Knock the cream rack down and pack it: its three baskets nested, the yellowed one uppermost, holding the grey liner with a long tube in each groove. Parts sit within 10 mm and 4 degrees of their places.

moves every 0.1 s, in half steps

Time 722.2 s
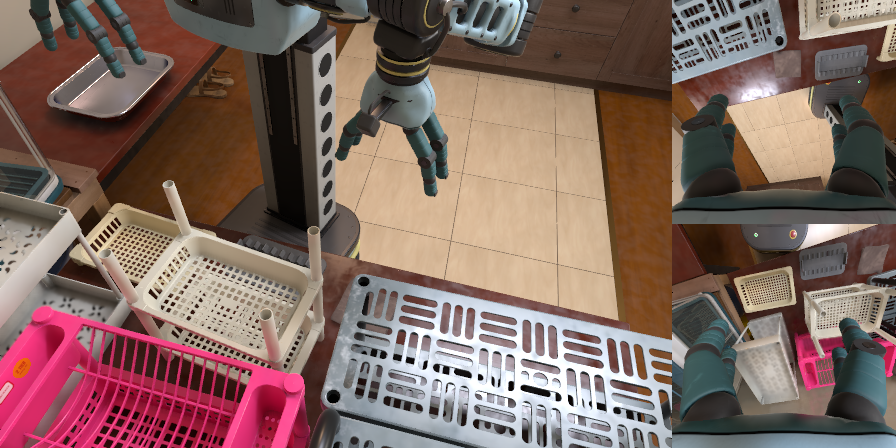C549 R418582398500600500586500450112t519434631i519566631m481566631r481434631e371541458 L519606369500600500414500550112t519566631i519434631m481434631r481566631e562584423

R498500503 L499498502
R496514507498502499500 L500502504500502504500
R490538510497506498500 L502508505500504509500
R483570518493512496500 L506518510499508518500e505524524
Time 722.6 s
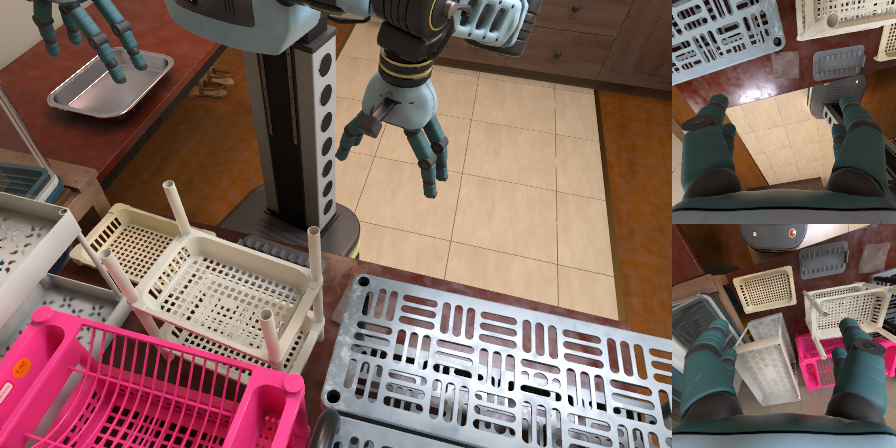C549 R417586399500600499585499448112t519434631i519566631m481566631r481434631e369541458 L519607369497600500414497552112t519566631i519434631m481434631r481566631e562584424

R475596525491518492500t500501500i500499500m500499500r500501500 L508528514501510526500t500499500i500501500m500501500r500499500e506540533
R471616532489524491500t500512500i500488500m500488500r500512500 L509538517501514535500t500495500i500505500m500505500r500495500e504556541
R470624538490526490500 L509546517500518541500e502564549
R470626541490530490500t500511500i500489500m500489500r500511500 L508550518499520543500t500495500i500505500m500505500r500495500
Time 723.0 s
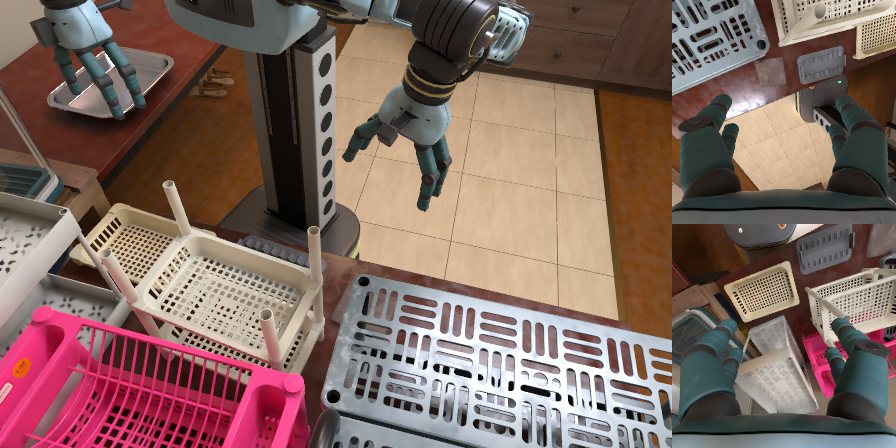C549 R412606404504600492577492437095t519445631i519556632m481556632r481444632e358546462 L520614371477597502422480559107t519561631i519438631m481438631r481562631e563592431

R470624545490532490500t500510499i500490499m500490499r500510499e444530530 L507552520496520544500
R471624548487534490500t500511500i500489500m500489500r500511500 L504554521494520543500t500492502i500513503m500513503r500487503
R472622551487536490500t500511500i500489500m500489500r500511500 L500556521492522543500t500499500i500501500m500501500r500499500
R475620553490538490500t500512500i500489500m500489500r500511500 L496560523490522543500t500490501i500516502m500516502r500484502
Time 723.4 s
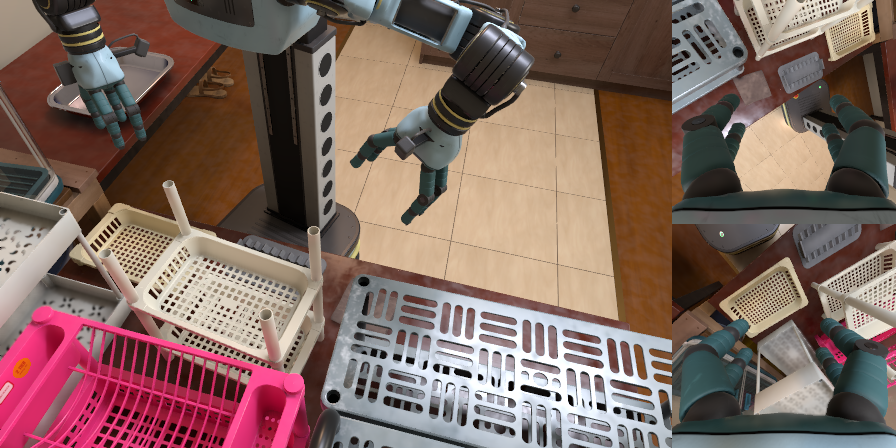C549 R408627411507598483562483424071t519457631i519544631m481544631r481456631e348552467 L520623374453588504437463569096t519556632i519445633m481445633r481555633e563601440

R475618553491540491500t500512500i500489500m500489500r500511500e471532516 L492562523488522542500t500502499i500498499m500498499r500502499
R477612549491540491500t500512500i500489500m500489500r500511500e479530509 L485566523486524541500t500493501i500511501m500511501r500489501
R478604547491540492500t500505500i500489500m500489500r500511500 L476570526484524537500t500505499i500492498m500492498r500508498
R482598545492540493500t500504500i500495500m500495500r500505500 L467574530480526535500
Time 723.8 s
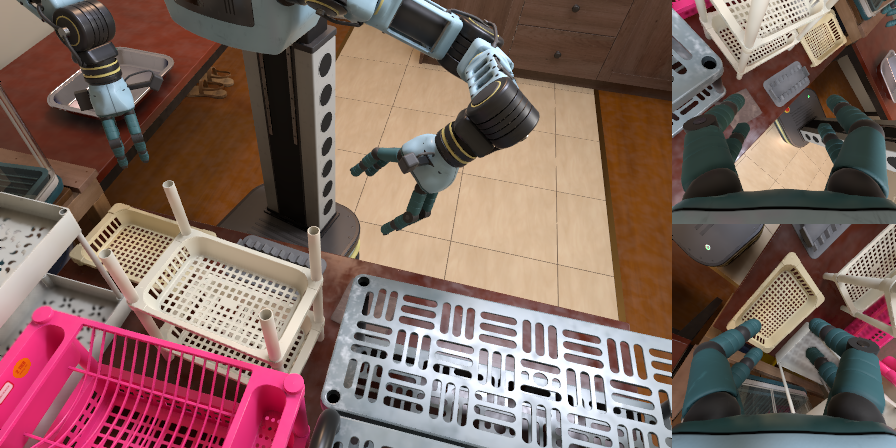C549 R404646419507597476541475412047t519469631i519532631m481532631r481468631e344557470 L517634378434575506458456579089t519554632i519449633m481449633r481551633e560610448

R483594543494540494500t500501500i500499500m500499500r500501500 L456580533476526530500
R485590540494542494500t500508499i500491498m500491498r500509498 L443586537472528526500
R484590537493544496500t500502499i500497499m500497499r500503499 L428592538469528519500
R485588535493546496500t500507499i500488498m500488498r500512498 L417592538466530511500
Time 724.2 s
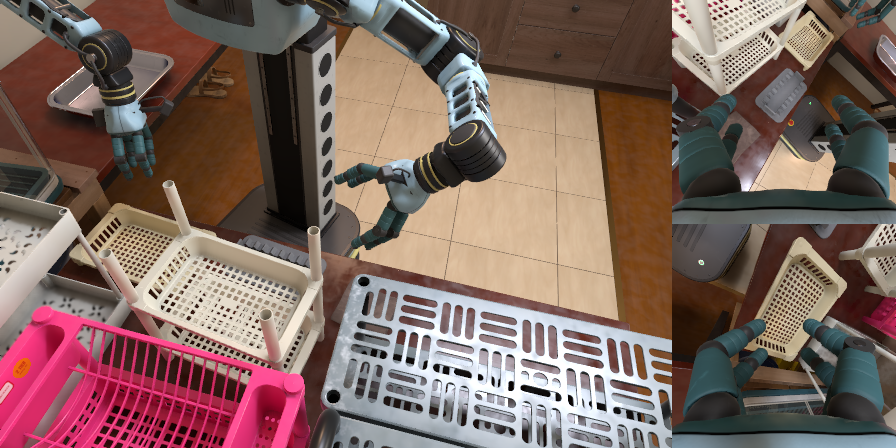C549 R401662425503596472518472406038t519473631i519527630m481527630r481473630e342567469 L507649384425565507478465591099t519558631i519442631m481442631r481558631e554618456

R486586533492546498500t500497501i500502501m500502501r500498501e495578493 L410592539465530501500
R486582529492546498500t500497501 L406586537466530490500e482518524
R490578522492546498500i500505501m500505501r500495501e497594505 L407580535467530481500
R489572515492546498500e498596512 L413570532469528473500
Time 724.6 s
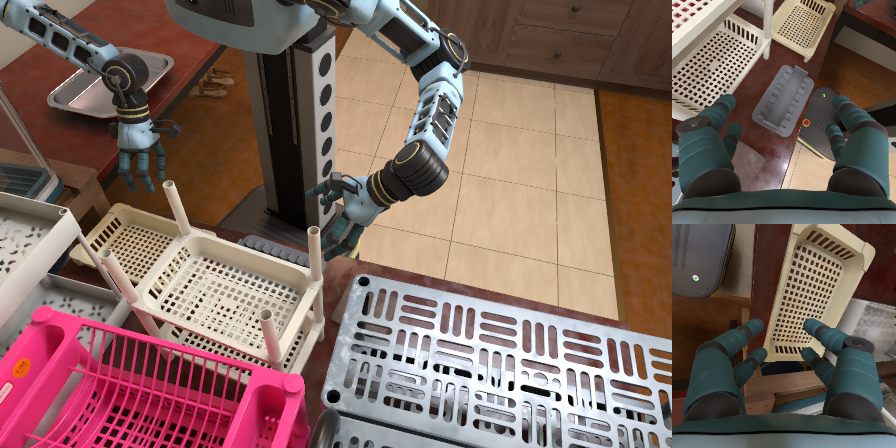C549 R399676429497595468492468406041t519471631i519528631m481528631r481472631e341581468 L491664390429570507494484599100t519558631i519442631m481442631r481558631e550623460

R490568510493546501500 L420564528472528468500
R491556504493540501500 L426556525476526466500
R496544500495532502500 L433550522479524463500
R497528498497522501500 L441546520480524461500
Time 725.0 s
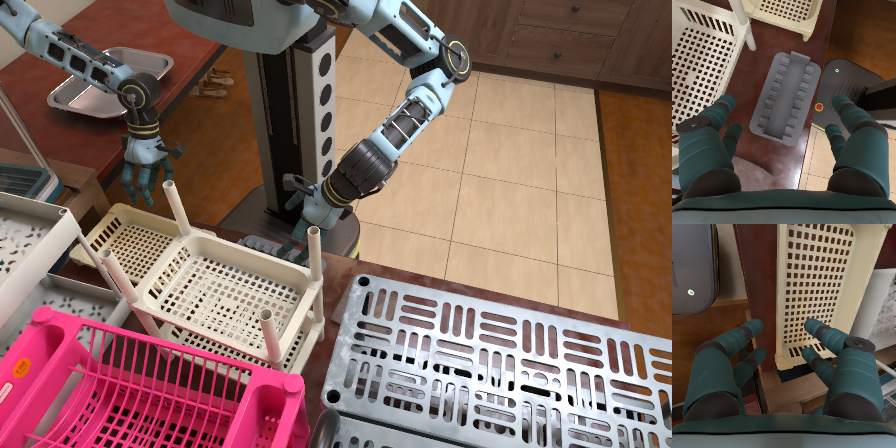C549 R398686429489593466471465411042t519471631i519529631m481529631r481471631e342594469 L479675394446584506508498600100t519558631i519442631m481442631r481558631e550623457

L447542516483524461500
L453538515486522460500
L459534511487522458500
L465530510489522459500e467528431
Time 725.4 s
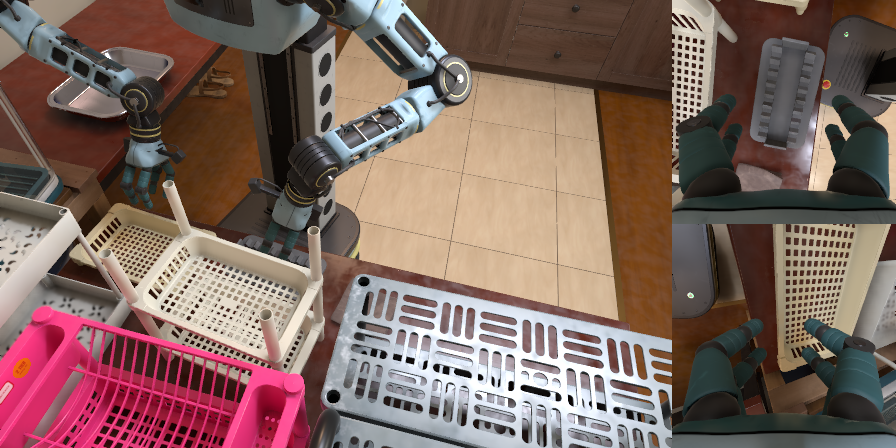C549 R398687429487593467468464412042t519471631i519529631m481529631r481471631e343596469 L472682397468595504522504597100t519558631i519442631m481442631r481558631e549625445

L473528508489522457500
L478524506492518461500e457528437
L485520506493516464500e462520442
L489514503496512470500e466516454
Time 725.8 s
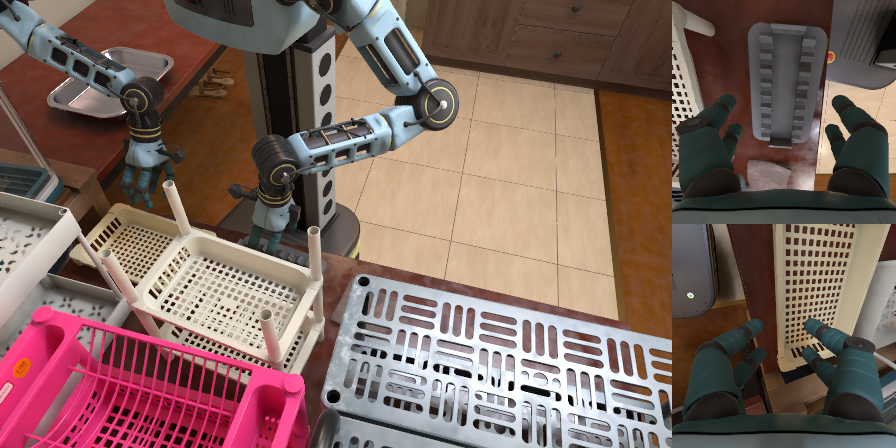C549 R398687429487593467468464412042t519471631i519529631m481529631r481471631e343596469 L469687397491600501533502594100t519558631i519442631m481442631r481558631e542630434

L494512503498510476500
L496506503498508483500
hold
hold
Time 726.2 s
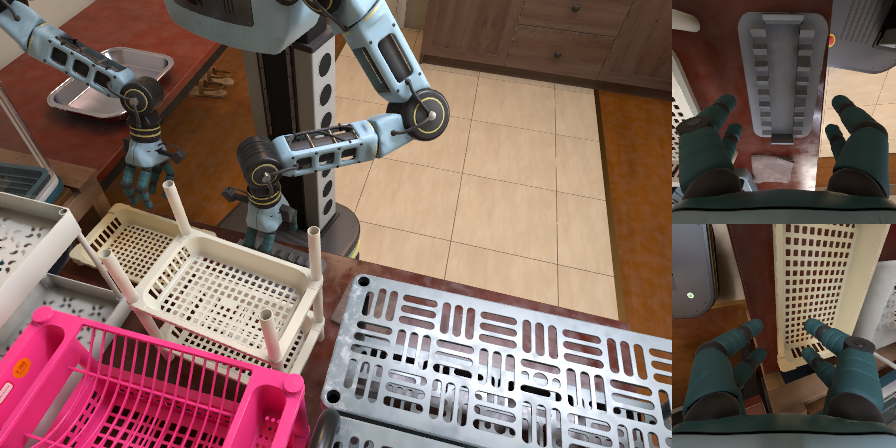C549 R398687429487593467468464412042t519471631i519529631m481529631r481471631e343596469 L468688397500600500537500593100t519558631i519442631m481442631r481558631e537632430

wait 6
Li500501500m500501500r500499500
Lt500496500i500507501m500507501r500493501
Lt500499500i500501500m500501500r500499500
Lt500496501i500506501m500506501r500494501
Lt500499500i500500499m500500499r500500499
Lt500496501i500506501m500506501r500494501
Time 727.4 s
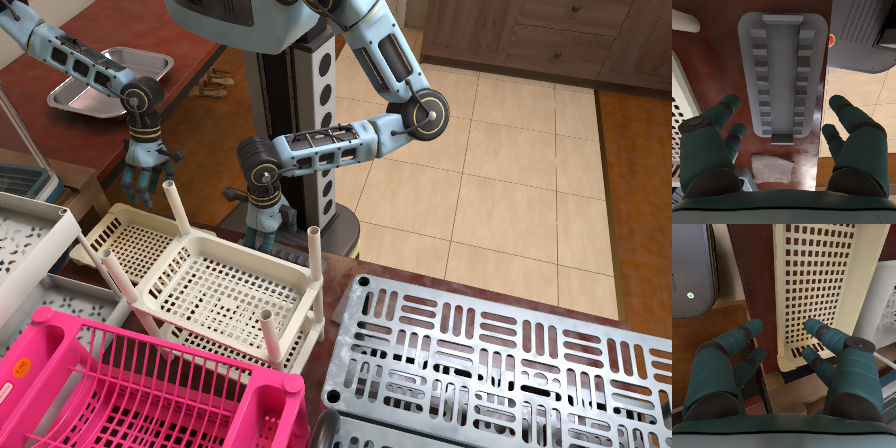C549 R398687429487593467468464412042t519471631i519529631m481529631r481471631e343596469 L468688398500600500537500593092t519554632i519447632m481447632r481553632e537632430

Lt500493500i500510501m500510501r500490501
Lt500501500i500498500m500498500r500502500
Lt500503499i500495499m500495499r500505499
hold
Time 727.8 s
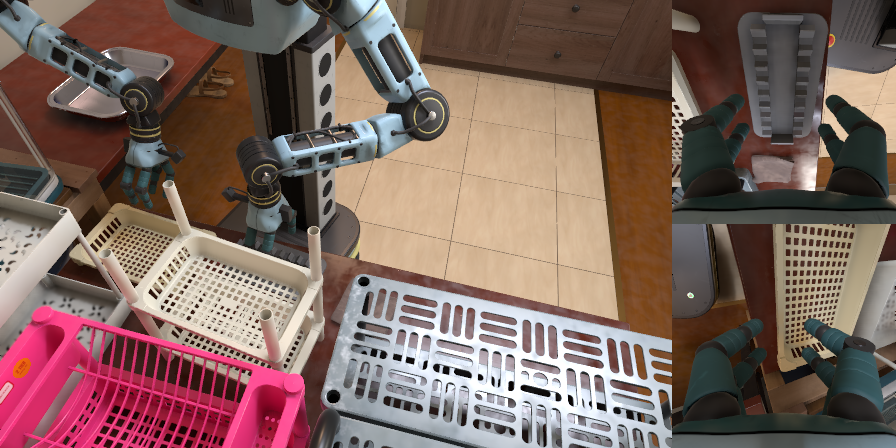C549 R398687429487593467468464412042t519471631i519529631m481529631r481471631e343596469 L468688398500600500537500593088t519553632i519449632m481449632r481551632e537632430

hold
R497514496 L501514503
R494538490 L499540502
R493556484 L500558500
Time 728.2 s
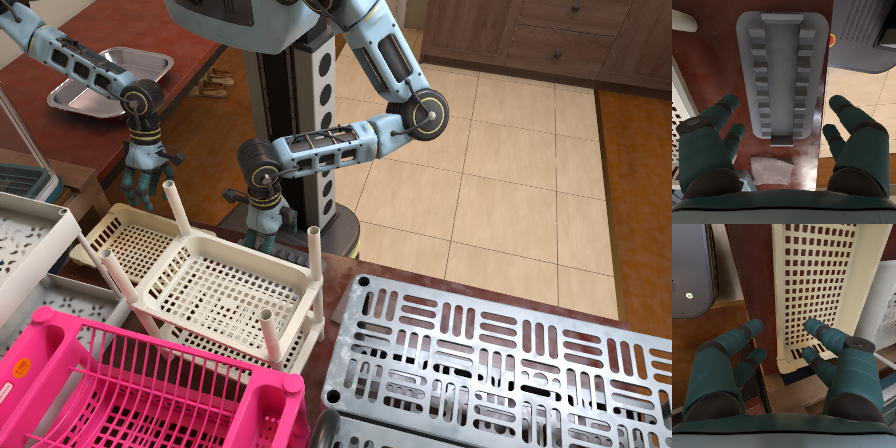C549 R397689428487593467468464412042t519471631i519529631m481529631r481471631e343597469 L468690398500600500537500593093t519555631i519445631m481445631r481555631e537632430

R494560483498500499500t500502500i500498500m500498500r500502500 L500564500t500499500i500501500m500501500r500499500
R494552483t500506500i500495500m500495500r500505500 L502556501t500498501i500503501m500503501r500497501
R494544483 L501550503499500502500t500494501i500509501m500509501r500491501
R494532485t500504499i500494499m500493499r500506499 L499536502t500498500i500502500m500502500r500498500
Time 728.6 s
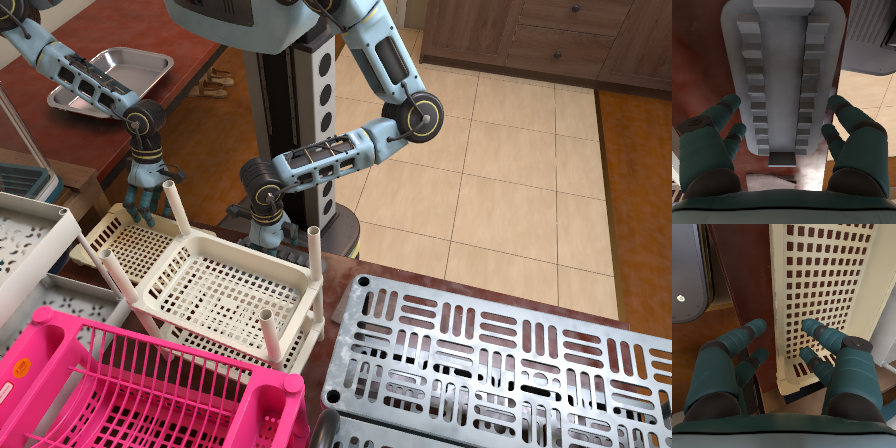C549 R396699425488593466468464412034t519475631i519526631m481525631r481474631e346603468 L468701397500600500537500593089t519553632i519448632m481448632r481552632e535634432

Rt500512496i500481494m500481494r500519494 L499520502t500496500i500506500m500506500r500494500
Rt500501500i500499500m500499500r500501500 Lt500502499i500498499m500498499r500502499
Rt500499501i500501501m500501501r500499501 Lt500498500i500504500m500504500r500496500
Rt500501502i500500502m500500502r500500502 Lt500496499i500504499m500504499r500496499
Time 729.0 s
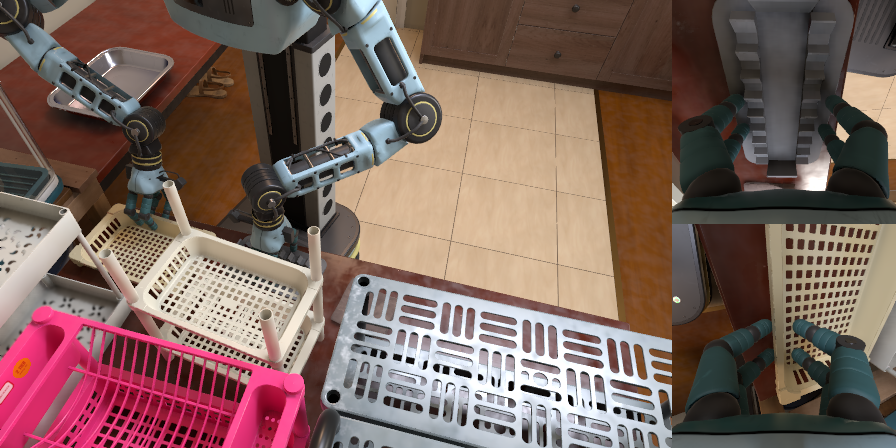C549 R396701424488593466468464412023t519480631i519519630m481518630r481481630e347604468 L468703397500600500537500593084t519551631i519451631m481451631r481549631e535635432

Ri500498501m500498501r500503501 Lt500489500i500511500m500511500r500489500
Rt500505500i500496500m500496500 L502500501t500489500i500511500m500511500r500489500
Rt500505500i500496500m500496500r500504500 Lt500497500i500501500m500501500r500499500
Rt500505500i500496500m500496500r500505500 Lt500497500i500506500m500506500r500494500
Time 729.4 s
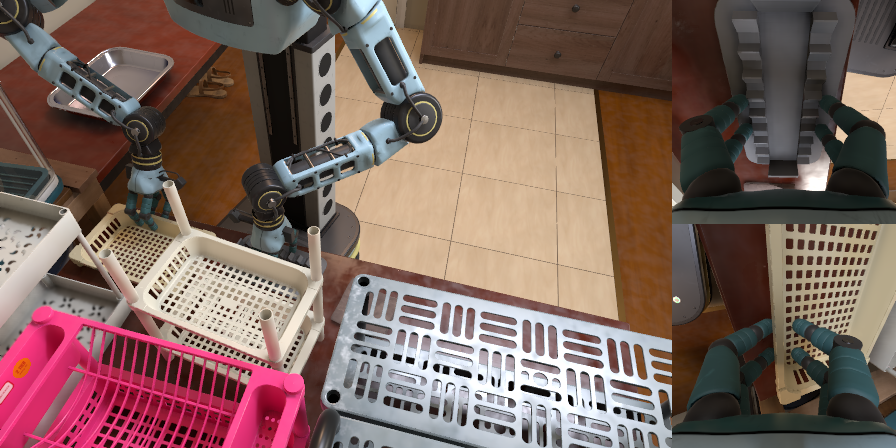C549 R396701424488593466468464413016t519484631i519516631m481516631r481484631e347604468 L468703397500600500537500593074t519545631i519455631m481455631r481545631e535634432

Rt500505500i500496500m500496500 Lt500494500i500512500m500512500r500489500
Rt500505500i500496500m500496500r500505500
Rt500505500i500496500m500496500r500505500
Rt500506500i500496500m500496500r500505500 Li500511500
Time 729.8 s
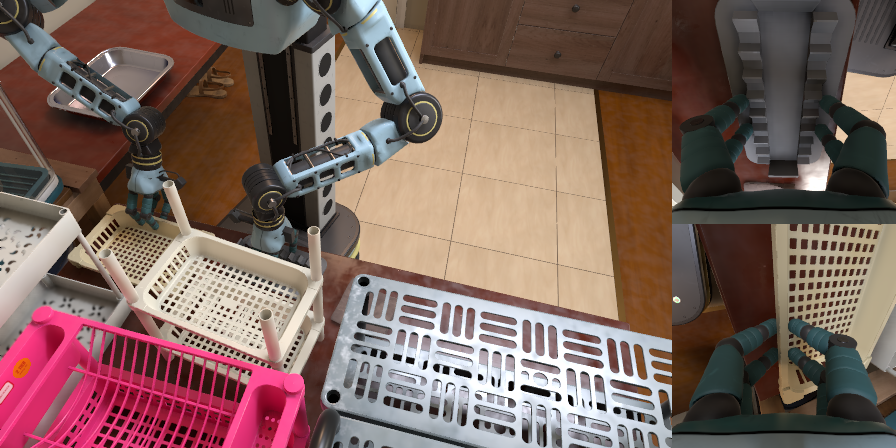C549 R396701424488593466468464413006t519490631i519512631m481512631r481489631e347604468 L468703397500600500537500593073t519545631i519456631m481456631r481545631e535634432

Rt500501500i500496500m500501500r500505500 Lm500511500
Rt500507497i500490496m500490496r500509496
Rt500516491i500476486m500475486r500523486
Rt500524484i500465475m500464475r500534475
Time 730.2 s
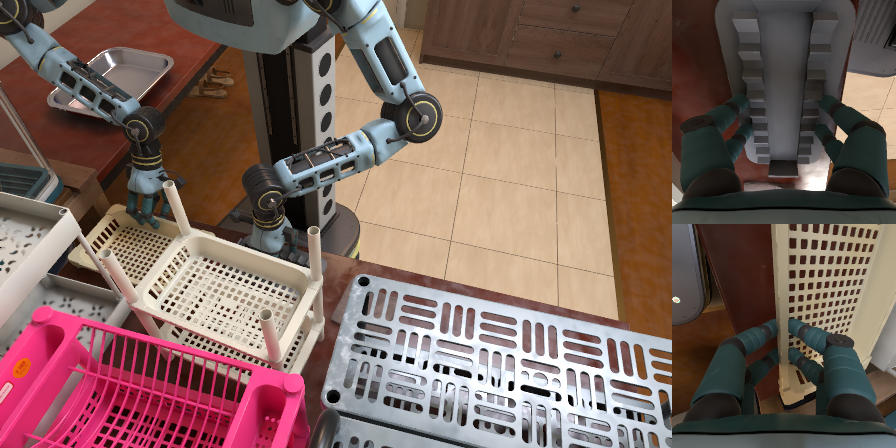C549 R396701424488593466468464413000t519493630i519509630m481509630r481493630e347604468 L468703397500600500537500593073t519545631i519456631m481456631r481545631e535634432

Rt500524484i500465474m500464474r500534474
R501502503t500522486r500532476
Ri500467477m500467477
hold
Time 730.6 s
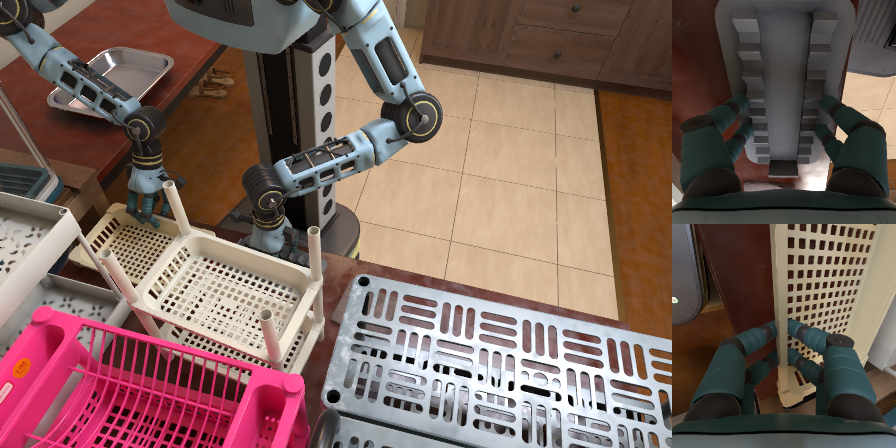C549 R396701424487593465468462413000t519495629i519507629m481508629r481495629e347604468 L468703397500600500537500593073t519545631i519456631m481456631r481545631e535634432

hold
R501484503 L499478502
R500466504503500499500 L502456501500502500500
R505446507501504498500 L515424494500510500500
R512440516498508499500 L528408491500518500500
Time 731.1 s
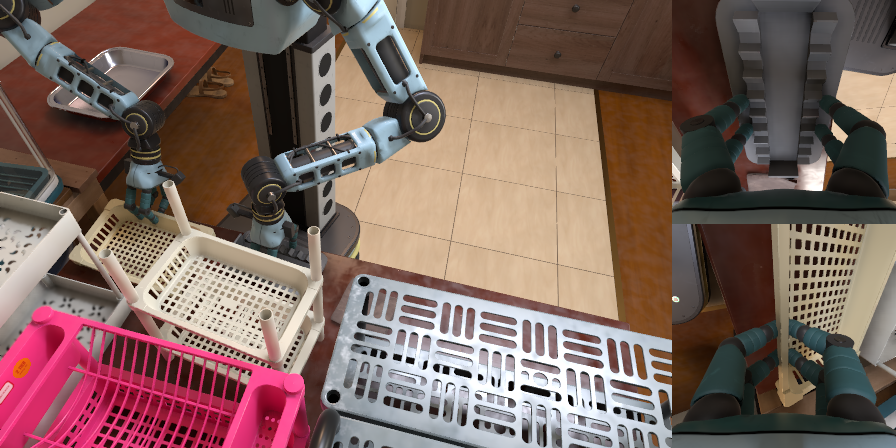C549 R396696424487593465468462413000t519495629i519507629m481507629r481495629e345602469 L469697397499600500539500592072t519545631i519456631m481456631r481545631e537633431

R534448537497518498500 L538404485500522500500
R553462557496526500500e516522493 L540414486500522500500
R558468565500528500500e525526484 L528442491501516498500
R549468555502524501500 L515470497
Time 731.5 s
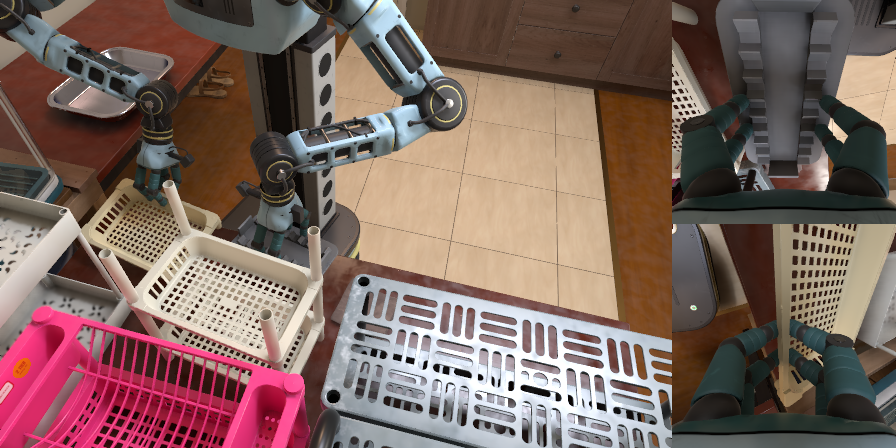C549 R403689432483592465457461418000t519495629i519507629m481507629r481495629e346603468 L475683394499600499549501587072t519545631i519456631m481456631r481545631e544625428

R532476534
hold
R503496506
hold
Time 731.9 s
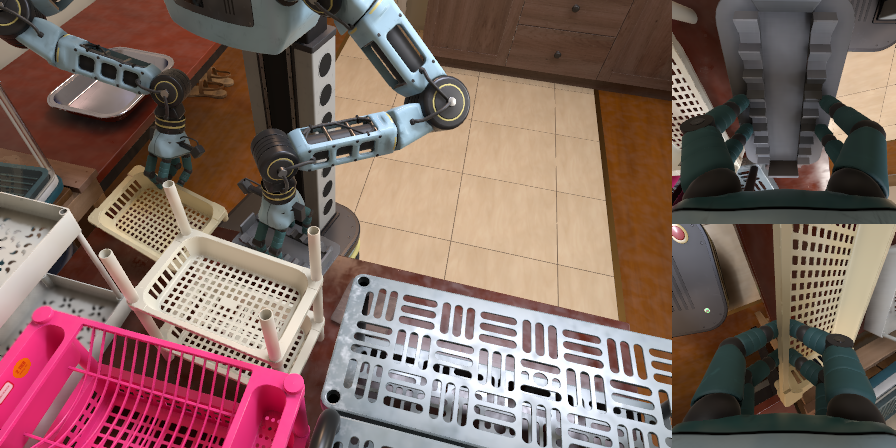C549 R407686436481593467452462421000t519495629i519507629m481507629r481495629e348605467 L475682394500600500551500586072t519545631i519456631m481456631r481545631e545625427

hold
hold
B496501501
Rt500520488i500467475m500467476 B484505505
B469509510
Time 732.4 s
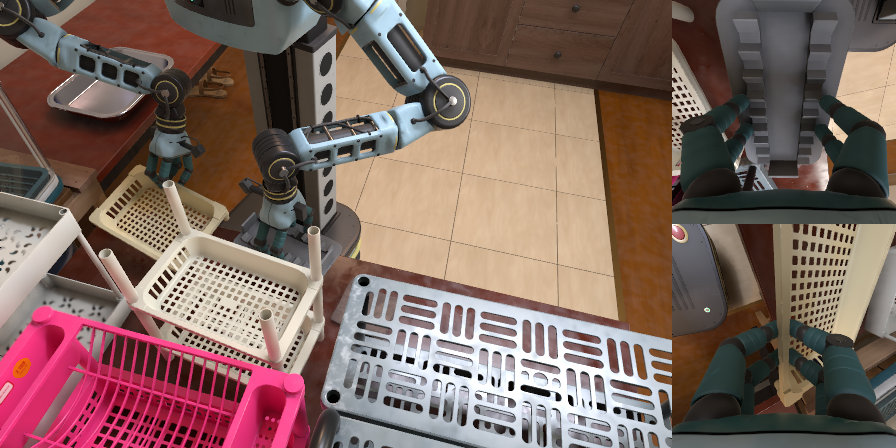C549 R408686437482593467452463420000t519495629i519507629m481507629r481495629e350605468 L477682396500600501550499586072t519545631i519456631m481456631r481545631e547625429

R507496508499500502500 L506496506499500502500 B458513514
R508496507 B456513514
B464511512
B480506507
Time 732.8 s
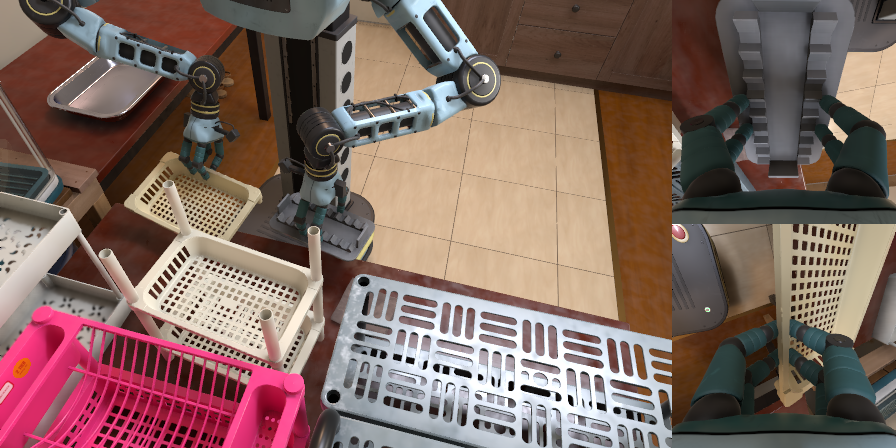C549 R425685448482592466456462419000t519495629i519507629m481507629r481495629e364605476 L495681410499600500547501588072t519545631i519456631m481456631r481545631e562625445

B494505503
B499509503
B498519506
B494529509
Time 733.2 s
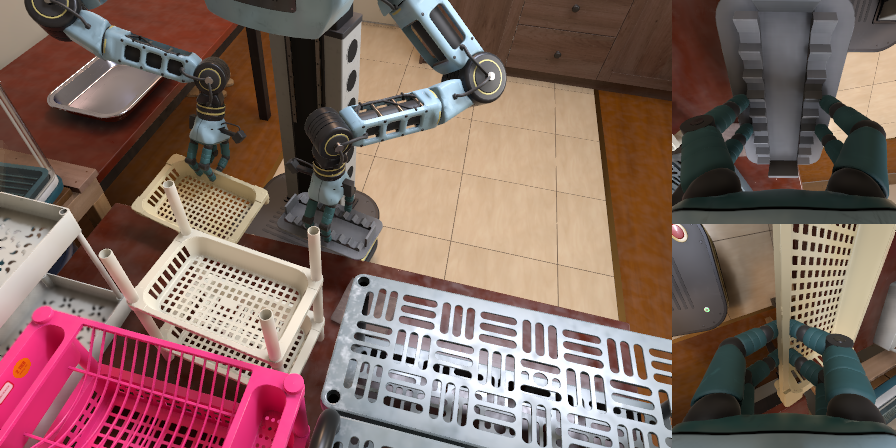C549 R428686446483593467456463418000t519495629i519507629m481507629r481495629e369605474 L498682409500600500546500589072t519545631i519456631m481456631r481545631e567625445

L510500506 B492539512
B490547515
B489553517
B487558519
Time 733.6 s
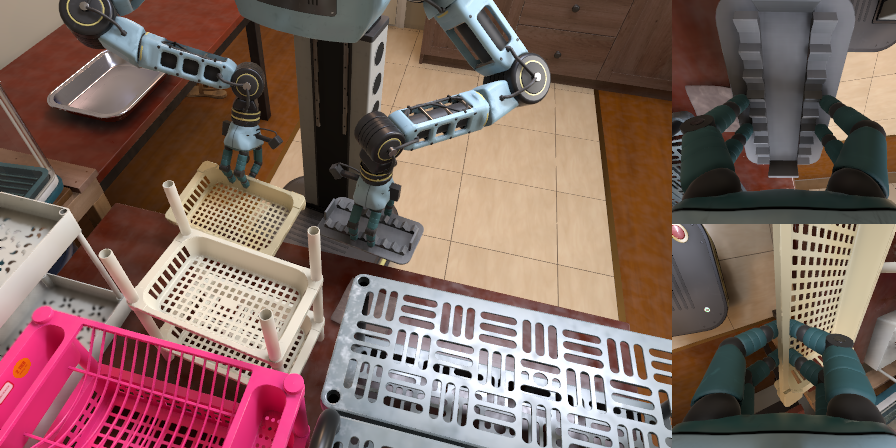C549 R449686440484593466460462416000t519495629i519507629m481507629r481495629e388605465 L522682405500600500542500591072t519545631i519456631m481456631r481545631e588625445

B486563520
B486566521
B486568522
B485568522
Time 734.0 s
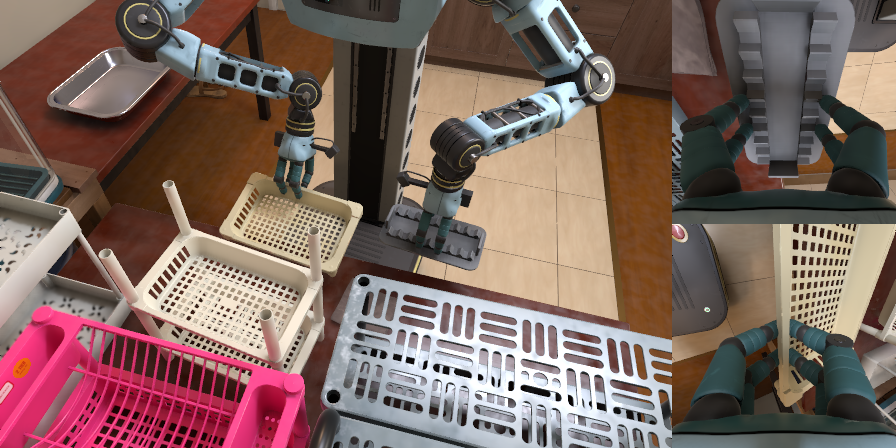C549 R480686432486593465465462414000t519495629i519507629m481507629r481495629e418605453 L554682402499600500537500593072t519545631i519456631m481456631r481545631e618625445

B485567521
L499498502 B486563520
B488559519
Rt500519489 B489554518
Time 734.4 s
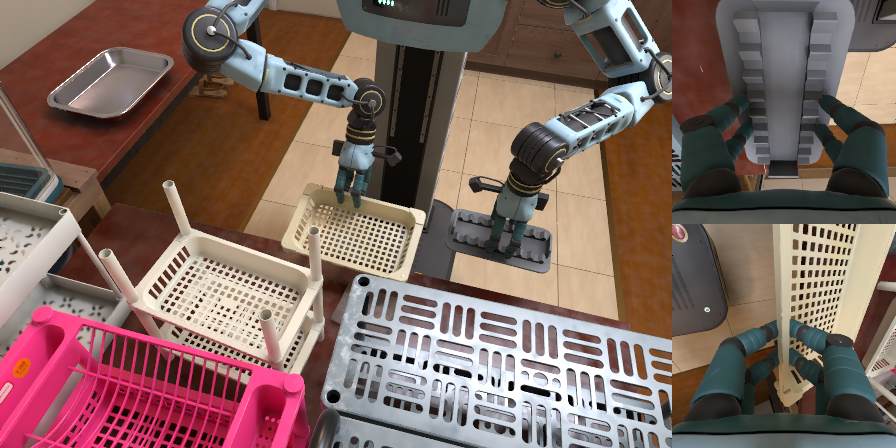C549 R511685426488593464470462412000t519495629i519507629m481507629r481495629e447605443 L587682400499600500531500595072t519545631i519456631m481456631r481545631e647625446

B490547516
B491539513
B494531510
B496522507
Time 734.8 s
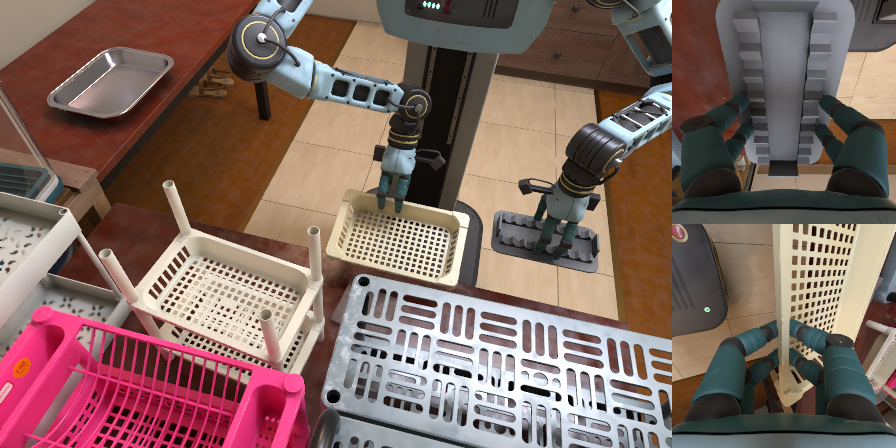C549 R531685423489593464474462411000t519495629i519507629m481507629r481495629e466605438 L608682400499600500527500596072t519545631i519456631m481456631r481545631e666625449

B498512503
hold
hold
hold
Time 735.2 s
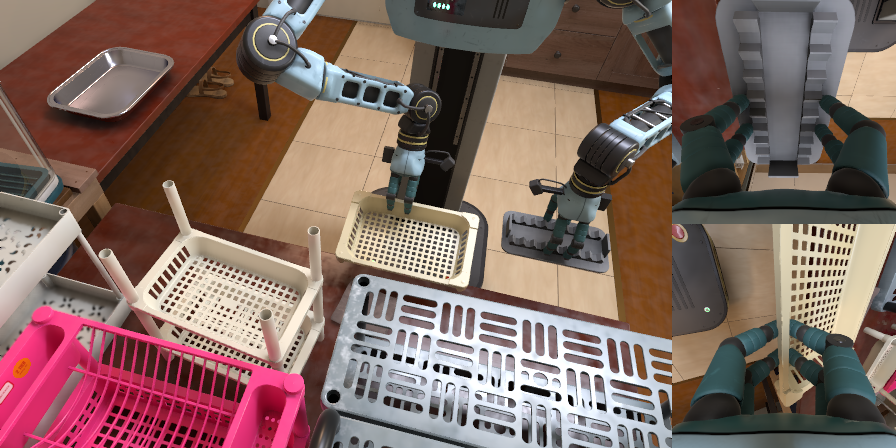C549 R534686422490593464474462411000t519495629i519507629m481507629r481495629e470605437 L611682399500600500527500596072t519545631i519456631m481456631r481545631e670625449

hold
hold
hold
hold
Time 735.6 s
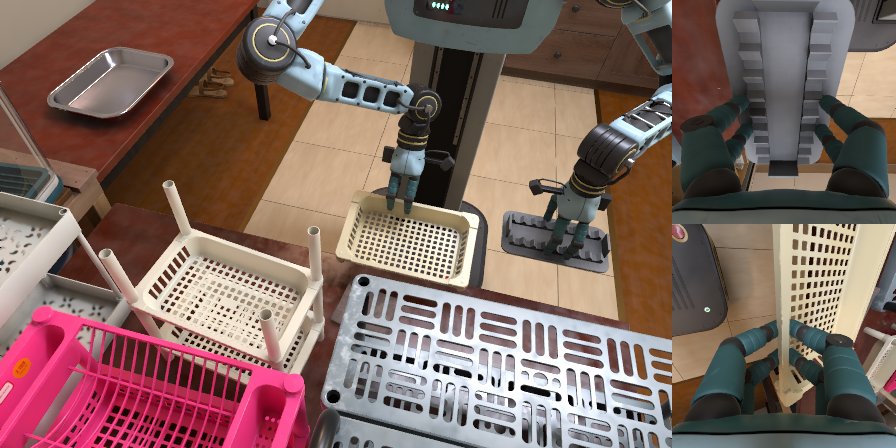C549 R534686422490593464474462411000t519495629i519507629m481507629r481495629e470605437 L611682399499600500527500596072t519545631i519456631m481456631r481545631e670625449

hold
R509504475494498506500 L511496476
R522510448488498514500 L524496449
R544514417480496519500 L540494417
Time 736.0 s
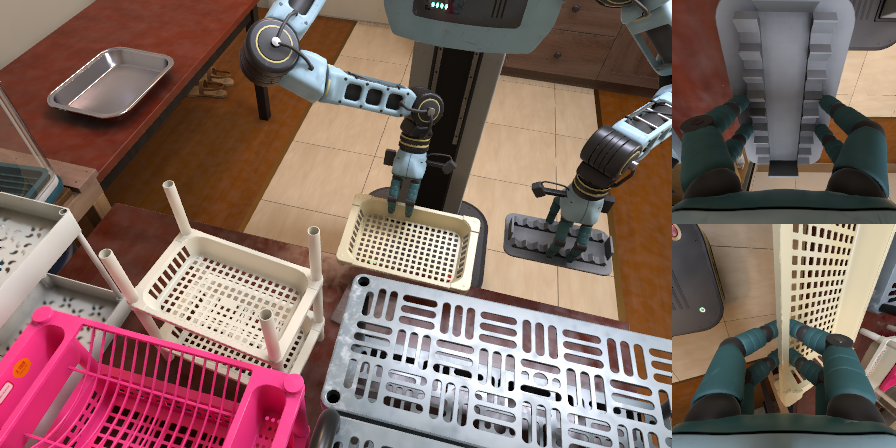C549 R535686418487591461476459412000t519495629i519507629m481507629r481495629e473606435 L613682396500600500527500596072t519545631i519456631m481456631r481545631e669625447

R562512402478496520500i500466474e596516464 L549494401
R580506398480496512500e603514468 L548492403
R592502401482498504500e603512475 L539492419498500499500
R602504408487500495500e597514486 L524494449
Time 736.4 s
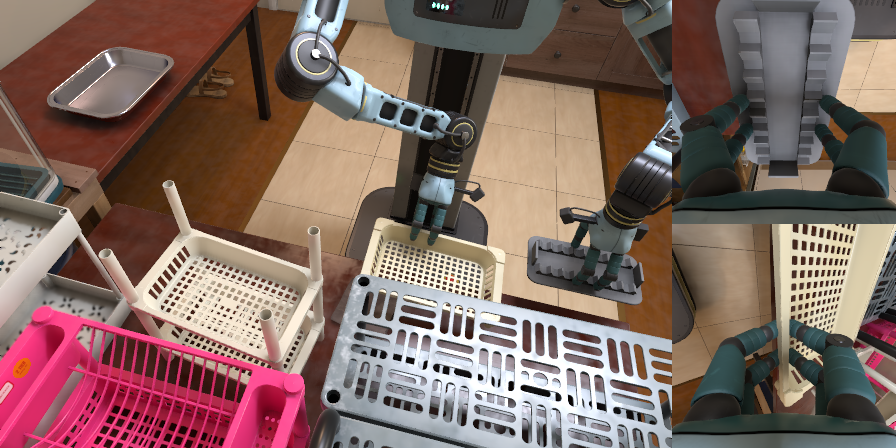C549 R547688401480585452482448417000t519495629i519507629m481507629r481495629e489609430 L620681380499600501527499596072t519545631i519456631m481456631r481545631e667624440

R602512417490500490500e594518496 L511496476
R586526436492500486500e578524505
R564538456493500487500e560526511
R535542478
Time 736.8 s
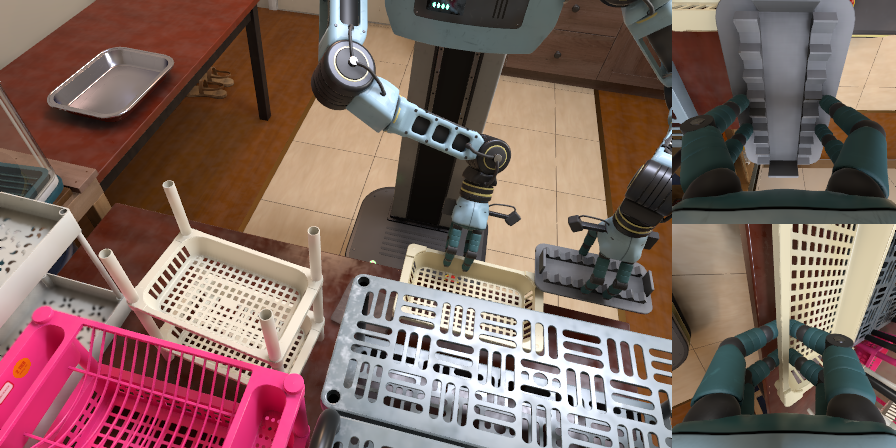C549 R562692388483584448478445419000t519495629i519507629m481507629r481495629e504612429 L622681376500600500527500596072t519545631i519456631m481456631r481545631e667624438

R514540492
R503536499
R501532503t500514493i500473482m500474483r500524484
R499520502t500505498i500490495m500490496r500509496 L499498502
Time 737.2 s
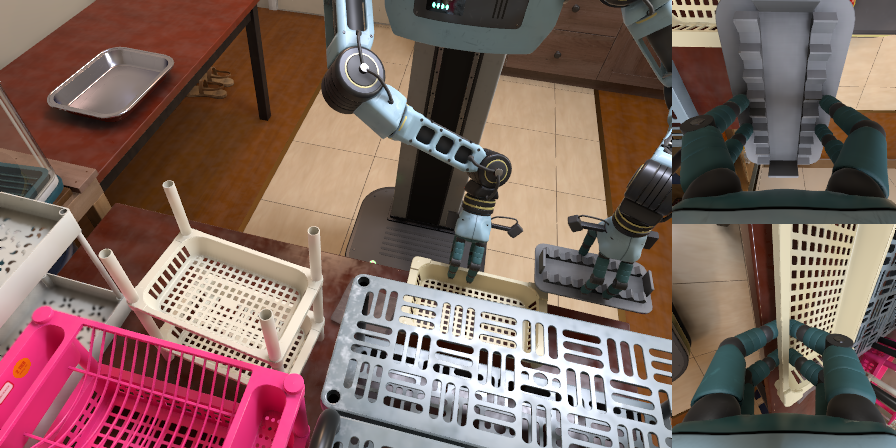C549 R564699387485584447477445420000t519495629i519507629m481507629r481495629e507616432 L622681376500600500527500596072t519545631i519456631m481456631r481545631e667624438

Rt500499500i500501500m500501500r500499500
Rt500498500i500502500m500502500r500498500
hold
R499498502
Rt500497500i500503500m500503500r500497500
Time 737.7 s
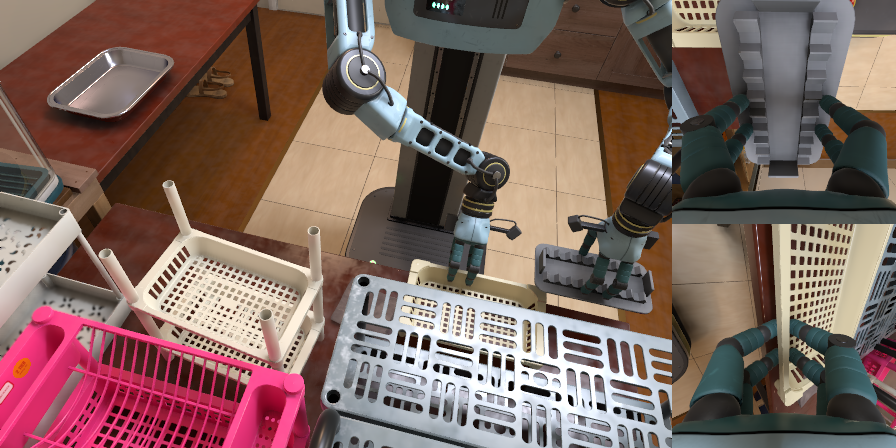C549 R564700387485584447477445420002t519492629i519510630m481510630r481492629e507616432 L622681376500600500527500596072t519545631i519456631m481456631r481545631e667624438

R499496502t500496500r500496500
R499494502t500494500i500505500m500505500r500493500
R499492502t500493501i500506501m500505501r500492501
R499492502t500492501i500507501m500507501r500492501
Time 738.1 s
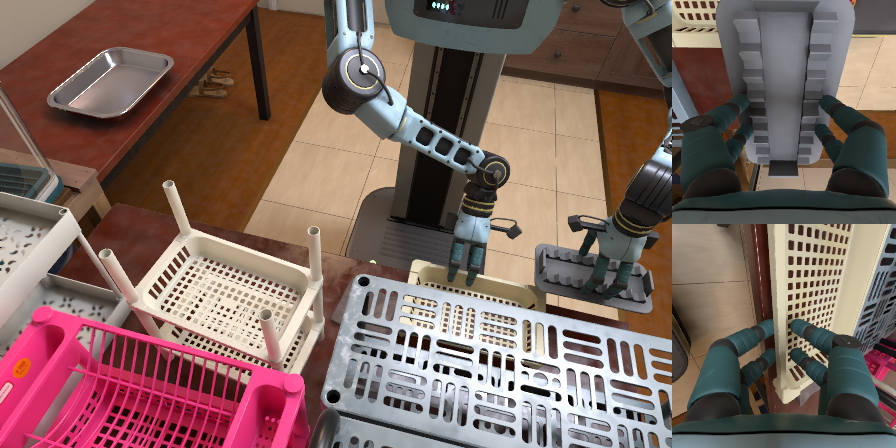C549 R564700387485584447477445420014t519485630i519515630m481515630r481485630e507616432 L622681376500600500527500596072t519545631i519456631m481456631r481545631e667624438

R499492502t500493501i500507501m500507501r500493501
R499494502t500493501i500507501m500507501r500493501
Rt500495501m500506501r500494501
Ri500504500m500504500
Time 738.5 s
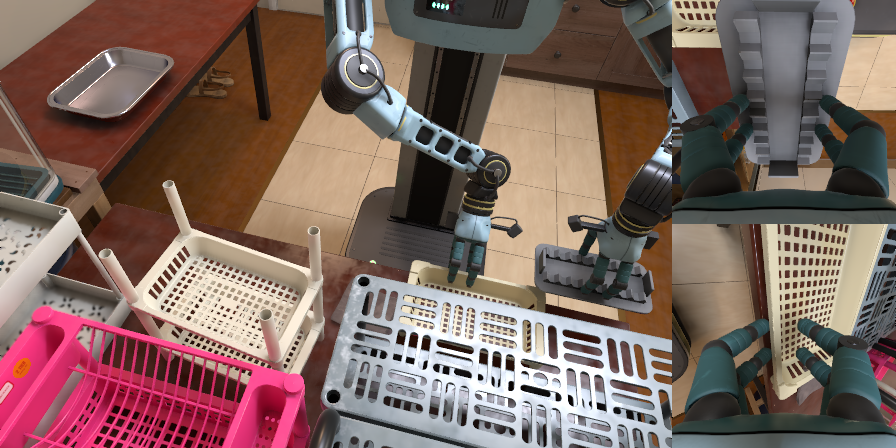C549 R564699387485584447477445420029t519477631i519522631m481522631r481478631e507616432 L622681376500600500527500596072t519545631i519456631m481456631r481545631e667624438

R499498502t500498500
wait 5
R498498503
hold
hold
hold
R503478515 L476500498
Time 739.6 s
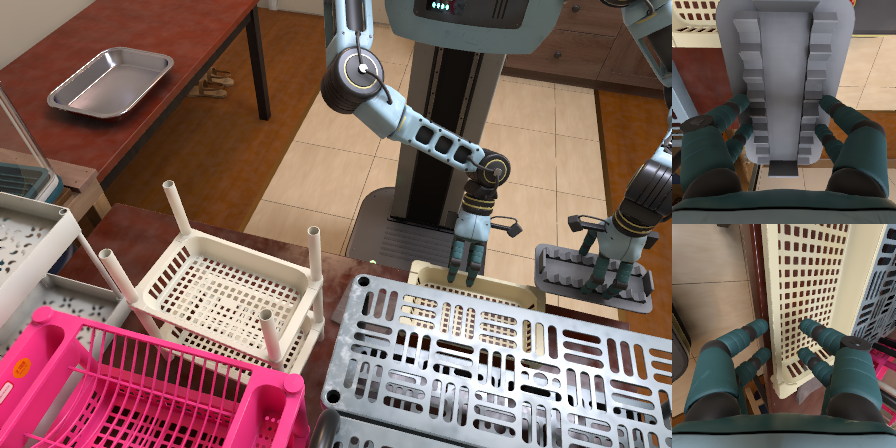C549 R564699387485584447477445420032t519476631i519524631m481524631r481476631e507616431 L622681376500600500527500596072t519545631i519456631m481456631r481545631e667624438

R507456529501500498500e486480488 L451504493
R507434541499500493500e470472483 L418510486
R500426541499500486500e454470483 L395514482
R487418536499498474500e422466488 L380514481
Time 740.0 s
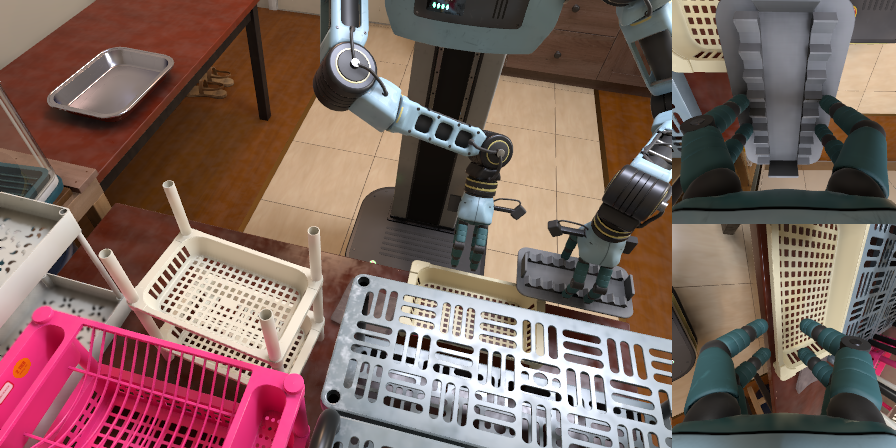C549 R565690392489584447475446420032t519476631i519524631m481524631r481476631e502612429 L611682375500600500527500596072t519545631i519456631m481456631r481545631e659629433

R467412525497498464500t500496500i500504500m500504500r500496500e392462497 L374514480
R450410511497498457500e368458511 L372514479
R436412499495500451500e355456529 L372514479
R428418489495500451500 L374514480
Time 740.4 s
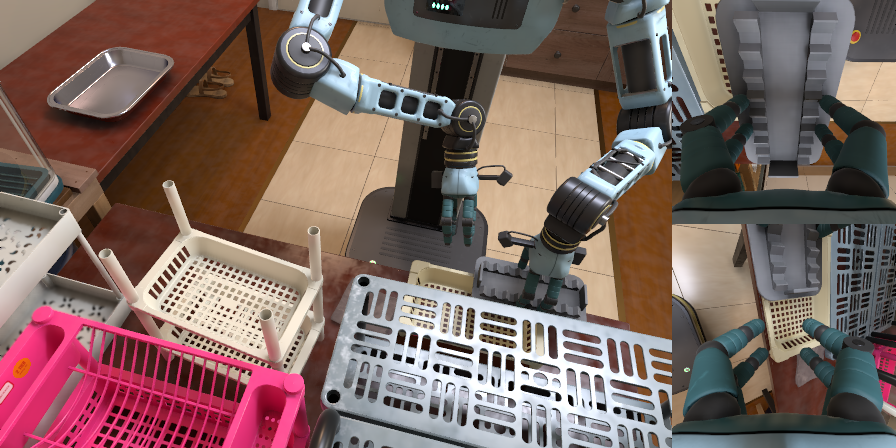C549 R559675395509583445465451420039t519472631i519527631m481527631r481473631e482605431 L589685371500600501527499596072t519545631i519456631m481456631r481545631e642635425

R421422486493500450500 L378514480
R416428483493500450500 L394512484
R412430481493500450500 L416508487
R412434478491500451500e385460607 L447504493
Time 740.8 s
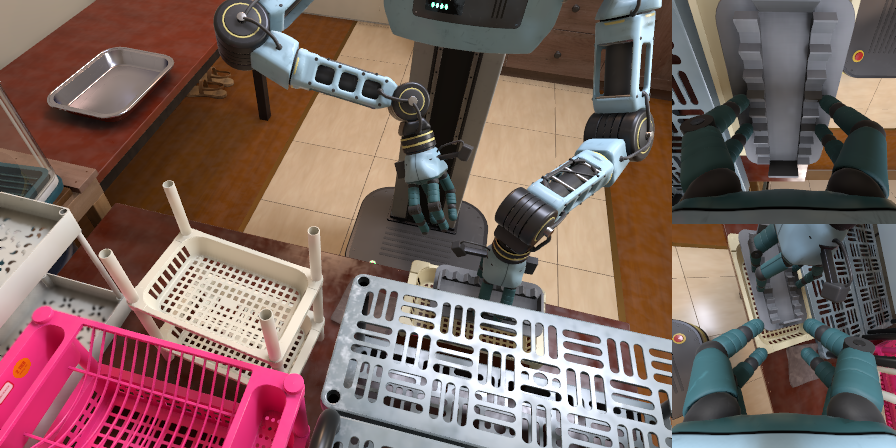C549 R546663392532575442452460422040t519472631i519528631m481528631r481472631e458599444 L571688368501600501527499596072t519545631i519456631m481456631r481545631e627635420

R410436477491500451500
R410440477489500450500
R409442479489500450500
R408444480488500452500
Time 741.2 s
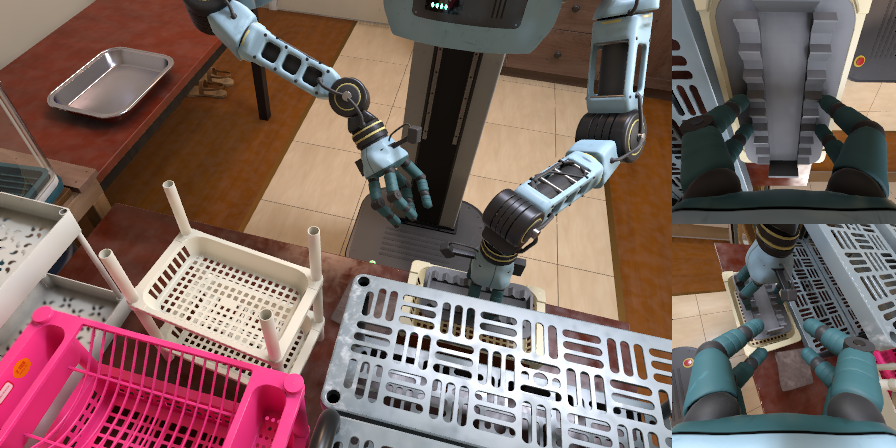C549 R531652389551560438442471424040t519472631i519528631m481528631r481472631e443593463 L567688367500600500527500596072t519545631i519456631m481456631r481545631e624635419

R408444480488500452500
R407446482488500452500
R407446482486500451500
R405446486485502453500
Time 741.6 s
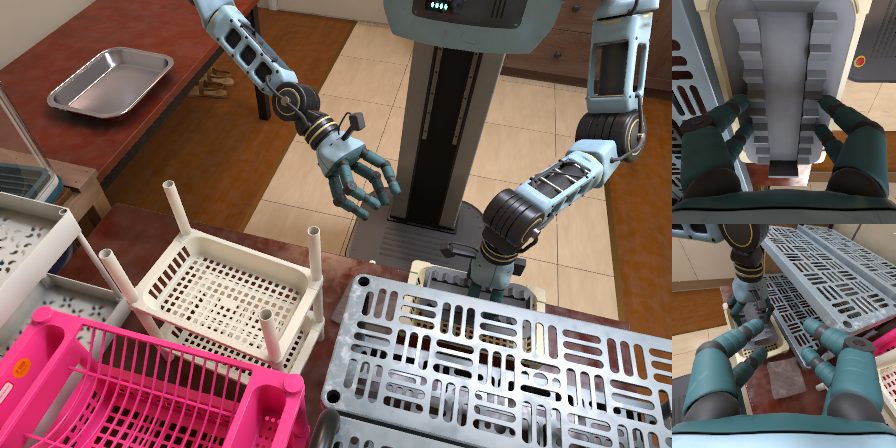C549 R516643386565539435435483426040t519472631i519528631m481528631r481472631e438587476 L567688367500600500527500596072t519545631i519456631m481456631r481545631e624635419

R401446488485502453500
R397444491485502453500
R398444493484500454500
R407450494484500459500
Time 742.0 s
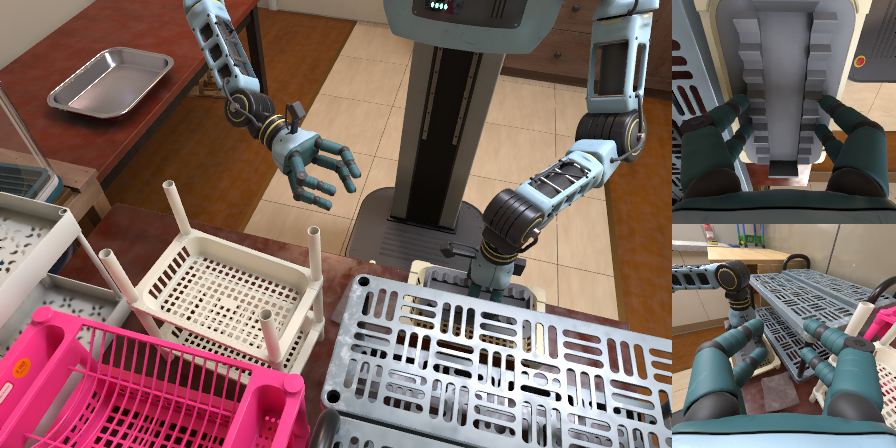C549 R499633384572515432432495427040t519472631i519528631m481528631r481472631e437585483 L567688367500600500527500596072t519545631i519456631m481456631r481545631e624635419

R422458495486500467500
R448472498
hold
R495492502497500496500
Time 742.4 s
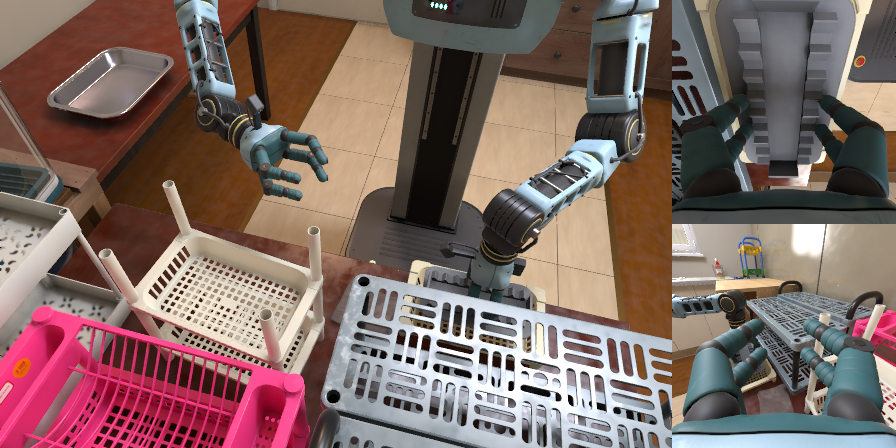C549 R489627384573500432432500427040t519472631i519528631m481528631r481472631e437586485 L567688367500600500527500596072t519545631i519456631m481456631r481545631e624635419

hold
hold
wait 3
R504500500 L504500500
hold
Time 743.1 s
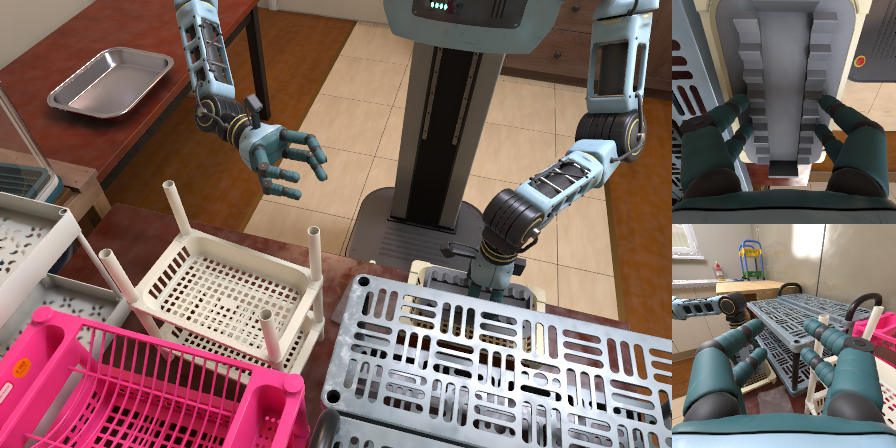C549 R489627384573499432432500427040t519472631i519528631m481528631r481472631e437586485 L567688367500600500527500596072t519545631i519456631m481456631r481545631e624635419

hold
R503498502
hold
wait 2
L503516499
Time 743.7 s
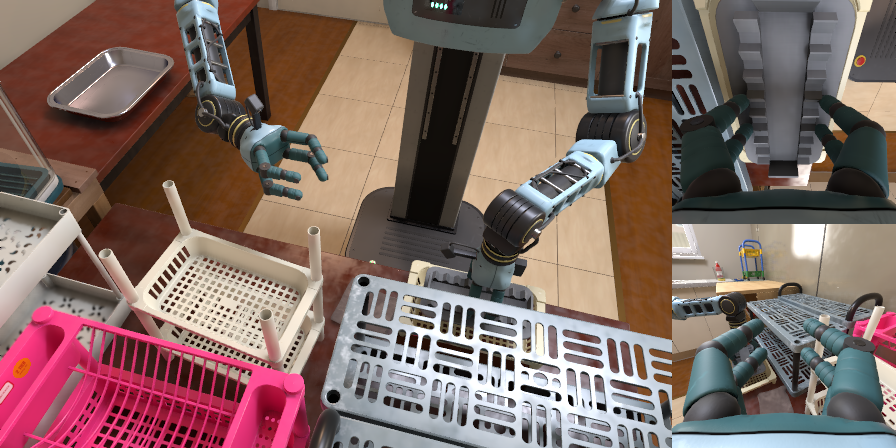C549 R489627384573499432432500427040t519472631i519528631m481528631r481472631e437586485 L567688367500600500527500596072t519545631i519456631m481456631r481545631e624635419

L504534497
L503550499
L500552500
L501548503
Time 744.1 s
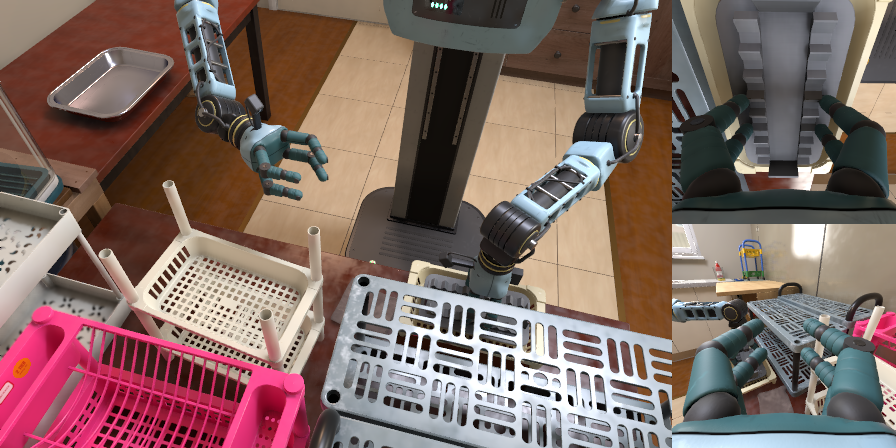C549 R489627384573499432432500427040t519472631i519528631m481528631r481472631e437586485 L568695367500600500527500596072t519545631i519456631m481456631r481545631e623636420

L502540501499500502500
L503532502
L502526501t500495500i500508500m500508500r500492500
Lt500498500i500503500m500503500r500497500
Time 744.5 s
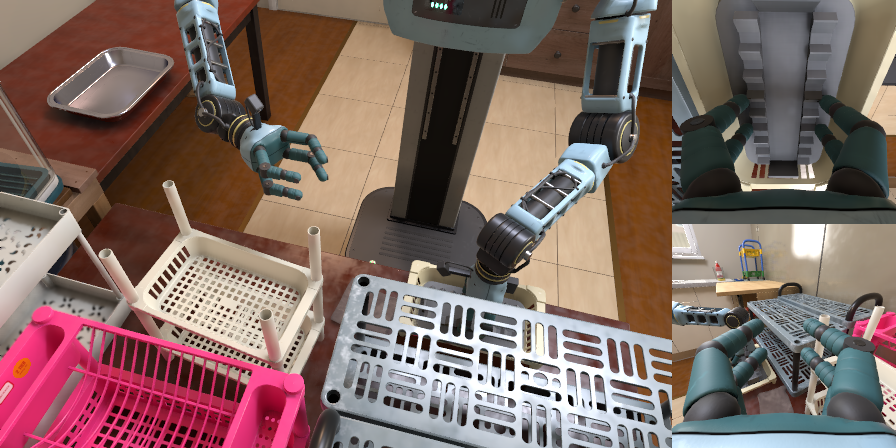C549 R489627384573499431431500427040t519472631i519528631m481528631r481472631e437586485 L568702367500600500527500596073t519545631i519456631m481456631r481545631e622636421

Lt500501500i500499500m500499500r500501500
Lt500503500i500497500m500497500r500503500
L502500501t500505500i500495500m500495500r500505500
Lt500507500i500493500m500493500r500507500
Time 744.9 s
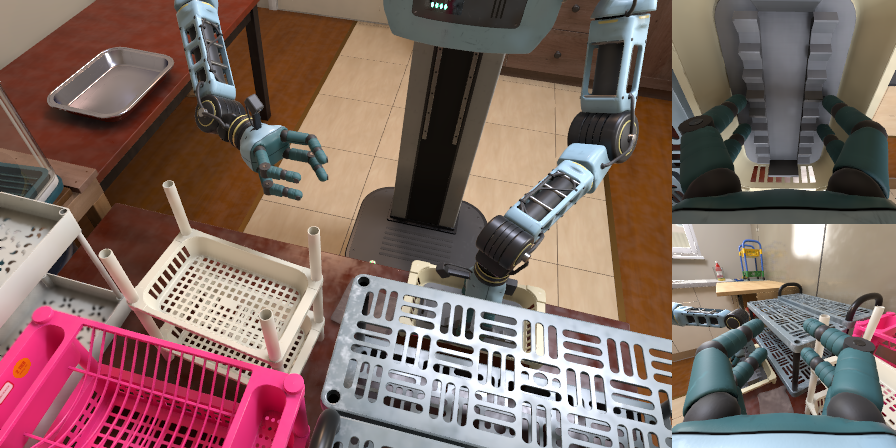C549 R489627384573499432432500427040t519472631i519528631m481528631r481472631e437586485 L568703367500600500527500596080t519549631i519452631m481452631r481548631e622637421

Lt500505500i500495500m500495500r500504500
Lt500502500m500498500
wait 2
L502476501
L502454501
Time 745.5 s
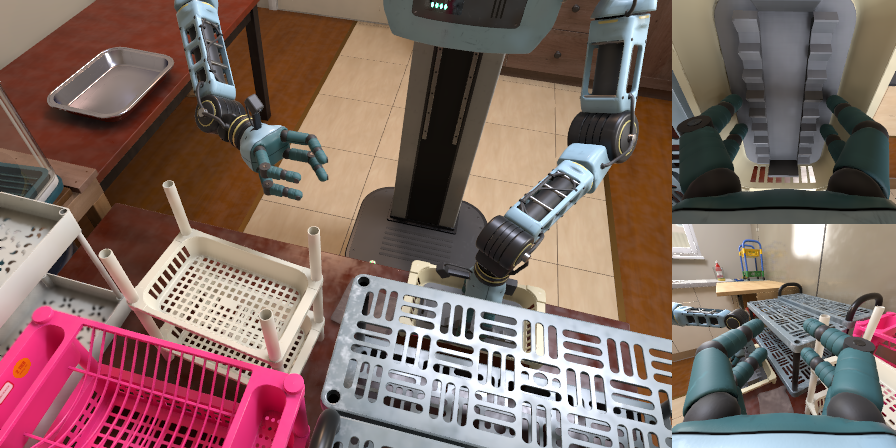C549 R489627384573499432432500427040t519472631i519528631m481528631r481472631e437586485 L568702367500600500527500596087t519552631i519449631m481449631r481551631e622637421

L502432501
L502424501501500503500t500506500i500494500m500494500r500506500
L504418500500496512500t500509500i500491500m500491500r500509500
L508414502501494523500
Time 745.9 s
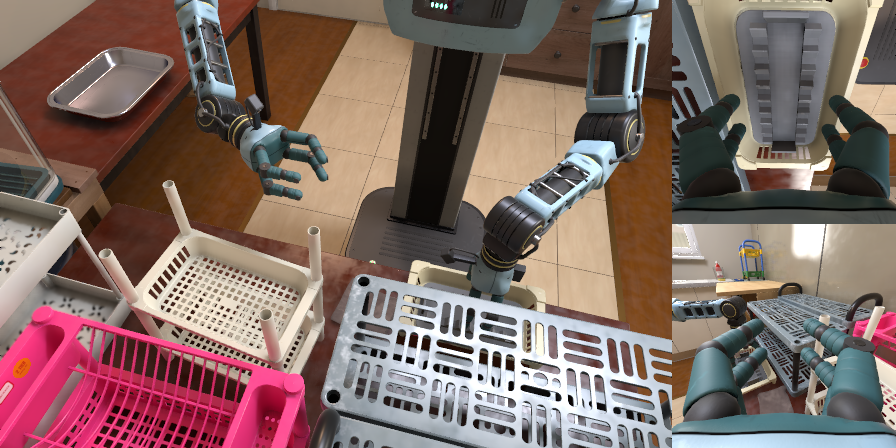C549 R489627384573499432432500427040t519472631i519528631m481528631r481472631e437586485 L567690367497600500526501596096t519557631i519444631m481445631r481555631e625636420

L514416503502492533500
L517424503502490542500t500493500i500506500m500506500r500494500
L521434500502490545500t500488500i500511500m500512500r500488500
L523444499501490547500t500488500i500511500
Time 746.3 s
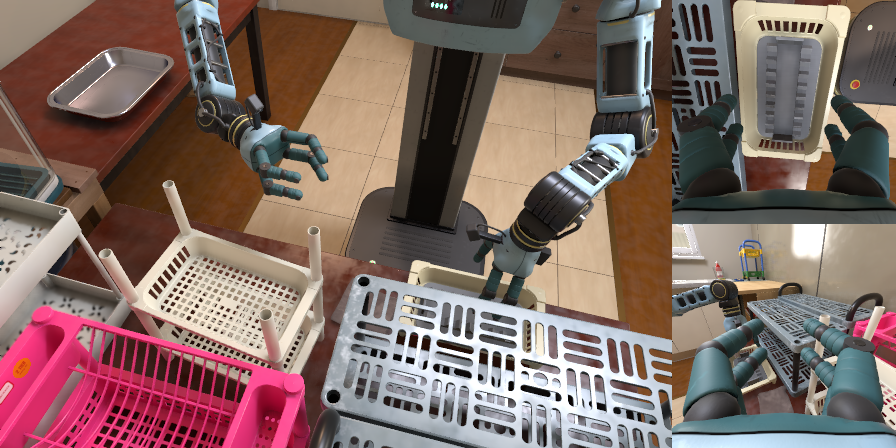C549 R489627384573499432432500427040t519472631i519528631m481528631r481472631e437586485 L569676367476597500520506598093t519554631i519445632m481445631r481555631e633637424

L522448498500492548500t500488500i500511500m500511500r500489500
L522452498500492548500t500488500i500511500m500511500r500489500
L521454496500492548500t500488500i500511500m500511500r500489500
L522456494500492548500t500488500i500511500m500511500r500489500
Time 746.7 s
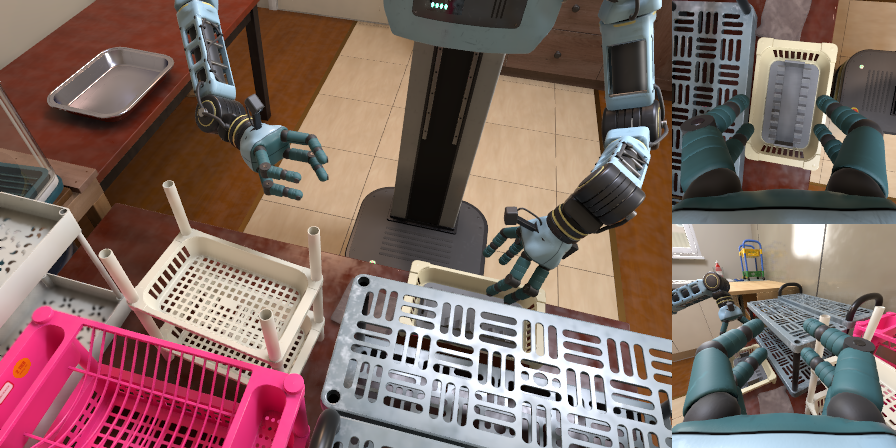C549 R489627384573499432432500427040t519472631i519528631m481528631r481472631e437586485 L572668367450587498514510599066t519539631i519457631m481458631r481542631e639638430

L519456490502492549500t500489500i500511500m500511500r500489500
L518456489502492549500t500495500i500511500m500511500r500489500
L516456488502492549500t500496500i500505500m500505500r500495500
L514454487502492549500i500505500m500505500r500495500
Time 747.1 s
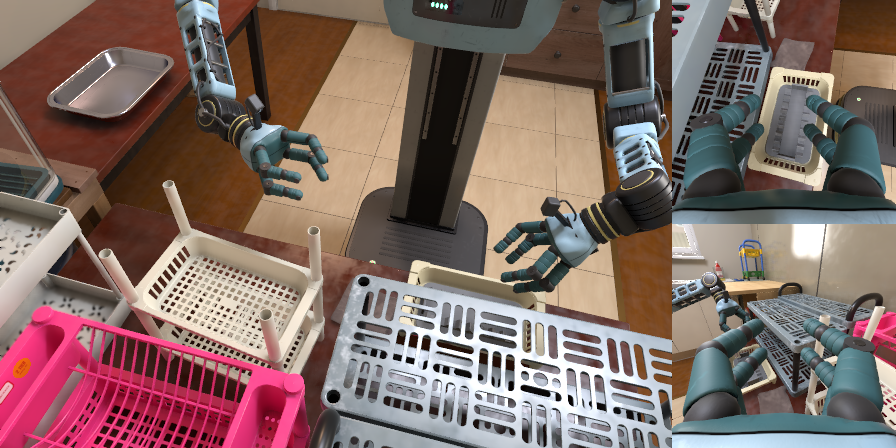C549 R489627384573499432432500427040t519472631i519528631m481528631r481472631e437586485 L574660365428569497506511599045t519530631i519469632m481469632r481531631e642640435

L513452485503494548500t500496499i500505499m500505499r500496499
L513450482503494548500t500499500i500501500m500501500r500499500
L512446479503494548500i500501500m500501500r500499500
L508442477502494549500
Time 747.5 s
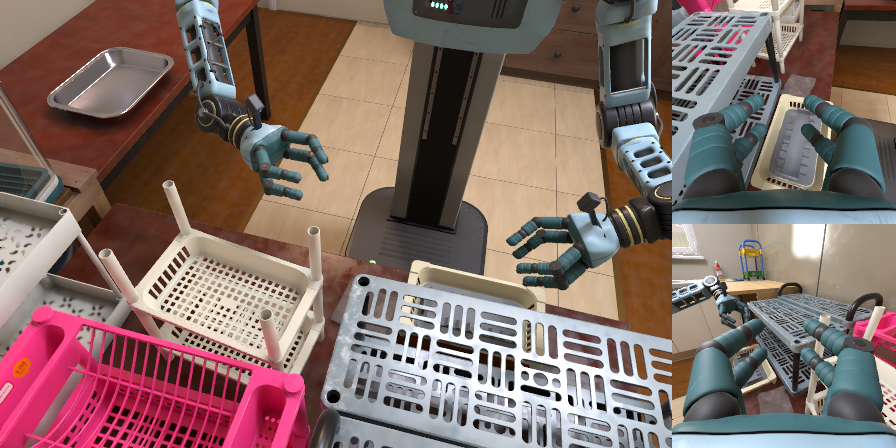C549 R489627384573499432432500427040t519472631i519528631m481528631r481472631e437586485 L576651361412547495500509600041t519528631i519471631m481472631r481529631e640641437

L507438476504494550500
L506434473505494549500
L503428470505494549500
L502422467506494547500
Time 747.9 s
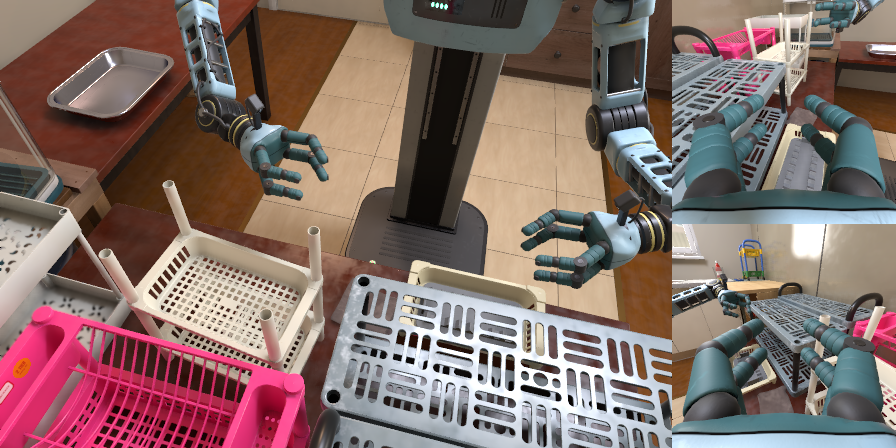C549 R489627384573499432432500427040t519472631i519528631m481528631r481472631e437586485 L576639357402521493494505600041t519528631i519471631m481472631r481528631e635642436

L502426467505496540500
L501436473503498531500
L501458482503498520500
hold
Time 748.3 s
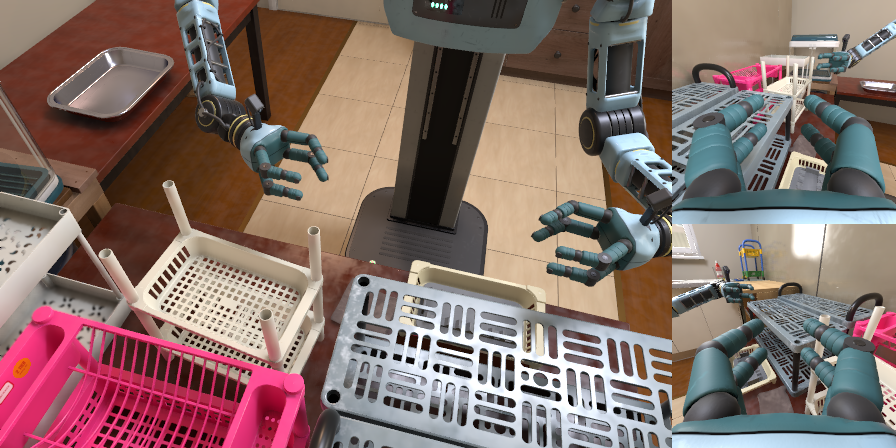C549 R489627384573499431431500427040t519472631i519528631m481528631r481472631e437586485 L576628352400501492492501600041t519528631i519471631m481472631r481528631e631641431

hold
hold
hold
B500499500
B500493500
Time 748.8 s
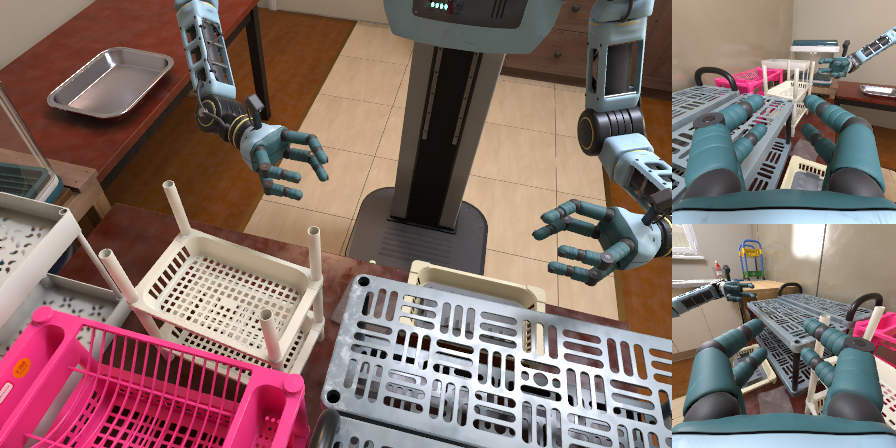C549 R489627384573499432432500427040t519472631i519528631m481528631r481472631e437586485 L576627351400500492492500600041t519528631i519471631m481472631r481528631e631641431

B500483500
B501469499
L493496505498500499500 B501457498
B501448498
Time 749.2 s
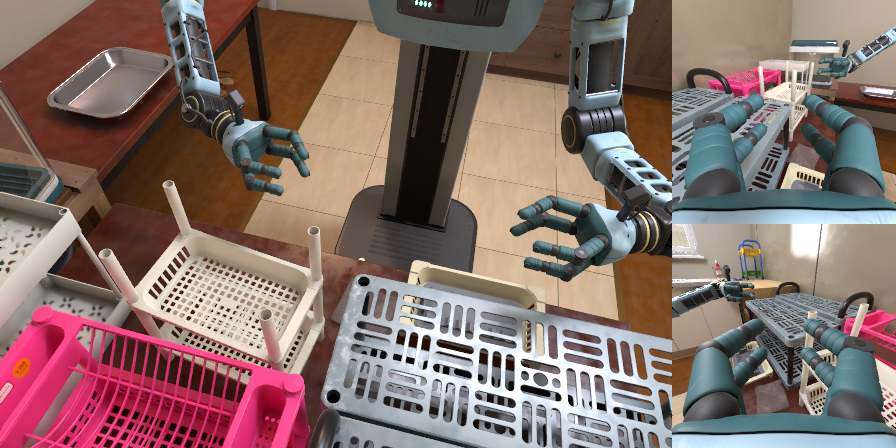C549 R479627386573500431431500427040t519472631i519528631m481528631r481472631e426586488 L566627354400500492492500600041t519528631i519471631m481472631r481528631e620641434

B501441499
B501437499
L502500501 B501436498
B500439498
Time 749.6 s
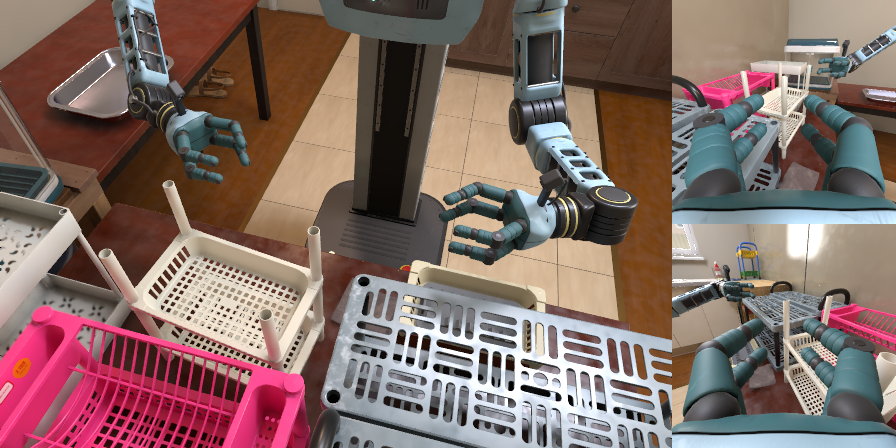C549 R453627393572499431431500428040t519472631i519528631m481528631r481472631e402586495 L540627360400500492492500600041t519528631i519471631m481472631r481528631e595641440

B501444498
B501452499
B501462499
B500475499
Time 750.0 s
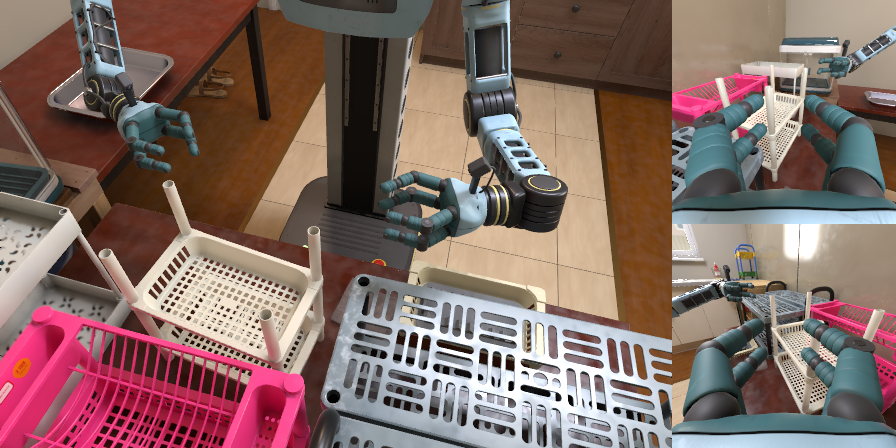C549 R432627399572499431431500428040t519472631i519528631m481528631r481472631e382586501 L519627366400500493493501600041t519528631i519471631m481472631r481528631e575641445

B500488499
B506495500
B517494500
B526491500
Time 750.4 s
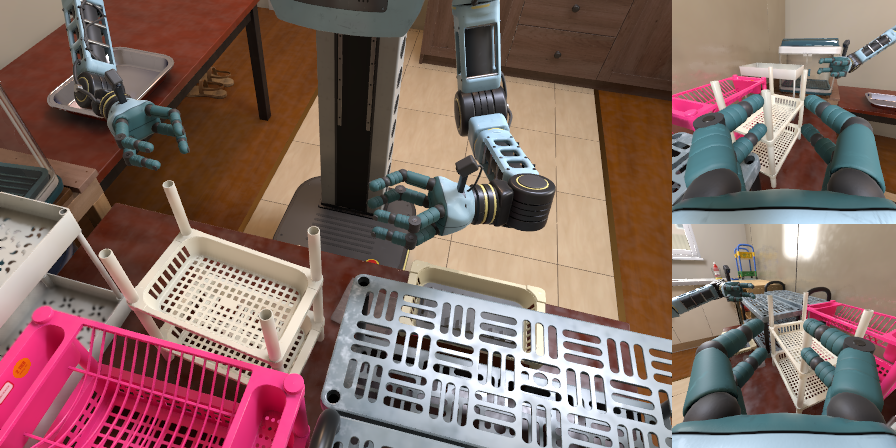C549 R430626398572499431431499428040t519472631i519528631m481528631r481472631e377586499 L516627365400499493493501600041t519528631i519471631m481472631r481528631e570641443

B527490500
B517493500
hold
hold
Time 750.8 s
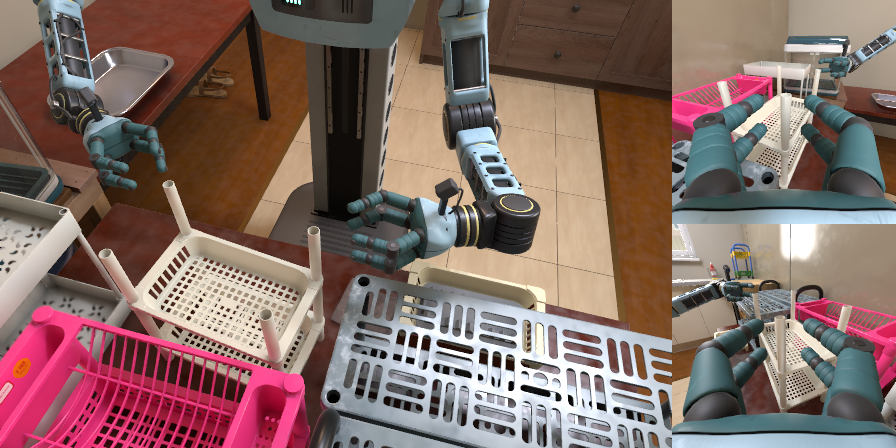C549 R422628390572499431431501428040t519472631i519528631m481528631r481472631e372586493 L509628357400500493493500600041t519528631i519471631m481472631r481528631e565641437

hold
hold
hold
hold
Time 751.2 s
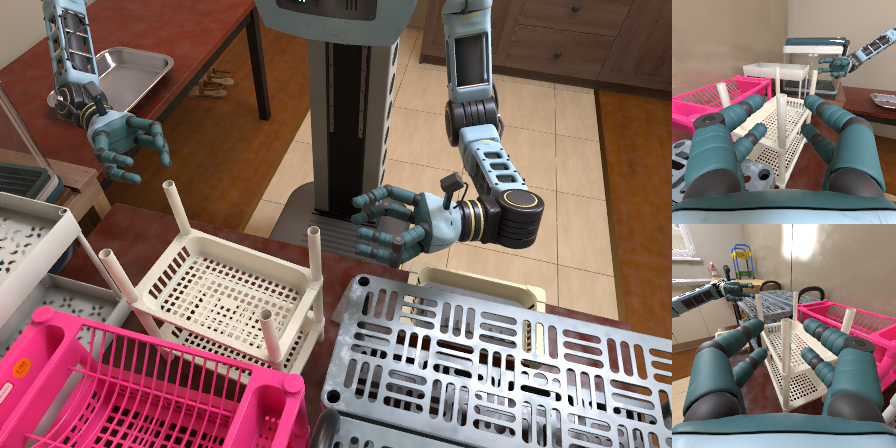C549 R424627391572499431431500428040t519472631i519528631m481528631r481472631e373586493 L510627358400500493493500600041t519528631i519471631m481472631r481528631e566641437

hold
hold
hold
hold
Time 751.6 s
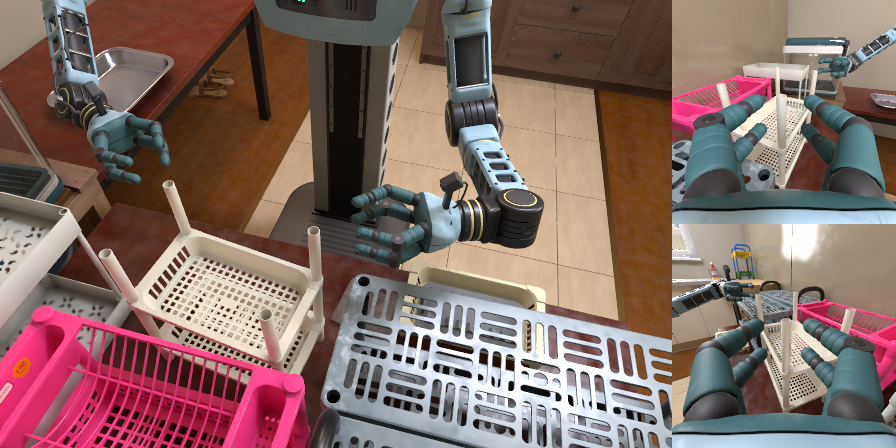C549 R424627392572499431431500428040t519472631i519528631m481528631r481472631e373586493 L510627358400500493493501600041t519528631i519471631m481472631r481528631e566641437

hold
R501506503e501508498 L501506503e500506500
R501520503e501522498 L501520503e500520500
R501536503e501538498 L501538503e498536499
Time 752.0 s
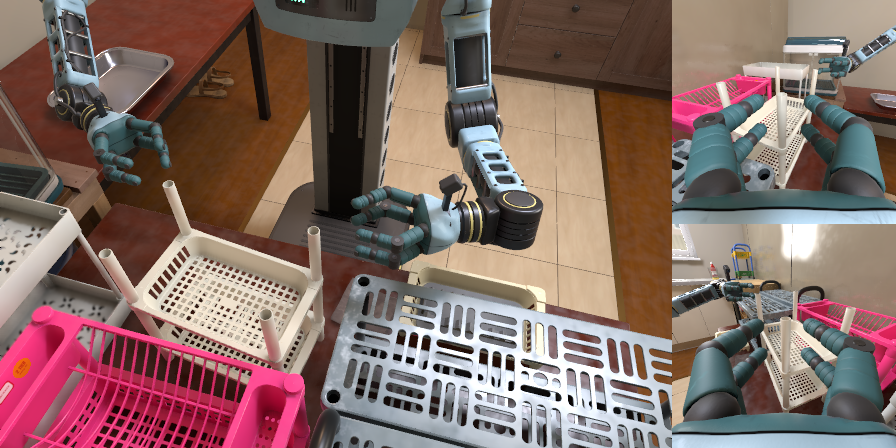C549 R424628392572499431431500428040t519472631i519528631m481528631r481472631e373587493 L510628358400500493493501600041t519528631i519471631m481472631r481528631e566642438

R502546501e499548497 L502548501e499546497
R502544501e501548498 L502544501e499548497
R502530501e500534500 L502530501e501534498
hold
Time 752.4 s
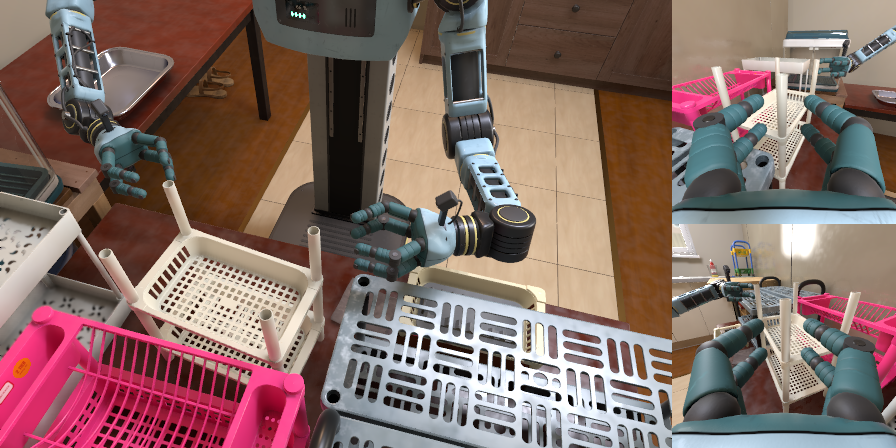C549 R424636391572499431431500428040t519472631i519528631m481528631r481472631e373595493 L510636358400500493493500600041t519528631i519471631m481472631r481528631e566650437

hold
hold
R520500484 L476500498
R538502469 L452500496
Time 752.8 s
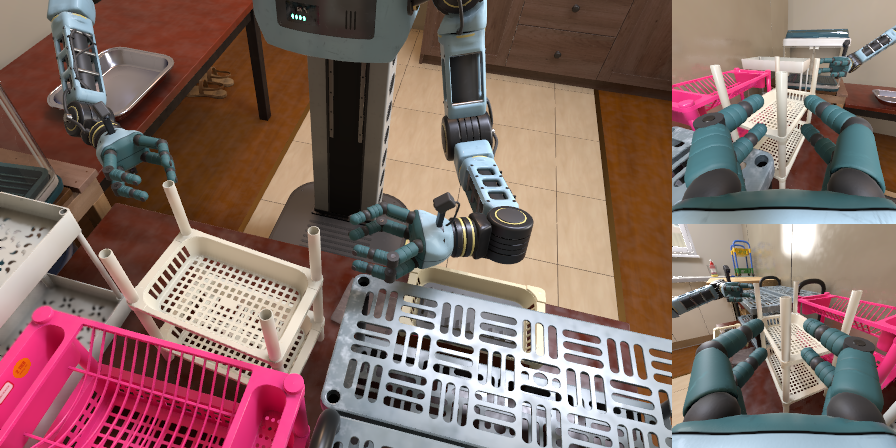C549 R425636390572499431431500428040t519472631i519528631m481528631r481472631e373595493 L508636358400500493493501600041t519528631i519471631m481472631r481528631e565650437

R549502458 L437498494
R547500457r500501500 L438498495t500499500i500501500m500501500r500499500
R544498463t500507499i500490498m500490498r500511498 L445498496t500493499i500511498m500511498r500489498
R538498469t500503500i500497500m500497500r500503500 L453498499t500497500i500503500m500503500r500497500
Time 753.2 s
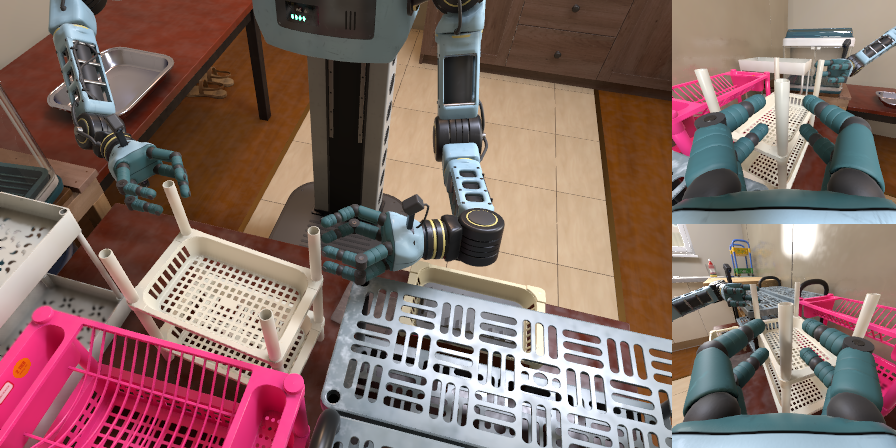C549 R433637383572499431431500428033t519475631i519524630m481524630r481477631e374597485 L498636357400500493493501600033t519525631i519476631m481476631r481524631e561650436

R527498481t500509498i500486497m500486497r500514496 L468500500t500491497i500514496m500514496r500486496
Rt500499501i500502501m500502501r500497501 Lt500501500i500498500m500497500r500502500
R505498498 Lr500503501
Rt500503501i500498502m500498502r500501502 Lt500498502i500501502m500501502r500499502
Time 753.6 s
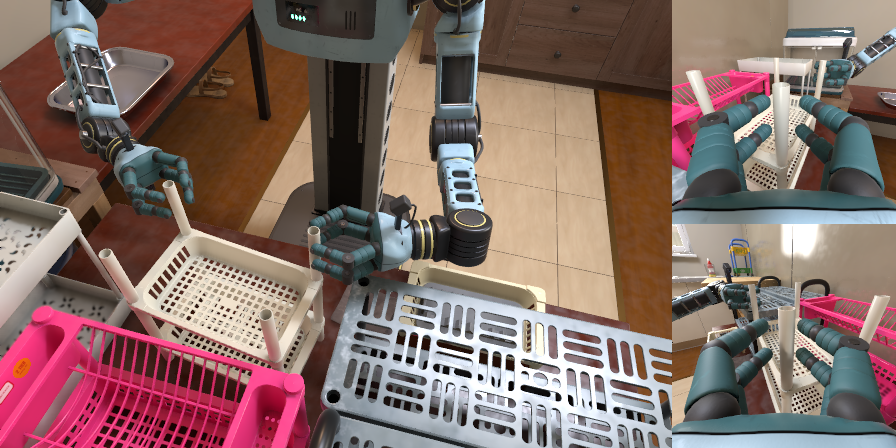C549 R435637381572499431431500428031t519476631i519523631m481523631r481477631e375598482 L494636357400500493493501600031t519524631i519477630m481477630r481522631e559650436

Ri500497501m500497501 L502498501t500497501i500503501m500503501r500497501
Rt500506500i500495500m500495500 Lt500496500
Rt500505500i500494500m500494500r500506500 Lt500495500i500505500m500505500r500495500
Rt500505500i500494500m500494500r500506500 Lt500495500i500505500m500505500r500495500
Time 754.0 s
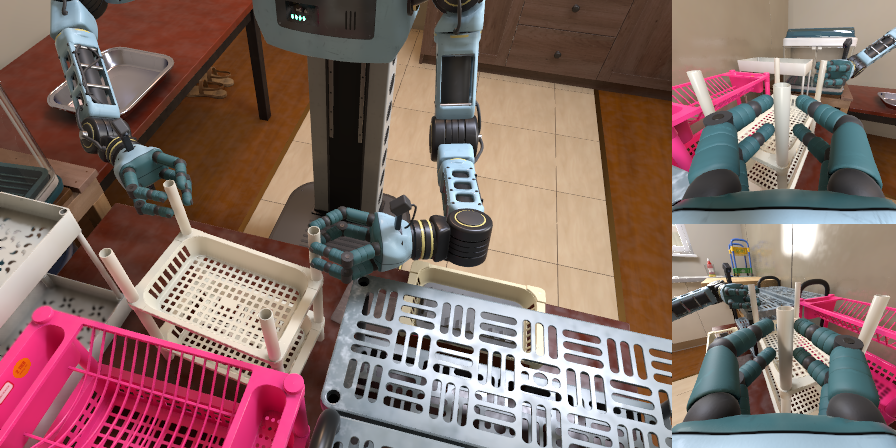C549 R435637381572499431431500428018t519483631i519517631m481517631r481484631e375598482 L494636357400500493493500600020t519518631i519482631m481482631r481517631e559650436

Rt500506500m500494500r500506500 Lt500495500i500505500m500505500r500495500
Rt500506500i500499500m500499500r500501500 Lt500495500i500505500m500505500r500495500
Rt500509496i500484493m500484493r500515493 Lt500495500i500500499m500500499r500499500
Rt500518490i500470483m500470483r500529483 Lt500495498i500509497m500509497r500491497
Rt500525484i500460472m500460472r500538473 Lt500485493i500525488m500524488r500476488
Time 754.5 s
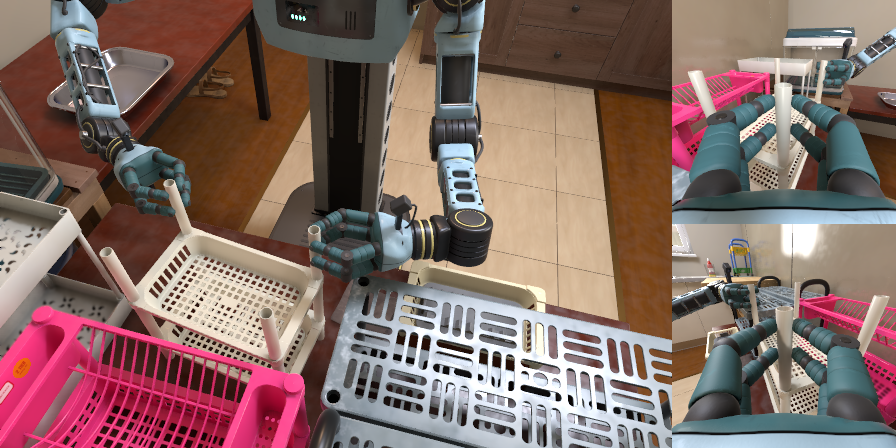C549 R435637381572499431431500428011t519487630i519514631m481515631r481487631e375598482 L494636357400500493493501600013t519514631i519484631m481484631r481514631e559650436

Rt500524486i500461474m500461474r500537475 Lt500477486i500537477m500537477r500464477
Lt500475485i500538474m500538474r500463474
Lt500476486m500537475
R501492503 L501494503i500537475r500464475
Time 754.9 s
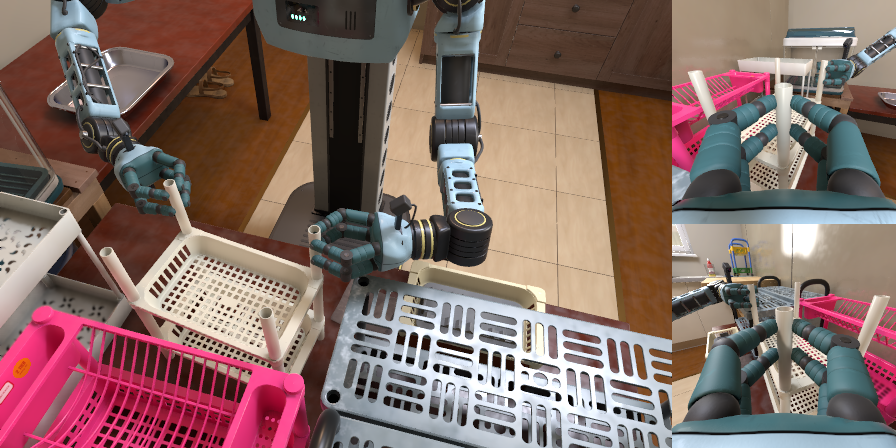C549 R435637381572500431431500428011t519488630i519514631m481514631r481488631e375598482 L494636357400500493493500600010t519513630i519486631m481486630r481513631e559650436

R500488504 L502488505t500477487
R498484515 L501484519
R496486528499498502500 L499486534500498500500
R494490543499496502500 L499492550500496500500
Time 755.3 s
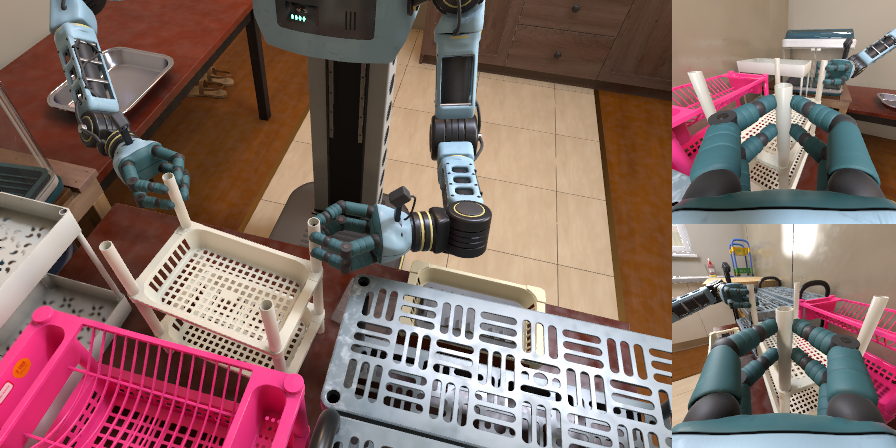C549 R434635383572500431431500428010t519488630i519514631m481514631r481487631e374597484 L494634360400500492492500600010t519513630i519486631m481486630r481513631e559651438

R494494552499494502500 L498494561
R492498560500494500500 L498496570499496502500
R492498564500494500500 L496498576499496502500
R491498569500494500500 L496500580499496502500
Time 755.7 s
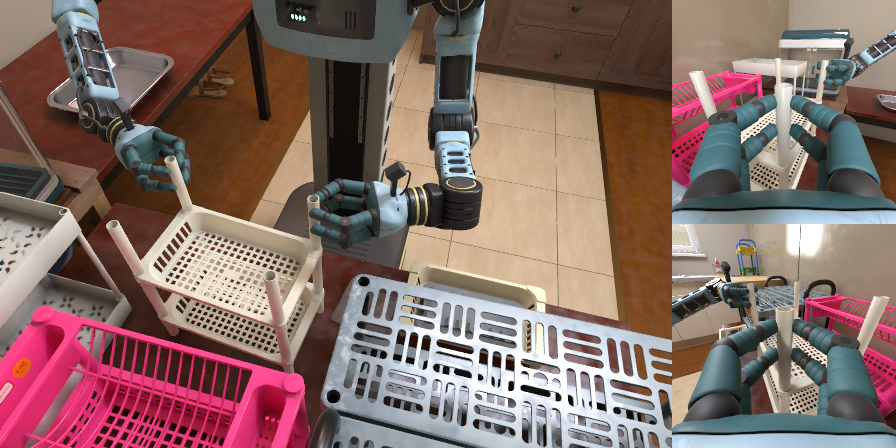C549 R433634393574500433433500426010t519488630i519514631m481514631r481487631e373596492 L494634371401500488488500599010t519513630i519486631m481486630r481513631e560655449

R490498570500494500500 L494500584500496500500
R490500570500494500500 L494498584500496500500
R491500569500492500500 L495498582500496500500
R492498564 L496498576499496502500e494500579
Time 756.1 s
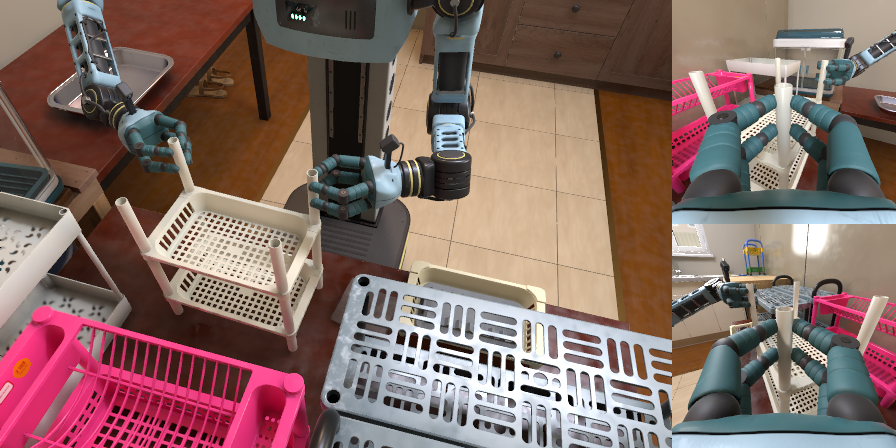C549 R432634405576500435435500424010t519488630i519514631m481514631r481487631e373594502 L493634385401501485485500599010t519513630i519486631m481486630r481513631e561656463

R492498560498494499500 L497500571
R493498553498494499500 L497500563499498502500
R495500545 L498500552
R498504529500496500500 L499504534
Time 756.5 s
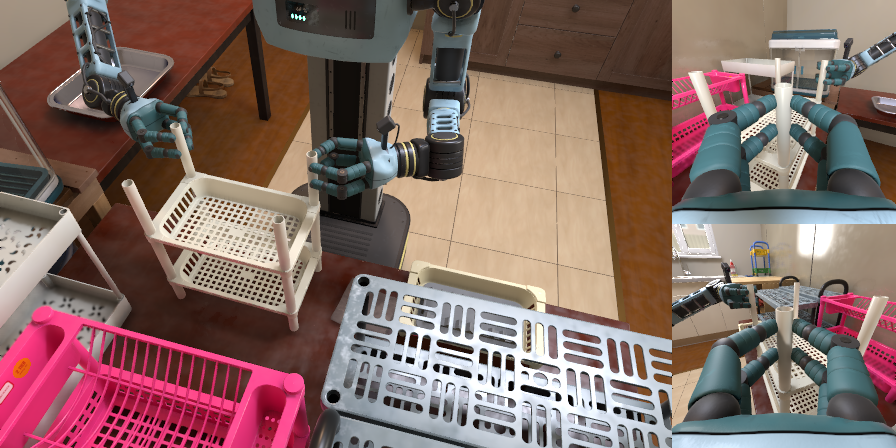C549 R430634413578500437437500422010t519488630i519514631m481514631r481487631e373593510 L492634395401500483483500599010t519513630i519486631m481486630r481513631e561656476

R499510513 L500510516500500500500
R502512505 L502514505
R502510501 L502512501
hold
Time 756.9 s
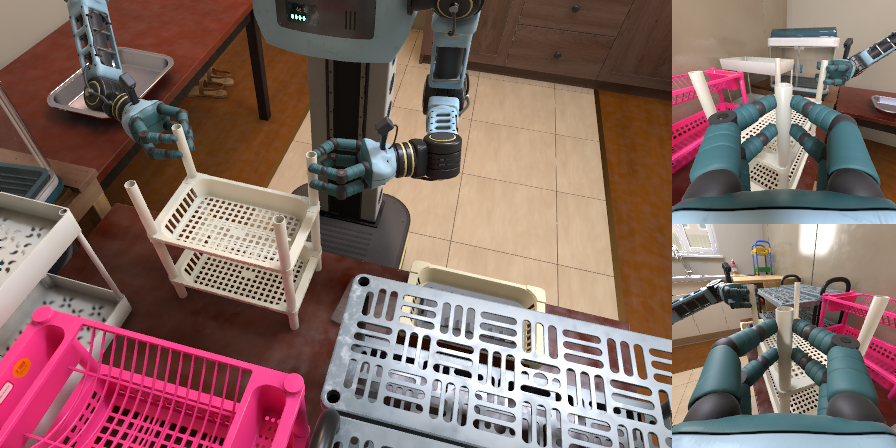C549 R430636414578500438438501422010t519488630i519514631m481514631r481488631e374593510 L492636396402500483483500598010t519513630i519486631m481486630r481513631e561655478

hold
hold
R502500501
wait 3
Rt500512495i500478490m500479490r500520490
Rt500501500i500501500m500499500r500499500
Rt500498500i500502500m500502500r500498500
Rt500496500i500504500m500504500r500496500
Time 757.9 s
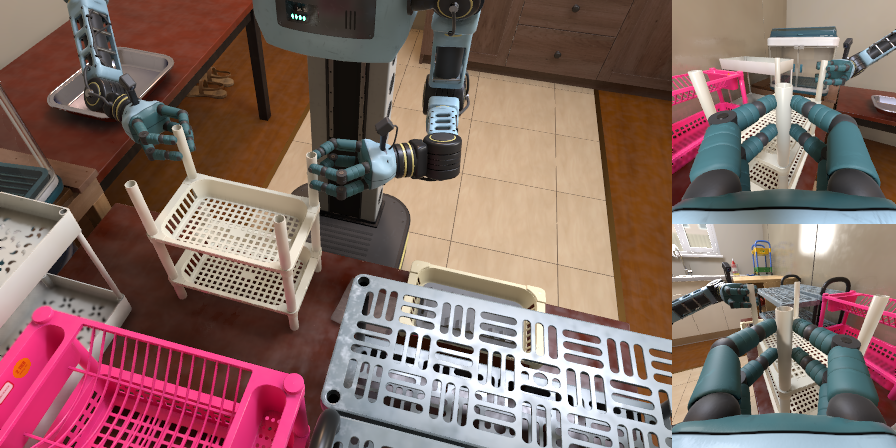C549 R430636414578500438438500422014t519486631i519516631m481516631r481485631e373593510 L492636396401500483483500599010t519513630i519486631m481486630r481513631e561655478

Rt500490500i500509500m500509500r500490500
Rt500489500i500509500m500510500r500488500
Rt500493500i500507500m500507500r500492500
Ri500503500m500503500
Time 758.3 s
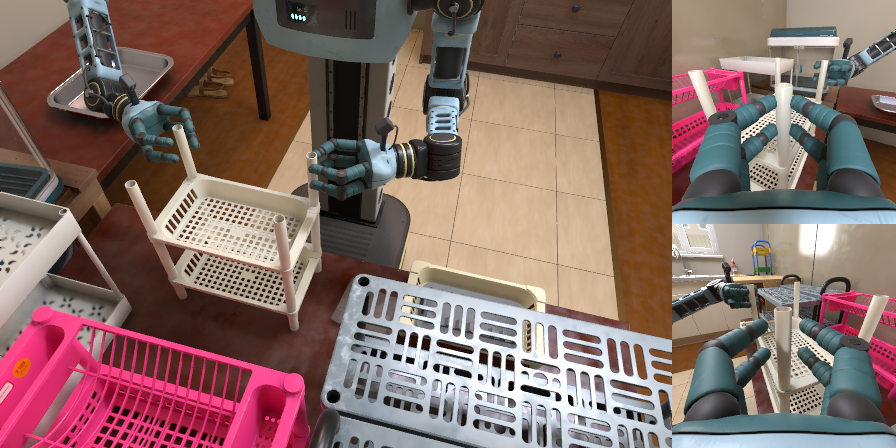C549 R430636414578500438438500422033t519475631i519524631m481525631r481475631e373593510 L492636396401500483483500599010t519513630i519486631m481486630r481513631e561655478

hold
Rt500500501
R492494509
R473488524
R456482537495496504500
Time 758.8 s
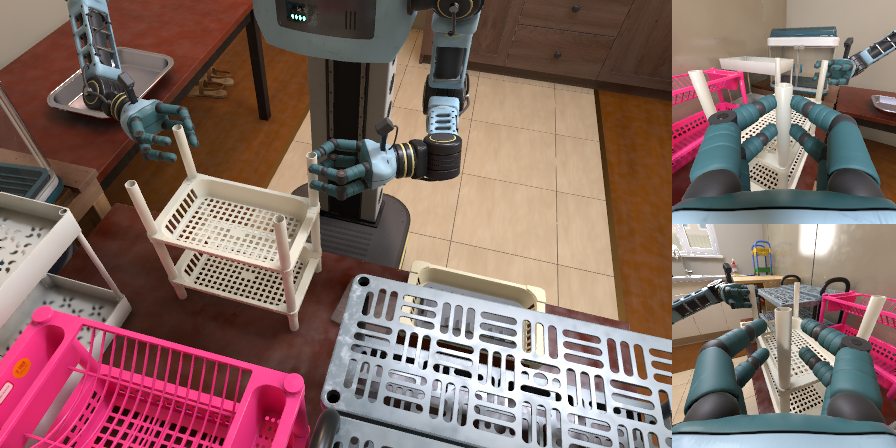C549 R429636415578500438438500422034t519475631i519525631m481525631r481475631e374592512 L492636396401500483483500599010t519513630i519486631m481486630r481513631e561655478

R450478543489490508500
R458478543481482513500
R471480539477476517500
R488482534472472521500t500506500i500495500m500494500r500505500
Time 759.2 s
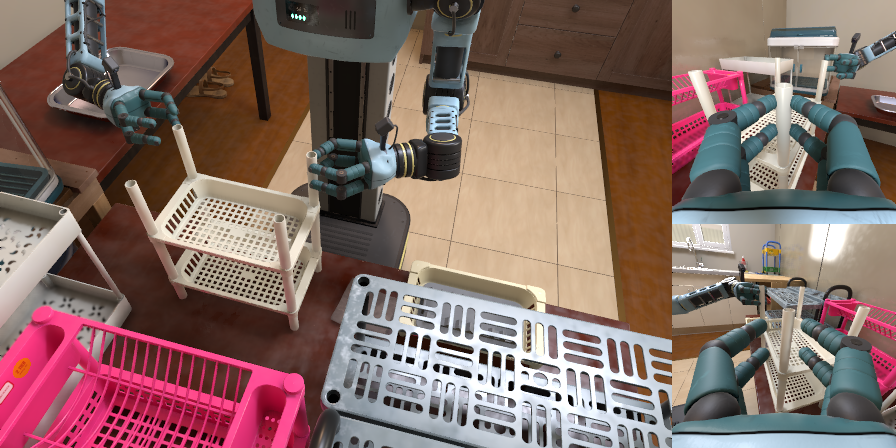C549 R421632423583500444444490417034t519475631i519525631m481525631r481475631e375591518 L492636396401500483483500599010t519513630i519486631m481486630r481513631e561655478

R501482531469470522500
R512482527468468524500t500506500i500495500r500505500
R518482526468468524500t500506500i500495500m500494500r500505500
R523484524467470525500t500506500i500495500m500494500r500505500
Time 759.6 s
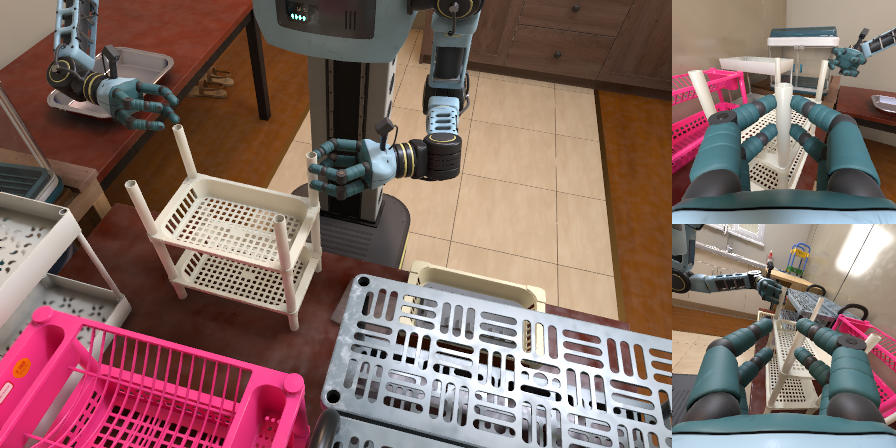C549 R422630428591504459462468413022t519482631i519520631m481519631r481480631e375590517 L492636396401500483483500599010t519513630i519486631m481486630r481513631e561655478

R527486522467472525500t500506500i500495500m500494500r500505500
R533486519469472526500t500506500i500495500m500494500r500505500
R537486516469472526500t500506500i500495500m500494500r500505500
R541486514469472526500t500506500i500495500m500494500r500505500
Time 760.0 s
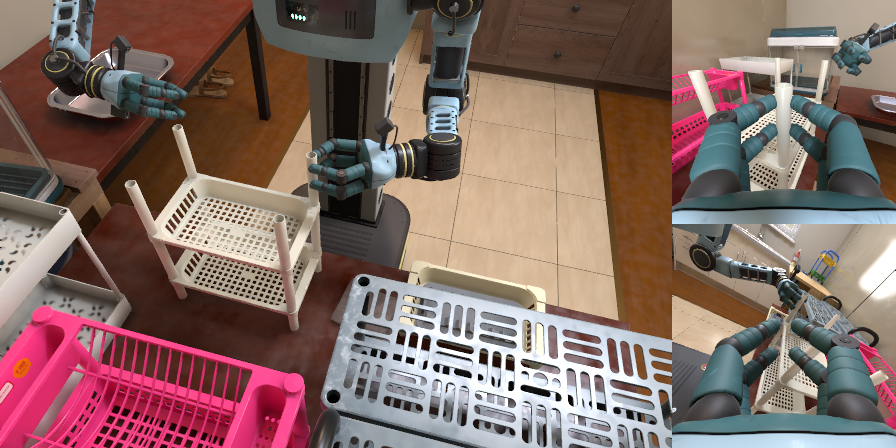C549 R427628431596512473483448416009t519490632i519514631m481512631r481486631e375590516 L492636396401500483483500599010t519513630i519486631m481486630r481513631e561655478

R542488512470472529500t500506500i500495500m500494500r500505500
R543488510470474529500i500495500m500494500r500505500
R543490508470474529500i500495500m500495500r500505500
R545492505470476529500i500495500r500505500
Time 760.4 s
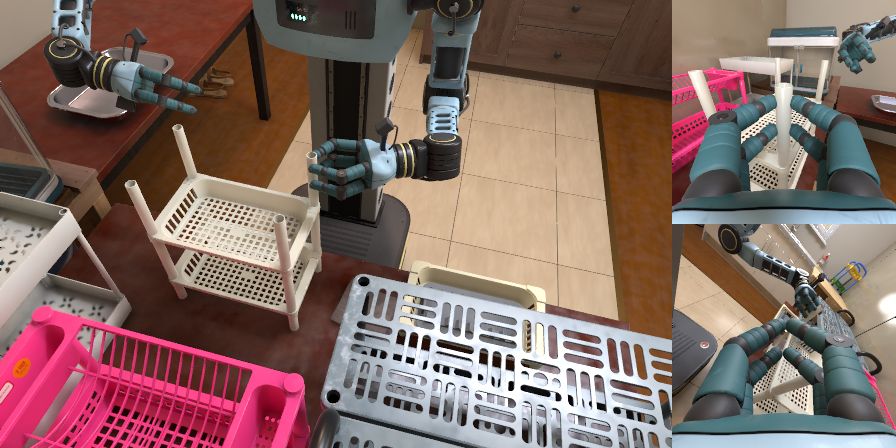C549 R434626433596525485506433426000t519495632i519509631m481506631r481491631e374590514 L492636396401500483483500599010t519513630i519486631m481486630r481513631e561655478

R549492502469476531500i500495499r500505500
R550494501471476532500t500507496i500490495m500490495r500509496
R551494499471476532500t500504498i500495498m500494498r500504498 Lt500478488i500537474
R542496498476480526500i500496498m500494497
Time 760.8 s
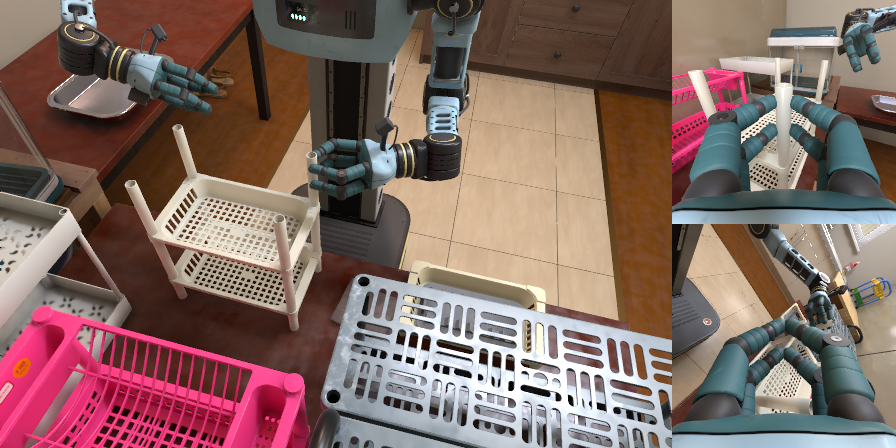C549 R442626433591541493529425441000t519495631i519507631m481505632r481493631e373590510 L492636396401500483483500599010t519513630i519486630m481486630r481513631e561655478

R526496499t500504499i500495498m500494498r500504498
R512498500493496508500t500504498m500494497
hold
Rt500503498i500495498m500495497r500504498
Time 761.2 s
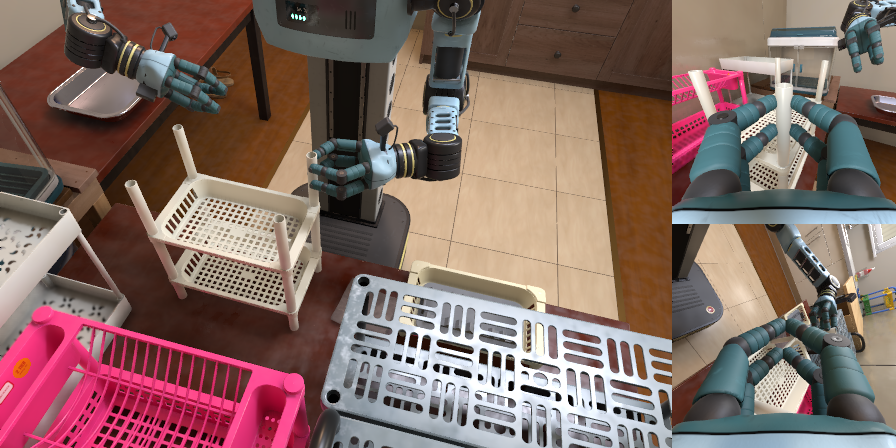C549 R445626433588547495537424447000t519495631i519508631m481505631r481492631e373589508 L492636396401500483483500599010t519513630i519486630m481486630r481513631e561655478

hold
R504498500499498502500
R520498497491492511500
R536500493483486522500
R550502489476480530500i500496498
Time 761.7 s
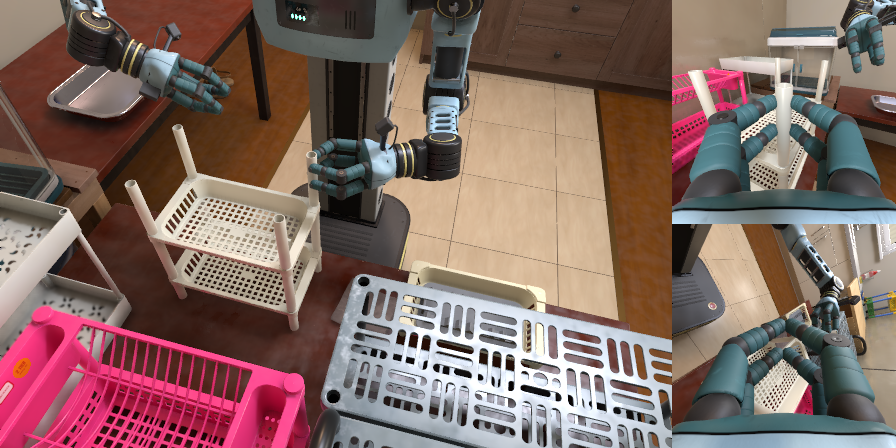C549 R447626432586551496543424451000t519495631i519508631m481505631r481492631e373589505 L492636396401500483483500599010t519513630i519486630m481486630r481513631e561655478

R553502484474478534500t500503499
R553504479473478535500
R553506475473480535500i500496498
R553508470475480536500m500496498
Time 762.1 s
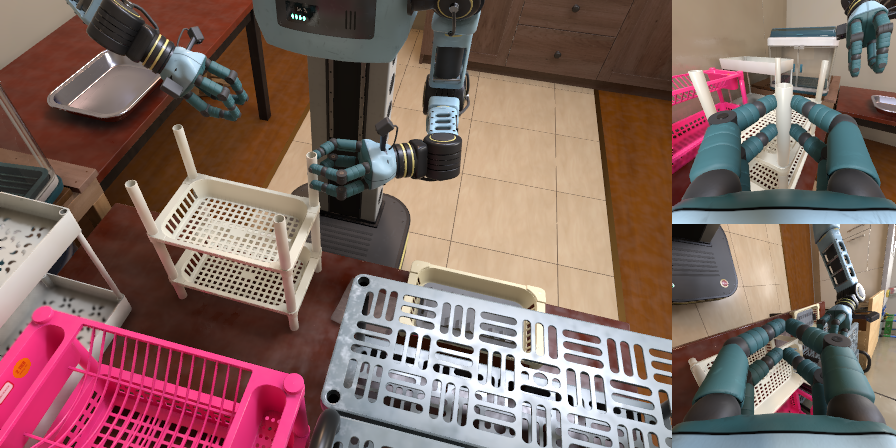C549 R455627428574568498564429469000t519495631i519508631m481505631r481492631e372588493 L492636396401500483483500599010t519513630i519486630m481486630r481513631e561655478

R554512466477480537500t500502498
R550516459478478538500
R549518454480480539500
R545522448482480540500r500503498e547470387
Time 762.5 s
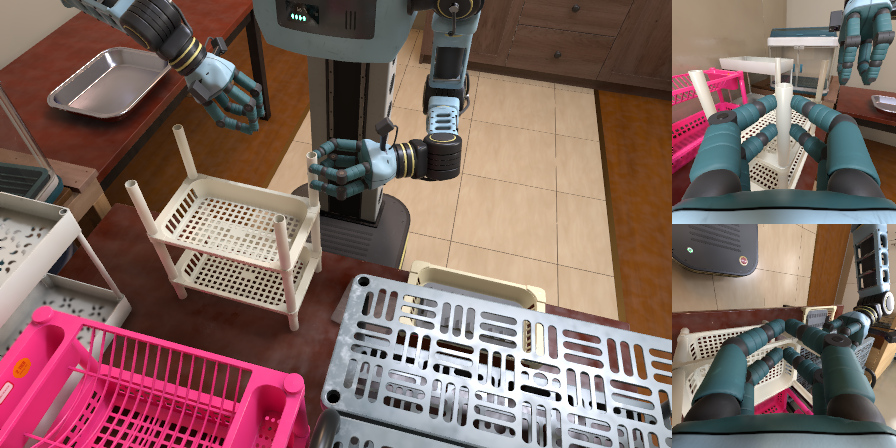C549 R464630421557582497581443487000t519495630i519508631m481505631r481492631e376586475 L492636396401500483483500599010t519513630i519486630m481486630r481513631e561655479

R544526442481480542500e558468388
R539532435484478541500e571468391 Li500537475r500463474
R536538428487478543500i500497498
R529546420490478543500
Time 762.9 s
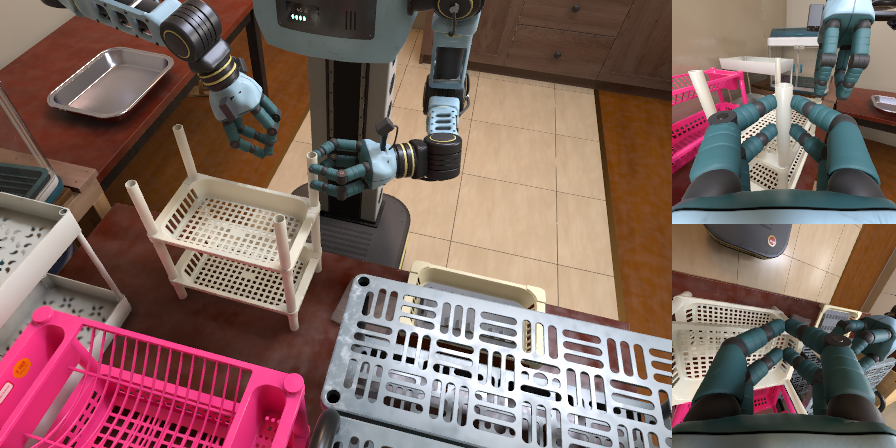C549 R470636410536593496593464502000t519495630i519507631m481505631r481492630e387581456 L492636396401500483483500599010t519513630i519486630m481486630r481513631e561655479

R523552414492478543500
R515560412496476544500
R507568414500476541500
R501572432501478535500
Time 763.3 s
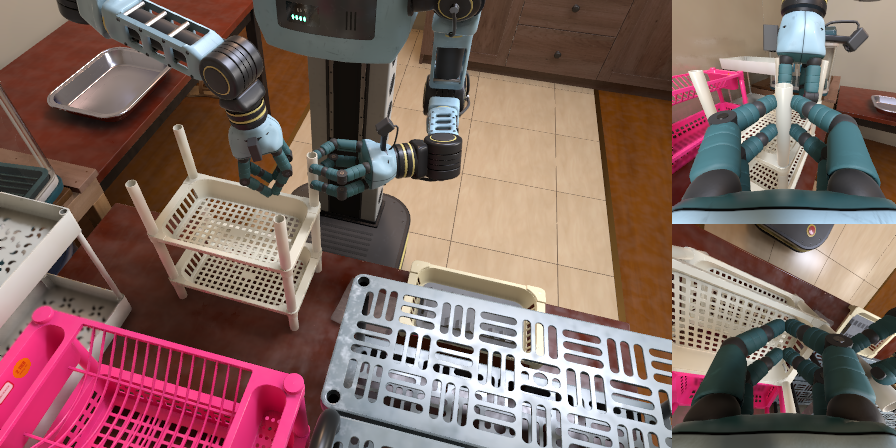C549 R472646395512599498598488516000t519495630i519508630m481505631r481492630e403580440 L492636396401500483483500599010t519513630i519486630m481486630r481513631e561655479

R499572456501484526500
R498570478500490516500
R497566494
R496554500
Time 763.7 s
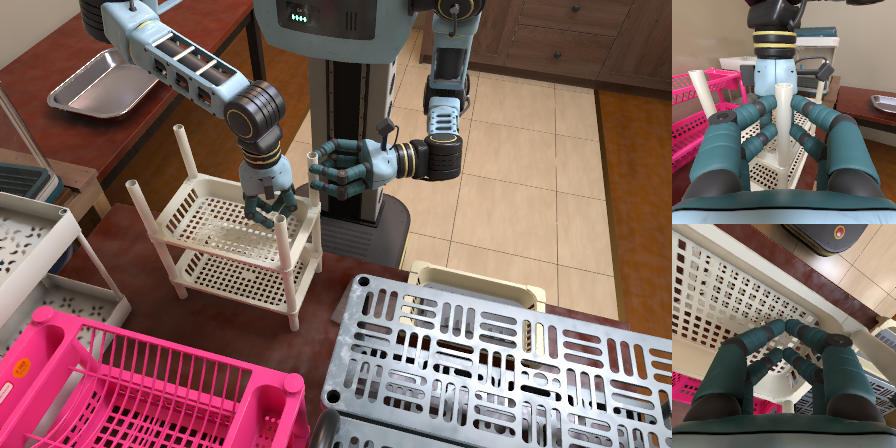C549 R472658389501600500597499524000t519495630i519508630m481505631r481492630e413585435 L492636396401500483483500599010t519513630i519486630m481486630r481513631e561655479

R496542503
R499530502
R499526502
R499526502t500511495i500483492m500483491r500517492
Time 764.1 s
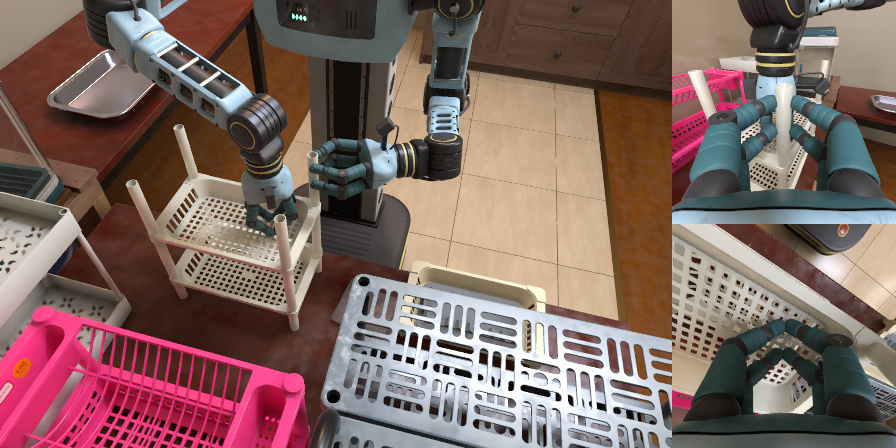C549 R472662389501600499597500524000t519495630i519508630m481504630r481492630e413587434 L492636397401500483483500599010t518513630i519486630m481486630r481513630e561655479

Rt500520489i500471481m500471480r500530481
Rt500524485i500465474m500466473r500536474
Rm500466473
Rt500523485
hold
L500494500
Rt500524486i500465475 L500488500
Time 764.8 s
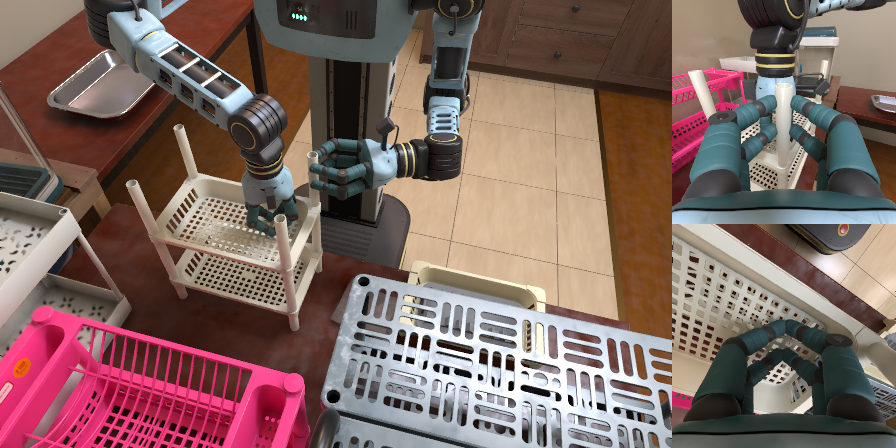C549 R472662389501600499597500524000t519497629i519506629m481503629r481493629e413587434 L492636396401500483483500599010t518513630i519486630m481486630r481513630e561655478

L500484500
R496524503502500501500t500524485m500466473 L497482501501500498500
L496482503497500498500t500476487i500536476r500464476
Rr500535475 L498484508490500501500
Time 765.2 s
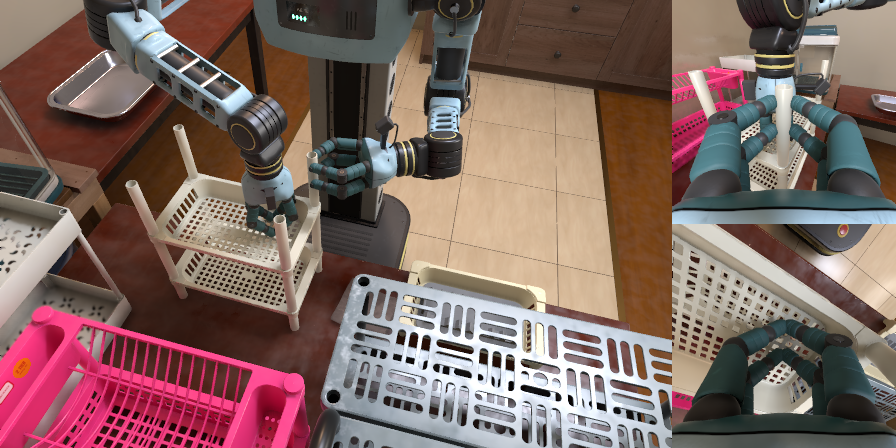C549 R472662389500600500597500524000t519497629i519506629m481503629r481493629e413587434 L492636396402502483483500598010t518513630i519486630m481486630r481513630e561655478

hold
L503486504498502508500
L504486497508502507500
L503486490513502505500
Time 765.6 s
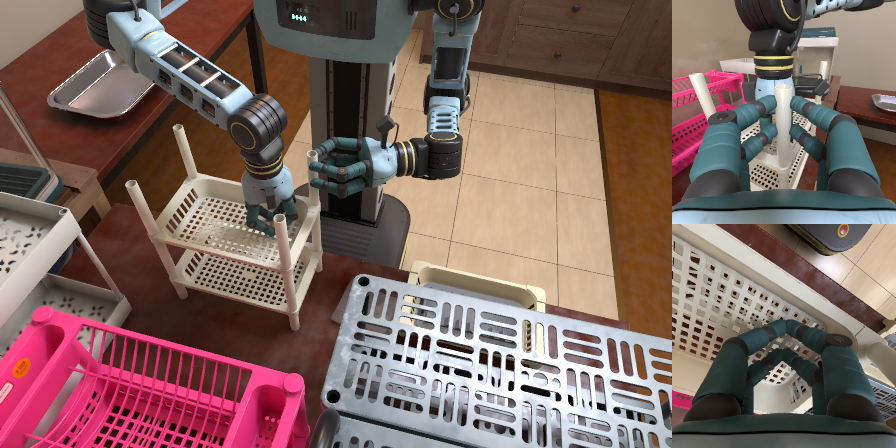C549 R472662389501600499597500524000t519497629i519506629m481503629r481493629e413587434 L492636397401499483483501599010t518513630i519486630m481486630r481513631e561655478

L501486494511500501500
L497484501499500497500
L495484509490500497500
L497486514485500498500
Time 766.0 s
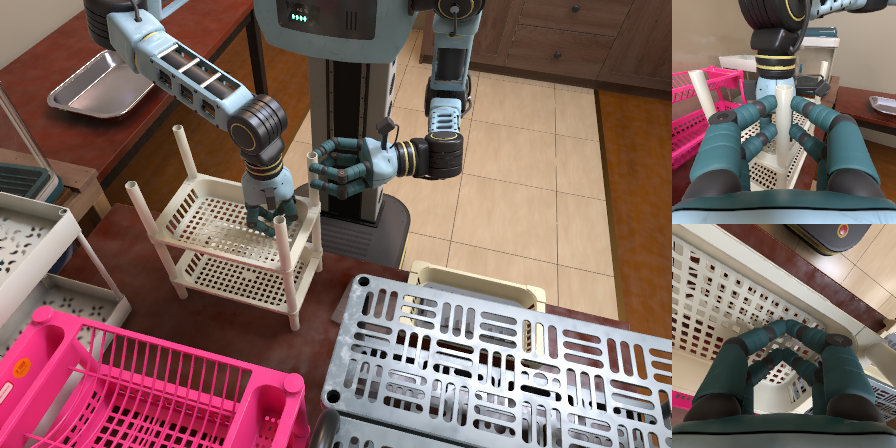C549 R472662389500600500597500524000t519497629i519506629m481503629r481493629e413587434 L492635396401501483483499599010t518513630i519487630m481486630r481513631e562655477

L500488512487500502500
L504488505498500508500
L505488496508500507500
L503488490513500505500
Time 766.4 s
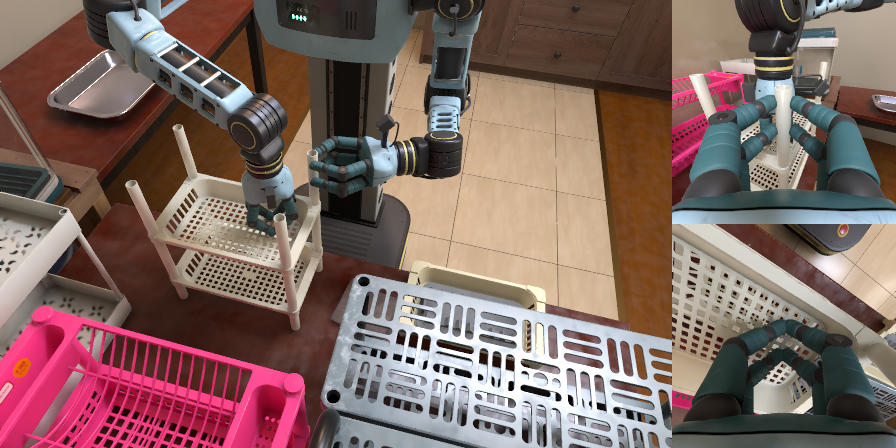C549 R472662389501600499597500524000t519497629i519506629m481503629r481494629e413587434 L492635397402499483483501598010t518512630i519486630m481486630r481513631e561655479

L499486493511502501500
L497486501499502497500
L495486509490500497500
L497488514485500498500
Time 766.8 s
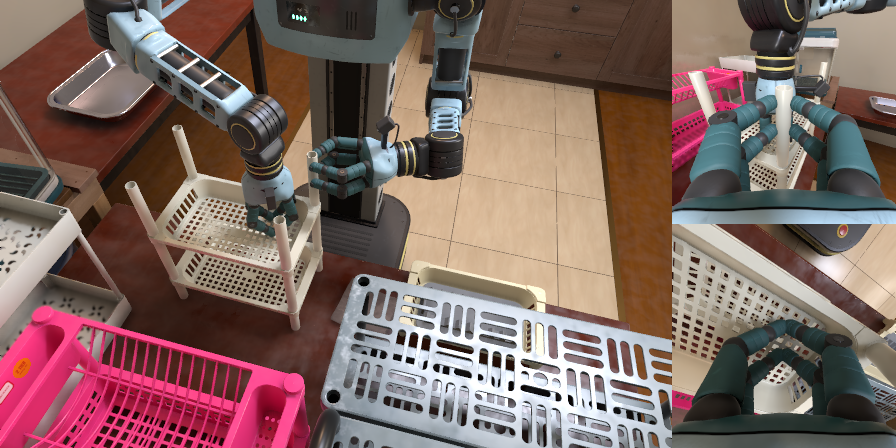C549 R472662389500600500597500524000t519497629i519506629m481503629r481494629e413587434 L492635396401501483483499599010t518513630i519487630m481486630r481513631e562655477

L500490512489500503500
L503490504499500506500
L505490496508500507500
L503488490513500505500
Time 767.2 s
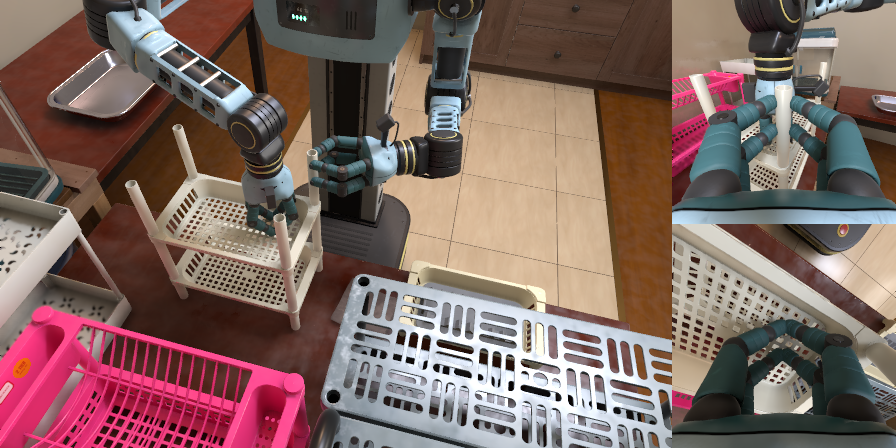C549 R472662389501600499597500524000t519497629i519506629m481503629r481494629e413587434 L492635397402500483483501598010t518513630i519486630m481486630r481513631e562655478

L499488493511500501500
L497492501501500498500
L497494505494500499500
hold
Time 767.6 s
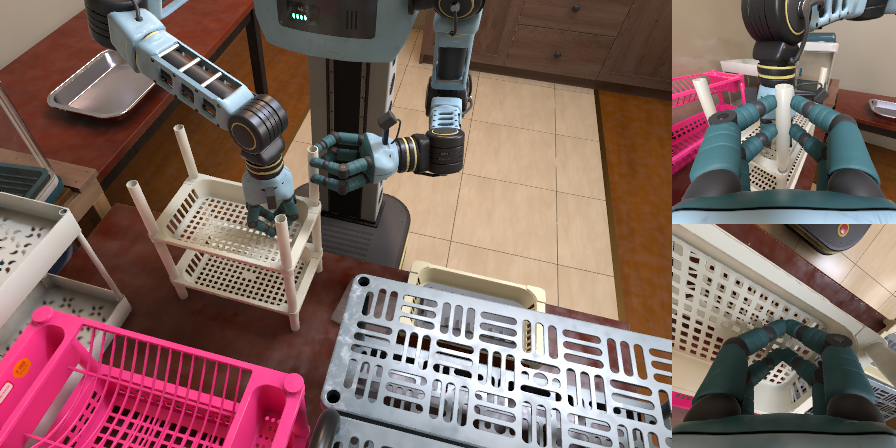C549 R472662389501600499597500524000t519497629i519506629m481503629r481494629e413587434 L492633396402499483483499598010t518513630i519486630m481486630r481513630e562655477

hold
L498504499
hold
hold
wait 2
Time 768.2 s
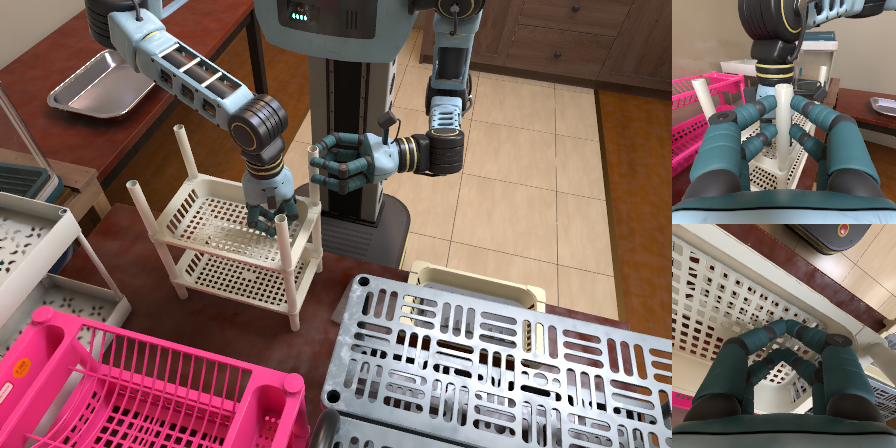C549 R472662389500600499597500524000t519497629i519506629m481503629r481494629e413587434 L492633397402499483483500598010t518513630i519486630m481486630r481512630e562655478

L498480499498502499500
L498460499497504498500
L499448497486510492500
R496522503 L500452496476516486500e515504437
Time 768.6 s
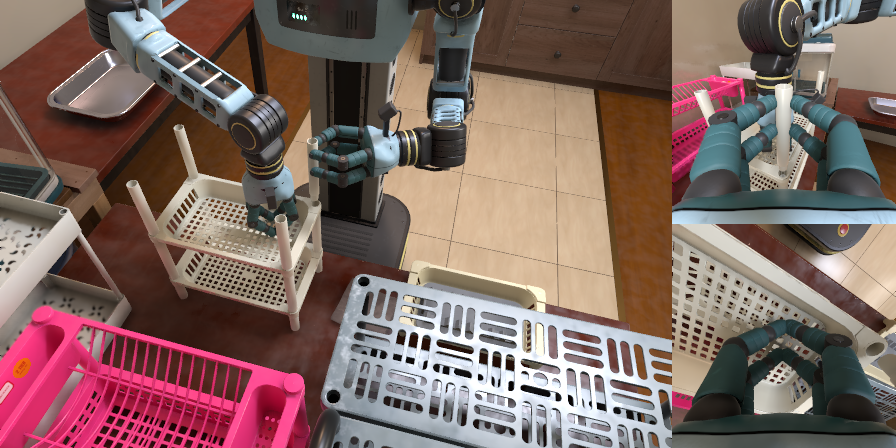C549 R472662389501600499597500524000t519497629i519506629m481503629r481494629e413587434 L492628397401500485485503599010t518513630i519486630m481486630r481513631e563656474

R496514503 L504464493466522483500
R496504503t500523485i500465475m500466474 L508478493464524482500
R496494503t500516491i500473484m500475483r500526484 L513494493462526481500
R496482503t500501498i500492496m500494496r500508496 L515502494462526481500
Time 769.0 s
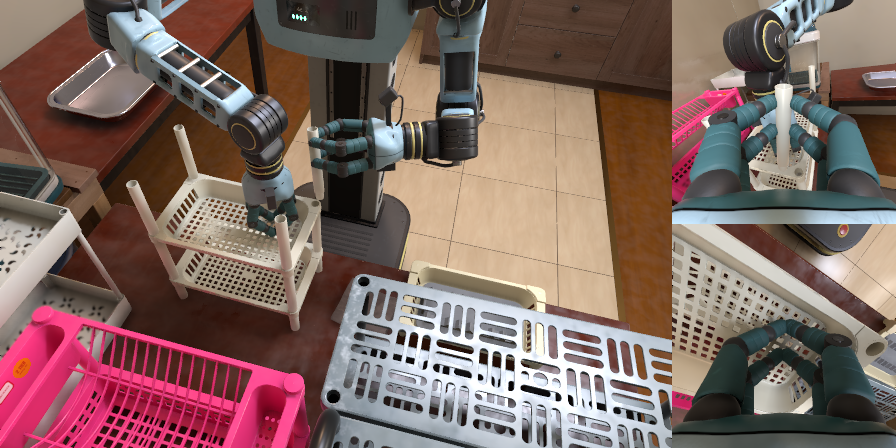C549 R472662389500600500597500524000t519497629i519507630m481503630r481494630e413587434 L494624396400509497499524597010t518513630i519486630m481486630r481513631e567656462

R498464503t500490502i500506501m500509501r500494501 L519512495463526479500
R500448504t500489501i500508501m500511501r500492501 L521518496463524479500
R500442504t500492501 L525526496463524479500
R499446502t500496501 L527532492462524478500
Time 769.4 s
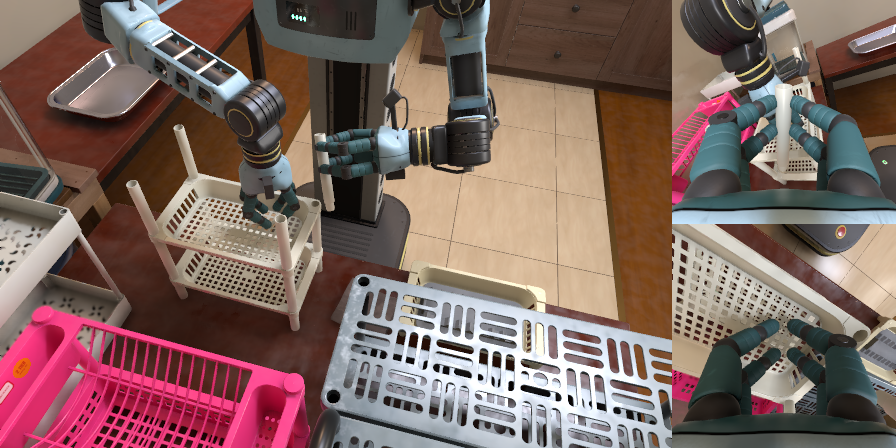C549 R472655389500600500597500524010t519487630i519512631m481512631r481487631e412583435 L497627395403520509517543588010t518513630i519486630m481486630r481513631e572654453

R499464502 L531538490463526477500
L534542489464526475500
R499494502 L538546489465526476500
L542550491465526476500
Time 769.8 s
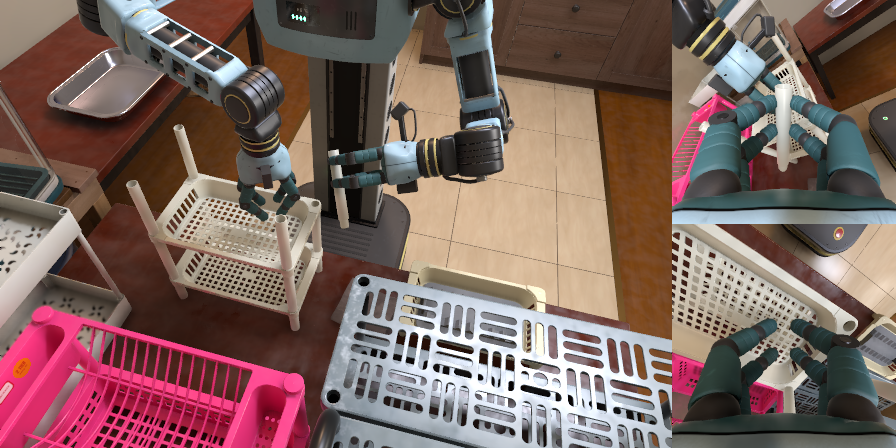C549 R472650389500600500597500524013t519485631i519515631m481514631r481485631e412581435 L503634393408536517536558573010t518513630i519486630m481486630r481513630e577651447

L545552489465526476500
L550554489465526476500
L553558486466526474500
L556562486466526474500
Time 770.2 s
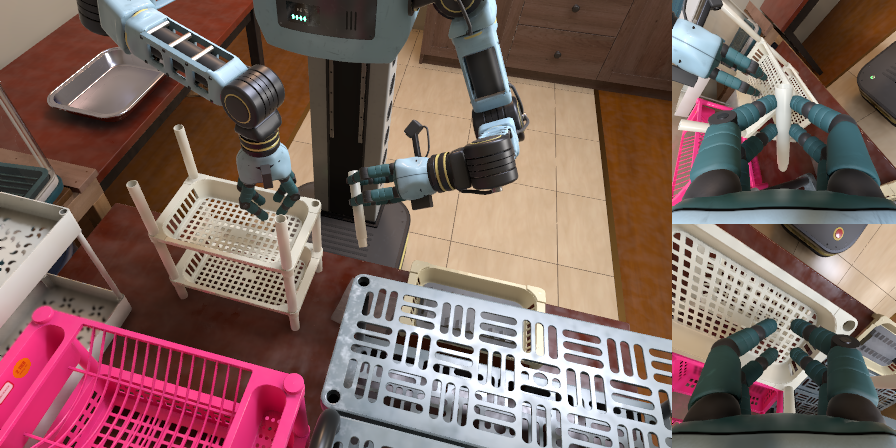C549 R472650389500600500597500524013t519485631i519515631m481514631r481485631e412581435 L512644390417551522554565553010t518513630i519486630m481486630r481513630e583647444

L561564486466526474500e548468488
L564566483466526474500e553464491
L570566482467526472500
L574568482467528472500
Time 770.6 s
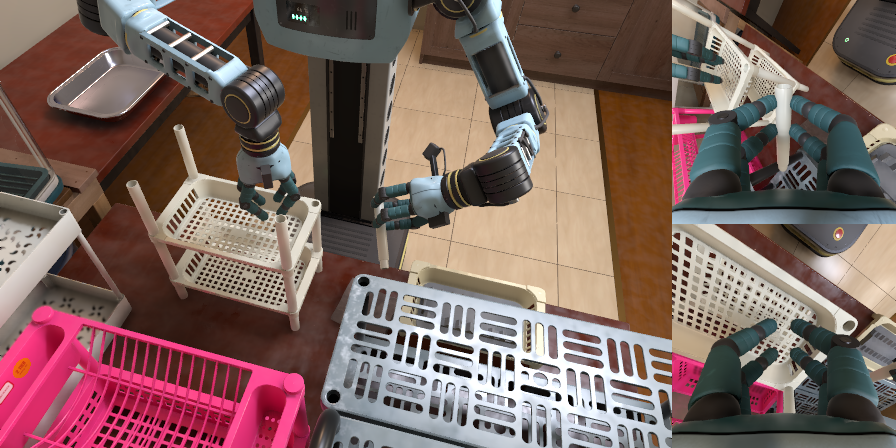C549 R472650389500600500597500524013t519485631i519515631m481515631r481485631e412581435 L523656387429567522570565531010t518513630i519486630m481486630r481513630e591642442

L577572481467528472500
L579574482469528473500
L581578481469528473500
L582582480469530473500
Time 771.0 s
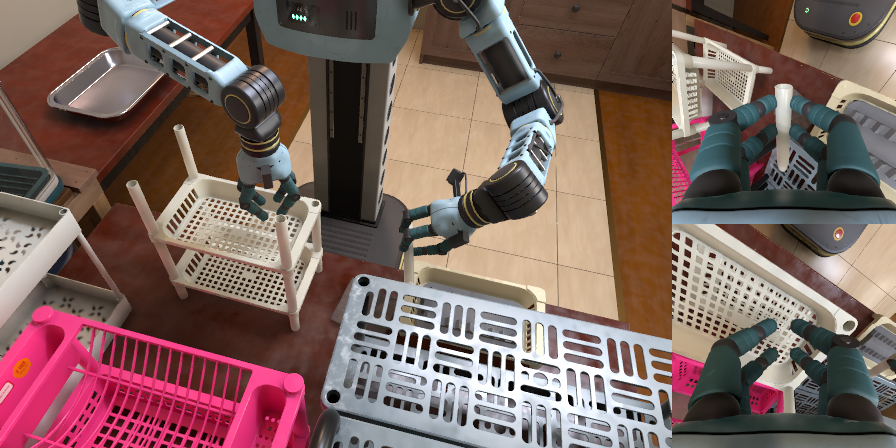C549 R472650389500600500597500524013t519485631i519515631m481515631r481485631e412581435 L536669383443580519582557506010t518513630i519486630m481486630r481513630e596638443

L580590481470530472500
L572594483472530473500
L554592489475526475500
L535582495479522479500
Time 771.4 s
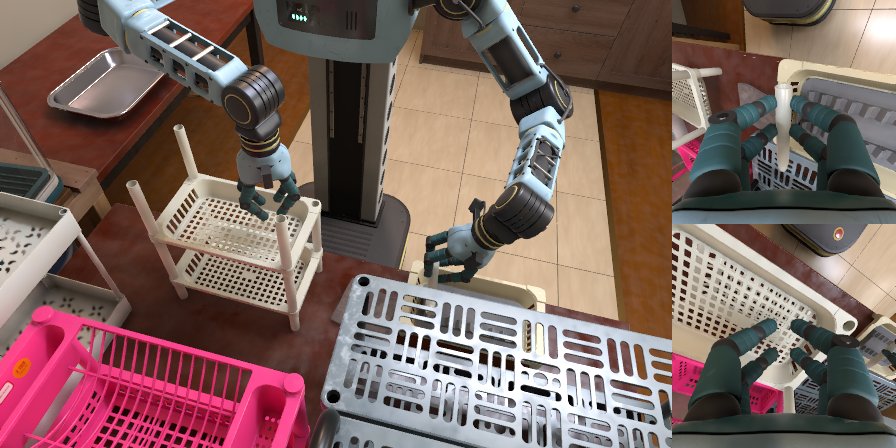C549 R472650389500600500597500524013t519485631i519515631m481515631r481485631e412581435 L549685380458590514588544483010t518513630i519486630m481486630r481513630e600636444

L517556498486514488500
hold
hold
hold
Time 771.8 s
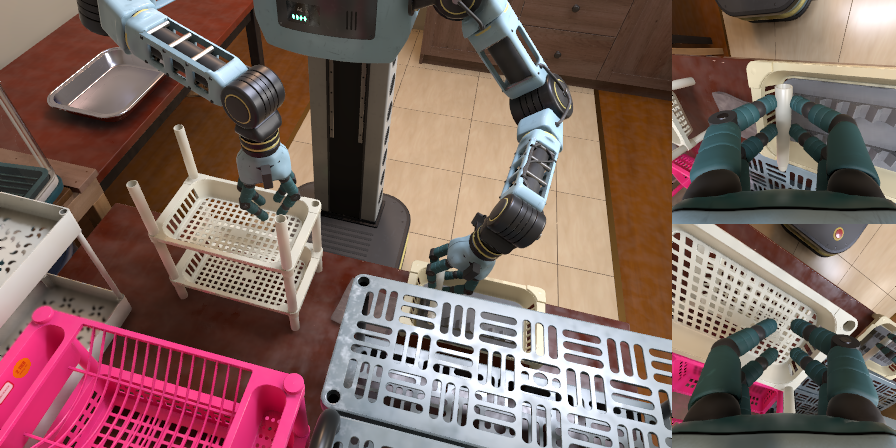C549 R472650389500600500597500524013t519485631i519515631m481515631r481485631e412581435 L552692379463592511589538475010t518513630i519486630m481486630r481513630e599636445

L499498502
hold
hold
R498500503
R495500504 L496498503
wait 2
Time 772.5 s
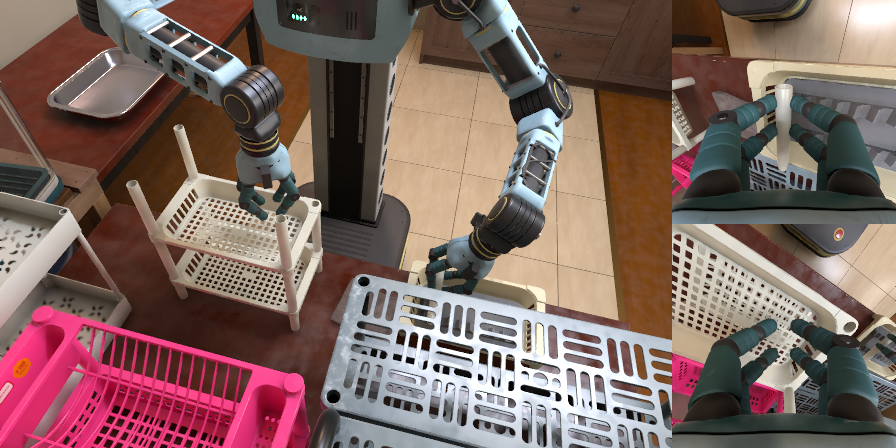C549 R471650389500600500597500524013t519485631i519515631m481515631r481485631e411581435 L552692379464593511589538475010t518513630i519486630m481486630r481513630e599636445

hold
hold
L502512501
L502526501498502499500
L503532502
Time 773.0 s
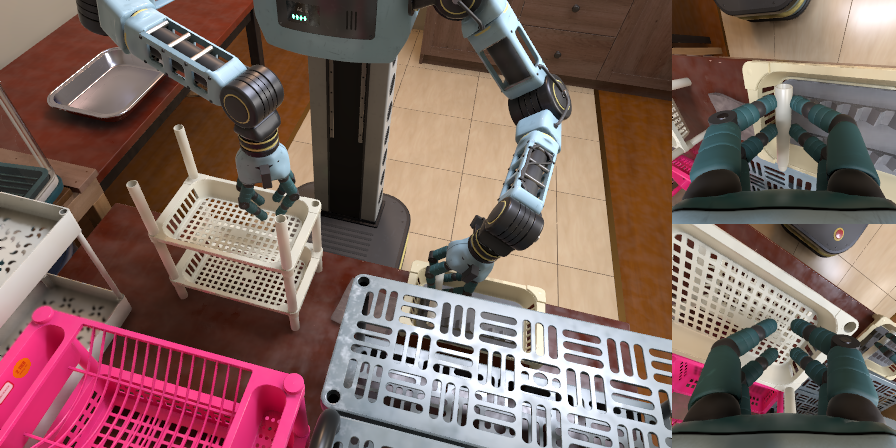C549 R471650389500600500597500524013t519485631i519515631m481515631r481485631e411581435 L552695379464593511589538475010t518513630i519486630m481486630r481513630e599636445

L502528501
L502522501
L499518502t500482490i501529483m501529483r501471483
L499512502t500494498i500511496m500511496r500489496
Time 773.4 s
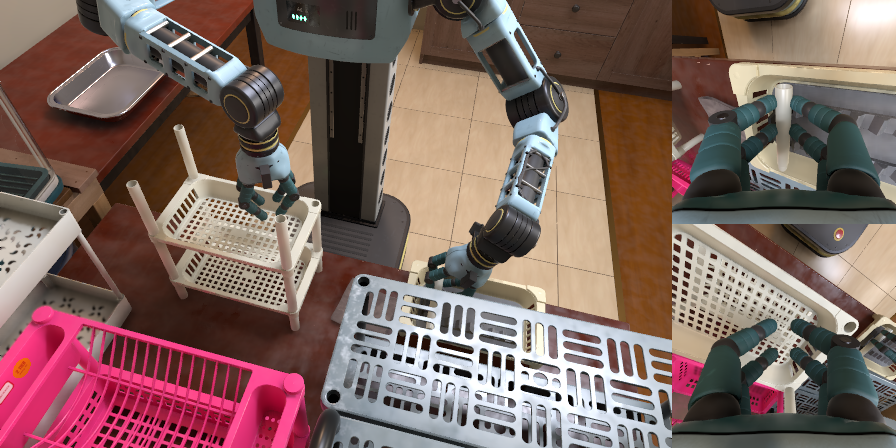C549 R471650389500600500597500524013t519485631i519515631m481515631r481485631e411581435 L552699379464593510589538474011t518513630i519486630m481486630r481513631e598637445

Lt500501500i500499500m500499500r500501500
Lt500503500i500497500m500497500r500503500
Lt500504500i500496500m500496500r500504500
hold
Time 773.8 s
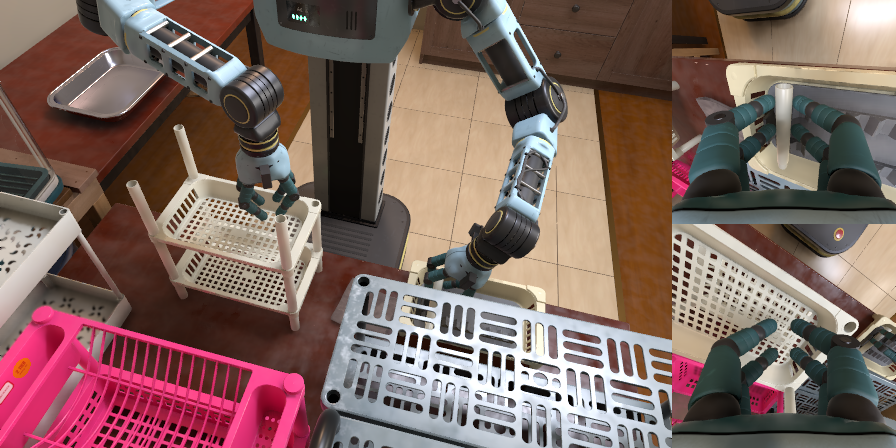C549 R471650389500600500597500524013t519485631i519515631m481515631r481485631e411581435 L552700379464593510589538474018t518517630i519483631m481483631r481516631e598638445

Lt500501500
hold
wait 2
R488506489500490500500 L502476501
R478512474501480503500 L506452501
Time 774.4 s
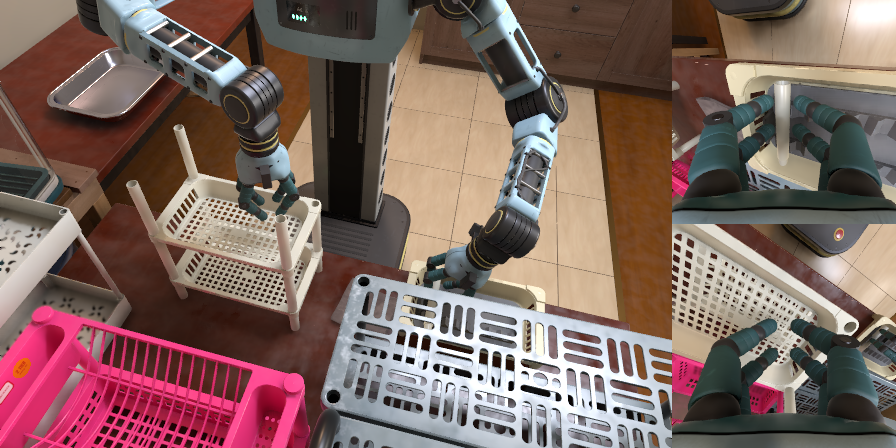C549 R471650389500600500597500525013t519485631i519515631m481515631r481485631e411581435 L552699379464593510589538474020t518517630i519481631m481481631r481518631e598637445

R478506453501468503500 L510432499505494503500t500501500r500502500
R484498443499464502500t500506500i500496500m500496500r500504500 L507426499511488509500t500502500i500499500
R492510449498468499500 L502426497519480515500t500502501m500499500
R495532468497476496500t500506499i500496500m500496500r500504500 L493428496524474518500t500507501i500494500m500494500r500507500
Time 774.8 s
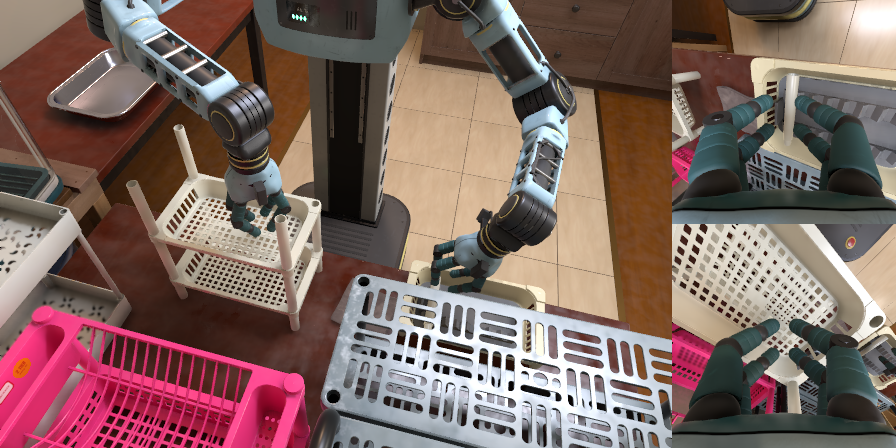C549 R468652380499600501590500543007t519489631i519512631m481512631r481488631e415583434 L553687378460591512589542481022t518519630i519481631m481481631r481519631e601634444

R499552486t500506499i500496500m500496500r500504500 L484432496528472520500t500509501i500491500m500491500r500509500
R497556496498494499500t500505500i500496500m500496500r500504500 L475436495531470522500
R499548502i500496500m500496500r500504500 L469440494530470524500
R501538503i500495500m500496500r500504500 L464444494530470524500
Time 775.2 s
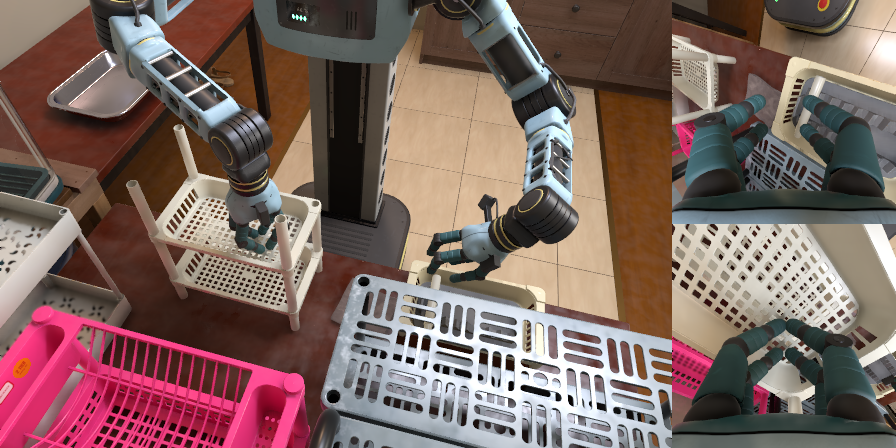C549 R468661378500600501588500548000t519495631i519509631m481508631r481492631e417588433 L550676377447583519585553505038t518527631i519473631m481473631r481527631e599635441

R501530503i500498500m500499500r500501500 L463446493530472524500e472516480
R498528503t500509496i500487494m500488494r500512494 L461448492530472524500
R497530501t500519489i500473484m500475484r500526484 L457452490532474525500
R497530501t500526482i500463472m500464472r500536472 L455454486530474524500e482506483
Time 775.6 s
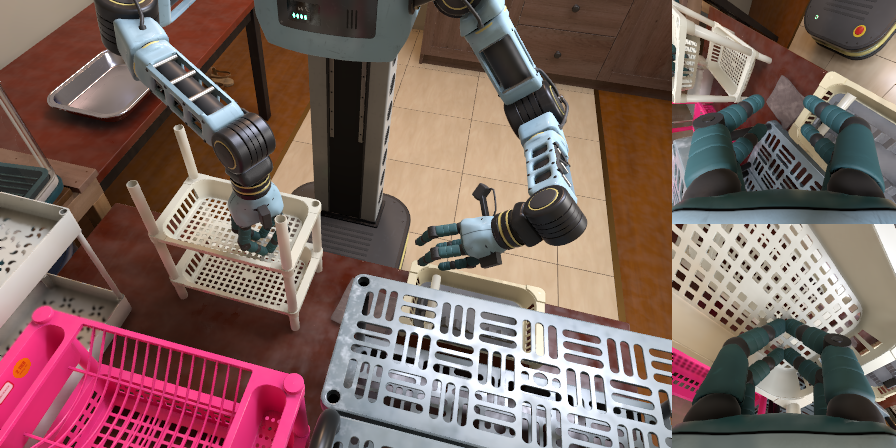C549 R468662378500600500588500548000t519496630i519507630m481505630r481495630e417589433 L543667376433571523574561528040t518528631i519472631m481472631r481528631e595637438

Rt500525484m500466474r500534474 L453456485533474523500e493500484
Rt500524484i500465474 L451456484531472522500e491502488
L451458484533474523500e484508491
L450458483532474525500
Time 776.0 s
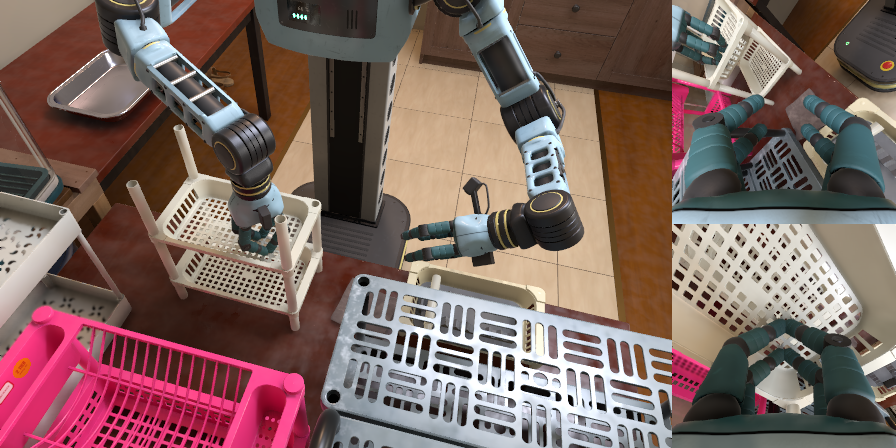C549 R468662378500600500588500548000t519497630i519506630m481505629r481495629e418589433 L535659374421557523560562551040t518528631i519472631m481472631r481528631e592638435

L449460485532474525500
L447460484533474523500
L448460482533474523500
L448462482535476524500
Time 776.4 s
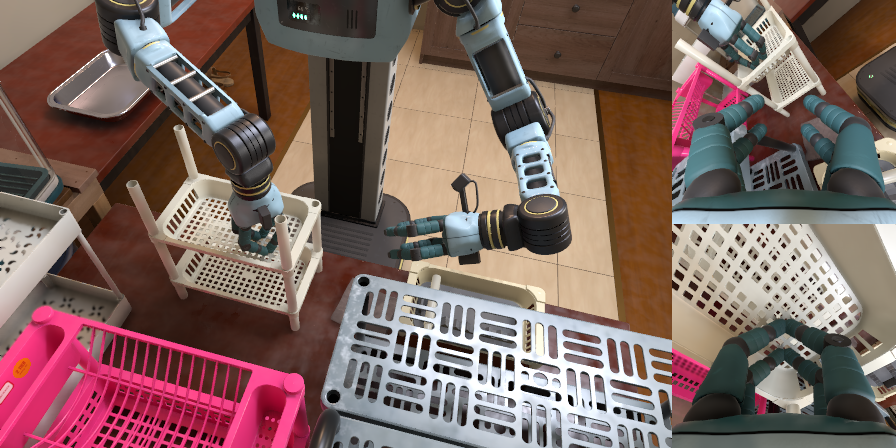C549 R468662378500600500588500548000t519497630i519506630m481505629r481495629e418589433 L526652372411541520543557570040t518528631i519472631m481472631r481528631e588640435

L446464481535476524500
L446464481536476522500
L446466481534476521500
L444466482534476521500
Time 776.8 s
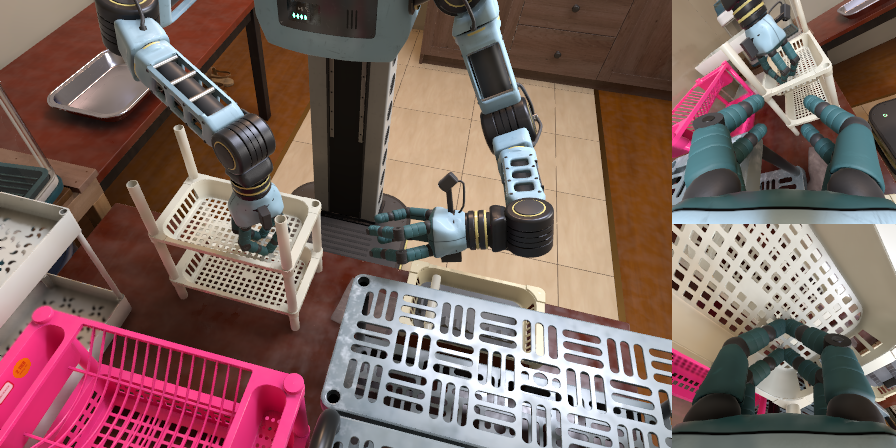C549 R468662378500600500588500548000t519497630i519506630m481505629r481495629e418589433 L517645369404526514525545586040t518528631i519472631m481472631r481528631e583643435

L444470482536476522500
L441472483537476521500
L441474483537476521500
L438476484535476520500
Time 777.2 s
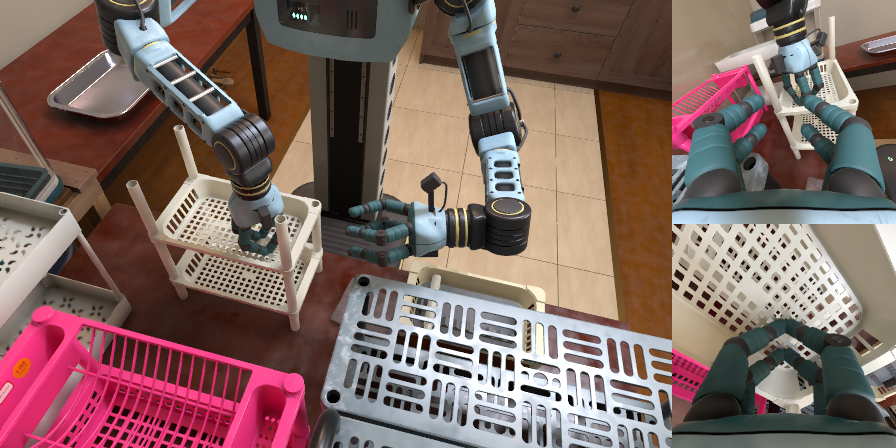C549 R468662378500600500588500548000t519497630i519506630m481505629r481495629e418589433 L508640366401512505508527596040t518528631i519472631m481472631r481528631e577647436

L436480483536476518500
L435484484536478518500
L442492488531482515500
L451496493523486513500
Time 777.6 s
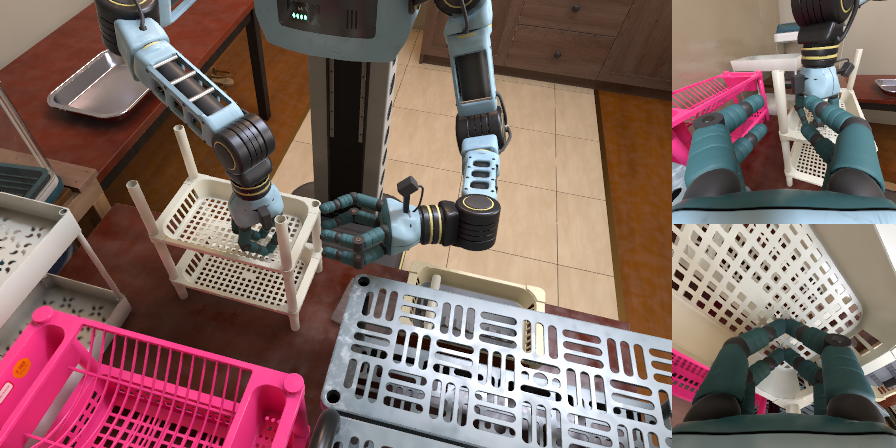C549 R468662378500600500588500548000t519497630i519506630m481505630r481495629e418589433 L497636364400502494494507600040t518528631i519472631m481472631r481528631e572650439

L470500497514490508500
hold
hold
hold
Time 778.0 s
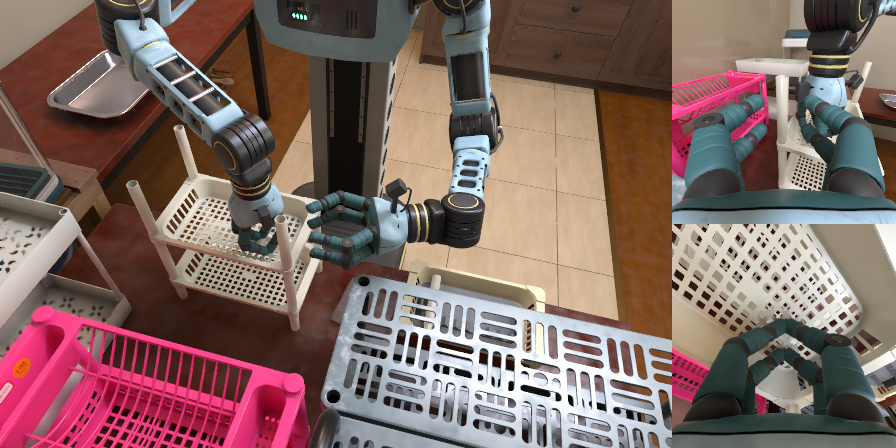C549 R468662378500600500588500548000t519497630i519506630m481505630r481495629e418589433 L493636363401500490490500599040t518528631i519472631m481472631r481528631e569651441

hold
hold
L497502496
L497504494
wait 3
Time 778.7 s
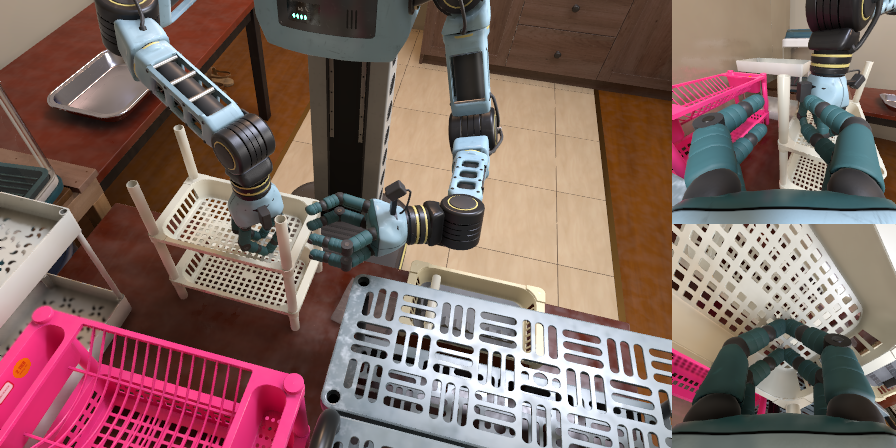C549 R468662378500600500588500548000t519497630i519506630m481505630r481495629e418589433 L493636363401499490490501599040t518528631i519472631m481472631r481528631e569651440

L479504497
L462504495
L451504493
L455504495t500496500i500504500m500504500r500496500
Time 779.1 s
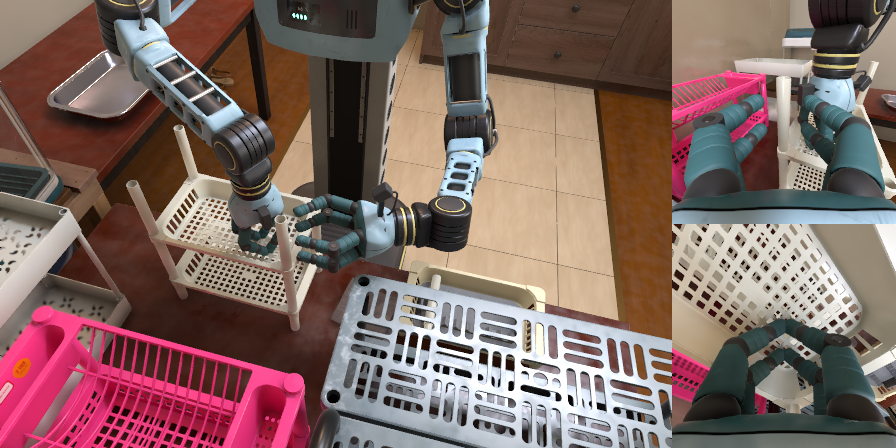C549 R468662378500600500588500548000t519497630i519506630m481505630r481495629e418589433 L488637362401499490490500599040t518528631i519472631m481472631r481528631e567651439

L459502495t500492498i500510498m500510498r500489498
L463502496t500497500i500504500m500503500r500496500
Lt500491498i500513497m500513497r500487497
L486500497t500502501i500498501m500498501r500502501
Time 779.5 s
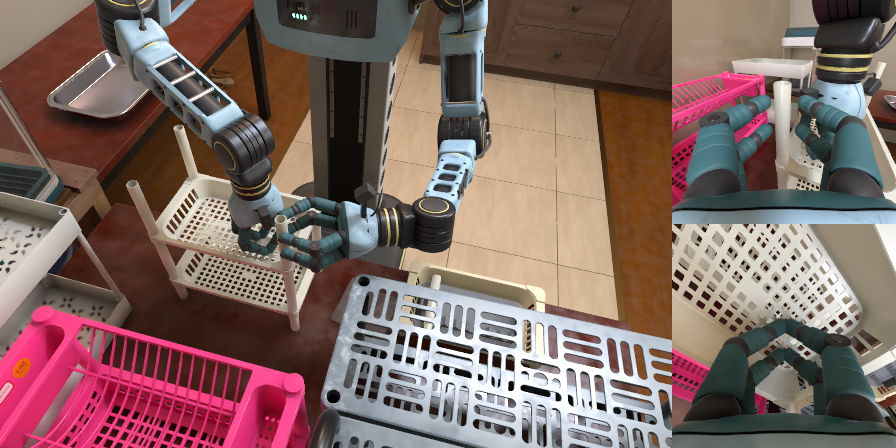C549 R468662378500600500588500548000t519497630i519506630m481505630r481495629e418589433 L482637362401500490490501599023t518520630i519481630m481481630r481519630e563651438

Lr500503501
Lt500497501i500502502m500501502r500498502
L498502499t500495500i500503501r500496501
Li500505500m500505500r500495500
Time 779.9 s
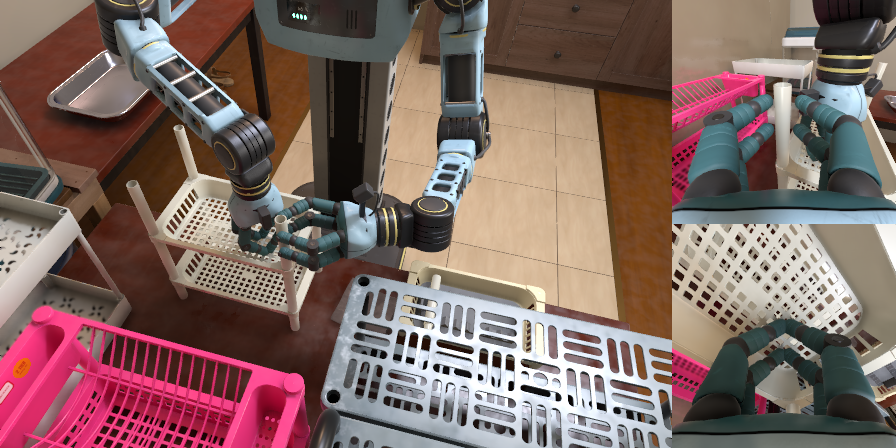C549 R468662378500600500588500548000t519497630i519506630m481505630r481495629e418589433 L482637362401500490490501599021t518518631i519481631m481481631r481518632e563651437

Lt500495500i500506500m500506500r500494500
Lt500495500i500506500m500506500r500494500
Lt500495500i500501500m500503500r500494500
Lt500499499i500502499r500498499
Lt500490495i500518492m500517492r500484492
Lt500481490i500532482m500532482r500470482
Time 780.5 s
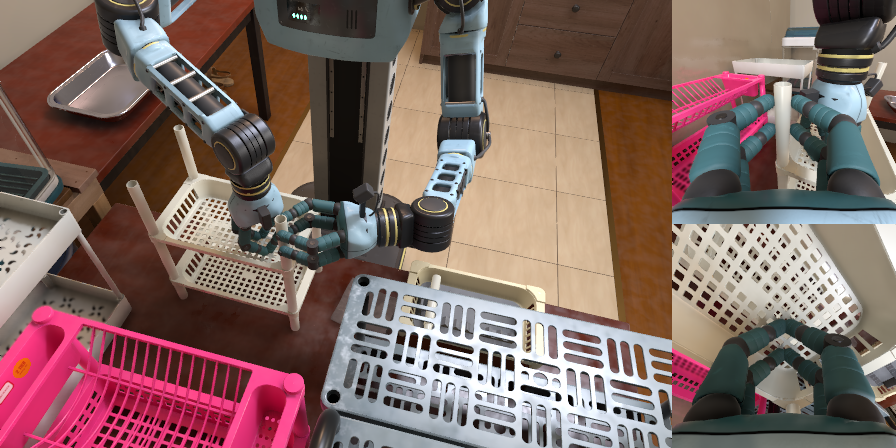C549 R468662378500600500588500548000t519497630i519506630m481505630r481495629e418589433 L482637362401500490490501599012t518513630i519485631m481485631r481513631e563651438

Lt500475486i500540474m500540473r500462474
L501500498
L501494498
L501488498m500538474
L498486499501500498500
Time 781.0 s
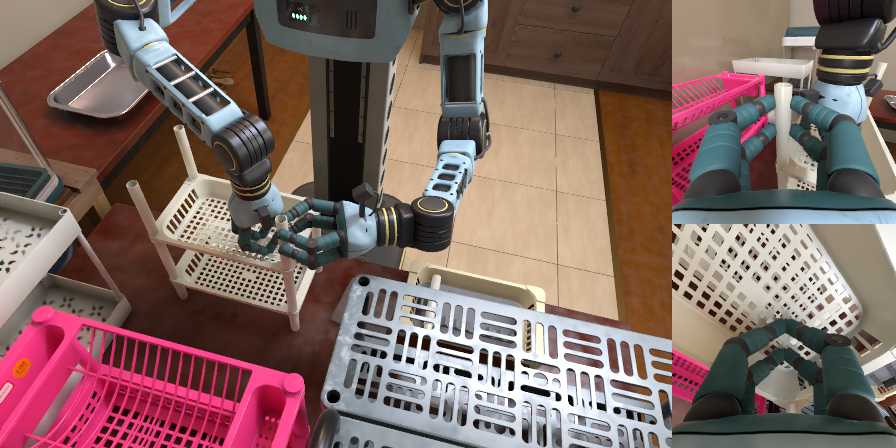C549 R468662378500600500588500548000t519497630i519506630m481505630r481495629e418589433 L482637362401500490490500599011t518512630i519486631m481486631r481512631e563651437

L498484499499500497500
L498486503494500499500
L501486507490500501500
L503488504495500504500
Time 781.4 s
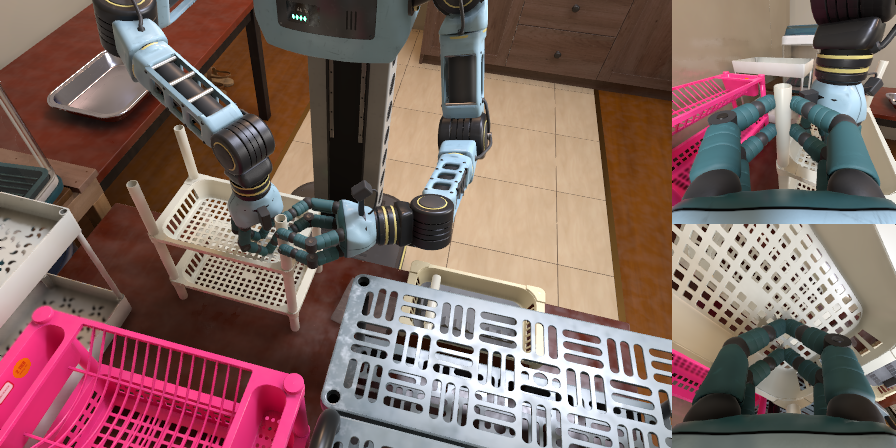C549 R468662378500600500588499548000t519497630i519506630m481505629r481495629e417589433 L482636362401501490490503599010t518512630i519485631m481486631r481512631e564651438

L503488499503500506500
L502488492511500504500
L500488488515500502500
L498488495506500497500
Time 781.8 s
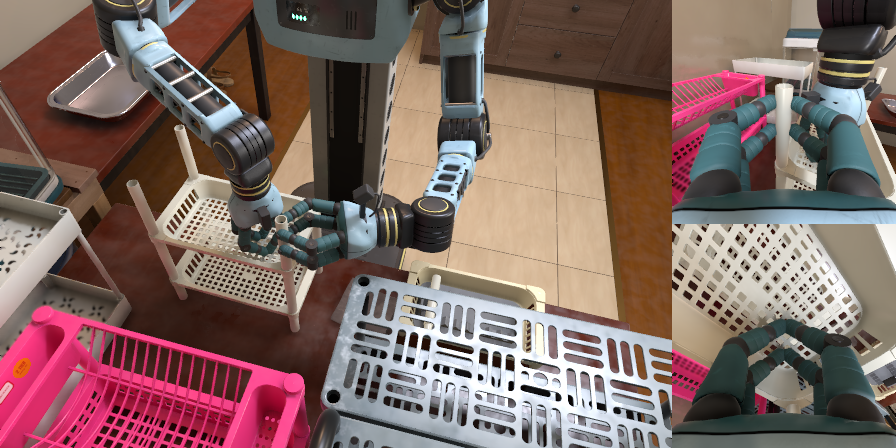C549 R468662378501600500588500548000t519497630i519506630m481505629r481495629e417589433 L482636361401500490490496599010t518513630i519487631m481486631r481512631e563651437

L496488503496500495500
L499488511486500497500
L500488512484500500500
L503490506493500505500
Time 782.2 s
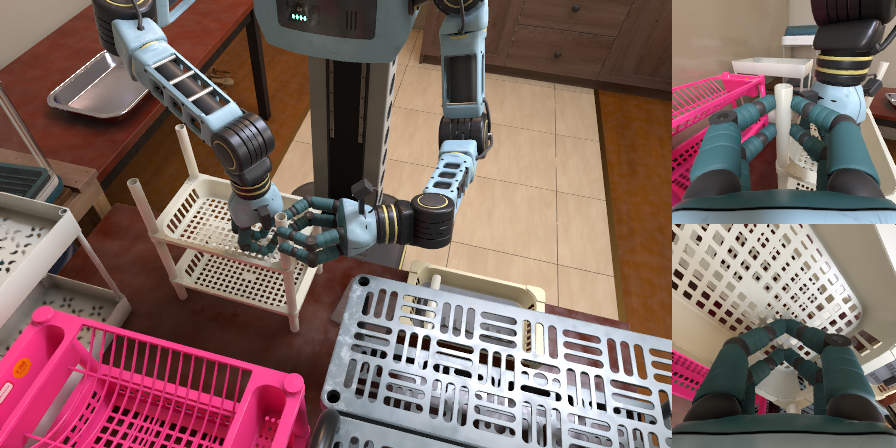C549 R468662378501600500588500548000t519497629i519506630m481505629r481495629e417589433 L482636362401501490490503599010t518513630i519486631m481486631r481513631e564651437

L504492497503500506500
L502492492513500505500
L500490488515500502500
L498490495506500497500
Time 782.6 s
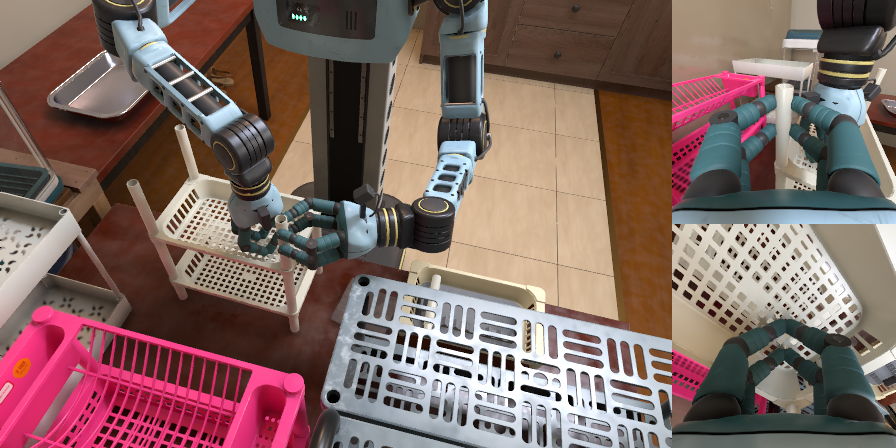C549 R468662378501600500588500548000t519497629i519506630m481505629r481495629e417589433 L482636361400500490490496599010t517513630i519487631m481486631r481512631e563651437

L496488503496500495500
L499488511486498497500
L500490512484498500500
L503492506494500503500
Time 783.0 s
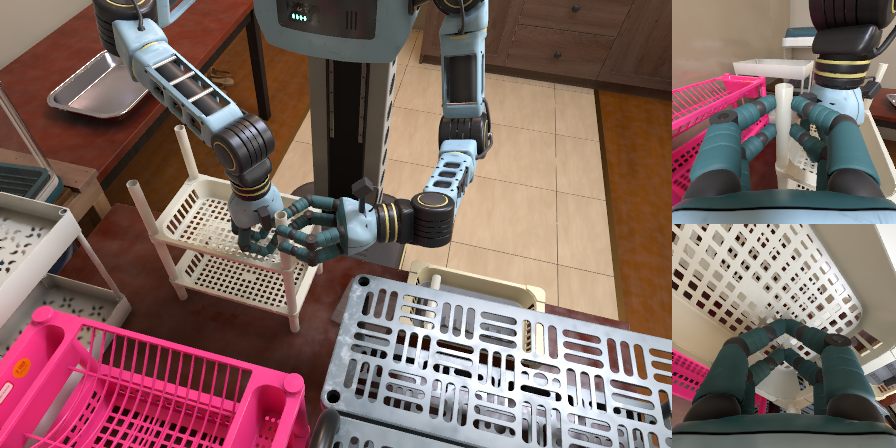C549 R468662378500600500588500548000t519497629i519506630m481505629r481495629e417589433 L482635362401500489489503599010t518513630i519486631m481486631r481513631e564651438

L504496497504502505500
L500494491514502503500
L499494490515500502500
L497492496505500498500
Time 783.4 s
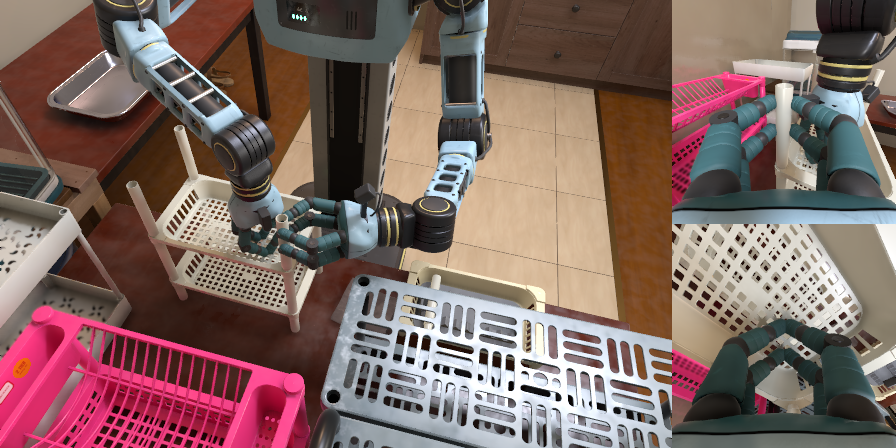C549 R468662378500600500588500548000t519497629i519506630m481505629r481495629e417589433 L482635361401499490490496599010t518513630i519486631m481486631r481512631e563650437

L497492505495500497500
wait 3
L499494502
hold
hold
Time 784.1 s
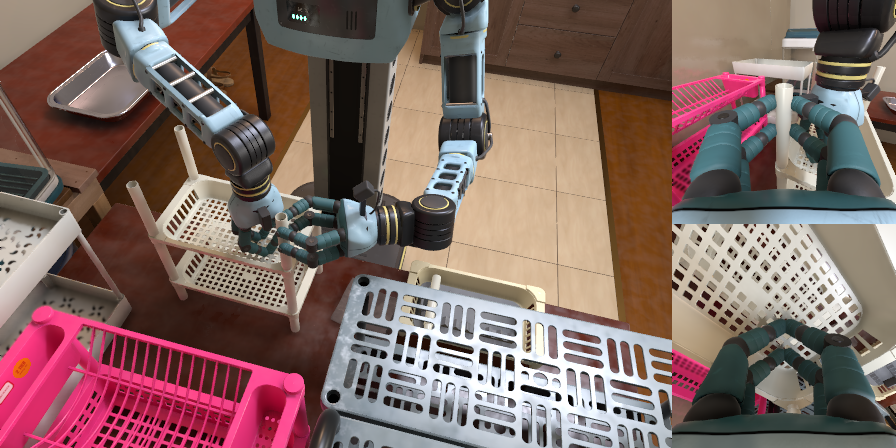C549 R468662378500600500588500548000t519497629i519506630m481505629r481495629e417589433 L482635361400500490490500600010t518513630i519486631m481486631r481512631e564650437

L499492502
L497490501498500499500
L498490503497500498500
L499492506496500500500
L500494504497500501500
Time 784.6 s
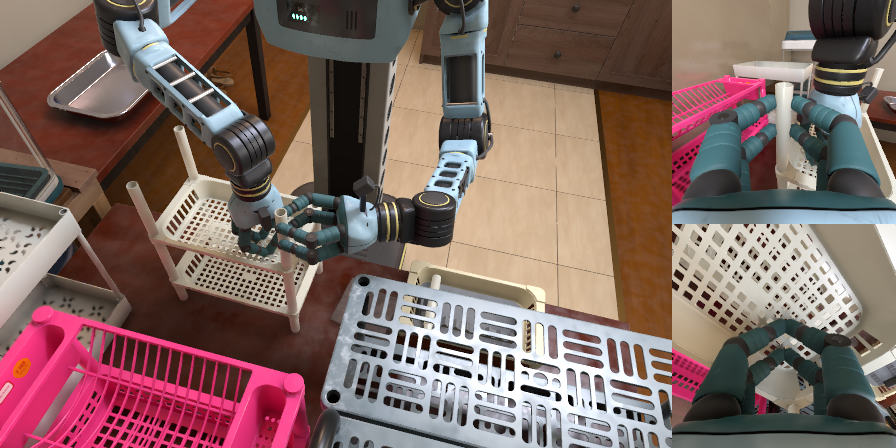C549 R468662378500600500588500548000t519497630i519506630m481505629r481495629e418589433 L482633362401499490490502599010t518513630i519486631m481486631r481512631e564650437

L500504500503500502500
L499506493506500501500
L498506492509500500500
L497504496504500497500
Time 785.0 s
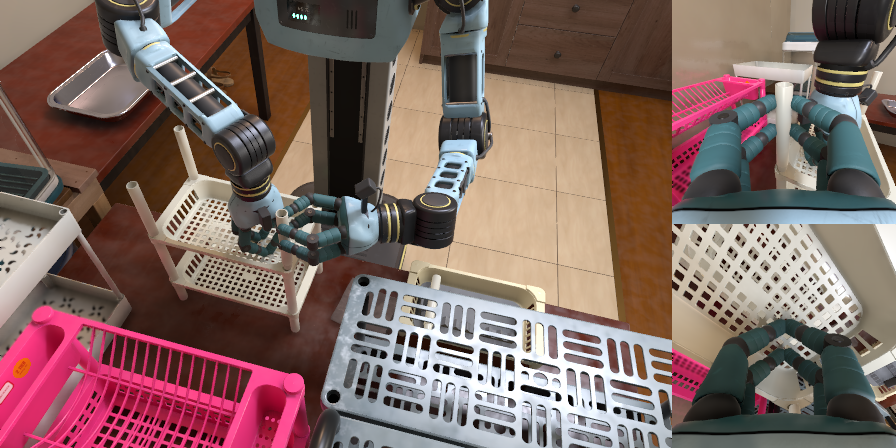C549 R468662378500600500588500548000t519497630i519506630m481505629r481495629e418589432 L482633361401499490490498599010t518513630i519486631m481486631r481512631e564650436

L496504503499500497500
hold
hold
L497504501498500499500
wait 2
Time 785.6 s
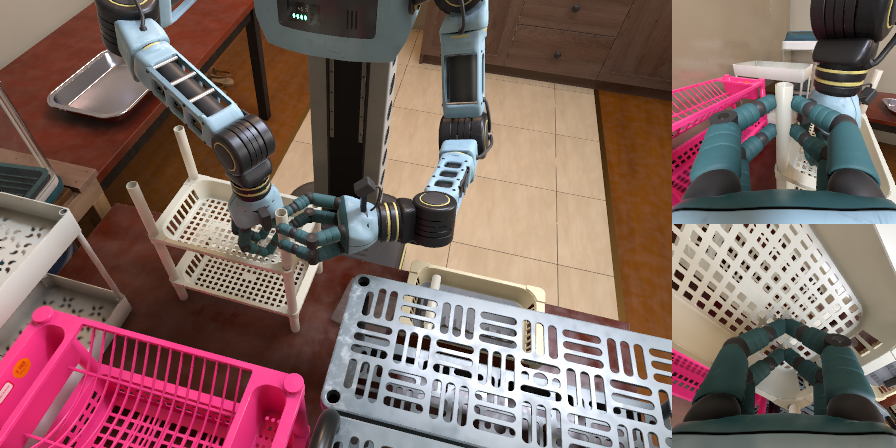C549 R468662378500600500588500548000t519497629i519506630m481505629r481495629e418589432 L482633362401499490490500599010t518513630i519486631m481486631r481512631e564650436

hold
L497482501
L499462502497502498500
L502448505488510493500
R496526507 L508454511478520490500
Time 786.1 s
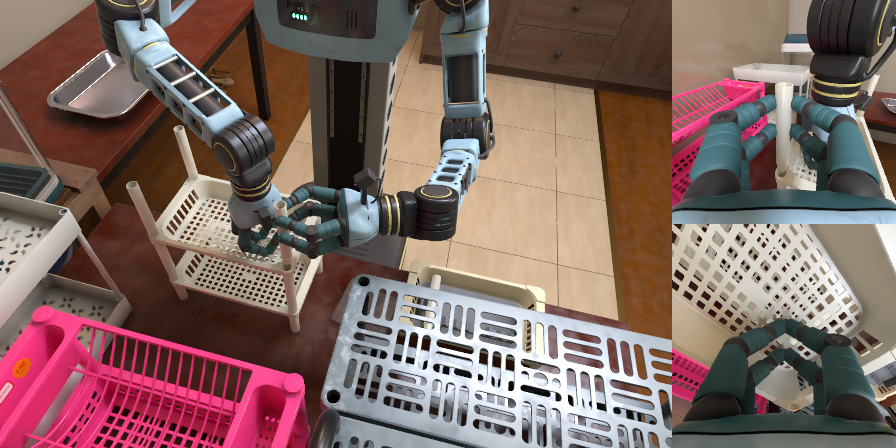C549 R468662378500600500588500548000t519497629i519506630m481505629r481495629e418589432 L482628362400500491491502600010t518513630i519486631m481486631r481512631e565649435

R496518507 L515480518470528488500
R496508507t500523485i500466475m500467475r500533475 L524506523467530486500
R496496507t500516490i500474483m500475483r500525483 L534532529465530485500
R497484505t500501498i500492496m500494496r500506496 L541546532465530485500
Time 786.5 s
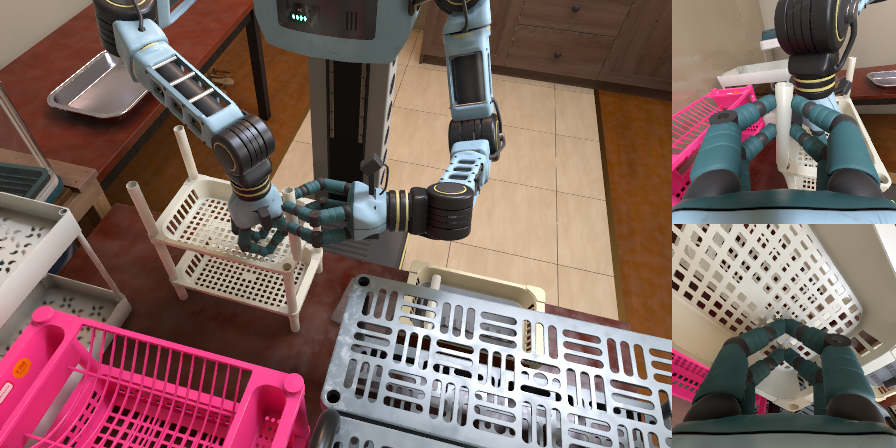C549 R468662378500600500588500548000t519497630i519506630m481505629r481495629e417589433 L486628365401508507508520598010t518513630i519486631m481486631r481512631e568646430

R497466505t500490501i500506501m500508501r500492501 L548558534465530485500
R498448503t500490501i500508501m500509501r500491501 L553562532463530484500
R499442502r500492502 L561568530464530482500
R499446502t500496501m500505501 L565568527464530482500
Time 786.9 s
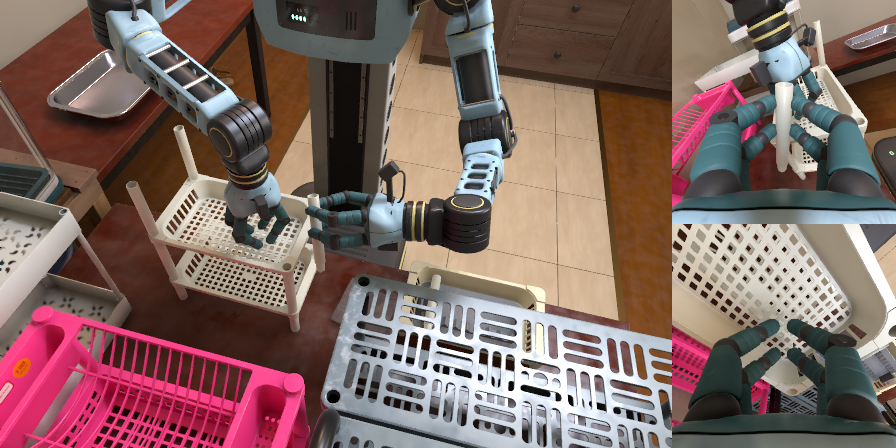C549 R468655378500600500588500548009t519487631i519512630m481512630r481488630e416586433 L495638371404519520526539588010t518513630i519486631m481486631r481512631e573645430

R499464502 L568568526464530482500
Rr500499500 L569568525462528481500
L572566522462528481500
L573566520462528481500
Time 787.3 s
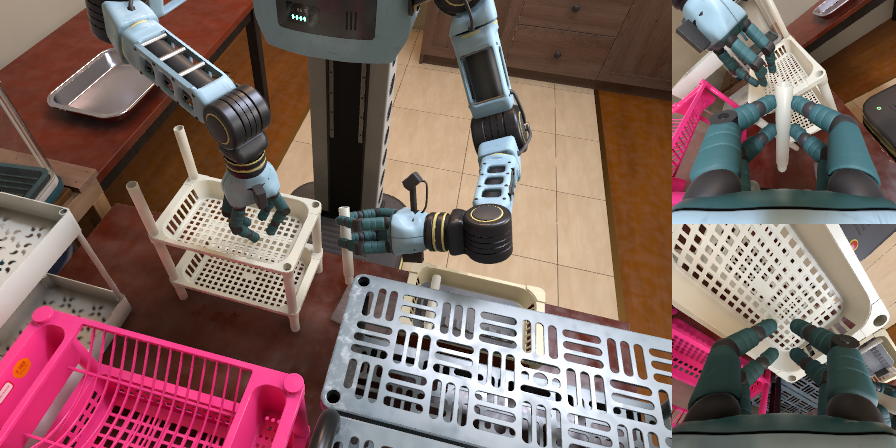C549 R468651378500600500588500548012t519486631i519514631m481514631r481486631e416584433 L507650374411534530544553572010t518513630i519486631m481486631r481512631e579643431

L575562517463528479500
L575560517463526479500
L577556514463526479500
L577556514463526479500
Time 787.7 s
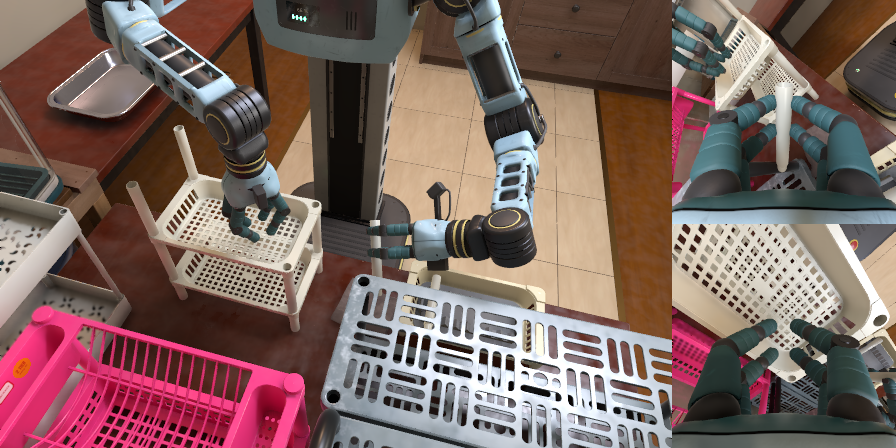C549 R468651378500600500588500548012t519486631i519514631m481514631r481486631e416584433 L520661377420550534560561552010t518513630i519486631m481486631r481512631e586640432

L576552511462526478500
L576552511462524478500
L575550510463524477500
L573548509464524478500
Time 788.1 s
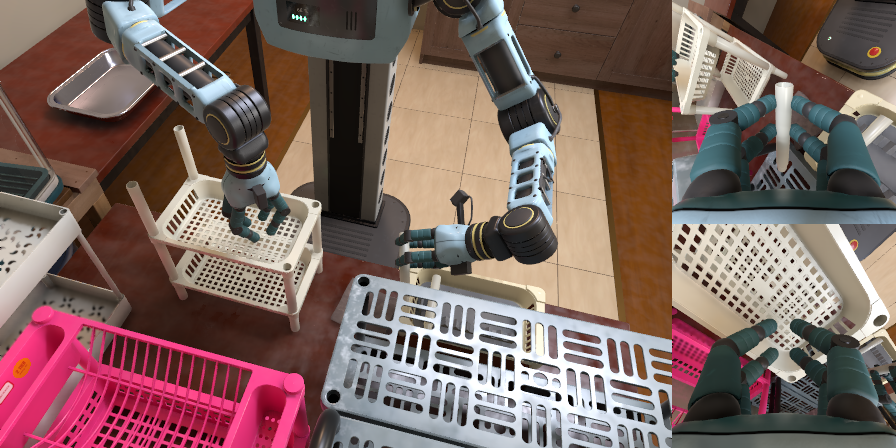C549 R468651378500600500588500548012t519486631i519514631m481514631r481486631e416584433 L534670378431566531573563528010t518513630i519486631m481486631r481512631e592637435

L570548507465524476500
L566548505465524476500
L563548503464524475500
L558548503464524475500
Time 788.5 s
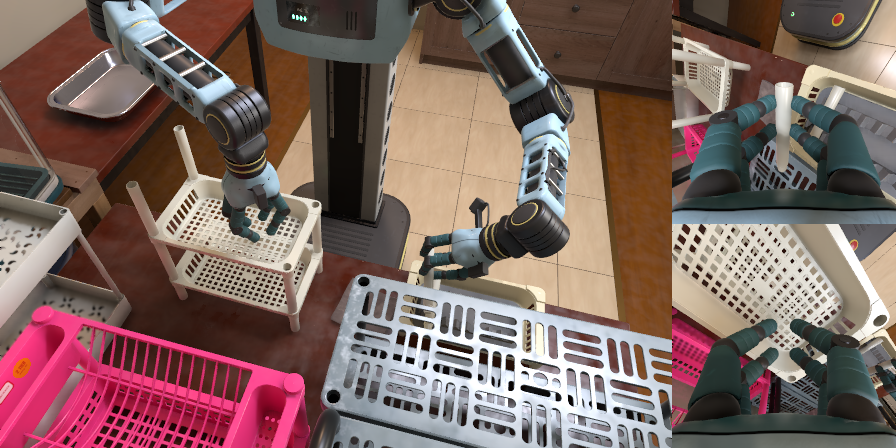C549 R468651378500600500588500548012t519486631i519514631m481514631r481486631e416584433 L546679378445580525583556504010t518513630i519486631m481486631r481512631e598634438

L549550502464524475500
L540552502465522476500
L528550504471520479500
R499498502 L517544503476516482500
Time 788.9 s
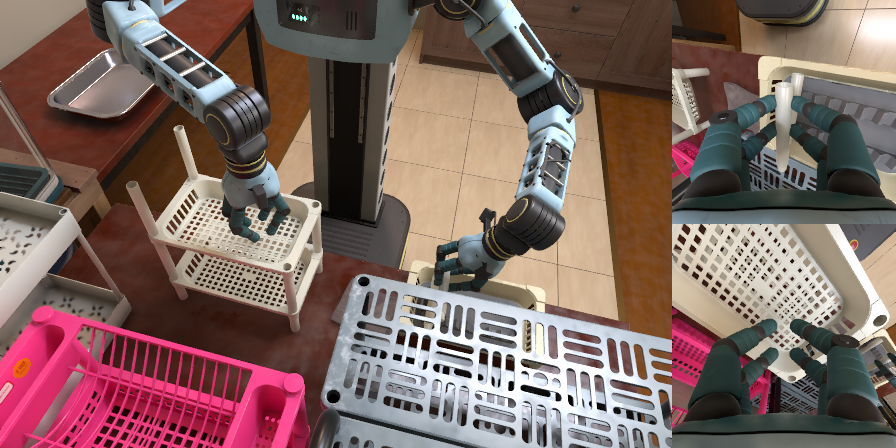C549 R468651378500600500588500548012t519486631i519514631m481514631r481486631e416584433 L554688378459590514588543483010t518513630i519486631m481486631r481512631e602632442

hold
L501512503
hold
hold
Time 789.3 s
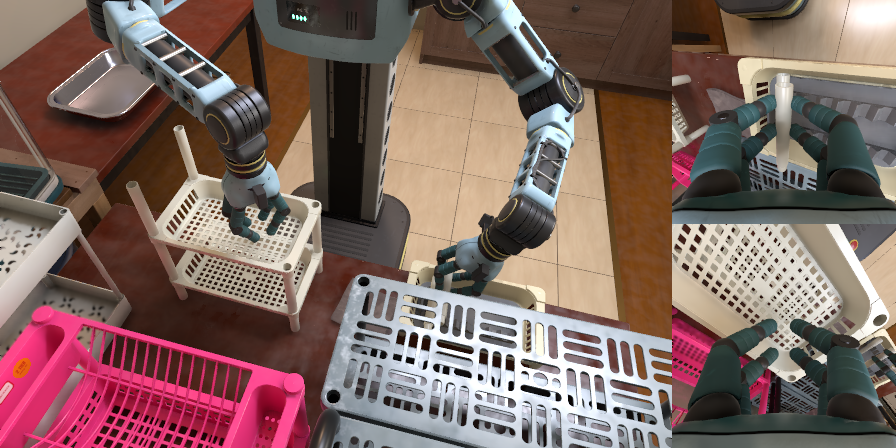C549 R468650378500600500588500548012t519486631i519514631m481514631r481486631e416584433 L555692378463593510589538476010t518513630i519486631m481486631r481512631e603632444

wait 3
L500498504
L500496504
hold
hold
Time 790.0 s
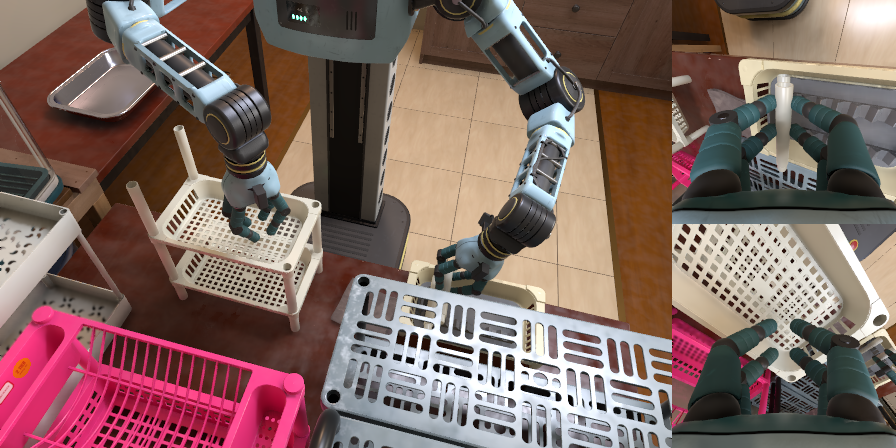C549 R468651378500600500588500548012t519486631i519514631m481514631r481486631e416584433 L555692378463593510590538476010t518513630i519486631m481486631r481512631e603632444

hold
L503514504498502499500
L505526503
L505534503498504499500
L502528501
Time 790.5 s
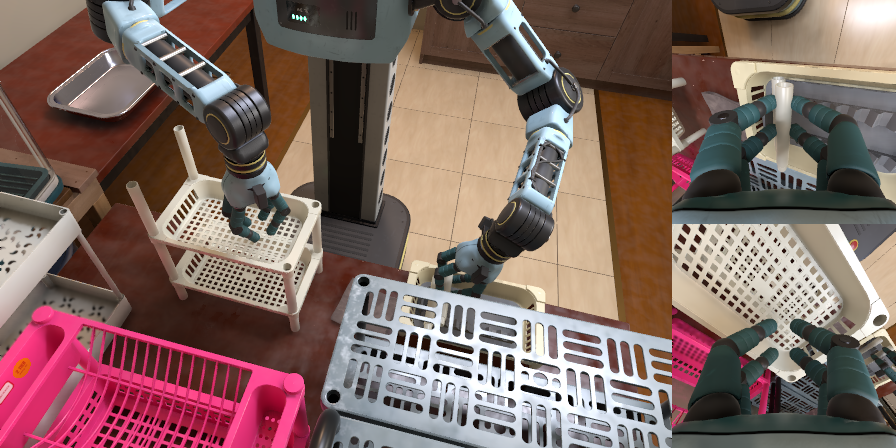C549 R468651378500600500588500548012t519486631i519514631m481514631r481486631e416584433 L556695378464593510589538475010t518513630i519486631m481486631r481512631e602633444

L501524503
L499518502500500500500t500481491i501530483m501530483r501471483
L499512502t500493498i500511496m500511496r500489496
Lt500501500i500499500m500499500r500501500
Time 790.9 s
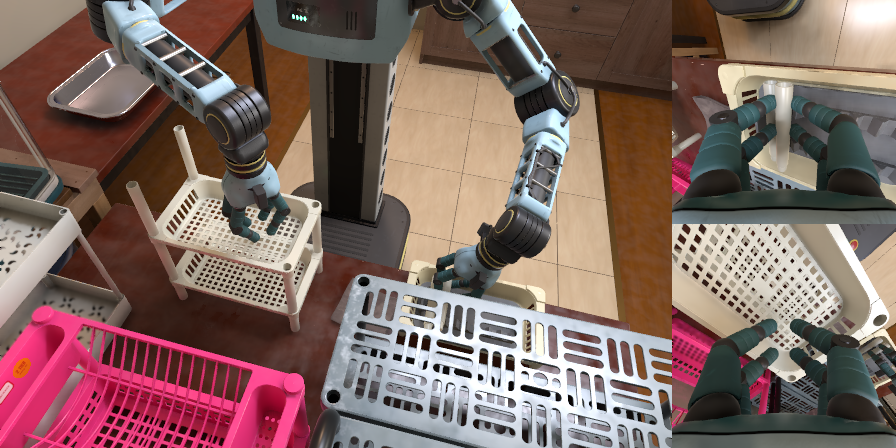C549 R468651378500600500588500548012t519486631i519514631m481514631r481486631e416584433 L556699378464593510589538475011t518513630i519486631m481485631r481513631e601634444

Lt500503500i500497500m500497500r500503500
Lt500504500i500496500m500496500r500504500
hold
hold
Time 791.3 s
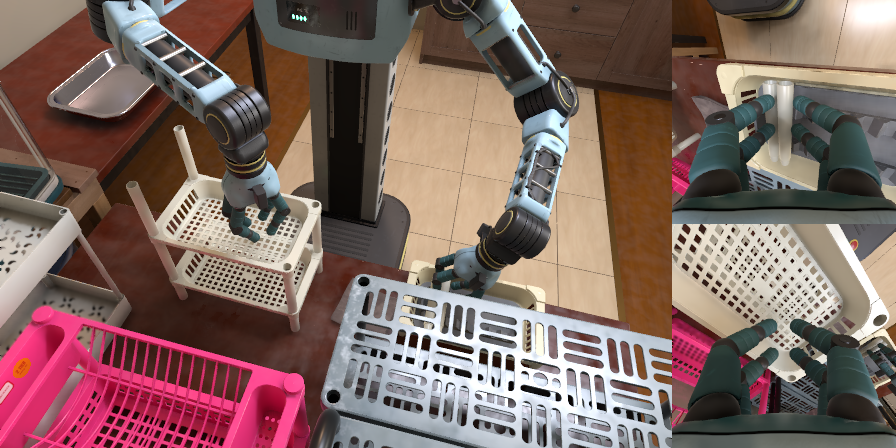C549 R468651378500600500588500548012t519486631i519514631m481514631r481486631e416584433 L556699378464593510589538475019t518517630i519482631m481482631r481517631e601634444

Li500498500r500503500
Lt500501501m500499500
Lt500502501
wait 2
R480486507494500494500 L503474502
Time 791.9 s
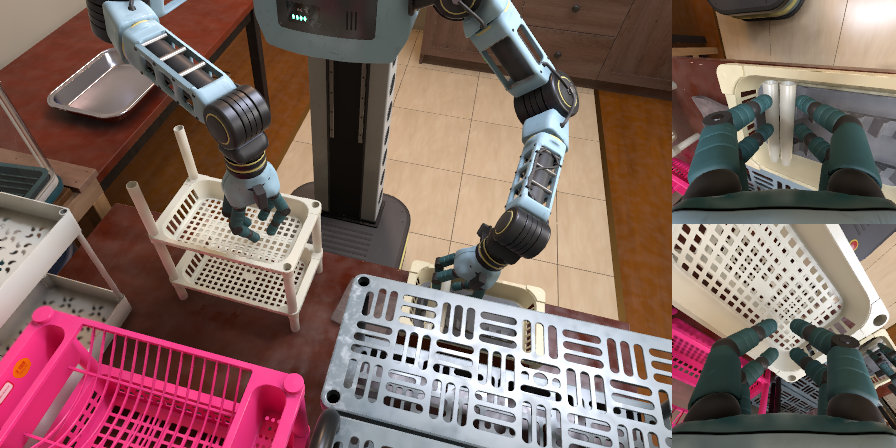C549 R468651378500600500588500548012t519486631i519514631m481514631r481486631e416584433 L556699378464593510589538475023t518520631i519480631m481480631r481520631e601634444

R461470512488498489500 L506448501
R432450519479494481500e397474557 L506424501505494503500
R412436526474488476500t500505500i500496500m500496500r500505500 L503412504512488507500
R399426528472482473500 L487406511522480514500
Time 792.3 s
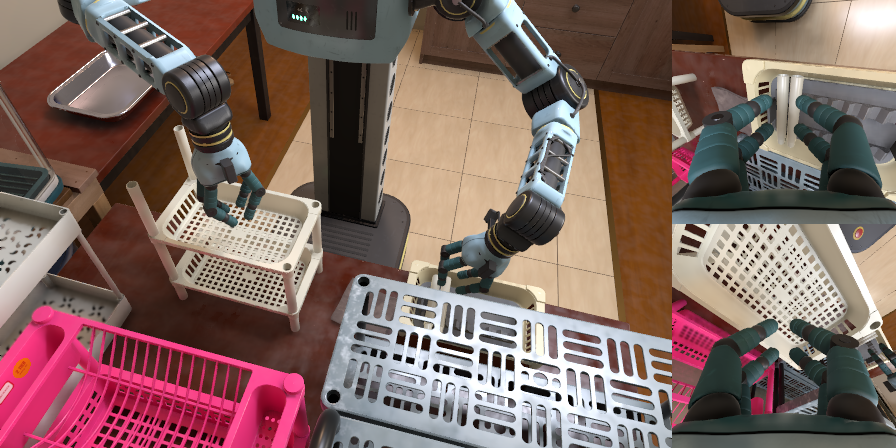C549 R457642381511599488585497552009t519488631i519513631m481513631r481487631e401580441 L557687378461591512589540480024t518520631i519480631m481480631r481520631e604631444

R394424530472478473500t500505500i500496500m500496500 L471402518528476520500t500505500i500495500m500495500r500505500
R396428531473474475500t500505500i500496500m500496500r500505500 L453404526533474523500t500508500i500492500m500492500r500508500
R398432530473470478500t500505500i500496500m500496500r500505500 L440408529537476523500
R404440531477466480500t500505500i500496500m500496500r500505500 L430414532538476522500
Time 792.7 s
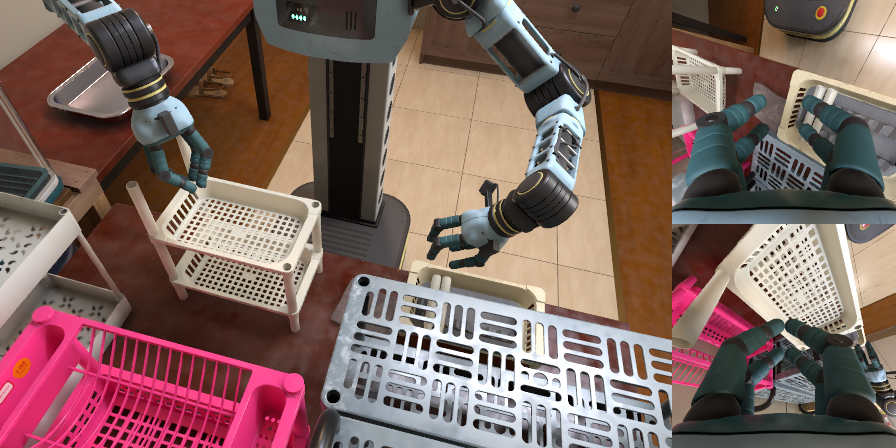C549 R440630386528593474576495565000t519494631i519508631m481508631r481493631e383580461 L549671382448583521585552502037t518527631i519473631m481473631r481526631e605630443

R409448531479464481500t500503500i500496500m500496500 L420420533538478522500
R418458532482462483500t500504498i500495498m500496498r500505498 L412428533540478523500
R425466531484460484500t500506497i500492496m500492496r500508496 L408432533540478523500
R435480535485460487500t500505498i500494498m500494498r500506498 L404438531540478523500
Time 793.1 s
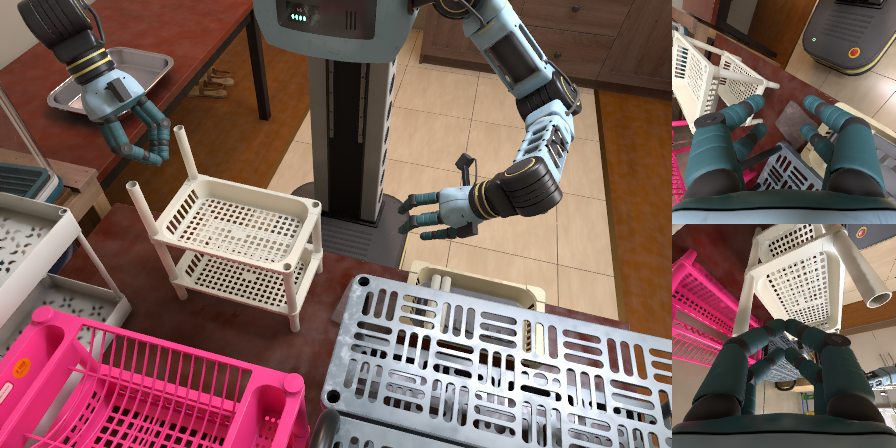C549 R427623391543586472559497581000t519495631i519507631m481507631r481495631e376583476 L534658388436570531577558526039t518528631i519472631m481472631r481528631e601632440

R445492536487458486500m500495498 L400442531541478521500
R458510538489456487500r500505498 L397446529541480521500
R469526540492456486500t500503498 L392450529544480520500
R486550541493456487500i500495497 L389454527542480519500
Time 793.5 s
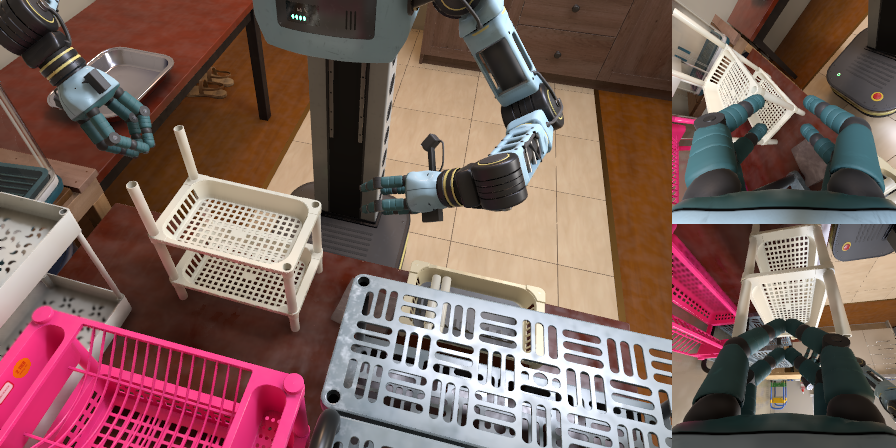C549 R420625398555581479537499593000t519495631i519508632m481507631r481495631e374587483 L517649393426555538567557548039t518528631i519472631m481472631r481528631e594637438

R500572541493456487500 L388460529542480519500
R517594539495456488500 L386464528542480519500
R526608535497458489500e504528484 L384466527543480517500
R527606526499464490500t500503499 L381470525543480517500
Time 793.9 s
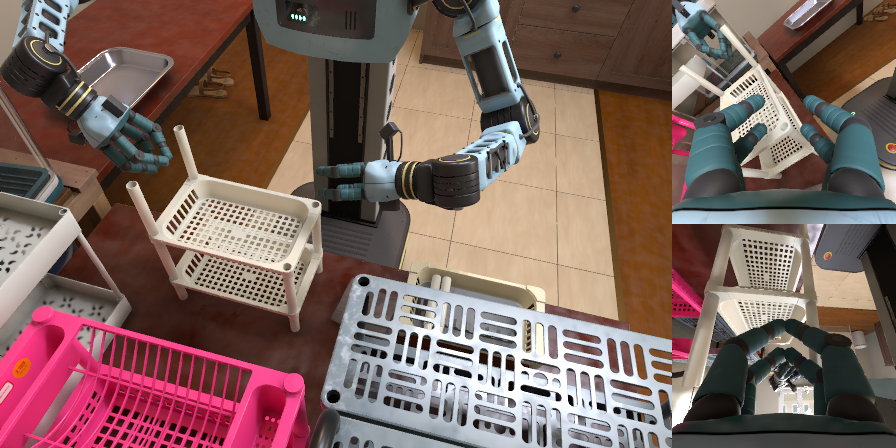C549 R423640404565576492512500599000t519495631i519508631m481507631r481495631e374591484 L497643398417538541555548568039t518528631i519472631m481472631r481528631e585643437

R519594515499474493500m500496498 L379474524544482516500
R511580509499484497500i500496498r500504498 L377478523544482516500
R506568506 L376480525545480514500
R503552504 L373482525545480514500
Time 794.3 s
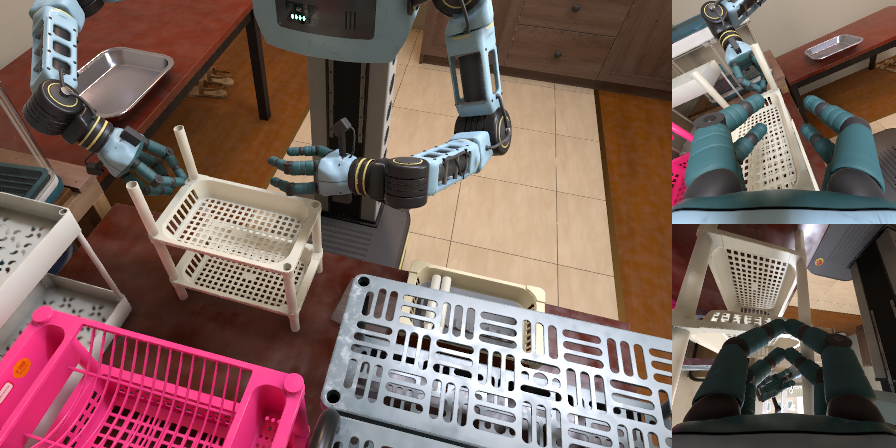C549 R425654405567574499502500600000t519495631i519508631m481507631r481494631e375596480 L476639402410521539544531584040t518528631i519472631m481472631r481528631e573648437

R503538502t500502499 L372486527545480514500
R504526500 L371490526543480513500
R505524503 L372494527543480510500
R505526503 L385498525539482508500
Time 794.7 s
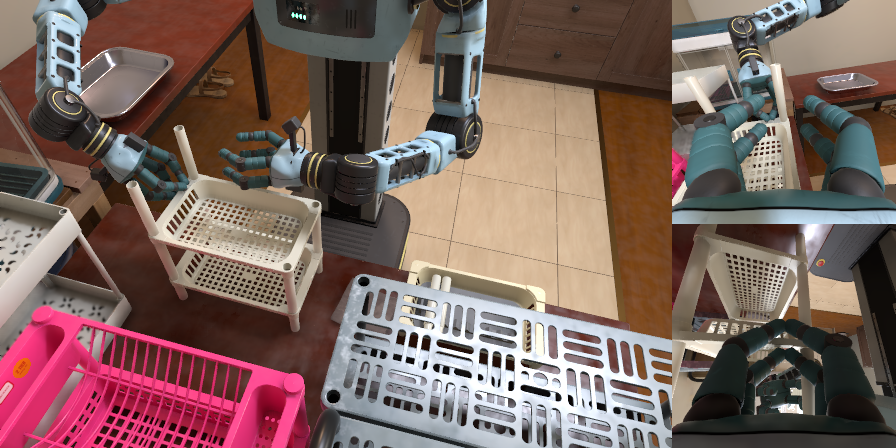C549 R425657406568573498502501600000t519495631i519508630m481507630r481495630e375597479 L454636407406506533534511594040t518528631i519472631m481472631r481528631e560652441

Rm500496499 L406500521531486506500
Rr500503499 L440500512520490505500
R504524500503500504500 L469500506
hold
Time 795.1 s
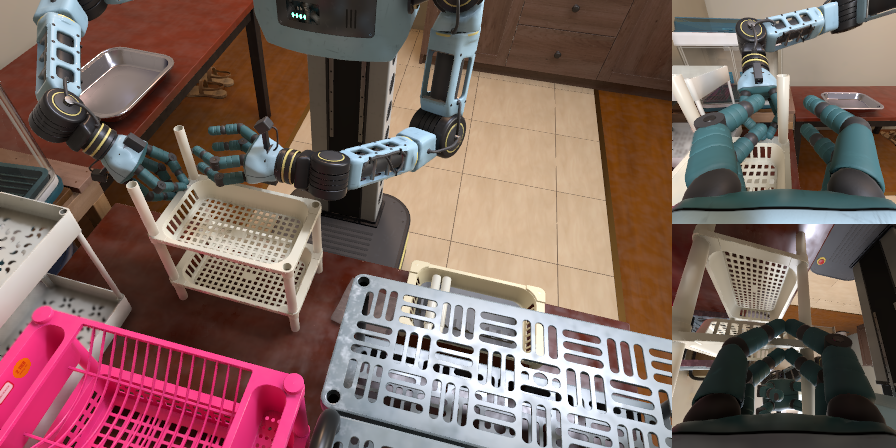C549 R425657406569573498502501600000t519495631i519508630m481507630r481494630e375598479 L444636410404500529529501596040t518528631i519472631m481472631r481528631e552653444

Rm500497499
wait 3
Ri500497499m500496500
L501502494
hold
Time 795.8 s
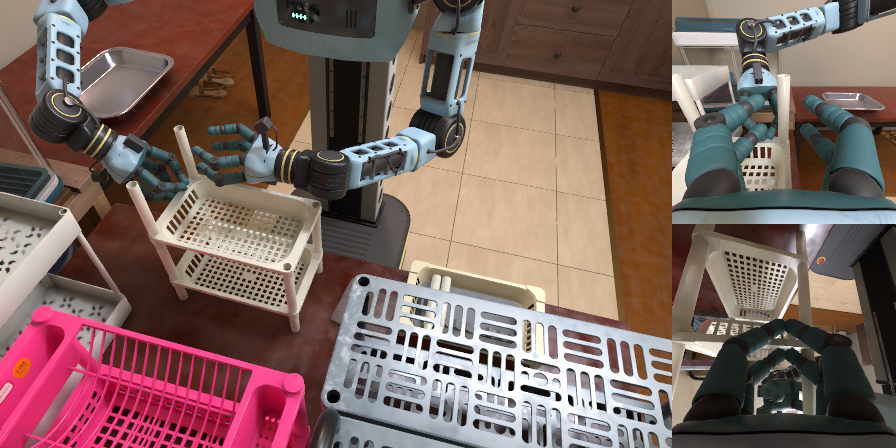C549 R425657405569572498502501600000t519495631i519508631m481508629r481495629e375598479 L444636409404500528528501596040t518528631i519472631m481472631r481528631e552654444

Rt500502499
hold
hold
L482500504
Rr500502500 L465502510
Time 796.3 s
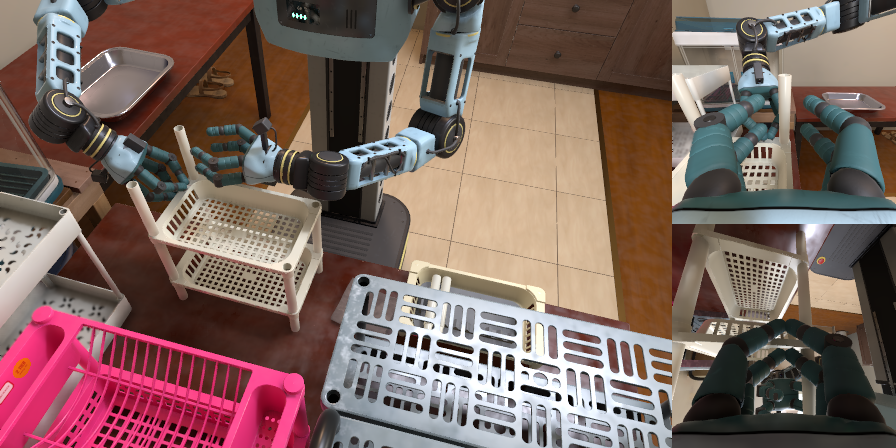C549 R425657405569573498502501600000t519495631i519508631m481508629r481495629e375598479 L443636409404500528528501596040t518528631i519472631m481472631r481528631e551654444

L454502513
Rm500497500 L456502512t500499500i500501500m500501500r500499500
L463500509t500493498i500511497m500511497r500489497
L467500506t500496500i500504500m500504500r500496500
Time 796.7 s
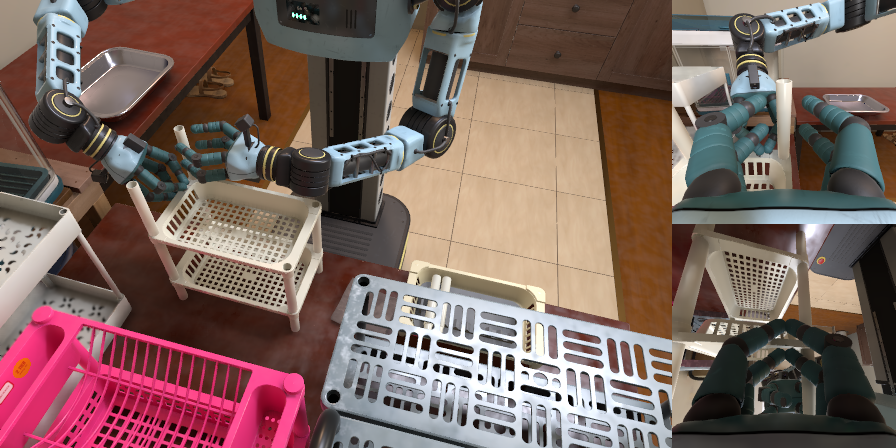C549 R425657405569572498502501600000t519495631i519508631m481508629r481495629e375598479 L436637412404500529529501596032t518524631i519476631m481477631r481523630e547653444

R503522502 L476500505t500490497i500514496m500514496r500486496
Lt500501501i500498501m500498501r500502501
hold
Lt500498502i500501502m500501502r500499502
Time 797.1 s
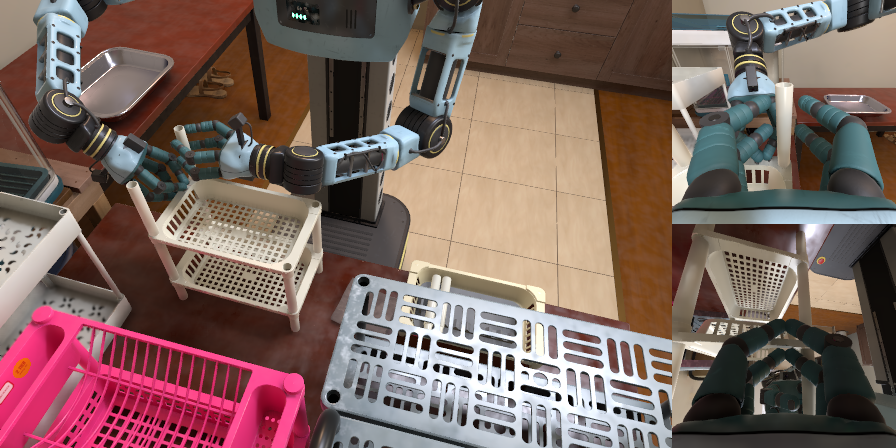C549 R425657405569572498502501600000t519495631i519508631m481508629r481495629e375598479 L434637412404500528528501596029t518523631i519478631m481478631r481522631e545653443

Lr500497501
Lt500494500
Lt501494500i500505500m500505500r500495500
Lt501494500i500506500m500506500r500495500
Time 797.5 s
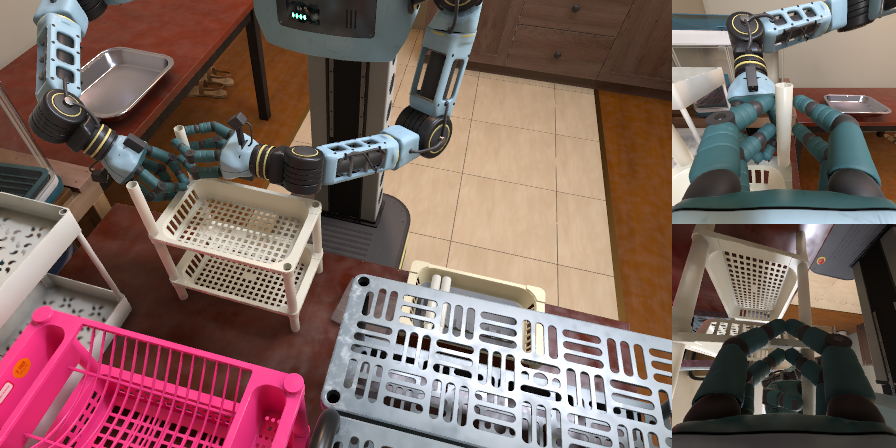C549 R425657405569573498502501600000t519495631i519508631m481508629r481495629e375598479 L434637413404500528528501596016t518516632i519483631m481484631r481517631e545653443

Lt500494500i500506500m500506500r500495500
Lt500499500i500501500m500501500r500497500
Lt500489495i500516493m500516493r500485494
Lt500479489i500530483m500530483r500471484
Lt500472483i500539473m500539473r500462474
Lt500474485
L501494498
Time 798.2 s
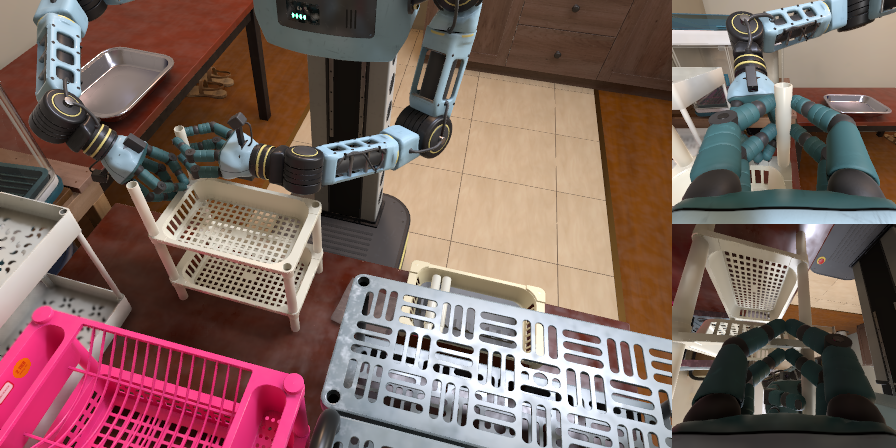C549 R425657405569572498502501600000t519495631i519508631m481508629r481495629e375598479 L433637413404500528528501596010t518512631i519486631m481486631r481513631e545653443

L501488498501500498500r500464476
L499484497
L498484499499500497500
L501484503495500502500
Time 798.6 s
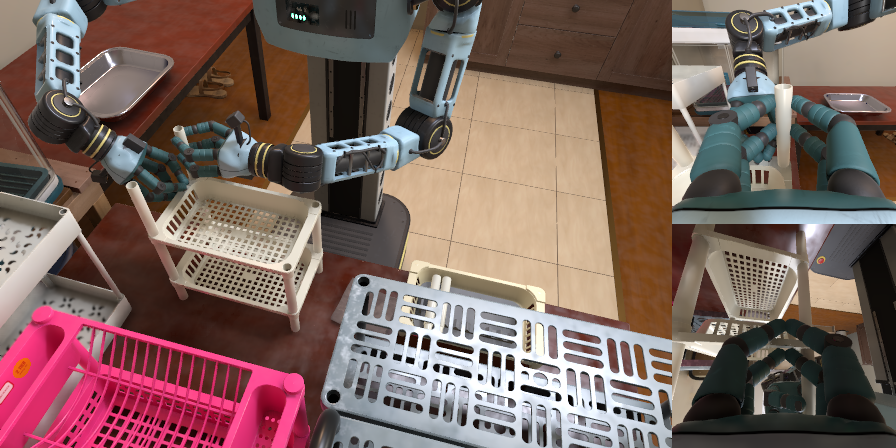C549 R425657405569572498502500600000t519495631i519508631m481508629r481495629e375598479 L433636412404502528528500596010t518513631i519486631m481486631r481513631e545653443

L505486507492500507500
L505486503498500508500
L505486496506500506500
Rm500497500r500501500 L500486491513500501500
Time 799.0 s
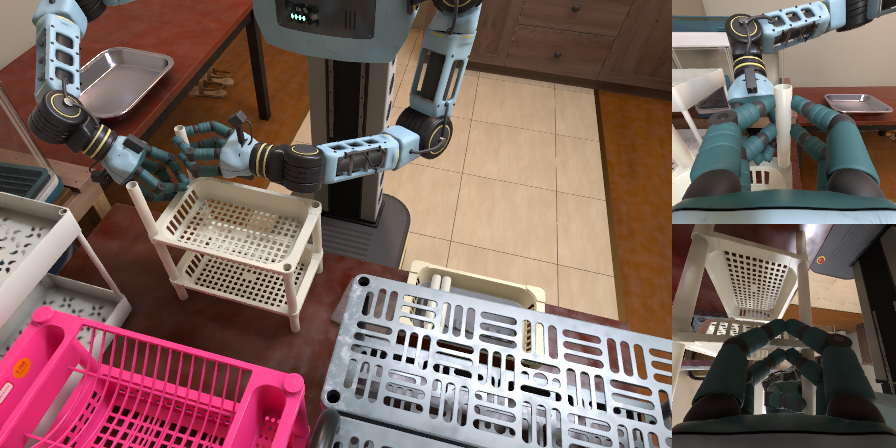C549 R425657405569572498502500600000t519495631i519508631m481508629r481495629e375598479 L434636412404500528528501596010t518512630i519486631m481486631r481513631e545653444

L499486490514500496500
L497486496505500496500
L500488504494500499500
L503480511486500504500
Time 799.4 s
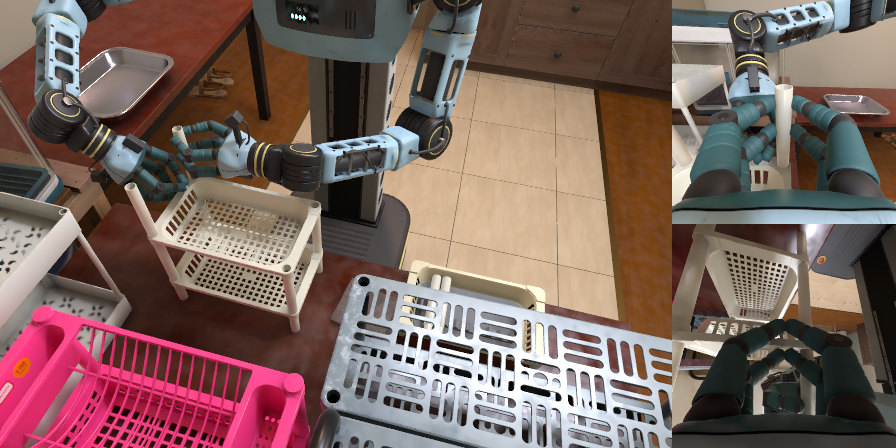C549 R425657405569572498502500600000t519495631i519508631m481507629r481494629e375598479 L433636412404502528528499596010t518513631i519486631m481486631r481513631e545652442

L507482513487500507500
L506482506498500508500
L505482498508502507500
L501482494514502503500
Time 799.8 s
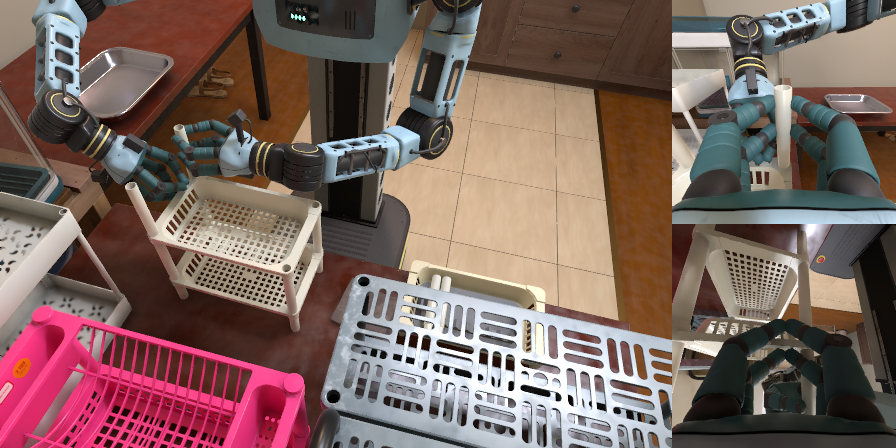C549 R425656405569572498502500600000t519495631i519508631m481508629r481495629e375598479 L434635412404500528528500596011t518512630i519486631m481486631r481513631e545653443

L498482492513500498500
L497484498505500496500
L499486506494500499500
Rm500499500 L504512509487500499500
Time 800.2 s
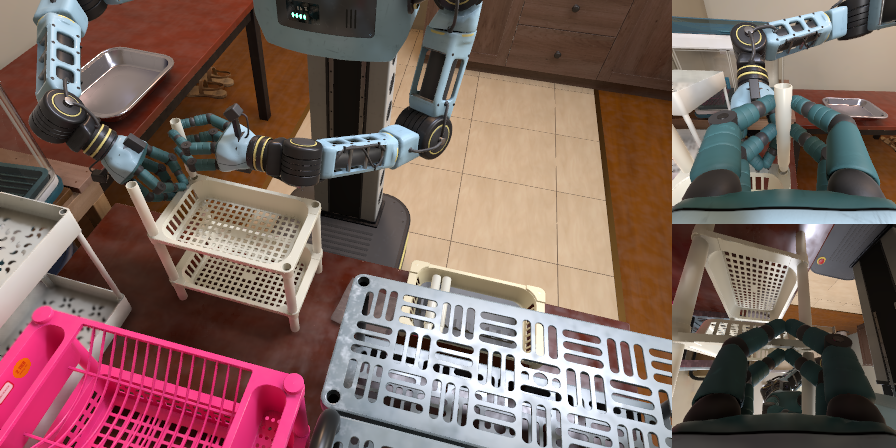C549 R425657405569573498502501600000t519495631i519508631m481507629r481495629e375598479 L433632412404501528528499596010t518512630i519486631m481486631r481513631e544652441

L505512507486500504500
Rr500501500 L506510501495500504500
L504508493507500504500
Rm500499501 L500508488514500499500
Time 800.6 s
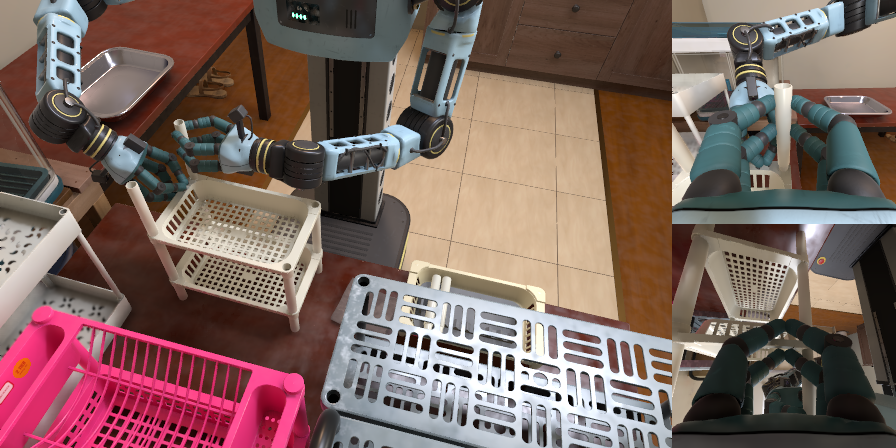C549 R425657405569573498502501600000t519495631i519508631m481507628r481495628e375598479 L434634412404499528528501596010t518512630i519486631m481486631r481513631e545653443

Ri500497498r500500501 L495504488515500494500
Rm500500501 L496502495505500496500
L499500502497500498500
Rt500501499 L502500505493500501500
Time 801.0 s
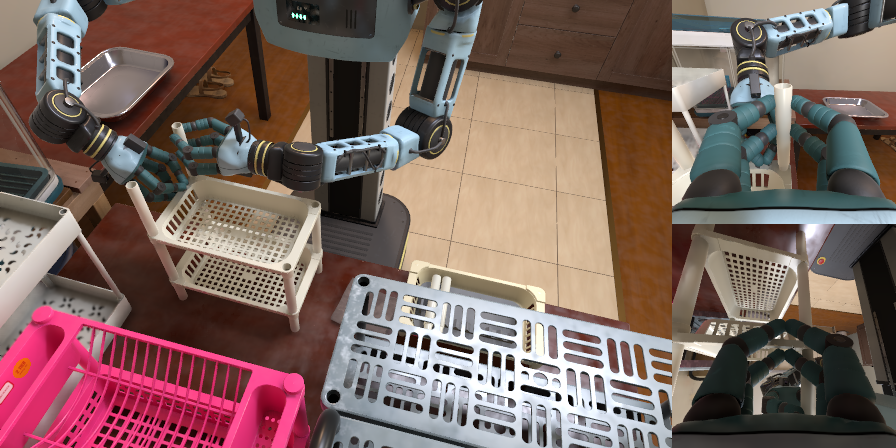C549 R425657405569573498502501600000t519495631i519508630m481507628r481495628e375598479 L433634412404500528528498596010t518512630i519486631m481486631r481513631e544652442

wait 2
Rt500502499
Rm500501501r500499501
hold
L501488498
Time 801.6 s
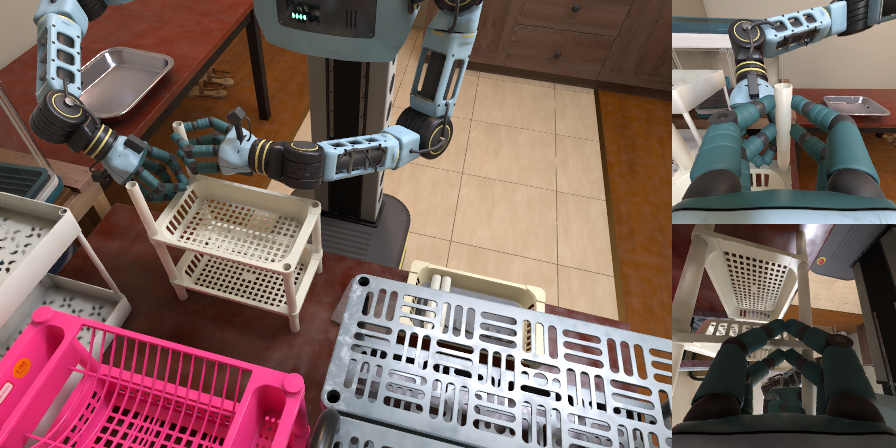C549 R425657405569573498502501600000t519495630i519508630m481507628r481495628e375598479 L434634412404500528528500596010t518512630i519486631m481486631r481513631e545652442

L501468498
L511446497493504496500
L527434492482510492500
R503516504i500496499 L553438486470516488500
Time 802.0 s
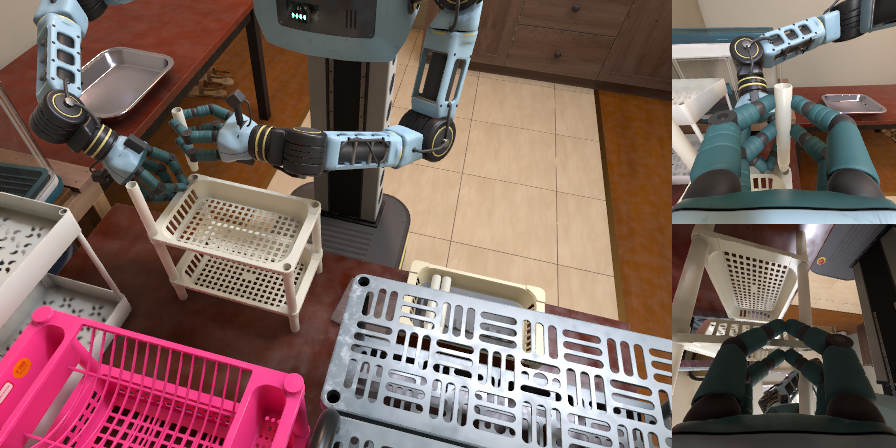C549 R425657405569573498502501600000t519495630i519508630m481507628r481495628e375598479 L436625412405505531531505595010t518512630i519486631m481486631r481513631e545651438

R503506504 L579454482463518484500
R503496504t500501500i500498500m500503502r500497502 L601476476461520483500
R501486503t500496500i500502500m500507502r500492502 L616494473461520483500
R496472503t500490501i500507501m500512503r500487503 L625508474463522484500e571478467
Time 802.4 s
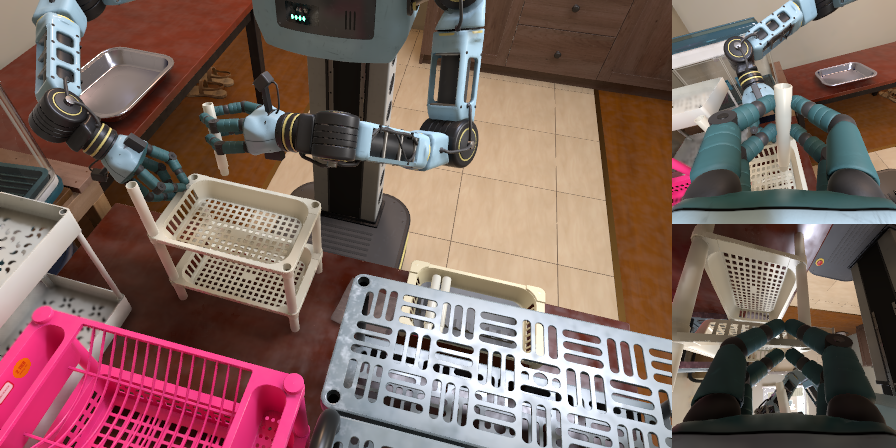C549 R425656406568574499502500600000t519493631i519509630m481511629r481491629e375597480 L453622407410521538542522588010t518512630i519486631m481486631r481513631e554647428

R490458501t500489500i500509500m500511502r500488502 L629518474464522482500e573478477
R483450502t500493501i500507501m500506502 L631526475466522483500
R478452502t500497500i500503500m500502501r500497501 L629532474466522483500
R480462503m500499500r500500501 L629538471466522483500
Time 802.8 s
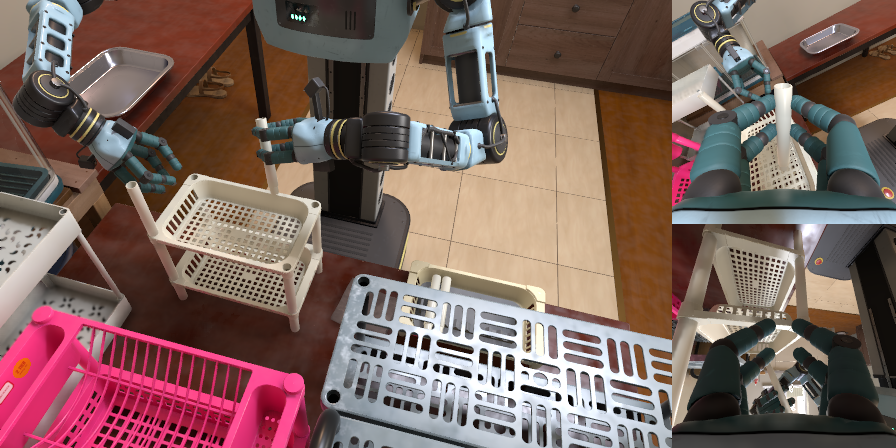C549 R422649406567574498502500600016t519484631i519516631m481518631r481481631e374595481 L474627402417538542554535577010t518512630i519486631m481486631r481513631e567643425

Rt500501500r500502500 L626542472468522484500
R496490503m500498500 L624546471468522484500
Rm500498500r500502500 L624548471468524484500
Ri500499500 L622552470468524484500
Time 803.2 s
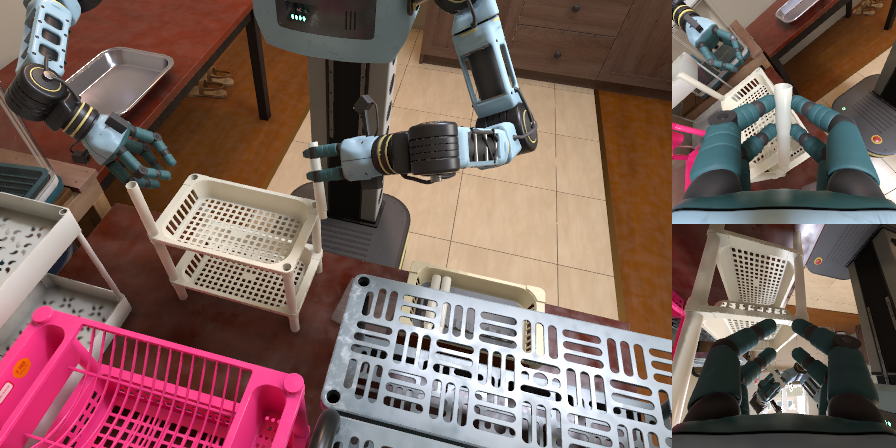C549 R421647406567574498502500600015t519485631i519516631m481517631r481483631e374594482 L495634397426553542566543562010t518512630i519486631m481486631r481513631e580639426

L622554470468524484500
R502500501m500499500r500501500 L620556471468524484500
Rr500501500 L619558473467522486500e569458516
Rt500501500m500499500r500502500 L617562472467524486500e568456518
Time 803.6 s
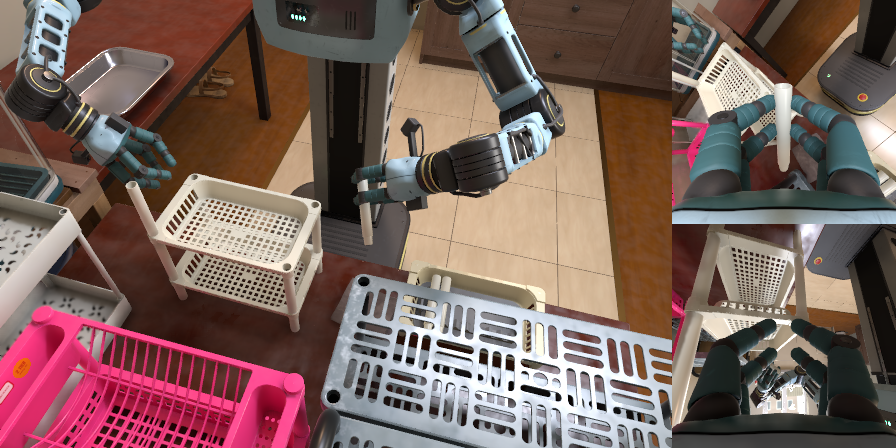C549 R421647406567574499502500600014t519485631i519515631m481516631r481484631e374594482 L515644391436566540576548544010t518512630i519486631m481486631r481513631e591634428

Rm500499500 L617566472467524486500
Rr500501500 L613568470467524486500
L610570472467524486500
L608574471465524485500
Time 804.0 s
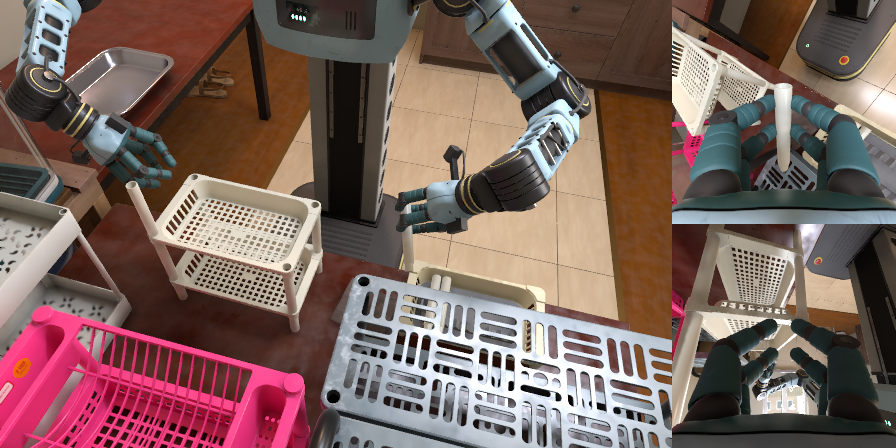C549 R421647406567574499502500600013t519486631i519515631m481515631r481485631e374594482 L534656385446577534584549523010t518512630i519486631m481486631r481513631e600628432

L605578472465526485500
L600584473464526487500
L593590474464528487500
L584598476463528488500
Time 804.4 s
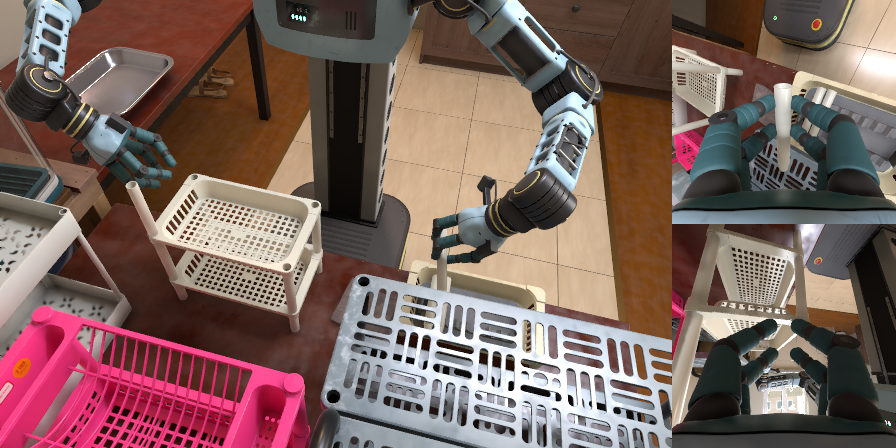C549 R421647406567574499502500600013t519486631i519515631m481515631r481485631e374594482 L551671380456586524589546499010t518512630i519486631m481486631r481513631e605625436

L574606479463528488500
L556606486465524489500
L537598491470520492500
L518574496478514494500
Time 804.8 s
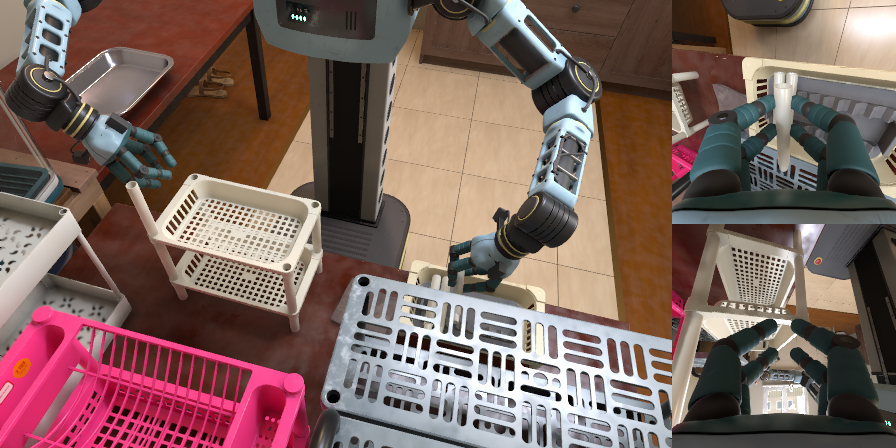C549 R421647406567574499502500600013t519486631i519515631m481515631r481485631e374594482 L560688376462592513589540479010t518512630i519486631m481486631r481513631e607626440

L507544499
hold
hold
hold
hold
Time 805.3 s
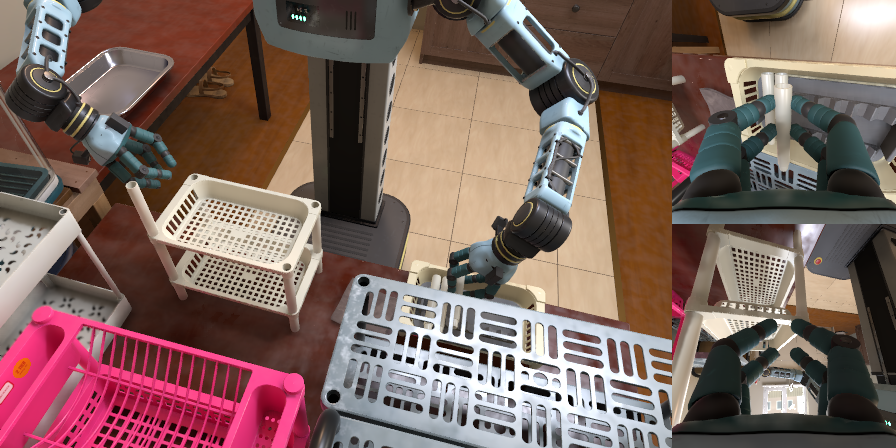C549 R421647406567574499502500600013t519486631i519515631m481515631r481485631e374594482 L561692376464593510589538476010t518512630i519486631m481486631r481513631e606627442

hold
hold
L500498504
hold
L500498504
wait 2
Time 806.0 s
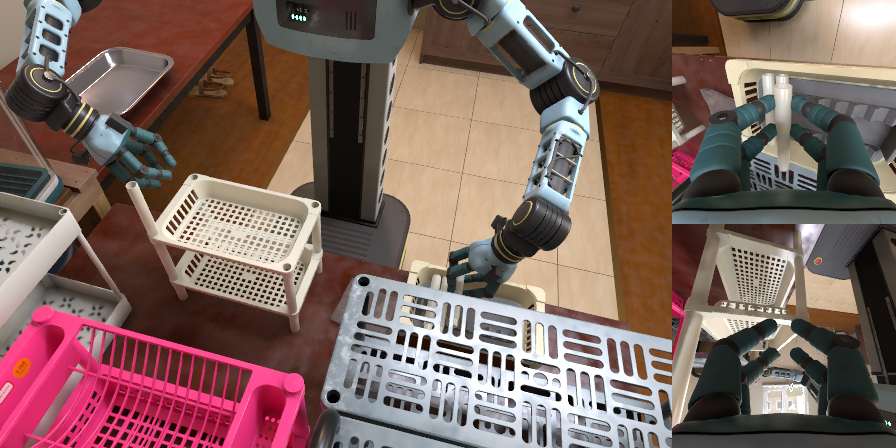C549 R421647406567574499502500600013t519486631i519515631m481515631r481485631e374594482 L561692377464593510589538476010t518512630i519486631m481486631r481513631e607627442

L501514503
L503528504498502499500
L501534503
L501528503
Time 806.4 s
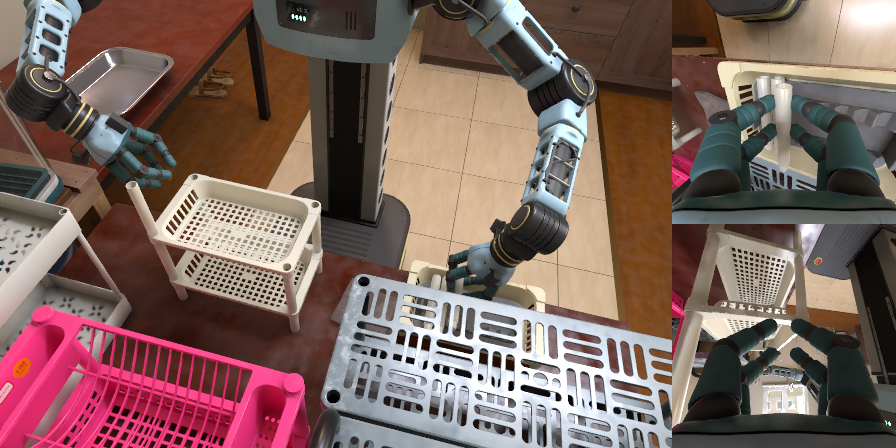C549 R421647406567574499502500600013t519486631i519515631m481515631r481485631e374594482 L561695377464593510589538475010t518512630i519486631m481486631r481513631e606628442

L499522502
L501518503t500481490i501530483m501530483r501471483
L501514503t500493498i500511496m500511496r500489496
Lt500501500i500499500m500499500r500501500
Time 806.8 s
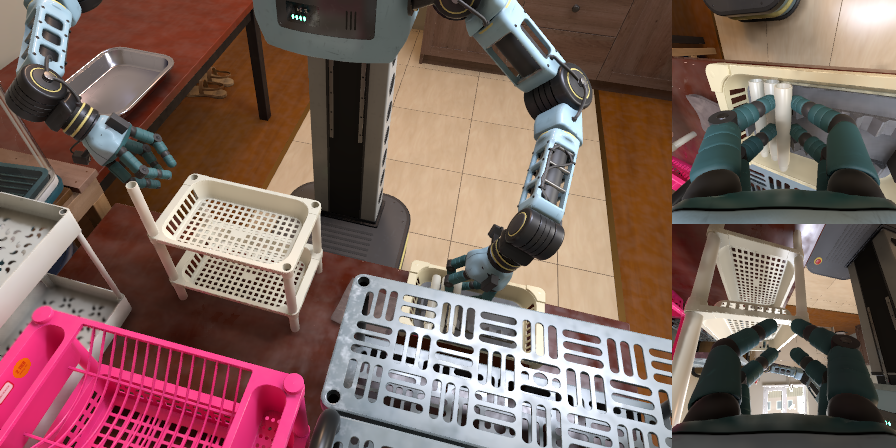C549 R421647406567574499502500600013t519486631i519515631m481515631r481485631e374594482 L561699377464593510589537475011t518513630i519485631m481486631r481513631e605629442

Lt500503500i500497500m500497500r500503500
Lt500505500i500496500m500496500r500505500
L500498500
Lm500497500
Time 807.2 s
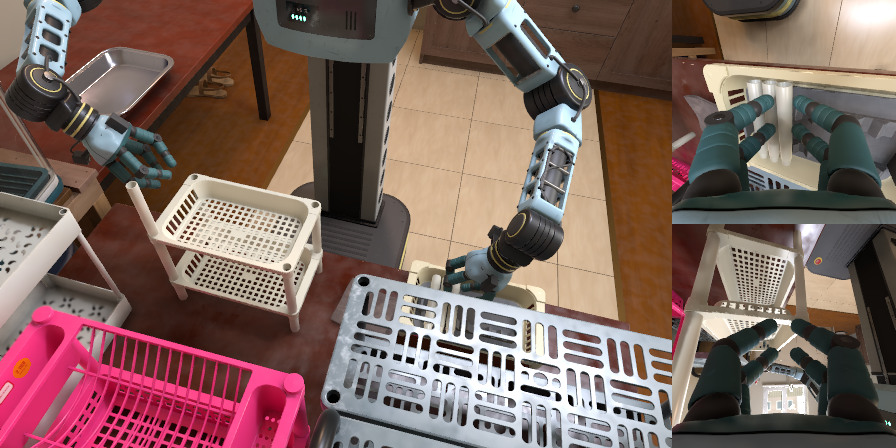C549 R421647406567574499502500600013t519486631i519515631m481515631r481485631e374594482 L561699377464593510589537475020t518517631i519481631m481482631r481518631e605629442

Lt500502500r500502500
hold
hold
Lt500501500r500501500
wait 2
R503504499499510502500 L503476502
R506508497498522503500 L507450499
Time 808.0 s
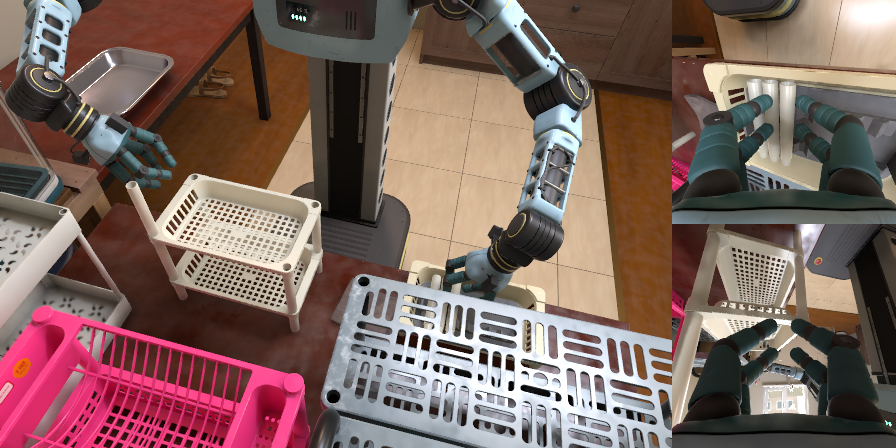C549 R421647405567574498503500600013t519486631i519515631m481515631r481485631e374594482 L561698377464593510589537475023t518520631i519480631m481480631r481520631e605629442

R508506491498534503500 L508428498504494505500
R506502485498542503500t500505500i500496500m500496500r500505500 L505420498512488511500
R503496474499546502500 L492416498520482518500
R500492468497548501500t500505500i500496500m500496500r500505500 L474414497526478524500t500506501i500494500m500494500r500506500
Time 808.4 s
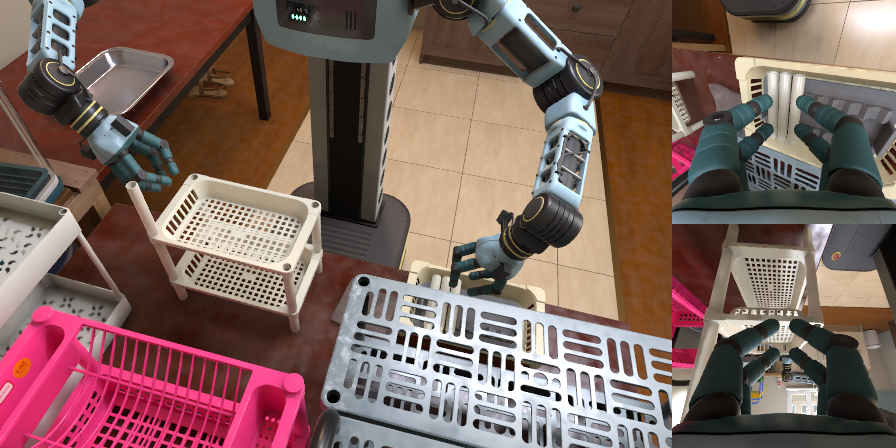C549 R422648403563576483525501597007t519489631i519512631m481512631r481488631e373594486 L562686376459590513589543482023t518520631i519480631m481480631r481520631e608625442

R499486461498548499500t500505500i500496500m500496500r500505500 L454414497529474526500t500508501i500492500m500492500r500508500
R497486457499548497500t500505500i500496500m500496500r500505500e498488503 L439416498531474527500t500507500i500492500
R496488454499548497500t500504500i500496500m500496500r500505500 L425418499533474528500
R495498456499546497500i500495500m500495500 L414422498533474528500
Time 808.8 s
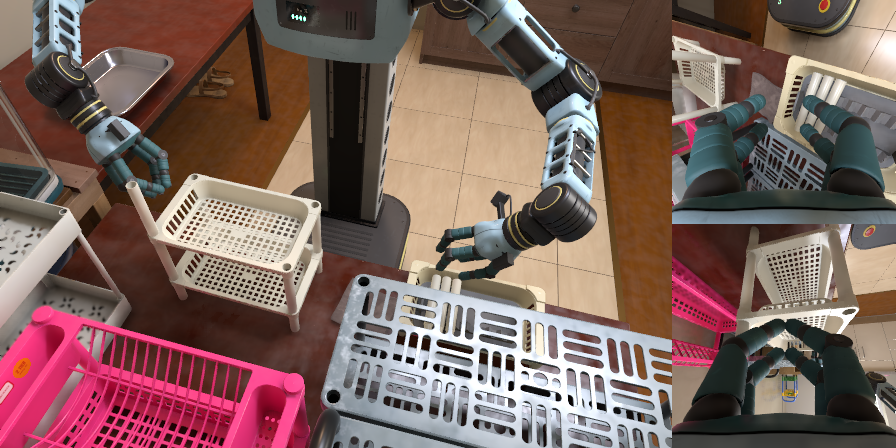C549 R421646395556575466551501586000t519494631i519509631m481508631r481493631e373592487 L552671376445581520583556503039t518527631i519473631m481473632r481527631e606626438

R496516466499538497500t500503499i500496499m500497499r500504499 L404428499533476528500
R498534478499528497500t500512494i500484492m500484492r500517491 L398432498535476527500
R499550490499516497500t500507497i500491496m500492496r500510496 L393434499535478527500
R499556497t500504499i500495498m500495498r500505498 L386438498535478527500
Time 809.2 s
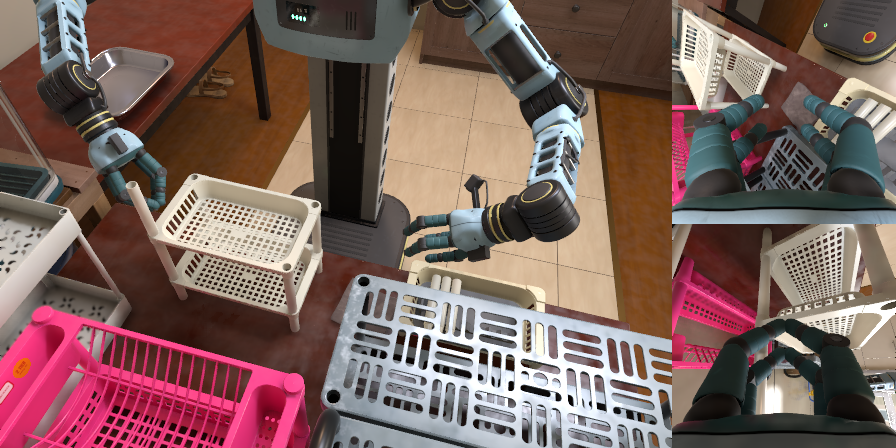C549 R420650389550574456566500575000t519496631i519507631m481507631r481495631e373593486 L535659376431567526572564527040t518528631i519472631m481472632r481528631e599630433

R500550500t500504499m500496498r500505498 L384442499535478527500
R502540501t500503498i500496498m500496498 L379448499536478525500
R502528501t500503498r500505498 L379452499537478523500
R503526502r500504498 L377456498537478523500
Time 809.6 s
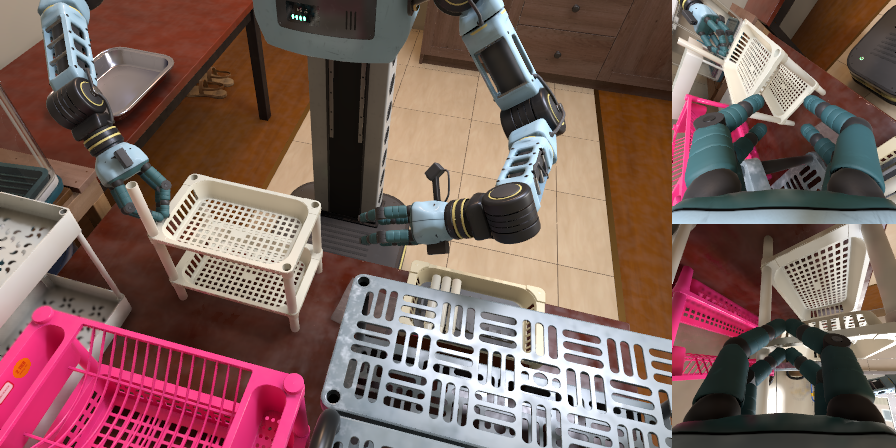C549 R420657389550573454567500574000t519495631i519508631m481508631r481495631e374595485 L515650376419551529558565549040t518528631i519472631m481472632r481528631e590635429

L376460497537478523500
R503526502503500502500 L372466495540480523500
Rm500496499 L372470495541480521500
Rr500504499 L372472495541480521500
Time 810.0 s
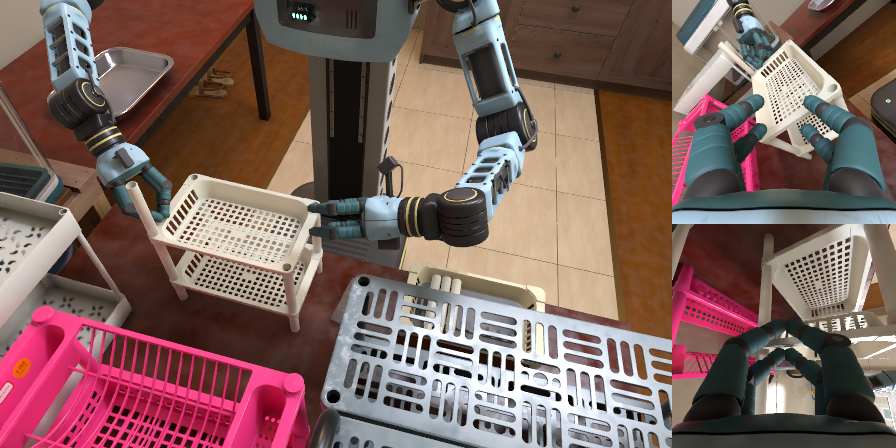C549 R421657389550572453568501574000t519495631i519508631m481507630r481495630e374596485 L494643376411533530544557569040t518528631i519472631m481472632r481528631e578640426

Rt500502499 L372476495540480518500
Ri500496498 L372478495541478516500
Rm500497499 L373484498542478515500
L373486498542478515500
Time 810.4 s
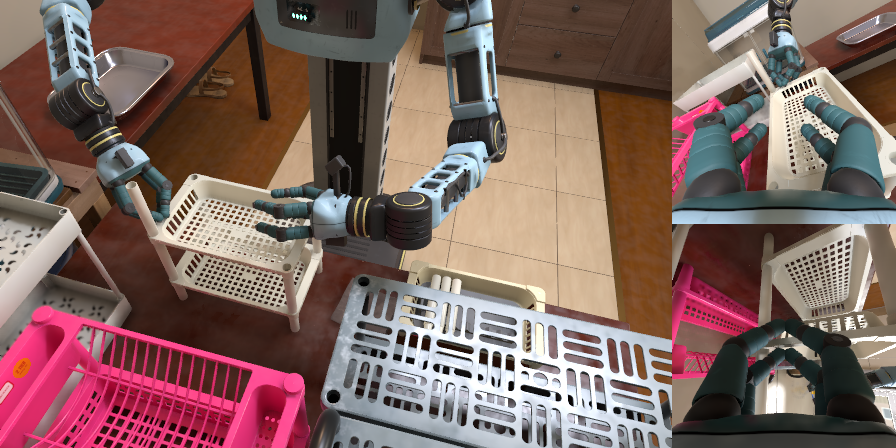C549 R421657389551572453568501574000t519495631i519508631m481507630r481495630e374596485 L472639376405518526531541586040t518528631i519472631m481472632r481528631e565643425

Rr500503499 L375490499542480515500
L375492499543480513500
L376496500543480510500
L380498501542480507500
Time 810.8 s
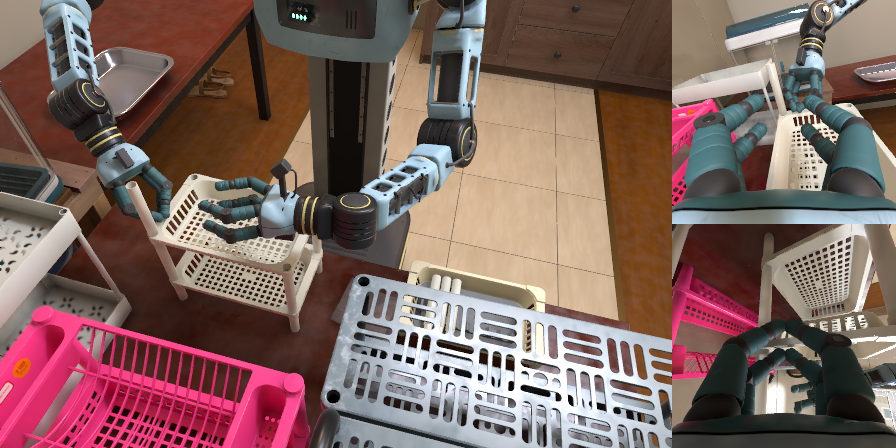C549 R421657389551572453568501574000t519495631i519508631m481508629r481495630e374596485 L451636376402506518519519596040t518528631i519472631m481472632r481528631e551645426

L395500503536482506500
L417502504529484505500
L449502501519488504500
L475504500
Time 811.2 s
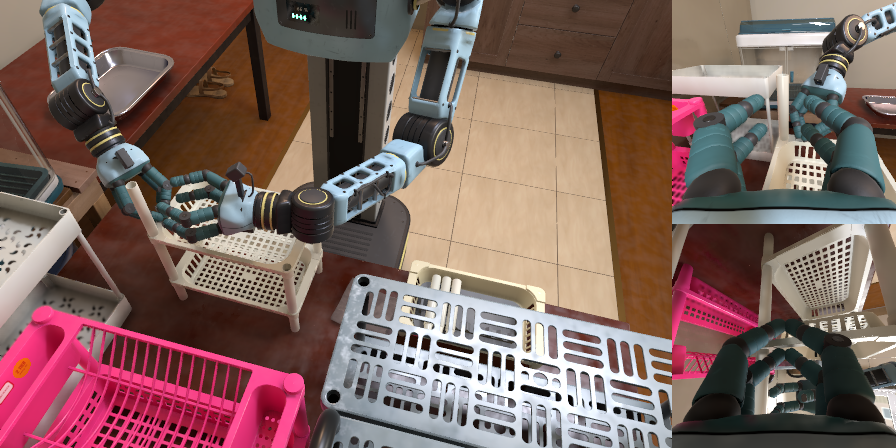C549 R421657389551572453568501574000t519495631i519508631m481508629r481495629e374596485 L436636377401500511511502599040t518528631i519472631m481472632r481528631e541645427

Ri500497498
Rm500498499
hold
Rm500498500
Rt500502499r500502500
Rm500497500
L500502496
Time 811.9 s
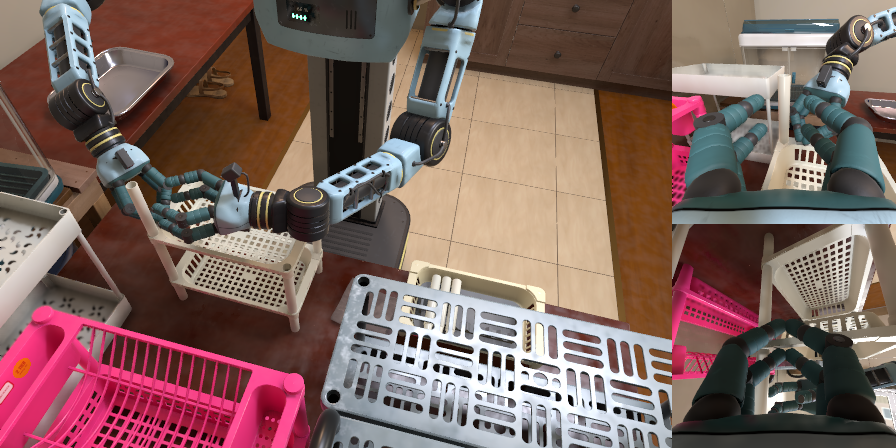C549 R421657389551572453568501574000t519495631i519508630m481508629r481495629e374596485 L435636377400500509509501600040t518528631i519472631m481472632r481528631e541645428

hold
hold
hold
hold
L481502501501500498500
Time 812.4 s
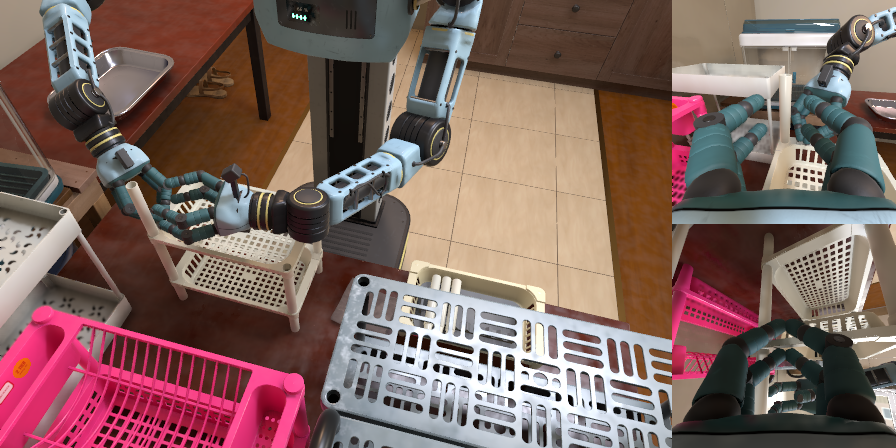C549 R421657389551572453568501574000t519495631i519508630m481508629r481495629e374596485 L435636377400500509509501600040t518528631i519472631m481472632r481528631e540645428

L463502505
Rm500498500 L451502505
L454502504t500496500i500504500m500504500r500496500
L459502504t500493498i500511497m500512497r500489497
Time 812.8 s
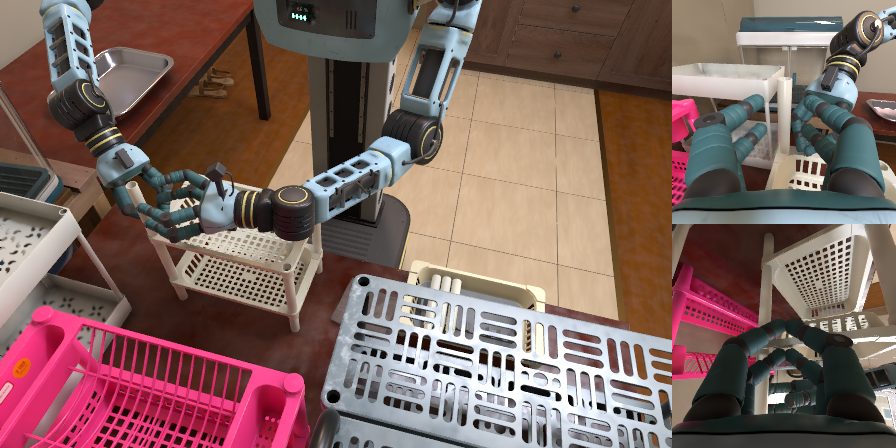C549 R421657389551572453568501574000t519495631i519508630m481508629r481495629e374596485 L428637377400500509509500600039t518527631i519472631m481472632r481528631e536643427

L464502503t500497500i500504500m500504500r500496500
L477500501t500492498i500514496m500514496r500487496
Rt500501499 L488500500t500501501i500498501m500497501r500503501
hold
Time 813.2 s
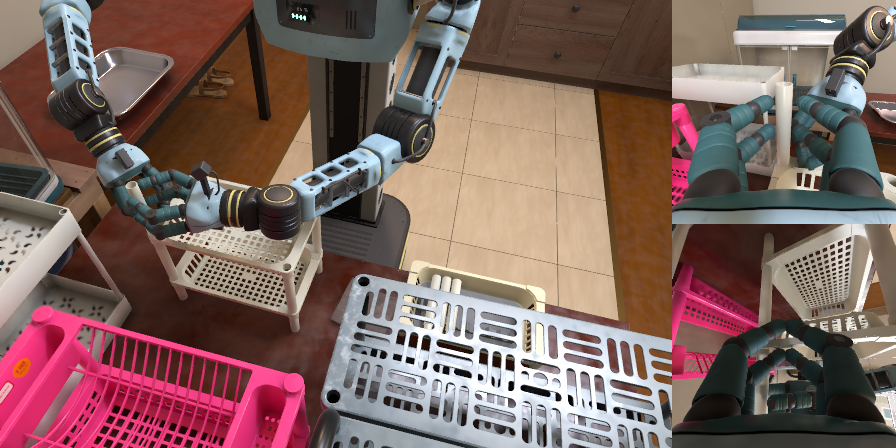C549 R421657389551572453568501574000t519495631i519508630m481508629r481495629e374596485 L423637378400500509509500600022t518520630i519482629m481483630r481518629e532641427

Lt500498502i500501502m500502502r500499502
Rt500502499r500501500 Lt500496501i500503501m500503501r500497501
Lt500495500m500505500
Lt500494500i500505500m500506500r500495500
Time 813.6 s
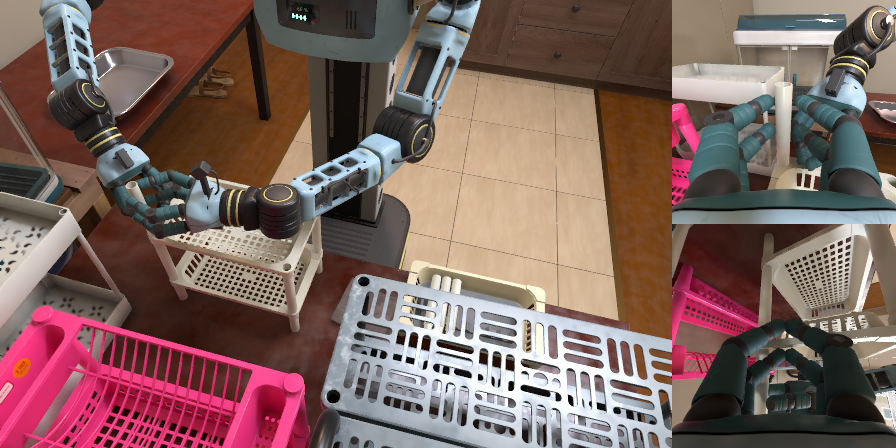C549 R421657389551572453568501574000t519495630i519508630m481508629r481495629e374596485 L423637378400500509509500600021t518519631i519482631m481482631r481519631e532641427

Lt500494500i500506500m500506500r500495500
Lt500494500m500506500r500495500
Lt500499499i500501499m500500499r500495500
Lt500489495i500516493m500517493r500486494
Lt500480490i500530484m500531483r500472485
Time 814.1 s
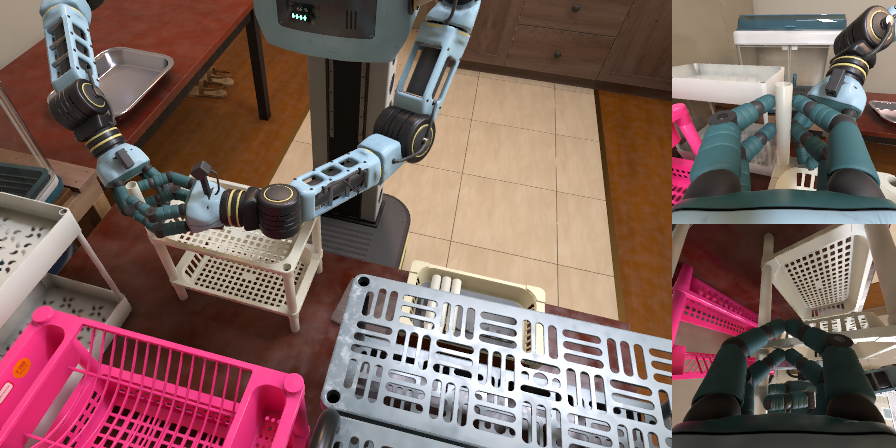C549 R421657389551572453567501574000t519495630i519508630m481508629r481495629e374596485 L423637378400500509509500600013t518514631i519485631m481485631r481514631e532641427

Lt500473485i500539474m500540473r500463475
hold
L500494500e507496492
L498488499e508496491
L498486499501500498500e506494490
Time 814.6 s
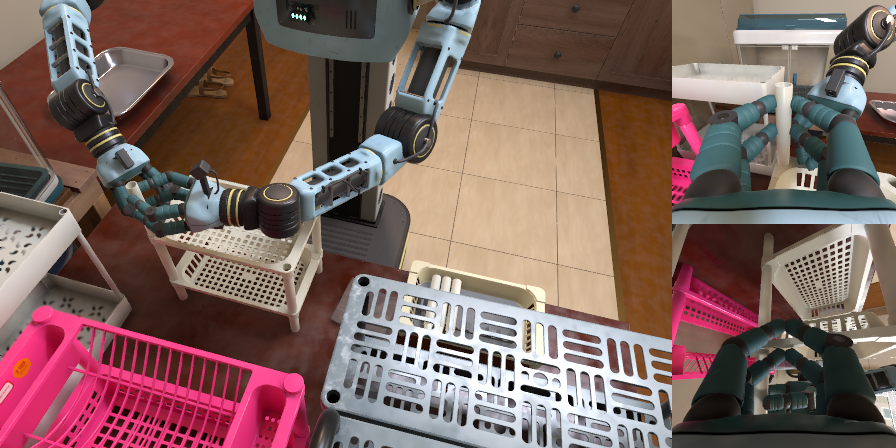C549 R421657389551572453567501574000t519495630i519508630m481508629r481495629e374596485 L423637378400501509509500600010t518513630i519486631m481486631r481513631e533641426

L497484501499500497500
L500484504494500499500
L503486506491500504500
L505486503496500507500
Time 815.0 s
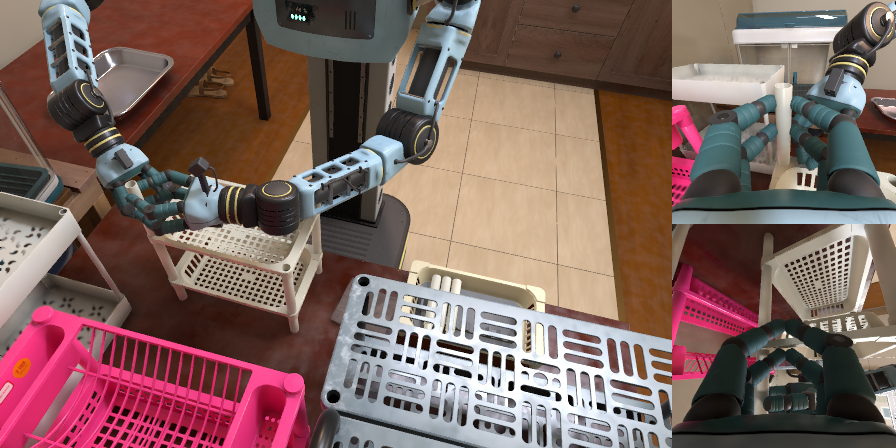C549 R420657389551572453567500574000t519495630i519508630m481508629r481495629e374595485 L423636378400502509509503600010t518513630i519486631m481487631r481513631e534641426

L504488497505500507500
Ri500496499 L502488492514500503500
Rm500498500 L500488488514500499500
L498486495505500496500
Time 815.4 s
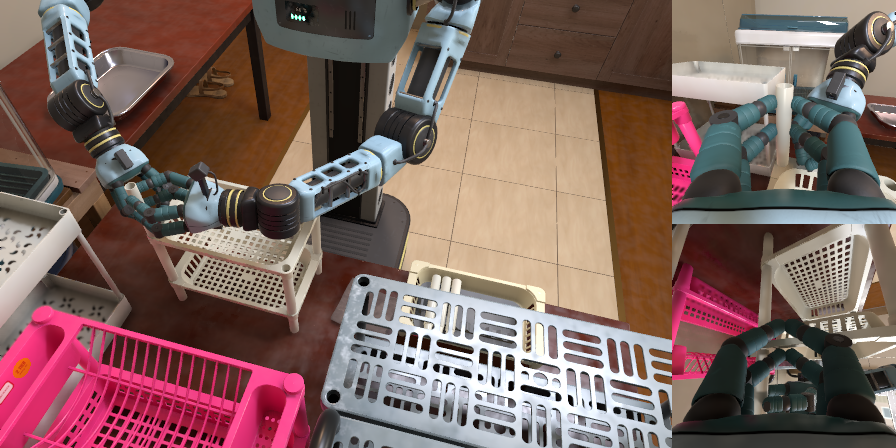C549 R420657388551572453568501574000t519495630i519508630m481508629r481495629e374595485 L423636377400501509509497600010t517513630i519487631m481486631r481513631e533641426

L498486503495500497500
L501486510486500501500
L505488512485500506500
L506488506494500506500
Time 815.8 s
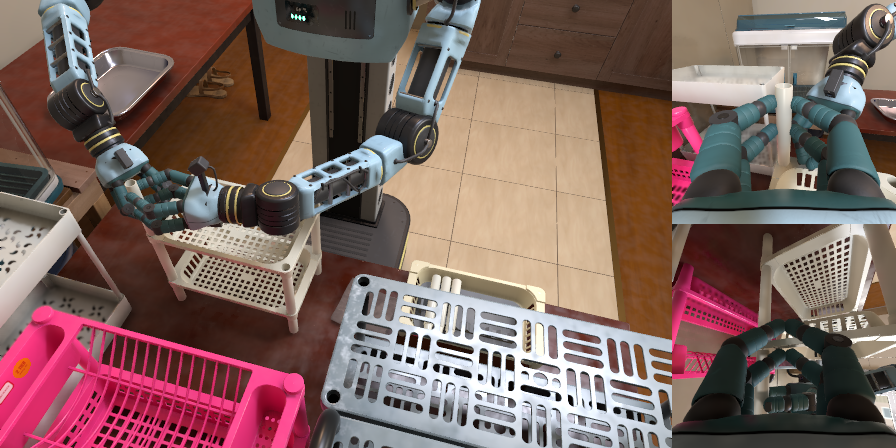C549 R420657389551572453567501574000t519495630i519508630m481508628r481495628e374595486 L423636379400501509509503600010t517513630i519486631m481487631r481513631e534641426

L504490497506500506500
L501490489514500503500
L500490488514500499500
R504524505 L500488496505500496500
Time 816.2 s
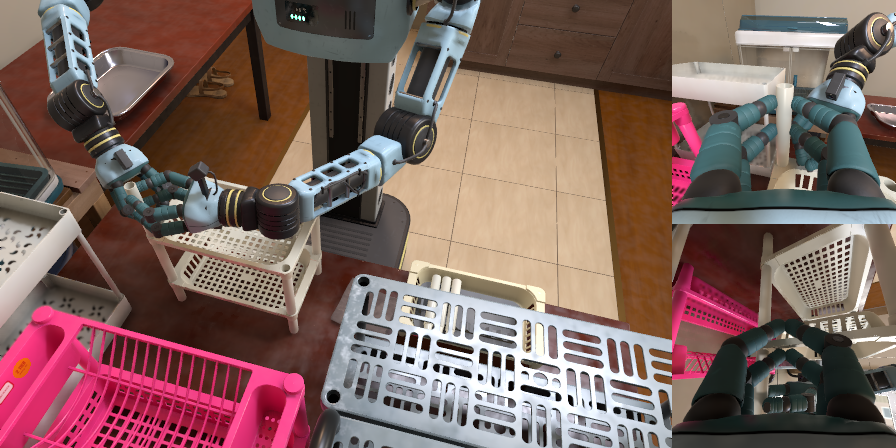C549 R420657388551572453568501574000t519495630i519508630m481508628r481495628e374595485 L423636377400501509509497600010t517513630i519487631m481486631r481513631e533641426

L500486504495500497500
L501486510486500501500
L504488514486500504500
L504490505494500506500
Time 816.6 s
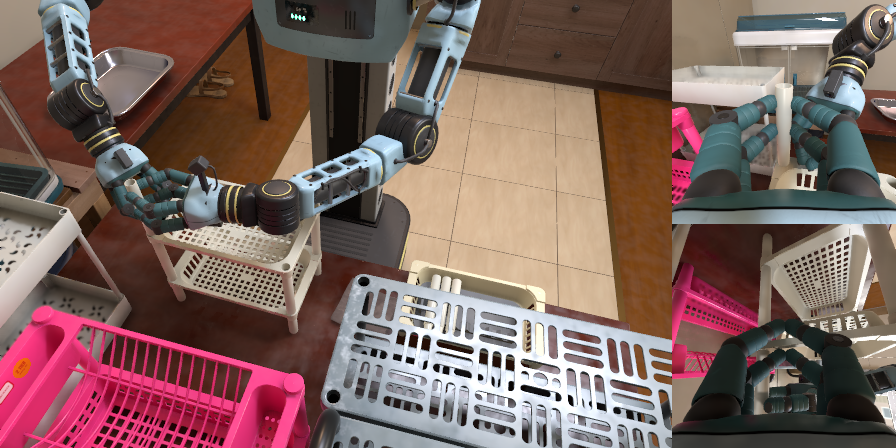C549 R420657388551572453567501574000t519495630i519508630m481508628r481495628e374595485 L423635379400502509509503600010t517513630i519487631m481487631r481513631e534641426

L504490497506500506500
L501492489514500503500
L501494489515500497500
L499492497505500498500
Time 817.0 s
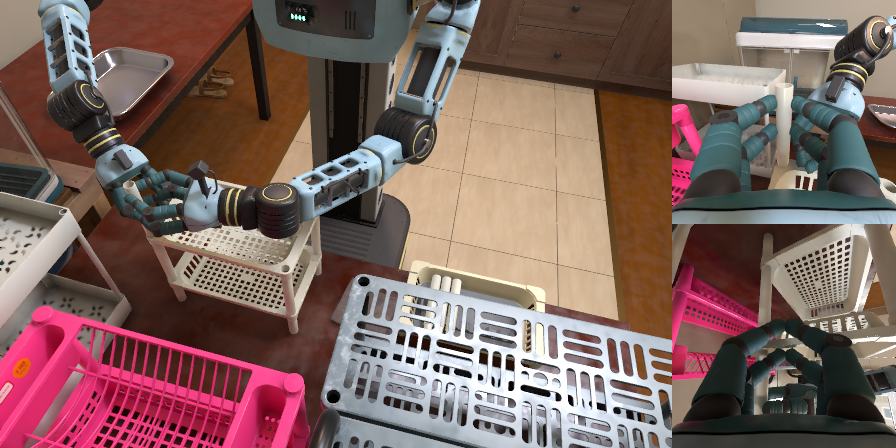C549 R420657388551572453568501574000t519495630i519508630m481508628r481495628e374595485 L423635377400500509509497600010t518513630i519487631m481486631r481513631e533641426

L502492505496500500500
L502486508493500501500
Ri500497498
hold
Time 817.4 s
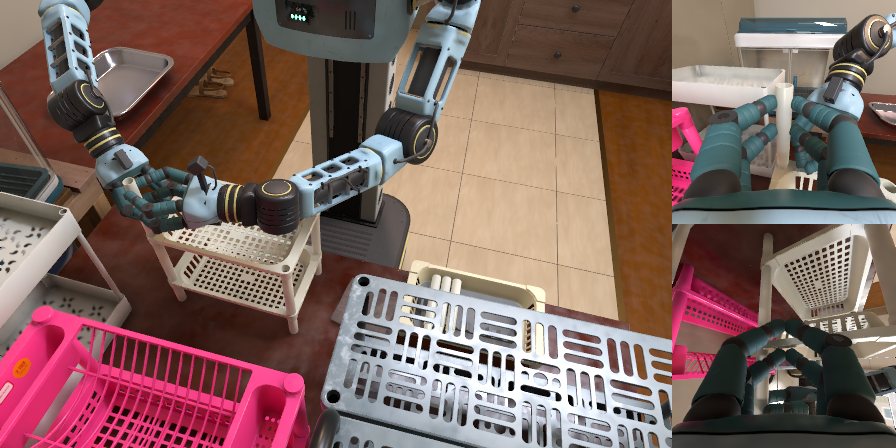C549 R420657388551572453568501574000t519495630i519508630m481508628r481495628e374595485 L423633378400500509509500600010t518513630i519487631m481487631r481513631e533641426

hold
Ri500497499 L503512499
hold
Rm500500501
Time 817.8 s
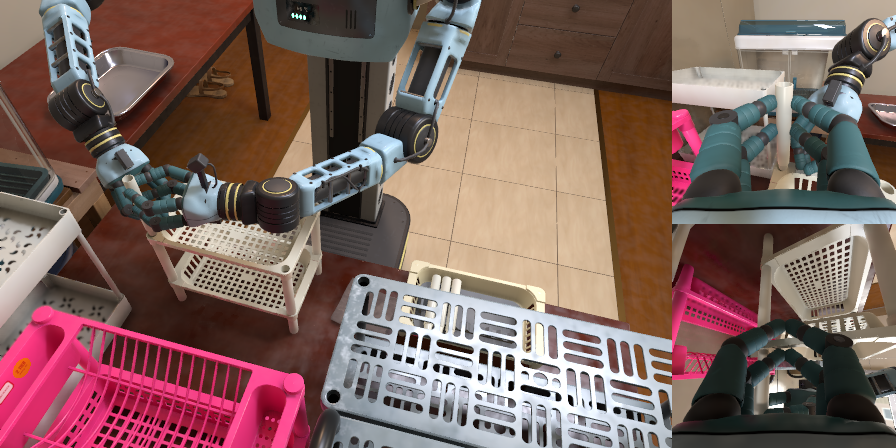C549 R420657388550572453568501574000t519495630i519508630m481507628r481494629e374595485 L423633378400500509509500600010t518513630i519487631m481487631r481513631e533641426

hold
Rr500501500 L501492498
L501470498498502499500
L512444500491506495500
L530430503481512489500
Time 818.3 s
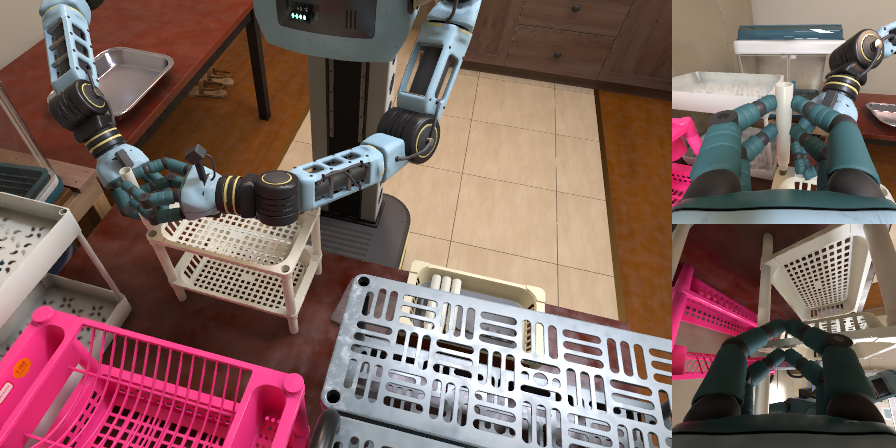C549 R421657388551572453568501574000t519495630i519508630m481507628r481494628e374596485 L424628378401502511511502599010t518513630i519487631m481487631r481513631e534640424

R503516504 L559434505471518482500
R503508504 L586452509466522479500
R503498504t500501499i500498499m500502501r500500501 L609474511464524478500
R502486505t500496500i500502500m500506502r500494502 L625490510463526477500
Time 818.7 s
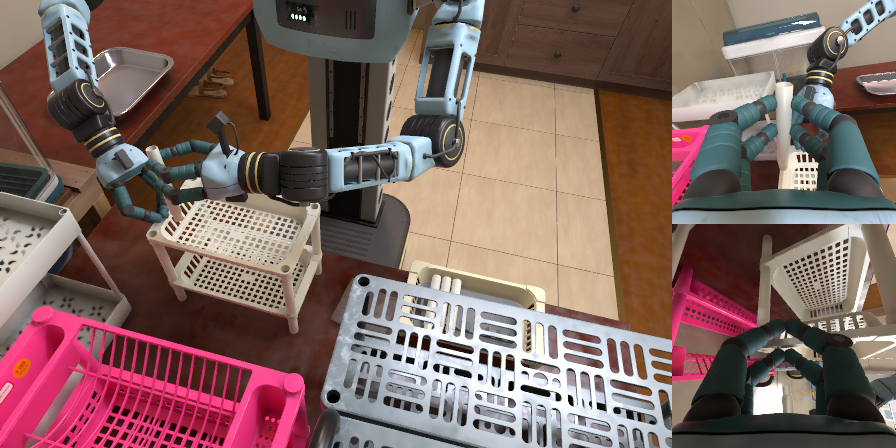C549 R421657389550573454567500574000t519495630i519508630m481508629r481494629e374595485 L438620379403517520523519595010t518513630i519487631m481487631r481513631e544637417

R498474508t500490501i500507501m500511503r500488503 L636504512463526477500
R493458512t500489501i500508501m500510502r500488502 L640514512464528478500
R488450516t500493501r500492501 L642524513466528479500
R485450519i500503500m500502500r500497500 L641532510468528480500
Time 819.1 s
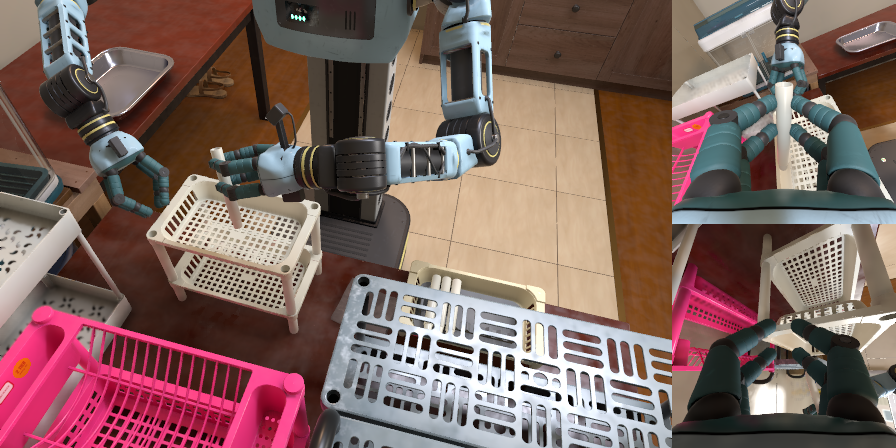C549 R419650391550574455567500574015t519484631i519515631m481518631r481483631e373593488 L462623381410534528539535585010t518513630i519487631m481487631r481513631e559635415

R485462515 L640538508468528480500
R491478511m500499500r500501500 L639542505470528481500e587480508
Rt500501500m500498500 L638544504470528481500
Ri500499500r500502500 L638548504470528481500
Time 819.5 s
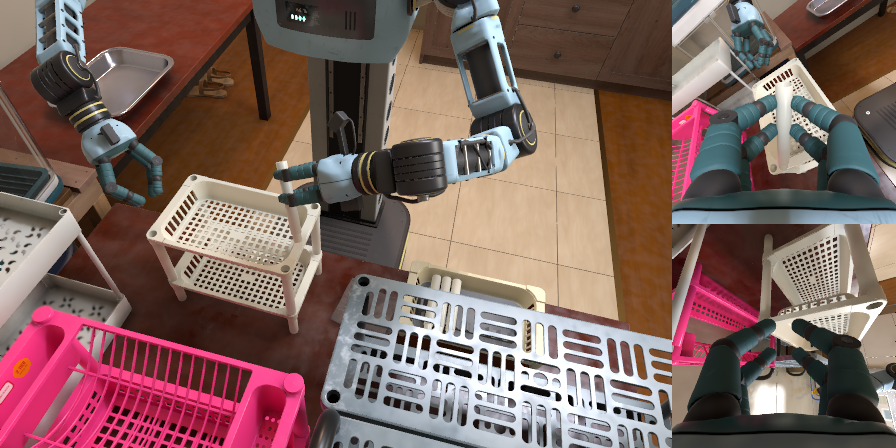C549 R417647392550574455567500574015t519484631i519516631m481517631r481483631e373592491 L485631381419549533555545571010t518513630i519487631m481487631r481513631e575633416

L636552503470528483500
L634554502470528483500
L632558501470528483500
Rm500499500r500501500 L631560500469526482500
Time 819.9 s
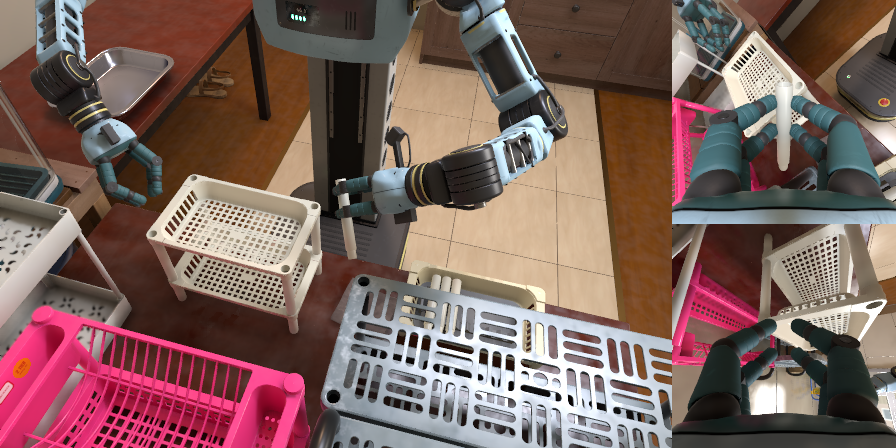C549 R417647392550574455567500574014t519485631i519515631m481516631r481484631e373592491 L508640381429562534569550553010t518513630i519487631m481487631r481513631e588630421

L629566499469528482500
L627568498469528482500
L626570497470528483500
R500500500 L624574496470528483500
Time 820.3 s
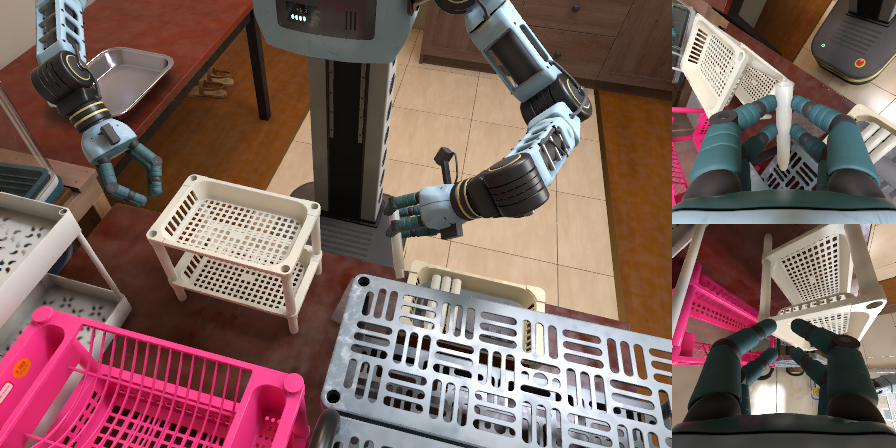C549 R417647392550574455567500574014t519485631i519515631m481515631r481485631e373592491 L529652379440573532580551532010t518513630i519487631m481487631r481513631e598626427

L622578495468528484500
L619582493466528483500
L614588493466530483500
L610594493465530485500
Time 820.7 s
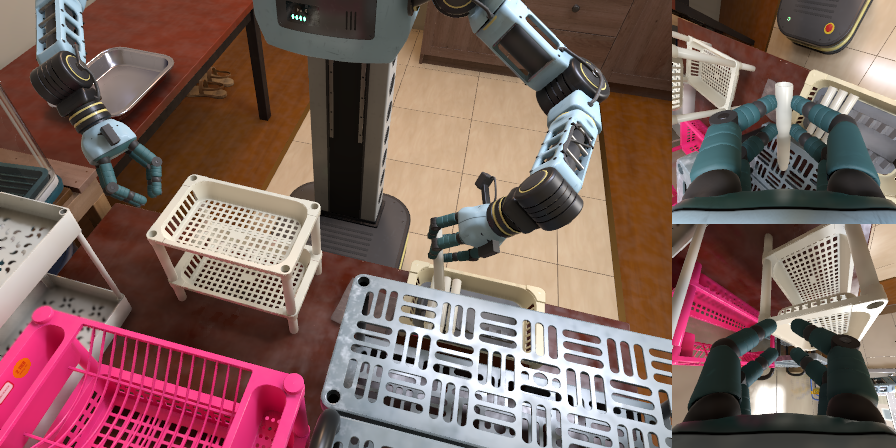C549 R417647392550574455567500574014t519485631i519515631m481515631r481485631e373592490 L549666377451583525587549508010t518513630i519487631m481487631r481513631e606622433

L601602492465530485500
L591610494462530486500
L572610494467528486500
L551602499470524488500
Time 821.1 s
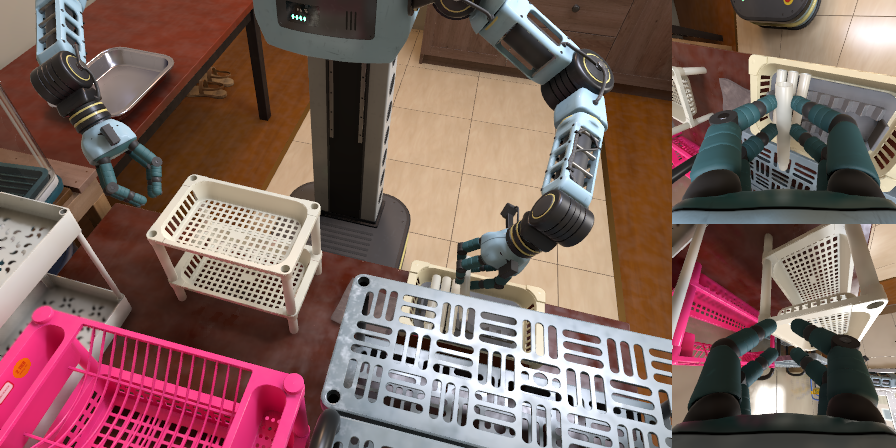C549 R417647392550574455567500574014t519485631i519515631m481515631r481485631e373592490 L563684375460590515589542484010t518513630i519487631m481487631r481513631e609621438

L528578500478518490500
L512546502
hold
hold
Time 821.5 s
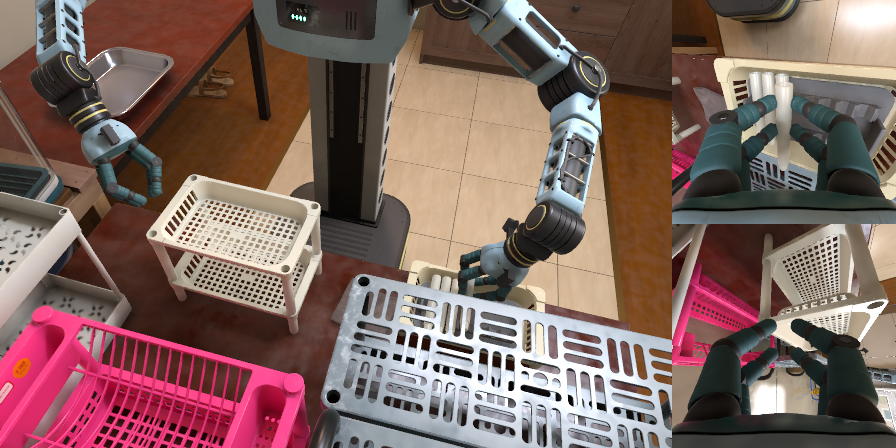C549 R417647392550574455567500574014t519485631i519515631m481515631r481485631e373592490 L566692375464593511589538476010t518513630i519487631m481487631r481513631e609623440

L501502503498500499500
hold
hold
L501516503
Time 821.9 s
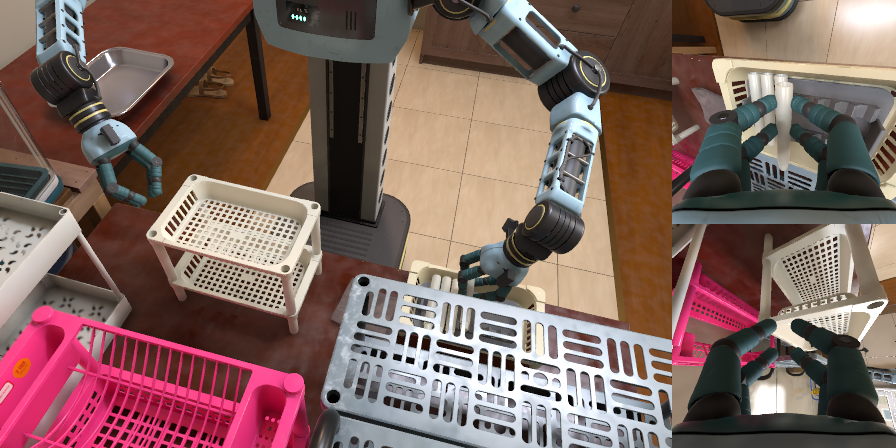C549 R417647392550574455567500574014t519485631i519515631m481515631r481485631e373592490 L566692375464593510590537475010t518513630i519487631m481487631r481513631e609623440

L501532503499500502500
L501540503
L501534503t500480490i501530483m501530482r501471483
L501522503t500493498i500511496m500511496r500489496
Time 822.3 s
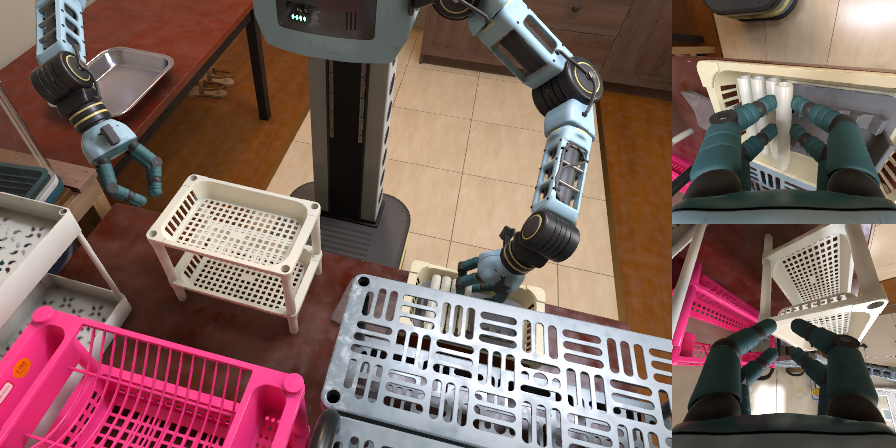C549 R417647392550574455567500574014t519485631i519515631m481515631r481485631e373592490 L566698375463592510589538475011t518513630i519486631m481486631r481513631e607625440

Lt500501500i500499500m500499500r500501500
Lt500503500i500497500m500497500r500503500
Lt500505500i500496500m500496500r500504500
Li500497499
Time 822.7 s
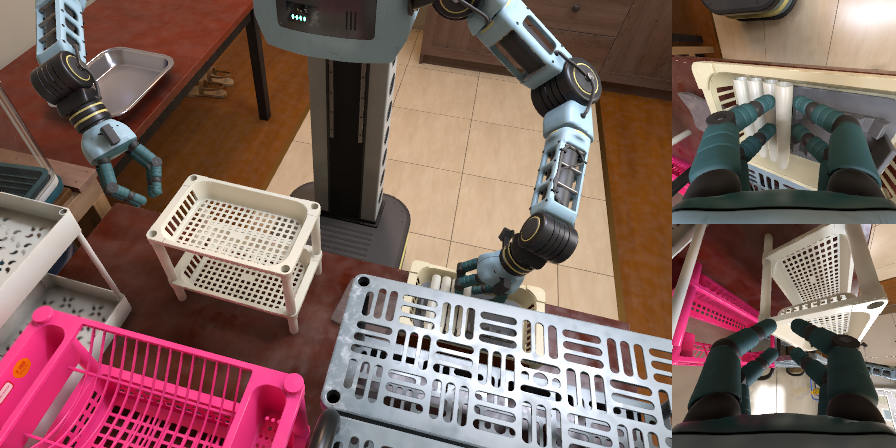C549 R417647392550574455567500574014t519485631i519515631m481515631r481485631e373592490 L566699375463593510589538475019t518517631i519483631m481483632r481517631e607626440

Lt500502500m500497500r500503500
Lt500501500i500498500
hold
Lt500501500r500501500
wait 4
L501496503
hold
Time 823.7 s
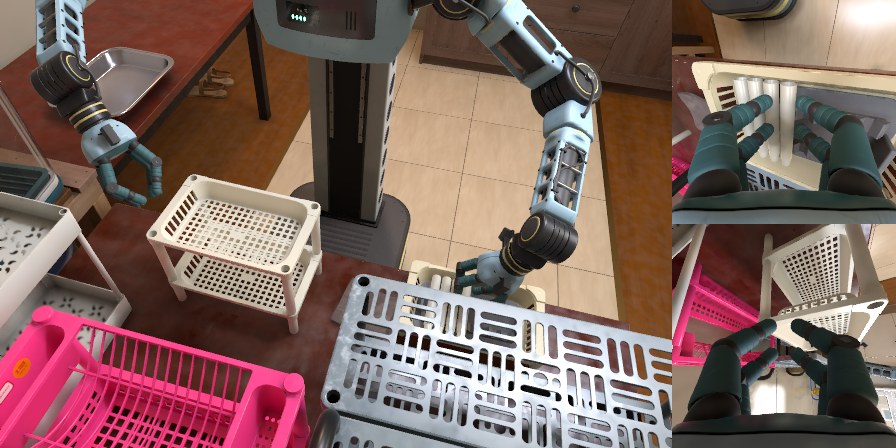C549 R417647392550574455567500574014t519485631i519515631m481515631r481485631e373592490 L566699376463593510589538475023t518520631i519480631m481480632r481520631e607626441

hold
hold
R510498503500492504500 L503476502
R518498505502484508500 L506452501
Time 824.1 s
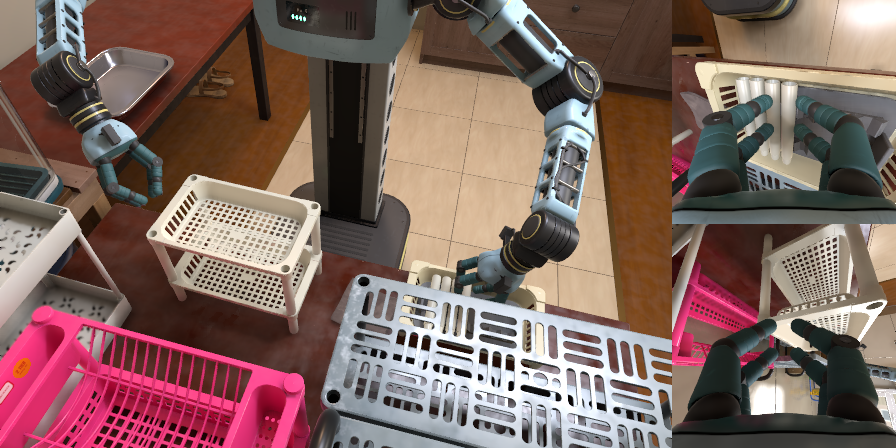C549 R418647392550575456566500575014t519485631i519515631m481515631r481485631e373592490 L566697376463593510589538476023t518520631i519480631m481480632r481520631e607625441

R530496508502472513500 L509436500505494503500
R536496509505466516500t500494500i500506500m500506500r500494500 L506438501513486505500
R539496508505460519500t500482500i500518500m500518500r500482500 L500448504523478508500
R540496506504458521500t500480500i500521500m500521500r500479500 L492458509528472511500t501506500i500494500m500494499r500506500
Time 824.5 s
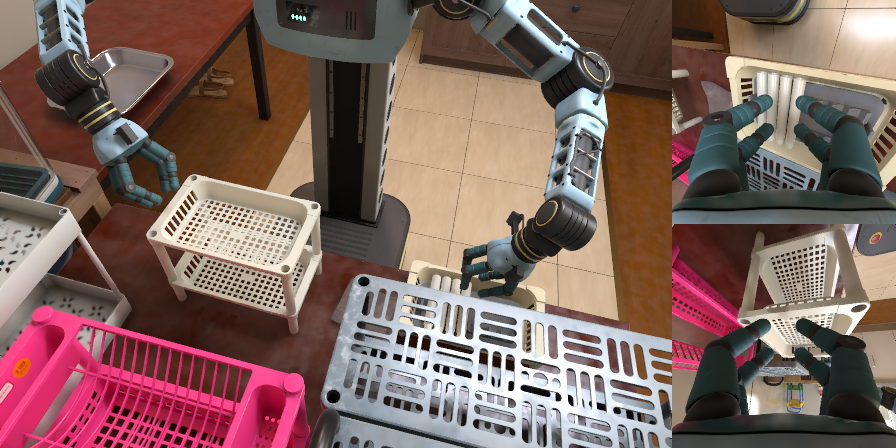C549 R424647393550581468549504587033t519475632i519524631m481524631r481476631e373592484 L567687376460591514590542486023t518520631i519480631m481480632r481520631e610621440

R540496506504456521500i500516500m500516500r500484500 L483468514532470513500t501518500i500482500m500483499r500517500
R542494507504456521500e516484443 L477474517532468516500i500483500
R541494509504458521500e519482442 L470480520532468516500
R539492508504458521500e521482443 L465486522532468516500t500504500m500494500r500506500
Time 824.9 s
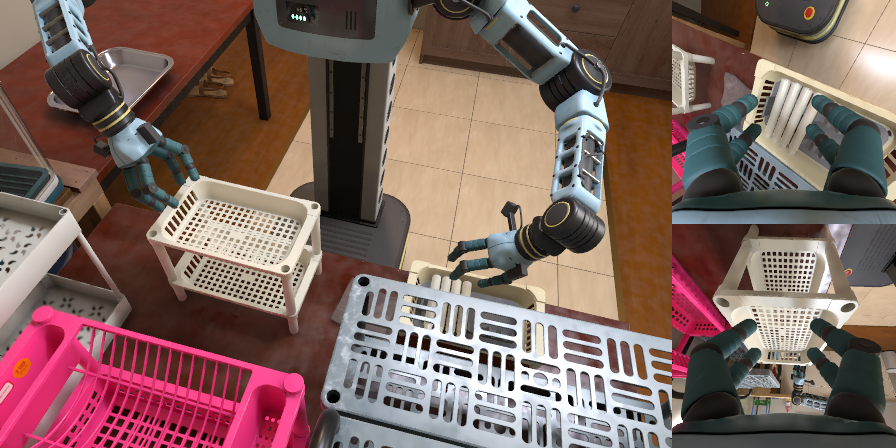C549 R431646394546587483525506597055t519464631i519535631m481535631r481465631e376590475 L563683379449583522586549512056t519537631i519464631m481465631r481535631e609622440

R539492508504458521500e522488444 L460490521532468516500
R540490506504456521500 L456492521534470517500
R540490506504458521500 L454494520534470517500
R542490507504458521500 L450496520534470517500
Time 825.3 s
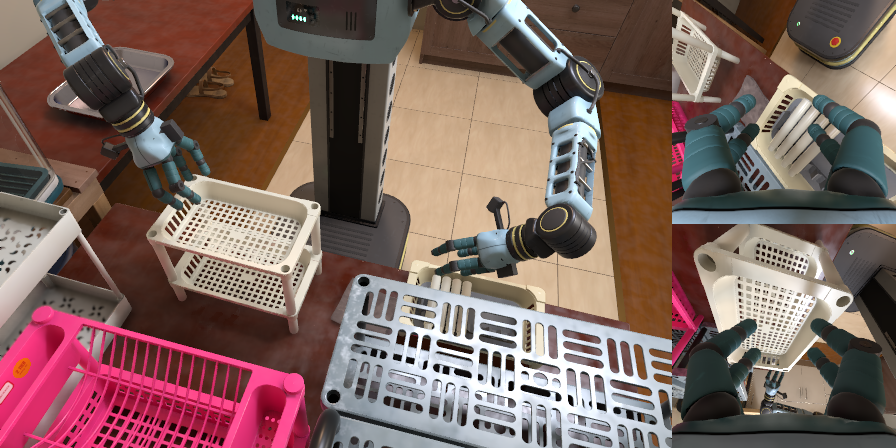C549 R438645395538593496499504600055t519464631i519536631m481536631r481464631e380588466 L555681382438573527577552537058t519537631i519463631m481463631r481537631e607625440

R542490507504458521500 L446498518534470517500
R542490507504456521500 L443500516533470519500
R542490507504456521500 L440502512535472520500
R541490509504458521500 L437504510535472520500e475528500
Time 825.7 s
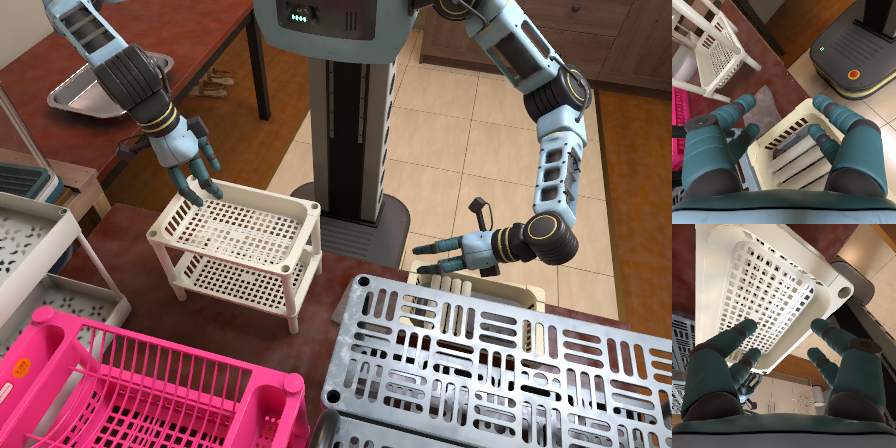C549 R444643396525596507473500596055t519464631i519536631m481536631r481464631e386586456 L545681385426561529564549560058t519537631i519463631m481463631r481537631e604630441

R541490509504458521500 L432504507535474520500
R541490509504458521500 L428504506535474520500
R542490507505458519500 L425504499534476521500
R541490509505458519500 L421504494537476521500
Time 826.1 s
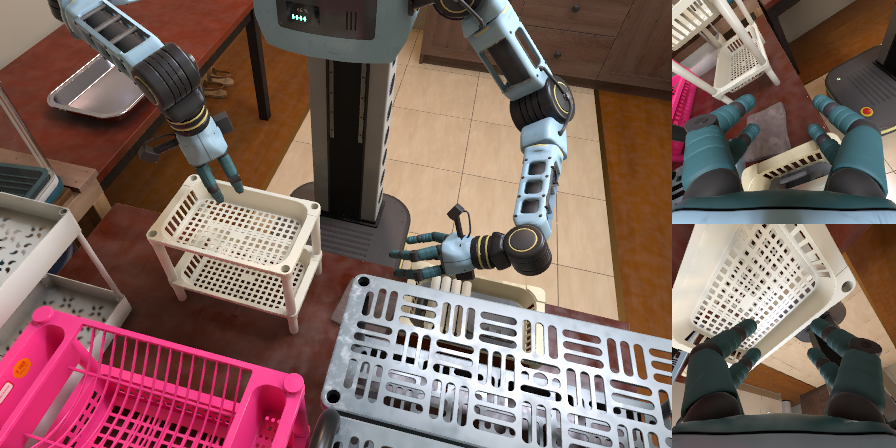C549 R451642398511598515451492587055t519464631i519536631m481536631r481464631e393583448 L533682385416545529548540578058t519537631i519463631m481463631r481537631e599635441

R541492509504456521500 L416504487537478521500
R539492508503456520500 L411506482538480522500
R538494510503458520500 L406504475538482522500
R536496509504458521500 L399504468539484520500
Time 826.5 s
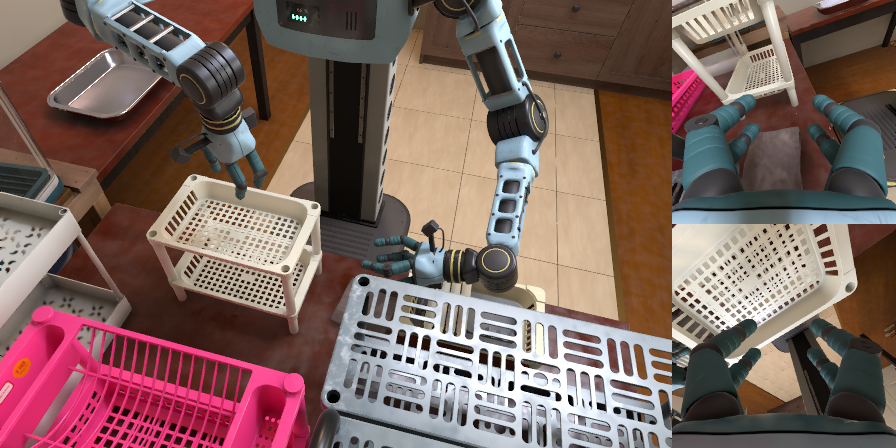C549 R458641399495598518432483572055t519464631i519536631m481536631r481464631e403580441 L517683382408528528535525590058t519537631i519463631m481463631r481537631e588642438

R534500510504458521500 L391502462540486518500
R532502509504458521500 L386500459541490516500
R531504510505458519500 L391498466536494513500
R526508510504458521500 L404498478531498510500
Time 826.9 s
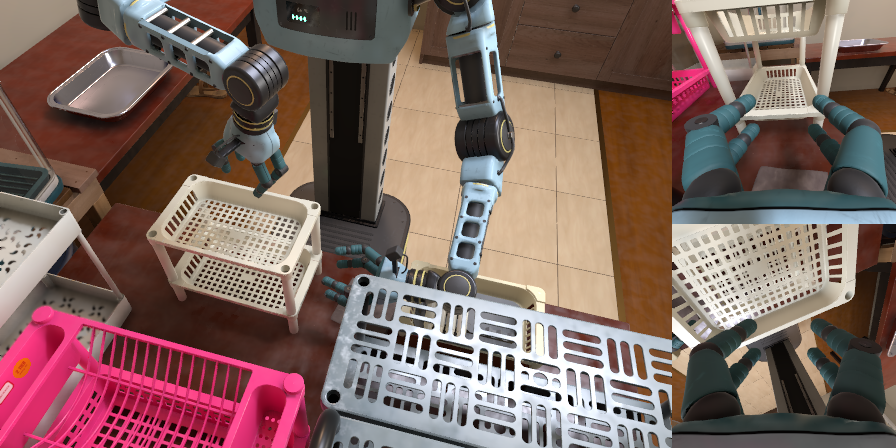C549 R463641400478596518419472552055t519464631i519536631m481536631r481464631e412579435 L499683376405512528529506596058t519537631i519463631m481463631r481537631e571645429

R519516511503458520500 L438498493
R512522511504458518500 L469498499509500500500
R505524512503464515500
R500524509504470514500
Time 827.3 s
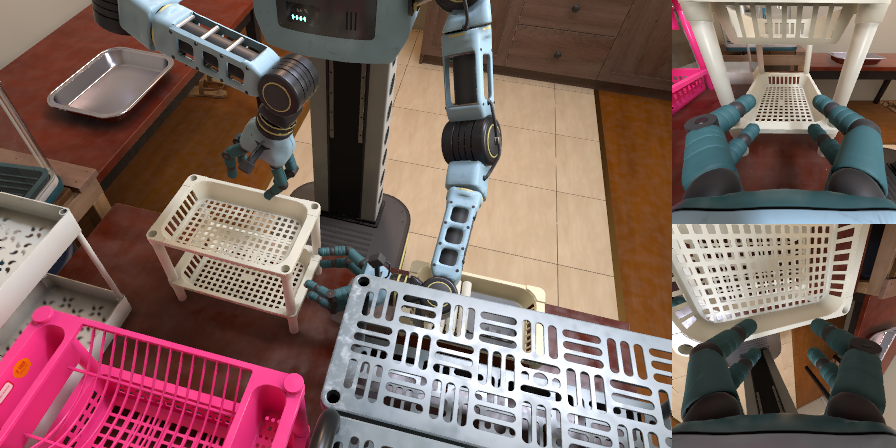C549 R465645401464592514413462531055t519464631i519536631m481536631r481464631e419579432 L493682375405509529529500596058t519537631i519463631m481463631r481537631e564644426

R497518505
R496510503
hold
hold
hold
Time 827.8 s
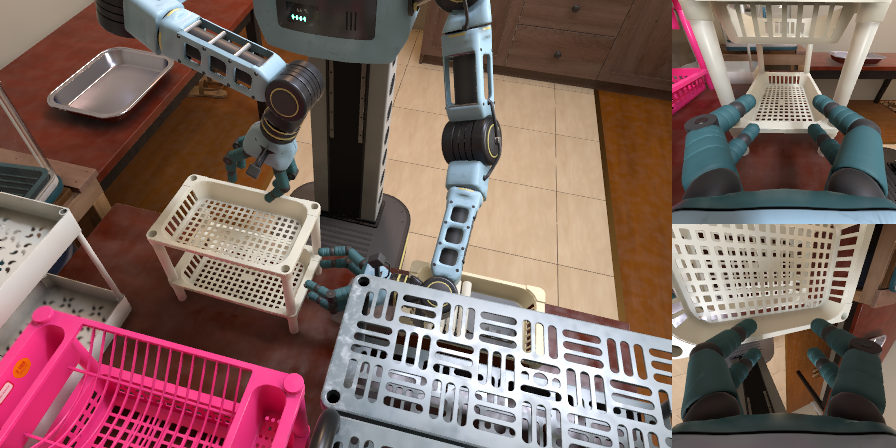C549 R464647401461591512413459526055t519464631i519536631m481536631r481464631e421580432 L493683375405509529529500596058t519537631i519463631m481463631r481537631e565644426

L498498503
L496498507 B501502500
L492498509 B502504500
L491498511 B503506500
L489498512 B504507500
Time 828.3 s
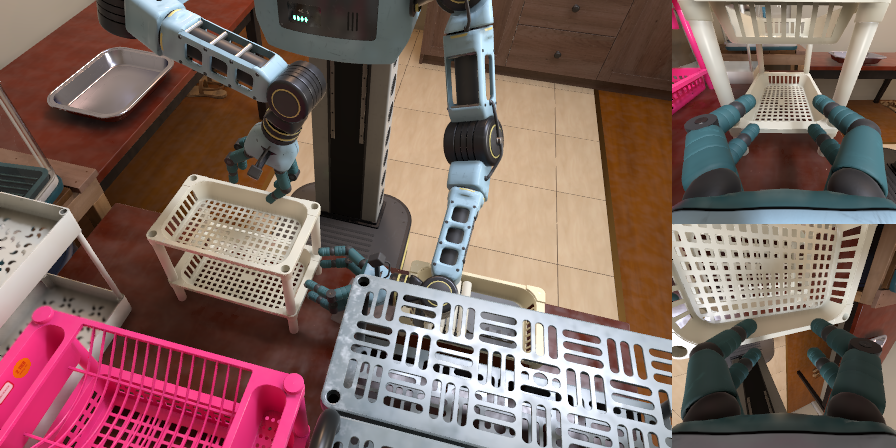C549 R465646400461591512413459526055t519464631i519536631m481536631r481464631e422580431 L493682375405509529529500596058t519537631i519463631m481463631r481537631e566645426

L486498517 B505508500
L482498520 B506509500
L480500523 B506510500
L477498524 B506512500
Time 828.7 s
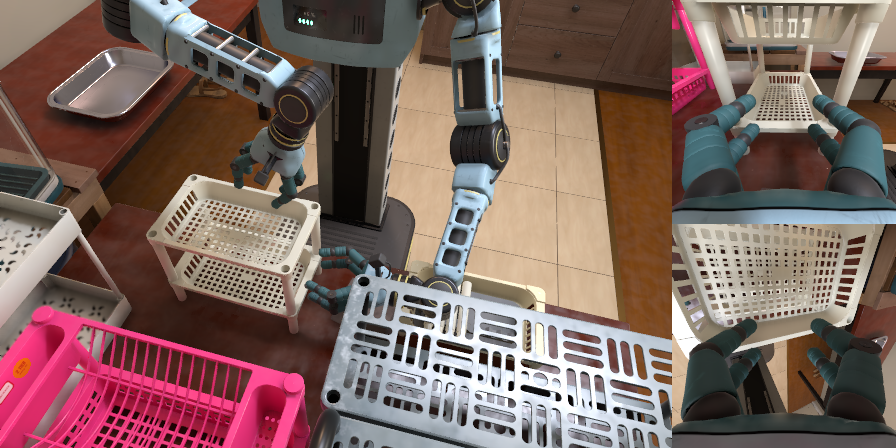C549 R468646397461591512413459526055t519464631i519536631m481536631r481464631e425580428 L493682374405510529529500596058t519537631i519463631m481463631r481537631e569646425

L475498527 B507513500
L474498529 B508513500
L473500528 B508514500
L472500530e503506515 B508514500
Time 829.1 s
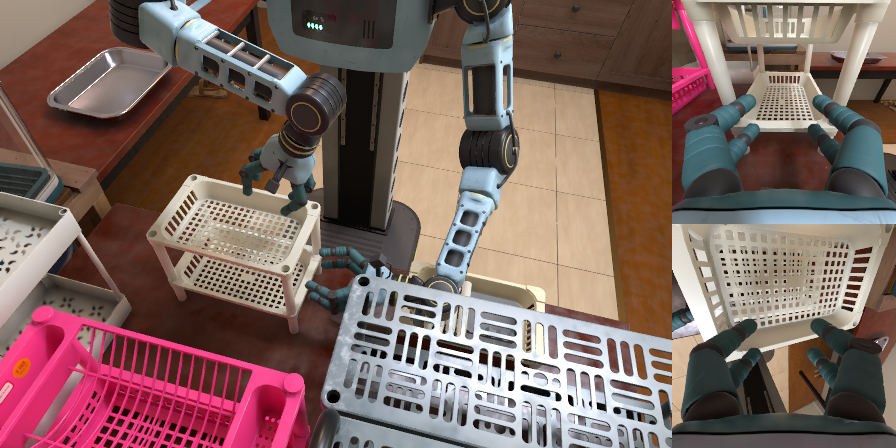C549 R473647393461591512413459526055t519464631i519536631m481536631r481464631e429580423 L493683374405510529529500596058t519537631i519463631m481463631r481537631e574648424

L471498532 B509515500
L472498533 B509515500
L469498531 B508515500
L471500532 B508515500
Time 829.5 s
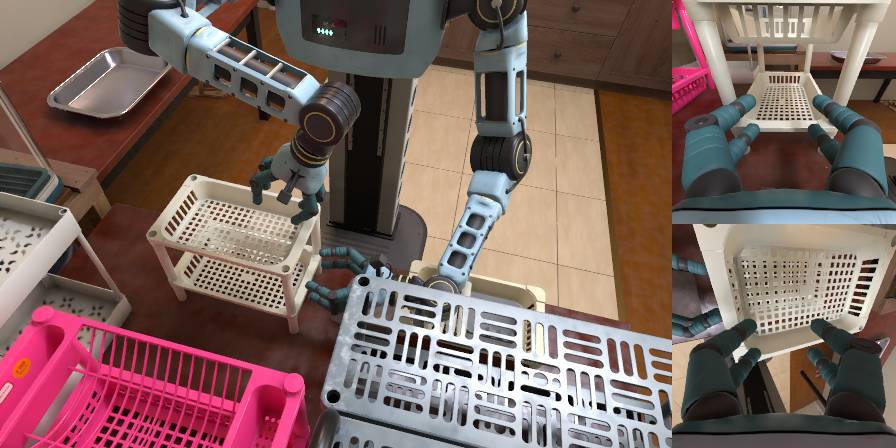C549 R478647387461591512413459526055t519464631i519536631m481536631r481464631e434580418 L493683374405510529529500596058t519537631i519463631m481463631r481537631e579649422

L471498532 B508515500
L472498530 B508514500
L473498528 B508513500
L474498527 B508513500
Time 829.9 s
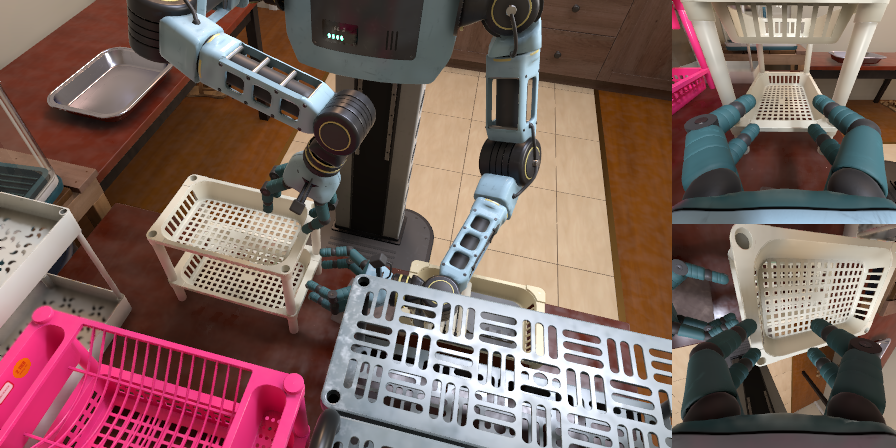C549 R482646383461591512413459526055t519464631i519536631m481536631r481464631e439580413 L493682375405510529529500596058t519537631i519463631m481463631r481537631e584651420

L476500526 B507512500
L479500525 B506511500
L480498523 B505509500
R498498503 L482498520 B505508500
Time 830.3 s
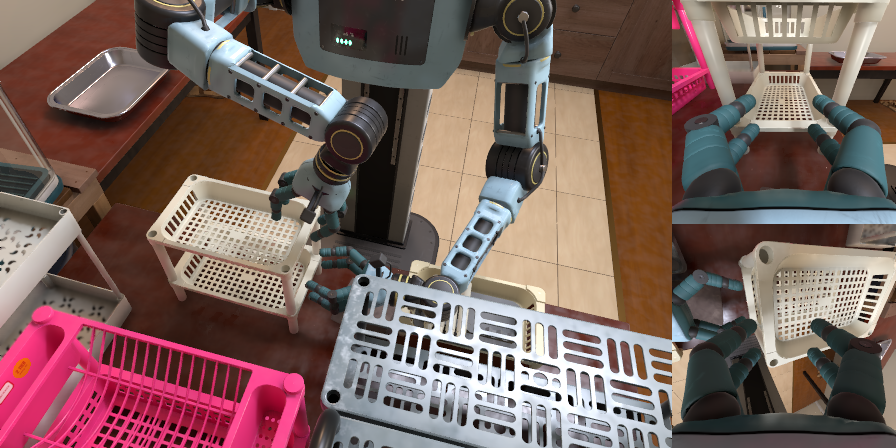C549 R486646379461591512413459526055t519464631i519536631m481536631r481464631e443580410 L493683375405509529529500596058t519537631i519463631m481463631r481537631e587652419

L484498516 B504507500
L489498512 B503506500
L492498509 B502504500
L493498508
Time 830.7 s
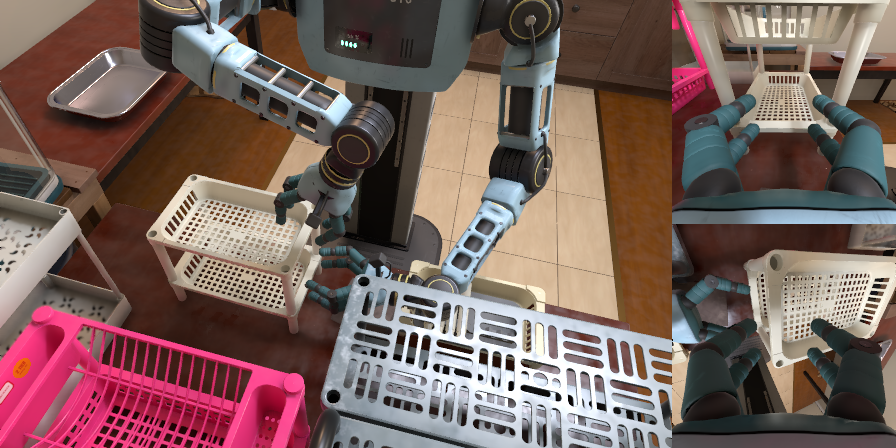C549 R488646377461591512413459526055t519464631i519536631m481536631r481464631e444580408 L493682375405509529529500596058t519537631i519463631m481463631r481537631e588652418

B501501500
hold
hold
hold
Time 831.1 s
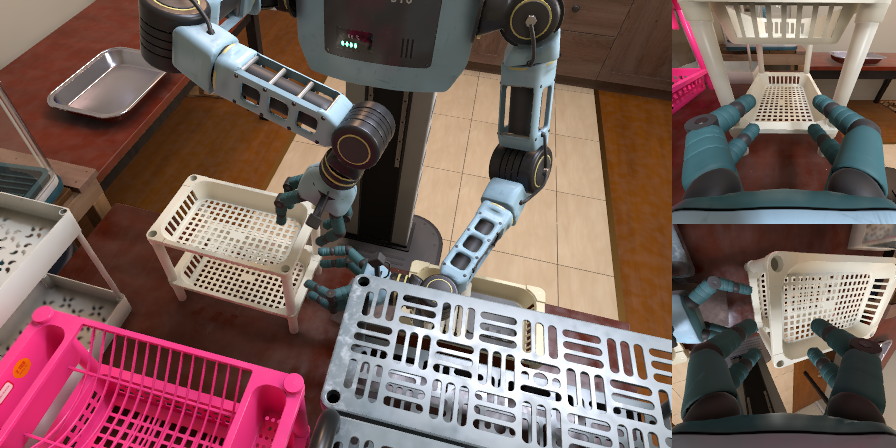C549 R488646377461591512413459526055t519464631i519536631m481536631r481464631e445580407 L493682375405509529529500596058t519537631i519463631m481463631r481537631e588653418

hold
R491518504 L485498506
R483538506 L470500508t500506500i500494500m500494500r500506500
R475556509 L461502512502500501500t500508500i500491500m500491500r500509500
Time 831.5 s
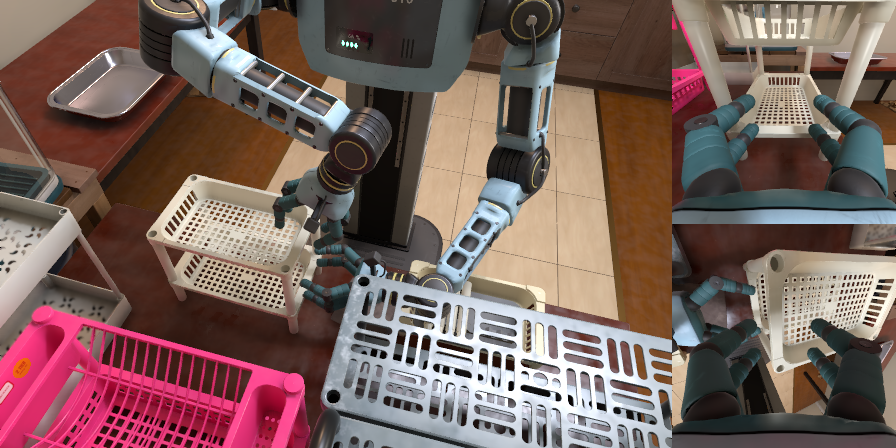C549 R487650377461591512413459526055t519464631i519536631m481536631r481464631e444581407 L490682376405509529529500596063t519540631i519461631m481461631r481539631e587653418

R475558509t500505500i500495500m500495500r500505500 L461504512i500492500m500492500
R477552508 L464506512
R482542508t500505500i500495500m500495500r500505500 L469506510
R489526508t500503499i500496499m500496499r500504499 L477504508
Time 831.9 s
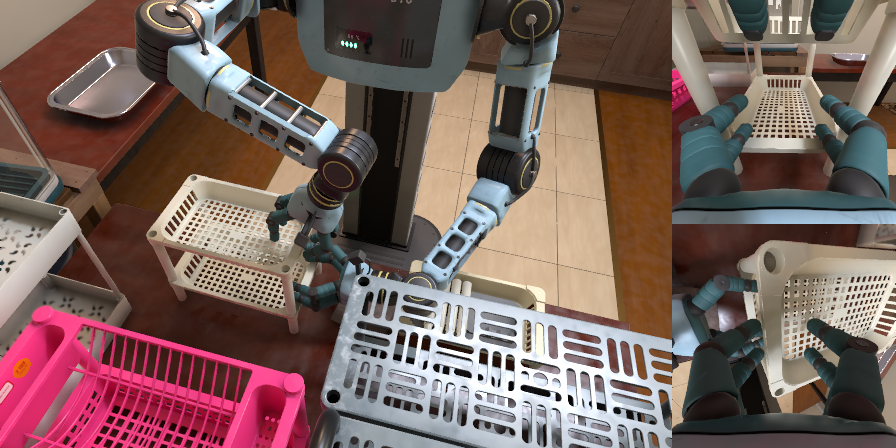C549 R483659378461591512413459526046t519469631i519531631m481531631r481469631e441585408 L484684377405509529529499596074t519545631i519455631m481455631r481545631e582653418

R494512503t500511497i500484496m500484496r500516496
Rt500505499i500493499m500493499r500507499
Rt500511498i500484497m500485497r500515497 Lt500506500i500494500m500494500r500506500
Rt500502502i500499502m500499502r500501502 Lt500518500i500482500m500482500r500518500
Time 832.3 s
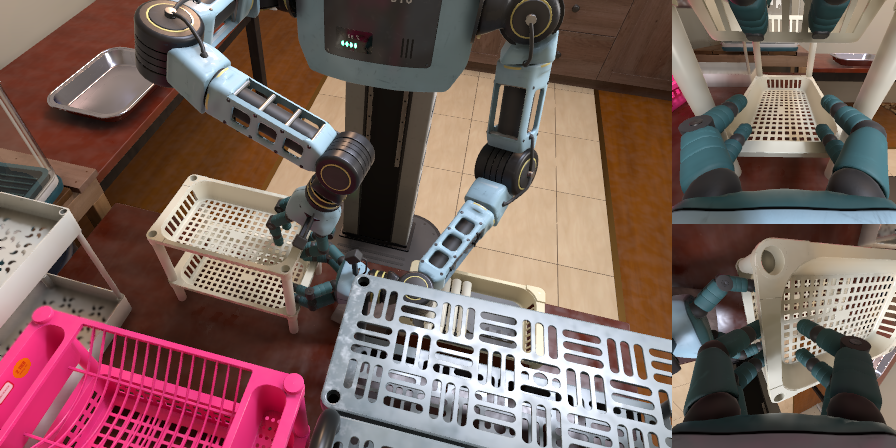C549 R482660378461591512413459526024t519479629i519519629m481519629r481481629e441586408 L483684378405509529529500596080t519548631i519452631m481452631r481548631e581653418

Rt500502501i500499502m500499502r500501502 Lt500518501i500480500m500480500r500520500
Rt500502501i500499502m500500502r500500502
Rt500504500i500497501m500497501r500503501 Lt499512498i500487498m500489498r500510498
Rt500504500i500495500m500496500r500504500 Lt499512497i500486496m500488497r500511497
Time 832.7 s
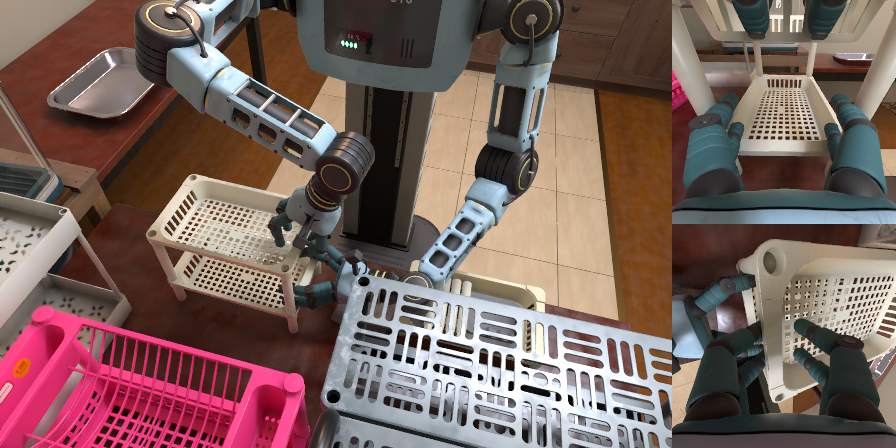C549 R482660378461591512413459526020t519481631i519517631m481518631r481482631e441586408 L483684378405509529529499596099t519558634i519444634m481443634r481558634e582653418

Rt500504500i500495500m500496500r500504500 Lt499513496i500485495m500486496r500513496
Rt500504500i500495500m500495500r500505500 Lt499514495i500483494m500484495r500514495
Rt500504500i500495500 Lt499514493i500481492m500482493r500515494
Rt500504500i500495500m500496500r500504500 L501500503t500515493i500479491m500481492r500516493
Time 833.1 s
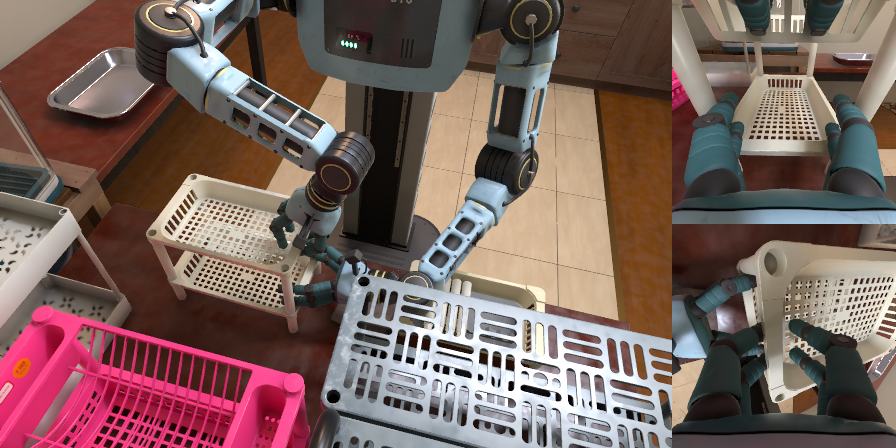C549 R482660378461591512413459526010t519486631i519512631m481513631r481487631e441586408 L483684378405509529529499596100t519559634i519444635m481443635r481559634e582653418

R501500503t500504500i500495500m500495500r500505500 Lt500516492i500478490m500479490r500517492
Rt500504500i500495500 Lt500518491i500476488m500477489r500519491
Rt500504500i500495500m500495500r500499500 Lt499519491i500474488m500476489r500520491
Rt500499500i500496500m500495500r500499500 Lt499521490i500472486m500474487r500521490
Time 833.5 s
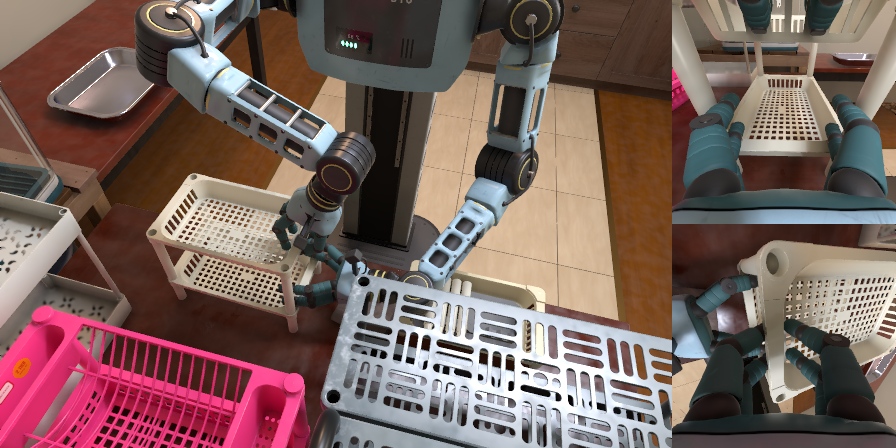C549 R483660378461591512413459526001t519490631i519507631m481509631r481488631e441586408 L483684378405509529529499596098t519559633i519444635m481444635r481559634e582653418

Ri500497500 Lt499523490i500470485m500472486r500523489
Rt500506497i500492496m500492496r500510496 Lt499524489i500468484m500470485r500524488
Rt500517492i500478486m500479487r500525487 Lt499525488i500466483m500468484r500525488
Rt500525486i500467474m500469476r500536476 Lt499525487i500464481m500466483r500526487
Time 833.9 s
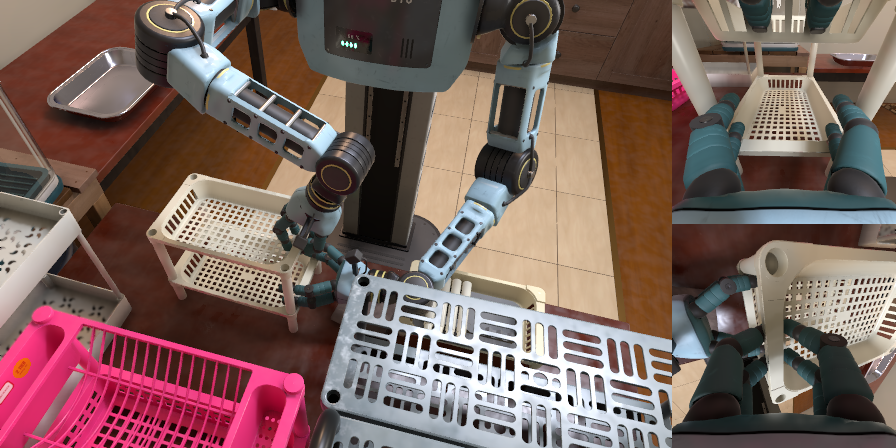C549 R482660378461591512413459526000t519491630i519504630m481504629r481491630e441586408 L483684378405509529529499596099t519559633i519444635m481444634r481559633e582653418

Rt500525485i500466472m500468475r500536474 Lt499527486i500463479m500465481r500528486
Rt500523486r500534475 Lt499528485i500461478m500463480r500529485
Lt499529484i500460476m500462478r500530484
Rr500534476 Lt499530484i500458475m500460477r500531483
Lt499532482i500457473m500459475r500533482
Lt499533482i500455472m500458474r500534481
Lt500534481i500454470m500456472r500535480
Lt500508497i500487496m500488496r500509497
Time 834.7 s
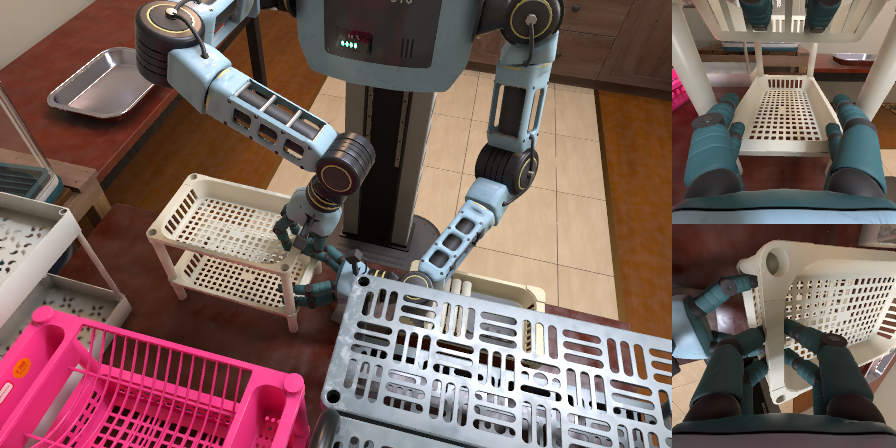C549 R482660378461591512413459526000t519492629i519504630m481504629r481492630e441586408 L483684378405509529529499596101t519560634i519443635m481444635r481559634e582653418

Lt500515493i500481492m500481493r500516493
Lt500526487i500471485m500471486r500526487
Lt500533481i500464479m500464479r500534480
Li500461478m500462478r500535479
Lt500533479m500461478
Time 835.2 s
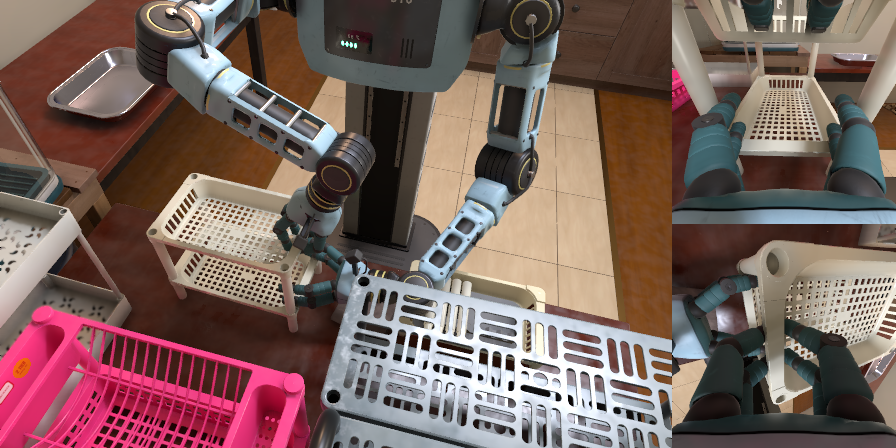C549 R482660379461591512413459526000t519492629i519504630m481503629r481492630e441586408 L483684378404509528528499596100t519562633i519446635m481446634r481561633e582653418

Lt500536476i500456473m500456474r500537476
Rt500522486i500467472 Lt500539473i500451466m500450467r500542470
Rt500521486i500468472m500469475r500533476 Lt500545464i500446458m500445459r500547463
Rt500522487i500467472 Lt500549458i500442450m500441451r500551456
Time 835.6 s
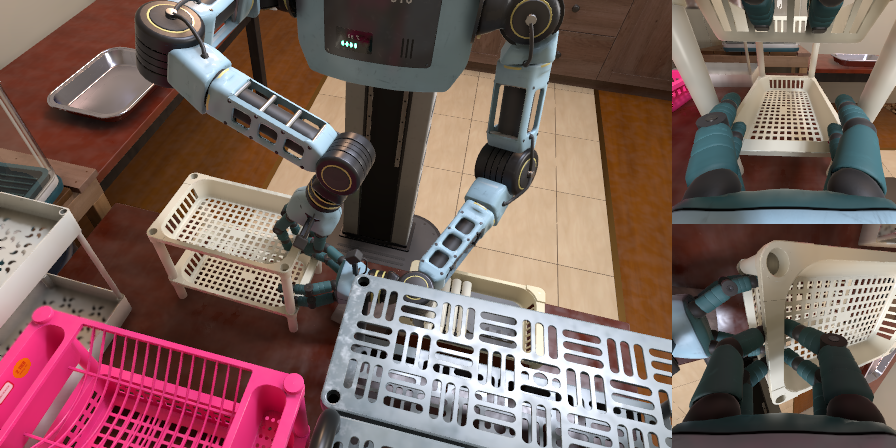C549 R482660379461591513413459527000t519492629i519504630m481503629r481492630e441586408 L483684378404508528528499596102t519563633i519445636m481446635r481562633e582653418

Rt500521487 Lt500550454i500438441m500438442r500553449
Lt500539470i500448463m500446460r500543467
R500492500 L501506503t500539469i500444455m500442451r500549456
R500490500 L501512503t500537471i500444455r500549457
R500486500 L501518503t500535472i500445456r500548458
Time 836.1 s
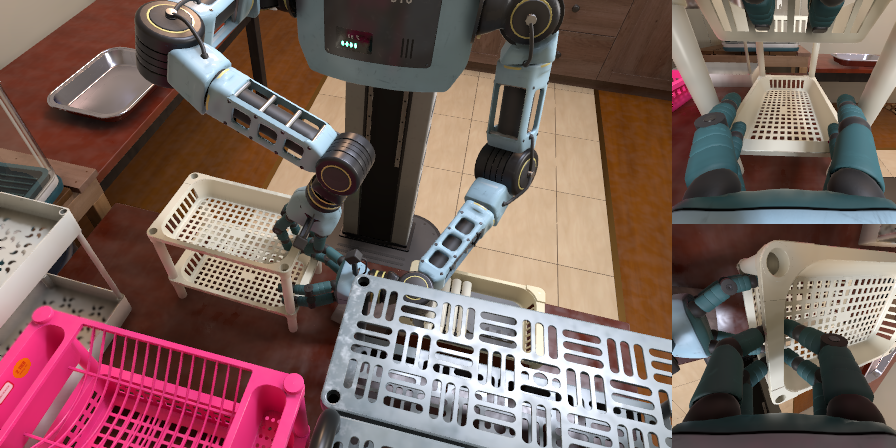C549 R482660379461591513413459527000t519492629i519504630m481503629r481491630e441586408 L483684378404509528528500596103t519564633i519445636m481445635r481562633e581653418

R500482500 L503522504t500535472i500446456r500547458
Rt500523487i500467474m500469476r500535475 L503524504t499531475i500447457m500443452r500547459
R502482501 Lt499528476i500448458r500547460
Lt498527478i500449459m500444453r500546461
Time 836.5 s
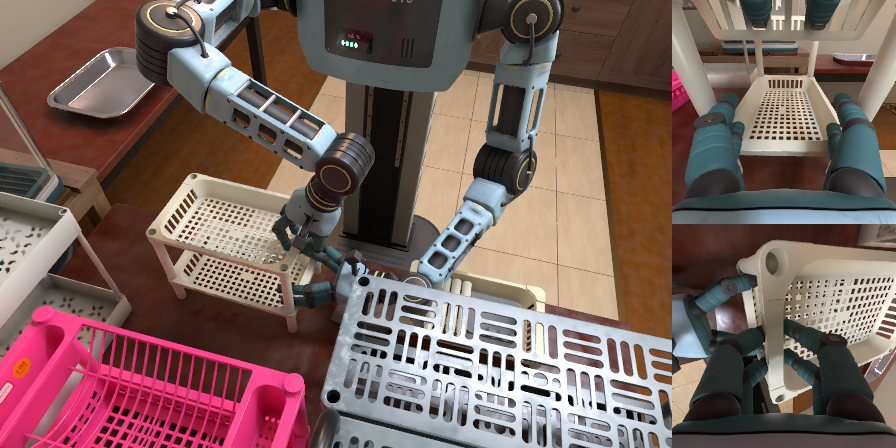C549 R482660378461591513413459527000t519491629i519503630m481503629r481491630e441586408 L483684378405508529529500596099t520558633i519443635m481443635r481560634e581653418

Lt498531478i500451460m500445453r500546461
Lt498534481i500452461m500445454r500545462
Lt498538480i500453462m500446455r500544463
Lt498541479i500454463m500447455r500543464
Lt498543477i500455464m500447456r500542465
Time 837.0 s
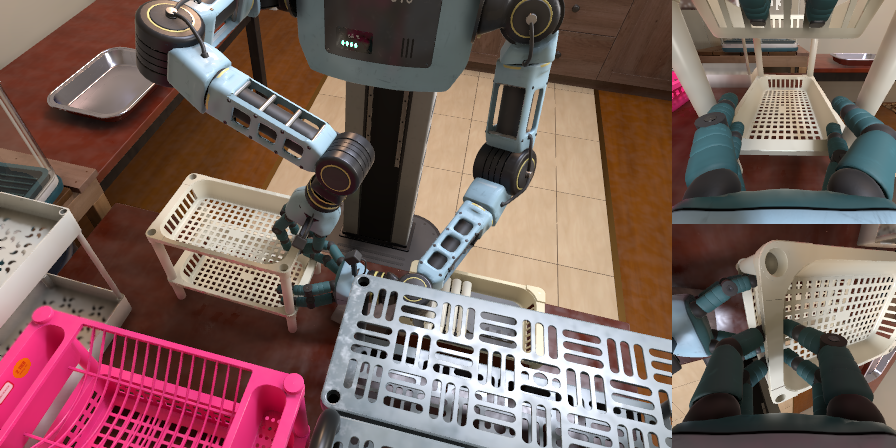C549 R482660379461591513413459526000t519491629i519503630m481503629r481491630e441586408 L483684378405508529529500596098t519557628i519443635m481443635r481560634e581653418

Lt498545475i500456465m500447457r500541466
Lt498546471i500457466m500448457r500540467
R503482502498500499500 Lt498546467i500459467m500449458r500540468
Lt498540469i500459467m500448458r500537469
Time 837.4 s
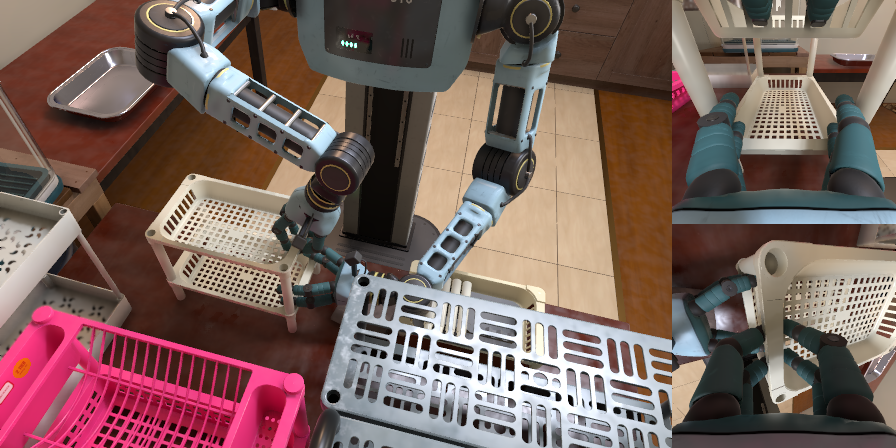C549 R482660379461591512413459526000t519491630i519503630m481503629r481491630e441586408 L483684378404508529529500596103t518563634i519444636m481445635r481562634e580653418

Lt499537470i500460468m500448458r500534470
Lt499535472i500462469m500449459r500532471
Lt499533474i500463470m500449460r500530472
Lt499531476i500464471m500450461
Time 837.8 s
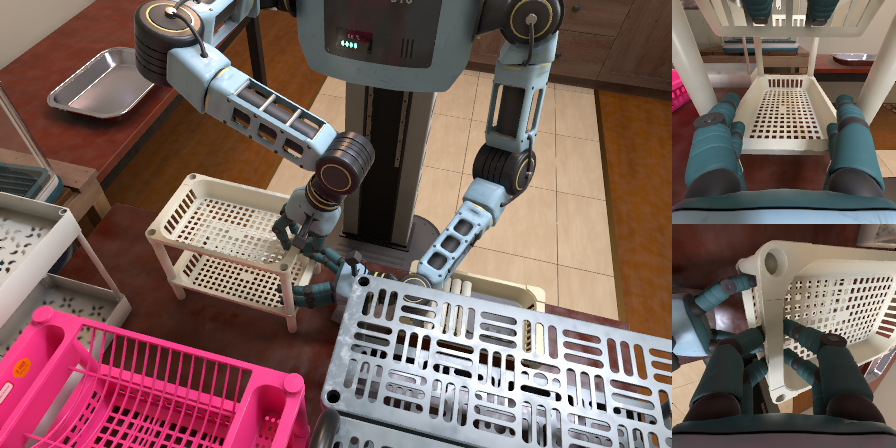C549 R482660379461591512413459526000t519491630i519503630m481503629r481491630e441586408 L483684378405508529529500596099t518561634i519446634m481443635r481559632e580653418

Lt499529477m500451462r500531473
R503484499 Lt499533476i500459474m500453462r500536476
Lt499536478i500457477m500454464r500540478
Lt499538478i500455476m500455464r500544476
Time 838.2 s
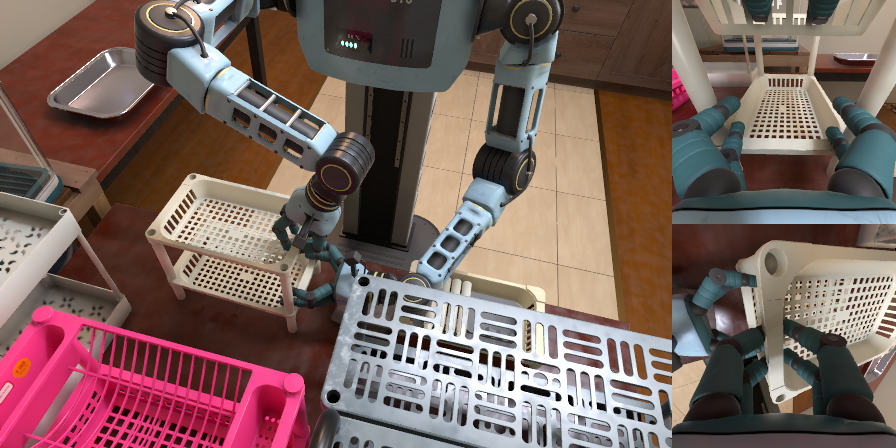C549 R482660378461591512413459527000t519491630i519503630m481503629r481491630e441586408 L483685378404508528528500596094t518558628i519448626m481444636r481558630e581653418

Lt499540477i500450474m500455465r500547471
Lt499542475i500447469m500456465r500546464
Lt499543472i500444459m500456466r500545463
Lt499542468i500446457m500458467r500544463
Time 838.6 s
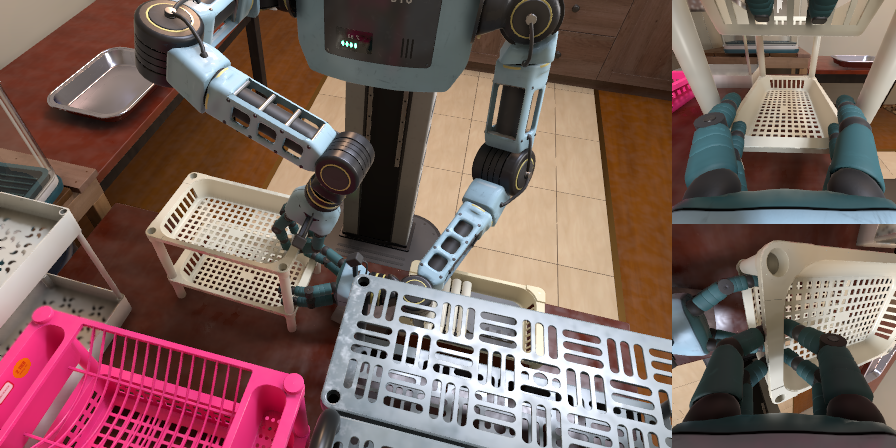C549 R482660379461591513413459527000t519492630i519503630m481503629r481491630e441586408 L483685377404507528528500596102t518564633i519446636m481446636r481563633e580653418

Lt499538469i500446457m500458468r500542465
Lt500535471i500445457m500459468r500540465
Lt500535471i500446458m500460469r500538467
Lt500530475i500446458m500461470r500537468
Lt500528477i500448459m500462471r500537469
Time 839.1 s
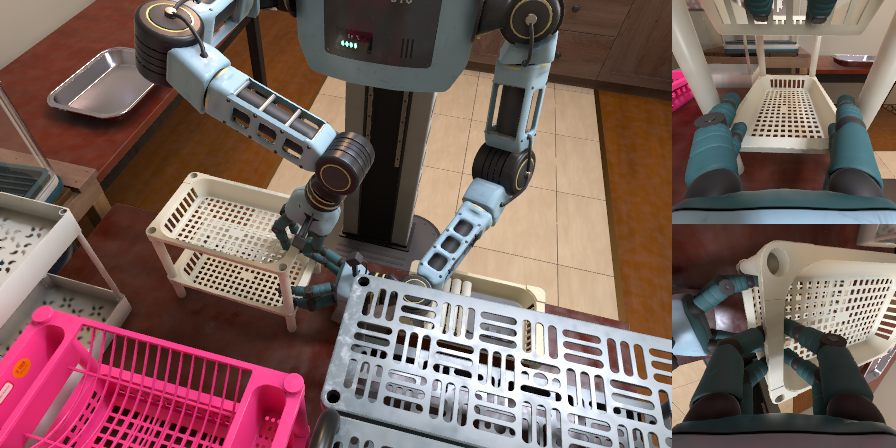C549 R482660379461591513413459527000t519492630i519503630m481503629r481491630e441586408 L483685377404507528528500596103t518564634i519445636m481448631r481562634e580653418

Lt500527477i500449459m500459474r500536469
Lt500530479i500449460m500457477r500534470
Lt500532481i500450461m500455477r500533471
Lt500534482i500451462m500451474r500531472
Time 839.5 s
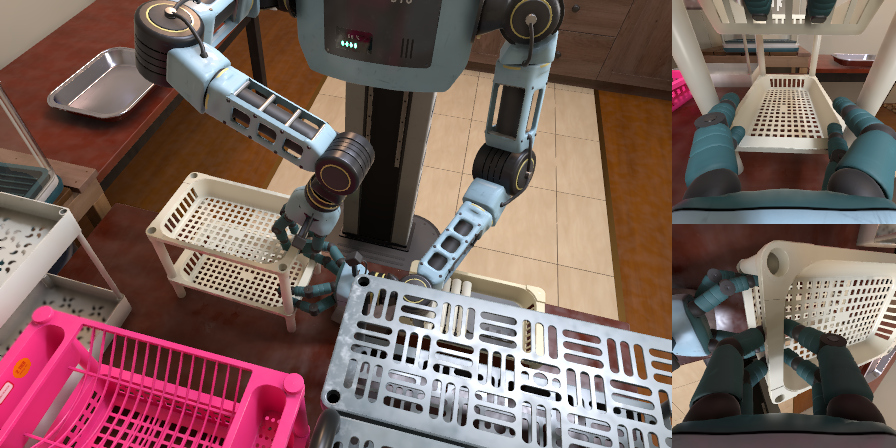C549 R482660378461591513413459527000t519492630i519503630m481503629r481491630e441586408 L483685378404508528528500596097t518557628i519444635m481447627r481561634e580653418

Lt500537480i500452462m500448469r500531472
Lt501540478i500454463m500446459
Lt501543476i500455464m500446457r500536476
Lt501546474i500456465m500447457r500540477
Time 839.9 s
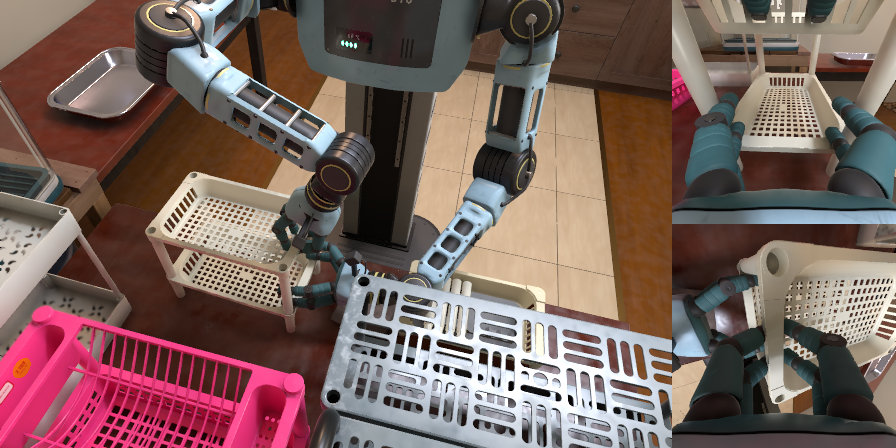C549 R482660378460591513413459527000t519491630i519503630m481503629r481491630e441586408 L483685378404508528528500596098t518557629i519443635m481444635r481556625e581653418

Lt501548470i500458466m500447457r500544476
Lt500549464i500460467m500448457r500548471
Li500460468m500448458r500548464
Lt501542465i500459468m500446457r500546462
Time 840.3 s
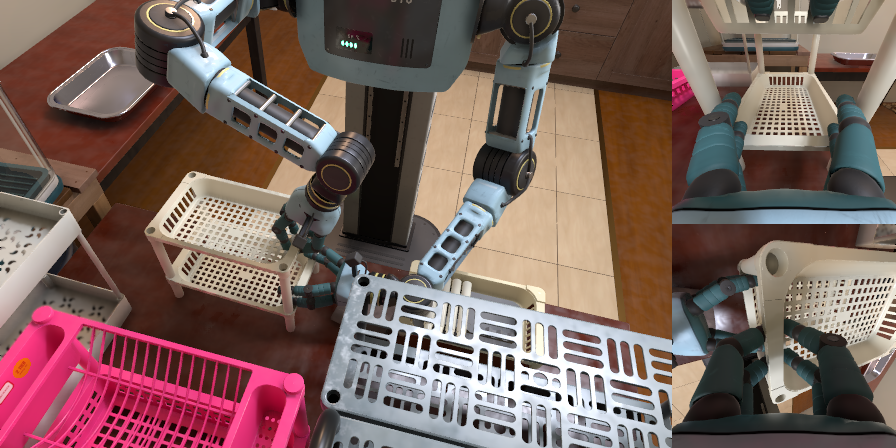C549 R482660379460591512413458526000t519492630i519503630m481503629r481491630e441586408 L483685377404508528529500596102t518564633i519446637m481447636r481562633e581653417

Lt501540467i500459468m500445457r500543463
Lt501538468i500460469m500445458r500541464
Lt501536470i500461469m500445458r500540465
Lt501531473i500459470m500445458r500539466
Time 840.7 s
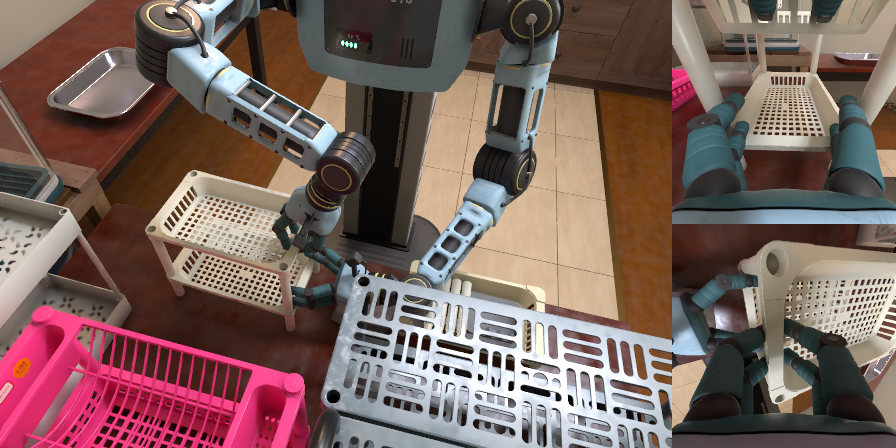C549 R482660379460591513413458527000t519492630i519503630m481503629r481491630e441586408 L483685377404508528528500596099t518566633i519451631m481449636r481564633e581653418

Lt501531473i500455474m500445459r500538467
Lt501527477i500454478m500445459r500537468
Li500451476m500446460r500536469
Lt501528478i500447473m500447460r500534470
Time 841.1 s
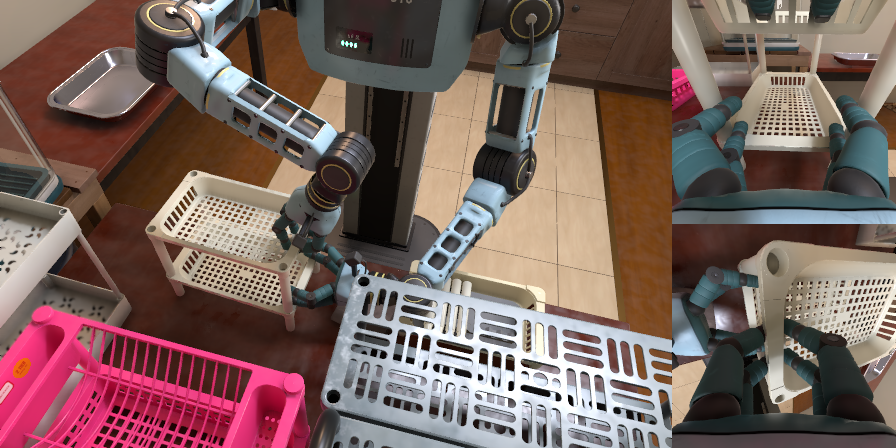C549 R482660379460591513413458527000t519492630i519504630m481503629r481491630e441586408 L483685377404508528528500596095t518561630i519449627m481447636r481563633e581653418

Lt501532479i500445468m500449461r500534470
Lt500536480i500443458m500450462r500533471
Lt500540478i500444455m500452463r500532472
Lt500542476i500445455m500453464r500531472
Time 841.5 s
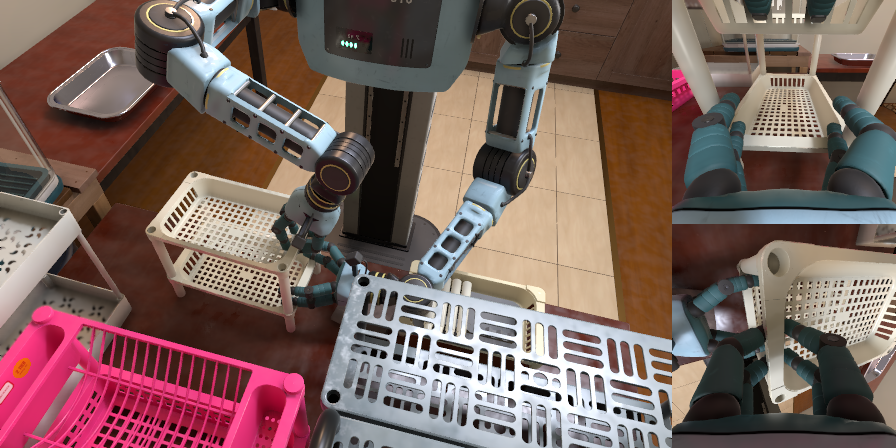C549 R482660378460591513413458527000t519492630i519504630m481503630r481491630e441586408 L483685377404508528528500596097t519558629i519444635m481444636r481560634e581653418

Lt500544473i500446456m500455465
Lt500546468i500447456m500458466r500537475
Lt500542469i500448457m500459467r500540477
Lt499538471i500448458m500459468r500544476
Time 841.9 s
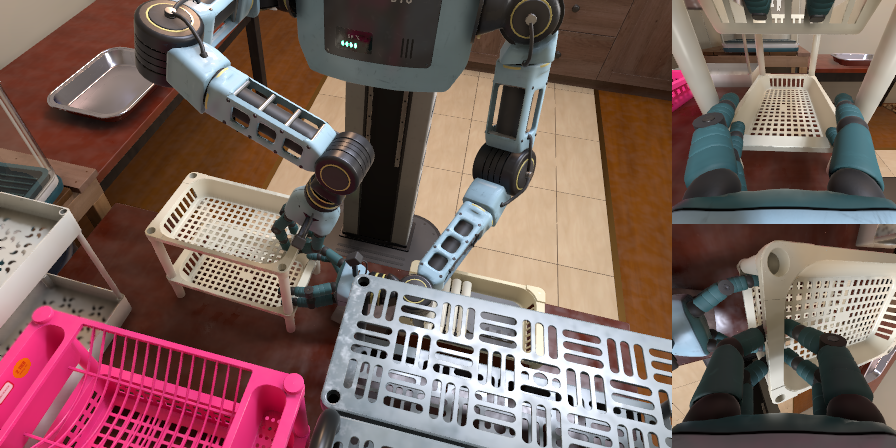C549 R482660378461591512413459527000t519492630i519504630m481503630r481491630e441586408 L483685377404508528528500596102t519562634i519444635m481444636r481557626e581653418

Lt499536472i500448458m500460468r500546472
Lt499535473i500448458m500461469r500547464
R504486497 L503516506t499531476i500448459m500462470r500546463
R504486493 L502518508t499527478i500448459m500462470r500544463
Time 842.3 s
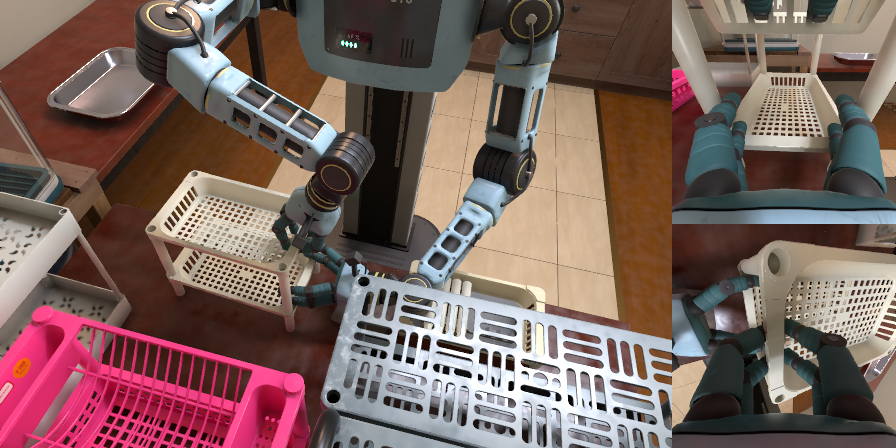C549 R482660379460591513413458527000t519492630i519504630m481503630r481491630e441586408 L483685377404508528528500596099t519561632i519446636m481447636r481562633e581653418

R508486502 L502518505t499531478i500448460r500542464
R511486513 L498518499t500533479i500449461m500459475r500541465
R511486522 L498518495t500535479i500450461m500458477r500541465
R509484525 L498518492t500536479i500450462m500453476r500538467
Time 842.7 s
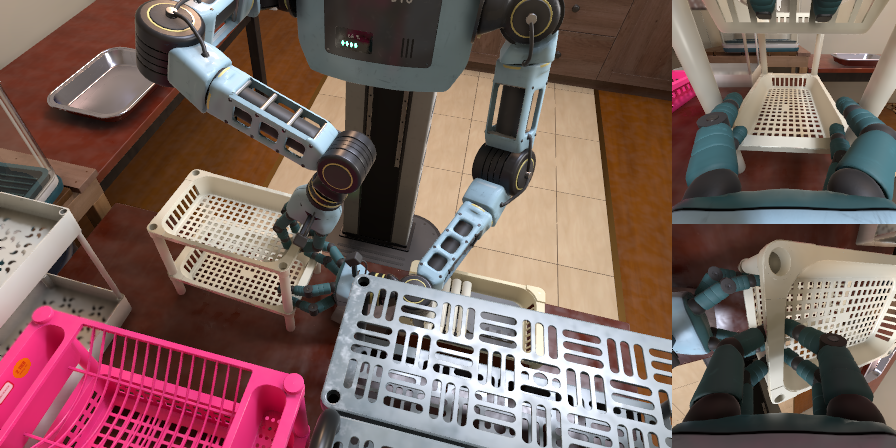C549 R482660379460591512413458527000t519492630i519504631m481503630r481491630e441586408 L483685377404508528529501596098t518562627i519448637m481450626r481565633e580653417

R504486518 L501518494t500536479i500449462m500448474r500535469
R499486506 L505520498t500537477i500447462m500443469r500532470
R497488489 L509520505t501537475i500446462m500437459r500528472
R496488475 L508520514t501539471i500446463m500435454r500526474
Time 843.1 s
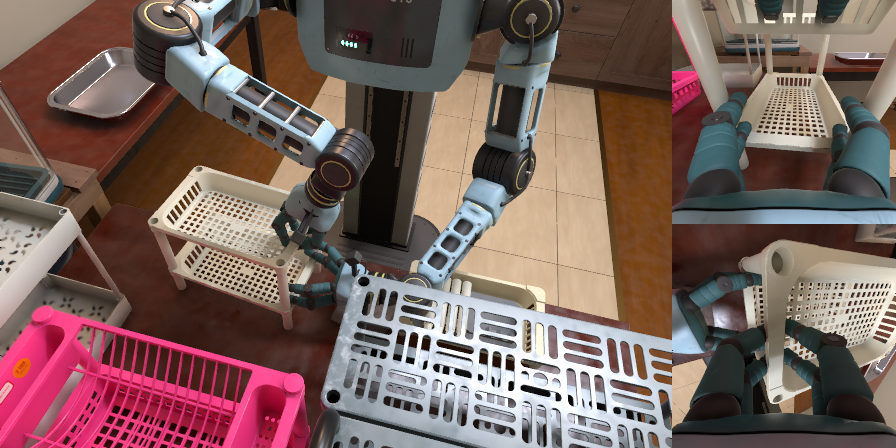C549 R482660380461591513413459528000t519492630i519504631m481502629r481491631e440586408 L483685377404508527528501596100t518567631i519451637m481451636r481567632e581653418

R496486470 L506520517i500449463m500437452r500526474
R499486469 L506518522t501536471i500451465m500438452
R502486480 L504520518t501537471i500455466m500440452
R507488492 L502520513t501537472i500459468m500442452r500535476
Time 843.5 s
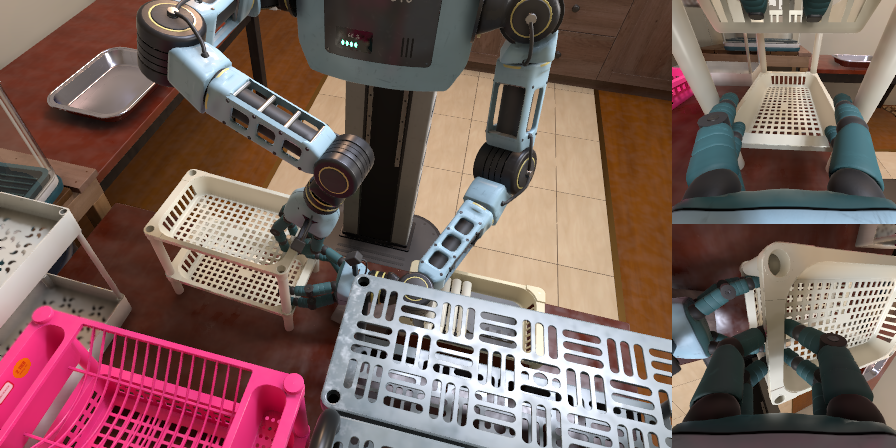C549 R482659377461591514413458526000t518492630i519504631m481503630r481491630e442586408 L483684378404508528528498596102t519560635i519442635m481444635r481556627e581653418

R509488508 L500522504t500537472i500463469r500541477
R513488521 L497522498t499535474i500465471r500545476
R511488529 L495520493t499533476i500466471r500548472
R510486531 L496518491t499536476m500444453r500550464
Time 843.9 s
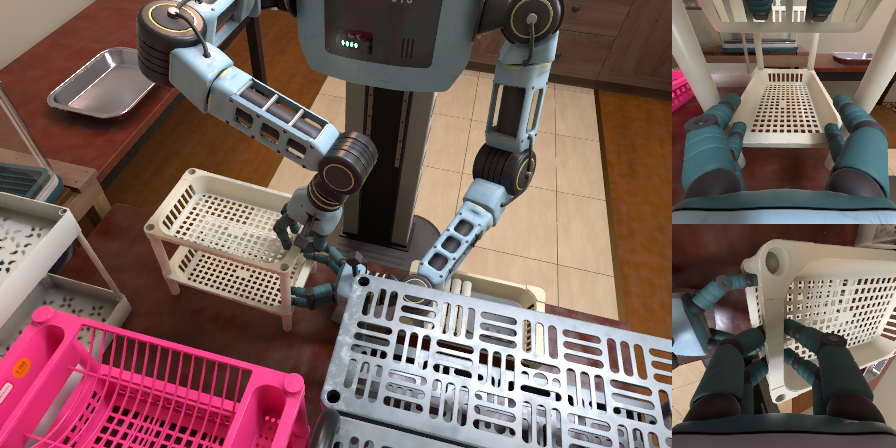C549 R482660379459591512413458526000t519492630i519504631m481504630r481492630e441586408 L483685377405508529529501596095t519560630i519449631m481447636r481559633e580653417

R504486521 L498520495t500535478i500458474r500547462
R501486507 L503520499t500534478i500454477r500544462
R497488489 L506522506t500534478i500449476r500542464
R495488476 L509522512t500536476i500445473r500541464
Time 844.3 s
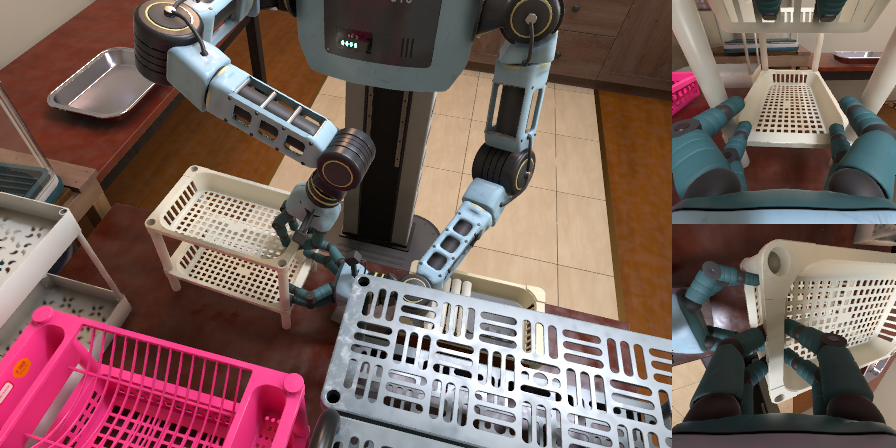C549 R481660380459591512414458527000t519492630i519504631m481504630r481492630e440586408 L483684377404508528528502596096t519564629i519452627m481451637r481563633e580653417

R498486471 L506520517t499538473i500442469r500541465
R502484471 L503518520t499540469i500441458m500440452r500542465
R506486481 L502518517t499539471i500443455m500442453r500543465
R511486492 L500520512t499539471i500446455r500545465
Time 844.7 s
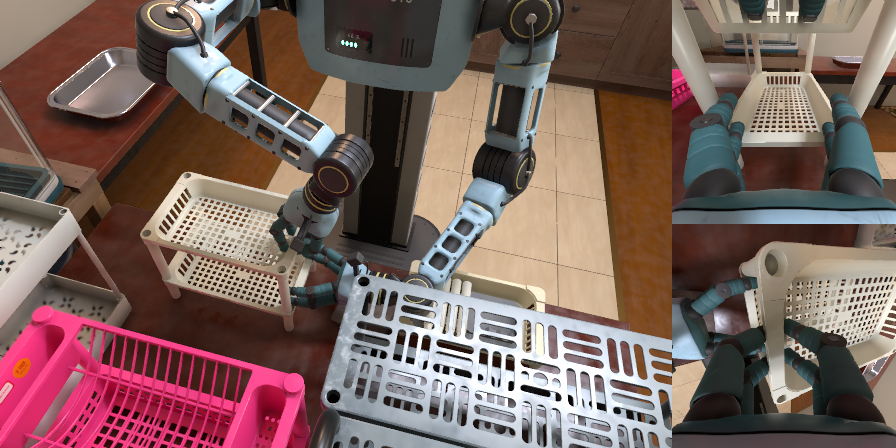C549 R481659377460591513413458525000t518492630i519504631m481504630r481493630e441586408 L483684378404507529528498596099t519557636i519441634m481443635r481555636e580653418

R513488510 L495522504t499539472i500448456m500447455r500546465
R515488522 L493522496t499539473i500450457m500449456r500546465
R513486530 L494520490t499542474i500452458m500450457r500546466
R512484532 L495518488t500543475i500451459m500450458r500544467
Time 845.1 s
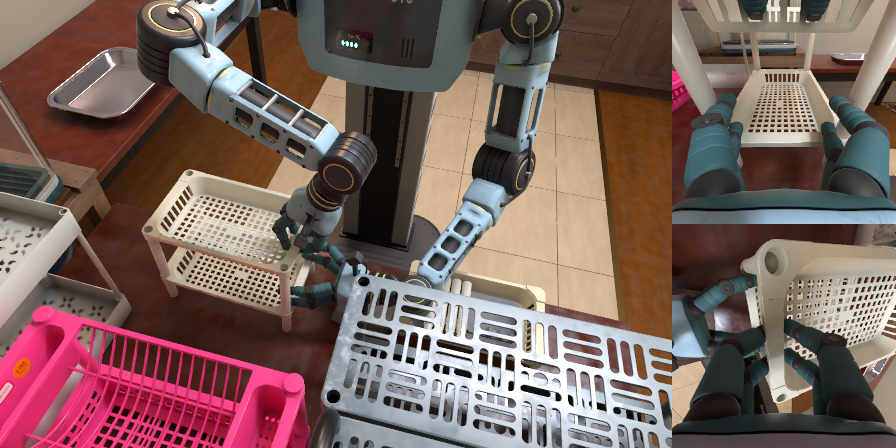C549 R482659379459590512413457526000t519492630i519504631m481504630r481492630e441586408 L483684378405507530530501595097t518556630i519442635m481443635r481555636e580653417

R499500502500500500500 L499500502500500500500t500539478i500453463m500452462r500538471
L499500502500500500500t500523491i500465477m500463477r500518483
Lt500523491i500466478m500465477r500516484
Lt500526491i500471480m500468479
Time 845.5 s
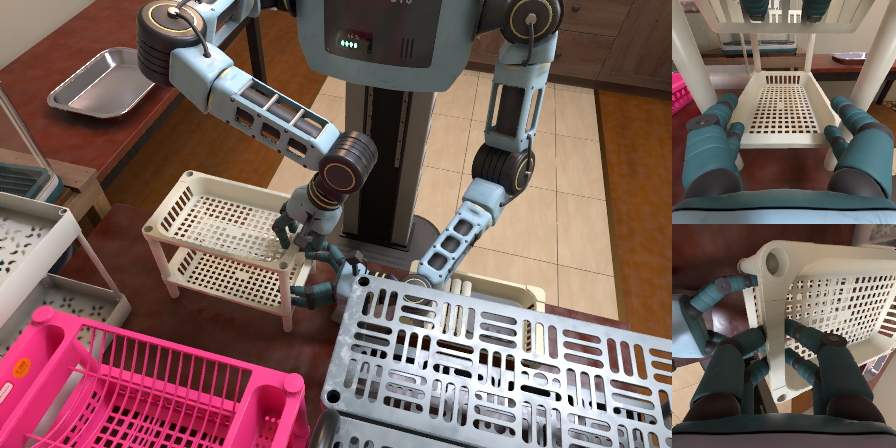C549 R482659379458590512414456526000t519493629i519504630m481504630r481493630e442586408 L483684378405507530530502595096t518555630i519443632m481443633r481555627e580653418

Lm500470482r500519492
Lt501529490m500469484r500520494
Ri500466473m500467474r500533475 L499500502t501529489i500469485m500468485r500521495
Lt501530488i500468486m500467485r500522496
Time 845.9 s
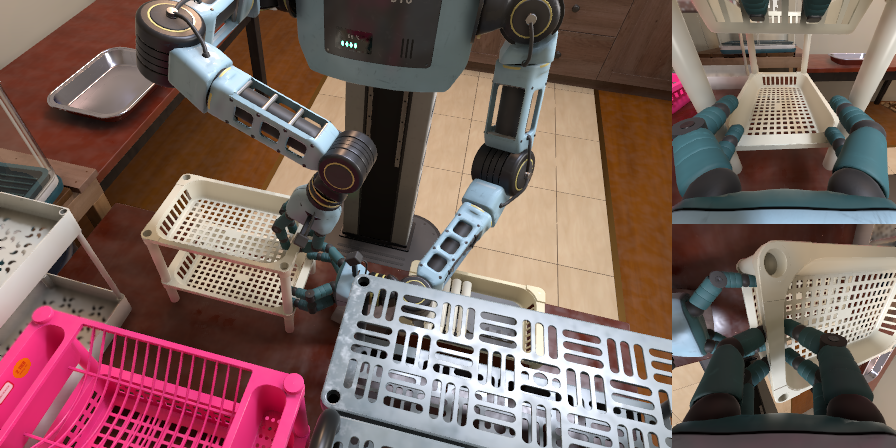C549 R482659379458590511413457526000t519492629i519504630m481505630r481493630e441586408 L483684378405507530531502595095t518556632i519445629m481445629r481556626e580653417

Lt501528488i500469487m500469486r500520497
R503494502500502496500 L501504503498498499500t501535484i500460483m500460482r500529494
R506488501499502493500 L503512504502496497500t501546472i500449469m500449468r500541482
R506484501500502491500 L503514504t501550465i500444460m500444460r500548473
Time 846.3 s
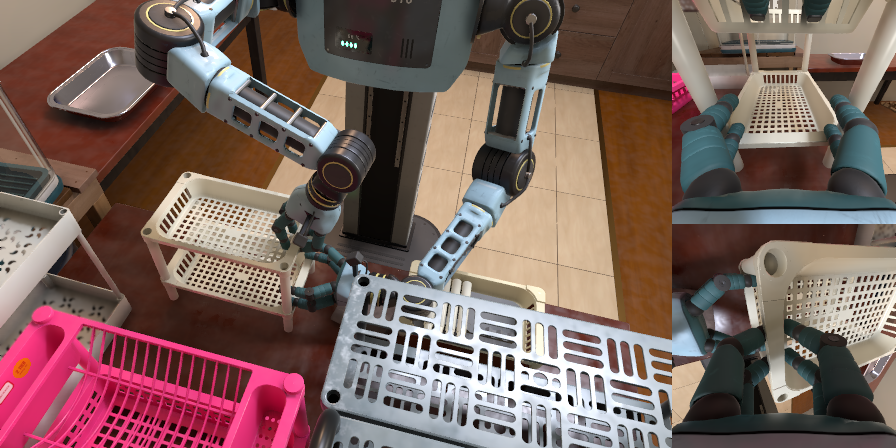C549 R482659378460591511413458526000t519492629i519504630m481505630r481493630e441585408 L483684377405508530530501595097t518558634i519444634m481445633r481557632e580653417

Li500443454m500443455r500549468
R507484499500502496500 Lt501546466m500442452r500550464
L500516504499498497500t502546466r500552460
Lt502545467r500555454
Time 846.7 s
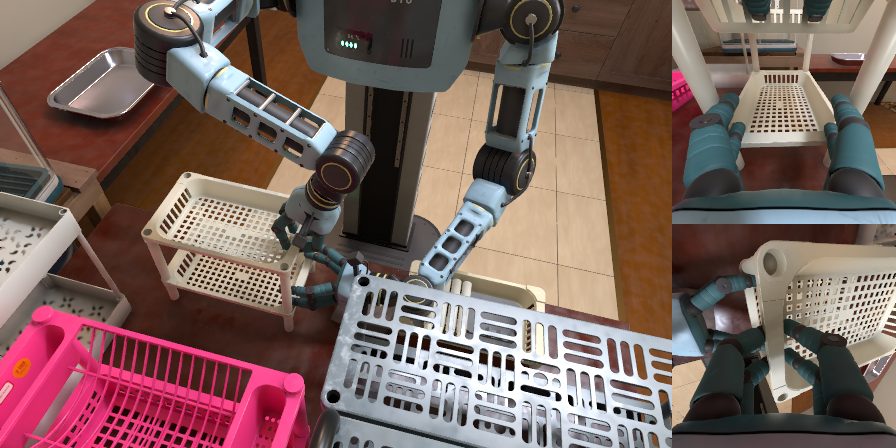C549 R482659378460591512413458526000t519492630i519504630m481505630r481493630e441586408 L484684377405508530530501595098t518559635i519444635m481445634r481557634e581653418

Lt502544468r500555452
R506484501 Lt502542469
Lt502540471
Lt502538472r500555453
Lt502537473
R504482497 Lt502535475r500555453
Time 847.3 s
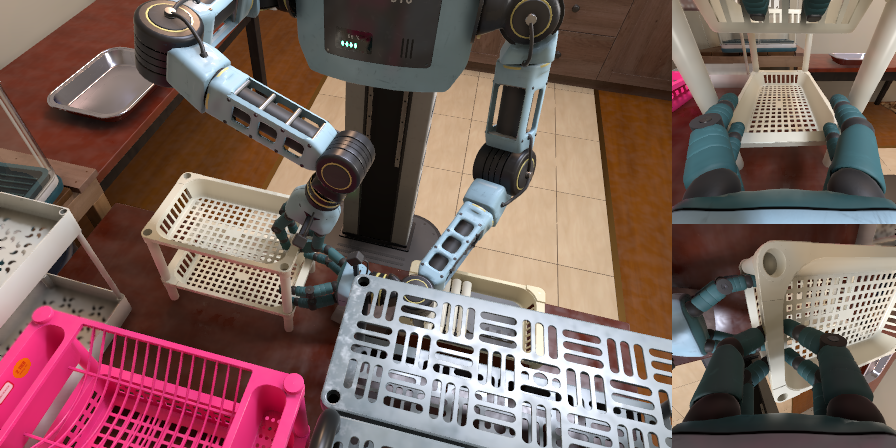C549 R482659378460591512413458526000t519492630i519504630m481505630r481493630e441586408 L483684378405508530530501595098t518557633i519443634m481444634r481556634e581653418

R502482497 L502516505t502538475i500445453
R504480505 L501518503t502540476
R507480516 L499518497t501542476
R511480522 L498516495t501544474i500446454
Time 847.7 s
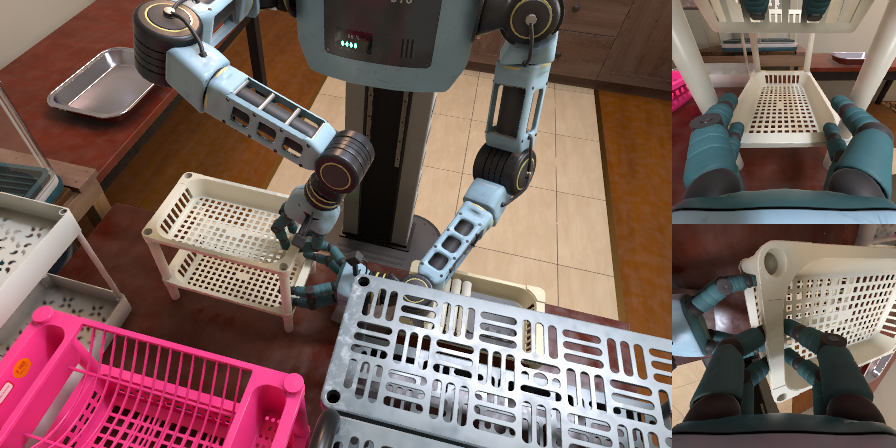C549 R482659379460591512413459526000t519492630i519504630m481504630r481492630e440586408 L483684378405508530530501595097t519556630i519443635m481444634r481557634e581653418

R515482522 L498518492t501546472
R515482513 Lt501546470i500444454r500554454
R500500500500500500500 L502500501500500500500t500531483i500456472m500453470r500541473
L501500503t500527483m500452470r500538474
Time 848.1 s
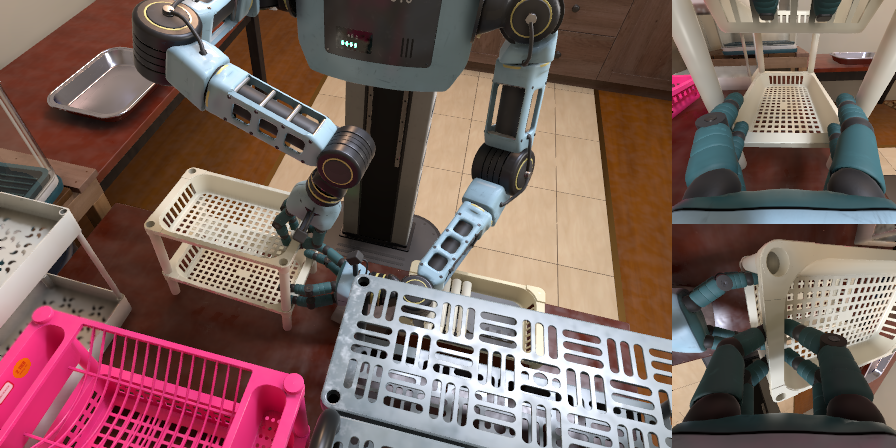C549 R482659380460591511413458527000t519492629i519504630m481504630r481492630e440585408 L483684377405507529529503596099t520563633i519449636m481449636r481562633e580653418

Lt499524484i500454473m500451470r500536475
Lt499526485i500456474m500454470r500536475
Lt499526486m500456471r500536476
Lt499527486m500458472
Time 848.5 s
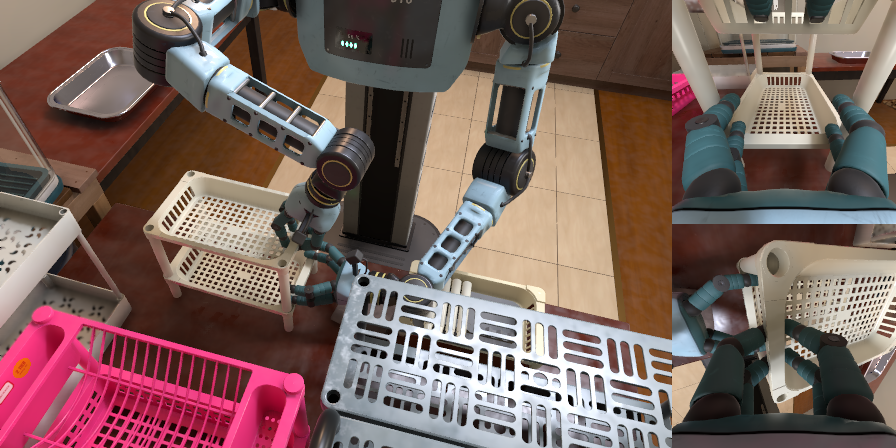C549 R481659380460591511413458527000t519493629i519504630m481504630r481492630e440585408 L483684378405508530530503595097t519558632i519445633m481444636r481558632e580653418

R501498503 Lt499528486i500457474m500461474
Lt499529486m500463476r500538478
L500502500t499533484i500453472m500459476r500542475
R504490497502498497500 L502508501504498497500t499544472i500444459m500449465r500551462
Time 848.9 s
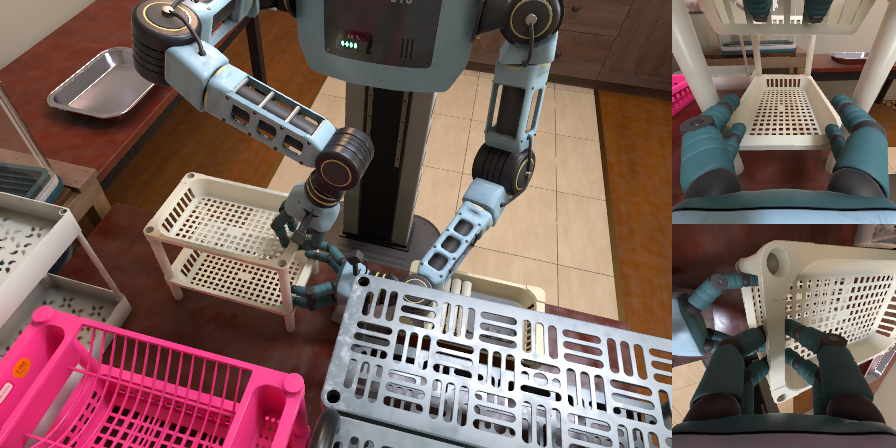C549 R481659380460591511413458527000t519493629i519504630m481504630r481492630e440585408 L483684378405507530530503595096t519558632i519446633m481446632r481558632e580653418

R507484492503498495500 L503514502506498497500t499547467i500441454m500445460r500554456
L503516504505498496500t499546465m500444458
Lm500444456r500552454
Lt499543466m500443456
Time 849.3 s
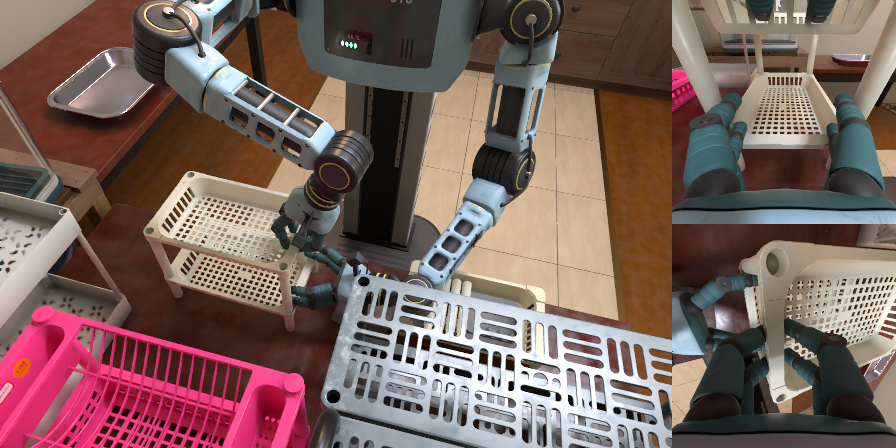C549 R482659379461591513412459526000t519492630i519504630m481504630r481492630e440586408 L483684377405508529529500596099t519562634i519447635m481447635r481560633e580653418

R505482498 Lt499541467m500443455r500551455
Lt498539469m500443455
Lt498537471m500443455r500550456
Lt498536472m500443455r500550457
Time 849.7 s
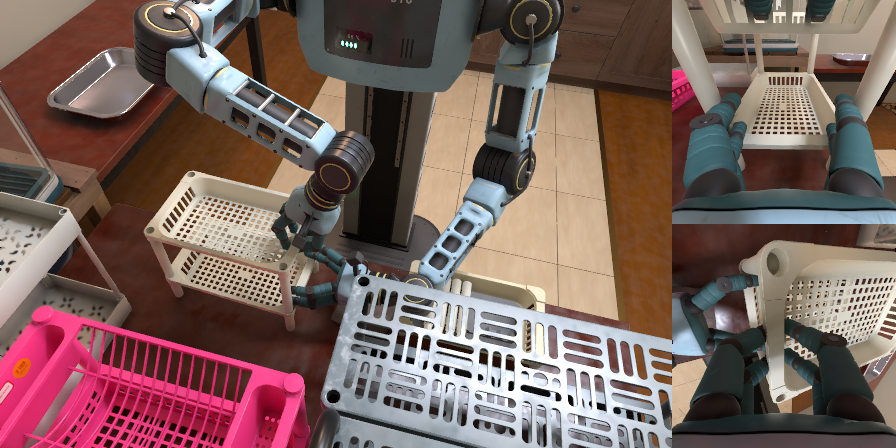C549 R482659379461591513413459526000t519492630i519504630m481504630r481492630e440586408 L483684377405508529529500596100t519562635i519446635m481446635r481560634e581653418

Lt499535472m500444455r500550457
Lt499531475r500550457
Lt499530477m500445456r500550458
Lt499533479m500446456r500550458
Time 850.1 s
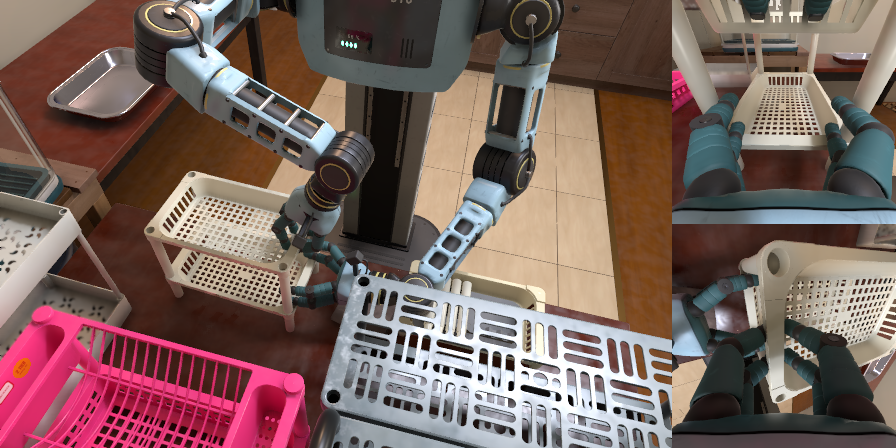C549 R482659378461591513413459526000t519492630i519504630m481504630r481492630e441586408 L483684378405508529529501596097t518556629i519443634m481444635r481558634e581653418

Lt499535481m500447457r500550459
Lt499538480m500448457r500550459
Lt499541479i500445453m500448458r500549460
Lt499543477m500448459r500549460
Lt500545474i500445453m500449459r500549460
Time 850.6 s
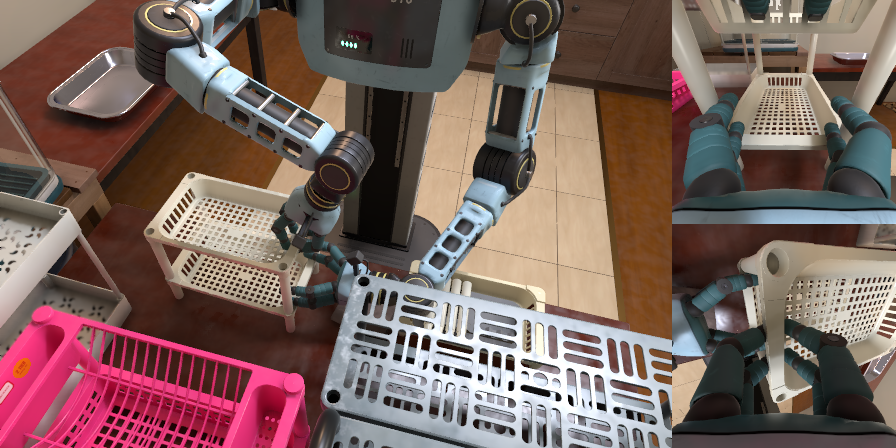C549 R482659378461591513413459526000t519492630i519504630m481504630r481492630e440586408 L483684378405508529529501596098t518557632i519442634m481443635r481557635e581653418

Lt500548469m500449460r500548461
Li500446454m500451460r500548461
Lt501544467m500450460r500547462
Lt501541469i500444454m500450461r500545463
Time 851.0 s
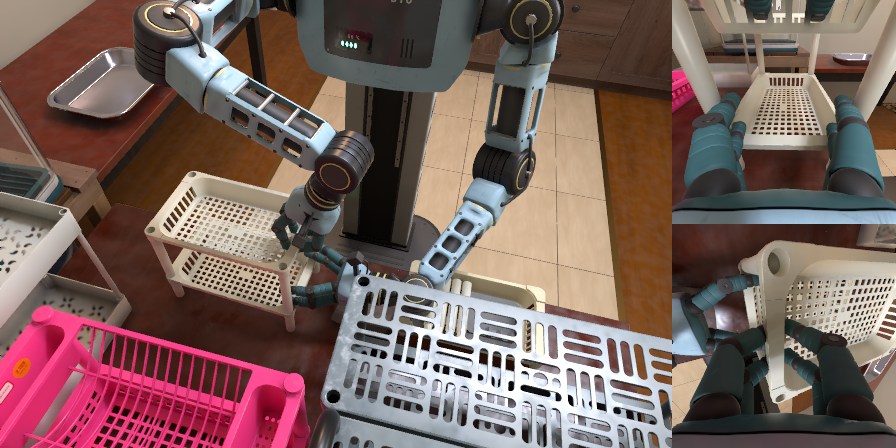C549 R482659379461591513413459526000t519492630i519504631m481504630r481492630e440586408 L483684377404508529529500596101t518562634i519445635m481446636r481560634e581653418

Lt501539470i500444454m500450461r500543464
Lt501537471i500444454m500450461r500542465
Lt501535473i500445455m500451462r500541466
Lt501533475i500445456m500452463r500540467
Lt502530477i500446456m500453463r500540467
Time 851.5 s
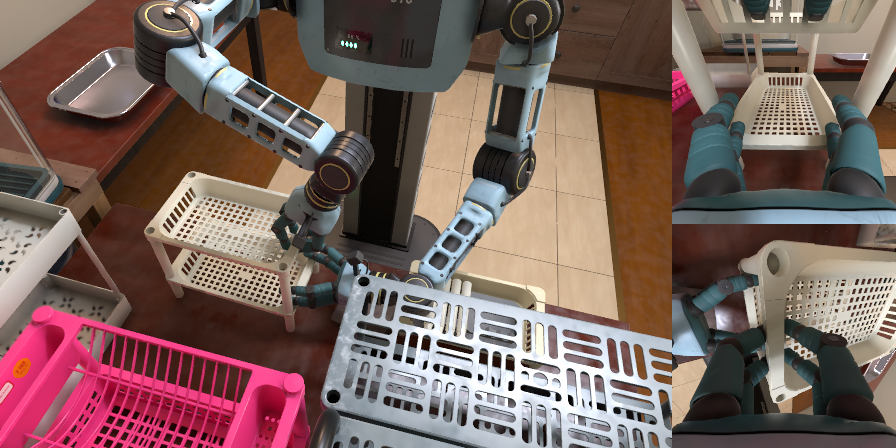C549 R482659378461591513413459526000t519492630i519504631m481504630r481492630e440586408 L483684378405508529529501596099t518558633i519443635m481444635r481559635e581653418

Lt501535477i500448457m500454465r500539468
Lt501537477i500448457m500455465r500538468
Lt501539478i500449458m500456466r500537470
Lt501542476i500449459m500457467r500535471
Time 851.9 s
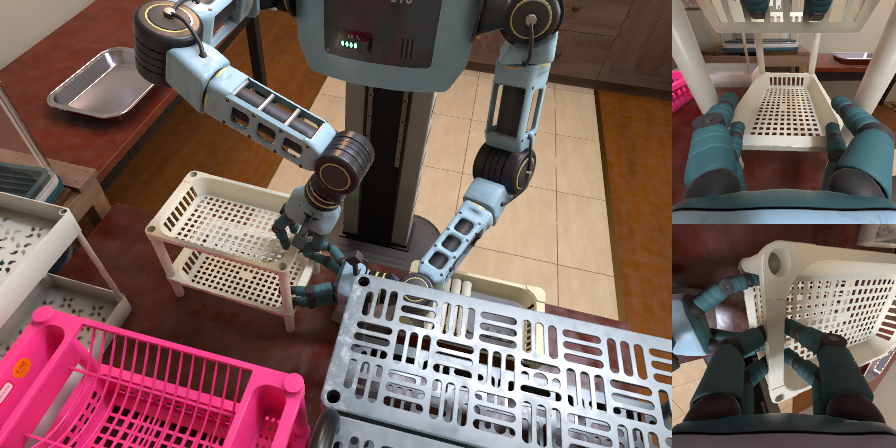C549 R482659378461591513413459526000t519492630i519504631m481503630r481492631e441586408 L483684378404508528529501596097t519556629i519443635m481444635r481559635e581653418

Lt501544474i500450459m500458467r500533471
Lt501546471i500450460m500460468r500533471
Lt500544469i500452461m500462469r500535472
Lt500541467i500451461m500462469r500537476
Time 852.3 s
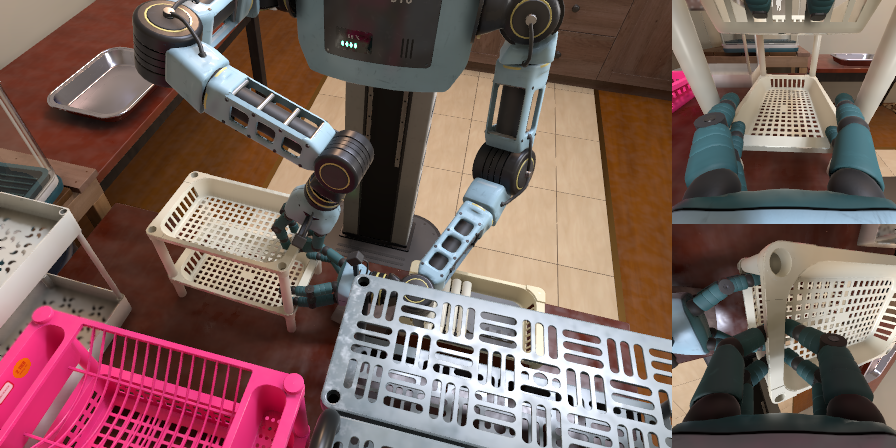C549 R482659379461591513412459526000t519492629i519504631m481503630r481491631e440586408 L483684377404508528528500596102t520563634i519445636m481445636r481558626e581653418

Lt500539468i500450461m500462469r500539477
Lt499533473i500450462m500462470r500542476
Lt499531475i500451463r500544473
Lt499529476i500451463m500457475r500544465
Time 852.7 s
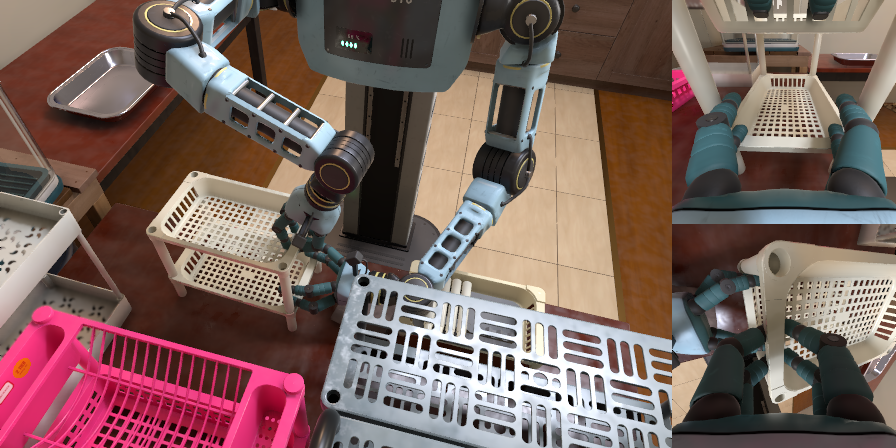C549 R482659379461591513412459526000t519492630i519504631m481503630r481491631e440586408 L483684377404508528528500596100t519562632i519446636m481449627r481563633e581653418

Lt499531478i500452464m500454476r500543464
L503514506501502498500t499533479i500453464m500449474r500541464
Lt499535479i500454465m500446470r500540465
Lt499538477i500455465m500444461r500539466
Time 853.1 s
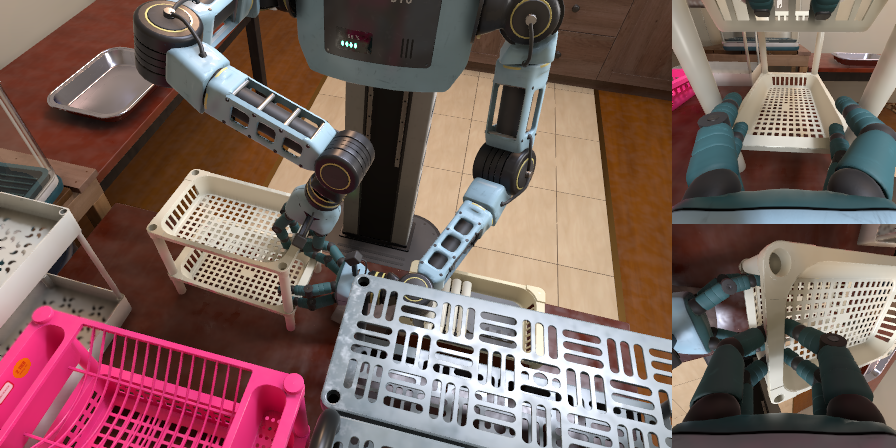C549 R482659379461591513413459526000t519492630i519504631m481503629r481491631e441586408 L483684377404509528528500596098t519560628i519446636m481448635r481563633e581653418

L504512505t499540475i500456466m500445458r500538467
Lt500542472i500458467m500446458r500538468
Lt500540469i500460468m500447458r500538468
Lt500536472i500461469m500447459r500535469
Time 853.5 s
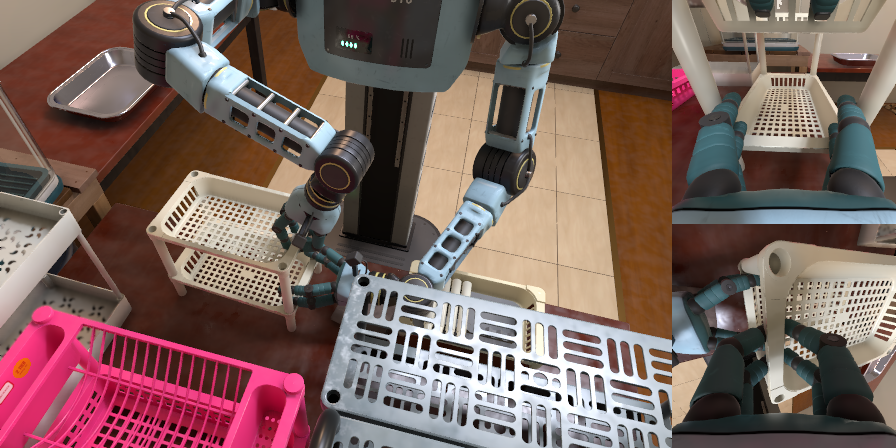C549 R482659379461591513412459526000t519492630i519504631m481503629r481491631e440586408 L483684377405509528528499596103t518565633i519446637m481447636r481563633e581653418

L503514506t500533473i500462470m500446459r500532471
R502484497 L504516509t500530475m500446459r500530472
R503484495 L504518509t500528477m500447460r500529473
R505482503 L503518504t500527478i500458474m500449460
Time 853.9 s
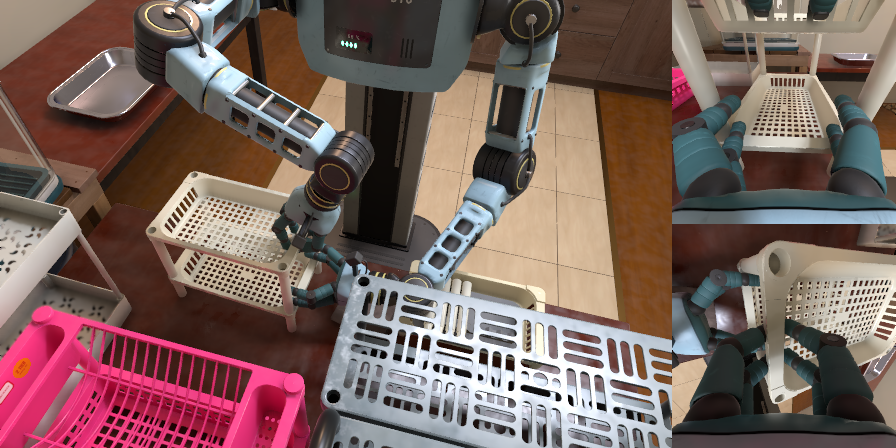C549 R482659378461591513412459526000t519492630i519504631m481503629r481491631e441586408 L483684377404508528528499596096t518559632i519448627m481445636r481558630e581653418

R509482512 L500518500t500532478i500456476m500450461r500535476
R508482518 L500516496t500535479i500452475m500451462r500538478
R507482520 Lt500536480i500448471m500452463r500541478
R502482513 L502516497t500538479i500446462m500452463r500544475
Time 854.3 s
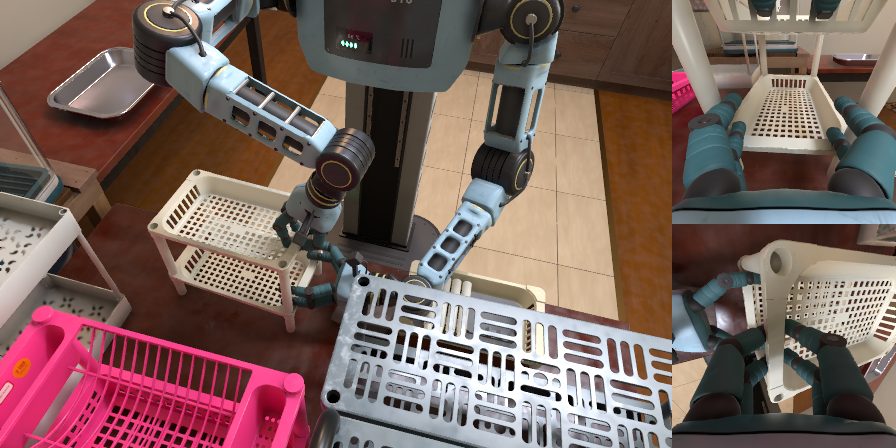C549 R482659380461591512413459527000t519492630i519504631m481503629r481491631e440586408 L483684377405507529529502596097t518560628i519447635m481446636r481559626e580653418

R499484502 L504518500t500539478i500446459m500452464r500547470
R497484489 L506518506t500540476i500445459m500452464r500547462
R497484480 L508518511t500542471i500446459m500452464r500546460
R498482478 L508516514i500447460m500454466r500545461
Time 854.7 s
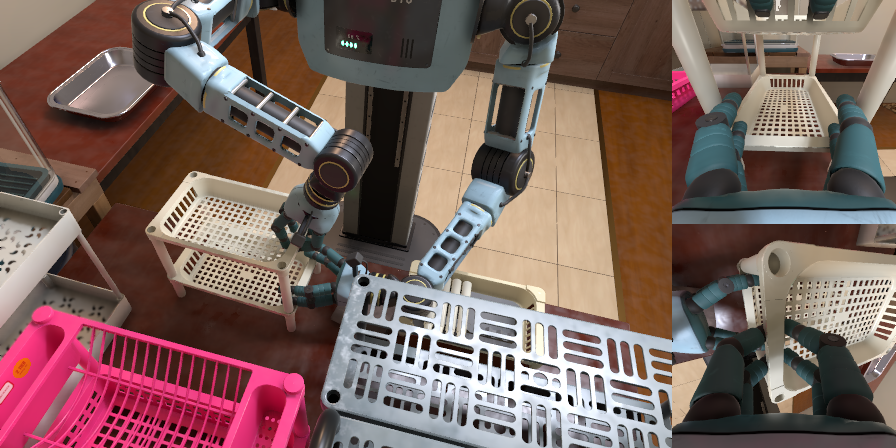C549 R482659379461591513412459526000t519492630i519504631m481503629r481491631e440586408 L483685377405508529529500596102t519564634i519446636m481446636r481562633e580653418

R500482479 L507516516t500538469i500449460m500455466r500545461
R502482488 L506516515t500536472i500450461m500456467r500544462
R506484497 L503518511t500534473i500451462m500457468r500543463
R509484509 L502518505t500532475i500453463m500459469r500543464
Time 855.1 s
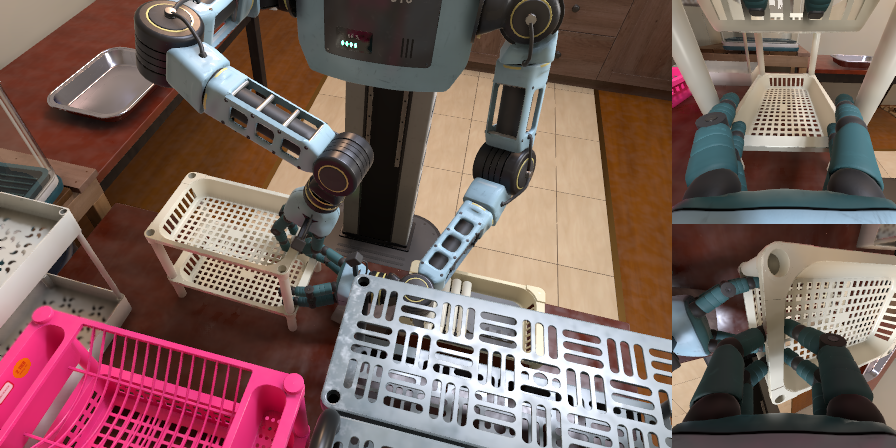C549 R482659377461591514412459525000t518492630i519504631m481503630r481491630e441586408 L483684377405508529528498596102t519562634i519444636m481445636r481561634e581653418

R510484519 L498518499t500531476i500454464m500461469r500543464
R508484523 L498518495t500534476i500455465m500463470r500542465
R506482522 Lt500535478i500455465m500461471r500540466
R504482514 Lt500535478i500454465m500457474r500536468
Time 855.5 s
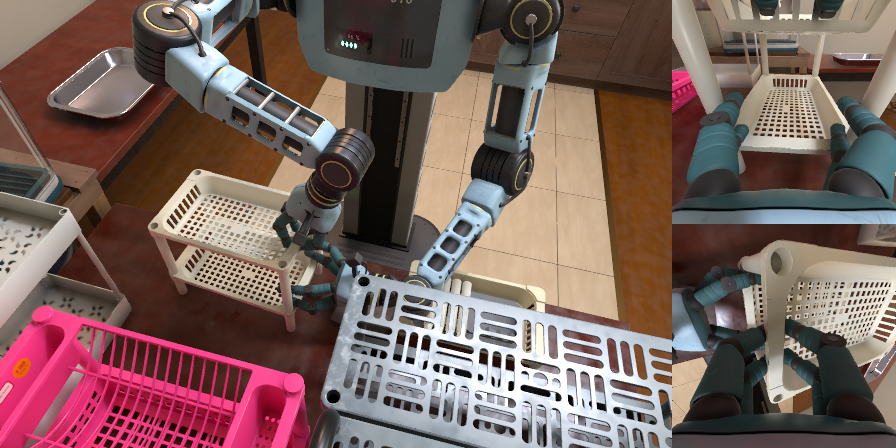C549 R482659380461591512413459527000t519492630i519504631m481502629r481490631e440586408 L483685377404507529529501596098t519563627i519449637m481451628r481566632e580653418

R499482502 L505516503t500535479i500453466m500455477r500533470
R497484489 L508518507t500536477i500454467m500450476r500531471
R494484478 L509518512t500538474i500455467m500446473r500529473
R496484475 L507518516t500538470i500457468m500443469r500527473
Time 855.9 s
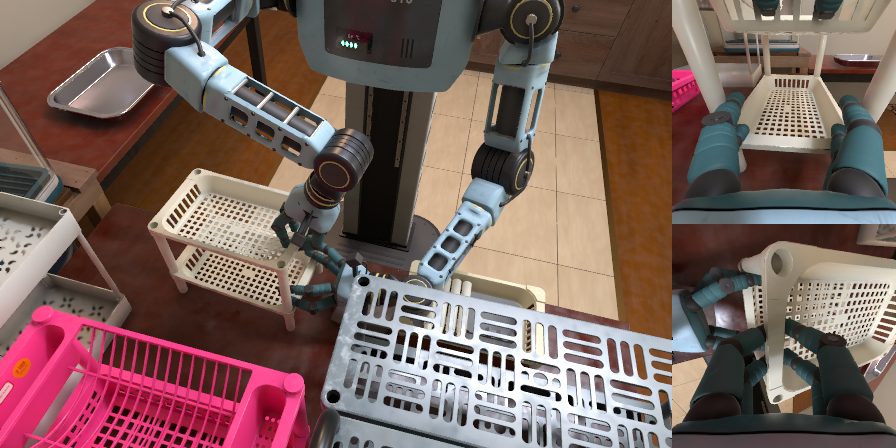C549 R482659379462591513413459526000t519492630i519504631m481502629r481490631e440586408 L483685377404508528528499596102t519567632i519449637m481451632r481566632e580653418

R499482477 L507516520t500534472i500458469m500439458r500526474
R503484486 L505518516t500535472i500460471m500441455r500529474
R506484497 L503518511t499534473i500460475m500443454r500535476
R510484510 L500518504t499533474i500458476r500541477
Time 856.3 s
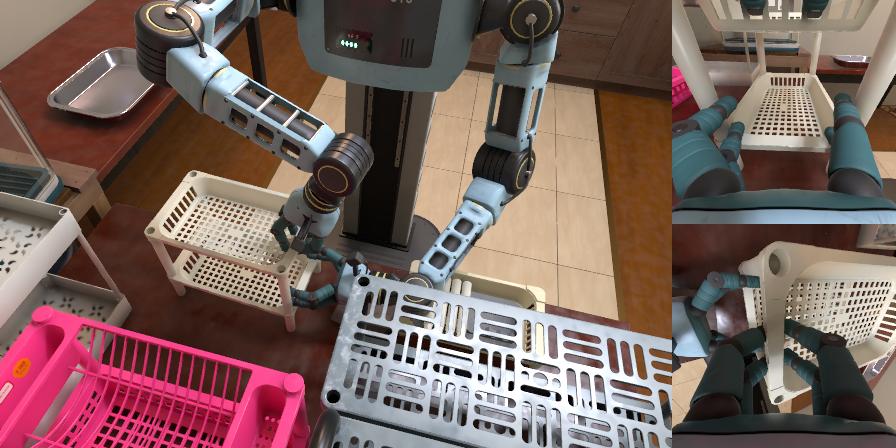C549 R482659377461591514412459526000t518492630i519504631m481503629r481491630e441586408 L483684377404508528528498596099t519560635i519445626m481443635r481555626e580653418

R510484519 L498518499t499532476i500455475m500446455r500545475
R511484525 L498518495t499536475i500452471m500447455r500548471
R508482523 L498516495t499538477i500450463m500446456r500549464
R506482515 L502516497t499538478i500448460m500445456r500547462
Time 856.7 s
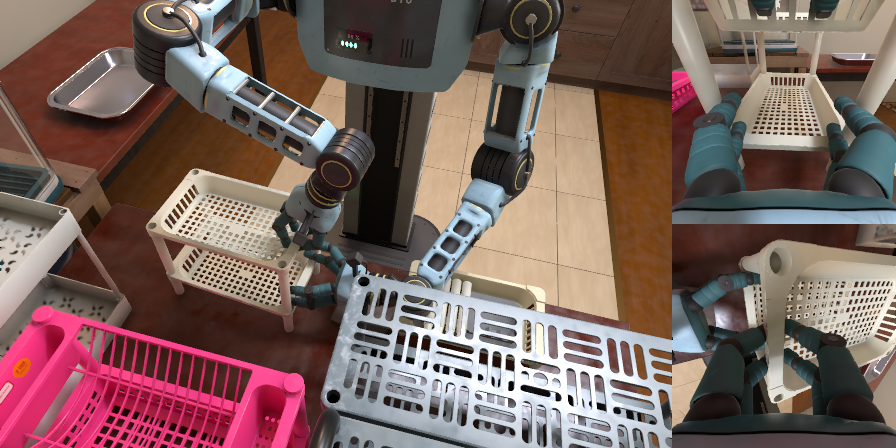C549 R482659380461591512413459526000t519492630i519504631m481503629r481491631e440586408 L483684377405507529529501596097t518560628i519447636m481446636r481561634e580653418

R501484503 L504518500t500538479i500447460m500444456r500544463
R499484490 L506518506t500539477i500447460m500444456r500542464
R497484480 L508518511t500541474i500447460m500444456r500541465
R499482477 L506516515t500544469i500448461m500445457r500541465
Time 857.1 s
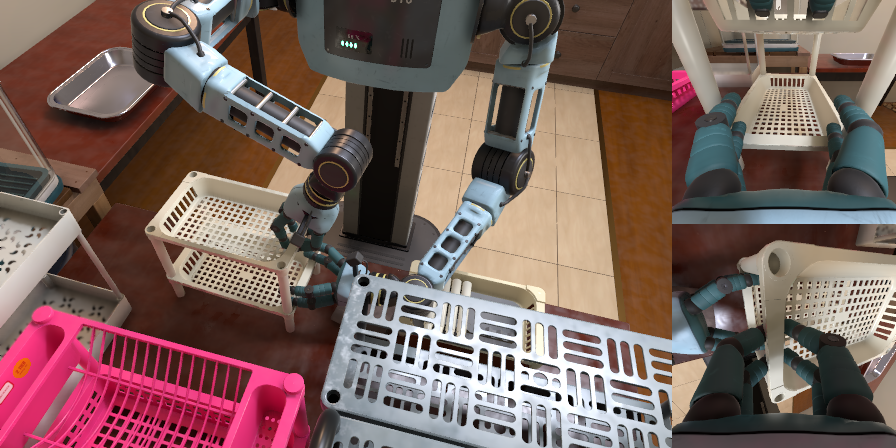C549 R481659378461591513412459526000t519492630i519504631m481503629r481491631e440586408 L483685377404508528529500596100t518560634i519444636m481445635r481560634e580653418

R502482480 L506516515t500543467i500452462m500447458r500542466
R505482496 L503516511t500541469i500453463m500447459r500540467
R507484508 L502518508t500539470i500454464m500448459r500539468
R506484510 L501518507t500538471i500455464m500449459r500538468
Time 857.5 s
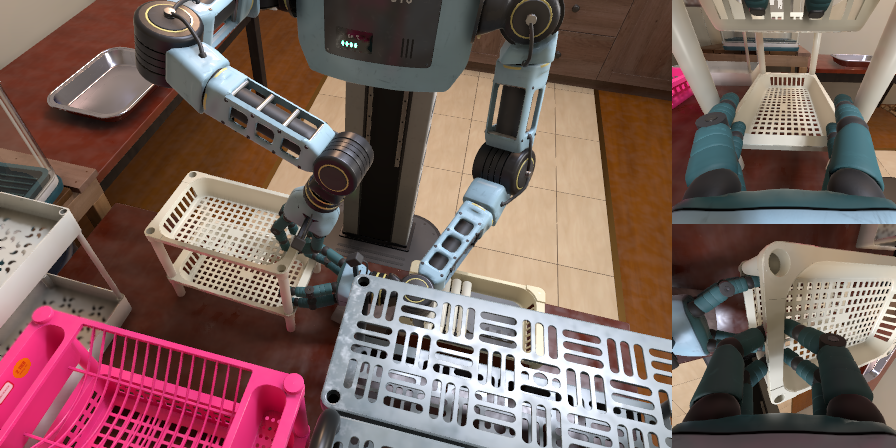C549 R482659378461591513412459526000t519492630i519504631m481503629r481491630e440586408 L483684377405508529529499596102t518562634i519444636m481445635r481560634e580653418

Lt500536473i500456466m500449460r500537469
Lt500533475i500457467m500450461r500535470
Lt500529477i500458467m500450461r500534471
Lt500534476i500460468m500451462r500532472
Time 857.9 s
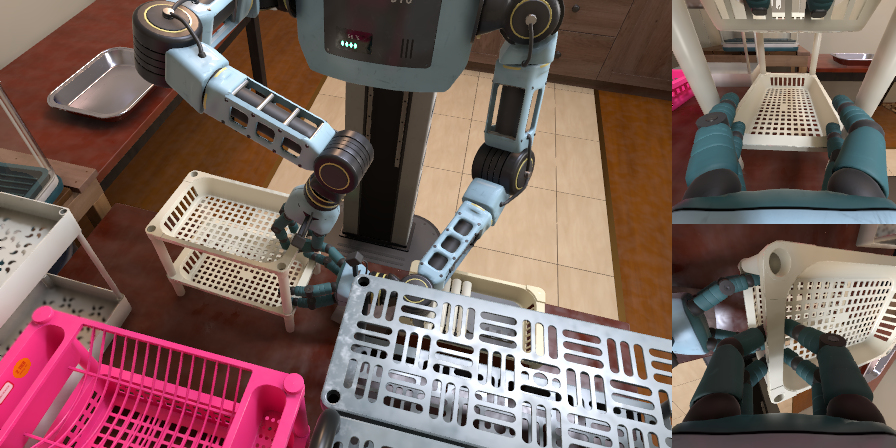C549 R482659378461591513413459526000t519492630i519504631m481503629r481491631e440586408 L483685377405508529529500596098t519558631i519443636m481444635r481559634e580653418

Li500461469m500452463
Lt500538479i500463470m500453464r500537476
Lt500540478i500464470m500454464r500539478
Lt499542476i500463471m500454464r500541477
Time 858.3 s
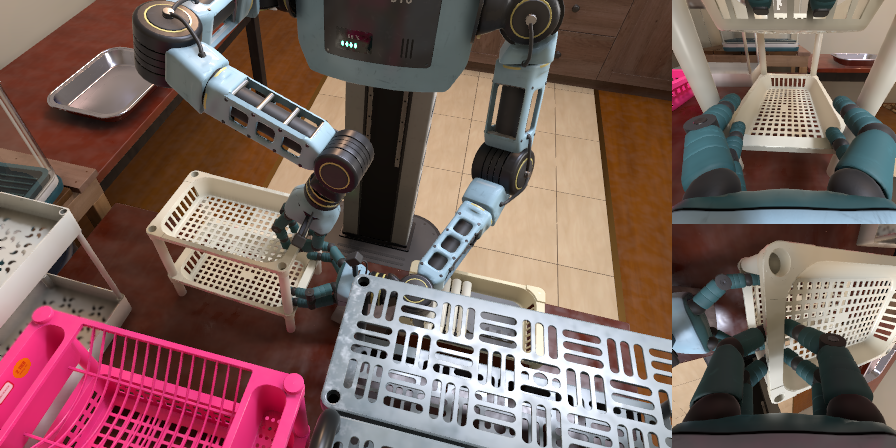C549 R482659379461591513413459526000t519492630i519504631m481503629r481491631e440586408 L483685377404508528529500596095t519558629i519447631m481445636r481557625e580653418

R501482498 Lt499543474i500459475m500455465r500544475
R498482495 L505518507t499544469i500457478m500454465r500548468
R500482500 L504520505t499540469i500453477m500455466r500548462
R502482508 L503520502t499537470i500448474m500454466r500545461
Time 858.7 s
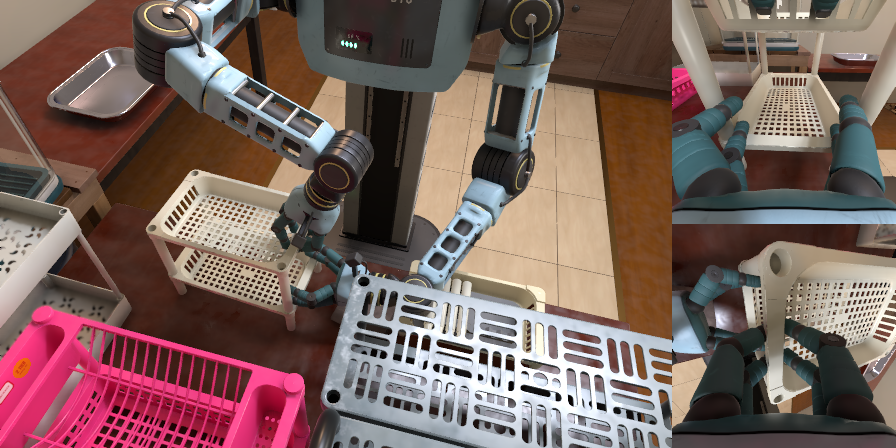C549 R482659378461591513413459526000t519492630i519504631m481502629r481490631e440586408 L483685377404508528528499596100t519567632i519451627m481450637r481565632e580653418

R507482516 L502520501t499533472i500443469m500453466r500542462
R511482518 L501520498t500530474i500438457m500453466r500540463
R511480513 L503518499t500527476i500438453m500454467r500540464
R510480503 L503518502t500525479i500438453m500456468r500539465
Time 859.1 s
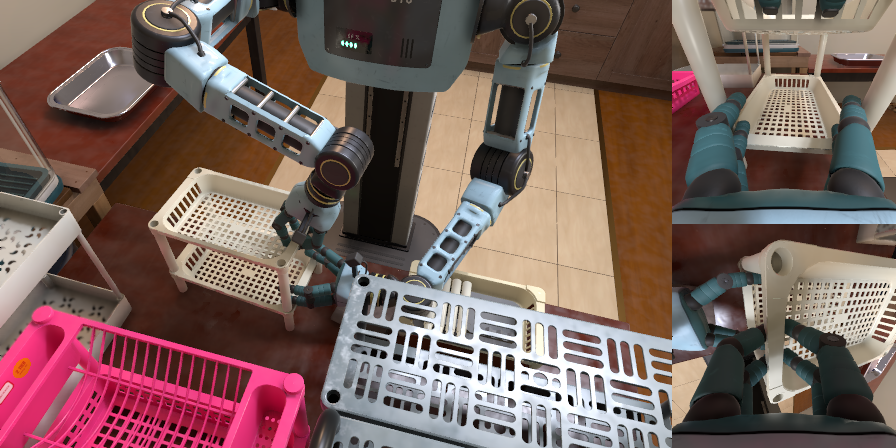C549 R482659380461591513413459527000t519492630i519504631m481502629r481490631e440586409 L483685377404507528529501596102t519569631i519451636m481450637r481566632e579653418

R508480491 L504520505t500521481i500438453m500457468r500538466
R504482481 L506520510t500525481m500457470r500536467
R499480477 L506518515t500528481i500440453m500455474r500536468
R496480479 L505518516t500532481i500442454m500455477r500536468
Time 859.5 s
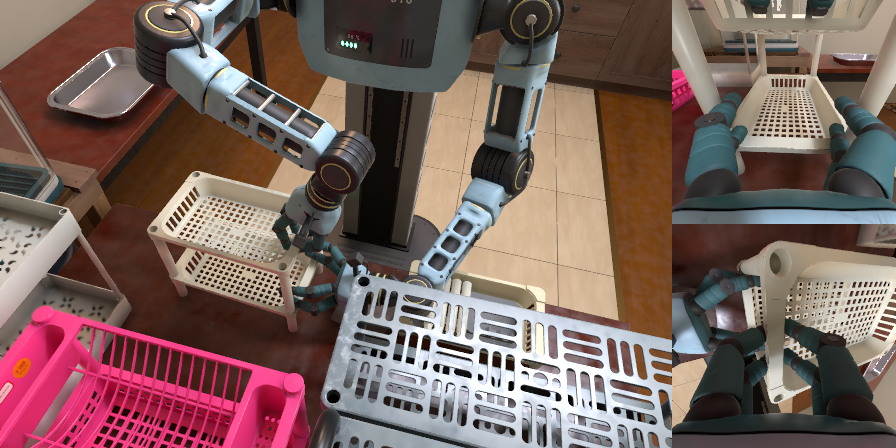C549 R482659378461591513413459526000t519492630i519504631m481502629r481490631e441586408 L483685377404507528528500596098t518558628i519445635m481448626r481563633e580653418

R494480485 Lt500536480i500445455m500453476r500536469
R495480497 L505520512t500540478i500447456m500450473r500536469
R498482508 L503520506t500543476i500449457m500448469r500535470
R504482518 L503520499t500546474i500450458m500445459r500534471
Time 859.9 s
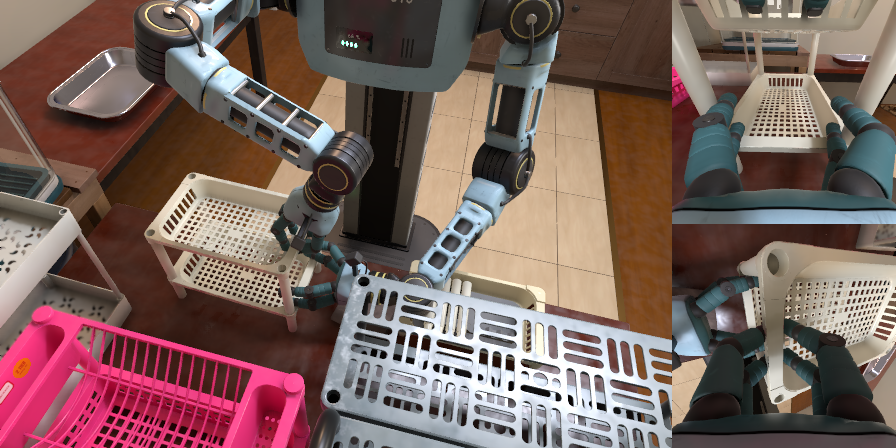C549 R482659378461591513412459525000t518491630i519503630m481502629r481490631e440586408 L483684378405508529529498596098t518556630i519441635m481442634r481558635e580653418

R508482523 L503520495t500549469i500452459m500448456r500534470
R512480523 L502520492t500549466i500454461m500451457r500536470
R512480516 L502520497t500546464i500453461m500450457
R510480506 L503520499t500541467i500451461m500448457r500538476
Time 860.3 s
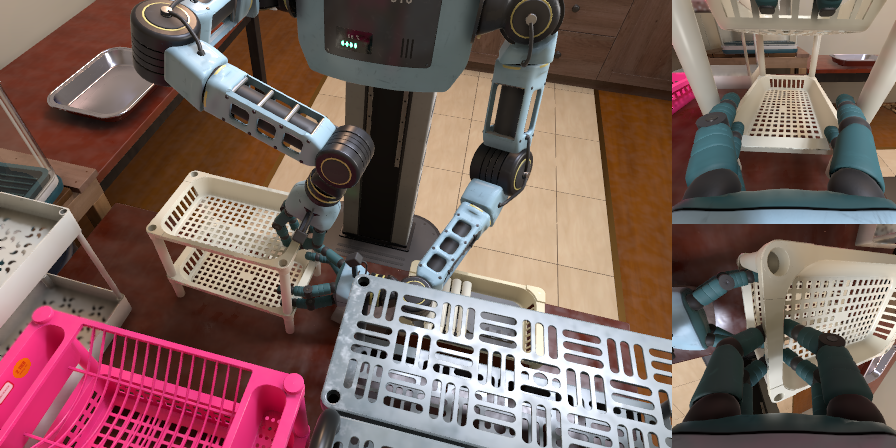C549 R482658380461591512413459526000t519491630i519503631m481502629r481490631e440586409 L483684377405507529529502596103t519564634i519445636m481444635r481556626e579653418

R508482493 L504520505t499538469i500452462m500448457r500541477
R504482481 L506520510t499535471i500452463m500448458r500544476
R499480477 L506520515t499535471i500453464m500447458r500546472
R496480479 L506518517t499532474i500455465m500448459r500547464
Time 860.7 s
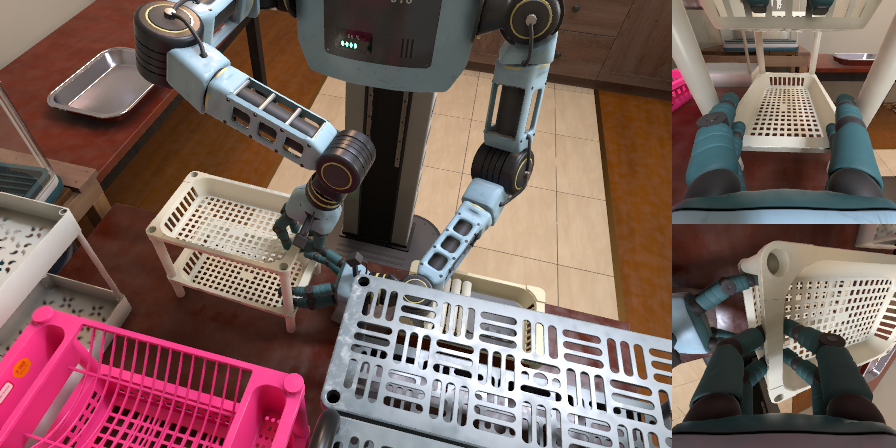C549 R482659378461591513413459526000t519491630i519503631m481502629r481490631e441586408 L483685377404508528528500596104t519563634i519442635m481444635r481559634e580653418

R497480489 L506518515t499530476i500459467m500449460r500547462
R502480505 L503520506t499530477i500461468m500451461r500547462
R503482511 L503520504t499534477i500464469m500453461r500547462
R504482509 Lt500536479i500466470m500453462r500546463
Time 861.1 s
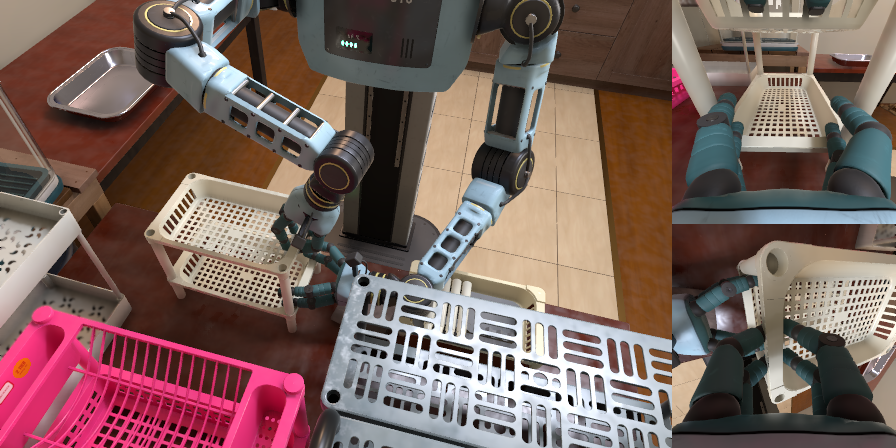C549 R482659378461591513412459525000t519491630i519503631m481502629r481490631e440586408 L483685377405508529529499596099t518556629i519442635m481443635r481559634e580653418

R504480505 Lt500537479i500466471m500454463r500544464
Lt500540479m500454464r500542465
Lt500541477m500454464r500540466
Lt500543476i500459475m500454465r500538468
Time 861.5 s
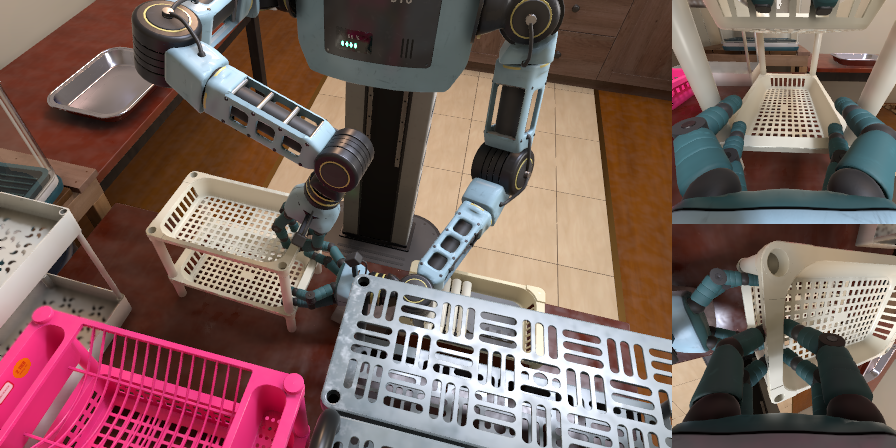C549 R482659379461591513413459526000t519491630i519503631m481502629r481490631e440586408 L483685377405508529529499596095t518561629i519449628m481446636r481562634e580653418

Lt501543472i500456478m500455466r500536469
L503520506t501540469i500453477m500456466r500535470
Lt501535471i500448474m500456466r500532471
Lt501533473i500444469m500456467r500529473
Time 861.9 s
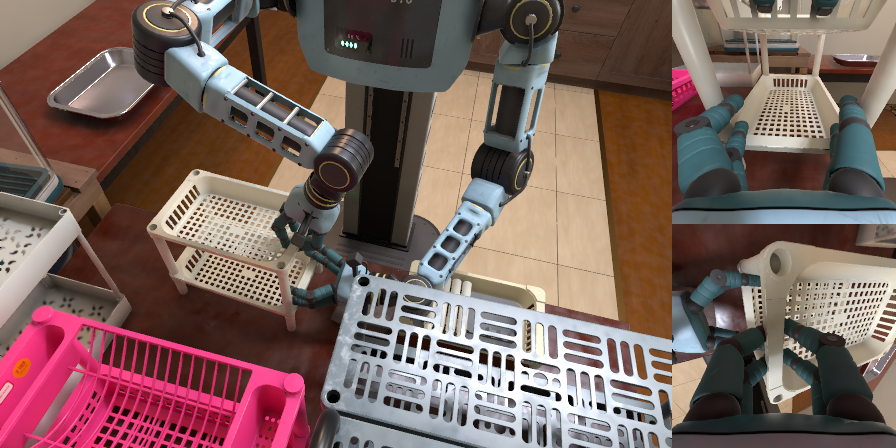C549 R482658379461591513413459526000t519491630i519503631m481502629r481490631e440586408 L483685377404508528528499596101t518566633i519450633m481448637r481565633e580653418

Lt501530475i500441458m500457468r500527474
Lt501529477i500442455m500459469
Lt500528478i500444455m500462470r500534476
Lt500533477i500446456m500463471r500539477
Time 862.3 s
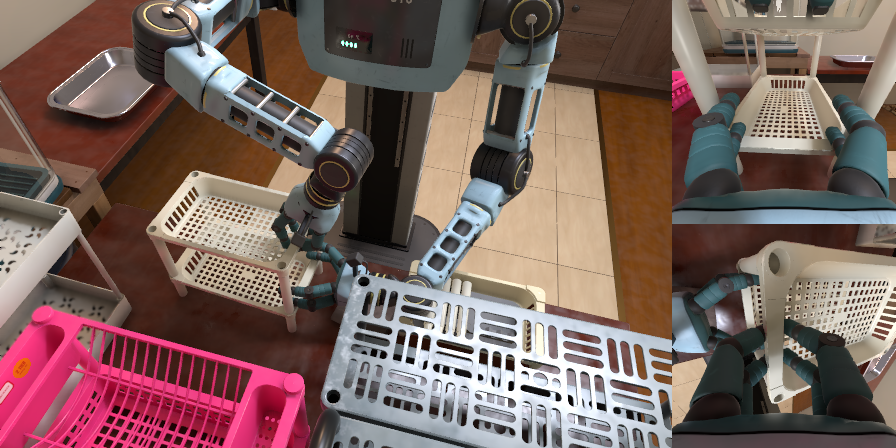C549 R482658378461591513413459526000t519491630i519503631m481502629r481490631e440586408 L483684377404506529529500596098t519558631i519444635m481446631r481557626e579653418

Lt500536478m500460475r500540478
Lt500538478i500448457m500458477r500546472
Lt500539478i500449458m500453475r500546464
Lt500541476i500449458m500450471r500544463
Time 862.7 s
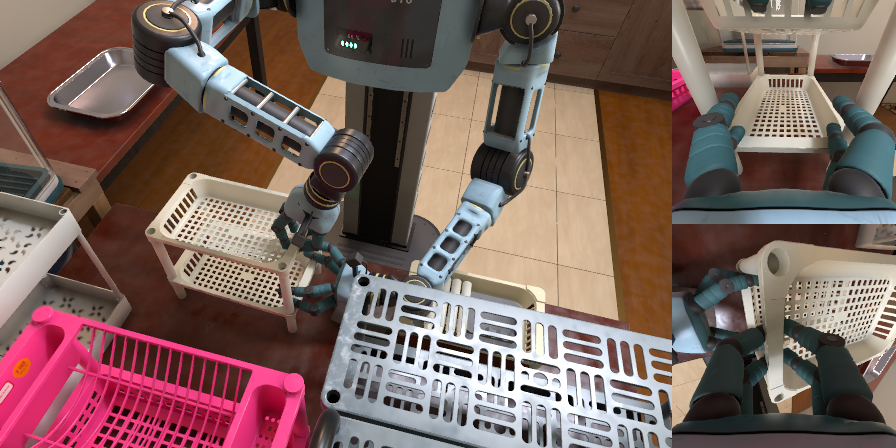C549 R482659378461591512412459526000t519491630i519503631m481502629r481490631e440586408 L483685377405508529529500596098t519558629i519444635m481447628r481561634e580653418

Lt500543475i500449459m500447467r500543464
Lt499545470i500449459m500445460r500542465
Lt499543468i500450460m500446457r500542465
Lt499541467i500451461m500446457r500540467
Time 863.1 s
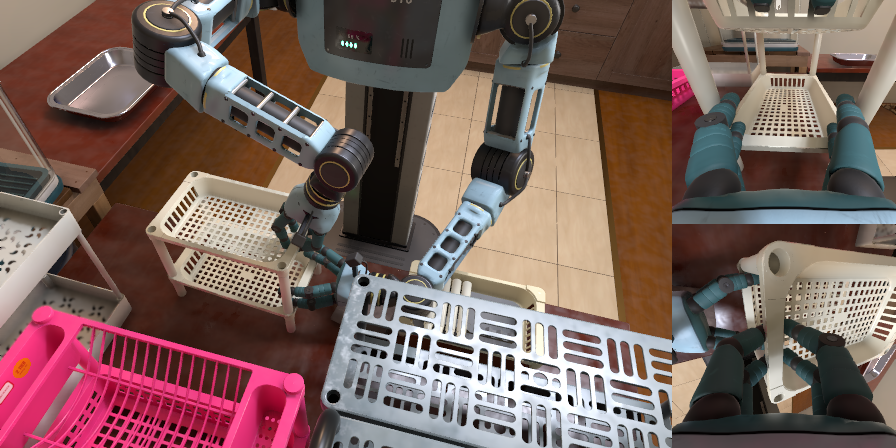C549 R482659379461591513413459526000t519491630i519503631m481502629r481490631e440586408 L483685377405508529529500596103t519564634i519445636m481445635r481561634e580653418

Lt499537470i500451462m500446457r500538468
Lt499537470i500452462m500446457r500536469
Lt499533473i500453463m500446457r500535470
Li500454464m500447458r500533471
Lt499529476i500455465m500448458r500532471
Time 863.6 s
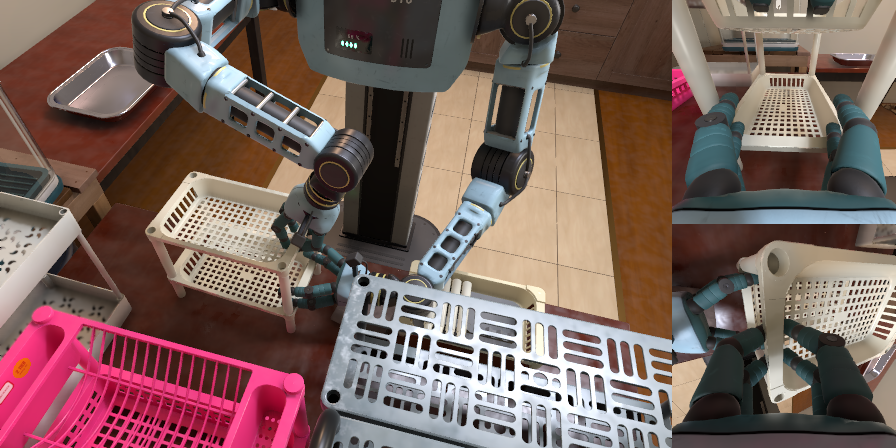C549 R482659378461591513413459526000t519491630i519503631m481502629r481490631e440586408 L483685377405508529529500596100t519559632i519443635m481443635r481560635e580653418

Li500457466m500449459r500532472
Lt499536479i500459467m500450459
Li500460468m500451460r500538476
Lt499540479i500462469m500452461r500540478
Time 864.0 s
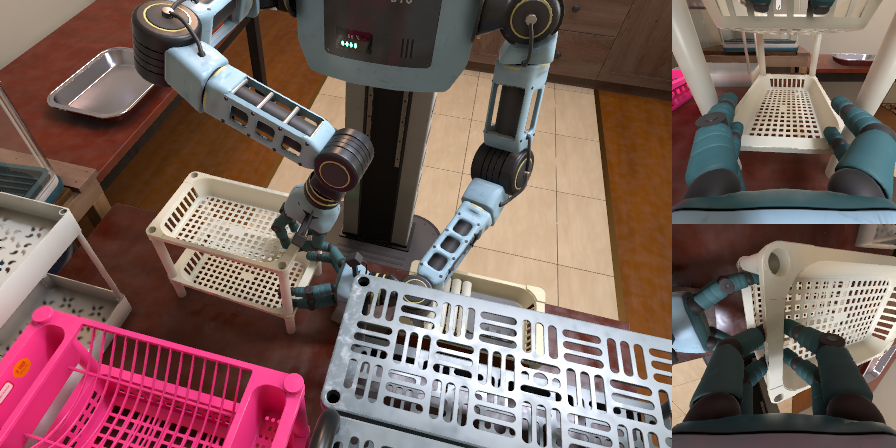C549 R482658378461591513413459526000t519491630i519503631m481502629r481490631e440586408 L483685377405508529529500596098t519556628i519442635m481442635r481554626e580653418

Lt499543477i500463470m500452462r500544477
Lt499545474i500465470m500453462r500547474
Lt499546469i500464470m500452462r500550468
Lt499543467i500463471m500452462r500550460
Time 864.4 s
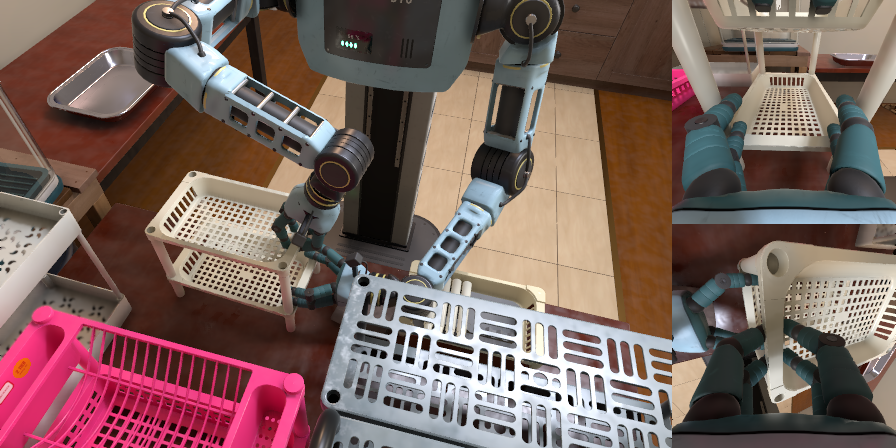C549 R482658379461591513412459526000t519491630i519503631m481502629r481490631e440586408 L483685377405508529529499596099t518565633i519450631m481448636r481563632e580653418

Lt499537470i500456474m500449462r500546459
Lt500533472i500453477m500448462r500543461
Lt500531474i500449476m500448463r500541462
Lt500529475i500445473m500449463r500541463
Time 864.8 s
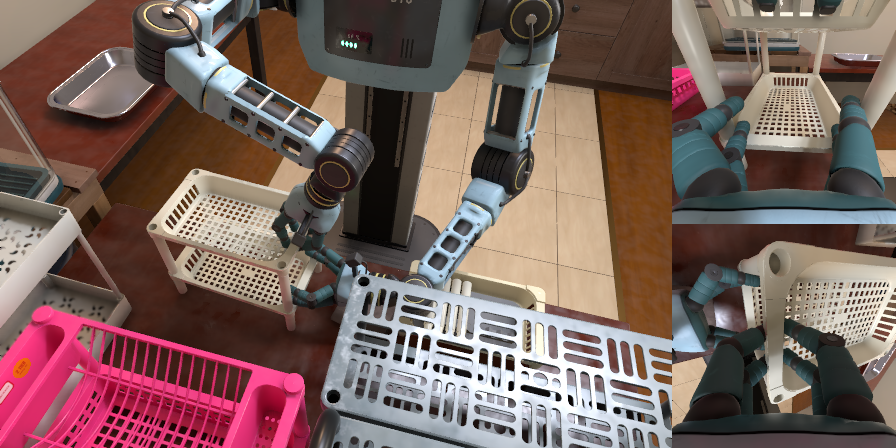C549 R482658379461591513413459526000t519492630i519503631m481502629r481490631e440586408 L483685377404508528528499596100t518568632i519452627m481450637r481566632e580653418

Lt500527477i500442469m500450464r500540464
Lt500524479i500439457m500451464r500540465
Lt500529479i500440454m500453466r500540466
Lt500532480m500456467r500540466
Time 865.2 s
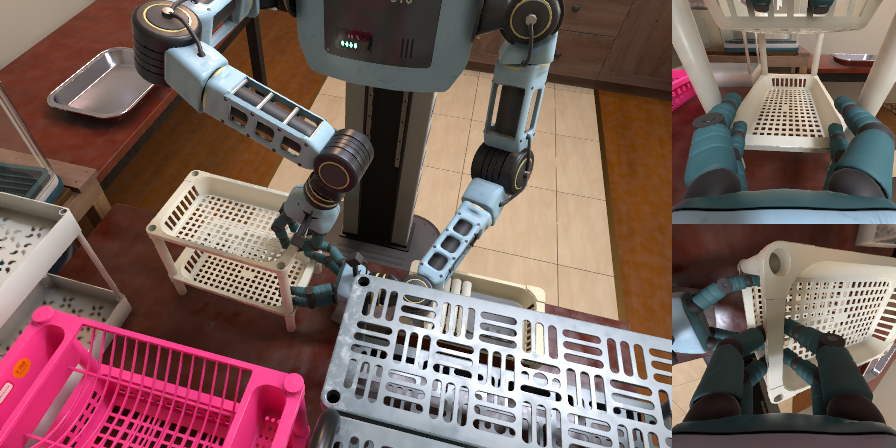C549 R482659378461591513413459526000t519492630i519503631m481502629r481490631e440586408 L483685377404508528528500596097t518559629i519446635m481446636r481562633e580653418

Lt500536479m500458467r500539466
Lt500539478i500443454m500459468r500538467
Lt500541476i500443454m500461469r500537468
Lt500543474i500443454m500462470r500535469
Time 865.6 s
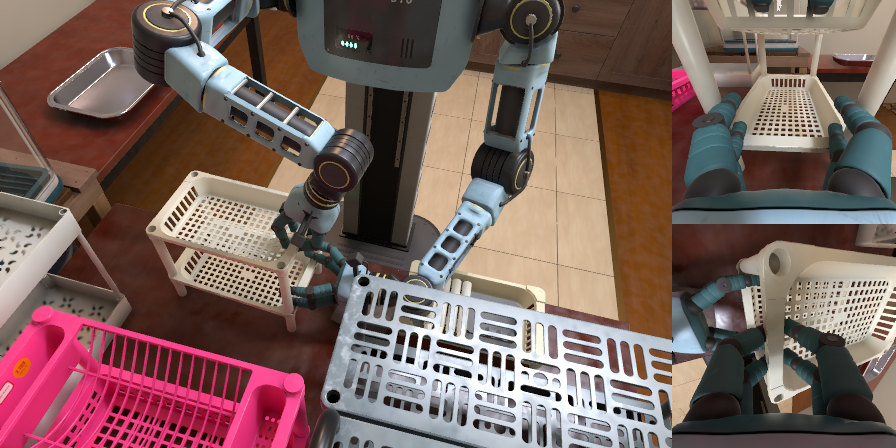C549 R482658379461591513413459526000t519491630i519503631m481502629r481490631e440586408 L483685377404507529529500596099t518560632i519445635m481447633r481562634e580653418

Lt500544471i500444455r500534470
Lt500541469i500445455m500459475r500533471
Lt500539468i500445455m500455476r500530472
Lt500536470i500444456m500451474r500529473
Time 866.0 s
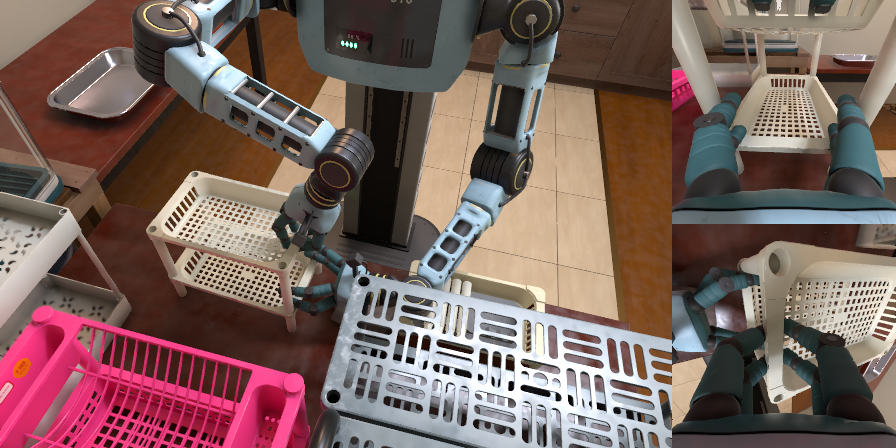C549 R482658379461591513412459526000t519492630i519503631m481502629r481490631e440586408 L483685377404508529529500596103t519565633i519446636m481447630r481560631e579653418

Lt500536470i500445456m500448470
Lt500531474i500445456m500447462r500535476
Lt500529476i500446457m500448460r500539478
Lt500529477i500448458m500449460r500544476
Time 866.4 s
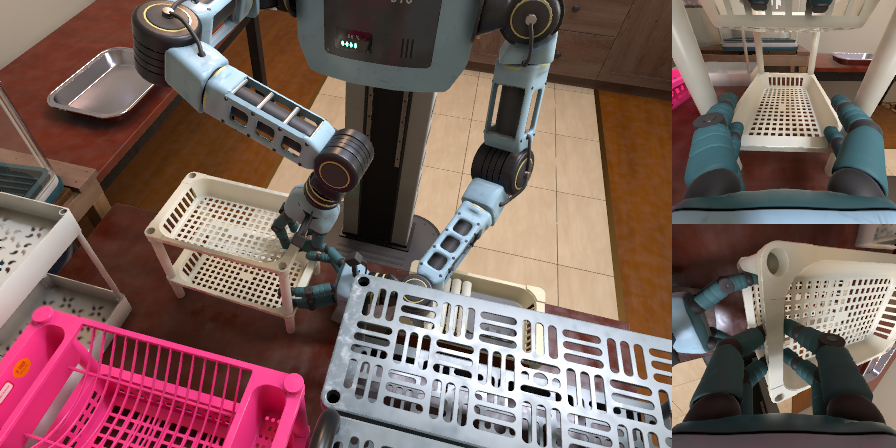C549 R482658378461591513412459526000t519491630i519503631m481503630r481491631e440586408 L483685378405508529529500596099t519556631i519442635m481442634r481555630e580653418

Li500450459m500451461r500549471
Lt500537479i500452460m500452461r500550463
Lt500539478i500453461m500452461r500549461
Lt500542477i500453462m500453462r500547462
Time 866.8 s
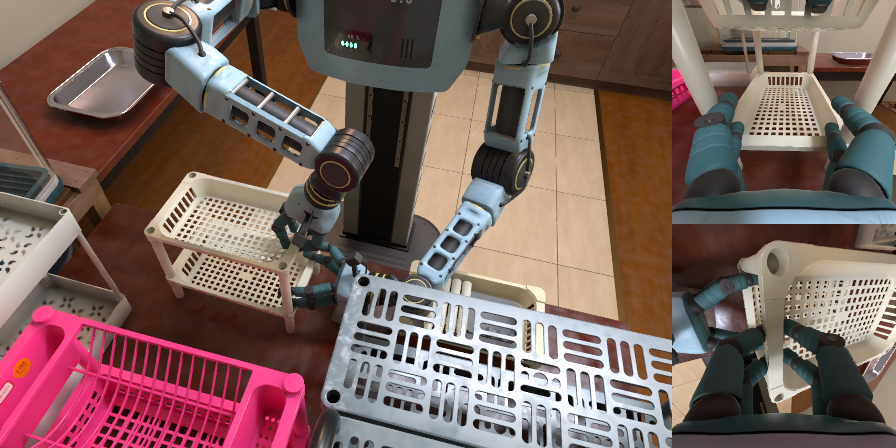C549 R482658378461591512413459526000t519491630i519503631m481502629r481490631e440586408 L483685377405509529529500596098t519557629i519443635m481443635r481559634e580653418

Lt500543476i500454463m500453463r500546463
Lt500545473i500454464m500452463r500544464
Lt500545469i500454464m500453463r500543464
Lt499540470i500455465m500453464r500542466
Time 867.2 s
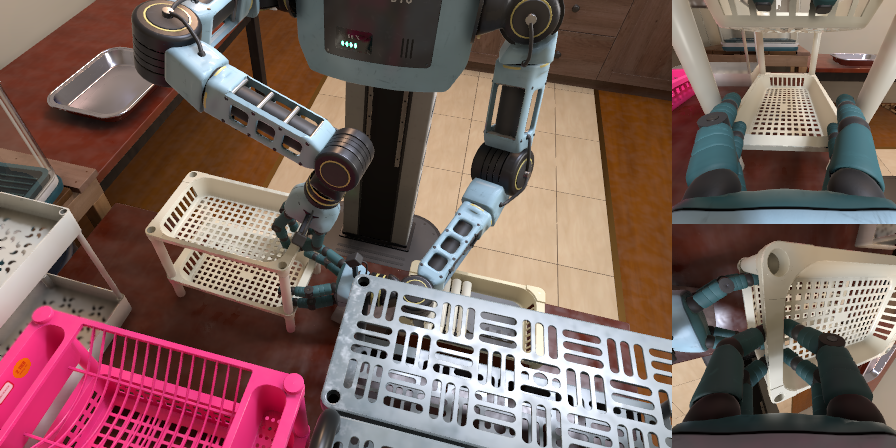C549 R482658379461591513413459526000t519491630i519503631m481502629r481490631e440586408 L483685377405508529529499596102t519564634i519446636m481446636r481562634e580653418

Lt499537471i500455466m500453464r500539467
Lt499535472i500455466m500453464r500537468
Lt500532475i500457467m500453465r500536469
Lt500530476i500458468m500454465r500534470
Lt499527478i500460469m500455466r500533471
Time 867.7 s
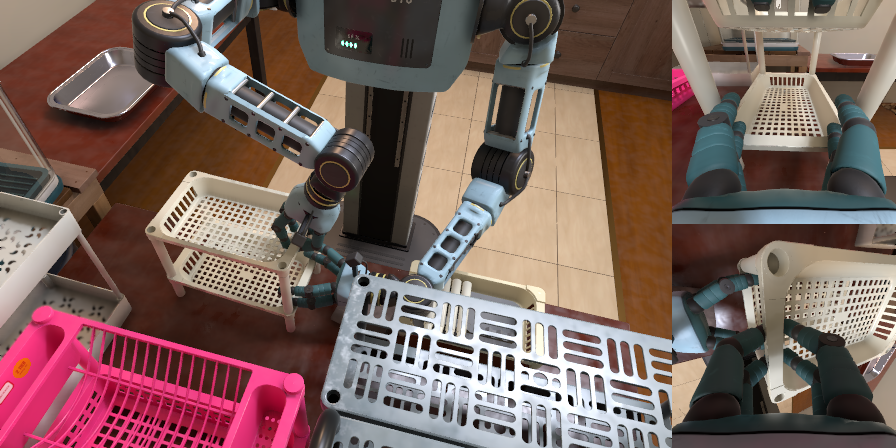C549 R482658379461591513413459526000t519491630i519503631m481502629r481490631e440586408 L483685377405508529529500596100t519560632i519444636m481445636r481561634e580653418

Lt499531478i500462470m500457467r500532472
Lt500534479i500464471m500458468r500531472
Lt500535480i500463471m500459468
Lt500537480i500459475m500461469r500535476
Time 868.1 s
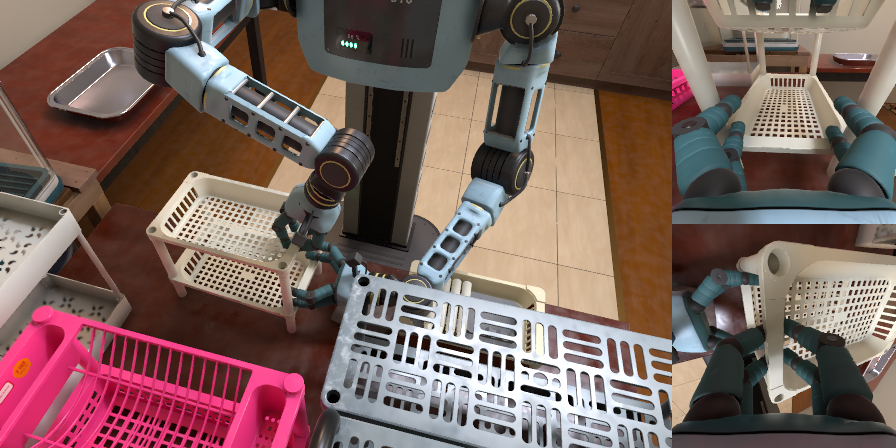C549 R482658379461591513413459526000t519491630i519503631m481502629r481490631e440586408 L483685377405508529529500596094t519559628i519448628m481444636r481557627e580653418

Lt499539477i500457477m500462469r500538478
Lt499541476i500454476m500463470r500542476
Lt499544470i500450473m500462471r500545473
Lt499541468i500446469m500458475r500546469
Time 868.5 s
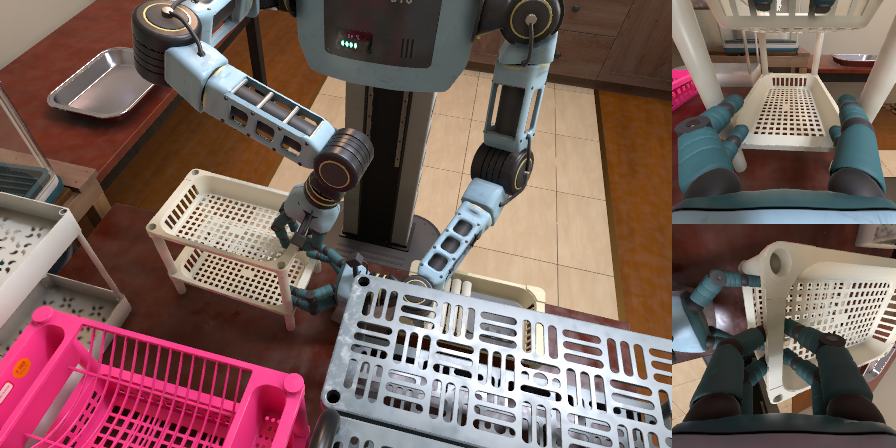C549 R482658379461591513413459526000t519492630i519504631m481502629r481490631e440586408 L483685377404508528528500596100t519567632i519451633m481451627r481564630e580653418

Lt499535471i500440458m500452476r500544463
Lt499532473i500439454m500447474r500542462
Lt499529475i500439454m500444470r500541463
Lt500528476m500441462r500541463
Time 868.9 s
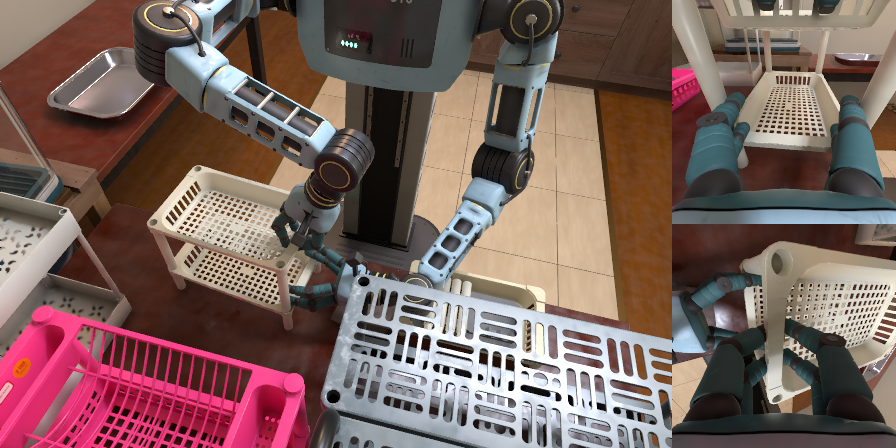C549 R482658379461591514413459527000t519492630i519504631m481502629r481490631e440586408 L483685377404508528528500596101t518566633i519449636m481450635r481564633e580653418

Lt500526478i500441454m500442457r500542463
Lt500531478i500443455m500443457r500542464
Lt500534479i500444456m500443457r500542465
Lt500536479i500445457m500444457r500541466
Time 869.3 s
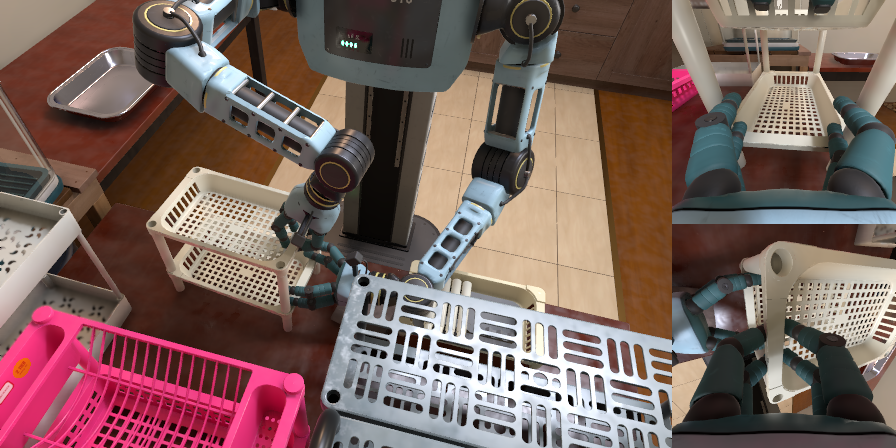C549 R482658379461591513413459526000t519492630i519504631m481502629r481490631e440586408 L483685377404508528528500596096t518559629i519446636m481446635r481561634e580653418

Lt500538478i500446458m500444457r500540466
Lt500541476i500447458m500445457r500539467
Lt500543474i500447459m500445457r500538468
Lt500545470i500448460m500445457r500537469
Lt500542468i500449460m500446457r500537469
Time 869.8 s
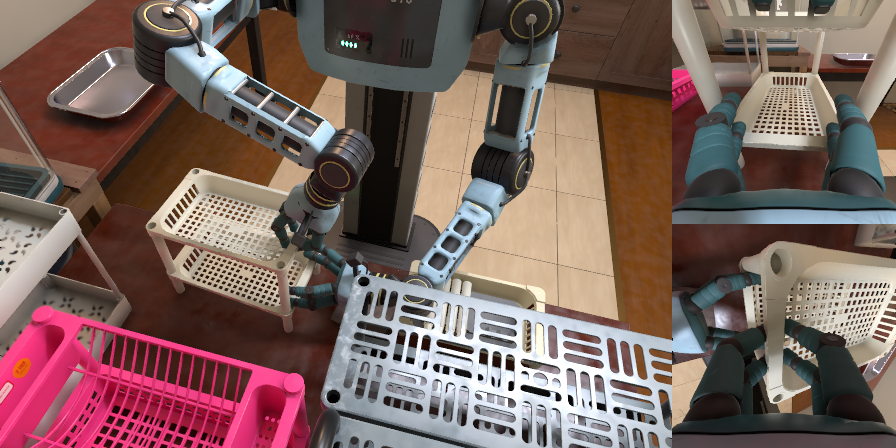C549 R482658379461591513413459526000t519492630i519504631m481502629r481490631e440586408 L483685377404508528529500596101t519562634i519445636m481445635r481560634e580653418

Lt500541467i500450461m500446457r500535470
Lt500539468i500450461m500446457r500533471
R505482496 Lt500538470i500451463m500446458r500531472
R506482494 L501520510t500536471i500452463m500447458
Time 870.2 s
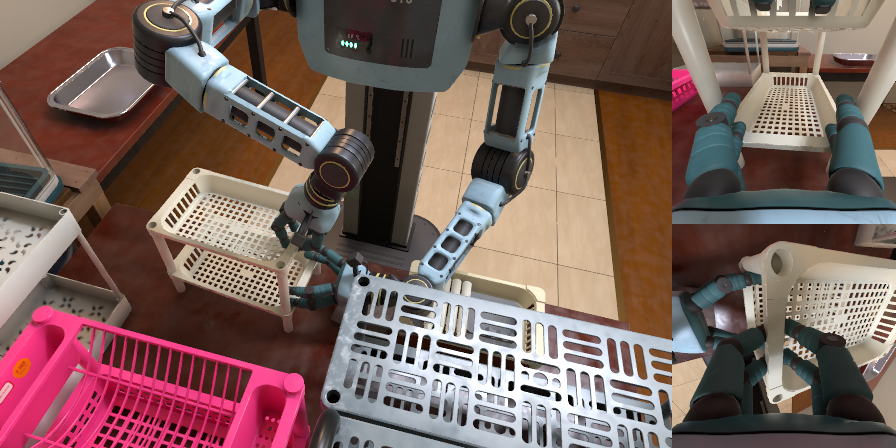C549 R482658379461591513413459526000t519492630i519504631m481502629r481490631e440586408 L483685377404508528528500596102t519563634i519445636m481445635r481557630e580653418

R508482498 L502520508t500532474i500453464m500447458r500536476
R509482508 L501520503t499530476i500455465m500448459r500538479
R510482515 L498520499t499528477i500457466m500449459r500543478
R509482521 L498518495i500458467m500450460r500547475
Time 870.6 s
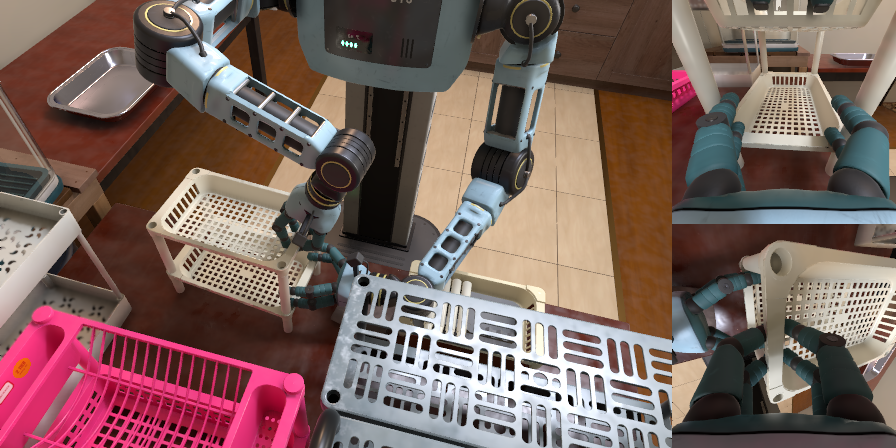C549 R482658379461591513413459526000t519492630i519504631m481502629r481490631e440586408 L483685377405508529529501596097t519557630i519444636m481444635r481556626e580653418

R506482517 Lt499533481i500458467m500449460r500549471
R504482509 L500520500t499533482i500458467m500449460r500551460
R500484496 L502522505t499534482i500457468m500448460r500549458
R498484483 L505522512t500536480i500458468m500447460r500547459
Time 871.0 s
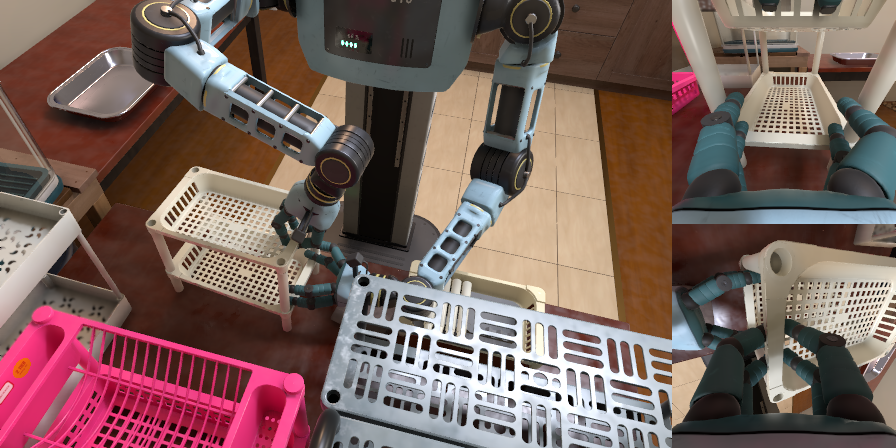C549 R482658380461591512413459526000t519492630i519504631m481502629r481490631e440586409 L483684377405508529529501596097t518561626i519449637m481448636r481562633e579653418

R499482477 L506520517t500538478i500459469m500447461r500546460
R500482475 L505520519t500541475i500459470m500447461r500545460
R505482482 L504520518t500545470i500458475m500448462r500545461
R509484491 L501520514t500546465i500459478m500451462r500546461
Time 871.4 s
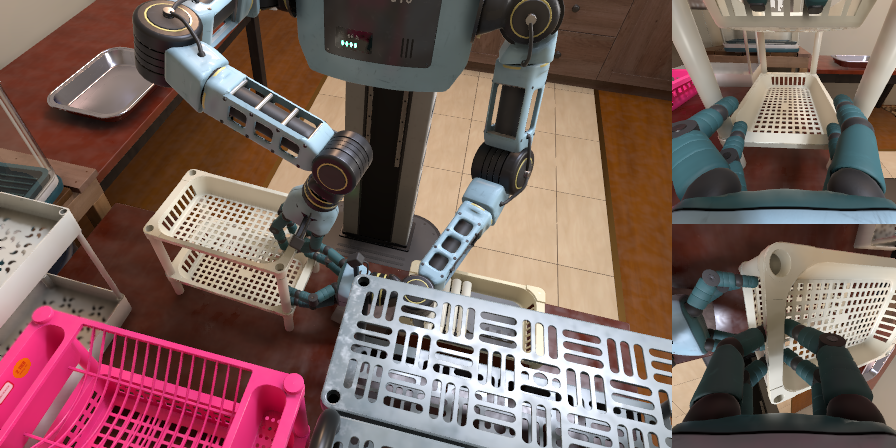C549 R481658377461591514413459525000t518492630i519504631m481502629r481490631e440586408 L484684377404507528528499596099t518561634i519447625m481447636r481561634e580653418

R510484503 L499522511t500542467i500455477m500451463r500545462
R511484513 L496522507t500539469i500450474m500451463r500543463
R512484520 L496522503t500537471i500446470m500451464r500541465
R509482521 L496520500t500534473i500440458m500450464r500539466
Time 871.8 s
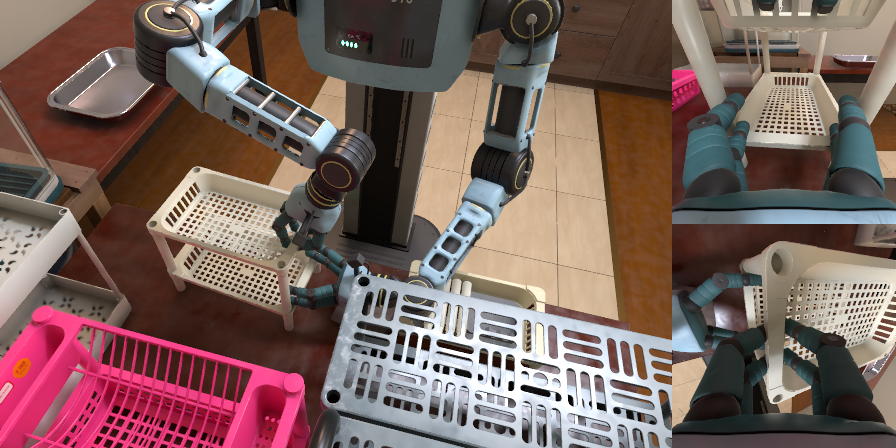C549 R482658379461591513413458526000t519492630i519504631m481502629r481490631e440586408 L484685377404507528528500596100t518566633i519450635m481449637r481564633e580653418

R506482515 Lt500530475i500439454m500451465r500538467
R503482506 L501520503t500527477i500438453m500452465r500536468
R501482494 L503520506t500524479m500453466r500534469
R498482483 L506520510t500528479m500453466r500533470
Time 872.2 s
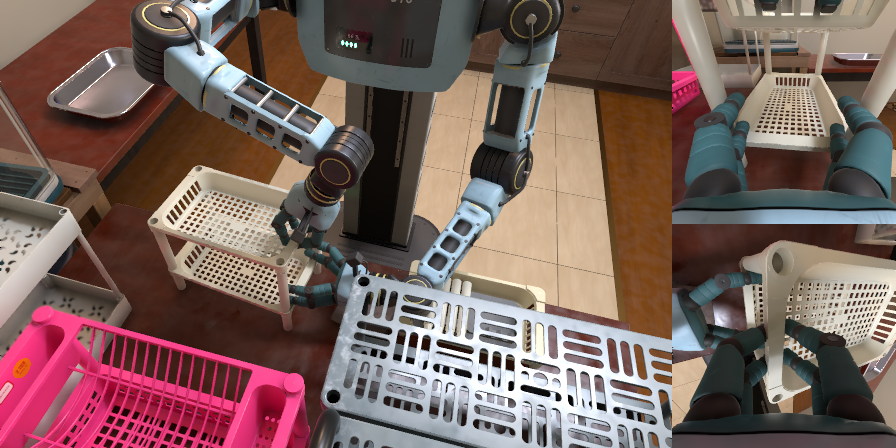C549 R482658380461591513413459527000t519492630i519504631m481502629r481490631e440586409 L483685377404508528528501596097t519562629i519449636m481449637r481564633e580653418

R499482477 L506520515t500531480m500455467r500532471
R499480477 L506518517t500536479i500441453m500457468r500531472
R502482488 L506520515t500541477m500460469r500531472
R507482504 L503520506t500545475i500446454m500463470
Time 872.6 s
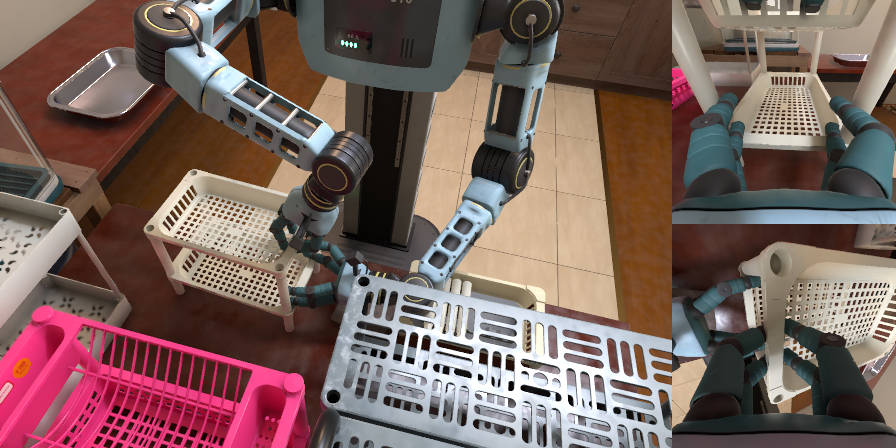C549 R481658377461591514413459526000t518492630i519504631m481503629r481491631e440586408 L483684378404508528528499596096t518554630i519441634m481443635r481557635e580654419

R509482509 L501522503t500549471i500448455m500465472
R509482509 Li500450456m500465476r500540475
Lt500543469i500448456m500461478r500542477
Lt500538470i500447456m500456477r500544476
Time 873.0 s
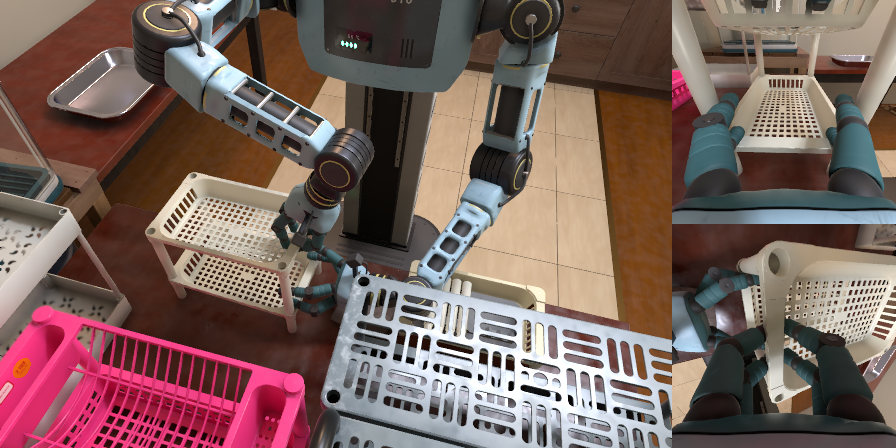C549 R482658378461591512412459526000t519492630i519503631m481503629r481491631e440586408 L483685377405507529529500596103t519563634i519444635m481447625r481558626e579653418

Lt500536472i500447457m500451475r500546472
Lt500533474i500447457m500448470r500547464
Lt500531476i500448458m500445460r500547462
Lt500528478i500448459m500445457r500546462
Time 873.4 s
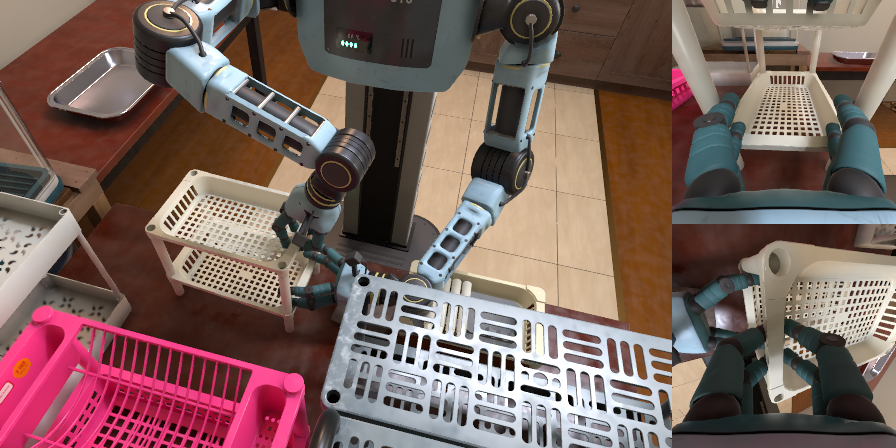C549 R482658378461591513413459526000t519492630i519503631m481503629r481491631e440586408 L483685377405509529529500596099t518559633i519444635m481445635r481559634e580653418

Lt500532477i500449459m500446456r500546462
Lt500535478i500450460m500446456r500545463
Li500451461m500447457r500544464
Lt500539479i500451462m500447457r500543465
Lt500541477i500452462m500447457r500542465
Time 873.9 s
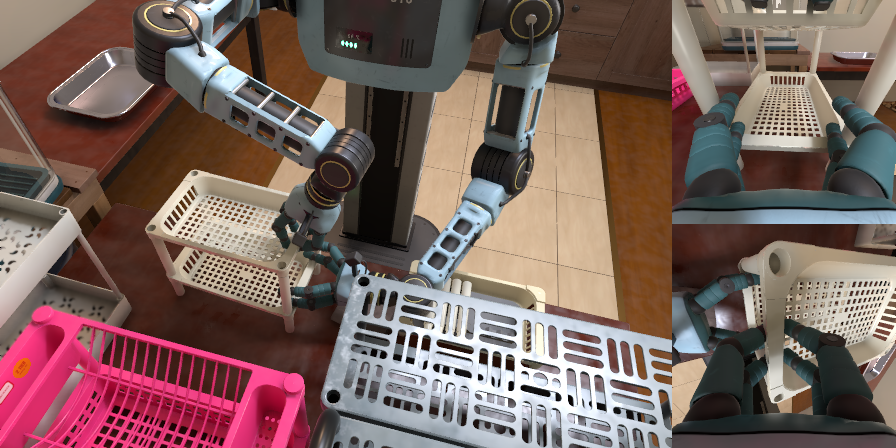C549 R482658378461591513413459526000t519492630i519503631m481503629r481490631e440586408 L483685377405509529529500596097t518557628i519444635m481444635r481560634e580653418

Lt500544475i500453463m500447457r500541466
L503518506t500546470i500453464m500447458r500540467
Lt500545466i500455465m500448458r500539468
Lt500542466i500455465m500448458r500537469
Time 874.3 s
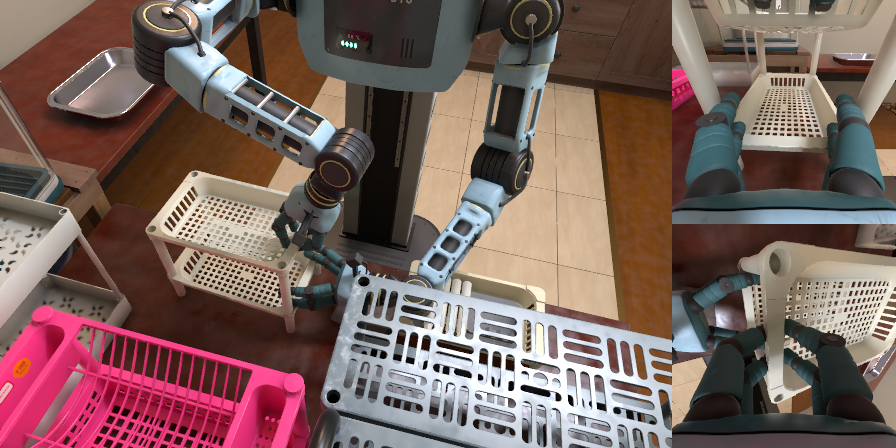C549 R482658379461591513413459526000t519492630i519504631m481503629r481490631e440586408 L483685377405508529529500596102t519564634i519445636m481445635r481561634e580653418

Lt500540467i500455465m500447458r500534470
Lt500538469i500456466m500447458r500532471
Lt500534473i500457467m500447459r500530473
Lt500534472i500458467m500447459r500530472
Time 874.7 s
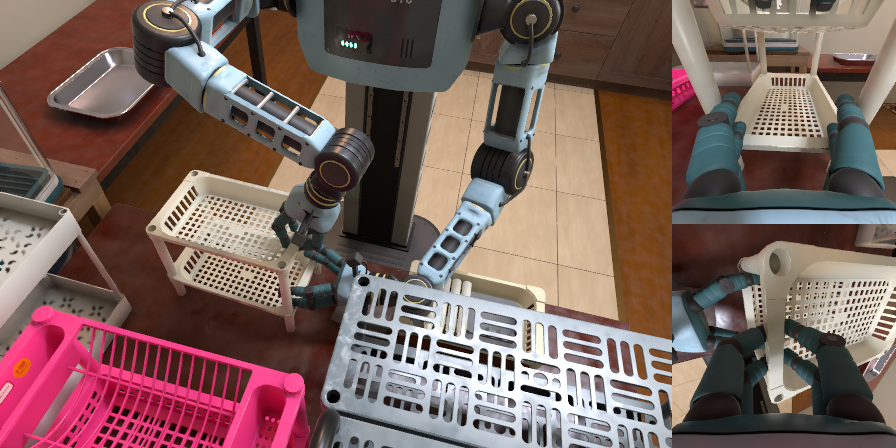C549 R482658379461591513413459526000t519492630i519504631m481503629r481491631e440586408 L483685377405508529529499596102t519563634i519445636m481445635r481559632e580653418

Lt500530475i500459468m500448459
R503484499 L503516506t500529476i500461469m500449460r500536476
R503490499 L502510505t500527477i500463470m500450460r500540477
R502494501 L503504504t499519491i500476483m500461475r500530493
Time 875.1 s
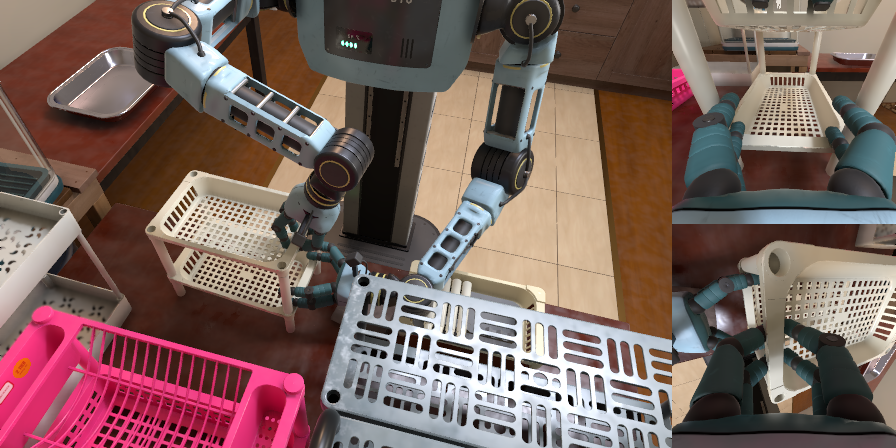C549 R482658378461591513412459526000t519492630i519503631m481503630r481491631e440586408 L483685377405509529529500596096t519557628i519445633m481444635r481557630e580653418

R499498502 L503498504t499519494r500530491e506498494
R501500503t500513494i500481488m500483489r500520489 L501496503t500492501i500496497m500493493r500496498
Rt500499500i500500501m500499500r500499500 Lt500491501i500506500m500502497r500491499
Rt500497500i500502500m500501500r500497500 Lt500491501i500508501m500508498r500491499
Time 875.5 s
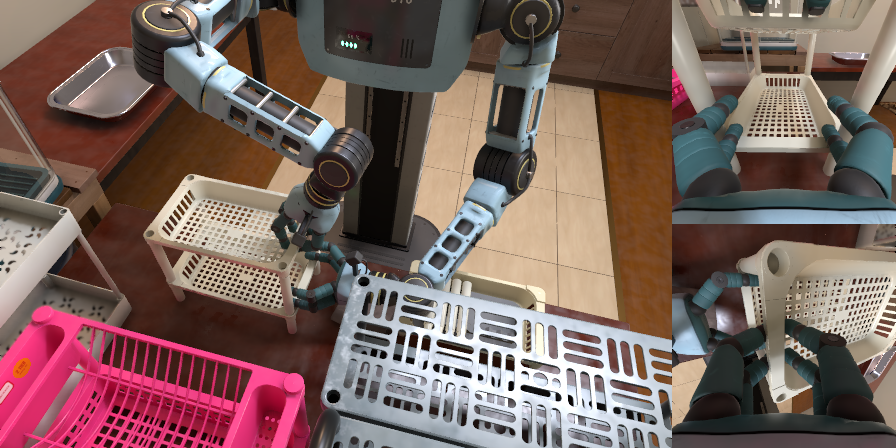C549 R482658378461591512412460526000t519491630i519505632m481505630r481490631e440586409 L483684378405509529530499596088t519551630i519447629m481444631r481552630e581653418

Rt500496500i500504500m500503500r500495500 Lt500494502i500509502m500506501r500494501
Rt500490500i500515499m500513500r500490500 Lt500497501m500507500r500496500
R499500502t500476500i500527499m500528500r500476499 Lt500494501i500509501m500508501r500492501
Rt500479501i500523500m500523501r500481500 Lt500485499i500522499m500522500r500478499
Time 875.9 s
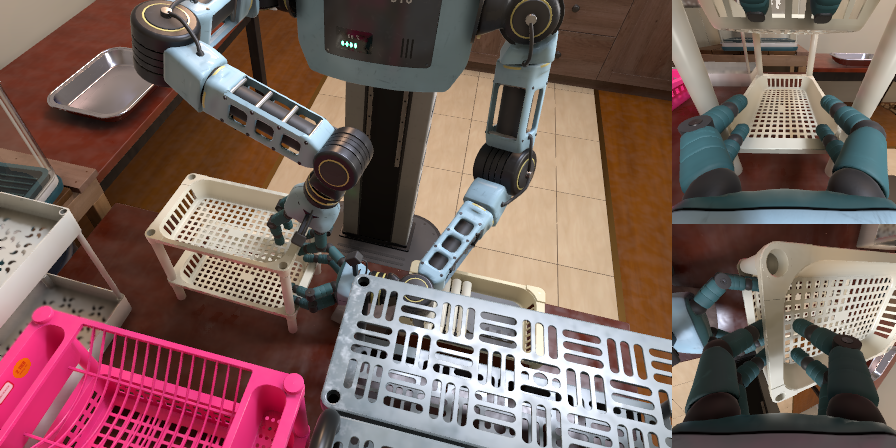C549 R482658378462592512412460526031t519474631i519522631m481521631r481475631e440586409 L483684377405509529529500596072t519544631i519456631m481452631r481545631e581653418

Rt500489500r500488500 Lt500501500i500499500m500504500r500500501
Rt500499500i500505500r500497500 Lt500505500i500494500r500505500
Li500489500m500492500
Lm500493500
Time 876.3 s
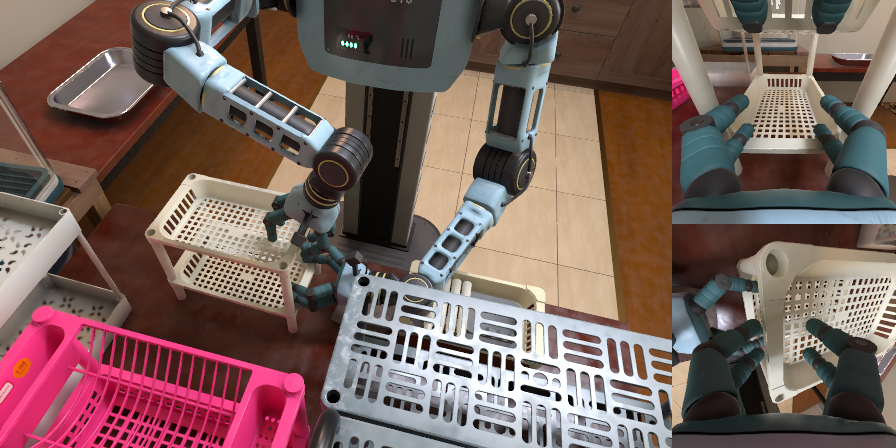C549 R482658378462592512412460526046t519469631i519531631m481530631r481469631e439586409 L483684378405509529529499596075t519546631i519455631m481456631r481545631e581653418

hold
R506488501 L510496499
R517466498 L529494493m500498499
R528446495 L548490488m500500499
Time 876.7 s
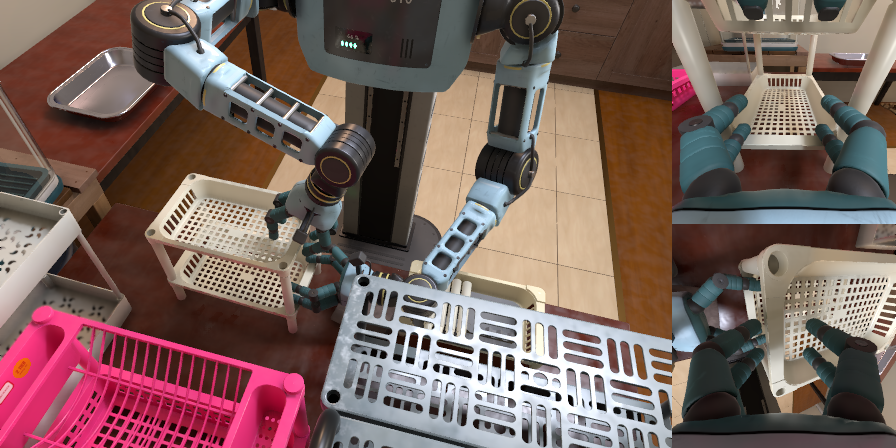C549 R483655378462592512412460526045t519469631i519531631m481531631r481469631e440585408 L486684377405509529529500596076t519546631i519454631m481452631r481546631e582653418

R534434492 L558488487m500501500
R529444493 L550490489m500502500
R518466496 L529494493
L511496497
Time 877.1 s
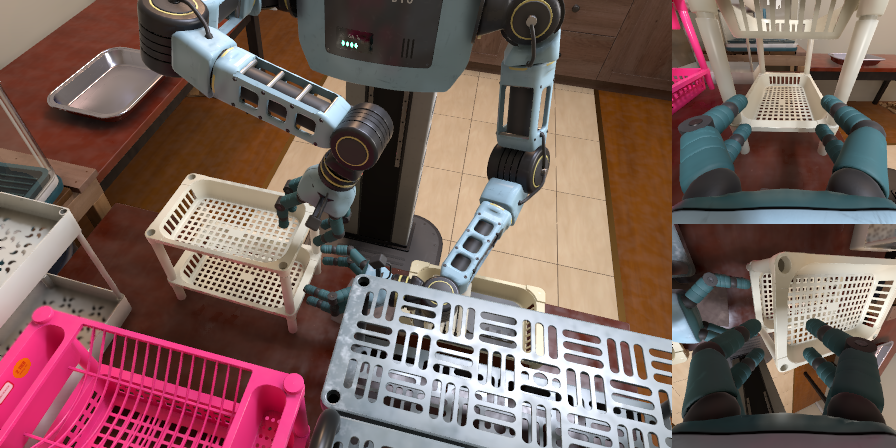C549 R488647377462592512412460526045t519469631i519531631m481531631r481469631e444581407 L493682374405509529529499596076t519546631i519454631m481453631r481546631e587653418

R499496502
hold
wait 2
Lt500503501i500497501m500497501r500503501
Lt500509501i500490501m500491501r500510501
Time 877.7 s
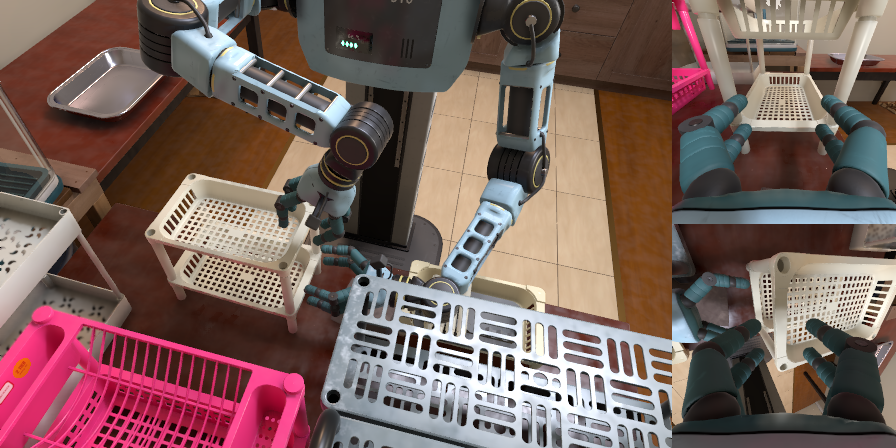C549 R488647377462592512412460526045t519469631i519531631m481531631r481469631e444581407 L493682374405508529529499596077t519547631i519454631m481453631r481546631e587653418

Lt500515501i500484501m500484501r500516501
Lt500515499i500483499m500483499r500517499
Lt500511499i500488499m500488499
hold
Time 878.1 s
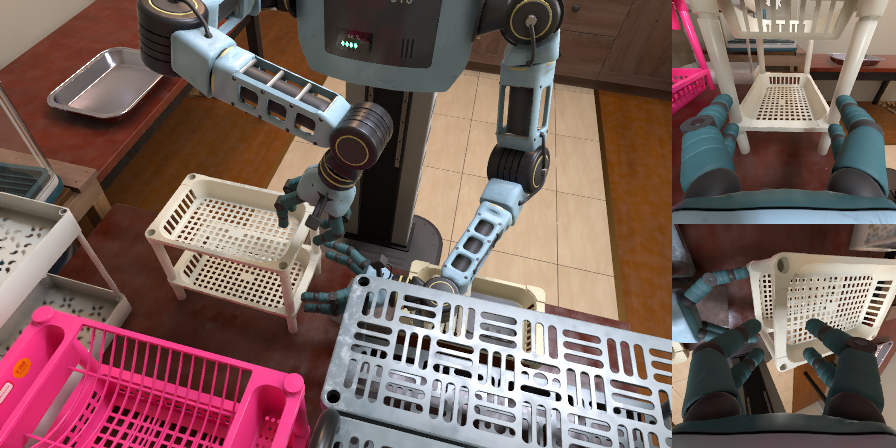C549 R488647377462592512412460526045t519469631i519531631m481531631r481469631e444581407 L493682374405508529529499596111t519564632i519437631m481436631r481563632e587653418

hold
hold
R501494507500508496500
R501488514500518491500
R502480522502530485500
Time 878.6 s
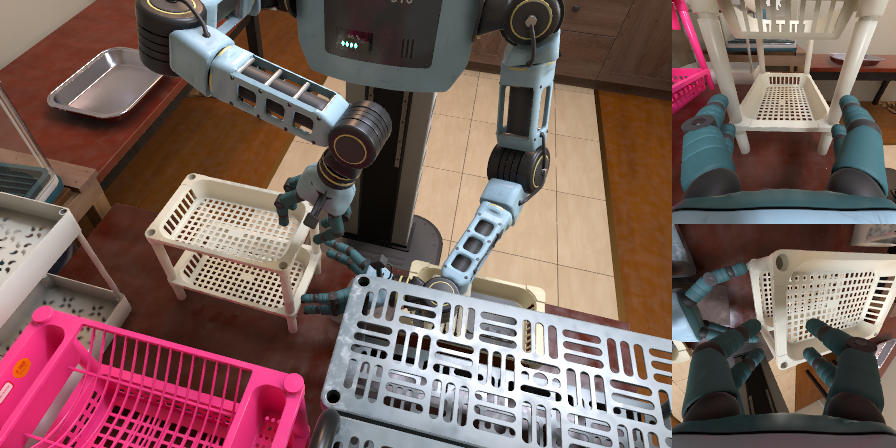C549 R488646377464592514412462529045t519469631i519531631m481531631r481469631e443581408 L493682374405508529529499596112t519566631i519434631m481434631r481566631e587653418

R501478526504538481500t500494500i500506500m500507500r500494500
R501478526506542481500
R502480524508544482500i500506500
R503482523509546484500
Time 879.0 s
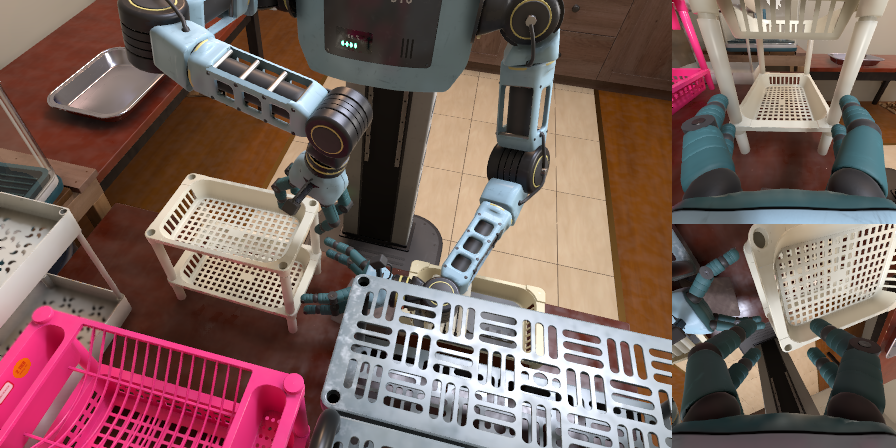C549 R489643382479595522418470548056t519464631i519535631m481536631r481464631e436582410 L493682374405508529529499596112t519566631i519434631m481434631r481566631e587653418

R502482522509546484500m500501500e469500515
R502484522511546485500
R500484521512544486500
R500486521514544487500
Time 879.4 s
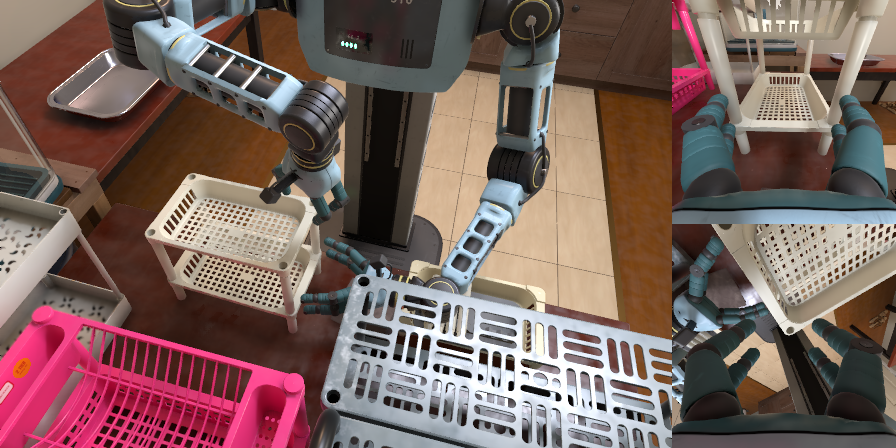C549 R490640385495595531431474567058t519463631i519537631m481537631r481463631e431582413 L493682374405509529529499596112t519566631i519434631m481434631r481566631e587653418

R498488520516544488500
R498490520516544488500
R498490520517544491500
R498492520518544492500
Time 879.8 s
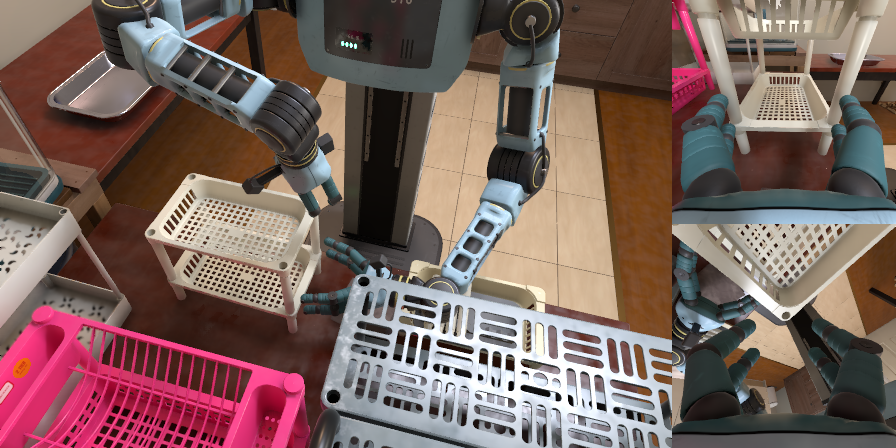C549 R490638388510592539449472581058t519463631i519537631m481537631r481463631e426584416 L493682374405509529529499596112t519566631i519434631m481434631r481566631e587653418

R497492521518544492500
R497494521521544491500
R495494520520544493500
R494496519522542494500
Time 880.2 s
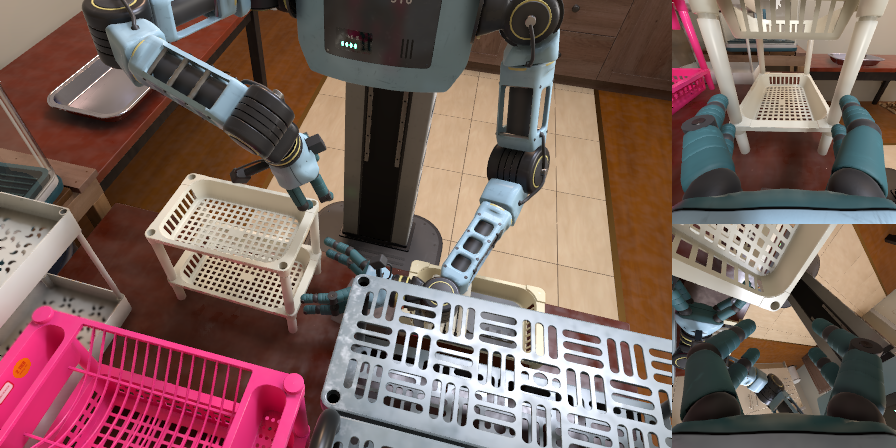C549 R490637392525586544469464588058t519463631i519537631m481537631r481463631e420586420 L493682374405509529529499596112t519566631i519434631m481434631r481566631e587653418

R494496519524542495500
R495498520524542495500
R496498519525542496500
R495498520525540496500
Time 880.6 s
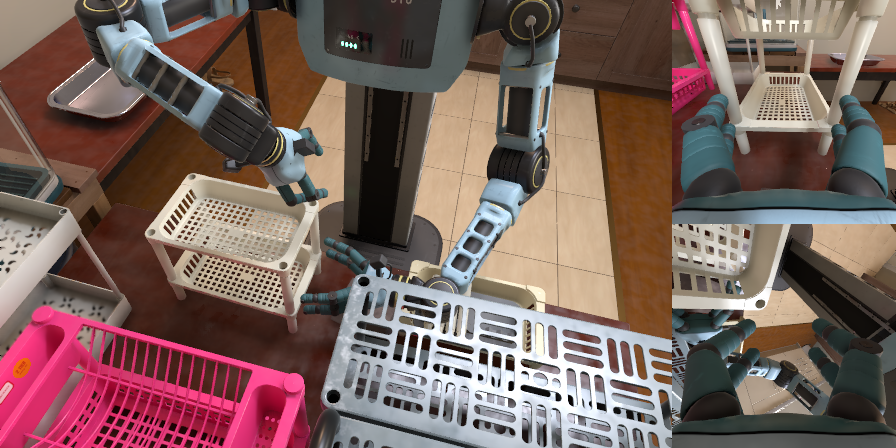C549 R489636395539579547490453588058t519463631i519537631m481537631r481463631e415588425 L493682374405509529529499596112t519566631i519434631m481434631r481566631e587653418

R494500519527540497500
R494500519527538497500
R494500519529538498500
R494500519530538496500
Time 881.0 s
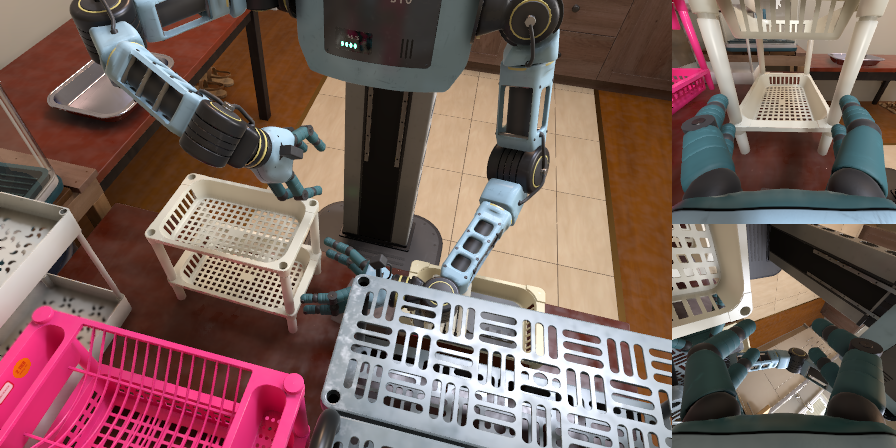C549 R488636398552570548509439579058t519463631i519537631m481537631r481463631e411591430 L493682374405509529529499596112t519566631i519434631m481434631r481566631e587653418

R494502519531538499500
R494502519531538499500
R493502521531536499500
R494502519531536497500
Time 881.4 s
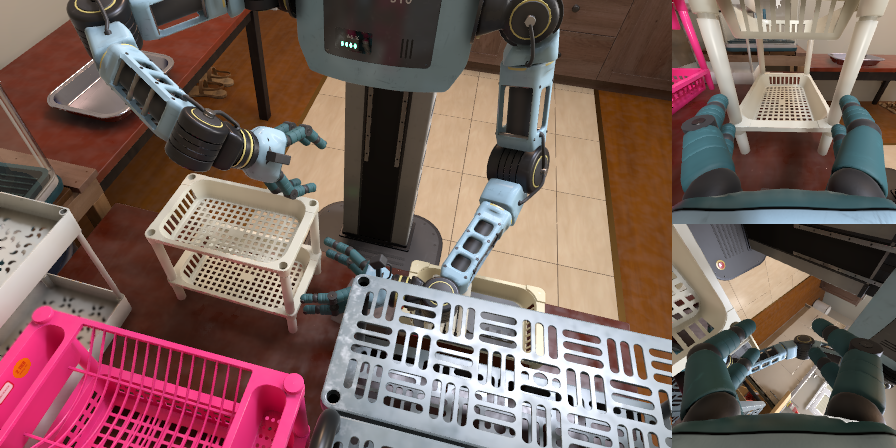C549 R488637401564561547524426563058t519463631i519537631m481537631r481463631e407593436 L493682374405509529529499596112t519566631i519434631m481434631r481566631e587653418

R494502519533536498500e482506531
R494504519535534499500e481504533
R493504521535534499500e482504536
R493506521535534499500e481506538
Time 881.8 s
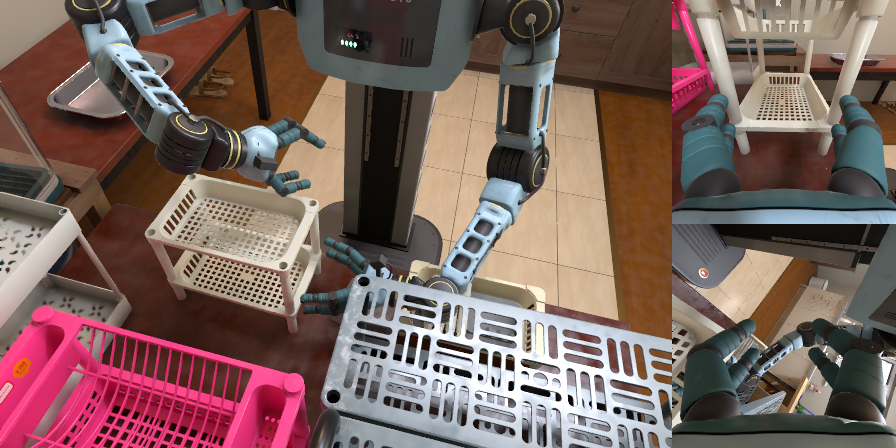C549 R487637404574551544534416541058t519463631i519537631m481537631r481463631e403594442 L493682374405509529529499596112t519566631i519434631m481434631r481566631e587652418

R493504521535534499500
R493504521535532499500
R493502521535530499500
R493504524536530497500
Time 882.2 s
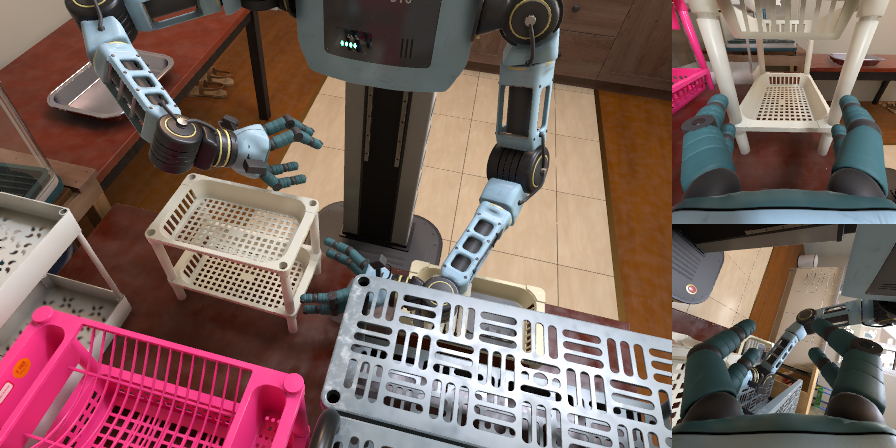C549 R485638407582542538539409516058t519463631i519537631m481537631r481463631e400595449 L493682374405509529529499596112t519566631i519434631m481434631r481566631e587653418

R493504524538530498500
R492506523538530498500
R493506526538530498500
R493506526538530498500
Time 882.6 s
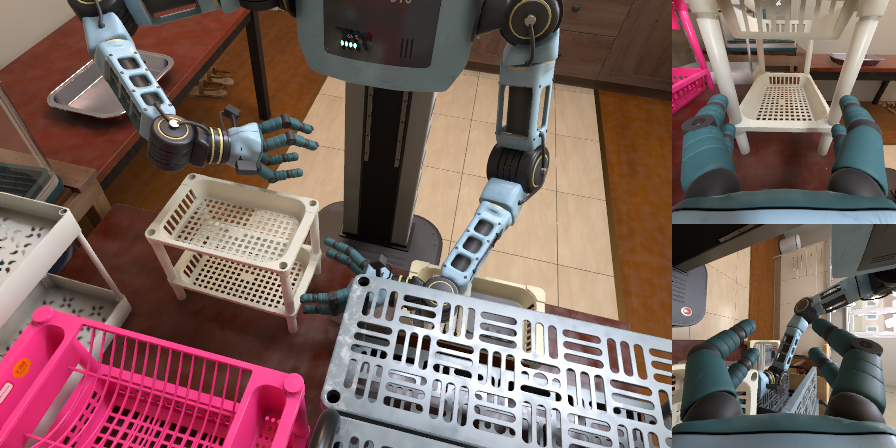C549 R484638411589533530538408488058t519463631i519537631m481537631r481463631e398596457 L493682374405509529529499596112t519566631i519434631m481434631r481566631e587653418

R492504527538528498500
R491504529539528496500
R490504531539526496500
R491504529534524496500
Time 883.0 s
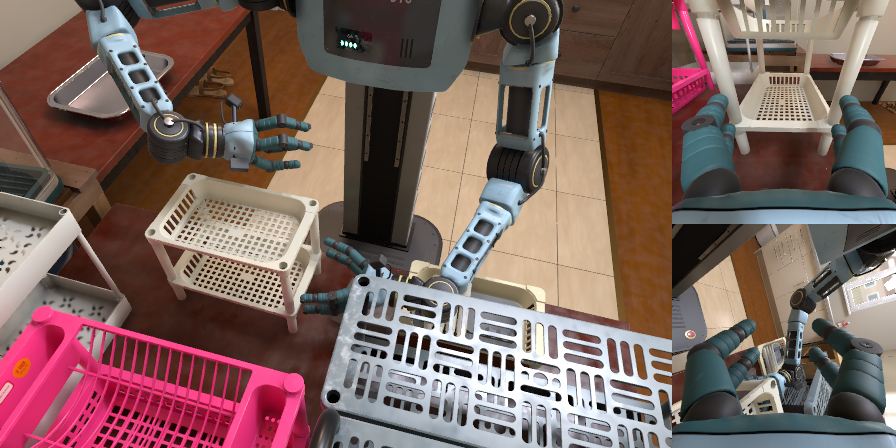C549 R483639416594525521532413462058t519463631i519537631m481537631r481463631e397596466 L493682374405509529529499596112t519566631i519434631m481434631r481566631e587653418

R493506526529518498500
R497504517517512498500
R500502509
hold
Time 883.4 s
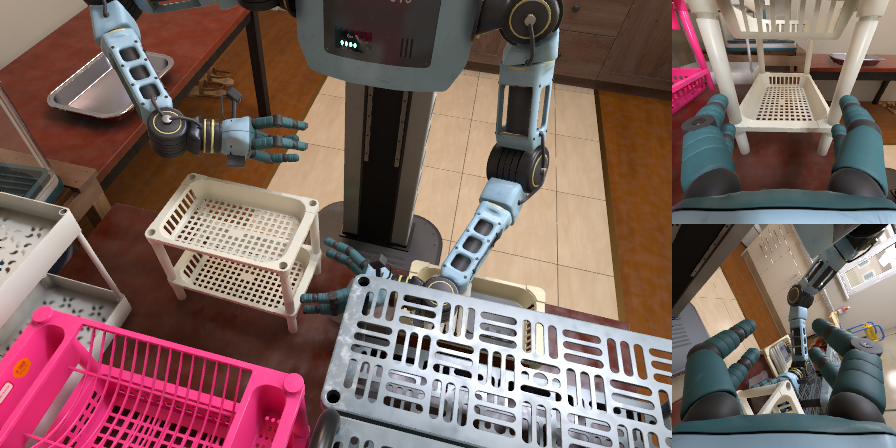C549 R482640419596522516527419448058t519463631i519537631m481537631r481463631e396595471 L493682374405509529529499596112t519566631i519434631m481434631r481566631e587653418

hold
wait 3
R504498500
hold
hold
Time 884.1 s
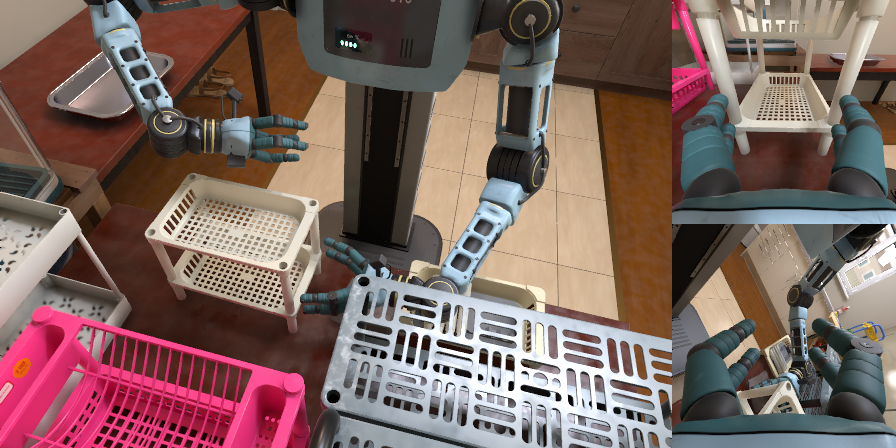C549 R482640419596521516527419448058t519463631i519537631m481537631r481463631e396595471 L493682374405509529529499596112t519566631i519434631m481434631r481566631e587653418

hold
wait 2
L504498500 B500499500
L507498499 B500497500
R501500503 L510500499 B500496500
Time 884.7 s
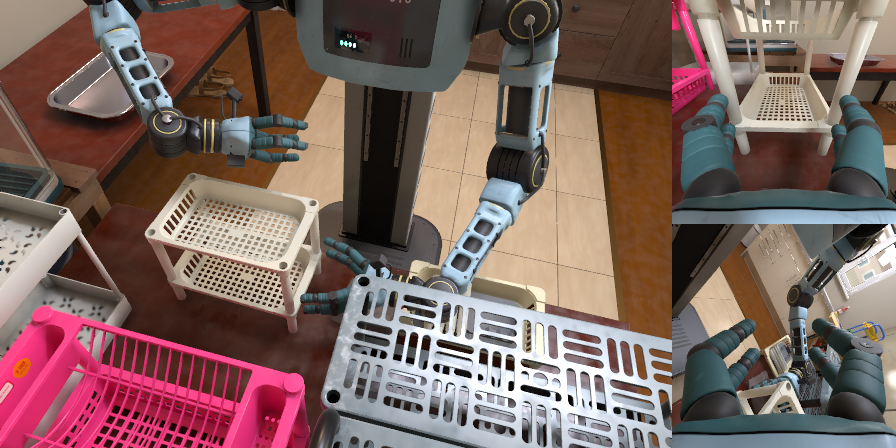C549 R481640419596522516527419448058t519463631i519537631m481537631r481463631e396595471 L493682374405509529529499596112t519566631i519434631m481434631r481566631e587653418

L513500498 B500494500
L516500495 B499493500
L519498495 B499492500
L522498494 B499491500
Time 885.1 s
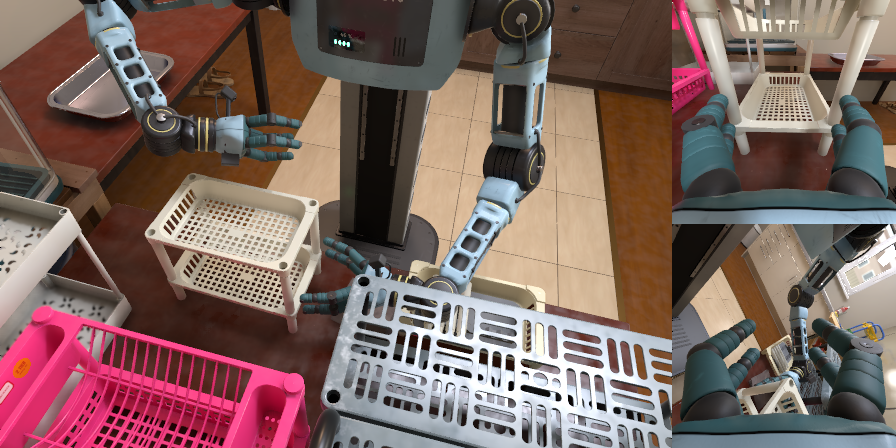C549 R479640420596522516527419448058t519463631i519537631m481537631r481463631e393595472 L493682375405509529529500596112t519566631i519434631m481434631r481566631e586652419

L525498493 B500489500
L527500492 B499488500
L527500492 B499487500
L532500493 B499487500
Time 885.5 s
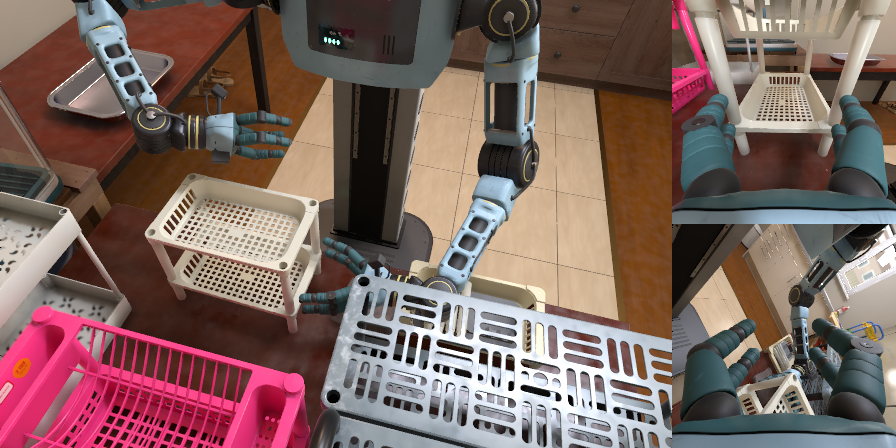C549 R474640422596522516527419448058t519463631i519537631m481537631r481463631e389595474 L493682375405509529529499596112t519566631i519434631m481434631r481566631e583652420

L534498492 B499486501
L536500488 B499485501
L536500488 B499483500
L536500488 B499483500
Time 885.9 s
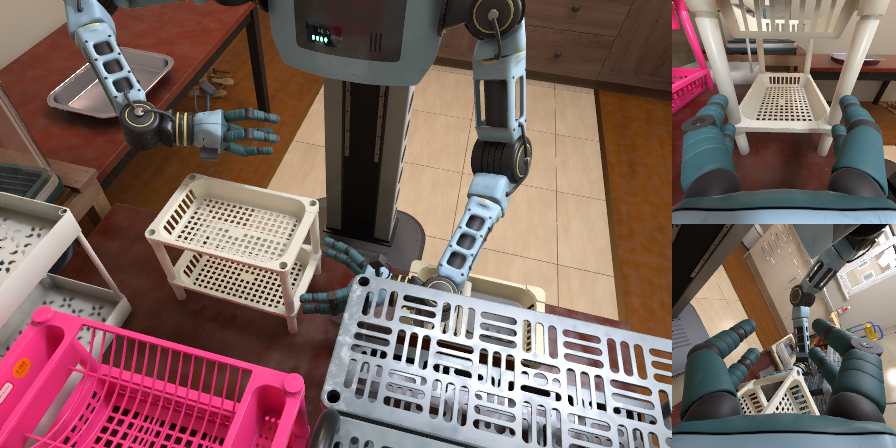C549 R468640424596522516527419448058t519463631i519537631m481537631r481463631e383595476 L493682375405509529529499596112t519566631i519434631m481434631r481566631e580651422

L538498489 B499483500
L541498489 B499483500
L544500488 B499482500
L542500487 B499482500
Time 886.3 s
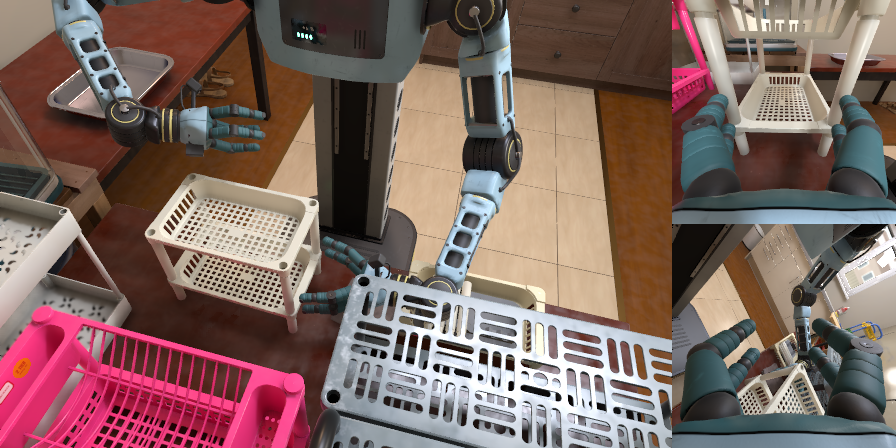C549 R461640426596522516527419448058t519463631i519537631m481537631r481463631e376595478 L493682375405509529529499596112t519566631i519434631m481434631r481566631e576650424

L540498486 B499482500
L540498486 B499483500
L539498488 B499483501
L539500488 B498483500
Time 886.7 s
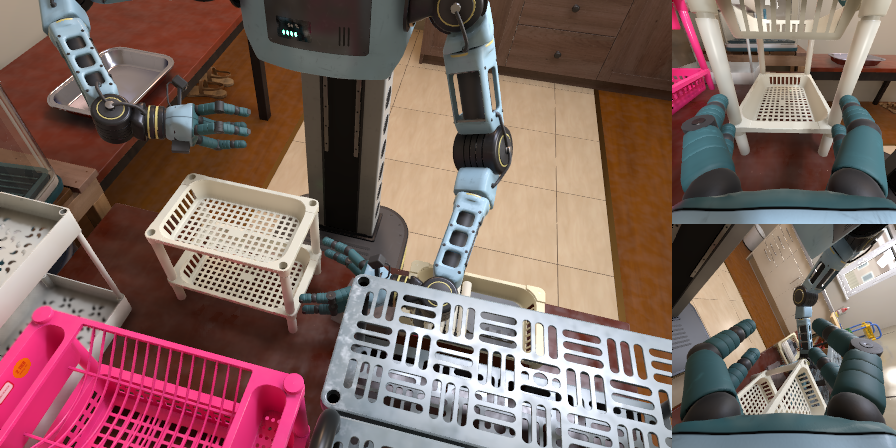C549 R454640428596522516527419448058t519463631i519537631m481537631r481463631e369595480 L493682375405509529529499596112t519566631i519434631m481434631r481566631e571649425

L539498488 B498483500
L538498489 B499484500
L535498490 B499485501
L534500489 B499485500
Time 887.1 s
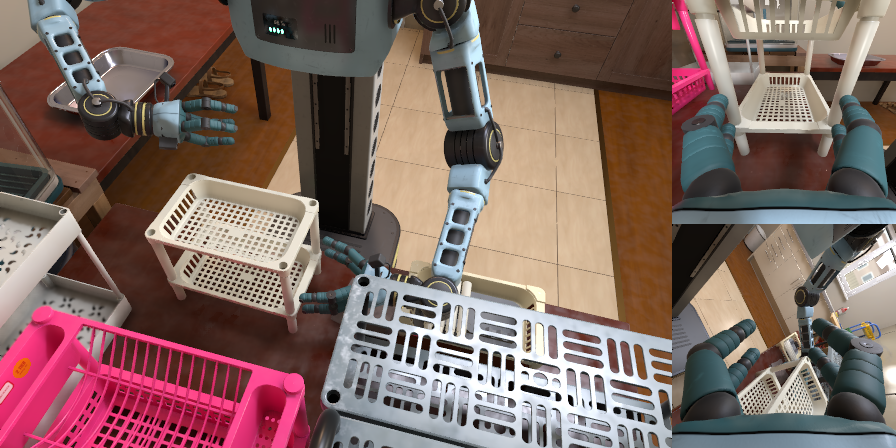C549 R448640431596521516527419448058t519463631i519537631m481537631r481463631e363595483 L493682375405509529529499596112t519566631i519434631m481434631r481566631e567648426

L533500491 B499486500
L530498492 B500487500
L527500492 B499489500
L525500493 B499490500
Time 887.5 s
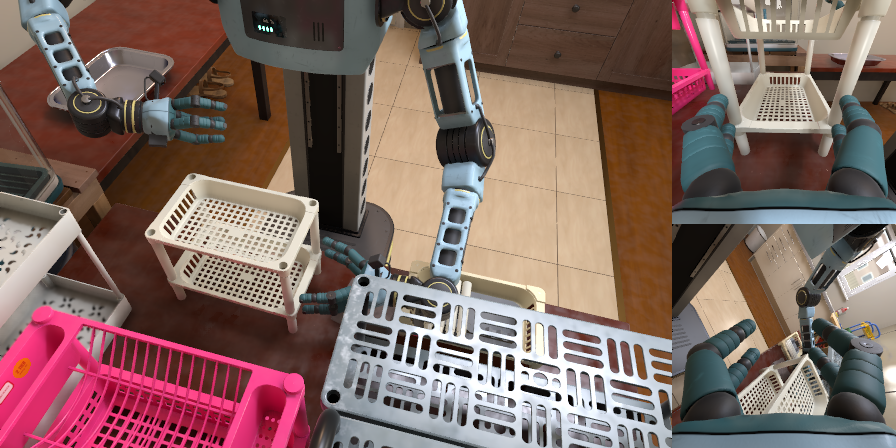C549 R443640433596521516527419448058t519463631i519537631m481537631r481463631e358595485 L493682375405509529529499596112t519566631i519434631m481434631r481566631e563647427

L524500495 B499491500
L521498496 B500492500
L516498495 B500493500
L514498496 B500494500
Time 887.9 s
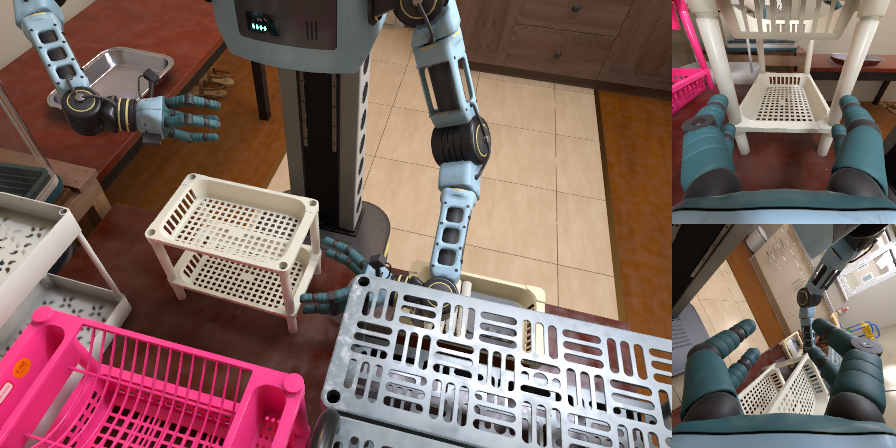C549 R440640434596522516527419448058t519463631i519537631m481537631r481463631e355595486 L493682374405509529529499596112t519566631i519434631m481434631r481566631e560646427

L511500497 B500496500
B500498500
L504500500
hold
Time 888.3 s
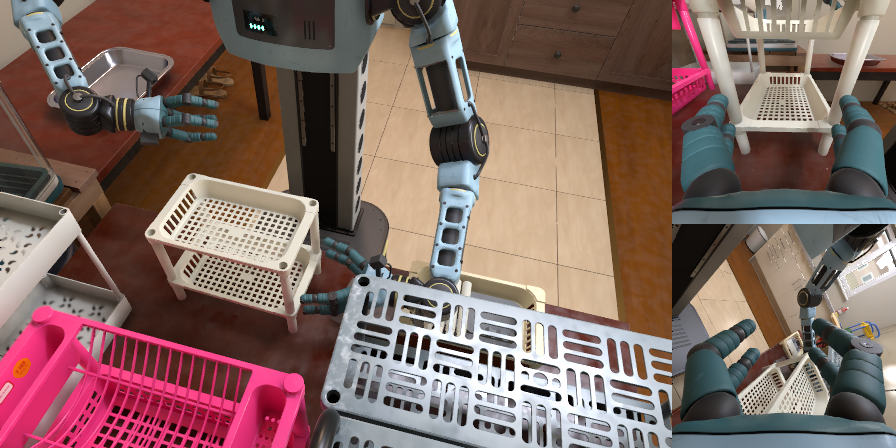C549 R440640434596522516527419448058t519463631i519537631m481537631r481463631e354595486 L493682374405509529529499596112t519566631i519434631m481434631r481566631e559646427

hold
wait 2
Re502512505
Re502522513
Re505532516
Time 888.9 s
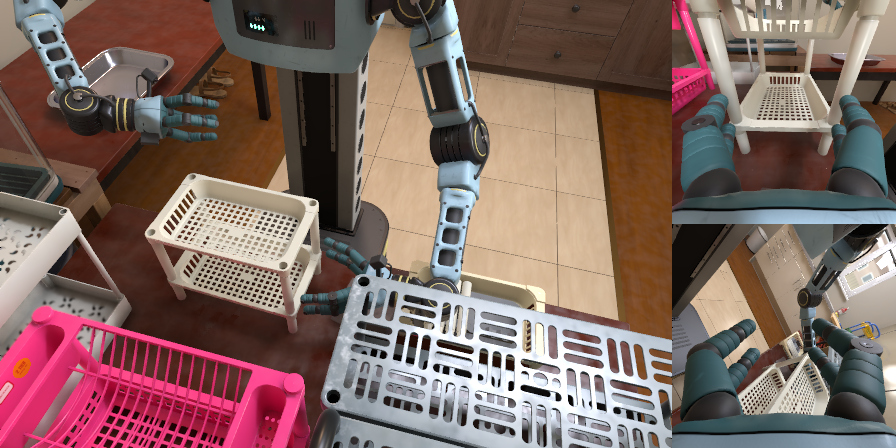C549 R440640434596522516527419448058t519463631i519537631m481537631r481463631e354597487 L493682374405509529529499596112t519566631i519434631m481434631r481566631e560646427

Re504530518
Re505530516
Re507534516
Re509538517
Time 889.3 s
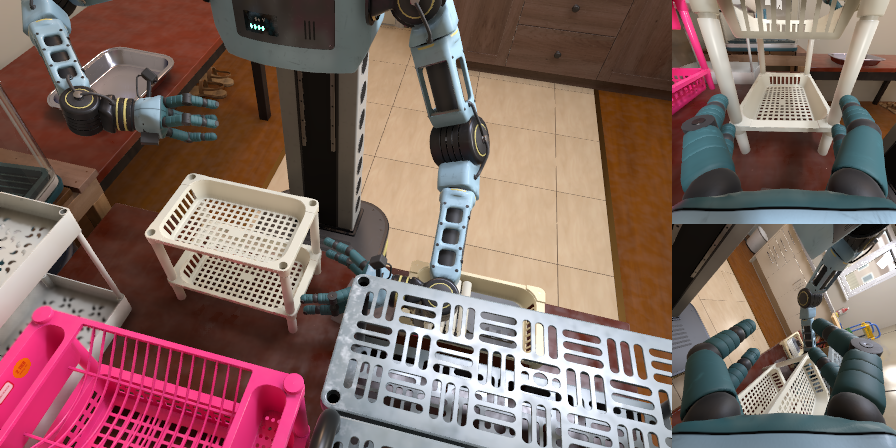C549 R440640434596522516527419448058t519463631i519537631m481537631r481463631e355602490 L493682374405509529529499596112t519566631i519434631m481434631r481566631e560646427

Re511540518
Re513544519
Re516548520
Re521558523
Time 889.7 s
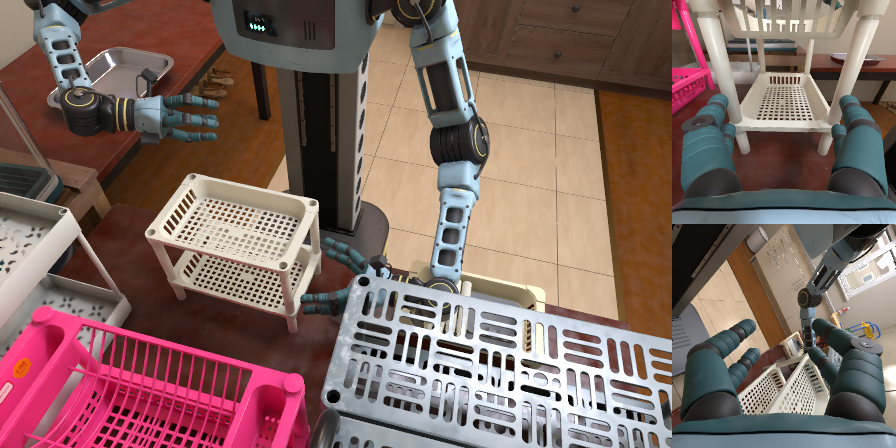C549 R440640434596522516527419448058t519463631i519537631m481537631r481463631e357609493 L493682374405509529529499596112t519566631i519434631m481434631r481566631e560646427

Re529566526
Re540578527
Re552590527
Re564598525
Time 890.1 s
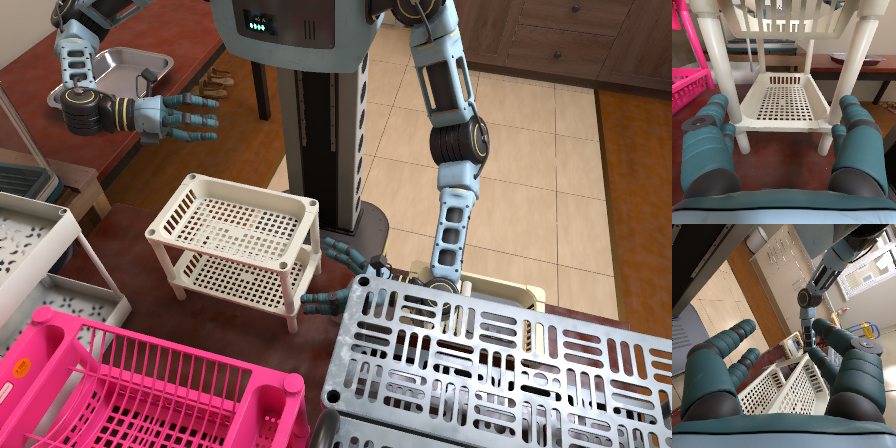C549 R440640434596522516527419449058t519463631i519537631m481537631r481463631e363621497 L493682374405509529529499596112t519566631i519434631m481434631r481566631e559646427

Re565590518
hold
hold
hold
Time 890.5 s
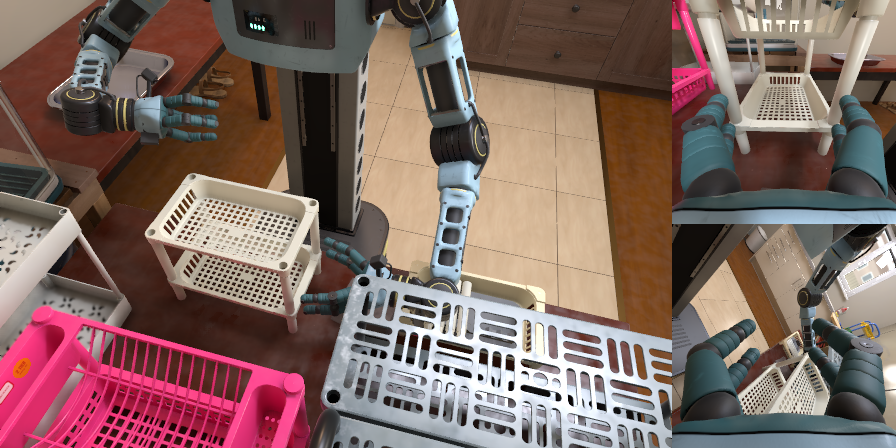C549 R440640434596522516527419448058t519463631i519537631m481537631r481463631e371632500 L493682374405509529529499596112t519566631i519434631m481434631r481566631e560646427

hold
R496506507502506501500 L519494524497500501500
R490516513506512501500 L539486545494500499500
R484528521511522504500e500480557 L556458559488502498500
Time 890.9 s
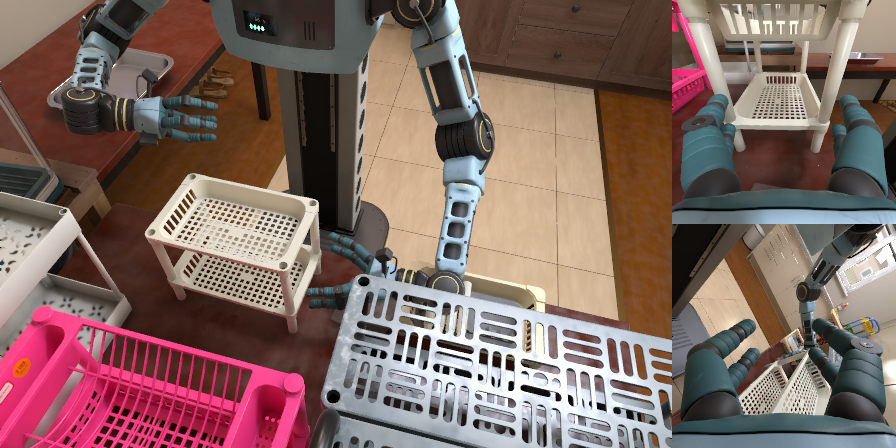C549 R439641435597522513525420446058t519463631i519537631m481537631r481463631e371631502 L497681378405510528529501596112t519566631i519434631m481434631r481566631e563646430

R480538528514528503500e504474571 L557426557481506496500t500494500i500506500m500507500r500494500
R475546527519534504500 L541394541475510495500t500488500i500512500m500513500r500488500
R472548521520538502500 L519376527473512492500i500512500m500512500r500488500
R472550514522540501500 L490368513470516488500t500490500i500511500m500512500r500489500
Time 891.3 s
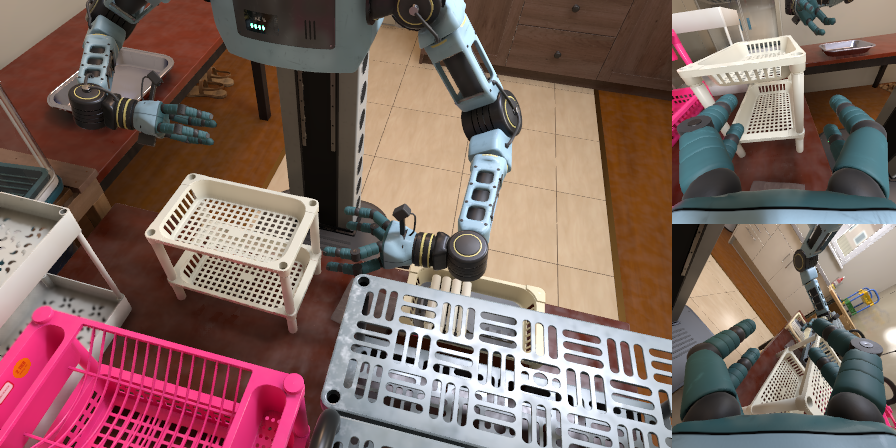C549 R434649438597522495513427433058t519463631i519537631m481537631r481463631e372627515 L504664385407518531533513593094t519555632i519445631m481445631r481555631e576641439

R471548507522540501500 L467368506469518485500t500490500i500511500m500512500r500489500
R473548499522540501500 L443378503467522481500t500490500i500511500m500512500r500489500
R473548492523538499500 L427392503468524480500t500490500i500511500m500512500r500489500
R474550481523538497500 L417410504466524479500t500490500i500511500m500510500r500489500
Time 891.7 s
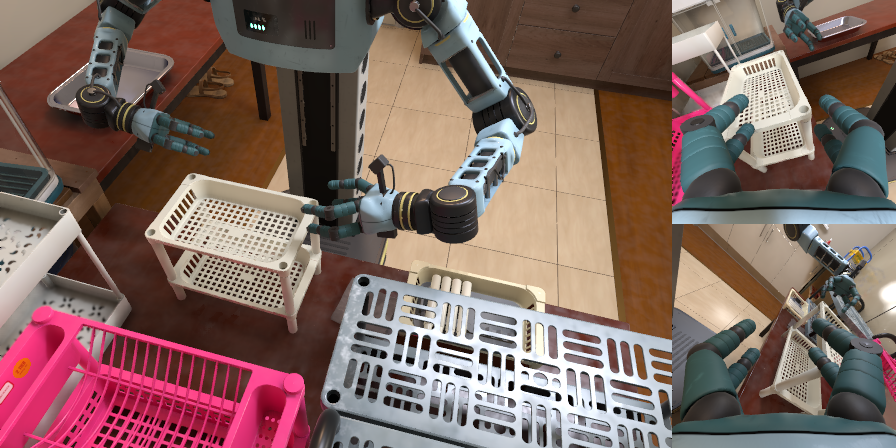C549 R430657437594524476496436423058t519463631i519537631m481537631r481463631e376624524 L494645386414535537547526584070t519543632i519457631m481458631r481543631e579636433

R474550472524538495500 L412424506469524478500t500496500i500504500m500505500r500496500
R474550460525538493500 L408438505469524478500t500496500i500504500m500504500r500496500
R475550451525538491500e517524494 L407450507470526476500t500498499i500504499m500504499r500496499
R472550439526536490500e514534478 L406462509468526475500t500488498i500518497m500518497r500482497
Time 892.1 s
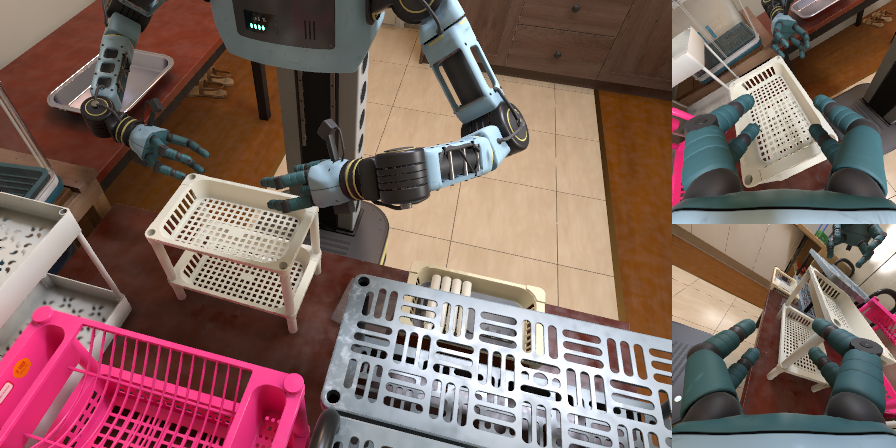C549 R425666430588524459476449418058t519463631i519537631m481537631r481463631e379627525 L479635387426553541563532571059t519537631i519463631m481464631r481537631e571633417

R474552428527534485500 L406468509470526476500t500496499i500506499m500507499r500494499
R473554414529528482500 L407476510470526476500t500501500i500499500m500497500r500502500
R476554404531522478500 L409482511470528476500r500507501
R479550399531512474500 L413488513471528474500m500493501
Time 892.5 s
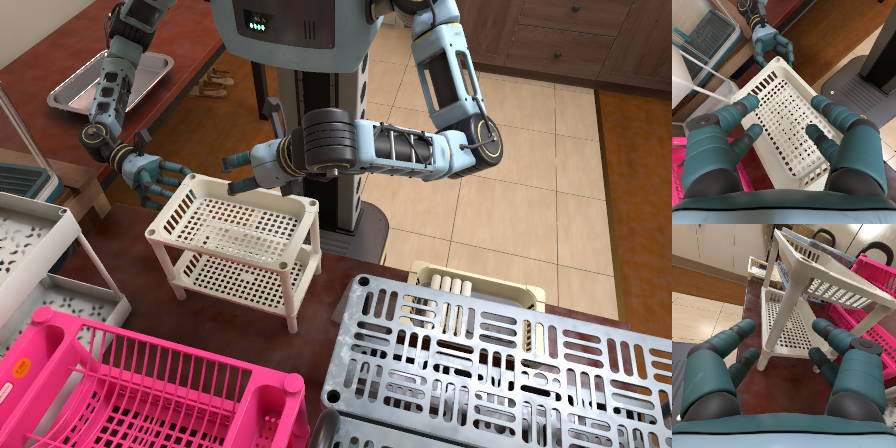C549 R420675415584521450458467415058t519463631i519537631m481537631r481463631e380635516 L463632389442570541578533553054t519536631i519466631m481466630r481534631e555629404

R482544401532502472500e510554384 L414492514471528474500t500501500
R489534414529490473500 L419498514471528474500
R494526428526482473500 L420502515470528476500
R502516448521478479500 L425506515472530477500
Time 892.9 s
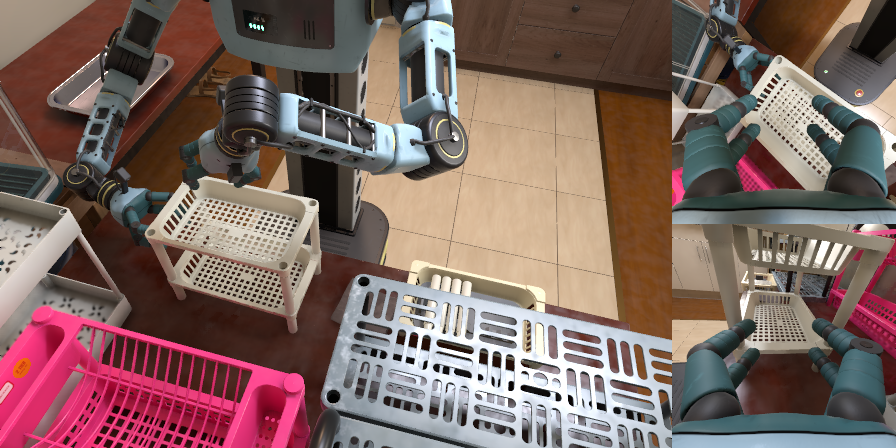C549 R418682401590513458459489409058t519463631i519537631m481537631r481463631e382643496 L450632391460584537590528534056t519536631i519464631m481464631r481535631e538622395

R503508465518476485500 L428508514472530477500
R506504481513480489500 L432510515473530475500e410438481
R506502490509482491500 L437514515472530477500e414434486
R505500496 L442516513472530477500e418438495
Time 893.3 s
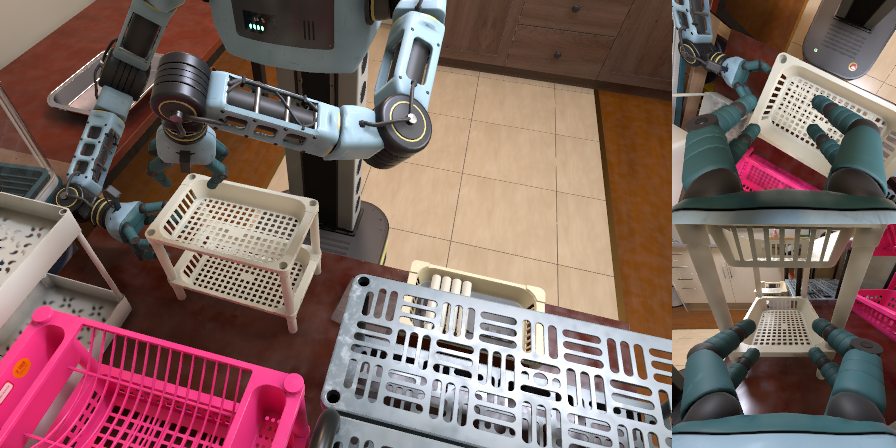C549 R418683397595509470470499405058t519463631i519537631m481537631r481463631e383644482 L438635393479593529597519513056t519536631i519464631m481464631r481535631e522612392

R504498497504494497500 L447520514472530477500e416448506
L452522512472530477500e421454513
L456524512472532477500e426454518
L465524510473532478500e432452519
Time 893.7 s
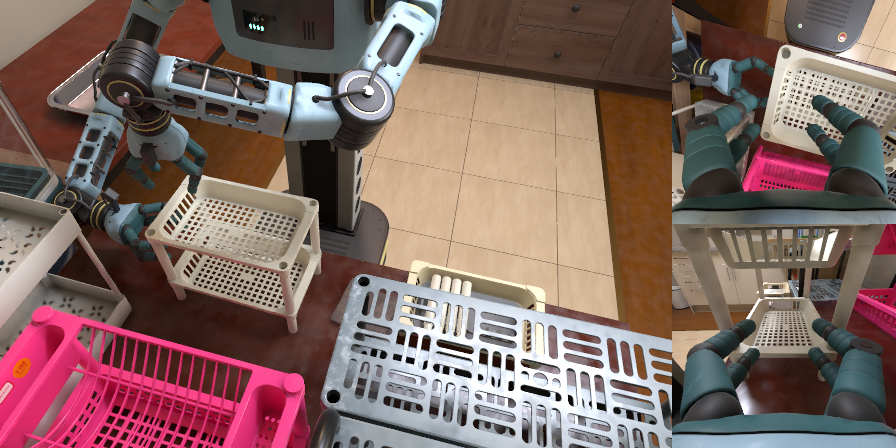C549 R418682397596508472471500404058t519463631i519537631m481537631r481463631e383644480 L430639395496599515600505492056t519536631i519464631m481464631r481535631e508604394

L470526508473532478500e439458523
L480524507476528482500e450464520
L485522506478526483500e461466520
L494518503482520487500e472474514
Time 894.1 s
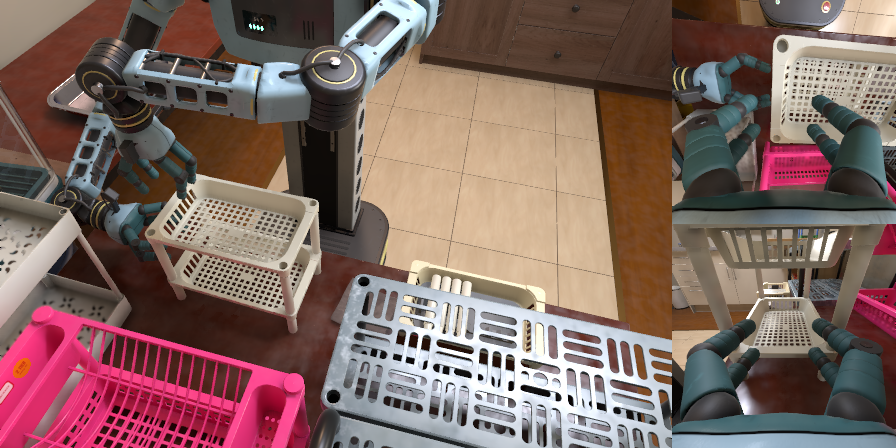C549 R418682397595508471471500404058t519463631i519537631m481537631r481463631e383644480 L427643395509600501597492476056t519536631i519464631m481464631r481535631e499597398

L498514503487516490500
R503498502 L501508503492510493500
hold
hold
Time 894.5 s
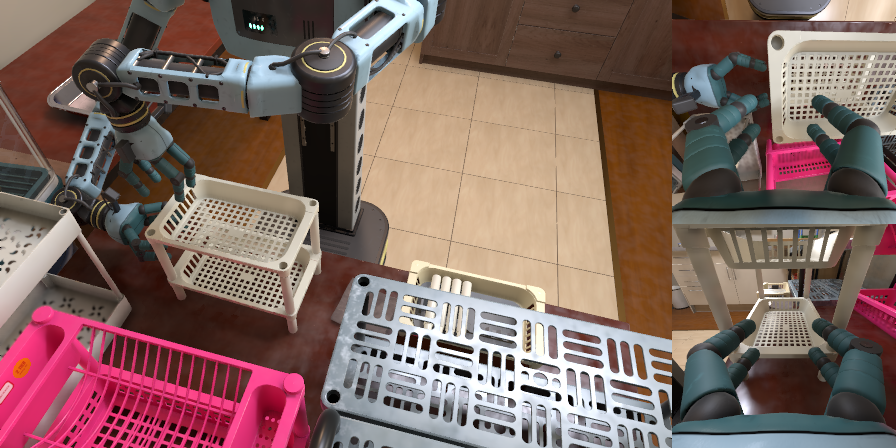C549 R419682397595508471471500404058t519463631i519537631m481537631r481463631e383644480 L426645395513599496595487471056t519536631i519464631m481464631r481535631e496595399

hold
hold
hold
L503500502
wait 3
R522500498499502502500 L507520499
R542500494t500494500i500506500m500506500r500494500 L511542497
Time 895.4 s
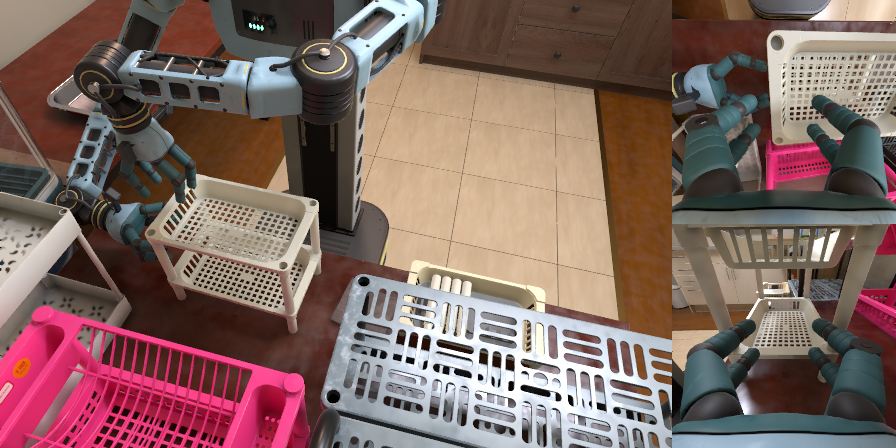C549 R420682397595509471471500404058t519463631i519537631m481537631r481463631e383644480 L427647395513599496595487471056t519536631i519464631m481464631r481535631e496595399

R556504490t500491500i500509500m500509500r500492500 L514560496499498502500
R554508489i500508500m500508500 L513564498t500495500i500505500m500505500r500495500
R538508494r500495500 L512558500
L509546500t500495500m500505500r500495500
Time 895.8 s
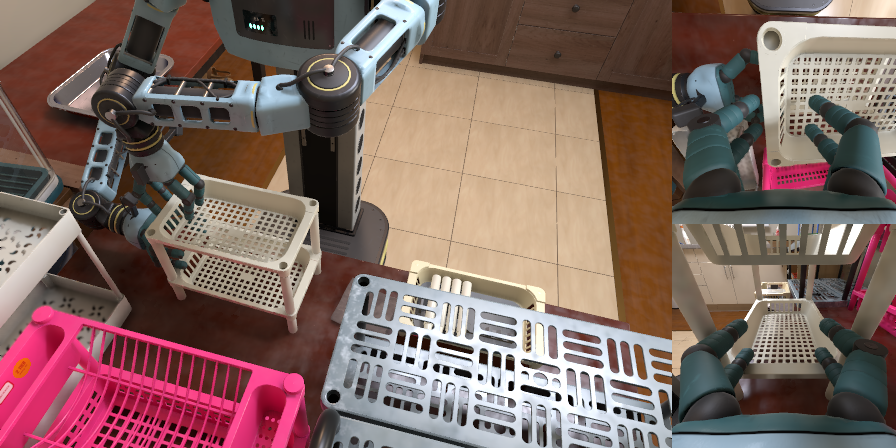C549 R428684395595509471471500404074t519455631i519545631m481545631r481455631e386646480 L429657395512599496595487472048t519532631i519468631m481467631r481532631e498601399

L507528499t500499500i500501500m500502500r500498500
Lt500492499i500512498m500512498r500488498
R502498501 Lt500498500i500502500m500502500r500498500
Rt500495500i500506500m500506500r500494500 L502500501t500492499i500511498m500511498r500489498
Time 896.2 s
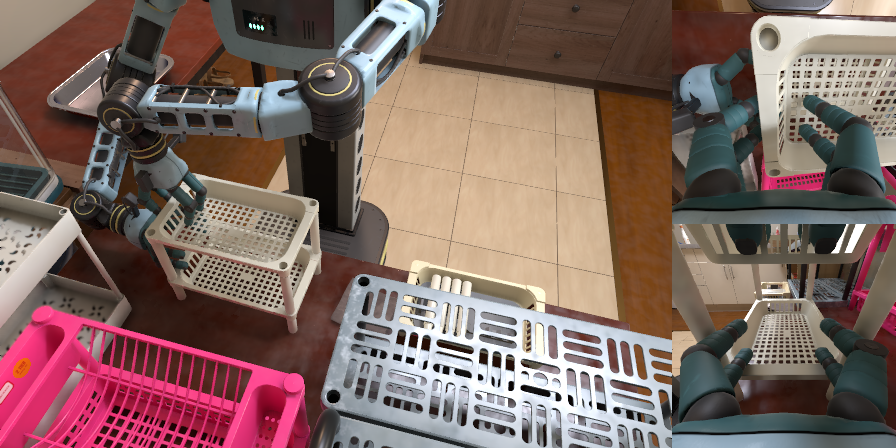C549 R428684395595509471471500404075t519454631i519545631m481545631r481454631e386646480 L429660394512599496595487472038t519528631i519474630m481474630r481526630e499603399

Rt500483500i500518500m500518500r500483500 Lt500497501i500503501m500503501r500497501
Rt500482501i500520500m500520500r500480500 Lt500496501m500504501r500496501
Lt500496501i500502501m500503501r500497501
Rt500488499i500513498m500512498r500490499 Lt500495500i500504500m500504500r500496500
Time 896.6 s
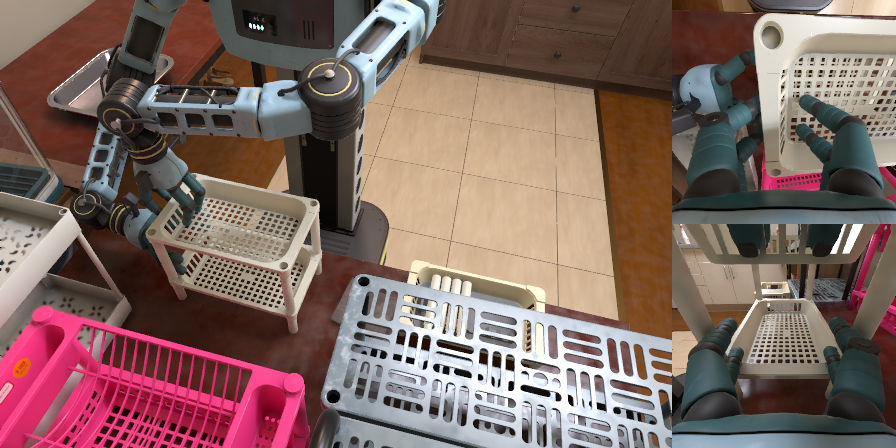C549 R428684395595509471471500404098t519442634i519556634m481556634r481442633e386646480 L429660394512599496595487472029t519522631i519478631m481479631r481521631e499603399

Rt500488497i500514496m500513496r500489497 Lt500494500i500504500m500505500r500495500
Rt500487495i500515494m500515495r500488496 Lt500494500i500504500m500505500r500495500
Rt500486494i500517493m500517494r500486495 Lt500495500i500504500m500505500r500495500
Rt500485493i500518492m500519493r500485494 Lt500494500i500504500m500499500r500495500
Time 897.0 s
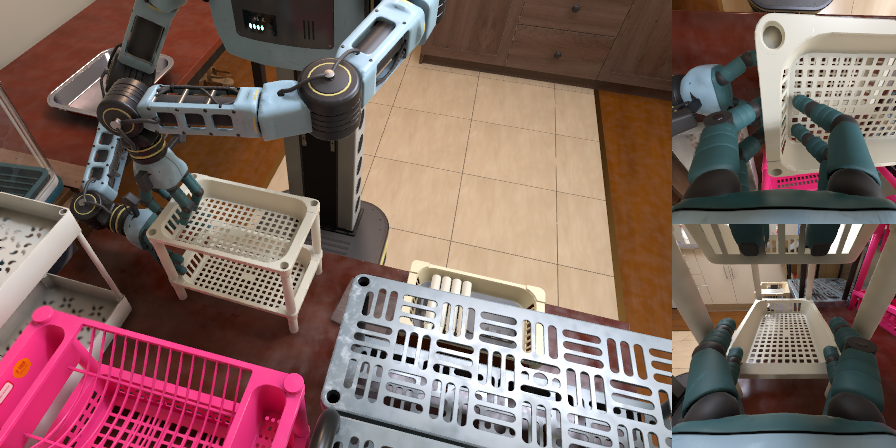C549 R428684395595509471470500404099t519441634i519556635m481556635r481442634e386646480 L429660394512599496595487472017t519516631i519482631m481482631r481516631e499603399

Rt500484493i500521491m500520492r500484494 Lt500494500i500504500r500495500
Rt500483492i500523490m500522490r500482493 Lt500494500i500499500r500495500
Rt500481491i500525489m500524489r500481492 Lt500494500r500495500
Rt500480491i500526488m500526488r500480491 Lt500494500r500495500
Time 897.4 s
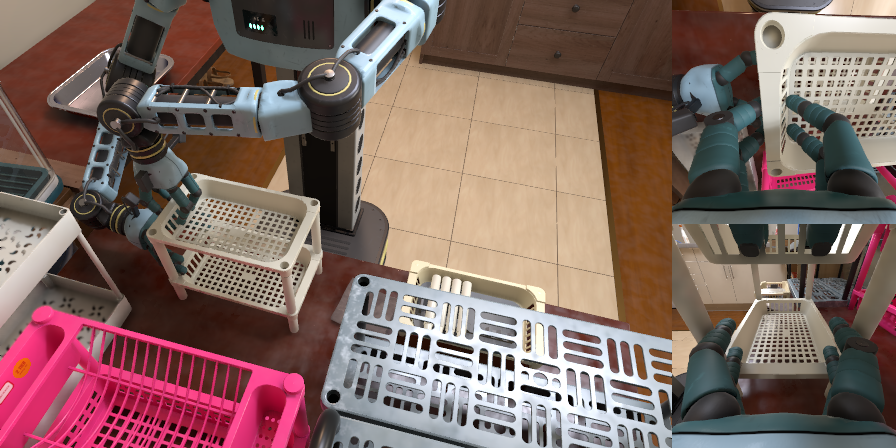C549 R428684395595509471470500404098t519441633i519556635m481556635r481441634e386646480 L429660394512599496595487472011t519509631i519481631m481480631r481510631e499603399

Rt500478490i500528487m500528487r500479490 Lt500495500r500495500
Rt500477489i500530485m500529485r500477489 Lt500500499r500495500
Rt500476488i500532484m500531484r500476488 Lt500493496i500510497m500510497r500492496
Rt500475488i500533483m500533483r500475488 Lt500483491i500526489m500526489r500479487
Rt500473487i500535481m500535482r500474487 Lt500475485i500537479m500537479r500468476
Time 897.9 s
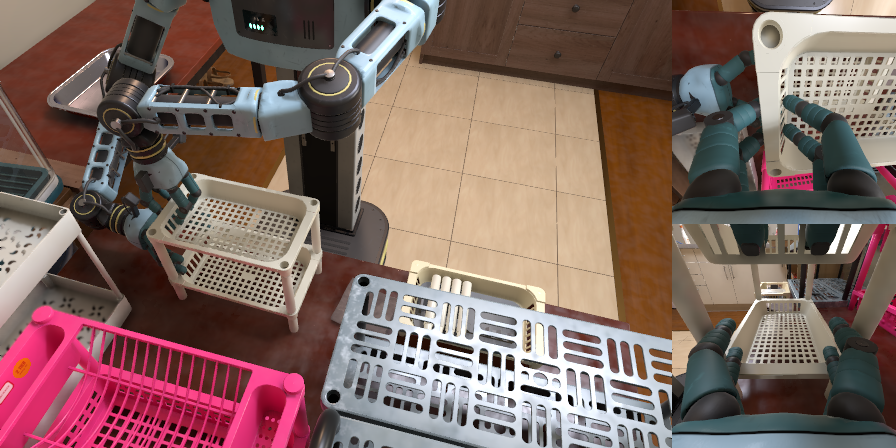C549 R428684395595509471471500404098t519441633i519556635m481556634r481441634e386646480 L429660394512599496595487472006t519506631i519483630m481483630r481506630e499603399

Rt499472486i500537480m500536481r500472486 Lt500475484i500537478m500536478r500466474
Rt499471485i500538478m500538479r500471485 Li500534478m500534479
Rt499470484i500540477m500539478r500470484 L499496502502500505500i500533479m500533480
Rt499469483i500541475m500541476r500469483 Lr500468475
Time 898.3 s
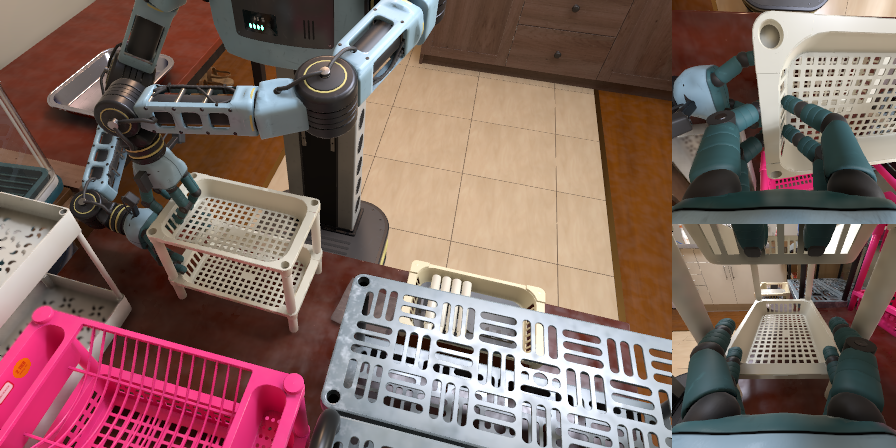C549 R428683395595509470470500404099t519440634i519556635m481556634r481440634e386646480 L429660394516599495595484472002t519505630i519487629m481486629r481504629e497602400

Rt499468482i500543473m500543474r500468482 Li500532480m500532481
Rt499467481i500544472m500544473r500468481
Rt500466480i500545471m500545471r500467479
Rt500492497i500512496m500512496r500492496
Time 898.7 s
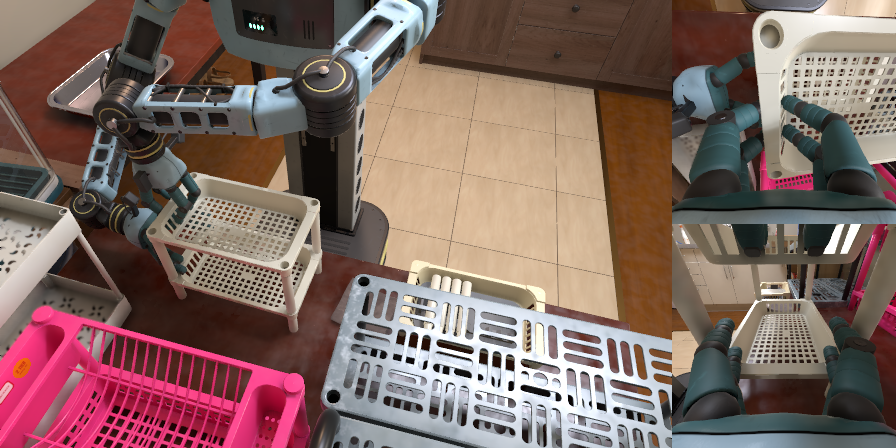C549 R428683395595509471471500404101t519439634i519557635m481557635r481441634e386646480 L429660394516599495594483472002t519505630i519487629m481486629r481504629e497602400

Rt500485493i500519492m500519492r500484493
Rt500475486i500529485m500529485r500473486
Rt500469482i500536480m500536480r500466481
Rt500469482i500539478m500539478r500465479
hold
Rt500468479i500543473m500543473r500463475
Rt500463474i500548466m500549466r500459469
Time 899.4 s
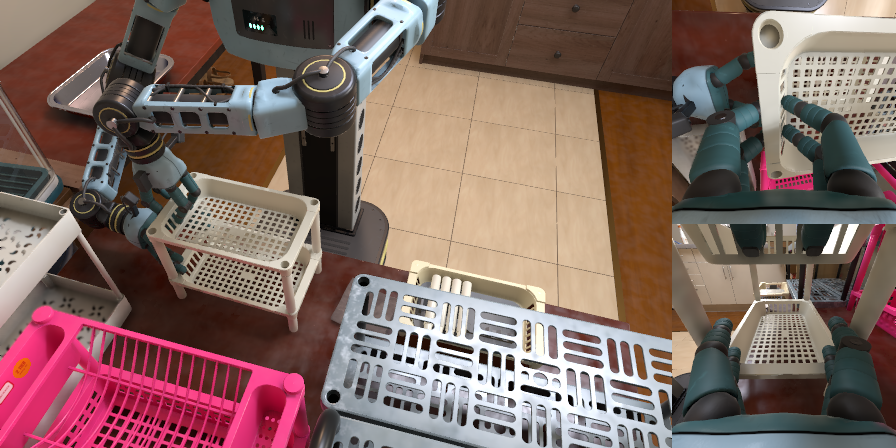C549 R428683395595509470470500405102t519438634i519556636m481555636r481439634e386646480 L429660394516599495594483472002t519505630i519487629m481486629r481504629e497602400

Rt500459469i500553458m500554458r500454463
Rt500454463i500557450m500558450r500450456
Rt500453460i500560443m500561442r500447449
Rt500452459i500561441m500562440r500445444
R503504502t500465475i500549463m500551462r500457466
R503510502t500464473i500553457m500555455r500452459 L500492500
R503516502t500464474i500552458r500453460 L500490500
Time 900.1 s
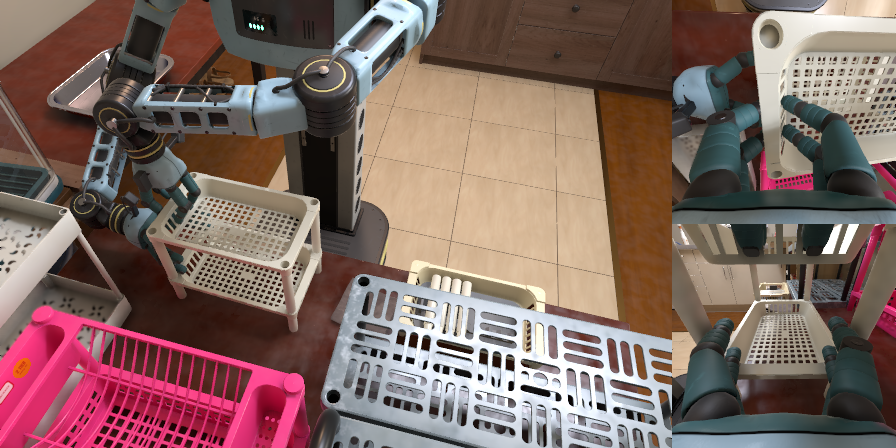C549 R428683395595508470470499405100t519440633i519556636m481555635r481439634e386646480 L429660394516599495594483472002t519504630i519487629m481486629r481504629e497602400

R503520502t499460472i500551459m500554456r500453461 L502486501
R503524504t499459472i500550460m500554456r500454461 L501482503
Rt499459471i500550461m500554457r500455462 Li500533479m500533479
Rt499463471i500549462m500553458r500456463
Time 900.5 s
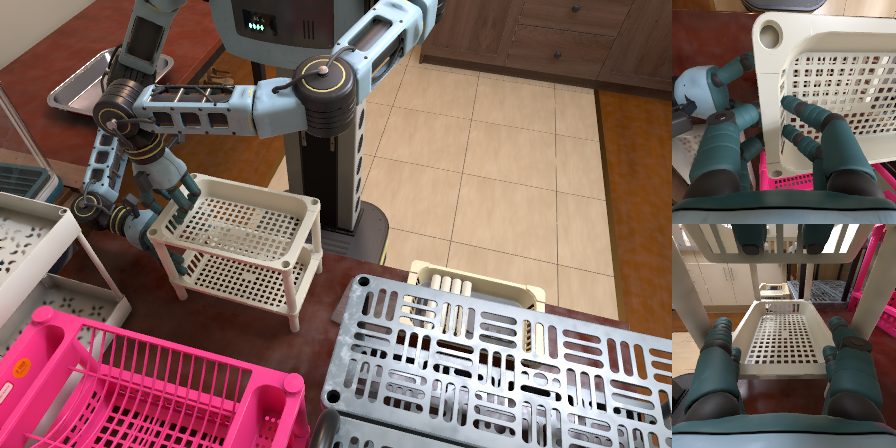C549 R428684395595508470470499405104t520436634i519556636m481555635r481439634e387646479 L429660394516598494594483472002t518504630i519486629m481486629r481504629e497602400

Rt498467474i500548463m500553458r500457464 L499480502
R500520504t497470475i500547463m500553458r500458464
Rt497472477i500546464m500552459r500459465
Ri500544465m500551459r500460466
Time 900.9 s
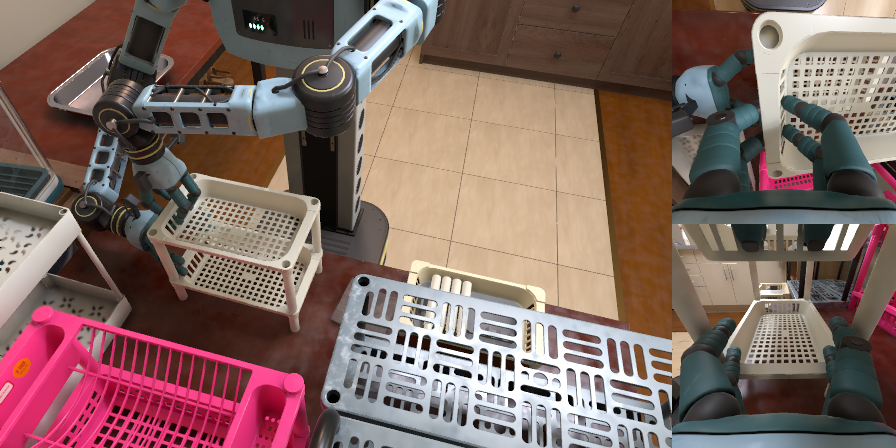C549 R429684394595508470470499405098t519443630i519557636m481556635r481439634e387646479 L429660394517598494594483472002t518504630i519486629m481486629r481504629e497602400

Rt498465479i500543466m500550460r500461467
Rt498462479i500541467m500550461r500462468
Rt498459477i500540468m500549461r500464469
R499518506t499458476i500539469m500548462r500466470 L499482497
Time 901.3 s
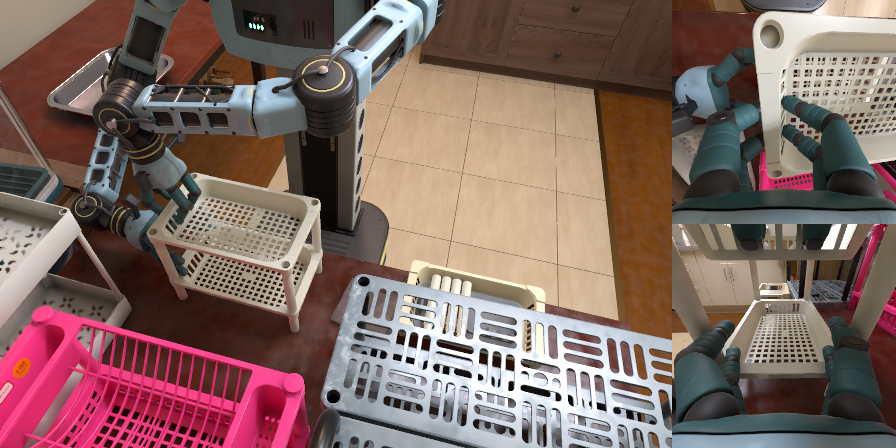C549 R428684395595507471471499404100t518441632i519557636m481556635r481439634e387646479 L429660394517598495594483472002t518505630i519486629m481486629r481504629e497602400

Rt499457473i500537470m500548463r500468472 L500484496
R499518502t499457468i500535470m500547463r500469472 L503484504
R498518499t500461469i500537471m500546464 L507484513
R497516498t500465471i500542474m500546465 L507484520
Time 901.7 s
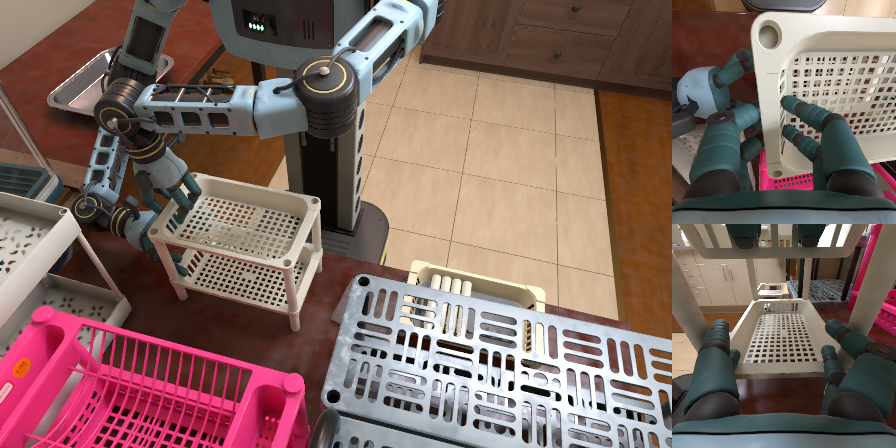C549 R428685394595508470470499405100t518433632i519549627m481554636r481440627e387646478 L430660395516599494595483472002t518504630i519486629m481486629r481504629e497602400

R497516498t500469474i500545478m500546465r500467477 L504484521
R496516500t500473476i500550476m500546465r500465479 L499484513
R497518501t500475477i500554473m500545466r500460476 L495486504
R499518506t500471479i500557469m500544467r500457474 L491486492
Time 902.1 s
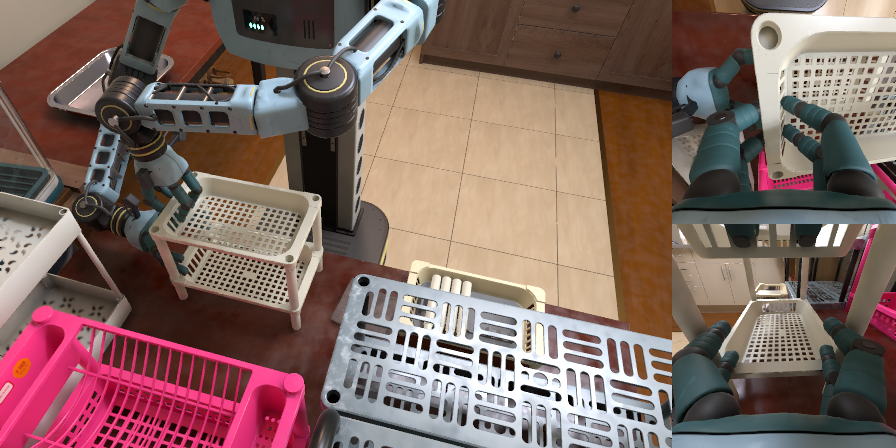C549 R428684394595507469469498405096t518438628i519551635m481552637r481438629e387647479 L430660395517598494595482473002t518504630i519486629m481487629r481505629e497602400

R504518514t500469481i500560458m500543468r500455470 L488486484
R507516516t500467481i500559454m500542468r500454463 L491484479
Rt500463479i500557454m500539469r500455461 L495484481
R508516511t500460477i500555455m500538471r500454461 L501484487
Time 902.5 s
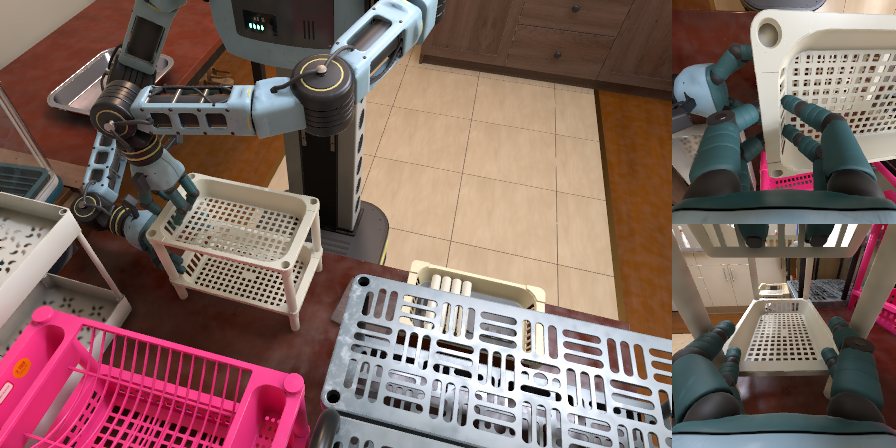C549 R428684395595508470470501405098t518442628i519556635m481553629r481439634e387646479 L429660393517598495594483471002t519504630i519486629m481487629r481505629e496602401

R505516507t500456475i500554456m500541475r500454462 L504484497
R503518502t500453470i500553456m500544476r500454462 L507486508
R502518497t500454465i500551457m500547475r500454462 L508486518e529496482
R500518496t501458466i500552458m500551471r500456464 L506486522
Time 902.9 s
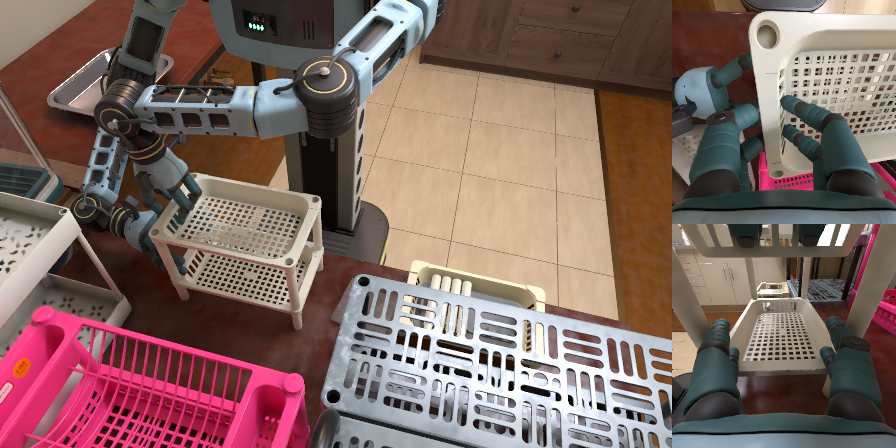C549 R428685394595508470470499405102t518434633i519552636m481551635r481436633e387646478 L430660395517598494595483472002t519504629i519486629m481487629r481505629e497602400

R499514497i500554458m500555462r500459465 L502482524
R500516500t501466471i500555458m500556459r500462466 L496484516
R501518503t501469474i500555459m500557459r500464468 L493484505
R502518508t501472475i500555459m500557458r500466469 L489486491
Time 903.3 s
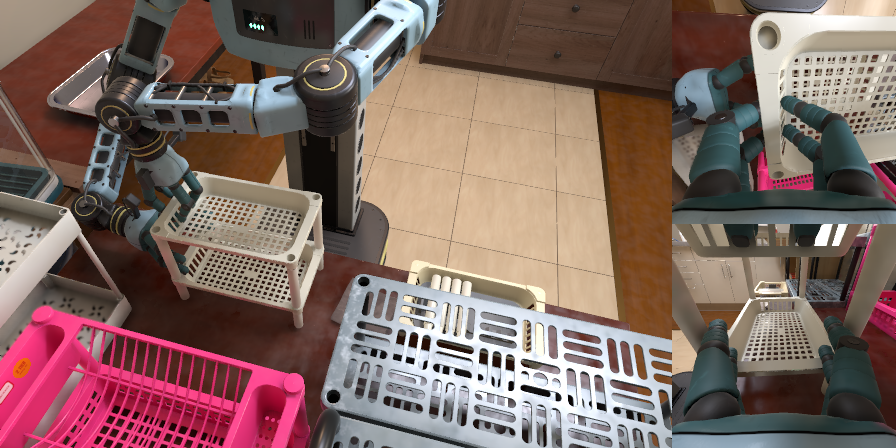C549 R428684394595509469470498405103t518432632i519551637m481551636r481435633e387646479 L430660395517598494595482473002t518504630i519486629m481487629r481505629e497602400

R505518512t501474477i500554460m500556458r500468470 L486486483
R506516515t501474478i500552461m500555459r500468471 L488484480
R507514516t501470479i500548462m500553459r500468471 L493482480
R507516513t501465480i500545464m500550460r500468472 L500482488
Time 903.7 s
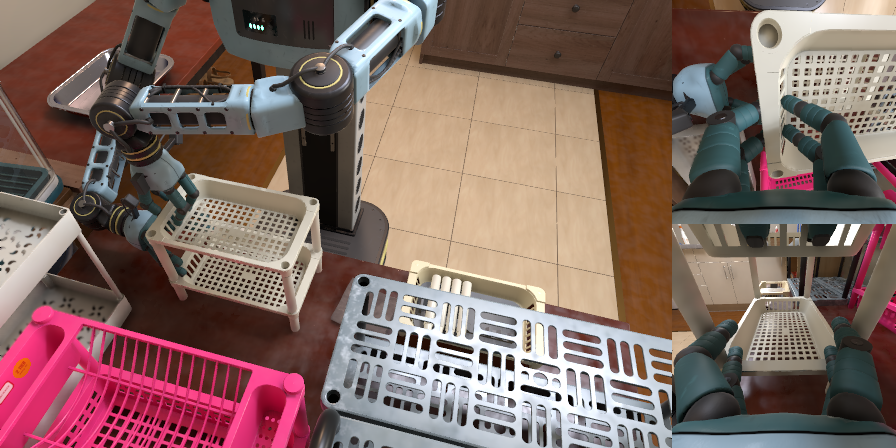C549 R428685395595509471471501404098t519446629i519560635m481558635r481442635e386646479 L429660393517598495594482471002t519504630i519486629m481487629r481505629e496601401

R505516507t500460479i500541466m500548462 L504484497
R502516501t500456477i500538468m500545463 L508484511
R500518496t500453475i500536469m500544464r500461475 L510484519
R499518493t500453472i500536469m500544464r500460477 L507484525
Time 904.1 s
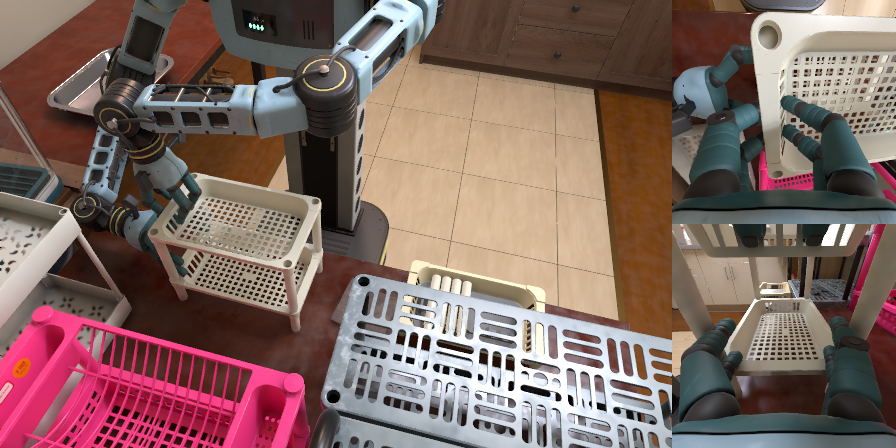C549 R428685395595508471471499404100t519440633i519557636m481556636r481443625e387646478 L430660395517598494594482472002t518504629i519486629m481487629r481505629e497602400

R499516493t500454469i500536470m500545465r500459478 L502484524
R499516497t499460469i500536470m500545465r500457475 L496484516
R501518503t499465471i500540470m500548465r500455470 L492486507
R503518511t499469473i500544469m500549465r500457463 L488486493
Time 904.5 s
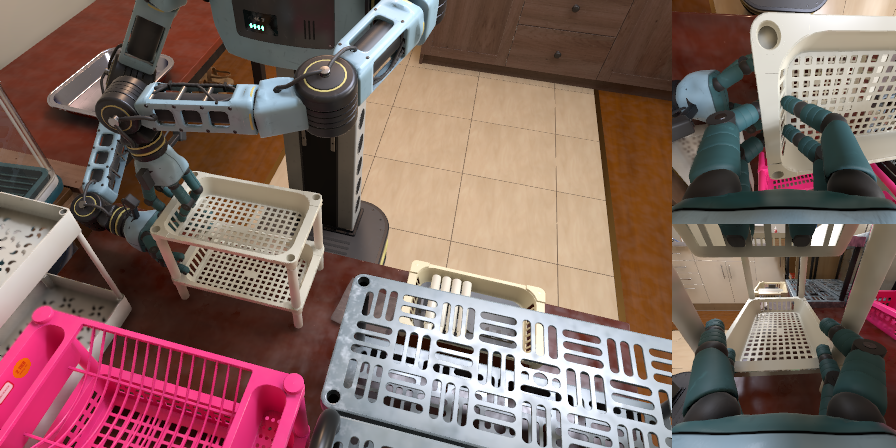C549 R428684394595509469469498405099t519430631i519545630m481548638r481433631e387646479 L430660395517598494595482473002t518504630i519486629m481487629r481505629e497602400

R506518515t499472475i500549473m500548466r500459462 L487484481
R508516518t499474477i500549476m500547467r500460463 L490484476
Rt499476479i500552476m500545468r500460464 L494482478
R509516512t499478480i500554473m500542468r500460464 L499484493
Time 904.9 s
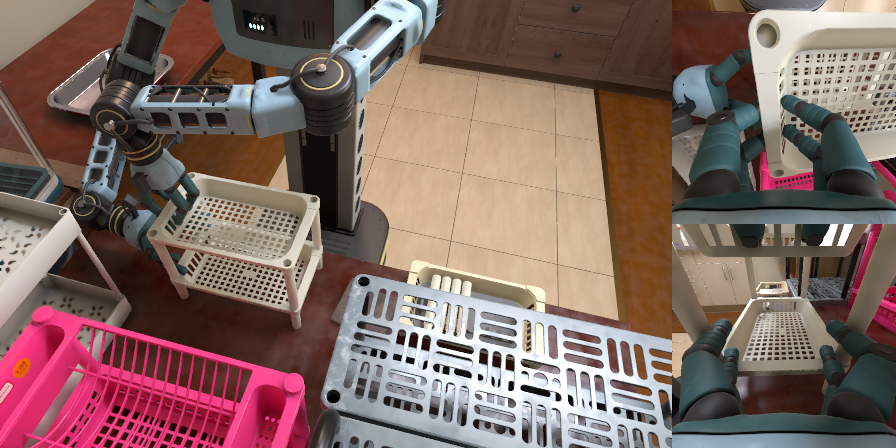C549 R428684394595509470470501405096t519440631i519552630m481552634r481437633e386646479 L429660394517598495594482471002t519504629i519486629m481487629r481505629e496602401

R506518506t499472480i500556469m500540470r500459464 L502484505
Rt499468481i500557458m500542475r500459465 L502484508
Rt500467482i500557455m500545477r500460466 L502484505
Rt500465481i500557454m500549475r500461467
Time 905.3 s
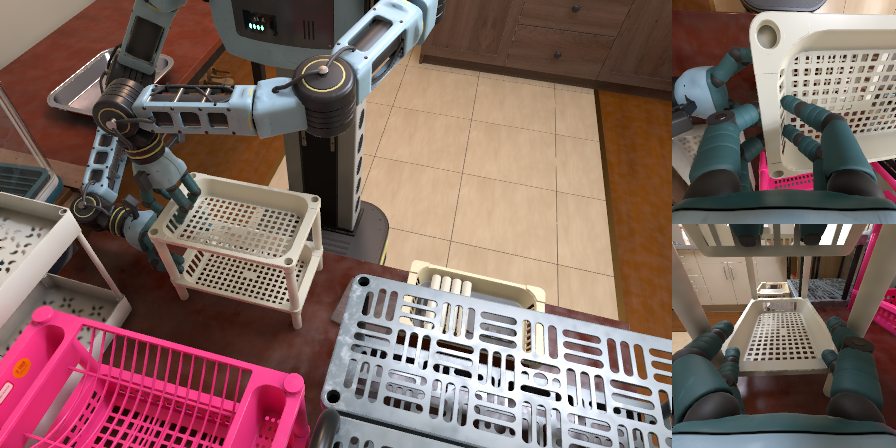C549 R428685394595509470470500405097t518441628i519554636m481552630r481438634e386646479 L429660394517598495594482472002t519504629i519486629m481487629r481505629e497602400

Rt500463479i500557454m500552470r500462467
Rt500460477i500556455m500554462r500463468
Rt500458475i500556455m500554459r500464469
Rt500454470i500555456m500553459r500465470
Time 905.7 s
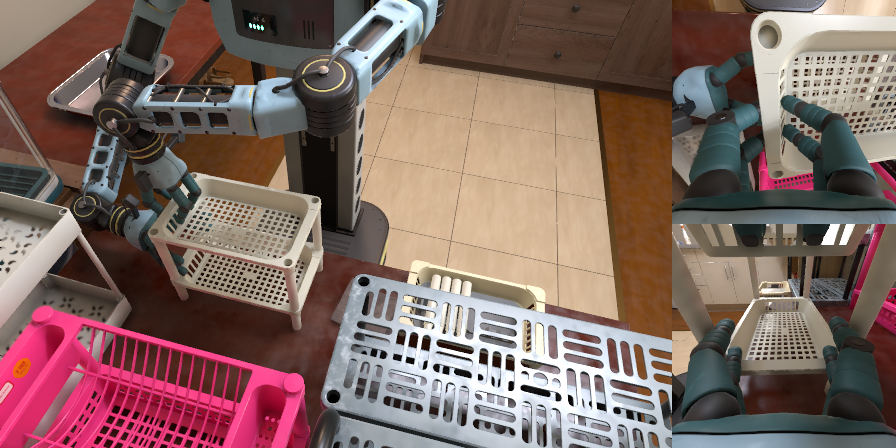C549 R428685395595509471471500404101t518439634i519556635m481555635r481440635e386646479 L430660394517598495594482472002t519504629i519486629m481487629r481505629e497602400

Ri500553457m500551460r500465471
Rt501459468i500553457m500552459r500467471
Rt501462470i500553458m500552460r500469472 L496484500
R505518507t501464471i500552458m500551460 L495484497
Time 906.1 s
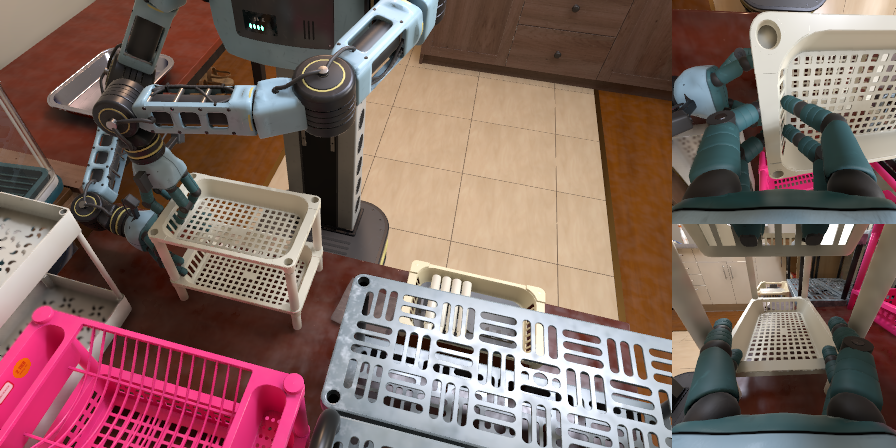C549 R428685394595509470470500405103t519437634i519556635m481555635r481443628e386646479 L429660394517598495594482472002t519504629i519486629m481487629r481505629e497602400

R504520505t501466473i500551459m500551461r500465476 L495484504
R503520499t500468475i500550460m500549461r500460477 L499484513
R501518494t500468476i500548461m500548462r500456476 L503484520
R500518491t499465476i500548462m500548463r500453472 L505484524
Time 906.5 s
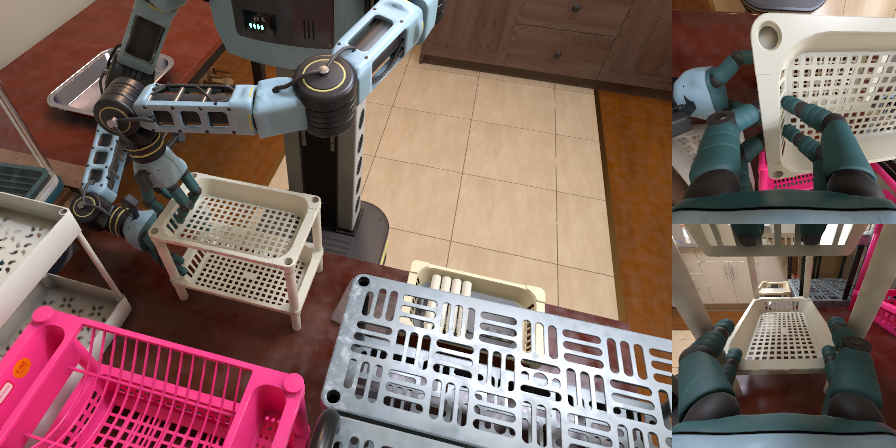C549 R428685395595509471471499404098t519440630i519554636m481554636r481440633e386646478 L430660395517598494595482473002t518504630i519486629m481487629r481505629e497602400

R501520494t500465477i500548462m500549462r500453464 L505484516
R503522499t500465478i500549463m500550463r500455463 L502486508
R503522506t500465479i500550463m500551463r500458464 L497486496
R505522512504500500500t499464478i500550463m500551463r500460464 L494486485
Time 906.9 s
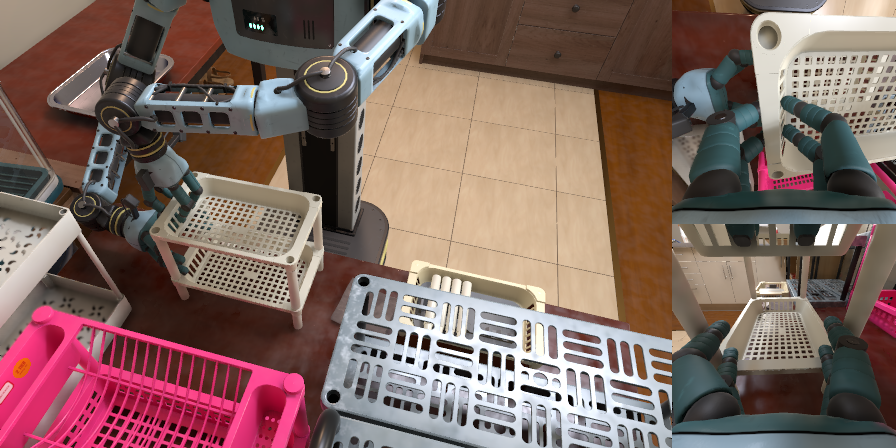C549 R428685394595509470470499405098t519438628i519551637m481551637r481436633e386646478 L430660395517598495595482473002t518504629i519486629m481487629r481505629e497602400

R506520515t499462476i500549464m500550463r500461465 L491484479
R507518516t499458471i500547465m500549464r500461466e510508506 L489484478
Ri500544466m500547465r500461466 L490484485
R508520511t500463470i500542467m500546466r500462467 L491484495
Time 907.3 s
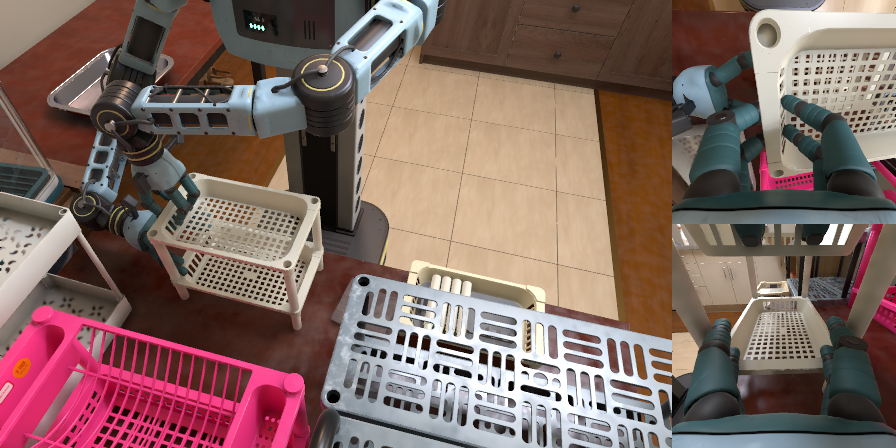C549 R428685394595509470470501405102t518436633i519554637m481553637r481438633e387646479 L429660393517598495594482471002t519504629i519487629m481487629r481505629e496602401

R508522507t500464471i500540468m500545466r500463468 L496484507
R506522501t500466473i500539469m500543467r500464469 L499484518e522494485
R505520498t500469475i500538470m500542468r500466470 L503484523
R503518495t500472477m500541468r500468471 L505484524
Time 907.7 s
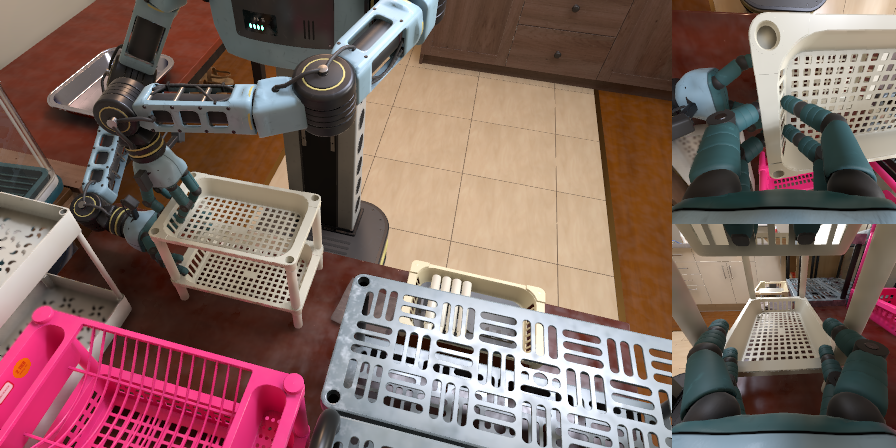C549 R428685394595509470470499405097t518434630i519547630m481550637r481434632e387646479 L430660395517598494595482473002t519504629i519486629m481487629r481505629e497602400

R503520499t500473478i500545474m500542469r500472473 L505484516
R500520504i500551475m500544470r500475474 L502484505
R500520509t500473482i500557475m500549474r500476476 L498486492
R499520513t500470481i500559470m500549476r500472479 L494486483
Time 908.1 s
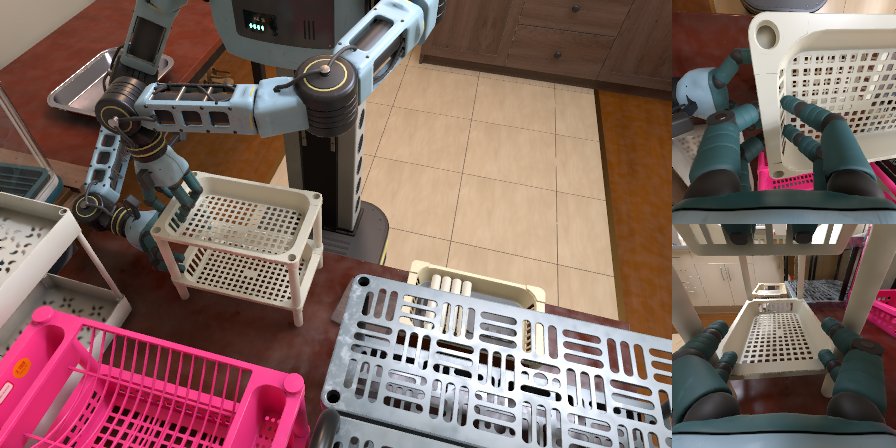C549 R428685394595507469469500405096t519437627i519549635m481549627r481438625e388647479 L430660395517598495595482473002t519504629i519486629m481487629r481505629e497602400

R502520517t499466479i500560461m500551475r500467479 L492484477
R505518516t499461476i500558457m500553471r500463477 L489484478
Rt499458472i500555457m500556465r500457472 L490484485
R507520508t499456469i500550459m500554459r500453465 L492484498
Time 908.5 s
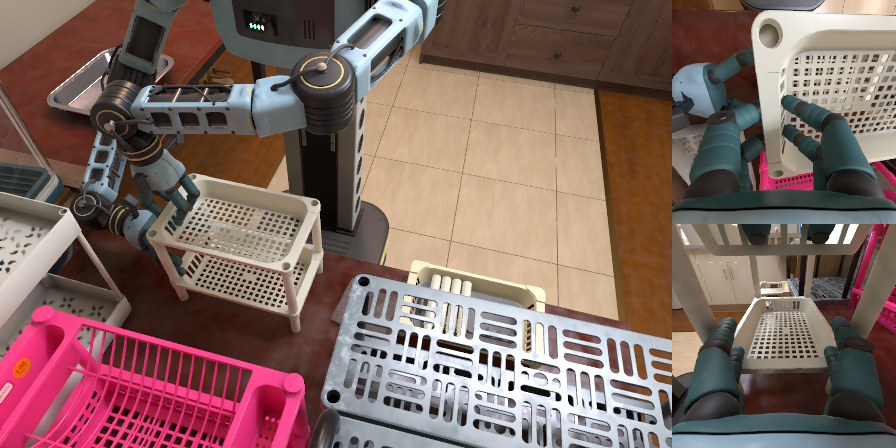C549 R428685395595509470470501405101t519441635i519558635m481557634r481443635e387646479 L429660393517598495594482471002t519505630i519487629m481487629r481505629e496601401

R508520502t499456467i500548460m500553457r500453463 L495484509
R506520497t499458468i500548461m500553456r500454463 L500484521
R506520494t499460469i500547461m500553456r500456464 L502484524
R504520493t499463470i500548462m500554456r500458465 L506484526
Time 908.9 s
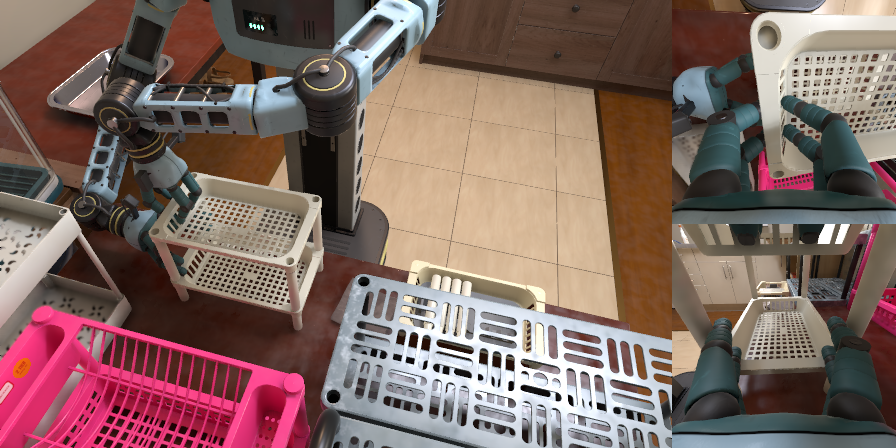C549 R428685394595509470470499405102t519436634i519554636m481554635r481439634e387646479 L430660395517598494595482473002t518504630i519487629m481488629r481505629e497602400

R502520497t499470475i500548463m500555456r500460467 L503484520
R502500501500500500500t499481484i500541473m500549467r500471478 L500500500500500500500
R500500500t499488490i500538477m500547471r500476482
Rt499485492i500537478r500476483
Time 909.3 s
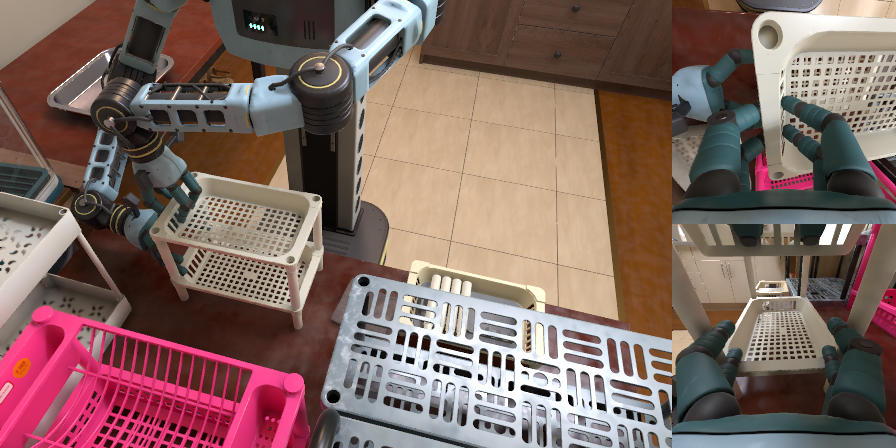C549 R428684394595509470470499405096t518442630i519554633m481555635r481442631e387646480 L430660395521598493594478474000t518504629i519488628m481489628r481505629e495602401

Rt500481493i500537480m500545470 Li500531480m500530481
Rt500479493i500539480m500544471r500469485
Rt501477493i500541479m500544471r500467485
Ri500542477m500543471r500466484
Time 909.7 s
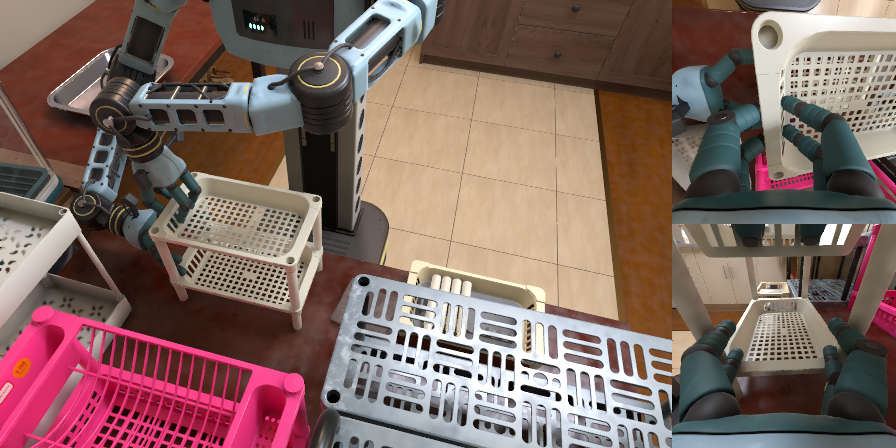C549 R428684395595508471470499404097t518441632i519554632m481556636r481443631e387646479 L430660394520598493594478474000t518504629i519488628m481489628r481505629e495601401

Rt501475490i500544476m500542472r500464483
R503506499t501471486i500548471m500544470r500460478 L500498504505502512500
R504514500t502459473i500557456m500550459r500450463 L497490505508504523500i500530482m500529482
R505518503502502501500t502457469i500558454m500550460r500448458 L496486507509506528500
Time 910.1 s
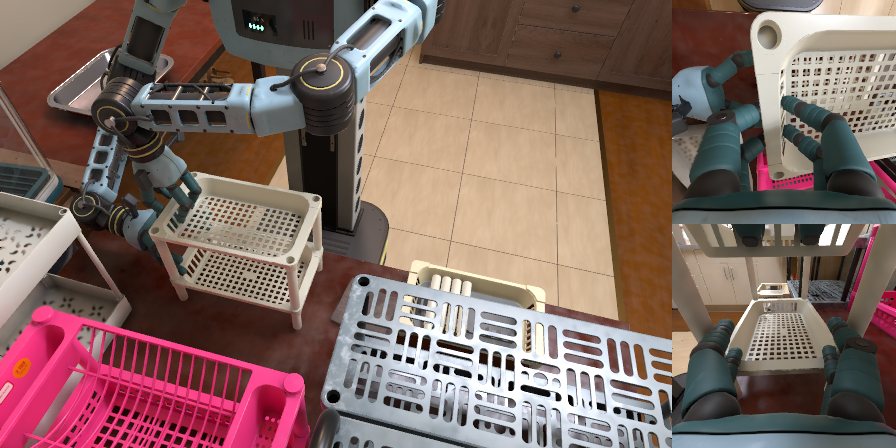C549 R428684395595508470470499405100t518438634i519554635m481555636r481440633e387646479 L430660395517598494594482473001t518504629i519487629m481488628r481505629e496602400

Rt502458469i500558451m500549461r500448456 L494484506
R507518504503500502500t502462469m500549462 Li500533479m500531480
Rt501465471m500549463r500450456 L494484506
R507516504t501465471i500560451m500548463r500451456
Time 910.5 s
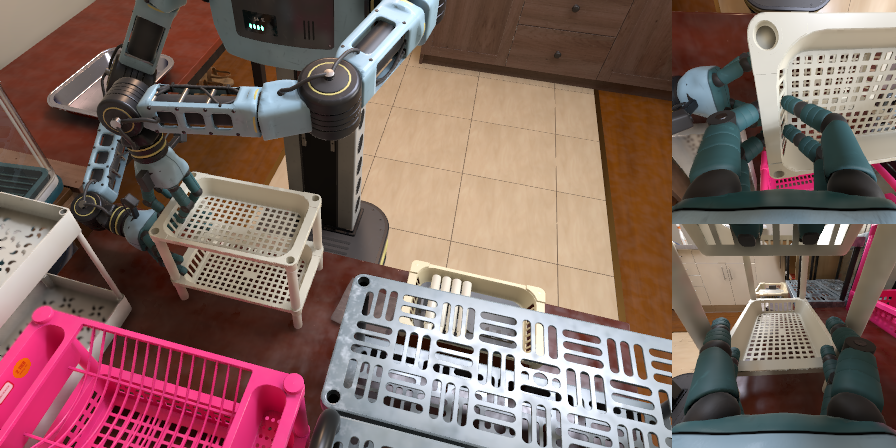C549 R428685394595508469469499405102t520435633i519553635m481553636r481438633e387646479 L430660395514599495595485472002t519504629i519486630m481487629r481506629e499602399

Rt500470475m500547464r500451457
Rt500473477m500546465r500452457
Rt499473477m500545466r500452458
Rt499472480m500544467r500452458
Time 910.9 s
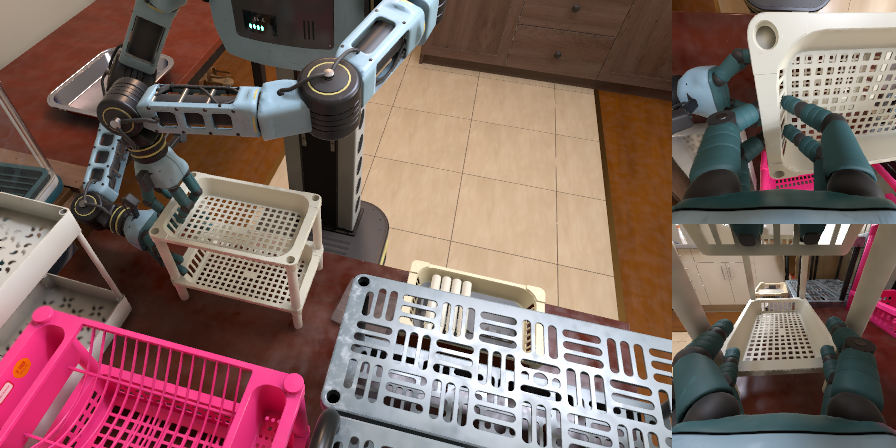C549 R428685394595508469469499405096t519441628i519553635m481553636r481438633e387646480 L430660395514599495595485472002t519504629i519486630m481487629r481506629e499602399

Rt499469482m500543468r500453459
R505516503t499466481m500542468r500454459 L495484504
R506520506t500463480m500541469r500454460 L497482501
R505520503t500461478m500540469r500455461 L498482503
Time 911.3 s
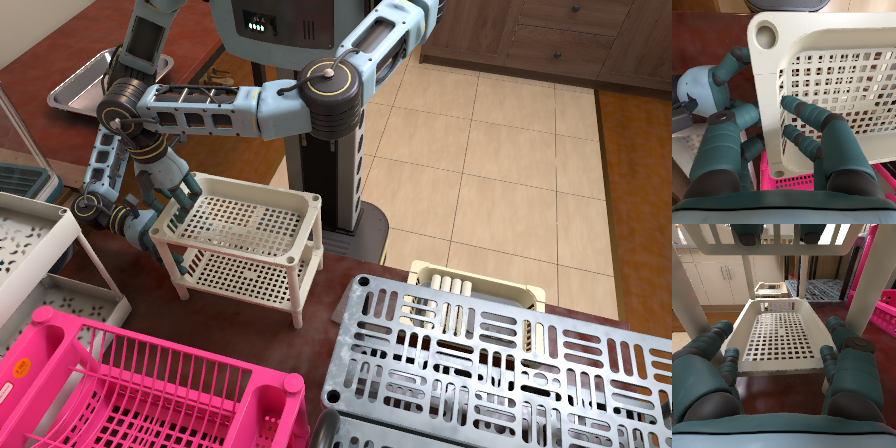C549 R428685394595508469469499405096t519440628i519552635m481551634r481436633e387647480 L430660394514599496595485472002t519504629i519486630m481487629r481505629e499602399

R503520499t499459476m500540471r500456462 L502482513
R502520497t499458472m500543474r500458463 L501482519
R501520494m500546476r500459464 L501482523
Rt499466472m500552474r500461465 L496482519
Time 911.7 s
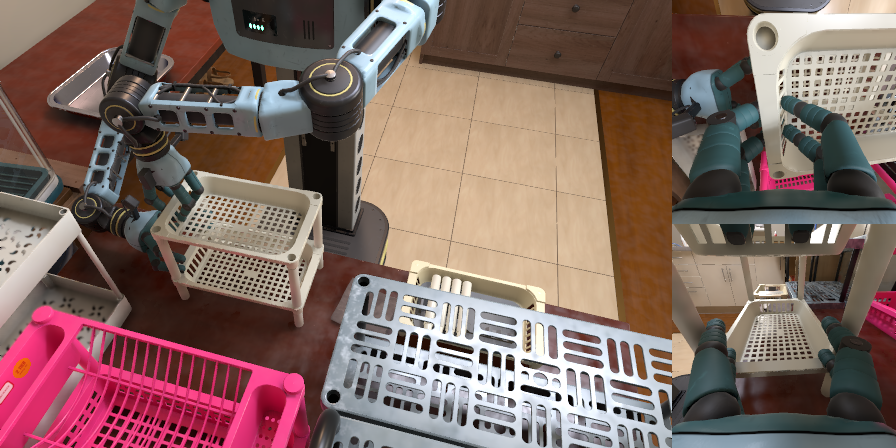C549 R428685394595507469469499405102t519430631i519547637m481547630r481432631e387647478 L430660396514599495595485472002t518504629i519485630m481487629r481506629e499603399

R502520501t499470474m500556470r500464467 L493482512
R503520506t499473476m500560462r500467469 L488482500
R504520509t499476478m500561458r500468470 L486482492
R507520513t499477480m500559457r500468471 L487482486
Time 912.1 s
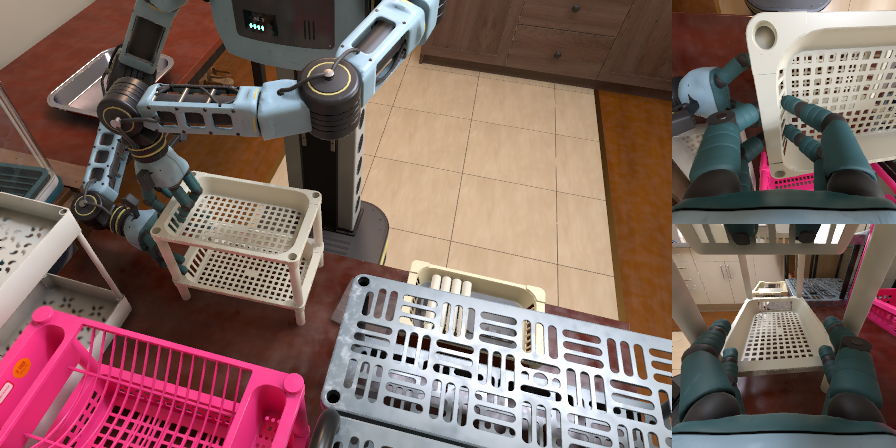C549 R428685394595509469469499405097t519439630i519552636m481552636r481436633e387646479 L429660395514599496595485472002t519504629i519486630m481488629r481506629e498603399

Rt499472479m500558456r500469471 L491482483
Rt499467480i500559451m500556457r500469472 L495480488
R506518506t499463479i500556452m500554457r500468471 L499480497
R505520503t499459478i500554453m500552458r500467471 L502480508
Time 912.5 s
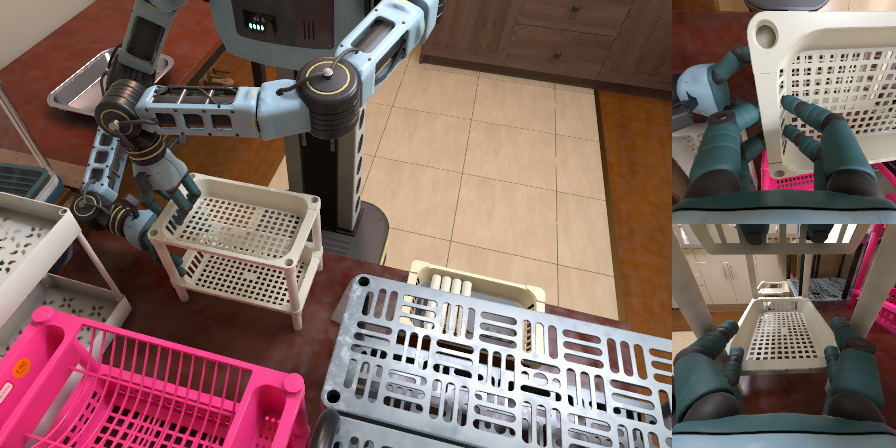C549 R428685395595509470470500405096t518446629i519558635m481558635r481444633e387646479 L429660394514599496595486471002t519504629i519486630m481487629r481506629e498602399

R504520497t500456476i500553454m500551459 L505482519
R503518495t500454475i500553455m500549460r500461476 L504480525
R502518492t499452469i500553455m500549460r500457477 L500480528
Rt499455467i500553456m500549461r500454476 L496482523
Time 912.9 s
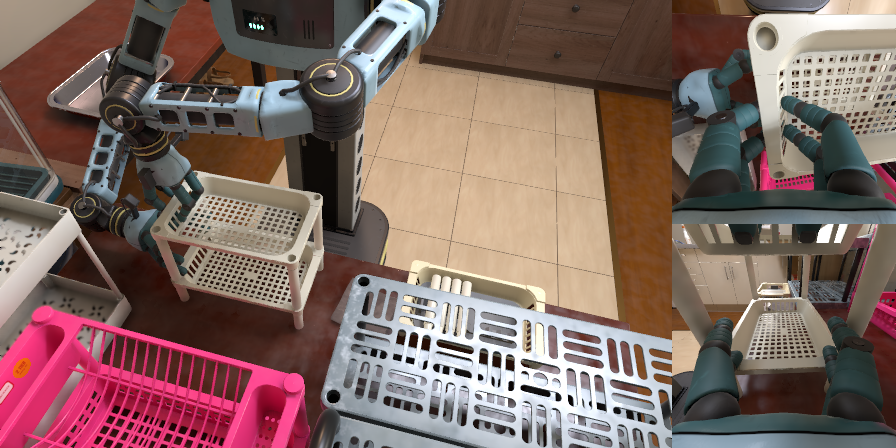C549 R428684394595508471471498404101t519436634i519553636m481554636r481442629e387646478 L430660396514599495595485472003t518504629i519486630m481487629r481506629e499603399

R503522495t499458466i500555456m500550461r500452471 L492484514
R503522502t499461467i500557456m500552461r500454464 L489484503
R507522508t499467472i500558456m500552461r500456463 L486484492
R508522514t499469474i500557456m500552461r500458463 L486484488
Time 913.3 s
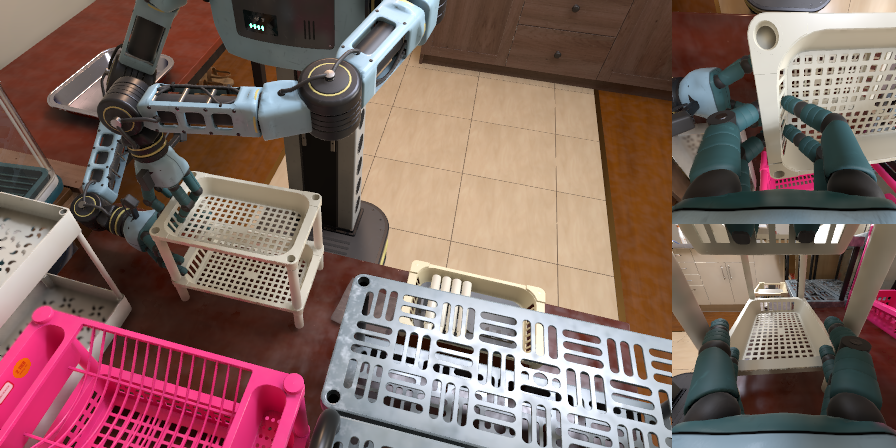C549 R428685394595508469469499405102t518434633i519552636m481552636r481437633e387646479 L429660395514599496595485472002t519504629i519486630m481487630r481506629e499603399

R510520515t499472476i500557457m500552462r500458464 L490482485
Rt499471476i500555458m500550463r500459465 L496480491
R507518508t500468478i500552459m500549463r500459465 L499480497
R504520505t500465479i500551460m500547464r500459466 L502482508
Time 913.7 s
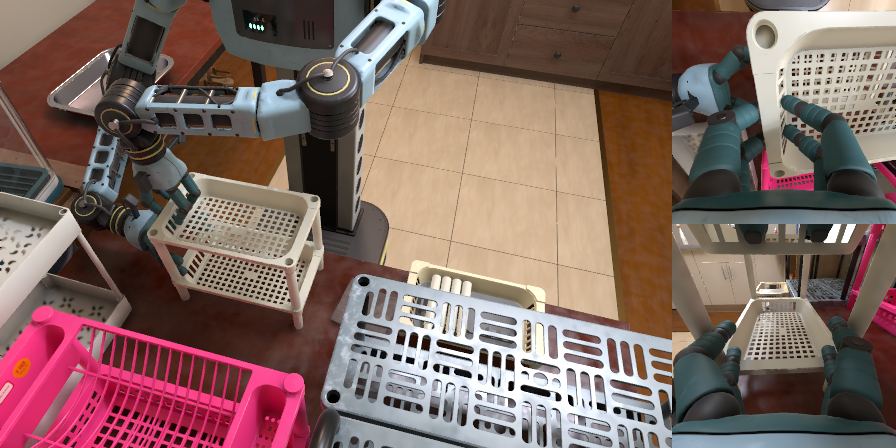C549 R428685395595508470470499405097t518443629i519556636m481554636r481439634e387646479 L429660394514599496595486471002t519504629i519486630m481487630r481506629e498603399

R503520499t500462479i500550461m500546465r500460467 L506482517
R502520497t500460477i500549461m500545465r500461467 L505482524
R501518494t500458476i500549462m500544467r500463469 L501482526
R502520497t500459474i500550462m500544467r500465470
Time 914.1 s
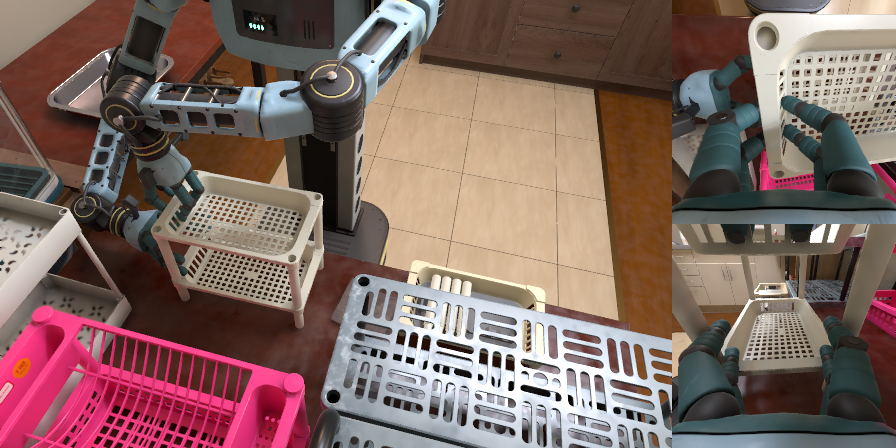C549 R428685394595507469469499405099t518435632i519550637m481552637r481437633e387646479 L430660396514599495595486472002t518504629i519486630m481487630r481506629e499603399

R503520499t500460470i500551462m500544467r500468471 L491482511
R505520503t500466472i500552463m500543468r500470472 L488482500
R508520511t500468473i500552463m500544468r500473474 L485482489
R508520514t500470475i500551464m500543469 L487482486
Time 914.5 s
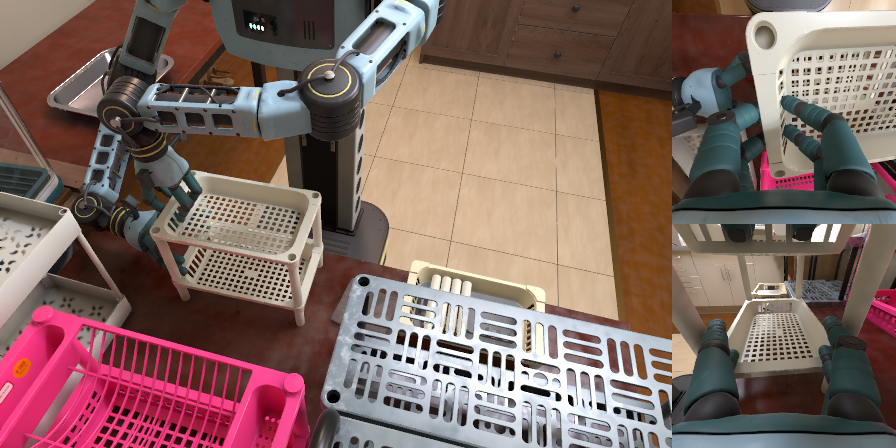C549 R428685394595507469468499405104t519431632i519551637m481550634r481439627e387646479 L429660395514599496595486472002t519504629i519486630m481487629r481506629e499603399

R509518517t500472476i500548465m500541470r500469477 L491482483
R508518511t500475478i500546466m500544474r500465478 L497482489
R504518505t500476480i500542468m500547476r500460477 L503482504e522494485
R502518501t500470479i500538469m500550475r500457473 L504484509e525494484
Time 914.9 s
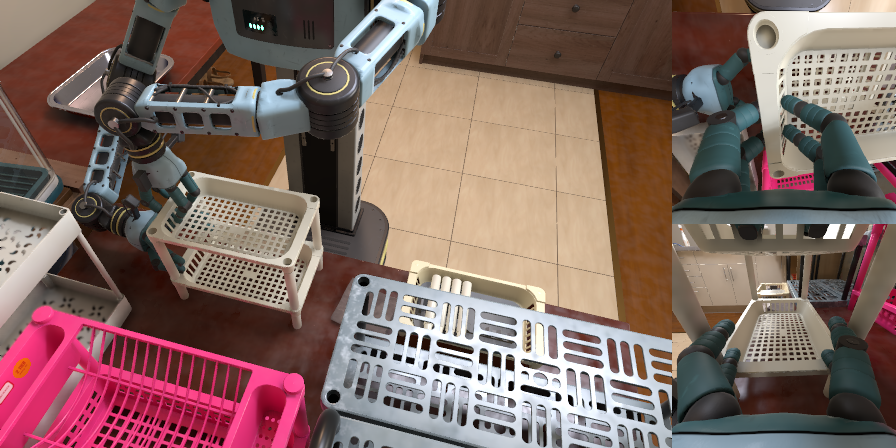C549 R428685394595508470470500405099t519440629i519555637m481552630r481439633e387646479 L429660395513599496595486471002t519504629i519486630m481487630r481505629e498603399

Rt500467480i500537470m500553470r500457466 L504484509
Rt500467480i500538469m500555462r500458464
Rt500467481i500540470m500556459r500460466
Rt500465479i500544474m500556458r500462467
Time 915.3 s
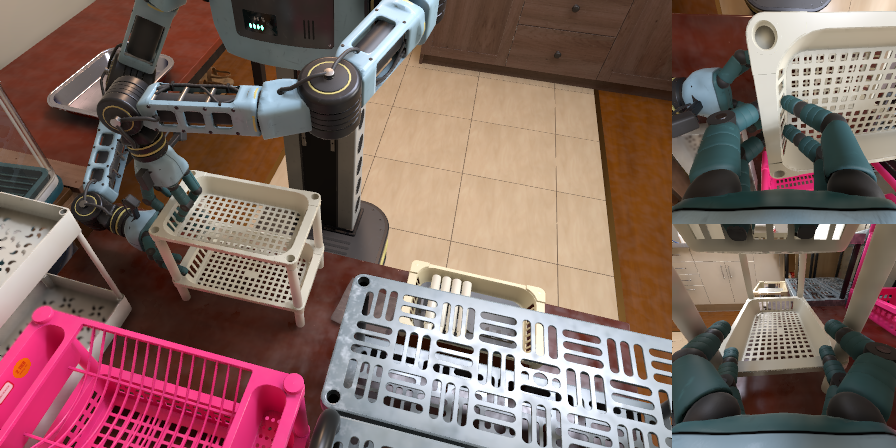C549 R428685394595509469469500405095t519438627i519549626m481551636r481436633e386646479 L429660395513599496595486472002t519504629i519486630m481487630r481506629e499602399

Rt500463478i500548476m500556458r500463468
Rt500461476i500552475m500557458r500465469
Rt500459471i500555470m500557458r500466470
Ri500557462m500555458r500467471
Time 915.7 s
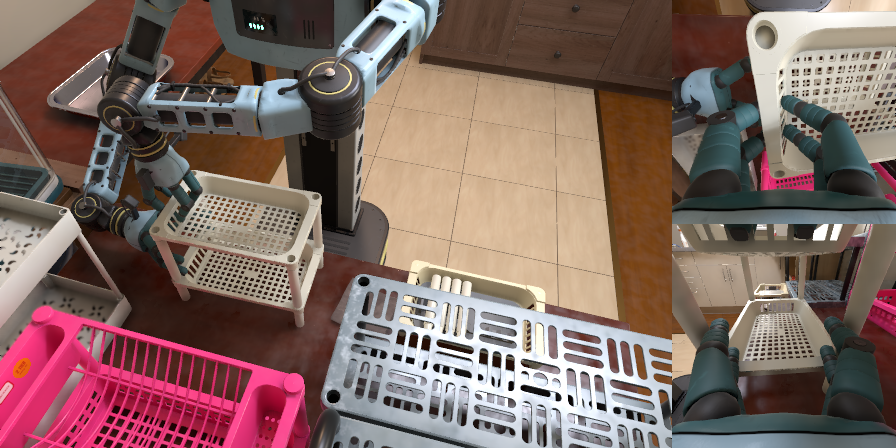C549 R428685394595507469469500405101t519434633i519551636m481552636r481437633e387646479 L430660395513599496595486471002t519504629i519486630m481487630r481506629e499602399

Ri500557458m500555458r500469471
Rt500463469i500556458m500555459r500471473
Rt500467473i500556458m500554459
R505518503t500467472i500555458m500554459
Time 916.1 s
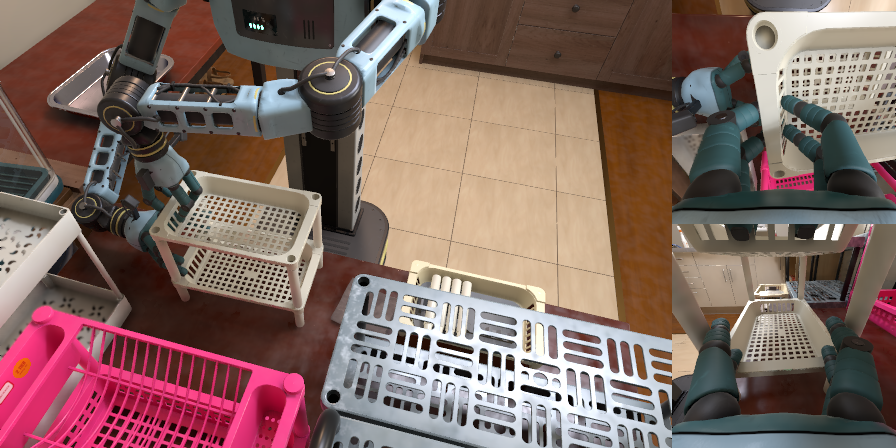C549 R428685394595507469469500405102t519435633i519553636m481555635r481443628e387646479 L430659395513599496595486472002t519504629i519486630m481487630r481506629e499602399

Rt500471475i500554458m500553459r500465476
Rt499473477i500553459m500551460r500462478
Rt499474478i500552460m500551461r500459478
Rt499470480i500551460m500550461r500455475
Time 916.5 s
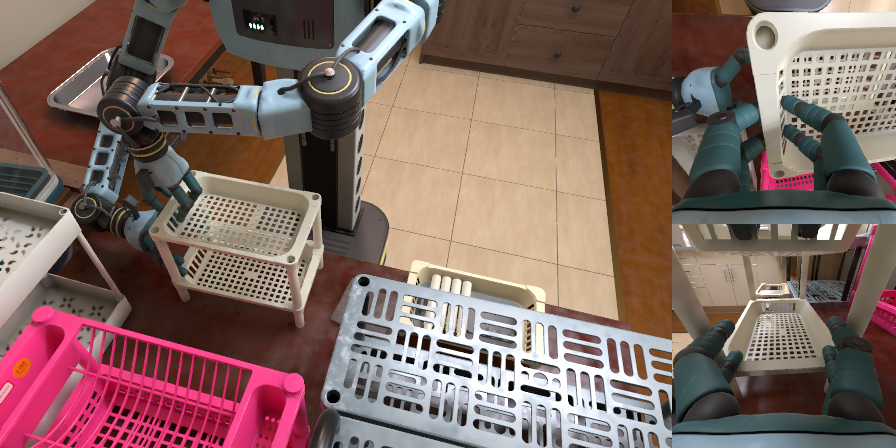C549 R428685395595507471470500404097t519442629i519555636m481555635r481443629e387646478 L430659395513599496595486472002t519504629i519486630m481487630r481506629e499602399

Rt499469482i500551461m500549462r500451471
Rt499465481i500550461m500549462r500449460
Rt499462480i500549462m500548463r500450458
Rt499460478i500549463m500548463r500451459
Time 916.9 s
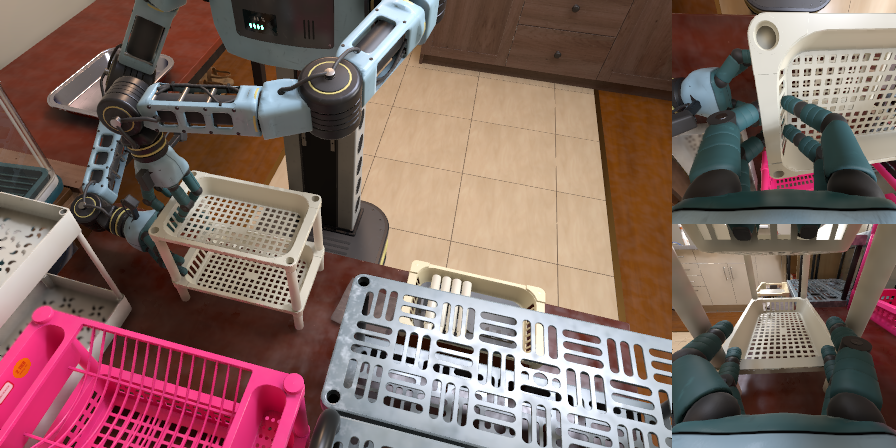C549 R428685394595508470470500405097t519440628i519553636m481553636r481439634e387646478 L430659395513599496595486471002t519504629i519486630m481487630r481506629e499602399

Rt499458476i500549463m500548464r500453460
Rt499458472i500549463m500548464r500454461
Rt499459468i500549464m500547464r500455461
Rt499465472i500549464m500548465r500457463
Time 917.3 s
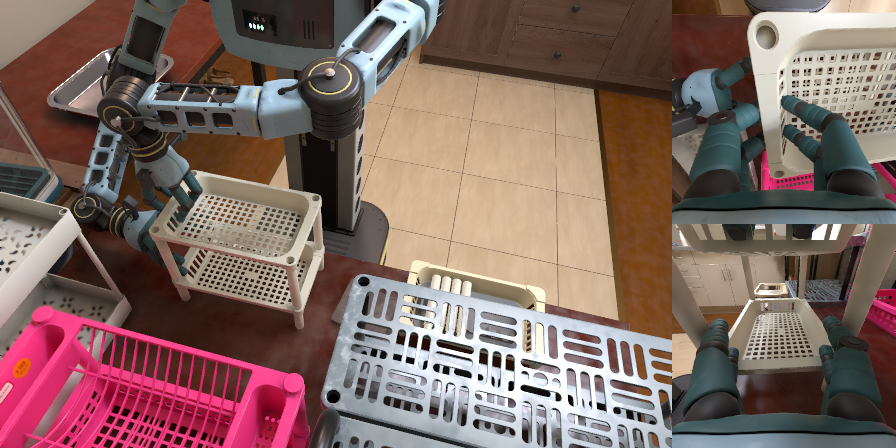C549 R428685394595507469469500405101t518433632i519550637m481551637r481436633e387646478 L430659395513599496595486471002t519504629i519486630m481487630r481506629e499602399

Rt500468473i500549464m500548465r500459464
Rt500470475i500549465m500548465r500460465 L496484503
Rt500472476i500548465m500547466r500461466
Rt500474478i500546466m500546466r500462467
Rt500471479i500545467m500545467r500463468
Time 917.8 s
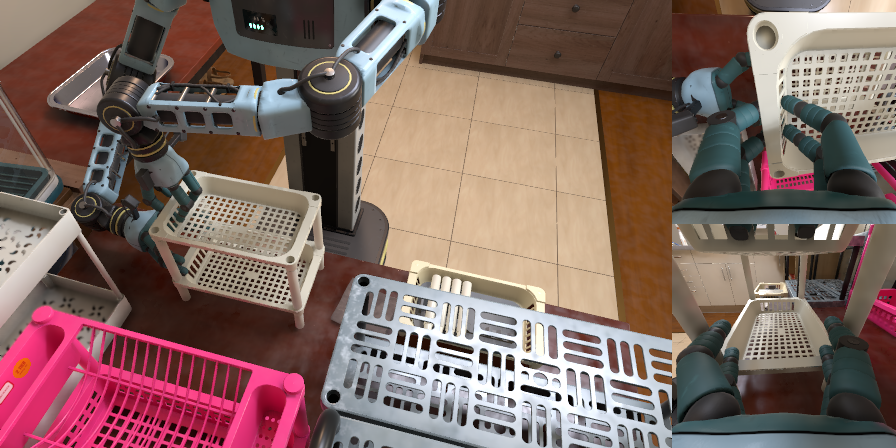C549 R428685394595508469469500405098t518438629i519552637m481552637r481437633e387646479 L430659395513599496595486471002t519504629i519486630m481487630r481506629e499602399

Rt500469480i500544468m500544468r500465469
Rt500466479i500543468m500542468r500466470
Rt500465479i500541469m500541469r500467471
Rt500464478i500542470m500542470r500470472
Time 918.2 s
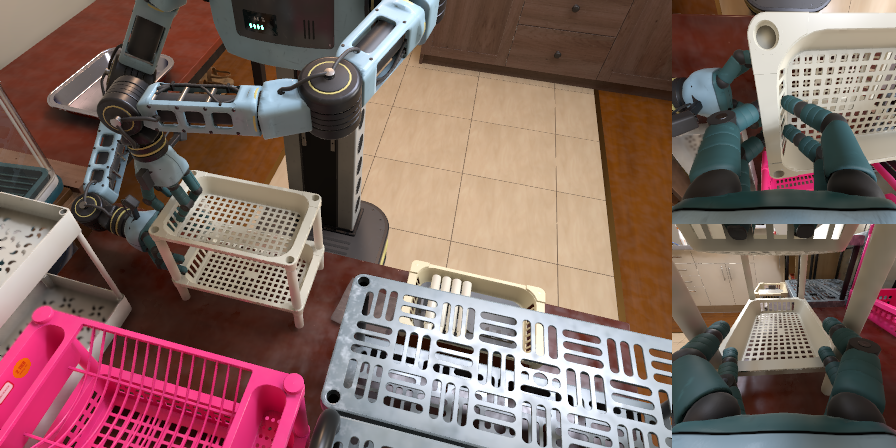C549 R428685394595508469469500405095t518437627i519547632m481549631r481434633e387646479 L430659395513599496595486471002t519504629i519486630m481487630r481505629e499602399

Rt500463477i500547474m500546474r500474474
Rt500460472i500549477m500547477r500474474
Ri500552475m500550475
Rt499467472i500556472m500554472r500469477
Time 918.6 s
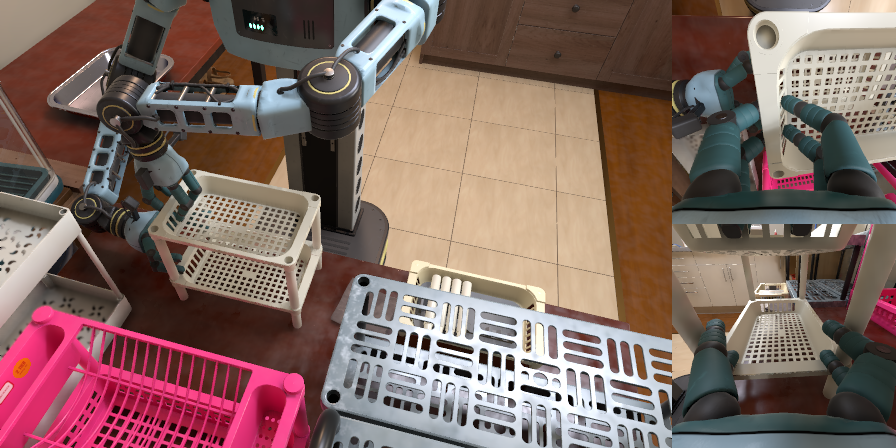C549 R428685394595507470469500405100t519430631i519547628m481550628r481439625e387646478 L429659395513599496595486471002t519504629i519486630m481487630r481506629e499602399

Rt499471475i500560467m500557467r500465479
Rt499472477i500561457m500559457r500462479
Rt499472477i500559454m500559454r500456473
Rt499473479i500558454r500454465
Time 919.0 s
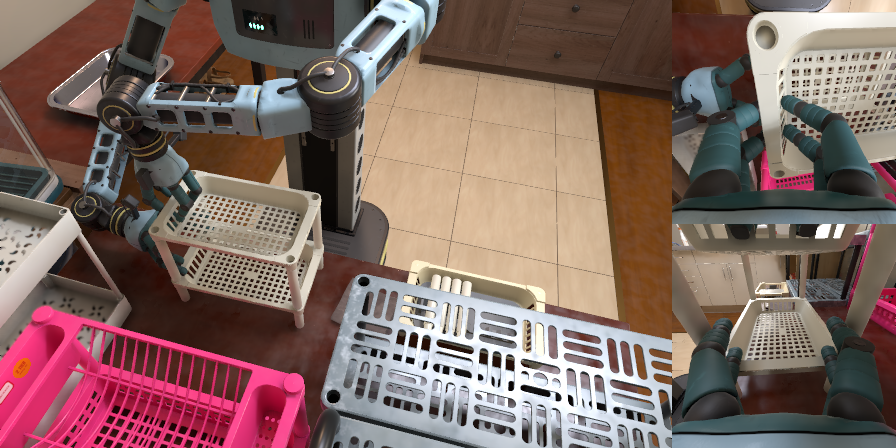C549 R428685394595508470470500405099t519439632i519554635m481554635r481441634e387646479 L430659395513599496595486472002t519504629i519486630m481487630r481506629e499602399

Rt499469477i500557454r500454462
Rt499467478i500557454r500456463
Rt499464478i500556455r500457464
Rt500463479i500556455r500458465
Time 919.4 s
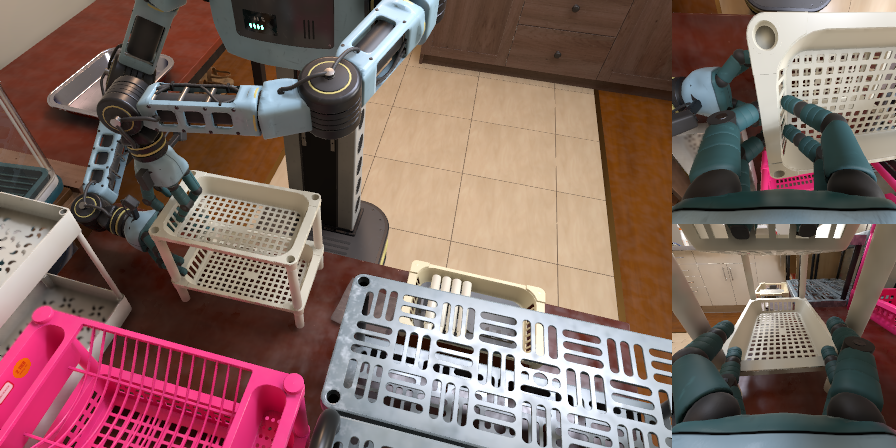C549 R428685394595508470470500405096t518441628i519554635m481554635r481440634e387646478 L429659395513599496595486472002t519504629i519486630m481487630r481506629e499602399

Rt500461477i500556455r500459466
Rt500458476i500556456r500460467
Rt500456471i500556456r500461468
R505518503i500555456r500462468
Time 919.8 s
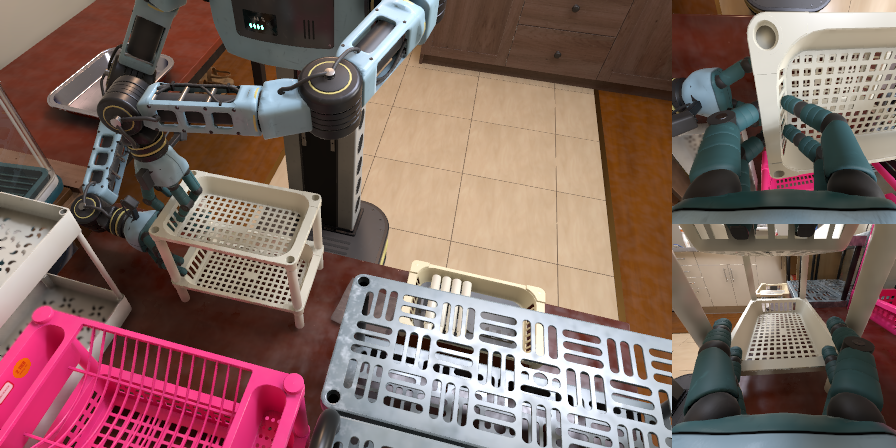C549 R428685394595507470470500405101t519436634i519553636m481554635r481440634e387646478 L430659395513599496595486471002t519504629i519486630m481487630r481506629e499602399

Rt500462470i500555457r500464470
Rt500465472i500555457r500466471
Rt500466473i500555457r500467471
Rt500469476i500554458r500468472
Rt500470477i500553458
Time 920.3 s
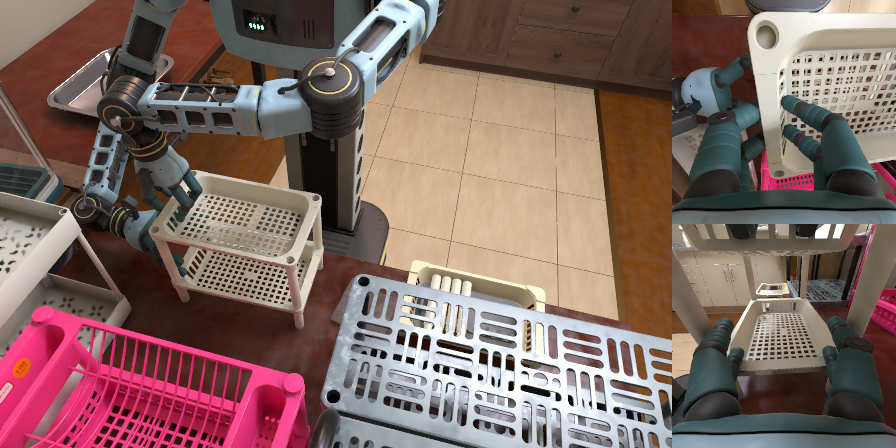C549 R428685394595507470470500405099t519440633i519555635m481556635r481445630e387646478 L430659395513599496595486471002t519504629i519486630m481487630r481506629e499602399

Rt499467476i500552458r500462475
Rt499464477i500552459r500458476
Rt499462477i500551460r500454475
Rt499460477i500551460r500451471
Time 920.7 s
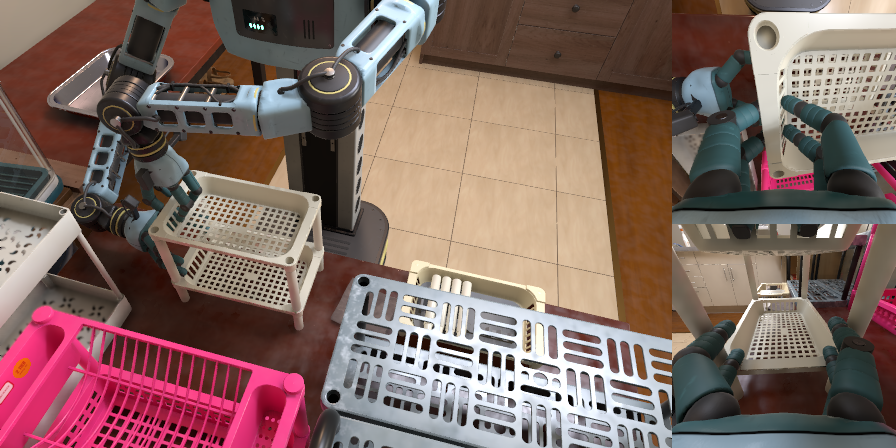C549 R428685395595508470470500404097t518442629i519555635m481555635r481444632e387646478 L430659395513599496595486471002t519504629i519486630m481487630r481505629e499602399

Rt500457475i500550461m500555455r500450464
Rt500456473i500550461r500452461
Rt500455470i500550462r500453462
Rt500456466i500549462r500453462
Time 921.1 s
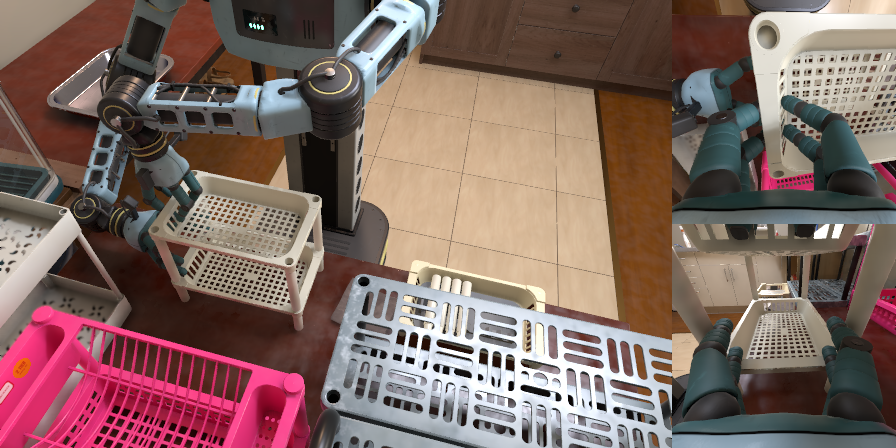C549 R428685394595507470470500405100t519437634i519553636m481554635r481441634e387646478 L430659395513599496595486471002t519504629i519486630m481487630r481506629e499602399

Rt500459467i500550463r500455464
Rt500461468i500550463r500457465
Ri500550463r500459465
Rt500467473i500549464r500460467
Rt500467473i500548465m500557455r500461468
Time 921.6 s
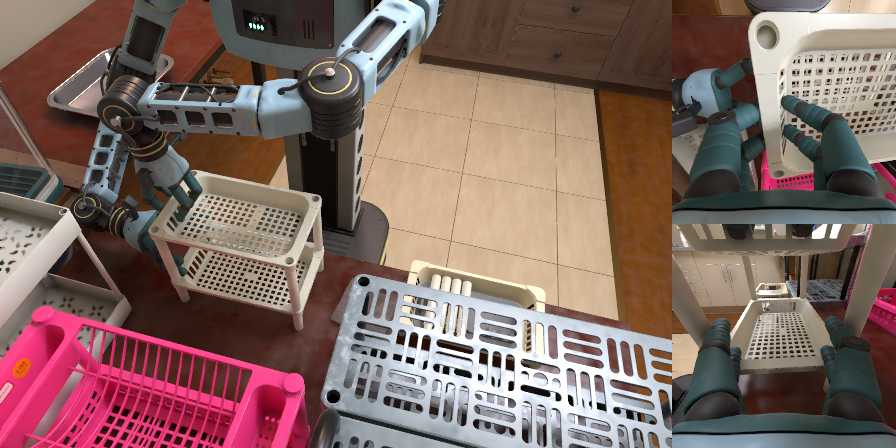C549 R428685394595507469469500405101t519435633i519552636m481553635r481439634e387646478 L430659395513599496595486471002t519504629i519486630m481487630r481506629e499602399

Rt500471476i500548465m500557455r500462469
Rt500472477i500546465m500557455r500463469
Rt500472478i500545466m500556455r500465470
Rt499469480i500544467r500466471
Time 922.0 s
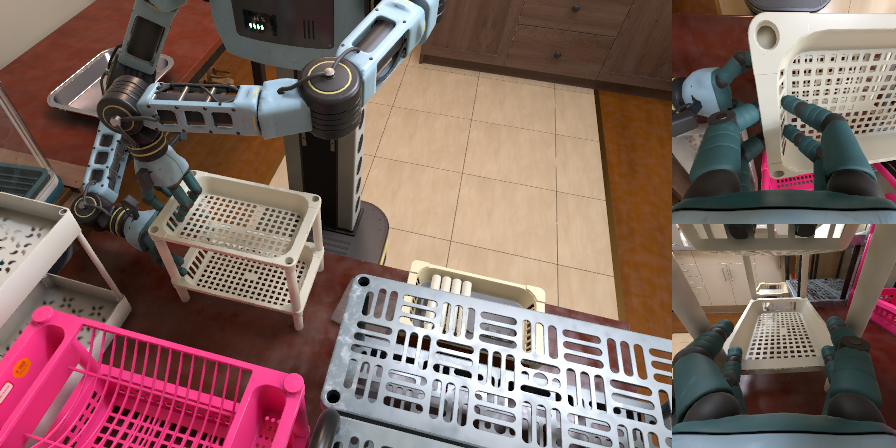C549 R428685394595508470469500405097t519441628i519554636m481554635r481440635e387646479 L429659395513599496595486471002t519504629i519486630m481487630r481505629e499602399

Rt499466481i500542468m500556456r500467472
Rt499462480i500541468m500555456
Rt499459478i500539469m500554456r500463475 L496484500
R505520507t499458476i500538470m500554457r500460477 L492482498
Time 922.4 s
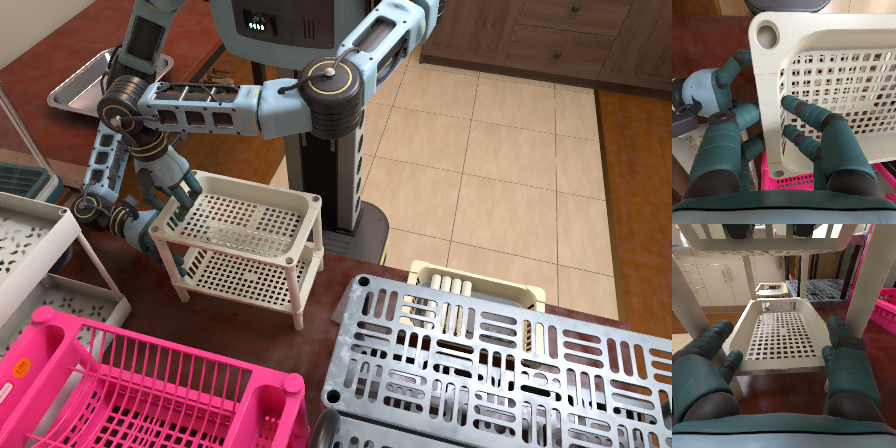C549 R428685394595508470470500405098t519440629i519554637m481555635r481444626e387646478 L430659395513599496595486471002t519504629i519486630m481487630r481505629e499602399

R507520504t499457472m500554457r500459478 L494482503
R505520498t499457468m500554457r500454473 L498482512
R505520498t499463471i500542474m500555457r500453464 L501482519
R504520497t499466472i500545477m500556457r500456463 L504482521
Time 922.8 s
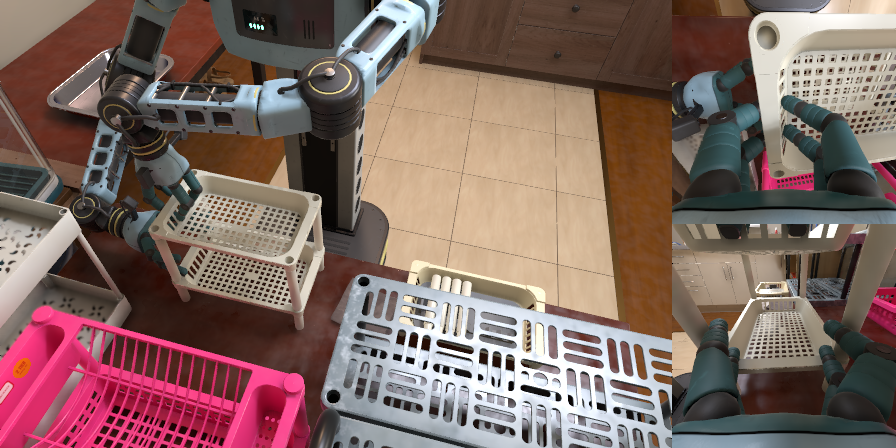C549 R428685394595508470470500405099t519432632i519547626m481551636r481437633e387646478 L430659396513599495595486471002t519504629i519486630m481487630r481506629e499602399

R503520502t499470475i500551477m500558457r500459465 L501482514
R503522504t499473477i500555474m500558457r500461466 L500484504
R504522509t499476479i500559469m500558457r500462467 L495484493
R504522514t499475480i500564458m500558457r500463468 L494484483
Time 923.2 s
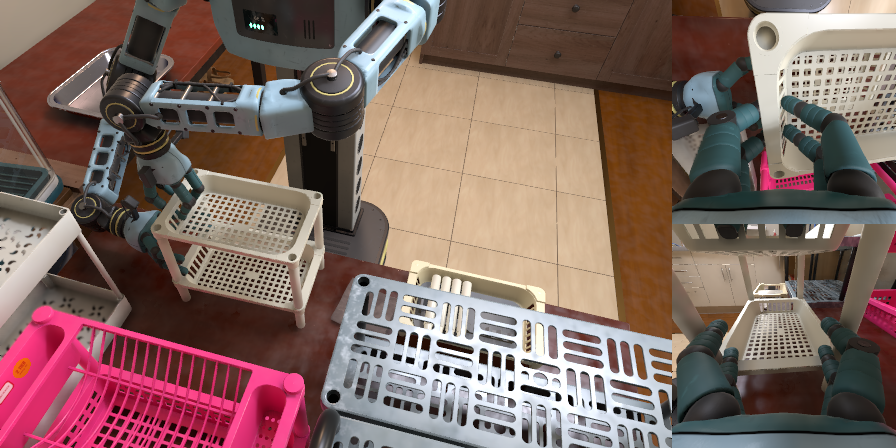C549 R428685394595507469469500405097t519435629i519548635m481551636r481437633e387646478 L430659396513599495595486472002t518504629i519486630m481487630r481506629e499602398

R505520516t499472480i500563453m500557458r500464469 L490482481
R507520516t499467479i500560452m500555458r500464469 L489482482
R507520513t499463479m500553459r500464469 L490482490
R505520507t499459478i500555454m500552460r500464470 L494484499
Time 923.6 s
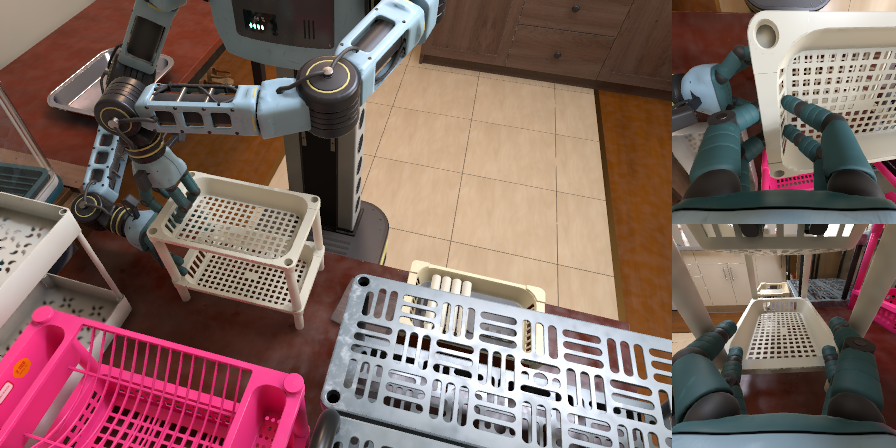C549 R428685395595508470470501405096t519444628i519557635m481555635r481441635e387646479 L429659394514599496595486471002t519504629i519486630m481487629r481506629e498602399

R503520502t499456475m500551460r500465470 L497484510
R504520497t499453473i500554455m500550461r500467471 L502484522
R504520493t499451469i500553456m500549462r500465472 L502482524
R504520493t499452464i500553456m500548462r500461475 L505482524
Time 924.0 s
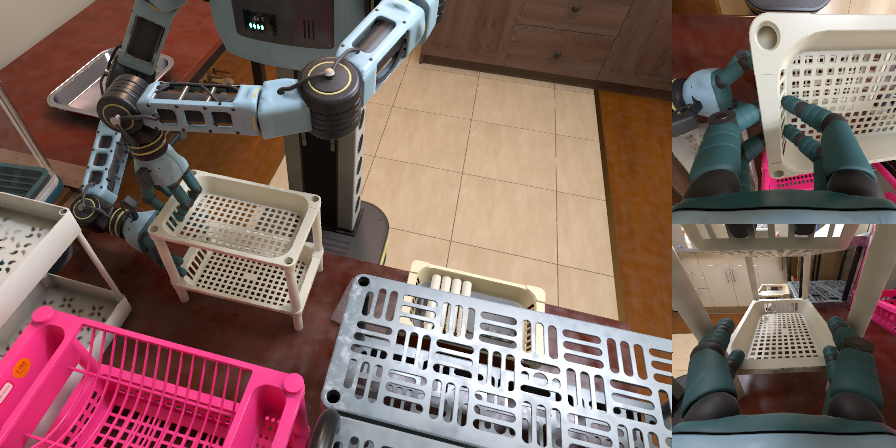C549 R428685394595507471471500404100t519438633i519554636m481556635r481445626e387646477 L430659396513599495595486471002t518504629i519486630m481487630r481506629e499602399

Rt499458467i500555456m500548463r500459477 L503482515
R503522502t499462469i500557456m500549463r500457476 L501484507
R502522508t499465471i500558456m500550463r500455472 L497484494
R506522515t499467472i500559456m500550463r500455464 L494484485
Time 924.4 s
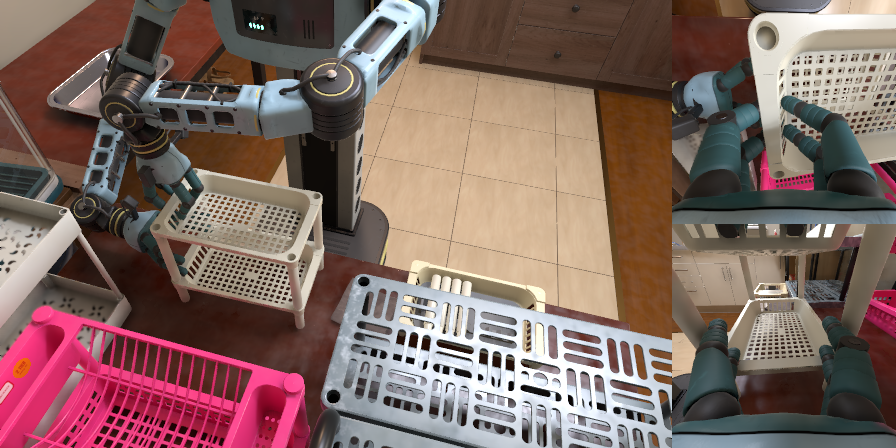C549 R428685394595508469469499405101t519432632i519550637m481552637r481438633e387646478 L430659396513599495595486472002t518504629i519486630m481487630r481505629e499603399

R506522517t499469474i500558457m500550464r500456463 L491482479
R509520517t499470475i500556457m500549464r500457463 L490482481
R507520513t499472477i500554459m500548465r500457464 L493482492
R504520505t499472477i500552459m500547465r500458464 L501484507
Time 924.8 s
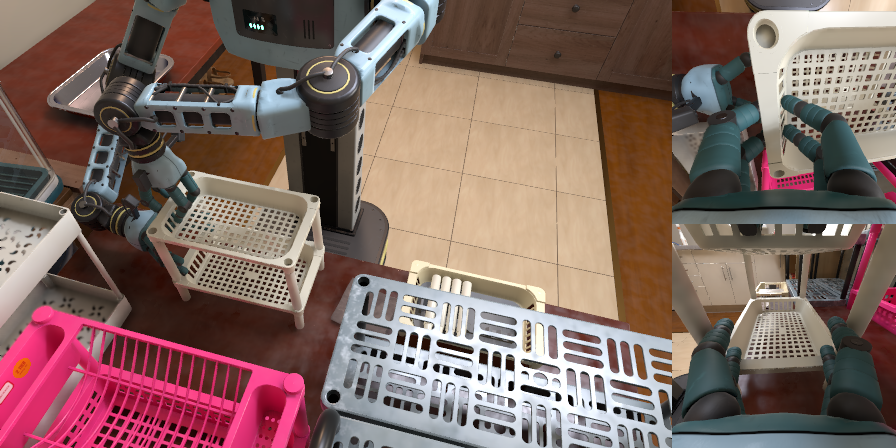C549 R428685394595508470469500405099t518440632i519555636m481553636r481440634e386646479 L429659394513599496595486471002t519504629i519486630m481487629r481506629e498602399

Ri500550461m500545466r500458465 L503484511
Rt499466479i500550461m500544467r500459466
R504520505t499466480i500550462m500544467r500460467
Rt500464480i500549463m500543468r500462468
Rt500462478i500549463m500542468r500463469
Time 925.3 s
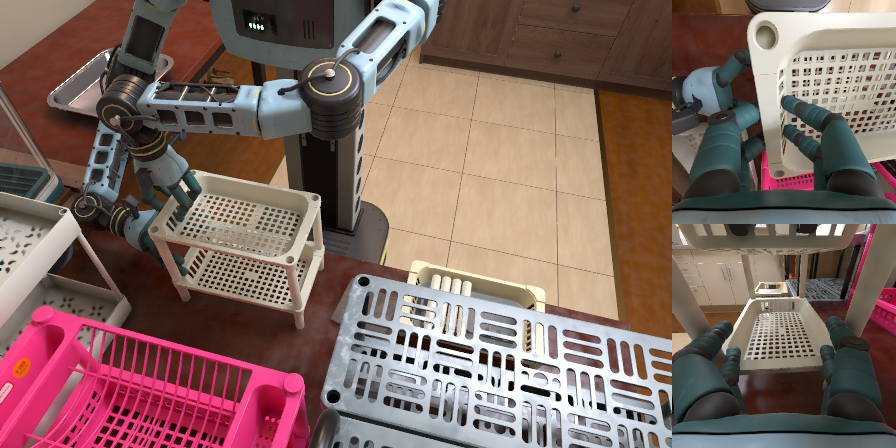C549 R428685394595508469469500405097t518440628i519553636m481552637r481438634e386646479 L429659395513599495595486471002t519504629i519486630m481487630r481506629e499603399

Rt500460476i500548464m500541469r500465470
Rt500458472i500548464m500541469r500467471
Rt500458469i500548465m500541471r500470472
Ri500547465m500544474r500472473
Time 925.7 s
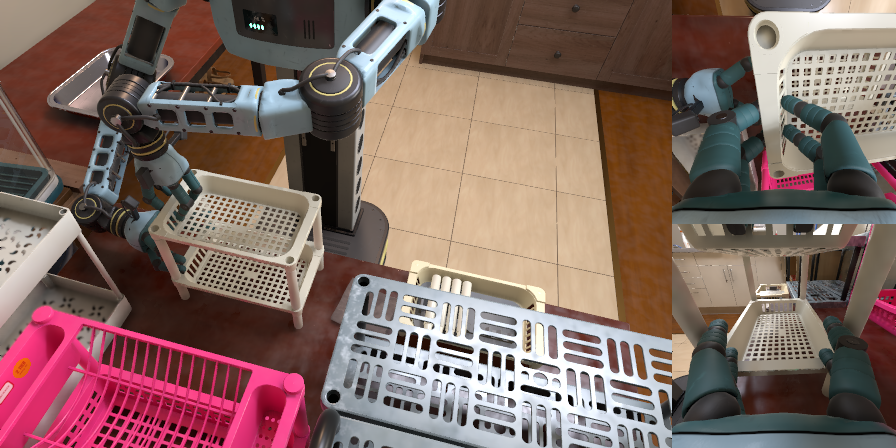C549 R428685394595507470470500405102t518432632i519551637m481549628r481435632e387646478 L430659395513599496595486471002t519504629i519486630m481487629r481506629e499603399

Rt500465471i500547466m500548475
R504520509t500468473i500546467m500552474r500469478 L497482496
R504520509t500470474i500545467m500555469r500465479 L499482497
R502520505t500472476i500543468m500556462r500459476 L504482505
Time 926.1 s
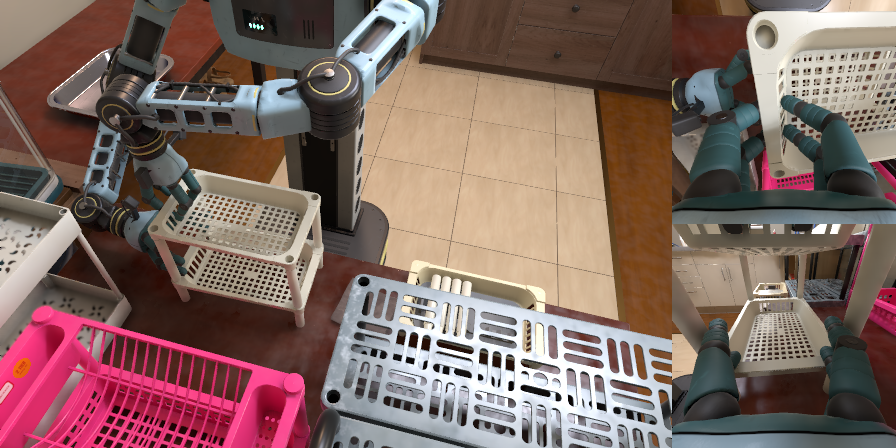C549 R428685394595508469469500405104t519433632i519553637m481552635r481442627e387646478 L429659395513599496595486471002t519504629i519486630m481487630r481506629e499602399

R500520500t499473477i500540469m500556459r500455472 L506482515
R499520497t499475479m500555458r500454464 L505482519
R501520498t499473480i500542470m500556458r500457464 L500482516
R501520503t499473482i500547474m500558457r500460465 L495482509
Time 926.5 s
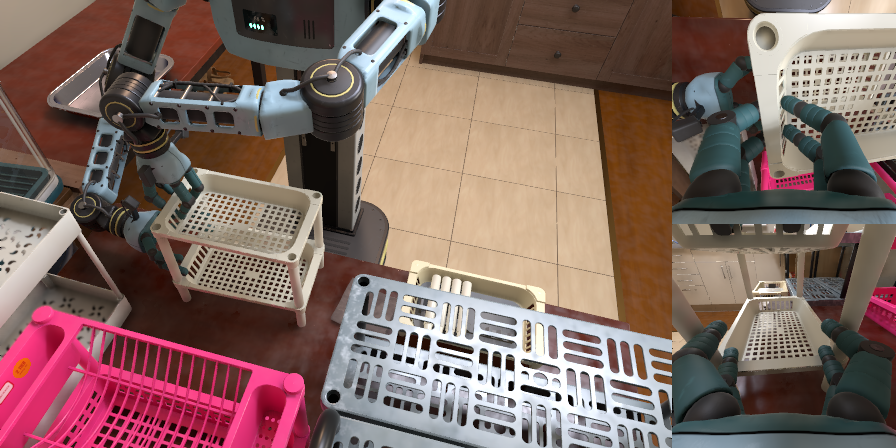C549 R428685393595509469469500405095t519434627i519546628m481550636r481436633e386646478 L430659396513599495595486472002t518504629i519486630m481487630r481506629e499603399

R502522508t499472482i500549478m500559457r500462467 L489482499
R505522512t499470482i500553476m500559457r500463468 L489482487
R507520516t499467479i500556473m500559456r500464468 L488482480
R508520518t500464477i500559468m500559456r500466469 L491482479
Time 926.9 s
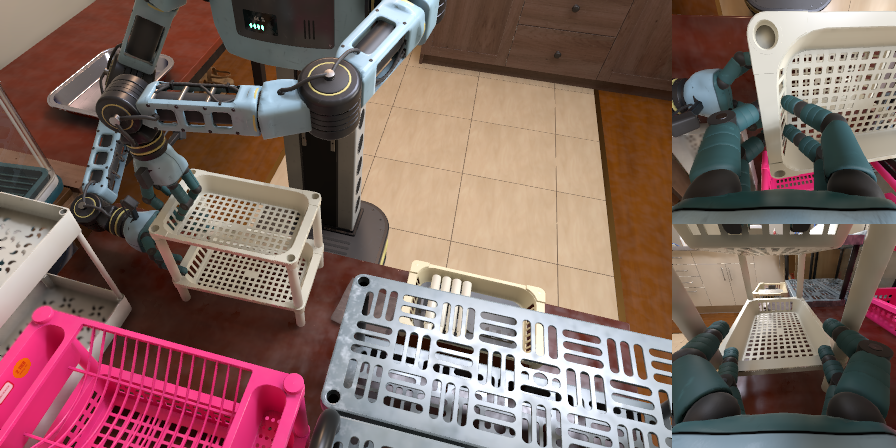C549 R427685394595507469469500405096t519438629i519550633m481551636r481437633e387646478 L429659395514599496595486471002t519504629i519486630m481488629r481506630e498603399

Rt500460473i500561457m500558456r500466470 L495482484
R509520509t500459469i500557454m500556456r500464469 L501482494
R507520504t500460469i500556454m500555457r500465471 L504482505
R504520500t500461469i500555454m500555457r500467471 L507482516e528498483
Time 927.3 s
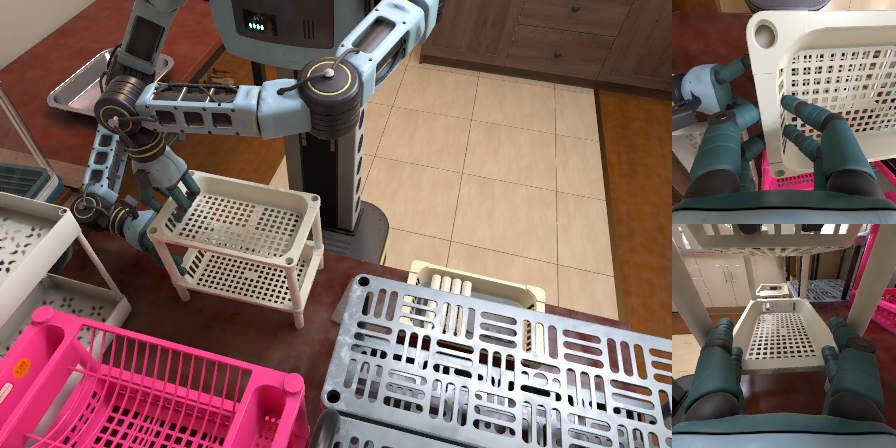C549 R428685395595507470470501405101t518438634i519555635m481554635r481441635e386646478 L429659394513599496595486471002t519504629i519486630m481488629r481506629e499603399

R503520495t500463470m500554457r500467471 L506482522e525496484
R501520494t500468474i500556455m500553458r500466472 L504482525
Rt499472476m500552458r500461475 L497482521
R500522500t499473478i500557455m500552459r500457477 L493482512
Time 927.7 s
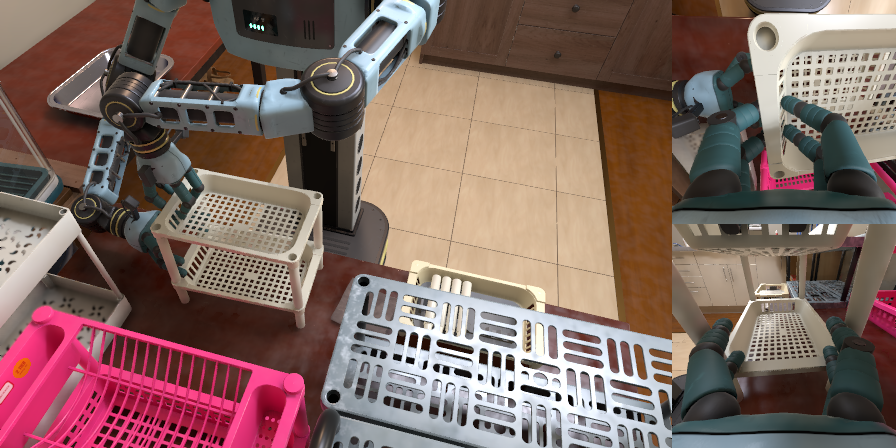C549 R428685394595507470470499405097t519439631i519553636m481556635r481446626e387646478 L430659396513599495595486472002t518504629i519486630m481488629r481506629e500602398

R503522504t499471480i500557455m500552459r500453475 L488482500
R504522509t499470482i500557455m500552459r500451471 L488482489
R509522512t499468481i500557455m500552459r500451463 L489482482
R510522515t499464481i500555456m500551460r500451461 L493482480
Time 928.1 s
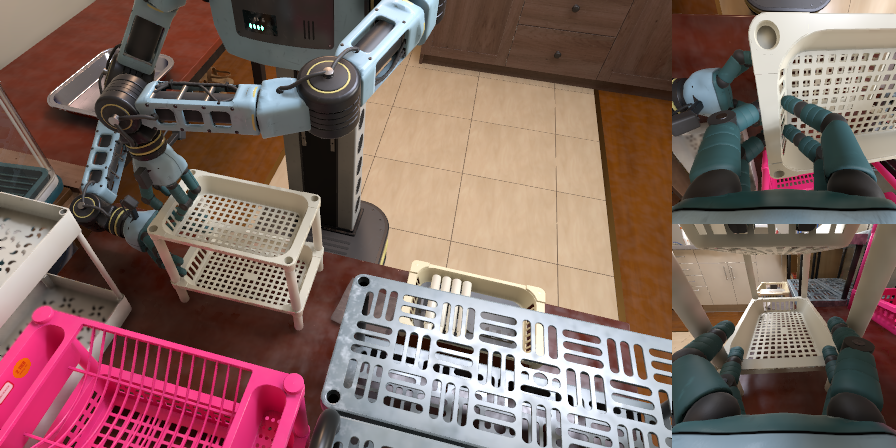C549 R428685394595509471470500404096t518443627i519555635m481555635r481442635e386646478 L429659395514599496595486471002t519504629i519486630m481488629r481506629e498602399

R509520512t499460479i500554456m500551460r500452461 L497480489
R506520506t499456477i500552457m500550461r500452462 L501482503
R505520503t500454474i500552458m500550461r500453462 L501482510
Rt500452470i500551459m500550462r500454463
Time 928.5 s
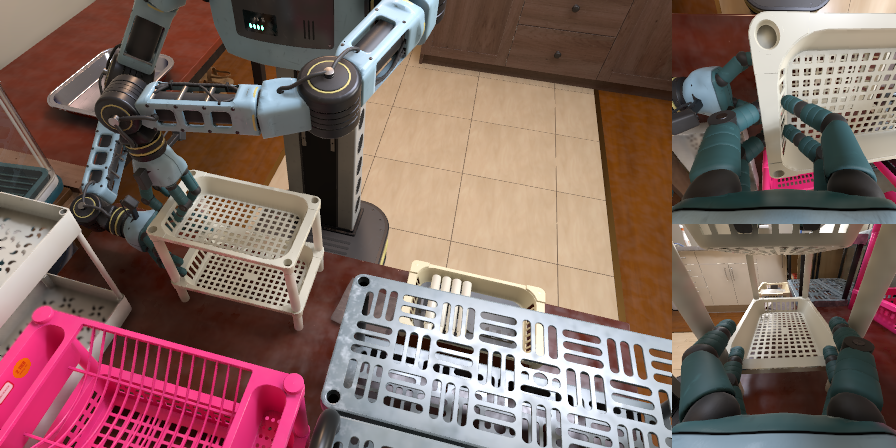C549 R428685394595508471471500404099t518441633i519556635m481556635r481443635e386646478 L429659395513599495594486470002t519504629i519486630m481487629r481506629e499602399

Rt500453464i500551459m500549462r500454463
R506520506t500457464i500552459m500550462r500456464 L498482503
Rt500460467i500553460m500550462r500459466
Rt500462468i500553460m500551462r500461467
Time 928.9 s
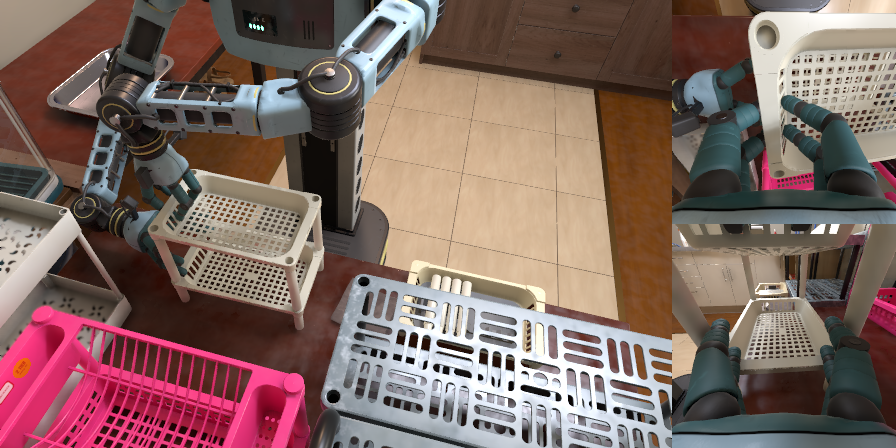C549 R428685394595508469469500405101t518434633i519552637m481552636r481439634e386646478 L430659395513599495595486471002t519504629i519486630m481487629r481506629e499602399

Rt500464470i500553461m500550463r500463469
Rt500465471i500552462m500550463r500465470
Rt500469474i500551462m500550463r500466470
R507520508i500550463m500549464r500468472 L497482501
R507520508t500473477i500549463m500548464r500469472 L495482497
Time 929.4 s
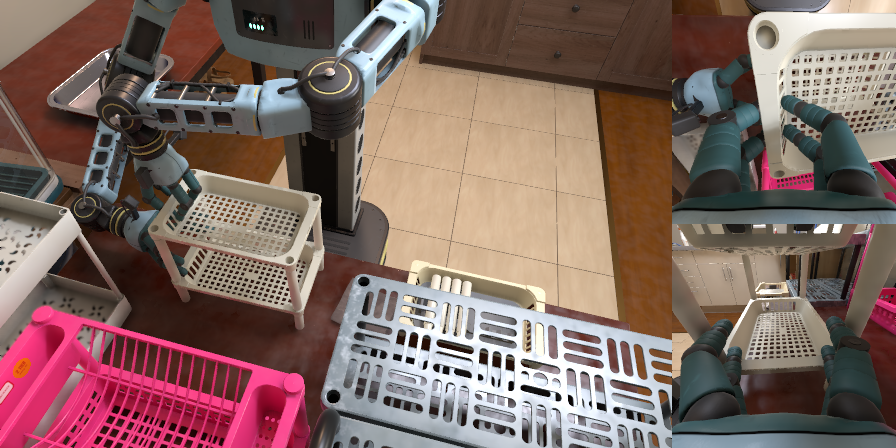C549 R428685394595508470469500405098t518439630i519554636m481554636r481440635e386646478 L429659395513599496595486471002t519504629i519486630m481488629r481506629e499602399

Rt500470479i500547465m500547465 L494482499
R503520502t500467480i500546465m500546465r500467472 L495482509
R503520499t500463479i500544466m500545466r500463475 L500482516
R502520497t500461478i500543467m500544467r500462479 L504482521
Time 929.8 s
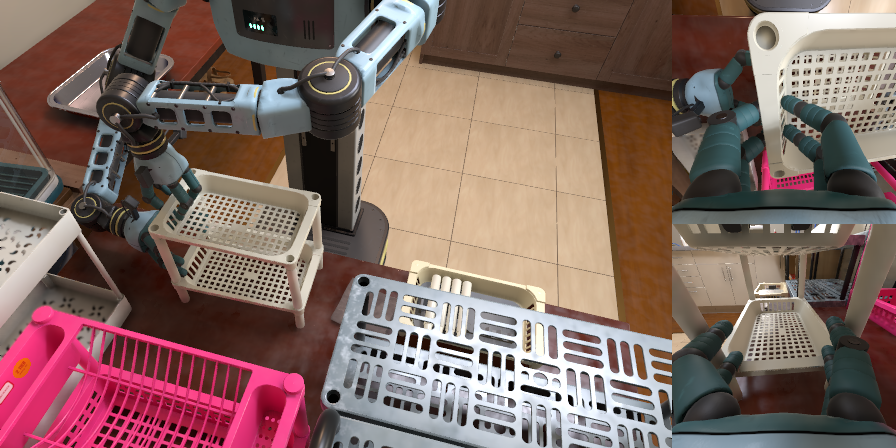C549 R428685394595508469469500405097t519440627i519553637m481554636r481444625e386646478 L430659396513599495595486472002t519504629i519486630m481488629r481506629e499602399

Rt500459477i500543468m500543468r500458478
R500520500t499458474i500542468m500543467r500454475 L502482508
R503522506t499460472i500544469m500544468r500453470e515506490 L499482497
R507522513i500543470m500546467r500454462 L497482485
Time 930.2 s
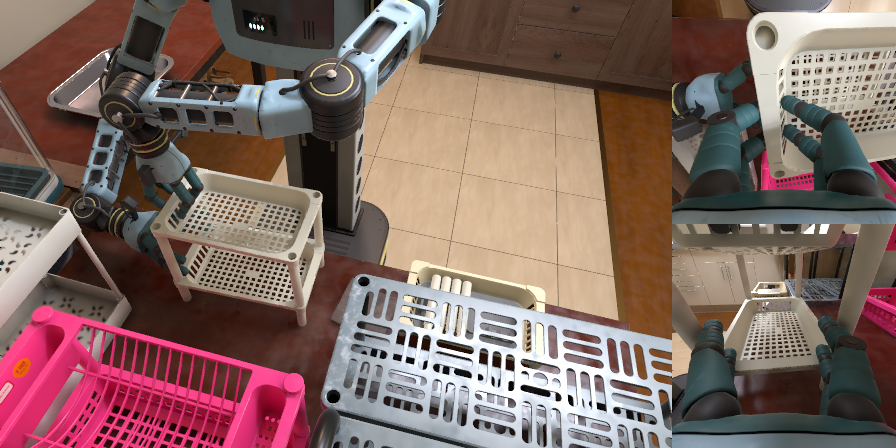C549 R428685393595509469469500405099t519428630i519543636m481547638r481433631e386646478 L430659396513599496595486472002t519504629i519486630m481488629r481506629e499602398

R507520520t499468471i500547469m500547468r500457461 L494482478
R508520523t499472475i500551473m500548469r500460463 L490482476
Rt499474477i500553475m500551473r500463465 L490482481
R504520514t499476478i500556474m500555473r500464466 L492484493
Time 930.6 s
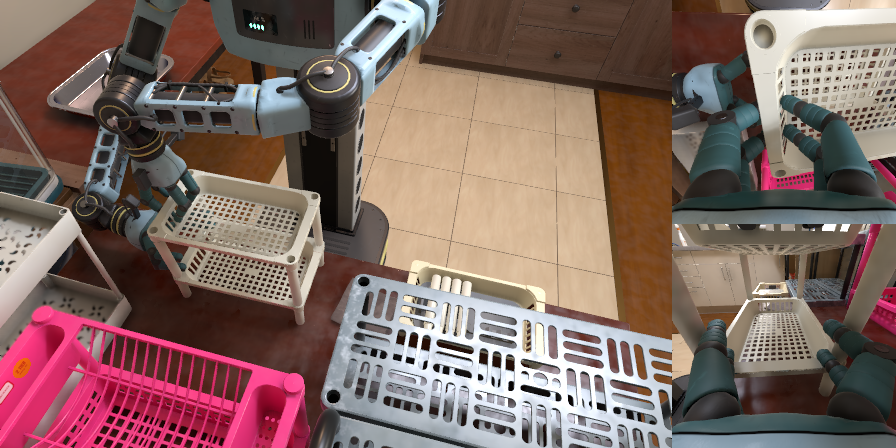C549 R428685394595508469469501405099t518434632i519549631m481547628r481432631e387646479 L429658394513599496595486471002t519504629i519486630m481488629r481506630e498602399

R503522506t500476479i500557469m500557471r500464466 L495484504
R506522501t500471478i500557461m500558466r500464467 L499484518
R505522496t500467479i500556458m500558459r500463467 L505484524
R504522493t500465479i500556458m500558457r500463468 L507484525
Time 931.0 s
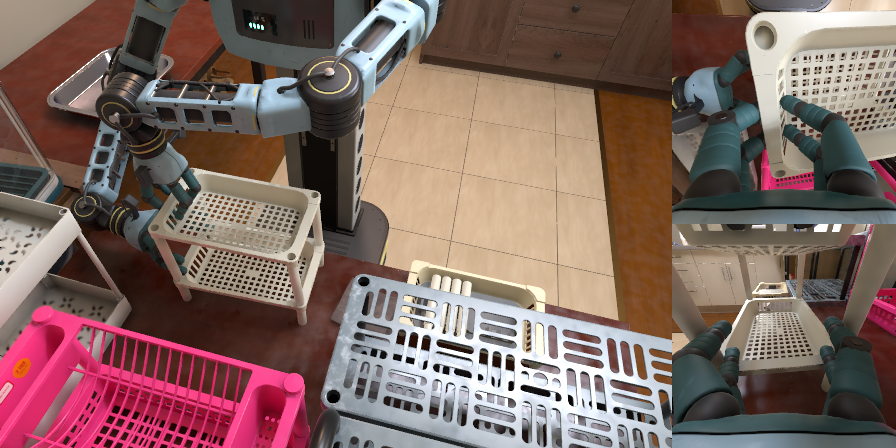C549 R428685394595508469469500405096t519438628i519551636m481552635r481437633e387646479 L429658396513599495595486472002t519504629i519486630m481488629r481506630e499602399

Ri500556458m500558456r500464469 L505484519
R501522498t500464478i500557458m500558456r500466470 L503484511
R501522503t499462476i500557458m500559455r500468471 L498484499
R504522509t499461472i500557458m500559455r500470472 L496484486
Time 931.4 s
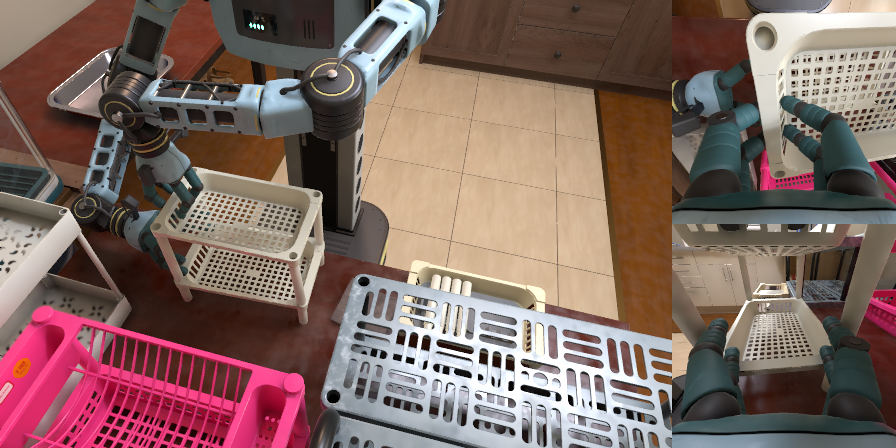C549 R428685394595507470470500405101t519433632i519550637m481552635r481437634e387646478 L430658396513599496595486472002t519504629i519486630m481488629r481506629e499603398

R505522512i500556459m500559455r500471473 L493482480
R506520515t499463468i500555459 L491482479
Rt499464469i500554460m500558454 L492484486
R504522509t499467473i500551461r500466476 L496484500
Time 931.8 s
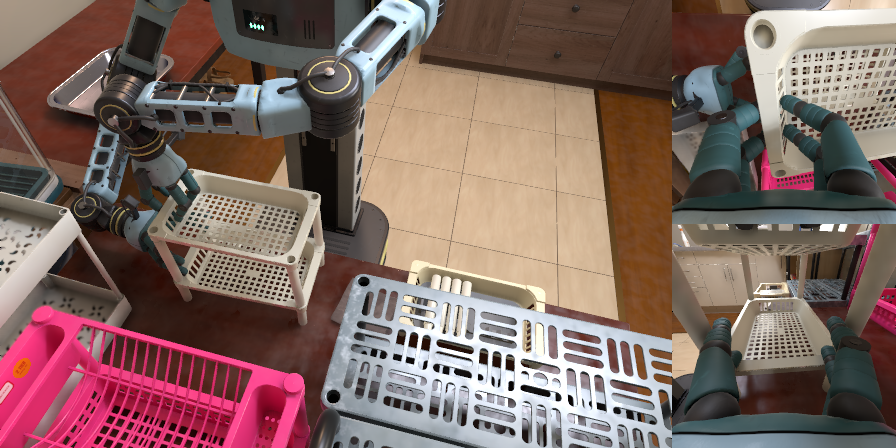C549 R428685394595508470470501405102t519436634i519554636m481554635r481443625e387646478 L429658394513599496595486471002t519504629i519486630m481488629r481506630e498602399

R504522505t499466473i500550462r500463479 L500484509
Rt499471476i500548463r500459479
Rt498472477i500547464m500556455r500455476 L500484504
Ri500546464m500556455r500451470
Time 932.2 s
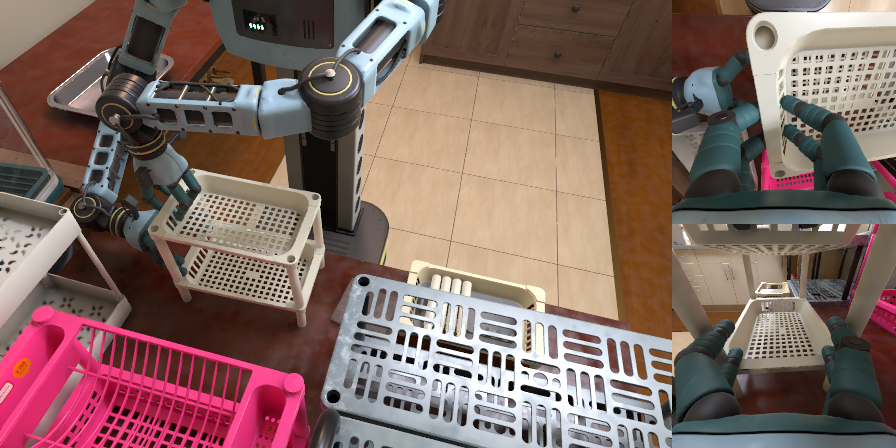C549 R428685394595508471471500404097t518442629i519554636m481554635r481442633e387646478 L429658395513599495595486471002t519504629i519486630m481488629r481506629e499602399

Rt499467480i500545465m500556455r500449460
Rt499464480i500544466m500556455r500450458
Rt499462479i500544467m500556456r500451459
Rt500459477i500543467r500452459
Rt500458475i500542468m500556456r500453460
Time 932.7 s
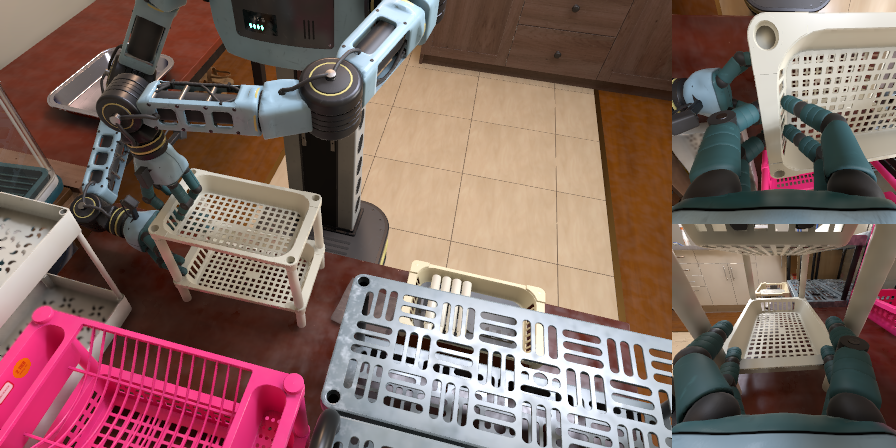C549 R428685394595508471471500404098t518439631i519553637m481553636r481440634e387646478 L430658395513599496595486471002t519504629i519486630m481488629r481506629e499602399

Rt500457471i500542468m500556456r500454461
Ri500540469m500556456r500454461
Rt500462468i500542470m500557456r500456463
Rt500464469i500546474m500558456r500459464
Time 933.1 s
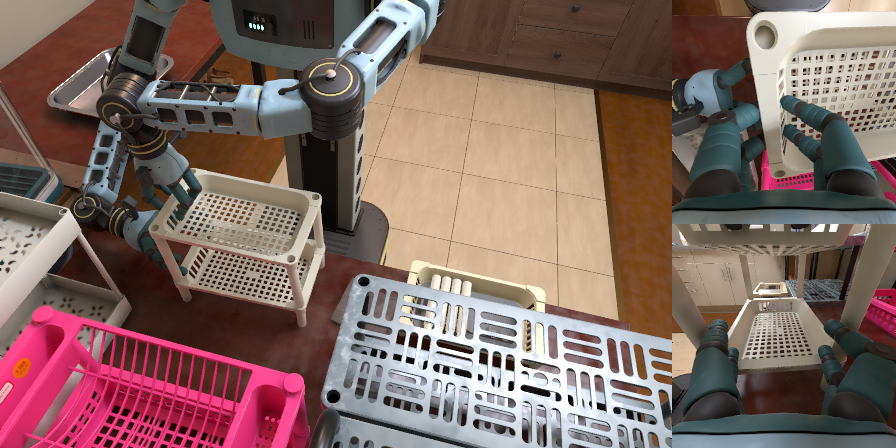C549 R428685394595508469469500405100t518432632i519548627m481550636r481436633e387646478 L430658395513599496595486471002t519504629i519486630m481488629r481506629e499602399

Rt500469473i500549475m500558456r500461465
Rt500471475i500553474m500558456r500462467
Rt500473476i500556469m500558456r500463468
Rt500473477i500558461m500557457r500464469
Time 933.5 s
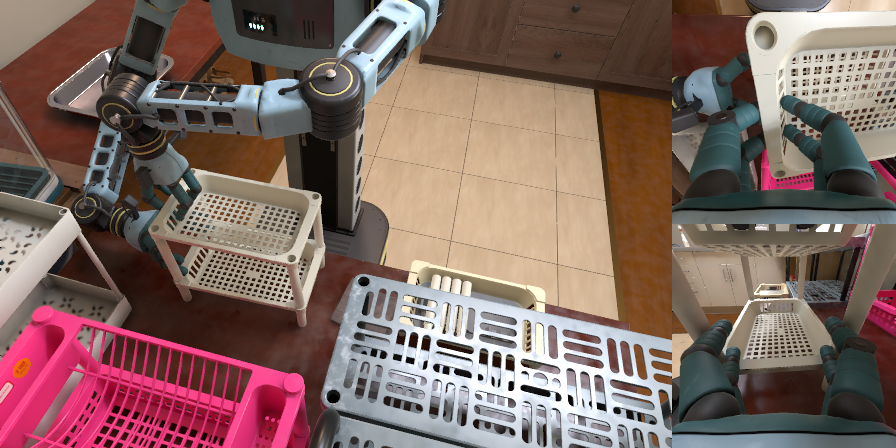C549 R428685394595507470470500405097t518439630i519552636m481553636r481438634e387646478 L430658395513599495595486471002t519504629i519486630m481488629r481506630e499602399

Rt500471479i500557457m500556457r500464469
Rt500467480i500556457m500555458r500465470
Ri500555457m500554458r500466470
Rt501462479i500554458m500553459r500467471
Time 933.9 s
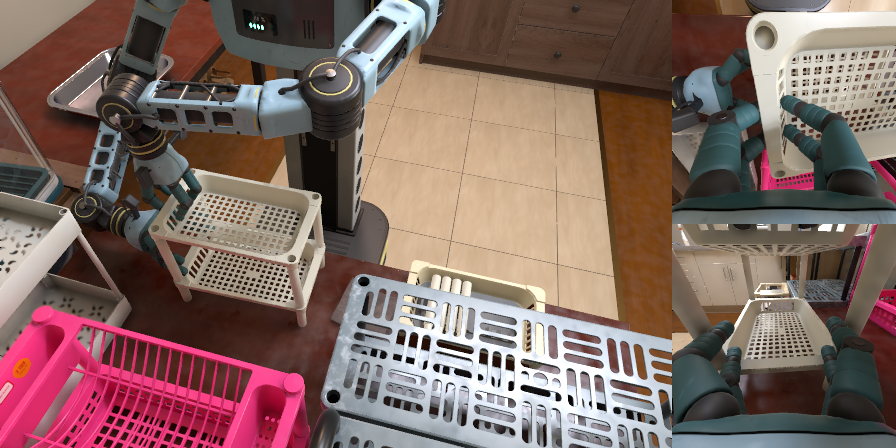C549 R428685394595508470470500405096t518442628i519554636m481554636r481440634e387646479 L430658395513599495595486471002t519504629i519486630m481488629r481506630e499602399

Rt501460477i500554458m500553459r500469472
Rt501457475i500554458m500552460
Rt501454470i500553459m500550461r500464476
R503520502t500455466i500551460m500548462r500458477
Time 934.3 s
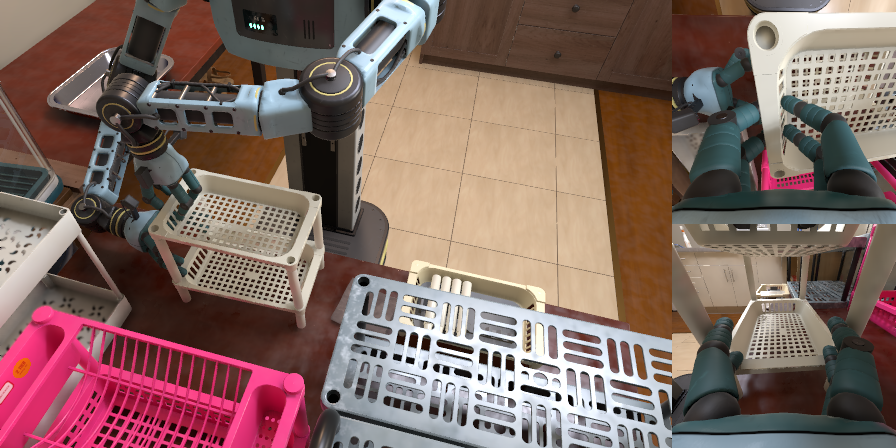C549 R428685394595507470470500405101t519438634i519555636m481555635r481444625e387646478 L430658395513599496595486471002t519504629i519486630m481488629r481506629e499602399

Rt499459468i500551460m500548462r500455476
Rt499462470i500552460m500549463r500453472
Rt500464472i500552461m500549463r500452464
Rt500467474i500552461m500548464r500454462
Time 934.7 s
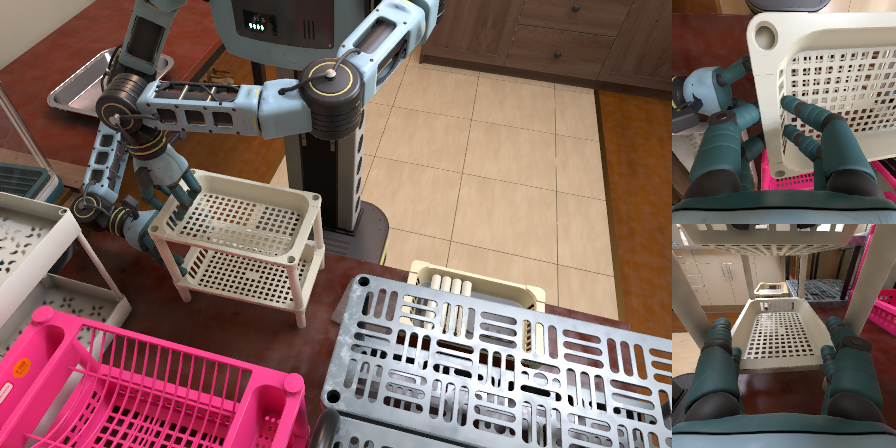C549 R428685394595508470470500405101t519435633i519553636m481553636r481440634e387646478 L430658395513599495595486471002t519504629i519486630m481488629r481506629e499602399

Rt500469475i500551461m500548464r500455462
Rt500472478i500551462m500547465r500455463
Rt499469478i500550463m500546466r500456464
Rt499467479i500550463m500546466r500457465
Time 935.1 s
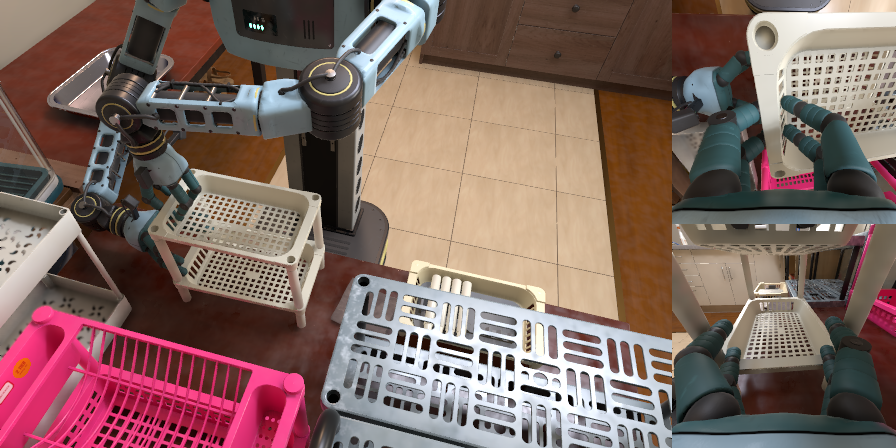C549 R428685394595508469469499405097t519439629i519552636m481553636r481439634e387646479 L430658395513599495595486471002t519504629i519486630m481488629r481506629e499602399

Rt499465478i500549463m500545466r500458465
Rt499463478i500549464m500545467r500460466
Rt499462476i500549464m500544467r500461467
Rt499460475i500548465m500544468r500463468
Rt499459471i500548465m500543468r500464469
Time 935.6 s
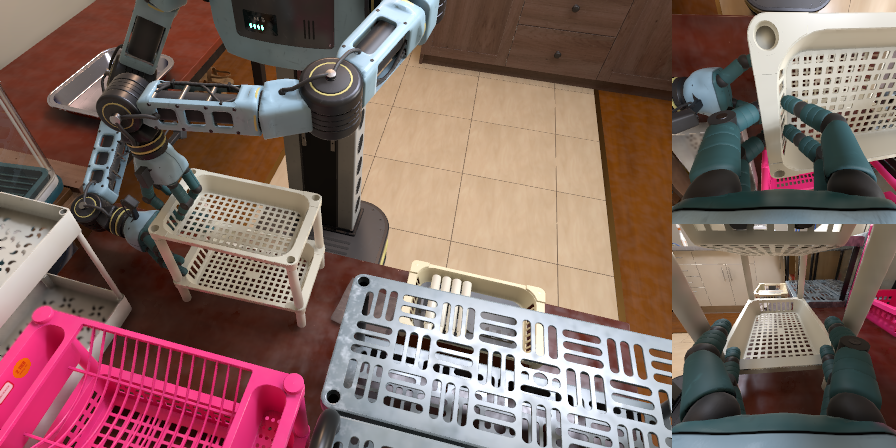C549 R428685394595507469469500405100t519436633i519552637m481552637r481438634e387646478 L430658395513599496595486471002t519504629i519486630m481488629r481506629e499602399

Rt499463471i500547466m500541469r500465470
Rt499466472i500547466m500541469r500468471
Rt499469473i500547466m500542470r500471472
Rt499471476i500546467m500544475r500473474
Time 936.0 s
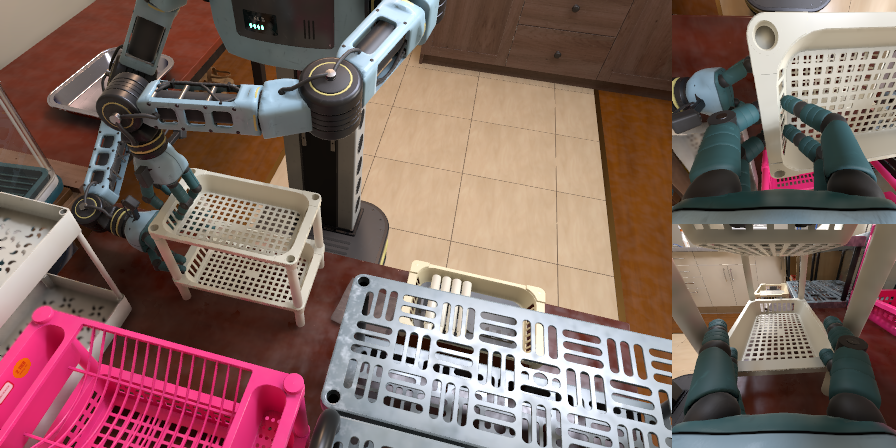C549 R428685394595507470470500405104t518432632i519552637m481550627r481436632e387646478 L429658395513599495595486471001t519504629i519486630m481488629r481506629e499602399

Rt500474477i500544468m500547476
Rt500476479i500541468m500550474r500467477
Rt500473479i500540469m500553470r500463478
Rt500469480i500541470m500555462r500461478
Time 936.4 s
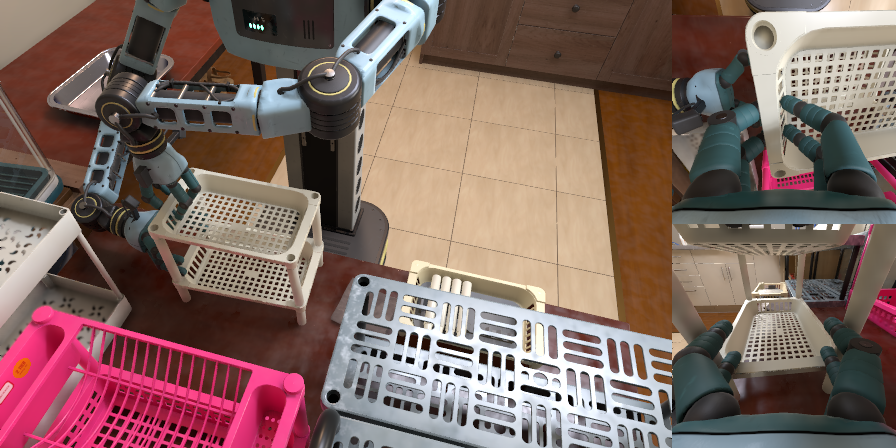C549 R428685394595508469469500405094t518439628i519550631m481552635r481441627e387646479 L429658395513599495595486471001t519504629i519486630m481488629r481506629e499602399

Ri500544474m500556458r500455471
Rt500466481i500547476m500556458r500455465
Rt500463480i500551475m500556458r500457464
Rt500461477i500554470m500556457r500459464
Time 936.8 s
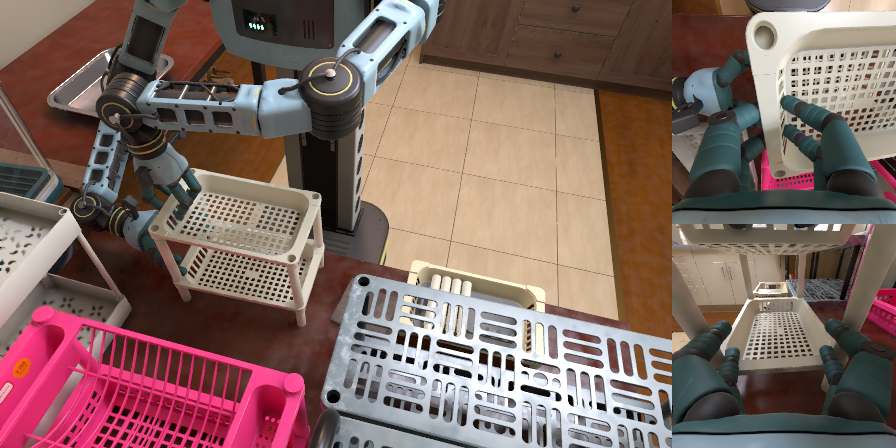C549 R428685394595508469469500405095t519439627i519550632m481552636r481437633e387646478 L430658395513599496595486471001t519504629i519486630m481488629r481506630e499602399

Rt499459475i500558461m500557457r500460466
Rt499457470i500557458m500556458r500461467
Rt499457466i500556457m500555457r500462467 L496484503
Rt499460466i500556457m500555457r500463468
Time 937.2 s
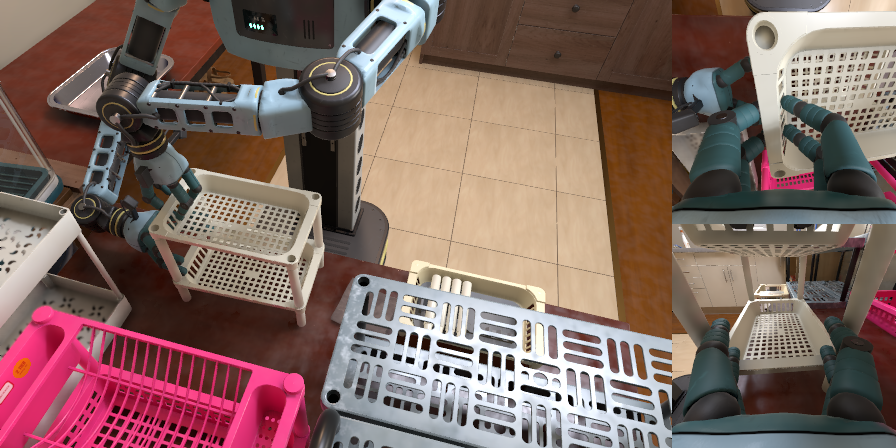C549 R428685394595507470470500405101t519435633i519551636m481552636r481438634e387646478 L430658395513599496595486471001t519504629i519486630m481488629r481506630e499602399

Rt499462468i500557458m500556458r500465470
Rt499464470i500557458m500555458r500467471
Rt499465471i500556458m500555458r500468472
Rt499466472i500556458m500555458r500470472
Rt499471475i500555458m500554458r500469473
Rt499473477i500554459m500553459r500465476
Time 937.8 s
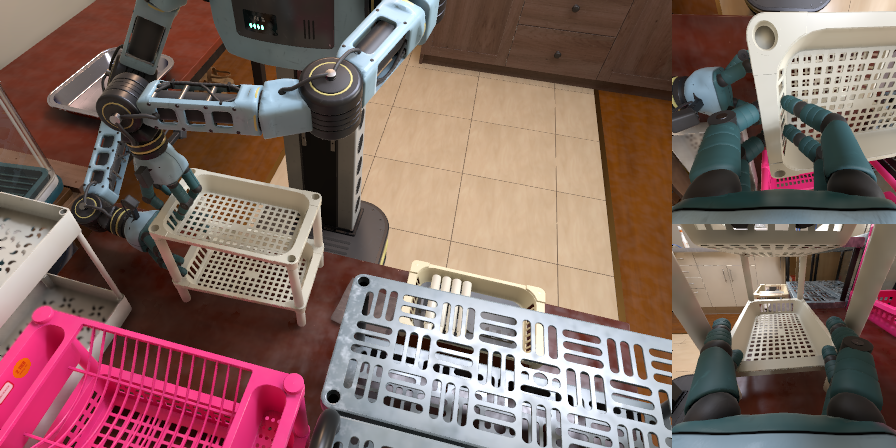C549 R428685394595507470470500405101t519437634i519554636m481555635r481444627e387647478 L430658395513599496595486471001t519504629i519486630m481488629r481506629e499602399

Rt499474478i500553459m500552460r500462478
Ri500552460m500551461r500458478
Rt499466481i500551460m500550461r500454475
Rt500464480i500551461m500550461r500451470
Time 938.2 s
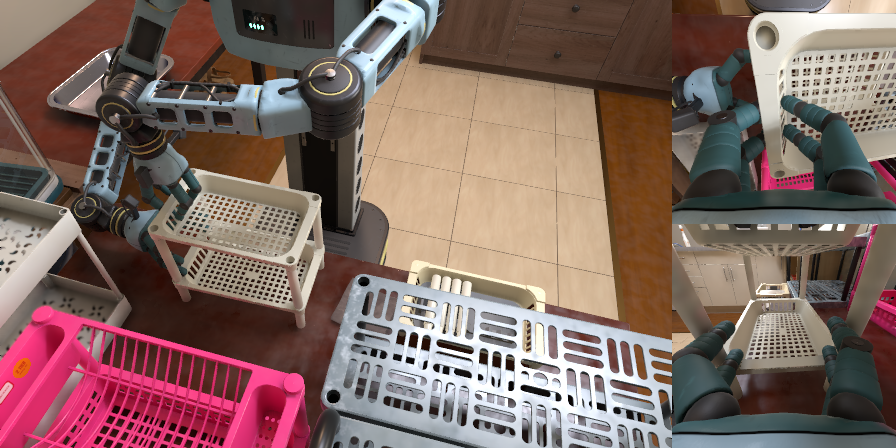C549 R428685395595507471470500404096t518442628i519555636m481555635r481443632e387646478 L430658395513599495595486471001t519504629i519487630m481488629r481506629e499602399

Rt500461479i500550462m500550462r500449461
Rt500459477i500550462m500549462r500450458
Rt500457475i500550462m500549462r500451458
Rt500457472i500550463m500549463r500452460
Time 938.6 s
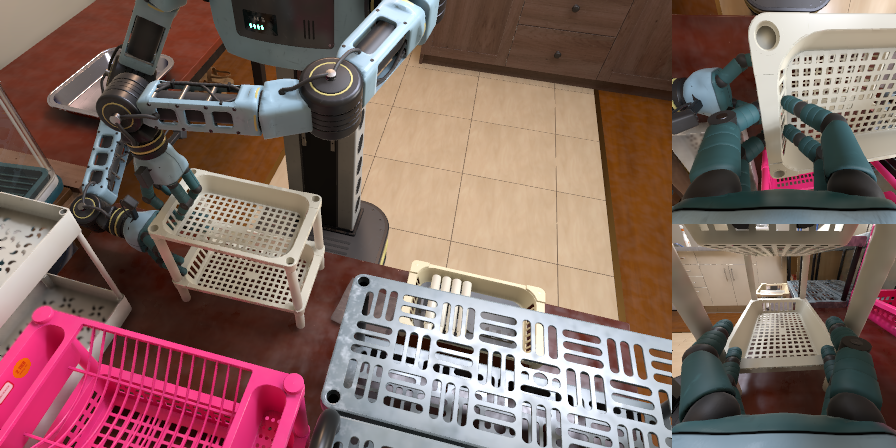C549 R428685394595507470470500404099t518438633i519553636m481553636r481440634e387646478 L430658395513599496595486471001t519504629i519487630m481488629r481506629e499602399

Rt500458467i500549463m500549463r500453460
Rt500462468i500550463m500549463r500455461
Rt501463469i500550464m500550464r500457462
Rt501468473i500550464m500550464r500458464
Rt501468473i500550465m500549465r500459465
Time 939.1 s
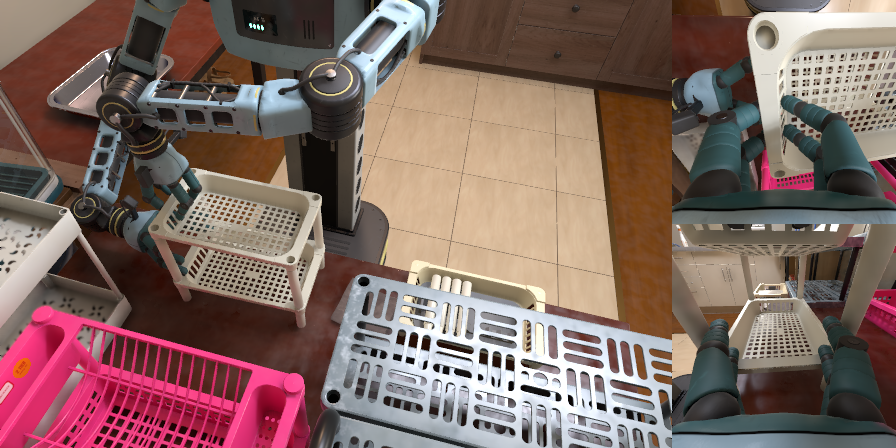C549 R427685394595507469469500405101t518433632i519550637m481551637r481437633e387646478 L430658395513599495595486471001t519504629i519487630m481488629r481506629e499602399

Rt501473476i500549465m500549465r500460466
Rt501475478i500547466m500548466r500461467
Rt501476478i500546466m500547466r500462467
Rt500473481i500544467m500545466r500463468
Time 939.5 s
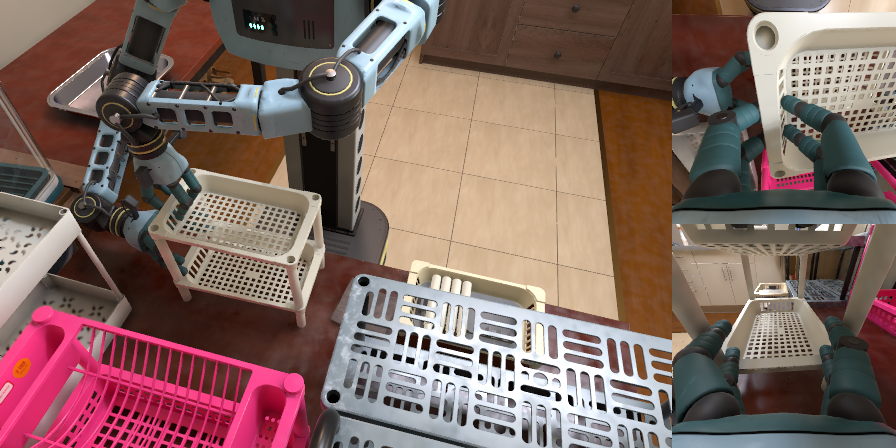C549 R428685394595508469469500405097t519439628i519552637m481552637r481438634e387646479 L430658395513599495595486471001t519504629i519487630m481488629r481506629e499602399

Ri500543468m500544467r500464469
Rt500469484i500542469m500543468r500465470
R506520506t500466482i500541469m500542468r500467471 L497484498
R505522507t500463480i500541470m500541469r500468472
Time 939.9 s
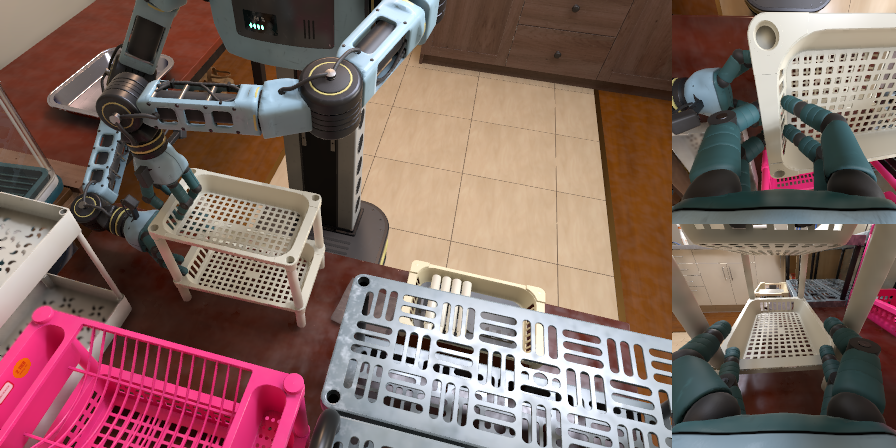C549 R428685394595508470470500405095t519439626i519550632m481551636r481437634e387646478 L430658395513599496595486471001t519504629i519487630m481488629r481506629e499602399

R504520505t500462478i500544474m500541470r500471473 L500484504
R502520501t499460476i500546477m500545474 L504484514e522494485
R501520498t499458470i500550477m500546477r500469477 L504484518
R499520497i500554474m500549476r500464479 L501484519
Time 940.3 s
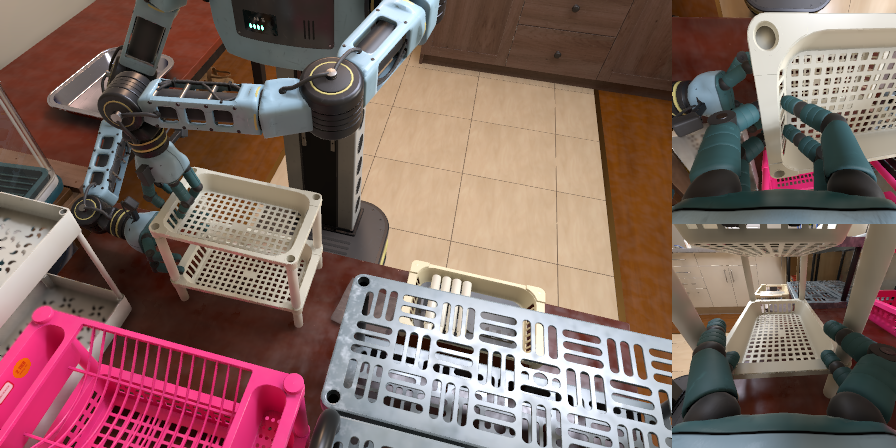C549 R428685394595507470470500405100t519431631i519547627m481551628r481440625e388647477 L430658396513599495595486471001t519504629i519486630m481488629r481506629e499602398

R502520501i500559469m500553471r500462478 L496484511
R504520505t499469472i500565457m500558460r500459475 L492484502
R506520510t498472474i500566452m500559457r500457470 L489484491
R508520514t498474476i500566451m500559457r500457464 L487484481
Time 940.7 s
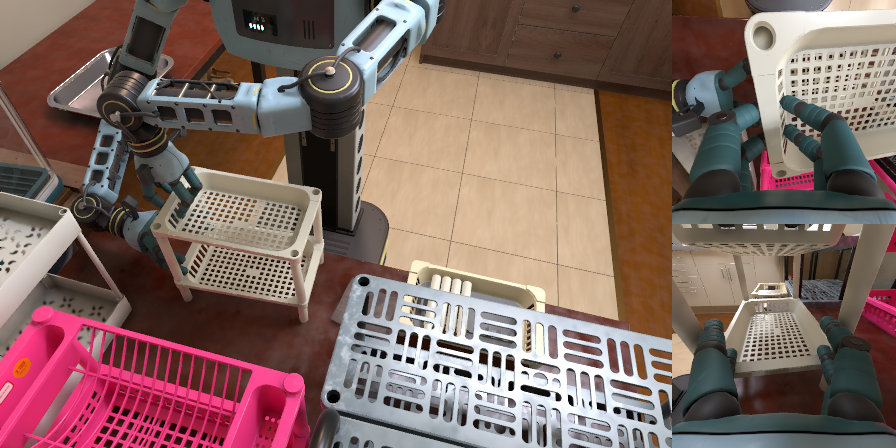C549 R428685394595508469469500405102t519430631i519547636m481549637r481435632e387646478 L430658396514599496595486472001t519504629i519486630m481489629r481506630e499602399

R509520517t498475478m500559457r500458463 L489484478
R509520517t499478481m500557457r500458463 L493484480
R507522513t499469478m500555458r500457463 L499484490
R505522507t499464479m500553459r500457464 L503484499
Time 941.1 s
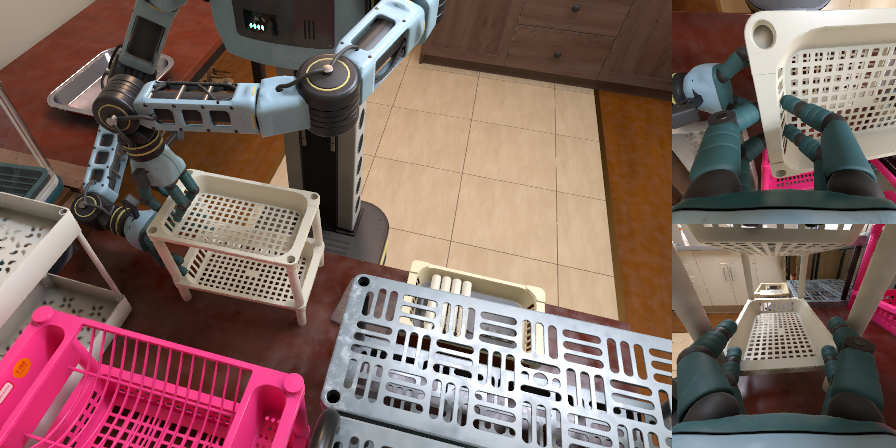C549 R428685395595508470470500405095t518444630i519556635m481555636r481440634e387646479 L429658394513599496595486471001t519504629i519486630m481488629r481506630e498601399

R502522501t499460478i500556454m500552460r500457465 L507484513
R502522497t499458477m500551460r500458465 L507484520
R501522494t499457475i500556454m500551461r500459466 L505484524
R501520494t499458472i500558454m500550461r500461467 L499484522
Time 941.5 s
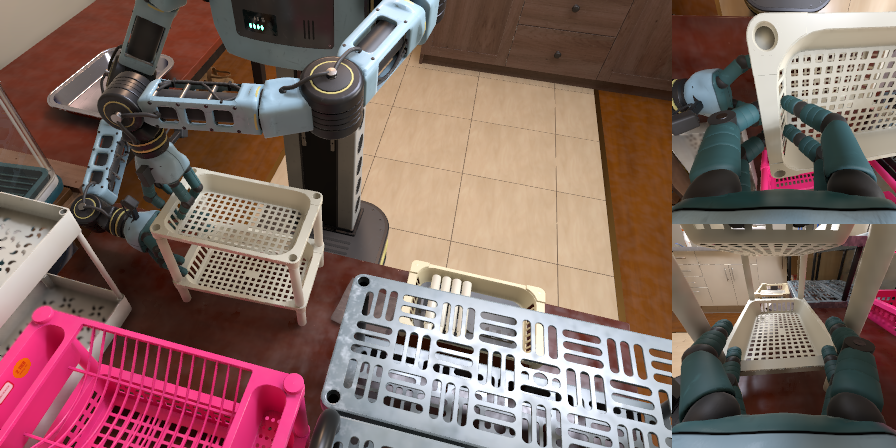C549 R428685394595507471471500404099t518437632i519552636m481554636r481439634e387646478 L430658396513599495595486471001t519504629i519486630m481488629r481506630e500602398

R502520497t499461470i500559454m500550462r500463469 L494484515
R503522502t499465470m500551462r500466470 L490484506
R507522508t500469473m500551462r500468471 L488484493
R507522513t500471475m500551463r500471473 L486484483
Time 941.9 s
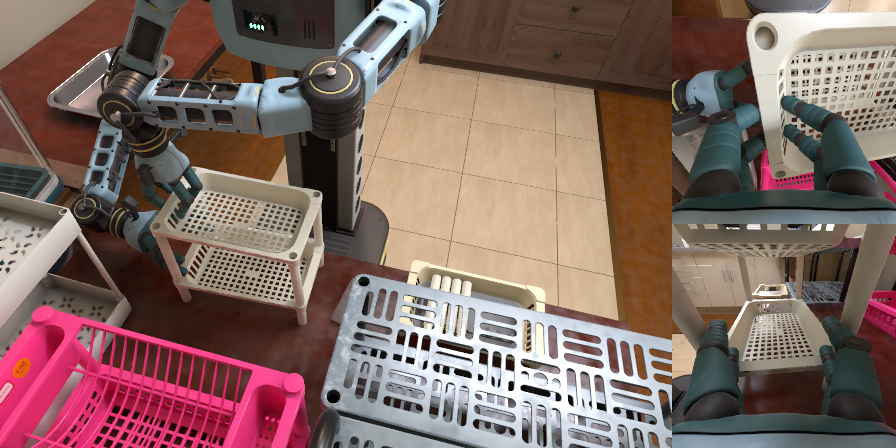C549 R428685394595507469469499405101t518433632i519550636m481552636r481436633e387646478 L430658396513599496595486472001t519504629i519486630m481488629r481506630e499602399

R507522516t500473476i500560454m500550463 L488484480
R508520514t500471476m500548464r500469473 L494482483
R508520507t500466477i500554455m500544465r500463475 L497484496
R505522503t500462479i500552456m500542466r500459477 L502484508
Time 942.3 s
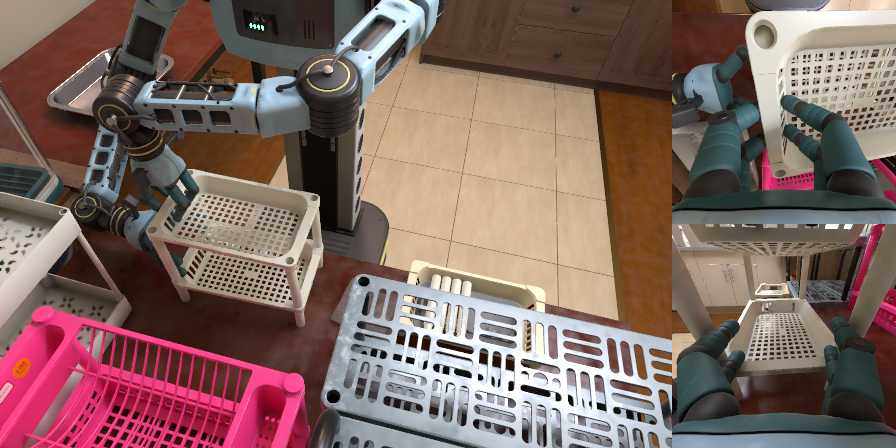C549 R428685395595507470470500405095t519446630i519557635m481557635r481446626e387646478 L429658394513599496595486471001t519504629i519487630m481488629r481506630e498602399

R503522502t500460479i500552457m500541467r500456477 L503484511
Rt499458478i500552458m500540468r500452475
Rt499457476i500552458m500539468r500450469
Rt500456474i500552458m500539469r500449460
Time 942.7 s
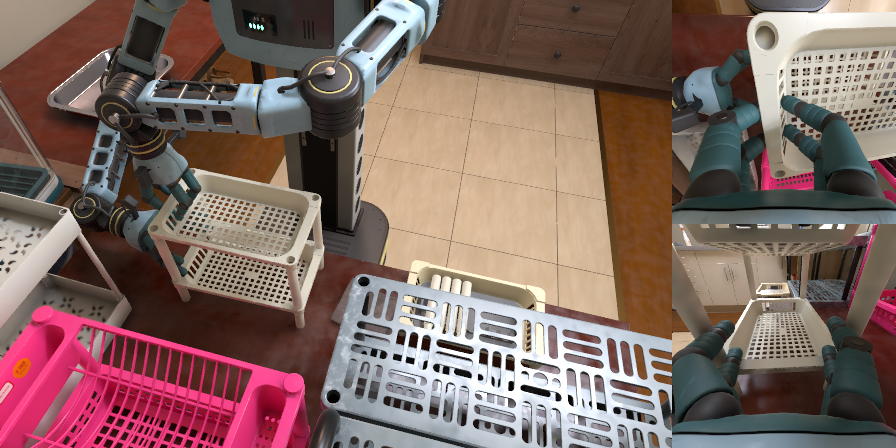C549 R428685394595508471471500404097t518440630i519554636m481554636r481440634e387646478 L430658395513599496595486471001t519504629i519487630m481488629r481506630e499602399

Rt500455470i500553459m500539470r500451459
Ri500553459m500538470r500452459
Rt500463470i500554459r500455460
Rt500467472i500555460m500545474r500459463
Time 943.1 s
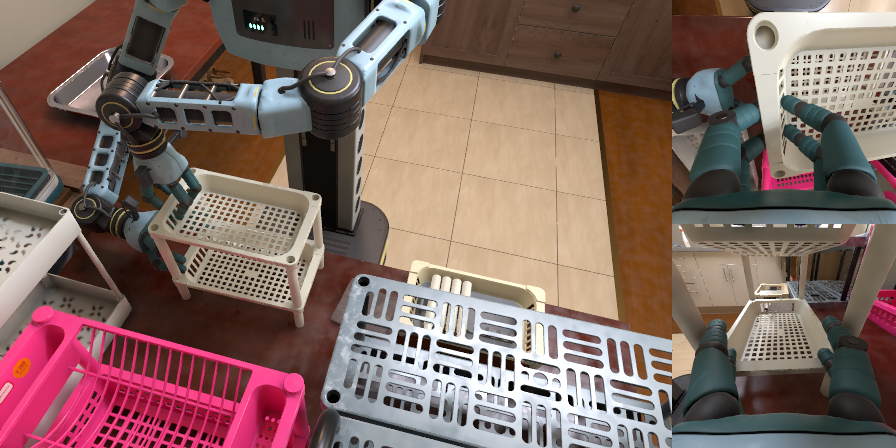C549 R428685394595507470470500405102t518431631i519549637m481548628r481434632e387646478 L429658395513599496595486471001t519504629i519487630m481488629r481506630e499602399

R503520506t500470474i500555460m500549475r500461464
Rt500472476i500554461m500553474r500462465 L496484500
R504520509t500474478i500553462m500556470r500462467 L495482497
R503520506t500477480i500552462m500558462r500463467 L496482503
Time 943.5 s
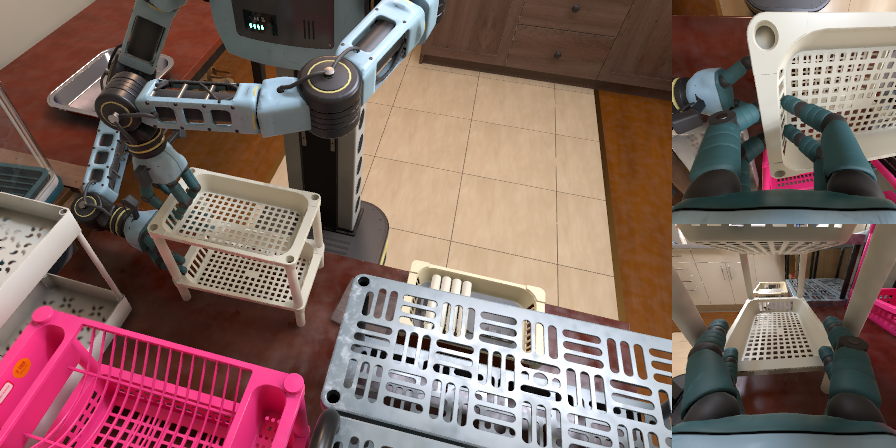C549 R428685394595509469469500405099t519436631i519551637m481551635r481436633e387646479 L429658395513599496595486471001t519504629i519487630m481488629r481506630e498602399

R503520502t500473480i500551463m500558458r500463468 L499482511
R502520497t500470480i500549464m500557457r500464468 L502482517
R501520494t500468480i500547465m500556457r500464469 L504482521
R499522497t499467480i500547465m500556457r500466470 L505482516
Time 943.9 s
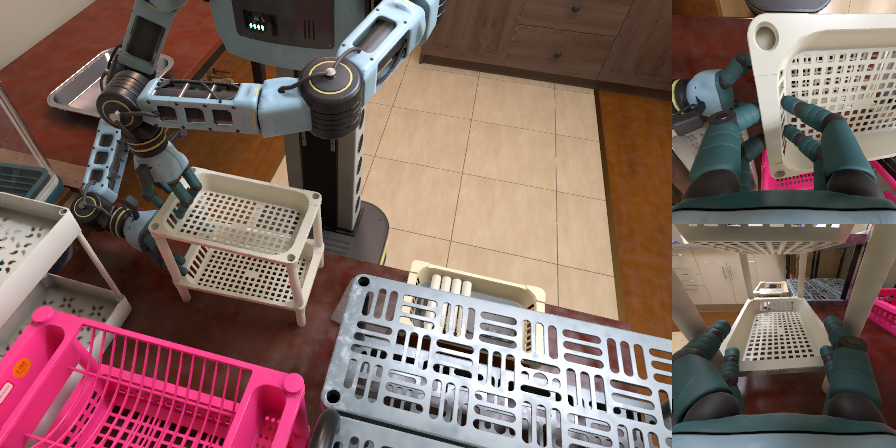C549 R428685394595509470470499405097t519438627i519551637m481552635r481437633e387646478 L430658396513599495595486472001t518504629i519487630m481488629r481506630e499602399

R499522502t499466480i500547466m500557457r500468472 L503482506
R501522507t499464478i500546466r500471472 L498482495
R502522513t499462476i500545467m500557456r500472473 L495482484
R506522515t499460471i500544468m500557457 L491482479
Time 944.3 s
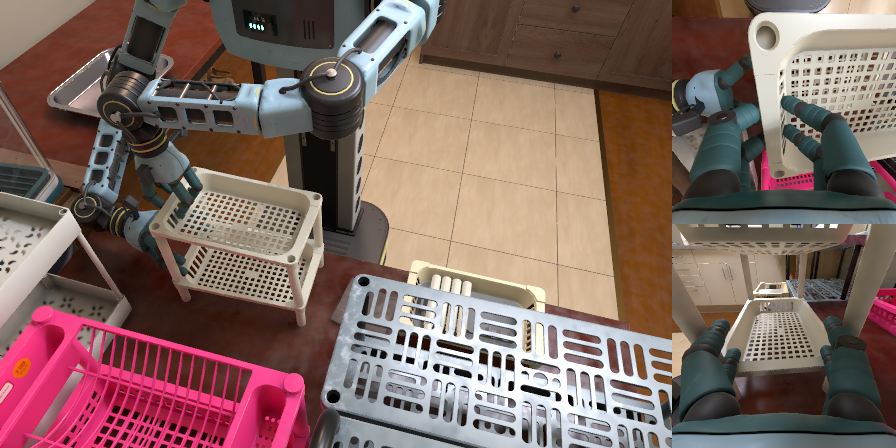C549 R428685394595508470470500405101t519435632i519552637m481553635r481441629e387646478 L430658395513599496595486471001t519504629i519487630m481488629r481506629e499602399

R507520516t499461469i500541469m500556457r500466477 L489482478
Rt499464471i500540470m500556457r500462478 L492482486
R508522511t499465472i500542474m500555457r500458476 L493482496
R506522506t499467473i500542477m500556457r500455472 L498482508
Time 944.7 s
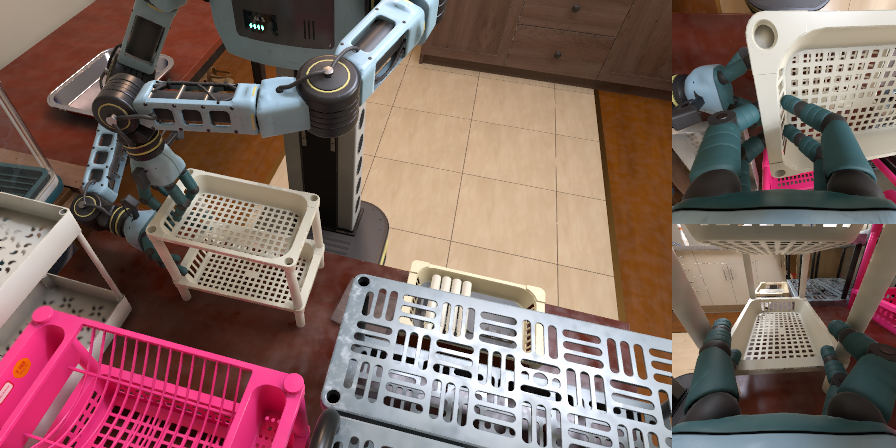C549 R428685394595509470470501405100t518436634i519552626m481553635r481440632e386646479 L429658394513599496595486471001t519504629i519487630m481488629r481506630e498602399

R504522500t499469475i500546477m500555457r500454464 L501482519
R502522497t499471477i500550475m500555457r500455463 L505482524
R503522495t500469478i500554470m500556457r500457463 L505480524
Rt500469479i500561458m500557457r500459465 L505480516
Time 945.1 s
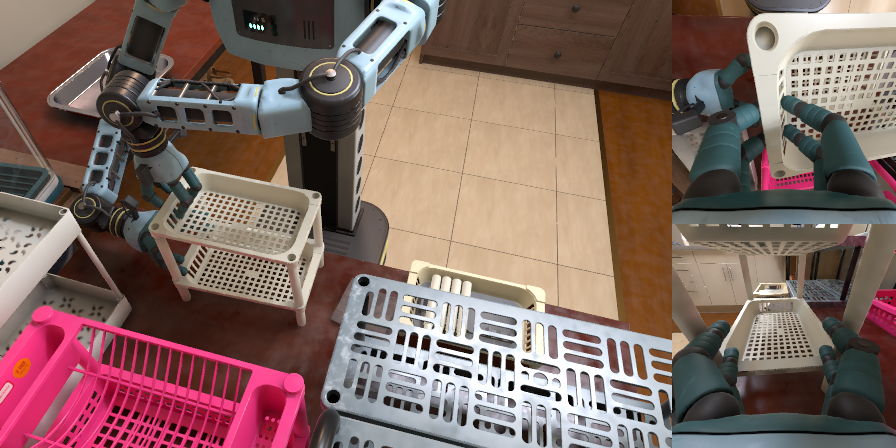C549 R428685394595507470470499405096t518436628i519549636m481551636r481436633e387646478 L430658396513599495595486472001t518504629i519487630m481488629r481506630e499602399

R502522501t500467479i500562454m500557457r500461466 L502482508
R502522505t500466479i500562453m500557458r500462467 L498482495
R503522511t500464478i500562453m500556458r500463468 L494482485
R506522515t500462476m500556458r500465469 L493482480
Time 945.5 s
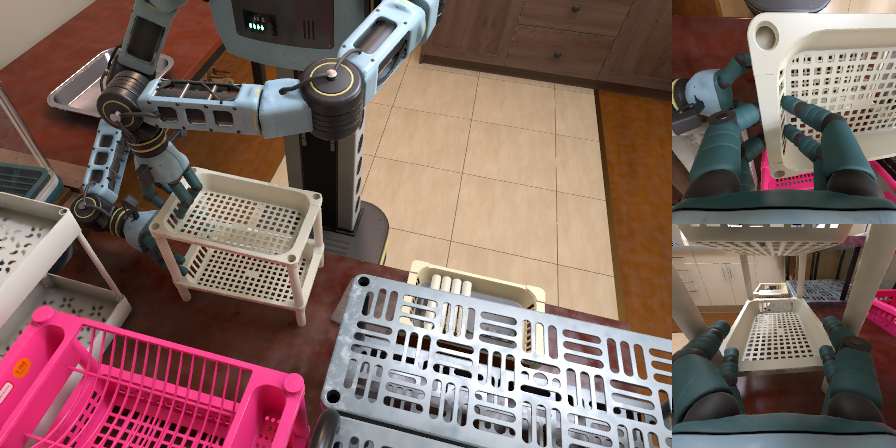C549 R428685394595508470470500405097t518438629i519551636m481552636r481437633e387646478 L430658395513599496595486471001t519504629i519487630m481488629r481506629e499602399

R507520516t500459471i500560453m500555458r500465469 L490480481
R506520510t500459469i500557454m500553459r500465470 L493480492
R504522505t500460467i500556454m500552459r500466470 L497482505e520494488
Rt500461468i500555455m500552460r500468471 L501482510e519492486
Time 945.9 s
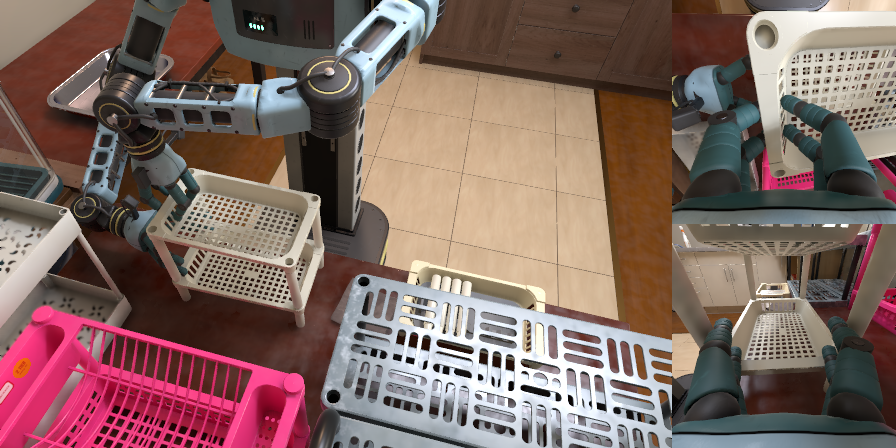C549 R428685394595508471471501404102t518437634i519555636m481555636r481439635e386646478 L429658394513599496595486471001t519504629i519487630m481488629r481506630e498602399

R504522505t500464472i500554456m500551461r500469472
Rt500465471i500554456m500550461
Rt500470475i500554457m500549462r500464476 L498480503
R503520504t499473477i500553458m500548463r500461479
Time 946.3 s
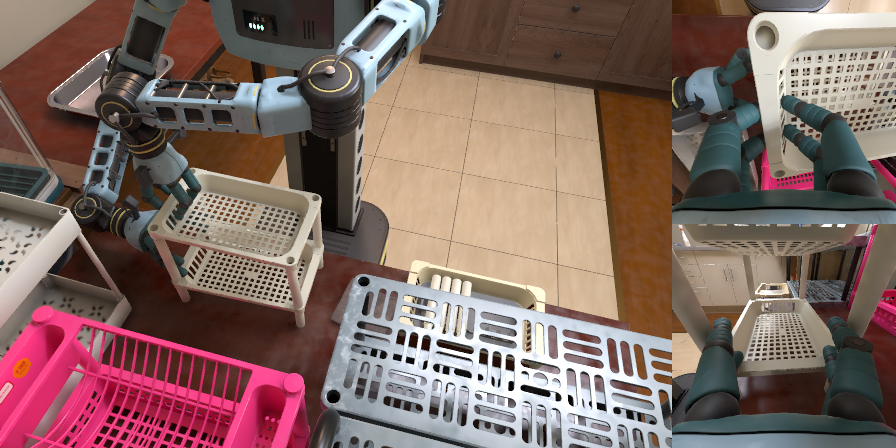C549 R428685394595507470470500405102t519437634i519555636m481556635r481445625e387646478 L430658395513599495595486471001t519504629i519487630m481488629r481506629e499601399

Rt499473477i500552458m500547463r500458477
Rt499470480i500551459m500546464r500454475
Rt499467482i500551460m500546465r500450470
Rt500465481i500550460m500545465r500449460
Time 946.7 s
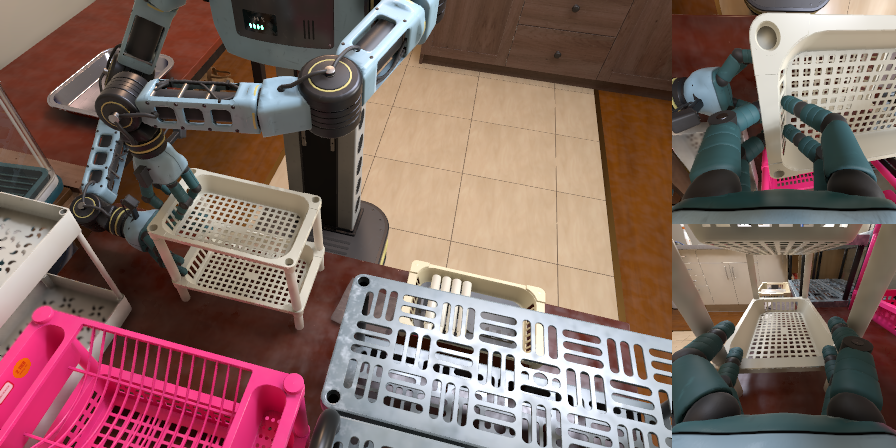C549 R428685395595508471471500404097t518442627i519555636m481555636r481441634e386646478 L430658395513599495595486471001t518504629i519487630m481488629r481505629e499601398

Rt500462480i500550461m500545466r500449458
Rt500460478i500550462m500544466r500451458
Rt500458476i500550462m500544466r500452459
Rt500458472i500550462m500544467r500453460
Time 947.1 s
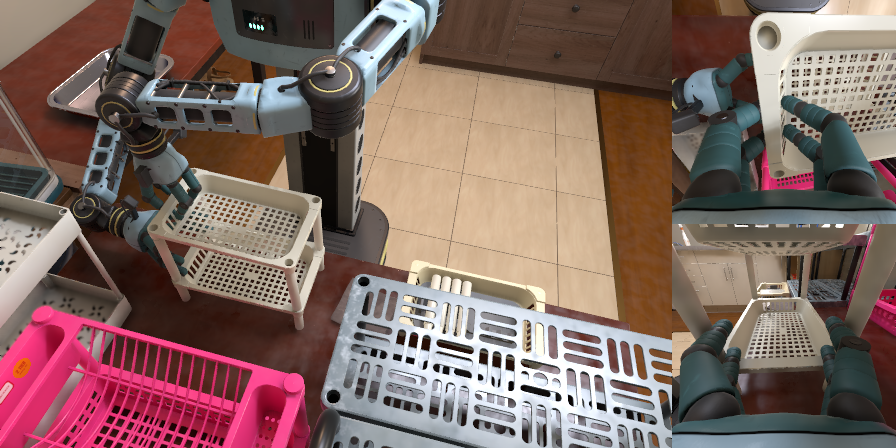C549 R428685394595508470470500404099t519437632i519553636m481553636r481439634e386646478 L430658395513599495595486471001t518504629i519487630m481488629r481505629e499601398

Rt500459468i500549463m500543468r500454461
Rt500465472i500550464m500544468r500456462
Rt500467473i500551464m500544468r500459464
Rt500470475i500551464m500544468r500460465
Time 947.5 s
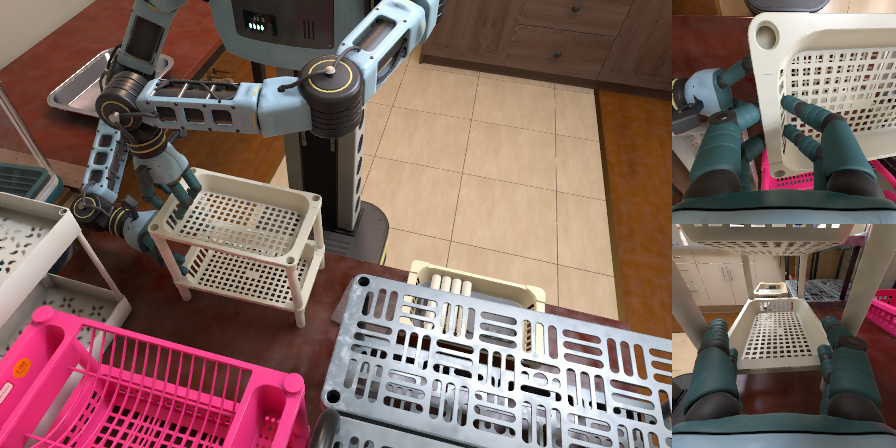C549 R428685394595508470469500405101t519432632i519550637m481549636r481435632e387646478 L430658395513599495595486471001t519504629i519487630m481488629r481506630e499601398

Rt500472477i500549465m500543470r500462466
Rt500475479i500548466m500545474r500463468
Rt500473479i500547466m500546476r500465468
Rt500471480i500545467m500550476r500466470
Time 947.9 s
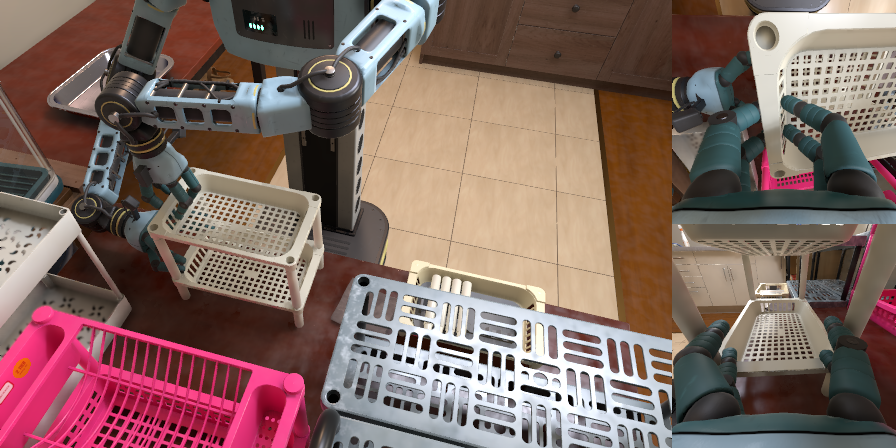C549 R428685394595507470470500405099t519437628i519552637m481549626r481435632e387646478 L429658395513599495595486471001t519504629i519487630m481488629r481506629e499601399

Rt500469480i500543468m500553473r500468471
Rt500467480i500542469m500556469r500469472
Rt500465479i500541469m500560458r500470472
Rt499463477m500560454r500472473
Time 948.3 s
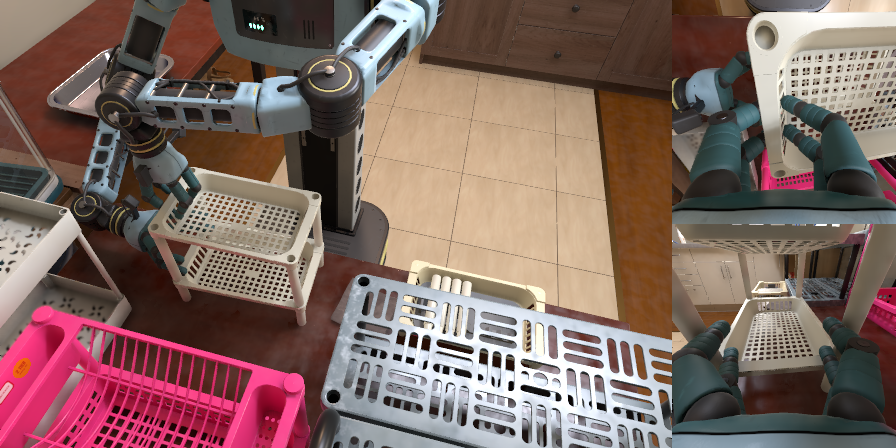C549 R428685394595509469469500405095t519438628i519549632m481551635r481436633e386646479 L429658395513599495595486471001t519504629i519487630m481488629r481506630e499601399

Rt499460475i500545474m500561453r500472473
Rt499459470m500561452
Rt499462469i500547477r500466476
Rt499462467i500552474r500462478
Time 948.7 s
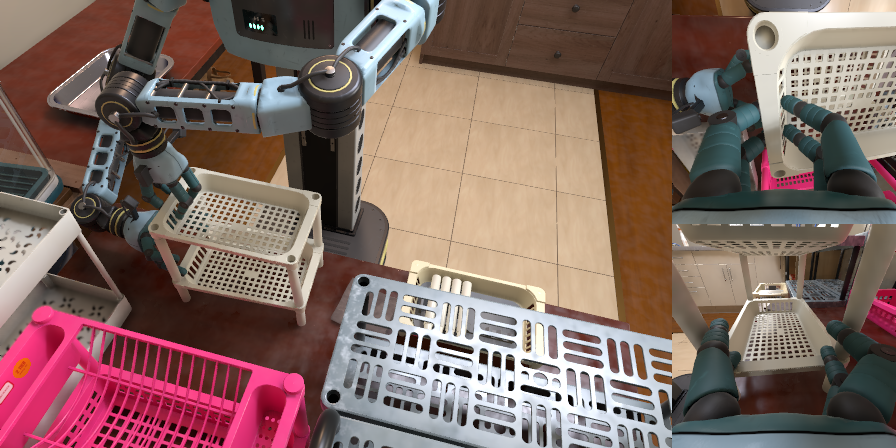C549 R428685394595507470469500405101t519434633i519551627m481553635r481442625e387646478 L430658395513599495595486471001t519504629i519487630m481488629r481506630e499601399

Rt499466471i500555469r500458476
Rt499468473i500560458r500455473
Rt499470475i500559454m500560451r500455465
Rt499472476r500456463
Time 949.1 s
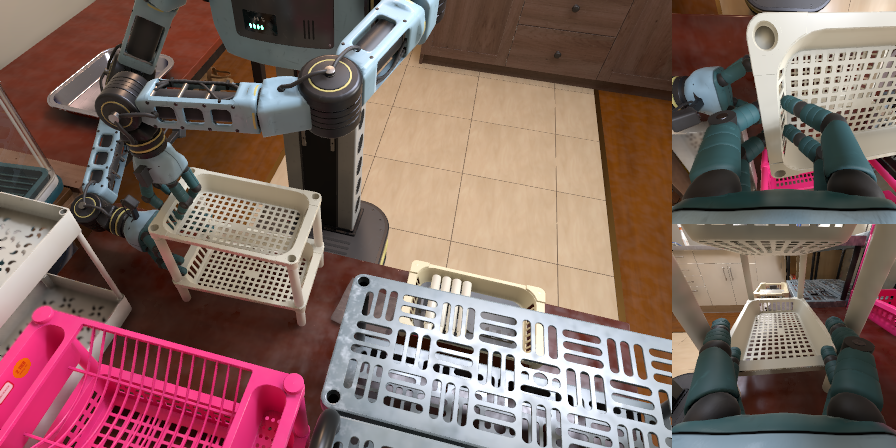C549 R428685394595508470470500405101t519436633i519553636m481553635r481439634e386646478 L430658395513599495595486472001t519504629i519487630m481488629r481506630e499601399

Rt499473477i500558454r500456463
Ri500557454r500457464
Rt499467480r500458464
Rt500464480i500557455r500459466
Rt500461478i500556455r500460466
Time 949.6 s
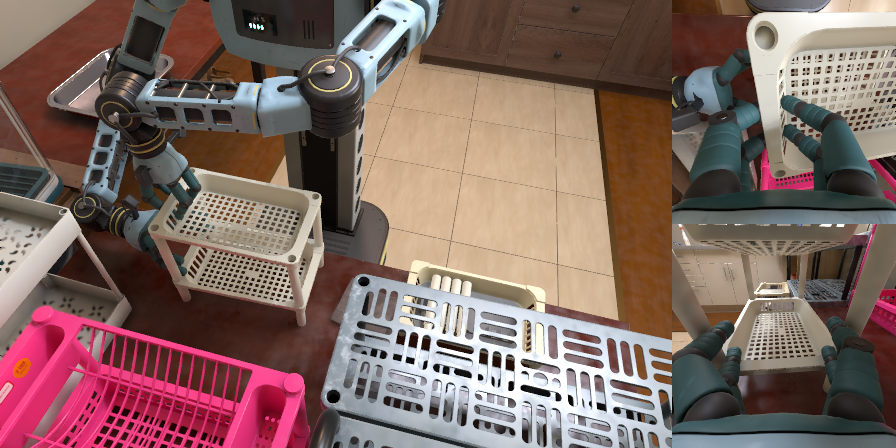C549 R428685394595508470470500404096t518442628i519554636m481554635r481439634e386646478 L430658395513599495595486472001t519504629i519487630m481488629r481506630e499601399

Rt500459476i500556455r500461467
Rt500457474i500556456r500462468
Rt500456470i500556456r500463469
Ri500556456r500464469
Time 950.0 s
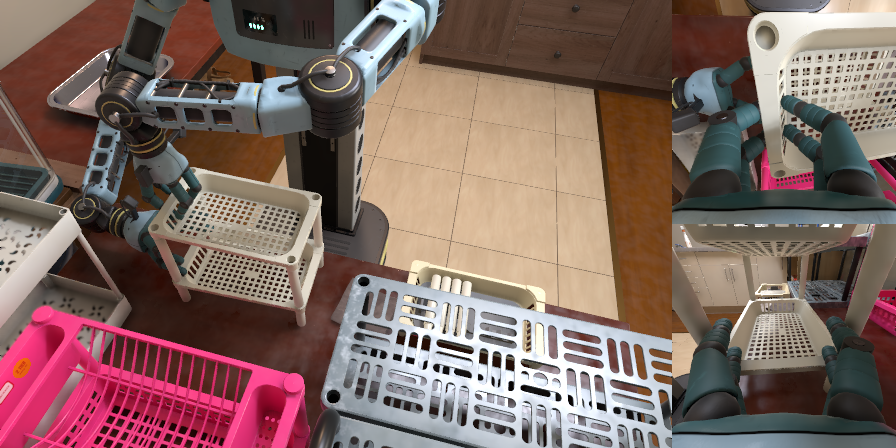C549 R428685394595507471471500404101t519436633i519553636m481554635r481439634e387646478 L430658395513599496595486471001t519504629i519487630m481488629r481506630e499601398

Rt500461468i500556457r500466471
Rt500463470i500556457r500468472
Rt500463470i500555457r500469472
Rt500467473i500555457
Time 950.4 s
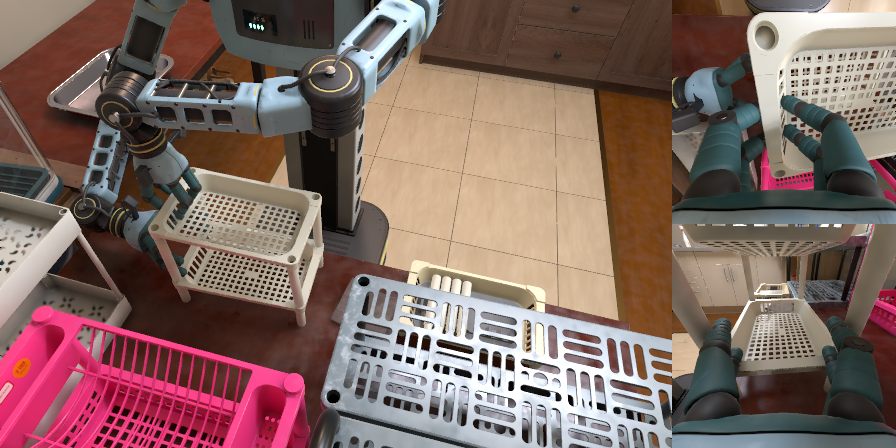C549 R428685394595507470470500405102t519436634i519554636m481555635r481443630e387646478 L430658395513599496595486471001t519504629i519487630m481488629r481506630e499601398

Rt499473479i500551464m500555458r500468481
R503516502501500503500t499477482i500549465m500553459r500469486 L497486505
R499510497500502500500t499480488i500540474m500546469r500474493 L501494507
R500506496t499477490i500542473m500548467r500469492 L501498510
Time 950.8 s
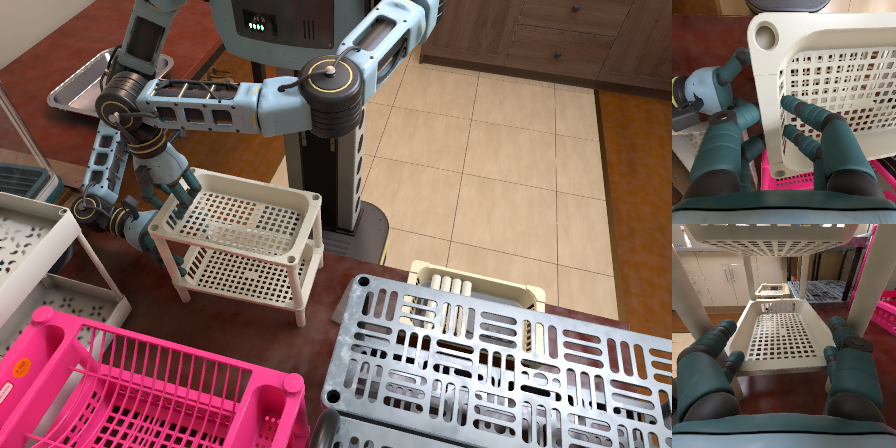C549 R428685395595507471471500404096t519443630i519556635m481557635r481446626e387646478 L430658395513599495595486471001t519504629i519487630m481488629r481506629e499601398

R500502496t499483495i500533481m500538477r500477497 L502500508
R500502496t500502500i500505495m500507494r500497503
Rt500505501i500504497m500500496r500502502
Ri500501498m500497497r500503501
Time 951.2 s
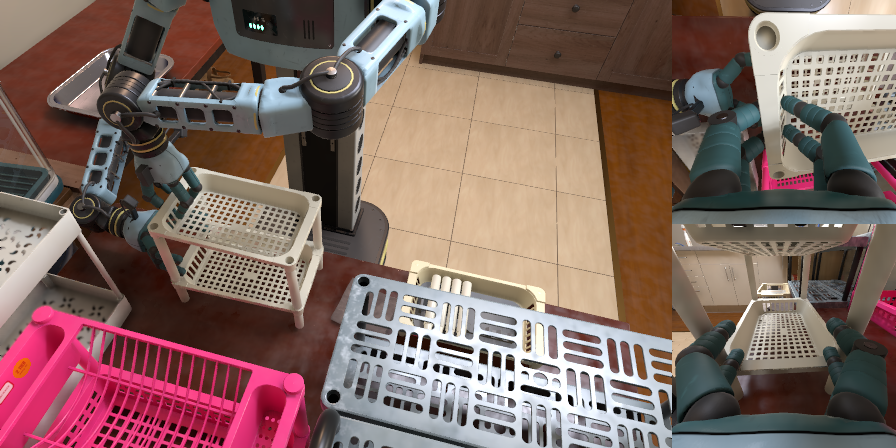C549 R428685394595507471471499404092t518443630i519552632m481555633r481444630e387646478 L430658395513599495595486471001t518504629i519487630m481488629r481505629e499602398

Rt500505501i500500499m500500498r500504501
Rm500501500r500506502
Rm500500499r500505501
R501496498i500503499m500500499r500506501
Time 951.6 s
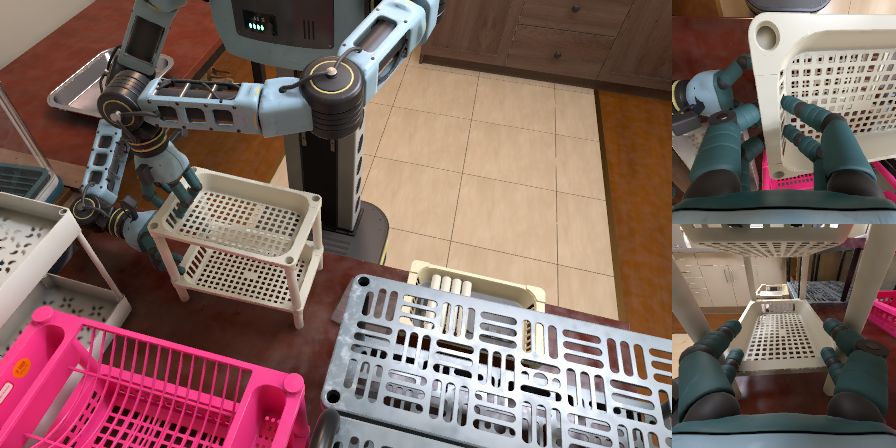C549 R428685394595507470470500404085t518448631i519549632m481552632r481443630e387646478 L430658396513599495595486471000t518504629i519487630m481488629r481505629e499602398

R500484500i500504499m500500499r500507501
R500472500i500505499e495500513
R500466500i500506499r500506501
R500470500i500507499r500501501
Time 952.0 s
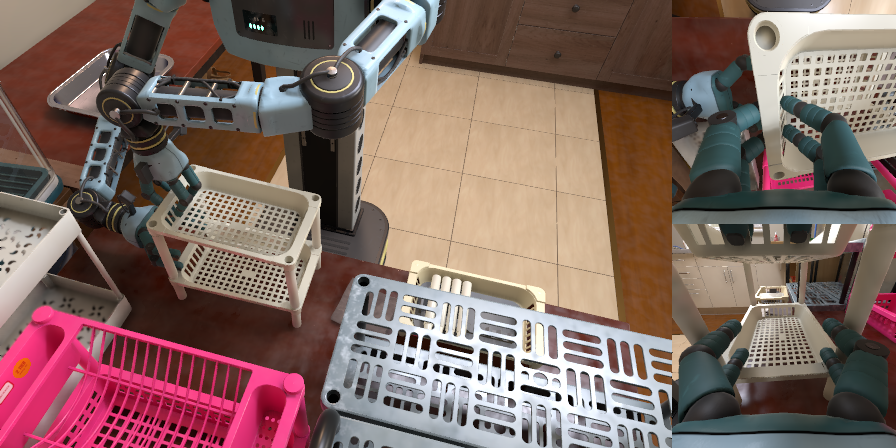C549 R427681394595507470470500405084t518448631i519548631m481551631r481450631e386646480 L430657396512599495595487471000t518504629i519488629m481489628r481505629e499601398

Ri500508499r500499500
Ri500509499m500502500r500498500
Ri500510499
hold
Ri500510498
Rt500505500i500500499m500495500r500504500
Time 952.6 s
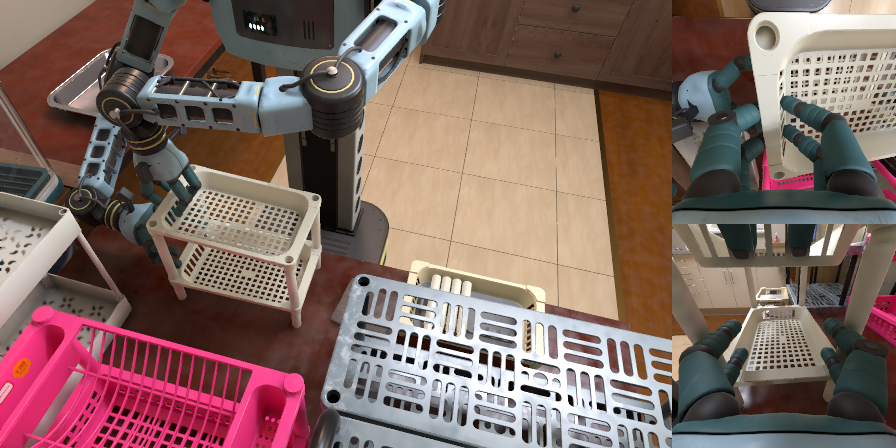C549 R427679394595507470470500405085t518448631i519549632m481552631r481449631e385646481 L430657396512599495595487471000t518504629i519488629m481489628r481505629e499601398

Ri500498499
Rt500505500i500497499m500495500r500504500
Rt500505500i500496500m500495500r500504500
Rt500505500m500495500r500504500
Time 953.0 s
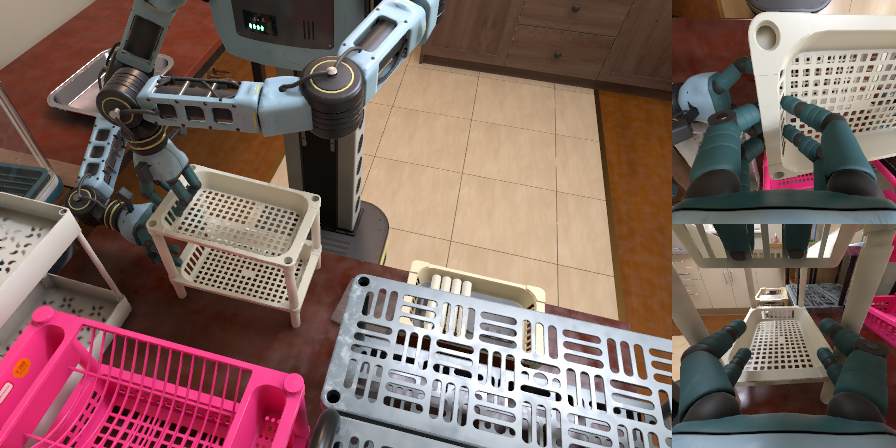C549 R427679394595507470470500405074t518454631i519544631m481547631r481453631e385646481 L429657396512599495595487470000t518504629i519488629m481489628r481505629e499601398

Rr500504500
Rt500504500i500494500m500494500r500506500
Rt500510499i500484498m500484499r500515499
R500498500t501500500i500501500m500499500r500501500
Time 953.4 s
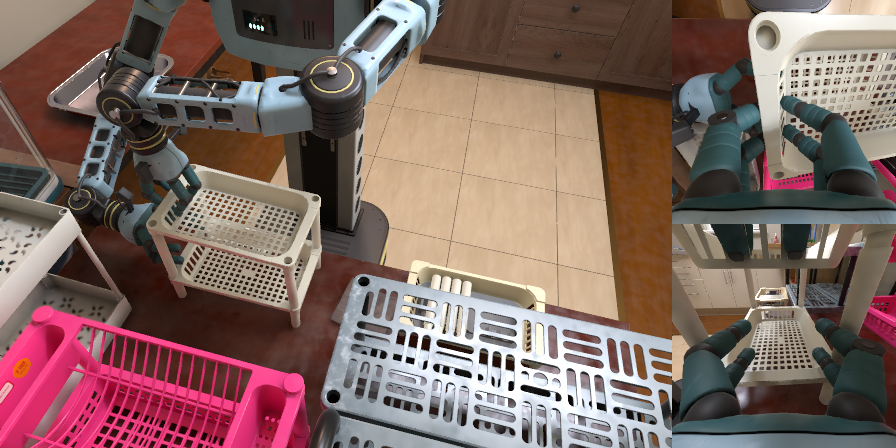C549 R427679394595507470470500405062t518460631i519538631m481539631r481460631e385646480 L429657396512599495595487470000t519504629i519488629m481489628r481505629e499601398

R497496501t500497500m500503500
R494494503
Ri500504500 Li500531480m500530481
hold
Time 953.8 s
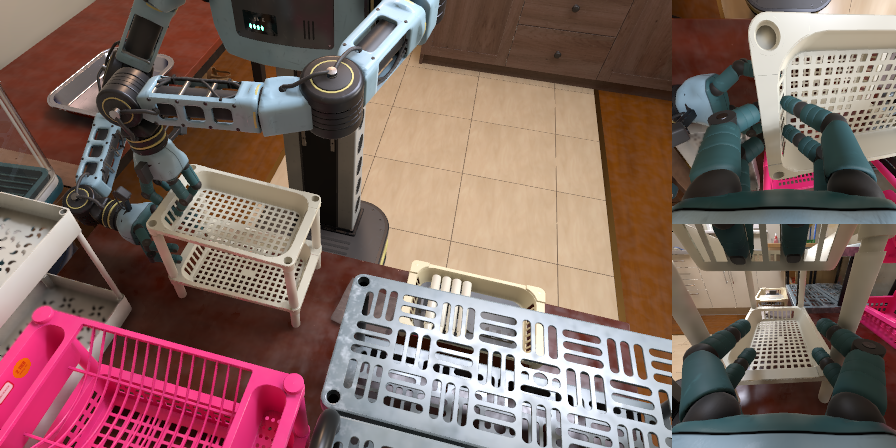C549 R426679394595507470470500405068t518458631i519542631m481541631r481458631e385645481 L429657396512599495595487470000t519504629i519488629m481489628r481505629e499601398

hold
R502502501
R502506501
R502510501
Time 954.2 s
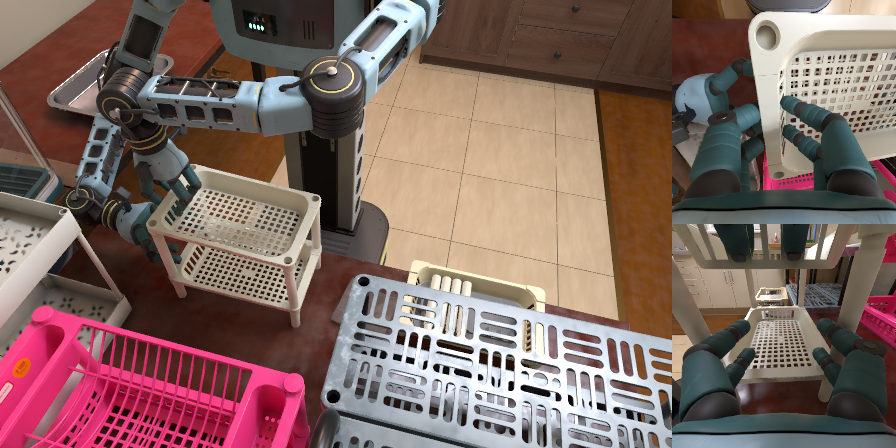C549 R426679394595507470470500405069t518457631i519542631m481542631r481458631e385645481 L429657396512599495595487470000t519504629i519488629m481489628r481505629e499601398

R502510501
hold
hold
hold
L503512499
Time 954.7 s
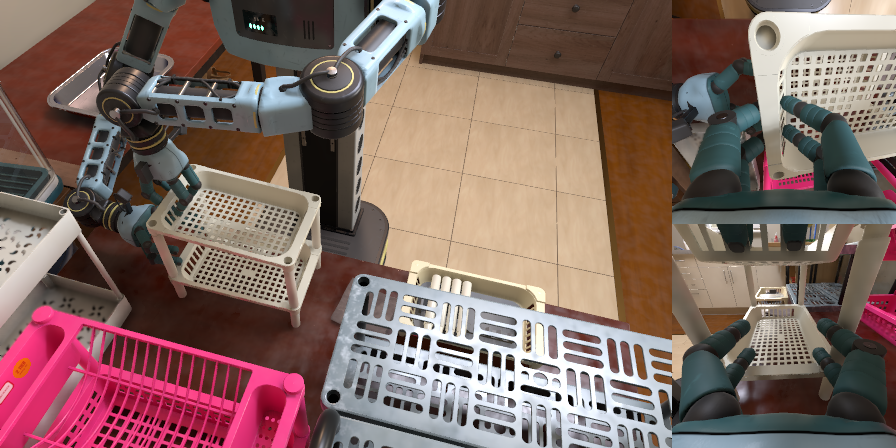C549 R426680394595507470470500405069t518457631i519542631m481542631r481458631e385646480 L429657396512599495595487470000t519504629i519488629m481489628r481505629e499601398

L503514499
L502518501
L504518500
R504500500 L504516500
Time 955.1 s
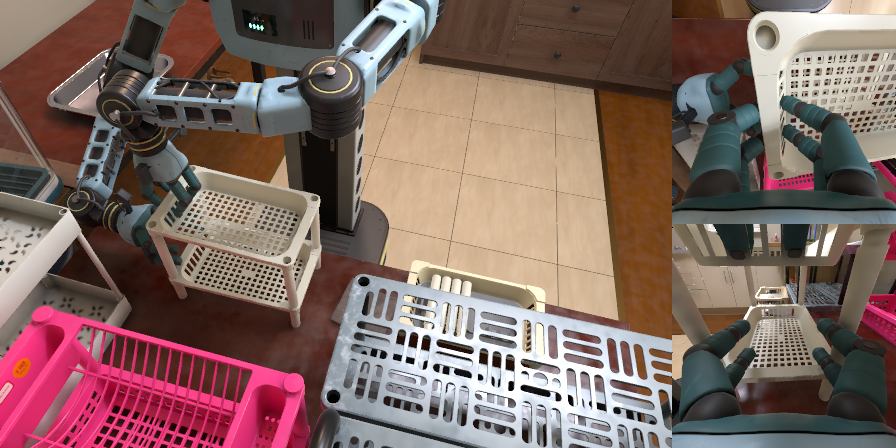C549 R426680394595507470470500405069t518457631i519542631m481542631r481458631e385646480 L429658396512599495595487470000t519504629i519488629m481488629r481505629e499602398

hold
hold
hold
R505496503499498502500 L504510497503496511500
R508494507501494503500 L502510497503494511500
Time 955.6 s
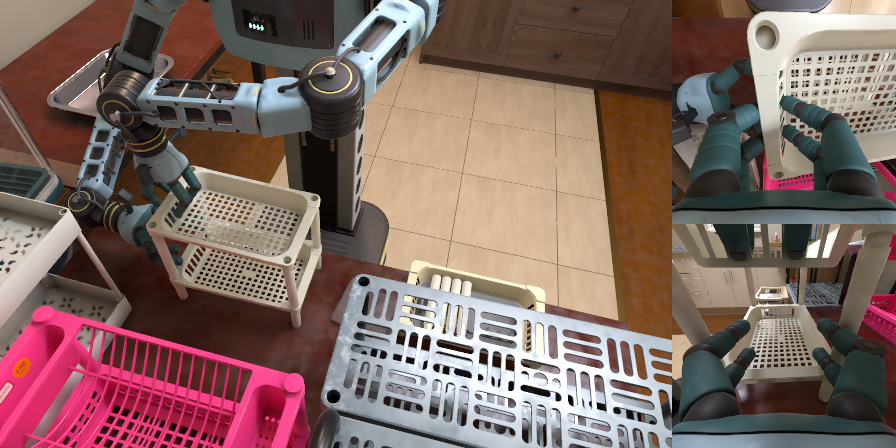C549 R426680394595507470470500405069t518457631i519542631m481542631r481458631e385646480 L429658396512599495595487471000t519504629i519488629m481488629r481505629e499602398

R509490508501492503500 L502510497
R509490508501492503500 L502510497
R509492505
hold
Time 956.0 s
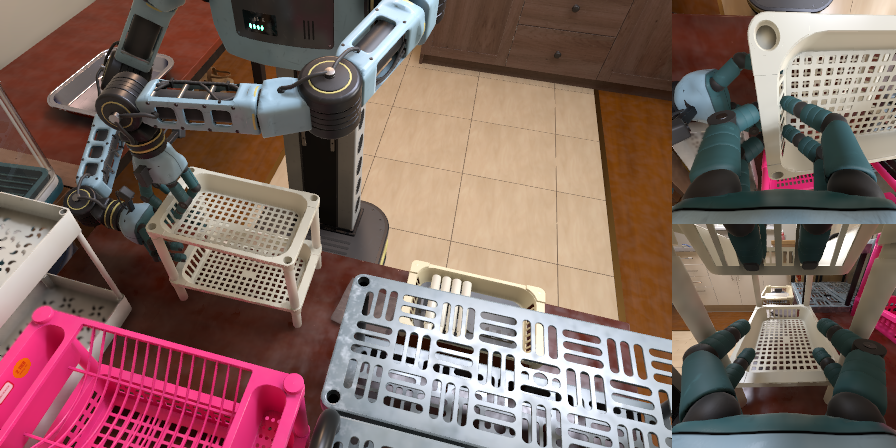C549 R428679395596508474474500403069t518457631i519542631m481542631r481458631e384645480 L429658395513599496595487472000t519504629i519488629m481488629r481505629e499602399

hold
hold
Rt500494500i500506500m500506500r500494500
Rt500483500i500518500m500518500r500482500
Rt500474498i500529497m500529497r500471497
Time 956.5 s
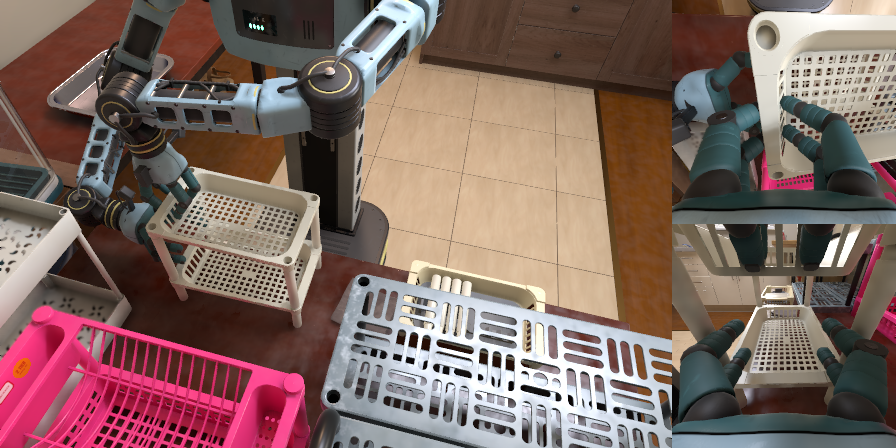C549 R428679396596508474474500403089t518447631i519552632m481551632r481448632e384645480 L429658395512599496595487472000t519504629i519488629m481488629r481505629e499602399

Rt500467490i500537488m500537488r500464488
Rt500465483i500539481m500536483r500462481
Rt500461478i500545474m500542476r500457474
Rt501456472i500550467m500548470r500452468
Rt501453466i500555459m500553462r500449461
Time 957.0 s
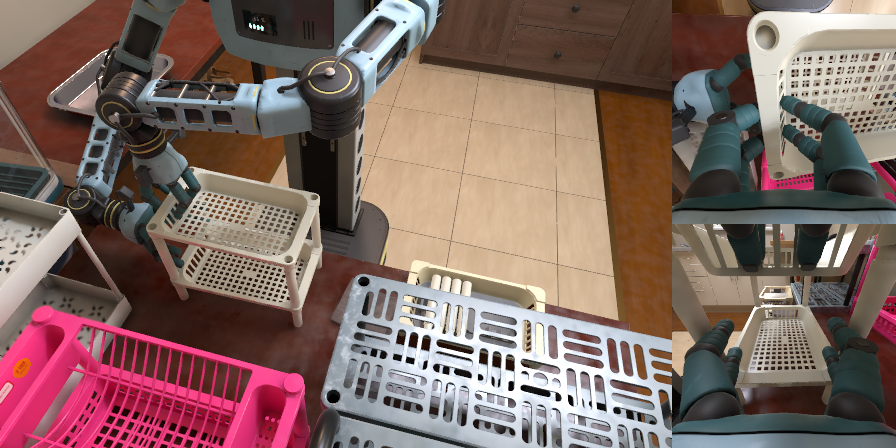C549 R428679395596508473473499404099t518439633i519554635m481554634r481440634e384645480 L429658395513599496595487472000t519504629i519487629m481488629r481505629e499602399

R504500505502496501500t501450458i500559450m500558454r500448454
Rt501451456i500562442m500560447r500445447
Ri500563439m500562441r500443442
Rm500562439r500443441
Rt501451456
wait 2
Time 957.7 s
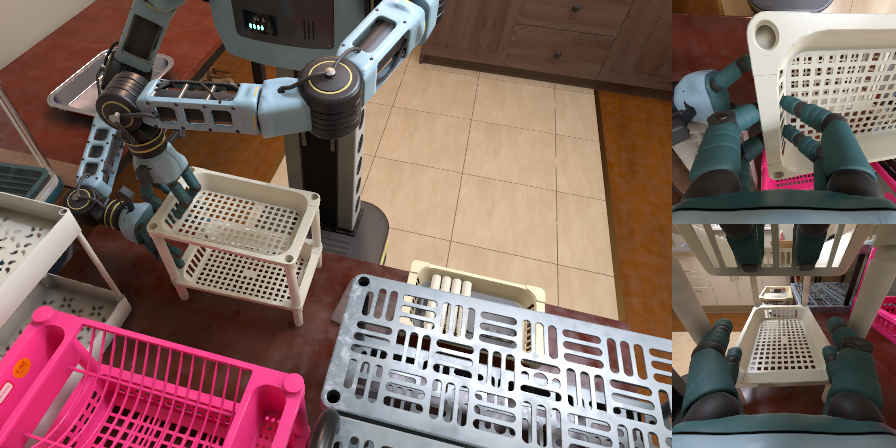C549 R428679395596508473473500404101t518437633i519555636m481555635r481440633e384645480 L429658396513599496595487472000t519504629i519487629m481488629r481505629e499602399

hold
hold
hold
hold
Rt502451456
hold
hold
hold
hold
Lt500476485i500531481
hold
hold
hold
L503508499503498511500
hold
hold
hold
hold
hold
hold
Rt503451456
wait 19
R503504502 L502506497
R505510503 L500502496
R505514503 L500498496
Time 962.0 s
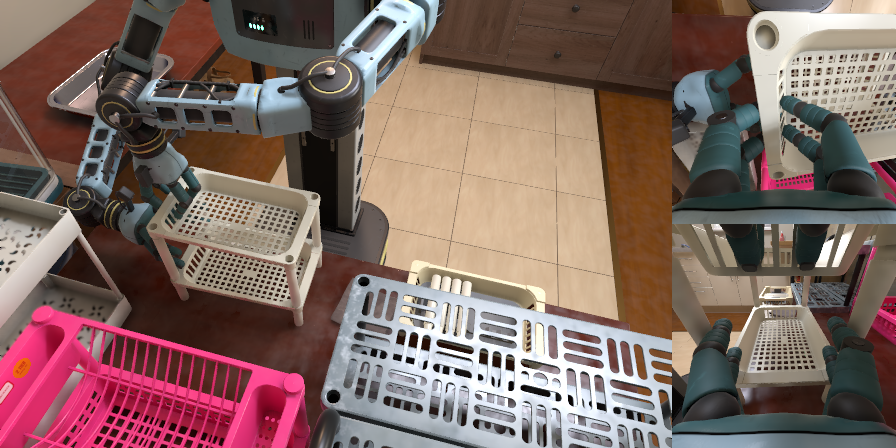C549 R428679395596508474474499404101t518437633i519555636m481555635r481440633e385645480 L429658395513599496595487473000t519504629i519487629m481488629r481505629e499602399

R504520505t503451456 L502496497
hold
R504520505
L499496497
hold
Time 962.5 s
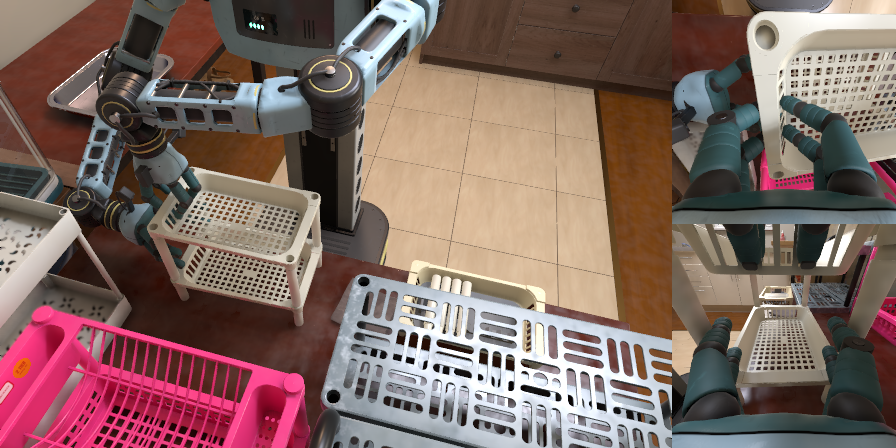C549 R428679395596508474474499403101t520437633i519555635m481555635r481440633e385645479 L429658395513599496595486473000t519503629i519487629m481488629r481505629e499602399

hold
Rt501451456 Li500532480r500468477
Rt500451456
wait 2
R503522506 L501494494
R503524506t499451456
R503524504 L504494500
R500524500 L506494510
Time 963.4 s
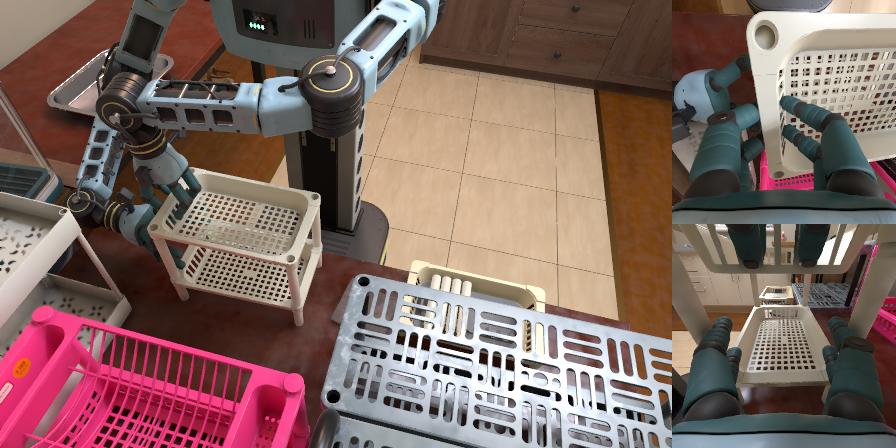C549 R428679395596508474474499403101t520438633i519555635m481555635r481440633e385645478 L429658395513599496595486473000t519503629i519487629m481488629r481505629e499602399

R499522497t498451456 L504494518
R498522495 L503494520
R499522497 L498494512t500478486i500533479m500531480r500468476
R500522500 L494494503
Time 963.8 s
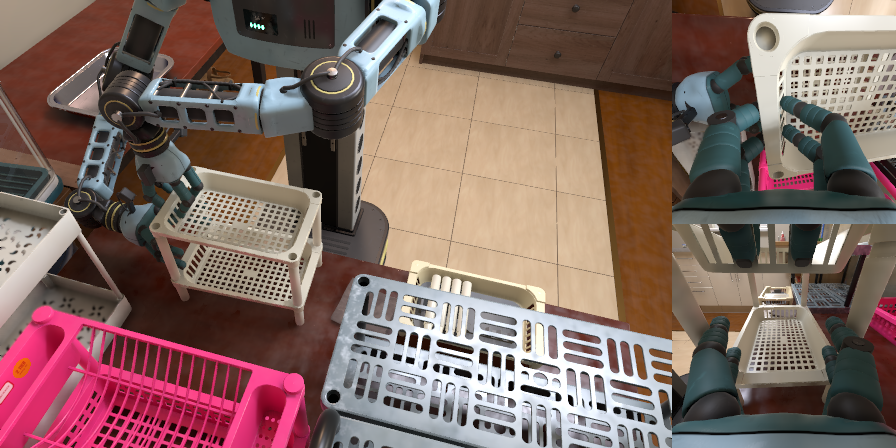C549 R428680395596507474474499404101t521435633i519553636m481554635r481439633e385645479 L430658396513599496596486474000t518504629i519487629m481488629r481505629e499602398

R502522505t496453457 L489492491
R503520511 L490492481
R503520515t495453457 L490492476
R505520516 L495492476
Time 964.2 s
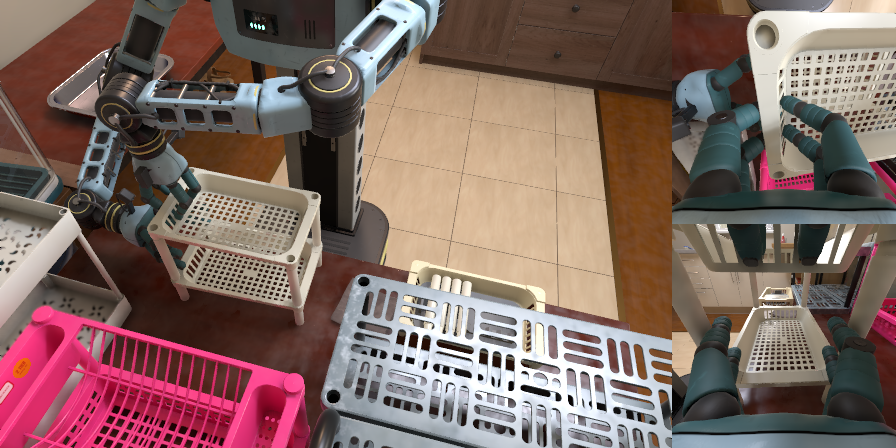C549 R428680395596506474474499403102t521438634i519555635m481555635r481440633e385645478 L429658395513599496595486473000t519504629i519487629m481488629r481505629e498602399

R505520516t495451455 L500494484
R503522511t495449455 L505494496
R502522505 L509494509
R498520499 L510492519
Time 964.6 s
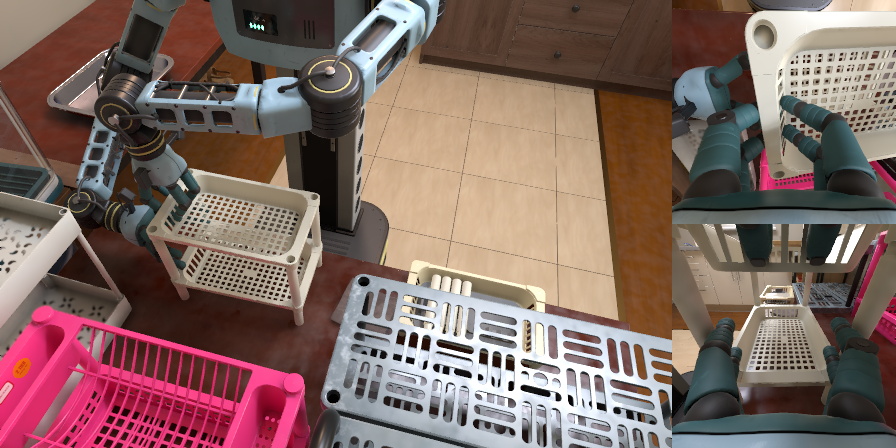C549 R428680395596508475475498403102t519440635i519558634m481556635r481440633e385645478 L429658394513599495595487473000t519503629i519487629m481488629r481505629e499602399

R497520496 L505492524
R497520494 L502492524
R497520496 L497492517
R498520499 L493492505
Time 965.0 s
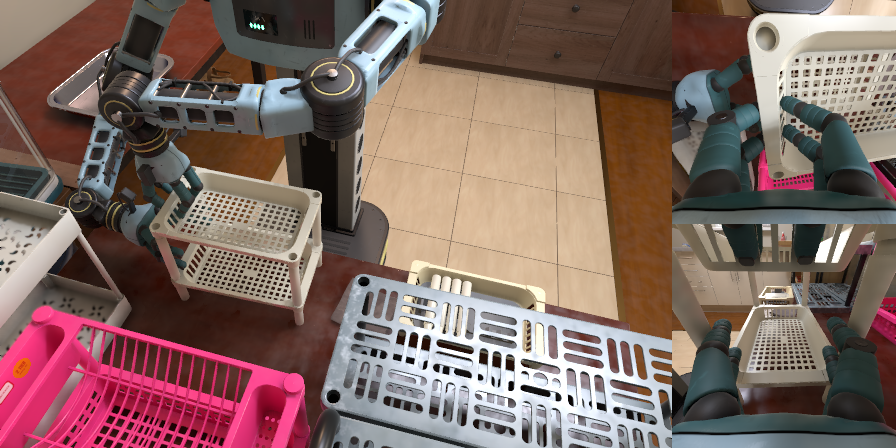C549 R428680395596507474474499403102t518436633i519554635m481555635r481440633e385645479 L430658396513599496596486474000t518504629i519487629m481488629r481505629e499602398

R500520504t497453456 L491492492
R501520510 L489492482
R504520514 L492492477
R503520515t498452456 L494492478
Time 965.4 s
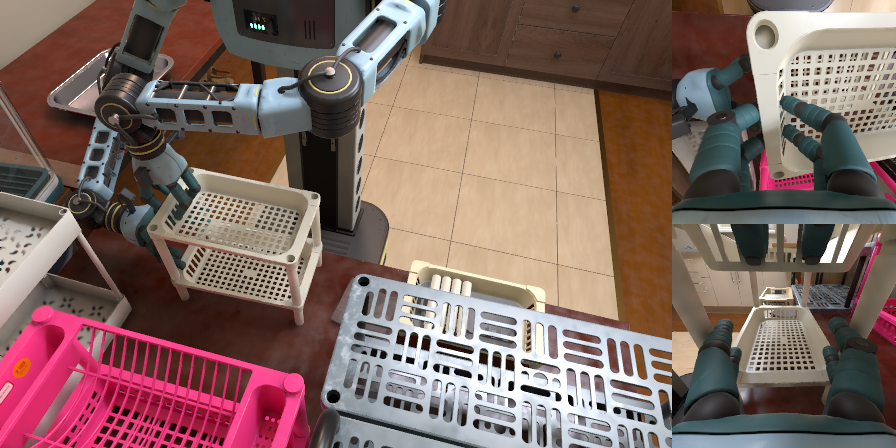C549 R428680395596507474474498403102t517438634i519557634m481556635r481440633e385645478 L429658394513599496595487473000t519503629i519487629m481488629r481505629e498602399

R503520511 L499492493
R502520505t499450456 L503492506
L504492509
Rt500450456
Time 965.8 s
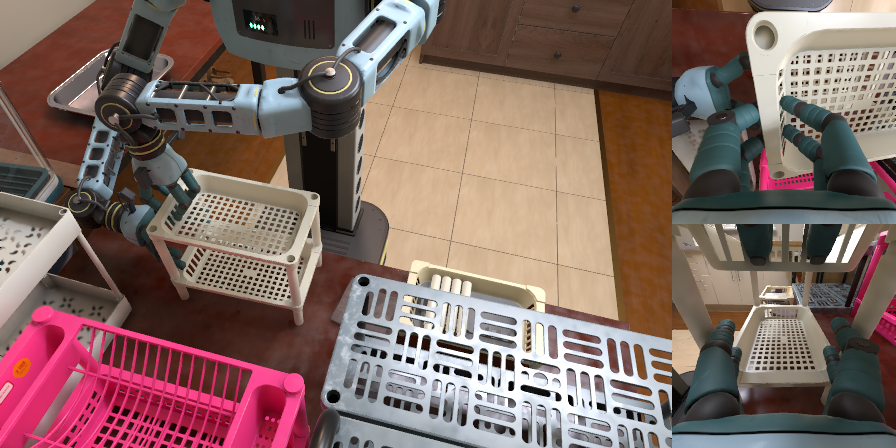C549 R428680395596508474475498403102t517439635i519558634m481556635r481440633e385645479 L429658394513599495595486474000t519503629i519487629m481488629r481505629e499602399

hold
Rt501451457
hold
Rt501451458
hold
Rt501452459 L501492503
hold
R500520504t501452459 L497492501
R502524505 L497492498
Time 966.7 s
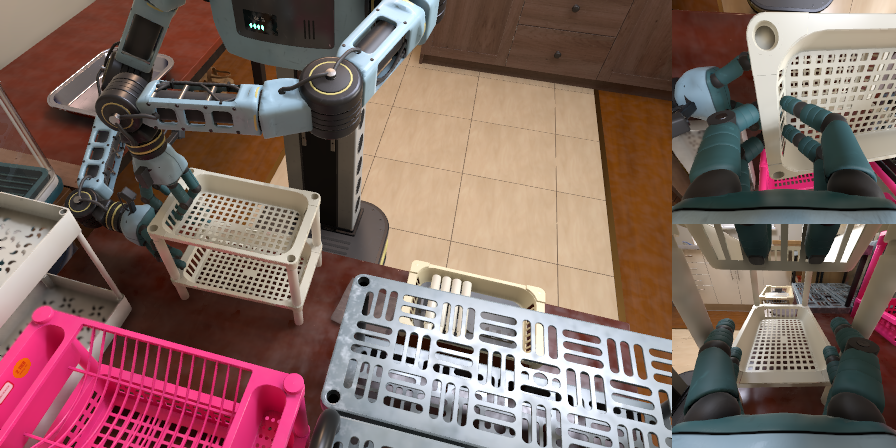C549 R428680395596508474474497403102t518439635i519558634m481556635r481440633e385645479 L429658395513599496596486474000t518503629i519487629m481488629r481505629e499602399

R501524503 L495492504
R501524498 L499492513
R498524495t500452460 L503492520
R498524492 L506492522e522500485
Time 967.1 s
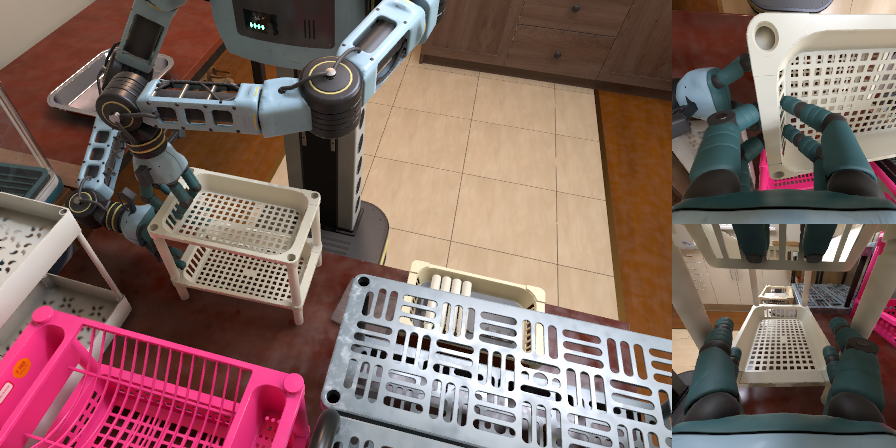C549 R428680395596507474474497403102t520438634i519556634m481555635r481440633e385645478 L429658395513599495596486474000t518504629i519487629m481488629r481505629e499603399

R497522494 L505492516
R497522498t498455461 L503492506
R496522503 L498492495
R500522509t497456462 L497492485
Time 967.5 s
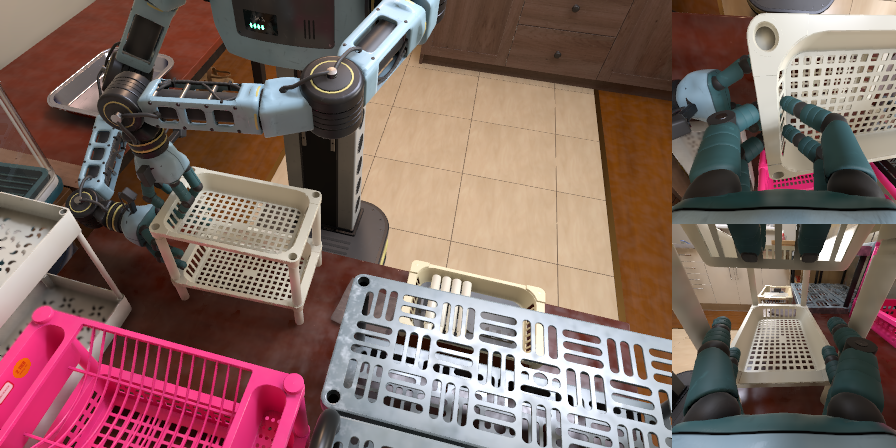C549 R428680395596508473474496404102t520436634i519555635m481554635r481438633e385645479 L430658396513599496596486474000t518503629i519487629m481488629r481505629e499602398

R499522513 L494492478
R502522517t497456463 L492492477
R501522514t497455463 L492492486
R502522513t497454463 L495492497
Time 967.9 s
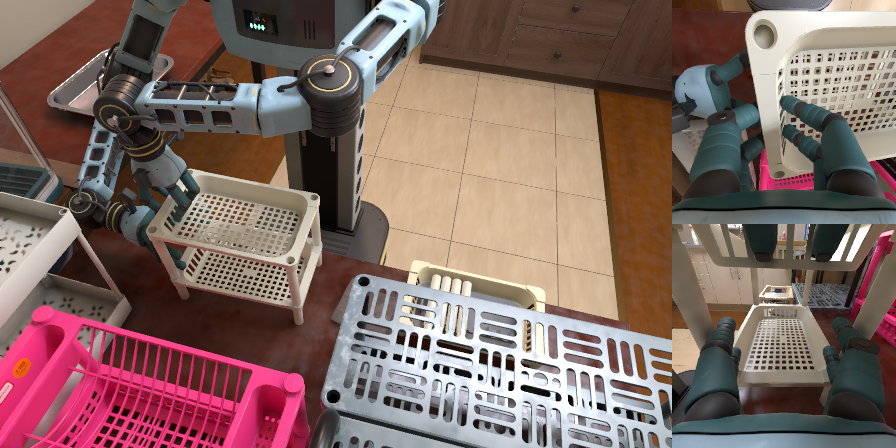C549 R428680395596508474475497403102t519442635i519560633m481556634r481440633e385645478 L429658394513599496595486473000t519503629i519487629m481488629r481505629e498601399

R500522504 L499492511
R499522497 L503492520
R497522494m500561440 L504492525
R496520491t497452462 L506492526
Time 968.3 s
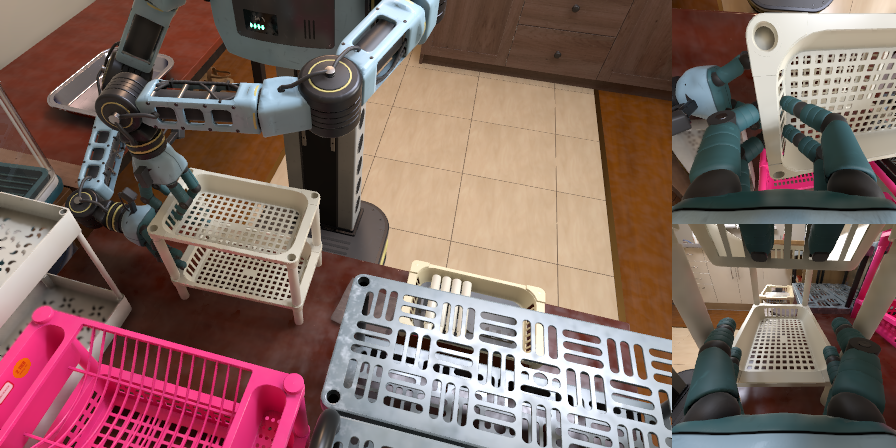C549 R428680395596508474475496403102t519440635i519558634m481556635r481440633e385645479 L429658395513599495596486474000t518503629i519487629m481488629r481505629e499602399

R495520493t498453462 L505492519
R496520495 L502490508
R496520503 L500490496
R498520508 L497490485
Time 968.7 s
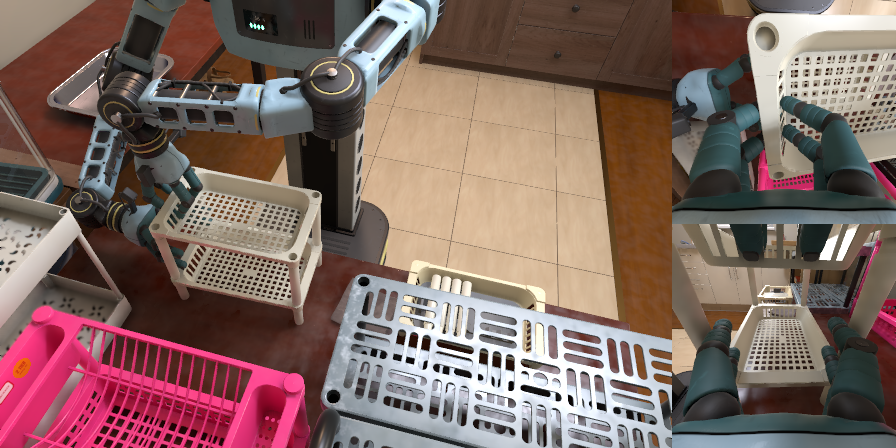C549 R428680395596508473474496404102t518437634i519555635m481554635r481438633e385645479 L430658395513599496596486474000t518503629i519487629m481488629r481505629e499602398

R499520513 L493490480
R501520514 L491490479
R500522512 L494492490
R499522506t500453462 L502492505
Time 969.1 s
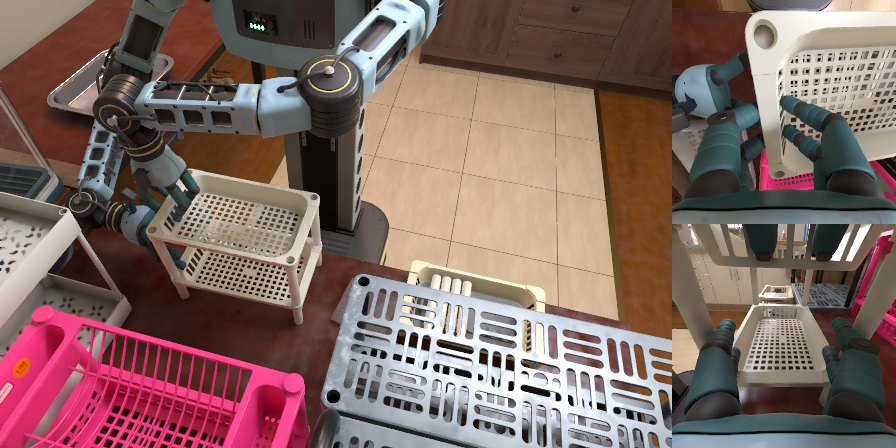C549 R428680395596508474474497403103t517440635i519559634m481555635r481439633e385645479 L429658394513599496595486473000t519503629i519487629m481488629r481505629e498602399

R500522504 L503492511
hold
hold
Rt501453463
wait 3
Rt502454463
hold
hold
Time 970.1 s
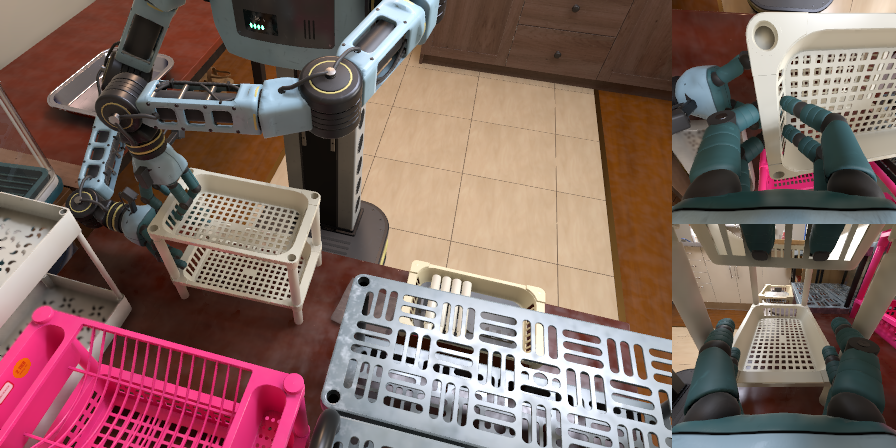C549 R428680395596508474474495404103t519439635i519558634m481555635r481438633e385645479 L429658395513599496596486474000t518503629i519487629m481488629r481505629e499602399

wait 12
Rt501455464
hold
hold
hold
hold
Rt501456465
hold
Rt501457466
hold
hold
hold
Rt501458467
hold
Rt501459468
Rt501460469
Rt501460469
Rt501461470
Rt501462471
Rt501463471
Rt501464472
Rt500465473
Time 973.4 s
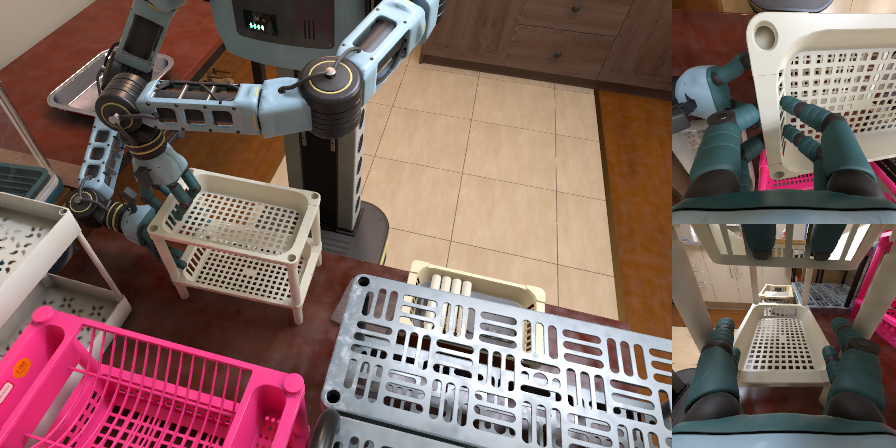C549 R428681395596508474474495403101t519441635i519559634m481555635r481439633e385645479 L429658395513599496596486474000t518503629i519487629m481488629r481505629e499602399

Rt500465474
Rt500459473
Rt501455471
Rt501452469
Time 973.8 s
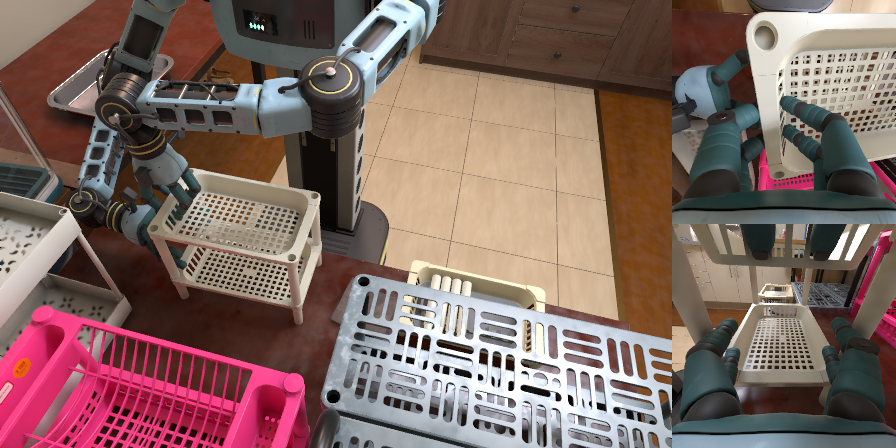C549 R428681395596508474474495403100t519442634i519558634m481555635r481439633e385645479 L429658395513599496596486474000t518503629i519487629m481488629r481505629e499602399

Rt501451466
hold
hold
L498490499
R499520506t500457466 L498490495
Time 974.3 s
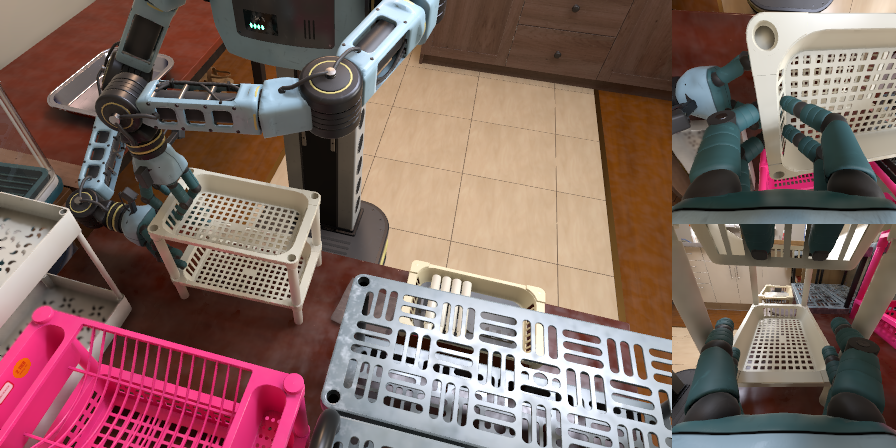C549 R428680395596508474474495404103t519438635i519558634m481555635r481438633e385645479 L429658395513599496596486474000t519503629i519487629m481488629r481505629e499602399

R500520509 L495490488
R502520513t500458467e508506502 L495490484
L495492484
hold
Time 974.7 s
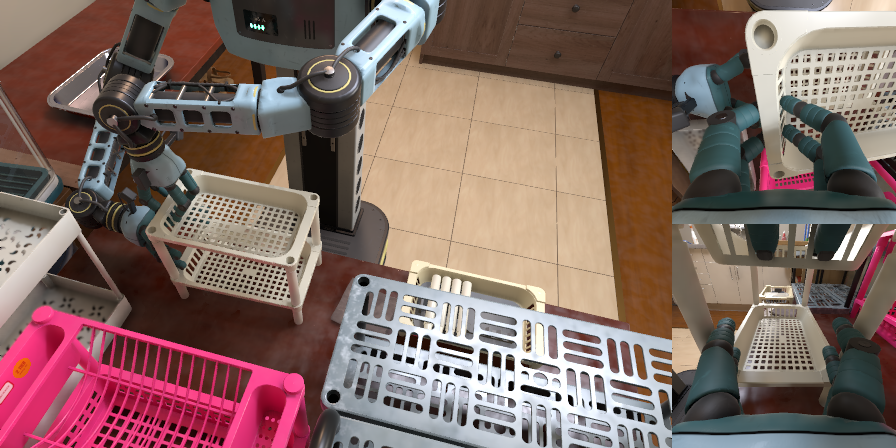C549 R428680395596508474474496403104t519440635i519560633m481555635r481439633e385646479 L429658393513599496595487473000t519503629i519487629m481488629r481505629e498602399

Rt500458467 L499492490
Rt501458467
Rt501458468
Rt501459469
Rt500459469
Rt500460469
Rt501460470
Rt501461471
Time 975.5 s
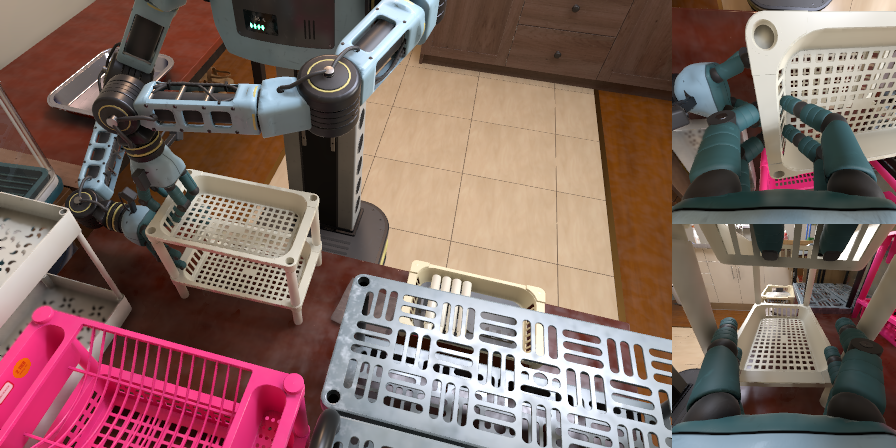C549 R428680396597508475475496403104t519442636i519562633m481557634r481440633e385646479 L429658393513599496595487473000t519503629i519487629m481488629r481505629e498602399

Rt501462472
Rt500461472
hold
Rt500450471
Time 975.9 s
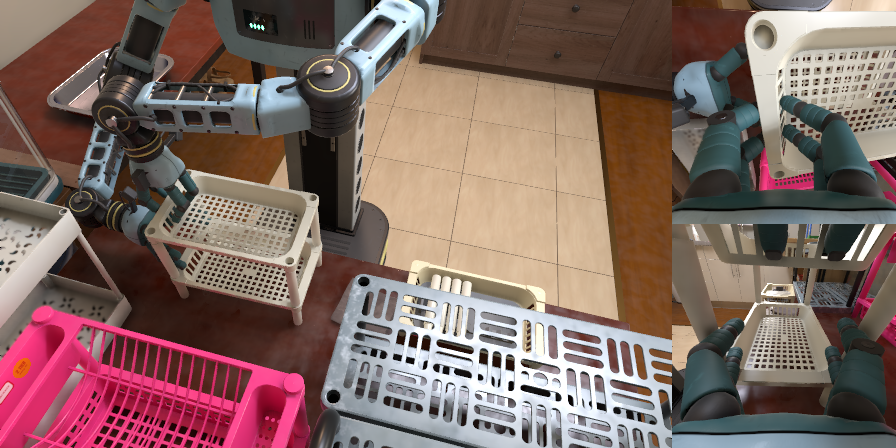C549 R428680396596509475475495403098t519450633i519564632m481558634r481441634e385645479 L429658393513599496595486473000t519503629i519487629m481488629r481505629e498602399

Rt500447468
Rt500446465
Rt500447461
Rt500449460
hold
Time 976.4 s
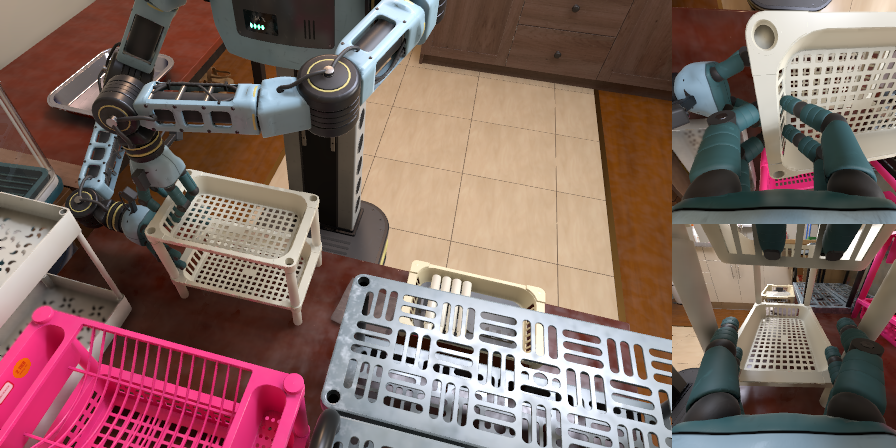C549 R428680396596509475475496403104t519443636i519563632m481558634r481441634e385646479 L429658393513599496595487473000t519503629i519487629m481488629r481505629e498602399

hold
Rt499450461
Rt499451462
hold
Rt499452463
Rt499452464
Rt499453464
Rt499454465
Rt499454465
Rt499455466
Rt499455467
Rt499456467
R499520506t499456468 L502492501
R498520499t499457468 L504492514
R497520494t499458469 L505492524
R496520491t498459469 L507492529
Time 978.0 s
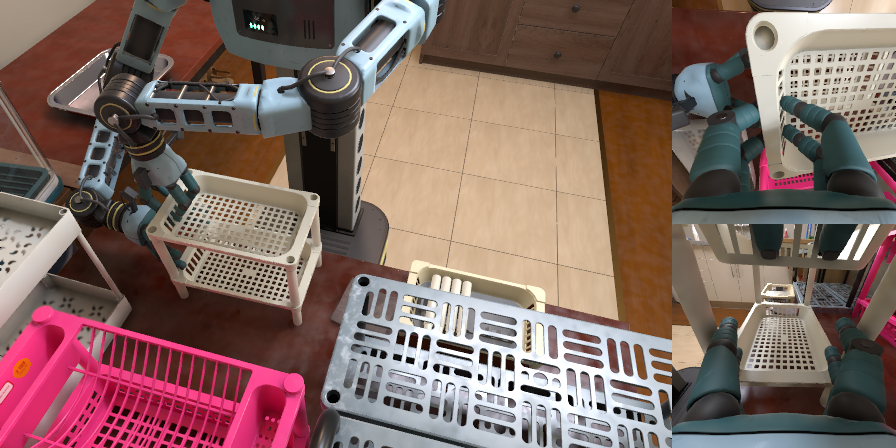C549 R428681396596509475475495403104t519442636i519562633m481557634r481441634e385646479 L429658394513599495596486474000t518503629i519487629m481488629r481505629e499602399

R495518488t499461471 L506490526
Rt498462471
L500490521
Rt499458471
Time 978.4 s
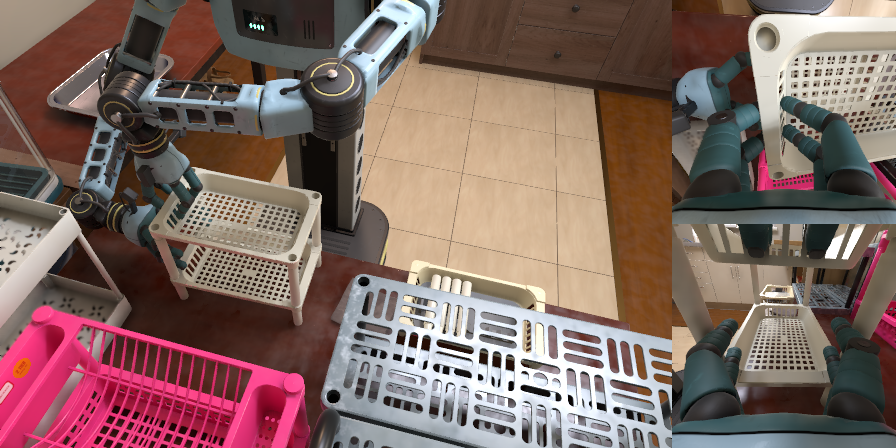C549 R428681395596507474475495403098t518444632i519557634m481556635r481440633e386646479 L430658396513599496596486475000t518504629i519487629m481488629r481505629e499603398

Rt499457472
Rt500456470
Rt500457466
hold
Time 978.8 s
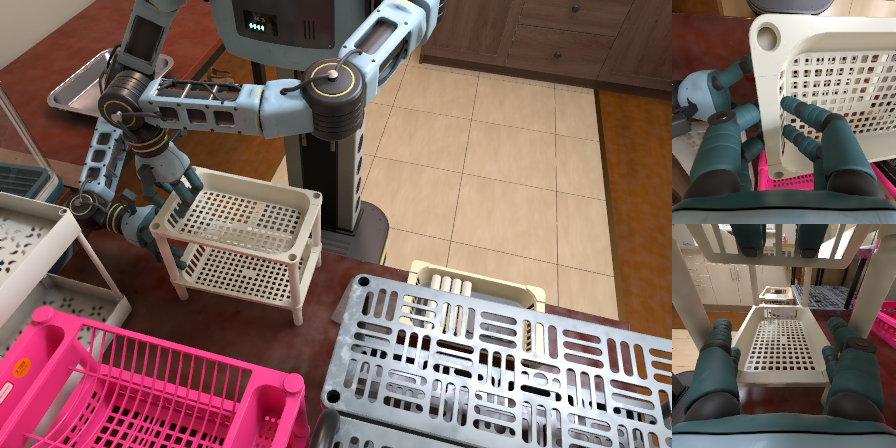C549 R428681395596506474474496404102t518436633i519554635m481554635r481438633e386646478 L430658396513599496596486474000t518504629i519488629m481488629r481505629e499603398

Rt500461468
Rt500462468
Rt500463469
Rt500463470
Rt500464470
Rt500465471
Rt500466472
Rt500467473
hold
Rt501467473
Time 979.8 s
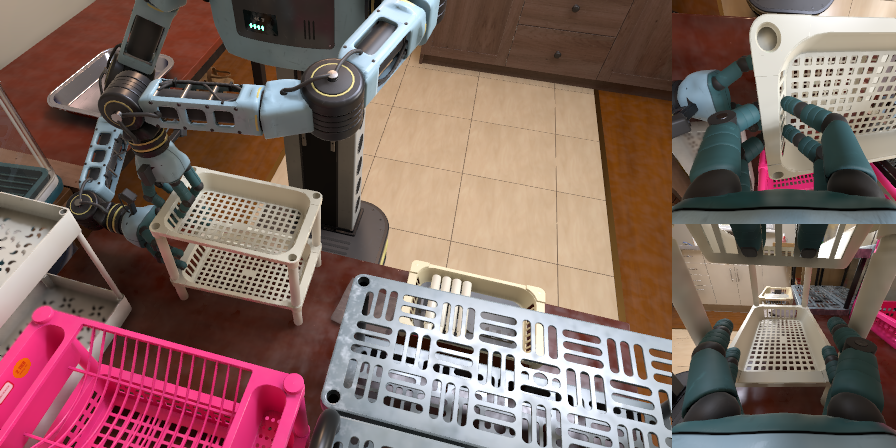C549 R428681395596506474474495403099t518440632i519554635m481554635r481438633e386646478 L430658396513599496596486474000t518504629i519488629m481488629r481505629e499603398

Rt501462473
Rt501460474
Rt501458472
Rt500458466
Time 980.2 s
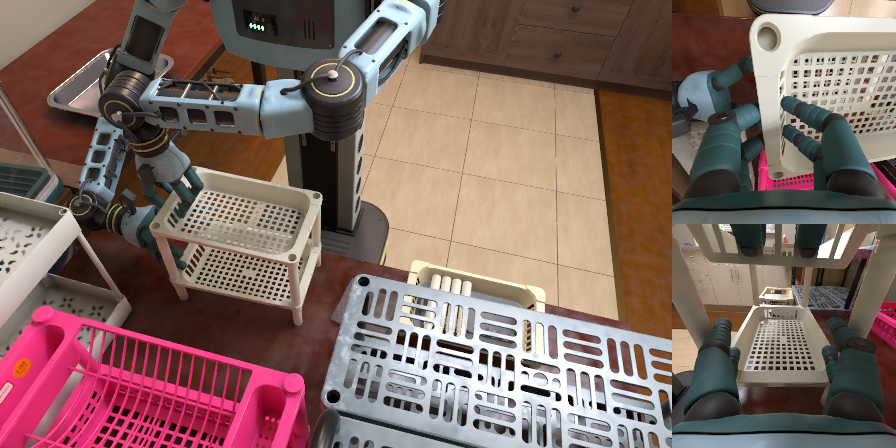C549 R428681395596506474474495403102t519436634i519554635m481554635r481438633e386646478 L430658396513599496596486474000t518504629i519488629m481488629r481505629e499603398

Rt500460466
Rt500461467
Rt500462468
Rt500463469
Rt500464470
Rt500464471
Rt500465471
Rt500466472
R498518495t500467473 L497490510
R499520497 L495486504
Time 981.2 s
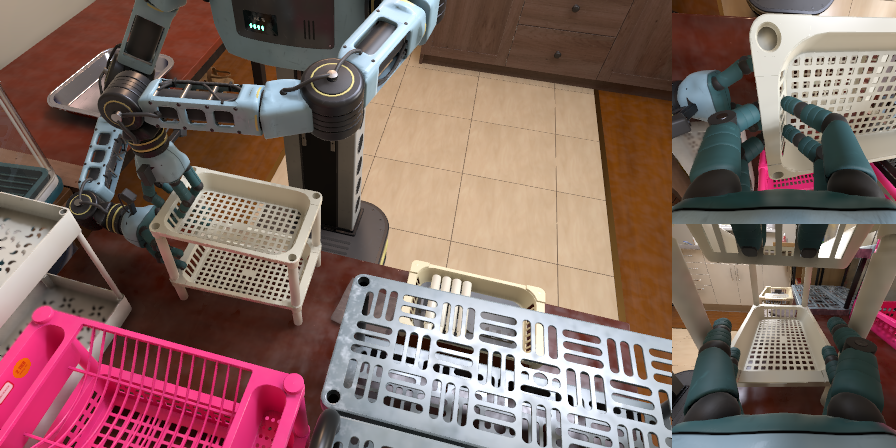C549 R428681395596506474475495403100t519438633i519555635m481554635r481438633e386646478 L430658396513599496596486474000t518504629i519488629m481488629r481505629e499603398

R500522496 L495486509
R499522490t500462474 L497486521
R499522493t500458473 L497486521
R500522496t499456470 L498486512
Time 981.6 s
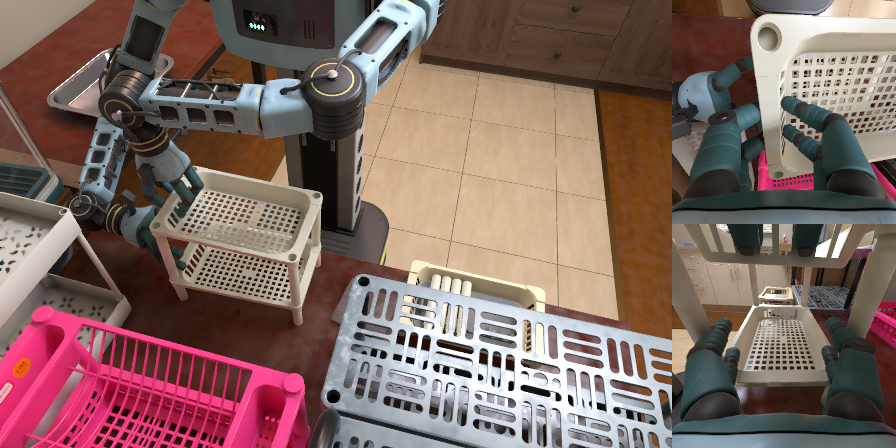C549 R428681395596506474474496403100t519437633i519553635m481554635r481438633e386646478 L430658396513599495596486474000t518504629i519488629m481488629r481505629e499603399

R501520503t499457466 L493486496e512492491
R503520511t499458465 L493486480
R505522516t499459465 L492486473
R504522521 L494486469
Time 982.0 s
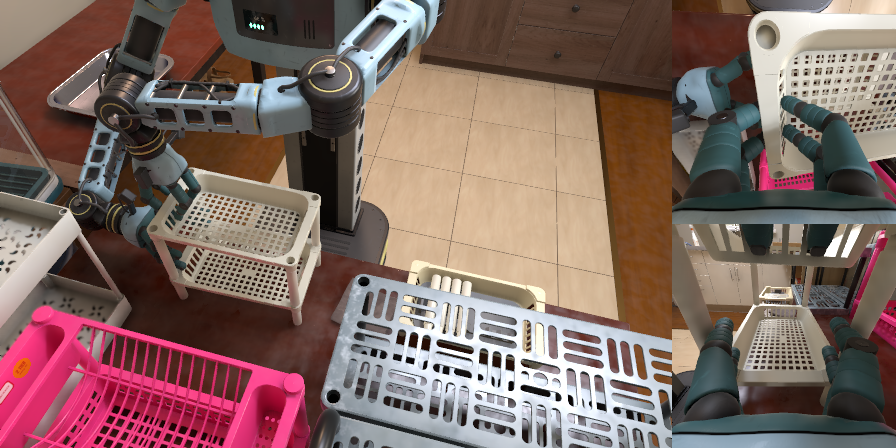C549 R428681395596506474474496403103t519439635i519558634m481555635r481438633e386646478 L429658394513599496595486473000t519504629i519488629m481488629r481505629e499602399

R504522518t499457465
R502524513 L499488493
R502524505t500455464 L502490508
R499524497t500455465 L502490524
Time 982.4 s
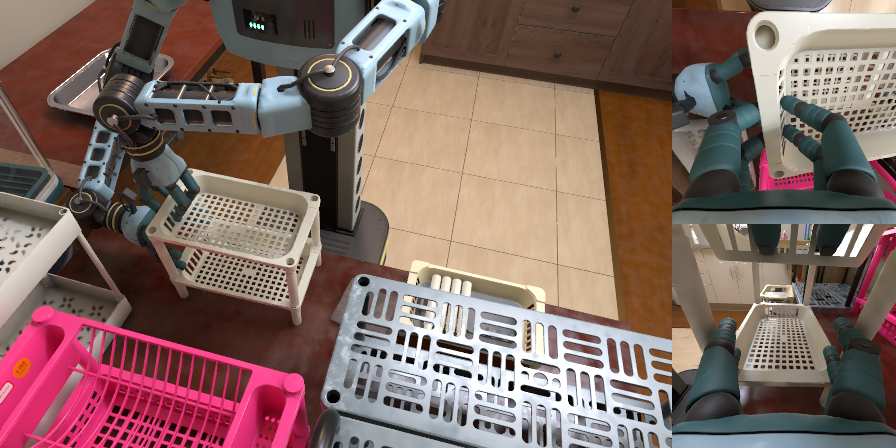C549 R428681396596508474475496403104t518440635i519560633m481556634r481439633e385645479 L429658394513599496595486473000t519504629i519488629m481488629r481505629e498601399

R498524492t500456465 L503488531
R498522487t499458467 L501488535
Rt499460468 L500486528
R498520495t498462469 L498486515
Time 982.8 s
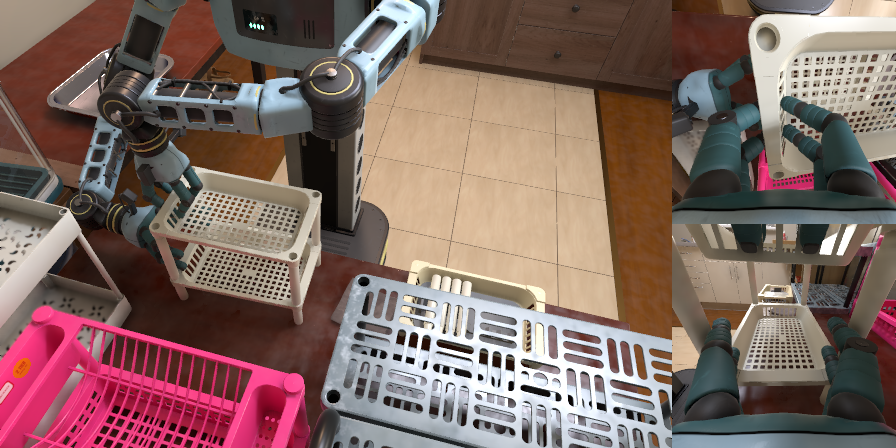C549 R428681395596507474474495404103t519435633i519554635m481554635r481438632e386646478 L430658396513599495596486475000t518504629i519488629m481488629r481505629e499602399

R502500501500500500500t499472477i500559450m500560450r500449452 L502500501500500500500
Rt499491490i500549467m500550467r500459470
Rt499490490
Rt499484491
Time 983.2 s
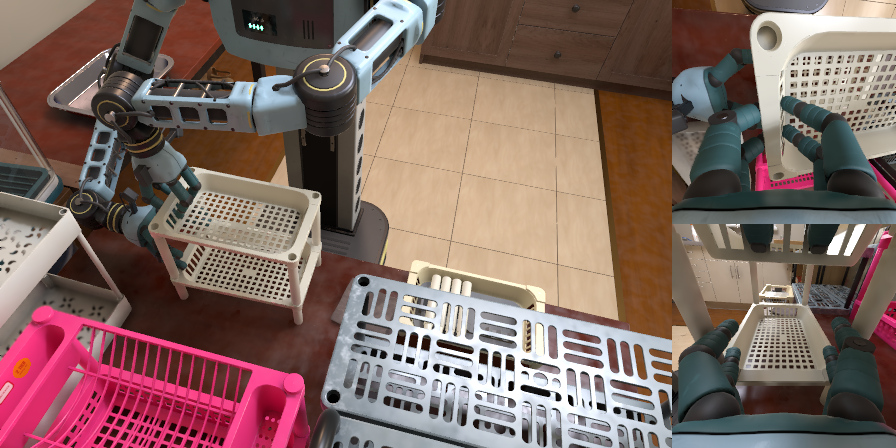C549 R428681396596508475475494403098t518446631i519559635m481556635r481439634e386646479 L430658395517598494595482476000t518504629i519489628m481490628r481504629e497602400

Ri500544468 Li500530481m500529482
Rt499479493i500543469r500458469
Rt499477493m500546468 L502500505
Rt500475493i500541471m500546468r500458470
Rt500474492i500541471r500459470
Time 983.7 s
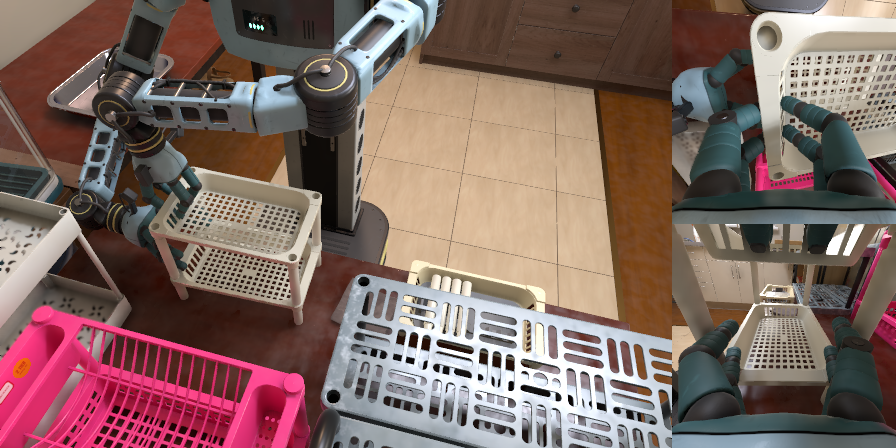C549 R428681395597507475475494403098t518445631i519559635m481557635r481439634e386645478 L430658395517598494595482475000t518504629i519489628m481489628r481504629e497601400

Rt500472490i500540472r500460471
Rt500471488i500540473m500545469r500461472
Rt500466483i500542469m500547465r500459469
R501506498t500454469i500549459m500554454r500453458 L501498503
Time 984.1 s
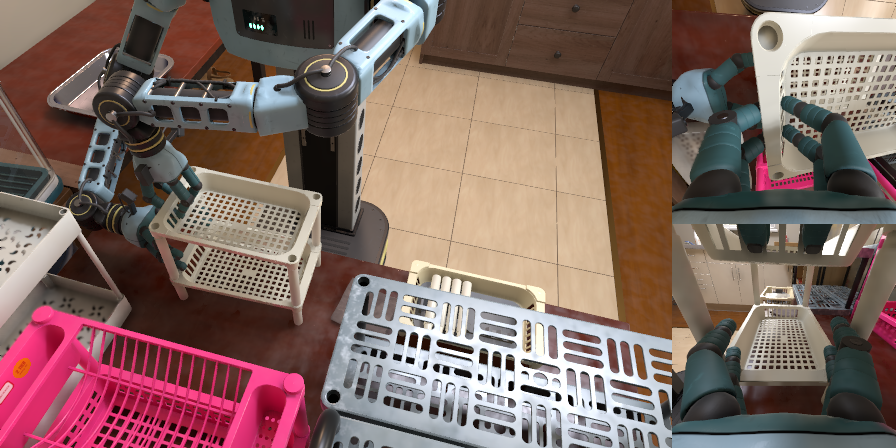C549 R428681395597506475475495403100t518441633i519558635m481557635r481438634e386645478 L430658396517598494595482475000t518504629i519490628m481489628r481504629e497601400

R502510501503504504500t500446454i500556449m500559443r500447448 L501494503503500511500
R501516503m500560442r500448449 L500490500504502514500
R502520505t500450456i500558448m500562441r500449449 L499486497
Ri500560446m500564439 L499484490501502514500
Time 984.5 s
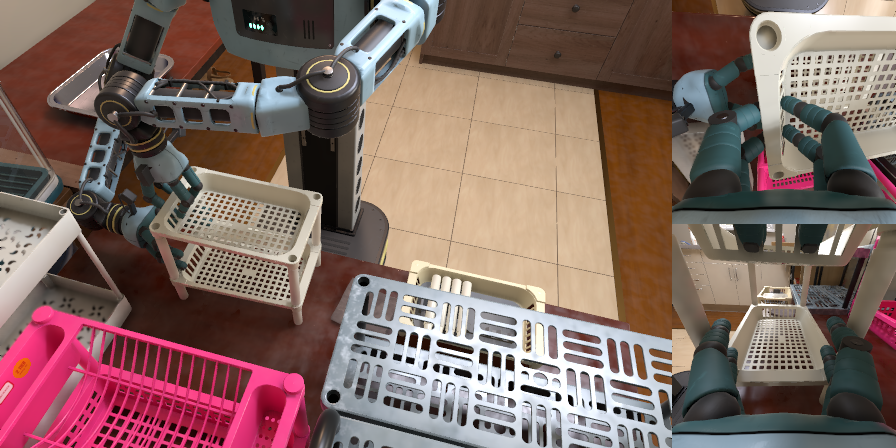C549 R428681395596506473473495404102t519436633i519554636m481553636r481435632e386646478 L430658395516599495595483474000t518504629i519489629m481489628r481505629e498602399

R502518508i500561445r500450449 L498482483499500513500
R503518511i500562444r500450449 L496480475497500514500
Ri500561443r500450448 L493482471
Ri500561442 L495482484
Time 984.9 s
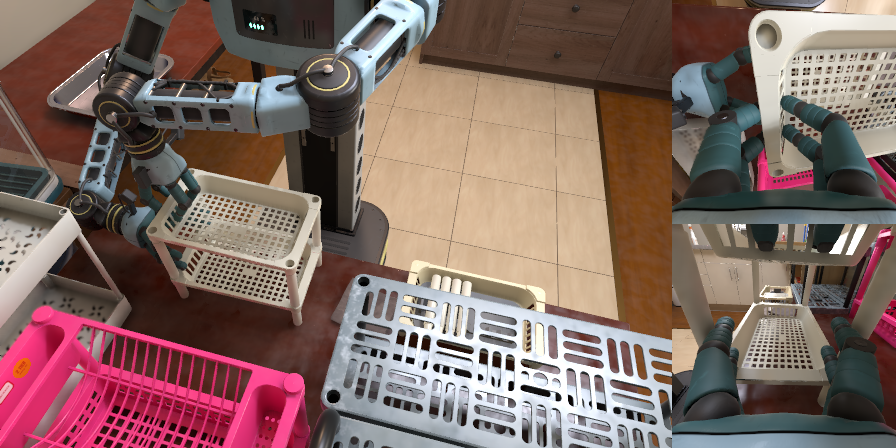C549 R428681395596507474474496403102t520440635i519559634m481554635r481437633e386645478 L430657393515599493595484473000t519504629i519489629m481488629r481504629e498601399

R502520508t498449455i500559441r500448446 L497484501503498511500
R502520505i500558440r500446445 L503484520506498510500
R501520503t497448454r500446443 L506484533510498510500
R501518498r500445442 L508484539510500510500
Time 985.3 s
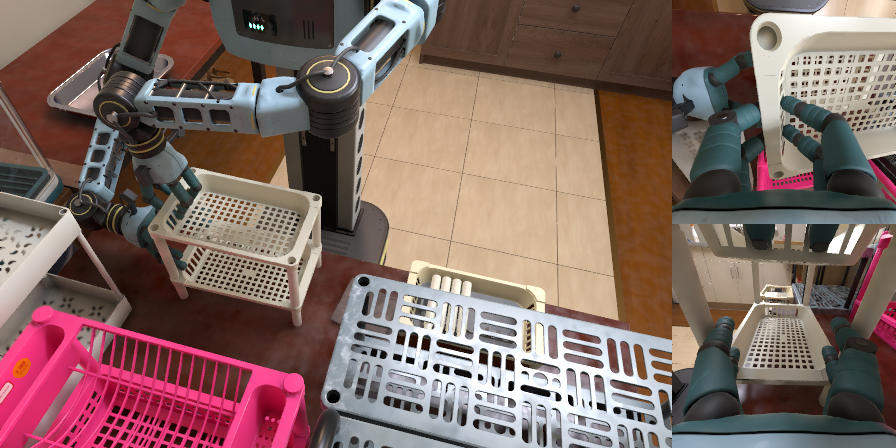C549 R428681395596507474475494403102t520439634i519557635m481554635r481438633e386645478 L430658395516599495595484474000t518504629i519488629m481488629r481504629e498602399

R499518497t497449455 L508482534510500510500
Rt497450455 L504482521
R497518498 L500482504503502511500
R497518501t496451456 L494484485500502512500
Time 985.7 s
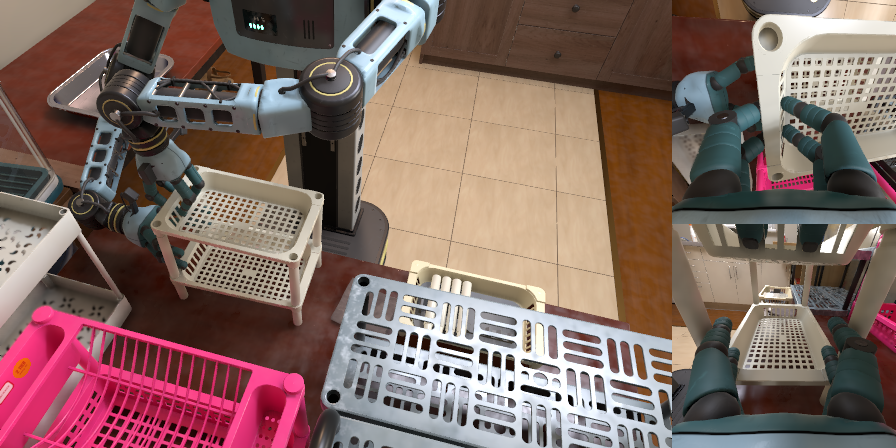C549 R428681395596506473474493404101t520437634i519555635m481554635r481438633e386646479 L431657396516599496595484474000t518504629i519488629m481488629r481504629e499602399

R498518503r500445442 L492484473495502513500
R501518507t495451456 L491482467495502513500
R501518510 L492482470
L494484485
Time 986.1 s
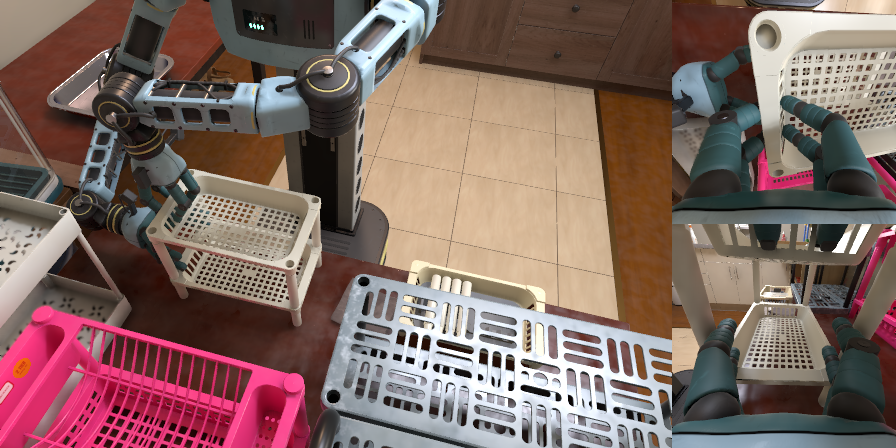C549 R428681395596507474474495404102t517442635i519560634m481555635r481438633e386645478 L429657393515599493595484473000t519504629i519489629m481488629r481504629e498602399

R502518508 L498484503503498511500
R502520505 L503484523508498511500
R501518503t499447454 L507484536510498510500
R498518499504500500500 L508484539511500509500
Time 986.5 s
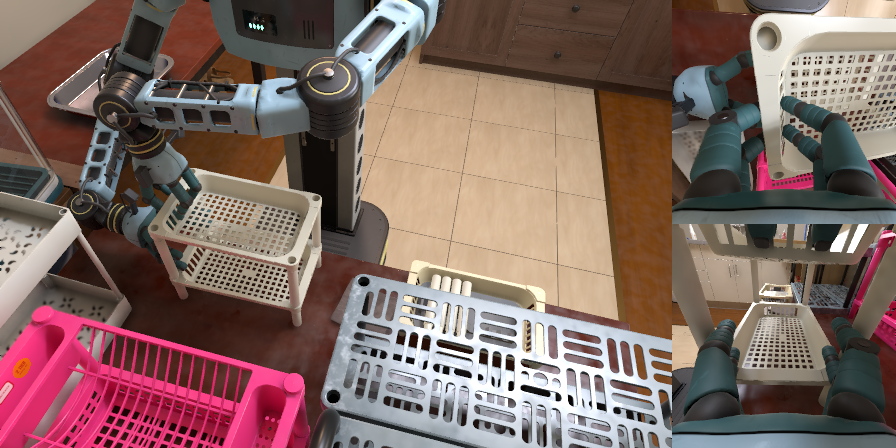C549 R428682395596508473474493404102t517440635i519558634m481554635r481438633e386646479 L430658395515599495595484475000t518504629i519488629m481488629r481504629e498602399

Rt500448455 L508482534510502510500
L504482521
R497518498 L501484507505504512500
R497518498 L497484496502504513500i500532478m500530480
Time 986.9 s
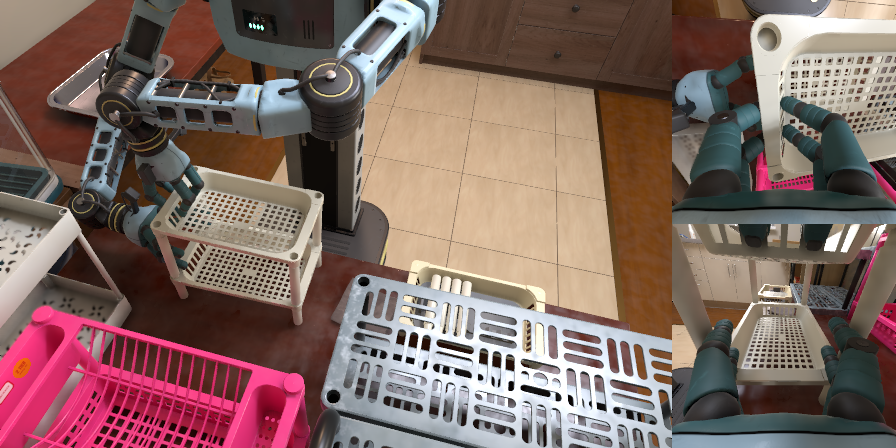C549 R429682395596507473473492404102t517438634i519556634m481553635r481437632e386646479 L431657396516599496595484475000t518504629i519488630m481489629r481504629e499603399

R497518501t500451455 L495484493500502512500
Rt501451455 L496482495
hold
hold
Rt502451455
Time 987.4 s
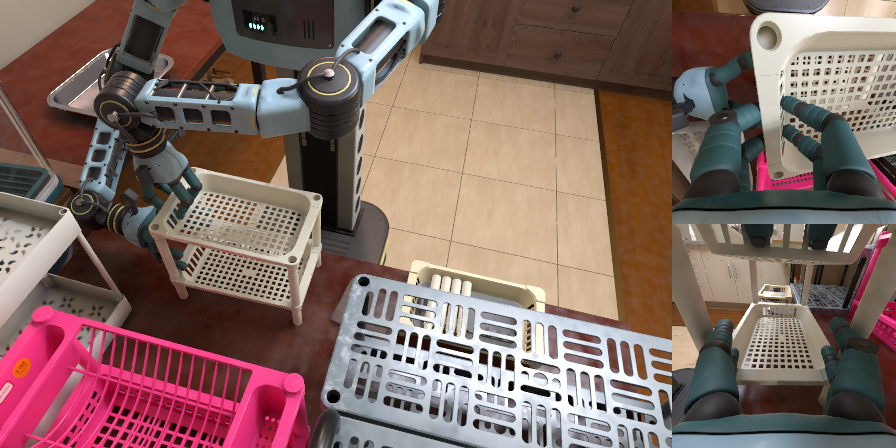C549 R428682395596507473474493404103t518438634i519557634m481554635r481437632e386646479 L430657395516599495595484474000t518504629i519488629m481489629r481504629e498602399

Rt502451456
Rt502452456
Rt502452457
hold
Rt502452458
hold
Rt502453459
Rt502452459
hold
Rt503453459
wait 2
Rt502453460
hold
Rt501454461
hold
R499518502 L502484508e517492486
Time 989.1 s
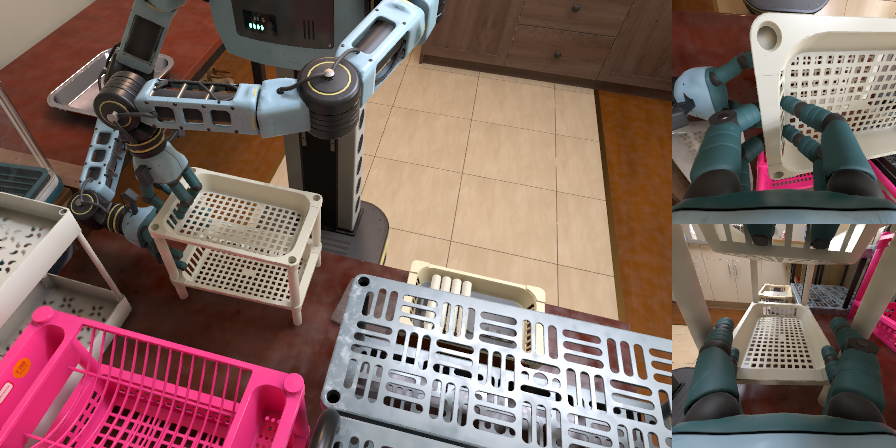C549 R428682395596507473474492404102t519439634i519557634m481554635r481437632e386646479 L430657395516599495595484474000t518504629i519488629m481489629r481504629e498602399

R497518501t501454462 L505482516506502510500
R498518499 L506482526509502509500
R497518496 L504482530510502510500
R497518496 L499482522
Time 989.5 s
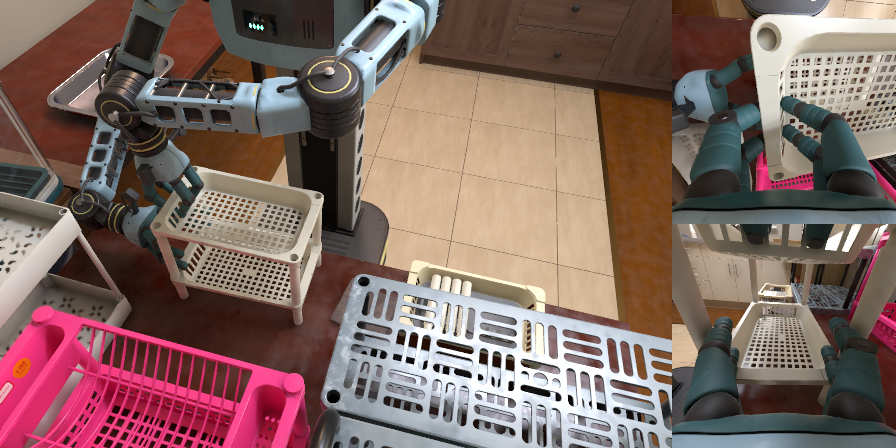C549 R429682395596508473474491404102t520438634i519556635m481553635r481437632e386646479 L431657396516599496595483475000t518504629i519488629m481489628r481504629e499602399

R497518498 L495482509505502512500
R497518501t499457464 L492484489499502513500
R500518504 L490484476495504513500
R501516507 L492482470495502513500
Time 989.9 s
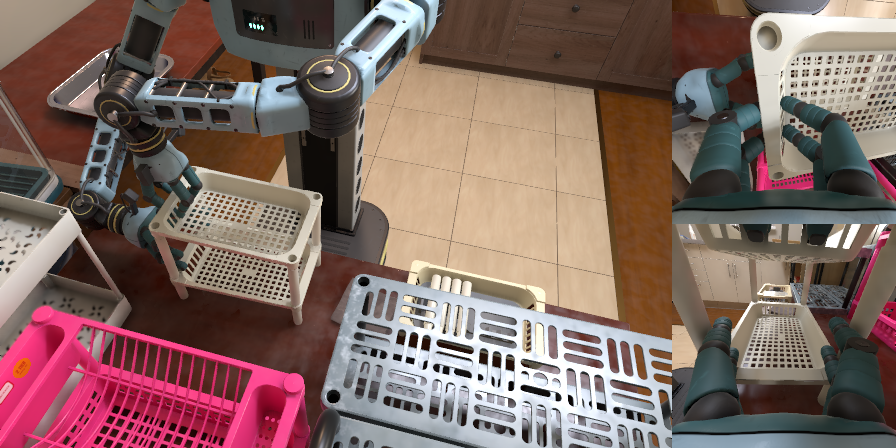C549 R428682395596507473474493404103t520437634i519556634m481553635r481437632e386646478 L430657395516599495595483474000t518504629i519489629m481489628r481504629e498601399

Rt498456464 L494484469495502513500
L500484484499500513500
R500520509t499454463 L504486500502500513500
R499520506t499453463 L507486520508500511500
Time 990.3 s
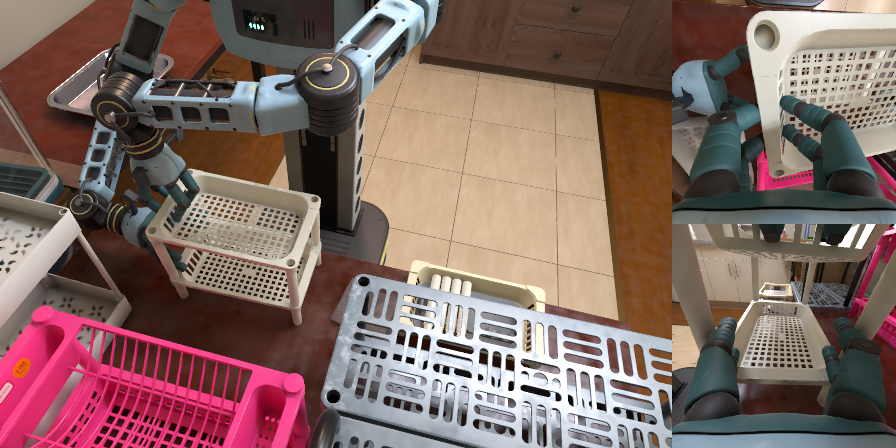C549 R428682395596509474474494404103t519441635i519561633m481555635r481437633e385645478 L430657393515599493595484474000t519503628i519489628m481489629r481504629e498601399

R498520503 L509486533510500510500
R497518501 L508484539513500510500
R497518496t499456464 L507484536
R497516496t499457465 L502484524
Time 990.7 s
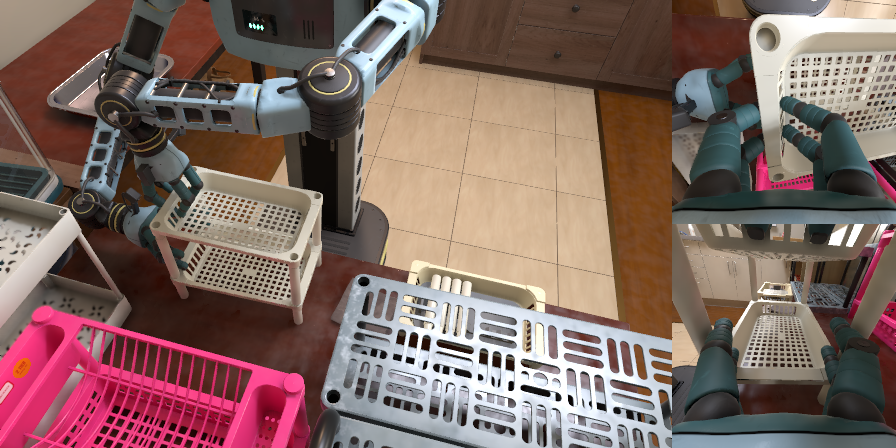C549 R429682395596508473474491404103t519437634i519556634m481553635r481437632e386646479 L431657396516599496595484475000t518503629i519488629m481489628r481504629e499602399

R497516498t499459466 L495484509505504512500
R497516501t499461467 L491484491500504512500
R498516503t499461468 L490484476497504514500
R501516507t499462469 L492484470495502513500
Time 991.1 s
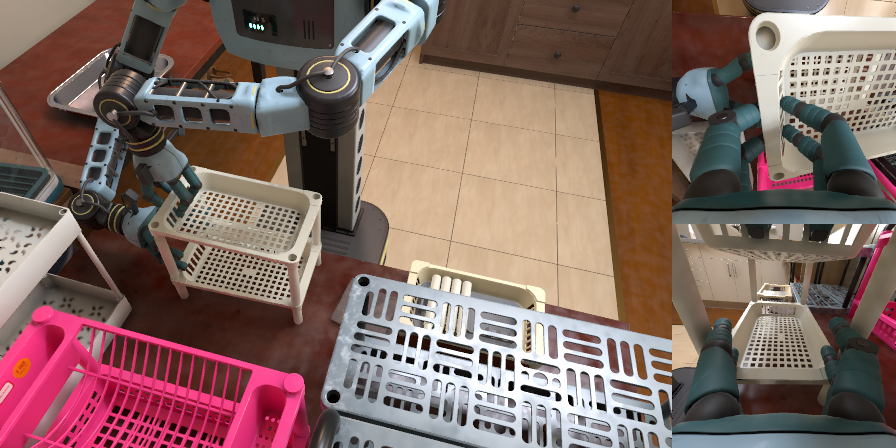C549 R428682395596508473474493404104t519437634i519557634m481553635r481437632e386646479 L430657395516599494595483474000t518503629i519488629m481489628r481504629e498602399

Rt499462469 L494486469495500513500
R501518510t499462470 L500486484499500513500
R501516507t500470474i500541452r500452448 L505496498503500511500i500529482m500529482
R500514500t500475477i500540449r500449443 L504502514507500508500
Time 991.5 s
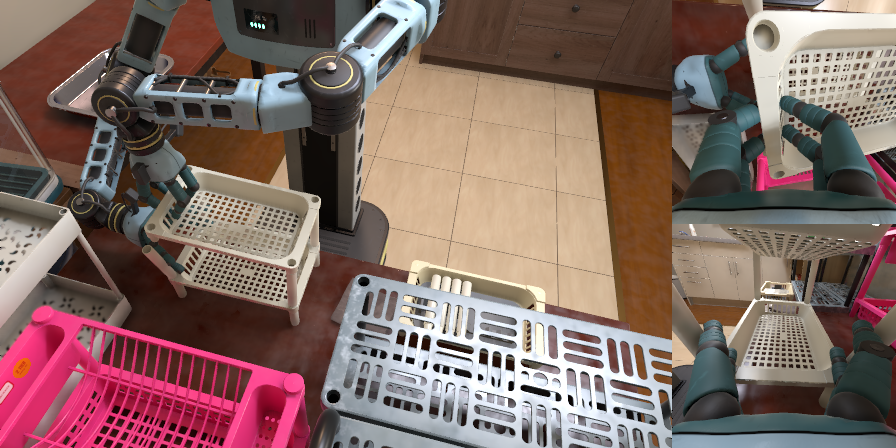C549 R428682396596509474474492404112t518428630i519577626m481563632r481435632e385645478 L430655393514599493595485474000t519503628i519490627m481490628r481504629e499601399

R499514497t500476478 L501504519508500507500
Ri500542448
Rt500471476 L501504507
Rt500466475
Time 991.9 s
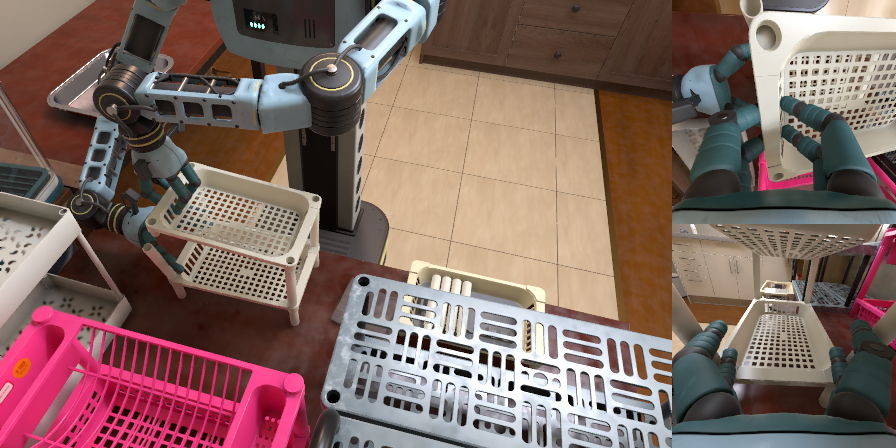C549 R428683396596509474475491404112t518434628i519575627m481563632r481435632e386645478 L430655395514599494595485473000t518503628i519490628m481490627r481503628e499601399

Rt500463474
Rt500462471
Rt499463468
Rt499465468
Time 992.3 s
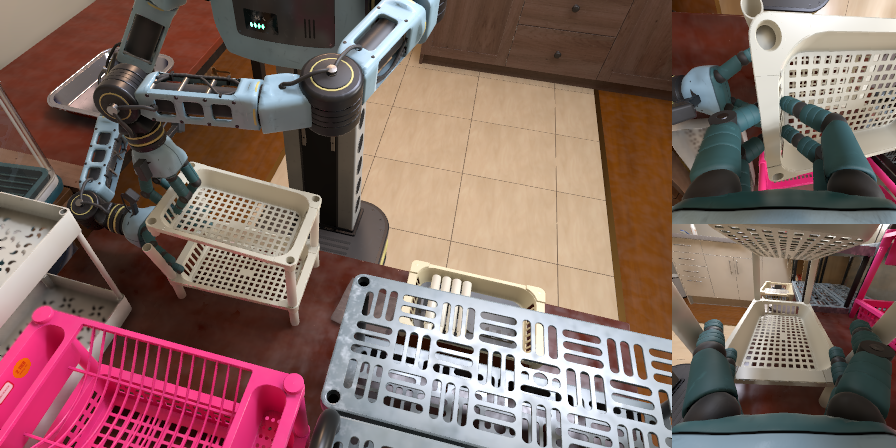C549 R428683396596509474475491404112t519429630i519575627m481562633r481435631e386645478 L430655395514599494595485473000t518503628i519490628m481490627r481503628e499601399

Rt499466469 Li500529481r500470478
Rt499466469
Rt499467470
Rt499468471
Rt499469471
Rt499470472
Rt499471473
Rt499472474
Rt499473475
Rt499474476
Rt499474476
hold
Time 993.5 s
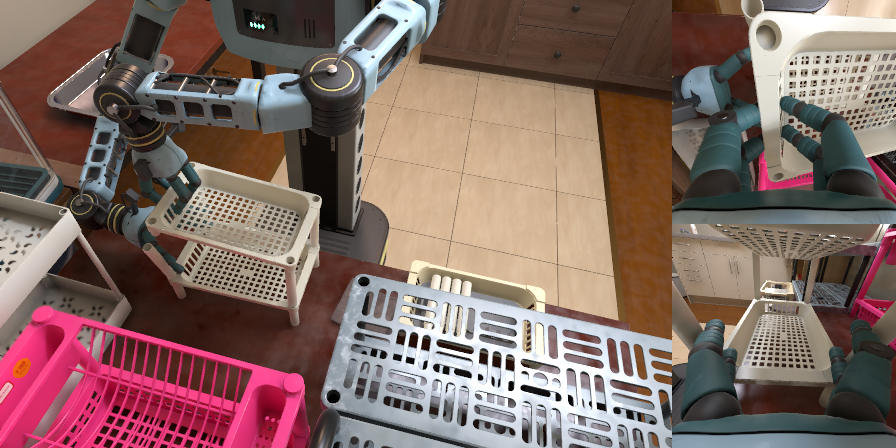C549 R428683396596509474475491404112t519432630i519575627m481563633r481435632e386645478 L430655395514599494595485473000t518503628i519490628m481490627r481503628e499601399

Rt499470476
Rt499466476
Rt499464473
Rt499465470
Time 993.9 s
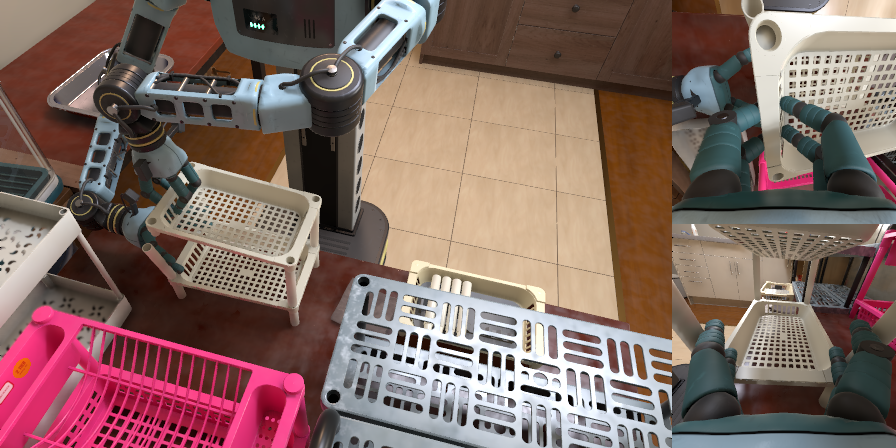C549 R428683396596509474475491404112t519429630i519575627m481562633r481435632e386645478 L430655395514599494595485473000t518503628i519490628m481490627r481503628e499601399

Rt499469473
Rt499470474
Rt499472475
Rt499473476
Rt499474477
Rt499475478
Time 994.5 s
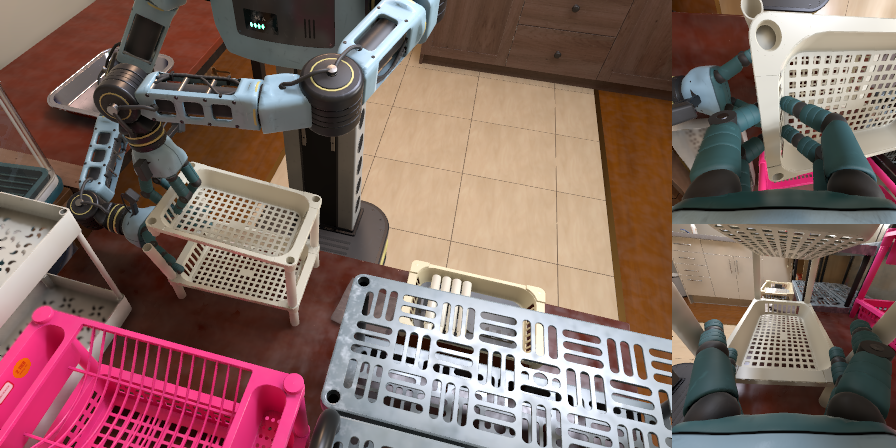C549 R428683396596509474475491404112t519429630i519575627m481563633r481435632e386645478 L430655395514599494595485473000t518503628i519490628m481490627r481503628e499601399

Rt499475478
Rt499469476 Lt501478487i499530480m499528483r499471479
Rt499467476
Rt499465474
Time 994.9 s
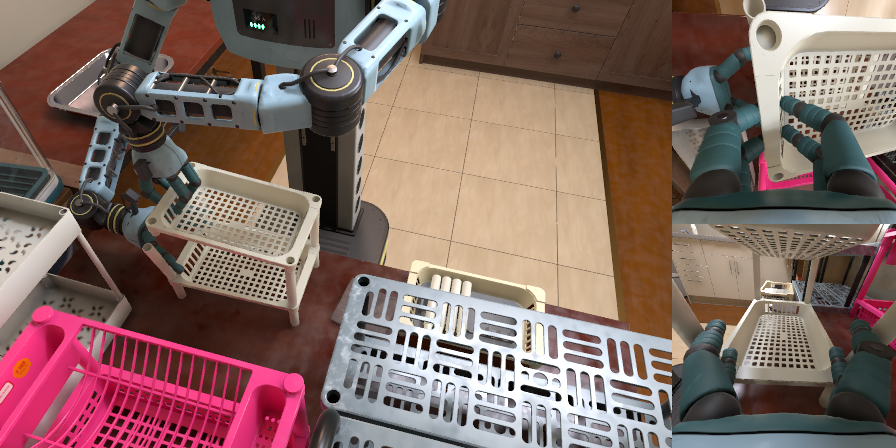C549 R428683396596509474475491404112t519430631i519575627m481563633r481435632e386645478 L430655395514599494595485473000t519503628i519490628m481490627r481503628e499601399

Rt499468472
Rt498470474
Rt498472475
Rt498473476
Rt499475477
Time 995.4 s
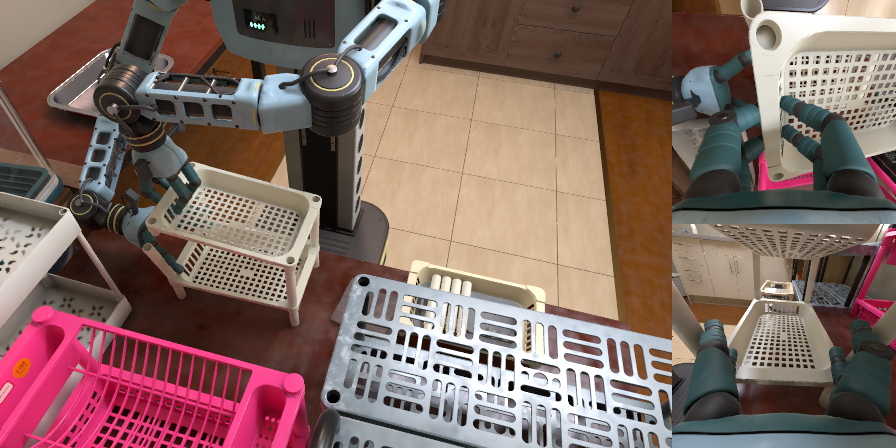C549 R428683396596509474475491404112t519429630i519575627m481563633r481435632e386645478 L430655395514599494595485473000t519503628i519490628m481490627r481503628e499601399

Rt499476478
hold
Rt499469476
Rt499465475
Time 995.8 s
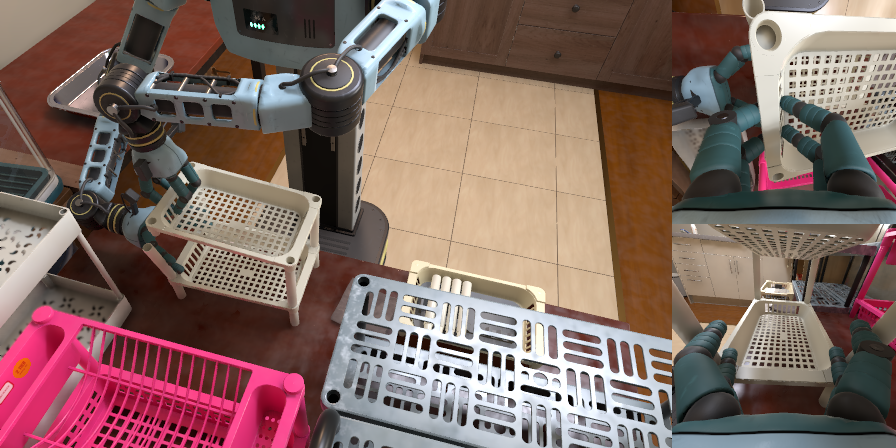C549 R428683396596509474475491404112t518432630i519575627m481563633r481435632e386645478 L430655395514599494595485473000t519503628i519490628m481490627r481503628e499601399

Rt499463472 L500504500
L500508500503498506500
Rt499469472 L498514499
Rt499470473 L497518501503498504500
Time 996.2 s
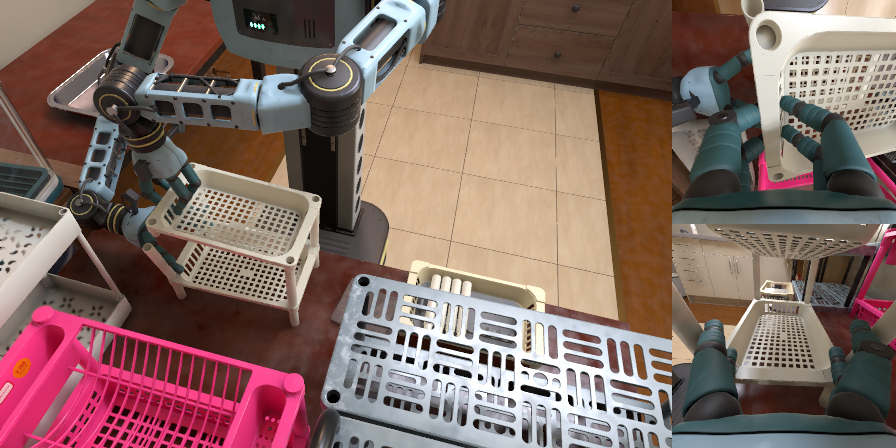C549 R428683396596509474475491404112t519429630i519575627m481562633r481435632e386645478 L430656395515599494595484473000t519503628i519490628m481490627r481503628e498601399

Rt499471474 L498520499503498504500
Rt499472475 L498520499503498502500
Rt499473476 L498520499
Rt499474477
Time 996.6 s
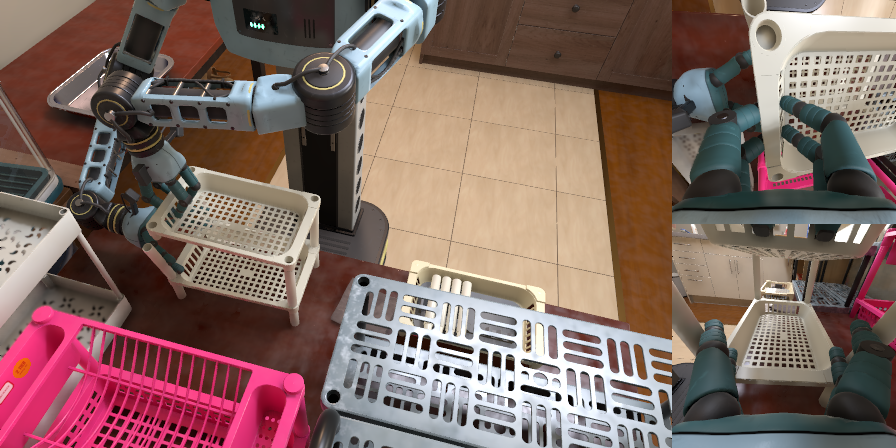C549 R428683396596509474475491404112t519429630i519575627m481563633r481435632e386645478 L430658396518598494595481474000t519503628i519490628m481490627r481503628e496602400

Rt499476478
Rt499474477
Rt499469476 Lt500477485i499530479m499527483r499471480
Rt499465475
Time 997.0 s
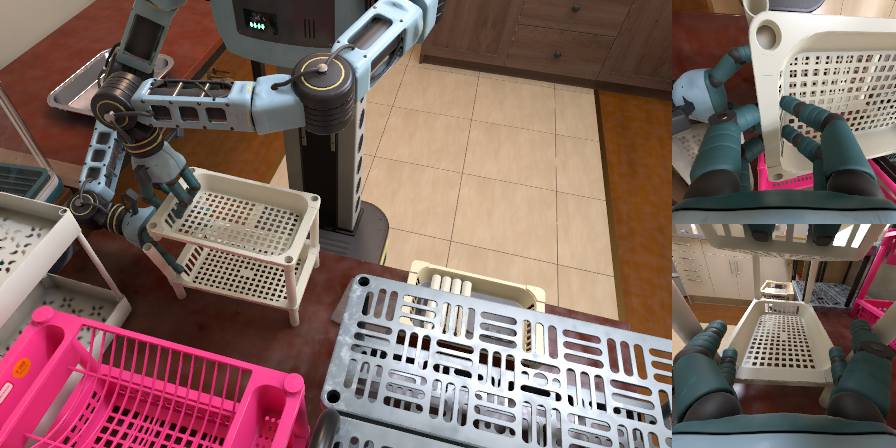C549 R428683396596509474475491404112t518432630i519575627m481563633r481435632e386645478 L430658396518598493594481474000t519503628i519490628m481490627r481503628e496602401

Rt499463472
Rt499465469
hold
Rt499468471
Rt499469472
Rt499470472
Rt499471473
Rt499472474
Rt499473475
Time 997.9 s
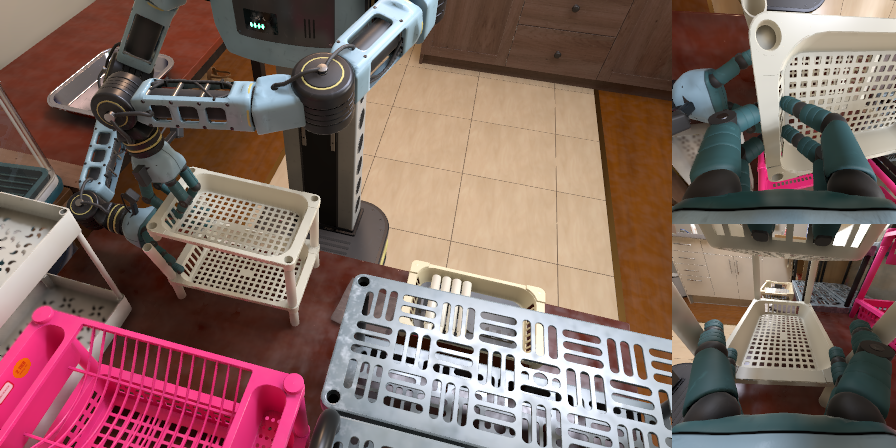C549 R428683396596509474475491404112t518429630i519575627m481562633r481435632e386645478 L430658396518598493595481474000t518503628i519490628m481490627r481503628e496602401

Rt499474476
Lt501477485i499530479m499527484r499472481
hold
Rt499469476
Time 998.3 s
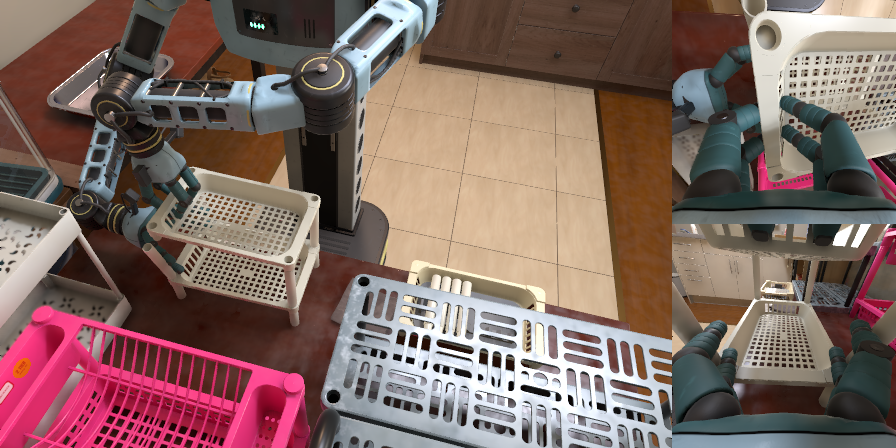C549 R428683396596509474475491404112t518434628i519575627m481563633r481435632e386645478 L430658396518598493594481474000t519503628i519490628m481490627r481503628e496602401

Rt499465475
Rt499463472
hold
Rt499469472
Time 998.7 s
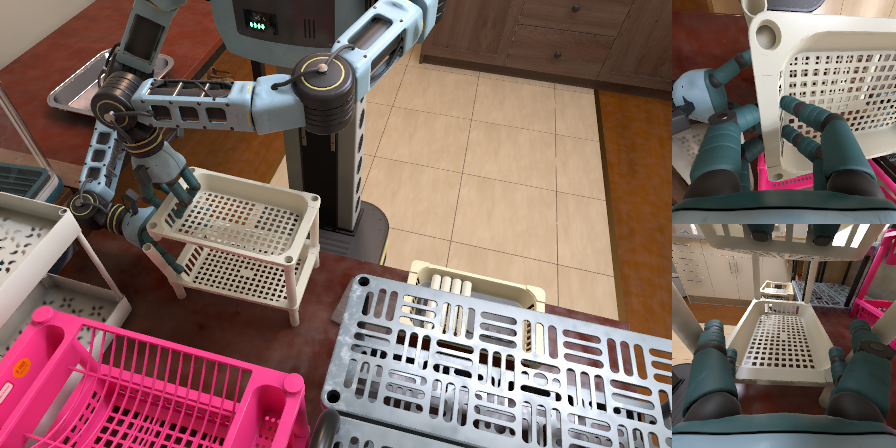C549 R428683395596509474475491404112t518429630i519575627m481562633r481435632e386645478 L430658396518598493594481473000t519503628i519490628m481490627r481503628e496602401

Rt499470473
Rt499471474
Rt499472475
Rt500473476
Rt500474477
Rt500476478
Rt499474477
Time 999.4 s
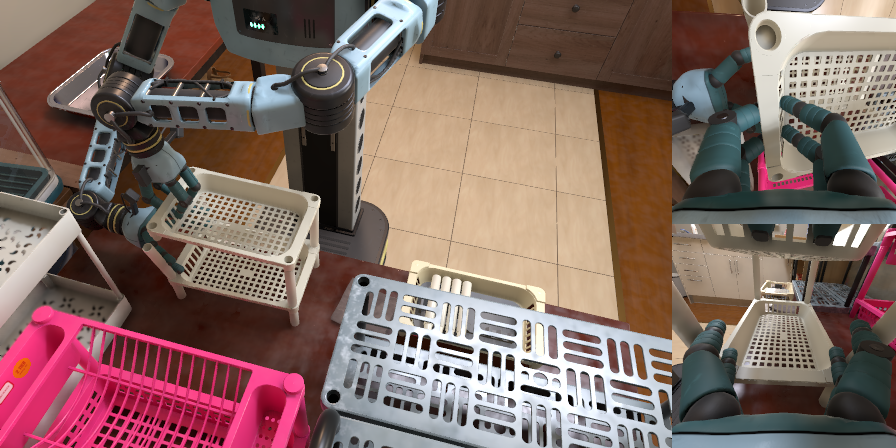C549 R428683396596509474475491404112t519433629i519575627m481563633r481435632e386645478 L430658396518598493594481473000t519503628i519490628m481490627r481503628e496602401

Rt499469476
Rt499465475
Rt499463472
Rt499465470
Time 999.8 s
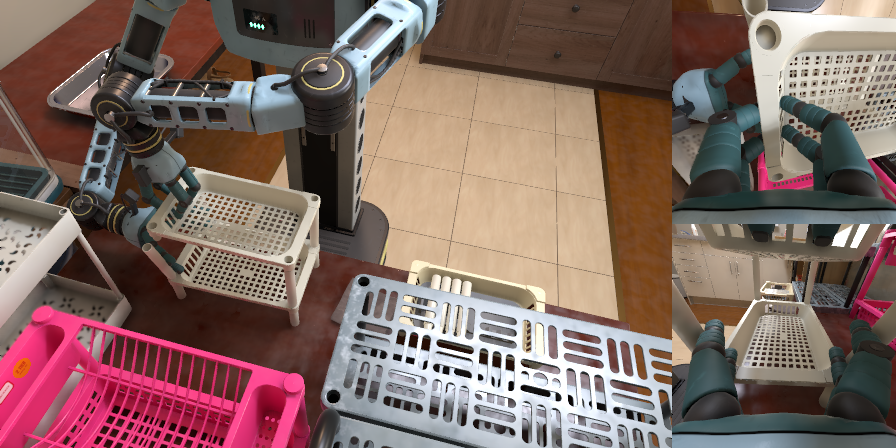C549 R428683395596509474475491404112t519429630i519575627m481562633r481435632e386645478 L429658396518598493594481473000t519503628i519490628m481490627r481503628e496602401

Rt499467470
Rt499468471 Li499531478m499527484r499472481
Rt499469472
Rt499470472
Rt500479485i500517488m500530482r500473483
Rt500485490i500515490m500528484r500475485 Li499531478m499527484r499472481
Rt500488492i500509495m500521489r500482490 Li499531478m499527484r499472481
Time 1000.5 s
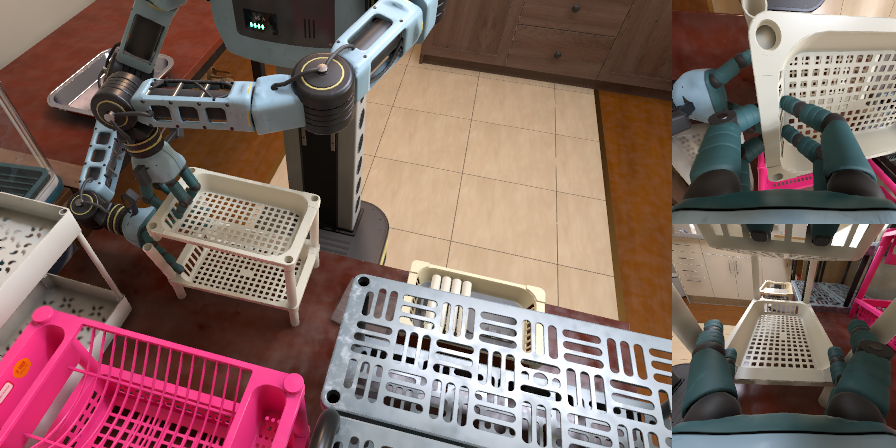C549 R428683395596509474474491404112t519429630i519573628m481561633r481434631e386645478 L429658396518598493594481474000t519503628i519490628m481490627r481503628e496602401

Rt500498497i500501500m500513494r500492496 Li499531478m499527484r499472481
Rt500504500i500495502m500507497r500498499 Li499531478m499527484r499472482
Rt500504501i500494502m500506498r500499500
L501504498504500509500
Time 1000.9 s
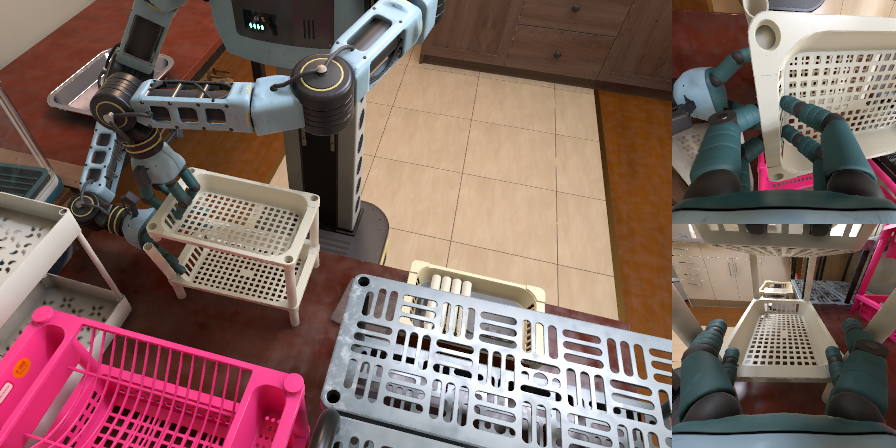C549 R428684395596509474474495404112t519433630i519567630m481559634r481438632e386645478 L429659395518598493594481474000t519503628i519490628m481490627r481504628e496602401

Rm500509497 L503504499
Rm500510496r500495498
Rt500503500i500496500m500507496r500497498 L503506499504498509500t500479487i499529481m499524487r499475484
R504498500t500506500i500494500m500503497r500500498 Lt500490495i500514493m500511495r500488494
R503496499i500494500m500501497r500501498 Lt500501500i500499500m500499500r500501500
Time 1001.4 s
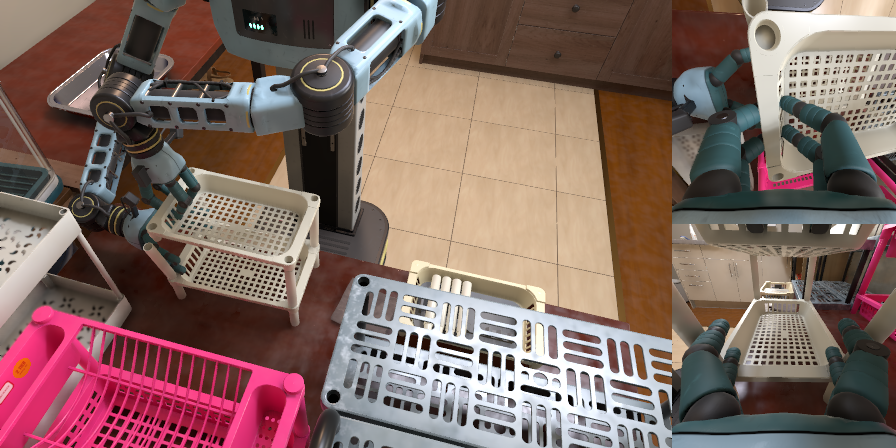C549 R428684395596509474474496403110t519437631i519563631m481558633r481439632e386646478 L429659395518598493594481473000t519503628i519489628m481490628r481504628e496602401

R502494501t500505500i500495500m500500498r500502499 Lt500503500i500498500m500498500r500503500
R502494501t500502501i500496501m500500499r500501500 Lt500504500i500497500m500497500r500504500
Rt500509502i500486503m500489502r500512502 Lt500510501i500494501m500494501r500510501
Rt500502500i500497500m500498500r500501500 Lt500511502i500493502m500492502r500510502
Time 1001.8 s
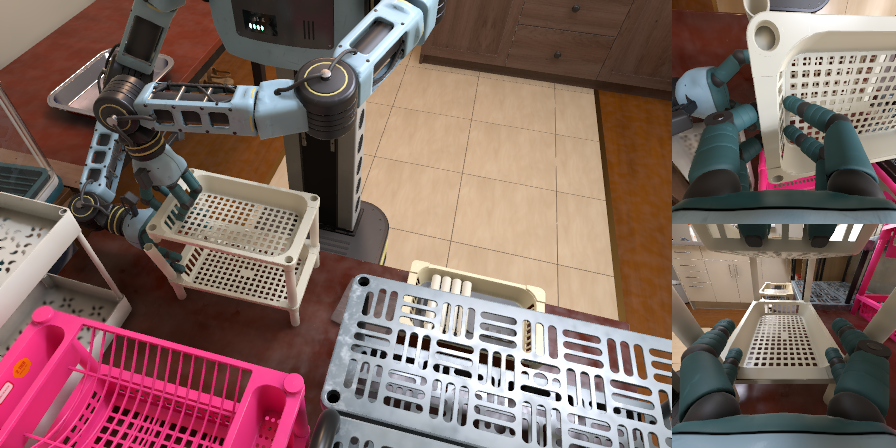C549 R428683395596508474474496404098t519442632i519556632m481556632r481443632e386645478 L429659395515599495595484474007t519508629i519485629m481485628r481509629e498603400

Rt500510499i500490499m500489499r500509499 Lt500521502i500481502m500481502r500520502
Rt500508499i500493499m500492499r500507499 Lt500518502m500483502r500518502
Rt500510499i500491499m500491499r500509499 Li500490501m500490501r500514501
Rt500511500i500490500m500491500r500510500 Lt500506500
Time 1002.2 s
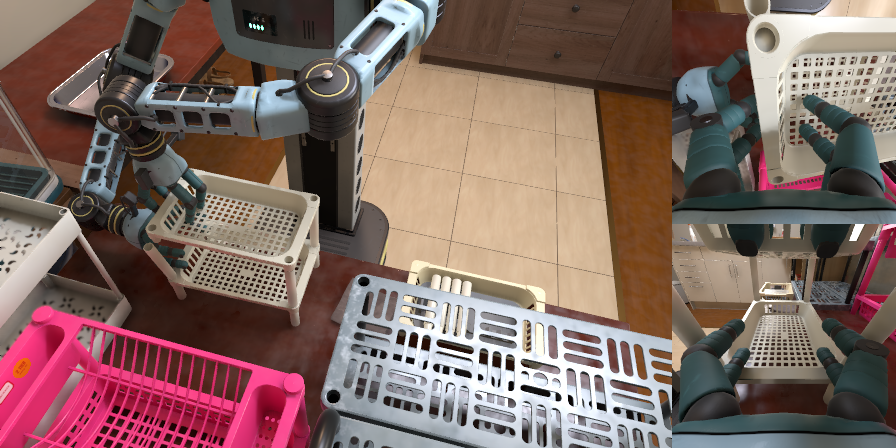C549 R428683395596508474474496404078t519453631i519546631m481546631r481452632e386645478 L429659395515599495595485474044t519529631i519469631m481469631r481527631e498603400

Rt500505500i500496500m500496500r500509500
Rt500505500i500495500m500495500r500504500 Lr500502500
Rr500504500
Rt500505500i500493500m500493500r500505500
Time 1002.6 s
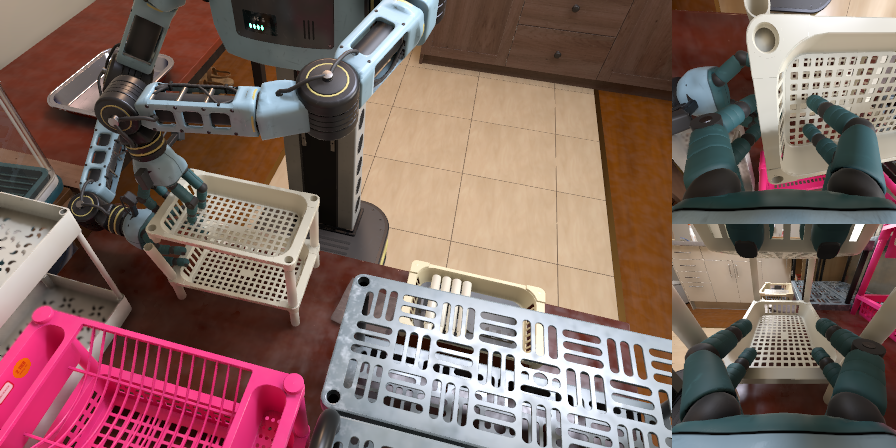C549 R428683395596508474474496404064t519460631i519540631m481540631r481459632e386645478 L429659395515599495595485474046t519531631i519469631m481469631r481530631e498603400

Rt500501500i500499500m500499500r500500499
Rr500500499
hold
hold
R480498507500502500500 L493486505
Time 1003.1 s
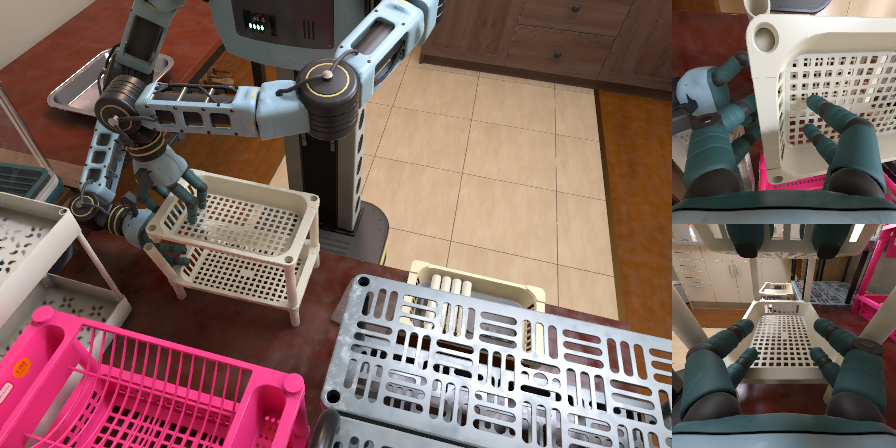C549 R428683395596508474474496404062t519461631i519539631m481539631r481461631e386645478 L429659395515599495595485474046t519531631i519469631m481469631r481531631e498603400

R461496512500506500500 L483472506
R455490518500518500500 L480450507
R466480520500532500500 L483438506499498502500
R474474522500542500500e492496601 L494434506500490512500e510470487
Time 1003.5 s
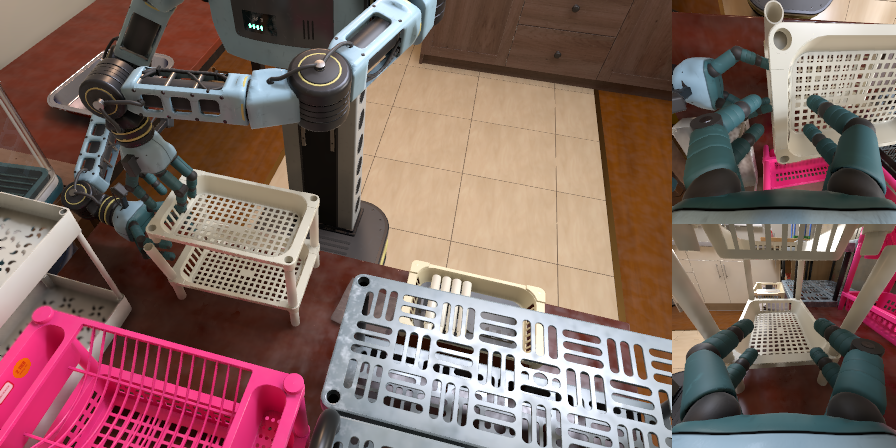C549 R421682398592509462463496407062t519461631i519539631m481539631r481461631e383644485 L426651396514599495595485474046t519531631i519469631m481469631r481531631e495600401

R478470522500546500500 L503438506503482523500
R479470521500548500500 L516442504506474531500
R478468520500548500500 L525442505508470534500t500506500i500494500m500494500r500506500
R477456521503544504500 L533442507510470535500
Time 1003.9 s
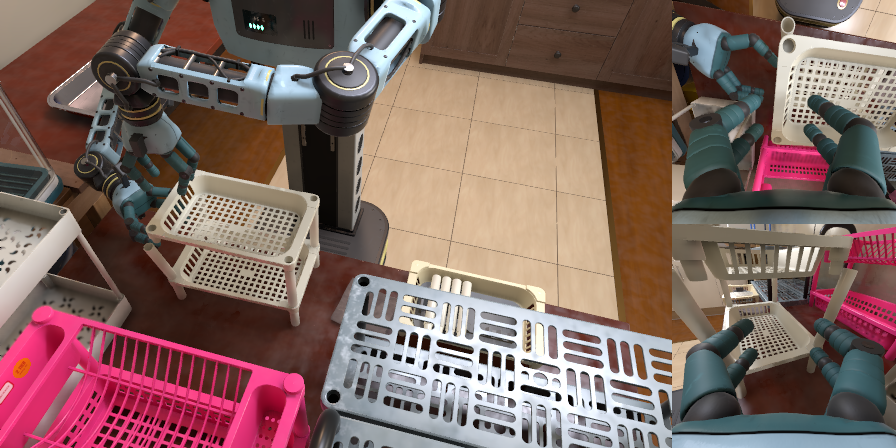C549 R417677401578510439439496421062t519461631i519539631m481539631r481461631e383642503 L428641397497600499599503489051t519534631i519467631m481467631r481533631e503598395

R475440525507536508500e466440582 L539440508512472536500i500495500
R476422526511526513500e431406562 L548442509513474537500
R478414527515516518500e407374539 L553444507516474537500
R481412526515510518500e406358521 L561448506519476536500
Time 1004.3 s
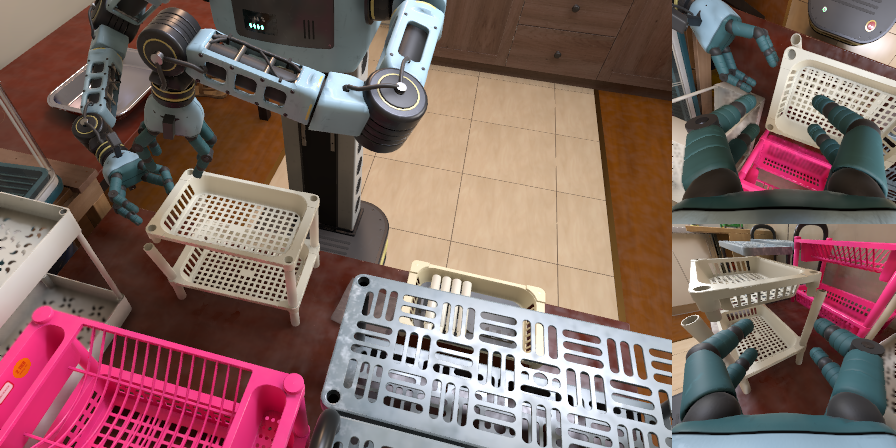C549 R412664405567521429428496431062t519461631i519539631m481539631r481461631e374628515 L435631398475597505597525505057t519537631i519463631m481463631r481536631e519601390

R485414523515506515500e418354507 L563450506521476537500
R493418521507500508500e446384502 L569456504521478537500
R502420517499490502500e471424502 L573460504523480536500
R520424513488480493500e492474502 L579466503524480534500
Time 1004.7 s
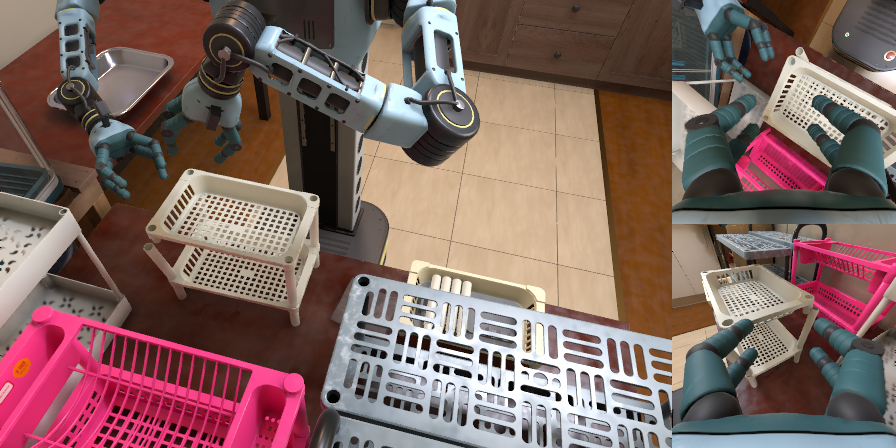C549 R410651408566527430429495430062t519461631i519539631m481539631r481461631e363607516 L445623399454588512587543522057t519537631i519463631m481463631r481536631e538607389

R536430509476472489500r500501500e497504489 L582472500527482534500
R555442504470466488500t500507500i500489499m500489499r500511500e491514467 L584482497529482534500
R565454495465464492500t500503500i500497500m500497500r500503500e486520451 L588490494530484533500
R569466491465464497500t500511499i500485498m500485498r500516498e490532444 L590502491532484534500
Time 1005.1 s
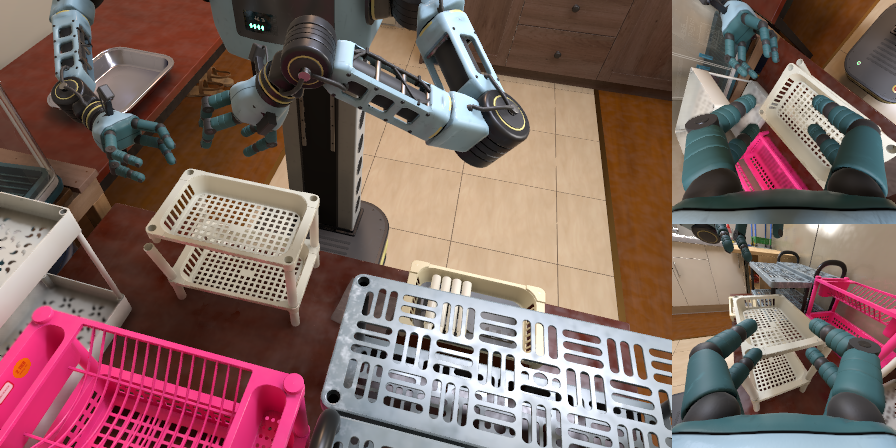C549 R419641408580513441442486419053t519465631i519534631m481534631r481466631e361608512 L459620398436574519574555538057t519537631i519463631m481463631r481536631e559614396

R570474486465466501500t500499500i500502500m500502500r500498500e501550445 L591510489533484532500
R571478487464468507500e509560448 L592522487533486530500
R569480484465470513500e512560445 L591532485537486528500
R566482484467470518500 L591546480538486526500
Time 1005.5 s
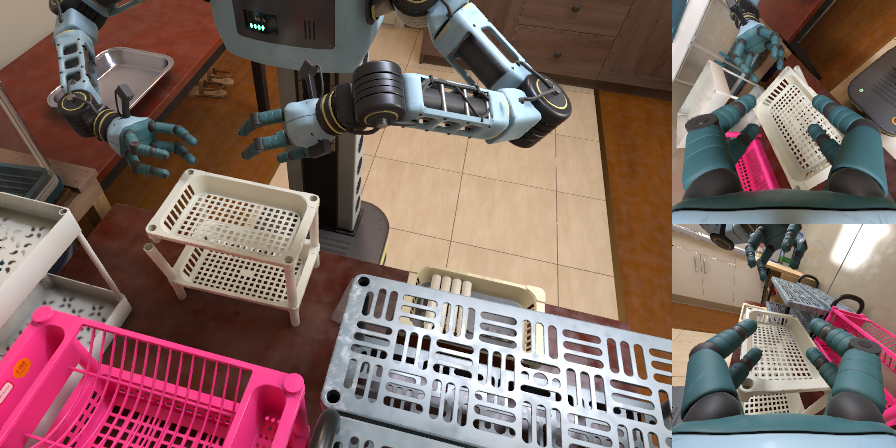C549 R431637406589506455459467415054t519464631i519535631m481535631r481465631e362616504 L474623396422557526560557556057t519537631i519463631m481463631r481536631e580616411

R561484481467472523500m500502500 L590558475538486526500
R555488483468474528500 L586572473539486524500
R549488482471478532500 L581582470540486523500
R544490483473478535500 L576596467542486519500
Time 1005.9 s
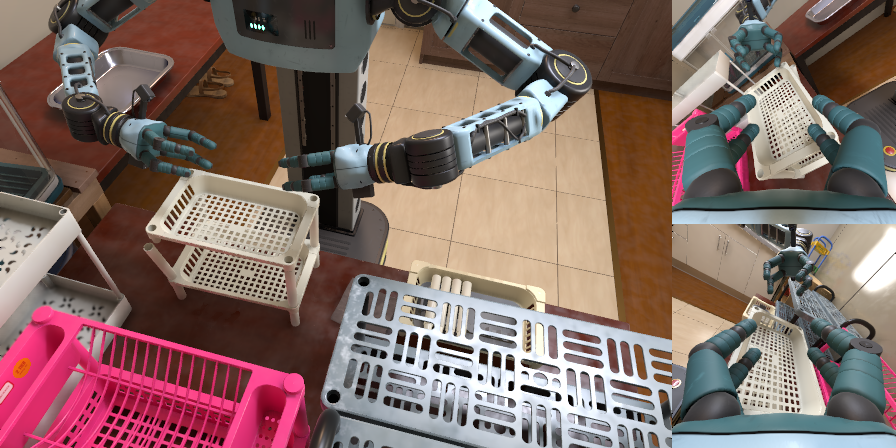C549 R441635403593514467479447418055t519464631i519536631m481536631r481464631e363622494 L488634391413539530547549573057t519537631i519463631m481463631r481536631e592614425

R538490485475480536500 L571606467541486516500
R536490486478482538500 L563616465542486515500
R530490487481484538500 L551616467539486513500e474556510
R518494492487490527500 L532586479527490508500
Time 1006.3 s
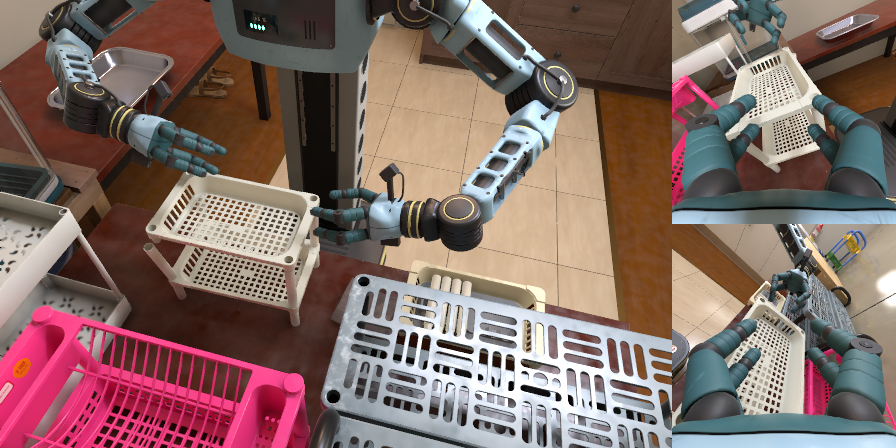C549 R447634400592531474501434424055t519464631i519536631m481536631r481464631e362622484 L498653384408523531537533587057t519537631i519463631m481463631r481536631e590621430

R508496498494494515500 L514548492
L504516500504498500500
hold
R499500502 L499500502501500498500
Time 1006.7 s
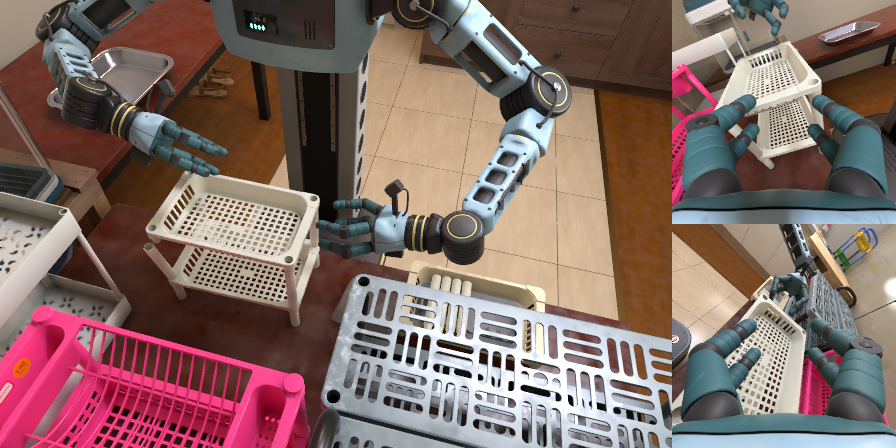C549 R447634400591534475505434425055t519464631i519536631m481536631r481464631e362621481 L499656383407521530536530588057t519537631i519463631m481463631r481536631e589623430

hold
hold
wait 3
R498498503 L499498502
hold
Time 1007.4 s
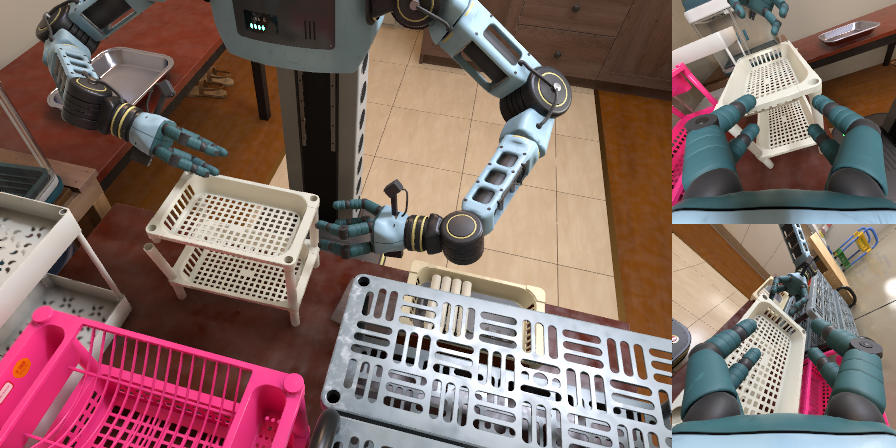C549 R447634400591534475505434425055t519464631i519536631m481536631r481464631e362621481 L499656383407522531536530588057t519537631i519463631m481463631r481536631e589623430

hold
hold
R507498499496496511500 L504542489514494503500
R512496495492492523500 L507586479528490507500
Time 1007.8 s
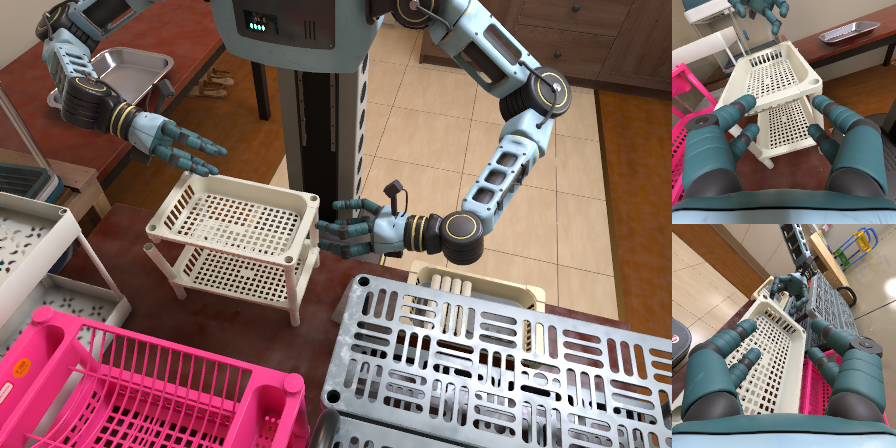C549 R447634400590535475506433426055t519464631i519536631m481536631r481464631e362621481 L499657383407521530536529589057t519537631i519463631m481463631r481536631e588624429

R516496493491490529500 L498614476540486506500
R514496492492490527500 L481610480543484506500
R512496495493490524500 L461582492537486503500
R508496498494490522500e496472461 L453552501530488501500
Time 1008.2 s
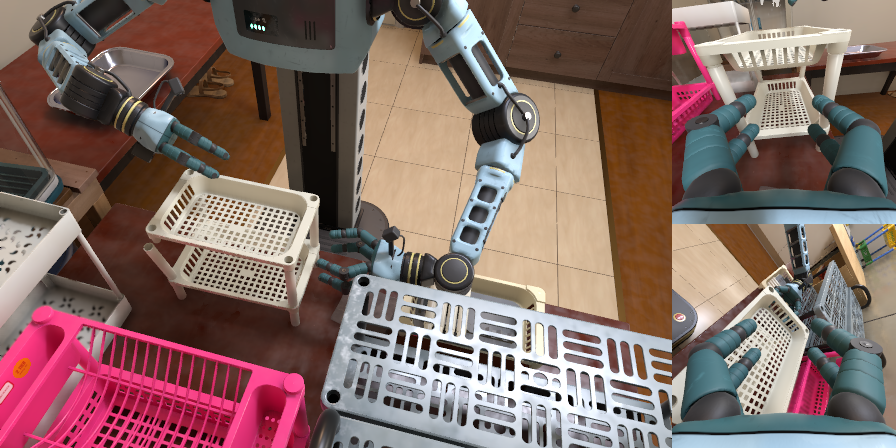C549 R449634398585548479521432430055t519464631i519536631m481536631r481464631e362619474 L497675379404510526527508596057t519537631i519463631m481463631r481536631e577636428

R512496500494490522500e487446458 L462524506517492498500
R508496498494492522500e481418457
R506496497496492523500e482404455
R505498496496494523500e485392457 L500500500500500500500
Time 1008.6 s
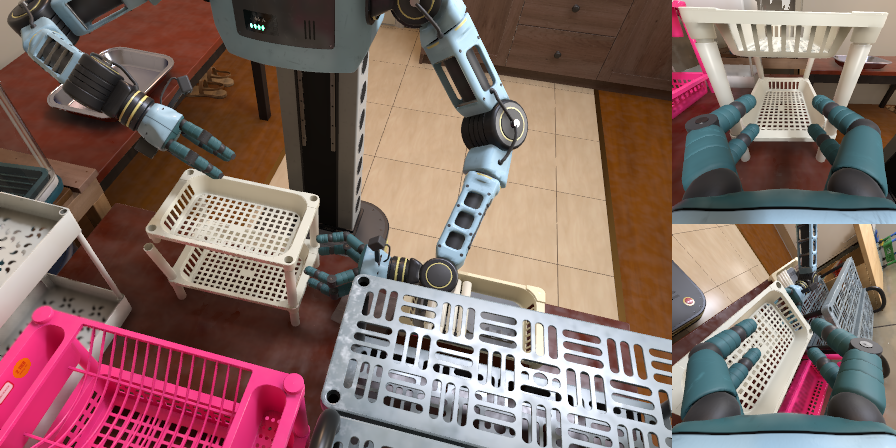C549 R451634397579558482533434433055t519464631i519536631m481536631r481464631e360608467 L492678380403509524524500597057t519537631i519463631m481463631r481536631e574638428

R506498497497492526500e495382451
R507498495498490529500e506374448 Le497502498
R507498495497488535500e523362442
R506498494498486540500e540356440
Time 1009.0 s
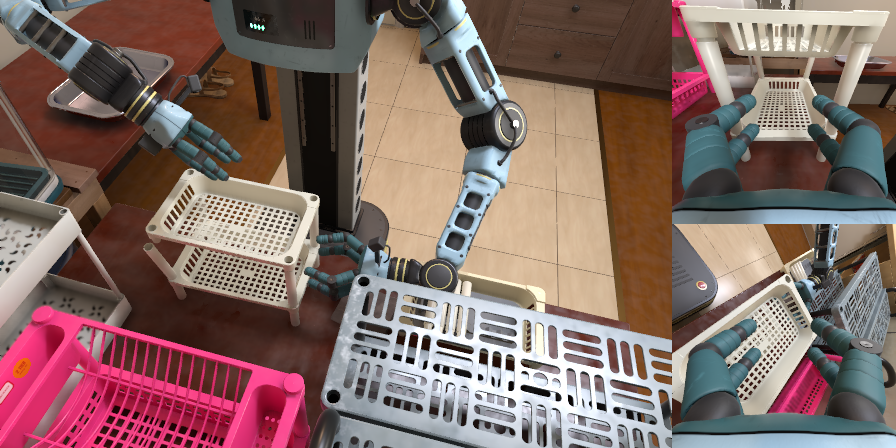C549 R453634397570570485547439436055t519464631i519536631m481536631r481464631e360588458 L492678379403509524524500597057t519537631i519463631m481463631r481536631e574638428

R504498493498484545500e556360442 L501498503
R502500492499484547500e567372446
R502502492499484547500e576390451
R501502494499484547500e580406455
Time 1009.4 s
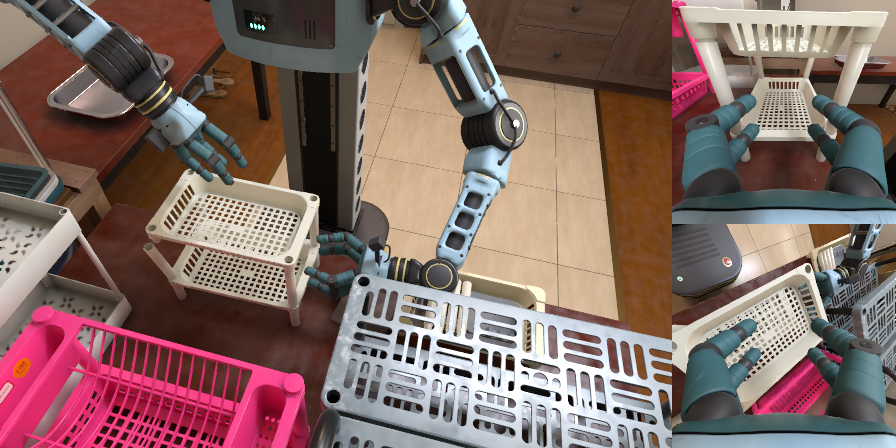C549 R453635395551585490567453442055t519464631i519536631m481536631r481464631e370566449 L492678379403509524524500597057t519537631i519463631m481463631r481536631e574638428

R503502495501484547500
R502502497501482547500e583438459
R502506497504482546500
R502508497504482546500
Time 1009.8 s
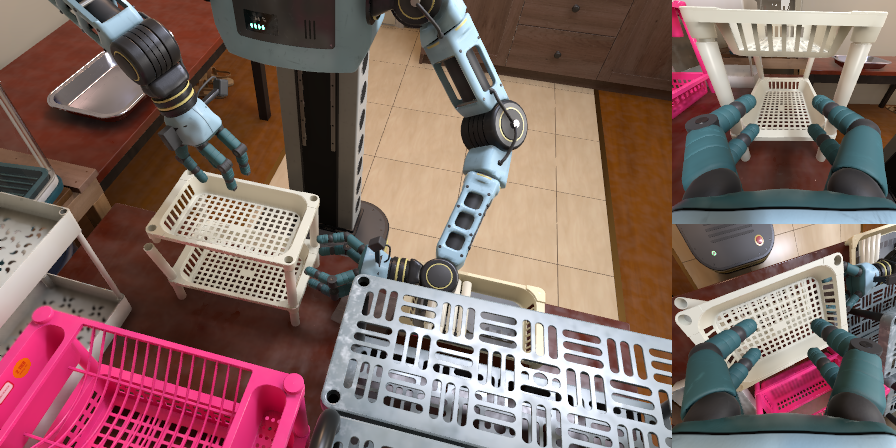C549 R453636394527596496582475449055t519464631i519536631m481536631r481464631e383554442 L493678379403509524524500597057t519537631i519463631m481463631r481536631e574638428

R501510498507482545500
R499510497507482545500
R497512498508482543500
R497514498508482543500
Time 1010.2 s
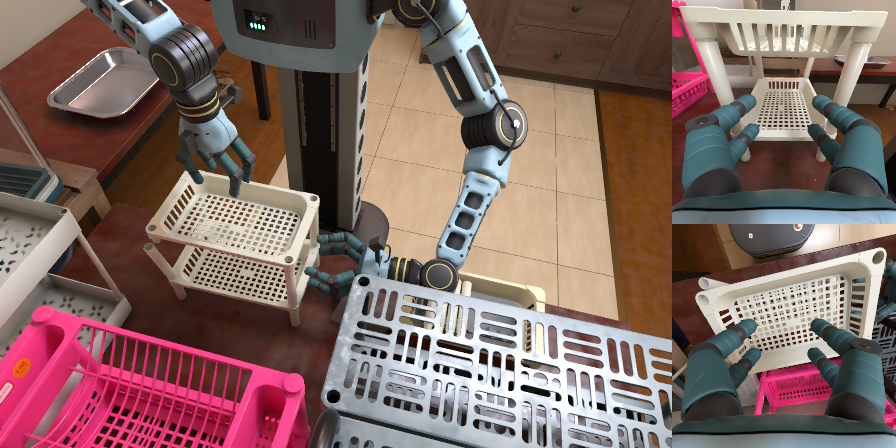C549 R452638393501600502591500458055t519464631i519536631m481536631r481464631e397551436 L493678379403509524524500597057t519537631i519463631m481463631r481536631e574638428

R496518500509480542500
R493520501511480543500
R490524501511480543500
R489526503510482540500
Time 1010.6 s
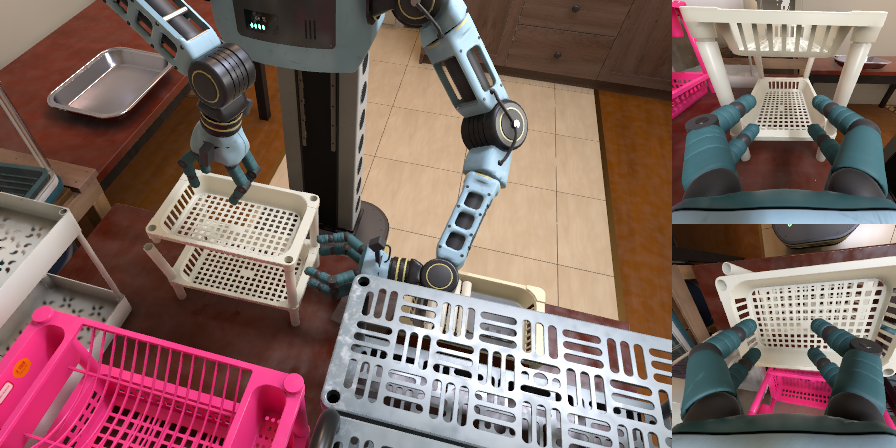C549 R450641393476597507592525469055t519464631i519536631m481536631r481464631e410552430 L493678379403509524524500597057t519537631i519463631m481463631r481536631e574638428

R489528503509484533500
R491524504507488525500
hold
R496506503
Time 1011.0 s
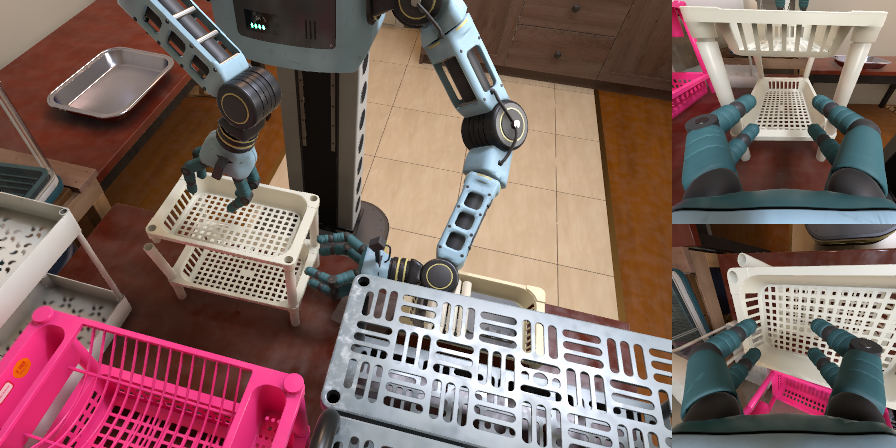C549 R449645393460591510588542478055t519464631i519536631m481536631r481464631e418555427 L493678379403509524524500597057t519537631i519463631m481463631r481536631e574638428

hold
R498500503
R498500503500500500500
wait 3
R496500503
hold
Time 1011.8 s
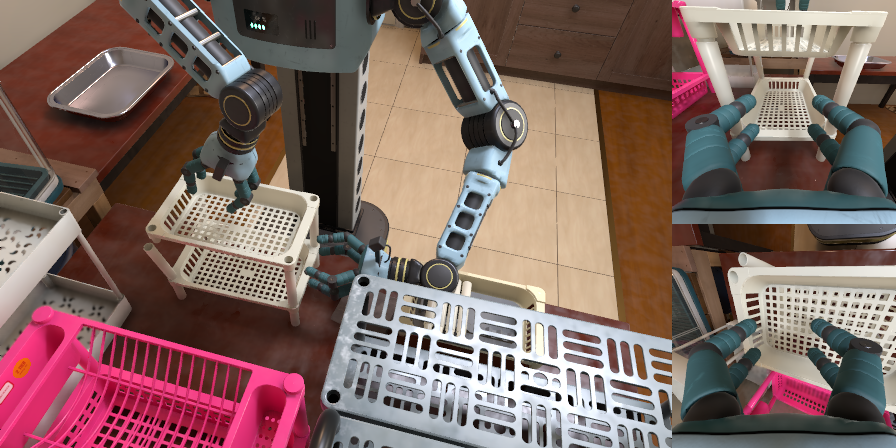C549 R448646393459591510588542478055t519464631i519536631m481536631r481464631e419555427 L493678379403509524524500597057t519537631i519463631m481463631r481536631e574638428

hold
hold
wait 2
L496498503 B500501500
L494498503 B500503500
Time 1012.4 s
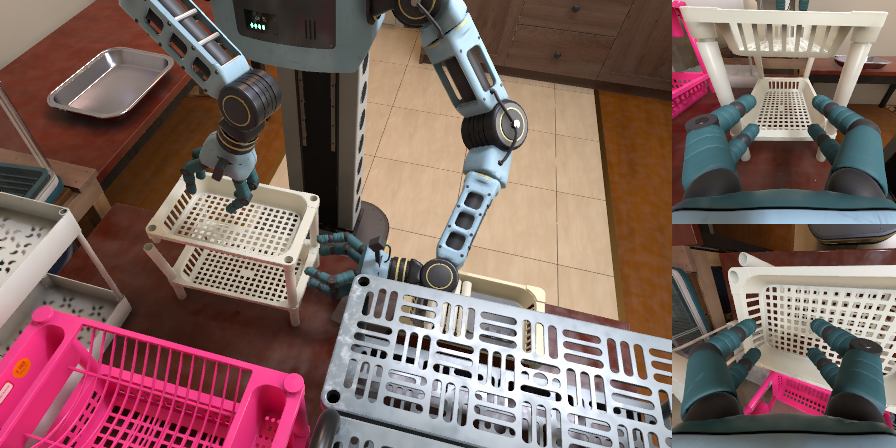C549 R448646393459591510588542478055t519464631i519536631m481536631r481464631e418555427 L493678379403509524524500597057t519537631i519463631m481463631r481536631e574638428

L488498505 B500505500
L487500507 B500506500
L483500506 B500507500
L480500507 B500508500
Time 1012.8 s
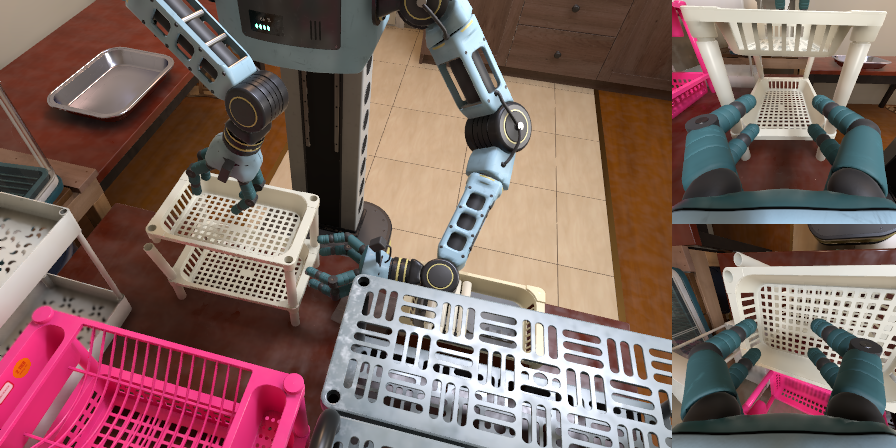C549 R451646393459591510588542478055t519464631i519536631m481536631r481464631e421555426 L493679379403509524524500597057t519537631i519463631m481463631r481536631e576639428

L476498510 B500510500
L474498510e497502496 B501511500
L471498511 B501513500
L469498510 B501513500
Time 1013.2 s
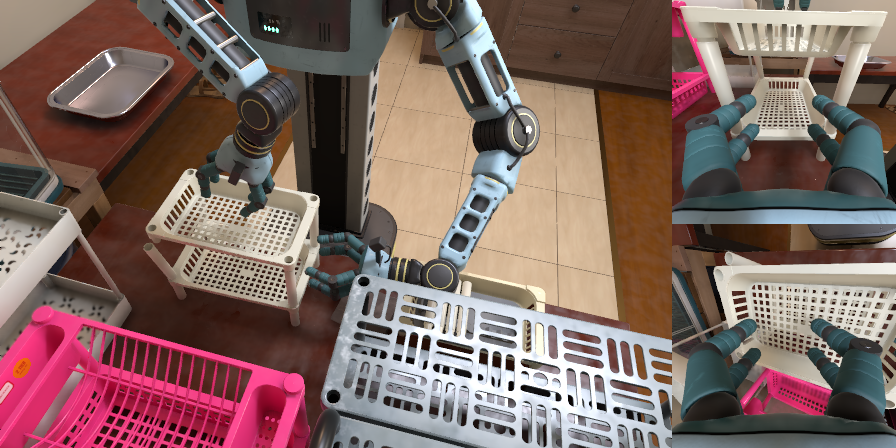C549 R455646391459591510588542478055t519464631i519536631m481536631r481464631e425555425 L493678379403509524524500597057t519537631i519463631m481463631r481536631e579639426

L466498511 B500514500
L465498513 B500515500
L463498513 B500516500
L463500513 B501517500
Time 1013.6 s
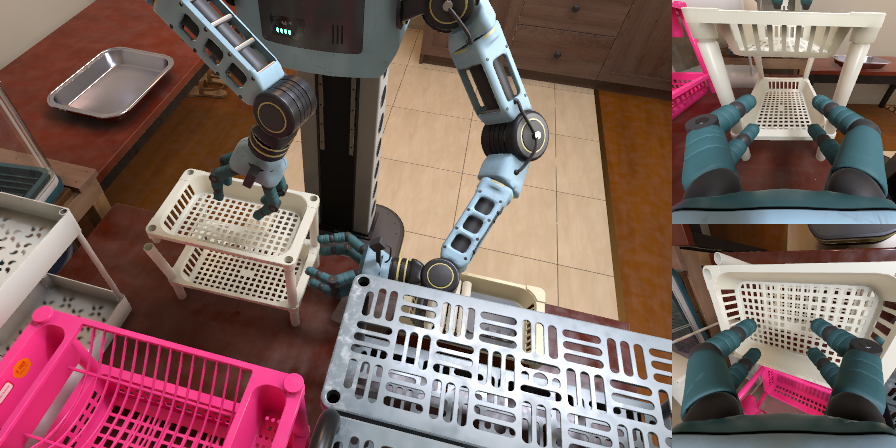C549 R461646389459591510588542478055t519464631i519536631m481536631r481464631e431555423 L493678379403509524524500597057t519537631i519463631m481463631r481536631e583641424

L461500512 B501517500
L458498513 B500517500
L457498515 B500517500
L459498516 B500518500
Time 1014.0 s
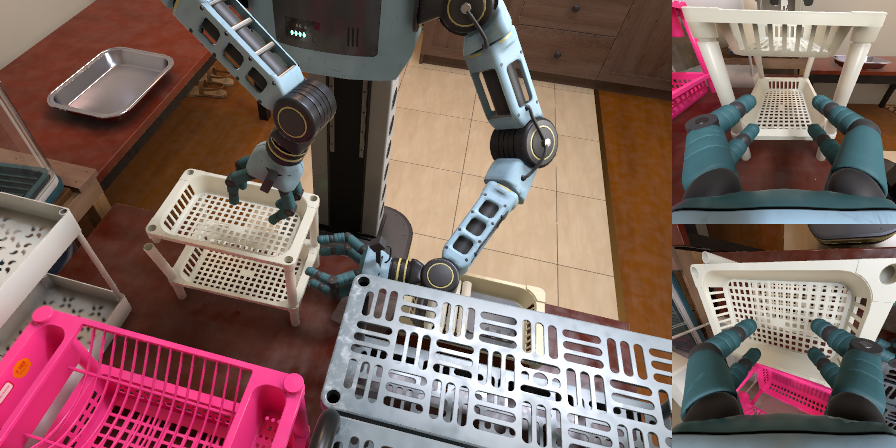C549 R468646387459591510588542478055t519464631i519536631m481536631r481464631e437555421 L493678379403509524524500597057t519537631i519463631m481463631r481536631e587642422

L459498516 B501518500
L459500511 B501518500
L458500513 B501517500
L458498513 B500517500
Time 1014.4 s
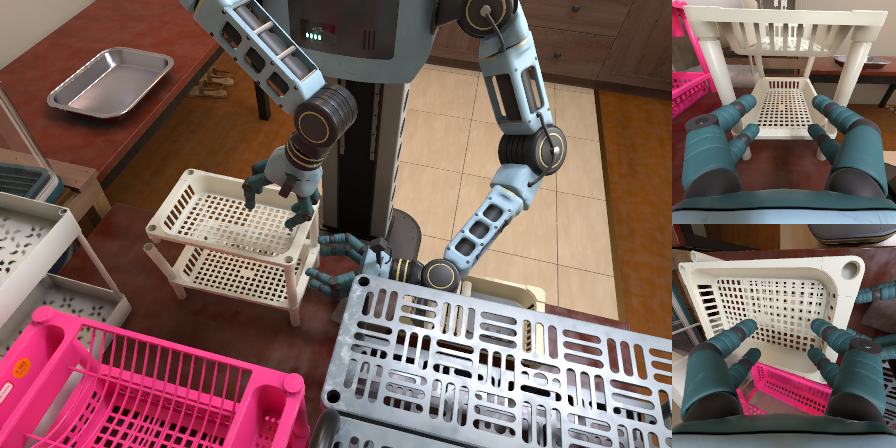C549 R475646385459591510588542478055t519464631i519536631m481536631r481464631e445555419 L493679379403509524524500597057t519537631i519463631m481463631r481536631e591644420

L462498515 B500516500
L464498514 B500515500
L465498513e485504494 B501515500
L466498511e488502493 B501514500
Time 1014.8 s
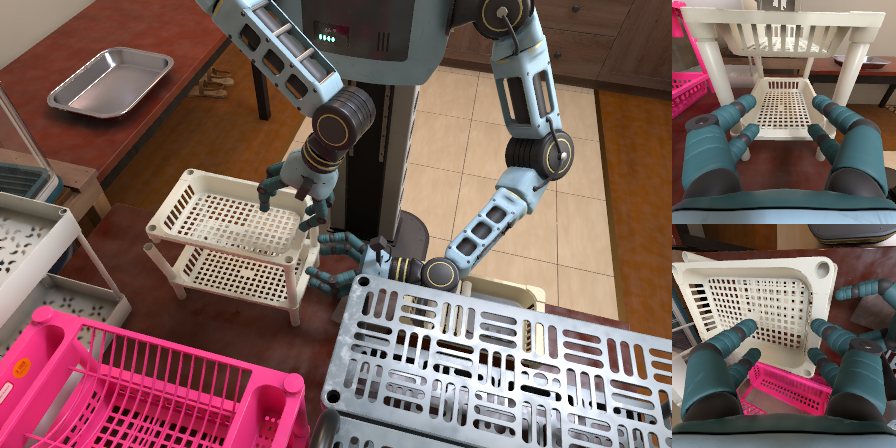C549 R481646383459591510588542478055t519464631i519536631m481536631r481464631e451555417 L493678379403509524524500597057t519537631i519463631m481463631r481536631e595645418

L469500510 B500513500
L472500509 B500512500
L474498510 B500511500
L477498508 B500509500
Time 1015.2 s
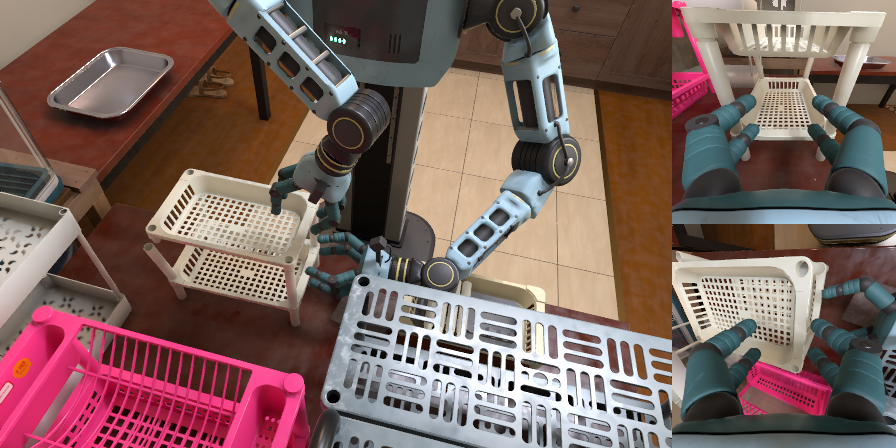C549 R486646382459591510588542478055t519464631i519536631m481536631r481464631e456555415 L493678379403509524524500597057t519537631i519463631m481463631r481536631e597646416

L480498507 B500508500
L483498506 B501506500
L487498507 B501505500
L491500504 B500503500
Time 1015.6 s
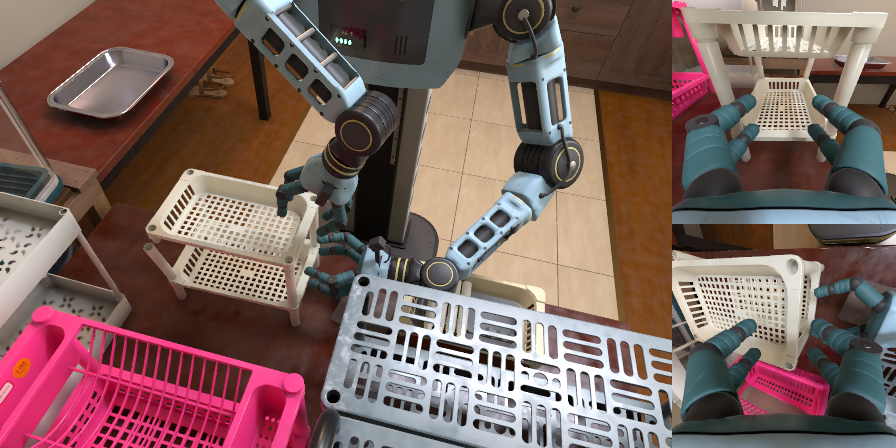C549 R488646381459591510588542478055t519464631i519536631m481536631r481464631e458555414 L492678379403509524524500597057t519537631i519463631m481463631r481536631e598647415

L494500503 B500502500
hold
hold
hold
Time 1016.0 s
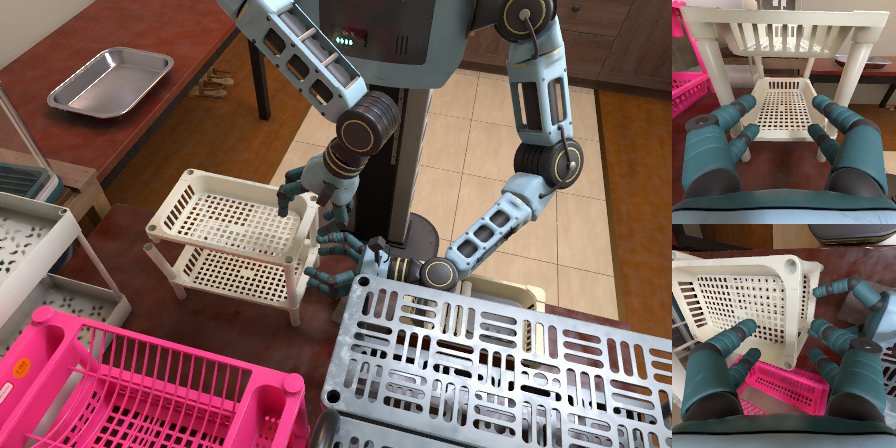C549 R488646381459591510588542478055t519464631i519536631m481536631r481464631e459555414 L492678379403509524524500597057t519537631i519463631m481463631r481536631e598647415

R491520504 L480498507
R483540506499500502500 L461498512t500506500i500494500m500494500r500506500
R475556509 L448500515
R471558507t500505500i500495500m500495500r500505500 L452502512r500506500
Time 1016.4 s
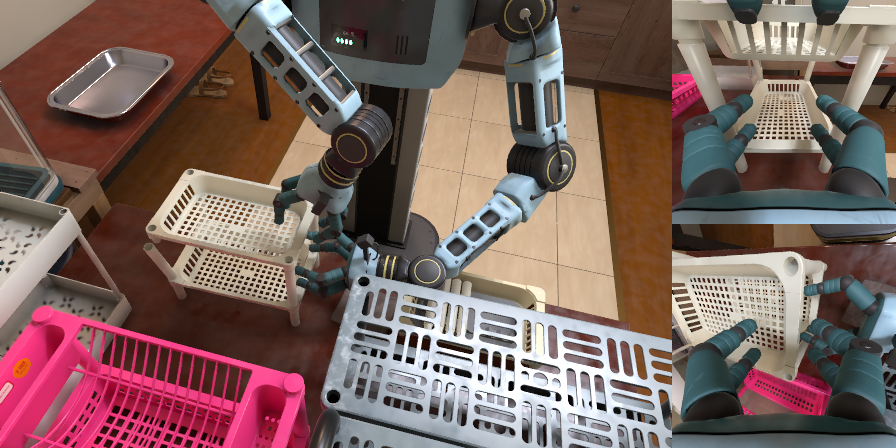C549 R486652381458590510588543478055t519464631i519536631m481536631r481464631e458558413 L486678381403509524524500597067t519542631i519459631m481459631r481541631e595648415

R475552507497500501500 L467500509
R478542506t500505500i500495500m500495500
R488526505t500501500i500498500m500499500r500501500
Rt500508498i500488498m500488498r500512498
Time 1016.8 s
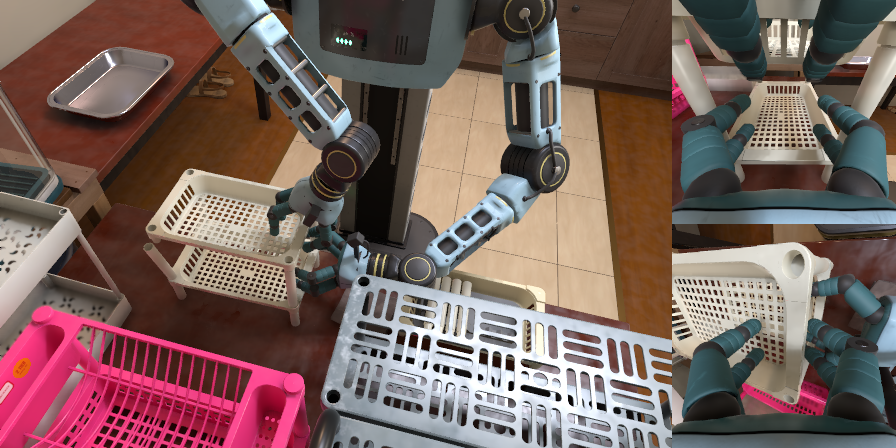C549 R482659382458590509588543478046t519469631i519531631m481531631r481469631e458561412 L483679382403509524524500597069t519543631i519458631m481457631r481543631e592649414

Rt500502500i500498500m500498500r500502500 L499500502
Rt500507499i500489498m500489498r500510498 Lt500506500i500494500m500494500r500506500
Rt500503501i500497501m500497501r500503501 Lt500518500i500482500m500482500r500517500
Rt500504501i500496501 Lt500520501i500477500m500479501r500522500
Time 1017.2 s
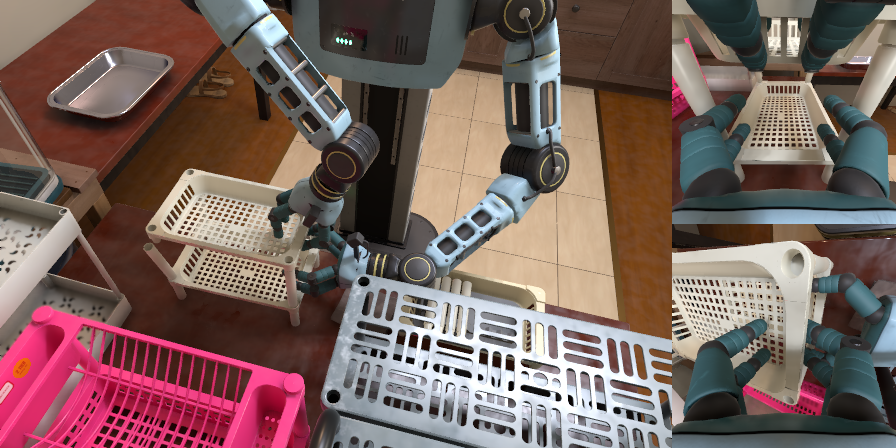C549 R482659382458590509588543478031t519476631i519522630m481523630r481477630e458561412 L483679382403509524524500597089t519553631i519448632m481448631r481552632e592649414

Rt500504501i500497501m500498501r500503501 Lm500482500
Rt500505500i500496500m500496500r500504500 Lt500510499i500488499m500489499r500510499
Rt500506500i500495500m500495500r500504500 Lt500511497i500487496m500488497r500511497
Rt500506500i500495500m500495500r500504500 Lt500512496i500486495m500486496r500513496
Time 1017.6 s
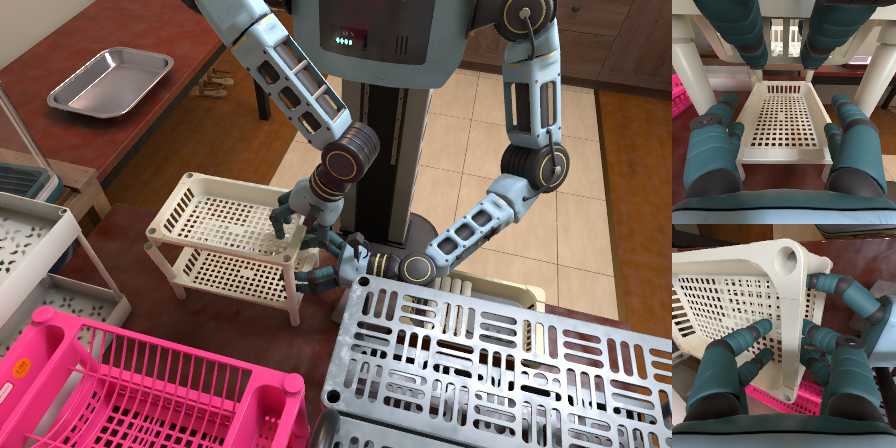C549 R482659382458590509588543478021t519481631i519518631m481519631r481480631e458561412 L483679382403509524524500597099t519558634i519443634m481444634r481557634e592649414

Rt500505500i500495500m500496500r500504500 Lt500514495i500484494m500484494r500514495
Rt500505500i500495500m500496500r500504500 Lt500515494i500482493m500482493r500515494
Rt500506500i500495500m500496500r500504500 Lt500516494i500480492m500481492r500517494
Rt500505500i500495500m500496500r500504500 Lt500517493i500479491m500479491r500518493
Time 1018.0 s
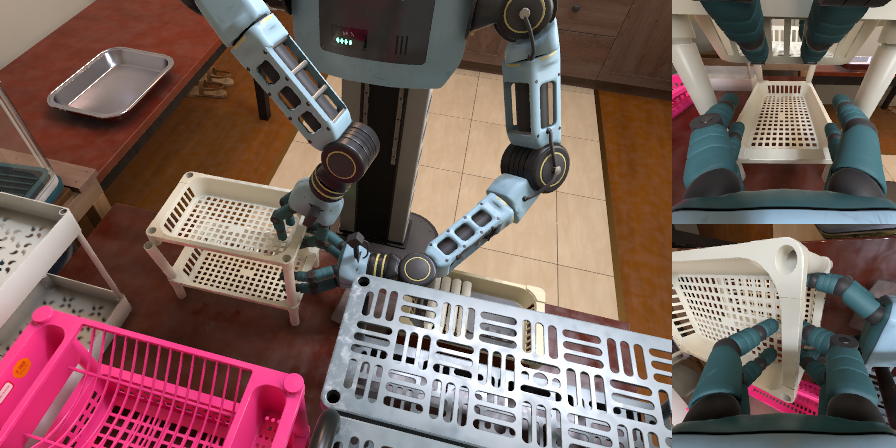C549 R482659382458590509588543478009t519488631i519513631m481515631r481485631e458561412 L483679382403509524524500597100t519559634i519444635m481444634r481558634e592649414

Rt500505500i500495500m500496500r500504500 Lt500518492i500477490m500477490r500520492
Rt500506500i500495500m500496500r500499500 Lt499519491i500475489m500475489r500521491
Rt500505500i500495500m500496500 Lt499520491i500473488m500473488r500522490
Rt500504500i500499500m500496500 Lt499521490i500471486m500471486r500523489
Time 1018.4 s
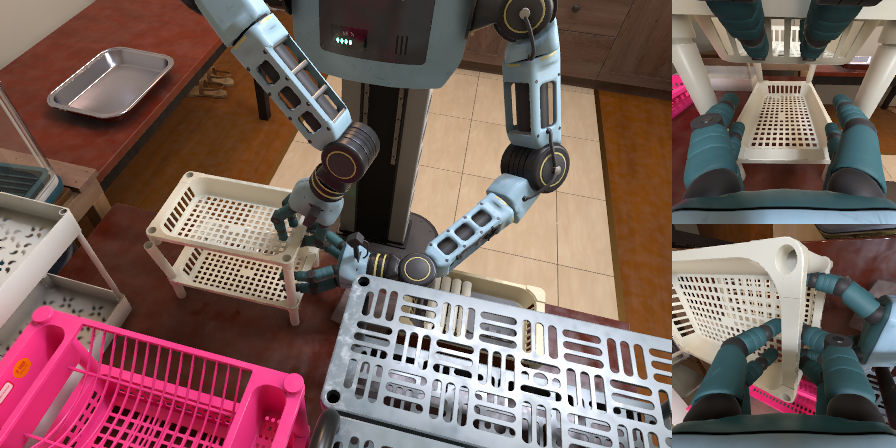C549 R482659382458590509588543478000t519493632i519509632m481511631r481485631e458561412 L483679382403509524524500597100t519560634i519444635m481444635r481559634e592649414

Rt500501499m500496500 Lt500522489i500470485m500470485r500524488
Ri500501499m500496500 Lt500523488i500468483m500468484r500526487
Rt500505498i500494498m500496499r500504499 Lt500525487i500467482m500467482r500527486
Rt500515493i500479489m500482490r500519492 Lt500526487i500465481m500465481r500528485
Rt500523486i500467479m500470479r500532482 Lt500528486i500464480m500464480r500530484
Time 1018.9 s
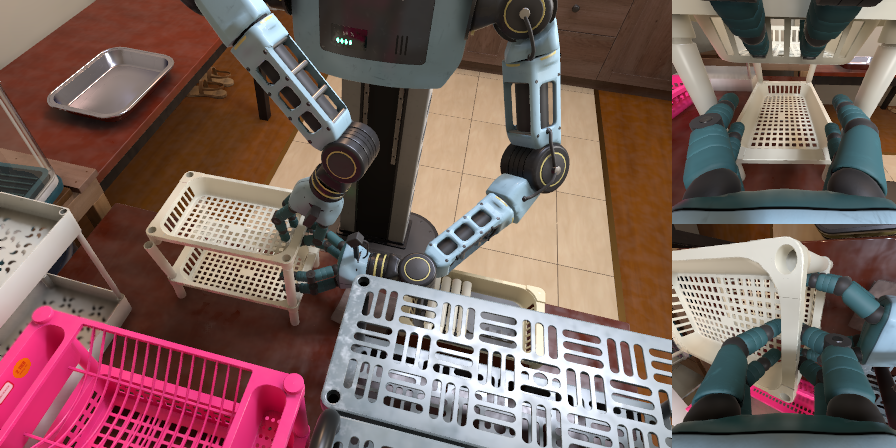C549 R482659382458590509588543478000t519494631i519507630m481507630r481492628e458561412 L483679382403509524524500597099t519559633i519444635m481444634r481558634e592649414

Rt500527482i500464473m500465473r500533477 Lt499529485i500462478m500462479r500531483
Rm500467475r500527482 Lt499530484i500461477m500460477r500532482
Rt500526483r500526482 Lt499531483i500459475m500459476r500534481
Lt500531482i500458474m500458474r500535480
Lt500532481i500456472m500457472r500536478
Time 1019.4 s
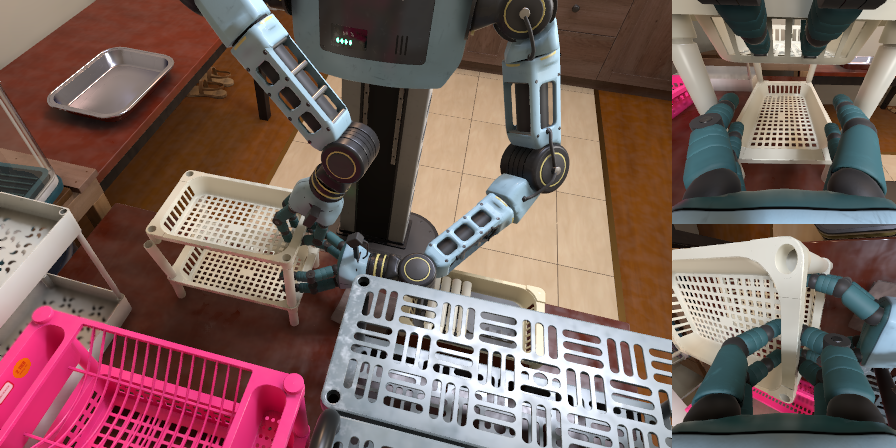C549 R482659382458590509588543478000t519495631i519506630m481506630r481494628e458561412 L483679382403509524524500597100t519559634i519444634m481443635r481558634e592648414

Li500455470m500456470r500538477
Li500455470m500455469r500539476
Lt499534481i500456470m500456469r500541475
Lt499535481i500457470m500456470r500542474
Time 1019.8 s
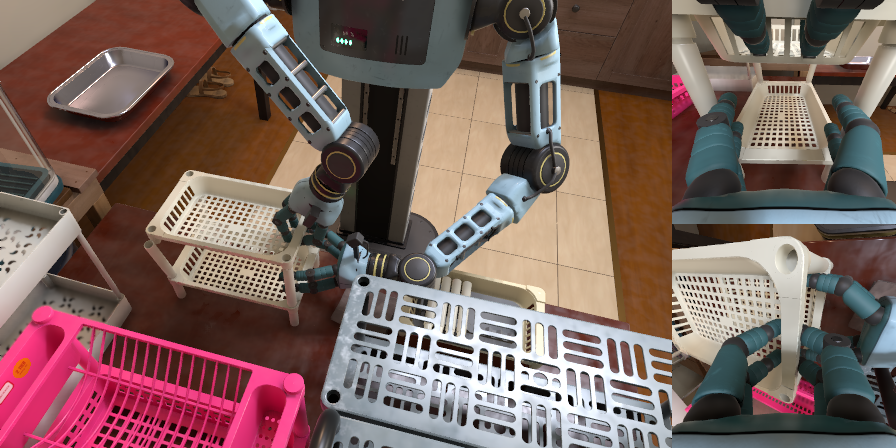C549 R482659382458590509588543478000t519495631i519506630m481506630r481494628e458561412 L483679382403509524524500597101t519559633i519442635m481442635r481557633e592648414

R499496502 Lt499535480i500458471r500543472
Lt499535479i500459471m500457470r500544471
R500496500 Li500459473m500457471r500544469
Li500460473m500457471r500543469
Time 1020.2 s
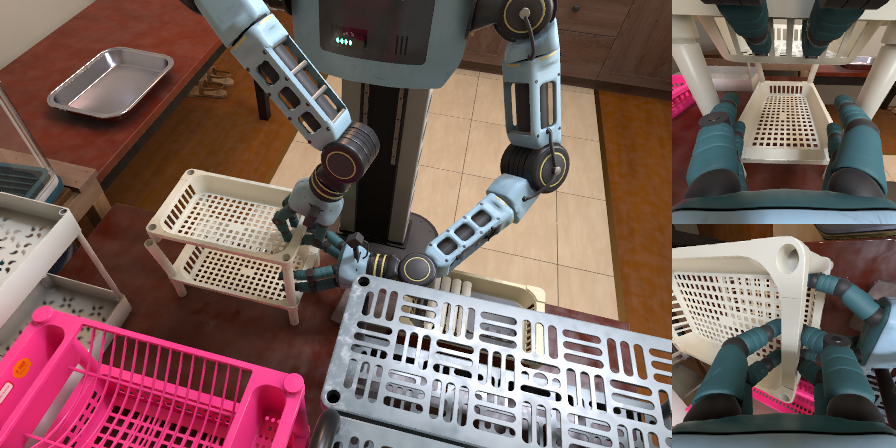C549 R482659382458590509588543478000t519495631i519506630m481506630r481494628e458561412 L483679381403509524524500597101t518561633i519444636m481444636r481561634e592648414

R500496500 Li500460473m500457471r500541470
Li500460475m500457472r500540471
Lt500534479m500457472r500538472
Lt500506498i500485496m500487494r500506496
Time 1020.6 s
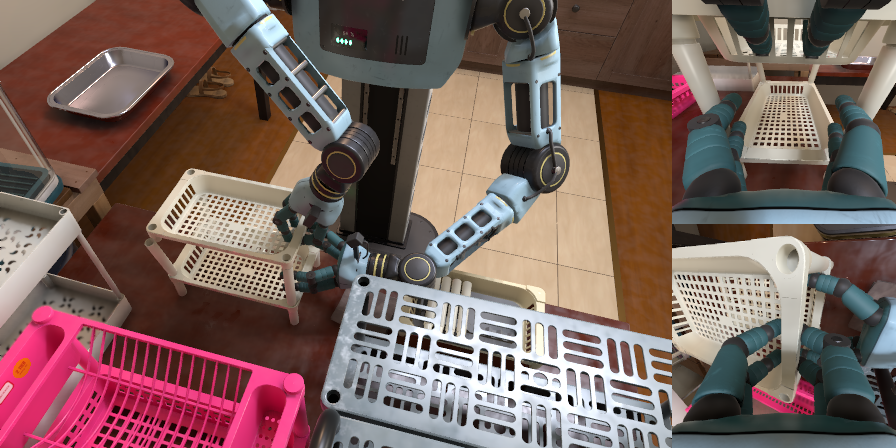C549 R483659382458590509588543478000t519495631i519506630m481506630r481494628e458561412 L483678381403509524524500597099t518562633i519447634m481446636r481562634e592648414

Lt500513494i500478493m500479491r500513493
Lt500524487i500468486m500468485r500524486
Lt500532481i500462480m500462479r500533480
Lt500533480i500461478m500461478r500535479
hold
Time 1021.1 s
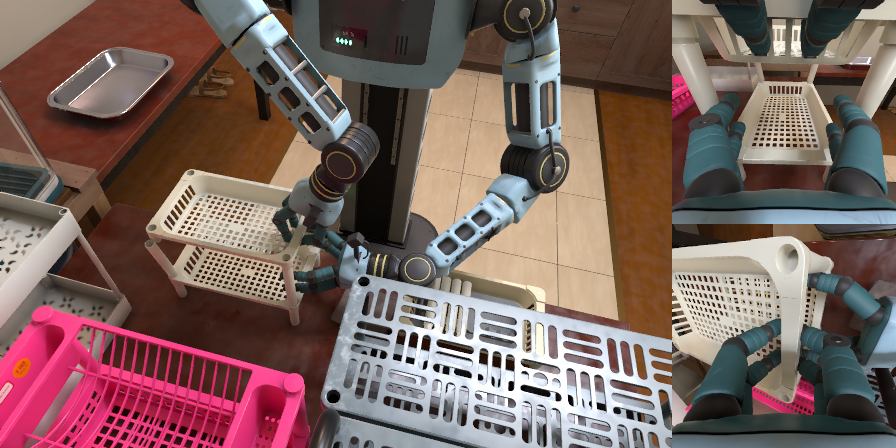C549 R482659382458590509588543478000t519495631i519506630m481506630r481494628e458561412 L483678381403509524524500597099t518560633i519445634m481445635r481560633e592649414

Lt500536478i500457474m500457474r500538476
Rt500525483 Lt500541472i500451467m500451467r500543469
Rt500524483i500466473 Lt500546466i500446459m500446459r500548463
Rm500468476 Lt500549459i500441451m500441451r500551456
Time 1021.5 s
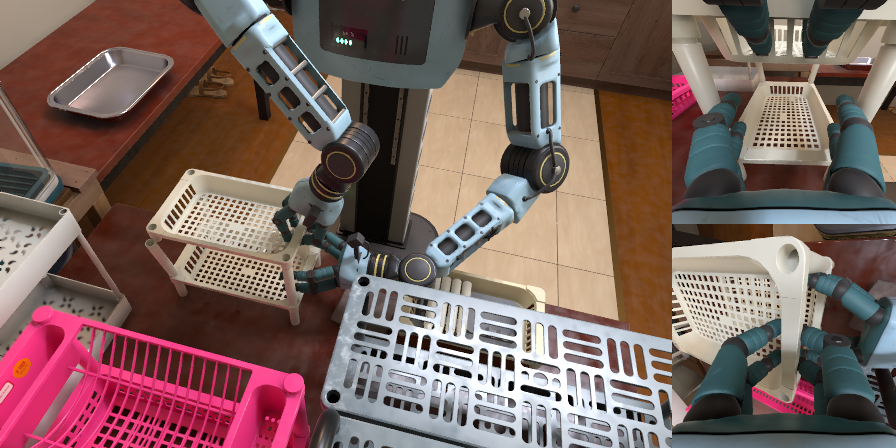C549 R482659382458590509588543478000t519495630i519506630m481506630r481494628e458561412 L483678381403508524524500597102t519563633i519446635m481446635r481561633e592649414

Rt499524484 Lt500549454i500438441m500438441r500553448
Lt500550453i500437436m500436436r500556440
Lr500557438
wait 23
R500494500 L500506504t500545462i500441448m500440448r500553450
R500490500 L499510502t500539470i500443452m500442452r500551454
R500484500 L499516502t500548456i500438439m500437439r500556441
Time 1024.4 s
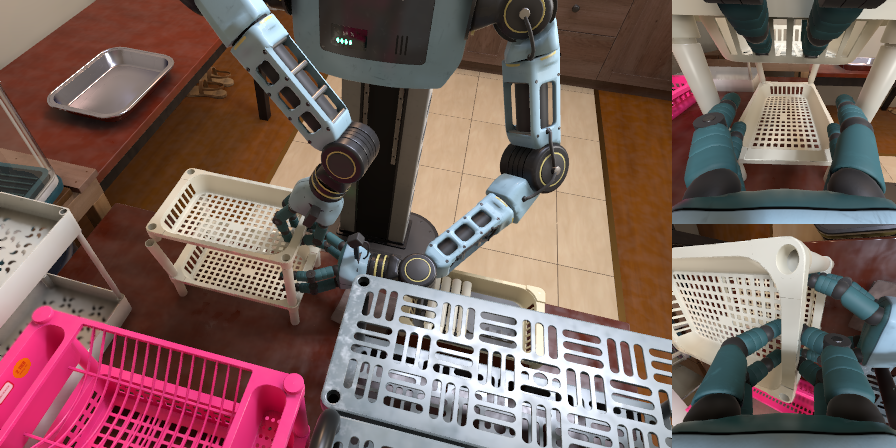C549 R482659382458590509588543478000t519495630i519506630m481506630r481494628e458561412 L483679381403508524524500597102t519563633i519445635m481446635r481561633e592649414

R499480502 L499520502t500548456
R502478508502500501500t500525484i500465474m500467475r500527481
R506476515503500499500 L502520501
R509476521505500498500 L503520499t500547457
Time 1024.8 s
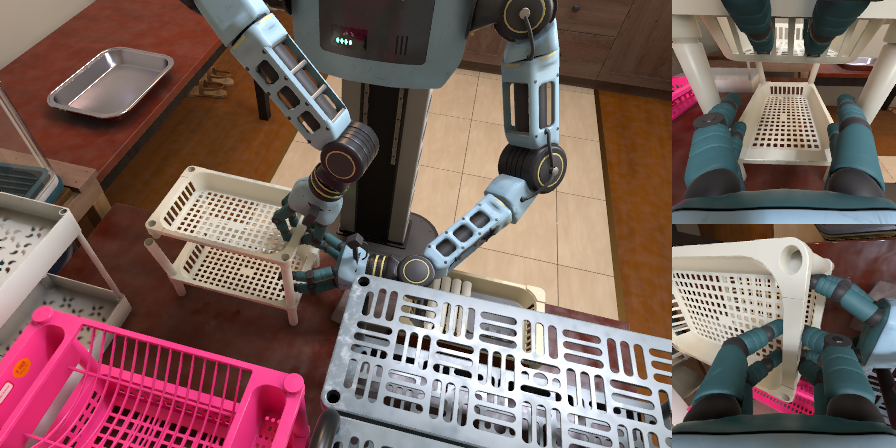C549 R482659383458590510587543478000t519496630i519508631m481506630r481494628e457561412 L483679381403508524524501597102t519564633i519446635m481446635r481561633e591649414

R509478525505500498500 L502520497
R507478516 L503520495502498497500t499546458
R505478503500500500500i500463472 L503520495t498545458
R502480485496500500500 L504520497
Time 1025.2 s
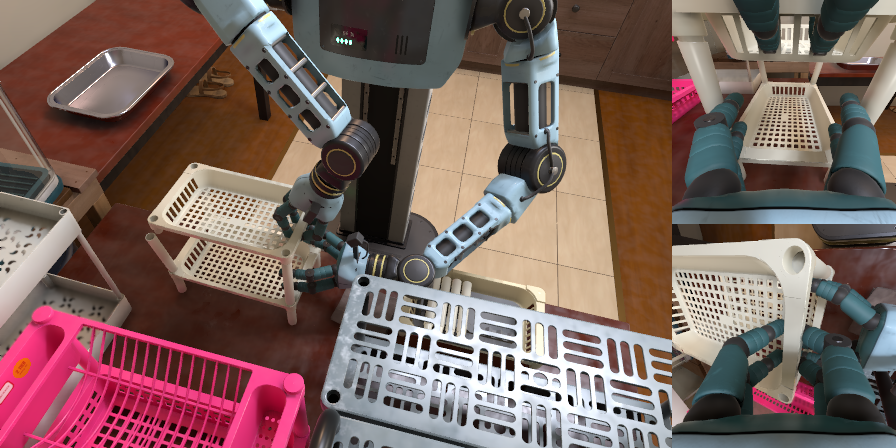C549 R482659384458590511587543478000t518496630i519508631m481506630r481494628e457560412 L483679382403507524524502597102t521566632i519449636m481447635r481562633e591649415

R498480471490500501500 L503520502t497544459
R495480468490500501500 L505520507m500436439
R494478469490500501500 Lt496545459
R496480482495500502500 Lt496546458
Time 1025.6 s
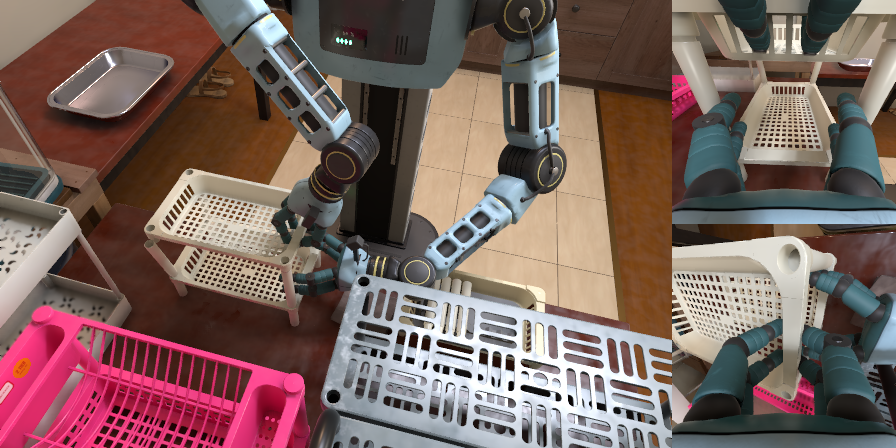C549 R482659380457590508587543477000t519496630i519508631m481508631r481495628e458561412 L483679380403507523523499597102t520563634i519445635m481446635r481562633e591649414

R501480498498500499500 L502520513
R505482516503500499500 L503520511t496548457
R508482530506500497500 L502520505t496549457
R510480535506500497500 L502520501
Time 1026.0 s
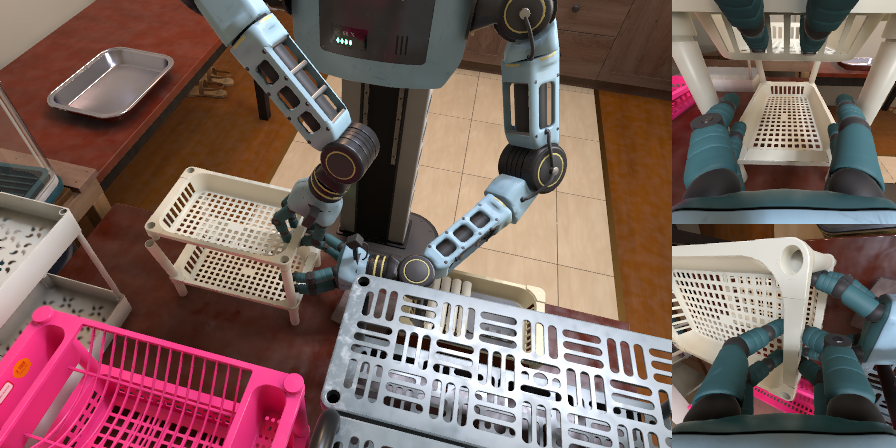C549 R482659382457590509587544478000t519497630i519508631m481507631r481495628e458561412 L483679381403508524524500597102t519563634i519445635m481446635r481562633e591649415

R510480531506500497500 L502518497
R508480518504500497500 L503518495
R505480503500500500500 L503520495t497545459
R501482487496500500500 L504520497
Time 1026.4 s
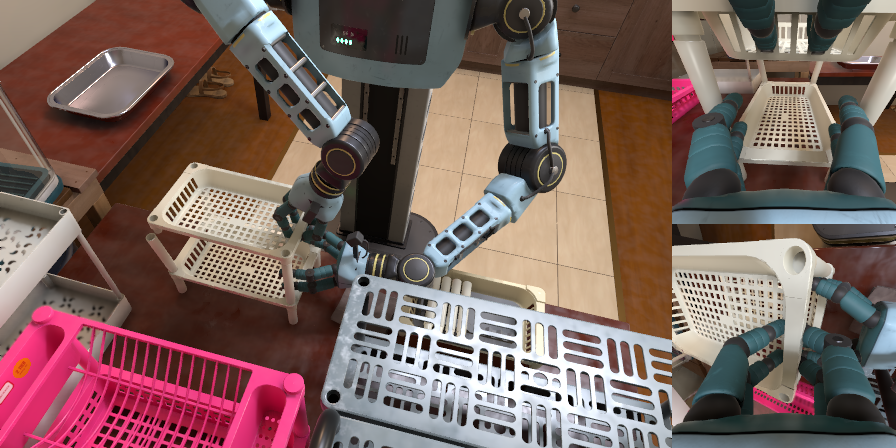C549 R482658384458590511587543478000t518497630i519509631m481507631r481495628e457560412 L483679382403507524524502597102t518566633i519448635m481447635r481563633e591649415

R497482473493498501500 L504520500
R495480468491498500500 L504520505
R496480470491500500500 L504518509t498546459
R497480485496500500500
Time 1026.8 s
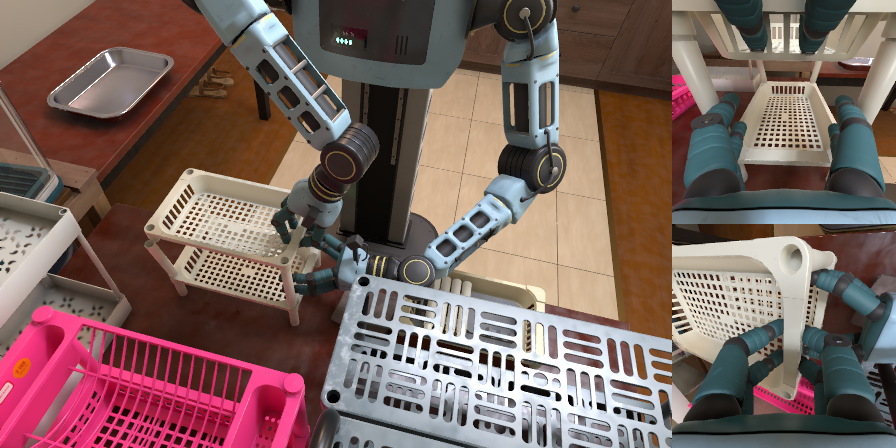C549 R482659380457590508587543477000t519497630i519508631m481508631r481495628e458561412 L483679381403508523523500597102t517562634i519444635m481446635r481562633e591649414

R501482498 L505520512
R504482509500500500500 L503520511t499549457
R506482515501500498500 L504520509
L503520506t500549457
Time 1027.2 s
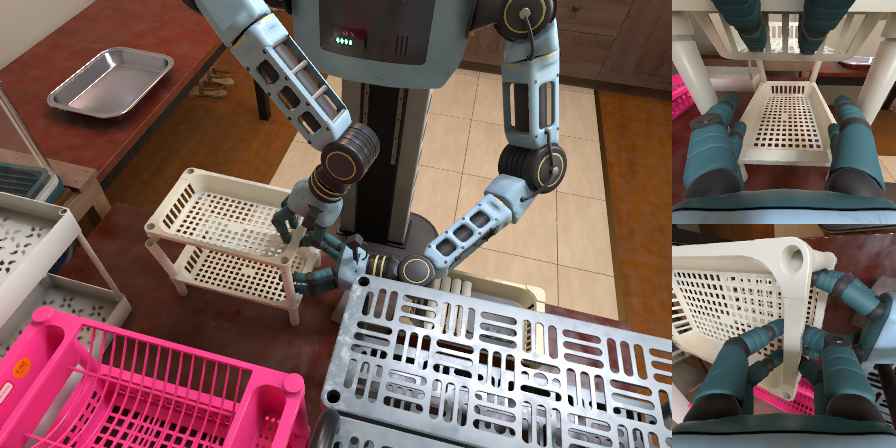C549 R482659381457590509587544478000t519497630i519508631m481508631r481495628e458561412 L483679381403508524524500597102t517562634i519444635m481446635r481562633e591649415

hold
hold
hold
Lt501549457
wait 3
Lt501549456
hold
hold
Lt501549456
hold
hold
Lt502549456
hold
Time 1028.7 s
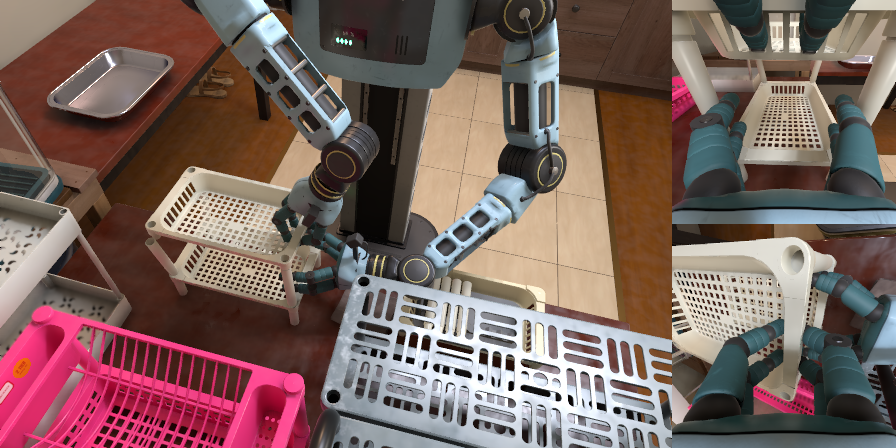C549 R482659382457590509587543478000t519497630i519509631m481508631r481495628e458561412 L483679381403508524524502597102t519562634i519444635m481446635r481562633e591649415

hold
R503480504 Lt501549455
hold
Lt501549455
R503480502
hold
Lt501548456
hold
Lt500548456
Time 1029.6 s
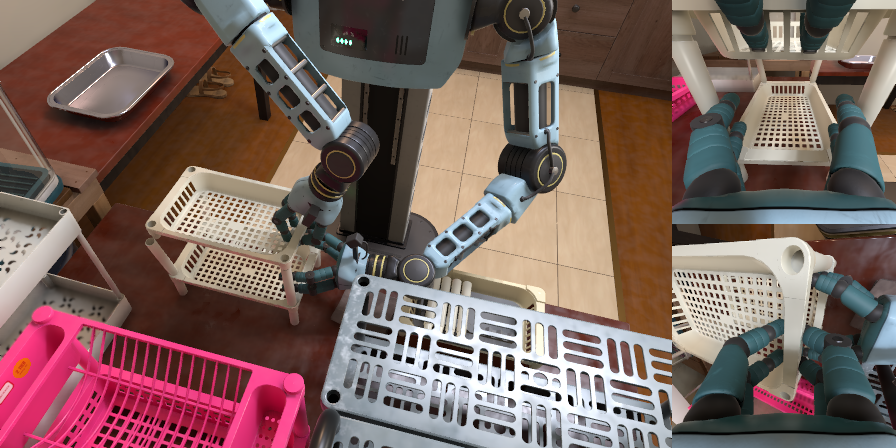C549 R482659382457590509587543478000t519497630i519509631m481508631r481495628e458561412 L483679381403508524524502597102t519563634i519445635m481446635r481562633e591649415

hold
hold
Lt500548457
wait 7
R500476496 L501520503
R495474488498500499500
R493472480496500500500 L502522505
R494474478
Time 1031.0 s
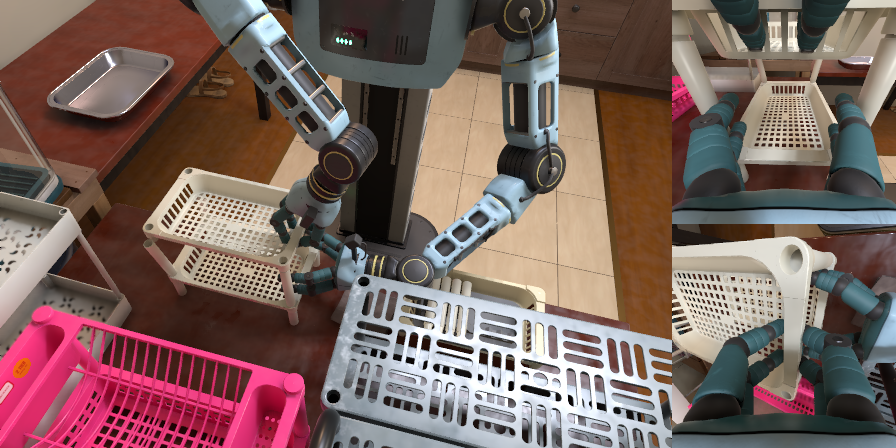C549 R481658380457590509587544478000t519497630i519509631m481508631r481495628e457561412 L482679381403508523523500597102t520562634i519444634m481446635r481562633e591649414

R498476487498500499500
R503476499501500498500 L506524510t498549457
R506476517504500497500 L504524509
R510476531506500497500 L504524505
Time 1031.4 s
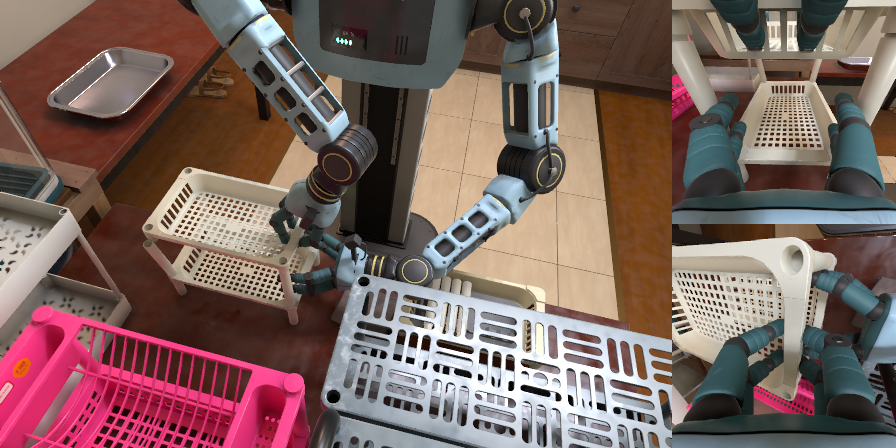C549 R481658381458590511587544479000t519497630i519509631m481508631r481495628e457561412 L482679381403508524524500597102t520562634i519444634m481446635r481562633e591649414

R512476536509500496500 L503524499t497549457
R512476532
R510476519
R507476504501500498500 L504524493t497546458
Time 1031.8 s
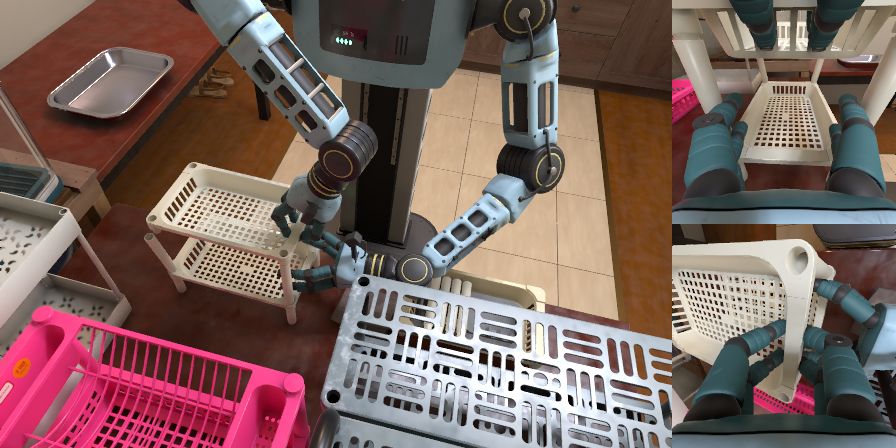C549 R482658384458590513587544479000t518498630i519510632m481508631r481495628e456561412 L482679382403508524524503597102t519566633i519448635m481447635r481563632e591649415

R503478486497500498500 L505524496
R499478474491500500500 L506524501t496545458
R497476469491500500500 L506524506
R495476472491500500500 L506522510
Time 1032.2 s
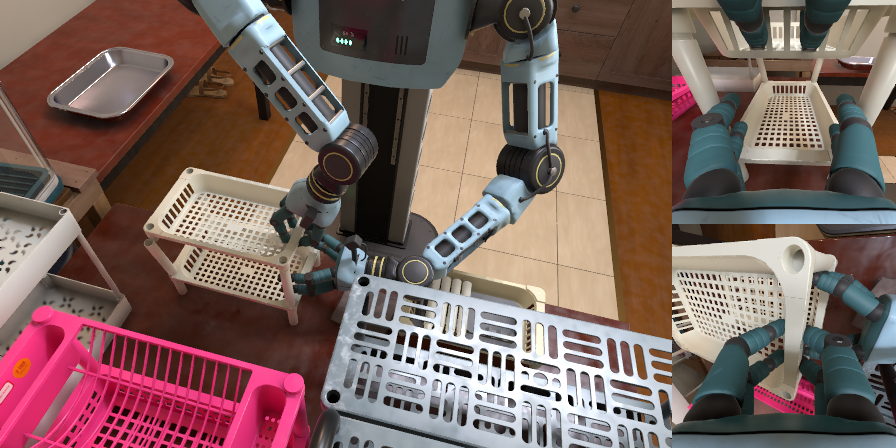C549 R481658380457590510587544478000t519498630i519510632m481509631r481496628e457561412 L482679381403508523524500597102t519563634i519445635m481447635r481563632e591649415

R499476486496500500500 L505522512
R502478501499500497500 L505524512
R506478517504500497500i500461471m500464472 L504524509
R510478531506500497500 L504524505
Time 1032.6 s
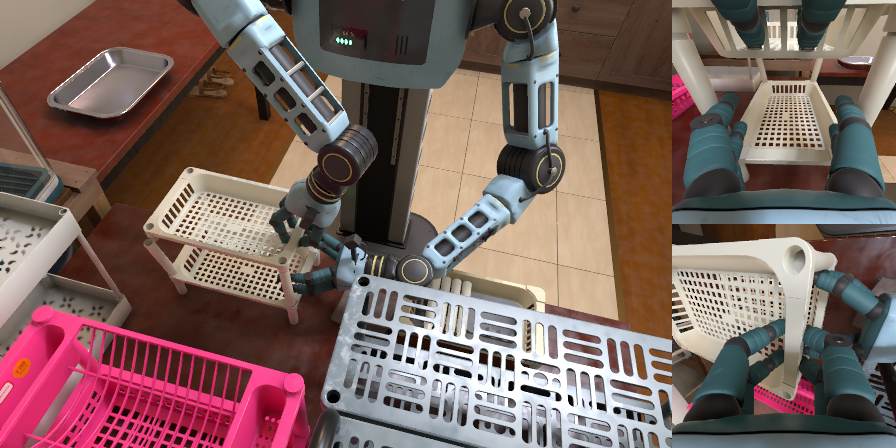C549 R481658381458590511587544479000t519498630i519510632m481509631r481496628e457561412 L482679381403508524524501597102t518563634i519444635m481447635r481563632e591649414

R513478535507500495500 L503524499
R512478532 Lt499547457
R510478519
R499500502500500500500 L499498502500500500500
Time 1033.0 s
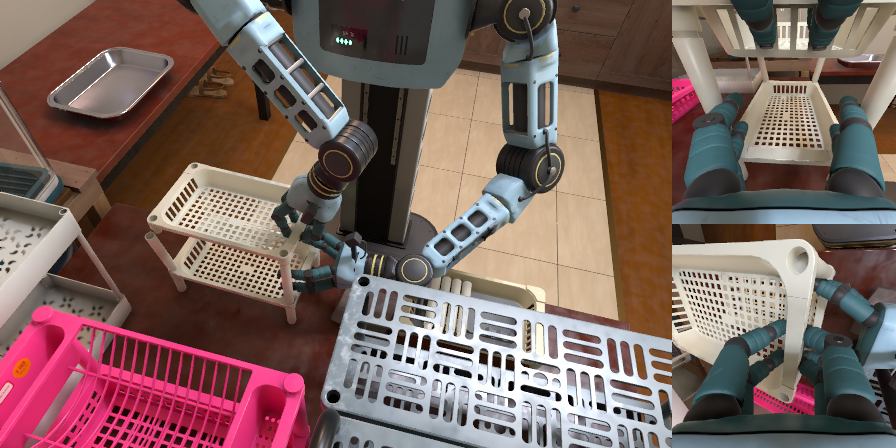C549 R482658384458590513587544479000t518498630i519510632m481508631r481495628e456561412 L482679382403508524524503597102t517567632i519448636m481448636r481564632e591649415

Lt499543459
L499498502t500543460
Lt500543460
R500498504 Lt500543461
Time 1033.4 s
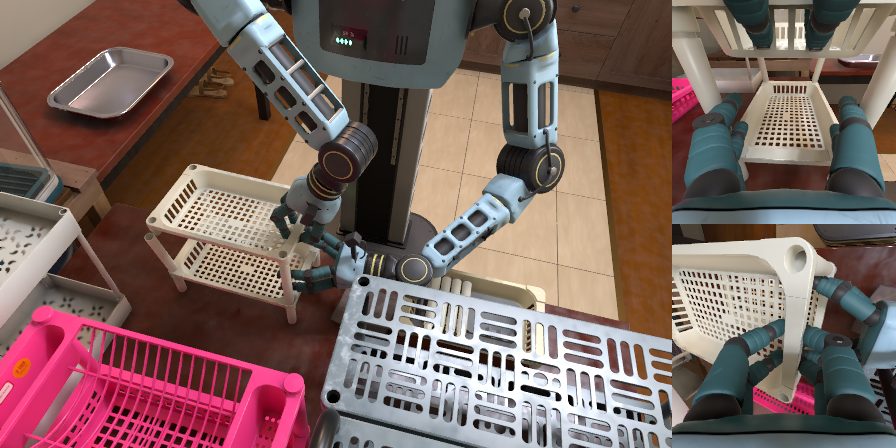C549 R481658383458590513587544479000t519498630i519509632m481507630r481495628e457561412 L482679382403508524524503597103t517566633i519448635m481448636r481564632e591649415

hold
Lt501542462
hold
Rm500466474
Lt501542463
hold
Lt502541464
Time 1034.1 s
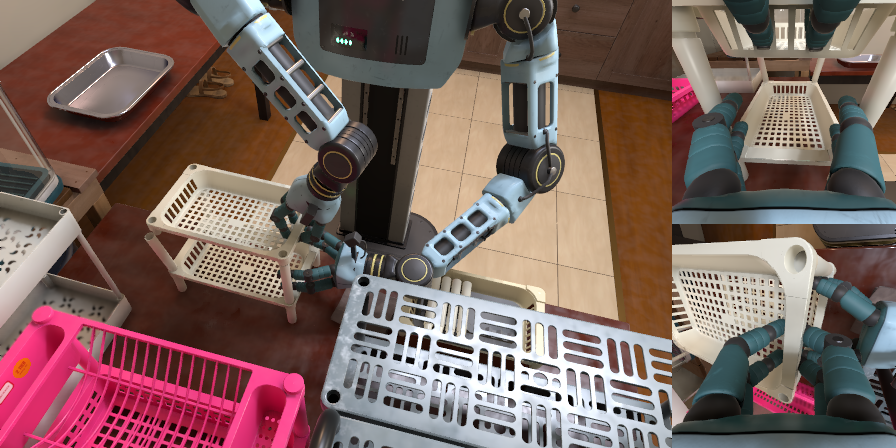C549 R481658383458590513587544479000t519498630i519509632m481507630r481495628e456561412 L482679382403508524524503597102t518566633i519448635m481448636r481564632e591649415

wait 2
Lt502541464
hold
Lt503540465
hold
Lt503539466
hold
Lt503538467
Lt503538468
Lt504537468
Lt504536469
Lt504536470
Lt504535470
Lt504534471
Lt504533472
Lt504532472
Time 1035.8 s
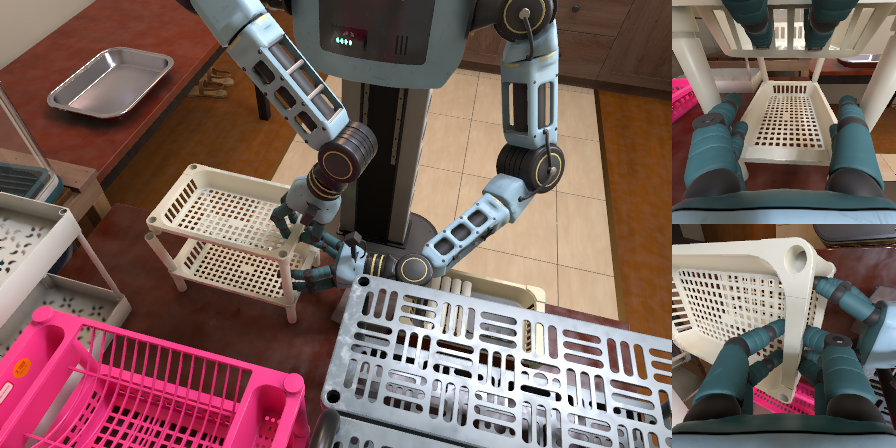C549 R481658383458590513587544479000t519498630i519509632m481507630r481495628e456561412 L482679382403508524524503597104t518566633i519447635m481448636r481563632e591649415

Lt504531473
Lt503531473
Lt503531473
Rt500523484i500462472m500467475r500526481 Lt503533473
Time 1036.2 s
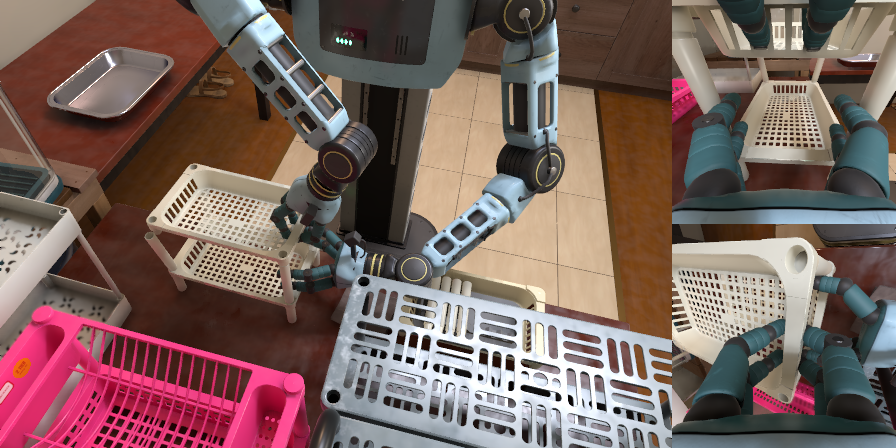C549 R482658383458590513587544479000t519498630i519509632m481507630r481495628e456561412 L482679382403509524524503597097t520559630i519446635m481448636r481563632e591649415

Lt502539473
Lt502543472
Lt501544469
Lt501543465
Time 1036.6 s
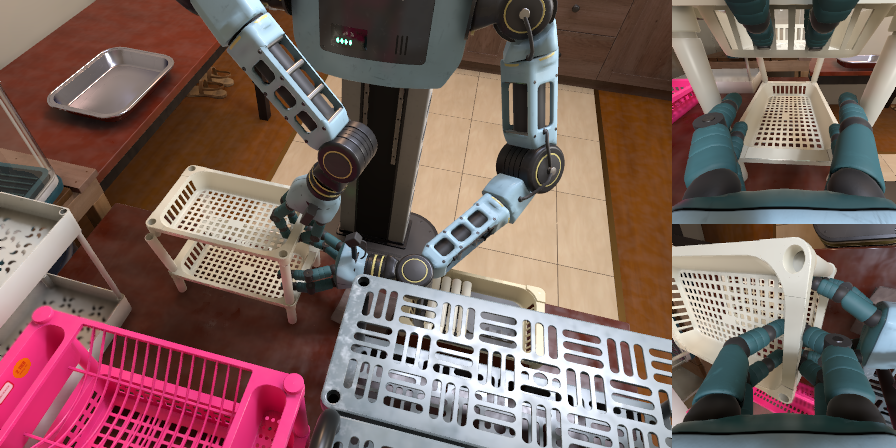C549 R481658383458590513587544479000t519497630i519509632m481507630r481495627e456561412 L482679382403508524525503597103t521566633i519447635m481447635r481563632e591649415

Lt500541464
Lt500540465
Lt499539466
Lt499539467
Lt499538467
Lt498537468
Lt498537468
Rt499524483i500463473 Lt497536469
Lt497535470
Lt497535470
Lt496534471
Lt496533472
Lt496532473
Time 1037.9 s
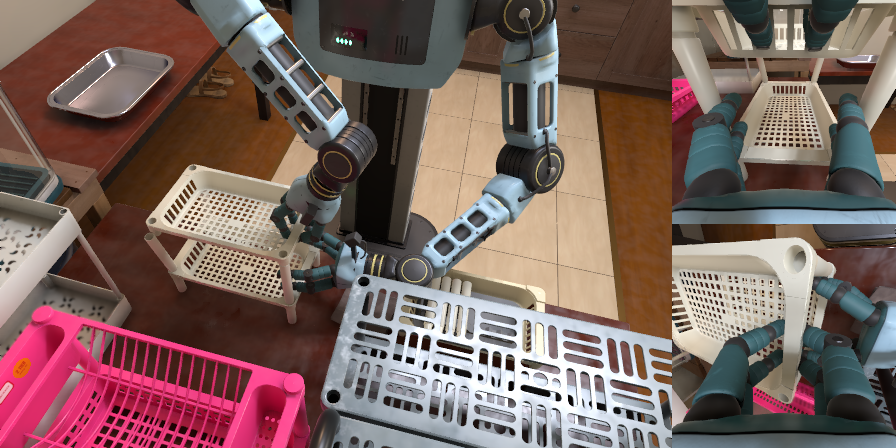C549 R481658383458590513587544479000t518497630i519509632m481507630r481495627e456561412 L482679382403508524525503597104t520566633i519446635m481447635r481563632e591649415

Lt496531473
hold
Lt497533473
Lt497539473
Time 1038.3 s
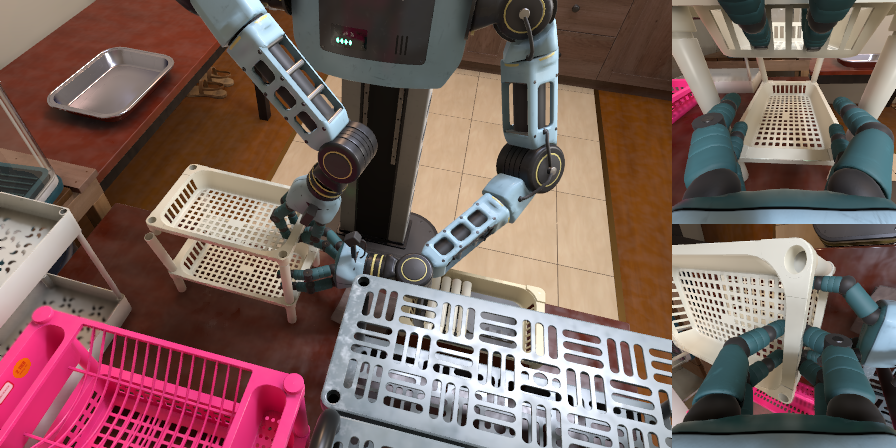C549 R481658383458590513587544479000t518497630i519509632m481507630r481495627e456561412 L482679382403508524525503597097t517559630i519446635m481447635r481563632e591649415

Lt498543473
Lt499544469
Lt499543465
Lt500541465
Lt500540466
Lt500539466
Lt501539467
L499502502t501523482i500444458m500444458r500547461
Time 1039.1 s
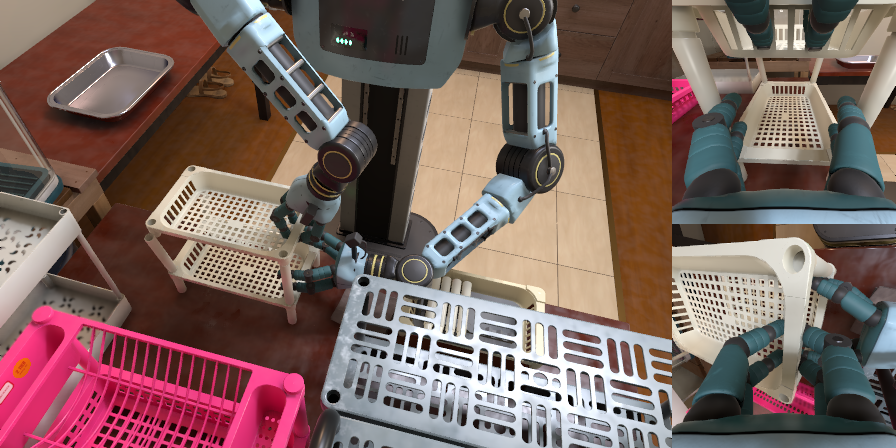C549 R481658383458590512587544479000t518497630i519509632m481507630r481495627e456561412 L482679382403508524525503597103t517565633i519446635m481447635r481562633e591649415

R501494503 L501504503501498498500t501523480i500441451m500441451r500550454
R500494500498500499500 L503508504504498497500t501521481
R500490500 L503512504t502528481r500550455
R501488503498500499500 L503514502504498497500i500444452
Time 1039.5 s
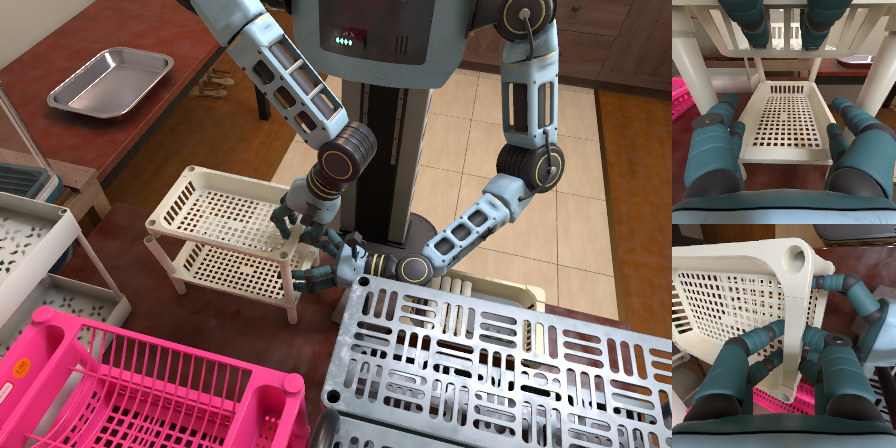C549 R481658383458590512588543479000t518497630i519509632m481507630r481495627e456561412 L482679382403508524525502597097t518557628i519443635m481444635r481560633e591649415

R502486508501500498500 L502516501504498497500t501533483i500445453m500444452r500551455
R504486514t500523485i500462471m500465474 L503516499t501536482i500446454
R505484519504500497500 L502518497t501539480i500446454m500444453r500551456
R507484520504500497500 L503518495t501541478i500446455m500445453r500550456
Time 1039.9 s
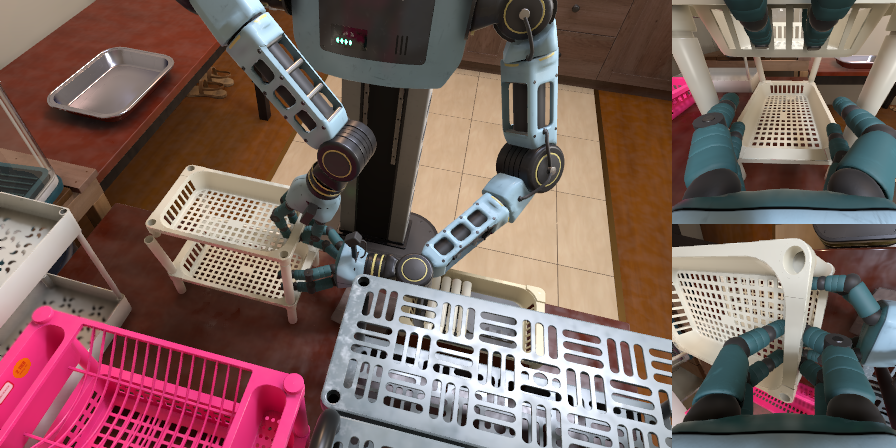C549 R481659384459590512588543480000t518497630i519509632m481507630r481495627e456561412 L482680383403508524525502597097t519558627i519445635m481444635r481561633e591649416

R505484512 L503520495t501543476i500445455m500444454r500549457
R502484497498502499500 L502522497t501545470i500444455m500444454r500548458
R496484482494502499500 L503524499i500444456r500548459
R494484474490500501500 L504524505t499537470i500444456m500444455r500546460
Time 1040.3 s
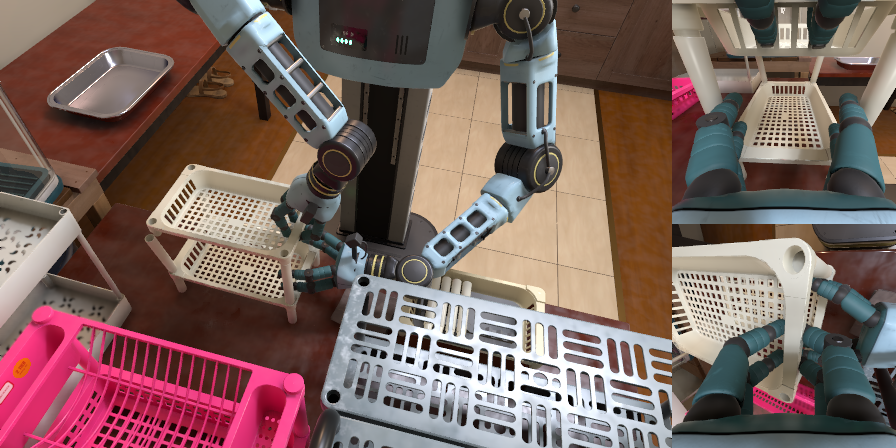C549 R481659384459590512588543479000t519497630i519509632m481508630r481495627e456561412 L482680382403507524524502597103t520566633i519447636m481447636r481563633e590650416

R493484471490500501500 L507526508i500445457m500443455r500544461
R494484474 L506526510t498534472i500446457m500444455r500543462
R497484485 L506528510t498532475i500448459m500445456r500543463
R501484498499500497500 L505528507t498531476i500451460m500446457r500543464
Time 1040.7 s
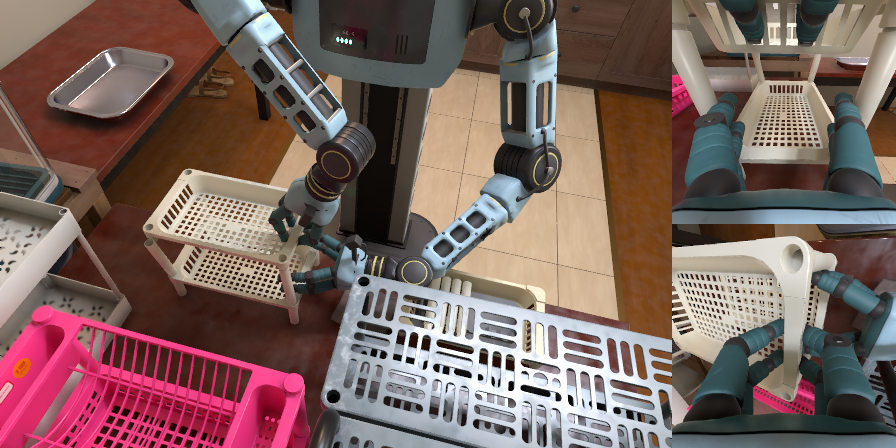C549 R481659382458590510588543478000t519497630i519509632m481508631r481495627e456561412 L482680382403507524524500597103t520561635i519441635m481443635r481561634e590650416

R506484515504502497500 L503530504t498531477i500453462m500448458r500543464
R507484525508502498500 L503528499t498535477i500455463m500450459r500543465
R509484528508502498500 L502530497t498537478i500456464m500451460r500541466
R508484523506500497500 Lt497538477i500456464m500451460r500540466
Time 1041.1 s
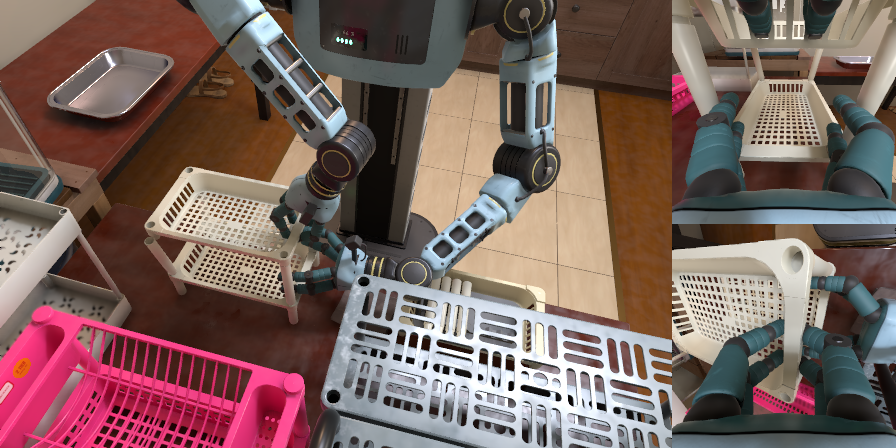C549 R481659384459590512588543479000t518497630i519509632m481508631r481495627e456561412 L482682383403507524525501597098t520559629i519445636m481444635r481561634e589650416

R506484510502500497500 L503528495t497537479i500455465m500451461r500538468
R502484497498500499500 L505528498t497537478i500454465m500451461r500535469
R499486481493500501500 L506526501t497538477i500454466m500451462r500533471
R495484472492500502500 L506526506t496541472i500455467m500452463r500531472
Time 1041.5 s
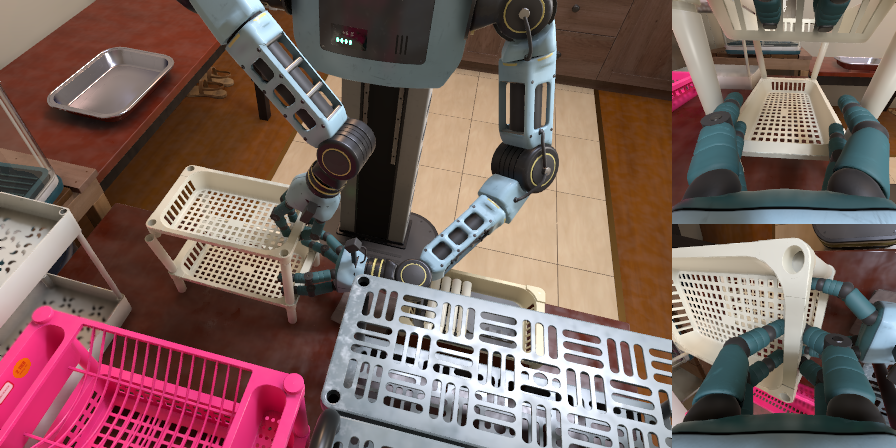C549 R481659384459590511588543479000t519497630i519509632m481508631r481495627e456560412 L482683382403507524524499597101t519564632i519447637m481445636r481563634e589650416

R494484469490500501500 L506526510t496540468i500458468m500453464r500529473
Lt496536471i500462469m500455465
R498484487496502500500 L505524512t496534472i500464470m500456465
R501484498501502498500 L503524511t497534473i500463471m500457466r500534476
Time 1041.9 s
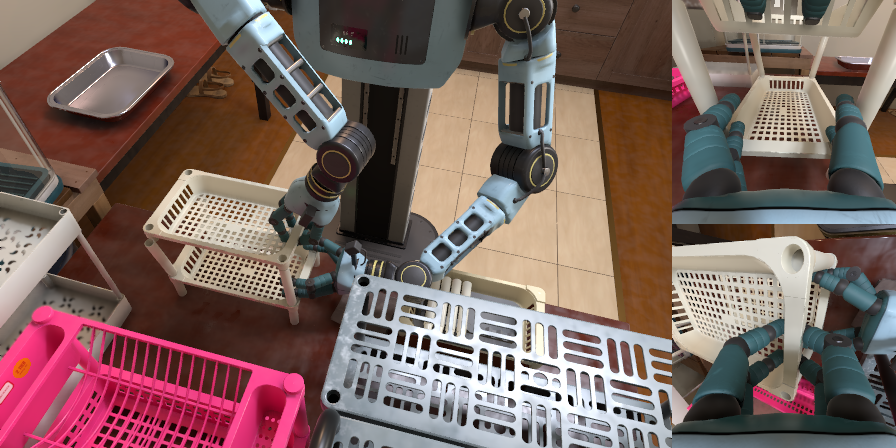C549 R481659382458590509588543478000t519497630i519509632m481508631r481495627e456561412 L482684382403508524524498597101t519563634i519446631m481443636r481557627e588650416

R503484506 L504524509t497531475i500460475m500460467r500538478
R501484510503500499500 L505522507t497529477i500459478m500462469r500541478
R502484508501500498500 L504522505t498534476i500455477m500465470r500546475
L504520505t498535478i500450474m500465470r500548470
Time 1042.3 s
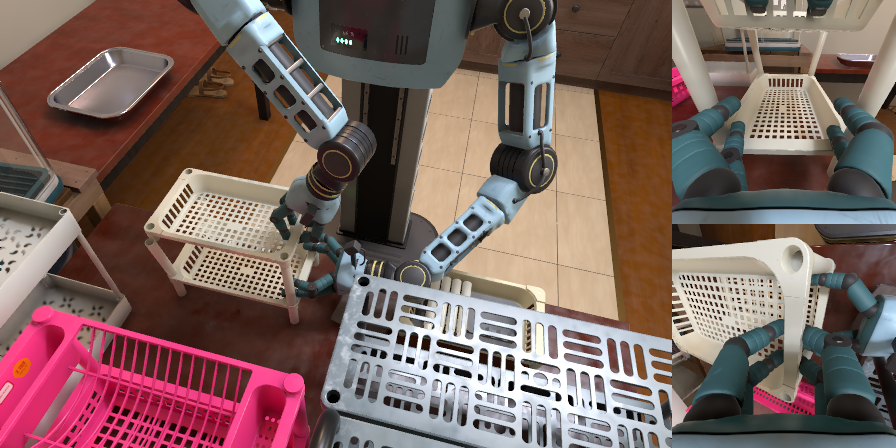C549 R481659383458590511588543479000t519497630i519509632m481508631r481495627e456561412 L482685382403508524524500597094t517560629i519449627m481445637r481561631e588650416

Lt499535479i500445469m500463470r500547461
Lt499536479i500441458r500544461
Lt500537478i500441454m500455474r500542462
Lt500539476i500441454m500451476r500541463
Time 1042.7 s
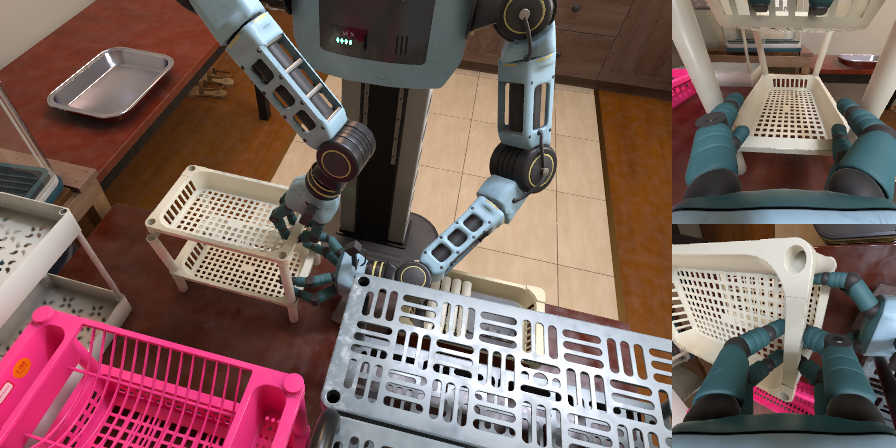C549 R481659383458590511588543479000t519497630i519509632m481507631r481495628e456561412 L482685382403508523523500597098t517562629i519448636m481451626r481566632e588650416

Lt500542471i500442454m500447474r500540464
Lt501540468i500443455m500445470r500540465
Lt502536469i500442455m500443462r500539466
Lt502534471i500442455m500443458r500538466
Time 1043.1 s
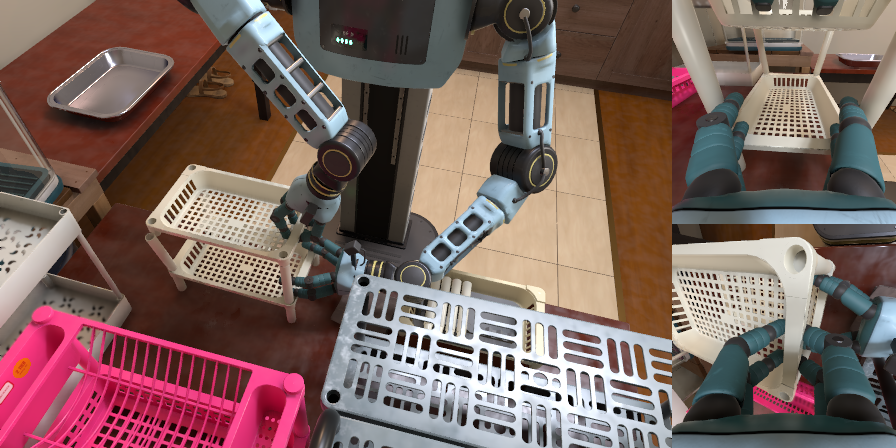C549 R481658383458590511588543479000t519498630i519509632m481508631r481495627e456561412 L482685382403509523523500597103t517567632i519448636m481448636r481564633e588650416

Lt502532473i500443456m500443458r500537468
Lt502530474i500444456m500444457r500536468
Lt502528476i500445457m500445458r500535469
Lt502527477i500447458m500446458r500535470
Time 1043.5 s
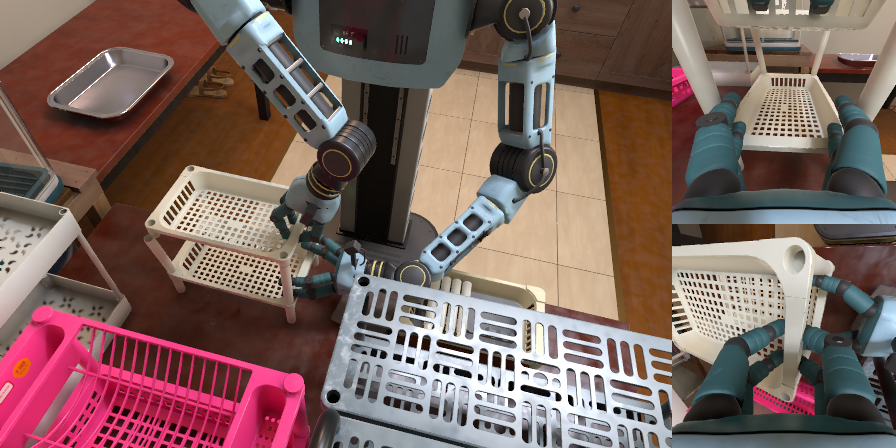C549 R481658383458590511588543479000t519497630i519509632m481508631r481495627e456561412 L482685382403508524524500597099t518560632i519445636m481445635r481561634e588650416

R500486500 Li500449459m500447458r500534470
Lt502534480i500450460m500448459r500532471
L505518503500500500500t501538479i500451461m500449459r500531472
Lt501541477i500453462m500450460
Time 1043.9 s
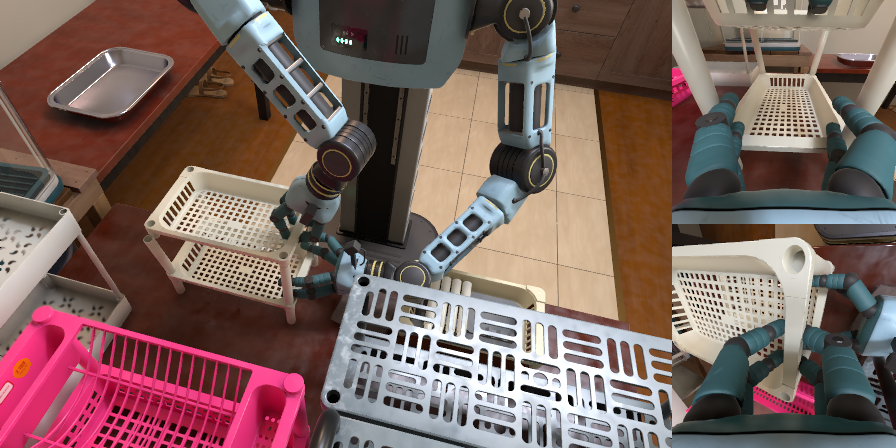C549 R481658383458590511588543479000t519497630i519509632m481508631r481495627e456561412 L482685382403508524524500597098t519557628i519443635m481443635r481559634e588650416

Lt501543475i500454463m500451461r500533472
Lt501545472i500455465m500452462r500537476
Lt500543468i500457465m500454462r500542477
Lt500539470i500458466m500454463r500545475
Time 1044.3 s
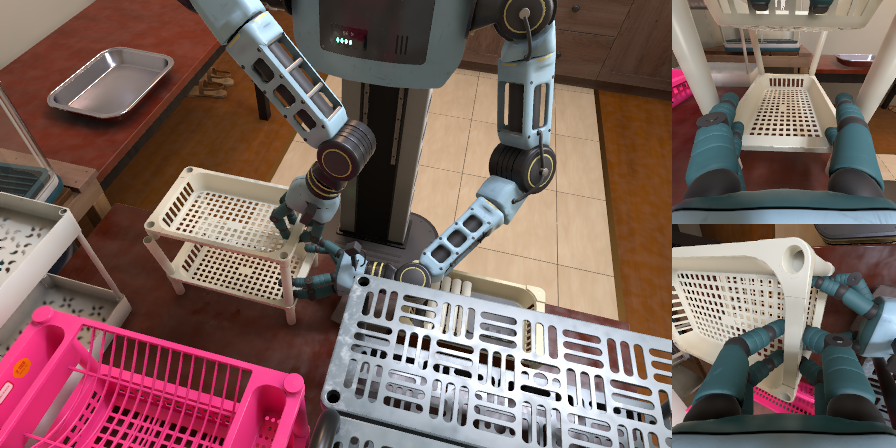C549 R481658383458590511588543479000t519497630i519509632m481508631r481495627e456560412 L482685382403508524525500597103t520563634i519444636m481444635r481557626e588650416

Lt499537472i500458467m500454464r500547472
Lt499534473i500459468m500454464r500547464
Lt499531476i500460469m500454465r500546462
Lt499527478i500461469m500454465r500544463
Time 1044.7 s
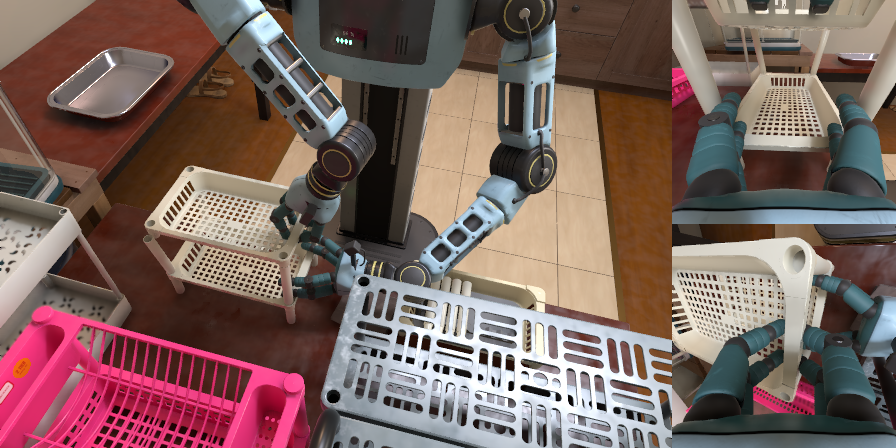C549 R481658383458590511588543479000t519497630i519509632m481508631r481495627e456560412 L482685382403509524524500597100t519562632i519446636m481446636r481562633e588650416

Lt499531478i500462470m500455466r500543464
Lt499532479m500455466r500541465
Lt499534479i500457474m500455467r500539466
R500486500 L505518507t499535479i500455477m500456467r500537467
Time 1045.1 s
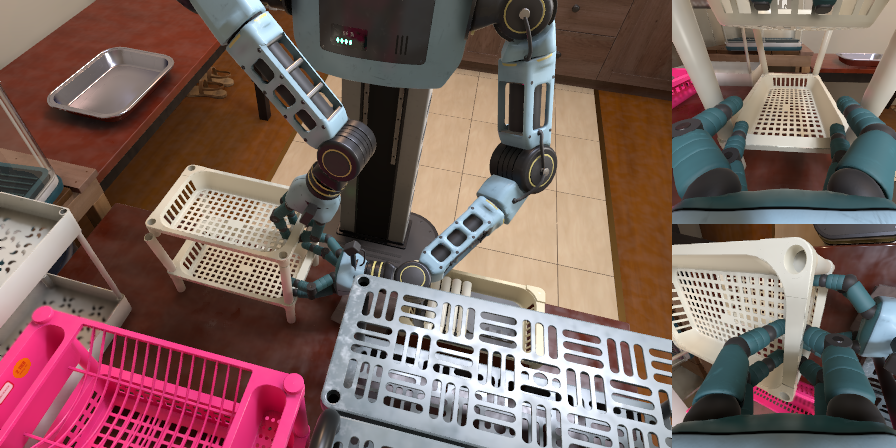C549 R481658383458590511588543479000t519498630i519510632m481508631r481495627e456560412 L482685382403509523523500597095t519562628i519451626m481448637r481565633e588650416

Lt499537478i500451477m500456468r500536469
Lt499539476i500447474m500457468r500534470
Lt499541472i500443469m500458469r500532471
Lt499538469i500440458m500459470r500531472
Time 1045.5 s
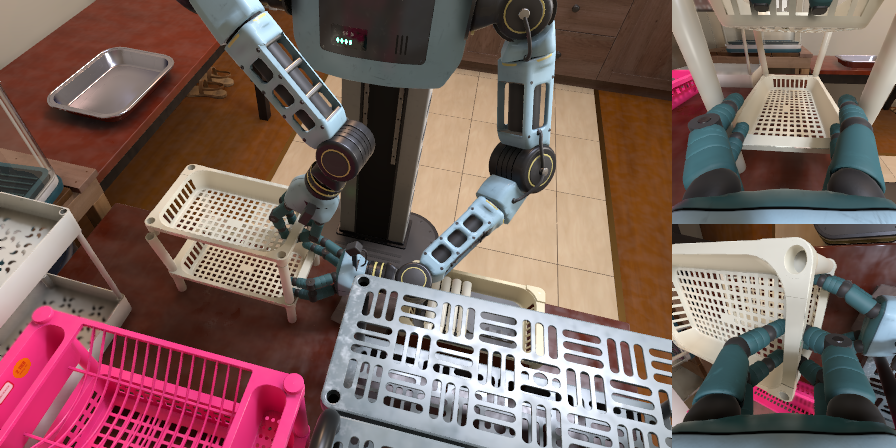C549 R481658383458590511588543479000t519498630i519509632m481507631r481495628e456560412 L482685382403507524524500597101t519566633i519449635m481450632r481565633e588650416

Lt499535472i500441454m500456474r500529473
Lt499532474m500452475r500527474
Lt499530475i500442454m500449474
Lt499528477i500443455m500447470r500534477
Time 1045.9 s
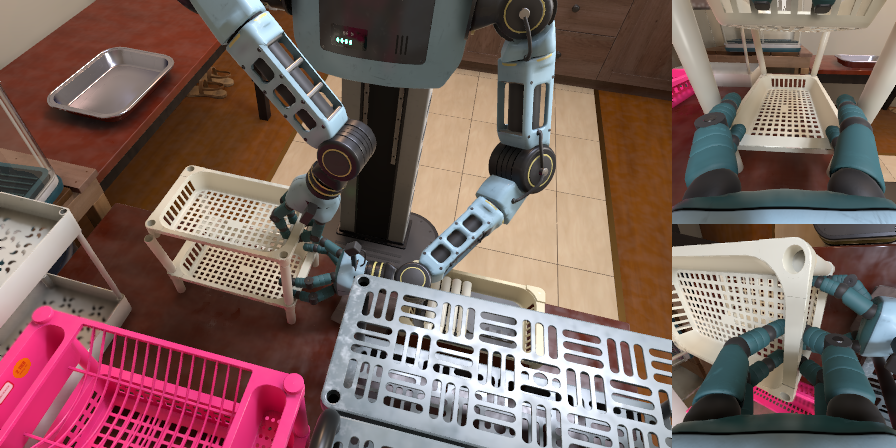C549 R481658383458590511588543479000t519497630i519509632m481508631r481495627e456560412 L482685382403508524524500597100t519562633i519445636m481445632r481556627e588650416

R499486497 Lt499530477i500445455m500448462r500539477
R498484495498502499500 L506518506t499536477i500447456m500449460r500545475
R497482489496502500500 L505520507t499539477i500448457m500449459r500548472
R495482484493502501500 L507520508i500449458m500450460r500551466
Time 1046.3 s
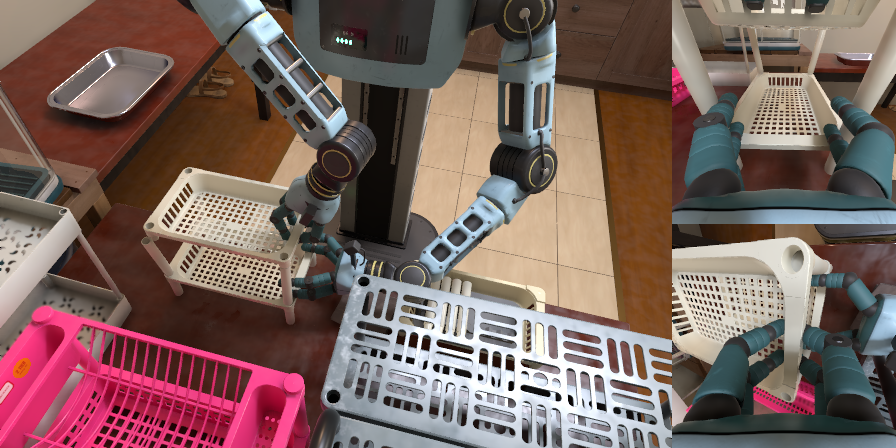C549 R481658382458590511588543479000t519497630i519509632m481508631r481496627e456561412 L482685382403509524525500597098t518556629i519442635m481443635r481557633e588650416

R495482481 L506520510t500543476i500451459m500450460r500551461
R497482489 Lt500545474i500452460m500450460r500550460
R502484501501502498500 L505520507t500549470i500453462m500450461r500549460
R506484517505502496500 L504520505t501549466i500456463m500452461r500550460
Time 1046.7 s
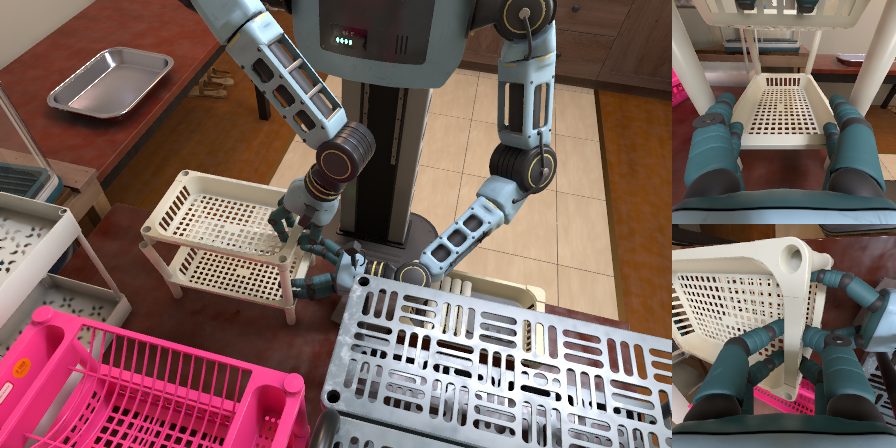C549 R480658381457590509587544479000t519497630i519509632m481509631r481496627e456560412 L482685382403508525525500597101t518557635i519441635m481443635r481557635e588650416

R509484525507502495500 L503520502t501547464i500456464m500452462r500549461
R509484528509502496500 L502520501t501543466i500455464m500451462r500546462
R509484525 Lt501539468i500454464m500450462r500544463
R507484513 Lt501537469i500453465m500449462r500541465
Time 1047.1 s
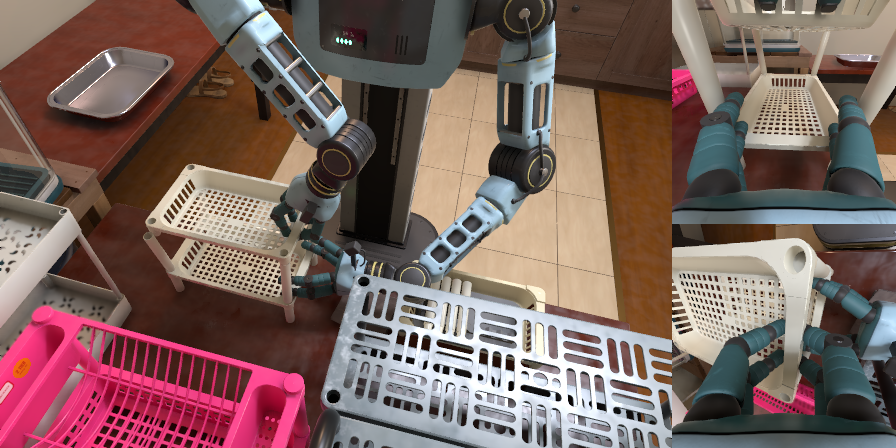C549 R481658385459590513588543480000t518498630i519510632m481508631r481495627e456560412 L482685382403507524525500597102t518567632i519449637m481448636r481563633e587650416

R503484499499500497500 L503520502t501530474i500452465m500449462r500539466
R499484486496500500500 L504520505t501527477i500453466m500449463r500537468
R496484475491500500500 L505520507t501525478i500454467m500449463r500535469
R495484472491500500500 L506520510i500456468m500450464r500534470
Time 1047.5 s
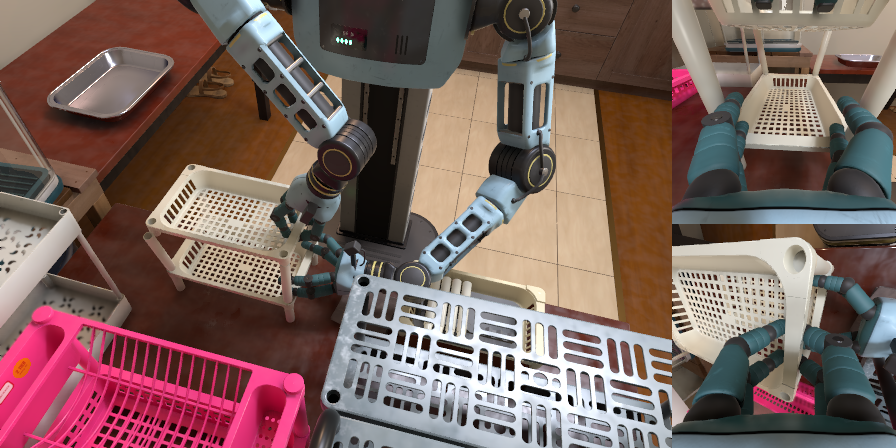C549 R481658383458590511587543479000t519498630i519510632m481508631r481496627e456560412 L482685382403508524524500597099t518562629i519447637m481448637r481564633e588650416

R494484474493500501500 L508520511t501532480i500459469m500451465r500532471
R496484486496500500500 Li500463470m500453465r500531472
R500484500501500498500 L507522508t501539478i500464471m500455466r500531472
R503486515504500497500 L506522506t502542477i500461475m500457467r500530473
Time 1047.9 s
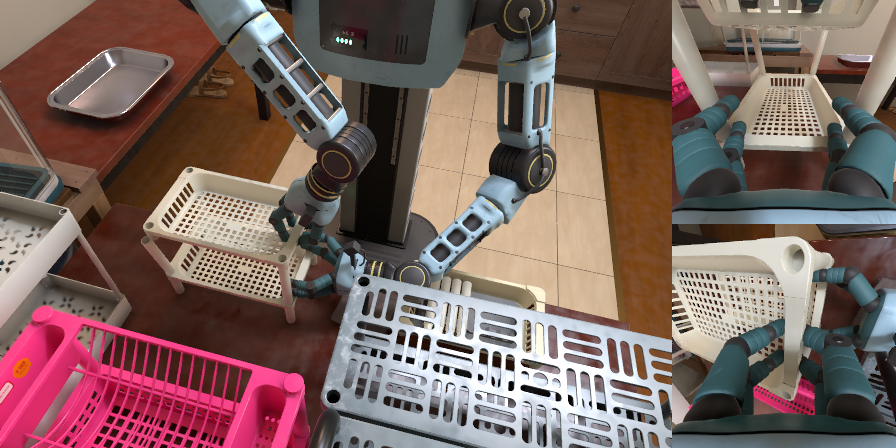C549 R481658382458590510587543478000t519498630i519509632m481508631r481496627e456561412 L482685382403508524524499597094t518557628i519447627m481445636r481561634e588650416

R507486525506500497500 L505522503t502544475i500460479m500458468r500531473
R508484527506500497500 L503520502t501546469i500455477m500459468r500534476
R508484523506500497500 L503520499i500450474m500461469r500538477
R505484512504500497500 Lt500537468i500444469m500461469r500538478
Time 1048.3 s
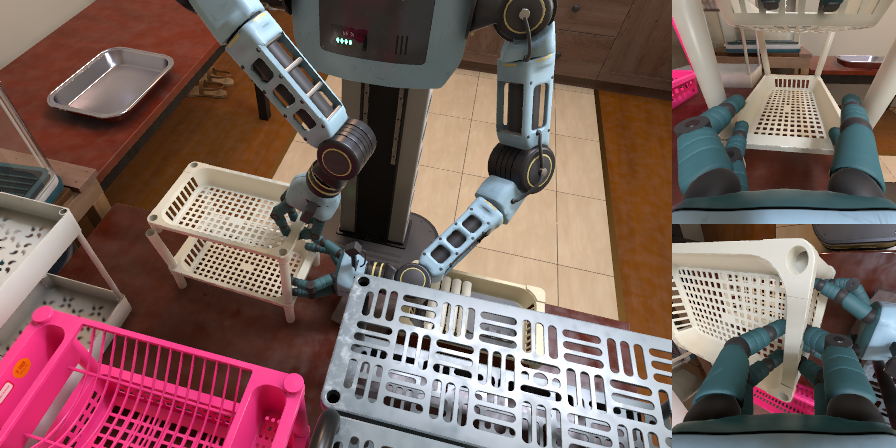C549 R482658385459590513588543479000t519498630i519510632m481507631r481495628e456560412 L482685382403507524524500597100t520570631i519453633m481450638r481562626e587651416

R503484499499500497500 L503520502t500532471i500437458m500459469r500541473
R500484491497500498500 L504520505t499528475i500435454m500456470r500539468
R498484487496498500500 L506518506t499522480i500436453m500453474r500536467
R499484490 Lt499524478i500437453m500452477r500535468
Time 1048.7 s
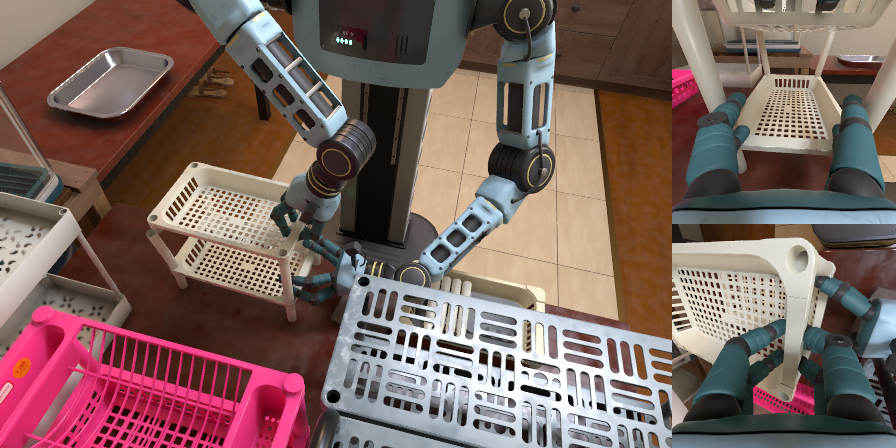C549 R481658384459590512588543479000t519498630i519510632m481508631r481495628e456560412 L482685382403507524524500597103t519568632i519450637m481451627r481566632e587651416

Lt499524478i500440453m500450475r500536468
Li500442454m500447473r500535469
Lt499532480i500443455m500445468r500535469
Li500444455m500442458r500535469
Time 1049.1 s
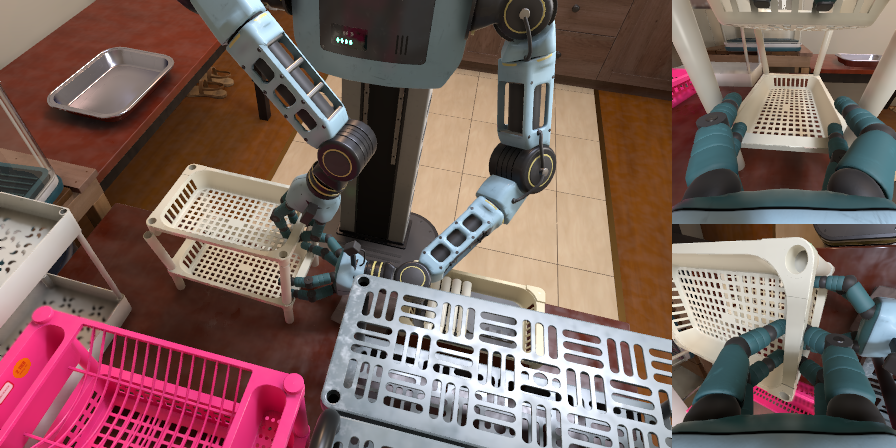C549 R481658383458590512588543479000t519498630i519510632m481508631r481495627e456560412 L482685382403508524524500597097t519559628i519446636m481446634r481561634e588650416

Lt500537479i500445456m500443455r500535470
Lt500540478i500446458r500534471
Lt500543475i500447458r500532471
Lt500545471i500448459r500532472
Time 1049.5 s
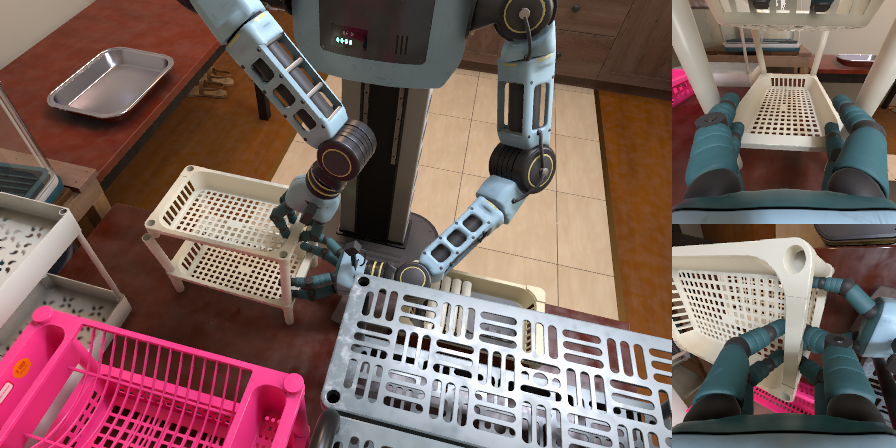C549 R481658383458590511588543480000t519498630i519510632m481508631r481496627e456560412 L482685382403508525525500597100t519559633i519444635m481443634r481557635e588650416

R503484502 Lt499546466i500451461
R503482506501502498500 L503520504t499543466i500451461m500446455r500538476
R506480515504502497500 L503520502t499541467i500452462m500446455r500540478
R507480520506502497500 L503520499t499539469i500452463m500446455r500543477
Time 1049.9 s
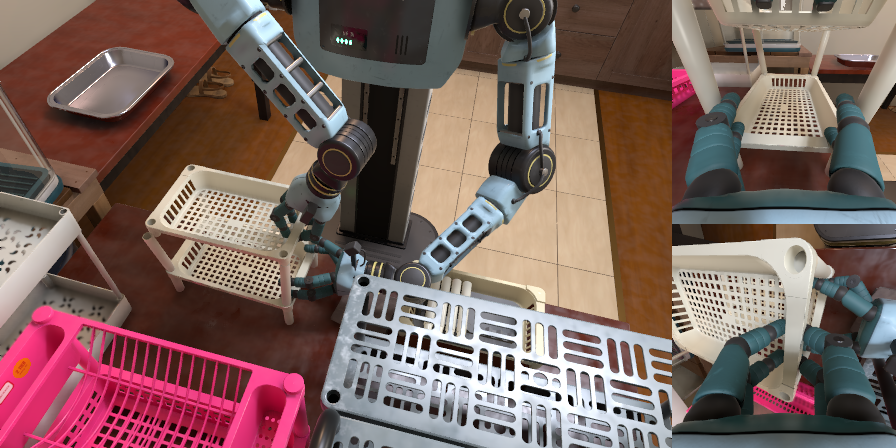C549 R481658384458590512588543480000t519498630i519510632m481508631r481495627e456560412 L482685382403508524525500597102t519564634i519445636m481444635r481555625e587650416

Lt498537470i500452463m500446455r500546474
R503482506502500497500 L504520500t498534472i500452464m500444455r500549470
R499482493497500498500 L505520503t498528476i500452464m500444455r500550460
R496482479493500501500 L506520506t498524478i500452465m500443455r500548459
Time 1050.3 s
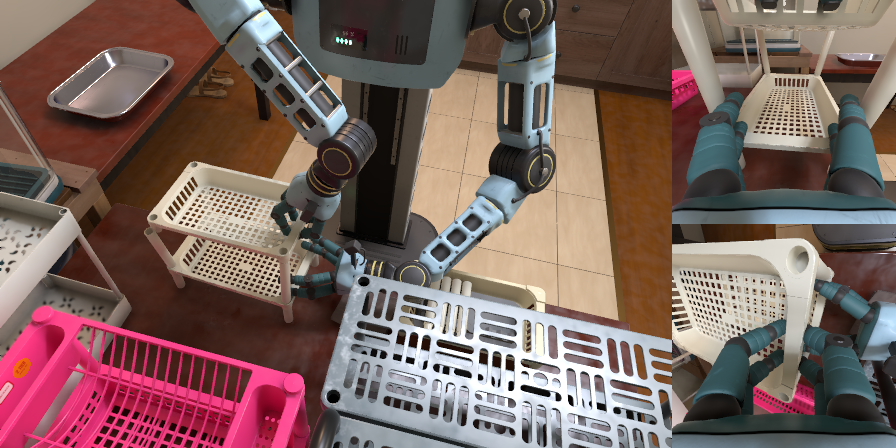C549 R481658384459590513588543479000t519498630i519510632m481508631r481495627e456560412 L482685382403508524524501597102t519566632i519448637m481447636r481562633e588650416

R495482472491500500500 L507520508t498523479i500453465m500443455r500547459
R493482471491500500500 L508520511t498527481i500455466m500443455r500546460
R495482481 Lt499532482i500458468m500444456r500545461
R499482493497500498500 Lt499536481i500461469r500545462
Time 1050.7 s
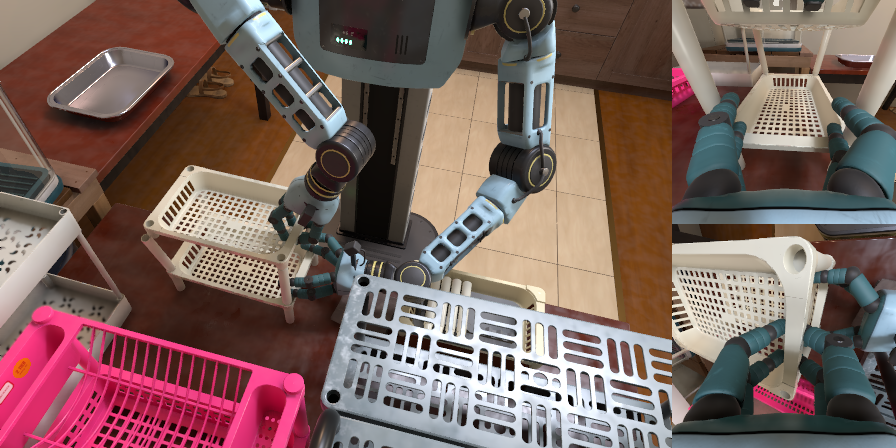C549 R481658381458590510587543478000t519498630i519510632m481508631r481495627e456560412 L482684382403508524524499597097t518556628i519443636m481446635r481561634e588650416

R502484508501500498500 L504522509t500540479i500464470m500445456r500545462
R507484520505500498500 L504522505t500542478m500446457r500544463
R508484527506500497500 L503522502t500544475i500463471m500446457r500543464
R509482525507500495500 Lt500543472i500458475m500446458r500541465
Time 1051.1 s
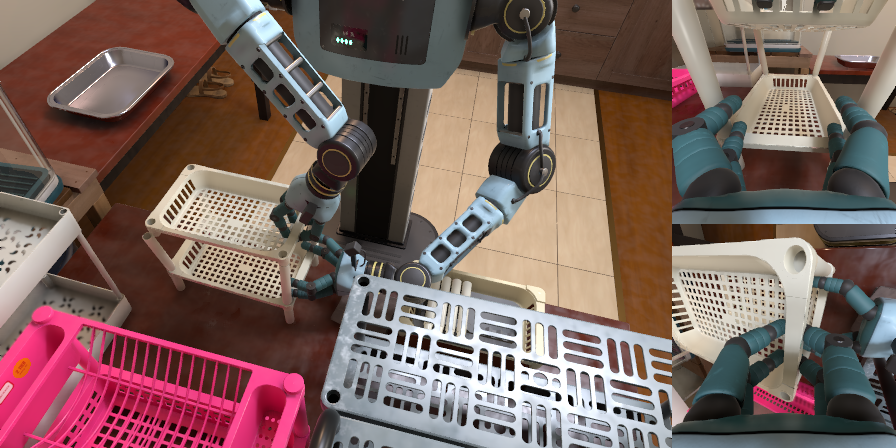C549 R481658384458590513588544479000t519498630i519510632m481508631r481495627e456560412 L482685382403507524524500597098t518564632i519450627m481447636r481562634e587650416

R506482517505500496500 Lt500540468i500453476m500445457r500540466
R503482504501500498500 Li500446474m500444457r500536468
R500482488496500500500 L506520506t500530473i500441469m500442457r500532470
R496482475491500500500 L505518507t501527476i500438461m500442458r500529472
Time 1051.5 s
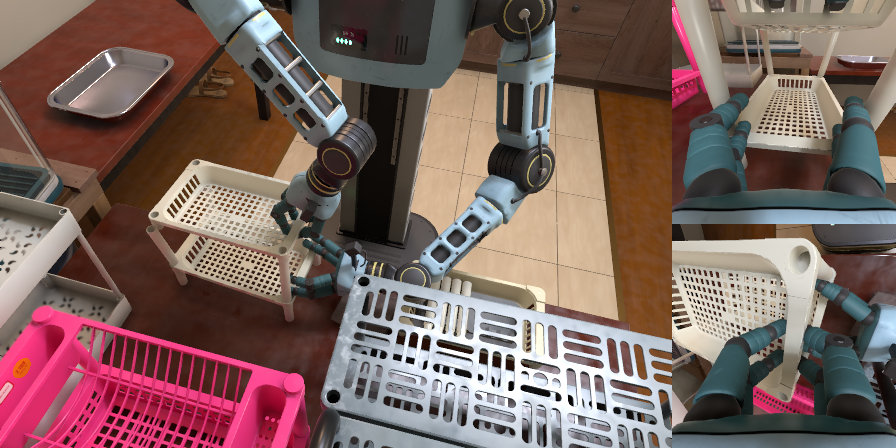C549 R481658385459590513588543479000t519498630i519510632m481507631r481495628e456560412 L482685382403507524524500597101t518570631i519453636m481451637r481567632e587651417

R494482469490498501500 L505518512t501526477i500438457m500443458r500528473
R494482469491498500500 L505520512t501525479i500441456m500445459r500527473
R497482480 Lt500524480i500445457m500448460r500529473
R501484494497500498500 L504520509t500533478i500449458m500452462r500534472
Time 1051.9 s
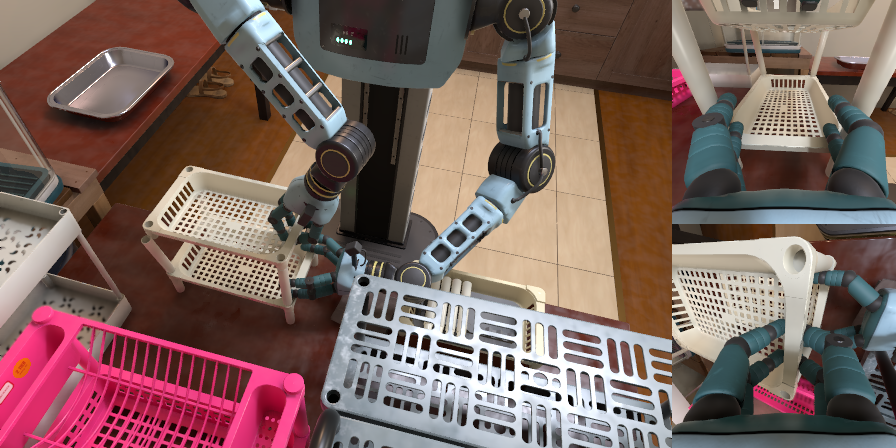C549 R481657381458590510587543478000t519498630i519510632m481508631r481495627e456560412 L482684382403507524524499597096t518553632i519441634m481442635r481554631e587651416

R504484505499500497500 L505522507t501539478i500452460m500454463r500540475
R505484512501500498500 L504522505i500454461m500456464r500542477
R505484512501500498500 L504520505t501544479i500454462m500457465r500546476
R502482508501500498500 Lt500546477i500454463m500458466r500550474
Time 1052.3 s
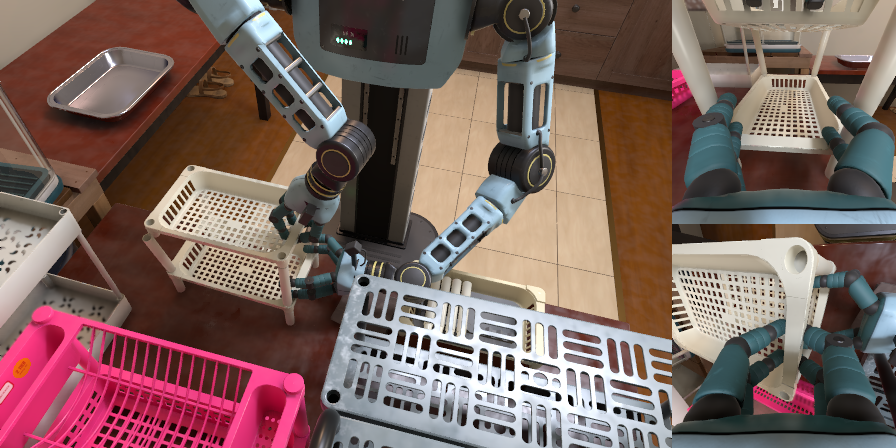C549 R481658383458590511588543479000t519498630i519510632m481508631r481495627e456560412 L482685382403507524524500597096t519554629i519442635m481442635r481554628e588651417

R503482504 Lt500546475i500454463m500458466r500552468
R503482502 Lt500546473i500454464m500457467r500552460
Lt500547468i500453464m500457467
Lt500546465i500454465m500458468r500548459
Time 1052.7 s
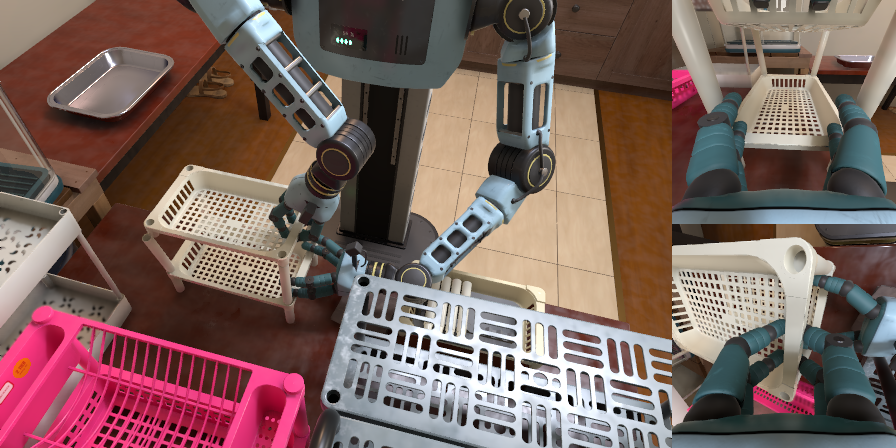C549 R481658383458590511588543479000t519498630i519510632m481508631r481495628e456560412 L482685382403507524524500597100t519564633i519447637m481447637r481562633e587651416

Lt500542465i500453465m500457468r500546460
Lt499538467i500452465m500456468r500543462
Lt499537469i500453465m500457468r500541463
Lt499535470i500453466m500456469r500539465
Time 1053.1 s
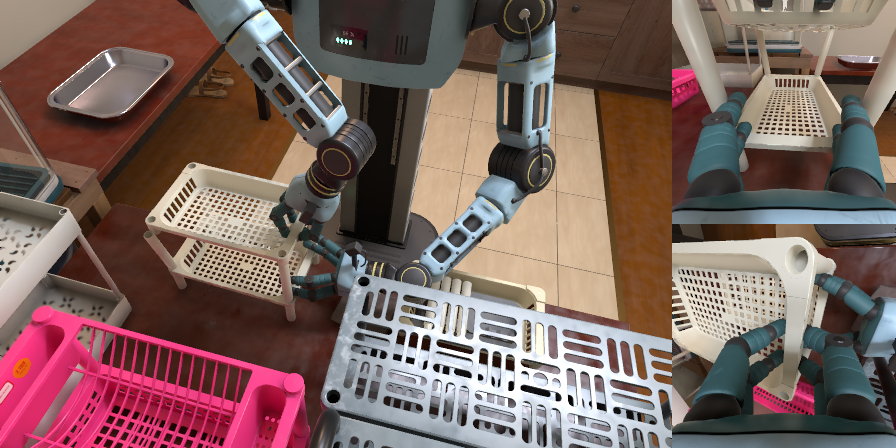C549 R481658383458590512588543479000t519498630i519510632m481508631r481495628e456560412 L482685382403507524524499597102t519569631i519451638m481454632r481568631e587651417

R499482493497500498500 L504520509t500532472i500453467m500452473r500536467
R498482487496500500500 Lt500527476i500455468m500448475r500534469
R496482482494500499500 L505520512t500524478i500456469m500444473r500532470
R495482476493500501500 L507520513t500523479i500459470m500441469r500531471
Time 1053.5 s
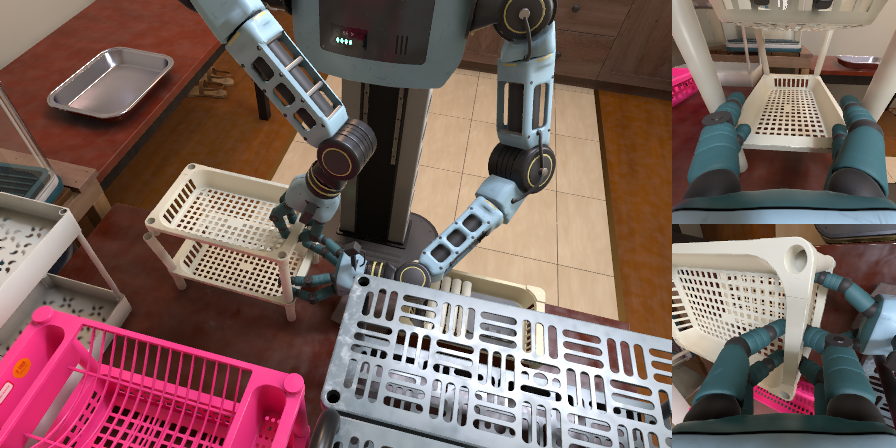C549 R481657382458590511587543478000t519498630i519510632m481508631r481495628e456560412 L482685382403508524523499597099t519564630i519449637m481452633r481566632e588650416

R495482484 Li500459470m500441461r500531471
R499482497498500499500 Lt500533480i500458474m500441457r500531471
R504484514502500497500 L505522507t500538479i500456476m500442456r500531472
R507484525506500497500 L503522504t500541477i500454475m500443456r500531472e494500494
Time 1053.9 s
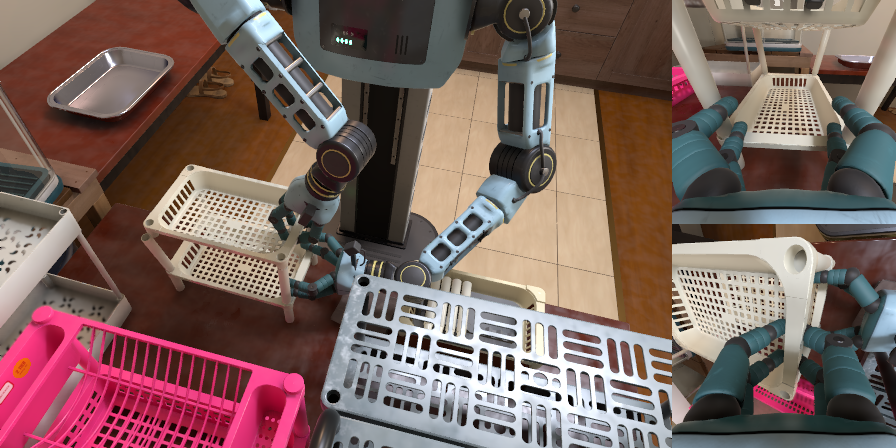C549 R481657382458590511587544478000t519498630i519510632m481508631r481495628e456560412 L482685382403508524524499597095t518557628i519446627m481447635r481561635e588650416

R509482528507500495500 L502520501t500543475i500450471m500444456r500531472e492498493
R511482525 L500520500t500543472i500447463m500445457
R508482514 Lt499541469i500447460r500537476
R504482500499500497500 L503518502t499537469i500446459m500446457r500541477
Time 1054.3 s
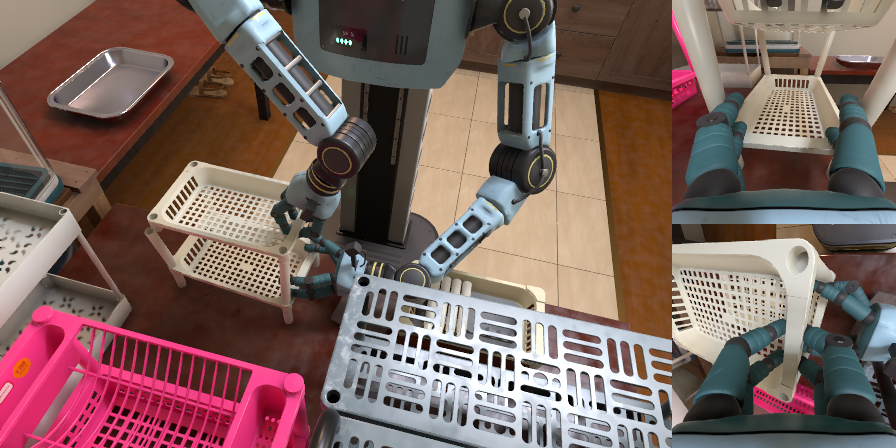C549 R481658385459590513588543479000t518498630i519510632m481508631r481495628e455560412 L482685382403507524525500597102t519567632i519449636m481447636r481557625e588650416

R500480484497500498500 L504518505t499532472i500445459m500445457r500543476
R497482473493500501500 L505518507t498530475i500445460m500445458r500546472
R493482471491500500500 L506518510t498528476i500446460m500445458r500546465
R494482474491500500500 L507520513t498528477i500448461m500445458r500545463
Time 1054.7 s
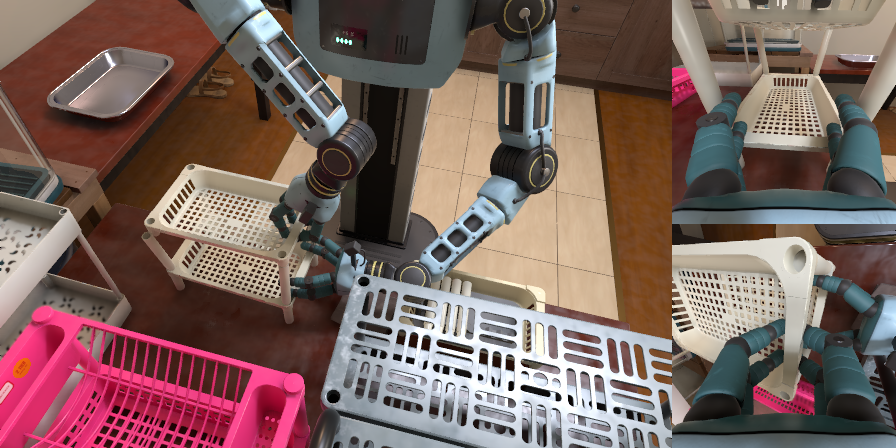C549 R481657382458590511587544478000t519498630i519510632m481508631r481495628e456560412 L482685382403508524524499597098t519560632i519445636m481447636r481560634e588650415

R497484485 Lt499532478i500451462m500446459r500544463
R499484497498500499500 L506520510t499536479i500453463m500446459r500544464
R505484512504500497500 L505522507t499540478i500455464m500447459r500543465
R508484523506500497500 L504520505t499542477i500456465m500447460r500542466
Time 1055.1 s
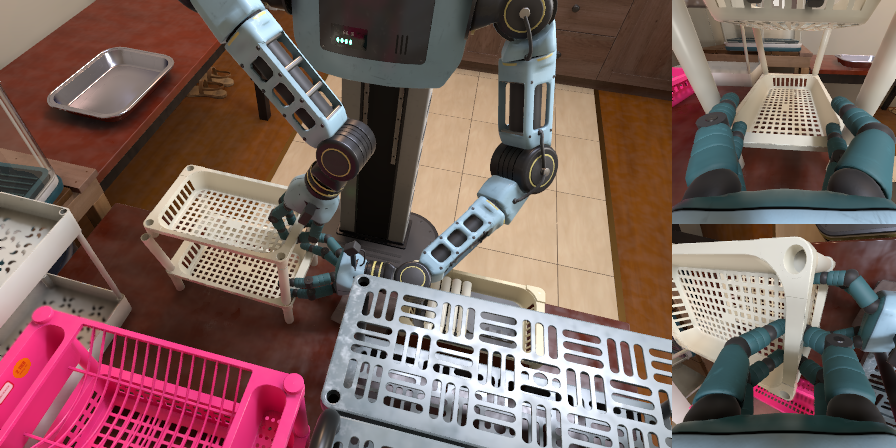C549 R481657382458590511587543478000t519498630i519510632m481508631r481495628e456560412 L482685382403508524524499597097t518557629i519444636m481446636r481560634e588650415

R509484525507500495500 L503520502t500543475i500456466m500448460r500541466
R509484525506500497500 L503520499t500543473i500456466m500448460r500539467
R507482513 L502520501t500541470i500455467m500448461r500537469
R503482499499500497500 L503518504t500537470i500455467m500447461r500534470
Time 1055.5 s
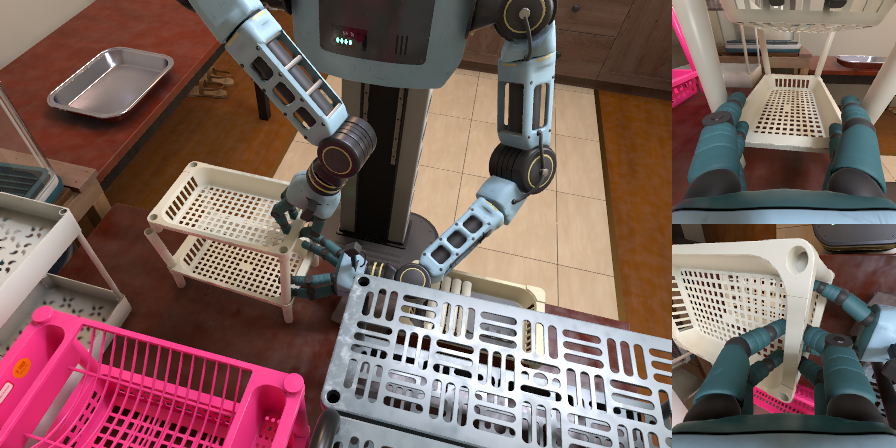C549 R482657385459590513588543480000t518498630i519510632m481508631r481495628e455560412 L482685382403507524524500597102t518569631i519451638m481449636r481564633e588650416

R501482489497500498500 L504518505t500535470i500455468m500446461r500531472
R499482486496500500500 L505518507t500532472i500456469m500446461r500527473
R498482487 Lt500529475i500458470m500446461r500526474
R499484490498500499500 Lt500527476i500457469m500447461r500528474
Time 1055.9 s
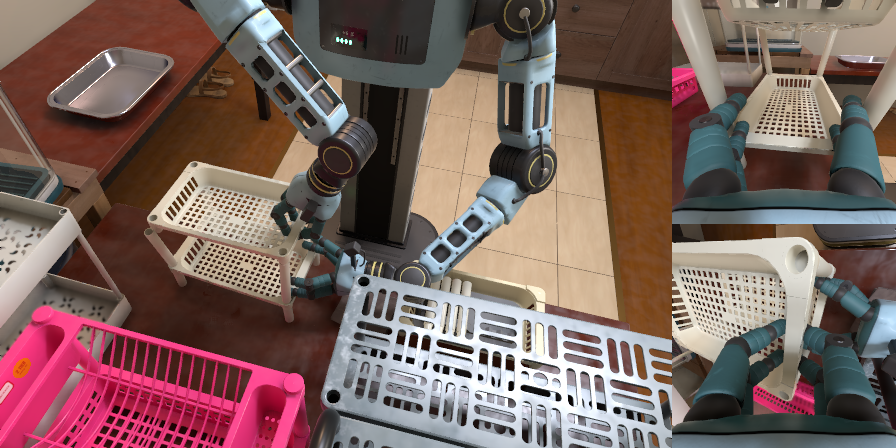C549 R481657384458590512587544479000t519498630i519510632m481508631r481495628e456560412 L482685382403508524524499597101t519569631i519452632m481449636r481561629e588650416

Lt499523479i500454473m500448462r500532477
Lt499521482i500455477m500449463r500536479
Lt499527480i500452477m500451463r500542476
L506520506t499531481i500449474m500452464r500546473
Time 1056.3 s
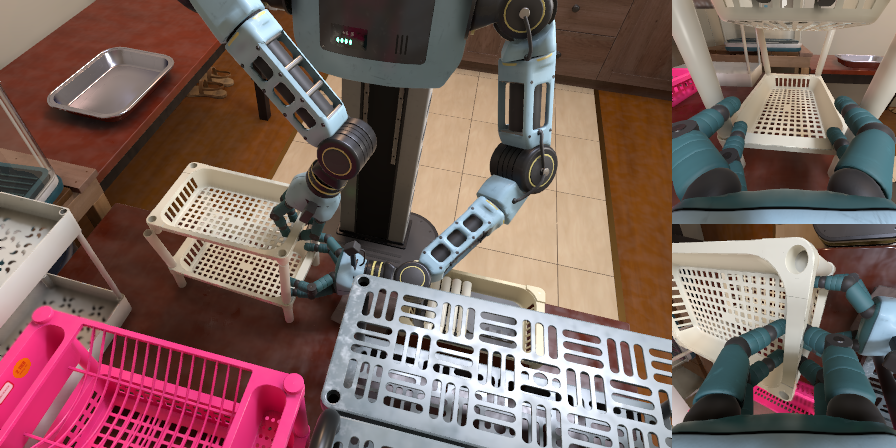C549 R481657383458590512587543479000t519498630i519510632m481508631r481495628e456560412 L482685382403508524524499597095t519560629i519449626m481447636r481558627e588650416

Lt499533481i500446470m500453465r500548469
Lt500537480i500442458m500454465r500548461
Lt500540478i500442455m500455466r500547460
Lt500542476i500443454m500456467r500547460
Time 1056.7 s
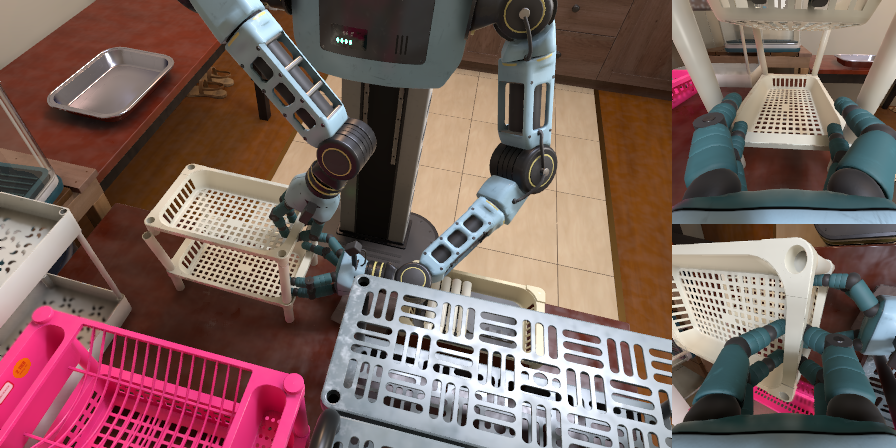C549 R481657383458590512587544479000t519498630i519510632m481508631r481495628e456560412 L482685382403507524524500597097t518559629i519447635m481446636r481561634e588650416

Lt500543472i500443454m500457467r500547460
Lt500542468i500443455m500458468r500546461
Lt500537471m500459468r500545462
Lt500534473i500442455m500459469r500543464
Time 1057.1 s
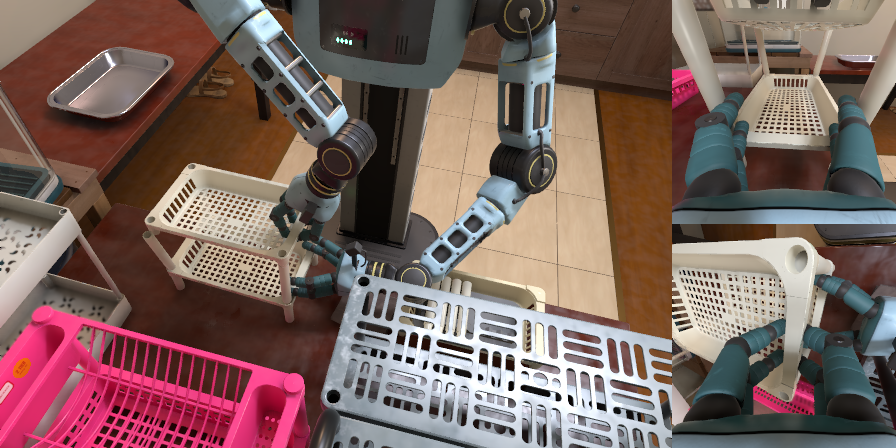C549 R481657383458590512587544479000t519498630i519510632m481508631r481495628e456560412 L482685382403507524524500597101t518565633i519448636m481449637r481563633e588650416

Lt500532474r500541465
Lt500530476i500442455m500459470r500540465
Lt500527478i500443455m500457474r500538466
Lt500530478i500443456m500453476r500537468
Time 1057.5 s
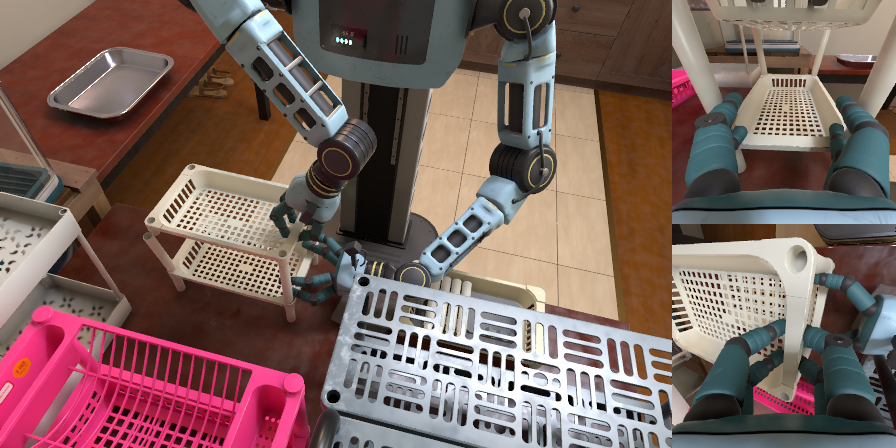C549 R481657383458590511588543479000t519498630i519510632m481508631r481495628e456560412 L482685382403507524524500597098t518561630i519447636m481449626r481564633e588650416

Lt501533479i500444456m500450475r500536469
Lt501536479i500445457m500447471r500535469
Lt501537478i500446457m500445462r500535469
Lt501540477i500447458m500445459r500534471
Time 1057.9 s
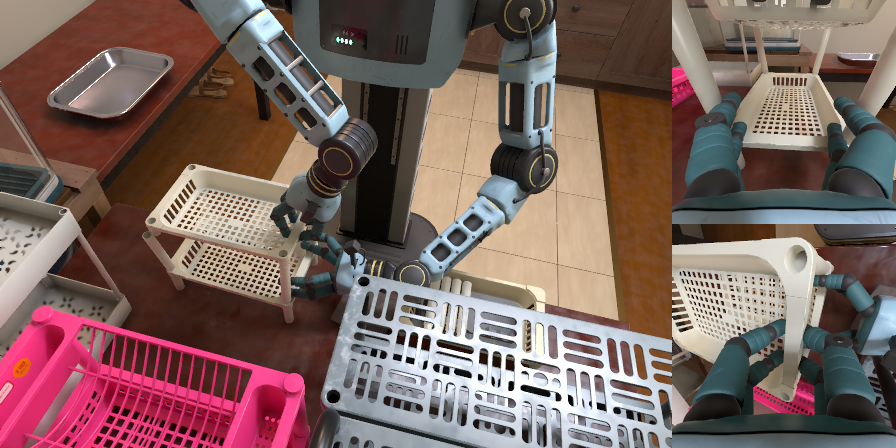C549 R481657383458590511588543479000t519498630i519510632m481508631r481495628e456560412 L482685382403509524524500597097t518559629i519446636m481446635r481561634e588650415

Lt501542475i500447459m500446458r500532471
Lt501545470i500448459m500446458r500531472
Lt501544467i500451461m500448459r500534472
Lt500540469i500451461m500449459r500537476
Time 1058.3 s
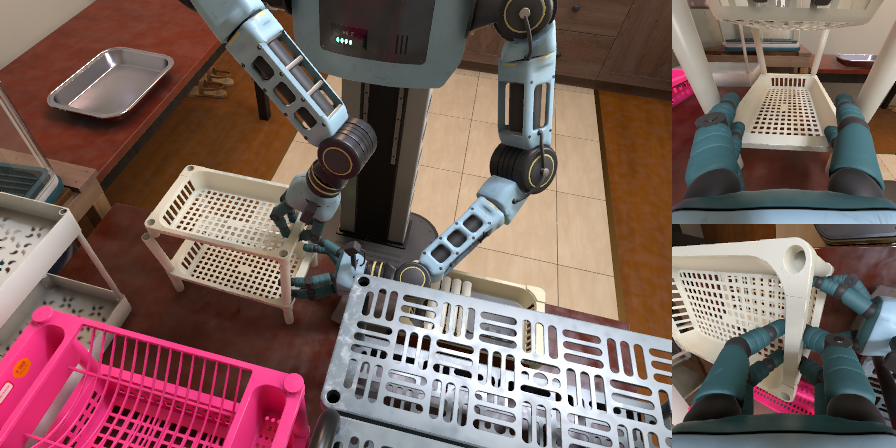C549 R481657383458590511588543479000t519498630i519510632m481508631r481495627e456560412 L482685382403508525525500597102t519563634i519444636m481444635r481556626e588650415

Lt500538470i500452462m500449459r500539479
Lt500536472i500452463m500449460r500542478
Lt499533474i500453464m500450460r500546475
Lt499531476i500455465m500450461r500550470
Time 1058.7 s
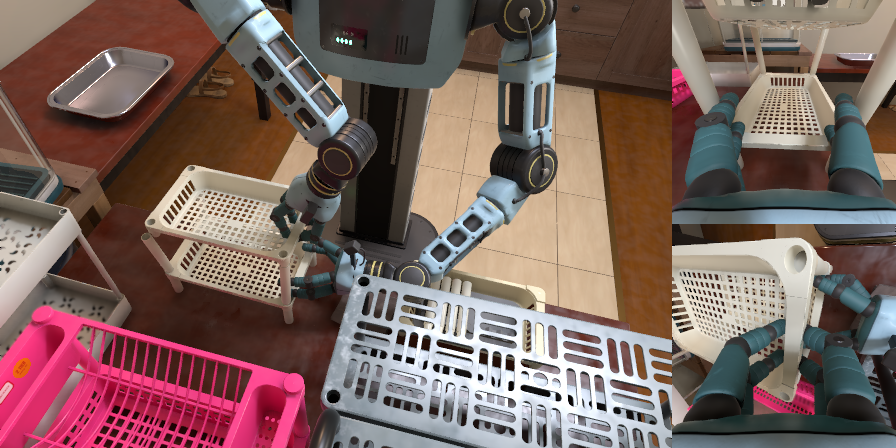C549 R481657383458590511588543479000t519498630i519510632m481508631r481495627e456560412 L482685382403509524525500597102t519561634i519443635m481444635r481557632e588650415

Lt499529478i500456466m500450461r500552460
Lt499534477i500457466m500450461r500551457
Lt499535478i500458467m500450461r500550458
Lt499537479i500458468m500450462r500549459
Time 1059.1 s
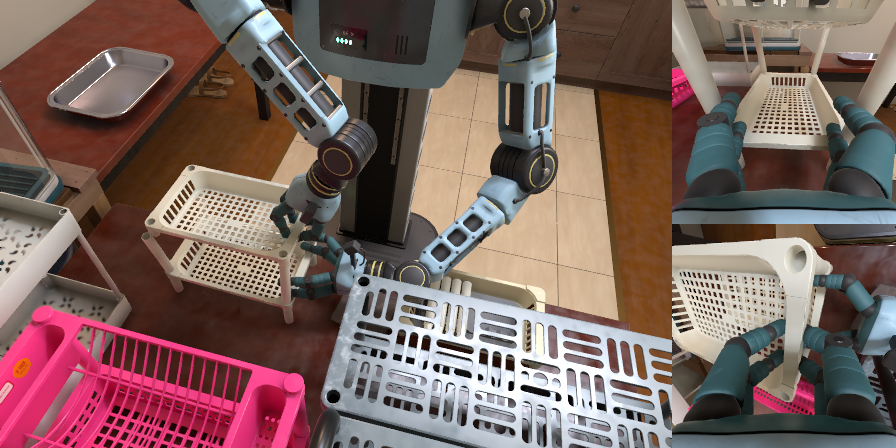C549 R481657383458590511588543479000t519498630i519510632m481508631r481495627e456560412 L482685382403509524524500597097t519559629i519445636m481446636r481560634e588650415

Lt500538479i500459469m500450462r500548460
Lt500539477i500460469m500450462r500547460
Lt500541475i500461469m500449462r500545461
Lt499542470i500460470m500449462r500544462
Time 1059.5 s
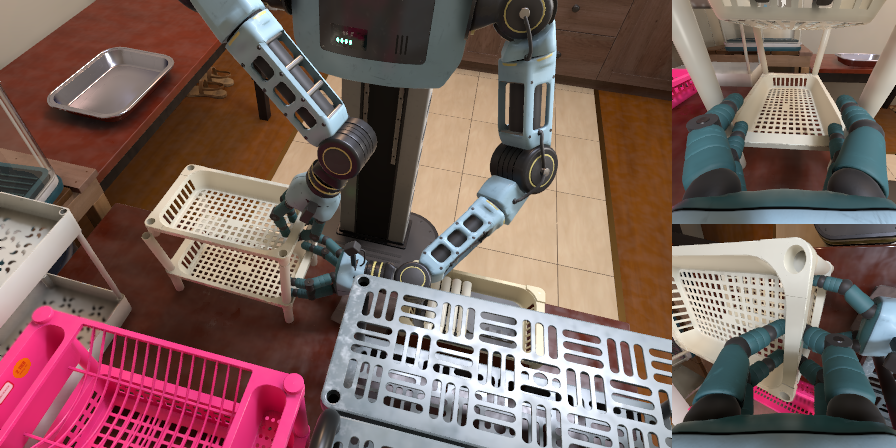C549 R481657383458590511588543479000t519498630i519510632m481508631r481495628e456560412 L482685382403508524524500597098t519564633i519450631m481448636r481562633e588650415

Lt499539469i500457474m500449463r500543463
Lt499534472i500452476m500448463r500540465
Lt499532474i500447475m500448463r500538467
Lt499530475i500444470m500448463r500536468
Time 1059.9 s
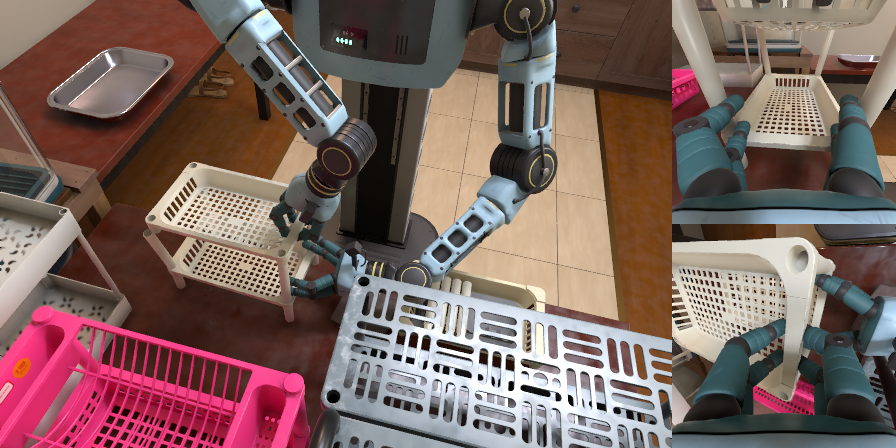C549 R481657383458590512587543479000t519498630i519510632m481507631r481495628e456560412 L482685382403507523524500597100t519567633i519451633m481450637r481565633e588650416

Lt499528477i500442462m500449464r500535469
Lt499528477i500443458m500451464r500535469
Lt499531478i500445457m500453465r500534470
Lt499534479i500446458m500454466r500533471
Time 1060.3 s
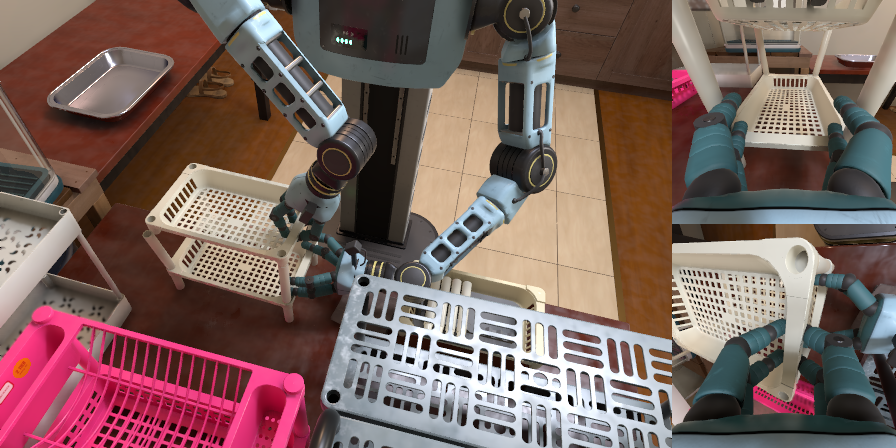C549 R481657383458590512587543478000t519498630i519510632m481508631r481495628e456560412 L482685382403507524524500597097t518559630i519446636m481447636r481562634e588650416

Lt500537478i500446458m500456466r500532471
Lt500539477i500447458m500457467r500530472
Lt500541475i500447459m500459468r500532473
Lt500544473i500448459m500461469r500536476
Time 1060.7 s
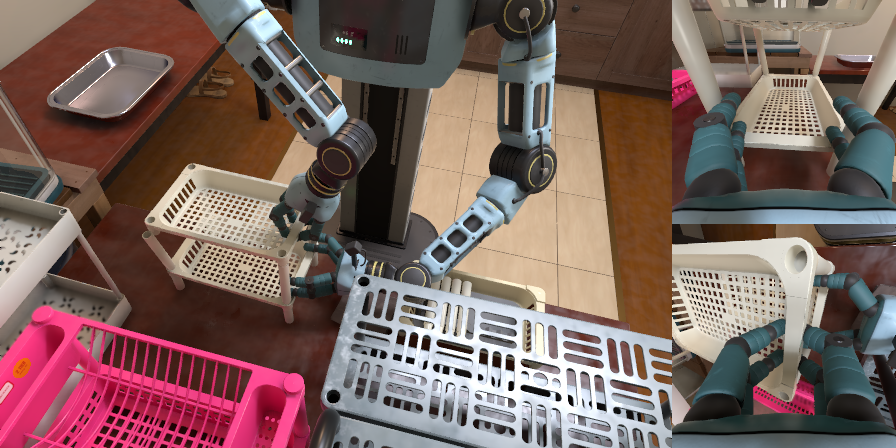C549 R481657383458590511587544479000t519498630i519510632m481508631r481495628e456560412 L482685382403507524524500597097t519559630i519446636m481446636r481557626e588650416

Lt500545470i500448460m500462470r500537479
Lt499544467i500449461r500541478
Li500450461m500460475r500544475
Lt500539468i500449461m500454476r500546470
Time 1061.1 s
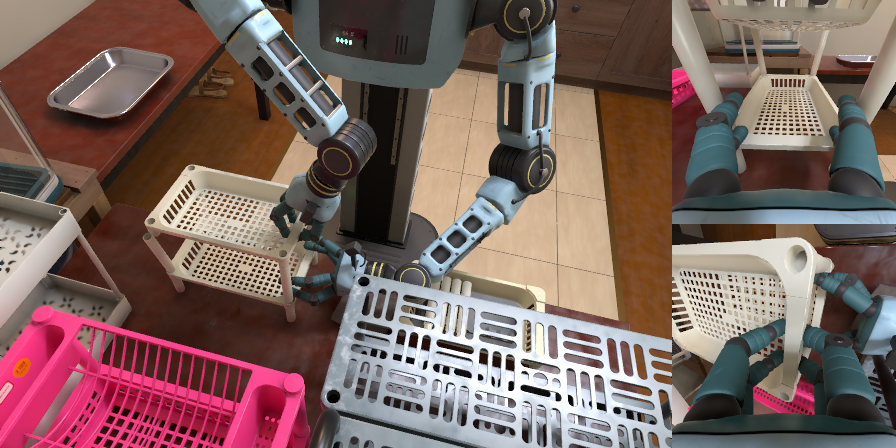C549 R481657383458590511588543479000t519498630i519510632m481508631r481495628e456560412 L482685382403507525525500597102t518566633i519448636m481451626r481563630e588650416

Lt500536469i500448461m500448474r500545462
Lt500531474i500448462m500444470r500544461
Lt500528476i500447462m500441462r500543462
Lt500527477i500448462m500441458r500543462
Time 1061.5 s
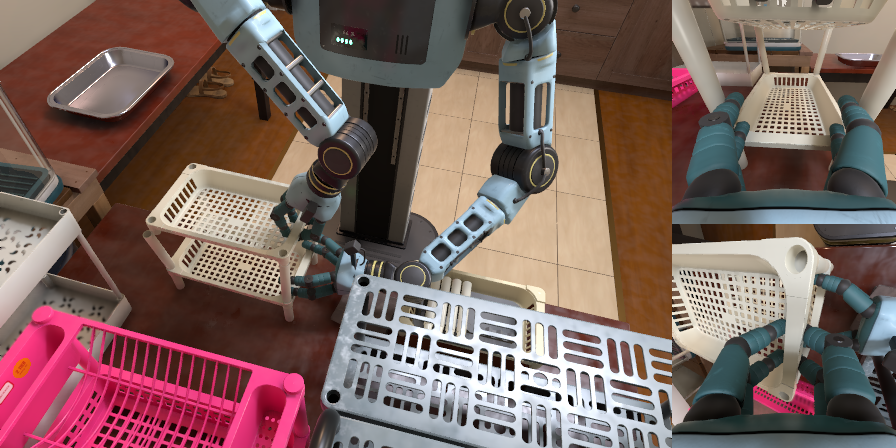C549 R481657383458590511588543479000t519498630i519510632m481508631r481495628e456560412 L482685382403509524524500597099t518563631i519448637m481449636r481563633e588650416

Lt500530478i500450463m500442457r500543462
Lt500533479i500452464m500443457r500543463
Lt500535479i500453465m500443457r500542464
Lt500538478i500454466m500443457r500541465
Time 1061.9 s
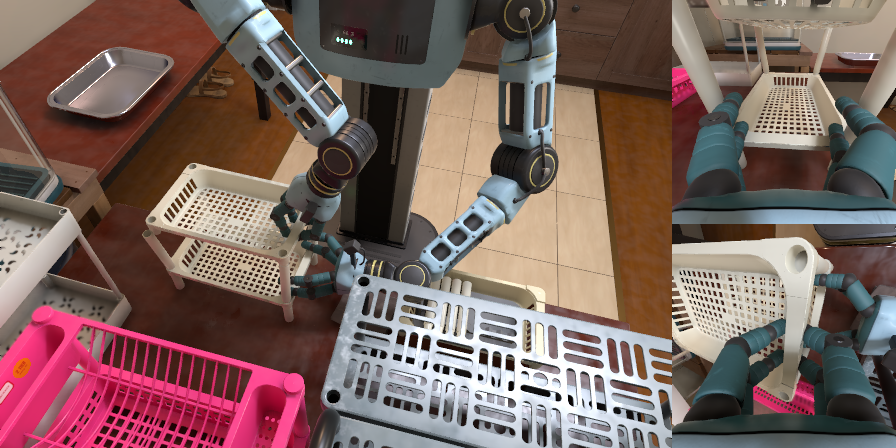C549 R481657383458590512588543479000t519498630i519510632m481508631r481495628e456560412 L482685382403509524524500597097t518560628i519447637m481448636r481563633e588650416

Lt500540476i500456467m500443457r500540466
Lt500541472i500457467m500443457r500540466
Lt500539469i500459468m500444457r500540466
Lt500535472i500460469m500444457r500538468
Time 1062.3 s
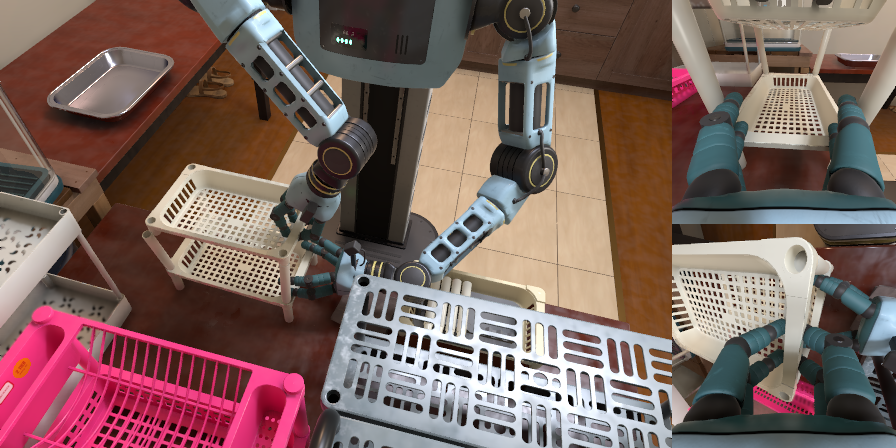C549 R481657383458590511588543479000t519498630i519510632m481508631r481495628e456560412 L482685382403508524524500597102t519565633i519448637m481448636r481563633e588650415

Lt500514489i500480486m500468483r500515488
R499490502 L503512506t500492497i500495493m500492493r500495496
R501496503 L500506504t500491497i500507499m500497495r500493497
R500498504 L501502503t500491499m500504498r500490499
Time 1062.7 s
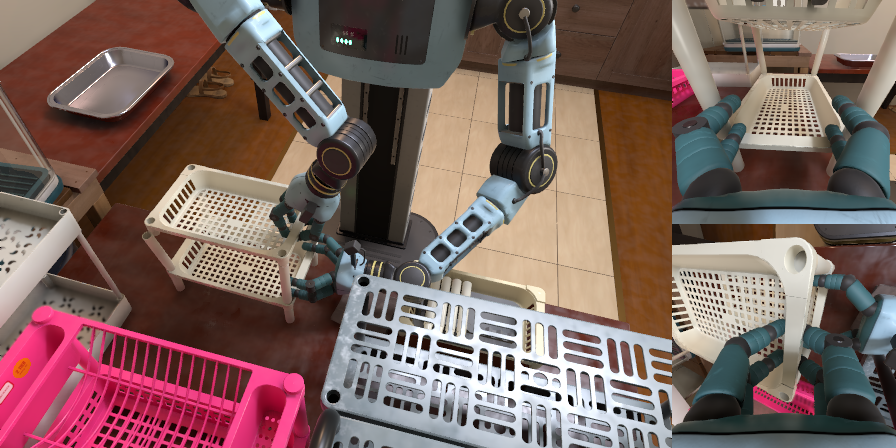C549 R481657383458590511588543479000t519498630i519510632m481507631r481495628e456560412 L482685382403508524525500597091t519557631i519450630m481446631r481557630e588650416

R500500504 L500500500t500487500m500510499r500487500
R500500504 L502500501t500487501i500506501m500512500r500486501
Lt500495501i500510501m500508501r500490502
Lt500484500i500528497m500527499r500472499
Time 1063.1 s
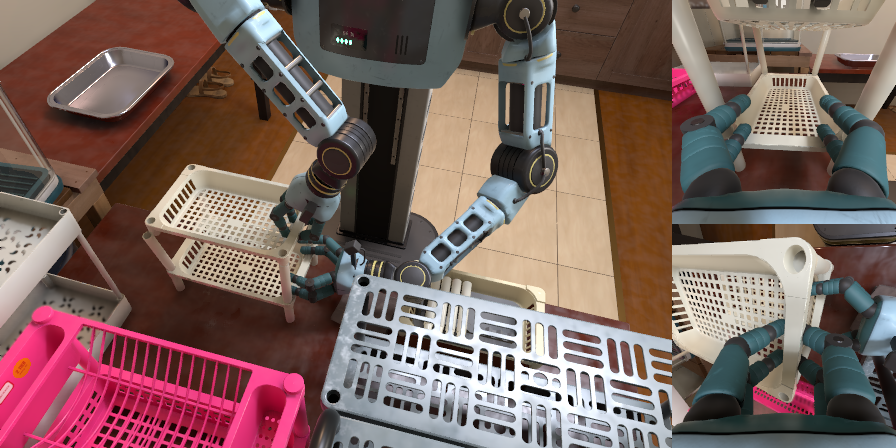C549 R481657383458590511588543479000t519497630i519509631m481507631r481495628e456560412 L482685382403508524524500597069t519545632i519460631m481453631r481547631e588650416

Lt500474496i500542489m500542492r500457492
Lt500469493i500540486m500546487r500454487
Lt500509500i500481502m500488500r500513500
R499500502 Lm500469503r500532503
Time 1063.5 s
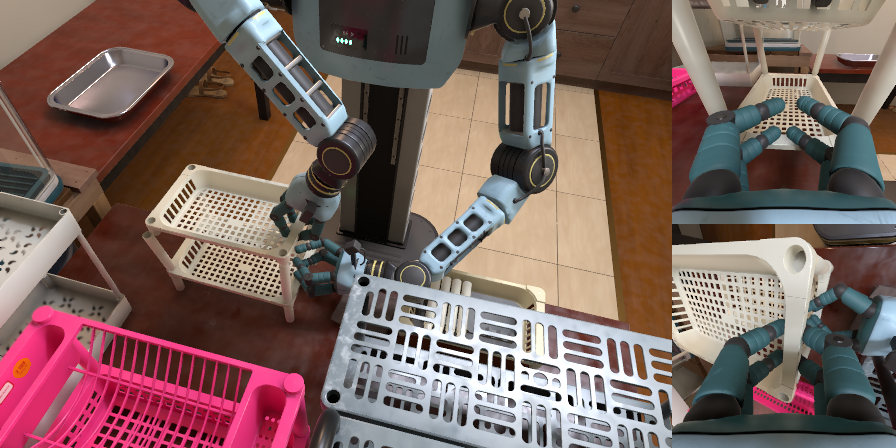C549 R481657383459590511588543479000t519497630i519509631m481507630r481495628e456560412 L482685382403508524524500597026t519527630i519485627m481482628r481517628e588650416

Lm500458504r500543504
Lm500468498r500533498
Lm500477497r500522497
hold
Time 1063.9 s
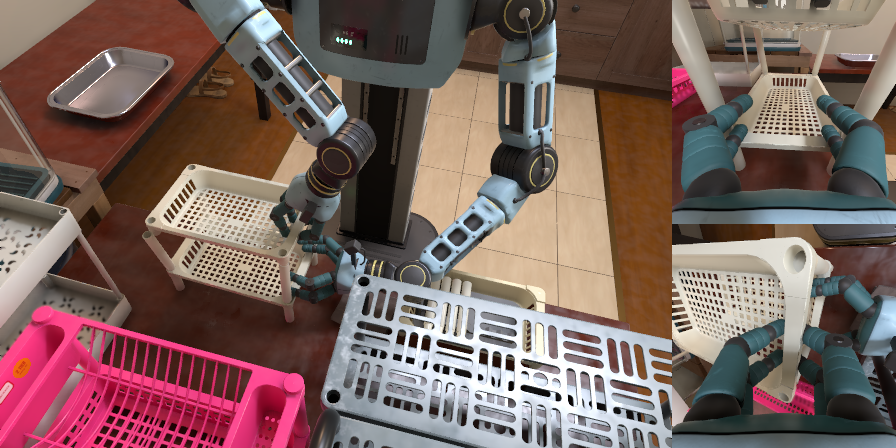C549 R481658383459590511588543479000t519497630i519509631m481507630r481495628e456560412 L482685382403508524524500597066t519542631i519459631m481448630r481555629e588650416

Lm500493499r500506499
Lm500496500r500500501
Lm500499500r500496501
Lm500501501r500493502
Lm500503501r500490502
Lm500505501r500489502
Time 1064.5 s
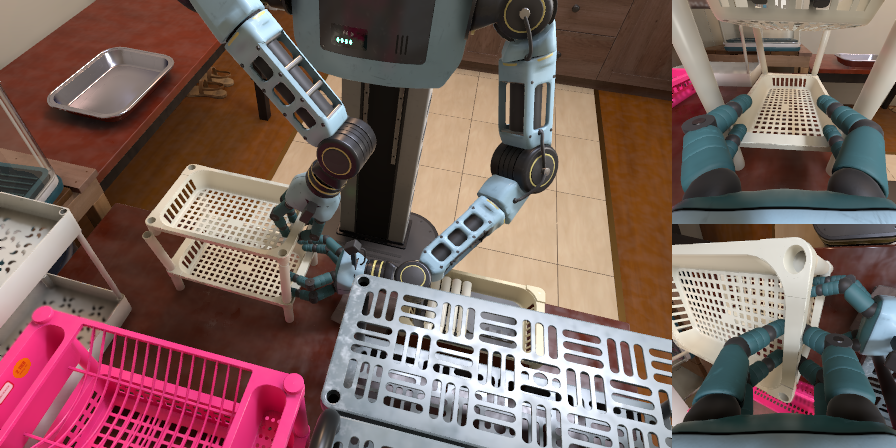C549 R481658383459590511588543479000t519497630i519509631m481507630r481495628e456560412 L482685382403508524524500597067t519542631i519459631m481448630r481554630e588650416

Lm500507501r500488501
Lm500508501r500489501
Lm500509501r500490500
Lm500510500r500491500
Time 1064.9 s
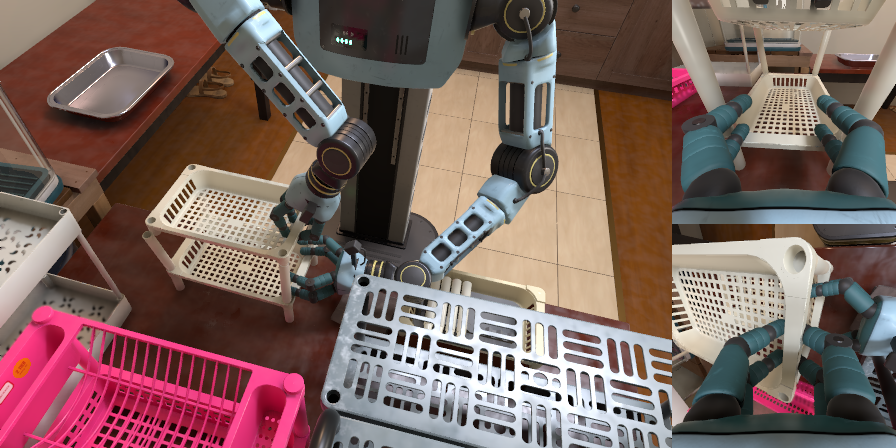C549 R481658383459590511588543479000t519497630i519509631m481507630r481495628e456560412 L482685382403508524524500597067t519542631i519459631m481452631r481544631e588650416

R498502503 Lm500510500
Lm500509500r500494500
Rt500523483i500462472m500467475r500527480 Lm500508500
Lm500507500r500497500
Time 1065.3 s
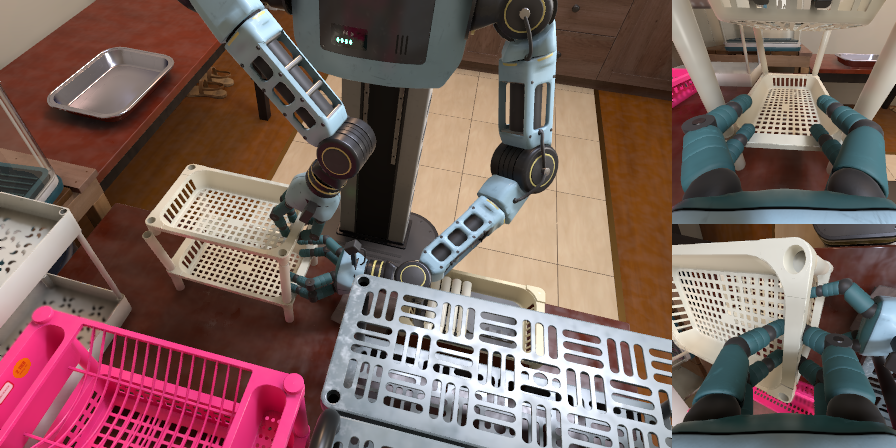C549 R481658383459590511588543479000t519497630i519509631m481507630r481495627e456560412 L482685382403508524524500597067t519542631i519459631m481458631r481539631e588650416

hold
Lr500498500
L498496503r500499500
L497484505500504500500m500504500
L498472508500506500500m500503500r500500499
L498464508500508500500m500499500r500502500
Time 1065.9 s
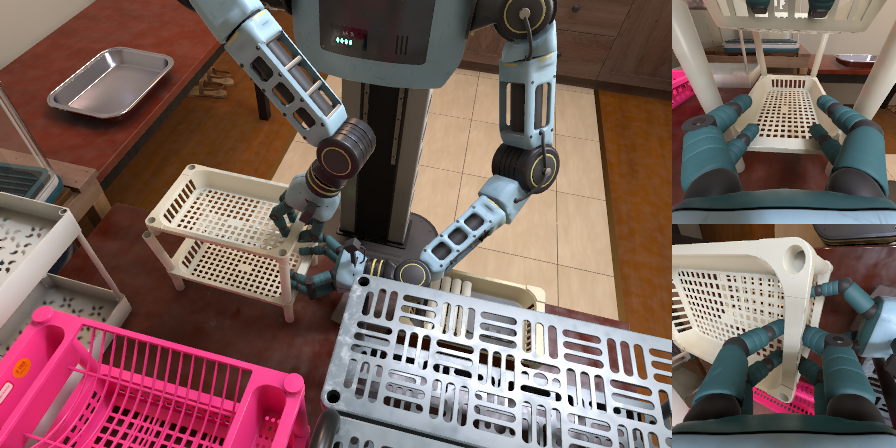C549 R481658383459590511588543479000t519497629i519509631m481507630r481495627e455560412 L482683383404508525525500597067t519542631i519459631m481463631r481539631e589650415

L499468506m500496500r500503500
L498478503
L498490503
Lm500498500
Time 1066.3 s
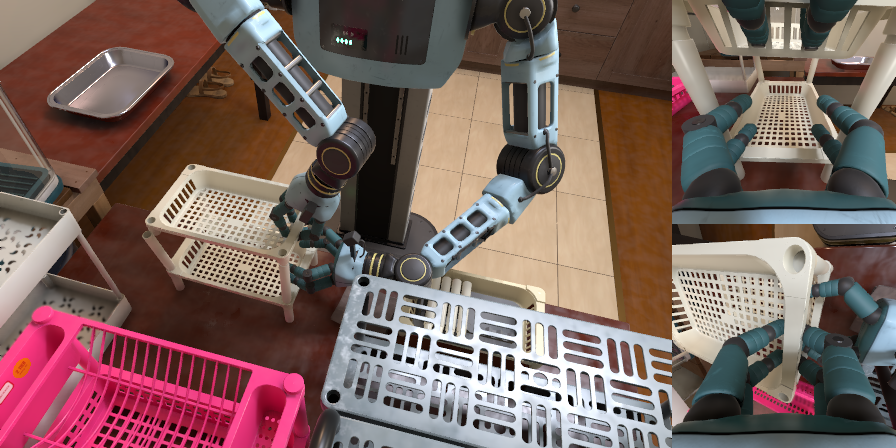C549 R481658383459590511588543479000t519497629i519509631m481507630r481495627e455560412 L482679383404509528528500596067t519542631i519459631m481460631r481541631e591649414

hold
hold
Lt500504500i500495500m500495500r500505500
Lt500516500i500483500m500483500r500517500
Lt500525499i500472498m500472498r500528498
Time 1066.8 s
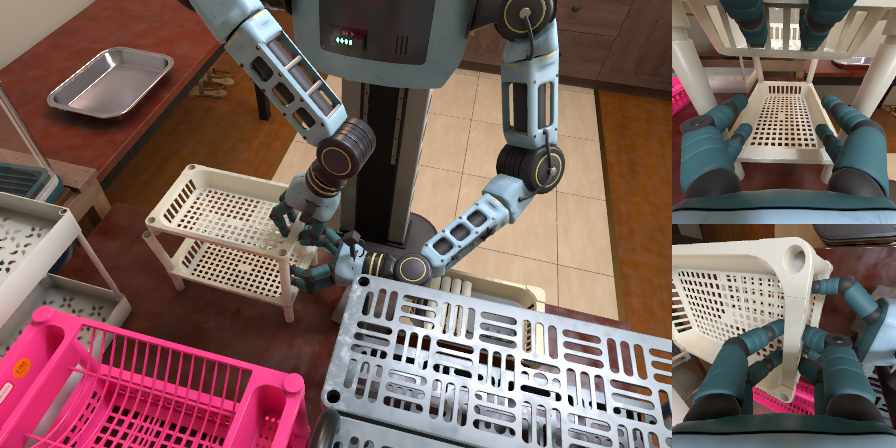C549 R481658383459590511588543479000t519497629i519509631m481507630r481495627e455560412 L482679384404508528528500596085t519551632i519450632m481450632r481550632e591649414

Lt500535490i500464490m500464490r500536490
Rt500523484i500463473m500467476 Lt500538482i500463483m500463483r500537483
Lt500541476i500457476m500458476r500541477
Lt500544470i500451469m500452470r500546471
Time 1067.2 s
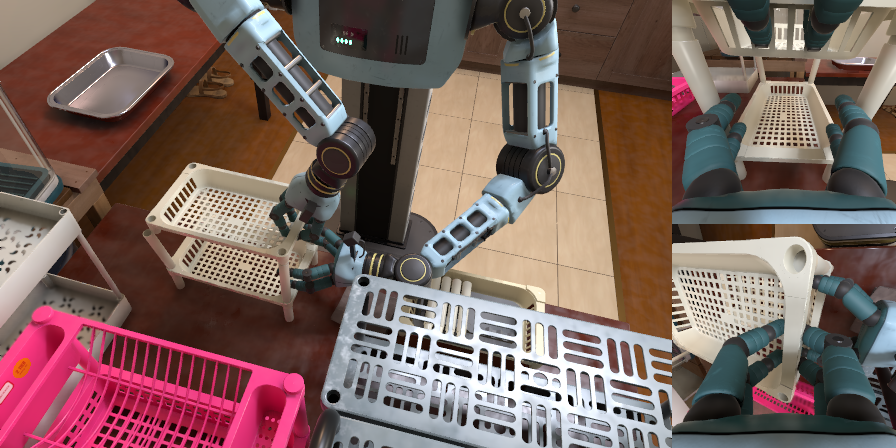C549 R481658384459590511588543479000t519497629i519509631m481506630r481494628e455560412 L482679383404508527527500596100t519562633i519447635m481447633r481560632e590649414

Lt500545465i500445461m500446462r500548464
Lt500546460i500441452m500441454r500550457
Lt500547458i500438445m500438447r500552451
Li500436439m500436440r500554445
Lt500547457m500436439r500556441
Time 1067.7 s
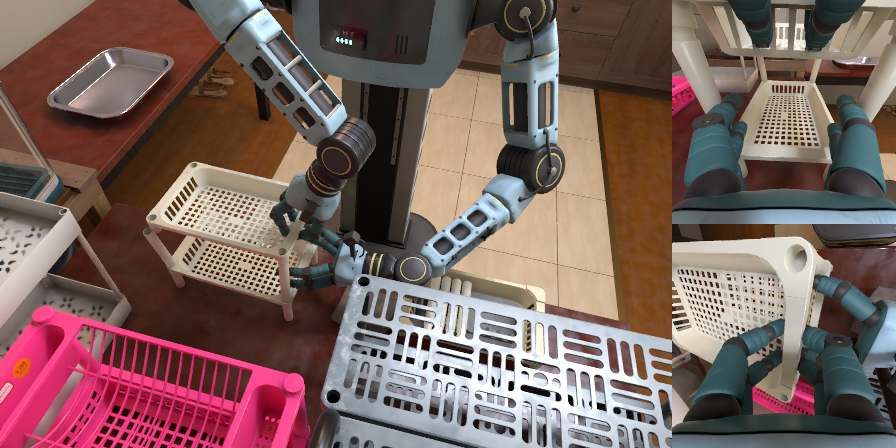C549 R481658384459590512588543478000t519497629i519509631m481506630r481494628e455560412 L482679383404509527527499596101t518564633i519447635m481447635r481561633e591649414

Lt500548456
hold
Rm500468477r500528479
hold
hold
hold
hold
hold
hold
hold
hold
hold
hold
hold
hold
hold
Lt501548456
hold
hold
hold
hold
hold
hold
Rt499523485r500528478
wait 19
R499498497 L498504503
R497494496503498499500 L497510501
R497490496504498497500 L497514501
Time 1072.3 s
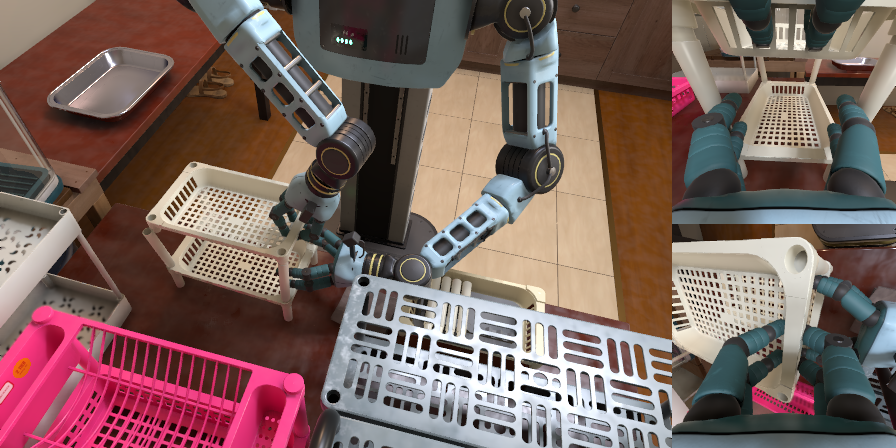C549 R481658384459590512588543479000t518497629i519509631m481506630r481494627e455560412 L482679383404508527527500596101t519564633i519447635m481447635r481561633e590649414

R497484496506500497500 L497518501498502499500
R501482503506500497500 L497518501
R504482509508500498500t500523485i500461471m500466474r500527481 L498518499
R506482517508498498500 L501518498
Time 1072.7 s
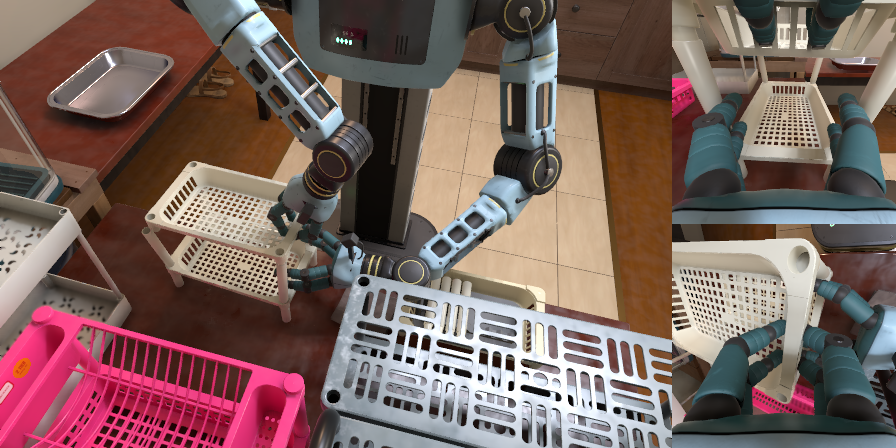C549 R481657384460590515588543480000t518498630i519510632m481506630r481494627e454561412 L481679383404508528528500596101t520565633i519448635m481447635r481561633e589649414

R508482523508498498500 L501518498
R507482516 Lt498546457
R503482502501500498500 L501518498
R499482486497500498500 L503518499
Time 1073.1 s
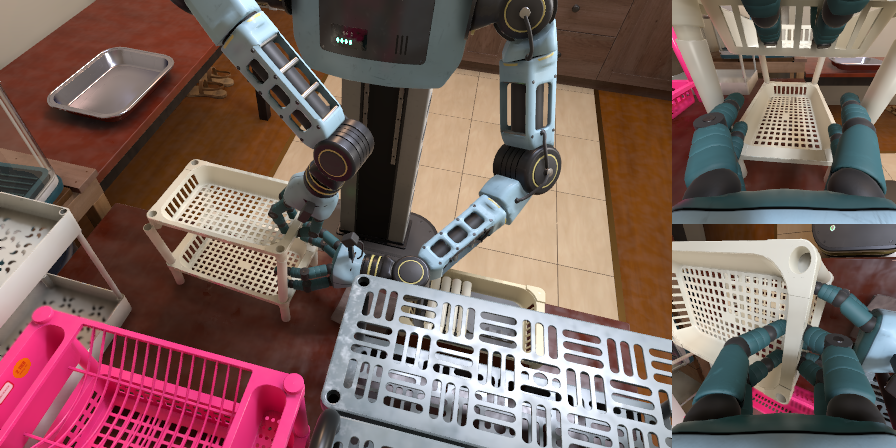C549 R481657385459590516588543480000t518498630i519510632m481506630r481494627e454561412 L481679383404507528528501596101t521567632i519449636m481447635r481562633e589649414

R495482472493498501500 L504518505t497545457
R494482469493498501500 L505518507t496545457
R494482469493498501500 L507518513
R496484482 L504520514
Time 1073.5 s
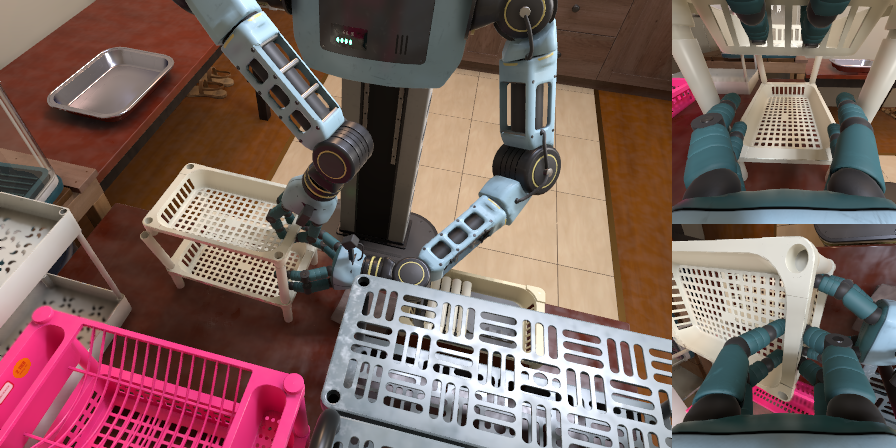C549 R480657382459590513588543480000t519498630i519510632m481507630r481494627e455561412 L481678382404507528528499596101t521562634i519445635m481446635r481561633e589649414

R500486496499500497500 L503520511t495549456
R505486512504500497500 L502522508
R509486525507502495500 L503520504
R512484532509500496500 L502520501t494549456
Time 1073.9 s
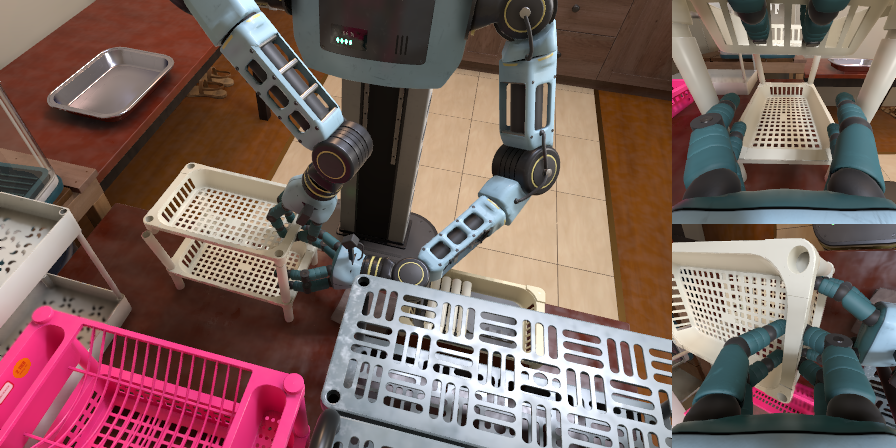C549 R480657383460590515588543480000t519498630i519510632m481506630r481494627e454561412 L481679383404507529529500596102t520563634i519445635m481446635r481561633e588649414

R513484530509500496500 L500518496t494549456
R509484517505500496500 L501518494t494548456
R506484501501500498500 L502518497
R501484487497500498500 L503518499
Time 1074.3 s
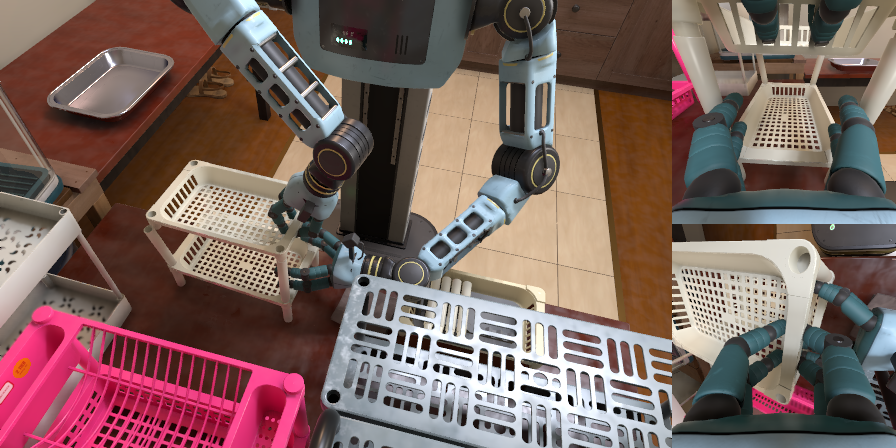C549 R481657385459590515588543480000t518498630i519510632m481506630r481494628e454561412 L481679383404506528528501596101t518565633i519448636m481446635r481562633e588649414

R497484473493500501500 L503518504
R494482469493500501500 L503518506
R493482471493500501500 L502518513
R495484484497500498500 L504518514
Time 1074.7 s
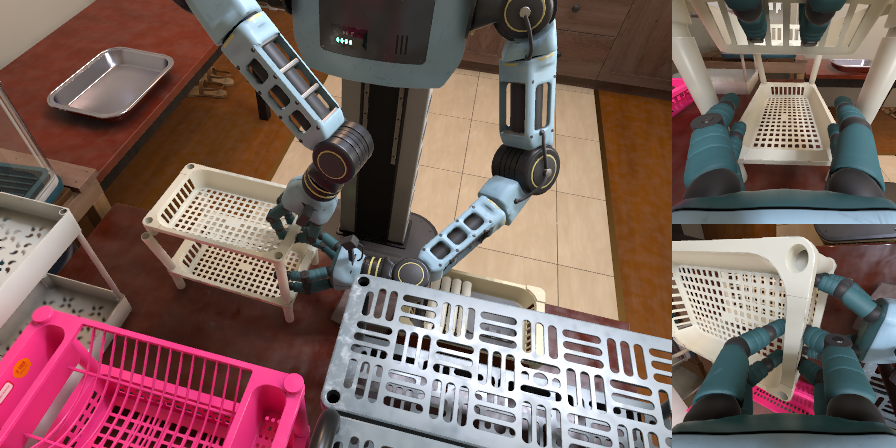C549 R480657381459590513588543479000t519498630i519510632m481507630r481494628e455561412 L481679382404507528528499596102t516561634i519443635m481446635r481561633e588649414

R499486497499500497500 L505520512
R502486508504500497500 L505520507
R505486512
R505484512 L504520505t499550455
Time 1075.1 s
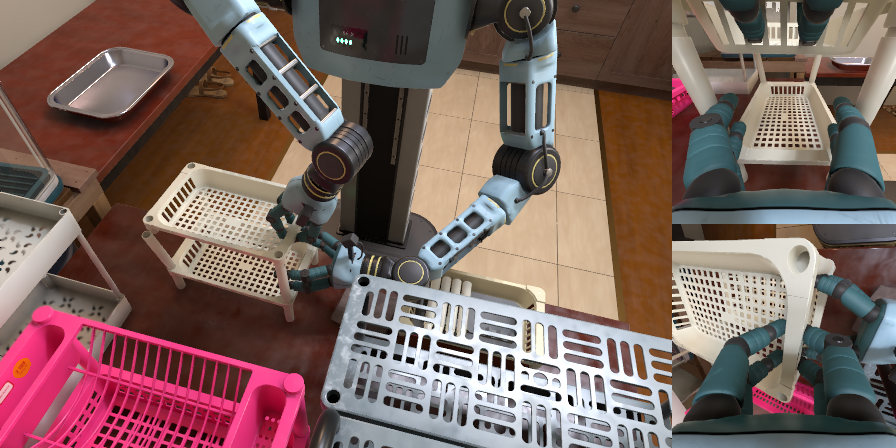C549 R480657382459590514588543480000t519498630i519510632m481507630r481494628e455561412 L481679383404507528528501596102t516561634i519443634m481446635r481562633e589649414

hold
L503518502t500550455
Lt500549455
Lt501549456
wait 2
R503484502 Lt502549456
hold
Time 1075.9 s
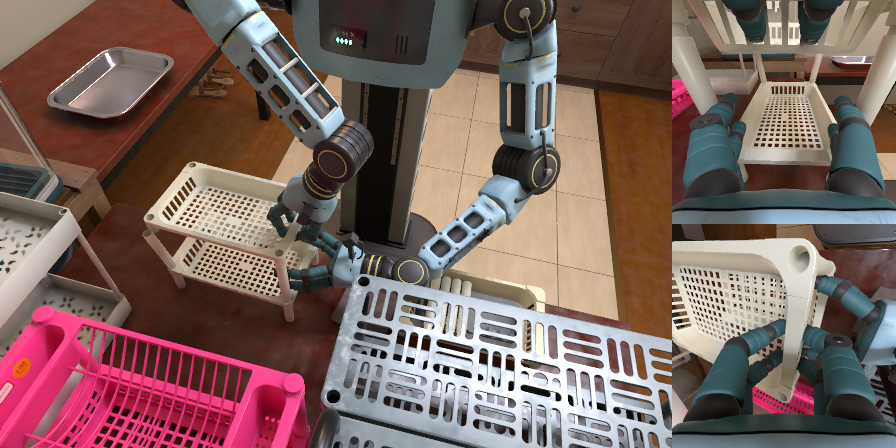C549 R480657383459590514588543480000t519498630i519510632m481507630r481494628e455561412 L481679383404507528528502596102t517562634i519444635m481446635r481562633e589649414

hold
Lt502549456
Lt502549456
hold
hold
hold
hold
hold
hold
Lt502550455
hold
hold
hold
hold
hold
hold
Lt501550455
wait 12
R502484501502496497500 L503516499504498497500
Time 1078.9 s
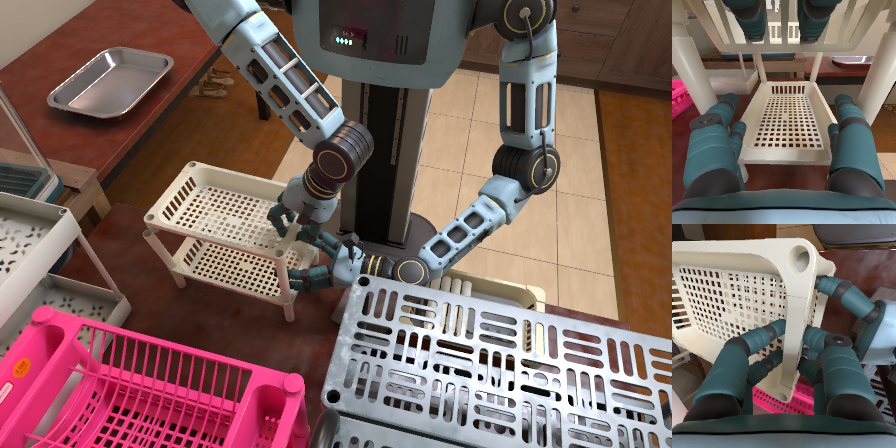C549 R480657383459590514588543480000t519498630i519510632m481507630r481494628e455561412 L481679383404507528528502596102t519562634i519444634m481446635r481562633e589649414

R501484498502494497500 L502516497504496497500
R502484497501492498500 L500516496504492497500
R502484497501490498500 L501516494502492497500
R502486497501490498500 L503518495502492497500
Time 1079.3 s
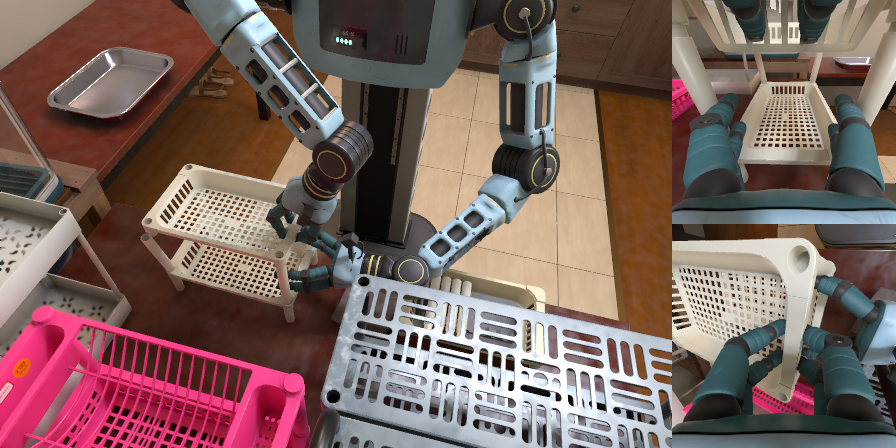C549 R480657382459590513589543483000t519498630i519510632m481506630r481494628e455561412 L481679382403507525525502597102t519562634i519444635m481446635r481562633e589650415

R502486497501492498500 L503518495502492497500t500550455
R503484499501494498500
R502484501
hold
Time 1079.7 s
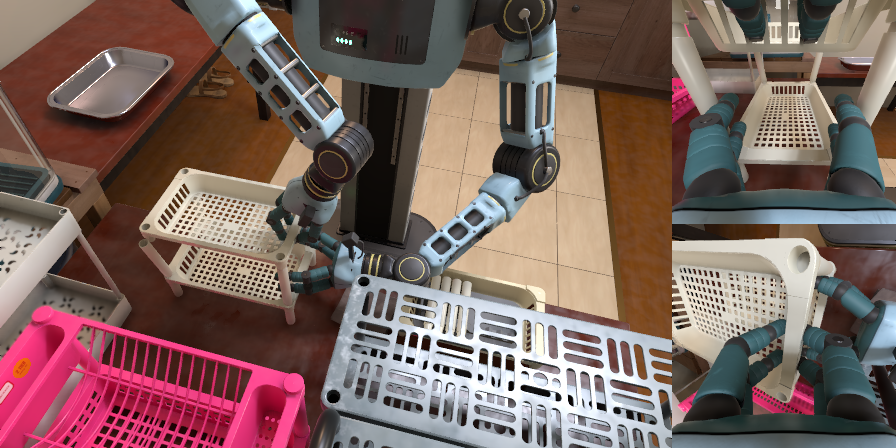C549 R480657381458590512589543486000t519498630i519510632m481506630r481494628e455561412 L481679382403507522522502598102t519562634i519444634m481446635r481562633e589650416

hold
R506470501
hold
hold
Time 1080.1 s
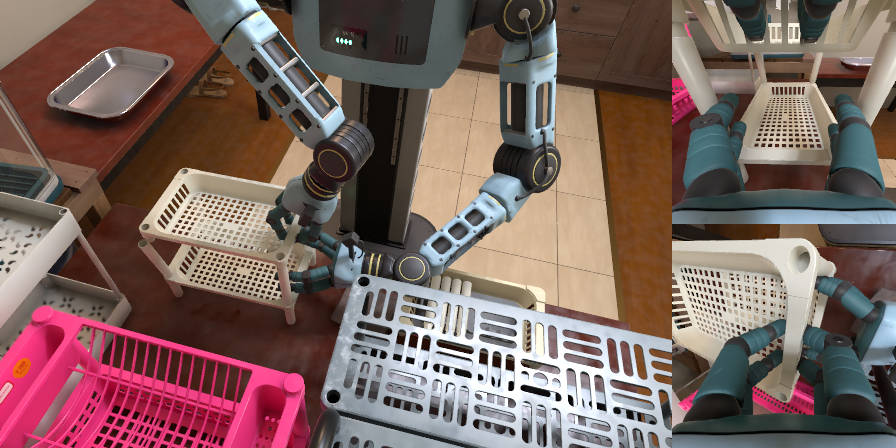C549 R480656381458590512589543486000t519498630i519510632m481507630r481494628e455561412 L481679381403507521522502598102t519562634i519444635m481446635r481562633e590650416

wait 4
Lt499550455
hold
hold
Lt498550455
hold
Lt498538472i500449462m500447462r500545464
R504478497499500497500 L503524502505502496500t498542467i500444452m500442451r500551454
R502478492499502497500 L503524504505506496500t498540468r500550454
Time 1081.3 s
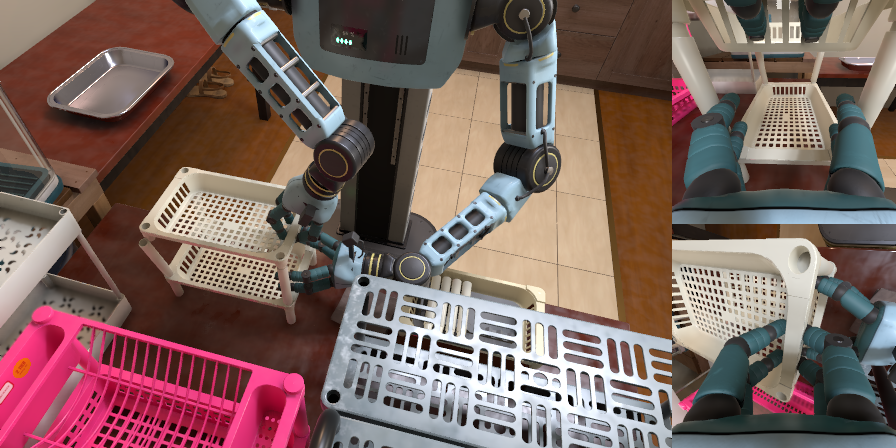C549 R480656381458590512589543486000t519498630i519510632m481507630r481494628e455561412 L481679381403507521521502598103t519564634i519445635m481447636r481564632e590650416

R500478484497502498500 L503526506t498538469r500548455
R497478480496502500500 L504528509t498534472i500443452r500548456
R500478488498502499500 L504530509t497532474r500547457
R503478499502502497500 L504530509t497531475i500445453
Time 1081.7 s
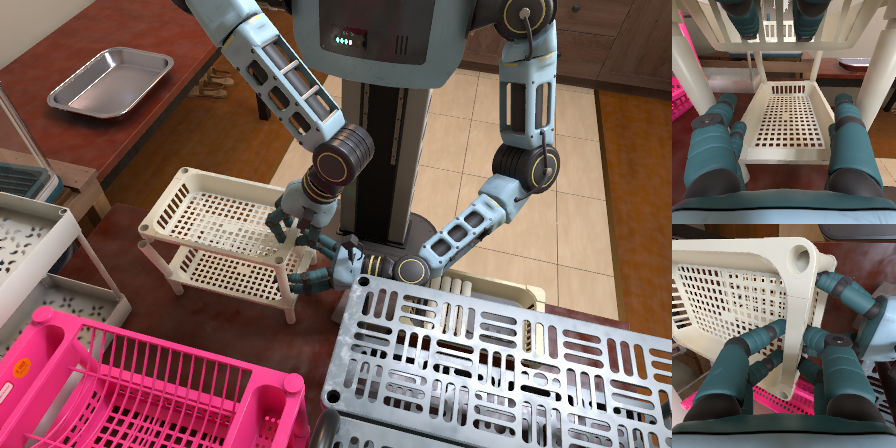C549 R480656379458590512588544484000t519498630i519510632m481507631r481494628e455561412 L480679381403507523523500597103t519560635i519441634m481445635r481562633e589650415

R506478517506502494500 L504530505t498531476i500448455m500443452r500548458
R509478528507502495500 L504532497i500450456m500444453r500548458
R510478531509500496500 L503532495504500497500t499539478i500450457m500444453r500547459
R513478530509500496500 L502532492t499539479i500450457m500445454r500547460
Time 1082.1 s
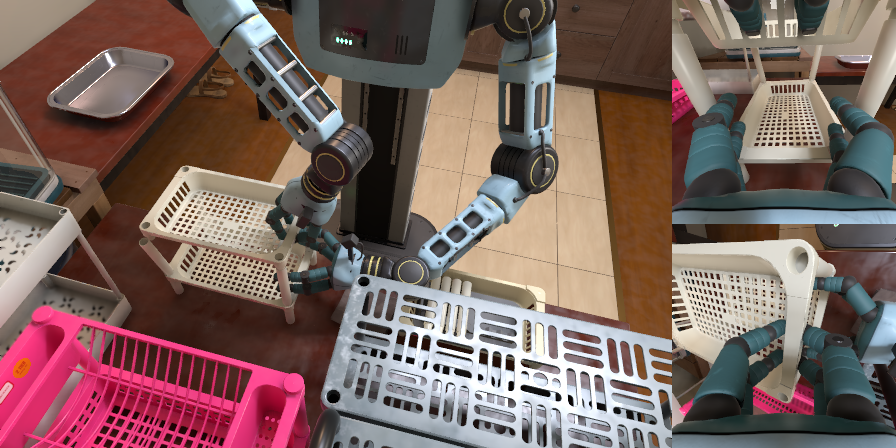C549 R480656382459590516589543484000t518498630i519510632m481507631r481495628e454562412 L481680382403507524525503597097t518556629i519443635m481445635r481562633e588650416

R511476518505500496500 L501530494t499540478i500448457m500444454r500546460
R503484499500500500500 L499498502500500500500t500521492i500465477m500461475r500527480
Lt499520493i500466477m500462476r500524481
Lt499519494i500468479m500464477r500521483
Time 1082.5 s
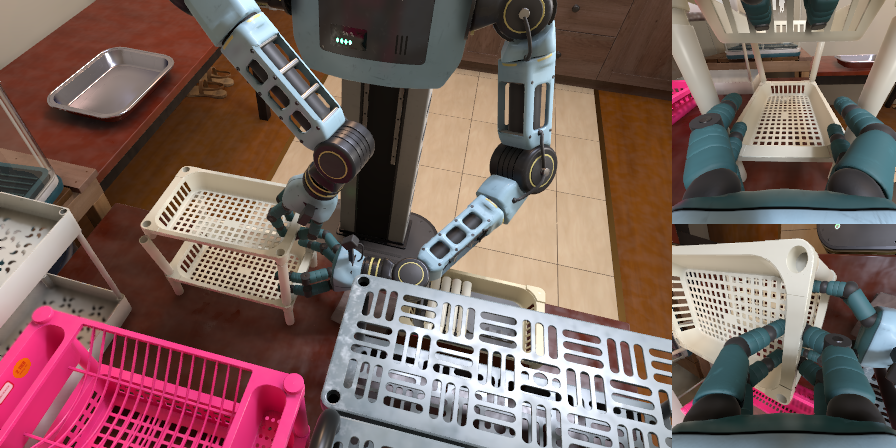C549 R480656383458589515588544485000t519498630i519510632m481506630r481494628e455561412 L481680381403507525525504597095t518558629i519447633m481446633r481559631e588650416

Lt499521494i500469482m500465480r500523485
Li500468485
Lt499522493i500467486m500464483
Lt499522492i500466487m500463483r500527490
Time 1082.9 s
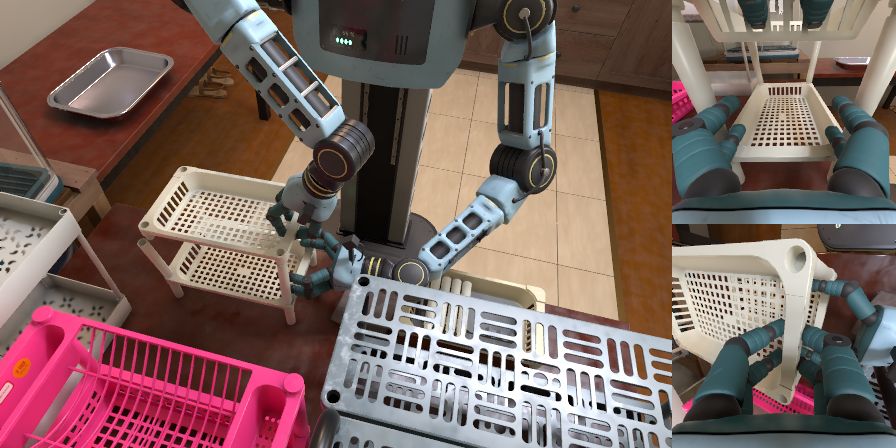C549 R480655382458590515589544485000t519497630i519509632m481506630r481494628e455561412 L481679382403506525526503597095t518558631i519447629m481446630r481557627e588650415

Li500465486m500462482
L499506502t500522491i500464486m500461482
Lr500528490
Lt500523490i500464485m500460481r500529490
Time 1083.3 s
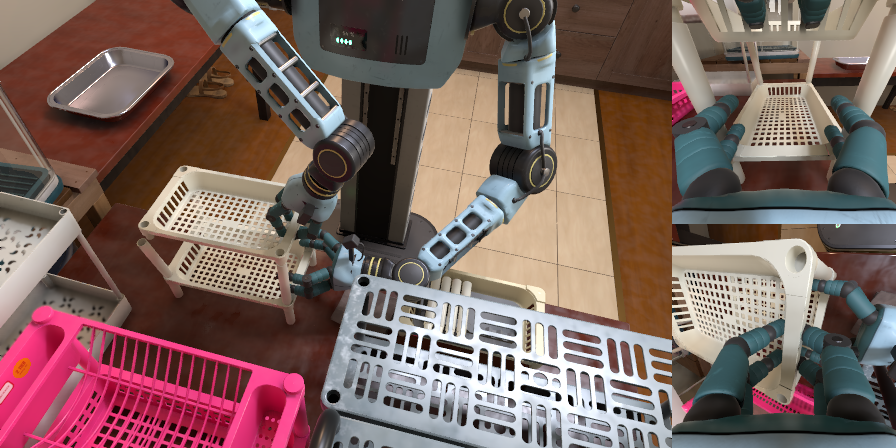C549 R480655382458590515589544485000t519497630i519509632m481506630r481494628e455561412 L481679382403506525526503597096t518557632i519445630m481445631r481556629e588650416

Li500463484m500460480
Lt500524490m500459479
Li500464484r500530488
Lt500526489i500464483
R503498504 L500508500m500459478
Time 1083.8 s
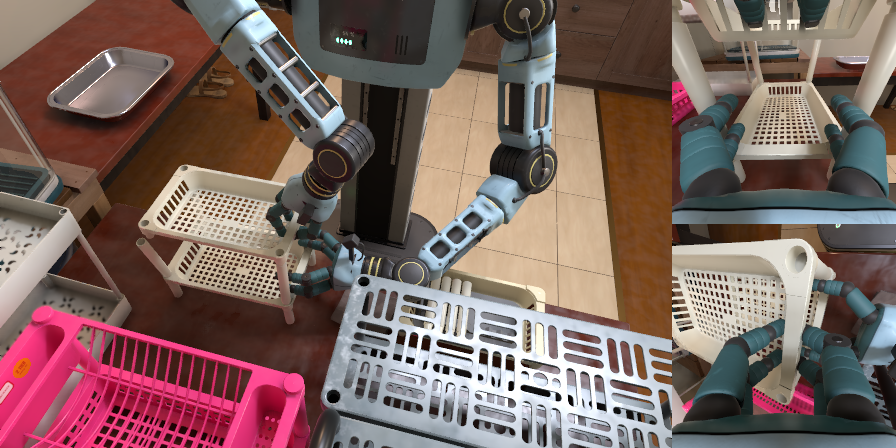C549 R480655382458589515588544485000t519497630i519509632m481506630r481494628e455561412 L481680382403506525525504597097t519557632i519444632m481445632r481557632e588650416

R503500502 L500512500t500526488i500464482
R504504500 L500514500502498497500t499526488i500463481m500458477r500530486
R503504499 L500516500t499527488
R503504499 L500516500t499528487i500463480r500531485
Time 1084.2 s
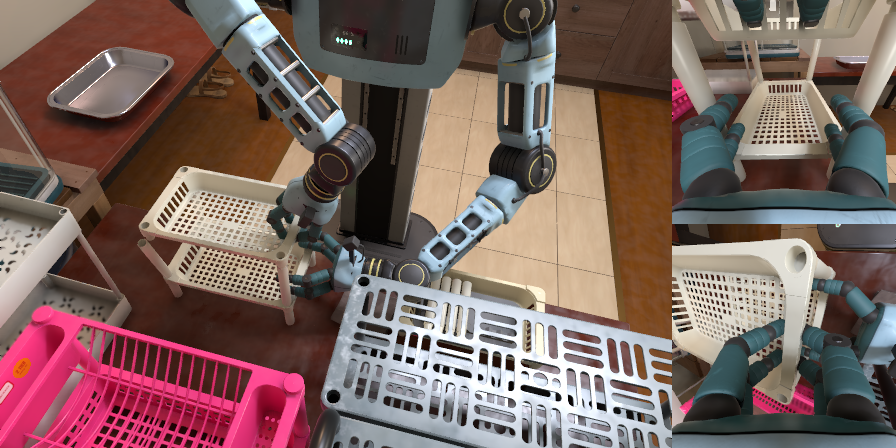C549 R480657382458589515588544485000t519497630i519509632m481506630r481494628e455562412 L481681382403506525525503597097t519557632i519444632m481445632r481557632e588650416

L502516501500498496500i500462480
R502500501 L502516501t499528486i500462479m500457476r500531484
Rt500524484i500462471m500467475 L502518501t499529486
R502496501 L502522501503498495500i500461478m500457475r500532484
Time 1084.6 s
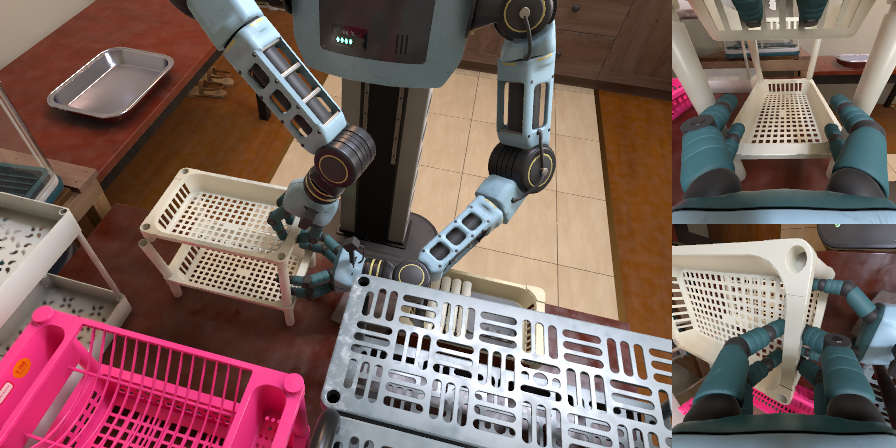C549 R480657382458589515588544485000t519497630i519509632m481506630r481494628e455562411 L481682382403507525525504597097t519556632i519443632m481445632r481557632e587650416

L503526499t499530486m500457475
L503530499506498494500i500461477r500533483
L505530498i500460477m500457475
L504528500503498495500t498530486i500460476r500534482
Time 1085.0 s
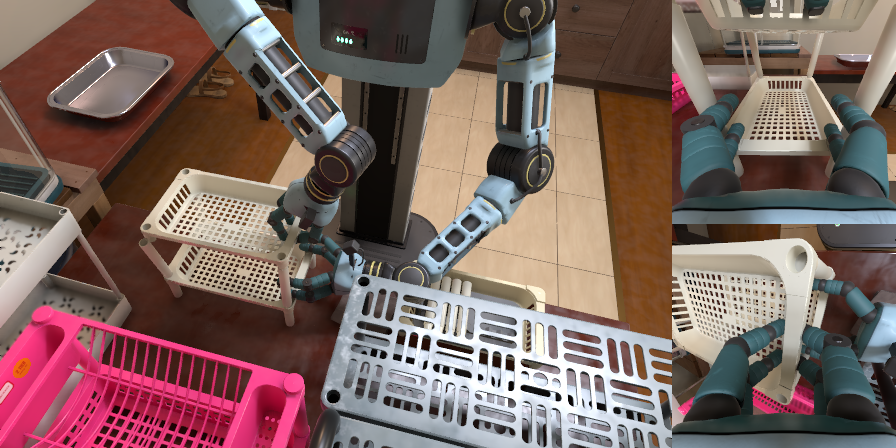C549 R481657382458589515588544485000t519497630i519510632m481506630r481494628e456562411 L481684381403508525525501597097t520557632i519444632m481444632r481557632e586650415

Li500459476
Li500458475r500534481
Lt497529486r500535481
Lr500535480
Li500457475
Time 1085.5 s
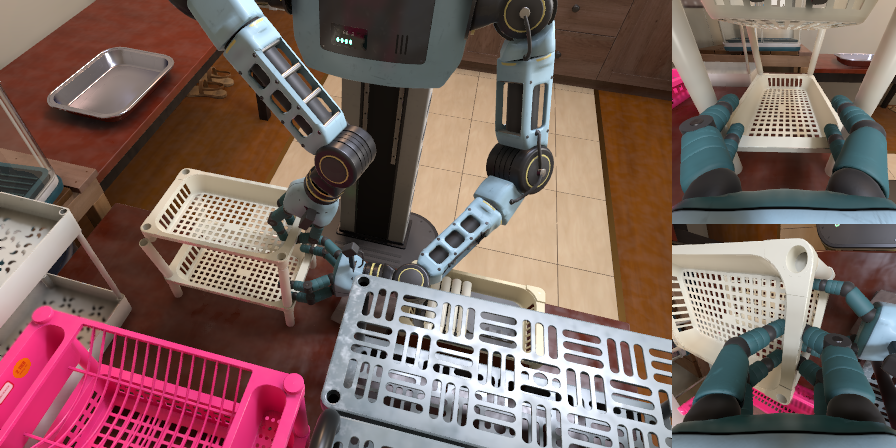C549 R481657382458589515588544485000t519497630i519510632m481506630r481494628e455562411 L481685381404508525525500597097t518558632i519445632m481444632r481557632e586650415

Lm500457475r500536480
Lm500457475
Lt498538479i500450467m500451467r500546472
R500492500 L502514501t498548466i500443454m500445452r500556456
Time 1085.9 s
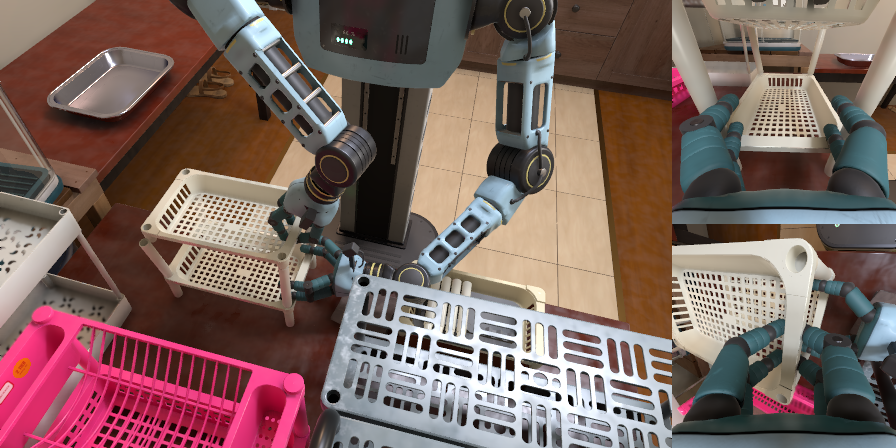C549 R481657382458589515588544485000t519497630i519510632m481506630r481494628e455562411 L482685381404509525525500597097t518558632i519445633m481442635r481556632e586650415

R500488500502502497500 L502516501t499549465m500445452r500556454
R499484502500502496500 L503520504m500445453
R500480504 L502520505t499543466m500444453
R502478508503502495500 L502520505t499542465m500443454r500551454
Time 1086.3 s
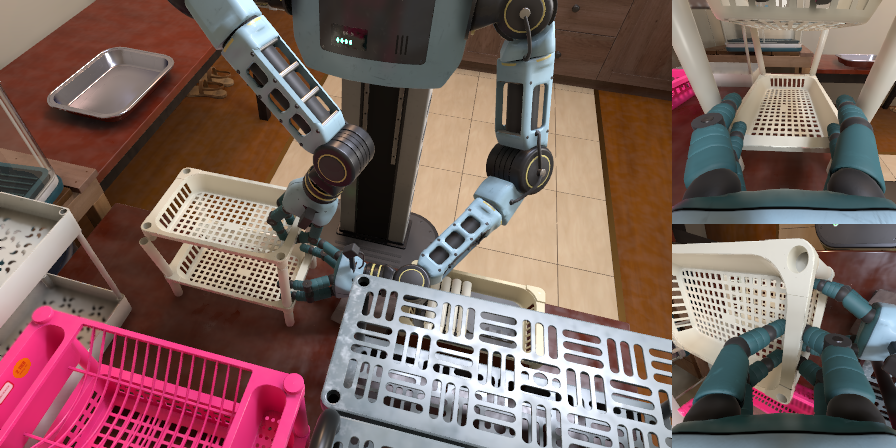C549 R480657382459590515589543484000t519498630i519510632m481506630r481494628e455562412 L481685381403508524524500597101t518564633i519447635m481446636r481561633e586650415

R504478514507502495500 L503520504t499540467m500444454
R508478518 L503520499t499539468m500444455r500550455
R508478518507500495500 Lt499536470m500444455
R505480507505500496500 Lt499531473m500444455r500548456
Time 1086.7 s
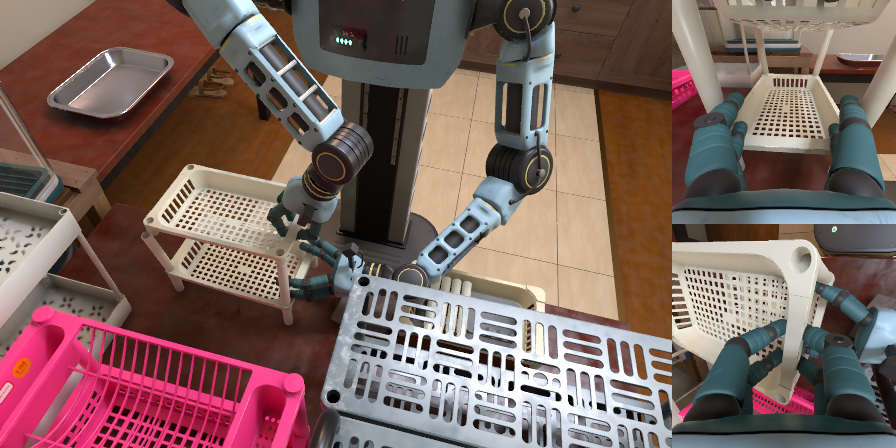C549 R481657384460590517589543484000t519498630i519511632m481506630r481494628e454562412 L481685381403508525525501597102t519568632i519449636m481447636r481563633e586650416

R501480494499500497500 L506520501t499528476m500444456r500547458
R498480478496500500500 L507522504t499525477m500444456r500546458
R498480471494500499500 L506520506t499524478m500444456r500546459
R496480470494500499500 L507520508t499528480m500445457r500545460
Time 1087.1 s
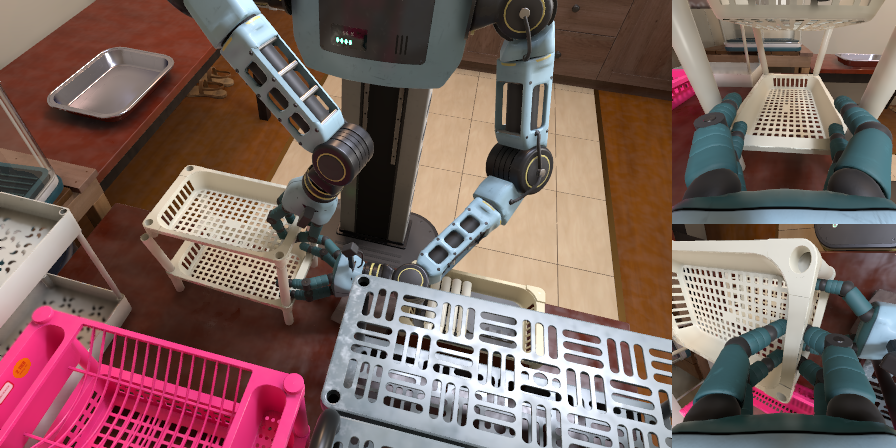C549 R480657381459590515589543483000t519498630i519511632m481507630r481494628e455562412 L481685381403508524524500597097t518558629i519446636m481446636r481563633e586650416

Lm500446458r500545461
R498482492 L507522508t499537481i500444452m500447458r500545461
R502482505502498497500 L506522506t500541479i500446453m500449459r500545462
R505482519506498497500 L505522503t500544477i500447454m500450460r500544463
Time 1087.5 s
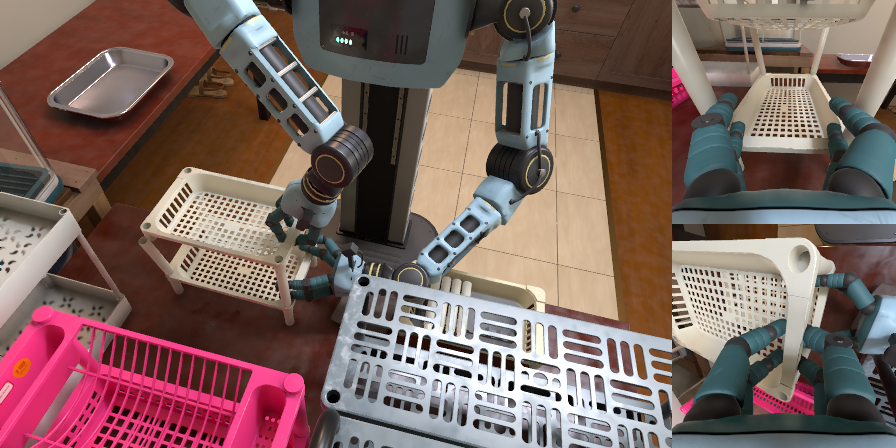C549 R480657380459590515589543483000t519498630i519511632m481507631r481494628e455562412 L481684381403509525525499597096t518554629i519442635m481444635r481561634e586650415

R508482527509500496500 L505522498t500546475i500447455m500450461r500543464
R509482528507500495500 L504520497t500547471i500447456m500451462r500543465
L502520497t500545466i500447456m500453463r500543465
R505480507 L503520499t500538470i500445456m500453463r500540466
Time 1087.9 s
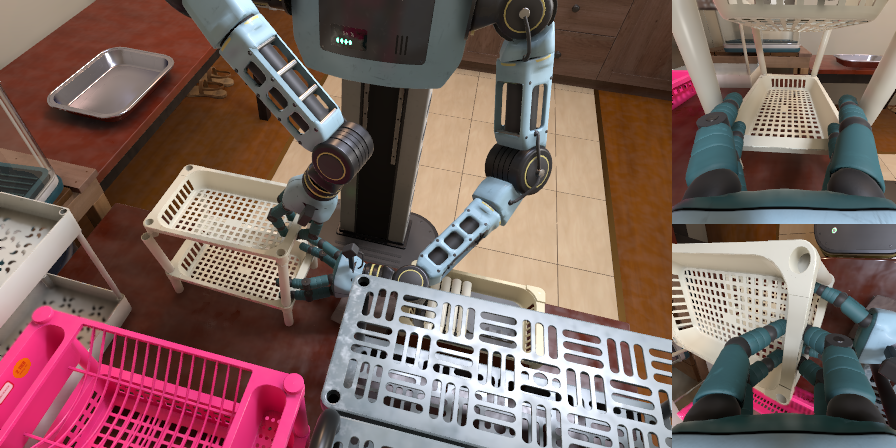C549 R481657384460590517589543485000t519498630i519511632m481507630r481494628e454562412 L481685381404508525525500597103t519567632i519448636m481445636r481563634e586650416

R501482494499500497500 L504520500t499534471i500444456m500453463r500537468
R497482480496500500500 L504520505t499532474i500444457m500453464r500534470
R496482470493500501500 L505520507t499530475i500445458m500454465r500532471
R496480470491500500500 L506520510t499528477i500446459m500455466r500530472
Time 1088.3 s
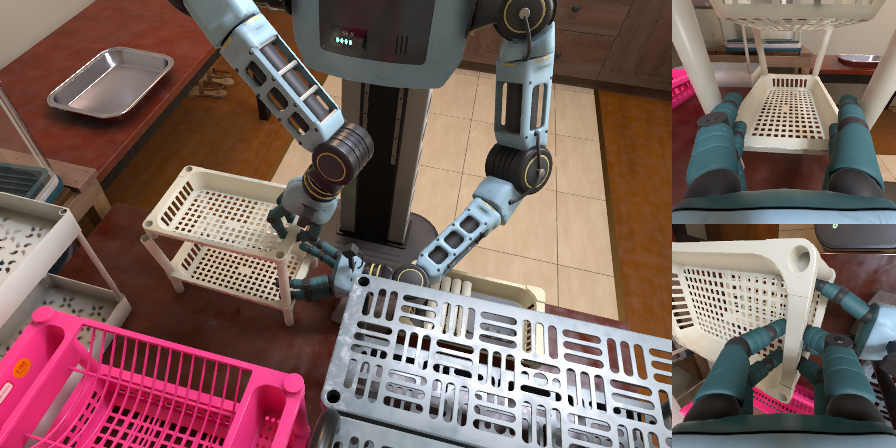C549 R480657382459590515589543483000t519498630i519511632m481507631r481494628e455562412 L481685381403508524524499597103t519564633i519445636m481445636r481563634e586650416

R497482477 L508520511t499527478i500449460m500457467r500529473
R499482490497500496500 L507522508t500534477i500452461m500460468
R501484503502500497500 L508522507t500538477i500455463m500462469
R503484511504500497500 L506522506t500541478i500457464m500464470r500537475
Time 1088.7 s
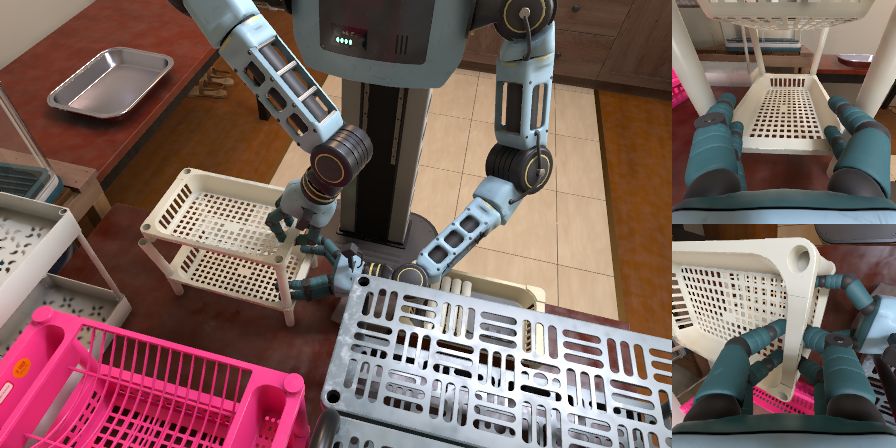C549 R480656380459590514589543483000t519498630i519510632m481507631r481495628e454562412 L481685381403508524524499597097t519554630i519441635m481442635r481555627e586650416

R503484511504500497500 L507520504t499542477i500458465m500466471r500541477
R503482506 Lt499544476i500458466r500545476
Lt499544475i500458467m500460475r500546472
R503482502 Lt500544470i500458467m500454476r500544465
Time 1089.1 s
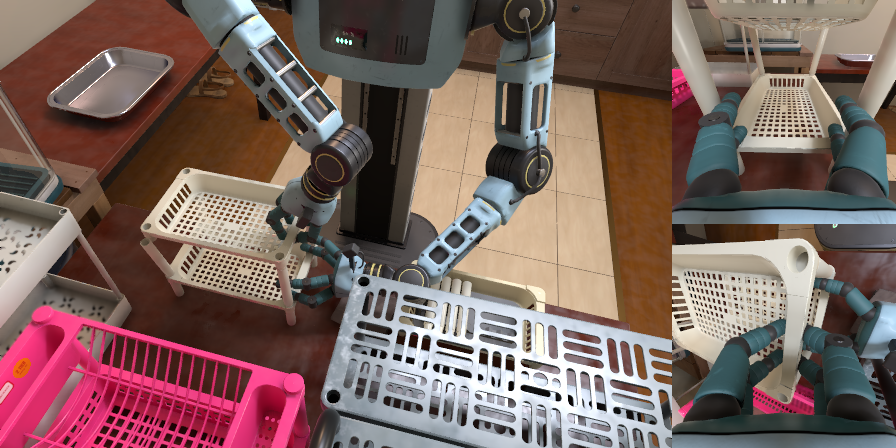C549 R480657381459590516589543484000t519498630i519510632m481507631r481495628e454562412 L481685381403508525525500597102t518563633i519445636m481449626r481562633e586650416

Lt500541468i500459468m500450475r500543464
Lt500539466i500459468m500445470r500540465
Lt500532472i500458469m500443462r500538466
Lt500529475i500459470m500442459r500536468
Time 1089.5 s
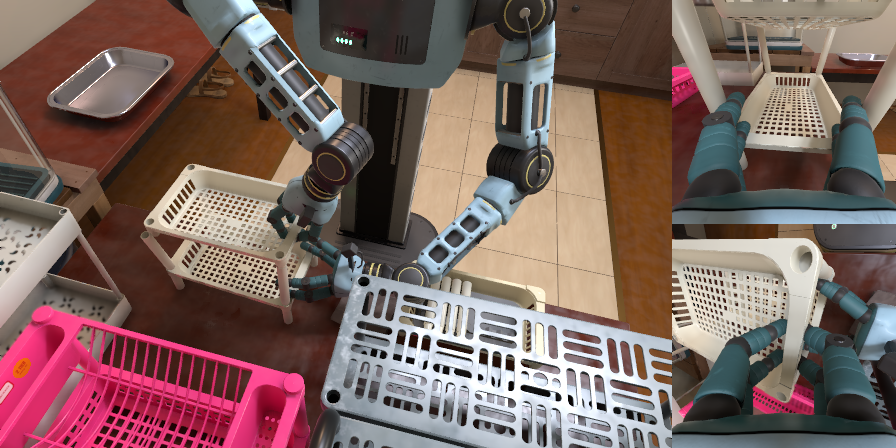C549 R481656382460590516589543483000t519499630i519511632m481507631r481494628e454562412 L481685381403509524524499597103t518569631i519450637m481451636r481566632e586650415

Lt500526477i500458470m500442458r500534469
Lt500524478i500454473m500442457r500533470
Lt501523479i500452475m500443458r500532471
Lt501527480i500449474m500444458r500531471
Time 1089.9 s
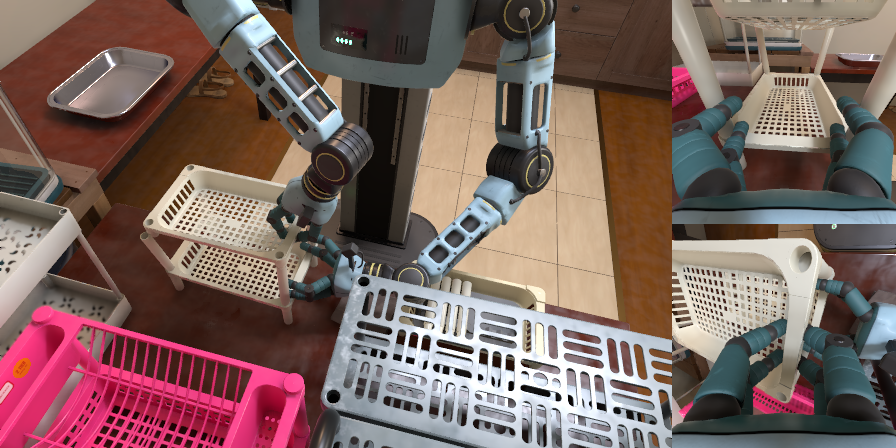C549 R480656382459590516589543483000t519499630i519511632m481507631r481494628e454562412 L481685381403509524524499597095t518561629i519450627m481448636r481564633e586650416

L504520505t501531481i500446470m500445458r500530472
Li500445462m500446459r500529473
Lt500537480i500447459m500448459
Lt500540478i500448459m500449460
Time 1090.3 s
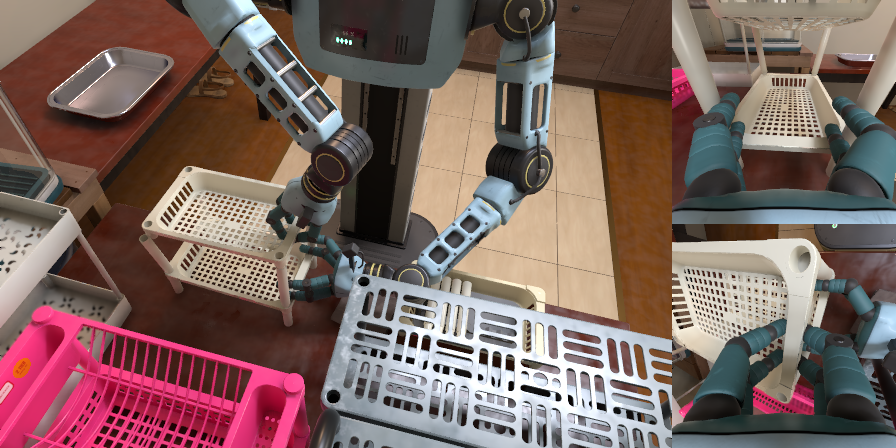C549 R480657382459590516589543484000t519498630i519511632m481507631r481494628e454562412 L481685381403508525525500597097t519557628i519444635m481444635r481556630e586650416

Lt500543476i500450460m500451461r500537476
Lt500545474i500450461m500452462r500541477
Lt499548467i500451461m500453463r500545476
Li500452462m500454463r500548471
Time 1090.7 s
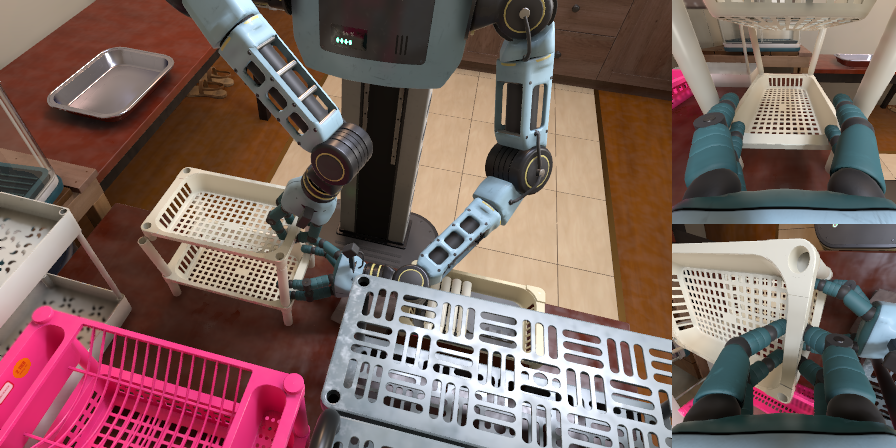C549 R480657382459590515589543484000t519498630i519511632m481507631r481495628e454562412 L481685381404508525525500597101t519561634i519445635m481445636r481558632e586650416

Lt499542467i500452462m500453464r500547464
Lt499538470i500450463m500452464r500545463
Lt500535471i500450462m500452464r500542463
Lt500534473i500450464m500452465r500541465
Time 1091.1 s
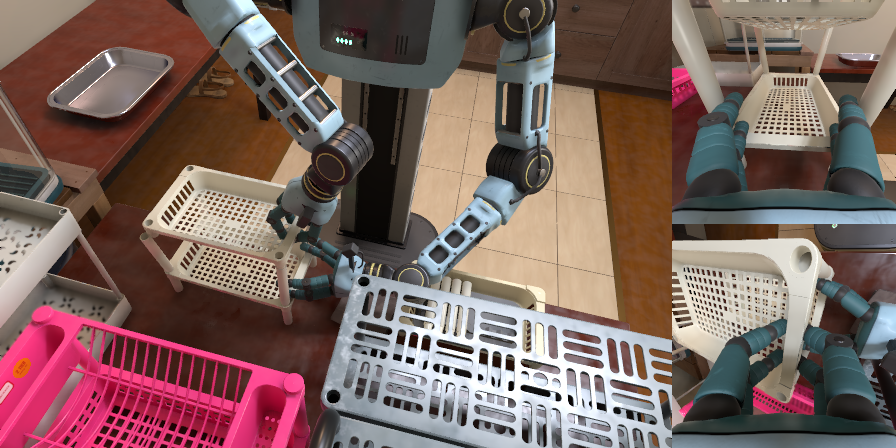C549 R480656382459590516589543483000t519499630i519511632m481506630r481494628e454562412 L481685381403509524524500597103t519566633i519448636m481449637r481564633e586650416

Lt500531475i500451464m500453466r500539466
Lt499525477i500464468m500456466r500534468
Lt499523480i500466470m500458468r500534469
Lt499526480i500468471m500460468r500532470
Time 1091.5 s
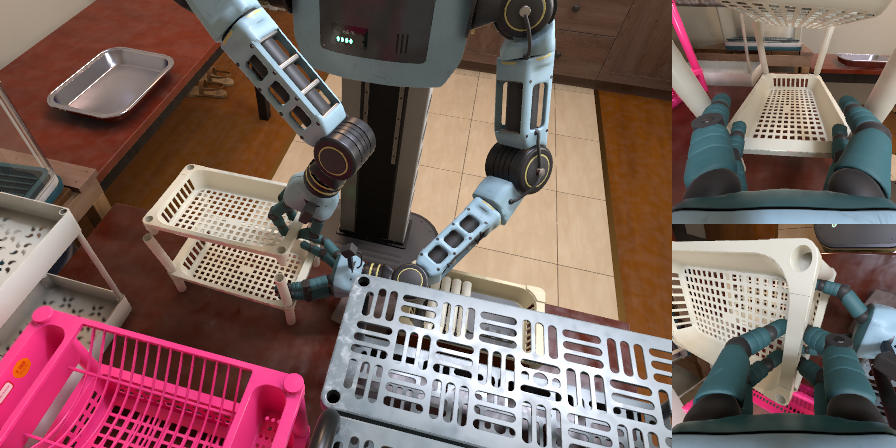C549 R481655382459590515589543484000t519498630i519511632m481506630r481494628e454561412 L481684381404509525525499597112t519564629i519436633m481445636r481567632e586650415

Lt499529480i500470472m500461469r500530471
Lt499532480i500472473m500463470r500528473
Lm500462471r500526474
Lt500536479i500471474m500458475r500525475
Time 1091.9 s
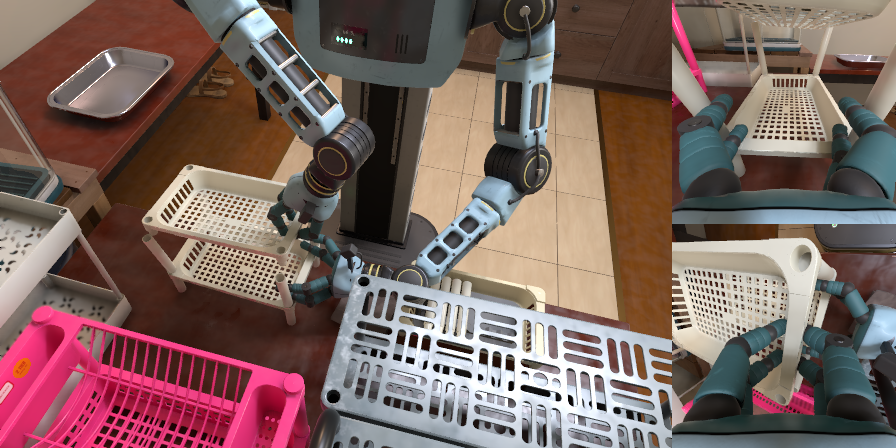C549 R481655382459590515589543484000t519498630i519511632m481506630r481494628e454561412 L481684381404508526526499597107t518563627i519440629m481450628r481566631e585650415

Lt500538477i500467477m500456478
Lt499538473i500462478m500452476r500530477
Lt498535470i500459476m500449473r500535478
Lt498532472i500458473m500447469r500539477
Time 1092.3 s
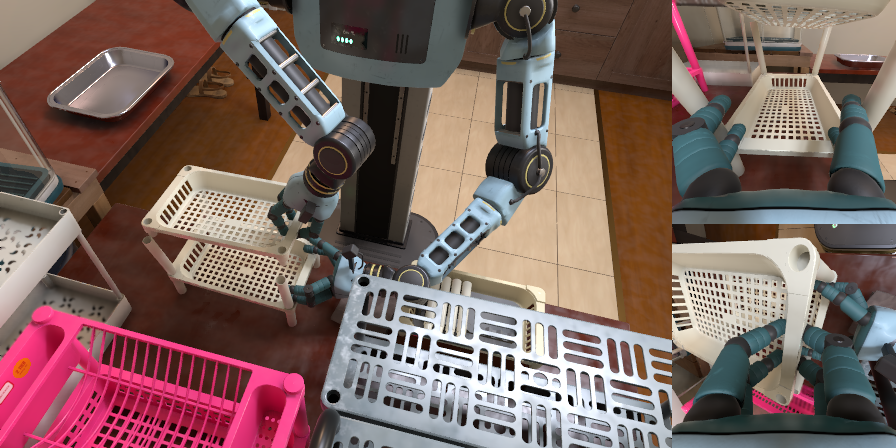C549 R481655382459590514589543484000t519498630i519510632m481506630r481494627e454561412 L482684380404509525525498597112t519569631i519437631m481446633r481560626e586650415

Lt498529474i500458466m500445458r500542473
Lt498527476i500460465r500543466
Lt499526477i500462466m500447457r500542465
Lt499526477i500464467m500448457r500542464
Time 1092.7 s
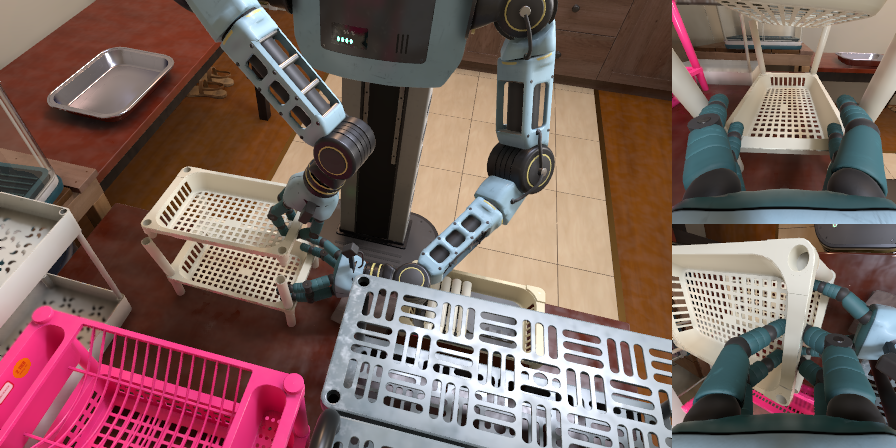C549 R481655382459590514589543484000t519498630i519510632m481506630r481494627e454561412 L482684380404510525525499597112t518562631i519433632m481442635r481561634e586650415

Lt499529480i500466469m500449458r500541465
Lt499531481i500468470m500450459r500540466
Lt499533481i500469471m500451459r500539467
Lt499536480i500471472m500451460r500538468
Lt500538479i500474474m500452461r500537469
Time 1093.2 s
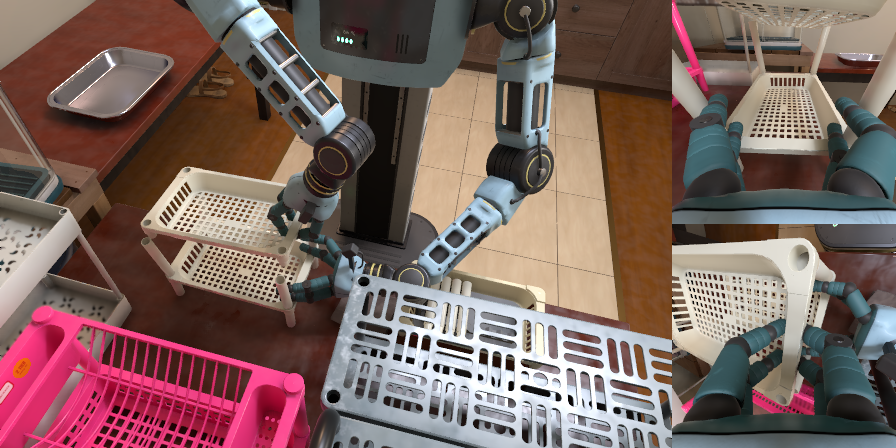C549 R481655382459590514589543484000t519498630i519510632m481506630r481494627e454561412 L481684380404509525525499597111t518560628i519433632m481442635r481562634e586650415

Lt500540477i500475475m500453462r500535470
Lt500542474m500453462r500533470
Lt500543469m500454463r500531472
Lt500540468i500471478m500455464r500530473
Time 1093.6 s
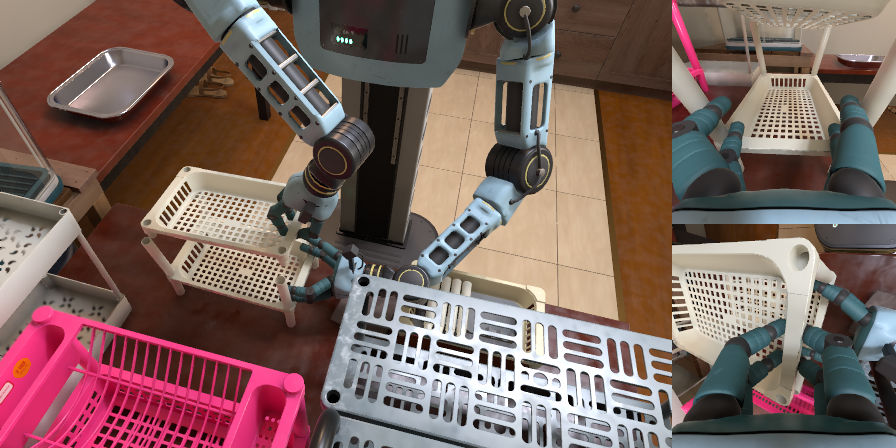C549 R481655382459590514589543484000t519498630i519510632m481506630r481494627e454561412 L481684380403509525525499597112t519569632i519440625m481444635r481561631e586650415

Lt500535470i500465478m500454464
Lt499532472i500462478m500454464r500533477
Lt499530474i500458473m500455465r500537478
Lt499528476i500459467m500457466r500542476
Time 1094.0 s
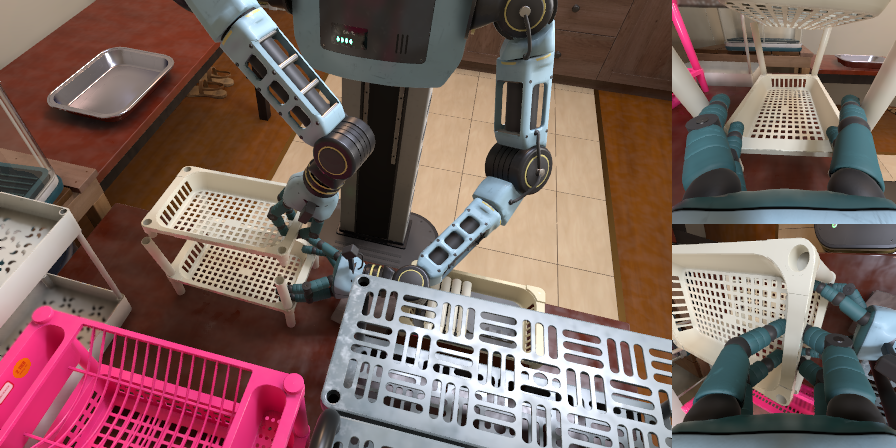C549 R481655382459590514589543484000t519498630i519510632m481506630r481494627e454561412 L481684380404509525525499597112t519567633i519434632m481442635r481558630e585650415

Lt499527477i500461466m500459467r500545472
Lt499526478i500464467m500461468r500546464
Lt499529478i500465468m500463469r500544463
Lt499531480i500466469m500464470r500542464
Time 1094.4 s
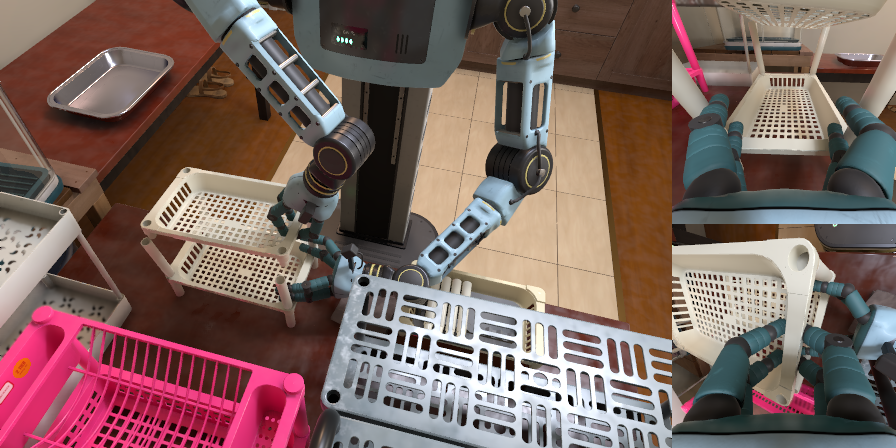C549 R481655382459590514589543484000t519498630i519510632m481506630r481494627e454561412 L481684380404509525525499597110t518561628i519434632m481442635r481562633e586650415

Lt499533481i500468471m500465471r500541466
Lt500536479i500469471m500466471r500539467
Lt500538477i500470472r500537467
Lt500540475i500473473m500461475r500535469
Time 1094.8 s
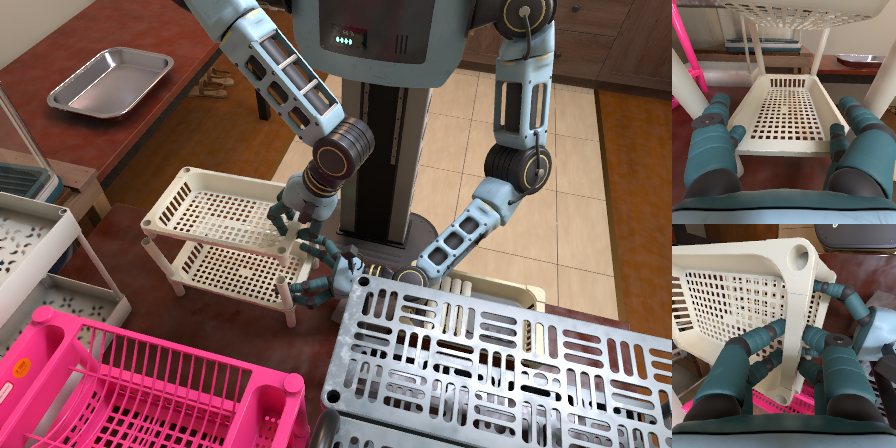C549 R481655382459590514589543484000t519498630i519510632m481506630r481494627e454561412 L481684380404508525525499597112t518565630i519435633m481447626r481564633e585650414

Lt500540472i500473474m500459478r500533470
Lm500455477r500531472
Lt500533472i500466477m500450474r500528473
Lt500530473i500463478m500446469r500526474
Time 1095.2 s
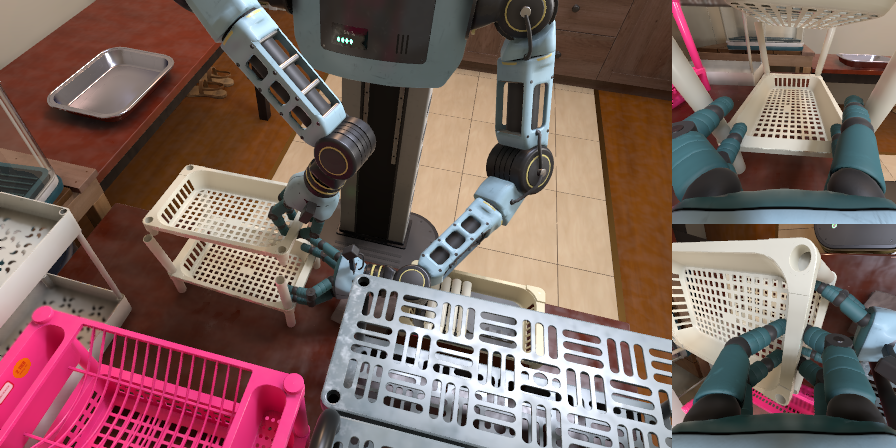C549 R481655382459590515589543484000t519498630i519510632m481506630r481494627e454561412 L482684379403509524524498597112t519571630i519441625m481447634r481563631e586650415

Lt500527476i500458476m500443458
Lt499525478i500456474m500444456r500532477
Lt499524480i500455470m500446456r500537479
Lt499530478i500457463m500449457r500544476
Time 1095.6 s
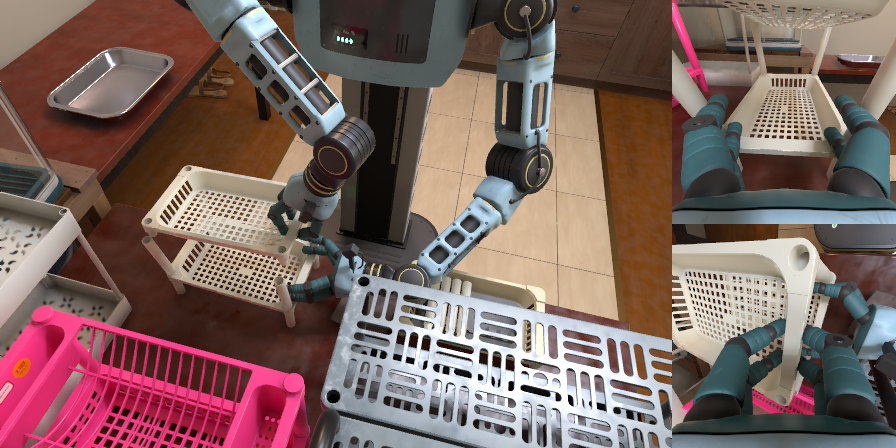C549 R481655382459590515589543484000t519498630i519510632m481506630r481494627e454561412 L481684380403509525525499597111t519560630i519433631m481440634r481554626e586650415

Lt499534478i500459462m500450458r500549473
Lt498536478i500461464m500452459r500552468
Lt498539477i500462465m500453460r500552460
Lt498541476i500463466m500454461r500550459
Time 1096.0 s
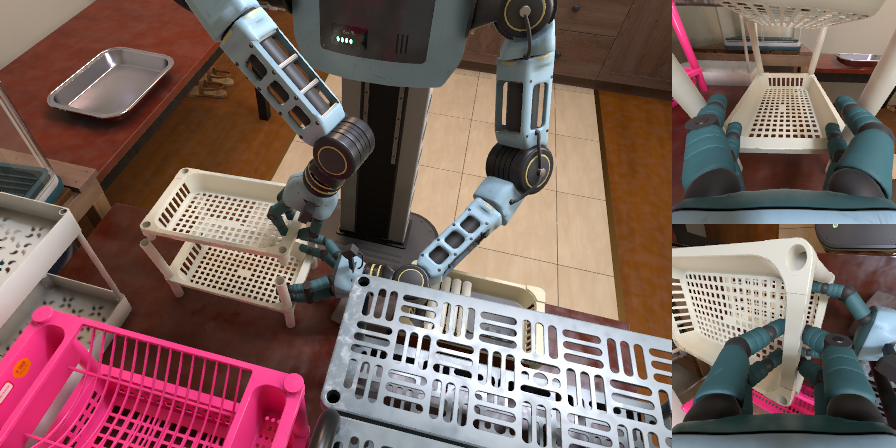C549 R481655382459590514589543485000t519498630i519510632m481506630r481494627e454561412 L481684380404509526526499597112t519561631i519432631m481440634r481559634e586650414

Lt498541473i500464467m500454462r500549459
Lt498540470i500465468m500455463r500548460
Lt498535472i500466469m500455464r500547461
Lt498532474i500466470m500455464r500545462
Lt499530476i500468471m500456465r500544463
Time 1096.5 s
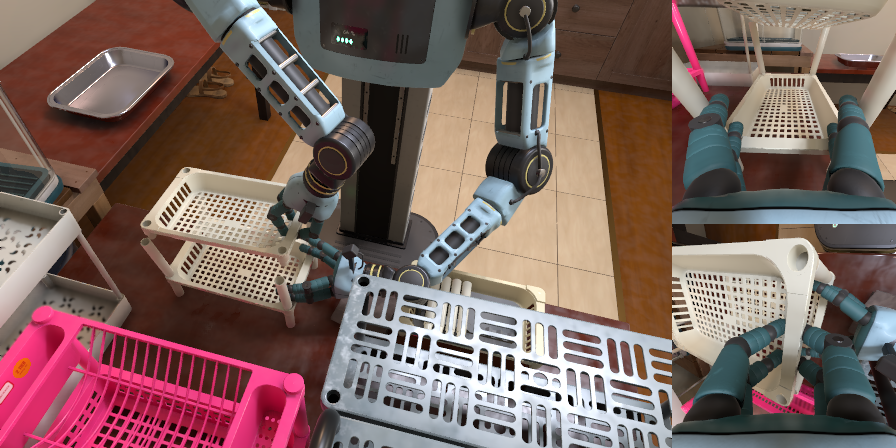C549 R481655382459590514589543484000t519498630i519510632m481506630r481494627e454561412 L481684380404509525525499597112t518566633i519434632m481442635r481561634e586650415

Lt499527478i500470472m500457466r500543464
Lt499530477i500471472m500458466r500542464
Lt499532479i500473474m500459467r500541466
Lt500534479i500473474m500459468r500539467
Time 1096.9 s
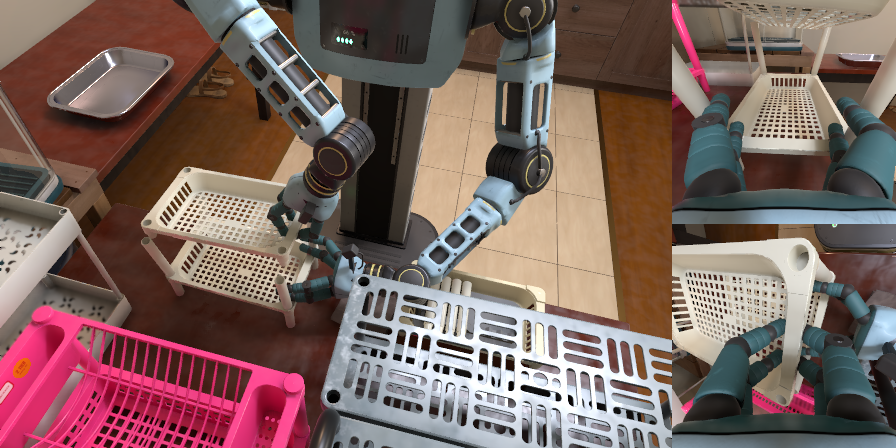C549 R481655382459590515589543484000t519498630i519510632m481506630r481494627e454561412 L481684380403509524524499597110t518562628i519436632m481443635r481563633e586650415

Lt500535479m500460468r500537468
Lt500537477i500469477m500462469r500536469
Lt500539475i500465478m500463470r500534470
Lt501539472i500462478m500464470r500532471
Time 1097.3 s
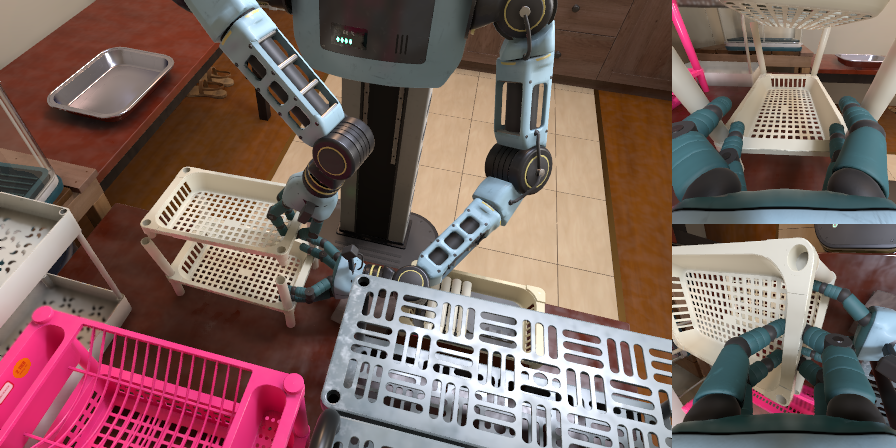C549 R481655382459590515589543484000t519498630i519510632m481506630r481494627e454561412 L481684380404508525525499597111t518567632i519439626m481444635r481564633e585650415

Lt501536470i500458473m500464471r500530472
Lt501531474i500458466m500460475r500527474
Lt501527477i500460466m500455477
Lt500528476i500463467m500452475
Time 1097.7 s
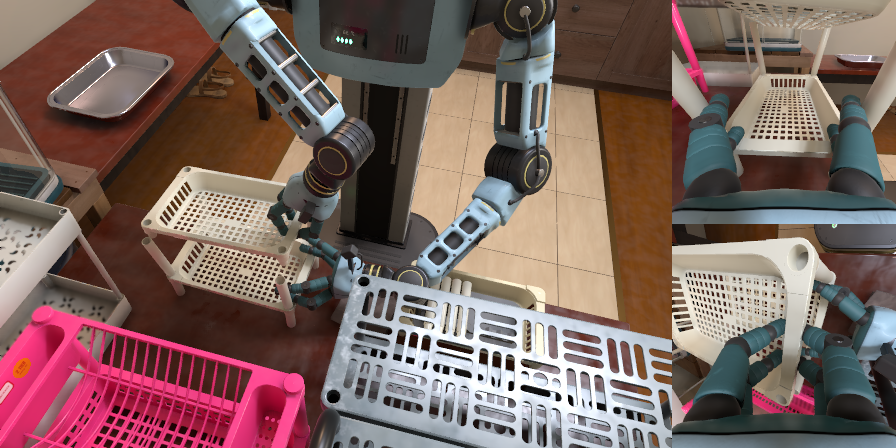C549 R481655382459590515589543484000t519498630i519510632m481506630r481494627e454561412 L481684380404508525525499597112t519567632i519434632m481445627r481558630e585650415

Lt499527477i500466469m500450471r500535476
Lt499530477i500469470m500451463r500539477
Lt499533478i500471472m500452461r500544476
Lt499536478i500474473m500453461r500547471
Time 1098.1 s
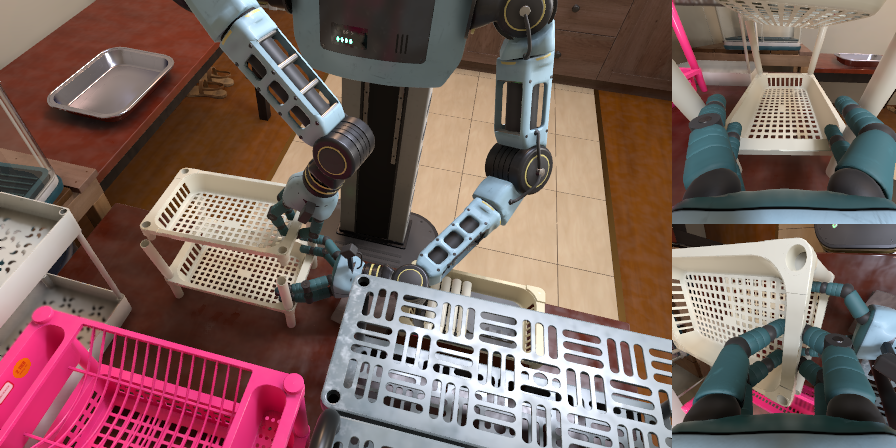C549 R481655382459590514589543484000t519498630i519510632m481507630r481494627e454561412 L481684380404509526526499597112t519559628i519431631m481440634r481558633e585650414

Li500477475m500455463r500547464
Lt499539477m500455463r500545463
Lt499540475i500474475m500455463r500543464
Lt500542470i500469478m500455464r500541465
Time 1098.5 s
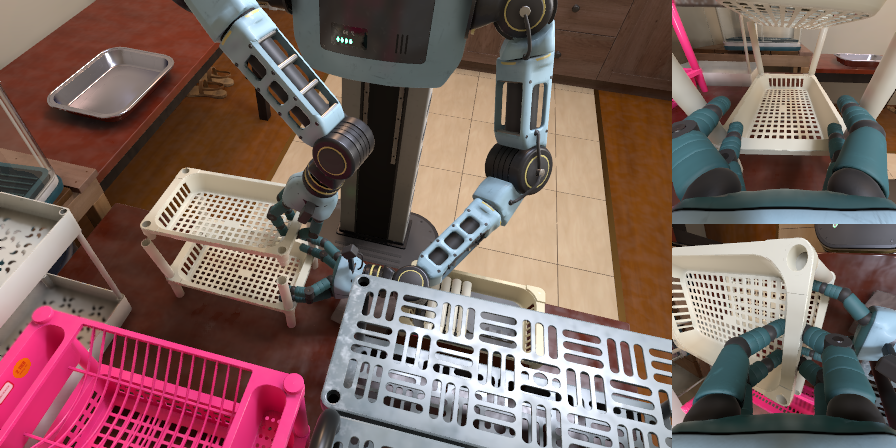C549 R481655382459590514589543484000t519498630i519510632m481506630r481494627e454561412 L481684380404509525525499597110t519565632i519439625m481442635r481562634e585650414

Lt500539468i500466479m500455464r500540466
Lt500534472i500460477m500455465r500537468
Lt500531473i500457474m500455465r500534469
Lt500529475i500454470m500456466r500533470
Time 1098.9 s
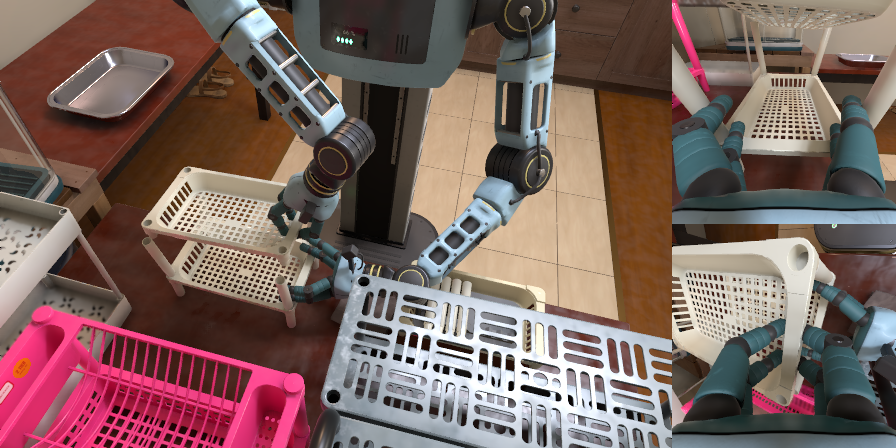C549 R481655382459590515589543484000t519498630i519510632m481506630r481494627e454561412 L481684380403509525525499597112t518569632i519437631m481443635r481564633e585650415

Lt500527477i500455463m500458467r500532471
Lt500526477i500458462m500461468r500531471
Lt500524479i500460463m500464469r500530472
Lt500529479i500463465m500467471r500531472
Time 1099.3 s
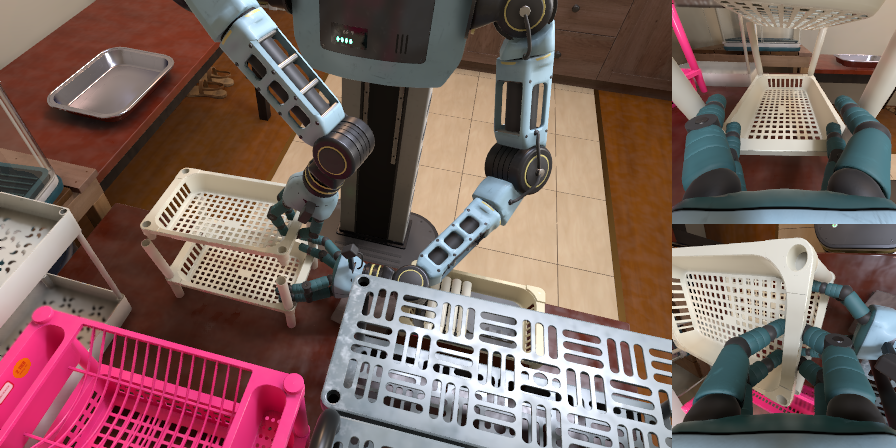C549 R481655382459590514589543484000t519498630i519510632m481506630r481494627e454561412 L481684381404509526526499597112t519560629i519431631m481439634r481559634e585650415

Lt500533481i500464467m500469472r500533472
Lt499534481i500466468r500538475
Lt499536480i500468470r500539479
Lt499538478i500470471m500464476r500543477
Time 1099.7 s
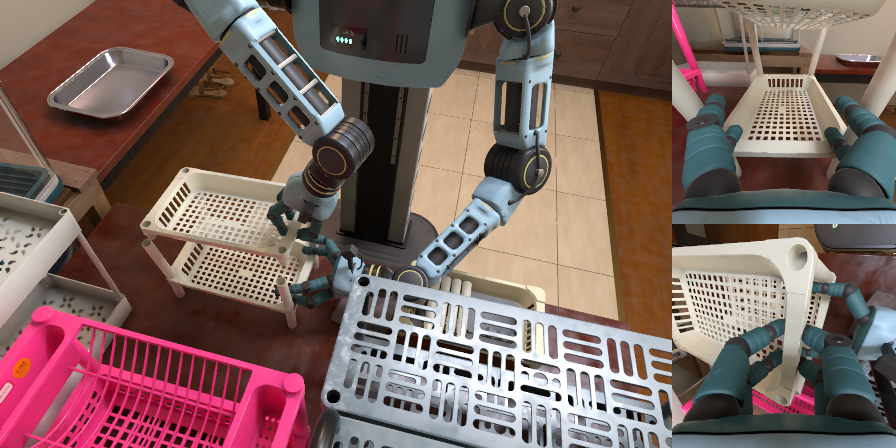C549 R481655382459590515589543484000t519498630i519510632m481506630r481494627e454561412 L481684380404508526526499597112t519560627i519431631m481444626r481555625e585650414

Lt498540476i500472472m500460477r500546475
Lt498542471i500473473m500455476r500549469
Li500474474m500451471r500550460
Lt498535471i500474474m500449463r500547459
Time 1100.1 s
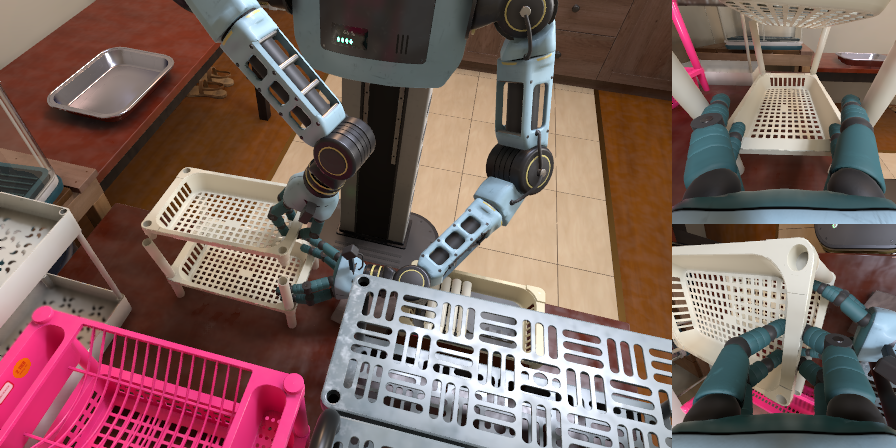C549 R481655382459590515589543484000t519498630i519510632m481506630r481494627e454561412 L481684379404510525525499597112t519569631i519436633m481445635r481564632e586650414

Lt498531473m500449461r500544461
Lt498529475i500467477m500449461r500543462
Lt498527477i500464479m500450461r500542463
Lt498524478i500462478m500451462r500542463
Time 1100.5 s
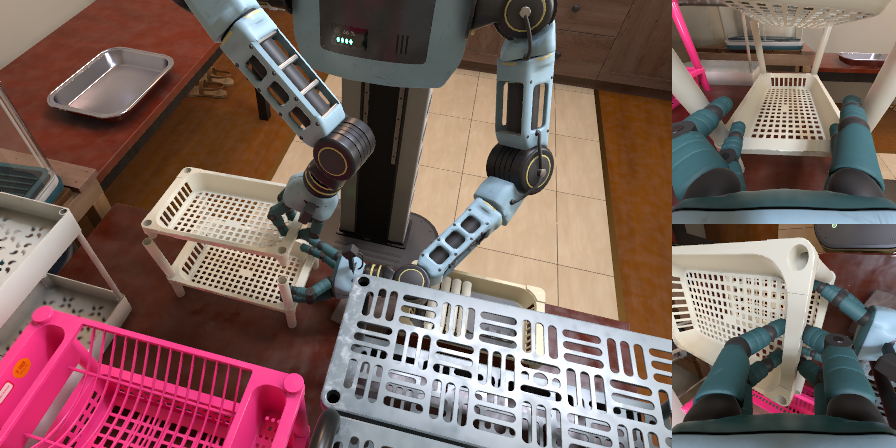C549 R481655382459590515589543484000t519498630i519510632m481506630r481494627e454561412 L481684380403509524524499597112t519568632i519440625m481444635r481564633e586650415

Lt499522480i500459475m500452462r500541464
Li500455470m500454464r500541465
Lt499529481i500457463m500455464r500541465
Lt499531482i500459463m500457465r500540466
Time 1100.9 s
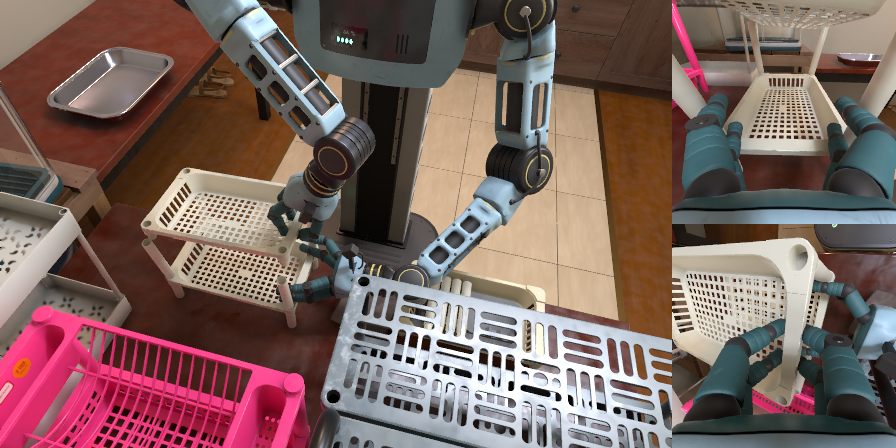C549 R481655382459590514589543484000t519498630i519510632m481506630r481494627e454561412 L481684380404509525525499597111t518560628i519433631m481441635r481561634e586650415

Lt499534481i500461465m500459467r500540467
Lt500537480i500463466m500461468r500539468
Lt500540478i500464467m500462469r500538469
Lt500541475i500465468m500464469r500536469
Lt500543470i500467469m500465470r500535470
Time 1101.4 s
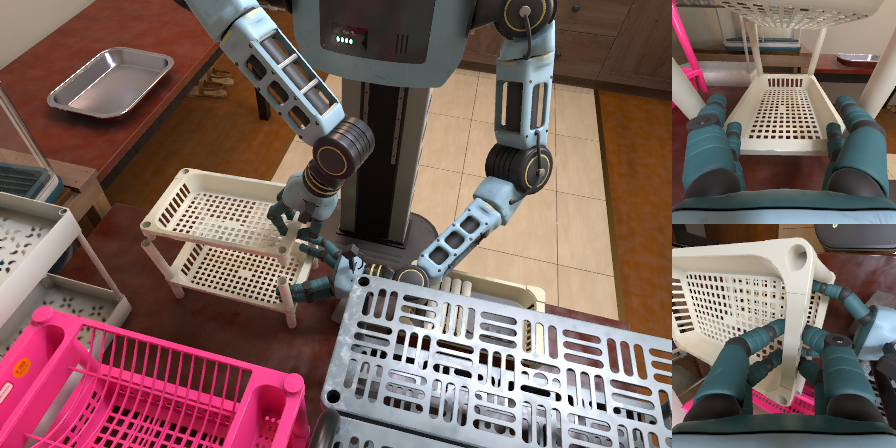C549 R481655382459590514589543484000t519498630i519510632m481506630r481494627e454561412 L481684380404508525525499597112t518563633i519432631m481440635r481560634e585650415

Li500469471m500467472r500533471
Li500470471m500467471r500530472
Lt500534471i500471472m500465472r500529473
Lt500531473i500472473m500461475
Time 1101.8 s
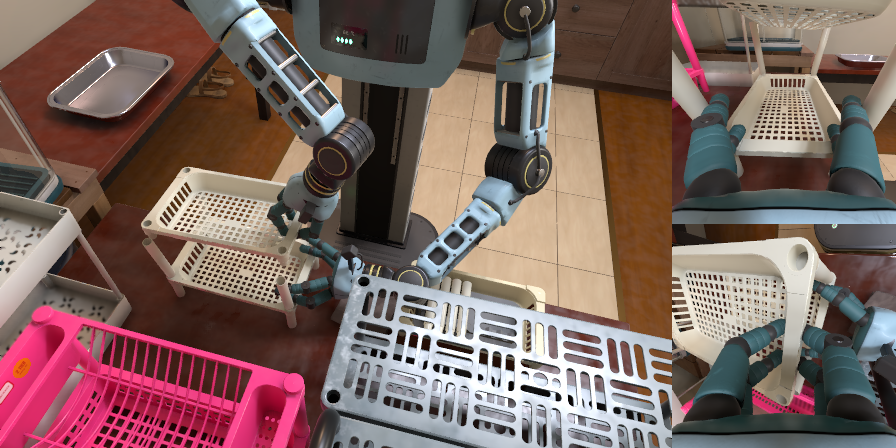C549 R481655382460590515589543484000t519498630i519510632m481506630r481494627e454561412 L481684380403509525525499597112t519570631i519434632m481447627r481559629e585650415

Lt500527476i500474474m500459478r500534477
Lt499525477m500455476r500537478
Lt499524479m500452474r500543476
Lt499527479i500470477m500449469r500547473
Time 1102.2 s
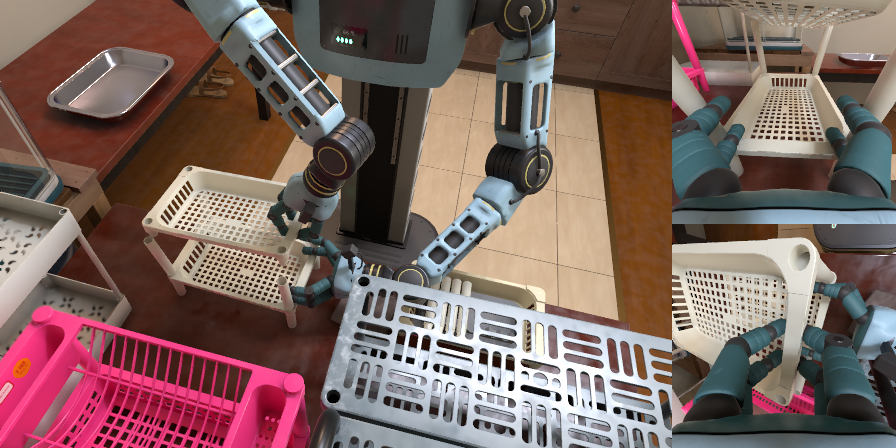C549 R481655382460590515589543484000t519498630i519510632m481506630r481494627e454561412 L481684380403510524524499597107t519562629i519439625m481444633r481557626e586650415

Lt499530481i500466480m500447460r500549469
Lt499531481i500462478m500446457r500547462
Lt500533481i500459475m500447457r500546460
Lt500536479i500456470m500448458r500545460
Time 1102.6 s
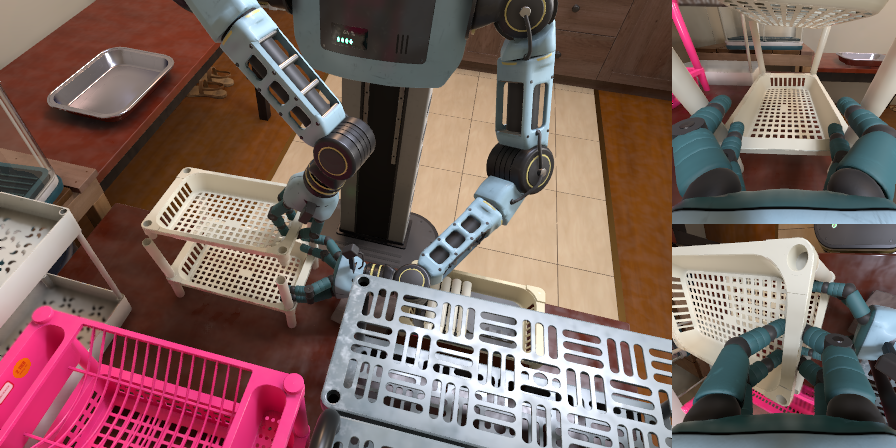C549 R481655382459590515589543484000t519498630i519510632m481506630r481494627e454561412 L481684380403509524524499597109t518562627i519436631m481443635r481562633e586650415

Lt500539477i500456463m500449458r500545461
Lt500541473i500458463m500450460r500545462
Lt499541468i500460464m500452460r500545462
Lt499539468i500462465m500453461r500544463
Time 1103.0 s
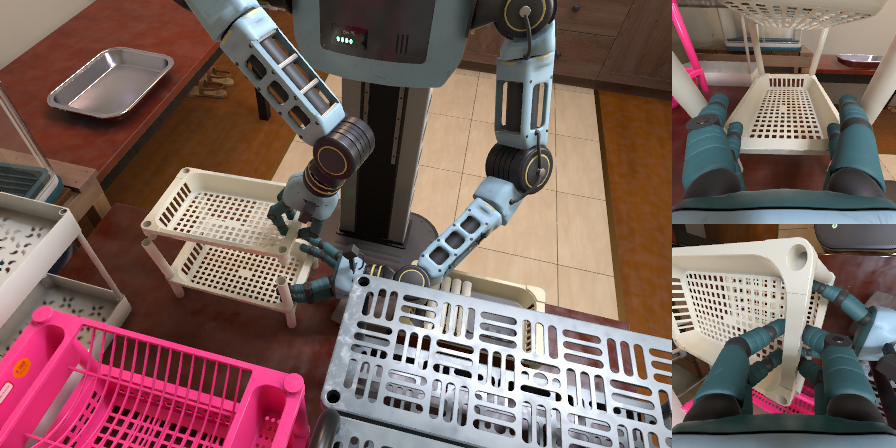C549 R481655382459590515589543484000t519498630i519510632m481506630r481494627e454561412 L481684380403509525525499597112t519566632i519434632m481442635r481561634e586650415

Li500462466m500453462r500543464
Lt499533472i500463467m500453463r500541465
Lt499533471i500464468m500454463r500540466
Lt499529475i500466469m500455464r500539467
Lt499527476i500468470m500457465r500539467
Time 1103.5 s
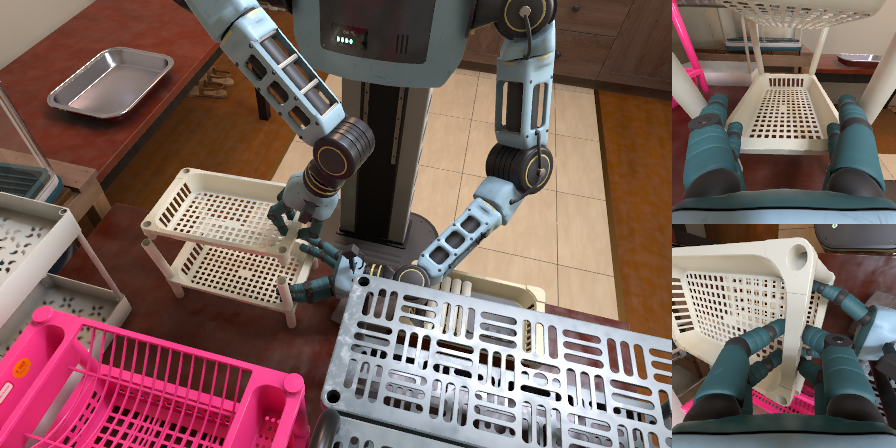C549 R481655382459590515589543484000t519498630i519510632m481506630r481494627e454561412 L481684380404509525525499597112t519563632i519433632m481441635r481561634e586650415

Lt499526478i500470472m500458466r500538468
Lt499528480i500472473m500460467r500537469
Lt499531482i500475474m500461468r500535470
Lt500534481i500476475m500462469r500534471
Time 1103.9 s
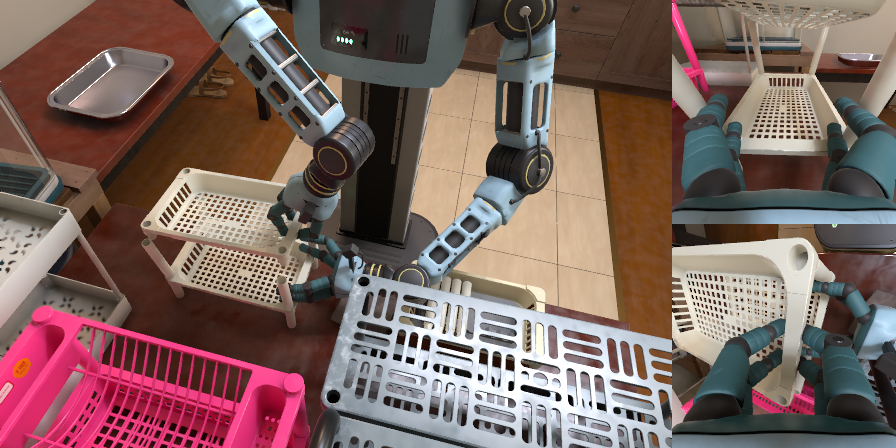C549 R481655382459590515589543484000t519498630i519510632m481506630r481494627e454561412 L481684380404509525525499597109t518560627i519435630m481440635r481561634e586650415

Lt500537479i500475475m500464469r500532471
Lt500540477i500471478m500465470r500530472
Lt500541475i500466479m500466471r500530473
Lt499540472i500462478r500533477
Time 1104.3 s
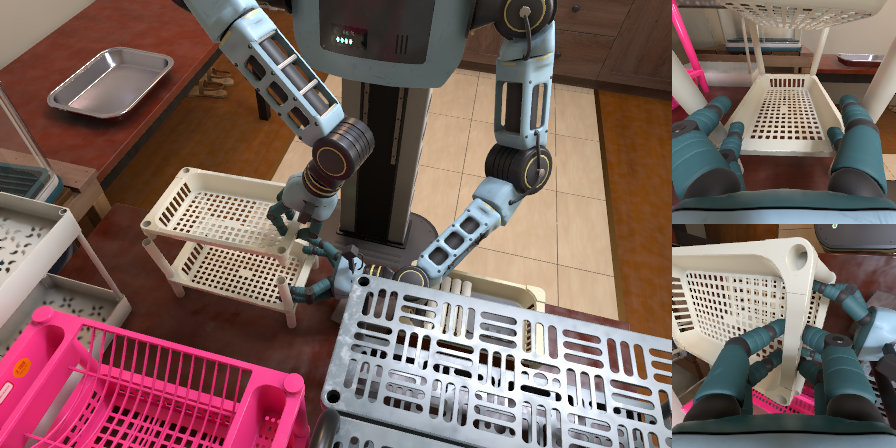C549 R481655382460590515589543484000t519498630i519510632m481506630r481494627e454561412 L481684380403508525525499597112t519568632i519438629m481445633r481558625e585650415

Lt499537469i500459473r500538478
Lt499536468i500460466m500461475r500542476
Lt499531473i500461466m500459479r500544473
Lt499529474i500462466m500455477r500543465
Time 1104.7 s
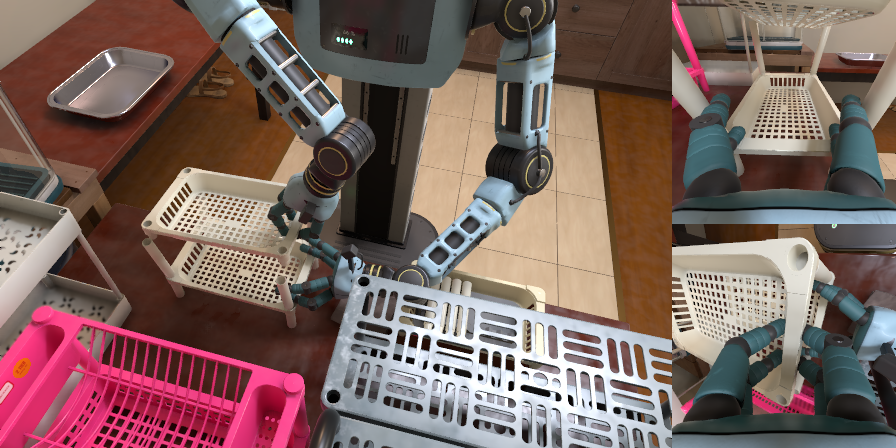C549 R481655382459590515589543484000t519498630i519510632m481506630r481494627e454561412 L481684380404509525525499597112t519568632i519435632m481447626r481563633e586650415

Lt500513490i500484489m500474497r500518489
Lt500512490i500486490m500476496r500518489
Lt500509493i500490493m500481494r500514492
Lt500507496i500494497m500486497r500510496
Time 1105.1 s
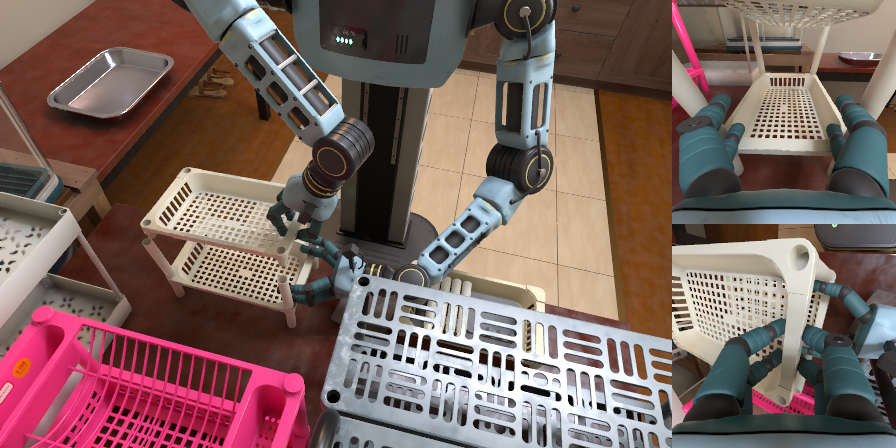C549 R481655382459590515589543484000t519498630i519510632m481506630r481494627e454561412 L481685380403509524524500597109t519561631i519437631m481445632r481560632e586650415

Lt500505499i500497500m500489499r500507498
Lt500505500r500507499
hold
Lt499507498m500489497
Lt499508497i500497499m500487496r500510496
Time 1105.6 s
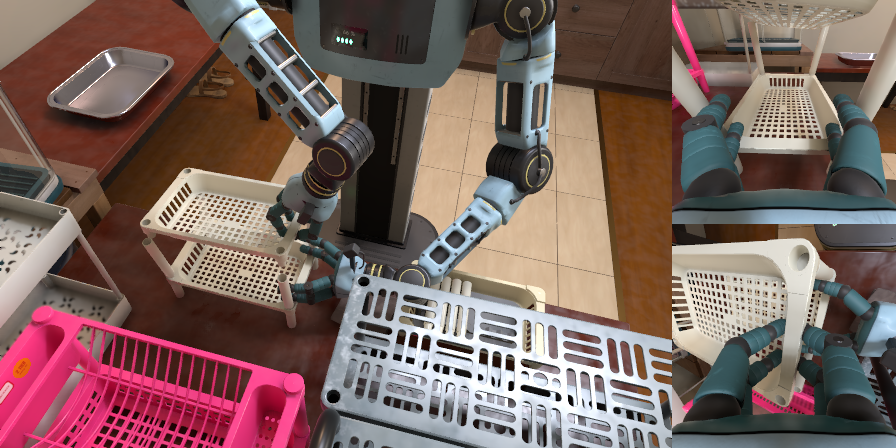C549 R481655382459590514589543483000t519498630i519510632m481506630r481494627e454561412 L482685381403508524525500597108t519560634i519436632m481443634r481559634e586650415

Lt499506496i500500499m500490496r500507496
R500496500 L501514507t500502497i500504499m500497497r500503497
R500498500 L501508507t500499498i500506500m500500498r500500498
L501506507t500492499i500512500m500506498r500493498
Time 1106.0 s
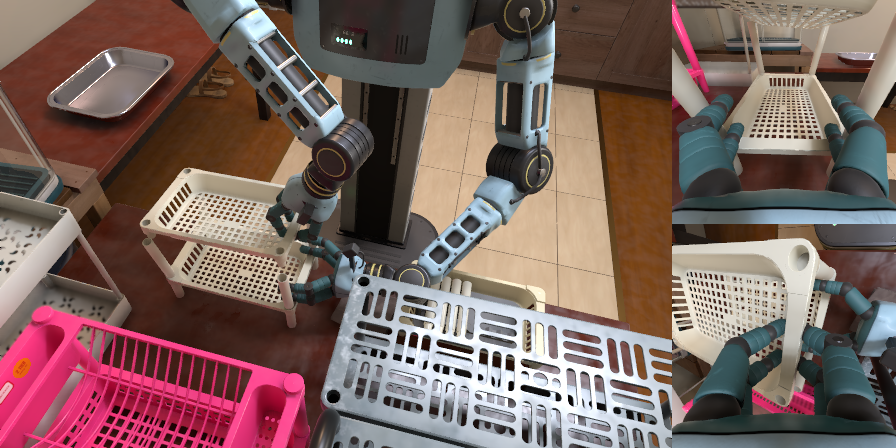C549 R480655381459590514589543483000t519498630i519510632m481506630r481494627e454561412 L482685381403509524525500597101t519557632i519440631m481444632r481557633e586650415

R502498501 Lt500491499i500512500m500508498r500493498
Lt500490499i500511500m500510499r500492499
R501498503 L503506504t500490500i500511500m500512500r500490500
Lt500488500i500511500m500514501r500488500
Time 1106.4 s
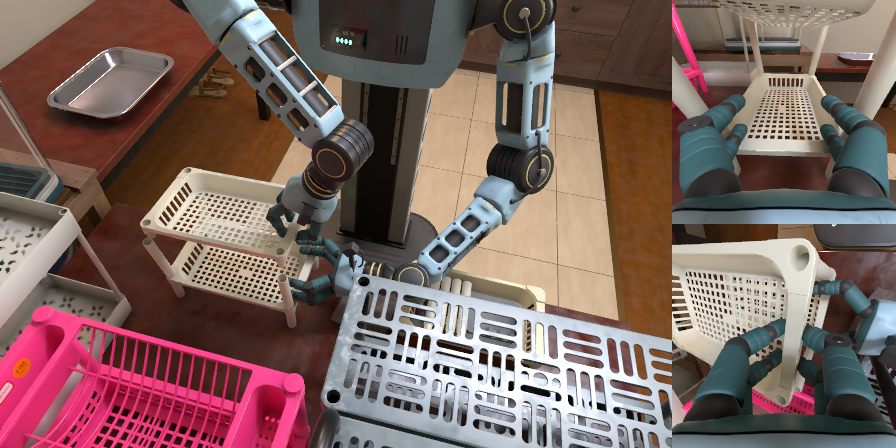C549 R481655381460590515589543483000t519498630i519510632m481506630r481494627e454561412 L481685381403509525525500597075t519545631i519453631m481450631r481551631e587650416

Lt500489500i500511500m500514501r500488500
Lt500496500i500509500m500513500r500488500
Lt500497500i500504500m500510500r500488500
Li500504500m500505500r500494500
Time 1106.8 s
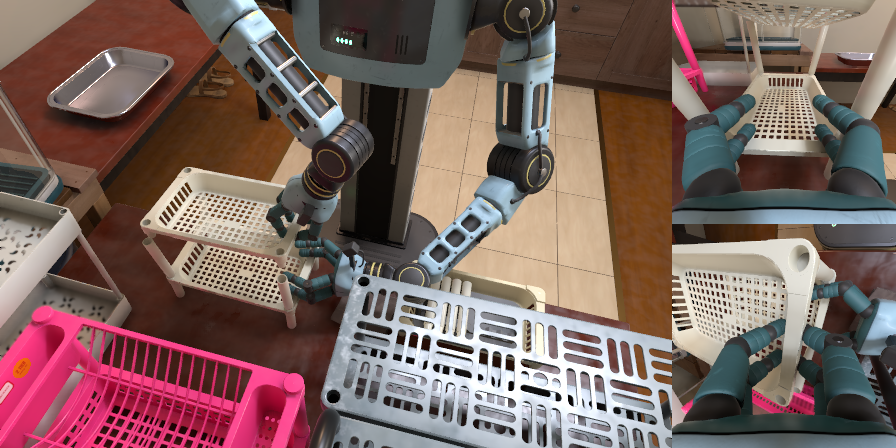C549 R481655381460590515589543483000t519498630i519510632m481506630r481494627e454561412 L482685381403509525525500597058t519537631i519462631m481459631r481544631e587650416

Li500502500m500505500r500494500
Lm500505500r500494500
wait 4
Lm500501500
Lt500492499i500512498m500512499r500487500
Lt500482496i500527493m500528495r500472496
Lt500476493i500536488m500539490r500461491
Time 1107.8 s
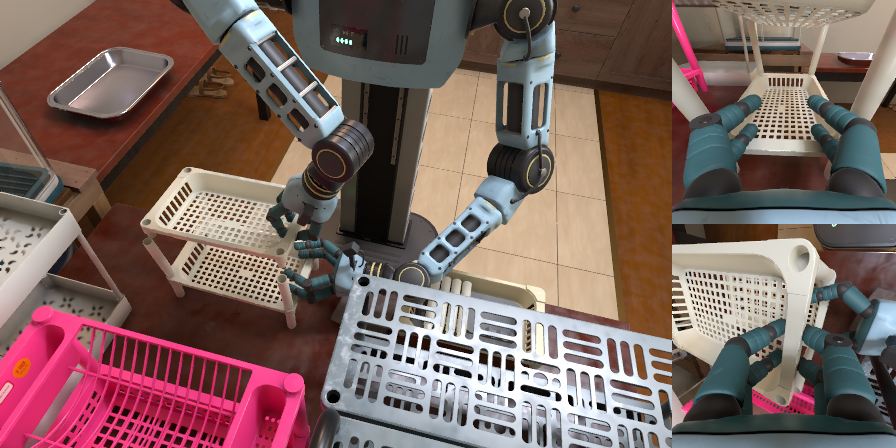C549 R481655381460590515589543483000t519498630i519510632m481506630r481494627e454561412 L482685381403509524525500597039t519528630i519474630m481465631r481536631e587650416

Lt500507501i500491501m500500501r500499500
Lm500487502r500512502
Lm500477504r500521504
Lm500480502r500518502
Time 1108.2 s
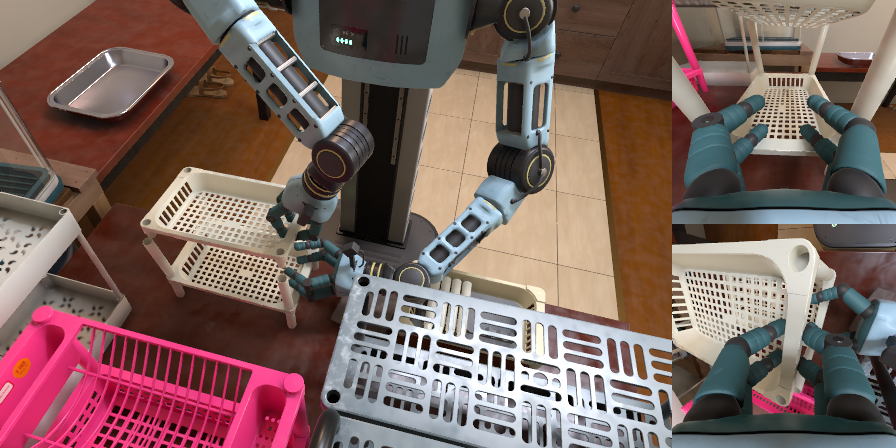C549 R481655381460590515589543483000t519498630i519510632m481506630r481494627e454561412 L482685381403509524525500597048t519533631i519470631m481471631r481529630e587650416

Lm500484501r500515501
Lm500487500r500514500
hold
Lm500493499
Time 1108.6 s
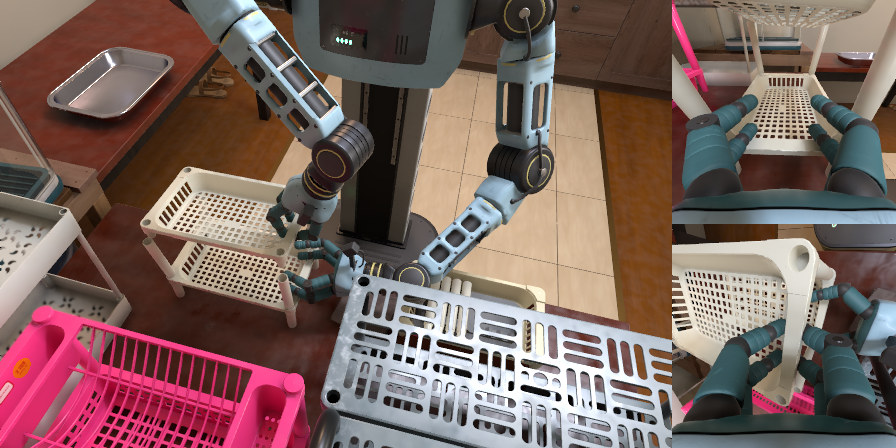C549 R481655381460590515589543483000t519498630i519510632m481506630r481494627e454561412 L482685381403509524525500597054t519535631i519465631m481459632r481538631e587650416

Lm500495499
Lm500497499
Lm500498500r500505500
Lm500499500
Lm500499500r500504500
L506504501m500501500r500503500
L516496500r500502500
L529488498m500501500r500501499
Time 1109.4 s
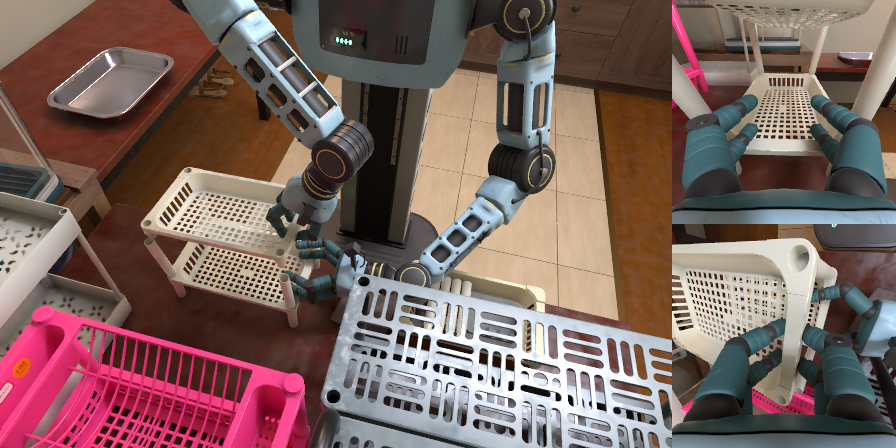C549 R481655381460590515589542483000t519498630i519510632m481506630r481494627e454561412 L483684381403509524525500597054t519535631i519465631m481461631r481539631e587650416

L539480499m500502500
L545474502t500498500i500502500m500504500r500497500e547488501
L543470508m500505500r500495500
L538472510m500505500
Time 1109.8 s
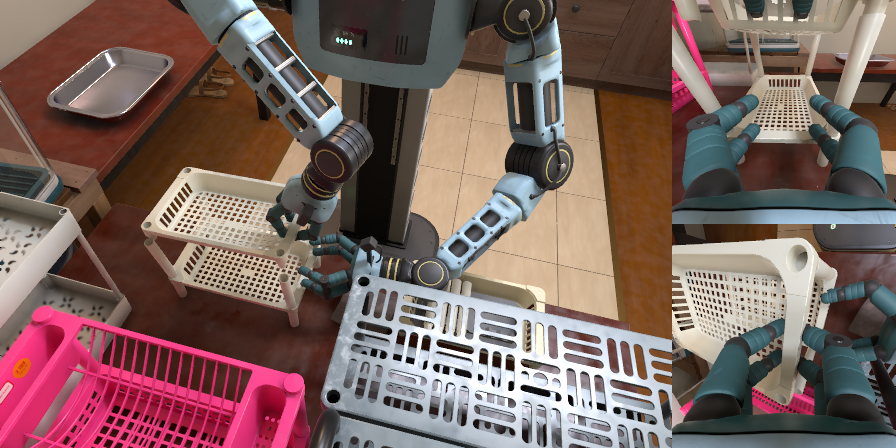C549 R481655381460590516589542484000t519498630i519509632m481506630r481494627e454561412 L490680381403510524524500597052t519534631i519466631m481464631r481537631e595649416

L525482509m500501500r500499500
L510490506t500494499i500508499m500507499r500493499
Lt500499500i500501500m500501500r500497500
Lt500501500
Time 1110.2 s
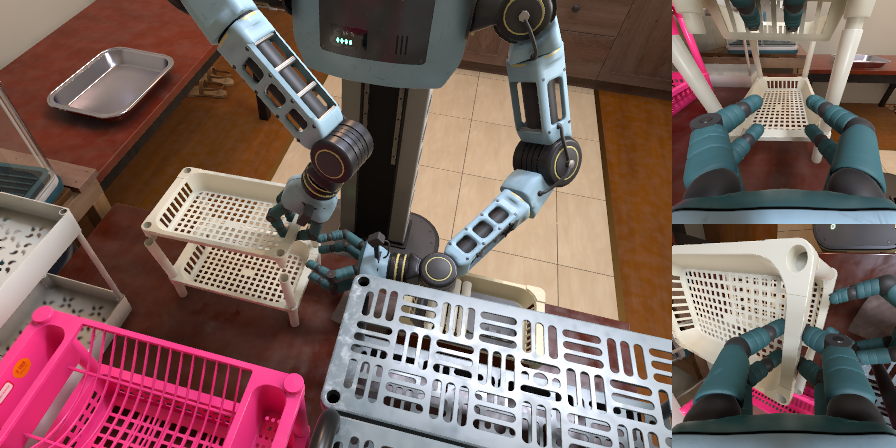C549 R481655381460590516589542484000t519498630i519509632m481506630r481494627e454561412 L492679382403509524524500597045t519531631i519470631m481468631r481533631e599648417

hold
Li500498500
L505494512499494502500
L512484527499484502500t500498500i500502500m500502500r500498500
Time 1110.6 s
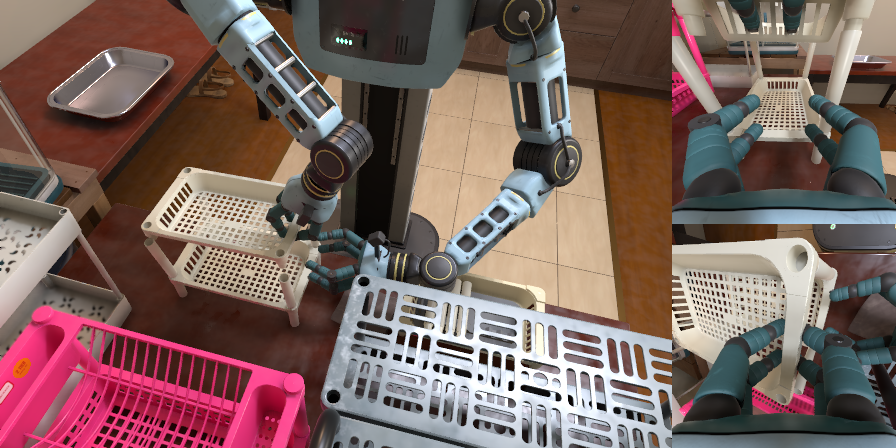C549 R481655381460590516589542484000t519498630i519509632m481506630r481494627e454561412 L493678382403509523523500597050t519533631i519467631m481467631r481533631e599648418

L522474547498472503500t500496499i500506499m500506499r500494499
L530466561498464503500t500499500i500501500m500501500r500499500
L528462568497460505500t500493499i500510498m500510498r500490498
L523460573496458507500t500499500i500500501m500501500r500500501
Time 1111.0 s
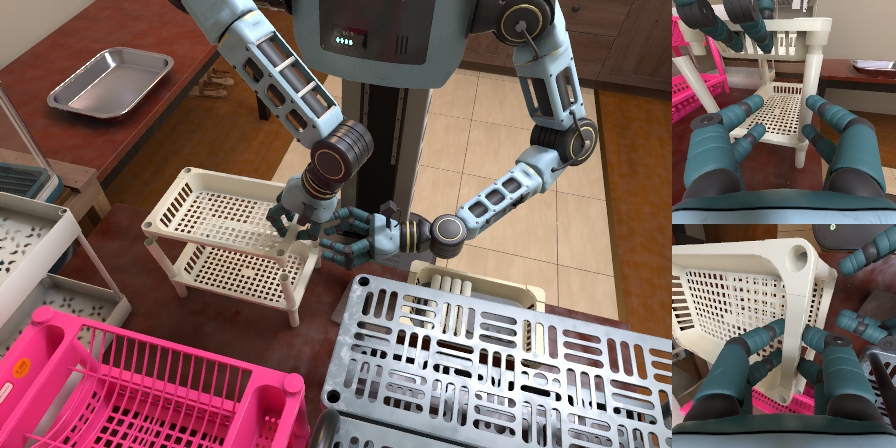C549 R481655381460590516589542484000t519498630i519509632m481506630r481494627e454561412 L497673391400507502503502600039t519528631i519473630m481473630r481527630e610646431

L511464566496462507500t500493499i500510498m500510498r500490498
L498470556497468505500t500500501i500498501m500498501r500502501
L482480536498478503500
L466490515t500499501i500500501m500500501r500500501
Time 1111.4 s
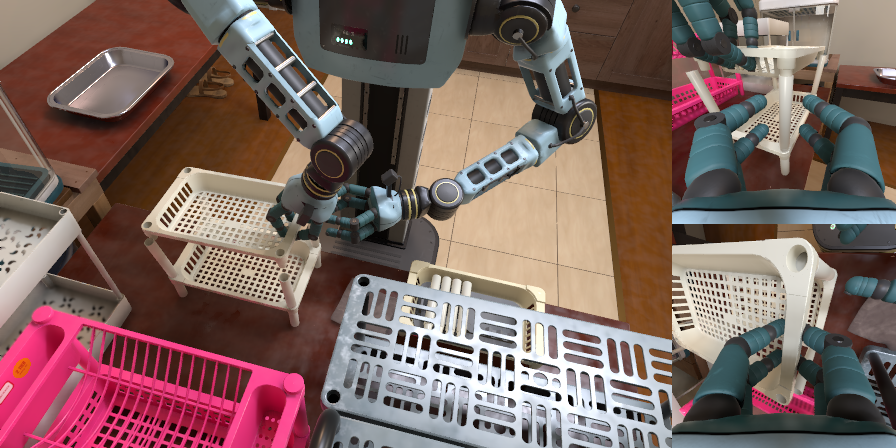C549 R481655381460590516589542484000t519498630i519509632m481506630r481494627e454561412 L497668400401505485485503599037t519527631i519474631m481474631r481527631e614645446

Rt500523484m500468477r500528480 L459498500t500496499i500505499m500506499r500494499
L457500494t500498500i500501500m500501500r500499500
L470500497t500494498i500508498m500508498r500492498
L484500500t500500501i500499501m500499501r500501501
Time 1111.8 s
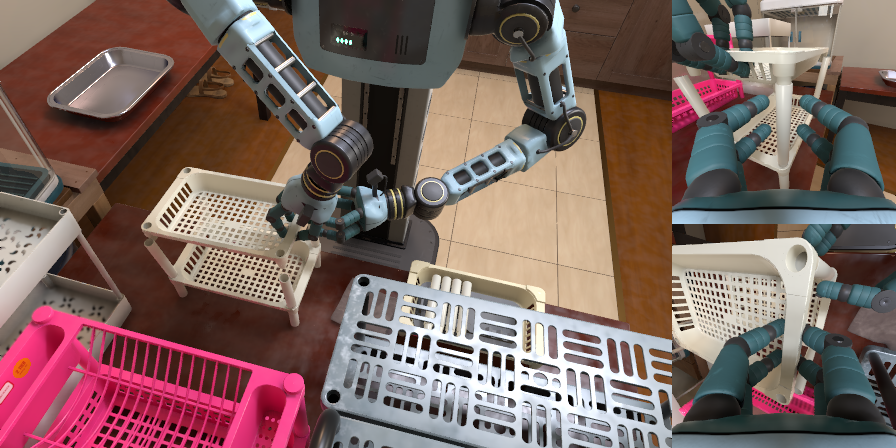C549 R481655381460590516589542484000t519497630i519509632m481506630r481494627e454561412 L491668399401504484484503599028t519522630i519479630m481479630r481522630e610648445

hold
Lt500500501i500500501m500500501r500500501
Lt500495500i500504500m500504500r500496500
Lt500494500i500505500m500505500r500495500
Lt500494500i500505500m500505500r500495500
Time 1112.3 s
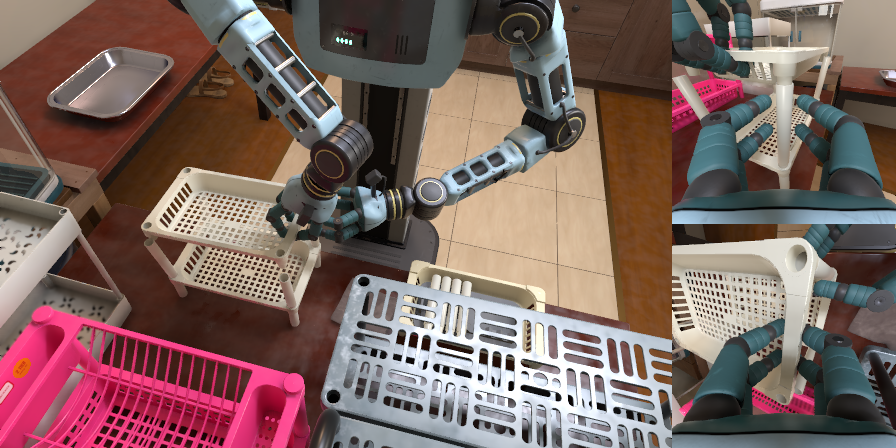C549 R481655381460590516589542484000t519497630i519509632m481506630r481494627e454561412 L490668399401504484484503599023t519520631i519480631m481480631r481520631e609648444

Lt500495500i500504500m500505500r500496500
Lt500494500i500504500m500505500r500495500
Lt500494500i500504500m500505500r500495500
Lt500500499i500504500m500499500r500495500
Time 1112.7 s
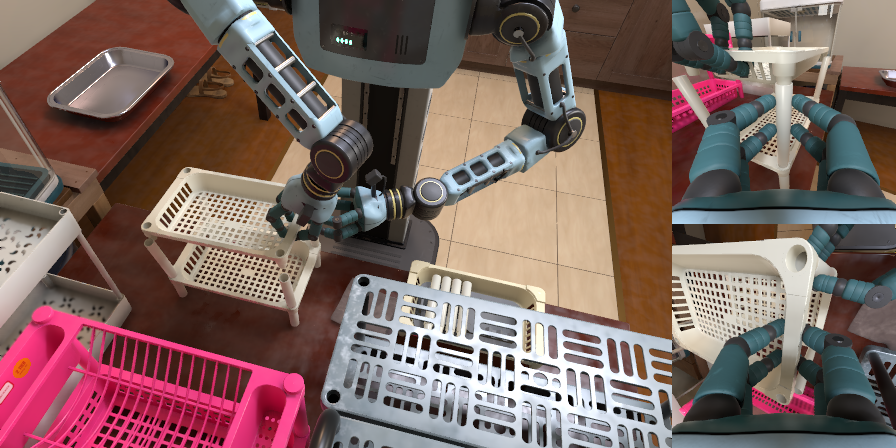C549 R481655381460590516589542484000t519497630i519509632m481506630r481494627e454561412 L490668399401504484484503599014t519515632i519484631m481484632r481515631e609648444

Lt500496499i500503499m500504499r500497499
Lt500486494i500519492m500520491r500482492
Lt500476488i500532481m500534480r500469481
Lt500473484i500537475m500538474r500464475
Lm500537475
R499500502 L499502502r500465476
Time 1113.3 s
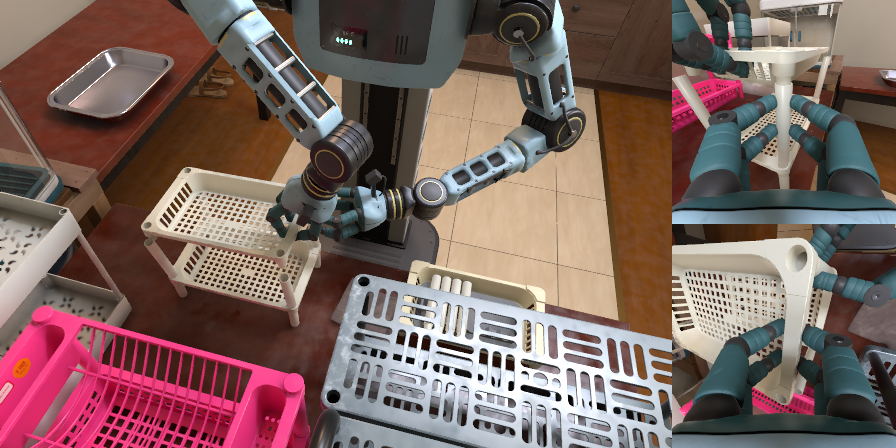C549 R481655381460590516589542484000t519497630i519509632m481506630r481494627e454561412 L490668399401504484484503599010t519512630i519486631m481486631r481512630e609648444

R501502503 L499508502t500475486r500466477
R501504503 L499512502
L499514502e495502502
R499500502 L499512502
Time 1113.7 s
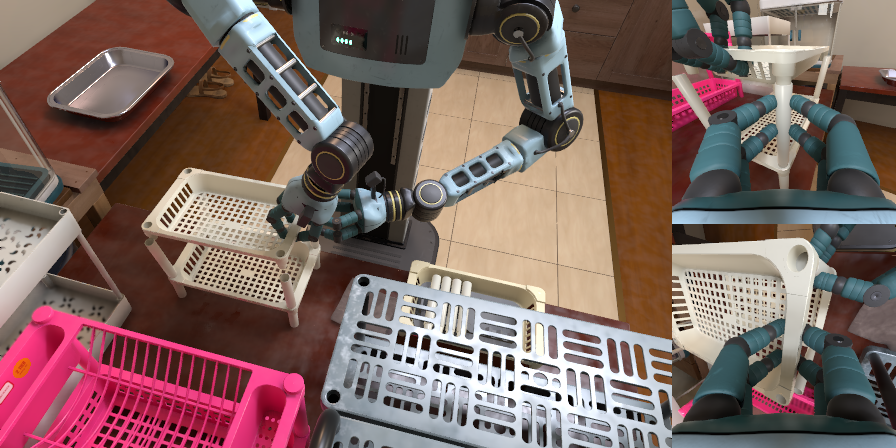C549 R481656381460590516589542484000t519498630i519509632m481506630r481494627e454562412 L490669399401504484484503599010t519512630i519486631m481486631r481512630e609648445

hold
hold
hold
R499492502 L500510500
R499486502503500499500 L500514500
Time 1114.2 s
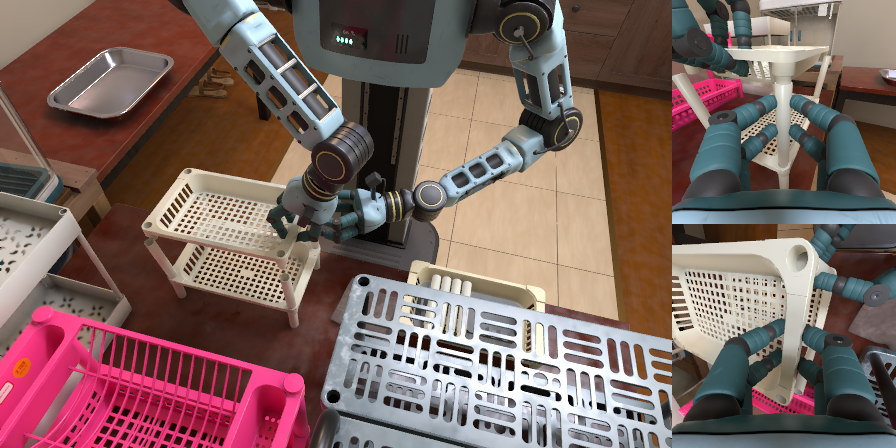C549 R481656381460590515589542483000t519498630i519510632m481506630r481494627e454562412 L490670399401504484484504599010t519512630i519486631m481486631r481512630e608648445

R499486502505500498500
R500488500509500496500
R498496499515500494500
R498504499520500493500i500462473r500528479
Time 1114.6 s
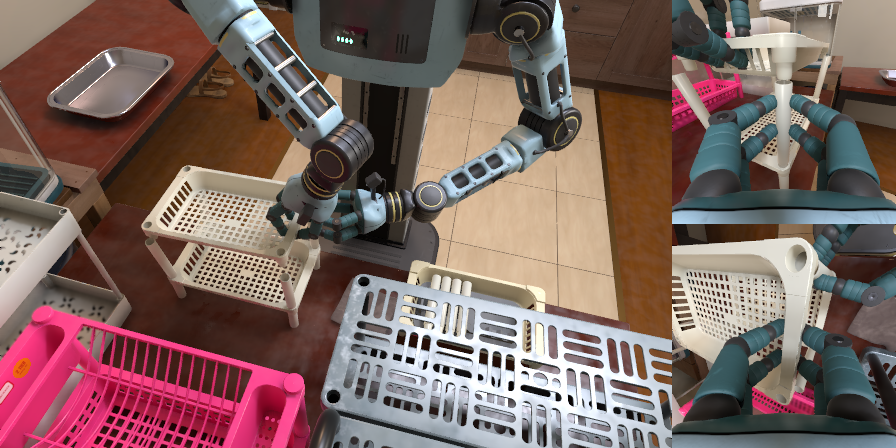C549 R481654382461590519590542485000t519497630i519509631m481506630r481494627e453562412 L490670399401503484484504599010t519512630i519486631m481486631r481512630e608648445

R497512498516500495500
R498510499513500498500
R500504500
R499498502498500499500
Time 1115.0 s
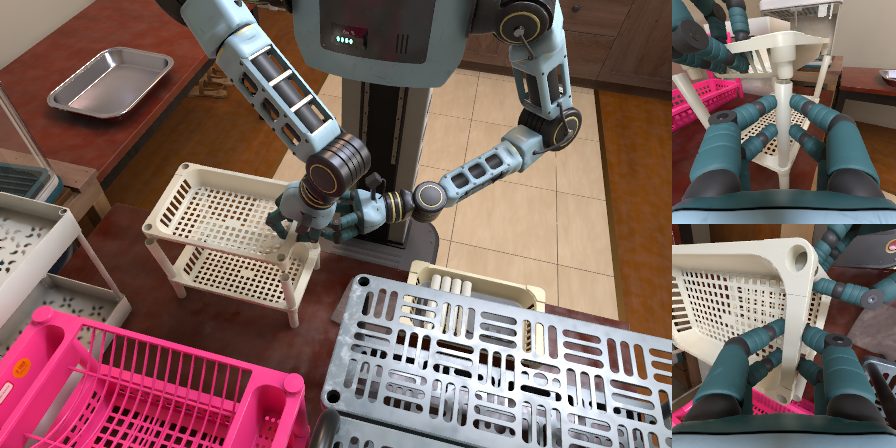C549 R481656381462589526590541488000t519497630i519509631m481506630r481494627e454566410 L490670399401503484484504599010t519512630i519486631m481486631r481513630e608648445

R499490502493500501500
R499488502488500500500
R499488502490500501500
R499490502493500501500
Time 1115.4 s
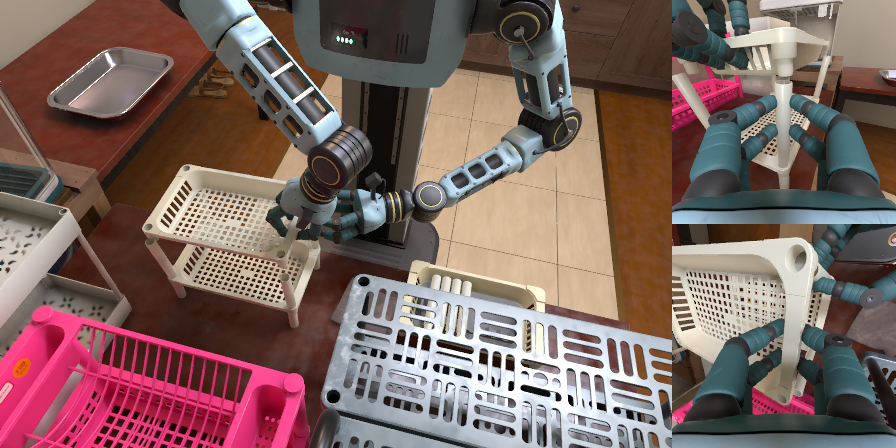C549 R481654381462590521590541486000t519497630i519509631m481506630r481494627e453563411 L490670399401503484484504599010t519512630i519486631m481486631r481512630e608648445

R497496501
R497502501503500499500
R498508499507500499500
R498510499511500497500
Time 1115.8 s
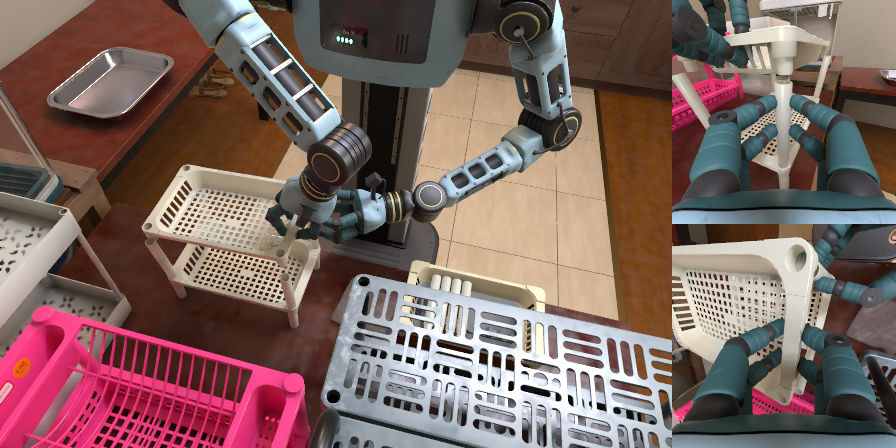C549 R481654381462590521590541486000t519497630i519509631m481506630r481494627e453563411 L490670399401503484484504599010t519512630i519486631m481486631r481512630e608648445

R498510499511500497500
R498508499
R499504502
R499498502497500501500
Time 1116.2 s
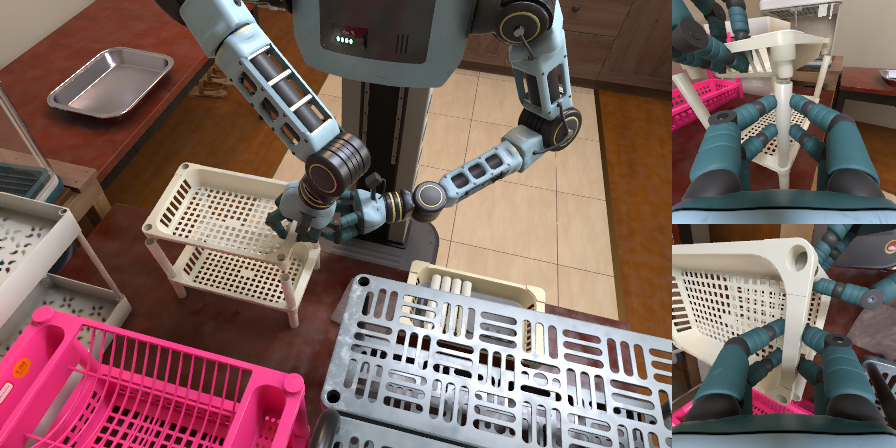C549 R481656381463589526590541488000t519497630i519509631m481506630r481494627e453565410 L490670399401503484484504599010t519512630i519486631m481486631r481513630e608648445

R499492502493500501500
R499488502490500501500
R499488502490500501500
R499490502492500502500
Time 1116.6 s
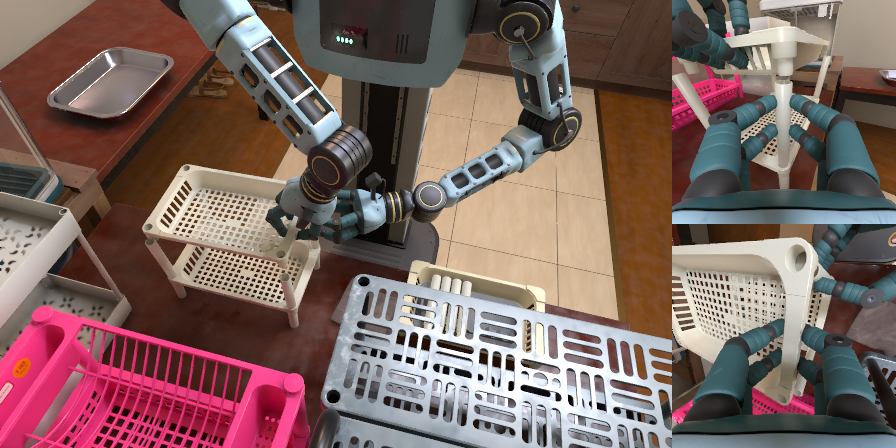C549 R481654381462590521590541487000t519497630i519509631m481506630r481494627e453563411 L490670399401503484484504599010t519512630i519486631m481486631r481513630e608648445

R499494502
R497496501497500501500
hold
hold
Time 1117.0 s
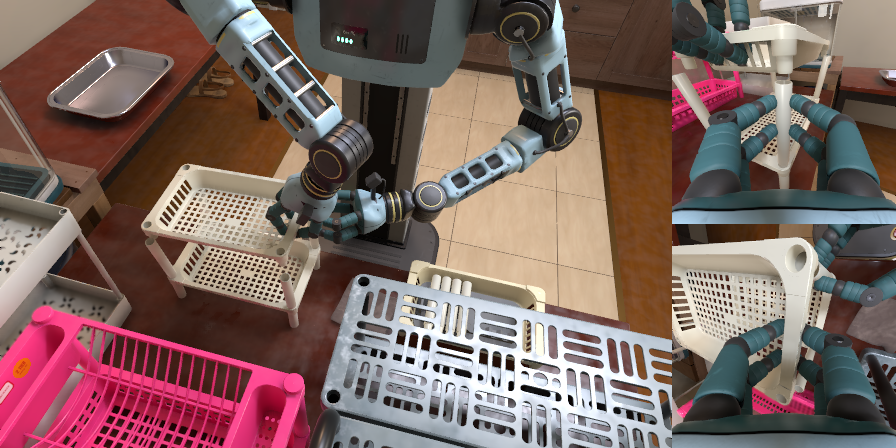C549 R481653382461590519590542485000t519497630i519509631m481506630r481494627e453562412 L490670399401503484484504599010t519512630i519486631m481486631r481513630e608648445

hold
R500486500498500503500 L501508503
R499470502496500507500 L501504503
R494454503495500509500 L501502503
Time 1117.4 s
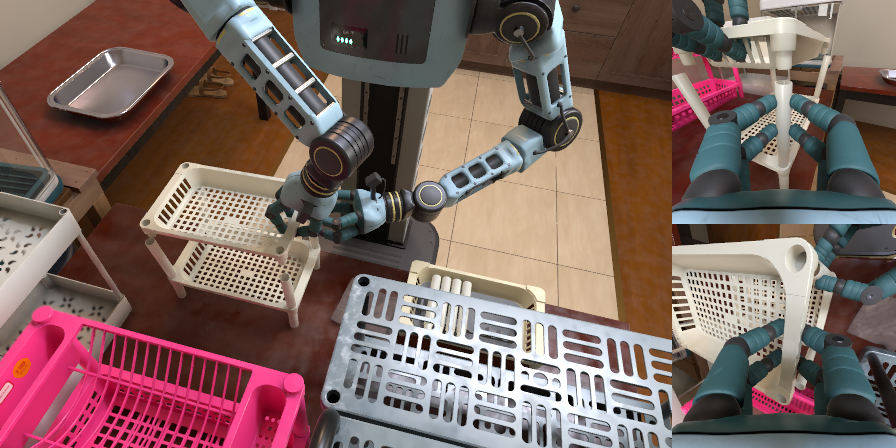C549 R481651381460590518589543485000t519497630i519509631m481506630r481494627e453560412 L490670399401504484484504599010t519512630i519486631m481486631r481512630e608648445

R487454507496500507500 L499502502
R479456509i500463474r500529478 L499502502
R476456510
R483466506
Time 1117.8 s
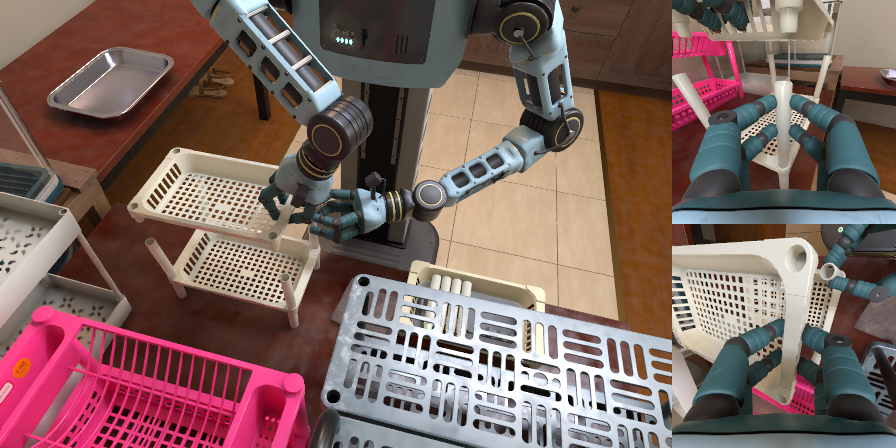C549 R478644382458589516588545484000t519497630i519509631m481506630r481494627e451555415 L490669399401504484484503599010t519512630i519486631m481486631r481513630e609648445

hold
hold
hold
R499500502501500503500
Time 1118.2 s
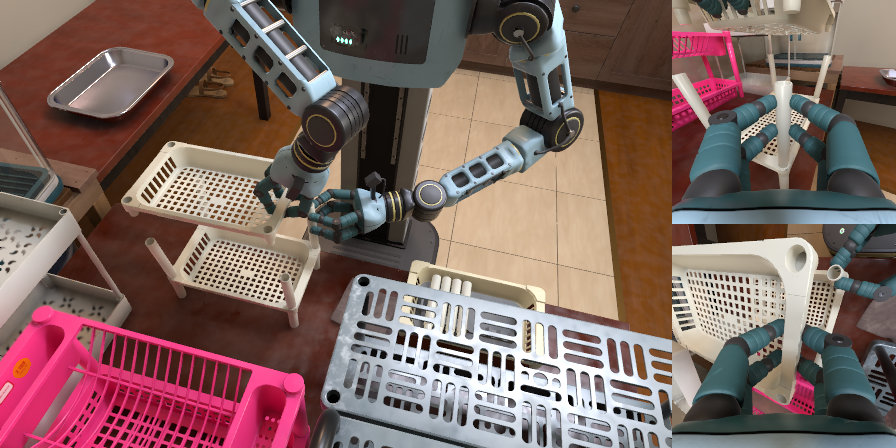C549 R477641383458589517588545484000t519497630i519509631m481506630r481494627e450553416 L490669399401504484484503599010t519512630i519486631m481486631r481513630e609648445

hold
hold
hold
L502502501
L503502499 B499499500
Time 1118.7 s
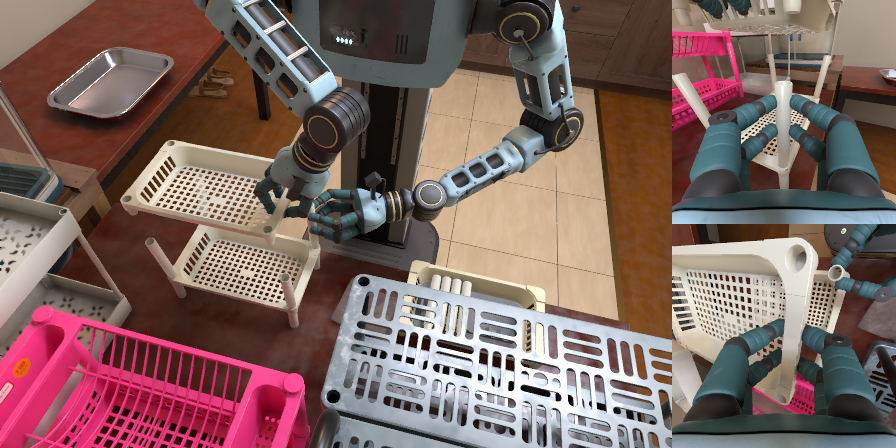C549 R477641383457589517588546484000t519497630i519509631m481506630r481494627e451554416 L490669399401504484484503599010t519512630i519486631m481486631r481513630e609648445

L506502497 B498497500
L508502493 B497495500
L512502491 B496493500
L514502487 B495491500
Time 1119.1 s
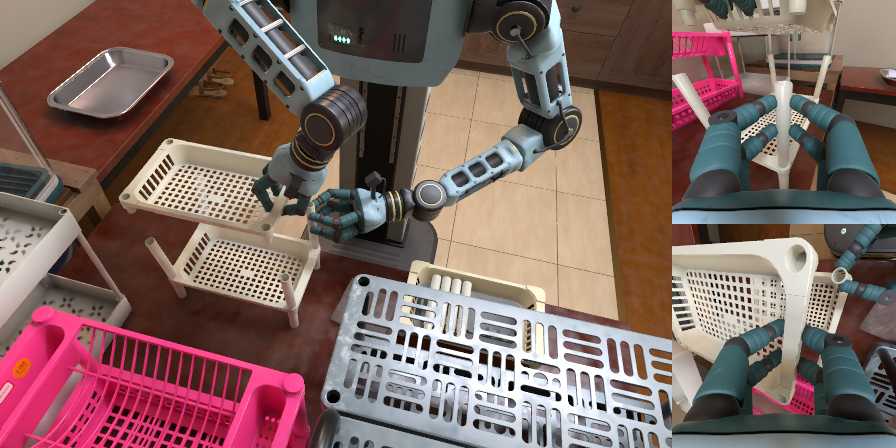C549 R475641384457588517587546484000t519497630i519509631m481506630r481494627e449554418 L490669399401504484484503599010t519512630i519486631m481486631r481512630e608648446

L518502485 B495490500
L521502482 B494489500
L523502479 B493488500
L524502477 B493487499
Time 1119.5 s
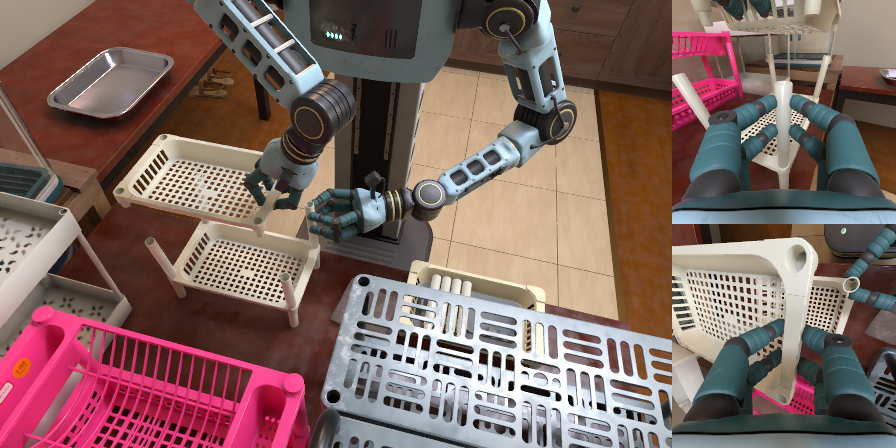C549 R472641388457588517587546484000t519497630i519509631m481506630r481494627e446554421 L490669399401504484484504599010t519512630i519486631m481486631r481512630e606647449

L525502475 B493486499
L528502474 B492486500
L528502474 B491485500
L528502474 B491485500
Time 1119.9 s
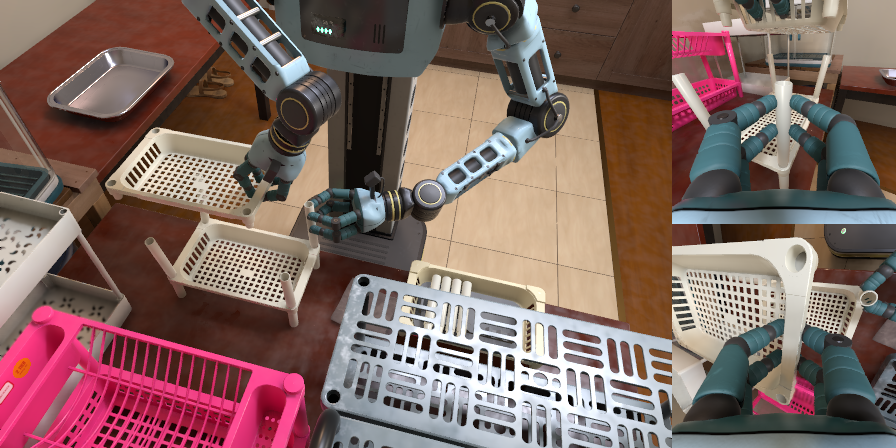C549 R467641392457589517587546484000t519497630i519509631m481506630r481494627e441554426 L490669399401504484484503599010t519512630i519486631m481486631r481512630e603646452

L529502473 B492485500
L529502473 B492486500
L529502473 B492486499
L527502476 B492487499
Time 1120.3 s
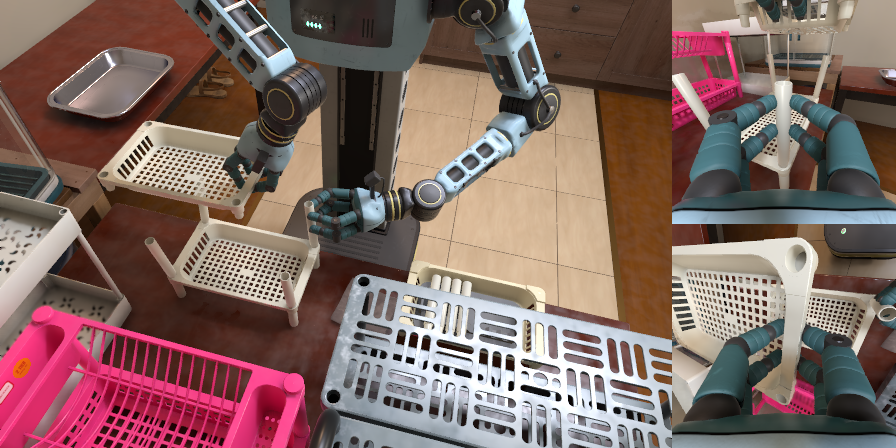C549 R462641397457589517587546484000t519497630i519509631m481506630r481494627e436554431 L490669399401504484484503599010t519512630i519486631m481486631r481512630e599645456

L524502477 B493487500
L522502478 B494488500
L520502481e509494489 B495490500
L518502485 B495492500
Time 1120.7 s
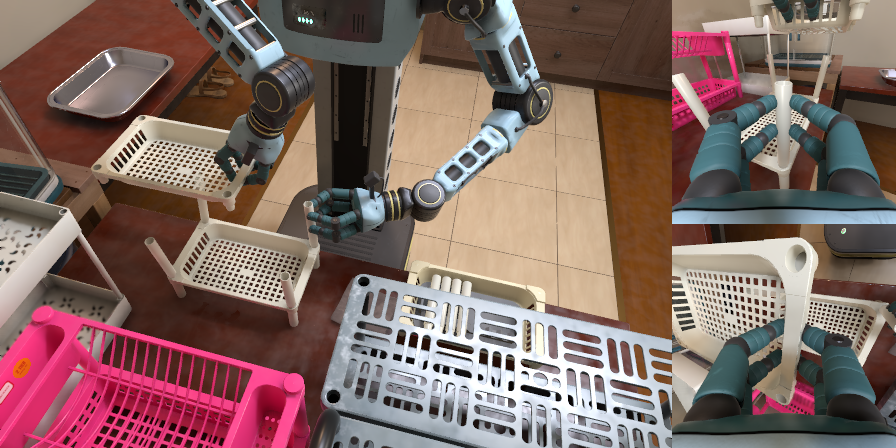C549 R458641402457589517588546484000t519497630i519509631m481506630r481494627e432554435 L490669399401504484484503599010t519512630i519486631m481486631r481513630e596644459

L517502486 B496493500
L513502489 B497494500
L508502491 B498496500
hold
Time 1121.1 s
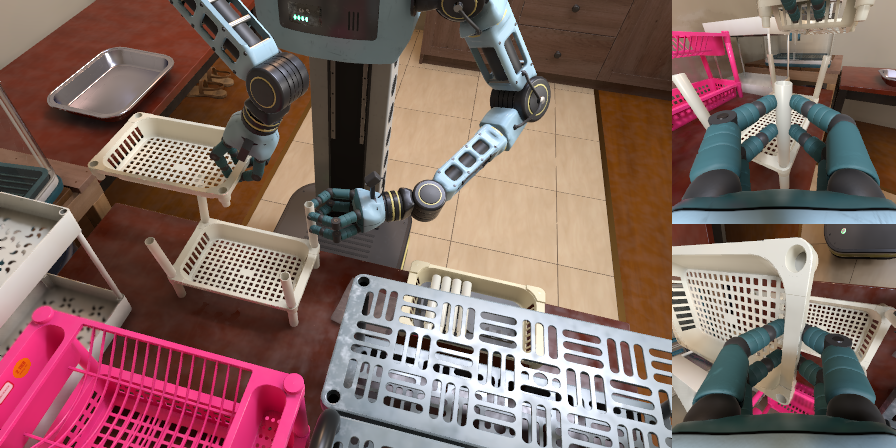C549 R456641404457589517588546484000t519497630i519509631m481506630r481494627e430554437 L490669399401504484484503599010t519512630i519486631m481486631r481513630e595643460

L504502497
hold
hold
hold
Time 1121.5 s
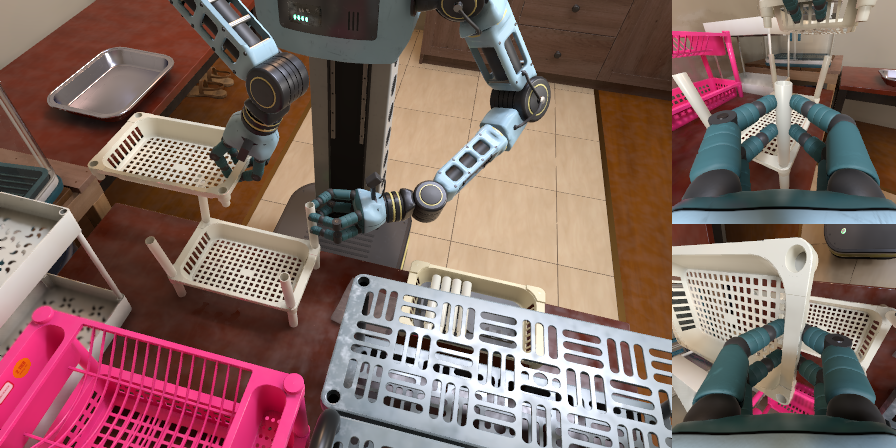C549 R456641404457589517587546484000t519497630i519509631m481506630r481494627e430554437 L490669399401504484484503599010t519512630i519486631m481486631r481513630e595643460

L499498502500500500500
hold
Rt500524483i500464475r500529477 L498500499
L499500497 B498500500
L497500494 B496500500
L496500491 B494500500
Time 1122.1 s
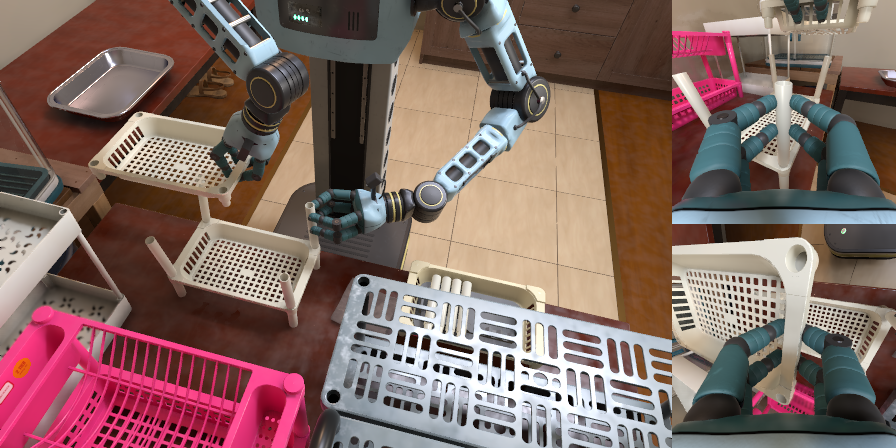C549 R456642404457588517587546484000t519497630i519509632m481506630r481494627e430554438 L490669399401504484484503599010t519512630i519486631m481486631r481513630e595644460

L495500488 B493500500
L494500485 B492500500
L494500483 B491500500
L494500478 B490500500
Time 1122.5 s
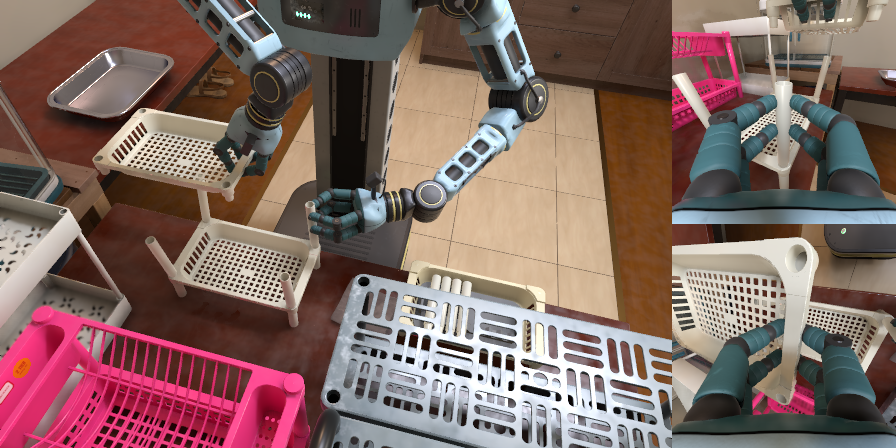C549 R457641407457589517587546484000t519497630i519509632m481506630r481494627e431554441 L490669399401504484484503599010t519512630i519486631m481486631r481512630e595644461

L493500475 B488500500
L491500472 B487500500
L491500472 B486500500
L490500469 B485500500
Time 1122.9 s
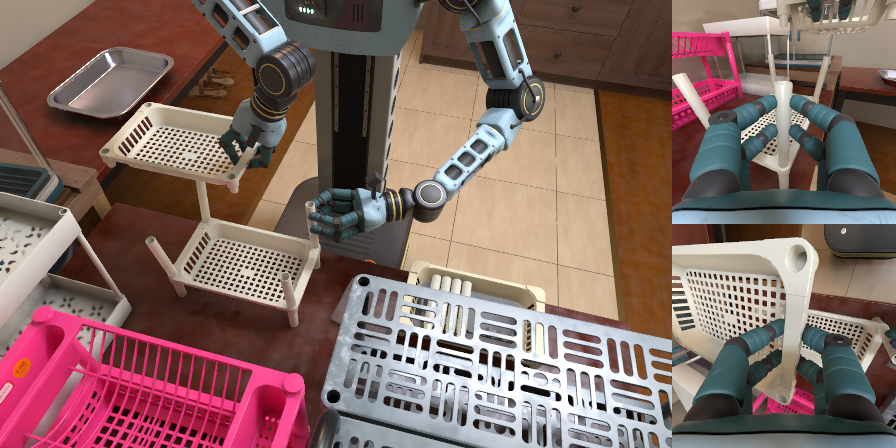C549 R459641412457589517587546484000t519497630i519509632m481506630r481494627e433554446 L490669399401504484485503599010t519512630i519486631m481486631r481512630e594645462

L490500465 B484500500
L490500465 B483500500
L488500464 B483500500
L488500464 B483500500
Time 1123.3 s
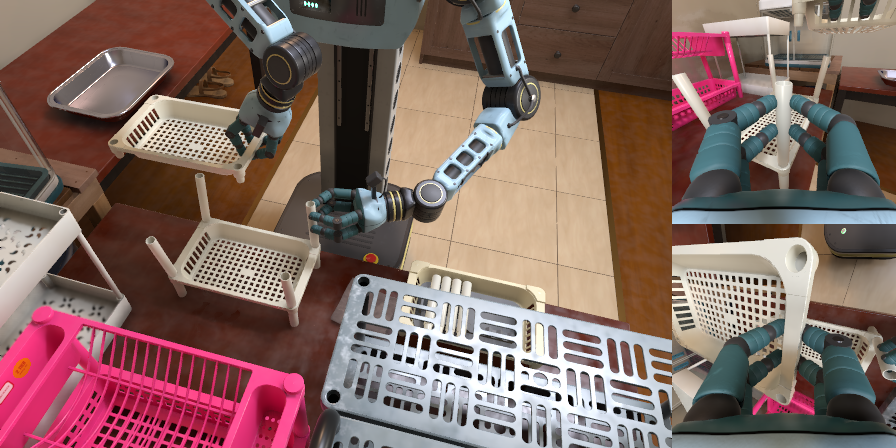C549 R461641419457589517587546484000t519497630i519509632m481506630r481494627e435554453 L491669399401504484485503599010t519512630i519486631m481486631r481512630e592647464

L489500462 B483500500
L488500461 B482500500
L488500461 B482500500
L489500462 B483499500
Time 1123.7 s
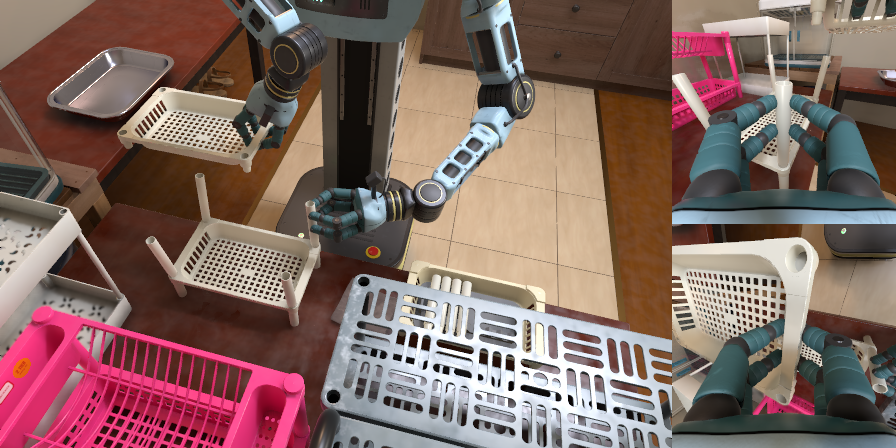C549 R463641426457588517587546484000t519497630i519509632m481506630r481494627e437554460 L490669399401504484485503599010t519512630i519486631m481486631r481512630e590647466

L489500462e481496464 B483499500
L489500462 B483500500
L488500464i499536476m499536476 B484500500
L491500467i499536476m499537476 B485500500
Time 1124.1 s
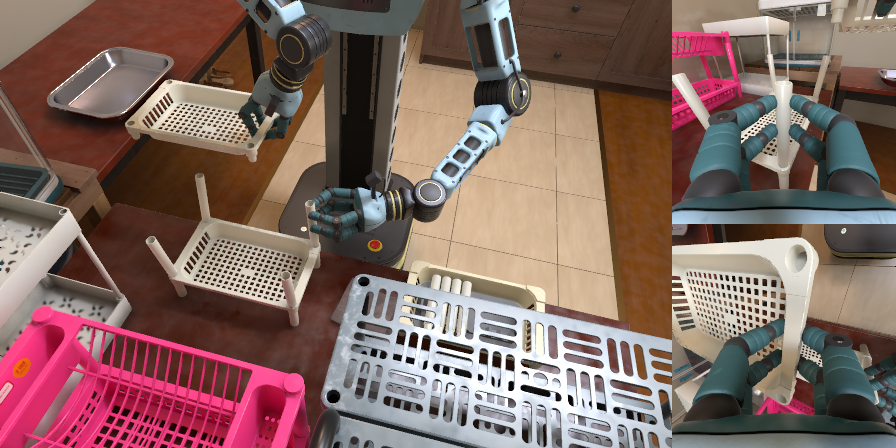C549 R464641432457589517587546484000t519497630i519509632m481506630r481494627e438554466 L490669399401504484485503599010t519512630i519486631m481486631r481513630e589647467

L490500469i499536476m499536476 B486500500
L489500471i499536476m499536476 B486500500
L491500472i499536476m499536476 B488500500
L493500475i499536476m499536476 B489500500
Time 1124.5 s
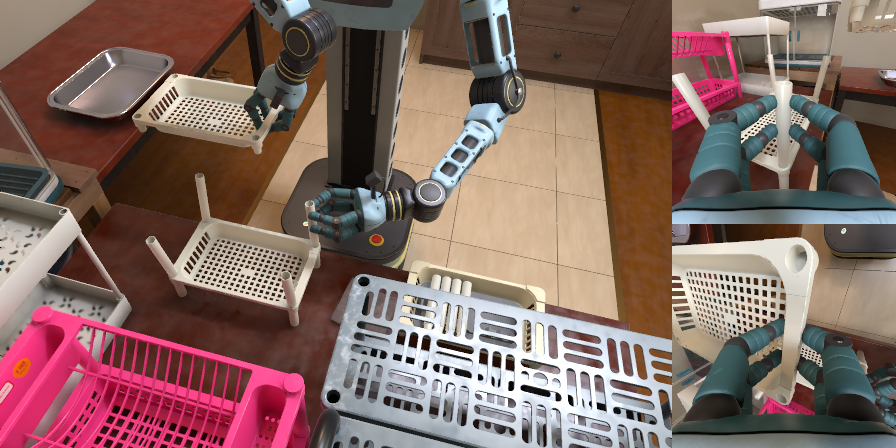C549 R466641438457589517587546484000t519497630i519509632m481506630r481494627e440554472 L490669399401504484485503599010t519512630i519486631m481486631r481512630e586647469

L494500478i499536476m499537476 B490500500
L493500480i499536476m499536476r499465477 B491500500
L494500485 B493500500
L495500488 B495500500
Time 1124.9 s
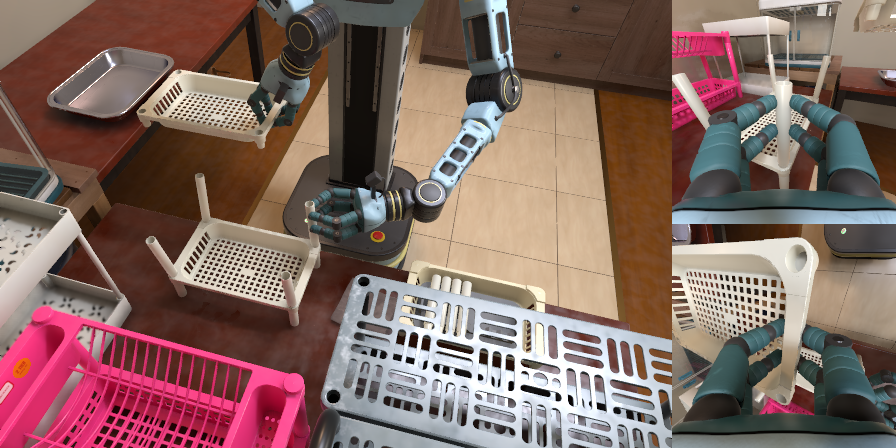C549 R467641441457589517587546484000t519497630i519509632m481506630r481494627e441554475 L490669399401504484485503599010t519512630i519486631m481486631r481513630e585646470

L496500491 B496500500
hold
hold
hold
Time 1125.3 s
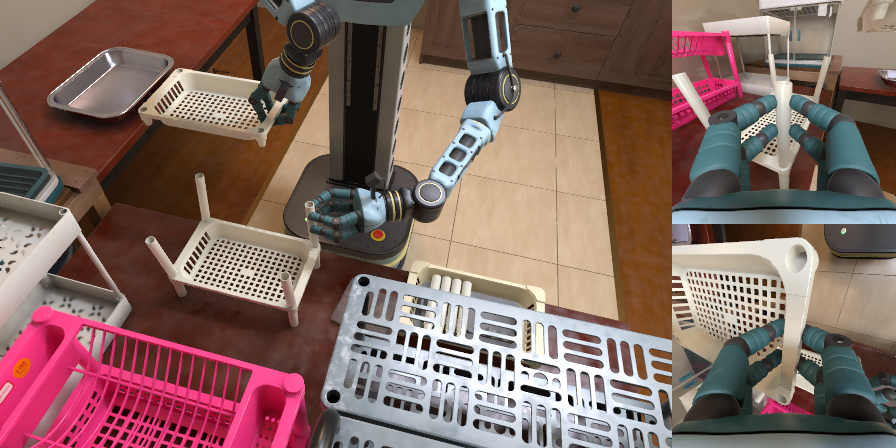C549 R467641442457589517587546484000t519497630i519509632m481506630r481494627e441554476 L490669399401504484484503599010t519512630i519486631m481486631r481513630e584646470

hold
L499500502
hold
hold
R508488502500492496500 L499498502
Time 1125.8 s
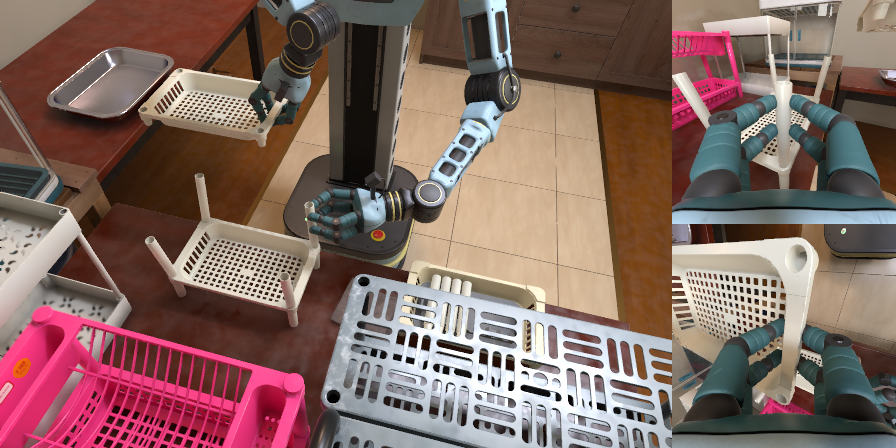C549 R467641442457589517588546484000t519497630i519509632m481506630r481494627e441553476 L490669399401504484484503599010t519512630i519486631m481486631r481513630e584646470

R513476501499482490500
R504474500498472487500 Li499536476m499536476r499465477
R483482502498464487500 Li499536476m499536476r499465477
R455496502496458491500 Li499536476m499536476r499465477
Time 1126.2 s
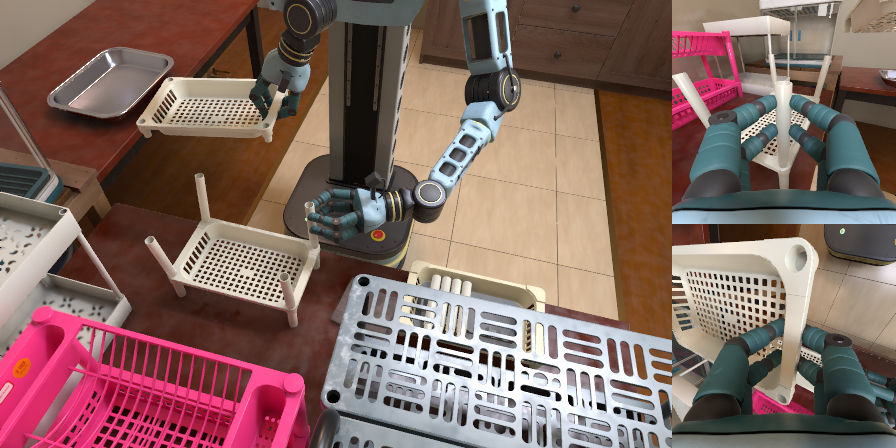C549 R467638442461592509592539499000t519497630i519509632m481506630r481494627e438551479 L490669399401504484484503599010t519512630i519486631m481486631r481512630e584646470

R432508503495456493500i500464476r500530476 Li499536476m499536476r499465477
R414520502495454497500 Li499536476m499536476r499465477
R404530503496454500500 Li499536476m499536476r499465477
R400540503496454503500e408526533 Li499536476m499536476r499465477
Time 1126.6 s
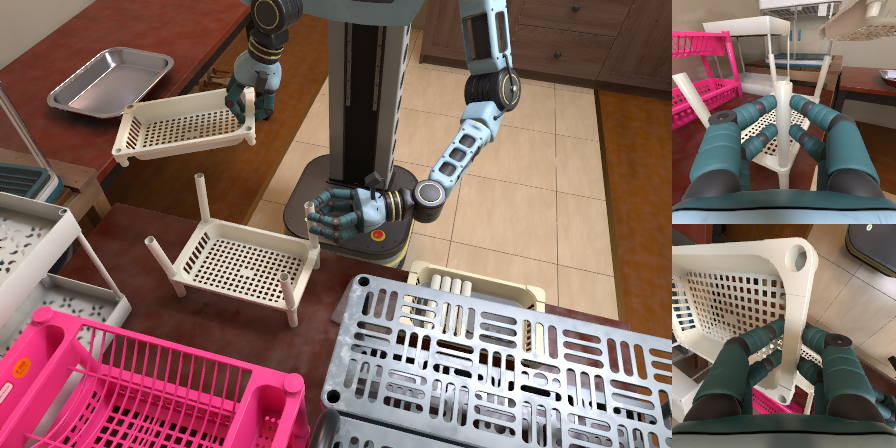C549 R453642442462593496590538523000t519497630i519509632m481506630r481494627e426549485 L490669399401504484484503599010t519512630i519486631m481486631r481512630e584646470

R397546504496454503500e390552537 Li499536476m499536476r499465477
R395552503496454503500e377580543 Li499536476m499536476r499465477
R394556505495456504500e380590554 Li499536476m499536476r499465477
R397562504494456506500e391598563 Li499536476m499536476r499465477
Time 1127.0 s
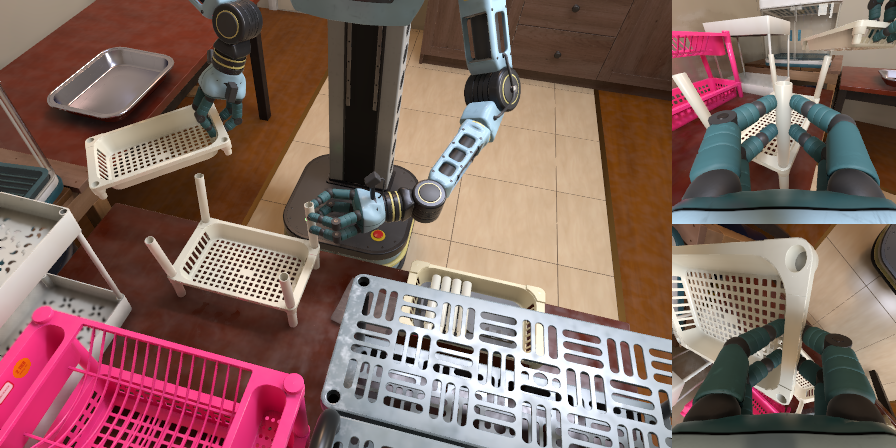C549 R435651442465592484580539545000t519497630i519509632m481506630r481494627e406560492 L490669399401504484484503599010t519512630i519486631m481486631r481512630e584646470

R401564504494456506500e404600572 Li499536476m499536476r499465477
R407570503494456506500e416600581 Li499536476m499536476r499465477
R409572502494456506500e433598582 Li499536476m499536476r499465477
R416576503495456509500e449590579 Li499536476m499536476r499465477
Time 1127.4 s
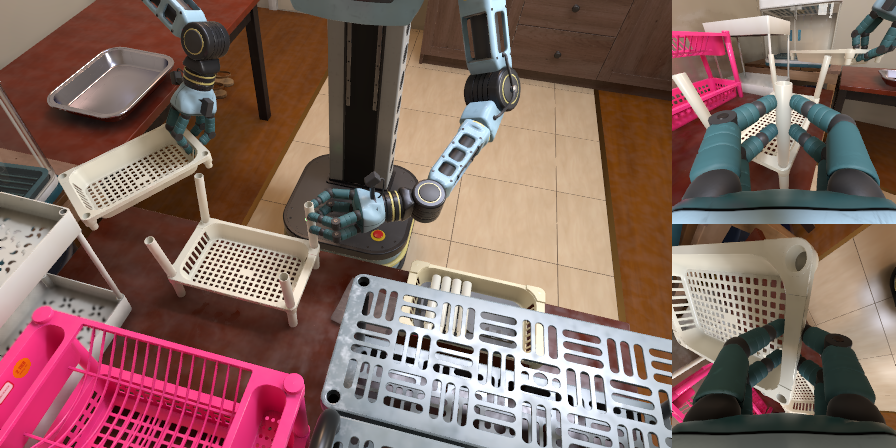C549 R420663442468591472565542564000t519497630i519509632m481506630r481494627e391577505 L490669399401504484484503599010t519512630i519486631m481486631r481512630e584646470

R420580503495456509500e460578576 Li499536476m499536476r499465477
R429582504495454509500e474568566 Li499536476m499536476r499465477e497498496
R435586505496454507500e483556555 Li499536476m499536476r499465477
R446590506498454508500e491546536 Li499536476m499536476r499465477
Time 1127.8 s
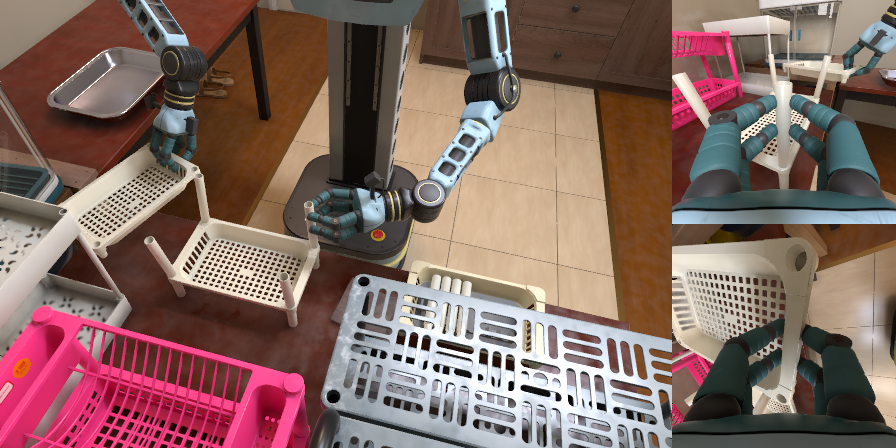C549 R408677442474589463544545578000t519497630i519509632m481506630r481494627e386589517 L490669399401504484484503599010t519512630i519486631m481486631r481512630e584646470

R456590505498456508500e495540525 Li499536476m499536476r499465477
R469584503496460507500e499538513 Li499536476m499536476r499465477
R477574503496466507500 Li499536476m499536476r499465477
R487560502497472505500 Li499536476m499536476r499465477
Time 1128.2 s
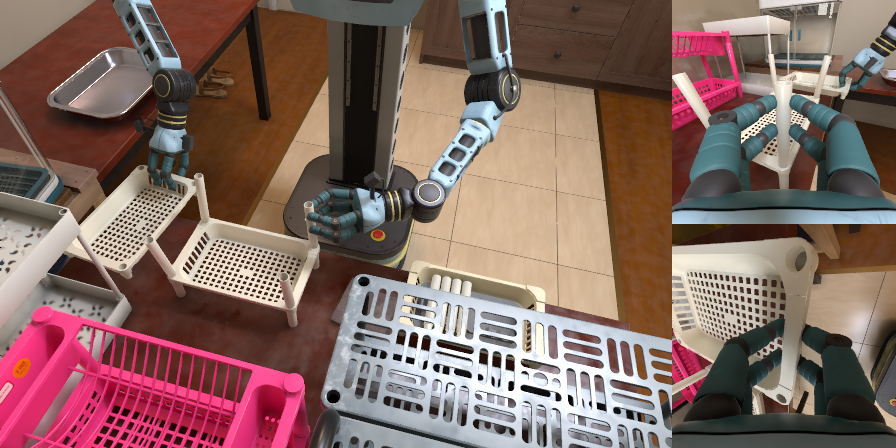C549 R403691442479588457523547585000t519497630i519509632m481506630r481494627e386595520 L490669399401504484484503599010t519512630i519486631m481486631r481512630e584646470

R494548503498478503500 Li499536476m499536476r499465477
R496530503499486502500 Li499536476m499536476r499465477
R499514502 Li499536476m499536476r499465477
Li499536476m499536476r499465477
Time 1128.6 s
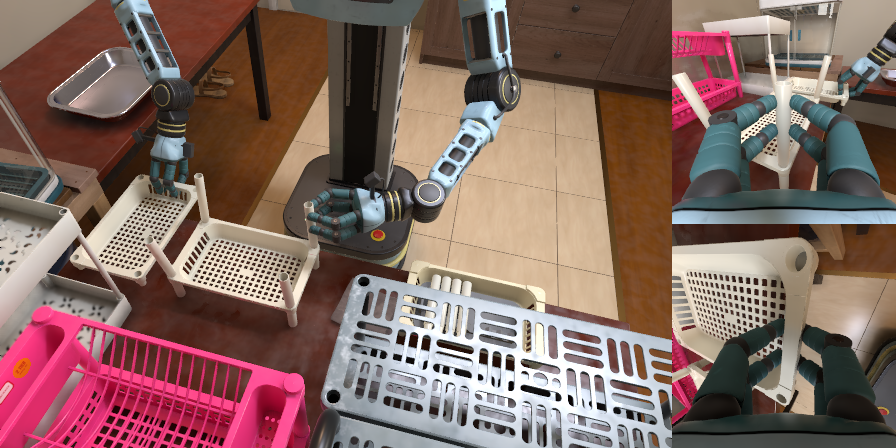C549 R402696443482587455516548586000t519497630i519509632m481506630r481494627e386597519 L490669399401504484484503599010t519512630i519486631m481486631r481512630e584646470

Li499536476m499536476r499465477
Li499536476m499536476r499465477
Li499536476m499536476r499465477
Li499536476m499536476r499465477
Li499536476m499536476r499465476
R503496499 Li499536476m499536476r499465476
Li499536476m499536476r499465477
Li498536476m498536476r498465477
Li498536476m498536476r498465477
Li498536476m498536476r498465476
Li498536476m498536476r498465476
Li498536476m498536476r498465477
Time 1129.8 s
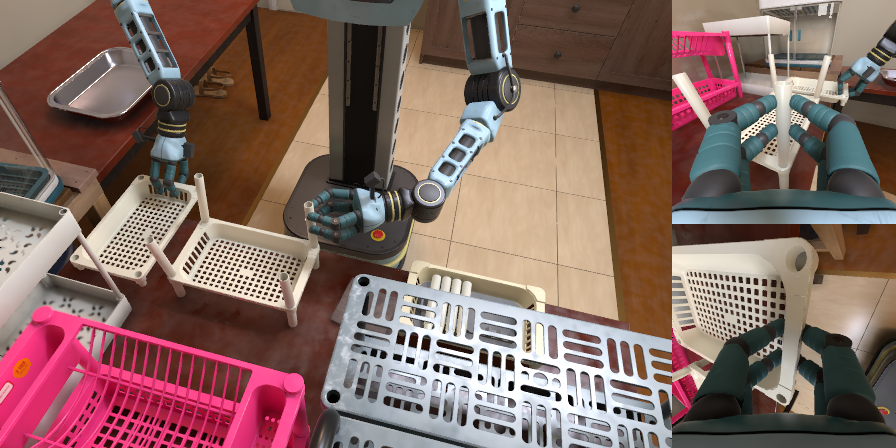C549 R402696442482587455516548586000t519497630i519509632m481506630r481494627e387597519 L490669399401504484484503599010t519512630i519486631m481486631r481512630e584646470

R502506501 Li498536476m498536476r498465477
R503520499 Li498536476m498536476r498465477
R501530498 Li498536476m498536476r498465476
R500534500 Li498536476m498536476r498465476
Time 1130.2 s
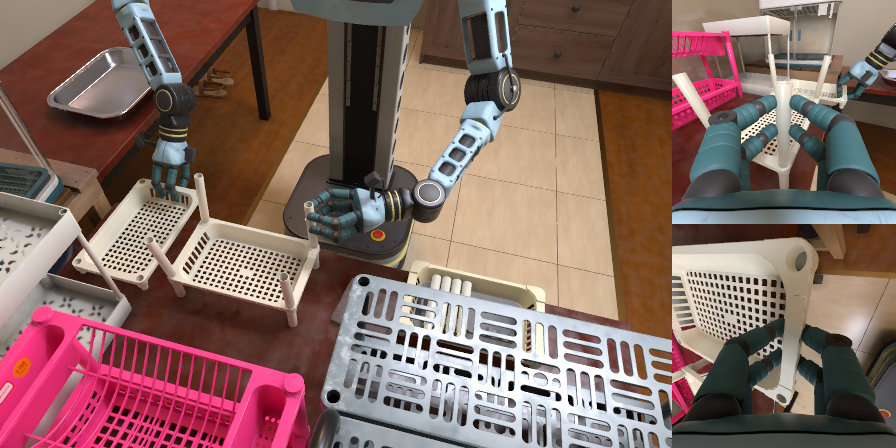C549 R402700442482587455516548586000t519497630i519509632m481506630r481494627e387599517 L490669399401504484484503599010t519512630i519486631m481486631r481512630e584646470

R502526501t500513493i500480491m500482490r500517490 Li498536476m498536476r498465477
R503514502500500500500t500499500i500499500m500501500r500501500 Li498536476m498536476r498465477
Rt500498500i500502500m500502500r500498500 Li498536476m498536476r498465477
Rt500496500i500504499m500504500r500496500 Li498536476m498536476r498465476
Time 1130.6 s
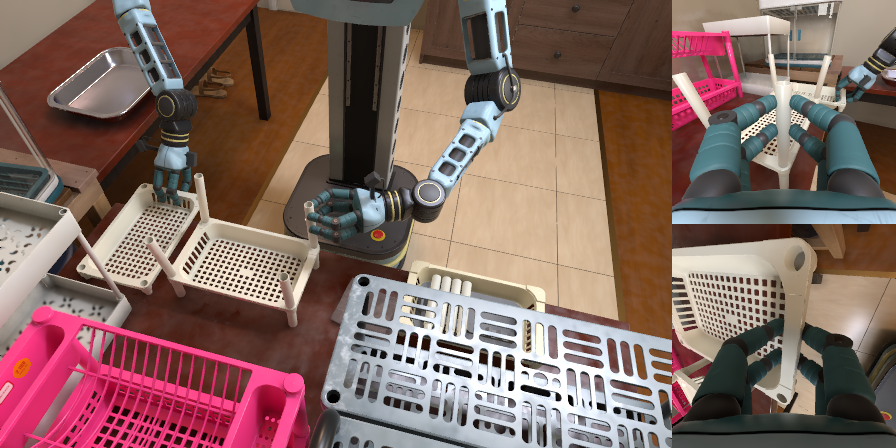C549 R402702442482587455516548586001t519495630i519512632m481509630r481492628e388601516 L490669399401504484484503599010t519512630i519486631m481486631r481512630e584646470

Ri500504499 Li498536476m498536476r498465476
Rt500498500r500497500 Li498536476m498536476r498465477
Rt500495500i500501500r500498501 Li498536476m498536476r498465477
Rt500495501m500502501r500499502 Li498536476m498536476r498465477
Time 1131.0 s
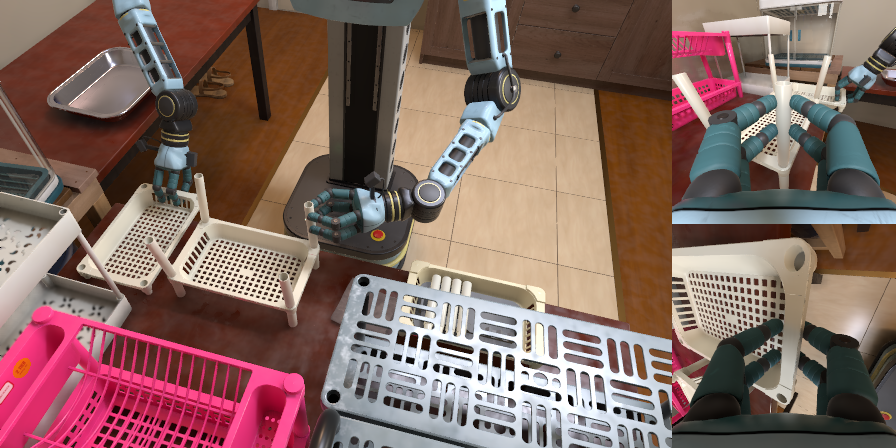C549 R402702442482587455516548586008t519491630i519515631m481511630r481489628e388601516 L490669399401504484484503599010t519512630i519486631m481486631r481512630e584646470

Rt500492501i500503500m500505501r500496503 Li498536476m498536476r498465476
R500494500m500506501r500495503 Li498536476m498536476r498465476
R500492500t500492500i500506499m500508500r500492501 Li498536476m498536476r498465476
R499490502i500505500m500506500r500493501 Li498536476m498536476r498465477
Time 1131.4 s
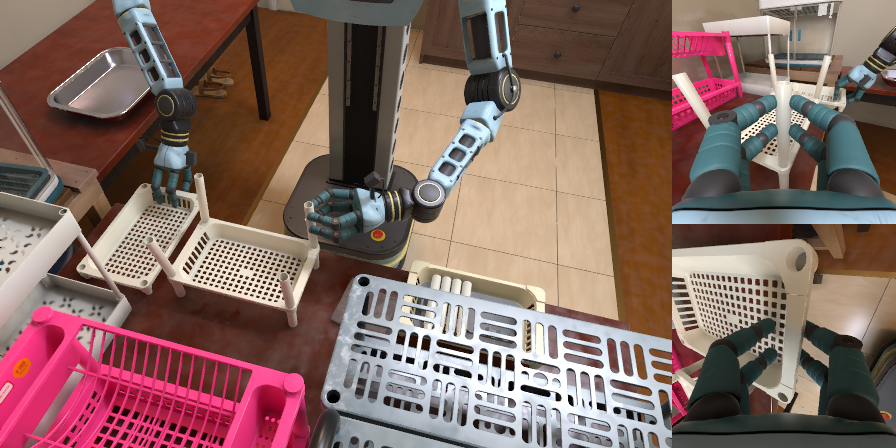C549 R402702442482588455516548586020t519482631i519518631m481517631r481483631e388601516 L490669399401504484484503599010t519512630i519486631m481486631r481512630e584646470

R501492503t499493500i500506500m500507500r500492500 Li498536476m498536476r498465477
Li498536476m498536476r498465476
R502494501t500494500i500506500m500506500r500494500 Li498536476m498536476r498465476
Rt500496500i500504500 Li498536476m498536476r498465476
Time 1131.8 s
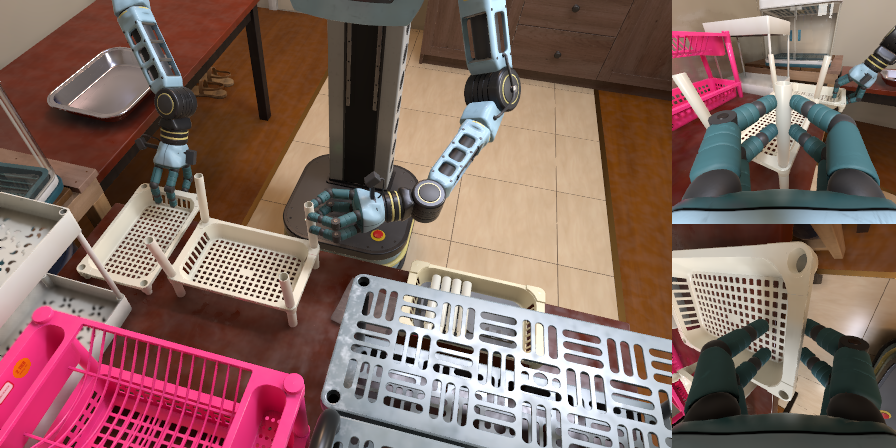C549 R402701442482587455516548586032t518476631i519524631m481524631r481476631e388600517 L490669399401504484484503599010t519512630i519486631m481486631r481512630e584646470

Li498536476m498536476r498465477
Lt501475486i498536476m498536476r498465477
Li498536476m498536476r498465476
Li498536476m498536476r498465476
Lt500475486i498536476m498536476r498465476
Li498536476m498536476r498465476
Li498536476m498536476r498465476
Li498536476m498536476r498465476
R501496503 Li498536476m498536476r498465476
R505478512 Li498536476m498536476r498465476
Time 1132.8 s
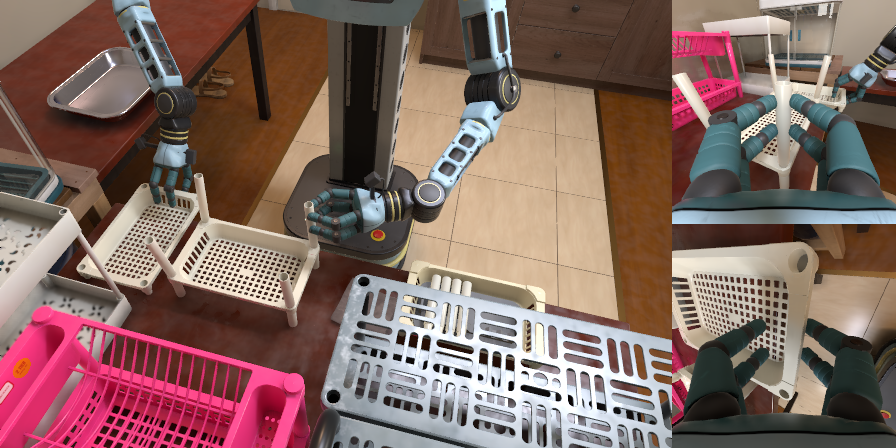C549 R402700442482587455516548586036t518474631i519526631m481526631r481474631e387600517 L490669399401504484484503599010t520512630i519486631m481486631r481513630e584646470

R509458521 Li498536476m498536476r498465476
R516440529502496501500 Li498536476m498536476r498465476
R524432532504490500500 Li498536476m498536476r498465476
R544436524510478503500 Li498536476m498536476r498465476
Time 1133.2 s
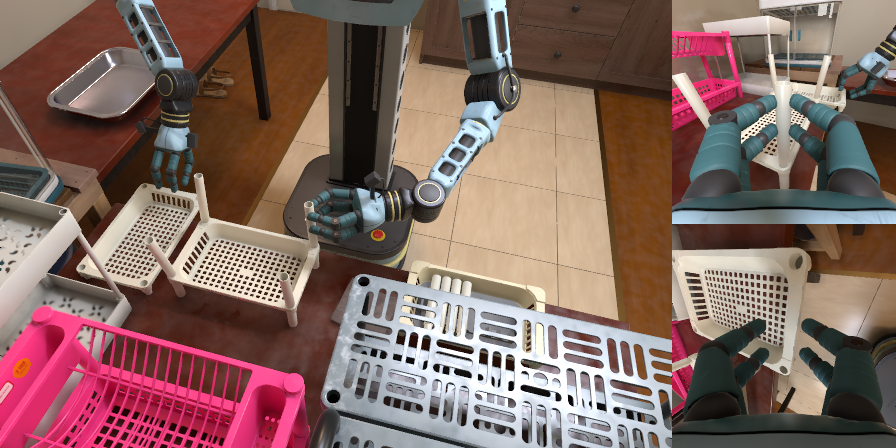C549 R405691447483588456513547587036t518474631i519526631m481526631r481474631e386596523 L490669399401504484484503599010t520512630i519486631m481486631r481513630e584646470

R566446509514468503500t500505500i500494500m500495500r500505500 Li498536476m498536476r498465476
R586462493518460505500 Li498536476m498536476r498465476
R600476481520458505500t500505500m500495500r500505500 Li498536476m498536476r498465476
R610486472520456505500t500505500i500494500m500495500r500505500e524488408 L502500501i498536476m498536476r498465476
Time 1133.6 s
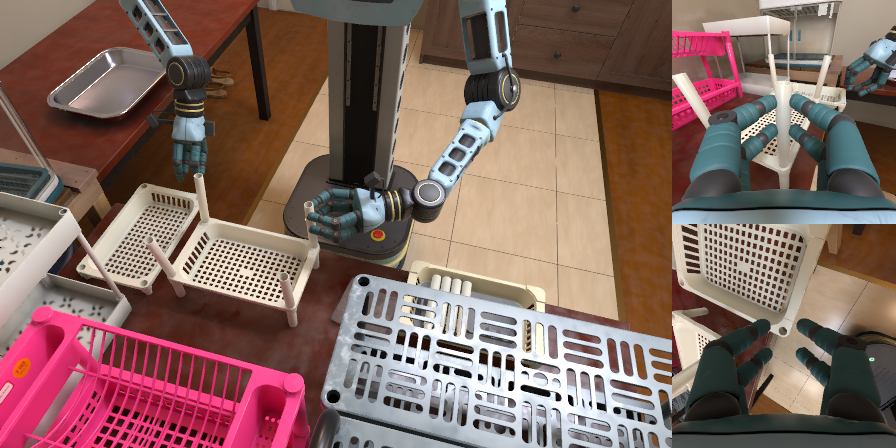C549 R419685445490592462491538592025t518479631i519521631m481521631r481479631e386594520 L490669399401504484484503599010t520512630i519486631m481486631r481513630e584646470

R612492469521456503500t500505500i500494500m500495500r500505500 Li498536476m498536476r498465476
R613494467523458504500t500505500m500495500r500505500 Li498536476m498536476r498465476
R613496467523458504500t500505500i500494500m500495500r500505500 Li498536476m498536476r498465476
R613494470523460504500t500505500i500494500m500495500r500505500 Li498536476m498536476r498465476
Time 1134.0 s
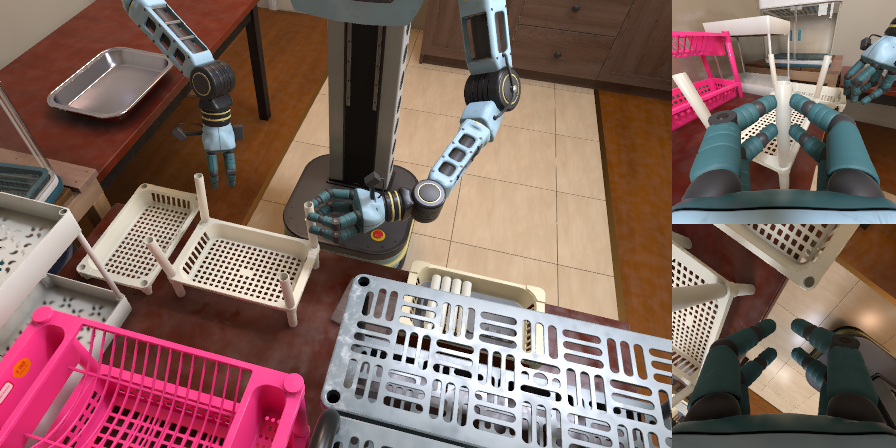C549 R438684439496596473468525591013t518485631i519514631m481516631r481484631e392592503 L490669399401504484484503599010t520512630i519486631m481486631r481513630e584646470

R611494470523460504500t500505500i500494500m500495500r500505500e569496401 Li498536476m498536476r498465476
R609490474524460502500t500505500i500494500m500495500r500505500e574496409 Li498536476m498536476r498465476
R607486477524460502500t500505500i500494500m500495500r500505500e576496419 Li498536476m498536476r498465476
R609480481524460502500t500505500i500494500m500495500r500505500e577500428 Li498536476m498536476r498465476
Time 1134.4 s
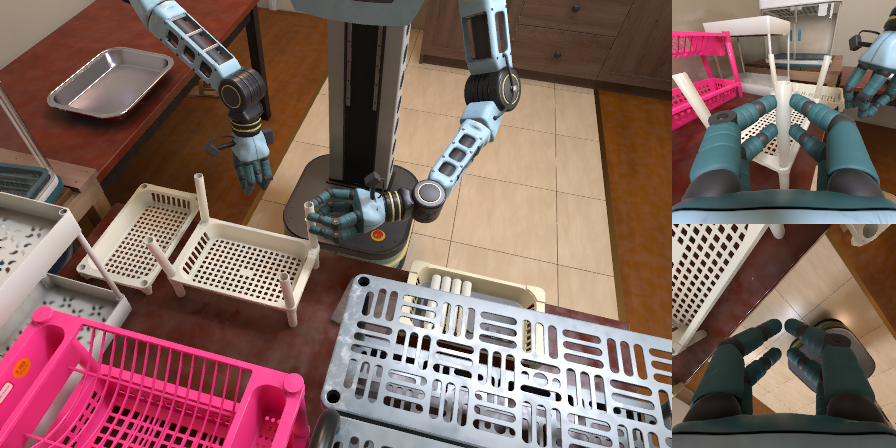C549 R457683435499599487446511584000t518491631i519507631m481510631r481490631e404592487 L490669399401504484484503599010t520512630i519486631m481486631r481513630e584646470

R606476486524462502500t500505500m500495500r500505500e580502435 Li498536476m498536476r498465476
R597476490521466500500t500504500m500495500r500505500e573504447 Li498536476m498536476r498465476
R580478492516474500500t500503499i500495498m500497499r500503499e561504461 Li498536476m498536476r498465476
R550486496510484499500t500505498i500492497m500495498r500505498e541504475 Li498536476m498536476r498465476
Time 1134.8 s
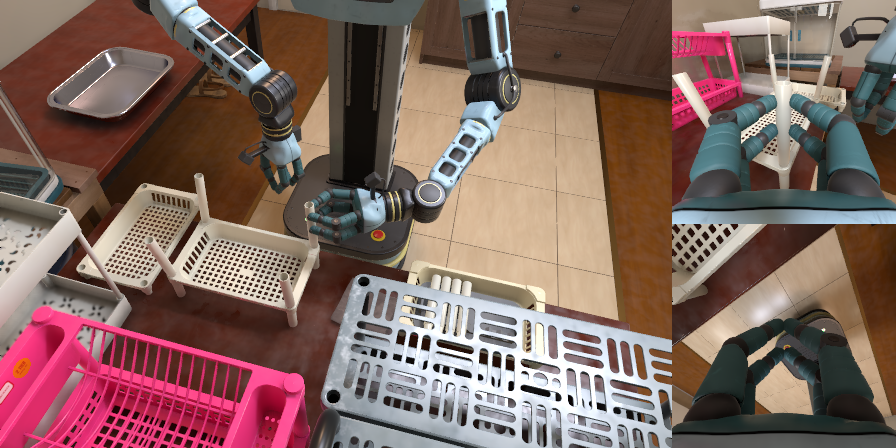C549 R473679432500600499431501573000t518494632i519506632m481507631r481493631e416592476 L490669399401504484484503599010t520512630i519486631m481486631r481513630e584646470

Rm500494498r500506498 Li498536476m498536476r499465476
Rt500505498m500495498 Li499536476m499536476r499465476
Ri500493497m500495498r500505498 Li499536476m499536476r499465476
Li499536476m499536476r499465476
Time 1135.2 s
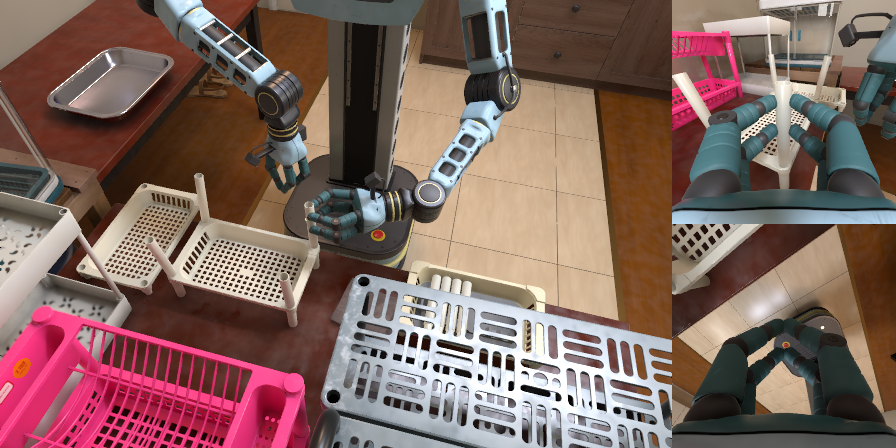C549 R474679432500600500430500572000t518494632i519506632m481506631r481494631e419592475 L490669399401504484484503599010t520512630i519486631m481486631r481513630e584646470

Rt500504498 Li499536476m499536476r499465476
Ri500494497 Li499536476m499536476r499465476
Lt499475486i499536476m499536476r499465476
R498500503 Li499536476m499536476r499465476
Li499536476m499536476r499465476
Rt500503498 Li499536476m499536476r499465476
Ri500494497m500496498r500504498 Li499536476m499536476r499465476
Ri500495497 Li499536476m499536476r499465476
Li499536476m499536476r499465476
Li499536476m499536476r499465476
Rt500503499 Li499536476m499536476r499465476
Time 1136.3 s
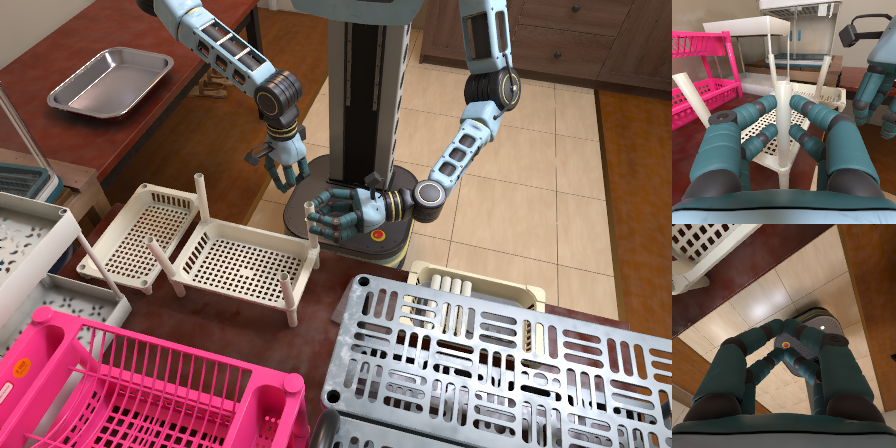C549 R474679433500600500430501572000t518494631i519506631m481507631r481494631e418592475 L490669399401504484484503599010t519512630i519486631m481486631r481512630e584646470

Rr500504498 L502498505i499536476m499536476r499465476 B501500500
L502498508i499536476m499536476r499465476 B503500500
Rt500502499 L503500511i499536476m499536476r499465476 B505500500
Ri500496498 L504500514i498536476m498536476r498465476 B506500500
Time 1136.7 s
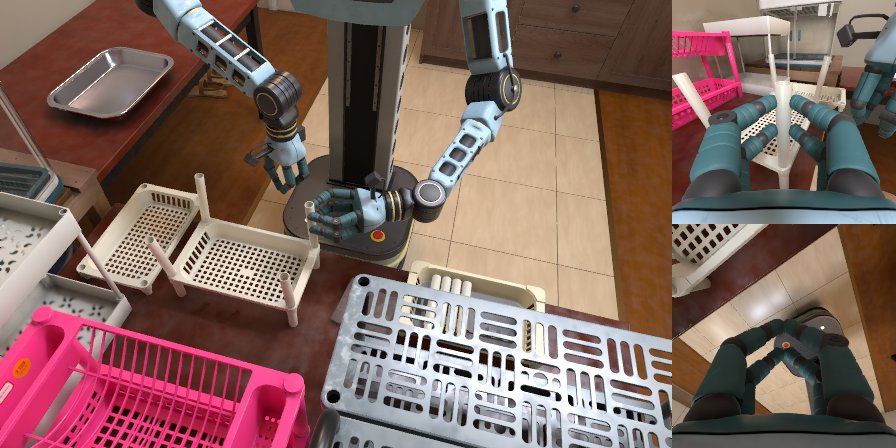C549 R474679432500600500430501572000t518493631i519506631m481506631r481494631e418592474 L490669399401504484484503599010t519512630i519486631m481486631r481513630e584646469

L504500518i498536476m498536476r498465476 B508500500
L505498524i498536476m498536476r498465476 B509500500
L507500525i498536476m498536476r498465476 B510500500
L507500529i498536476m498536476r498465476 B512500500
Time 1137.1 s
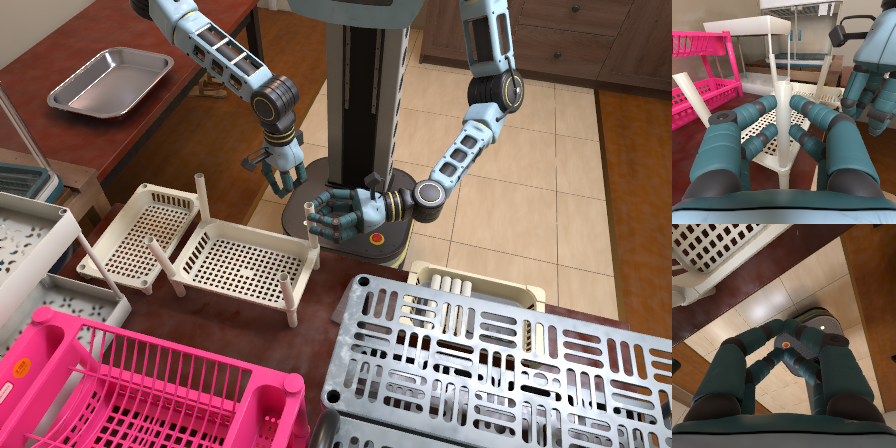C549 R473679428500600500430500572000t518493631i519506631m481506631r481494631e417592471 L490669399401504484484503599010t519512630i519486631m481486631r481513630e586646469

Rm500497498r500503498 L507500532i498536476m498536476r498465476 B513500500
L506500533i498536476m498536476r498465476 B514500500
L510500535i498536476m498536476r498465476 B515500500
L510498540i498536476m498536476r498465476 B516500500
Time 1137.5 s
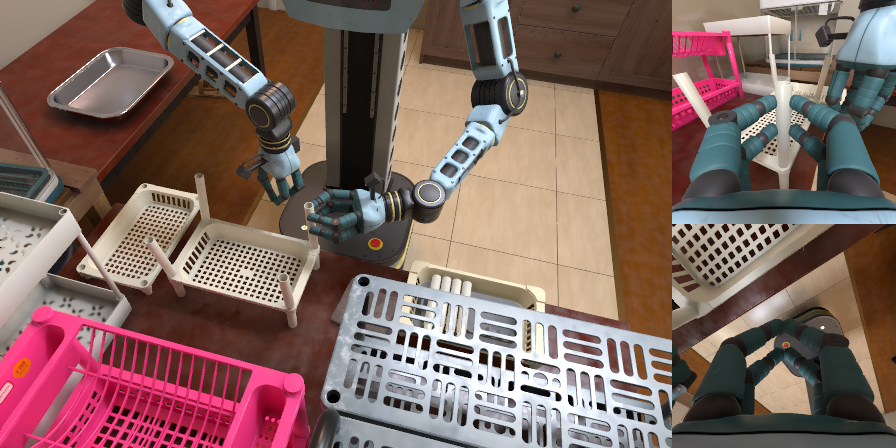C549 R471679423500600500430501572000t518493631i519506631m481507630r481493630e416592465 L490669398401504484484503599010t519512630i519486631m481486631r481512630e588647467

L510498540i498536476m498536476r498465476 B516500500
L510500540i498536476m498536476r498465476 B517500500
L511500543i498536476m498536476r498465476 B517500500
L511500543i498536476m498536476r498465476 B517500500
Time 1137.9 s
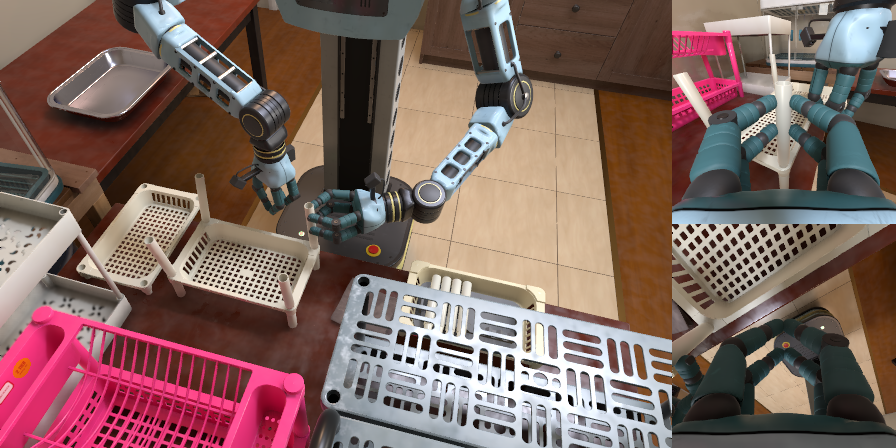C549 R469679416500600500430500572000t518493631i519506631m481507630r481493630e414592459 L490669398401504484484503599010t519512630i519486631m481486631r481512630e590647466

L510500544i498536476m498536476r498465476 B517500500
Rt500502499 L510498544i498536476m498536476r498465477 B518500500
L511498543i498536476m498536476r498465477 B518500500
L511500543i498536476m498536476r498465476 B517500500
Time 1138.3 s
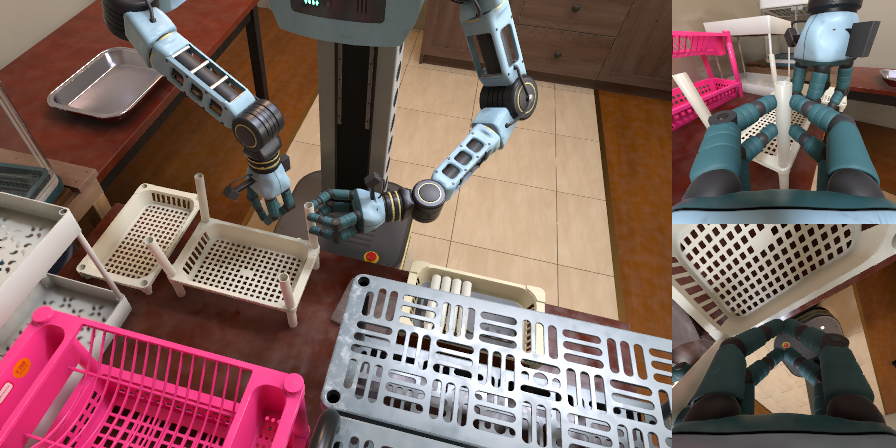C549 R467679409500600500430500572000t518493631i519506631m481507630r481493630e412592452 L490669398401504484484503599010t519512630i519486631m481486631r481512630e592647464

Ri500497498 L509500542t501475486i498536476m498536476r498465476e522494522 B516500501
L510500540i498536476m498536476r498465476 B516500501
L509498537i498536476m498536476r498465476 B515500500
L510498535t500475486i498536475m498536476r498465476 B514500500
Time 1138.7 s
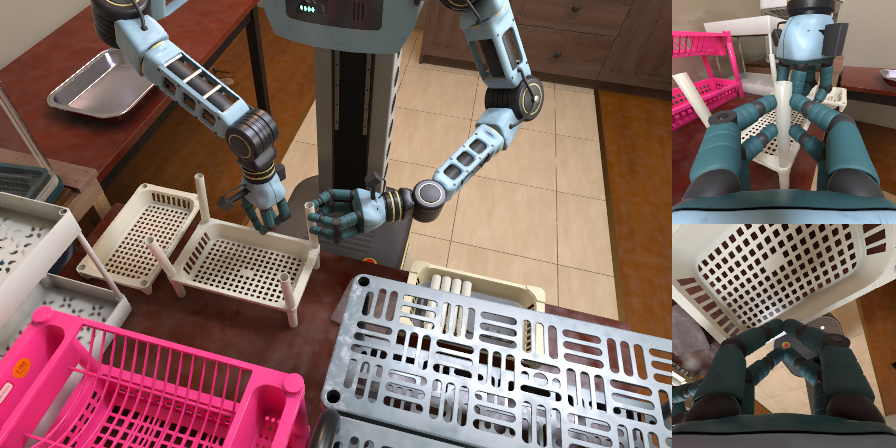C549 R466679403500600500430500572000t518493631i519506630m481507630r481493630e410592445 L490669399401504484484503599010t520512630i519486631m481486631r481513630e594645462

L508498534i498536475m498536476r498465476 B513500500
L507498532i498536475m498536476r498465476 B512500500
L505500528i498536475m498536476r498465476 B511500500
L504500525i498536475m498536476r498465476 B510500500
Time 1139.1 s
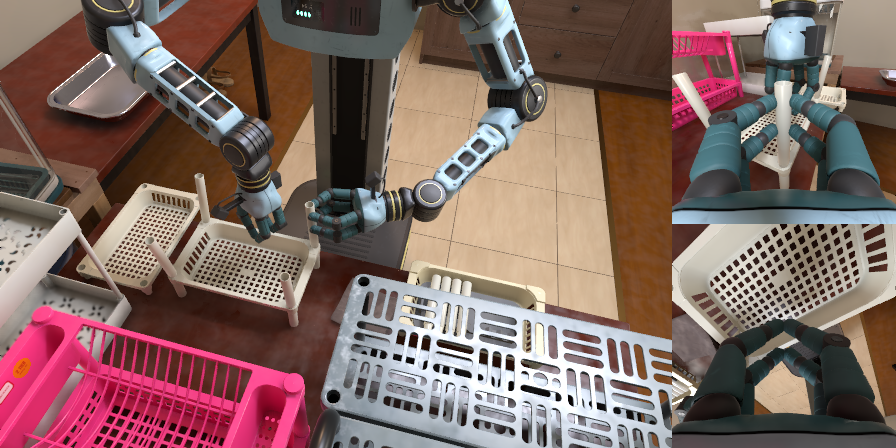C549 R464679398500600500430500572000t518493631i519506630m481507630r481493630e408592440 L490669399401504484484503599010t520512630i519486631m481486631r481513630e595644461

L504498521i498536475m498536476r498465476 B508500500
L504500518i498536475m498536476r498465476 B506500500
L503498515i498536476m498536476r498465476 B505500500
L502498513i498536476m498536476r498465476 B504500500
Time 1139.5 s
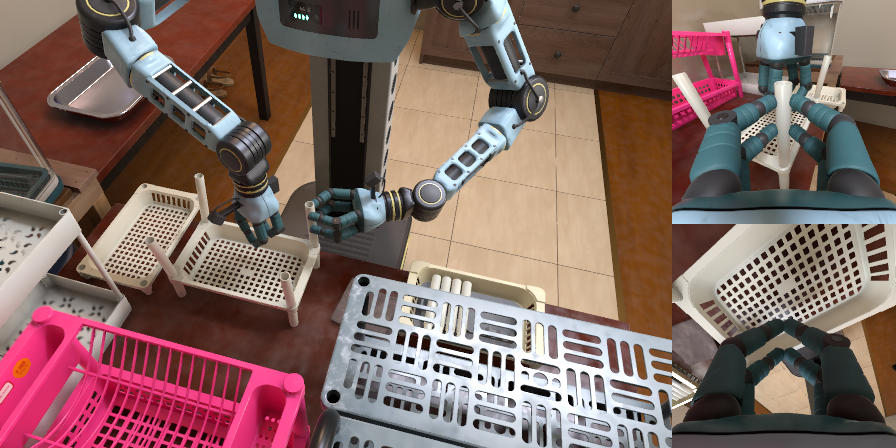C549 R464679395500600500430500572000t518493631i519506630m481507630r481493630e408592438 L490669399401504484484503599010t520512630i519486631m481486631r481513630e595644461

Li498536475m498536476r498465476
Li498536475m498536476r498465476
Li498536475m498536476r498465476
Li498536476m498536476r498465476
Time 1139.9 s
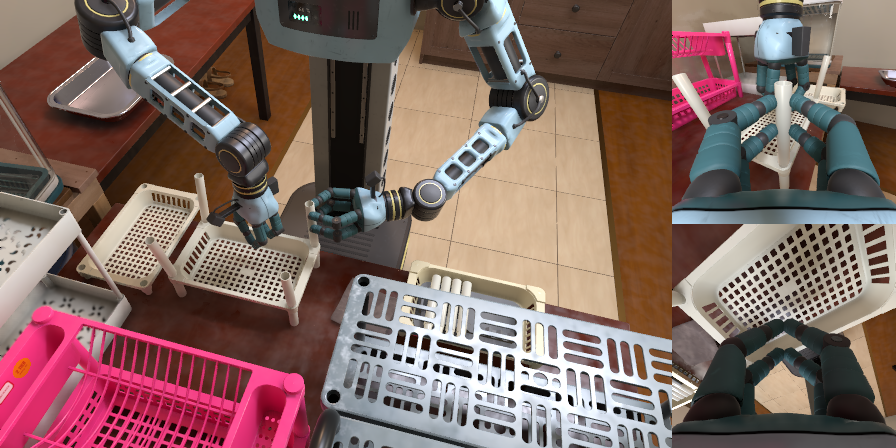C549 R463679395500600500430500572000t518493631i519506630m481507630r481493630e408592437 L490669399401504484484503599010t520512630i519486631m481486631r481513630e595644461

Li498536476m498536476r498465476
Li498536475m498536476r498465476
Li498536475m498536476r498465476
Li498536475m498536476r498465476
Li498536475m498536476r498465476
Li498536475m498536476r498465476
Li498536475m498536476r498465476
Li499536475m498536476r499465476
Li499536475m499536476r499465476
R502502501 Li499536475m499536476r499465476
R518516496 Li499536475m499536476r499465476
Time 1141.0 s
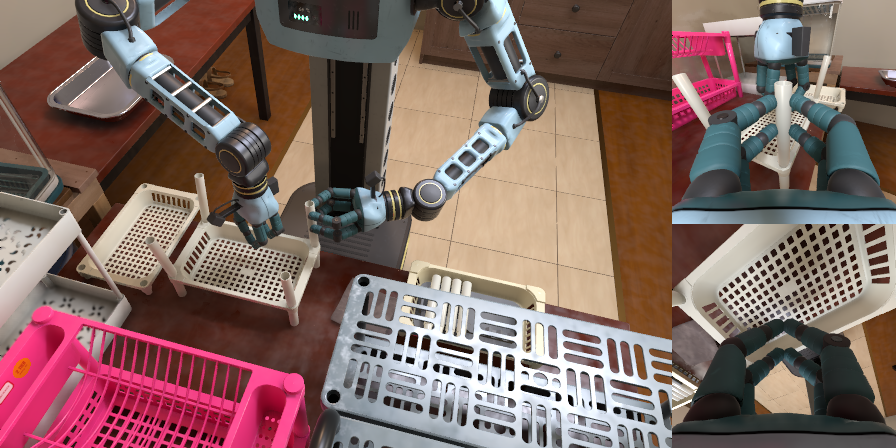C549 R464679395500600500430500572000t518493631i519506630m481507630r481493630e408593437 L490669399401504484484503599010t520512630i519486631m481486631r481513630e595644461

R537536491500498500500 Li499536475m499536476r499465476
R548554488 Li499536475m499536476r499465476
R548564488 Li499536475m499536476r499465476
R532566493 Li499536475m499536476r499465476
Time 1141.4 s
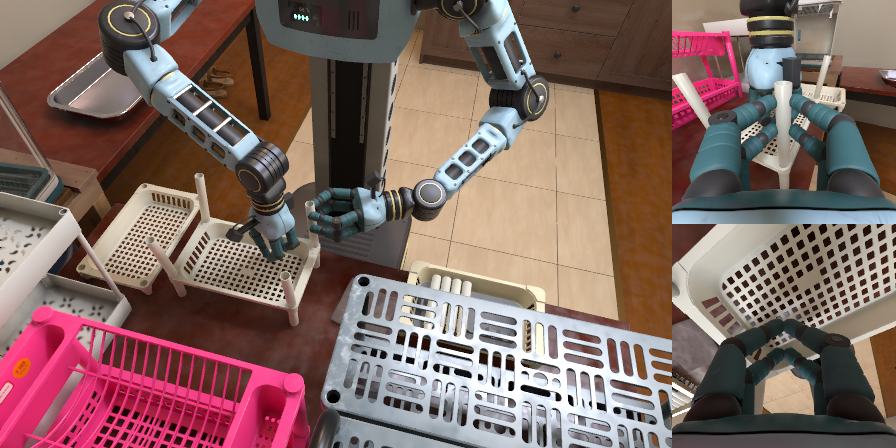C549 R471688392500600501429500571000t518493631i519506630m481507630r481493630e415598434 L490669399401504484484503599010t520512630i519486631m481486631r481513630e595644461

R515564497 Li499536475m499536476r499465476
R504552500 Lt499475486i499536475m499536476r499465476
R501540503 Li499536475m499536476r499465476
R501530503 Li499536476m499536476r499465476
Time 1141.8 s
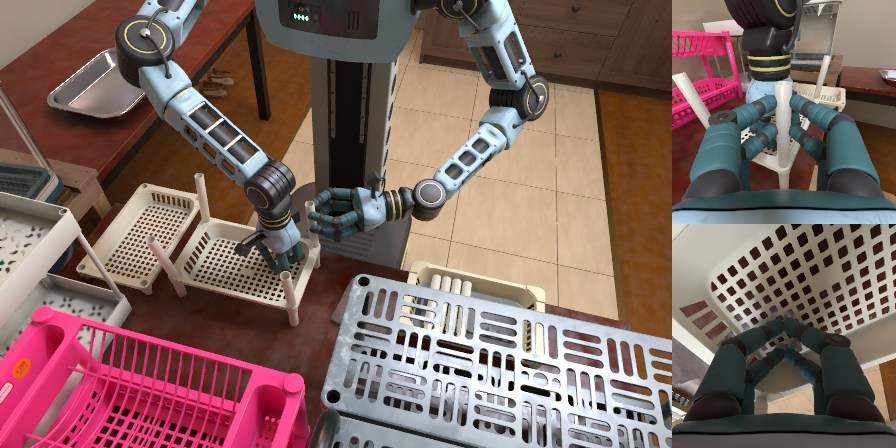C549 R472696392500600500430500571000t518494630i519507630m481507630r481494630e420604433 L490669399401504484484503599010t519512630i519486631m481486631r481512630e595644461

R499526502 Li499536476m499536476r499465476
R499528502t500510495i500482491m500483491r500517491 Li499536476m499536476r499465476
Rt500520488i500469479m500470480r500529480 Li499536476m499537476r499465477
R498526503502500501500t500524485i500464473m500465474r500534474 Li499536476m499537476r499465477
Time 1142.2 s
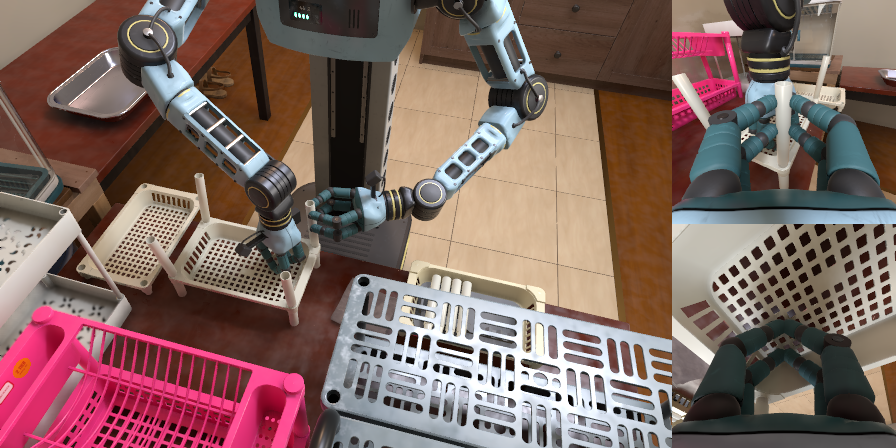C549 R473696391500600499430501571000t518495629i519505629m481505629r481495629e420604433 L490669400401504484484503599010t519512630i519486631m481486631r481512630e595644461

Li499536475m499536475r499465476
Rt500499502i500501502m500501502r500499502 Li499536475m499536475r499465476
Li499536476m499536476r499465476
Rt500500502r500500502 L501496498501500503500i499536476m499536476r499465476
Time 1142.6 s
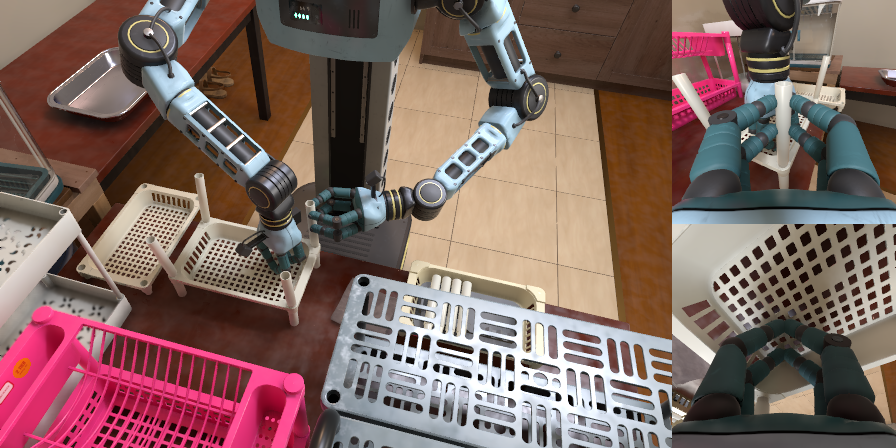C549 R473696391500600499430500571000t519495630i519506630m481506630r481494630e421604433 L490669400401504484484503599010t519512630i519486631m481486631r481512630e595644461

Ri500499502m500499502 L505490498502500508500i498536476m498536476r498465477
Rt500502499i500495498m500495498r500505498 L506486497503500511500i498536475m498536475r498465476
Rt500512493i500480489m500480489r500520489 L501484498503500506500t501475486i498536476m498536476r498465476
Rt500521486i500468477m500468477r500532477 L499484502497500501500t500475486
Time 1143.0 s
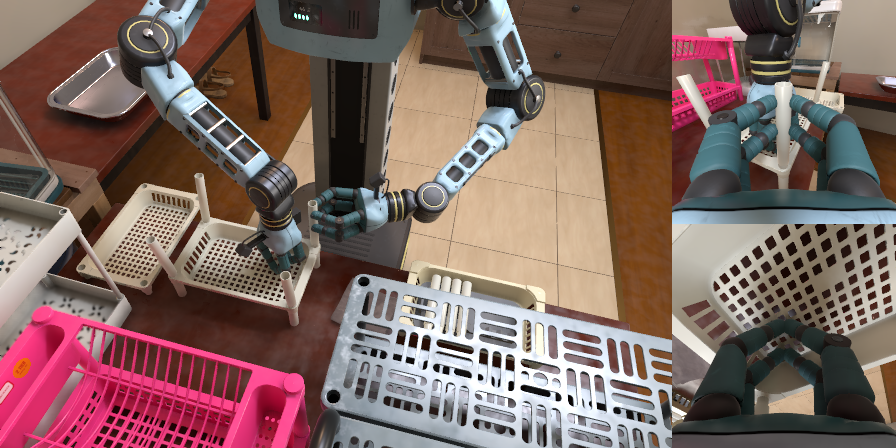C549 R473696391500600500430500571000t519495629i519506629m481505629r481495629e421604433 L491667399401499484484501599010t519512630i519486631m481486631r481512630e594645462

Rt500524485i500465474m500466474r500534474 L499486511487500499500
R495526504 L501500510487500502500
Rm500467475 L505502498501500507500
Rr500533475 L505502487516500509500
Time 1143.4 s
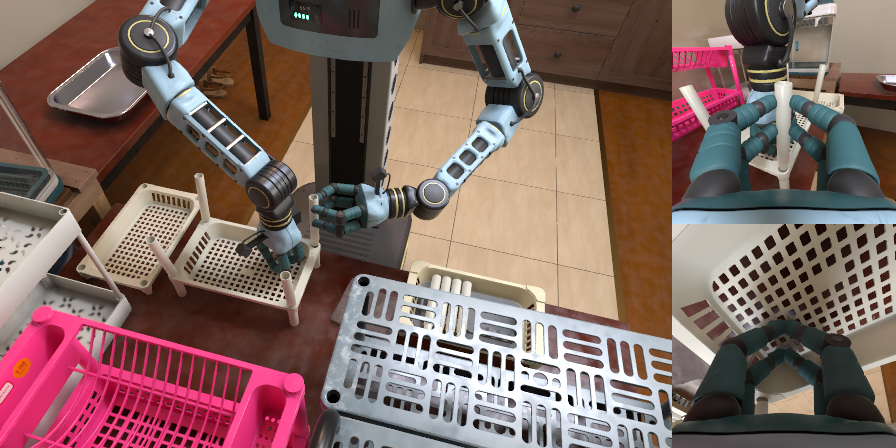C549 R473696392500600499430500571000t519496629i519505629m481505629r481495629e421605433 L492667400401497484484505599010t519512630i519486631m481486631r481512630e594645464

L502500480525500505500
L497500485519500499500
L497500498500500496500
L496500507490500494500
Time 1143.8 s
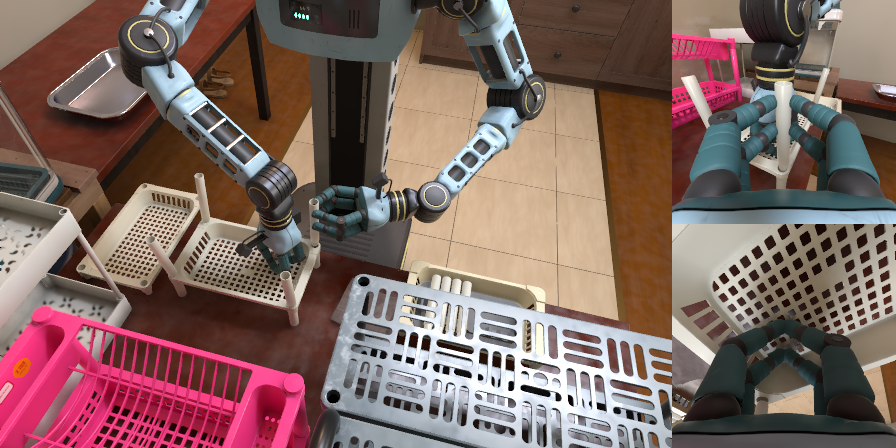C549 R473696392500600499430500571000t519496629i519505629m481505629r481495629e421604433 L492667399401498484484498599010t519512630i519486631m481486631r481512630e594644462

hold
hold
hold
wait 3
L497502496
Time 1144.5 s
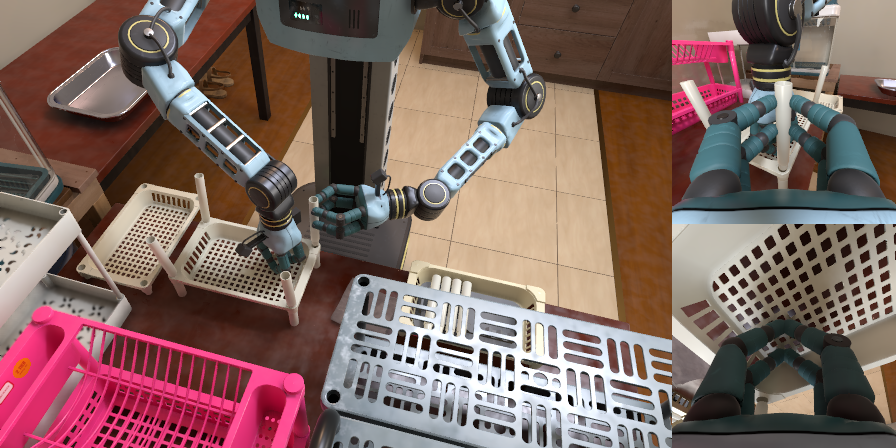C549 R473696392500600499430500571000t519496629i519505629m481505629r481495629e421605433 L492666400401499484484501599010t519512630i519486631m481486631r481512630e594644462

hold
hold
hold
L498480499
L501460498496504500500
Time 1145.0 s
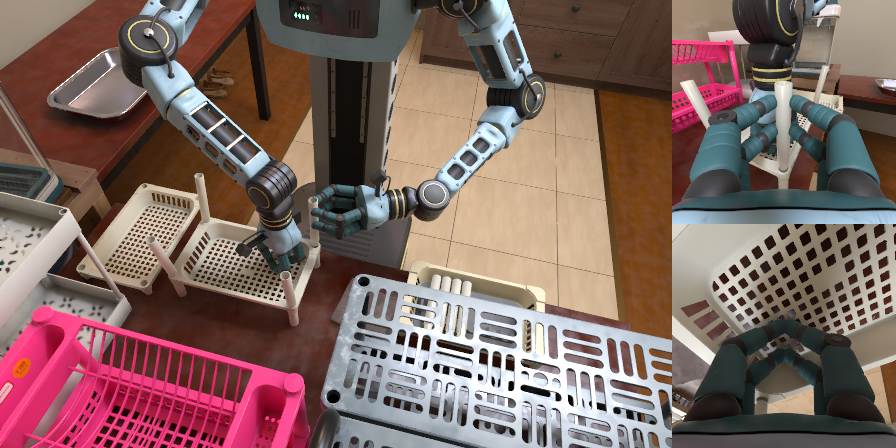C549 R473696392500600499430500571000t519496629i519505629m481505629r481495629e421605433 L492666399401499484484501599010t519512630i519486631m481486631r481512630e594644462

L507450495487510495500
R495524504 L518456489476518489500
R495516504 L530476483469524485500e533468450
R495506504t500522486i500467476m500467476r500533476 L542496478466528483500e527470448
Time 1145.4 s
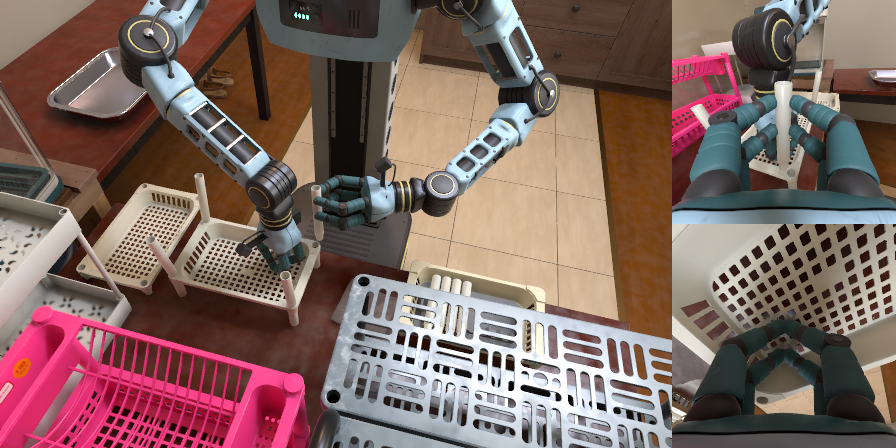C549 R473696392500600500430500571000t519496629i519505629m481505629r481495629e421604433 L494659398400502492493513599010t519512630i519486631m481486631r481512630e599640457

R495496504t500515491i500475484m500476484r500525484 L552514477464528482500
R495484504t500501498i500493496m500494496r500506496 L559522476463528479500
R495464504t500491501i500507501m500508501r500492501 L566528477463528479500
R498448503t500490502i500509502m500509502r500491502 L570530477463528479500
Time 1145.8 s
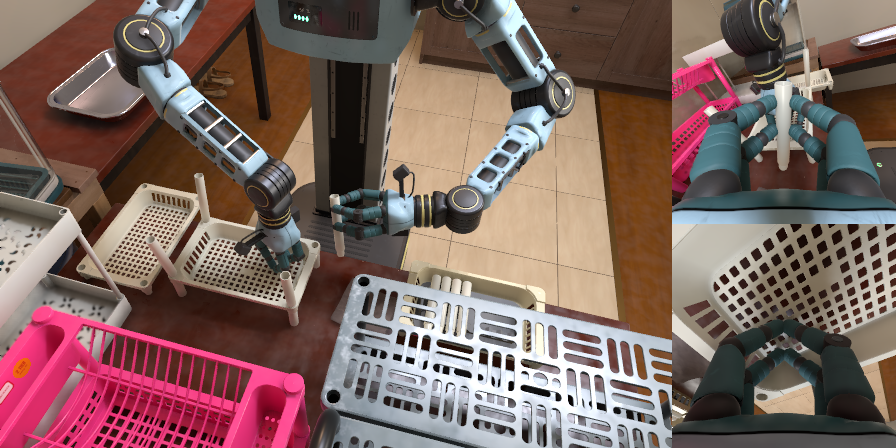C549 R472694392500600500430500571000t519493629i519506629m481507629r481494629e419603433 L504662394401513507511533594010t519512630i519486631m481486631r481512630e602636450

R501442503t500493502r500492502 L574534475465528480500
R499446502 L575534473463528479500
R499464502 L576534474464528478500
R499482502 L578532475464528478500
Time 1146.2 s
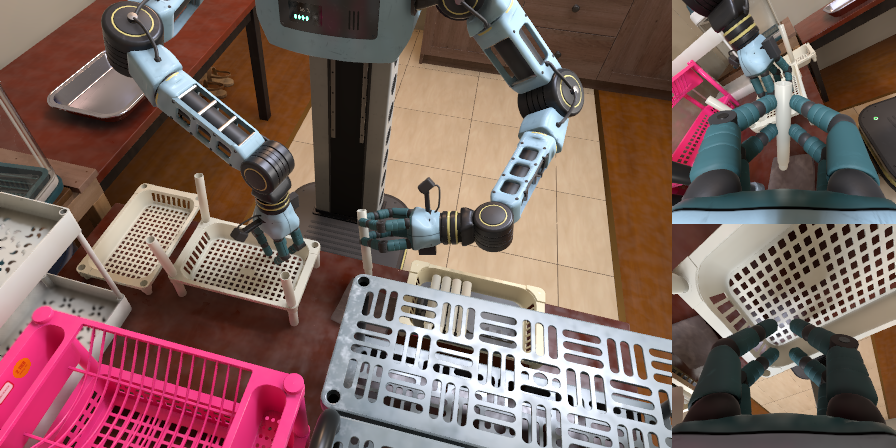C549 R472685392500600500430500571012t519486631i519514631m481514631r481486631e417598433 L517668389405527519530550581010t519512630i519486631m481486631r481512630e603633444

L580530476464528478500
L580528476464526478500
L579526478464526478500
L579524478465526476500
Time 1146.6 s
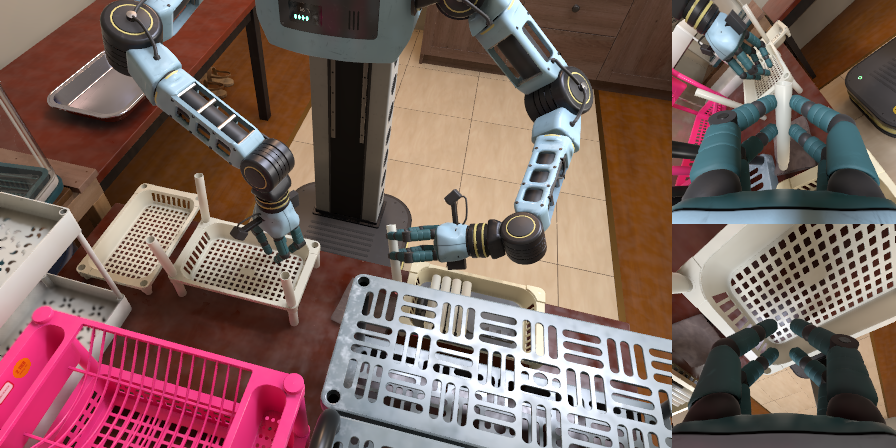C549 R473685392500600500430500571012t519486631i519514631m481514631r481486631e417598433 L531673385413542526548560563010t519512630i519486631m481486631r481512630e605629440

L578520480465528476500
L578518480465528476500e513470477
L577516481465528476500
L575516480465526476500
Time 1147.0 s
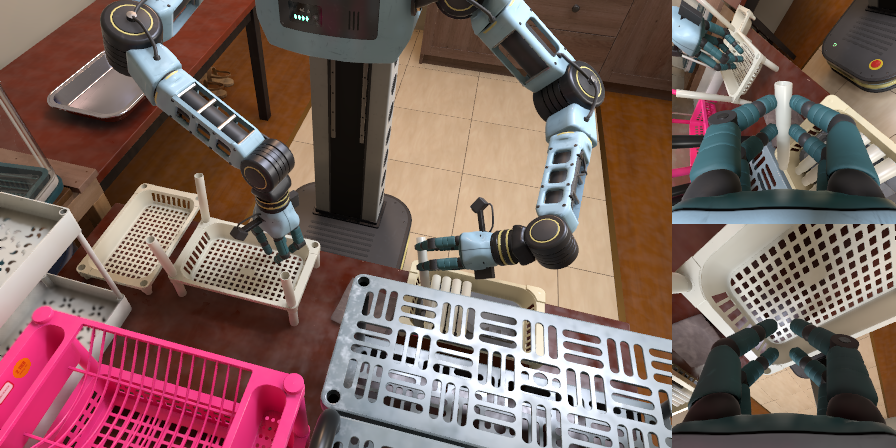C549 R473685392500600500430500571012t519486631i519514631m481514631r481486631e417598433 L544677381424559528565564541010t519512630i519486631m481486631r481512630e607624436

L573514484465526476500
L571514485465526476500
L568514485466528474500
L565516486466528474500
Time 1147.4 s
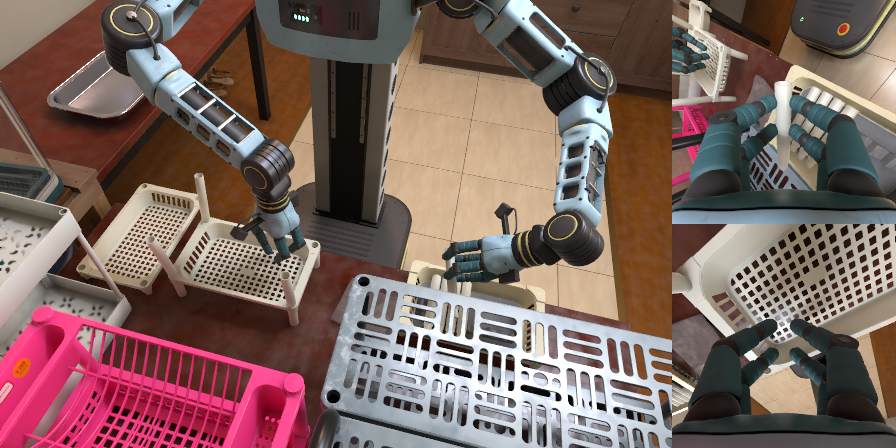C549 R473685392500600500430500571012t519486631i519514631m481514631r481486631e416598433 L557680377437573526578561517010t519512630i519486631m481486631r481512630e609620436

L560518488466528474500
L553522491466528474500
L545528493466528474500
L537536495468526475500
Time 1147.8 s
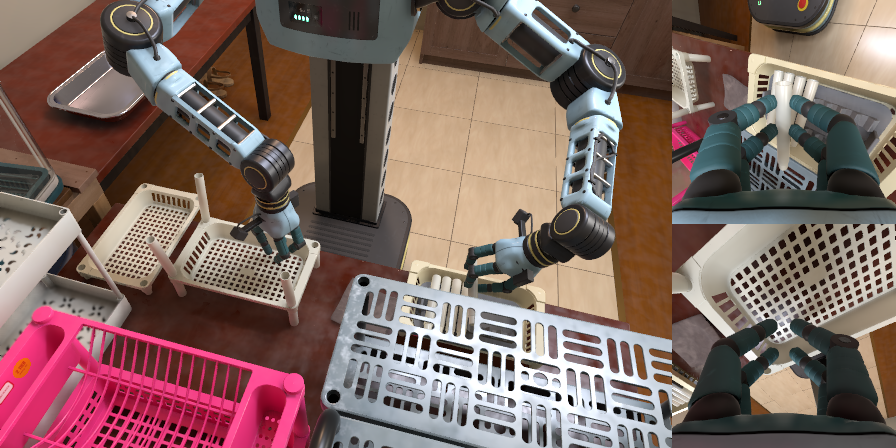C549 R473685392500600500430500571012t519486631i519514631m481514631r481486631e416598433 L567684375452586519586550492010t519512630i519486631m481486631r481512630e611617436

L526540499472522480500
L513540501478518483500
L506528501485512489500
hold
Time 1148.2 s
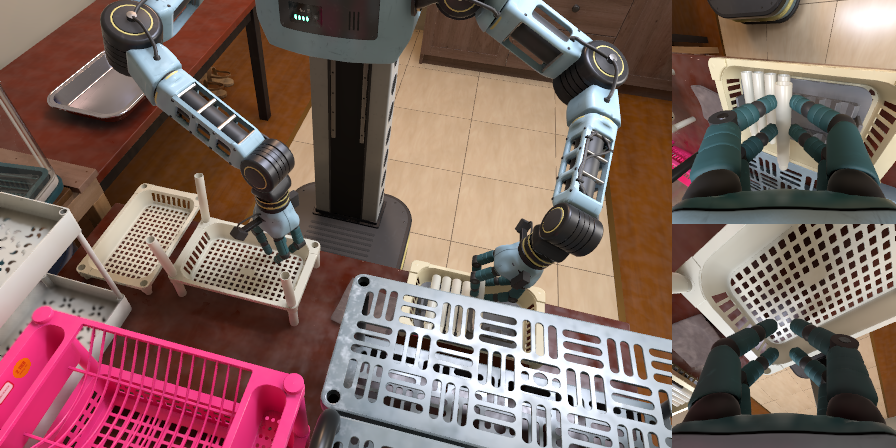C549 R473685392500600500430500571012t519486631i519514631m481514631r481486631e416598433 L571691374463592511589539476010t519512630i519486631m481486631r481512630e612616438

hold
hold
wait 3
L500496504
hold
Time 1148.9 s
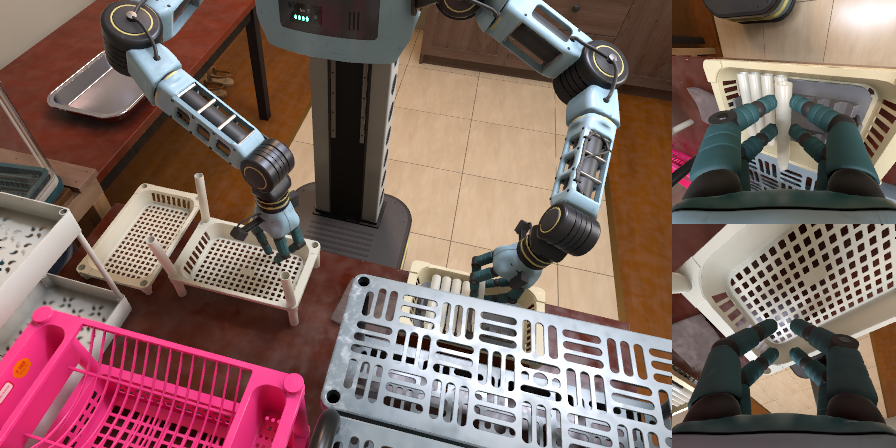C549 R473685392500600500430500571012t519486631i519514631m481514631r481486631e417598433 L571692374464593510589538475010t519512630i519486631m481486631r481512630e612616438

L500496504
hold
hold
L497512501
L497526498
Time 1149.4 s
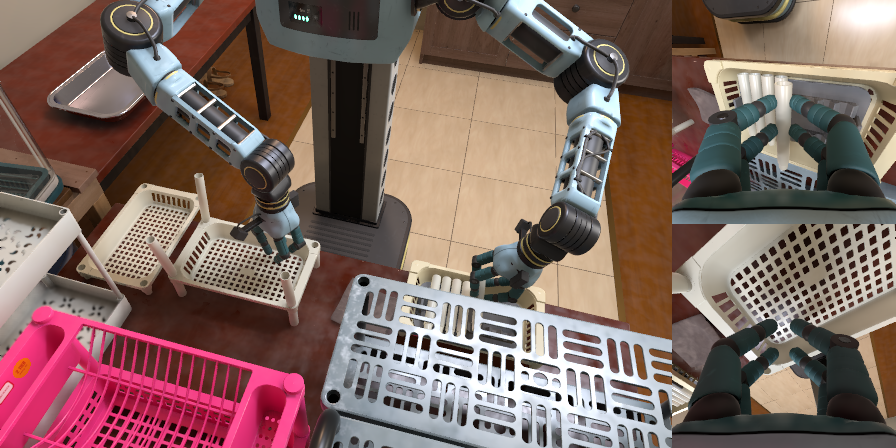C549 R473685392500600500430500571012t519486631i519514631m481514631r481486631e417598433 L571692374464593510589538475010t519512630i519486631m481486631r481512630e613616438

L497534498
L497530498
L499524502
L499518502t500481490i501529483m501529483r501472484
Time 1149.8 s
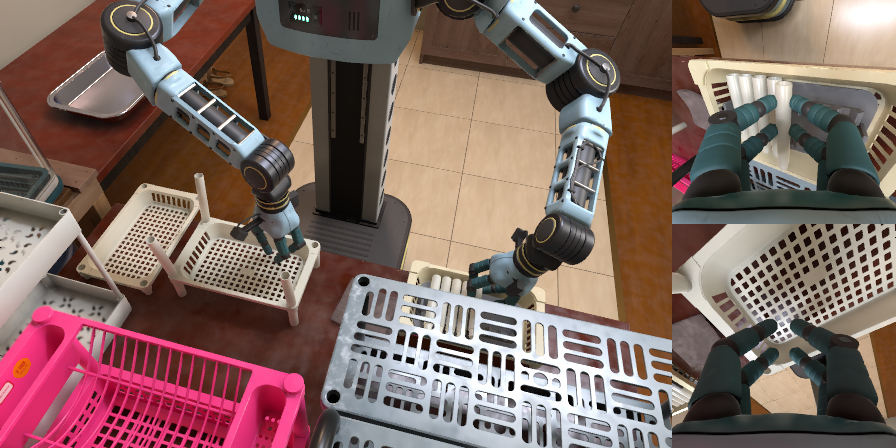C549 R473685392500600500430500571012t519486631i519514631m481514631r481486631e417598433 L571697374464592511589538475010t519512630i519486631m481486631r481512630e610620437

Lt500493497i500511496m500511496r500490496
L499504502t500501500i500499500m500499500r500501500
Lt500503500i500497500m500497500r500503500
Lt500504500i500496500m500496500r500504500
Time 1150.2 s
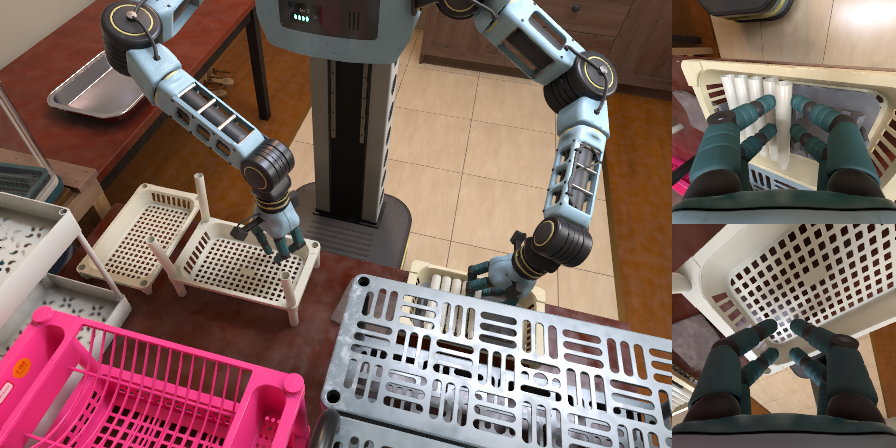C549 R472685392500600500430500571012t519486631i519514631m481514631r481486631e416598433 L571699374464593510589538475015t519515631i519484631m481484631r481515631e610621437

hold
Lt500503500
Lm500498500r500502500
Lt500502500i500499500r500502500
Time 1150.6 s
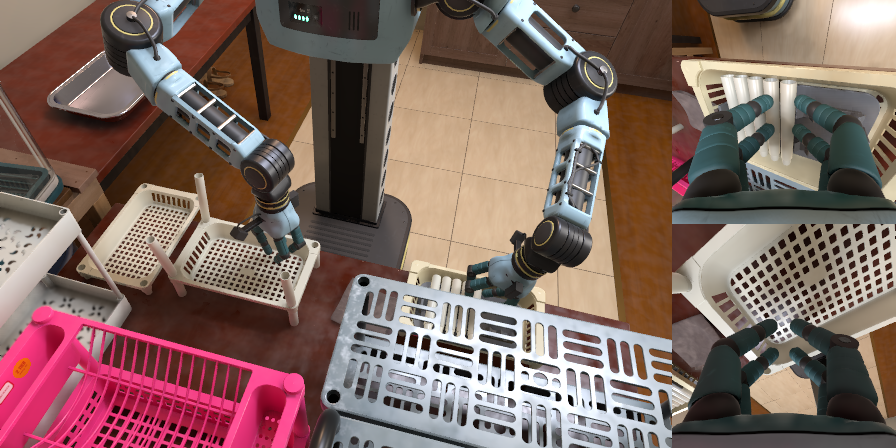C549 R472685392500600500430500571012t519486631i519514631m481514631r481486631e417598433 L571699374464593510589538475022t519519631i519481631m481481631r481519631e610621437

Li500499500
hold
Lr500501500
hold
Lt500501500
hold
R493496492498504499500 L501486503
R484488475497514501500 L504464500
R472488459497526501500 L507442499502496501500
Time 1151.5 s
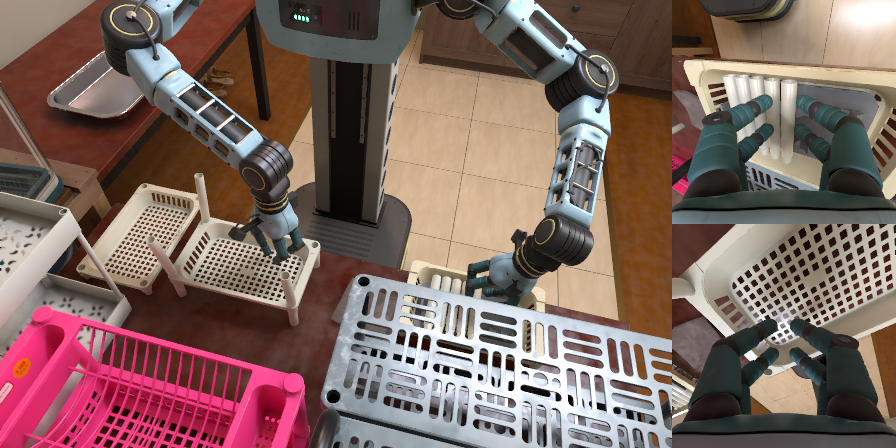C549 R472684390500600500431500573012t519486631i519514631m481514631r481486631e416598433 L571697374464593510589538475024t519520631i519480631m481480631r481520631e610619437

R462496449499536502500 L508430498507490504500
R464516454500536500500t500505500i500495500m500495500r500505500 L501432498515484511500
R474538469501530498500 L490438497522476517500
R487554486501518498500t500505500i500495500m500495500r500505500 L479450497527472522500t500508500i500492500m500492500r500508500
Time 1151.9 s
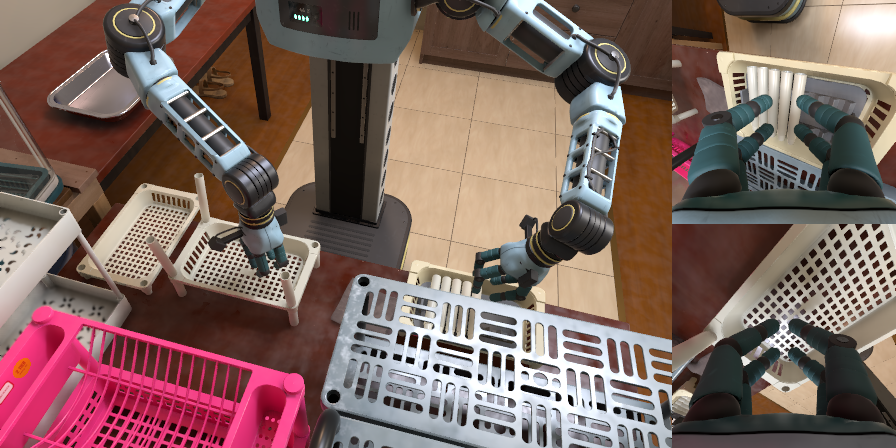C549 R466686382500600500447500585006t519489631i519511631m481511631r481489631e418600433 L572686373459590513589543485024t519520631i519480631m481480631r481520631e613615437

R495560497t500505500i500495500m500495500r500505500 L470458497528470523500
R497556501t500505500i500495500m500495500r500505500 L464466498528470523500
R499544502t500501499i500498499m500498499r500502499 L457472499528468523500
R499534502t500508496i500488494m500488494r500512494 L453478499528468523500
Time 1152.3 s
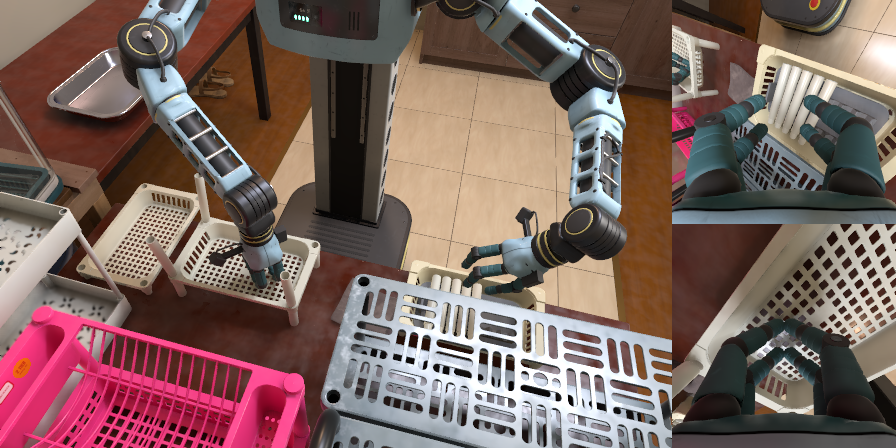C549 R465695382500600501450499587000t519493631i519507632m481507631r481493631e421606433 L566680372445581519583555509039t519528631i519473631m481473631r481527631e611617435

R499526502t500517491i500475485m500475485r500525485 L447482500527468522500i500499500
R498528503t500524485i500465474m500465474r500535474 L445486499527468522500
R498528503500500500500t500525484i500464473m500464473r500535473 L444490498528468523500
Rt500524485 L442492497528468523500e487520499
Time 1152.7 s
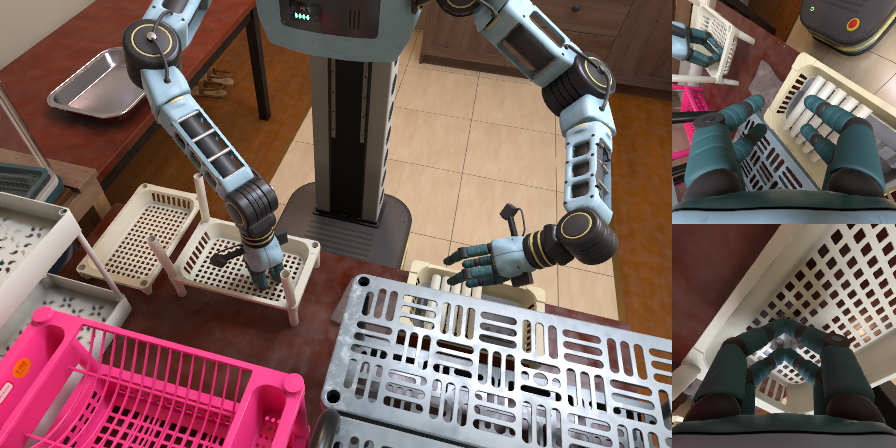C549 R466696382500600500450500587000t519496629i519505629m481505629r481495629e422606434 L557677373431570520572561534040t519528631i519472631m481472631r481528631e608621435

L440492496528468523500
L439492498528468523500
L439494498528468523500
L439494498528468523500
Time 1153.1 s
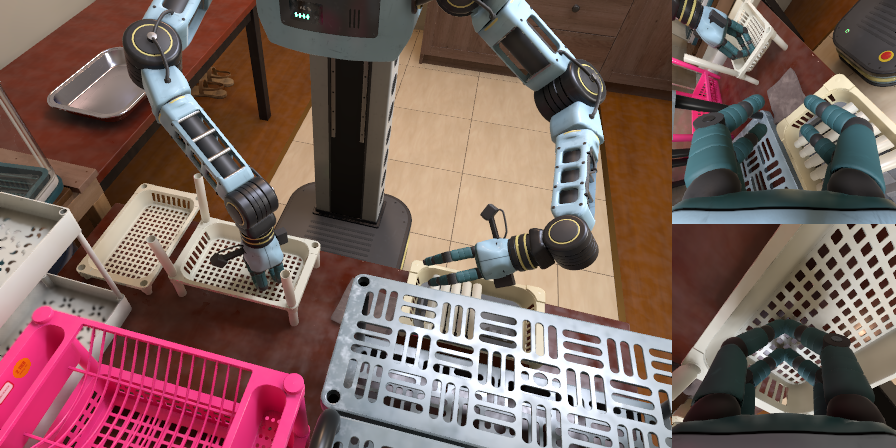C549 R466696381500600499450500587000t518496629i519505629m481505629r481495629e422606434 L546675373420557517555562556040t519528631i519472631m481472631r481528631e606625436

L438494500528468523500
L438494500528468523500
L438494500528468523500
L438494500528468523500
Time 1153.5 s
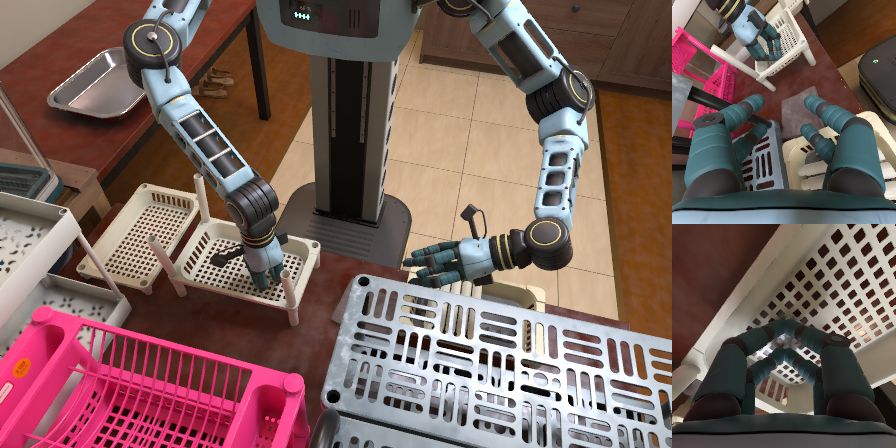C549 R466696381500600499450500587000t518496629i519505630m481505629r481495629e422606433 L536674373411544509535556575040t519528631i519472631m481472631r481528631e604629439

L437496501528468520500
L437494501528468520500
Rt500523485 L438494500527468522500e491522525
L438494500528468523500e489522524
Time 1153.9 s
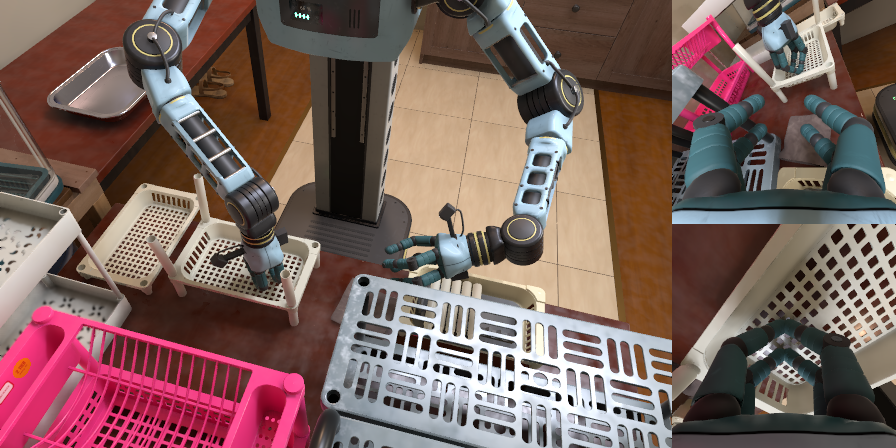C549 R466696381500600499450500587000t518496629i519505630m481505629r481495629e422606433 L525672373405532498514545588040t519528631i519472631m481472631r481528631e602633443

L439494498528468523500
L437494497528468523500
L437494497528468523500
L436494496528468523500
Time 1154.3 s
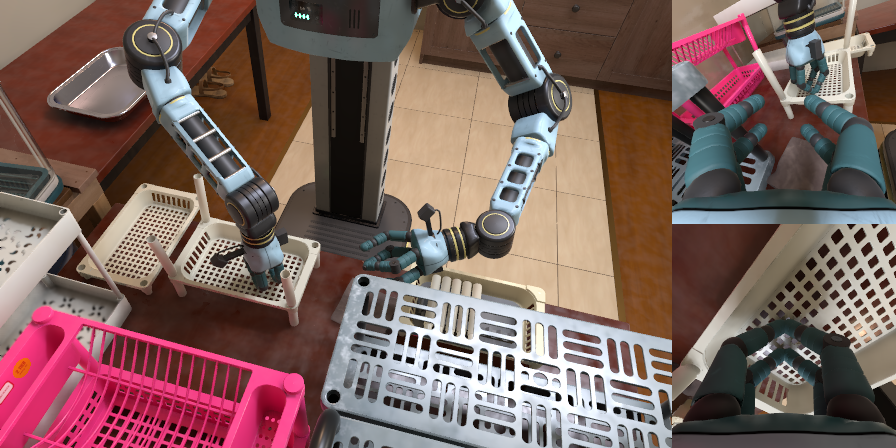C549 R466696381500600499450500587000t518496629i519505630m481505629r481495629e422606433 L515671373403521485491530595040t519528631i519472631m481472631r481528631e599638447

L437494494527468522500
L438494493528468520500
L436494492528466520500
L433494488528466523500
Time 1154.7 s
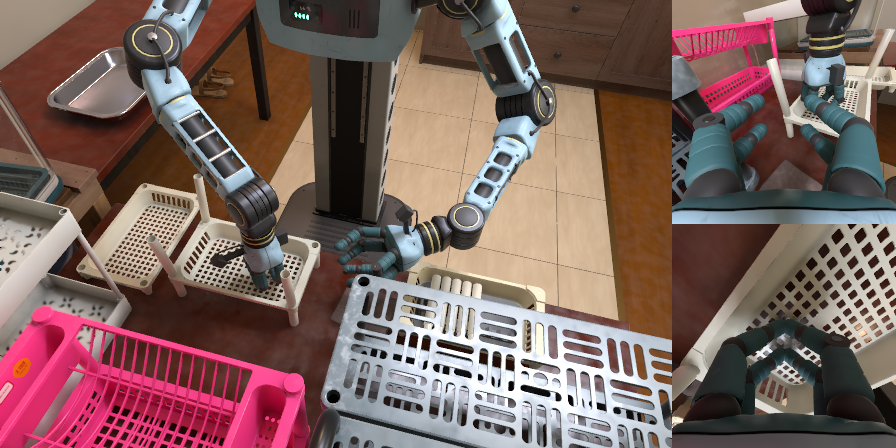C549 R466696381500600499450500587000t518496629i519505630m481505629r481495629e422606433 L504669372406513469471512595040t519528631i519472631m481472631r481528631e595642451

L431496484528468523500
L436498480525472521500
L444500478521476516500
L460502482515482511500
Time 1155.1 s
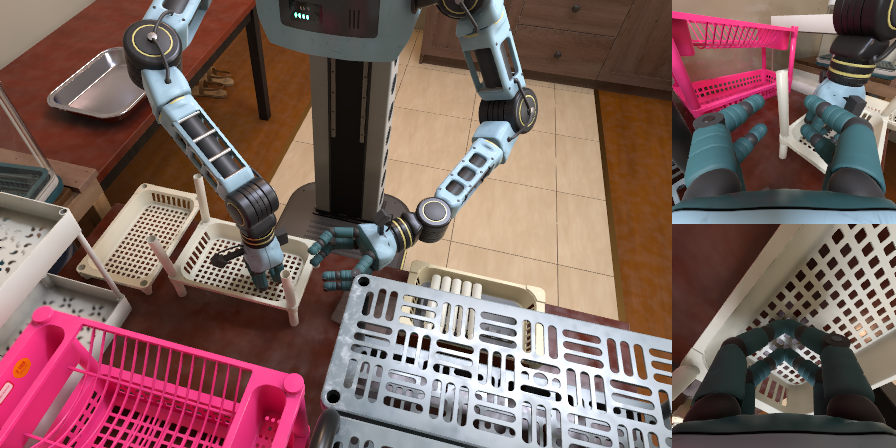C549 R466696381500600499450501587000t518496629i519505630m481505629r481495629e422606433 L494669369411507455455492589040t519528631i519472631m481472631r481528631e588647452

L476502489
hold
hold
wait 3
L497502496
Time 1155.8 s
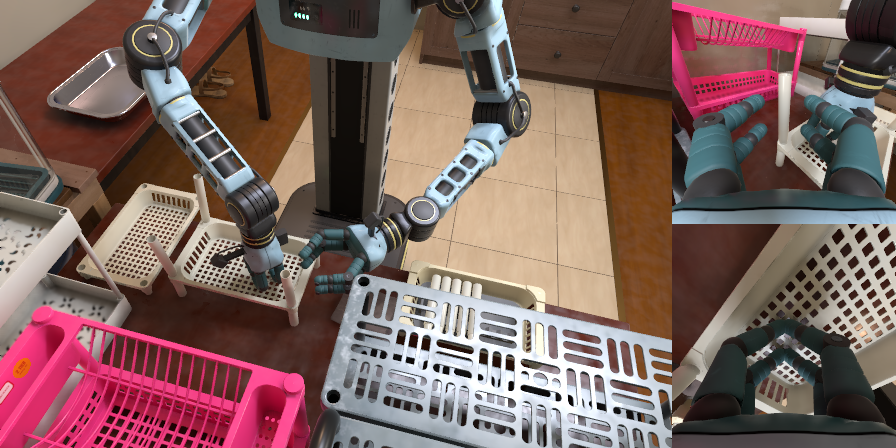C549 R466697381500600499450501587000t518496629i519506630m481505629r481495629e422606433 L491669367413507452451488586040t519528631i519472631m481472631r481528631e585648452

L498504495
hold
hold
hold
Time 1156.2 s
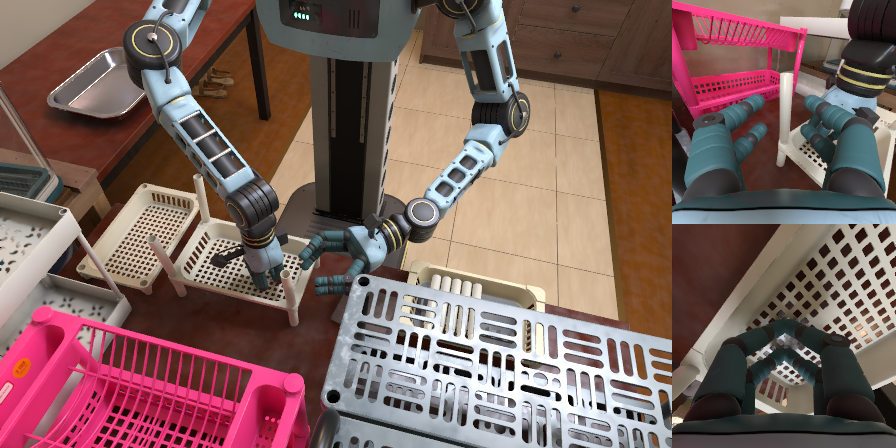C549 R466697381500600499450501587000t518496629i519506630m481505629r481495629e422606433 L491669367413507452451488586040t519528631i519472631m481472631r481528631e585648452

L480504491
L463504484497500501500e476508477
L454506479e467510472
L459504479t500496500i500504500m500504500r500496500e469508473
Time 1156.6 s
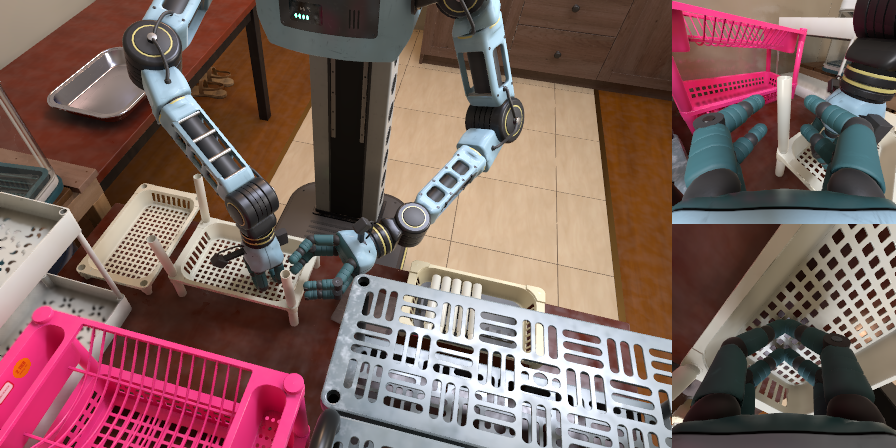C549 R466697381500600499450501587000t518496629i519506630m481505629r481495629e422606433 L486670365413506452451489587040t519528631i519472631m481472631r481528631e582650449

L465504480t500494499i500510498m500510498r500491498
L469502482t500496500i500503500m500503500r500497500
L477502487t500492498i500514496m500514496r500487497
L488502493t500501501i500499501m500499501r500501501
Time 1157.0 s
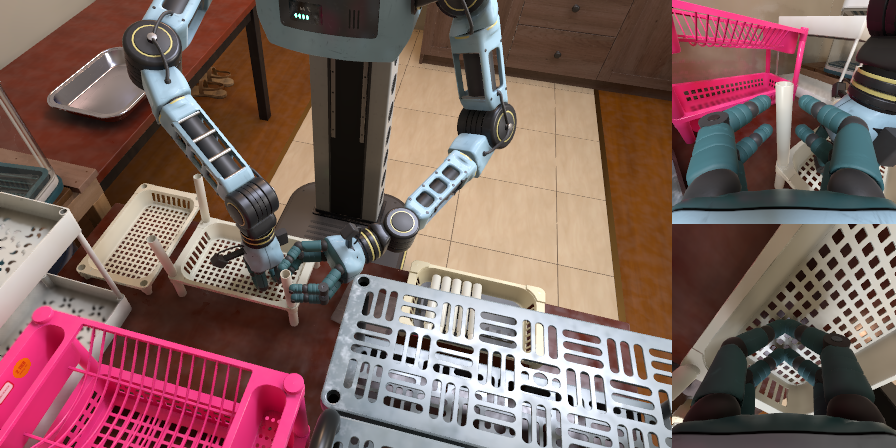C549 R466696381500600499450501587000t518496629i519506630m481505629r481495629e422606433 L481670362413506451451489587024t519521630i519481630m481482630r481519629e577650446

Li500497501m500497501r500503501
Lt500498502i500501502m500501502r500499502
Li500503501m500503501r500497501
Lt500495500
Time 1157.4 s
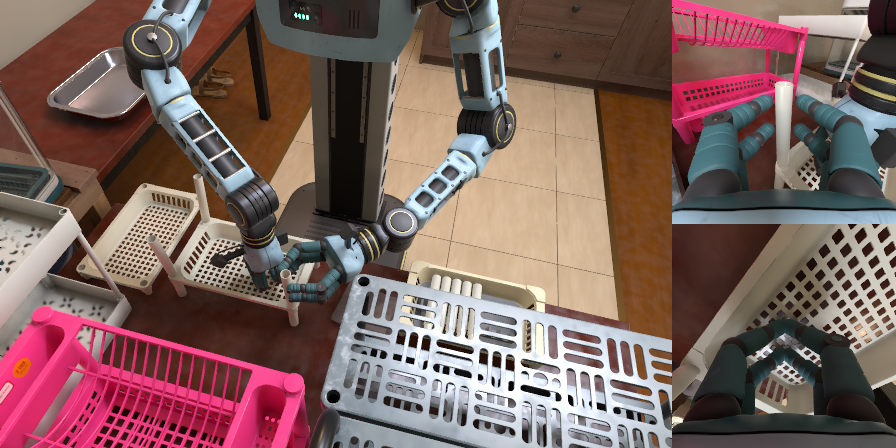C549 R466696381500600499450501587000t518496629i519506630m481505629r481495629e422606433 L481670362413506451451489587022t519520632i519482631m481482631r481519631e577650446

Lt500494500i500505500m500505500r500495500
Lt500494500i500505500m500505500r500495500
Lt500494500i500505500m500506500r500495500
Lt500499500i500501500m500501500r500498500
Lt500489495i500516493m500516493r500485494
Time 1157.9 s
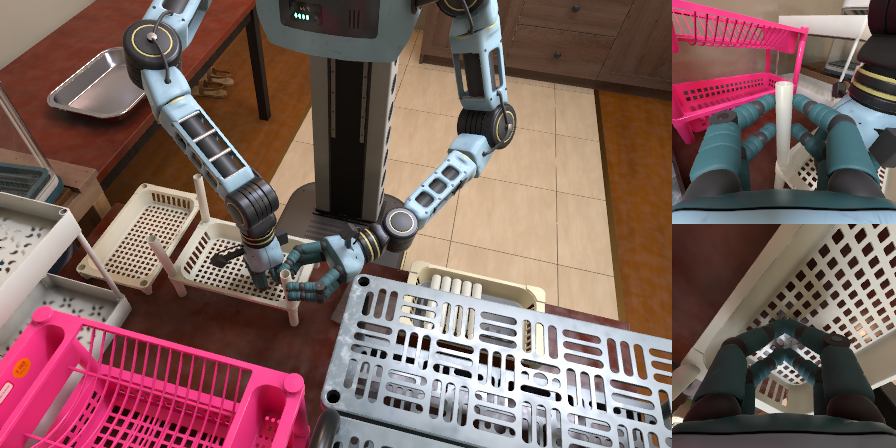C549 R466696381500600499450501587000t518496629i519506630m481505629r481495629e422606433 L481670362413506451451489587015t519515632i519484632m481484632r481515632e577650446

Lt500480489i500530483m500530483r500471484
Lt500473484i500539473m500539473r500462474
L497500501497502501500i500538474r500464475
L500496509487502499500t500475486
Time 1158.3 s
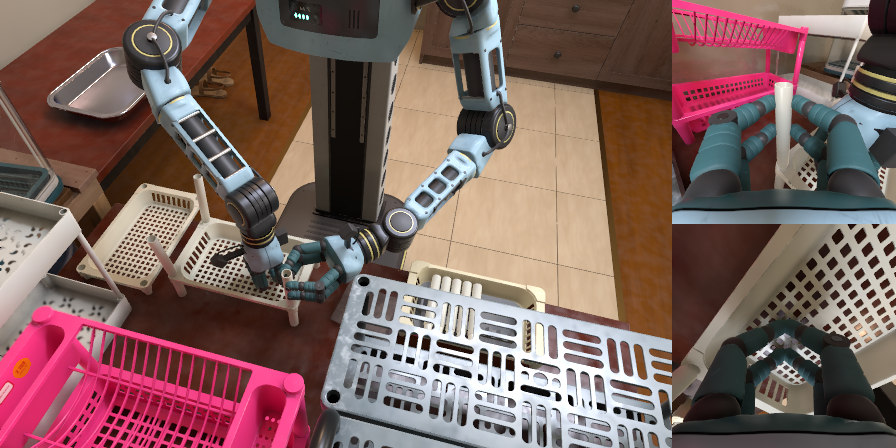C549 R466696381500600499450501587000t518496629i519506630m481505629r481495629e422606433 L481670362413506452451490587010t519513630i519486631m481486631r481513630e577651446

L499490518475500500500r500465476
Rm500465474 L498486515479500497500
L497486510487500495500
L495486509490500494500
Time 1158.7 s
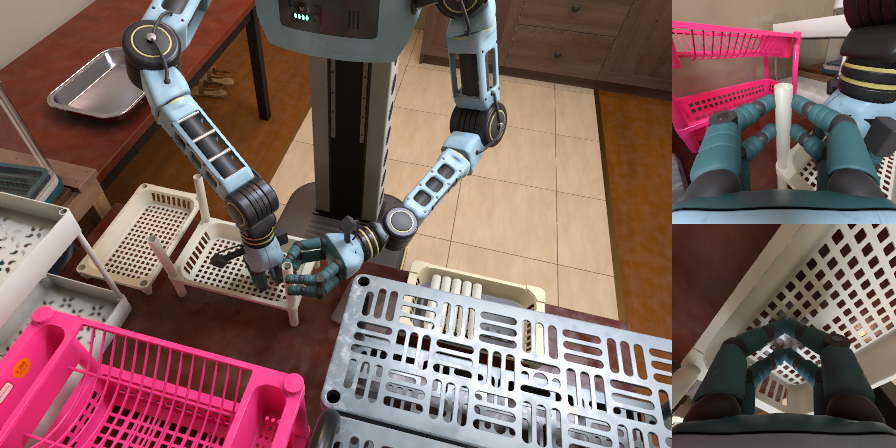C549 R466696381500600499450500587000t518496629i519506630m481505629r481495629e422606433 L481669364413502452452500587010t519513630i519486631m481486631r481513630e574653450

L496488511484500496500
L501490507491500504500
L508500498503500511500
L508504486518500513500
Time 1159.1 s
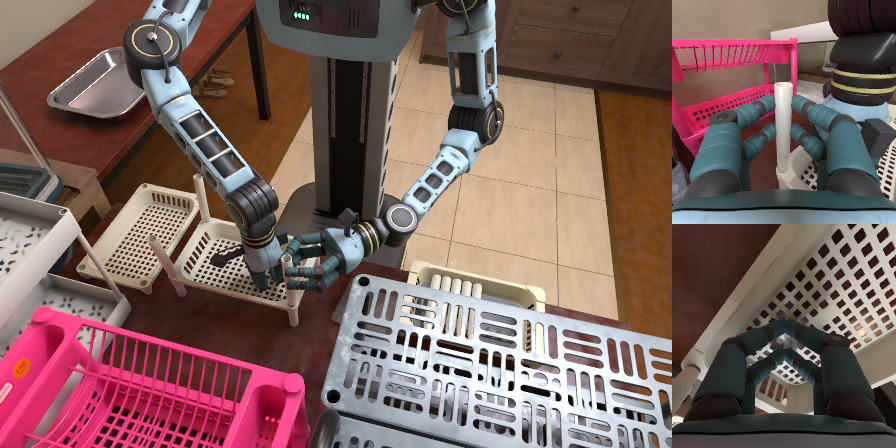C549 R466696381500600499450501587000t518496629i519505630m481505629r481495629e422606433 L481667366413498452452504587010t519513630i519486631m481486631r481513630e573653453

L506504481522500510500
L500502491511500501500
L496502503497500494500
L493500508491500492500
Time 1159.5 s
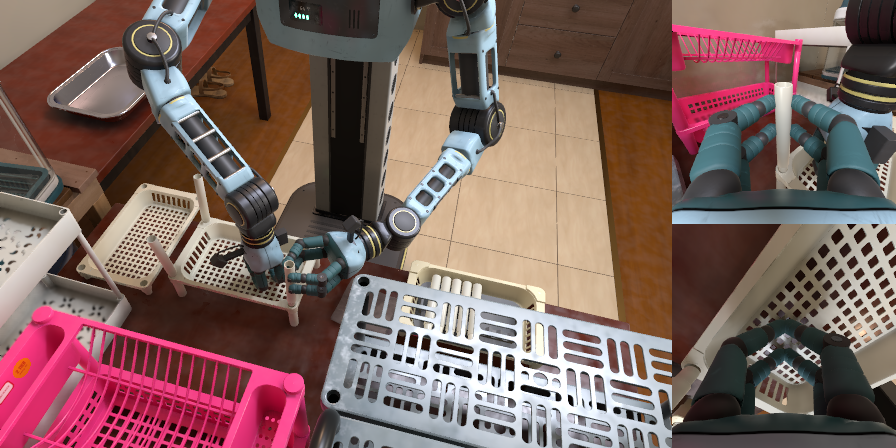C549 R466696381500600499450501587000t518496629i519505630m481505629r481495629e422606433 L481667364413499452452496587010t519513630i519486631m481486631r481513630e574653451

L495502504
hold
hold
hold
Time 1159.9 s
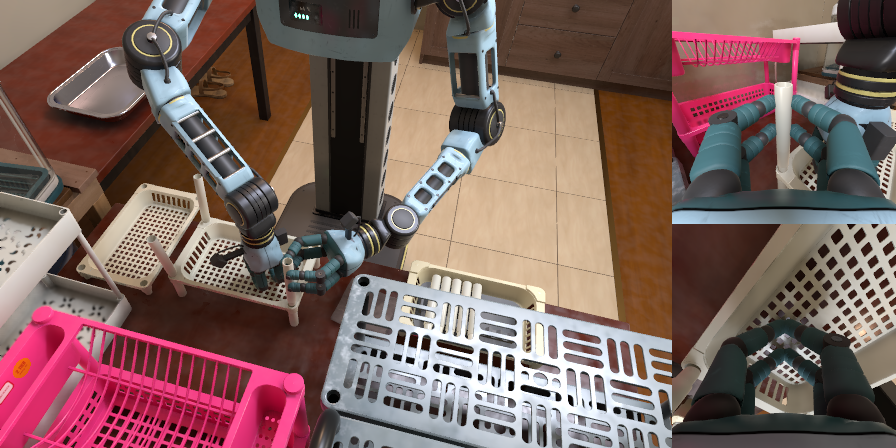C549 R466696381500600499450501587000t518496629i519505630m481505629r481495629e422606433 L481667365413499452452500587010t519513630i519486631m481486631r481513630e574653451

L495498497502500497500
L495494497501500494500
L494494503493500492500
L497496510485500494500
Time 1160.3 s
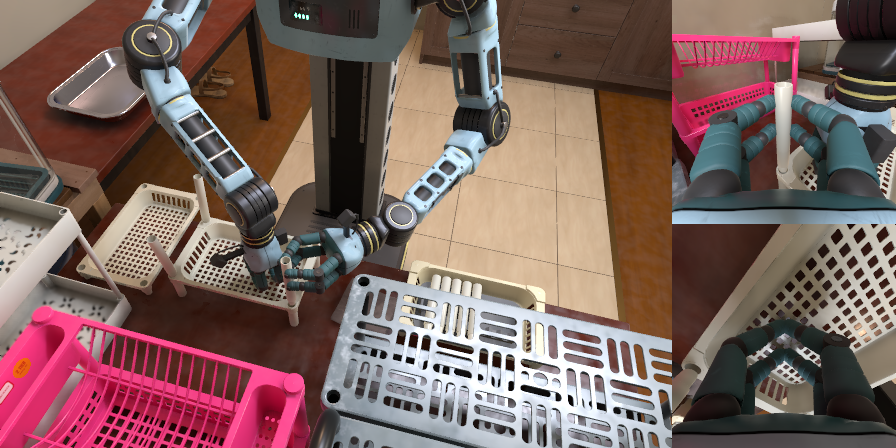C549 R466696381500600500450500587000t518496629i519505630m481505629r481495629e422606433 L480666365413501451451503587010t519513630i519486631m481486631r481513630e576652450

L502500505491500504500
L507502495505500512500
L509502484519500515500
L506502481524500511500
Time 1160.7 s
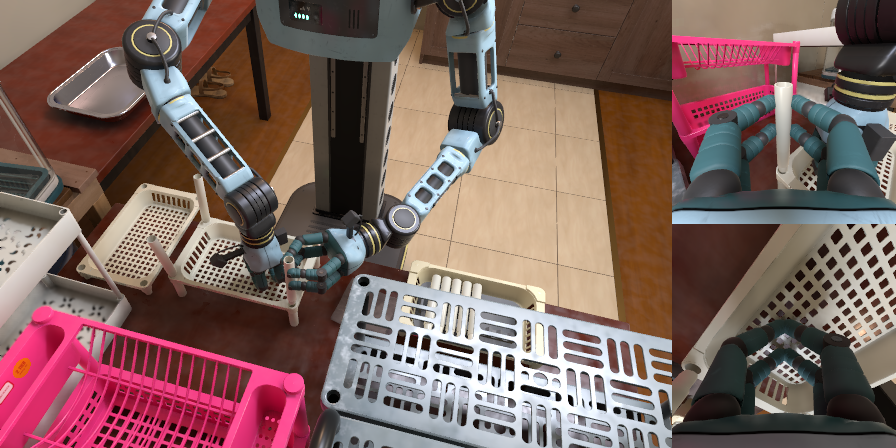C549 R466696381500600500450501587000t518496629i519505629m481504629r481495629e422606433 L482666365413498451452498587010t519513630i519486631m481486631r481513630e573653452

Ri500465474 L497500489513500498500
L490502501498500487500
L489502512481500485500
L491502516476500489500
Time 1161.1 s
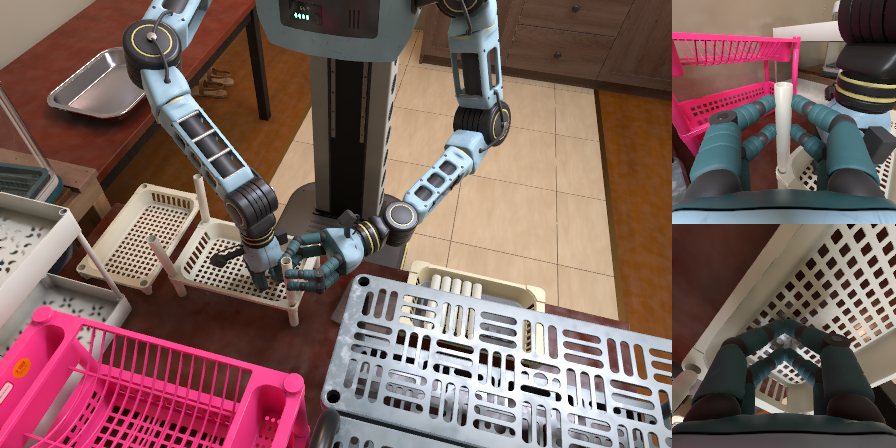C549 R466696381500600500450500587000t518496629i519505629m481504629r481495629e422606433 L481666365413501451451502587010t519513630i519486631m481486631r481513630e576652450

L501502507487500502500
L507502495503500511500e488504509
L509502484519500515500
L506502481524500511500
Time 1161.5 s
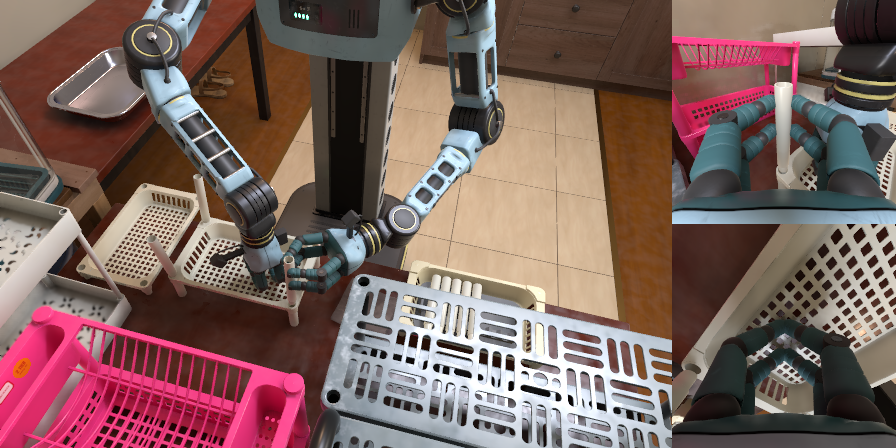C549 R466696381500600500450500587000t518496629i519505629m481504629r481495629e422606433 L482666365413498451452498587010t519513630i519486631m481486631r481513630e573653452

L499502490511500501500
L495502502497500494500
L492500507489500491500
hold
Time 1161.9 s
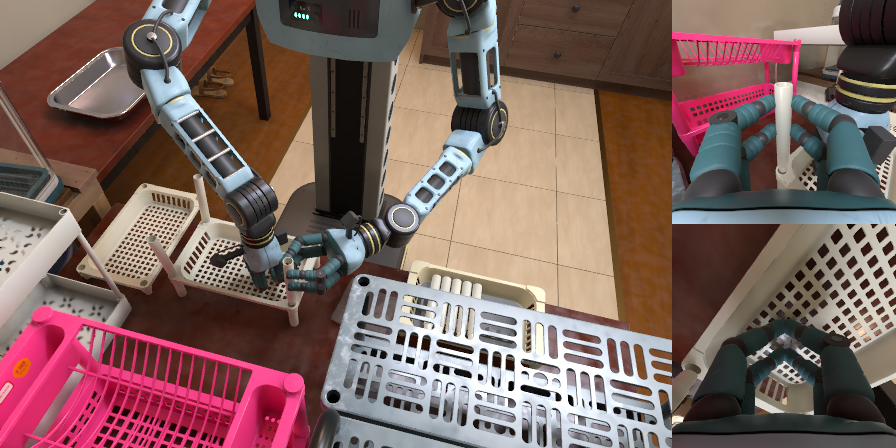C549 R466696381500600500450500587000t518496629i519505629m481504629r481495629e422606433 L481666365413499451451499587010t519513630i519486631m481486631r481513630e575652451

L497502501
hold
hold
hold
L498480499
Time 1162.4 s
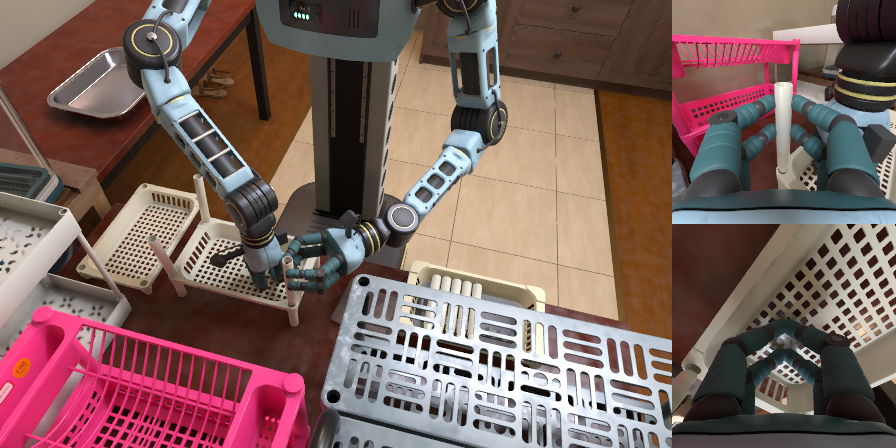C549 R466696381500600500450500587000t518496629i519505629m481504629r481495629e422606433 L481666365413499451451500587010t519513630i519486631m481486631r481513630e575652451

L500462500499502497500
L506452501489508491500
R497524505 L513460505478514483500
R495516504 L525474509472520477500
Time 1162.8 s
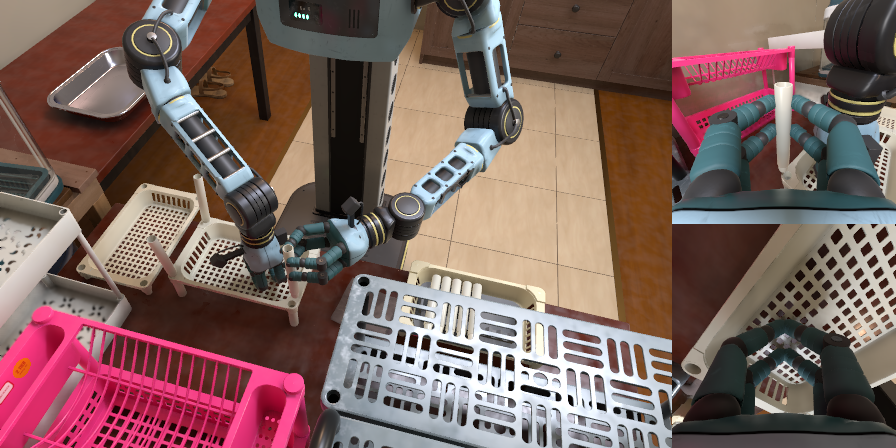C549 R466696381500600500450500587000t518496629i519505629m481504629r481495629e422606433 L482659366410501456456510589010t519513630i519486631m481486631r481513630e581649447

R495506504m500466474r500534474 L535488515469522473500
R498496503t500516491i500474483m500474483r500526483 L547500519470524472500
R498484503t500501498i500493496m500493496r500507496 L554508523470524472500
R498466503t500491501i500507501m500508501r500492501 L561512525470526472500e551466499
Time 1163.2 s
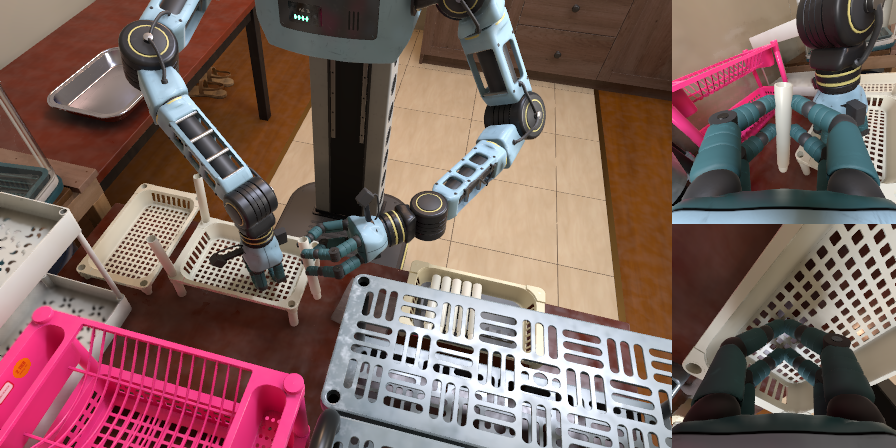C549 R465695381500600500450500587000t518494629i519506630m481506630r481494630e421606433 L490659369406509467471532590010t519513630i519486631m481486631r481513630e589645445

R498448503t500490501i500509501m500510501r500491501 L567518528470526472500
R498442503m500508501 L573522525471526470500
R499446502t500496501m500505501r500495501 L576526524471526470500
R499464502 L580526522474528469500
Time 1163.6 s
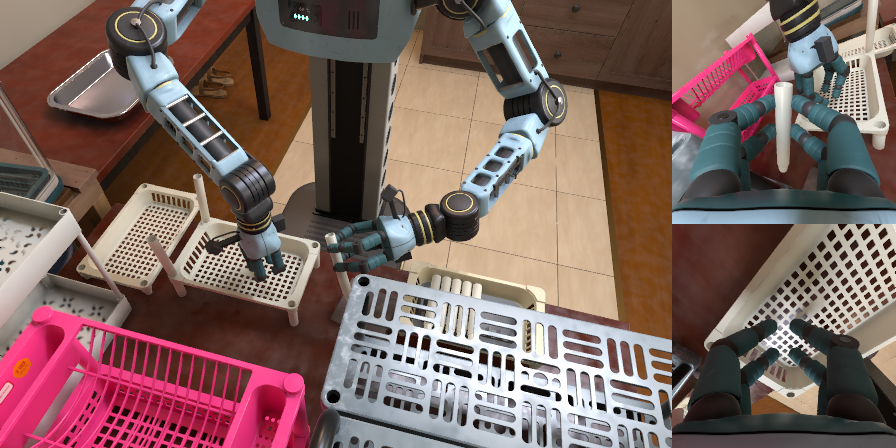C549 R465686382500600500450500587012t518485631i519514631m481514631r481486631e418600433 L503663373405521479492551586010t519513630i519486631m481486631r481513630e598639446

R499482502 L581526520474528469500
L583526519475530470500
L584526517475530470500
L586524514475530470500
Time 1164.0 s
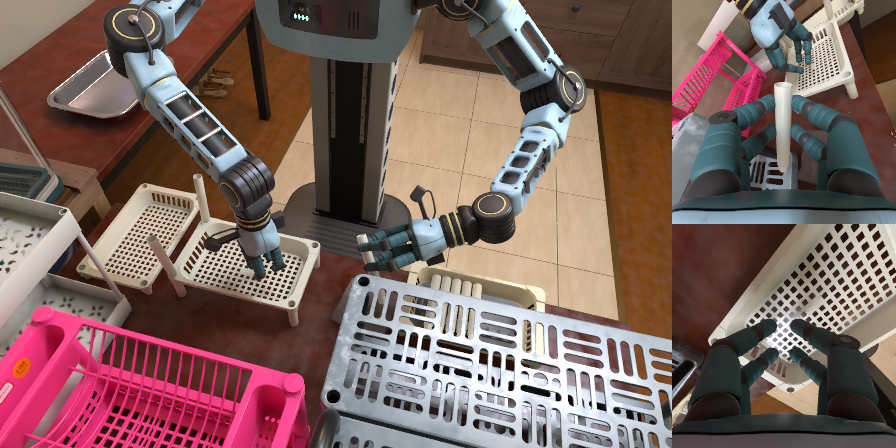C549 R465685382500600500450500587013t518485631i519514631m481514631r481486631e417599433 L517668376407535490515562577010t519513630i519486631m481486631r481513630e605632446

L587522512475530470500
L588522510475530470500e527458488
L587520508477532471500e526458487
L587518505477532471500
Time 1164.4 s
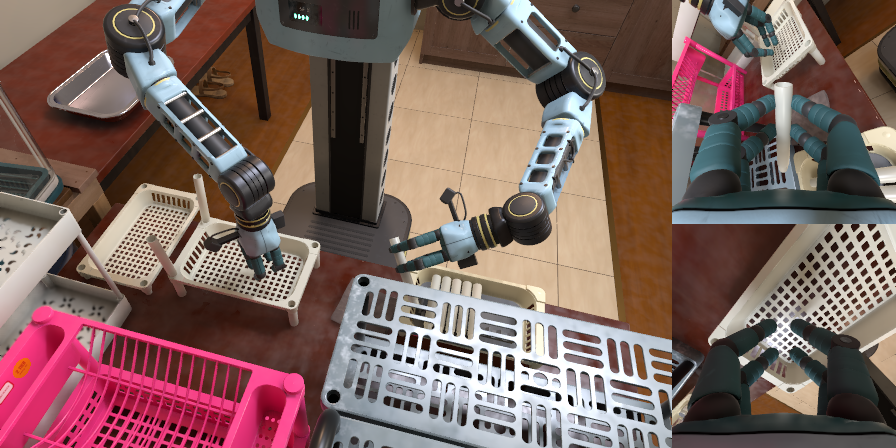C549 R465685382500600500450500587013t518485631i519514631m481514631r481486631e417599433 L532672377413549500539568562010t519513630i519486631m481486631r481513630e610625445

L585518504477532471500
L586516502477532471500
L585516500477532471500
L584514497477532471500
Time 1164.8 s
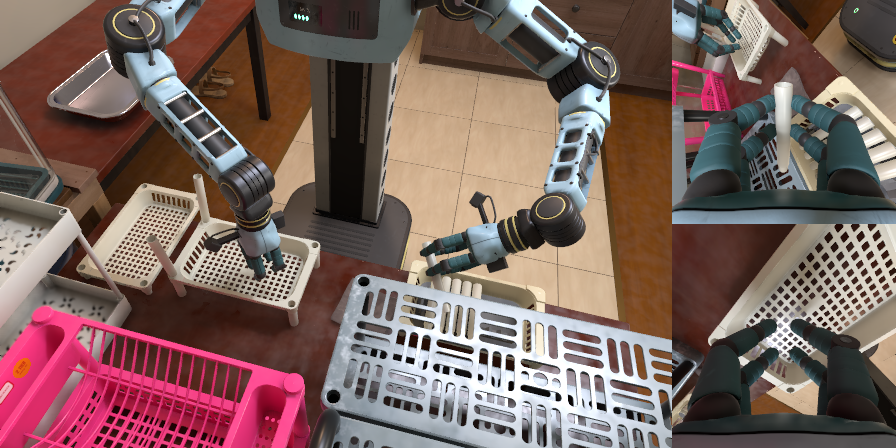C549 R465685382500600500450500587013t518485631i519514631m481514631r481486631e417599433 L547675377423563508560567544010t519513630i519486631m481486631r481513630e613619443

L581516495477534471500
L576516495477534471500
L575516494478534474500
L571518492478534474500t499476486i501537475m501537475r501465476
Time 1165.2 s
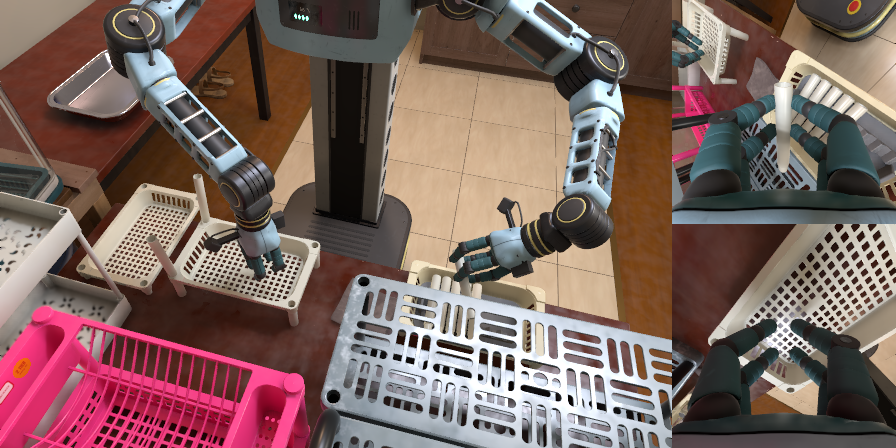C549 R465685382500600500450500587013t518485631i519514631m481514631r481486631e417599433 L561678375436576512576561521010t519513630i519486631m481486631r481513630e614616441

L567520492478534474500
L560526490476534473500
L554530489476534473500
L544538490478534474500
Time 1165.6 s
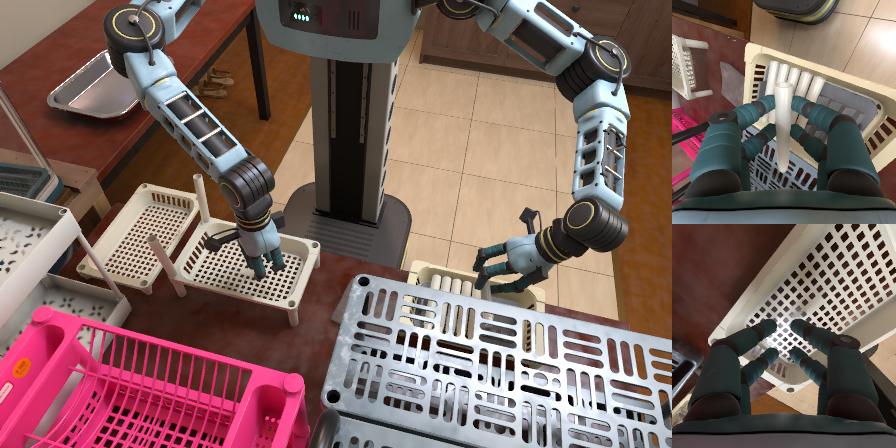C549 R465685382500600500450500587013t518485631i519514631m481514631r481486631e417599433 L571683373450586513586551497010t518513630i519486631m481486631r481513630e613615439

L534546492480534475500
L521548496482530479500
L512544500485524482500
L503528502490514490500
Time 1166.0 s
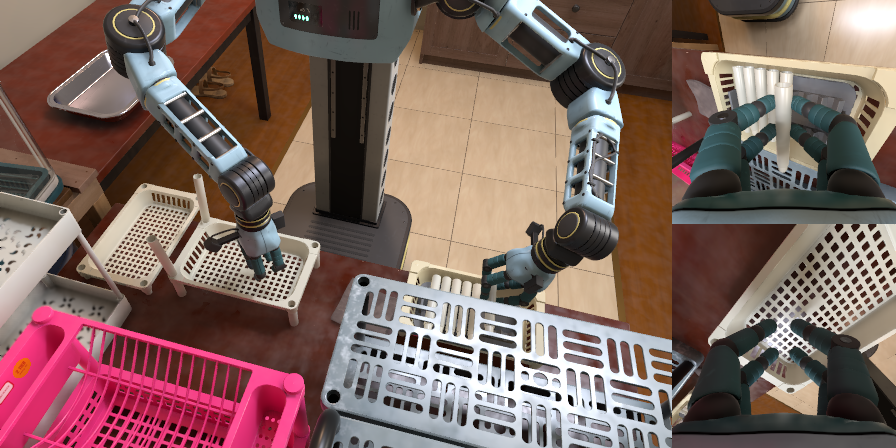C549 R465685382500600500450500587013t518485631i519514631m481514631r481486631e417599433 L575691372462592511589539478010t518513630i519486631m481486631r481513630e612617437

L501514503
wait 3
L499498502
hold
L501496503
L500494504
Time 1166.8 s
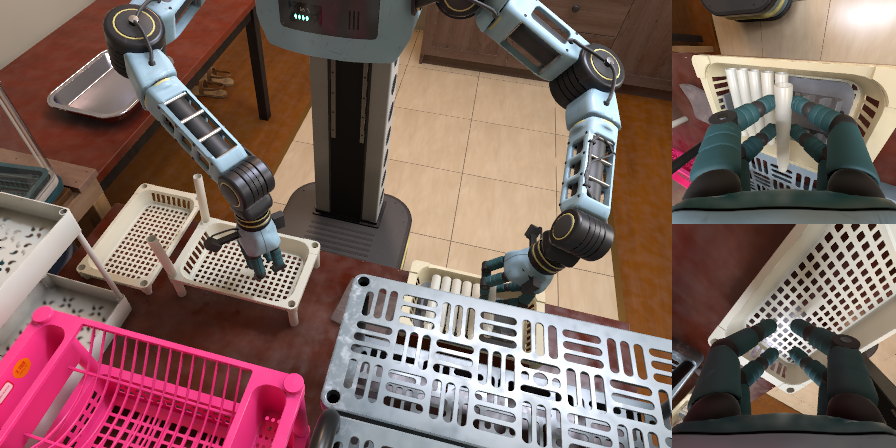C549 R465685382500600500450500587013t518485631i519514631m481514631r481486631e417599433 L576692372463592510589538476010t518513630i519486631m481486631r481513630e611617438

hold
hold
hold
L500516504
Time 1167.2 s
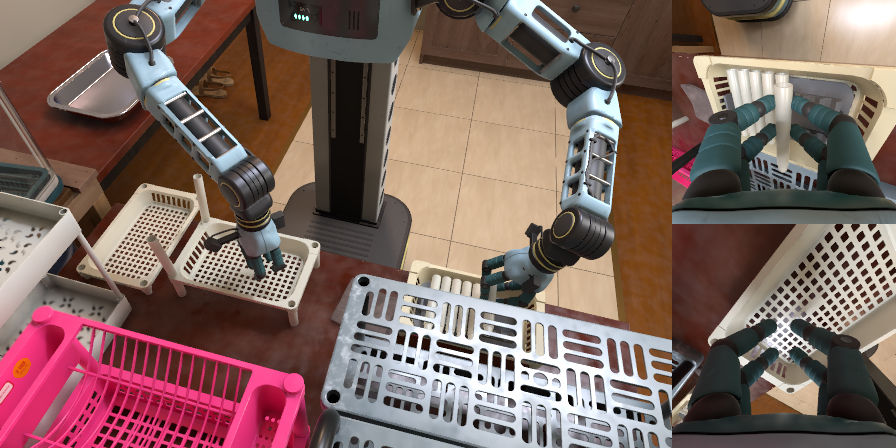C549 R465685382500600500450500587013t518485631i519514631m481514631r481486631e417599433 L576692372463593510589538476010t518513630i519486631m481486631r481513630e612617438

L502534505498502499500
L502542505
L500536504t500481491i500530483m500530483r500472484
L498520503t500493498i500511496m500511496r500490496
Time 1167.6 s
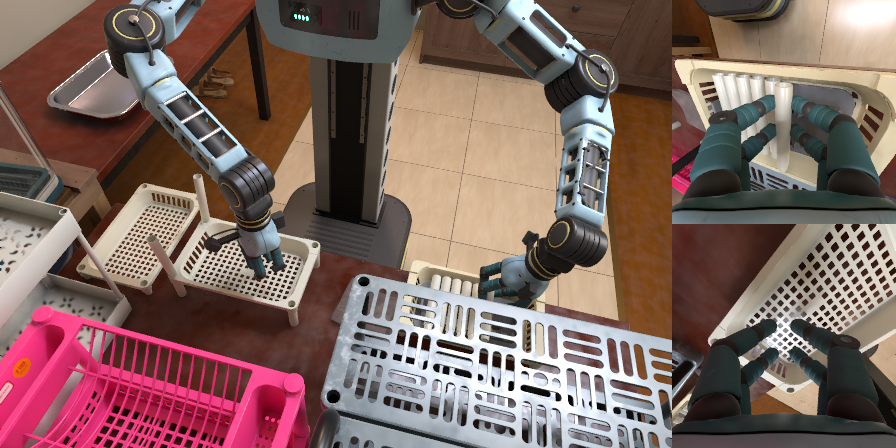C549 R465685382500600500450500587013t518485631i519514631m481514631r481486631e417599433 L576698373464593510589538475011t518513630i519486631m481486631r481513630e610620438

L498510503t500501500i500499500m500499500r500501500
Lt500503500i500497500m500497500r500503500
Lt500504500i500496500m500496500r500504500
L499498502
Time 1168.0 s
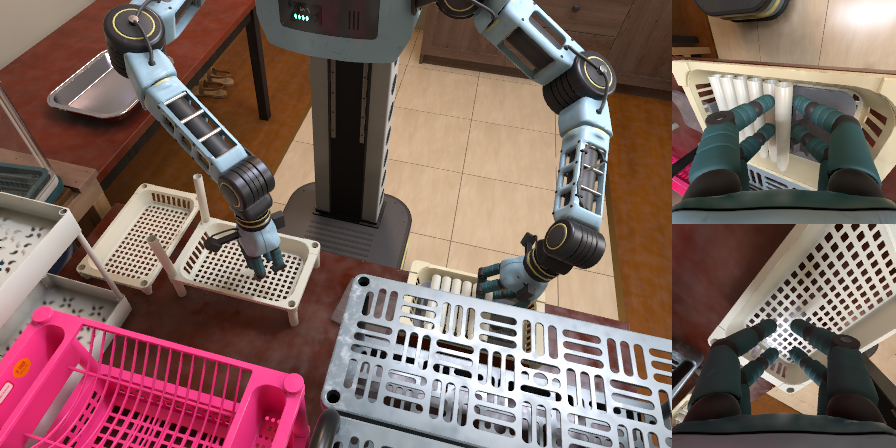C549 R465685382500600500450500587013t518485631i519514631m481514631r481486631e417599433 L576699373464593510589538475018t518517630i519482631m481482631r481516631e610621438

hold
Lt500501500r500502500
Lt500502500r500502500
Li500499500m500499500
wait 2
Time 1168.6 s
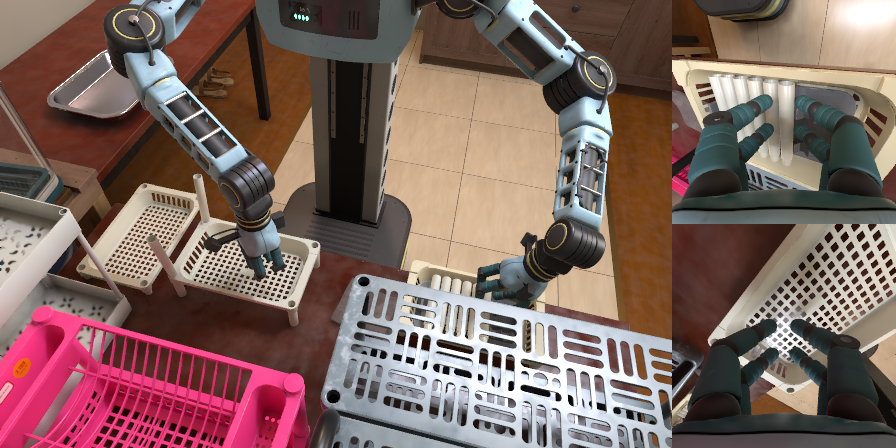C549 R465685382500600500450500587013t518485631i519514631m481514631r481486631e417599433 L576699373464593510589538475024t518520631i519480631m481480631r481519631e610621438

Lt500501501
hold
Lr500501501
R493490505502504497500 L502486501
R478476511507508492500 L504462500
R460458519512514484500 L507436499503498502500
R441442524517520478500e431476530 L503418502509492505500
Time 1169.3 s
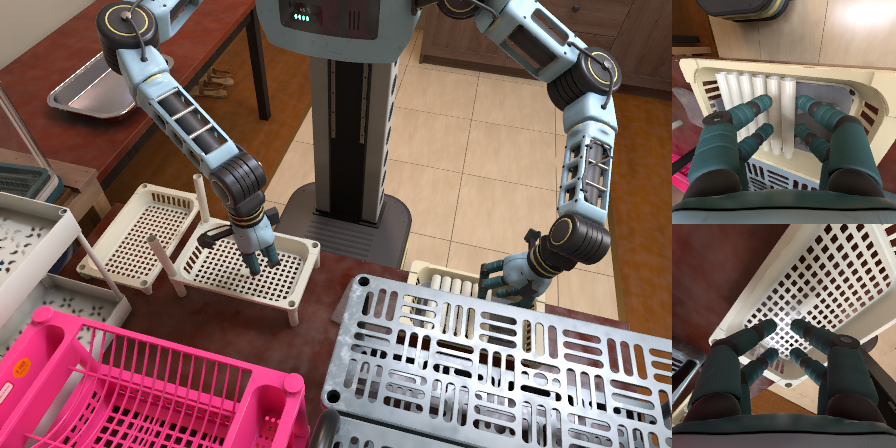C549 R463682383504600503453499589013t518485631i519514631m481514631r481486631e413598435 L577694372464593510589538475024t518520631i519480631m481480631r481520632e611618438

R428432531521526471500t500505500i500496500m500495500r500505500 L489416503517486510500
R420428533522528469500 L465422510525480516500
R418430536523530467500m500495500r500505500 L438438516530476519500t500508500i500492500m500492500r500508500
R414436539523530467500t500505500i500496500m500495500r500505500 L415454521534476521500
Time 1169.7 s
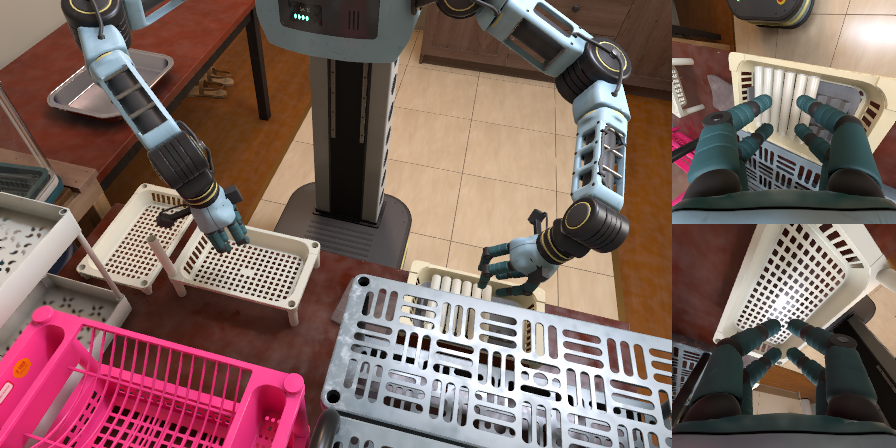C549 R451670388522597512467496594006t518490631i519511631m481510631r481490631e399594444 L572681374456588517588546490027t518522632i519479631m481479632r481521632e613615437

R412446542521532466500t500505500i500496500m500495500r500505500 L398470526536476522500e479528484
R410458546518532464500t500505500i500496500m500495500r500505500 L385482529536476522500
R411482553513532464500i500496500 L377490534536476522500
R410510558510532462500t500501500i500498500m500499499r500501499 L369494537537476523500
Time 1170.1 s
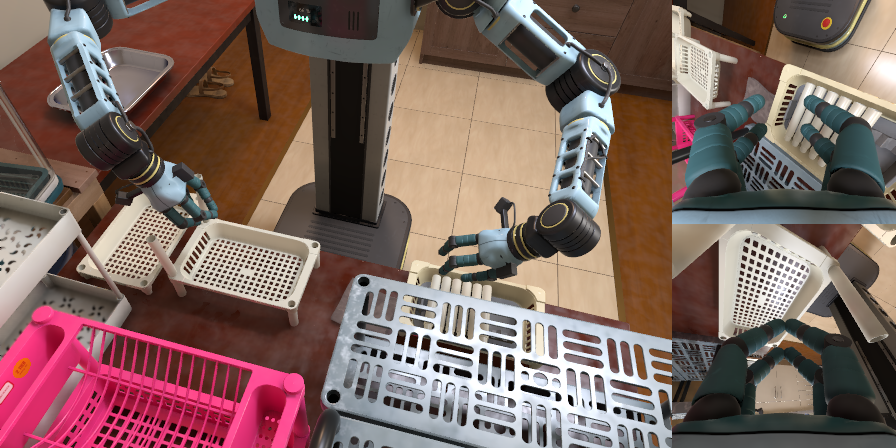C549 R437662396544589515484492598000t518494631i519508631m481507632r481493632e386595457 L554677378443577527582556513040t518528631i519472631m481472632r481528632e609620435

R416548560504528463500t500507496i500490495m500488494r500512494 L368498539537478523500
R429584557496524466500t500504498i500495498m500493497r500507497 L367500538537478523500
R449604547490518474500i500495498 L368500539536480522500
R468606533486512481500 L368500539536480522500
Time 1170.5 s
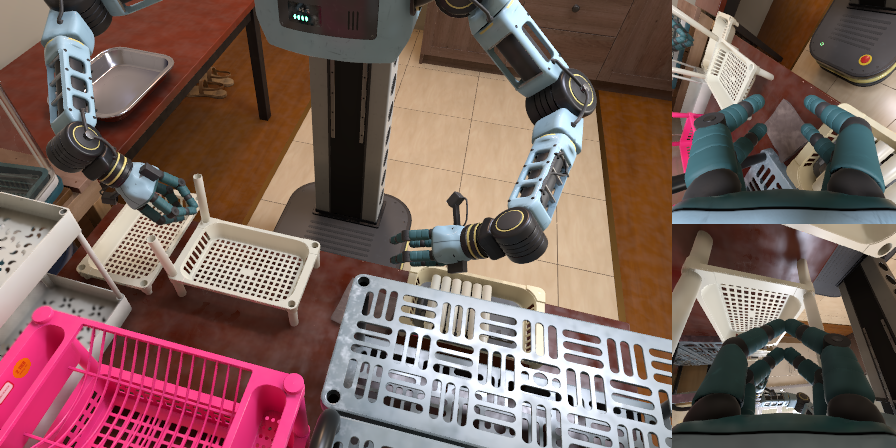C549 R425673405563578506498494600000t518495631i519507631m481506631r481494631e379601472 L531677385430563535572560536040t518528631i519472631m481472632r481528632e602629434

R483594518486506488500i500496498 L367500540537480521500
R495582509t500503499e513534493 L369500541538480522500
R500566504m500494497r500506497e515526481 L368498543538480522500
R503548504 L369496541538480522500
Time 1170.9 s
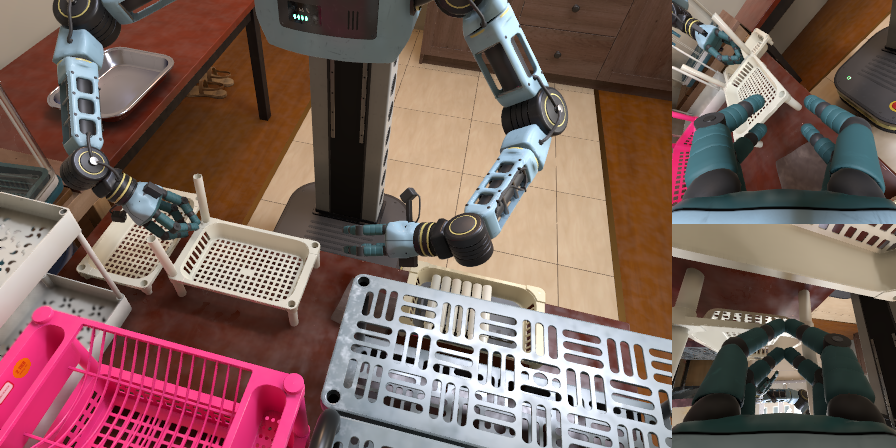C549 R423688407567574500500500600000t518495631i519508631m481506631r481494631e381608473 L508676392420546539560557556040t518528631i519472631m481472632r481528632e593637435

R503532502m500495497r500505497 L368494543539480520500
R506524501t500502499 L370492544539482520500e437542510
R505526503m500495498r500505498 L370490544540482518500
L369490541540482518500
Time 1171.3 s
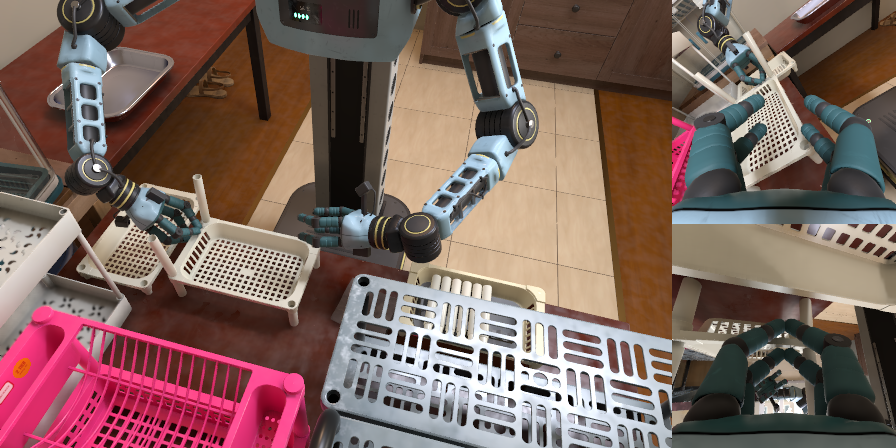C549 R423691407568573499500501600000t518495631i519508631m481506630r481494630e382609471 L486674400412527539547547574040t518528631i519472631m481472632r481528632e582645437

R503524502m500495499r500504499 L368488539541482516500
L370488539541482516500
L369486541542482515500
Ri500496498m500495499 L370488539542482515500
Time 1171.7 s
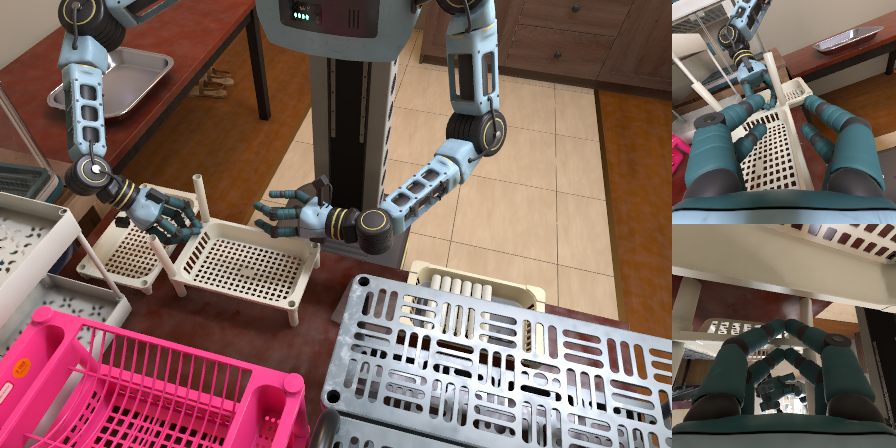C549 R423691407568573499500501600000t518495631i519508631m481507630r481494630e382610471 L464672408407510535536531588040t518528631i519472631m481472632r481528632e569651441

L379490535537484512500
Rm500496499r500503499 L397494529532486509500
L425496520522490506500
L457500511
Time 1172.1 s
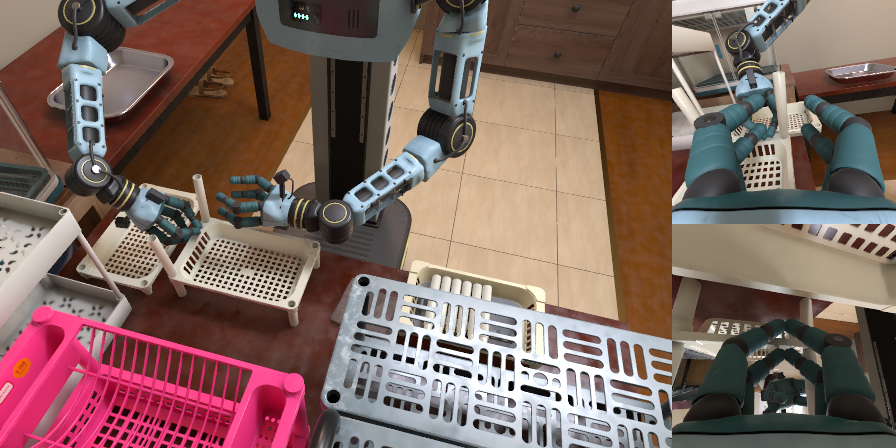C549 R423691407569573499500501600000t518495631i519508630m481507629r481494629e382610471 L446670413404498528528515595040t518528631i519472631m481472632r481528632e556654445

hold
Rt500502499i500497499
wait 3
Rm500496500
Rr500502500 L500502496
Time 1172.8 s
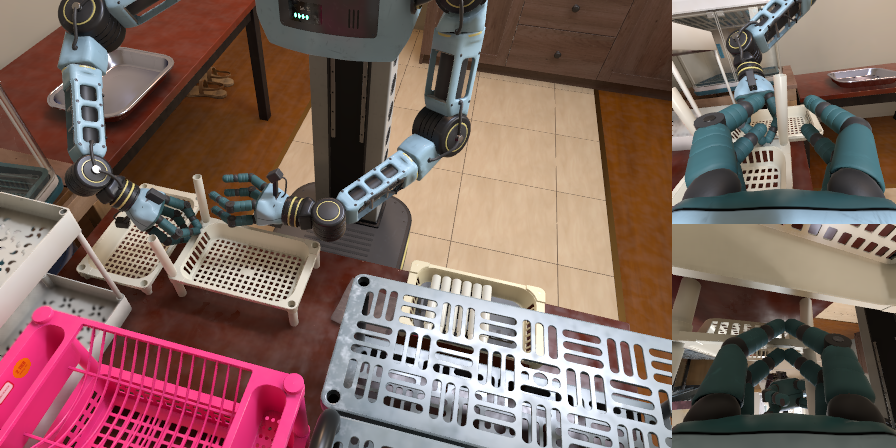C549 R423691407569573499500501600000t518495631i519508631m481507629r481494629e382610471 L444670414404497527526513596040t518528631i519472631m481472632r481528632e554654446

L499504493
Rm500497500
hold
hold
L482500504505500498500
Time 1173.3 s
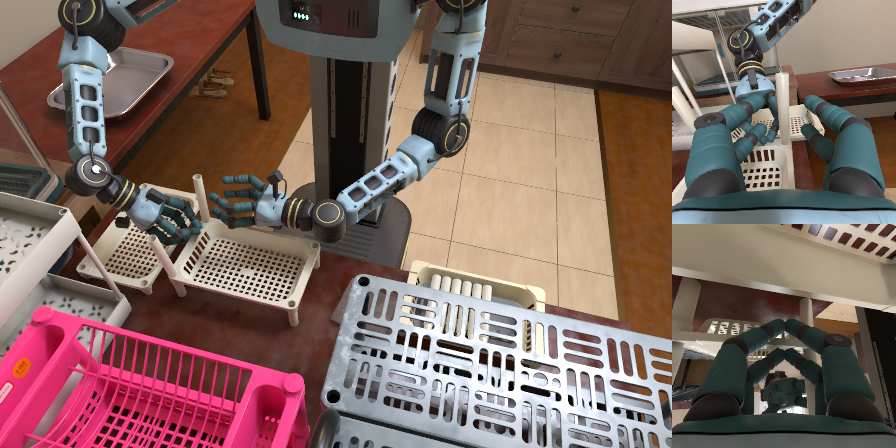C549 R423691407568573499500501600000t518495631i519508631m481507629r481494629e382610471 L444670413404497527526513596040t518528631i519472631m481472632r481528632e554654445

L465500505510500499500
L454500509510500499500
L455500507t500498499i500501499m500502499r500498499e471494491
L461500508503500499500t500492498i500512497m500512497r500488497
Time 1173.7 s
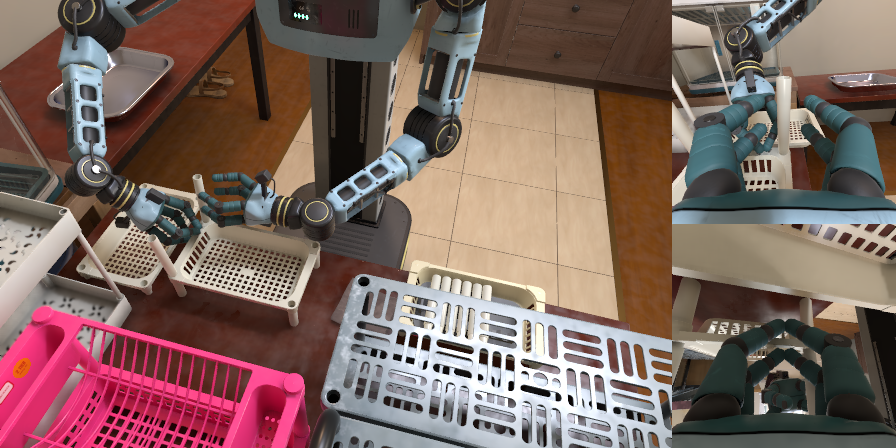C549 R423691407568573499500501600000t518495631i519508631m481507629r481494629e382610471 L437670415404496527527508596040t518528631i519472631m481472631r481528631e549653445

L467500506t500496500i500504500m500504500r500496500
Rr500501500 L477500503t500490498i500515496m500515496r500485496
L487500502t500501501i500498501m500497501r500502501
Rm500498500
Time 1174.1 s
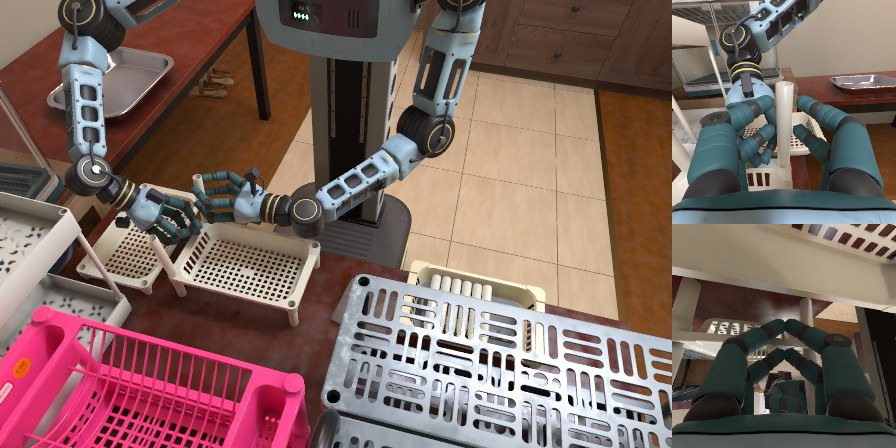C549 R424691407568573499500501600000t518495631i519508631m481507629r481494629e382610471 L433670416404496527527508596021t518520630i519483629m481483629r481517629e546653444

Lt500498501i500501502m500501502r500499502
Rm500498500 Li500503501m500503501r500497501
Rr500501500
Lt500495500i500505500m500505500r500495500
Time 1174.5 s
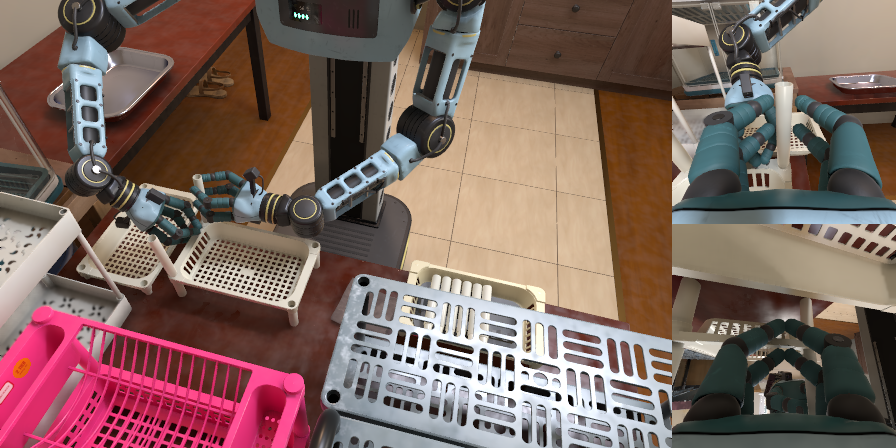C549 R424691407568573499500501600000t518495631i519508631m481507629r481494629e382610471 L433670416404496527527508596020t518518631i519482631m481482631r481518631e546653444

Lt500495500i500505500m500505500r500495500
Li500505500m500505500r500495500
Ri500497498 Lt500499499i500502499m500502499r500498499
Lt500490496i500516493m500517493r500484493
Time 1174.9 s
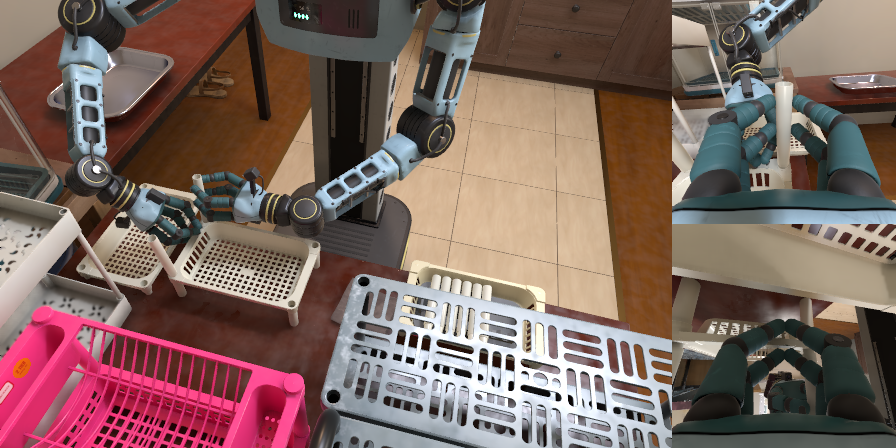C549 R424691407568573499500501600000t518495631i519508631m481507629r481494629e382610471 L433670416404496527527508596015t518515631i519484632m481484632r481515632e546653444

Lt500480490i500530483m500530483r500470483
Lt500474486i500538475m500538475r500462475
L499500497501500498500i500536476
L498494492508500493500t500476487i500536476
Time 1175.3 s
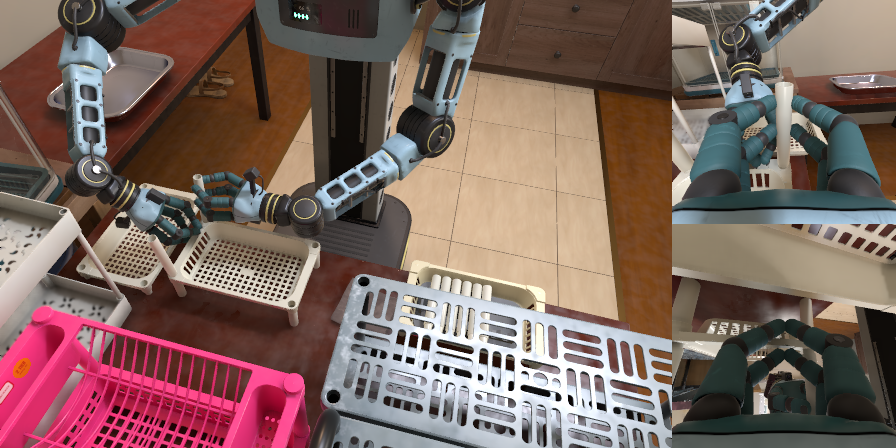C549 R424691407568573499500501600000t518495631i519508630m481507629r481494629e382610471 L433670416404496527527508596011t518513630i519487630m481486631r481513631e546653444

Rm500498500 L493486487513500489500
L492484489511500488500
L491484495505500491500
L498486503493500501500
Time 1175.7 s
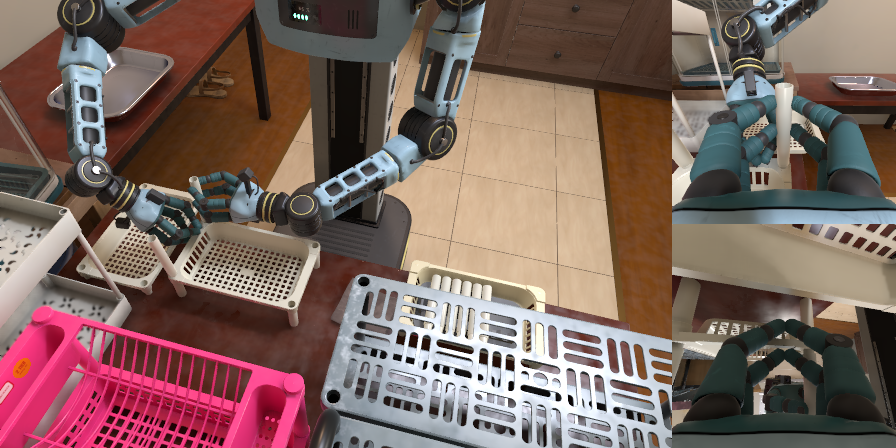C549 R424691407569573500500501600000t518495631i519508630m481507628r481494628e382610471 L432669415404502527527501596011t518513630i519487630m481486631r481513631e547652442

L504486509486500508500
L507490504495500509500
L507502492510500503500
L498504483523500497500
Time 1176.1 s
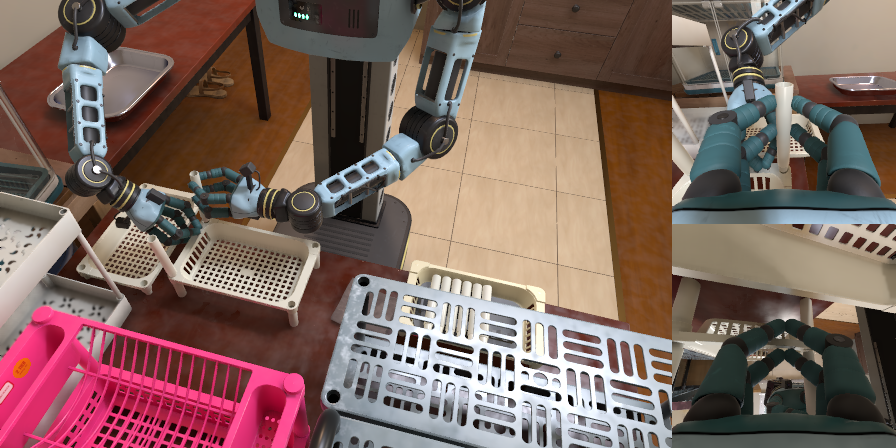C549 R424691407568573499500501600000t518495631i519508630m481507628r481494628e382610471 L432667415404499527527504596011t518513630i519487630m481486631r481513631e547652443

L494502483523500492500
L495502493508500493500
L500500504494500499500
L502500508487500502500
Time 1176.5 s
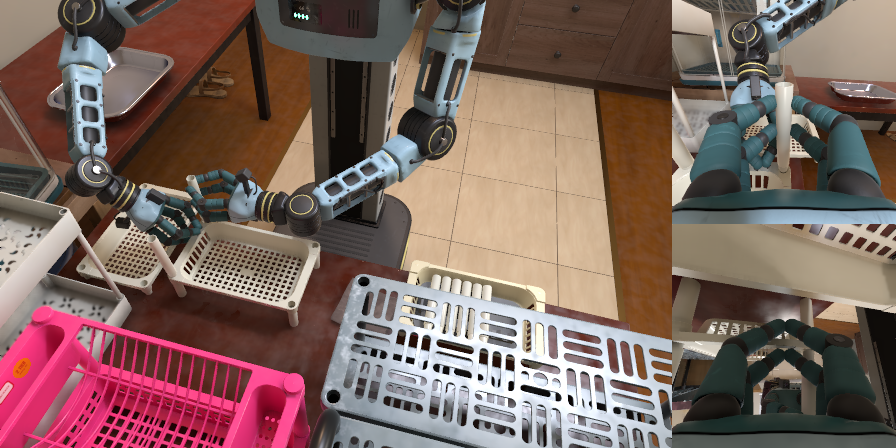C549 R424691407568573499500501600000t518495631i519508630m481507628r481494628e382610471 L432667414404500527527497596011t518513630i519487630m481486631r481513631e546652441

hold
Ri500496499
Rr500500501
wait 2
L500478500
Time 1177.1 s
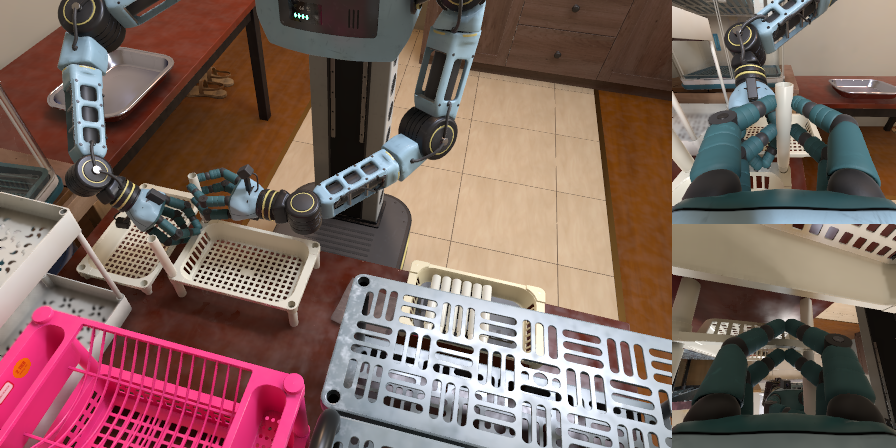C549 R424691407568573499500501600000t518495631i519508631m481507628r481494628e382610471 L432667414404500527527501596011t518513630i519487630m481486631r481513631e547652442

L504456497498502499500
L520432493487506495500
R503520504 L544428483475512491500
R503512504 L575444476465518489500
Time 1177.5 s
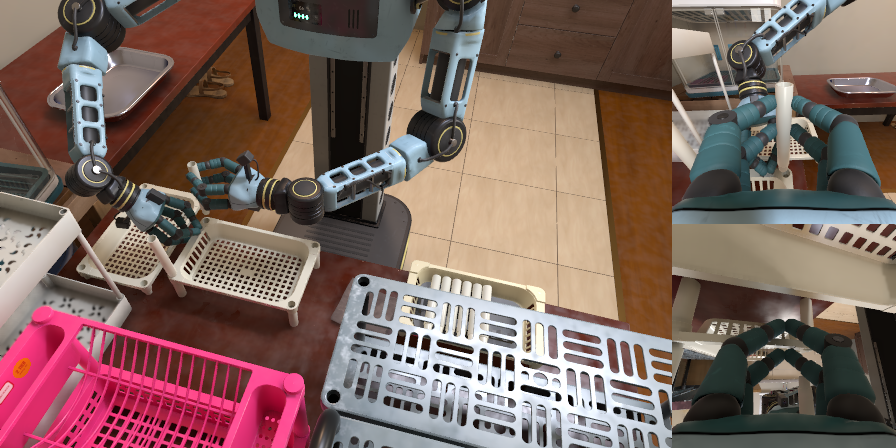C549 R424691407568573499500501600000t518495631i519508631m481507628r481494628e382610471 L435658414404504529529506595011t518513630i519487630m481486631r481513631e552651438

R503502504m500499501 L601468467461520487500e583472446
R501492503t500498499i500499499m500502501r500497501 L617494463459522486500
R498480503t500493500i500505500m500509502r500491502 L627508461459522486500
R494466503t500490500i500508500m500513502r500487502 L633516462462522486500
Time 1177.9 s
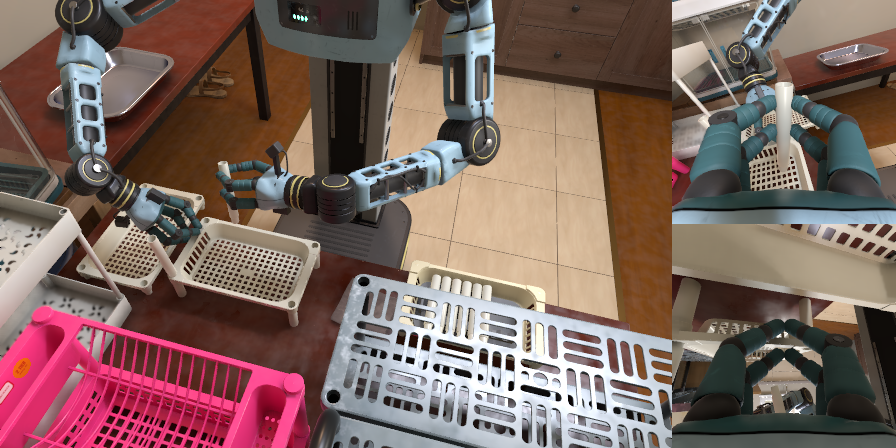C549 R423690407567574500500500600000t518492630i519508630m481509629r481491630e381609472 L453655407409519537541525588011t518513630i519487630m481486631r481513631e566647430

R486452504t500492501i500508501m500510502 L635520463464520487500
R480450503500500500500i500505501m500505501r500495501 L635524463466520488500
R477456501m500501500 L633526462466520488500
R484470500m500499500r500501500 L633526462467520486500
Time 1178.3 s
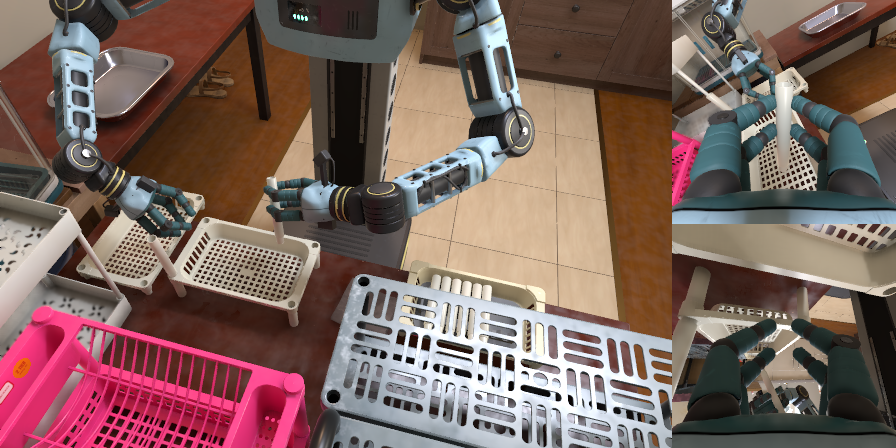C549 R420683407567574499500500600015t518485631i519515631m481518631r481482631e379605475 L475659400415534541552539576011t518513630i519486630m481486631r481513631e580641428

Ri500499500m500498500r500502500 L635526463467520486500
L635528463467522486500
L635526463468522487500
Rt500501500m500499500r500501500 L635526463468522487500e556454499
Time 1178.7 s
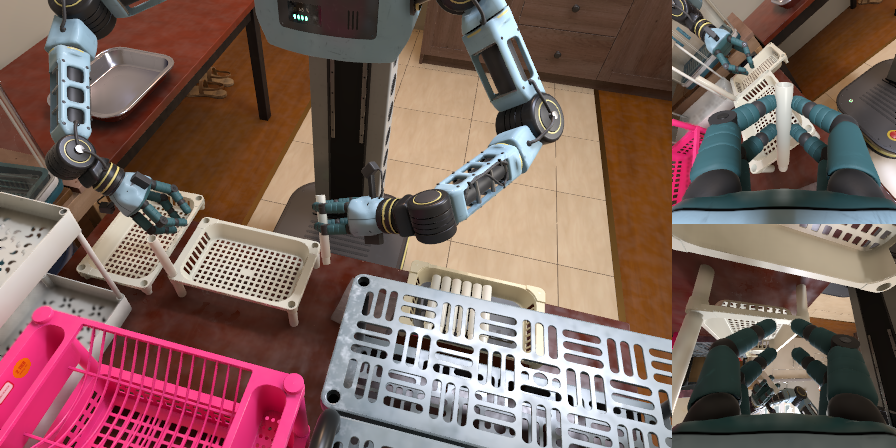C549 R419681407567574500500500600014t518485631i519515631m481516631r481484631e379604475 L498663394423548542563548561011t518513630i519487630m481486631r481513631e591634428

R500500500m500499500r500501500 L634524465468520487500
L636524466467520486500
Rm500499500r500501500 L636522466467520486500
Rm500499500r500501500 L636522466468522484500
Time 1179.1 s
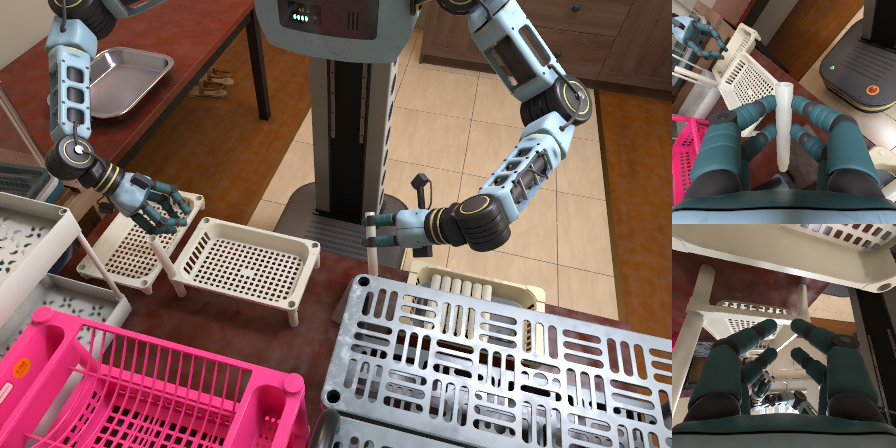C549 R419681407567574500500500600013t518486631i519515631m481515631r481484631e379604475 L520668387432561539573553544011t518513630i519486630m481486631r481513631e600627429

L636522466468522484500
L635524468468522484500
L635524468467522486500
L634526470465524485500
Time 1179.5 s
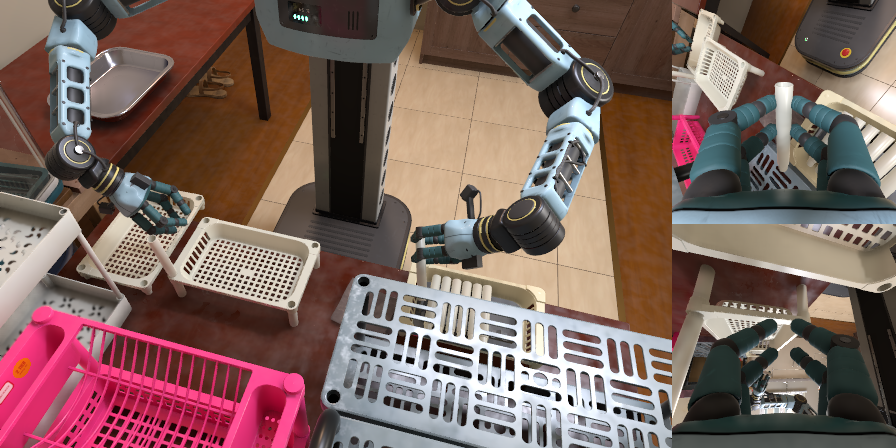C549 R419681407567574500500500600013t518486631i519515631m481515631r481485631e379604475 L543672381441574534581553524011t518513630i519486630m481486631r481513631e607620431

L634528470463524484500
L631534470463526484500
L629540471461526483500
L618550474461526483500
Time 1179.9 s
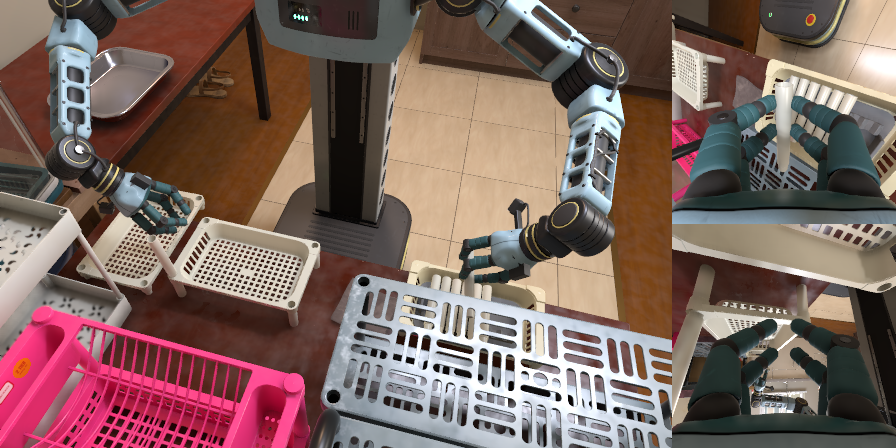C549 R419681407567574500500500600013t518486631i519515631m481515631r481485631e379604475 L565677375452584525587549500011t518513630i519486630m481486631r481513631e611614434

L603562480461526483500
L577568486467522486500
L550570493473518487500
L524550498482512492500
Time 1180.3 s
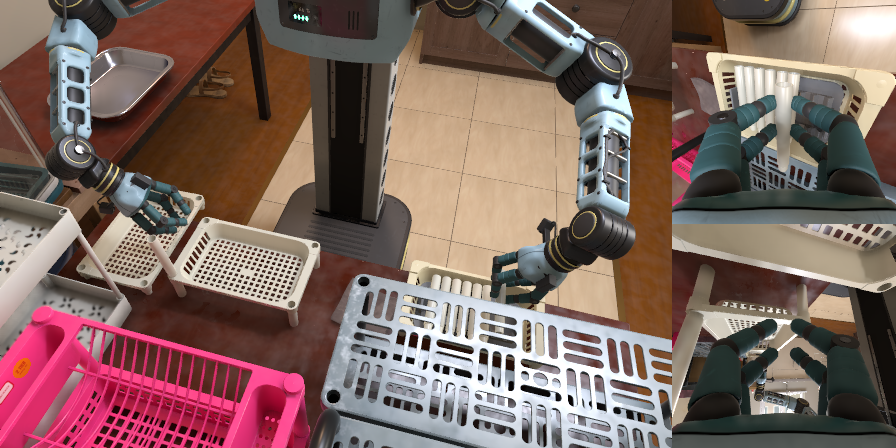C549 R419681407567574500500500600013t518486631i519515631m481515631r481485631e379604475 L580688371461591513589541480011t518513630i519486630m481486631r481513631e612614436

L511528501
hold
hold
hold
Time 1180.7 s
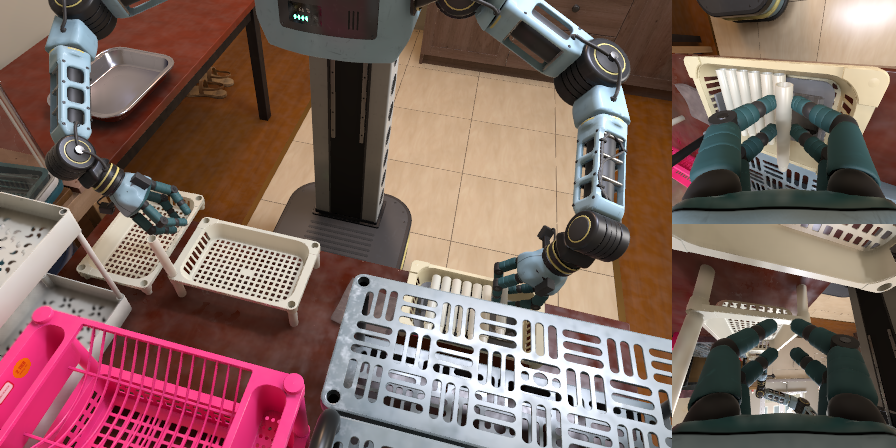C549 R419681407567574500500500600013t518486631i519515631m481515631r481485631e379604475 L581692371463593510589538475011t518513630i519486630m481486631r481513631e612615437

hold
hold
L498498503e500494496
L499496506
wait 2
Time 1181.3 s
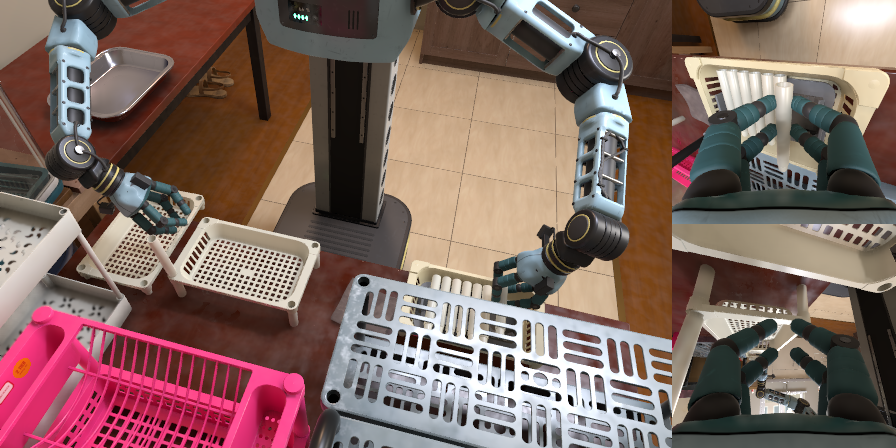C549 R419681407567574500500500600013t518486631i519515631m481515631r481485631e379604475 L581692371463593510589538475011t518513630i519486630m481486631r481513631e613613437

hold
L500514500
L499528497
L499534497
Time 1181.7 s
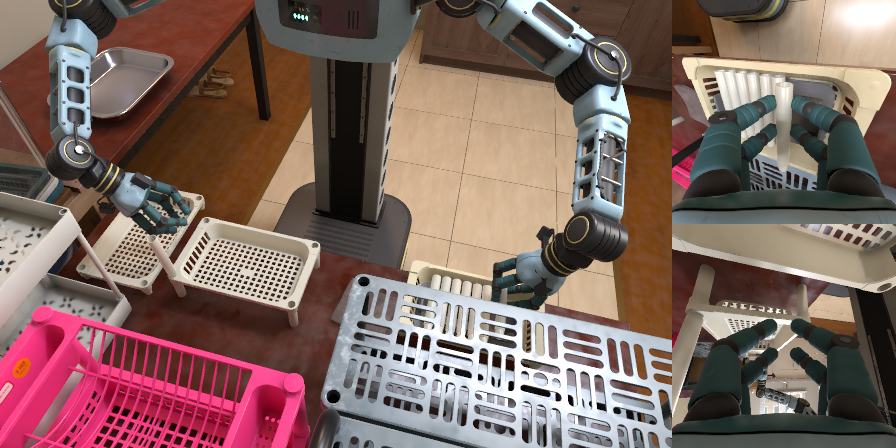C549 R419681407567574500500500600013t518486631i519515631m481515631r481485631e379604475 L581694371463592510589538475011t518513630i519486630m481486631r481513631e612615436

L501530498501502498500
L500522500
L499518502t500482491i501529483m501529483r501472484
L499512502t500494498i500511496m500511496r500490496
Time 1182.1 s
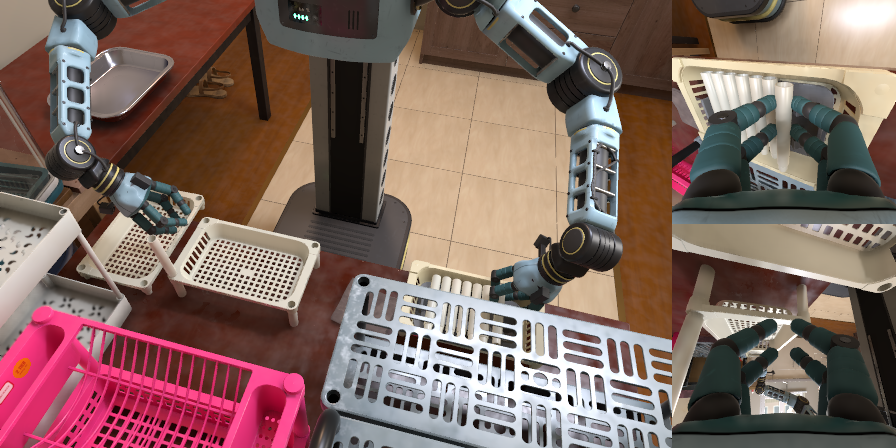C549 R419681407567574500500500600013t518486631i519515631m481515631r481485631e379604475 L581698371464593511589538475011t518513630i519486630m481486631r481513631e610618435

Lt500501500i500499500m500499500r500501500
Lt500503500i500497500m500497500r500503500
Lt500503500i500497500m500497500r500503500
hold
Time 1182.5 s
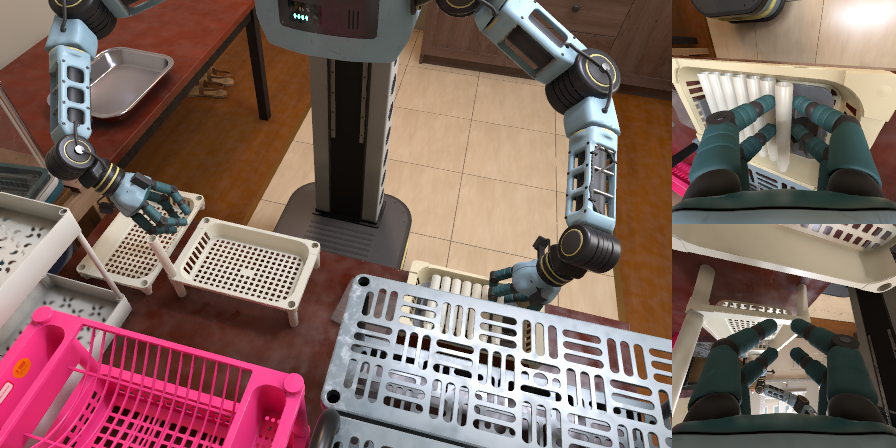C549 R419681407567574500500500600013t518486631i519515631m481515631r481485631e379604475 L581699371464593511589538475017t518516630i519483631m481484631r481516631e609619435

L501500503m500498500r500502500
Li500499500m500498500r500502500
Li500498500r500503500
Lm500498500
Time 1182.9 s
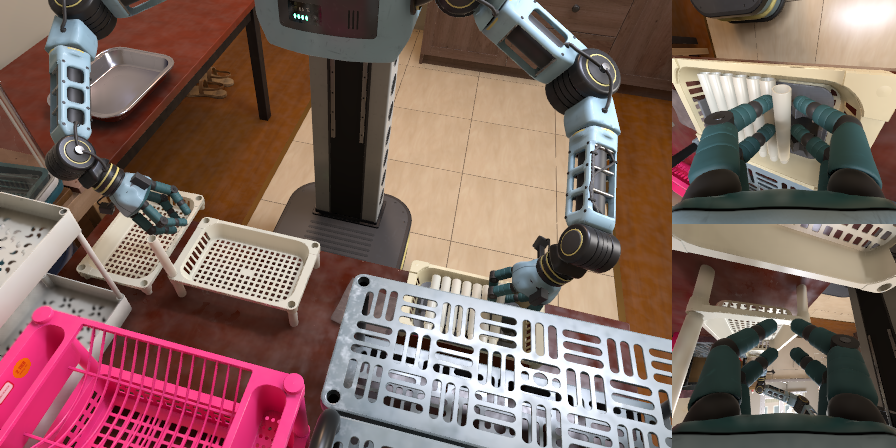C549 R419681407567574500500500600013t518486631i519515631m481515631r481485631e379604475 L581699371464593511589538475019t518517630i519483631m481482631r481516630e610618435

Lm500499500
Li500499500r500503501
Lm500501500r500503501
Lr500504501
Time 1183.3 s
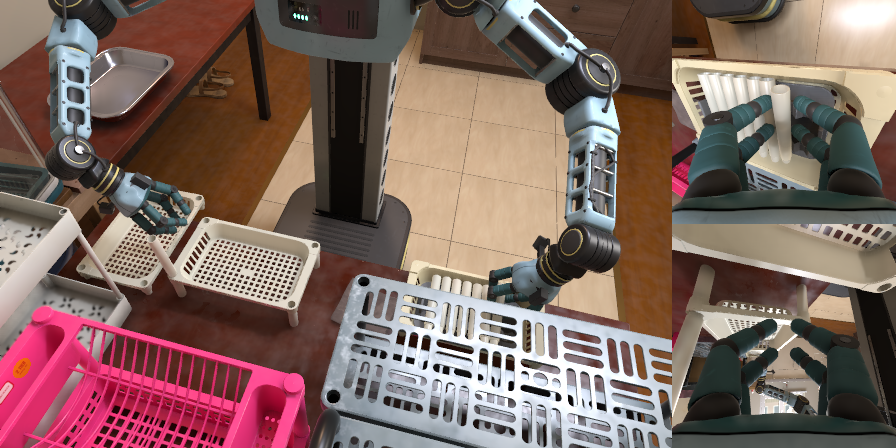C549 R419681407567574500500500600013t518486631i519515631m481515631r481485631e379604475 L581699371464593511589538475019t518517630i519482630m481481631r481517630e610618435

hold
Lt500505500i500495500m500495500r500510501
Lt500506501r500512501
Lr500512501
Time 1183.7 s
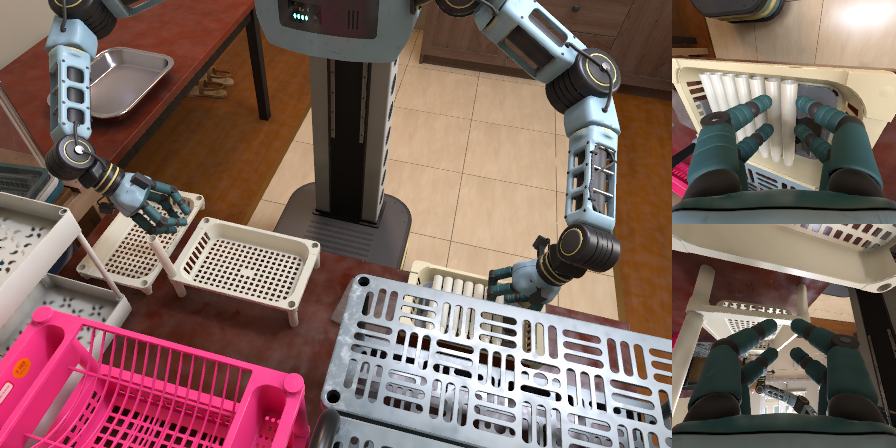C549 R419681407567574500500500600013t518486631i519515631m481515631r481485631e379604475 L581699371464593511589537475026t518521630i519479631m481479631r481522631e610618435

Lm500497500r500510500
Lt501502500
Li500499500r500505500
Lr500503501
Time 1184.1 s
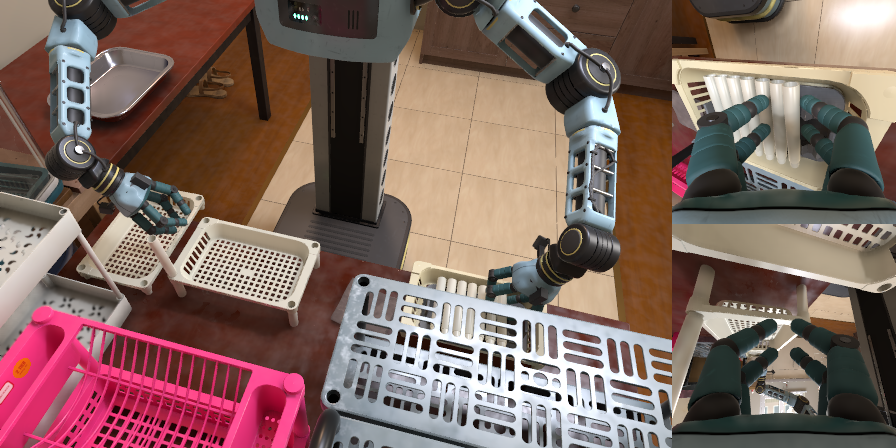C549 R419681407567574500500500600013t518486631i519515631m481515631r481485631e379604475 L581699371464593511589537475031t519524631i519477631m481476631r481529631e610618435

Lr500501501
Lr500500501
Lr500499500
Lr500498500
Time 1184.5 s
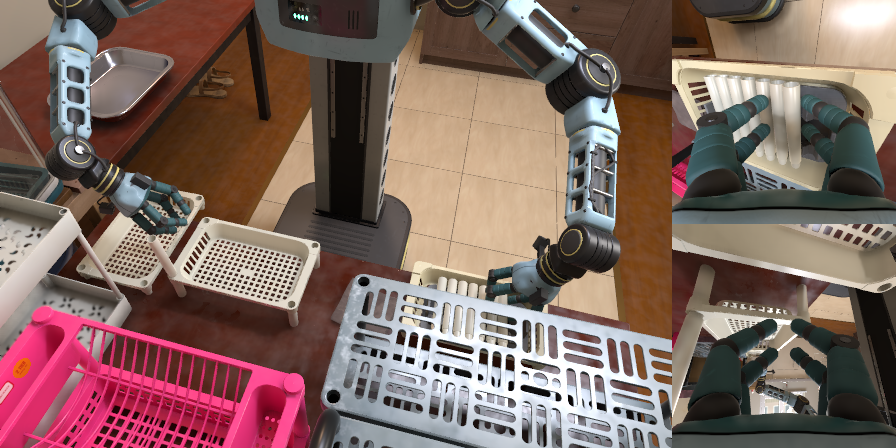C549 R419681407567574500500500600013t518486631i519515631m481515631r481485631e379604475 L581699371464593511589537475032t519525631i519476631m481476631r481529631e610618435

R500498500500502500500 L499496502r500497500
R500500488499510497500 L502476501t499499500i500501500m500502500r500498500
R499500477498520495500 L507452499500498500500t499494499i500508498m500509498r500491498
R500496463497530489500 L507430499504494505500t500490497i500515496m500516495r500484495
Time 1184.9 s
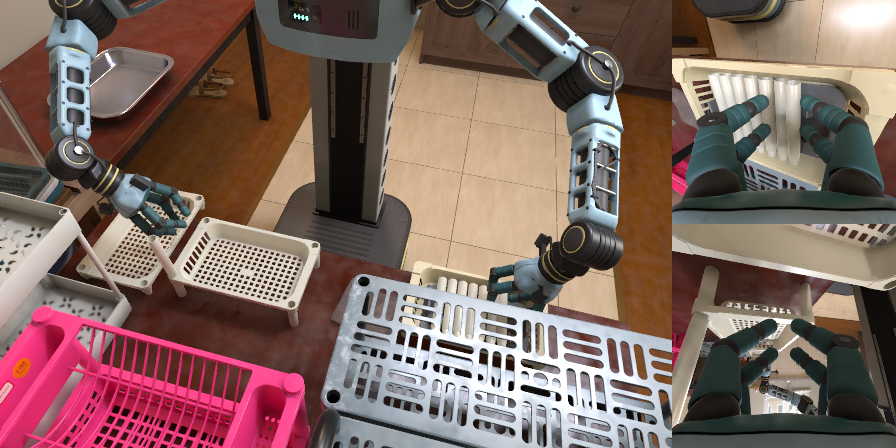C549 R419681405568573497505500600013t518486631i519515631m481515631r481485631e379605475 L581696371464593511589537475030t518523631i519478630m481478631r481526631e611617435

R498492458496538486500t500505500i500495500m500495500r500505500 L504420500510488510500t500501501i500498501m500498501r500498500
R499488453496544486500 L486422501518480517500t500504501m500493502r500503501
R499486453496546486500t500505500i500495500m500495500r500505500 L469430503525474521500t500509502i500487503m500487503r500510503
R499492456496544486500t500505500i500495500m500495500r500505500 L447444505528472523500t500507500i500491501m500491501r500508501
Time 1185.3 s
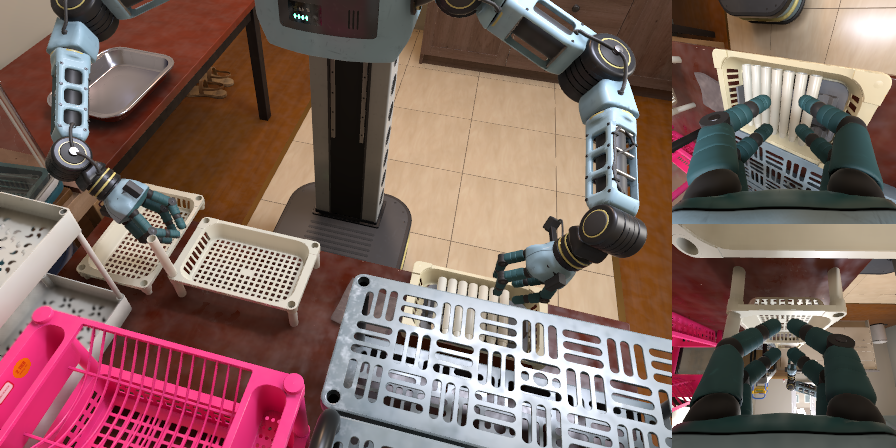C549 R419679397570568479528501596004t518490631i519510631m481511631r481489631e379606476 L580683370456589514588545488030t518524631i519477631m481478631r481523631e613612436

R500504459494542485500t500505500i500495500m500495500r500505500 L430456507529472526500
R501526470495536488500t500505500i500495500m500495500r500505500 L414468509531472527500t500502500
R501548482496526491500t500503499i500495498m500495498r500505498 L405476511531472527500i500499500
R501560494497516496500t500512494i500482491m500483491r500517491 L396484513532472525500
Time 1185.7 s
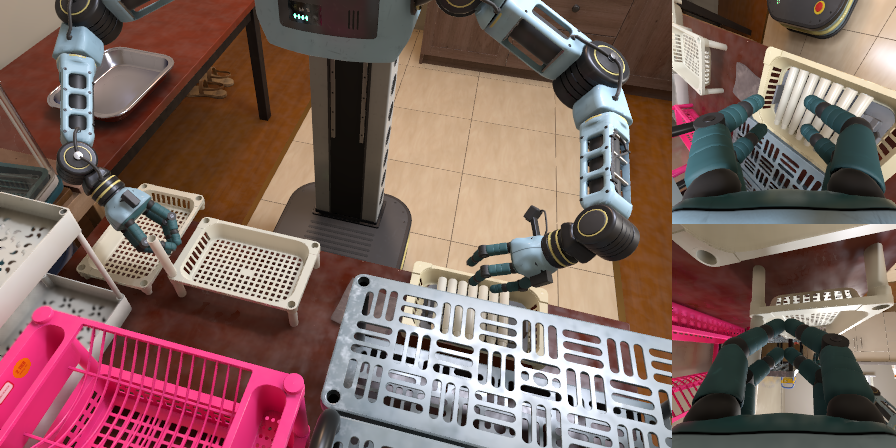C549 R419682391569562463548500588000t518494632i519507632m481507631r481493631e380609477 L566677372441578521581557511040t519528631i519472631m481472631r481528631e611615434

R500562500t500507497i500489495m500490496r500510496 L389488514532472525500
R502552501t500504499i500494498m500495498r500505498 L382492514532472525500e474536493
R502538501 L378494514532474525500
R504528500500500500500t500503499i500495498 L375498515532474525500
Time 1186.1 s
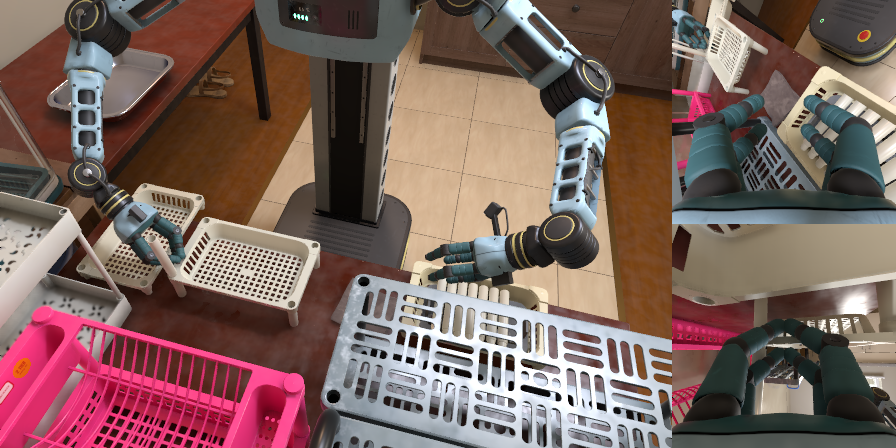C549 R419691390568561460550500586000t518495631i519507632m481506631r481494631e382614475 L547675374428565524569563535040t519528631i519472631m481472631r481528631e607621433

R504522500t500503498m500495498r500505498 L373500514532474525500
Rr500504498 L370502514533472523500
R503522502m500496498 L368502511533472523500
L366502510533474523500
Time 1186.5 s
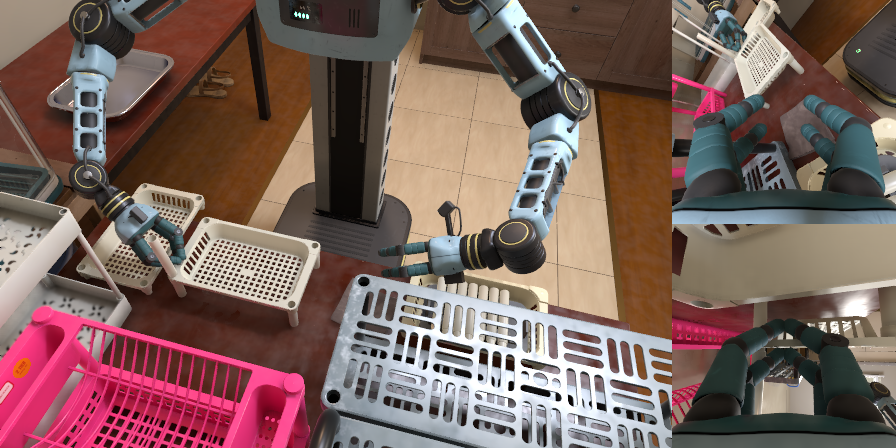C549 R419692390569560459551501586000t518494631i519507632m481506630r481494630e383616475 L525675377417550523554562557040t519528631i519472631m481472631r481528631e599630432

L365502512534474521500e450548499
Rt500503499m500496499r500504499 L363502511536474522500e447546500
Ri500495497m500496499 L364500509536474522500
Rr500503499 L365500507536474522500
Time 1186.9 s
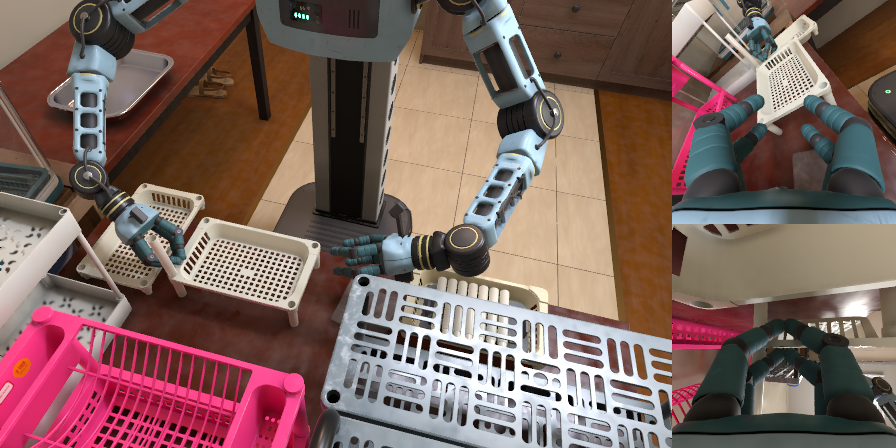C549 R419692390569560459551501586000t518494631i519507631m481506630r481494630e383616475 L502674379408534520536554576040t519528631i519472631m481472631r481528631e590638432

Rt500502498 L367498508535474520500
Ri500496498 L367496508536474518500
Rm500497499 L368494506536474518500
L369492505539474517500
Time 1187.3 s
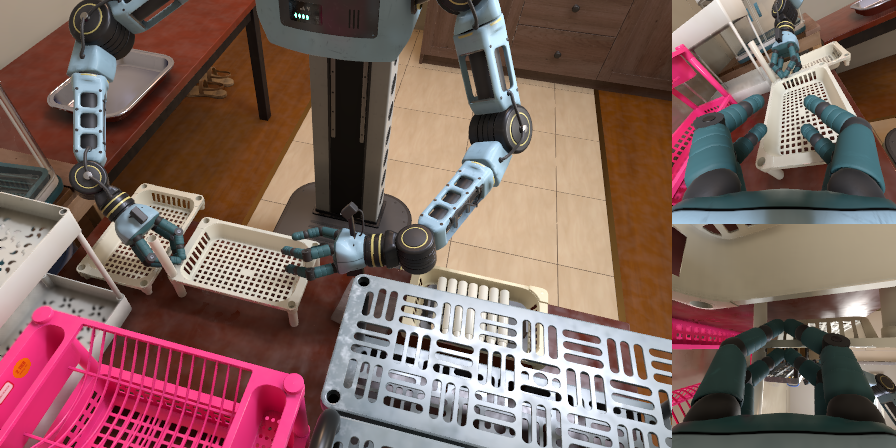C549 R419692390569560459551501586000t518494630i519507631m481506630r481494630e383616475 L479673381403521512519539590040t519528631i519472631m481472631r481528631e578645433

L368490502539474517500e422526504
L369490500537474516500e420522503
L368488497538474514500e416516503
L368488495538474514500e408512505
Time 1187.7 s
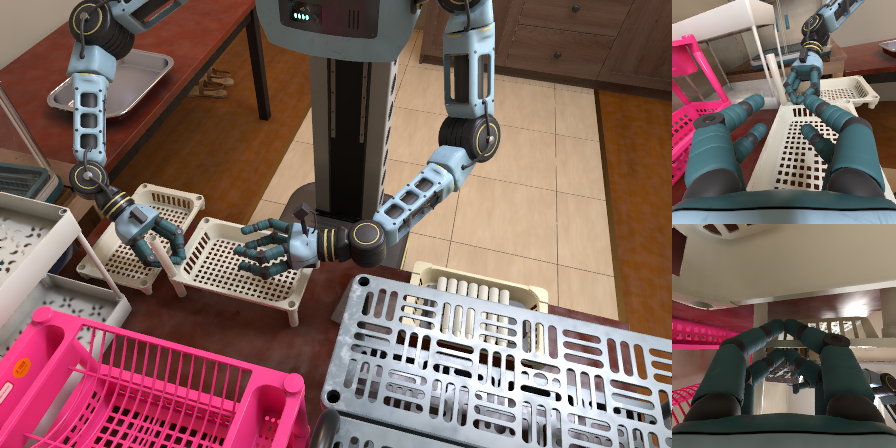C549 R419692390569560459551501586000t518494630i519507631m481507629r481494629e383616475 L457671381400509502503518598040t519528631i519472631m481472631r481528631e564649434

L369488493537474512500
Rr500502499 L383492492532476509500
L404498492525482505500
L439502494515488502500
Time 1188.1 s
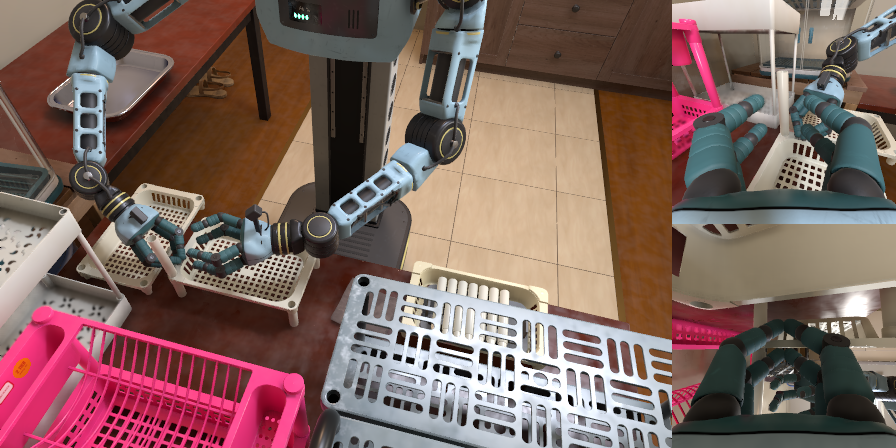C549 R420692390569560459551500586000t518494630i519507631m481506629r481494629e383616475 L436669381401504491490498600040t519528631i519472631m481472631r481528631e547649434

hold
Rm500498500 L492504498503496499500
Rt500502499i500497498
hold
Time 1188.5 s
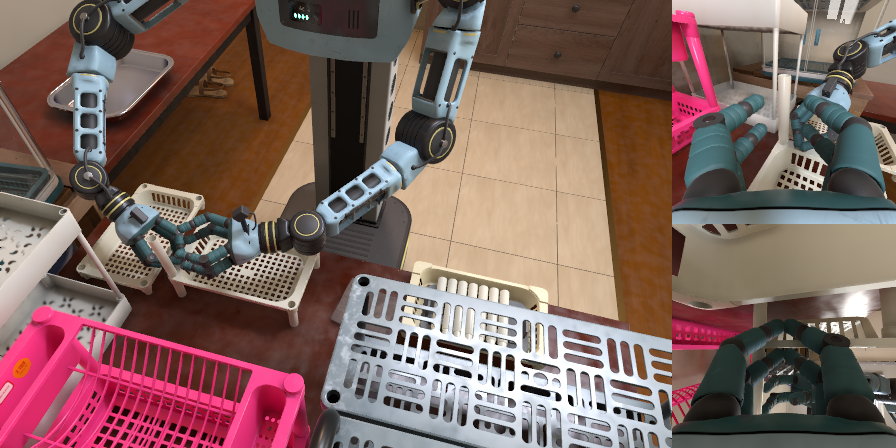C549 R420692390569560459550500586000t518494630i519507631m481506629r481493629e383616475 L433669380401504488488494599040t519528631i519472631m481472631r481528631e544649435

hold
Rr500502500
hold
L500504496
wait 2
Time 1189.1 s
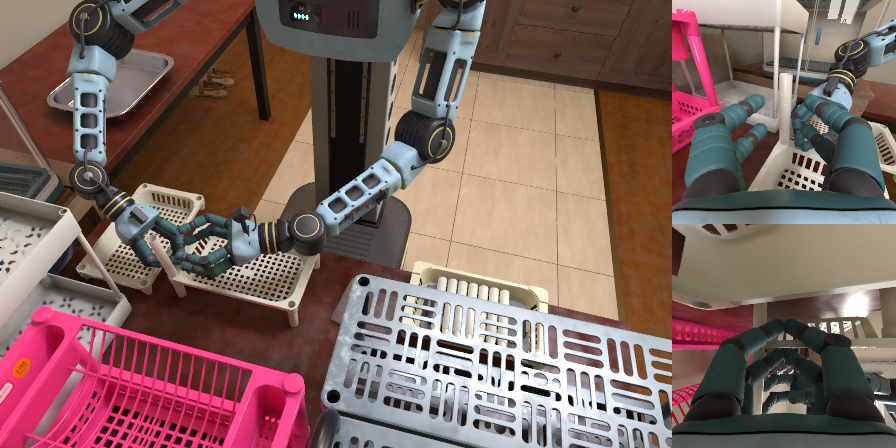C549 R420692390569560459550500586000t518494630i519507630m481506629r481493629e383616475 L433669380401504488487494599040t519528631i519472631m481472631r481528631e544649435

hold
L481502496497500501500
L464504494
L453504494
L455504495t500496500i500504500m500504500r500496500
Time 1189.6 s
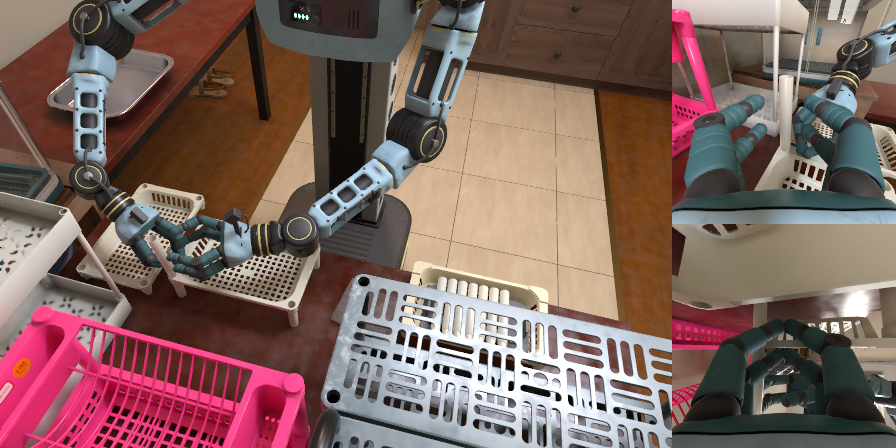C549 R420692390569560459550500586000t518494630i519507630m481506629r481493629e383616475 L428670379401503488488495599040t519528631i519472631m481472631r481528631e538647434

L460502494t500493499i500511498m500511498r500489498
L466502495t500497500i500504500m500503500r500496500
L477502496t500491497i500513496m500513496r500487496
L488502498t500501501i500498501m500497501r500503501
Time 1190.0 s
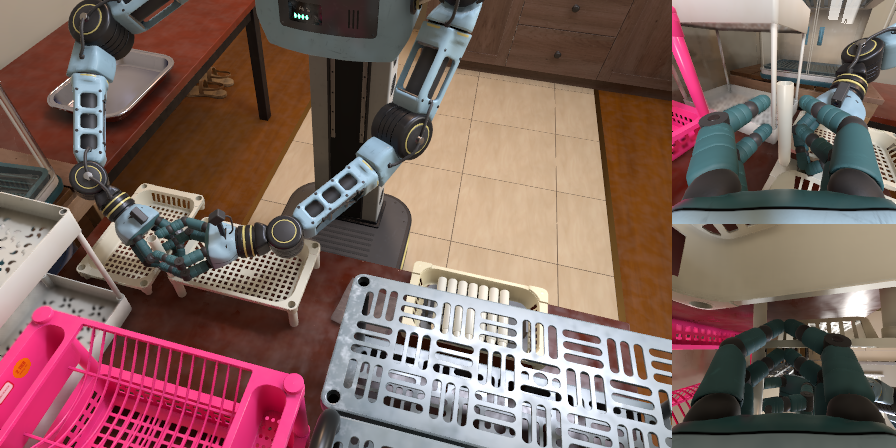C549 R420692390569560459550500586000t518494630i519507630m481506629r481493629e383616475 L422670379401503488488496599027t519522630i519479630m481479630r481521630e531644433

Lt500502501i500497501r500503501
Rm500499500 Lt500498502i500501502m500501502r500499502
Lr500497501
Lt500494500i500505500m500505500r500495500
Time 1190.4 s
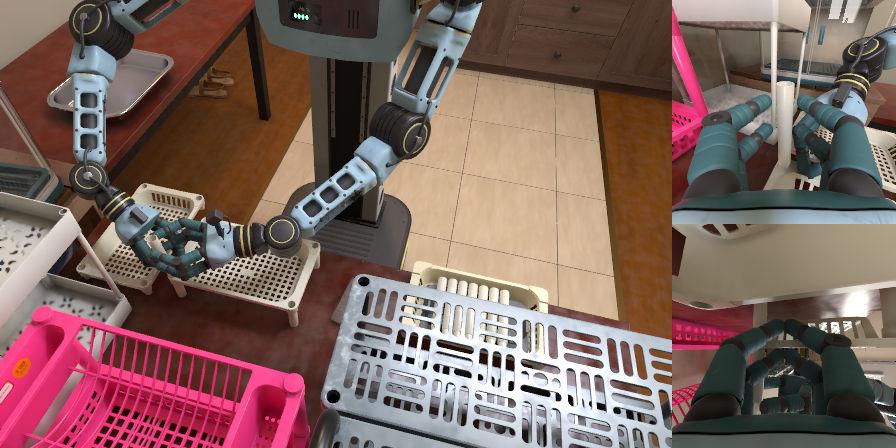C549 R420692390569560459551500586000t518494630i519507630m481507629r481494629e383616475 L422670379401503488487495599023t519520632i519481631m481481631r481519631e531644433

Rr500501500 Lt500494500i500506500m500506500r500495500
Lt500494500i500506500m500506500r500495500
Lt500494500r500495500
Lt500497499i500502499m500502499r500498499
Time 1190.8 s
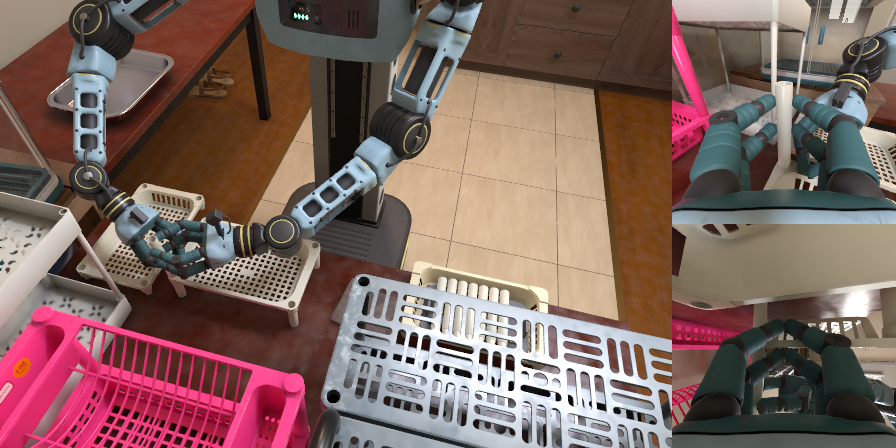C549 R420692390569560459551500586000t518494630i519507630m481507629r481494629e383616475 L422670379401503488487495599014t518515632i519484632m481485632r481516632e531644433

Lt500488494i500518492m500517492r500484493
Lt500479489i500532482m500531482r500470483
Lt500473484i500539473m500538474r500462475
Lt500474485
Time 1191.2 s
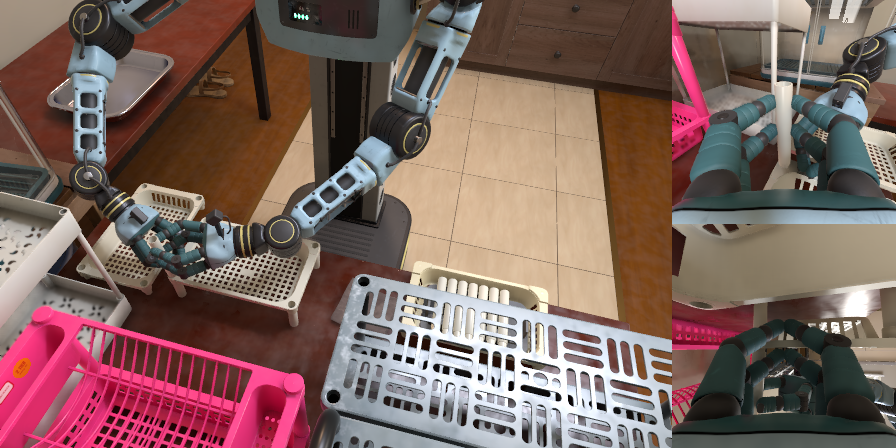C549 R420692390569560459551500586000t518494630i519507630m481507629r481494629e383616475 L422670379401503487487496599011t519513631i519486631m481487631r481514631e531644433

L503494504494500503500i500538474r500464476
L505488507488500505500
L503486506490500501500
L498484503494502499500
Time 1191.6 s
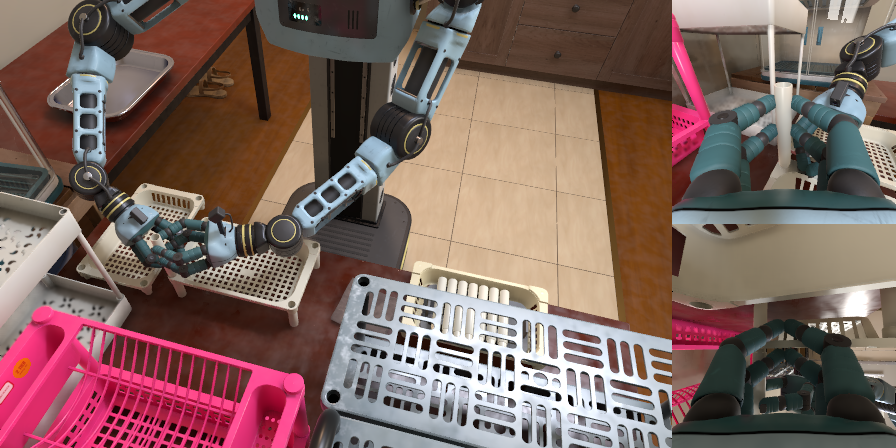C549 R420692390569560459550500586000t518494630i519507630m481507629r481494629e383616475 L422670380401502487487500599011t518513630i519486631m481487631r481514631e532645434

L498486508489502499500
L500486512485502503500
L506488506492500507500
L507492495506500510500
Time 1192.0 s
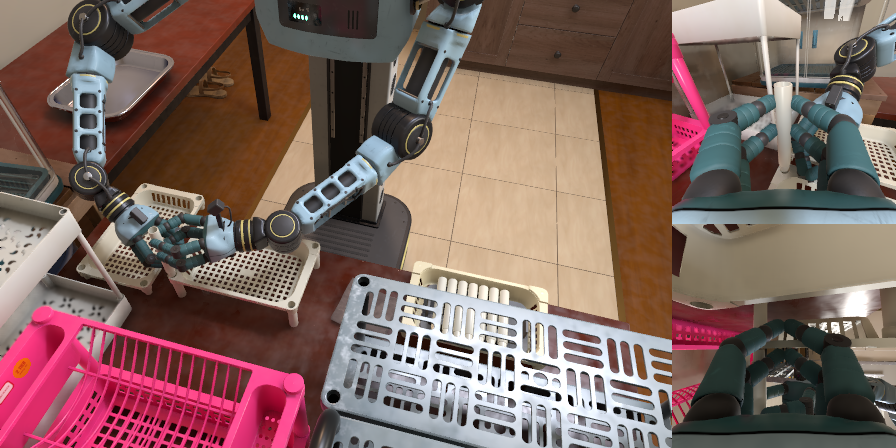C549 R420692390569560459550500586000t518494630i519507630m481507629r481494629e383616475 L422667381401500488488506599011t518513630i519486631m481487631r481514630e532646435

L507506483520500505500
L502504480524500502500
L498502492511500497500
L498500503495500497500
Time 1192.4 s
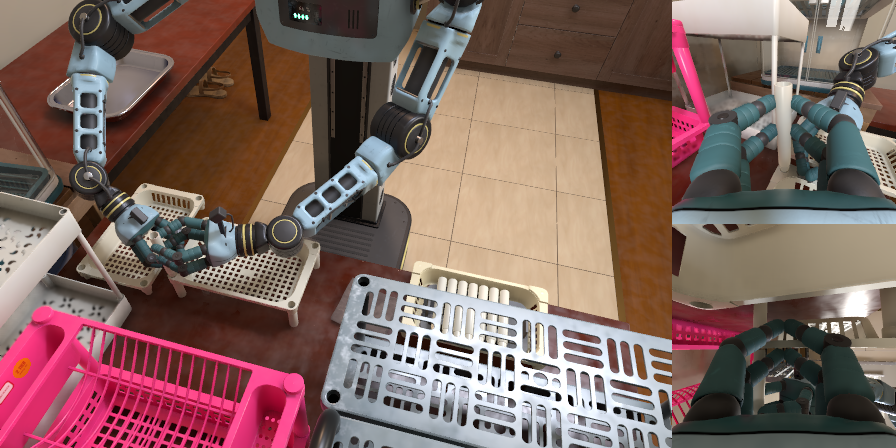C549 R420692390569560459551500586000t518494630i519507630m481506629r481493629e383616475 L422667379401499488488495599011t519513630i519486631m481487631r481513630e531645434

L498502508489500496500
L499502506
hold
hold
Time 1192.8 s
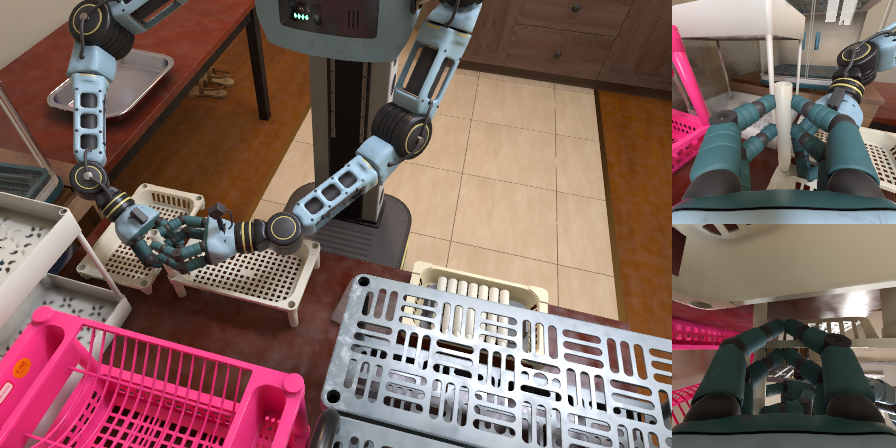C549 R420692390569560459551500586000t518494630i519507630m481506629r481493629e383616475 L422667380401500488488501599011t519513630i519486631m481487631r481513630e532645434

hold
Rt500501499 L501478498
Rr500501500 L503456499497502498500e530502483
L515438502489510491500
R503518504 L530436503481518485500
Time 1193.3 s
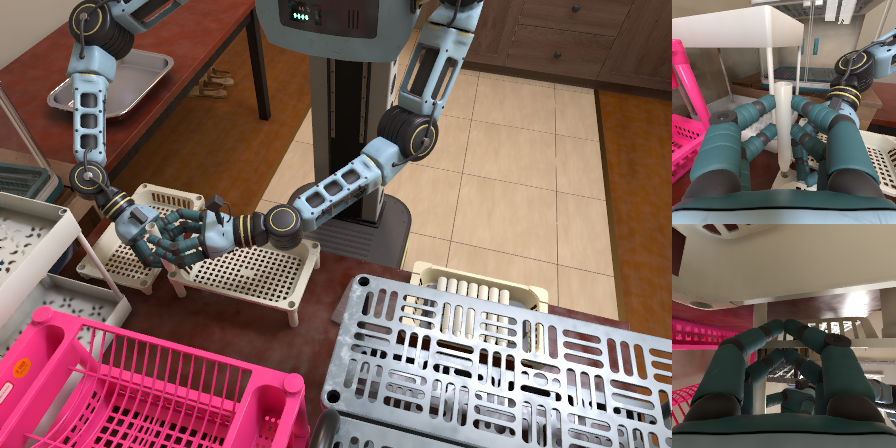C549 R420692390569560459551500586000t518493630i519507630m481506629r481493629e383616475 L423661380401502489489503599010t519512630i519486631m481487631r481513630e536645432

R503510504t500502500 L554448505475524479500
R501500503 L571464508473528475500
R500490504t500499500i500501500m500503501r500498501 L589480509471530474500
R497478505t500493501i500507501m500509502r500492502 L602490511471530474500
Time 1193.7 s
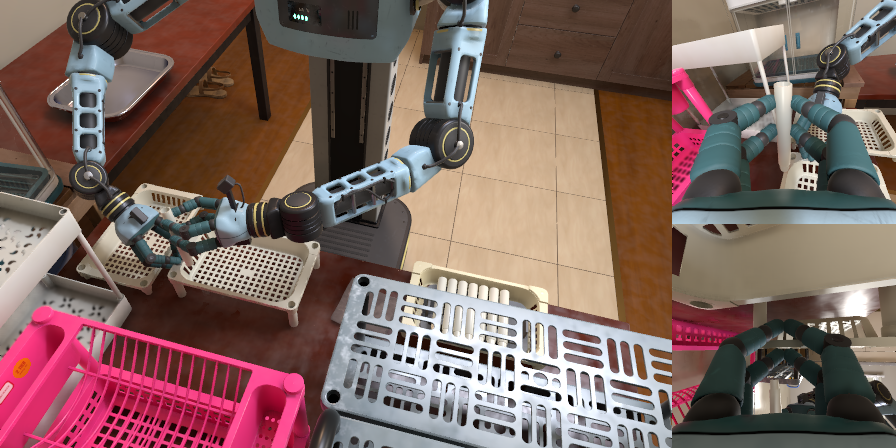C549 R419692390569561460551500586000t518493630i519507630m481507629r481493629e382615475 L433655381401514502504519598010t519512630i519486631m481487631r481513630e552642422

R492464509t500490501i500510501m500512502r500488502 L612498512469530473500e596466469
R486456513r500490502 L619502512469530473500e594464475
R480456516m500505501r500495501 L626508509472530473500e590462482
R476460514t500499500i500502500m500501500r500499500 L630510506472532473500e585462488
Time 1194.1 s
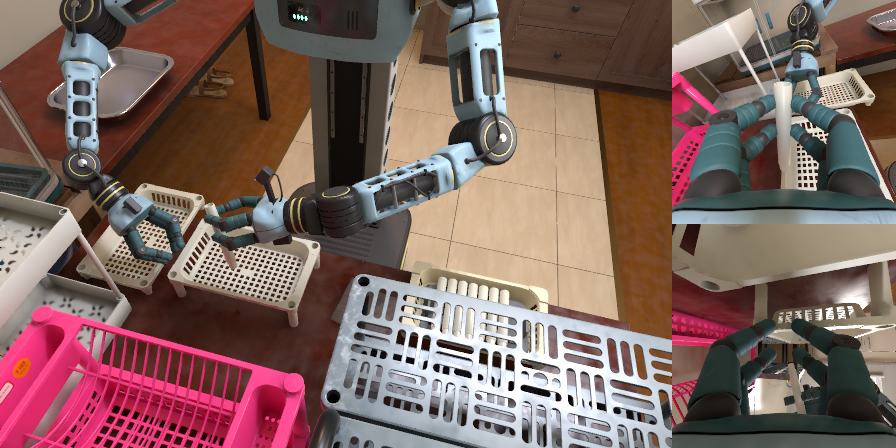C549 R417685391568562460551500586016t518484631i519516631m481518631r481483631e380611479 L452655383406531513524534591010t519512630i519486631m481487631r481513630e568637417

R482472511m500499500r500501500 L632514503473532474500e581460495
Rt500501500i500499500 L634514502472532473500
Rm500498500 L637516501474532472500
Rr500501500 L640516500474530472500
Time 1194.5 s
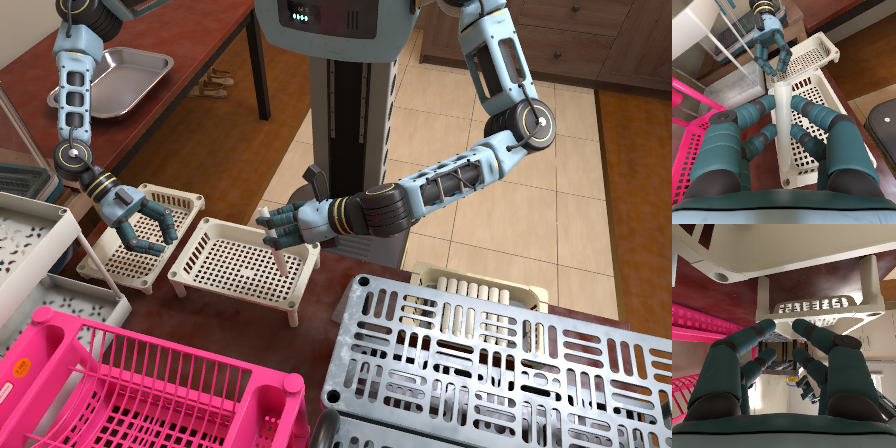C549 R415682393568562460550500586016t518484631i519516631m481517631r481483631e378609480 L475658383415548522545542579010t519512630i519486631m481487631r481513630e583630417

Rt500501500i500499500r500501500 L641518499474530472500
Rm500499500r500501500 L639518498473530474500
Rr500501500 L638518495474532472500
Rm500499500r500501500 L638518495476530473500
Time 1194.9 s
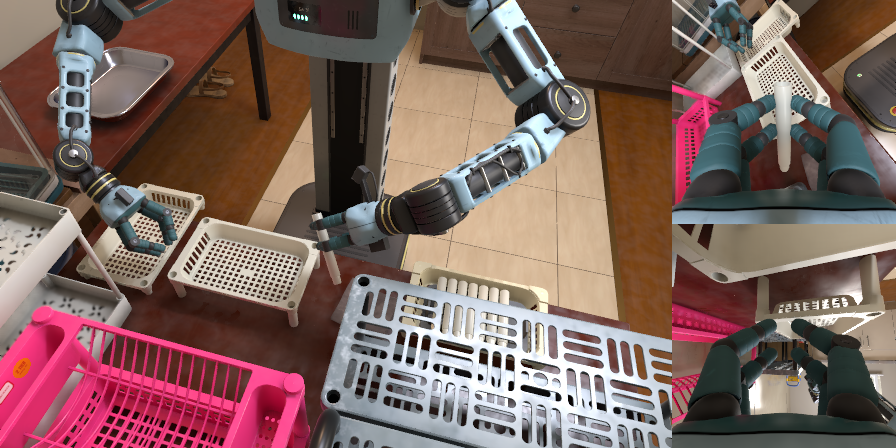C549 R415682393568562460550500586014t518485631i519515631m481515631r481484631e378609480 L498662382428564527563545563010t519512630i519486631m481487631r481513630e594622419

Rr500501500 L639518493476530473500
L639520493476530473500
L638520490476530473500e543454517
L638520488476530473500e539454517
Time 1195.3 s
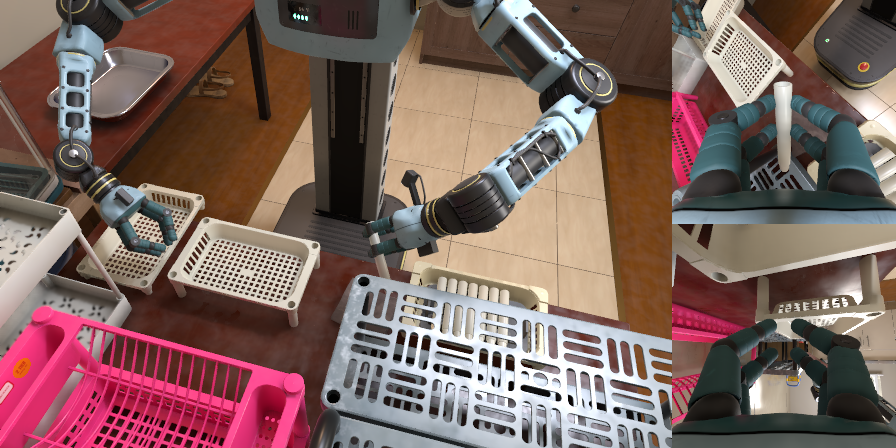C549 R415682393568561460550500586014t518485631i519515631m481515631r481485631e378609480 L522665380443578527579542545010t519512630i519486631m481487631r481513630e603615423

L639520486476530473500
L636520487476530473500
L637522485477532471500
L637524485477532471500
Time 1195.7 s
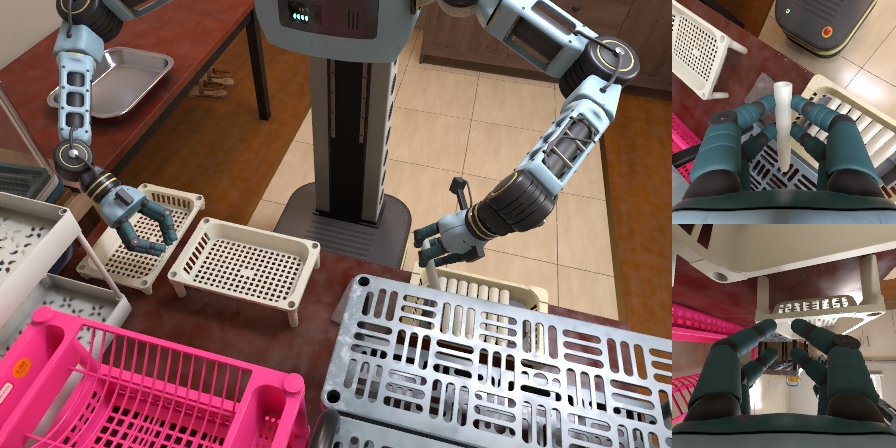C549 R415682393568562460550500586014t518485631i519515631m481515631r481485631e379609480 L545669377460588523590535525010t519512630i519486631m481487631r481513630e610607427

L636526482477532471500
L634530481476532473500
L630534481476532473500
L625540481476534473500
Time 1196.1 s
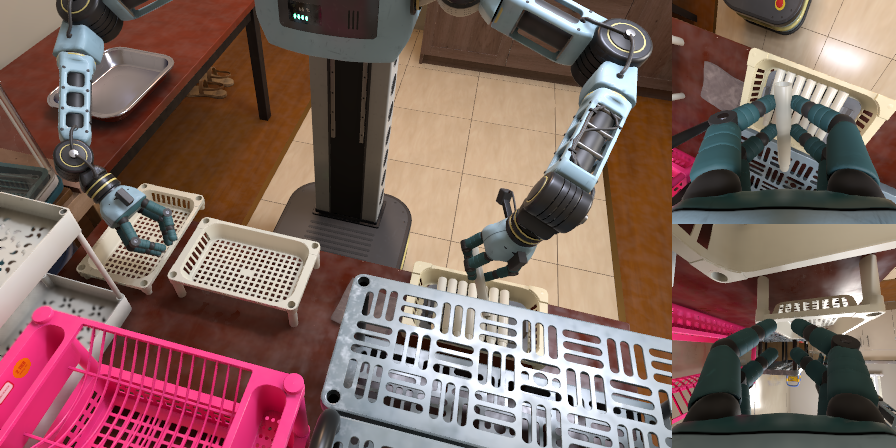C549 R415682393568562460550500586014t518485631i519515631m481515631r481485631e379609480 L568674373477596516597522504010t519512630i519486631m481487631r481513630e614602431

L613550483474534472500
L598558481476534473500
L573566488477530476500
L548566492482524479500
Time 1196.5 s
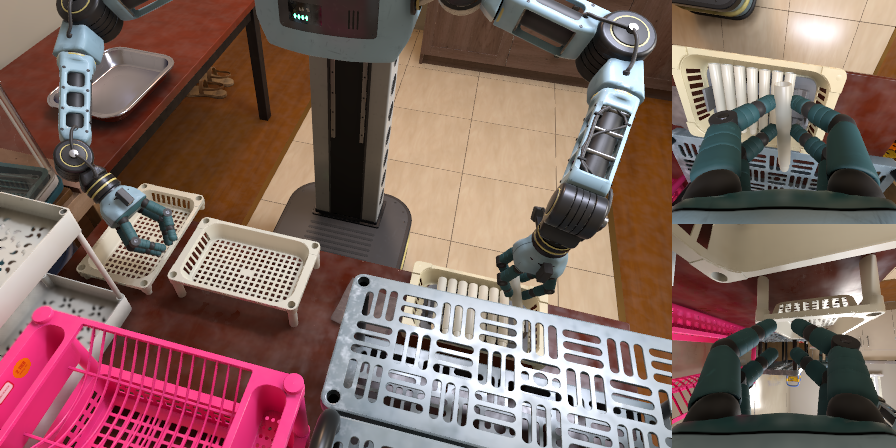C549 R415682393568562460550500586014t518485631i519515631m481515631r481485631e379609480 L585684370494600506598507483010t519512630i519486631m481487631r481513630e615601433

L524548498487516486500
hold
hold
hold
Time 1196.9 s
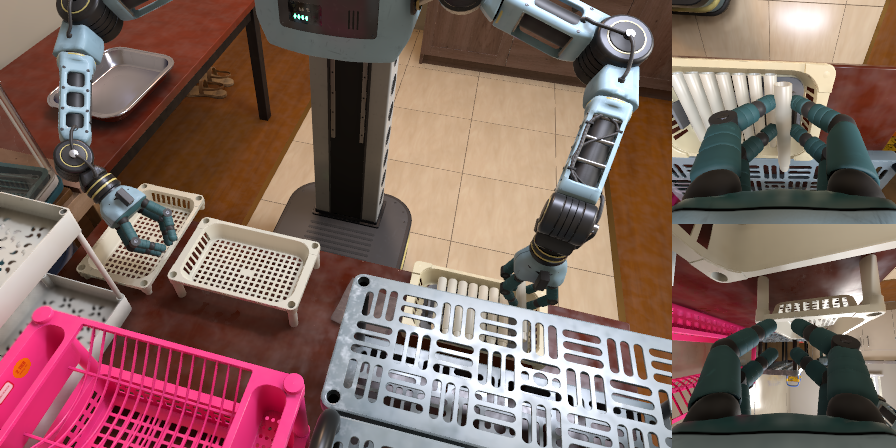C549 R415682393568562460550500586014t518485631i519515631m481515631r481485631e379609480 L588690369500600500597500476010t519512630i519486631m481487631r481513630e615603433

hold
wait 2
L500498504
L500496504
hold
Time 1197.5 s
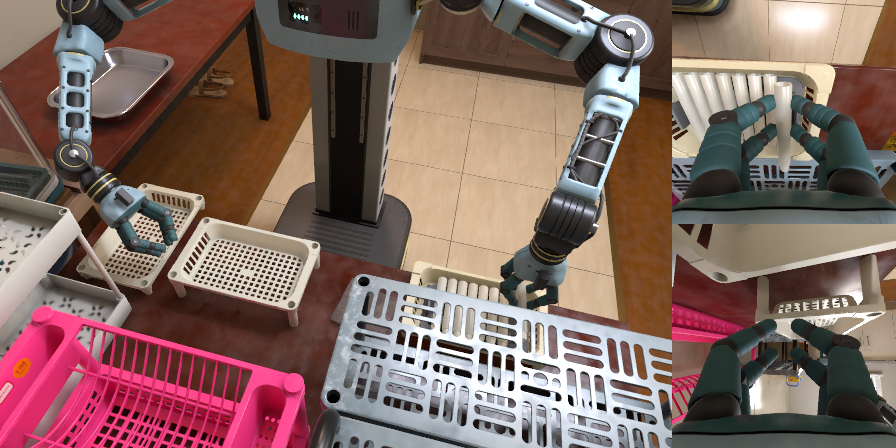C549 R415682393568562460550500586014t518485631i519515631m481515631r481485631e379609480 L588690369500600500597500476010t519512630i519486631m481487631r481513630e615602433

hold
hold
L500518500500502500500
L503534499500504500500
L502542501500504500500i501538474m501537474r501465477
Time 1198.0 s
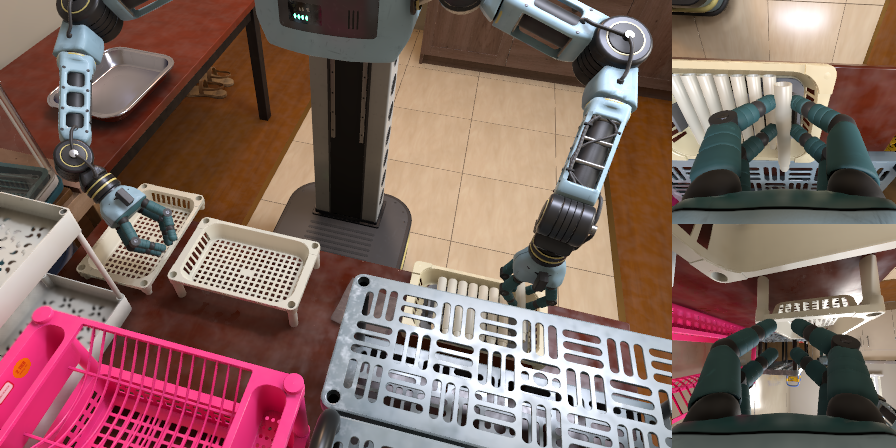C549 R415682393568562460550500586014t518485631i519515631m481515631r481485631e379609480 L588692369500600500597500475010t519512630i519486631m481487631r481513630e615604433

L502536501t500481490i501530482m501530482r501472484
L501522503t500493497i500511495m500511495r500490496
Lt500501500i500499500m500499500r500501500
Lt500503500i500497500m500497500r500503500
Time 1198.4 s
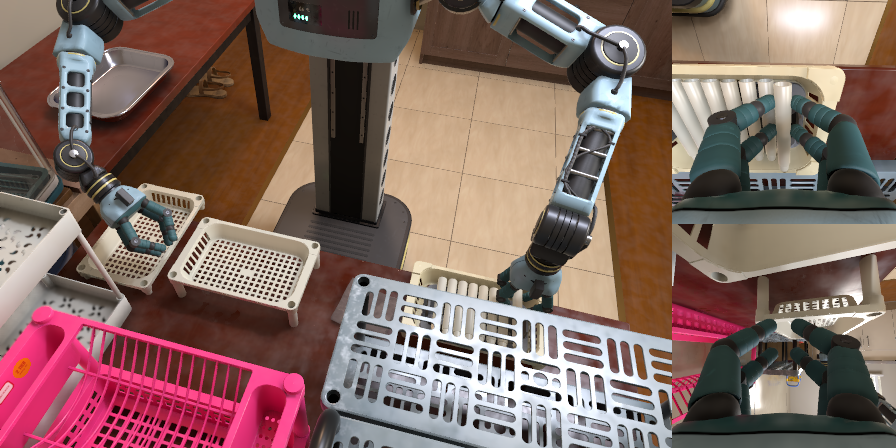C549 R415682393568562460550500586014t518485631i519515631m481515631r481485631e379609480 L589697369500600500597500474013t519513630i519484631m481485631r481514630e613606432

Lt500505500i500496500m500496500r500505500
Lt500507500i500495500m500495500r500506500
Lr500507501
Li500498500r500507501
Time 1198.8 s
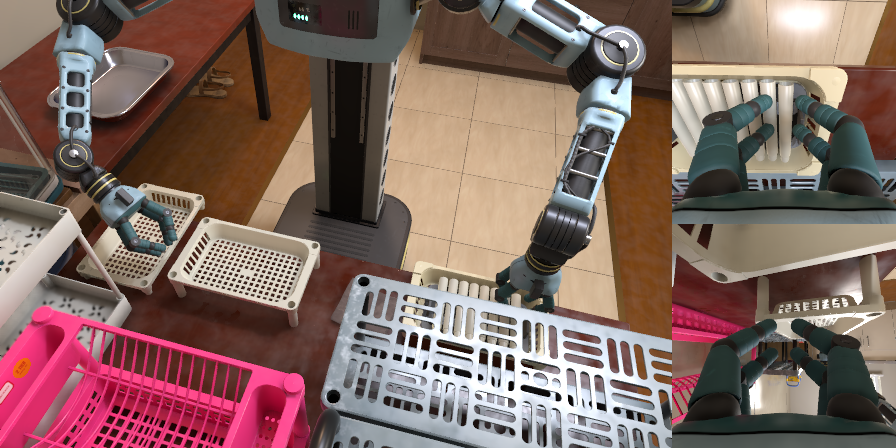C549 R415682393568562460550500586014t518485631i519515631m481515631r481485631e379609480 L589697369500600500597500474025t519520631i519479631m481480631r481519630e613606432

Lr500506501
Lr500505501
Lr500504501
hold
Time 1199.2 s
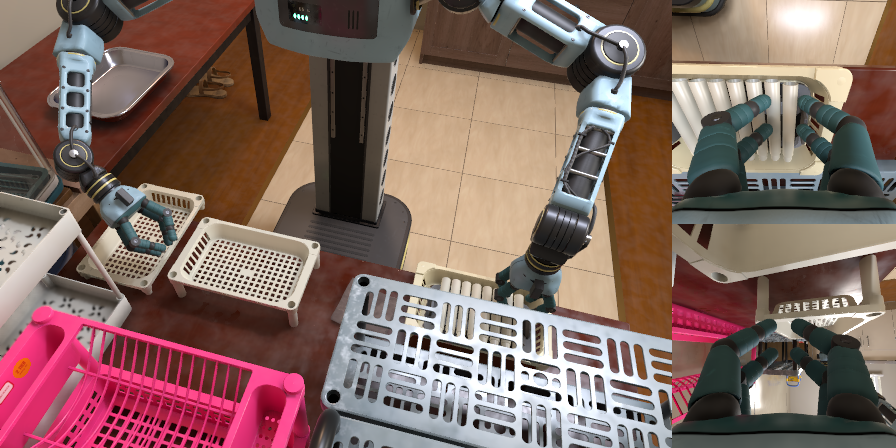C549 R415682393568562460550500586014t518485631i519515631m481515631r481485631e379609480 L589697369500600500597500474026t519521631i519479631m481479631r481523631e613606432

hold
L500476500
L500454500
L497430498501500507500r500499500
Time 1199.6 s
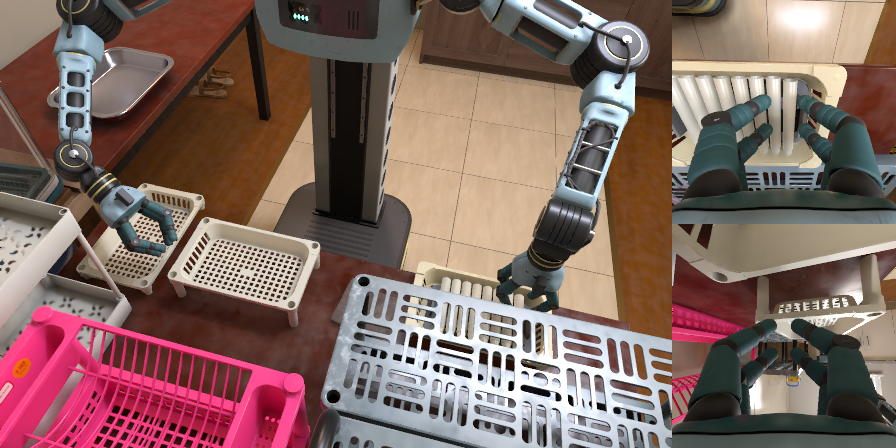C549 R415682392568562460550500586014t518485631i519515631m481515631r481485631e379609480 L589692369500600500597500474026t519521631i519479631m481479631r481525632e614605433

L487424495504500514500r500497500
L461430483506500526500
L435444473507500536500t500507501i500493500m500493500r500504500
L410464468511502543500t500518501i500481500m500481500r500517500
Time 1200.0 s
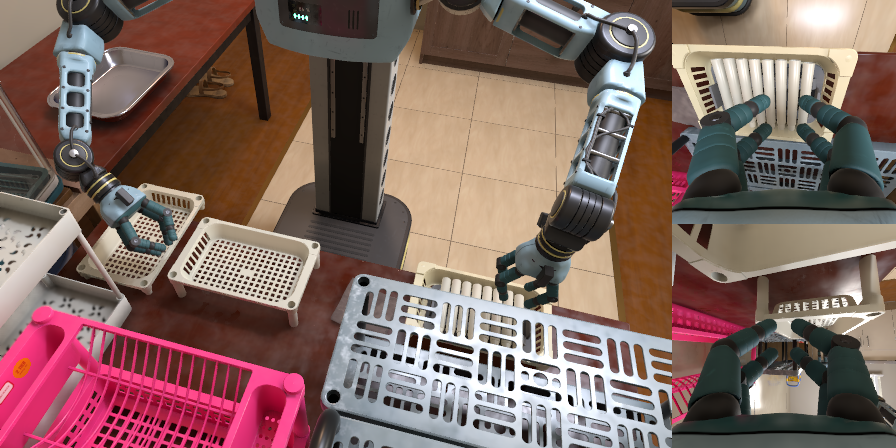C549 R415682393568562460550500586014t518485631i519515631m481515631r481485631e379609480 L581681366485599504595515474033t519525631i519476631m481476631r481524632e615602433

L399476471511502545500t500520501i500479500m500479500r500520500
L399484480511502541500t500515500e468536466
L412484490508502534500
L442488497504502521500r500504499
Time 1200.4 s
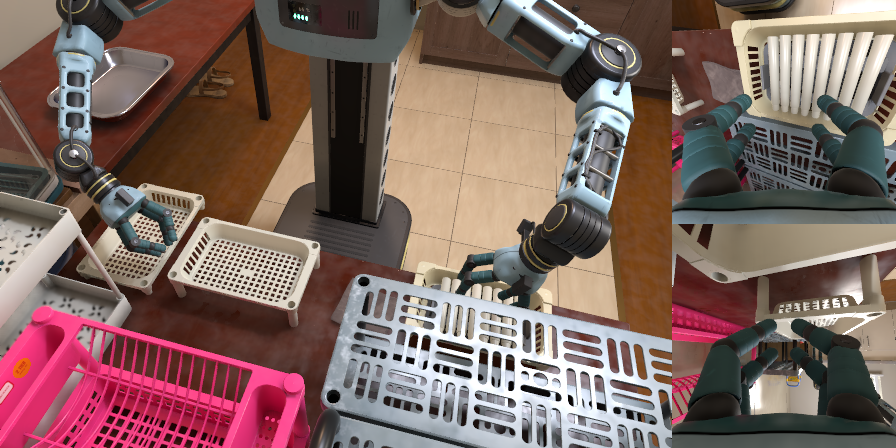C549 R415682392568562460550500586014t518485631i519515631m481515631r481485631e379609480 L565678363463592510589538475068t518543632i519458631m481458631r481542632e610608427

L471492502
L492496502500500504500
hold
hold
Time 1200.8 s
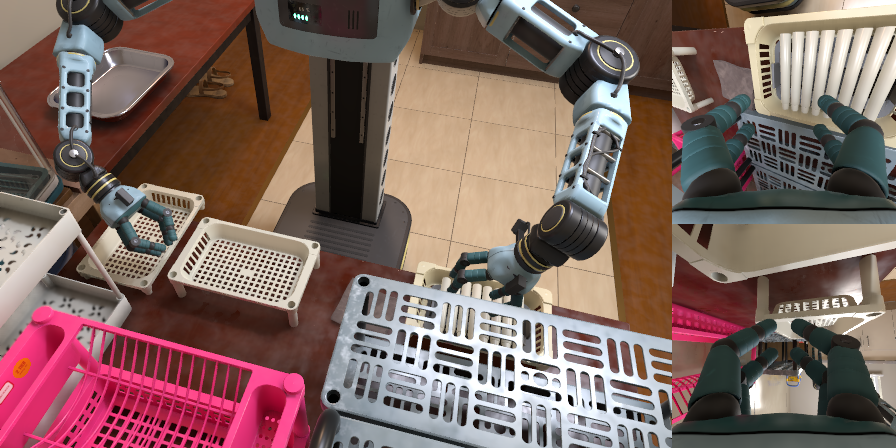C549 R415682393568562460550500586014t518485631i519515631m481515631r481485631e379609480 L562678363461591511588541475069t518543631i519457631m481457631r481543631e609608427

hold
R499500502
R496500503 B500501500
R492500502 B499503500
R489498503 B499505500
R486498504 B499507500
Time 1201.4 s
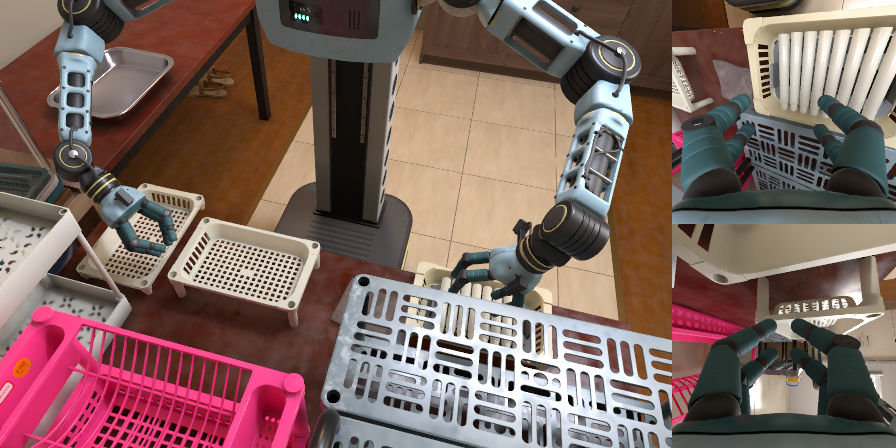C549 R415682393568561460550500586014t518485631i519515631m481515631r481485631e380609480 L563678363461591511588541475069t518543631i519457631m481457631r481543631e610608427

R482498504 B499509500
R477500503 B499510500
R475498504 B498511500
R470498504 B498512500
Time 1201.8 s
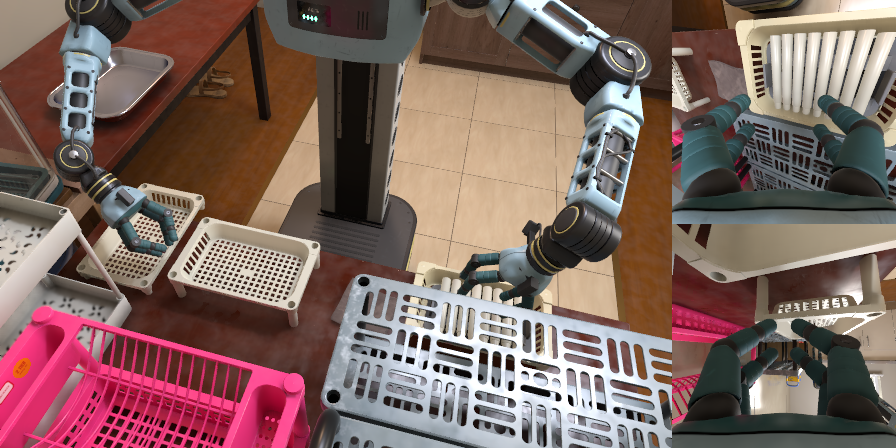C549 R415682392568562460550500586014t518485631i519515631m481515631r481485631e383609480 L567678362461591511588541475069t518543631i519457631m481457631r481543631e614608426

R468498505 B498514500
R465498505 B498515500
R465500505 B498516500
R462500506 B497516500
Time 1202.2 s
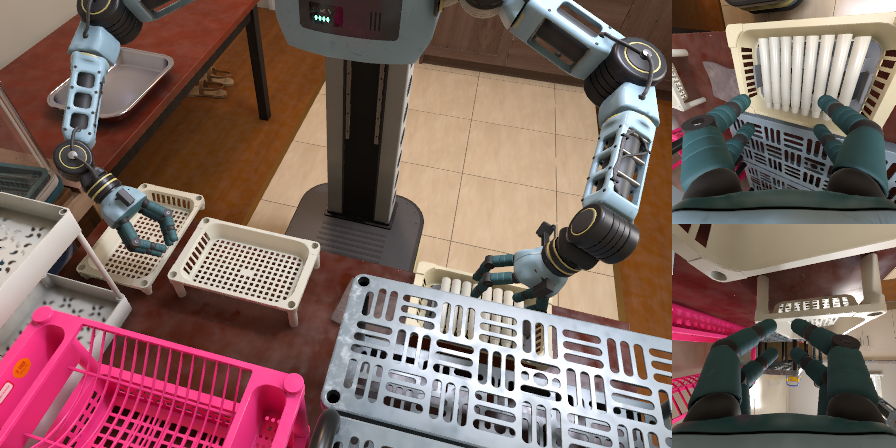C549 R415682392568562460550500586014t518485631i519515631m481515631r481485631e390609479 L573678361461591511588541475069t518543631i519457631m481457631r481543631e620608425

R461500508 B497516500
R459498507 B497517500
R458498506 B498517500
R459500504 B498517500
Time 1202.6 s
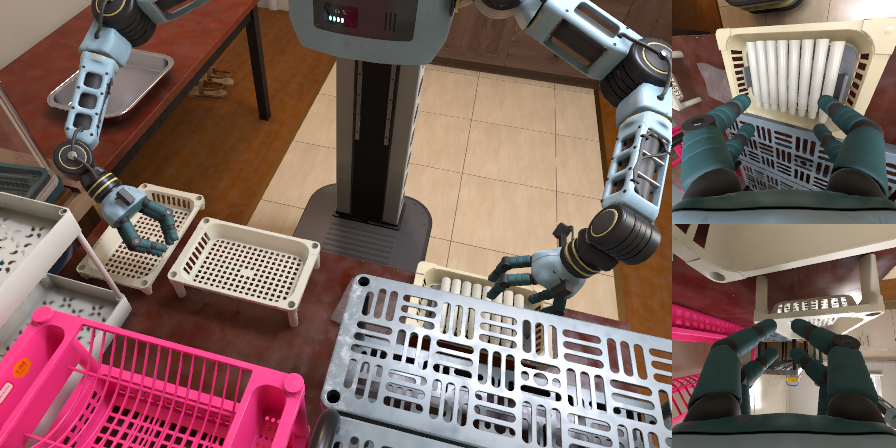C549 R415682393568561460550500586014t518485631i519515631m481515631r481485631e397609478 L580678361461591511588541475069t518543631i519457631m481457631r481543631e627608425

R460500505 B498517500
R459500507 B497517500
R461498508 B497516500
R462498506 B497515500
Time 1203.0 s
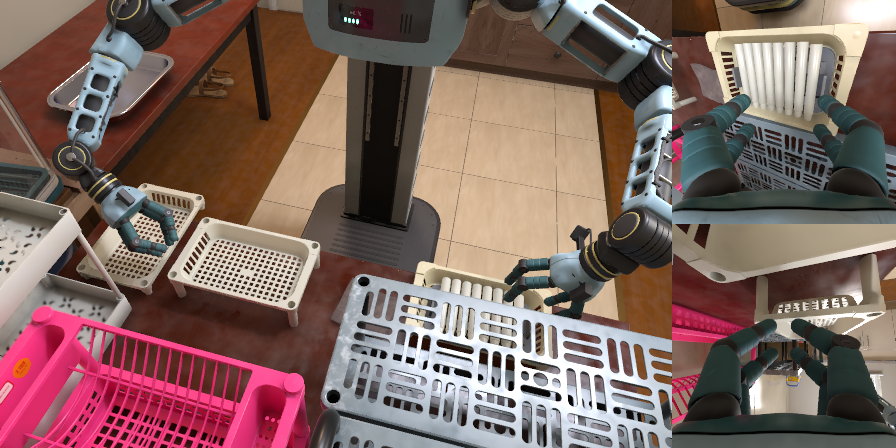C549 R415682393568562460550500586014t518485631i519515631m481515631r481485631e404610476 L587678360460591511588541475069t518543631i519457631m481457631r481543631e634608424

R465498505 B498514500
R467500502 B498514500
R470500504 B498512500
R475500504 B498511500
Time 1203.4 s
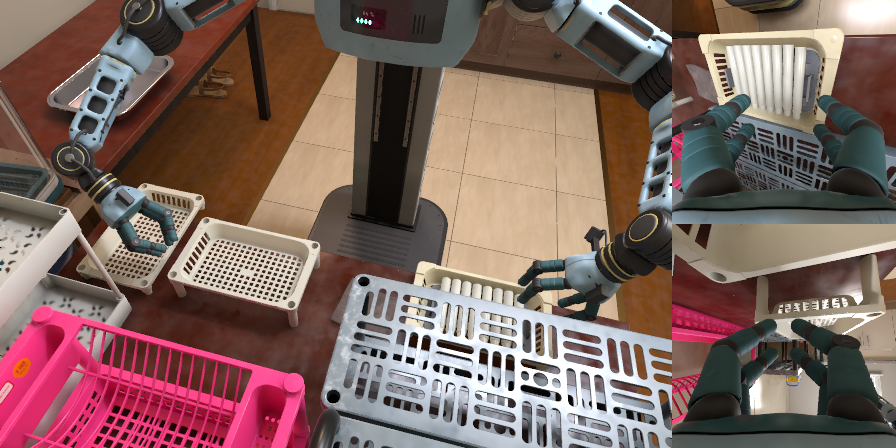C549 R415682393568561460550500586014t518485631i519515631m481515631r481485631e411611473 L593678359460591511588541475069t518543631i519457631m481457631r481543631e640608423

R478498506 B499509500
R479498504 B499508500
R485500503 B499506500
R489500503 B499505500
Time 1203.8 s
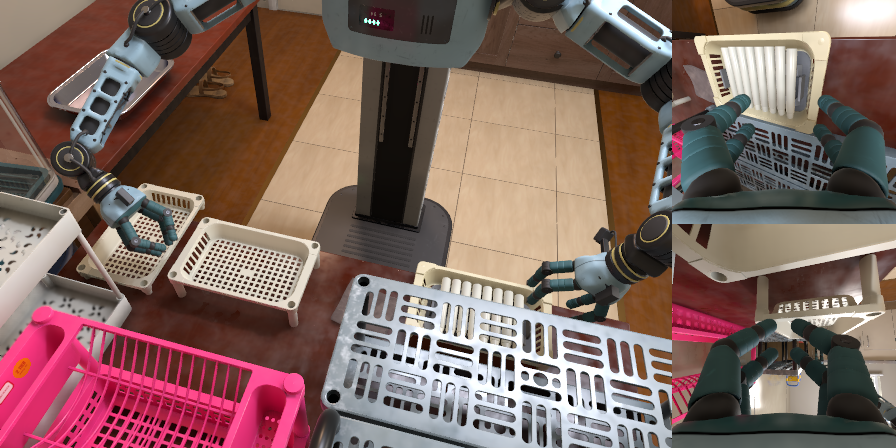C549 R415682393568561460550500586014t518485631i519515631m481515631r481485631e415612471 L596678359460591511588541475069t518543631i519457631m481457631r481543631e643608423

R494500503
hold
hold
hold
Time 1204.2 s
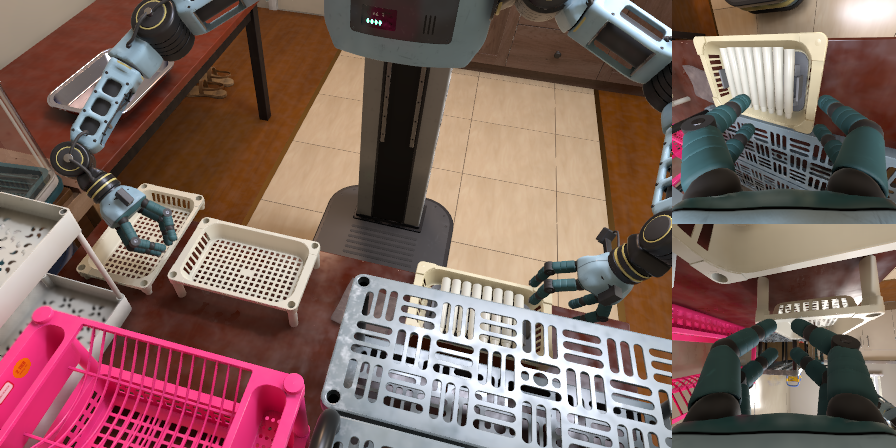C549 R415682393568562460550500586014t518485631i519515631m481515631r481485631e416612470 L597678359461591511588541475069t518543631i519457631m481457631r481543631e644608422

hold
R501498503
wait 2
R493496512502502508500
R487492523504502518500
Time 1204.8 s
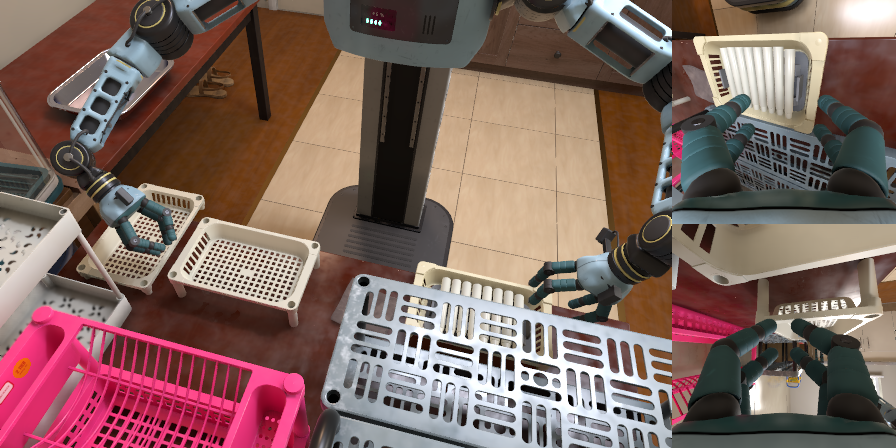C549 R414682394566563461551500586014t518485631i519515631m481515631r481485631e416612471 L597678358461591511588541475069t518543631i519457631m481457631r481543631e644608422

R478486536506504531500
R475484545508504539500t500494500i500506500m500506500r500494500
R475484553511504543500t500486500i500514500m500514500r500486500
R479484557510502544500
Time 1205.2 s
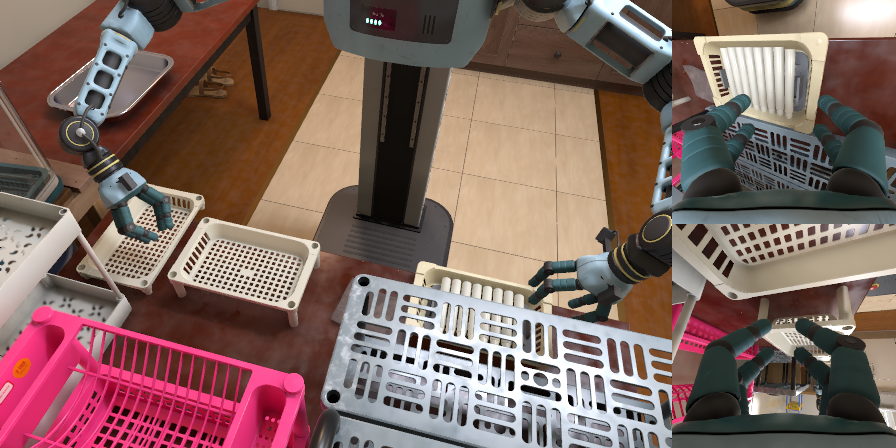C549 R410680401550578463552507585030t518477631i519522631m481522631r481478631e410603482 L597678359460591511588541475069t518543631i519457631m481457631r481543631e644608422

R483486564508502543500
R484488569508500543500
R485490576508498543500m500502500
R485492583508498543500
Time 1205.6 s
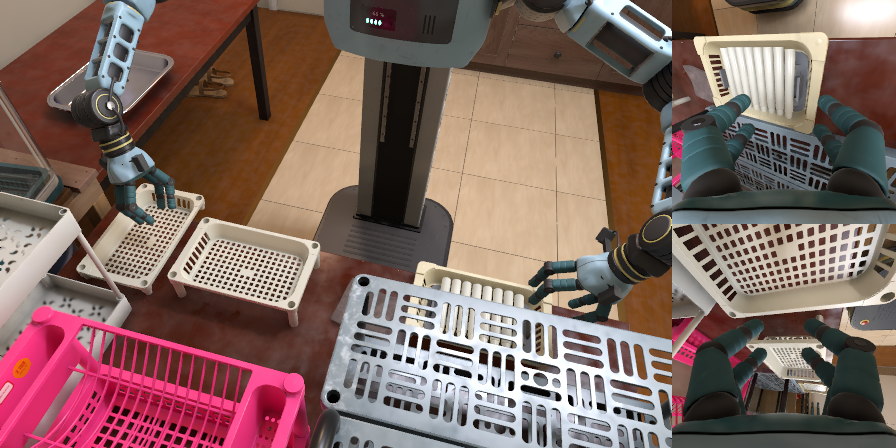C549 R406679413527590467549516586042t518471631i519529631m481529631r481471631e408595496 L597678359460591511588541475069t518543631i519457631m481457631r481543631e644608422

R489494590507496545500
R490500600505494544500
R492506608502492542500
R492512612498490540500
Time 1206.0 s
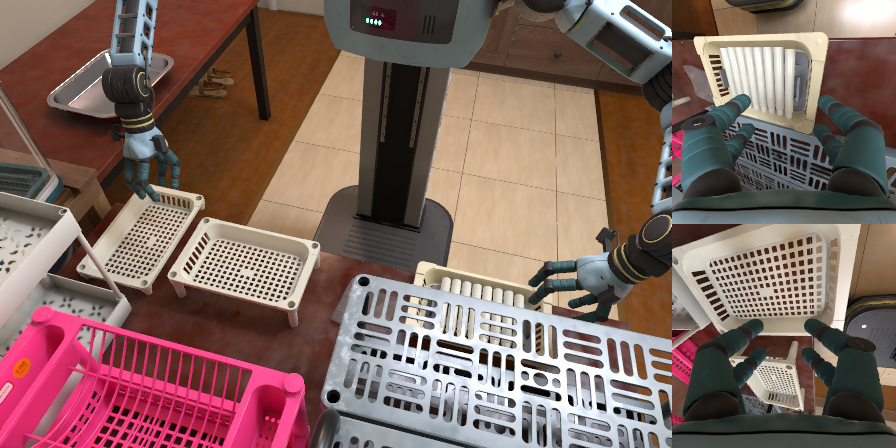C549 R404679430504595470541526587042t518471631i519529631m481529631r481471631e410589510 L597678359460591511588541475069t518543631i519457631m481457631r481543631e644608422

R494522613493486537500
R494534604489484533500e527470566
R495548575485484523500
R496556544483484514500
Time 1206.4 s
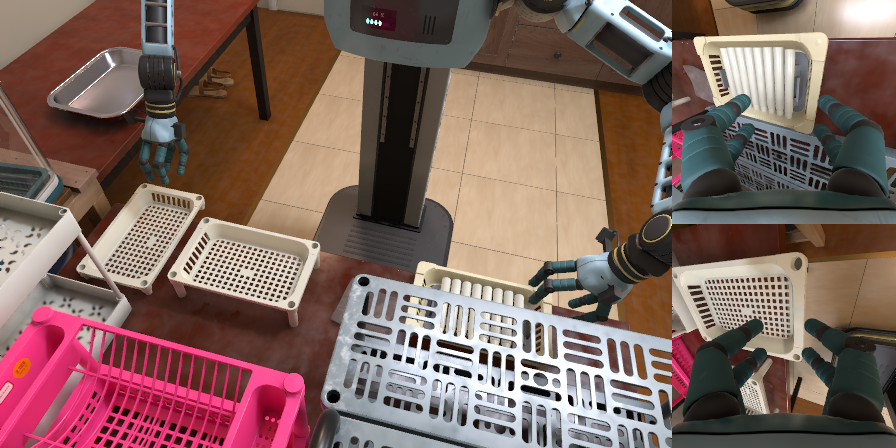C549 R403685446489592463528539588042t518471631i519529631m481529631r481471631e415583522 L597678359460591511588541475069t518543631i519457631m481457631r481543631e644609422

R498544520489488508500
hold
hold
hold
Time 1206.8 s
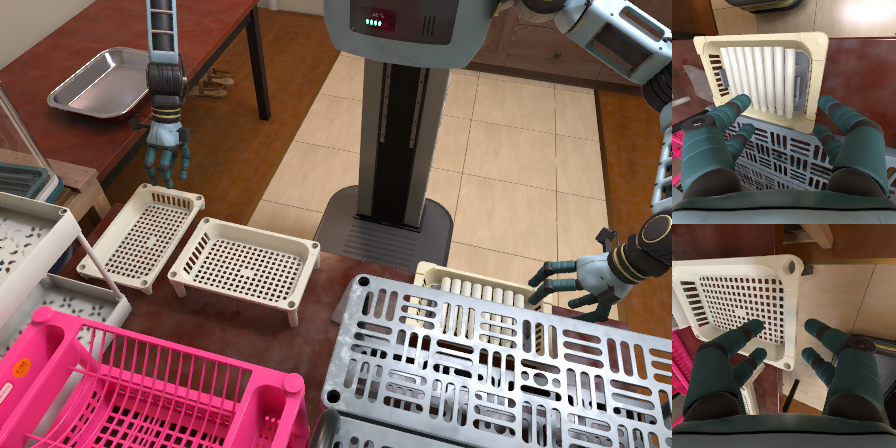C549 R403690447489591459523542588042t518471631i519529631m481529631r481471631e414584521 L597678359461591511588541475069t518543631i519457631m481457631r481543631e644609422

hold
R499520490
R496540482
R495552476498502499500
R494548478t500505500i500495500m500495500r500505500
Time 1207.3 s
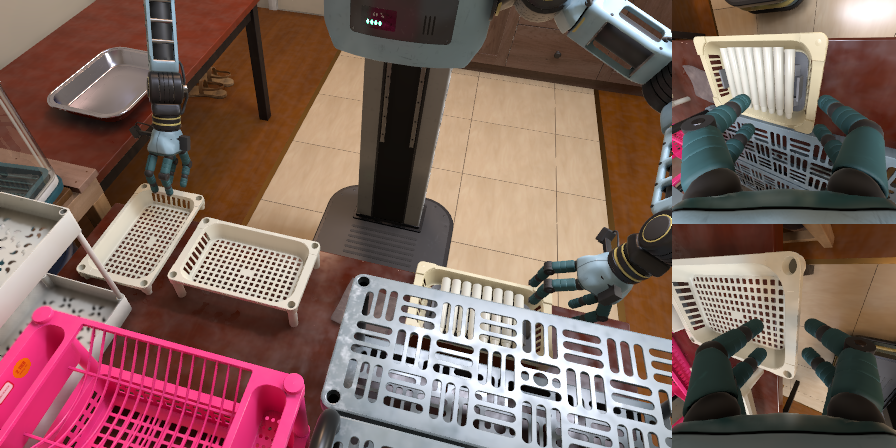C549 R402695445489591459523542588042t518471631i519529631m481529631r481471631e412587517 L597678359461591511588541475069t518543631i519457631m481457631r481543631e644609422

R496542482
R497536485500500500500t500505500i500495500m500495500r500505500
R499524490t500504499i500495499m500495499r500505499
Rt500510497i500486496m500486496r500514496
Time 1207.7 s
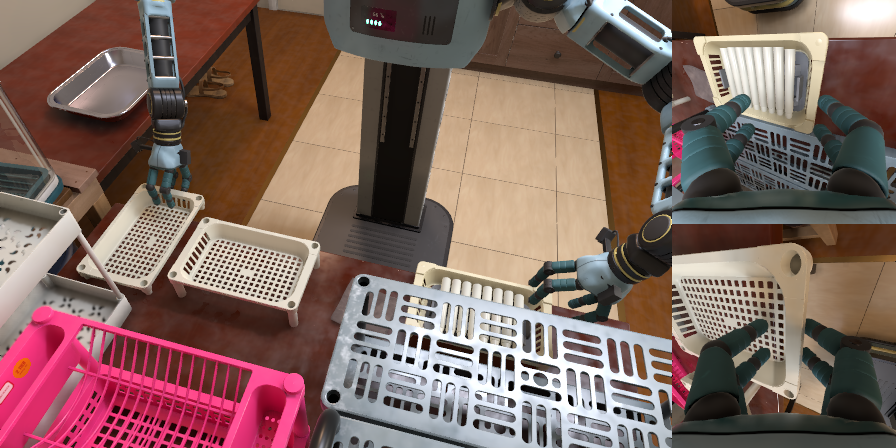C549 R402702442489591459524542587031t518477631i519524631m481524631r481476631e410591511 L597678359461591511588541475069t518543631i519457631m481457631r481543631e644609422

Rt500501500i500499500m500499500r500501500
R502500501t500503501i500497501m500497501r500503501
Rt500502502i500499502m500499502r500501502
hold
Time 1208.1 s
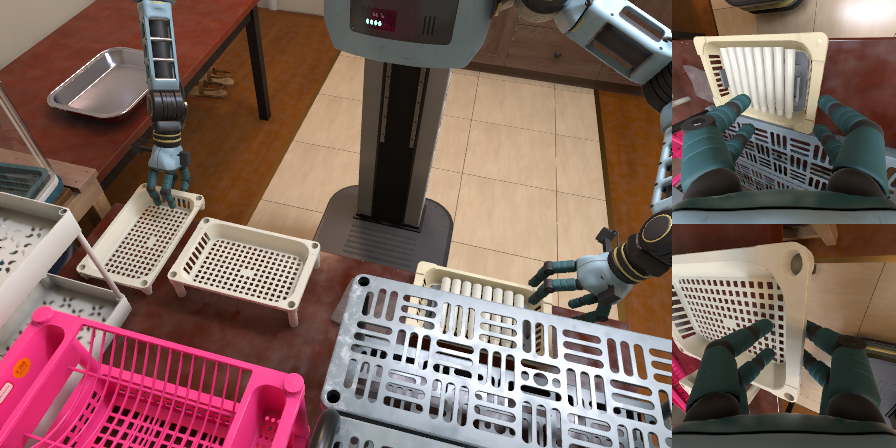C549 R402702441489591459524542587021t518481631i519519631m481518631r481482631e410592511 L597678359461591511588541475069t518543631i519457631m481457631r481543631e644609422

Rt500505500i500496500m500496500r500505500
Rt500506500i500495500m500495500r500505500
Rt500506500i500495500m500495500r500505500
Rt500506500i500495500m500495500r500505500
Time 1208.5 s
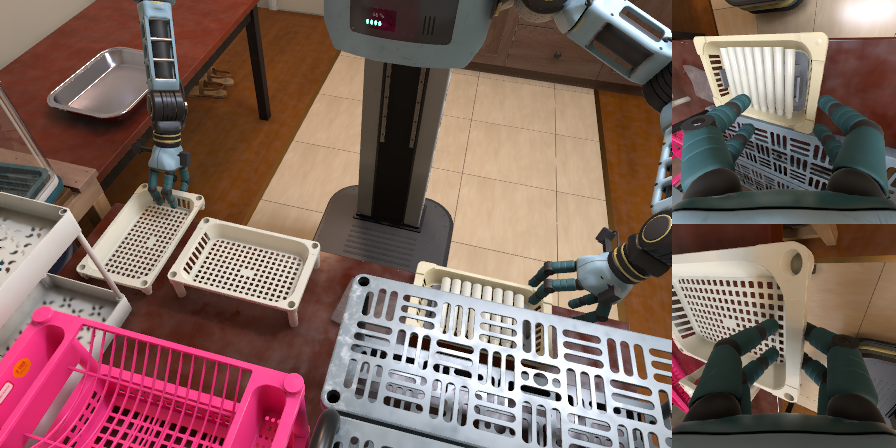C549 R402702441489591459524542587010t518488632i519514631m481514631r481487631e410592511 L597678359461591511588541475069t518543631i519457631m481457631r481543631e644609422

Rt500506500i500495500m500495500r500505500
Rt500506500i500495500m500495500r500505500
Ri500495500m500495500r500505500
R499496502t500502499i500499500m500499500r500503500
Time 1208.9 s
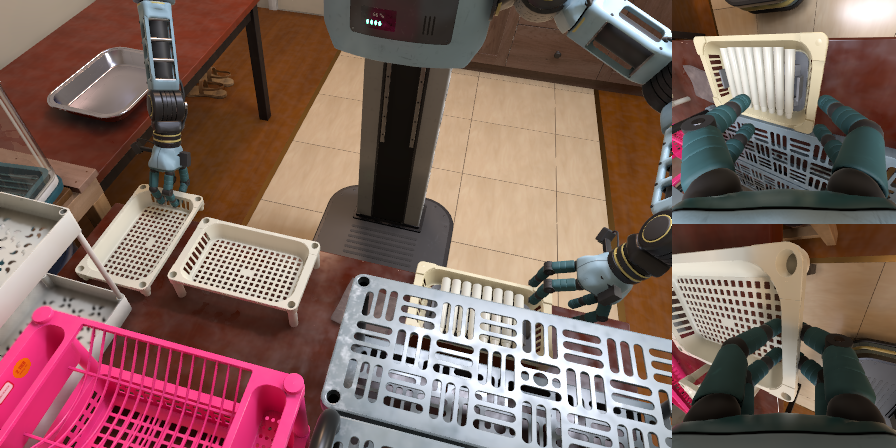C549 R402702441489591459524542587000t518493632i519509631m481509632r481492631e410592511 L597678359461591511588541475069t518543631i519457631m481457631r481543631e644609422

R501478503t500511494i500485493m500485493r500514493
R502458501t500520487i500472482m500472482r500527482
R502440501500492504500t500526482i500464472m500463472r500535472
R502432501498482508500t500525483i500465473m500465473r500533473
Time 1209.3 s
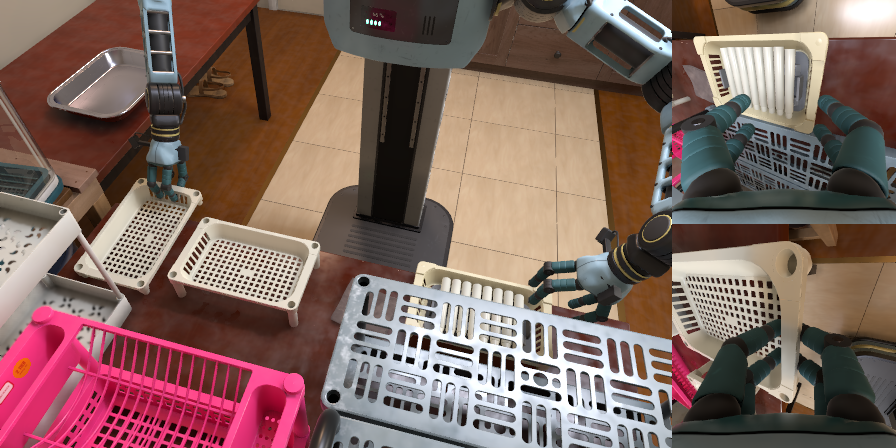C549 R402697441489591459523542588000t518495630i519507630m481507630r481495630e411589514 L597678359461591511588541475069t518543631i519457631m481457631r481543631e644609422

R503432502496470511500t500524484m500466474r500533474
R508434502495464513500i500466474
R512442500496458516500
R514446499497456514500
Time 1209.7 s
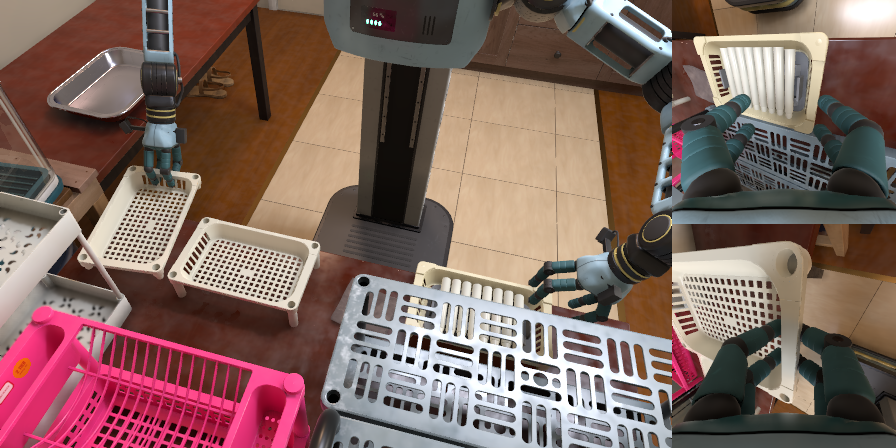C549 R403685441490589455502545589000t518495630i519507630m481506630r481495630e414583521 L597678359460591511588541475069t518543631i519457631m481457631r481543631e644609422

R519454499498456515500
R523458497499456513500
R525462493499456513500e508486511
R527466488500456512500e505494507
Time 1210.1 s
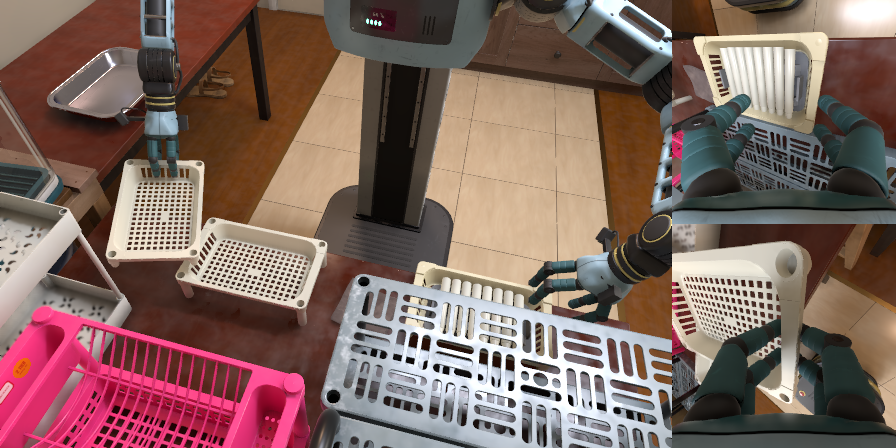C549 R406678441495588454475544586000t518495630i519507630m481506630r481495630e416579523 L597678359461591511588541475069t518543631i519457631m481457631r481543631e644609422

R529470484502456513500e502498501
R534476480503454511500
R538478473504454509500
R539480467505454507500
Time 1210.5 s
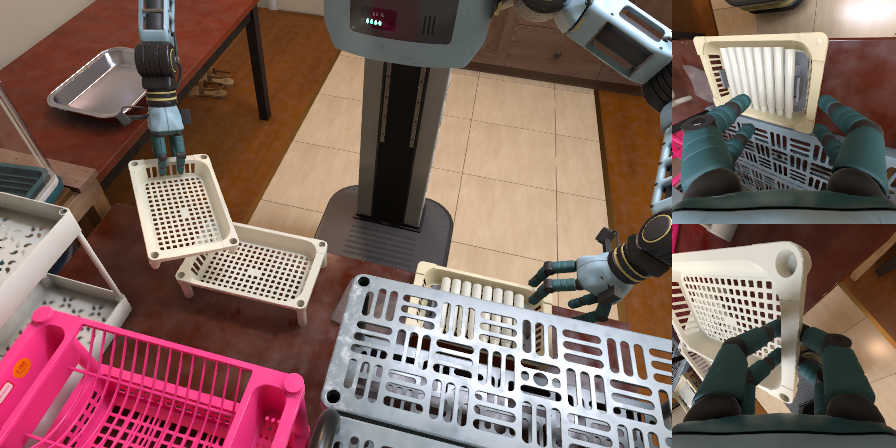C549 R411673437501589455451540577000t518496630i519507630m481506630r481495630e416579523 L597678359461591511588541475069t518543631i519457631m481457631r481543631e644609422

R540482458508456507500
R539484451509456505500
R540484440511456501500
R539486430510456499500
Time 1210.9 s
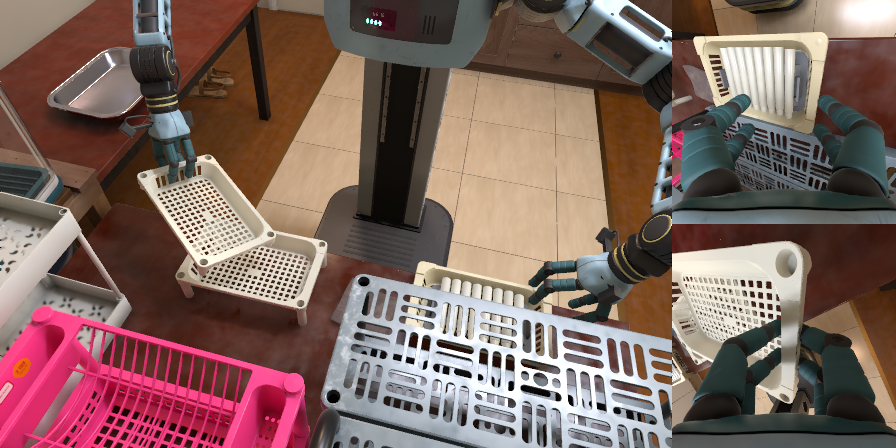C549 R418671429509592461431534564000t518495630i519507630m481506630r481495630e413583517 L597678359461591511588541475069t518543631i519457631m481457631r481543631e644609422

R539486419511456497500
R537490409510456494500
R534494402512458491500
R532498399512458486500
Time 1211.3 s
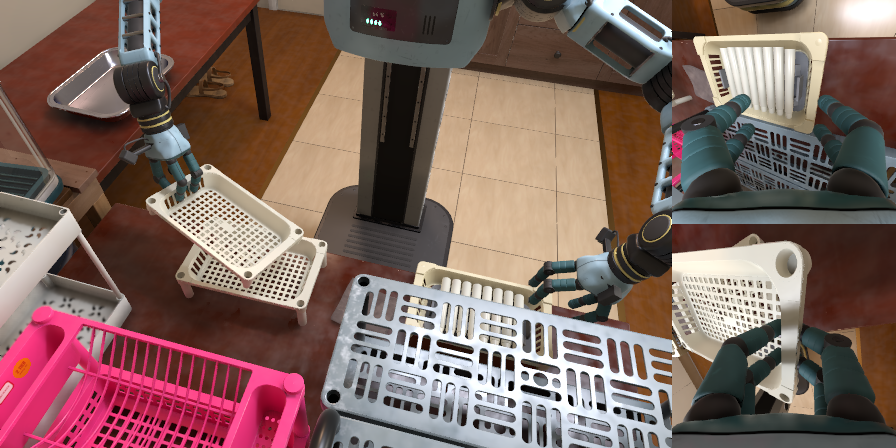C549 R424669414521594472417532546000t518495630i519507630m481506630r481495630e408592502 L597678359461591511588541475069t518543631i519457631m481457631r481543631e644609422

R525508402512460484500
R519522412510464483500e516548378
R512534438508470482500e521540397
R507540463506476485500
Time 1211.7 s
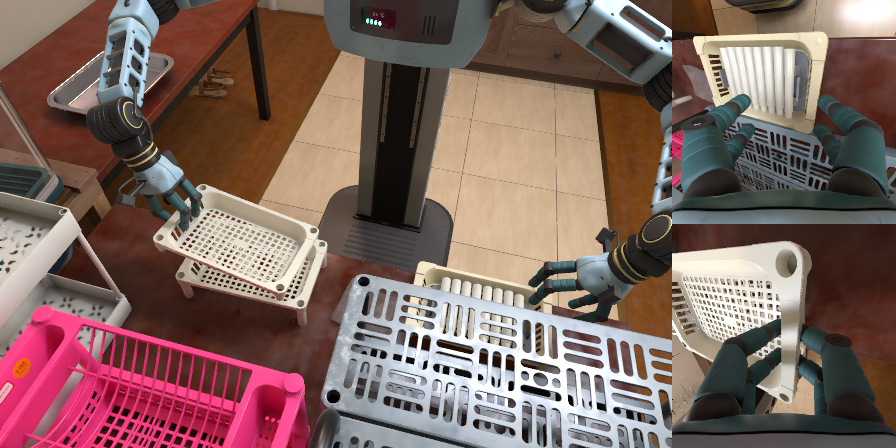C549 R428672399536592485413539529000t518496630i519507630m481506630r481495630e410601481 L597678358461591511588541475069t518543631i519457631m481457631r481543631e644608422

R502530485503486490500
R500516496
hold
hold
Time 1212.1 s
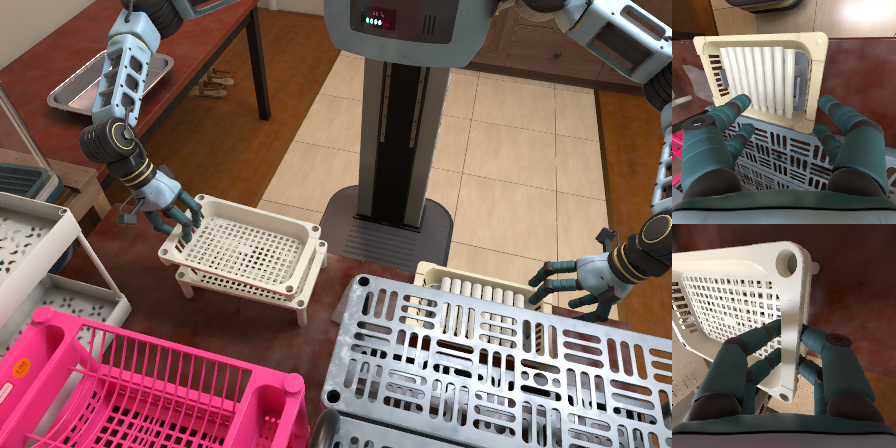C549 R428676397541591489413542524000t518496630i519507630m481506630r481495630e412604476 L597678359461591511588541475069t518543631i519457631m481457631r481543631e644608422

hold
R506512501499498497500
R511524501498496495500
R515534502498494492500
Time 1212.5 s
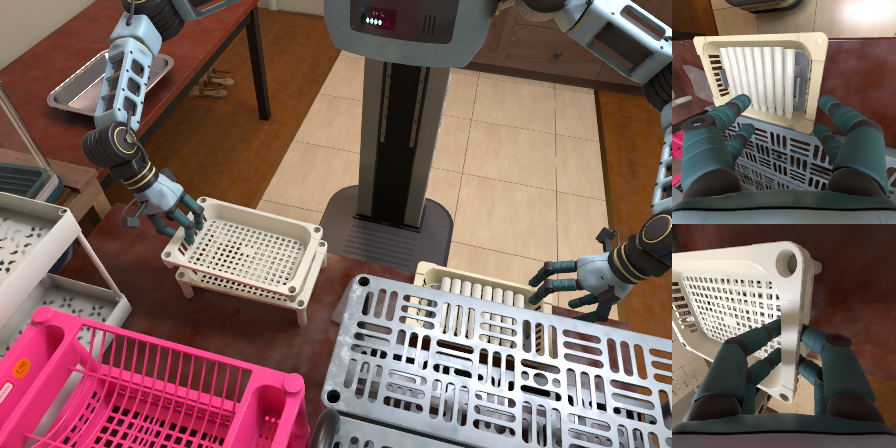C549 R429679397543590489413544523000t518496630i519507630m481506630r481495630e412605476 L597678359460591511588541475069t518543631i519457631m481457631r481543631e644608422

R515534502
R512524502498498495500
hold
hold
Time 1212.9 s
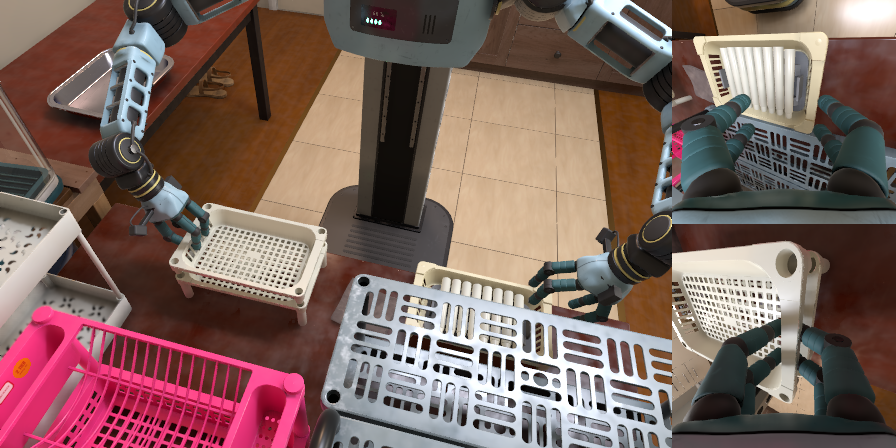C549 R431683396545588489414547522000t518496630i519507630m481506630r481495630e413607474 L597678359460591511588541475069t518543631i519457631m481457631r481543631e644608422

hold
R499508502
R499516502498498499500
R499522502
R499520502t500518490i500472482m500473483r500527482
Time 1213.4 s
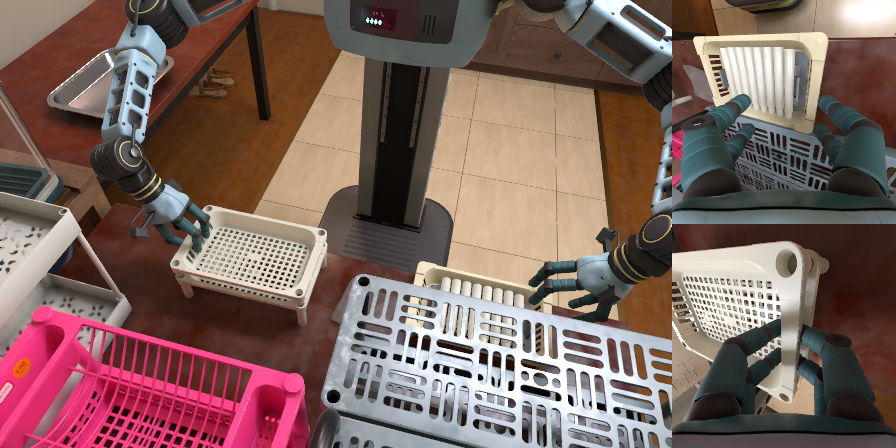C549 R431685397546588489414547521000t518496630i519507630m481506630r481495630e414608474 L597678359461591511588541475069t518543631i519457631m481457631r481543631e644608422

R500512500t500506497i500490495m500490495r500510495
Rt500499500i500501500m500501500r500499500
Rt500497500i500503500m500503500r500497500
Rt500495500i500505500m500505500r500495500
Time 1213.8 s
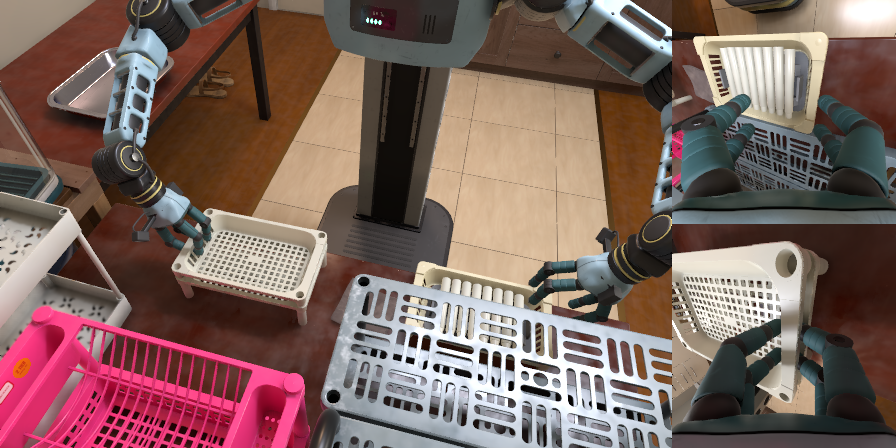C549 R431687396546588489414547521000t518493631i519509630m481509630r481492631e414609473 L597678359460591511588541475069t518543631i519457631m481457631r481543631e644608422

hold
hold
Ri500503500m500503500
Rt500495500i500508501m500507501r500496500
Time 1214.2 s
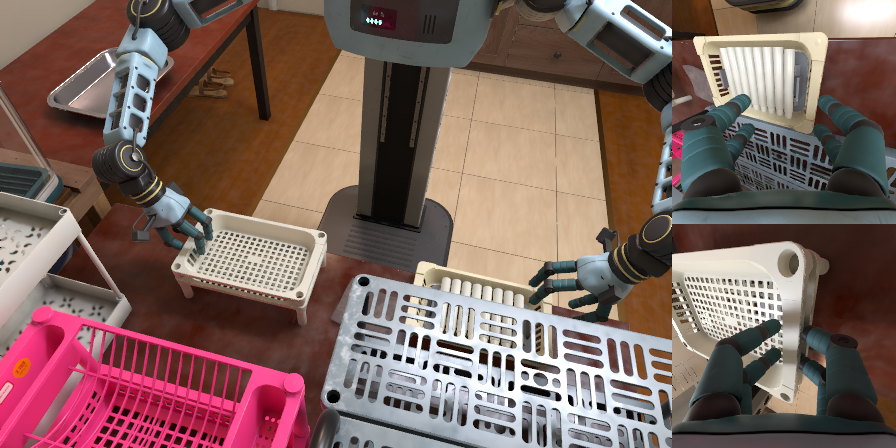C549 R431687396546588489414547520006t518489631i519511630m481511630r481489631e414609473 L597678359460591511588541475069t518543631i519457631m481457631r481543631e644608422

R499498502t500495500i500510501m500509501r500495500
R499496502t500493500i500513501m500512501r500493500
R499494502t500494500i500515501m500515501r500493500
R499494502t500493500i500516501m500516501r500493500
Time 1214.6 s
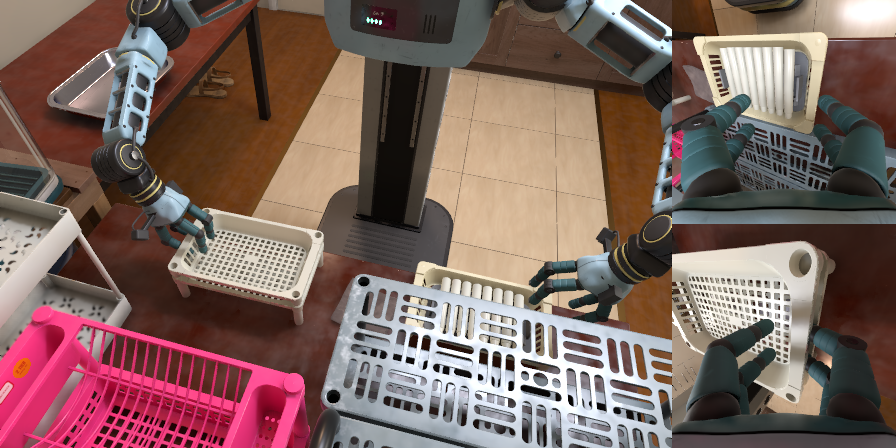C549 R431686396546588489414547520022t518481631i519520629m481519630r481482631e414609473 L597678359460591511588541475069t518543631i519457631m481457631r481543631e644608422

Rt500494500i500516501m500516501r500494500
R501498503t500494500i500517501m500517501r500493500
Rm500515501
R498502503i500513501
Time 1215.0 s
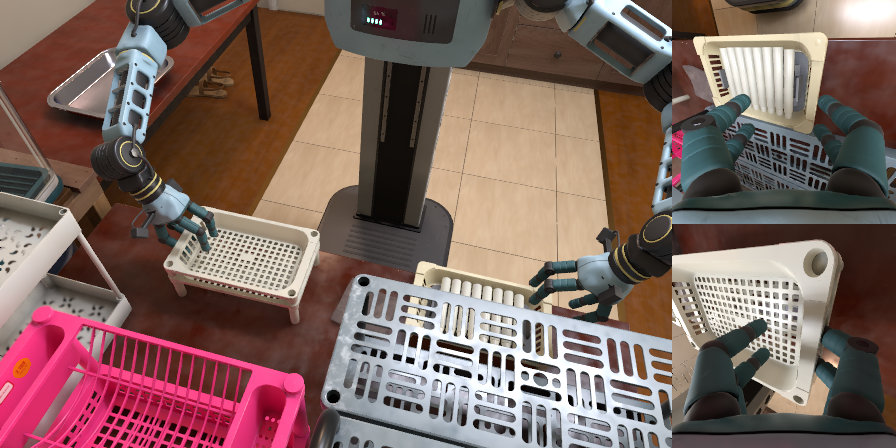C549 R432684396546588489414547520038t518475631i519529630m481528630r481475631e414608474 L597678359460591511588541475069t518543631i519457631m481457631r481543631e644608422

Ri500511502m500511502
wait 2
Ri500508502m500508502
Ri500508502
R499508502501500498500i500507502m500507502
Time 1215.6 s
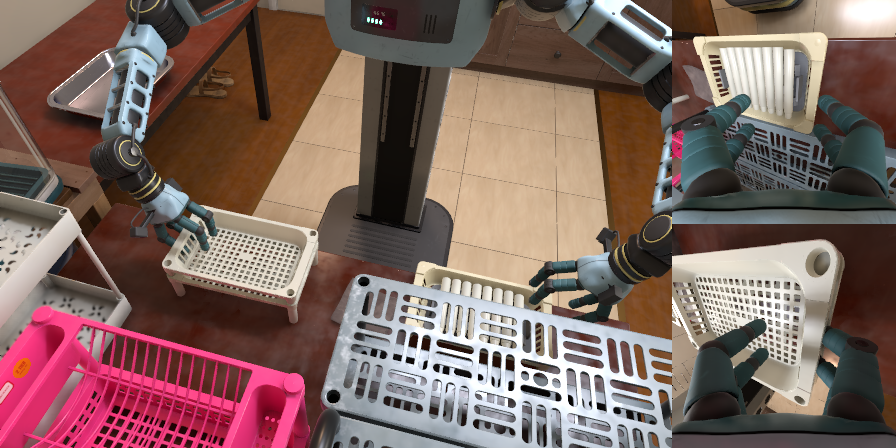C549 R431684396545588489414547521040t518474631i519530631m481530631r481474631e414608474 L597678359460591511588541475069t518543631i519457631m481457631r481543631e644608422

Ri500507502m500507502
R501508503i500507502m500507502
R501506503i500507502m500506502
R501500503i500506502
R496498503
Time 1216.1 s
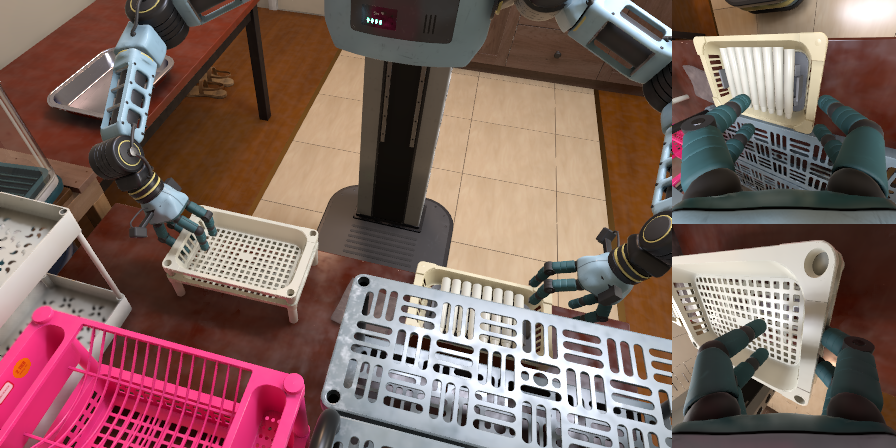C549 R431684396546588489414547521039t518474631i519530632m481530632r481474631e414608474 L597678359460591511588541475069t518543631i519457631m481457631r481543631e644608422

R491498504i500506501m500505501
R483498506i500505500
R477498508i500504500m500503500
R473496508i500503500
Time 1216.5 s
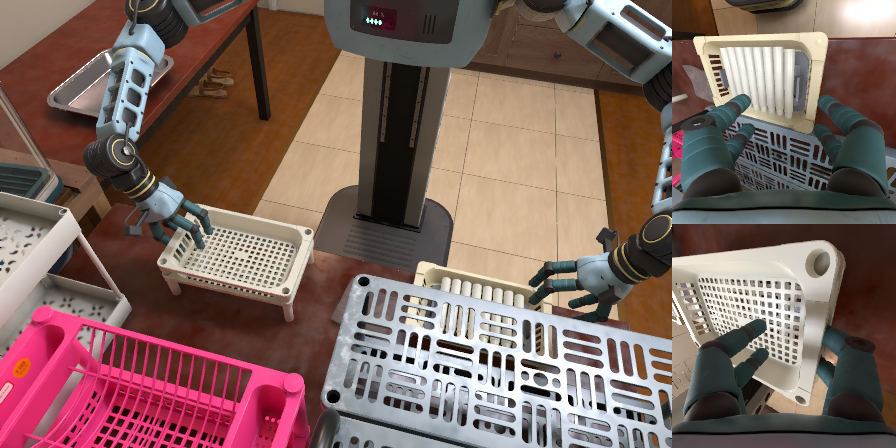C549 R428683397546588489414547521041t518474631i519532632m481531633r481474631e413608474 L597678359460591511588541475069t518543631i519457631m481457631r481543631e644608422

R470496508i500502499m500501499
R473488508i500500499m500500499
R477478508i500498499m500497499
R484462505i500494499m500494499
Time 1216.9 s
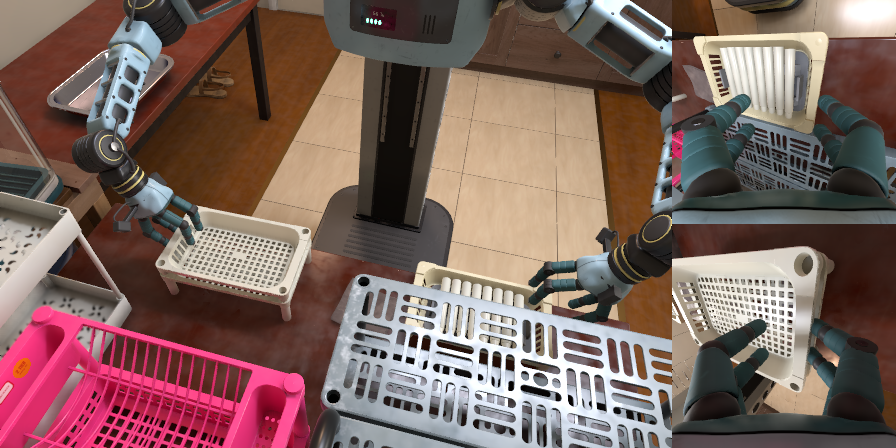C549 R424681398546588489414547521041t518474631i519532631m481531632r481474631e413607475 L597678358461591511588541475069t518543631i519457631m481457631r481543631e644608422

R491450504
R501444503i500495500
R507446499
R510458499
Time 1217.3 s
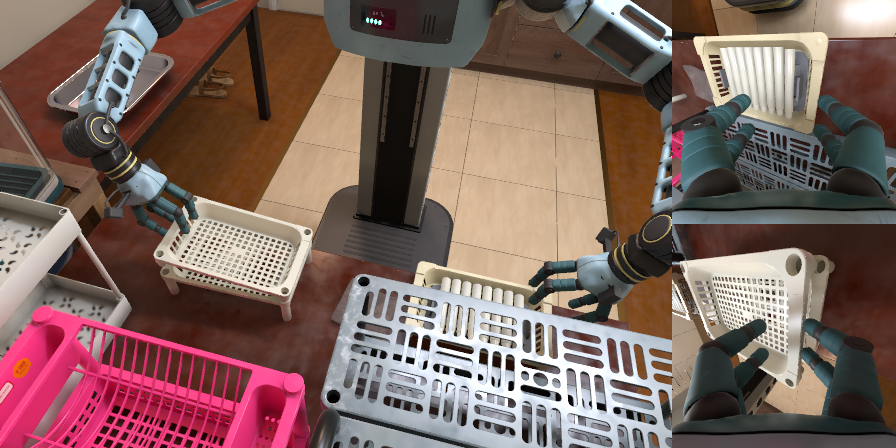C549 R424672398546588489414547521036t518474631i519527631m481527631r481474631e411604477 L597678359460591511588541475069t518543631i519457631m481457631r481543631e644608422

R507474499
hold
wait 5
R502500501
hold
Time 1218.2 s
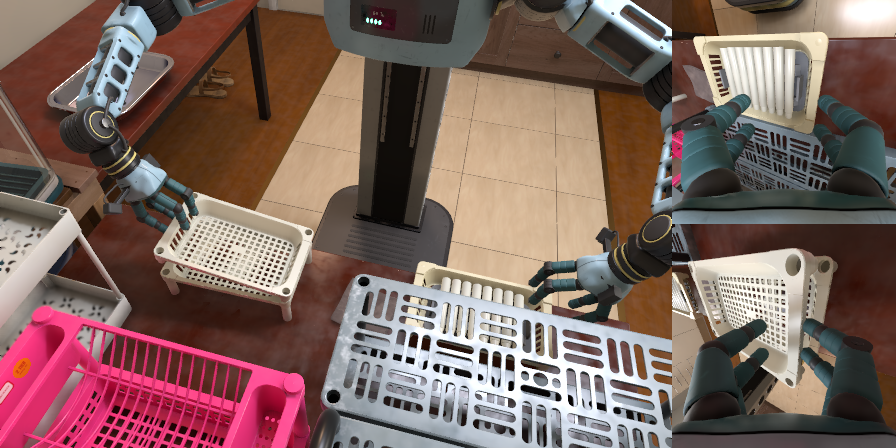C549 R424670398546588489414547521036t518474631i519527631m481527631r481474631e411603478 L597678359461591511588541475069t518543631i519457631m481457631r481543631e644608422

hold
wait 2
R501506503
R498512503
R496522503
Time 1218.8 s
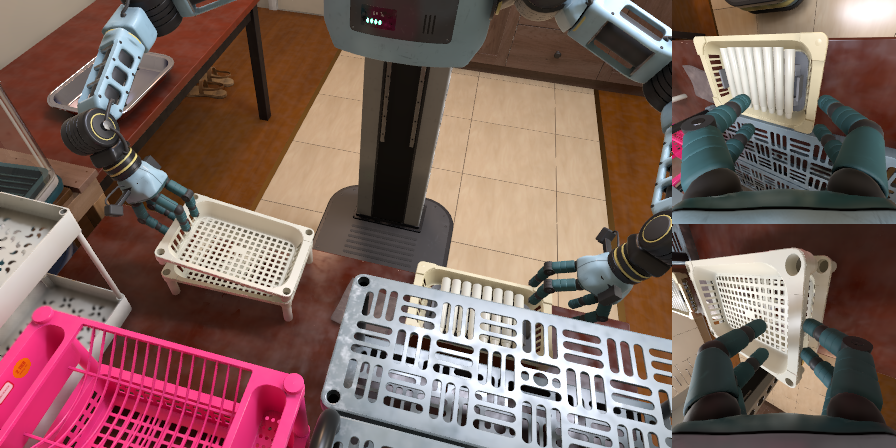C549 R424672398546588489414547521036t518474631i519527631m481527631r481474631e411603477 L597678359461591511588541475069t518543631i519457631m481457631r481543631e644608422

R494526503
R494528503
R495528504
R496528503
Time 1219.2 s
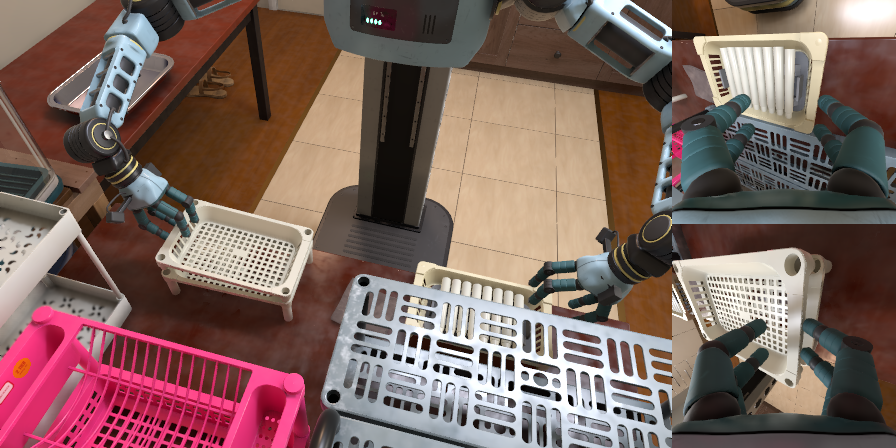C549 R423677398546588489415548521036t518474631i519527631m481527631r481474631e412605476 L597678359461591511588541475069t518543631i519457631m481457631r481543631e644608422

R499526502
R497522501
R499518502
R499516502
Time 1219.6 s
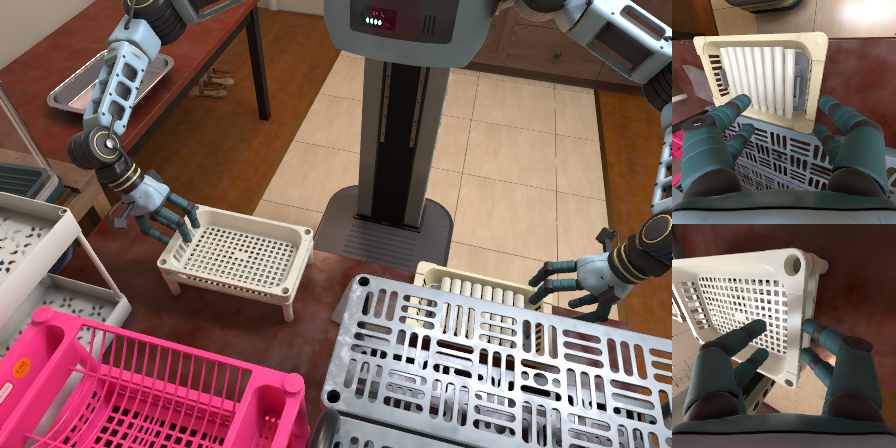C549 R423681398546588489415548521036t518474631i519527631m481527631r481474631e413607475 L597678359461591511588541475069t518543631i519457631m481457631r481543631e644608422

R499512502
R495510502
R491506504
R485504506
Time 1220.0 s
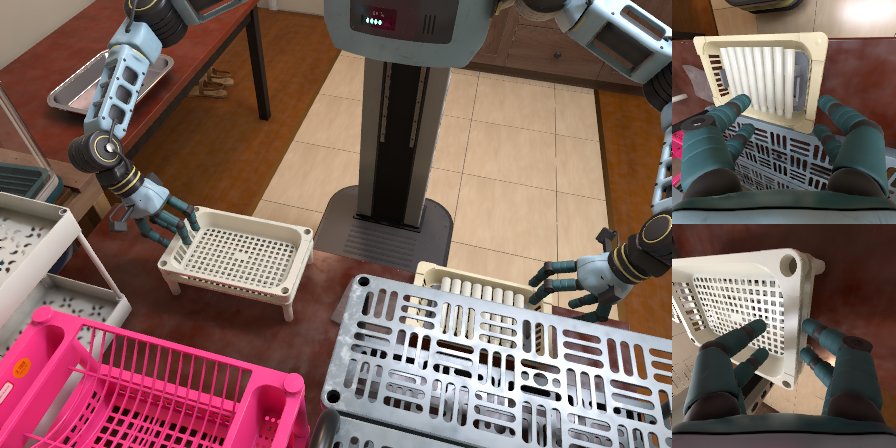C549 R422682398546588489414548521036t518474631i519526631m481527631r481474631e413608475 L597678359460591511588541475069t518543631i519457631m481457631r481543631e644608422

R483500506
R483496506
R486492504
R491492504
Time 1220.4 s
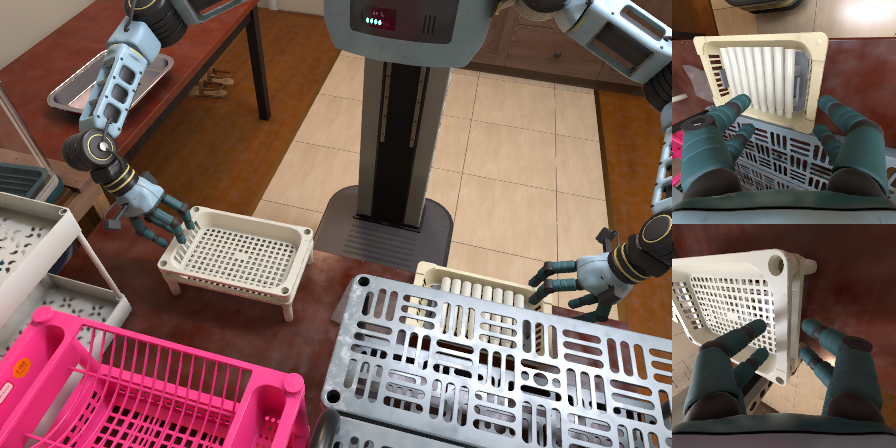C549 R419682399546588489414547521036t518474631i519526631m481527631r481474631e413607475 L597678359461591511588541475069t518543631i519457631m481457631r481543631e644608422

R496494503
hold
hold
hold
R499472502
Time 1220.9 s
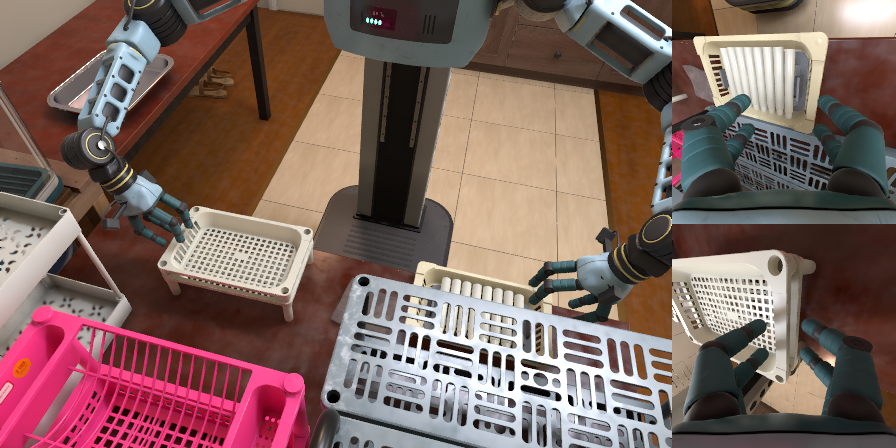C549 R419682399546588489414547521036t518474631i519526631m481527631r481474631e413607475 L597678359461591511588541475069t518543631i519457631m481457631r481543631e644608422

R498446503
R513420505500502504500
R538414510501502507500
R577426509500502509500
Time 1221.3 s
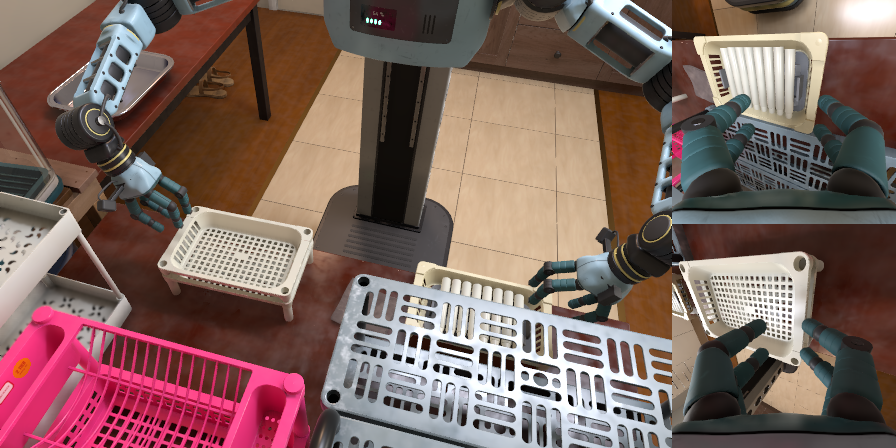C549 R422669400543589488413545522036t518474631i519526631m481527631r481474631e411603479 L597678359460591511588541475069t518543631i519457631m481457631r481543631e644608422

R610448512500502509500t500493500i500506500m500506500r500494500
R633470508501504507500t500483500i500517500m500516500r500483500
R644486505502504505500e500496491
R647496500500502504500t500489500r500488500
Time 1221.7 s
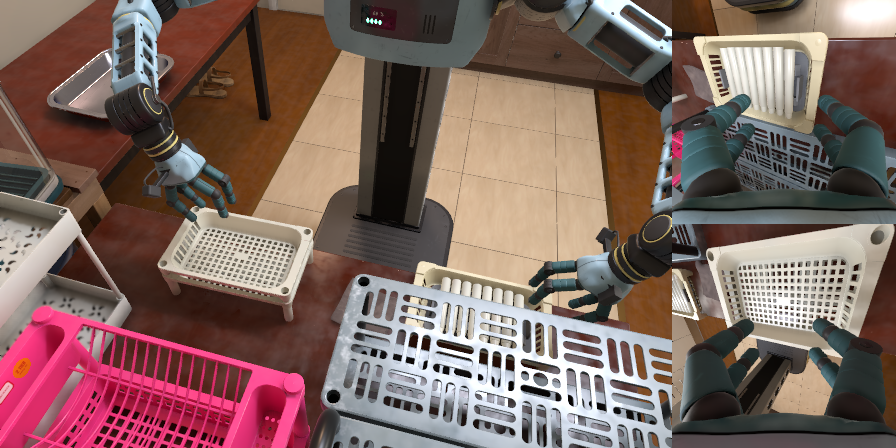C549 R444664400538592488411540524064t518459631i519540632m481539631r481460631e410600482 L597678359460591511588541475069t518543631i519457631m481457631r481543631e644608422

R646504497500502504500
R646506493
R645510492501502503500
R643512486m500501500
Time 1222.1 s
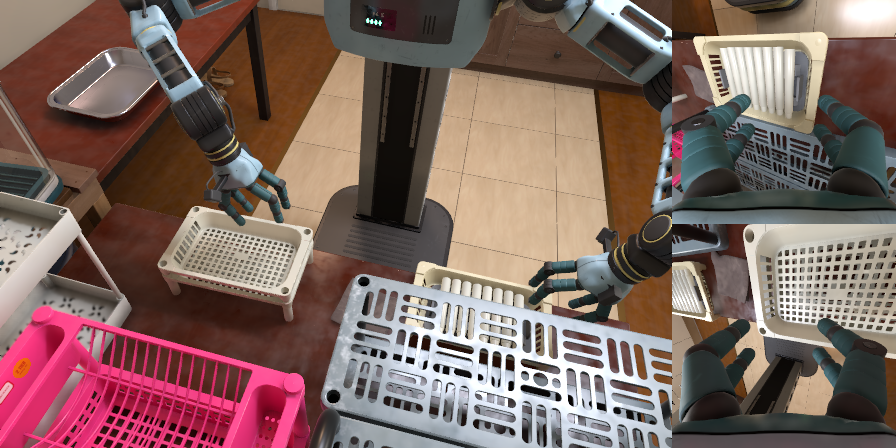C549 R468665398535593488411537525070t518457631i519543631m481542631r481457631e412603474 L597678358461591511588541475069t518543631i519457631m481457631r481543631e644608422

R642514483499500502500
R642514479499500502500
R641514478e564528407
R638516474e572524408
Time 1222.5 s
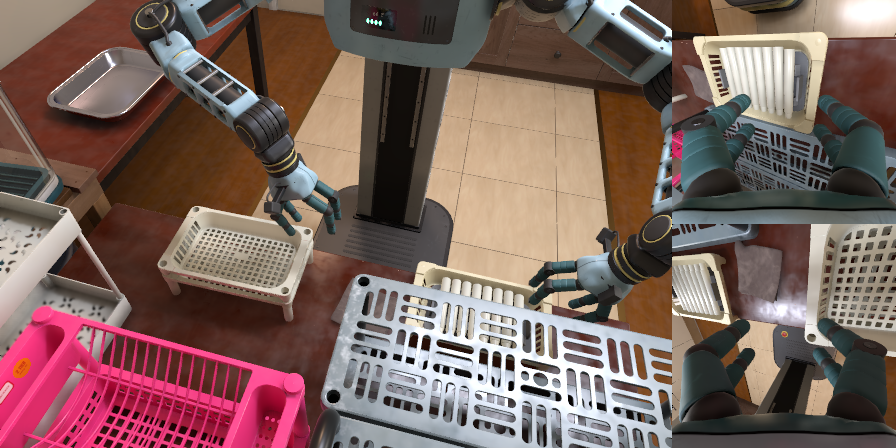C549 R492668394534593488410536525070t518457631i519543631m481543631r481457631e420609459 L597678358461591511588541475069t518543631i519457631m481457631r481543631e644608422

R638518470
R637518464
R634520461
R632522457499502497500
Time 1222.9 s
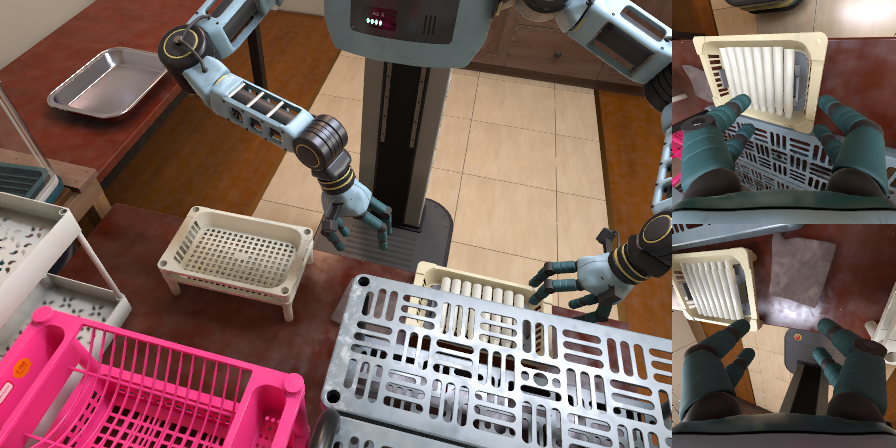C549 R516672387534593488410536525070t518457631i519543631m481543631r481457631e435613443 L597678358461591511588541475069t518543631i519457631m481457631r481543631e644608422

R629526453 L499500502
R627534450498500495500 L501512503
R619542447498498495500 L502528501
R594554454499498493500 L502538501
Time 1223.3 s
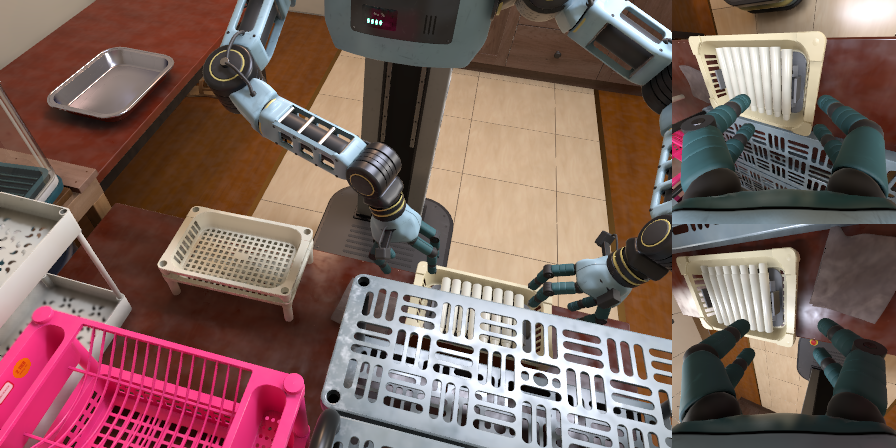C549 R537678378536593490411538525070t518457631i519543631m481543631r481457631e456616433 L597681358460591511588541475069t518543631i519457631m481457631r481543631e643609422

R565560465 L501540503
R532546479 L498526503
L498512503
R499508497497500498500
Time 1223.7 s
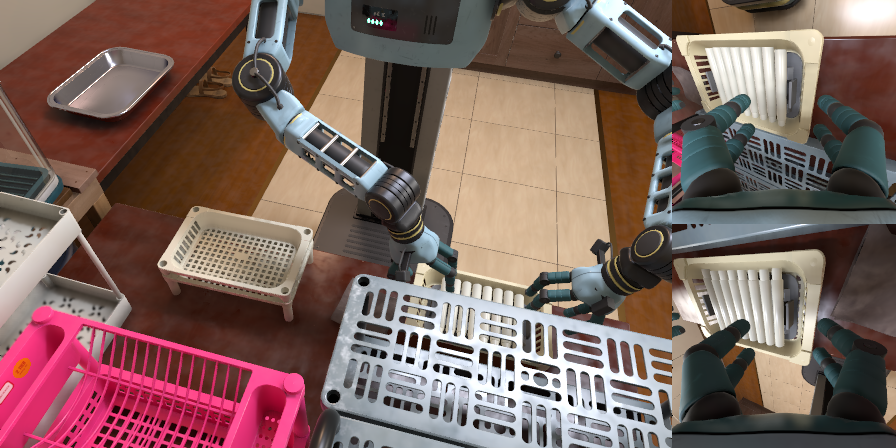C549 R544685374538592490411539525070t518457631i519543631m481543631r481457631e468619432 L597685358460591511588541475069t518543631i519457631m481457631r481543631e642611422

hold
R497500501
hold
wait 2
R496498503
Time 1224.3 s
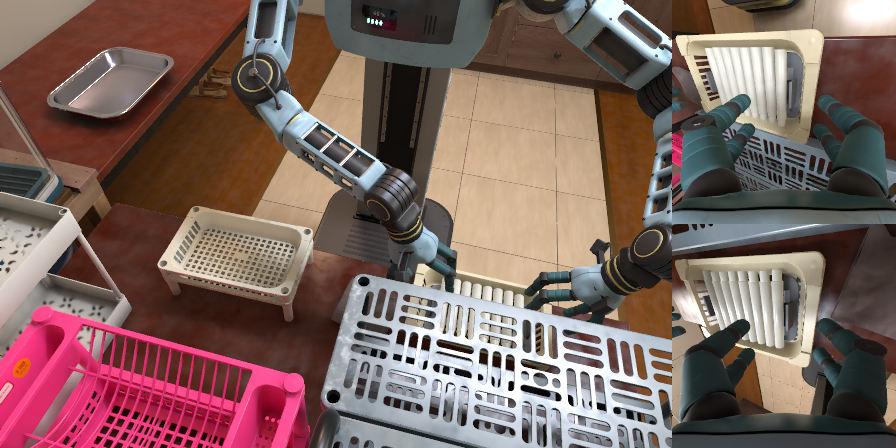C549 R543685374538592489412540524070t518457631i519543631m481543631r481457631e467619432 L597685358460591511588541475069t518543631i519457631m481457631r481543631e642611422

hold
hold
hold
R497516501 L498516503
R497534501501502498500 L496532503501498498500
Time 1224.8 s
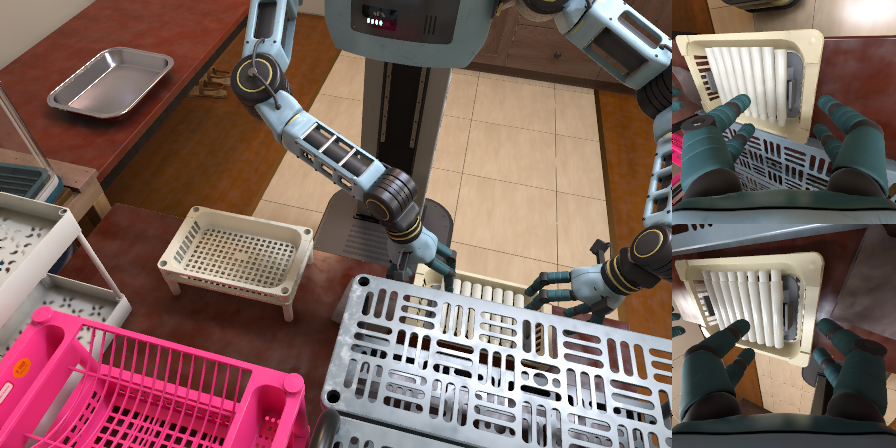C549 R543686374538592489412540524070t518457631i519543631m481543631r481457631e467620432 L597686358460591511588541475069t518543631i519457631m481457631r481543631e642612422

R496548503 L496546503
R496550503 L497548501
R498546503 L498546503
R501540503 L498540503
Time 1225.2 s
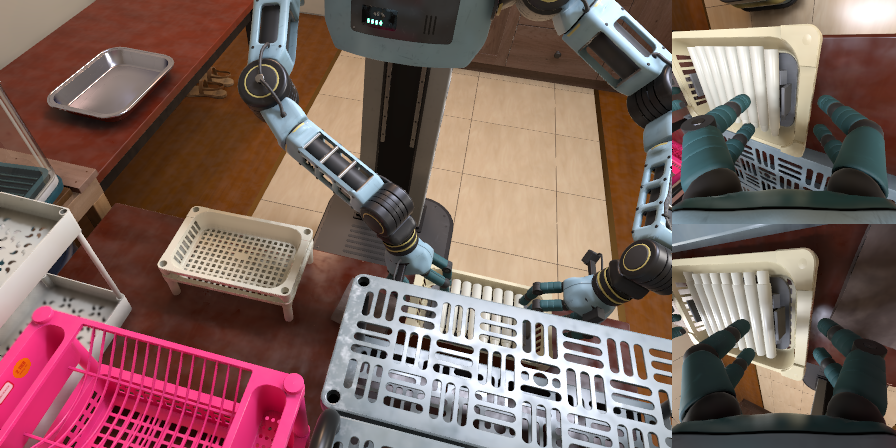C549 R543694374539591490412540525070t518457631i519543631m481543631r481457631e470623434 L597694358461591511588541476069t518543631i519457631m481457631r481543631e639616421

R510526499 L490528506
R520514497 L480514507
R527502497 L470502508
R527498497 L470496508
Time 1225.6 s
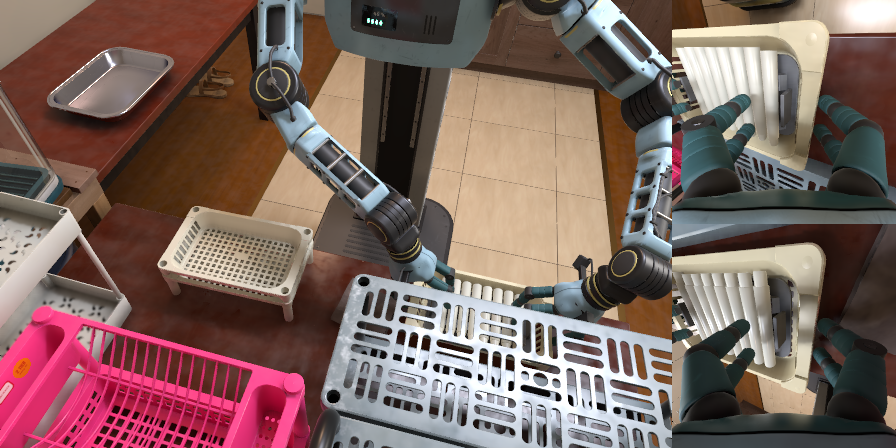C549 R546698373539591490412541525070t518457631i519543631m481543631r481457631e475624434 L594698359461591511588541476069t518543631i519457631m481457631r481543631e638618421

R521494496 L477494508
R514492496 L484490507
R509482500i500498500 L490484506t500499500i500501500m500502500r500497501
R507476504i500496500m500495500 L492476507t500493500i500509500m500510500r500487501
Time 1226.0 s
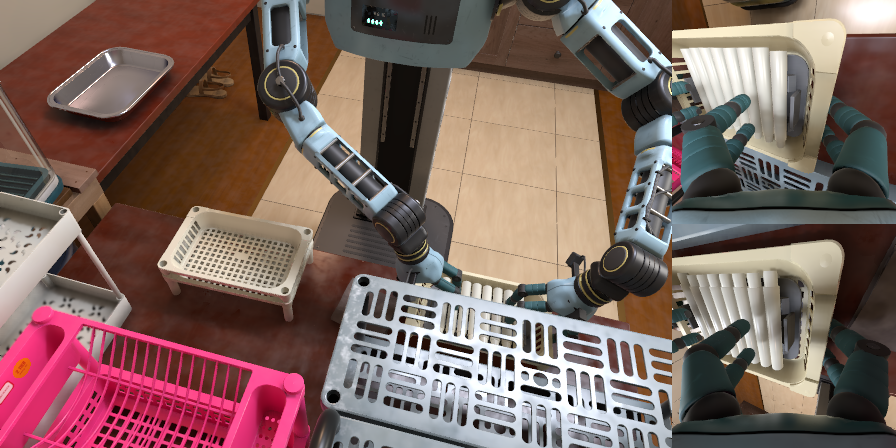C549 R548697373539592490412540526074t518457631i519548631m481548631r481457631e478623433 L592697360462592511588540476073t518547631i519457631m481457631r481547631e638617421

R505470507i500494500m500493501 L492472507t500485499i500519498m500520498r500477499
R505470507i500492500m500492501 L493472508t500478498i500529495m500529495r500466495
R506476506i500490500m500490501 L493478508t500484499i500518497m500518497r500475497
Ri500489501m500488501 Lt500487499i500511498m500510498r500480497
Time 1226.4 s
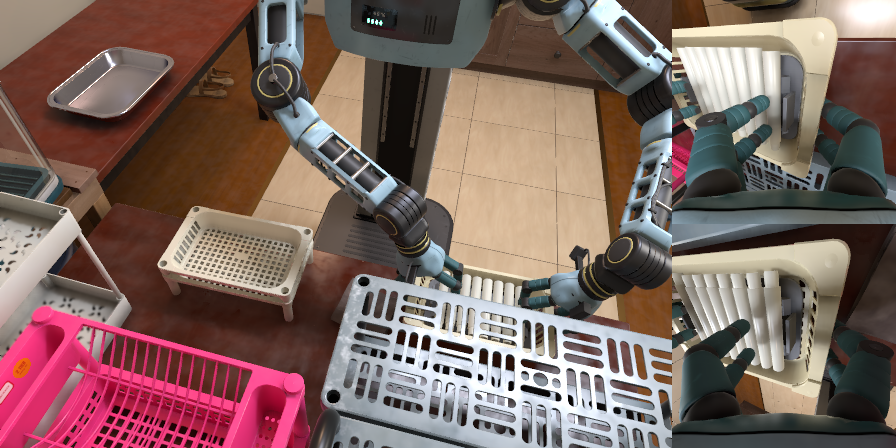C549 R548693373538592489412540526077t518457631i519550630m481551630r481457631e475622433 L593693360462592511589540476035t519532630i519481629m481481628r481531630e640615422

Ri500487501m500486501 Lt500495500i500498501m500498501r500491499
Ri500486501m500484501 Lt500498500i500493502m500493502r500495500
Ri500485501m500484501 Lt500502501i500491502m500490503r500498501
Ri500486500m500484500 Lt500502501i500491502m500492502r500500501
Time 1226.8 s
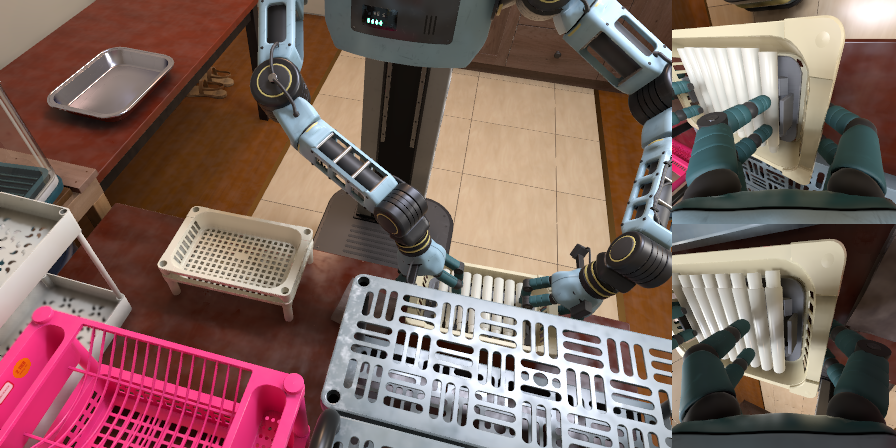C549 R548693373539592489412540526073t518457631i519546631m481546631r481457631e475622432 L592692361461591511588541476039t519532631i519477630m481478629r481531631e640615422

Ri500487500m500485500 L491500504t500499500i500498500m500498500r500498500
R508496502i500488500 L489498503t500497499i500505499m500505499r500497499
R509496500 L489498503t500498499i500504499m500504499r500498499
Ri500492500 L488498505t500500499i500501499m500501499r500499499
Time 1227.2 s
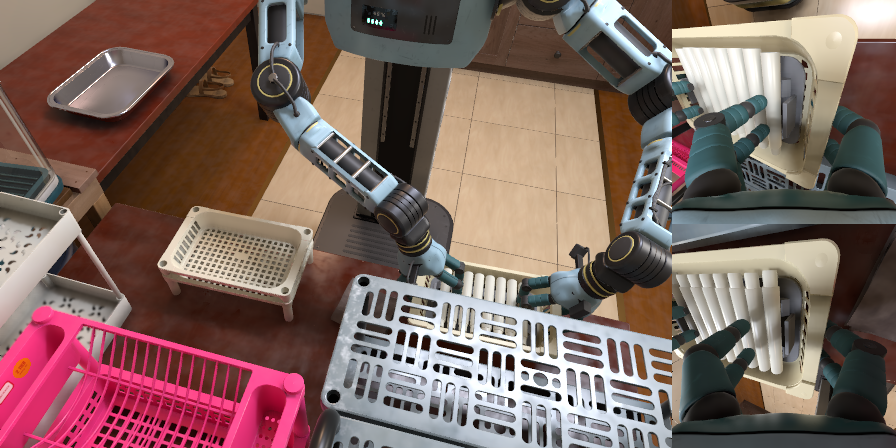C549 R548692373539592489412540526067t518457631i519541631m481541631r481457631e476622432 L592692361461591511588541476044t519536631i519476630m481476630r481536631e640615422

R511496501m500491500 L487498507t500506500i500487500m500487500r500505500
L487498507t500512501i500476501m500475501r500511501
Ri500493500m500492500 L488498505t500512501i500477501r500511501
Ri500494500m500493500 Lt500509500i500482500r500509500
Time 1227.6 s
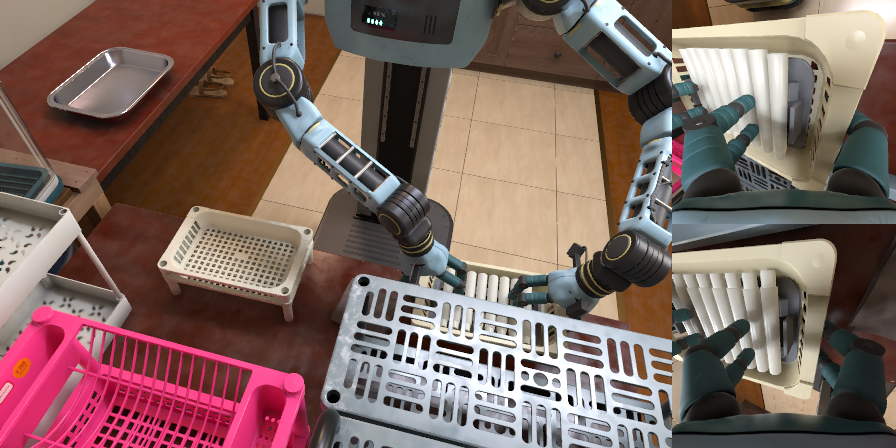C549 R549692373539592489412540525065t518457631i519538631m481538631r481457631e477621432 L591692361461591511588541476074t518548631i519458631m481458631r481548631e640615422

Ri500497500m500496500 Lt500505500i500495500m500495500
Ri500498500m500497500 Lt500500501i500505501m500505501r500497501
Ri500499500m500499500 Lt500485501i500524499m500523499r500477501
Ri500500501 Lt500472499i500539493m500538493r500460496
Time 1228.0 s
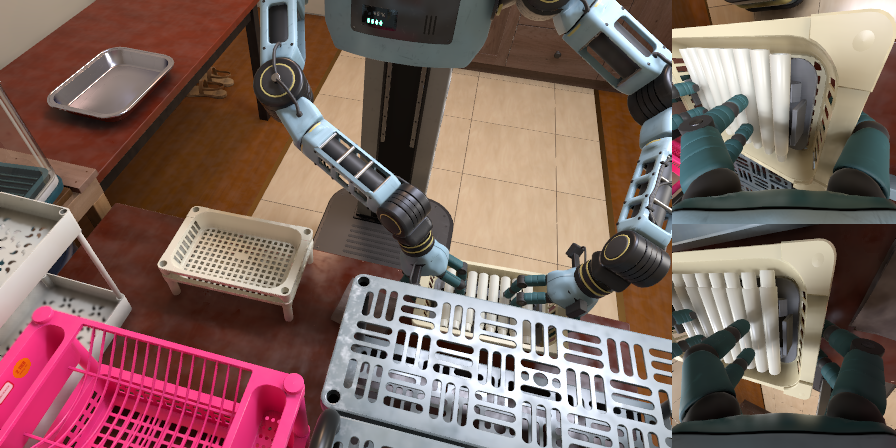C549 R549692373539592489412540525066t518457631i519539631m481538631r481457631e477621432 L590692361461591511588541476076t518551631i519459631m481459631r481549631e640615422

R501496503i500500501m500500501 Lt500466496i500544487m500543487r500453490
Ri500499500m500498500 Lt500481498i500525494m500525493r500468494
R501494503499500497500m500497500 Lt500490500i500511499m500511499r500480498
R501492503498500492500 L496500503500500500500t500497501i500501501m500501501r500491500
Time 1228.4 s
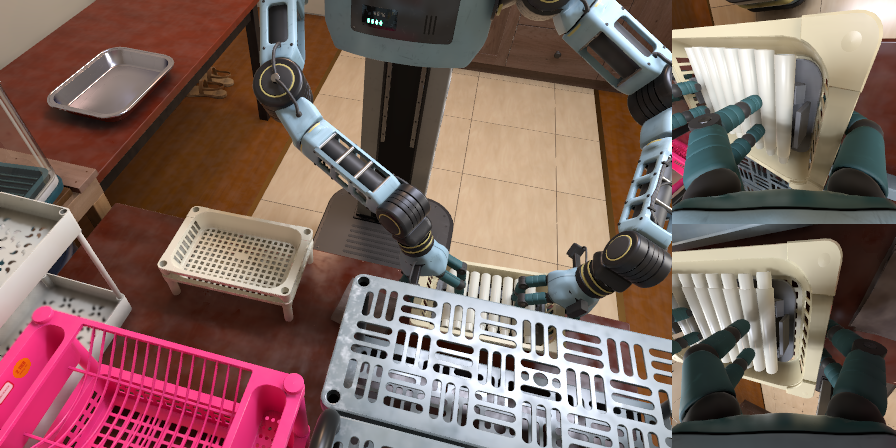C549 R549693373539591489412541525070t518457631i519544631m481543631r481457631e476622433 L590692361460591511588542476055t518541631i519470630m481470630r481541632e640615422

R501488503495500484500i500496500 L499498502501500503500t500500501i500497501m500498501r500495500
R501484503494498478500 L499496502502500508500t500502500i500495501m500496501r500498500
R499482502493500475500 L502492501502500513500t500503500i500493501m500494501r500501500
R498482503495500476500 L502492501503500515500t500504500i500493501m500493501r500502500
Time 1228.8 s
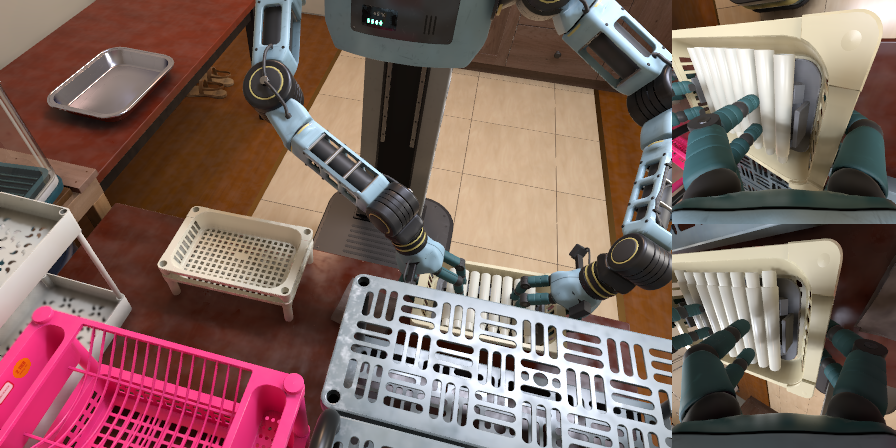C549 R549691373548587487417550524070t518457631i519543631m481543631r481457631e471624434 L591691361456589513586546477063t518544632i519465631m481466631r481543632e640616422

R498484503494500478500 L504490500505500516500t500503500m500494500r500502500
R499486502495500484500 L506490501505500519500i500496500r500501500
R499488502497500489500 L506490501505500519500t500501500m500497500r500501500
R498490503i500499500 L506490501504500518500t500497499i500502499m500502499r500496500
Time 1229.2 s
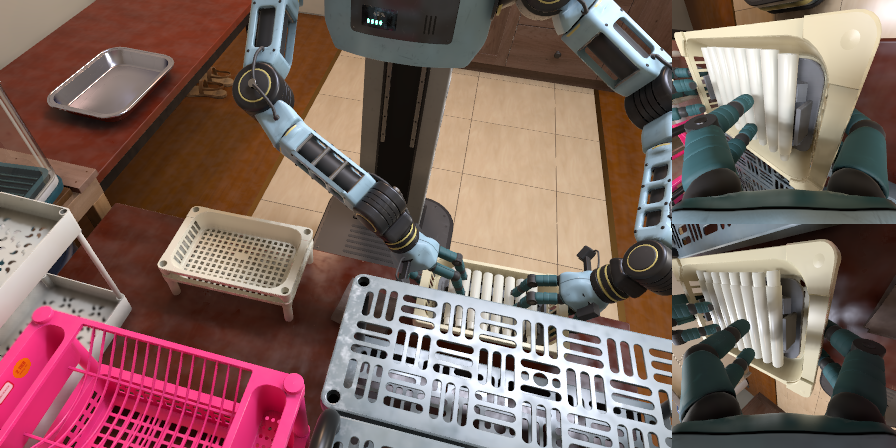C549 R550688373557581484422559522068t518457631i519541631m481541631r481457631e467626436 L592690361447583515580555478072t518548632i519460632m481460632r481547631e639617422

R498490503499500497500m500499500 L504492500503500515500t500494500i500508499m500508499r500490500
Ri500500499 L502492501500500512500t500490500i500513499m500513499r500484500
Ri500501500m500501500 Lt500494500i500508499m500509499r500489500
Lt500493499i500506499m500507499r500491499
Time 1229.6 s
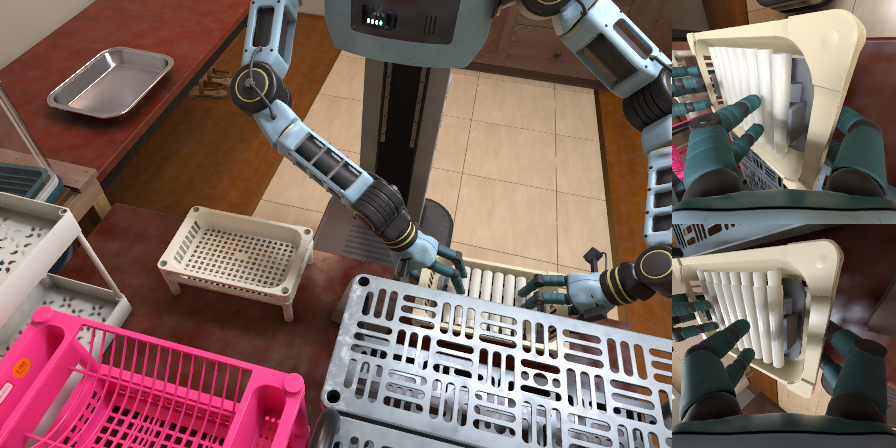C549 R549687373558580484423560522069t518457631i519542631m481542631r481457631e466626436 L592689360441579516576562479055t518540632i519470631m481470631r481539632e639617422

L499498502t500495499i500504499r500493499
Li500502500m500502500
Lt500497500r500496500
R499496502i500499500 L495496504t500499500i500500501m500500501r500497500
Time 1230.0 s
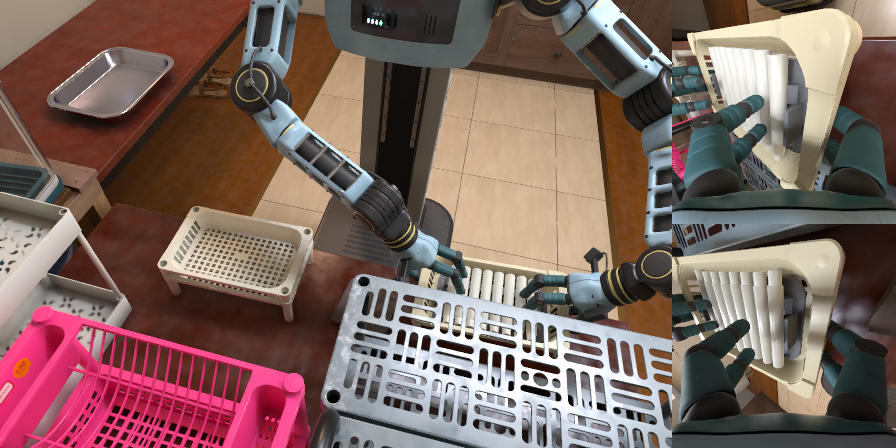C549 R549687373558580484423560522070t518457631i519543631m481543631r481457631e466626436 L592689360440579516576562479049t518536631i519472630m481472630r481536631e639618422

R495490504m500499500 L492490507i500499500r500498500
R492480507 L487482511501500498500m500499500
R485472510 L481474513i500499500m500499500r500499500
R475460516 L471458518
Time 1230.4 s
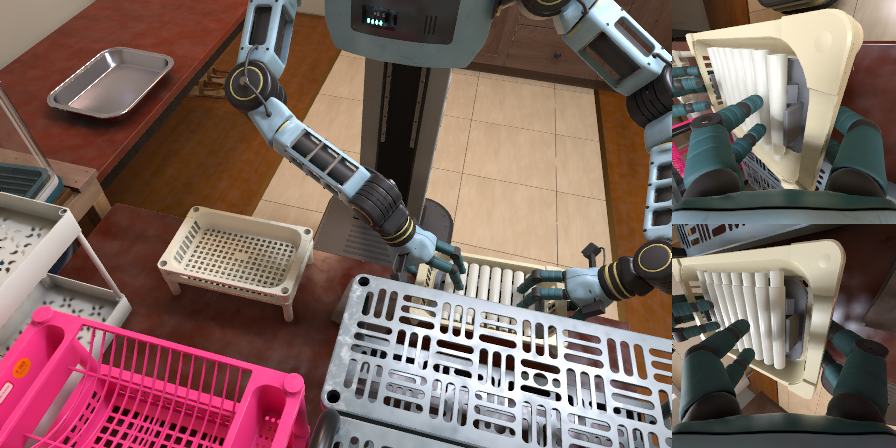C549 R548684374558580484423560522071t518457631i519544631m481544631r481457631e463625436 L590686362441579516576561479050t518537631i519471630m481471631r481537631e640616423

R460442521500498500500 L460440523m500499500e523468508
R450428527 L449428529501498503500t500500501
R444424530i500497500 L443426532
R439430530 L440432533t500499500
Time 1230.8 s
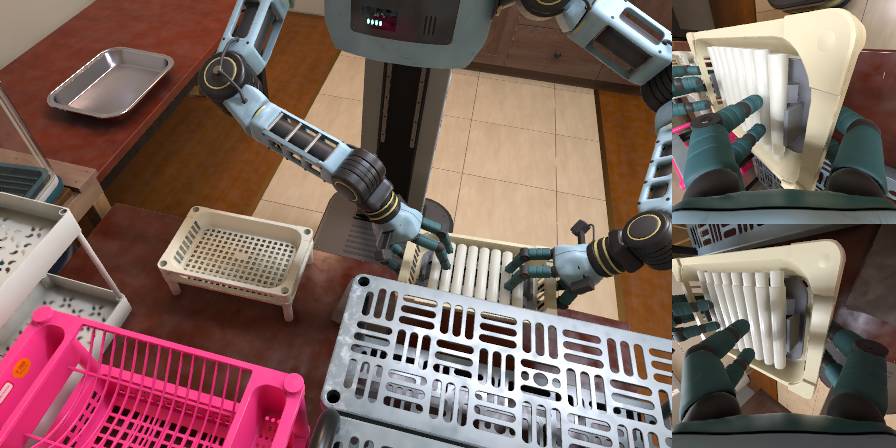C549 R540673378558580484423560522071t518457631i519544631m481544631r481457631e452622438 L582675366441579516576561480052t518538631i519470631m481471631r481537631e645610425

R436438528 L434438532
R424448529501498498500 L423446530i500499500
R413458529m500497500 L412456531t500499500
R403470530i500497500 L403468530
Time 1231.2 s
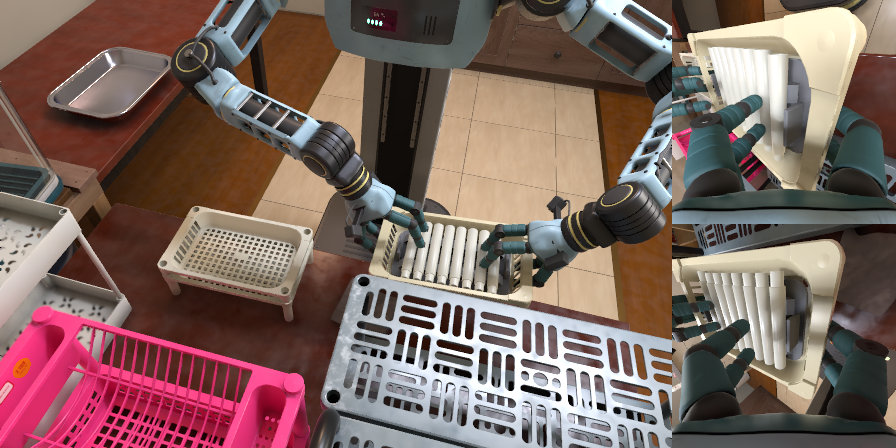C549 R527664383558580484423560521070t518457631i519543631m481543631r481457631e440618443 L569666371440579516576562480052t518538631i519470631m481470631r481537631e646608425

R398480527502496501500 L397480529
R394490525 L392490529500498500500
R392496524 L391494526
R391498526 L390496528499498502500
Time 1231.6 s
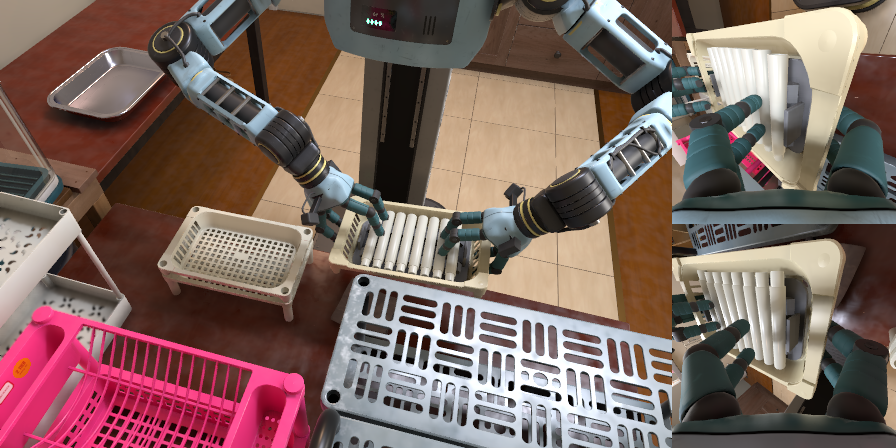C549 R509663388558580485423560520070t518457631i519543631m481543631r481457631e428615452 L552665376441579516577561481052t518538631i519470631m481470631r481538631e640613421

R391498526 L391496526e451534465
R391498526 L393498527
R391500523 L393498527
R392500524 L391498526
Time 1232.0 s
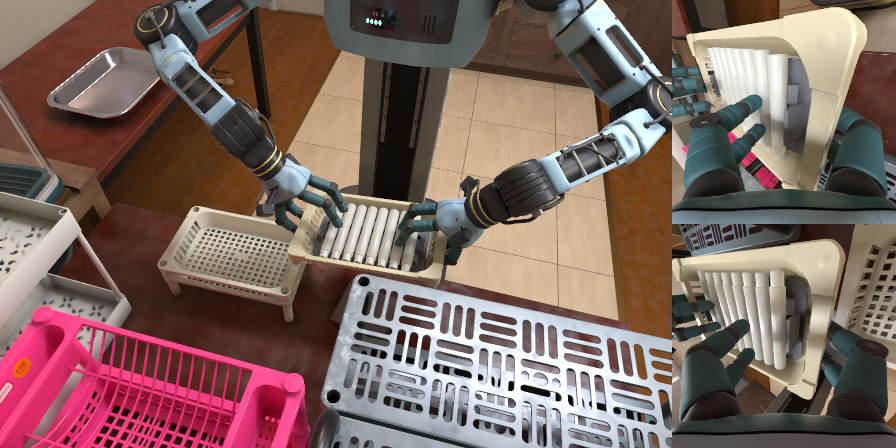C549 R491662392558580485423560520070t518457631i519543631m481543631r481457631e419612463 L534665380440579516576562481052t518538631i519470631m481470631r481538631e632619415

R392500524500498500500 L391498526500498500500
R392498524 L391498526
R392500522i500498501 L392500524
R394502521502498501500 L396502522
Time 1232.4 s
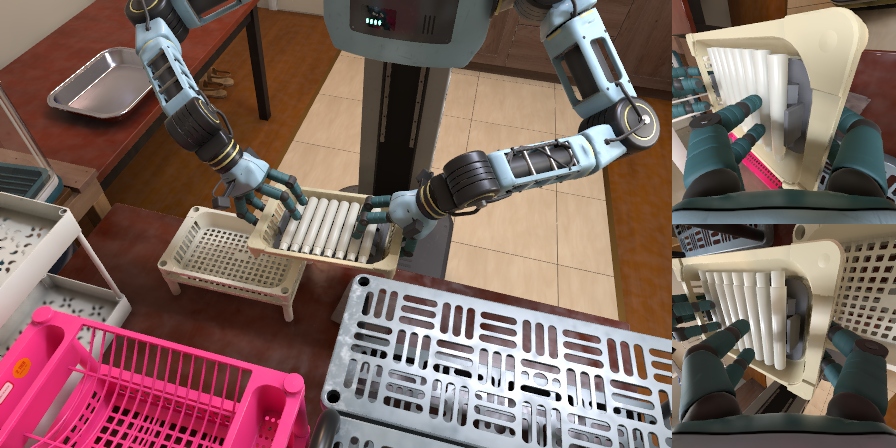C549 R472662396558580485423560520070t518457631i519543631m481543631r481457631e414609474 L515665385440579516576562482052t518538631i519470631m481470631r481538631e619625410

R397504516 L399502517499498502500
R406506512 L408504513
R415508508i500497500 L417506509
R424508505 L424508505
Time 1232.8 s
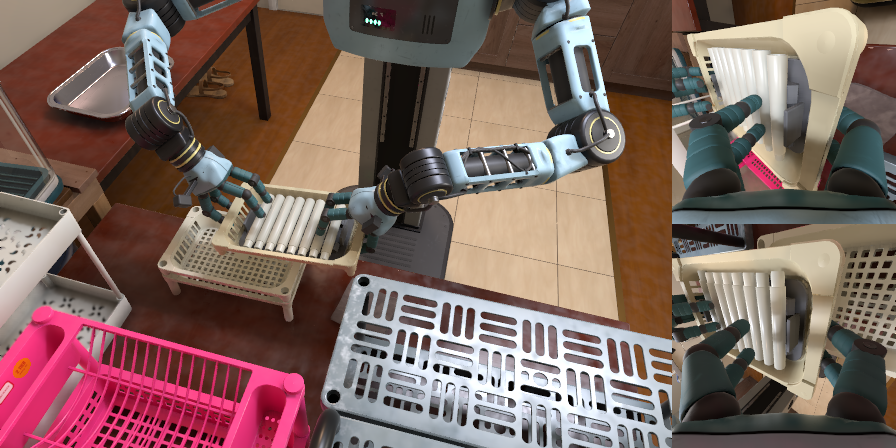C549 R457664398558580486422560520070t518457631i519543631m481543631r481457631e412606480 L499666387440578515576562482052t518538631i519470631m481470631r481538631e605628406

R426508502m500499501 L427508503
R427508500 L427508500
R427510500 L428510498
R428510498499498502500 L428512498
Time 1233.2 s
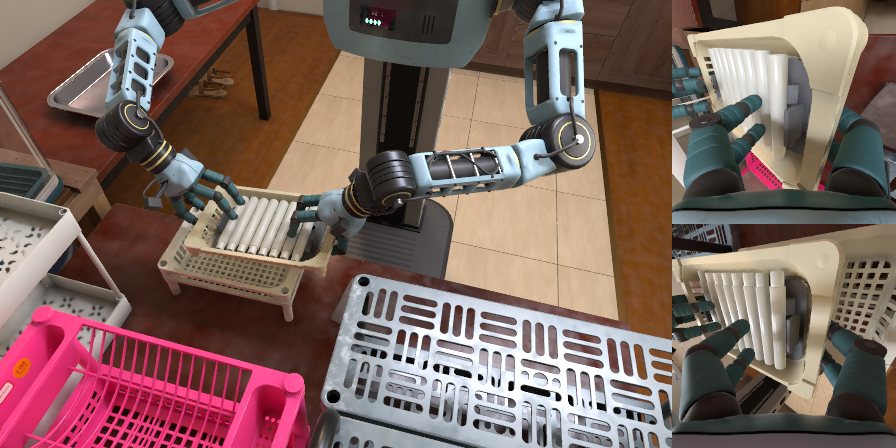C549 R444665398558580486422560520070t518457631i519543631m481543632r481457631e411606481 L486667387440578515576562482052t518538631i519470631m481470631r481538631e593629405

R428512498m500498500 L429512499
R430512498 L431510500499498502500
R432510499 L434510500
R447508500 L446506497
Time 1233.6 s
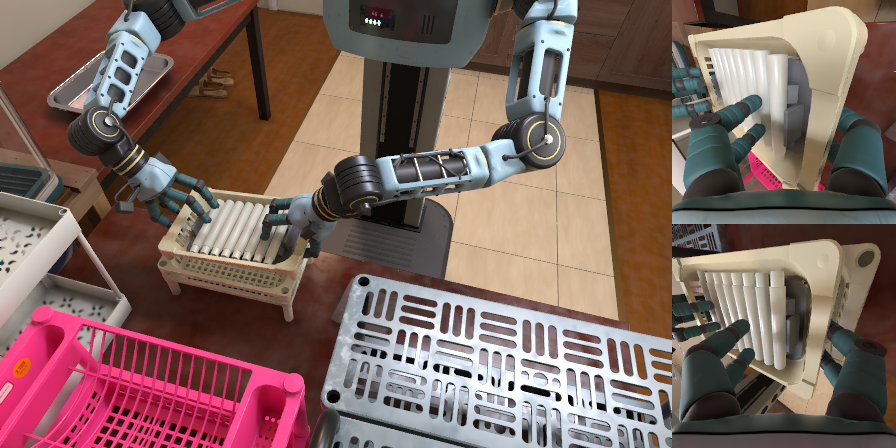C549 R431667397558580486422560519070t518457631i519543631m481543632r481457631e412607479 L474669387439578515576562483052t518538631i519470631m481470631r481538631e581629405

R468504500 L469504499
Rm500499499
hold
hold
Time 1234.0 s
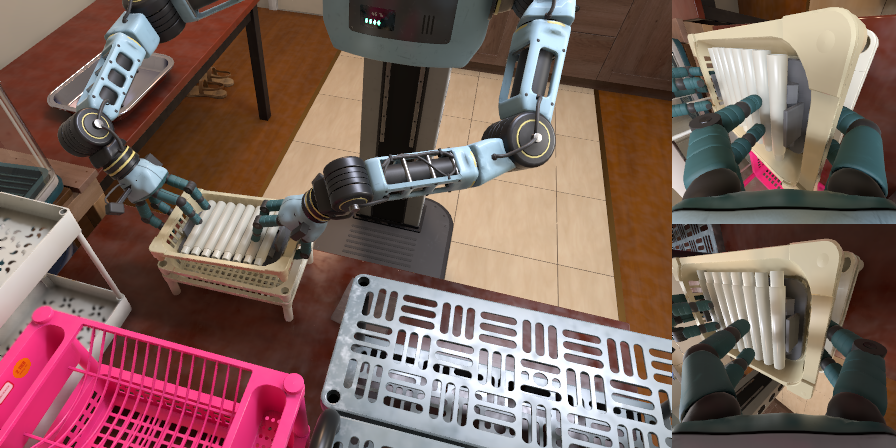C549 R429668397558580486422560519069t518457631i519543631m481542631r481457631e412607478 L472670387439578515576562483052t518538631i519470631m481470631r481538631e577628406

R501502503i500498499 L501500503
R501506503 L499502502
R500512504 L498502503
R501514503i500499500 L499504502
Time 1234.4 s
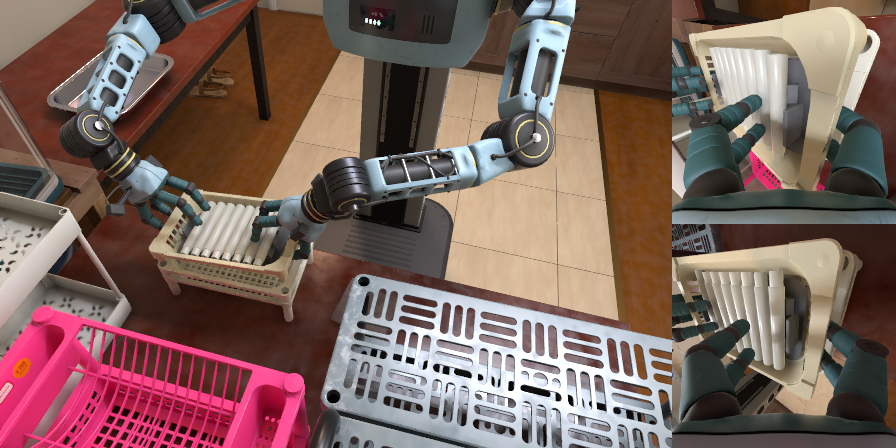C549 R428669398558580486422560519069t518457631i519542630m481542631r481457631e412607478 L471670387439578514576562482052t518538631i519470631m481470631r481537631e577628406

R501514503 L499504502497500501500
R501514503 L501504503
R501512503i500499501m500500501 L501502503
R502510501 L501502503
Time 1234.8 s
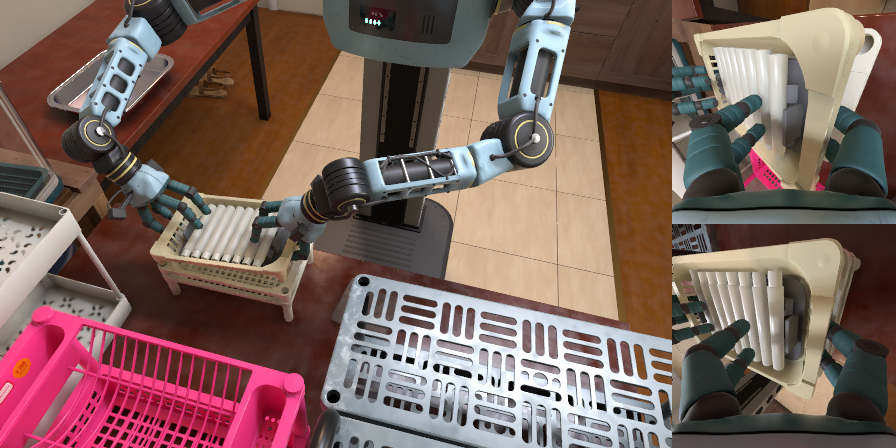C549 R428672398558580486422560519070t518457631i519543631m481543631r481457631e412608478 L471671387439578514576562482052t518538631i519470631m481470631r481537631e577629406

R502506501i500499501m500500501 L502502501
R503504502
R503502502
hold
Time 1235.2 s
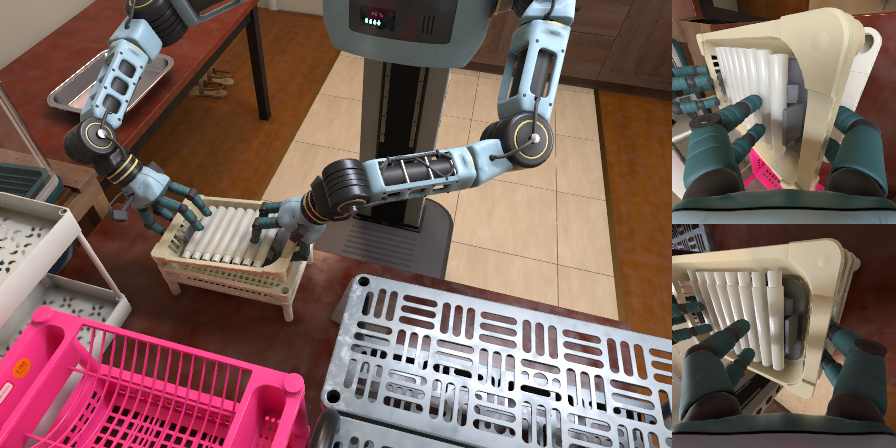C549 R428673398558580486422559519070t518457631i519543631m481544631r481457631e413609478 L471672387439578514576562482052t518538631i519470631m481470631r481537631e576629406

Ri500498500
hold
Rm500499500
hold
R502498501
R499498502 L499498502
Ri500499499
R498500503m500499499
R498500503 L501498503
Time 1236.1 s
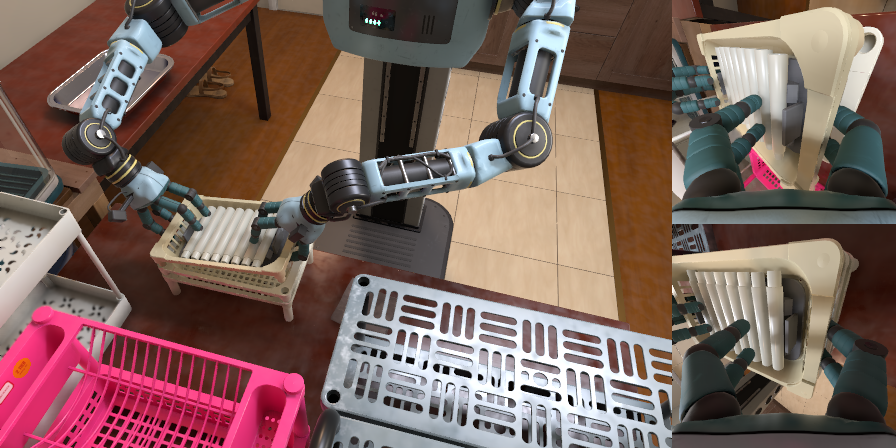C549 R427673398558580486422560519070t518457631i519543631m481543631r481457631e413609478 L470672387439578514576562482052t518538631i519470631m481470631r481537631e576629406

R495500504
R494498503i500499500
R491498504i500500501
R489498503m500501500
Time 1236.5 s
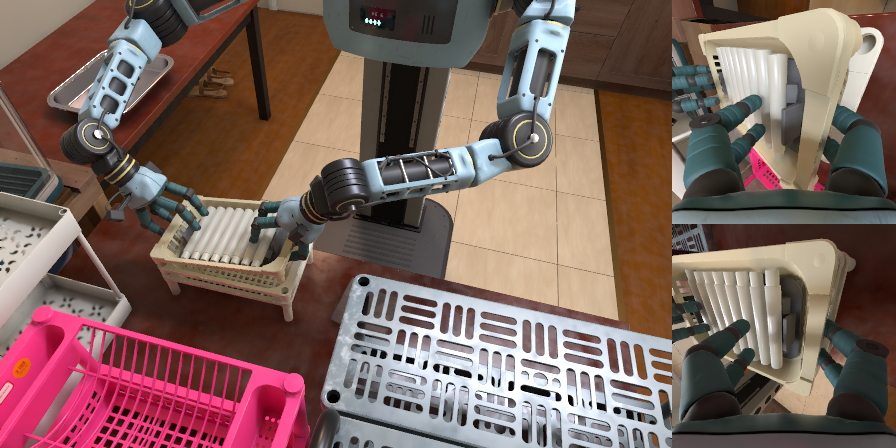C549 R426673398558580486422560519069t518457631i519542631m481542631r481457631e413609478 L470672387439578514576562482052t518537631i519470631m481470631r481537631e576629406

R486498504
R485498506
R485496506
R488496505
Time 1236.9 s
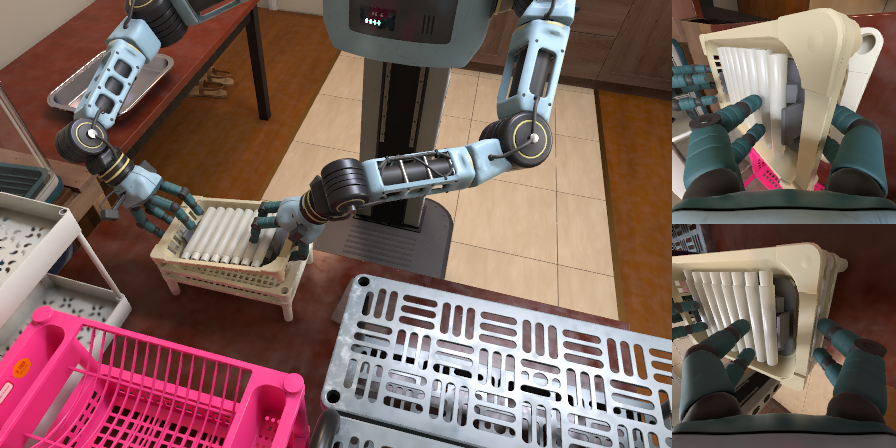C549 R424673399558580486422560519069t518457631i519543631m481543631r481457631e413609478 L470672387439578514576562482052t518537631i519470631m481470631r481537631e576629406

hold
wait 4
R503498502
R505498503 L504500500
Le501494494
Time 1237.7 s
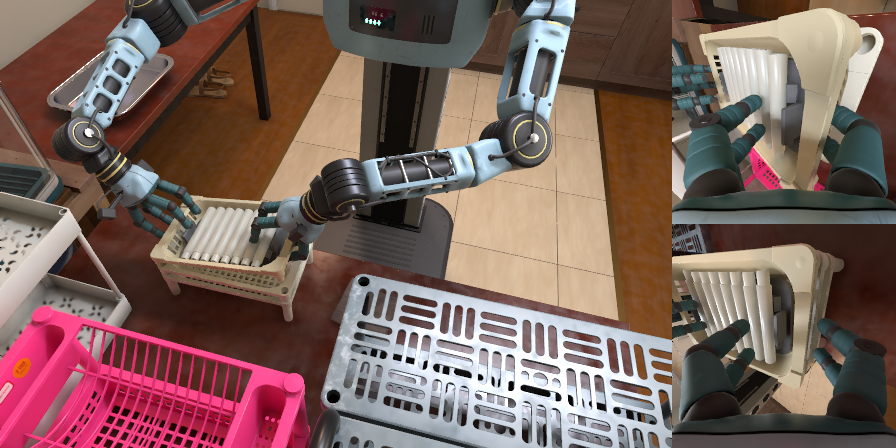C549 R423673399558580486422559519069t518457631i519543631m481543631r481457631e413609478 L470672387439578514576562482052t518537631i519470631m481470631r481537631e576629406

R503498502
hold
hold
hold
L503496502t500502500i500497501m500496501r500502500
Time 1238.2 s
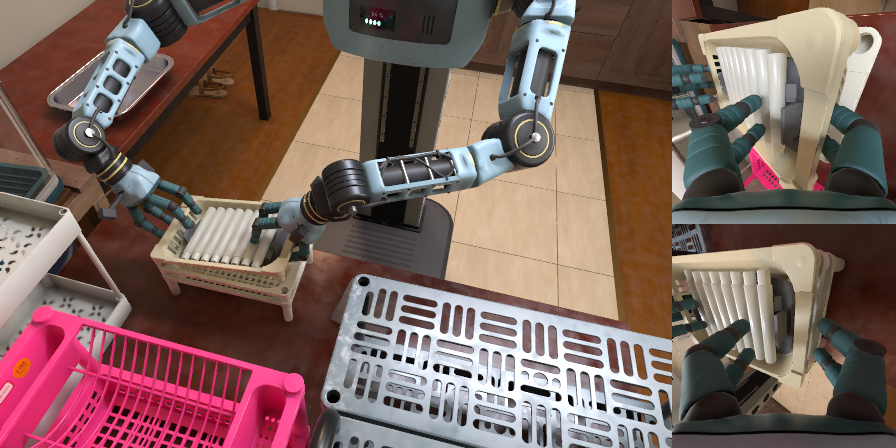C549 R423673399558580486422559519069t518457631i519543631m481543631r481457631e413609478 L471672387439578514576562482052t518537631i519469631m481470631r481536631e577628406

Lt500513502i500484503m500483503r500513502
Lt500522501i500472502m500469501r500522501
Lt500523500i500468500m500470500r500525500
Lt500518498i500477498m500477498r500523497
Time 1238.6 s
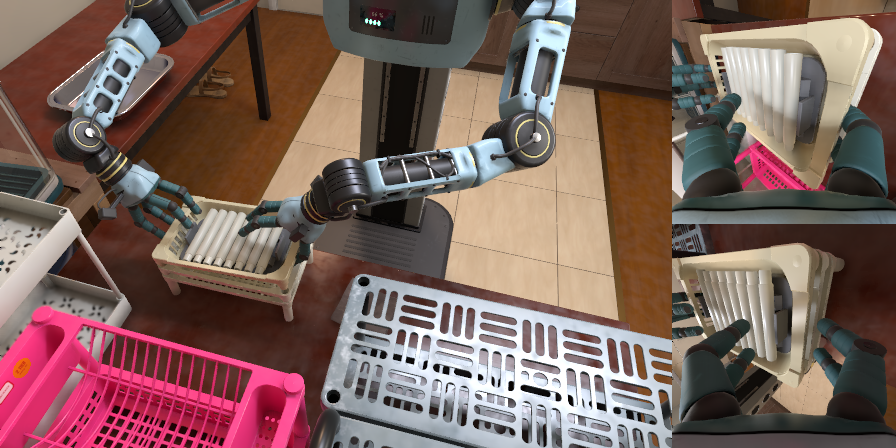C549 R423673399558580486422559519069t518457631i519543631m481543631r481457631e413609478 L471671387439578514576563482098t518556633i519442633m481442633r481556633e577628406

Lt500513498r500518496
Lt500511497r500517495
Lt500510496r500516494
R503498499 Lt500511496
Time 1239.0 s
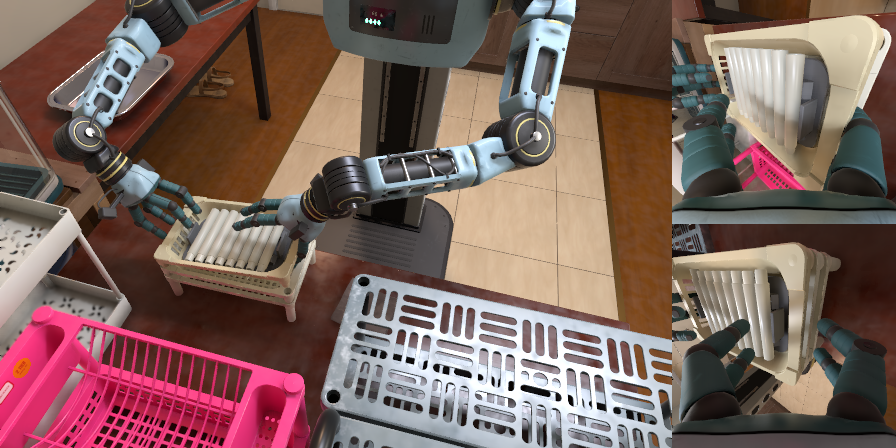C549 R423673399558580486422559519069t518457631i519543631m481543631r481457631e413609478 L471670387438578513575563482111t518561633i519435632m481434631r481561633e577628405

Lt500511496r500517493
L504506500t500512496r500517492
Lt500512495r500518492
L504506500t500513494r500519490
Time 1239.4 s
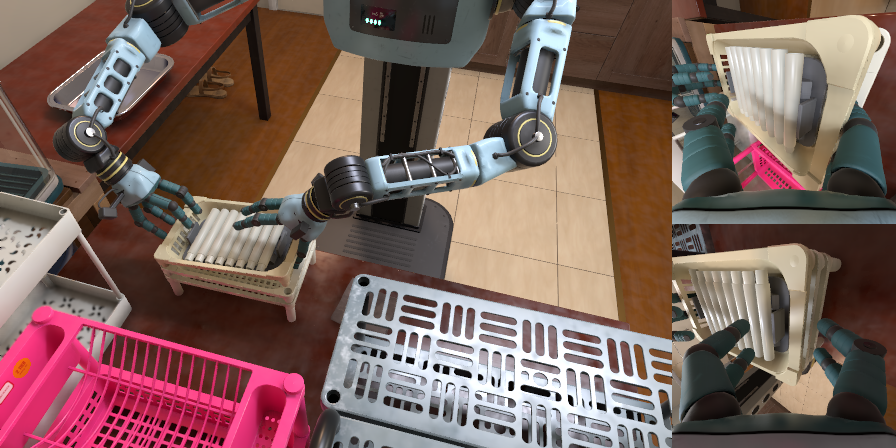C549 R423673399558580486422559519069t518457631i519543631m481543631r481457631e413609477 L471670387438578513575563482112t518567632i519435631m481434631r481568632e577628405

L502508501t500510495r500516491
L504508500t500507496r500512492
L509506500t500504497r500509493
L512504500502500501500t500502498r500506494
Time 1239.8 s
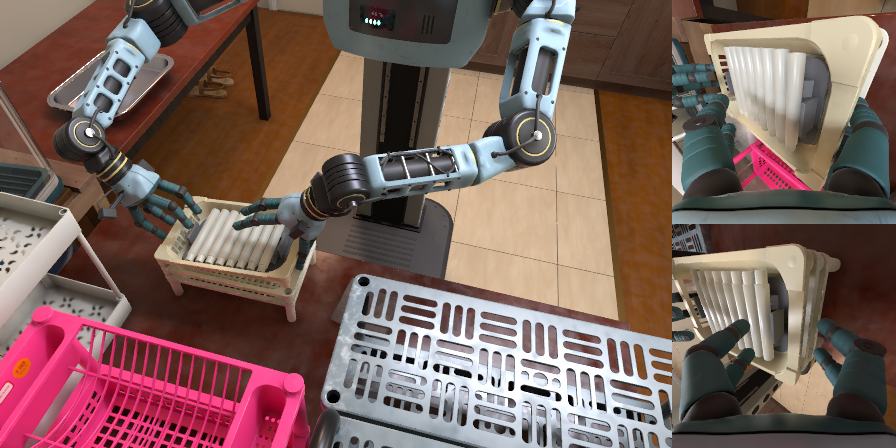C549 R423673399558580486422560519069t518457631i519543631m481543631r481457631e413609477 L471670387440579513576562481112t519573628i519435631m481434631r481573629e577627405

L513502501t500499500r500504495
L513500501t500499501r500500498
L512496500t500498501r500492504
L512494500t500497502r500490506
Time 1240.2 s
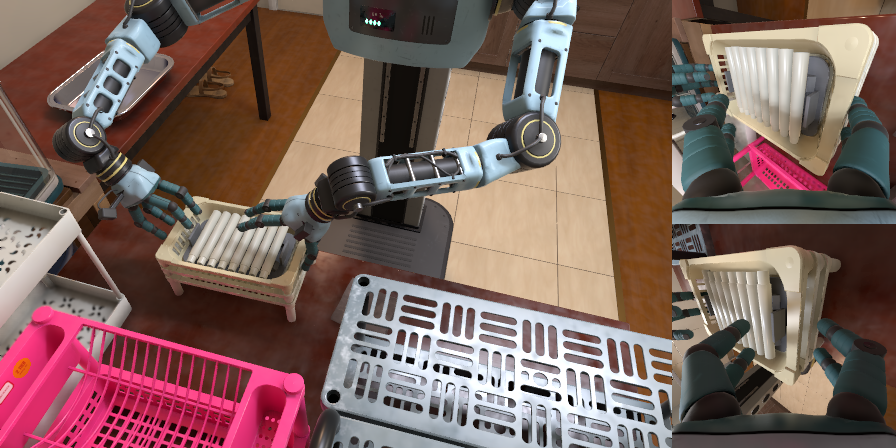C549 R423673399558580486422559519069t518457631i519543631m481543631r481457631e413609478 L473670386439578514576562482112t519571629i519435631m481434631r481573627e579628405

L512492500t500496502
L512494500t500496502
L513494498t500496502
L513494498r500498501
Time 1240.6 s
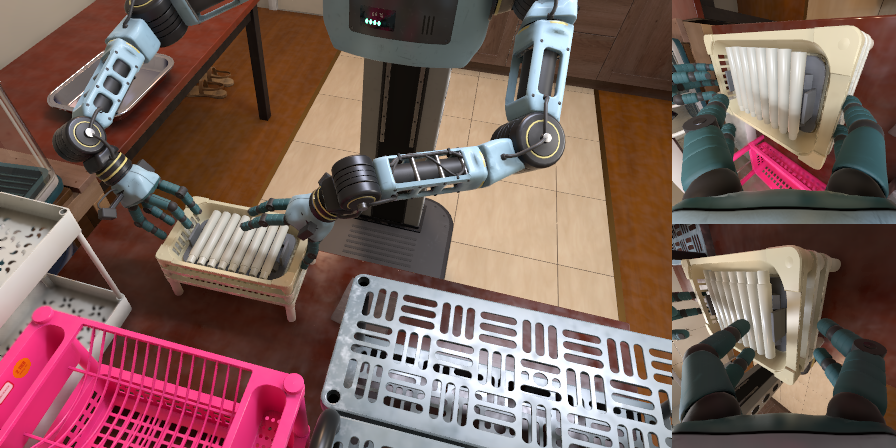C549 R423673399558580486422559519069t518457631i519543631m481543631r481457631e413609478 L475669386439578514576562482112t519567631i519435631m481434631r481567631e580628405

L513496498
L512498500
L512498500
L512498500
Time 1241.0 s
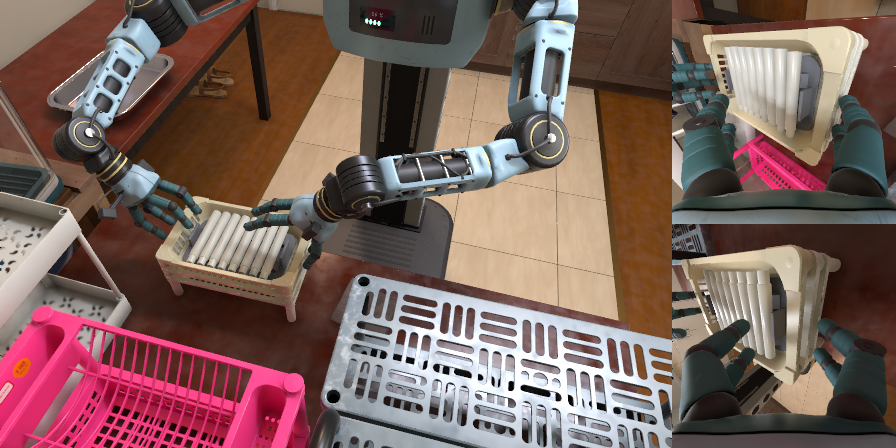C549 R423673399558580486422559519069t518457631i519543631m481543631r481457631e413609478 L476669386439578514576562482112t519566632i519435631m481434631r481566631e582628404

L512498500
L510500499
hold
hold
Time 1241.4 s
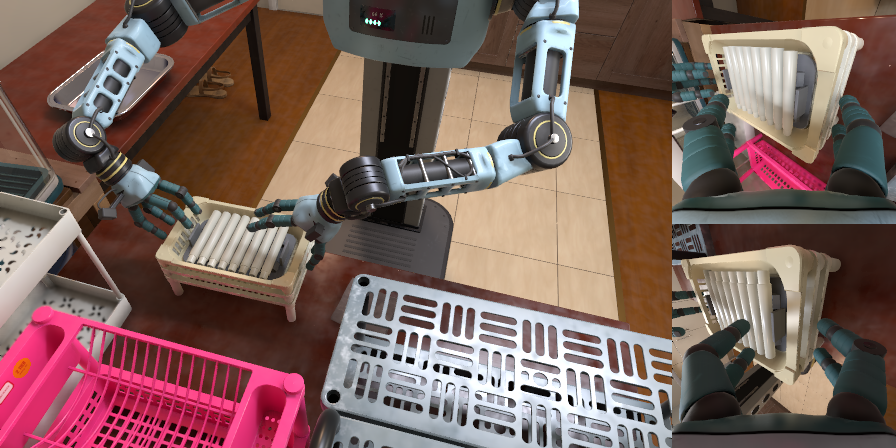C549 R423673399558580486422559519069t518457631i519543631m481543631r481457631e413609478 L478669385439578514576562482112t519566632i519435631m481434631r481566631e583628404

hold
R498482503e497488501 L507482504
R493464508t500494500i500506499m500505500r500494500 L513462505
R491440516t500490500i500511499m500510500r500490500 L518438508
R493426524i500510500 L525424516
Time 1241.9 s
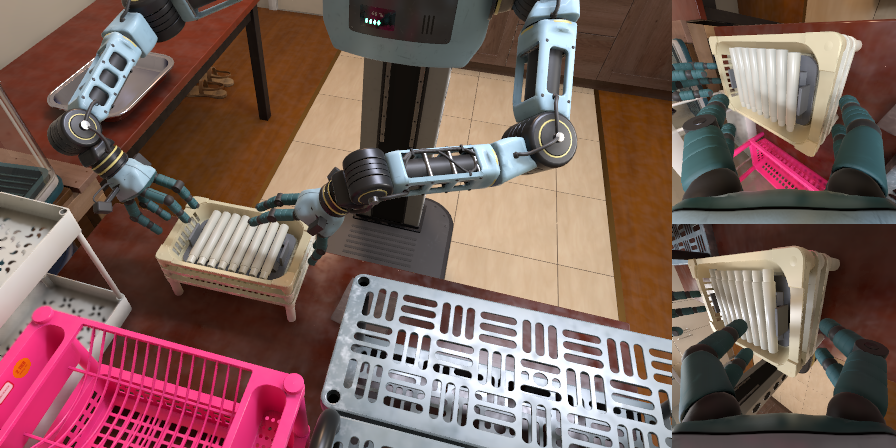C549 R422669400558580486422559519078t518452631i519547631m481547631r481453631e411606479 L479664386439578513576562482112t519566632i519435631m481434631r481566631e585627403

R498420540 L533418535
R503420559m500503500 L545422550
R510424577 L555426565
R514428586 L560432573
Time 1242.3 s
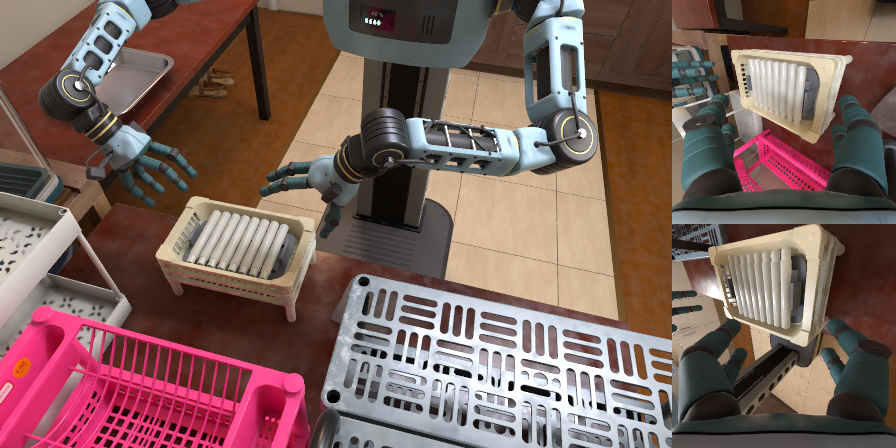C549 R422655408557581486421559519090t518447631i519553631m481553631r481448631e409598490 L486651392439578513576563482112t519566632i519435631m481434631r481566631e592625402

R515436580 L555440570
R513448567 L547452559
R508468543 L531470538
R504484521
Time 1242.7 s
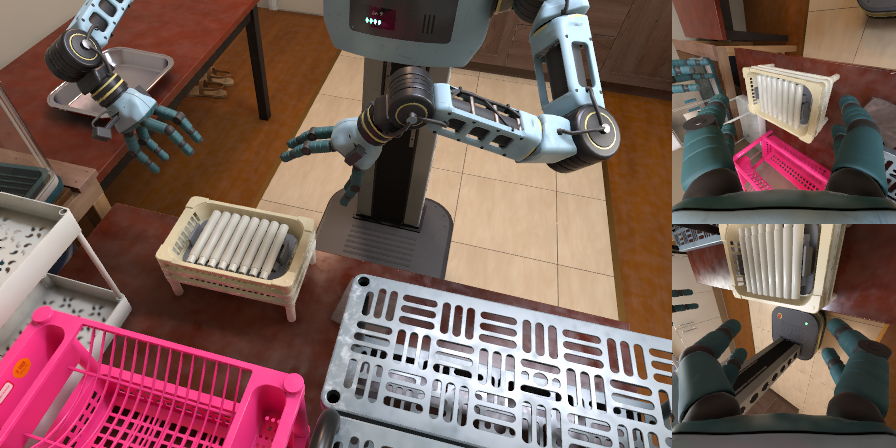C549 R424646420557581486421559519090t518447631i519553631m481553631r481447631e408590502 L494642402439578513576563482112t519566632i519435631m481434631r481566631e600623402

hold
hold
hold
hold
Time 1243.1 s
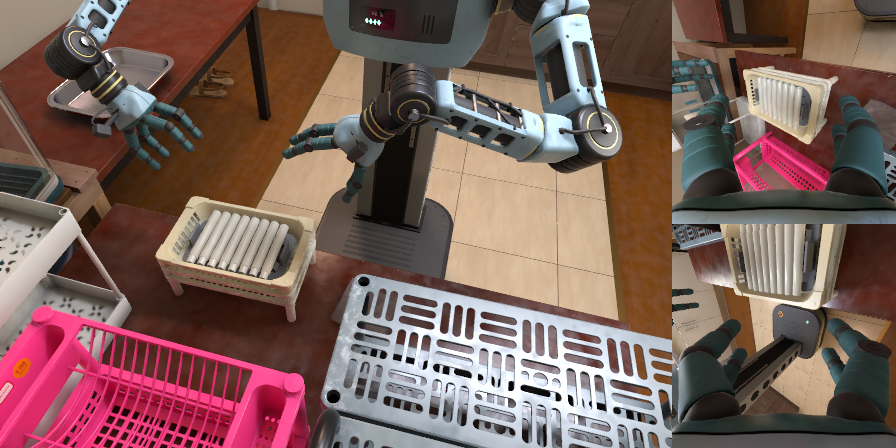C549 R424646420558580486422559519090t518447631i519553631m481553631r481447631e408590502 L494641403439578514576562482112t519566632i519435631m481434631r481566631e600623402

hold
hold
hold
hold
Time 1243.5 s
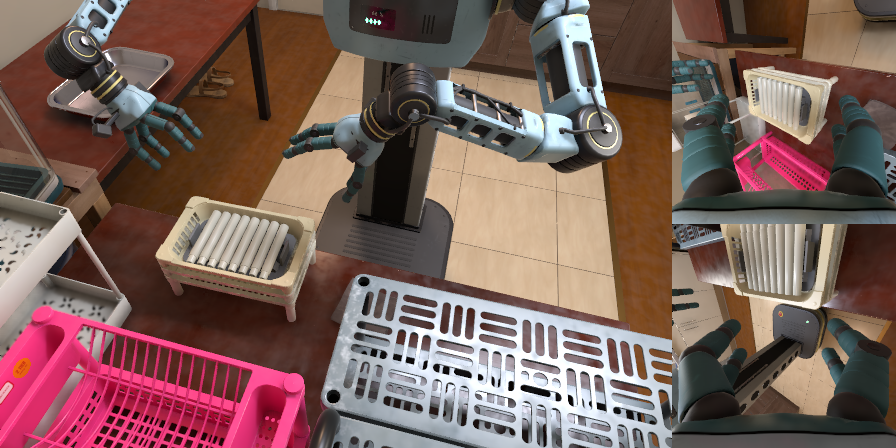C549 R424646421558580486422559519090t518447631i519553631m481553631r481447631e408590502 L494641403439578514576562482112t519566632i519435631m481434631r481566631e600623402

hold
hold
hold
hold
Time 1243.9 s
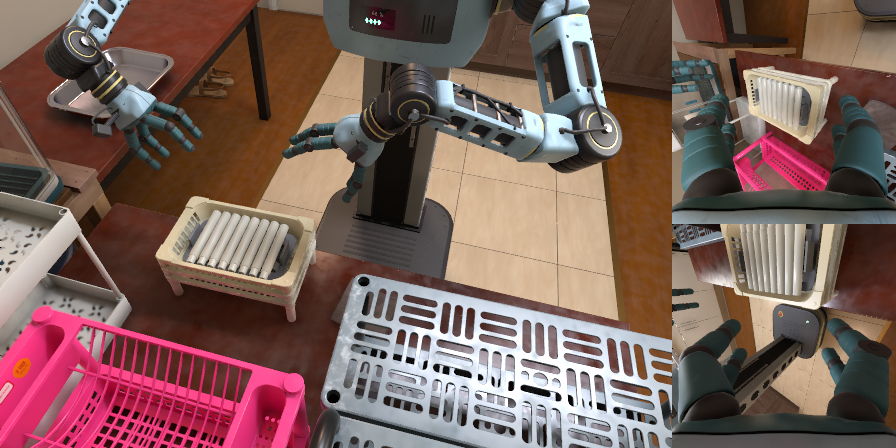C549 R424646421558580486422559519090t518447631i519553631m481553631r481447631e408590502 L494641403439578514576562482112t519566632i519435631m481434631r481566631e600623402

done
